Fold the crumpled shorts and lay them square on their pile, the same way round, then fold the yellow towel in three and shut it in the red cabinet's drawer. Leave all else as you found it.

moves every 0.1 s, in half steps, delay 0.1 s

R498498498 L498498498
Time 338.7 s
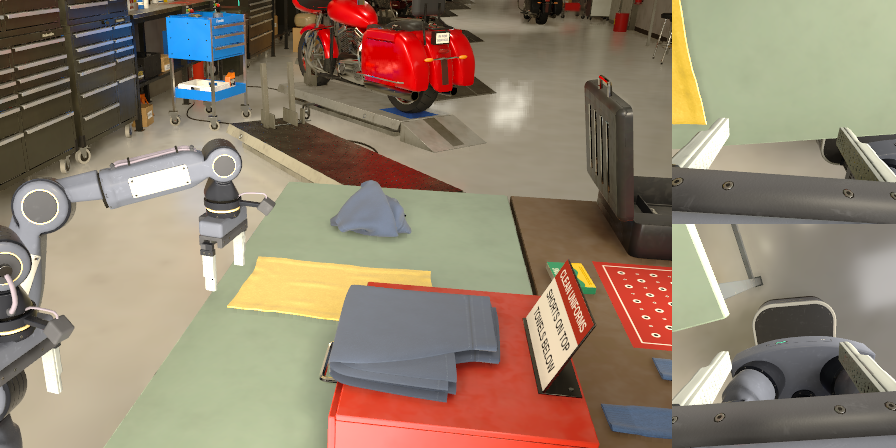C521 R396645443500600500469500405110e332593398 L447644552500600500469500405110e374600529

E509501
E532503
R496500500 E566506
E600509
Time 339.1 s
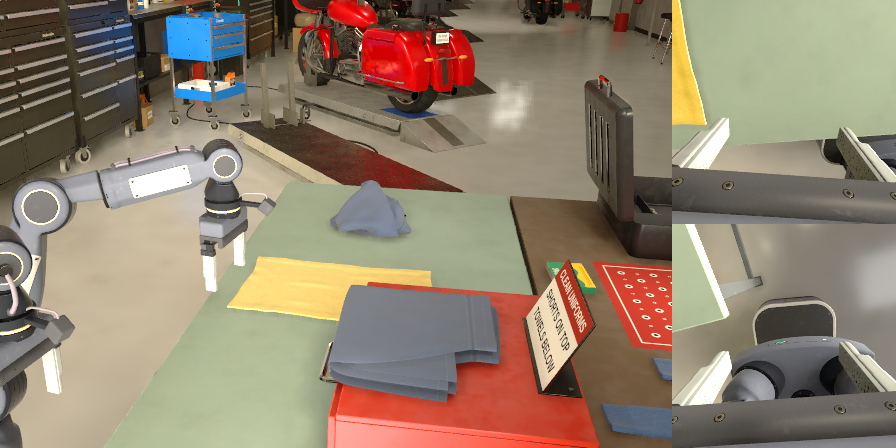C521 R396645443500600500469500405110e332593398 L448644552500600500469500405110e374600529

E626511
E637512
E633511
E615510
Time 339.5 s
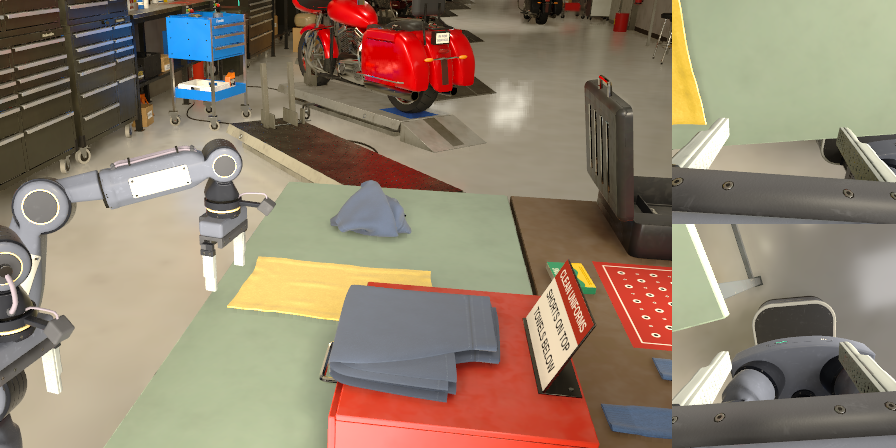C521 R396645443500600500469500405110e332593398 L448644552500600500469500405110e374600529

L497498500 E584507
hold
hold
hold
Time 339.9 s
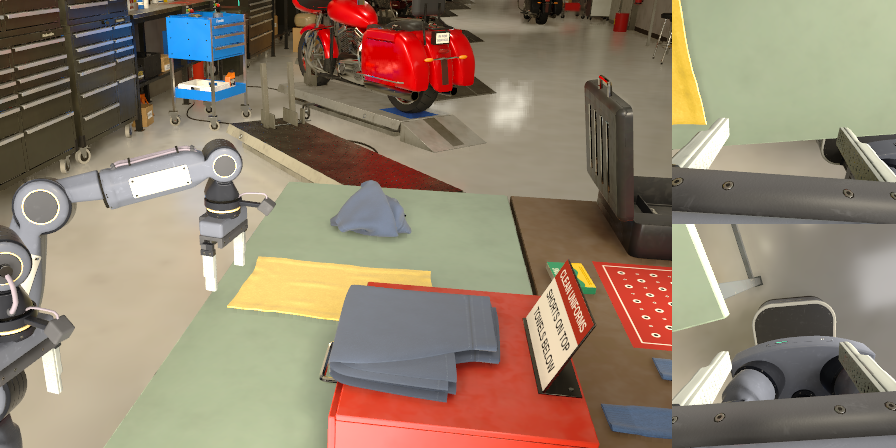C521 R396645443500600500469500405110e332593398 L448644552500600500469500405110e374600529

hold
hold
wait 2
B500502501
B499510504
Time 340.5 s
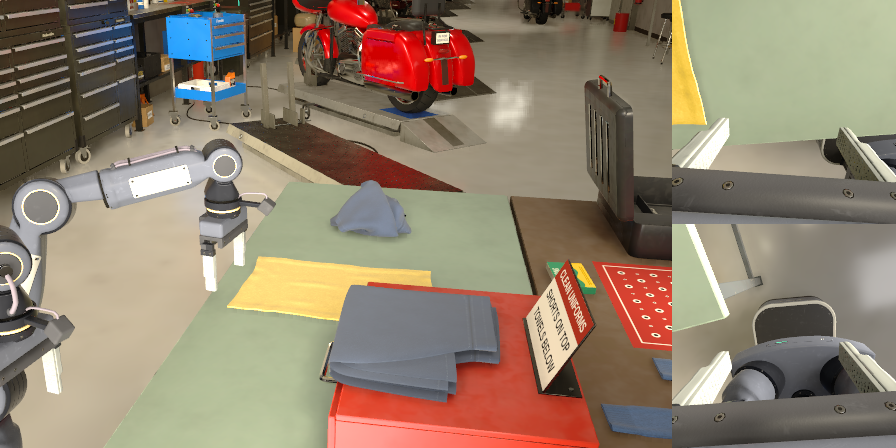C521 R396645443500600500469500405110e332593398 L448644552500600500469500405110e374600529

B497522509
B496536515
B495547519
L499500503 B494556523
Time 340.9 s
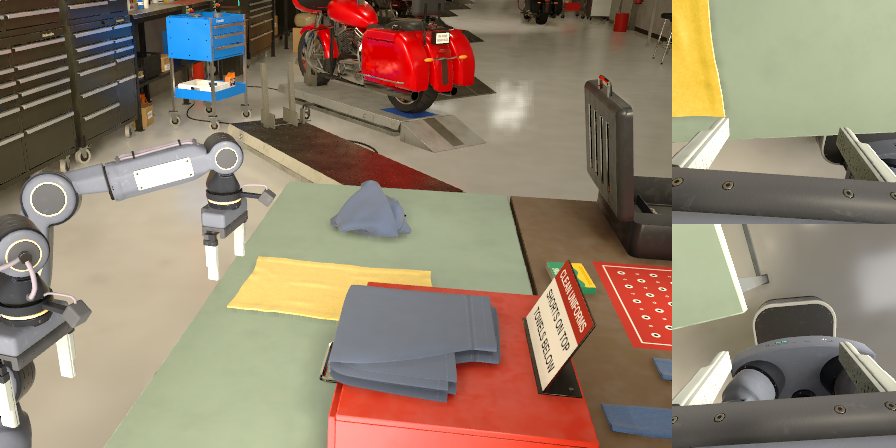C521 R398645456500600500472500404110e335593407 L446644566500600500472500404110e374600539

B492562526
B492563527
B492563526
B493561525
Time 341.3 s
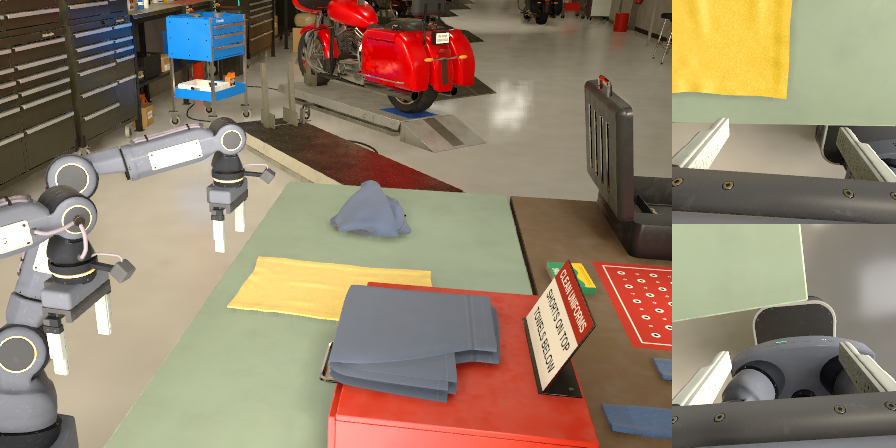C521 R403645487500600500479500402110e343593432 L443644601500600500479500402110e373600567

B493553522
B495544519
B496532513
B498518507
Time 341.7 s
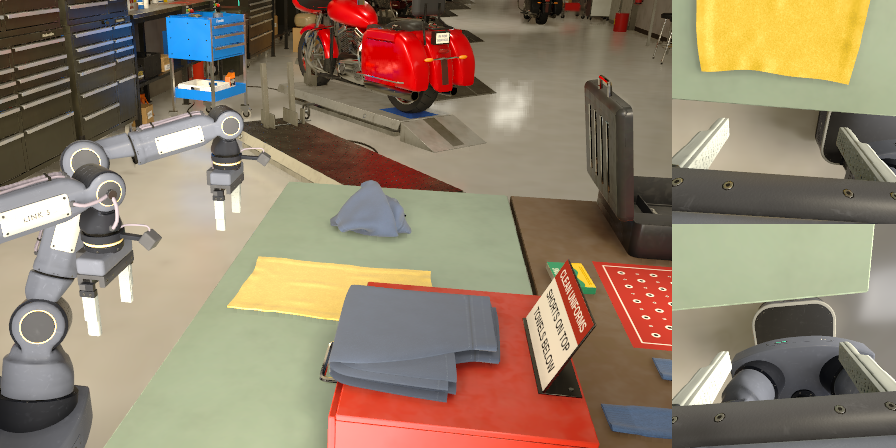C521 R404645514500600500485500401110e349593456 L438644630500600500485500401110e369600592

B499507503
B500504501
B500508500
B500515499
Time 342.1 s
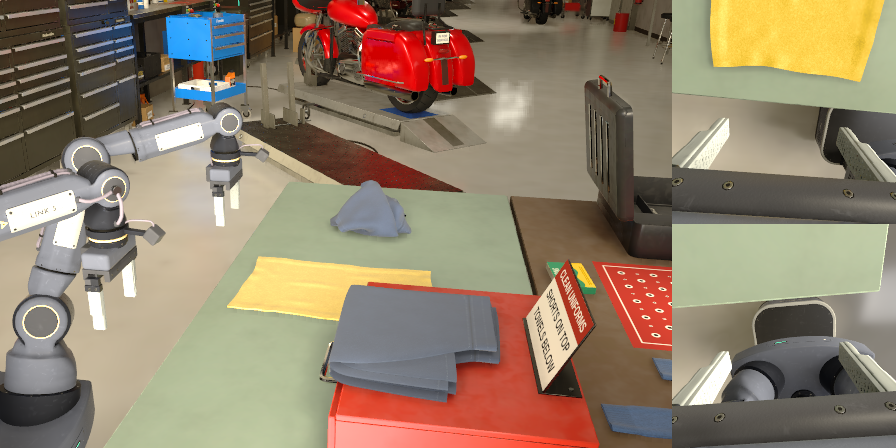C521 R405645517500600500486500401110e350593462 L437644633500600500486500401110e368600598

B500520500
B500525500
B500529500
B500535499
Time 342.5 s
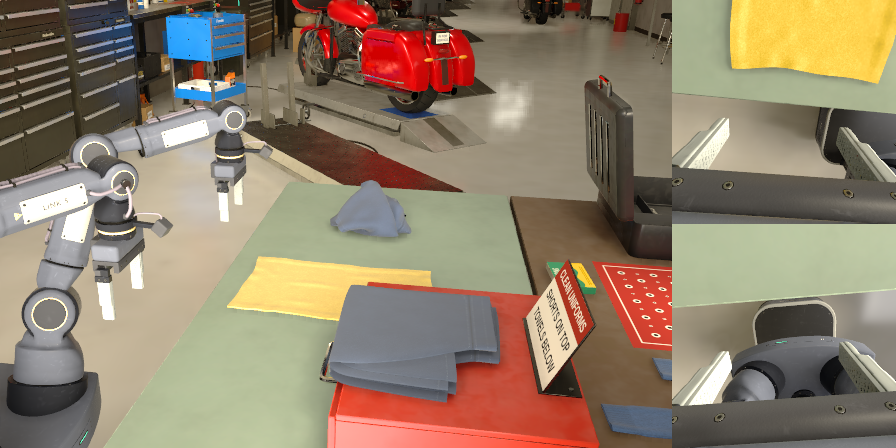C521 R406645527500600500486500401110e351593470 L438644643500600500486500401110e370600606

B500541500
B500544500
B501548500
B501552499
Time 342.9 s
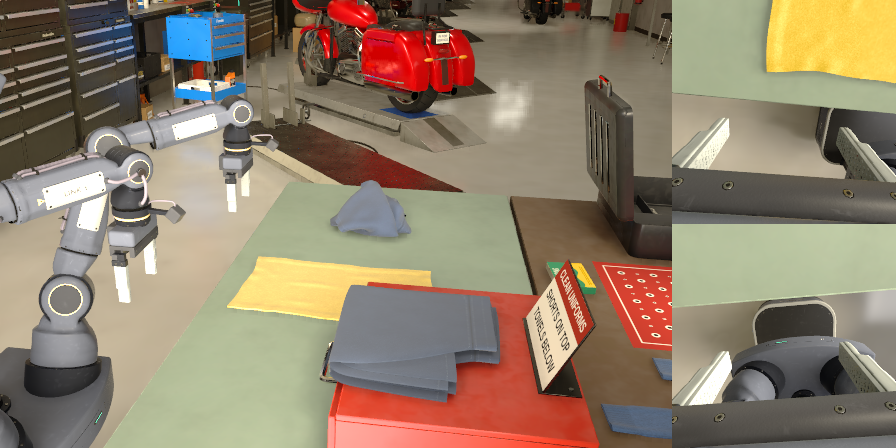C521 R408645544500600500486500401110e353593486 L441644660500600500486500401110e372600622

B500557500
B499560500
B500564500
B500566499
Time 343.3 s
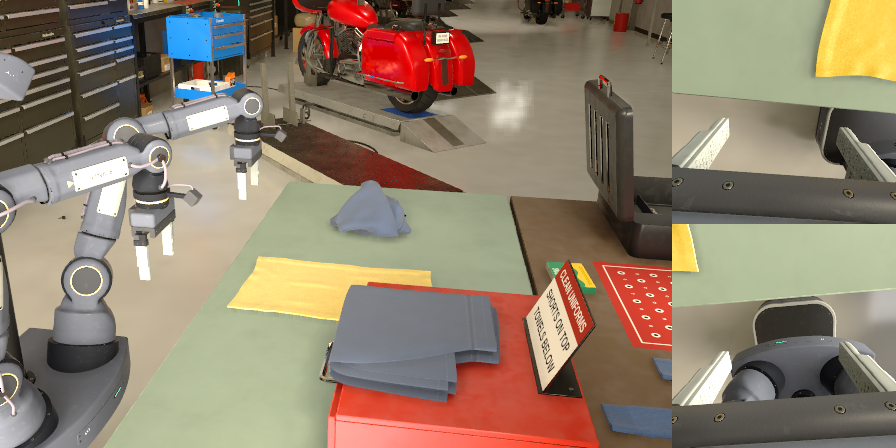C521 R412645567500600500486500401110e356593509 L444644683500600500486500401110e375600645

B500568500
B500570500
B500574500
B500576499
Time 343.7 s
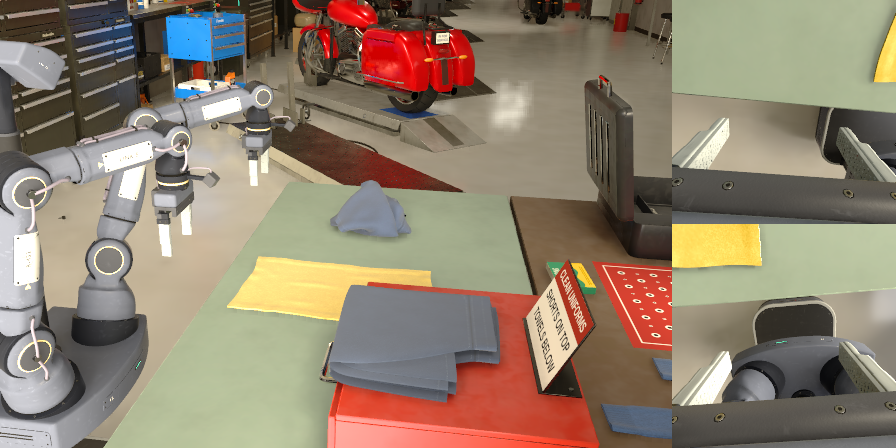C521 R416645596500600500485500401110e361593537 L448644712500600500486500401110e380600673

B500577499
B500577499
B500578500
B500578500
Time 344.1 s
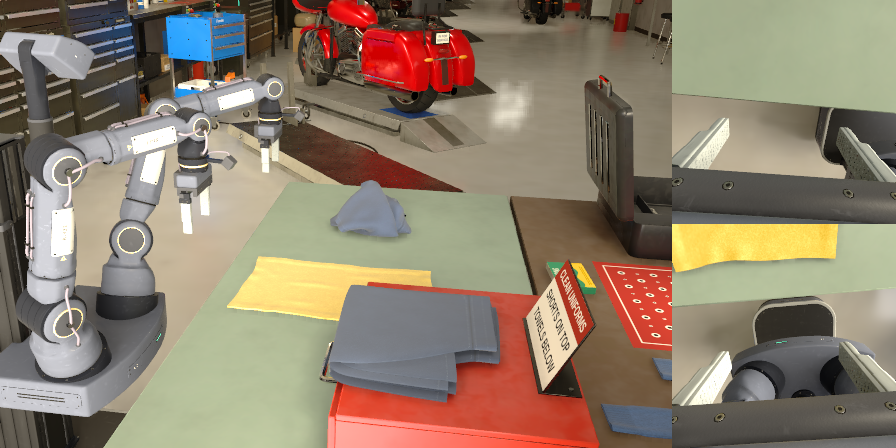C521 R421645627500600500485500401110e365593568 L453644743500600500485500401110e384600704

B500578500
B500578499
B500577500
B500575500
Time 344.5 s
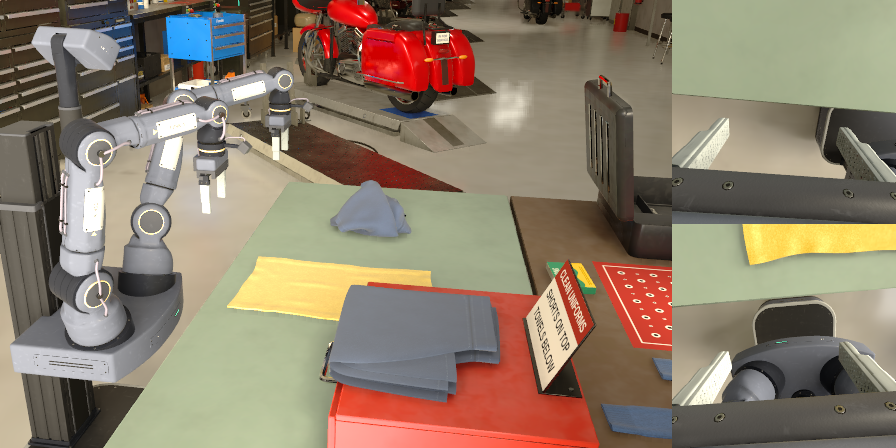C521 R425645660500600500485500401110e370593601 L458644776500600500485500401110e389600737

B500572500
B500572499
B500569499
B500568500
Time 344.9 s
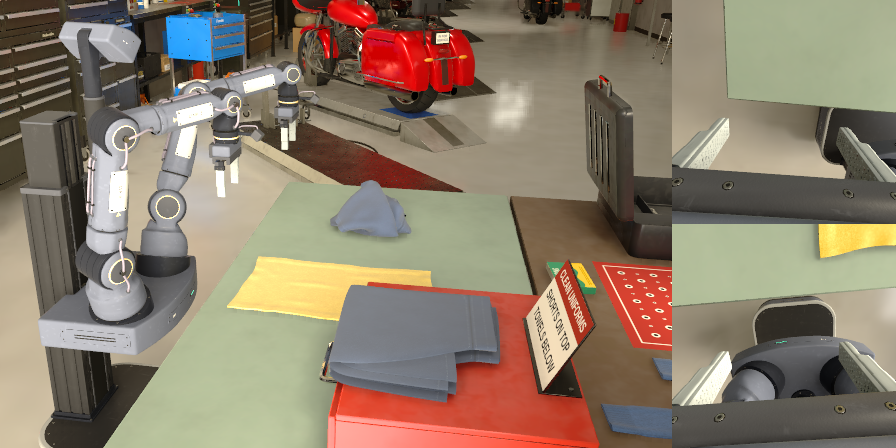C521 R430645689500600500485500401110e374593631 L463644805500600500485500401110e394600767

B500564500
B500560500
B500558499
B500554500
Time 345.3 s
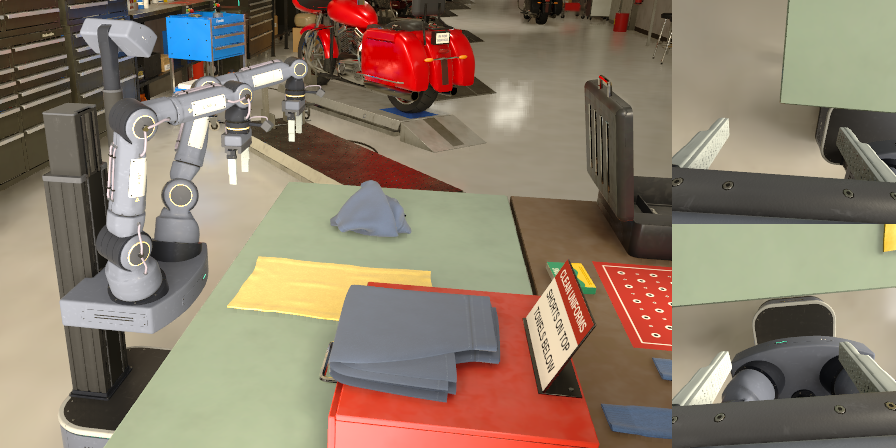C521 R434645715500600500485500401110e378593657 L467644831500600500485500401110e398600793

B500549500
B500544500
B500540499
B500536500
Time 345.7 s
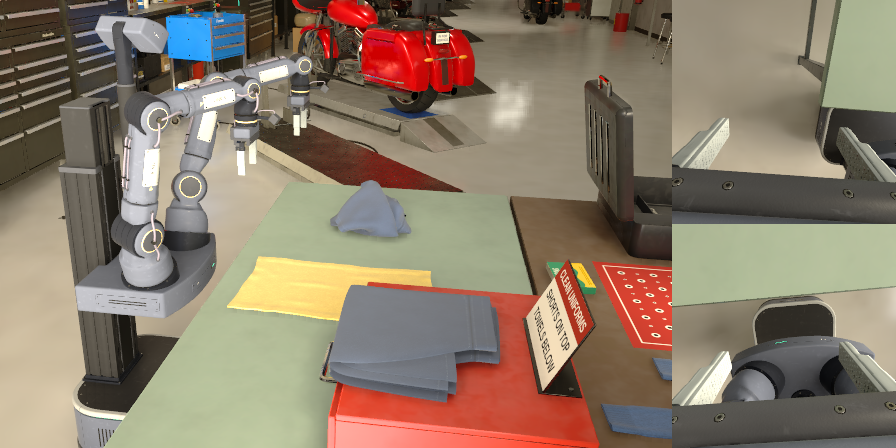C521 R437645735500600500485500401110e381593678 L470644851500600500485500401110e401600814

B500531500
B500526500
B500520500
B500515500
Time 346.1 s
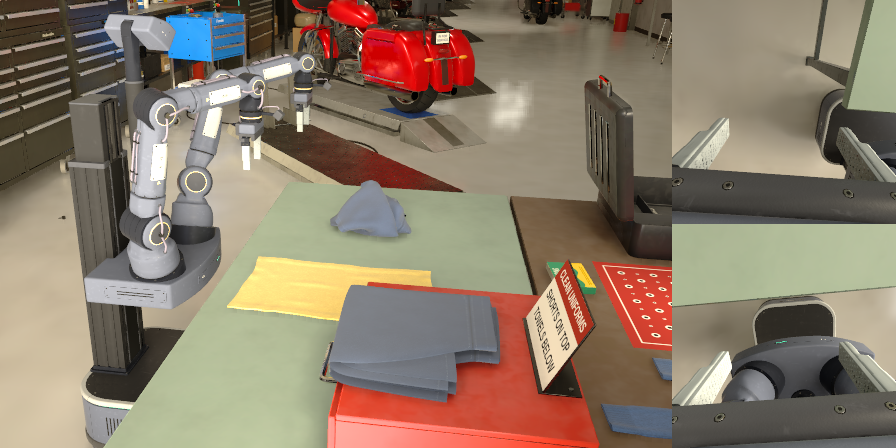C521 R438645748500600500485500401110e383593691 L472644864500600500485500401110e403600828

B500510500
hold
hold
hold
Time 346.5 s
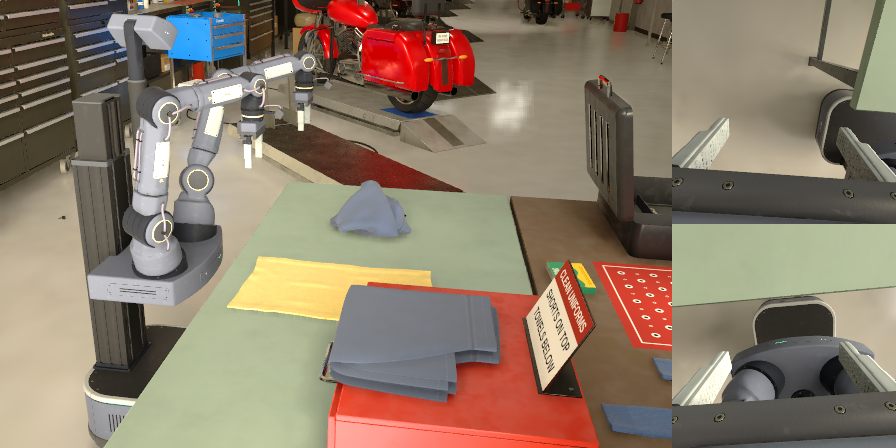C521 R439645751500600500485500401110e383593696 L472644867500600500485500401110e403600832

hold
hold
R497498499 L497496499
R497492497e500492500 L497490497e500492500
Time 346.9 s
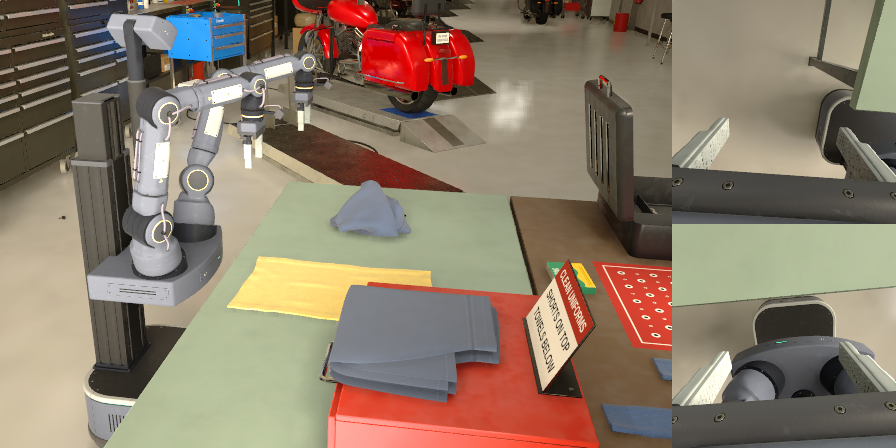C521 R439645751500600500485500401110e384593696 L472644867500600500485500401110e404600832

R497482497e500482500 L497480497e500482500
R497470499e500470500 L497470499e500470500
R499462498e500462500 L499460498e500462500
R499452498e501456502 L499452498e503458501
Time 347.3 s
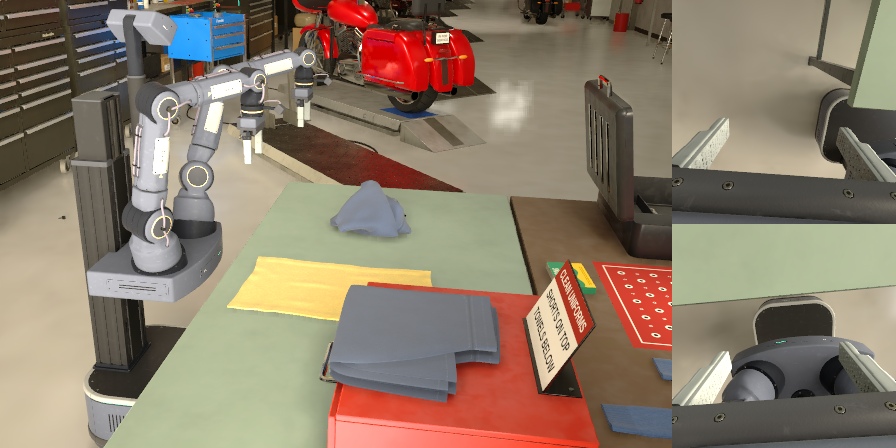C521 R439640751500600500485500401110e383590696 L472640867500600500485500401110e403597832

R497446499e501456502 L497444499e503458501
R497446499e501456502 L497446499e502456499
R497450499e500456500 L497448497e502456499
R497452499e500456500 L497452497e502456499
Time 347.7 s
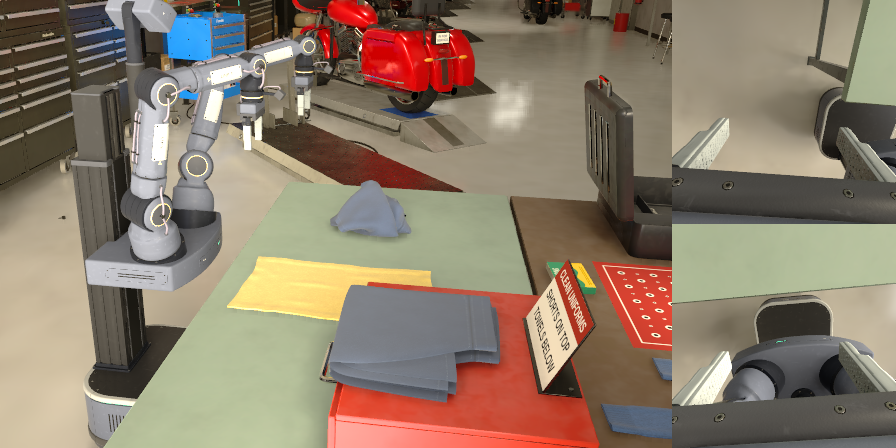C521 R439630751500600500485500401110e384581696 L472629867500600500485500401110e404588832

R497458499e500458500 L497456499e500458500
R497460497e499458498 L497458499e500460500
R497460497e499458498 L497458499e500458500
R497454497e500456500 L497454497e500456500
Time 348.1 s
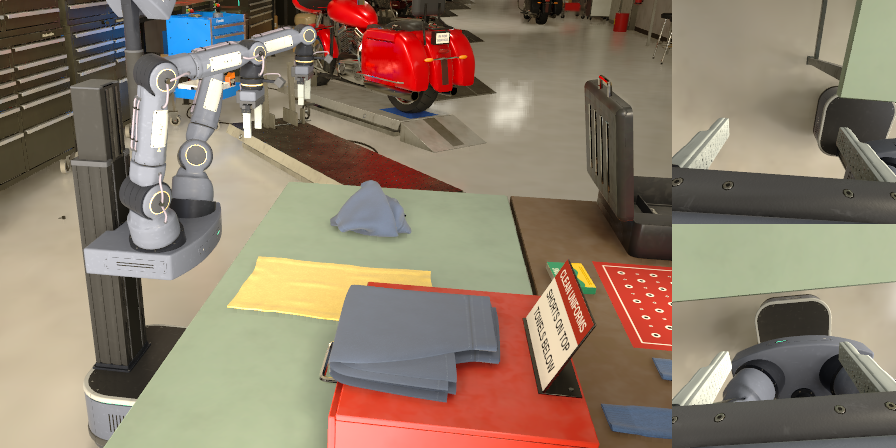C521 R439621751500600500485500401110e384572696 L472620867500600500485500401110e404579832

R497454499e500456500 L497454497e500456500
R497456499e500456500 L497454499e500456500
R497458497e500458500 L497456499e500458500
R499454496e500458500 L497454499e500458500
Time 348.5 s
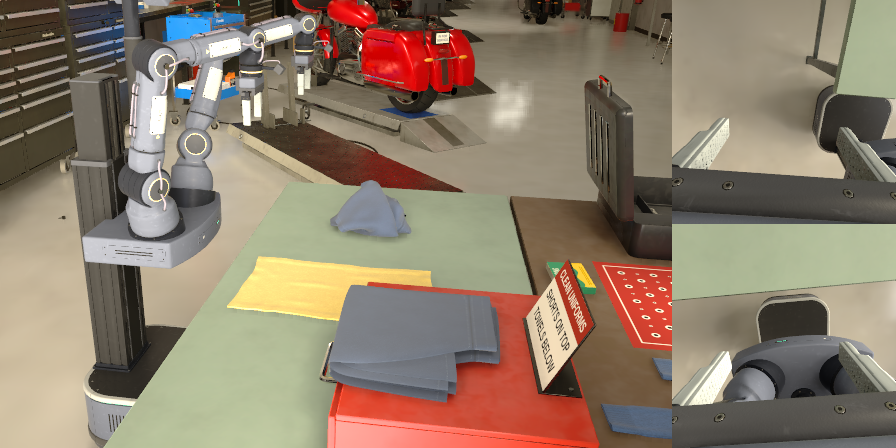C521 R439612751500600500485500401110e384562696 L472611867500600500485500401110e404570832

R497456499e500458500 L497456497e498458501
R497460499e500458500 L497458497e500458500
R497460499e500458500 L497458497e500458500
R497456497e500458500 L497454497e500458500
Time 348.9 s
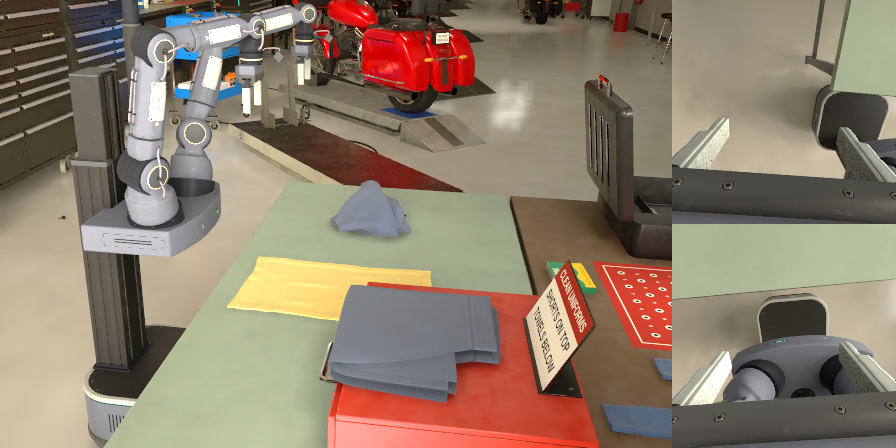C521 R439603751500600500485500401110e384554696 L472602867500600500485500401110e404561832

R497456497e500458500 L497456499e500458500
R497456497e500458500 L497456499e500458500
R497458499e500458500 L497456497e500458500
R497460499e500458500 L497458497e500458500
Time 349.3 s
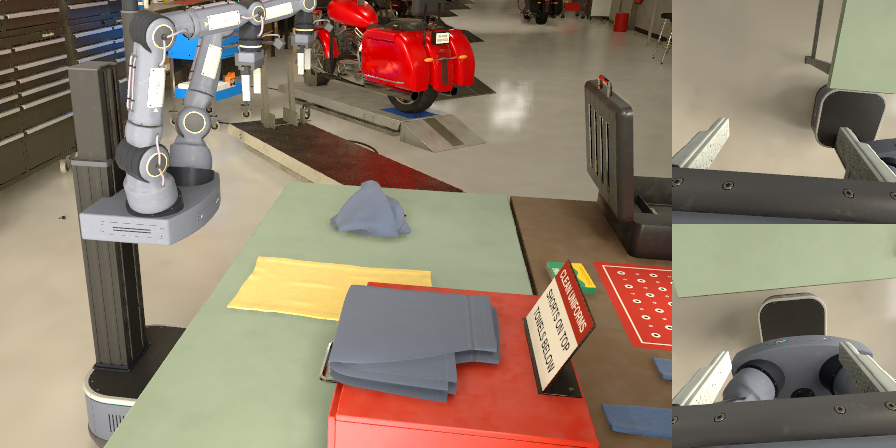C521 R439594751500600500485500401110e384545696 L472593867500600500485500401110e404552832

R497466497e500458500 L497464497e498458501
R497474497e499462498 L497472499e498462501
R497484497e499478498 L497484499e498478501
hold
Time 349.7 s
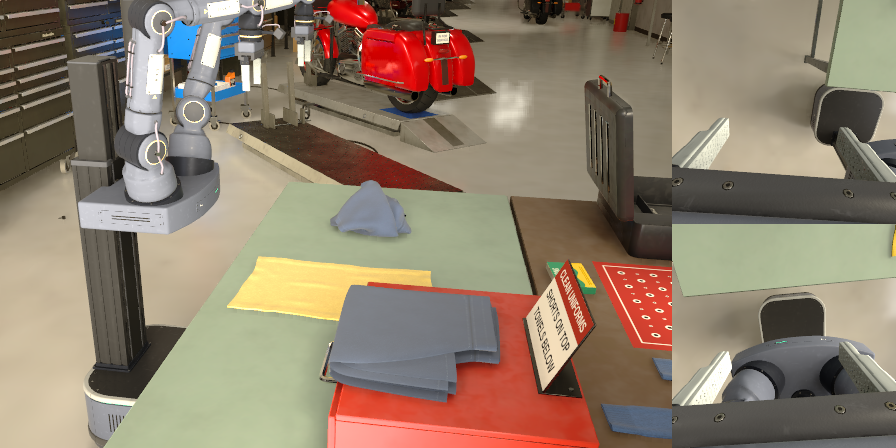C521 R439588751500600500485500401110e383536696 L472587867500600500485500401110e404544832

hold
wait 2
L497496497
E495501
E477505
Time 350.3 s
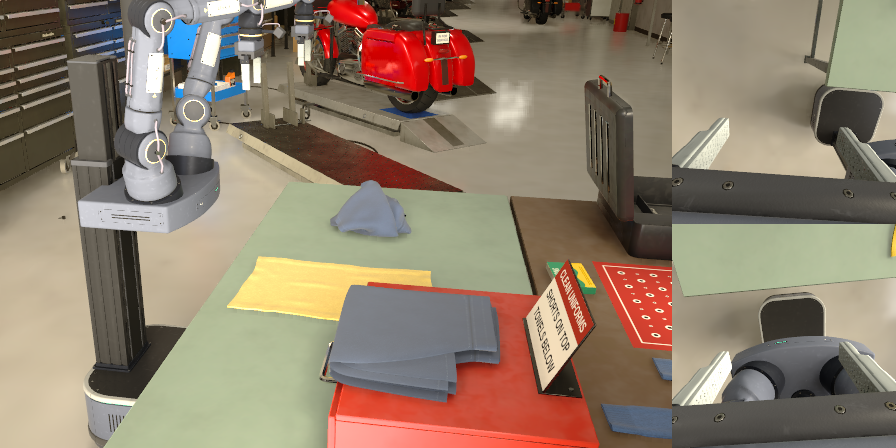C521 R439587751500600500485500401110e383535696 L472587867500600500485500401110e403543832

E448510
E415516
E385521
E361526
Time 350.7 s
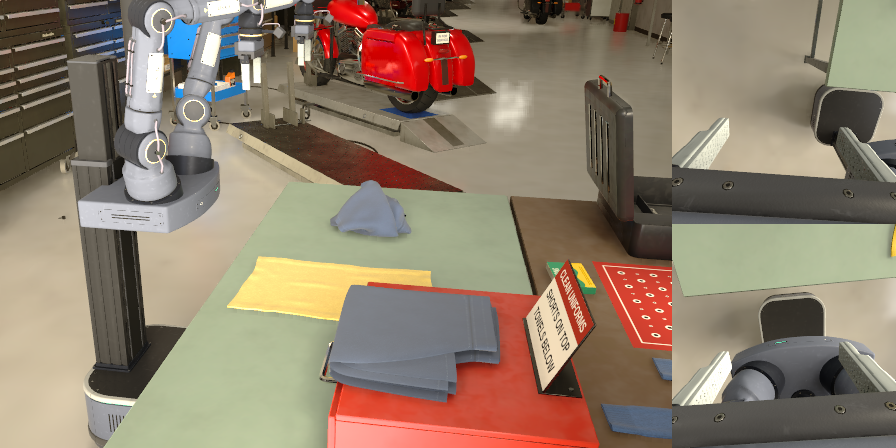C521 R439587751500600500485500401110e383535696 L472587867500600500485500401110e403543832

E346528
E343529
E348528
E366525
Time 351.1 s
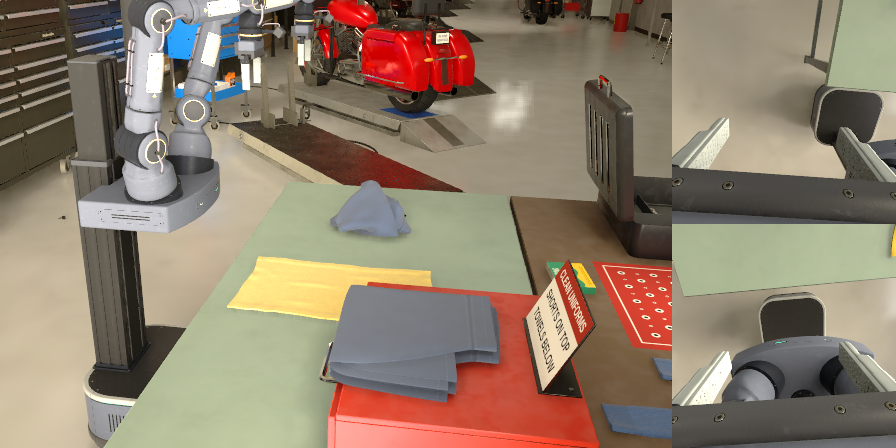C521 R439587751500600500485500401110e383535696 L472587867500600500485500401110e403543832

E393520
E426514
hold
hold
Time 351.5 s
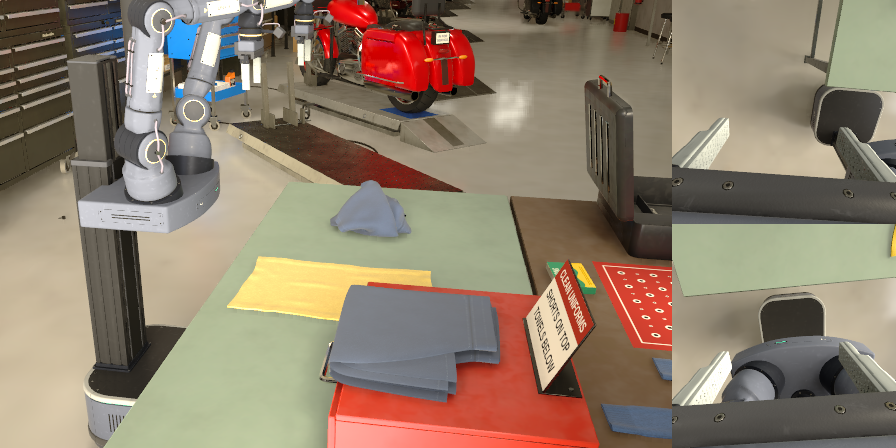C521 R439587751500600500485500401110e383535696 L472587867500600500485500401110e403543832

hold
hold
hold
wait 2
R504506487500496498500 L500504486500504498500
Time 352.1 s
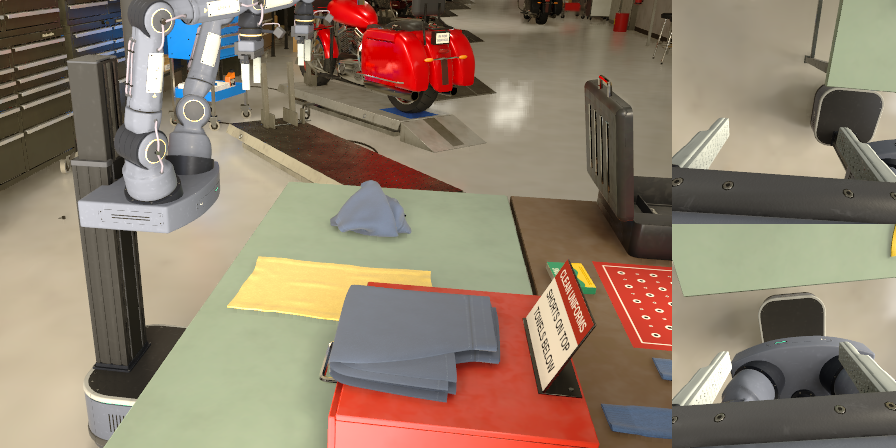C521 R439587751500600500485500401110e383535696 L472587867500600500485500401110e403543832

R510512474501492496500 L504510473497508496500
R513514464501488496500 L507512465497512496500
R514516459501486496500 L508514460497514496500
R518518457503486495500 L508518458497514496500
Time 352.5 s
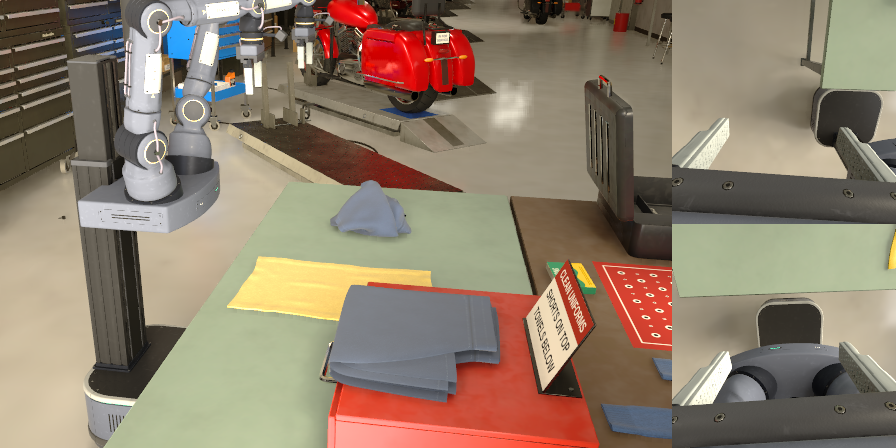C521 R441590745502600501491501400110e383535693 L474589862502600498479499402110e402542831

R519520451503484493500 L509520454497514494500
R522522444503482491500 L512522446495518493500
R525526437503480491500 L515526439495520493500
R530532431503478491500 L516530433495522493500
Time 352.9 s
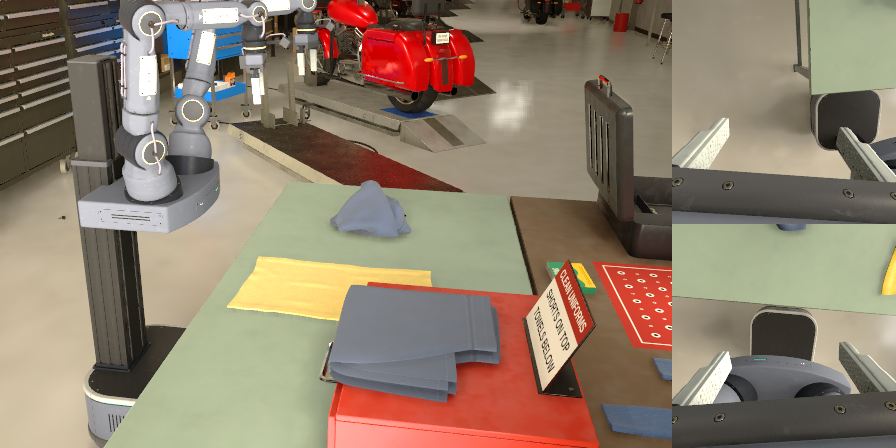C521 R446595735507600503504503400110e380536687 L476594852505600495467497406110e399541830

R533534424503474491500 L517534425495526493500
R536536420502472490500 L518536420495528491500
R536536418502472490500 L520536418493528491500
R537538413504472489500 L519538416493528491500
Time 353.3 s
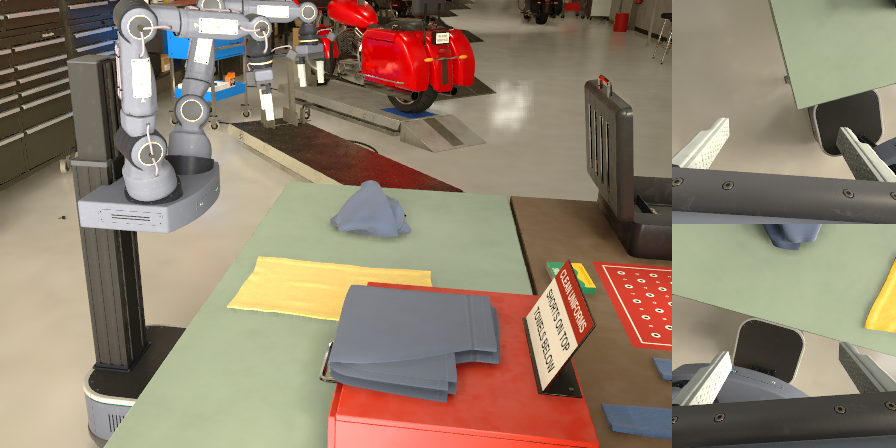C521 R454602720512599507523504403110e378537681 L481602836509599490450496413110e398541830

R539540411504470489500 L521540414493528491500
R537540413502470490500 L519538414492528489500
R536536418502470488500 L517536416492528489500
R534534420502472488500 L518534420495528491500
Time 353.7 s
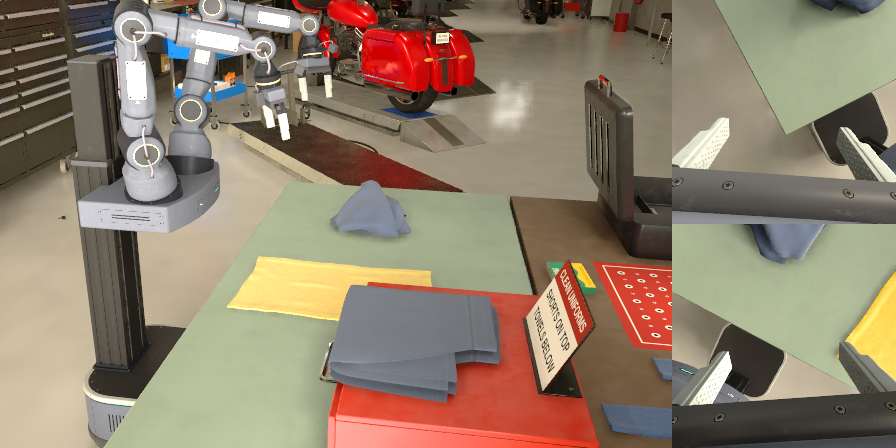C521 R463611702517598513543505410110e377538678 L485610818513598483433496426110e400541829

R533534424504474489500 L519534424495526491500
R532532430503476491500 L516532433495524493500
R529528437503478491500 L513528437495522493500
R524526444501480492500 L511524444495518493500
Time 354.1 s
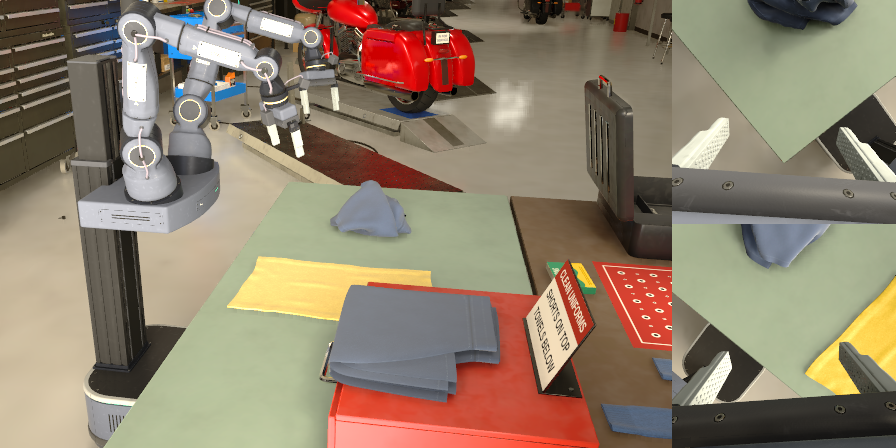C521 R470618686521596519560503420110e382539676 L490618803515596477420498440110e405542829

R521520450501484492500 L509522452495516495500
R518518457501486494500 L507520456495516495500
R516516461501486496500 L508516462495514495500
R513516468501488496500 L507514467497510496500
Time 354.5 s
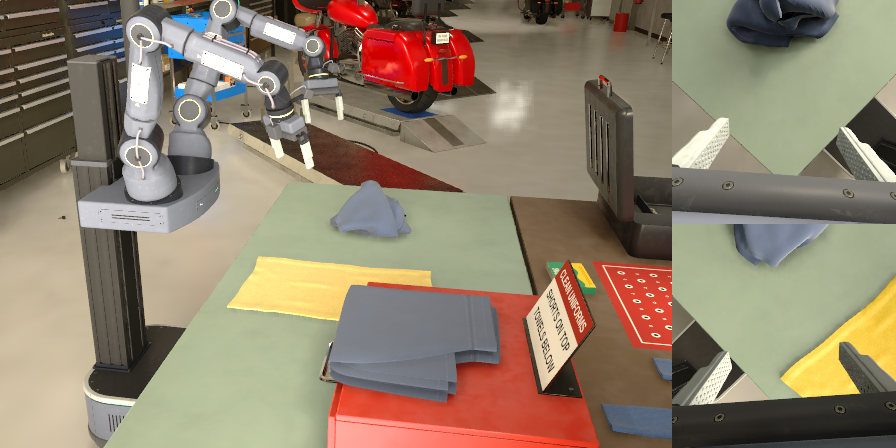C521 R475623676522595523569501427110e388540674 L492623793516595472413499450110e410543828

R512514470501490496500 L506512471497510496500
R505508483 L501506482
L499502494
hold
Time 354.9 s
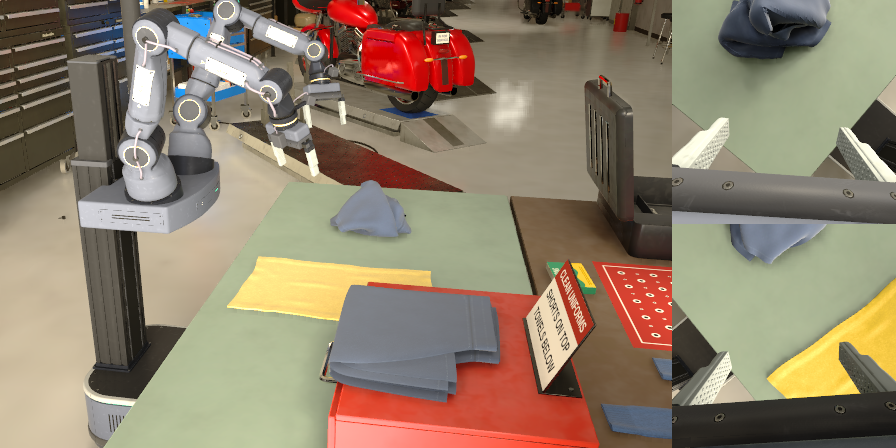C521 R477625671523594525573501432110e392542672 L493625788516594469411500455110e413544828

R498498500
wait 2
R496498501
L496496503
hold
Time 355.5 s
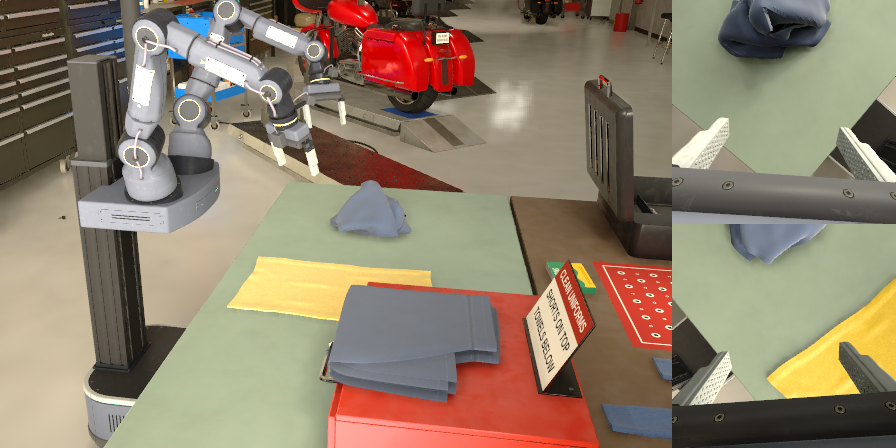C521 R477625671523594525573500432110e392542672 L493625788516594469411500455110e413544828

hold
hold
B504499500
B516495501
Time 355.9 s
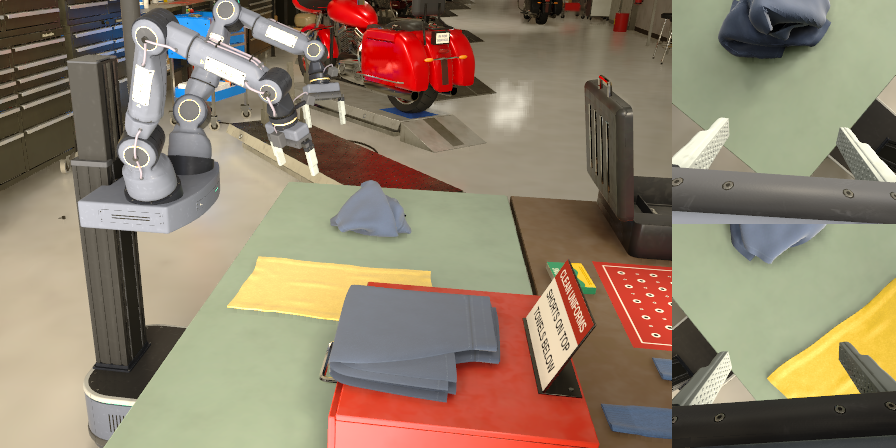C521 R477625671523594525573500432110e392542672 L493625788516594469411500455110e413544828

B531490502
L505502495 B542485503
B544485503
B538487502
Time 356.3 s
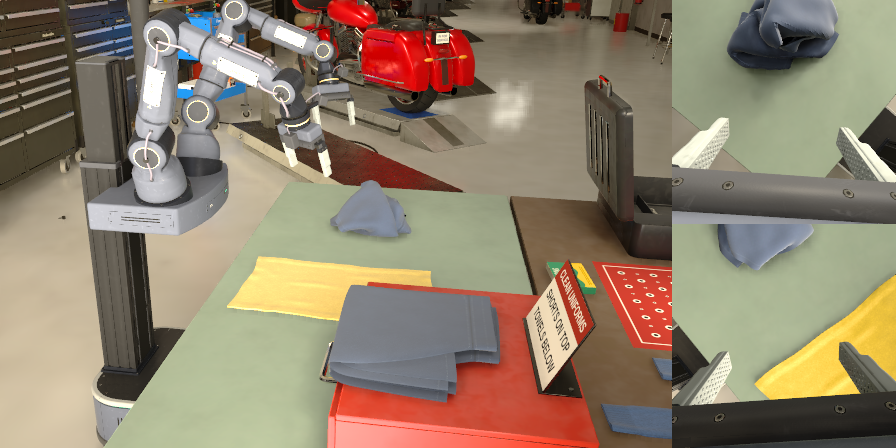C521 R488625666523594525573500432110e403542667 L503625784516594469411500454110e423544823

B525492501
hold
hold
hold
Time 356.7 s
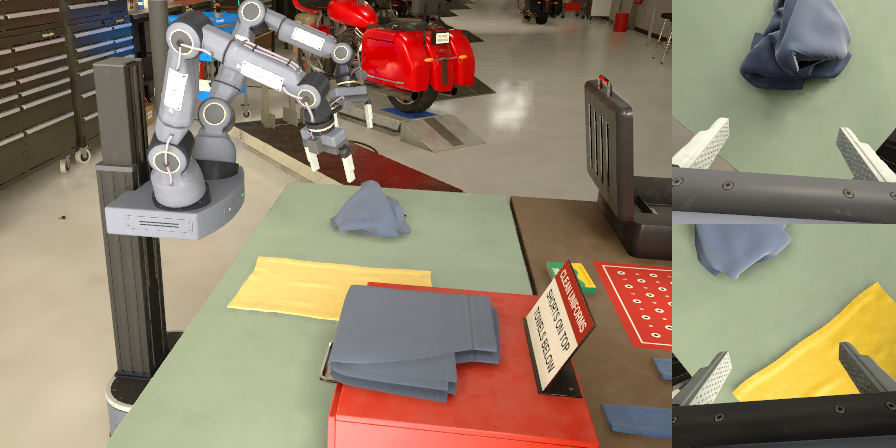C521 R499625661522594525574501432110e413542662 L514625778516594470411500454110e433544818

hold
hold
hold
hold
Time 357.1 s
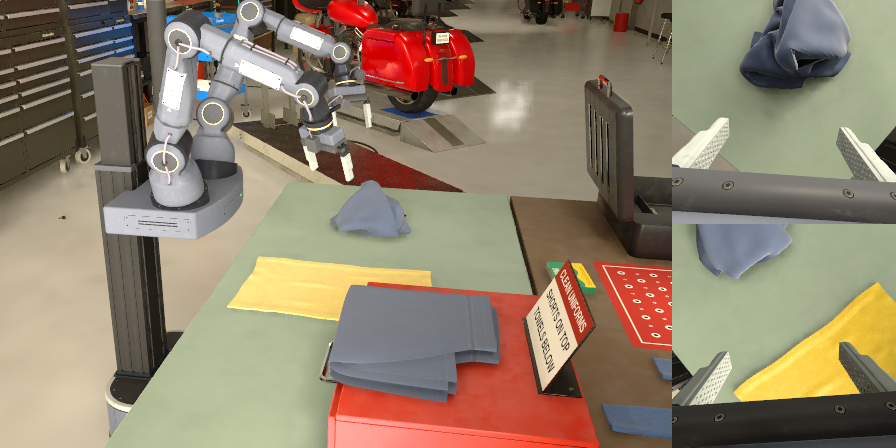C521 R498625662523594525574500432110e413542662 L514625779516594469411500454110e433544818

R501500520498496500495 L499506494502500502494
R504504538496490503488 L502516488505500503487
R508508553494486503500 L506524483507500503500
R508510557494484503479 L506526483508498503477
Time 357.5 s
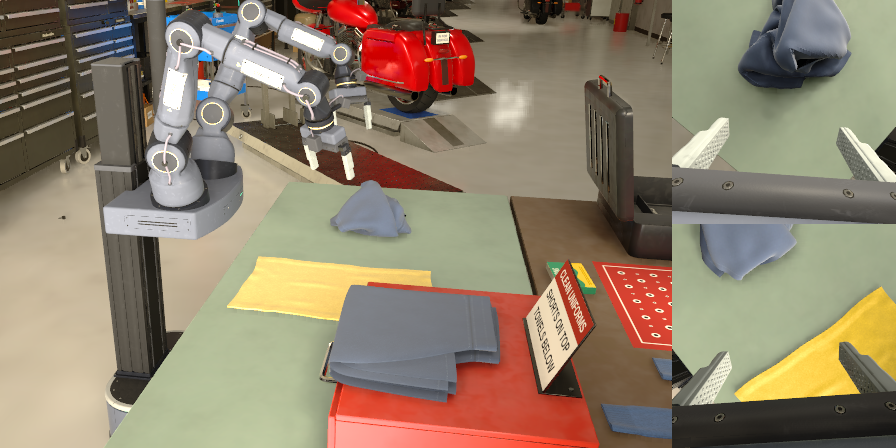C521 R499625665521595525576500435110e414542663 L514626777515595471411500454110e435545817

R510512565492480503500 L505530479511498504500
R511518573490478503487 L507534477511498504480
R514528579490474503500 L508542475511498506500
R514536585489470506487 L508550473513498506485
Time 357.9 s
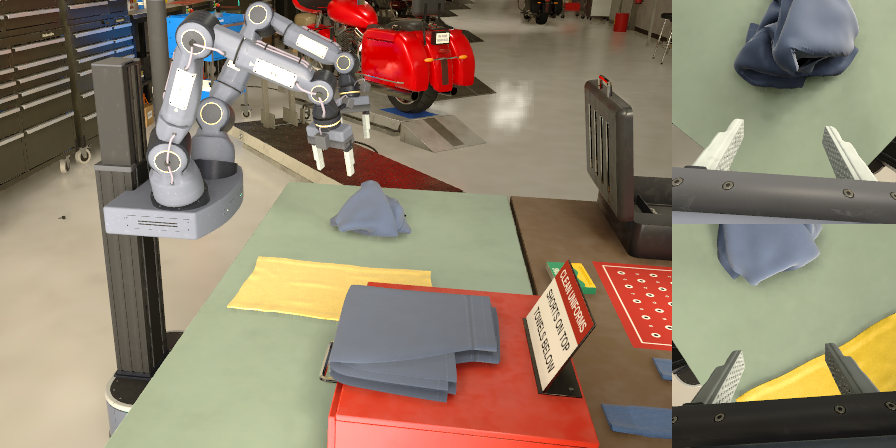C521 R501628678516596522584499445076e419543667 L516633773512597478412500453073e441546814

R516546585487468506500 L510556470515500508500
R514552581487468506486 L510556472515500508490
R515556573489466506500 L508558475515498508500
R513558565489468506492 L506558475513498506500
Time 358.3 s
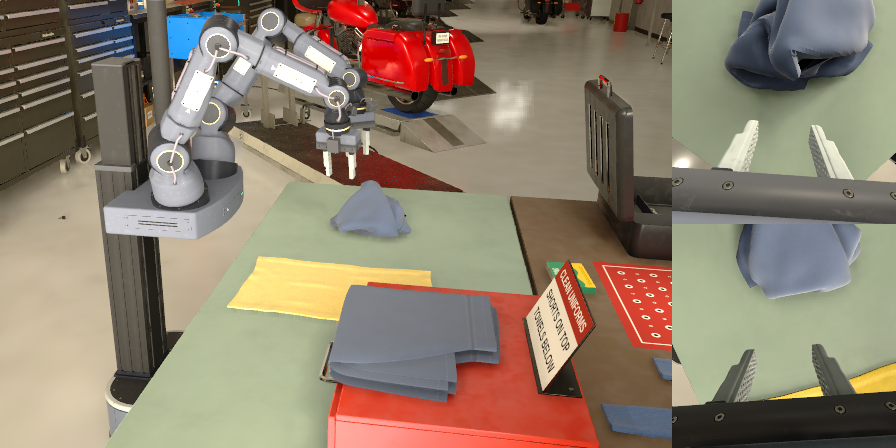C521 R505638696507599516594499466049e431546674 L518644767506599488412500452049e452551807

R512562553488474504500 L507558477509500505500
R510562543488482502500 L505556479507500503500
R511562535490490501500 L504550483506500501500
R510560527492496501500 L504544485506500501497
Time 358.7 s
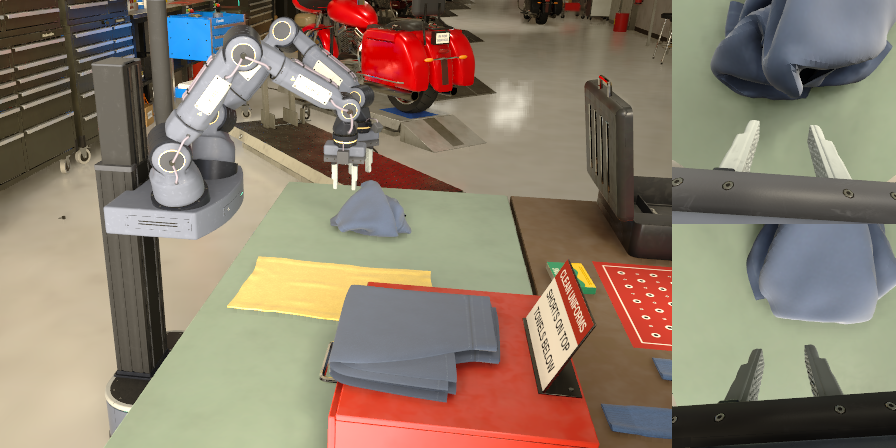C521 R508651708501600508599500485041e442552683 L520657763502600495413499452049e461557799

R509558519492500501500e536530539 L504538487504500501500
R508552513494500501497 L503534492502500502500
R506546511494500499500 L499528494502500502500
R503540506 L499522496
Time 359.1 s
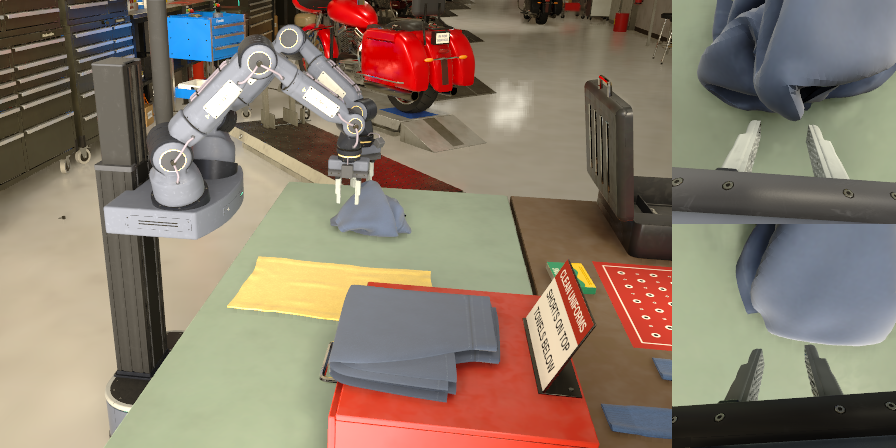C521 R510663713500600502599501487041e450559691 L521666760501600498412500452046e466561795

R501524504 L499512496502500500500
hold
R498498500500500500500
hold
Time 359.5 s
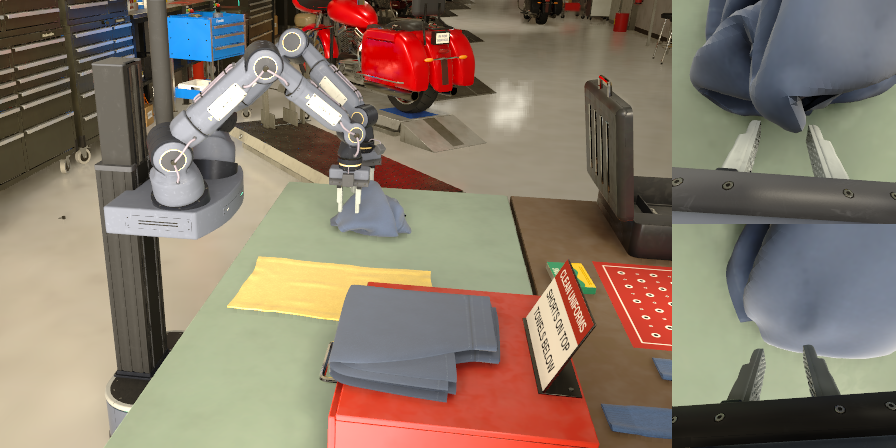C521 R511669713500600500599500486038e453561693 L521669759500600500413500452046e468563793

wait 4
L498498498
hold
hold
hold
R500506498 L500508498
R500516498 L500518498
R502528498 L500528500
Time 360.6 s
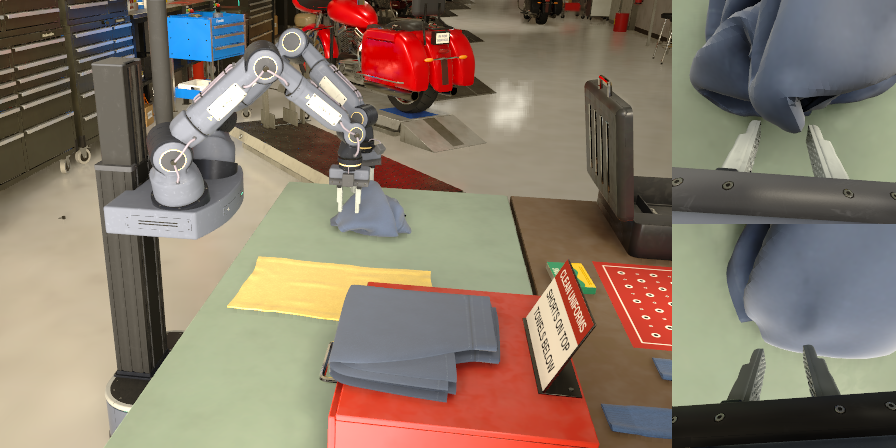C521 R511669713500600500599500486038e453562693 L521670759500600500412500452046e468563793

R500536500 L500534500
R500540500 L502540498
R500538500 L502538498
R502530498 L500532500
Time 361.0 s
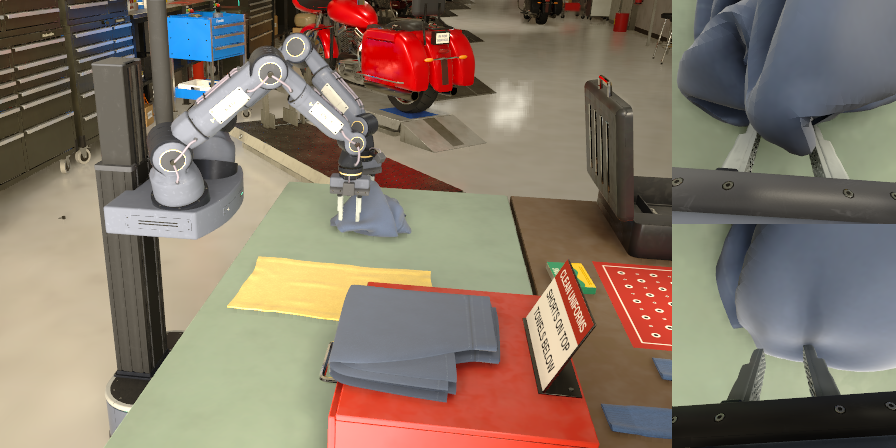C521 R511677713500600500599500486038e456566694 L522677759500600500412500452046e471567791

R500524500 L498522500
L498512500502500500500
hold
R498500498
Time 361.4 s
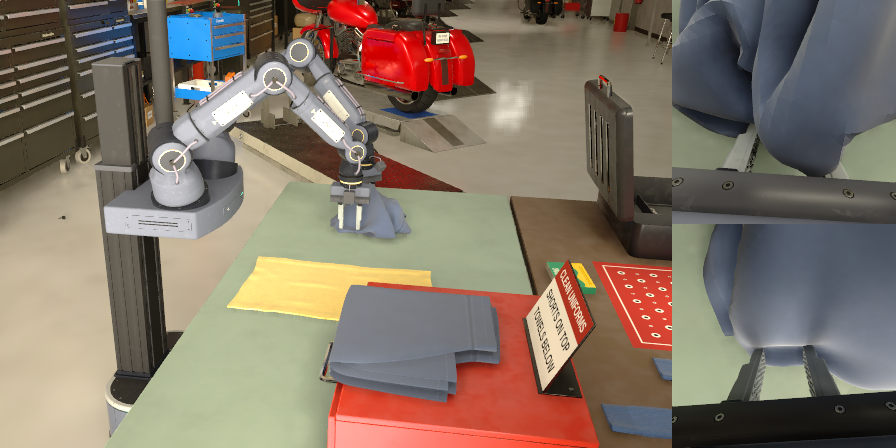C521 R512682713500600500599500486038e458569695 L522682759500600500412500452046e474570790

hold
hold
R498502500 L498500500
L498504500
R498504500 L498506500
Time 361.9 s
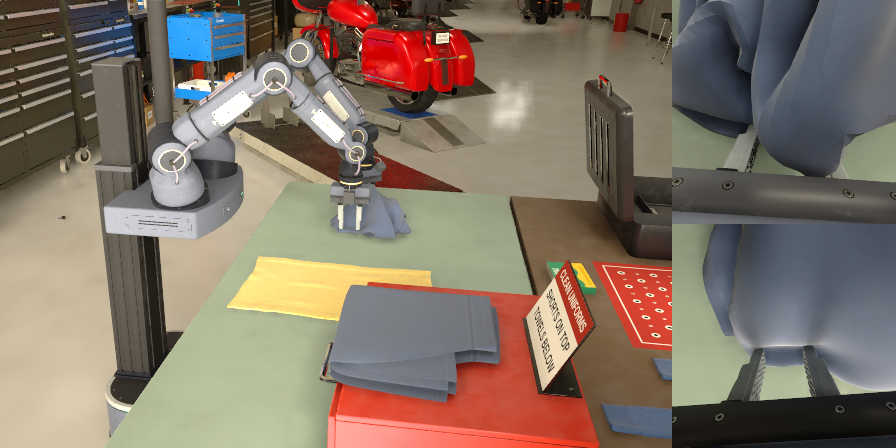C521 R512682713500600500599500486038e458569694 L522682759500600501412500452046e474570790

L498506500
L498504500
R498502498 L498504500
R498504498 L498504498
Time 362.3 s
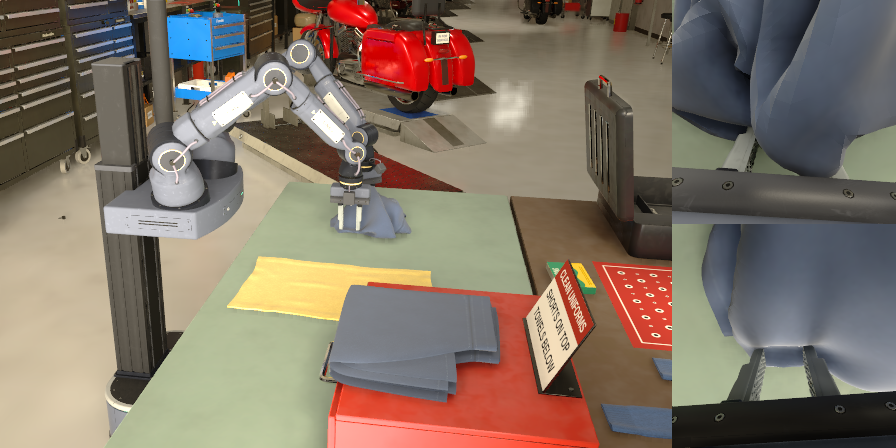C521 R512682713500600500599500486038e459569695 L522684759500600501412500452046e474571790

L498506498
hold
R498504500 L498502500
hold
hold
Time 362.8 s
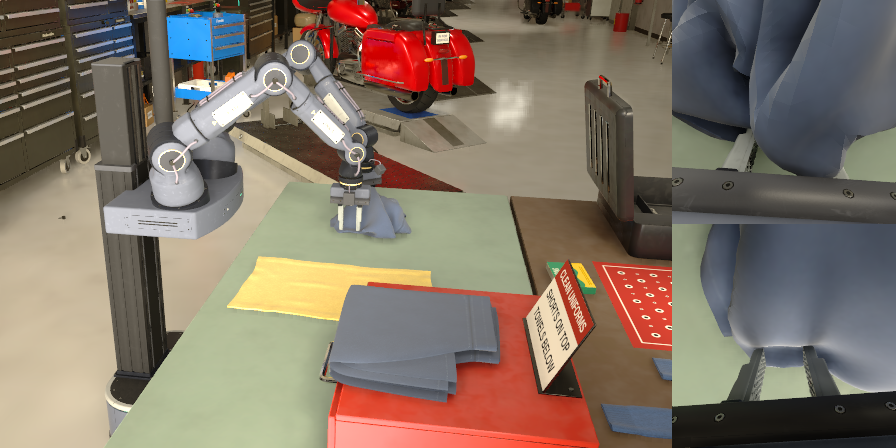C521 R512683713500600500599500486038e459569695 L522684759500600501412501452046e474571789

hold
R498502498498500502496 L498502500500500500495
hold
R498504500 L498504500
R496504501500500500497
L498504498498500502497
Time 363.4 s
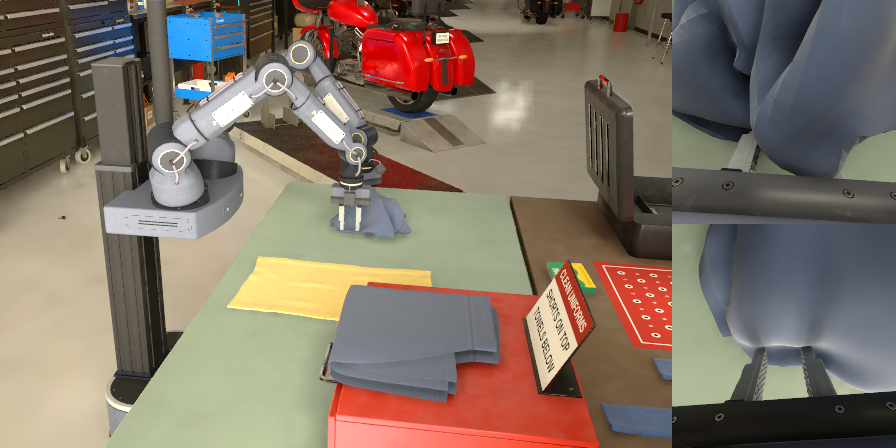C521 R512683713500600500599500486034e459569695 L522684759501600501413501452041e474571789

hold
R496504501500500502497 L496504501500500502496
hold
hold
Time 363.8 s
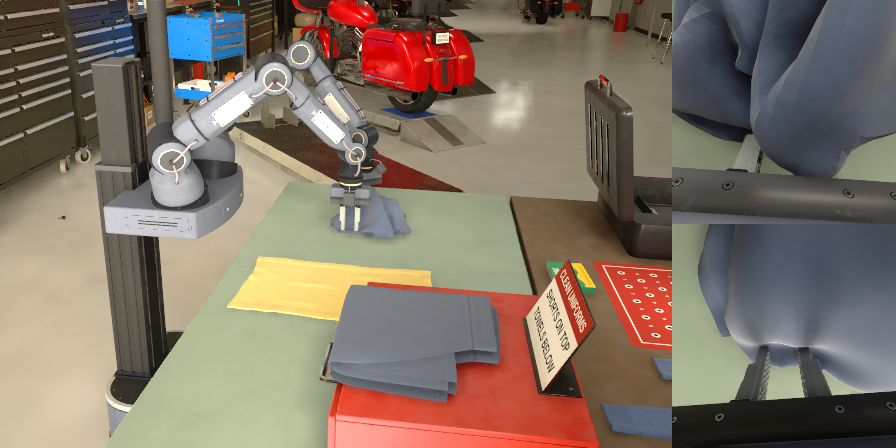C521 R512683713500600500599500486028e459569695 L522684759500600500413500451034e475572790

hold
R496504501500500500496 L496504499500500500495
hold
R496504499500500502497 L496504499500500502497
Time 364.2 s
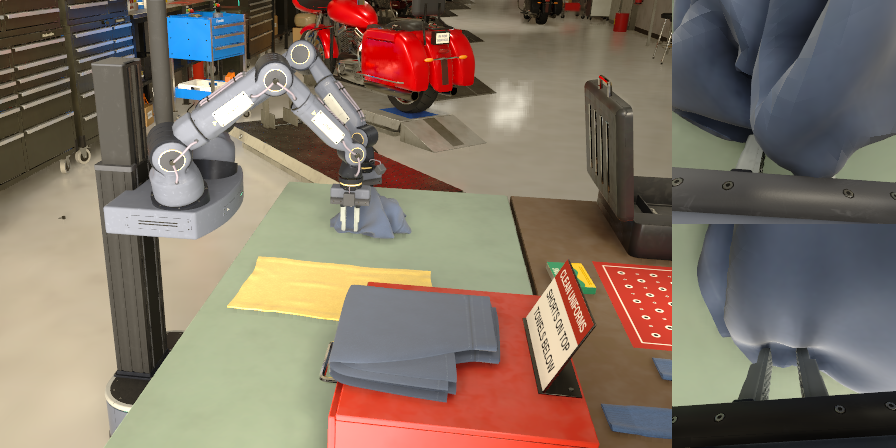C521 R512683713501600500599499486025e459569695 L522684759501600501413501451030e474571790

hold
R496504501500500502497 L496504501498500502496
hold
L496504501500500500497
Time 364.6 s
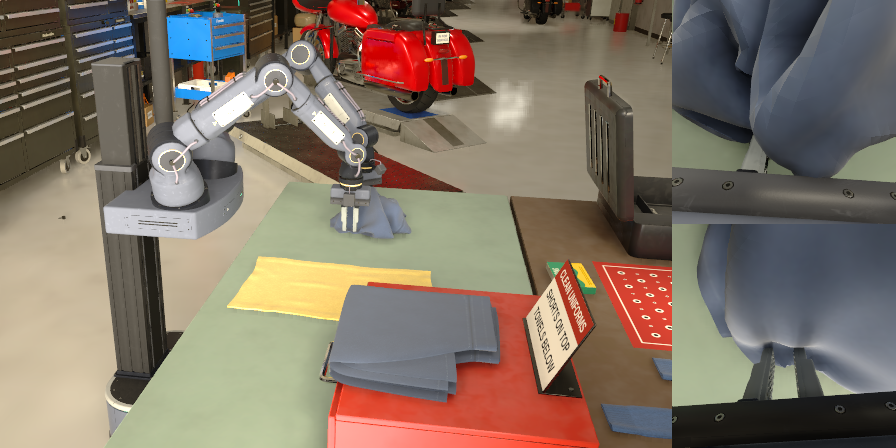C521 R512683713500600500599500486019e459570695 L522684759500600500413500451023e475572790

hold
R496504499500500500495 L496504499500500502496
hold
hold
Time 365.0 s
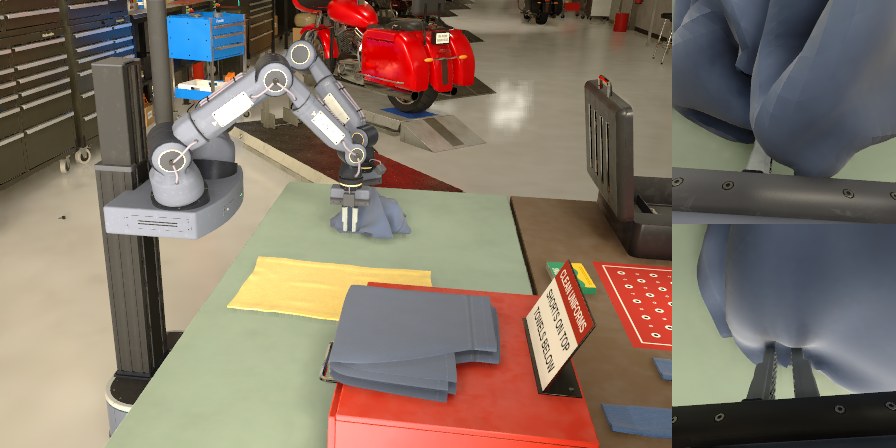C521 R512684713501600500599499486015e459570695 L522684759500600500413500451017e474571790

hold
R498504500498500502496 L496504501500500500494
hold
R496504501500500500497
hold
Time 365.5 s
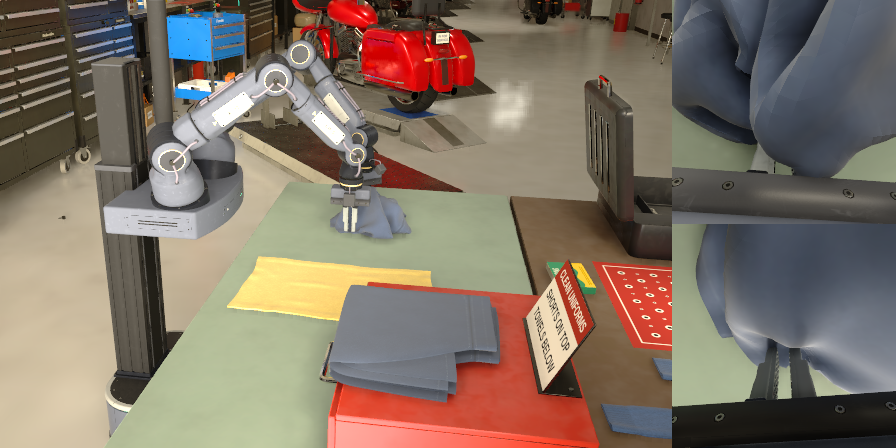C521 R512684713500600500599500486011e459570695 L522684759501600500413501451012e474571790

R496504499500500502497 L496506499500500502496
hold
R496502501500500502507 L498504498500502502497
hold
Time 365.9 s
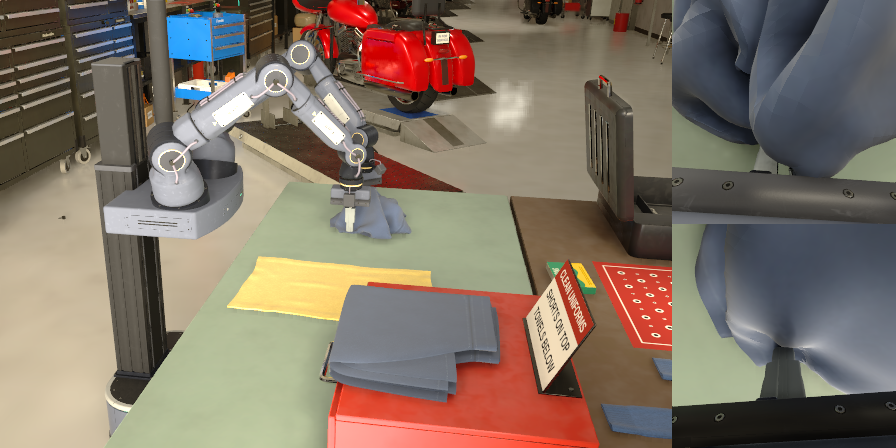C521 R512684713500600500599500486000e459570695 L522684759500600500413501451008e475572790

L496504501500500500504
hold
R498498500500500500500 L498498500
hold
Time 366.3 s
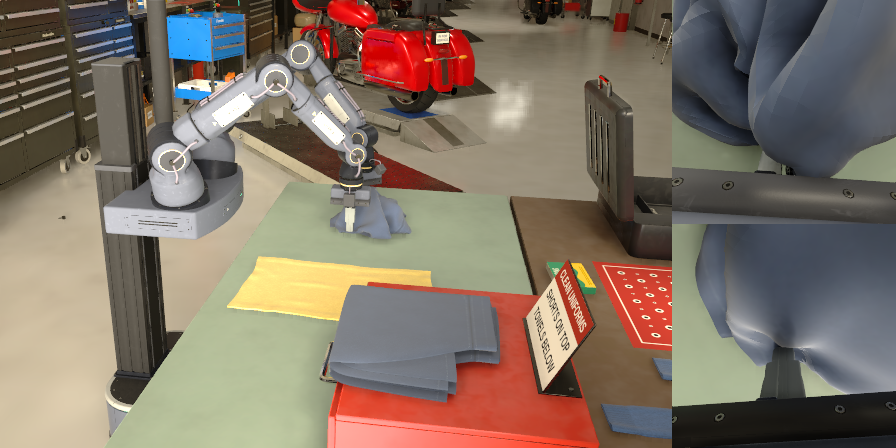C521 R512684713500600500599500486000e459570695 L522684759501600500413501452003e474571790

R498500500 L500500498
hold
hold
L498500500
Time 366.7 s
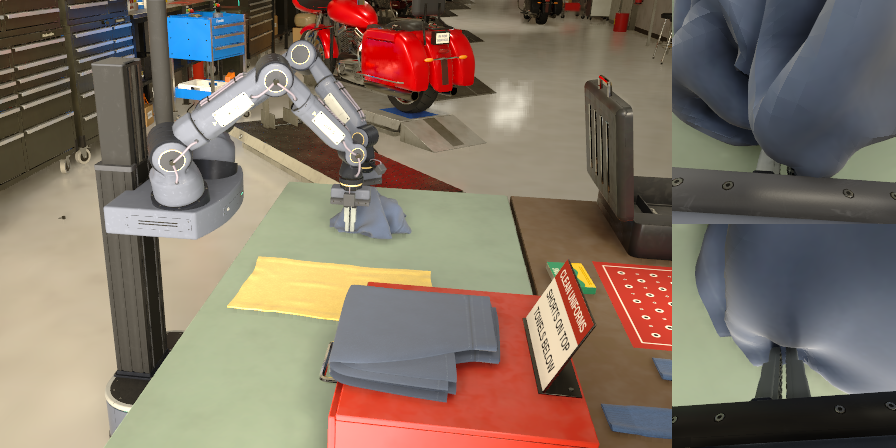C521 R512684713500600500599500486004e459570695 L522684759500600501413500452005e474571790

R498500498500500500504 L498500500500500500495
R498494498
R498488498500500498503
R496482499499500496500
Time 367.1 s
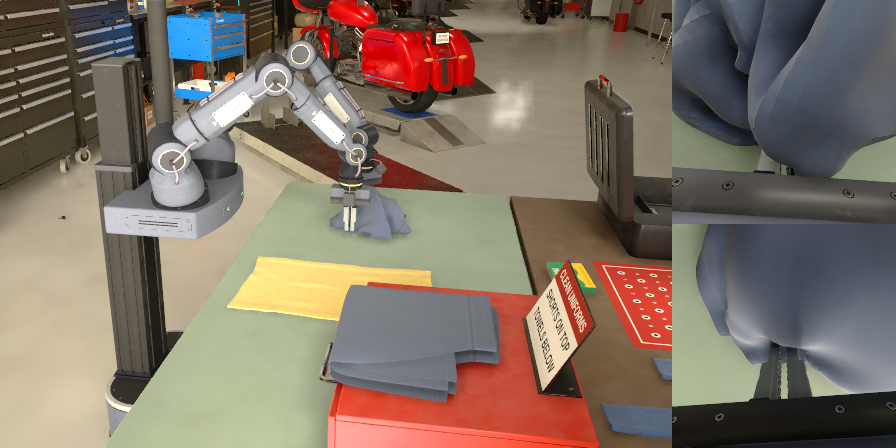C521 R512683713500600500599500486007e459570695 L523684759500600500413500452003e474571790

R496478499499500494511
R496480499499500494500
R494486499499500494513
R494492499499500492500
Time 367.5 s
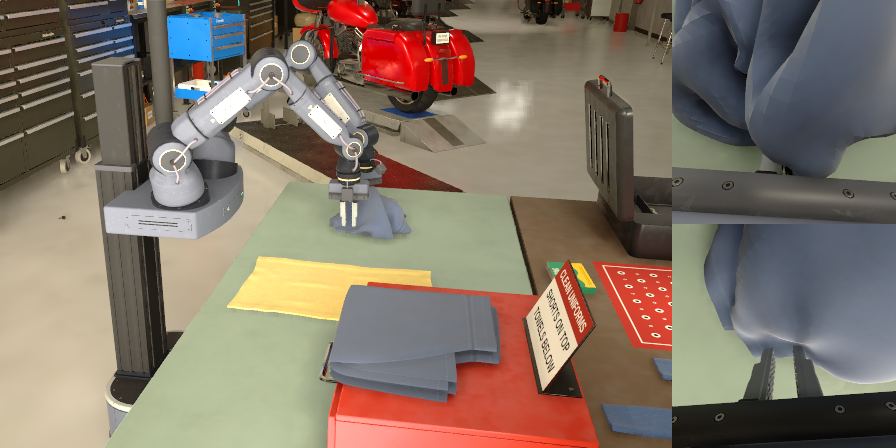C521 R511679713504600500599496486025e456566695 L523684759500600500413500451002e474571790

R494494499499500492506
R494496499499500494500
R494498499499500494500
hold
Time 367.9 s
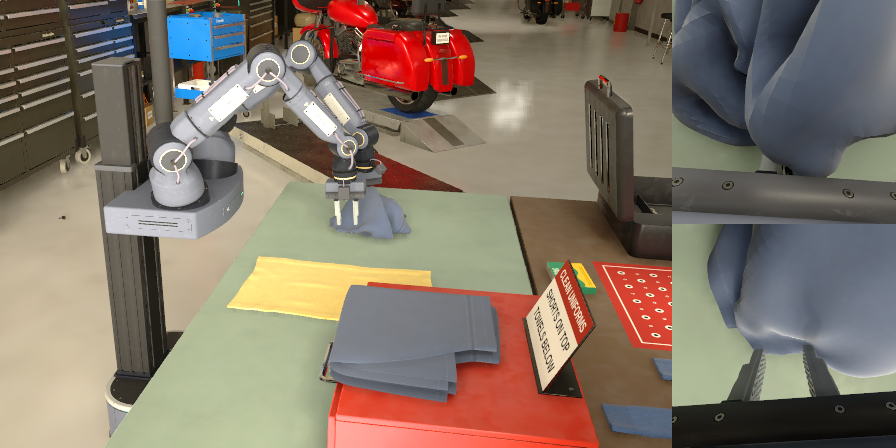C521 R510678713509600499599491486038e454563695 L523684759500600500413500451002e474571790

hold
hold
R498504500
R498508500
R498514500
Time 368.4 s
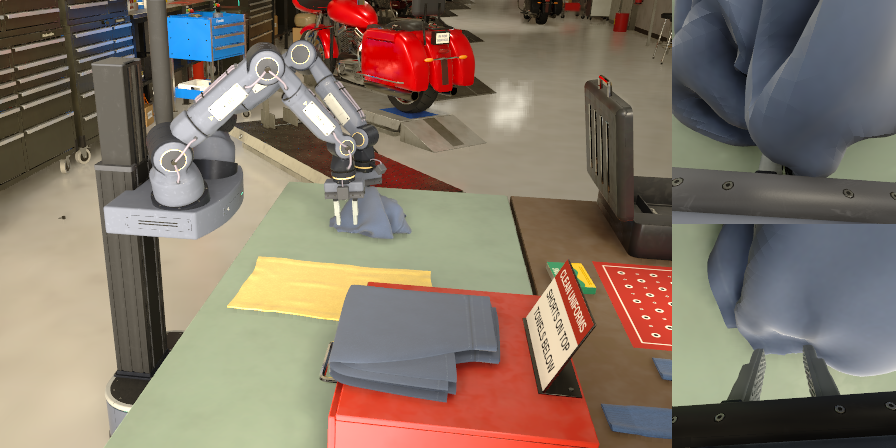C521 R510679713510600499598490486038e454563696 L523684759500600500413500451002e474571790

R498516500
R498514500
R500510500
hold
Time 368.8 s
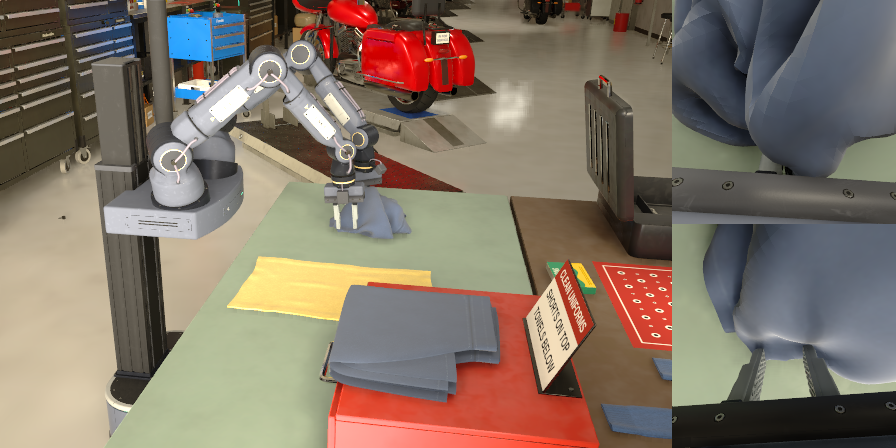C521 R510682713510600499599490486038e455565696 L523684759500600500413500451002e474571790

hold
hold
R498500500
R498504500
R498506500
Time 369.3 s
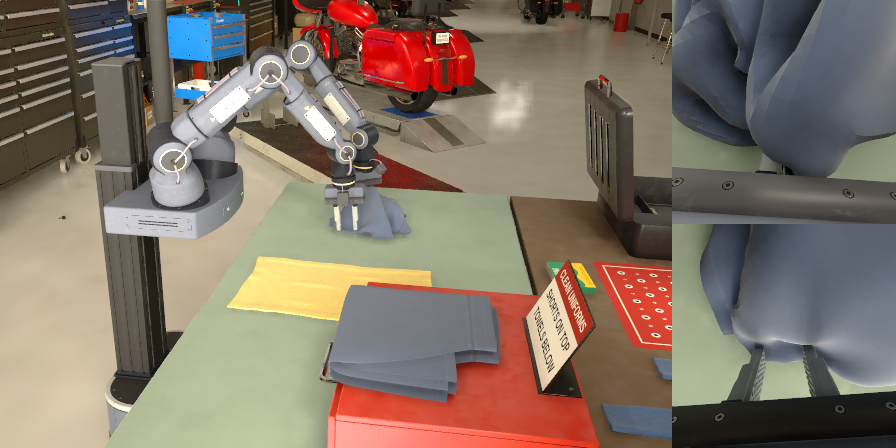C521 R510683713510600499598490486038e456565696 L523684759500600500413500451002e474571790

R498506500
R498506498
hold
hold
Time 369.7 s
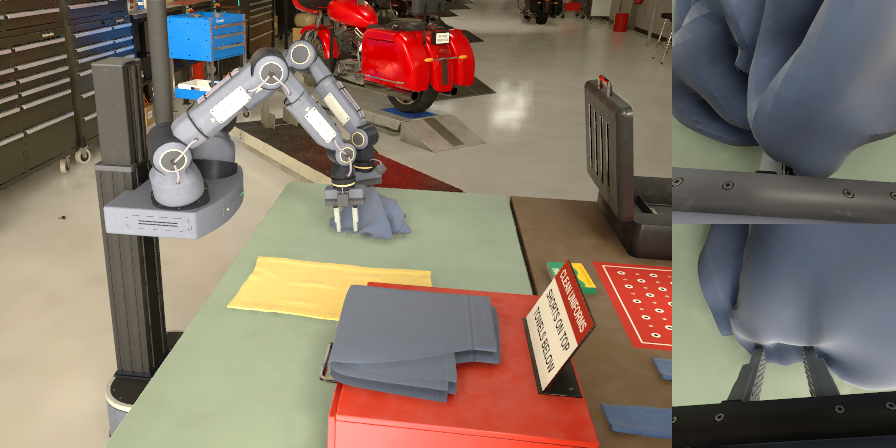C521 R510684713510599499598490486038e456566697 L522684759500600500413500451002e474571790

R498504500
hold
hold
R498506498
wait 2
R498504500500500500496
hold
R498506498
hold
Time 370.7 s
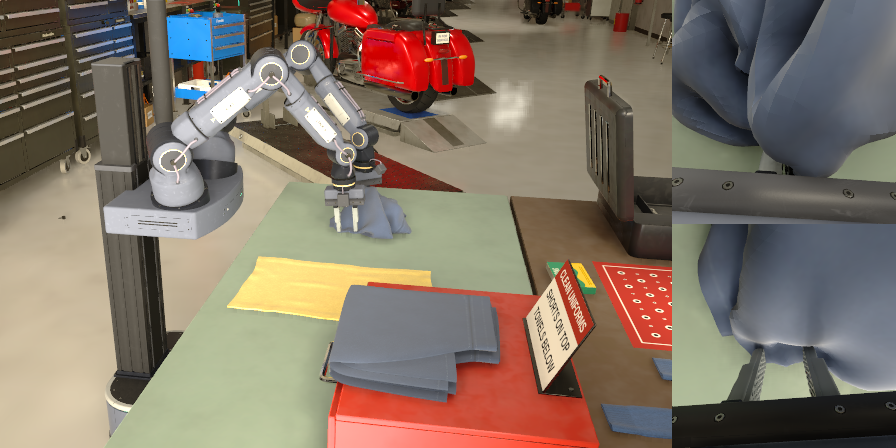C521 R510684713510600499598490486034e456566696 L523684759500600501413500451002e475572790

R498504498498500500497
R498504498498500500490
R498504500500500500497
hold
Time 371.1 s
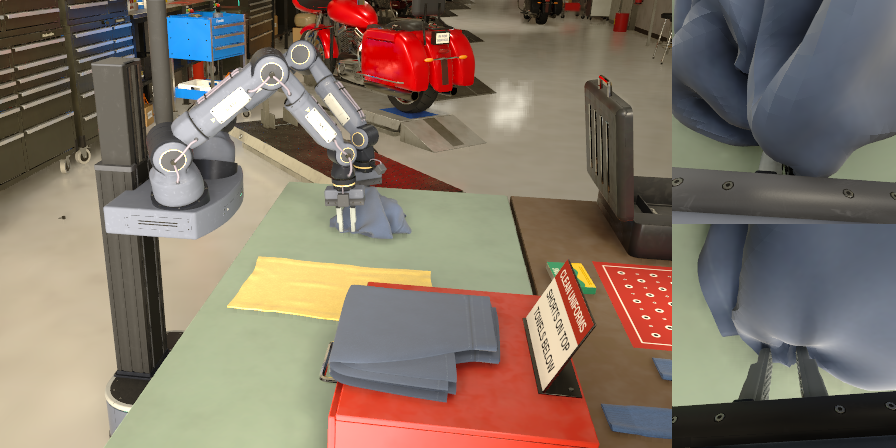C521 R510684713509600499599490486024e456566697 L523684759500600500413500451002e475572790

R498504498
hold
hold
hold
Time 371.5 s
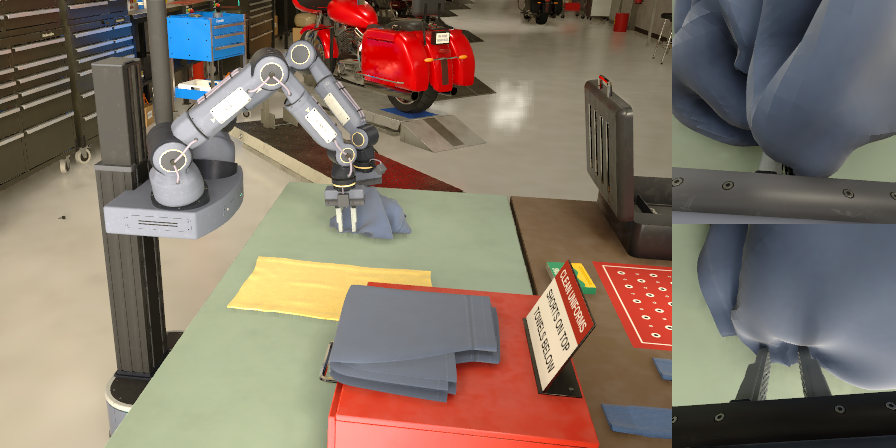C521 R511684713510600499598490486028e456566696 L523684759500600500413500451002e475572790

R498506500498500500496
hold
hold
R498504498
hold
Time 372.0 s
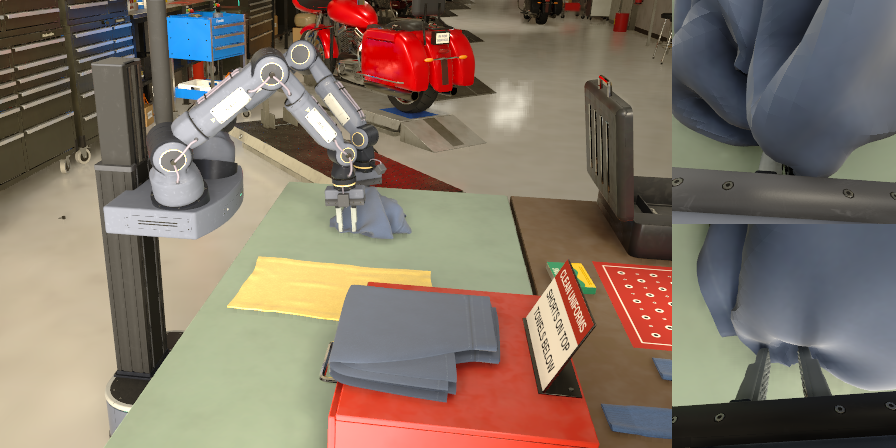C521 R511684713509600499598490486027e456566697 L522684759500600500413500451002e475572790

hold
R498504498500500500495
R498506498
R498504500500500500495
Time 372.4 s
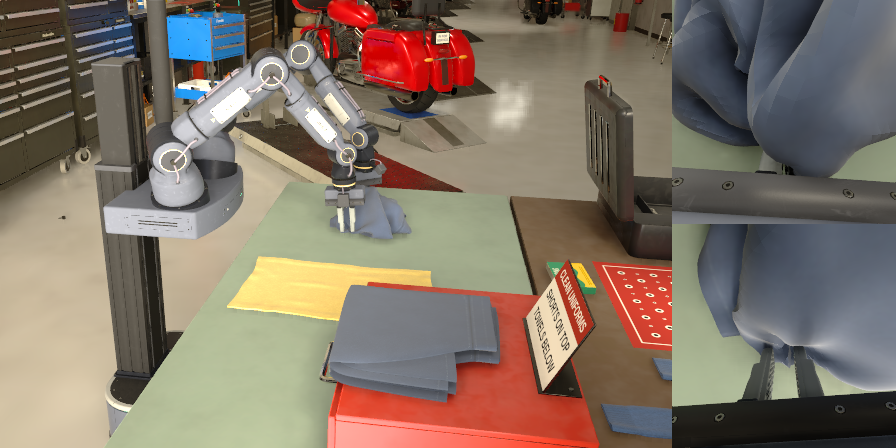C521 R511684713509600499599491486020e456566696 L522684759500600500413500451002e475572790

hold
R498504498500500500495
hold
R498506498498500500497
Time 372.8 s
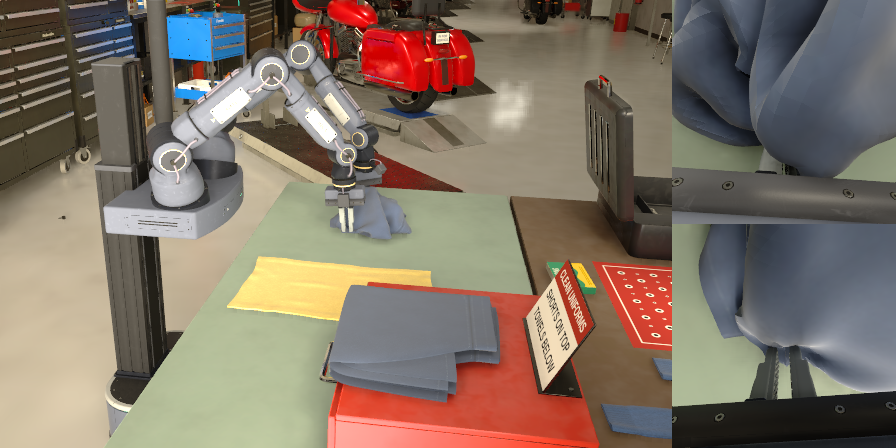C521 R511684713509600499599491486011e456566696 L522684759500600500413500451002e475572790

hold
R496504501500500500497
hold
hold
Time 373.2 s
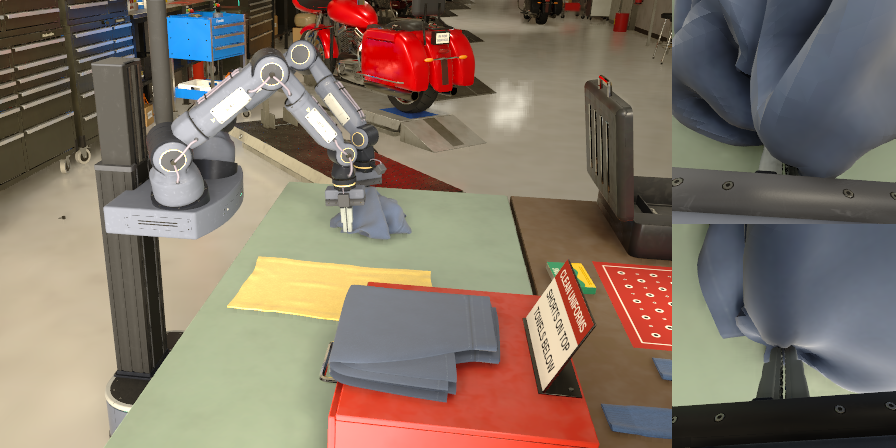C521 R511684713510600499598490486003e456566696 L523684759500600500413500451002e475572790

R496506499
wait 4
R496494499500498502500 L498490500500504500500
R496482499501498504500 L496478503498506500500
R496474499503500506500 L497470505498508498500
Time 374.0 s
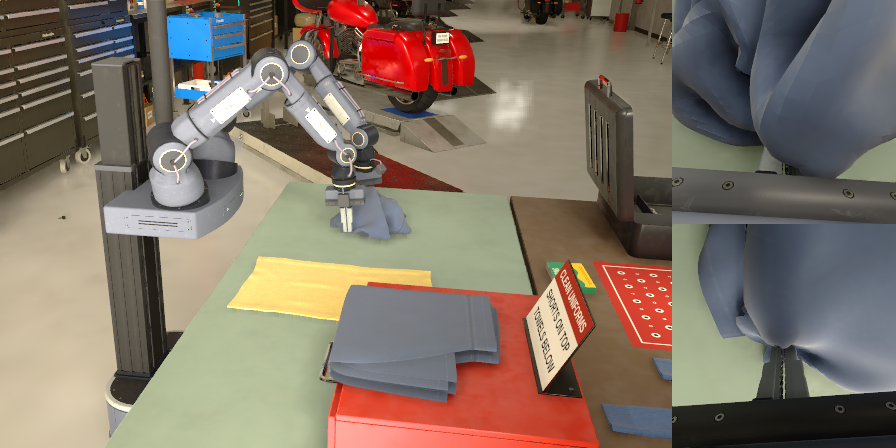C521 R511684713509600499599491486002e456566696 L522684759500600500412500452002e474571790

R498468498503500506500 L495468505498508498500
R498464498503500506500 L494466503496510499500
R498462500505500505500 L495464505496510499500
R498460498505500505500 L495460507496512499500
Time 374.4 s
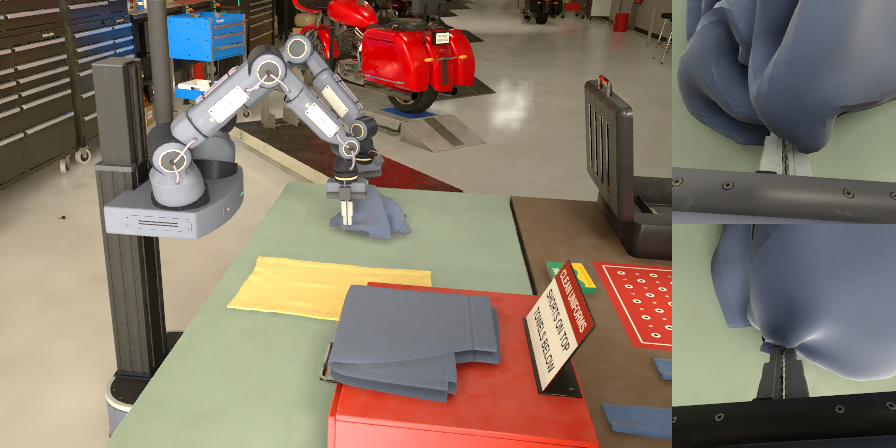C521 R510677713505600501599495486002e455564693 L522677760501600498409500458002e471567793

R497454496505500505500 L495454507496512499500
R495450497505498505500 L495450507496512499500
R497446494507498503500 L495446509496512499500
R497442494506500501500 L493442509494512499500
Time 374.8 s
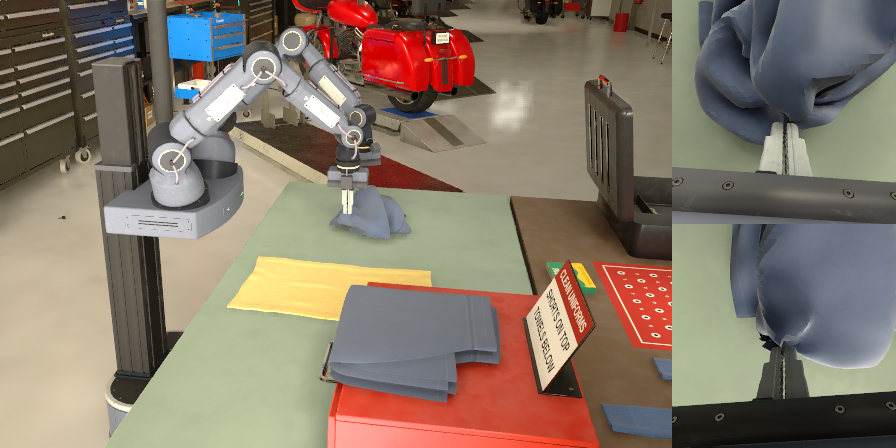C521 R510668712501600505599499486002e452560689 L521668761502600495406500465002e467563798

R497438494506500499500 L494438511494512499500
R497432492508500499500 L494434511492512501500
R496428488508500499500 L494428513492512501500
R494426489508500499500 L492426513492514499500
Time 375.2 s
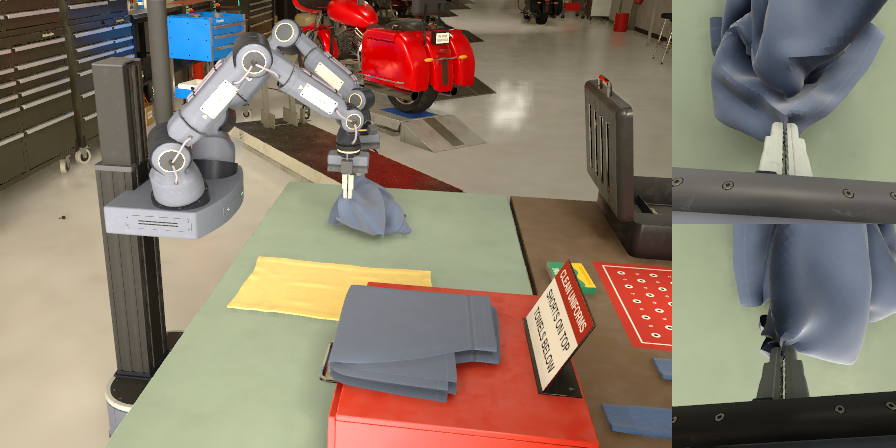C521 R510655711501600510599500487002e446555684 L520656764502599490404499474002e461557804

R494426489508500499500 L492426513492514499500
R494424485508500499500 L492424515492514499500
R493424483508500499500 L494424513492514499500
R493424483510500499500 L492424515492514499500
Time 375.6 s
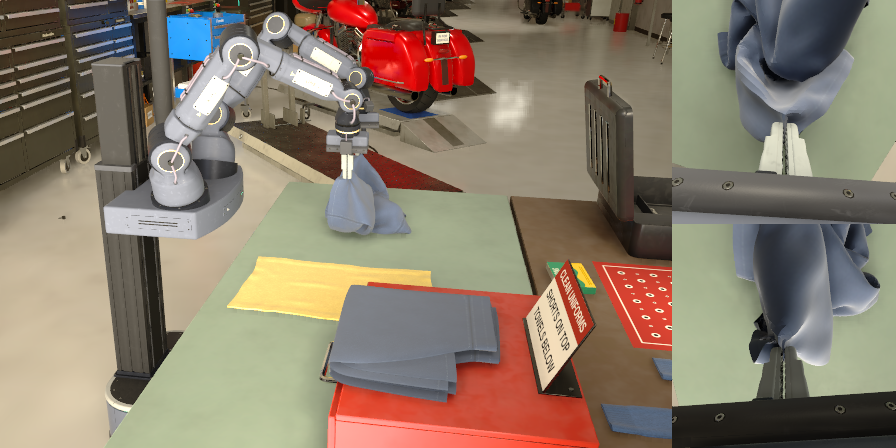C521 R509640708502599515599500487002e439550678 L519640767501599484401498483002e454553810

R491424481510500501500 L492422515492514499500
R491426479508500501500 L492426515492514499500
R491428479508500499500 L494428513492514499500
R491432479508500499500 L494430513492514499500
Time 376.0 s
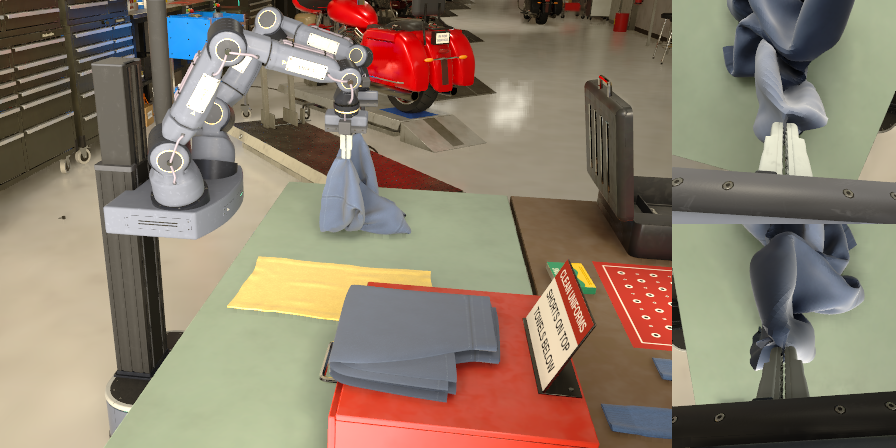C521 R508624704502598522599500487002e432547674 L518625770500598478400499493002e447550813

R491436479508500499500 L494434515492512501500
R491442481506500499500 L494442513494510501500
R491446481506500499500 L494446513494510499500
R491450483506500499500 L494448511494510499500
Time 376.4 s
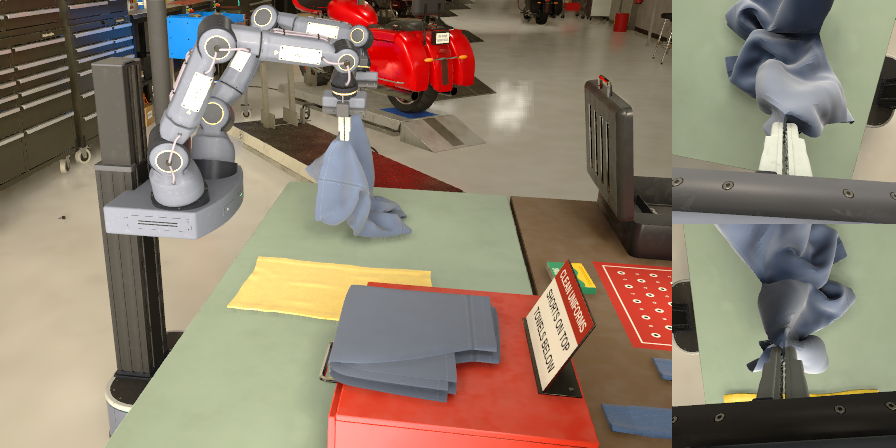C521 R506611700504596527599500486002e427545670 L517611773498596473400498502002e444549815

R491454483506500499500 L494452511494510499500
R492458485504500499500 L495458509496508501500
R492464485504500499500 L495462509496506501500
R492466487504500499500 L495468507496506501500
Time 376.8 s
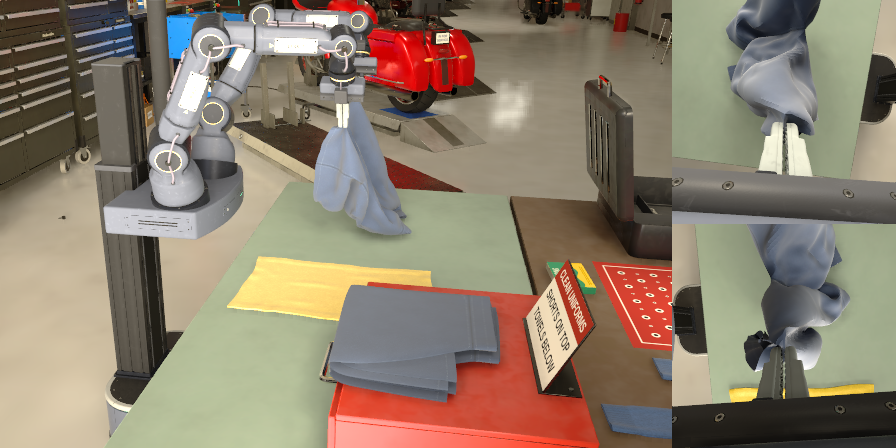C521 R505601696504595530599500486002e424544668 L516600775496595469400499509002e443548816

R492470487504500499500 L495470507496506499500
R494472489504500499500 L497470507498506498500
R495476491 L497472507498506498500
R495484495 L496484503498504500500
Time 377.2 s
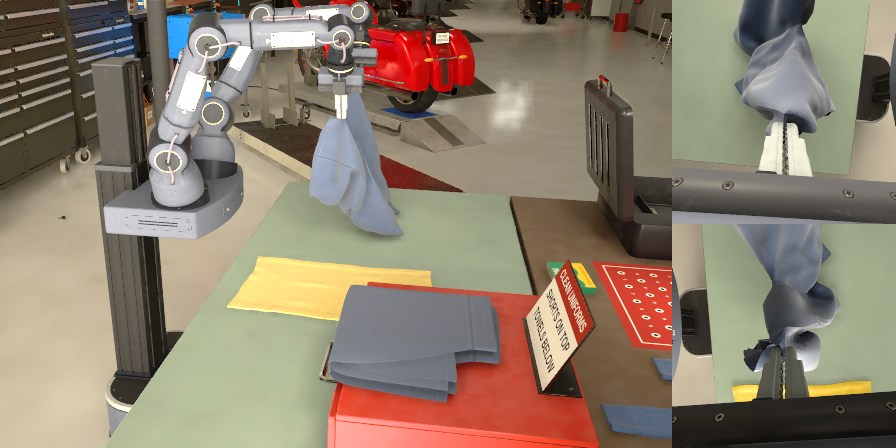C521 R504595694504594533599500486002e423544667 L516595777496594467401500513002e443548816

hold
hold
R498498498
hold
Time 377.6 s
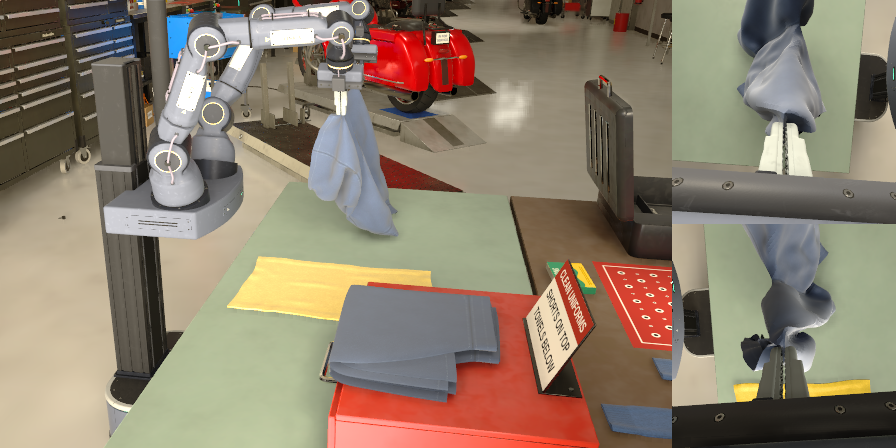C521 R504593693504594533599500486002e423544667 L516593777495594466401500514002e443548816

hold
hold
hold
hold
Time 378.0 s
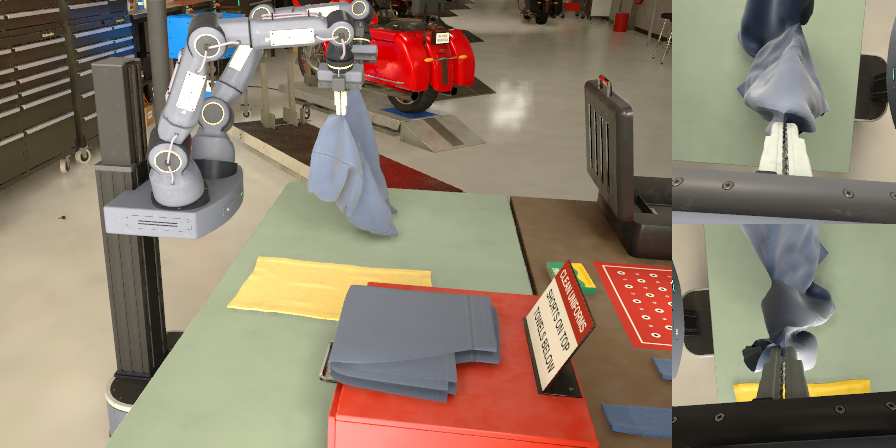C521 R504593693504594533599500486002e423544667 L516593777495594466401500514002e443548816

hold
hold
hold
hold
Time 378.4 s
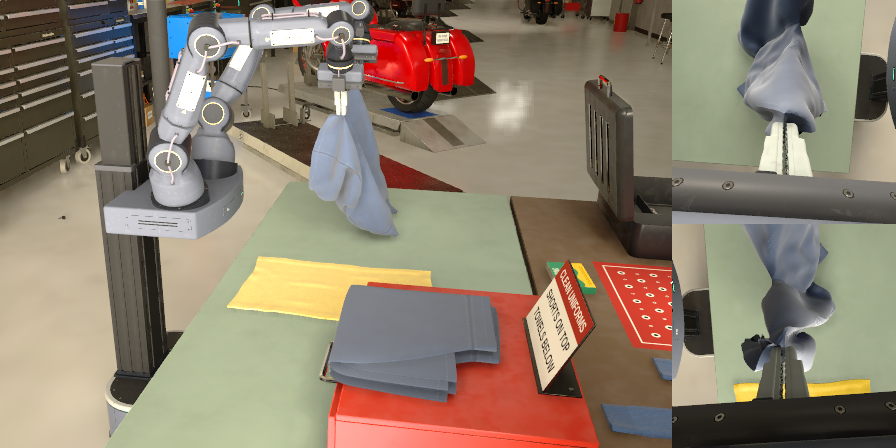C521 R504593693504594533599500486002e423544667 L516593777495594466401500514002e443548816

R492490497504500499500 L493490505498500500500
R485480492506500499500 L487480510494500501500
R478472487508500499500 L482472517492500501500
R476466485510500499500 L481468521490500501500
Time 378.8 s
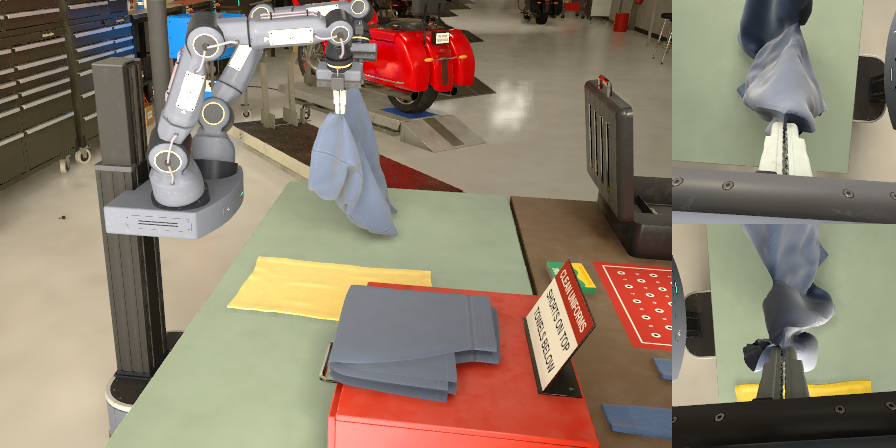C521 R502592692505594535599500486002e422544667 L515591778495593465401500514002e442548817

R473460484512500498500 L477462524488500502500
R469454480514500498500 L475456526486500502500
R464450477516500498500 L470450533484500502500
R460444476518500497500 L469446535484500502500
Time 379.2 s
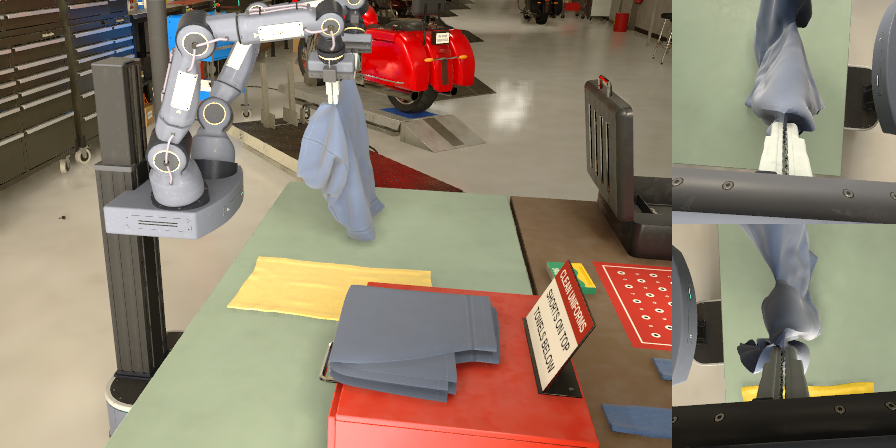C521 R497584689506590542599500486002e416542664 L511584783494590457401500514002e438547819

R460442474518500497500 L469444535484500502500
R460444474518500497500 L468444533482502503500
R462448477518500497500 L470450531484502502500
R467452479516500498500 L472454530486500502500
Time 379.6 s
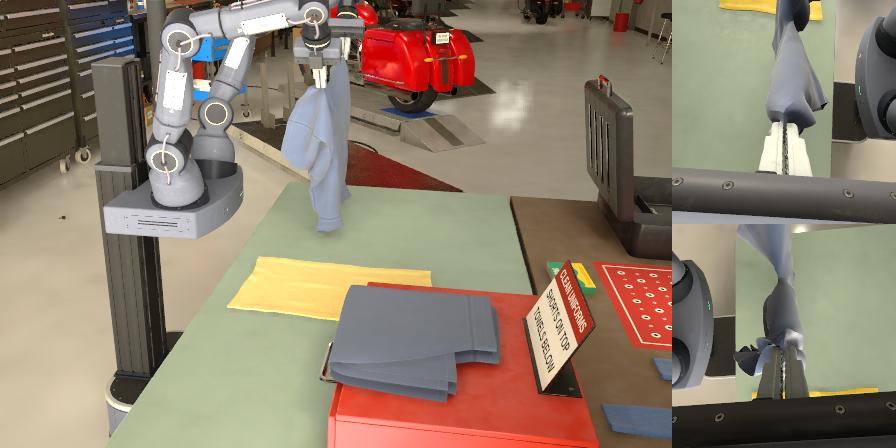C521 R490573684508584553599500486002e409541661 L505572790493584446401500514002e434546822

R476466485510500499500 L481466521490500501500
R484480490506500499500 L488480512494500501500
R489486494504500499500 L493490505496502503500e506510515
R491486493504500499500 L493490505496502503500e509522535
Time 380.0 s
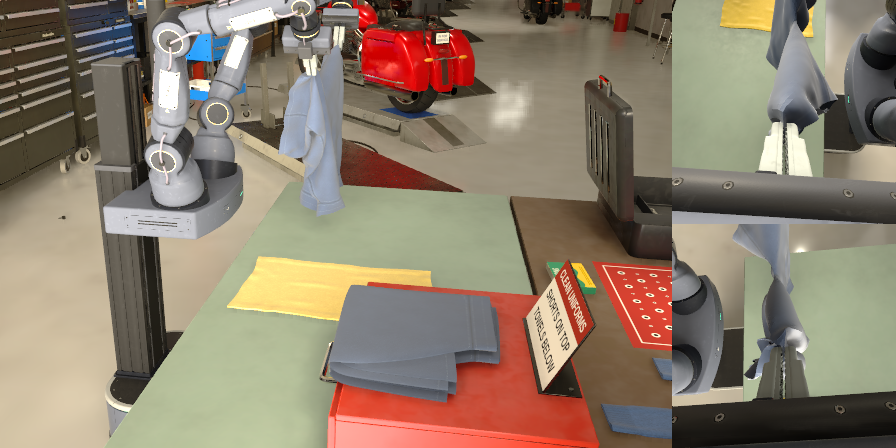C521 R484565680509580560599500486002e406541660 L501565795492580440401500514002e432546823

R489484494504498499500 L491486509496500501500e511532549
R487484494506498499500 L489484510494498499500e510538555
R485482492506500499500 L485482510493498497500e511542559
R487486494 L485482510493498497500e507536547
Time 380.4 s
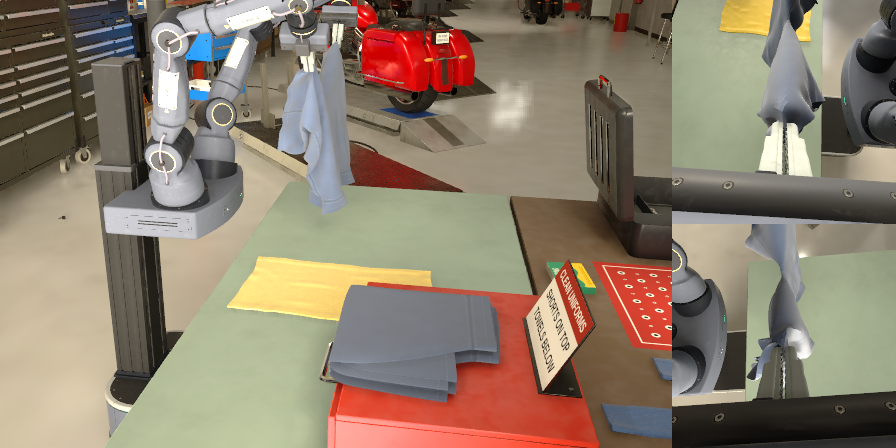C521 R483563679509578563599500487002e405541660 L500563796492578438401500514002e434552832

L491486507e503520524
Le507506503
R500498498
R498498498
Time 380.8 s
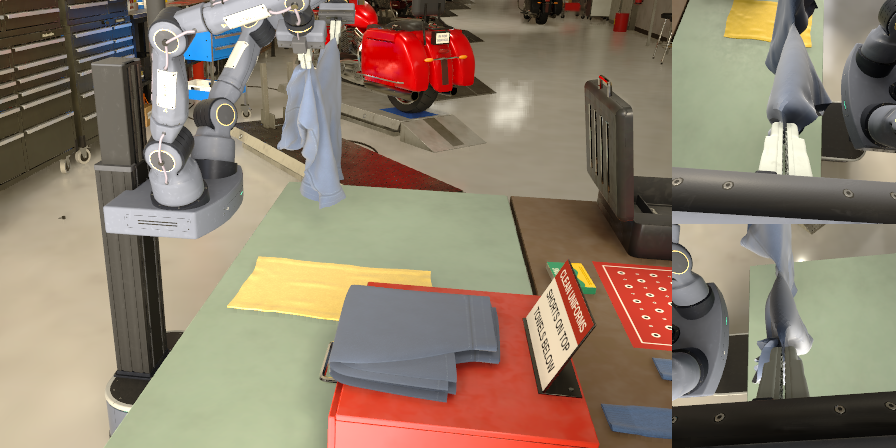C521 R482561678509577564599500486002e404541659 L498561798493576436401502512002e435556838

hold
hold
hold
R498498498
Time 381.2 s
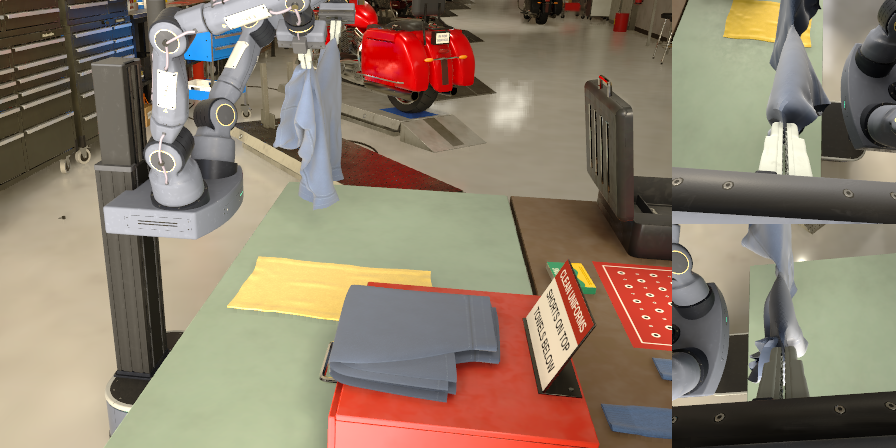C521 R482561678509577564599500486002e404541659 L498561798493576436401502513002e435556838

hold
hold
hold
L496498501
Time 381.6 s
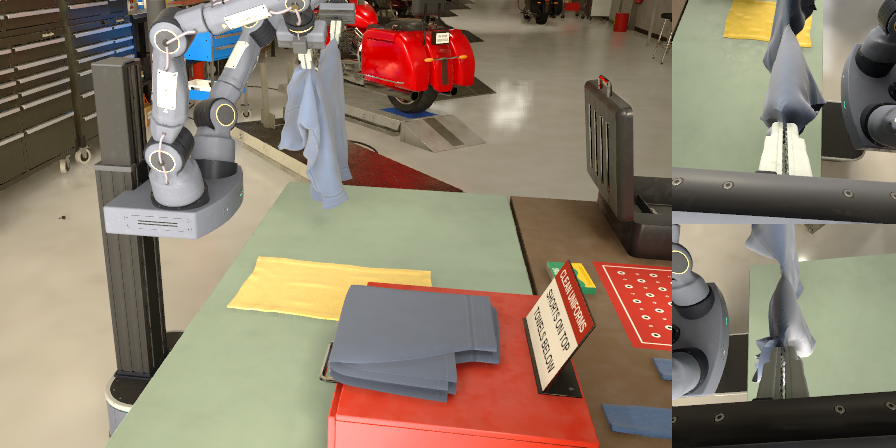C521 R482561678509577564599500486002e404541659 L498561798493576436401502513002e435556838

hold
hold
hold
hold
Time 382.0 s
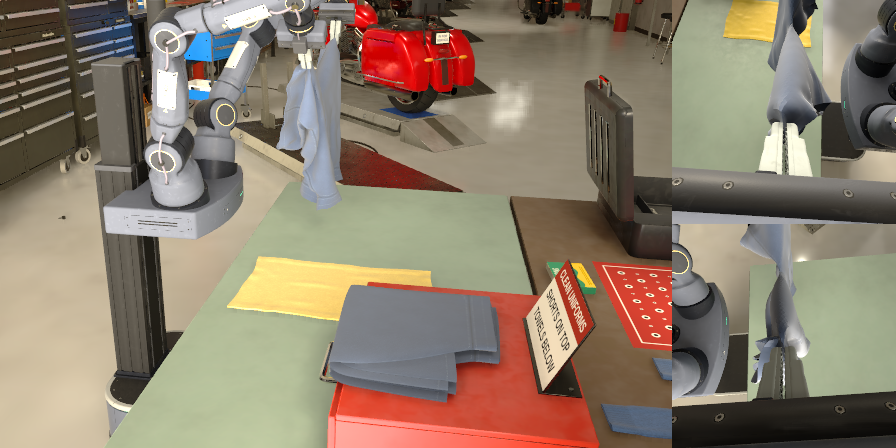C521 R482561678509577564599500486002e404541659 L498561798493576436401502513002e435556838

hold
hold
hold
hold
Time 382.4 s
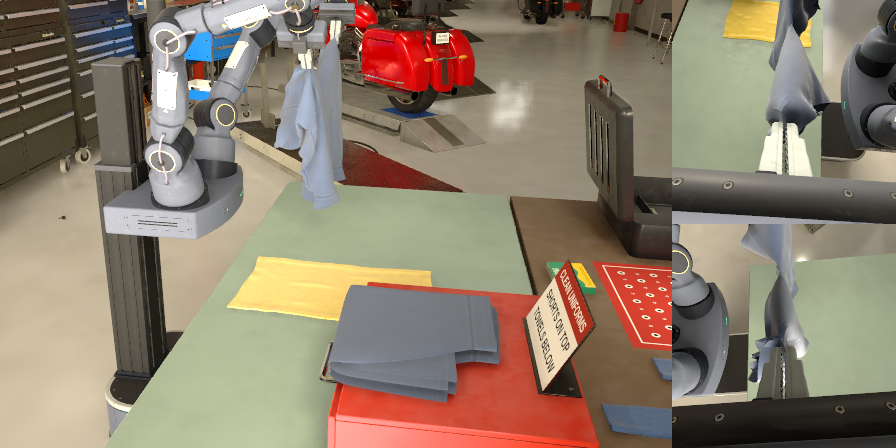C521 R482561678509577564599500486002e404541659 L498561798493576436401502513002e435556838

hold
hold
hold
hold
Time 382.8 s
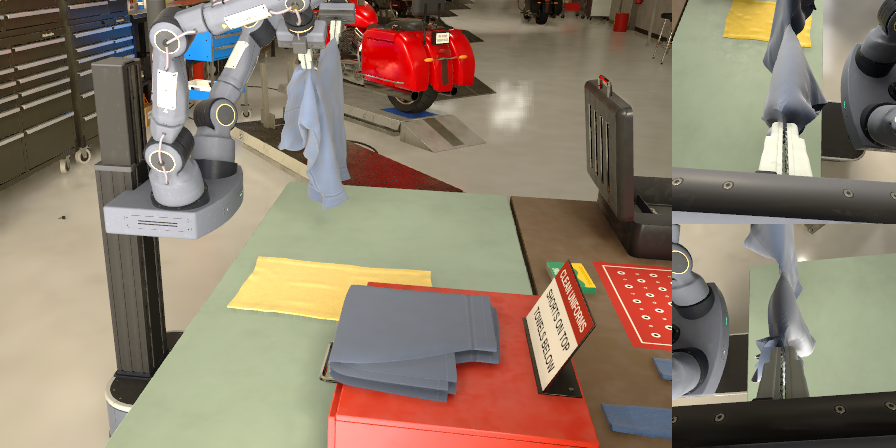C521 R482561678509577564599500486002e404541659 L498561798493576436401502513002e435556838

hold
hold
hold
hold
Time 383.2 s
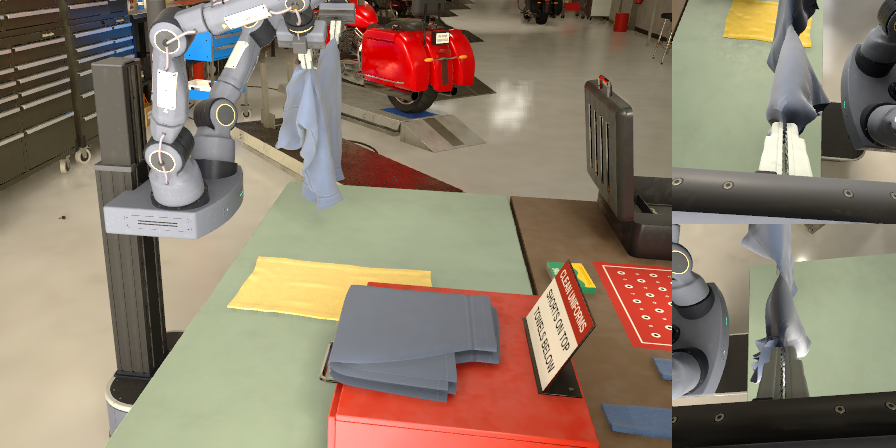C521 R482561678509577564599500486002e404541659 L498561798493576436401502513002e435556838

hold
hold
hold
hold
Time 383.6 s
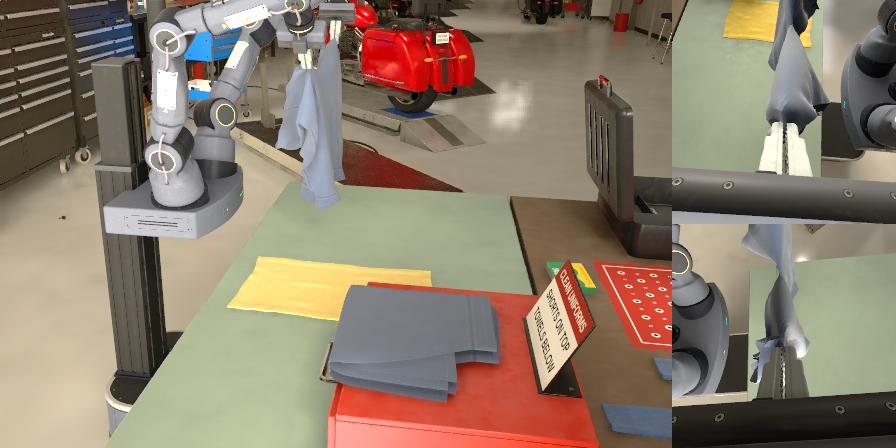C521 R482561678509577564599500486002e404541659 L498561798493576436401502513002e435556838

hold
hold
hold
hold
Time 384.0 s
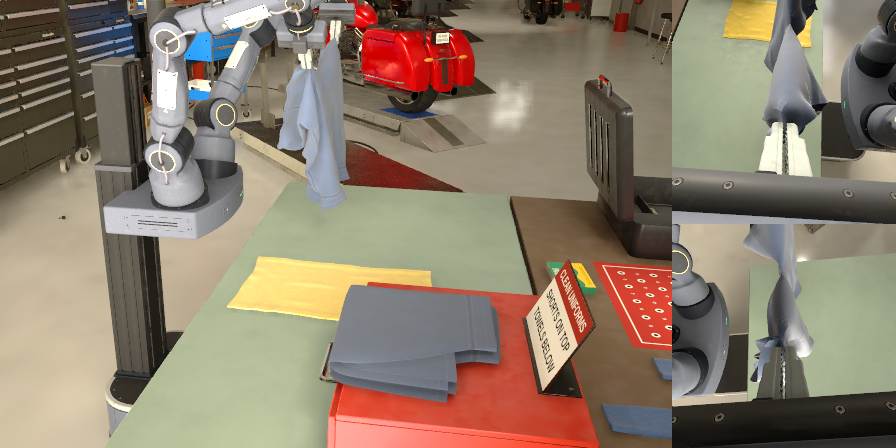C521 R482561678509577564599500486002e404541659 L498561798493576436401502513002e435556838

hold
hold
hold
hold
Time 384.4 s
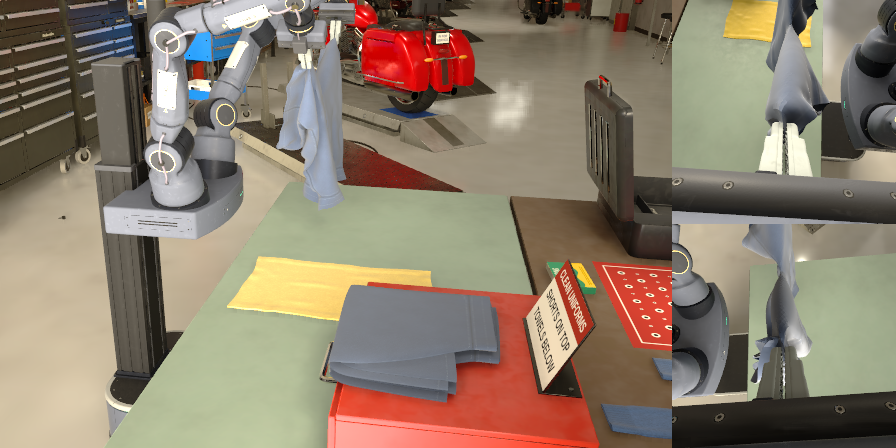C521 R482561678509577564599500486002e404541659 L498561798493576436401502513002e435556838

hold
hold
R496500499 L496500499
R484508500 L486508502502502502500e482486490
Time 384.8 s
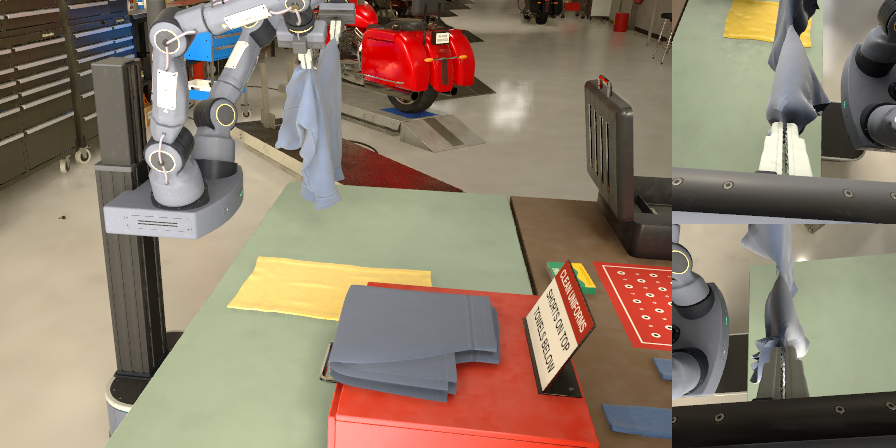C521 R482561678509577564599500486002e404541659 L498561798493576436401502513002e435556838

R474518502 L476518503505504503500e470478488
R468522501498500500500 L468524503505504503500e463480495
R470524502496500501500 L470526502504502501500e464486499
R476526501496500501500 L478526503504502501500
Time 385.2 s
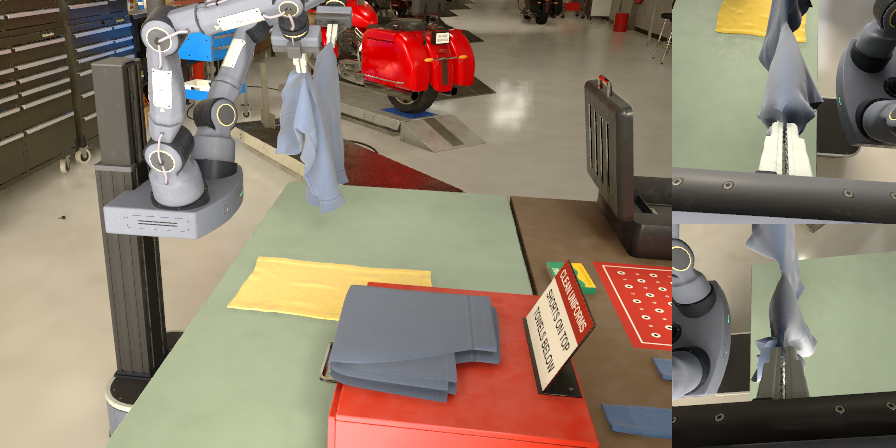C521 R478564679509577563599500486002e399540660 L494565798490578438401500515002e429552836

R482528501496500501500 L482528503
R492528497496502501500 L492530501504498499500
R502530498496504499500 L502530502504496497500
R512532496495506497500 L514530500503496495500
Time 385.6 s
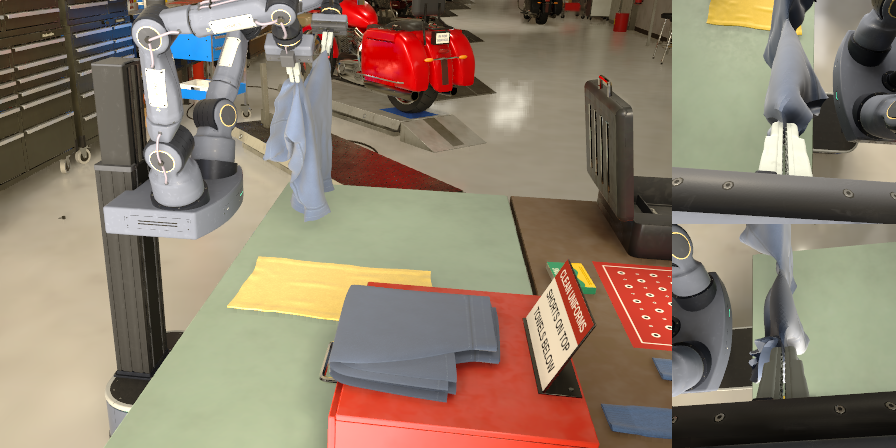C521 R474571679509579561599500486002e394539660 L491571798490579440401499515002e423550836

R521534495495506497500 L522534499503494495500
R531536493495506497500 L532536495505494495500
R541538490495506497500 L544538494505494495500
R553542488493508497500 L556542494505492495500
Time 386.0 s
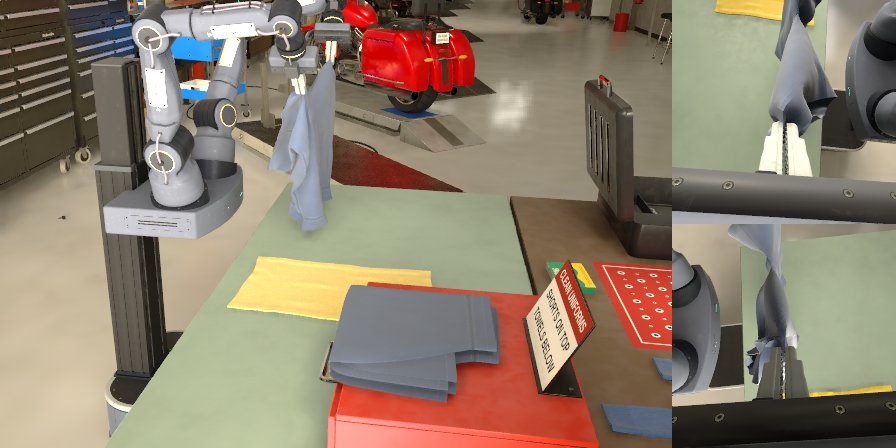C521 R479578678513581558598497482002e395540660 L496578798494581442401501511002e424551836

R561544489493508497500 L562544493505492495500
R567546488493508497500 L566544492505492493500
R569548488493508495500e555510504 L569548490505490493500
R569552486493510495500 L569552490505490493500
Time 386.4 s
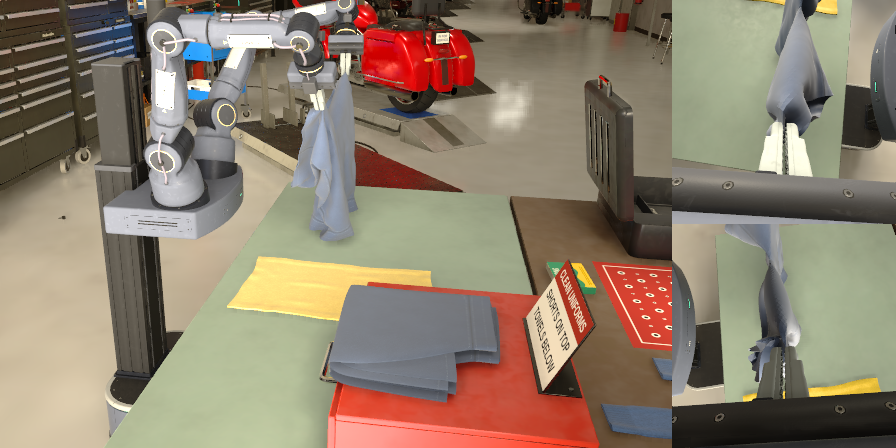C521 R492588676517583553597495477002e405541659 L509588796500583445400504506002e433556838

R565554488493512495500 L566554492505488493500
R563558487493514495500 L564558493505486491500
R561560489495514493500 L564560493505486491500
R563562489495516493500 L563562491505484493500
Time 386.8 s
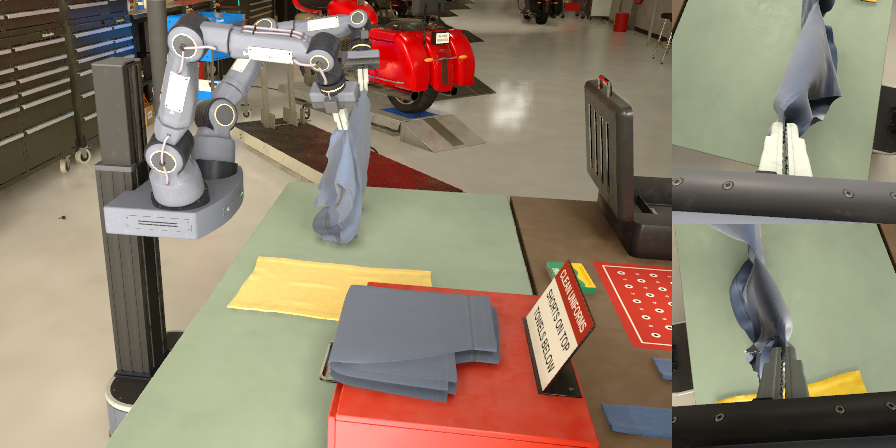C521 R507600674524585548595491469002e416544660 L524600795508585448400508498002e443562839

R563564487493516495500 L563562491503484493500
R565566487493516495500 L564566493503484492500
R563566489495516495500 L564566493505484491500
R561566489495516493500 L561566491505484493500
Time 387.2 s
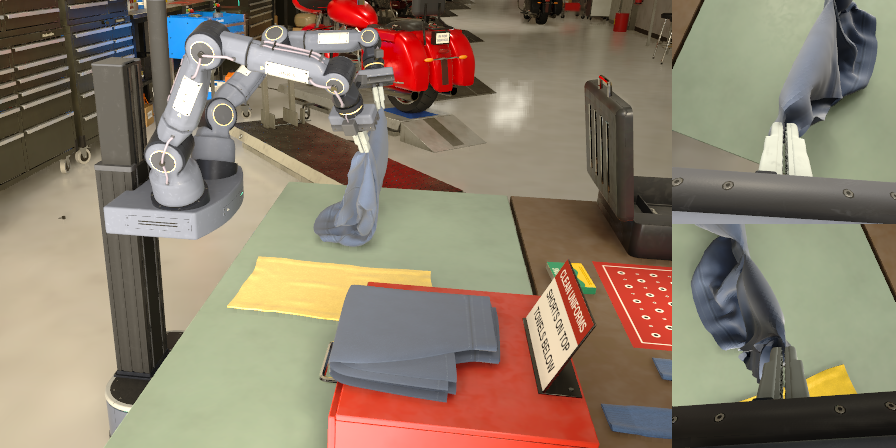C521 R521614671532586541591486460002e426548660 L538614793517586452402512487002e451567838

R563568489493518493500 L563566491505484493500e543538490
R561566489493516495500 L562566493503484493500e541540490
R559566489495516495500 L560566493503484492500e540538486
R553564488495514495500 L556564494505484493500e538536482
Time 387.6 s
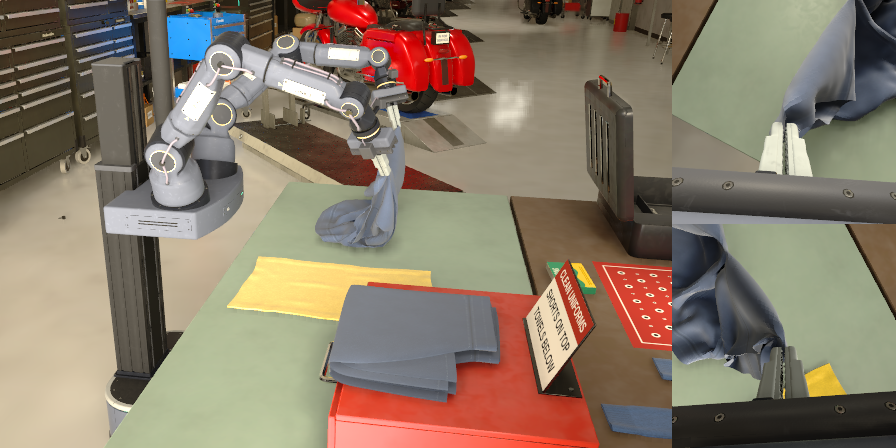C521 R534628669539586533585481450002e437555661 L552628791526586457404517477002e460575836

R551564491495514495500 L551562492505486493500
R549560491495514495500 L549560493505486493500
R547558491495512495500 L547558493503488493500
R543554492495512497500 L544554496503488495500
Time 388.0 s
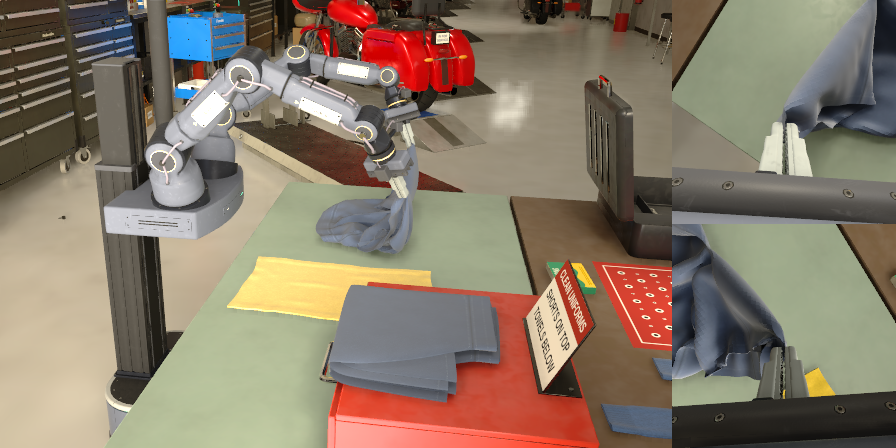C521 R546642667544586526579477443002e447563662 L563642790534586463408522468002e468582832

R541552492495512497500 L540552496503490495500
R537550493495510497500 L538548495503490495500
R535548493495508497500 L536546495503490495500
R531544493495508497500 L532542495503490495500
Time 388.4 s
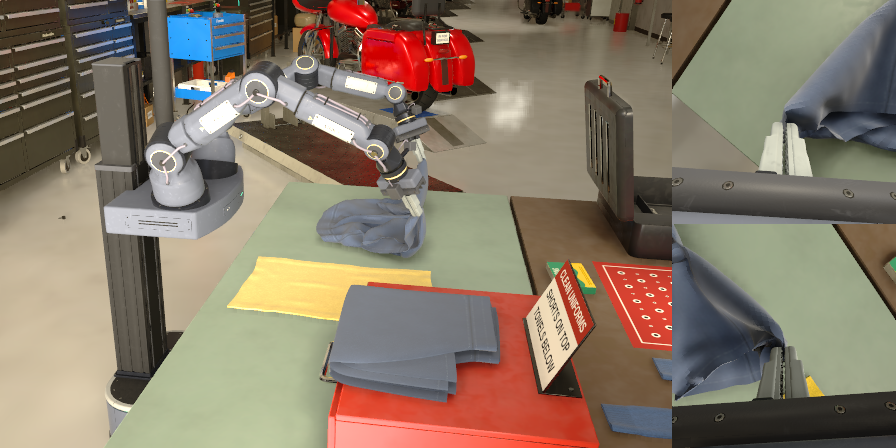C521 R555654666548585520574473438002e456572665 L573654789539586467411525462002e475590827

R529542494495510497500 L530542496503492495500
R527538494497508496500 L528538496501492496500
R526534496497506496500 L526534496501492496500
R521532495497506496500 L522532497504492497500
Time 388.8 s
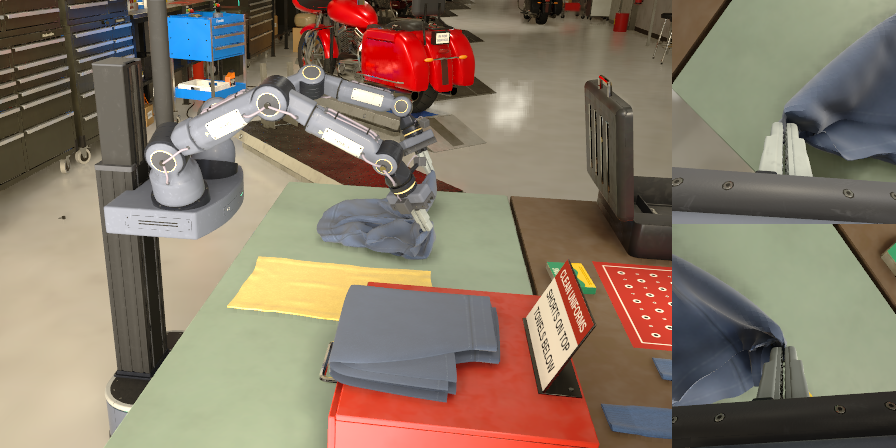C521 R562663665551585515569470435002e462580667 L580663788543586471414528457002e479597822

R520530497496506499500 L520532497504494497500
R520528495498508498500 L520528497502494498500
R518526497498506498500 L518526497501494496500
R516526496497506496500 L516524496501494496500
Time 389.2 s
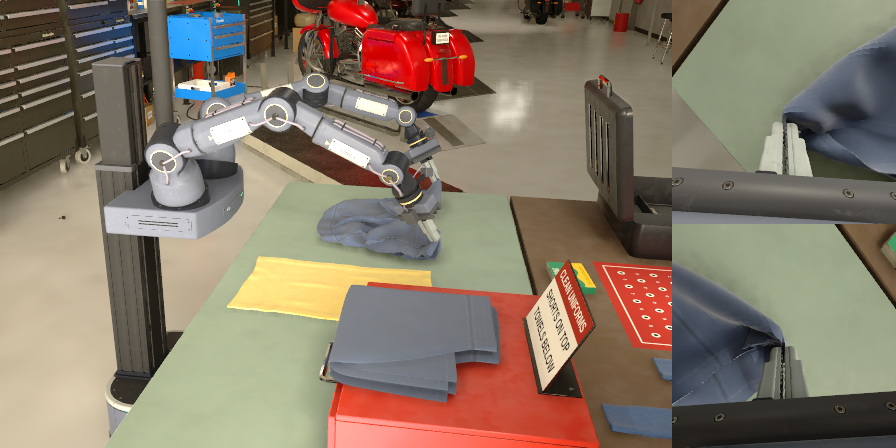C521 R567670664552585511566468432002e466587669 L585670787545586475417530454002e483602817

R514524496 L514522498
R508514497498504498500 L508514499
R502504498 L502504500500498500500
hold
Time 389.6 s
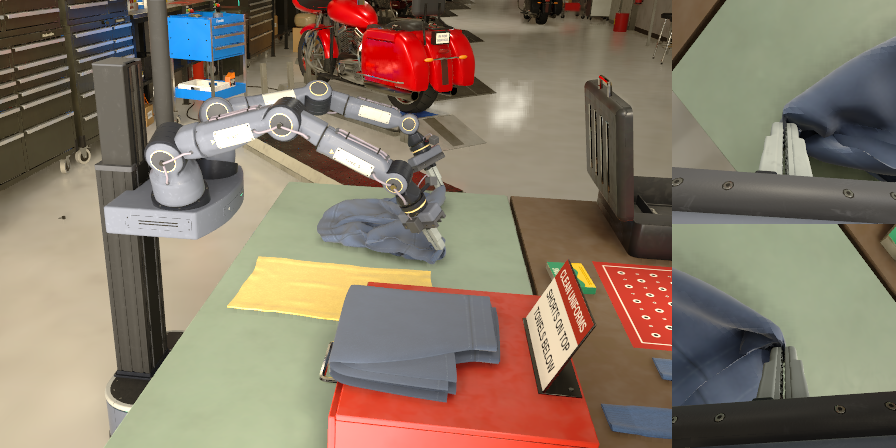C521 R571675663554584508564466431002e468593670 L588675787547585476418532452002e484607814

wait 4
R498498500500500500513
hold
hold
hold
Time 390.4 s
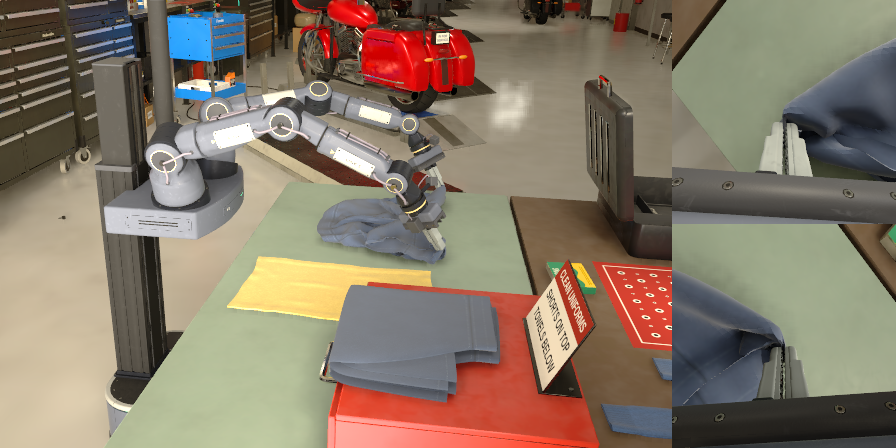C521 R571675663554584508563466430002e468593671 L588675787547585477419532451002e485607813

hold
hold
R498498500500500500514
hold
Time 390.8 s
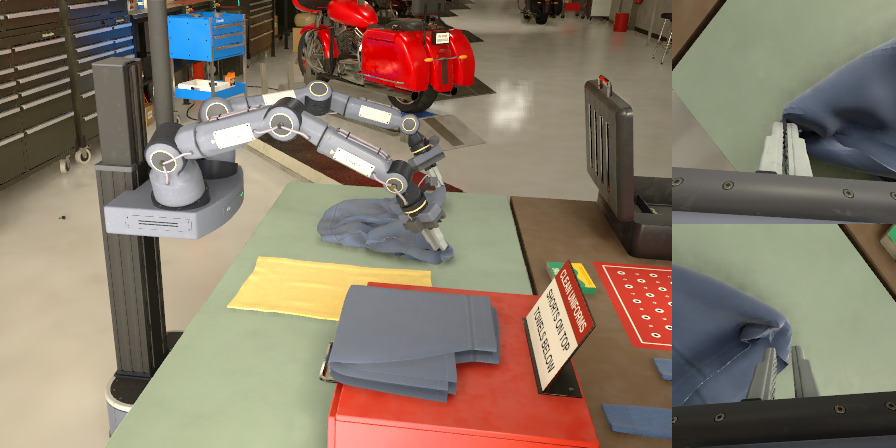C521 R571675663554584508563466430022e468593671 L588675787547585477419532451002e485607813

hold
hold
R496498499502500500515
hold
hold
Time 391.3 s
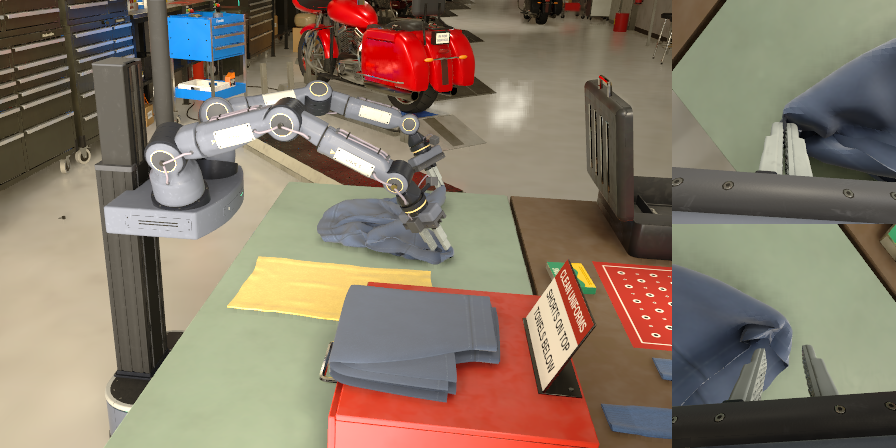C521 R571675663554584508563466430043e468593671 L588675787547585477419532451002e485607813

R498498500
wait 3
R492488499498496502500
R488478500499492504500
R486472500499490506500
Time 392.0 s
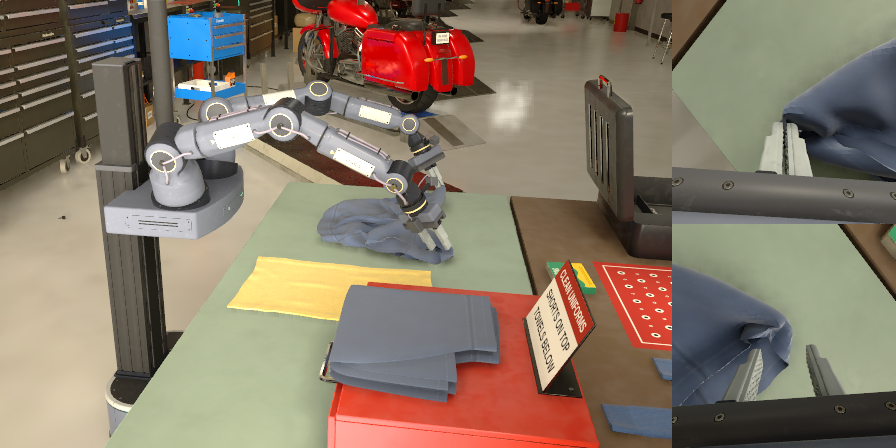C521 R570674663553584508564467431044e468592670 L588675787547585477419532451002e485607813

R484474498499490508500
R480470499499488508500
R474468502499486510500
R470470504500484512500
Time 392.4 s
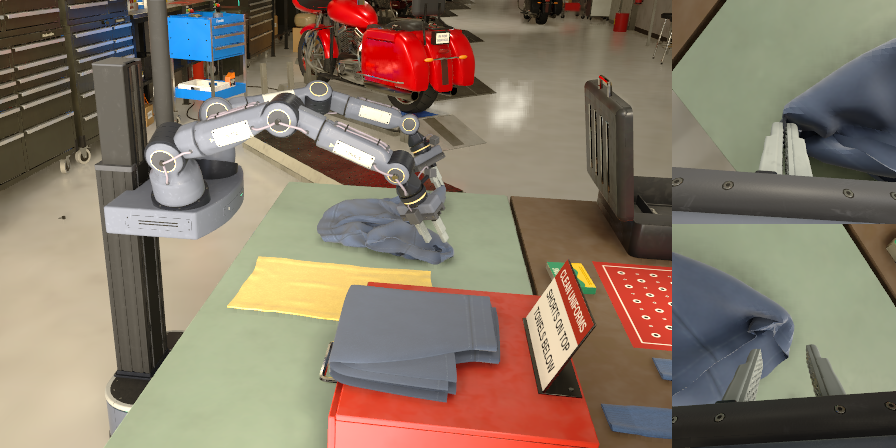C521 R567668663547588512572470437044e466588669 L588675787547585477419532451002e485607813

R465472507498484512500
R457476510496482515500
R449476513494480515500e490470514
R438480521492480515500e486460518
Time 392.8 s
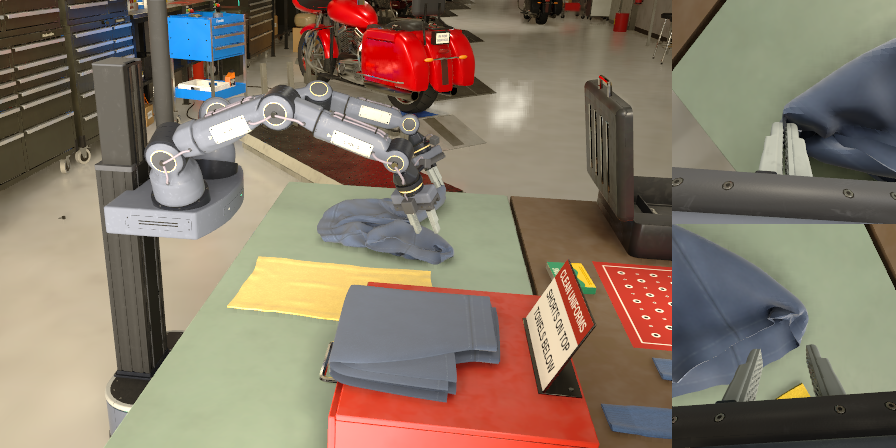C521 R560663664538591515581476446044e464584668 L588675787547585477419532451002e485607813

R428480531490478518500
R417482538489478520500
R410482546489476520500
R404486550489476520500
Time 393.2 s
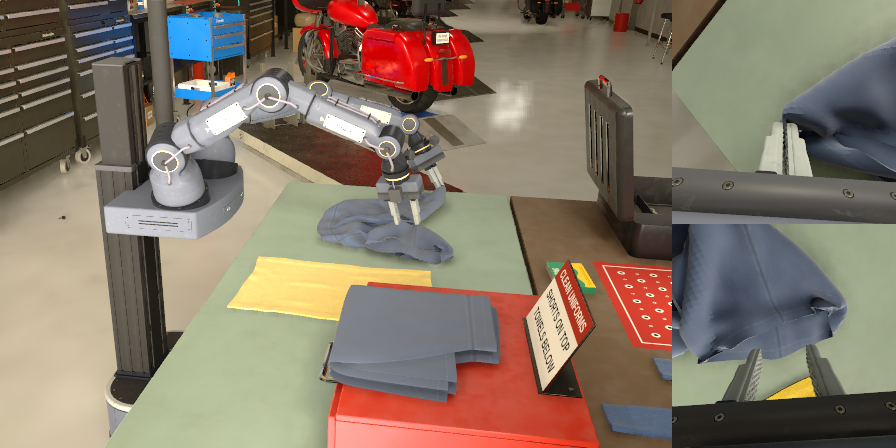C521 R546659670524596514590483461044e460573672 L588675787547585477419532451002e485607813

R404488550489476520500
R408490550489476520500
R414492547490478518500
R421498542492482515500
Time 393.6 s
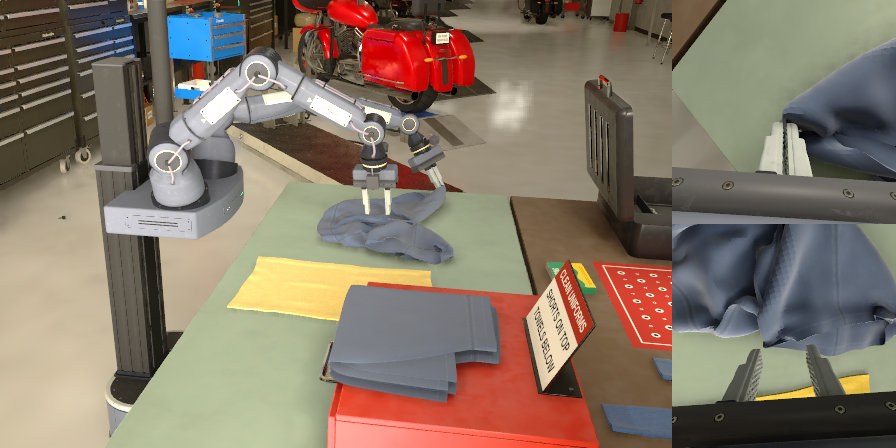C521 R527657680509599509597493478044e452562678 L588675787547585477419532451002e485607813

R430504534493486509500
R442514529495490505500
R445520528494492503500
R455524523496494503500e491490522
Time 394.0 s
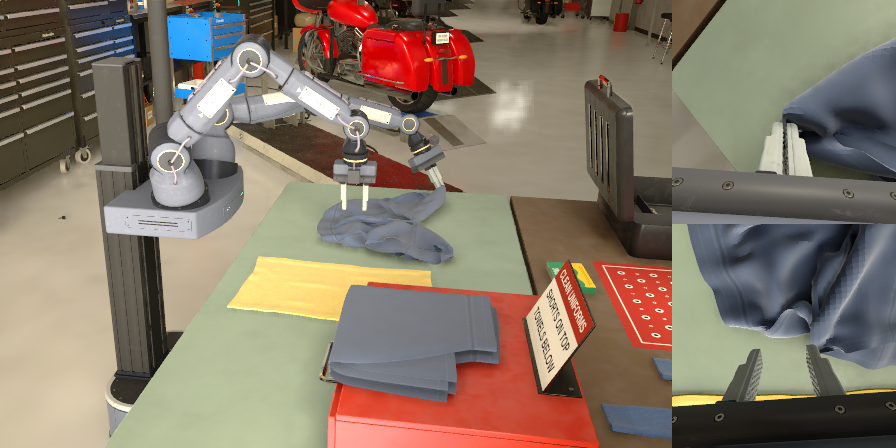C521 R513658688501600504599499489044e446556682 L588675787547585477419532451002e485607813

R460526520498494500500
R464526517498496500500
R466524517498496500500
R472522514498496500500
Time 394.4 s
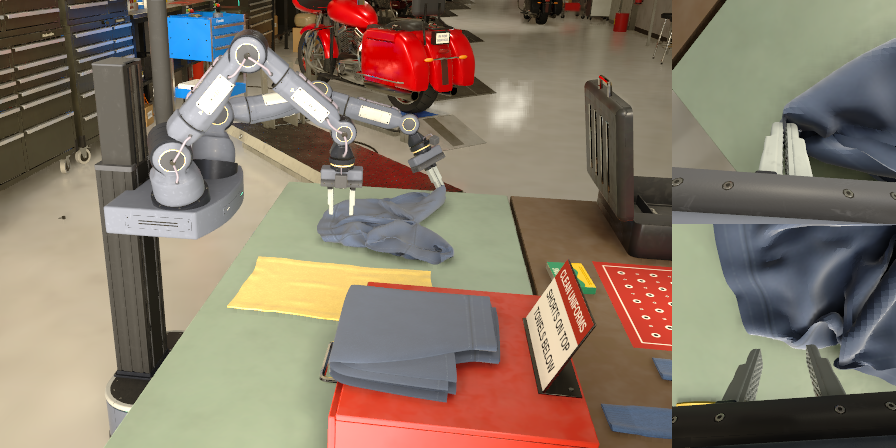C521 R504664693501600502600500493044e444554685 L588675787547585477419532451002e485607813

R475520512498496500500
R483512507
hold
hold
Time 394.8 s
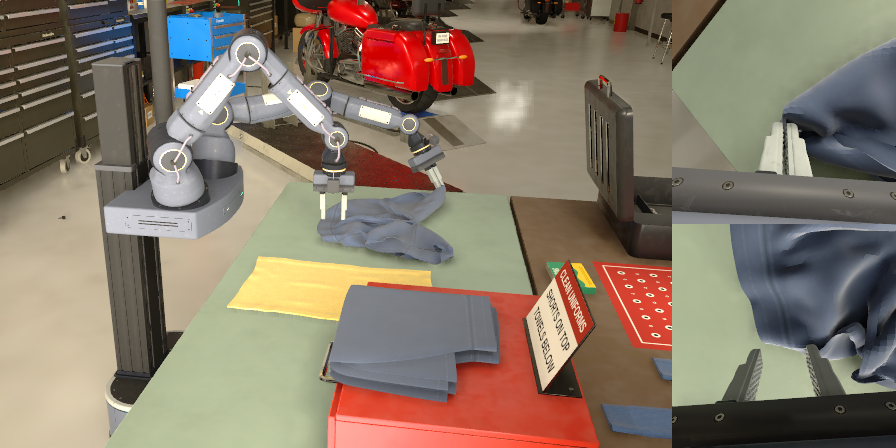C521 R500668695500600500600500495044e444553687 L588675787547585477419532451002e485607813

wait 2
R498508500
R498520500
R496532499500498500500
R498540498
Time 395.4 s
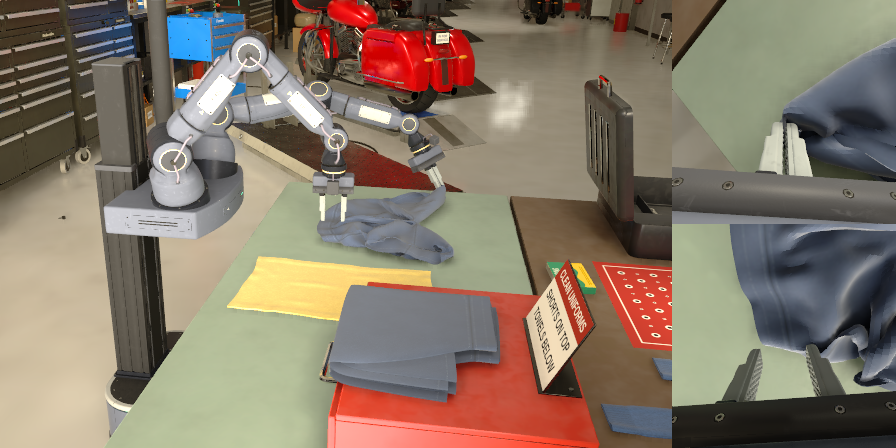C521 R499670695500600500600500495044e445554687 L588675787547585477419532451002e485607813

R498542498500498500500
R498542498500498500500
R496534499500498500500
R496524499500498500500
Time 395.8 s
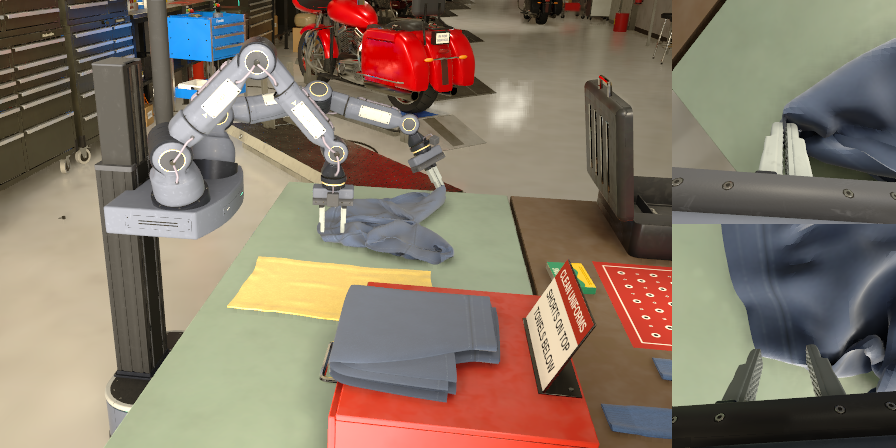C521 R499679695500600500600500497044e450559688 L588675787547585477419532451002e485607813

R498512500
R498504500
hold
hold
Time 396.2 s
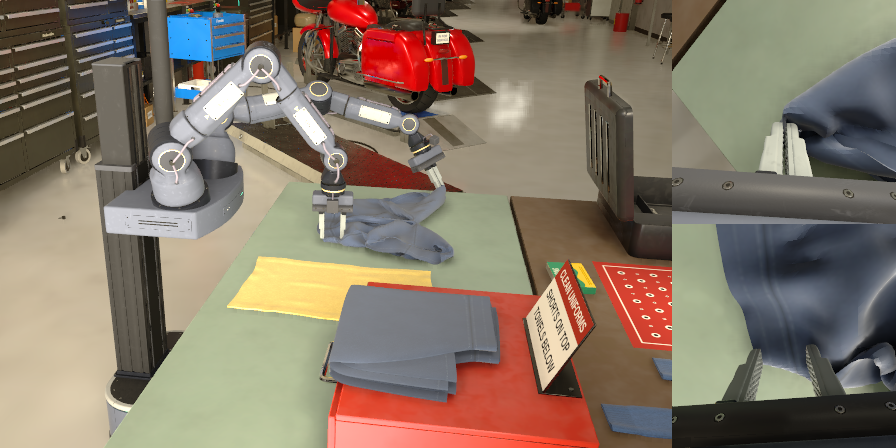C521 R499682695500600500600500498044e452561688 L588675787547585477419532451002e485607813

R498500498
R498502498
R498504498
R498506500
R500506500
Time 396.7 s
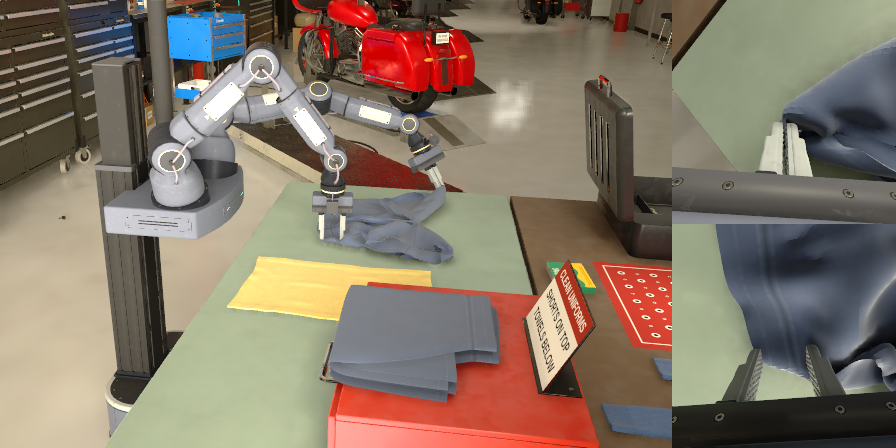C521 R499683695500600500600500498044e452561688 L588675787547585477419532451002e485607813

R500506500
R498506498
R496506499
R498504498
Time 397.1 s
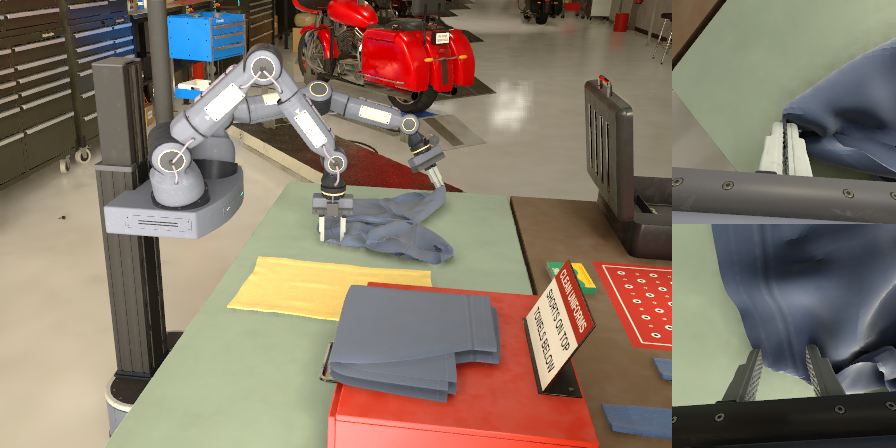C521 R499684695500600500600500498044e453562688 L588675787547585477419532451002e485607813

R498506498
hold
hold
R496504499500500500495
L498498498
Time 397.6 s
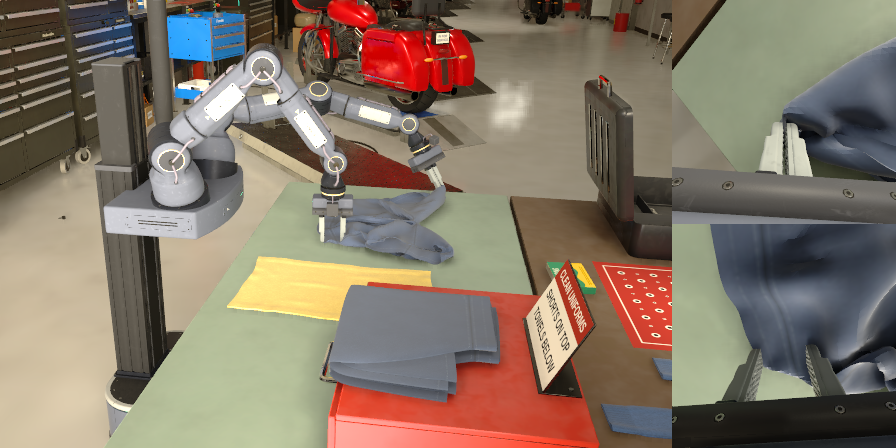C521 R499684695500600500600500498044e453562688 L588675787547585477419532451002e485607813

R496504499500500502494
hold
hold
R496506499
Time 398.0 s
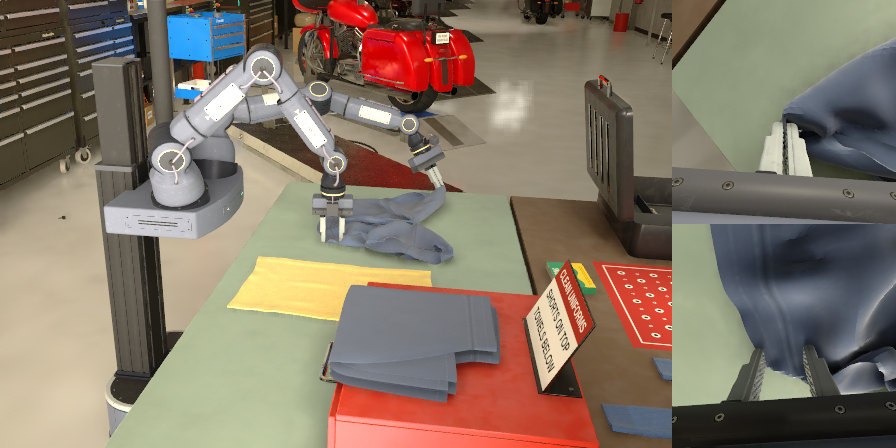C521 R499684695501600500600499498038e453562688 L588675787547585477419532451002e485607813

R496506499500500502495
R496504499
hold
hold
R496506499500500500494
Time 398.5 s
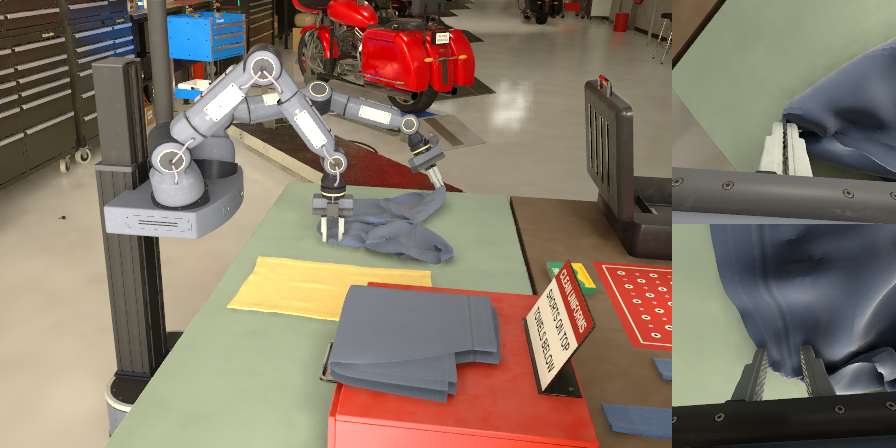C521 R499684695500600500600500498034e453562688 L588675787547585477419532451002e485607813

hold
R494504499
hold
R496506499500500502494
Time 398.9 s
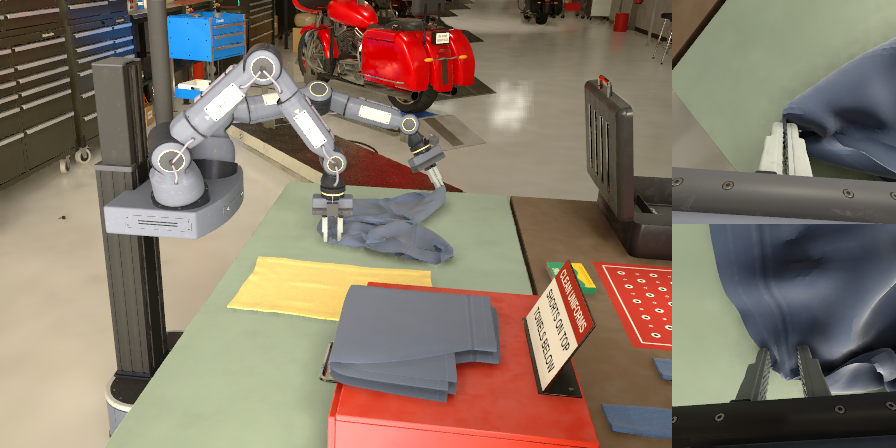C521 R499684695501600500600499498028e453562688 L588675787547585477419532451002e485607813

hold
hold
R496504499
R496504499500500502495
R496506499
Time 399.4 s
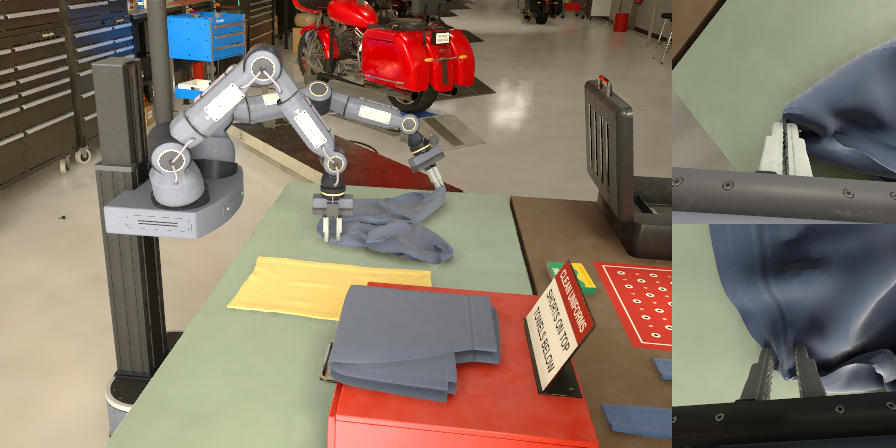C521 R499684695501600500600499498022e453562688 L588675787547585477419532451002e485607813

R496506499500500502497
hold
R494504499500500500496
hold
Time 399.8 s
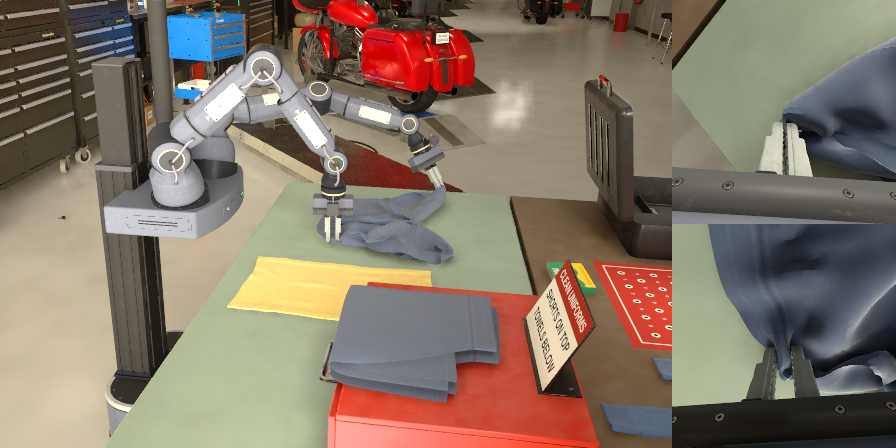C521 R500684695500600500600500498015e453562688 L588675787547585477419532451002e485607813

hold
R496506499500500502500
R496506499500500502496
hold
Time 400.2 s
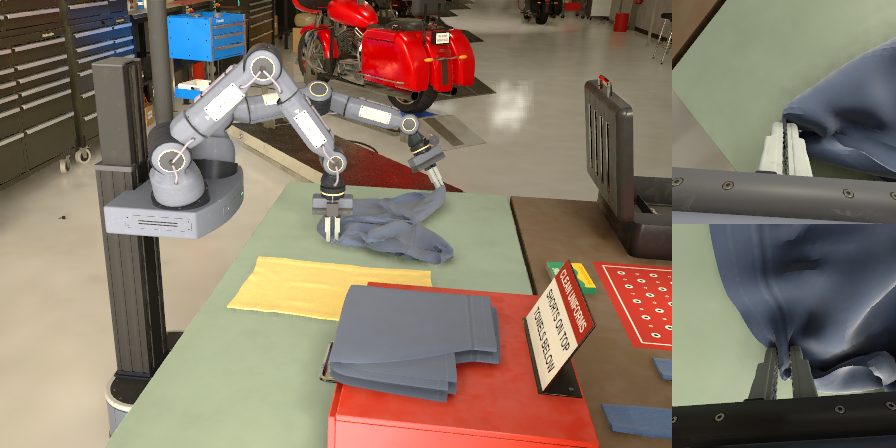C521 R499684695501600500600499498012e453562688 L588675787547585477419532451002e485607813

hold
hold
R496504499500500502495
hold
R496506499500500500495
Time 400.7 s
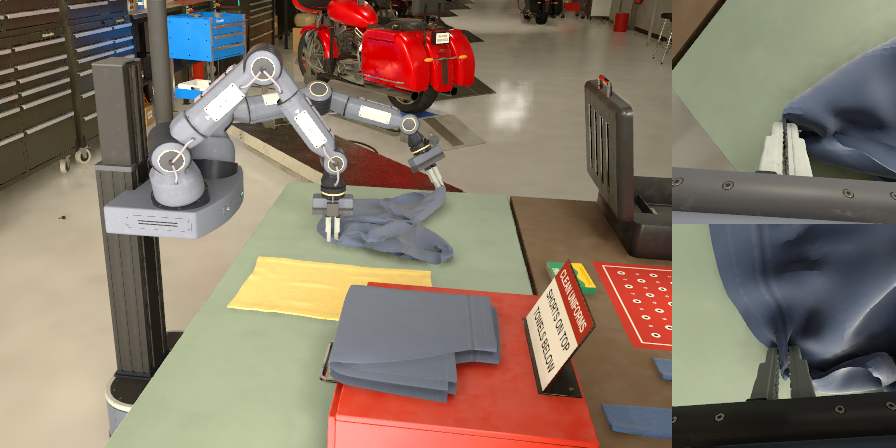C521 R499684695500600500600500498010e453562688 L588675787547585477419532451002e485607813

R494506499500500500495
hold
R495504497
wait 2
R495492497502502502500 L496484499500504500500
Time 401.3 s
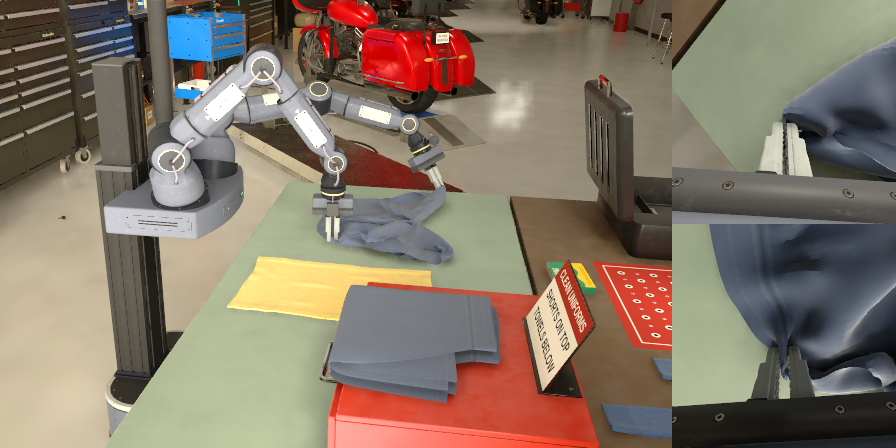C521 R499684695501600500600499498009e453562688 L588675787547585477419532451002e485607813

R493478495504504501500 L494472501500508502500
R495466495506506499500 L492462503500510502500
R495460495506506499500 L492460501499512504500
R493458497506506499500 L490456501499514504500
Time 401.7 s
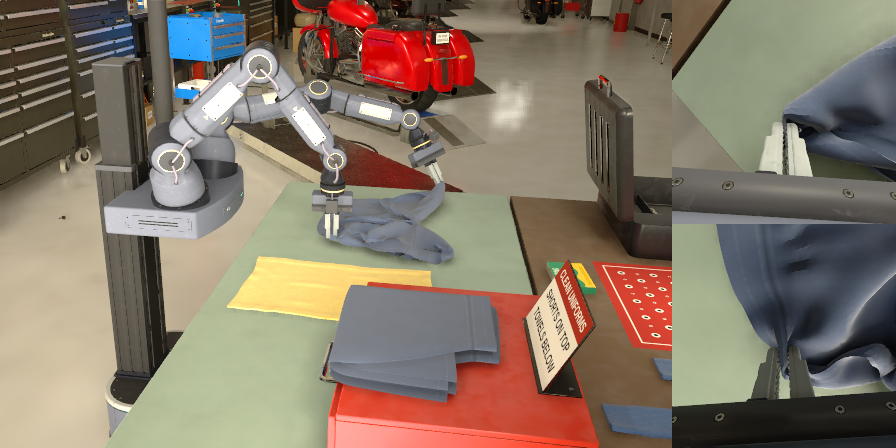C521 R499681695500600503600500496009e451560686 L587671787545586475416531455002e484606814

R493454497506506499500 L488454502499516504500
R492448497508506499500 L485448506499518504500
R490442497510508501500 L483444509499518506500
R490436497510508501500 L481438509499520506500
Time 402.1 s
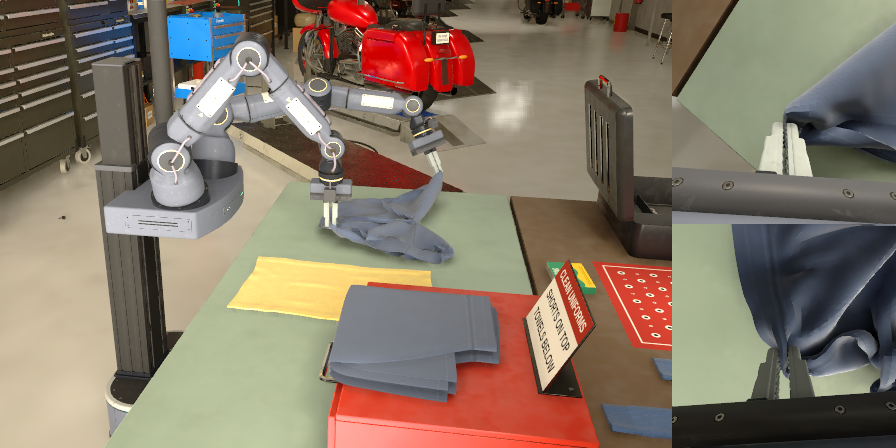C521 R498671694501600507600500491009e445555681 L586661788539587469411527465002e484604812

R488432498510510499500 L479440507499522506500
R486428500512510498500 L479458505499516504500
R484430502512510498500 Le506512471
R488454504 L492494503e506508483
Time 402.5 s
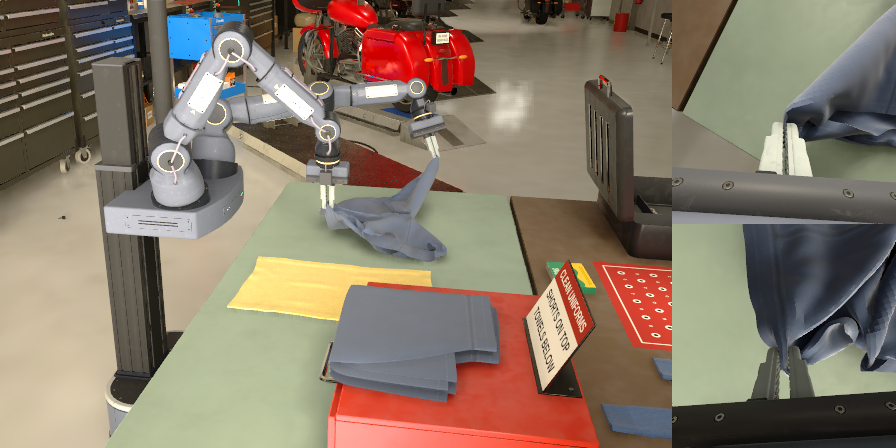C521 R496657694503599515599500485009e435548676 L583650790530588463405523477002e486606805

Le508516475
R500498500500502502500
hold
hold
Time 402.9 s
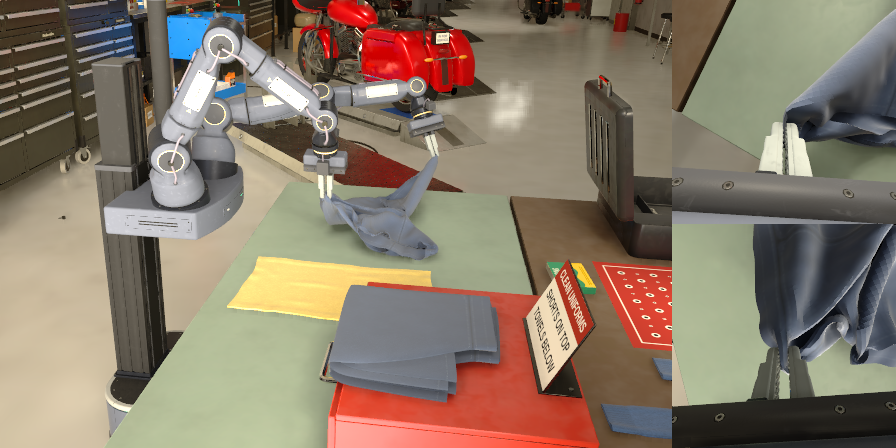C521 R495652694503598518598501482009e431546675 L582650790530588463405523477002e487607802

hold
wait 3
R498498498
R496494499 L490494501500502500500
R490486501502502498500 L483484507500502498500
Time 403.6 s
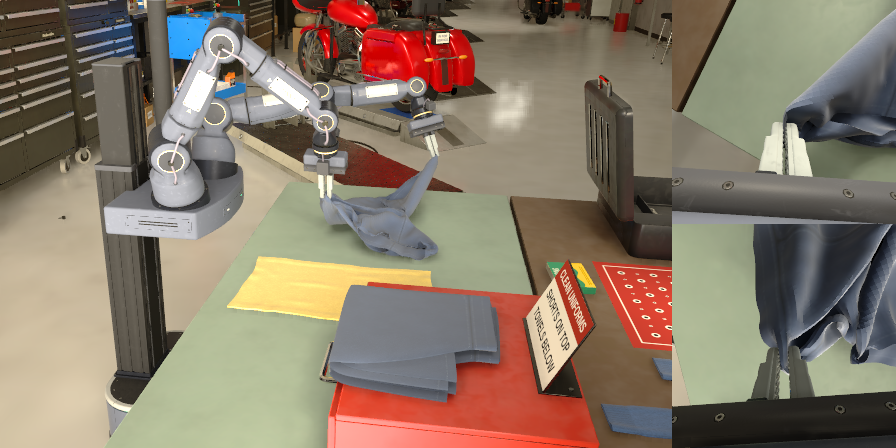C521 R495652694502598518598501481009e431546675 L582650790530588463405523477002e487606803

R484478504504504497500 L475476512498502498500
R481472507504504497500 L470470515495502497500
R479468505504504499500 L469468513
R477464505504506499500 L466462515495502497500
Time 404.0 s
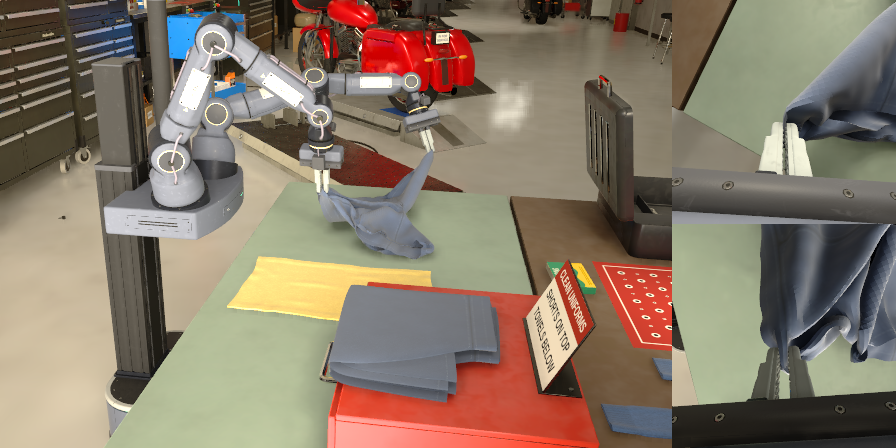C521 R492647695504598520598500479009e427544673 L578645792531587461405524478002e482597814

R475460508506506497500 L462458518493504497500
R473456508506508497500 L459454522493504497500
R469448509506508497500 L455448523493504497500
R467442509506510499500 L449442526492504497500
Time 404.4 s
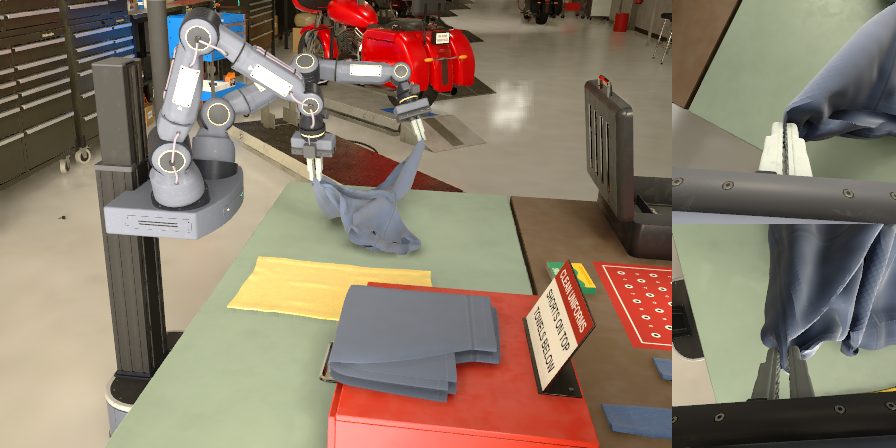C521 R487639697507597523596499474009e418541671 L570637796532585457405525479002e474587825

R465440511508510499500 L445438526492506497500
R465436511510510497500 L443434526492506497500
R463432511510510497500 L441430527492508497500
R465430511508510497500 L439430527492512501500
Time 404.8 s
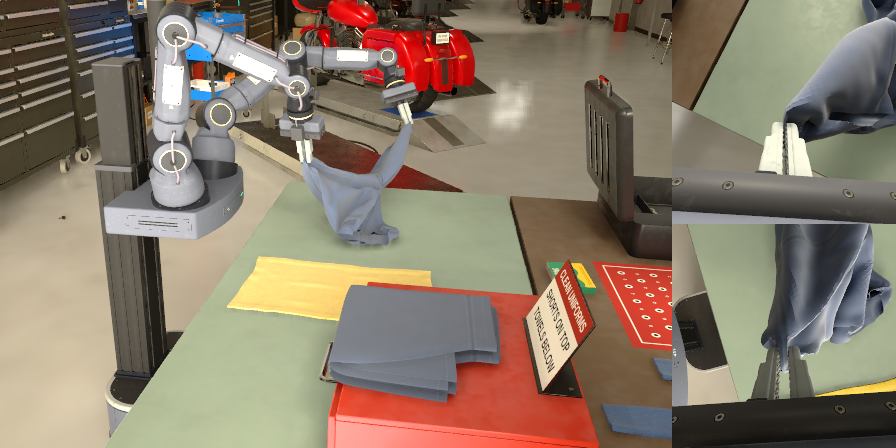C521 R480626700511595528594499467009e405539668 L559624802532581451405526481002e463577833

R468432513508508497500 L439432525492514503500
R469434511508508497500 L441434525494514503500
R471438510508508497500 L445438524494512503500
R473442508506508497500 L448442520494512503500
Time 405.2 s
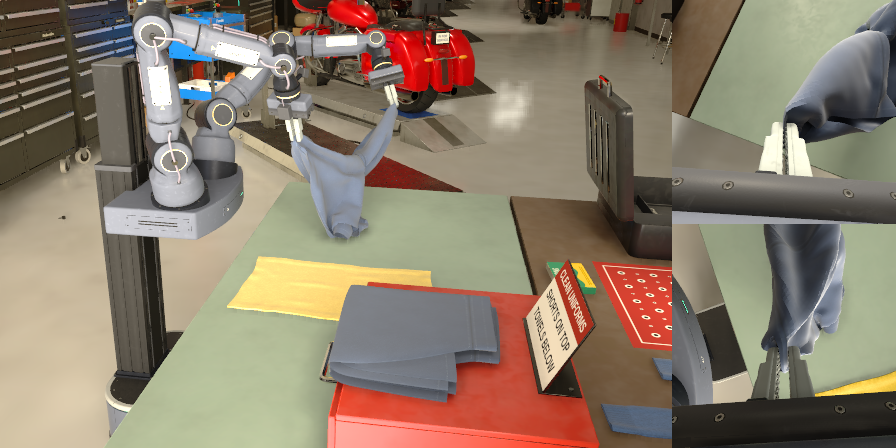C521 R473612702515593533592499461009e392538664 L547611807526579445404524488002e454571838

R477446507506508497500 L454446519494510503500
R479452507506506499500 L458452518494510503500
R480460505504506499500 L464458513496508503500
R484464504504504497500 L467464511496508503500
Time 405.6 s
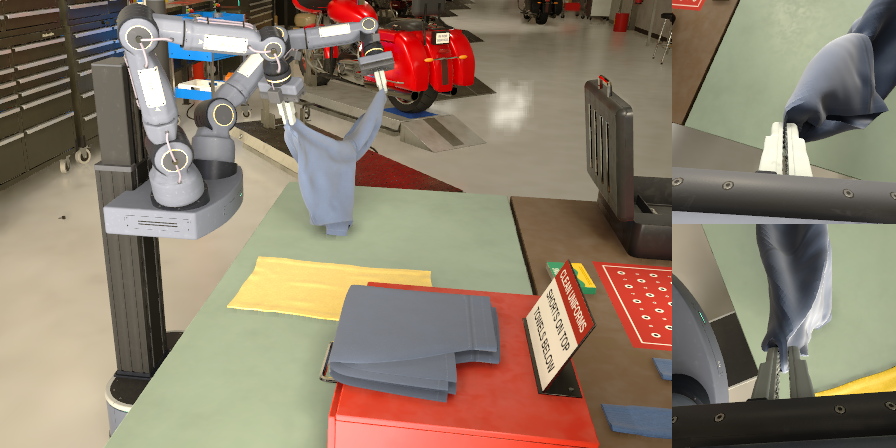C521 R469602704518592536590500456009e384540661 L538601811521577440403522494002e449567839

R484466504504504497500 L471468510
R486470504504504499500 L473472508498506500500
R490478501 L479476505498504500500
R494488501
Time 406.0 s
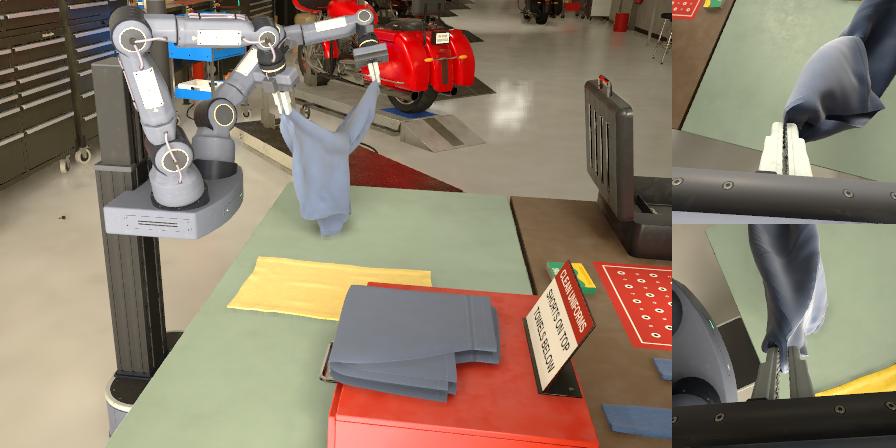C521 R466595705520591537588500453009e381541659 L533594813518577438402521498002e446565840

L496496501
R498498498
hold
hold
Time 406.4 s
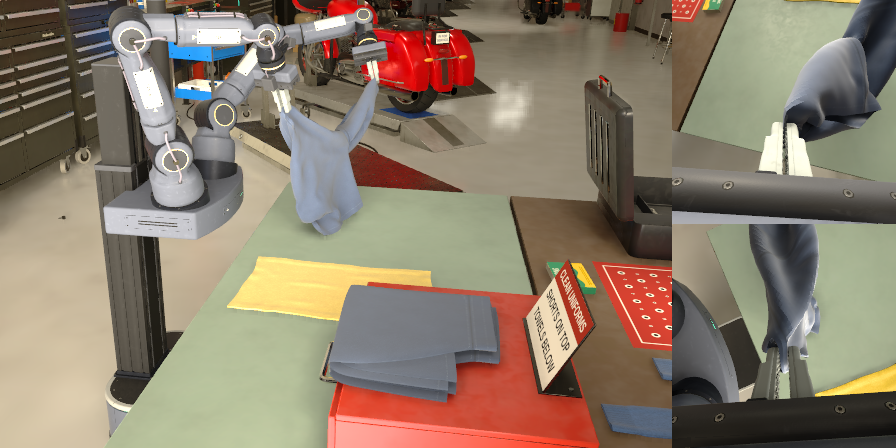C521 R466595705520591537588500453009e380541659 L532594813517576438402521498002e446565840

hold
R495498497
hold
hold
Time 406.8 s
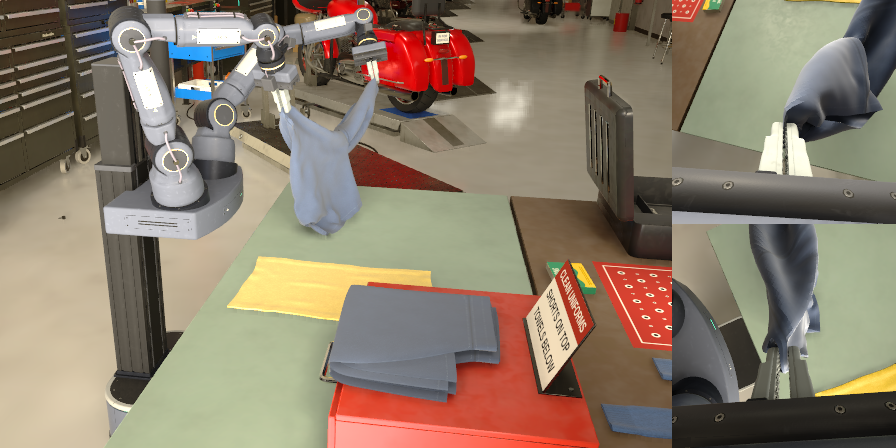C521 R466595705520591537588500453009e380541659 L532594813518576438402521498002e446565840

hold
hold
hold
hold
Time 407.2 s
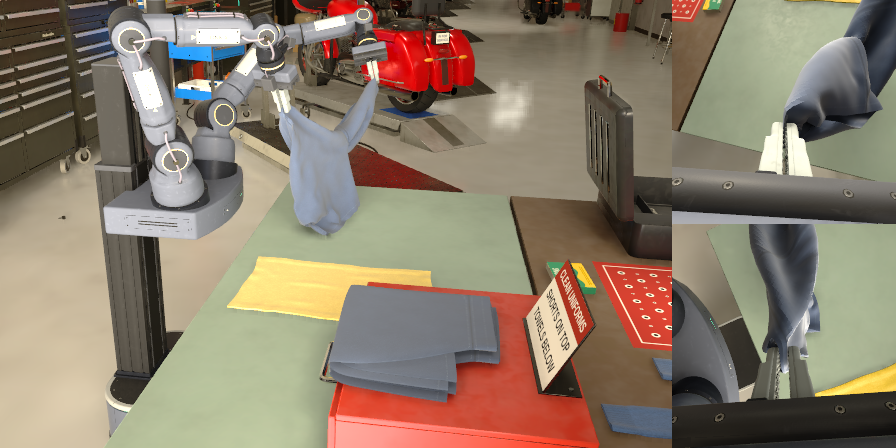C521 R466595705520591537588500453009e380541659 L532594813518576438402521498002e446565840

hold
hold
hold
hold
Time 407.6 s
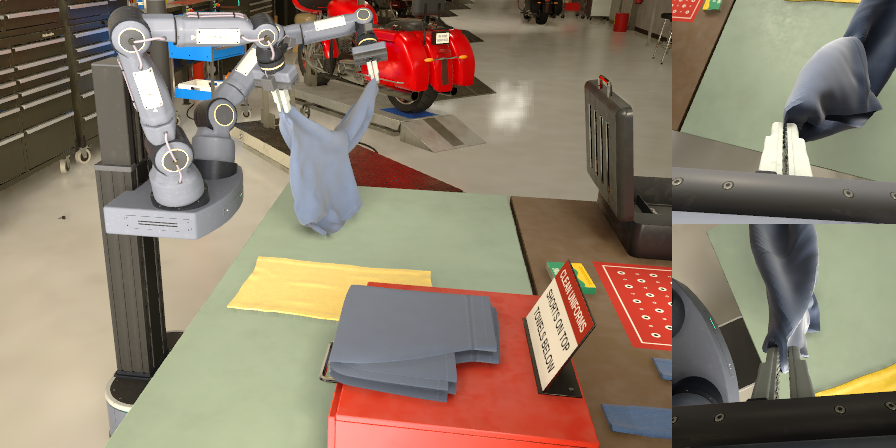C521 R466595705520591537588500453009e380541659 L532594813518576438402521498002e446565840

hold
hold
hold
R498510498 L498510500
R498522498498498500500 L498522500502498500500
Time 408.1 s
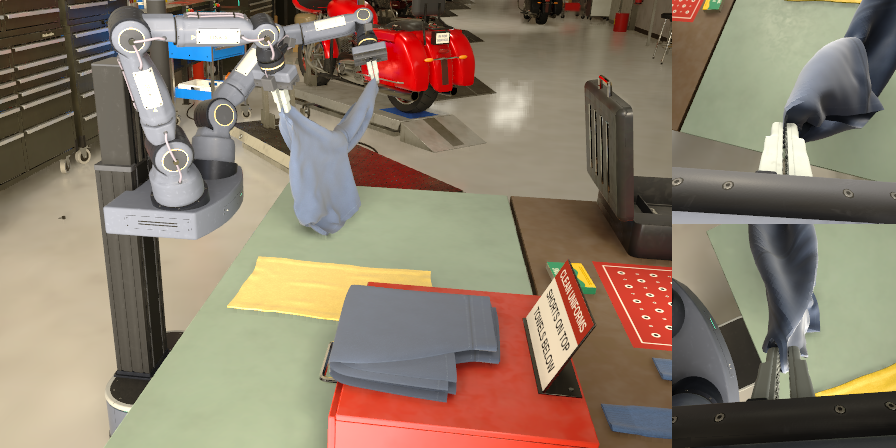C521 R466595705520591537588500453009e380541659 L532594813518576438402521498002e446565840

R497530496 L498530498
R497532496496498501500 L498528498504496499500
R497534496496498501500 L498532498
R497536496496496501500 L498536498504496499500e490504512
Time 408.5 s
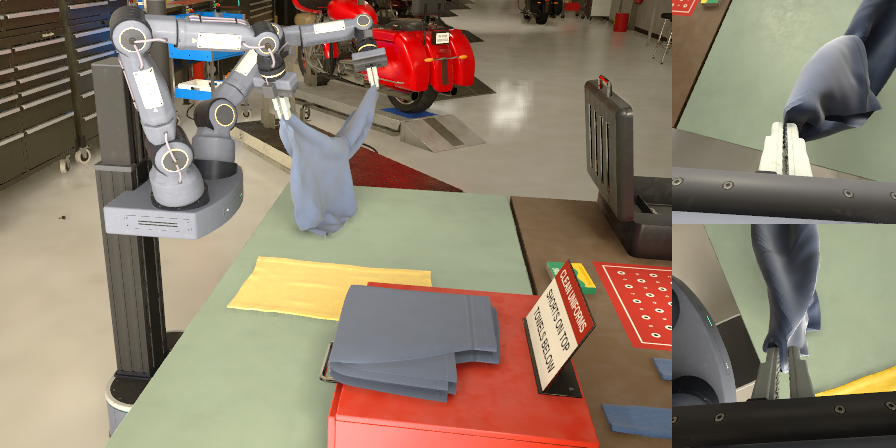C521 R466600705519591536589500454009e381541659 L533600813518577439402521496002e444565841

R497538496496496503500 L498540498504496499500
R497542496496496503500 L498542498504494499500
R499546494496496503500 L499544496504494499500
R501548492494496501500 L499546496504494499500
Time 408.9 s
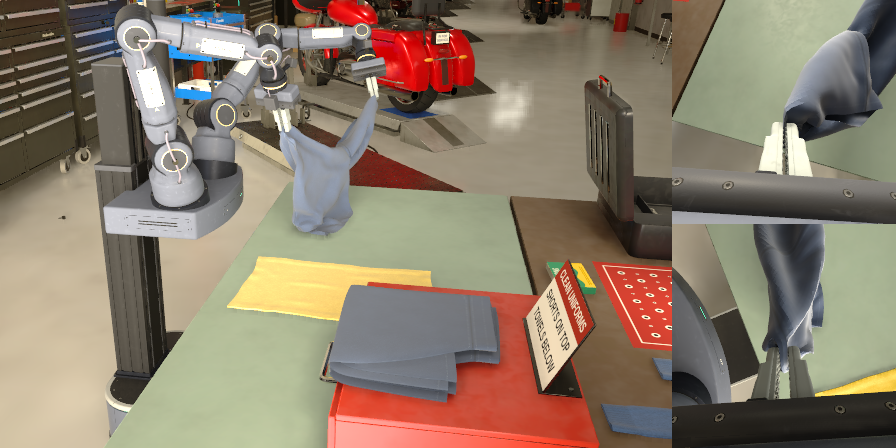C521 R466609704516593534590500457009e384540660 L533608813521579442402521494002e442565843

R503550492494496501500 L501548496506494497500
R507550493494496501500 L505548495506492497500
R515554490494494503500 L517550491504488497500
R524554486496492503500 L531552487504486497500
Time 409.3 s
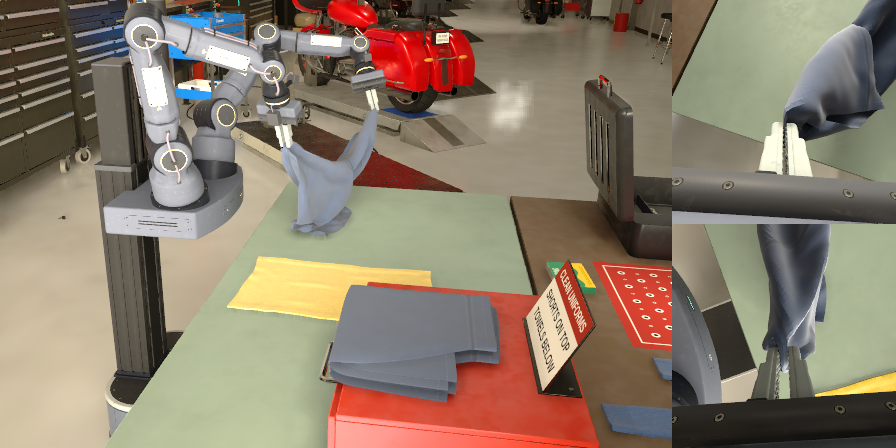C521 R467620703514594531592499460009e389539662 L534619812524580446403522490002e441565844

R536554483496492501500 L542552482506486497500
R545554479494494501500 L551550478506486497500
R553556478494494501500 L559550477505484495500
R557554477494492501500e583510526 L565550476505484495500
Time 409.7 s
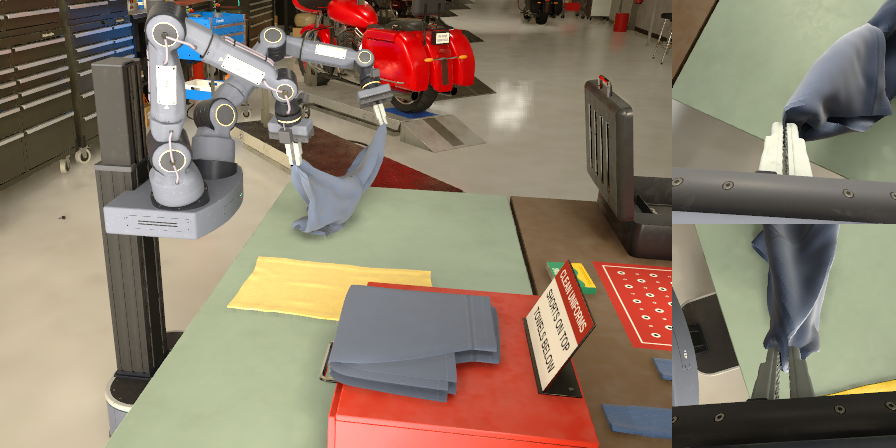C521 R475632700511595528594500465009e402538666 L542630809530582451405524481002e447569843

R559556475494492501500 L567552474505484495500
R557556477494492501500 L565552474505484495500
R551556478494492501500 L557552477505484495500
R550554481496492499500 L551552478506486497500
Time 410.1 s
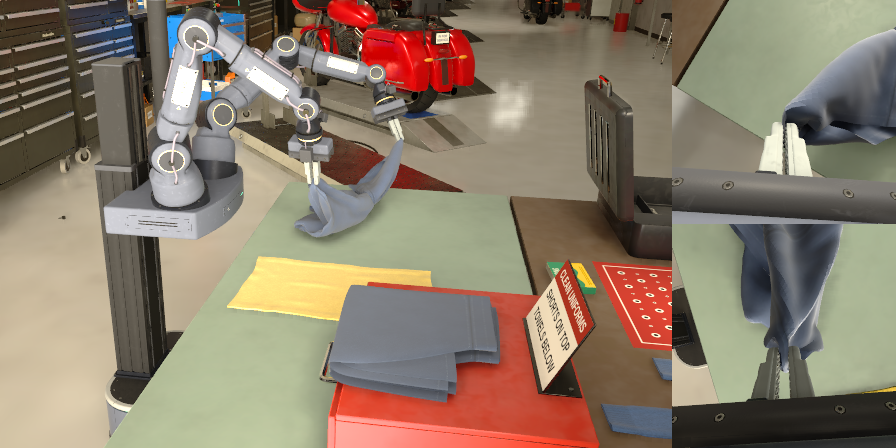C521 R489645695507597524596500471009e424543672 L558643803538582458408527470002e461577837

R546554483496494499500 L547552479506486497500
R542552484496494501500 L544548481506488497500
R540550484496492501500 L542546482506488497500
R536546487498492500500 L538544482504488497500
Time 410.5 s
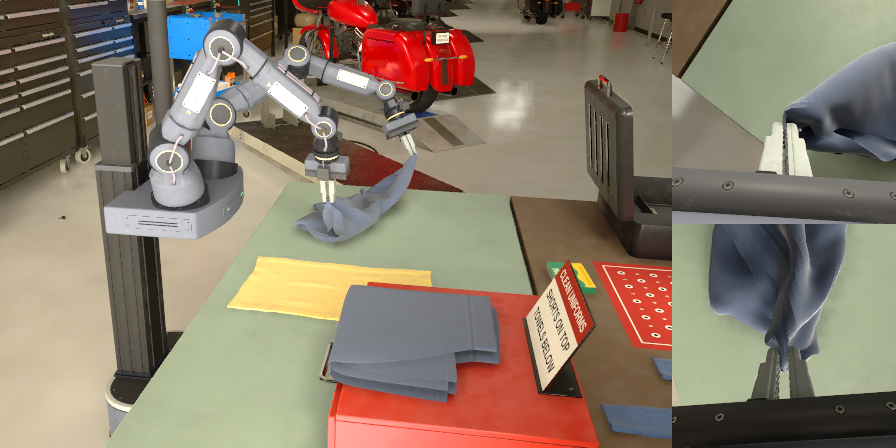C521 R498655692506597522597500476009e434548672 L567653800542583464411529464002e467582833

R533542489498494498500 L534542483504488497500
R531540487498496498500 L532540485504490497500
R529536488496496499500 L529534488504492497500
R527534490496496501500 L527532488504492499500
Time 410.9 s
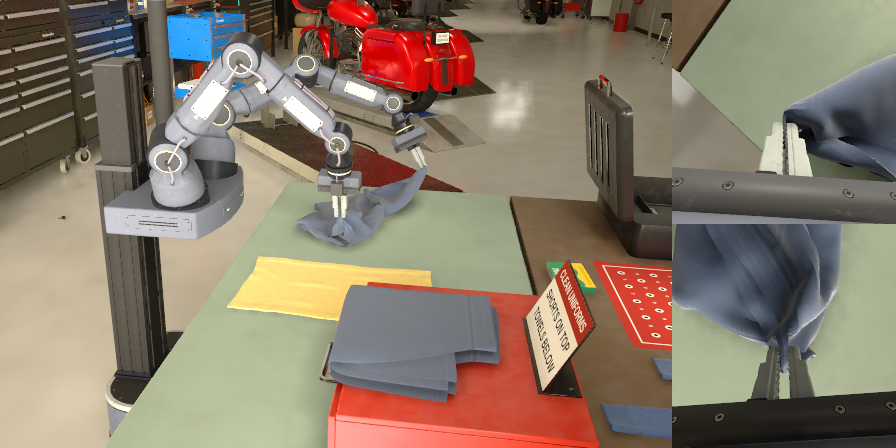C521 R505665690504598520598500480009e444556672 L575662797546584470415531458002e474589826

R525528492498496500500 L525528490502492500500
R521526491500496500500 L521524489502492498500
R519524491498496498500 L517522491502492498500
R517522493 L517520491502494498500
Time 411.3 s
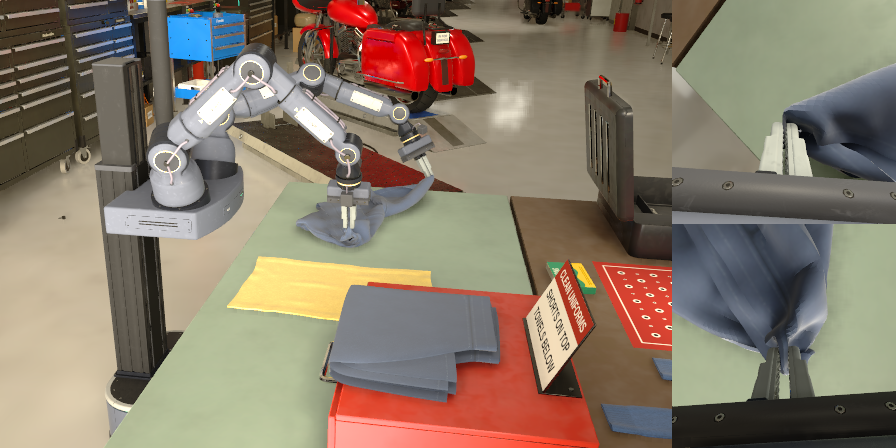C521 R511671688503598519599500483009e450562673 L581669795547584474417532454002e479594821

R518520495498498498500 L517520493502494498500
R514518496 L513518492502494498500
R508512497500498500500 L507510493
hold
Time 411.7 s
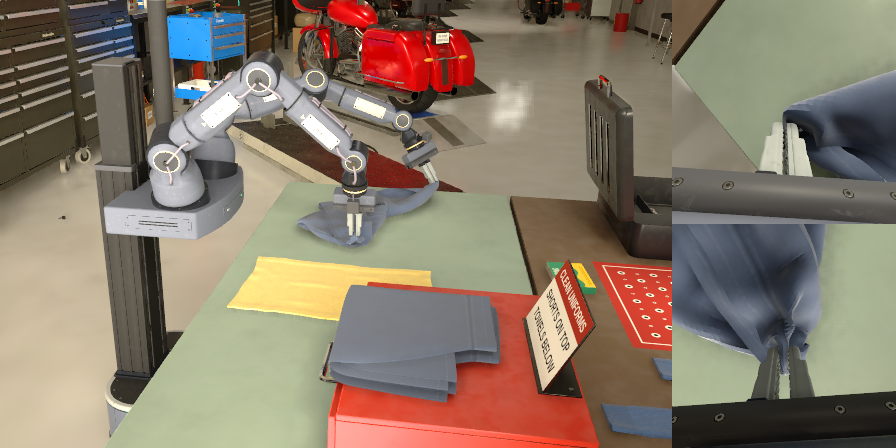C521 R515676687503598517599499485009e454566673 L584674793549584477420534451002e482598817

hold
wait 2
L498498500
R500498500
hold
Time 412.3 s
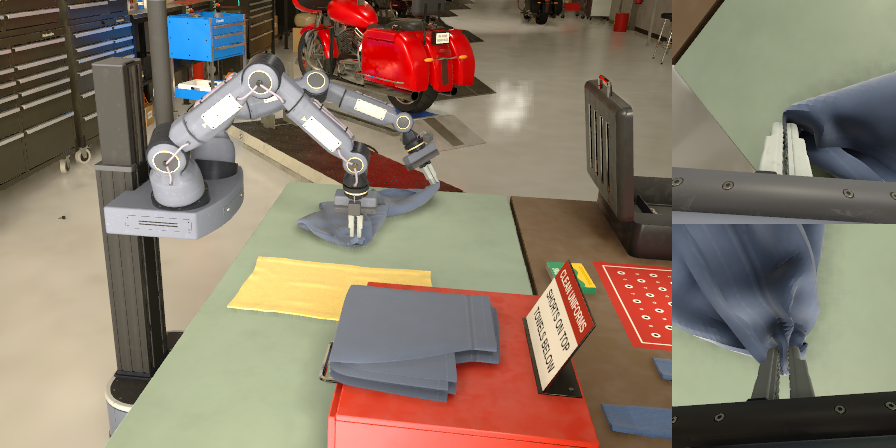C521 R515677686503598518599499486009e455567673 L585674793550584477420534451002e482599817

hold
hold
R498498500 L498498500500500500512
hold
hold
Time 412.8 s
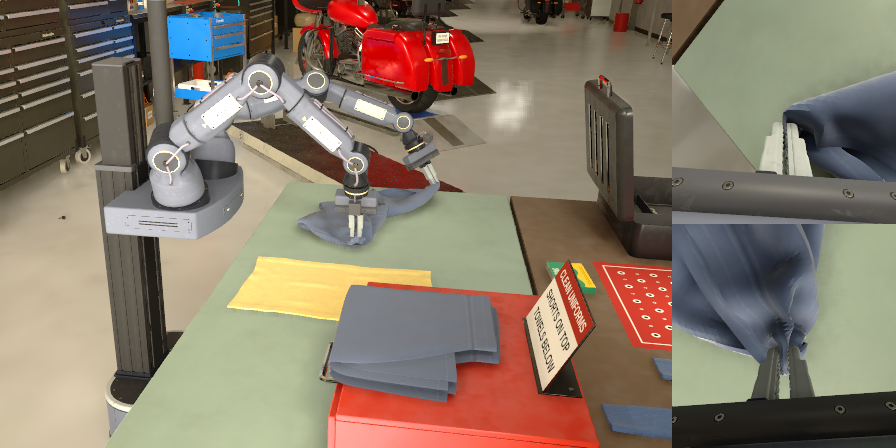C521 R516676686503598518599499486009e455567673 L585674793549584477420534451002e482599817

hold
hold
hold
L498498498502500500515
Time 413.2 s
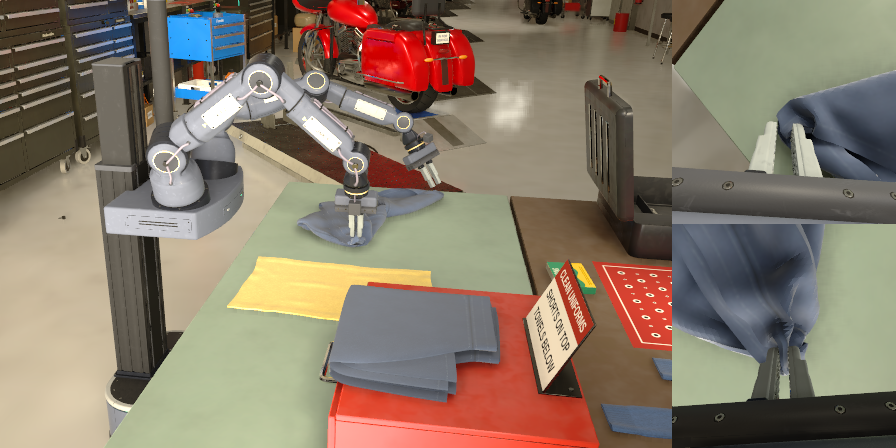C521 R516676687503598518599499486009e455567673 L585674793549584477420534451014e482599817

hold
L498496498500500500500
hold
L496498501500500500515
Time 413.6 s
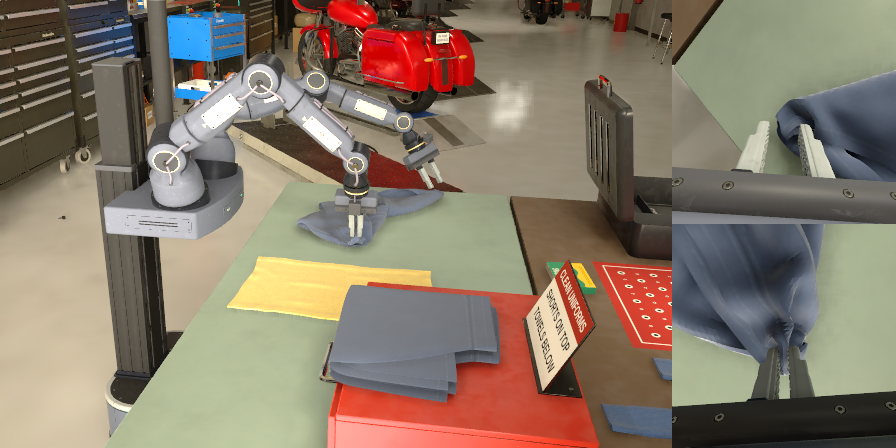C521 R516676686503598518599499486009e455567673 L585674793549584478420534451029e482599816

hold
hold
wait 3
L492484501501502504500
L486470504501504508500
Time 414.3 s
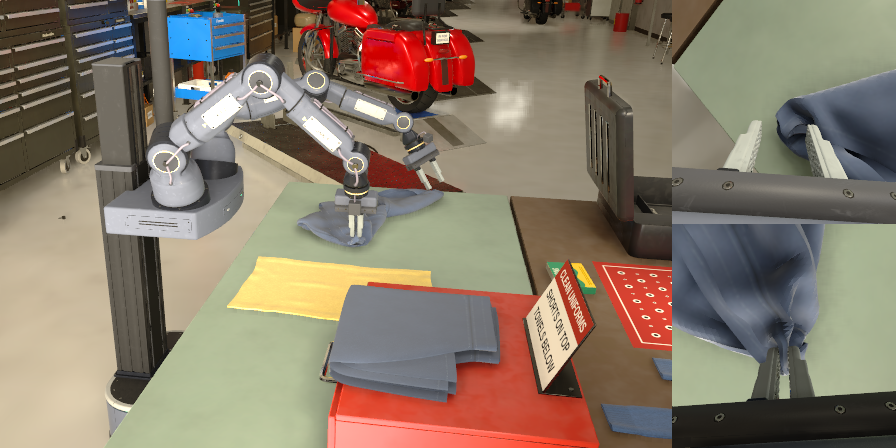C521 R516676686503598518599499486009e455567673 L585674793549584478420534451044e482599816

L483460507501506508500
L479464505503506510500
L475462506504506512500
L470464504504506512500
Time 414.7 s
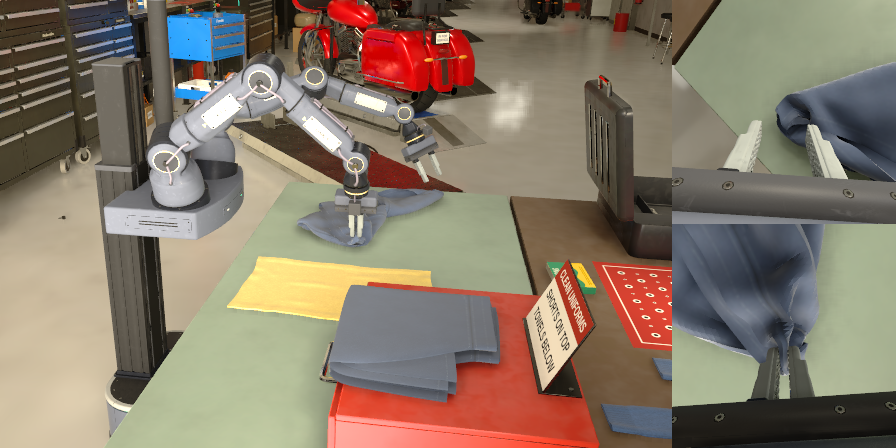C521 R516676687503598518599499486009e455567673 L581667794542588477416529455044e480594817

L466468505504506512500
L460476504506506513500
L454482501506506513500
L445484498506506511500
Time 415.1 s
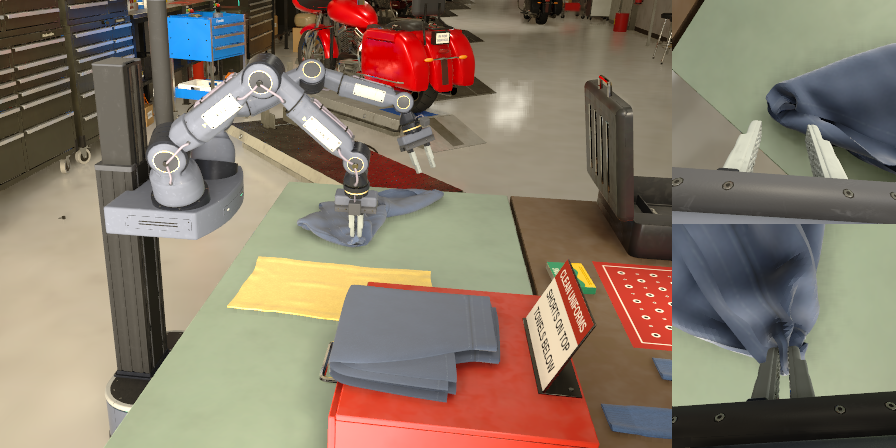C521 R516676687503598518599499486009e455567673 L575662795535591478412524459044e479590817

L432484494508504513500
L424484489508504513500e471454512
L414484480508506515500
L406484479508506515500
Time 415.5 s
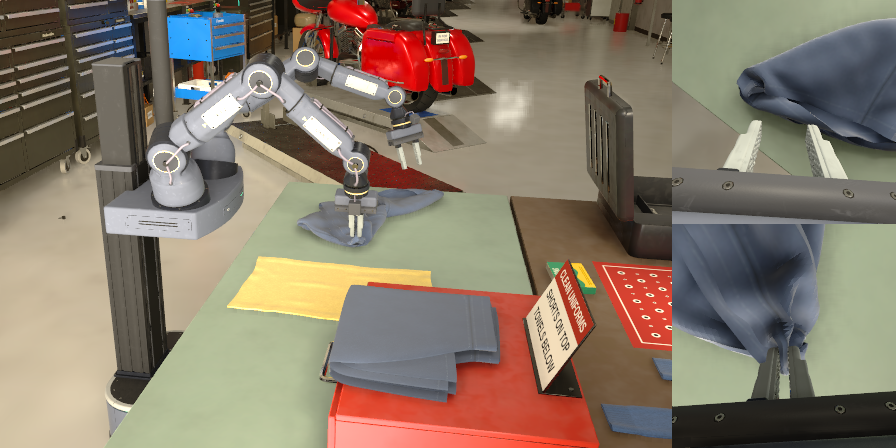C521 R516676686503598518599499486009e455567673 L562659794526595482409518463044e473580819

L399486470511506517500
L396488469511506517500
L396490467511506517500
L398492464509506517500
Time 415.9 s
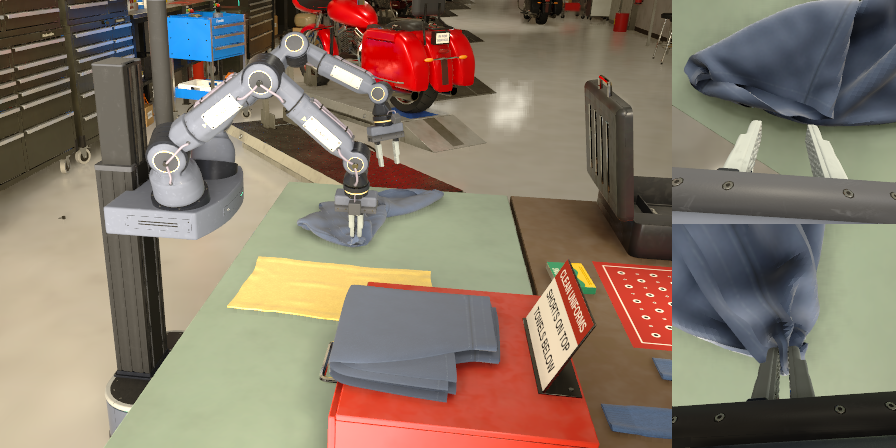C521 R516676686503598518599499486009e455567673 L542656789514598488406510468044e465568819

L404496464509506517500
L412498466508504515500
L423504469507502509500
L429510470505502505500
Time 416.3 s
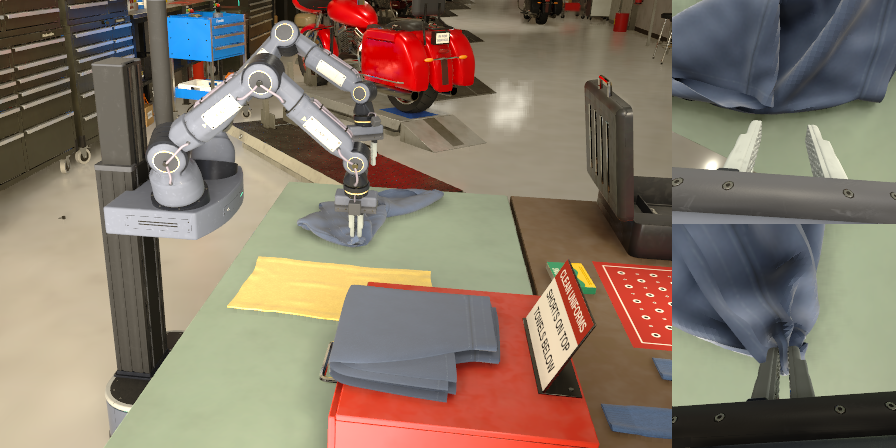C521 R516676686503598518599499486009e455567673 L523655781503600494404501472044e459560816

L437516469
L443520468502500502500
L447524471502500502500
L451524471502500502500
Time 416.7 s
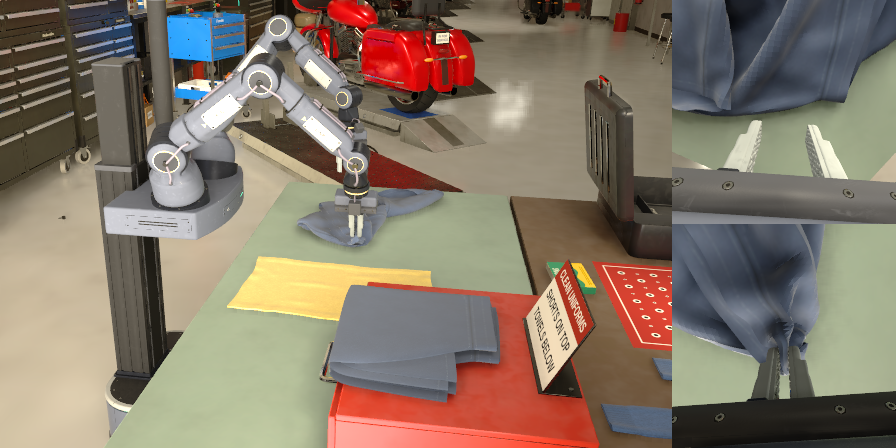C521 R516676686503598518599499486009e455567673 L509659775501600497404500472044e455556814

L460524476502500502500
L464524477
L467522479502500500500
L469520480502500500500
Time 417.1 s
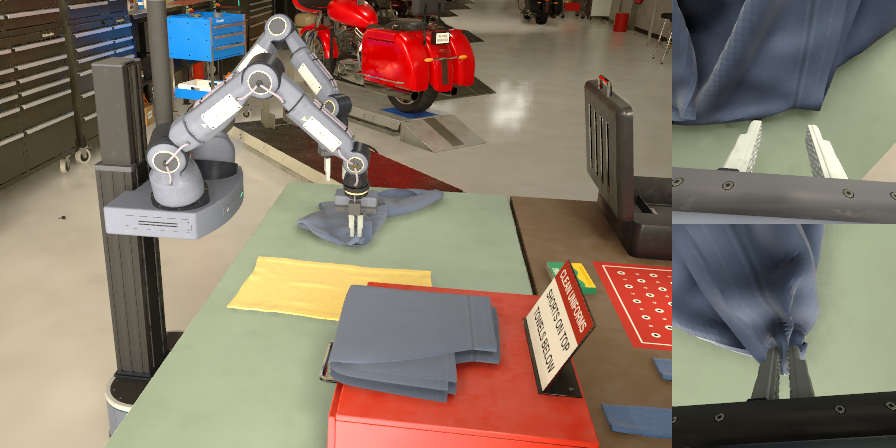C521 R516676686503598518599499486009e455567673 L501664769500600498404500472044e456555811

L471520482
L477518483
L484510490
L493502495
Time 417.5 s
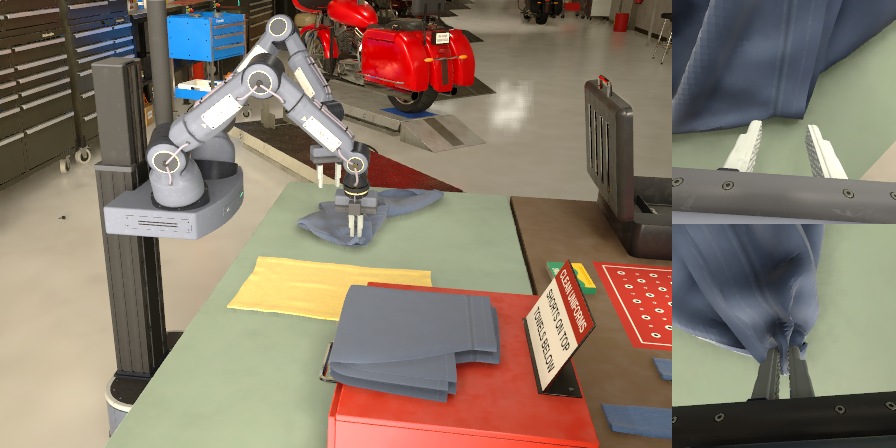C521 R516676686503598518599499486009e455567673 L495669766500600499404500472044e457555808

hold
hold
L500506500
L502516502502502500500
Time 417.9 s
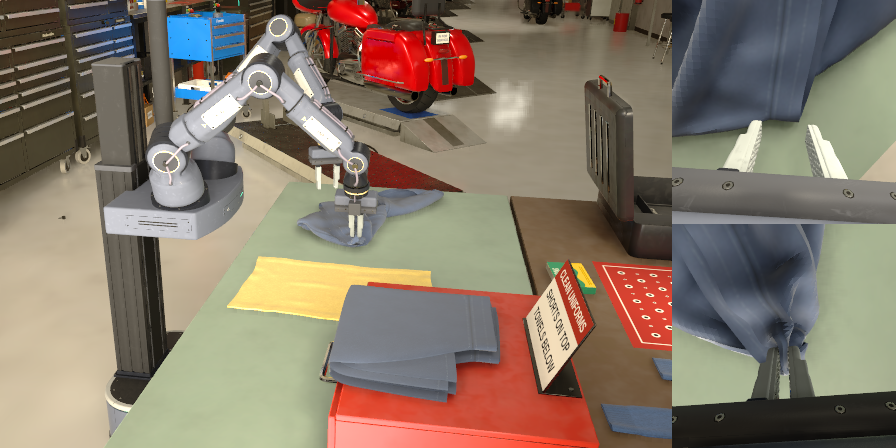C521 R516676686503598518599499486009e455567673 L495669765500600499404500472044e457555807

L502528502502504500500
L504536499500504500500
L504540501500504500500
L504538501500506500500
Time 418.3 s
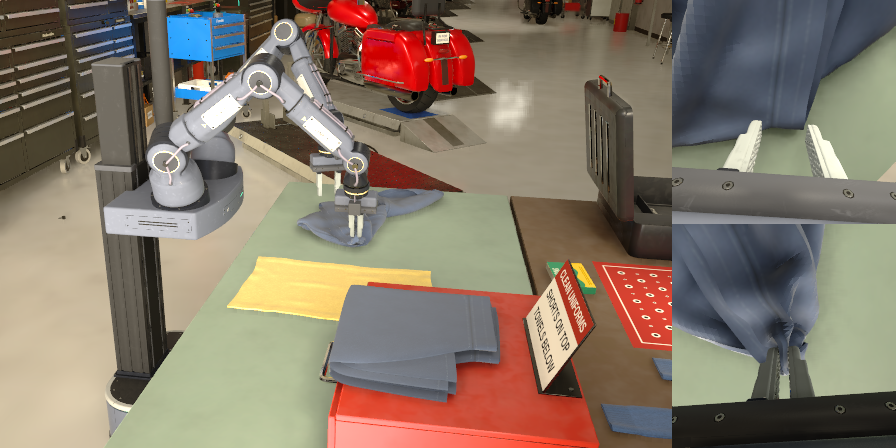C521 R516676686503598518599499486009e455567673 L496676765500600500403500475044e461558806

L504532499
L502522500
L500510500502502500500
hold
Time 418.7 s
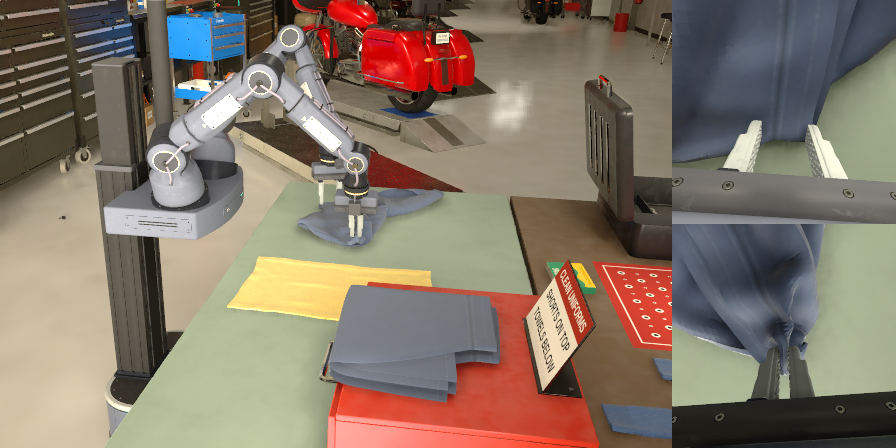C521 R516676686503598518599499486009e455567673 L497682765500600500403500477044e465562804

L498500500
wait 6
L498500502
L498502502
L498506500
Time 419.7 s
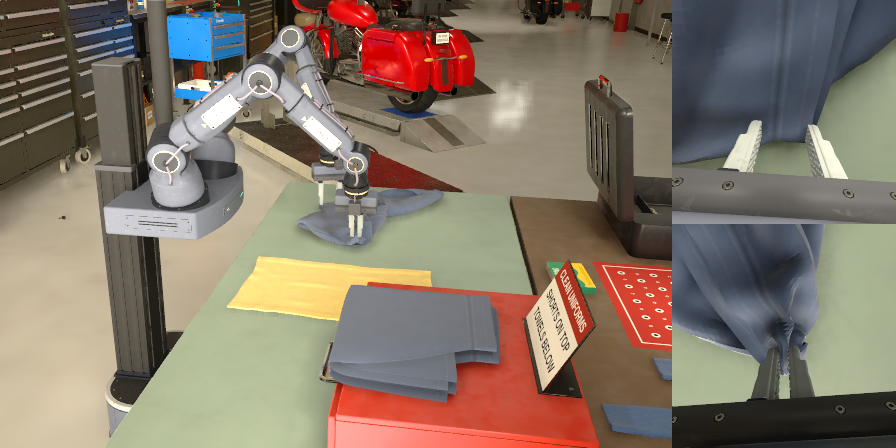C521 R516676686503598518599499486009e455567673 L497682765500600501402500478044e466562803

L498506500
L498504500
L498504500
L498506500
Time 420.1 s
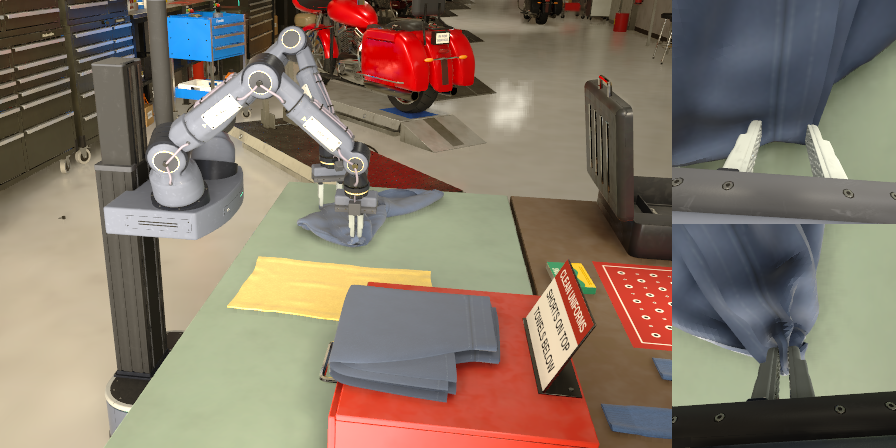C521 R516676686503598518599499486009e455567673 L497683765500600501402500478044e466563803

L500506500
L498504500
L498504500
L498504500
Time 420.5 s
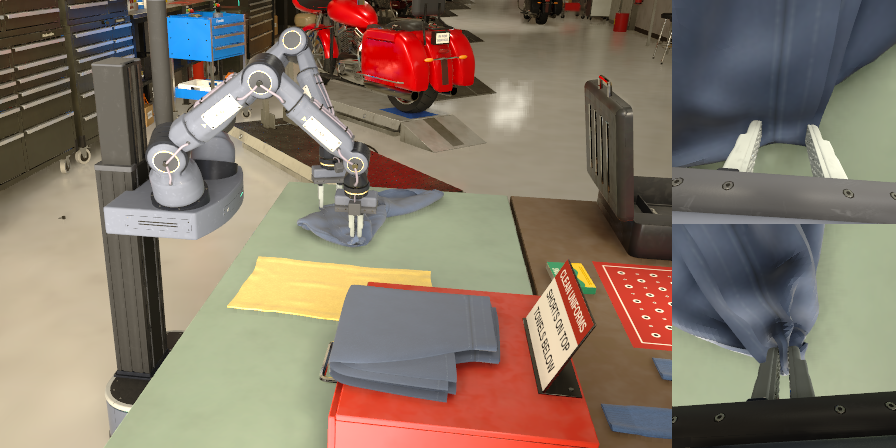C521 R516676686503598518599499486009e455567673 L497684765500600501402500478044e467564803

L498504500
hold
hold
L498504500500500500494
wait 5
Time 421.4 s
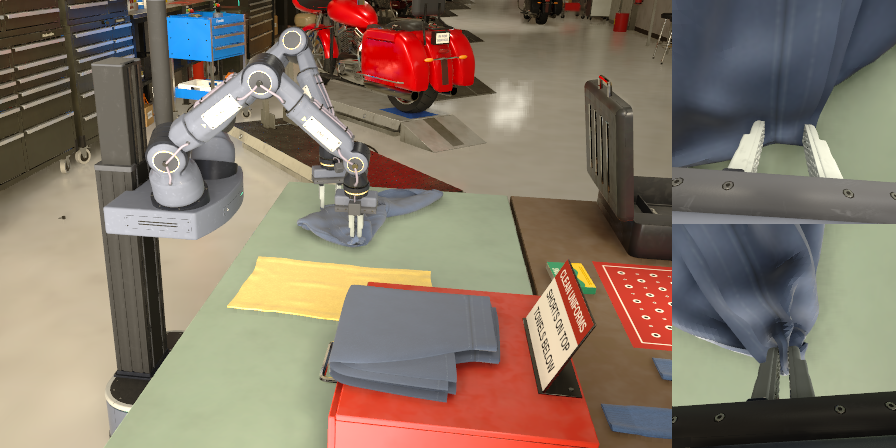C521 R516676686503598518599499486009e455567673 L497685765500600501402500478038e467564803

L496506501500500500495
hold
L496504501500500500497
hold
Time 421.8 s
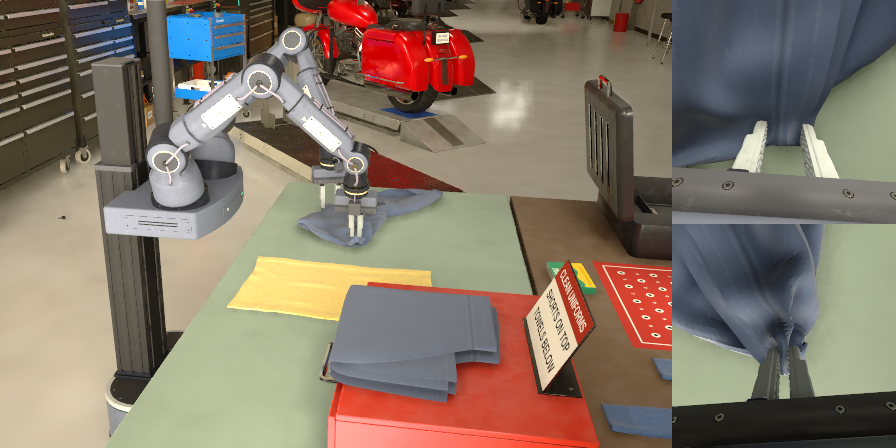C521 R516676686503598518599499486009e455567673 L497685765500600501402500478031e467564803

L498504502500500500496
hold
hold
hold
L496506501500498500495
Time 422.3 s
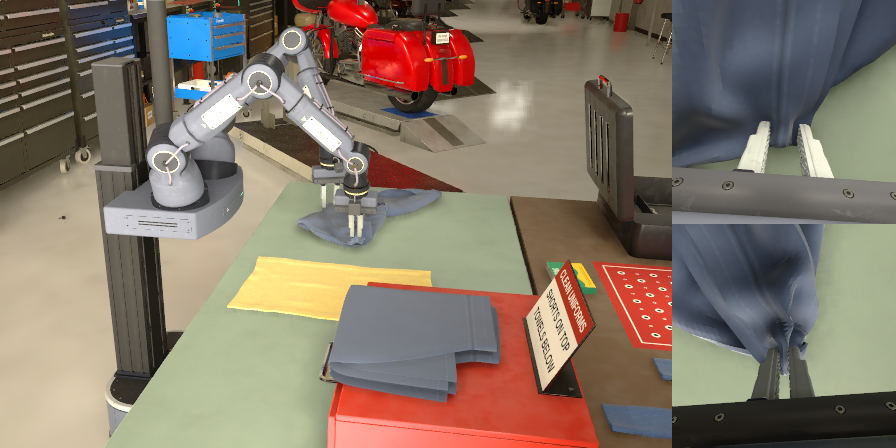C521 R516676686503598518599499486009e455567673 L497685765500600501402500478027e467564803

hold
L496504501500500500497
hold
L496504503500500500496
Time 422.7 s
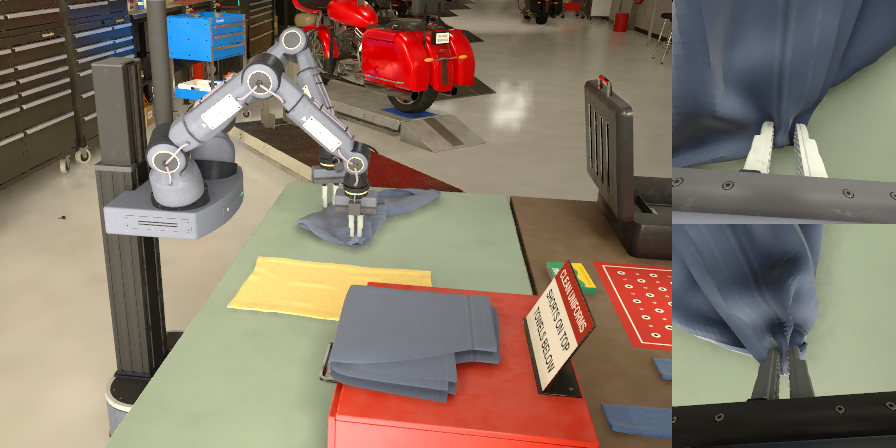C521 R516676686503598518599499486009e455567673 L497685765500600500403500477020e467564803

hold
hold
hold
L498506500500500500494
hold
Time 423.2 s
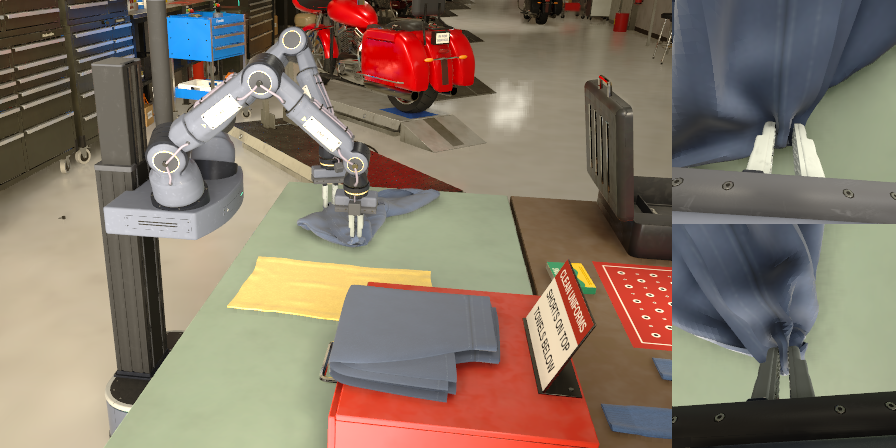C521 R516676686503598518599499486009e455567673 L497685765500600500403500478017e467564803

L496504501
hold
L496504501500500502496
hold
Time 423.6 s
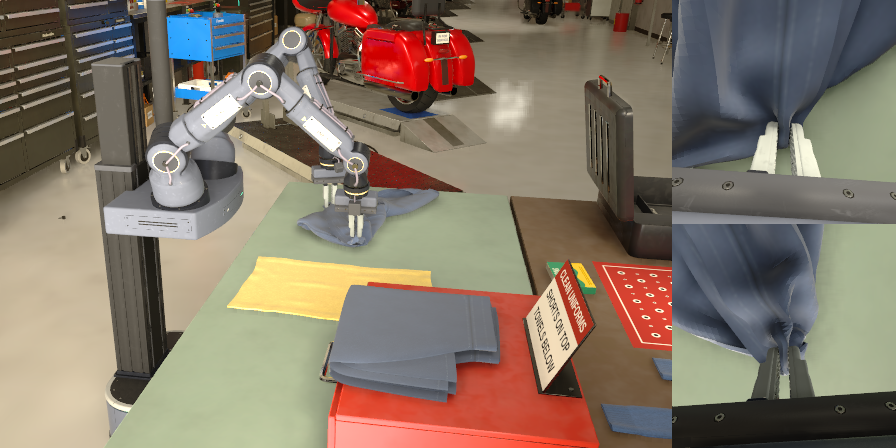C521 R516676686503598518599499486009e455567673 L497685765500600500403501478010e467564803

hold
L496506503
L496506503500500500495
hold
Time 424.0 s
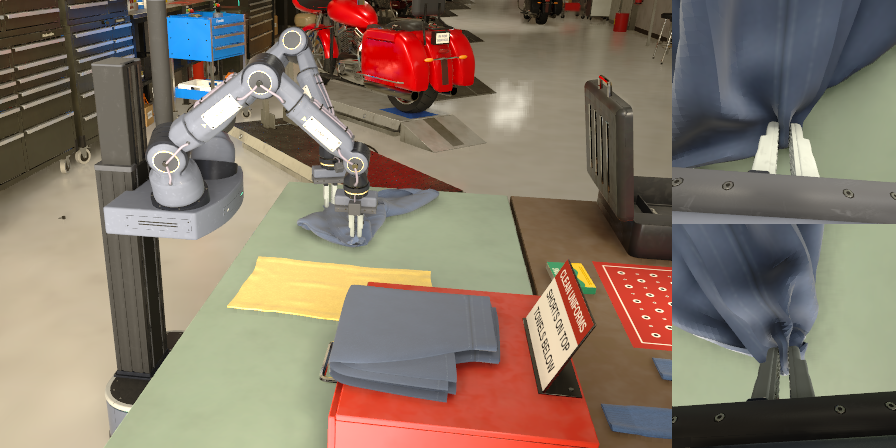C521 R516676686503598518599499486009e455567673 L497685765500600500403500478007e467564803

L496504501
hold
hold
L496506501500500500490
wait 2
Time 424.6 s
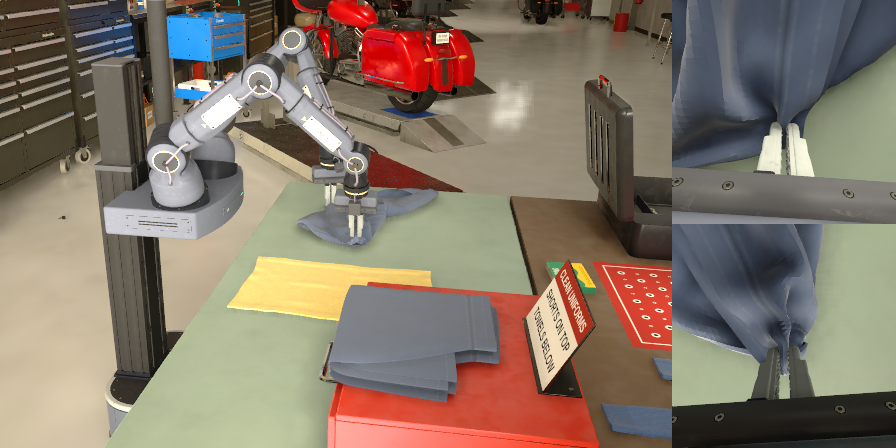C521 R516676686503598518599499486009e455567673 L497685765500600500403500478004e467564803

L496504501
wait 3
R498486502500498500500 L498492502500502500500
R496474503500496498500e493488509 L503478506498504500500
R496466503500494498500 L505468507496504499500
R494466503500496498500 L507464505496504499500
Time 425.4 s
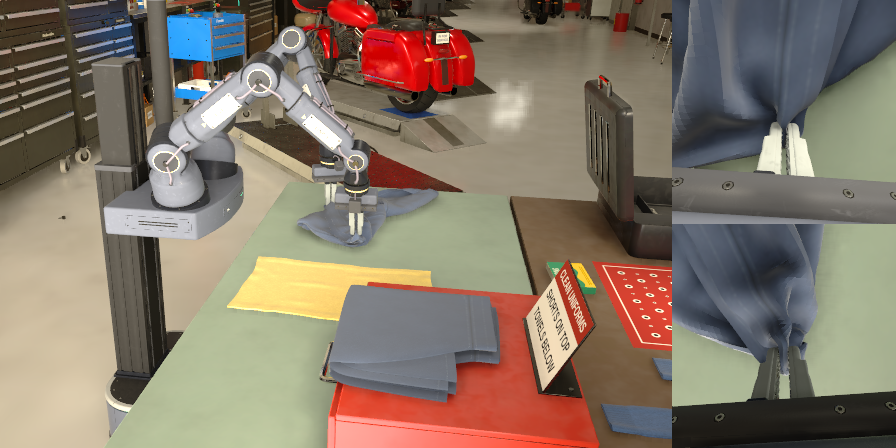C521 R516674687503598518599499487009e454565674 L497683766500600500402500479004e466563804

R496464503498496498500 L509462505498504498500
R496462503498494498500 L511460504498506498500
R496458503500494498500 L511456506495506497500
R496454503500494498500 L511452506495506497500
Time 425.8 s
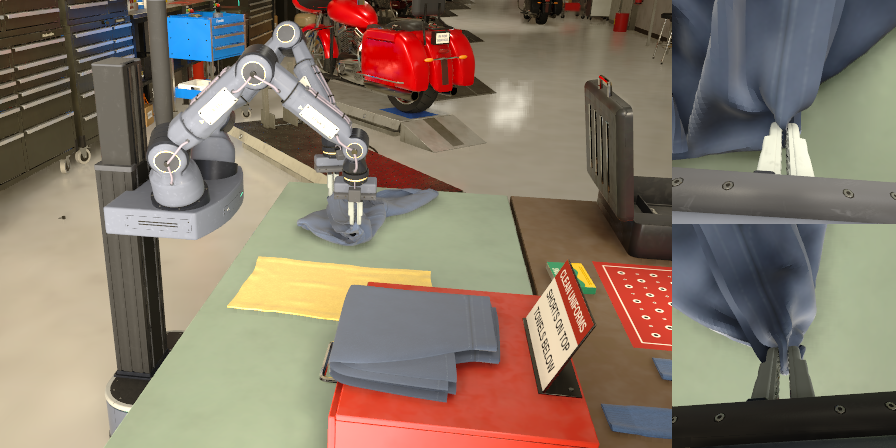C521 R515667687504599517600498491009e450561674 L499675767502600497402501482004e462560808

R496450503500494498500 L513446506493508497500
R499446504499494496500 L513442506493508497500
R501442504501498492500 L515438506495506495500
R501436504502504488500 L517432506495504491500
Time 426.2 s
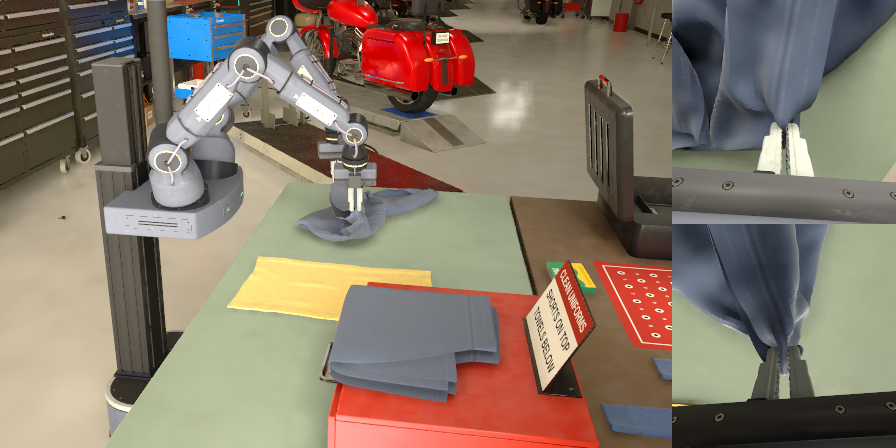C521 R515657688505598517600496495009e446557674 L502664768504600493401503487004e455556813

R502432502502506488500 L519428505494504489500
R503428504502506486500 L521424505494502487500
R505424503502506486500 L521422507496502484500
R505420503502506484500 L523416507493502483500
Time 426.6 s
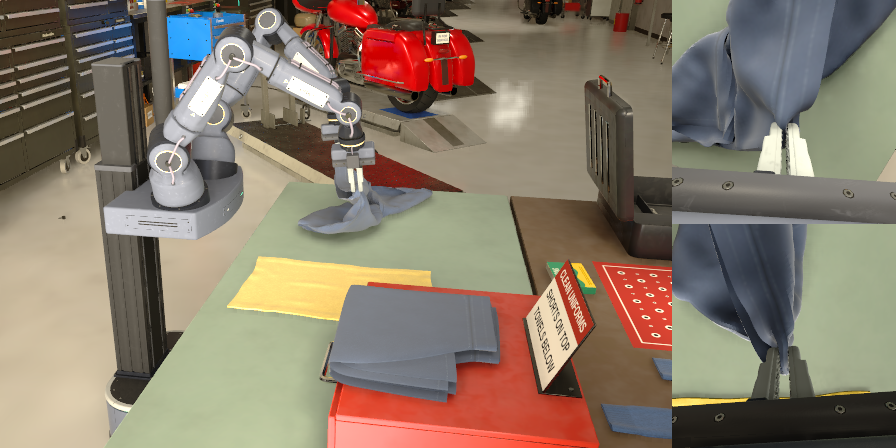C521 R516643689514597518599487492009e437550673 L507649769511599489401510490004e447551817

R505416503501506482500 L525410506493502483500
R503412504501506482500 L525406506493502483500
R505410503503508481500 L527406506493502481500
R505410503503508481500 L527406504493502481500
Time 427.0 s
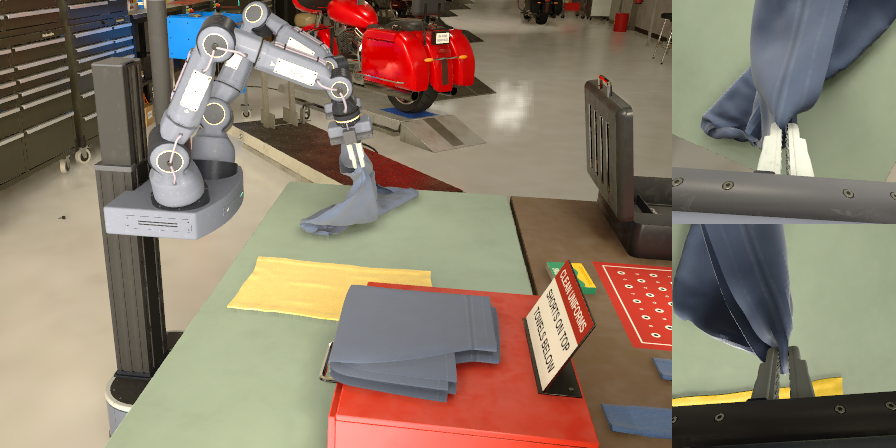C521 R517625690527595518596475487009e427545672 L512631771523596484403522490004e436546818

R507408503503506481500 L527404504493502481500
R505410503501506482500 L525402504493502481500
R505412503502508484500 L525404504493500481500
R507410503504508483500e470488504 L527406504493500481500
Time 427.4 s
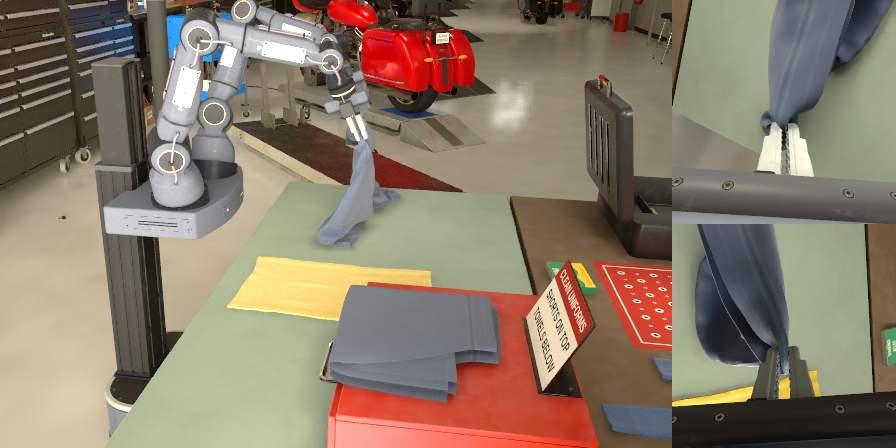C521 R518607690540590518591463482009e418541671 L518611772535591479406534490004e429543819

R506412501503506481500e472490504 L525408504493502481500
R506416501501506482500 L525408502493502483500
R504420501502506484500 L523414503495502482500
R506422501502506486500 L522418501495502482500
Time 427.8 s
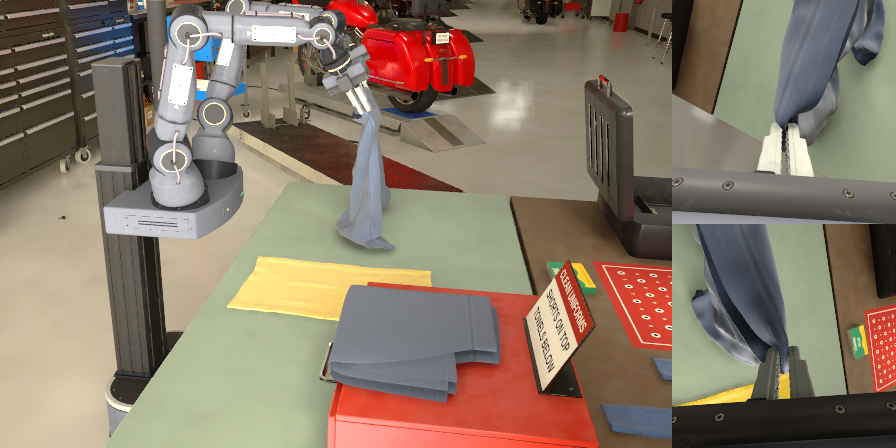C521 R520589691552584518585453477009e411539671 L524592773546585475411545489004e425542819

R506428499502506486500 L518424501494500485500
R506432499502506486500 L516428502494500487500
R504436501502504486500 L516432500496502486500
R504442501502504488500 L516436500496502486500
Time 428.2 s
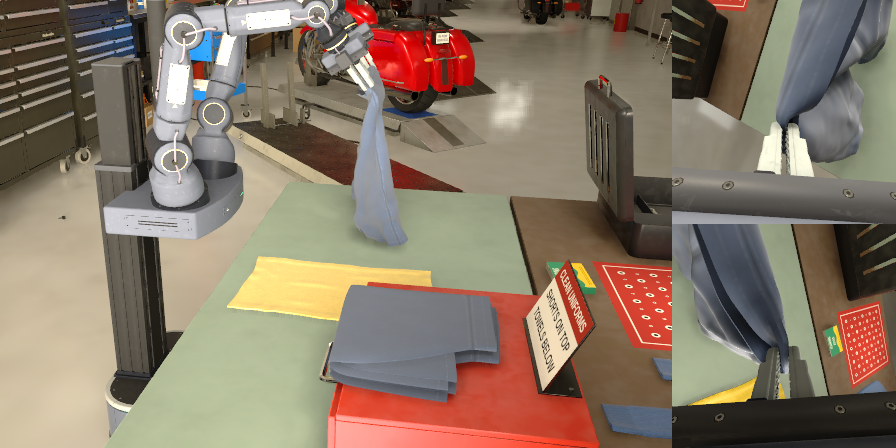C521 R521574691561578517579445472009e409538671 L528576773555579472417554488004e424542819

R504446499501504490500 L514440500496500486500
R504450499501504490500 L512446498496500488500
R502454500501504490500 L510452499497500490500
R502456500501504490500 L510454499497500490500
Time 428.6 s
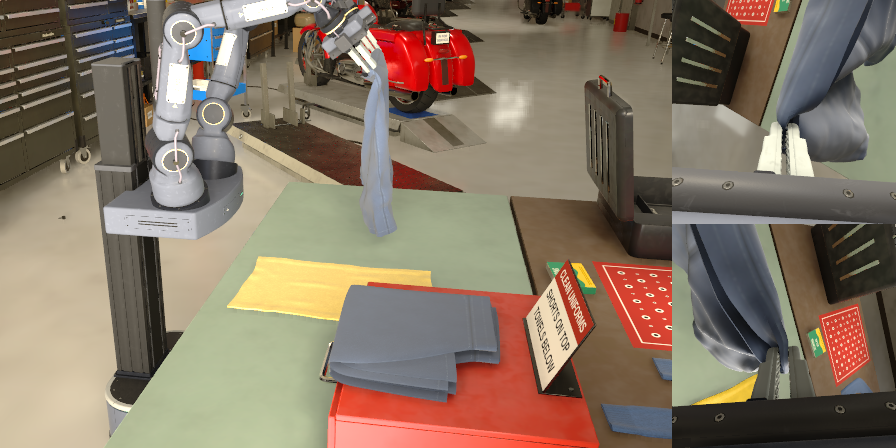C521 R523563691567573515573439470009e408538672 L532564773561573469421560487004e425542818

R502460500501504492500 L510458499497500492500
R502464500501502494500 L508460499497502492500
R502466500501502494500 L508464499497502492500
R502468500501502494500 L506466499497500492500
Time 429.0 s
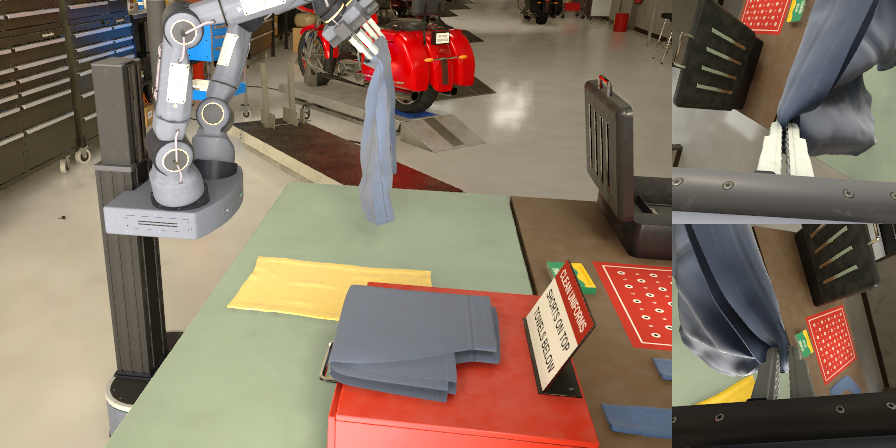C521 R524554691571569514569435468009e408538672 L534556773564569467424564486004e427542818

R500480500 L502478500
hold
R498498498500500498500
hold
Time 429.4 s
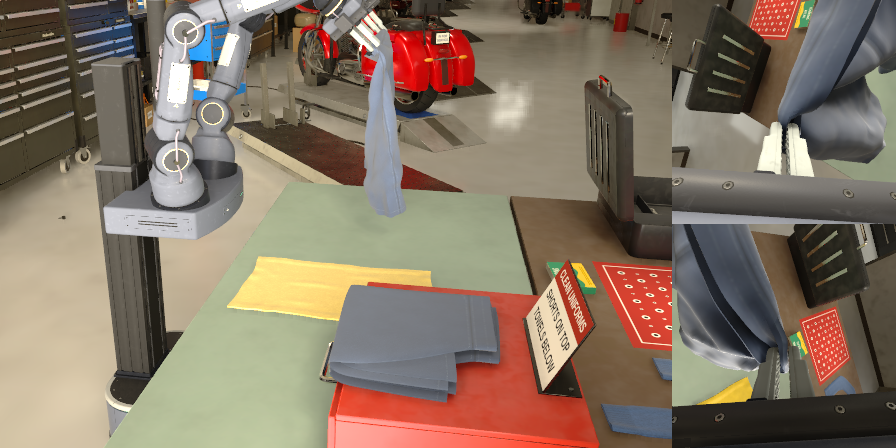C521 R524550691573567514567434467009e408538673 L535551773566567466426566486004e428543817

hold
hold
hold
hold
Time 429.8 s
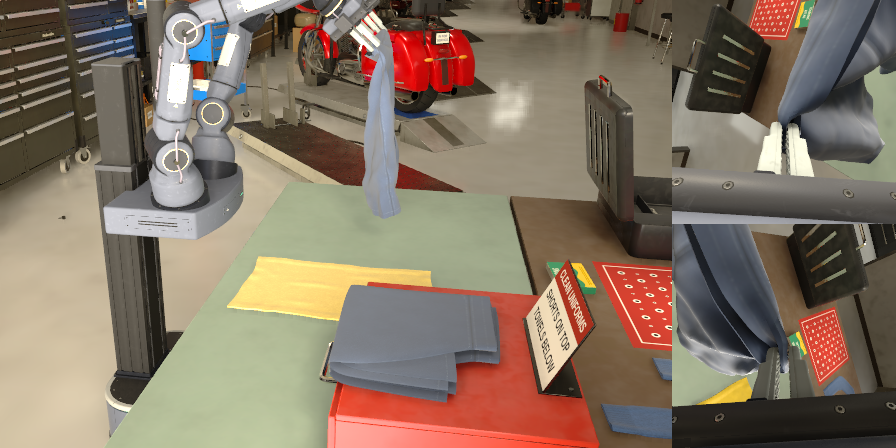C521 R524550691573566514567433467009e408538673 L535551773566567466426566486004e428543817

hold
hold
hold
hold
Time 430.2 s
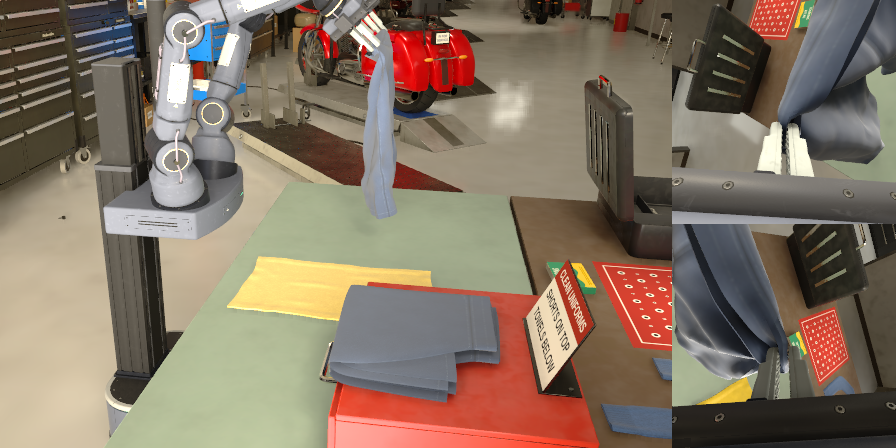C521 R524550691573566514567433467009e408538673 L535551773566567466426566486004e428543817

hold
hold
hold
hold
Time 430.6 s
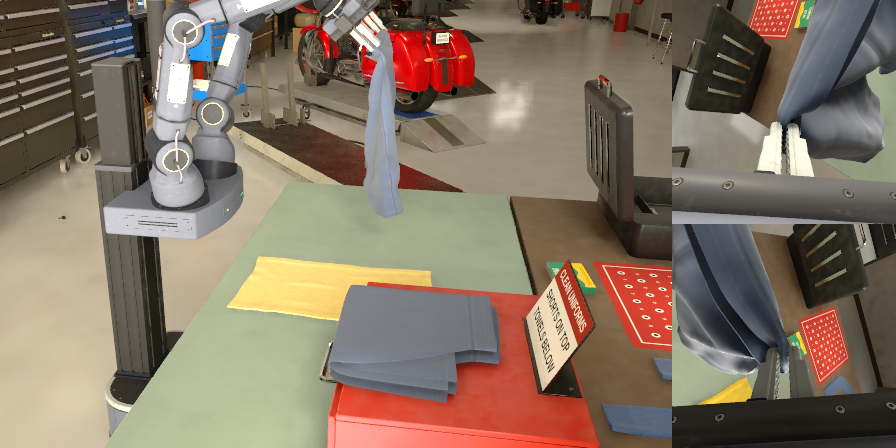C521 R524550691573566514567433467009e408538673 L535551773566567466426566486004e428543817

hold
hold
hold
hold
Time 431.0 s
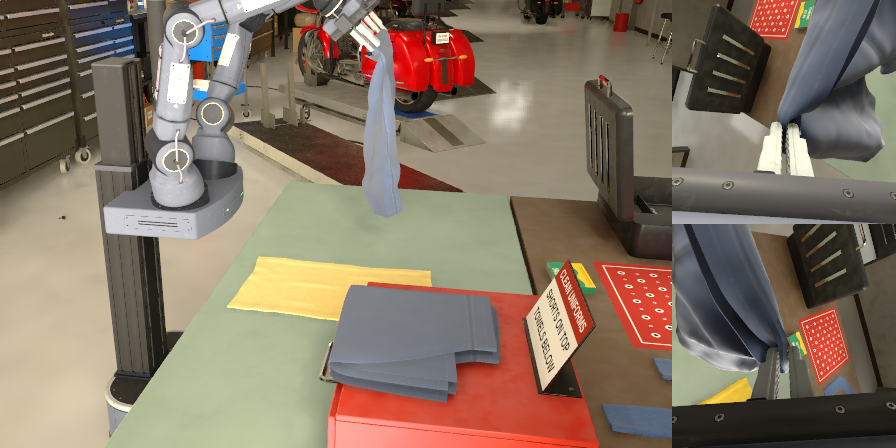C521 R524550691573566514567433467009e408538673 L535551773566567466426566486004e428543817

hold
hold
hold
hold
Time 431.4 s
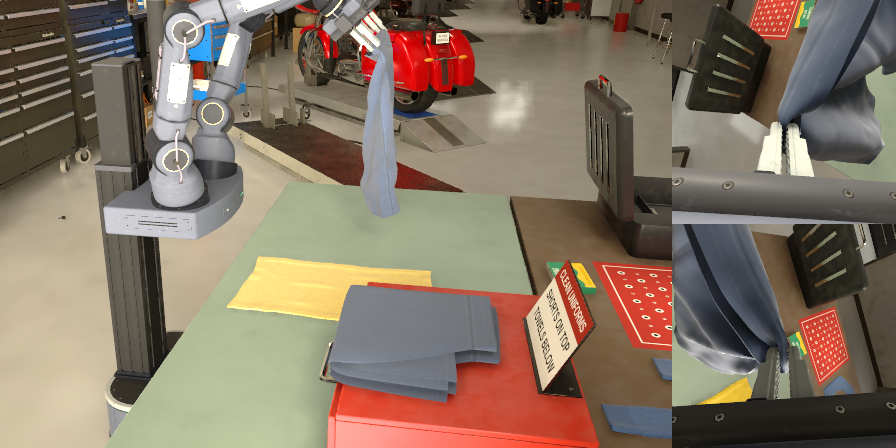C521 R524550691573566514567433467009e408538673 L535551773566567466426566486004e428543817

hold
hold
hold
hold
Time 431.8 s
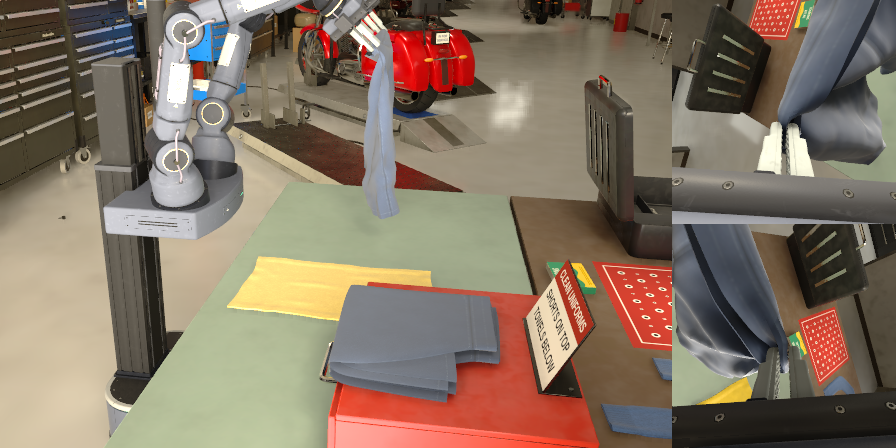C521 R524550691573566514567433467009e408538673 L535551773566567466426566486004e428543817

hold
hold
hold
hold
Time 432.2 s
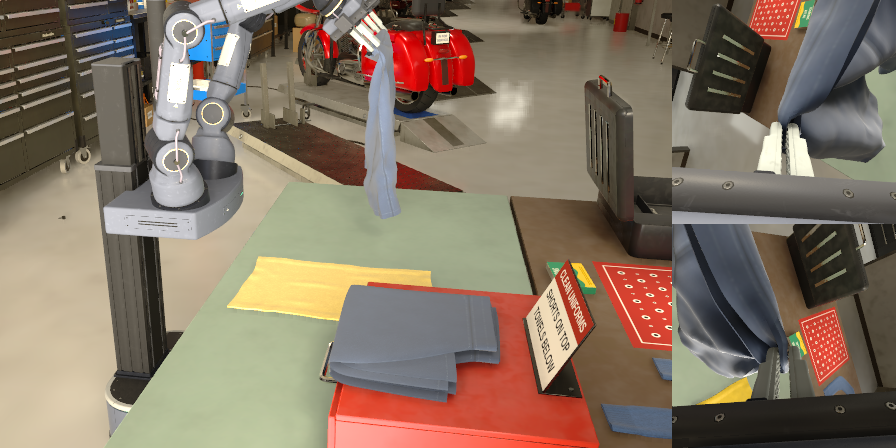C521 R524550691573566514567433467009e408538673 L535551773566567466426566486004e428543817

hold
hold
hold
hold
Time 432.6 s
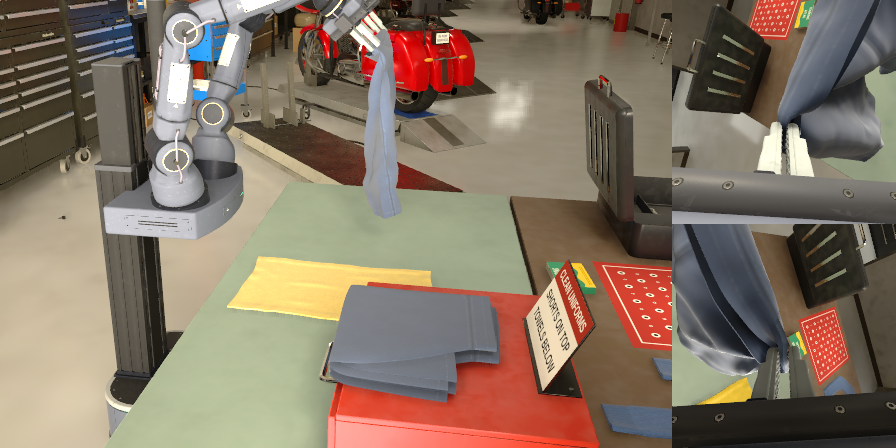C521 R524550691573566514567433467009e408538673 L535551773566567466426566486004e428543817

hold
hold
hold
hold
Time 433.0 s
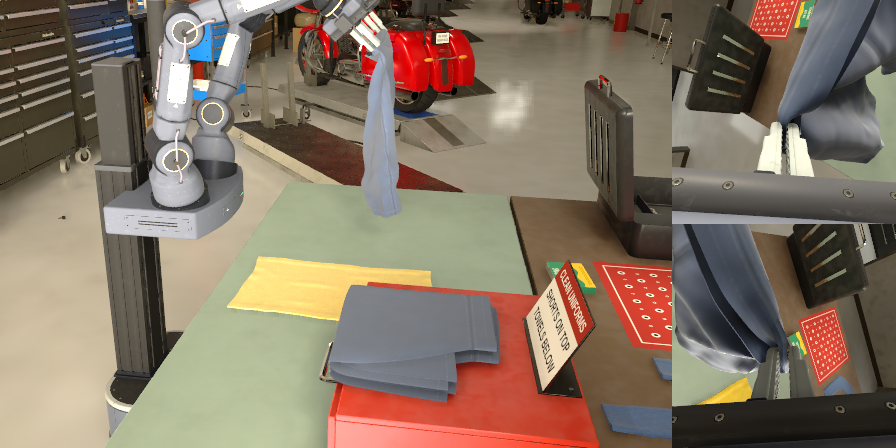C521 R524550691573566514567433467009e408538673 L535551773566567466426566486004e428543817

hold
hold
hold
hold
hold
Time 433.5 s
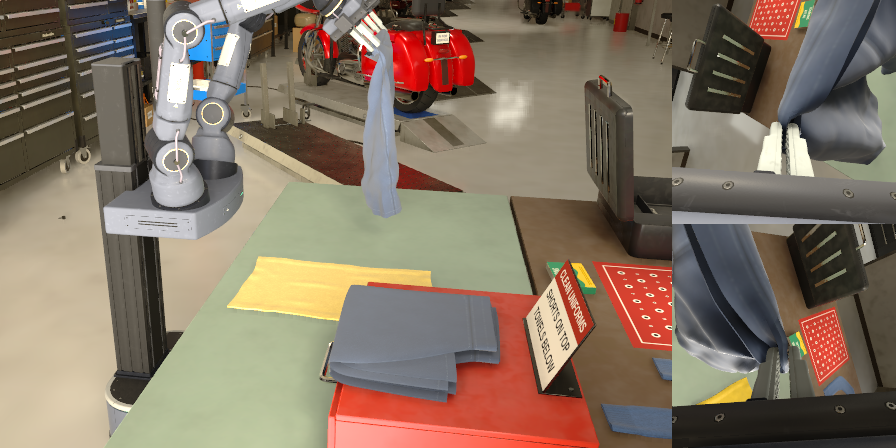C521 R524550691573566514567433467009e408538673 L535551773566567466426566486004e428543817

hold
hold
R510498497499502496500 L512496498499498496500
R523496495499504492500 L526496498501498492500
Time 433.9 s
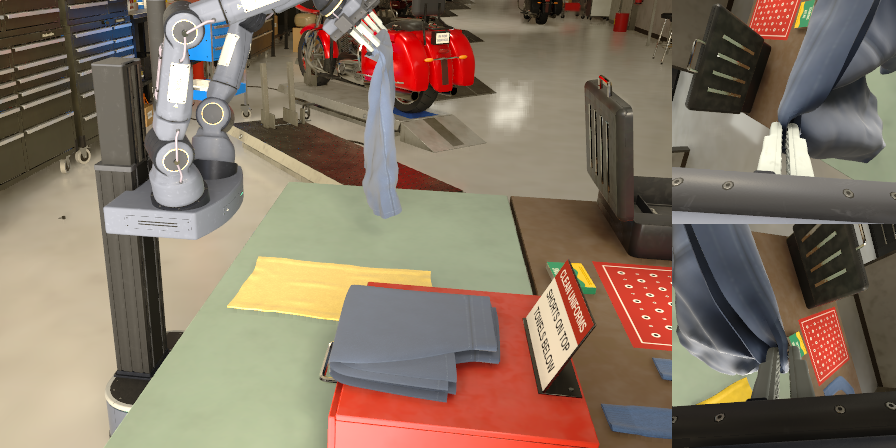C521 R524550691574566514566433467009e408538673 L535551773567567466426566486004e428543817

R535498491497504490500 L536496497501498490500
R539496490496504488500 L540496498500496486500
R543496490496504486500 L544494498500496484500
R549494487496504484500 L550494497500494484500
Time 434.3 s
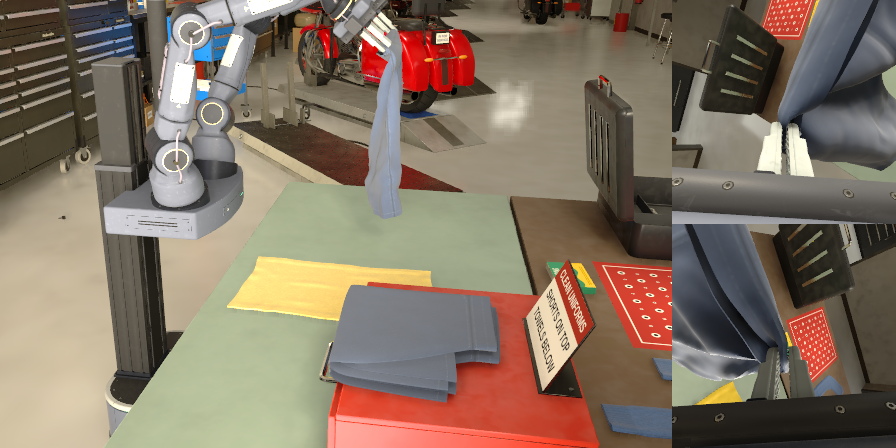C521 R532550689578561510561428466009e412539674 L544551772572562468432572484004e433544816

R559496485495506482500 L560494495501494482500
R564496485495508480500 L568494494501494480500
R568496484493508479500 L572494496500494476500e547520489
R574494481493508477500 L576492495500492474500e549522487
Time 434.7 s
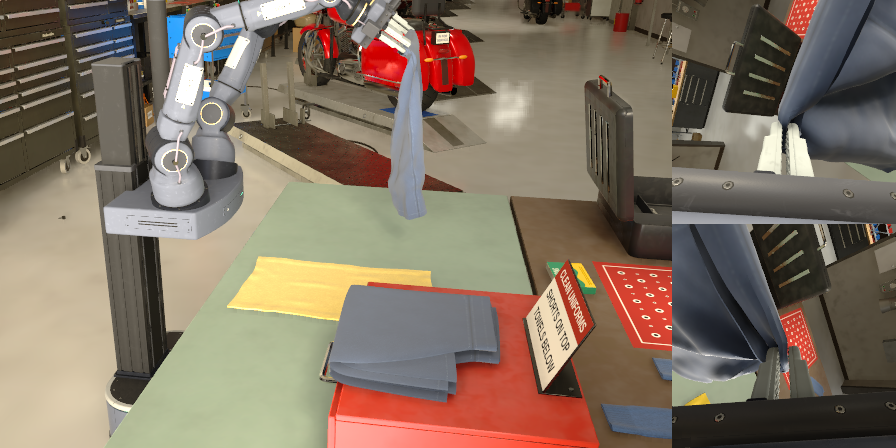C521 R546550687586552505550420467009e419540676 L557550771580552471442580483004e440546814

R576496483493508477500 L576492495500490474500
R576496483492508475500 L578492493500492474500
R574502483492508475500 L576498493500492474500
R568508484493508477500 L572504494500492476500
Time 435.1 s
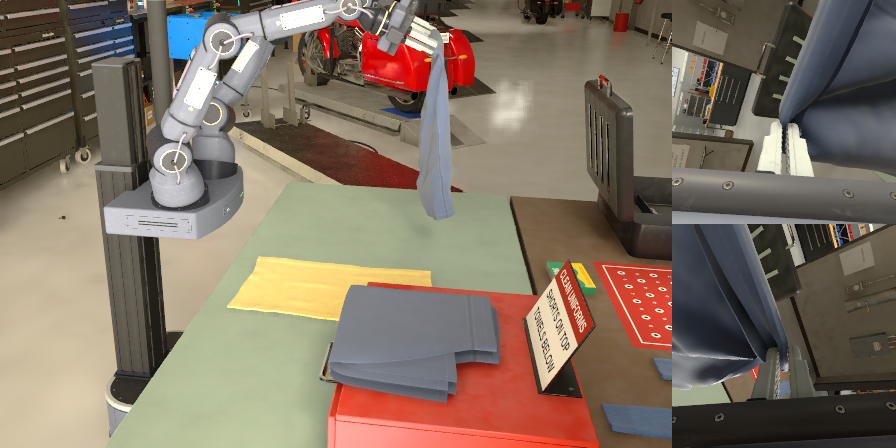C521 R562550684593537498535411469009e430545680 L574550769590537476458588480004e450551810

R562516485495506480500 L564512495501494478500
R557522486495506482500 L558522496499494480500
R549526487496504484500 L552526496499494482500
R541526488496504484500 L544526498500496486500
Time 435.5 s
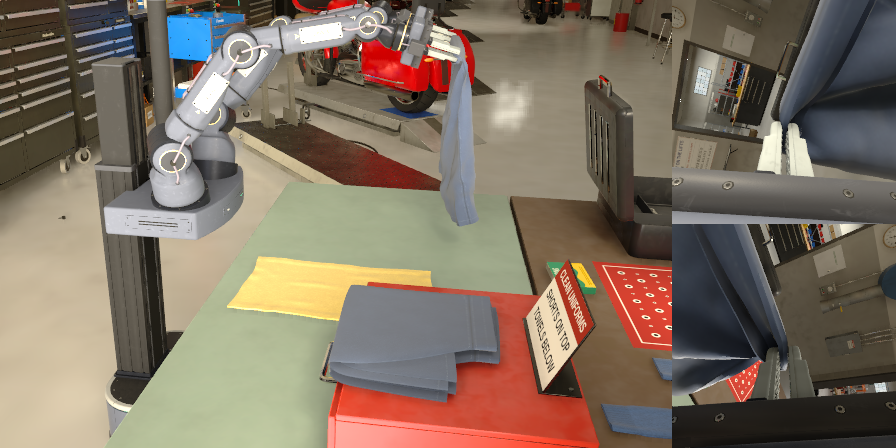C521 R576554681597525493522407471009e440551684 L588554768595524479471593479004e459556805

R535526489496504486500 L536524499500496488500
R529522492497504490500 L531522502500496488500
R525520490497504492500 L526518500500496488500
R519516491499504492500 L520516501501496492500
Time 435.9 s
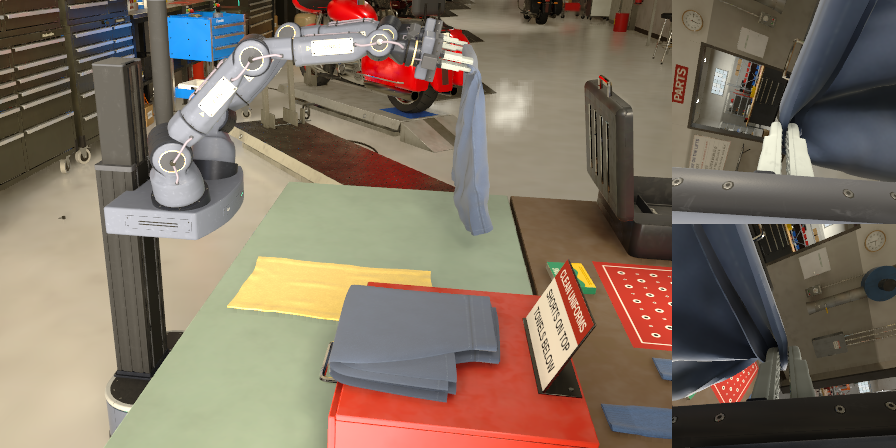C521 R584559680598516491513405474009e447556686 L596560767597516481480596479004e464560801

R509510493 L510508503499498494500
hold
hold
R495496495 L497496505500498500500
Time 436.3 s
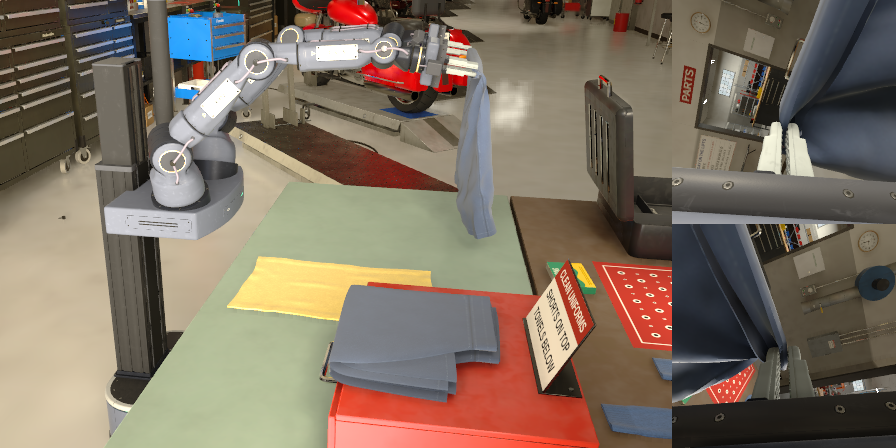C521 R586561680599514490511404474009e450559688 L599561766597513482483596478004e466562799

hold
hold
hold
R489508496500500502500 L491508507500498502500
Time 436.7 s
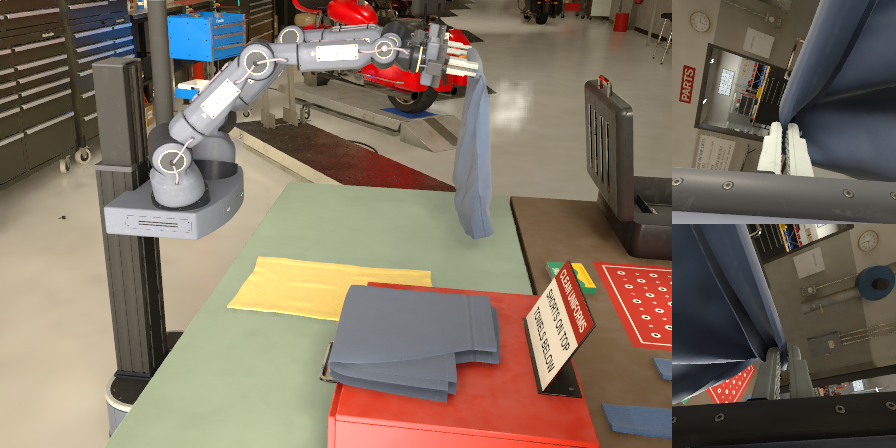C521 R587562680599514490511404474009e450559688 L599561766597514482483596479004e466562799

R485520496501500506500 L485520510501500506500
R481528497501500508500 L483528511501500506500
R481528497501498508500 L483528511501500508500
R479530497501498508500 L483530509501500508500
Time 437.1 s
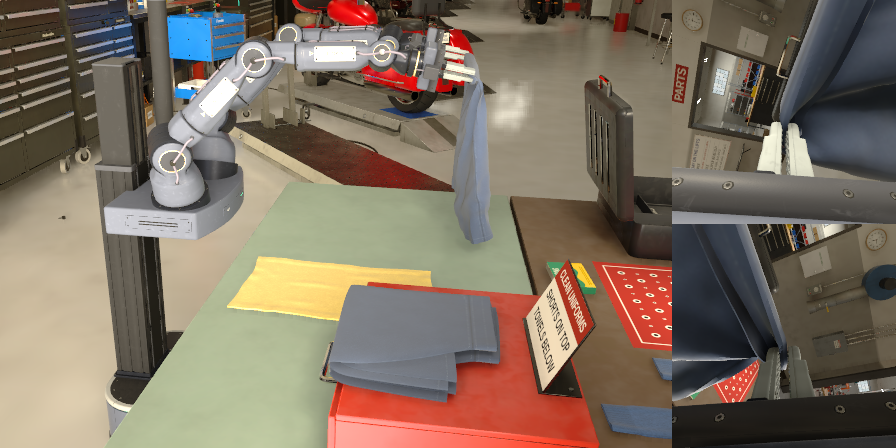C521 R585566680598517491514405473009e449558687 L597566767597517482479596479004e465561801

R479530495501500508500 L481528509501500508500
R477532497499500510500 L479530511501500508500
R477532497499498510500 L477532511501500510500
R473534496501498510500 L475534512501500510500
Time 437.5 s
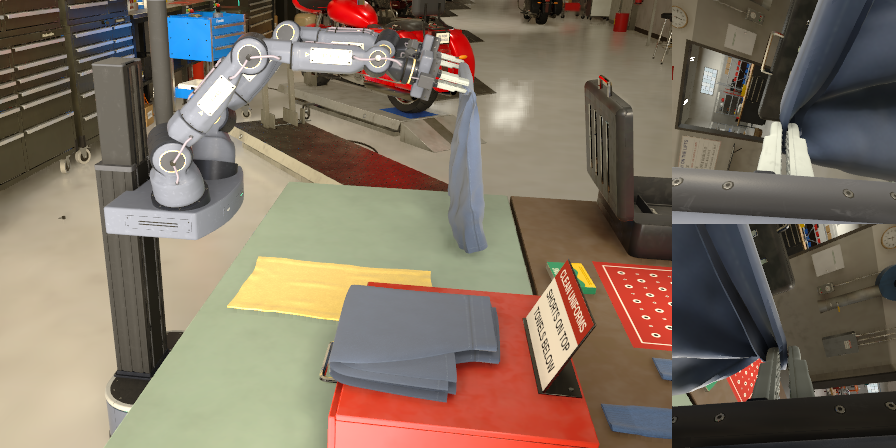C521 R581573680597523492521406474009e446555686 L594573767595523481473594480004e463559803

R471536496502500512500 L473534510502500512500
R467538499502500512500 L471538510502500514500
R465540499502498514500 L467538511504502514500
R462542500500498516500 L463542511504502514500
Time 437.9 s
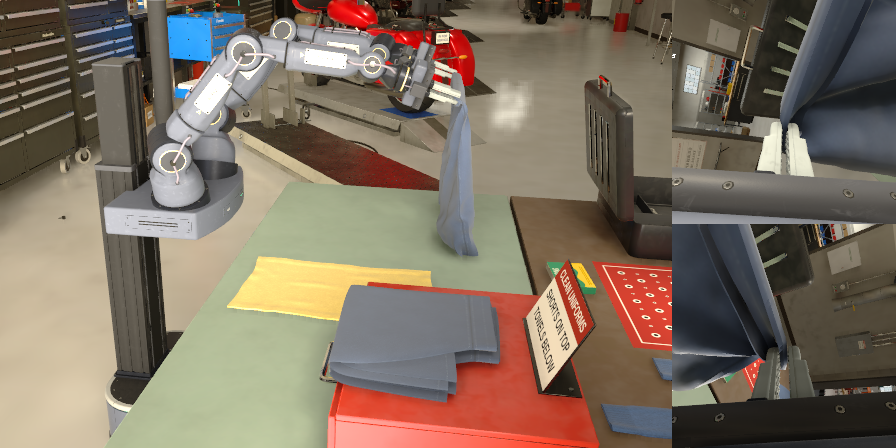C521 R576581681595531494528408473009e443553685 L589581768593531480465592482004e460557805

R460542500500498516500 L461544512504502514500
R456546502500498516500 L457546512504502516500
R452548503503496518500 L453548513505502518500
R448550504501496518500e478486491 L447550514503502520500
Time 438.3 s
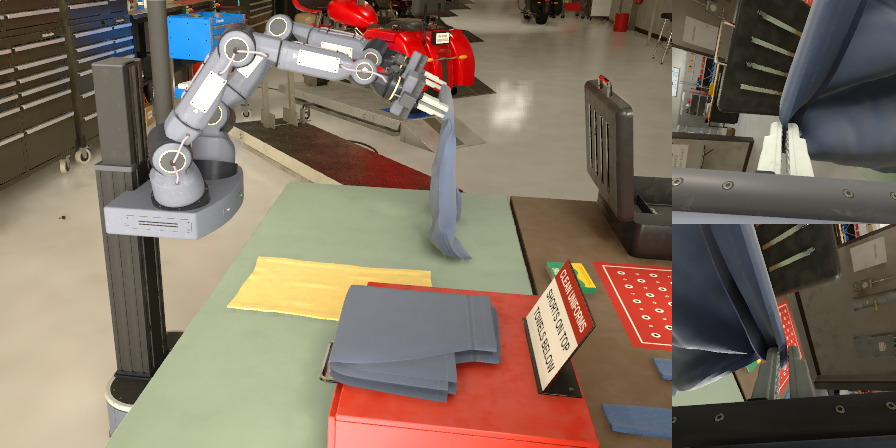C521 R569590682591541497539412474009e439550682 L581590769589540478456589485004e456555809

R444550502501496520500 L443552512503504520500
R438552505501498520500 L441554513505504521500
R436554505501498522500 L437556513505504521500
R434556506501496522500 L435556513505504521500
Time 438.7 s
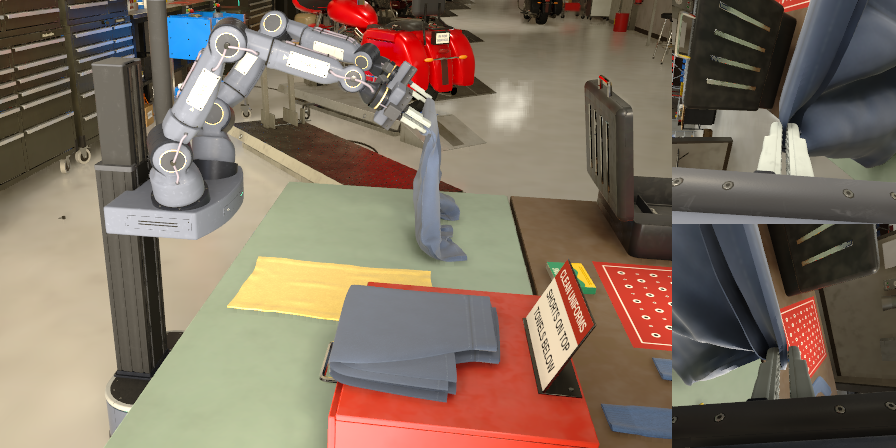C521 R558601684585553500551418474009e434547680 L570601770582553477444582489004e452553813

R432558508501494522500 L433556512505504521500
R430558506503496524500 L431560512505504523500
R428560508501496524500 L429560512505504523500
R428562508501496524500 L429562512505504523500
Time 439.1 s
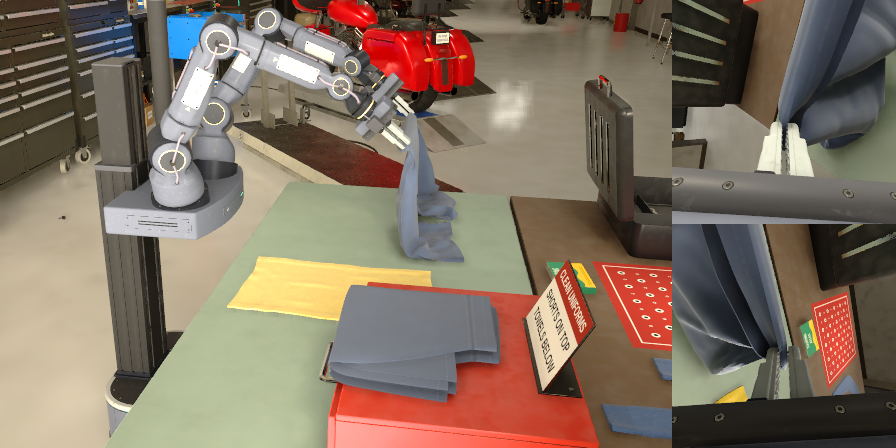C521 R545613686576565504564427475009e429545677 L557613772572565476432573493004e447551817

R426562509501496524500 L429564514505504523500
R426562509501496524500 L429564512505504523500
R426564509501496522500 L427564513505504523500
R426564509501496522500 L427562513505504523500
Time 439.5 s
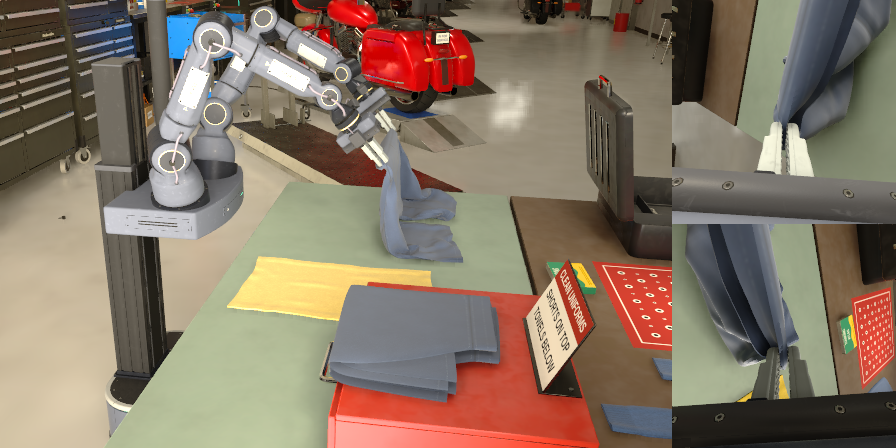C521 R531626688564576506575438477009e426543675 L543626774561576476422562498004e444550820

R425564509501496524500 L425564513505504523500
R425564509501496524500 L423564513505504523500
R425562509501496522500 L423564513505504523500
R426560509501496522500 L427560513505504521500
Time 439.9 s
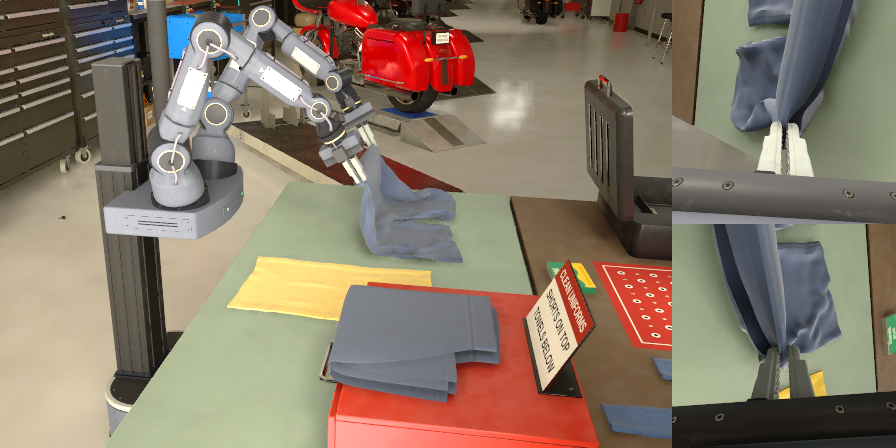C521 R517640690552585509585451478009e424543673 L529640776547585477413549502004e442550821

R426556509501496522500 L429556512505504521500
R426554509503496522500 L427554513505504521500
R426550509503496522500 L427552513505504521500
R428548508501496520500 L429548512505502520500
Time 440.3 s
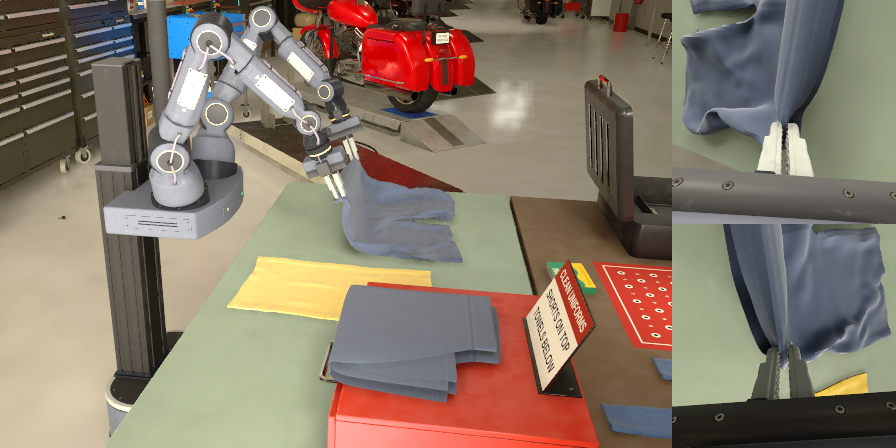C521 R503651692539592511591464480009e425544672 L515651778534591478407536507004e441550823

R431546510501496518500 L431546512505502520500
R432542508500498516500 L433542512504502516500
R432540508500498516500e507502509 L433540512504502514500
R434536508500498514500 L435536512504502514500
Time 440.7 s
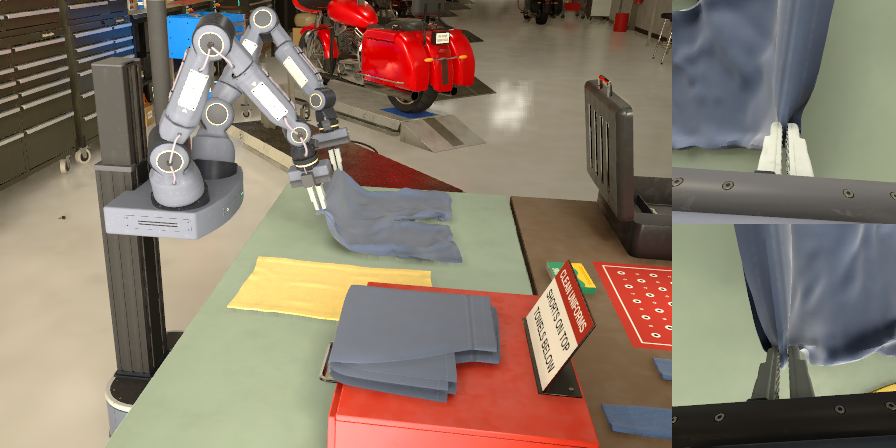C521 R490661694527595513595475482009e426544671 L502661779523595480404525509004e441551823

R440534507500498512500 L439534511504502514500e505506505
R442532506500498512500 L441532509504502512500e505506505
R442530506500498512500 L443530508504502512500
R446526506499498510500 L447526510504500512500
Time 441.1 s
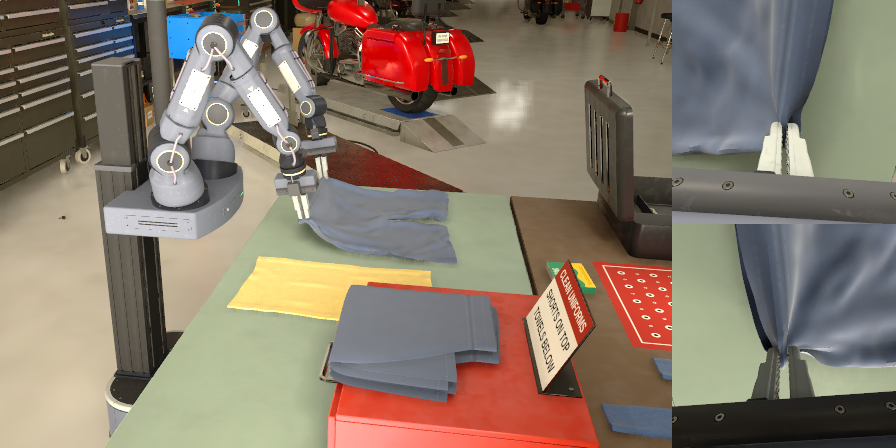C521 R479668695519597513597483483009e427545673 L491668781516597482402518511004e442551824

R448524506499498510500 L449526509503500510500
R450522505499498510500 L453524509503502510500
R452522505501498508500 L456520506503502510500
R456520504501498508500 L458518506503500508500
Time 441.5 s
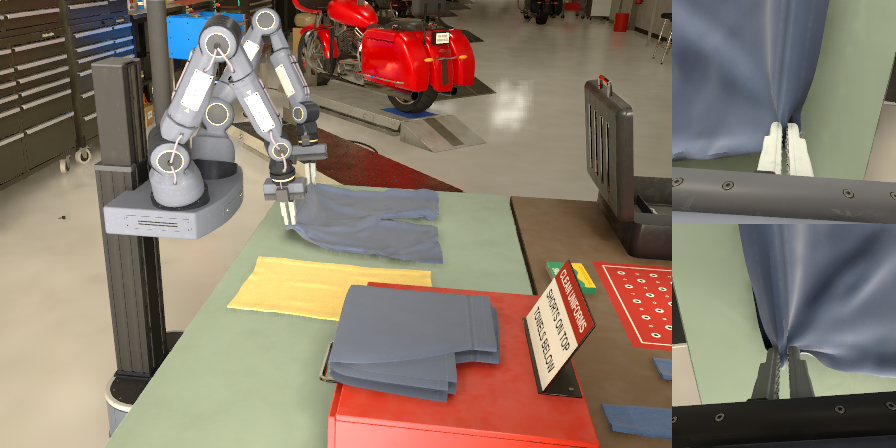C521 R469673697513598513598489485009e429545674 L481673783509598484401511512004e443552824

R458518504499500508500 L460518506503500508500
R460516504499500508500 L462516505503502508500
R462516504499498506500 L465514507503502506500
R464514503501498506500 L466514505501502506500
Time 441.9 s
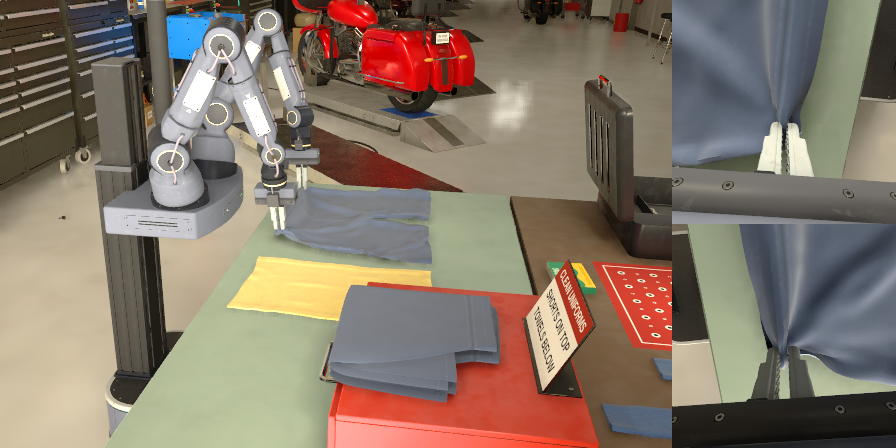C521 R462677698508599513599494485009e431546675 L474677784504599486401506513004e444552823

R464514503501500506500 L466514505501500506500
R466512503499500506500 L468512505503500506500
R470510502499500506500 L472510504503502506500
R478506501 L482506503
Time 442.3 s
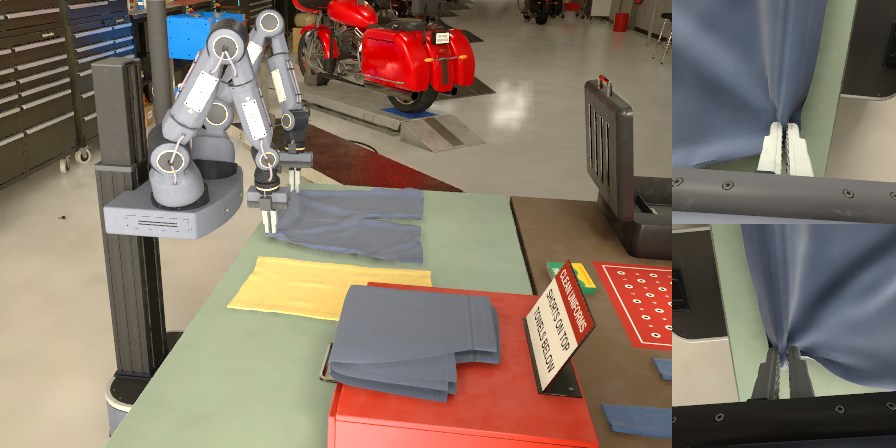C521 R456680699504599513599498486009e433547676 L467680784500599487401502513004e446553822

hold
hold
hold
R496504501498498502500 L496504501502500500500
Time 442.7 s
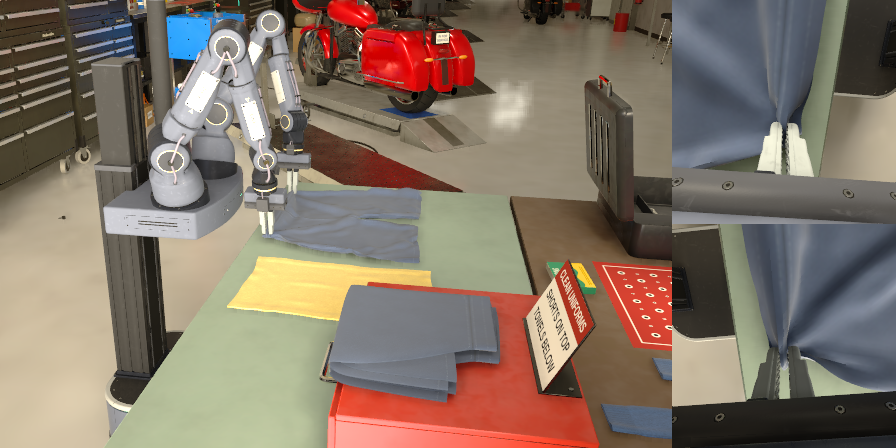C521 R454681699503599513599499486009e434548676 L466681785499599487401501514004e446553822

R496508501496498503500 L496508501504498499500
R496512503496498503500 L496512499504498501500
R496510501496500501500 L498510498504500501500
R496506501 L498506498
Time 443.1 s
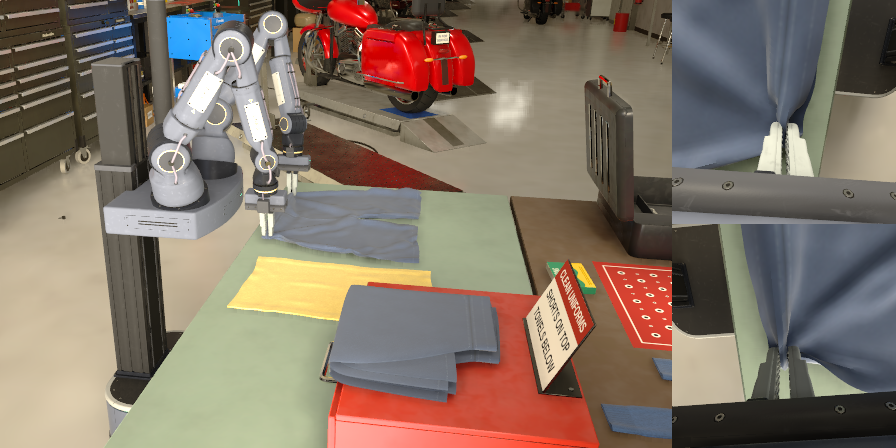C521 R454683699501599511599500487009e436549679 L466683784498599489401500513004e448553820

hold
hold
hold
R496500499500500502510 L496498501500500502510
R496500499500500502514 L494498501500500502518
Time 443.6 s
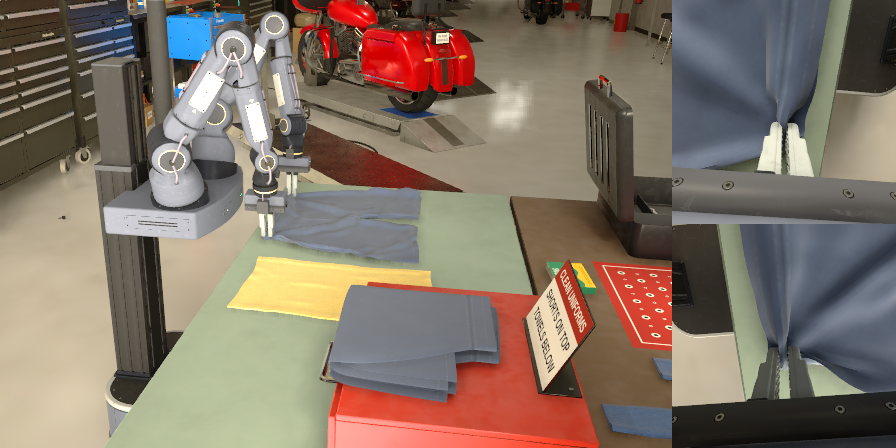C521 R453683699501599510599500486009e437549681 L466683784498599490401500514004e450554819

R494500501 L494500501500500500500
R494500501500500500525 L494500501500500500521
R494500501 L494498499
R494500501500500500517 L494498499500500500511
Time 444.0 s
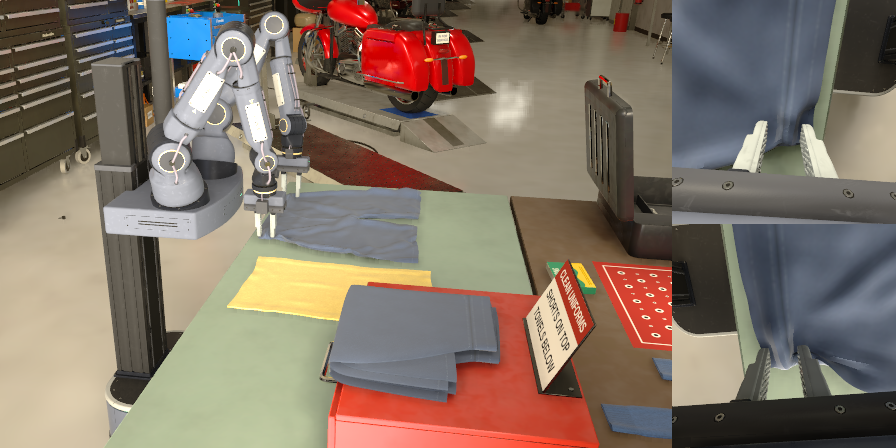C521 R453683699500599511599501486034e437549680 L465683785498599490401499513033e450554819

R494500499 L494498499
R494500499 L494500501
hold
hold
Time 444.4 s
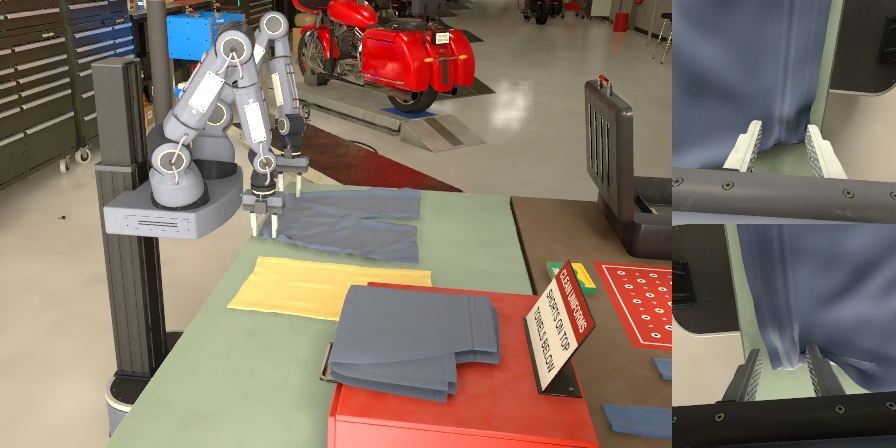C521 R452683699500599511599501486045e437549681 L464683785498599490401499514044e449553819

hold
R498490500 L498480500
R498480500 L498462500500498498500
R498474500500502498500 L498454500
R498476500 L498456500500496498500
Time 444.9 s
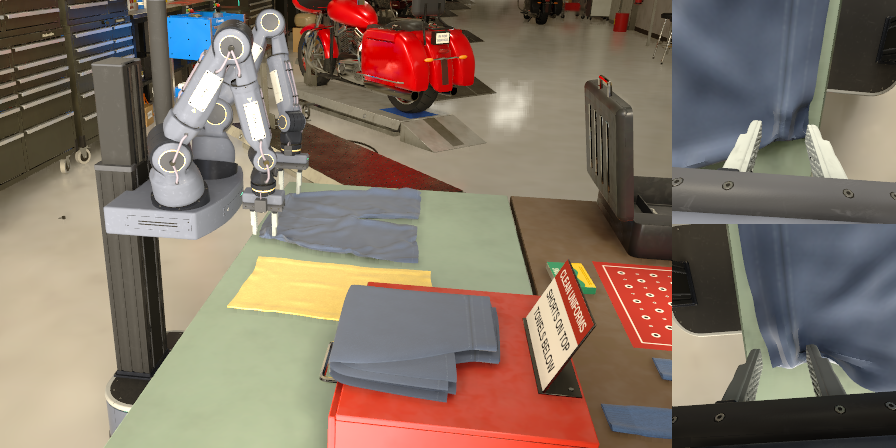C521 R452681699500599511599501486045e435548680 L464679785498599490401500513044e445551820

R500474500500502498500 L498460500500494500500
R498472500500502500500 L500466502500492500500
R498470500500504500500 L505468503500486500500
R498472500500504500500 L509468507500482500500
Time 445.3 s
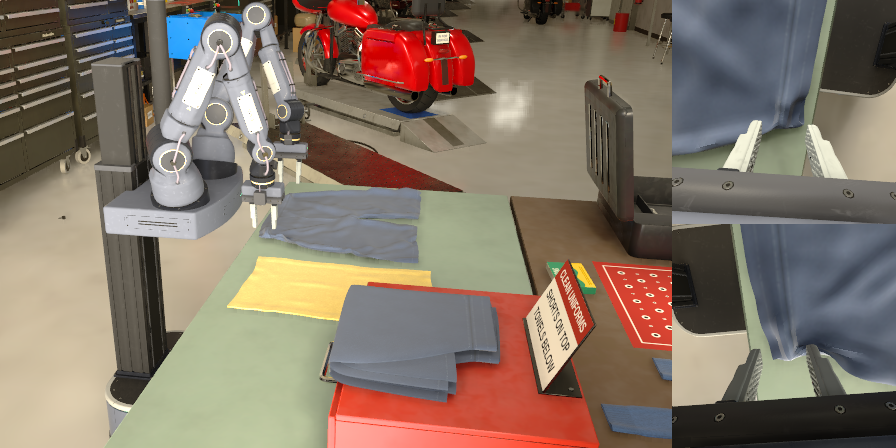C521 R452676699501599510599500485045e428544679 L464671785499599490400500509044e435547822

R500470502502506498500 L516468510500478500500
R501470504502510498500 L524466513498474500500
R501468508502512500500 L535466517498472500500
R502466514502514500500 L546464522498470498500
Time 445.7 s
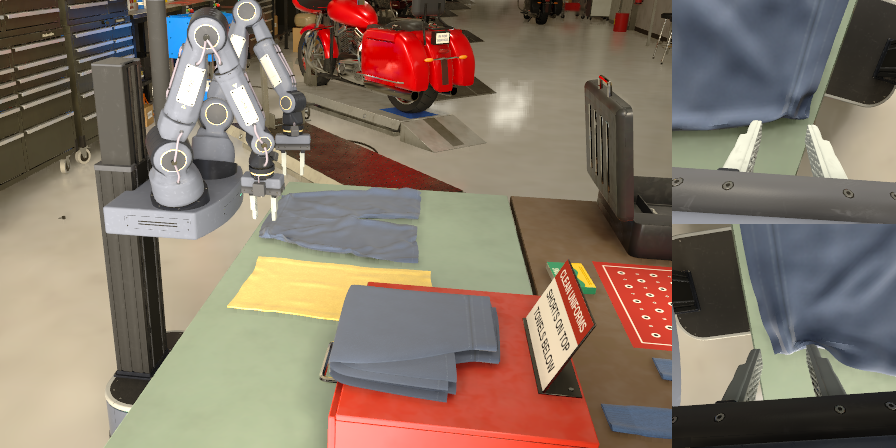C521 R452670700503599511598499480045e421541677 L467665787501599489400500493044e428544822

R503462522504516497500 L556466524500470498500
R504462528504518497500 L565466527500468498500
R505466534504518499500 L573472528498466500500
R507470537504518499500 L579474529498464500500
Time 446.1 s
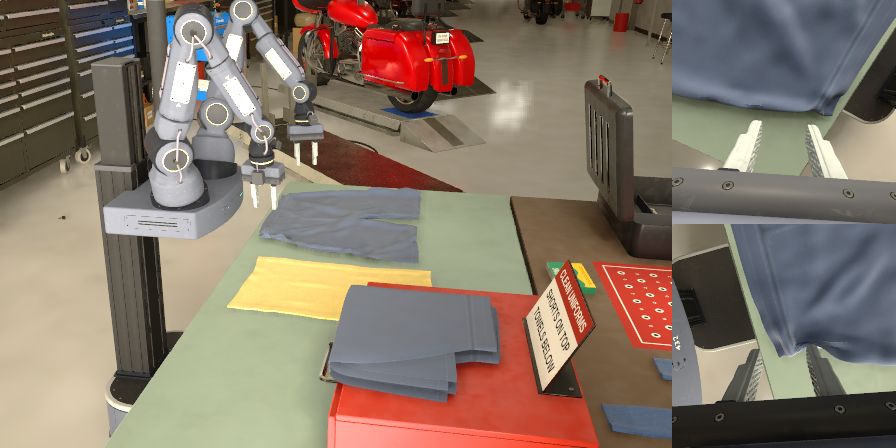C521 R453662704505599513595499469045e413538676 L479657792504599489404501472044e426544822

R506474540504520499500 L583480526498462500500
R506480540504520497500 L584484522500462498503
R506486540504520497500 L585492516500462498500
R505492538502520500503e502496530 L582498510500462498500
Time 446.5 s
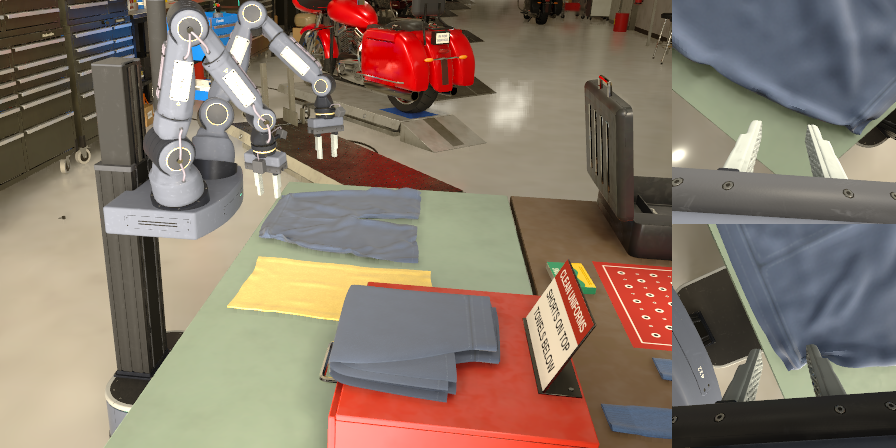C521 R454657712508599514590499456045e409537678 L496653798507599489415500447044e433546823

R505496536502520500500e503498536 L582502506500464498500
R505498536502518500500 L581504504499464496500
R505496536500518500500 L585508502499464496500
R505496536500518500500 L585510502500466498500
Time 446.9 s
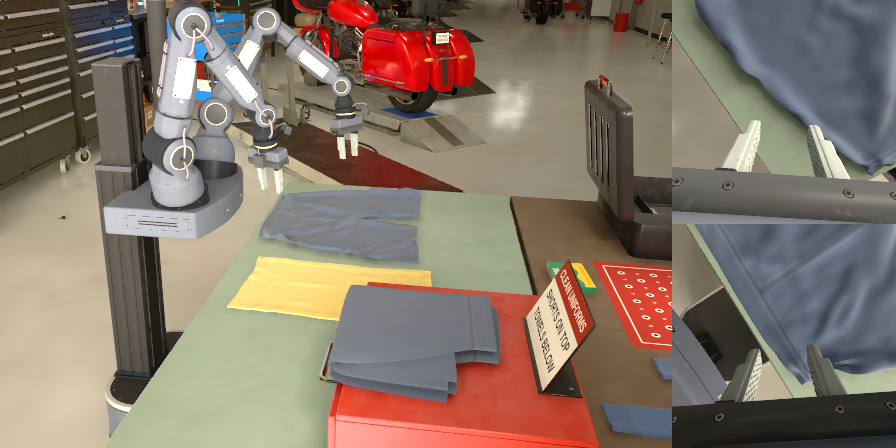C521 R456656720510598514582500443048e410537685 L514654800511599491433500426047e445552821

R505498536500518500500 L585512500500468498500
R505498534500516500500 L579514501500470498500
R505498532500516500500 L576516497499472496500
R504498530502514500500 L570518498500474498503
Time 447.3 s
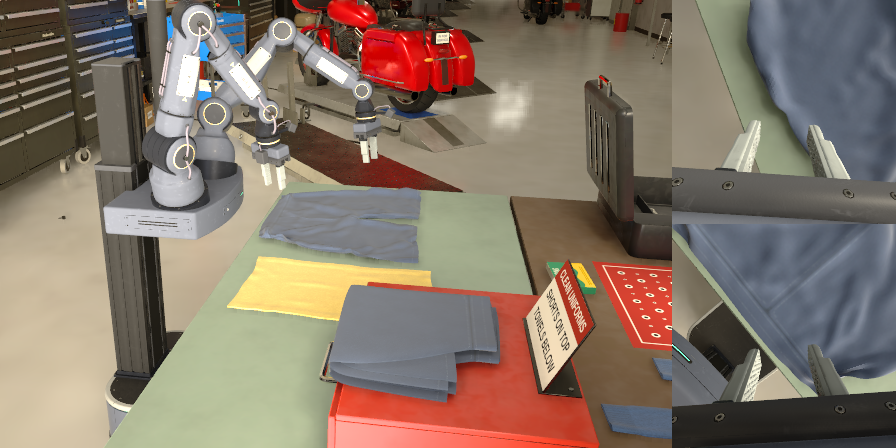C521 R457656728511599512574500433048e411537692 L532656800513599493452500412047e458559817

R502498528502512500500 L566518496500476498500
R502498526500510498500 L564518495500478498500
R503498524500510498500 L558516496500480498500
R503498522500510500500 L552516494500482498500
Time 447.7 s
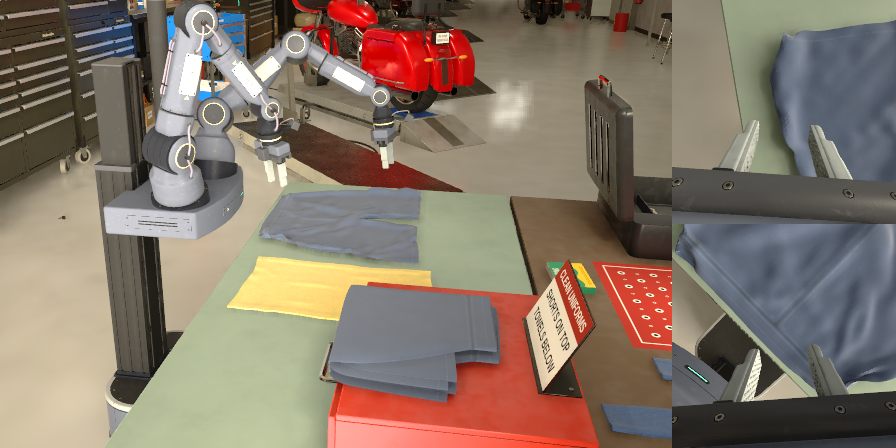C521 R458655734513598511568500427048e411537698 L547661800515599495468500405050e468568813

R503498520500510500500 L548516495502484498500
R501500518500508500503 L544516494502486498500
R500500516502506500500 L542514494500486498500
R500498516502506500500 L538514495500488498500
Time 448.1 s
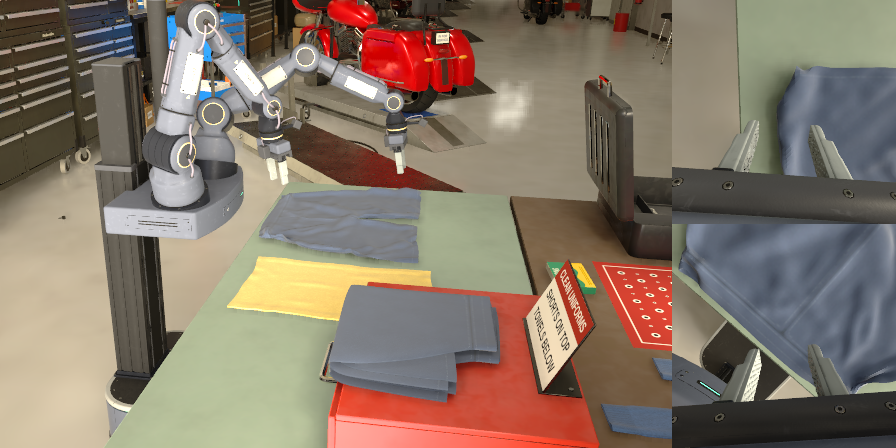C521 R459655739514599510563499422048e410538703 L557664799516599497480501402050e475577808

R499498510500504500500 L522508497
L506500499500498498500
L498496500
hold
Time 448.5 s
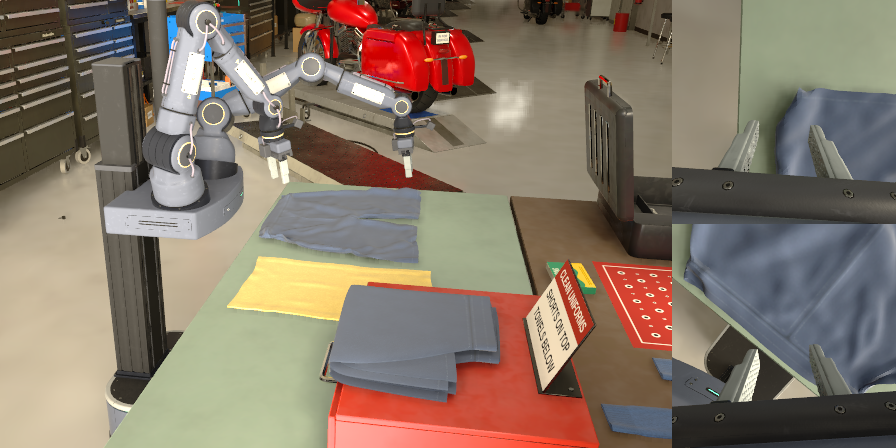C521 R460655741514599510560500420051e410538705 L563667799517599498486500401050e479583806

hold
L498498498
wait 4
R497500496 L500496498
hold
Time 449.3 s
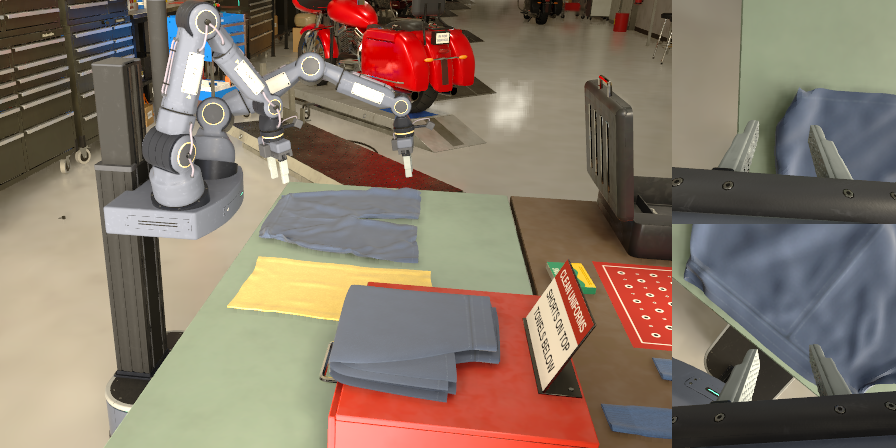C521 R460655741514599510560500420051e410538704 L563667798517598498486500401050e479582806

hold
hold
hold
L496498499e502508514
Le501512524
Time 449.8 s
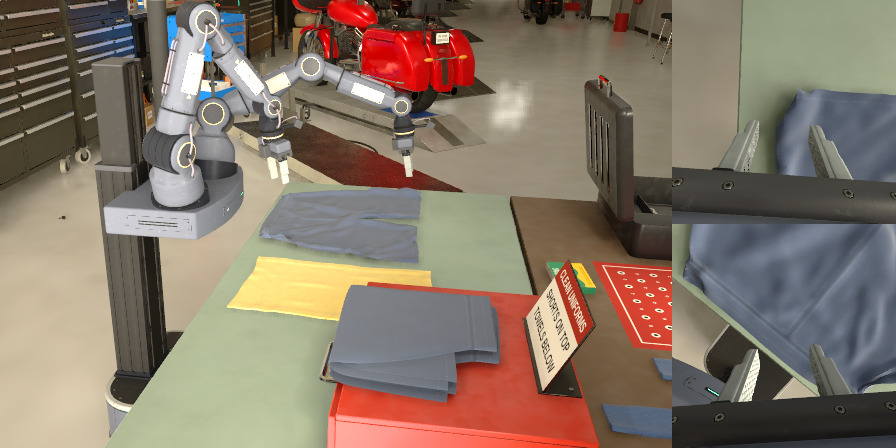C521 R460655741514599510560500420051e411538704 L563666798517598498486500401050e479583806

Le502516526
Le501516524
R499498504500502500500 Le503516520
R501500518500506500500 L500500498500500502500
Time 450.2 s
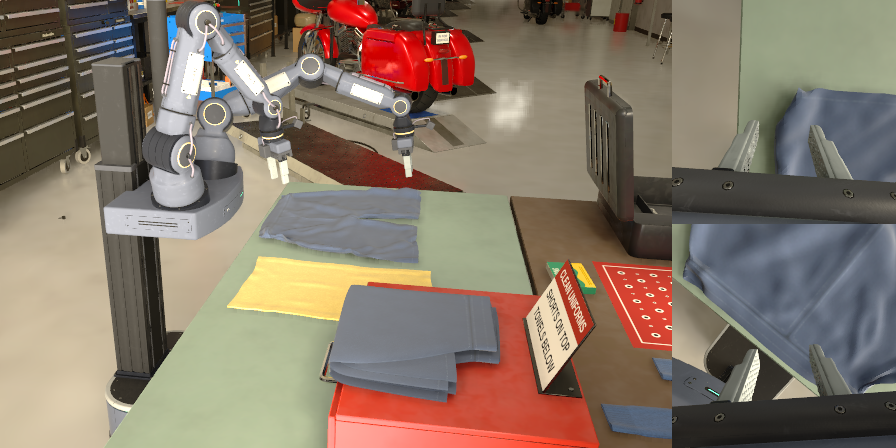C521 R460655741514599510560500420051e410538704 L563666798517598498486500401050e479585811

R503502534500512500500 L500506498
R505504550500516502500 L499510496500500502500
R505506560500520502500 L498510498500500502500
R506512570498526502500 L500512498501500504500
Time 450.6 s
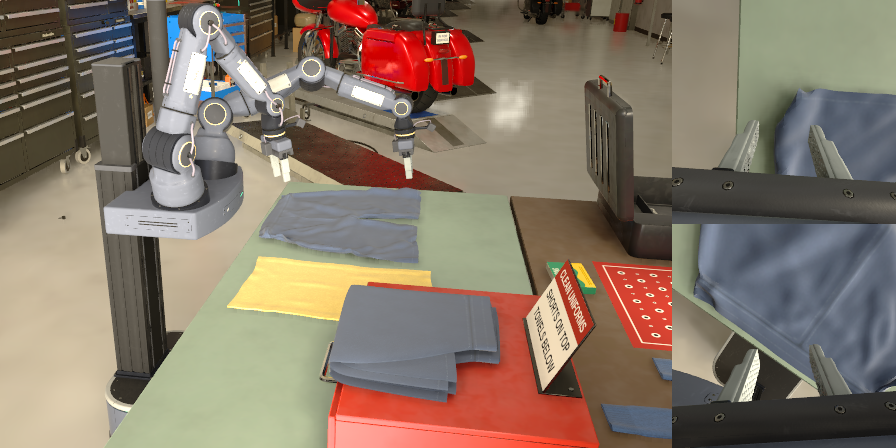C521 R461656749514599509553500415051e411539711 L563668798515599498486500401050e480587812

R508518580498530502500 L500514498
R508526584498532502500 L499518496501500504500
R506530584501532504500 L499518496501498506500
R505536574501530506500 L499516496
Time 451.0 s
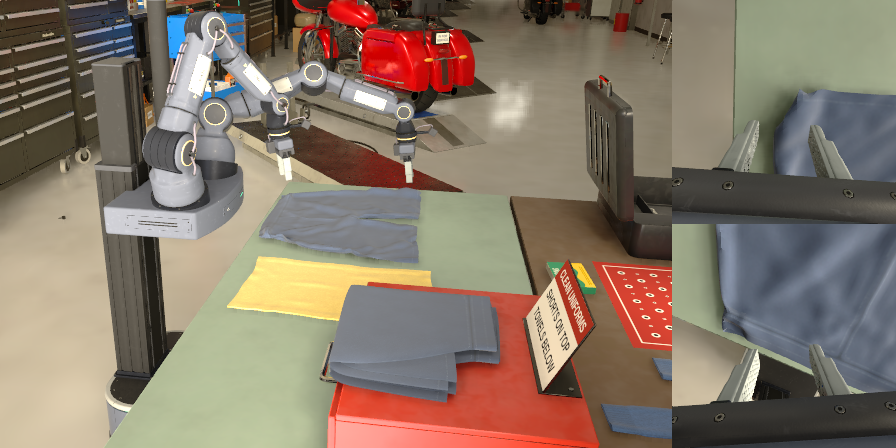C521 R463661766513599504533499406051e411546727 L563672798512599498486500401050e481591810

R503540564499528508500e514552571 L499514496503500504500
R502544554499524508500 L499512496
R502542544499520506500 L499512496501500504500e506526497
R501536532501516506500 L498508498e509526505
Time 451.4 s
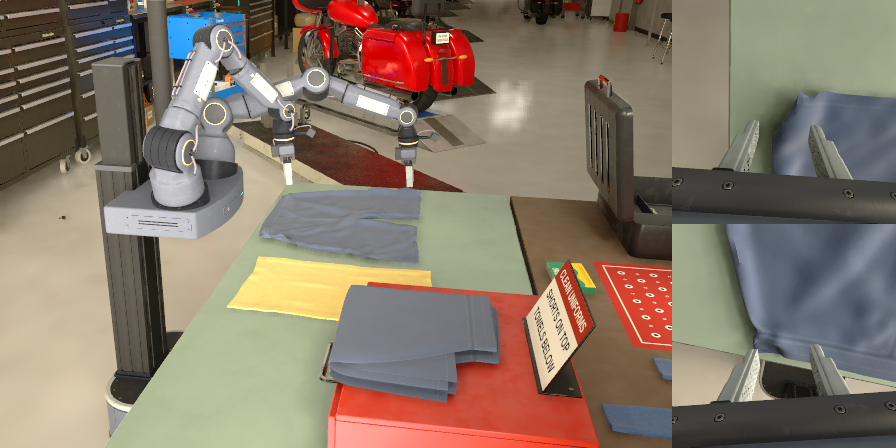C521 R464669779508600501514500401051e413556742 L564675798510600499486501401050e483595808

R500526524501512504500 L498506498500500502500e505520503
R500512512
R498502502
hold
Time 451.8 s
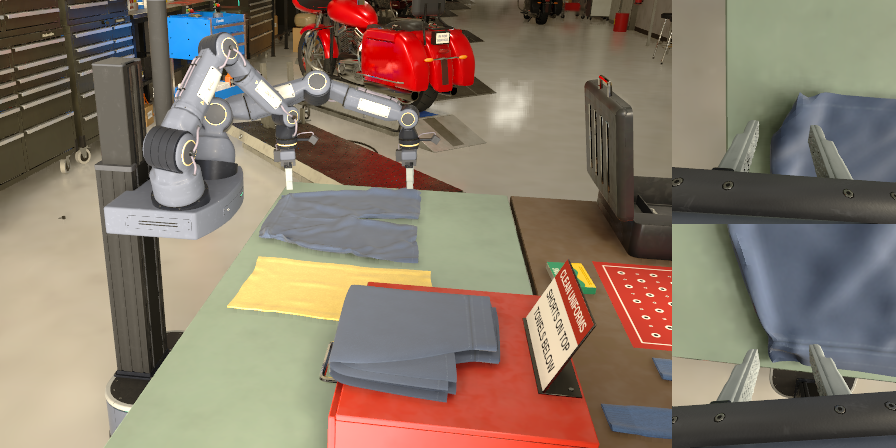C521 R464674784506600500507500400051e416562747 L564677797508600499486500401050e484598809

hold
R498506498500502502500 L498504500
R496516499 L498512500
R494528499500502502500 L500518498
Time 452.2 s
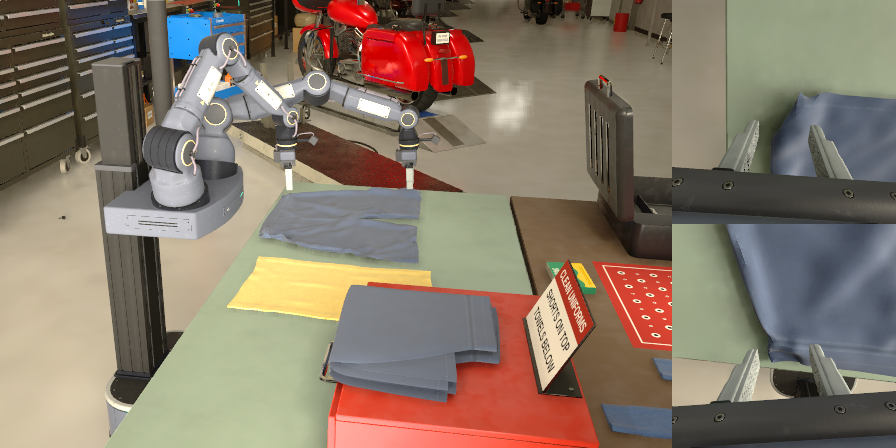C521 R464675784505600500506500400051e416563747 L564677797508600499486500401050e484598809

R494532499500504502500 L500520498
R494528499 L500518498
R494520499 L498514498
R496510499500502500500 L498508498
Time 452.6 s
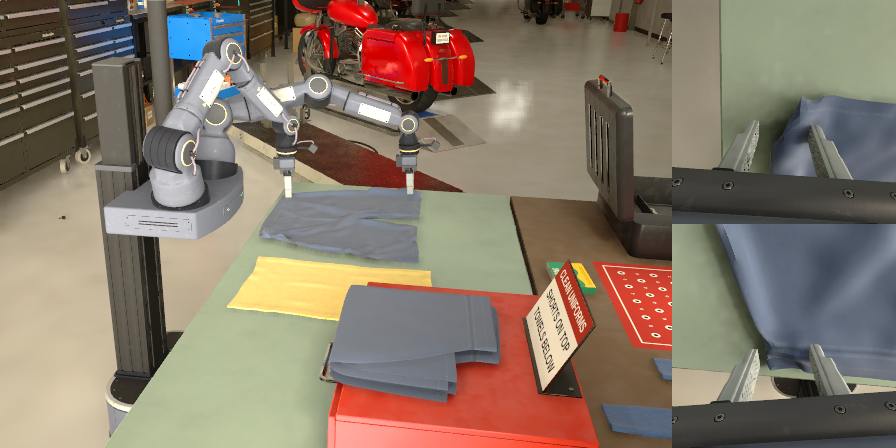C521 R463681784504600500504500400051e418566750 L564682797508600499486500401050e485601808

hold
R500500498
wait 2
R498500498 L498500498
R498502498 L498502498
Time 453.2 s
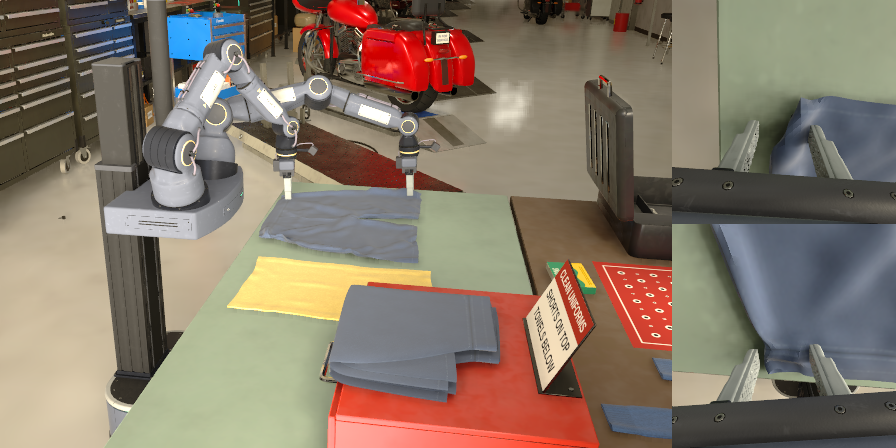C521 R463682784503600500503500400051e418567750 L564682797508600499486500401050e485602808

R498504498 L498504498
R498506498 L498504500
R498506498 L498506498
R498504498 L498506498
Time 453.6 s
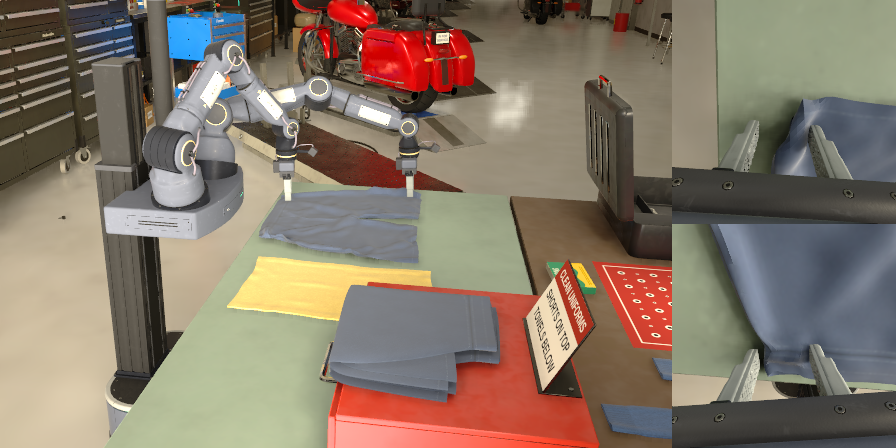C521 R463684784503600500503500400051e419567751 L564684797508600499486500401050e485602808

R498504498 L498506498
R498504498 L498504498
R500506498 L498506498
hold
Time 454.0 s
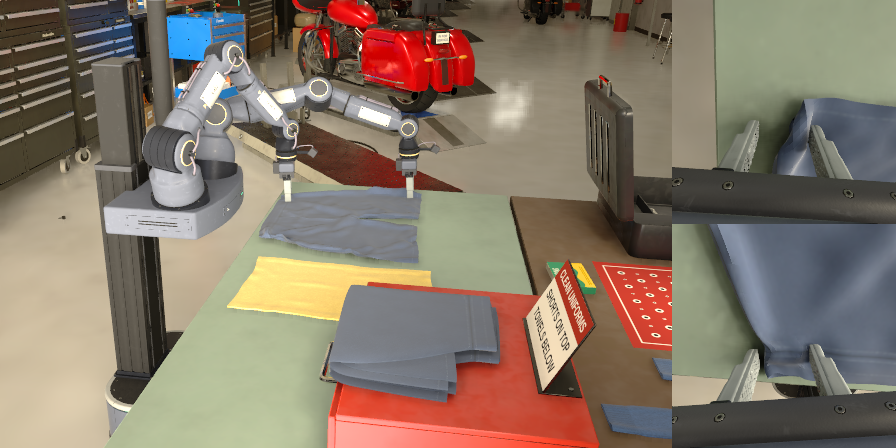C521 R463684784504600500503500400051e419568751 L565685797508600499486500401050e485603808

R498504498
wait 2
R498504498502500500493 L498506498502500500493
hold
L498504498
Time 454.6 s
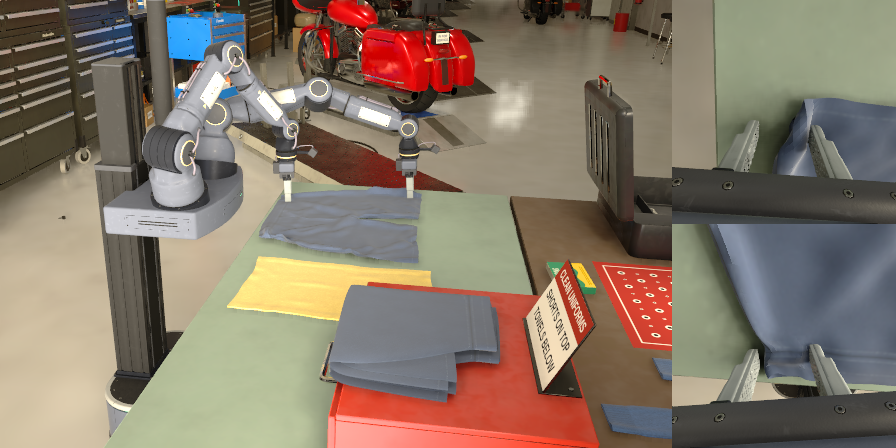C521 R463684784504600500503500400051e419568751 L565685797508600499486500401049e485603808

hold
hold
hold
hold
hold
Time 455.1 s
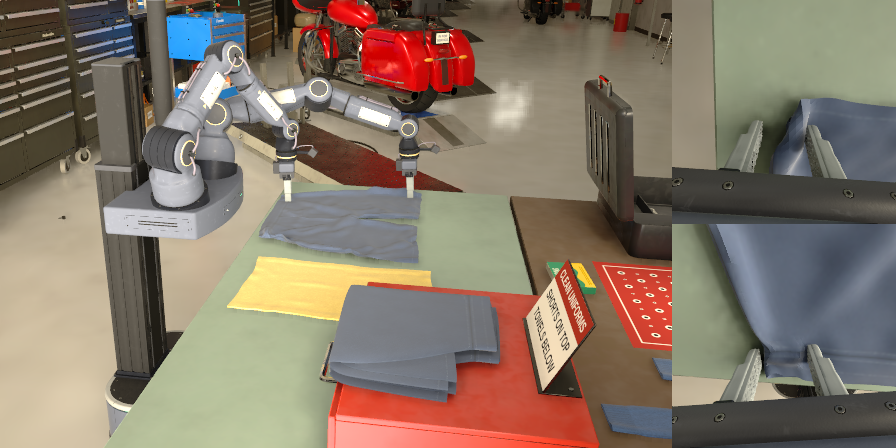C521 R463684783504600500503499400044e419568751 L565685797508600499486500401043e485603808

R498502500502500500494 L498506500500500500494
hold
R498504500
hold
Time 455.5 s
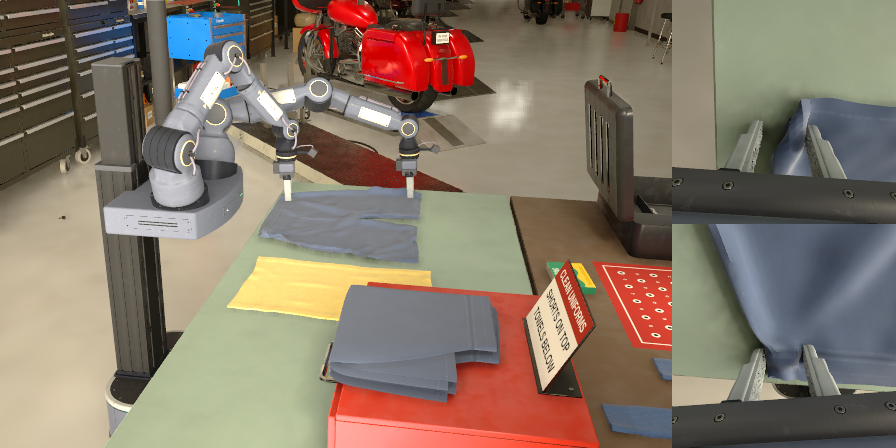C521 R463684784504600500503500400038e419568751 L565685797509600498486499401043e485604808

L496504501
hold
R498504498500500500494 L496506501502500502494
hold
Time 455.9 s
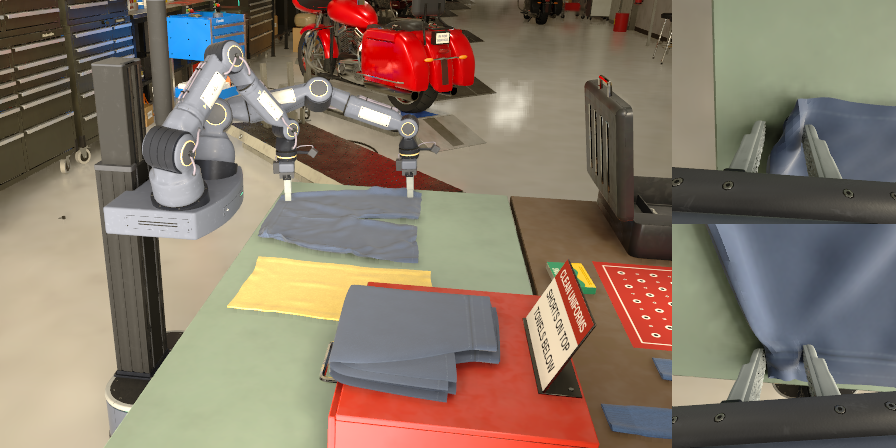C521 R463684784503600500503500400038e419568751 L565685797509600498486499401037e485603808

hold
L498504500502500500500
hold
R498504500502500500497 L496506501
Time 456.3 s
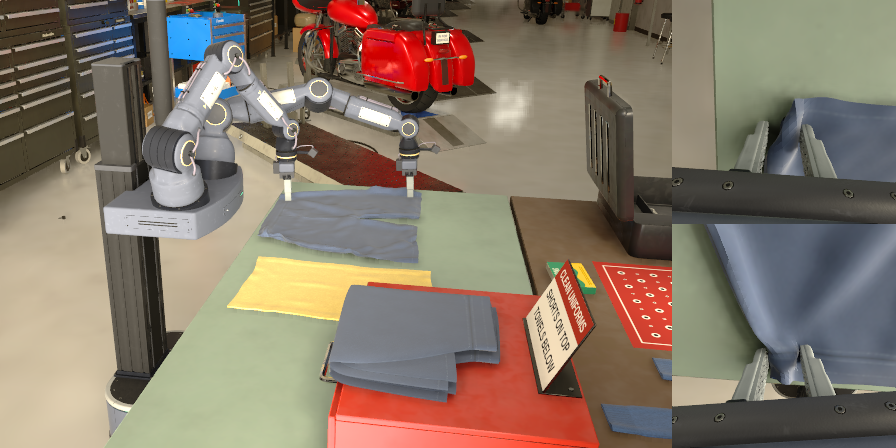C521 R463684783503600499503499400032e419568751 L565685797508600498486499401031e485604808

hold
hold
R498504500502500500496 L496506499502498500493
hold
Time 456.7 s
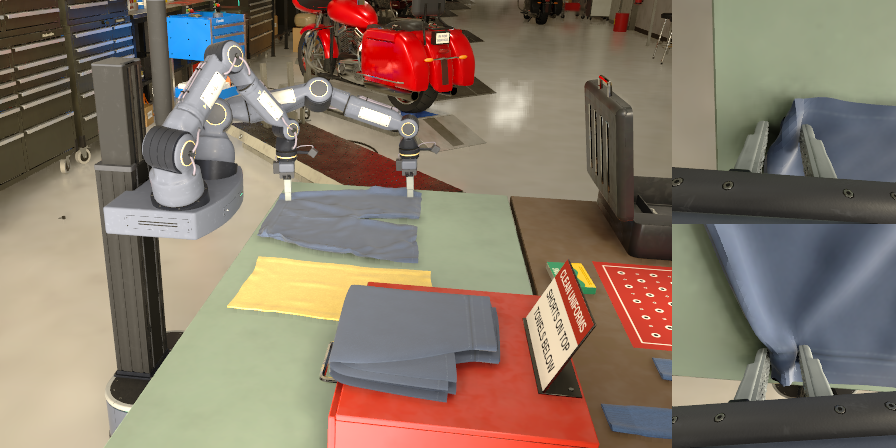C521 R463684783503600500503499400030e419568751 L565685797508600498486500401031e485603808

R498504500502500500497
L498506500
hold
hold
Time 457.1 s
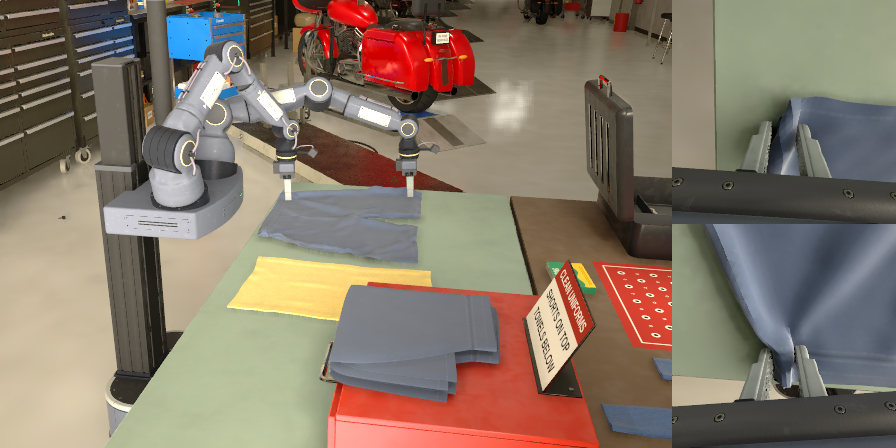C521 R463684784503600500503500400023e419568751 L565685797509600499487500401025e485603808

R498504498500500500496 L496504501500502502494
hold
R498504500500500500497 L496506501502500500500
hold
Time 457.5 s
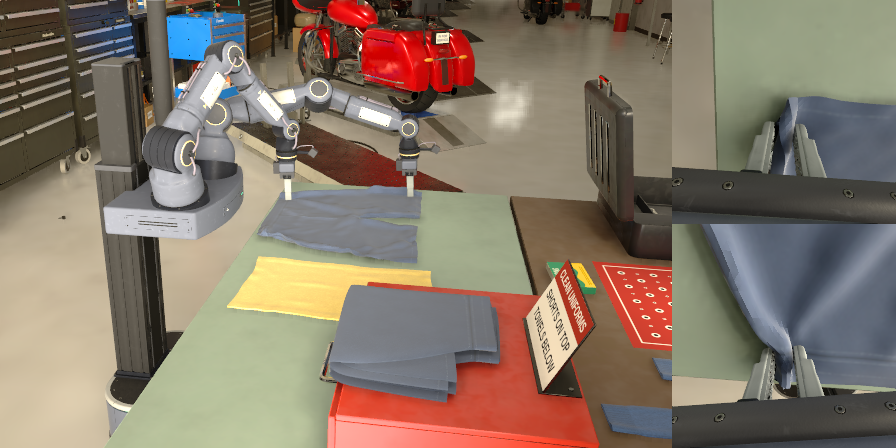C521 R463684784503600500503499400019e419568751 L565685797508600498486499401019e485604808

R498504500502500500496 L496506501502500500494
hold
L498504498500500502497
hold
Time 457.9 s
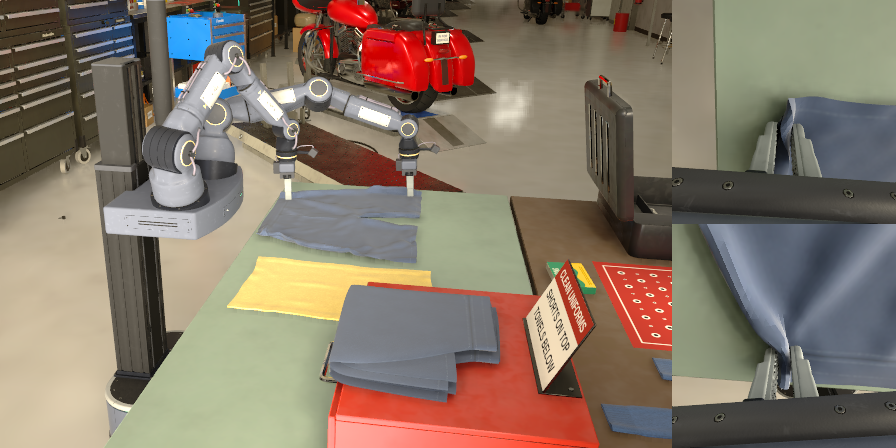C521 R463684784503600500503500400013e419568751 L565685797509600499486500401013e485603808

R498504498500500500496 L498506498500500500497
hold
R498504498502500500497
hold
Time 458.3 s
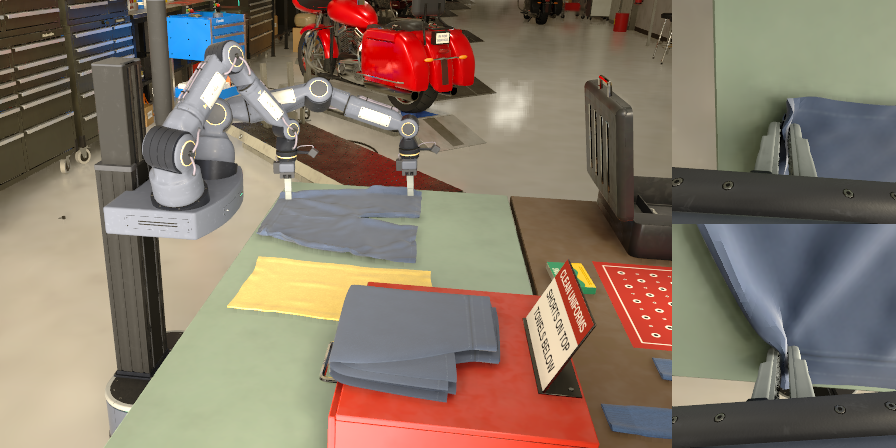C521 R463684784503600500503500400008e419568751 L565685797509600499486500401008e485603808

L496504499
hold
L496506499502500500495
R496504499500500500490
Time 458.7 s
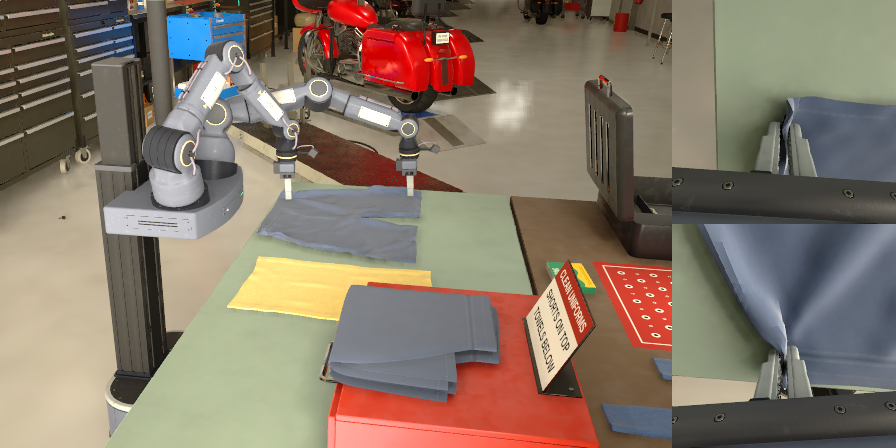C521 R463684784503600500503500400006e420568751 L565685797509600499486500401008e485603808

L496506499500500502500
hold
R498504498 L498506498
hold
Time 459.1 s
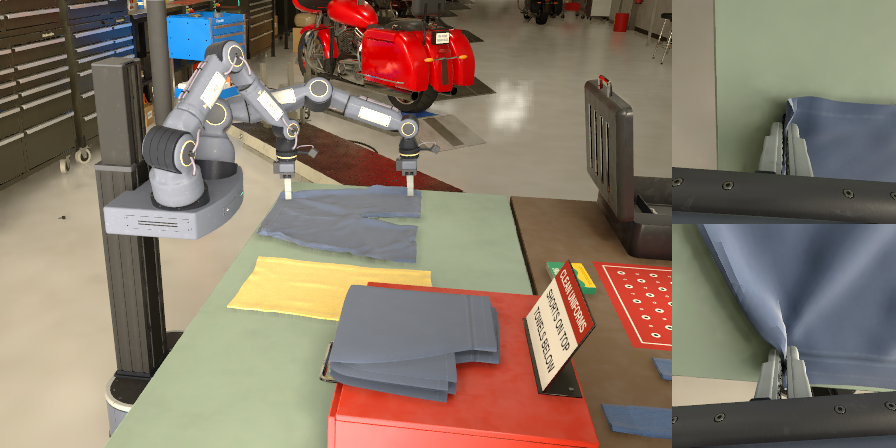C521 R463684784503600500503500400005e419568751 L565684797508600499486500401003e485603808

hold
L496504499
hold
hold
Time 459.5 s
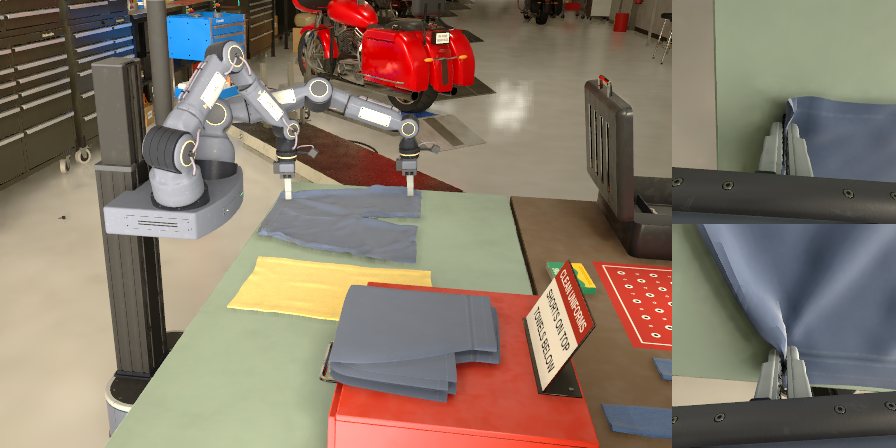C521 R463684784503600500503500400005e420568751 L565684797508600499486500401003e485603808

hold
R498498498 L497494496500500498500
R497490496502500500500 L497482494
R497484496 L497472492499500496500
R495480495504500499500 L497466490499500496500
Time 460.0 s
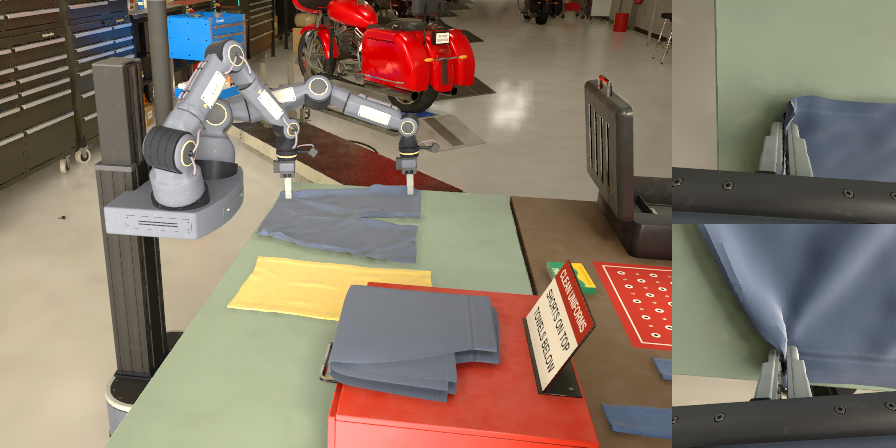C521 R463683783503600501503501400005e419567750 L565683797509600499486500401003e485602808

R495478495 L496462488499500494500
R497476494504502499500 L498460486
R497474492504502499500 L496456484499500494500
R496470488506502499500 L495452482499500494500
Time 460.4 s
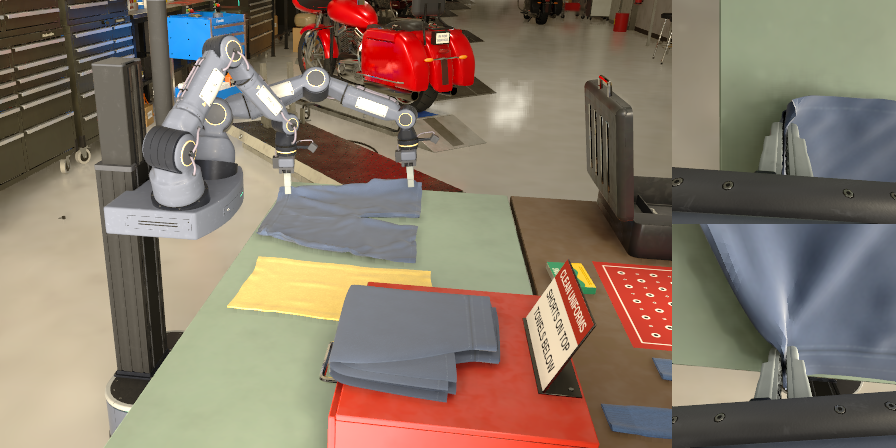C521 R463679782503600503502503400005e418564747 L564675795512599498486500401003e483595809

R496468488 L495446479499500492500
R496468486504502501500 L496446474499500492500
R496466484506502501500 L496442470499500492500
R495464480508502499500 L495442468499500492500
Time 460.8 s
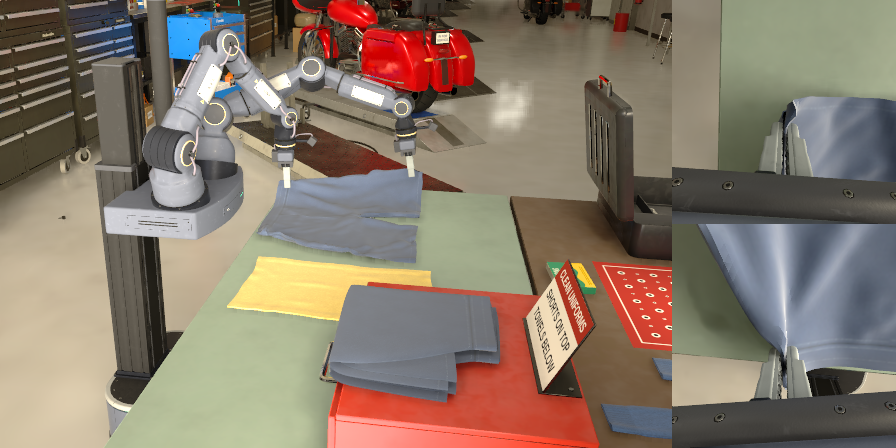C521 R462672780503600506501506400005e417559743 L564665790518598498486500401003e480587809

R495464479506502499500 L495442462499500492500
R494464475506504499500 L496440458499500490500
R494464471506504501500 L494440448498500488500
R493464469508504501500 L492442445498500488500
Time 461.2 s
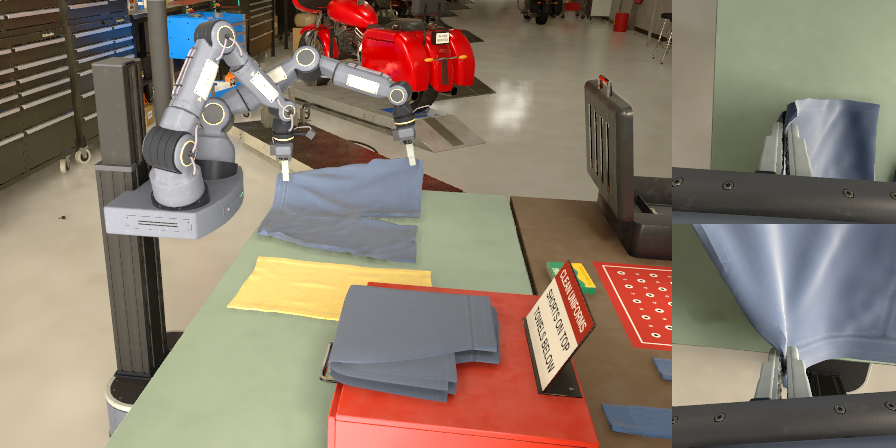C521 R462664775504599511499512401005e415551733 L563651781525597497487500401003e475576806

R493468465508504501500 L491446441498500488500
R493472465506504499500 L493450440498500488500
R493474465506504499500 L491454441499500490500e489480483
R493476465506504499500 L492460443499500490500
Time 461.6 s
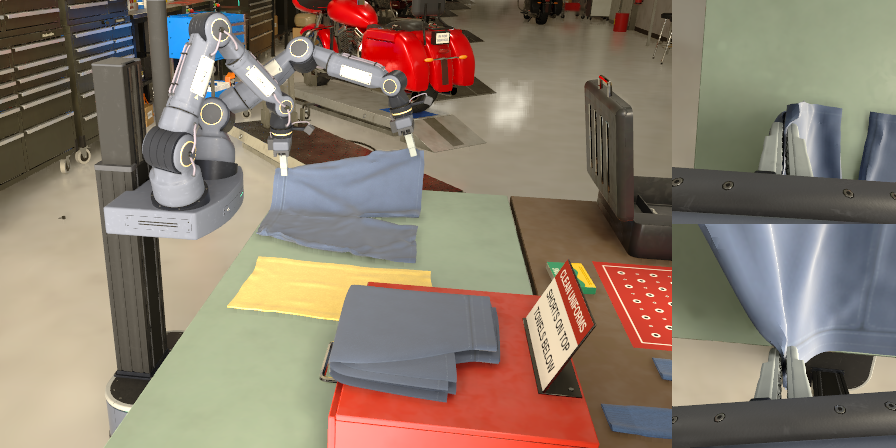C521 R461659768504599516496516401005e414546726 L562642770532595496487500401003e473571803

R493480467 L492468447499502490500
R493484469502504500500 L494470448499502490500
R494486471502504500500 L493472451499500492500
R494488471502504502500 L493478453499500492500
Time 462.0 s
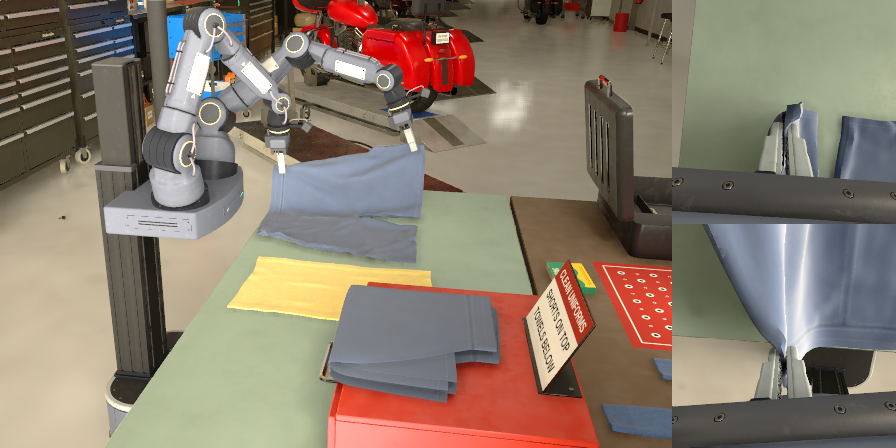C521 R460655762505598518494518402005e412542719 L561635759538592495486500401003e471567799

R494488473 L494482456499500492500
R492492475502502500500 L494484460499500494500
R495492480 L493484465499500496500
R495494480502502500500 L493488469499500496500
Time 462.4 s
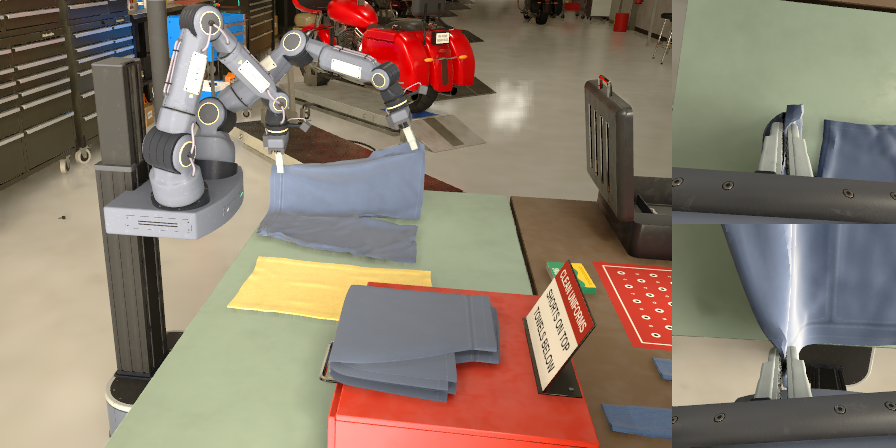C521 R459653756505598519492520402005e411540714 L560632750542590494486500401003e469565795

R495494482502502500500 L494490471499500494500
R496496484502502500500 L494492475
R497496490 L495492482
hold
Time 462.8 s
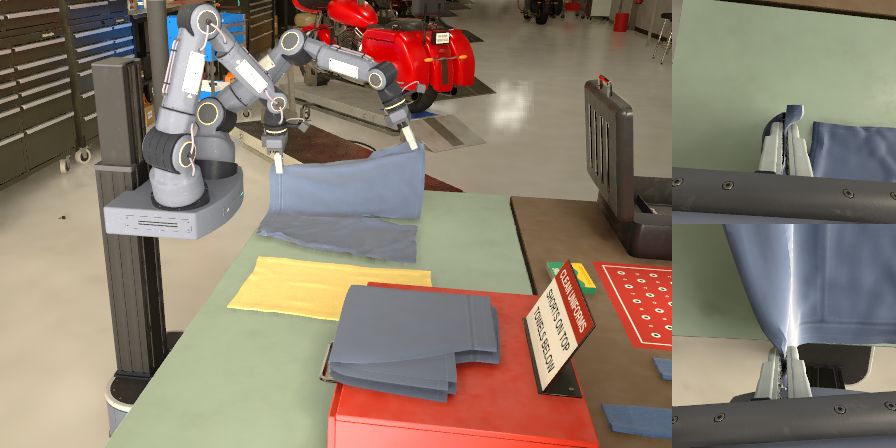C521 R459652753506598520491521403005e410539710 L559630745545589494486500401003e469564792

hold
R498500500
hold
hold
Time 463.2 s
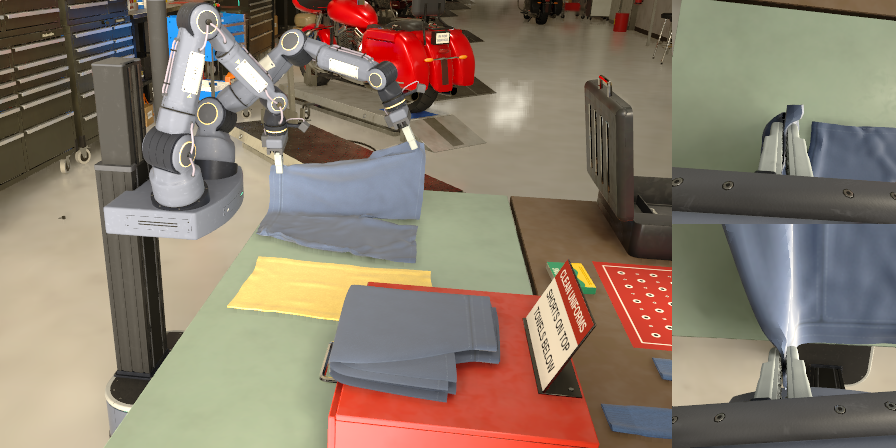C521 R459652753506598520491520403005e410539710 L560630744545589494486500401003e469564791

B500496500
B500484500
B500467499
B500454498
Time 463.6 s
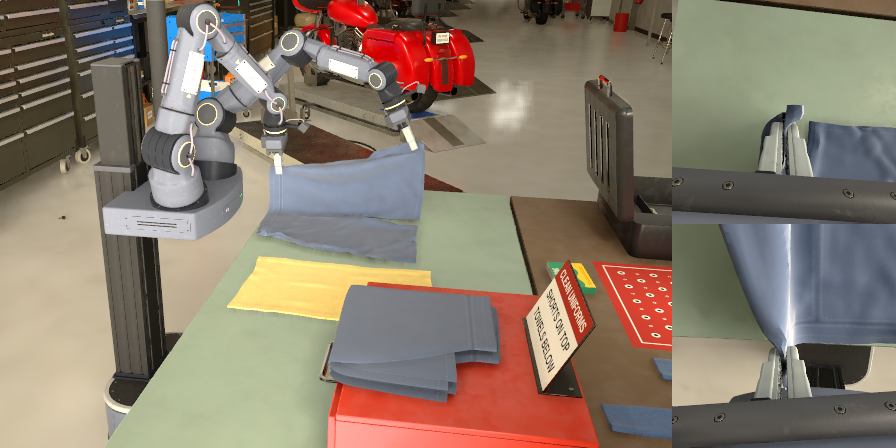C521 R458652750505598520491520402005e410539707 L559630742545589493486500401003e469564789

B500447498
B500450499
B500460499
B500475499
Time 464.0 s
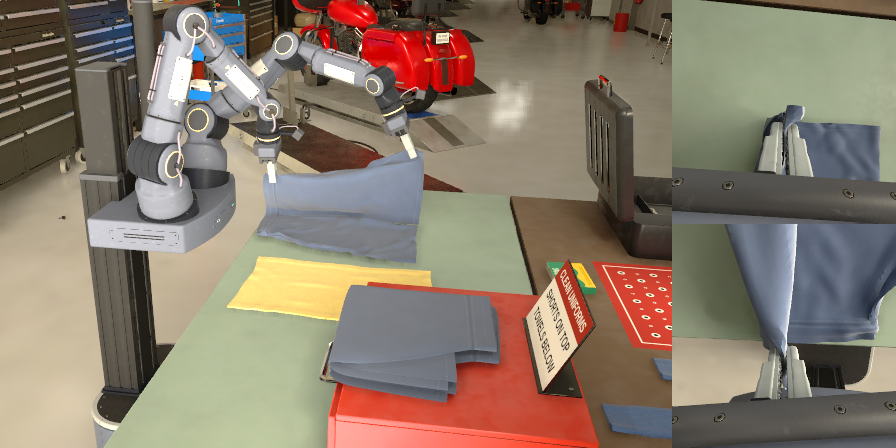C521 R455652727506598520491521403005e407539687 L556630718545589494486501401003e466564768

hold
hold
hold
hold
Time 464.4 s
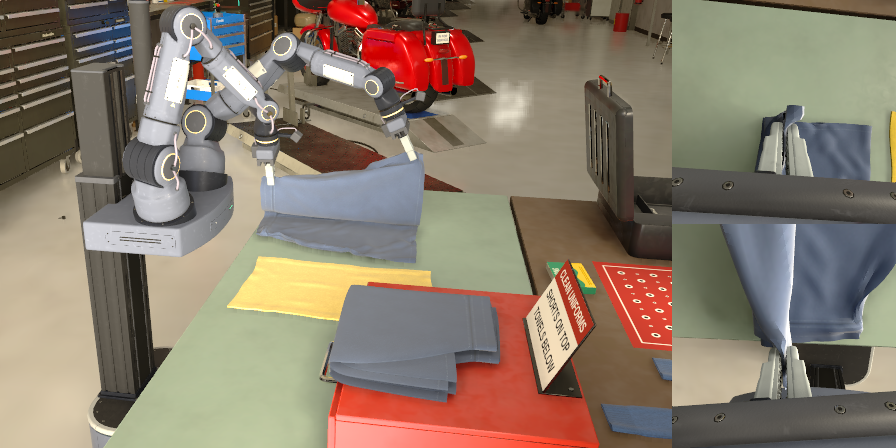C521 R455652724506598520491520403005e406539681 L556630716545589494486500401003e465564762

hold
L498498500
L498498502
hold
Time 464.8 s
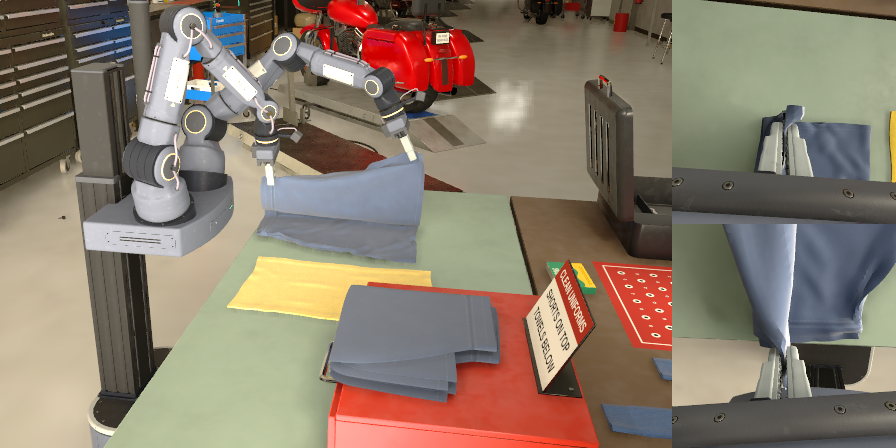C521 R455652724506598520490521403005e406539681 L556630715545589494486500401003e465564762

hold
hold
hold
hold
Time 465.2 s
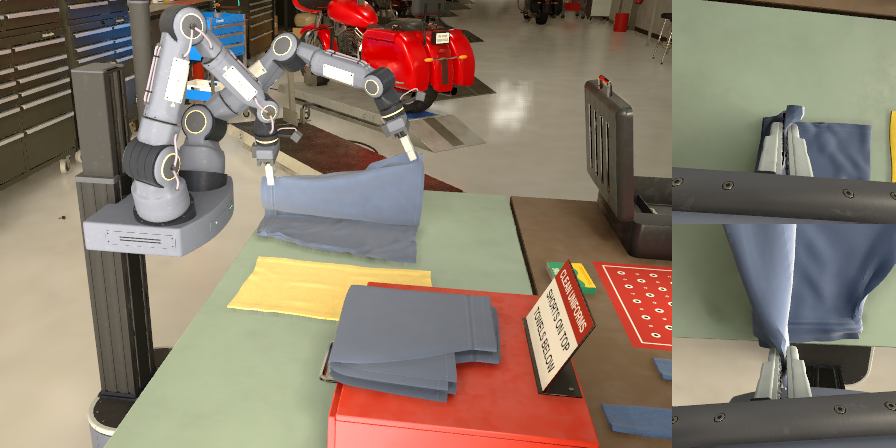C521 R455652724506598520490521403005e406539681 L555630715545589494486500401003e465564762

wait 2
R497502494 L497504490
R497504490504502499500 L495510481
R498506486 L492514475502500500500
R498508484506502499500 L492516473502498500500
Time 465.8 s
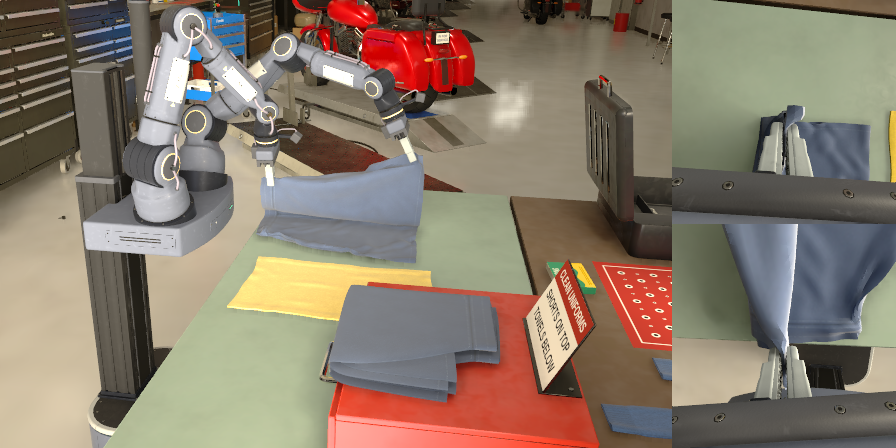C521 R455653723506598521490521403005e406539681 L555631714545589494486500401003e465565761

R497510482506504499500 L492518471502498502500
R497510480506504499500 L493522467
R497512478506504499500 L492524463502500500500
R497514478508504499500 L490528459502500500500
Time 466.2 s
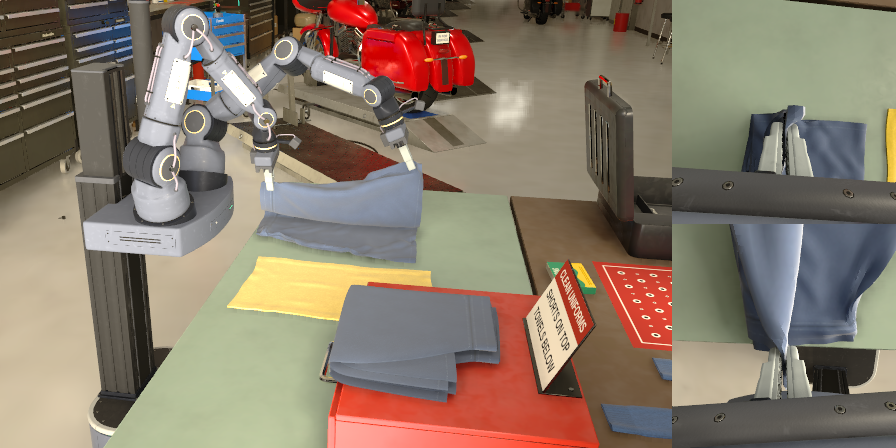C521 R455655720507597524488525404005e408539677 L554635707544590495487501401003e467567756

R498518476508504499500 L487534455504498501500
R498520474508504499500 L487540453
R498522472510506498500 L489542451504498501500
R496524474510506498500 L489546451
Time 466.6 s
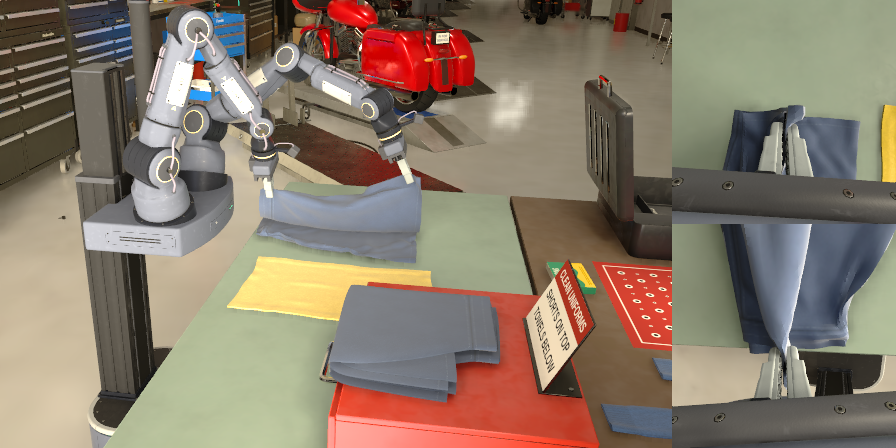C521 R455659715508595529486530406005e412539672 L552643698543590498488504401003e469570749

R498526474510506498500 L486552449504498501500
R498528474510504497500 L487552453504498501500
R498530476510504497500 L487554453505498503500
R499532478510506498500 L487554457505500503500
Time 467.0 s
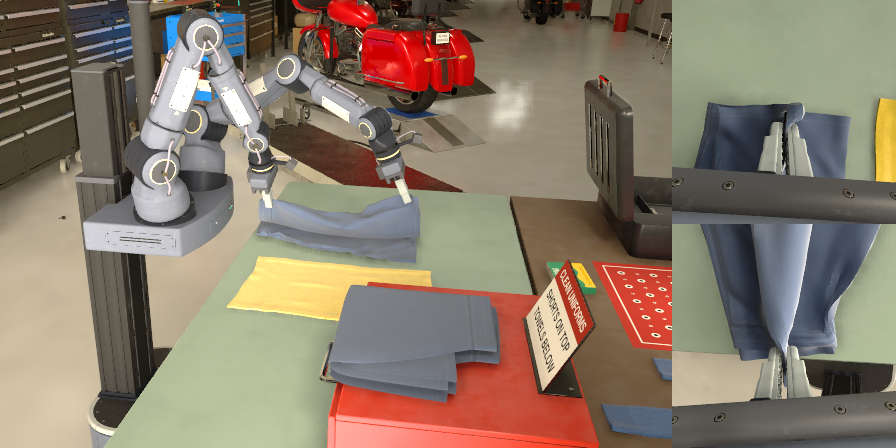C521 R455665709511593535482537409005e420542663 L550654688542591501489506401003e470577738

R499532480510506498500 L488554459505500503500
R502528484510504498500 L488550463503498504500
R500526486510504497500 L489548465503498504500
R500524488508504497500 L492544471504498501500
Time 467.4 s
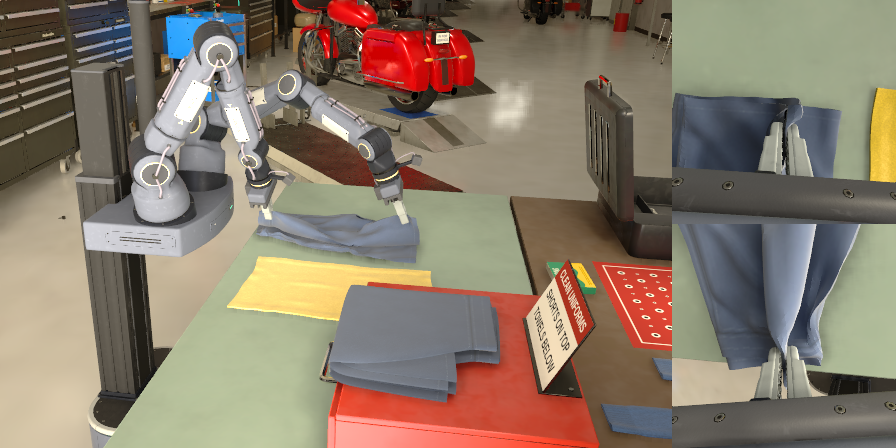C521 R455672705513590541480543412005e431548651 L548665679539592504490509401003e472586729

R498522490506502499500 L492538475504500501500
R497520494506502499500 L493534479504500501500
R499518496506502497500 L495528483502498502500
R499516496506502497500 L494526485502498502500
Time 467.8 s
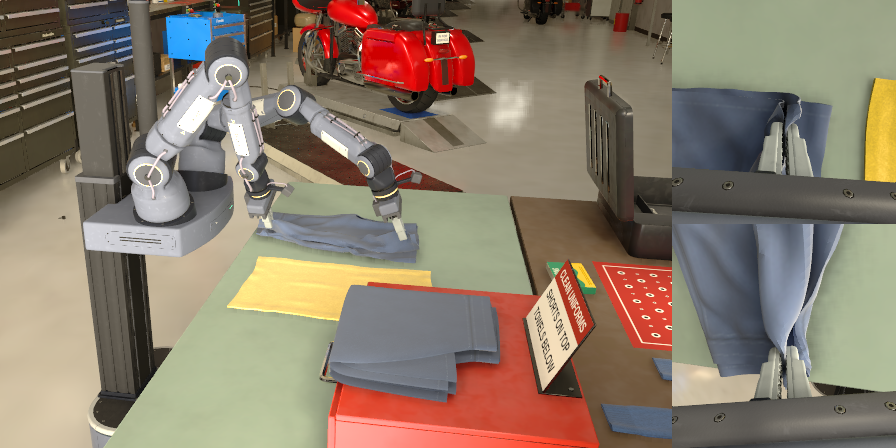C521 R455677702515588545479547414005e438556640 L547674673537592507490512401003e472595722

R499514496506502499500 L494524487502500502500
R500512498504504499500 L494520489502500502500
L495512495
hold
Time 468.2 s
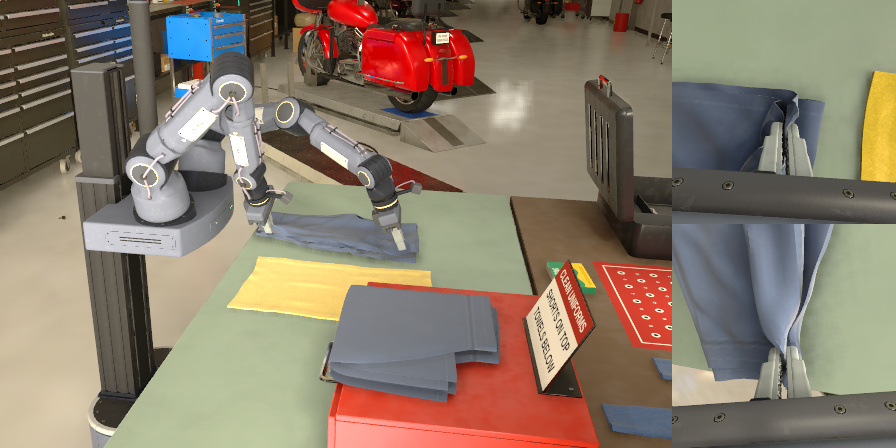C521 R455680701517586547478550416005e442562633 L546679670536593509491513401003e471602718

hold
hold
R498500500
hold
L499498504
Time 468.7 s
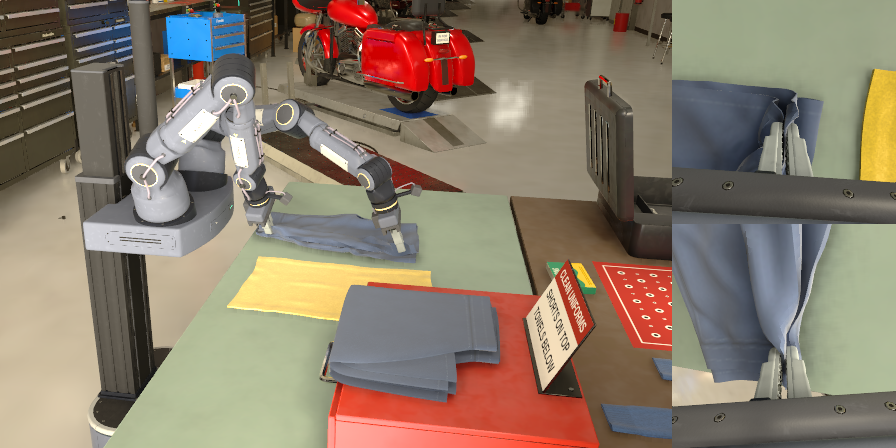C521 R455680701517586547477550416005e442563633 L546680670536593509491513401003e471603717

hold
L501498504
hold
hold
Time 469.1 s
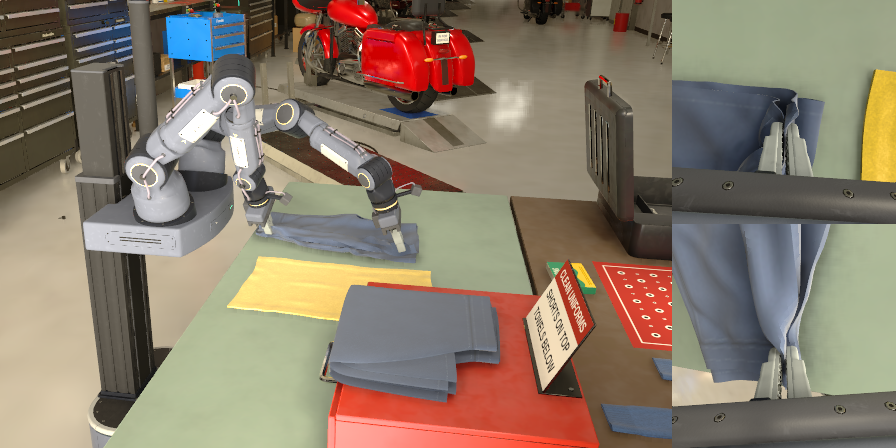C521 R455680701517586547478550417005e442563633 L546680670536593509491513401003e471603718

hold
R498498502500500500510 L496498501498500500513
R498500502500500500518 L495500497494502501523
R498500500498500500500 L495498495492504501500
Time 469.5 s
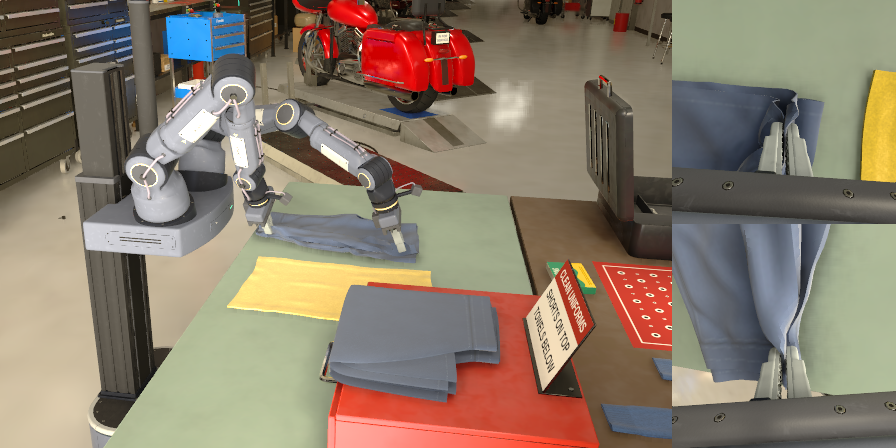C521 R455680701517586547478550416005e442563633 L546680670536593508491512401003e471603718

R499500496498500500519 L494498489490504502525
R498498488496500501500 L494496477484506502500
R495498481494500501508 L493498467480506501503
R492498477492498503500 L493498465480506501500
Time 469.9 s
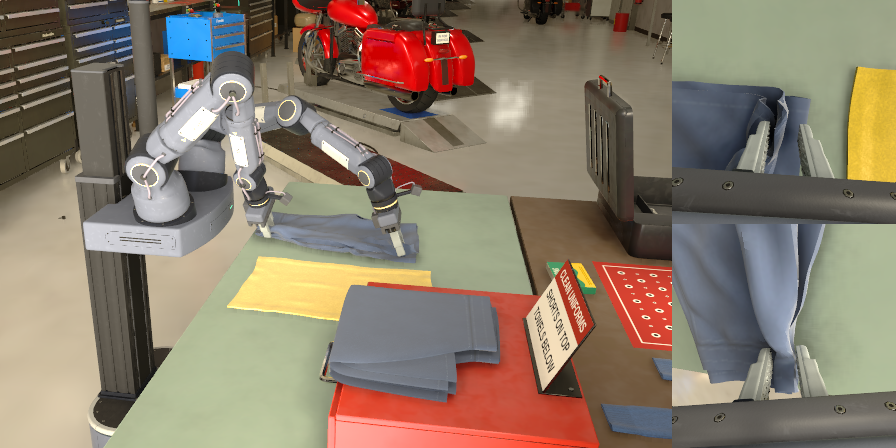C521 R455680699517588545477548415025e442562634 L545680666534594498487503401029e472601720

R492498475492498503500 L493498467482506501500
R495496479492498501500 L497496480486506500500
R495494483490496502500 L497494490490504500500e509500519
R496488486488494504500 L496488499
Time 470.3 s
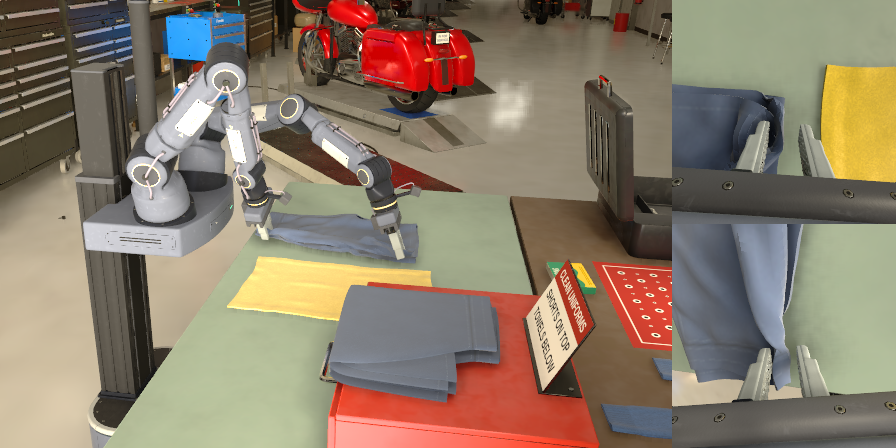C521 R454680694514590541478543413025e438557636 L545680660534593486483492402029e473601722

R498482488488492504503 L496482503498500500503
R498474488488492502500 L496474503
R500470488488492502504 L496468503500500498500
R501464492488492502500 L496462501
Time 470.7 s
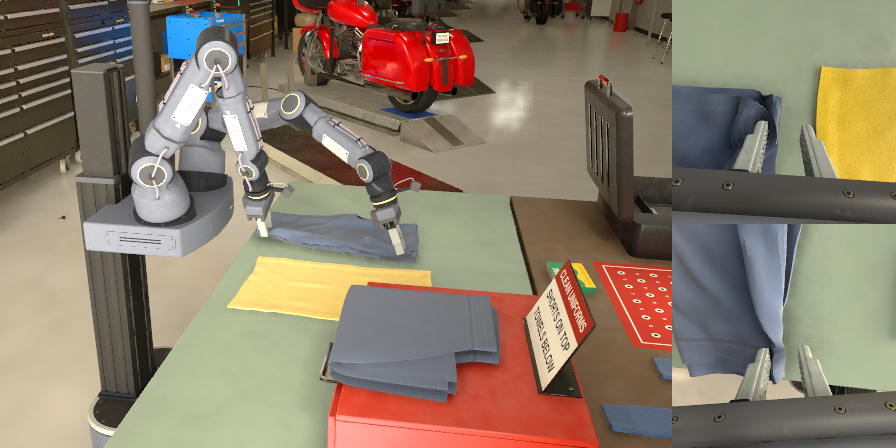C521 R454676691511593534482535408029e431549647 L544676660534593485483490402032e474599724

R501460494488494502500 L494458503
R501456494488492502500 L494454503
R501456494488492502500 L494454503500500498500
R499472496 L496470501
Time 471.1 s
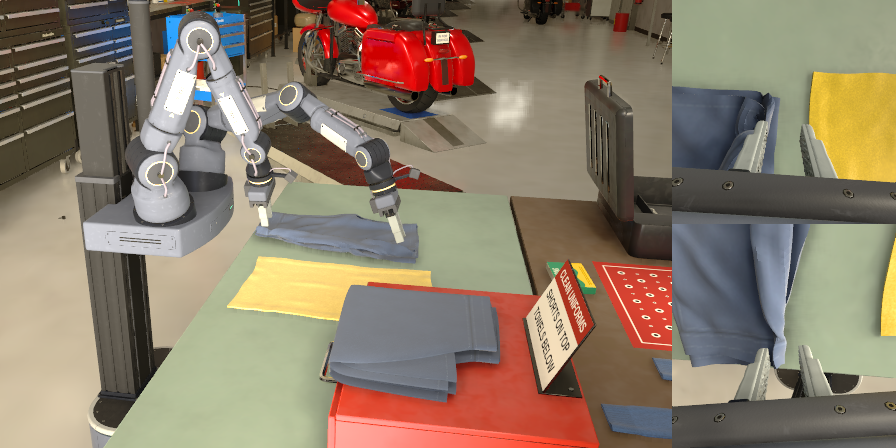C521 R454667690507596527487528405029e420542656 L544667660535593485483490402032e473593726

hold
hold
hold
hold
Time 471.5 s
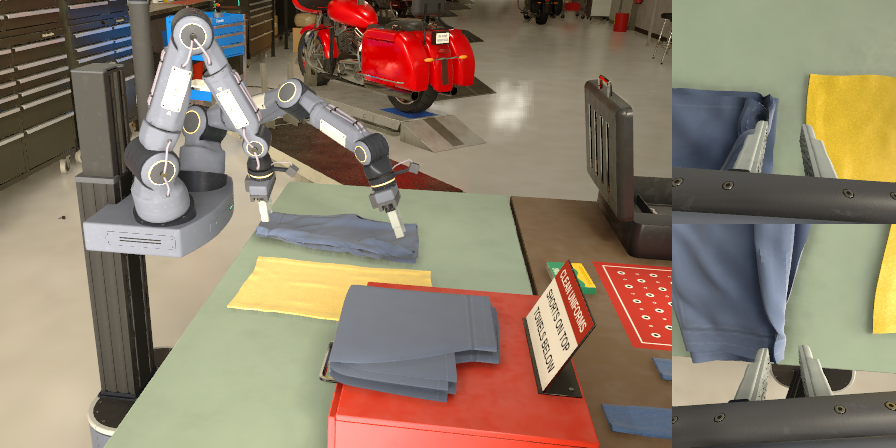C521 R454665689507597525488526404029e416540659 L543665660535592485483491402032e472591726

hold
R499500504
R499500506
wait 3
R501494496498494498503 L496486513500502500503
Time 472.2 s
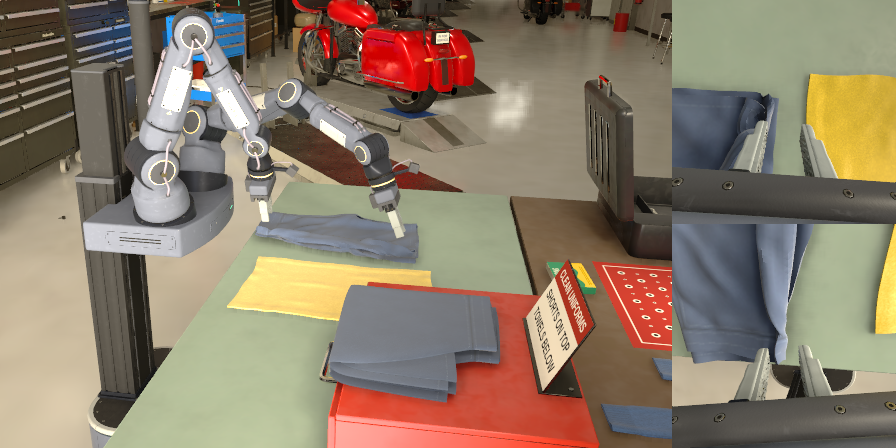C521 R454665690507597525488526404029e416540659 L543665660535592485483491402032e472591726

R505488491497490496500 L496476525502504500500
R506484489497488496500 L495468533502504500500
R508482487495486497500 L493468535504506501500
R510480484495484495500 L494464539504506501500
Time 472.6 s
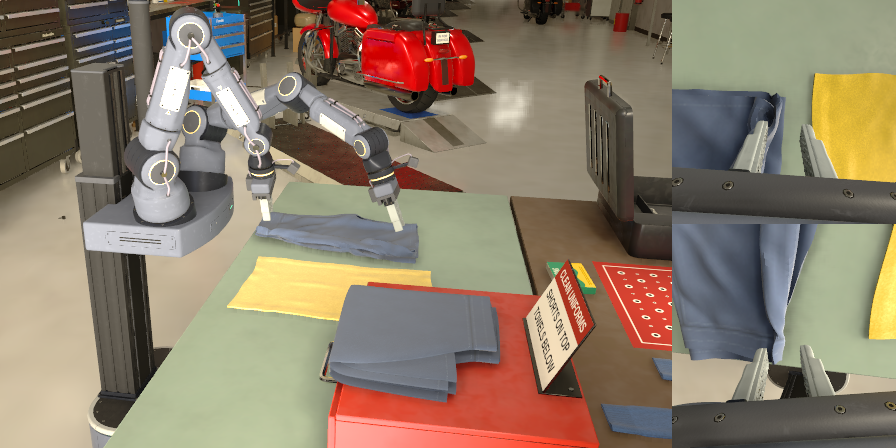C521 R455663688507597524494525403032e414539658 L543661664535592485480492402032e472586730

R510480484495484495504e486494500 L492462544504506501500
R512480484493482495500e486494500 L491460548504506501500
R514476484493478493503e487494494 L490458556506506501503
R517474479493476491500e486496486 L489458562506508501500
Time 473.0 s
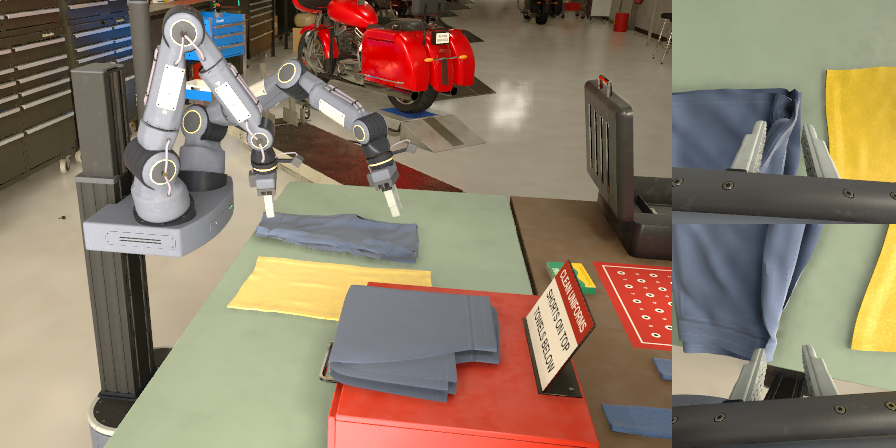C521 R458659685508597521507521402036e411538657 L542653673534593486476494403035e471579737

R519474477493476491503e486496486 L486460567506510501500
R520474475493474491500 L485468575506510501500
R522474474491470491503 L484478579506512501503
R524474472490468489500 L481482588504516501500
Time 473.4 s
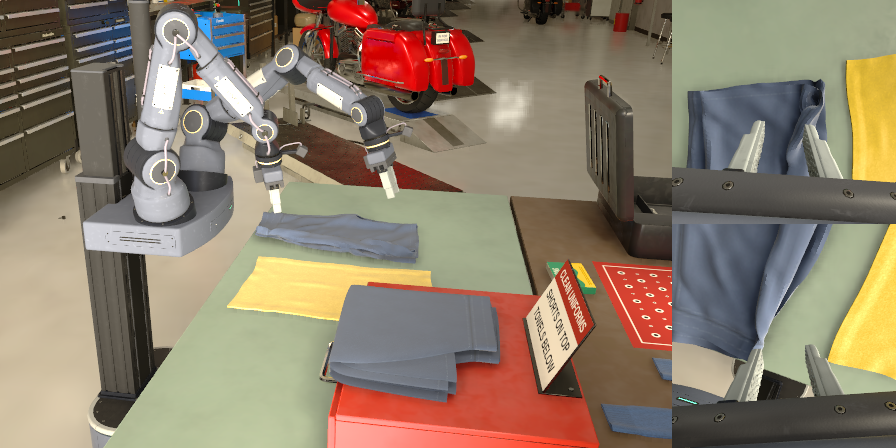C521 R462654680510598518525515404042e407537654 L539646687533594488470498405038e468570749

R526476474490466489504 L478486592503520504500
R526480474490466489500 L476488595503520504500e483480586
R528482473490466489503 L476490597503522504503
R530486473494464489500 L473490601502522502500
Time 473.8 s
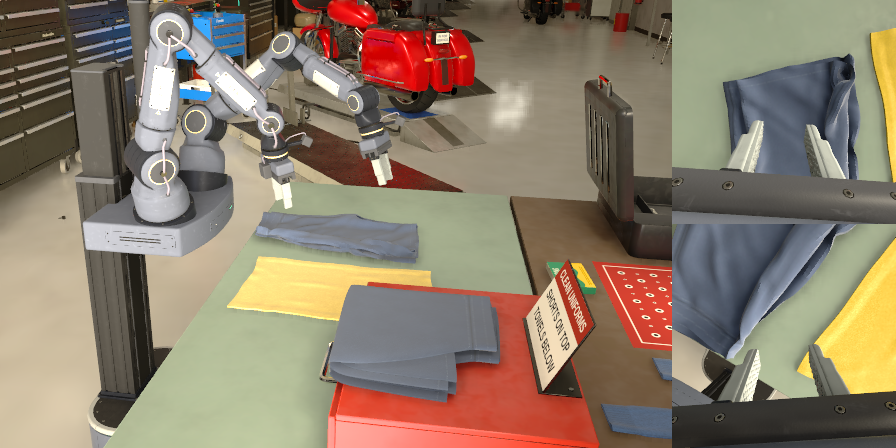C521 R468649674514598514549506413049e406537650 L535643705530595486458500409041e464563765

R531488475498464490504 L471490600502522502500
R529492475503464493500 L471492600503520504500
R529492477505464495504 L471494600503520504500
R527492480505466495500 L470494596503520504500
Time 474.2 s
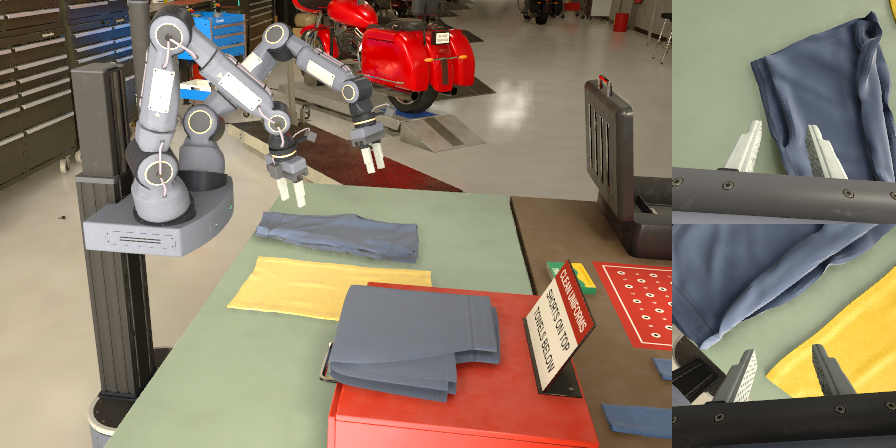C521 R475647669516597517570501429056e407538646 L530641727526595483444501417044e456559782

R528492482505468495500 L470494594503520504503
R526494484506470497500 L471496585501518504500
R524496484506472497505 L472496581500516502500
R520496485506474497500 L473496575502514502500
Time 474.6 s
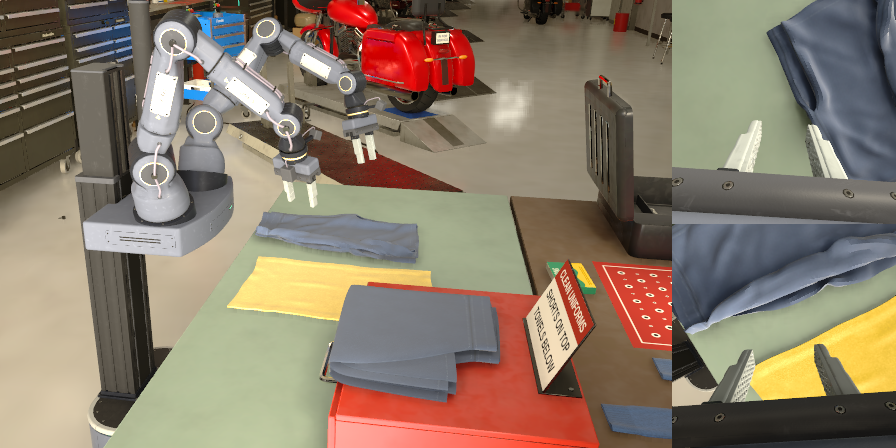C521 R481646665514596524585501447060e412541642 L524640746521596481433500426044e448557794

R518496487504476497500 L474496569502514502505
R519498489504478497500 L477498562500512502500
R517498491503480495503 L480498558500510502500
R513498490504484497500 L481500549502510502500e481504523
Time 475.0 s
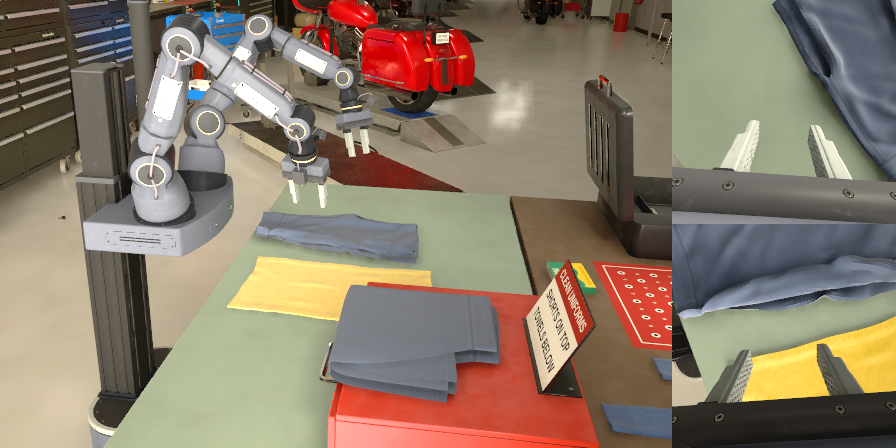C521 R485645662510595529593501463065e416543639 L519640761518596480426500433049e440555800

R511498490502486498500 L482498543502510502500
R513498492502486498500 L482500543500508502500
R511498494502488498500 L484498539500506500500
R506498497502492500500 L489498524500504500500
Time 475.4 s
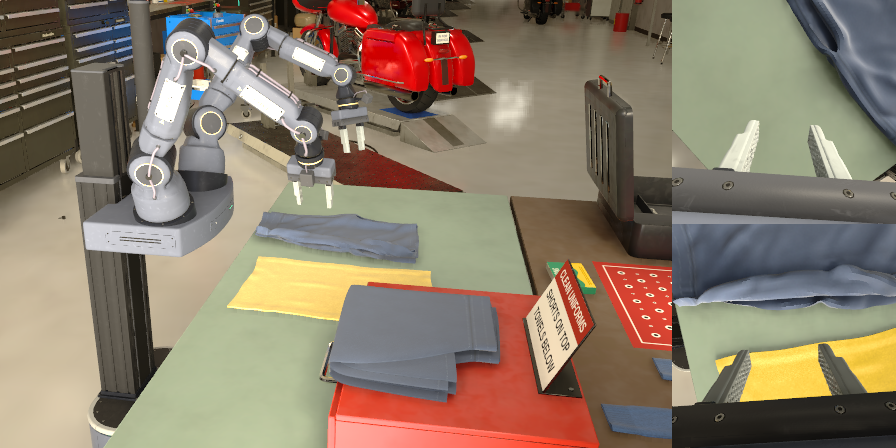C521 R488645660508594532597500474068e419545638 L515640771516597479421500438049e436555804

L495498507
hold
R498500498
hold
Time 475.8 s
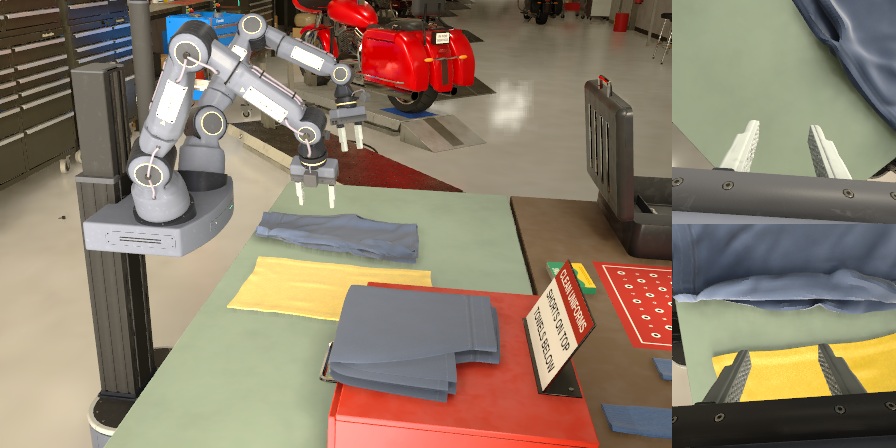C521 R489645660507594533597500478068e420546637 L514640774515597479420500440049e434555805

hold
R498498498 L498498498
R497498496
hold
L498498498
hold
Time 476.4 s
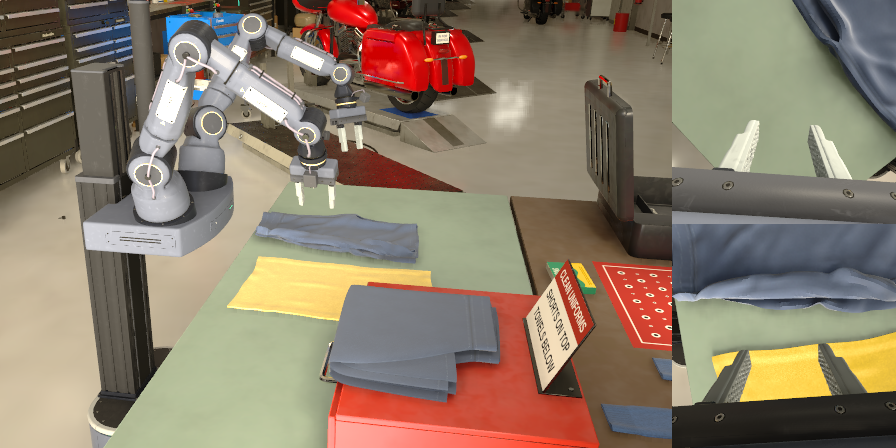C521 R489645660507594533597500478068e420546637 L514640774515597479420500440049e434555805

hold
R502502510498500500506
R505508519494500501510
R510512527492500501500
R510514529492502501517
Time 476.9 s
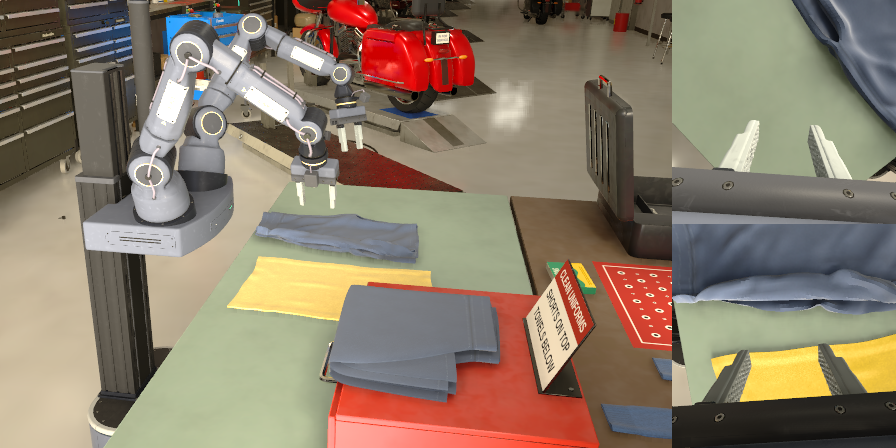C521 R490646662507595531597500478068e421546638 L514640773515597479420500440049e434555805

R511516533490502502500e525504535
R512518539488502502509e531504542
R515522544488500502500e533508546
R517526548486500502510
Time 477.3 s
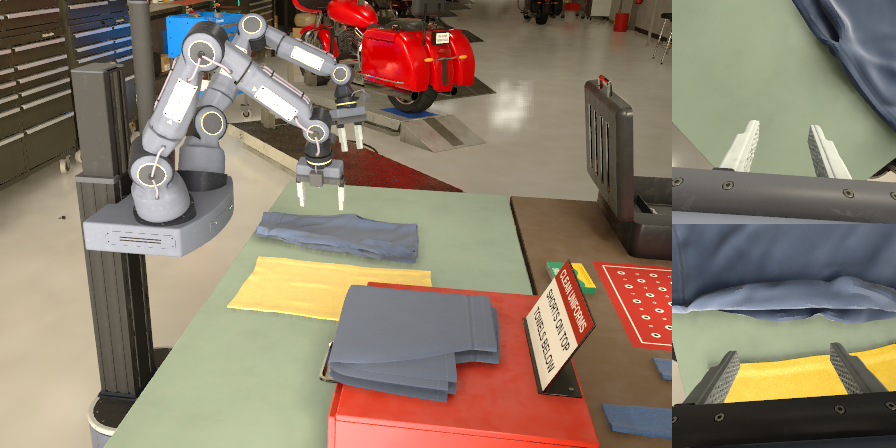C521 R493649668506597524597500476094e426546645 L514640773515597479420500440049e434555805

R520532552484502504500
R521534556483502505506
R519536560482500503500
R522538561482500503500
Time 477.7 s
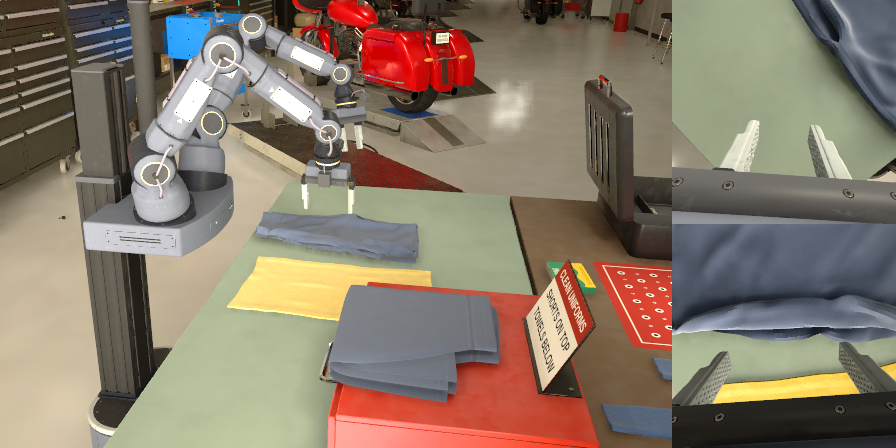C521 R497656679503599514597500476110e435550657 L514640773515597479420500440049e434555805

R522538565482500503500
R522540565483500505500
R517540558484500504500
R512540541486500502500
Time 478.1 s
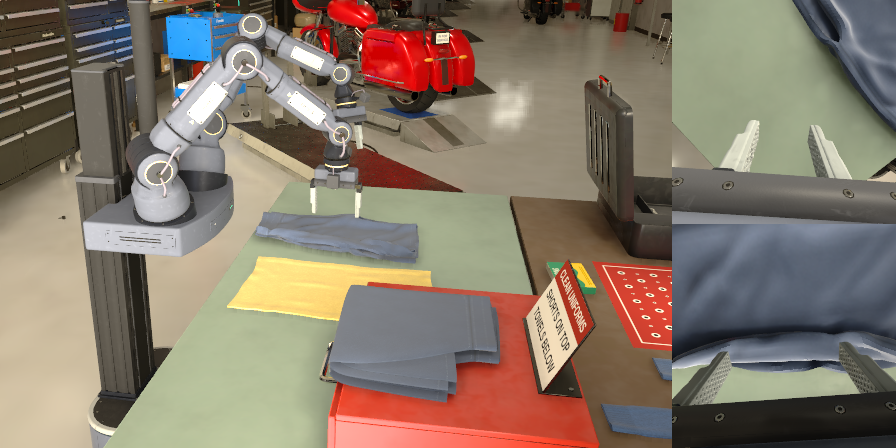C521 R502664693500600500597500476110e443558674 L514640774515597479420500440049e434555805

R508538523488500502500
R501538508490500502500
R498538500492500501500
R498536498494500501500
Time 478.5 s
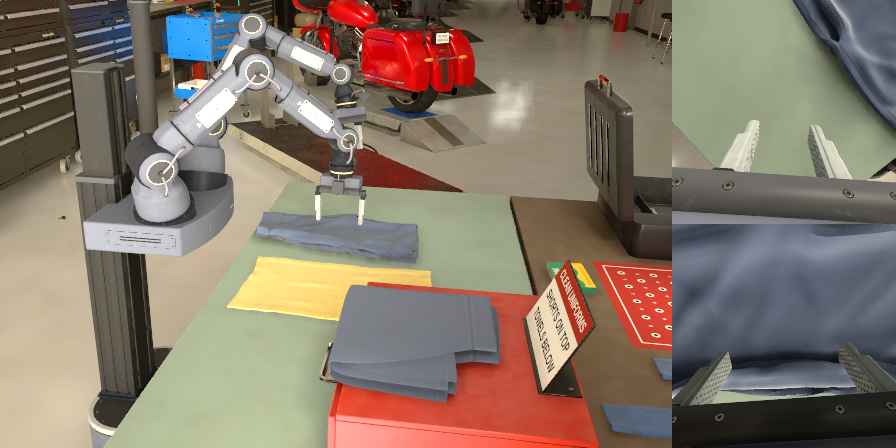C521 R504673699498600491597500476110e448565684 L514640774515597479420500440049e434555805

R497532496494500501500
R497528496
R498516498498500500500
hold
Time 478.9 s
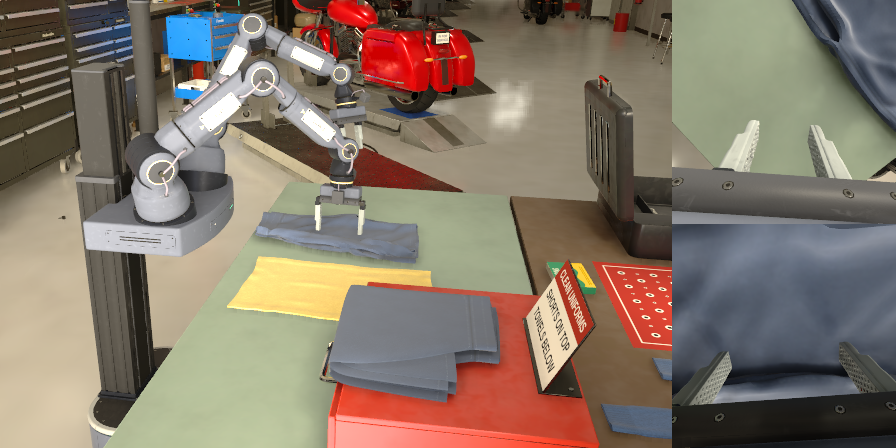C521 R504680699497599487597500476110e450570687 L514640774515597479420500440049e434555805

hold
hold
R498498490
R497500482
R496500474e499496496
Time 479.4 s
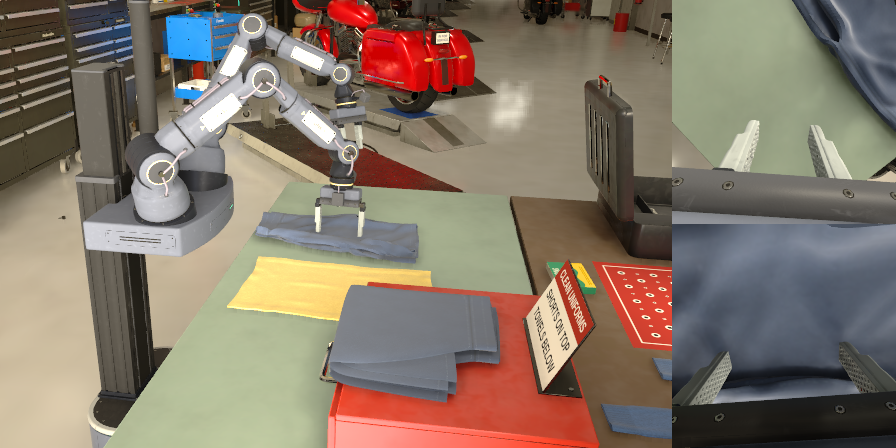C521 R504681699497599487597500476110e450571687 L514640774515597479420500440049e434555805

R496498472e499496494
R497496466
R496498460
R495498456
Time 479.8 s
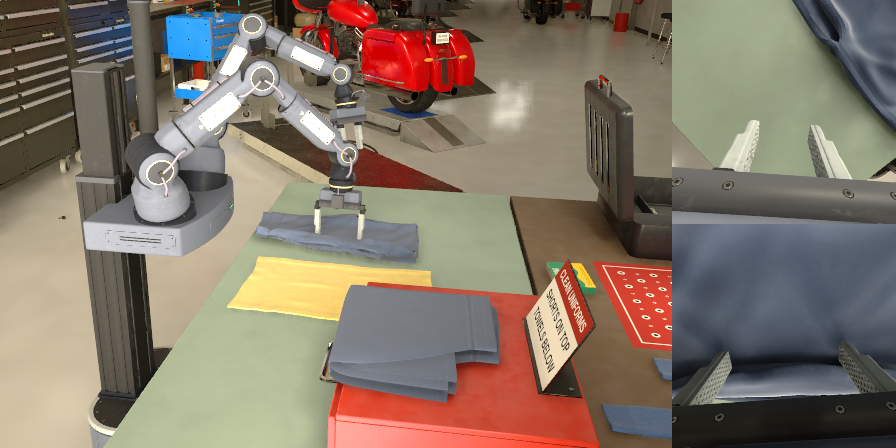C521 R504681693497599487597500476110e450569685 L514640774515597479420500440049e434555805

R495498452
R496496448504500499500
R498494446510500497500
R498492448514500496500
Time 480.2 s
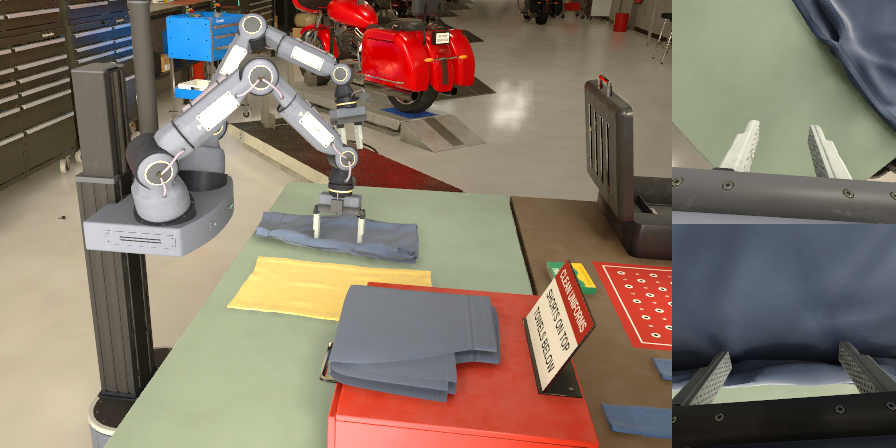C521 R503681683497599488597500476110e451567678 L514640774515597479420500440049e434555805

R498490448516500496500
R496492450517500495500
R497494454517500495500
R498496460516500496500
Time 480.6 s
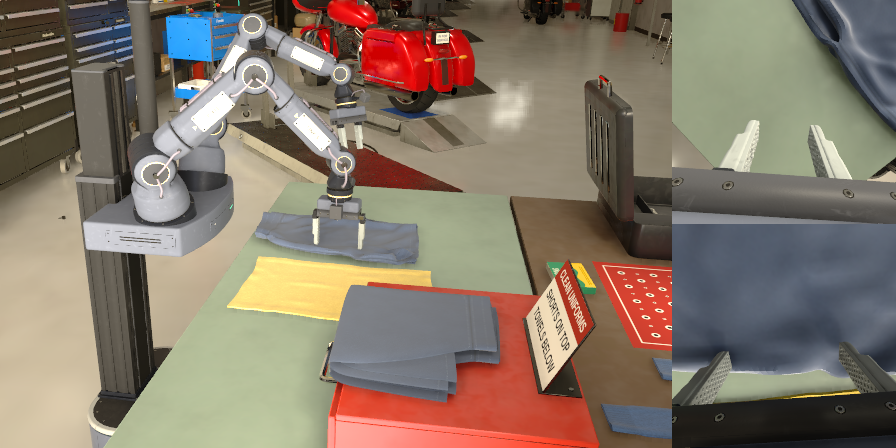C521 R503679673500600499597500476110e450564665 L514640774515597479420500440049e434555805

R499496464514500496500
R497496470512500496500
R496496476510500498500
R497498478508500499500
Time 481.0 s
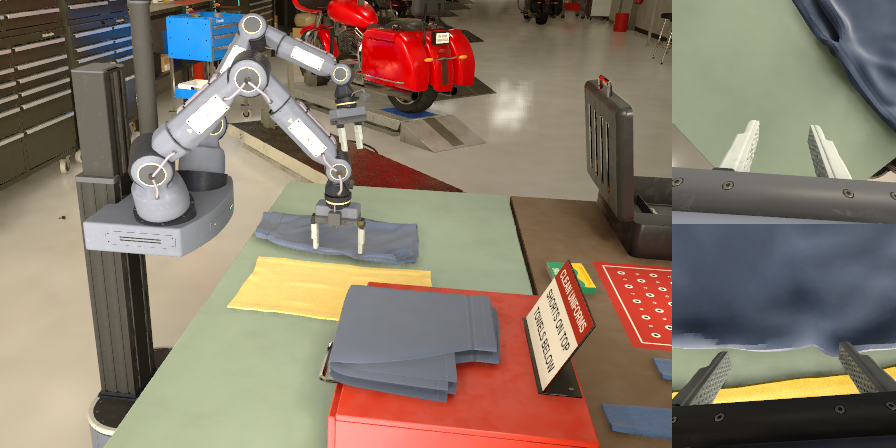C521 R503678665503600508597499476110e448563653 L514640773515597479420500440049e434555805

R497498482506500499500
R498498488504500499500
hold
hold
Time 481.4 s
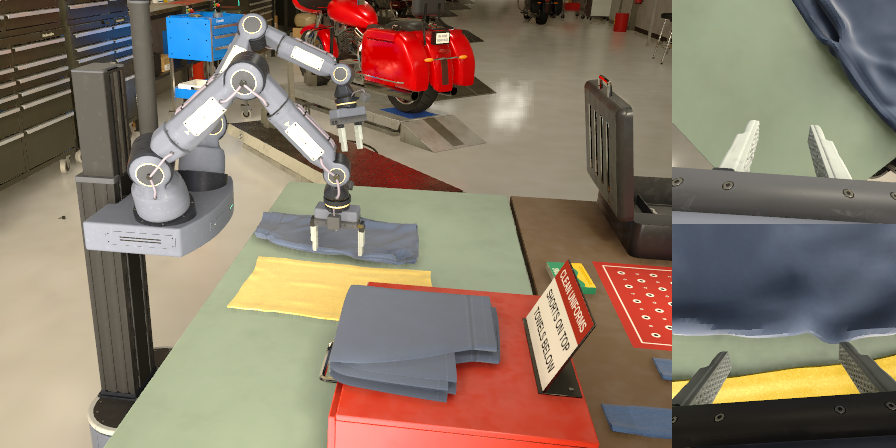C521 R503678662503599513597500476110e448563648 L514640773515597479420500440049e434555805

hold
R494484501 L485500492502504500500
R490470502502498500500 L472502486502508500503
R488460502502496500500 L465502481502512500500
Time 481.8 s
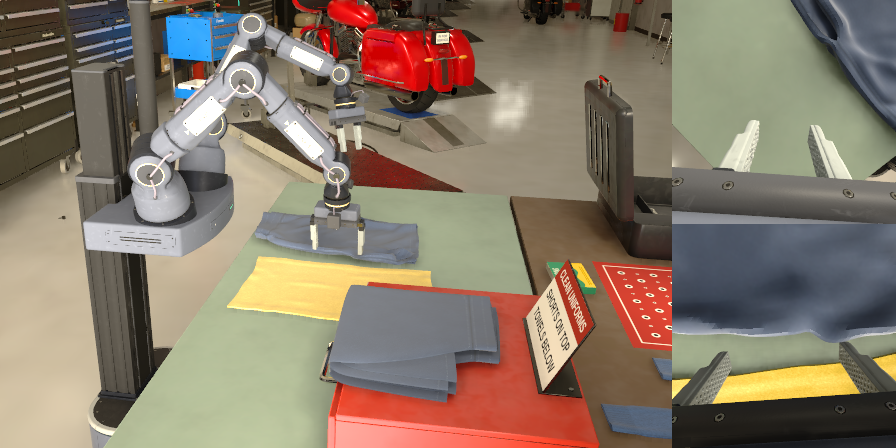C521 R503676662503599513597500476110e447562648 L512640773515597479419500441049e434554805

R486460500500496500500 L462502479502512500505
R482464503500496500500 L458504476504514499500
R477466506500496498490 L451508473504516499507
R468472513 L447510468504518499500
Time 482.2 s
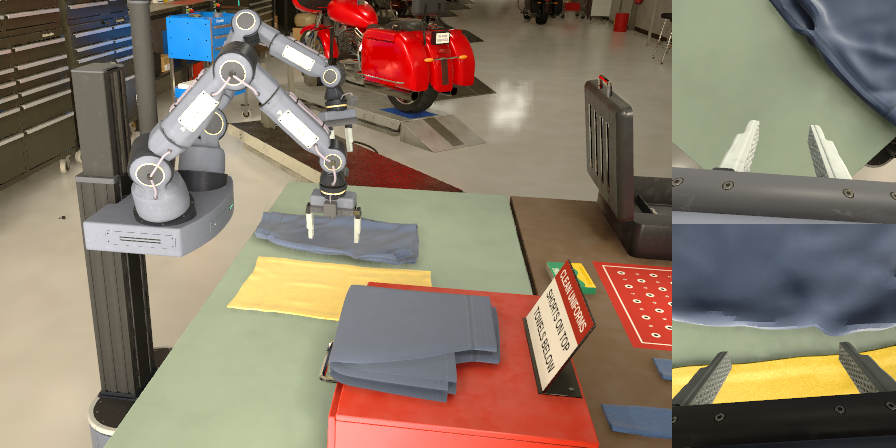C521 R500669662503599514598500479110e442557647 L504642768513597480414501449049e430552803

R461474520500498498481 L440512467504520501510
R448474532500496498500e464468516 L435516461504524501500
R440476542500496498471e458466518 L431520460504524501503
R431478553500496498500e454468519 L431524458504526499500
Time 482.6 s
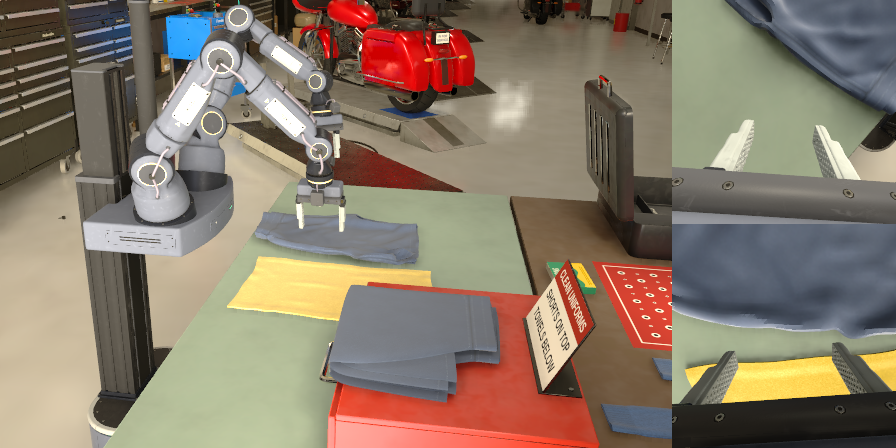C521 R491663668505599514598498481089e435551648 L492645761510598481407502463063e425548801

R422480560500496500489e451468522 L428528454504528499503
R421484563500496500500 L428530454504528499500
R423488564500496498496 L431530456506526501500
R428494561500496498500 L435532455506526499500
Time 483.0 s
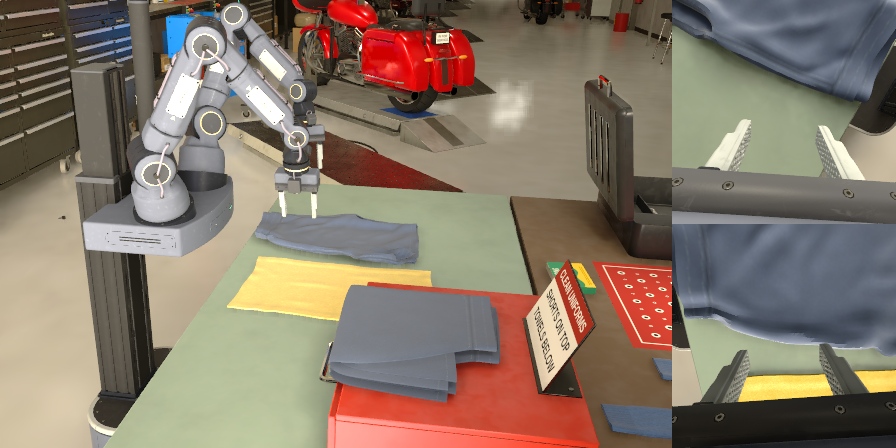C521 R475660680505599513599497484067e425544653 L478651751507598483402504483065e423547799

R437500552500498498500 L441534458504522497500
R444510547500498498500 L445538460502520498500
R450516544 L450536463502518498503
R457522537500500498500 L459534470502516498500
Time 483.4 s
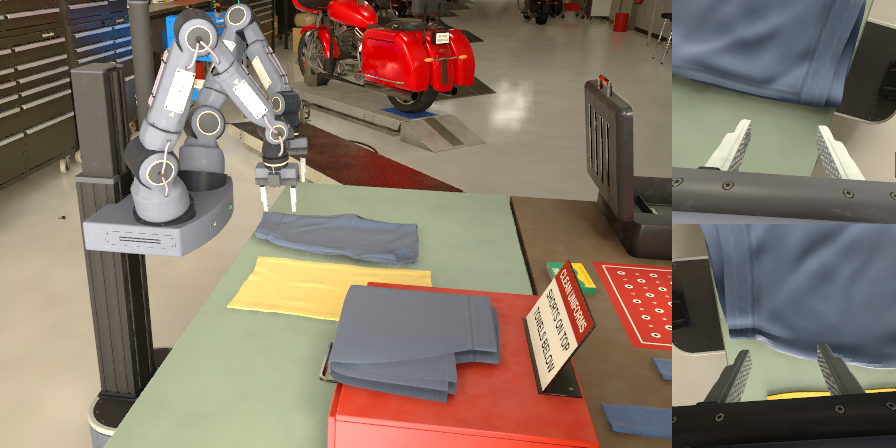C521 R463661691507599513599495485067e418541658 L466659743506599485400505498065e427547797

R461524534502500498503 L463532471502514498500
R466526529502500498500 L468530475502512500500
R473522524 L473524480500510500503
R477520522500500498500 L475522484500510498500
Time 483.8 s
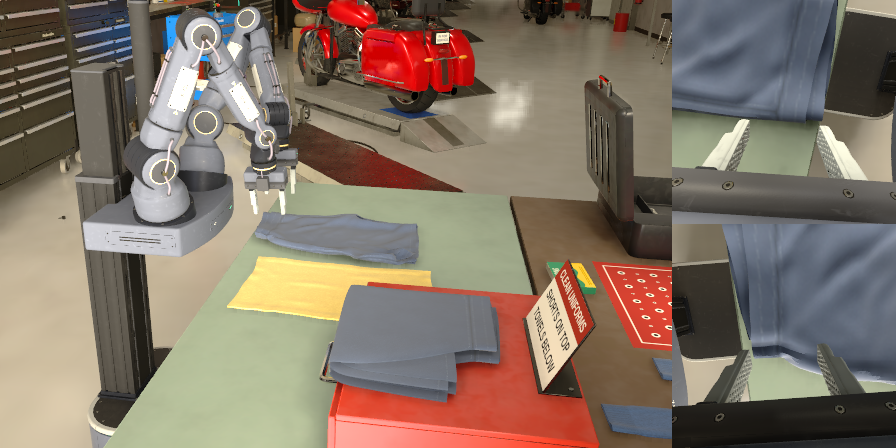C521 R455666698508599513599494485067e418541664 L459666737505599486401506508069e435549794

R479518519 L479520483502508498500
R485510510 L486512490
L495504495500502500500
hold
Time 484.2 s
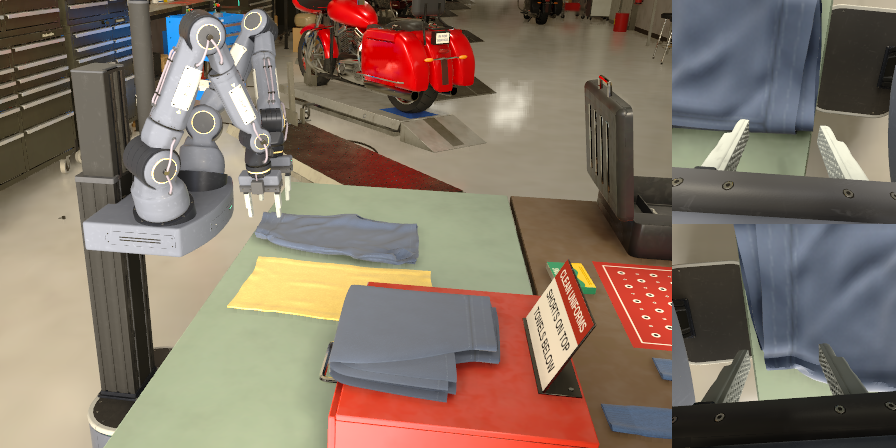C521 R452669701509599513599493485070e419542670 L456669735505599486401507513069e441551791

hold
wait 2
R498506502500500498497 L498504500500500500497
R496512503500502498492 L500510500
R496520503 L500518500
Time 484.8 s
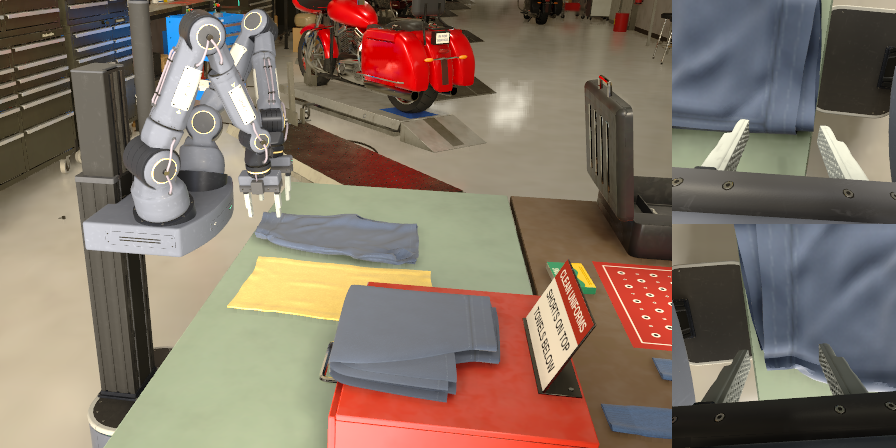C521 R452669702509599513599493485070e420542670 L456669735505599486401507513069e441551791

R497522505500500498485 L502524498
R497528505499500496500 L500528498500500500488e537522492
R494530503 L500530498e537524492
R494530503 L500530500e533520489
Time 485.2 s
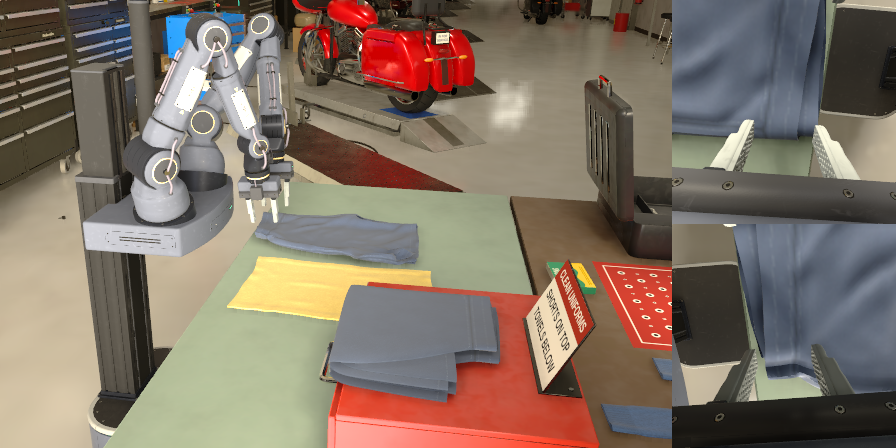C521 R452674703511599513598491485055e423544676 L456674734505599486401507513054e447554790

R496526503 L500526498500500500500e528516486
R496520501 L500520498e523512488
R498516500 L500514500
R498508498 L498508500
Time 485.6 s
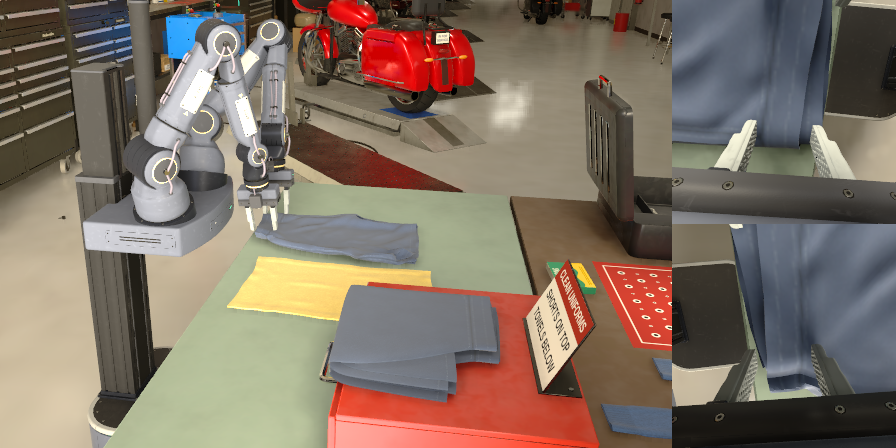C521 R451680703511599513598491485055e427547680 L457680734504599485401506513054e453558787

hold
hold
R498500500
hold
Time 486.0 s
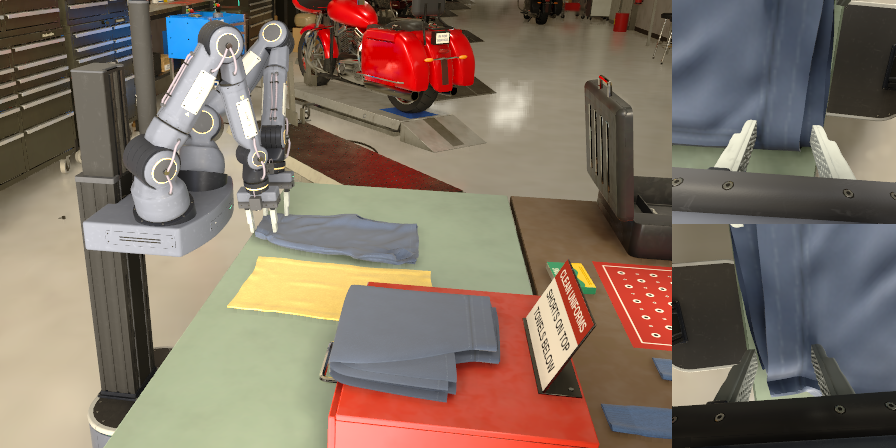C521 R451681703511599513598491485055e428548681 L457681735504599485401506513054e454558787

R498502500 L498500498
R498502498 L498502498
R498504498 L498504498
R498506498 L500506500
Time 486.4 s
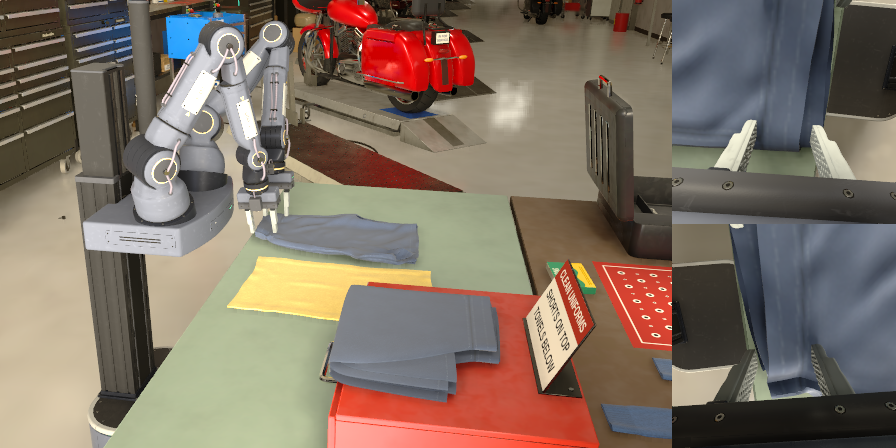C521 R451682703512599513598490485055e429549681 L457682735504599485401506513054e454558786

L498506500
R498504500 L498504500
R498504500 L498504498
R498506498 L498504498
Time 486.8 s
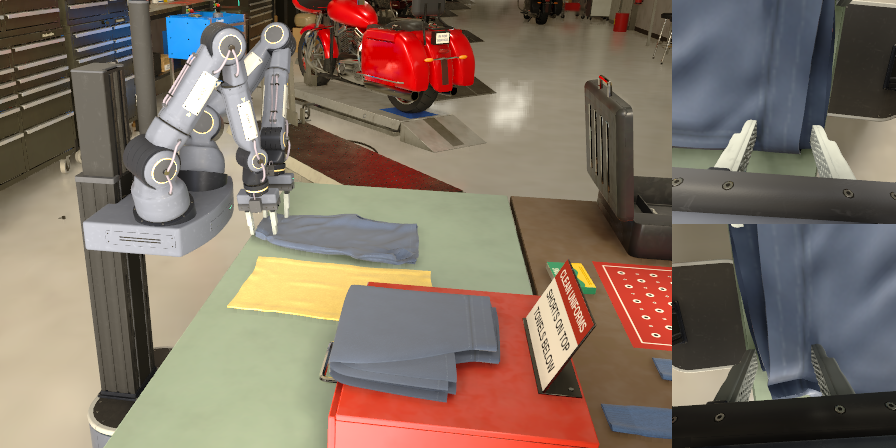C521 R451683703511599513598491485055e430549682 L457683735504599485401506513054e455559786

R500504498 L498504498
R498504500 L498504500
R498502500
hold
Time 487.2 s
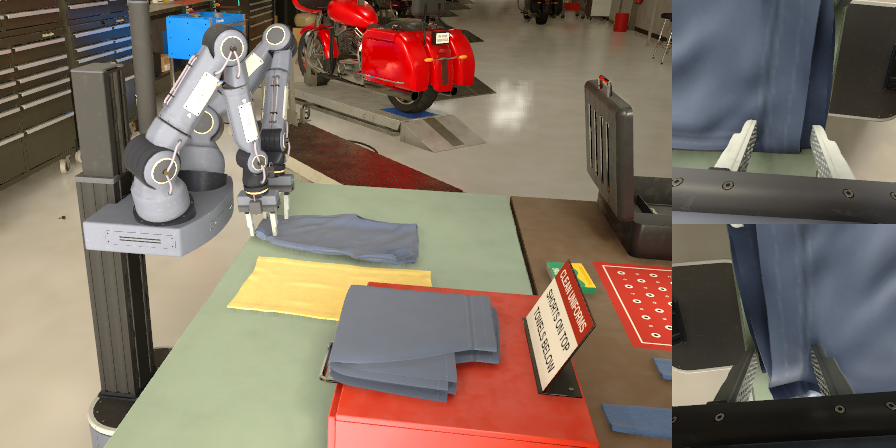C521 R451684703511599513598491485055e431550683 L457684735504599485401506513054e456560786

hold
L500502498
R498504498
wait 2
R500504498500500498495 L500502500500500500494
hold
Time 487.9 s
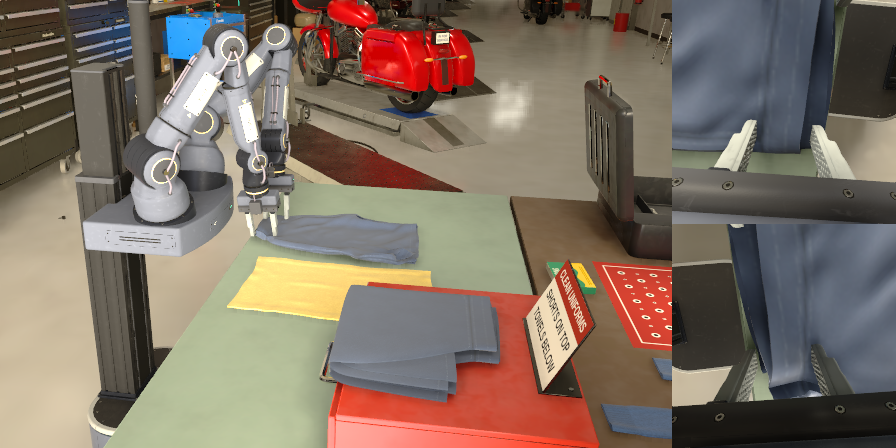C521 R451684703511599513598491485055e431550683 L457684735504599486401506513054e457560785

R502504500500500498490 L502502498500500498490
R508502499499500496500 L504502497499500496490
R508502499499500494492 L506502499499500496492
R506504497499502494500 L508502499499498496500
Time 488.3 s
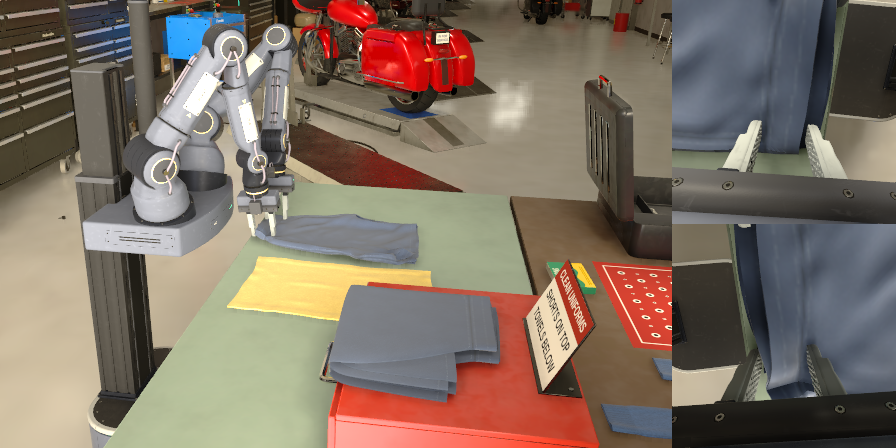C521 R451684703512598512598490485045e431550683 L457684734504599486401506513044e457560785

R506504497499502494493 L508502499499498496494
R508504497499500492500 L508502499499500494500
R508502497499500492493 L508502499499500494493
R510502497499502492500 L508502499499500494500
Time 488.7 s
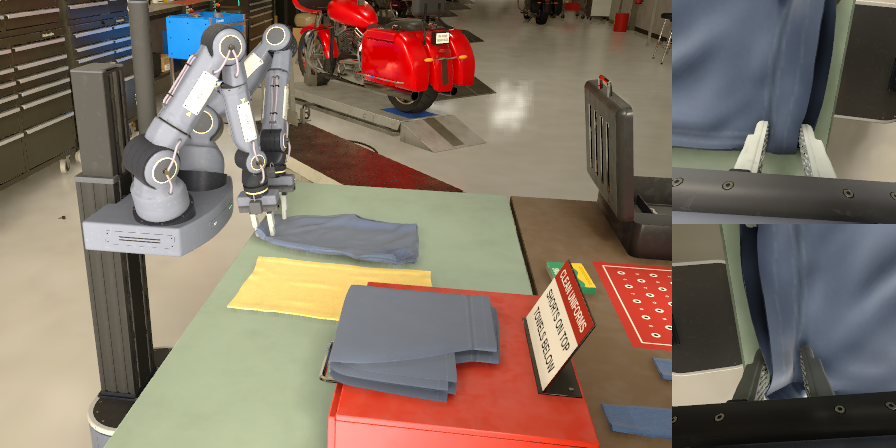C521 R452684703516598512598486484032e429550686 L458684734507599485401508513031e457560785

R508502497499502494494 L508502499499498494494
R506504497 L508502499499498492500
R506504497500500498493 L508502499499500494492
R504504497 L508504499
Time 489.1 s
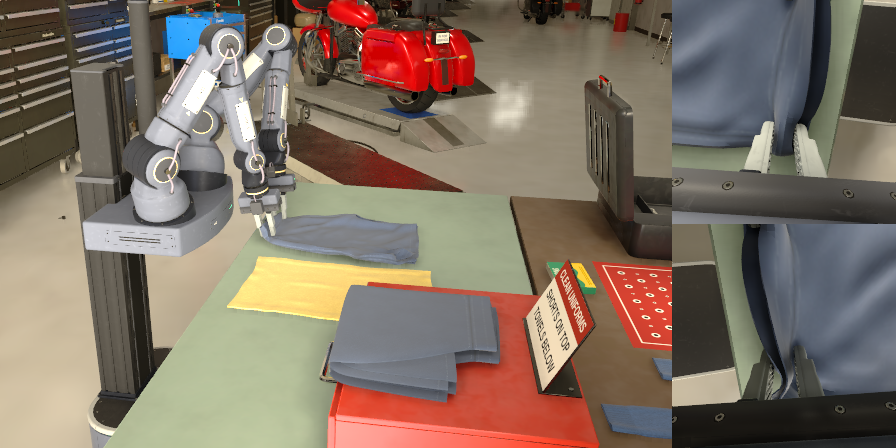C521 R454684703520597511597482483020e428551688 L459684734510598484401512512020e457560785

R504506497498500500494 L508502499502500498495
R504504497 L506502501
R501506496500500502495 L506502499500498500495
R501504496500500502495 L504502499500500500495
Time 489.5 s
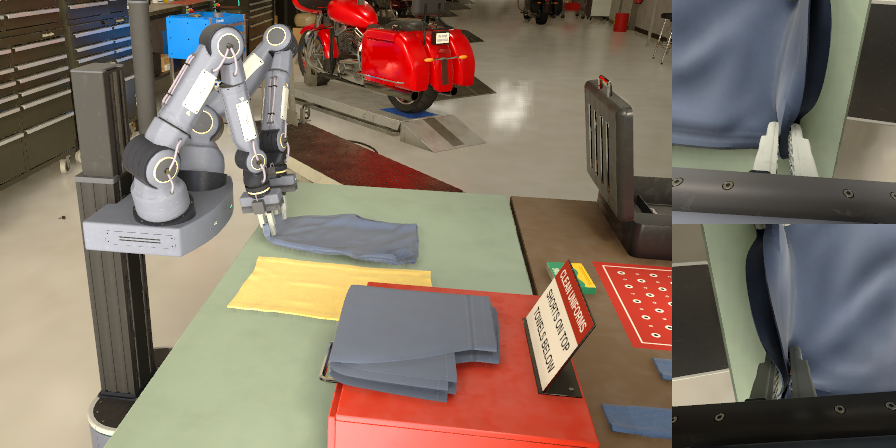C521 R455684703521597511597481483011e428550688 L461684734512598485402514512009e457561785

R499506496498500502495
R497506496 L500504502
hold
R495504497 L500502502500498500500
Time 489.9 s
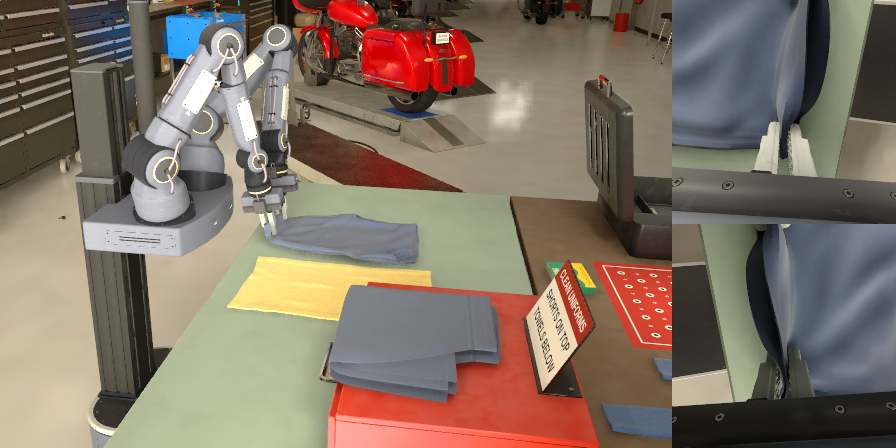C521 R456683703520597511597481483009e428550688 L461684734512598484402514512008e457561785

hold
L500504500
hold
hold
R501496494500500502500 L502492502
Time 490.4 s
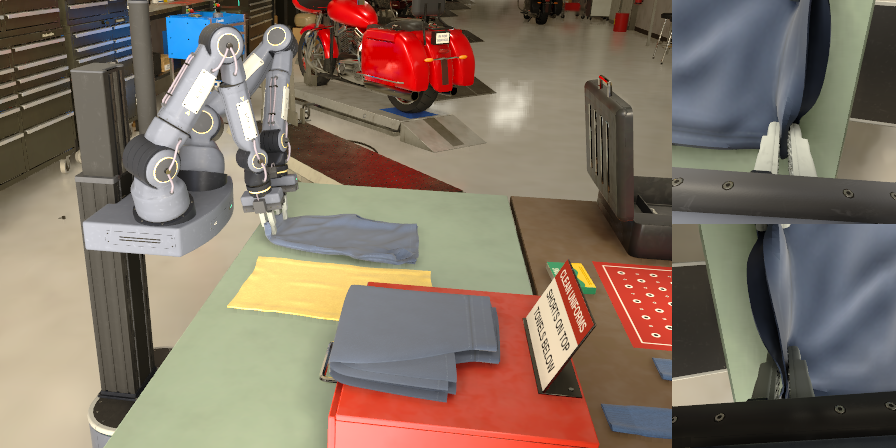C521 R456683703520597511597481483008e428550688 L461684734512598484402514512008e457561785

R505484493 L506482499
R507478495500500502500 L510474498500500500500
R507474495500500502500 L510470498
R512468496502498502500 L510466498498500500500
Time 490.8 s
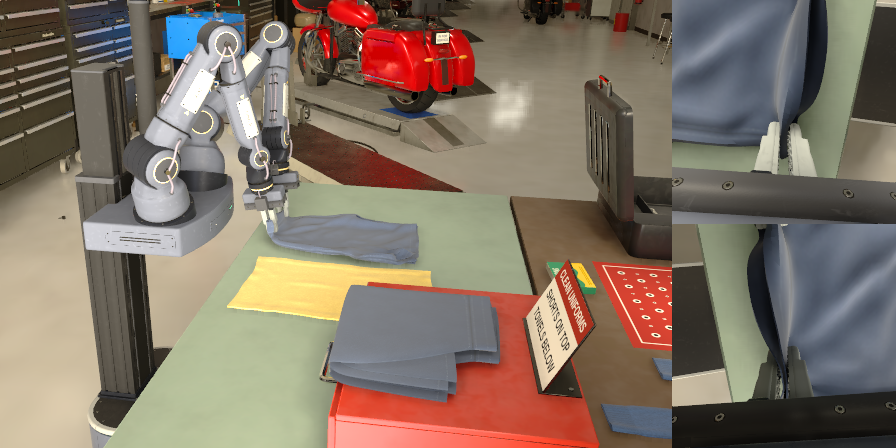C521 R457680702520597512597482483007e427548684 L463681734512598484402514512008e454558785

R514466496502498502500 L512466498
R516464496502500502500 L516464498
R517462495502500502500 L518460499498500500500
R521460495503500504500 L520456497
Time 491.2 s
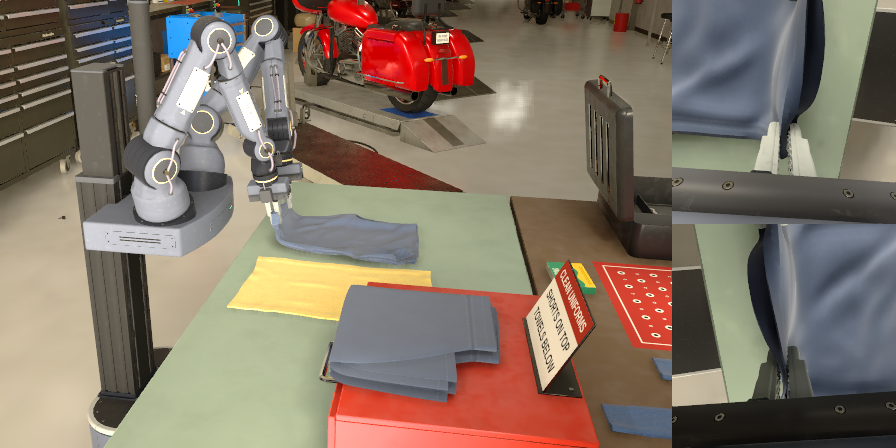C521 R461674702518597513597484484007e424545676 L466674733512598483402514512008e447554789

R525458494 L524456498
R529454494502500502500 L530454495498500498500
R533452493 L532450495
R539448492502500500500 L536446495498498498500
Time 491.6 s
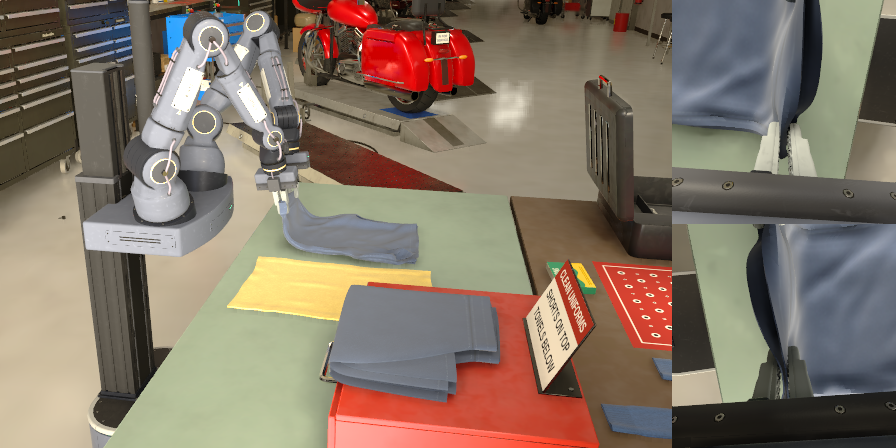C521 R466665701516598515598486483007e421542667 L471665732512598481402514512008e441552793

R542446494504500497500 L542444496496498499500
R549442492 L550442494
R553442490504500497500 L555442492496500499500
R559446489504500497500 L559444491
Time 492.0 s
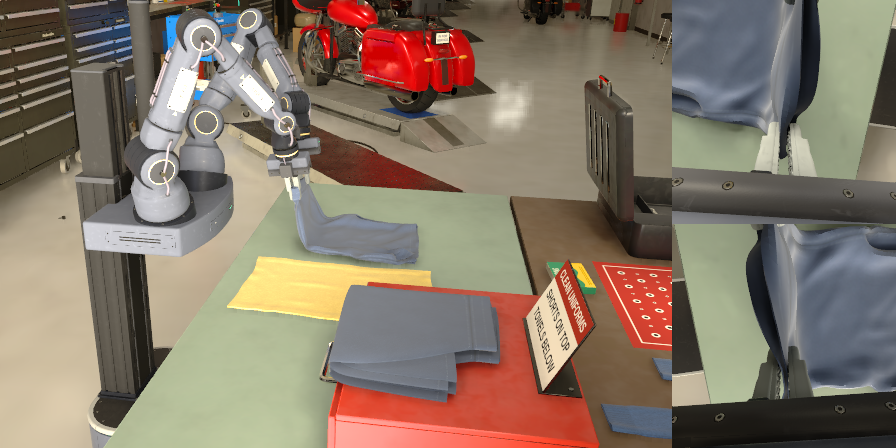C521 R475654700517597517598486483007e419541661 L479654731512597479402515511008e436550796

R561452489503500495500 L563450490495500497500
R565460488503500495500 L566458492495498497500
R565468490503500495500 L568468492495498495500
R569474487503502493500 L571474491497498494500
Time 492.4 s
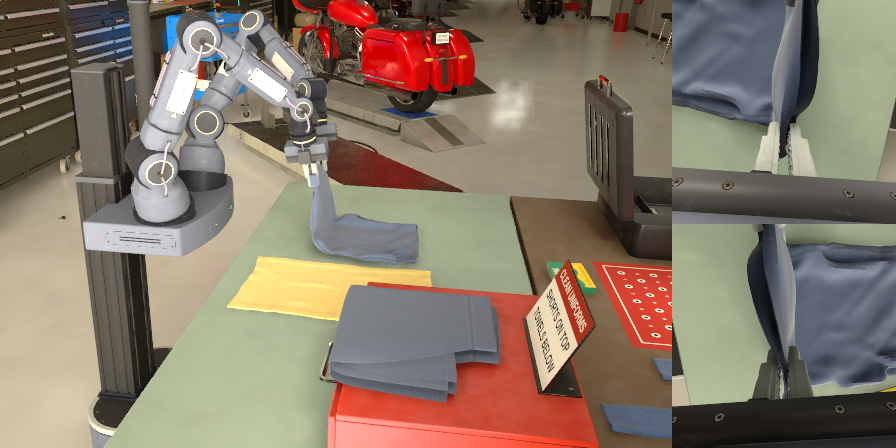C521 R488644698519596519597484483007e420542657 L493643729514596476402516510008e439552796

R573478487501502492500e528514508 L575478491497498492500
R573484487501502492500e532516509 L573482491497498492500
R571488487503502491500e535518507 L571488491497498492500
R565494488503502491500e535520503 L566494492497496492500
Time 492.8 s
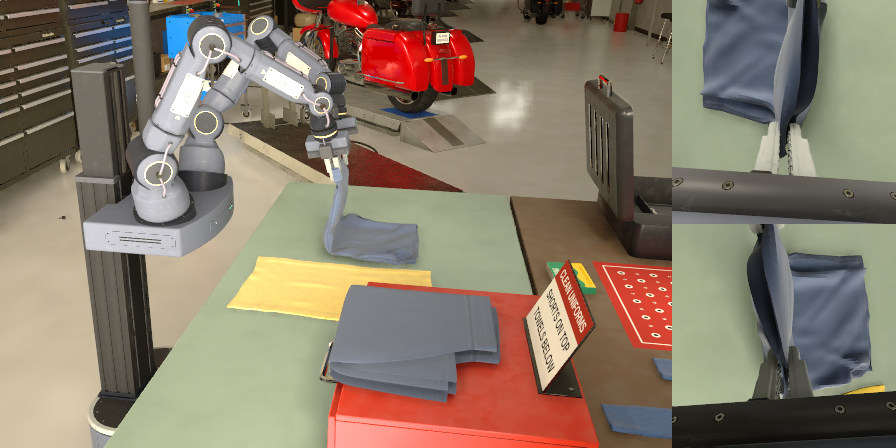C521 R504639696524595521596480481007e426545658 L508639727517595473402520509008e446556795

R561500489501502492500 L562498493497496492500
R555506490501502492500 L558504493497498492500
R551510490501502492500 L554510494499498492500e534528495
R545514491499502492500 L548514495499498492500
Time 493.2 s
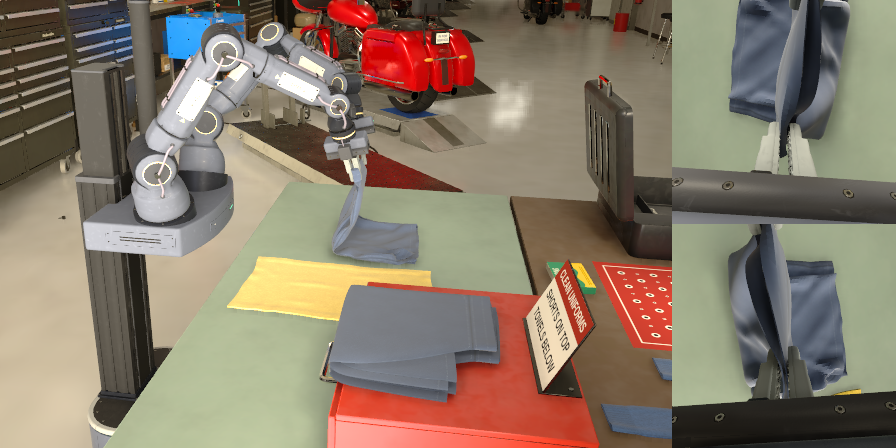C521 R517639694528593522595476480007e433549658 L521639725522593471403524507008e453561793

R541516492499502492500 L542516496499496492500
R535518493499502492500 L538518496499496492500
R533518493501502494500 L534518497499498494500
R529518494501502494500 L530516497499498494500
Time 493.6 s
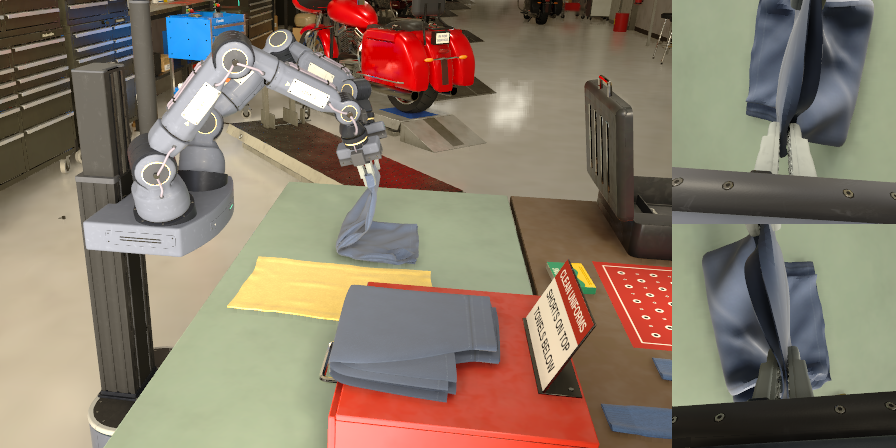C521 R526642693533592521594471479007e439553659 L530642724526592471404529505008e459566792

R527518494 L528518496499498494500
R523518494499502496500 L526518498
R521518495499502496500 L524518498499498496500
R514512496 L514510500
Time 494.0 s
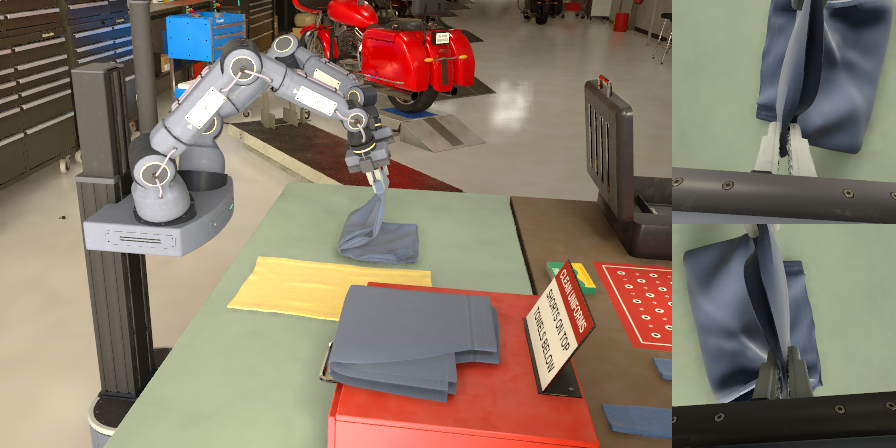C521 R532646692535591521593469478007e444557660 L536646723529591470405532504008e463569790

hold
hold
R498498498500500498500
hold
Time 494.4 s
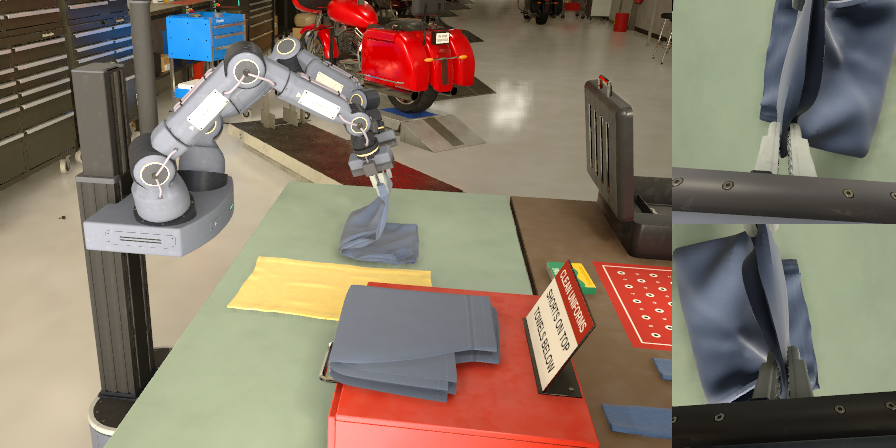C521 R534648692536591521592468478007e445558660 L538647723530591470405532504008e464571790

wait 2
R506504497 L508504501
R514510498500502498500 L518510499
R522518497499502496500 L526516498501498496500
R526520496 L528520496
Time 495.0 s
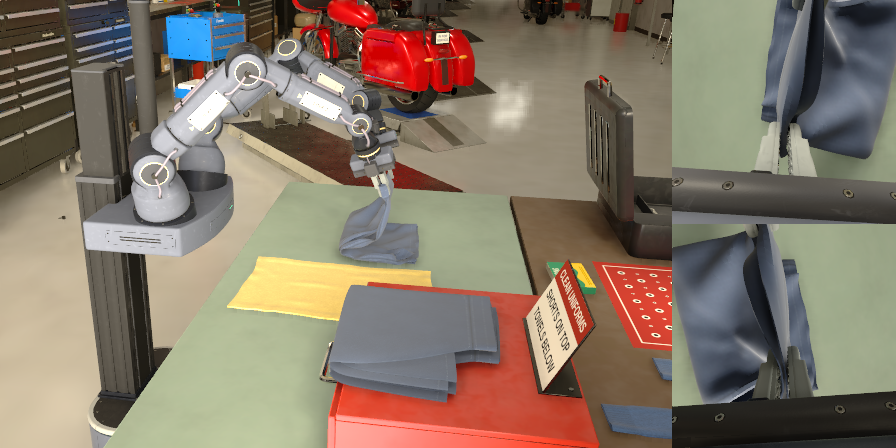C521 R535648692537591521592468478007e446560660 L540648723530591470405532504008e465572789

R532524495497500496500 L530524495499498494500
R536528495497502494500 L534528495
R538534496497502492500 L538534494501500494500
R540540496 L541540492501498494500
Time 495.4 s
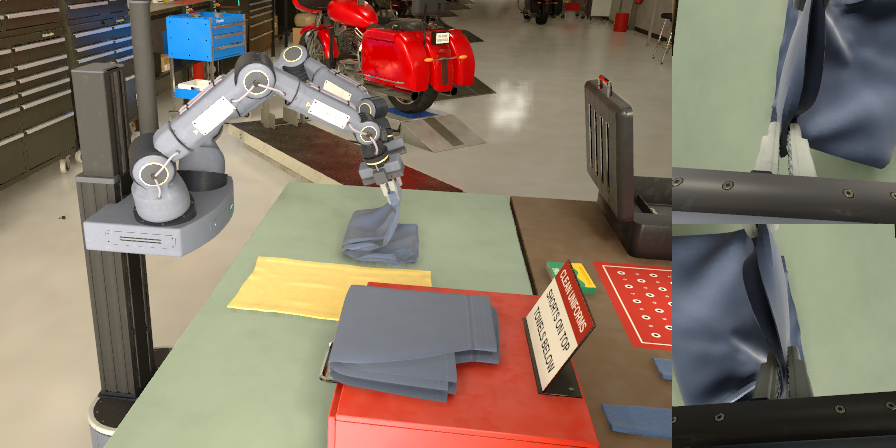C521 R542654691539590520591466478007e451565662 L547654722532590470406535503008e469577787

R542546496499502494500 L541546492501498494500
R540548494499502494500 L539548492501498494500
R536550495497502492500 L535550493501498494500
R530550495 L529548494501498494500
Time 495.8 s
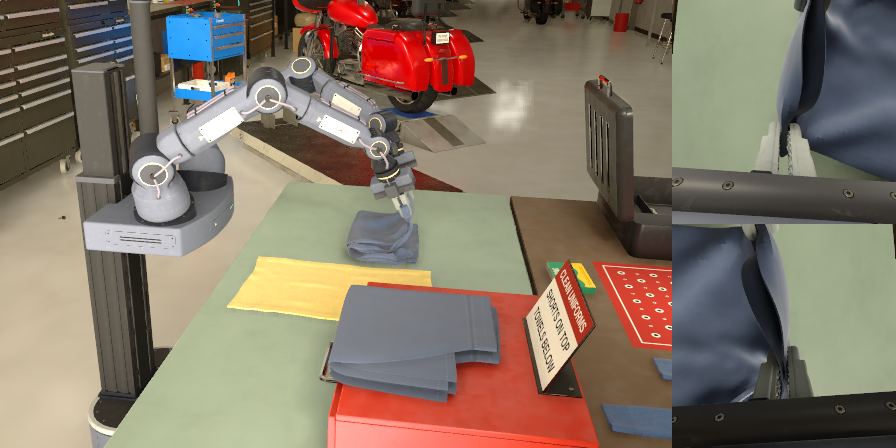C521 R551663690542589518590462477007e458575663 L556663720536589471408538503008e475585782

R526548496497500494500 L526548496
R522542497 L522542497501500496500
R516536498497502496500 L516536496501500496500
R512532496498502498500 L512532496504500497500
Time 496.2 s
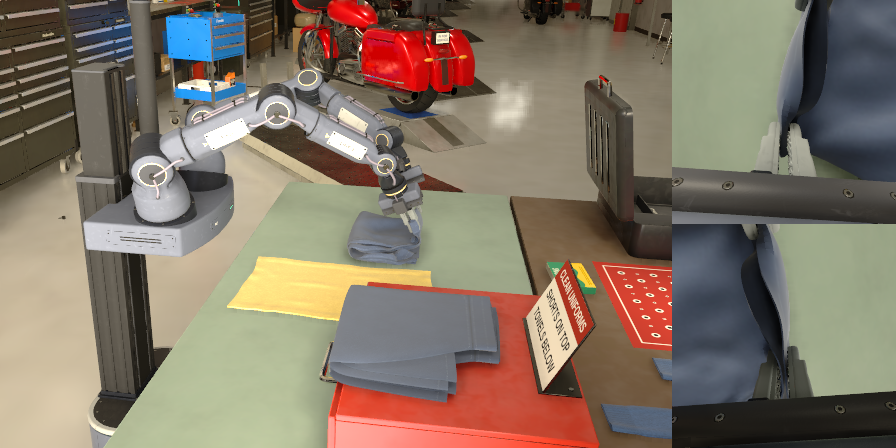C521 R557674689545588516588459478007e463585665 L562674720538588472409540502008e479593778

R508526499498500498500 L508526499
R504522497 L506522499
R500512500 L502514500
R498506498
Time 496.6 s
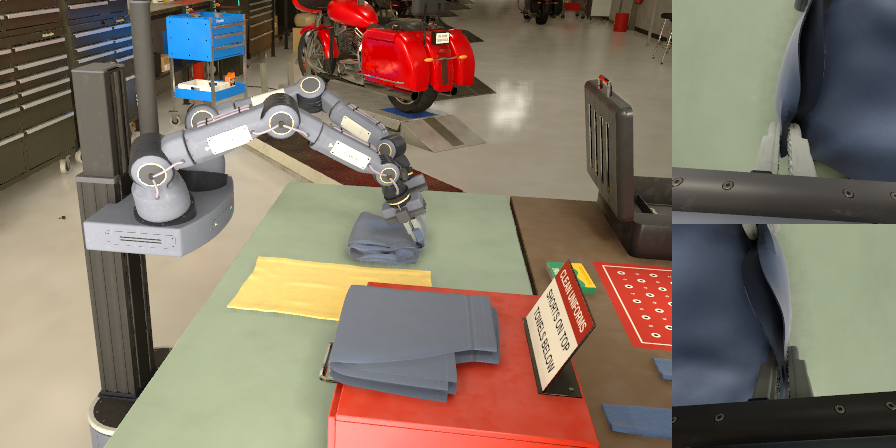C521 R560679689546588515588458478007e465590666 L564679719539588473409541503008e481597775

hold
hold
hold
R498500500498500500509 L498500500502498498509
R500498500498500500510 L500500500502498498510
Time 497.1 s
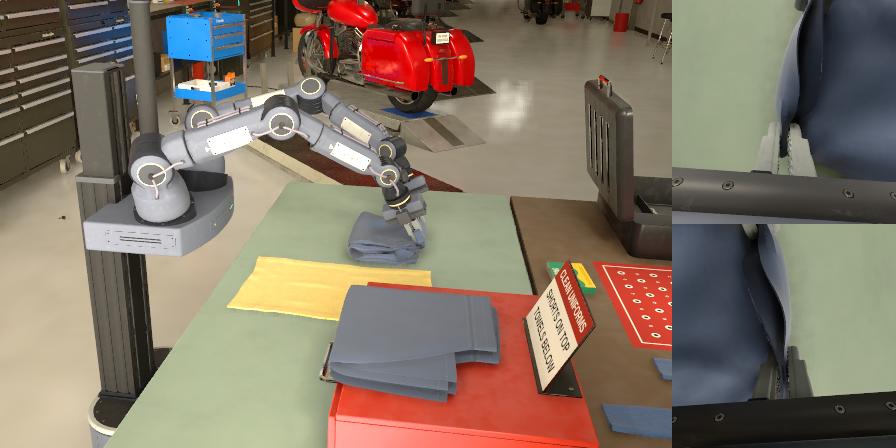C521 R560680689546588515588458478007e465591666 L565680719539588473409542503008e481598775

R502498500498500500506 L502498498500500498505e502510502
R502496498500502500504 L502498498500500498512
R502494500500502498500 L502496500
R502492500500500498509 L502492498502500498508
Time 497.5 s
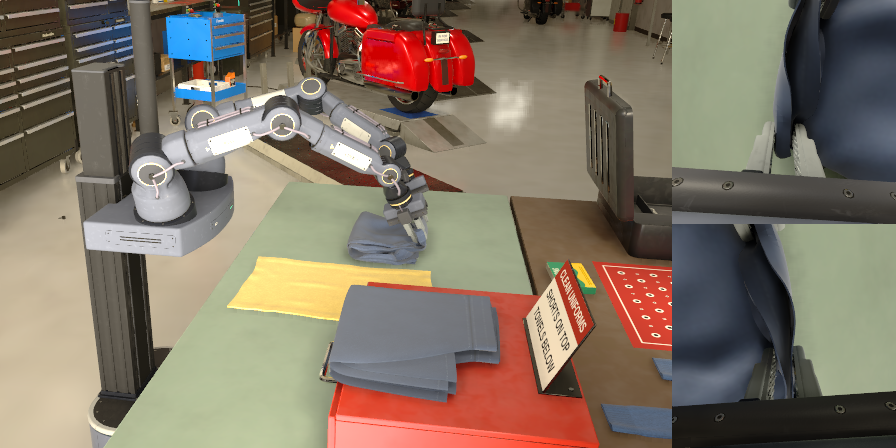C521 R561680689546588514588458477014e466591667 L565680719541587474410543503018e481598775

R504494499 L502492500
R504494497500500498500 L502494498500500498500
hold
R498496500
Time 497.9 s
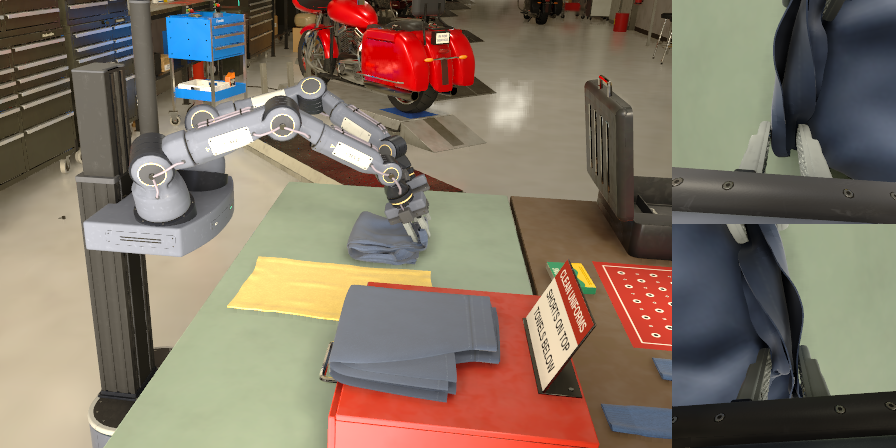C521 R562679689547587513587456478027e466591667 L566679719542587474410544503026e481598775

L498498500
hold
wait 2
R504496497499500496503 L504496497499498496503
R510496497499502494506 L510494497499498492507
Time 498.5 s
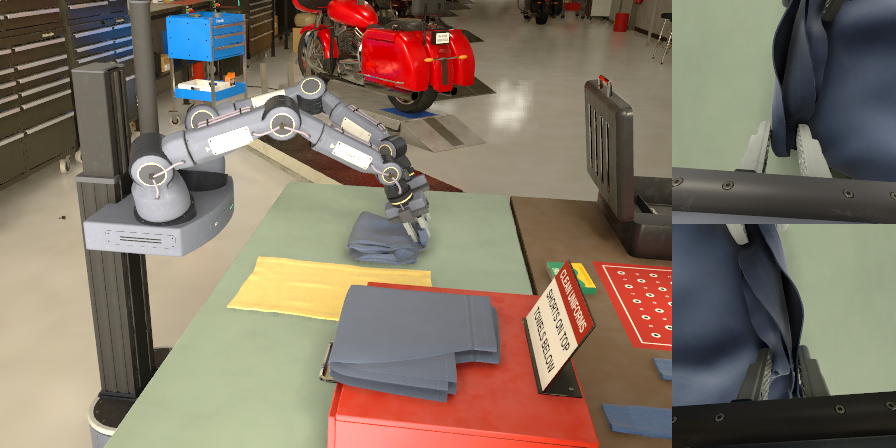C521 R562679689547587513587456478026e466591667 L566679719542587474410544502026e481598775

R516494496499502492500 L516492496498498490500
R520492497498502488509 L519490495498498490510
R524492496498504486500 L525492494498496486500
R528492496498504484500 L529492494498496484500
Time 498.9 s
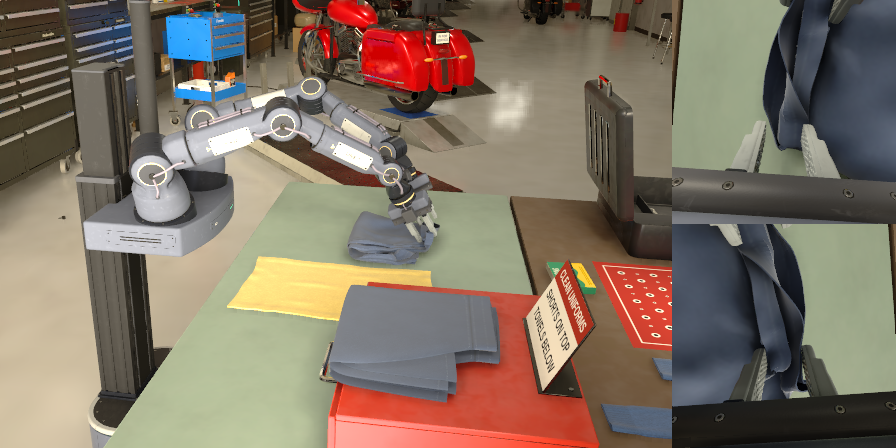C521 R566678688553584512583450477036e466592668 L570677718548584474414550500036e481598774

R533492493497504482500 L533492493497496482500
R535492493499504480500 L536492495497496480500
R530488495499504482500 L530490495497496482500
R521482495500504484500 L520482497496496484500
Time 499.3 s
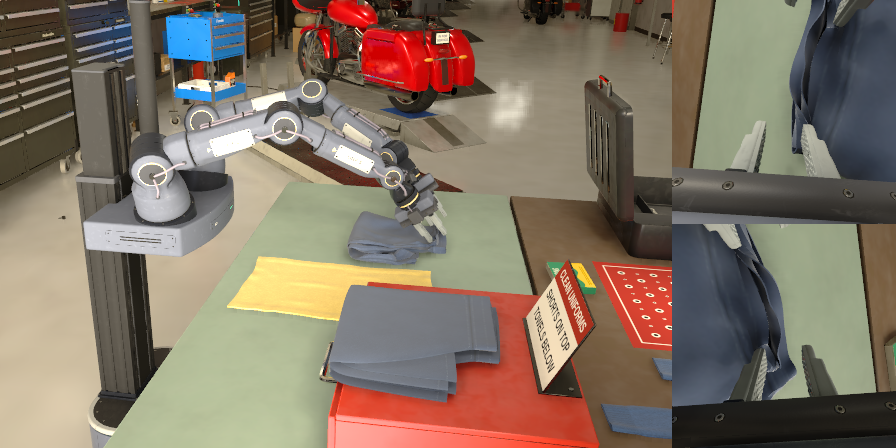C521 R573676687564577509576440475036e467595670 L578677717559576474421561497036e482599771

R512472498500502488500 L512470496496496488500
R506464499500502490500 L506462499497498492500
R502460500501502492500 L502460498499498494500
R500466498 L500468500499498494500
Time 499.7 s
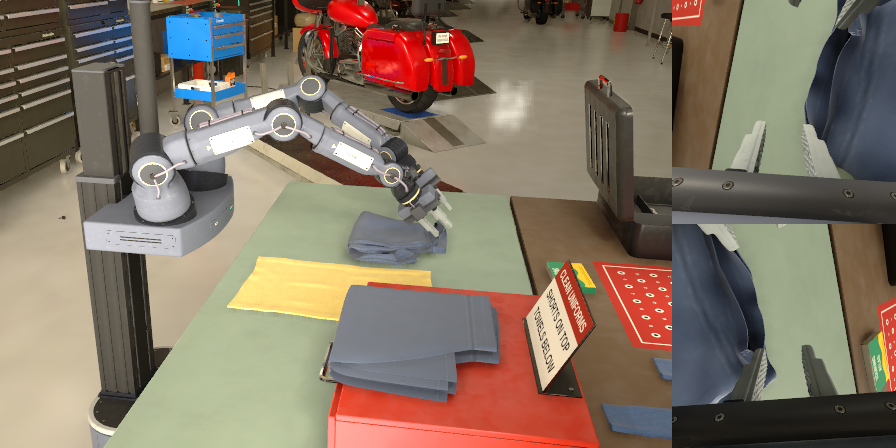C521 R576671687570571508570434474036e466593671 L580670716565571473425566494036e481596769

R500480498500500498500 L498480498
L498492500
R498498500
hold
hold
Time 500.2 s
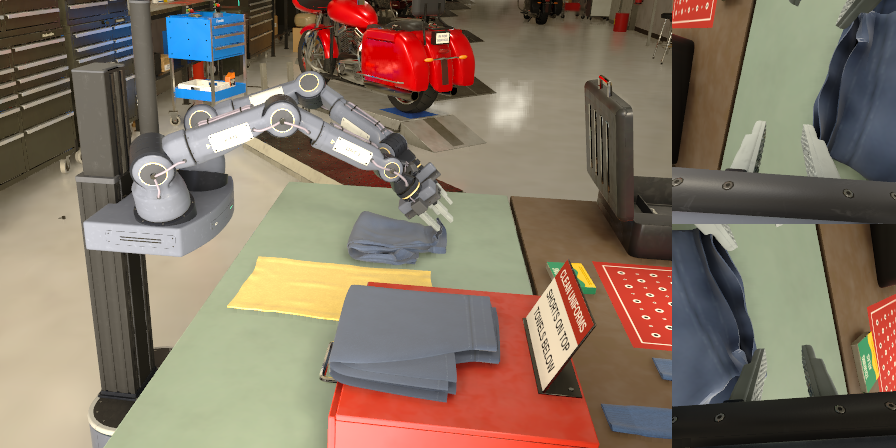C521 R576667687571570508569433474036e465591672 L581667717567570474427568493036e480592769

R485486494501502504500 L489488506499498504500
R474476490503504508500 L478478514499498508500
R466468487505506509500 L471468521500496510500
R459466484506508511500 L467466523498494512500
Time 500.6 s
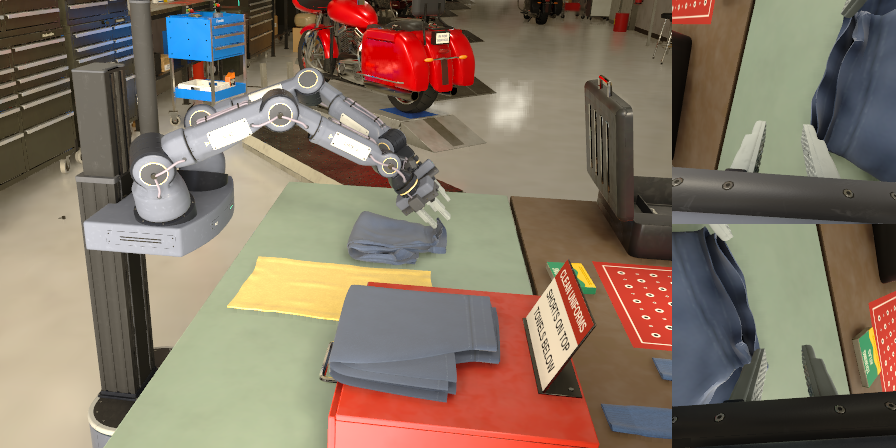C521 R573664685569572507571435471036e464587671 L578665719564572474424565492036e480590771

R452462479506508515500 L461464526498494514500
R444460476507508517500e474448488 L454462531499494518500
R435464471507510519500 L447464534499492520500
R427470471507508521506 L437470540497490523505e474470540
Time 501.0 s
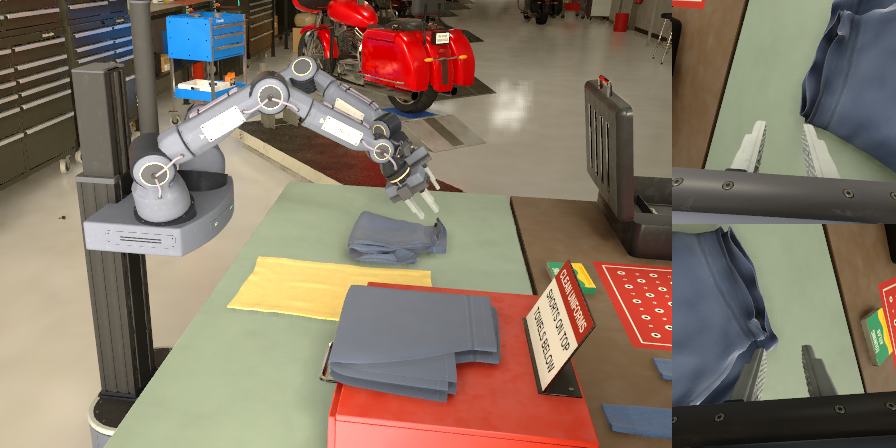C521 R563657681561579507575445464036e459576668 L570657724557578476418556487036e475583777

R418478464506504523500 L430478545500496524500
R411486461504498524512 L424484548502502524511
R405488460504494524500 L420488549504506524500
R403490458504494524505 L416490549504506524510
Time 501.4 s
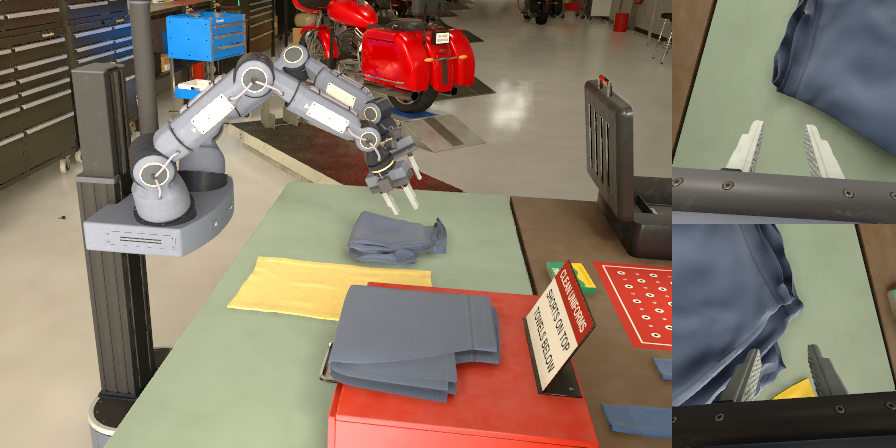C521 R546653674548587509582459461048e450564662 L555653734544587477410542485047e468576786

R405492460504494524500 L416492547504506524500
R411496461503494522503 L422494544503506522504
R418496464503496520500 L427496539503504522500
R426498467501496518500 L433496537503504518500
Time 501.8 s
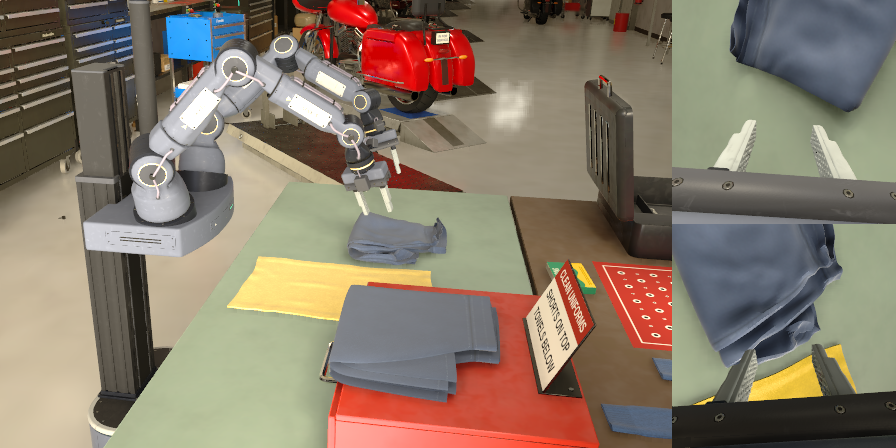C521 R527651666533593513589473464056e442556652 L539652744529593478404527490055e460570795

R435498471500496516500 L440498531502504516500
R444498476502496512505 L450498528502504514505
R450498479502498510500 L455500521502504512500
R459500482502498510500 L463498520501502508500e486496516
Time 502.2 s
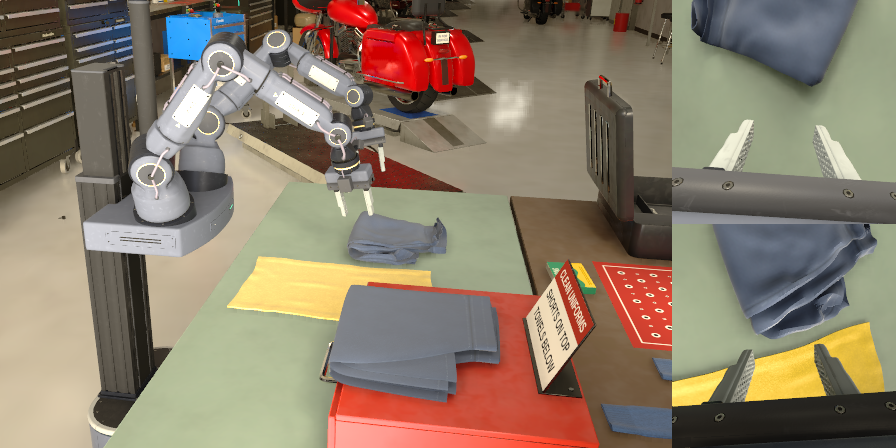C521 R514651660524596514592483466061e436552647 L527651750518596479402517493060e454566799

R474500490 L477500512
L490498503500500502500
hold
hold
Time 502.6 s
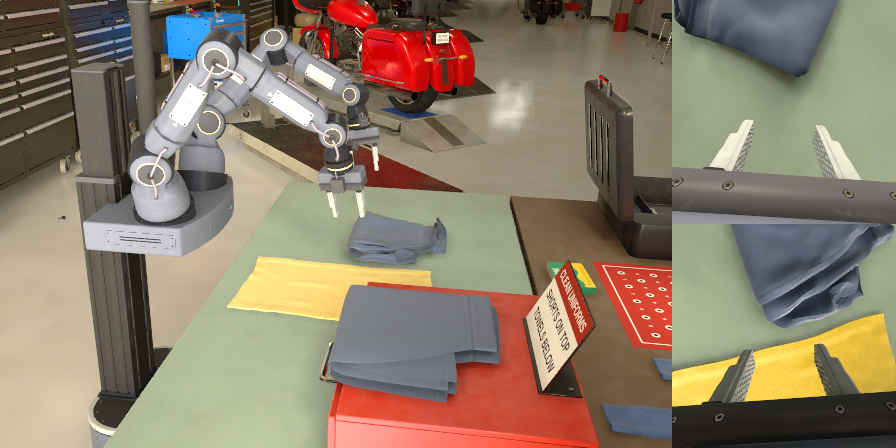C521 R510651658520597515593486466061e433551645 L523651752515597479401514493060e452565802

hold
hold
R500504514498496500503 L495502481502504500503
R503510532498492500506 L492508461504506499505
R505520546496490501500 L491518441506510499500
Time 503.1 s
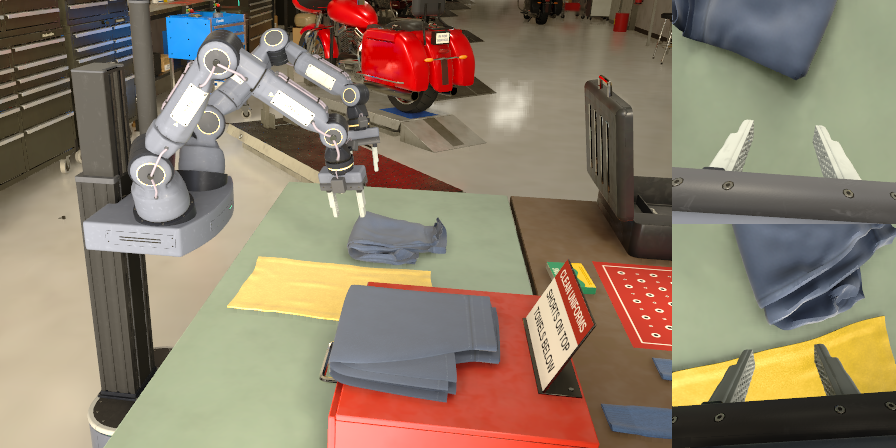C521 R510652660519597514594486468061e434551645 L523652749515597480401514495062e452565801

R504530554494486503510 L490526433506514499505
R505542558494482503500 L489538427506516501500
R504550554494482501500 L488548433508516501500
R503552544496488501500e534528537 L492552445506514499500
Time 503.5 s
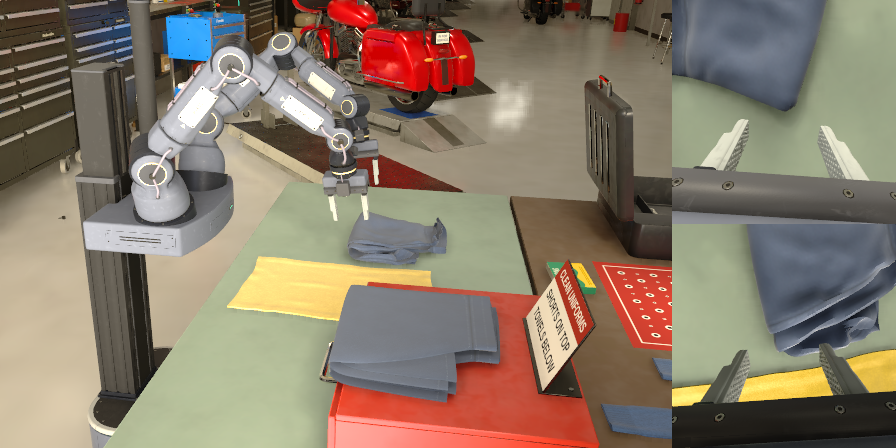C521 R512660672516598513597487479071e440554651 L521659736512598483401513506070e459567794

R501548534498492500500e531526532 L494552460504510497500
R499542522498496500500e525524520 L494548477
R498536514 L496540484
R497520507 L497522492500500500500
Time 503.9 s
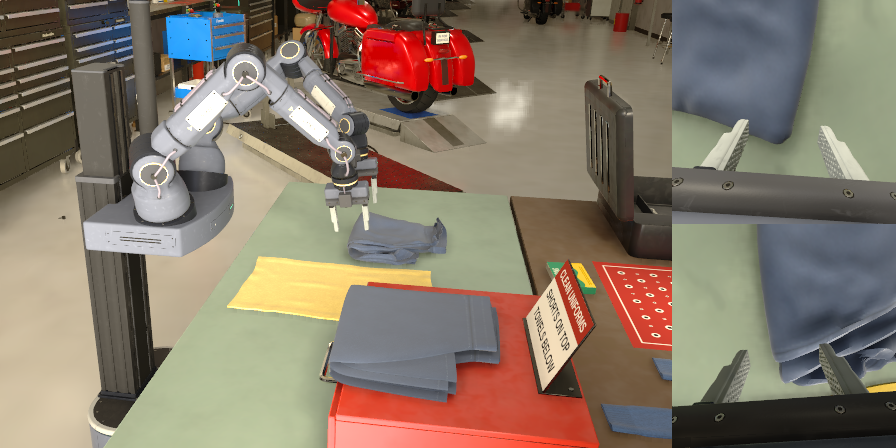C521 R512670678515598511598487485071e446559657 L520670728512598485402514512070e466573787

R498506502
hold
hold
R500504498 L500504500
R500512498 L500512500
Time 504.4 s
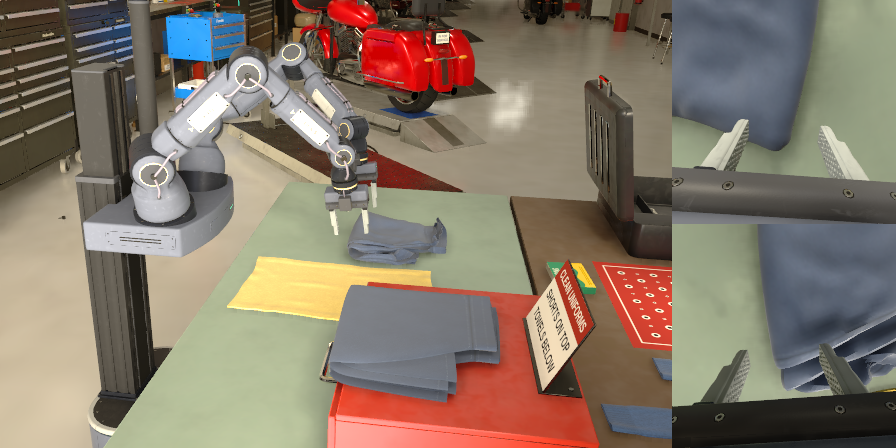C521 R512671679515598512598487485071e447561658 L520672727512598485402514512070e467574786

R500520500 L502520502
R502524502 L502522502
R502526502 L502526502
R502526502 L500526502
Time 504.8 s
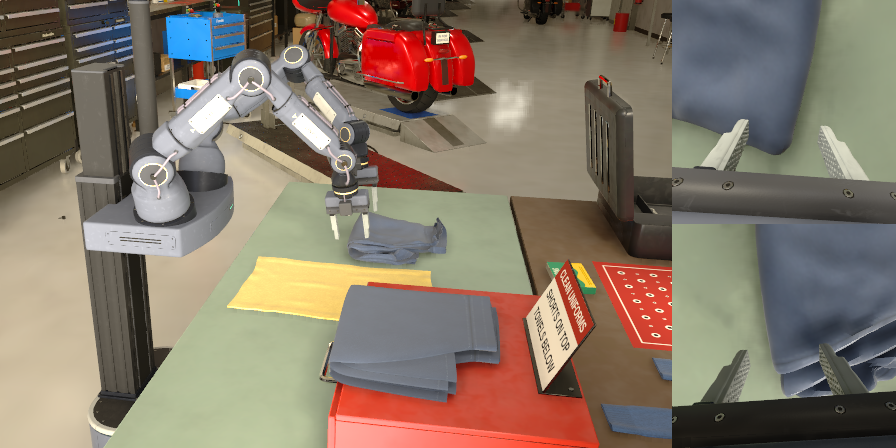C521 R513675679515598512598487484071e449563658 L521675728512598485402514512070e469576786

R502520500 L500520502
R500514500 L500514500
R500506500 L500506500
R498502500
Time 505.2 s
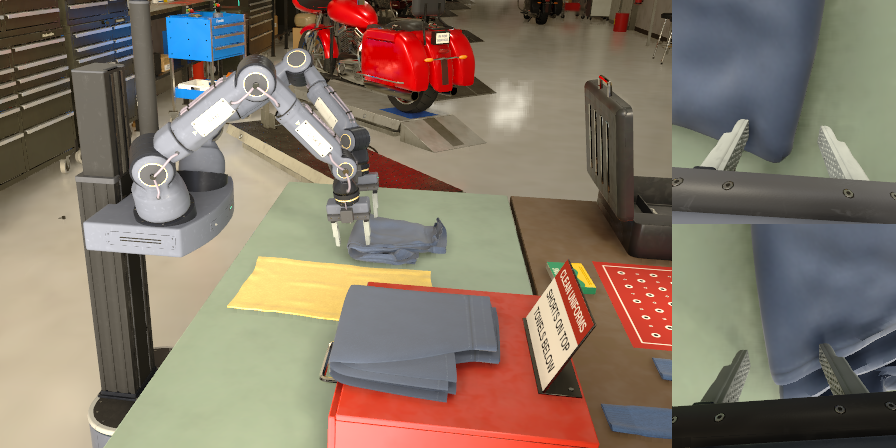C521 R514680679515598512598487485071e452566659 L522680728512598485402514512070e471579785

hold
hold
L498500498
R498502498 L498502498
R498504498 L498504500
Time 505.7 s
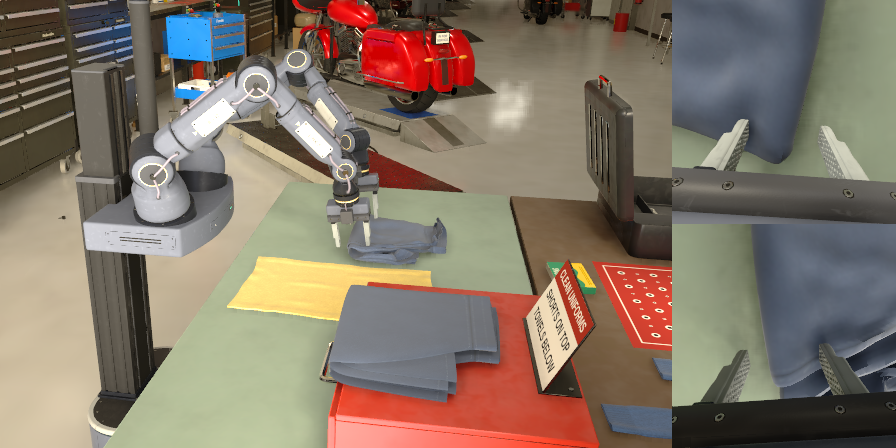C521 R514680679515598512598487484071e452566659 L522680728512598485402514512070e471579785

R498504500 L498504500
R498504500 L498504500
R498504500 L498504498
R498504498 L498504498
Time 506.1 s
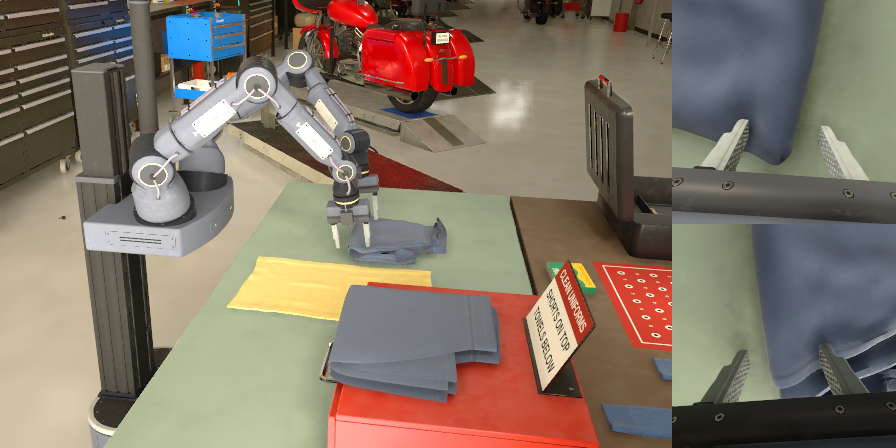C521 R514682679515598512598487484071e452567659 L522682728512598485402514512070e471579785

R498504500 L498504498
R498504500 L498506500
R500504500 L498506500
R500504498 L498504500
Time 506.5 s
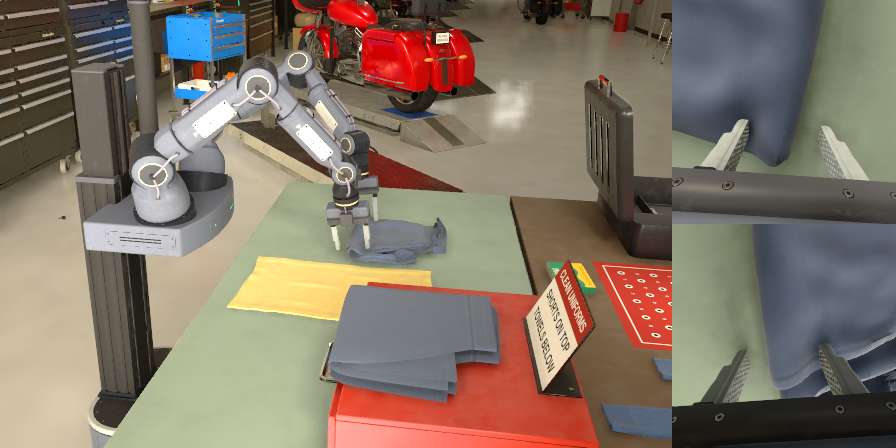C521 R514683679515598512598487485071e453568659 L522683728512598485402514512070e472580785

R498504500 L498502500
R498504500 L498502500
R498504500500500500503
R498504500500500500503
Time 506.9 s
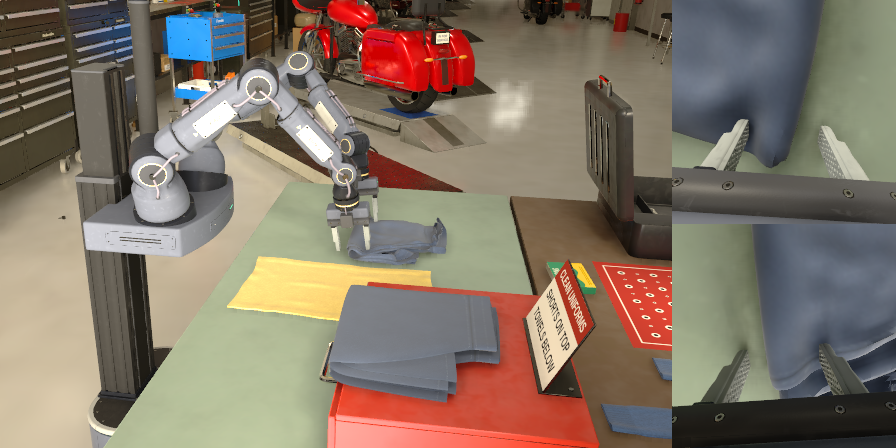C521 R514683679515598511598487484070e453568659 L522683728512598485402514512070e472580785

R498504500500500498503
R498504500500500498503
hold
hold
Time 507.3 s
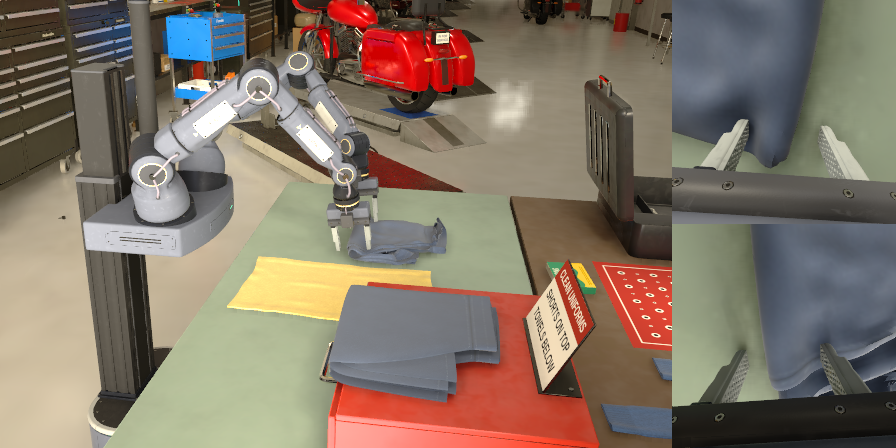C521 R514683679516598511598486485073e453568659 L522683728512598485402514512070e472580785

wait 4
R496504501 L498502500
R496502501502500500492 L498502500500500500493
L500502500
R498502500500500498485 L502502500500500498487
R502502500499500496500 L504502499499500496500
R504502499499502494477 L506502499501500494488
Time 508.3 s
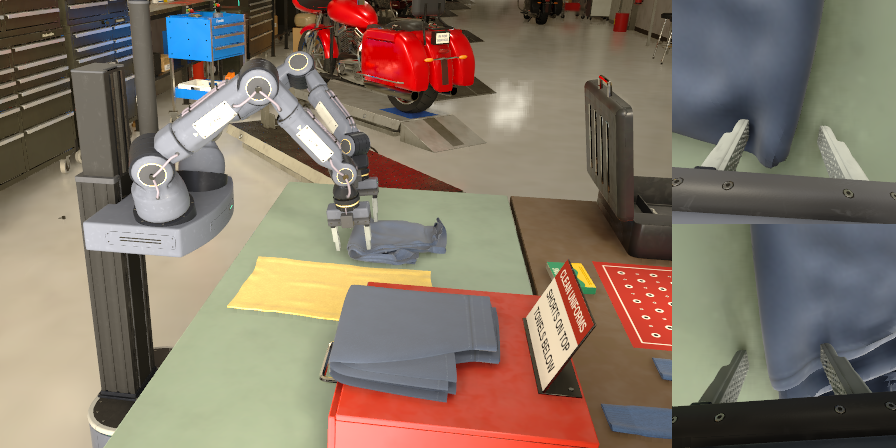C521 R514683679516598512598486485073e453568659 L522684728512598484402514512062e472581785

R506502497499502494500 L508500497501498494500
R504500499499500494493 L508500497499498494492
R506502499499500494500 L508500497497500492500
R506502497499502492493 L506500499498500490493
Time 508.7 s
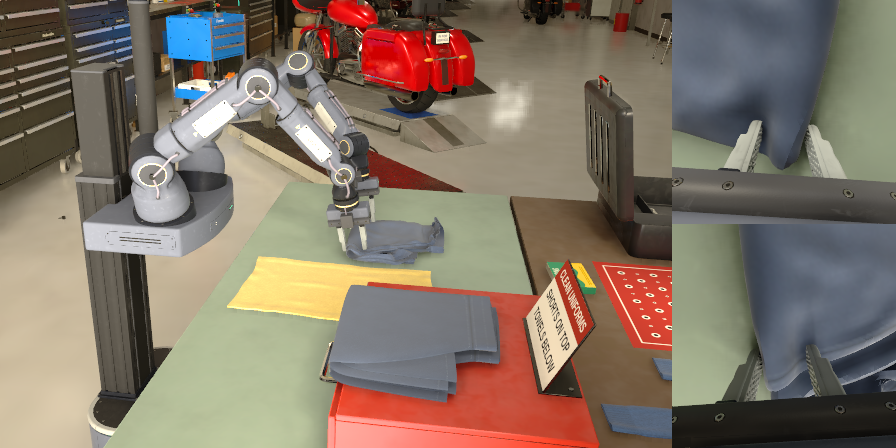C521 R515683679520597511597482484044e453568660 L523684728516598485402518511043e472580784

R508502497498502490500 L510500498498498490500
R506502499498502490492 L508502497498498490492
R508502499499500492500 L508502497
R504502499499500496492 L506502497499500496492
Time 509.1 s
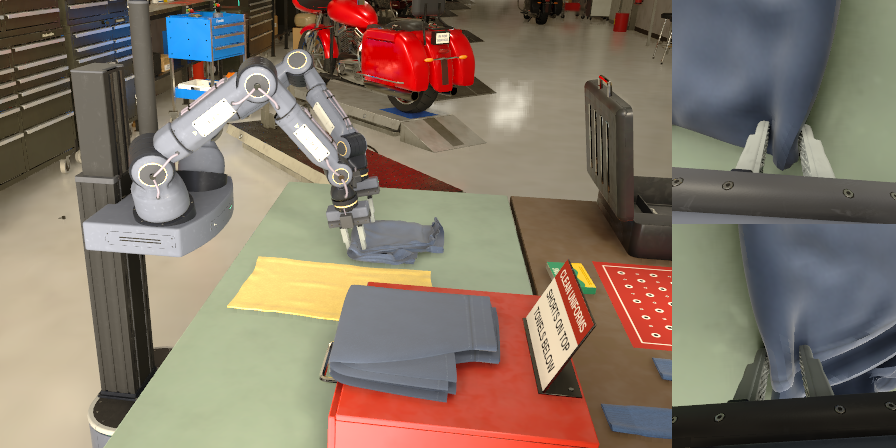C521 R517683679525596510596477483030e453567661 L525684728522596484403524510029e471578783

R508502497 L510502497
R506504497500500498492 L508502499500500498493
R504502497 L508502499
R502504498500500500493 L506502499500500500493
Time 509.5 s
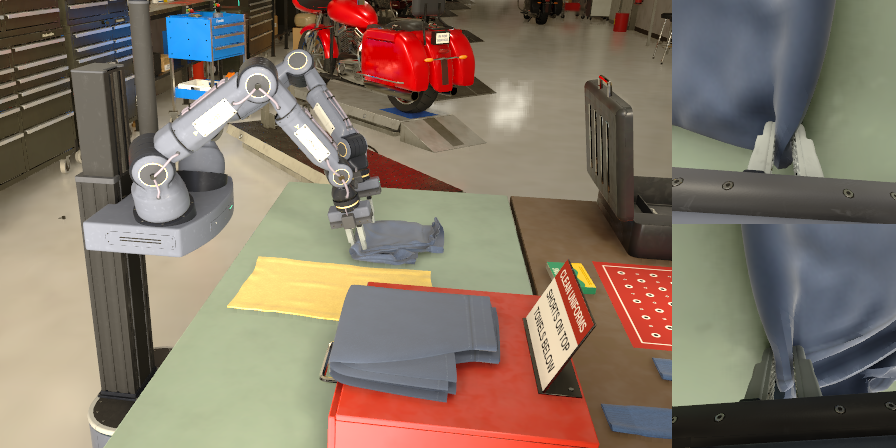C521 R519683679528596510595474483016e453567661 L527684727524596483404526510015e472579783

R506504497 L506502499
R504506497500500502494 L504504501500500500495
R502504498500500502494 L504504501502500500495
R500506498500500502495
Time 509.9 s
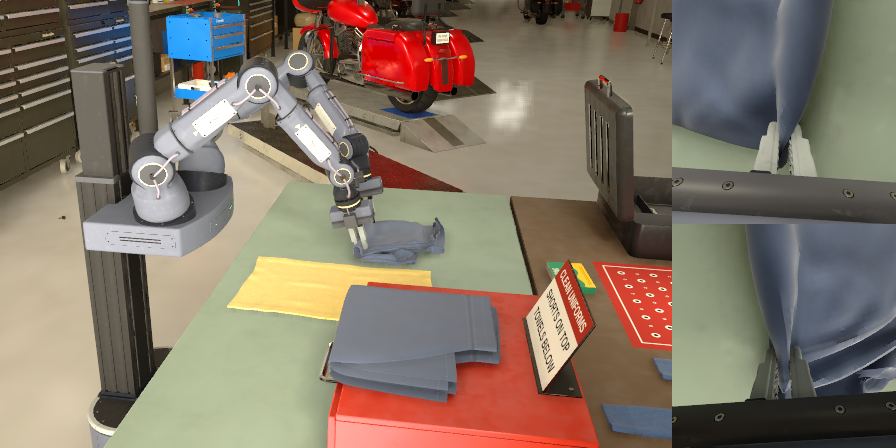C521 R520683679528595510595474483010e453568661 L528683727524596483404526510008e472579783

R499506496500500502495 L500504500
R497504496498500500495
hold
R496504499
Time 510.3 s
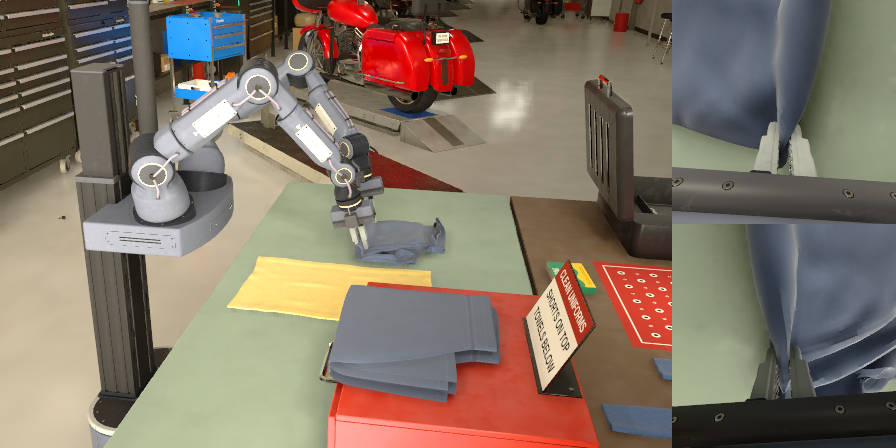C521 R520682678528596510595474483010e453568661 L529683727524596483404526510008e472580782

R498504498500500502500
L498502502
hold
hold
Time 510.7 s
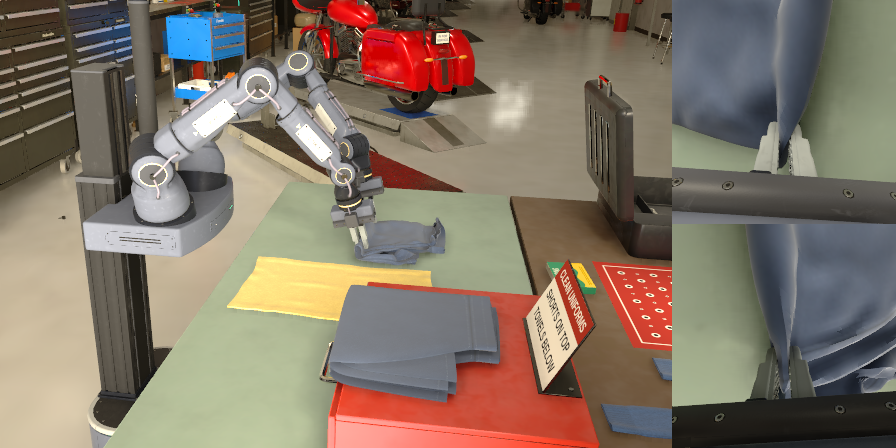C521 R520682678528596510595474483010e453568661 L529683727524596483404526510008e472579782

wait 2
R500494498500500500500 L500492500500498500500
R504484497500502498500 L504482499500498498500
R506476497499502496500 L506472499499500496500
R506470497499500496500 L506468499499500496500
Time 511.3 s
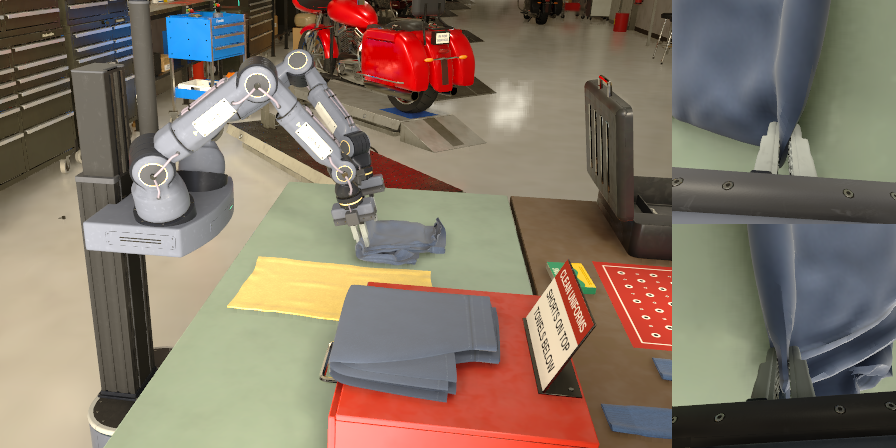C521 R521680678529595510595473483009e452567661 L529681727525595483404527509008e472579783

R508466497499500494500 L508464499499498496500
R510462498499502494500 L510462497499498494500
R512460498499502494500 L510458497499500494500
R512456498499500492500 L512454498499500494500
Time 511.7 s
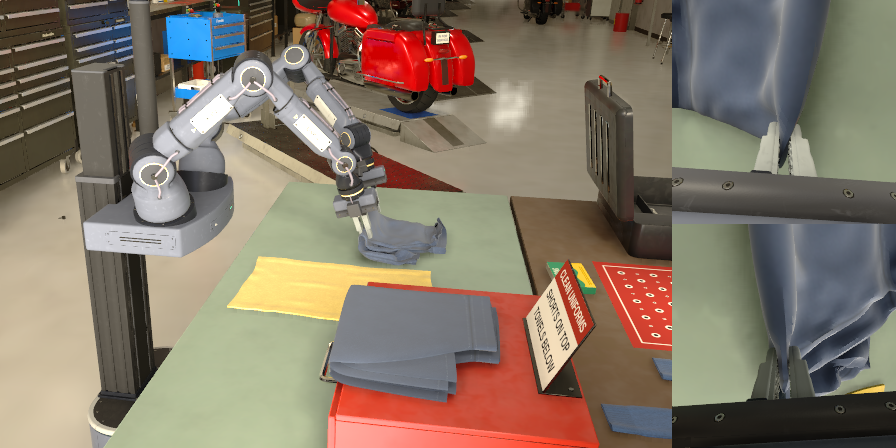C521 R523673678532594509594470482009e450564661 L532674727529594483405530509008e469575783

R514452498499500492500 L512452498499498492500
R514448496499502492500 L514446496499498492500
R517442495498502490500 L516442496497498490500
R520438497498502488500 L519436495496498488500
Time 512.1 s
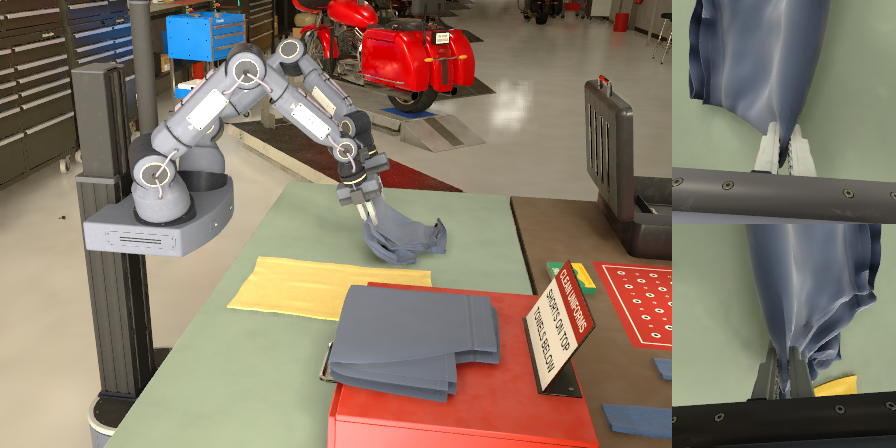C521 R526663677538592508592464482009e446559661 L535664726533593482407535508008e466571783

R522434497500502488500 L519434495496498488500
R523428494500502486500 L523428494496498486500
R525424492500502484500 L525424494496498486500
R527422492500502484500 L527420492496498484500
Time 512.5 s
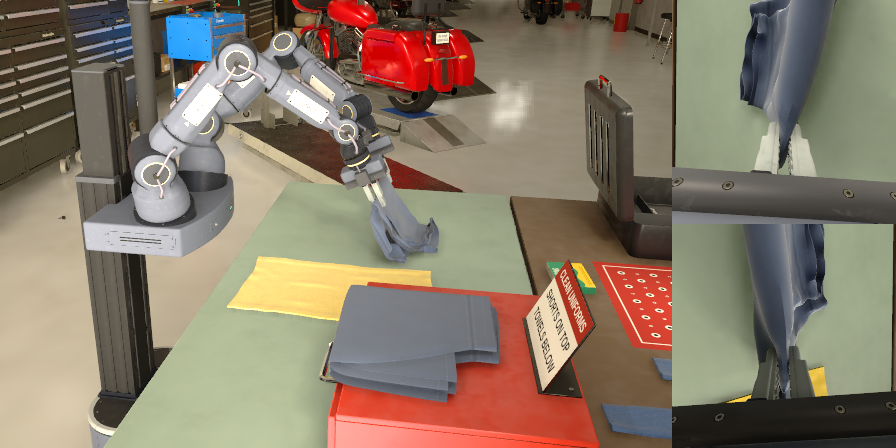C521 R532649677546589507588456481009e441555660 L540650725542589480410544505008e462565784

R527420490500504484500 L527418490498498484500
R527418490500504484500 L527418490498498484500
R525418490499502482500 L525418490495496483500e488486500
R521420489499502482500 L523418490495496483500
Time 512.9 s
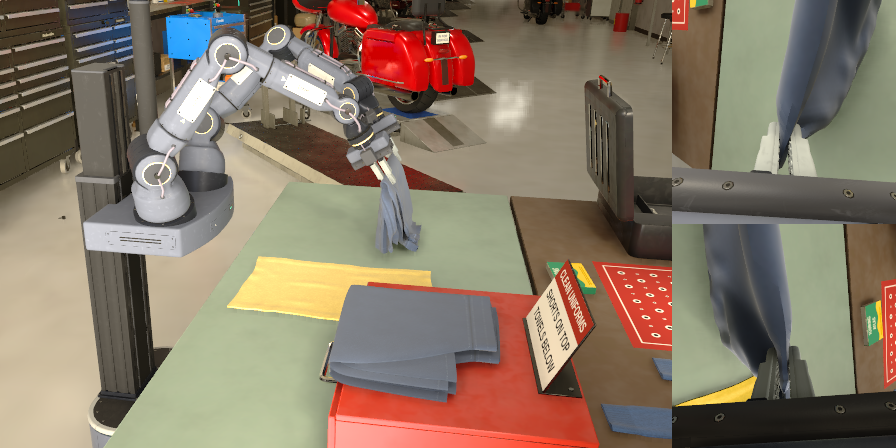C521 R538633675556583506582447479009e436551660 L545633723551583479415553503008e458561783

R517422489500502484500e478484503 L519422489496498484500
R512426488500504486500 L514424486496498484500
R509430482498502486500 L510428484496498486500
R509432476498502486500 L507430479498498488500
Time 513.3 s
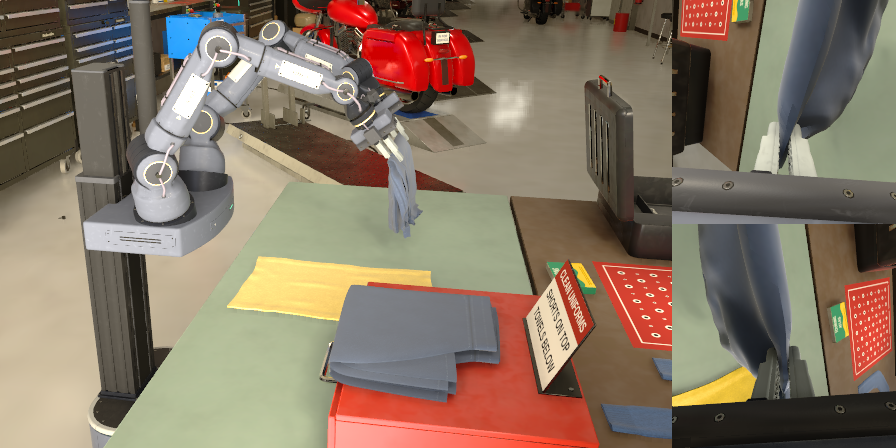C521 R541618672564577504575438478009e430547659 L550617721560577478421562499008e455558783

R506436471498502488500 L506436471498498488500
R503440467498502490500 L503440467498498488500
R503444465498502490500 L501444467498498490500
R501450467498502490500 L501448467498498490500
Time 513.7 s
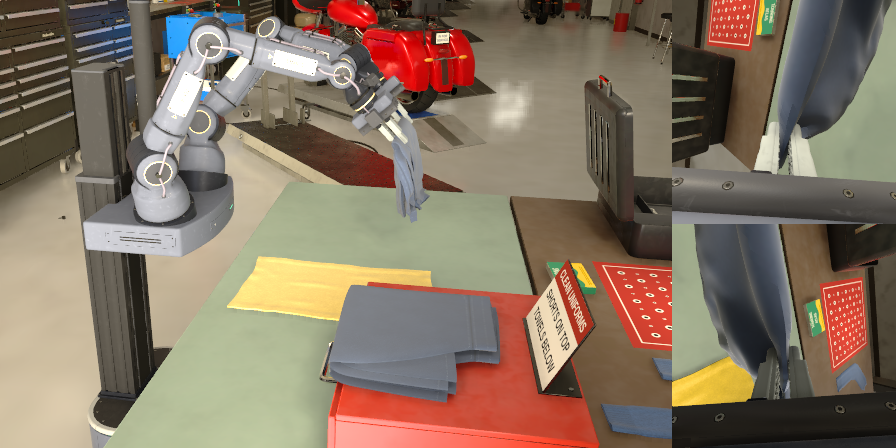C521 R543605666570572503570432478009e426545657 L551605715566572478426567498008e453555780

R499454468498502490500 L501454467498498490500
R497458470499502492500 L499460470499498492500
R498462472499502494500 L498462472499500492500
R498466474499502494500 L496464474499500492500
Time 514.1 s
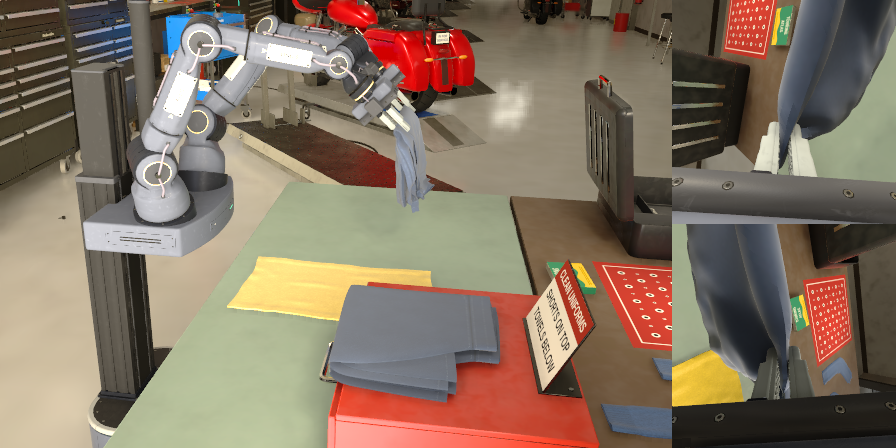C521 R543595659574567501566428478009e422543653 L551595708571567478430572496008e452553774

R498470476499500494500 L496468476499498494500
R496470476499500494500 L496470476499498494500
R497472478499502494500 L497472478
R495476483499502494500 L495476483499500494500
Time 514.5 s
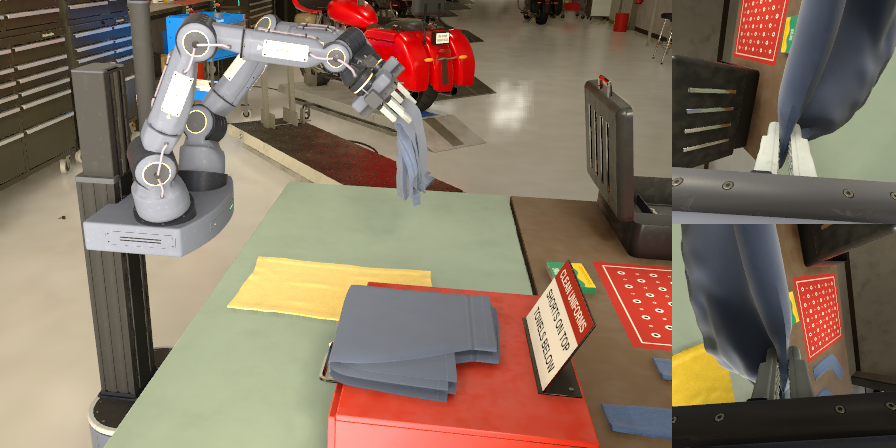C521 R543590655576565501564426478009e421542650 L551590703573565478433574496008e452553771

R496484488 L497484490
R497492494
hold
L498500500
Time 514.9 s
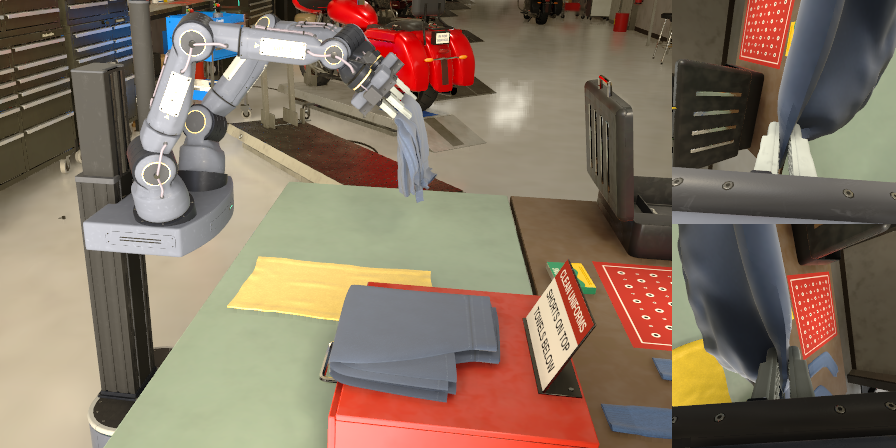C521 R543588652577564500562425478009e419542649 L551587701574564478434575495008e452552770

hold
hold
hold
R496496503
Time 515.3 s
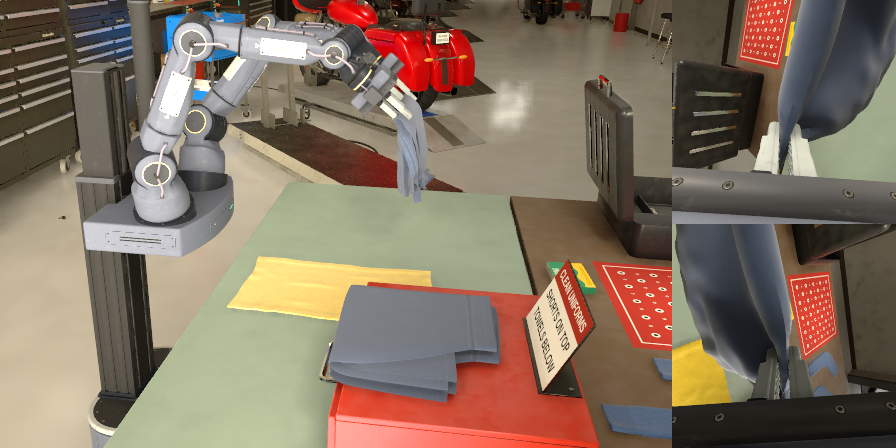C521 R543588653577564500562425478009e419542649 L551587701574564478434575495008e452552770

hold
hold
hold
hold
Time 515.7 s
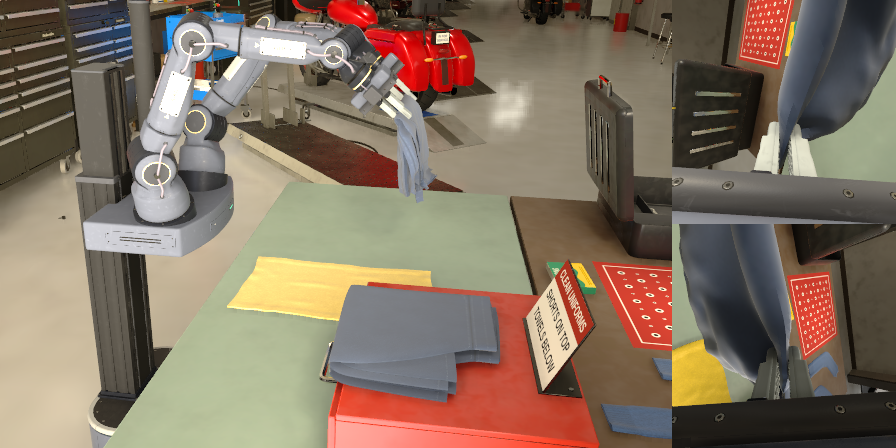C521 R543587653577564500562425478009e419542649 L551587701574564478434575495008e452552770

hold
hold
hold
hold
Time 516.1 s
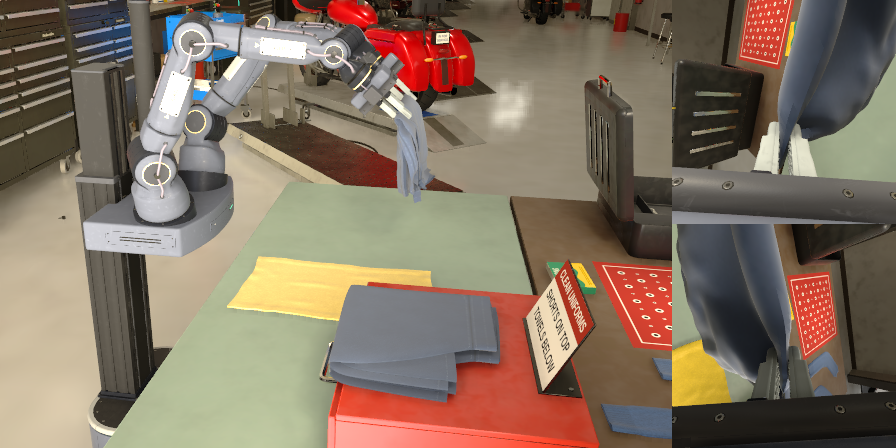C521 R543587653577564500562425478009e419542649 L551587701574564478434575495008e452552770

hold
B500498500
B500492500
R498498498 B501484500
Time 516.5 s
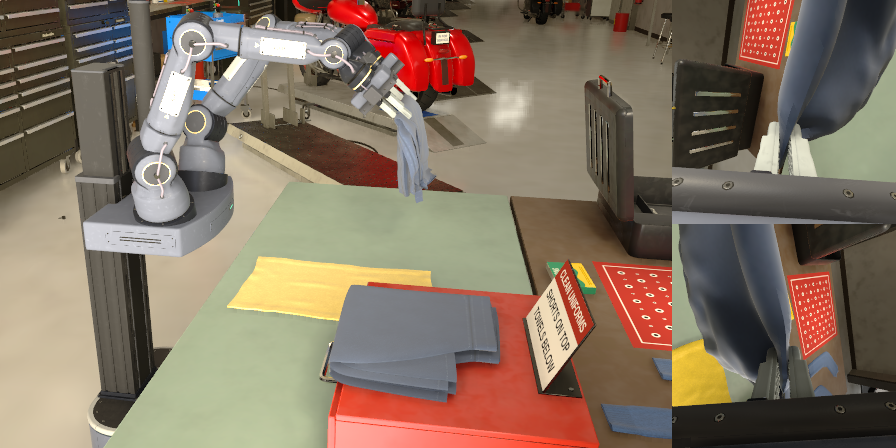C521 R543587653577564500562425478009e419542649 L551587701574564478434575495008e452552769

B501475500
B501467500
B501460500
B501455499
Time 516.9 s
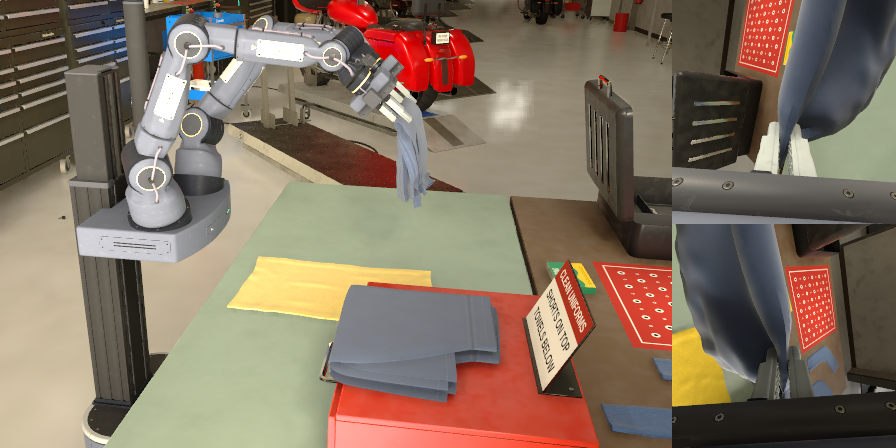C521 R541588641577564500562425478009e418542640 L550588690574564478434575495008e451552760

B502448499
B502442499
B502438500
B502432500
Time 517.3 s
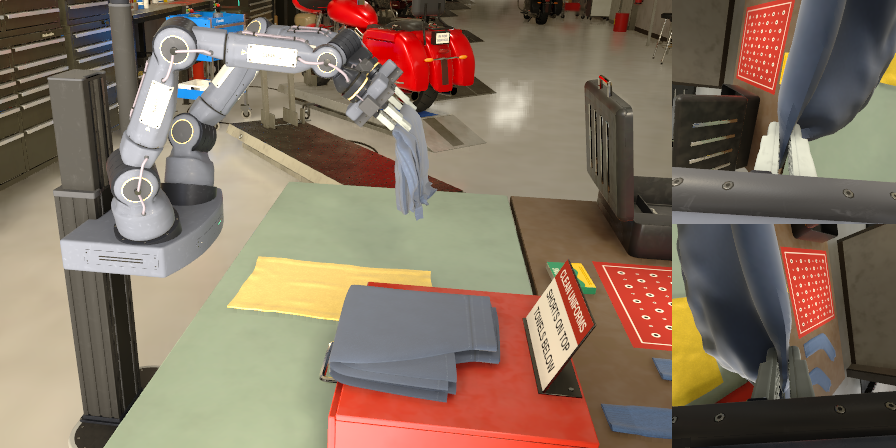C521 R539588619577564500562425478009e416542619 L547588667574564478434575496008e449552739

B502431499
B502429499
B502425499
B503424499
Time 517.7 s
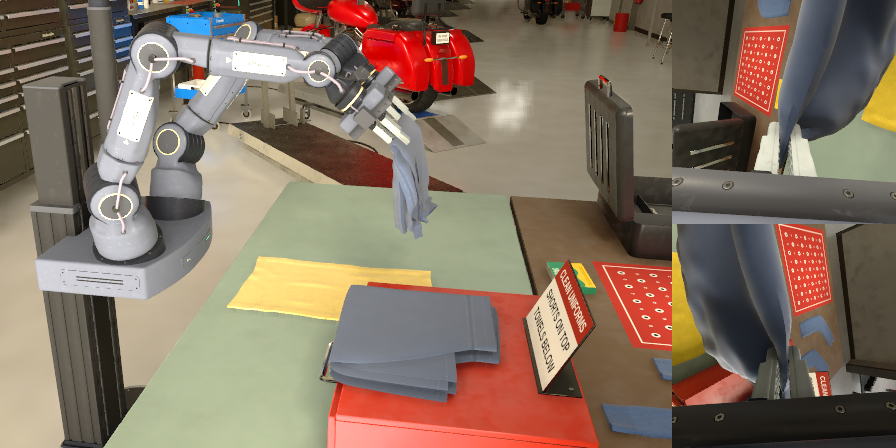C521 R535587590577564500562425478009e412542590 L544587638574563478434575496008e445552710

B503425499
B502428500
B502427500
B502431499
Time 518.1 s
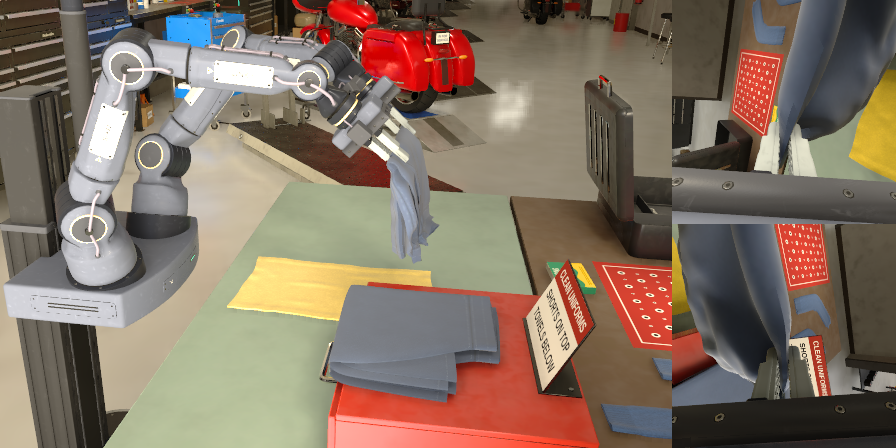C521 R532588558577564500562425477009e408542559 L540588606574564478434575496008e442552679

B502436499
B502439500
B502444500
B502451499
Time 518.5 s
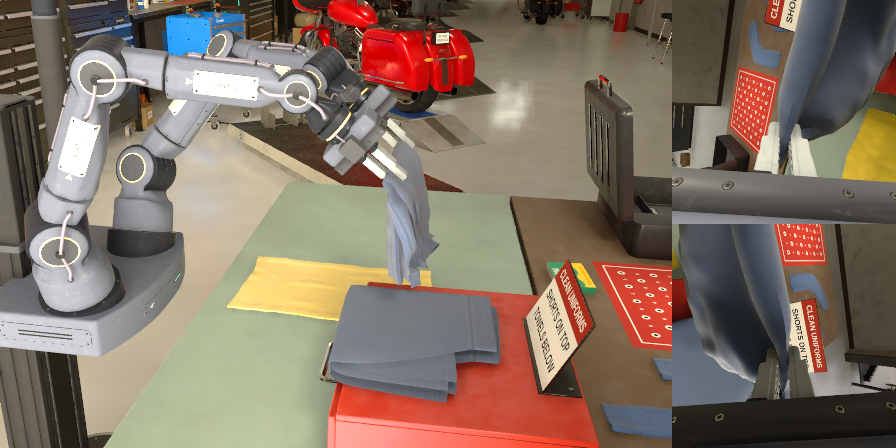C521 R528588531577564500562425477009e405542532 L537587579574564478434575496008e438552652

B501457499
B501465500
B501471500
B501479500
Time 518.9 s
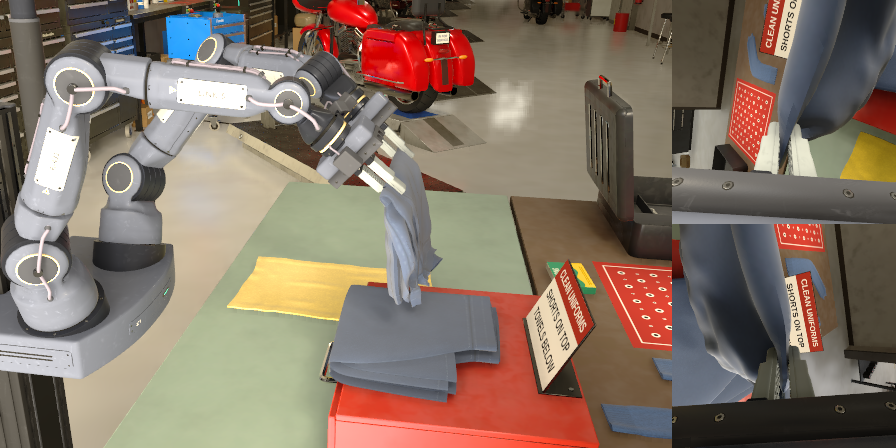C521 R526587514577564500562425477009e403542513 L535587562574564478434575496008e436552633

B500487499
hold
hold
hold
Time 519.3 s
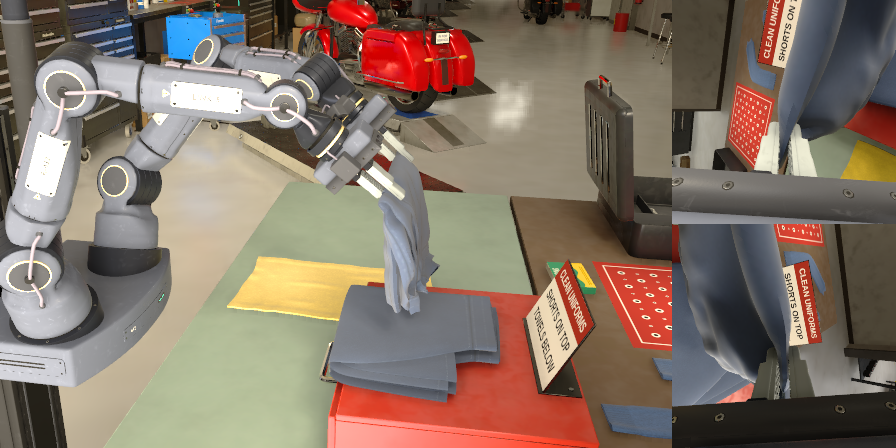C521 R525588509577564499562425477009e402542507 L534587557574564478434575496008e436552627

hold
hold
hold
hold
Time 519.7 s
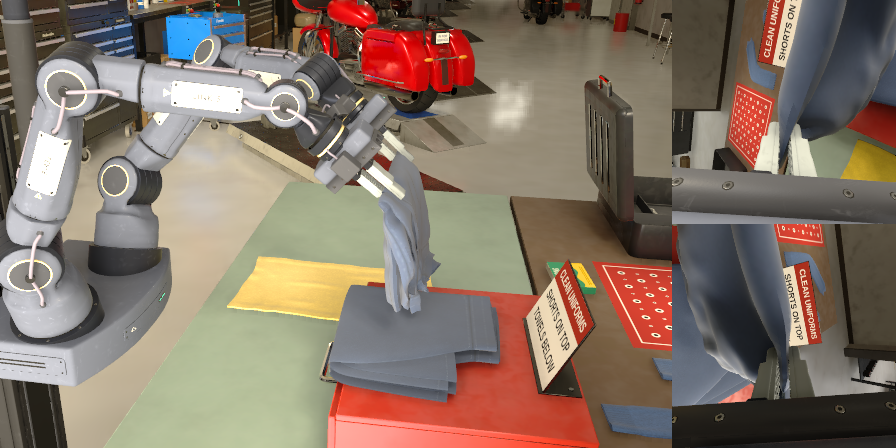C521 R525588509577564499562425477009e402542507 L534587558574564477434575496008e436552627

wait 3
R505496495499500496500 L505496495499500496500
R514496488499500494500 L514496488499498494500
R521496480499500494500 L519496481499498494500
R525494478499502492500 L522494476501498492500
R528492475498502490500 L526492475500498490500
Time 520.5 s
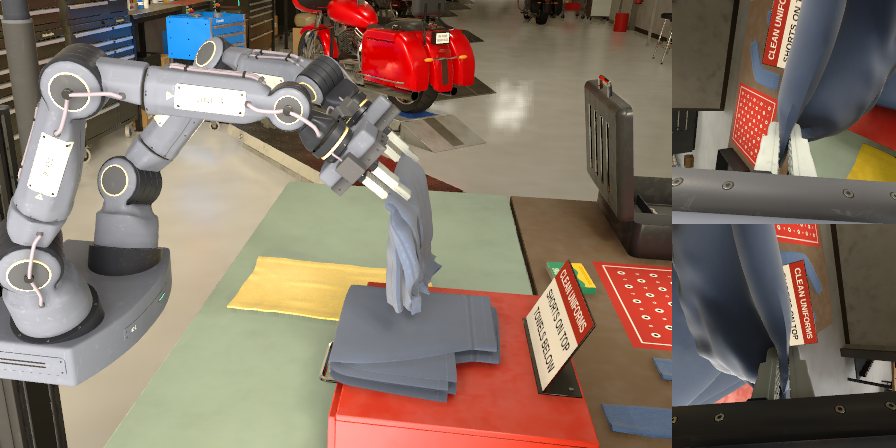C521 R528587507579562499560423478009e404543506 L537587555576562478436577495008e437553624

R532494473498502488500 L532492473500498488500
R540492469498502486500 L540494469498498488500
R546494468496502487500 L545494466498498486500
R549494468495500485500 L549494468499498484500
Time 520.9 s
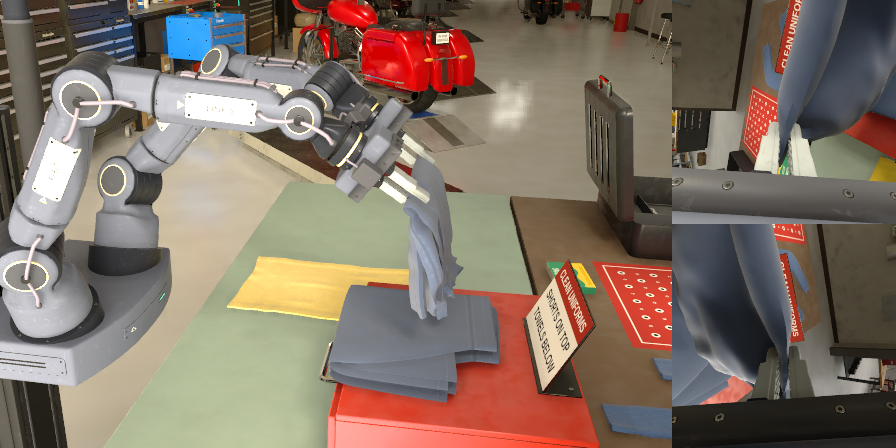C521 R536586501583556497554419478009e409546505 L544586549580556479442581495008e442557617

R554494469497500484500 L552492469499496484500
R556494471497502482500 L554492473499496482500
R557494477495502483500 L555496477499496480500
R555500479495504481500 L555500479499498480500
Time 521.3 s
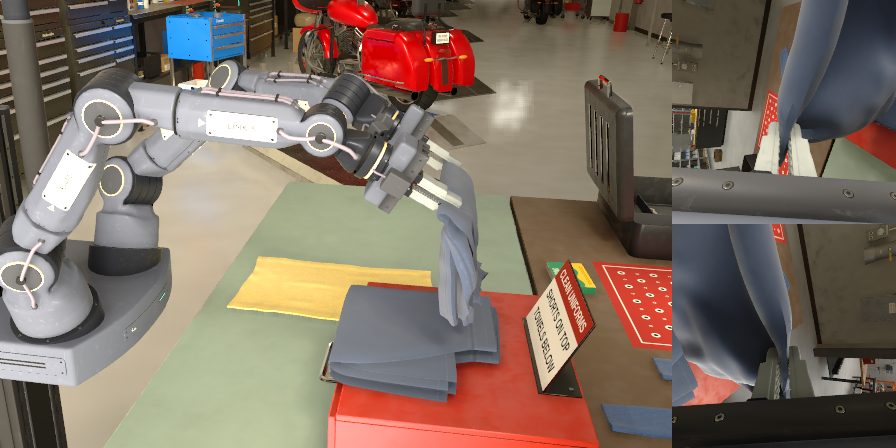C521 R547586494588547495546413479009e417552503 L555586543586548481450587493008e447564607

R552504481497504480500 L552504481499498482500
R546508484497502482500 L546508484497498482500
R542508487495502485500 L540510487497498484500
R535508490496502487500 L535510490498498486500
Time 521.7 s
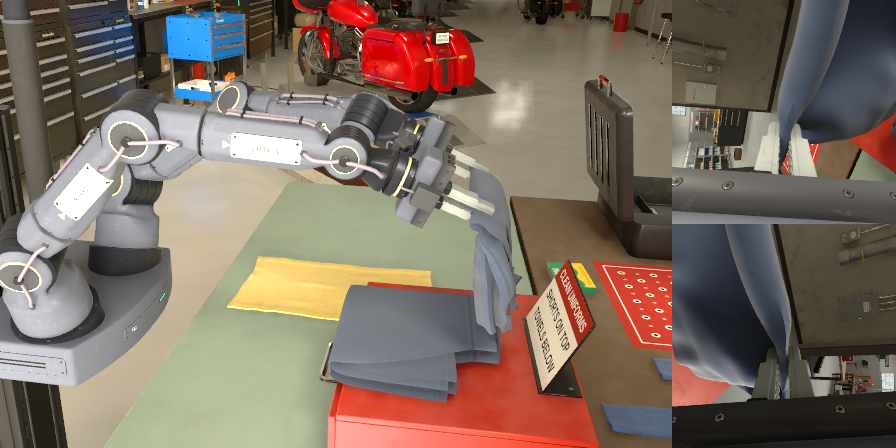C521 R559587490593536493534408481009e426559502 L567587538591537482462592492008e452573598

R529508493498502488500 L530508495500498488500
R524506496498502490500 L526506496500498490500
R520506497499502492500 L520504497499498492500
L510502498
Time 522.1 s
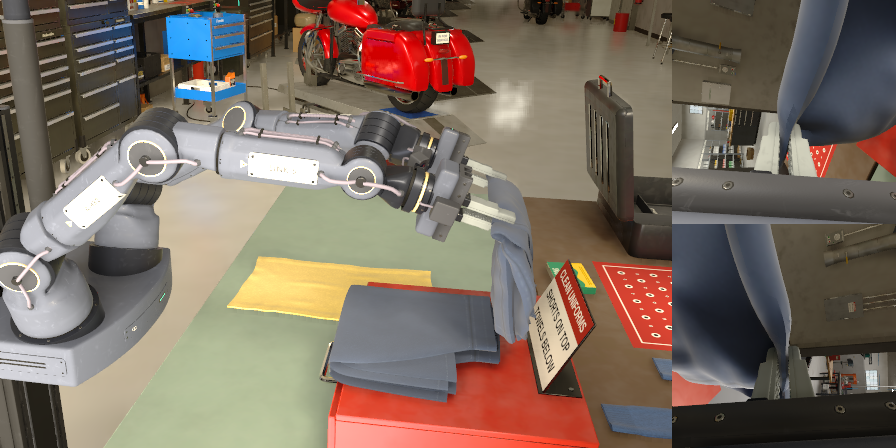C521 R566589488595529491527405482008e432566502 L574589536594529483469595491008e455581592

R502498500 L500498502499500496500
hold
hold
hold
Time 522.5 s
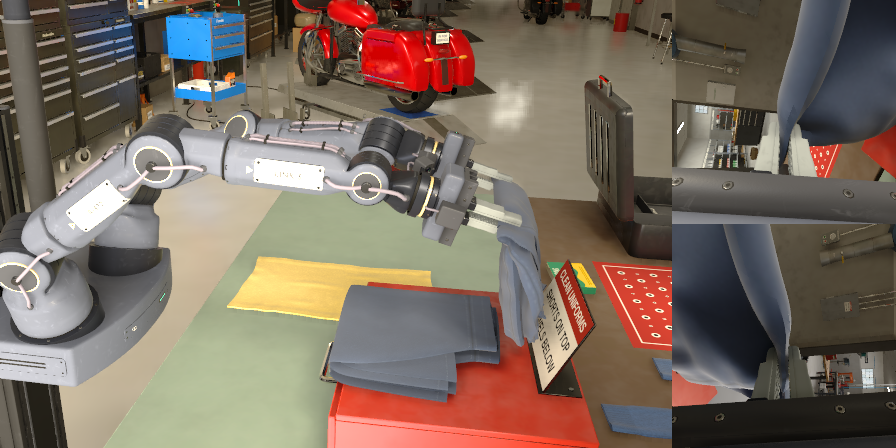C521 R568590488596527490525405482008e433567502 L576590536595527483471595491008e455584590

hold
hold
L495498505
hold
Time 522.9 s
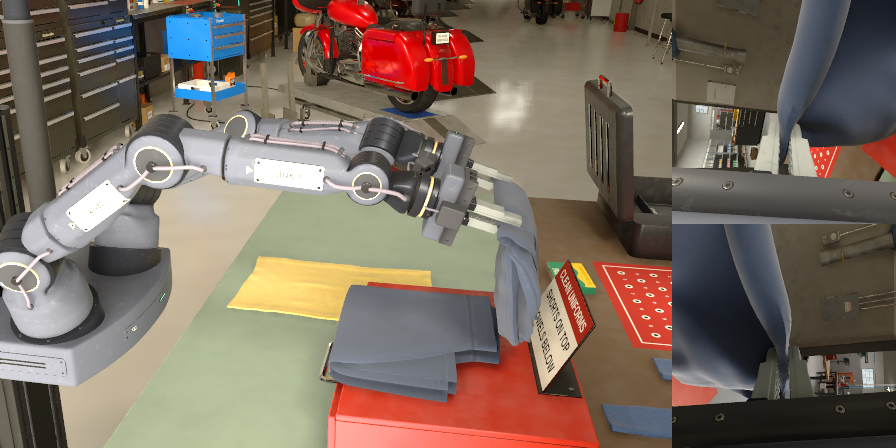C521 R568590488596527490525405482008e433568502 L576590536595527483471595491008e455584590

hold
hold
hold
hold
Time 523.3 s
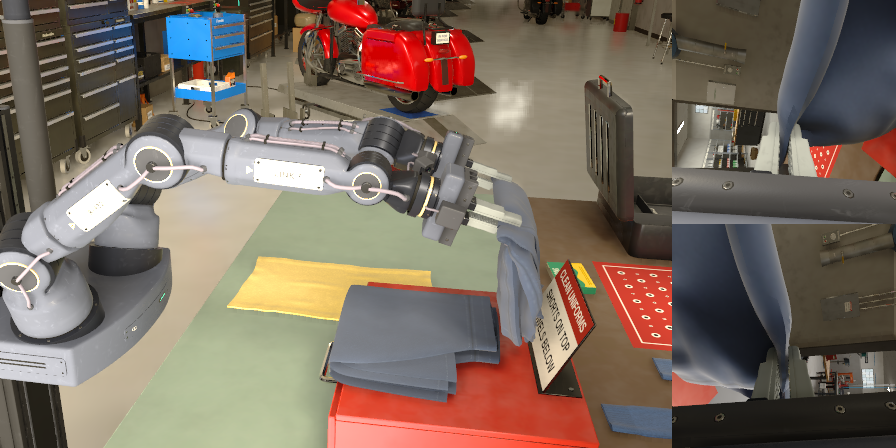C521 R568590488596527490525405482008e433567502 L576590536595527483471595491008e455584590

hold
hold
hold
hold
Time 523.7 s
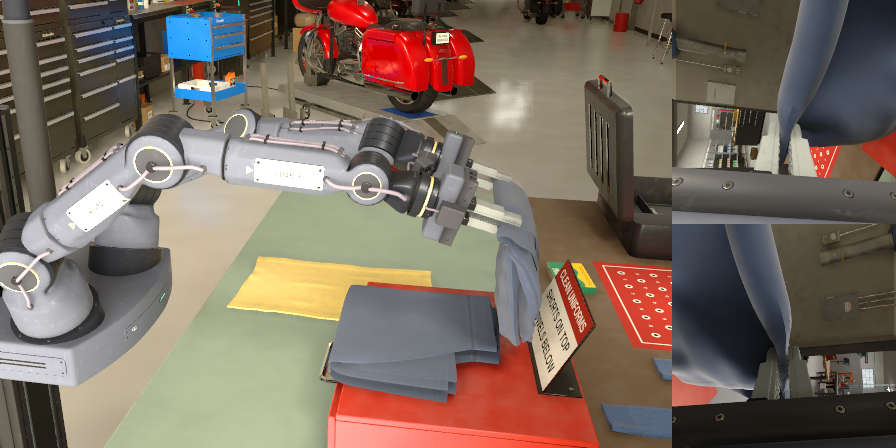C521 R568590488596527490525405482008e433567502 L576590536595527483471595491008e455584590

hold
hold
hold
hold
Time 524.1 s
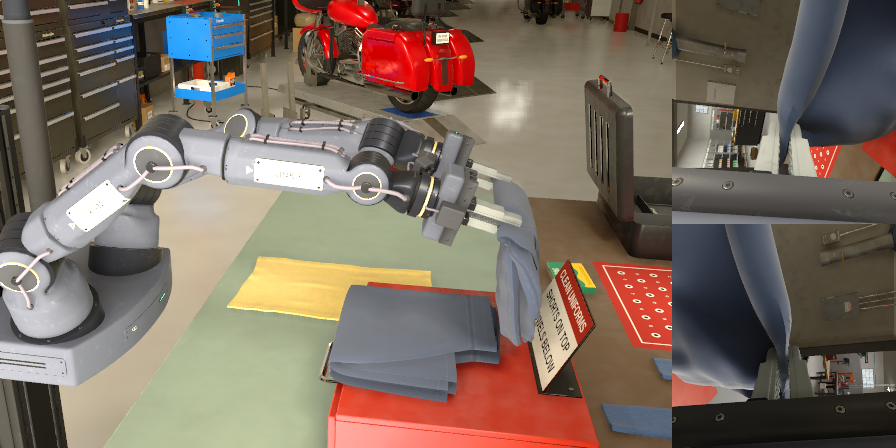C521 R568590488596527490525405482008e433567502 L576590536595527483471595491008e455584590

hold
hold
hold
hold
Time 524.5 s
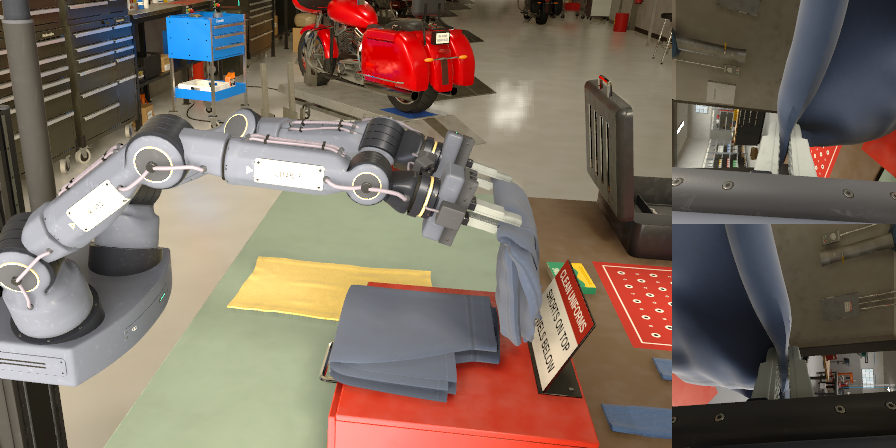C521 R568590488596527490525405482008e433567502 L576590536595527483471595491008e455584590

hold
R492504503 L492504503500500500500
R488510504500498502500 L488512504500500502500
R487514504 L485516505500500502500
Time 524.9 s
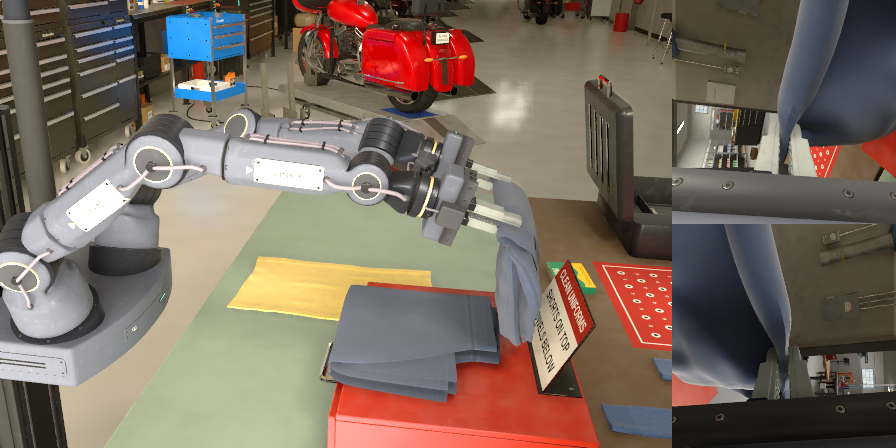C521 R568591488596527490525405482008e433567502 L576590536595527483471595491008e455583591

R486516502498500502500 L485516505498502502500
R485518505498500502500 L485518505499502504500
R485518505501500504500 L485518507501500504500
R485522505501500504500 L483522505501500504500
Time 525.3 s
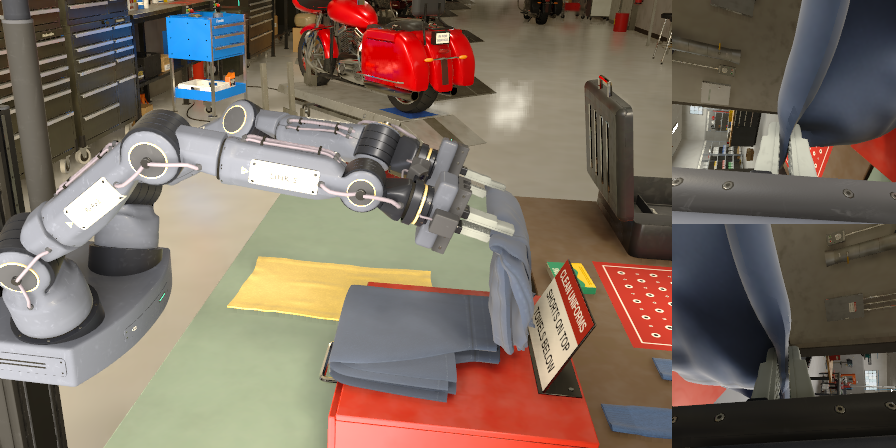C521 R565594488595530491528405483008e432565502 L573594537594530482468594491008e454579594

R483524505501498504500 L481524505501500504500e504494513
R481526505501498506500 L481528505501500506500e503496516
R478528504501500508500 L478530504501502508500
R476532504501500508500 L476532504502502510500
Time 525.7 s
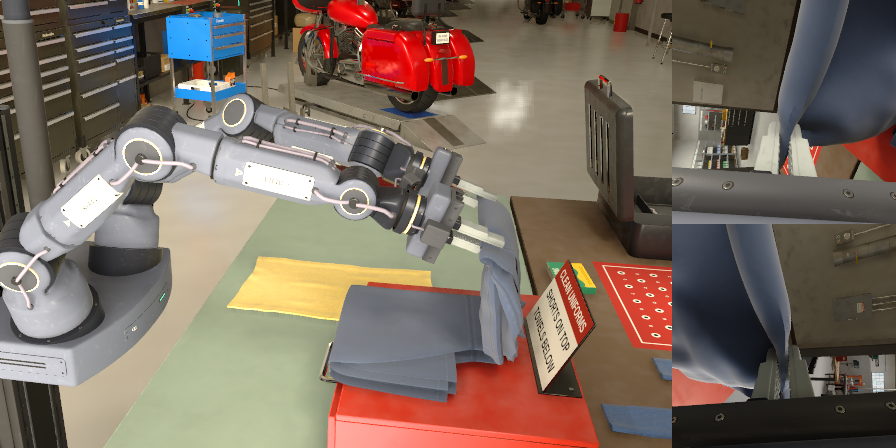C521 R562600489594534492532407482009e430564501 L570600537593534482465593492008e454577597

R475536506502498510500 L475536508502502510500
R472540504500498512500 L473540506502502512500
R470540505500498514500 L471540507500502514500
R467540507502498514500 L466540505500502514500
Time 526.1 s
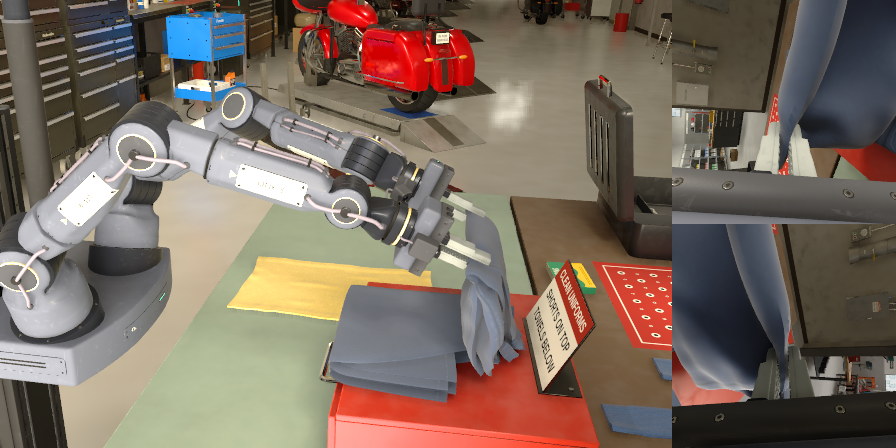C521 R557608490591540493539410482009e428562500 L565608538589541481458590494008e453574600

R464538506503498516500 L462540506502502514500
R461538506503498518500 L459540507503502518500
R457538507503496518500 L457540507503502520500
R453538510503496520500 L455538509503502520500
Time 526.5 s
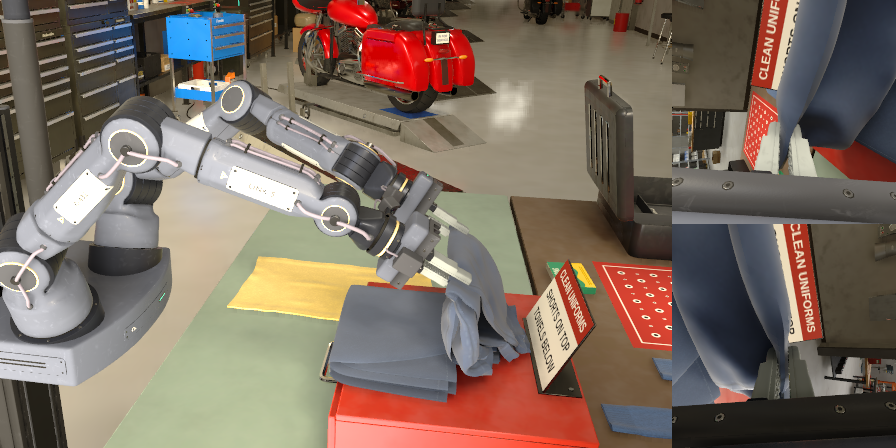C521 R550616491586551495549415481008e426560499 L558617539584551481448585495008e452571603

R453536508503498520500 L453536508503504520500
R453534508503498520500 L451534508503504520500
R453534508503498520500e490492500 L451534508503502520500
R457530507503496518500e492494501 L455532507503502518500
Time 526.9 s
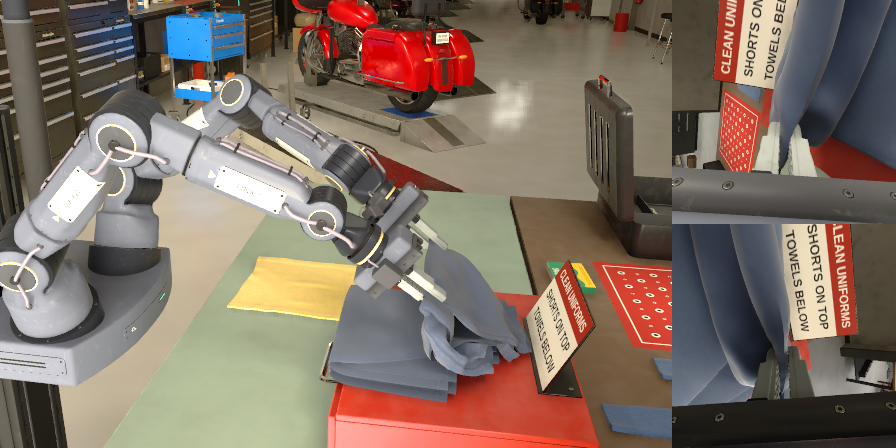C521 R541625492578562498561423481008e422558497 L549625540576562480436577498008e451569607

R459528509501496518500e494496499 L459530507503502518500
R461526506501498518500e495498497 L461526506503502518500
R462524504503498518500e497500496 L464524506503502518500
R466522505503498516500e499500496 L466524505501504518500
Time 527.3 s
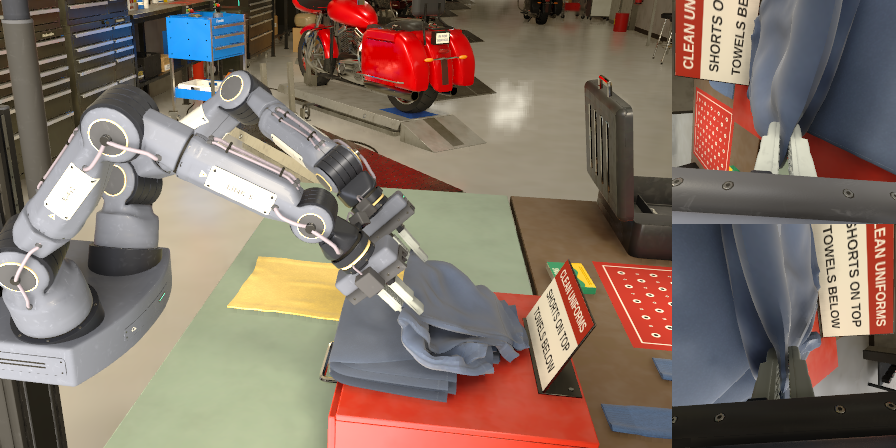C521 R532631493570571500570431481008e420556497 L540631542567572481427568501008e451568610

R468520505503498516500e501502496 L470522505501502516500
R472518504503498516500 L472518504502502514500
R474516504502498514500 L472516504502502512500
R476514504502498512500 L475514506502502512500
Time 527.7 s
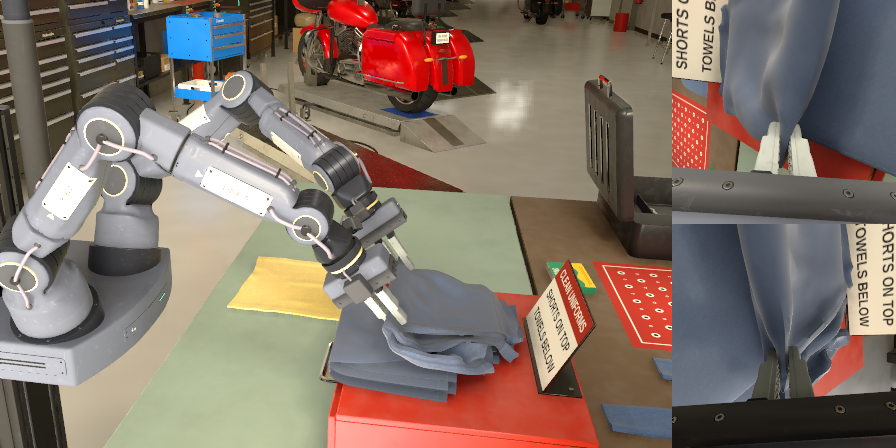C521 R526636494561579503578440481008e419556496 L534636542558579480420560503008e452569612

R477512506502498512500 L479512506502502512500
R478510504502498510500 L480510503502502512500
R482508503500498510500 L482510503502502510500
R482508503500500510500 L482508503501500508500
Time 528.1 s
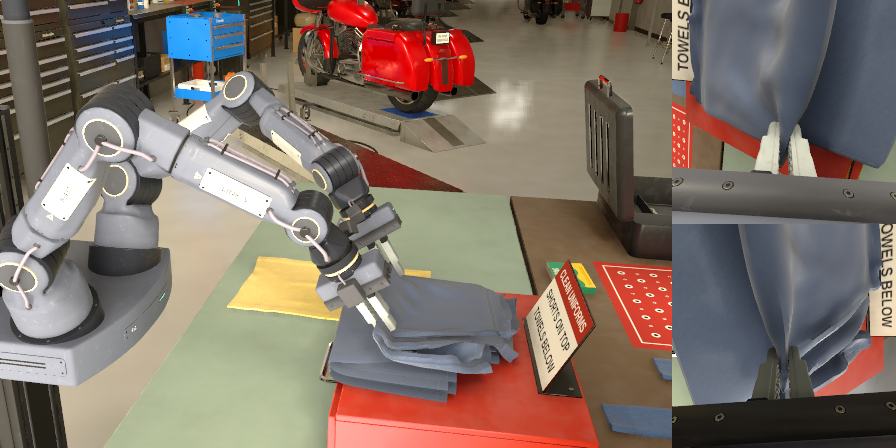C521 R522639495555583505583447481008e419555495 L530639543551584481415553505008e452569614

R483508505501500508500 L482508503501500508500
R484506503501498508500 L484506503501502508500
R486506502501498508500 L488506502501502508500
L492504503
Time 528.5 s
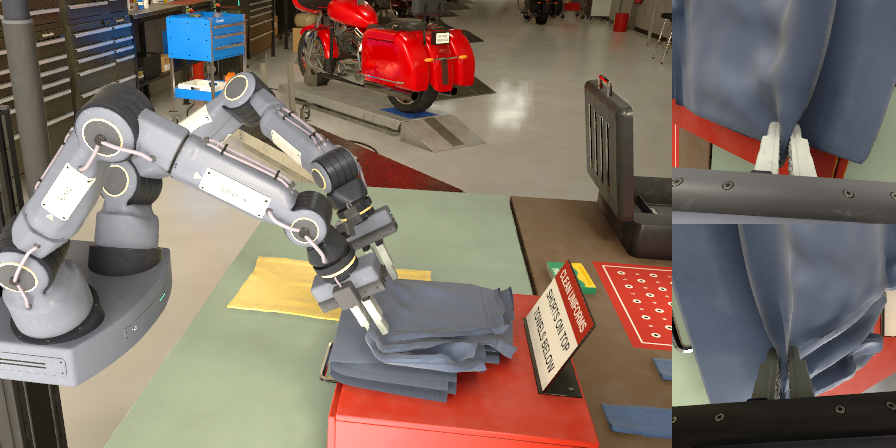C521 R519641495550586505585452482008e419555495 L527641543546587481412548506008e453570614

hold
hold
hold
R496500501
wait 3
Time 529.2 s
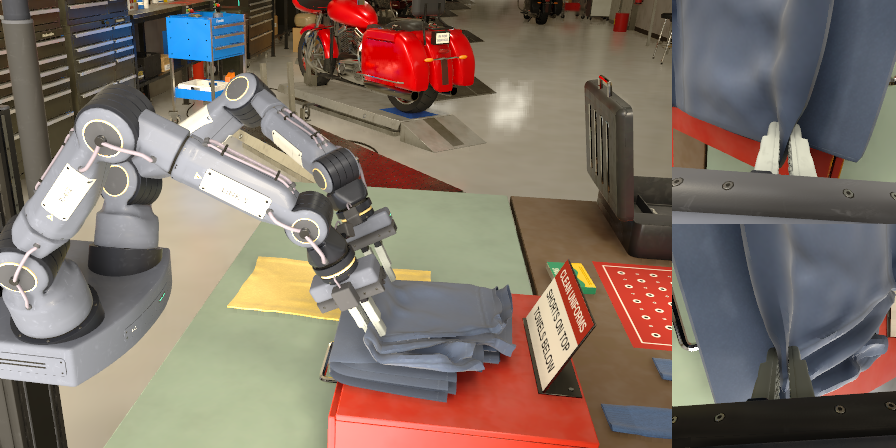C521 R518641495549587506586453482008e419556495 L526642544545588481412546506008e453570614

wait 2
R492502501 L494500501500500502500
R488504500501500504500 L490502502501500504500
R484506501501500508500 L486504500501500504500
R480510501502500510500 L482506501501500506500
R478512500500500510500 L480508499501500506500
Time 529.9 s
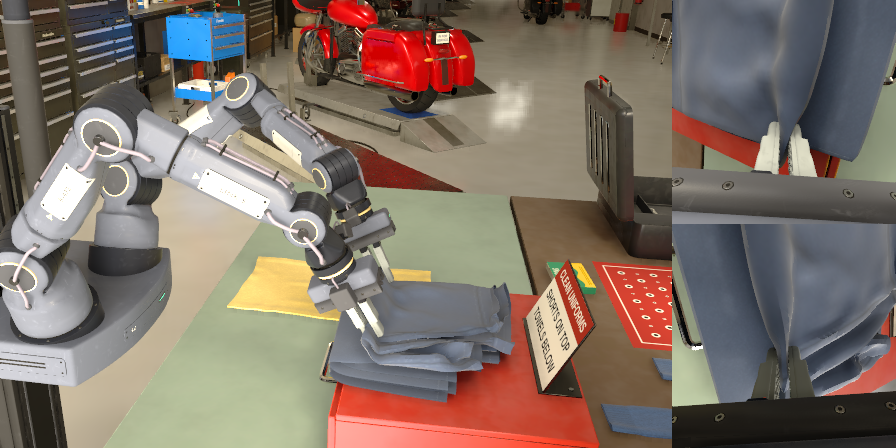C521 R517642495548588506587454482009e419555495 L525642544543588482411545506008e453570615

R475514498500500510500 L480508499501500506500
R478514500502500510500 L484508499501502506500
R482516499 L486508500501502506500
R486516498501500508500
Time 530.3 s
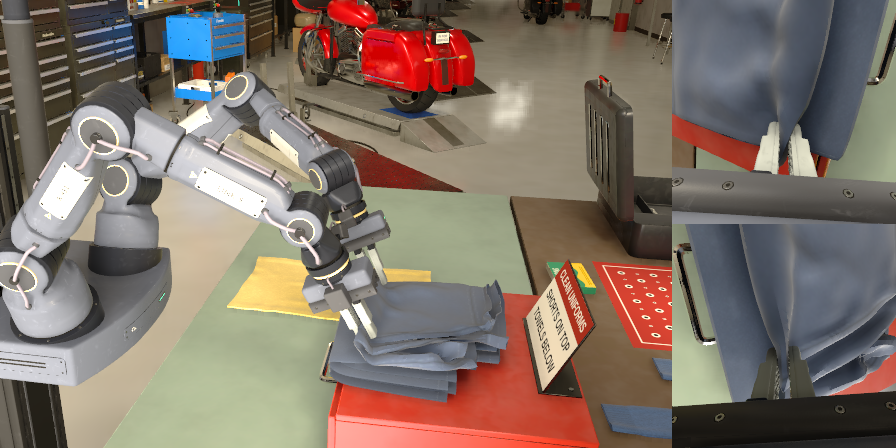C521 R514642495545589506588457482009e418555495 L522643543540590482410542507008e453570615

L494504501501500504500
R488514500
L494504499
R488514500501500508510 L494504499500500502504
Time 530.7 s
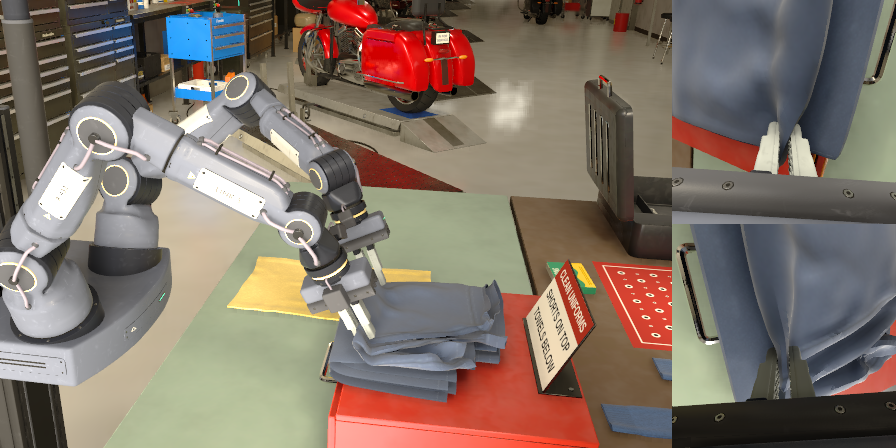C521 R514643495545589507588457482010e417555494 L521644543539590482409541507008e453570615

R486516500502500512503 L492504499501500506500
R482516499501500516515 L488504500502502510516
R480518501501500518500 L486506500502502512500
R480516501503500518521 L484506501502502514527
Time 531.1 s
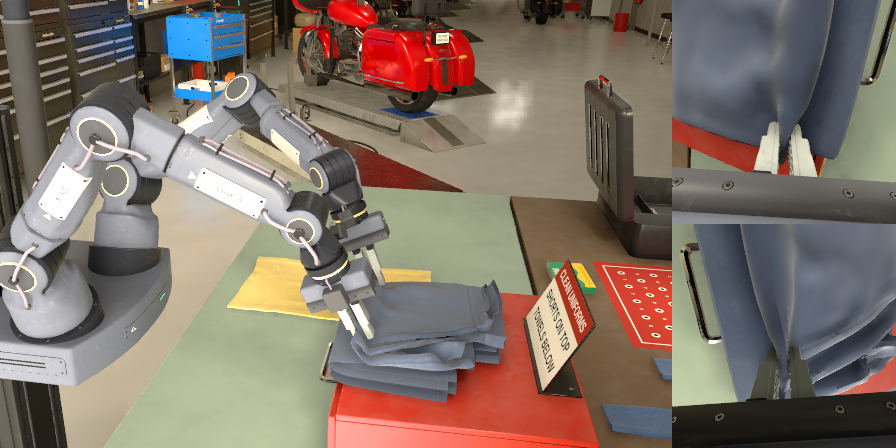C521 R513643495542591507590460482015e418555494 L521644543537591482408539507008e453570615

R486510500503500516500 L486502500502502512500
R486510500503498516533 L486506502502502512513
R486510502503498516500 L488504502502502512500
R484512503502498514518 L488506502502502512512
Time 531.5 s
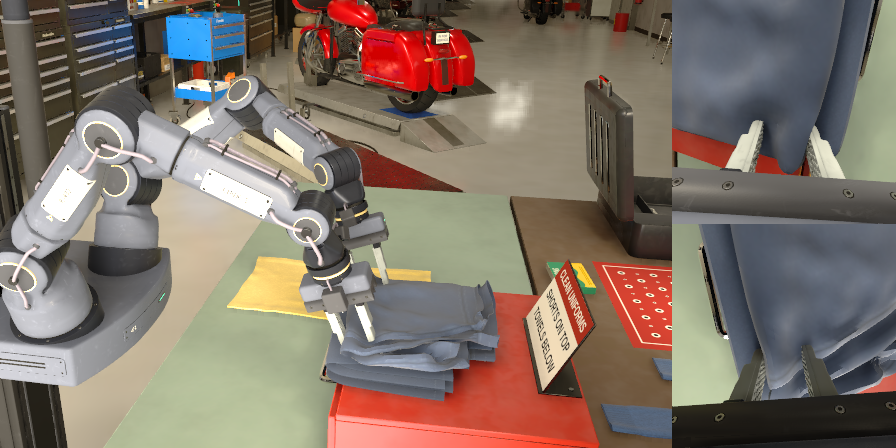C521 R510644495533594509593469482043e420556495 L518644543530594482405531509048e454572615

R484512503500500512500 L490504502502502510500
R486512502500500510500 L490504502501500508500
R490508502501500508500 L492502501501500506500
R492508501
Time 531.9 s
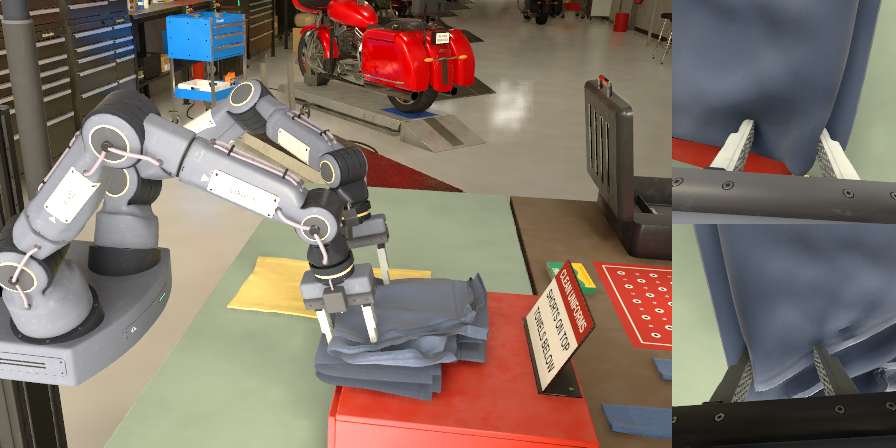C521 R508645495525597509596477483060e421558495 L517644544522596483403524510059e455574614

hold
hold
R494494501 L496486501
R494480501500498502503 L496472501500500500503
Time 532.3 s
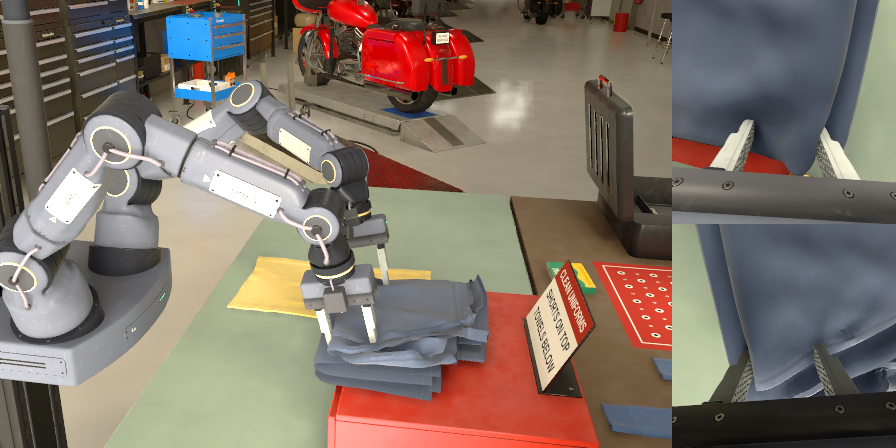C521 R508645495523597510596479483060e422558495 L516644544521596483403523510059e455574614

R496466501 L498458500500500500500
R498454502500500500504 L496452501500500502504
R498450502 L496448503e498496500
R496450503 L494450503498500502500e498496500
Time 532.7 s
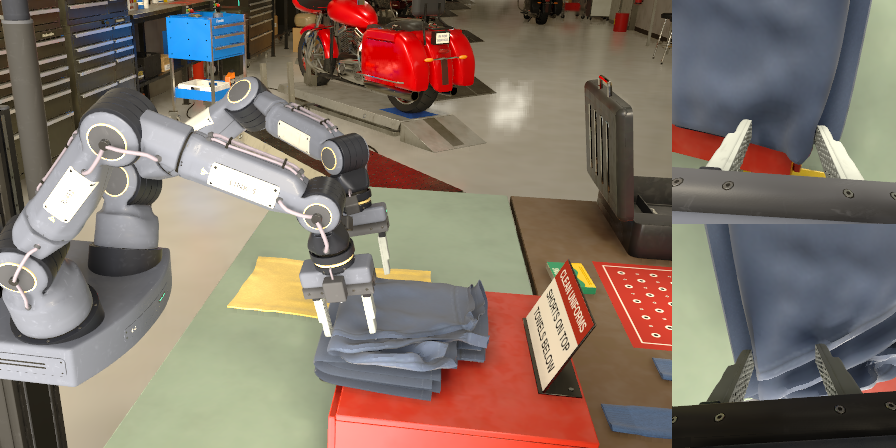C521 R507639495522597510596480483065e420557495 L516637543520597484403522510064e454572613

R496452503 L495456505498498502500
R494454501502502500500 L491460506499494504500
R489462496504512501500 L488466514497486505500
R484470488507520503500 L485470523495480505503
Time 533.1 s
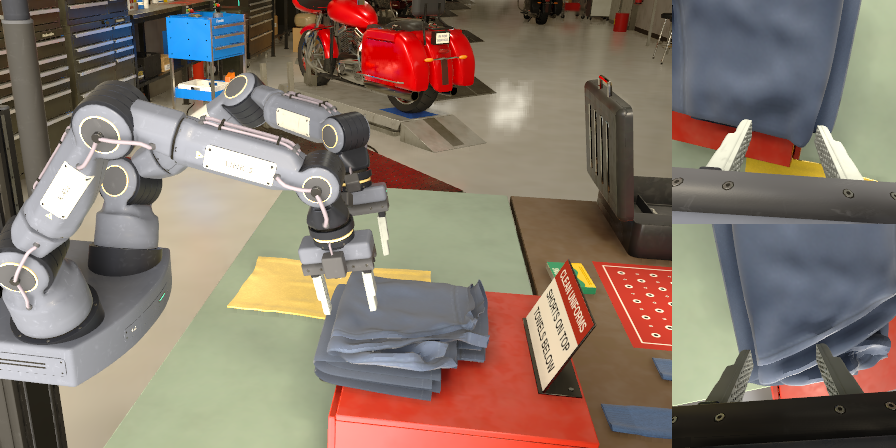C521 R507629495522597510596480482065e417554496 L515628544519597483402520508064e452570614

R474472478509524503500 L480474540493476505500
R466472467509526503500 L476474553493474505500
R459476458509526503500 L472476565493474505500
R454480451509524503500 L469480572493476505500
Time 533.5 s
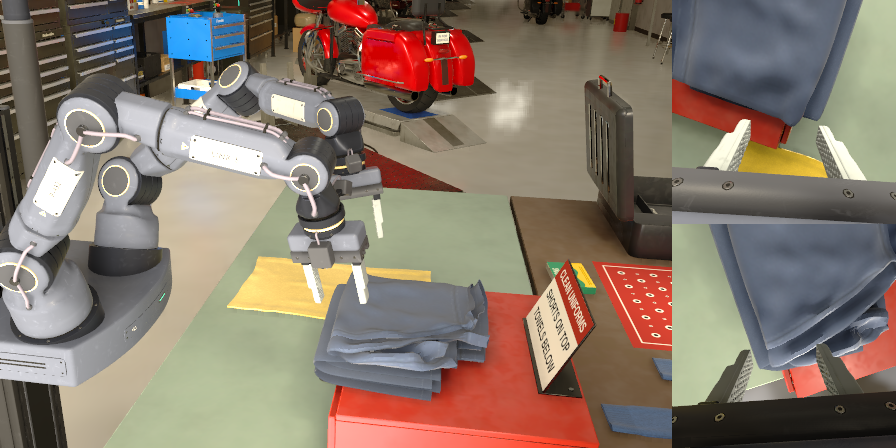C521 R502623491522597512592483466065e413551494 L511622551518597482402517491067e448564621

R449484446507522503500 L468484578495478505500
R448486444507522503500 L468488578495480505500
R451488445507520503500 L470490576495482505500
R455492451505516503500 L473492571497484505500
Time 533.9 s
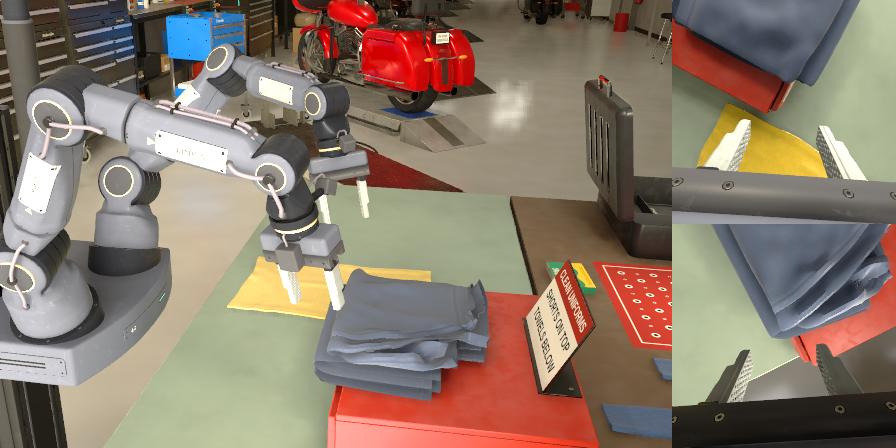C521 R492620480523596514586487450065e404548490 L505619567518596480404513475067e439557634

R460494456505514503500 L476494565496488503500
R463496459504512501500 L477498558496488503500e466488540
R466498463504510501500 L478498552498490502500
R473498468502508502500 L481498544498492502500
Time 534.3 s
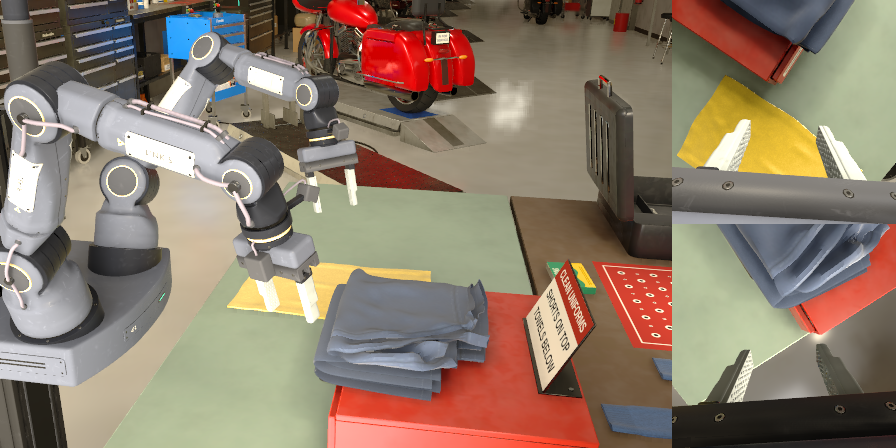C521 R484619470522596515580491440065e399547488 L500618580518596479407510464067e430552644

R483498481 L488498528
R493498493500502500500 L494500511500498502500
hold
hold
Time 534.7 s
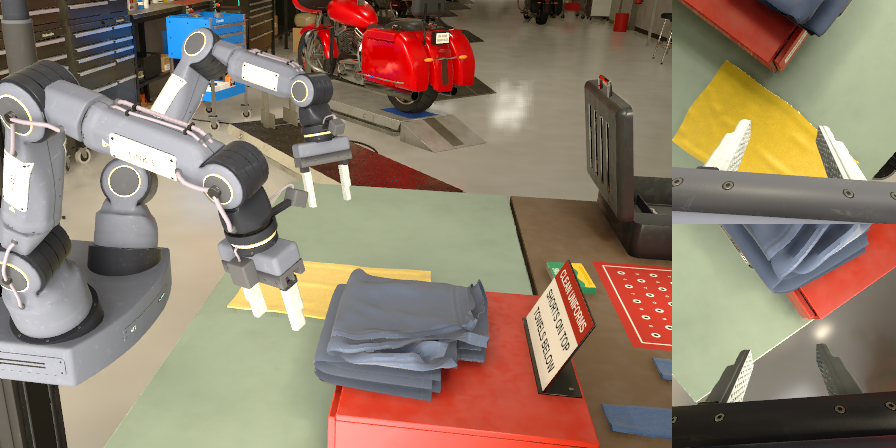C521 R480619465522596515578492437065e397546486 L498618586518596479408509461067e426551647

hold
R496498503 L498498500
L500498500
hold
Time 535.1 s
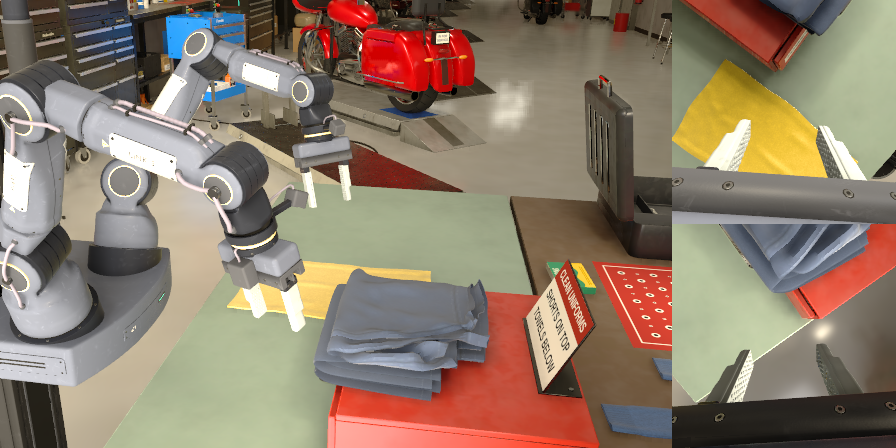C521 R480619465522596515577492437065e397546486 L498618586518596480408508461067e426551647

hold
L498498500
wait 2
R495504509497498496500
R491508520492496491497
R488512526490494489500
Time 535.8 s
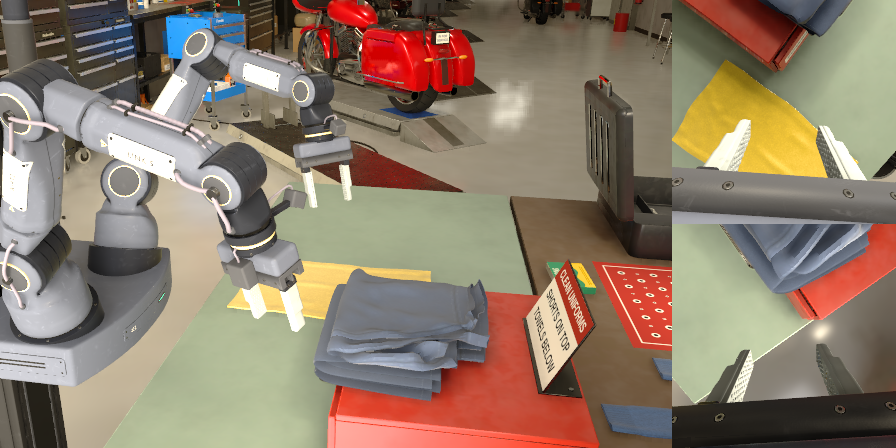C521 R480620466524596514578490438065e396546487 L498618586518596480408508461067e426551647

R486514529490492487500
R487520534488492486497
R488522538485490484493
R491528546483488481500
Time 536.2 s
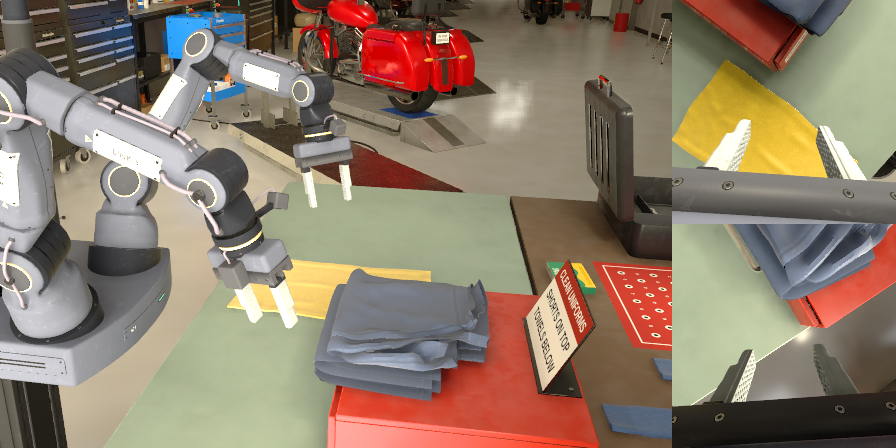C521 R478623473532594508579477444054e388543489 L498618586518596480408508461067e426551647

R492534550482488479495
R495542554480488477500
R499546557478486475495
R506548560477486473500
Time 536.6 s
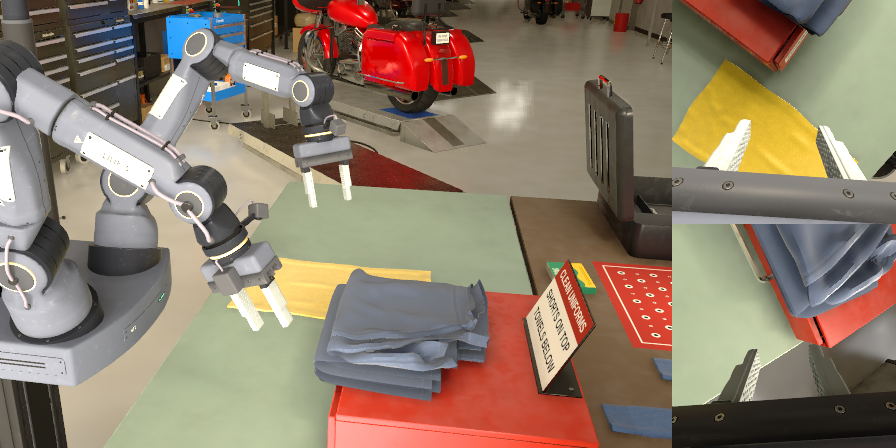C521 R477632483547589498579458455045e382541491 L498618586518596480408508461067e427551647

R510550559480486475497
R511546555484488478500
R511538545489492482500
R510532537492494485500
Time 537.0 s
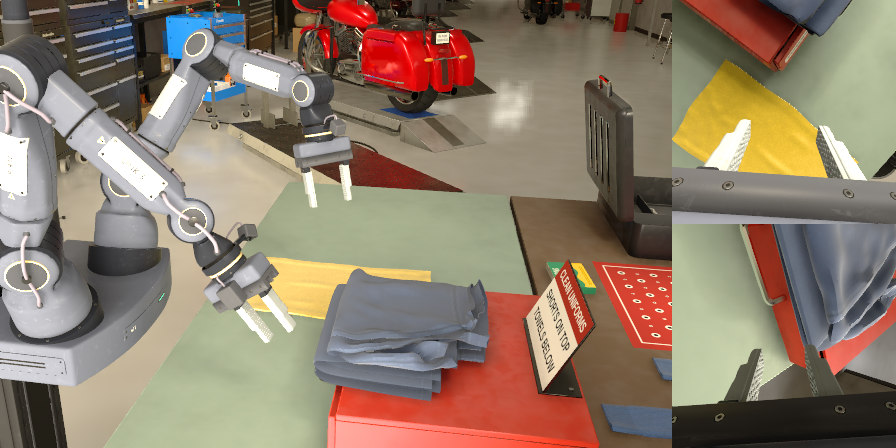C521 R479642495561579492574440469042e388539498 L498618586518596480408508461067e427551647

R510530537490494485500e567510639
R517538540489492482500e581532649
R526548546486492476495e595560661
R530552548486492476500
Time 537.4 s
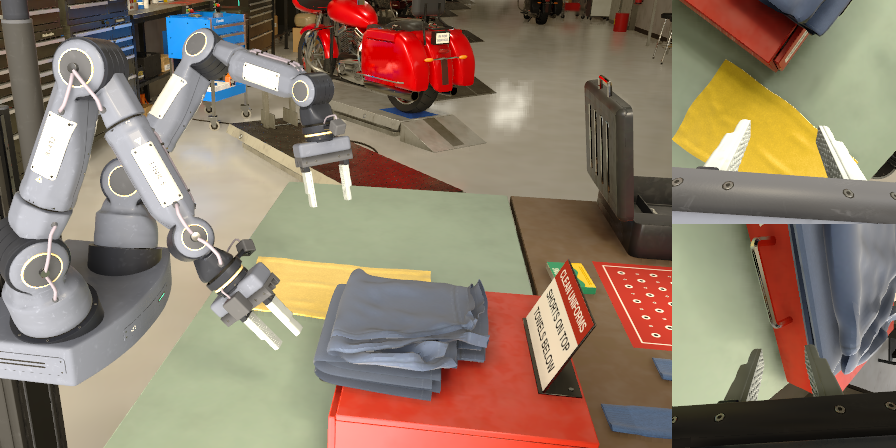C521 R482650503570570491567430478042e402541526 L498618586518596480408508461067e427551647

R529550542487492480494
R526548538489492482500
R524542533492494485500
R521536529492496487500
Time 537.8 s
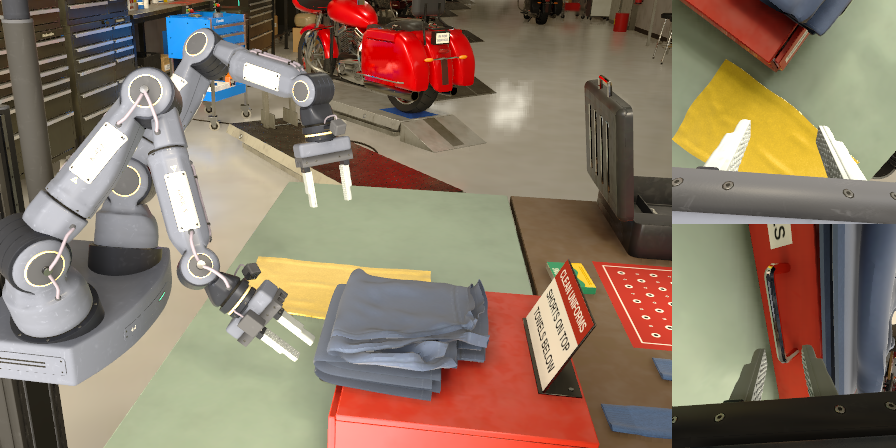C521 R489660512580559489557419488036e417558553 L498618587518596480408508461067e427551647

R516530526492496489500
R508520515
hold
hold
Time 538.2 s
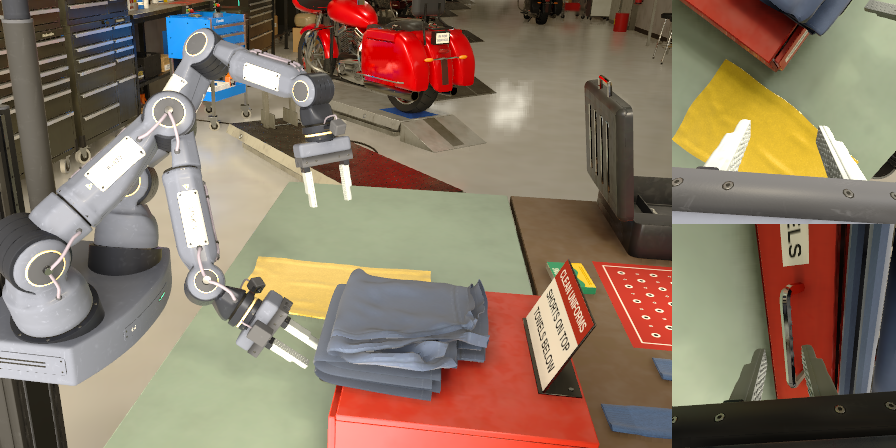C521 R492666517584553488553415493036e422571564 L498618587518596479408508461067e426551647

hold
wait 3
R500498498
hold
hold
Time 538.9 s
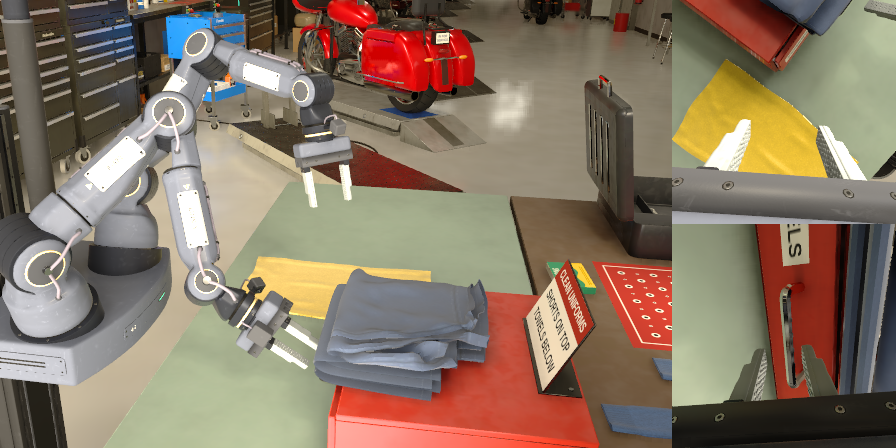C521 R492666516584553488553415492036e422571564 L498618587518596479408508461067e427551647

R498500498
hold
R500500498
R504502497
R508504497500500498497
R514506498
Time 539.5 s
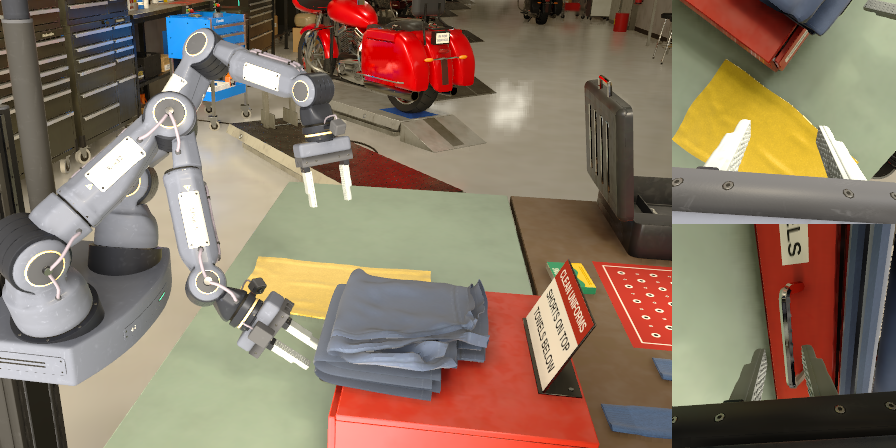C521 R493666516584553488553415492036e423571563 L498618587518596479408508461067e427551647

R518508497
R520510497
R519512495
R519510495500498500500
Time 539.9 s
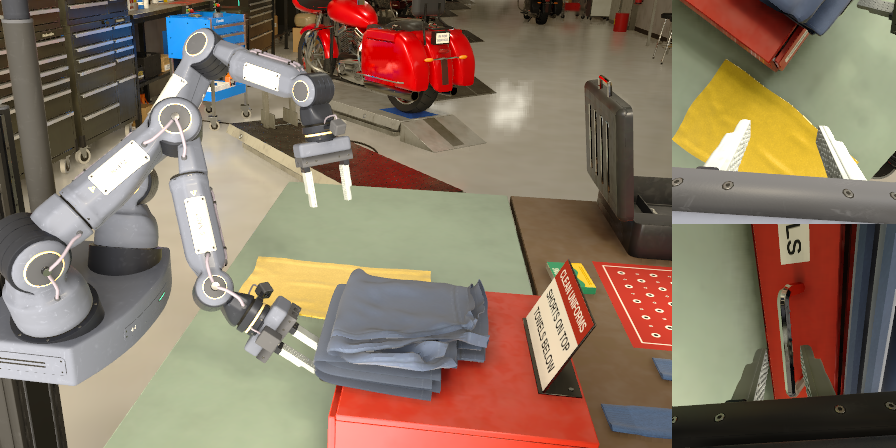C521 R496668516584553488552415492033e425574563 L498618587518596479408508461067e427551647

R516508497
R512506496
R508502499
hold
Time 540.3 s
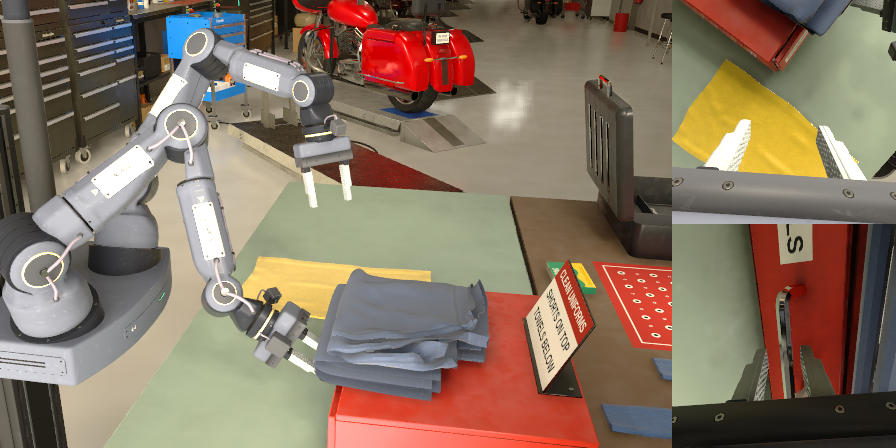C521 R500670515584553489552415493033e428576562 L498618587518596479408508461067e426551647

hold
R498500498
hold
R498500498500500500495
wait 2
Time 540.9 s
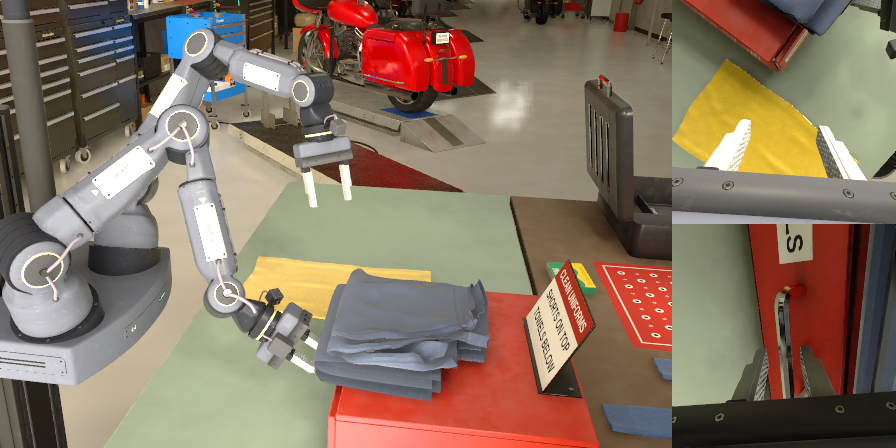C521 R501671515584553489552415493033e428576562 L498618587518596479408508461067e426551647

R498498498500500500495
R498498498500500500495
R498498498500500500495
R498498500500500500496
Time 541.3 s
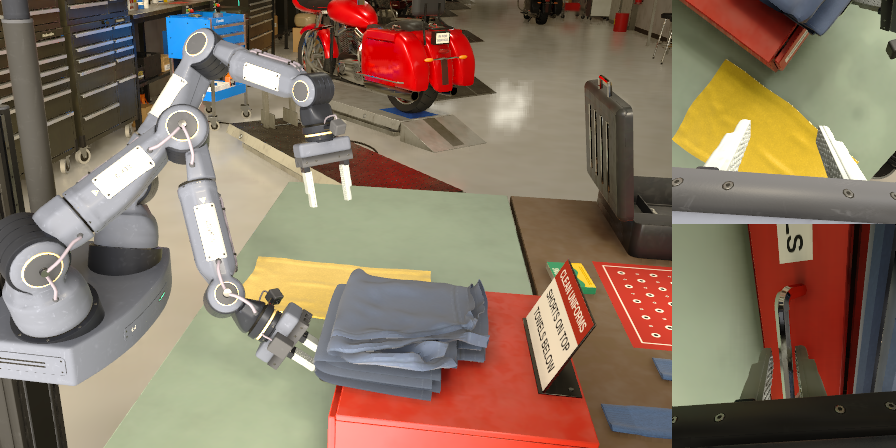C521 R501670515584553489552415493023e428576561 L498618587518596479408508461067e426551647

hold
R498498500502500498495
hold
R496502499500500500500
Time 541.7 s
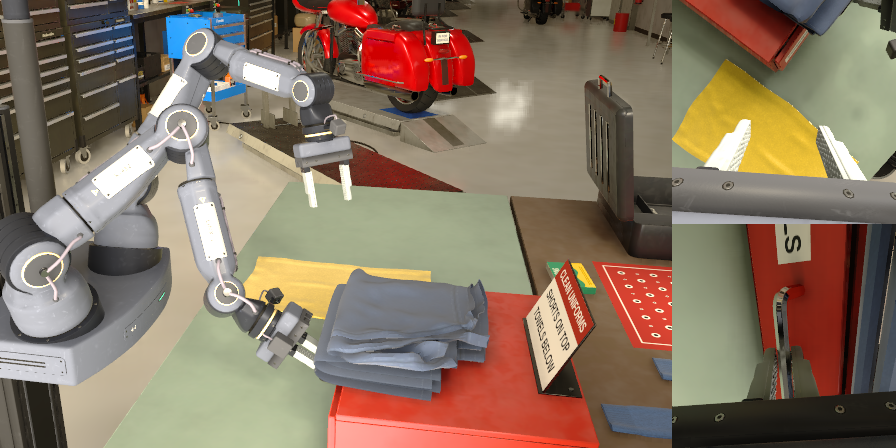C521 R501670515584552489552415493014e428576561 L498618587518596479408508461067e426551647

hold
R496502499500500502496
hold
R496502499498500502497
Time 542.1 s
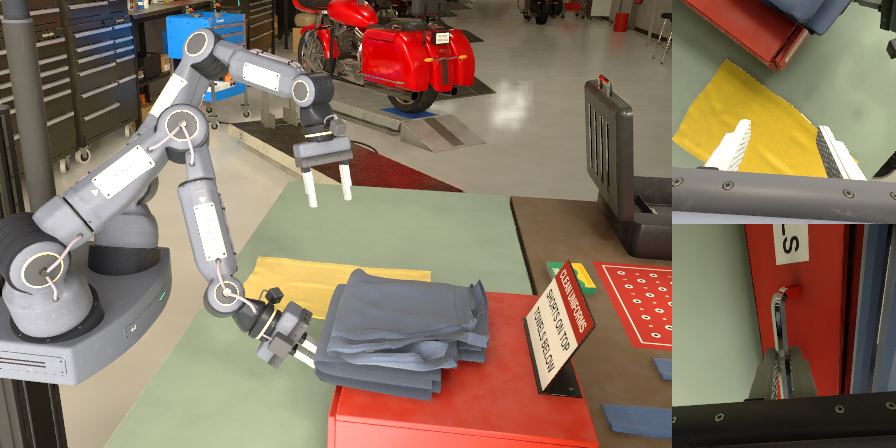C521 R501670515584552489552415492012e428576561 L498618587518596479408508461067e427551647

R496502499498500500500
R496502499498500500497
R496502499500500500497
R496502499500500502497
R496502499498500502497
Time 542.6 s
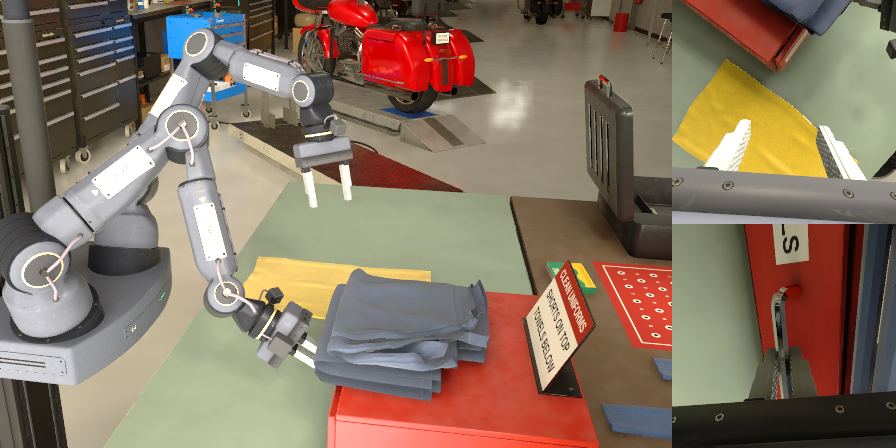C521 R501670515585552489551415492012e428576562 L498618587518596479408508461067e427551647

hold
hold
R496502499498500500497
R496502499498500500497
hold
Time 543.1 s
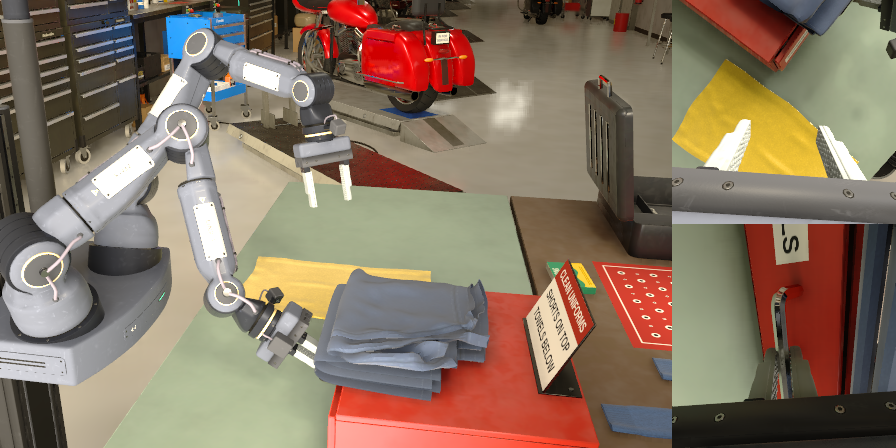C521 R501670515585552489552415492012e428576562 L498618587518596479408508461067e427551647

hold
R494502499500500502497
R490502500500500502497
R484502501
R480502501
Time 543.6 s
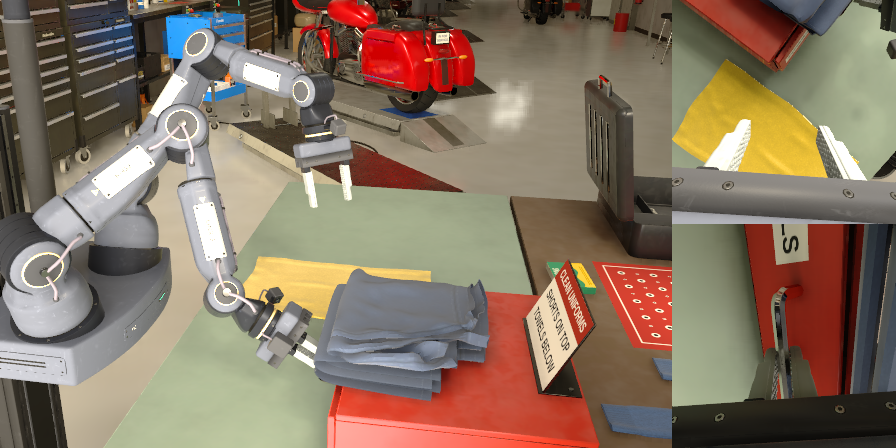C521 R501670515584552489552415492012e428576561 L498618587518596479408508461067e426551647

R476502502
R476502502
R480502501
R484502501498500502497
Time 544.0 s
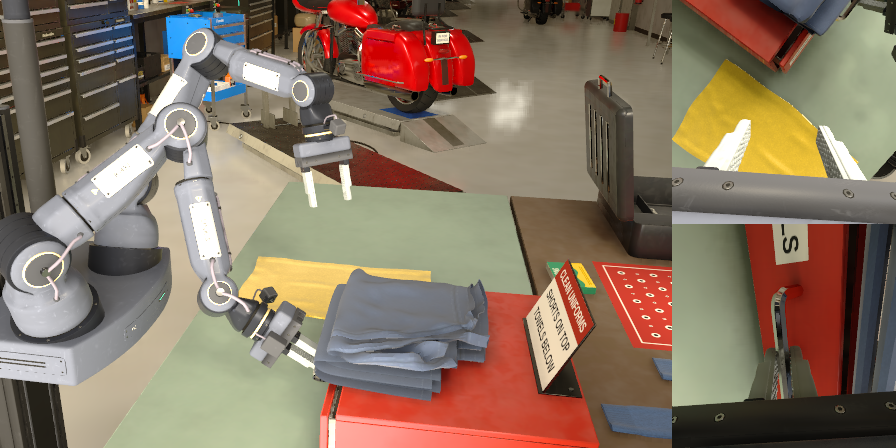C521 R498670515585552489552415492012e427576562 L498618587518596479408508461067e426551647

R484502499498500502497
R482502499
R482502499
R482502499
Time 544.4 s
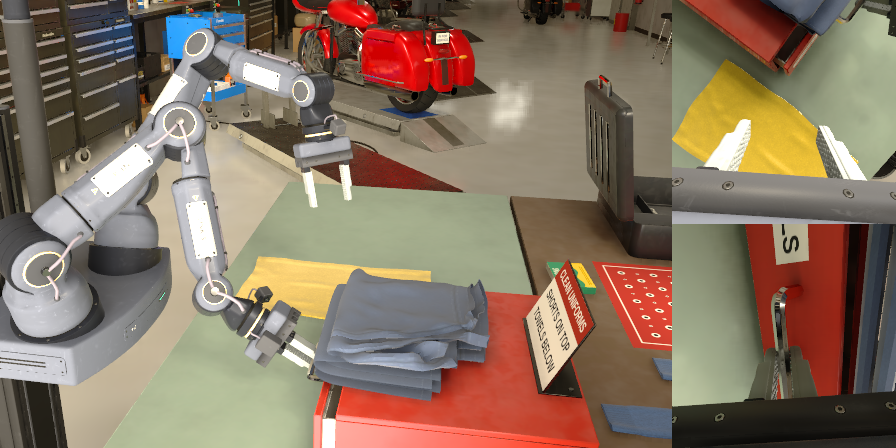C521 R495670516584552488552415492012e426575563 L498618587518596479408508461067e426551647

R486502498
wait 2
R493502497
R493502497500500500497
R493502497500500500497
hold
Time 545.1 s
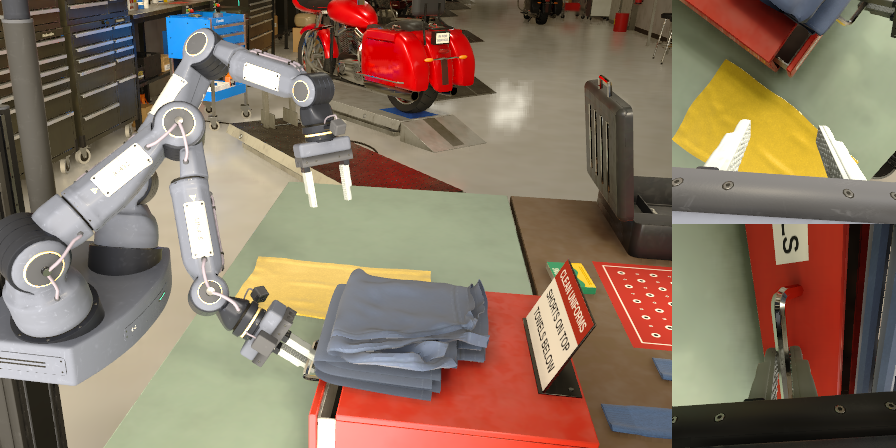C521 R494670516585552489551415492012e426575564 L498618587518596479408508461067e426551647

R489504498499500504500
R482504499499500508500
R474504500500500514500
R468506501501500518500
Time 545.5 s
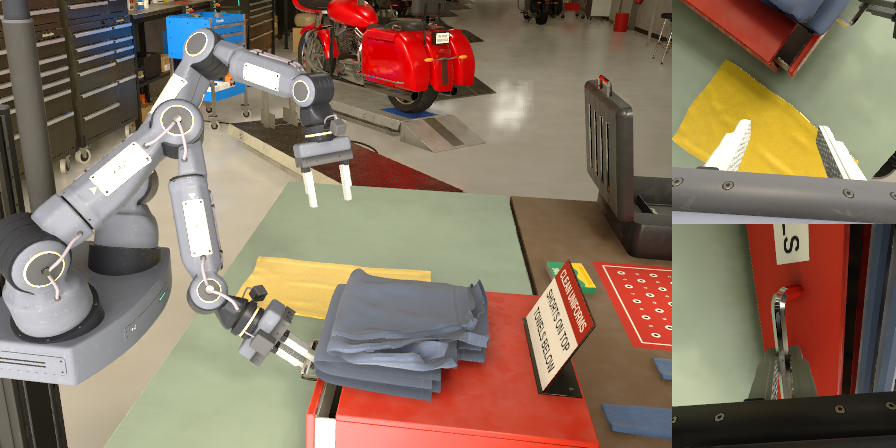C521 R492670516583555489554416492012e425574563 L498618587518596479408508461067e426551647

R464506502501500520500
R458506503502500522500
R454506503500500526500
R448508504501500530497
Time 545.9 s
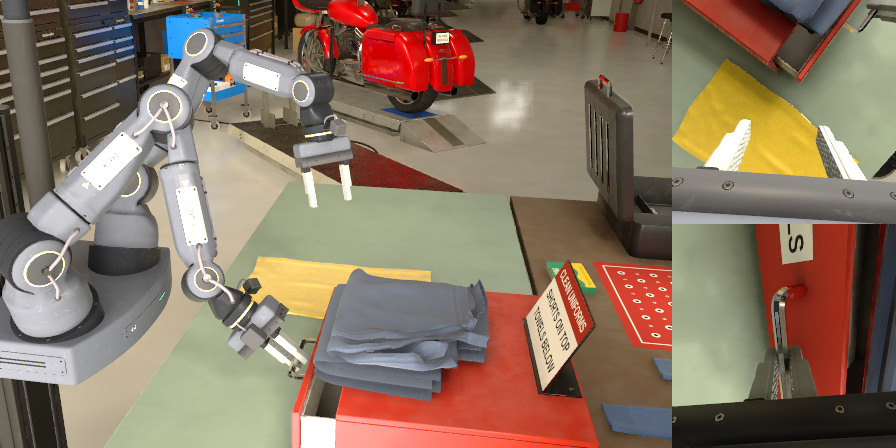C521 R486670517575565490565424490012e422566559 L498618587518596479408508461067e427551647

R442508507504500536500
R438510508504498538500
R438510508504498538500
R437508508504498538500
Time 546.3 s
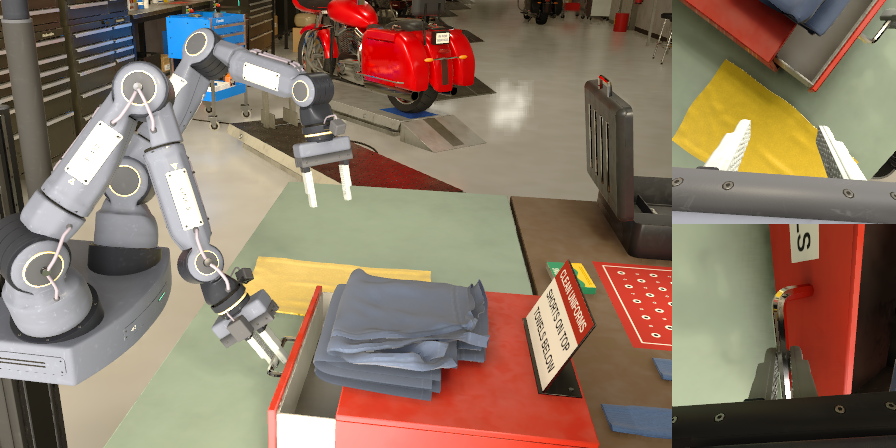C521 R475671519558581492580441488012e416554547 L498618586518596479408508461067e427551647

R437508508504498538497
R438508508504498536500 L498498498
R440506508502498534500
R442506507503498530500
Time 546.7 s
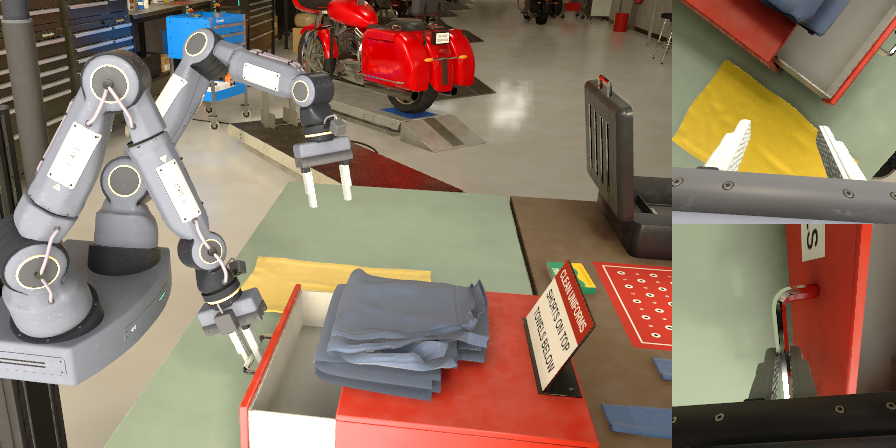C521 R464672520536593495592463487012e411546527 L498618586518596479408508461067e427551647

R446504507502498526500
R450504506502498522500
R456504505501498518500
R462502504501498516500
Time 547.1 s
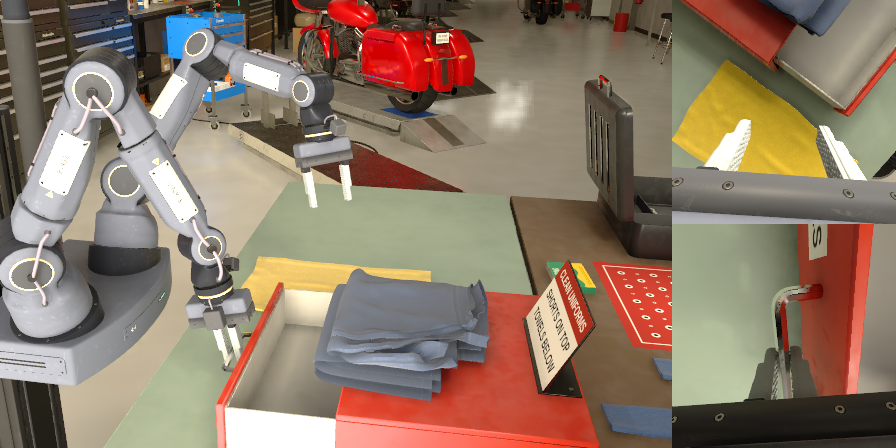C521 R454672522521598497597479486012e409545514 L498618586518596479408508461067e427551647

R470502503500496514500
R482502501
hold
hold
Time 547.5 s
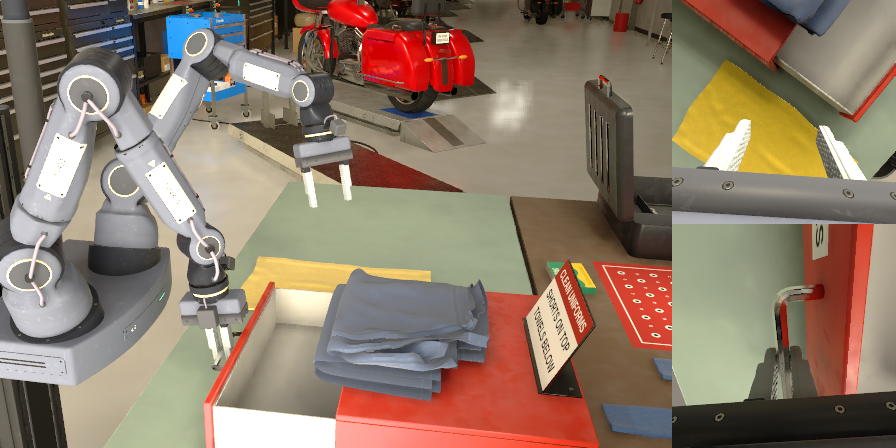C521 R450672523514599499598486486012e408545510 L498618586518596480408508461067e427551647

hold
R490502500498498502500
R486502500
R482502501499498504500
R482502501
R482502501
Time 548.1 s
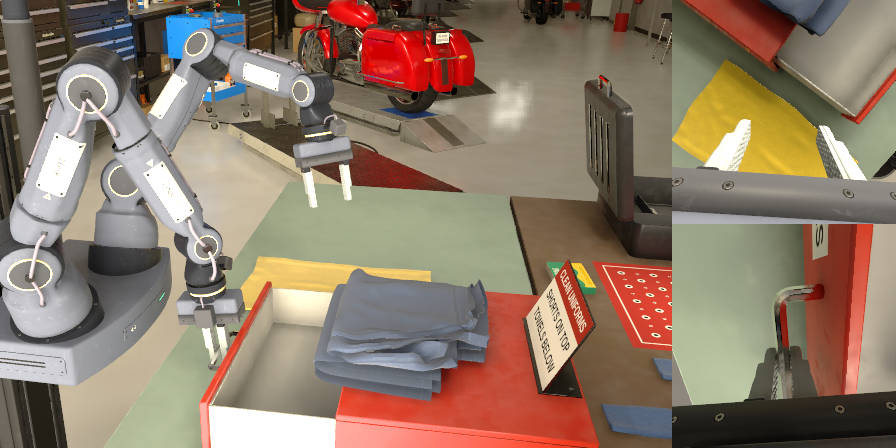C521 R448672523513599499598487486012e407544510 L498618586518596480408508461067e427551647

R482502501
R482502501499498504500
R484502501
R484502503
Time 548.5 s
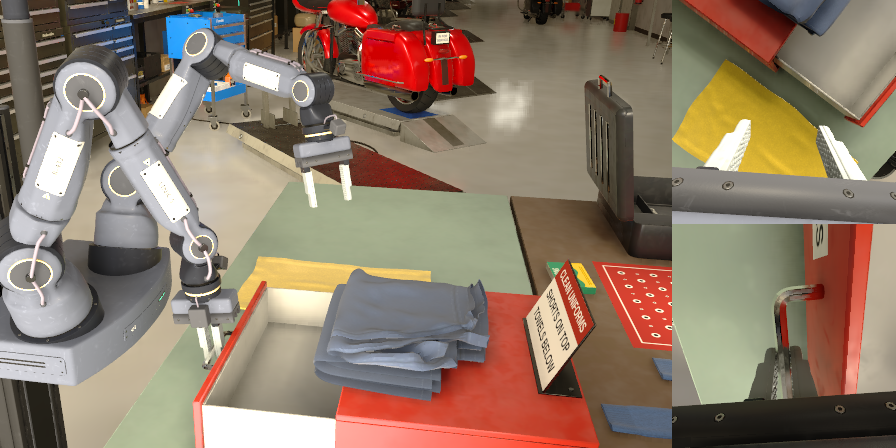C521 R446672523512599499598488486012e407544510 L498618586518596480408508461067e427551647

R482502503
R482502503499496504500
R482502503
R484502503
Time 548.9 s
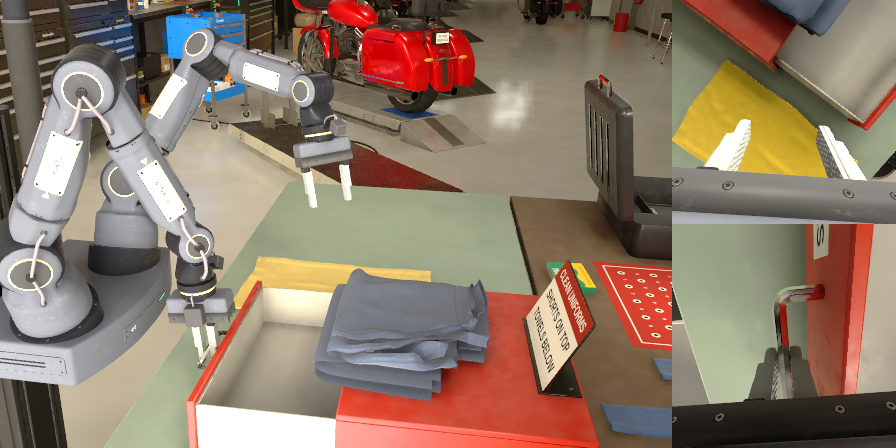C521 R443672524510599499598490486012e406543511 L498618586518596480408508461067e427551647

R482502503498498502500
R484502503499498504500
R482502503
R482502503
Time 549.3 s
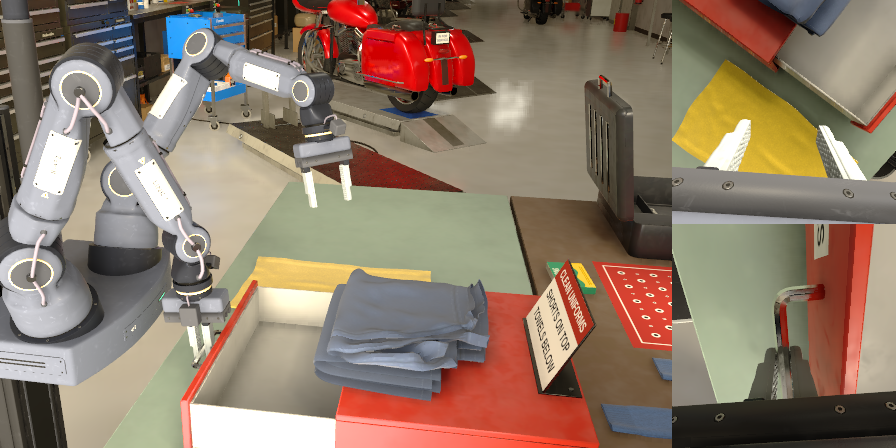C521 R441672524509600498599491486012e405543511 L498618586518596480408508461067e427551647

R482502503
R484502503501498504500
R484502503
R484502503
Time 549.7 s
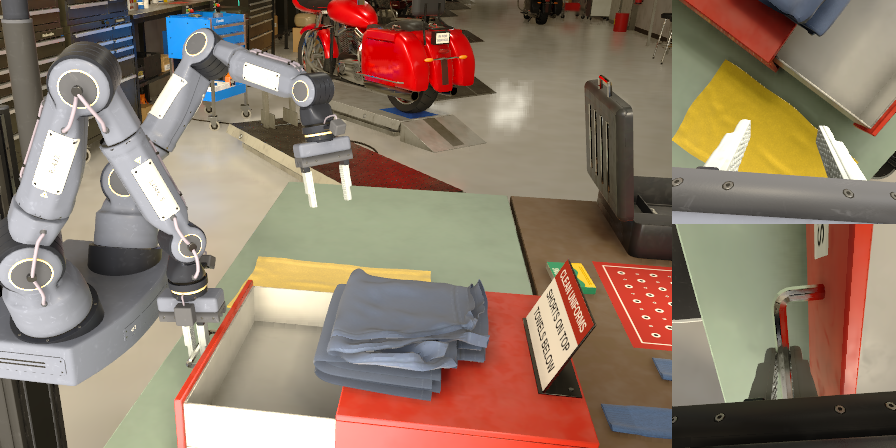C521 R438672524508600499599492486012e404543510 L498618586518596480408508461067e427551647

R482502503498496502500
R482502503
R482502503499498504500
R484502503
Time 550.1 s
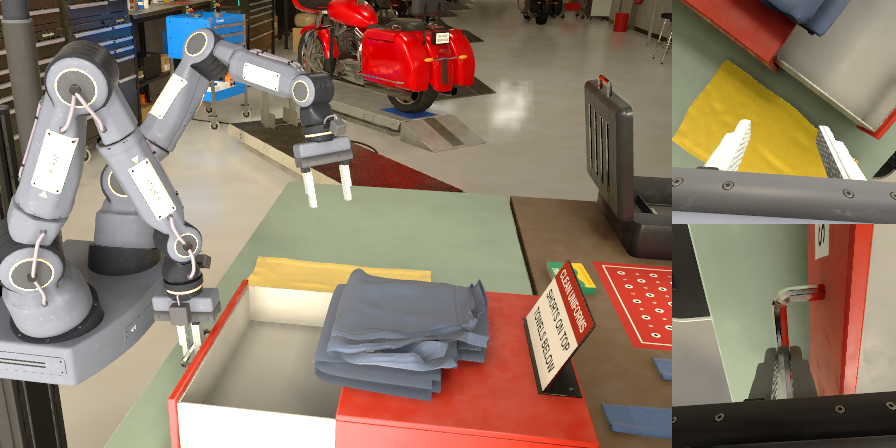C521 R435672525507600499599493486012e403542511 L498618586518596480408508461067e427551647

R484502503
R482502503
R482502503499496504500
R484502503
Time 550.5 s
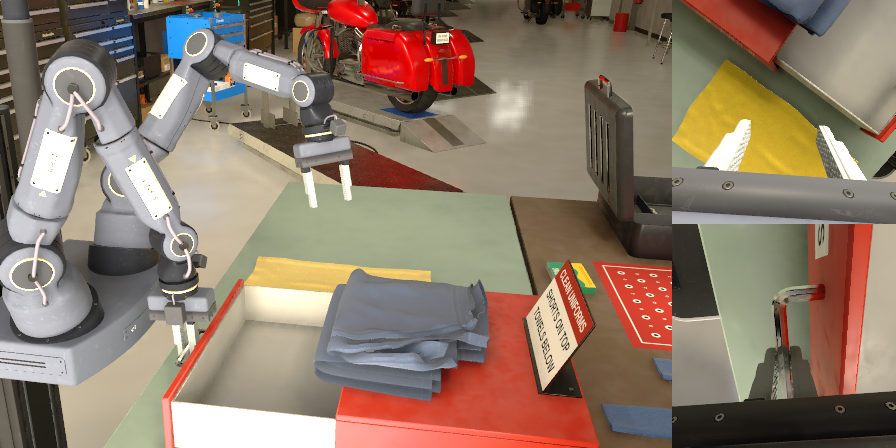C521 R433672525506600499599494486012e402542511 L498618586518596480408508461067e427551647

hold
hold
hold
R498500500500500500500
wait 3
R498500500500500500500
hold
hold
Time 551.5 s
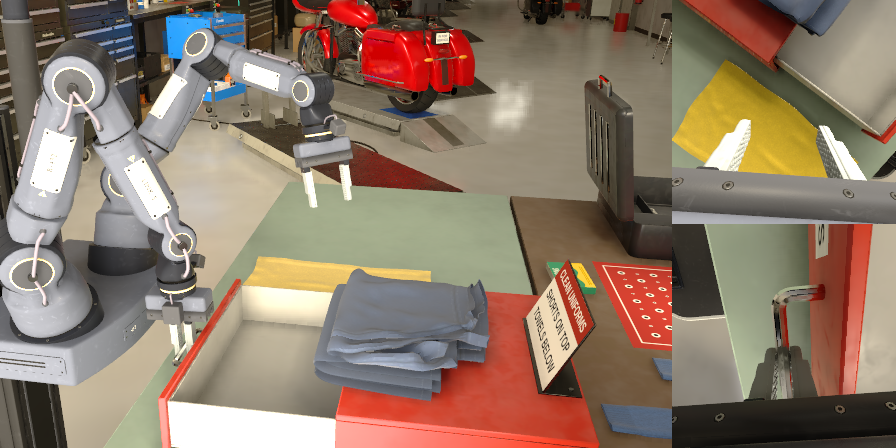C521 R432672525505600499599495485012e402542511 L498618586518596480408508461067e427551647

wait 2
R496500501500498500500
R496502501500496500510
R494502501
R494502501500496500509
R496500501500498500500
hold
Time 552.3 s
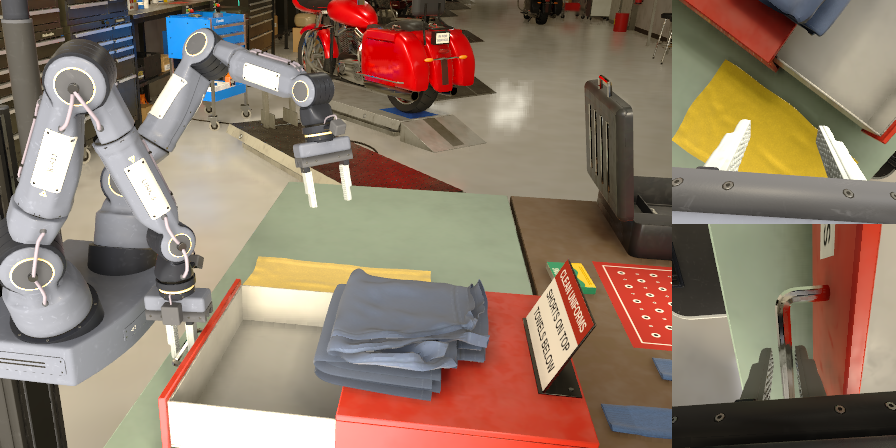C521 R431673525505600499599495487022e403542511 L498618586518596480408508461067e427551647

hold
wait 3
R498482500 L486508498502504502496
R498462500 L471516499503510504491
R500438500 L453526498507518505500
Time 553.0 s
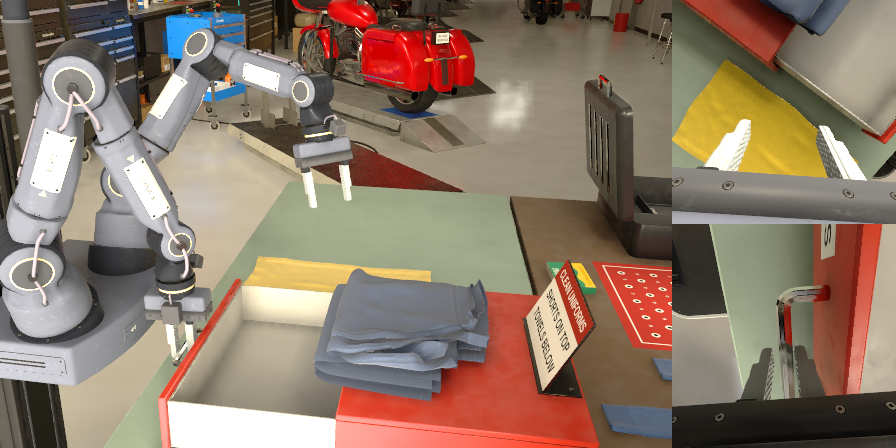C521 R431671525504600499599496487021e401541510 L497619586517596480408508461067e427551647

R500426500500500500513 L443532499509524505486
R503420504501500504500 L439538498509526507500
R503422508501502508519 L441536499509522507497
R506432511 L451532500507520507500
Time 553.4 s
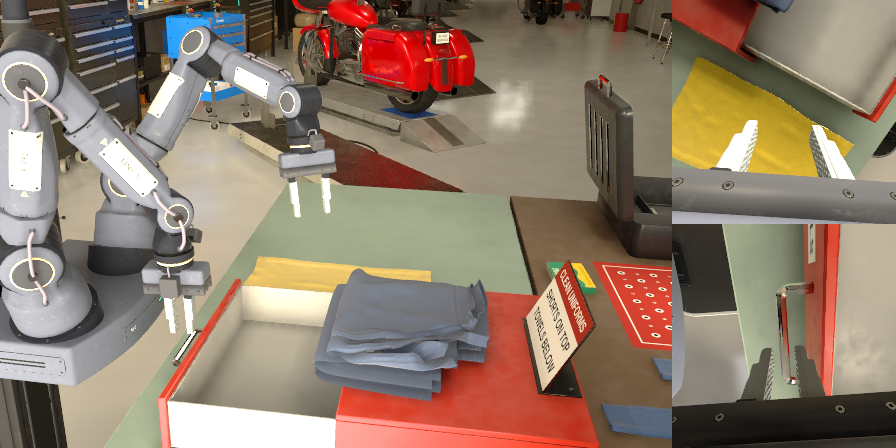C521 R431657526504600499599496487021e386538502 L487625586511598483403506476053e424550648

R504454512501500504500 L464520500505514505500
R501474508501500504500 L478512500503508504500
hold
hold
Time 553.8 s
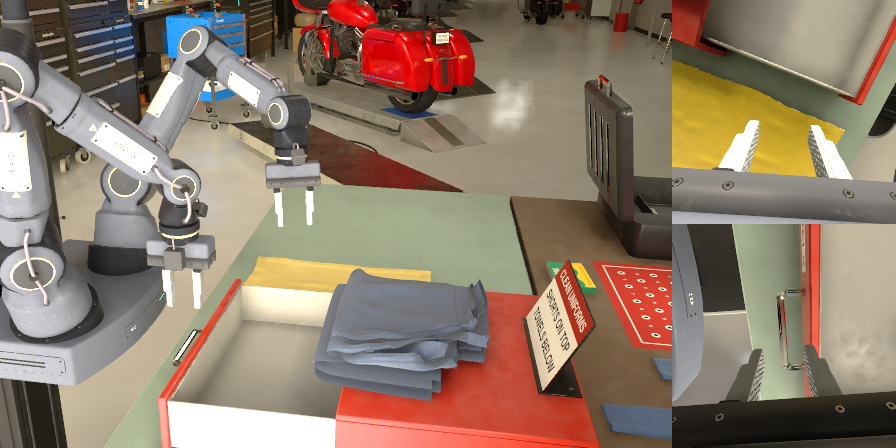C521 R433647528500600500599500486040e380537499 L479630586505599486401503487050e424550648

hold
hold
hold
B500506500
B501518501
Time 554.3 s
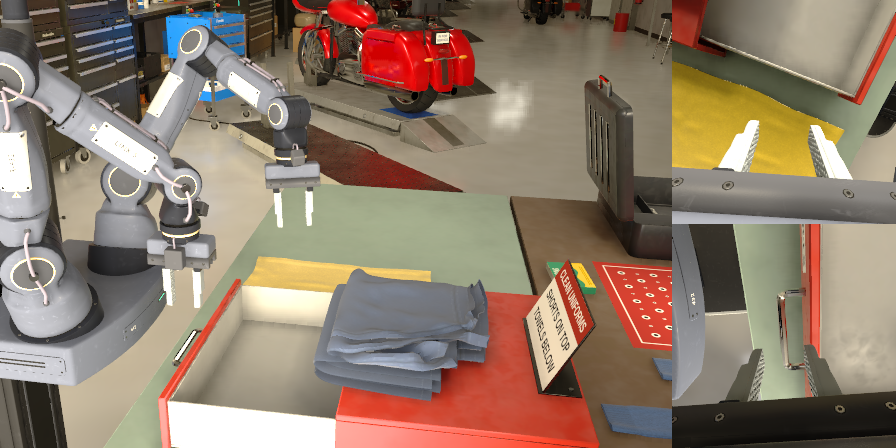C521 R433647528500600500599500486040e380537499 L479630586505599486401503487050e424550648

B502531501
B503542502
B504552502
B504559503
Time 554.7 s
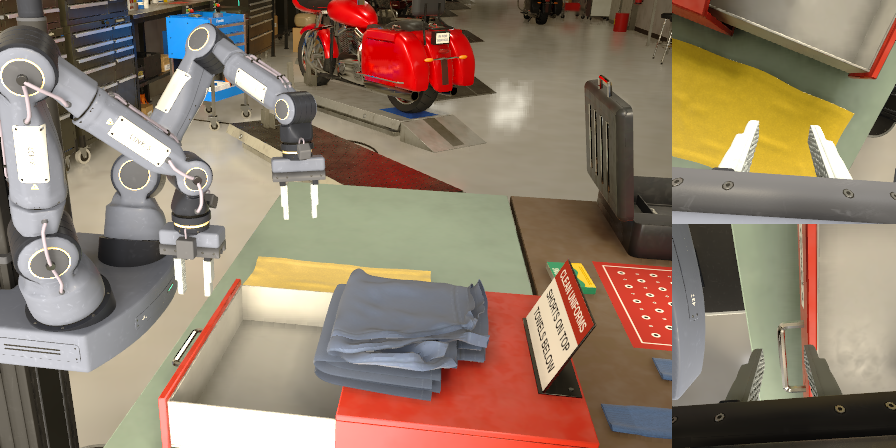C521 R436647542500600500599500487040e383537511 L482630600505599486401503487050e426550659

B504564503
B504567503
B505567502
B505563503
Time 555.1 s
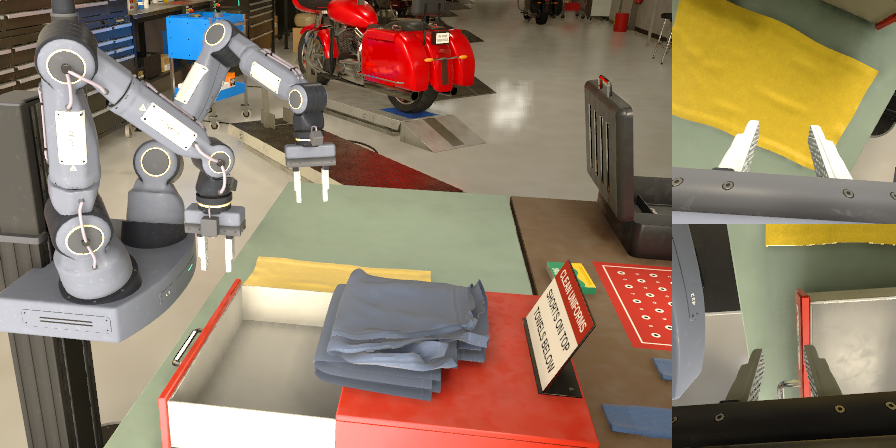C521 R442647569500600500599500487040e389537536 L488630627505599486401503486050e431550685

B504558503
B503550502
B502538501
B502528501
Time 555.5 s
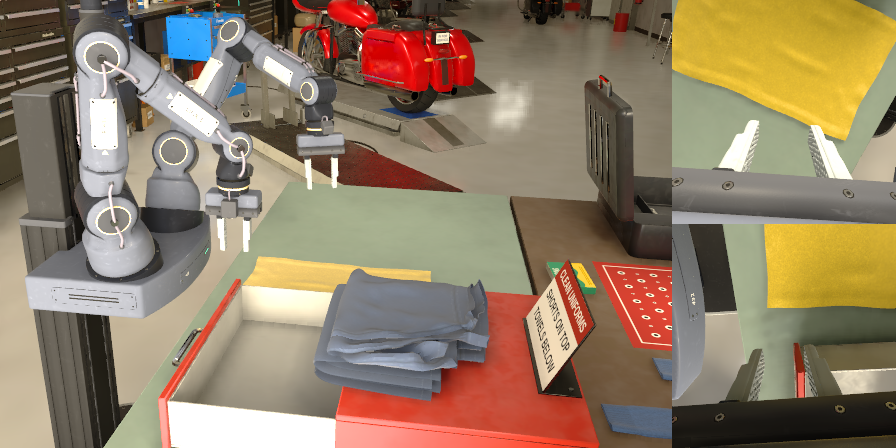C521 R447647592500600500599500488040e395537560 L492630651505599486401503485050e436550709

B501514501
hold
hold
hold
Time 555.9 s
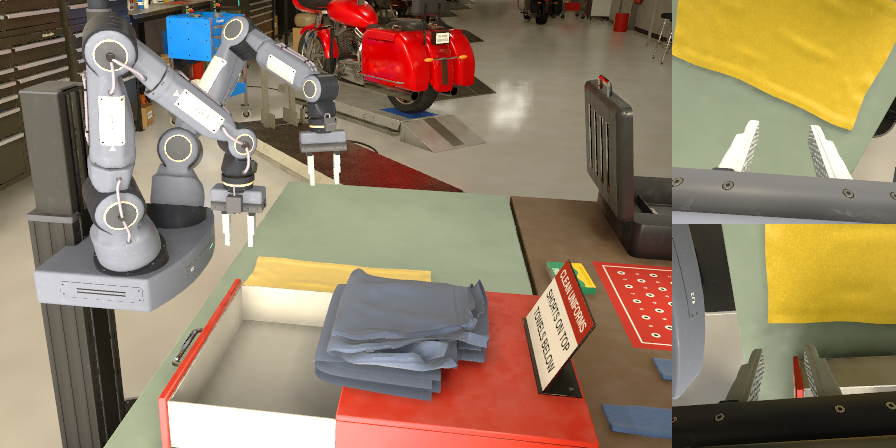C521 R448647597500600500599500488040e396537567 L494630656505599486401503485050e437550717

hold
hold
hold
hold
R496506501 L484506500502502500500
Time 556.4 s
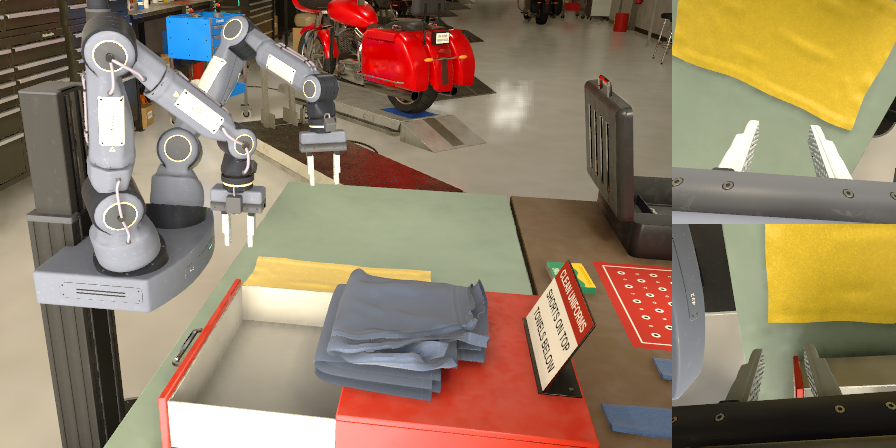C521 R448647597500600500599500488040e397537567 L494630656505599486401503485050e437550717

R494512503500500498500 L470514502502504500497
R492518503 L458522504502508500500
R493522505500502498500 L454526502504508499500
R493528505499502496500 L446534504504510499496
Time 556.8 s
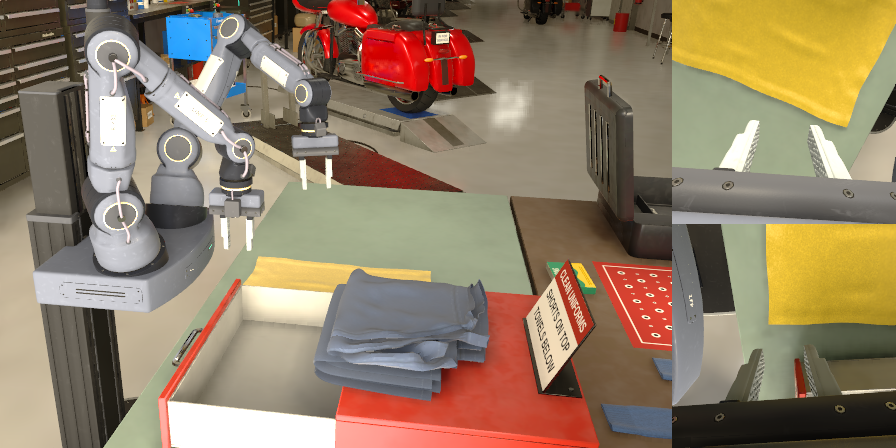C521 R447650597500600500599499488040e398537568 L487634656505599487401504489047e435549717

R493532505 L442540502504512499496
R493536505499502496500 L436550505506514499500
R493540505499502496500 L432558504508514499497
R493544505501502496500 L430564504508516499500
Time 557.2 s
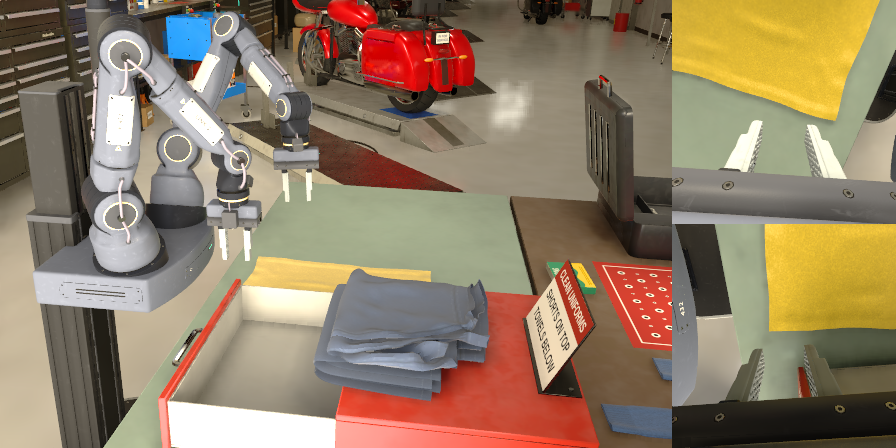C521 R446657599503600499599497487040e402538571 L475643657505599491400505498040e432547717

R491546505501500496500 L432568504506516499500
R492544503 L438570505506514499500
R494542503500500498500 L446568504506512499500
R494538501 L454566502506508499500
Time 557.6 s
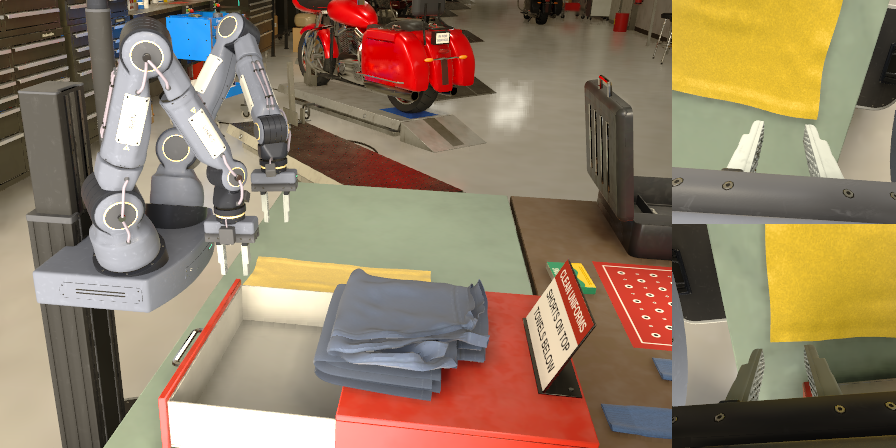C521 R445666599505600500599495486040e411539576 L462658658505600495401505509040e435548715

R494534501 L462562503504506499497
R496530501 L468556503504504499497
R496524503 L476548501e543522474
R498520500 L480540501502502500497
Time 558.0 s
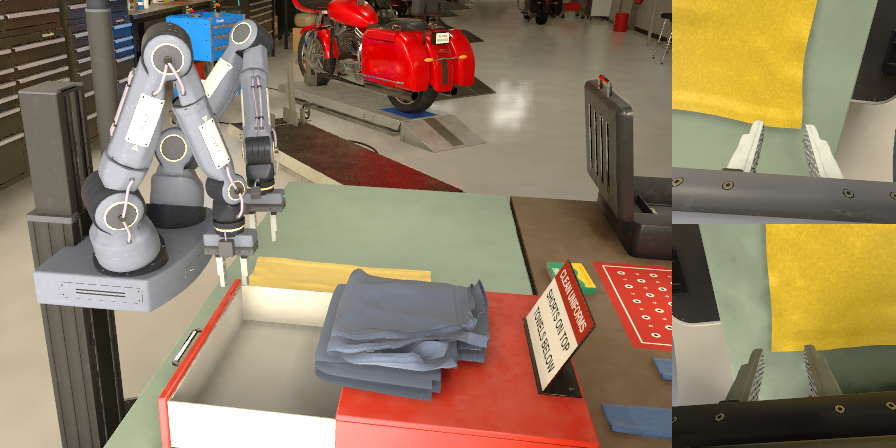C521 R444674600505600499599495486040e419542583 L455671658505600498401505513040e444551709

R498516500 L484534500
R498510500 L492518499
L496506501
hold
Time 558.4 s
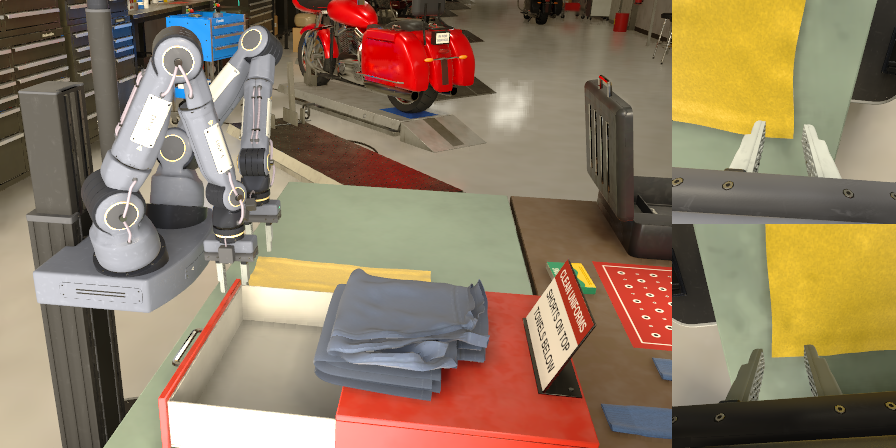C521 R444677600505600499599495486040e423543586 L453677658505600499401505514037e450554704

hold
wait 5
R498498502
hold
hold
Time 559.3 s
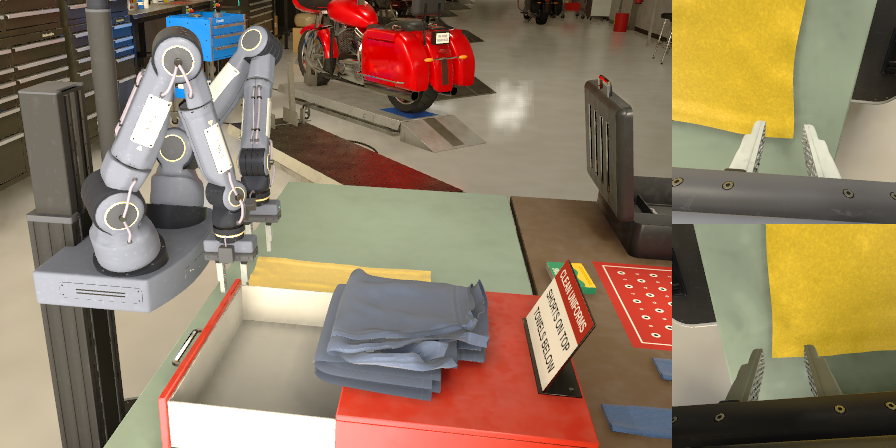C521 R444677600505600499599495486040e423543586 L453677658505600499401505514037e450554704

hold
R500506498 L498506500
R500514498 L500514500
R502522498 L502520502
R502526498 L502524502
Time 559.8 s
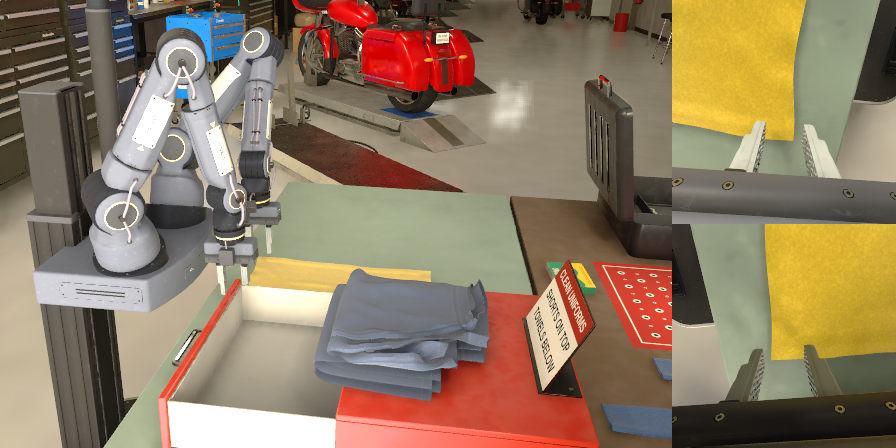C521 R445679600505600499599495486040e424544587 L453679658505600499401505514037e451555704

R502524498 L501524504
R500516498 L500518502
R500508498
R498502500
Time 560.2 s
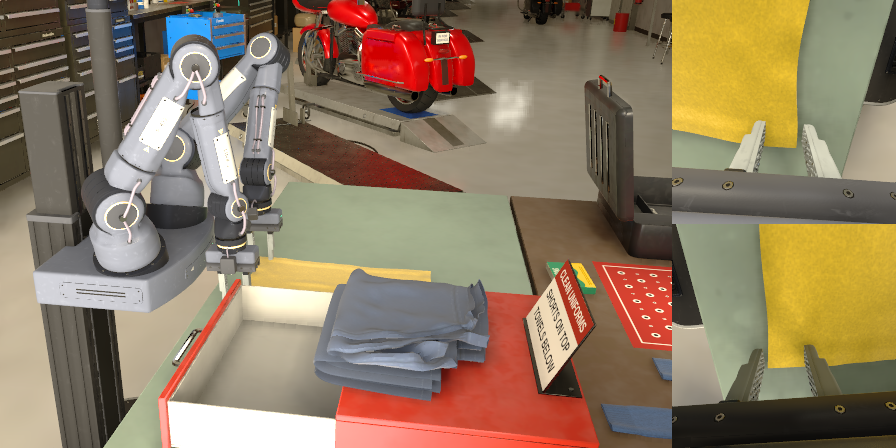C521 R445683599505600499599495486040e430547592 L454683659505600499401505514037e455558701

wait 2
L498500500
R498502500 L498502500
L498504500
R498504498
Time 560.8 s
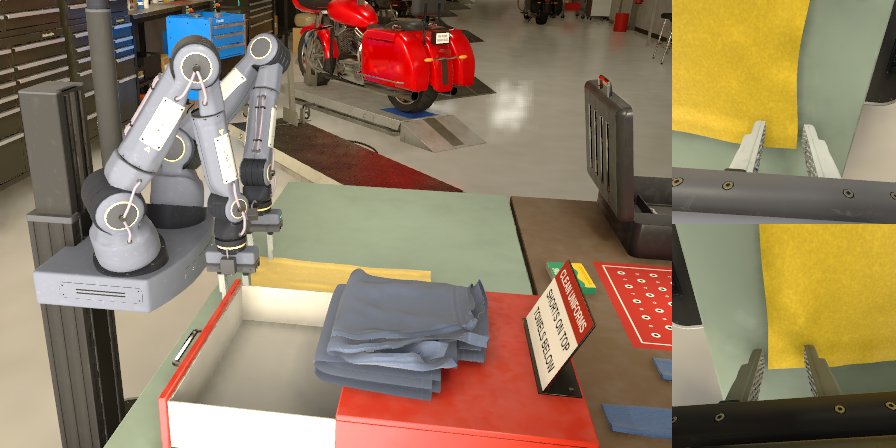C521 R445683600505600499599495486040e430548592 L454683659505600499401505514037e456559701

R498504498 L500502500
R498504500 L500504500
R500504500500500500497 L498504500
R500504500500500500508 L498504498
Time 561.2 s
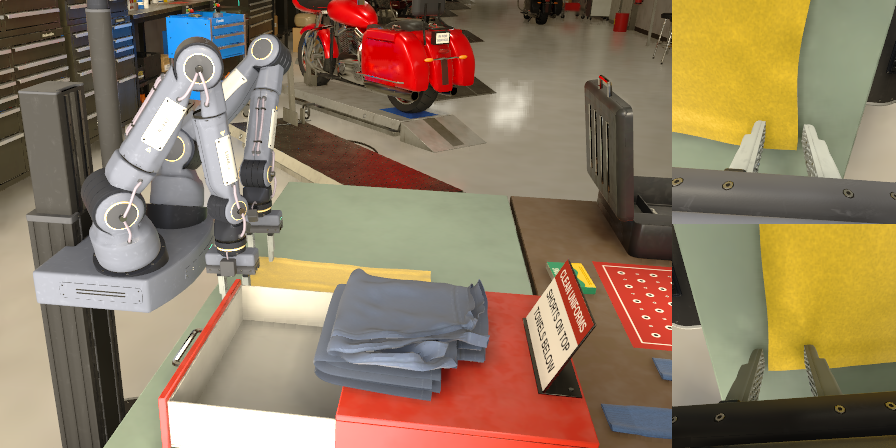C521 R445684600505600499599495486040e431549593 L454684659505600499401505514037e456559701

R498504500 L498504498
L498504500
L498504500
hold
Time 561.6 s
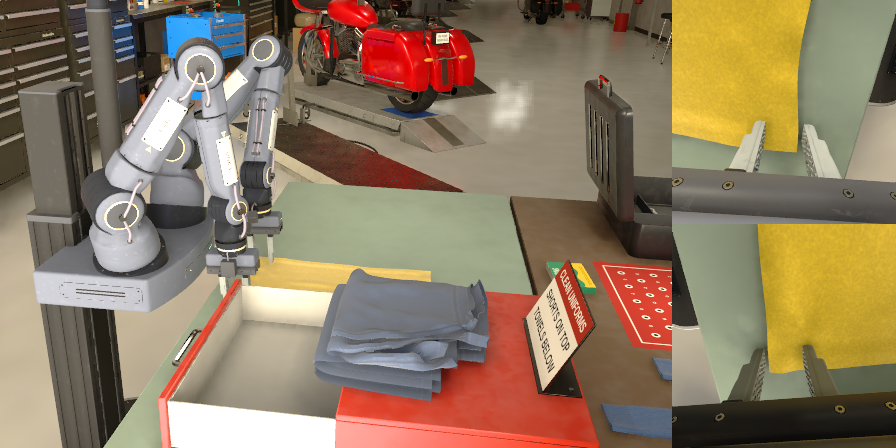C521 R445685600506600499599494486038e432549594 L454685659505600499401505514037e457560700

hold
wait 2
R498502498500500500496 L498504500500500500496
hold
R500504498500500500492 L500502500500500500490
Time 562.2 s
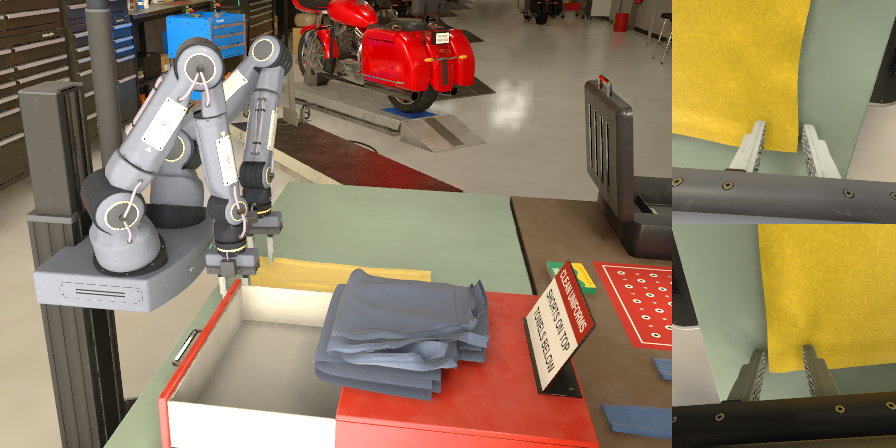C521 R445685600506600499599494486038e431549594 L454685659506600499401506514037e457560700

hold
R502502500500500498490 L500504498500500500496
R500504500500500498495 L500504498500500498500
R500504500500500498493 L500504500499500496495
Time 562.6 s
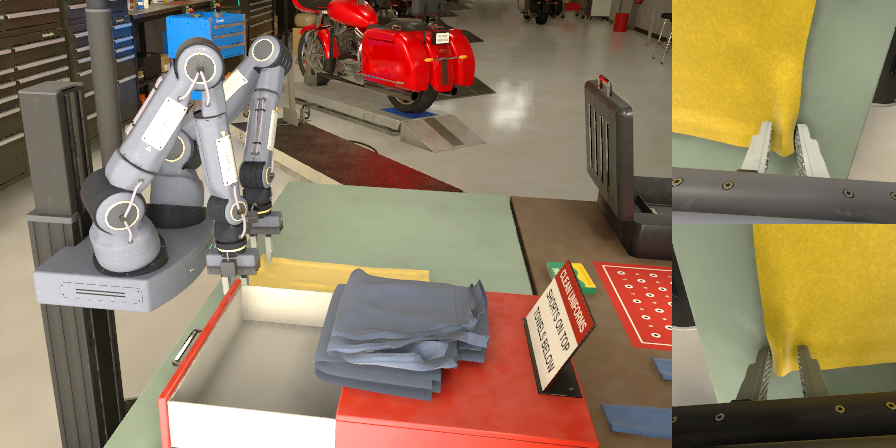C521 R446685600507600499599493486025e431549595 L454685659507600499401507513023e457560700

R500502498500500498500 L502502500
R500504498499500496495 L500502500500500498496
R502504498 L502504500499500496500
R502502498498500498495 L502504500499500496495
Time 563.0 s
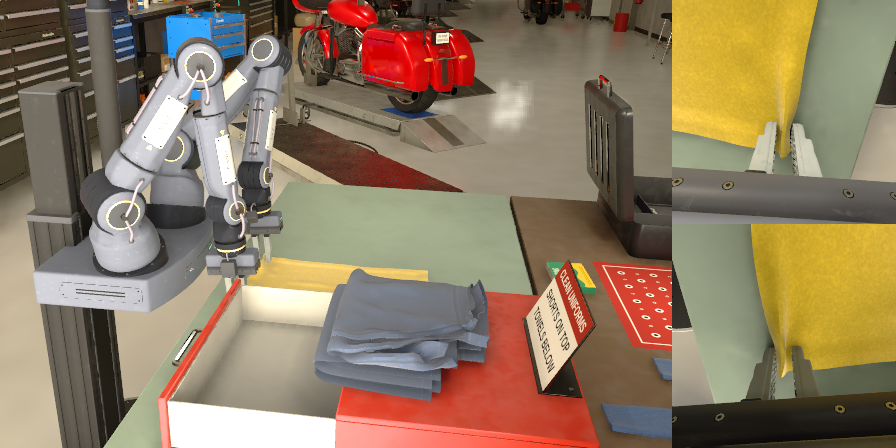C521 R447685599510599499599490486015e431549598 L455685659509600498401510514014e457559699

hold
R500504500500500500497 L502504500500500500497
R502504500 L502502500
hold
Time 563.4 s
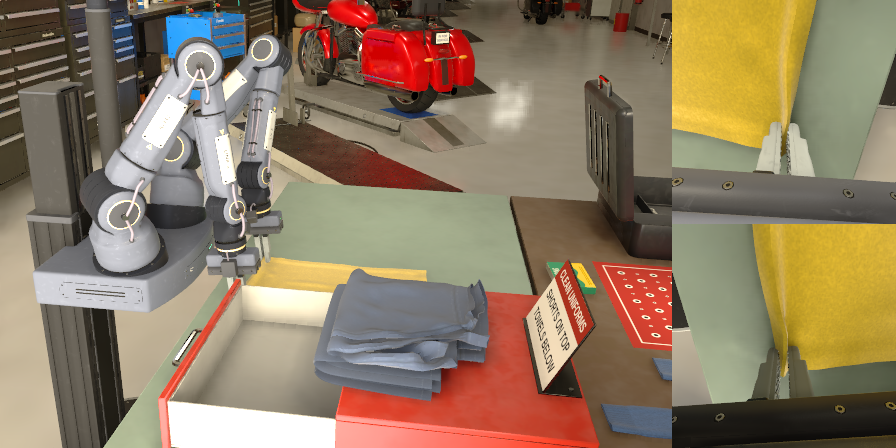C521 R447685599511599499598489486008e431549599 L456685659511599498402511514005e457559699

L500504500
R500502498
L500502500500500500490
R500504500
hold
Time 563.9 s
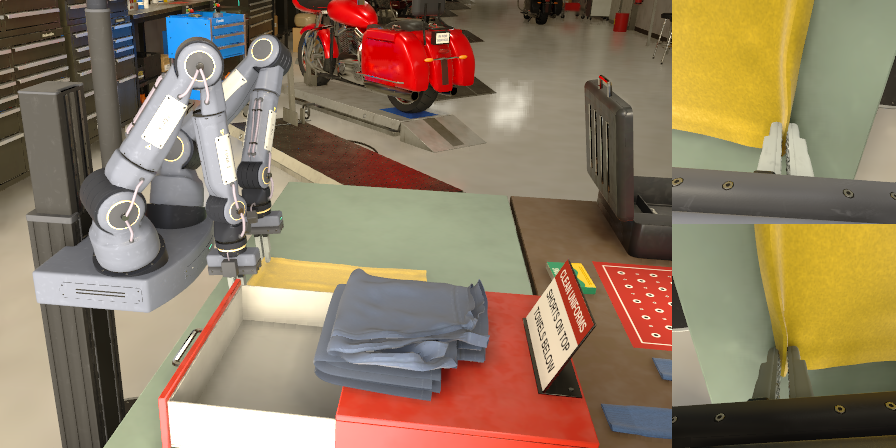C521 R447685599510599499598489486008e431549598 L456685659511599498402511514004e457559699

L498504500
hold
hold
R500502500
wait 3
R498504500
hold
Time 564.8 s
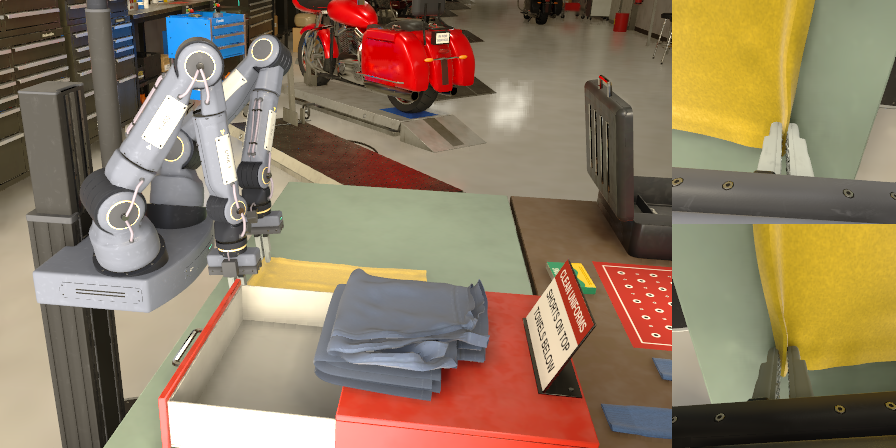C521 R447685599510599499599490486008e431549598 L456685659511599498402511514004e457559699

hold
hold
R498502500
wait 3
R500504500 L498502500
hold
L498504500
hold
R498502500
hold
hold
R500504498
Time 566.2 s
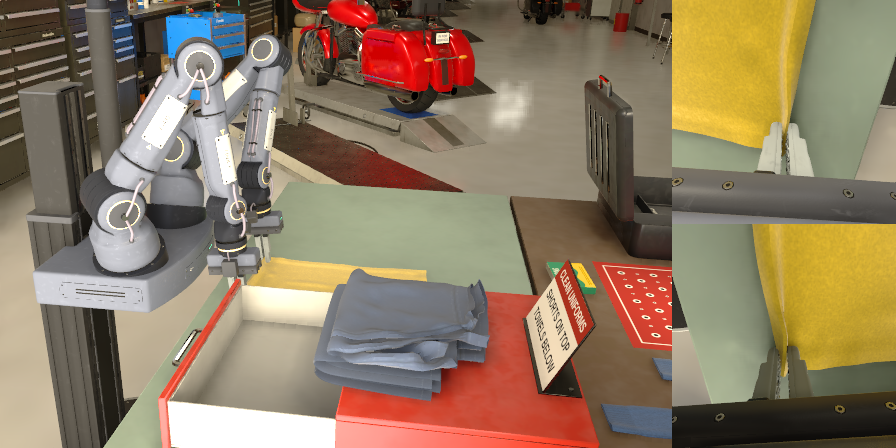C521 R447685599510599499598489486007e431549599 L456685659511599498402512514004e457559699

hold
hold
R498504500
hold
hold
R498502500
hold
R498504500
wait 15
R498502500
hold
hold
hold
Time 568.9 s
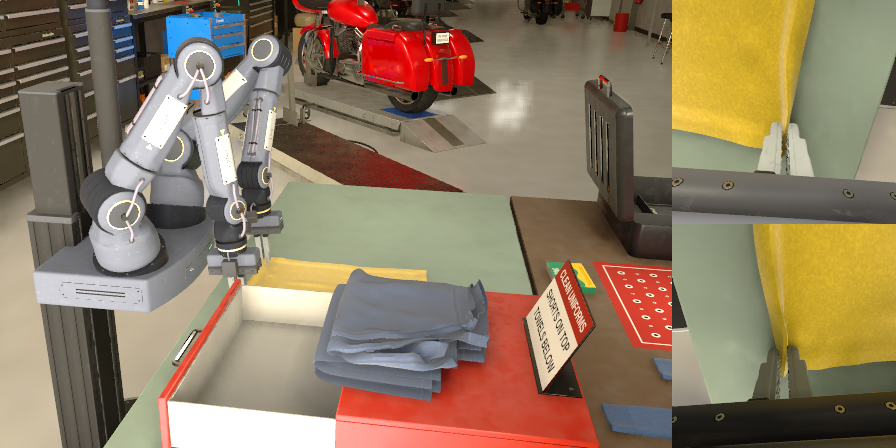C521 R447685599511599499598489486007e430549599 L456685659511599498402512514004e457559699

R500498500 L500500500500500502500
R502494500 L502494500
R504488499 L504488499
R504484497 L504482497502500502500
R502484500500500500495 L502484498
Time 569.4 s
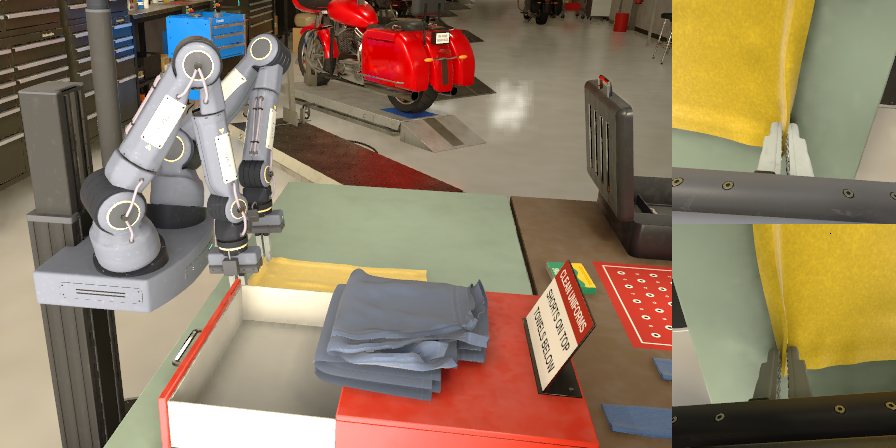C521 R448683599510599499599490486007e429548596 L456684659510599498402511514004e456558700

R500488500 L500488500
R500494500 L500492502
L500496500
hold
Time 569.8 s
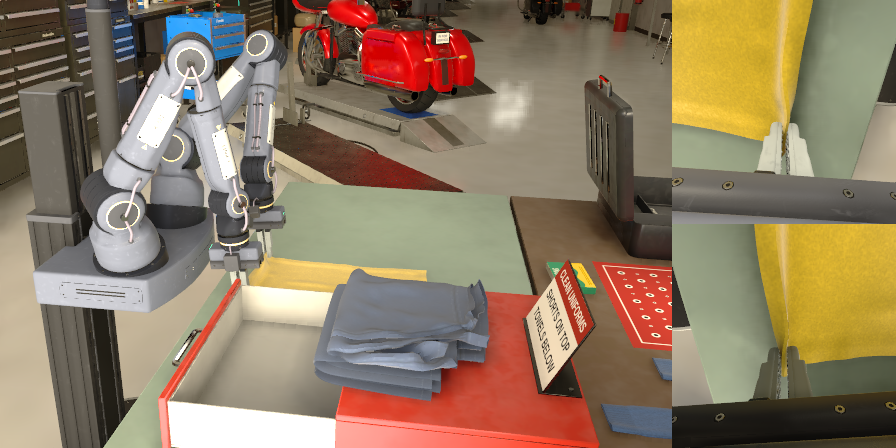C521 R449681599510599499599490486006e427546593 L457681658510600499402510514004e453556701

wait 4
L498500500
hold
hold
R502490500 L502492500
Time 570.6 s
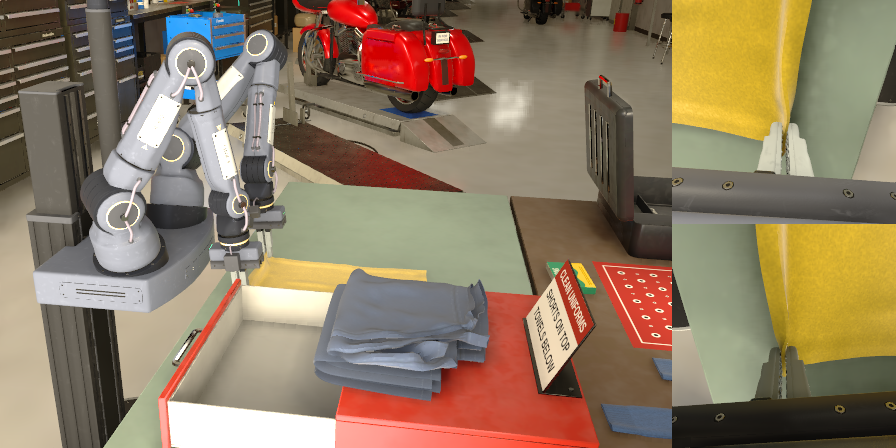C521 R449681599510599499599490486004e427546593 L457681658510600499402510514004e454556701

R506482499498502502500 L506484499500500502500
R508478497497502505500 L510478499501498504500
R510476497 L510476497501498504500
R512474498499500504500 L510474499501500504500
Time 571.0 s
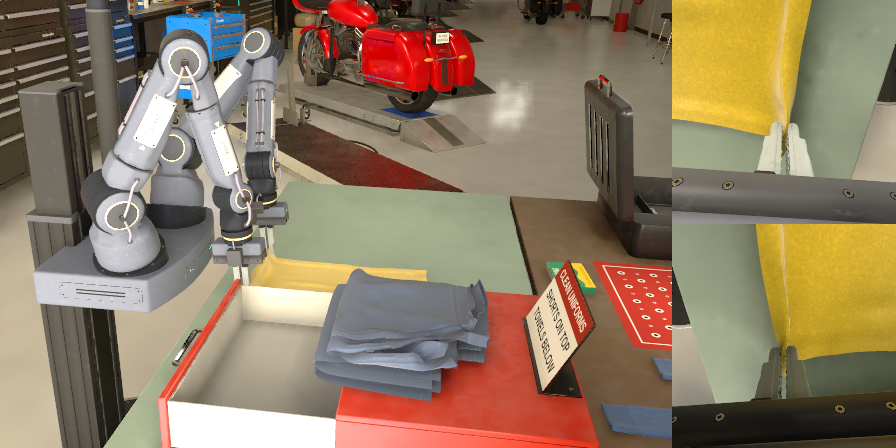C521 R450677599508600497599491486004e425545589 L459678658508600499401508514004e452555703

R514474498499500504500 L512474496499500504500
R518472497497500507500 L518472497501500504500
R520472497497500507500 L520472497501500506500
R522472495497500507500 L522472495501500508500
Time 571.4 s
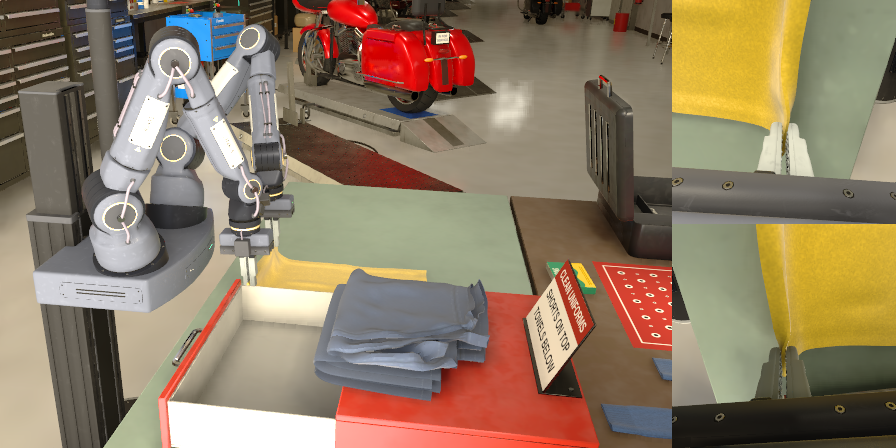C521 R454672598505600496599495486004e422543583 L462672658505600499401506514004e448554707

R525472494495500509500 L527472494501500508500
R533472493496502513500 L534472495501500510500
R540472494496502515500 L540472494502500514500
R544472494494500515500 L543474492502500516500
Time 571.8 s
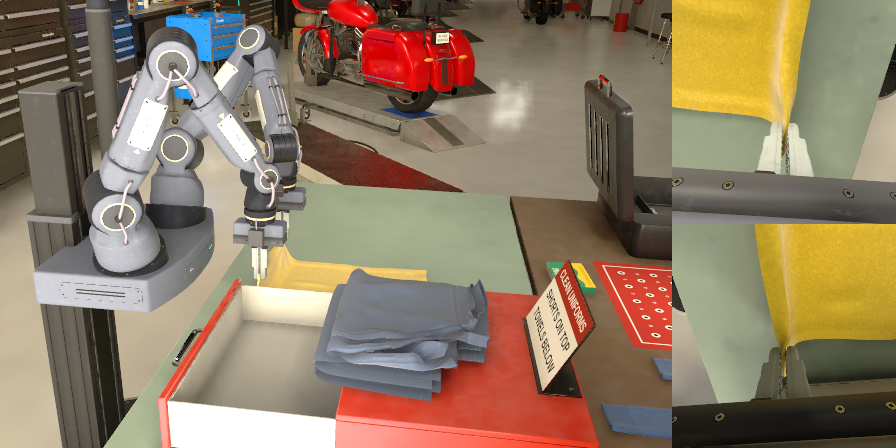C521 R460666597498600493599501485004e422543579 L469666657499600500401499514004e448554710

R548476493494500515500 L547474491502500516500
R551482491494502517500 L549480491502498516500
R555488488495502519500 L555488490502500516500
R557496490495502519500 L557498490502500516500
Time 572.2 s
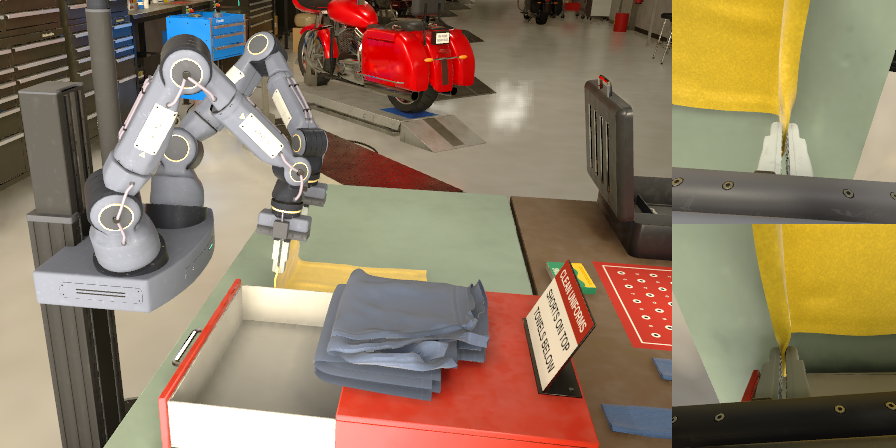C521 R471661596486598489598512484004e428547579 L479662655487599501402487513004e453559711

R557502490496504517500 L557502490502500516500
R557508490496504517500 L557506490504500516500
R555510488496502517500 L555510490504500516500
R551512489496502517500 L551512491502500516500
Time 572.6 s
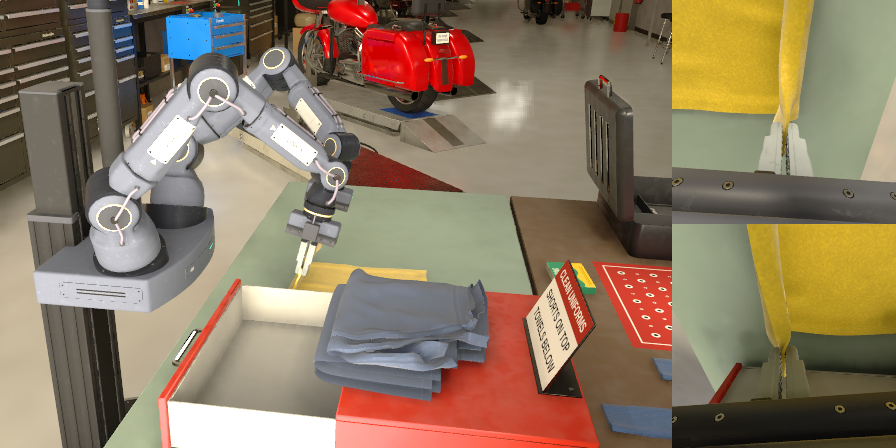C521 R484662594473595486595524481004e440555582 L492662653476597503404475513004e462568707

R545514492496504515500 L547514491502500516500
R541520492496504515500 L541520492502500514500
R537526493496502515500 L537526493502500512500
R533530493496502513500 L533530493502500512500
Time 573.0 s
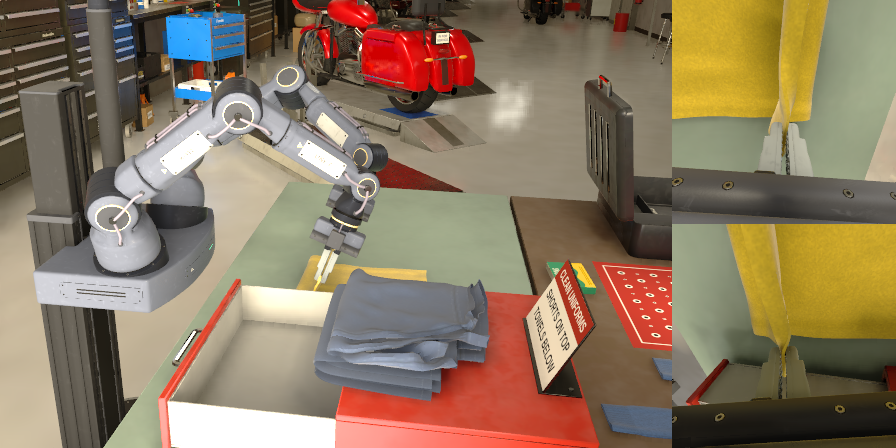C521 R494666592462591484592534479004e451567584 L502666651465594504407465513004e471578700

R529532494497502510500 L529532494504500512500
R525532492497502510500 L525530494503500510500
R519530493497502510500 L522528495501500508500
R516526496499502508500 L516524496501500508500
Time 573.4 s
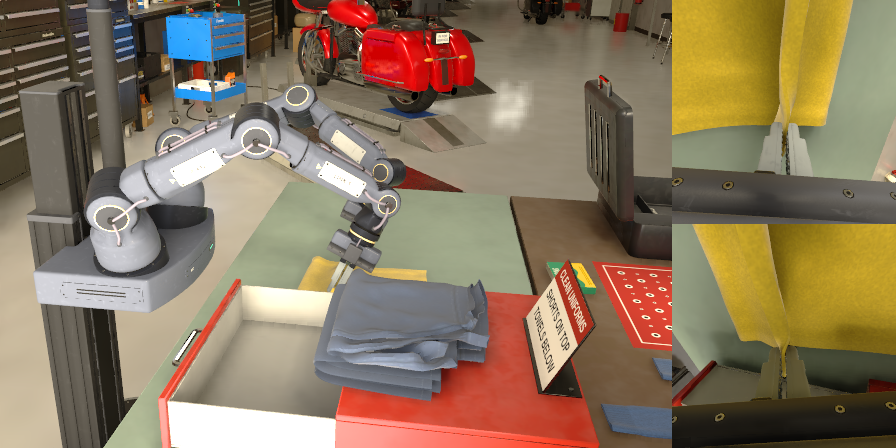C521 R500673590455588483588541477004e459580587 L508673650458591506410458512004e477589694

R512522498501502506500 L512524496501500508500
R510520497501502506500 L510522497501500508500
R508522497501502506500 L508522499501500506500
R506522497501502506500 L506520499501500506500
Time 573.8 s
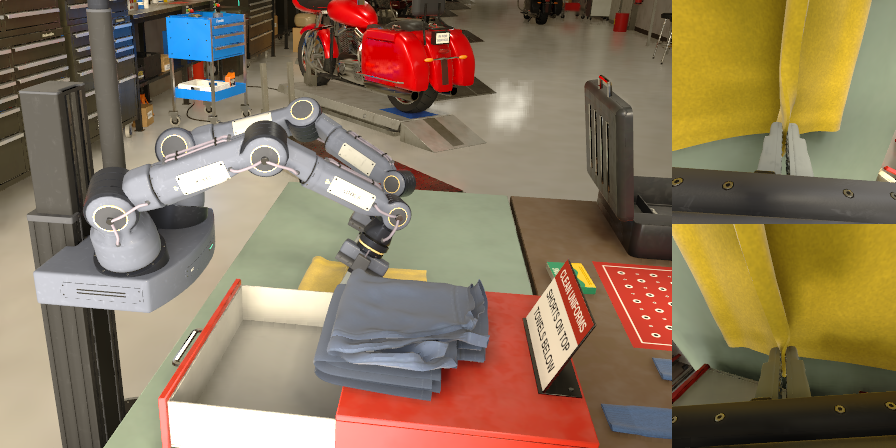C521 R503678590450585484586545476004e463589587 L511678649453588506413453512004e479597689

R504518497501502506500 L504518499501500506500
R502510498
L498502500
hold
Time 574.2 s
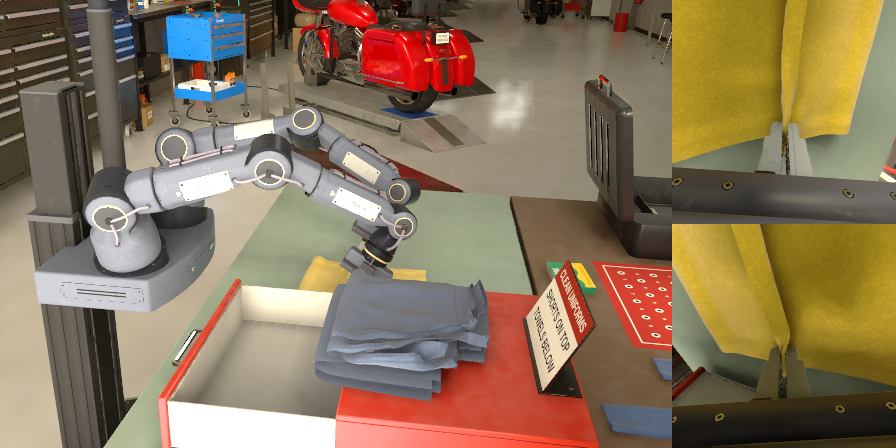C521 R504681589448584485584548475004e466596588 L513681649450587507414450512004e481602686

hold
R500500500499500496510 L500500498499500494510
R502500500501498490508 L504500497499500490508
R502500500502496486500 L504500499498500486500
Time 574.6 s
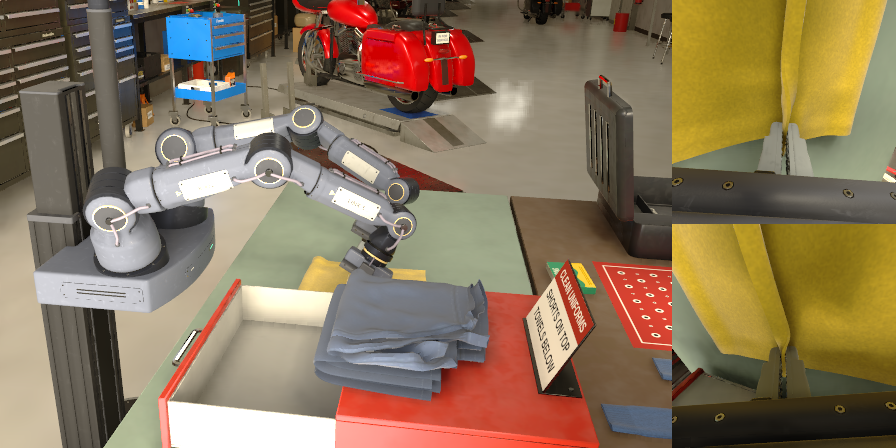C521 R505681590450585485585546475004e465595588 L513681649453588506413453512004e481601687

R502500500502496486512 L502500500498500486514
R504500499502496486500 L502500500498500486500e497488519
R504500499502496486510 L504500499498500486512
R504500499502498486500 L504500499498500486500
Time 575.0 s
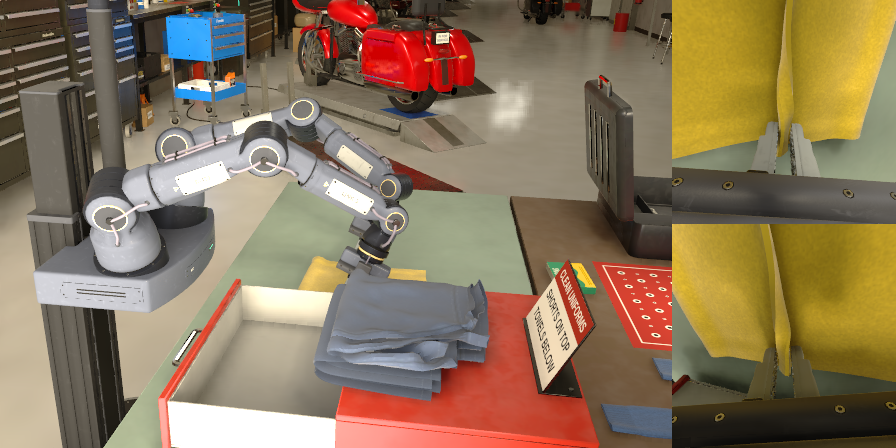C521 R506682589459590484590537478014e463589587 L514682649462592505409462513012e480597690

R504500499502498486500 L504498497498500486500
R502500500 L502498500
L498500500499500496500
hold
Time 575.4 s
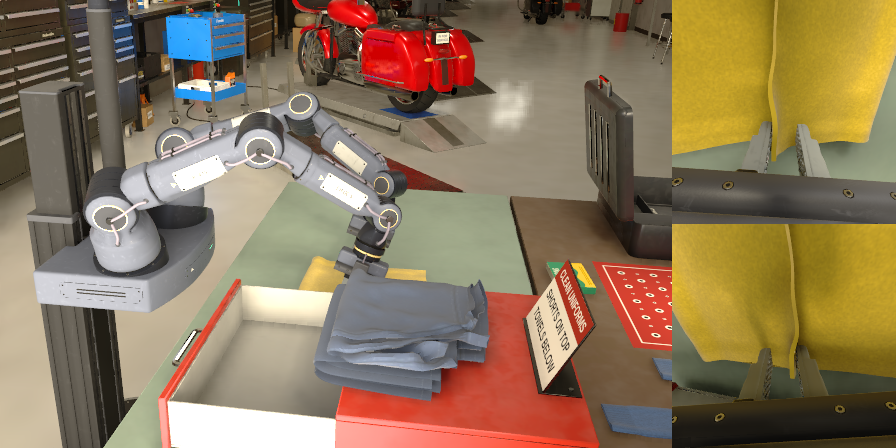C521 R506682589466593485593531480024e461584586 L515682648469595504406469513024e479594693

L498498500
hold
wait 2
R502500500499498496500 L502500500499500496500
R506500499501498492503 L508500499499500492503
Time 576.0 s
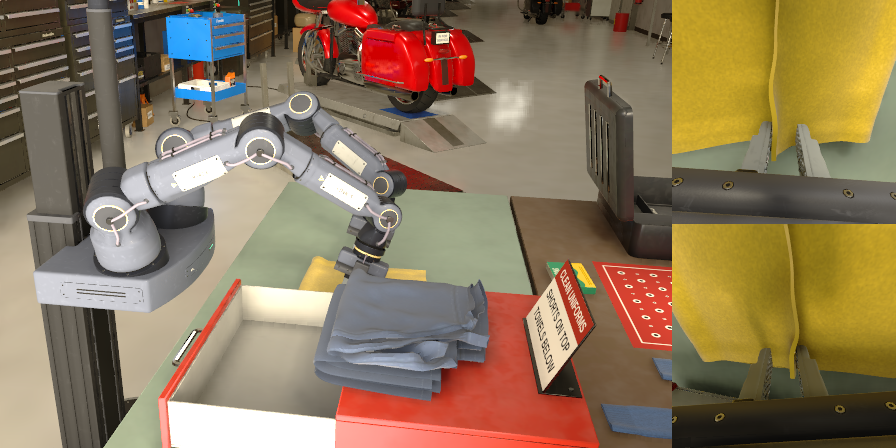C521 R507682589466593485593530480024e462584586 L515682648470595504406469513024e478594693

R512500498502498488500 L512500498498500488500
R518500495504496483505 L518500497498500484505
R523500495505496479500 L524500497497500480500
R530500496505496477500 L532498496497500478508
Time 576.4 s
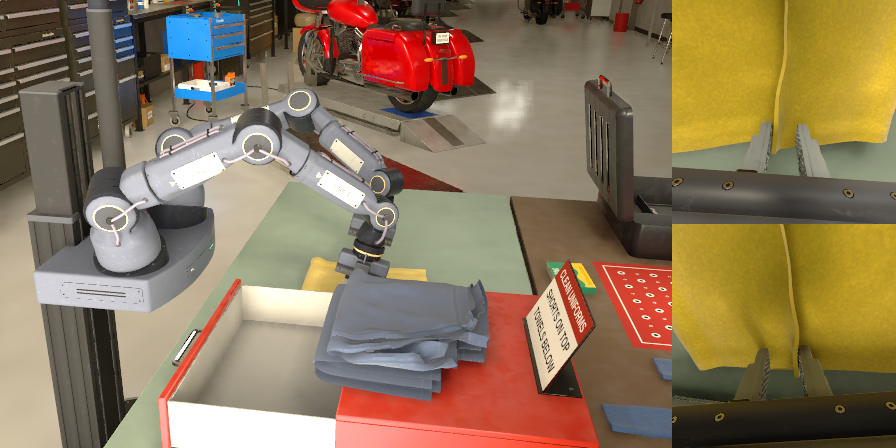C521 R510682589476596486596521483029e460582585 L518682648478598503403478513026e478592694

R536496495505496479500 L537492493497500480500
R538488495505498481505 L537486493498500484503
R535474493506500485500 L533474493498500488500
R529462494505500491500 L527464494499500492500
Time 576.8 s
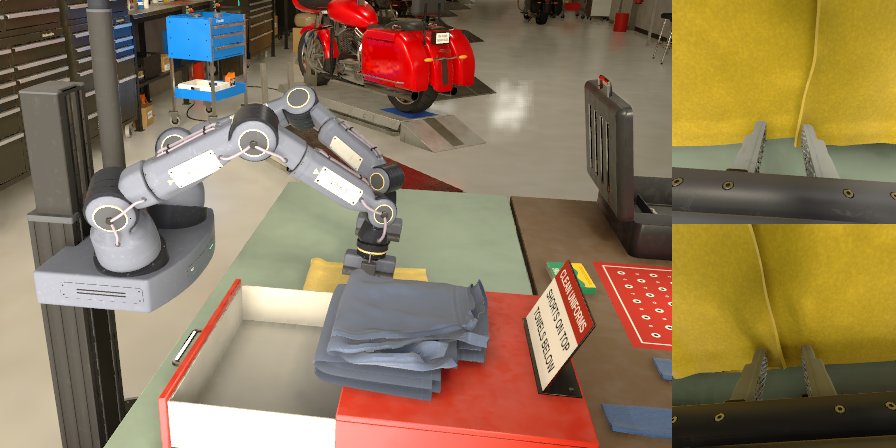C521 R517681588490599489599508485034e459580582 L526681647491600501401491514035e477590693

R523458493503498495500 L522458495499500494500
R518464495 L516464498
R508478499502500498500 L508478499
R500492502500500498503
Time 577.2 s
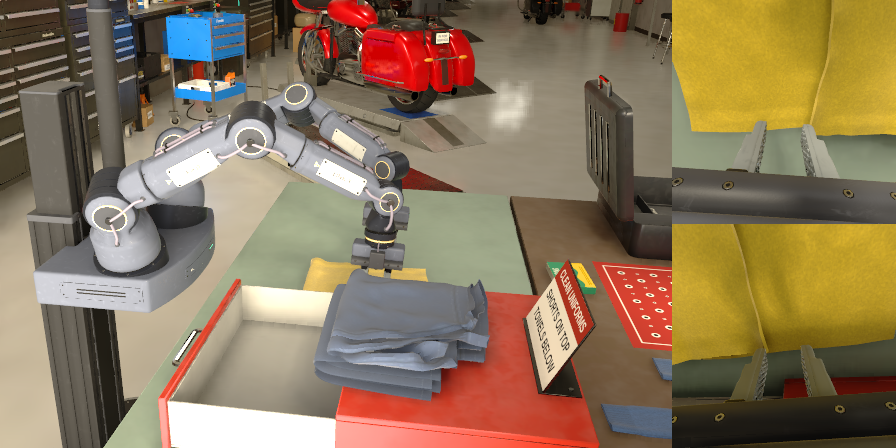C521 R522673587493599491599505486034e458578580 L531673646494600501401494514035e476588692

R498498500500500500500 L498498498
hold
L498498500
R498498500500500500503
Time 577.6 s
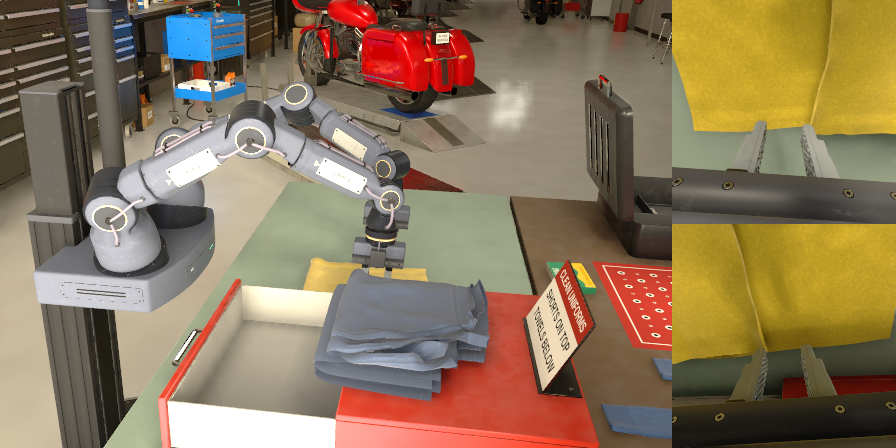C521 R523673587494599492599505486037e458578580 L531673646494600501401494514035e476588692

hold
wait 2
R510496499502500498500 L510496499498500498500
R526492496503498495500 L524492497495498495500
R540492496505496491500 L536492497493496493500
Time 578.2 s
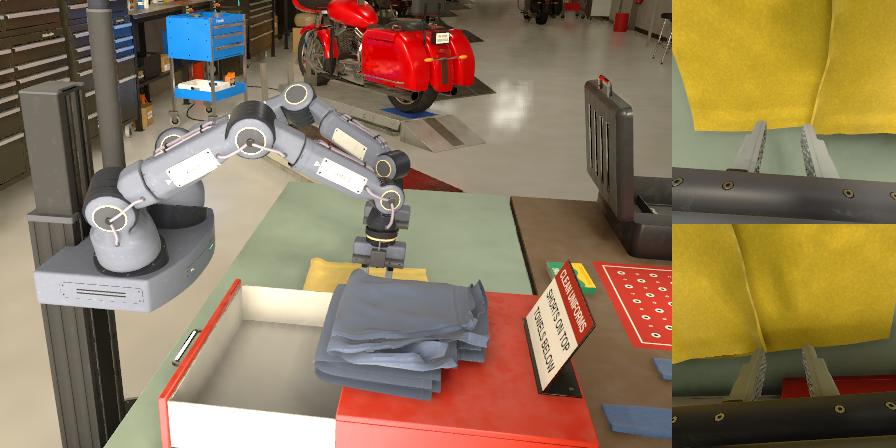C521 R523673587494600492599505486037e458578580 L532673646495600500401495514035e476588692

R550494497505496491497 L546492496493496493500
R558498496505496491500 L552498495491496493500
R560504496507496493500 L553504492491496495500
R556514498506494497500 L550514495493494497500
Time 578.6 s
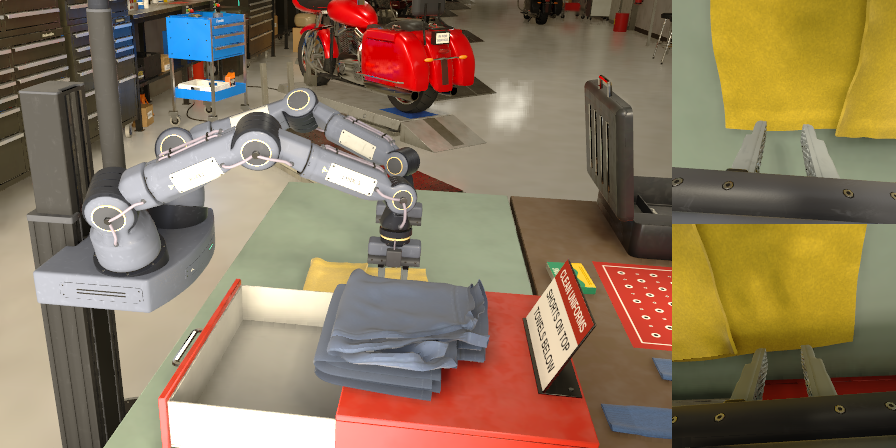C521 R534672586499600495599500489034e461585580 L541672645499600495401500511035e478592690

R546524498504496499500 L542522494498496500500
R534528499504496499500 L530526496498496500500
R524522499 L518522497
R510512501502498500500 L508510501500498500500
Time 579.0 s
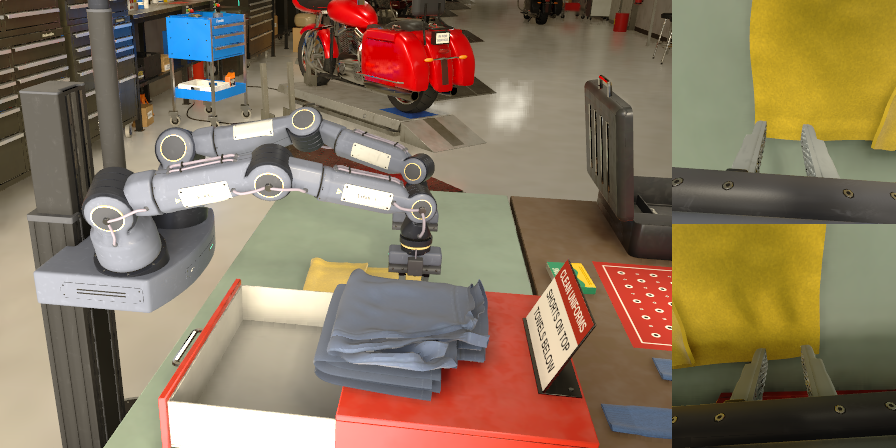C521 R544676586500600499600500492034e467602582 L550676644500600492400500508035e481603683

L500502500
hold
hold
hold
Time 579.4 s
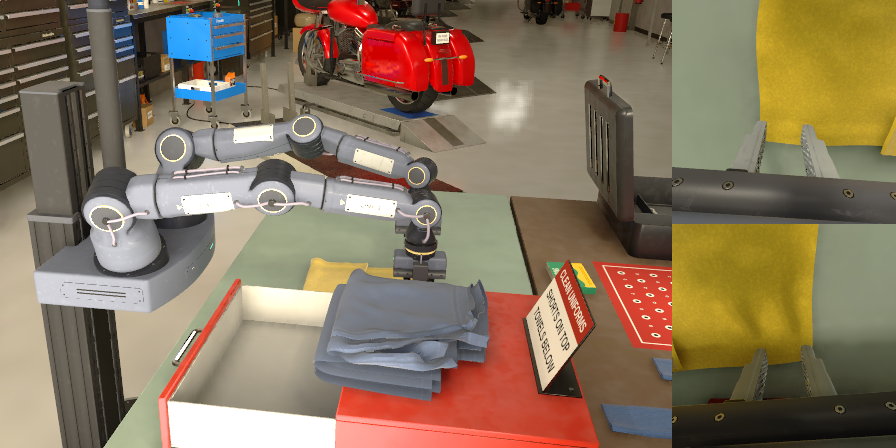C521 R546678586500600500600500493034e468608583 L552678644500600492400500507035e481606680

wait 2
R494498501 L498496500
hold
L496498501
hold
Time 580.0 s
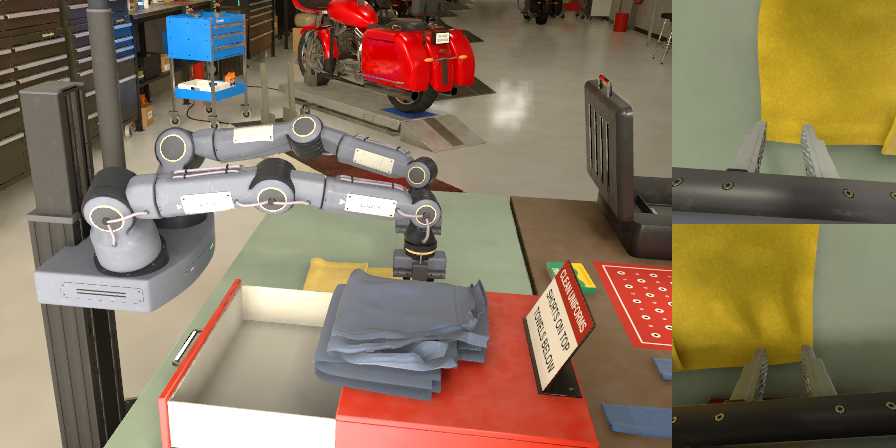C521 R546678586500600500600500493034e468607583 L552678644500600492400500507035e481606680

hold
R496502499 L498504500
R496510499 L498510500
R498518498 L498518502
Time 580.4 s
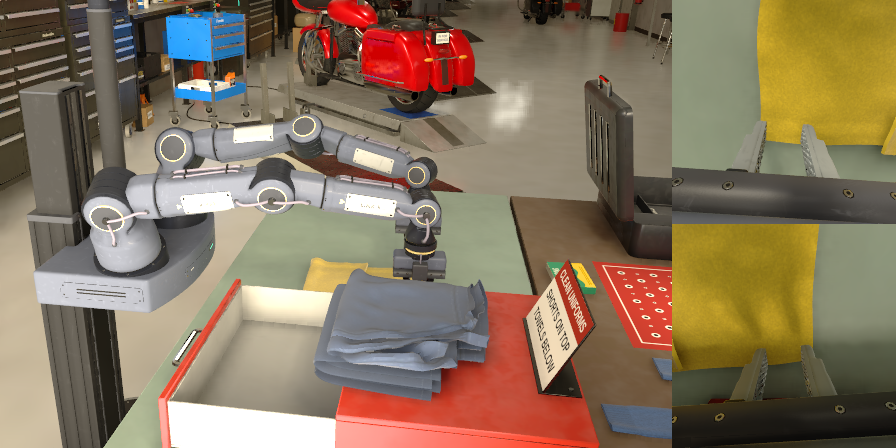C521 R546678586500600500600500493034e468607583 L552678644500600492400500507035e481606680

R498520498 L498520502
R498518498 L498518502
R498512498 L496514501
R496506499 L496506503
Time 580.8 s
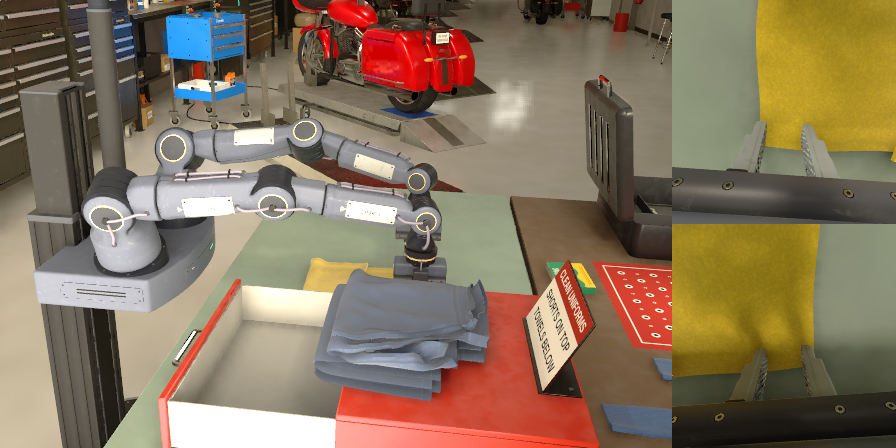C521 R547682585500600500600500493034e468612584 L552682644500600492400500507035e481609680

L496502501
hold
hold
R494500501
R494502501 L496500501
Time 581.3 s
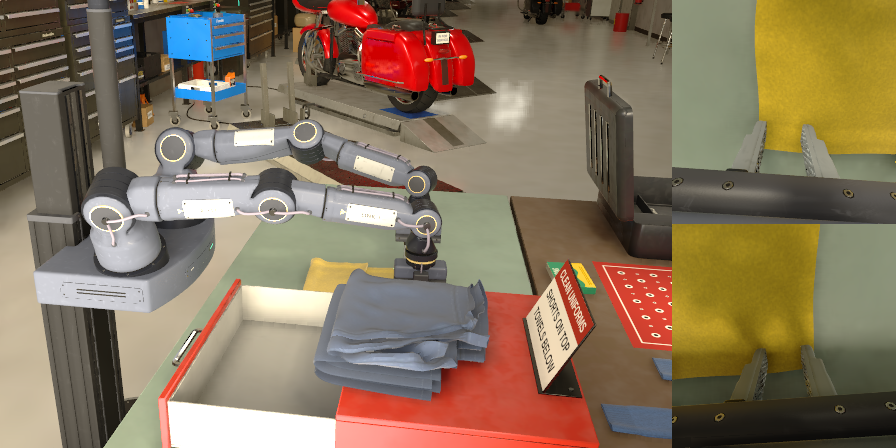C521 R547683585500600500600500493034e468613584 L552683644500600492400500507035e481609680

R496504501 L496502501
R496504501 L498506500
R494506501 L498506500500500500497
R494506501 L496506501
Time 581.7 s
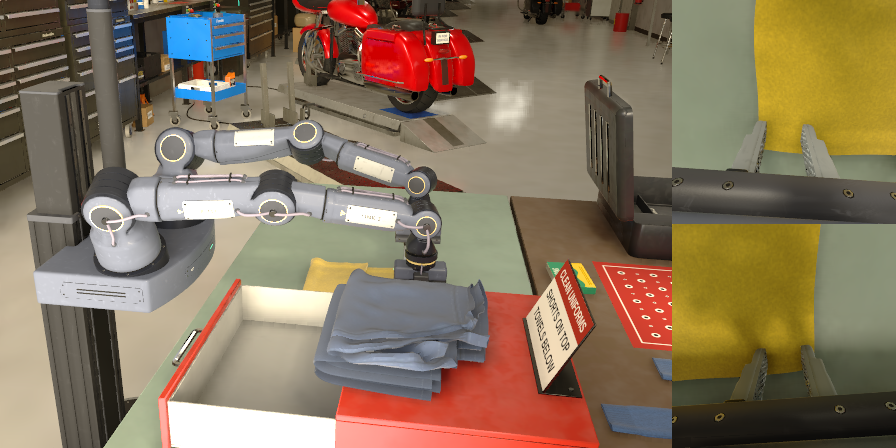C521 R547684585500600500600500493034e469614584 L552684644500600492400500507035e482610680

L496508501
R494506501
L496506501
hold
R494508501
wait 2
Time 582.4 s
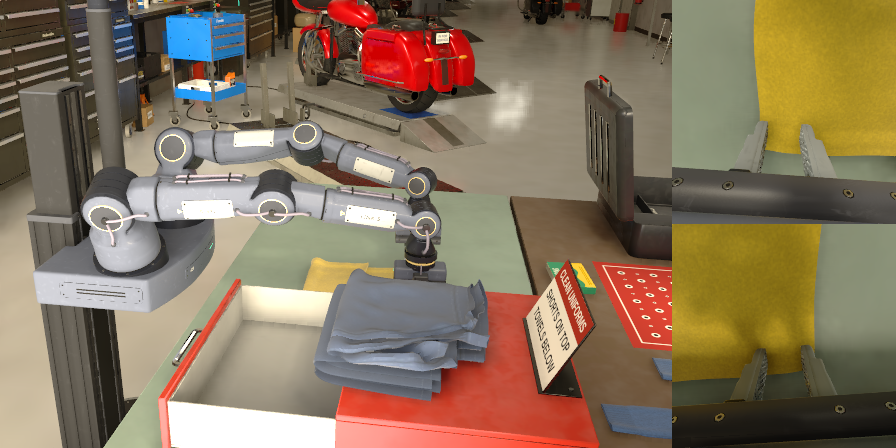C521 R547684585501600500600499493034e469614584 L552684644500600492400500507032e482610679

R494506501500500500496 L496506501500500500497
hold
hold
hold
hold
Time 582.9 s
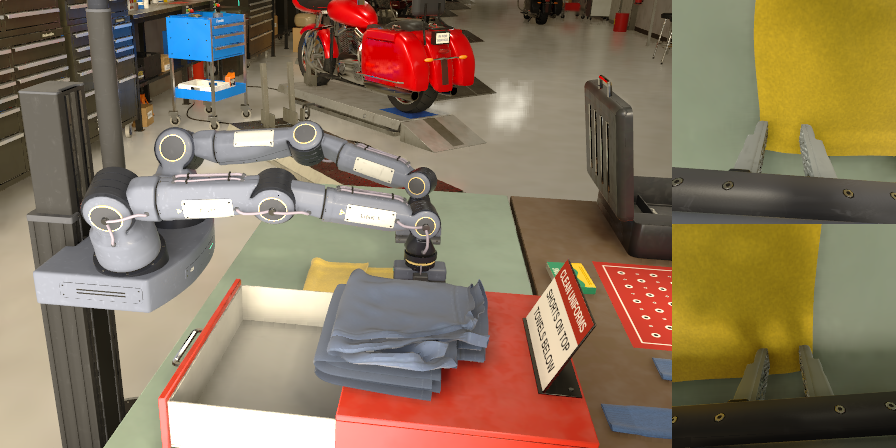C521 R547684585501600500600499493030e468613584 L552684644500600492400500507029e482610679

hold
R494506501500500502496 L496504501500500500497
R492506501 L494506501500500500497
R492506501500500500495 L494506501500500500495
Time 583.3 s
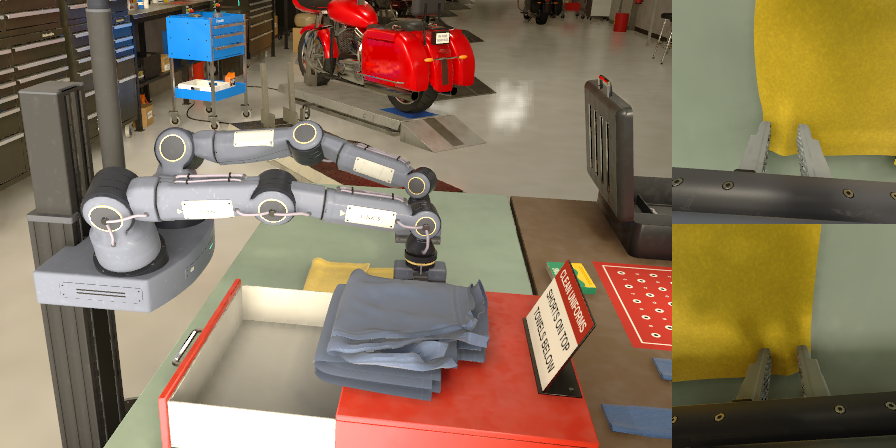C521 R547684585500600500600500493026e469614584 L552684644500600492400500507026e482610680

R490506501 L492504501
R490506499500500500496 L492506501500500500496
R490506499 L492506501
R490506499500500502496 L492506501500500500496
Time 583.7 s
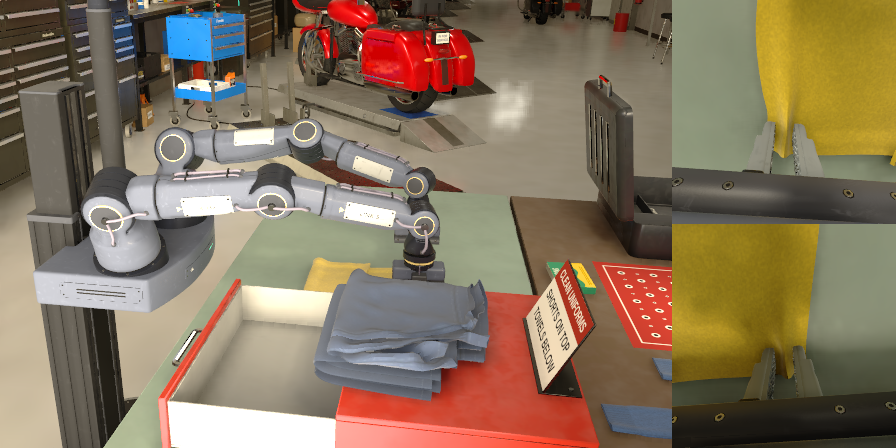C521 R546684585501600500600499493018e468610583 L552684644500600492400501507017e481609681

hold
R490508501500500502496 L492506501500500500496
R490506501
R490506501500500500497 L492506501500500502497
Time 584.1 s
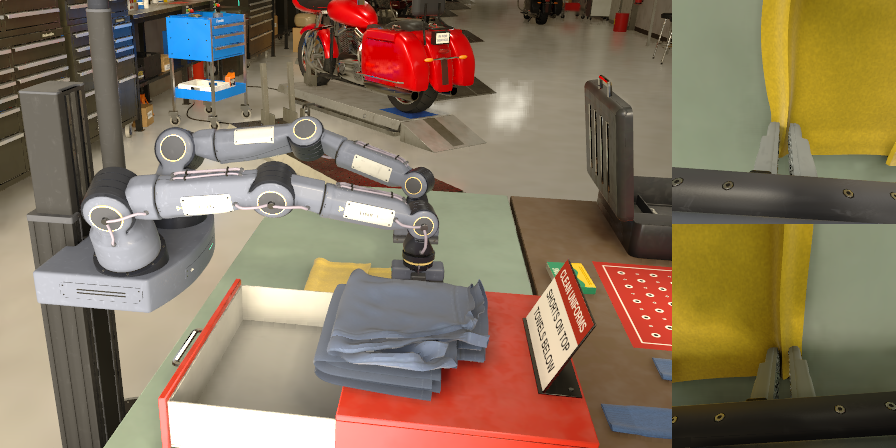C521 R545684585501600500600499493010e468609582 L551684644500600492400501507008e481608682

R490508499 L492506501
L492506501
R492506499
hold
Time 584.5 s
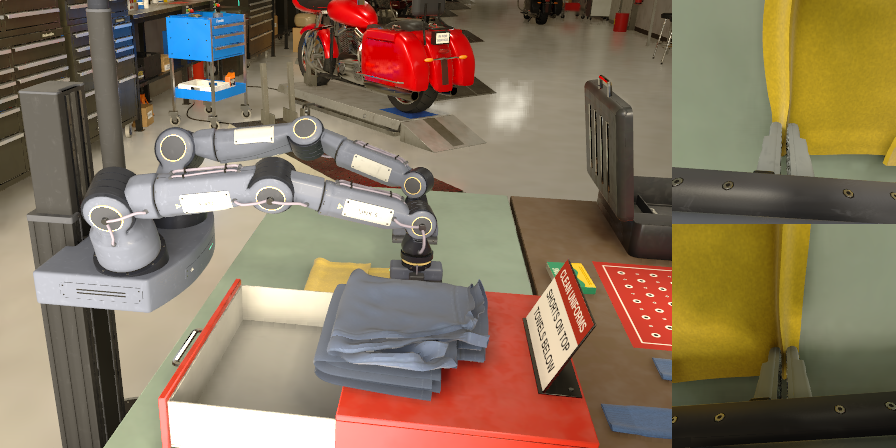C521 R545684585501600500600499493005e468607582 L550684644500600492400500507005e481607682

L496506501500500500490
hold
L496504501
R494508501
L496506501
hold
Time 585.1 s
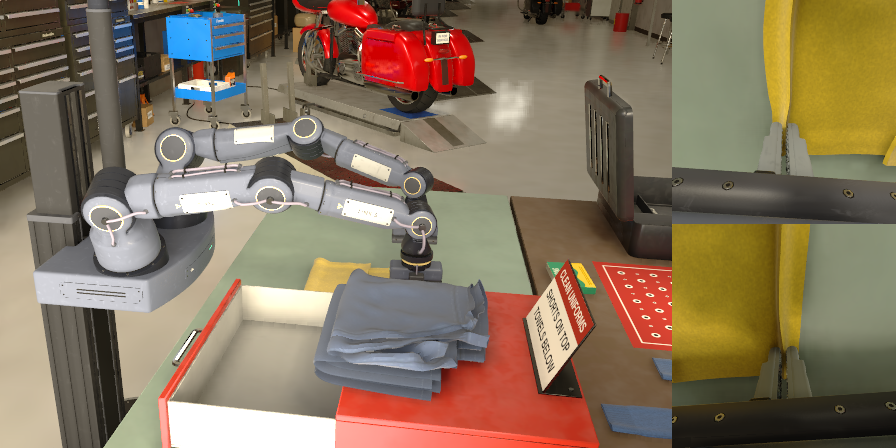C521 R545684585501600500600499493005e468606582 L550684644500600492400501507004e481607682

hold
hold
R494506501
hold
hold
hold
R494508501
hold
hold
hold
R494506501
hold
hold
hold
R494508501 L496504501
hold
L496506501
R494506501
hold
hold
hold
R494508501
hold
hold
R494506501
hold
hold
hold
R494508501
hold
hold
hold
R494506501
hold
hold
hold
R494508501
hold
L496504501
R494506501
L496506501
hold
hold
R494508501
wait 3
R492504501 L494502501500502500500
R492500501 L494498501500502498500
R490496501500502498500 L494492501502502498500
R490490499 L494488503503502495500
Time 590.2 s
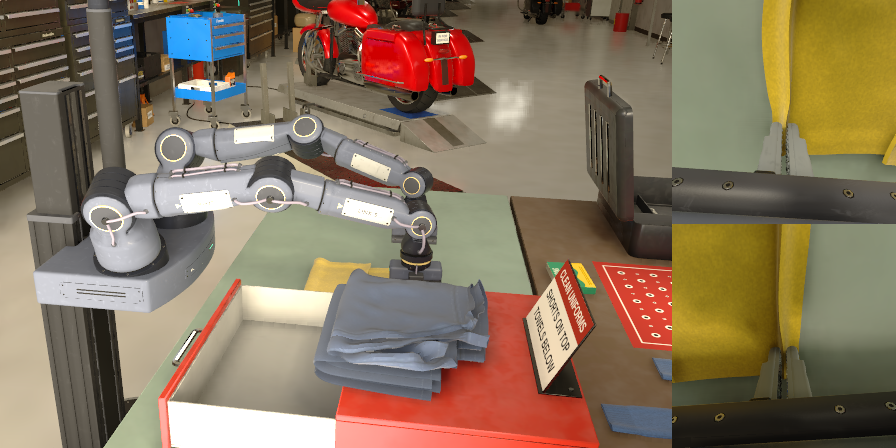C521 R544684585501600500600499493005e468606581 L550684644500600492400501508004e481606683

R492488499500502498500 L494486501503502495500
R494488501500502498500 L496486503
L496492501
hold
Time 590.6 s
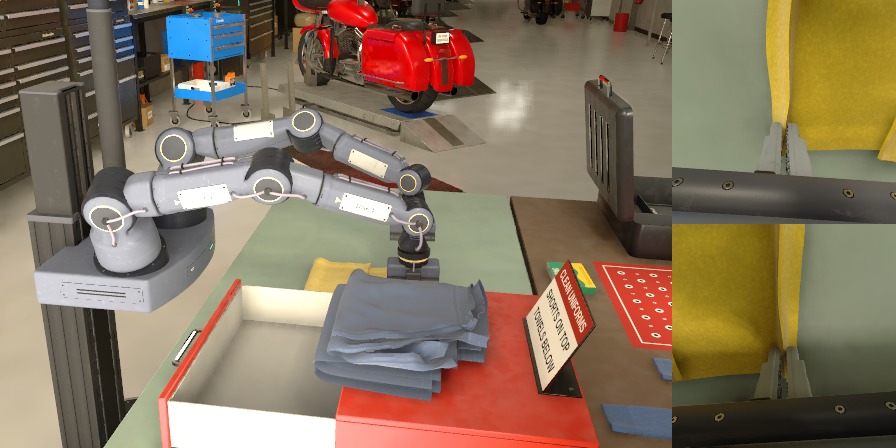C521 R543682585502600500600498491005e466601580 L549682644503600494400503509004e481603684

hold
hold
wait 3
R494490501497500496500 L494490501501502496500
R492482501495500495500 L490482501501502494500
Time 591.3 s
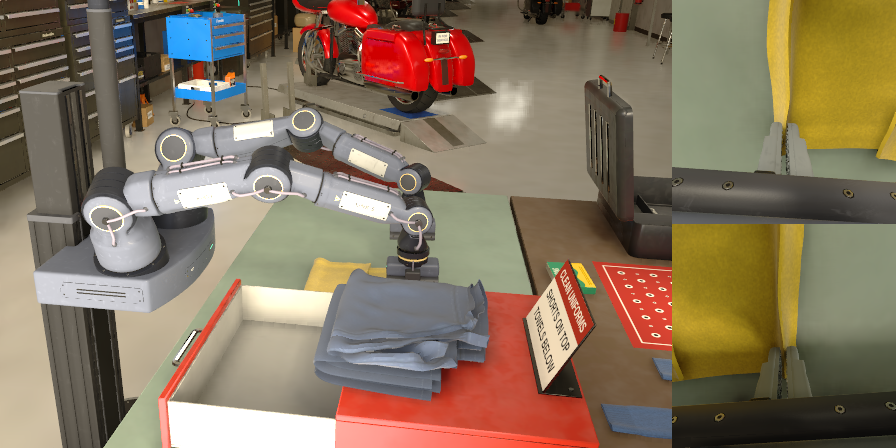C521 R543682585503600500600497491005e466600580 L549682644503600494400503509004e481603684

R490476501495500493500 L488476502499500492500
R488478500495500493500 L488478502499500492500
R486476500495500493500 L488476502499500492500
R484474500495500493500 L484474500499500492500
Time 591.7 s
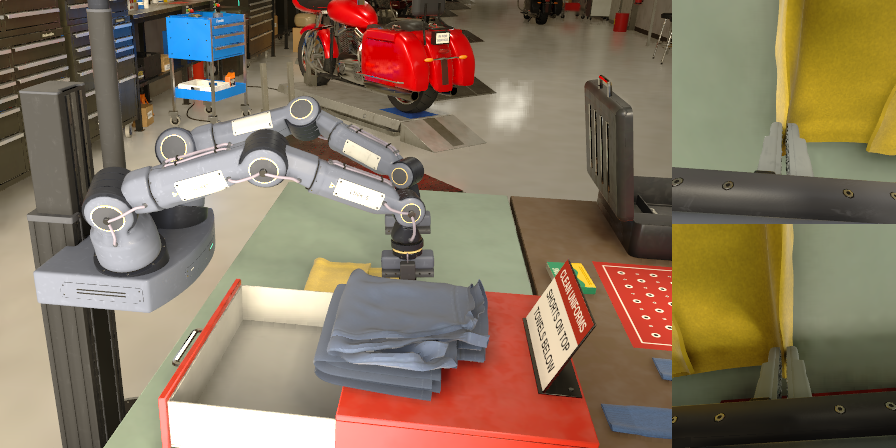C521 R541677586508600496599491491005e463590580 L547677644509599494401509510004e479594689

R482472501495500491500 L480472501501500490500
R478472501494500489500 L478472501500500488500
R474472502494500487500 L474472502500500486500
R472472502492500487500 L470472504498498486500
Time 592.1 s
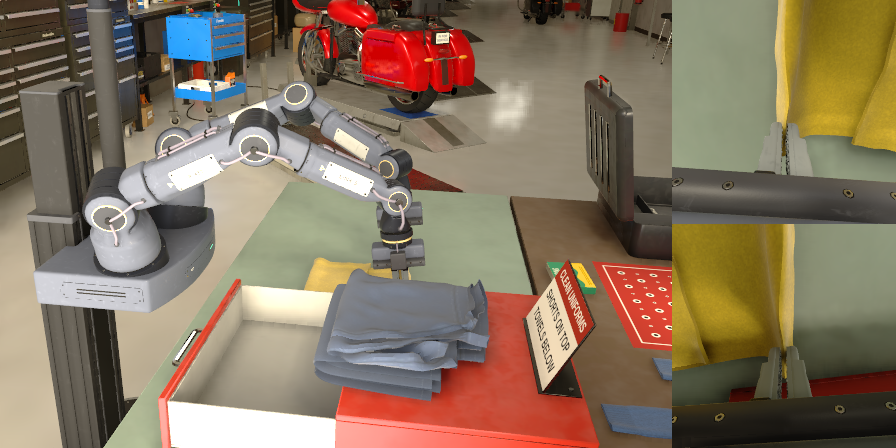C521 R538672586515599492598485492005e460581580 L543672645515599494402516510004e476587692

R466470503492500487500 L466470503498498486500
R460470504492498485500 L460470504498500484500
R454472502492498485500 L454472504500500484500
R450476505492498485500 L450478505499500482500
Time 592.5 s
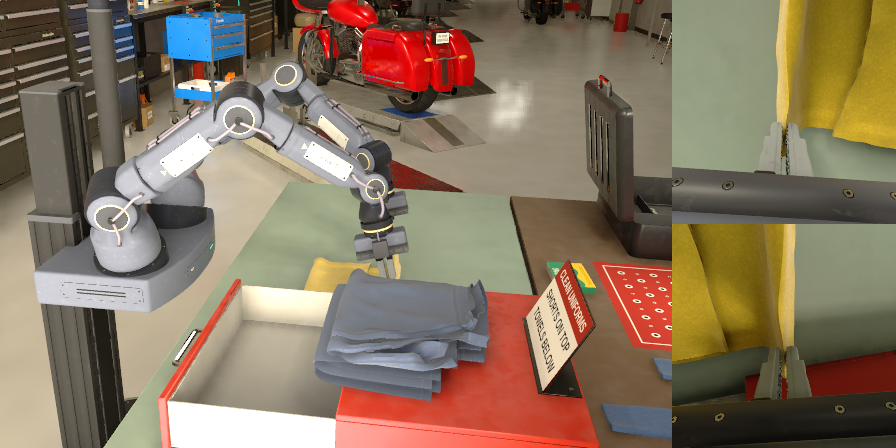C521 R531666587525596487596474494005e452569582 L536666645526596493404526509004e470575696

R448484505490498483500 L448486503497498482500
R446492504490498483500 L446494506497498482500
R444500504492498483500 L444500506498500484500e465458495
R444504504492498483500 L444502506500500484500e466462487
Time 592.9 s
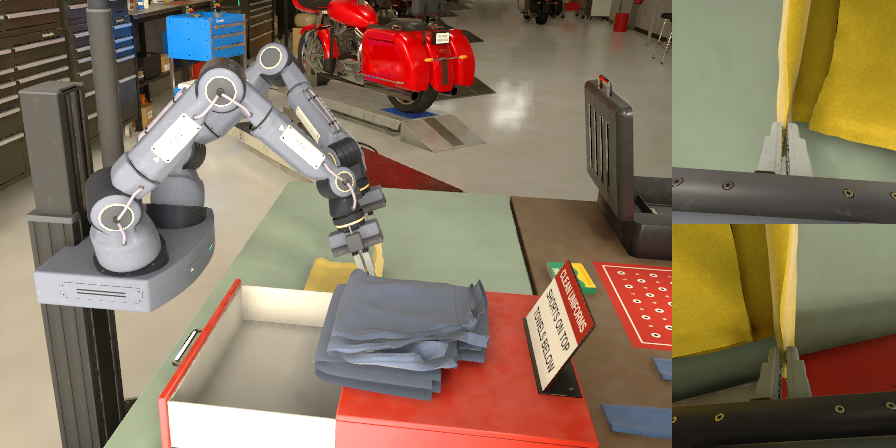C521 R520664587537591482593462497005e443558588 L525664646538592492408539507004e461564697

R444508506492496485500 L446506506499498482500e466464474
R446508506492496485500 L448508505499498482500e469466464
R452512503492498485500 L452512505498498484500e477474463
R456516504492498487500 L456516506498498486500e486486470
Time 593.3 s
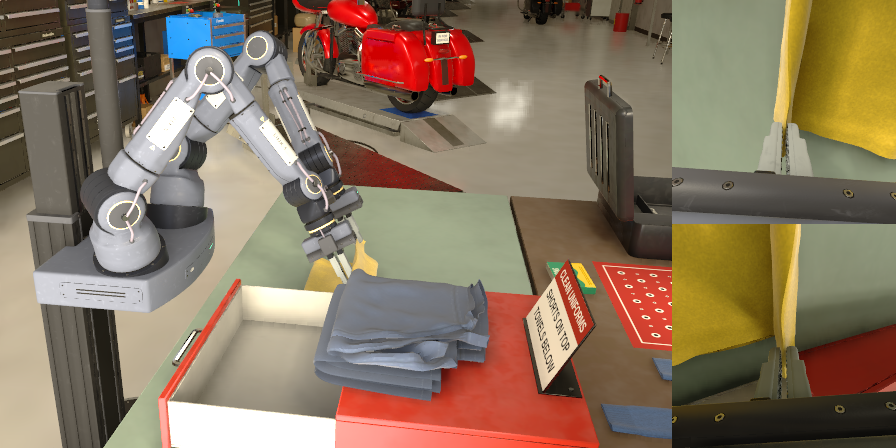C521 R509666589548585478587452502005e435553602 L514666647549587491413550507004e454556693

R462520503494498489500 L462522505500498488500
R466524501494498489500 L466524503500500488500
R470526500494498489500 L470524502498500488500
R474524502495498491500 L476522501498500488500
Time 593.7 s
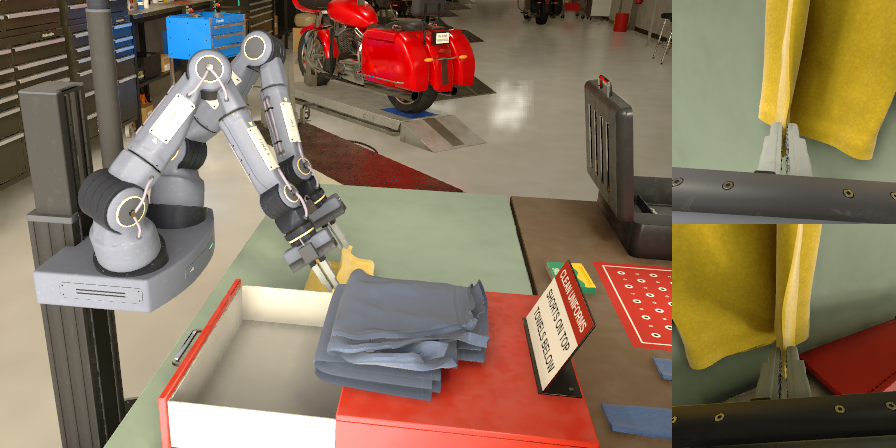C521 R501671589555580475583444505005e430560627 L507671648556582491418557506004e453555689

R478522501497498492500 L480522501499498490500
R482520499499498494500 L484520500499498492500
R486520498499498494500 L486518500499500492500
R488520500499498494500 L488518500
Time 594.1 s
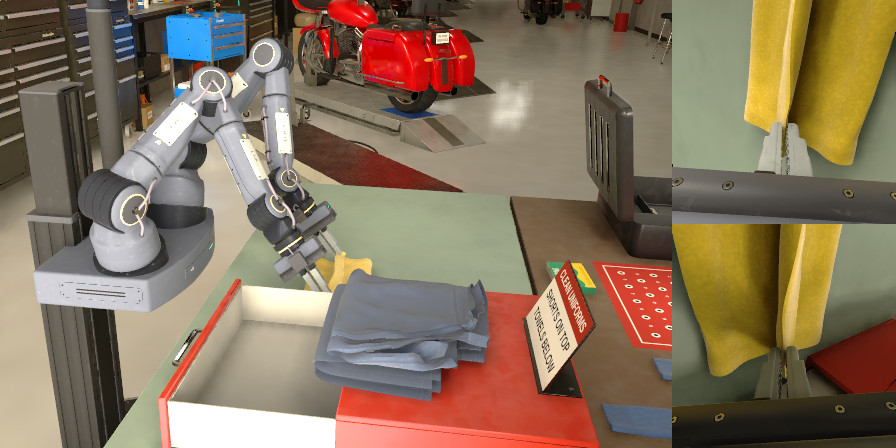C521 R497675590559576475580440507005e427572643 L503675648561579490421562505004e458560690

R488518500 L490518499499500494500
R490516499499500496500 L490516501
R494510499 L492510499501500496500
hold
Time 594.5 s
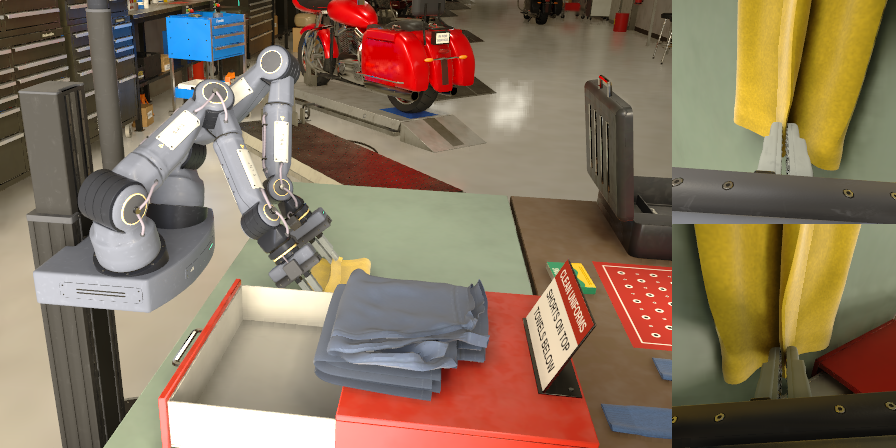C521 R495679590562574475578438508005e427580650 L501679649563577490423564505004e462564690

hold
L500498500
hold
hold
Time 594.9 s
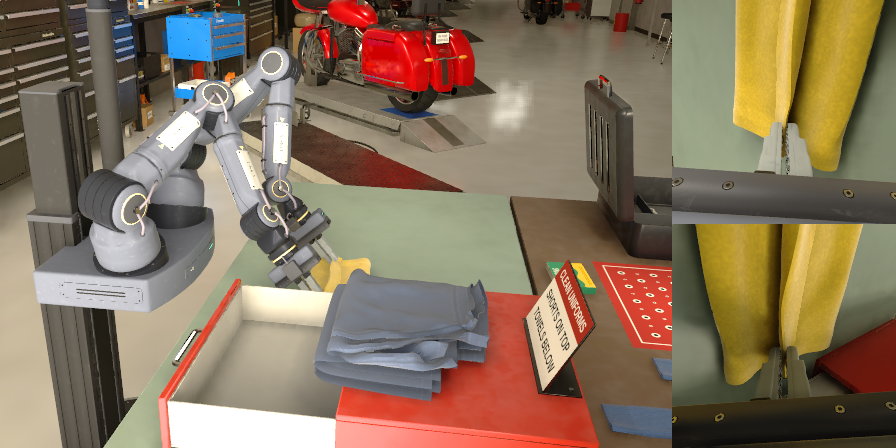C521 R495679590562574475578438508005e427581650 L501679648564576490424564505004e463565690

R500500498
L500498498
R500500498
hold
hold
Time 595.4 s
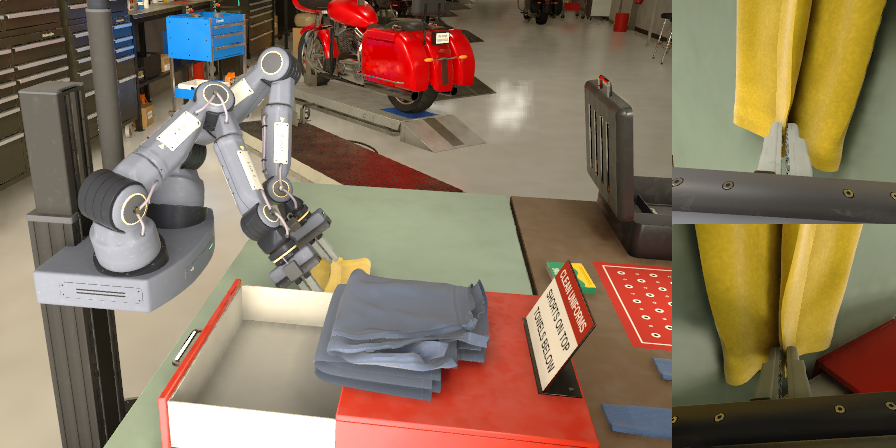C521 R496679590562574475578438508005e427581650 L501679648564576490424564505004e463565690

R496500499505502509503 L496498501499500510510
R492500499508504517508 L492498501501500520509
R492498499511504523500 L492496501501500524500
R490498499511504523512 L490498501503500524515
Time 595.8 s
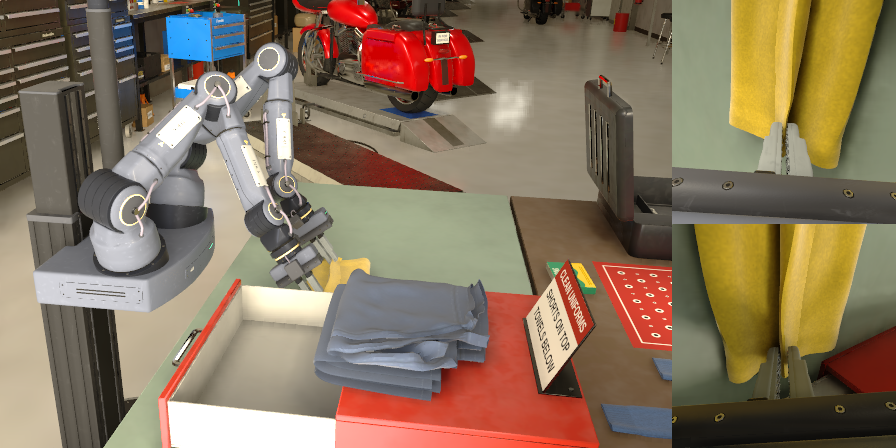C521 R495680590555580477583444504013e429574644 L500679649556582490418557505004e461563690

R492496499513504522500 L490496499503500524500
R490496501513504522506 L492496499501500524513e473474465
R492496501513504522500 L492494499501500524500
R492494501511502521500 L492494499501502522500
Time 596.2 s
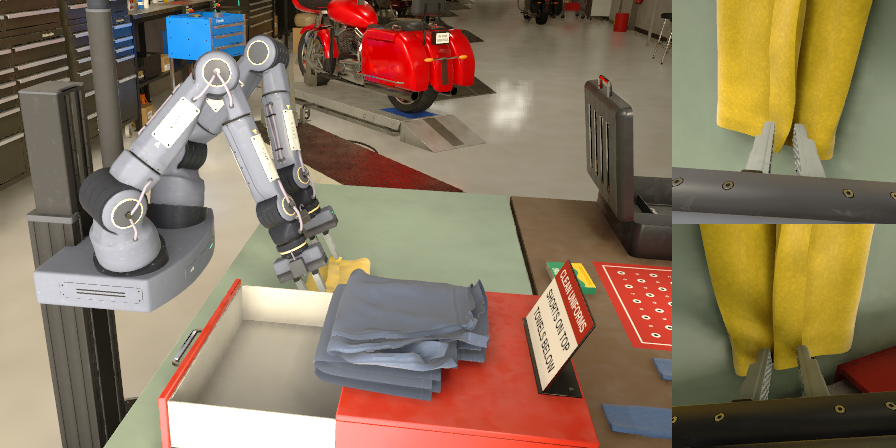C521 R493679590539591484592460497026e437556608 L499679649540591492409540506026e454556684

R496492499508502513500 L494496499500502514500
hold
hold
hold
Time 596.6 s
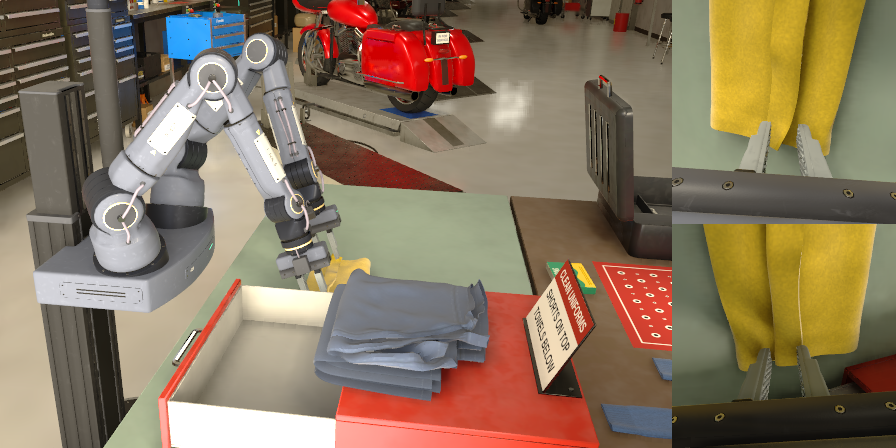C521 R493678590533593487594466495026e438554595 L498678649534594491406534507026e454556686

hold
R498500500
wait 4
L496500501
hold
hold
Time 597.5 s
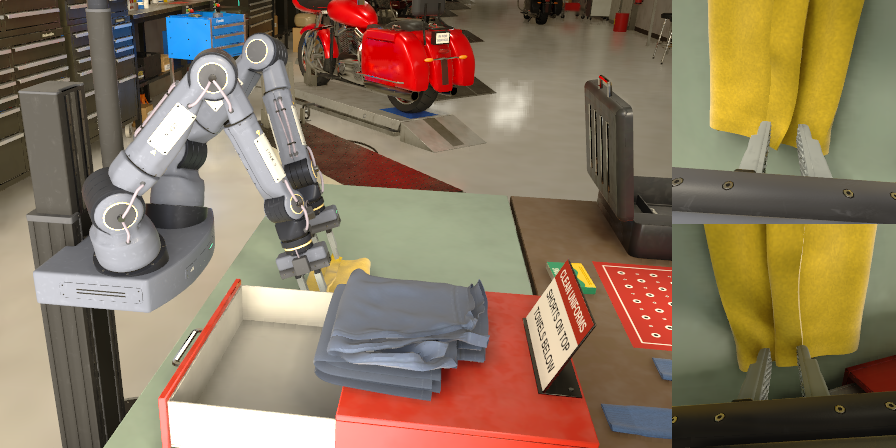C521 R493679590533593487594466495026e438554595 L498678649534594491406534507026e454556686

hold
R496500501502500502500 L496500501500500502500
R494500501503500506504 L494500501501500506503
R492498501503500510500 L492498501501500510500
R486496502506500511507 L486496502502500512506
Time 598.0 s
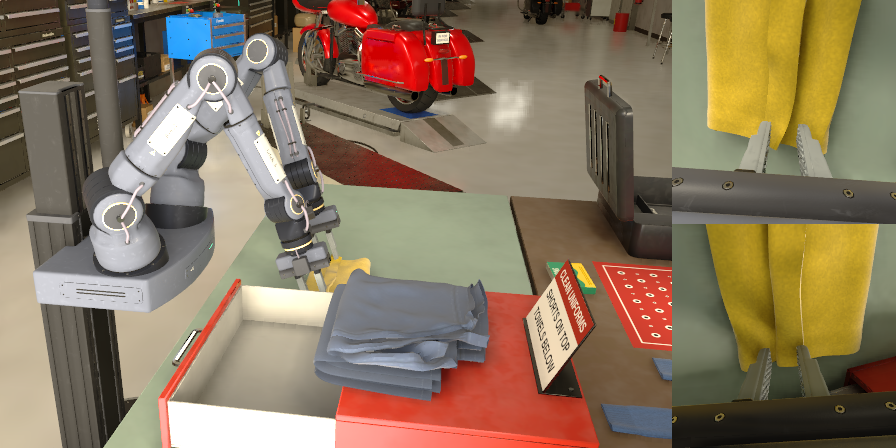C521 R492679590532594488594467494026e438554592 L498679649532594492406533507026e455556687

R478496503508502513500 L478496503502500514500
R470492504508502515506 L470494504503502518511
R461488508511502519500 L458488506503502520500
R453484509511500519508 L450484507501502518508
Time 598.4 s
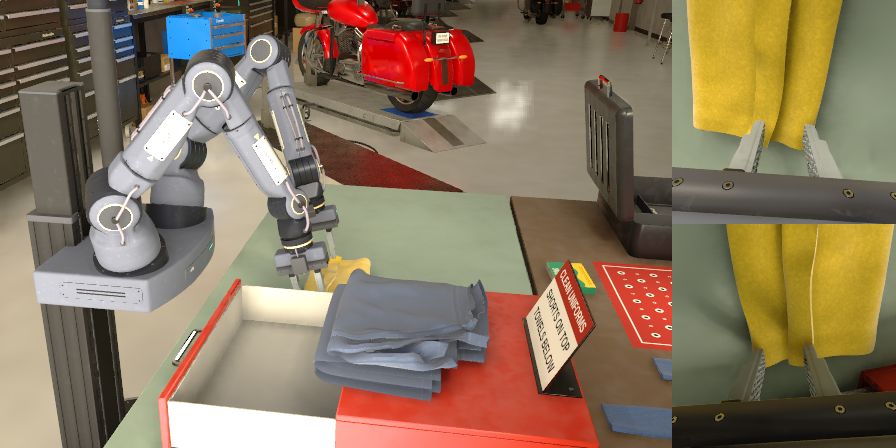C521 R488678590523597492597477492039e438553581 L494678649522597493403522508039e456558693

R456478506510500515500 L454478504500502516500
R464472505508500513506 L468472504502500512505
R478468503 L482466503501500508500
R490464501501500504503 L492464501501500504504
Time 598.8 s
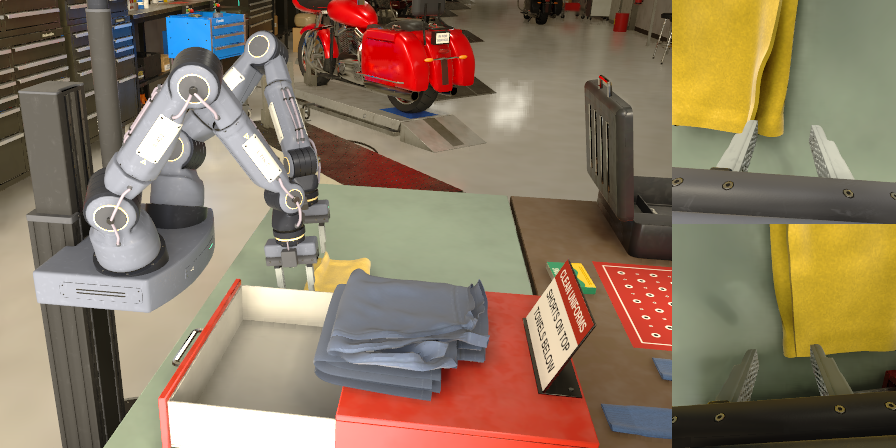C521 R480674592511599498599489491053e433552571 L485674650511599494401511509052e454556699

R496464501500500502500 L498466500
R498470500500500502500 L498472500500500502500
R498482500 L498482500
hold
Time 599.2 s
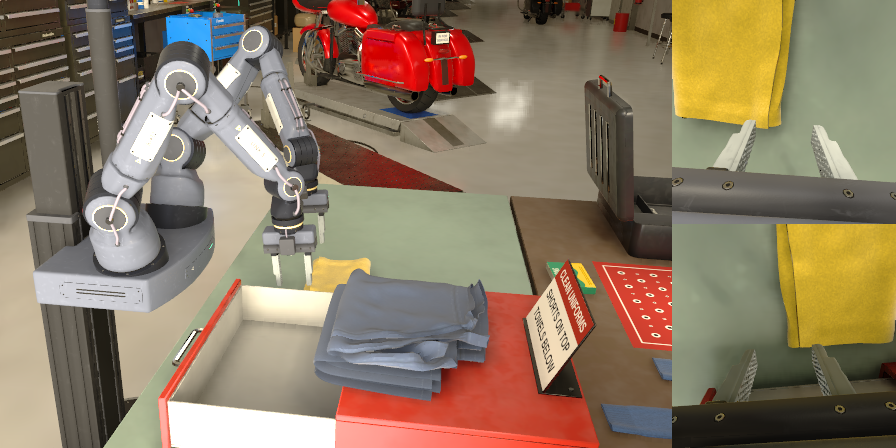C521 R479667592509600499599491491056e428549569 L484667651508599494401509509056e450554702

L498498500
hold
R500500500 L500500498
R507504503 L505504495500500498500
R517510506500500498503 L513512490502500498503
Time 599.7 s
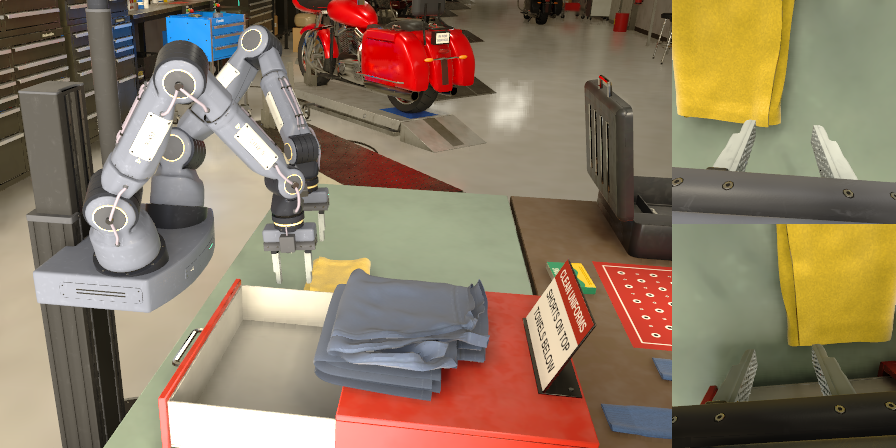C521 R479666592509600499599491491056e428549569 L484666650508600494401508509056e450554703

R525518509 L518520485501500496500
R528526510499500496504 L522528483501498496500
R523534509501500496500 L518534485501498496500
R517540506501498496500 L513538492501500496500
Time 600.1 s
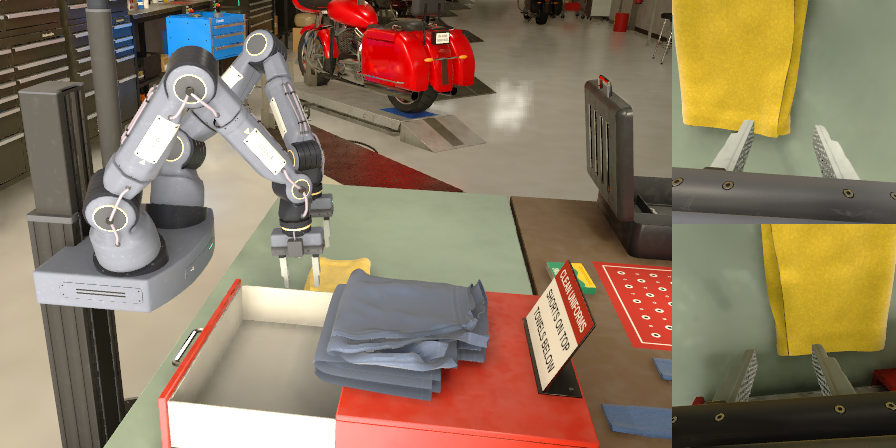C521 R484670593510599499599490491058e433552571 L488670648510599495401510509059e454557698

R510540501 L507538495
R504538499 L504538499500500498500
R500532500 L502532500
R500524500 L498524500
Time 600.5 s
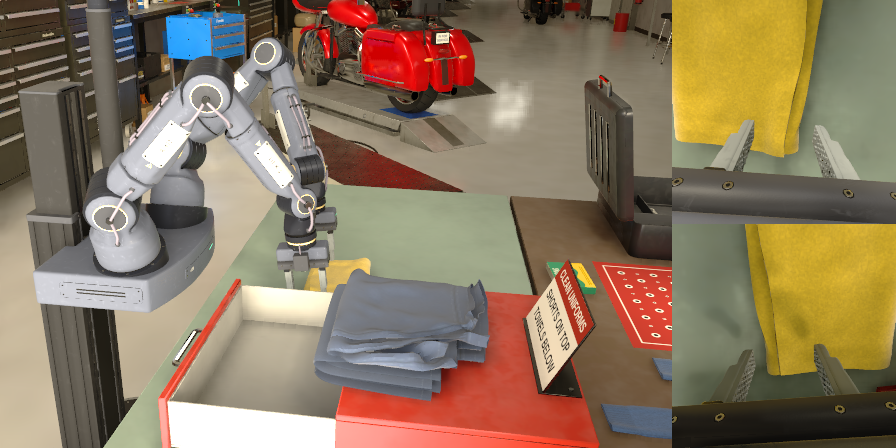C521 R487679594512599499599488491060e440556573 L491679646512599496401512509059e459561694

R498512500 L498512500
R498504500
hold
hold
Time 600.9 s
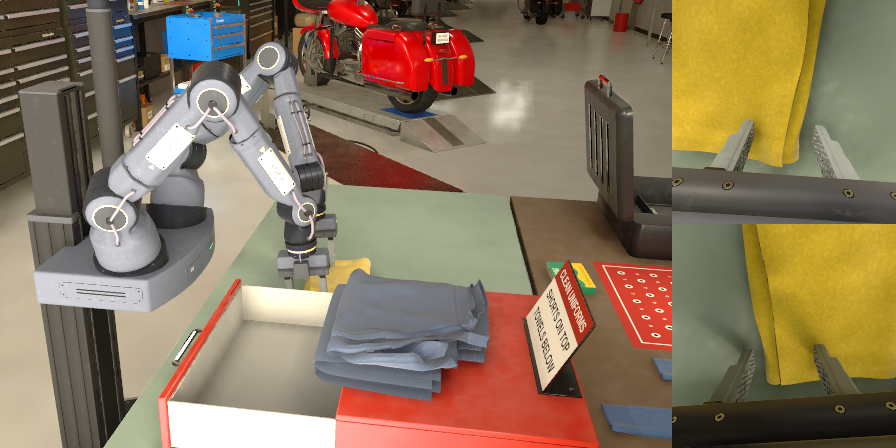C521 R487682594512599499599488492060e442558574 L491682646512599496401512508059e461562692

L498500500
R498500500 L498502500
R498502500
R498504500 L498502500
R498504500 L498504500
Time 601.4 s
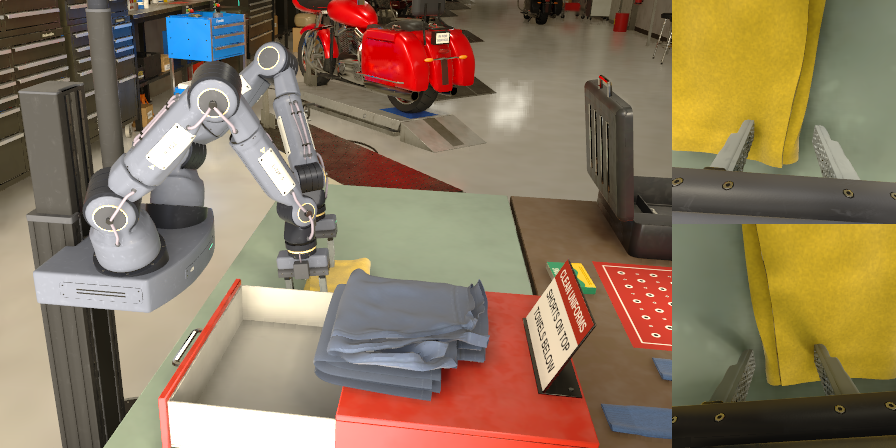C521 R487682594512599499599488491060e442558574 L491682646512599495401512508059e461562692

R498504500 L498506500
R498504500 L498504500
R498504500 L498504500
L498504500
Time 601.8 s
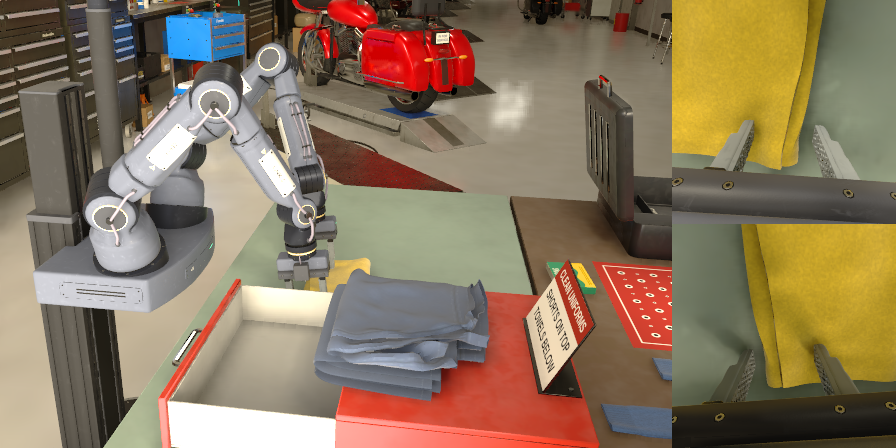C521 R487683594512599499599488491060e443559574 L491683646512599495401513508059e461563691

hold
R498502500 L498502500
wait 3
R498502500500500500493 L498502500500500500493
L500502500
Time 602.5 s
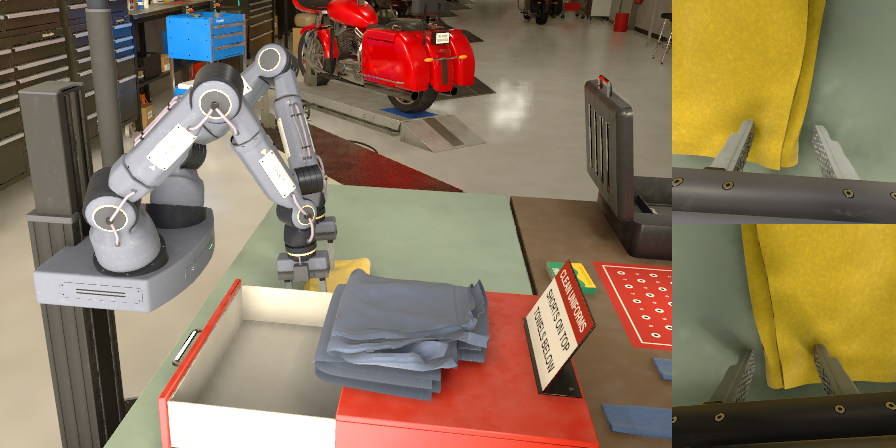C521 R487684594512599499599488491060e443559575 L491684646513599495401513509059e462563691

R500502500500500498486 L502502500500500498487
R504500499 L502502500
R504502499499500496494 L502500500499500496493
R506502499499500496500 L506502501499500496500
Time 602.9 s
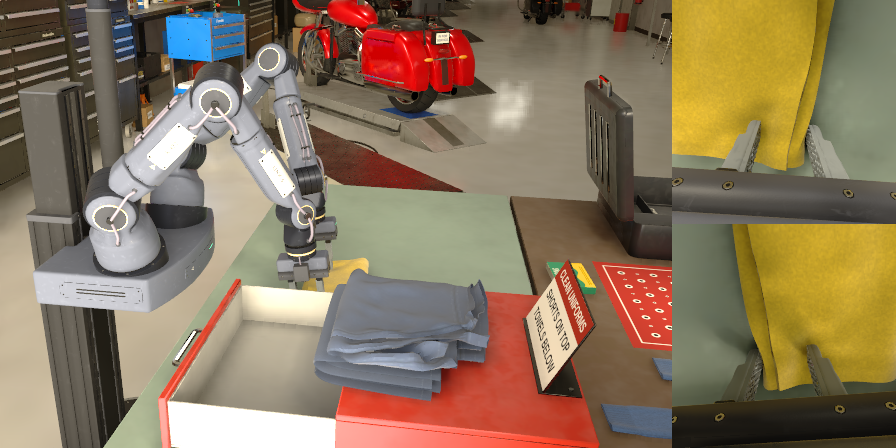C521 R487684594514599499599486491046e443559575 L491684646514599495401514509046e461563690

R504502499499500494493 L504502501499498494494
R506502499499500492500 L506502501499498494500
R504504499499500492494 L504502499499500492493
R504502499499500492500 L506504501499500492500
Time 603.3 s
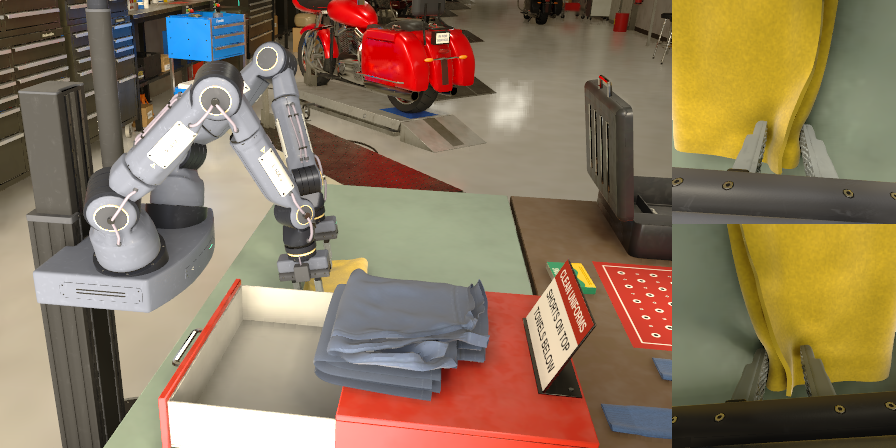C521 R489684594518598499598482491033e443558578 L493684646518598495402519508033e460562688

R504502499499500494493 L504504499501500494493
R506502499 L504502501
R506504497500500500492 L504502501500500500493
R504504497 L506504501
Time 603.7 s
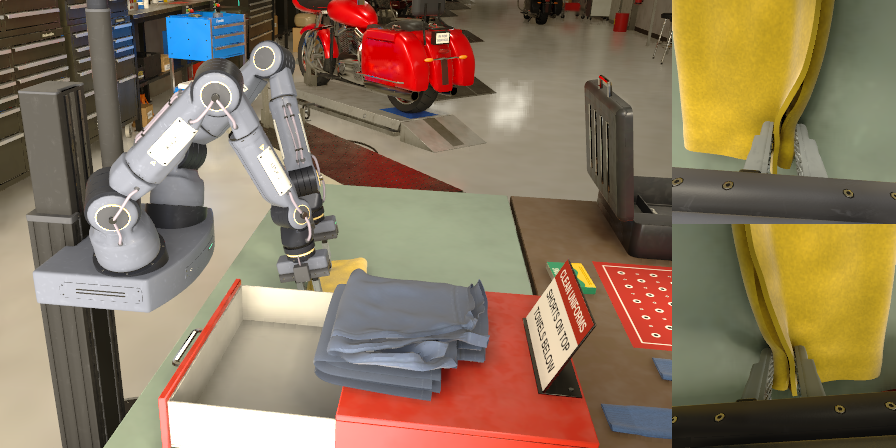C521 R490684594523597498597477491021e442558580 L494684646523597495403523508020e459561685

R504504497500500502492 L504506501500500500492
R506504499 L504504499
R506506499500500500493 L506504499500500502493
R504506499500500500493 L506506501500498502493
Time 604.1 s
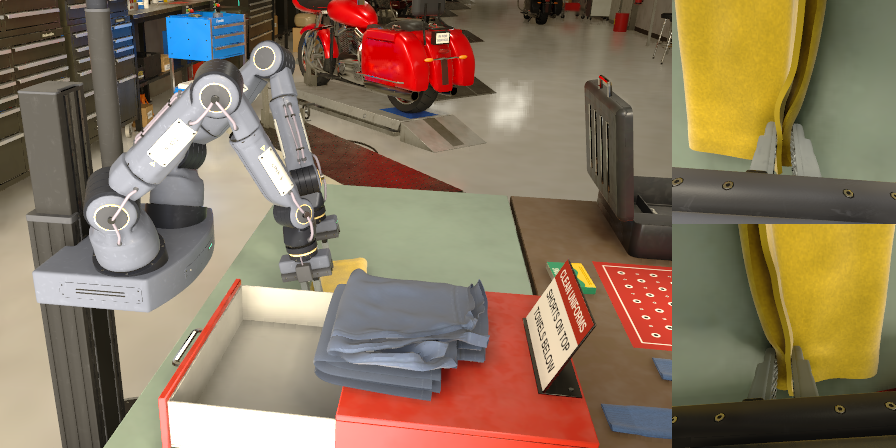C521 R491683594522597499597478491013e443558579 L495683646523597494403524508013e460561686

R502504498498500500494 L502506502500498502494
R500504498498500500494 L500506502500500500495
R500504498500500500494 L498504502500500500495
L498504502
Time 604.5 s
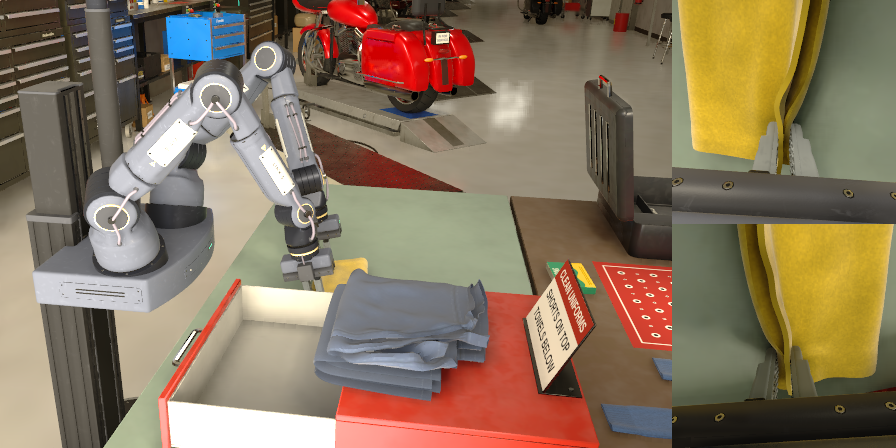C521 R492683594523597498597477491012e443558579 L496683646523597494403523508010e460561687

R498504498500500502500
hold
hold
hold
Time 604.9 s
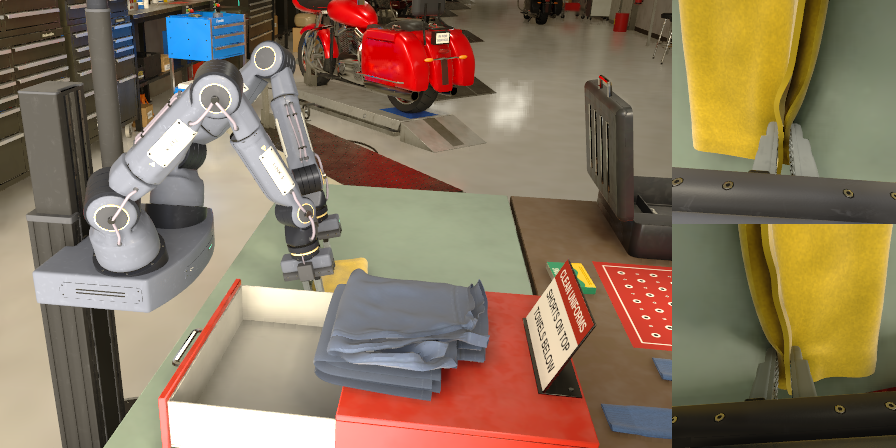C521 R492683594522597498597478491011e443558579 L496683646523597494403523508010e460561687

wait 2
R500494500 L500494502
R500482500500500498500 L500482502
R502474498 L502474502500500498500
R502468498499500496500 L502466500499500496500
R502460500499500496500 L502458500499500496500
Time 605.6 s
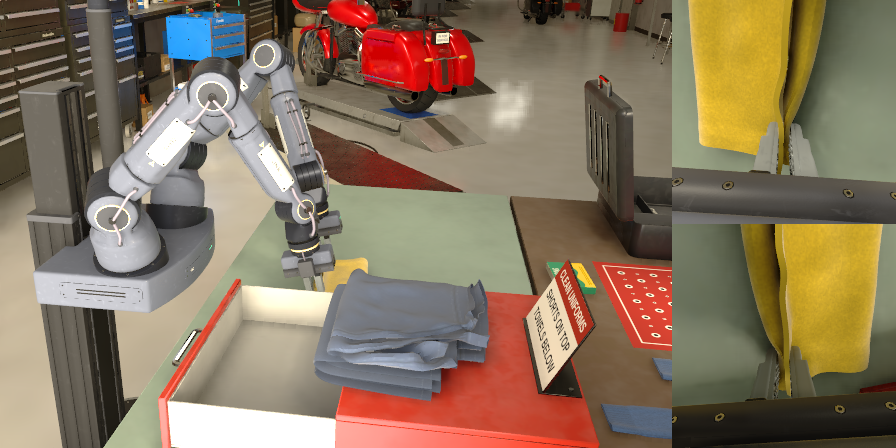C521 R492680593523597498597477491010e440556578 L497680646523597494403523508009e458560689

R502452500499500494500 L504454499499498496500
R504446499499500494500 L504450499499498496500
R504442499499500494500 L506442499501500494500
R502436500499500494500 L506434499499500494500
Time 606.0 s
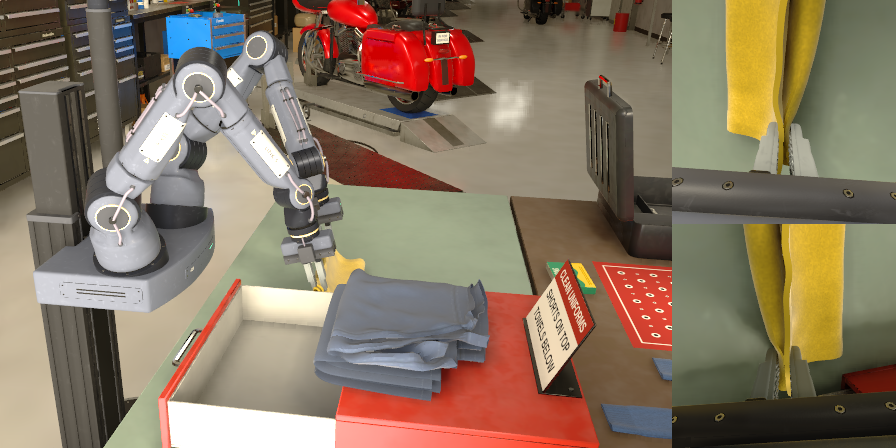C521 R493670593526596498596474491010e434551575 L498670646525597494404526507009e453555692

R502430498499500494500 L508428497499500494500
R504424497499502494500 L508424497499502494500
R504420497499502494500 L508420497499502494500
R504418497499502494500 L508418497499502494500
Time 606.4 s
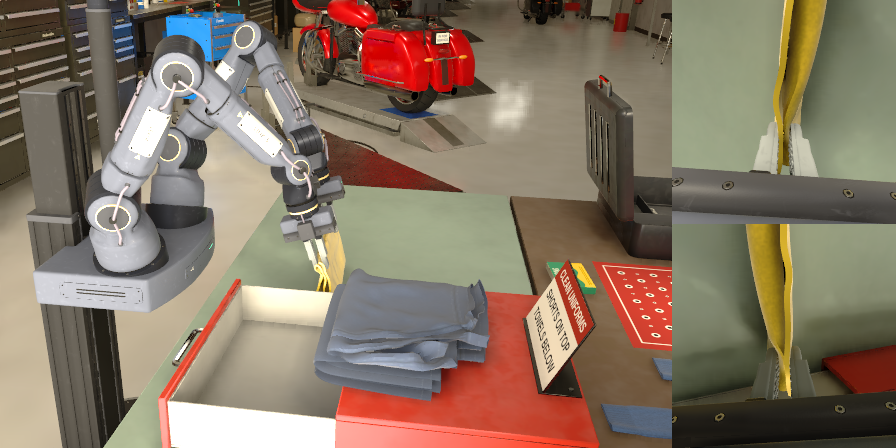C521 R494656593530595497595470491010e425546572 L499656645529596494405529508009e446550697

R501422496499502494500 L506422497499502494500
R501426494499502494500 L503428495499502494500
R499434490499502494500 L499434490501502494500
R495440482499502496500 L497440482
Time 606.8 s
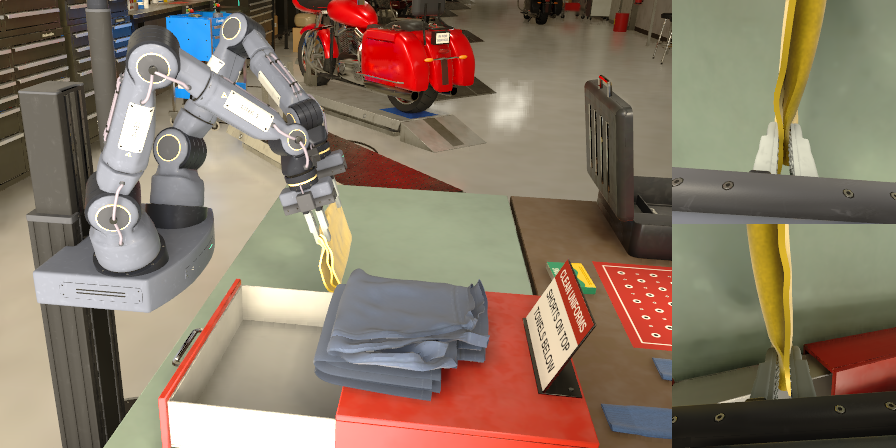C521 R495640592533594496594467490010e415542569 L501640644532594493406533509009e438546701

R493448477499502496500 L496446474499502496500
R492454471499504496500 L496454470499502496500
R490460469 L494460471499502496500
R490466469500502498500 L494466471
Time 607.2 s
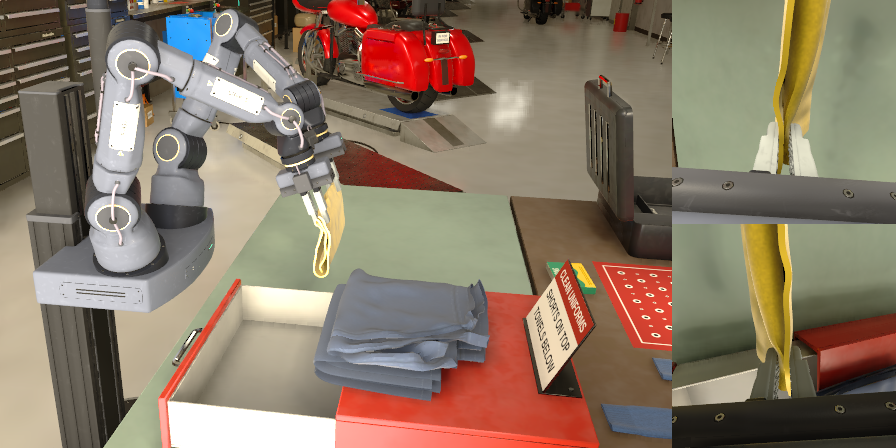C521 R494629588535593496593464488010e407540566 L500629640535594493407535510009e435544701

R492472473499502496500 L494472473500502498500
R493474477 L494474475500502498500
R491478481 L493478481
R494486487 L496486488
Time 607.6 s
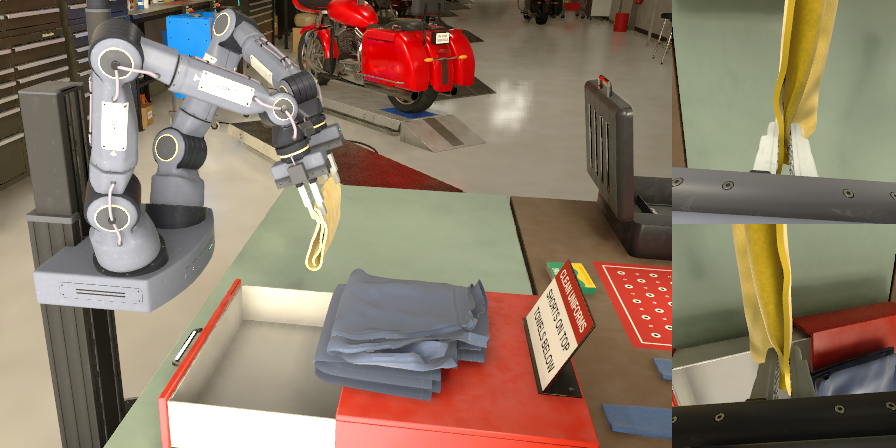C521 R492622582537593495592463487010e401539563 L499622634536593492408536511009e435543699

L497496496500500498500
hold
hold
hold
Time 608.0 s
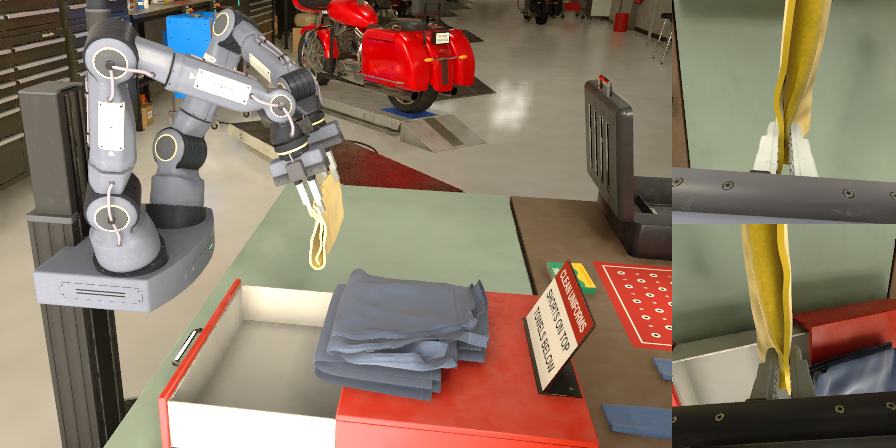C521 R492621580537593495592463487010e399539563 L499621632536593492408537511009e435543698

hold
R498498502
hold
hold
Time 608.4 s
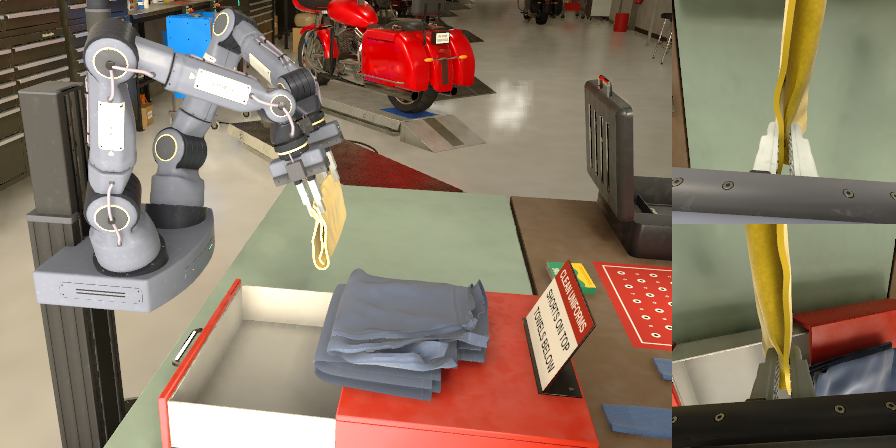C521 R492621580537593495592463487010e399539563 L499621632536593492408537511009e435543698

hold
hold
hold
hold
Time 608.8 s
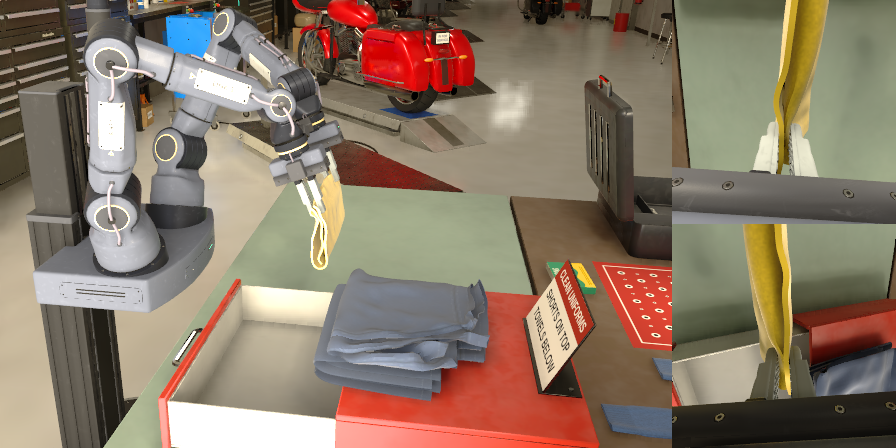C521 R492621580537593495592463487010e399539563 L499621632536593492408537511009e435543698

hold
B500496500
B499487500
R498498498 B498474500
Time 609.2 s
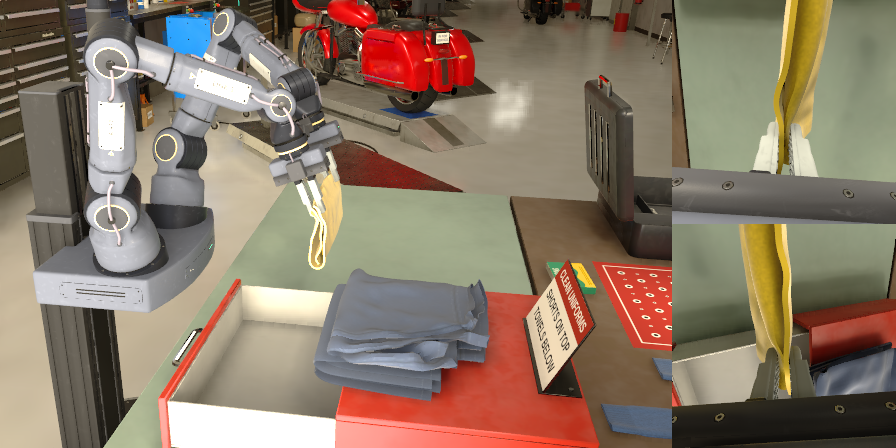C521 R492621580537593495592463487010e399539562 L499621632536593492408537511009e435543698

B497462500
B496451500
B496443499
B496437499
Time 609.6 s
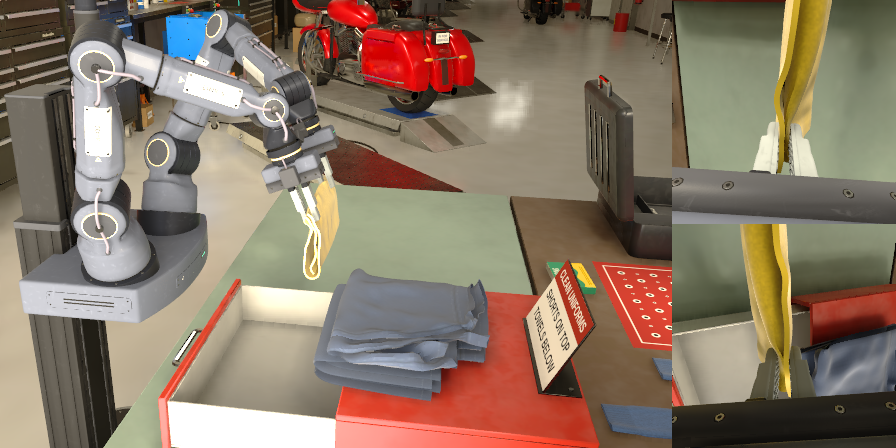C521 R489621566537593495592463487010e396539548 L496621617536593492408537511009e432543683

B495434499
B495434500
B495436500
B496440499
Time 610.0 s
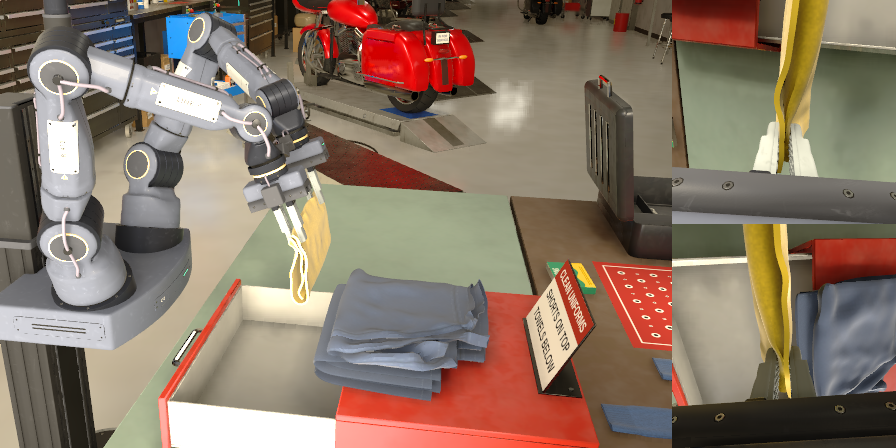C521 R483621538537593495592463487010e390539522 L490621590536593492408537511009e426543657

B496447499
B497457500
L499498506 B498468500
B499480500
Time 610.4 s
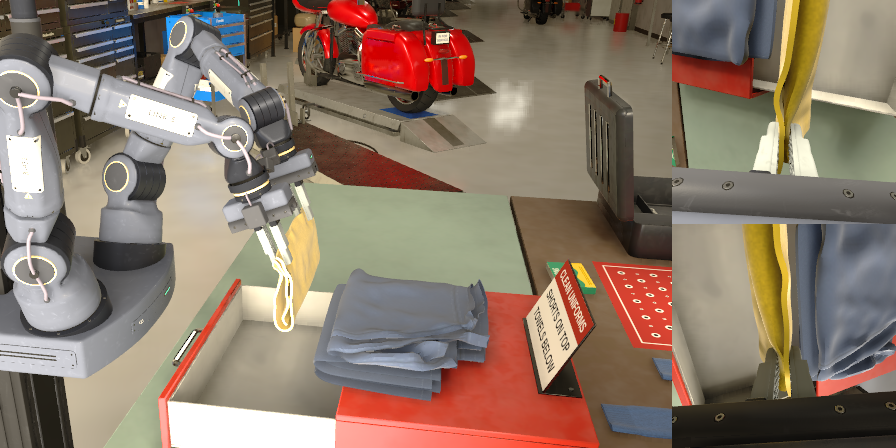C521 R478621516537593495592463487010e386539499 L485621567536593492408537512009e421543635

B499491500
hold
hold
hold
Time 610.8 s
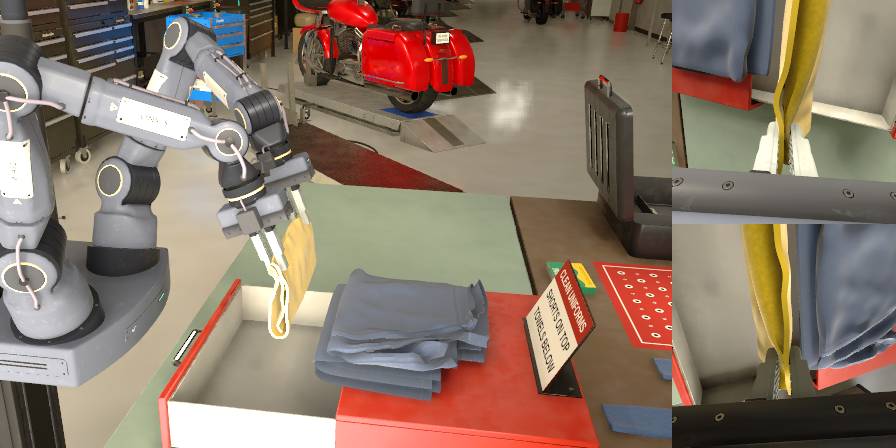C521 R477621511537593495592463487010e385539494 L484621563536593492408537511009e420543630

hold
hold
hold
hold
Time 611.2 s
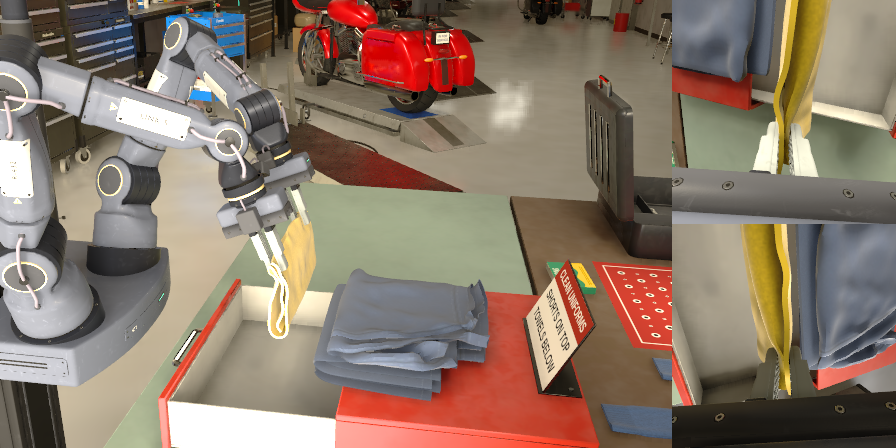C521 R477621511537593495592463487010e385539494 L484621563536593492408537511009e420543629

hold
hold
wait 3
R498498498 L498498498
R501500492500500498500 L501500492500500498500
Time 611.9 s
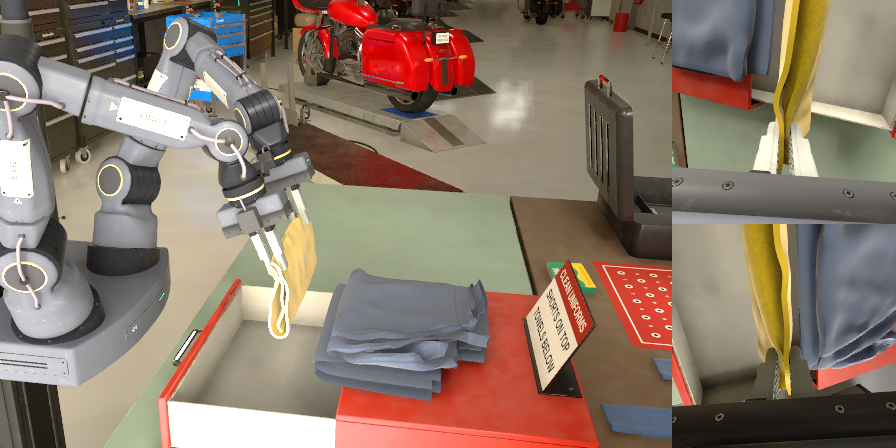C521 R477621511537593495592463487010e385539494 L484621563536593492408537511009e420543629

R503500481499500496500 L503500481499500496500
R505502477499500494500 L505502477499500494500
R506502475499500492500 L506502475499500492500
R506502475499500492500 L504502475499500492500
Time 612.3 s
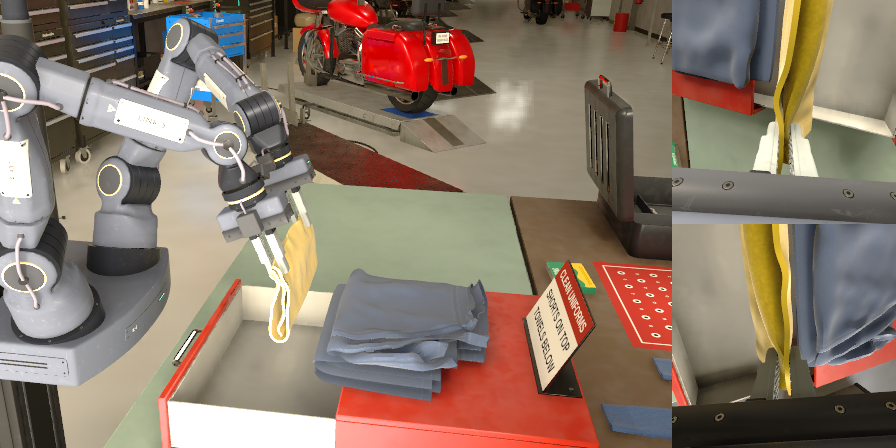C521 R478621508538592495591461487010e384539494 L485621560538592492408539511009e422544627

R506504475499500492500 L506504475499500494500
R506506475499500492500 L508506475499500494500
R508508475499500492500 L508508475499500492500
R510510472499500492500 L508510473499500490500
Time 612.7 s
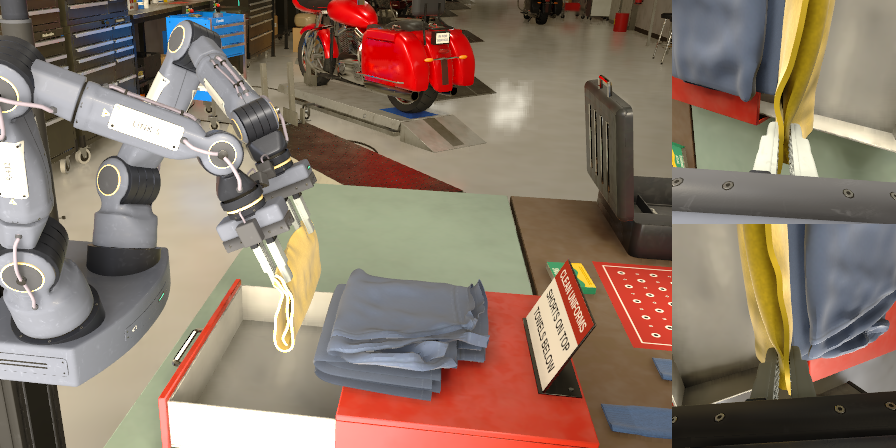C521 R480623503543590494589457487010e383539493 L487622554542591491410542511009e424545623

R510512474499500492500 L510512474499500490500
R513514476499500490500 L513514476499500490500
R515516480499500490500 L513516480499500490500
R516522482499500490500 L516522482499502490500
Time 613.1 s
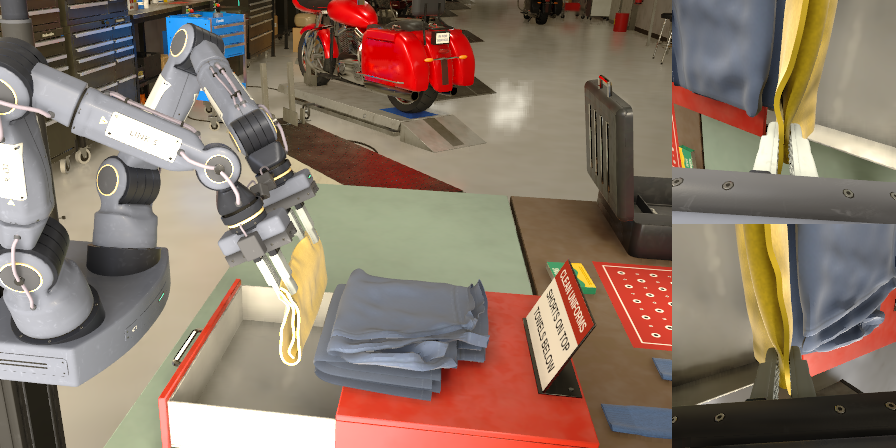C521 R482625497547588494587452488010e384540492 L490625549547588491413548510009e426546618

R518526485497500490500 L518526485499500490500
R520534487499500490500 L520534485497500490500
R522540487499500490500 L520540487497500490500
R520546487499500490500 L519548491499500490500
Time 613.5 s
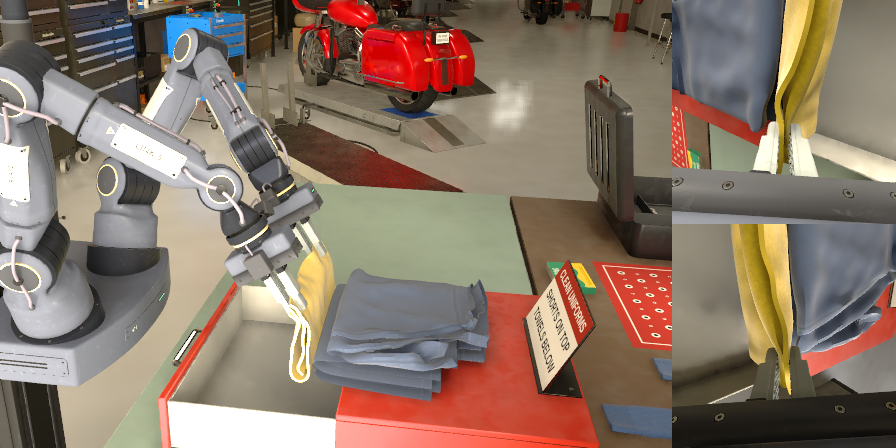C521 R487631493553585493584447488010e389541492 L494631545552585490416553510009e429548613

R517550491498500488500 L517552493499500490500
R510554497 L511554494499500492500
R504554499 L506554499
R500554502 L502554502
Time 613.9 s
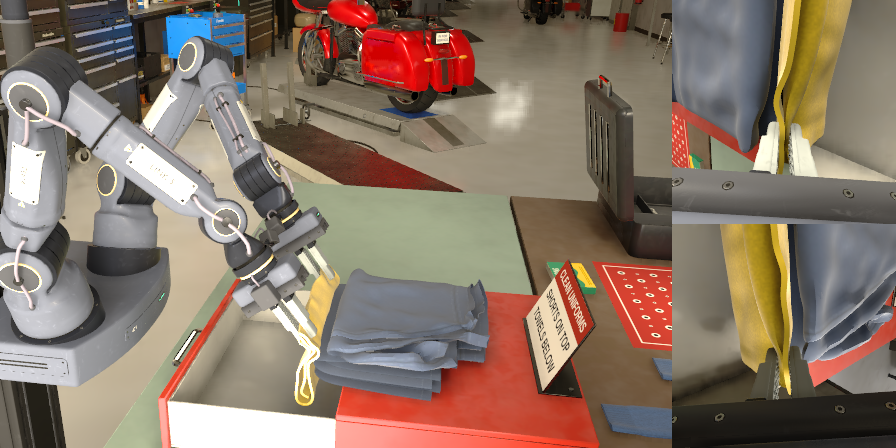C521 R490642491558581492581442489010e397543494 L498642543557581489419558510009e432551606

R498554500499500504500 L497556505501500504500
R488556502500500512500 L489556506502500512500
R476552503503500518500 L479550505503500518500
R464542505503500520500 L467542507503500520500
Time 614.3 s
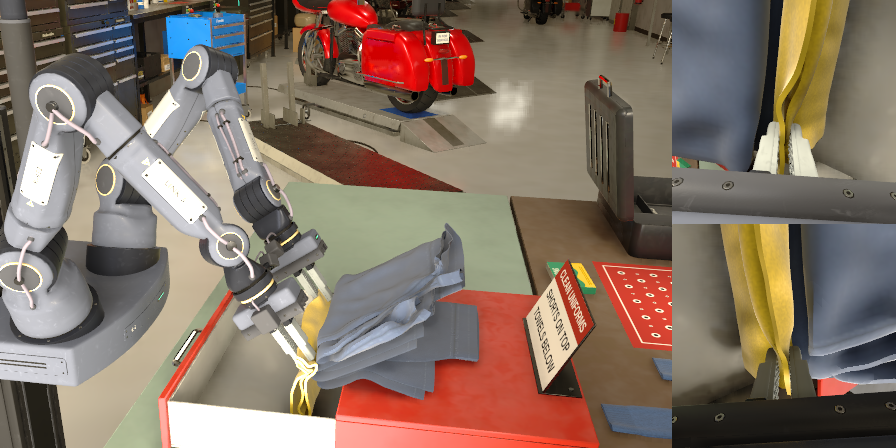C521 R489653491555583492582445489010e405546496 L496653543555583489417555510009e436554602

R458534506503500520500 L459536508503500520500
R461530508503500520500 L461530508503500520500
R464526505503500520500 L465526507503500520500
R468524505503500518500 L469522507503500520500
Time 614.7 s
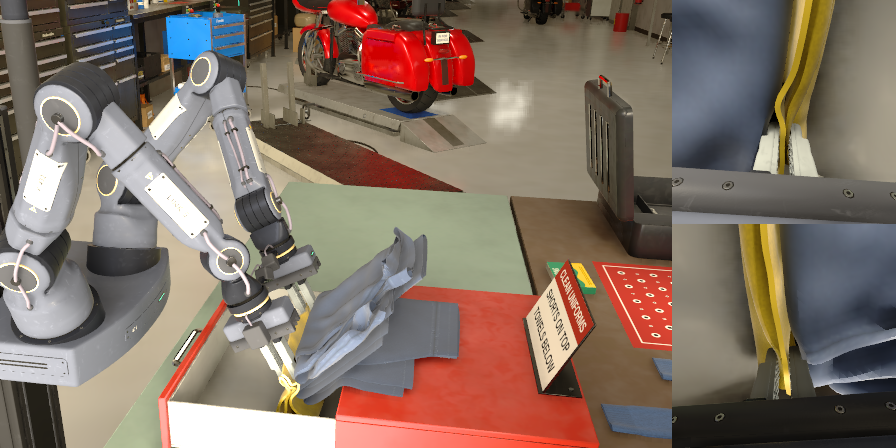C521 R481662493541591494590458487010e408549491 L488662544541591491410542511009e440558603

R471520506503500518500 L471520506503502520500
R473518506503500518500 L473518506503502518500
R474516504503500518500 L473516506502500516500
R474514504502500516500 L475514506502500516500
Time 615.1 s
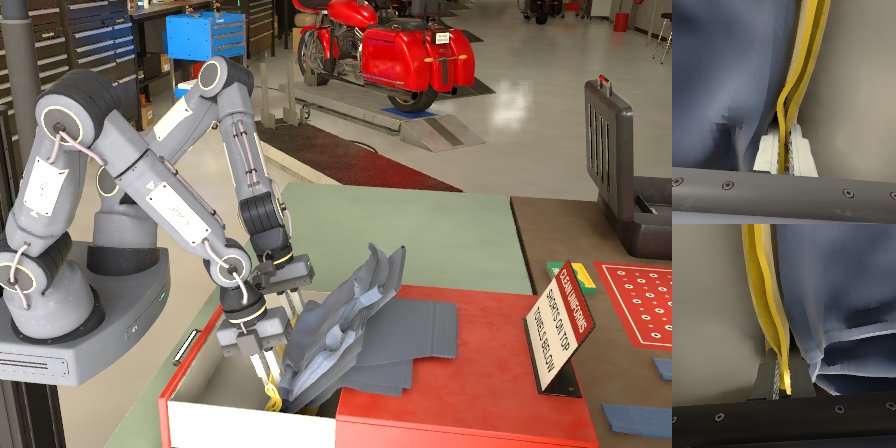C521 R476667493531595496594469487010e409550489 L483666545530595492406531513009e443560605

R475512506502500514500 L475514506502500516500
R477510505502500514500 L477512505502500514500
R480510505500500514500 L478508503502500514500
R482508503500500512500 L482508503502502512500
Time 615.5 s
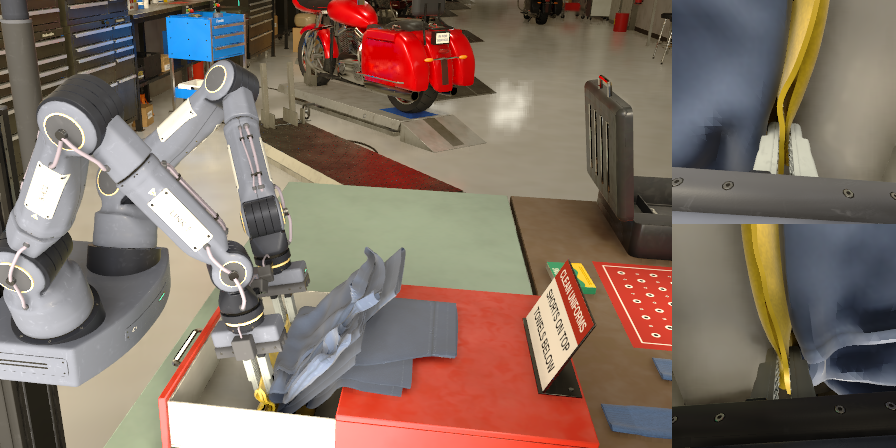C521 R471669494521598497597478487010e410551487 L478670546521598494403522513009e445562606

R482506505502500512500 L484508504502500512500
R482506503502500512500 L482506505502500512500
R484506502502500512500 L484506502502500512500
R486504504501500510500 L486506504501500510500
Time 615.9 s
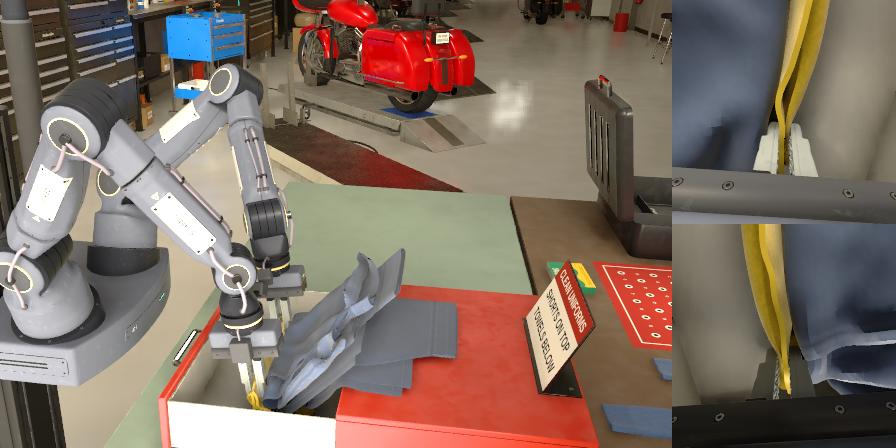C521 R468672494512599498598488486010e412553486 L475671546512599495402512514009e448565607

R488504504501500508500 L486504504499500508500
R486504502501500508500 L486502504499500508500
R488502502501500508500 L488502502501500508500
R492500501
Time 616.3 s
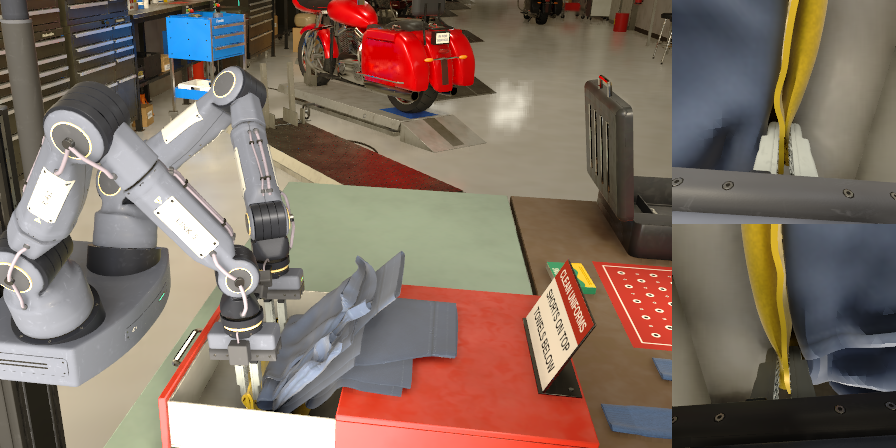C521 R466673495507600499599493486010e412554486 L473672546507600495401507513009e448566608

R496500503 L496500503501500504500
hold
hold
hold
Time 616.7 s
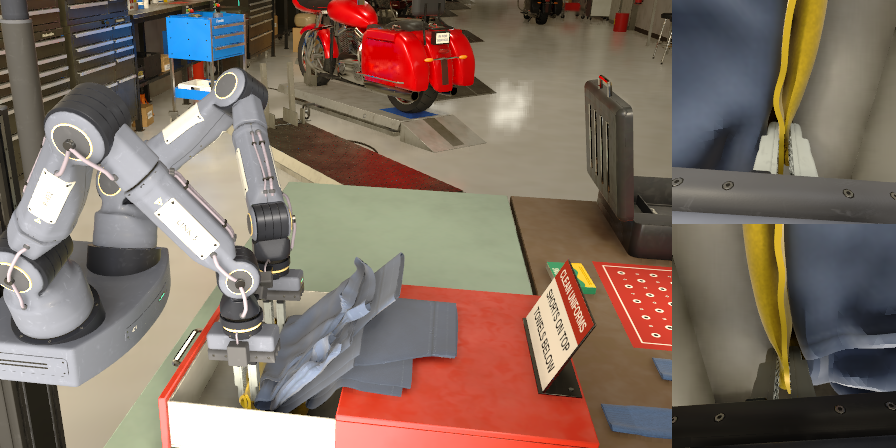C521 R465673495505600499599495486010e413554486 L472673546504600496401505513009e449567608

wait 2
R494502503500500502500 L494502503
R490504503 L490506503500502502500
R488506502499500504500 L488508504
R490506501 L490508503
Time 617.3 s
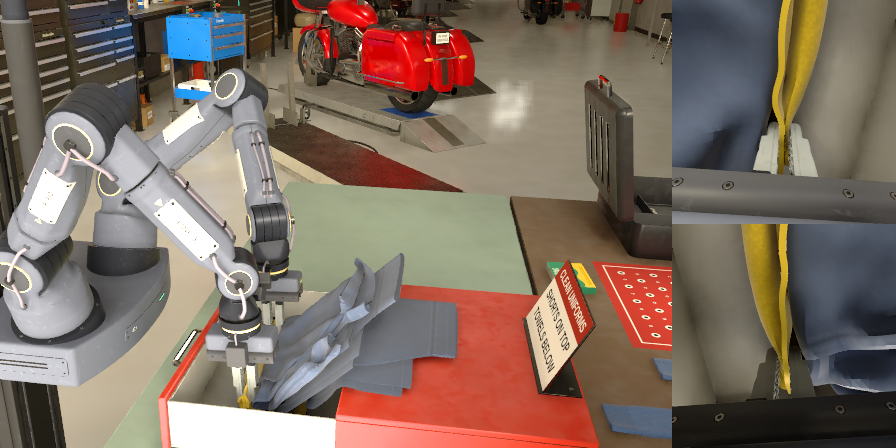C521 R464674495505600499599495486010e413554486 L471674547504600496401505514009e449567608

R492508503501500504500 L490508503501500504500
R490508503 L490508503
R490508501 L492508503
R490508501501500504500 L492508503500500502500
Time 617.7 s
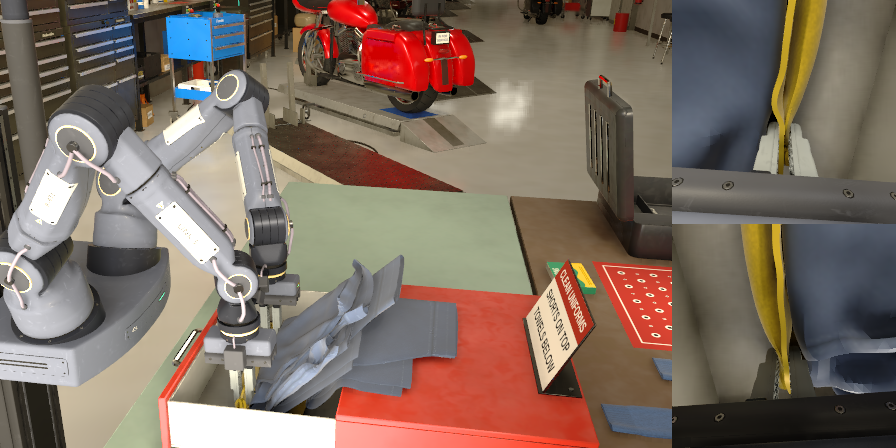C521 R462675495503600499599497486010e414555486 L470676547503600496401503514009e450567608

R492510503 L492510501501500504500
R498498500500500502500 L498498500500500502500
R498496500 L498496502500500502500
hold
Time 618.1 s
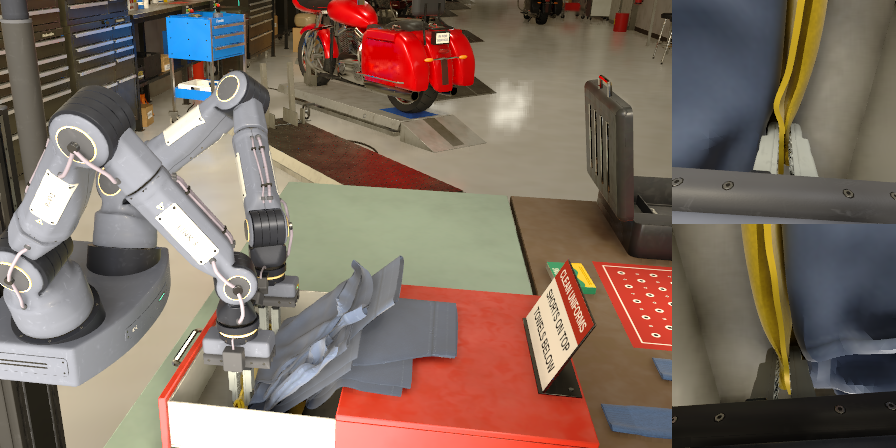C521 R462675495503600500599497486010e414555486 L469676547502600496401503514009e450568607

hold
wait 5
L498498500500500502536
R496500503499500504500 L496498501
hold
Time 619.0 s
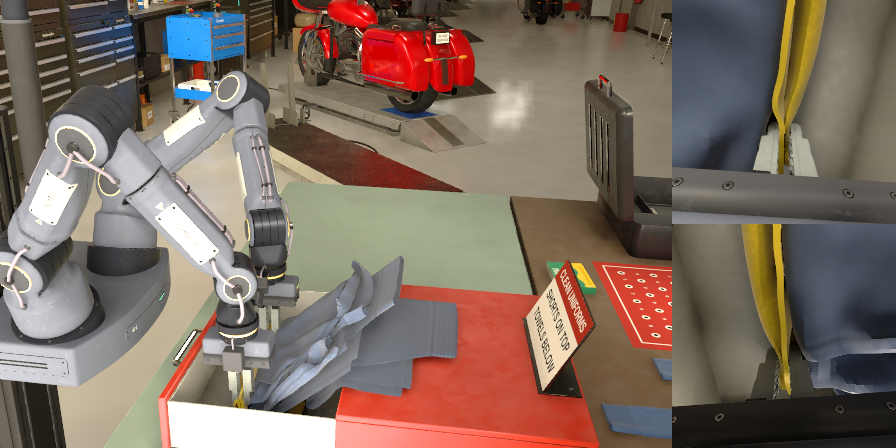C521 R462676495502600500599498486010e414555486 L469676547501600496401502514009e450568607

R496500501 L496500503500500500500
hold
hold
hold
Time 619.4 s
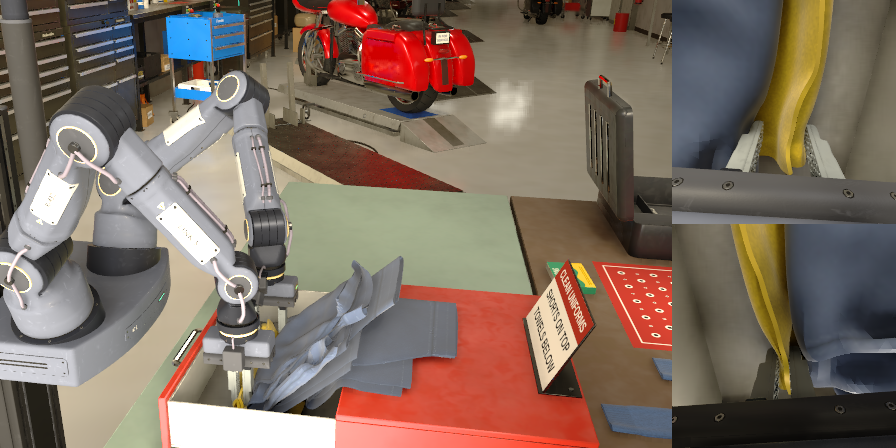C521 R462676495501600499599499486010e414555486 L468676547501600496401502514045e450568607

L494498501
L486498502
L480496505
L479494505
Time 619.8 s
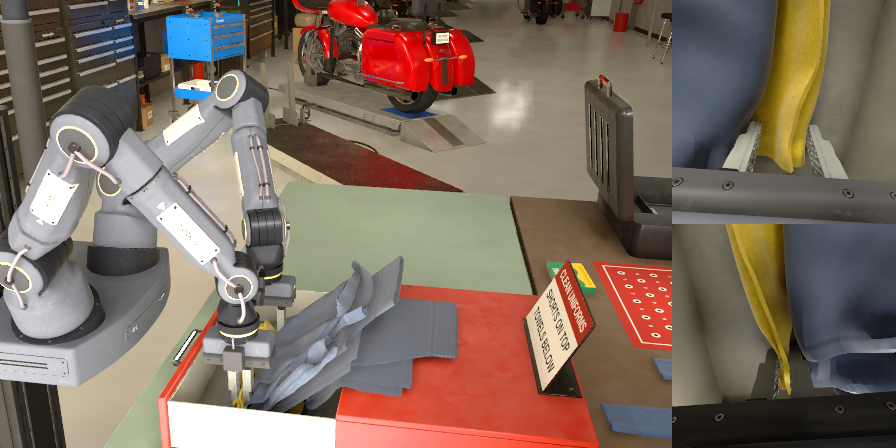C521 R462676495501600499599499486010e414555486 L467676547501600496401502514045e450567607

L478492503
L484490502
L490490501
hold
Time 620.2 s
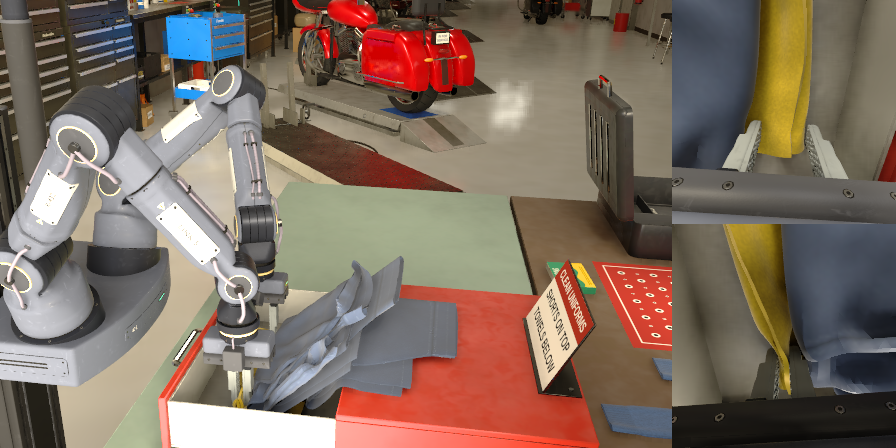C521 R462676495501600499599499486010e414555486 L463674548501600496401502514045e448565608

hold
L498496502
L496480503
L494460503500500502504
L494438503498500502500
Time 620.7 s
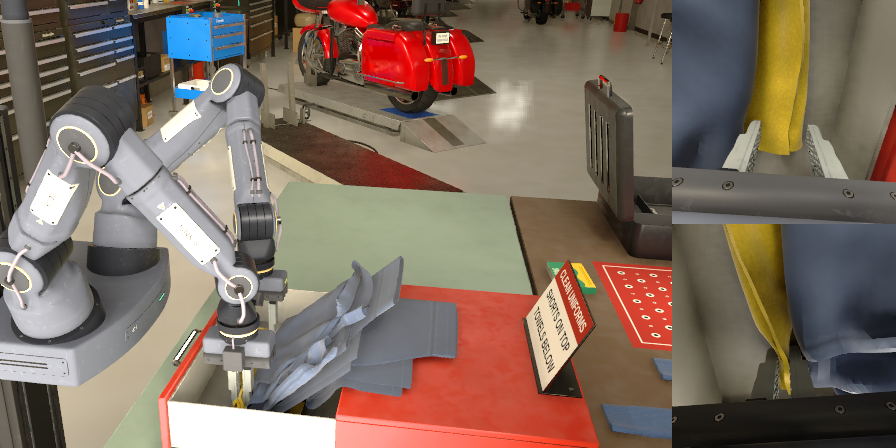C521 R462676495501600499599499486010e414555486 L463673548501600496401502514045e447564609

L497422505494500503511
L501414508490500503500
L504416514488500504507
L506430515490500501500
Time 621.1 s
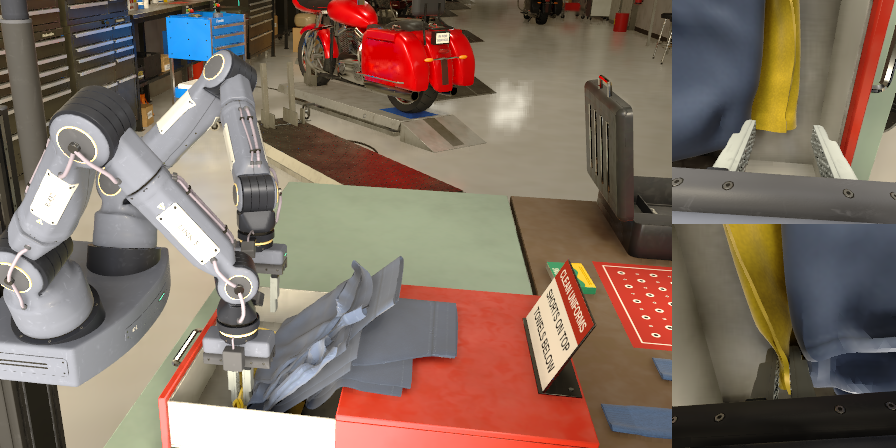C521 R462676495501600499599499486010e414555486 L463658549499600492401500514056e442558616

L504450516492500501500
L503472510
L501492504
hold
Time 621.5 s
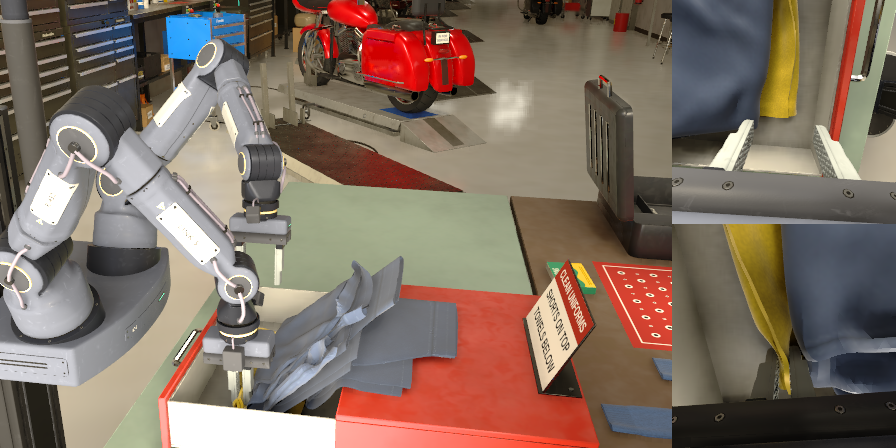C521 R462676495501600499599499486010e414555486 L464647551498599487401500514060e438554624

hold
L504490514496500501503
L510480529490500501509
L516474540486500502500
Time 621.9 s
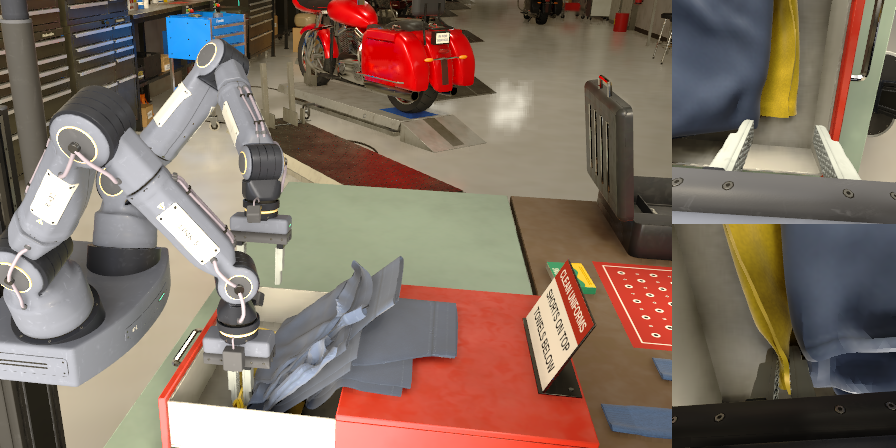C521 R462676495501600499599499486010e414555486 L465646552498599486401500514060e437554625

L523472545484500502511
L531466550480500503500
L538462555476500503509
L549462560472500504500
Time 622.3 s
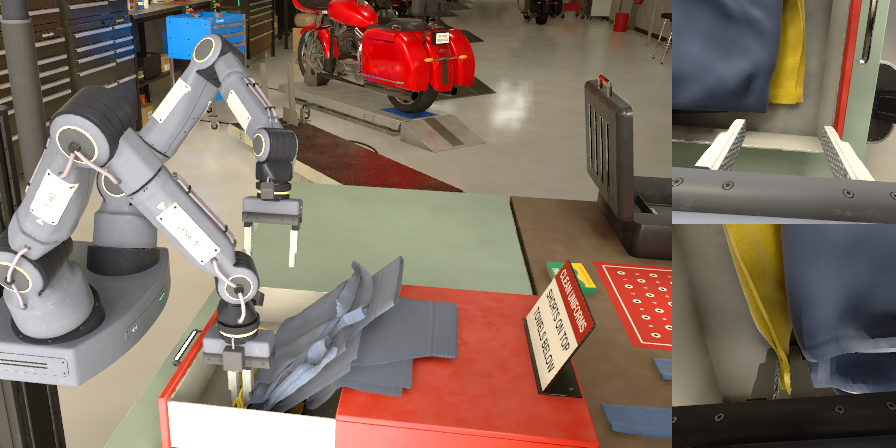C521 R462676495501600499599499486010e414555486 L469640561496597474401500514077e433553637

L557464558470500504509
L564468553470500504500
L567470547472500504507
L568476539474500504500e528546540
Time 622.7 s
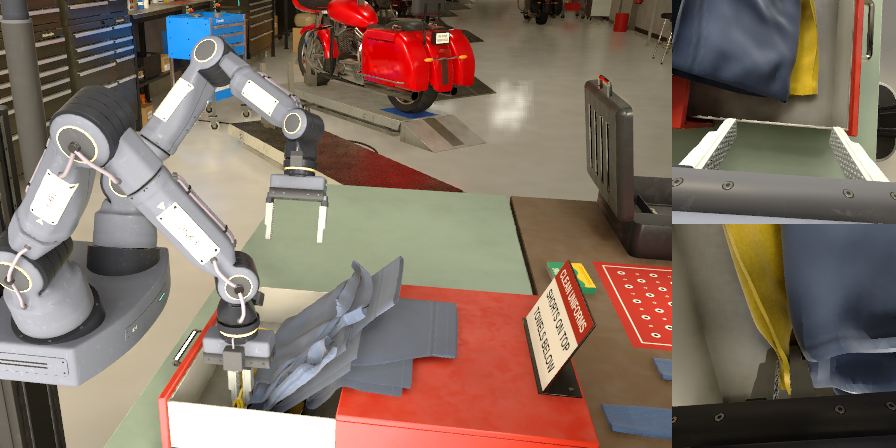C521 R462676495501600499599499486010e414555486 L481632573494589455401500514095e430556651

L569480530476500503505
L566486523478500503500
L559490516482500503503
L548492511486500502500
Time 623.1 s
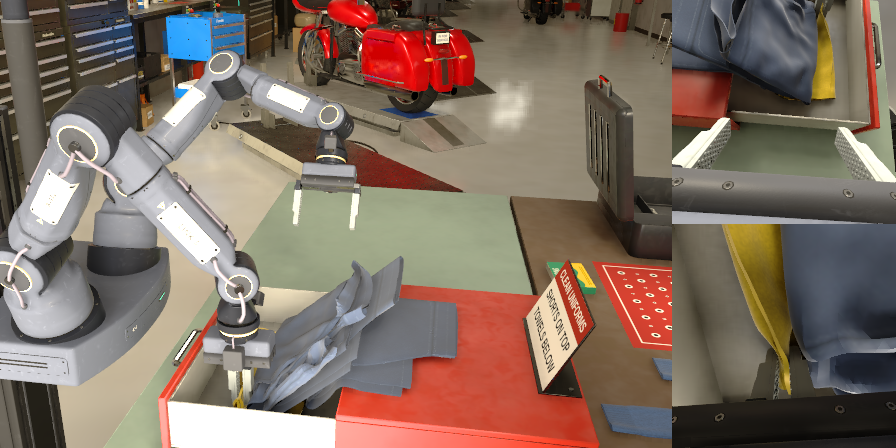C521 R462676495501600499599499486010e414555486 L496628580491580440401500514107e437566657

L537494507490500501500
L521496503494498499500
L506498501
L498498500
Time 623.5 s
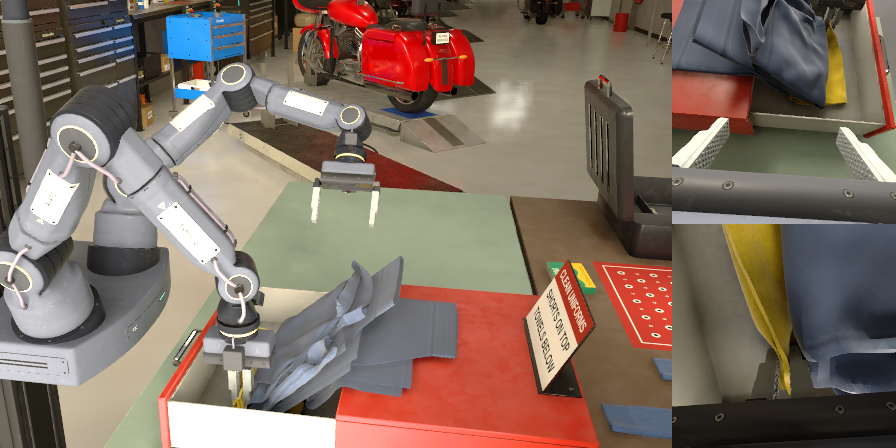C521 R462676495501600499599499486010e414555486 L504627582491575434401500514110e442572658

L498498498500500500500
R498500500
R498500500500500500535
hold
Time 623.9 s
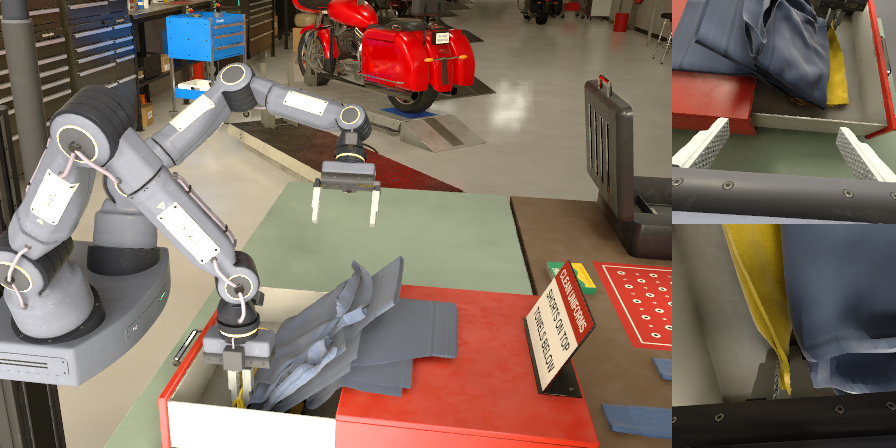C521 R462676495501600499599499486010e414555486 L505627582491574434401500514110e442572658

hold
hold
hold
hold
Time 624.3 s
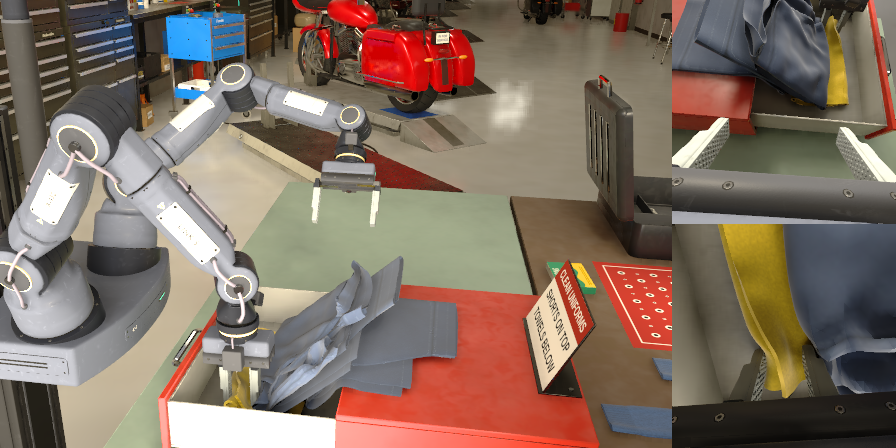C521 R461676495501600499599499486043e414555486 L504627582491574434401500514110e442572658

R498500500
R490498501
R482498503
R478496503 L498498500
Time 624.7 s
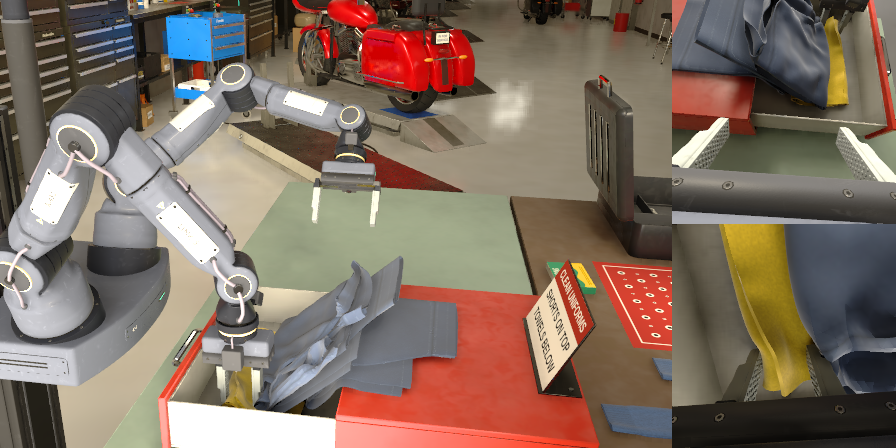C521 R461676496501600499599499486045e414555486 L505627582491574434401500514110e442572658

R478494503
R480490503
R486490502
R492492501
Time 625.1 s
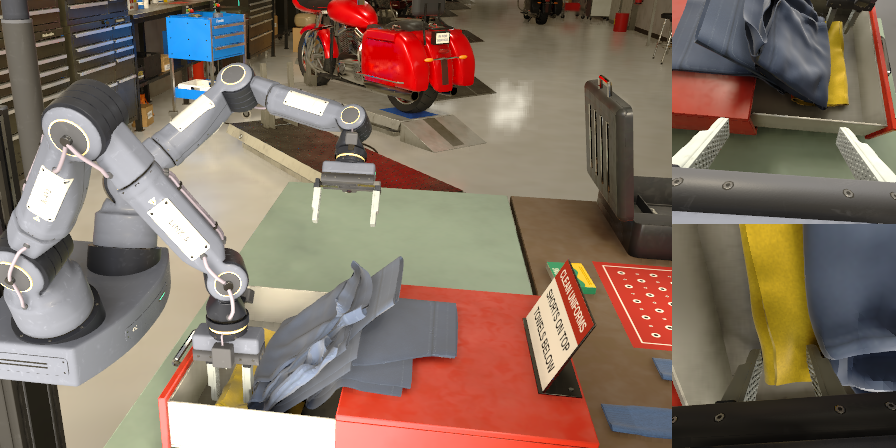C521 R457675496501600499599499486045e411553486 L505627582491574434401500514110e442572658

hold
hold
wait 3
R498500498
hold
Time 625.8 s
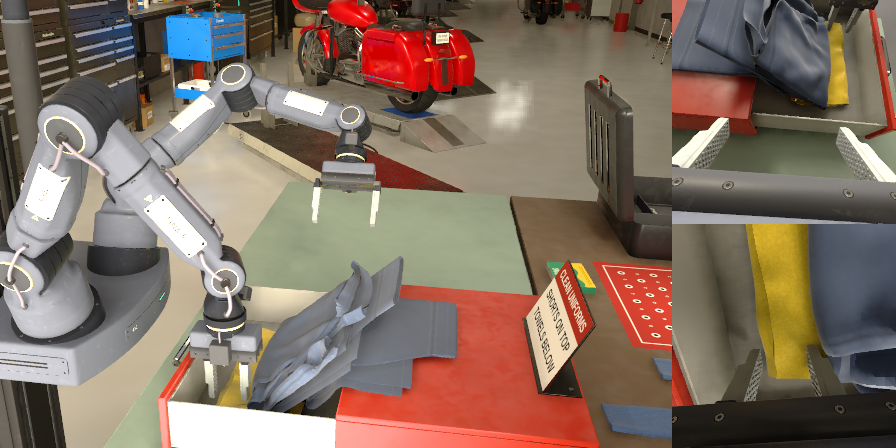C521 R456674496501600499599499486045e410552486 L505627582491574434401500514110e442572658

hold
hold
R496492499 L487500494504500497500
R496484499 L476502487508498497494
R494478501502500500500 L467502483512498496500
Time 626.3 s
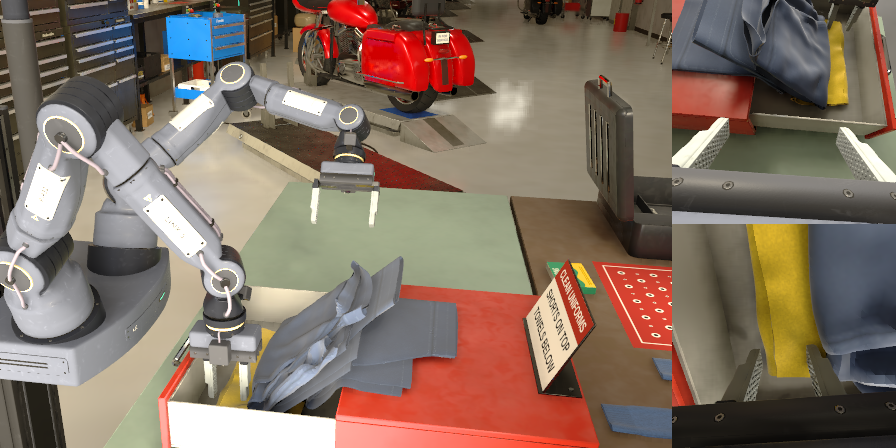C521 R456673496501600499599499486045e410552486 L503628581492576435401501514110e441571658

R494476501 L465504481513498494489
R496474501 L460508475515498494500
R496472503502502500503 L456510472517496491487
R501468504504502497500 L450512465519496491500
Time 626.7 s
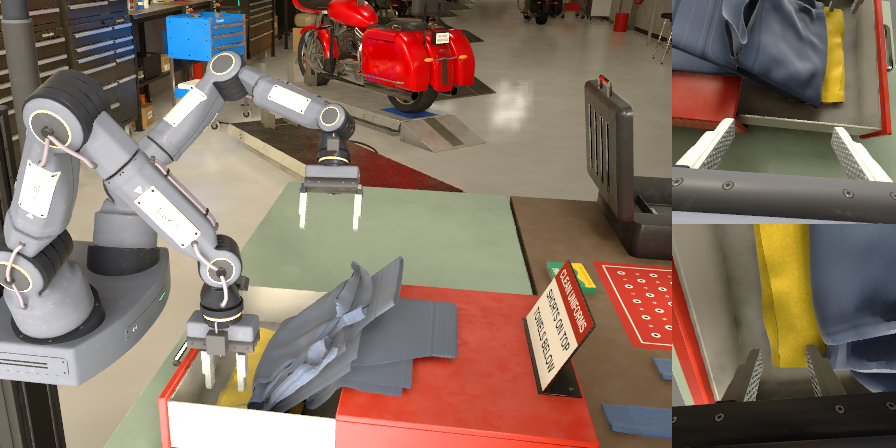C521 R455668496501600500599499486045e406550486 L496629577496582443401503512092e437565656

R503466504503500493508 L446516459521496491492
R509466509505500489500 L445520453523496489500
R514468516506500487503 L442524448524496486491
R519472517506500487500 L441528442526496486500
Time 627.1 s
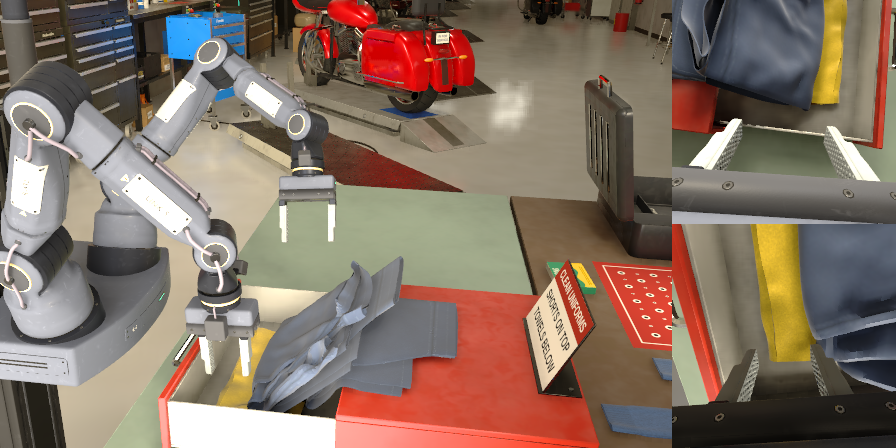C521 R457661498507600503599494485056e400547486 L485633567504590456401509510076e432556649

R518478516506500487500 L445532441524496486493
R518482512506502487500 L454536446524496484500
R518486510504502487503 L465540457522496487496
R515490508504502487500 L482540470517498490500
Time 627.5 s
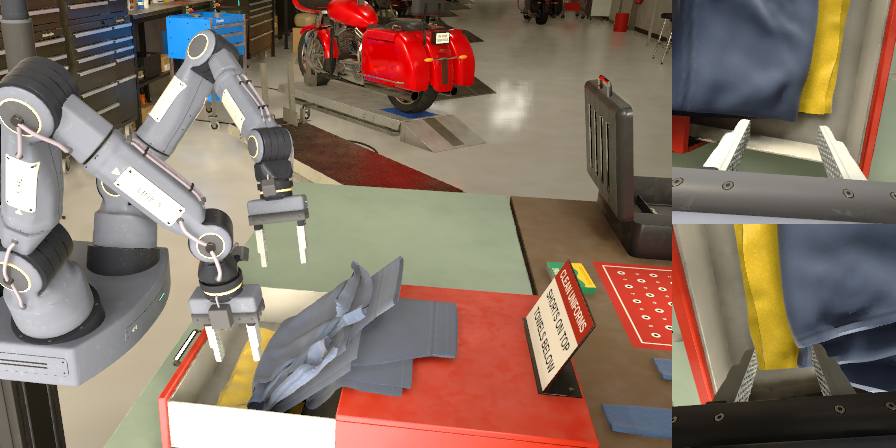C521 R461657501516598507598485484059e396545486 L475640556515595473402518510063e431550634

R515492508505500489500 L491542481511498492500
R513494506503500492500 L497542490507500493500
R513494504503500492500 L499540492505500495497
R509496505501502492500 L499538496503500495500
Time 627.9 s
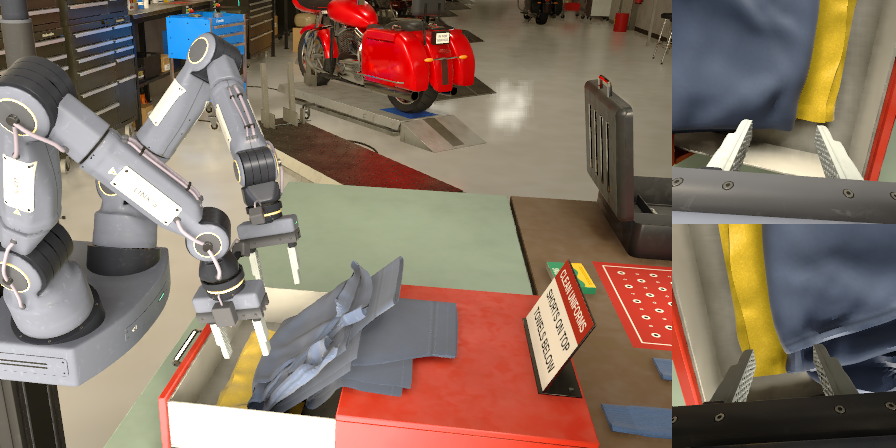C521 R464656502523597510596479483059e395545485 L474650552520596481403522510060e434551624

R507496503501502494500 L500534498503498495500
R504498501 L498520500
hold
hold
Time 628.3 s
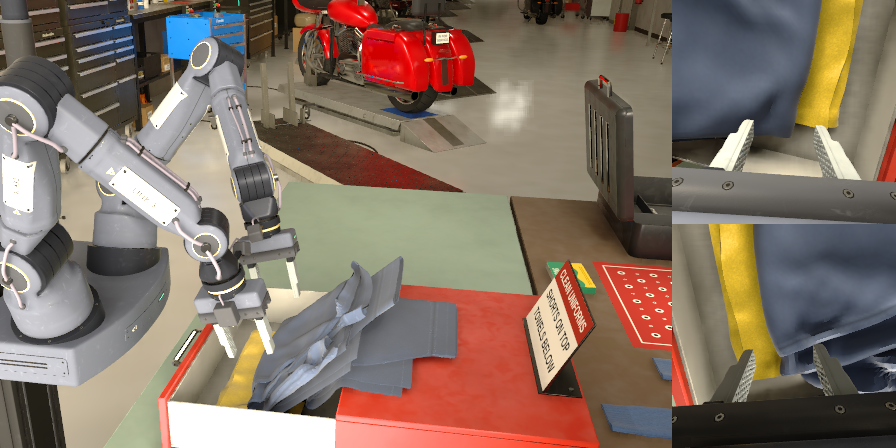C521 R466655502526596510595476482059e394545485 L474656551522596483403524510060e436552619

R498498502
hold
hold
R498498502
hold
hold
R498498502
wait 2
R500504502500500498500 L500504502502500498500
R501510504497500494500 L501510504501500496497
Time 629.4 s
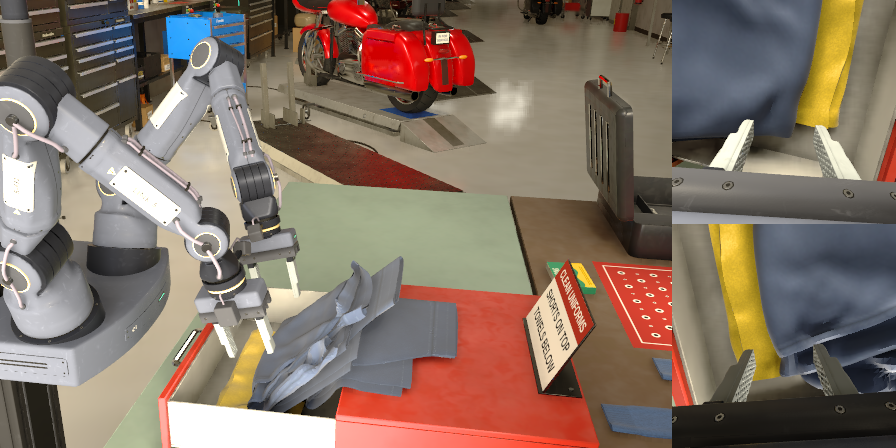C521 R466656502527596510595475482059e395545485 L474656551523596483404525510060e436552618

R503518504495500493500 L501516504503500492500
R503522504493500491497 L501522504505500489500
R505528503491500491500 L501528504505498489500
R505532503490500489500 L503532504504498487497
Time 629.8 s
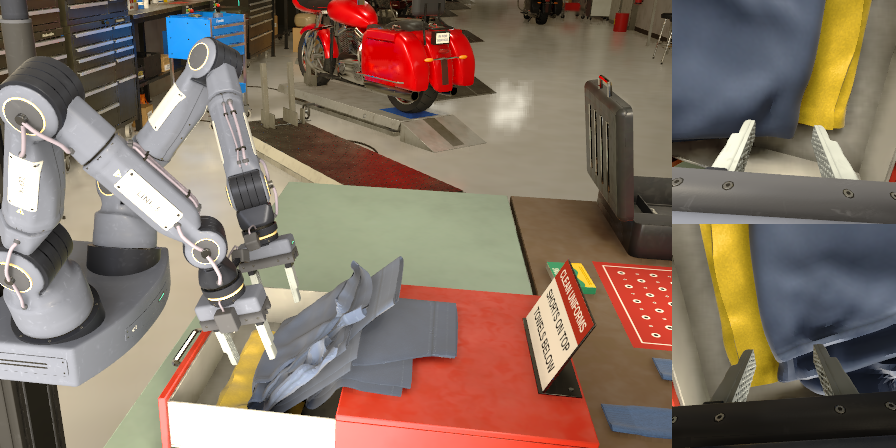C521 R467659503532595507594470484059e397545487 L474660551528595486405530511057e435552615

R505532503495500491497 L505532503503500490500
R504528501497500492500 L502530502501500492500
R504524499499502494500 L504524501499498494500e507510479
R502518500 L502518500
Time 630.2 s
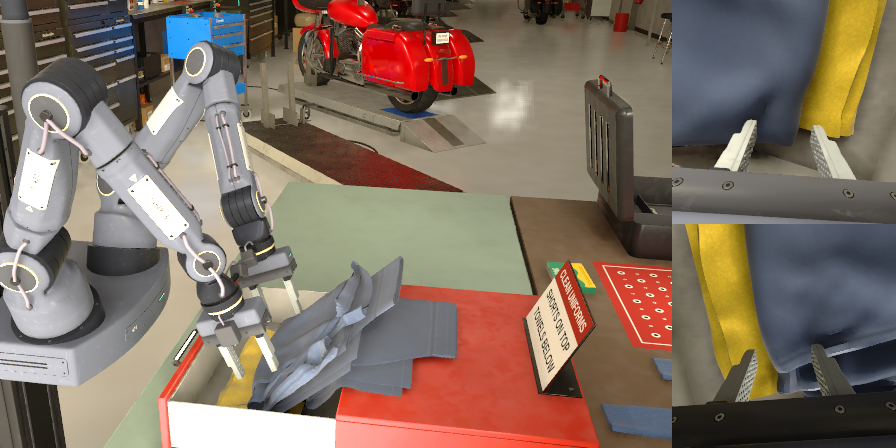C521 R468666503537593503592464485055e403546492 L476666552534593487407536510054e435553608

R500510500500500498500 L500512500500500498500
R498502500 L498502500
hold
hold
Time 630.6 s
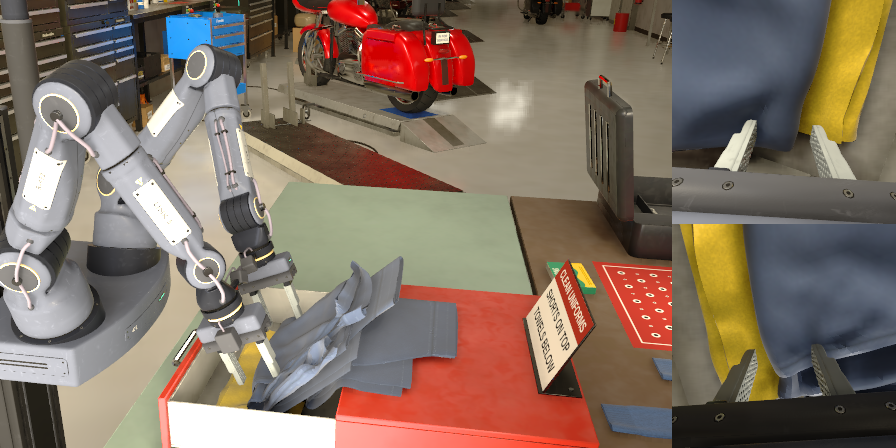C521 R468668503538592503591463484055e406547494 L476668552536593487408537510054e436554606

hold
hold
L500500502
hold
hold
L498498502
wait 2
R498500502 L498500500
R500504502 L500504500
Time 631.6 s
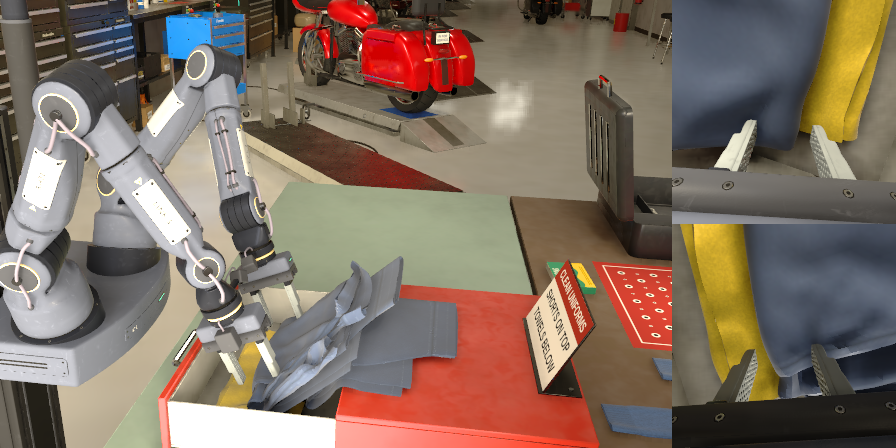C521 R468668503538592503591463484055e406547494 L476668552535593487408537510054e436554606

R500508500 L500508500
R500508500 L500508502
R500508500 L500508502
R500508502500502498500 L500508500498500498500
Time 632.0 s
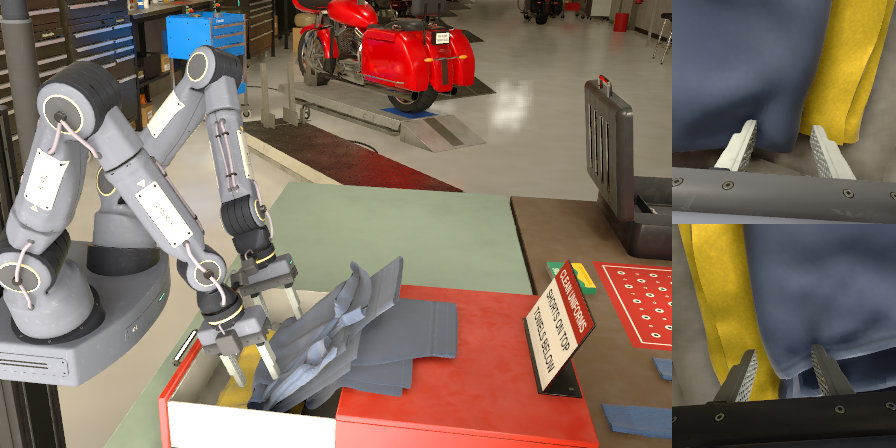C521 R469670503538592503592463484055e408548494 L476670552536593487408537510054e437554605

R500508502 L500508500
R500508502 L500506500
R500508500 L500508502
R500508500 L502508500
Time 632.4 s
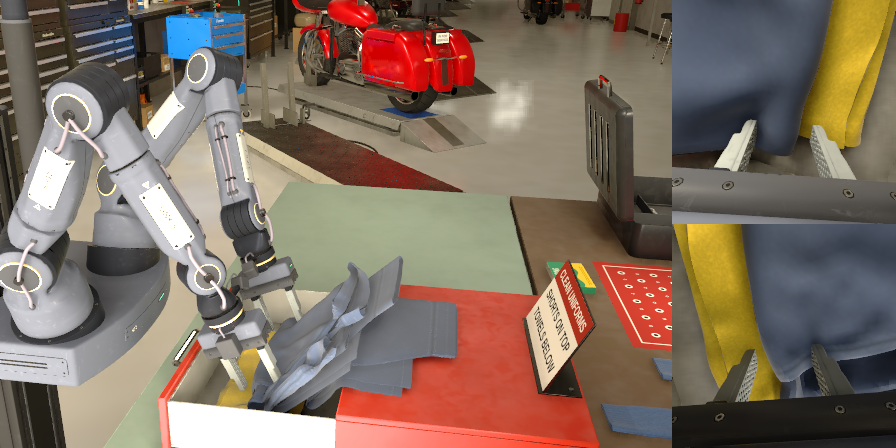C521 R469671503539592503591462484055e410548496 L477671552536592486408538510054e437555604

R498498500 L498496500
hold
hold
hold
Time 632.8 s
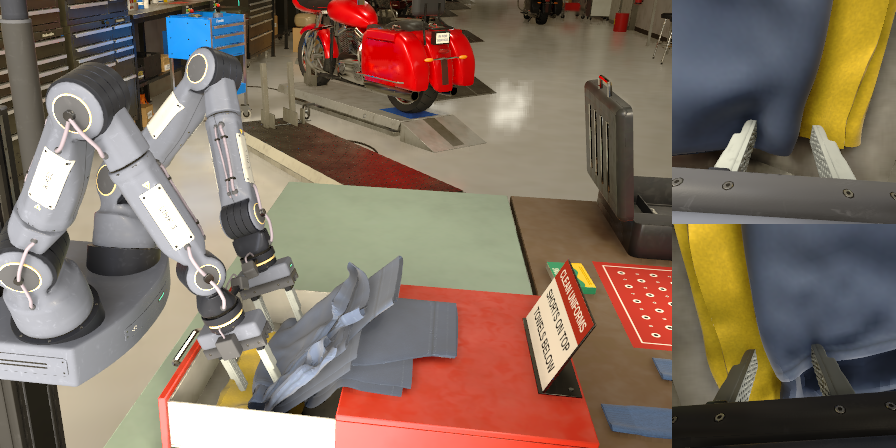C521 R469671503539592503591462484055e410548496 L477671551536592486408538510054e437555604

L498500502
hold
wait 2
R498500502500500502496 L498500502500498500496
R498502502500500500491 L498502502500498500492
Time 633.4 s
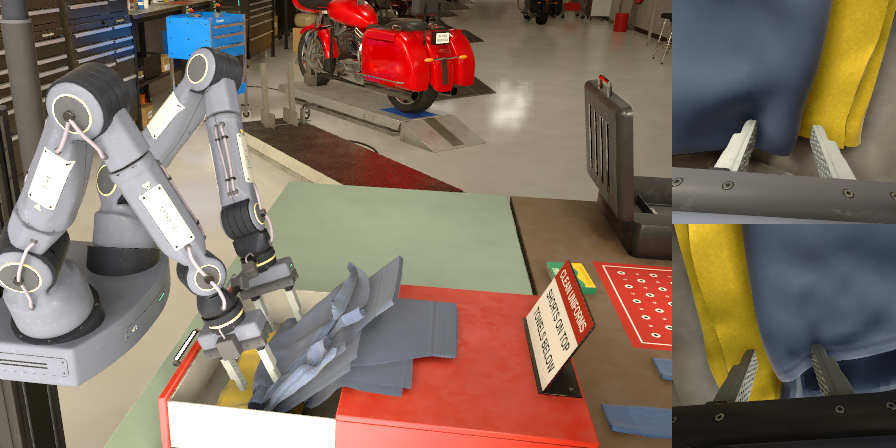C521 R469671503539592503591462484055e410548496 L477671552536592486408538510054e437555604

R498504500 L498504500
R498506500498500500493 L498506500500500498487
R498504500 L498508500
R498504502500500498496 L496508501500500498496
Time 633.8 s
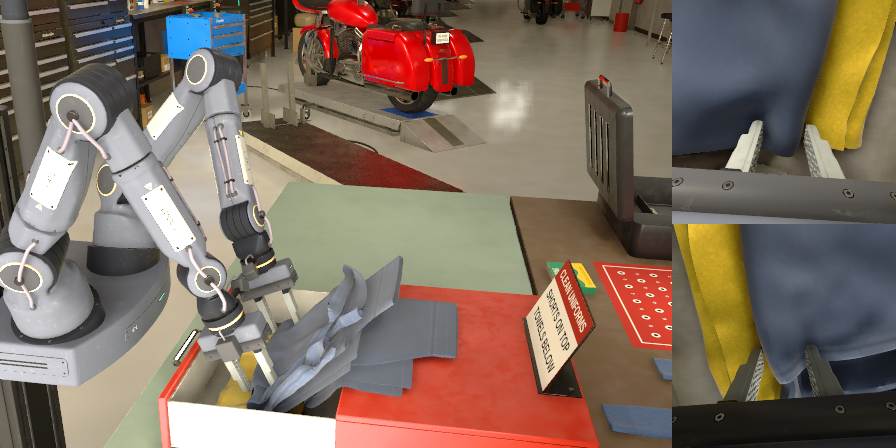C521 R469672503539592502591462484043e411548497 L477672552537592487408539509041e437555602

R498504502 L498506502
R498504500500500498495 L500504502500500498496
R500504500500500498500 L500504502
R500504500500500498497 L500504502500500498496
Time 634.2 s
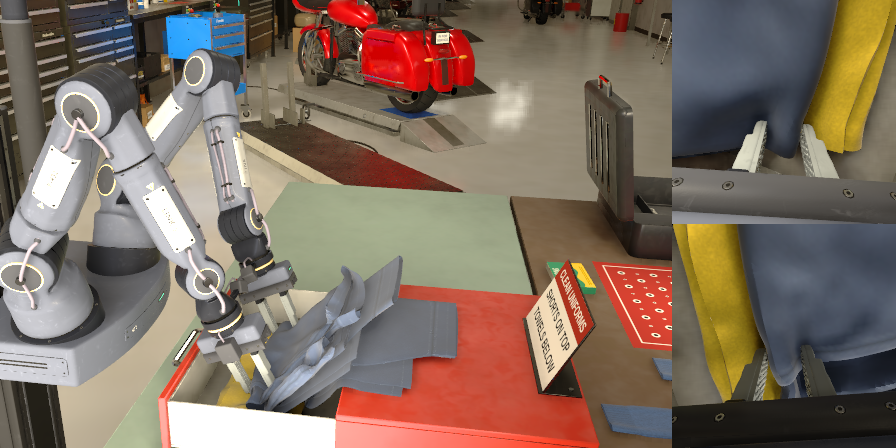C521 R469673503540591502590461484034e412549499 L477673552539591486409540509034e436555600

R502502502499500496500 L500504502499500496500
R502502502499500496495 L500504500499500496495
R502502500499500496500 L502504502501498496500
R502502500499502496496 L502504502501498496496
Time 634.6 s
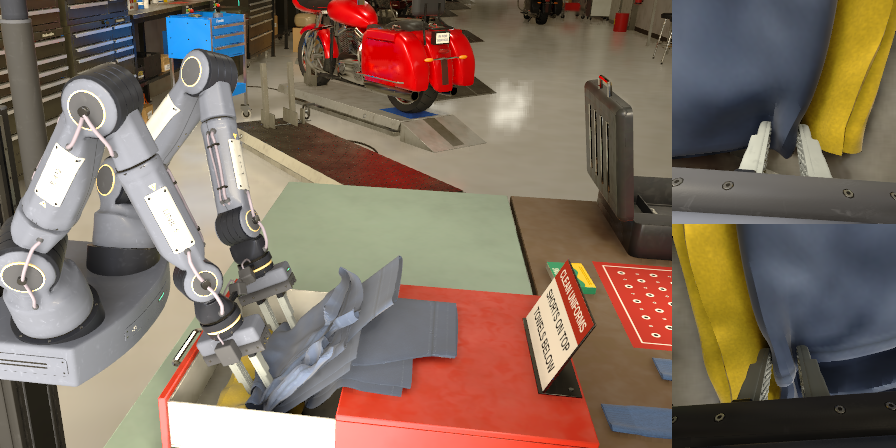C521 R469674503543590502589458484026e414549501 L477674552541590486410542509025e435555598

L502504502
R500500500498500498496 L502504502500500498495
R502500500 L504504501
R504502501499500496495 L504504501500500498495
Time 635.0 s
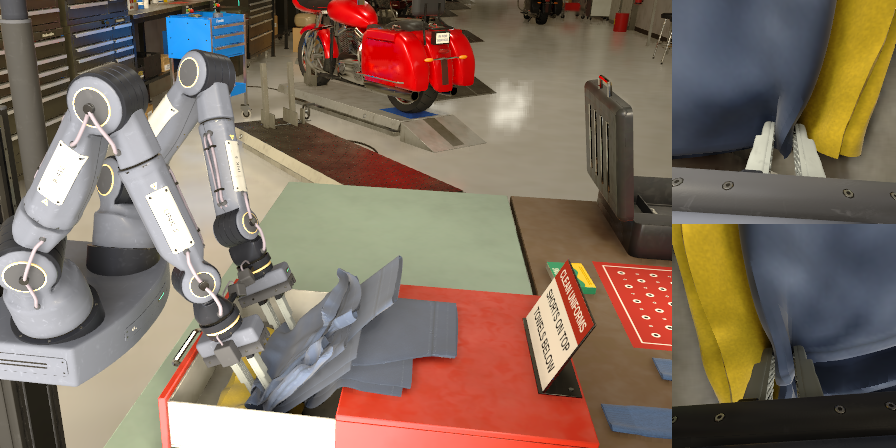C521 R470674503544590502589457484019e415549504 L477674551543589486411544509018e434555597

hold
R502500500500500498493 L505504503500500498493
R504500499500500500493 L505502503500500500493
R504500499500500500495 L505504503500498500495
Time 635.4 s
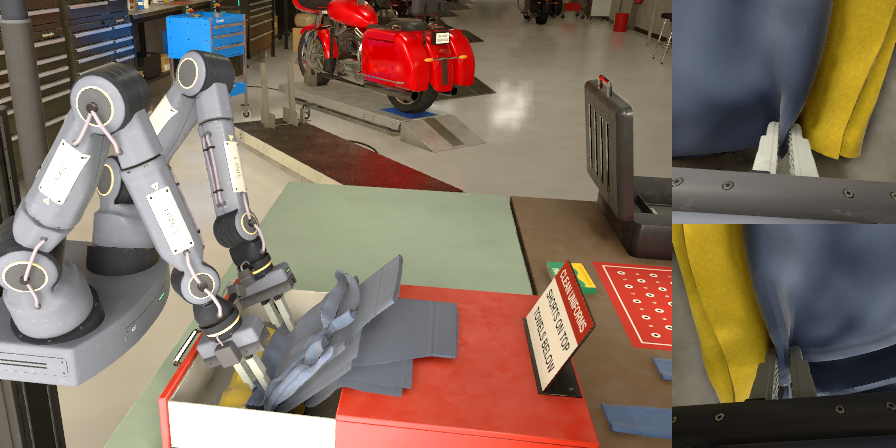C521 R470674503546589502588455484011e415549505 L478674551544589485411545509010e434555596

R502500500500500500495 L505504503502498500495
R500500500498500500495 L501504504502500500495
hold
L501504504
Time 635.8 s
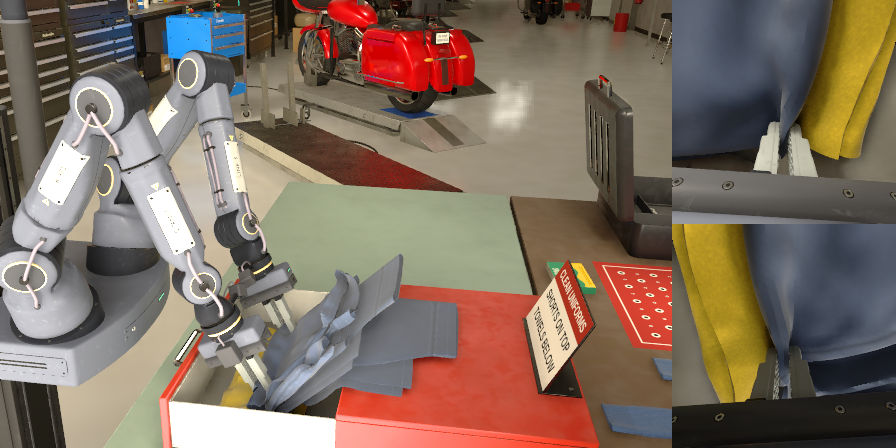C521 R471674503545589502588455484009e415549505 L478674551544589486411545509008e434555596

R500502500
hold
hold
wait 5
R496494501502502500500 L497496505500498502500
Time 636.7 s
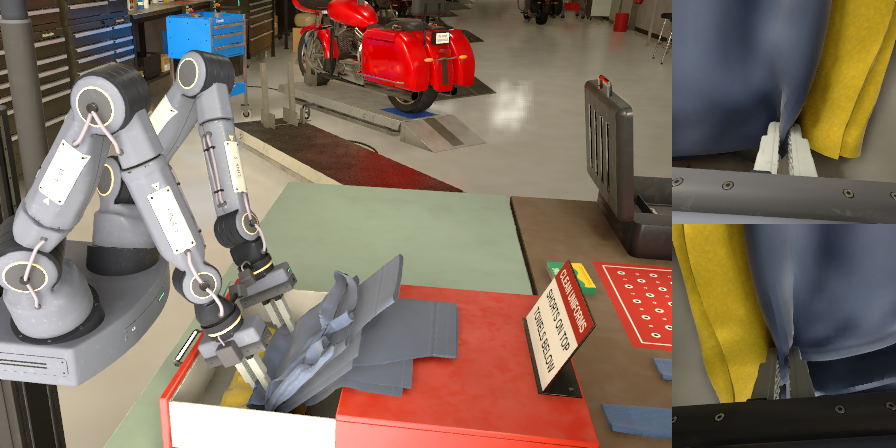C521 R471674503545589501588455484009e415549505 L478674551544589486411545509008e434555596

R492486501502502502500 L493488505501498504500
R488478502503500504500 L489480506501500506500
R484470502503500506500 L486472504499500506500
R480462503503500506500 L482462505499500508500
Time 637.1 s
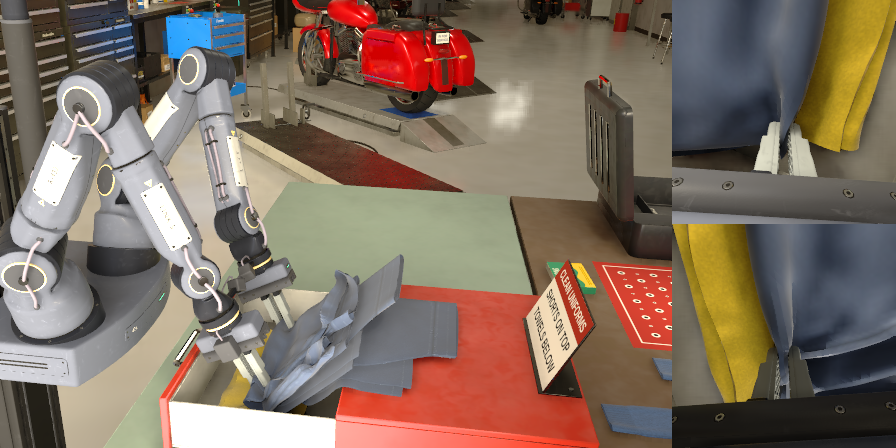C521 R469671503544590503589457483009e412548501 L477671552541590486410543508008e434554599

R478456503503500506500 L479456505499500508500
R480454505505500507500 L479454505497502508500
R482454503505500507500 L480454503497502507500
R484458502505498505500 L484460504497500507500
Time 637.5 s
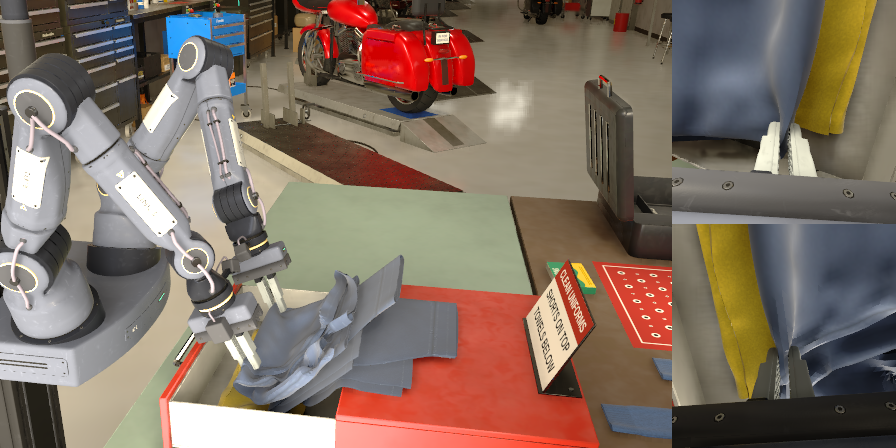C521 R465662503539592505591462482009e399545491 L473662552536592484408537508008e432550608

R484464504503498504500 L486466504499500506500
R488470504503500504500 L488472504499500504500
R490480503503500504500 L490480503499500504500
R494488501 L494488501
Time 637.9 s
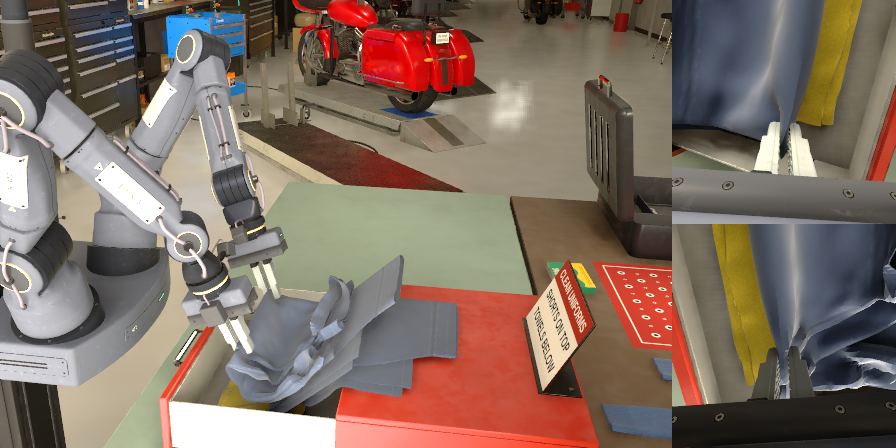C521 R463655504536593508592465482009e390543487 L470656553533593483406534508008e429548615

hold
hold
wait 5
R496486501 L496488503
R494474501500500502500 L494474503
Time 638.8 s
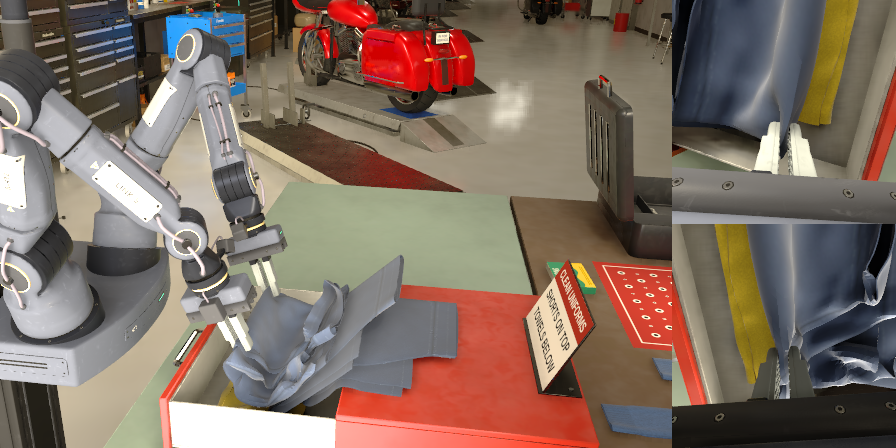C521 R462654504536593508592466482009e389543486 L470655552531593483406533508008e429548617

R494464503 L492464503
R494462503 L492462503500500502500
R494454501500500502500 L494454501500502502500
R492446501 L494446501500502502500
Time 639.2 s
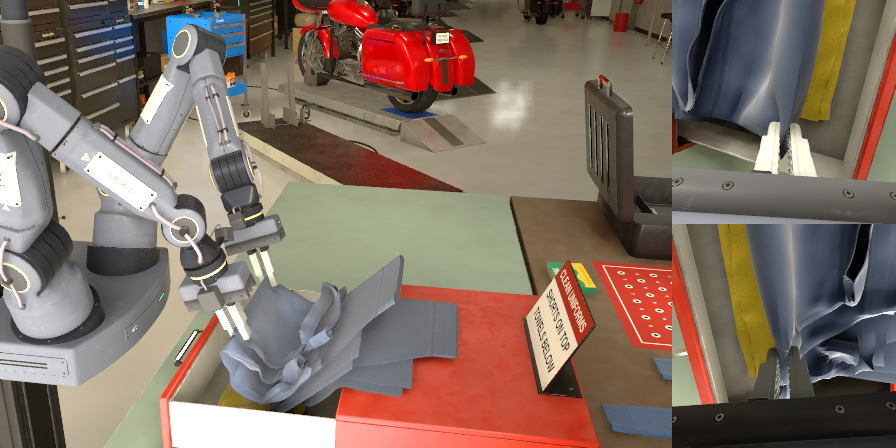C521 R461648504535593508593467482009e383542487 L469649553531593483406533508008e426546620

R494438501501498504500 L494438503500502502500
R496432503 L494432503
R500424502499500504500 L498424502501500504500
R504422499499500504500 L504422499501500504500
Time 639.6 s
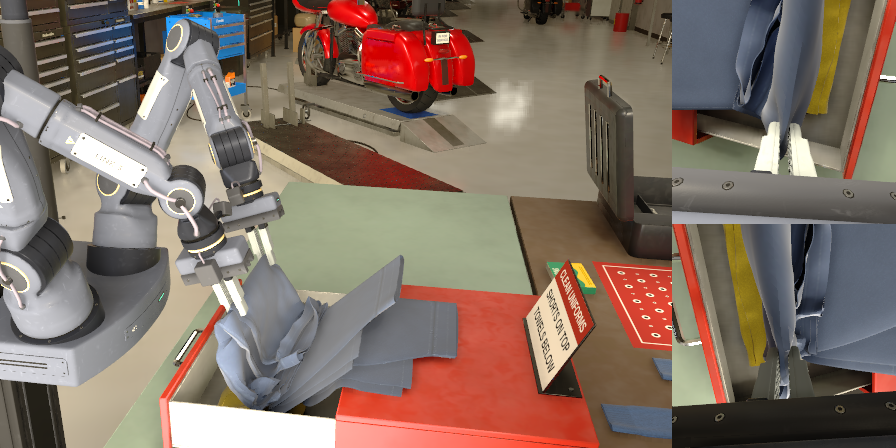C521 R461636504533594509593469482009e375540488 L468636553530594483406531509008e422544626

R508420499501500504500 L508420499501500504500
R510420499 L510418499
R510424501500500502500 L510422501500500502500
R510426503500498502500 L510428503
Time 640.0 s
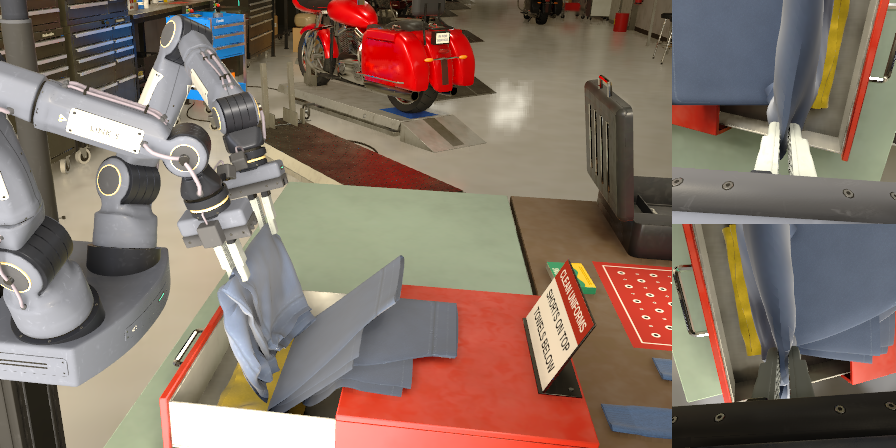C521 R462620504530595509594472482009e370539489 L470620552527595483405529509008e418542629

R511436505 L511436505
R509444505 L509444507
R509452507 L509450507500500500500
R507458507 L507458507
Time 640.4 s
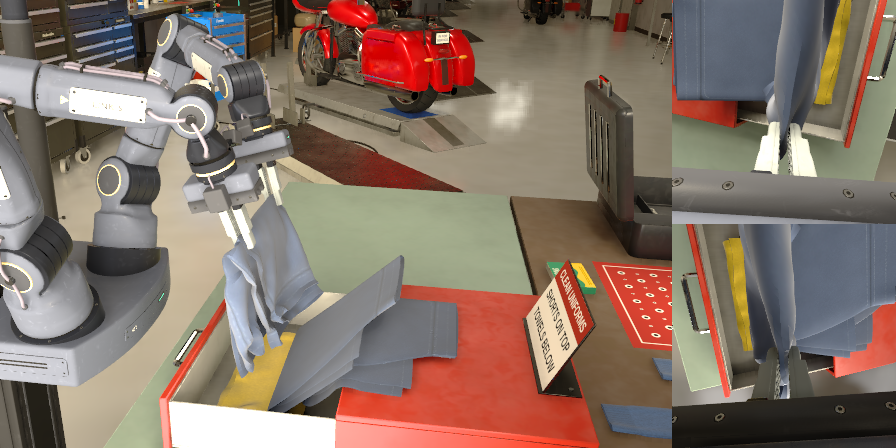C521 R465606504529595510595473483008e370539490 L472606553526595483404528510008e417542630

R507466507 L507466507
R505470505 L505470507
R503482504
L498492502
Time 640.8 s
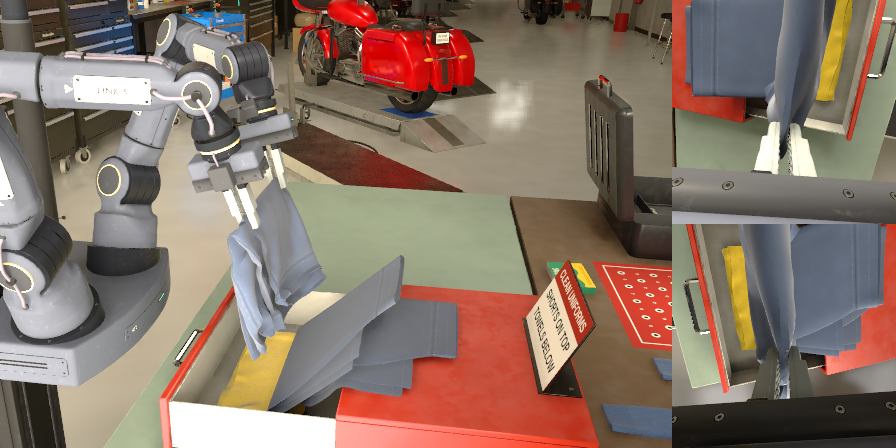C521 R466598506529595510595473483008e372539489 L474598554526595483404528510008e416541630

hold
hold
hold
hold
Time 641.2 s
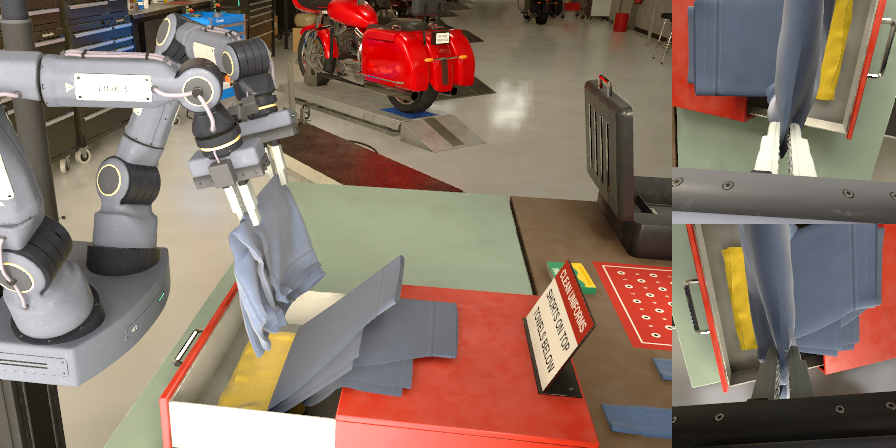C521 R467598506529595510595473483008e372539489 L474598554526595483404528510008e416541630

hold
hold
hold
L498498502
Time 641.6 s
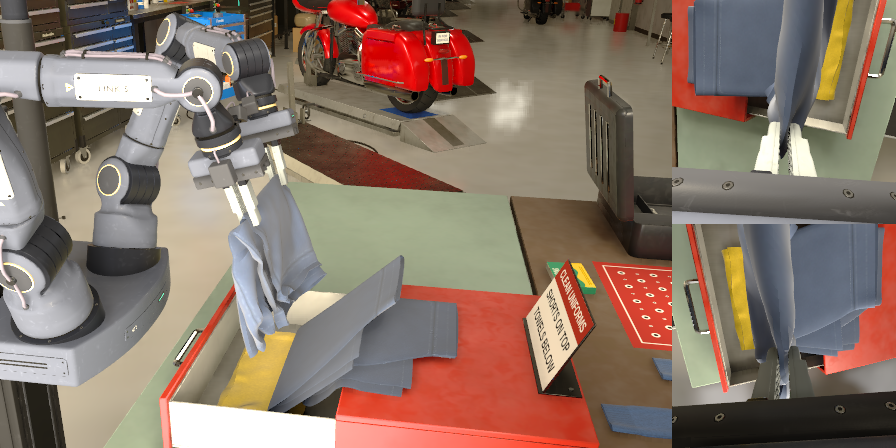C521 R467598506529595510595473483008e372539489 L474598554526595483404528510008e416541630

hold
hold
hold
hold
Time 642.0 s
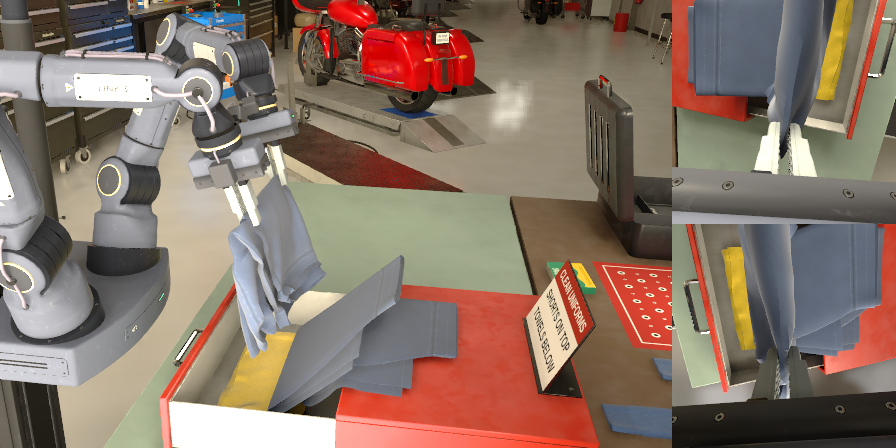C521 R467598506529595510595473483008e372539490 L474598554526595483404528510008e416541630

hold
hold
hold
hold
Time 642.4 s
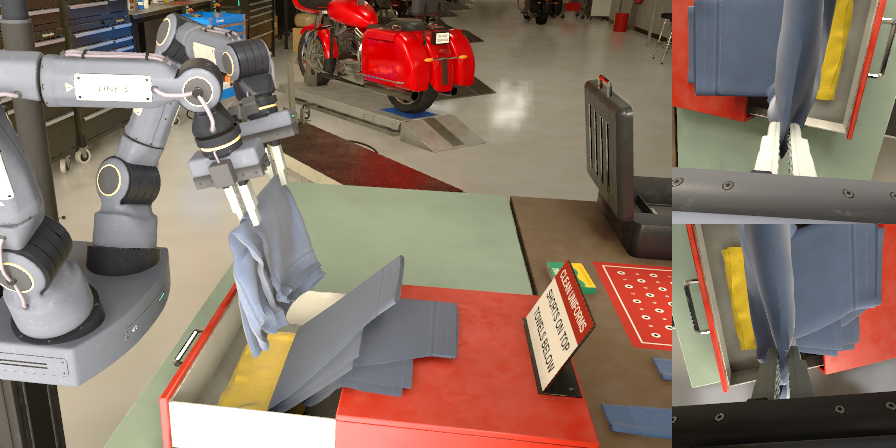C521 R467598506529595510595473483008e372539490 L474598554526595483404528510008e416541630

hold
hold
hold
hold
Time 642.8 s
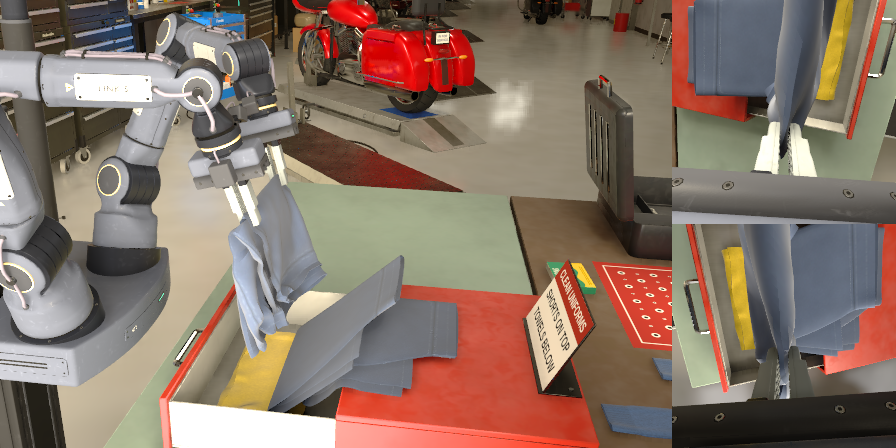C521 R467598506529595510595473483008e372539490 L474598554526595483404528510008e416541630

hold
hold
hold
hold
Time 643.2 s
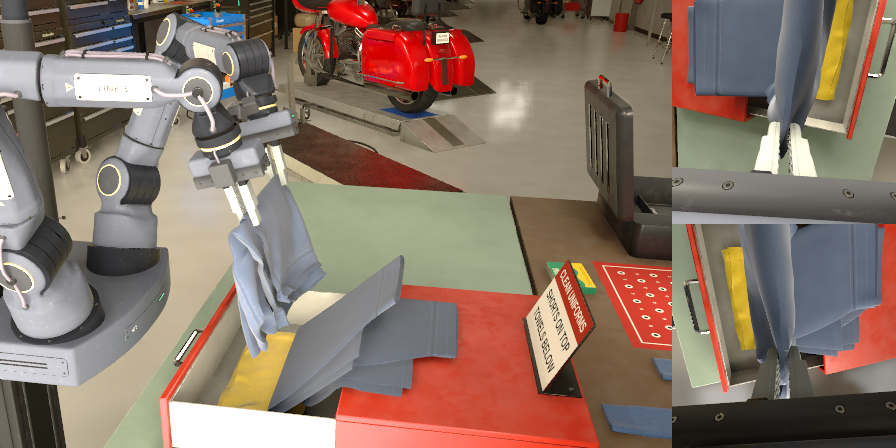C521 R467598506529595510595473483008e372539490 L474598554526595483404528510008e416541630

hold
B500501500
B500508500
R498496502 B501520500
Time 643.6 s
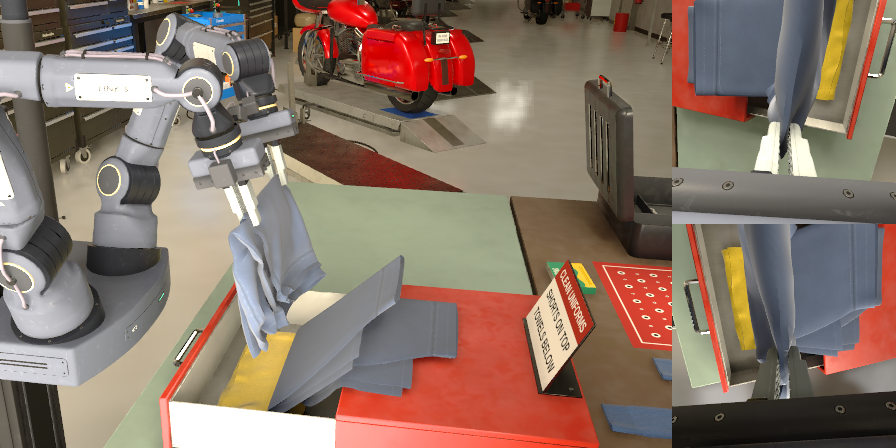C521 R467598506529595510595473483008e372539490 L474598554526595483404528510008e416541630

B501535499
B501547499
B501557500
B502560500
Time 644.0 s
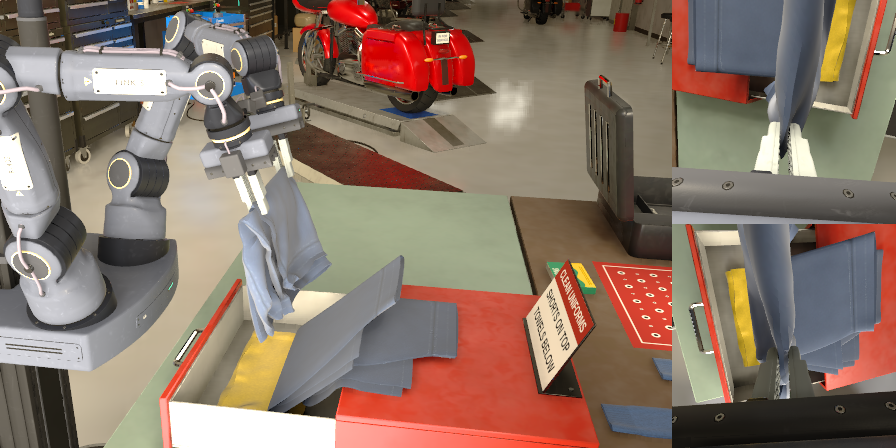C521 R469598522529595510595473483008e374539503 L477598570526595483404528510008e418541643

B502562499
B501558499
B501552499
B501540500
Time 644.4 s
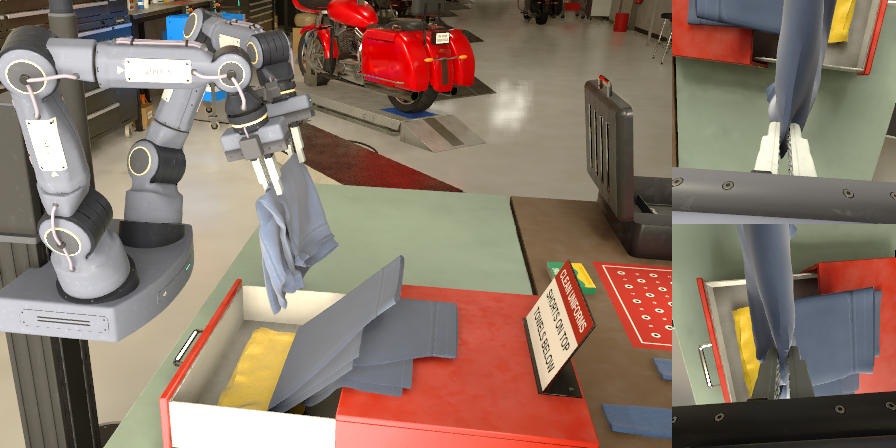C521 R473598546529595509595473483008e378539527 L481598595526595483404528510008e423542668

B501528500
B500513500
hold
hold
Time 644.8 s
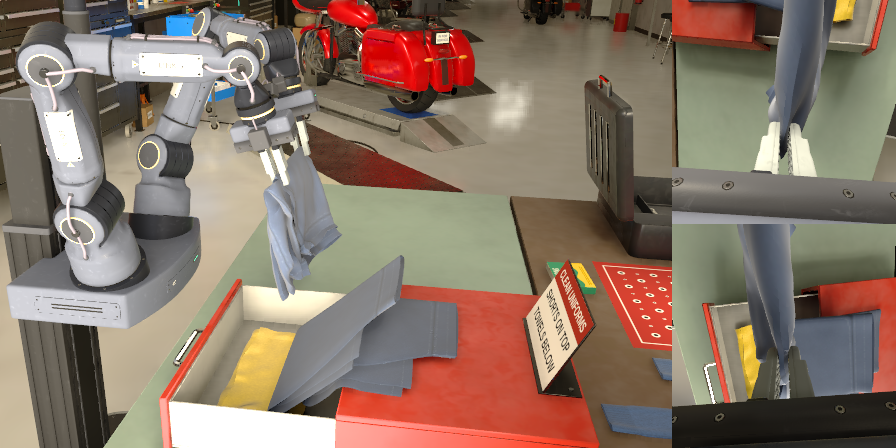C521 R475598556529595509595473483008e380539540 L483598605526595483404528510008e425542680

hold
hold
hold
hold
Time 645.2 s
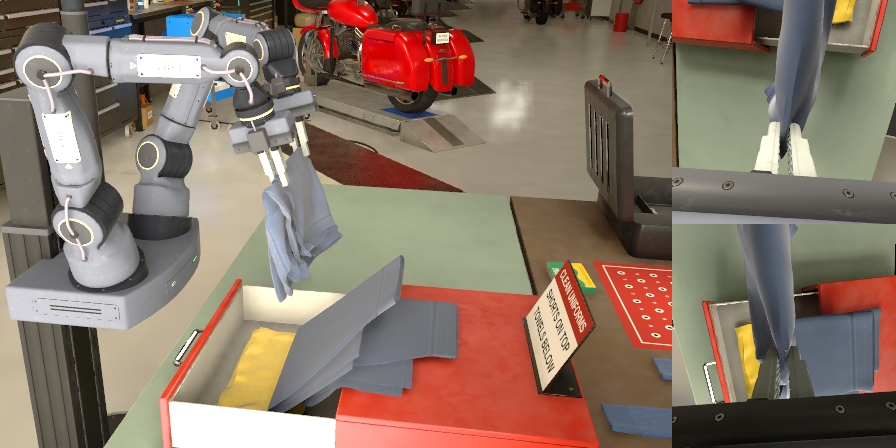C521 R475598555529595510595473483008e380539539 L482598604526595483404528510008e425542680

hold
R504498512 L504498512
R510498525500500498500 L510498525500500498500
R513498532499500496500 L513498532499500496500
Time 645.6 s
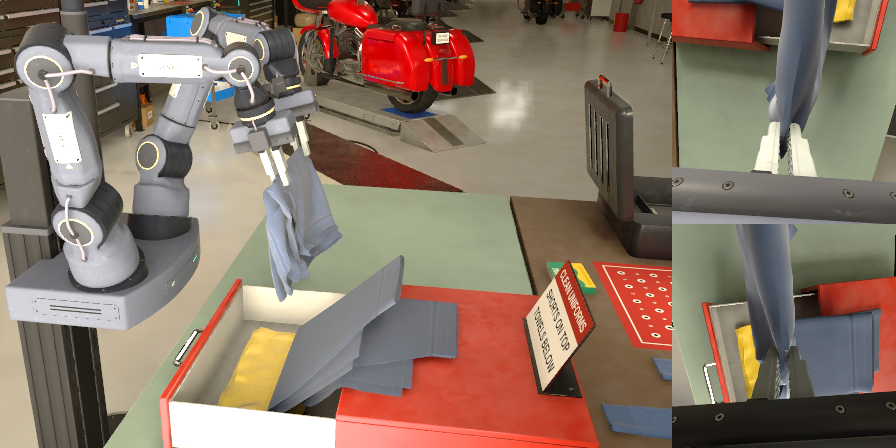C521 R475598557529595510595473483008e380539539 L483598605526595483405528510008e424541680

R513496534 L513498534
R515496536499500496500 L515496536499498496500
R520498538499500496500 L520498538499498496500
R522498541499502494500 L525498543499500496500
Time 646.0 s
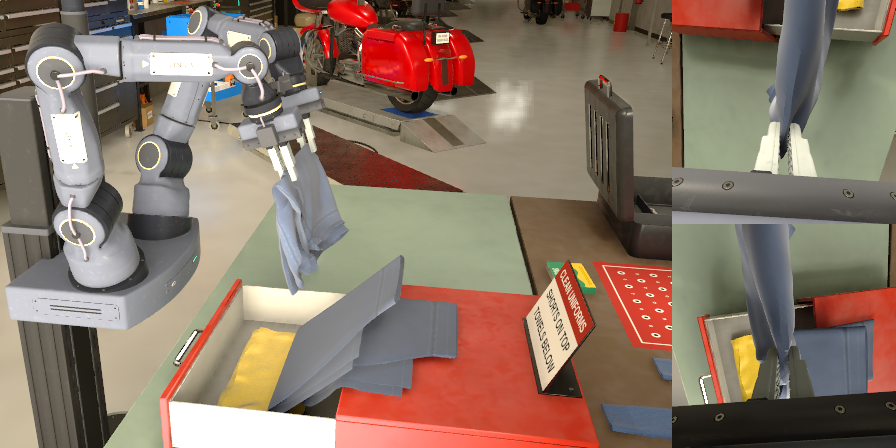C521 R479598564532594509594470483008e384540540 L487598612529594483405530509008e422541684

R527498545499502494500 L527498547499500496500
R531498548499500494500 L531498548499498494500
R538498551499500494500 L536498551499498492500
R540498553499500492500 L540498553499498492500
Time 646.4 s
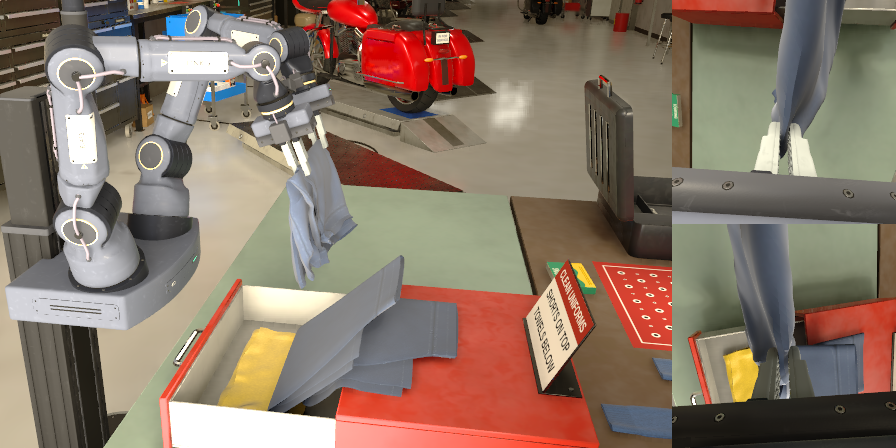C521 R485598573535593509593467482008e390540540 L493598622532593482406534509008e420541687

R544498554499502492500 L544498554499498492500
R550500551499502490500 L550498551499498490500
R558504552498502486500 L559502554498498488500
R566508553498502484500 L566508553498498486500
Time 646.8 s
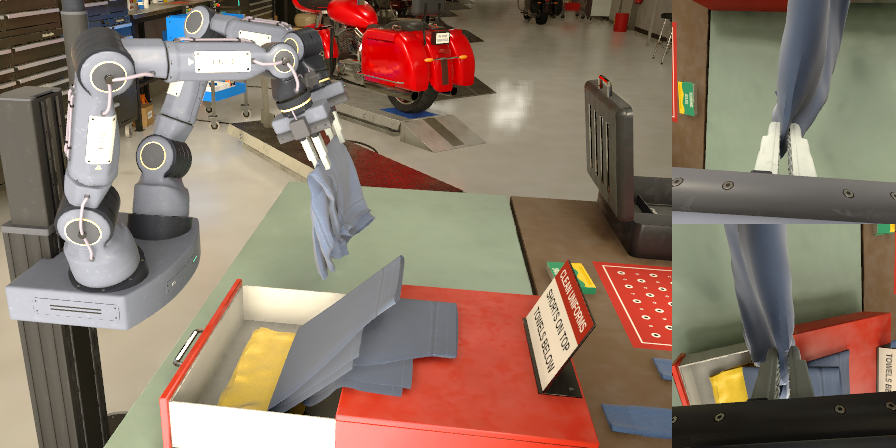C521 R496598584541591507590461481008e401541544 L504598633538591482408539507007e419542690

R572512552498502484500 L572512552498498484500
R574518548498502484500 L574516548498498484500
R575522541498502484500 L576522545498498484500
R570522534498502484500 L570522536498498484500
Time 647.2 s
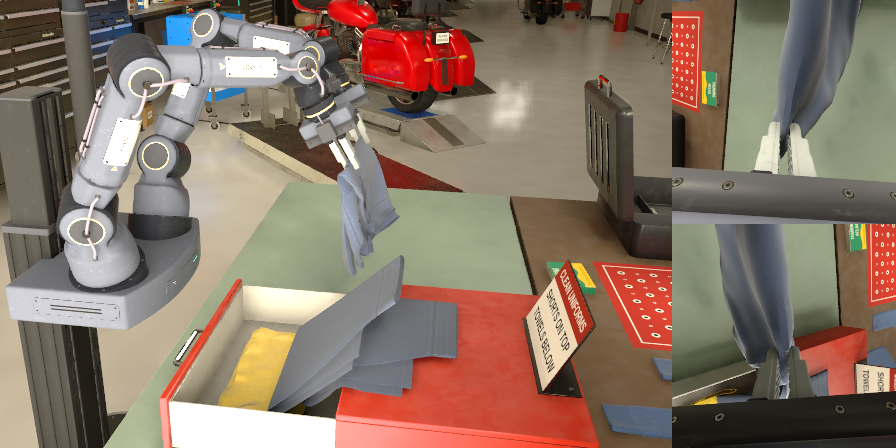C521 R511602595550586505585452481008e413544551 L519602643547586481413548505007e422543692

R563524529498502484500 L563524529498498484500
R552524521498502484500 L552524521498498486500
R543524514498502486500 L543524514498498486500
R535528507498502486500 L534528509498498486500
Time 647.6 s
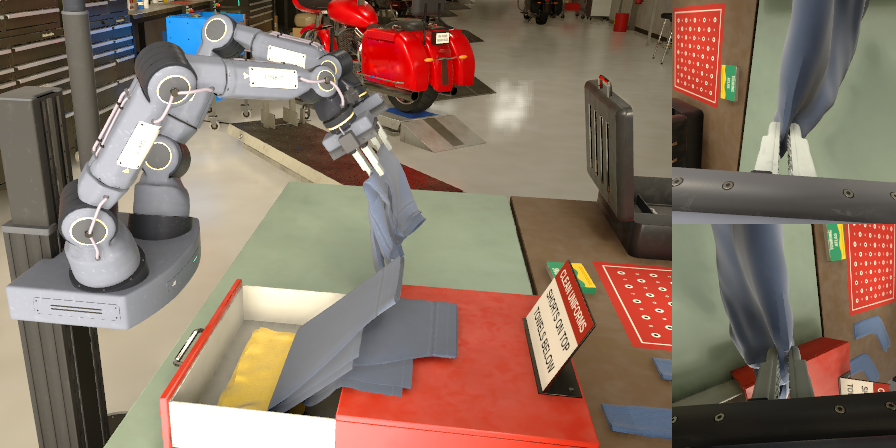C521 R524607601559581503580443481008e423548557 L532607649555581481418557504007e428546693

R529532504500502486500 L527530506498498488500
R523534503500500488500 L523534503498498488500
R520534501499500490500 L520534501498498488500
R516534502499502490500 L516532502499498490500
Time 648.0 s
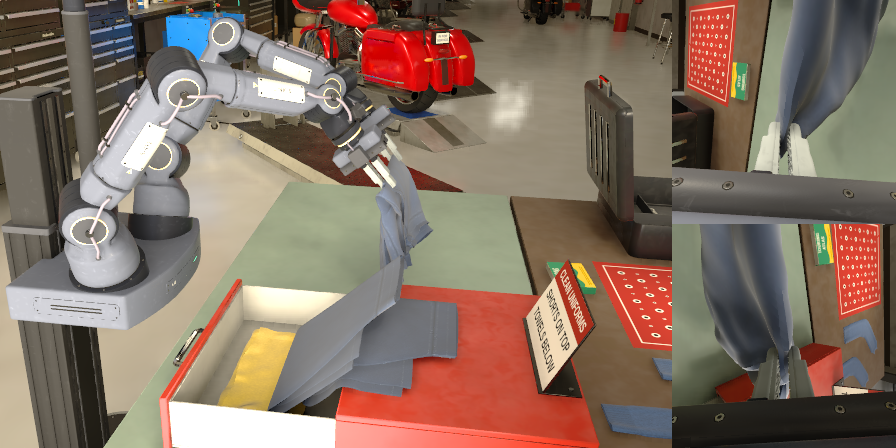C521 R531614602565576502575437481008e427551561 L538615650562576480423564502007e432548693

R514532500499502490500 L512532502499500492500
R510528499499502492500 L510528501499500492500
R508526497499502494500 L508526499499498492500
R504516497499500496500 L504516497
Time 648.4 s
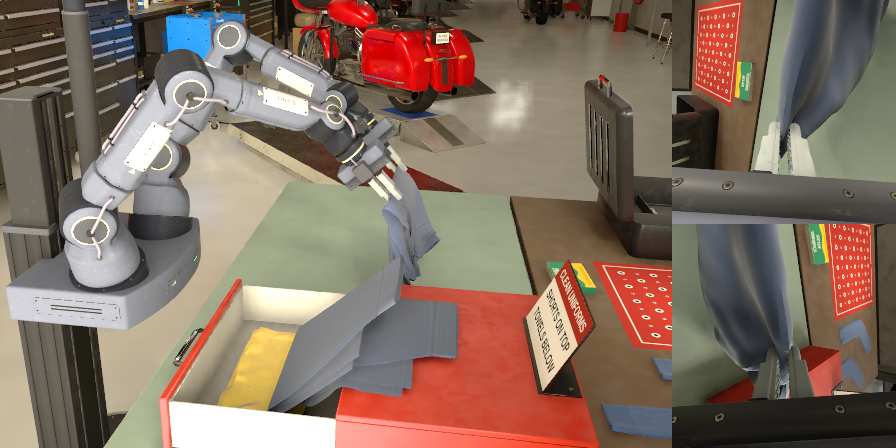C521 R534621602569572500571432480008e430552564 L542621651566572480426568501007e435550692

hold
hold
hold
hold
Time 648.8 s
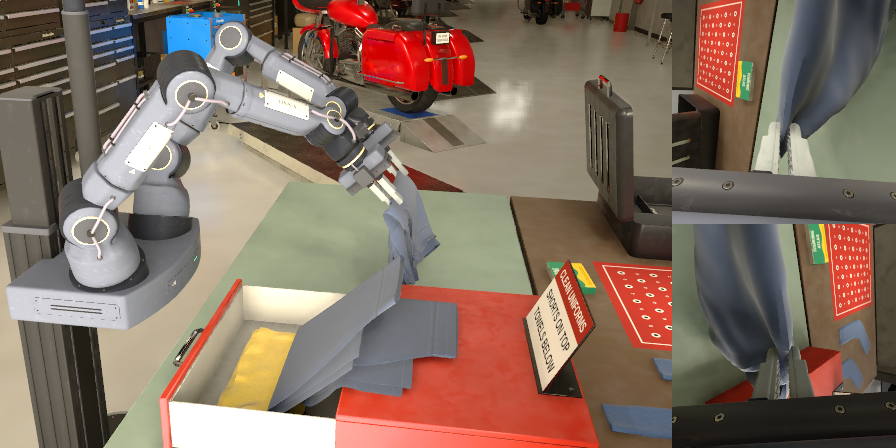C521 R535623602570572500570432481008e430553565 L542623651567571480427569500007e436550691

hold
R497498496 L498496498
hold
hold
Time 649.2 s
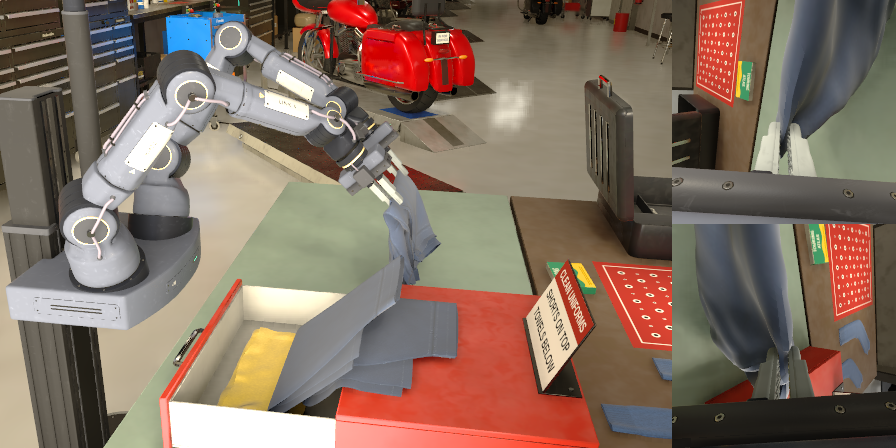C521 R535623602570572501570432481008e430553565 L542623651567571480427569500007e436550691

hold
R498496498
hold
R498498498
R496506499500502498500 L494504499
R492514499 L492514499500500498500
R488518502499500496500 L490518501
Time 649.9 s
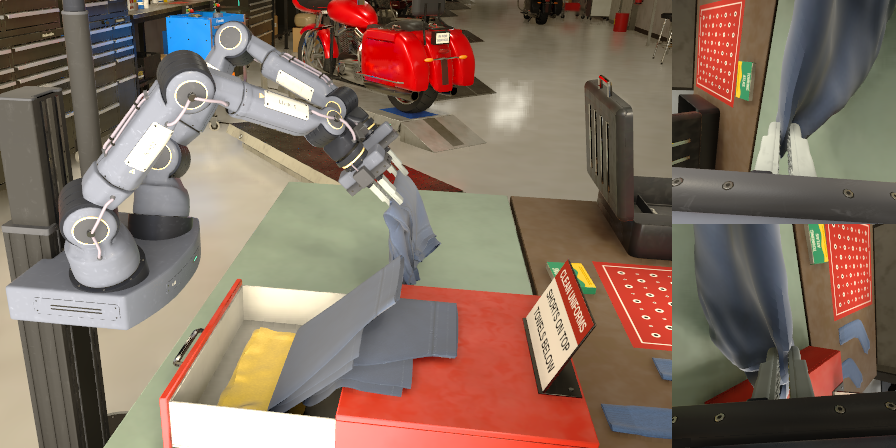C521 R535623602570571500570431480008e430553565 L542623651567571480427569500007e436550691

R488520502 L488520502499500496500
R486520500 L486520500
R484520500500502498500 L484520500
R482520501 L482520503502500498500
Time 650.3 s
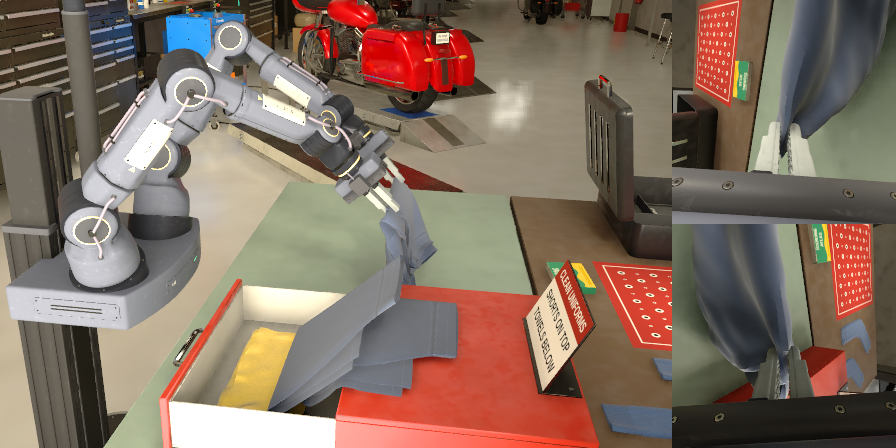C521 R533628602571570500569430480008e430552567 L540628651568570480428570500007e436550690

R478520503 L478520503
R472522502 L472520502
R466522501 L466522503
R462524504 L462524506
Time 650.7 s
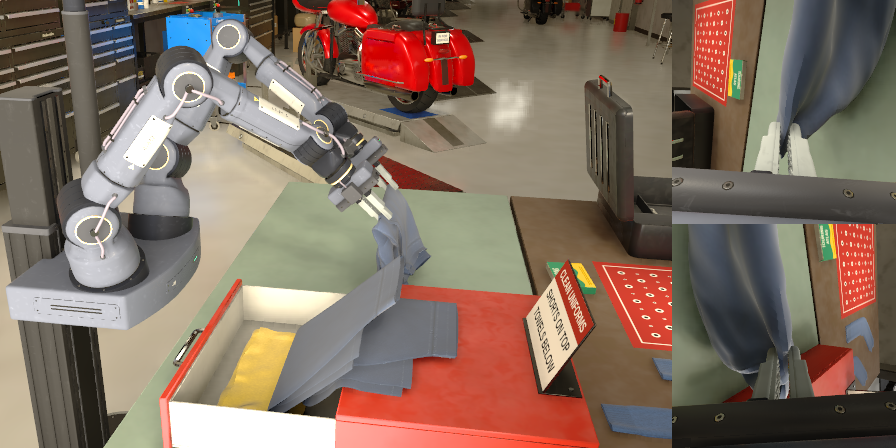C521 R529633603572570499568430480008e428551570 L536633651569570480429570501007e435548687

R458526504 L460526506
R456528505500500502500 L456528506500500502500
R454530505 L454530505501500504500
R454532505501500504500e494496511 L452534505501500504500
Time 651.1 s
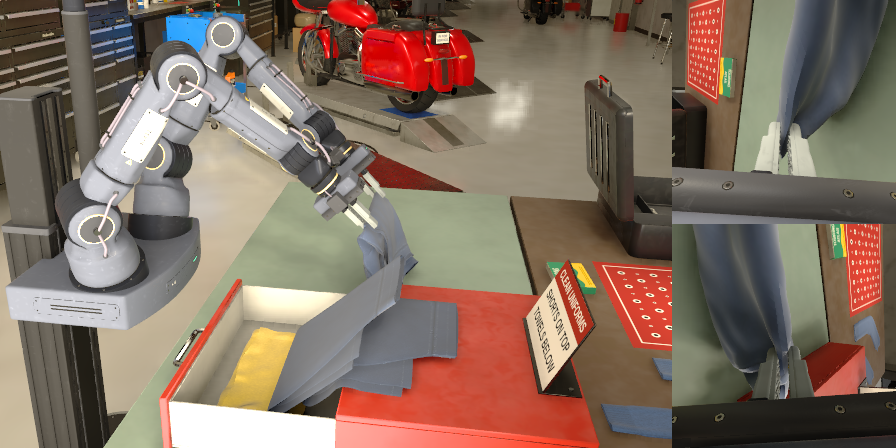C521 R521639604571570500569430480008e425549575 L528639653568570480429570501007e432546683

R450534505501500504500 L452536505501500504500
R450536503501500506500 L450536505501500504500
R448538506501498506500 L451536507501500506500
R449540508501498508500 L449540508501502508500
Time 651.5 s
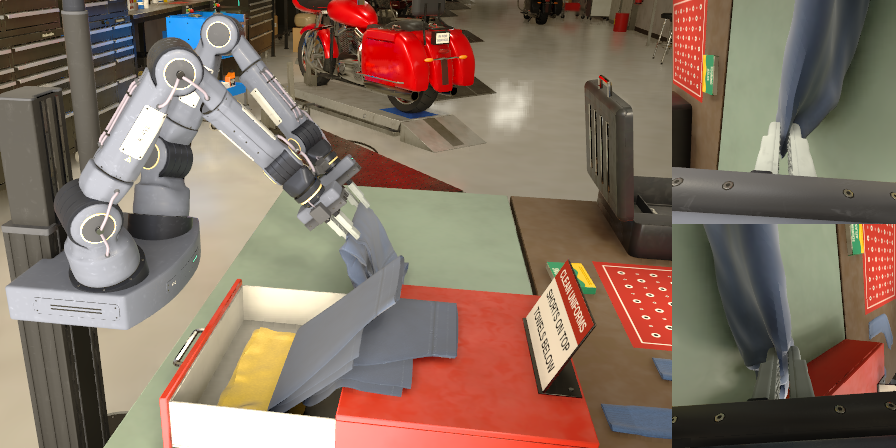C521 R511646605569573500571433480008e423548578 L518646654566572481426568501007e430543675

R449542508501498510500 L449542508502502512500
R450544505500498512500 L448544506504502512500
R450544505500498512500 L452542505502502512500
R452544505502500514500 L452544505502502512500
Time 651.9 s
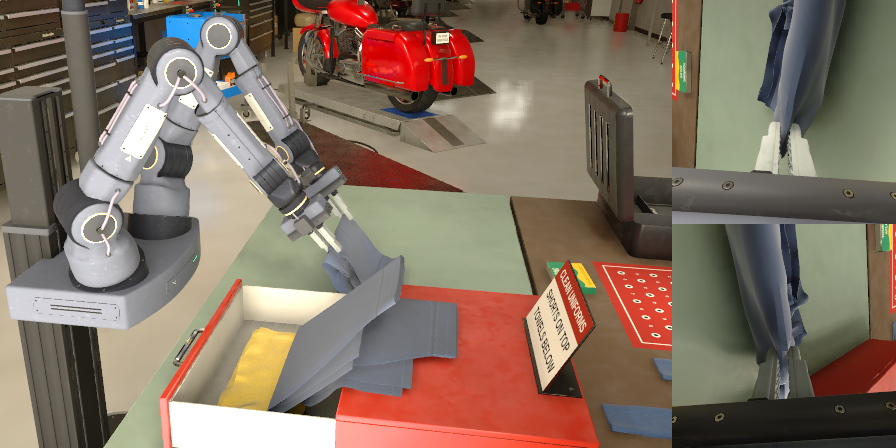C521 R501655607564577502576438481008e423548580 L508655656560577481422562502007e431544673

R455542507502498514500 L455544507502502514500
R454546505502498514500 L454546505502502516500
R454546505502498516500 L456544506502502516500
R458544504503498518500 L458542504502502516500
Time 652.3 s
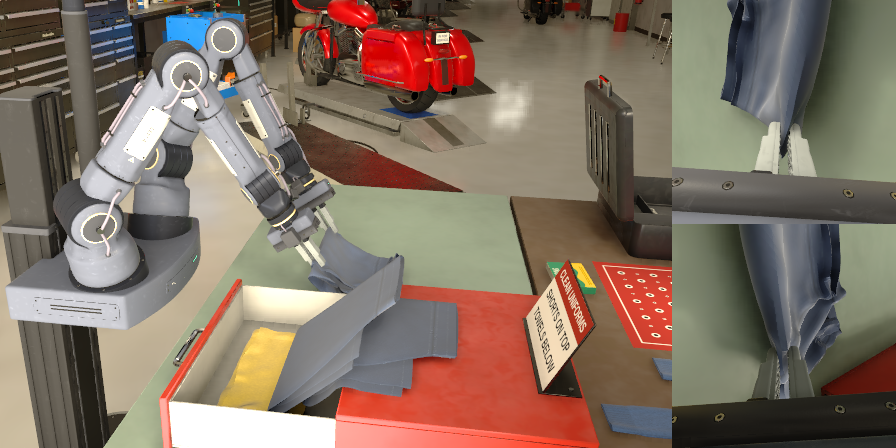C521 R491665608556583503582446481008e425550581 L499665657552583481416554504007e434545672

R462540504502498516500 L460540504502502516500
R466536503502498514500 L466534503502502516500
R472528502502498514500 L472530504502504514500
R478524501502498514500 L478524503502502514500
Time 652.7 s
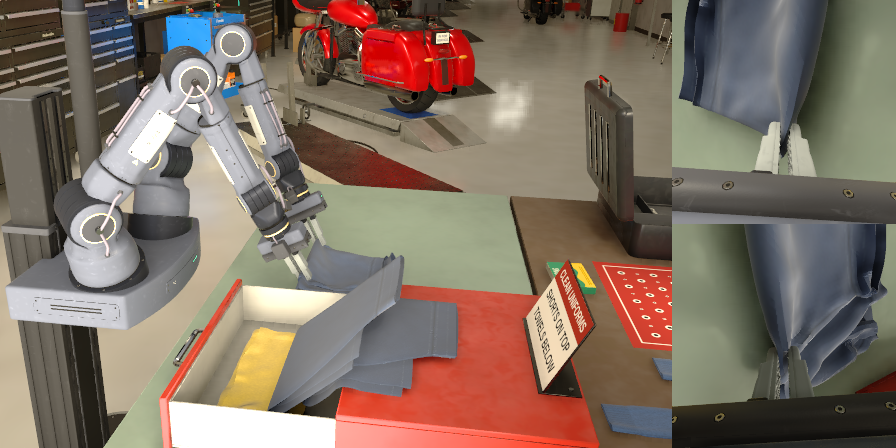C521 R484673609546589505588456481008e428552582 L491673658542589482410544506007e438548675

R484518500504498512500 L484518500502502512500
R486514502504498512500 L486512500502502512500
R488510500501500510500 L488510500501502510500
R490510499501500510500 L490510501501502510500
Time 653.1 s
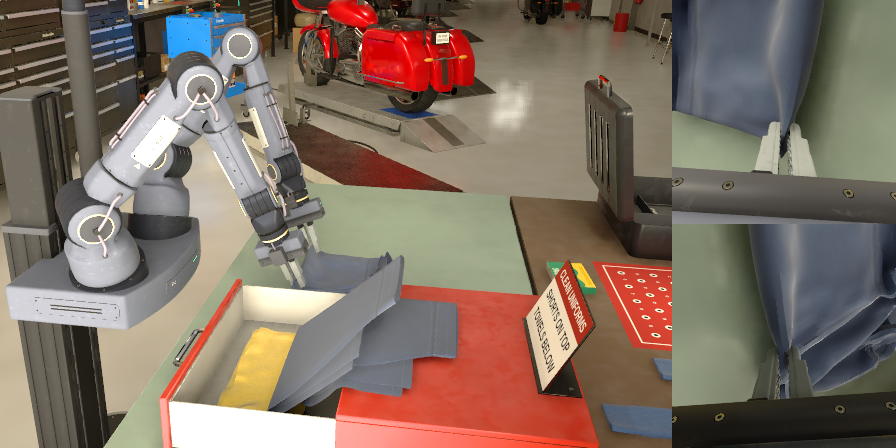C521 R480678610538592508592464482008e432555578 L488678658534592482407536509007e441551683

R490508499501498510500 L490508499501502508500
R492506499501498508500 L492506499501500508500
R492504499501498508500 L492506499501500508500e506516529
Le506514523
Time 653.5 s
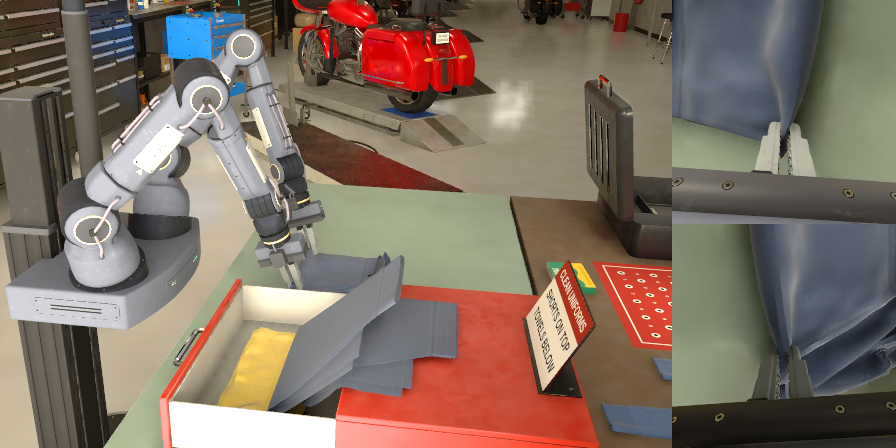C521 R479680610532594509594470482008e435557573 L487679658528594482405530510007e442554690

hold
hold
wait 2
L498498498500500500500
hold
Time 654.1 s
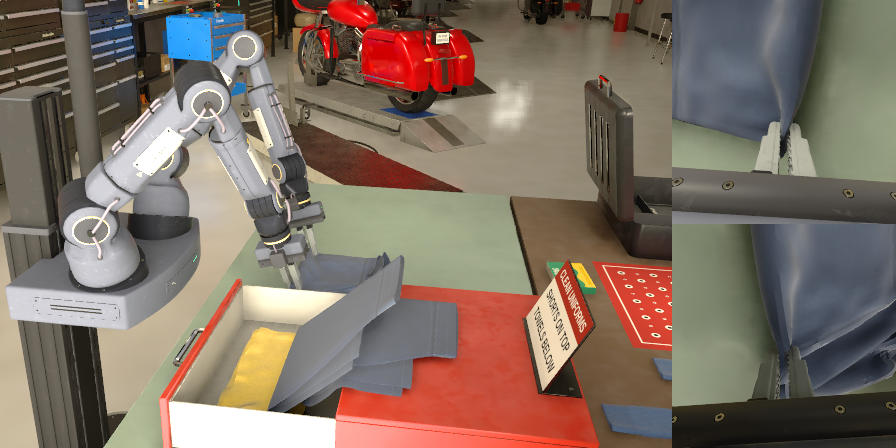C521 R479680610530595509595472483008e436558571 L486680659526595483405528510007e442555693

hold
hold
R498500500500500500540 L498500500500500500540
R498502500500500500540 L498500500500500500540
R498500498500500500540 L498500500500500500540
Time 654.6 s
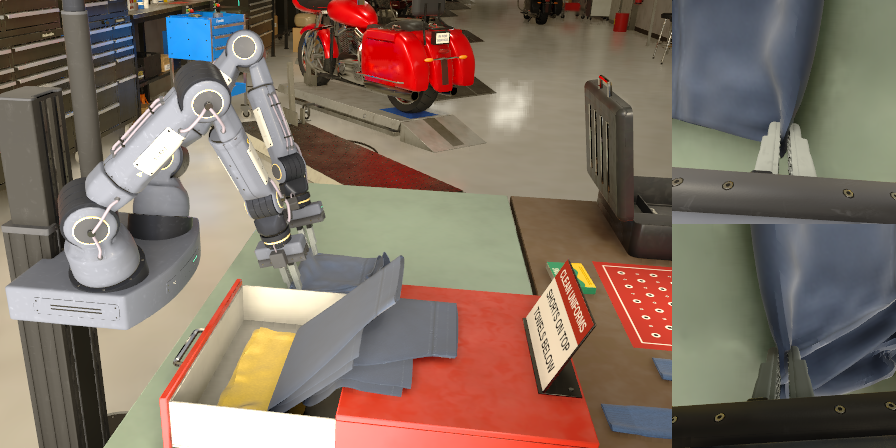C521 R479680610530595509595472483010e436558571 L486680659527595482405529510007e442555693

R498500498500500500539 L498500498500500500540
L498498498500500500527
L498498498
hold
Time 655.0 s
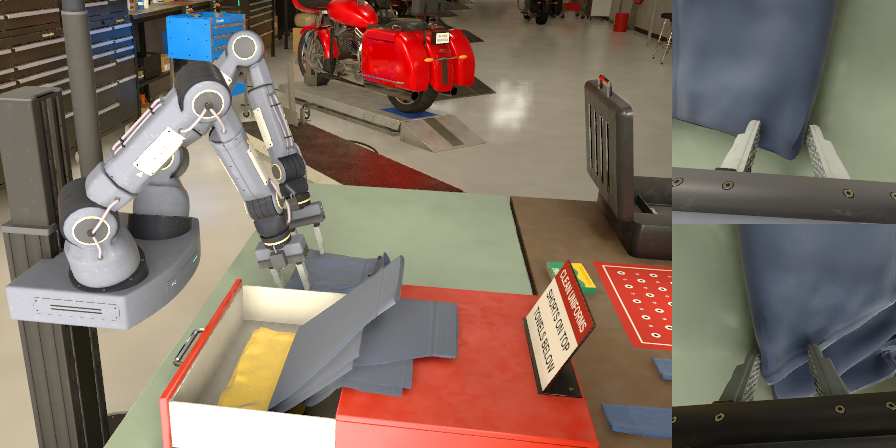C521 R479680610529595509595472483049e437558571 L486680659526595482405528510051e442555693

hold
hold
R492496501 L492498499
R484494502 L482496501502500502500
R476490502 L474492502
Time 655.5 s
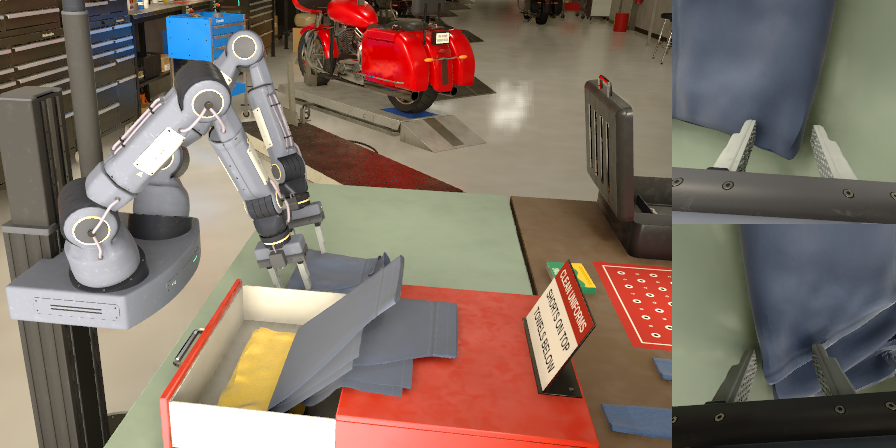C521 R478680610529595509595472483056e436558571 L485680659526595482405528510056e442555693

R474486502 L472488504
R476482502 L476482504
R480478503 L482478501
R488480502 L488480500
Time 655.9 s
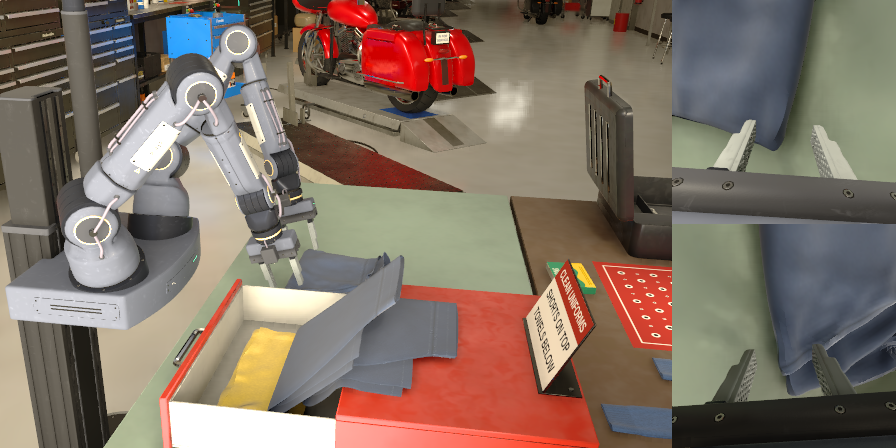C521 R473677611530595509595472483056e433555572 L481677659526595483404528510056e438552693

hold
hold
R498500498
hold
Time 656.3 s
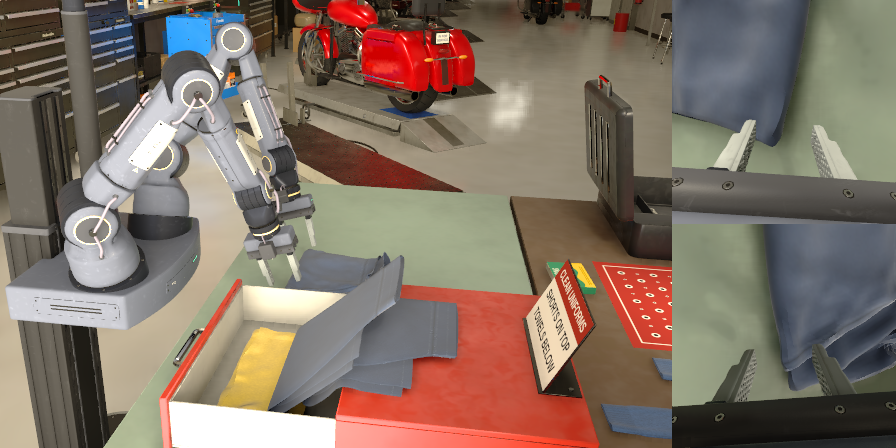C521 R472675611529595509595472483056e431553571 L480675660526595483404527510056e435551694

hold
R498488500 L498484498500500502500
R496478501501500504500 L498470498501500504500
R494472499 L498462500501502506500
R493470497501500506500 L498462498501502508500
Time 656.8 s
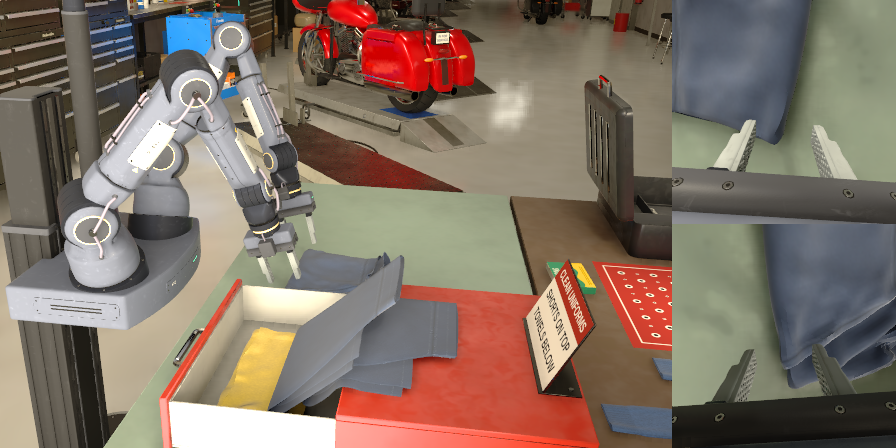C521 R472673611529595509595473483056e431553568 L480672659524596483404526510056e433550697

R493466497503498506500 L500466498501500508500
R495460497503498506496 L505470495501500508500
R499454494 L521472493499502506500
R503450491502500502491 L541472490499502506503
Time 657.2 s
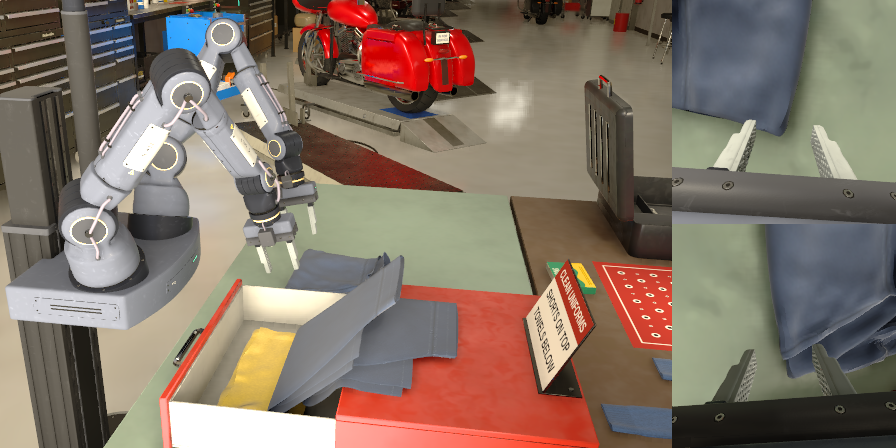C521 R471666610525596511596477483056e428551560 L480665659519597484403521511056e429550701

R508446485502502498500 L565476486501500506500
R515442480503502493485 L582478480501500506504
R520440475503500493500 L590482479501502504500
R522442472503500493487 L588488479501502504506
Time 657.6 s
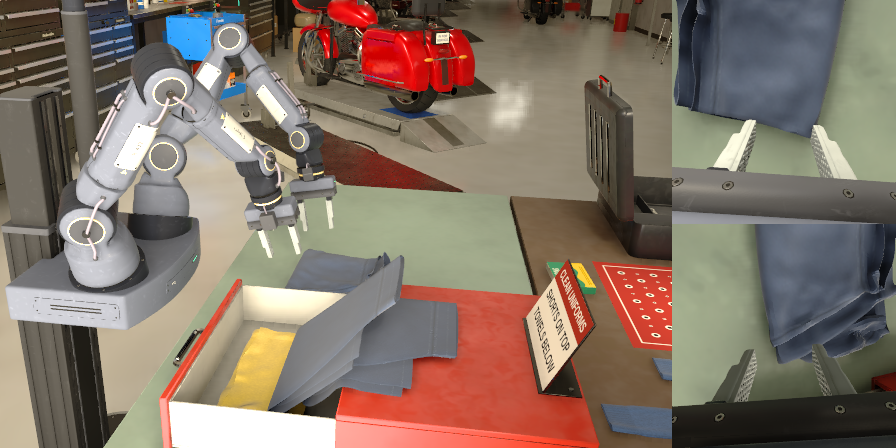C521 R473655608526596512595476482051e421548553 L493660657514598484402516511056e435553701

R524444472501502492500 L582496480503500504500
R524446474501502492497 L575498477501500504500
R527448476503502491500 L569500478501500504500
R525454480503502491500 L562502479501500504500
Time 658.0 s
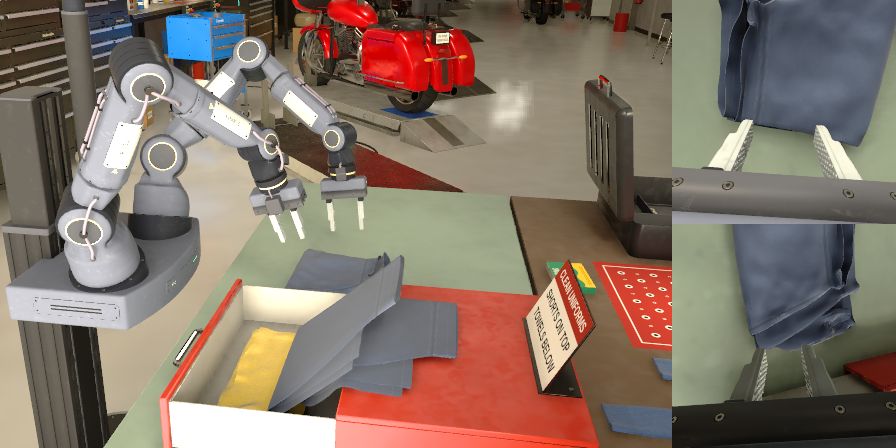C521 R478643602531594513594471481035e414545547 L511659652510598484402512512062e447562698

R524460482501502492500 L554504480501500504500
R522464483501500492497 L548504483
R520470485501500494500 L542504484502500502500
R518474487501502496500 L534504487502500502503
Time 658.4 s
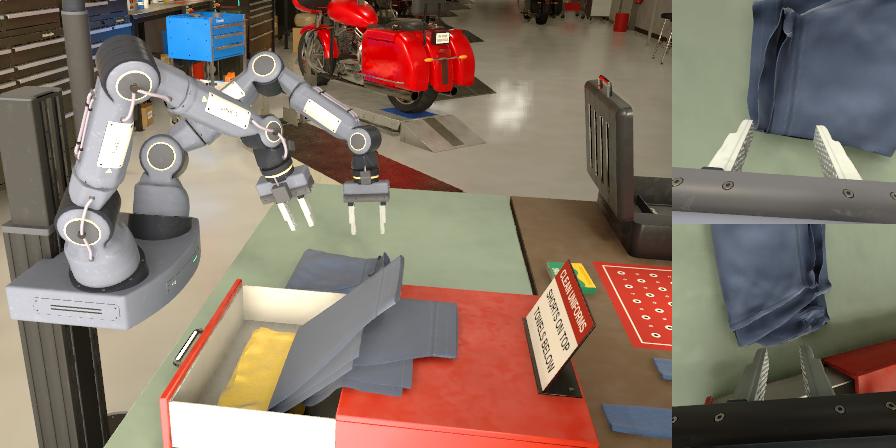C521 R484635598537592514592466480032e410544545 L523660648507599484401509513062e456570693

R515478490499502496500 L530506487500502502500
R511480492499500496500 L525506490
R505488495 L513502492500500500500
hold
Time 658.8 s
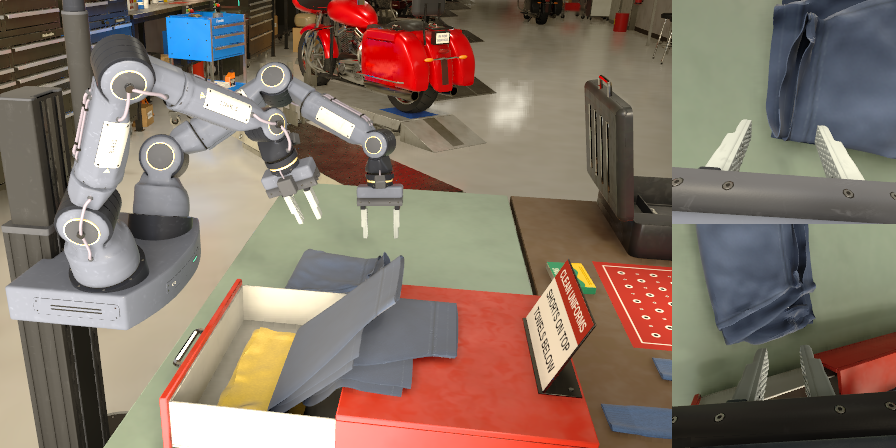C521 R488630596540591514591463479032e408544544 L530661646505599485401507513065e462575688

L498498500
hold
hold
hold
R507506503502500502503 L498500500498500500500
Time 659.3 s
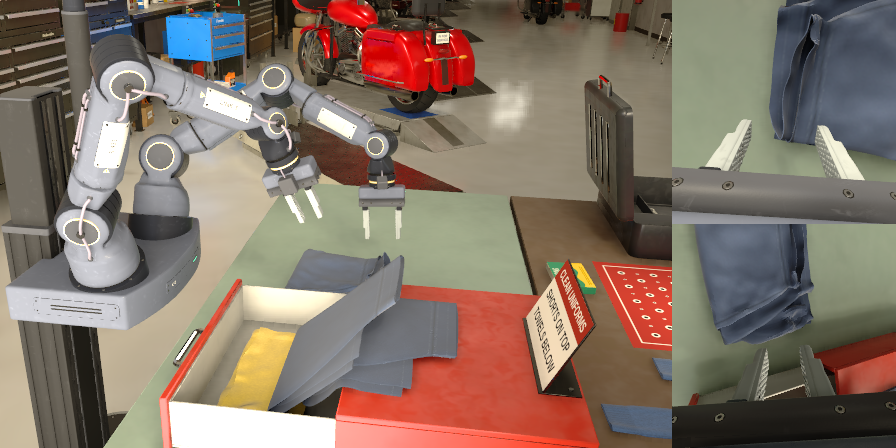C521 R488630596540591514591463480032e408544543 L531661645505599485401507513065e462576688

R517512508503500504506 L498502502
R524518509503500506500 L498506502498500502500
R524520511503498506512 L498506502496500503500
R526522512503498506500 L498506502
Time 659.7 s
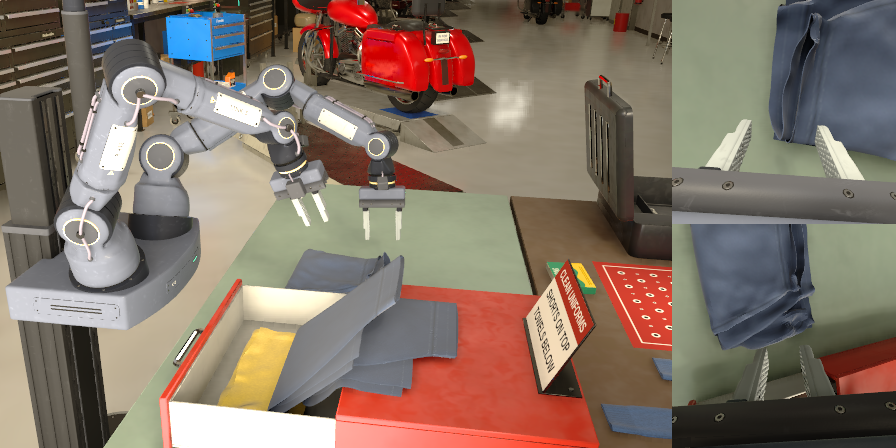C521 R492633597537592515592467479036e413546544 L531663646504599484401506513065e462576688

R530524514503498508508 L496506503496500501503
R535530517503498510500 L496508503494500501500
R539536518503498510509 L499510504494500503504
R544542522504498512500 L498512502494500503500
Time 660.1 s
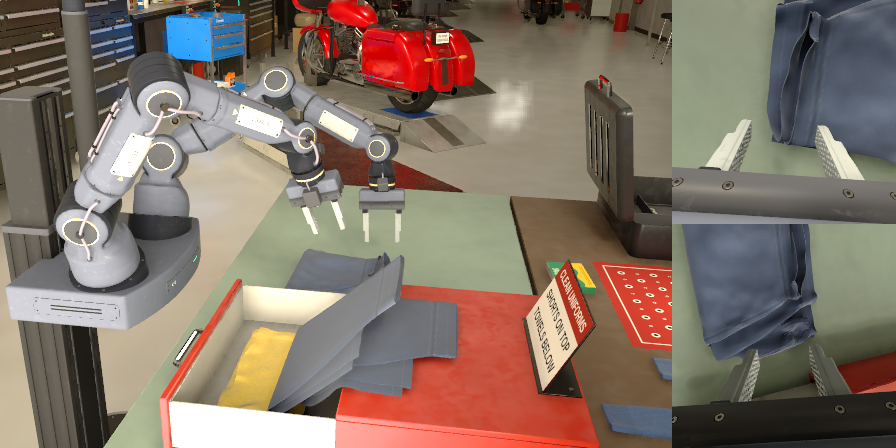C521 R499639601531593518594473480058e423551545 L530664646503598480401506513065e463578690

R548544523506496511509 L496514503492500503500
R548548525506496513500 L496516503492500503500
R549550527506496513503 L498516502492500503503
R551550529506498511500 L498516500494500503500
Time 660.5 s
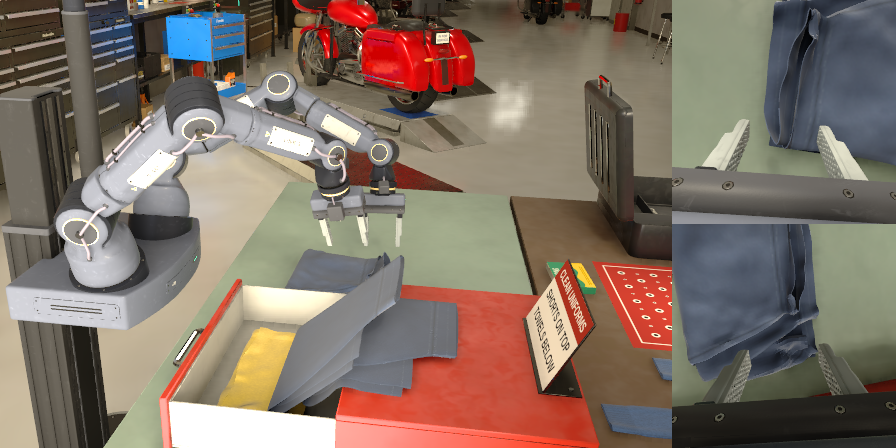C521 R509649606521595522597483482072e437562549 L530668647501597476401504513072e464581692

R555550530503498510500 L496518501494500501500
R553550532503498510500 L496518499496502501500
R549548533503496510500 L498516498
R538546527503496508500 L498516498
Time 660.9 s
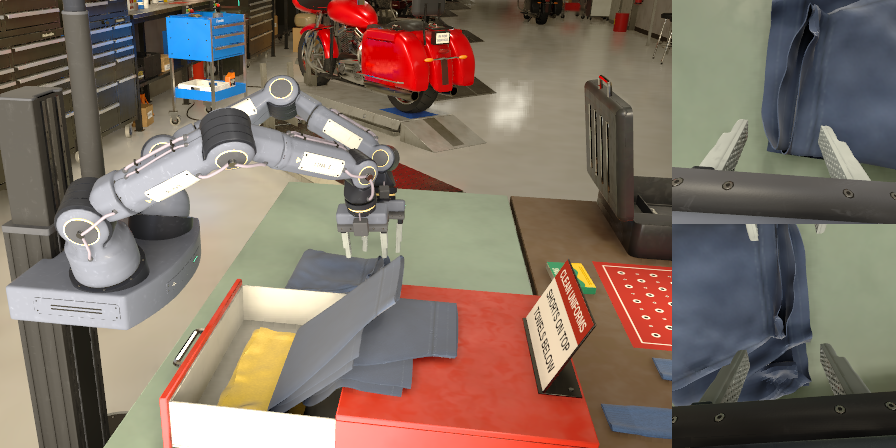C521 R521659612512596525598492483072e449576556 L530672647499596472401503513072e465584694

R527546518503498506500 L498516500
R513542508503500504500 L496514501
R503540504 L498512498
R498538498500500502500 L498512498
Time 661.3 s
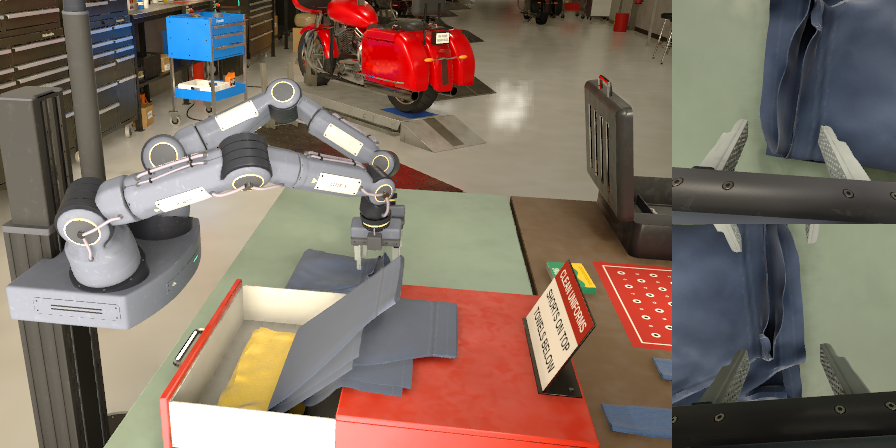C521 R526669616507596527599497485072e456589562 L530675647499596472401503513072e466586694

R498536498 L498510498500500502500
R498534498 L498508500
R498528498 L498508498
R498516498
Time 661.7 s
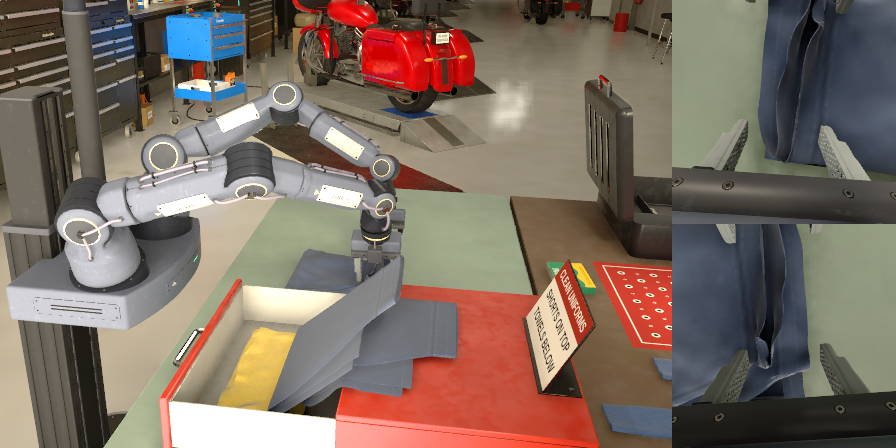C521 R526677616506596527599498485072e458593563 L530678647498596472401502513072e466588693

hold
R498498498
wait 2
R498502498 L498502500
R498506498 L498506500
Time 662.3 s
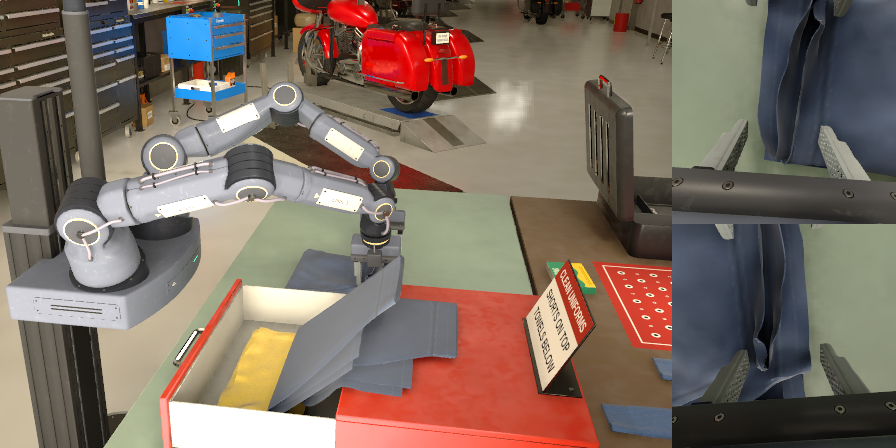C521 R526678616507596527599497485072e458595563 L530678647498596472401502513072e467588693

R498508498 L498508500
R498508500 L498506498
R496508501500498500500 L498506498
R496508499 L498508498
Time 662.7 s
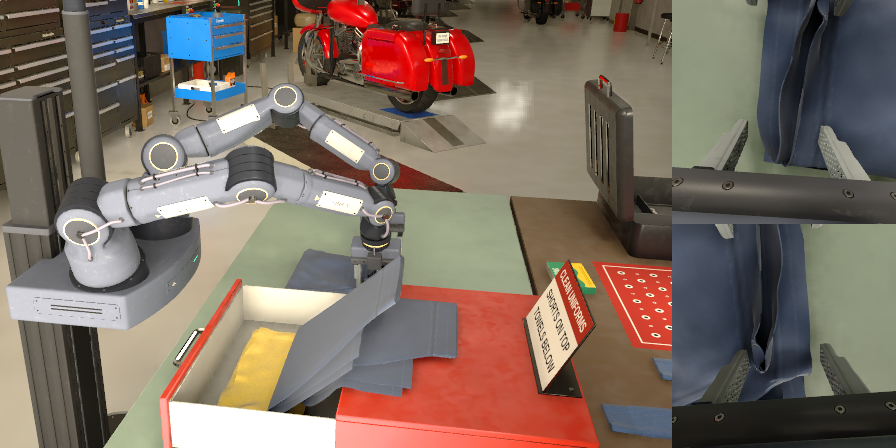C521 R526680616507596527599498485072e459595563 L530680647498596472401502513072e467589693

R498508498 L498508500500500498500
R498508498 L498508500
R498508498 L498506498
R498508498 L498506498
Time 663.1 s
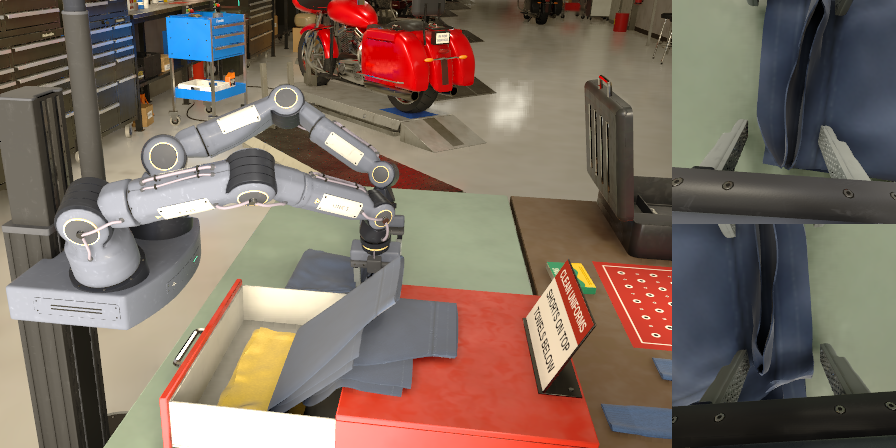C521 R526682616506596527599498485072e459597563 L530682647499596472401503513072e467590694

hold
R498498498 L498496500
hold
L498498498
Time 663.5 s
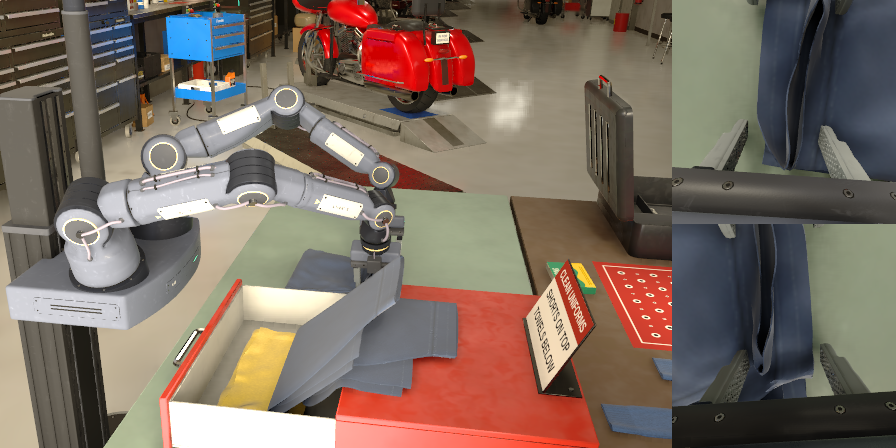C521 R526682616506596527599498485072e459597563 L530682647499596472401503513072e467590693

hold
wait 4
R498500498500500498495 L498498498502500500495
R498500500500500498490 L498498498502498500490
R496500499 L496498499
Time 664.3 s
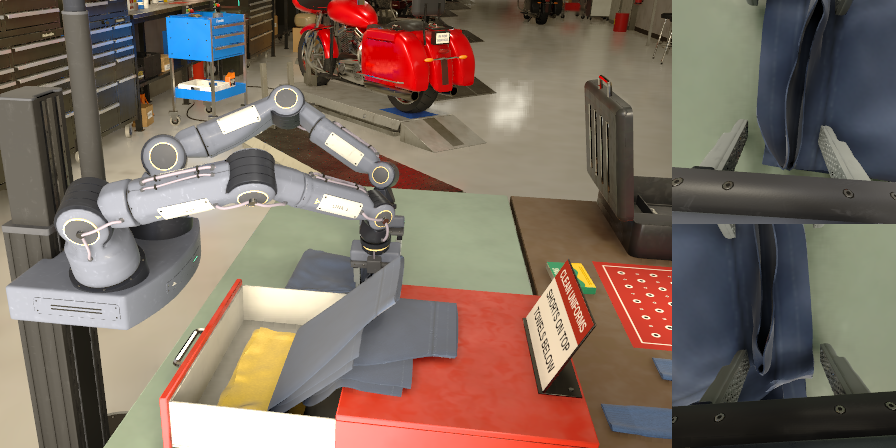C521 R526682616506596527599498485072e459597563 L530682647499596472401503513071e467590693

R492500499500500498485 L492500501500500498485
R492500499 L492500501
R490500501500500498480 L492498499500500498490
R490500501 L494498499
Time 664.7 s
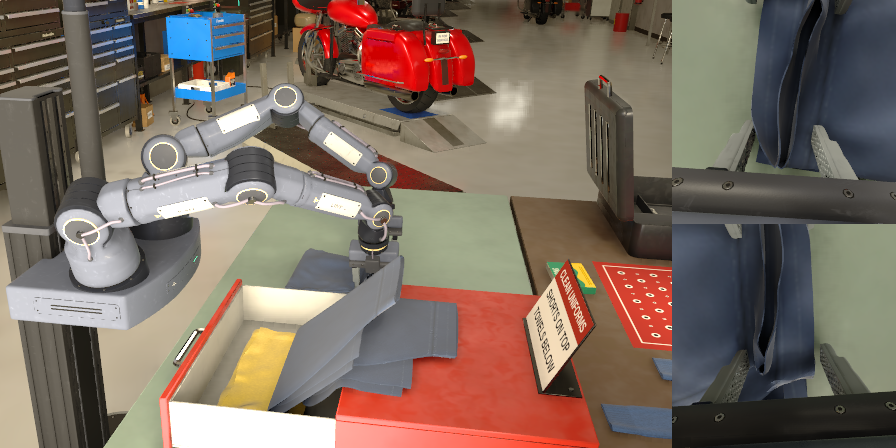C521 R525682616507596527599497485072e459596562 L529682647499596473401503513057e467589694

R490500499500500500476 L492498501500500500495
R494500499 L492500501500500500500
R494500499500500498493 L494498499500500498495
R492500499 L492498499
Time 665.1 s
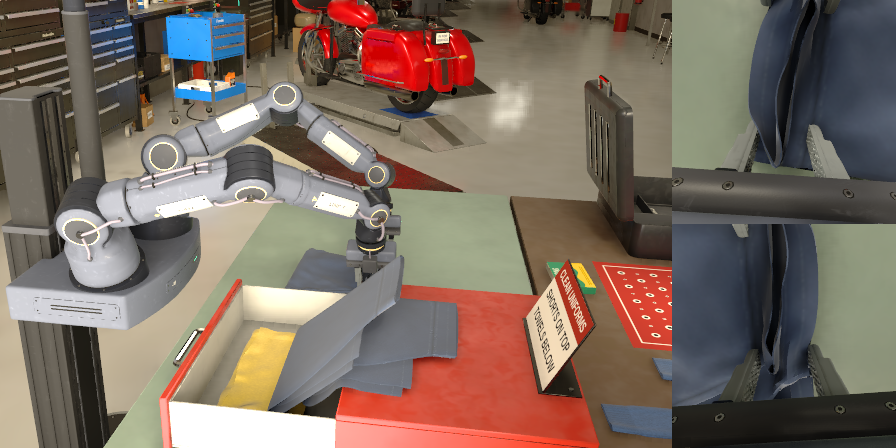C521 R524682616507596527599497485048e458595562 L528682647500596473401503513047e466588694

R492500499500500498495 L492498501500500500496
R492500501 L492500501500500500500
R494500501500500498495 L494500499500500498494
R492500499 L492500499
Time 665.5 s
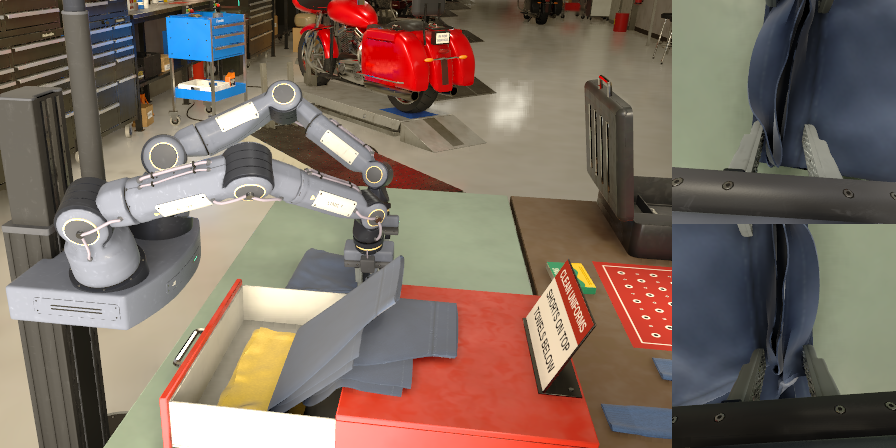C521 R522682616508596527599496485038e458593561 L527682648500596472401504513038e466587695

R492500499500500498495 L492498501500498500496
R492500499 L492498501500498500500
R494500501500500498495 L492498501500500498495
R492500501
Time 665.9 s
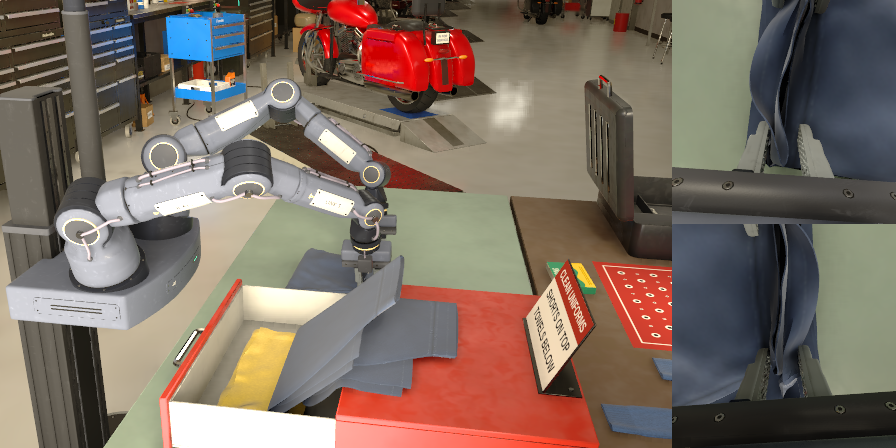C521 R521682616509596527599495485028e457592561 L526682648501596472401504512028e465586696

R492500499500500498494 L492500499500500498494
R492500499 L492500499
R492500499500502498495 L492498501500500498495
R492500501 L492498501
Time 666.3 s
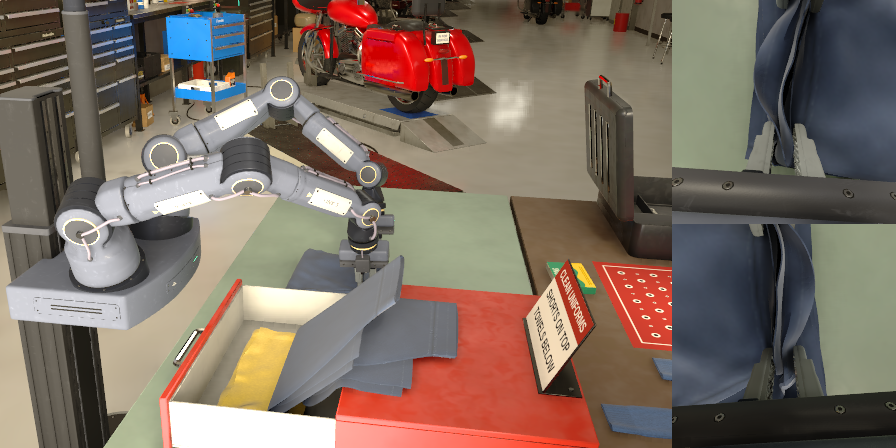C521 R520682617510596527599494485019e457591560 L525682648502596472401506512017e464585697

R492500501500500498493 L492498499502500500493
R494502499500500498493 L494500499502498500493
R494502499500500500495 L494502501
R494504499500500500495 L494502501500500500500
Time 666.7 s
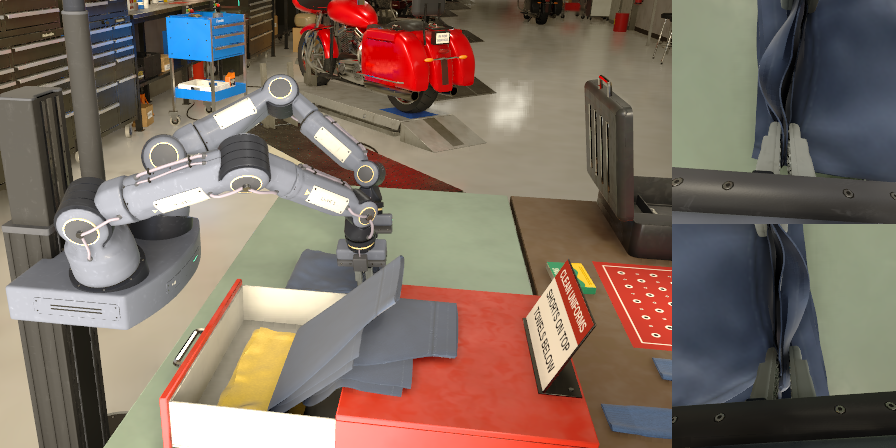C521 R519682617512596527598492484010e456589560 L524682648503596472401507512006e463584697

hold
hold
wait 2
R498498498 L500494500500500500500
R500490498498500500500 L502486498500500498500
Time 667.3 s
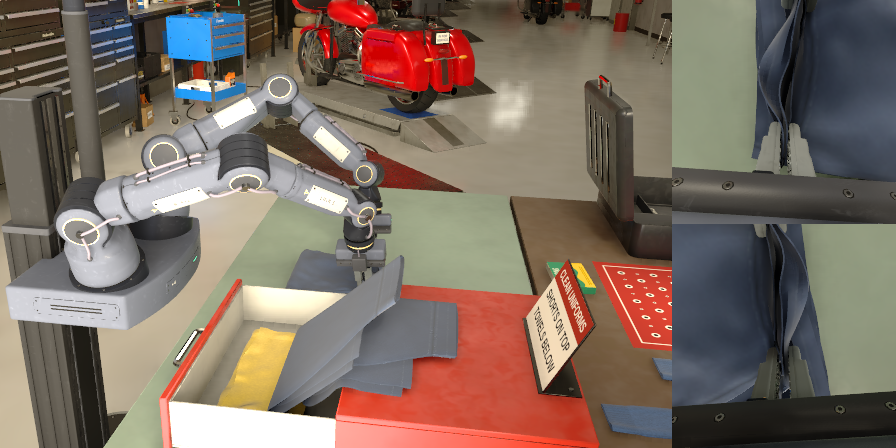C521 R519681617512596527598492484009e456589560 L523682648503596472401507512006e463584697

R504482497498502498500 L504478497499498496500
R505474495 L506470497499498496490
R505474495 L508470499
R504480497500500498500 L506478499500500498500
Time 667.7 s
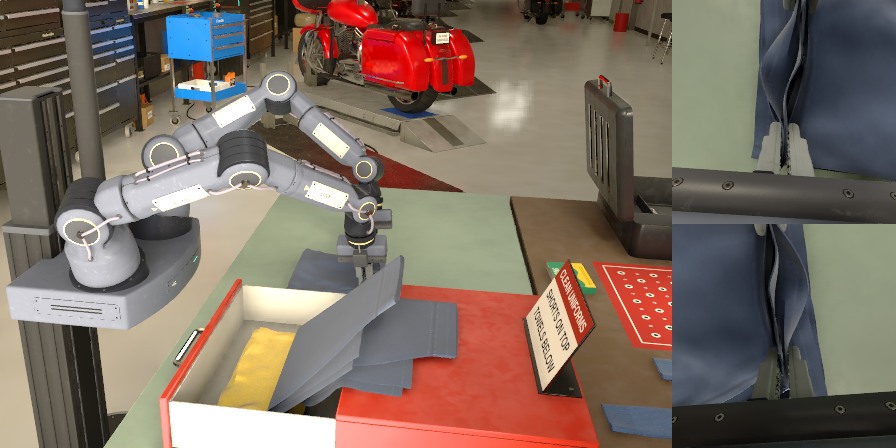C521 R520678617512596526598492483008e455587560 L524678648505596472401509511005e462581697

R502488498 L502488500500500498500
R500494498498500498500
R498498498
hold
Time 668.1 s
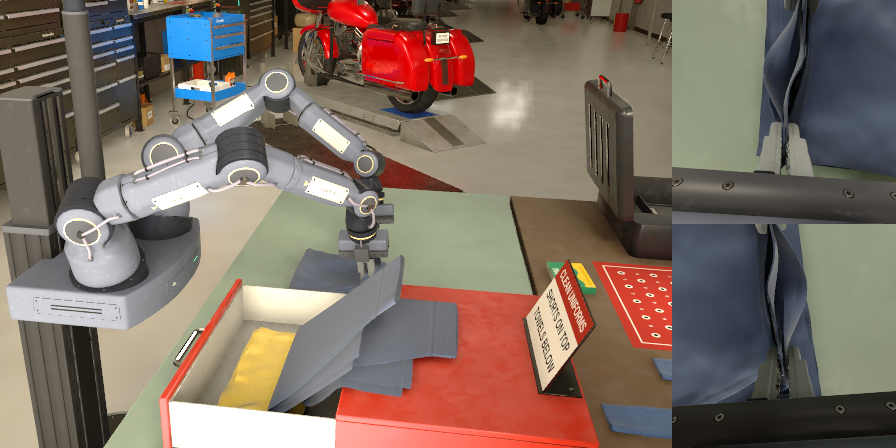C521 R521676616513596525598491484008e455586560 L525675648506596471401510511004e461580697

hold
hold
R502492498 L502492498500500498500
R508484497502502498500 L506484497
R512478496501502496500 L512478498499498496500
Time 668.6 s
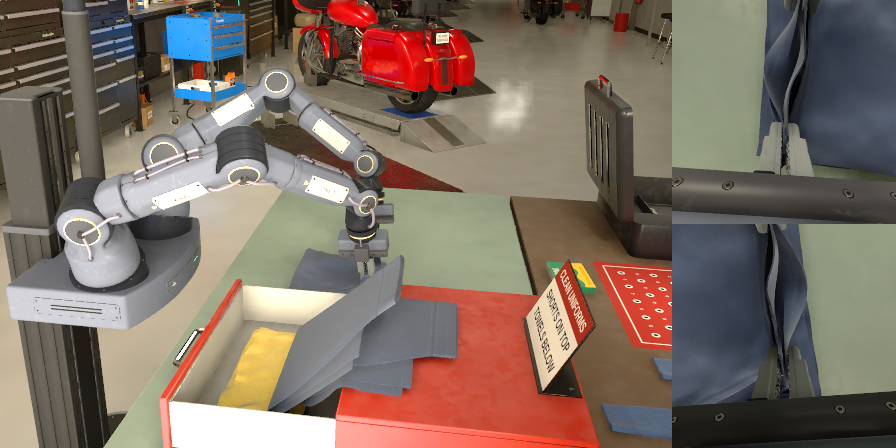C521 R521675616513596525598491484008e455586561 L525675648506596471401510511004e461580697

R514478496 L514478498
R518480495499500496500 L519482495499498496500
R525486494499502494500 L523488494501500496500
R531496493 L529498494501500496500
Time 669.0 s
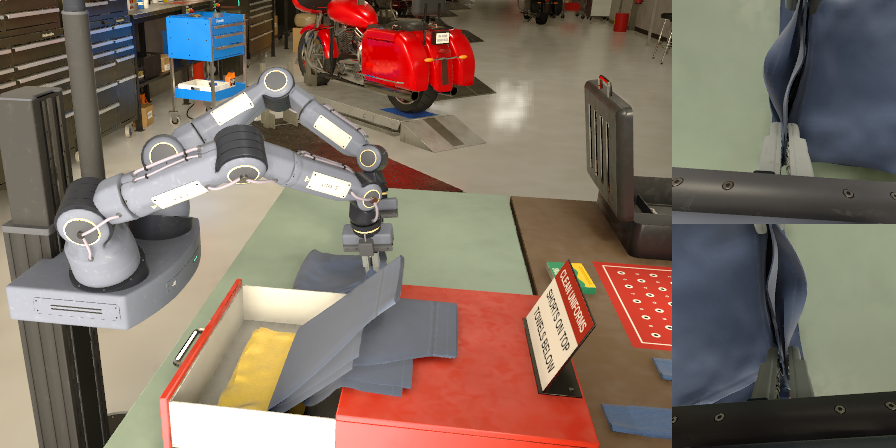C521 R524671616516595525598488483008e455585561 L529671647509595471401512510004e461579697

R535504493500500498500 L536504495
R535510493 L538512494500500500500
R533512493500500500500 L534514495
R527518494500500502500 L526518496500500502500
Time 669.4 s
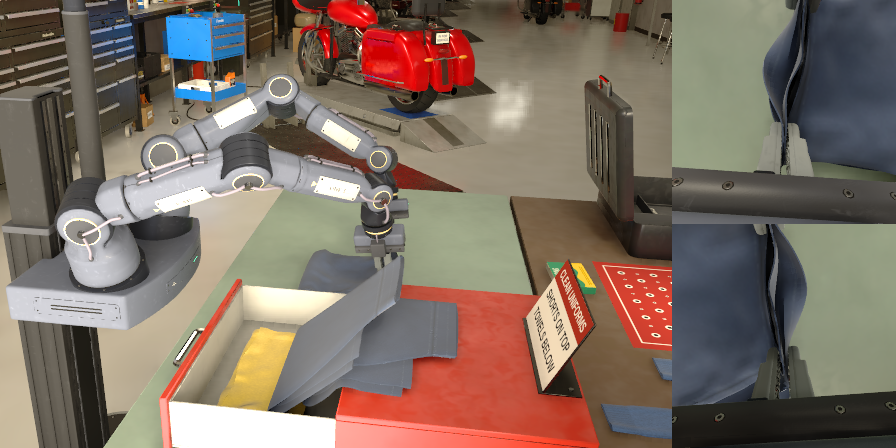C521 R531672615517595525598487482008e457590563 L536672646510595471401513510004e465584693

R521520495 L520520497
R514522496500498502500 L514522496500500502500
R510520497 L510520497502500502500
R506520497 L506518499502500502500
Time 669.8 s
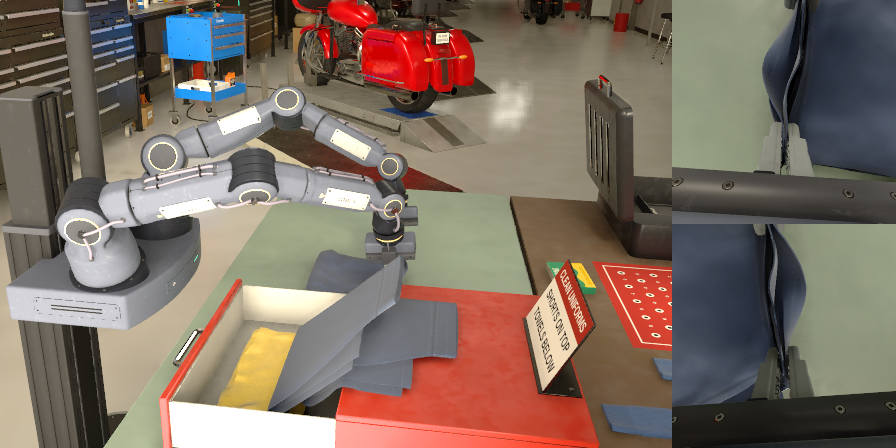C521 R537676614515595526598489483008e459598566 L541676645508595471401511511004e469591690

R506516497500500500500 L504516499
L502508500
L500502500500500500500
hold
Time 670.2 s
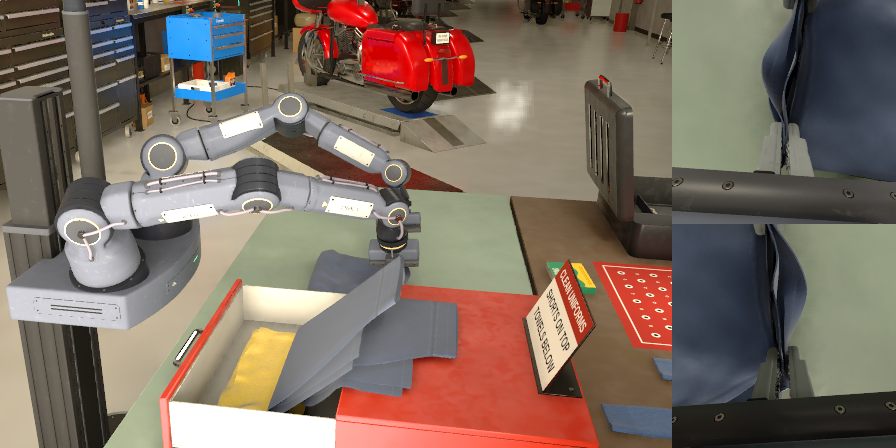C521 R538680614514596526598490483008e460602568 L543680645507596472401510511004e470594689

hold
R498502500500500500540 L498500500500500500540
R500504500500500500540 L498500500500500500540
R508502499500502498540 L508500499499498496540
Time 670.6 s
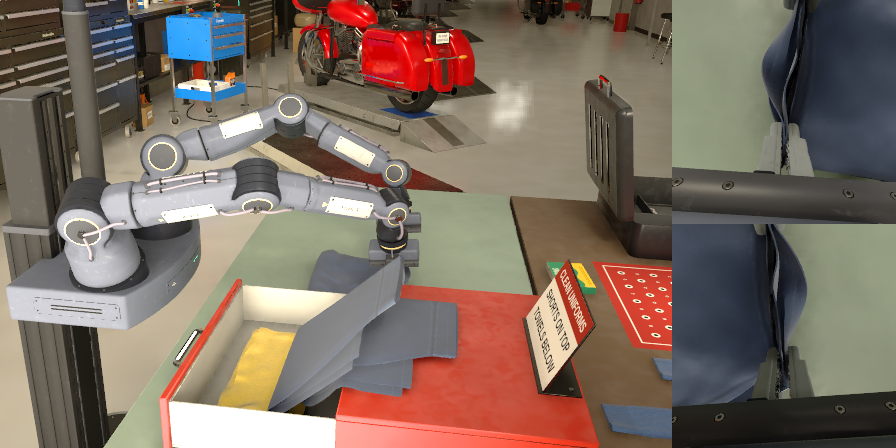C521 R538680614514596526598490483008e460603568 L543680645507596471401510511004e470595689

R518496495499502492540 L518498497499498492540
R523494494498502488500 L523496494498498488540
R525494494498504486500 L527494492498496486536
R528496496498506484500 L527494494498494484500
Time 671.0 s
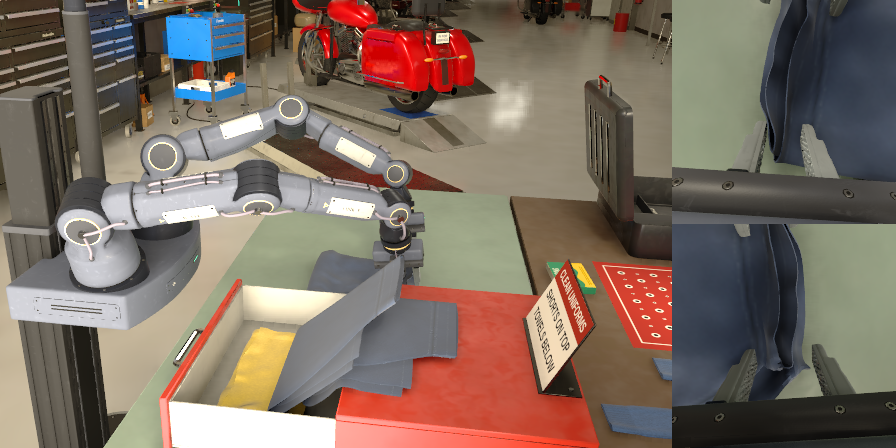C521 R543680613521595524597483481056e461604569 L548680645514594470402518509048e471595688

R530496496497506482500 L529494494499494482500
R527494494497504482500 L528494496499496482500
R525492494497504482500 L527492494497496482500
R525490494497506480500 L526490496497494482500
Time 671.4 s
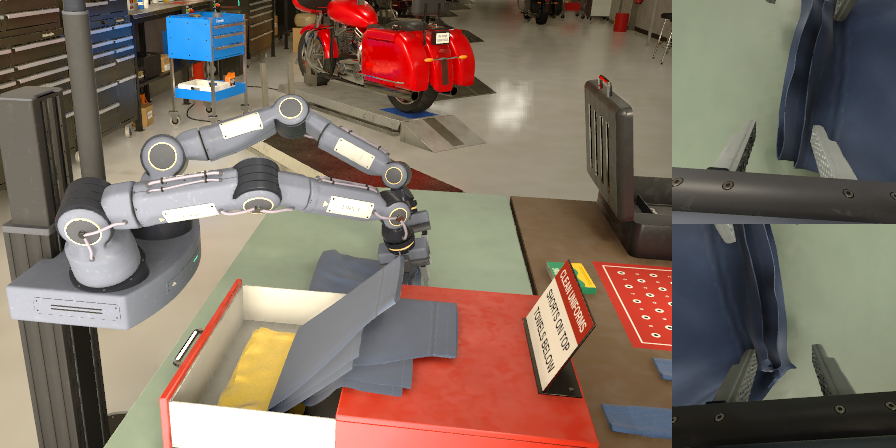C521 R549679612532592522594472479056e461603570 L553679644525592470404528506056e471595688

R524484496497506480500 L521484495497494482500
R516470498497504482500 L516470496497496482500
R510462497498504486500 L510462497498496484500
R504472497 L504472497
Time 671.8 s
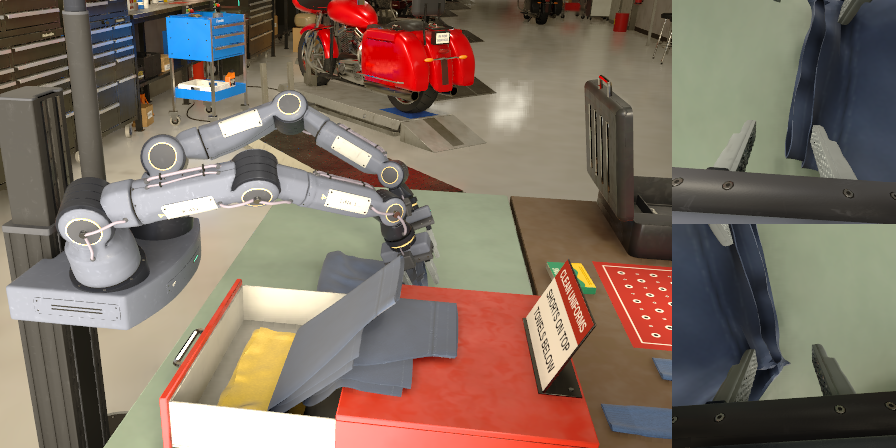C521 R554675612544588519589460476056e460599570 L558675643538587469408540501056e470592689

R500490498499502496500 L500488498
R498498498500500498500
hold
R496498499500500500497 L496496499500500498497
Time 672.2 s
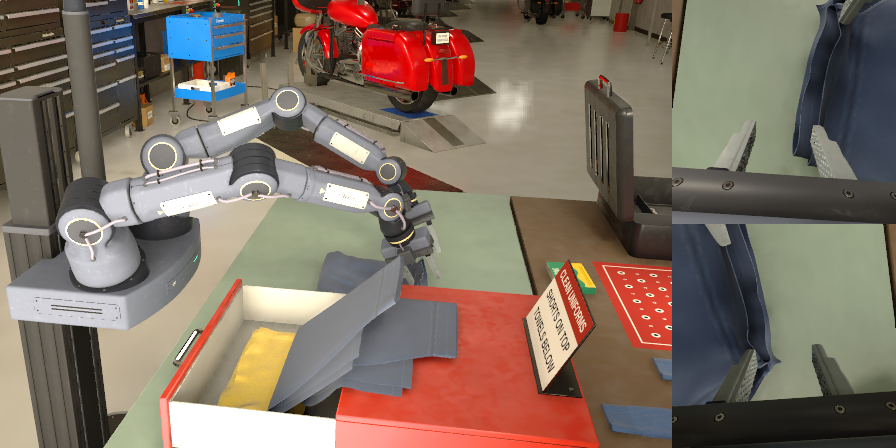C521 R554673612547586518587458475056e459596570 L558673643540587470409542501056e469590689

R494486499500500498500 L494488501
R490470498499500496493 L492476503500500498500
R485454496499502494500 L488464504499498496500
R483448494497502494487 L484458502499498494500
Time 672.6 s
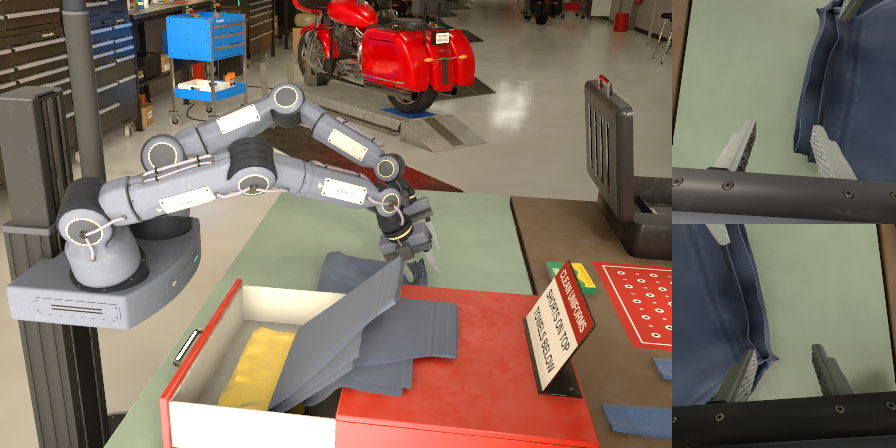C521 R553669611548586518586456475050e458593569 L558670644541586469410543500053e468588690

R478438491497502492500 L480450503499498494491
R474434488497502490493 L478444503499498494483
R469424480497502492500 L474434502499498494500
R464418477497502494492 L470426500499500494492
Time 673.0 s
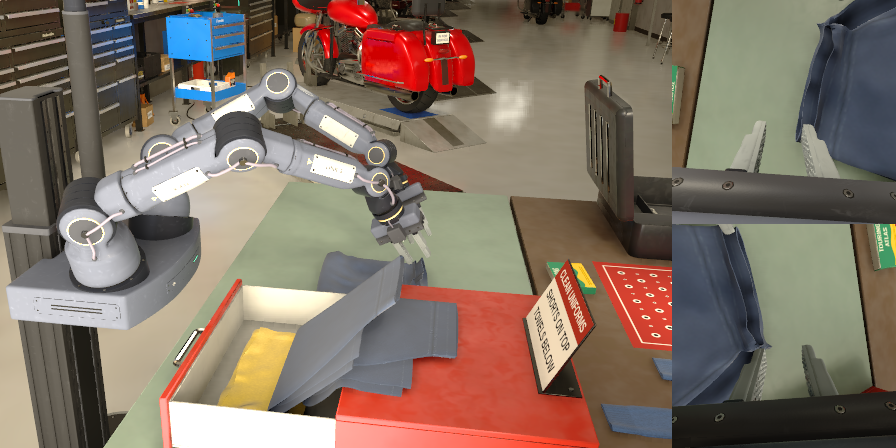C521 R549656610554583515583451475036e453581568 L554659644545584469412547498036e463579692

R459418468e460440465 L467422499499500494500
R456418462496500499493 L465420495499500496493
R452422452 L464422489499498496500
R452426449496500501495 L463426485499498496494
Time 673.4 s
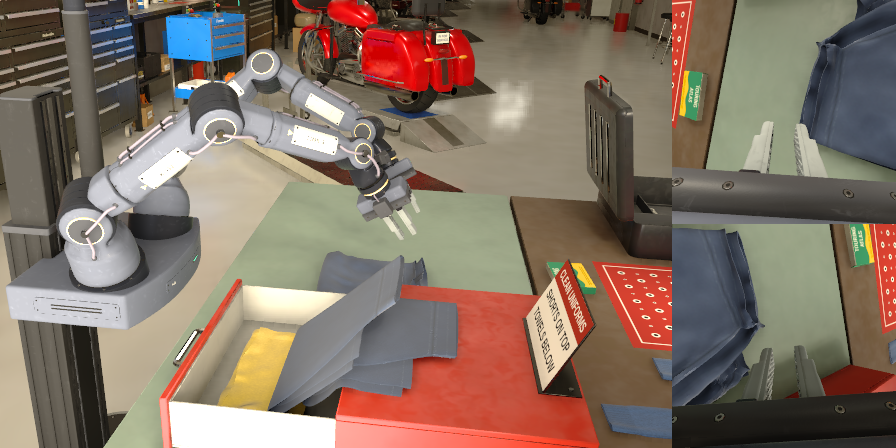C521 R540639603556582513582448476021e444566561 L547643644549582469414550498021e454567694

R456434446 L465434483499498496500
R458442448498500502495 L467438481499500496496
R462454451498500502500 L471448484
R467460456498500500500 L474456486500500498500
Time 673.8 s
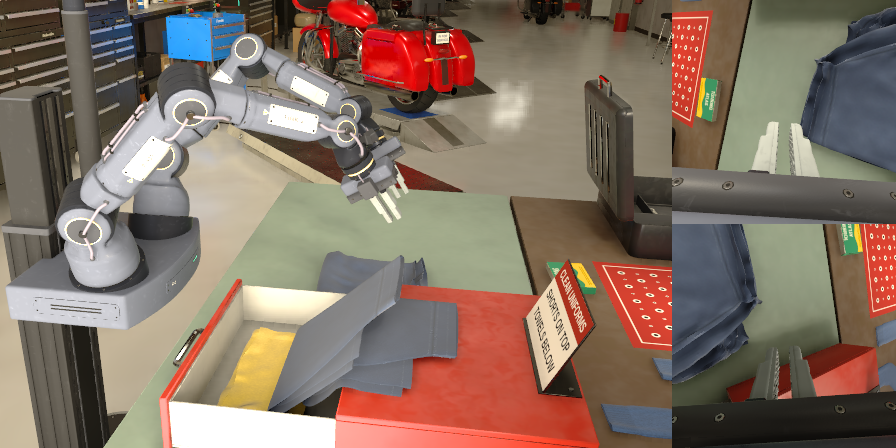C521 R531627592555583511582448476011e433556553 L541630641551580469415553497011e445558694

R472470464498500500500 L478466487
R477474467 L482470489500500498500
R485484478 L489480492
R493492491500500500503 L493490497500500500503
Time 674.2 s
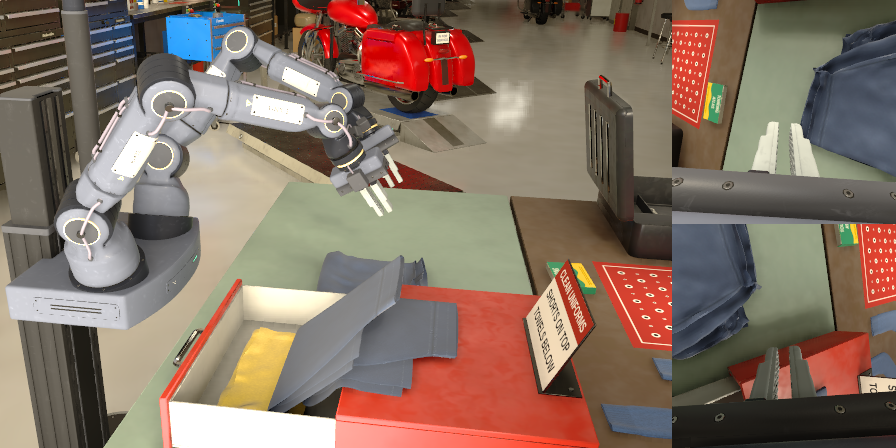C521 R527621584555583510582448477011e425552548 L537623638552579469416554496011e441554693

hold
hold
hold
R498498500500500500496 L498500500500500500495
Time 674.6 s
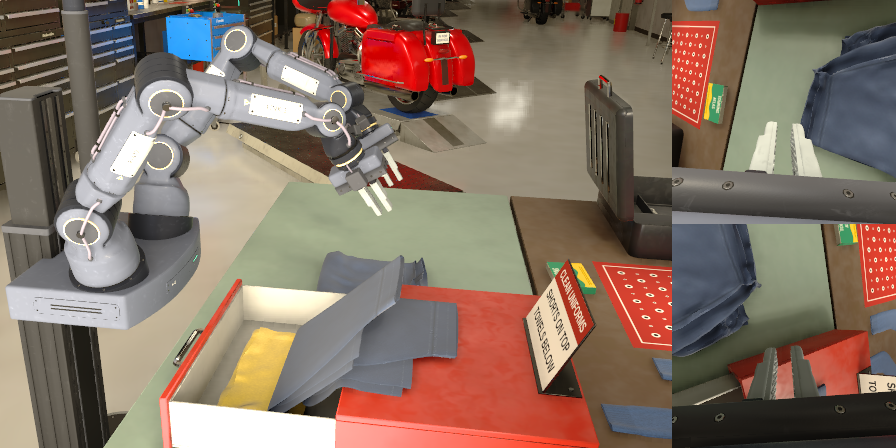C521 R526620584555583510582448477014e424552547 L536623638552580469416554496014e440553693

hold
hold
hold
hold
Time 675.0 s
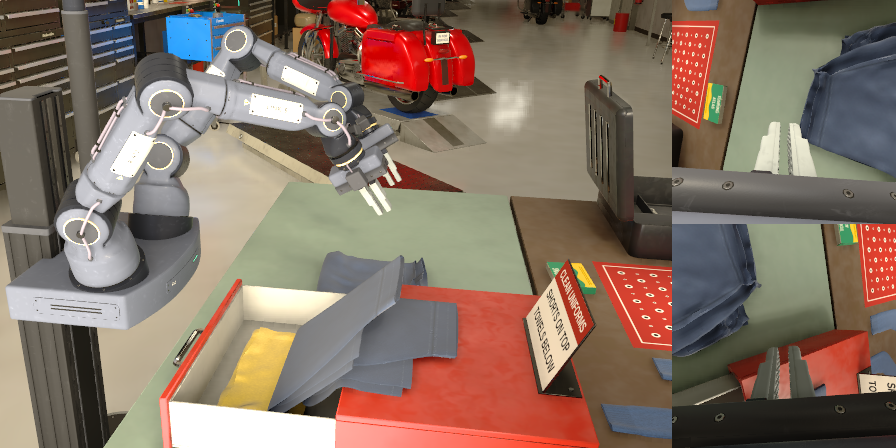C521 R526620584555583510582448477009e425552547 L536623638552580469416554496007e440553693

B501494500
B502482500
L497498494 B503467500
R497500490500500500500 B504454500
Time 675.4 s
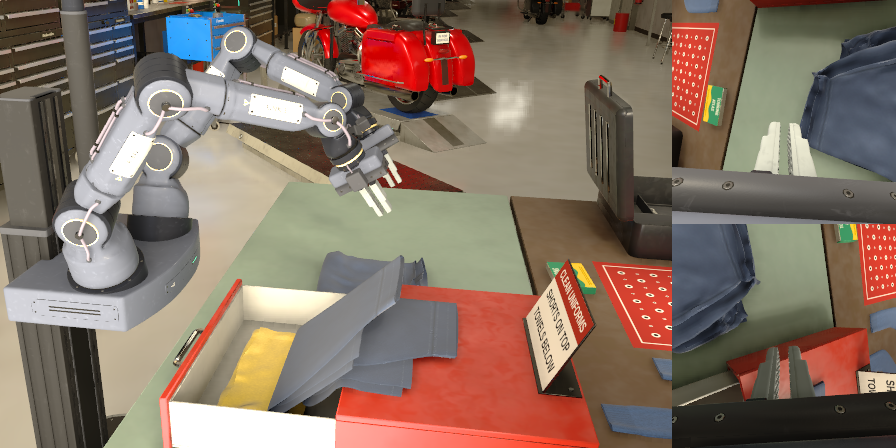C521 R526620580555583510582448477009e424552544 L536623634552580469416554496007e440553690

B505445500
B505441500
B505440500
B505445499
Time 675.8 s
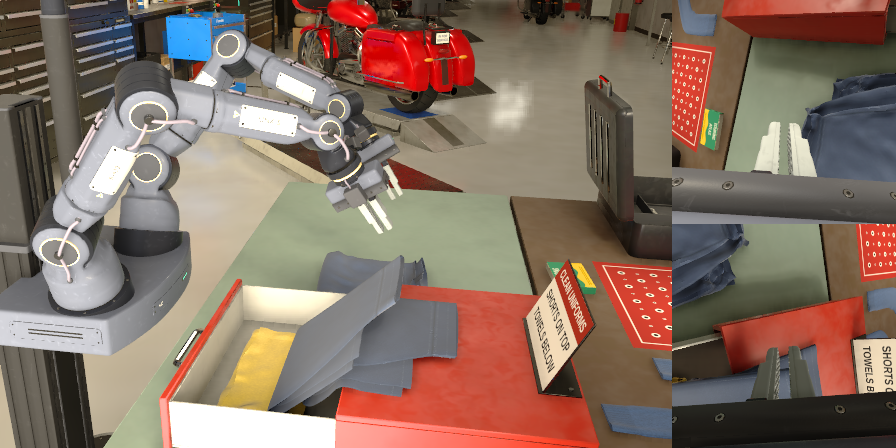C521 R525620556555583510583448477009e423552522 L535623610552580469416554496007e439553668

B505454499
R499498504 B503466500
B502481500
hold
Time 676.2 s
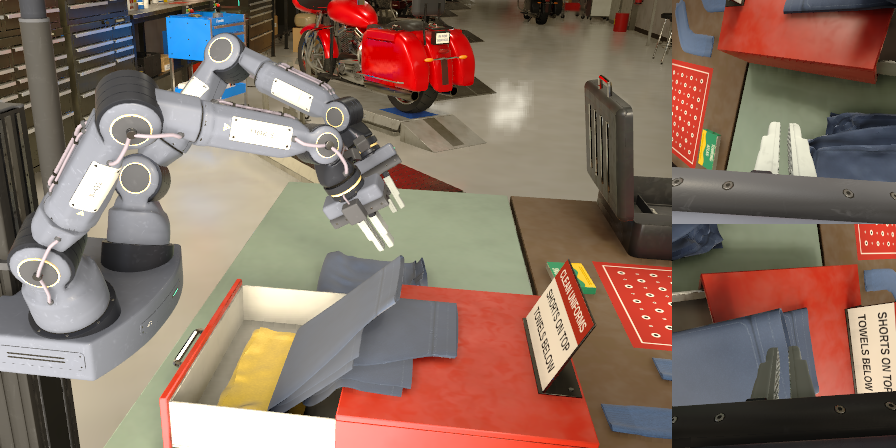C521 R524621537555583510583448477009e422552503 L534623591552580470416554497007e438553648

hold
hold
hold
hold
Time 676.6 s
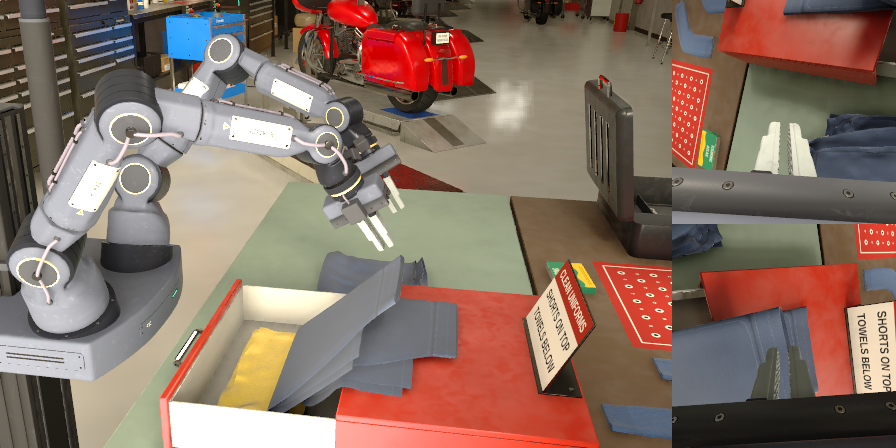C521 R524620538555583510582448477009e422552501 L534623592552580469416554496007e438553647

hold
hold
R493500491 L502500490498500500500
R487502480 L507502479496500503500
R483506468 L511504468494500503500
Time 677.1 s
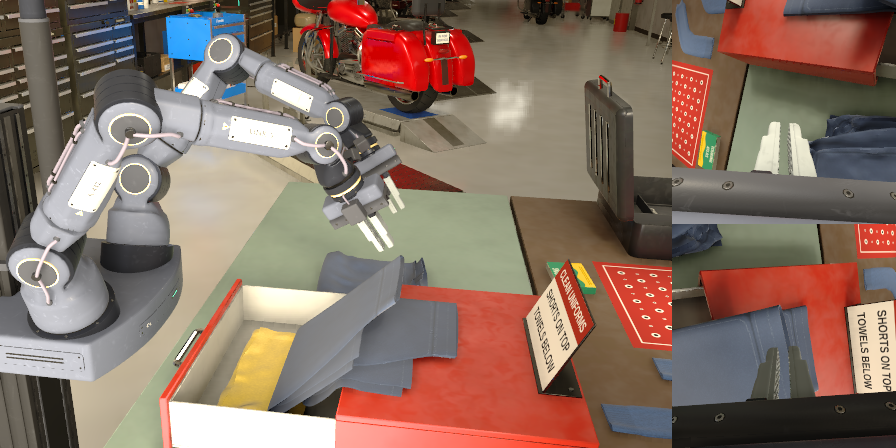C521 R524620537555583510582448477009e422552500 L535623591552580469416554496007e438554646

R482508462 L517506463492500503500
R482516458 L519510455490502503500
R485520454 L523516448488502504500
R489526451 L522520446491502505500
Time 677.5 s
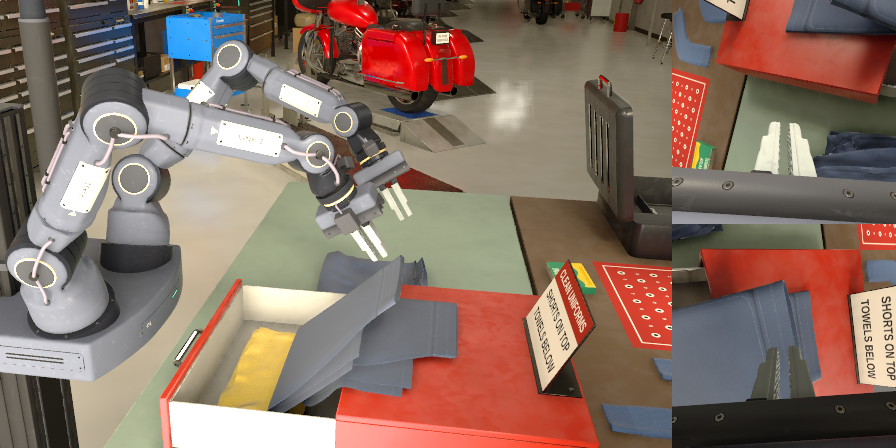C521 R520623529555583510582448477009e418551495 L539625582549579464414551494007e446559643

R491530455 L523522450493500505500
R496530462 L520522457495502505500
R499528470 L515522465496502503500
R503526477 L510518474
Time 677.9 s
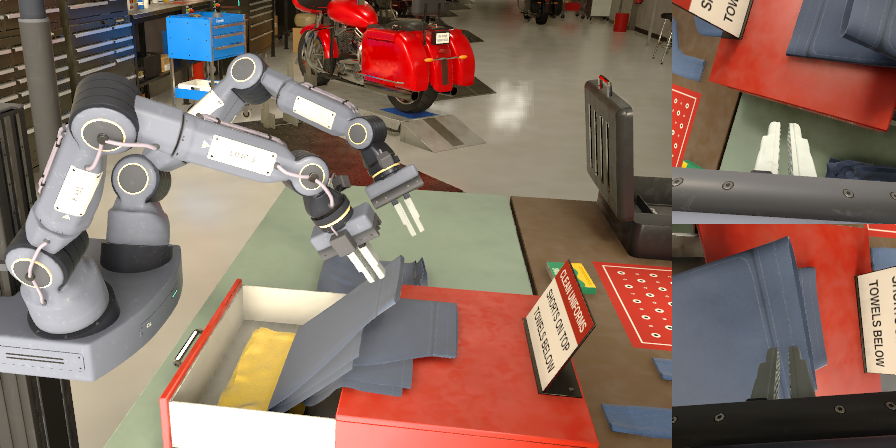C521 R519629520555583510582448477009e417552492 L543630573546579460412547492007e452564638

R504520483 L507514481498500502500
R501510492 L504506489
hold
hold
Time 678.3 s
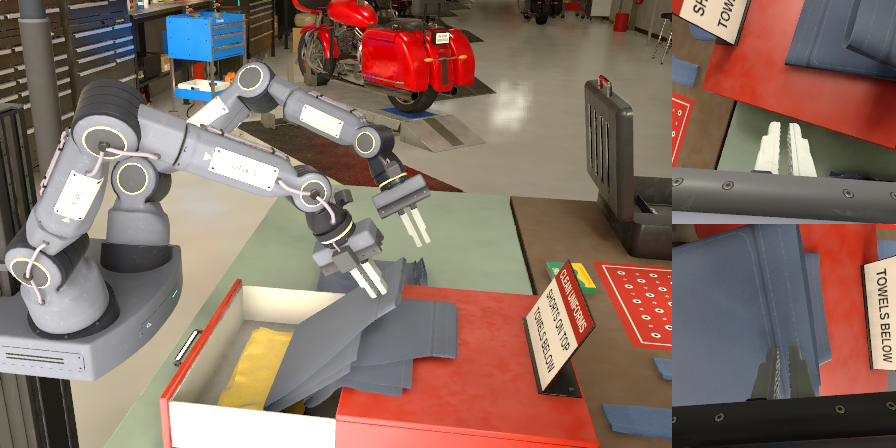C521 R520633517555583510582448477009e419554490 L546633569544579458411545492007e456567635

R498498500
hold
R502502500
R506506499
R506508499
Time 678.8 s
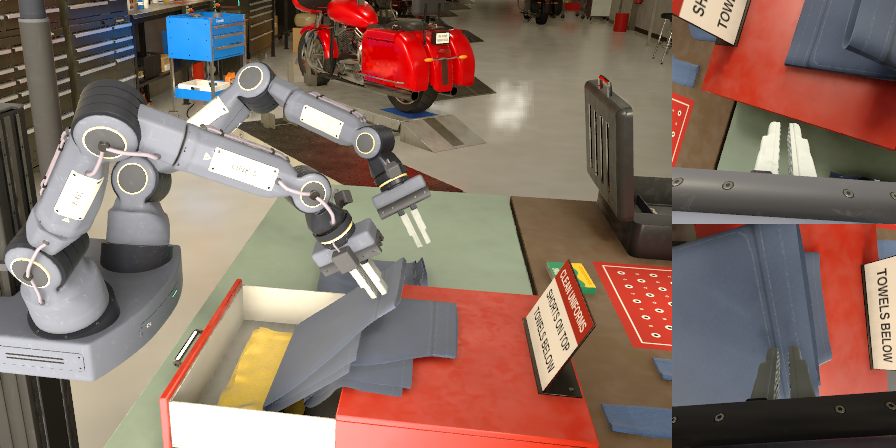C521 R520634517555583510582448477009e419554490 L546633569544579458411546492007e456567635

R506508499
R506508499
R506508499
R506506499
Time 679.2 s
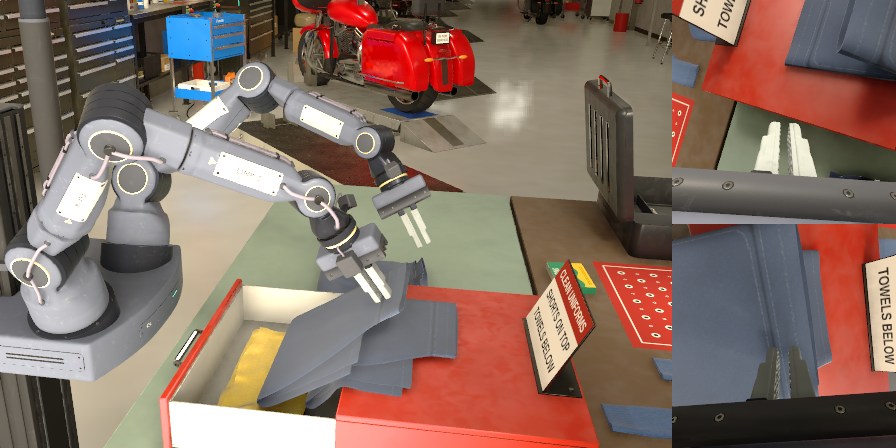C521 R522635516555583510582448477009e421555490 L546633569544579458411546492007e456567635

R506506499
R506506499
R508506499
R508506499
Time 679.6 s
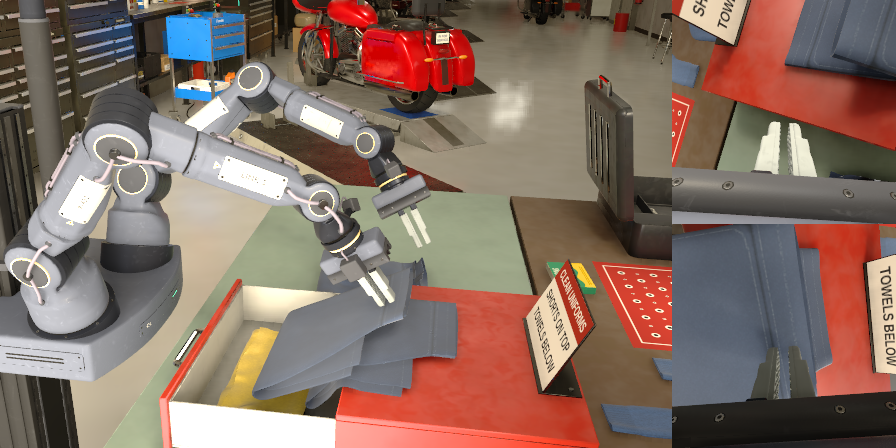C521 R524637516555583510583448477009e422556490 L546633569544579458411546492007e456567635

R508506499
R508506499
R508506499
R508508499
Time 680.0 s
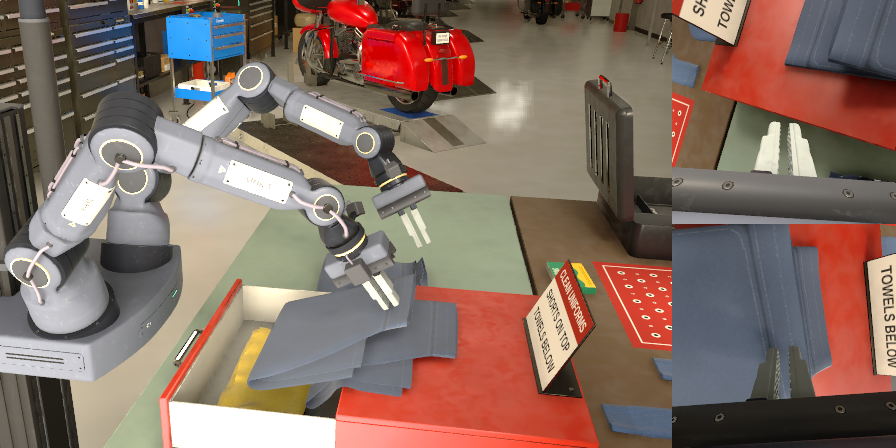C521 R526639516555583510583448477010e424558490 L546633569544579458411546492007e456567635

R508506499
R508506499
R506506499
R506508499
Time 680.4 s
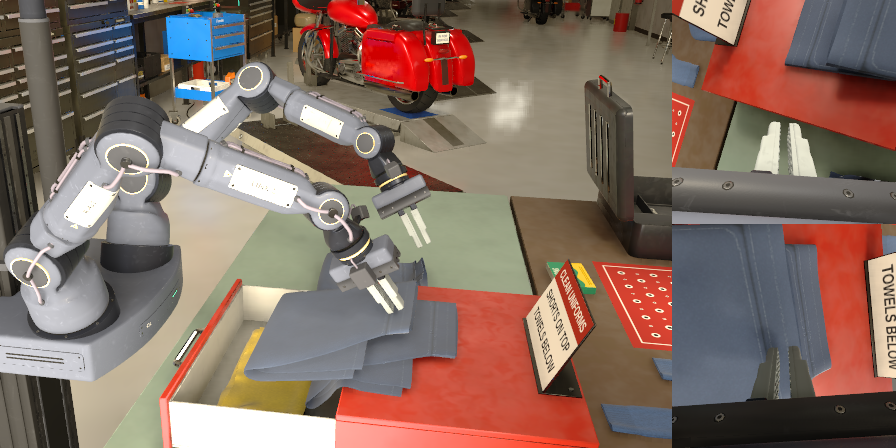C521 R528640515555583510583448477009e426559490 L546633569544579458411546492007e456567635

R506506499
R508506499
R508506499
R508508501
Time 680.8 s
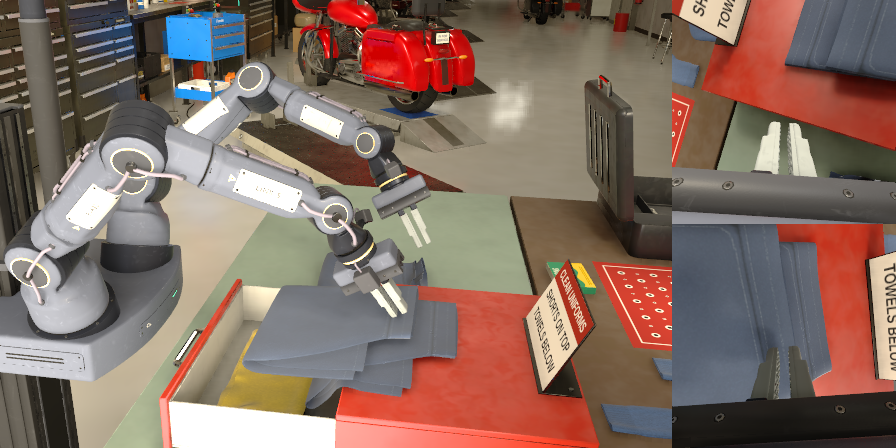C521 R529642515555583510582448477009e428561491 L546633569544579458411546492007e456567635

R506508501
R506506499
R506506499
R498498500
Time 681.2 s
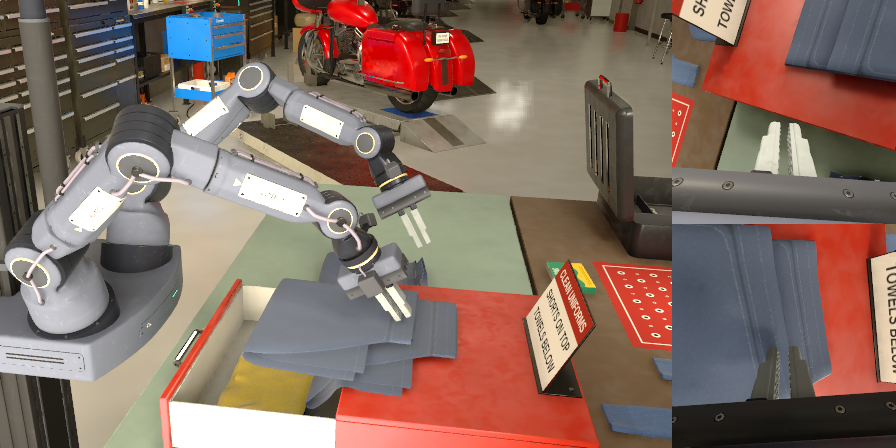C521 R531644515555583510583448477010e430562491 L546633569544579458411546492007e456567635

hold
hold
hold
hold
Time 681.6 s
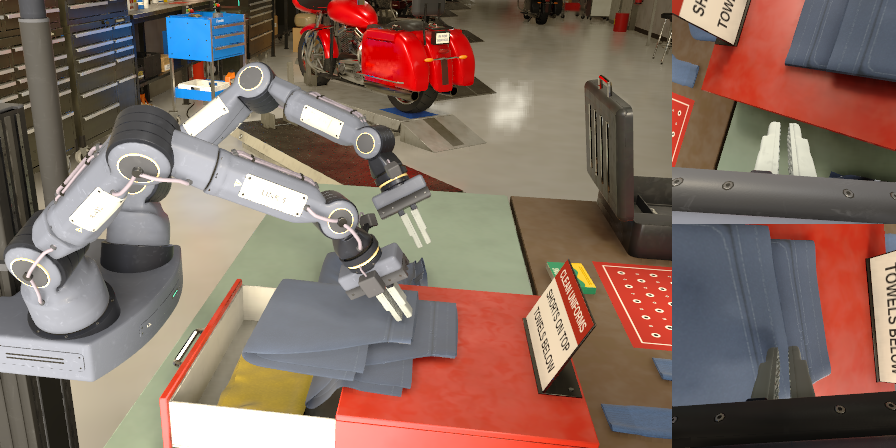C521 R531643515555583510582448477009e430562491 L546633569544579458411546492007e456567635

hold
L498498498
L502498490
L507500479
L509504468502500498500
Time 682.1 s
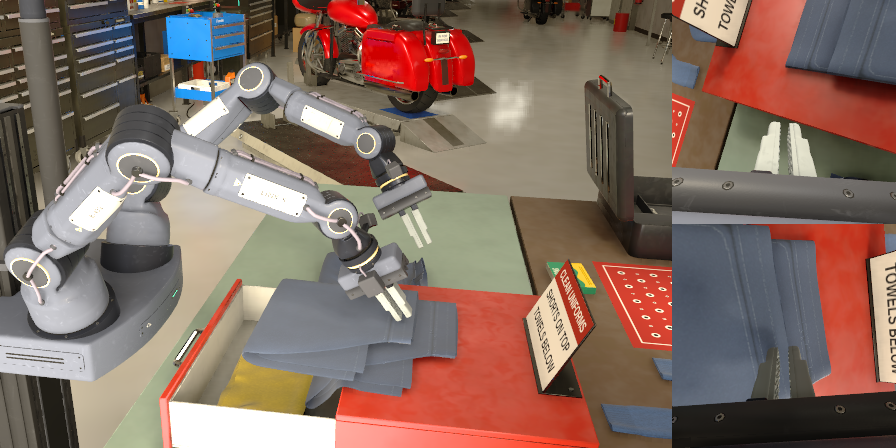C521 R531643515555583510582448477009e430562491 L546633567545579458411546492007e456567635

L510506462
L515508453501498496500
L518512447501498496500
L517514441
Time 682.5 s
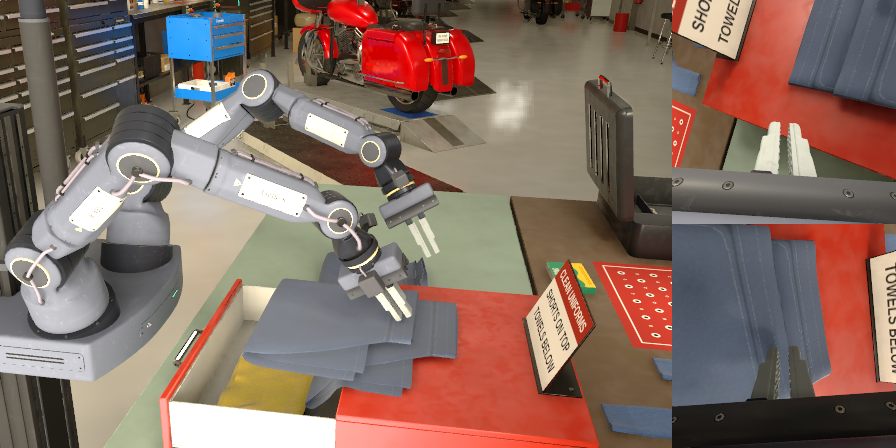C521 R531643515555583510582448477009e430562491 L549635558546579460412547492007e459570628

L517518441503498495500
L518522443
L514522447501500496500
L512524458502500498500
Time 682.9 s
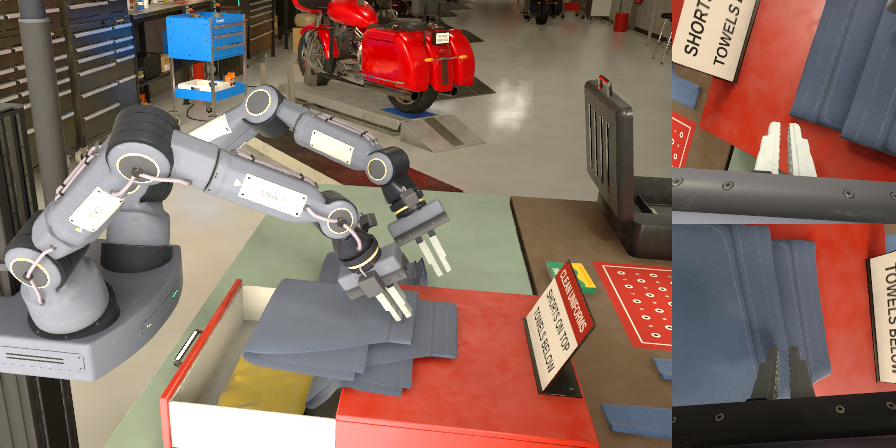C521 R531643515555583510582448477009e430562491 L554639546548579461413549492007e463576616

L509524464502498498500
L506520473
L503516479502500498500
L502508490
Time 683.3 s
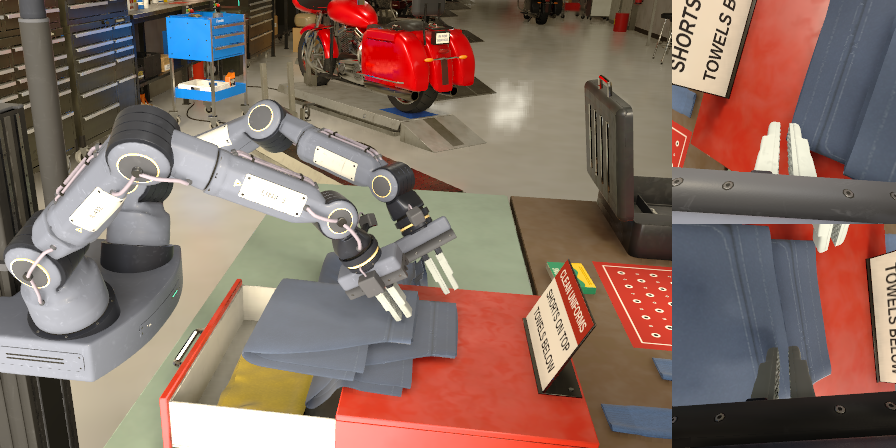C521 R531643515555583510582448477009e430562491 L556644539549579463414550492007e465582608

hold
hold
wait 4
L496498503
hold
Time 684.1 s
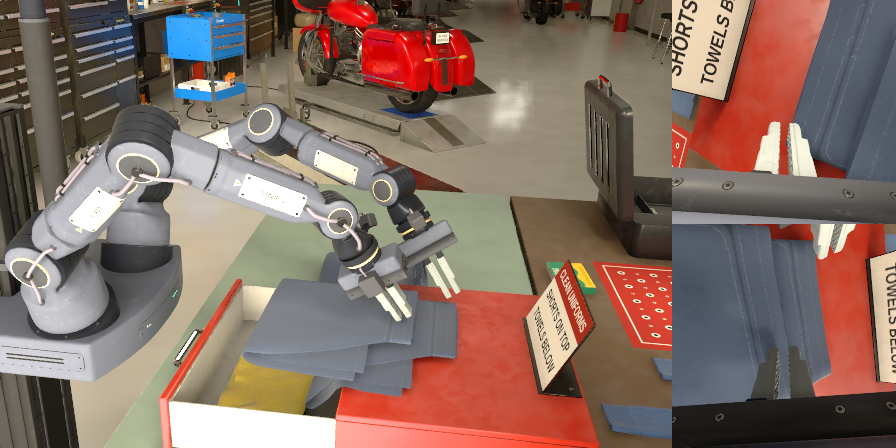C521 R531643515555583510582448477009e430562491 L556645538549579463414551493007e465584606

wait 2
L498500500
L498504500
L498506500
L498506502
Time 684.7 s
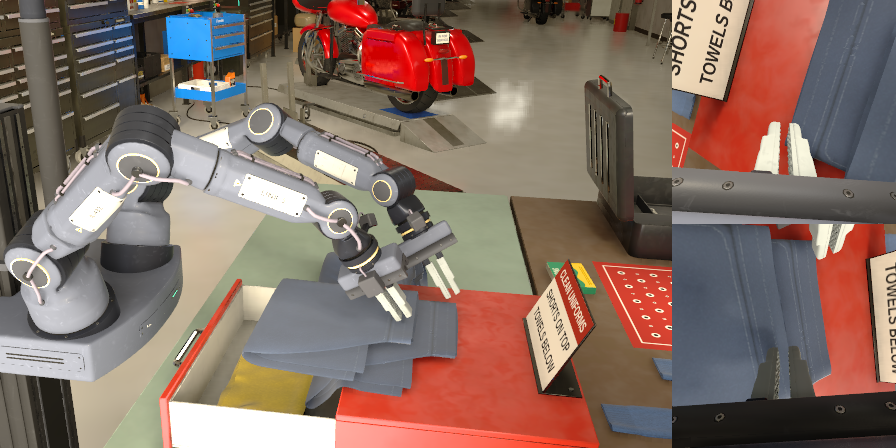C521 R531643515555583510582448477009e430562491 L556645538549579463414551493007e465584606

L498508502
L498508502
L498508500
L498508500
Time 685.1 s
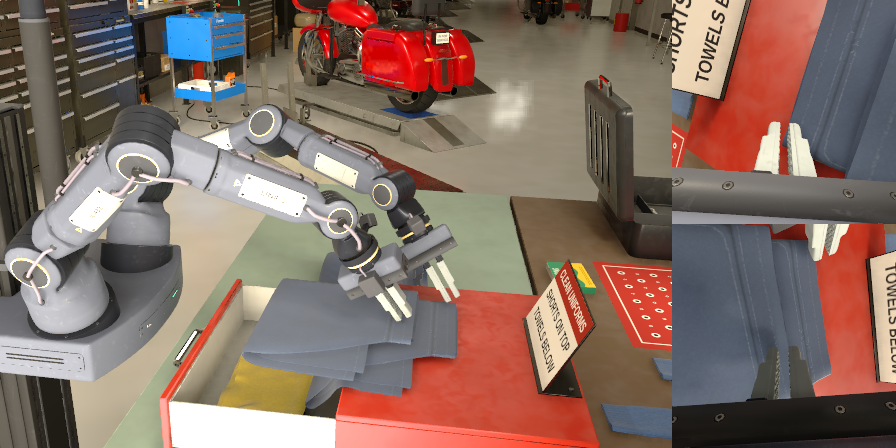C521 R531643515555583510582448477009e430562491 L556647538550579463414551493007e465585606

L498508500498500500500
L496508503
R498500500 L498510500
R498498500 L498498500
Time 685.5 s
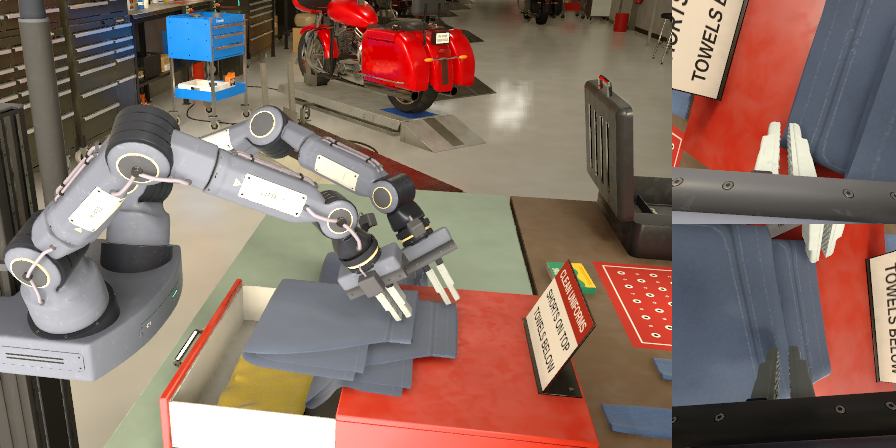C521 R531643515555583510582448477009e430562491 L556649538550578462414551492007e466585606

hold
hold
hold
hold
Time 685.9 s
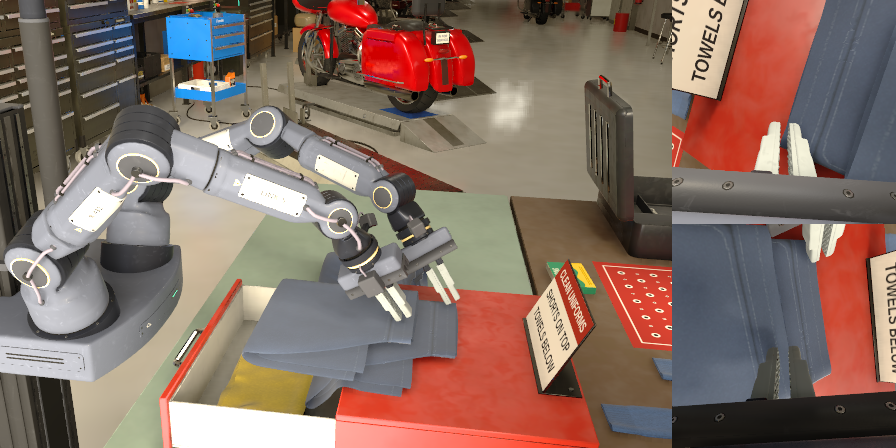C521 R531643515555583510582448477009e430562491 L556648538549578462414550492007e466585606

hold
hold
R498500502 L496500501
R498502502 L496502501
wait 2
R504502501 L496504501500500500500
R508502501
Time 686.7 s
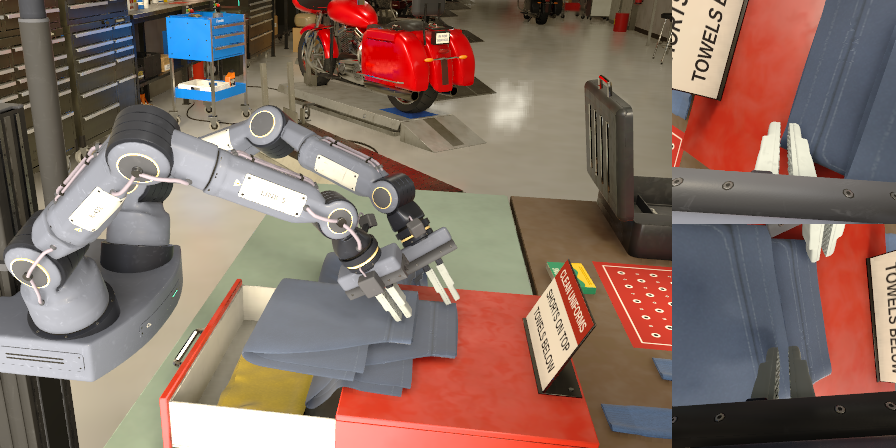C521 R531644515555583510582448477009e430562491 L556649538550578462414551492007e466585606

R514502498
R514502498
R516502498
R514500500
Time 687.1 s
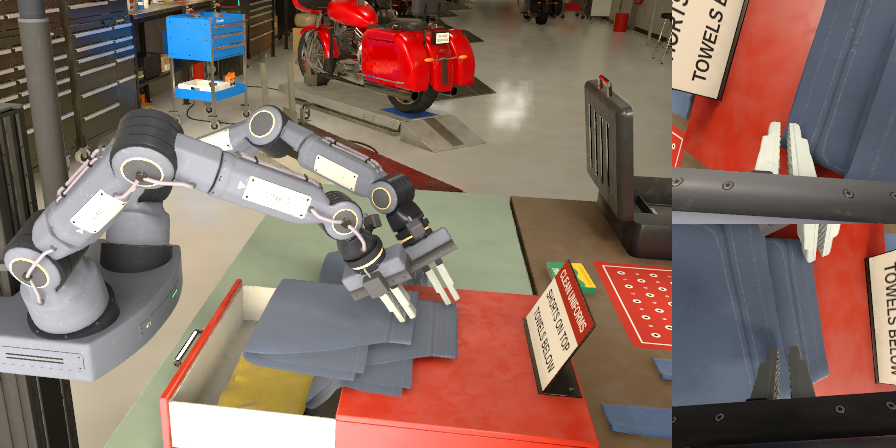C521 R533644515555583510583449477010e431564491 L556649538550578462414551492007e466585606

R514502500
R512502500 L496506501
R512502500
R514502498 L498504500
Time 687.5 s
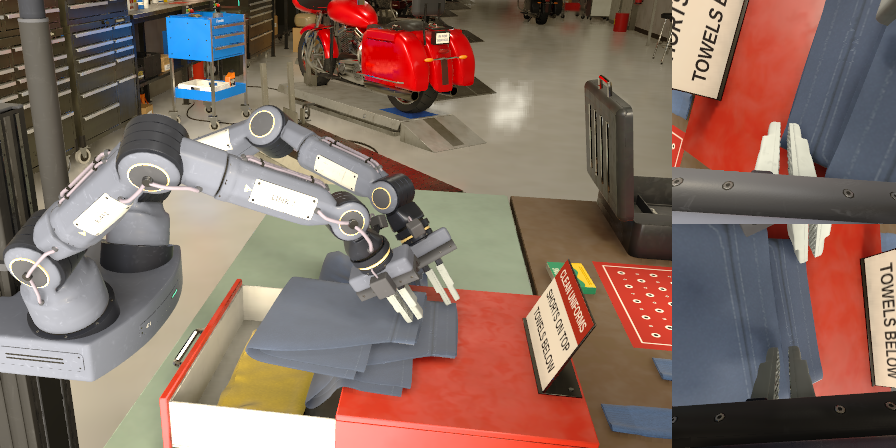C521 R536644514555583510583448477010e433566491 L556649538550578462414551492007e466585606

R516502498
R516500498
R516500500
R514502500
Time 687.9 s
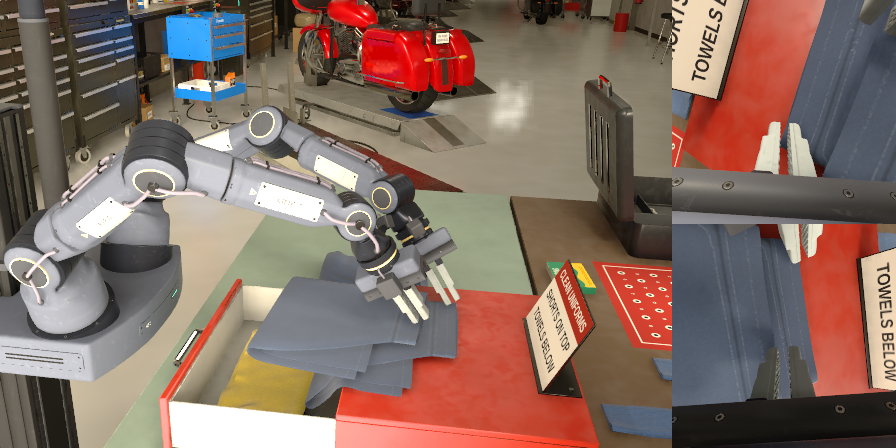C521 R539644514554583510583449477010e435568491 L556649538550578462414551492007e466585606

R510502500
hold
hold
hold
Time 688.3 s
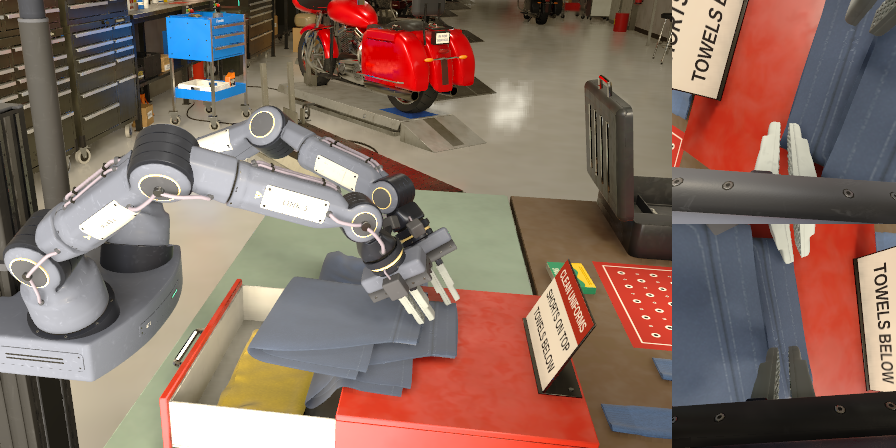C521 R541644514555583510583449477009e437569492 L556649538550578462414551492007e466585606

L496506503
hold
L498508502
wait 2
L498510500
hold
L500510502
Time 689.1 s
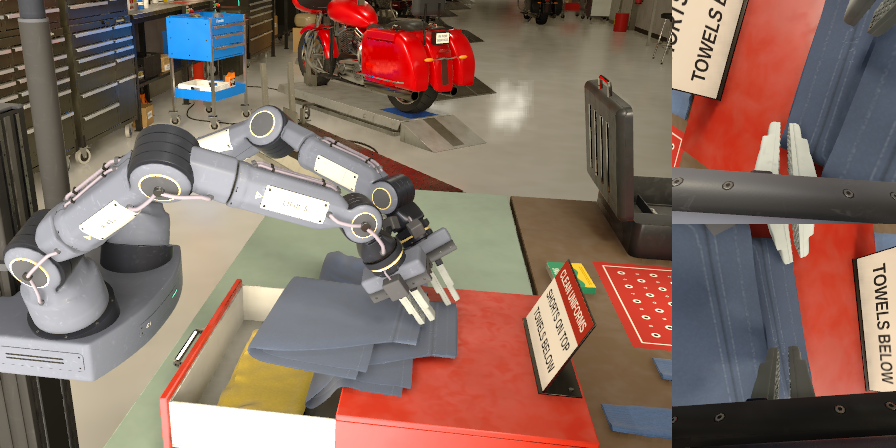C521 R541644514555583510582448477009e436569492 L556649538550578462414551492007e466585606

L504510501500498498500
L508510501
L512510500501498496500
L514510500
L512508502499498496500
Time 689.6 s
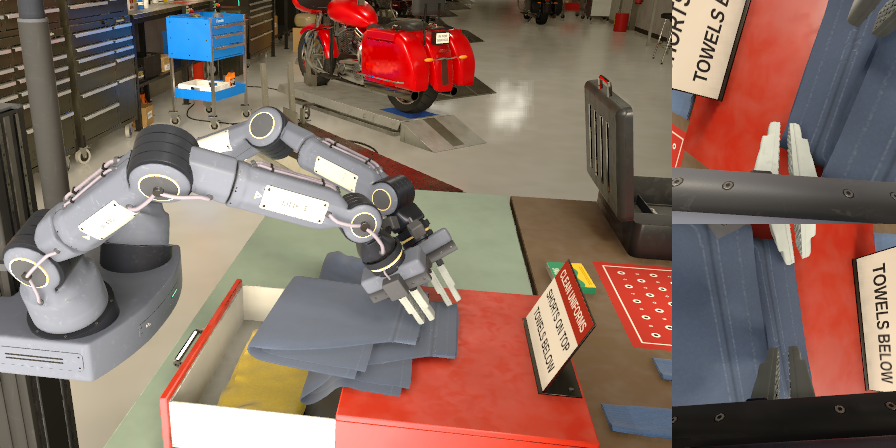C521 R541644514555583510582448477009e437569492 L557649538551577462415552491008e466586606

L510508502
hold
hold
hold
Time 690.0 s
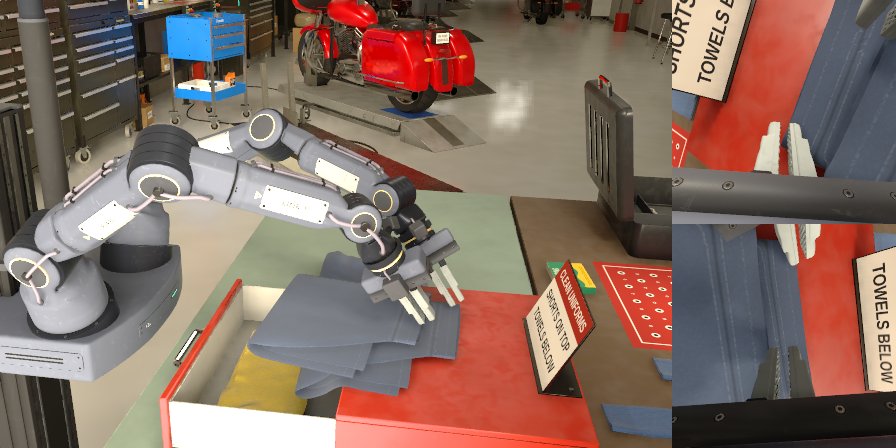C521 R541644514555583510582448477009e437569492 L558649537552576462416553491008e466587605

L501494504500500500500
L499488508502500500500
L495478509
L489468506500500500500
L479464505
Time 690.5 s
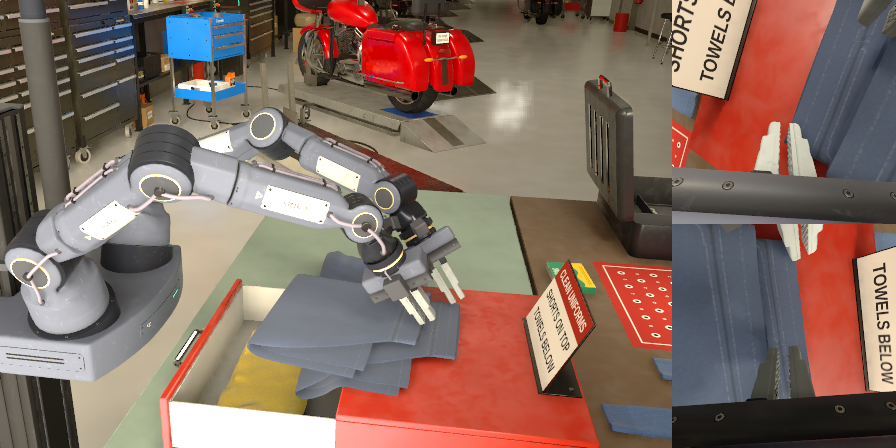C521 R541644514555583510582448477009e436569492 L558647538552577463415553491007e466585606

L470468504496502503500
L456470505494502503500
L446476506495502505500
L438480503495502505500
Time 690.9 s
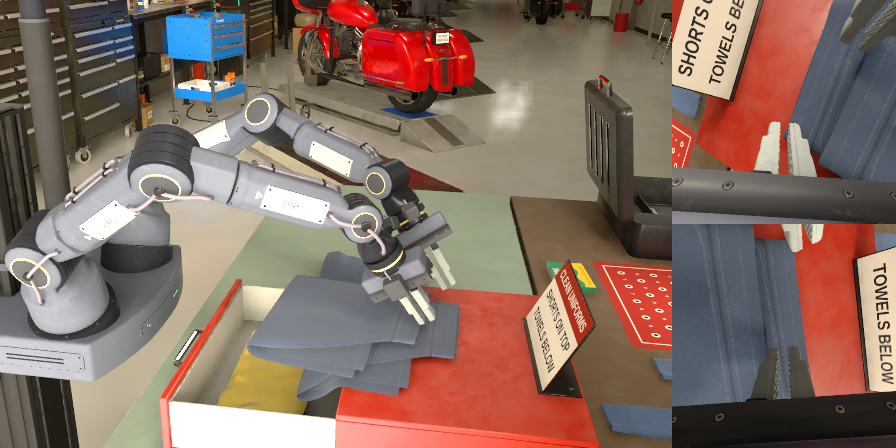C521 R541644514555583510582448477009e436569492 L553641539551577461415551490007e463578610

L437490499495502505500
L443500496
L450506493498500502500
L458510492498500502500
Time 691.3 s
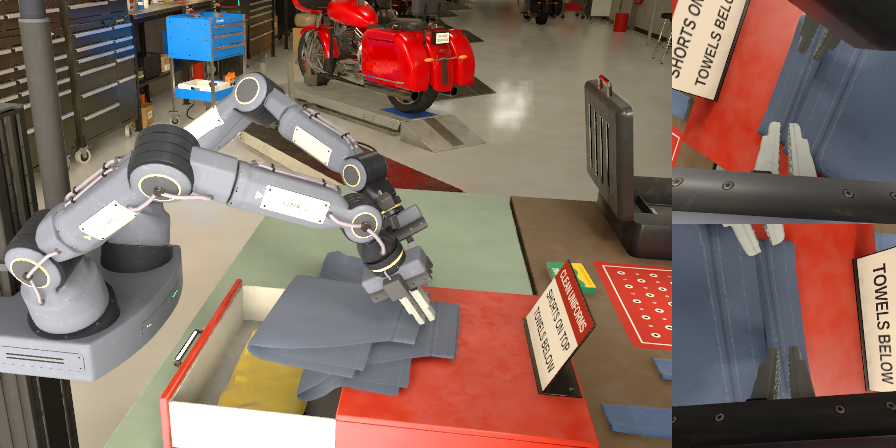C521 R541644514555583510582448477009e436569492 L541638539548577457413549490007e457568614

L465512493498502502500
L471512492
L477510493500500502500
L485506496
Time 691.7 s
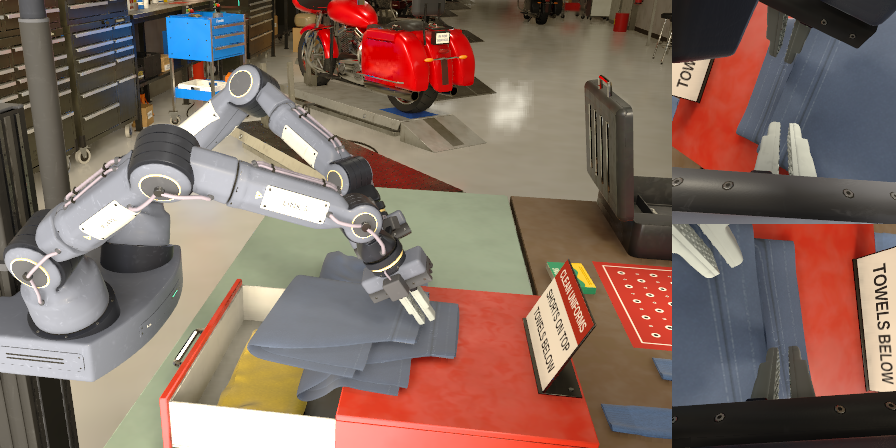C521 R541644514555583510582448477009e436569492 L533641537547577456413547490007e454565614

hold
hold
hold
L496502501
L494504499
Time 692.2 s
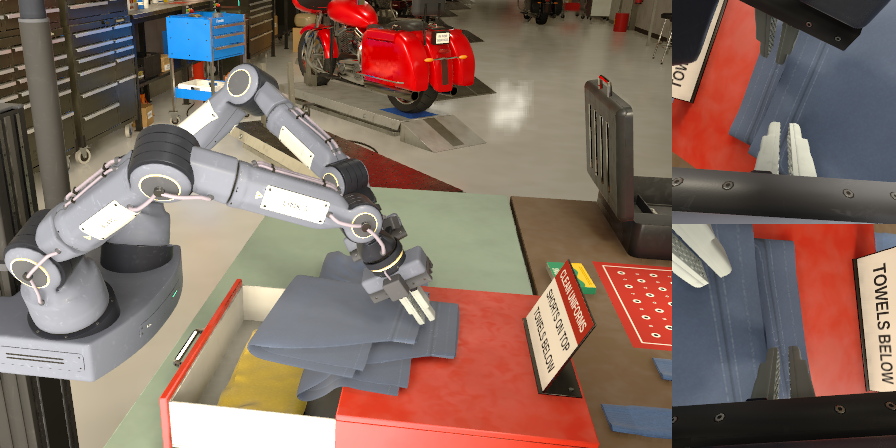C521 R541644514555583510582448477009e436569492 L532642536546577457412547490007e454565614

L494506499498502500500
L496506501
L496508501
L496506499
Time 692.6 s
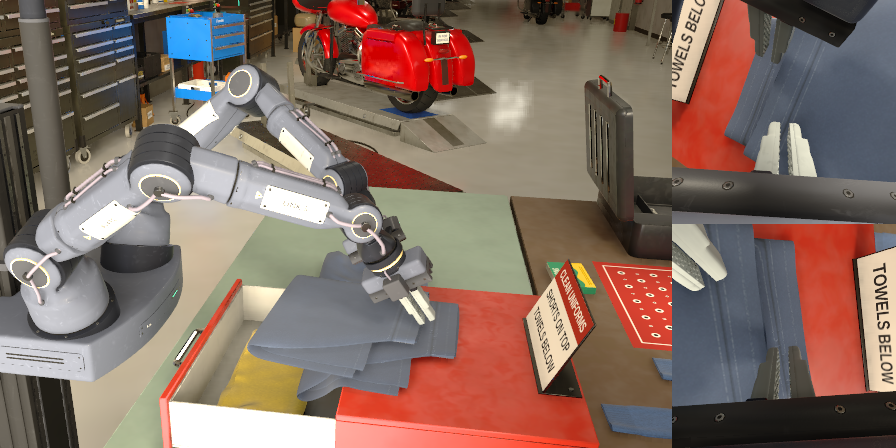C521 R541644514555583510582448477009e436569492 L531643536546577456412547490007e455565614

L494508499
L494510499
L498498500
hold
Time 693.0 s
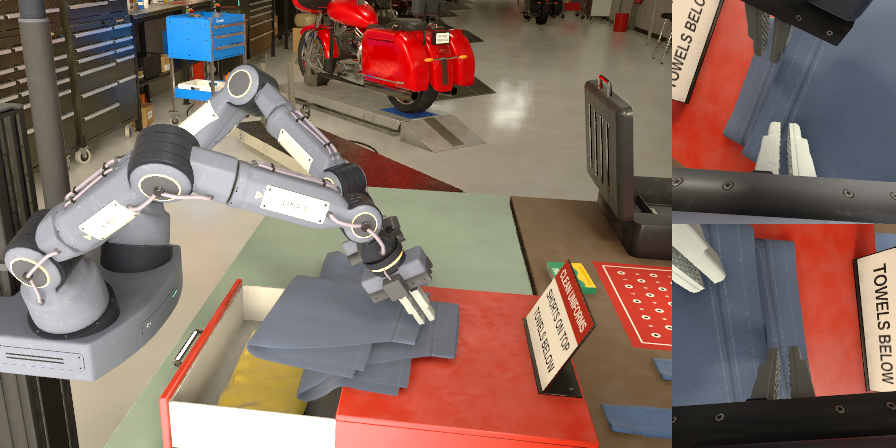C521 R541644514555583510582448477009e436569492 L531644536546577455412547490007e454565614

hold
hold
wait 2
R502486498
R507476495
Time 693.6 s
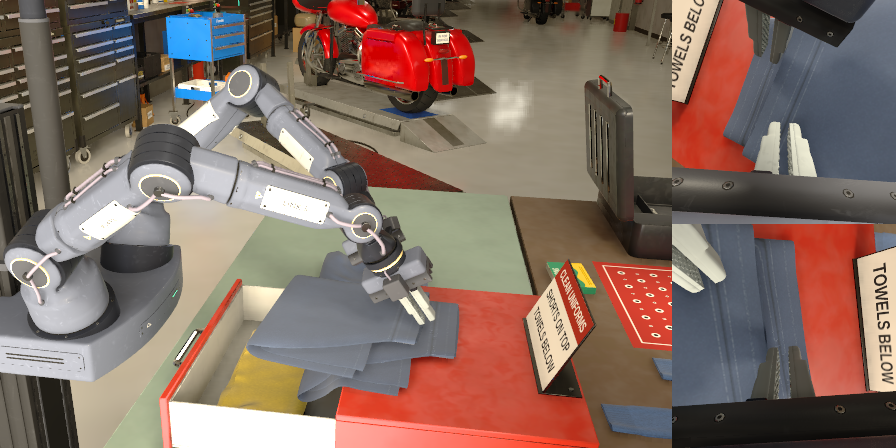C521 R541644514555583510582448477009e436569492 L531644536546577456412547490007e455565614

R518478487500500502500
R528490482501498504500
R531504479501498506500
R530514481501498506500
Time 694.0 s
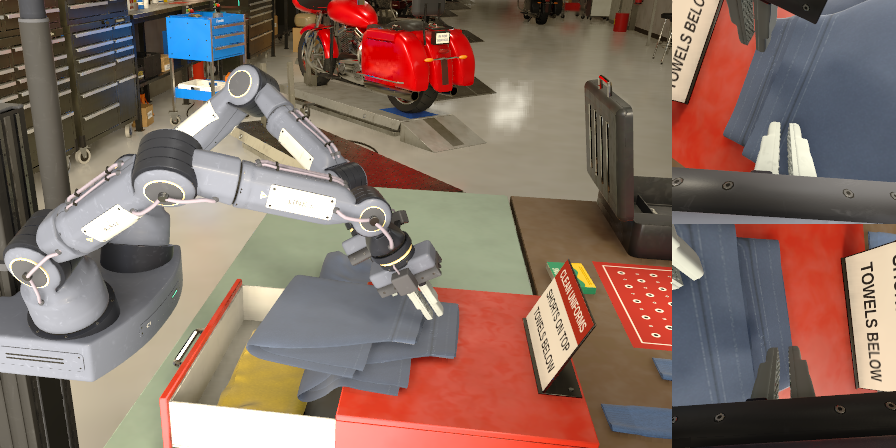C521 R545641511554584510583450478009e438572491 L531644536546577456412547490007e455565614

R520522487
R509526493500500502500
R502516498
hold
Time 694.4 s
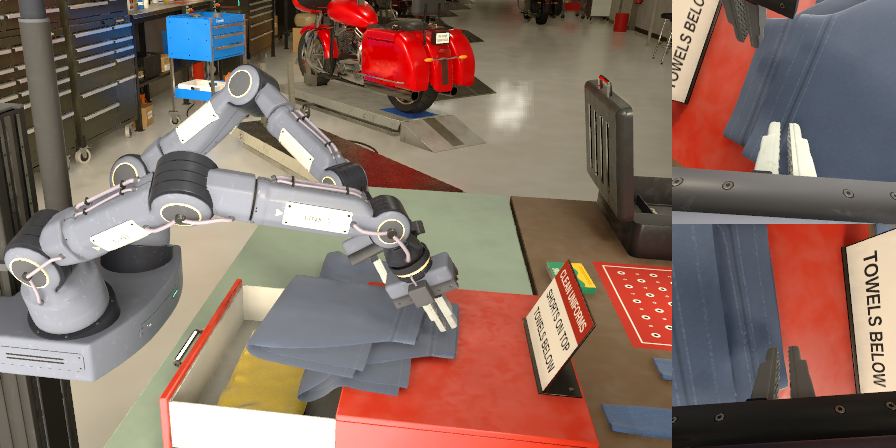C521 R550645508551586511585453478009e443579492 L531644536546577456412547490007e455565614

hold
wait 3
R499498504
hold
hold
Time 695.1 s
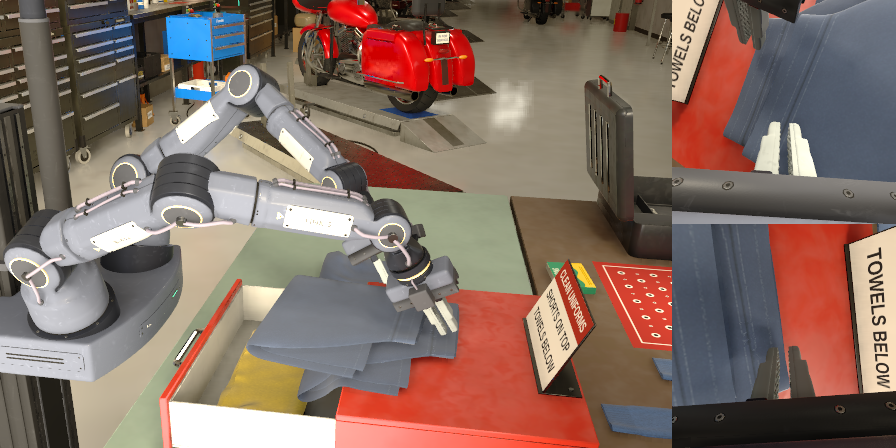C521 R550646508551586511585453478009e444580492 L531644536546577456412547490007e455565614

hold
R498500500
R498504500
R498508500
R496510501
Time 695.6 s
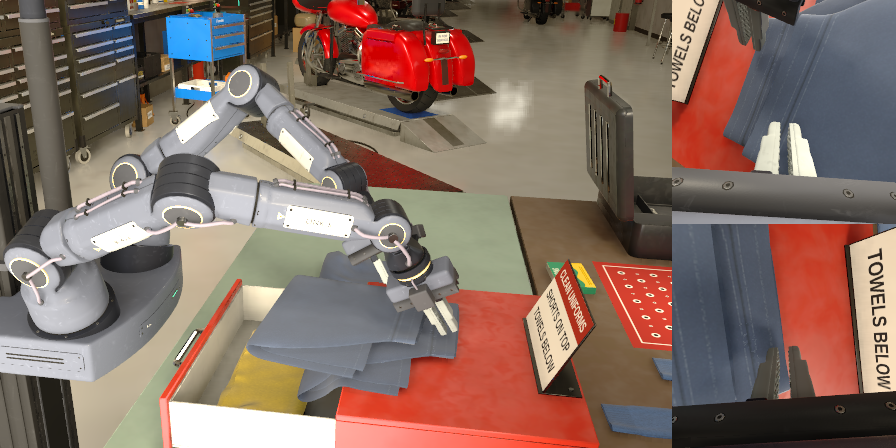C521 R550646508551585511585453478009e444580492 L531644536546577456412547490007e455565614

R496508501
R498508500
R498512500
R498498500
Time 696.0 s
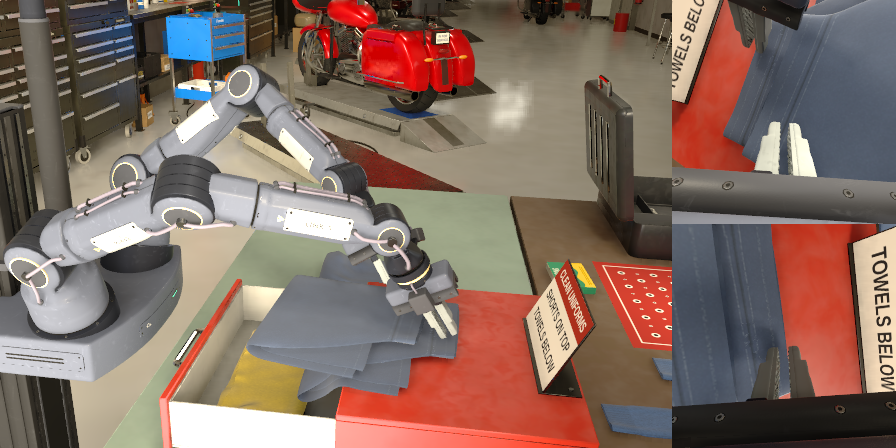C521 R550648508551585511585452478009e444580492 L531644536546577456412547490007e455565614

hold
hold
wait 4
R498504500 L498502500
R498506500 L498506500
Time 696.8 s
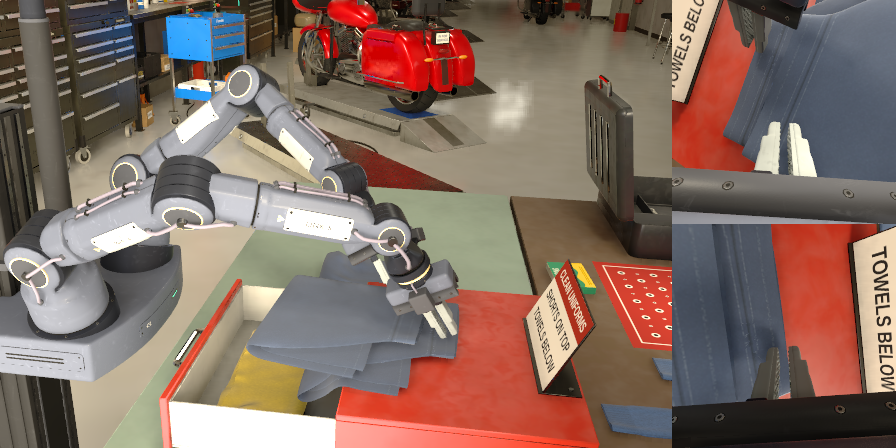C521 R550648508551585511585453478009e444580492 L531644536546577456412547490007e455565614

R498508500 L498508500
R498508500 L498510500
R498510500
L500510500
R504510499500500500500 L504512499
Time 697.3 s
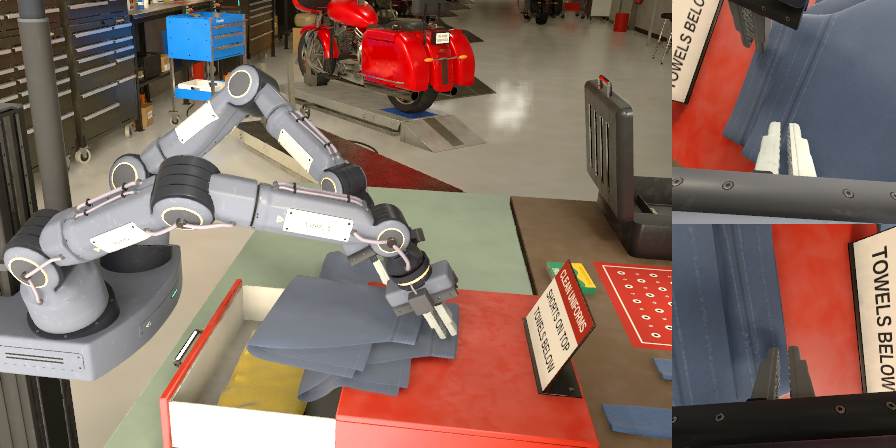C521 R550648508551585511585452478009e444581492 L531644536546577455412547490007e455565614

R508512499500502498500 L508512499500500500500
R512510500499502496500 L512510498500498498500
R516512500499500494500 L516510498
R518512497499500494500 L514512498
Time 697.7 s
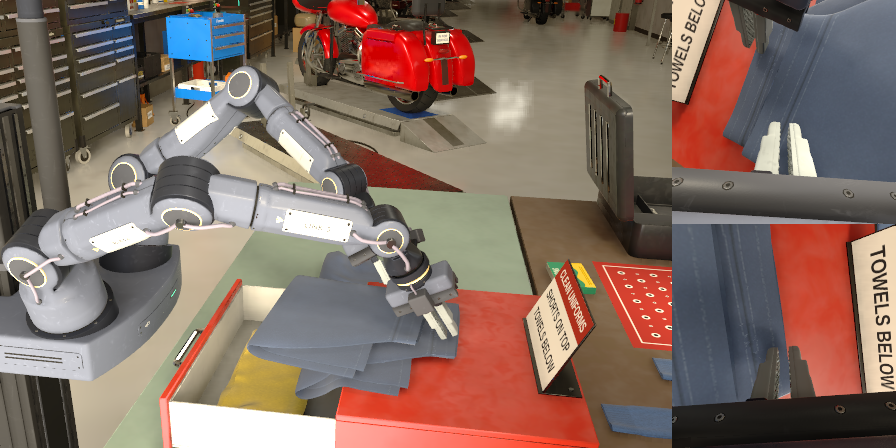C521 R551648508552584511584451477010e445582492 L532644536547576455413548489007e456566613

R516510496499502494500 L510512500502500500500
R516510496497502494500 L508512501502500500500
R516510496497502494500 L508514501502500500500
R516510496499502494500 L510512502502498500500
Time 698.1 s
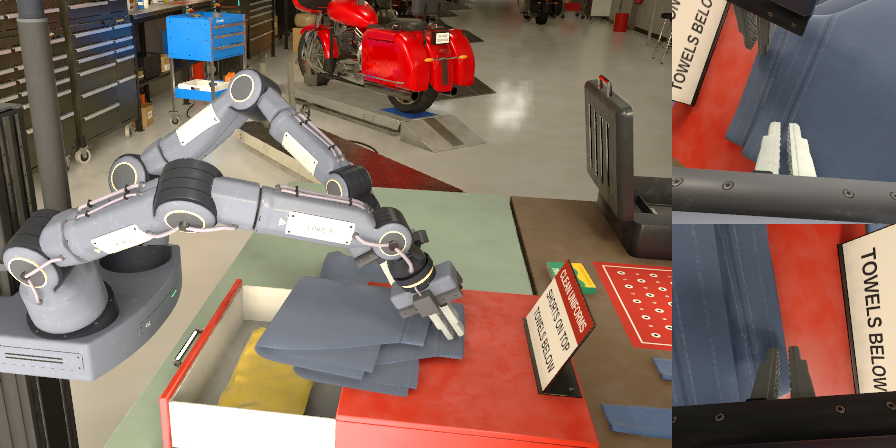C521 R553648508555583510582448477010e445582493 L534644535548575455413548489007e456568612

R516510496 L510512502502498500500
L507512503502500500500
R506510497498500498500
hold
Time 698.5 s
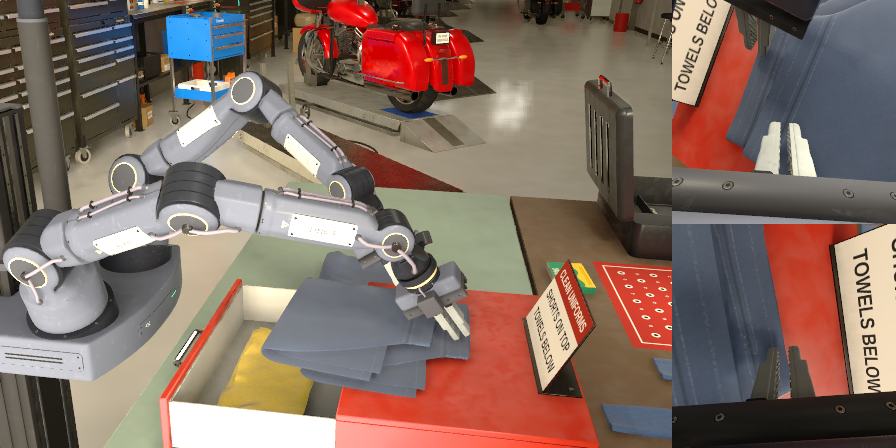C521 R556648508557581510581446476010e446583493 L536644535549575455414549488007e457569612

hold
R504510497
R508510497500500498500 L505512503
R514510496499500496500 L509512503502498500500
R518510495497502494500 L512512502
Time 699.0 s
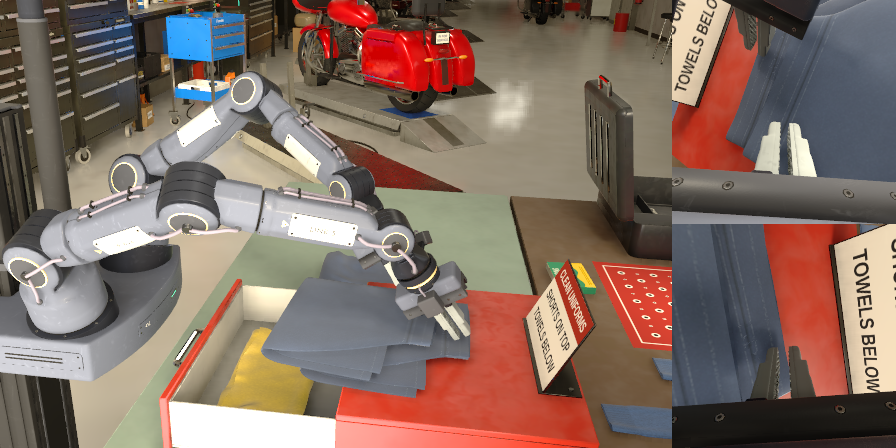C521 R556648508558581510581446477009e446584493 L537644535549575455414549488007e457569612

R516510496 L512512502
R516510496499500496500 L512512502502500498500
R516508496499500496500 L511512504
R516510496 L510512502
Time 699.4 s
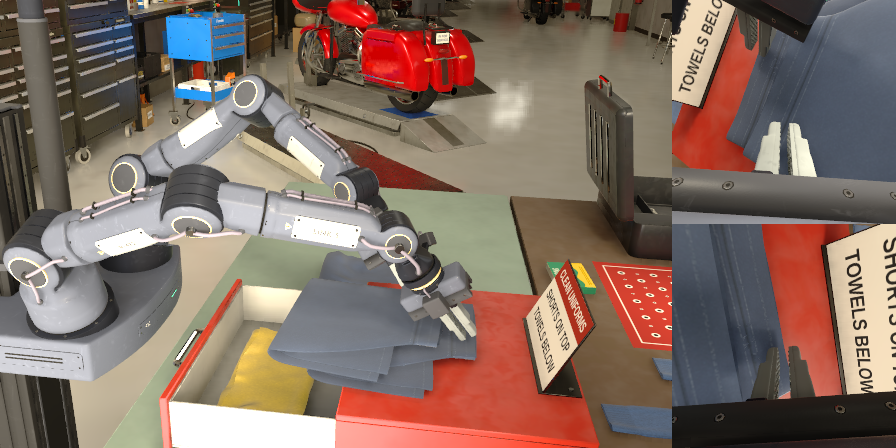C521 R559648507560580509579443476009e447585494 L539644534550574455415550487007e458570611

R516510496497502496500 L512512502504498499500
R518508495 L512512502
R516508496497502494500 L510512502502498500500
R516510496 L511512504
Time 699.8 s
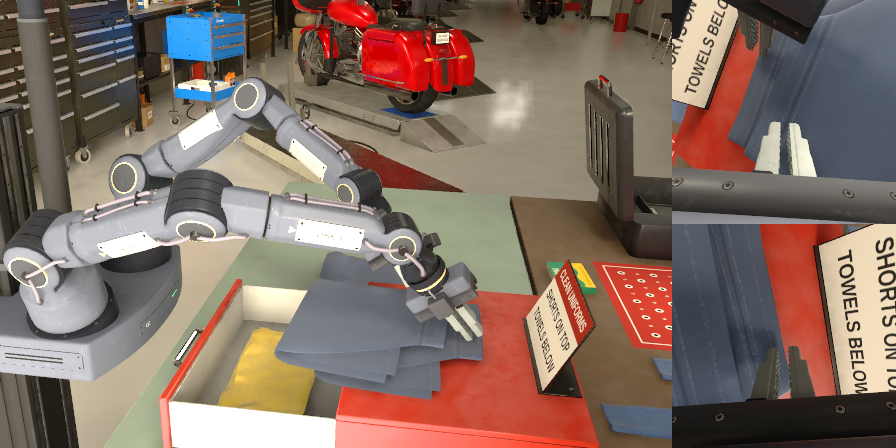C521 R561648507561579508578442476010e449587495 L542644534552573456415552487007e459571610

R516510496499500496500 L511512504502500500500
R518510495499500496500 L513512504
R518508495499502496500 L513512504502498500500
R515508494497502496500 L511512504502498500500
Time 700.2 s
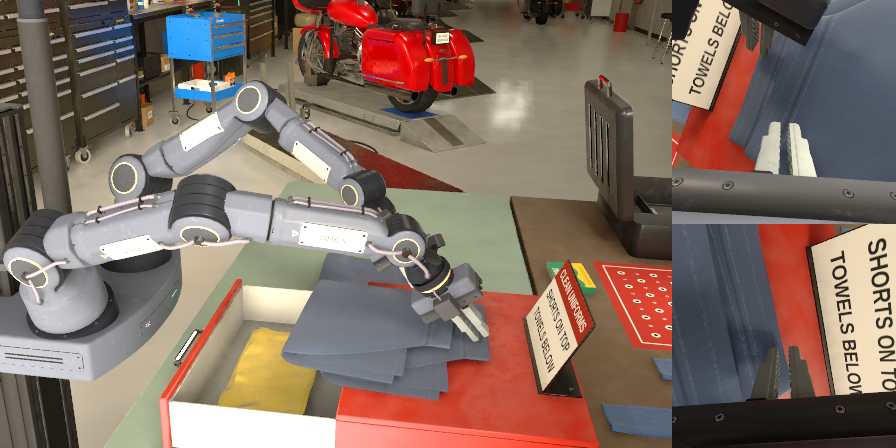C521 R564648507563577508576440476010e450589496 L544644533552572455416553486007e460573609

R515510494497502494500 L510512502
R515510494 L512512502504498499500
R515510494497500496500 L510512502
R515508494497500496500 L513512504502500498500
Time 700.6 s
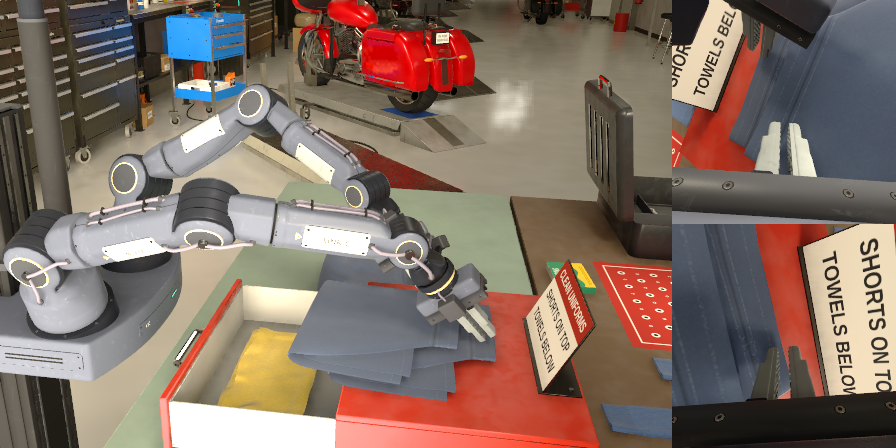C521 R567647506565575507574438476009e451591497 L547644533554572456417553485007e461575608

R515510494499502496500 L511512504
hold
L501512504504498501500
hold
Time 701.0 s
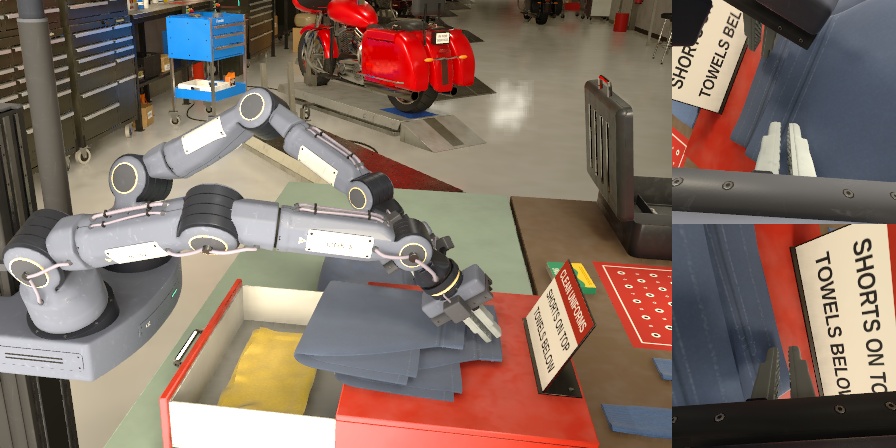C521 R569647506567574507573436475010e452594498 L549644533555571455418555485007e461576608

hold
R499492496 L497502507
R495476495496500501500 L495494507505500503500
R487464496 L493484509
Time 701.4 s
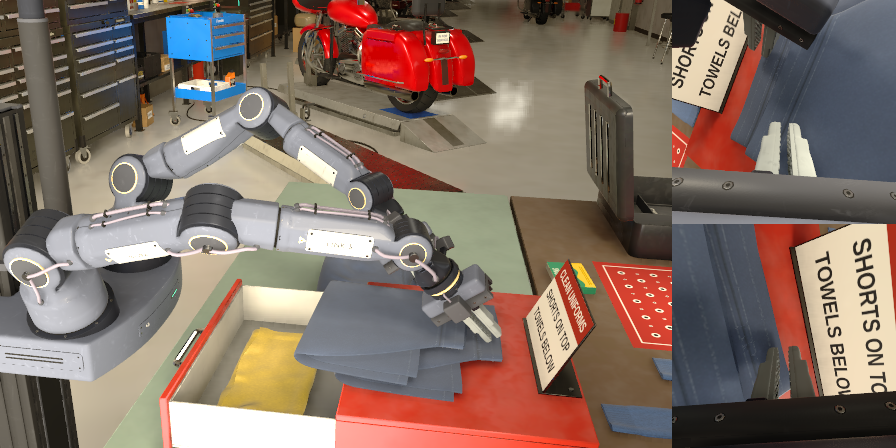C521 R569647505567574507573437475009e452592498 L549644533555571456417554485007e461575608

R480458501498500500503 L493474509502500502500
R474462502501504504500 L491468507502500502500
R472470502503510506507 L491472509
R464472505505514507500 L491478509502502502500
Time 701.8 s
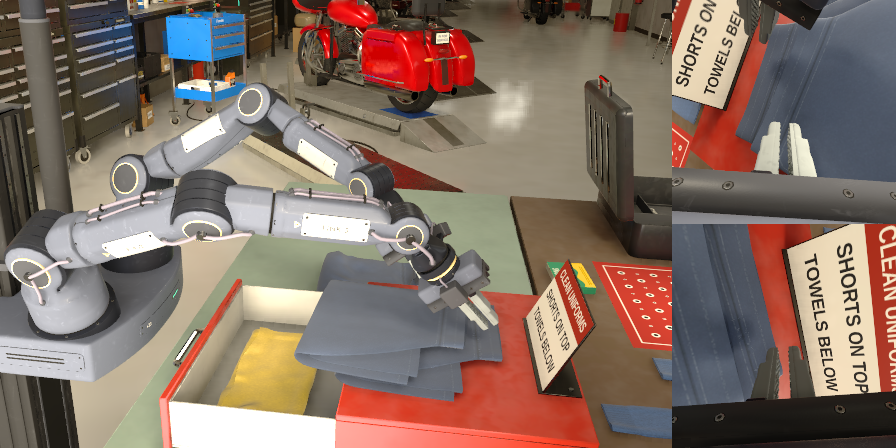C521 R566640505566575505574437475009e449586497 L548640535554573458416553486007e460573609

R456470505507516509505 L492482513502502502500
R444472504508516511500 L491482518504500501500
R436476504508518511506 L487484524505500503500
R430476506510520513500 L484486529505502503500
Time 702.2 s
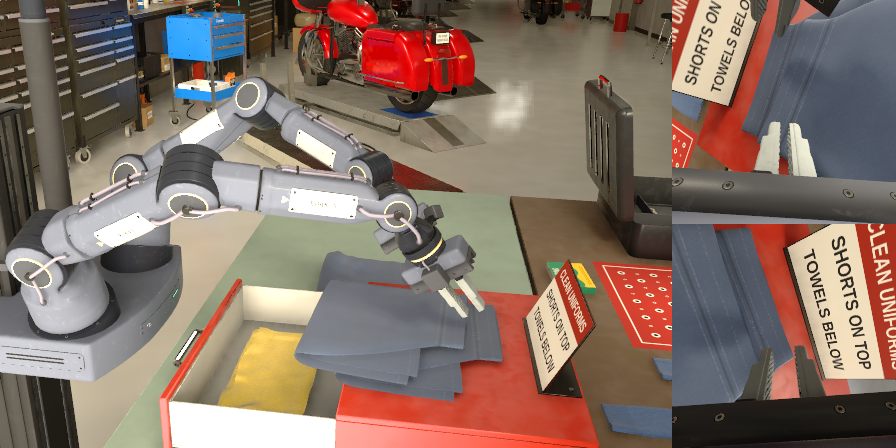C521 R557634505561579502574443464021e444576497 L547636537552575459416552488007e458570611

R427480509510522513509 L486484539503502504500
R427488509510524513500 L482484543503502504500
R427492511510526515510 L481484551505502503500
R427496511510530515500 L478486556505502503500
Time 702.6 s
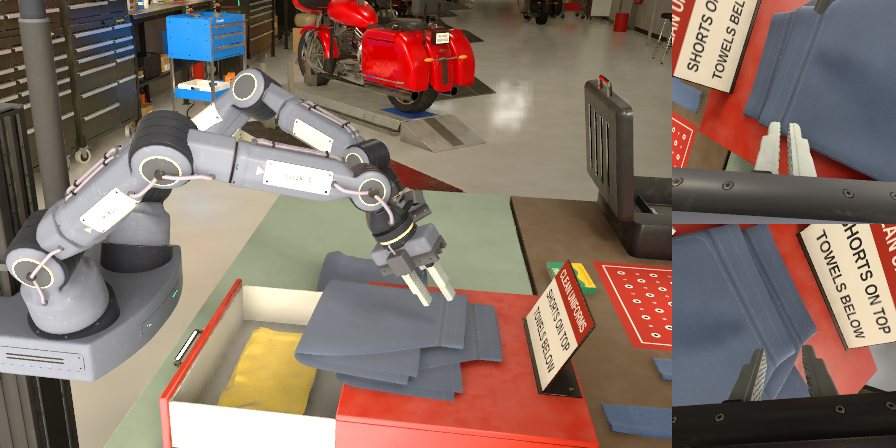C521 R543631507555584499572452449036e434564497 L544633544550577461414551490007e456567616

R427498513510532515512 L477488562505502505500
R427498515510532515500 L478490566505502505500
R427498515510532515511 L478492566507502505503
R427498515510532515500 L475496564507502505500
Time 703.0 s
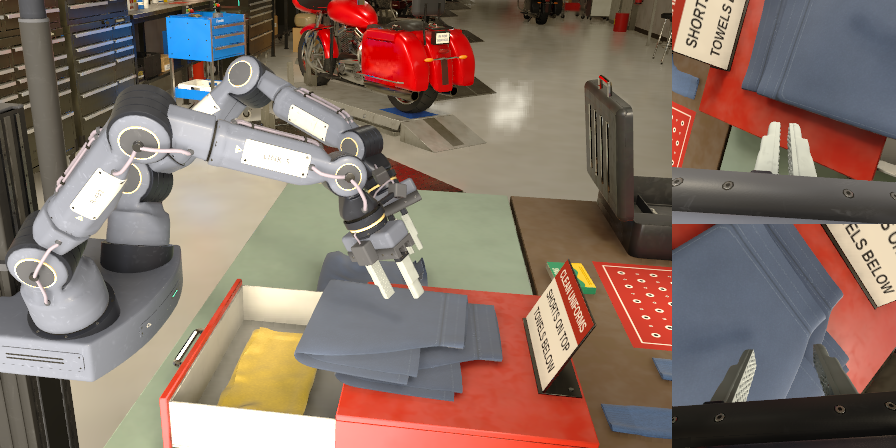C521 R528630509545589494562464430058e427556500 L539630557547580463413548493007e452562626

R430500517510534515511 L475498562507502505509
R432500516510534515500 L477498562507502507500
R438500515510534515505 L477500560505502507506
R444500515512534512500 L476502558505502507500
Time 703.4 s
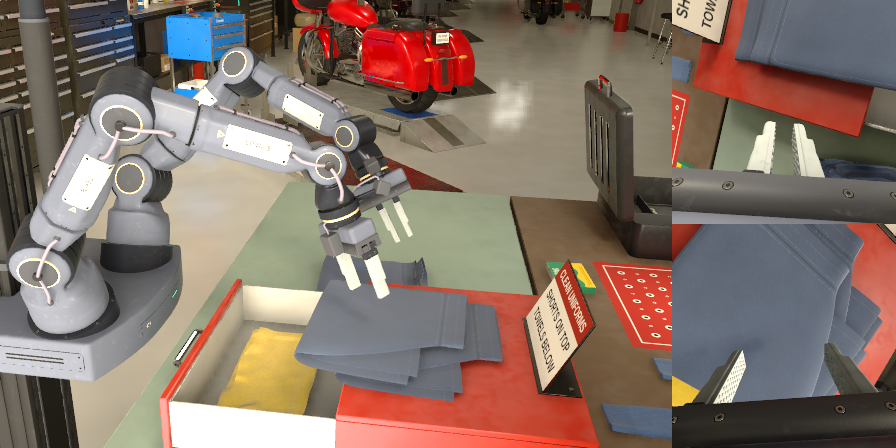C521 R513630512534594491546475415081e420550502 L535630570543583466411545497016e448558634

R449502514512534510505 L478502558507502507505
R453504513510534511500 L478500556507502507500
R457508512510532511505 L478500554505502507505
R461510512510530511500 L479500552505502505500
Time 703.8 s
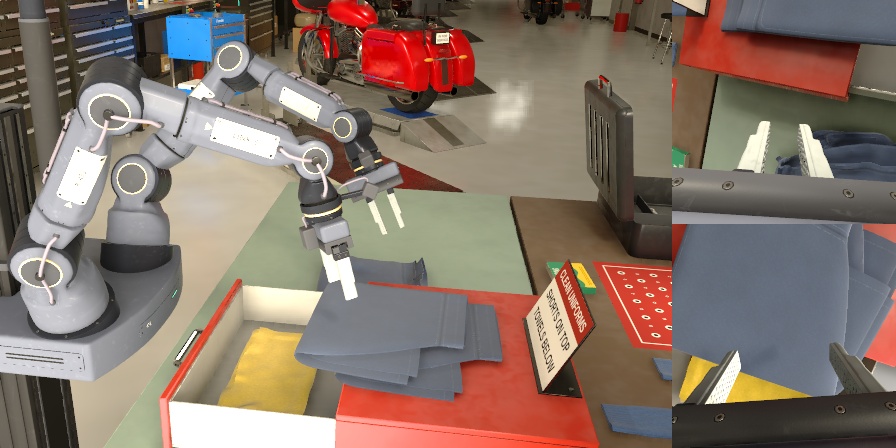C521 R503631515524597492525486404091e416547504 L530630582538587469409540500027e444556640

R463510512509528509504 L481502551505502505504
R465510511509528509500 L481502549505502505500
R469512507509526509504 L482500543505502505503
R469514507507524507500 L484500539505502505500
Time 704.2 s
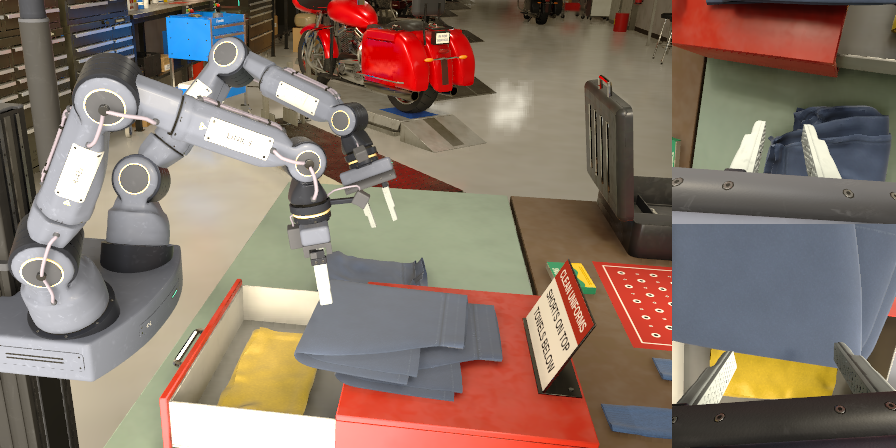C521 R495633517516599494504494400100e415546504 L526631593534589471407537503036e440555646

R469514507507522507503 L484502539505502505503
R471516506505516507500 L485502535505502503500
R470522504505512505500 L487502534505500503503
R472534504503506506500 L488502528503500504500
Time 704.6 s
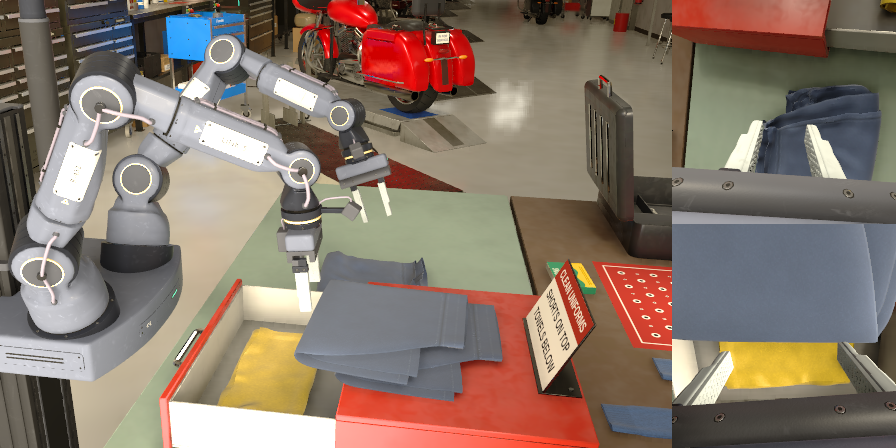C521 R489637519510599497489498401107e414546504 L523631601531591474406533505042e438554649

R474542502501502506503 L488500526503502504500
R482546501 L490500526503502504500
R492540501 L491500524502500502504
R498540500 L489502522502500502500
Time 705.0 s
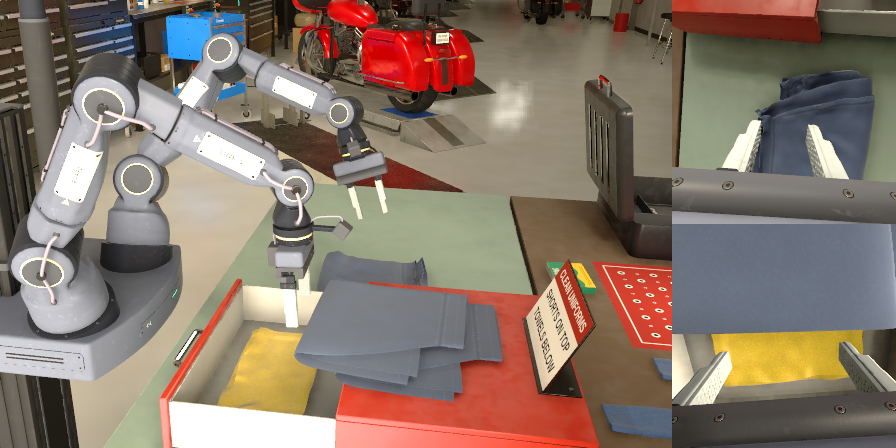C521 R485645519506600498486499401110e415546504 L521632607528593475405531507045e436554651

R498536500 L489502520502502502500
R498522498 L494500511502502502500
hold
L498498500
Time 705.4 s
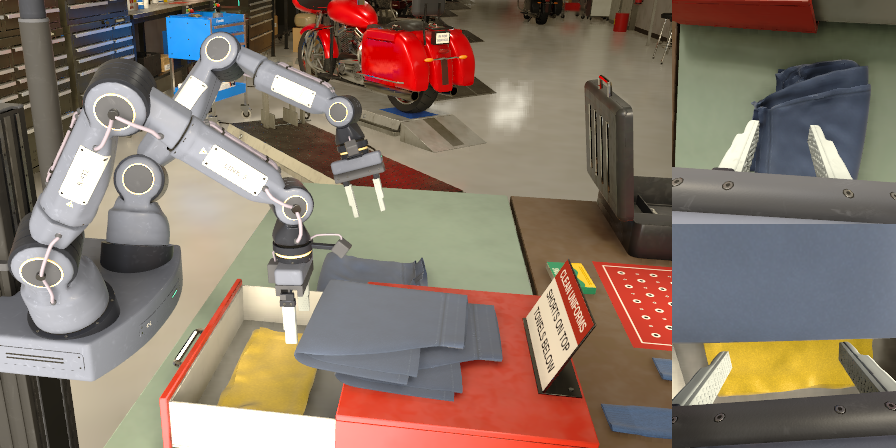C521 R484652519506600498486499401110e419548505 L520632611527593477405530508049e434553652

R498498500
hold
R502498500
R506498499
R508498499
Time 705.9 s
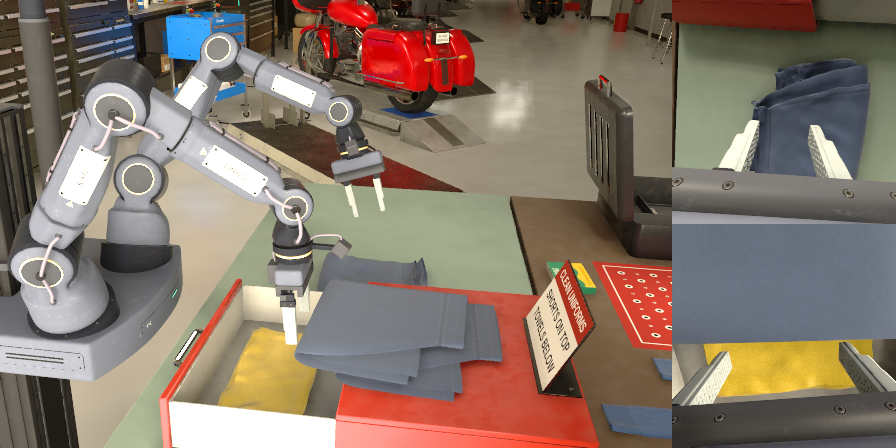C521 R485652519506600498486499401110e419548505 L520632611527593477405529508049e435553652

R508498499
R508498499
R510498499
R512498498
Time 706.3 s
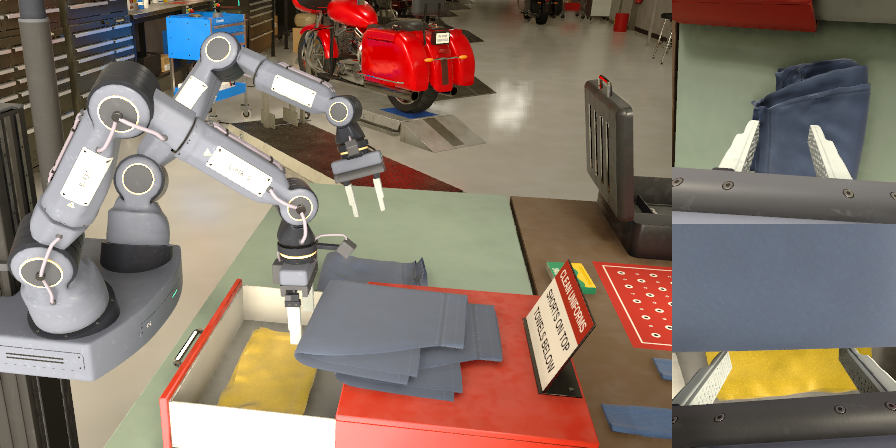C521 R487652519506600498486499401110e420549505 L520632611527593477405529508049e435553652

R512498498
R512498498
R512498498
R510498499502498500500
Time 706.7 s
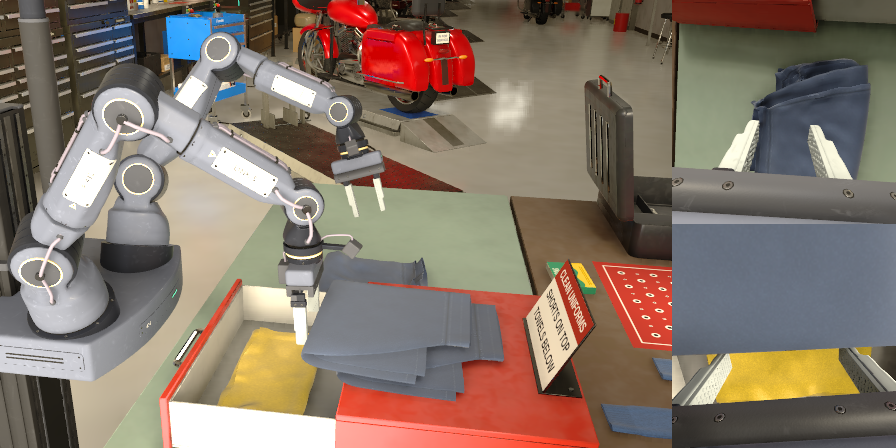C521 R489652519506600498486499401110e422550505 L520632611527593477405529508049e435553652

R510498499
R510498499
R510498499
R510498499
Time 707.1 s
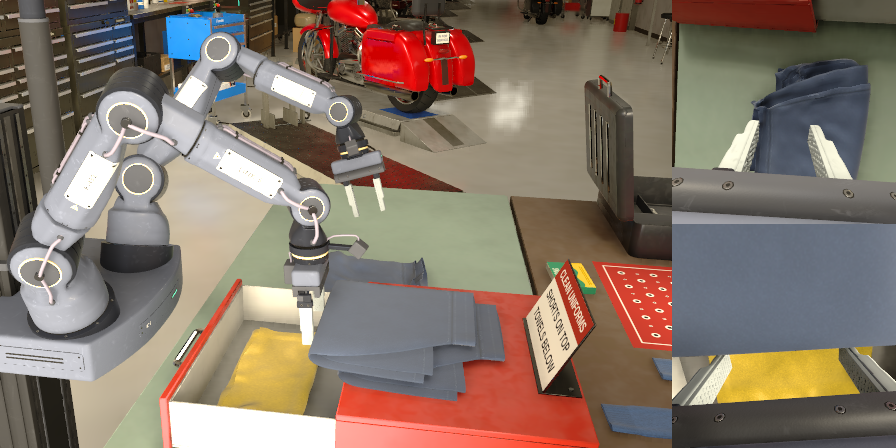C521 R492652519506600499487500401110e423551505 L520632611527593477405529508049e435553652

R512498498500500498500
R510498499
R510498499
R510496499
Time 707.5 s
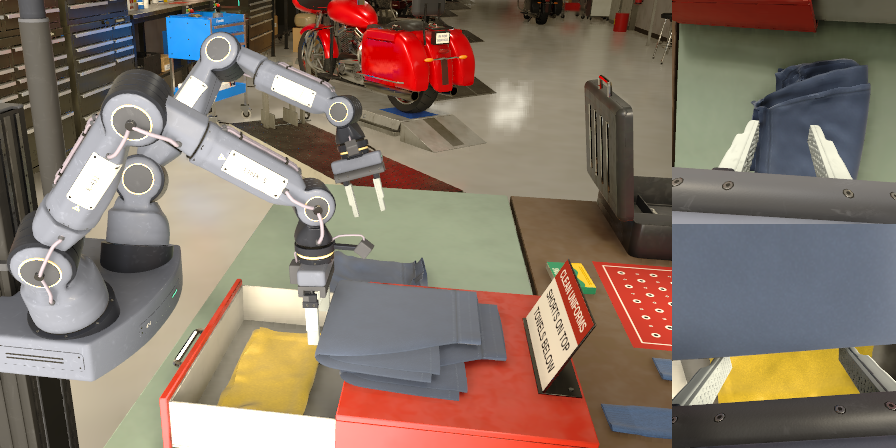C521 R494652518507600499486500401110e425552505 L520632611527593477405529508049e435553652

R510496499
R510496499
R512498498
R512498498
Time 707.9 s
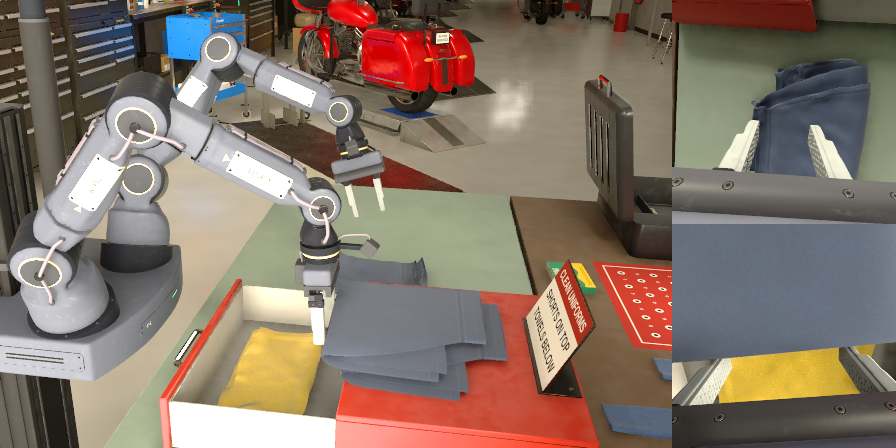C521 R497651518507600499487500401110e426553506 L520632611527593477405529508049e435553652

R510498499
R510498499
R510498499
R510498499
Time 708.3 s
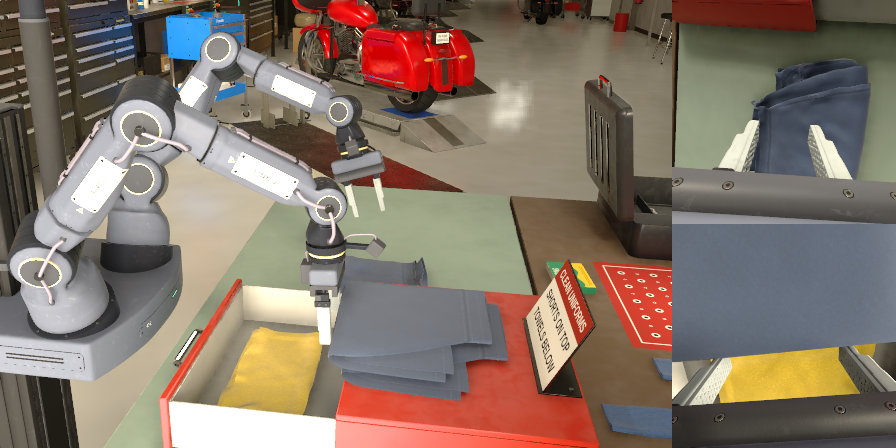C521 R499651518507600499487500401110e428554506 L520632611527593477405529508049e435553652

R506498499
hold
hold
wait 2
R482494501502502498500 L503498491500498498500
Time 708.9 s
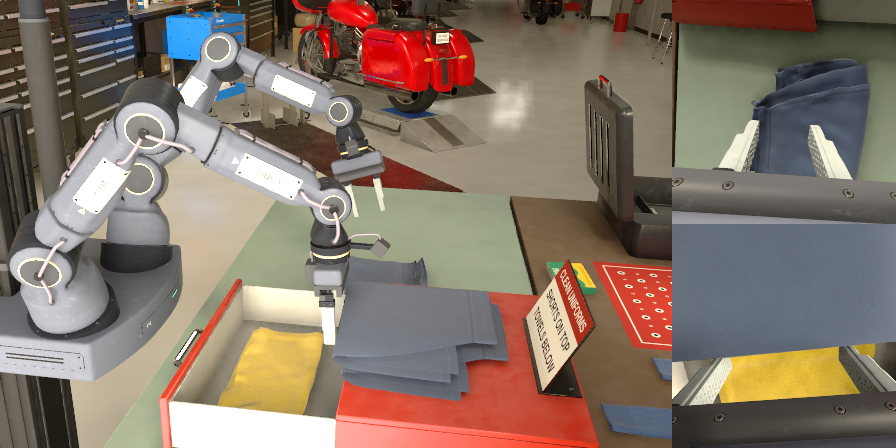C521 R501651518507600499487500401110e429555506 L520632611527593477405529508049e435553652

R468488501 L505498481500498498496
R462486502500496500500 L506498475499500496500
R470484502500490500496 L508500474501500496493
R476482502500484498500 L512502472501498496500
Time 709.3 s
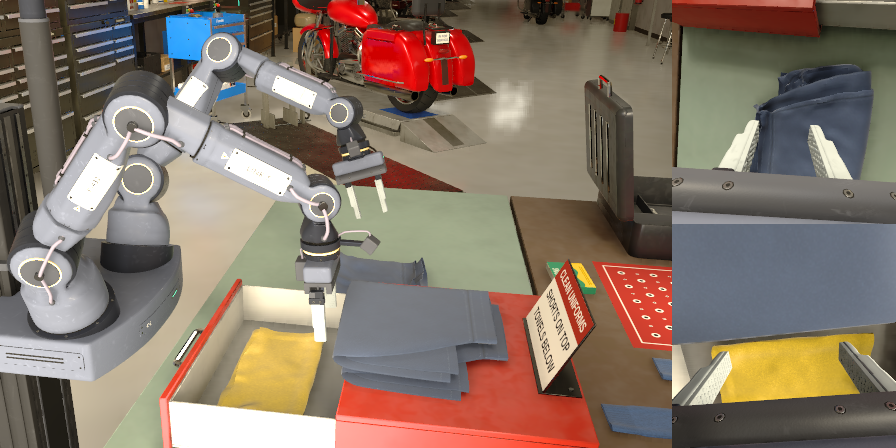C521 R496649518507600499487500401110e425552505 L521632608529593477405531507049e436553651

R478480499498480498492 L513500468499498496497
R475478498498476498500 L515500465499500494500
R476476500498474498489 L517502463501500494495
R479474497498472498500 L518502459501498492500
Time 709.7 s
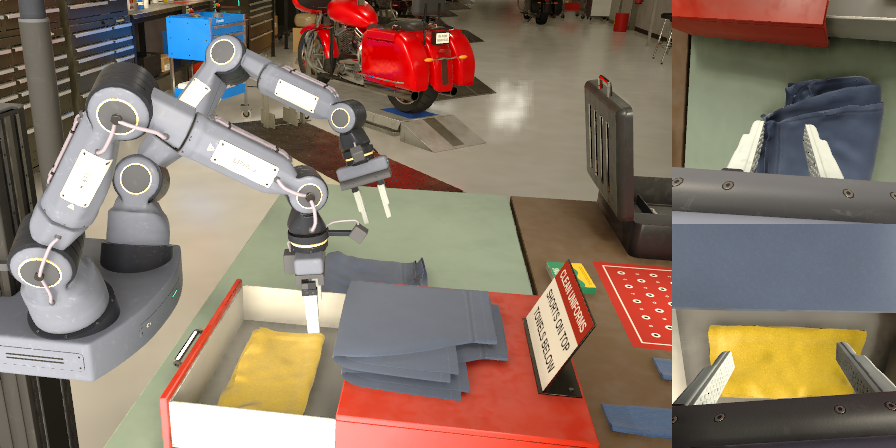C521 R491645518509600500501499400102e419549503 L525633601531592477406534507040e439554647

R481474497498470498495 L519504453501498492495
R481476497497466496500 L523506448501498492500
R483480496497464496496 L524506448501498492495
R485480496497462496500 L524508446501498492500
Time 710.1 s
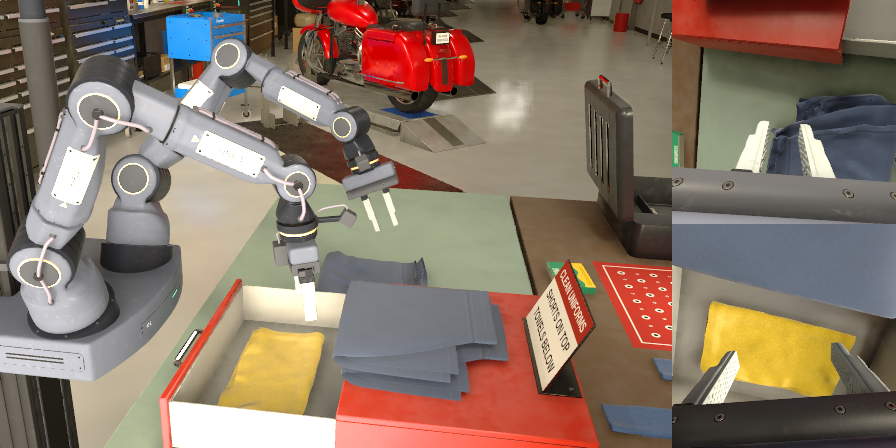C521 R488640518511599500523497403094e413546501 L529634592537591478408538506030e443556642

R485482496497462496497 L526508445500498490497
R486484498497462496500 L526512444501500492500
R486484498497462496496 L528512445501500494497
R488486498499462496500 L528516447501498494500
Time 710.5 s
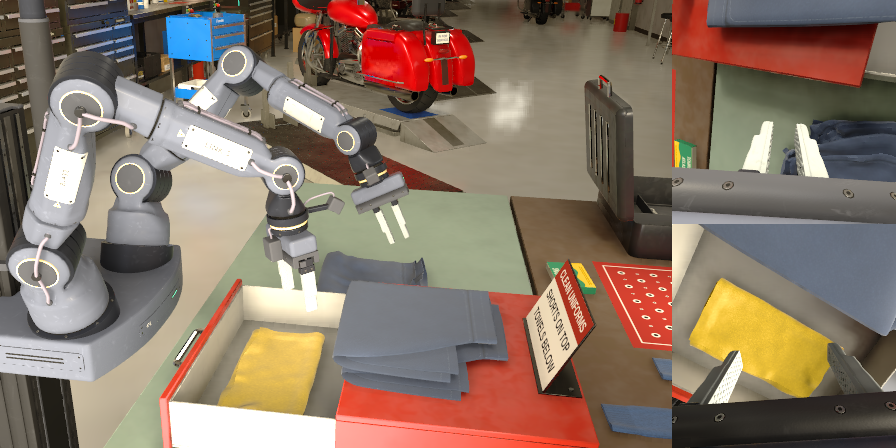C521 R485637517514599501549495413087e408545498 L535636580542588479410544505021e448559633

R487488496499462496497 L528520447501498494500
R490490498497466496500 L523522454501500494500
R492492499497468496497 L522522456501500494495
R494492501497470496500 L517520465
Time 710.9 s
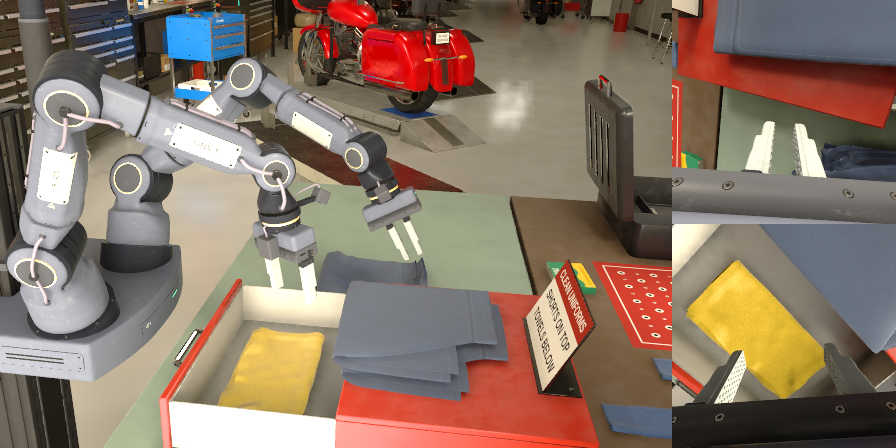C521 R483634516515599504570492429080e404544495 L541641569545587480412547505018e454564624

R494494499499472496500 L513520468501500496500
R494494499499476496500 L508518474
R496496499497480496497 L504518475
R496496499498482498500 L503518481
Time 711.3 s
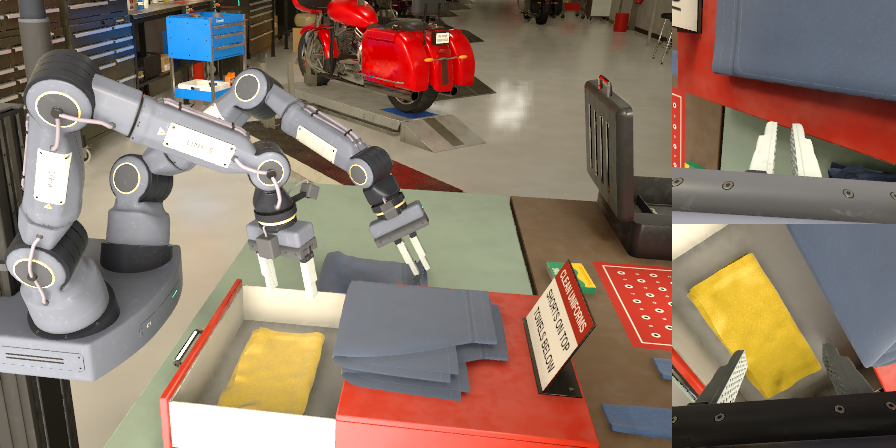C521 R482633516517598506583489445077e402544494 L545645562547586481413549505013e457568617

R496496501500482498500 L502522484
R498498500500484498500 L502518486
R498498500500488498500 L500516486
R498500500500492500500 L499508492
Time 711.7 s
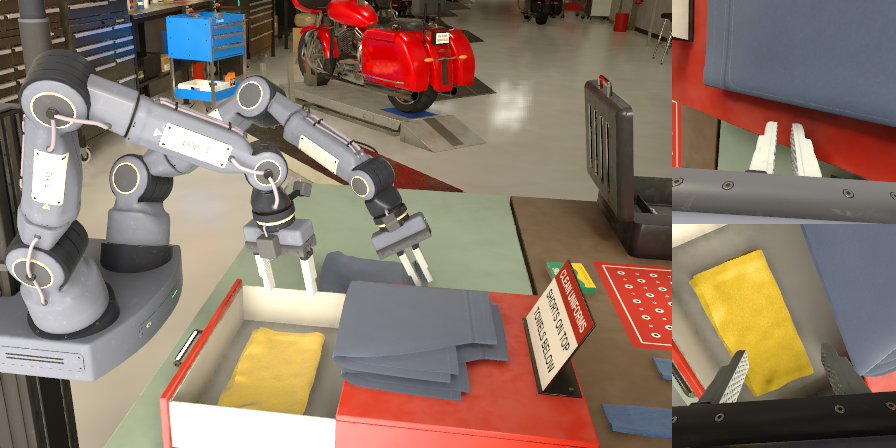C521 R482633516518598508589487456074e401544493 L546650558548586481413549505013e459571614

hold
hold
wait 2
L498500498
L497500494
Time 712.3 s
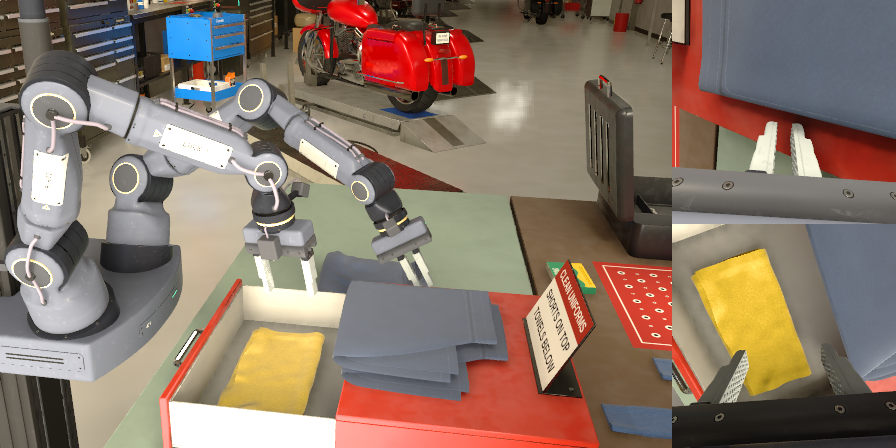C521 R482633515517598508591487459074e402544492 L546651557548586481413549505013e459572613

L497498490
L496496488
L496498488
L496498488
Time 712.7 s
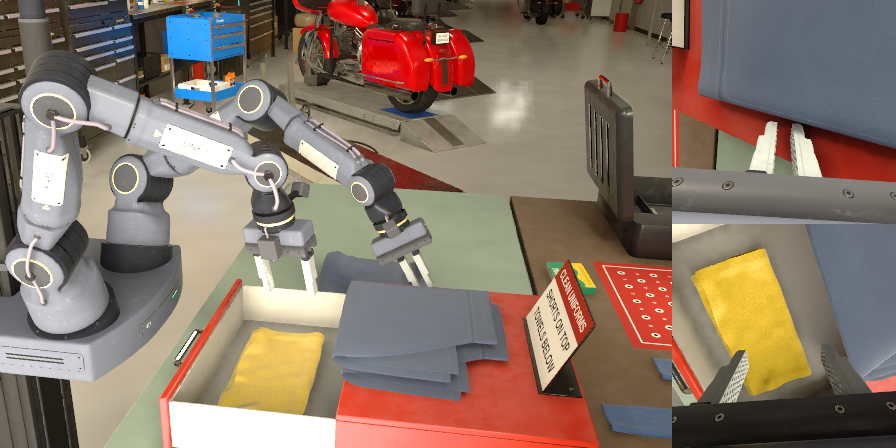C521 R482633515517598508591487459074e402544492 L545651555548586481413549505013e460572611

L497498490
L496498488
L496498486
L496498486
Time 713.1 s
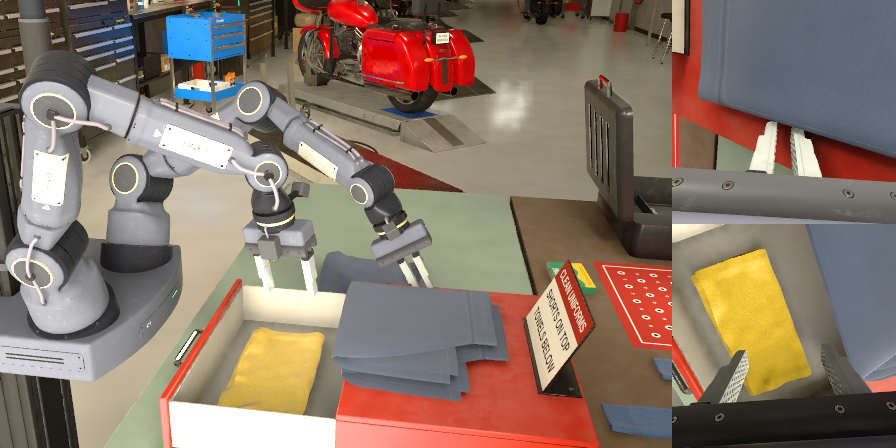C521 R482633515517598508591487459074e402544492 L545651553548586482413549505014e460573610

L496498488
L497498490
L495498491
L495498493
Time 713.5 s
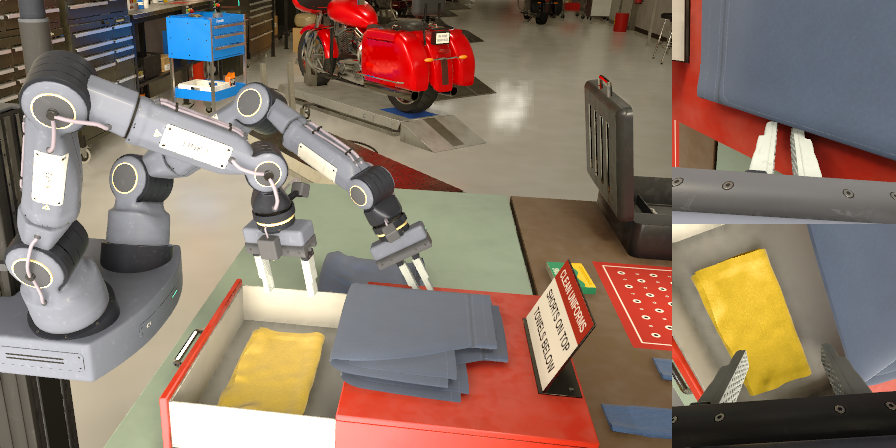C521 R482633515517598508591487459074e402544492 L545651550548586481413549505014e460573608

hold
hold
hold
R498498512 L498492512
R499498522498496500500 L497484523498500498500
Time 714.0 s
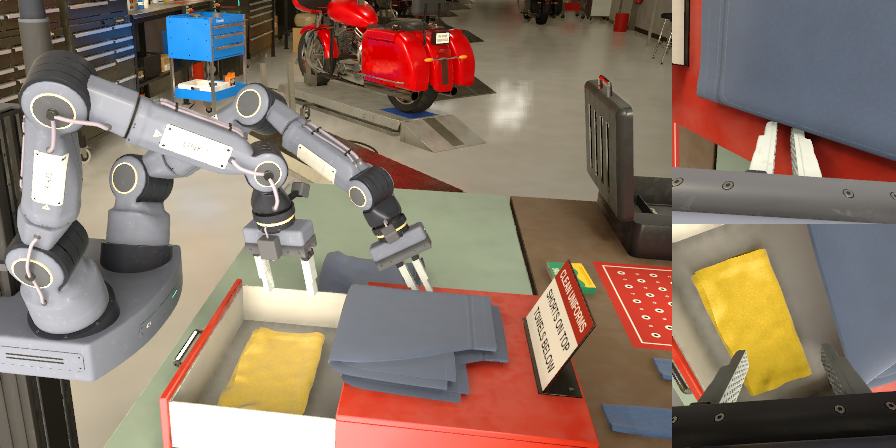C521 R482633515517598508590487459074e402544492 L545651549548586481413549505014e459573607

R498498529498494498500 L499480533
R501500530500494498500 L497482533
R501500530500494500500 L495484535
R501500532500494500500 L493484537500500502505
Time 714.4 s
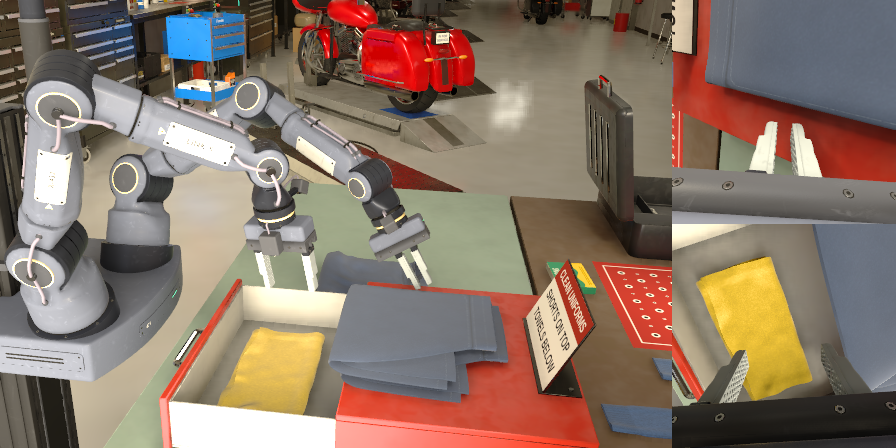C521 R482633520518598508592487462074e403544493 L544648555548585481414550505013e458570612

R499502536500494500500 L492482542501500504500
R498502541500492500500 L489482546501500506510
R501502544500492498500 L485482549501502506500
R501502546500492498500 L484480555501502506505
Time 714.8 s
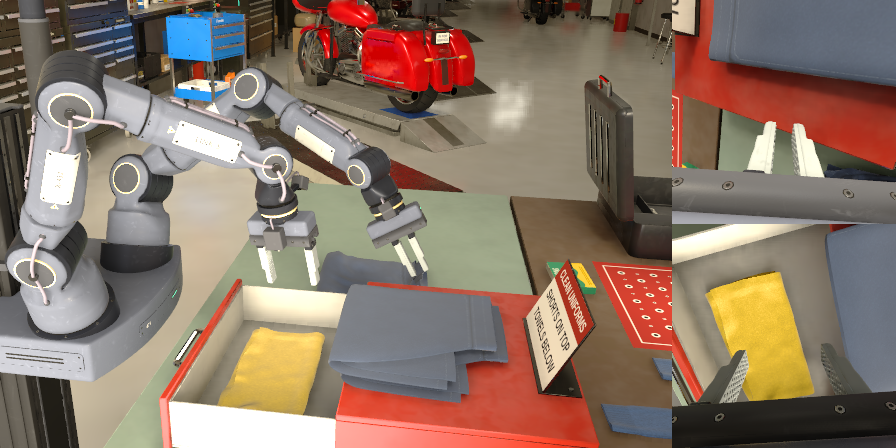C521 R482634528517598509593487467074e406544495 L543644563546587481412548505023e456567618

R502504552500490500500 L481478562501502506500
R504504554500490500500 L478480566501500506505
R505504558500490500500 L474482569501500508500
R505504562500490498500 L473482573501500508507
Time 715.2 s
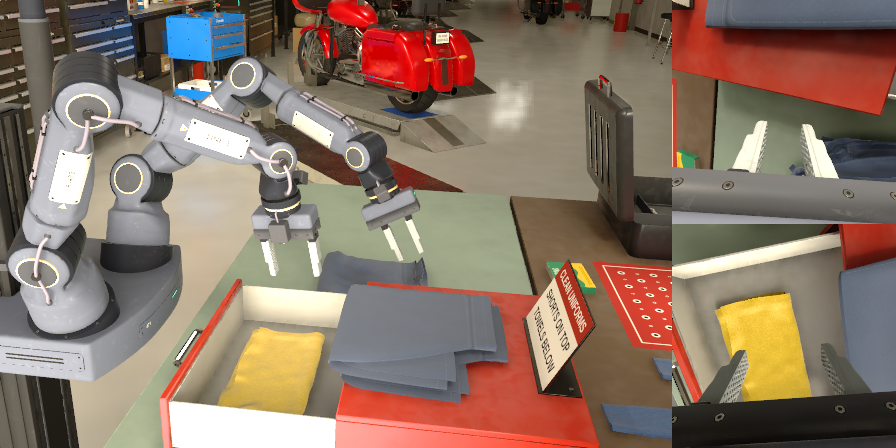C521 R483635538517598510595486473074e410545498 L539641575542588481411544506033e453562628

R506506564 L471486575501502510500
R506506568500496500500 L468492580501502510505
R507508572500496500500 L466496584501502510500
R507508574500496500500 L466500586501500508506
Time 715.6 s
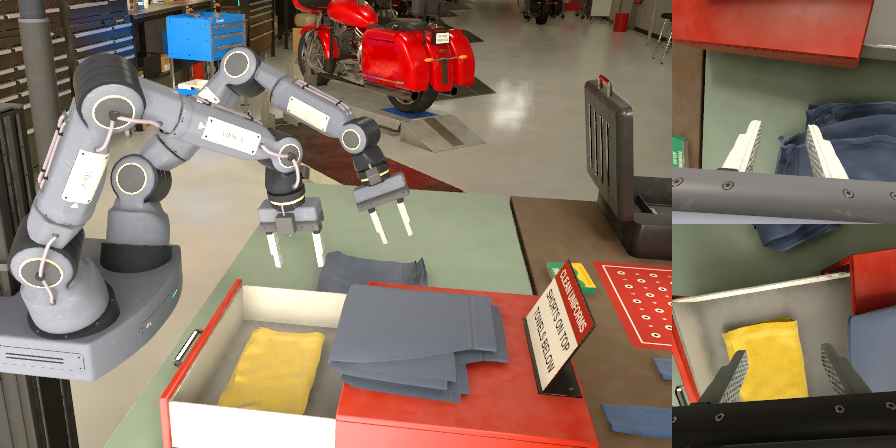C521 R484636552517598510597486478074e416547504 L533638591537591481408538507045e447559639

R507510574 L464502586501500508500
R507510576500496500500e538520539 L461506591501502508506
R507512574 L459508589501502510500
R509514571500496498500 L457510589501502510505
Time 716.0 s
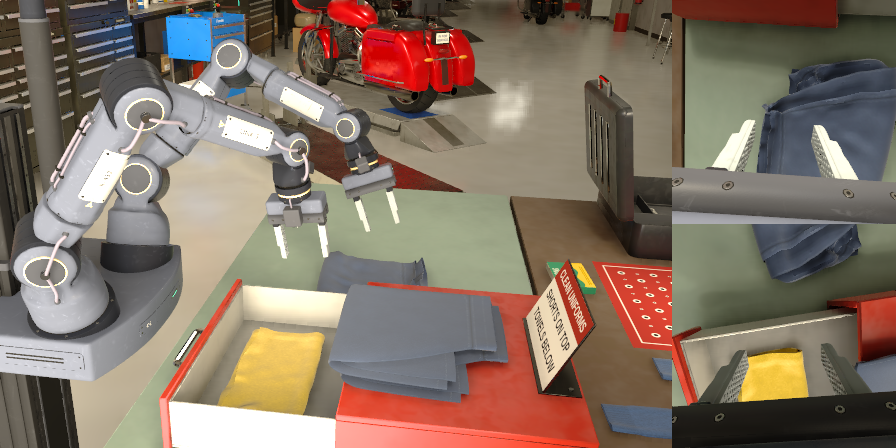C521 R486638567516598510597486481074e423550513 L526639609531593482406533508057e440556649

R508514568 L458510583501500508500
R507514562502498500500 L459512579501500508505
R505516560502496500500 L460514573503502508500
R506518554 L462516568503502508504
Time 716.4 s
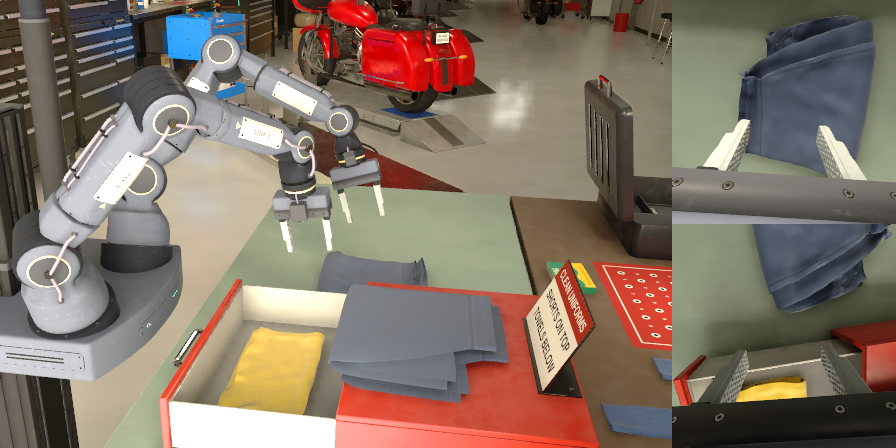C521 R488641582516598511597486483074e429554522 L518641627525595482404527509067e433554656

R505520548 L462514558501502508500
R505522544 L464514554501500508500
R504524538 L468516543501500506500
R503526534 L471520539501500506500
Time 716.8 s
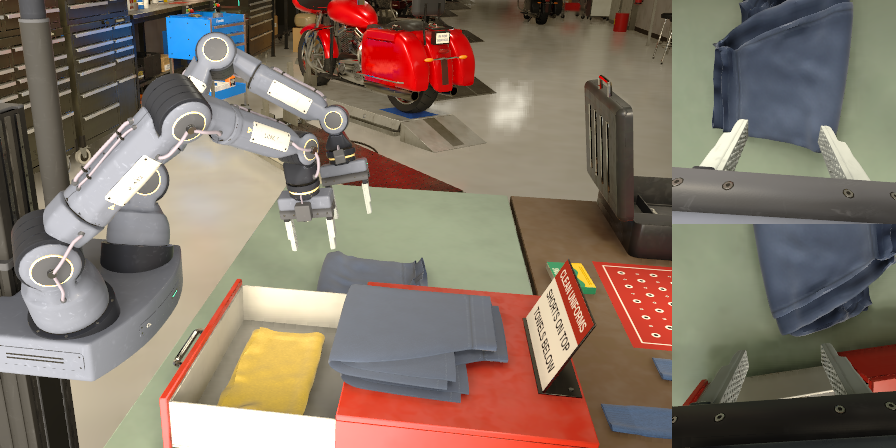C521 R490647594516598511598486484074e435559532 L510645642519597483403521510071e428554661

R504528528 L473524532
R504528526 L474528528501500504500
R502526524 L475530524503502506500
R501524522 L477532524
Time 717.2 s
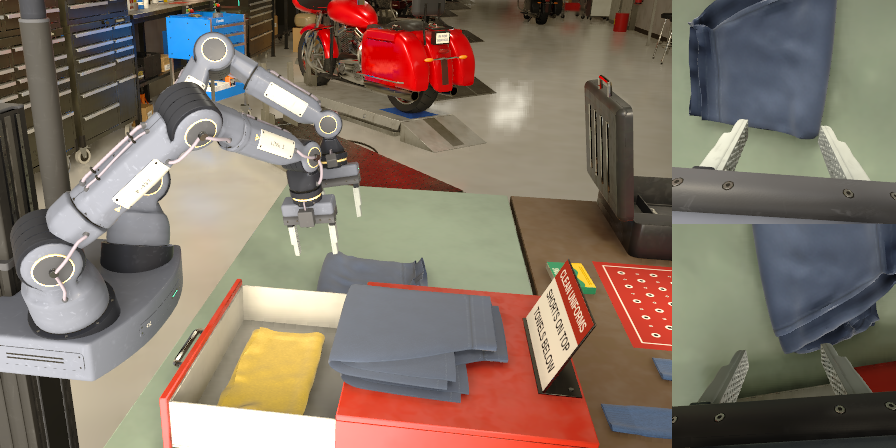C521 R491652599516598511598486484074e437563536 L505650648517597483402519510071e427554663

R503524518 L479530519501500504500
R502522516 L480528517
R500522514 L484526515500500502500
R500520512 L484524513
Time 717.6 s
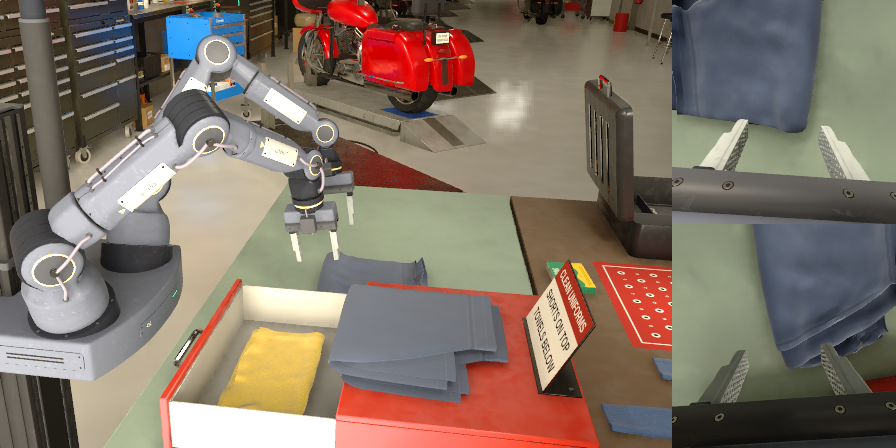C521 R492658604516598511598486484074e439567542 L501658653514598483402516511071e427556666

R499512508 L487514508500500502500
hold
hold
hold
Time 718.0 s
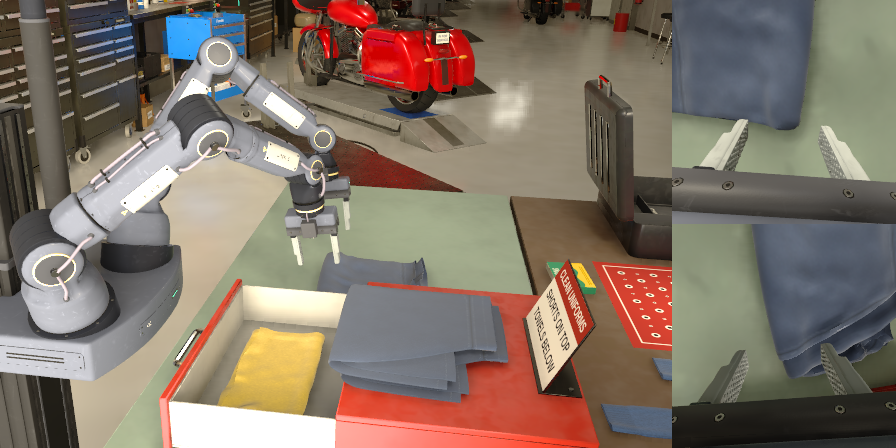C521 R492660606516598511598486484074e440568543 L499660654512598484402514511071e427557666

hold
hold
R497498496 L499498496
hold
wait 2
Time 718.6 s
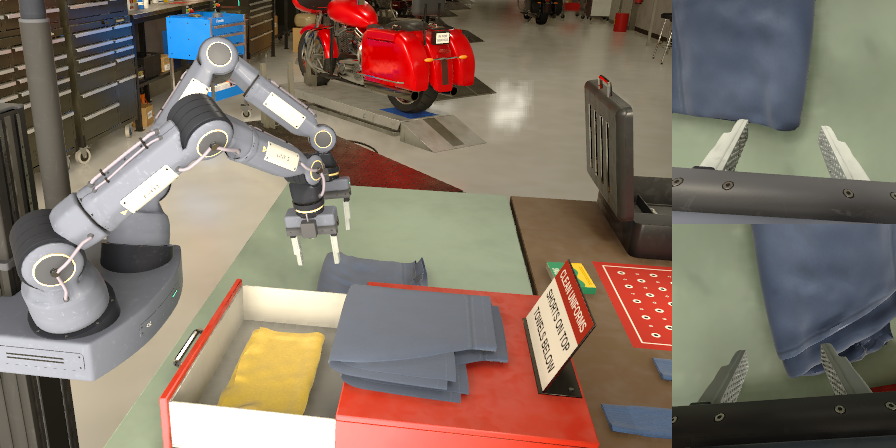C521 R492660606516598511598486484074e440568543 L499660654512598484402514511071e428557666

R499506496 L498506498
R499516496 L497514496
R500526498 L495524497e512514510
R500532498 L496530499502502500500e514518512
R502538498 L496538501
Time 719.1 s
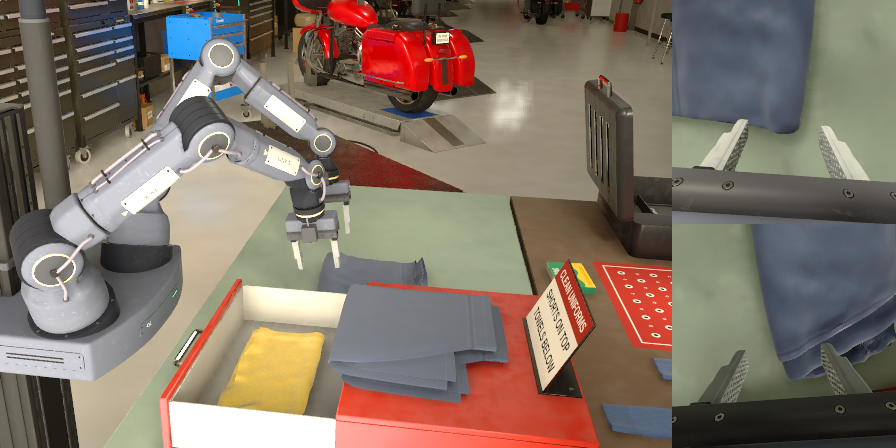C521 R492664605516598511598486484074e441569543 L499663654512598484402514511071e429558667

R501544496 L496544499
R501546496 L498546498
R501546496 L498544498
R502542498 L496540499
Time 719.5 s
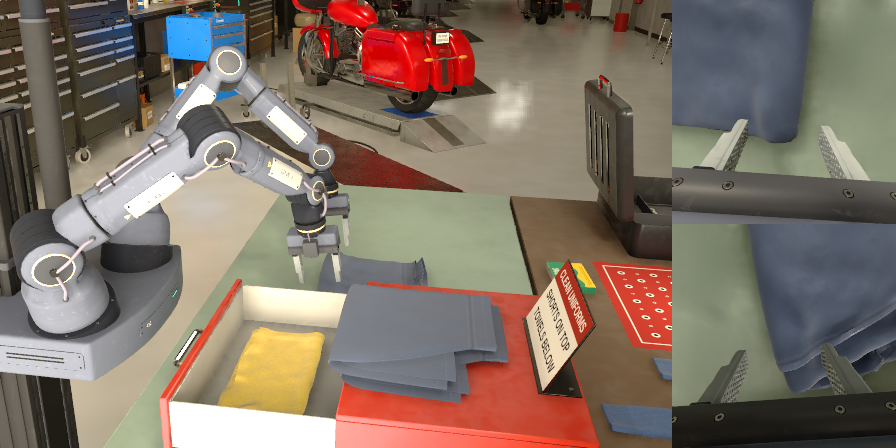C521 R493673605516598511598486484074e443574545 L499673654512598484402514512071e433563669

R502536498 L496534499
R502526498502498500500 L496526499
R499520496 L497520496
R500510498500500500500 L497510496
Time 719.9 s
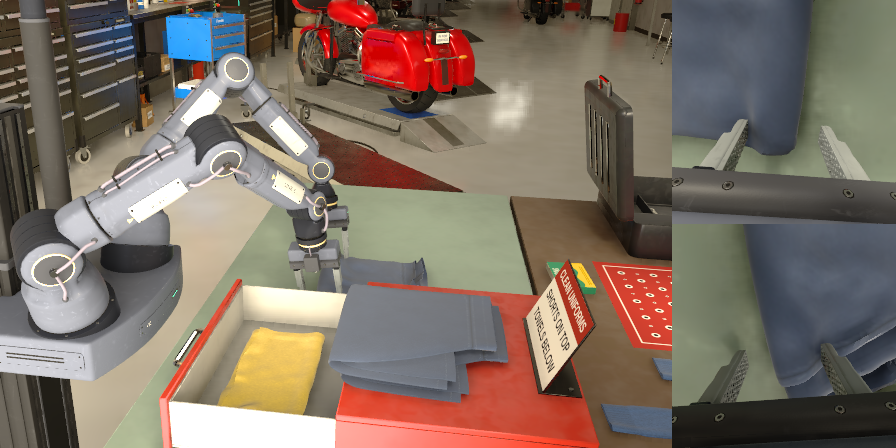C521 R494681605516598512598486484074e446578546 L498680654512598484402514512071e436567670

hold
hold
hold
R498498498500500500497
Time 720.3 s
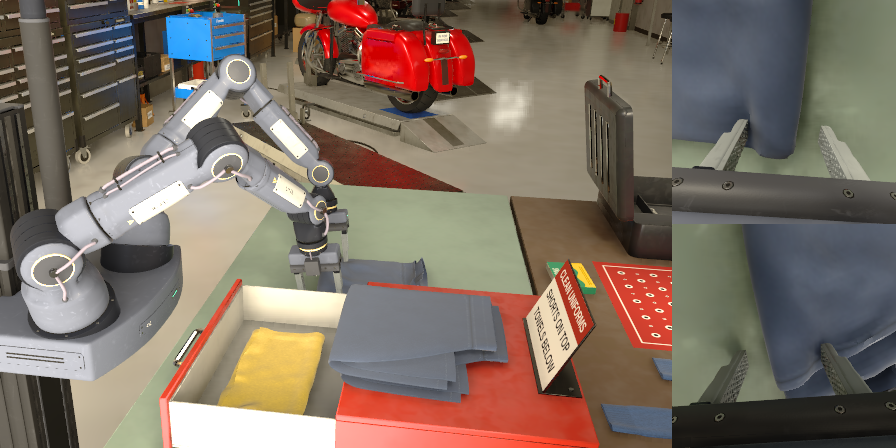C521 R494682605516598512598486484074e446579547 L498682654512598484402514512071e437568670

R498500498 L498500500
R498502498 L498502500
R498506498 L498504498
R498504498500500500493 L498504498502500502492
R498502498 L500502498502500500500
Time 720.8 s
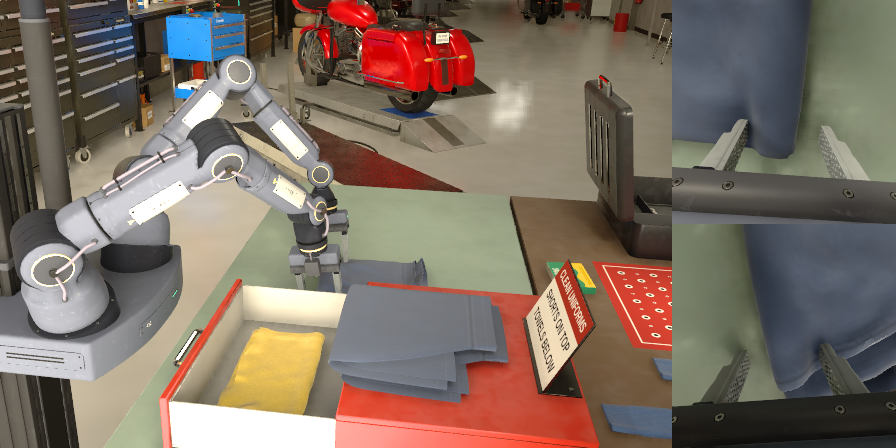C521 R494683605516598511598486484071e446580547 L498683654512598484402514512071e437568671

R500500498500500498493 L502500498500500498486
R502500498499500496500 L502498498
R504500497499500496493 L504498497499500496492
R506500497501500496500 L506498497499500494500
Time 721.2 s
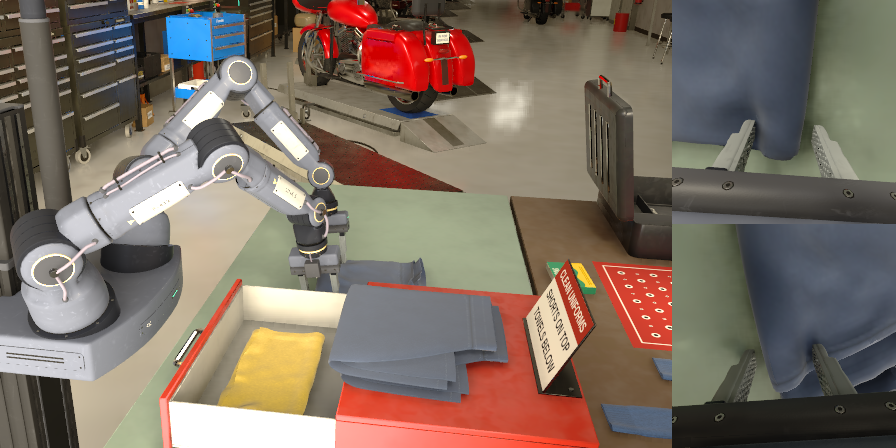C521 R494683605517598511598485484057e446580548 L499683654513598484402515512057e438568670

R506500497501502494493 L504500497499498494493
R508502497499502492500 L504498497499498494500
R504502497499500492493 L506498499499498492493
R508502497499500490500 L506500499499500490500
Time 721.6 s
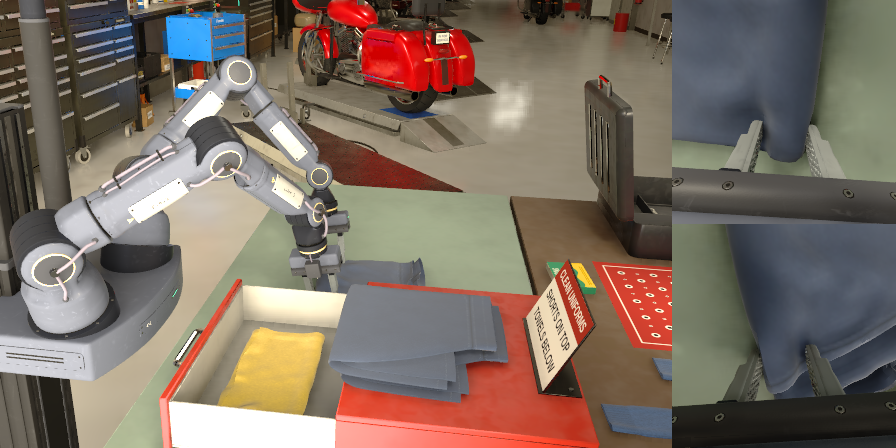C521 R496683604521597511597481484044e445579549 L500683653517597484402519511042e437568671

R506502497499502490492 L506502497499500490493
R510504497499502492500 L506502497499498492500
R508502497499502496492 L506504497501498496492
R510502497 L508504497
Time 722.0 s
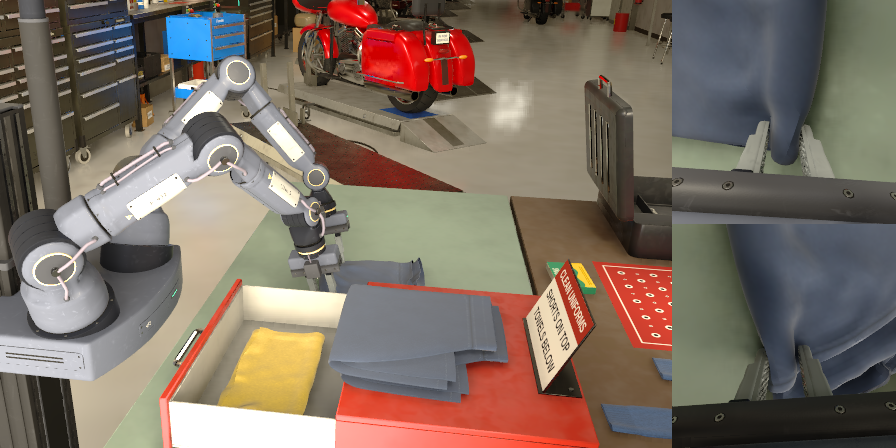C521 R497683604526596510596476483029e444578551 L501683653523596483404525510029e437569672

R508502497500500498492 L508502499500500500492
R506502497 L508502499
R505504495500500500492 L504502499500500500493
R505504495 L506502499
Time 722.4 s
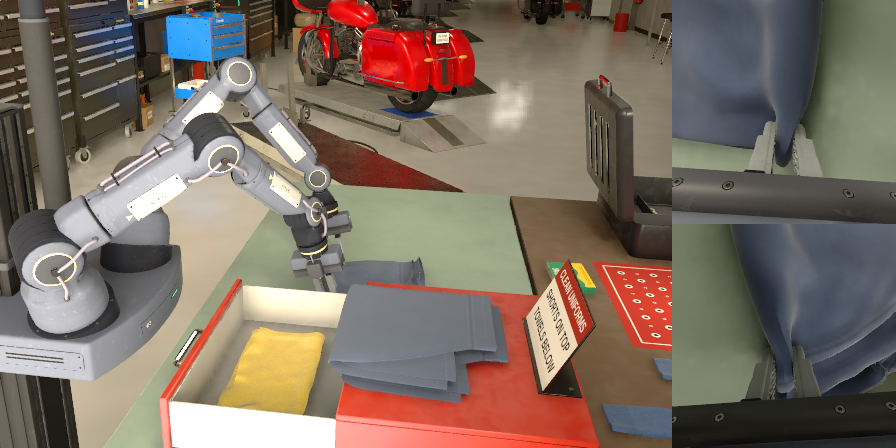C521 R499683604528596510595474483016e444578551 L503684653524596483404526510015e438569672

R505506493500500500494 L506502499500500500494
R505506495500500500494 L504502499500500500494
R503506495498500500495 L502504502502500500495
R501506496498502502495 L500504502502500500495
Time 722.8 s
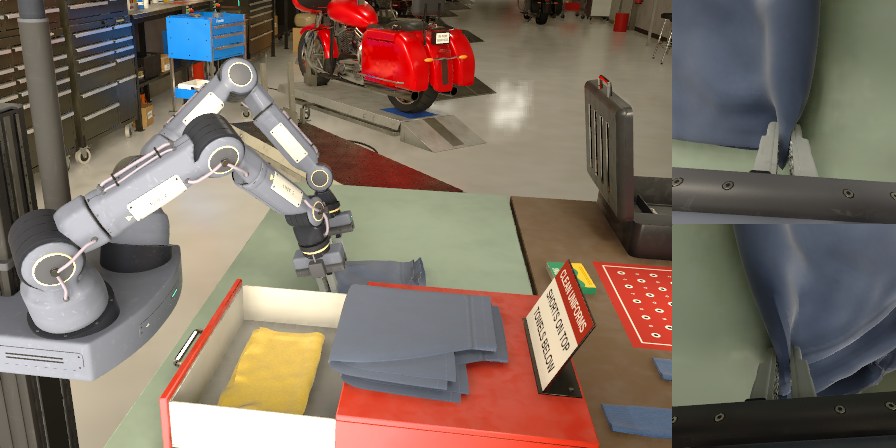C521 R500682604528595510595474483010e444578550 L505684652524595483404526510009e438570672

R499504494500502502495
L498502502
hold
R497504496498500500500
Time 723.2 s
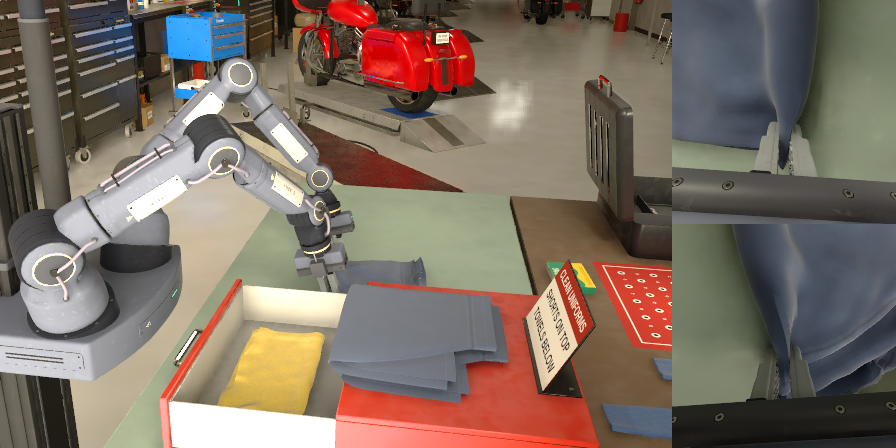C521 R501682604528595510595474483010e444579550 L505683652524595483404526510008e438570672

hold
hold
R497492496 L500490502
R497480496 L502478502
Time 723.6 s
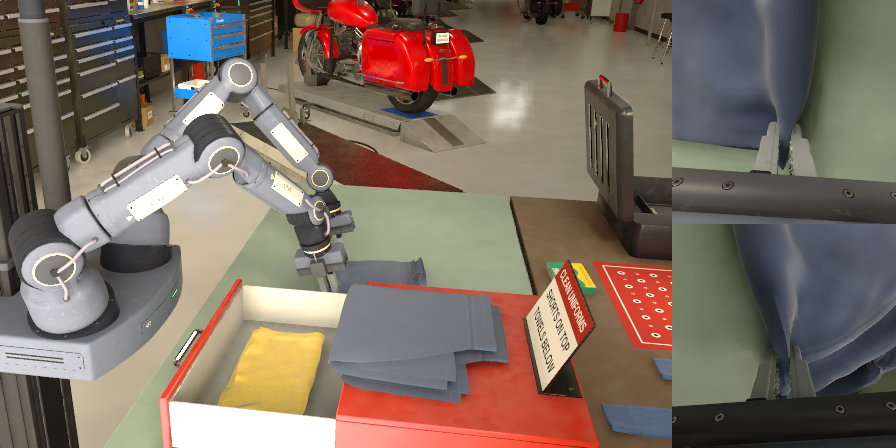C521 R501682604528595510595474483010e444578550 L505683652524595483404526510008e438570672

R497472496 L502470502502498502500
R497466496 L502468500
R497464496 L504464499
R495464497500500502500 L504464497
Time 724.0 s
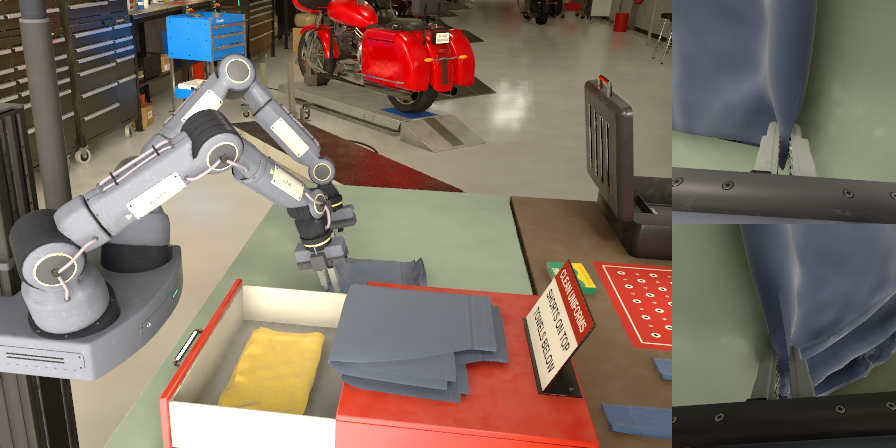C521 R501677604528596510595474483009e443576549 L506678653523596484404525510008e436567670

R498462498 L504462497
R500460498 L506460497
R501460496 L506458497
R503456495500500498500 L506456499
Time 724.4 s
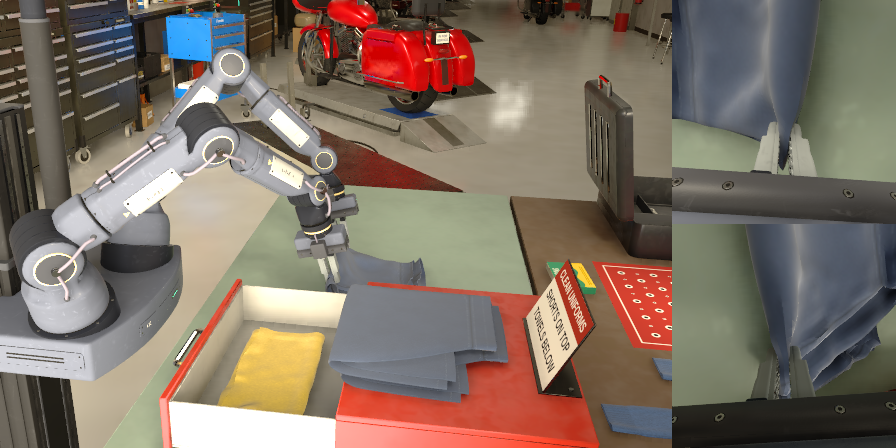C521 R501670604527596510595475483009e442572547 L507671652523596484404525510008e434564669

R505454495 L506454499
R506452497 L508452497
R507450495 L510446497500500498500
R509446495500502498500 L508446497
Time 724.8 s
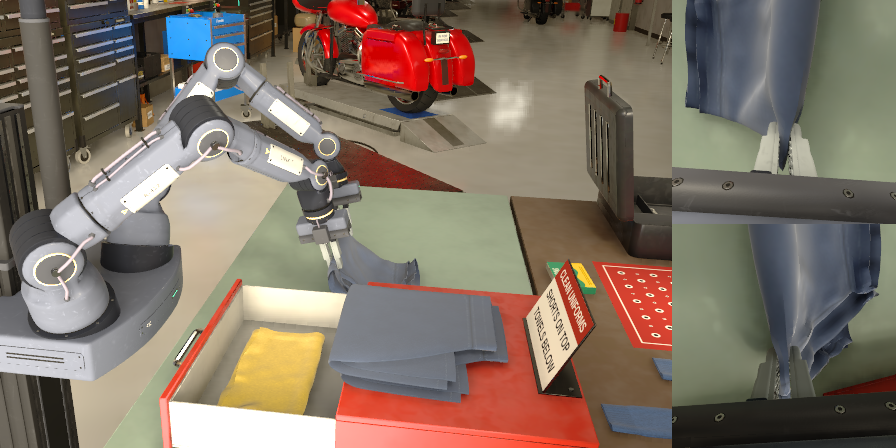C521 R502661603528596510595474483009e440569545 L509662652523596484404525510008e431560668

R509442495 L508442497500500498500
R507440495500500498500 L505440495500500498500
R505436493500500498500 L505434495
R503434493500500498500 L503432493500500498500
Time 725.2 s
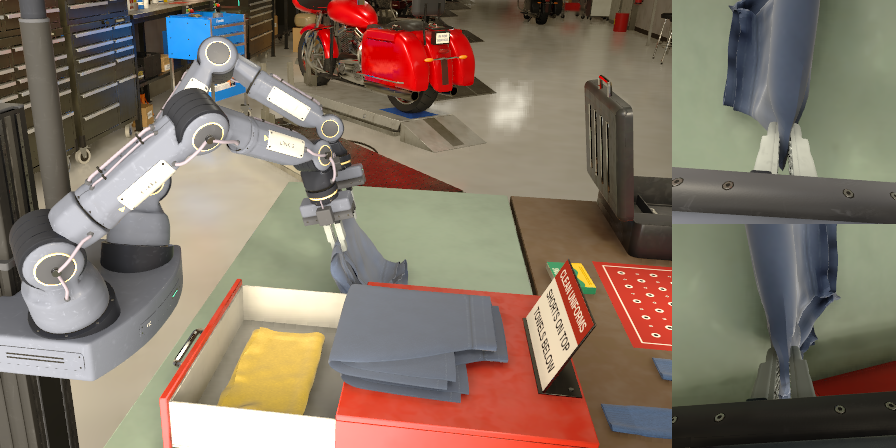C521 R504649603529595509595473483009e438565543 L511650652525596483404526509008e427556666

R503428491499500496500 L503428493499500496500
R500426490 L501424492
R500424488499500496500 L500422488499500496500
R500422486 L500420486
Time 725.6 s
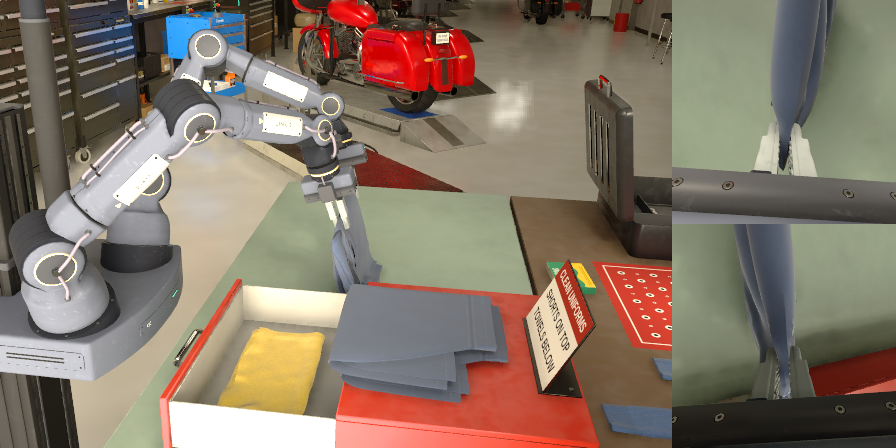C521 R505635601530595509594471483009e434561541 L512636650526595483404528509008e423552663

R497418482499502496500 L498420484501500496500
R497418478 L497418480
R496414470499500496500 L496412472499498496500
R495416464 L495414466
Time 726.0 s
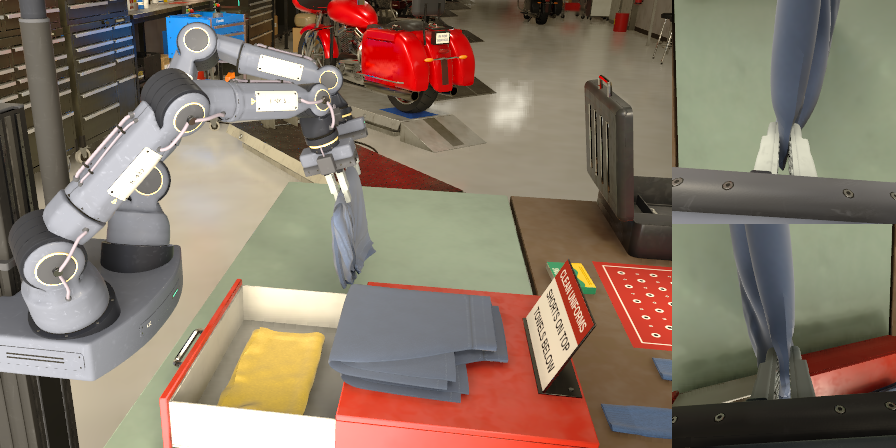C521 R505619598533594509594469482009e430556538 L512619647528594483405530509008e418548660

R493420456499502496500 L494418460499500496500
R495422450 L495420452499500496500
R494432444499502496500 L494428446499500494500
R492438436499500494500 L493436440499500494500
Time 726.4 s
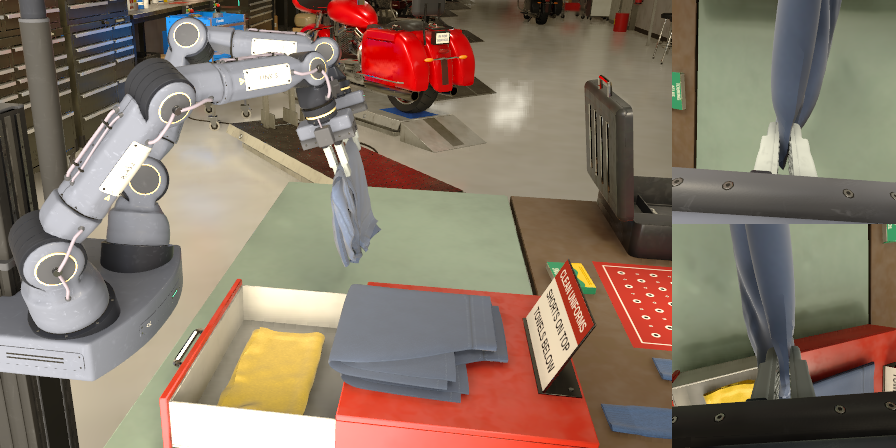C521 R504602590535593508593467482009e426551533 L511603639531594483406532508008e415546657

R493444426499500494500 L495444428499500494500
R496450420497500494500 L496450420499498494500
R501458411497502494500 L499456413499498492500
R501468411499502494500 L501464411499500492500
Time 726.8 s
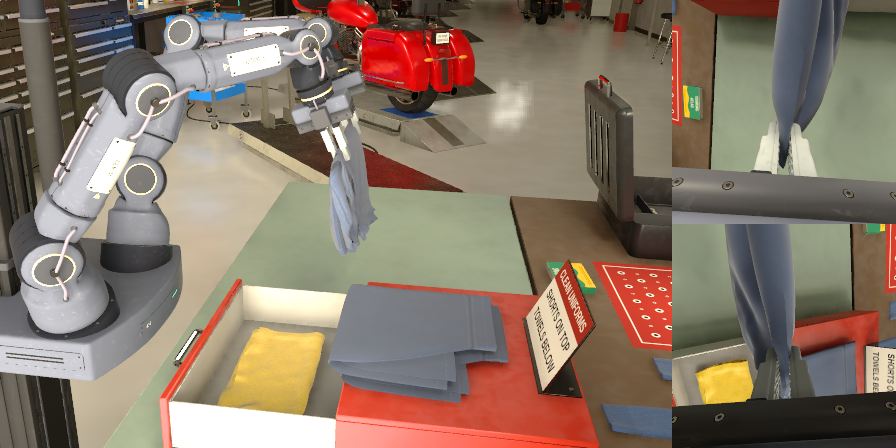C521 R504591576538592508591463482009e420547524 L511591625534592483407536507008e415544654

R503478411499502490500 L503476413499500490500
R507486414498502488500 L508488416498498488500
R512492417498502486500 L512494419498498486500
R518494418498502486500 L520494418498498484500
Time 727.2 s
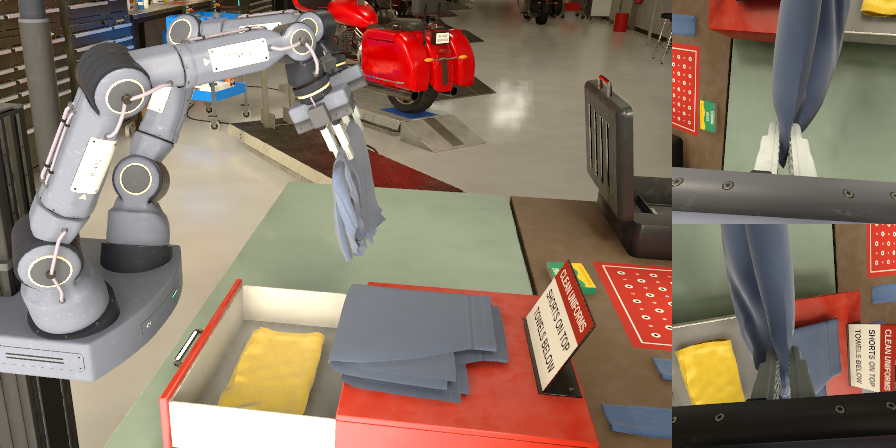C521 R505586558544589507589457481009e413544513 L512586607540590482409542506008e418544650

R523494422498502486500 L524494419498498484500
R527492421498504486500 L529494421498498484500
R527494425498502486500 L529496425498498484500
R527494427496502486500 L529496427498498484500
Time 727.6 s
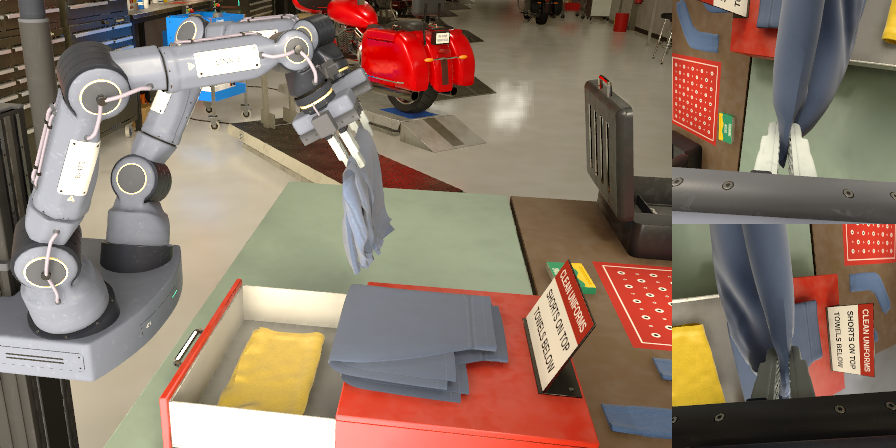C521 R510585541553585505584449480009e408543506 L517585591549585481414551504008e423544645

R528494433498502486500 L528496433498498486500
R529494437498502486500 L529496437498498486500
R528496441498502486500 L530498441498498486500
R526496445498504484500 L528498445498498484500
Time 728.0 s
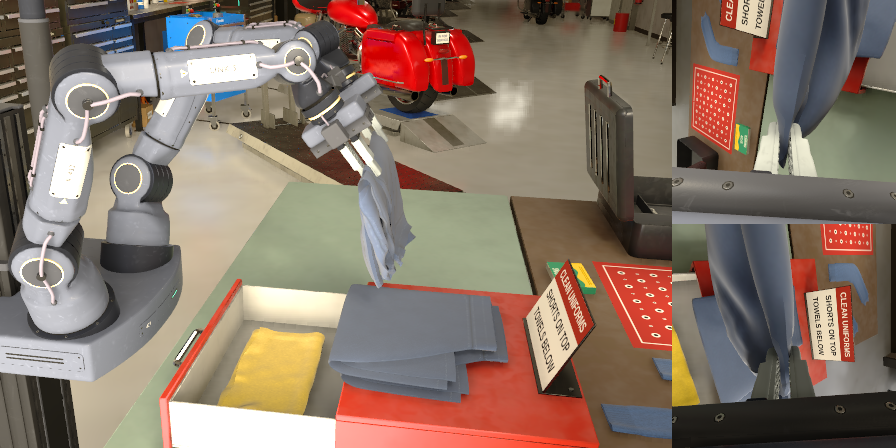C521 R517584527560580503579441481009e407543502 L523584576557580481419558502008e430546638

R525496452498504484500 L527496451498498484500
R526496456498502486500 L525496454498498484500
R526498458500502486500 L526498458498498484500e524512474
R526498460500502486500 L526498460496500486500
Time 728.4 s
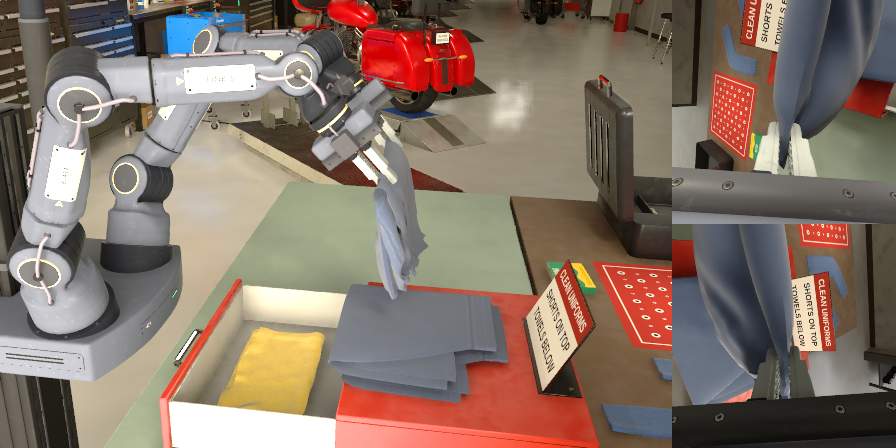C521 R523584516568573501572433480009e407544499 L530584565565574481425566500008e435548631

R525498462498502486500 L525498464496500486500
R525498464498502488500 L525498464498498486500
R523498466498502488500 L524500468498498488500
R524498468498502488500 L522498468498498488500
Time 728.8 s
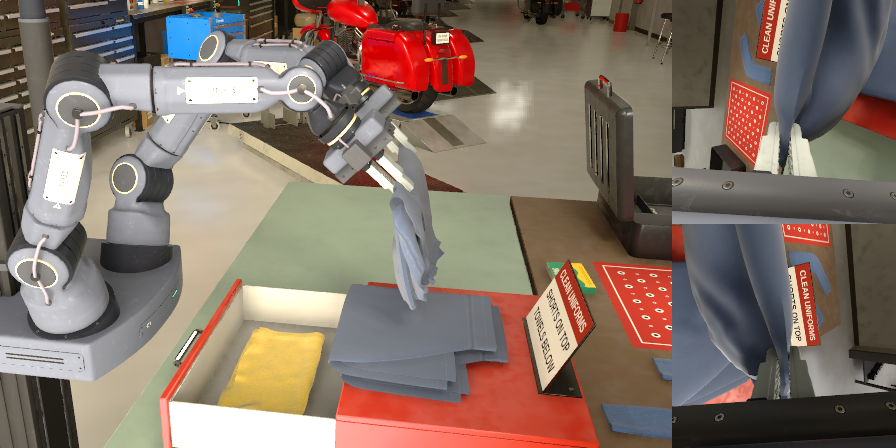C521 R529584508574567500565427480009e408545497 L536584557571567481431573498008e439550625

R520500473499502490500 L522498474496498488500
R520500475500502490500 L520498475497498490500
R520498475500502490500 L521500477499498490500
R521498477499502490500 L521500477499500490500
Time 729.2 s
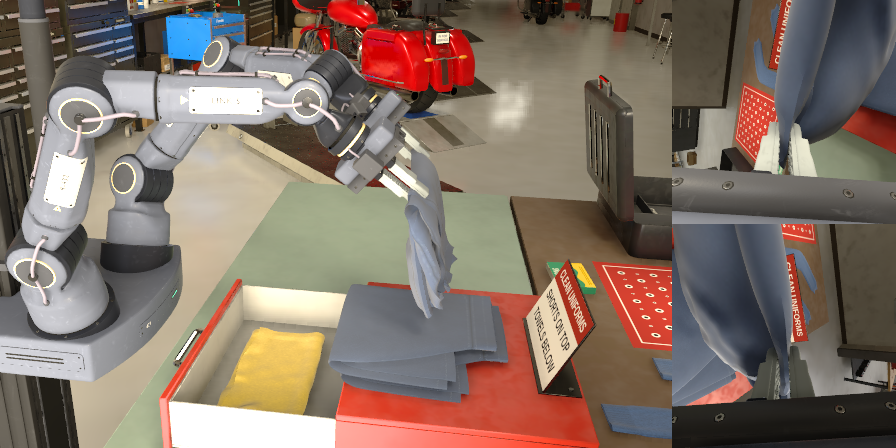C521 R534585502579561498560422479009e410546495 L541584551576562480436577496008e442552620

R519498477499502492500 L519498477499500490500
R517500479499500492500 L517498481499498492500
R510498488499500494500 L510498488499498494500
hold
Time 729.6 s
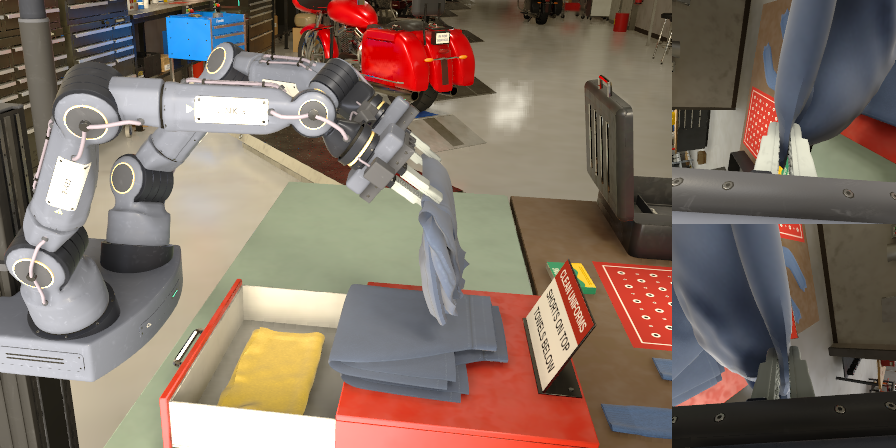C521 R539585497582557497555419479009e412548493 L545585546580557481441581495008e445555615

hold
hold
R496498501
L498498500500500498500
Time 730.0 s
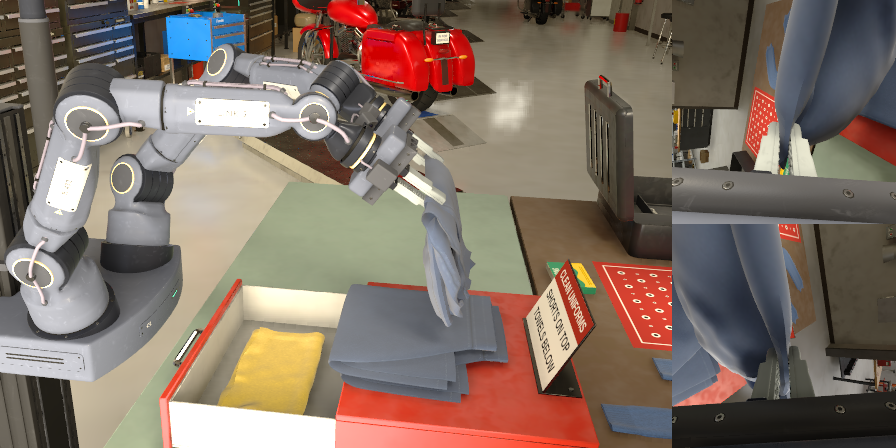C521 R539585496583556497554418479009e412548493 L546585545580556481442581495008e445555614

hold
hold
hold
hold
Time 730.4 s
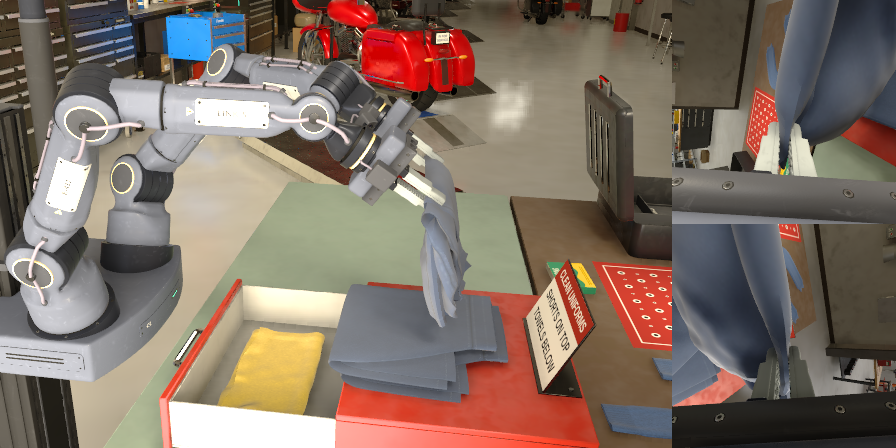C521 R539585496583556497554419479009e412548493 L546585545580556481442581495008e445555614

hold
hold
hold
hold
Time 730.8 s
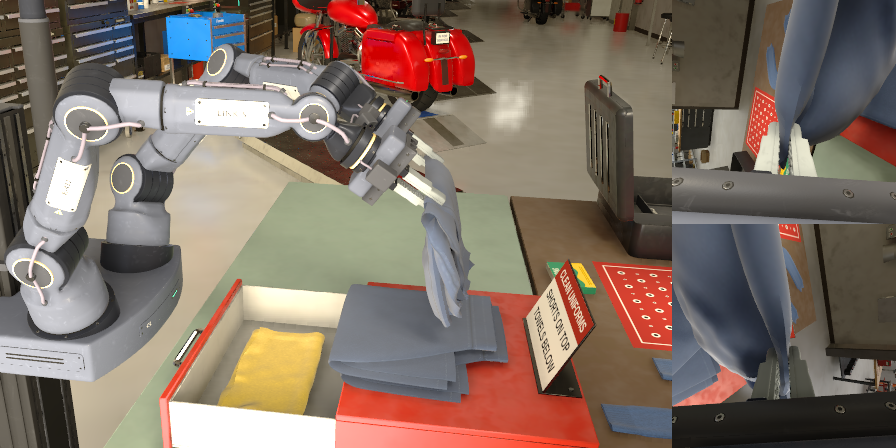C521 R539585496583556497554419479009e412548493 L546585545580556481442581495008e445555614

hold
hold
hold
hold
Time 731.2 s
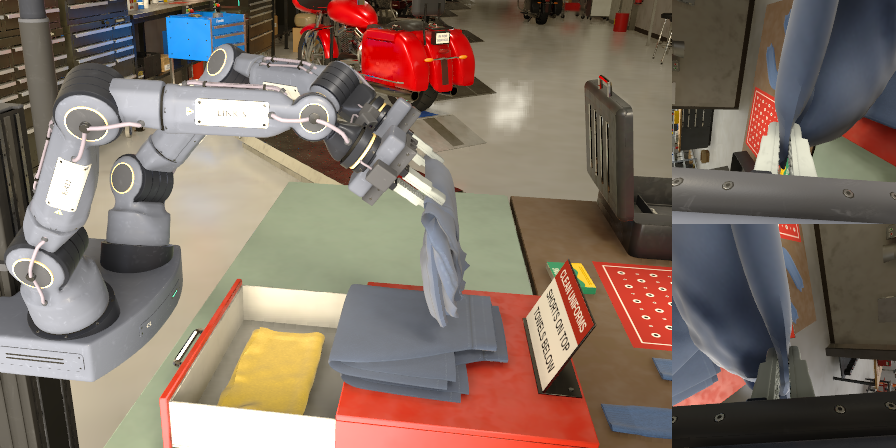C521 R539585496583556497554419479009e412548493 L546585545580556481442581495008e445555614

hold
hold
R506496497499502496500 L504496499499500496500
R513496494499502494500 L511496494499500492500
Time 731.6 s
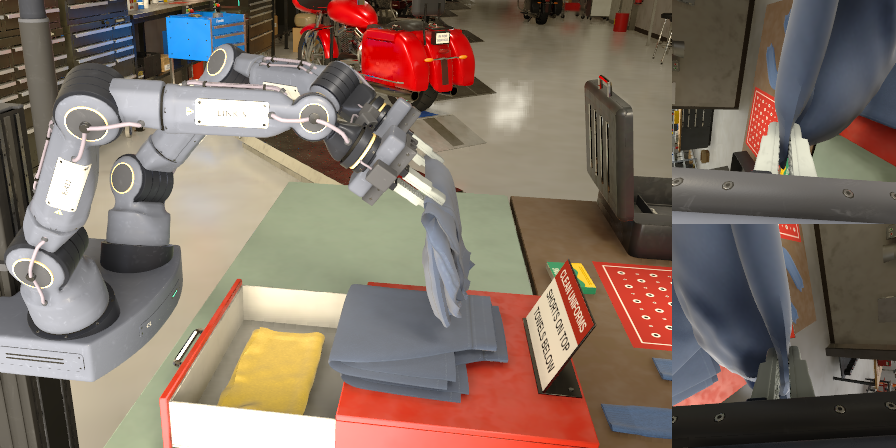C521 R539585496583556497554419479009e412548493 L546585545580556481442581495008e445555614

R517496491499502492500 L517496491499500492500
R517498491499502492500 L519496491499498492500
R519496491499500490500 L519496491497498490500
R519494491499500490500 L519496491497498490500
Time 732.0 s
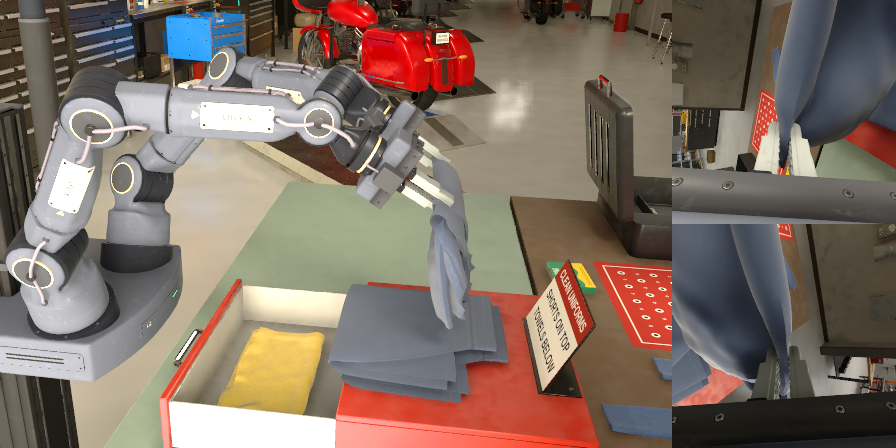C521 R543585494585552496550416479009e414550493 L550585543583553481446584494008e446557611

R521494491499502490500 L519496491499500490500
R521496493499502490500 L521494491499500490500
R523496494499502490500 L523496490498498488500
R525496492499502490500 L525496490498498488500
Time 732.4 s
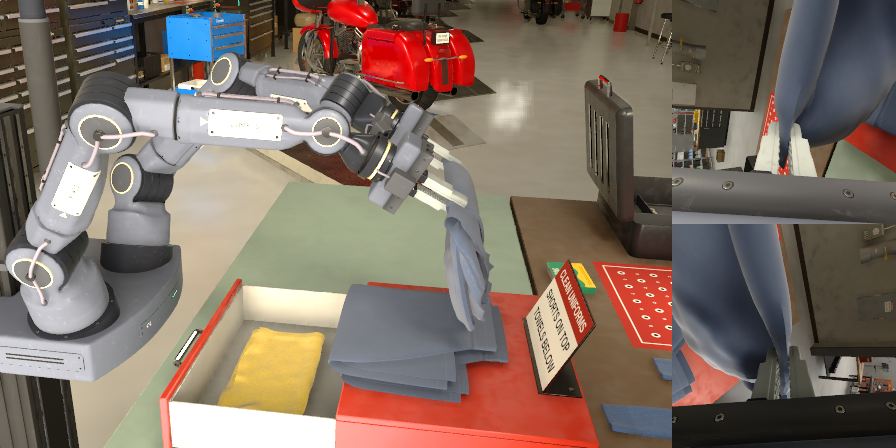C521 R548585492588546495545413480009e417551493 L554584541586547480451587493008e448559608

R529496492498502488500 L529496492498498486500
R533496491498502486500 L531498493498498486500
R539500492496502486500 L537500490500498486500
R541504492496502486500 L541502492500498486500
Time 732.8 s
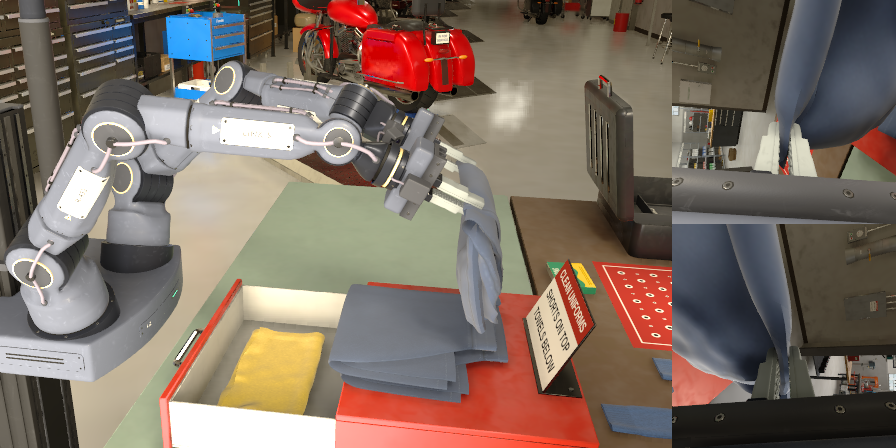C521 R554584490592540493538410480009e422554494 L561584539590540481458590491008e450563603

R535508493496502486500 L539508492500500486500
R524512496496502488500 L528512496500500486500
R508524499 L510522499
R494536501 L494534501499498496500
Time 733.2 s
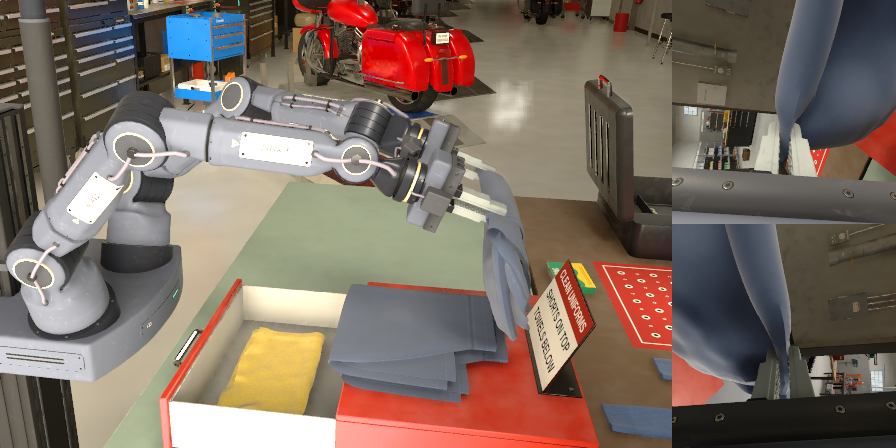C521 R562587488595531491530406482009e428558496 L569587537593531482467594491008e454569598

R484546502 L486546502
R480552503 L482552505500500500500
R477554506501500506500 L479554505501502506500
R475554506502498512500 L475554506502502512500e504498514
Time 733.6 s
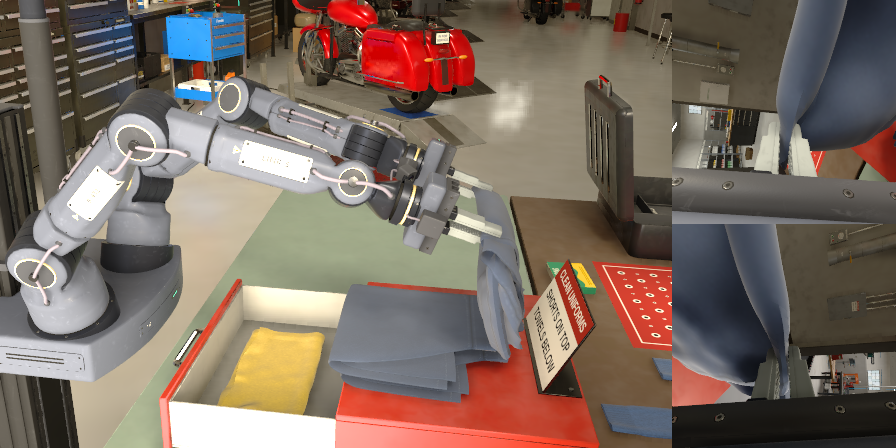C521 R560596488595531491529406482009e429557500 L567596537594530482468594491008e452568597

R471554506502498514500 L469554507502502514500
R466554505502498516500 L467554507502502514500
R465550507502498516500 L465550507502502516500
R462544506503498518500 L465546507503502518500
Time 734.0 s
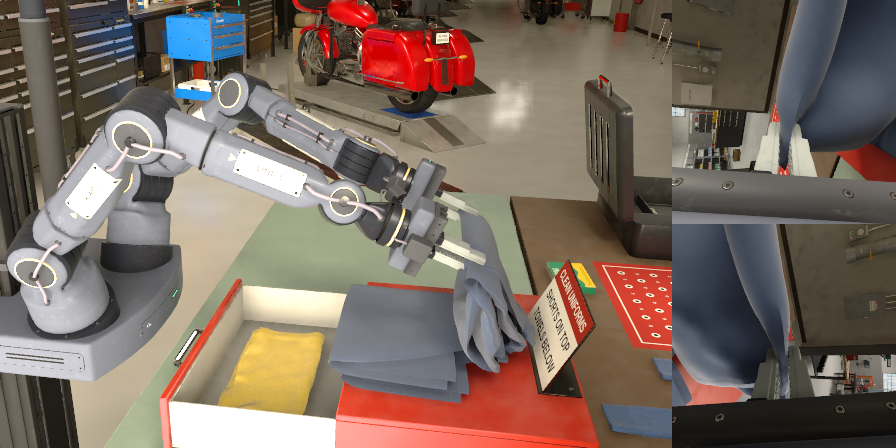C521 R555608489591540493538409481009e428557498 L562607537590539481459591493008e452566600

R463542508503498520500 L463542508503502518500
R461538508503496520500 L461540508503502520500
R459536508503496520500 L459540508503502520500
R458534506503498520500 L459536508503504520500
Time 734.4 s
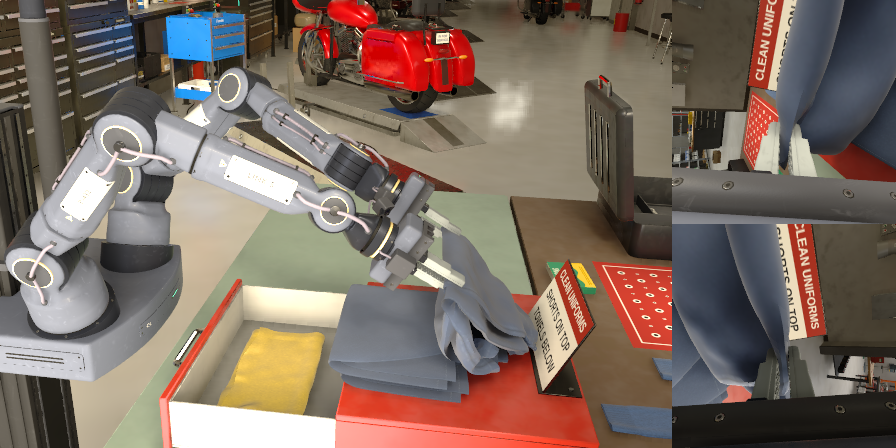C521 R548617490585552495550416481009e425556494 L555617538584551481448585496008e452564603

R459534508503498520500 L459532508503504520500
R461532508503496520500 L461530508503502520500
R461528508503496520500 L461530508503502520500
R462524506503498518500 L462526506501502520500
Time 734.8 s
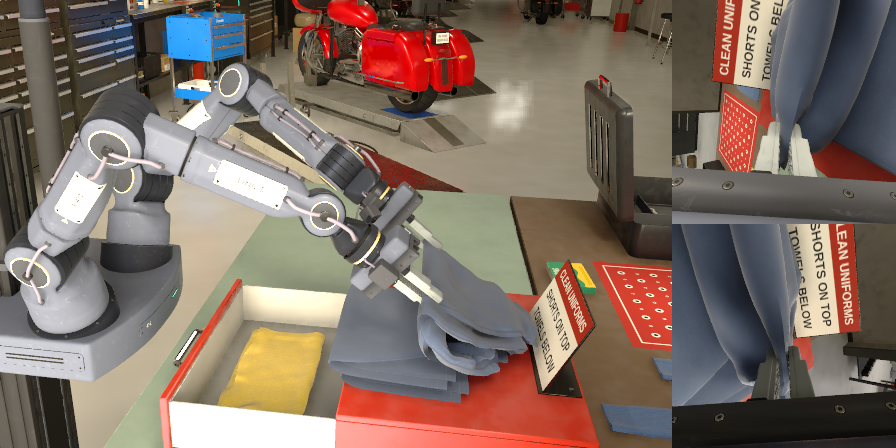C521 R539625491577563498562424480009e422556489 L546624540576562481436577498008e452563607

R463524508503498518500 L463526508501502520500
R467524507503498518500 L467524507503502518500
R468522505503498518500 L469522507503504518500
R471518506502498516500 L470520504502504516500
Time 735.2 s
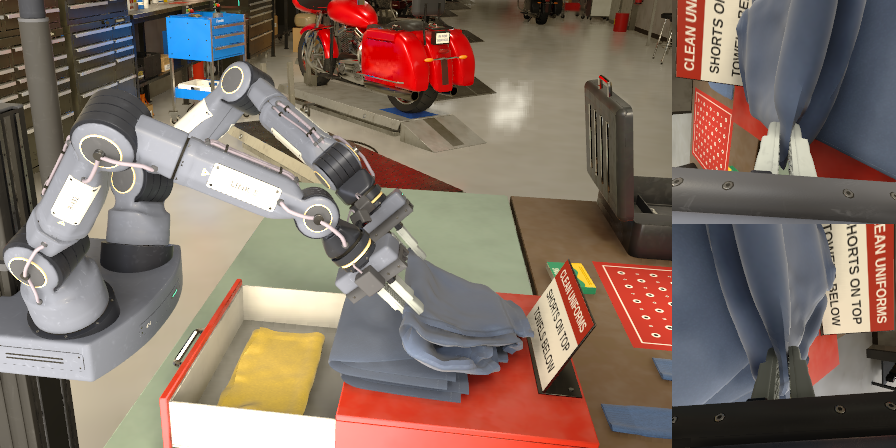C521 R532630492569573500571433480009e420556487 L539630541566572480426568500008e452563610

R471516506502498516500 L471518506502502516500
R473514506502498514500 L473516506502502514500
R476512504502498514500 L474512504502502514500
R477510506502498514500 L477512506502502512500
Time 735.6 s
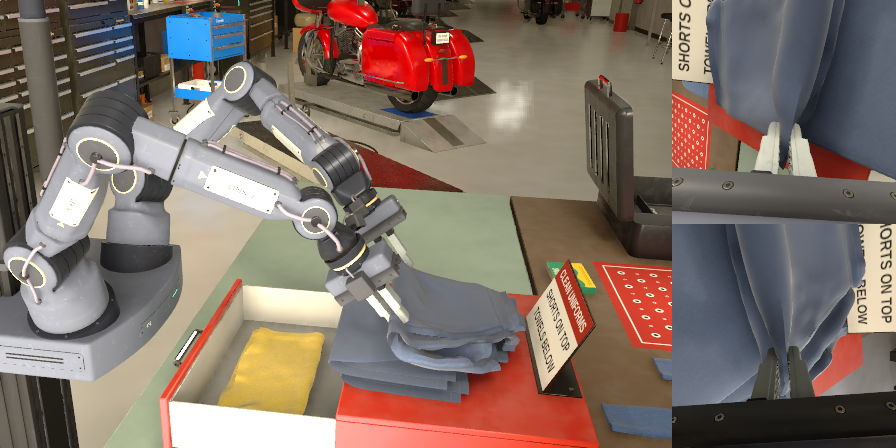C521 R527634493560580503578441480009e419557485 L534634542558579480420559503008e453564612

R479510505502498512500 L479510505502502512500
R481508505501498510500 L481508505502502512500
R480506503501498510500 L482506503501502510500
R482506503501498510500 L482508503501500510500
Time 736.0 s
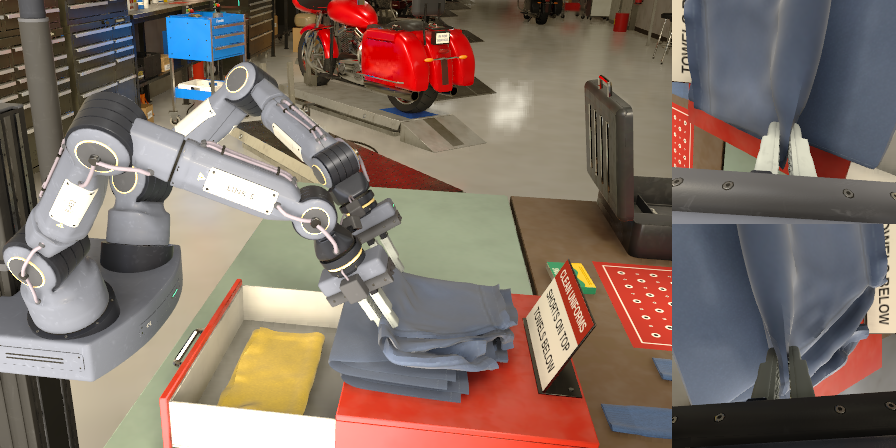C521 R523637494553585504583448480009e419557485 L529637542550584481415552505008e454564613

R482506503501498510500 L482506503501500510500
R484506502501500510500 L482506505501502508500
R486504502501500508500 L484504504501502508500
R486502504499498508500 L486502504501500508500
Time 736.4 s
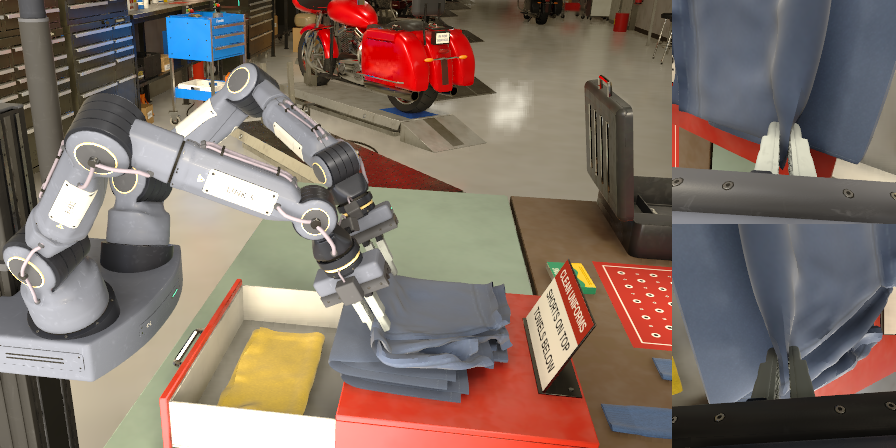C521 R519638494547588506587455481009e419557484 L526638542545587481412547506008e455565614

R486502504499498508500 L486502504501500508500
R486502504501500506500 L486502504501502508500
R490500503501500504500
hold
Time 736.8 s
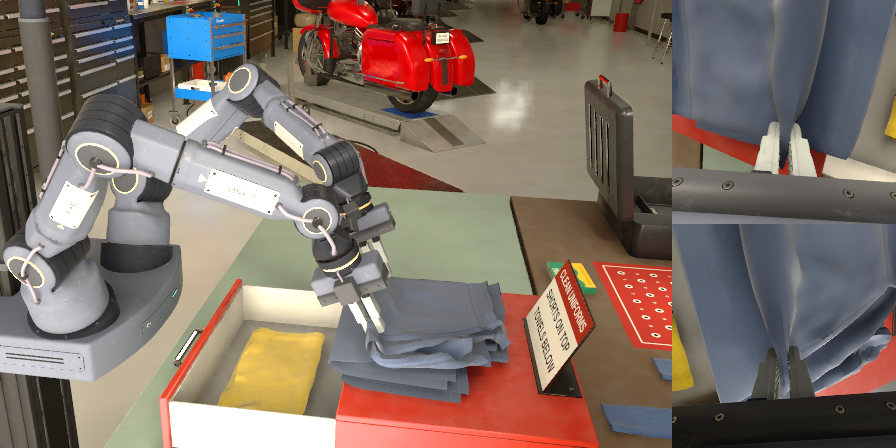C521 R517639495543590506589459481009e419557484 L524639543540590482409542507007e455565615

hold
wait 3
R496498503 L497500505
hold
hold
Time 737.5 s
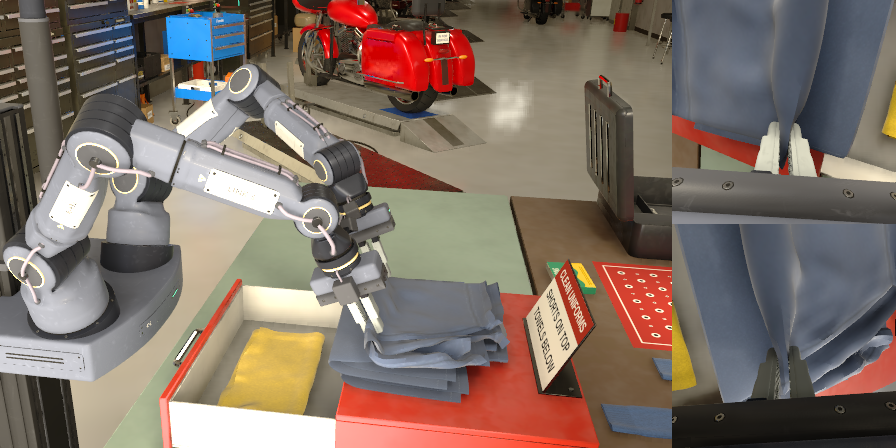C521 R517639495542590507590460482009e419557484 L524639543539590482409541507007e455565615

R498498502
hold
L496498503500500502500
R494500501500500502500 L496500501501500504500
R492500499501500504500 L494500499501500506500
R491502497501498508500 L490502498501500508500
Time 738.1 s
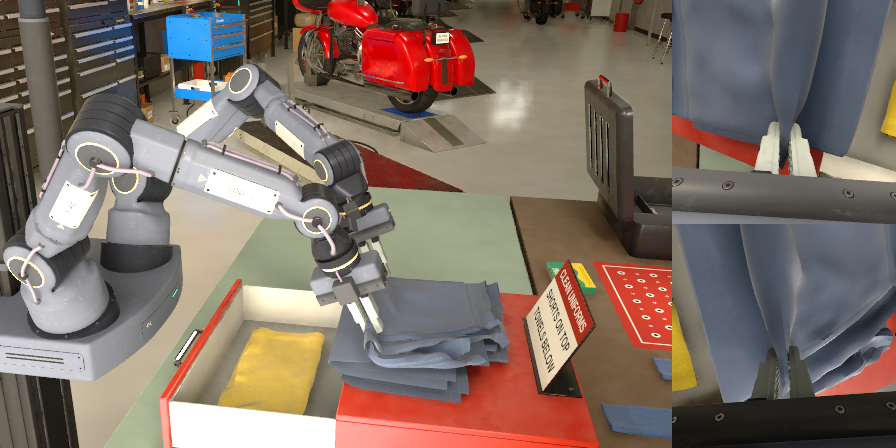C521 R517640495542591507590460482009e419557484 L523640543538591482409540507007e455566615

R490502498503498508500 L488502498501502508500
R490504498501498508500 L490502498501502508500
R492502499501500506500 L492502499501500508500
R494500499
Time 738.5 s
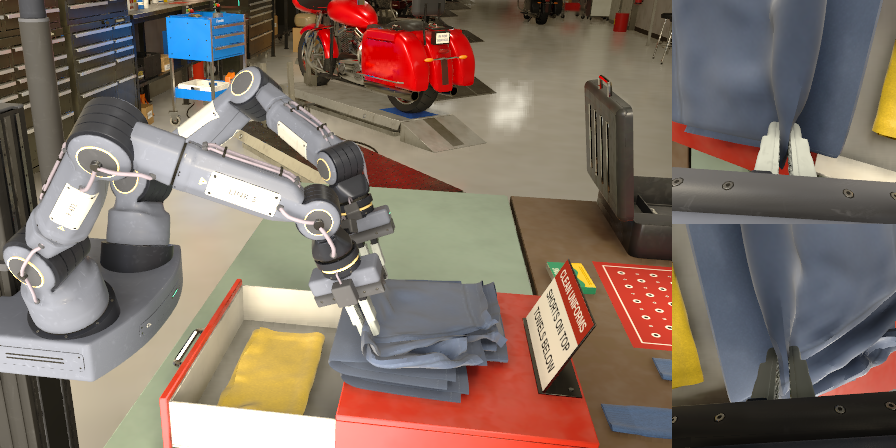C521 R515640494537592508592464482009e420558483 L522640542534593482407535508007e456567614

R496498501500500502500
R496498501
hold
R496500501500500500540 L498498500500500500540
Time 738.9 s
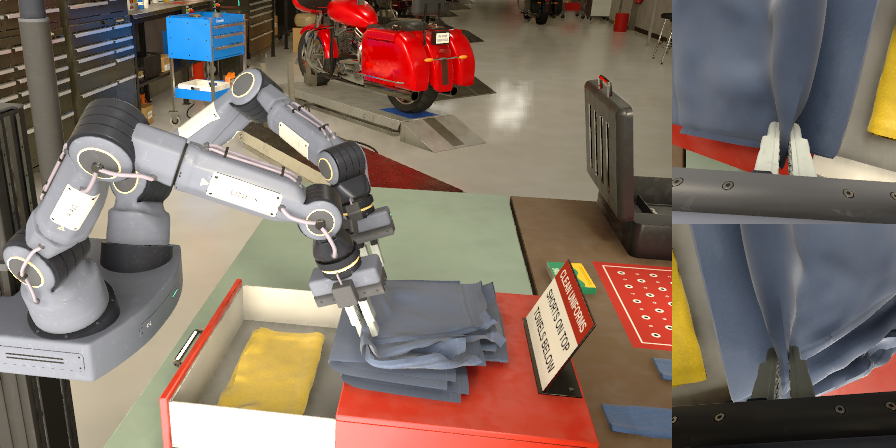C521 R515641494536593509592466482009e420559483 L521641542532593483406533508007e457568614

R496498501498500502540 L498498500498500502540
R494496501499500504540 L496496501499502504540
R490496501499500508540 L490496503501502506540
R482496503501500510540 L482496503501502508540
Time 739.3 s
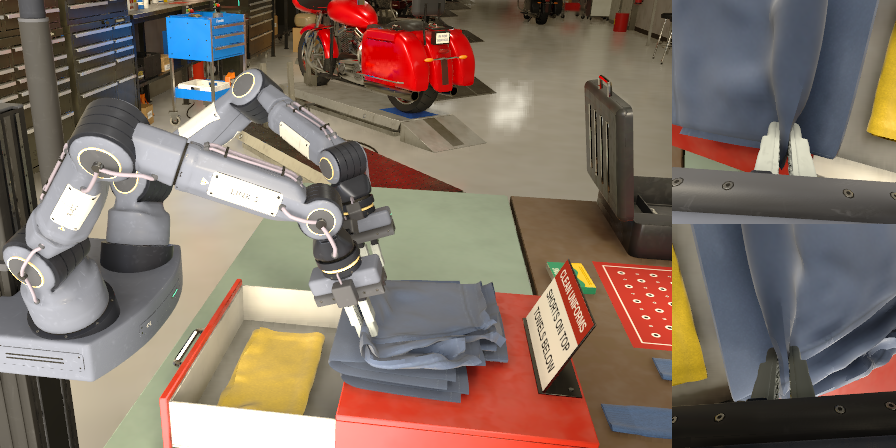C521 R514641494535593508593467482012e420559483 L521640542531593482406532508012e457568614

R479494505502498512528 L476494504502502512527
R477492506502498512500 L477492506502502512500e507510505
R479488505502498512500 L479490505502502512500
R482484505501498510500 L482486505501500510500
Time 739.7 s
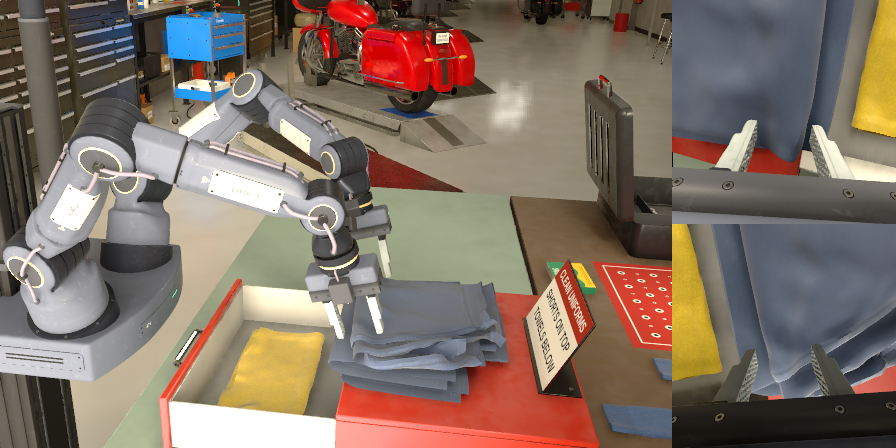C521 R511640494527596509595475483055e420559484 L517639542524596483404526510053e457568614

R486474504 L486474502501500506500
R490468503500500502500 L490468501
R494476503 L494476503
R496490503 L496490503
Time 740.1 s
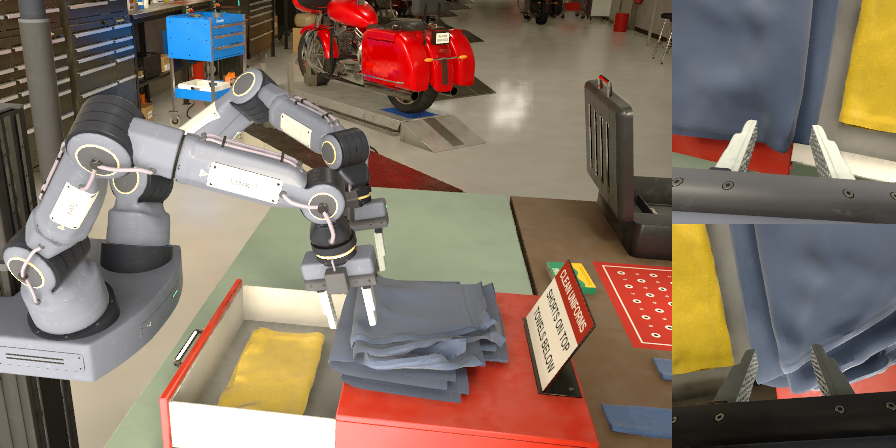C521 R508635495523597510596479483055e419557484 L515635543519597483403521511053e457568615

R498498500
hold
hold
hold
R498488502 L496486503
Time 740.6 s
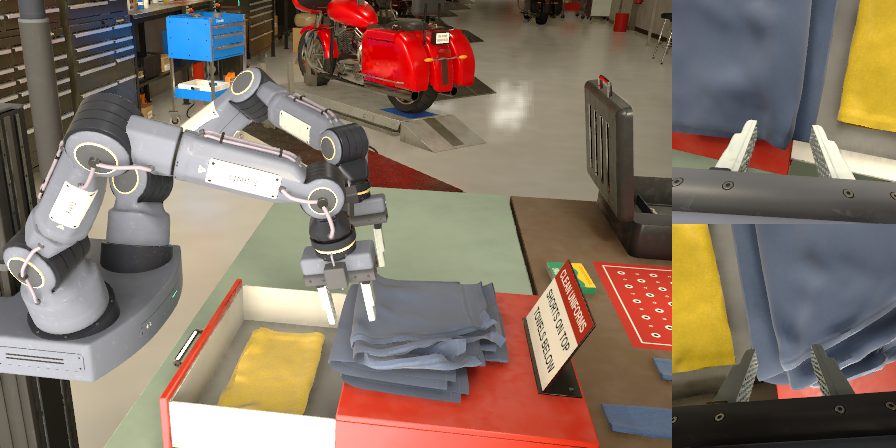C521 R508634495522597510596479483055e419557484 L515634543519597484403521511053e456567615

R498474500 L497470505
R496462501 L493458505
R492460499 L491454509
R488462498 L490458514
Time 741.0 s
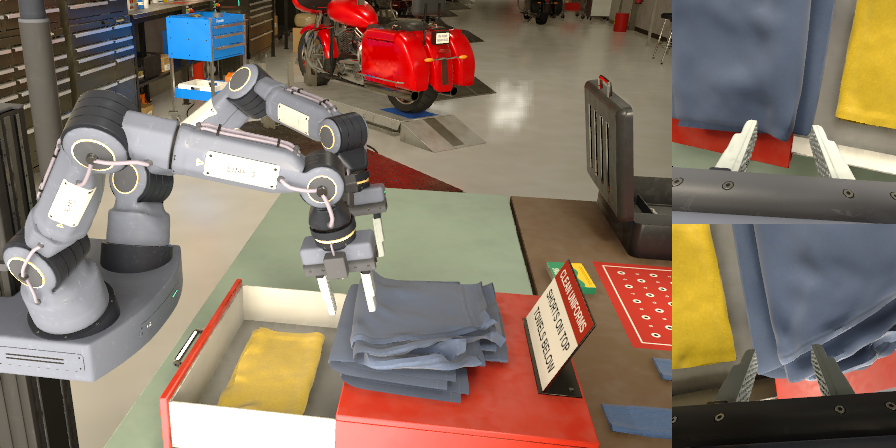C521 R507629494523597510596479483055e418556485 L514628544519597484403521511053e455566615

R485462494 L487462520498500500500
R476466491500500502500 L483468535498500498500
R466470487 L481470549498500498500
R455474483501500504500 L479474562498500498500
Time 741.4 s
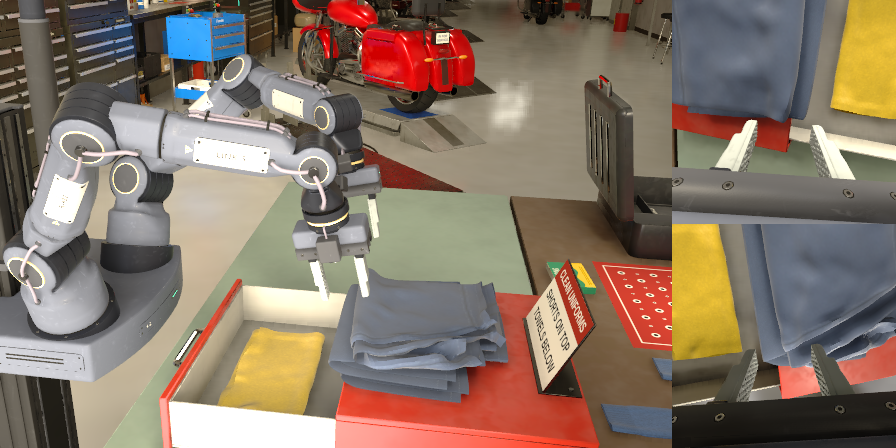C521 R504622493522597511597480483055e414554485 L511621549520596483403522510053e452561620

R450480479 L478480566496500499500
R450486479501498504500 L480486568
R453490481 L481492562498500498500
R459494484 L485496551
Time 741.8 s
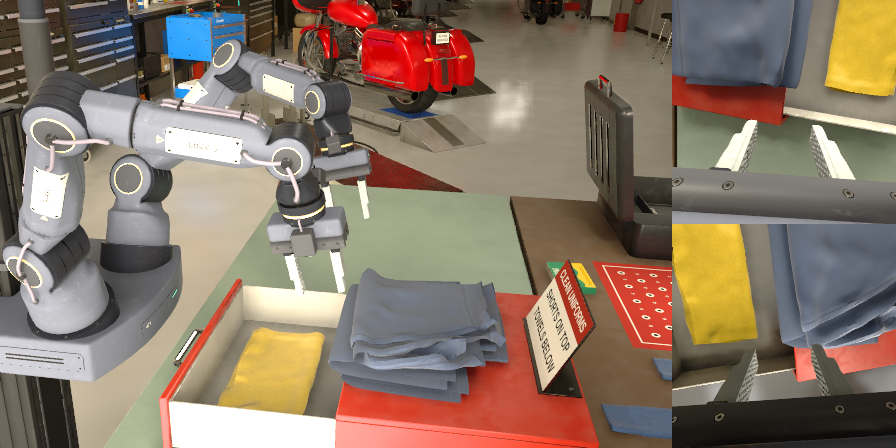C521 R494618488520597511597482484055e406550484 L507617562521596480403523510053e445555632

R468496487 L488496542
R481498493 L492498526
hold
hold
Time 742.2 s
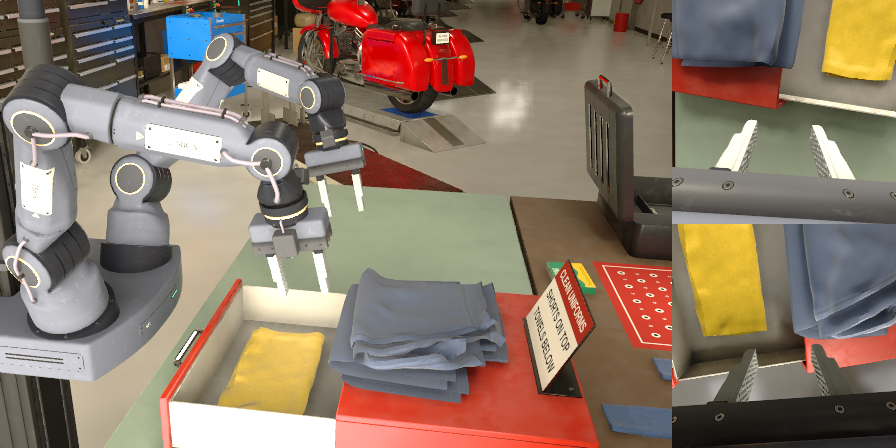C521 R489618486520597511597482484055e400548484 L505617569521596480403524510053e440553639

hold
R484502504500500502497 L495498509
R471504508501500504494 L494498515
R463504510501500504500 L493498519
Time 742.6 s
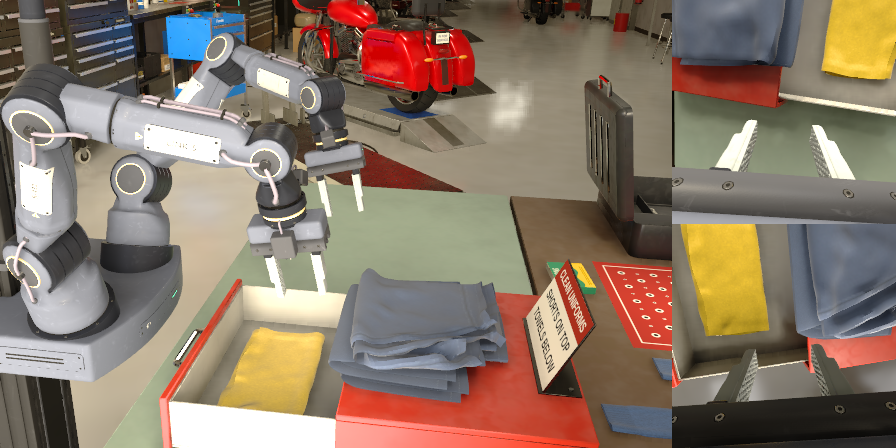C521 R487618486518598511597484484055e399548484 L505617570521596480403523510053e440552639

R461506512501500504489 L491500522
R461508512501500504500 L491500524
R458510514501500504495 L492500526
R452512517501498506500 L492500527
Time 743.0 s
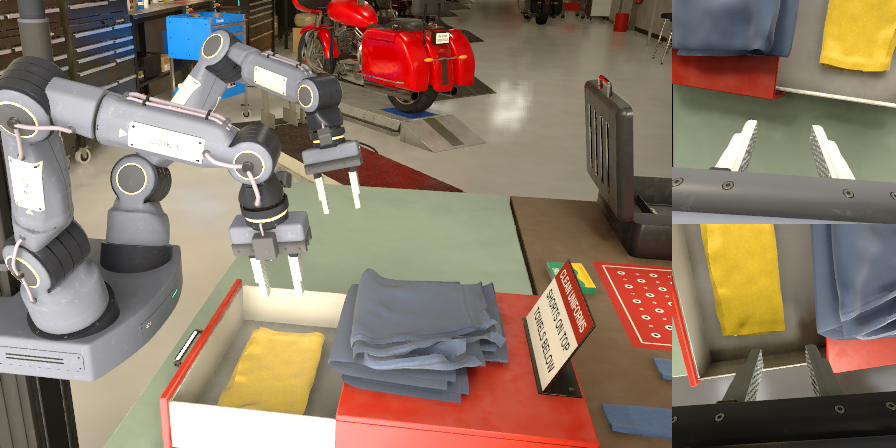C521 R479620488516598512598486484039e394545485 L504617575521596480403524510053e437551642

R448514520501498506494 L490500528
R445516522501500508500 L489500532500500502500
R441516525501500508494 L487502536
R436520530499498508500 L488502540
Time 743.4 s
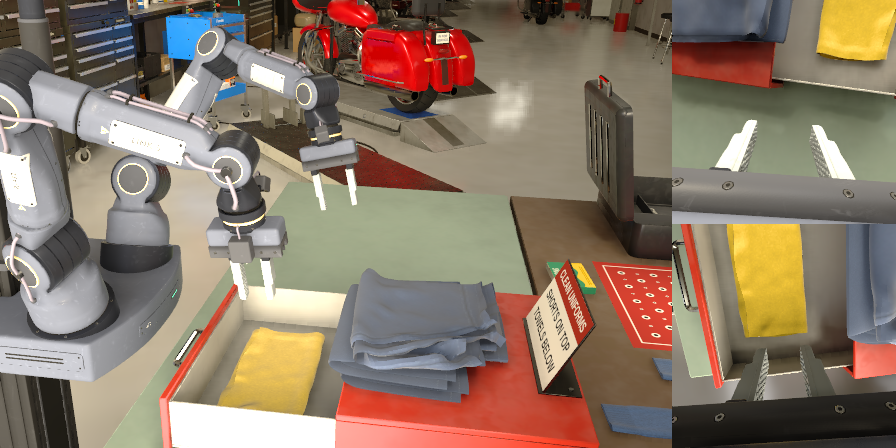C521 R468624492511599512598491484027e388543487 L502617581520596480403523510053e434550645

R434522534499498506494 L488502542e482498525
R433526540499500506500 L486504545
R434528546499500506494 L485506547500500502500
R435532552499498506500 L485504547
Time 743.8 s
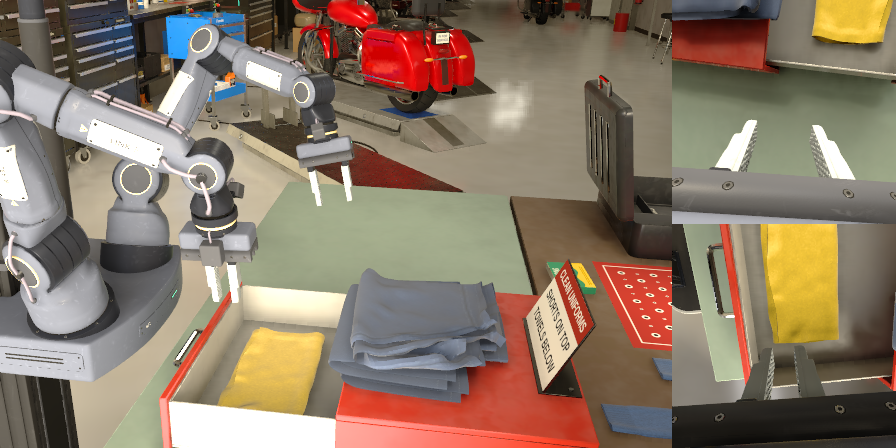C521 R455629500506599512599495485015e380541490 L500618590520596480403522510053e429549650

R434534557499498504495 L487504548
R434538558499500504500 L487504550
R438538556499500506500 L485506549500500502500
R438542556497500505500 L487506548
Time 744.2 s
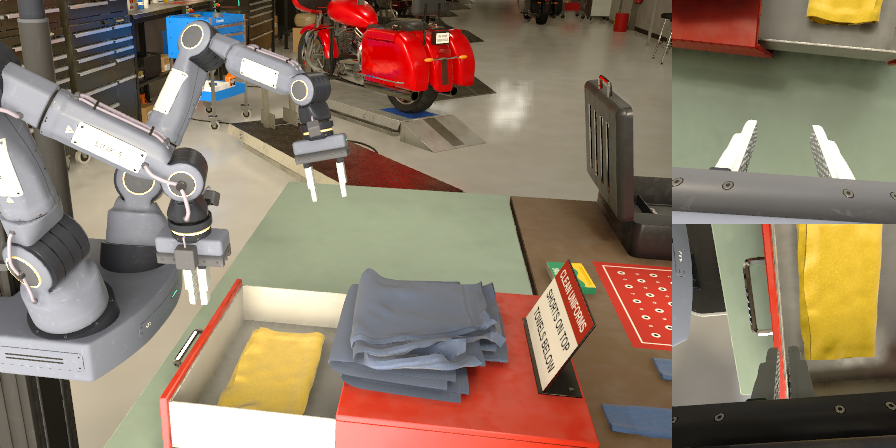C521 R441637511503599510599499485009e373539493 L497620600519596480403522510053e423547654

R440542556496500503500 L489506546500500502500
R441544553 L488508544500500502500
R448546546498500500500 L488508542500500502500
R461548534498500500500 L490508538
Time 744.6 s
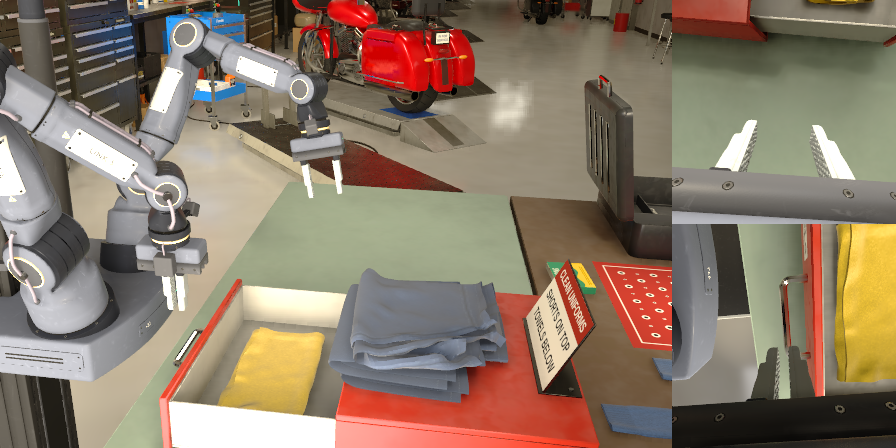C521 R429646523501600508599500486009e372539494 L495621609518596480403520510053e418546656

R475548522498498500500 L489506536500500502500
R488548512 L491506534
R495546505500500500500 L492506529500500502500
R496546501 L492506527
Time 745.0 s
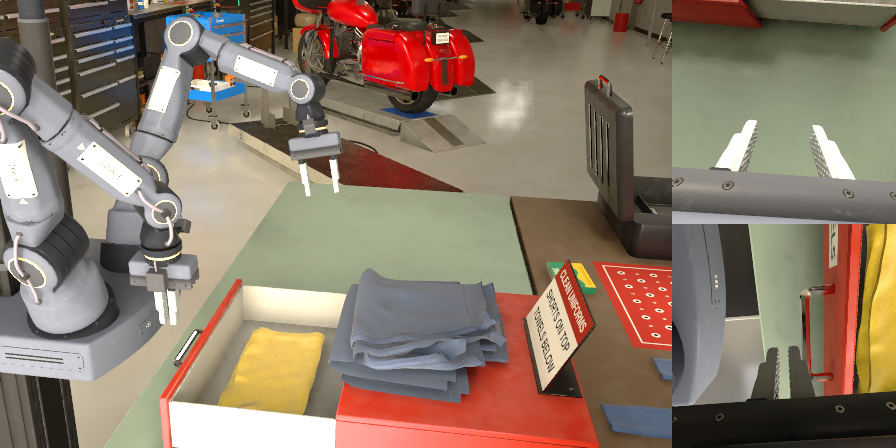C521 R425656527501600507599500486009e380540492 L493623617517597480402519510053e414545657

R498544498 L492506526502500502500
R498540500e559516487 L491504522
R498538500 L493504519
R498536500 L495504519
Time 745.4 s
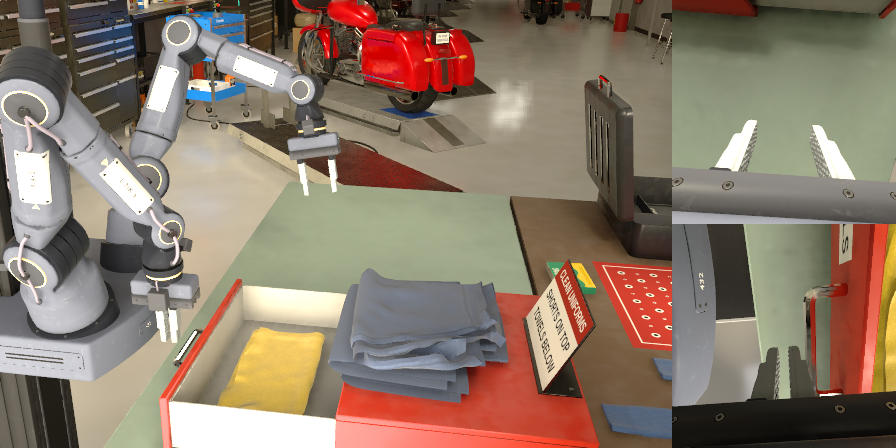C521 R425666527501600507599500486009e393543489 L492624622516597481402518510053e412545658

R498532500 L496504517
R498518500
L496500503
hold
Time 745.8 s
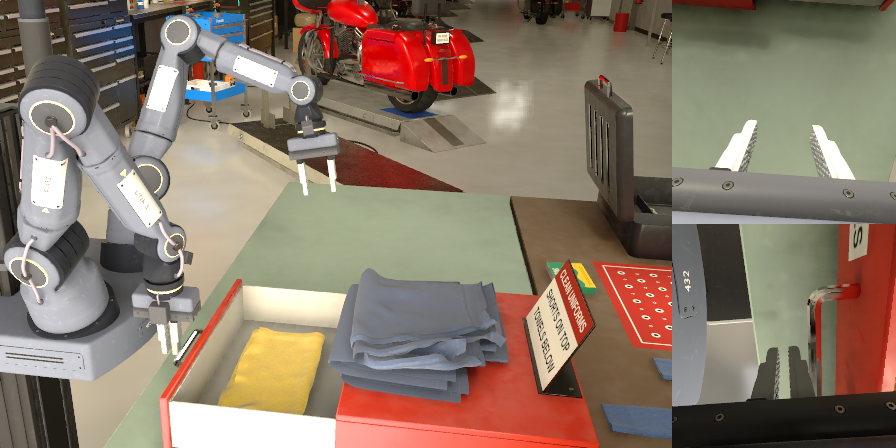C521 R425671527501600507599500486009e402546489 L492625624516597481402518510053e411545658

hold
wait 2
R500500498 L500498498
hold
R500500498
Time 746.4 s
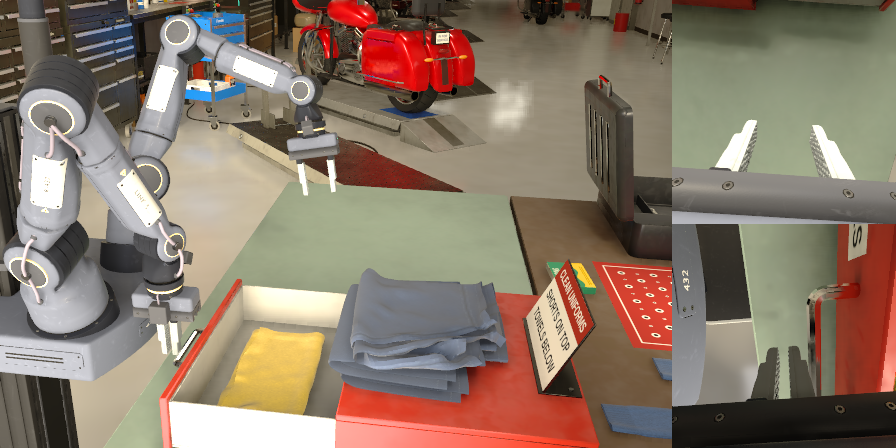C521 R425671527501600507599500486009e402546489 L492625624516597481402518510053e411545658

hold
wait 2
R506500497
R516500496
R521500495
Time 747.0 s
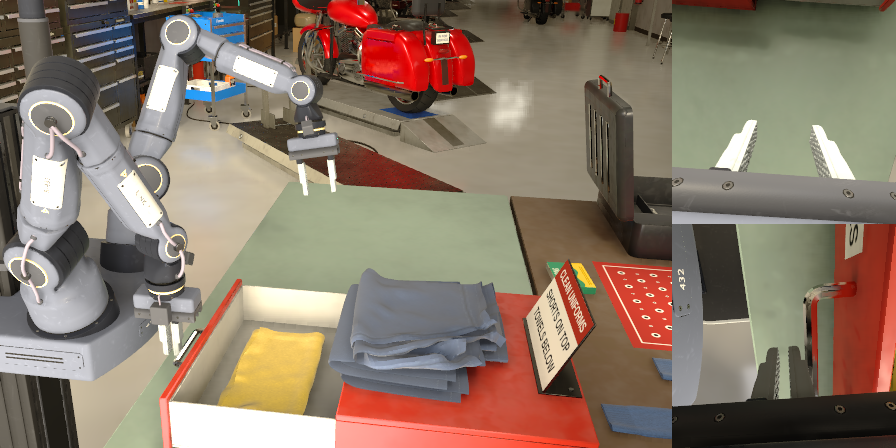C521 R426671526501600507599500486009e403546489 L492625624516597481402518510053e411545658

R522500497500500498500
R528500496499500496500
R530500496499500494500
R536500495499500494500
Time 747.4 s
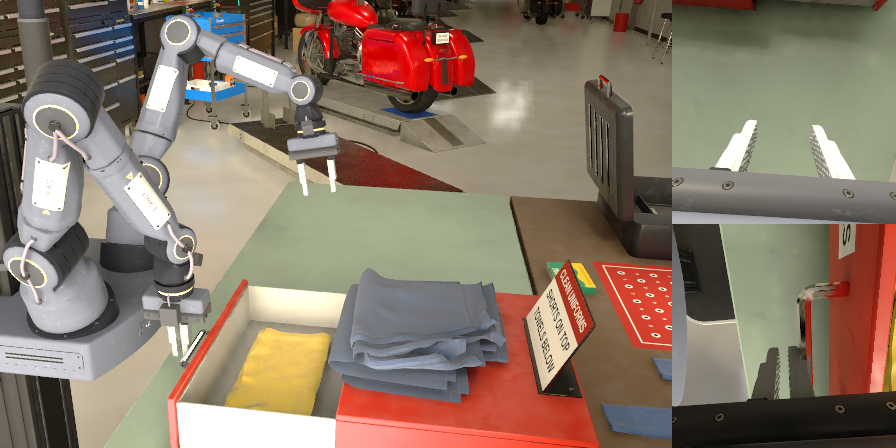C521 R431671525502600507599499486009e404547488 L492625624516597481402518510053e411545658

R538500494499500494500
R542500494499500494500
R545500493499500494500
R551500492499500492500
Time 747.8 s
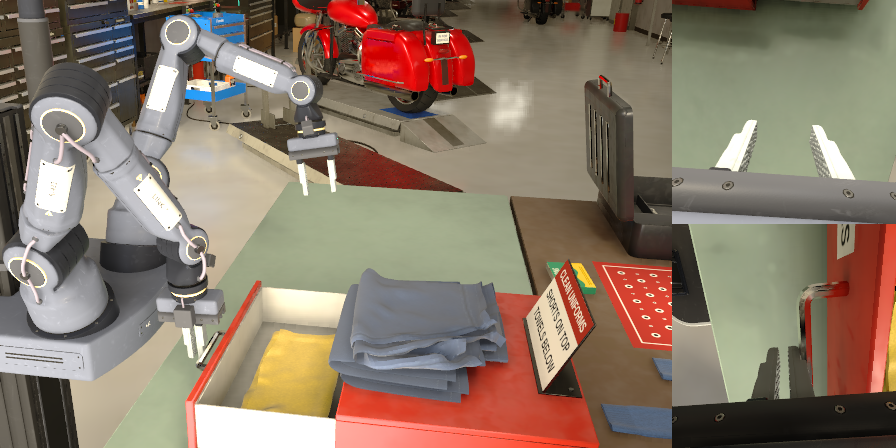C521 R439672524505600506599496485009e407548488 L492625624516597481402518510053e411545658

R555500492499500490500
R559502491498500486500
R563502490499500482500
R565502490499500480500
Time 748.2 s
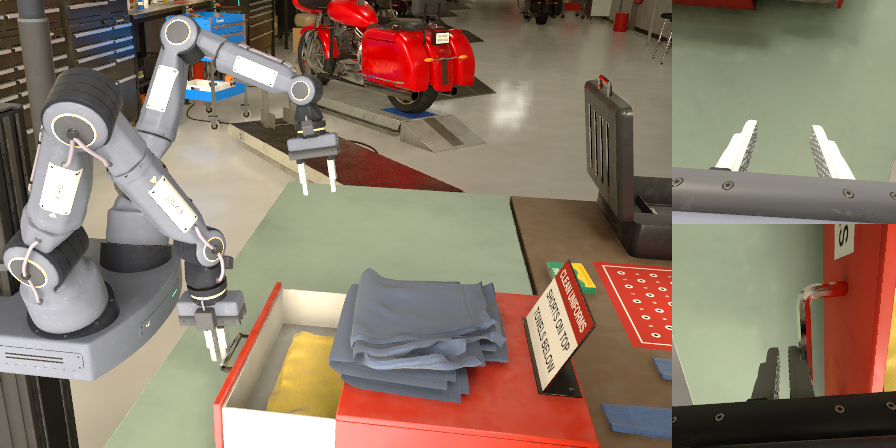C521 R450672523513599505598488485009e410550488 L492625624516597481402518510053e411545658

R563502490497502478500
R557502489497502478500
R553502490497502478500
R547502491497502480500e520500525
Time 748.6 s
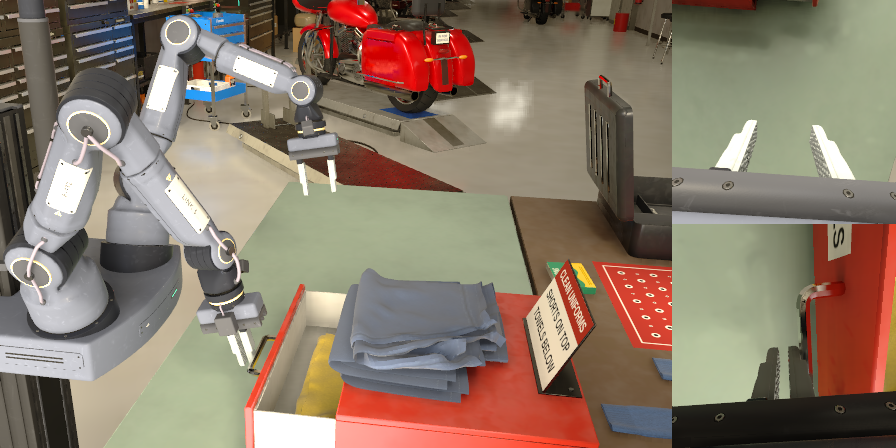C521 R463673521527596503595474485009e414550492 L492625624516597481402518510053e411545658

R543502491497502480500e520502523
R541500492497502480500
R537500492497502482500
R537500492497502482500
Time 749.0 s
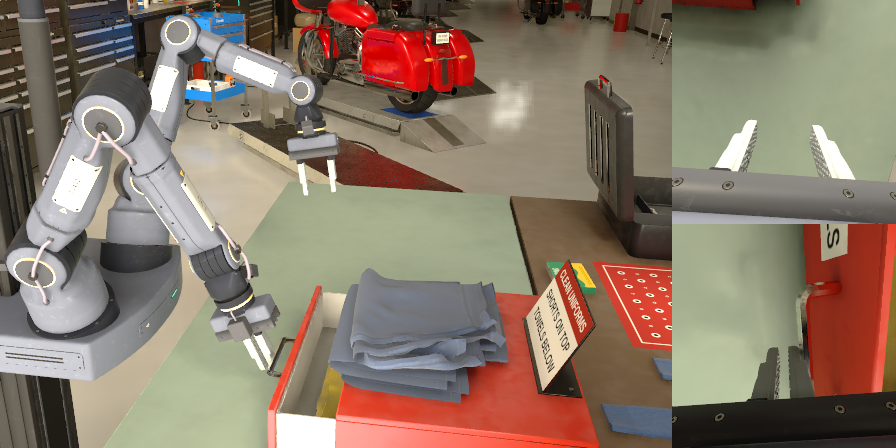C521 R472673519540592501591461484009e418550497 L492625624516597481402518510053e411545658

R539500492497502482500 L498498498
R537500492498500486500
R537500492498500488500
R536500495498502488500
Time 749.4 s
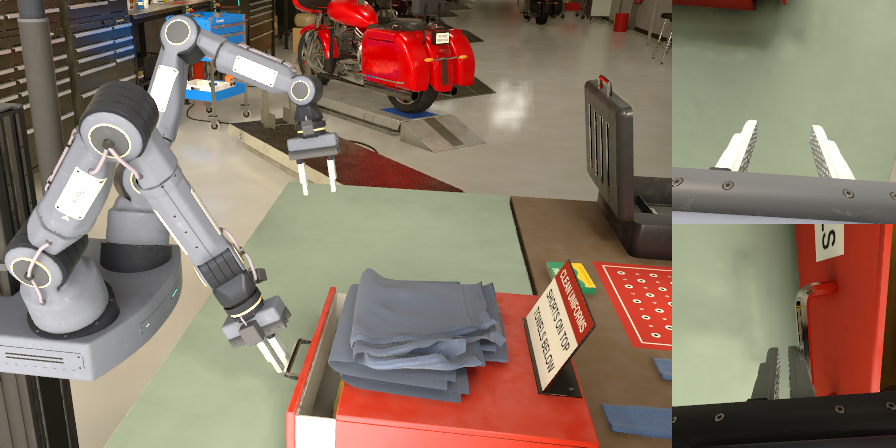C521 R480674518549587499586451485009e421554492 L492625624516597481402518510053e411545658

R532500495498502488500
R527500494499500490500
R527500494499500492500
R525500494499502492500
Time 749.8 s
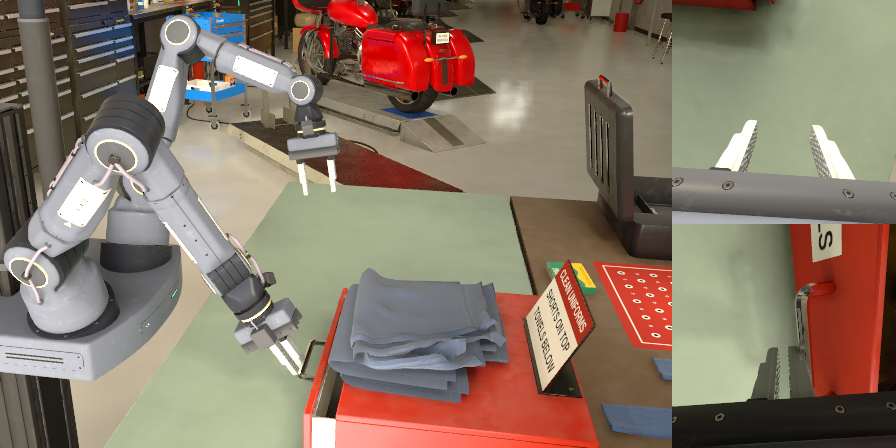C521 R486674517556583498582445485009e424558489 L492625624516597481402518510053e411545658

R521498495499502492500
R514498496
hold
hold
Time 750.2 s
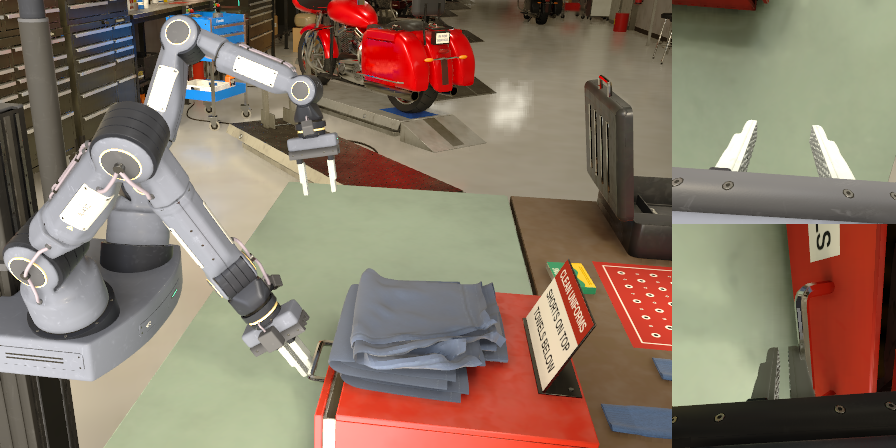C521 R490674517559581497580441484009e426561488 L492625624516597481402518510053e411545658

hold
R500498500
R506498497500500498500
R510498497
R512498496499500496500
R510498497
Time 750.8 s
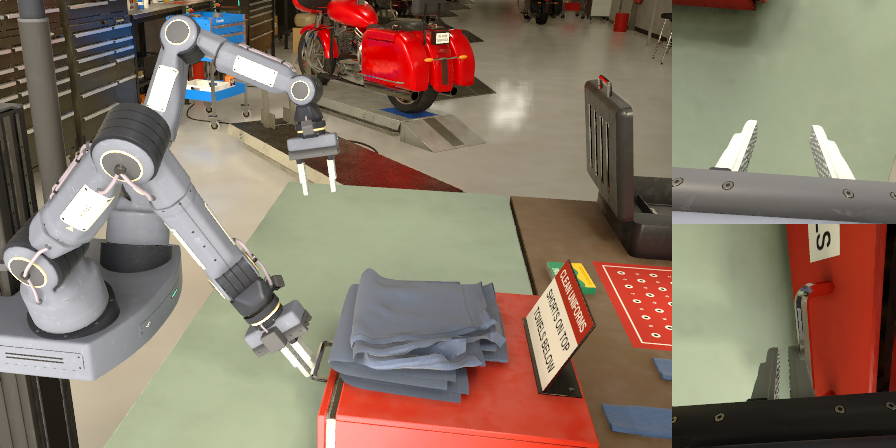C521 R492674516560580497579441485009e426561487 L492625624516597481402518510053e411545658

R510498497499500496500
R510498497499502496500
R510500497499502496500
R512500496499500496500
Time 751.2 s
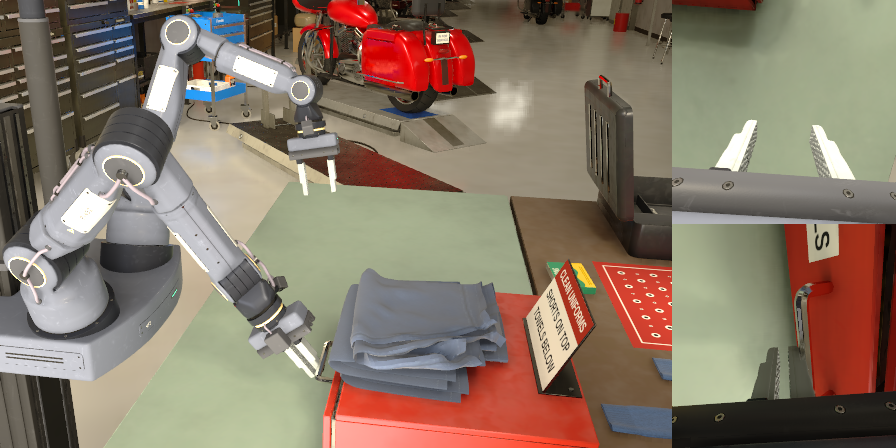C521 R494674516562579497577439484009e427563487 L492625624516597481402518510053e411545658

R510498497499500496500
R508498499
R508498499499500496500
R512498498
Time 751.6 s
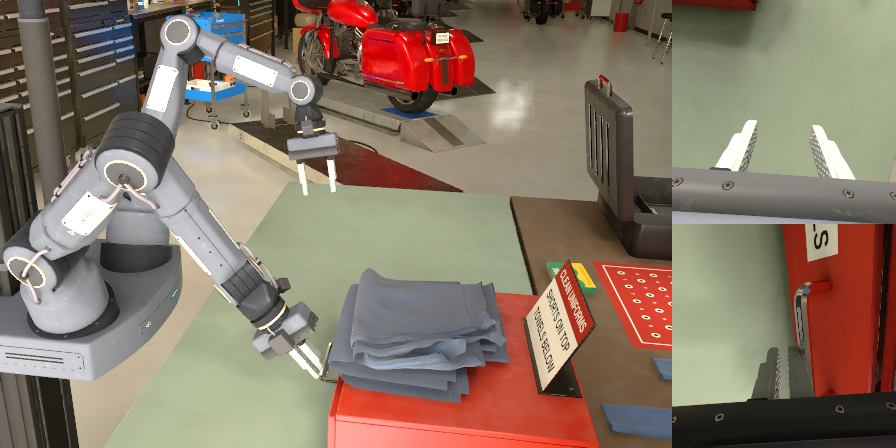C521 R496674516563577497576437485008e428564486 L492625624516597481402518510053e411545658

R500500500500500500500
R498498500
hold
hold
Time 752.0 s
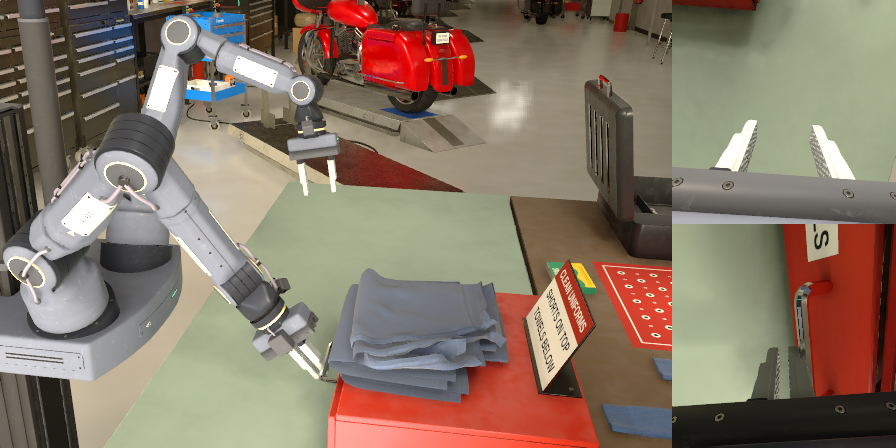C521 R496674516563577497576437485009e428564485 L492625624516597481402518510053e411545658

hold
hold
R490492501 L496498501500500500503
R478484503498500502500 L496500501500500500507
R468480505499500504500
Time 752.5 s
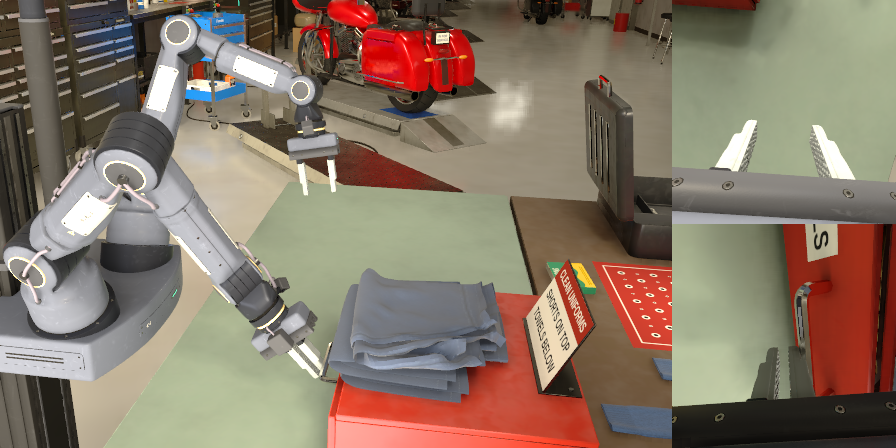C521 R495673516563577497576437485009e428564485 L492625624516597481402518510053e411545658

R466480503501500506506 L496500501500500500506
R464476501503500510500
R461472498502500512521 L494498499500500500506
R459470494502498516500 L494498501
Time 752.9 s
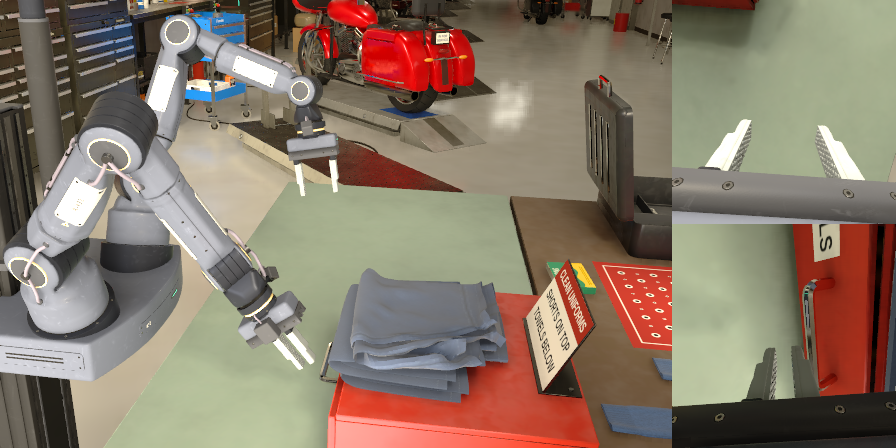C521 R487668516558581497580442484029e420555489 L491625624515597481402518510071e411545658

R456468488505498518519e451446550 L494500501500500500507
R461466486505498518500e451452548 L494500501
R470470486504500514500e457470523
R476476485504500512500 L496500499
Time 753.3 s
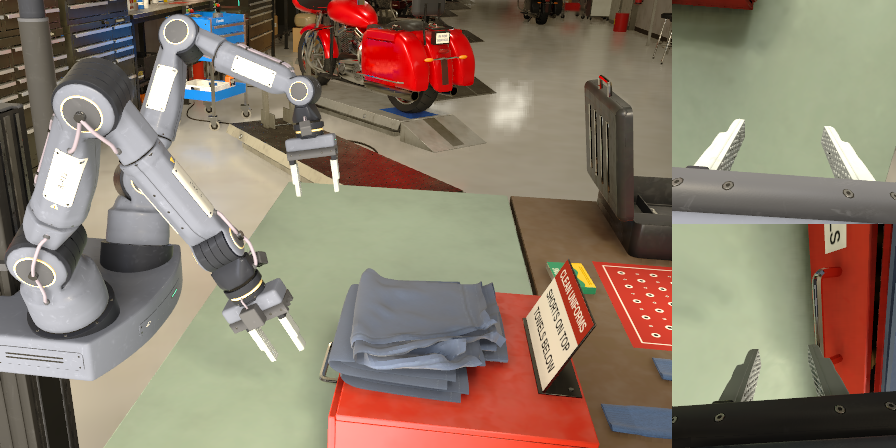C521 R480662514549587500586451484048e412547496 L490626624515597481402517510078e410544658

R476478485504498512500 L496500499
R471476482504498514517 L496500499500500500508
R462464475505498518500 L494498501
R455452468505498521517 L494500501500500500507
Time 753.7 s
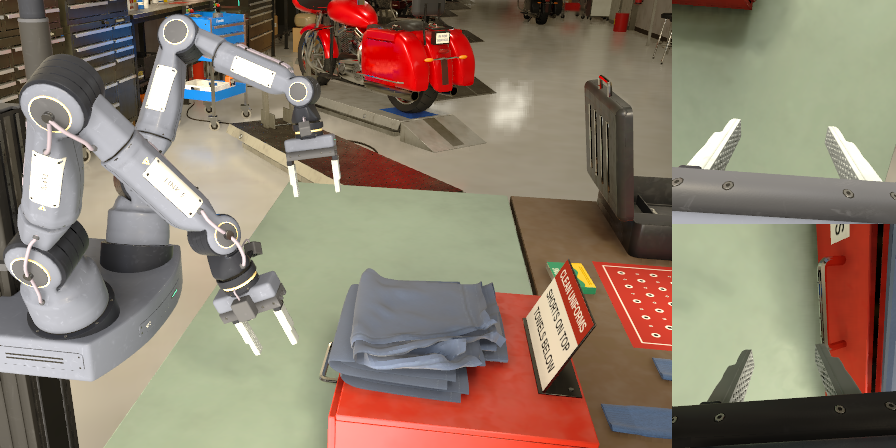C521 R475657510542591502590459483065e403545491 L490626624515597481402517510086e410544658

R452448463507498519500 L492500501
R454450462507496517511 L494500501500502500506
R458456464504496514500 L494500501
R464460463504498514509 L494500501500500500505
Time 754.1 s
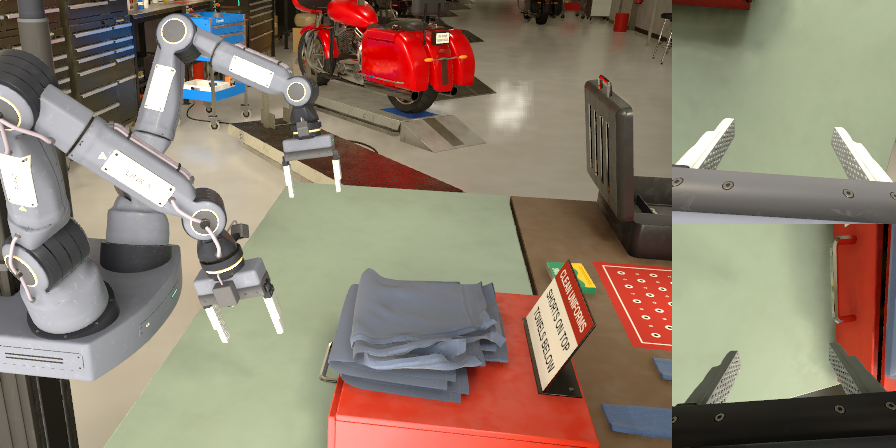C521 R465646502529595507595472484090e389543486 L489626624515597481402517511099e409544658

R470464464504500512500 L494500501
R473466468503498510506 L494500501500500500504
R477472469503498510500
R480476473503500508505 L496500501
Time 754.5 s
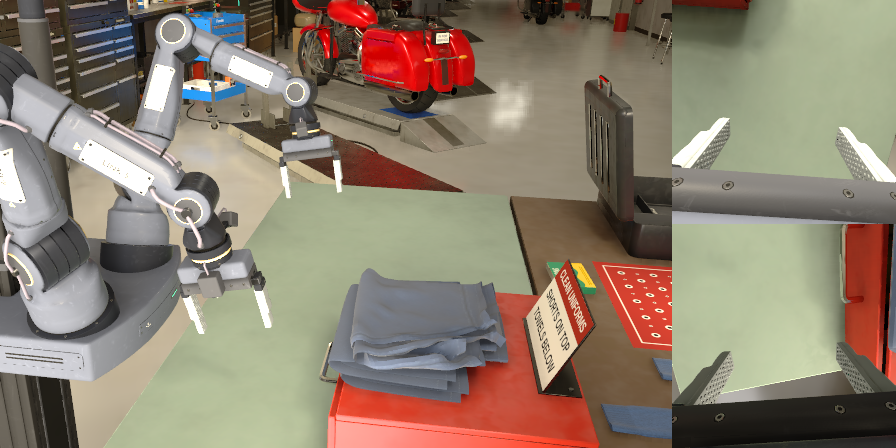C521 R460639495522597510597480484105e381541488 L488626625515597481402517511108e409544658

R484480476501500508500 L496500501
R487482480
R490490487501498504500
hold
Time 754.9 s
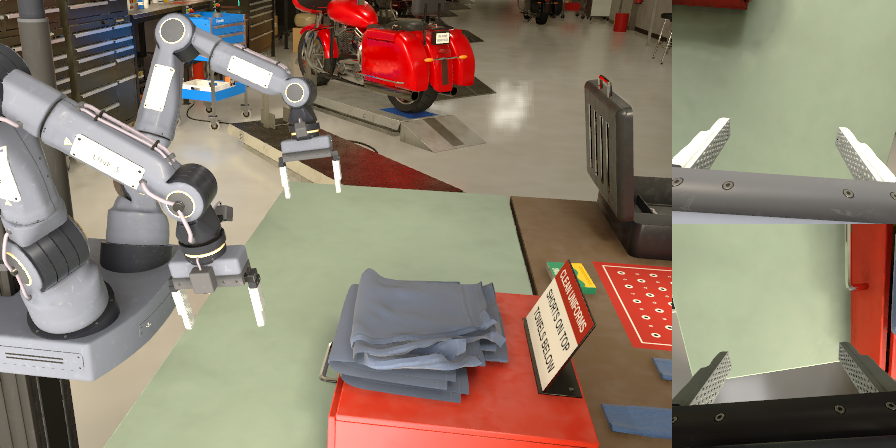C521 R457635490517598511598485484110e378541489 L488627625515597481402517511108e408544657

R498500500500500500500
hold
hold
hold
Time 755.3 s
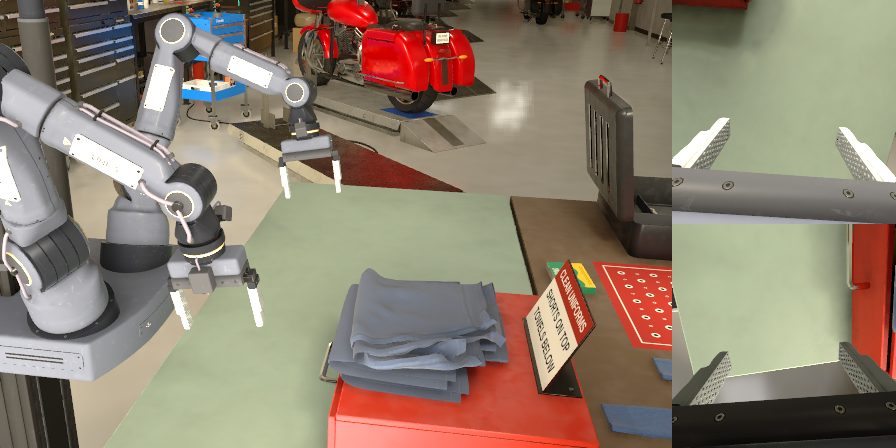C521 R457635490517598511598485484110e378541489 L488627625515597481402517511108e408544657

hold
hold
R498498500
hold
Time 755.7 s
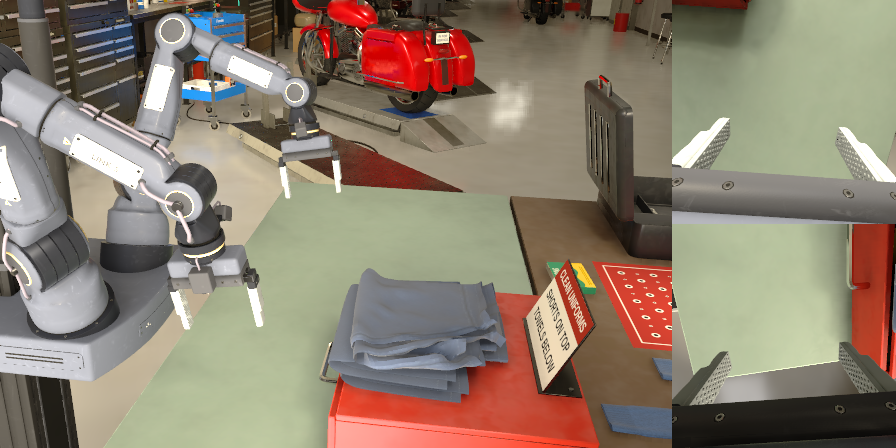C521 R457635490517598511598485484110e378541489 L488627625515597481402517511108e408544657

done
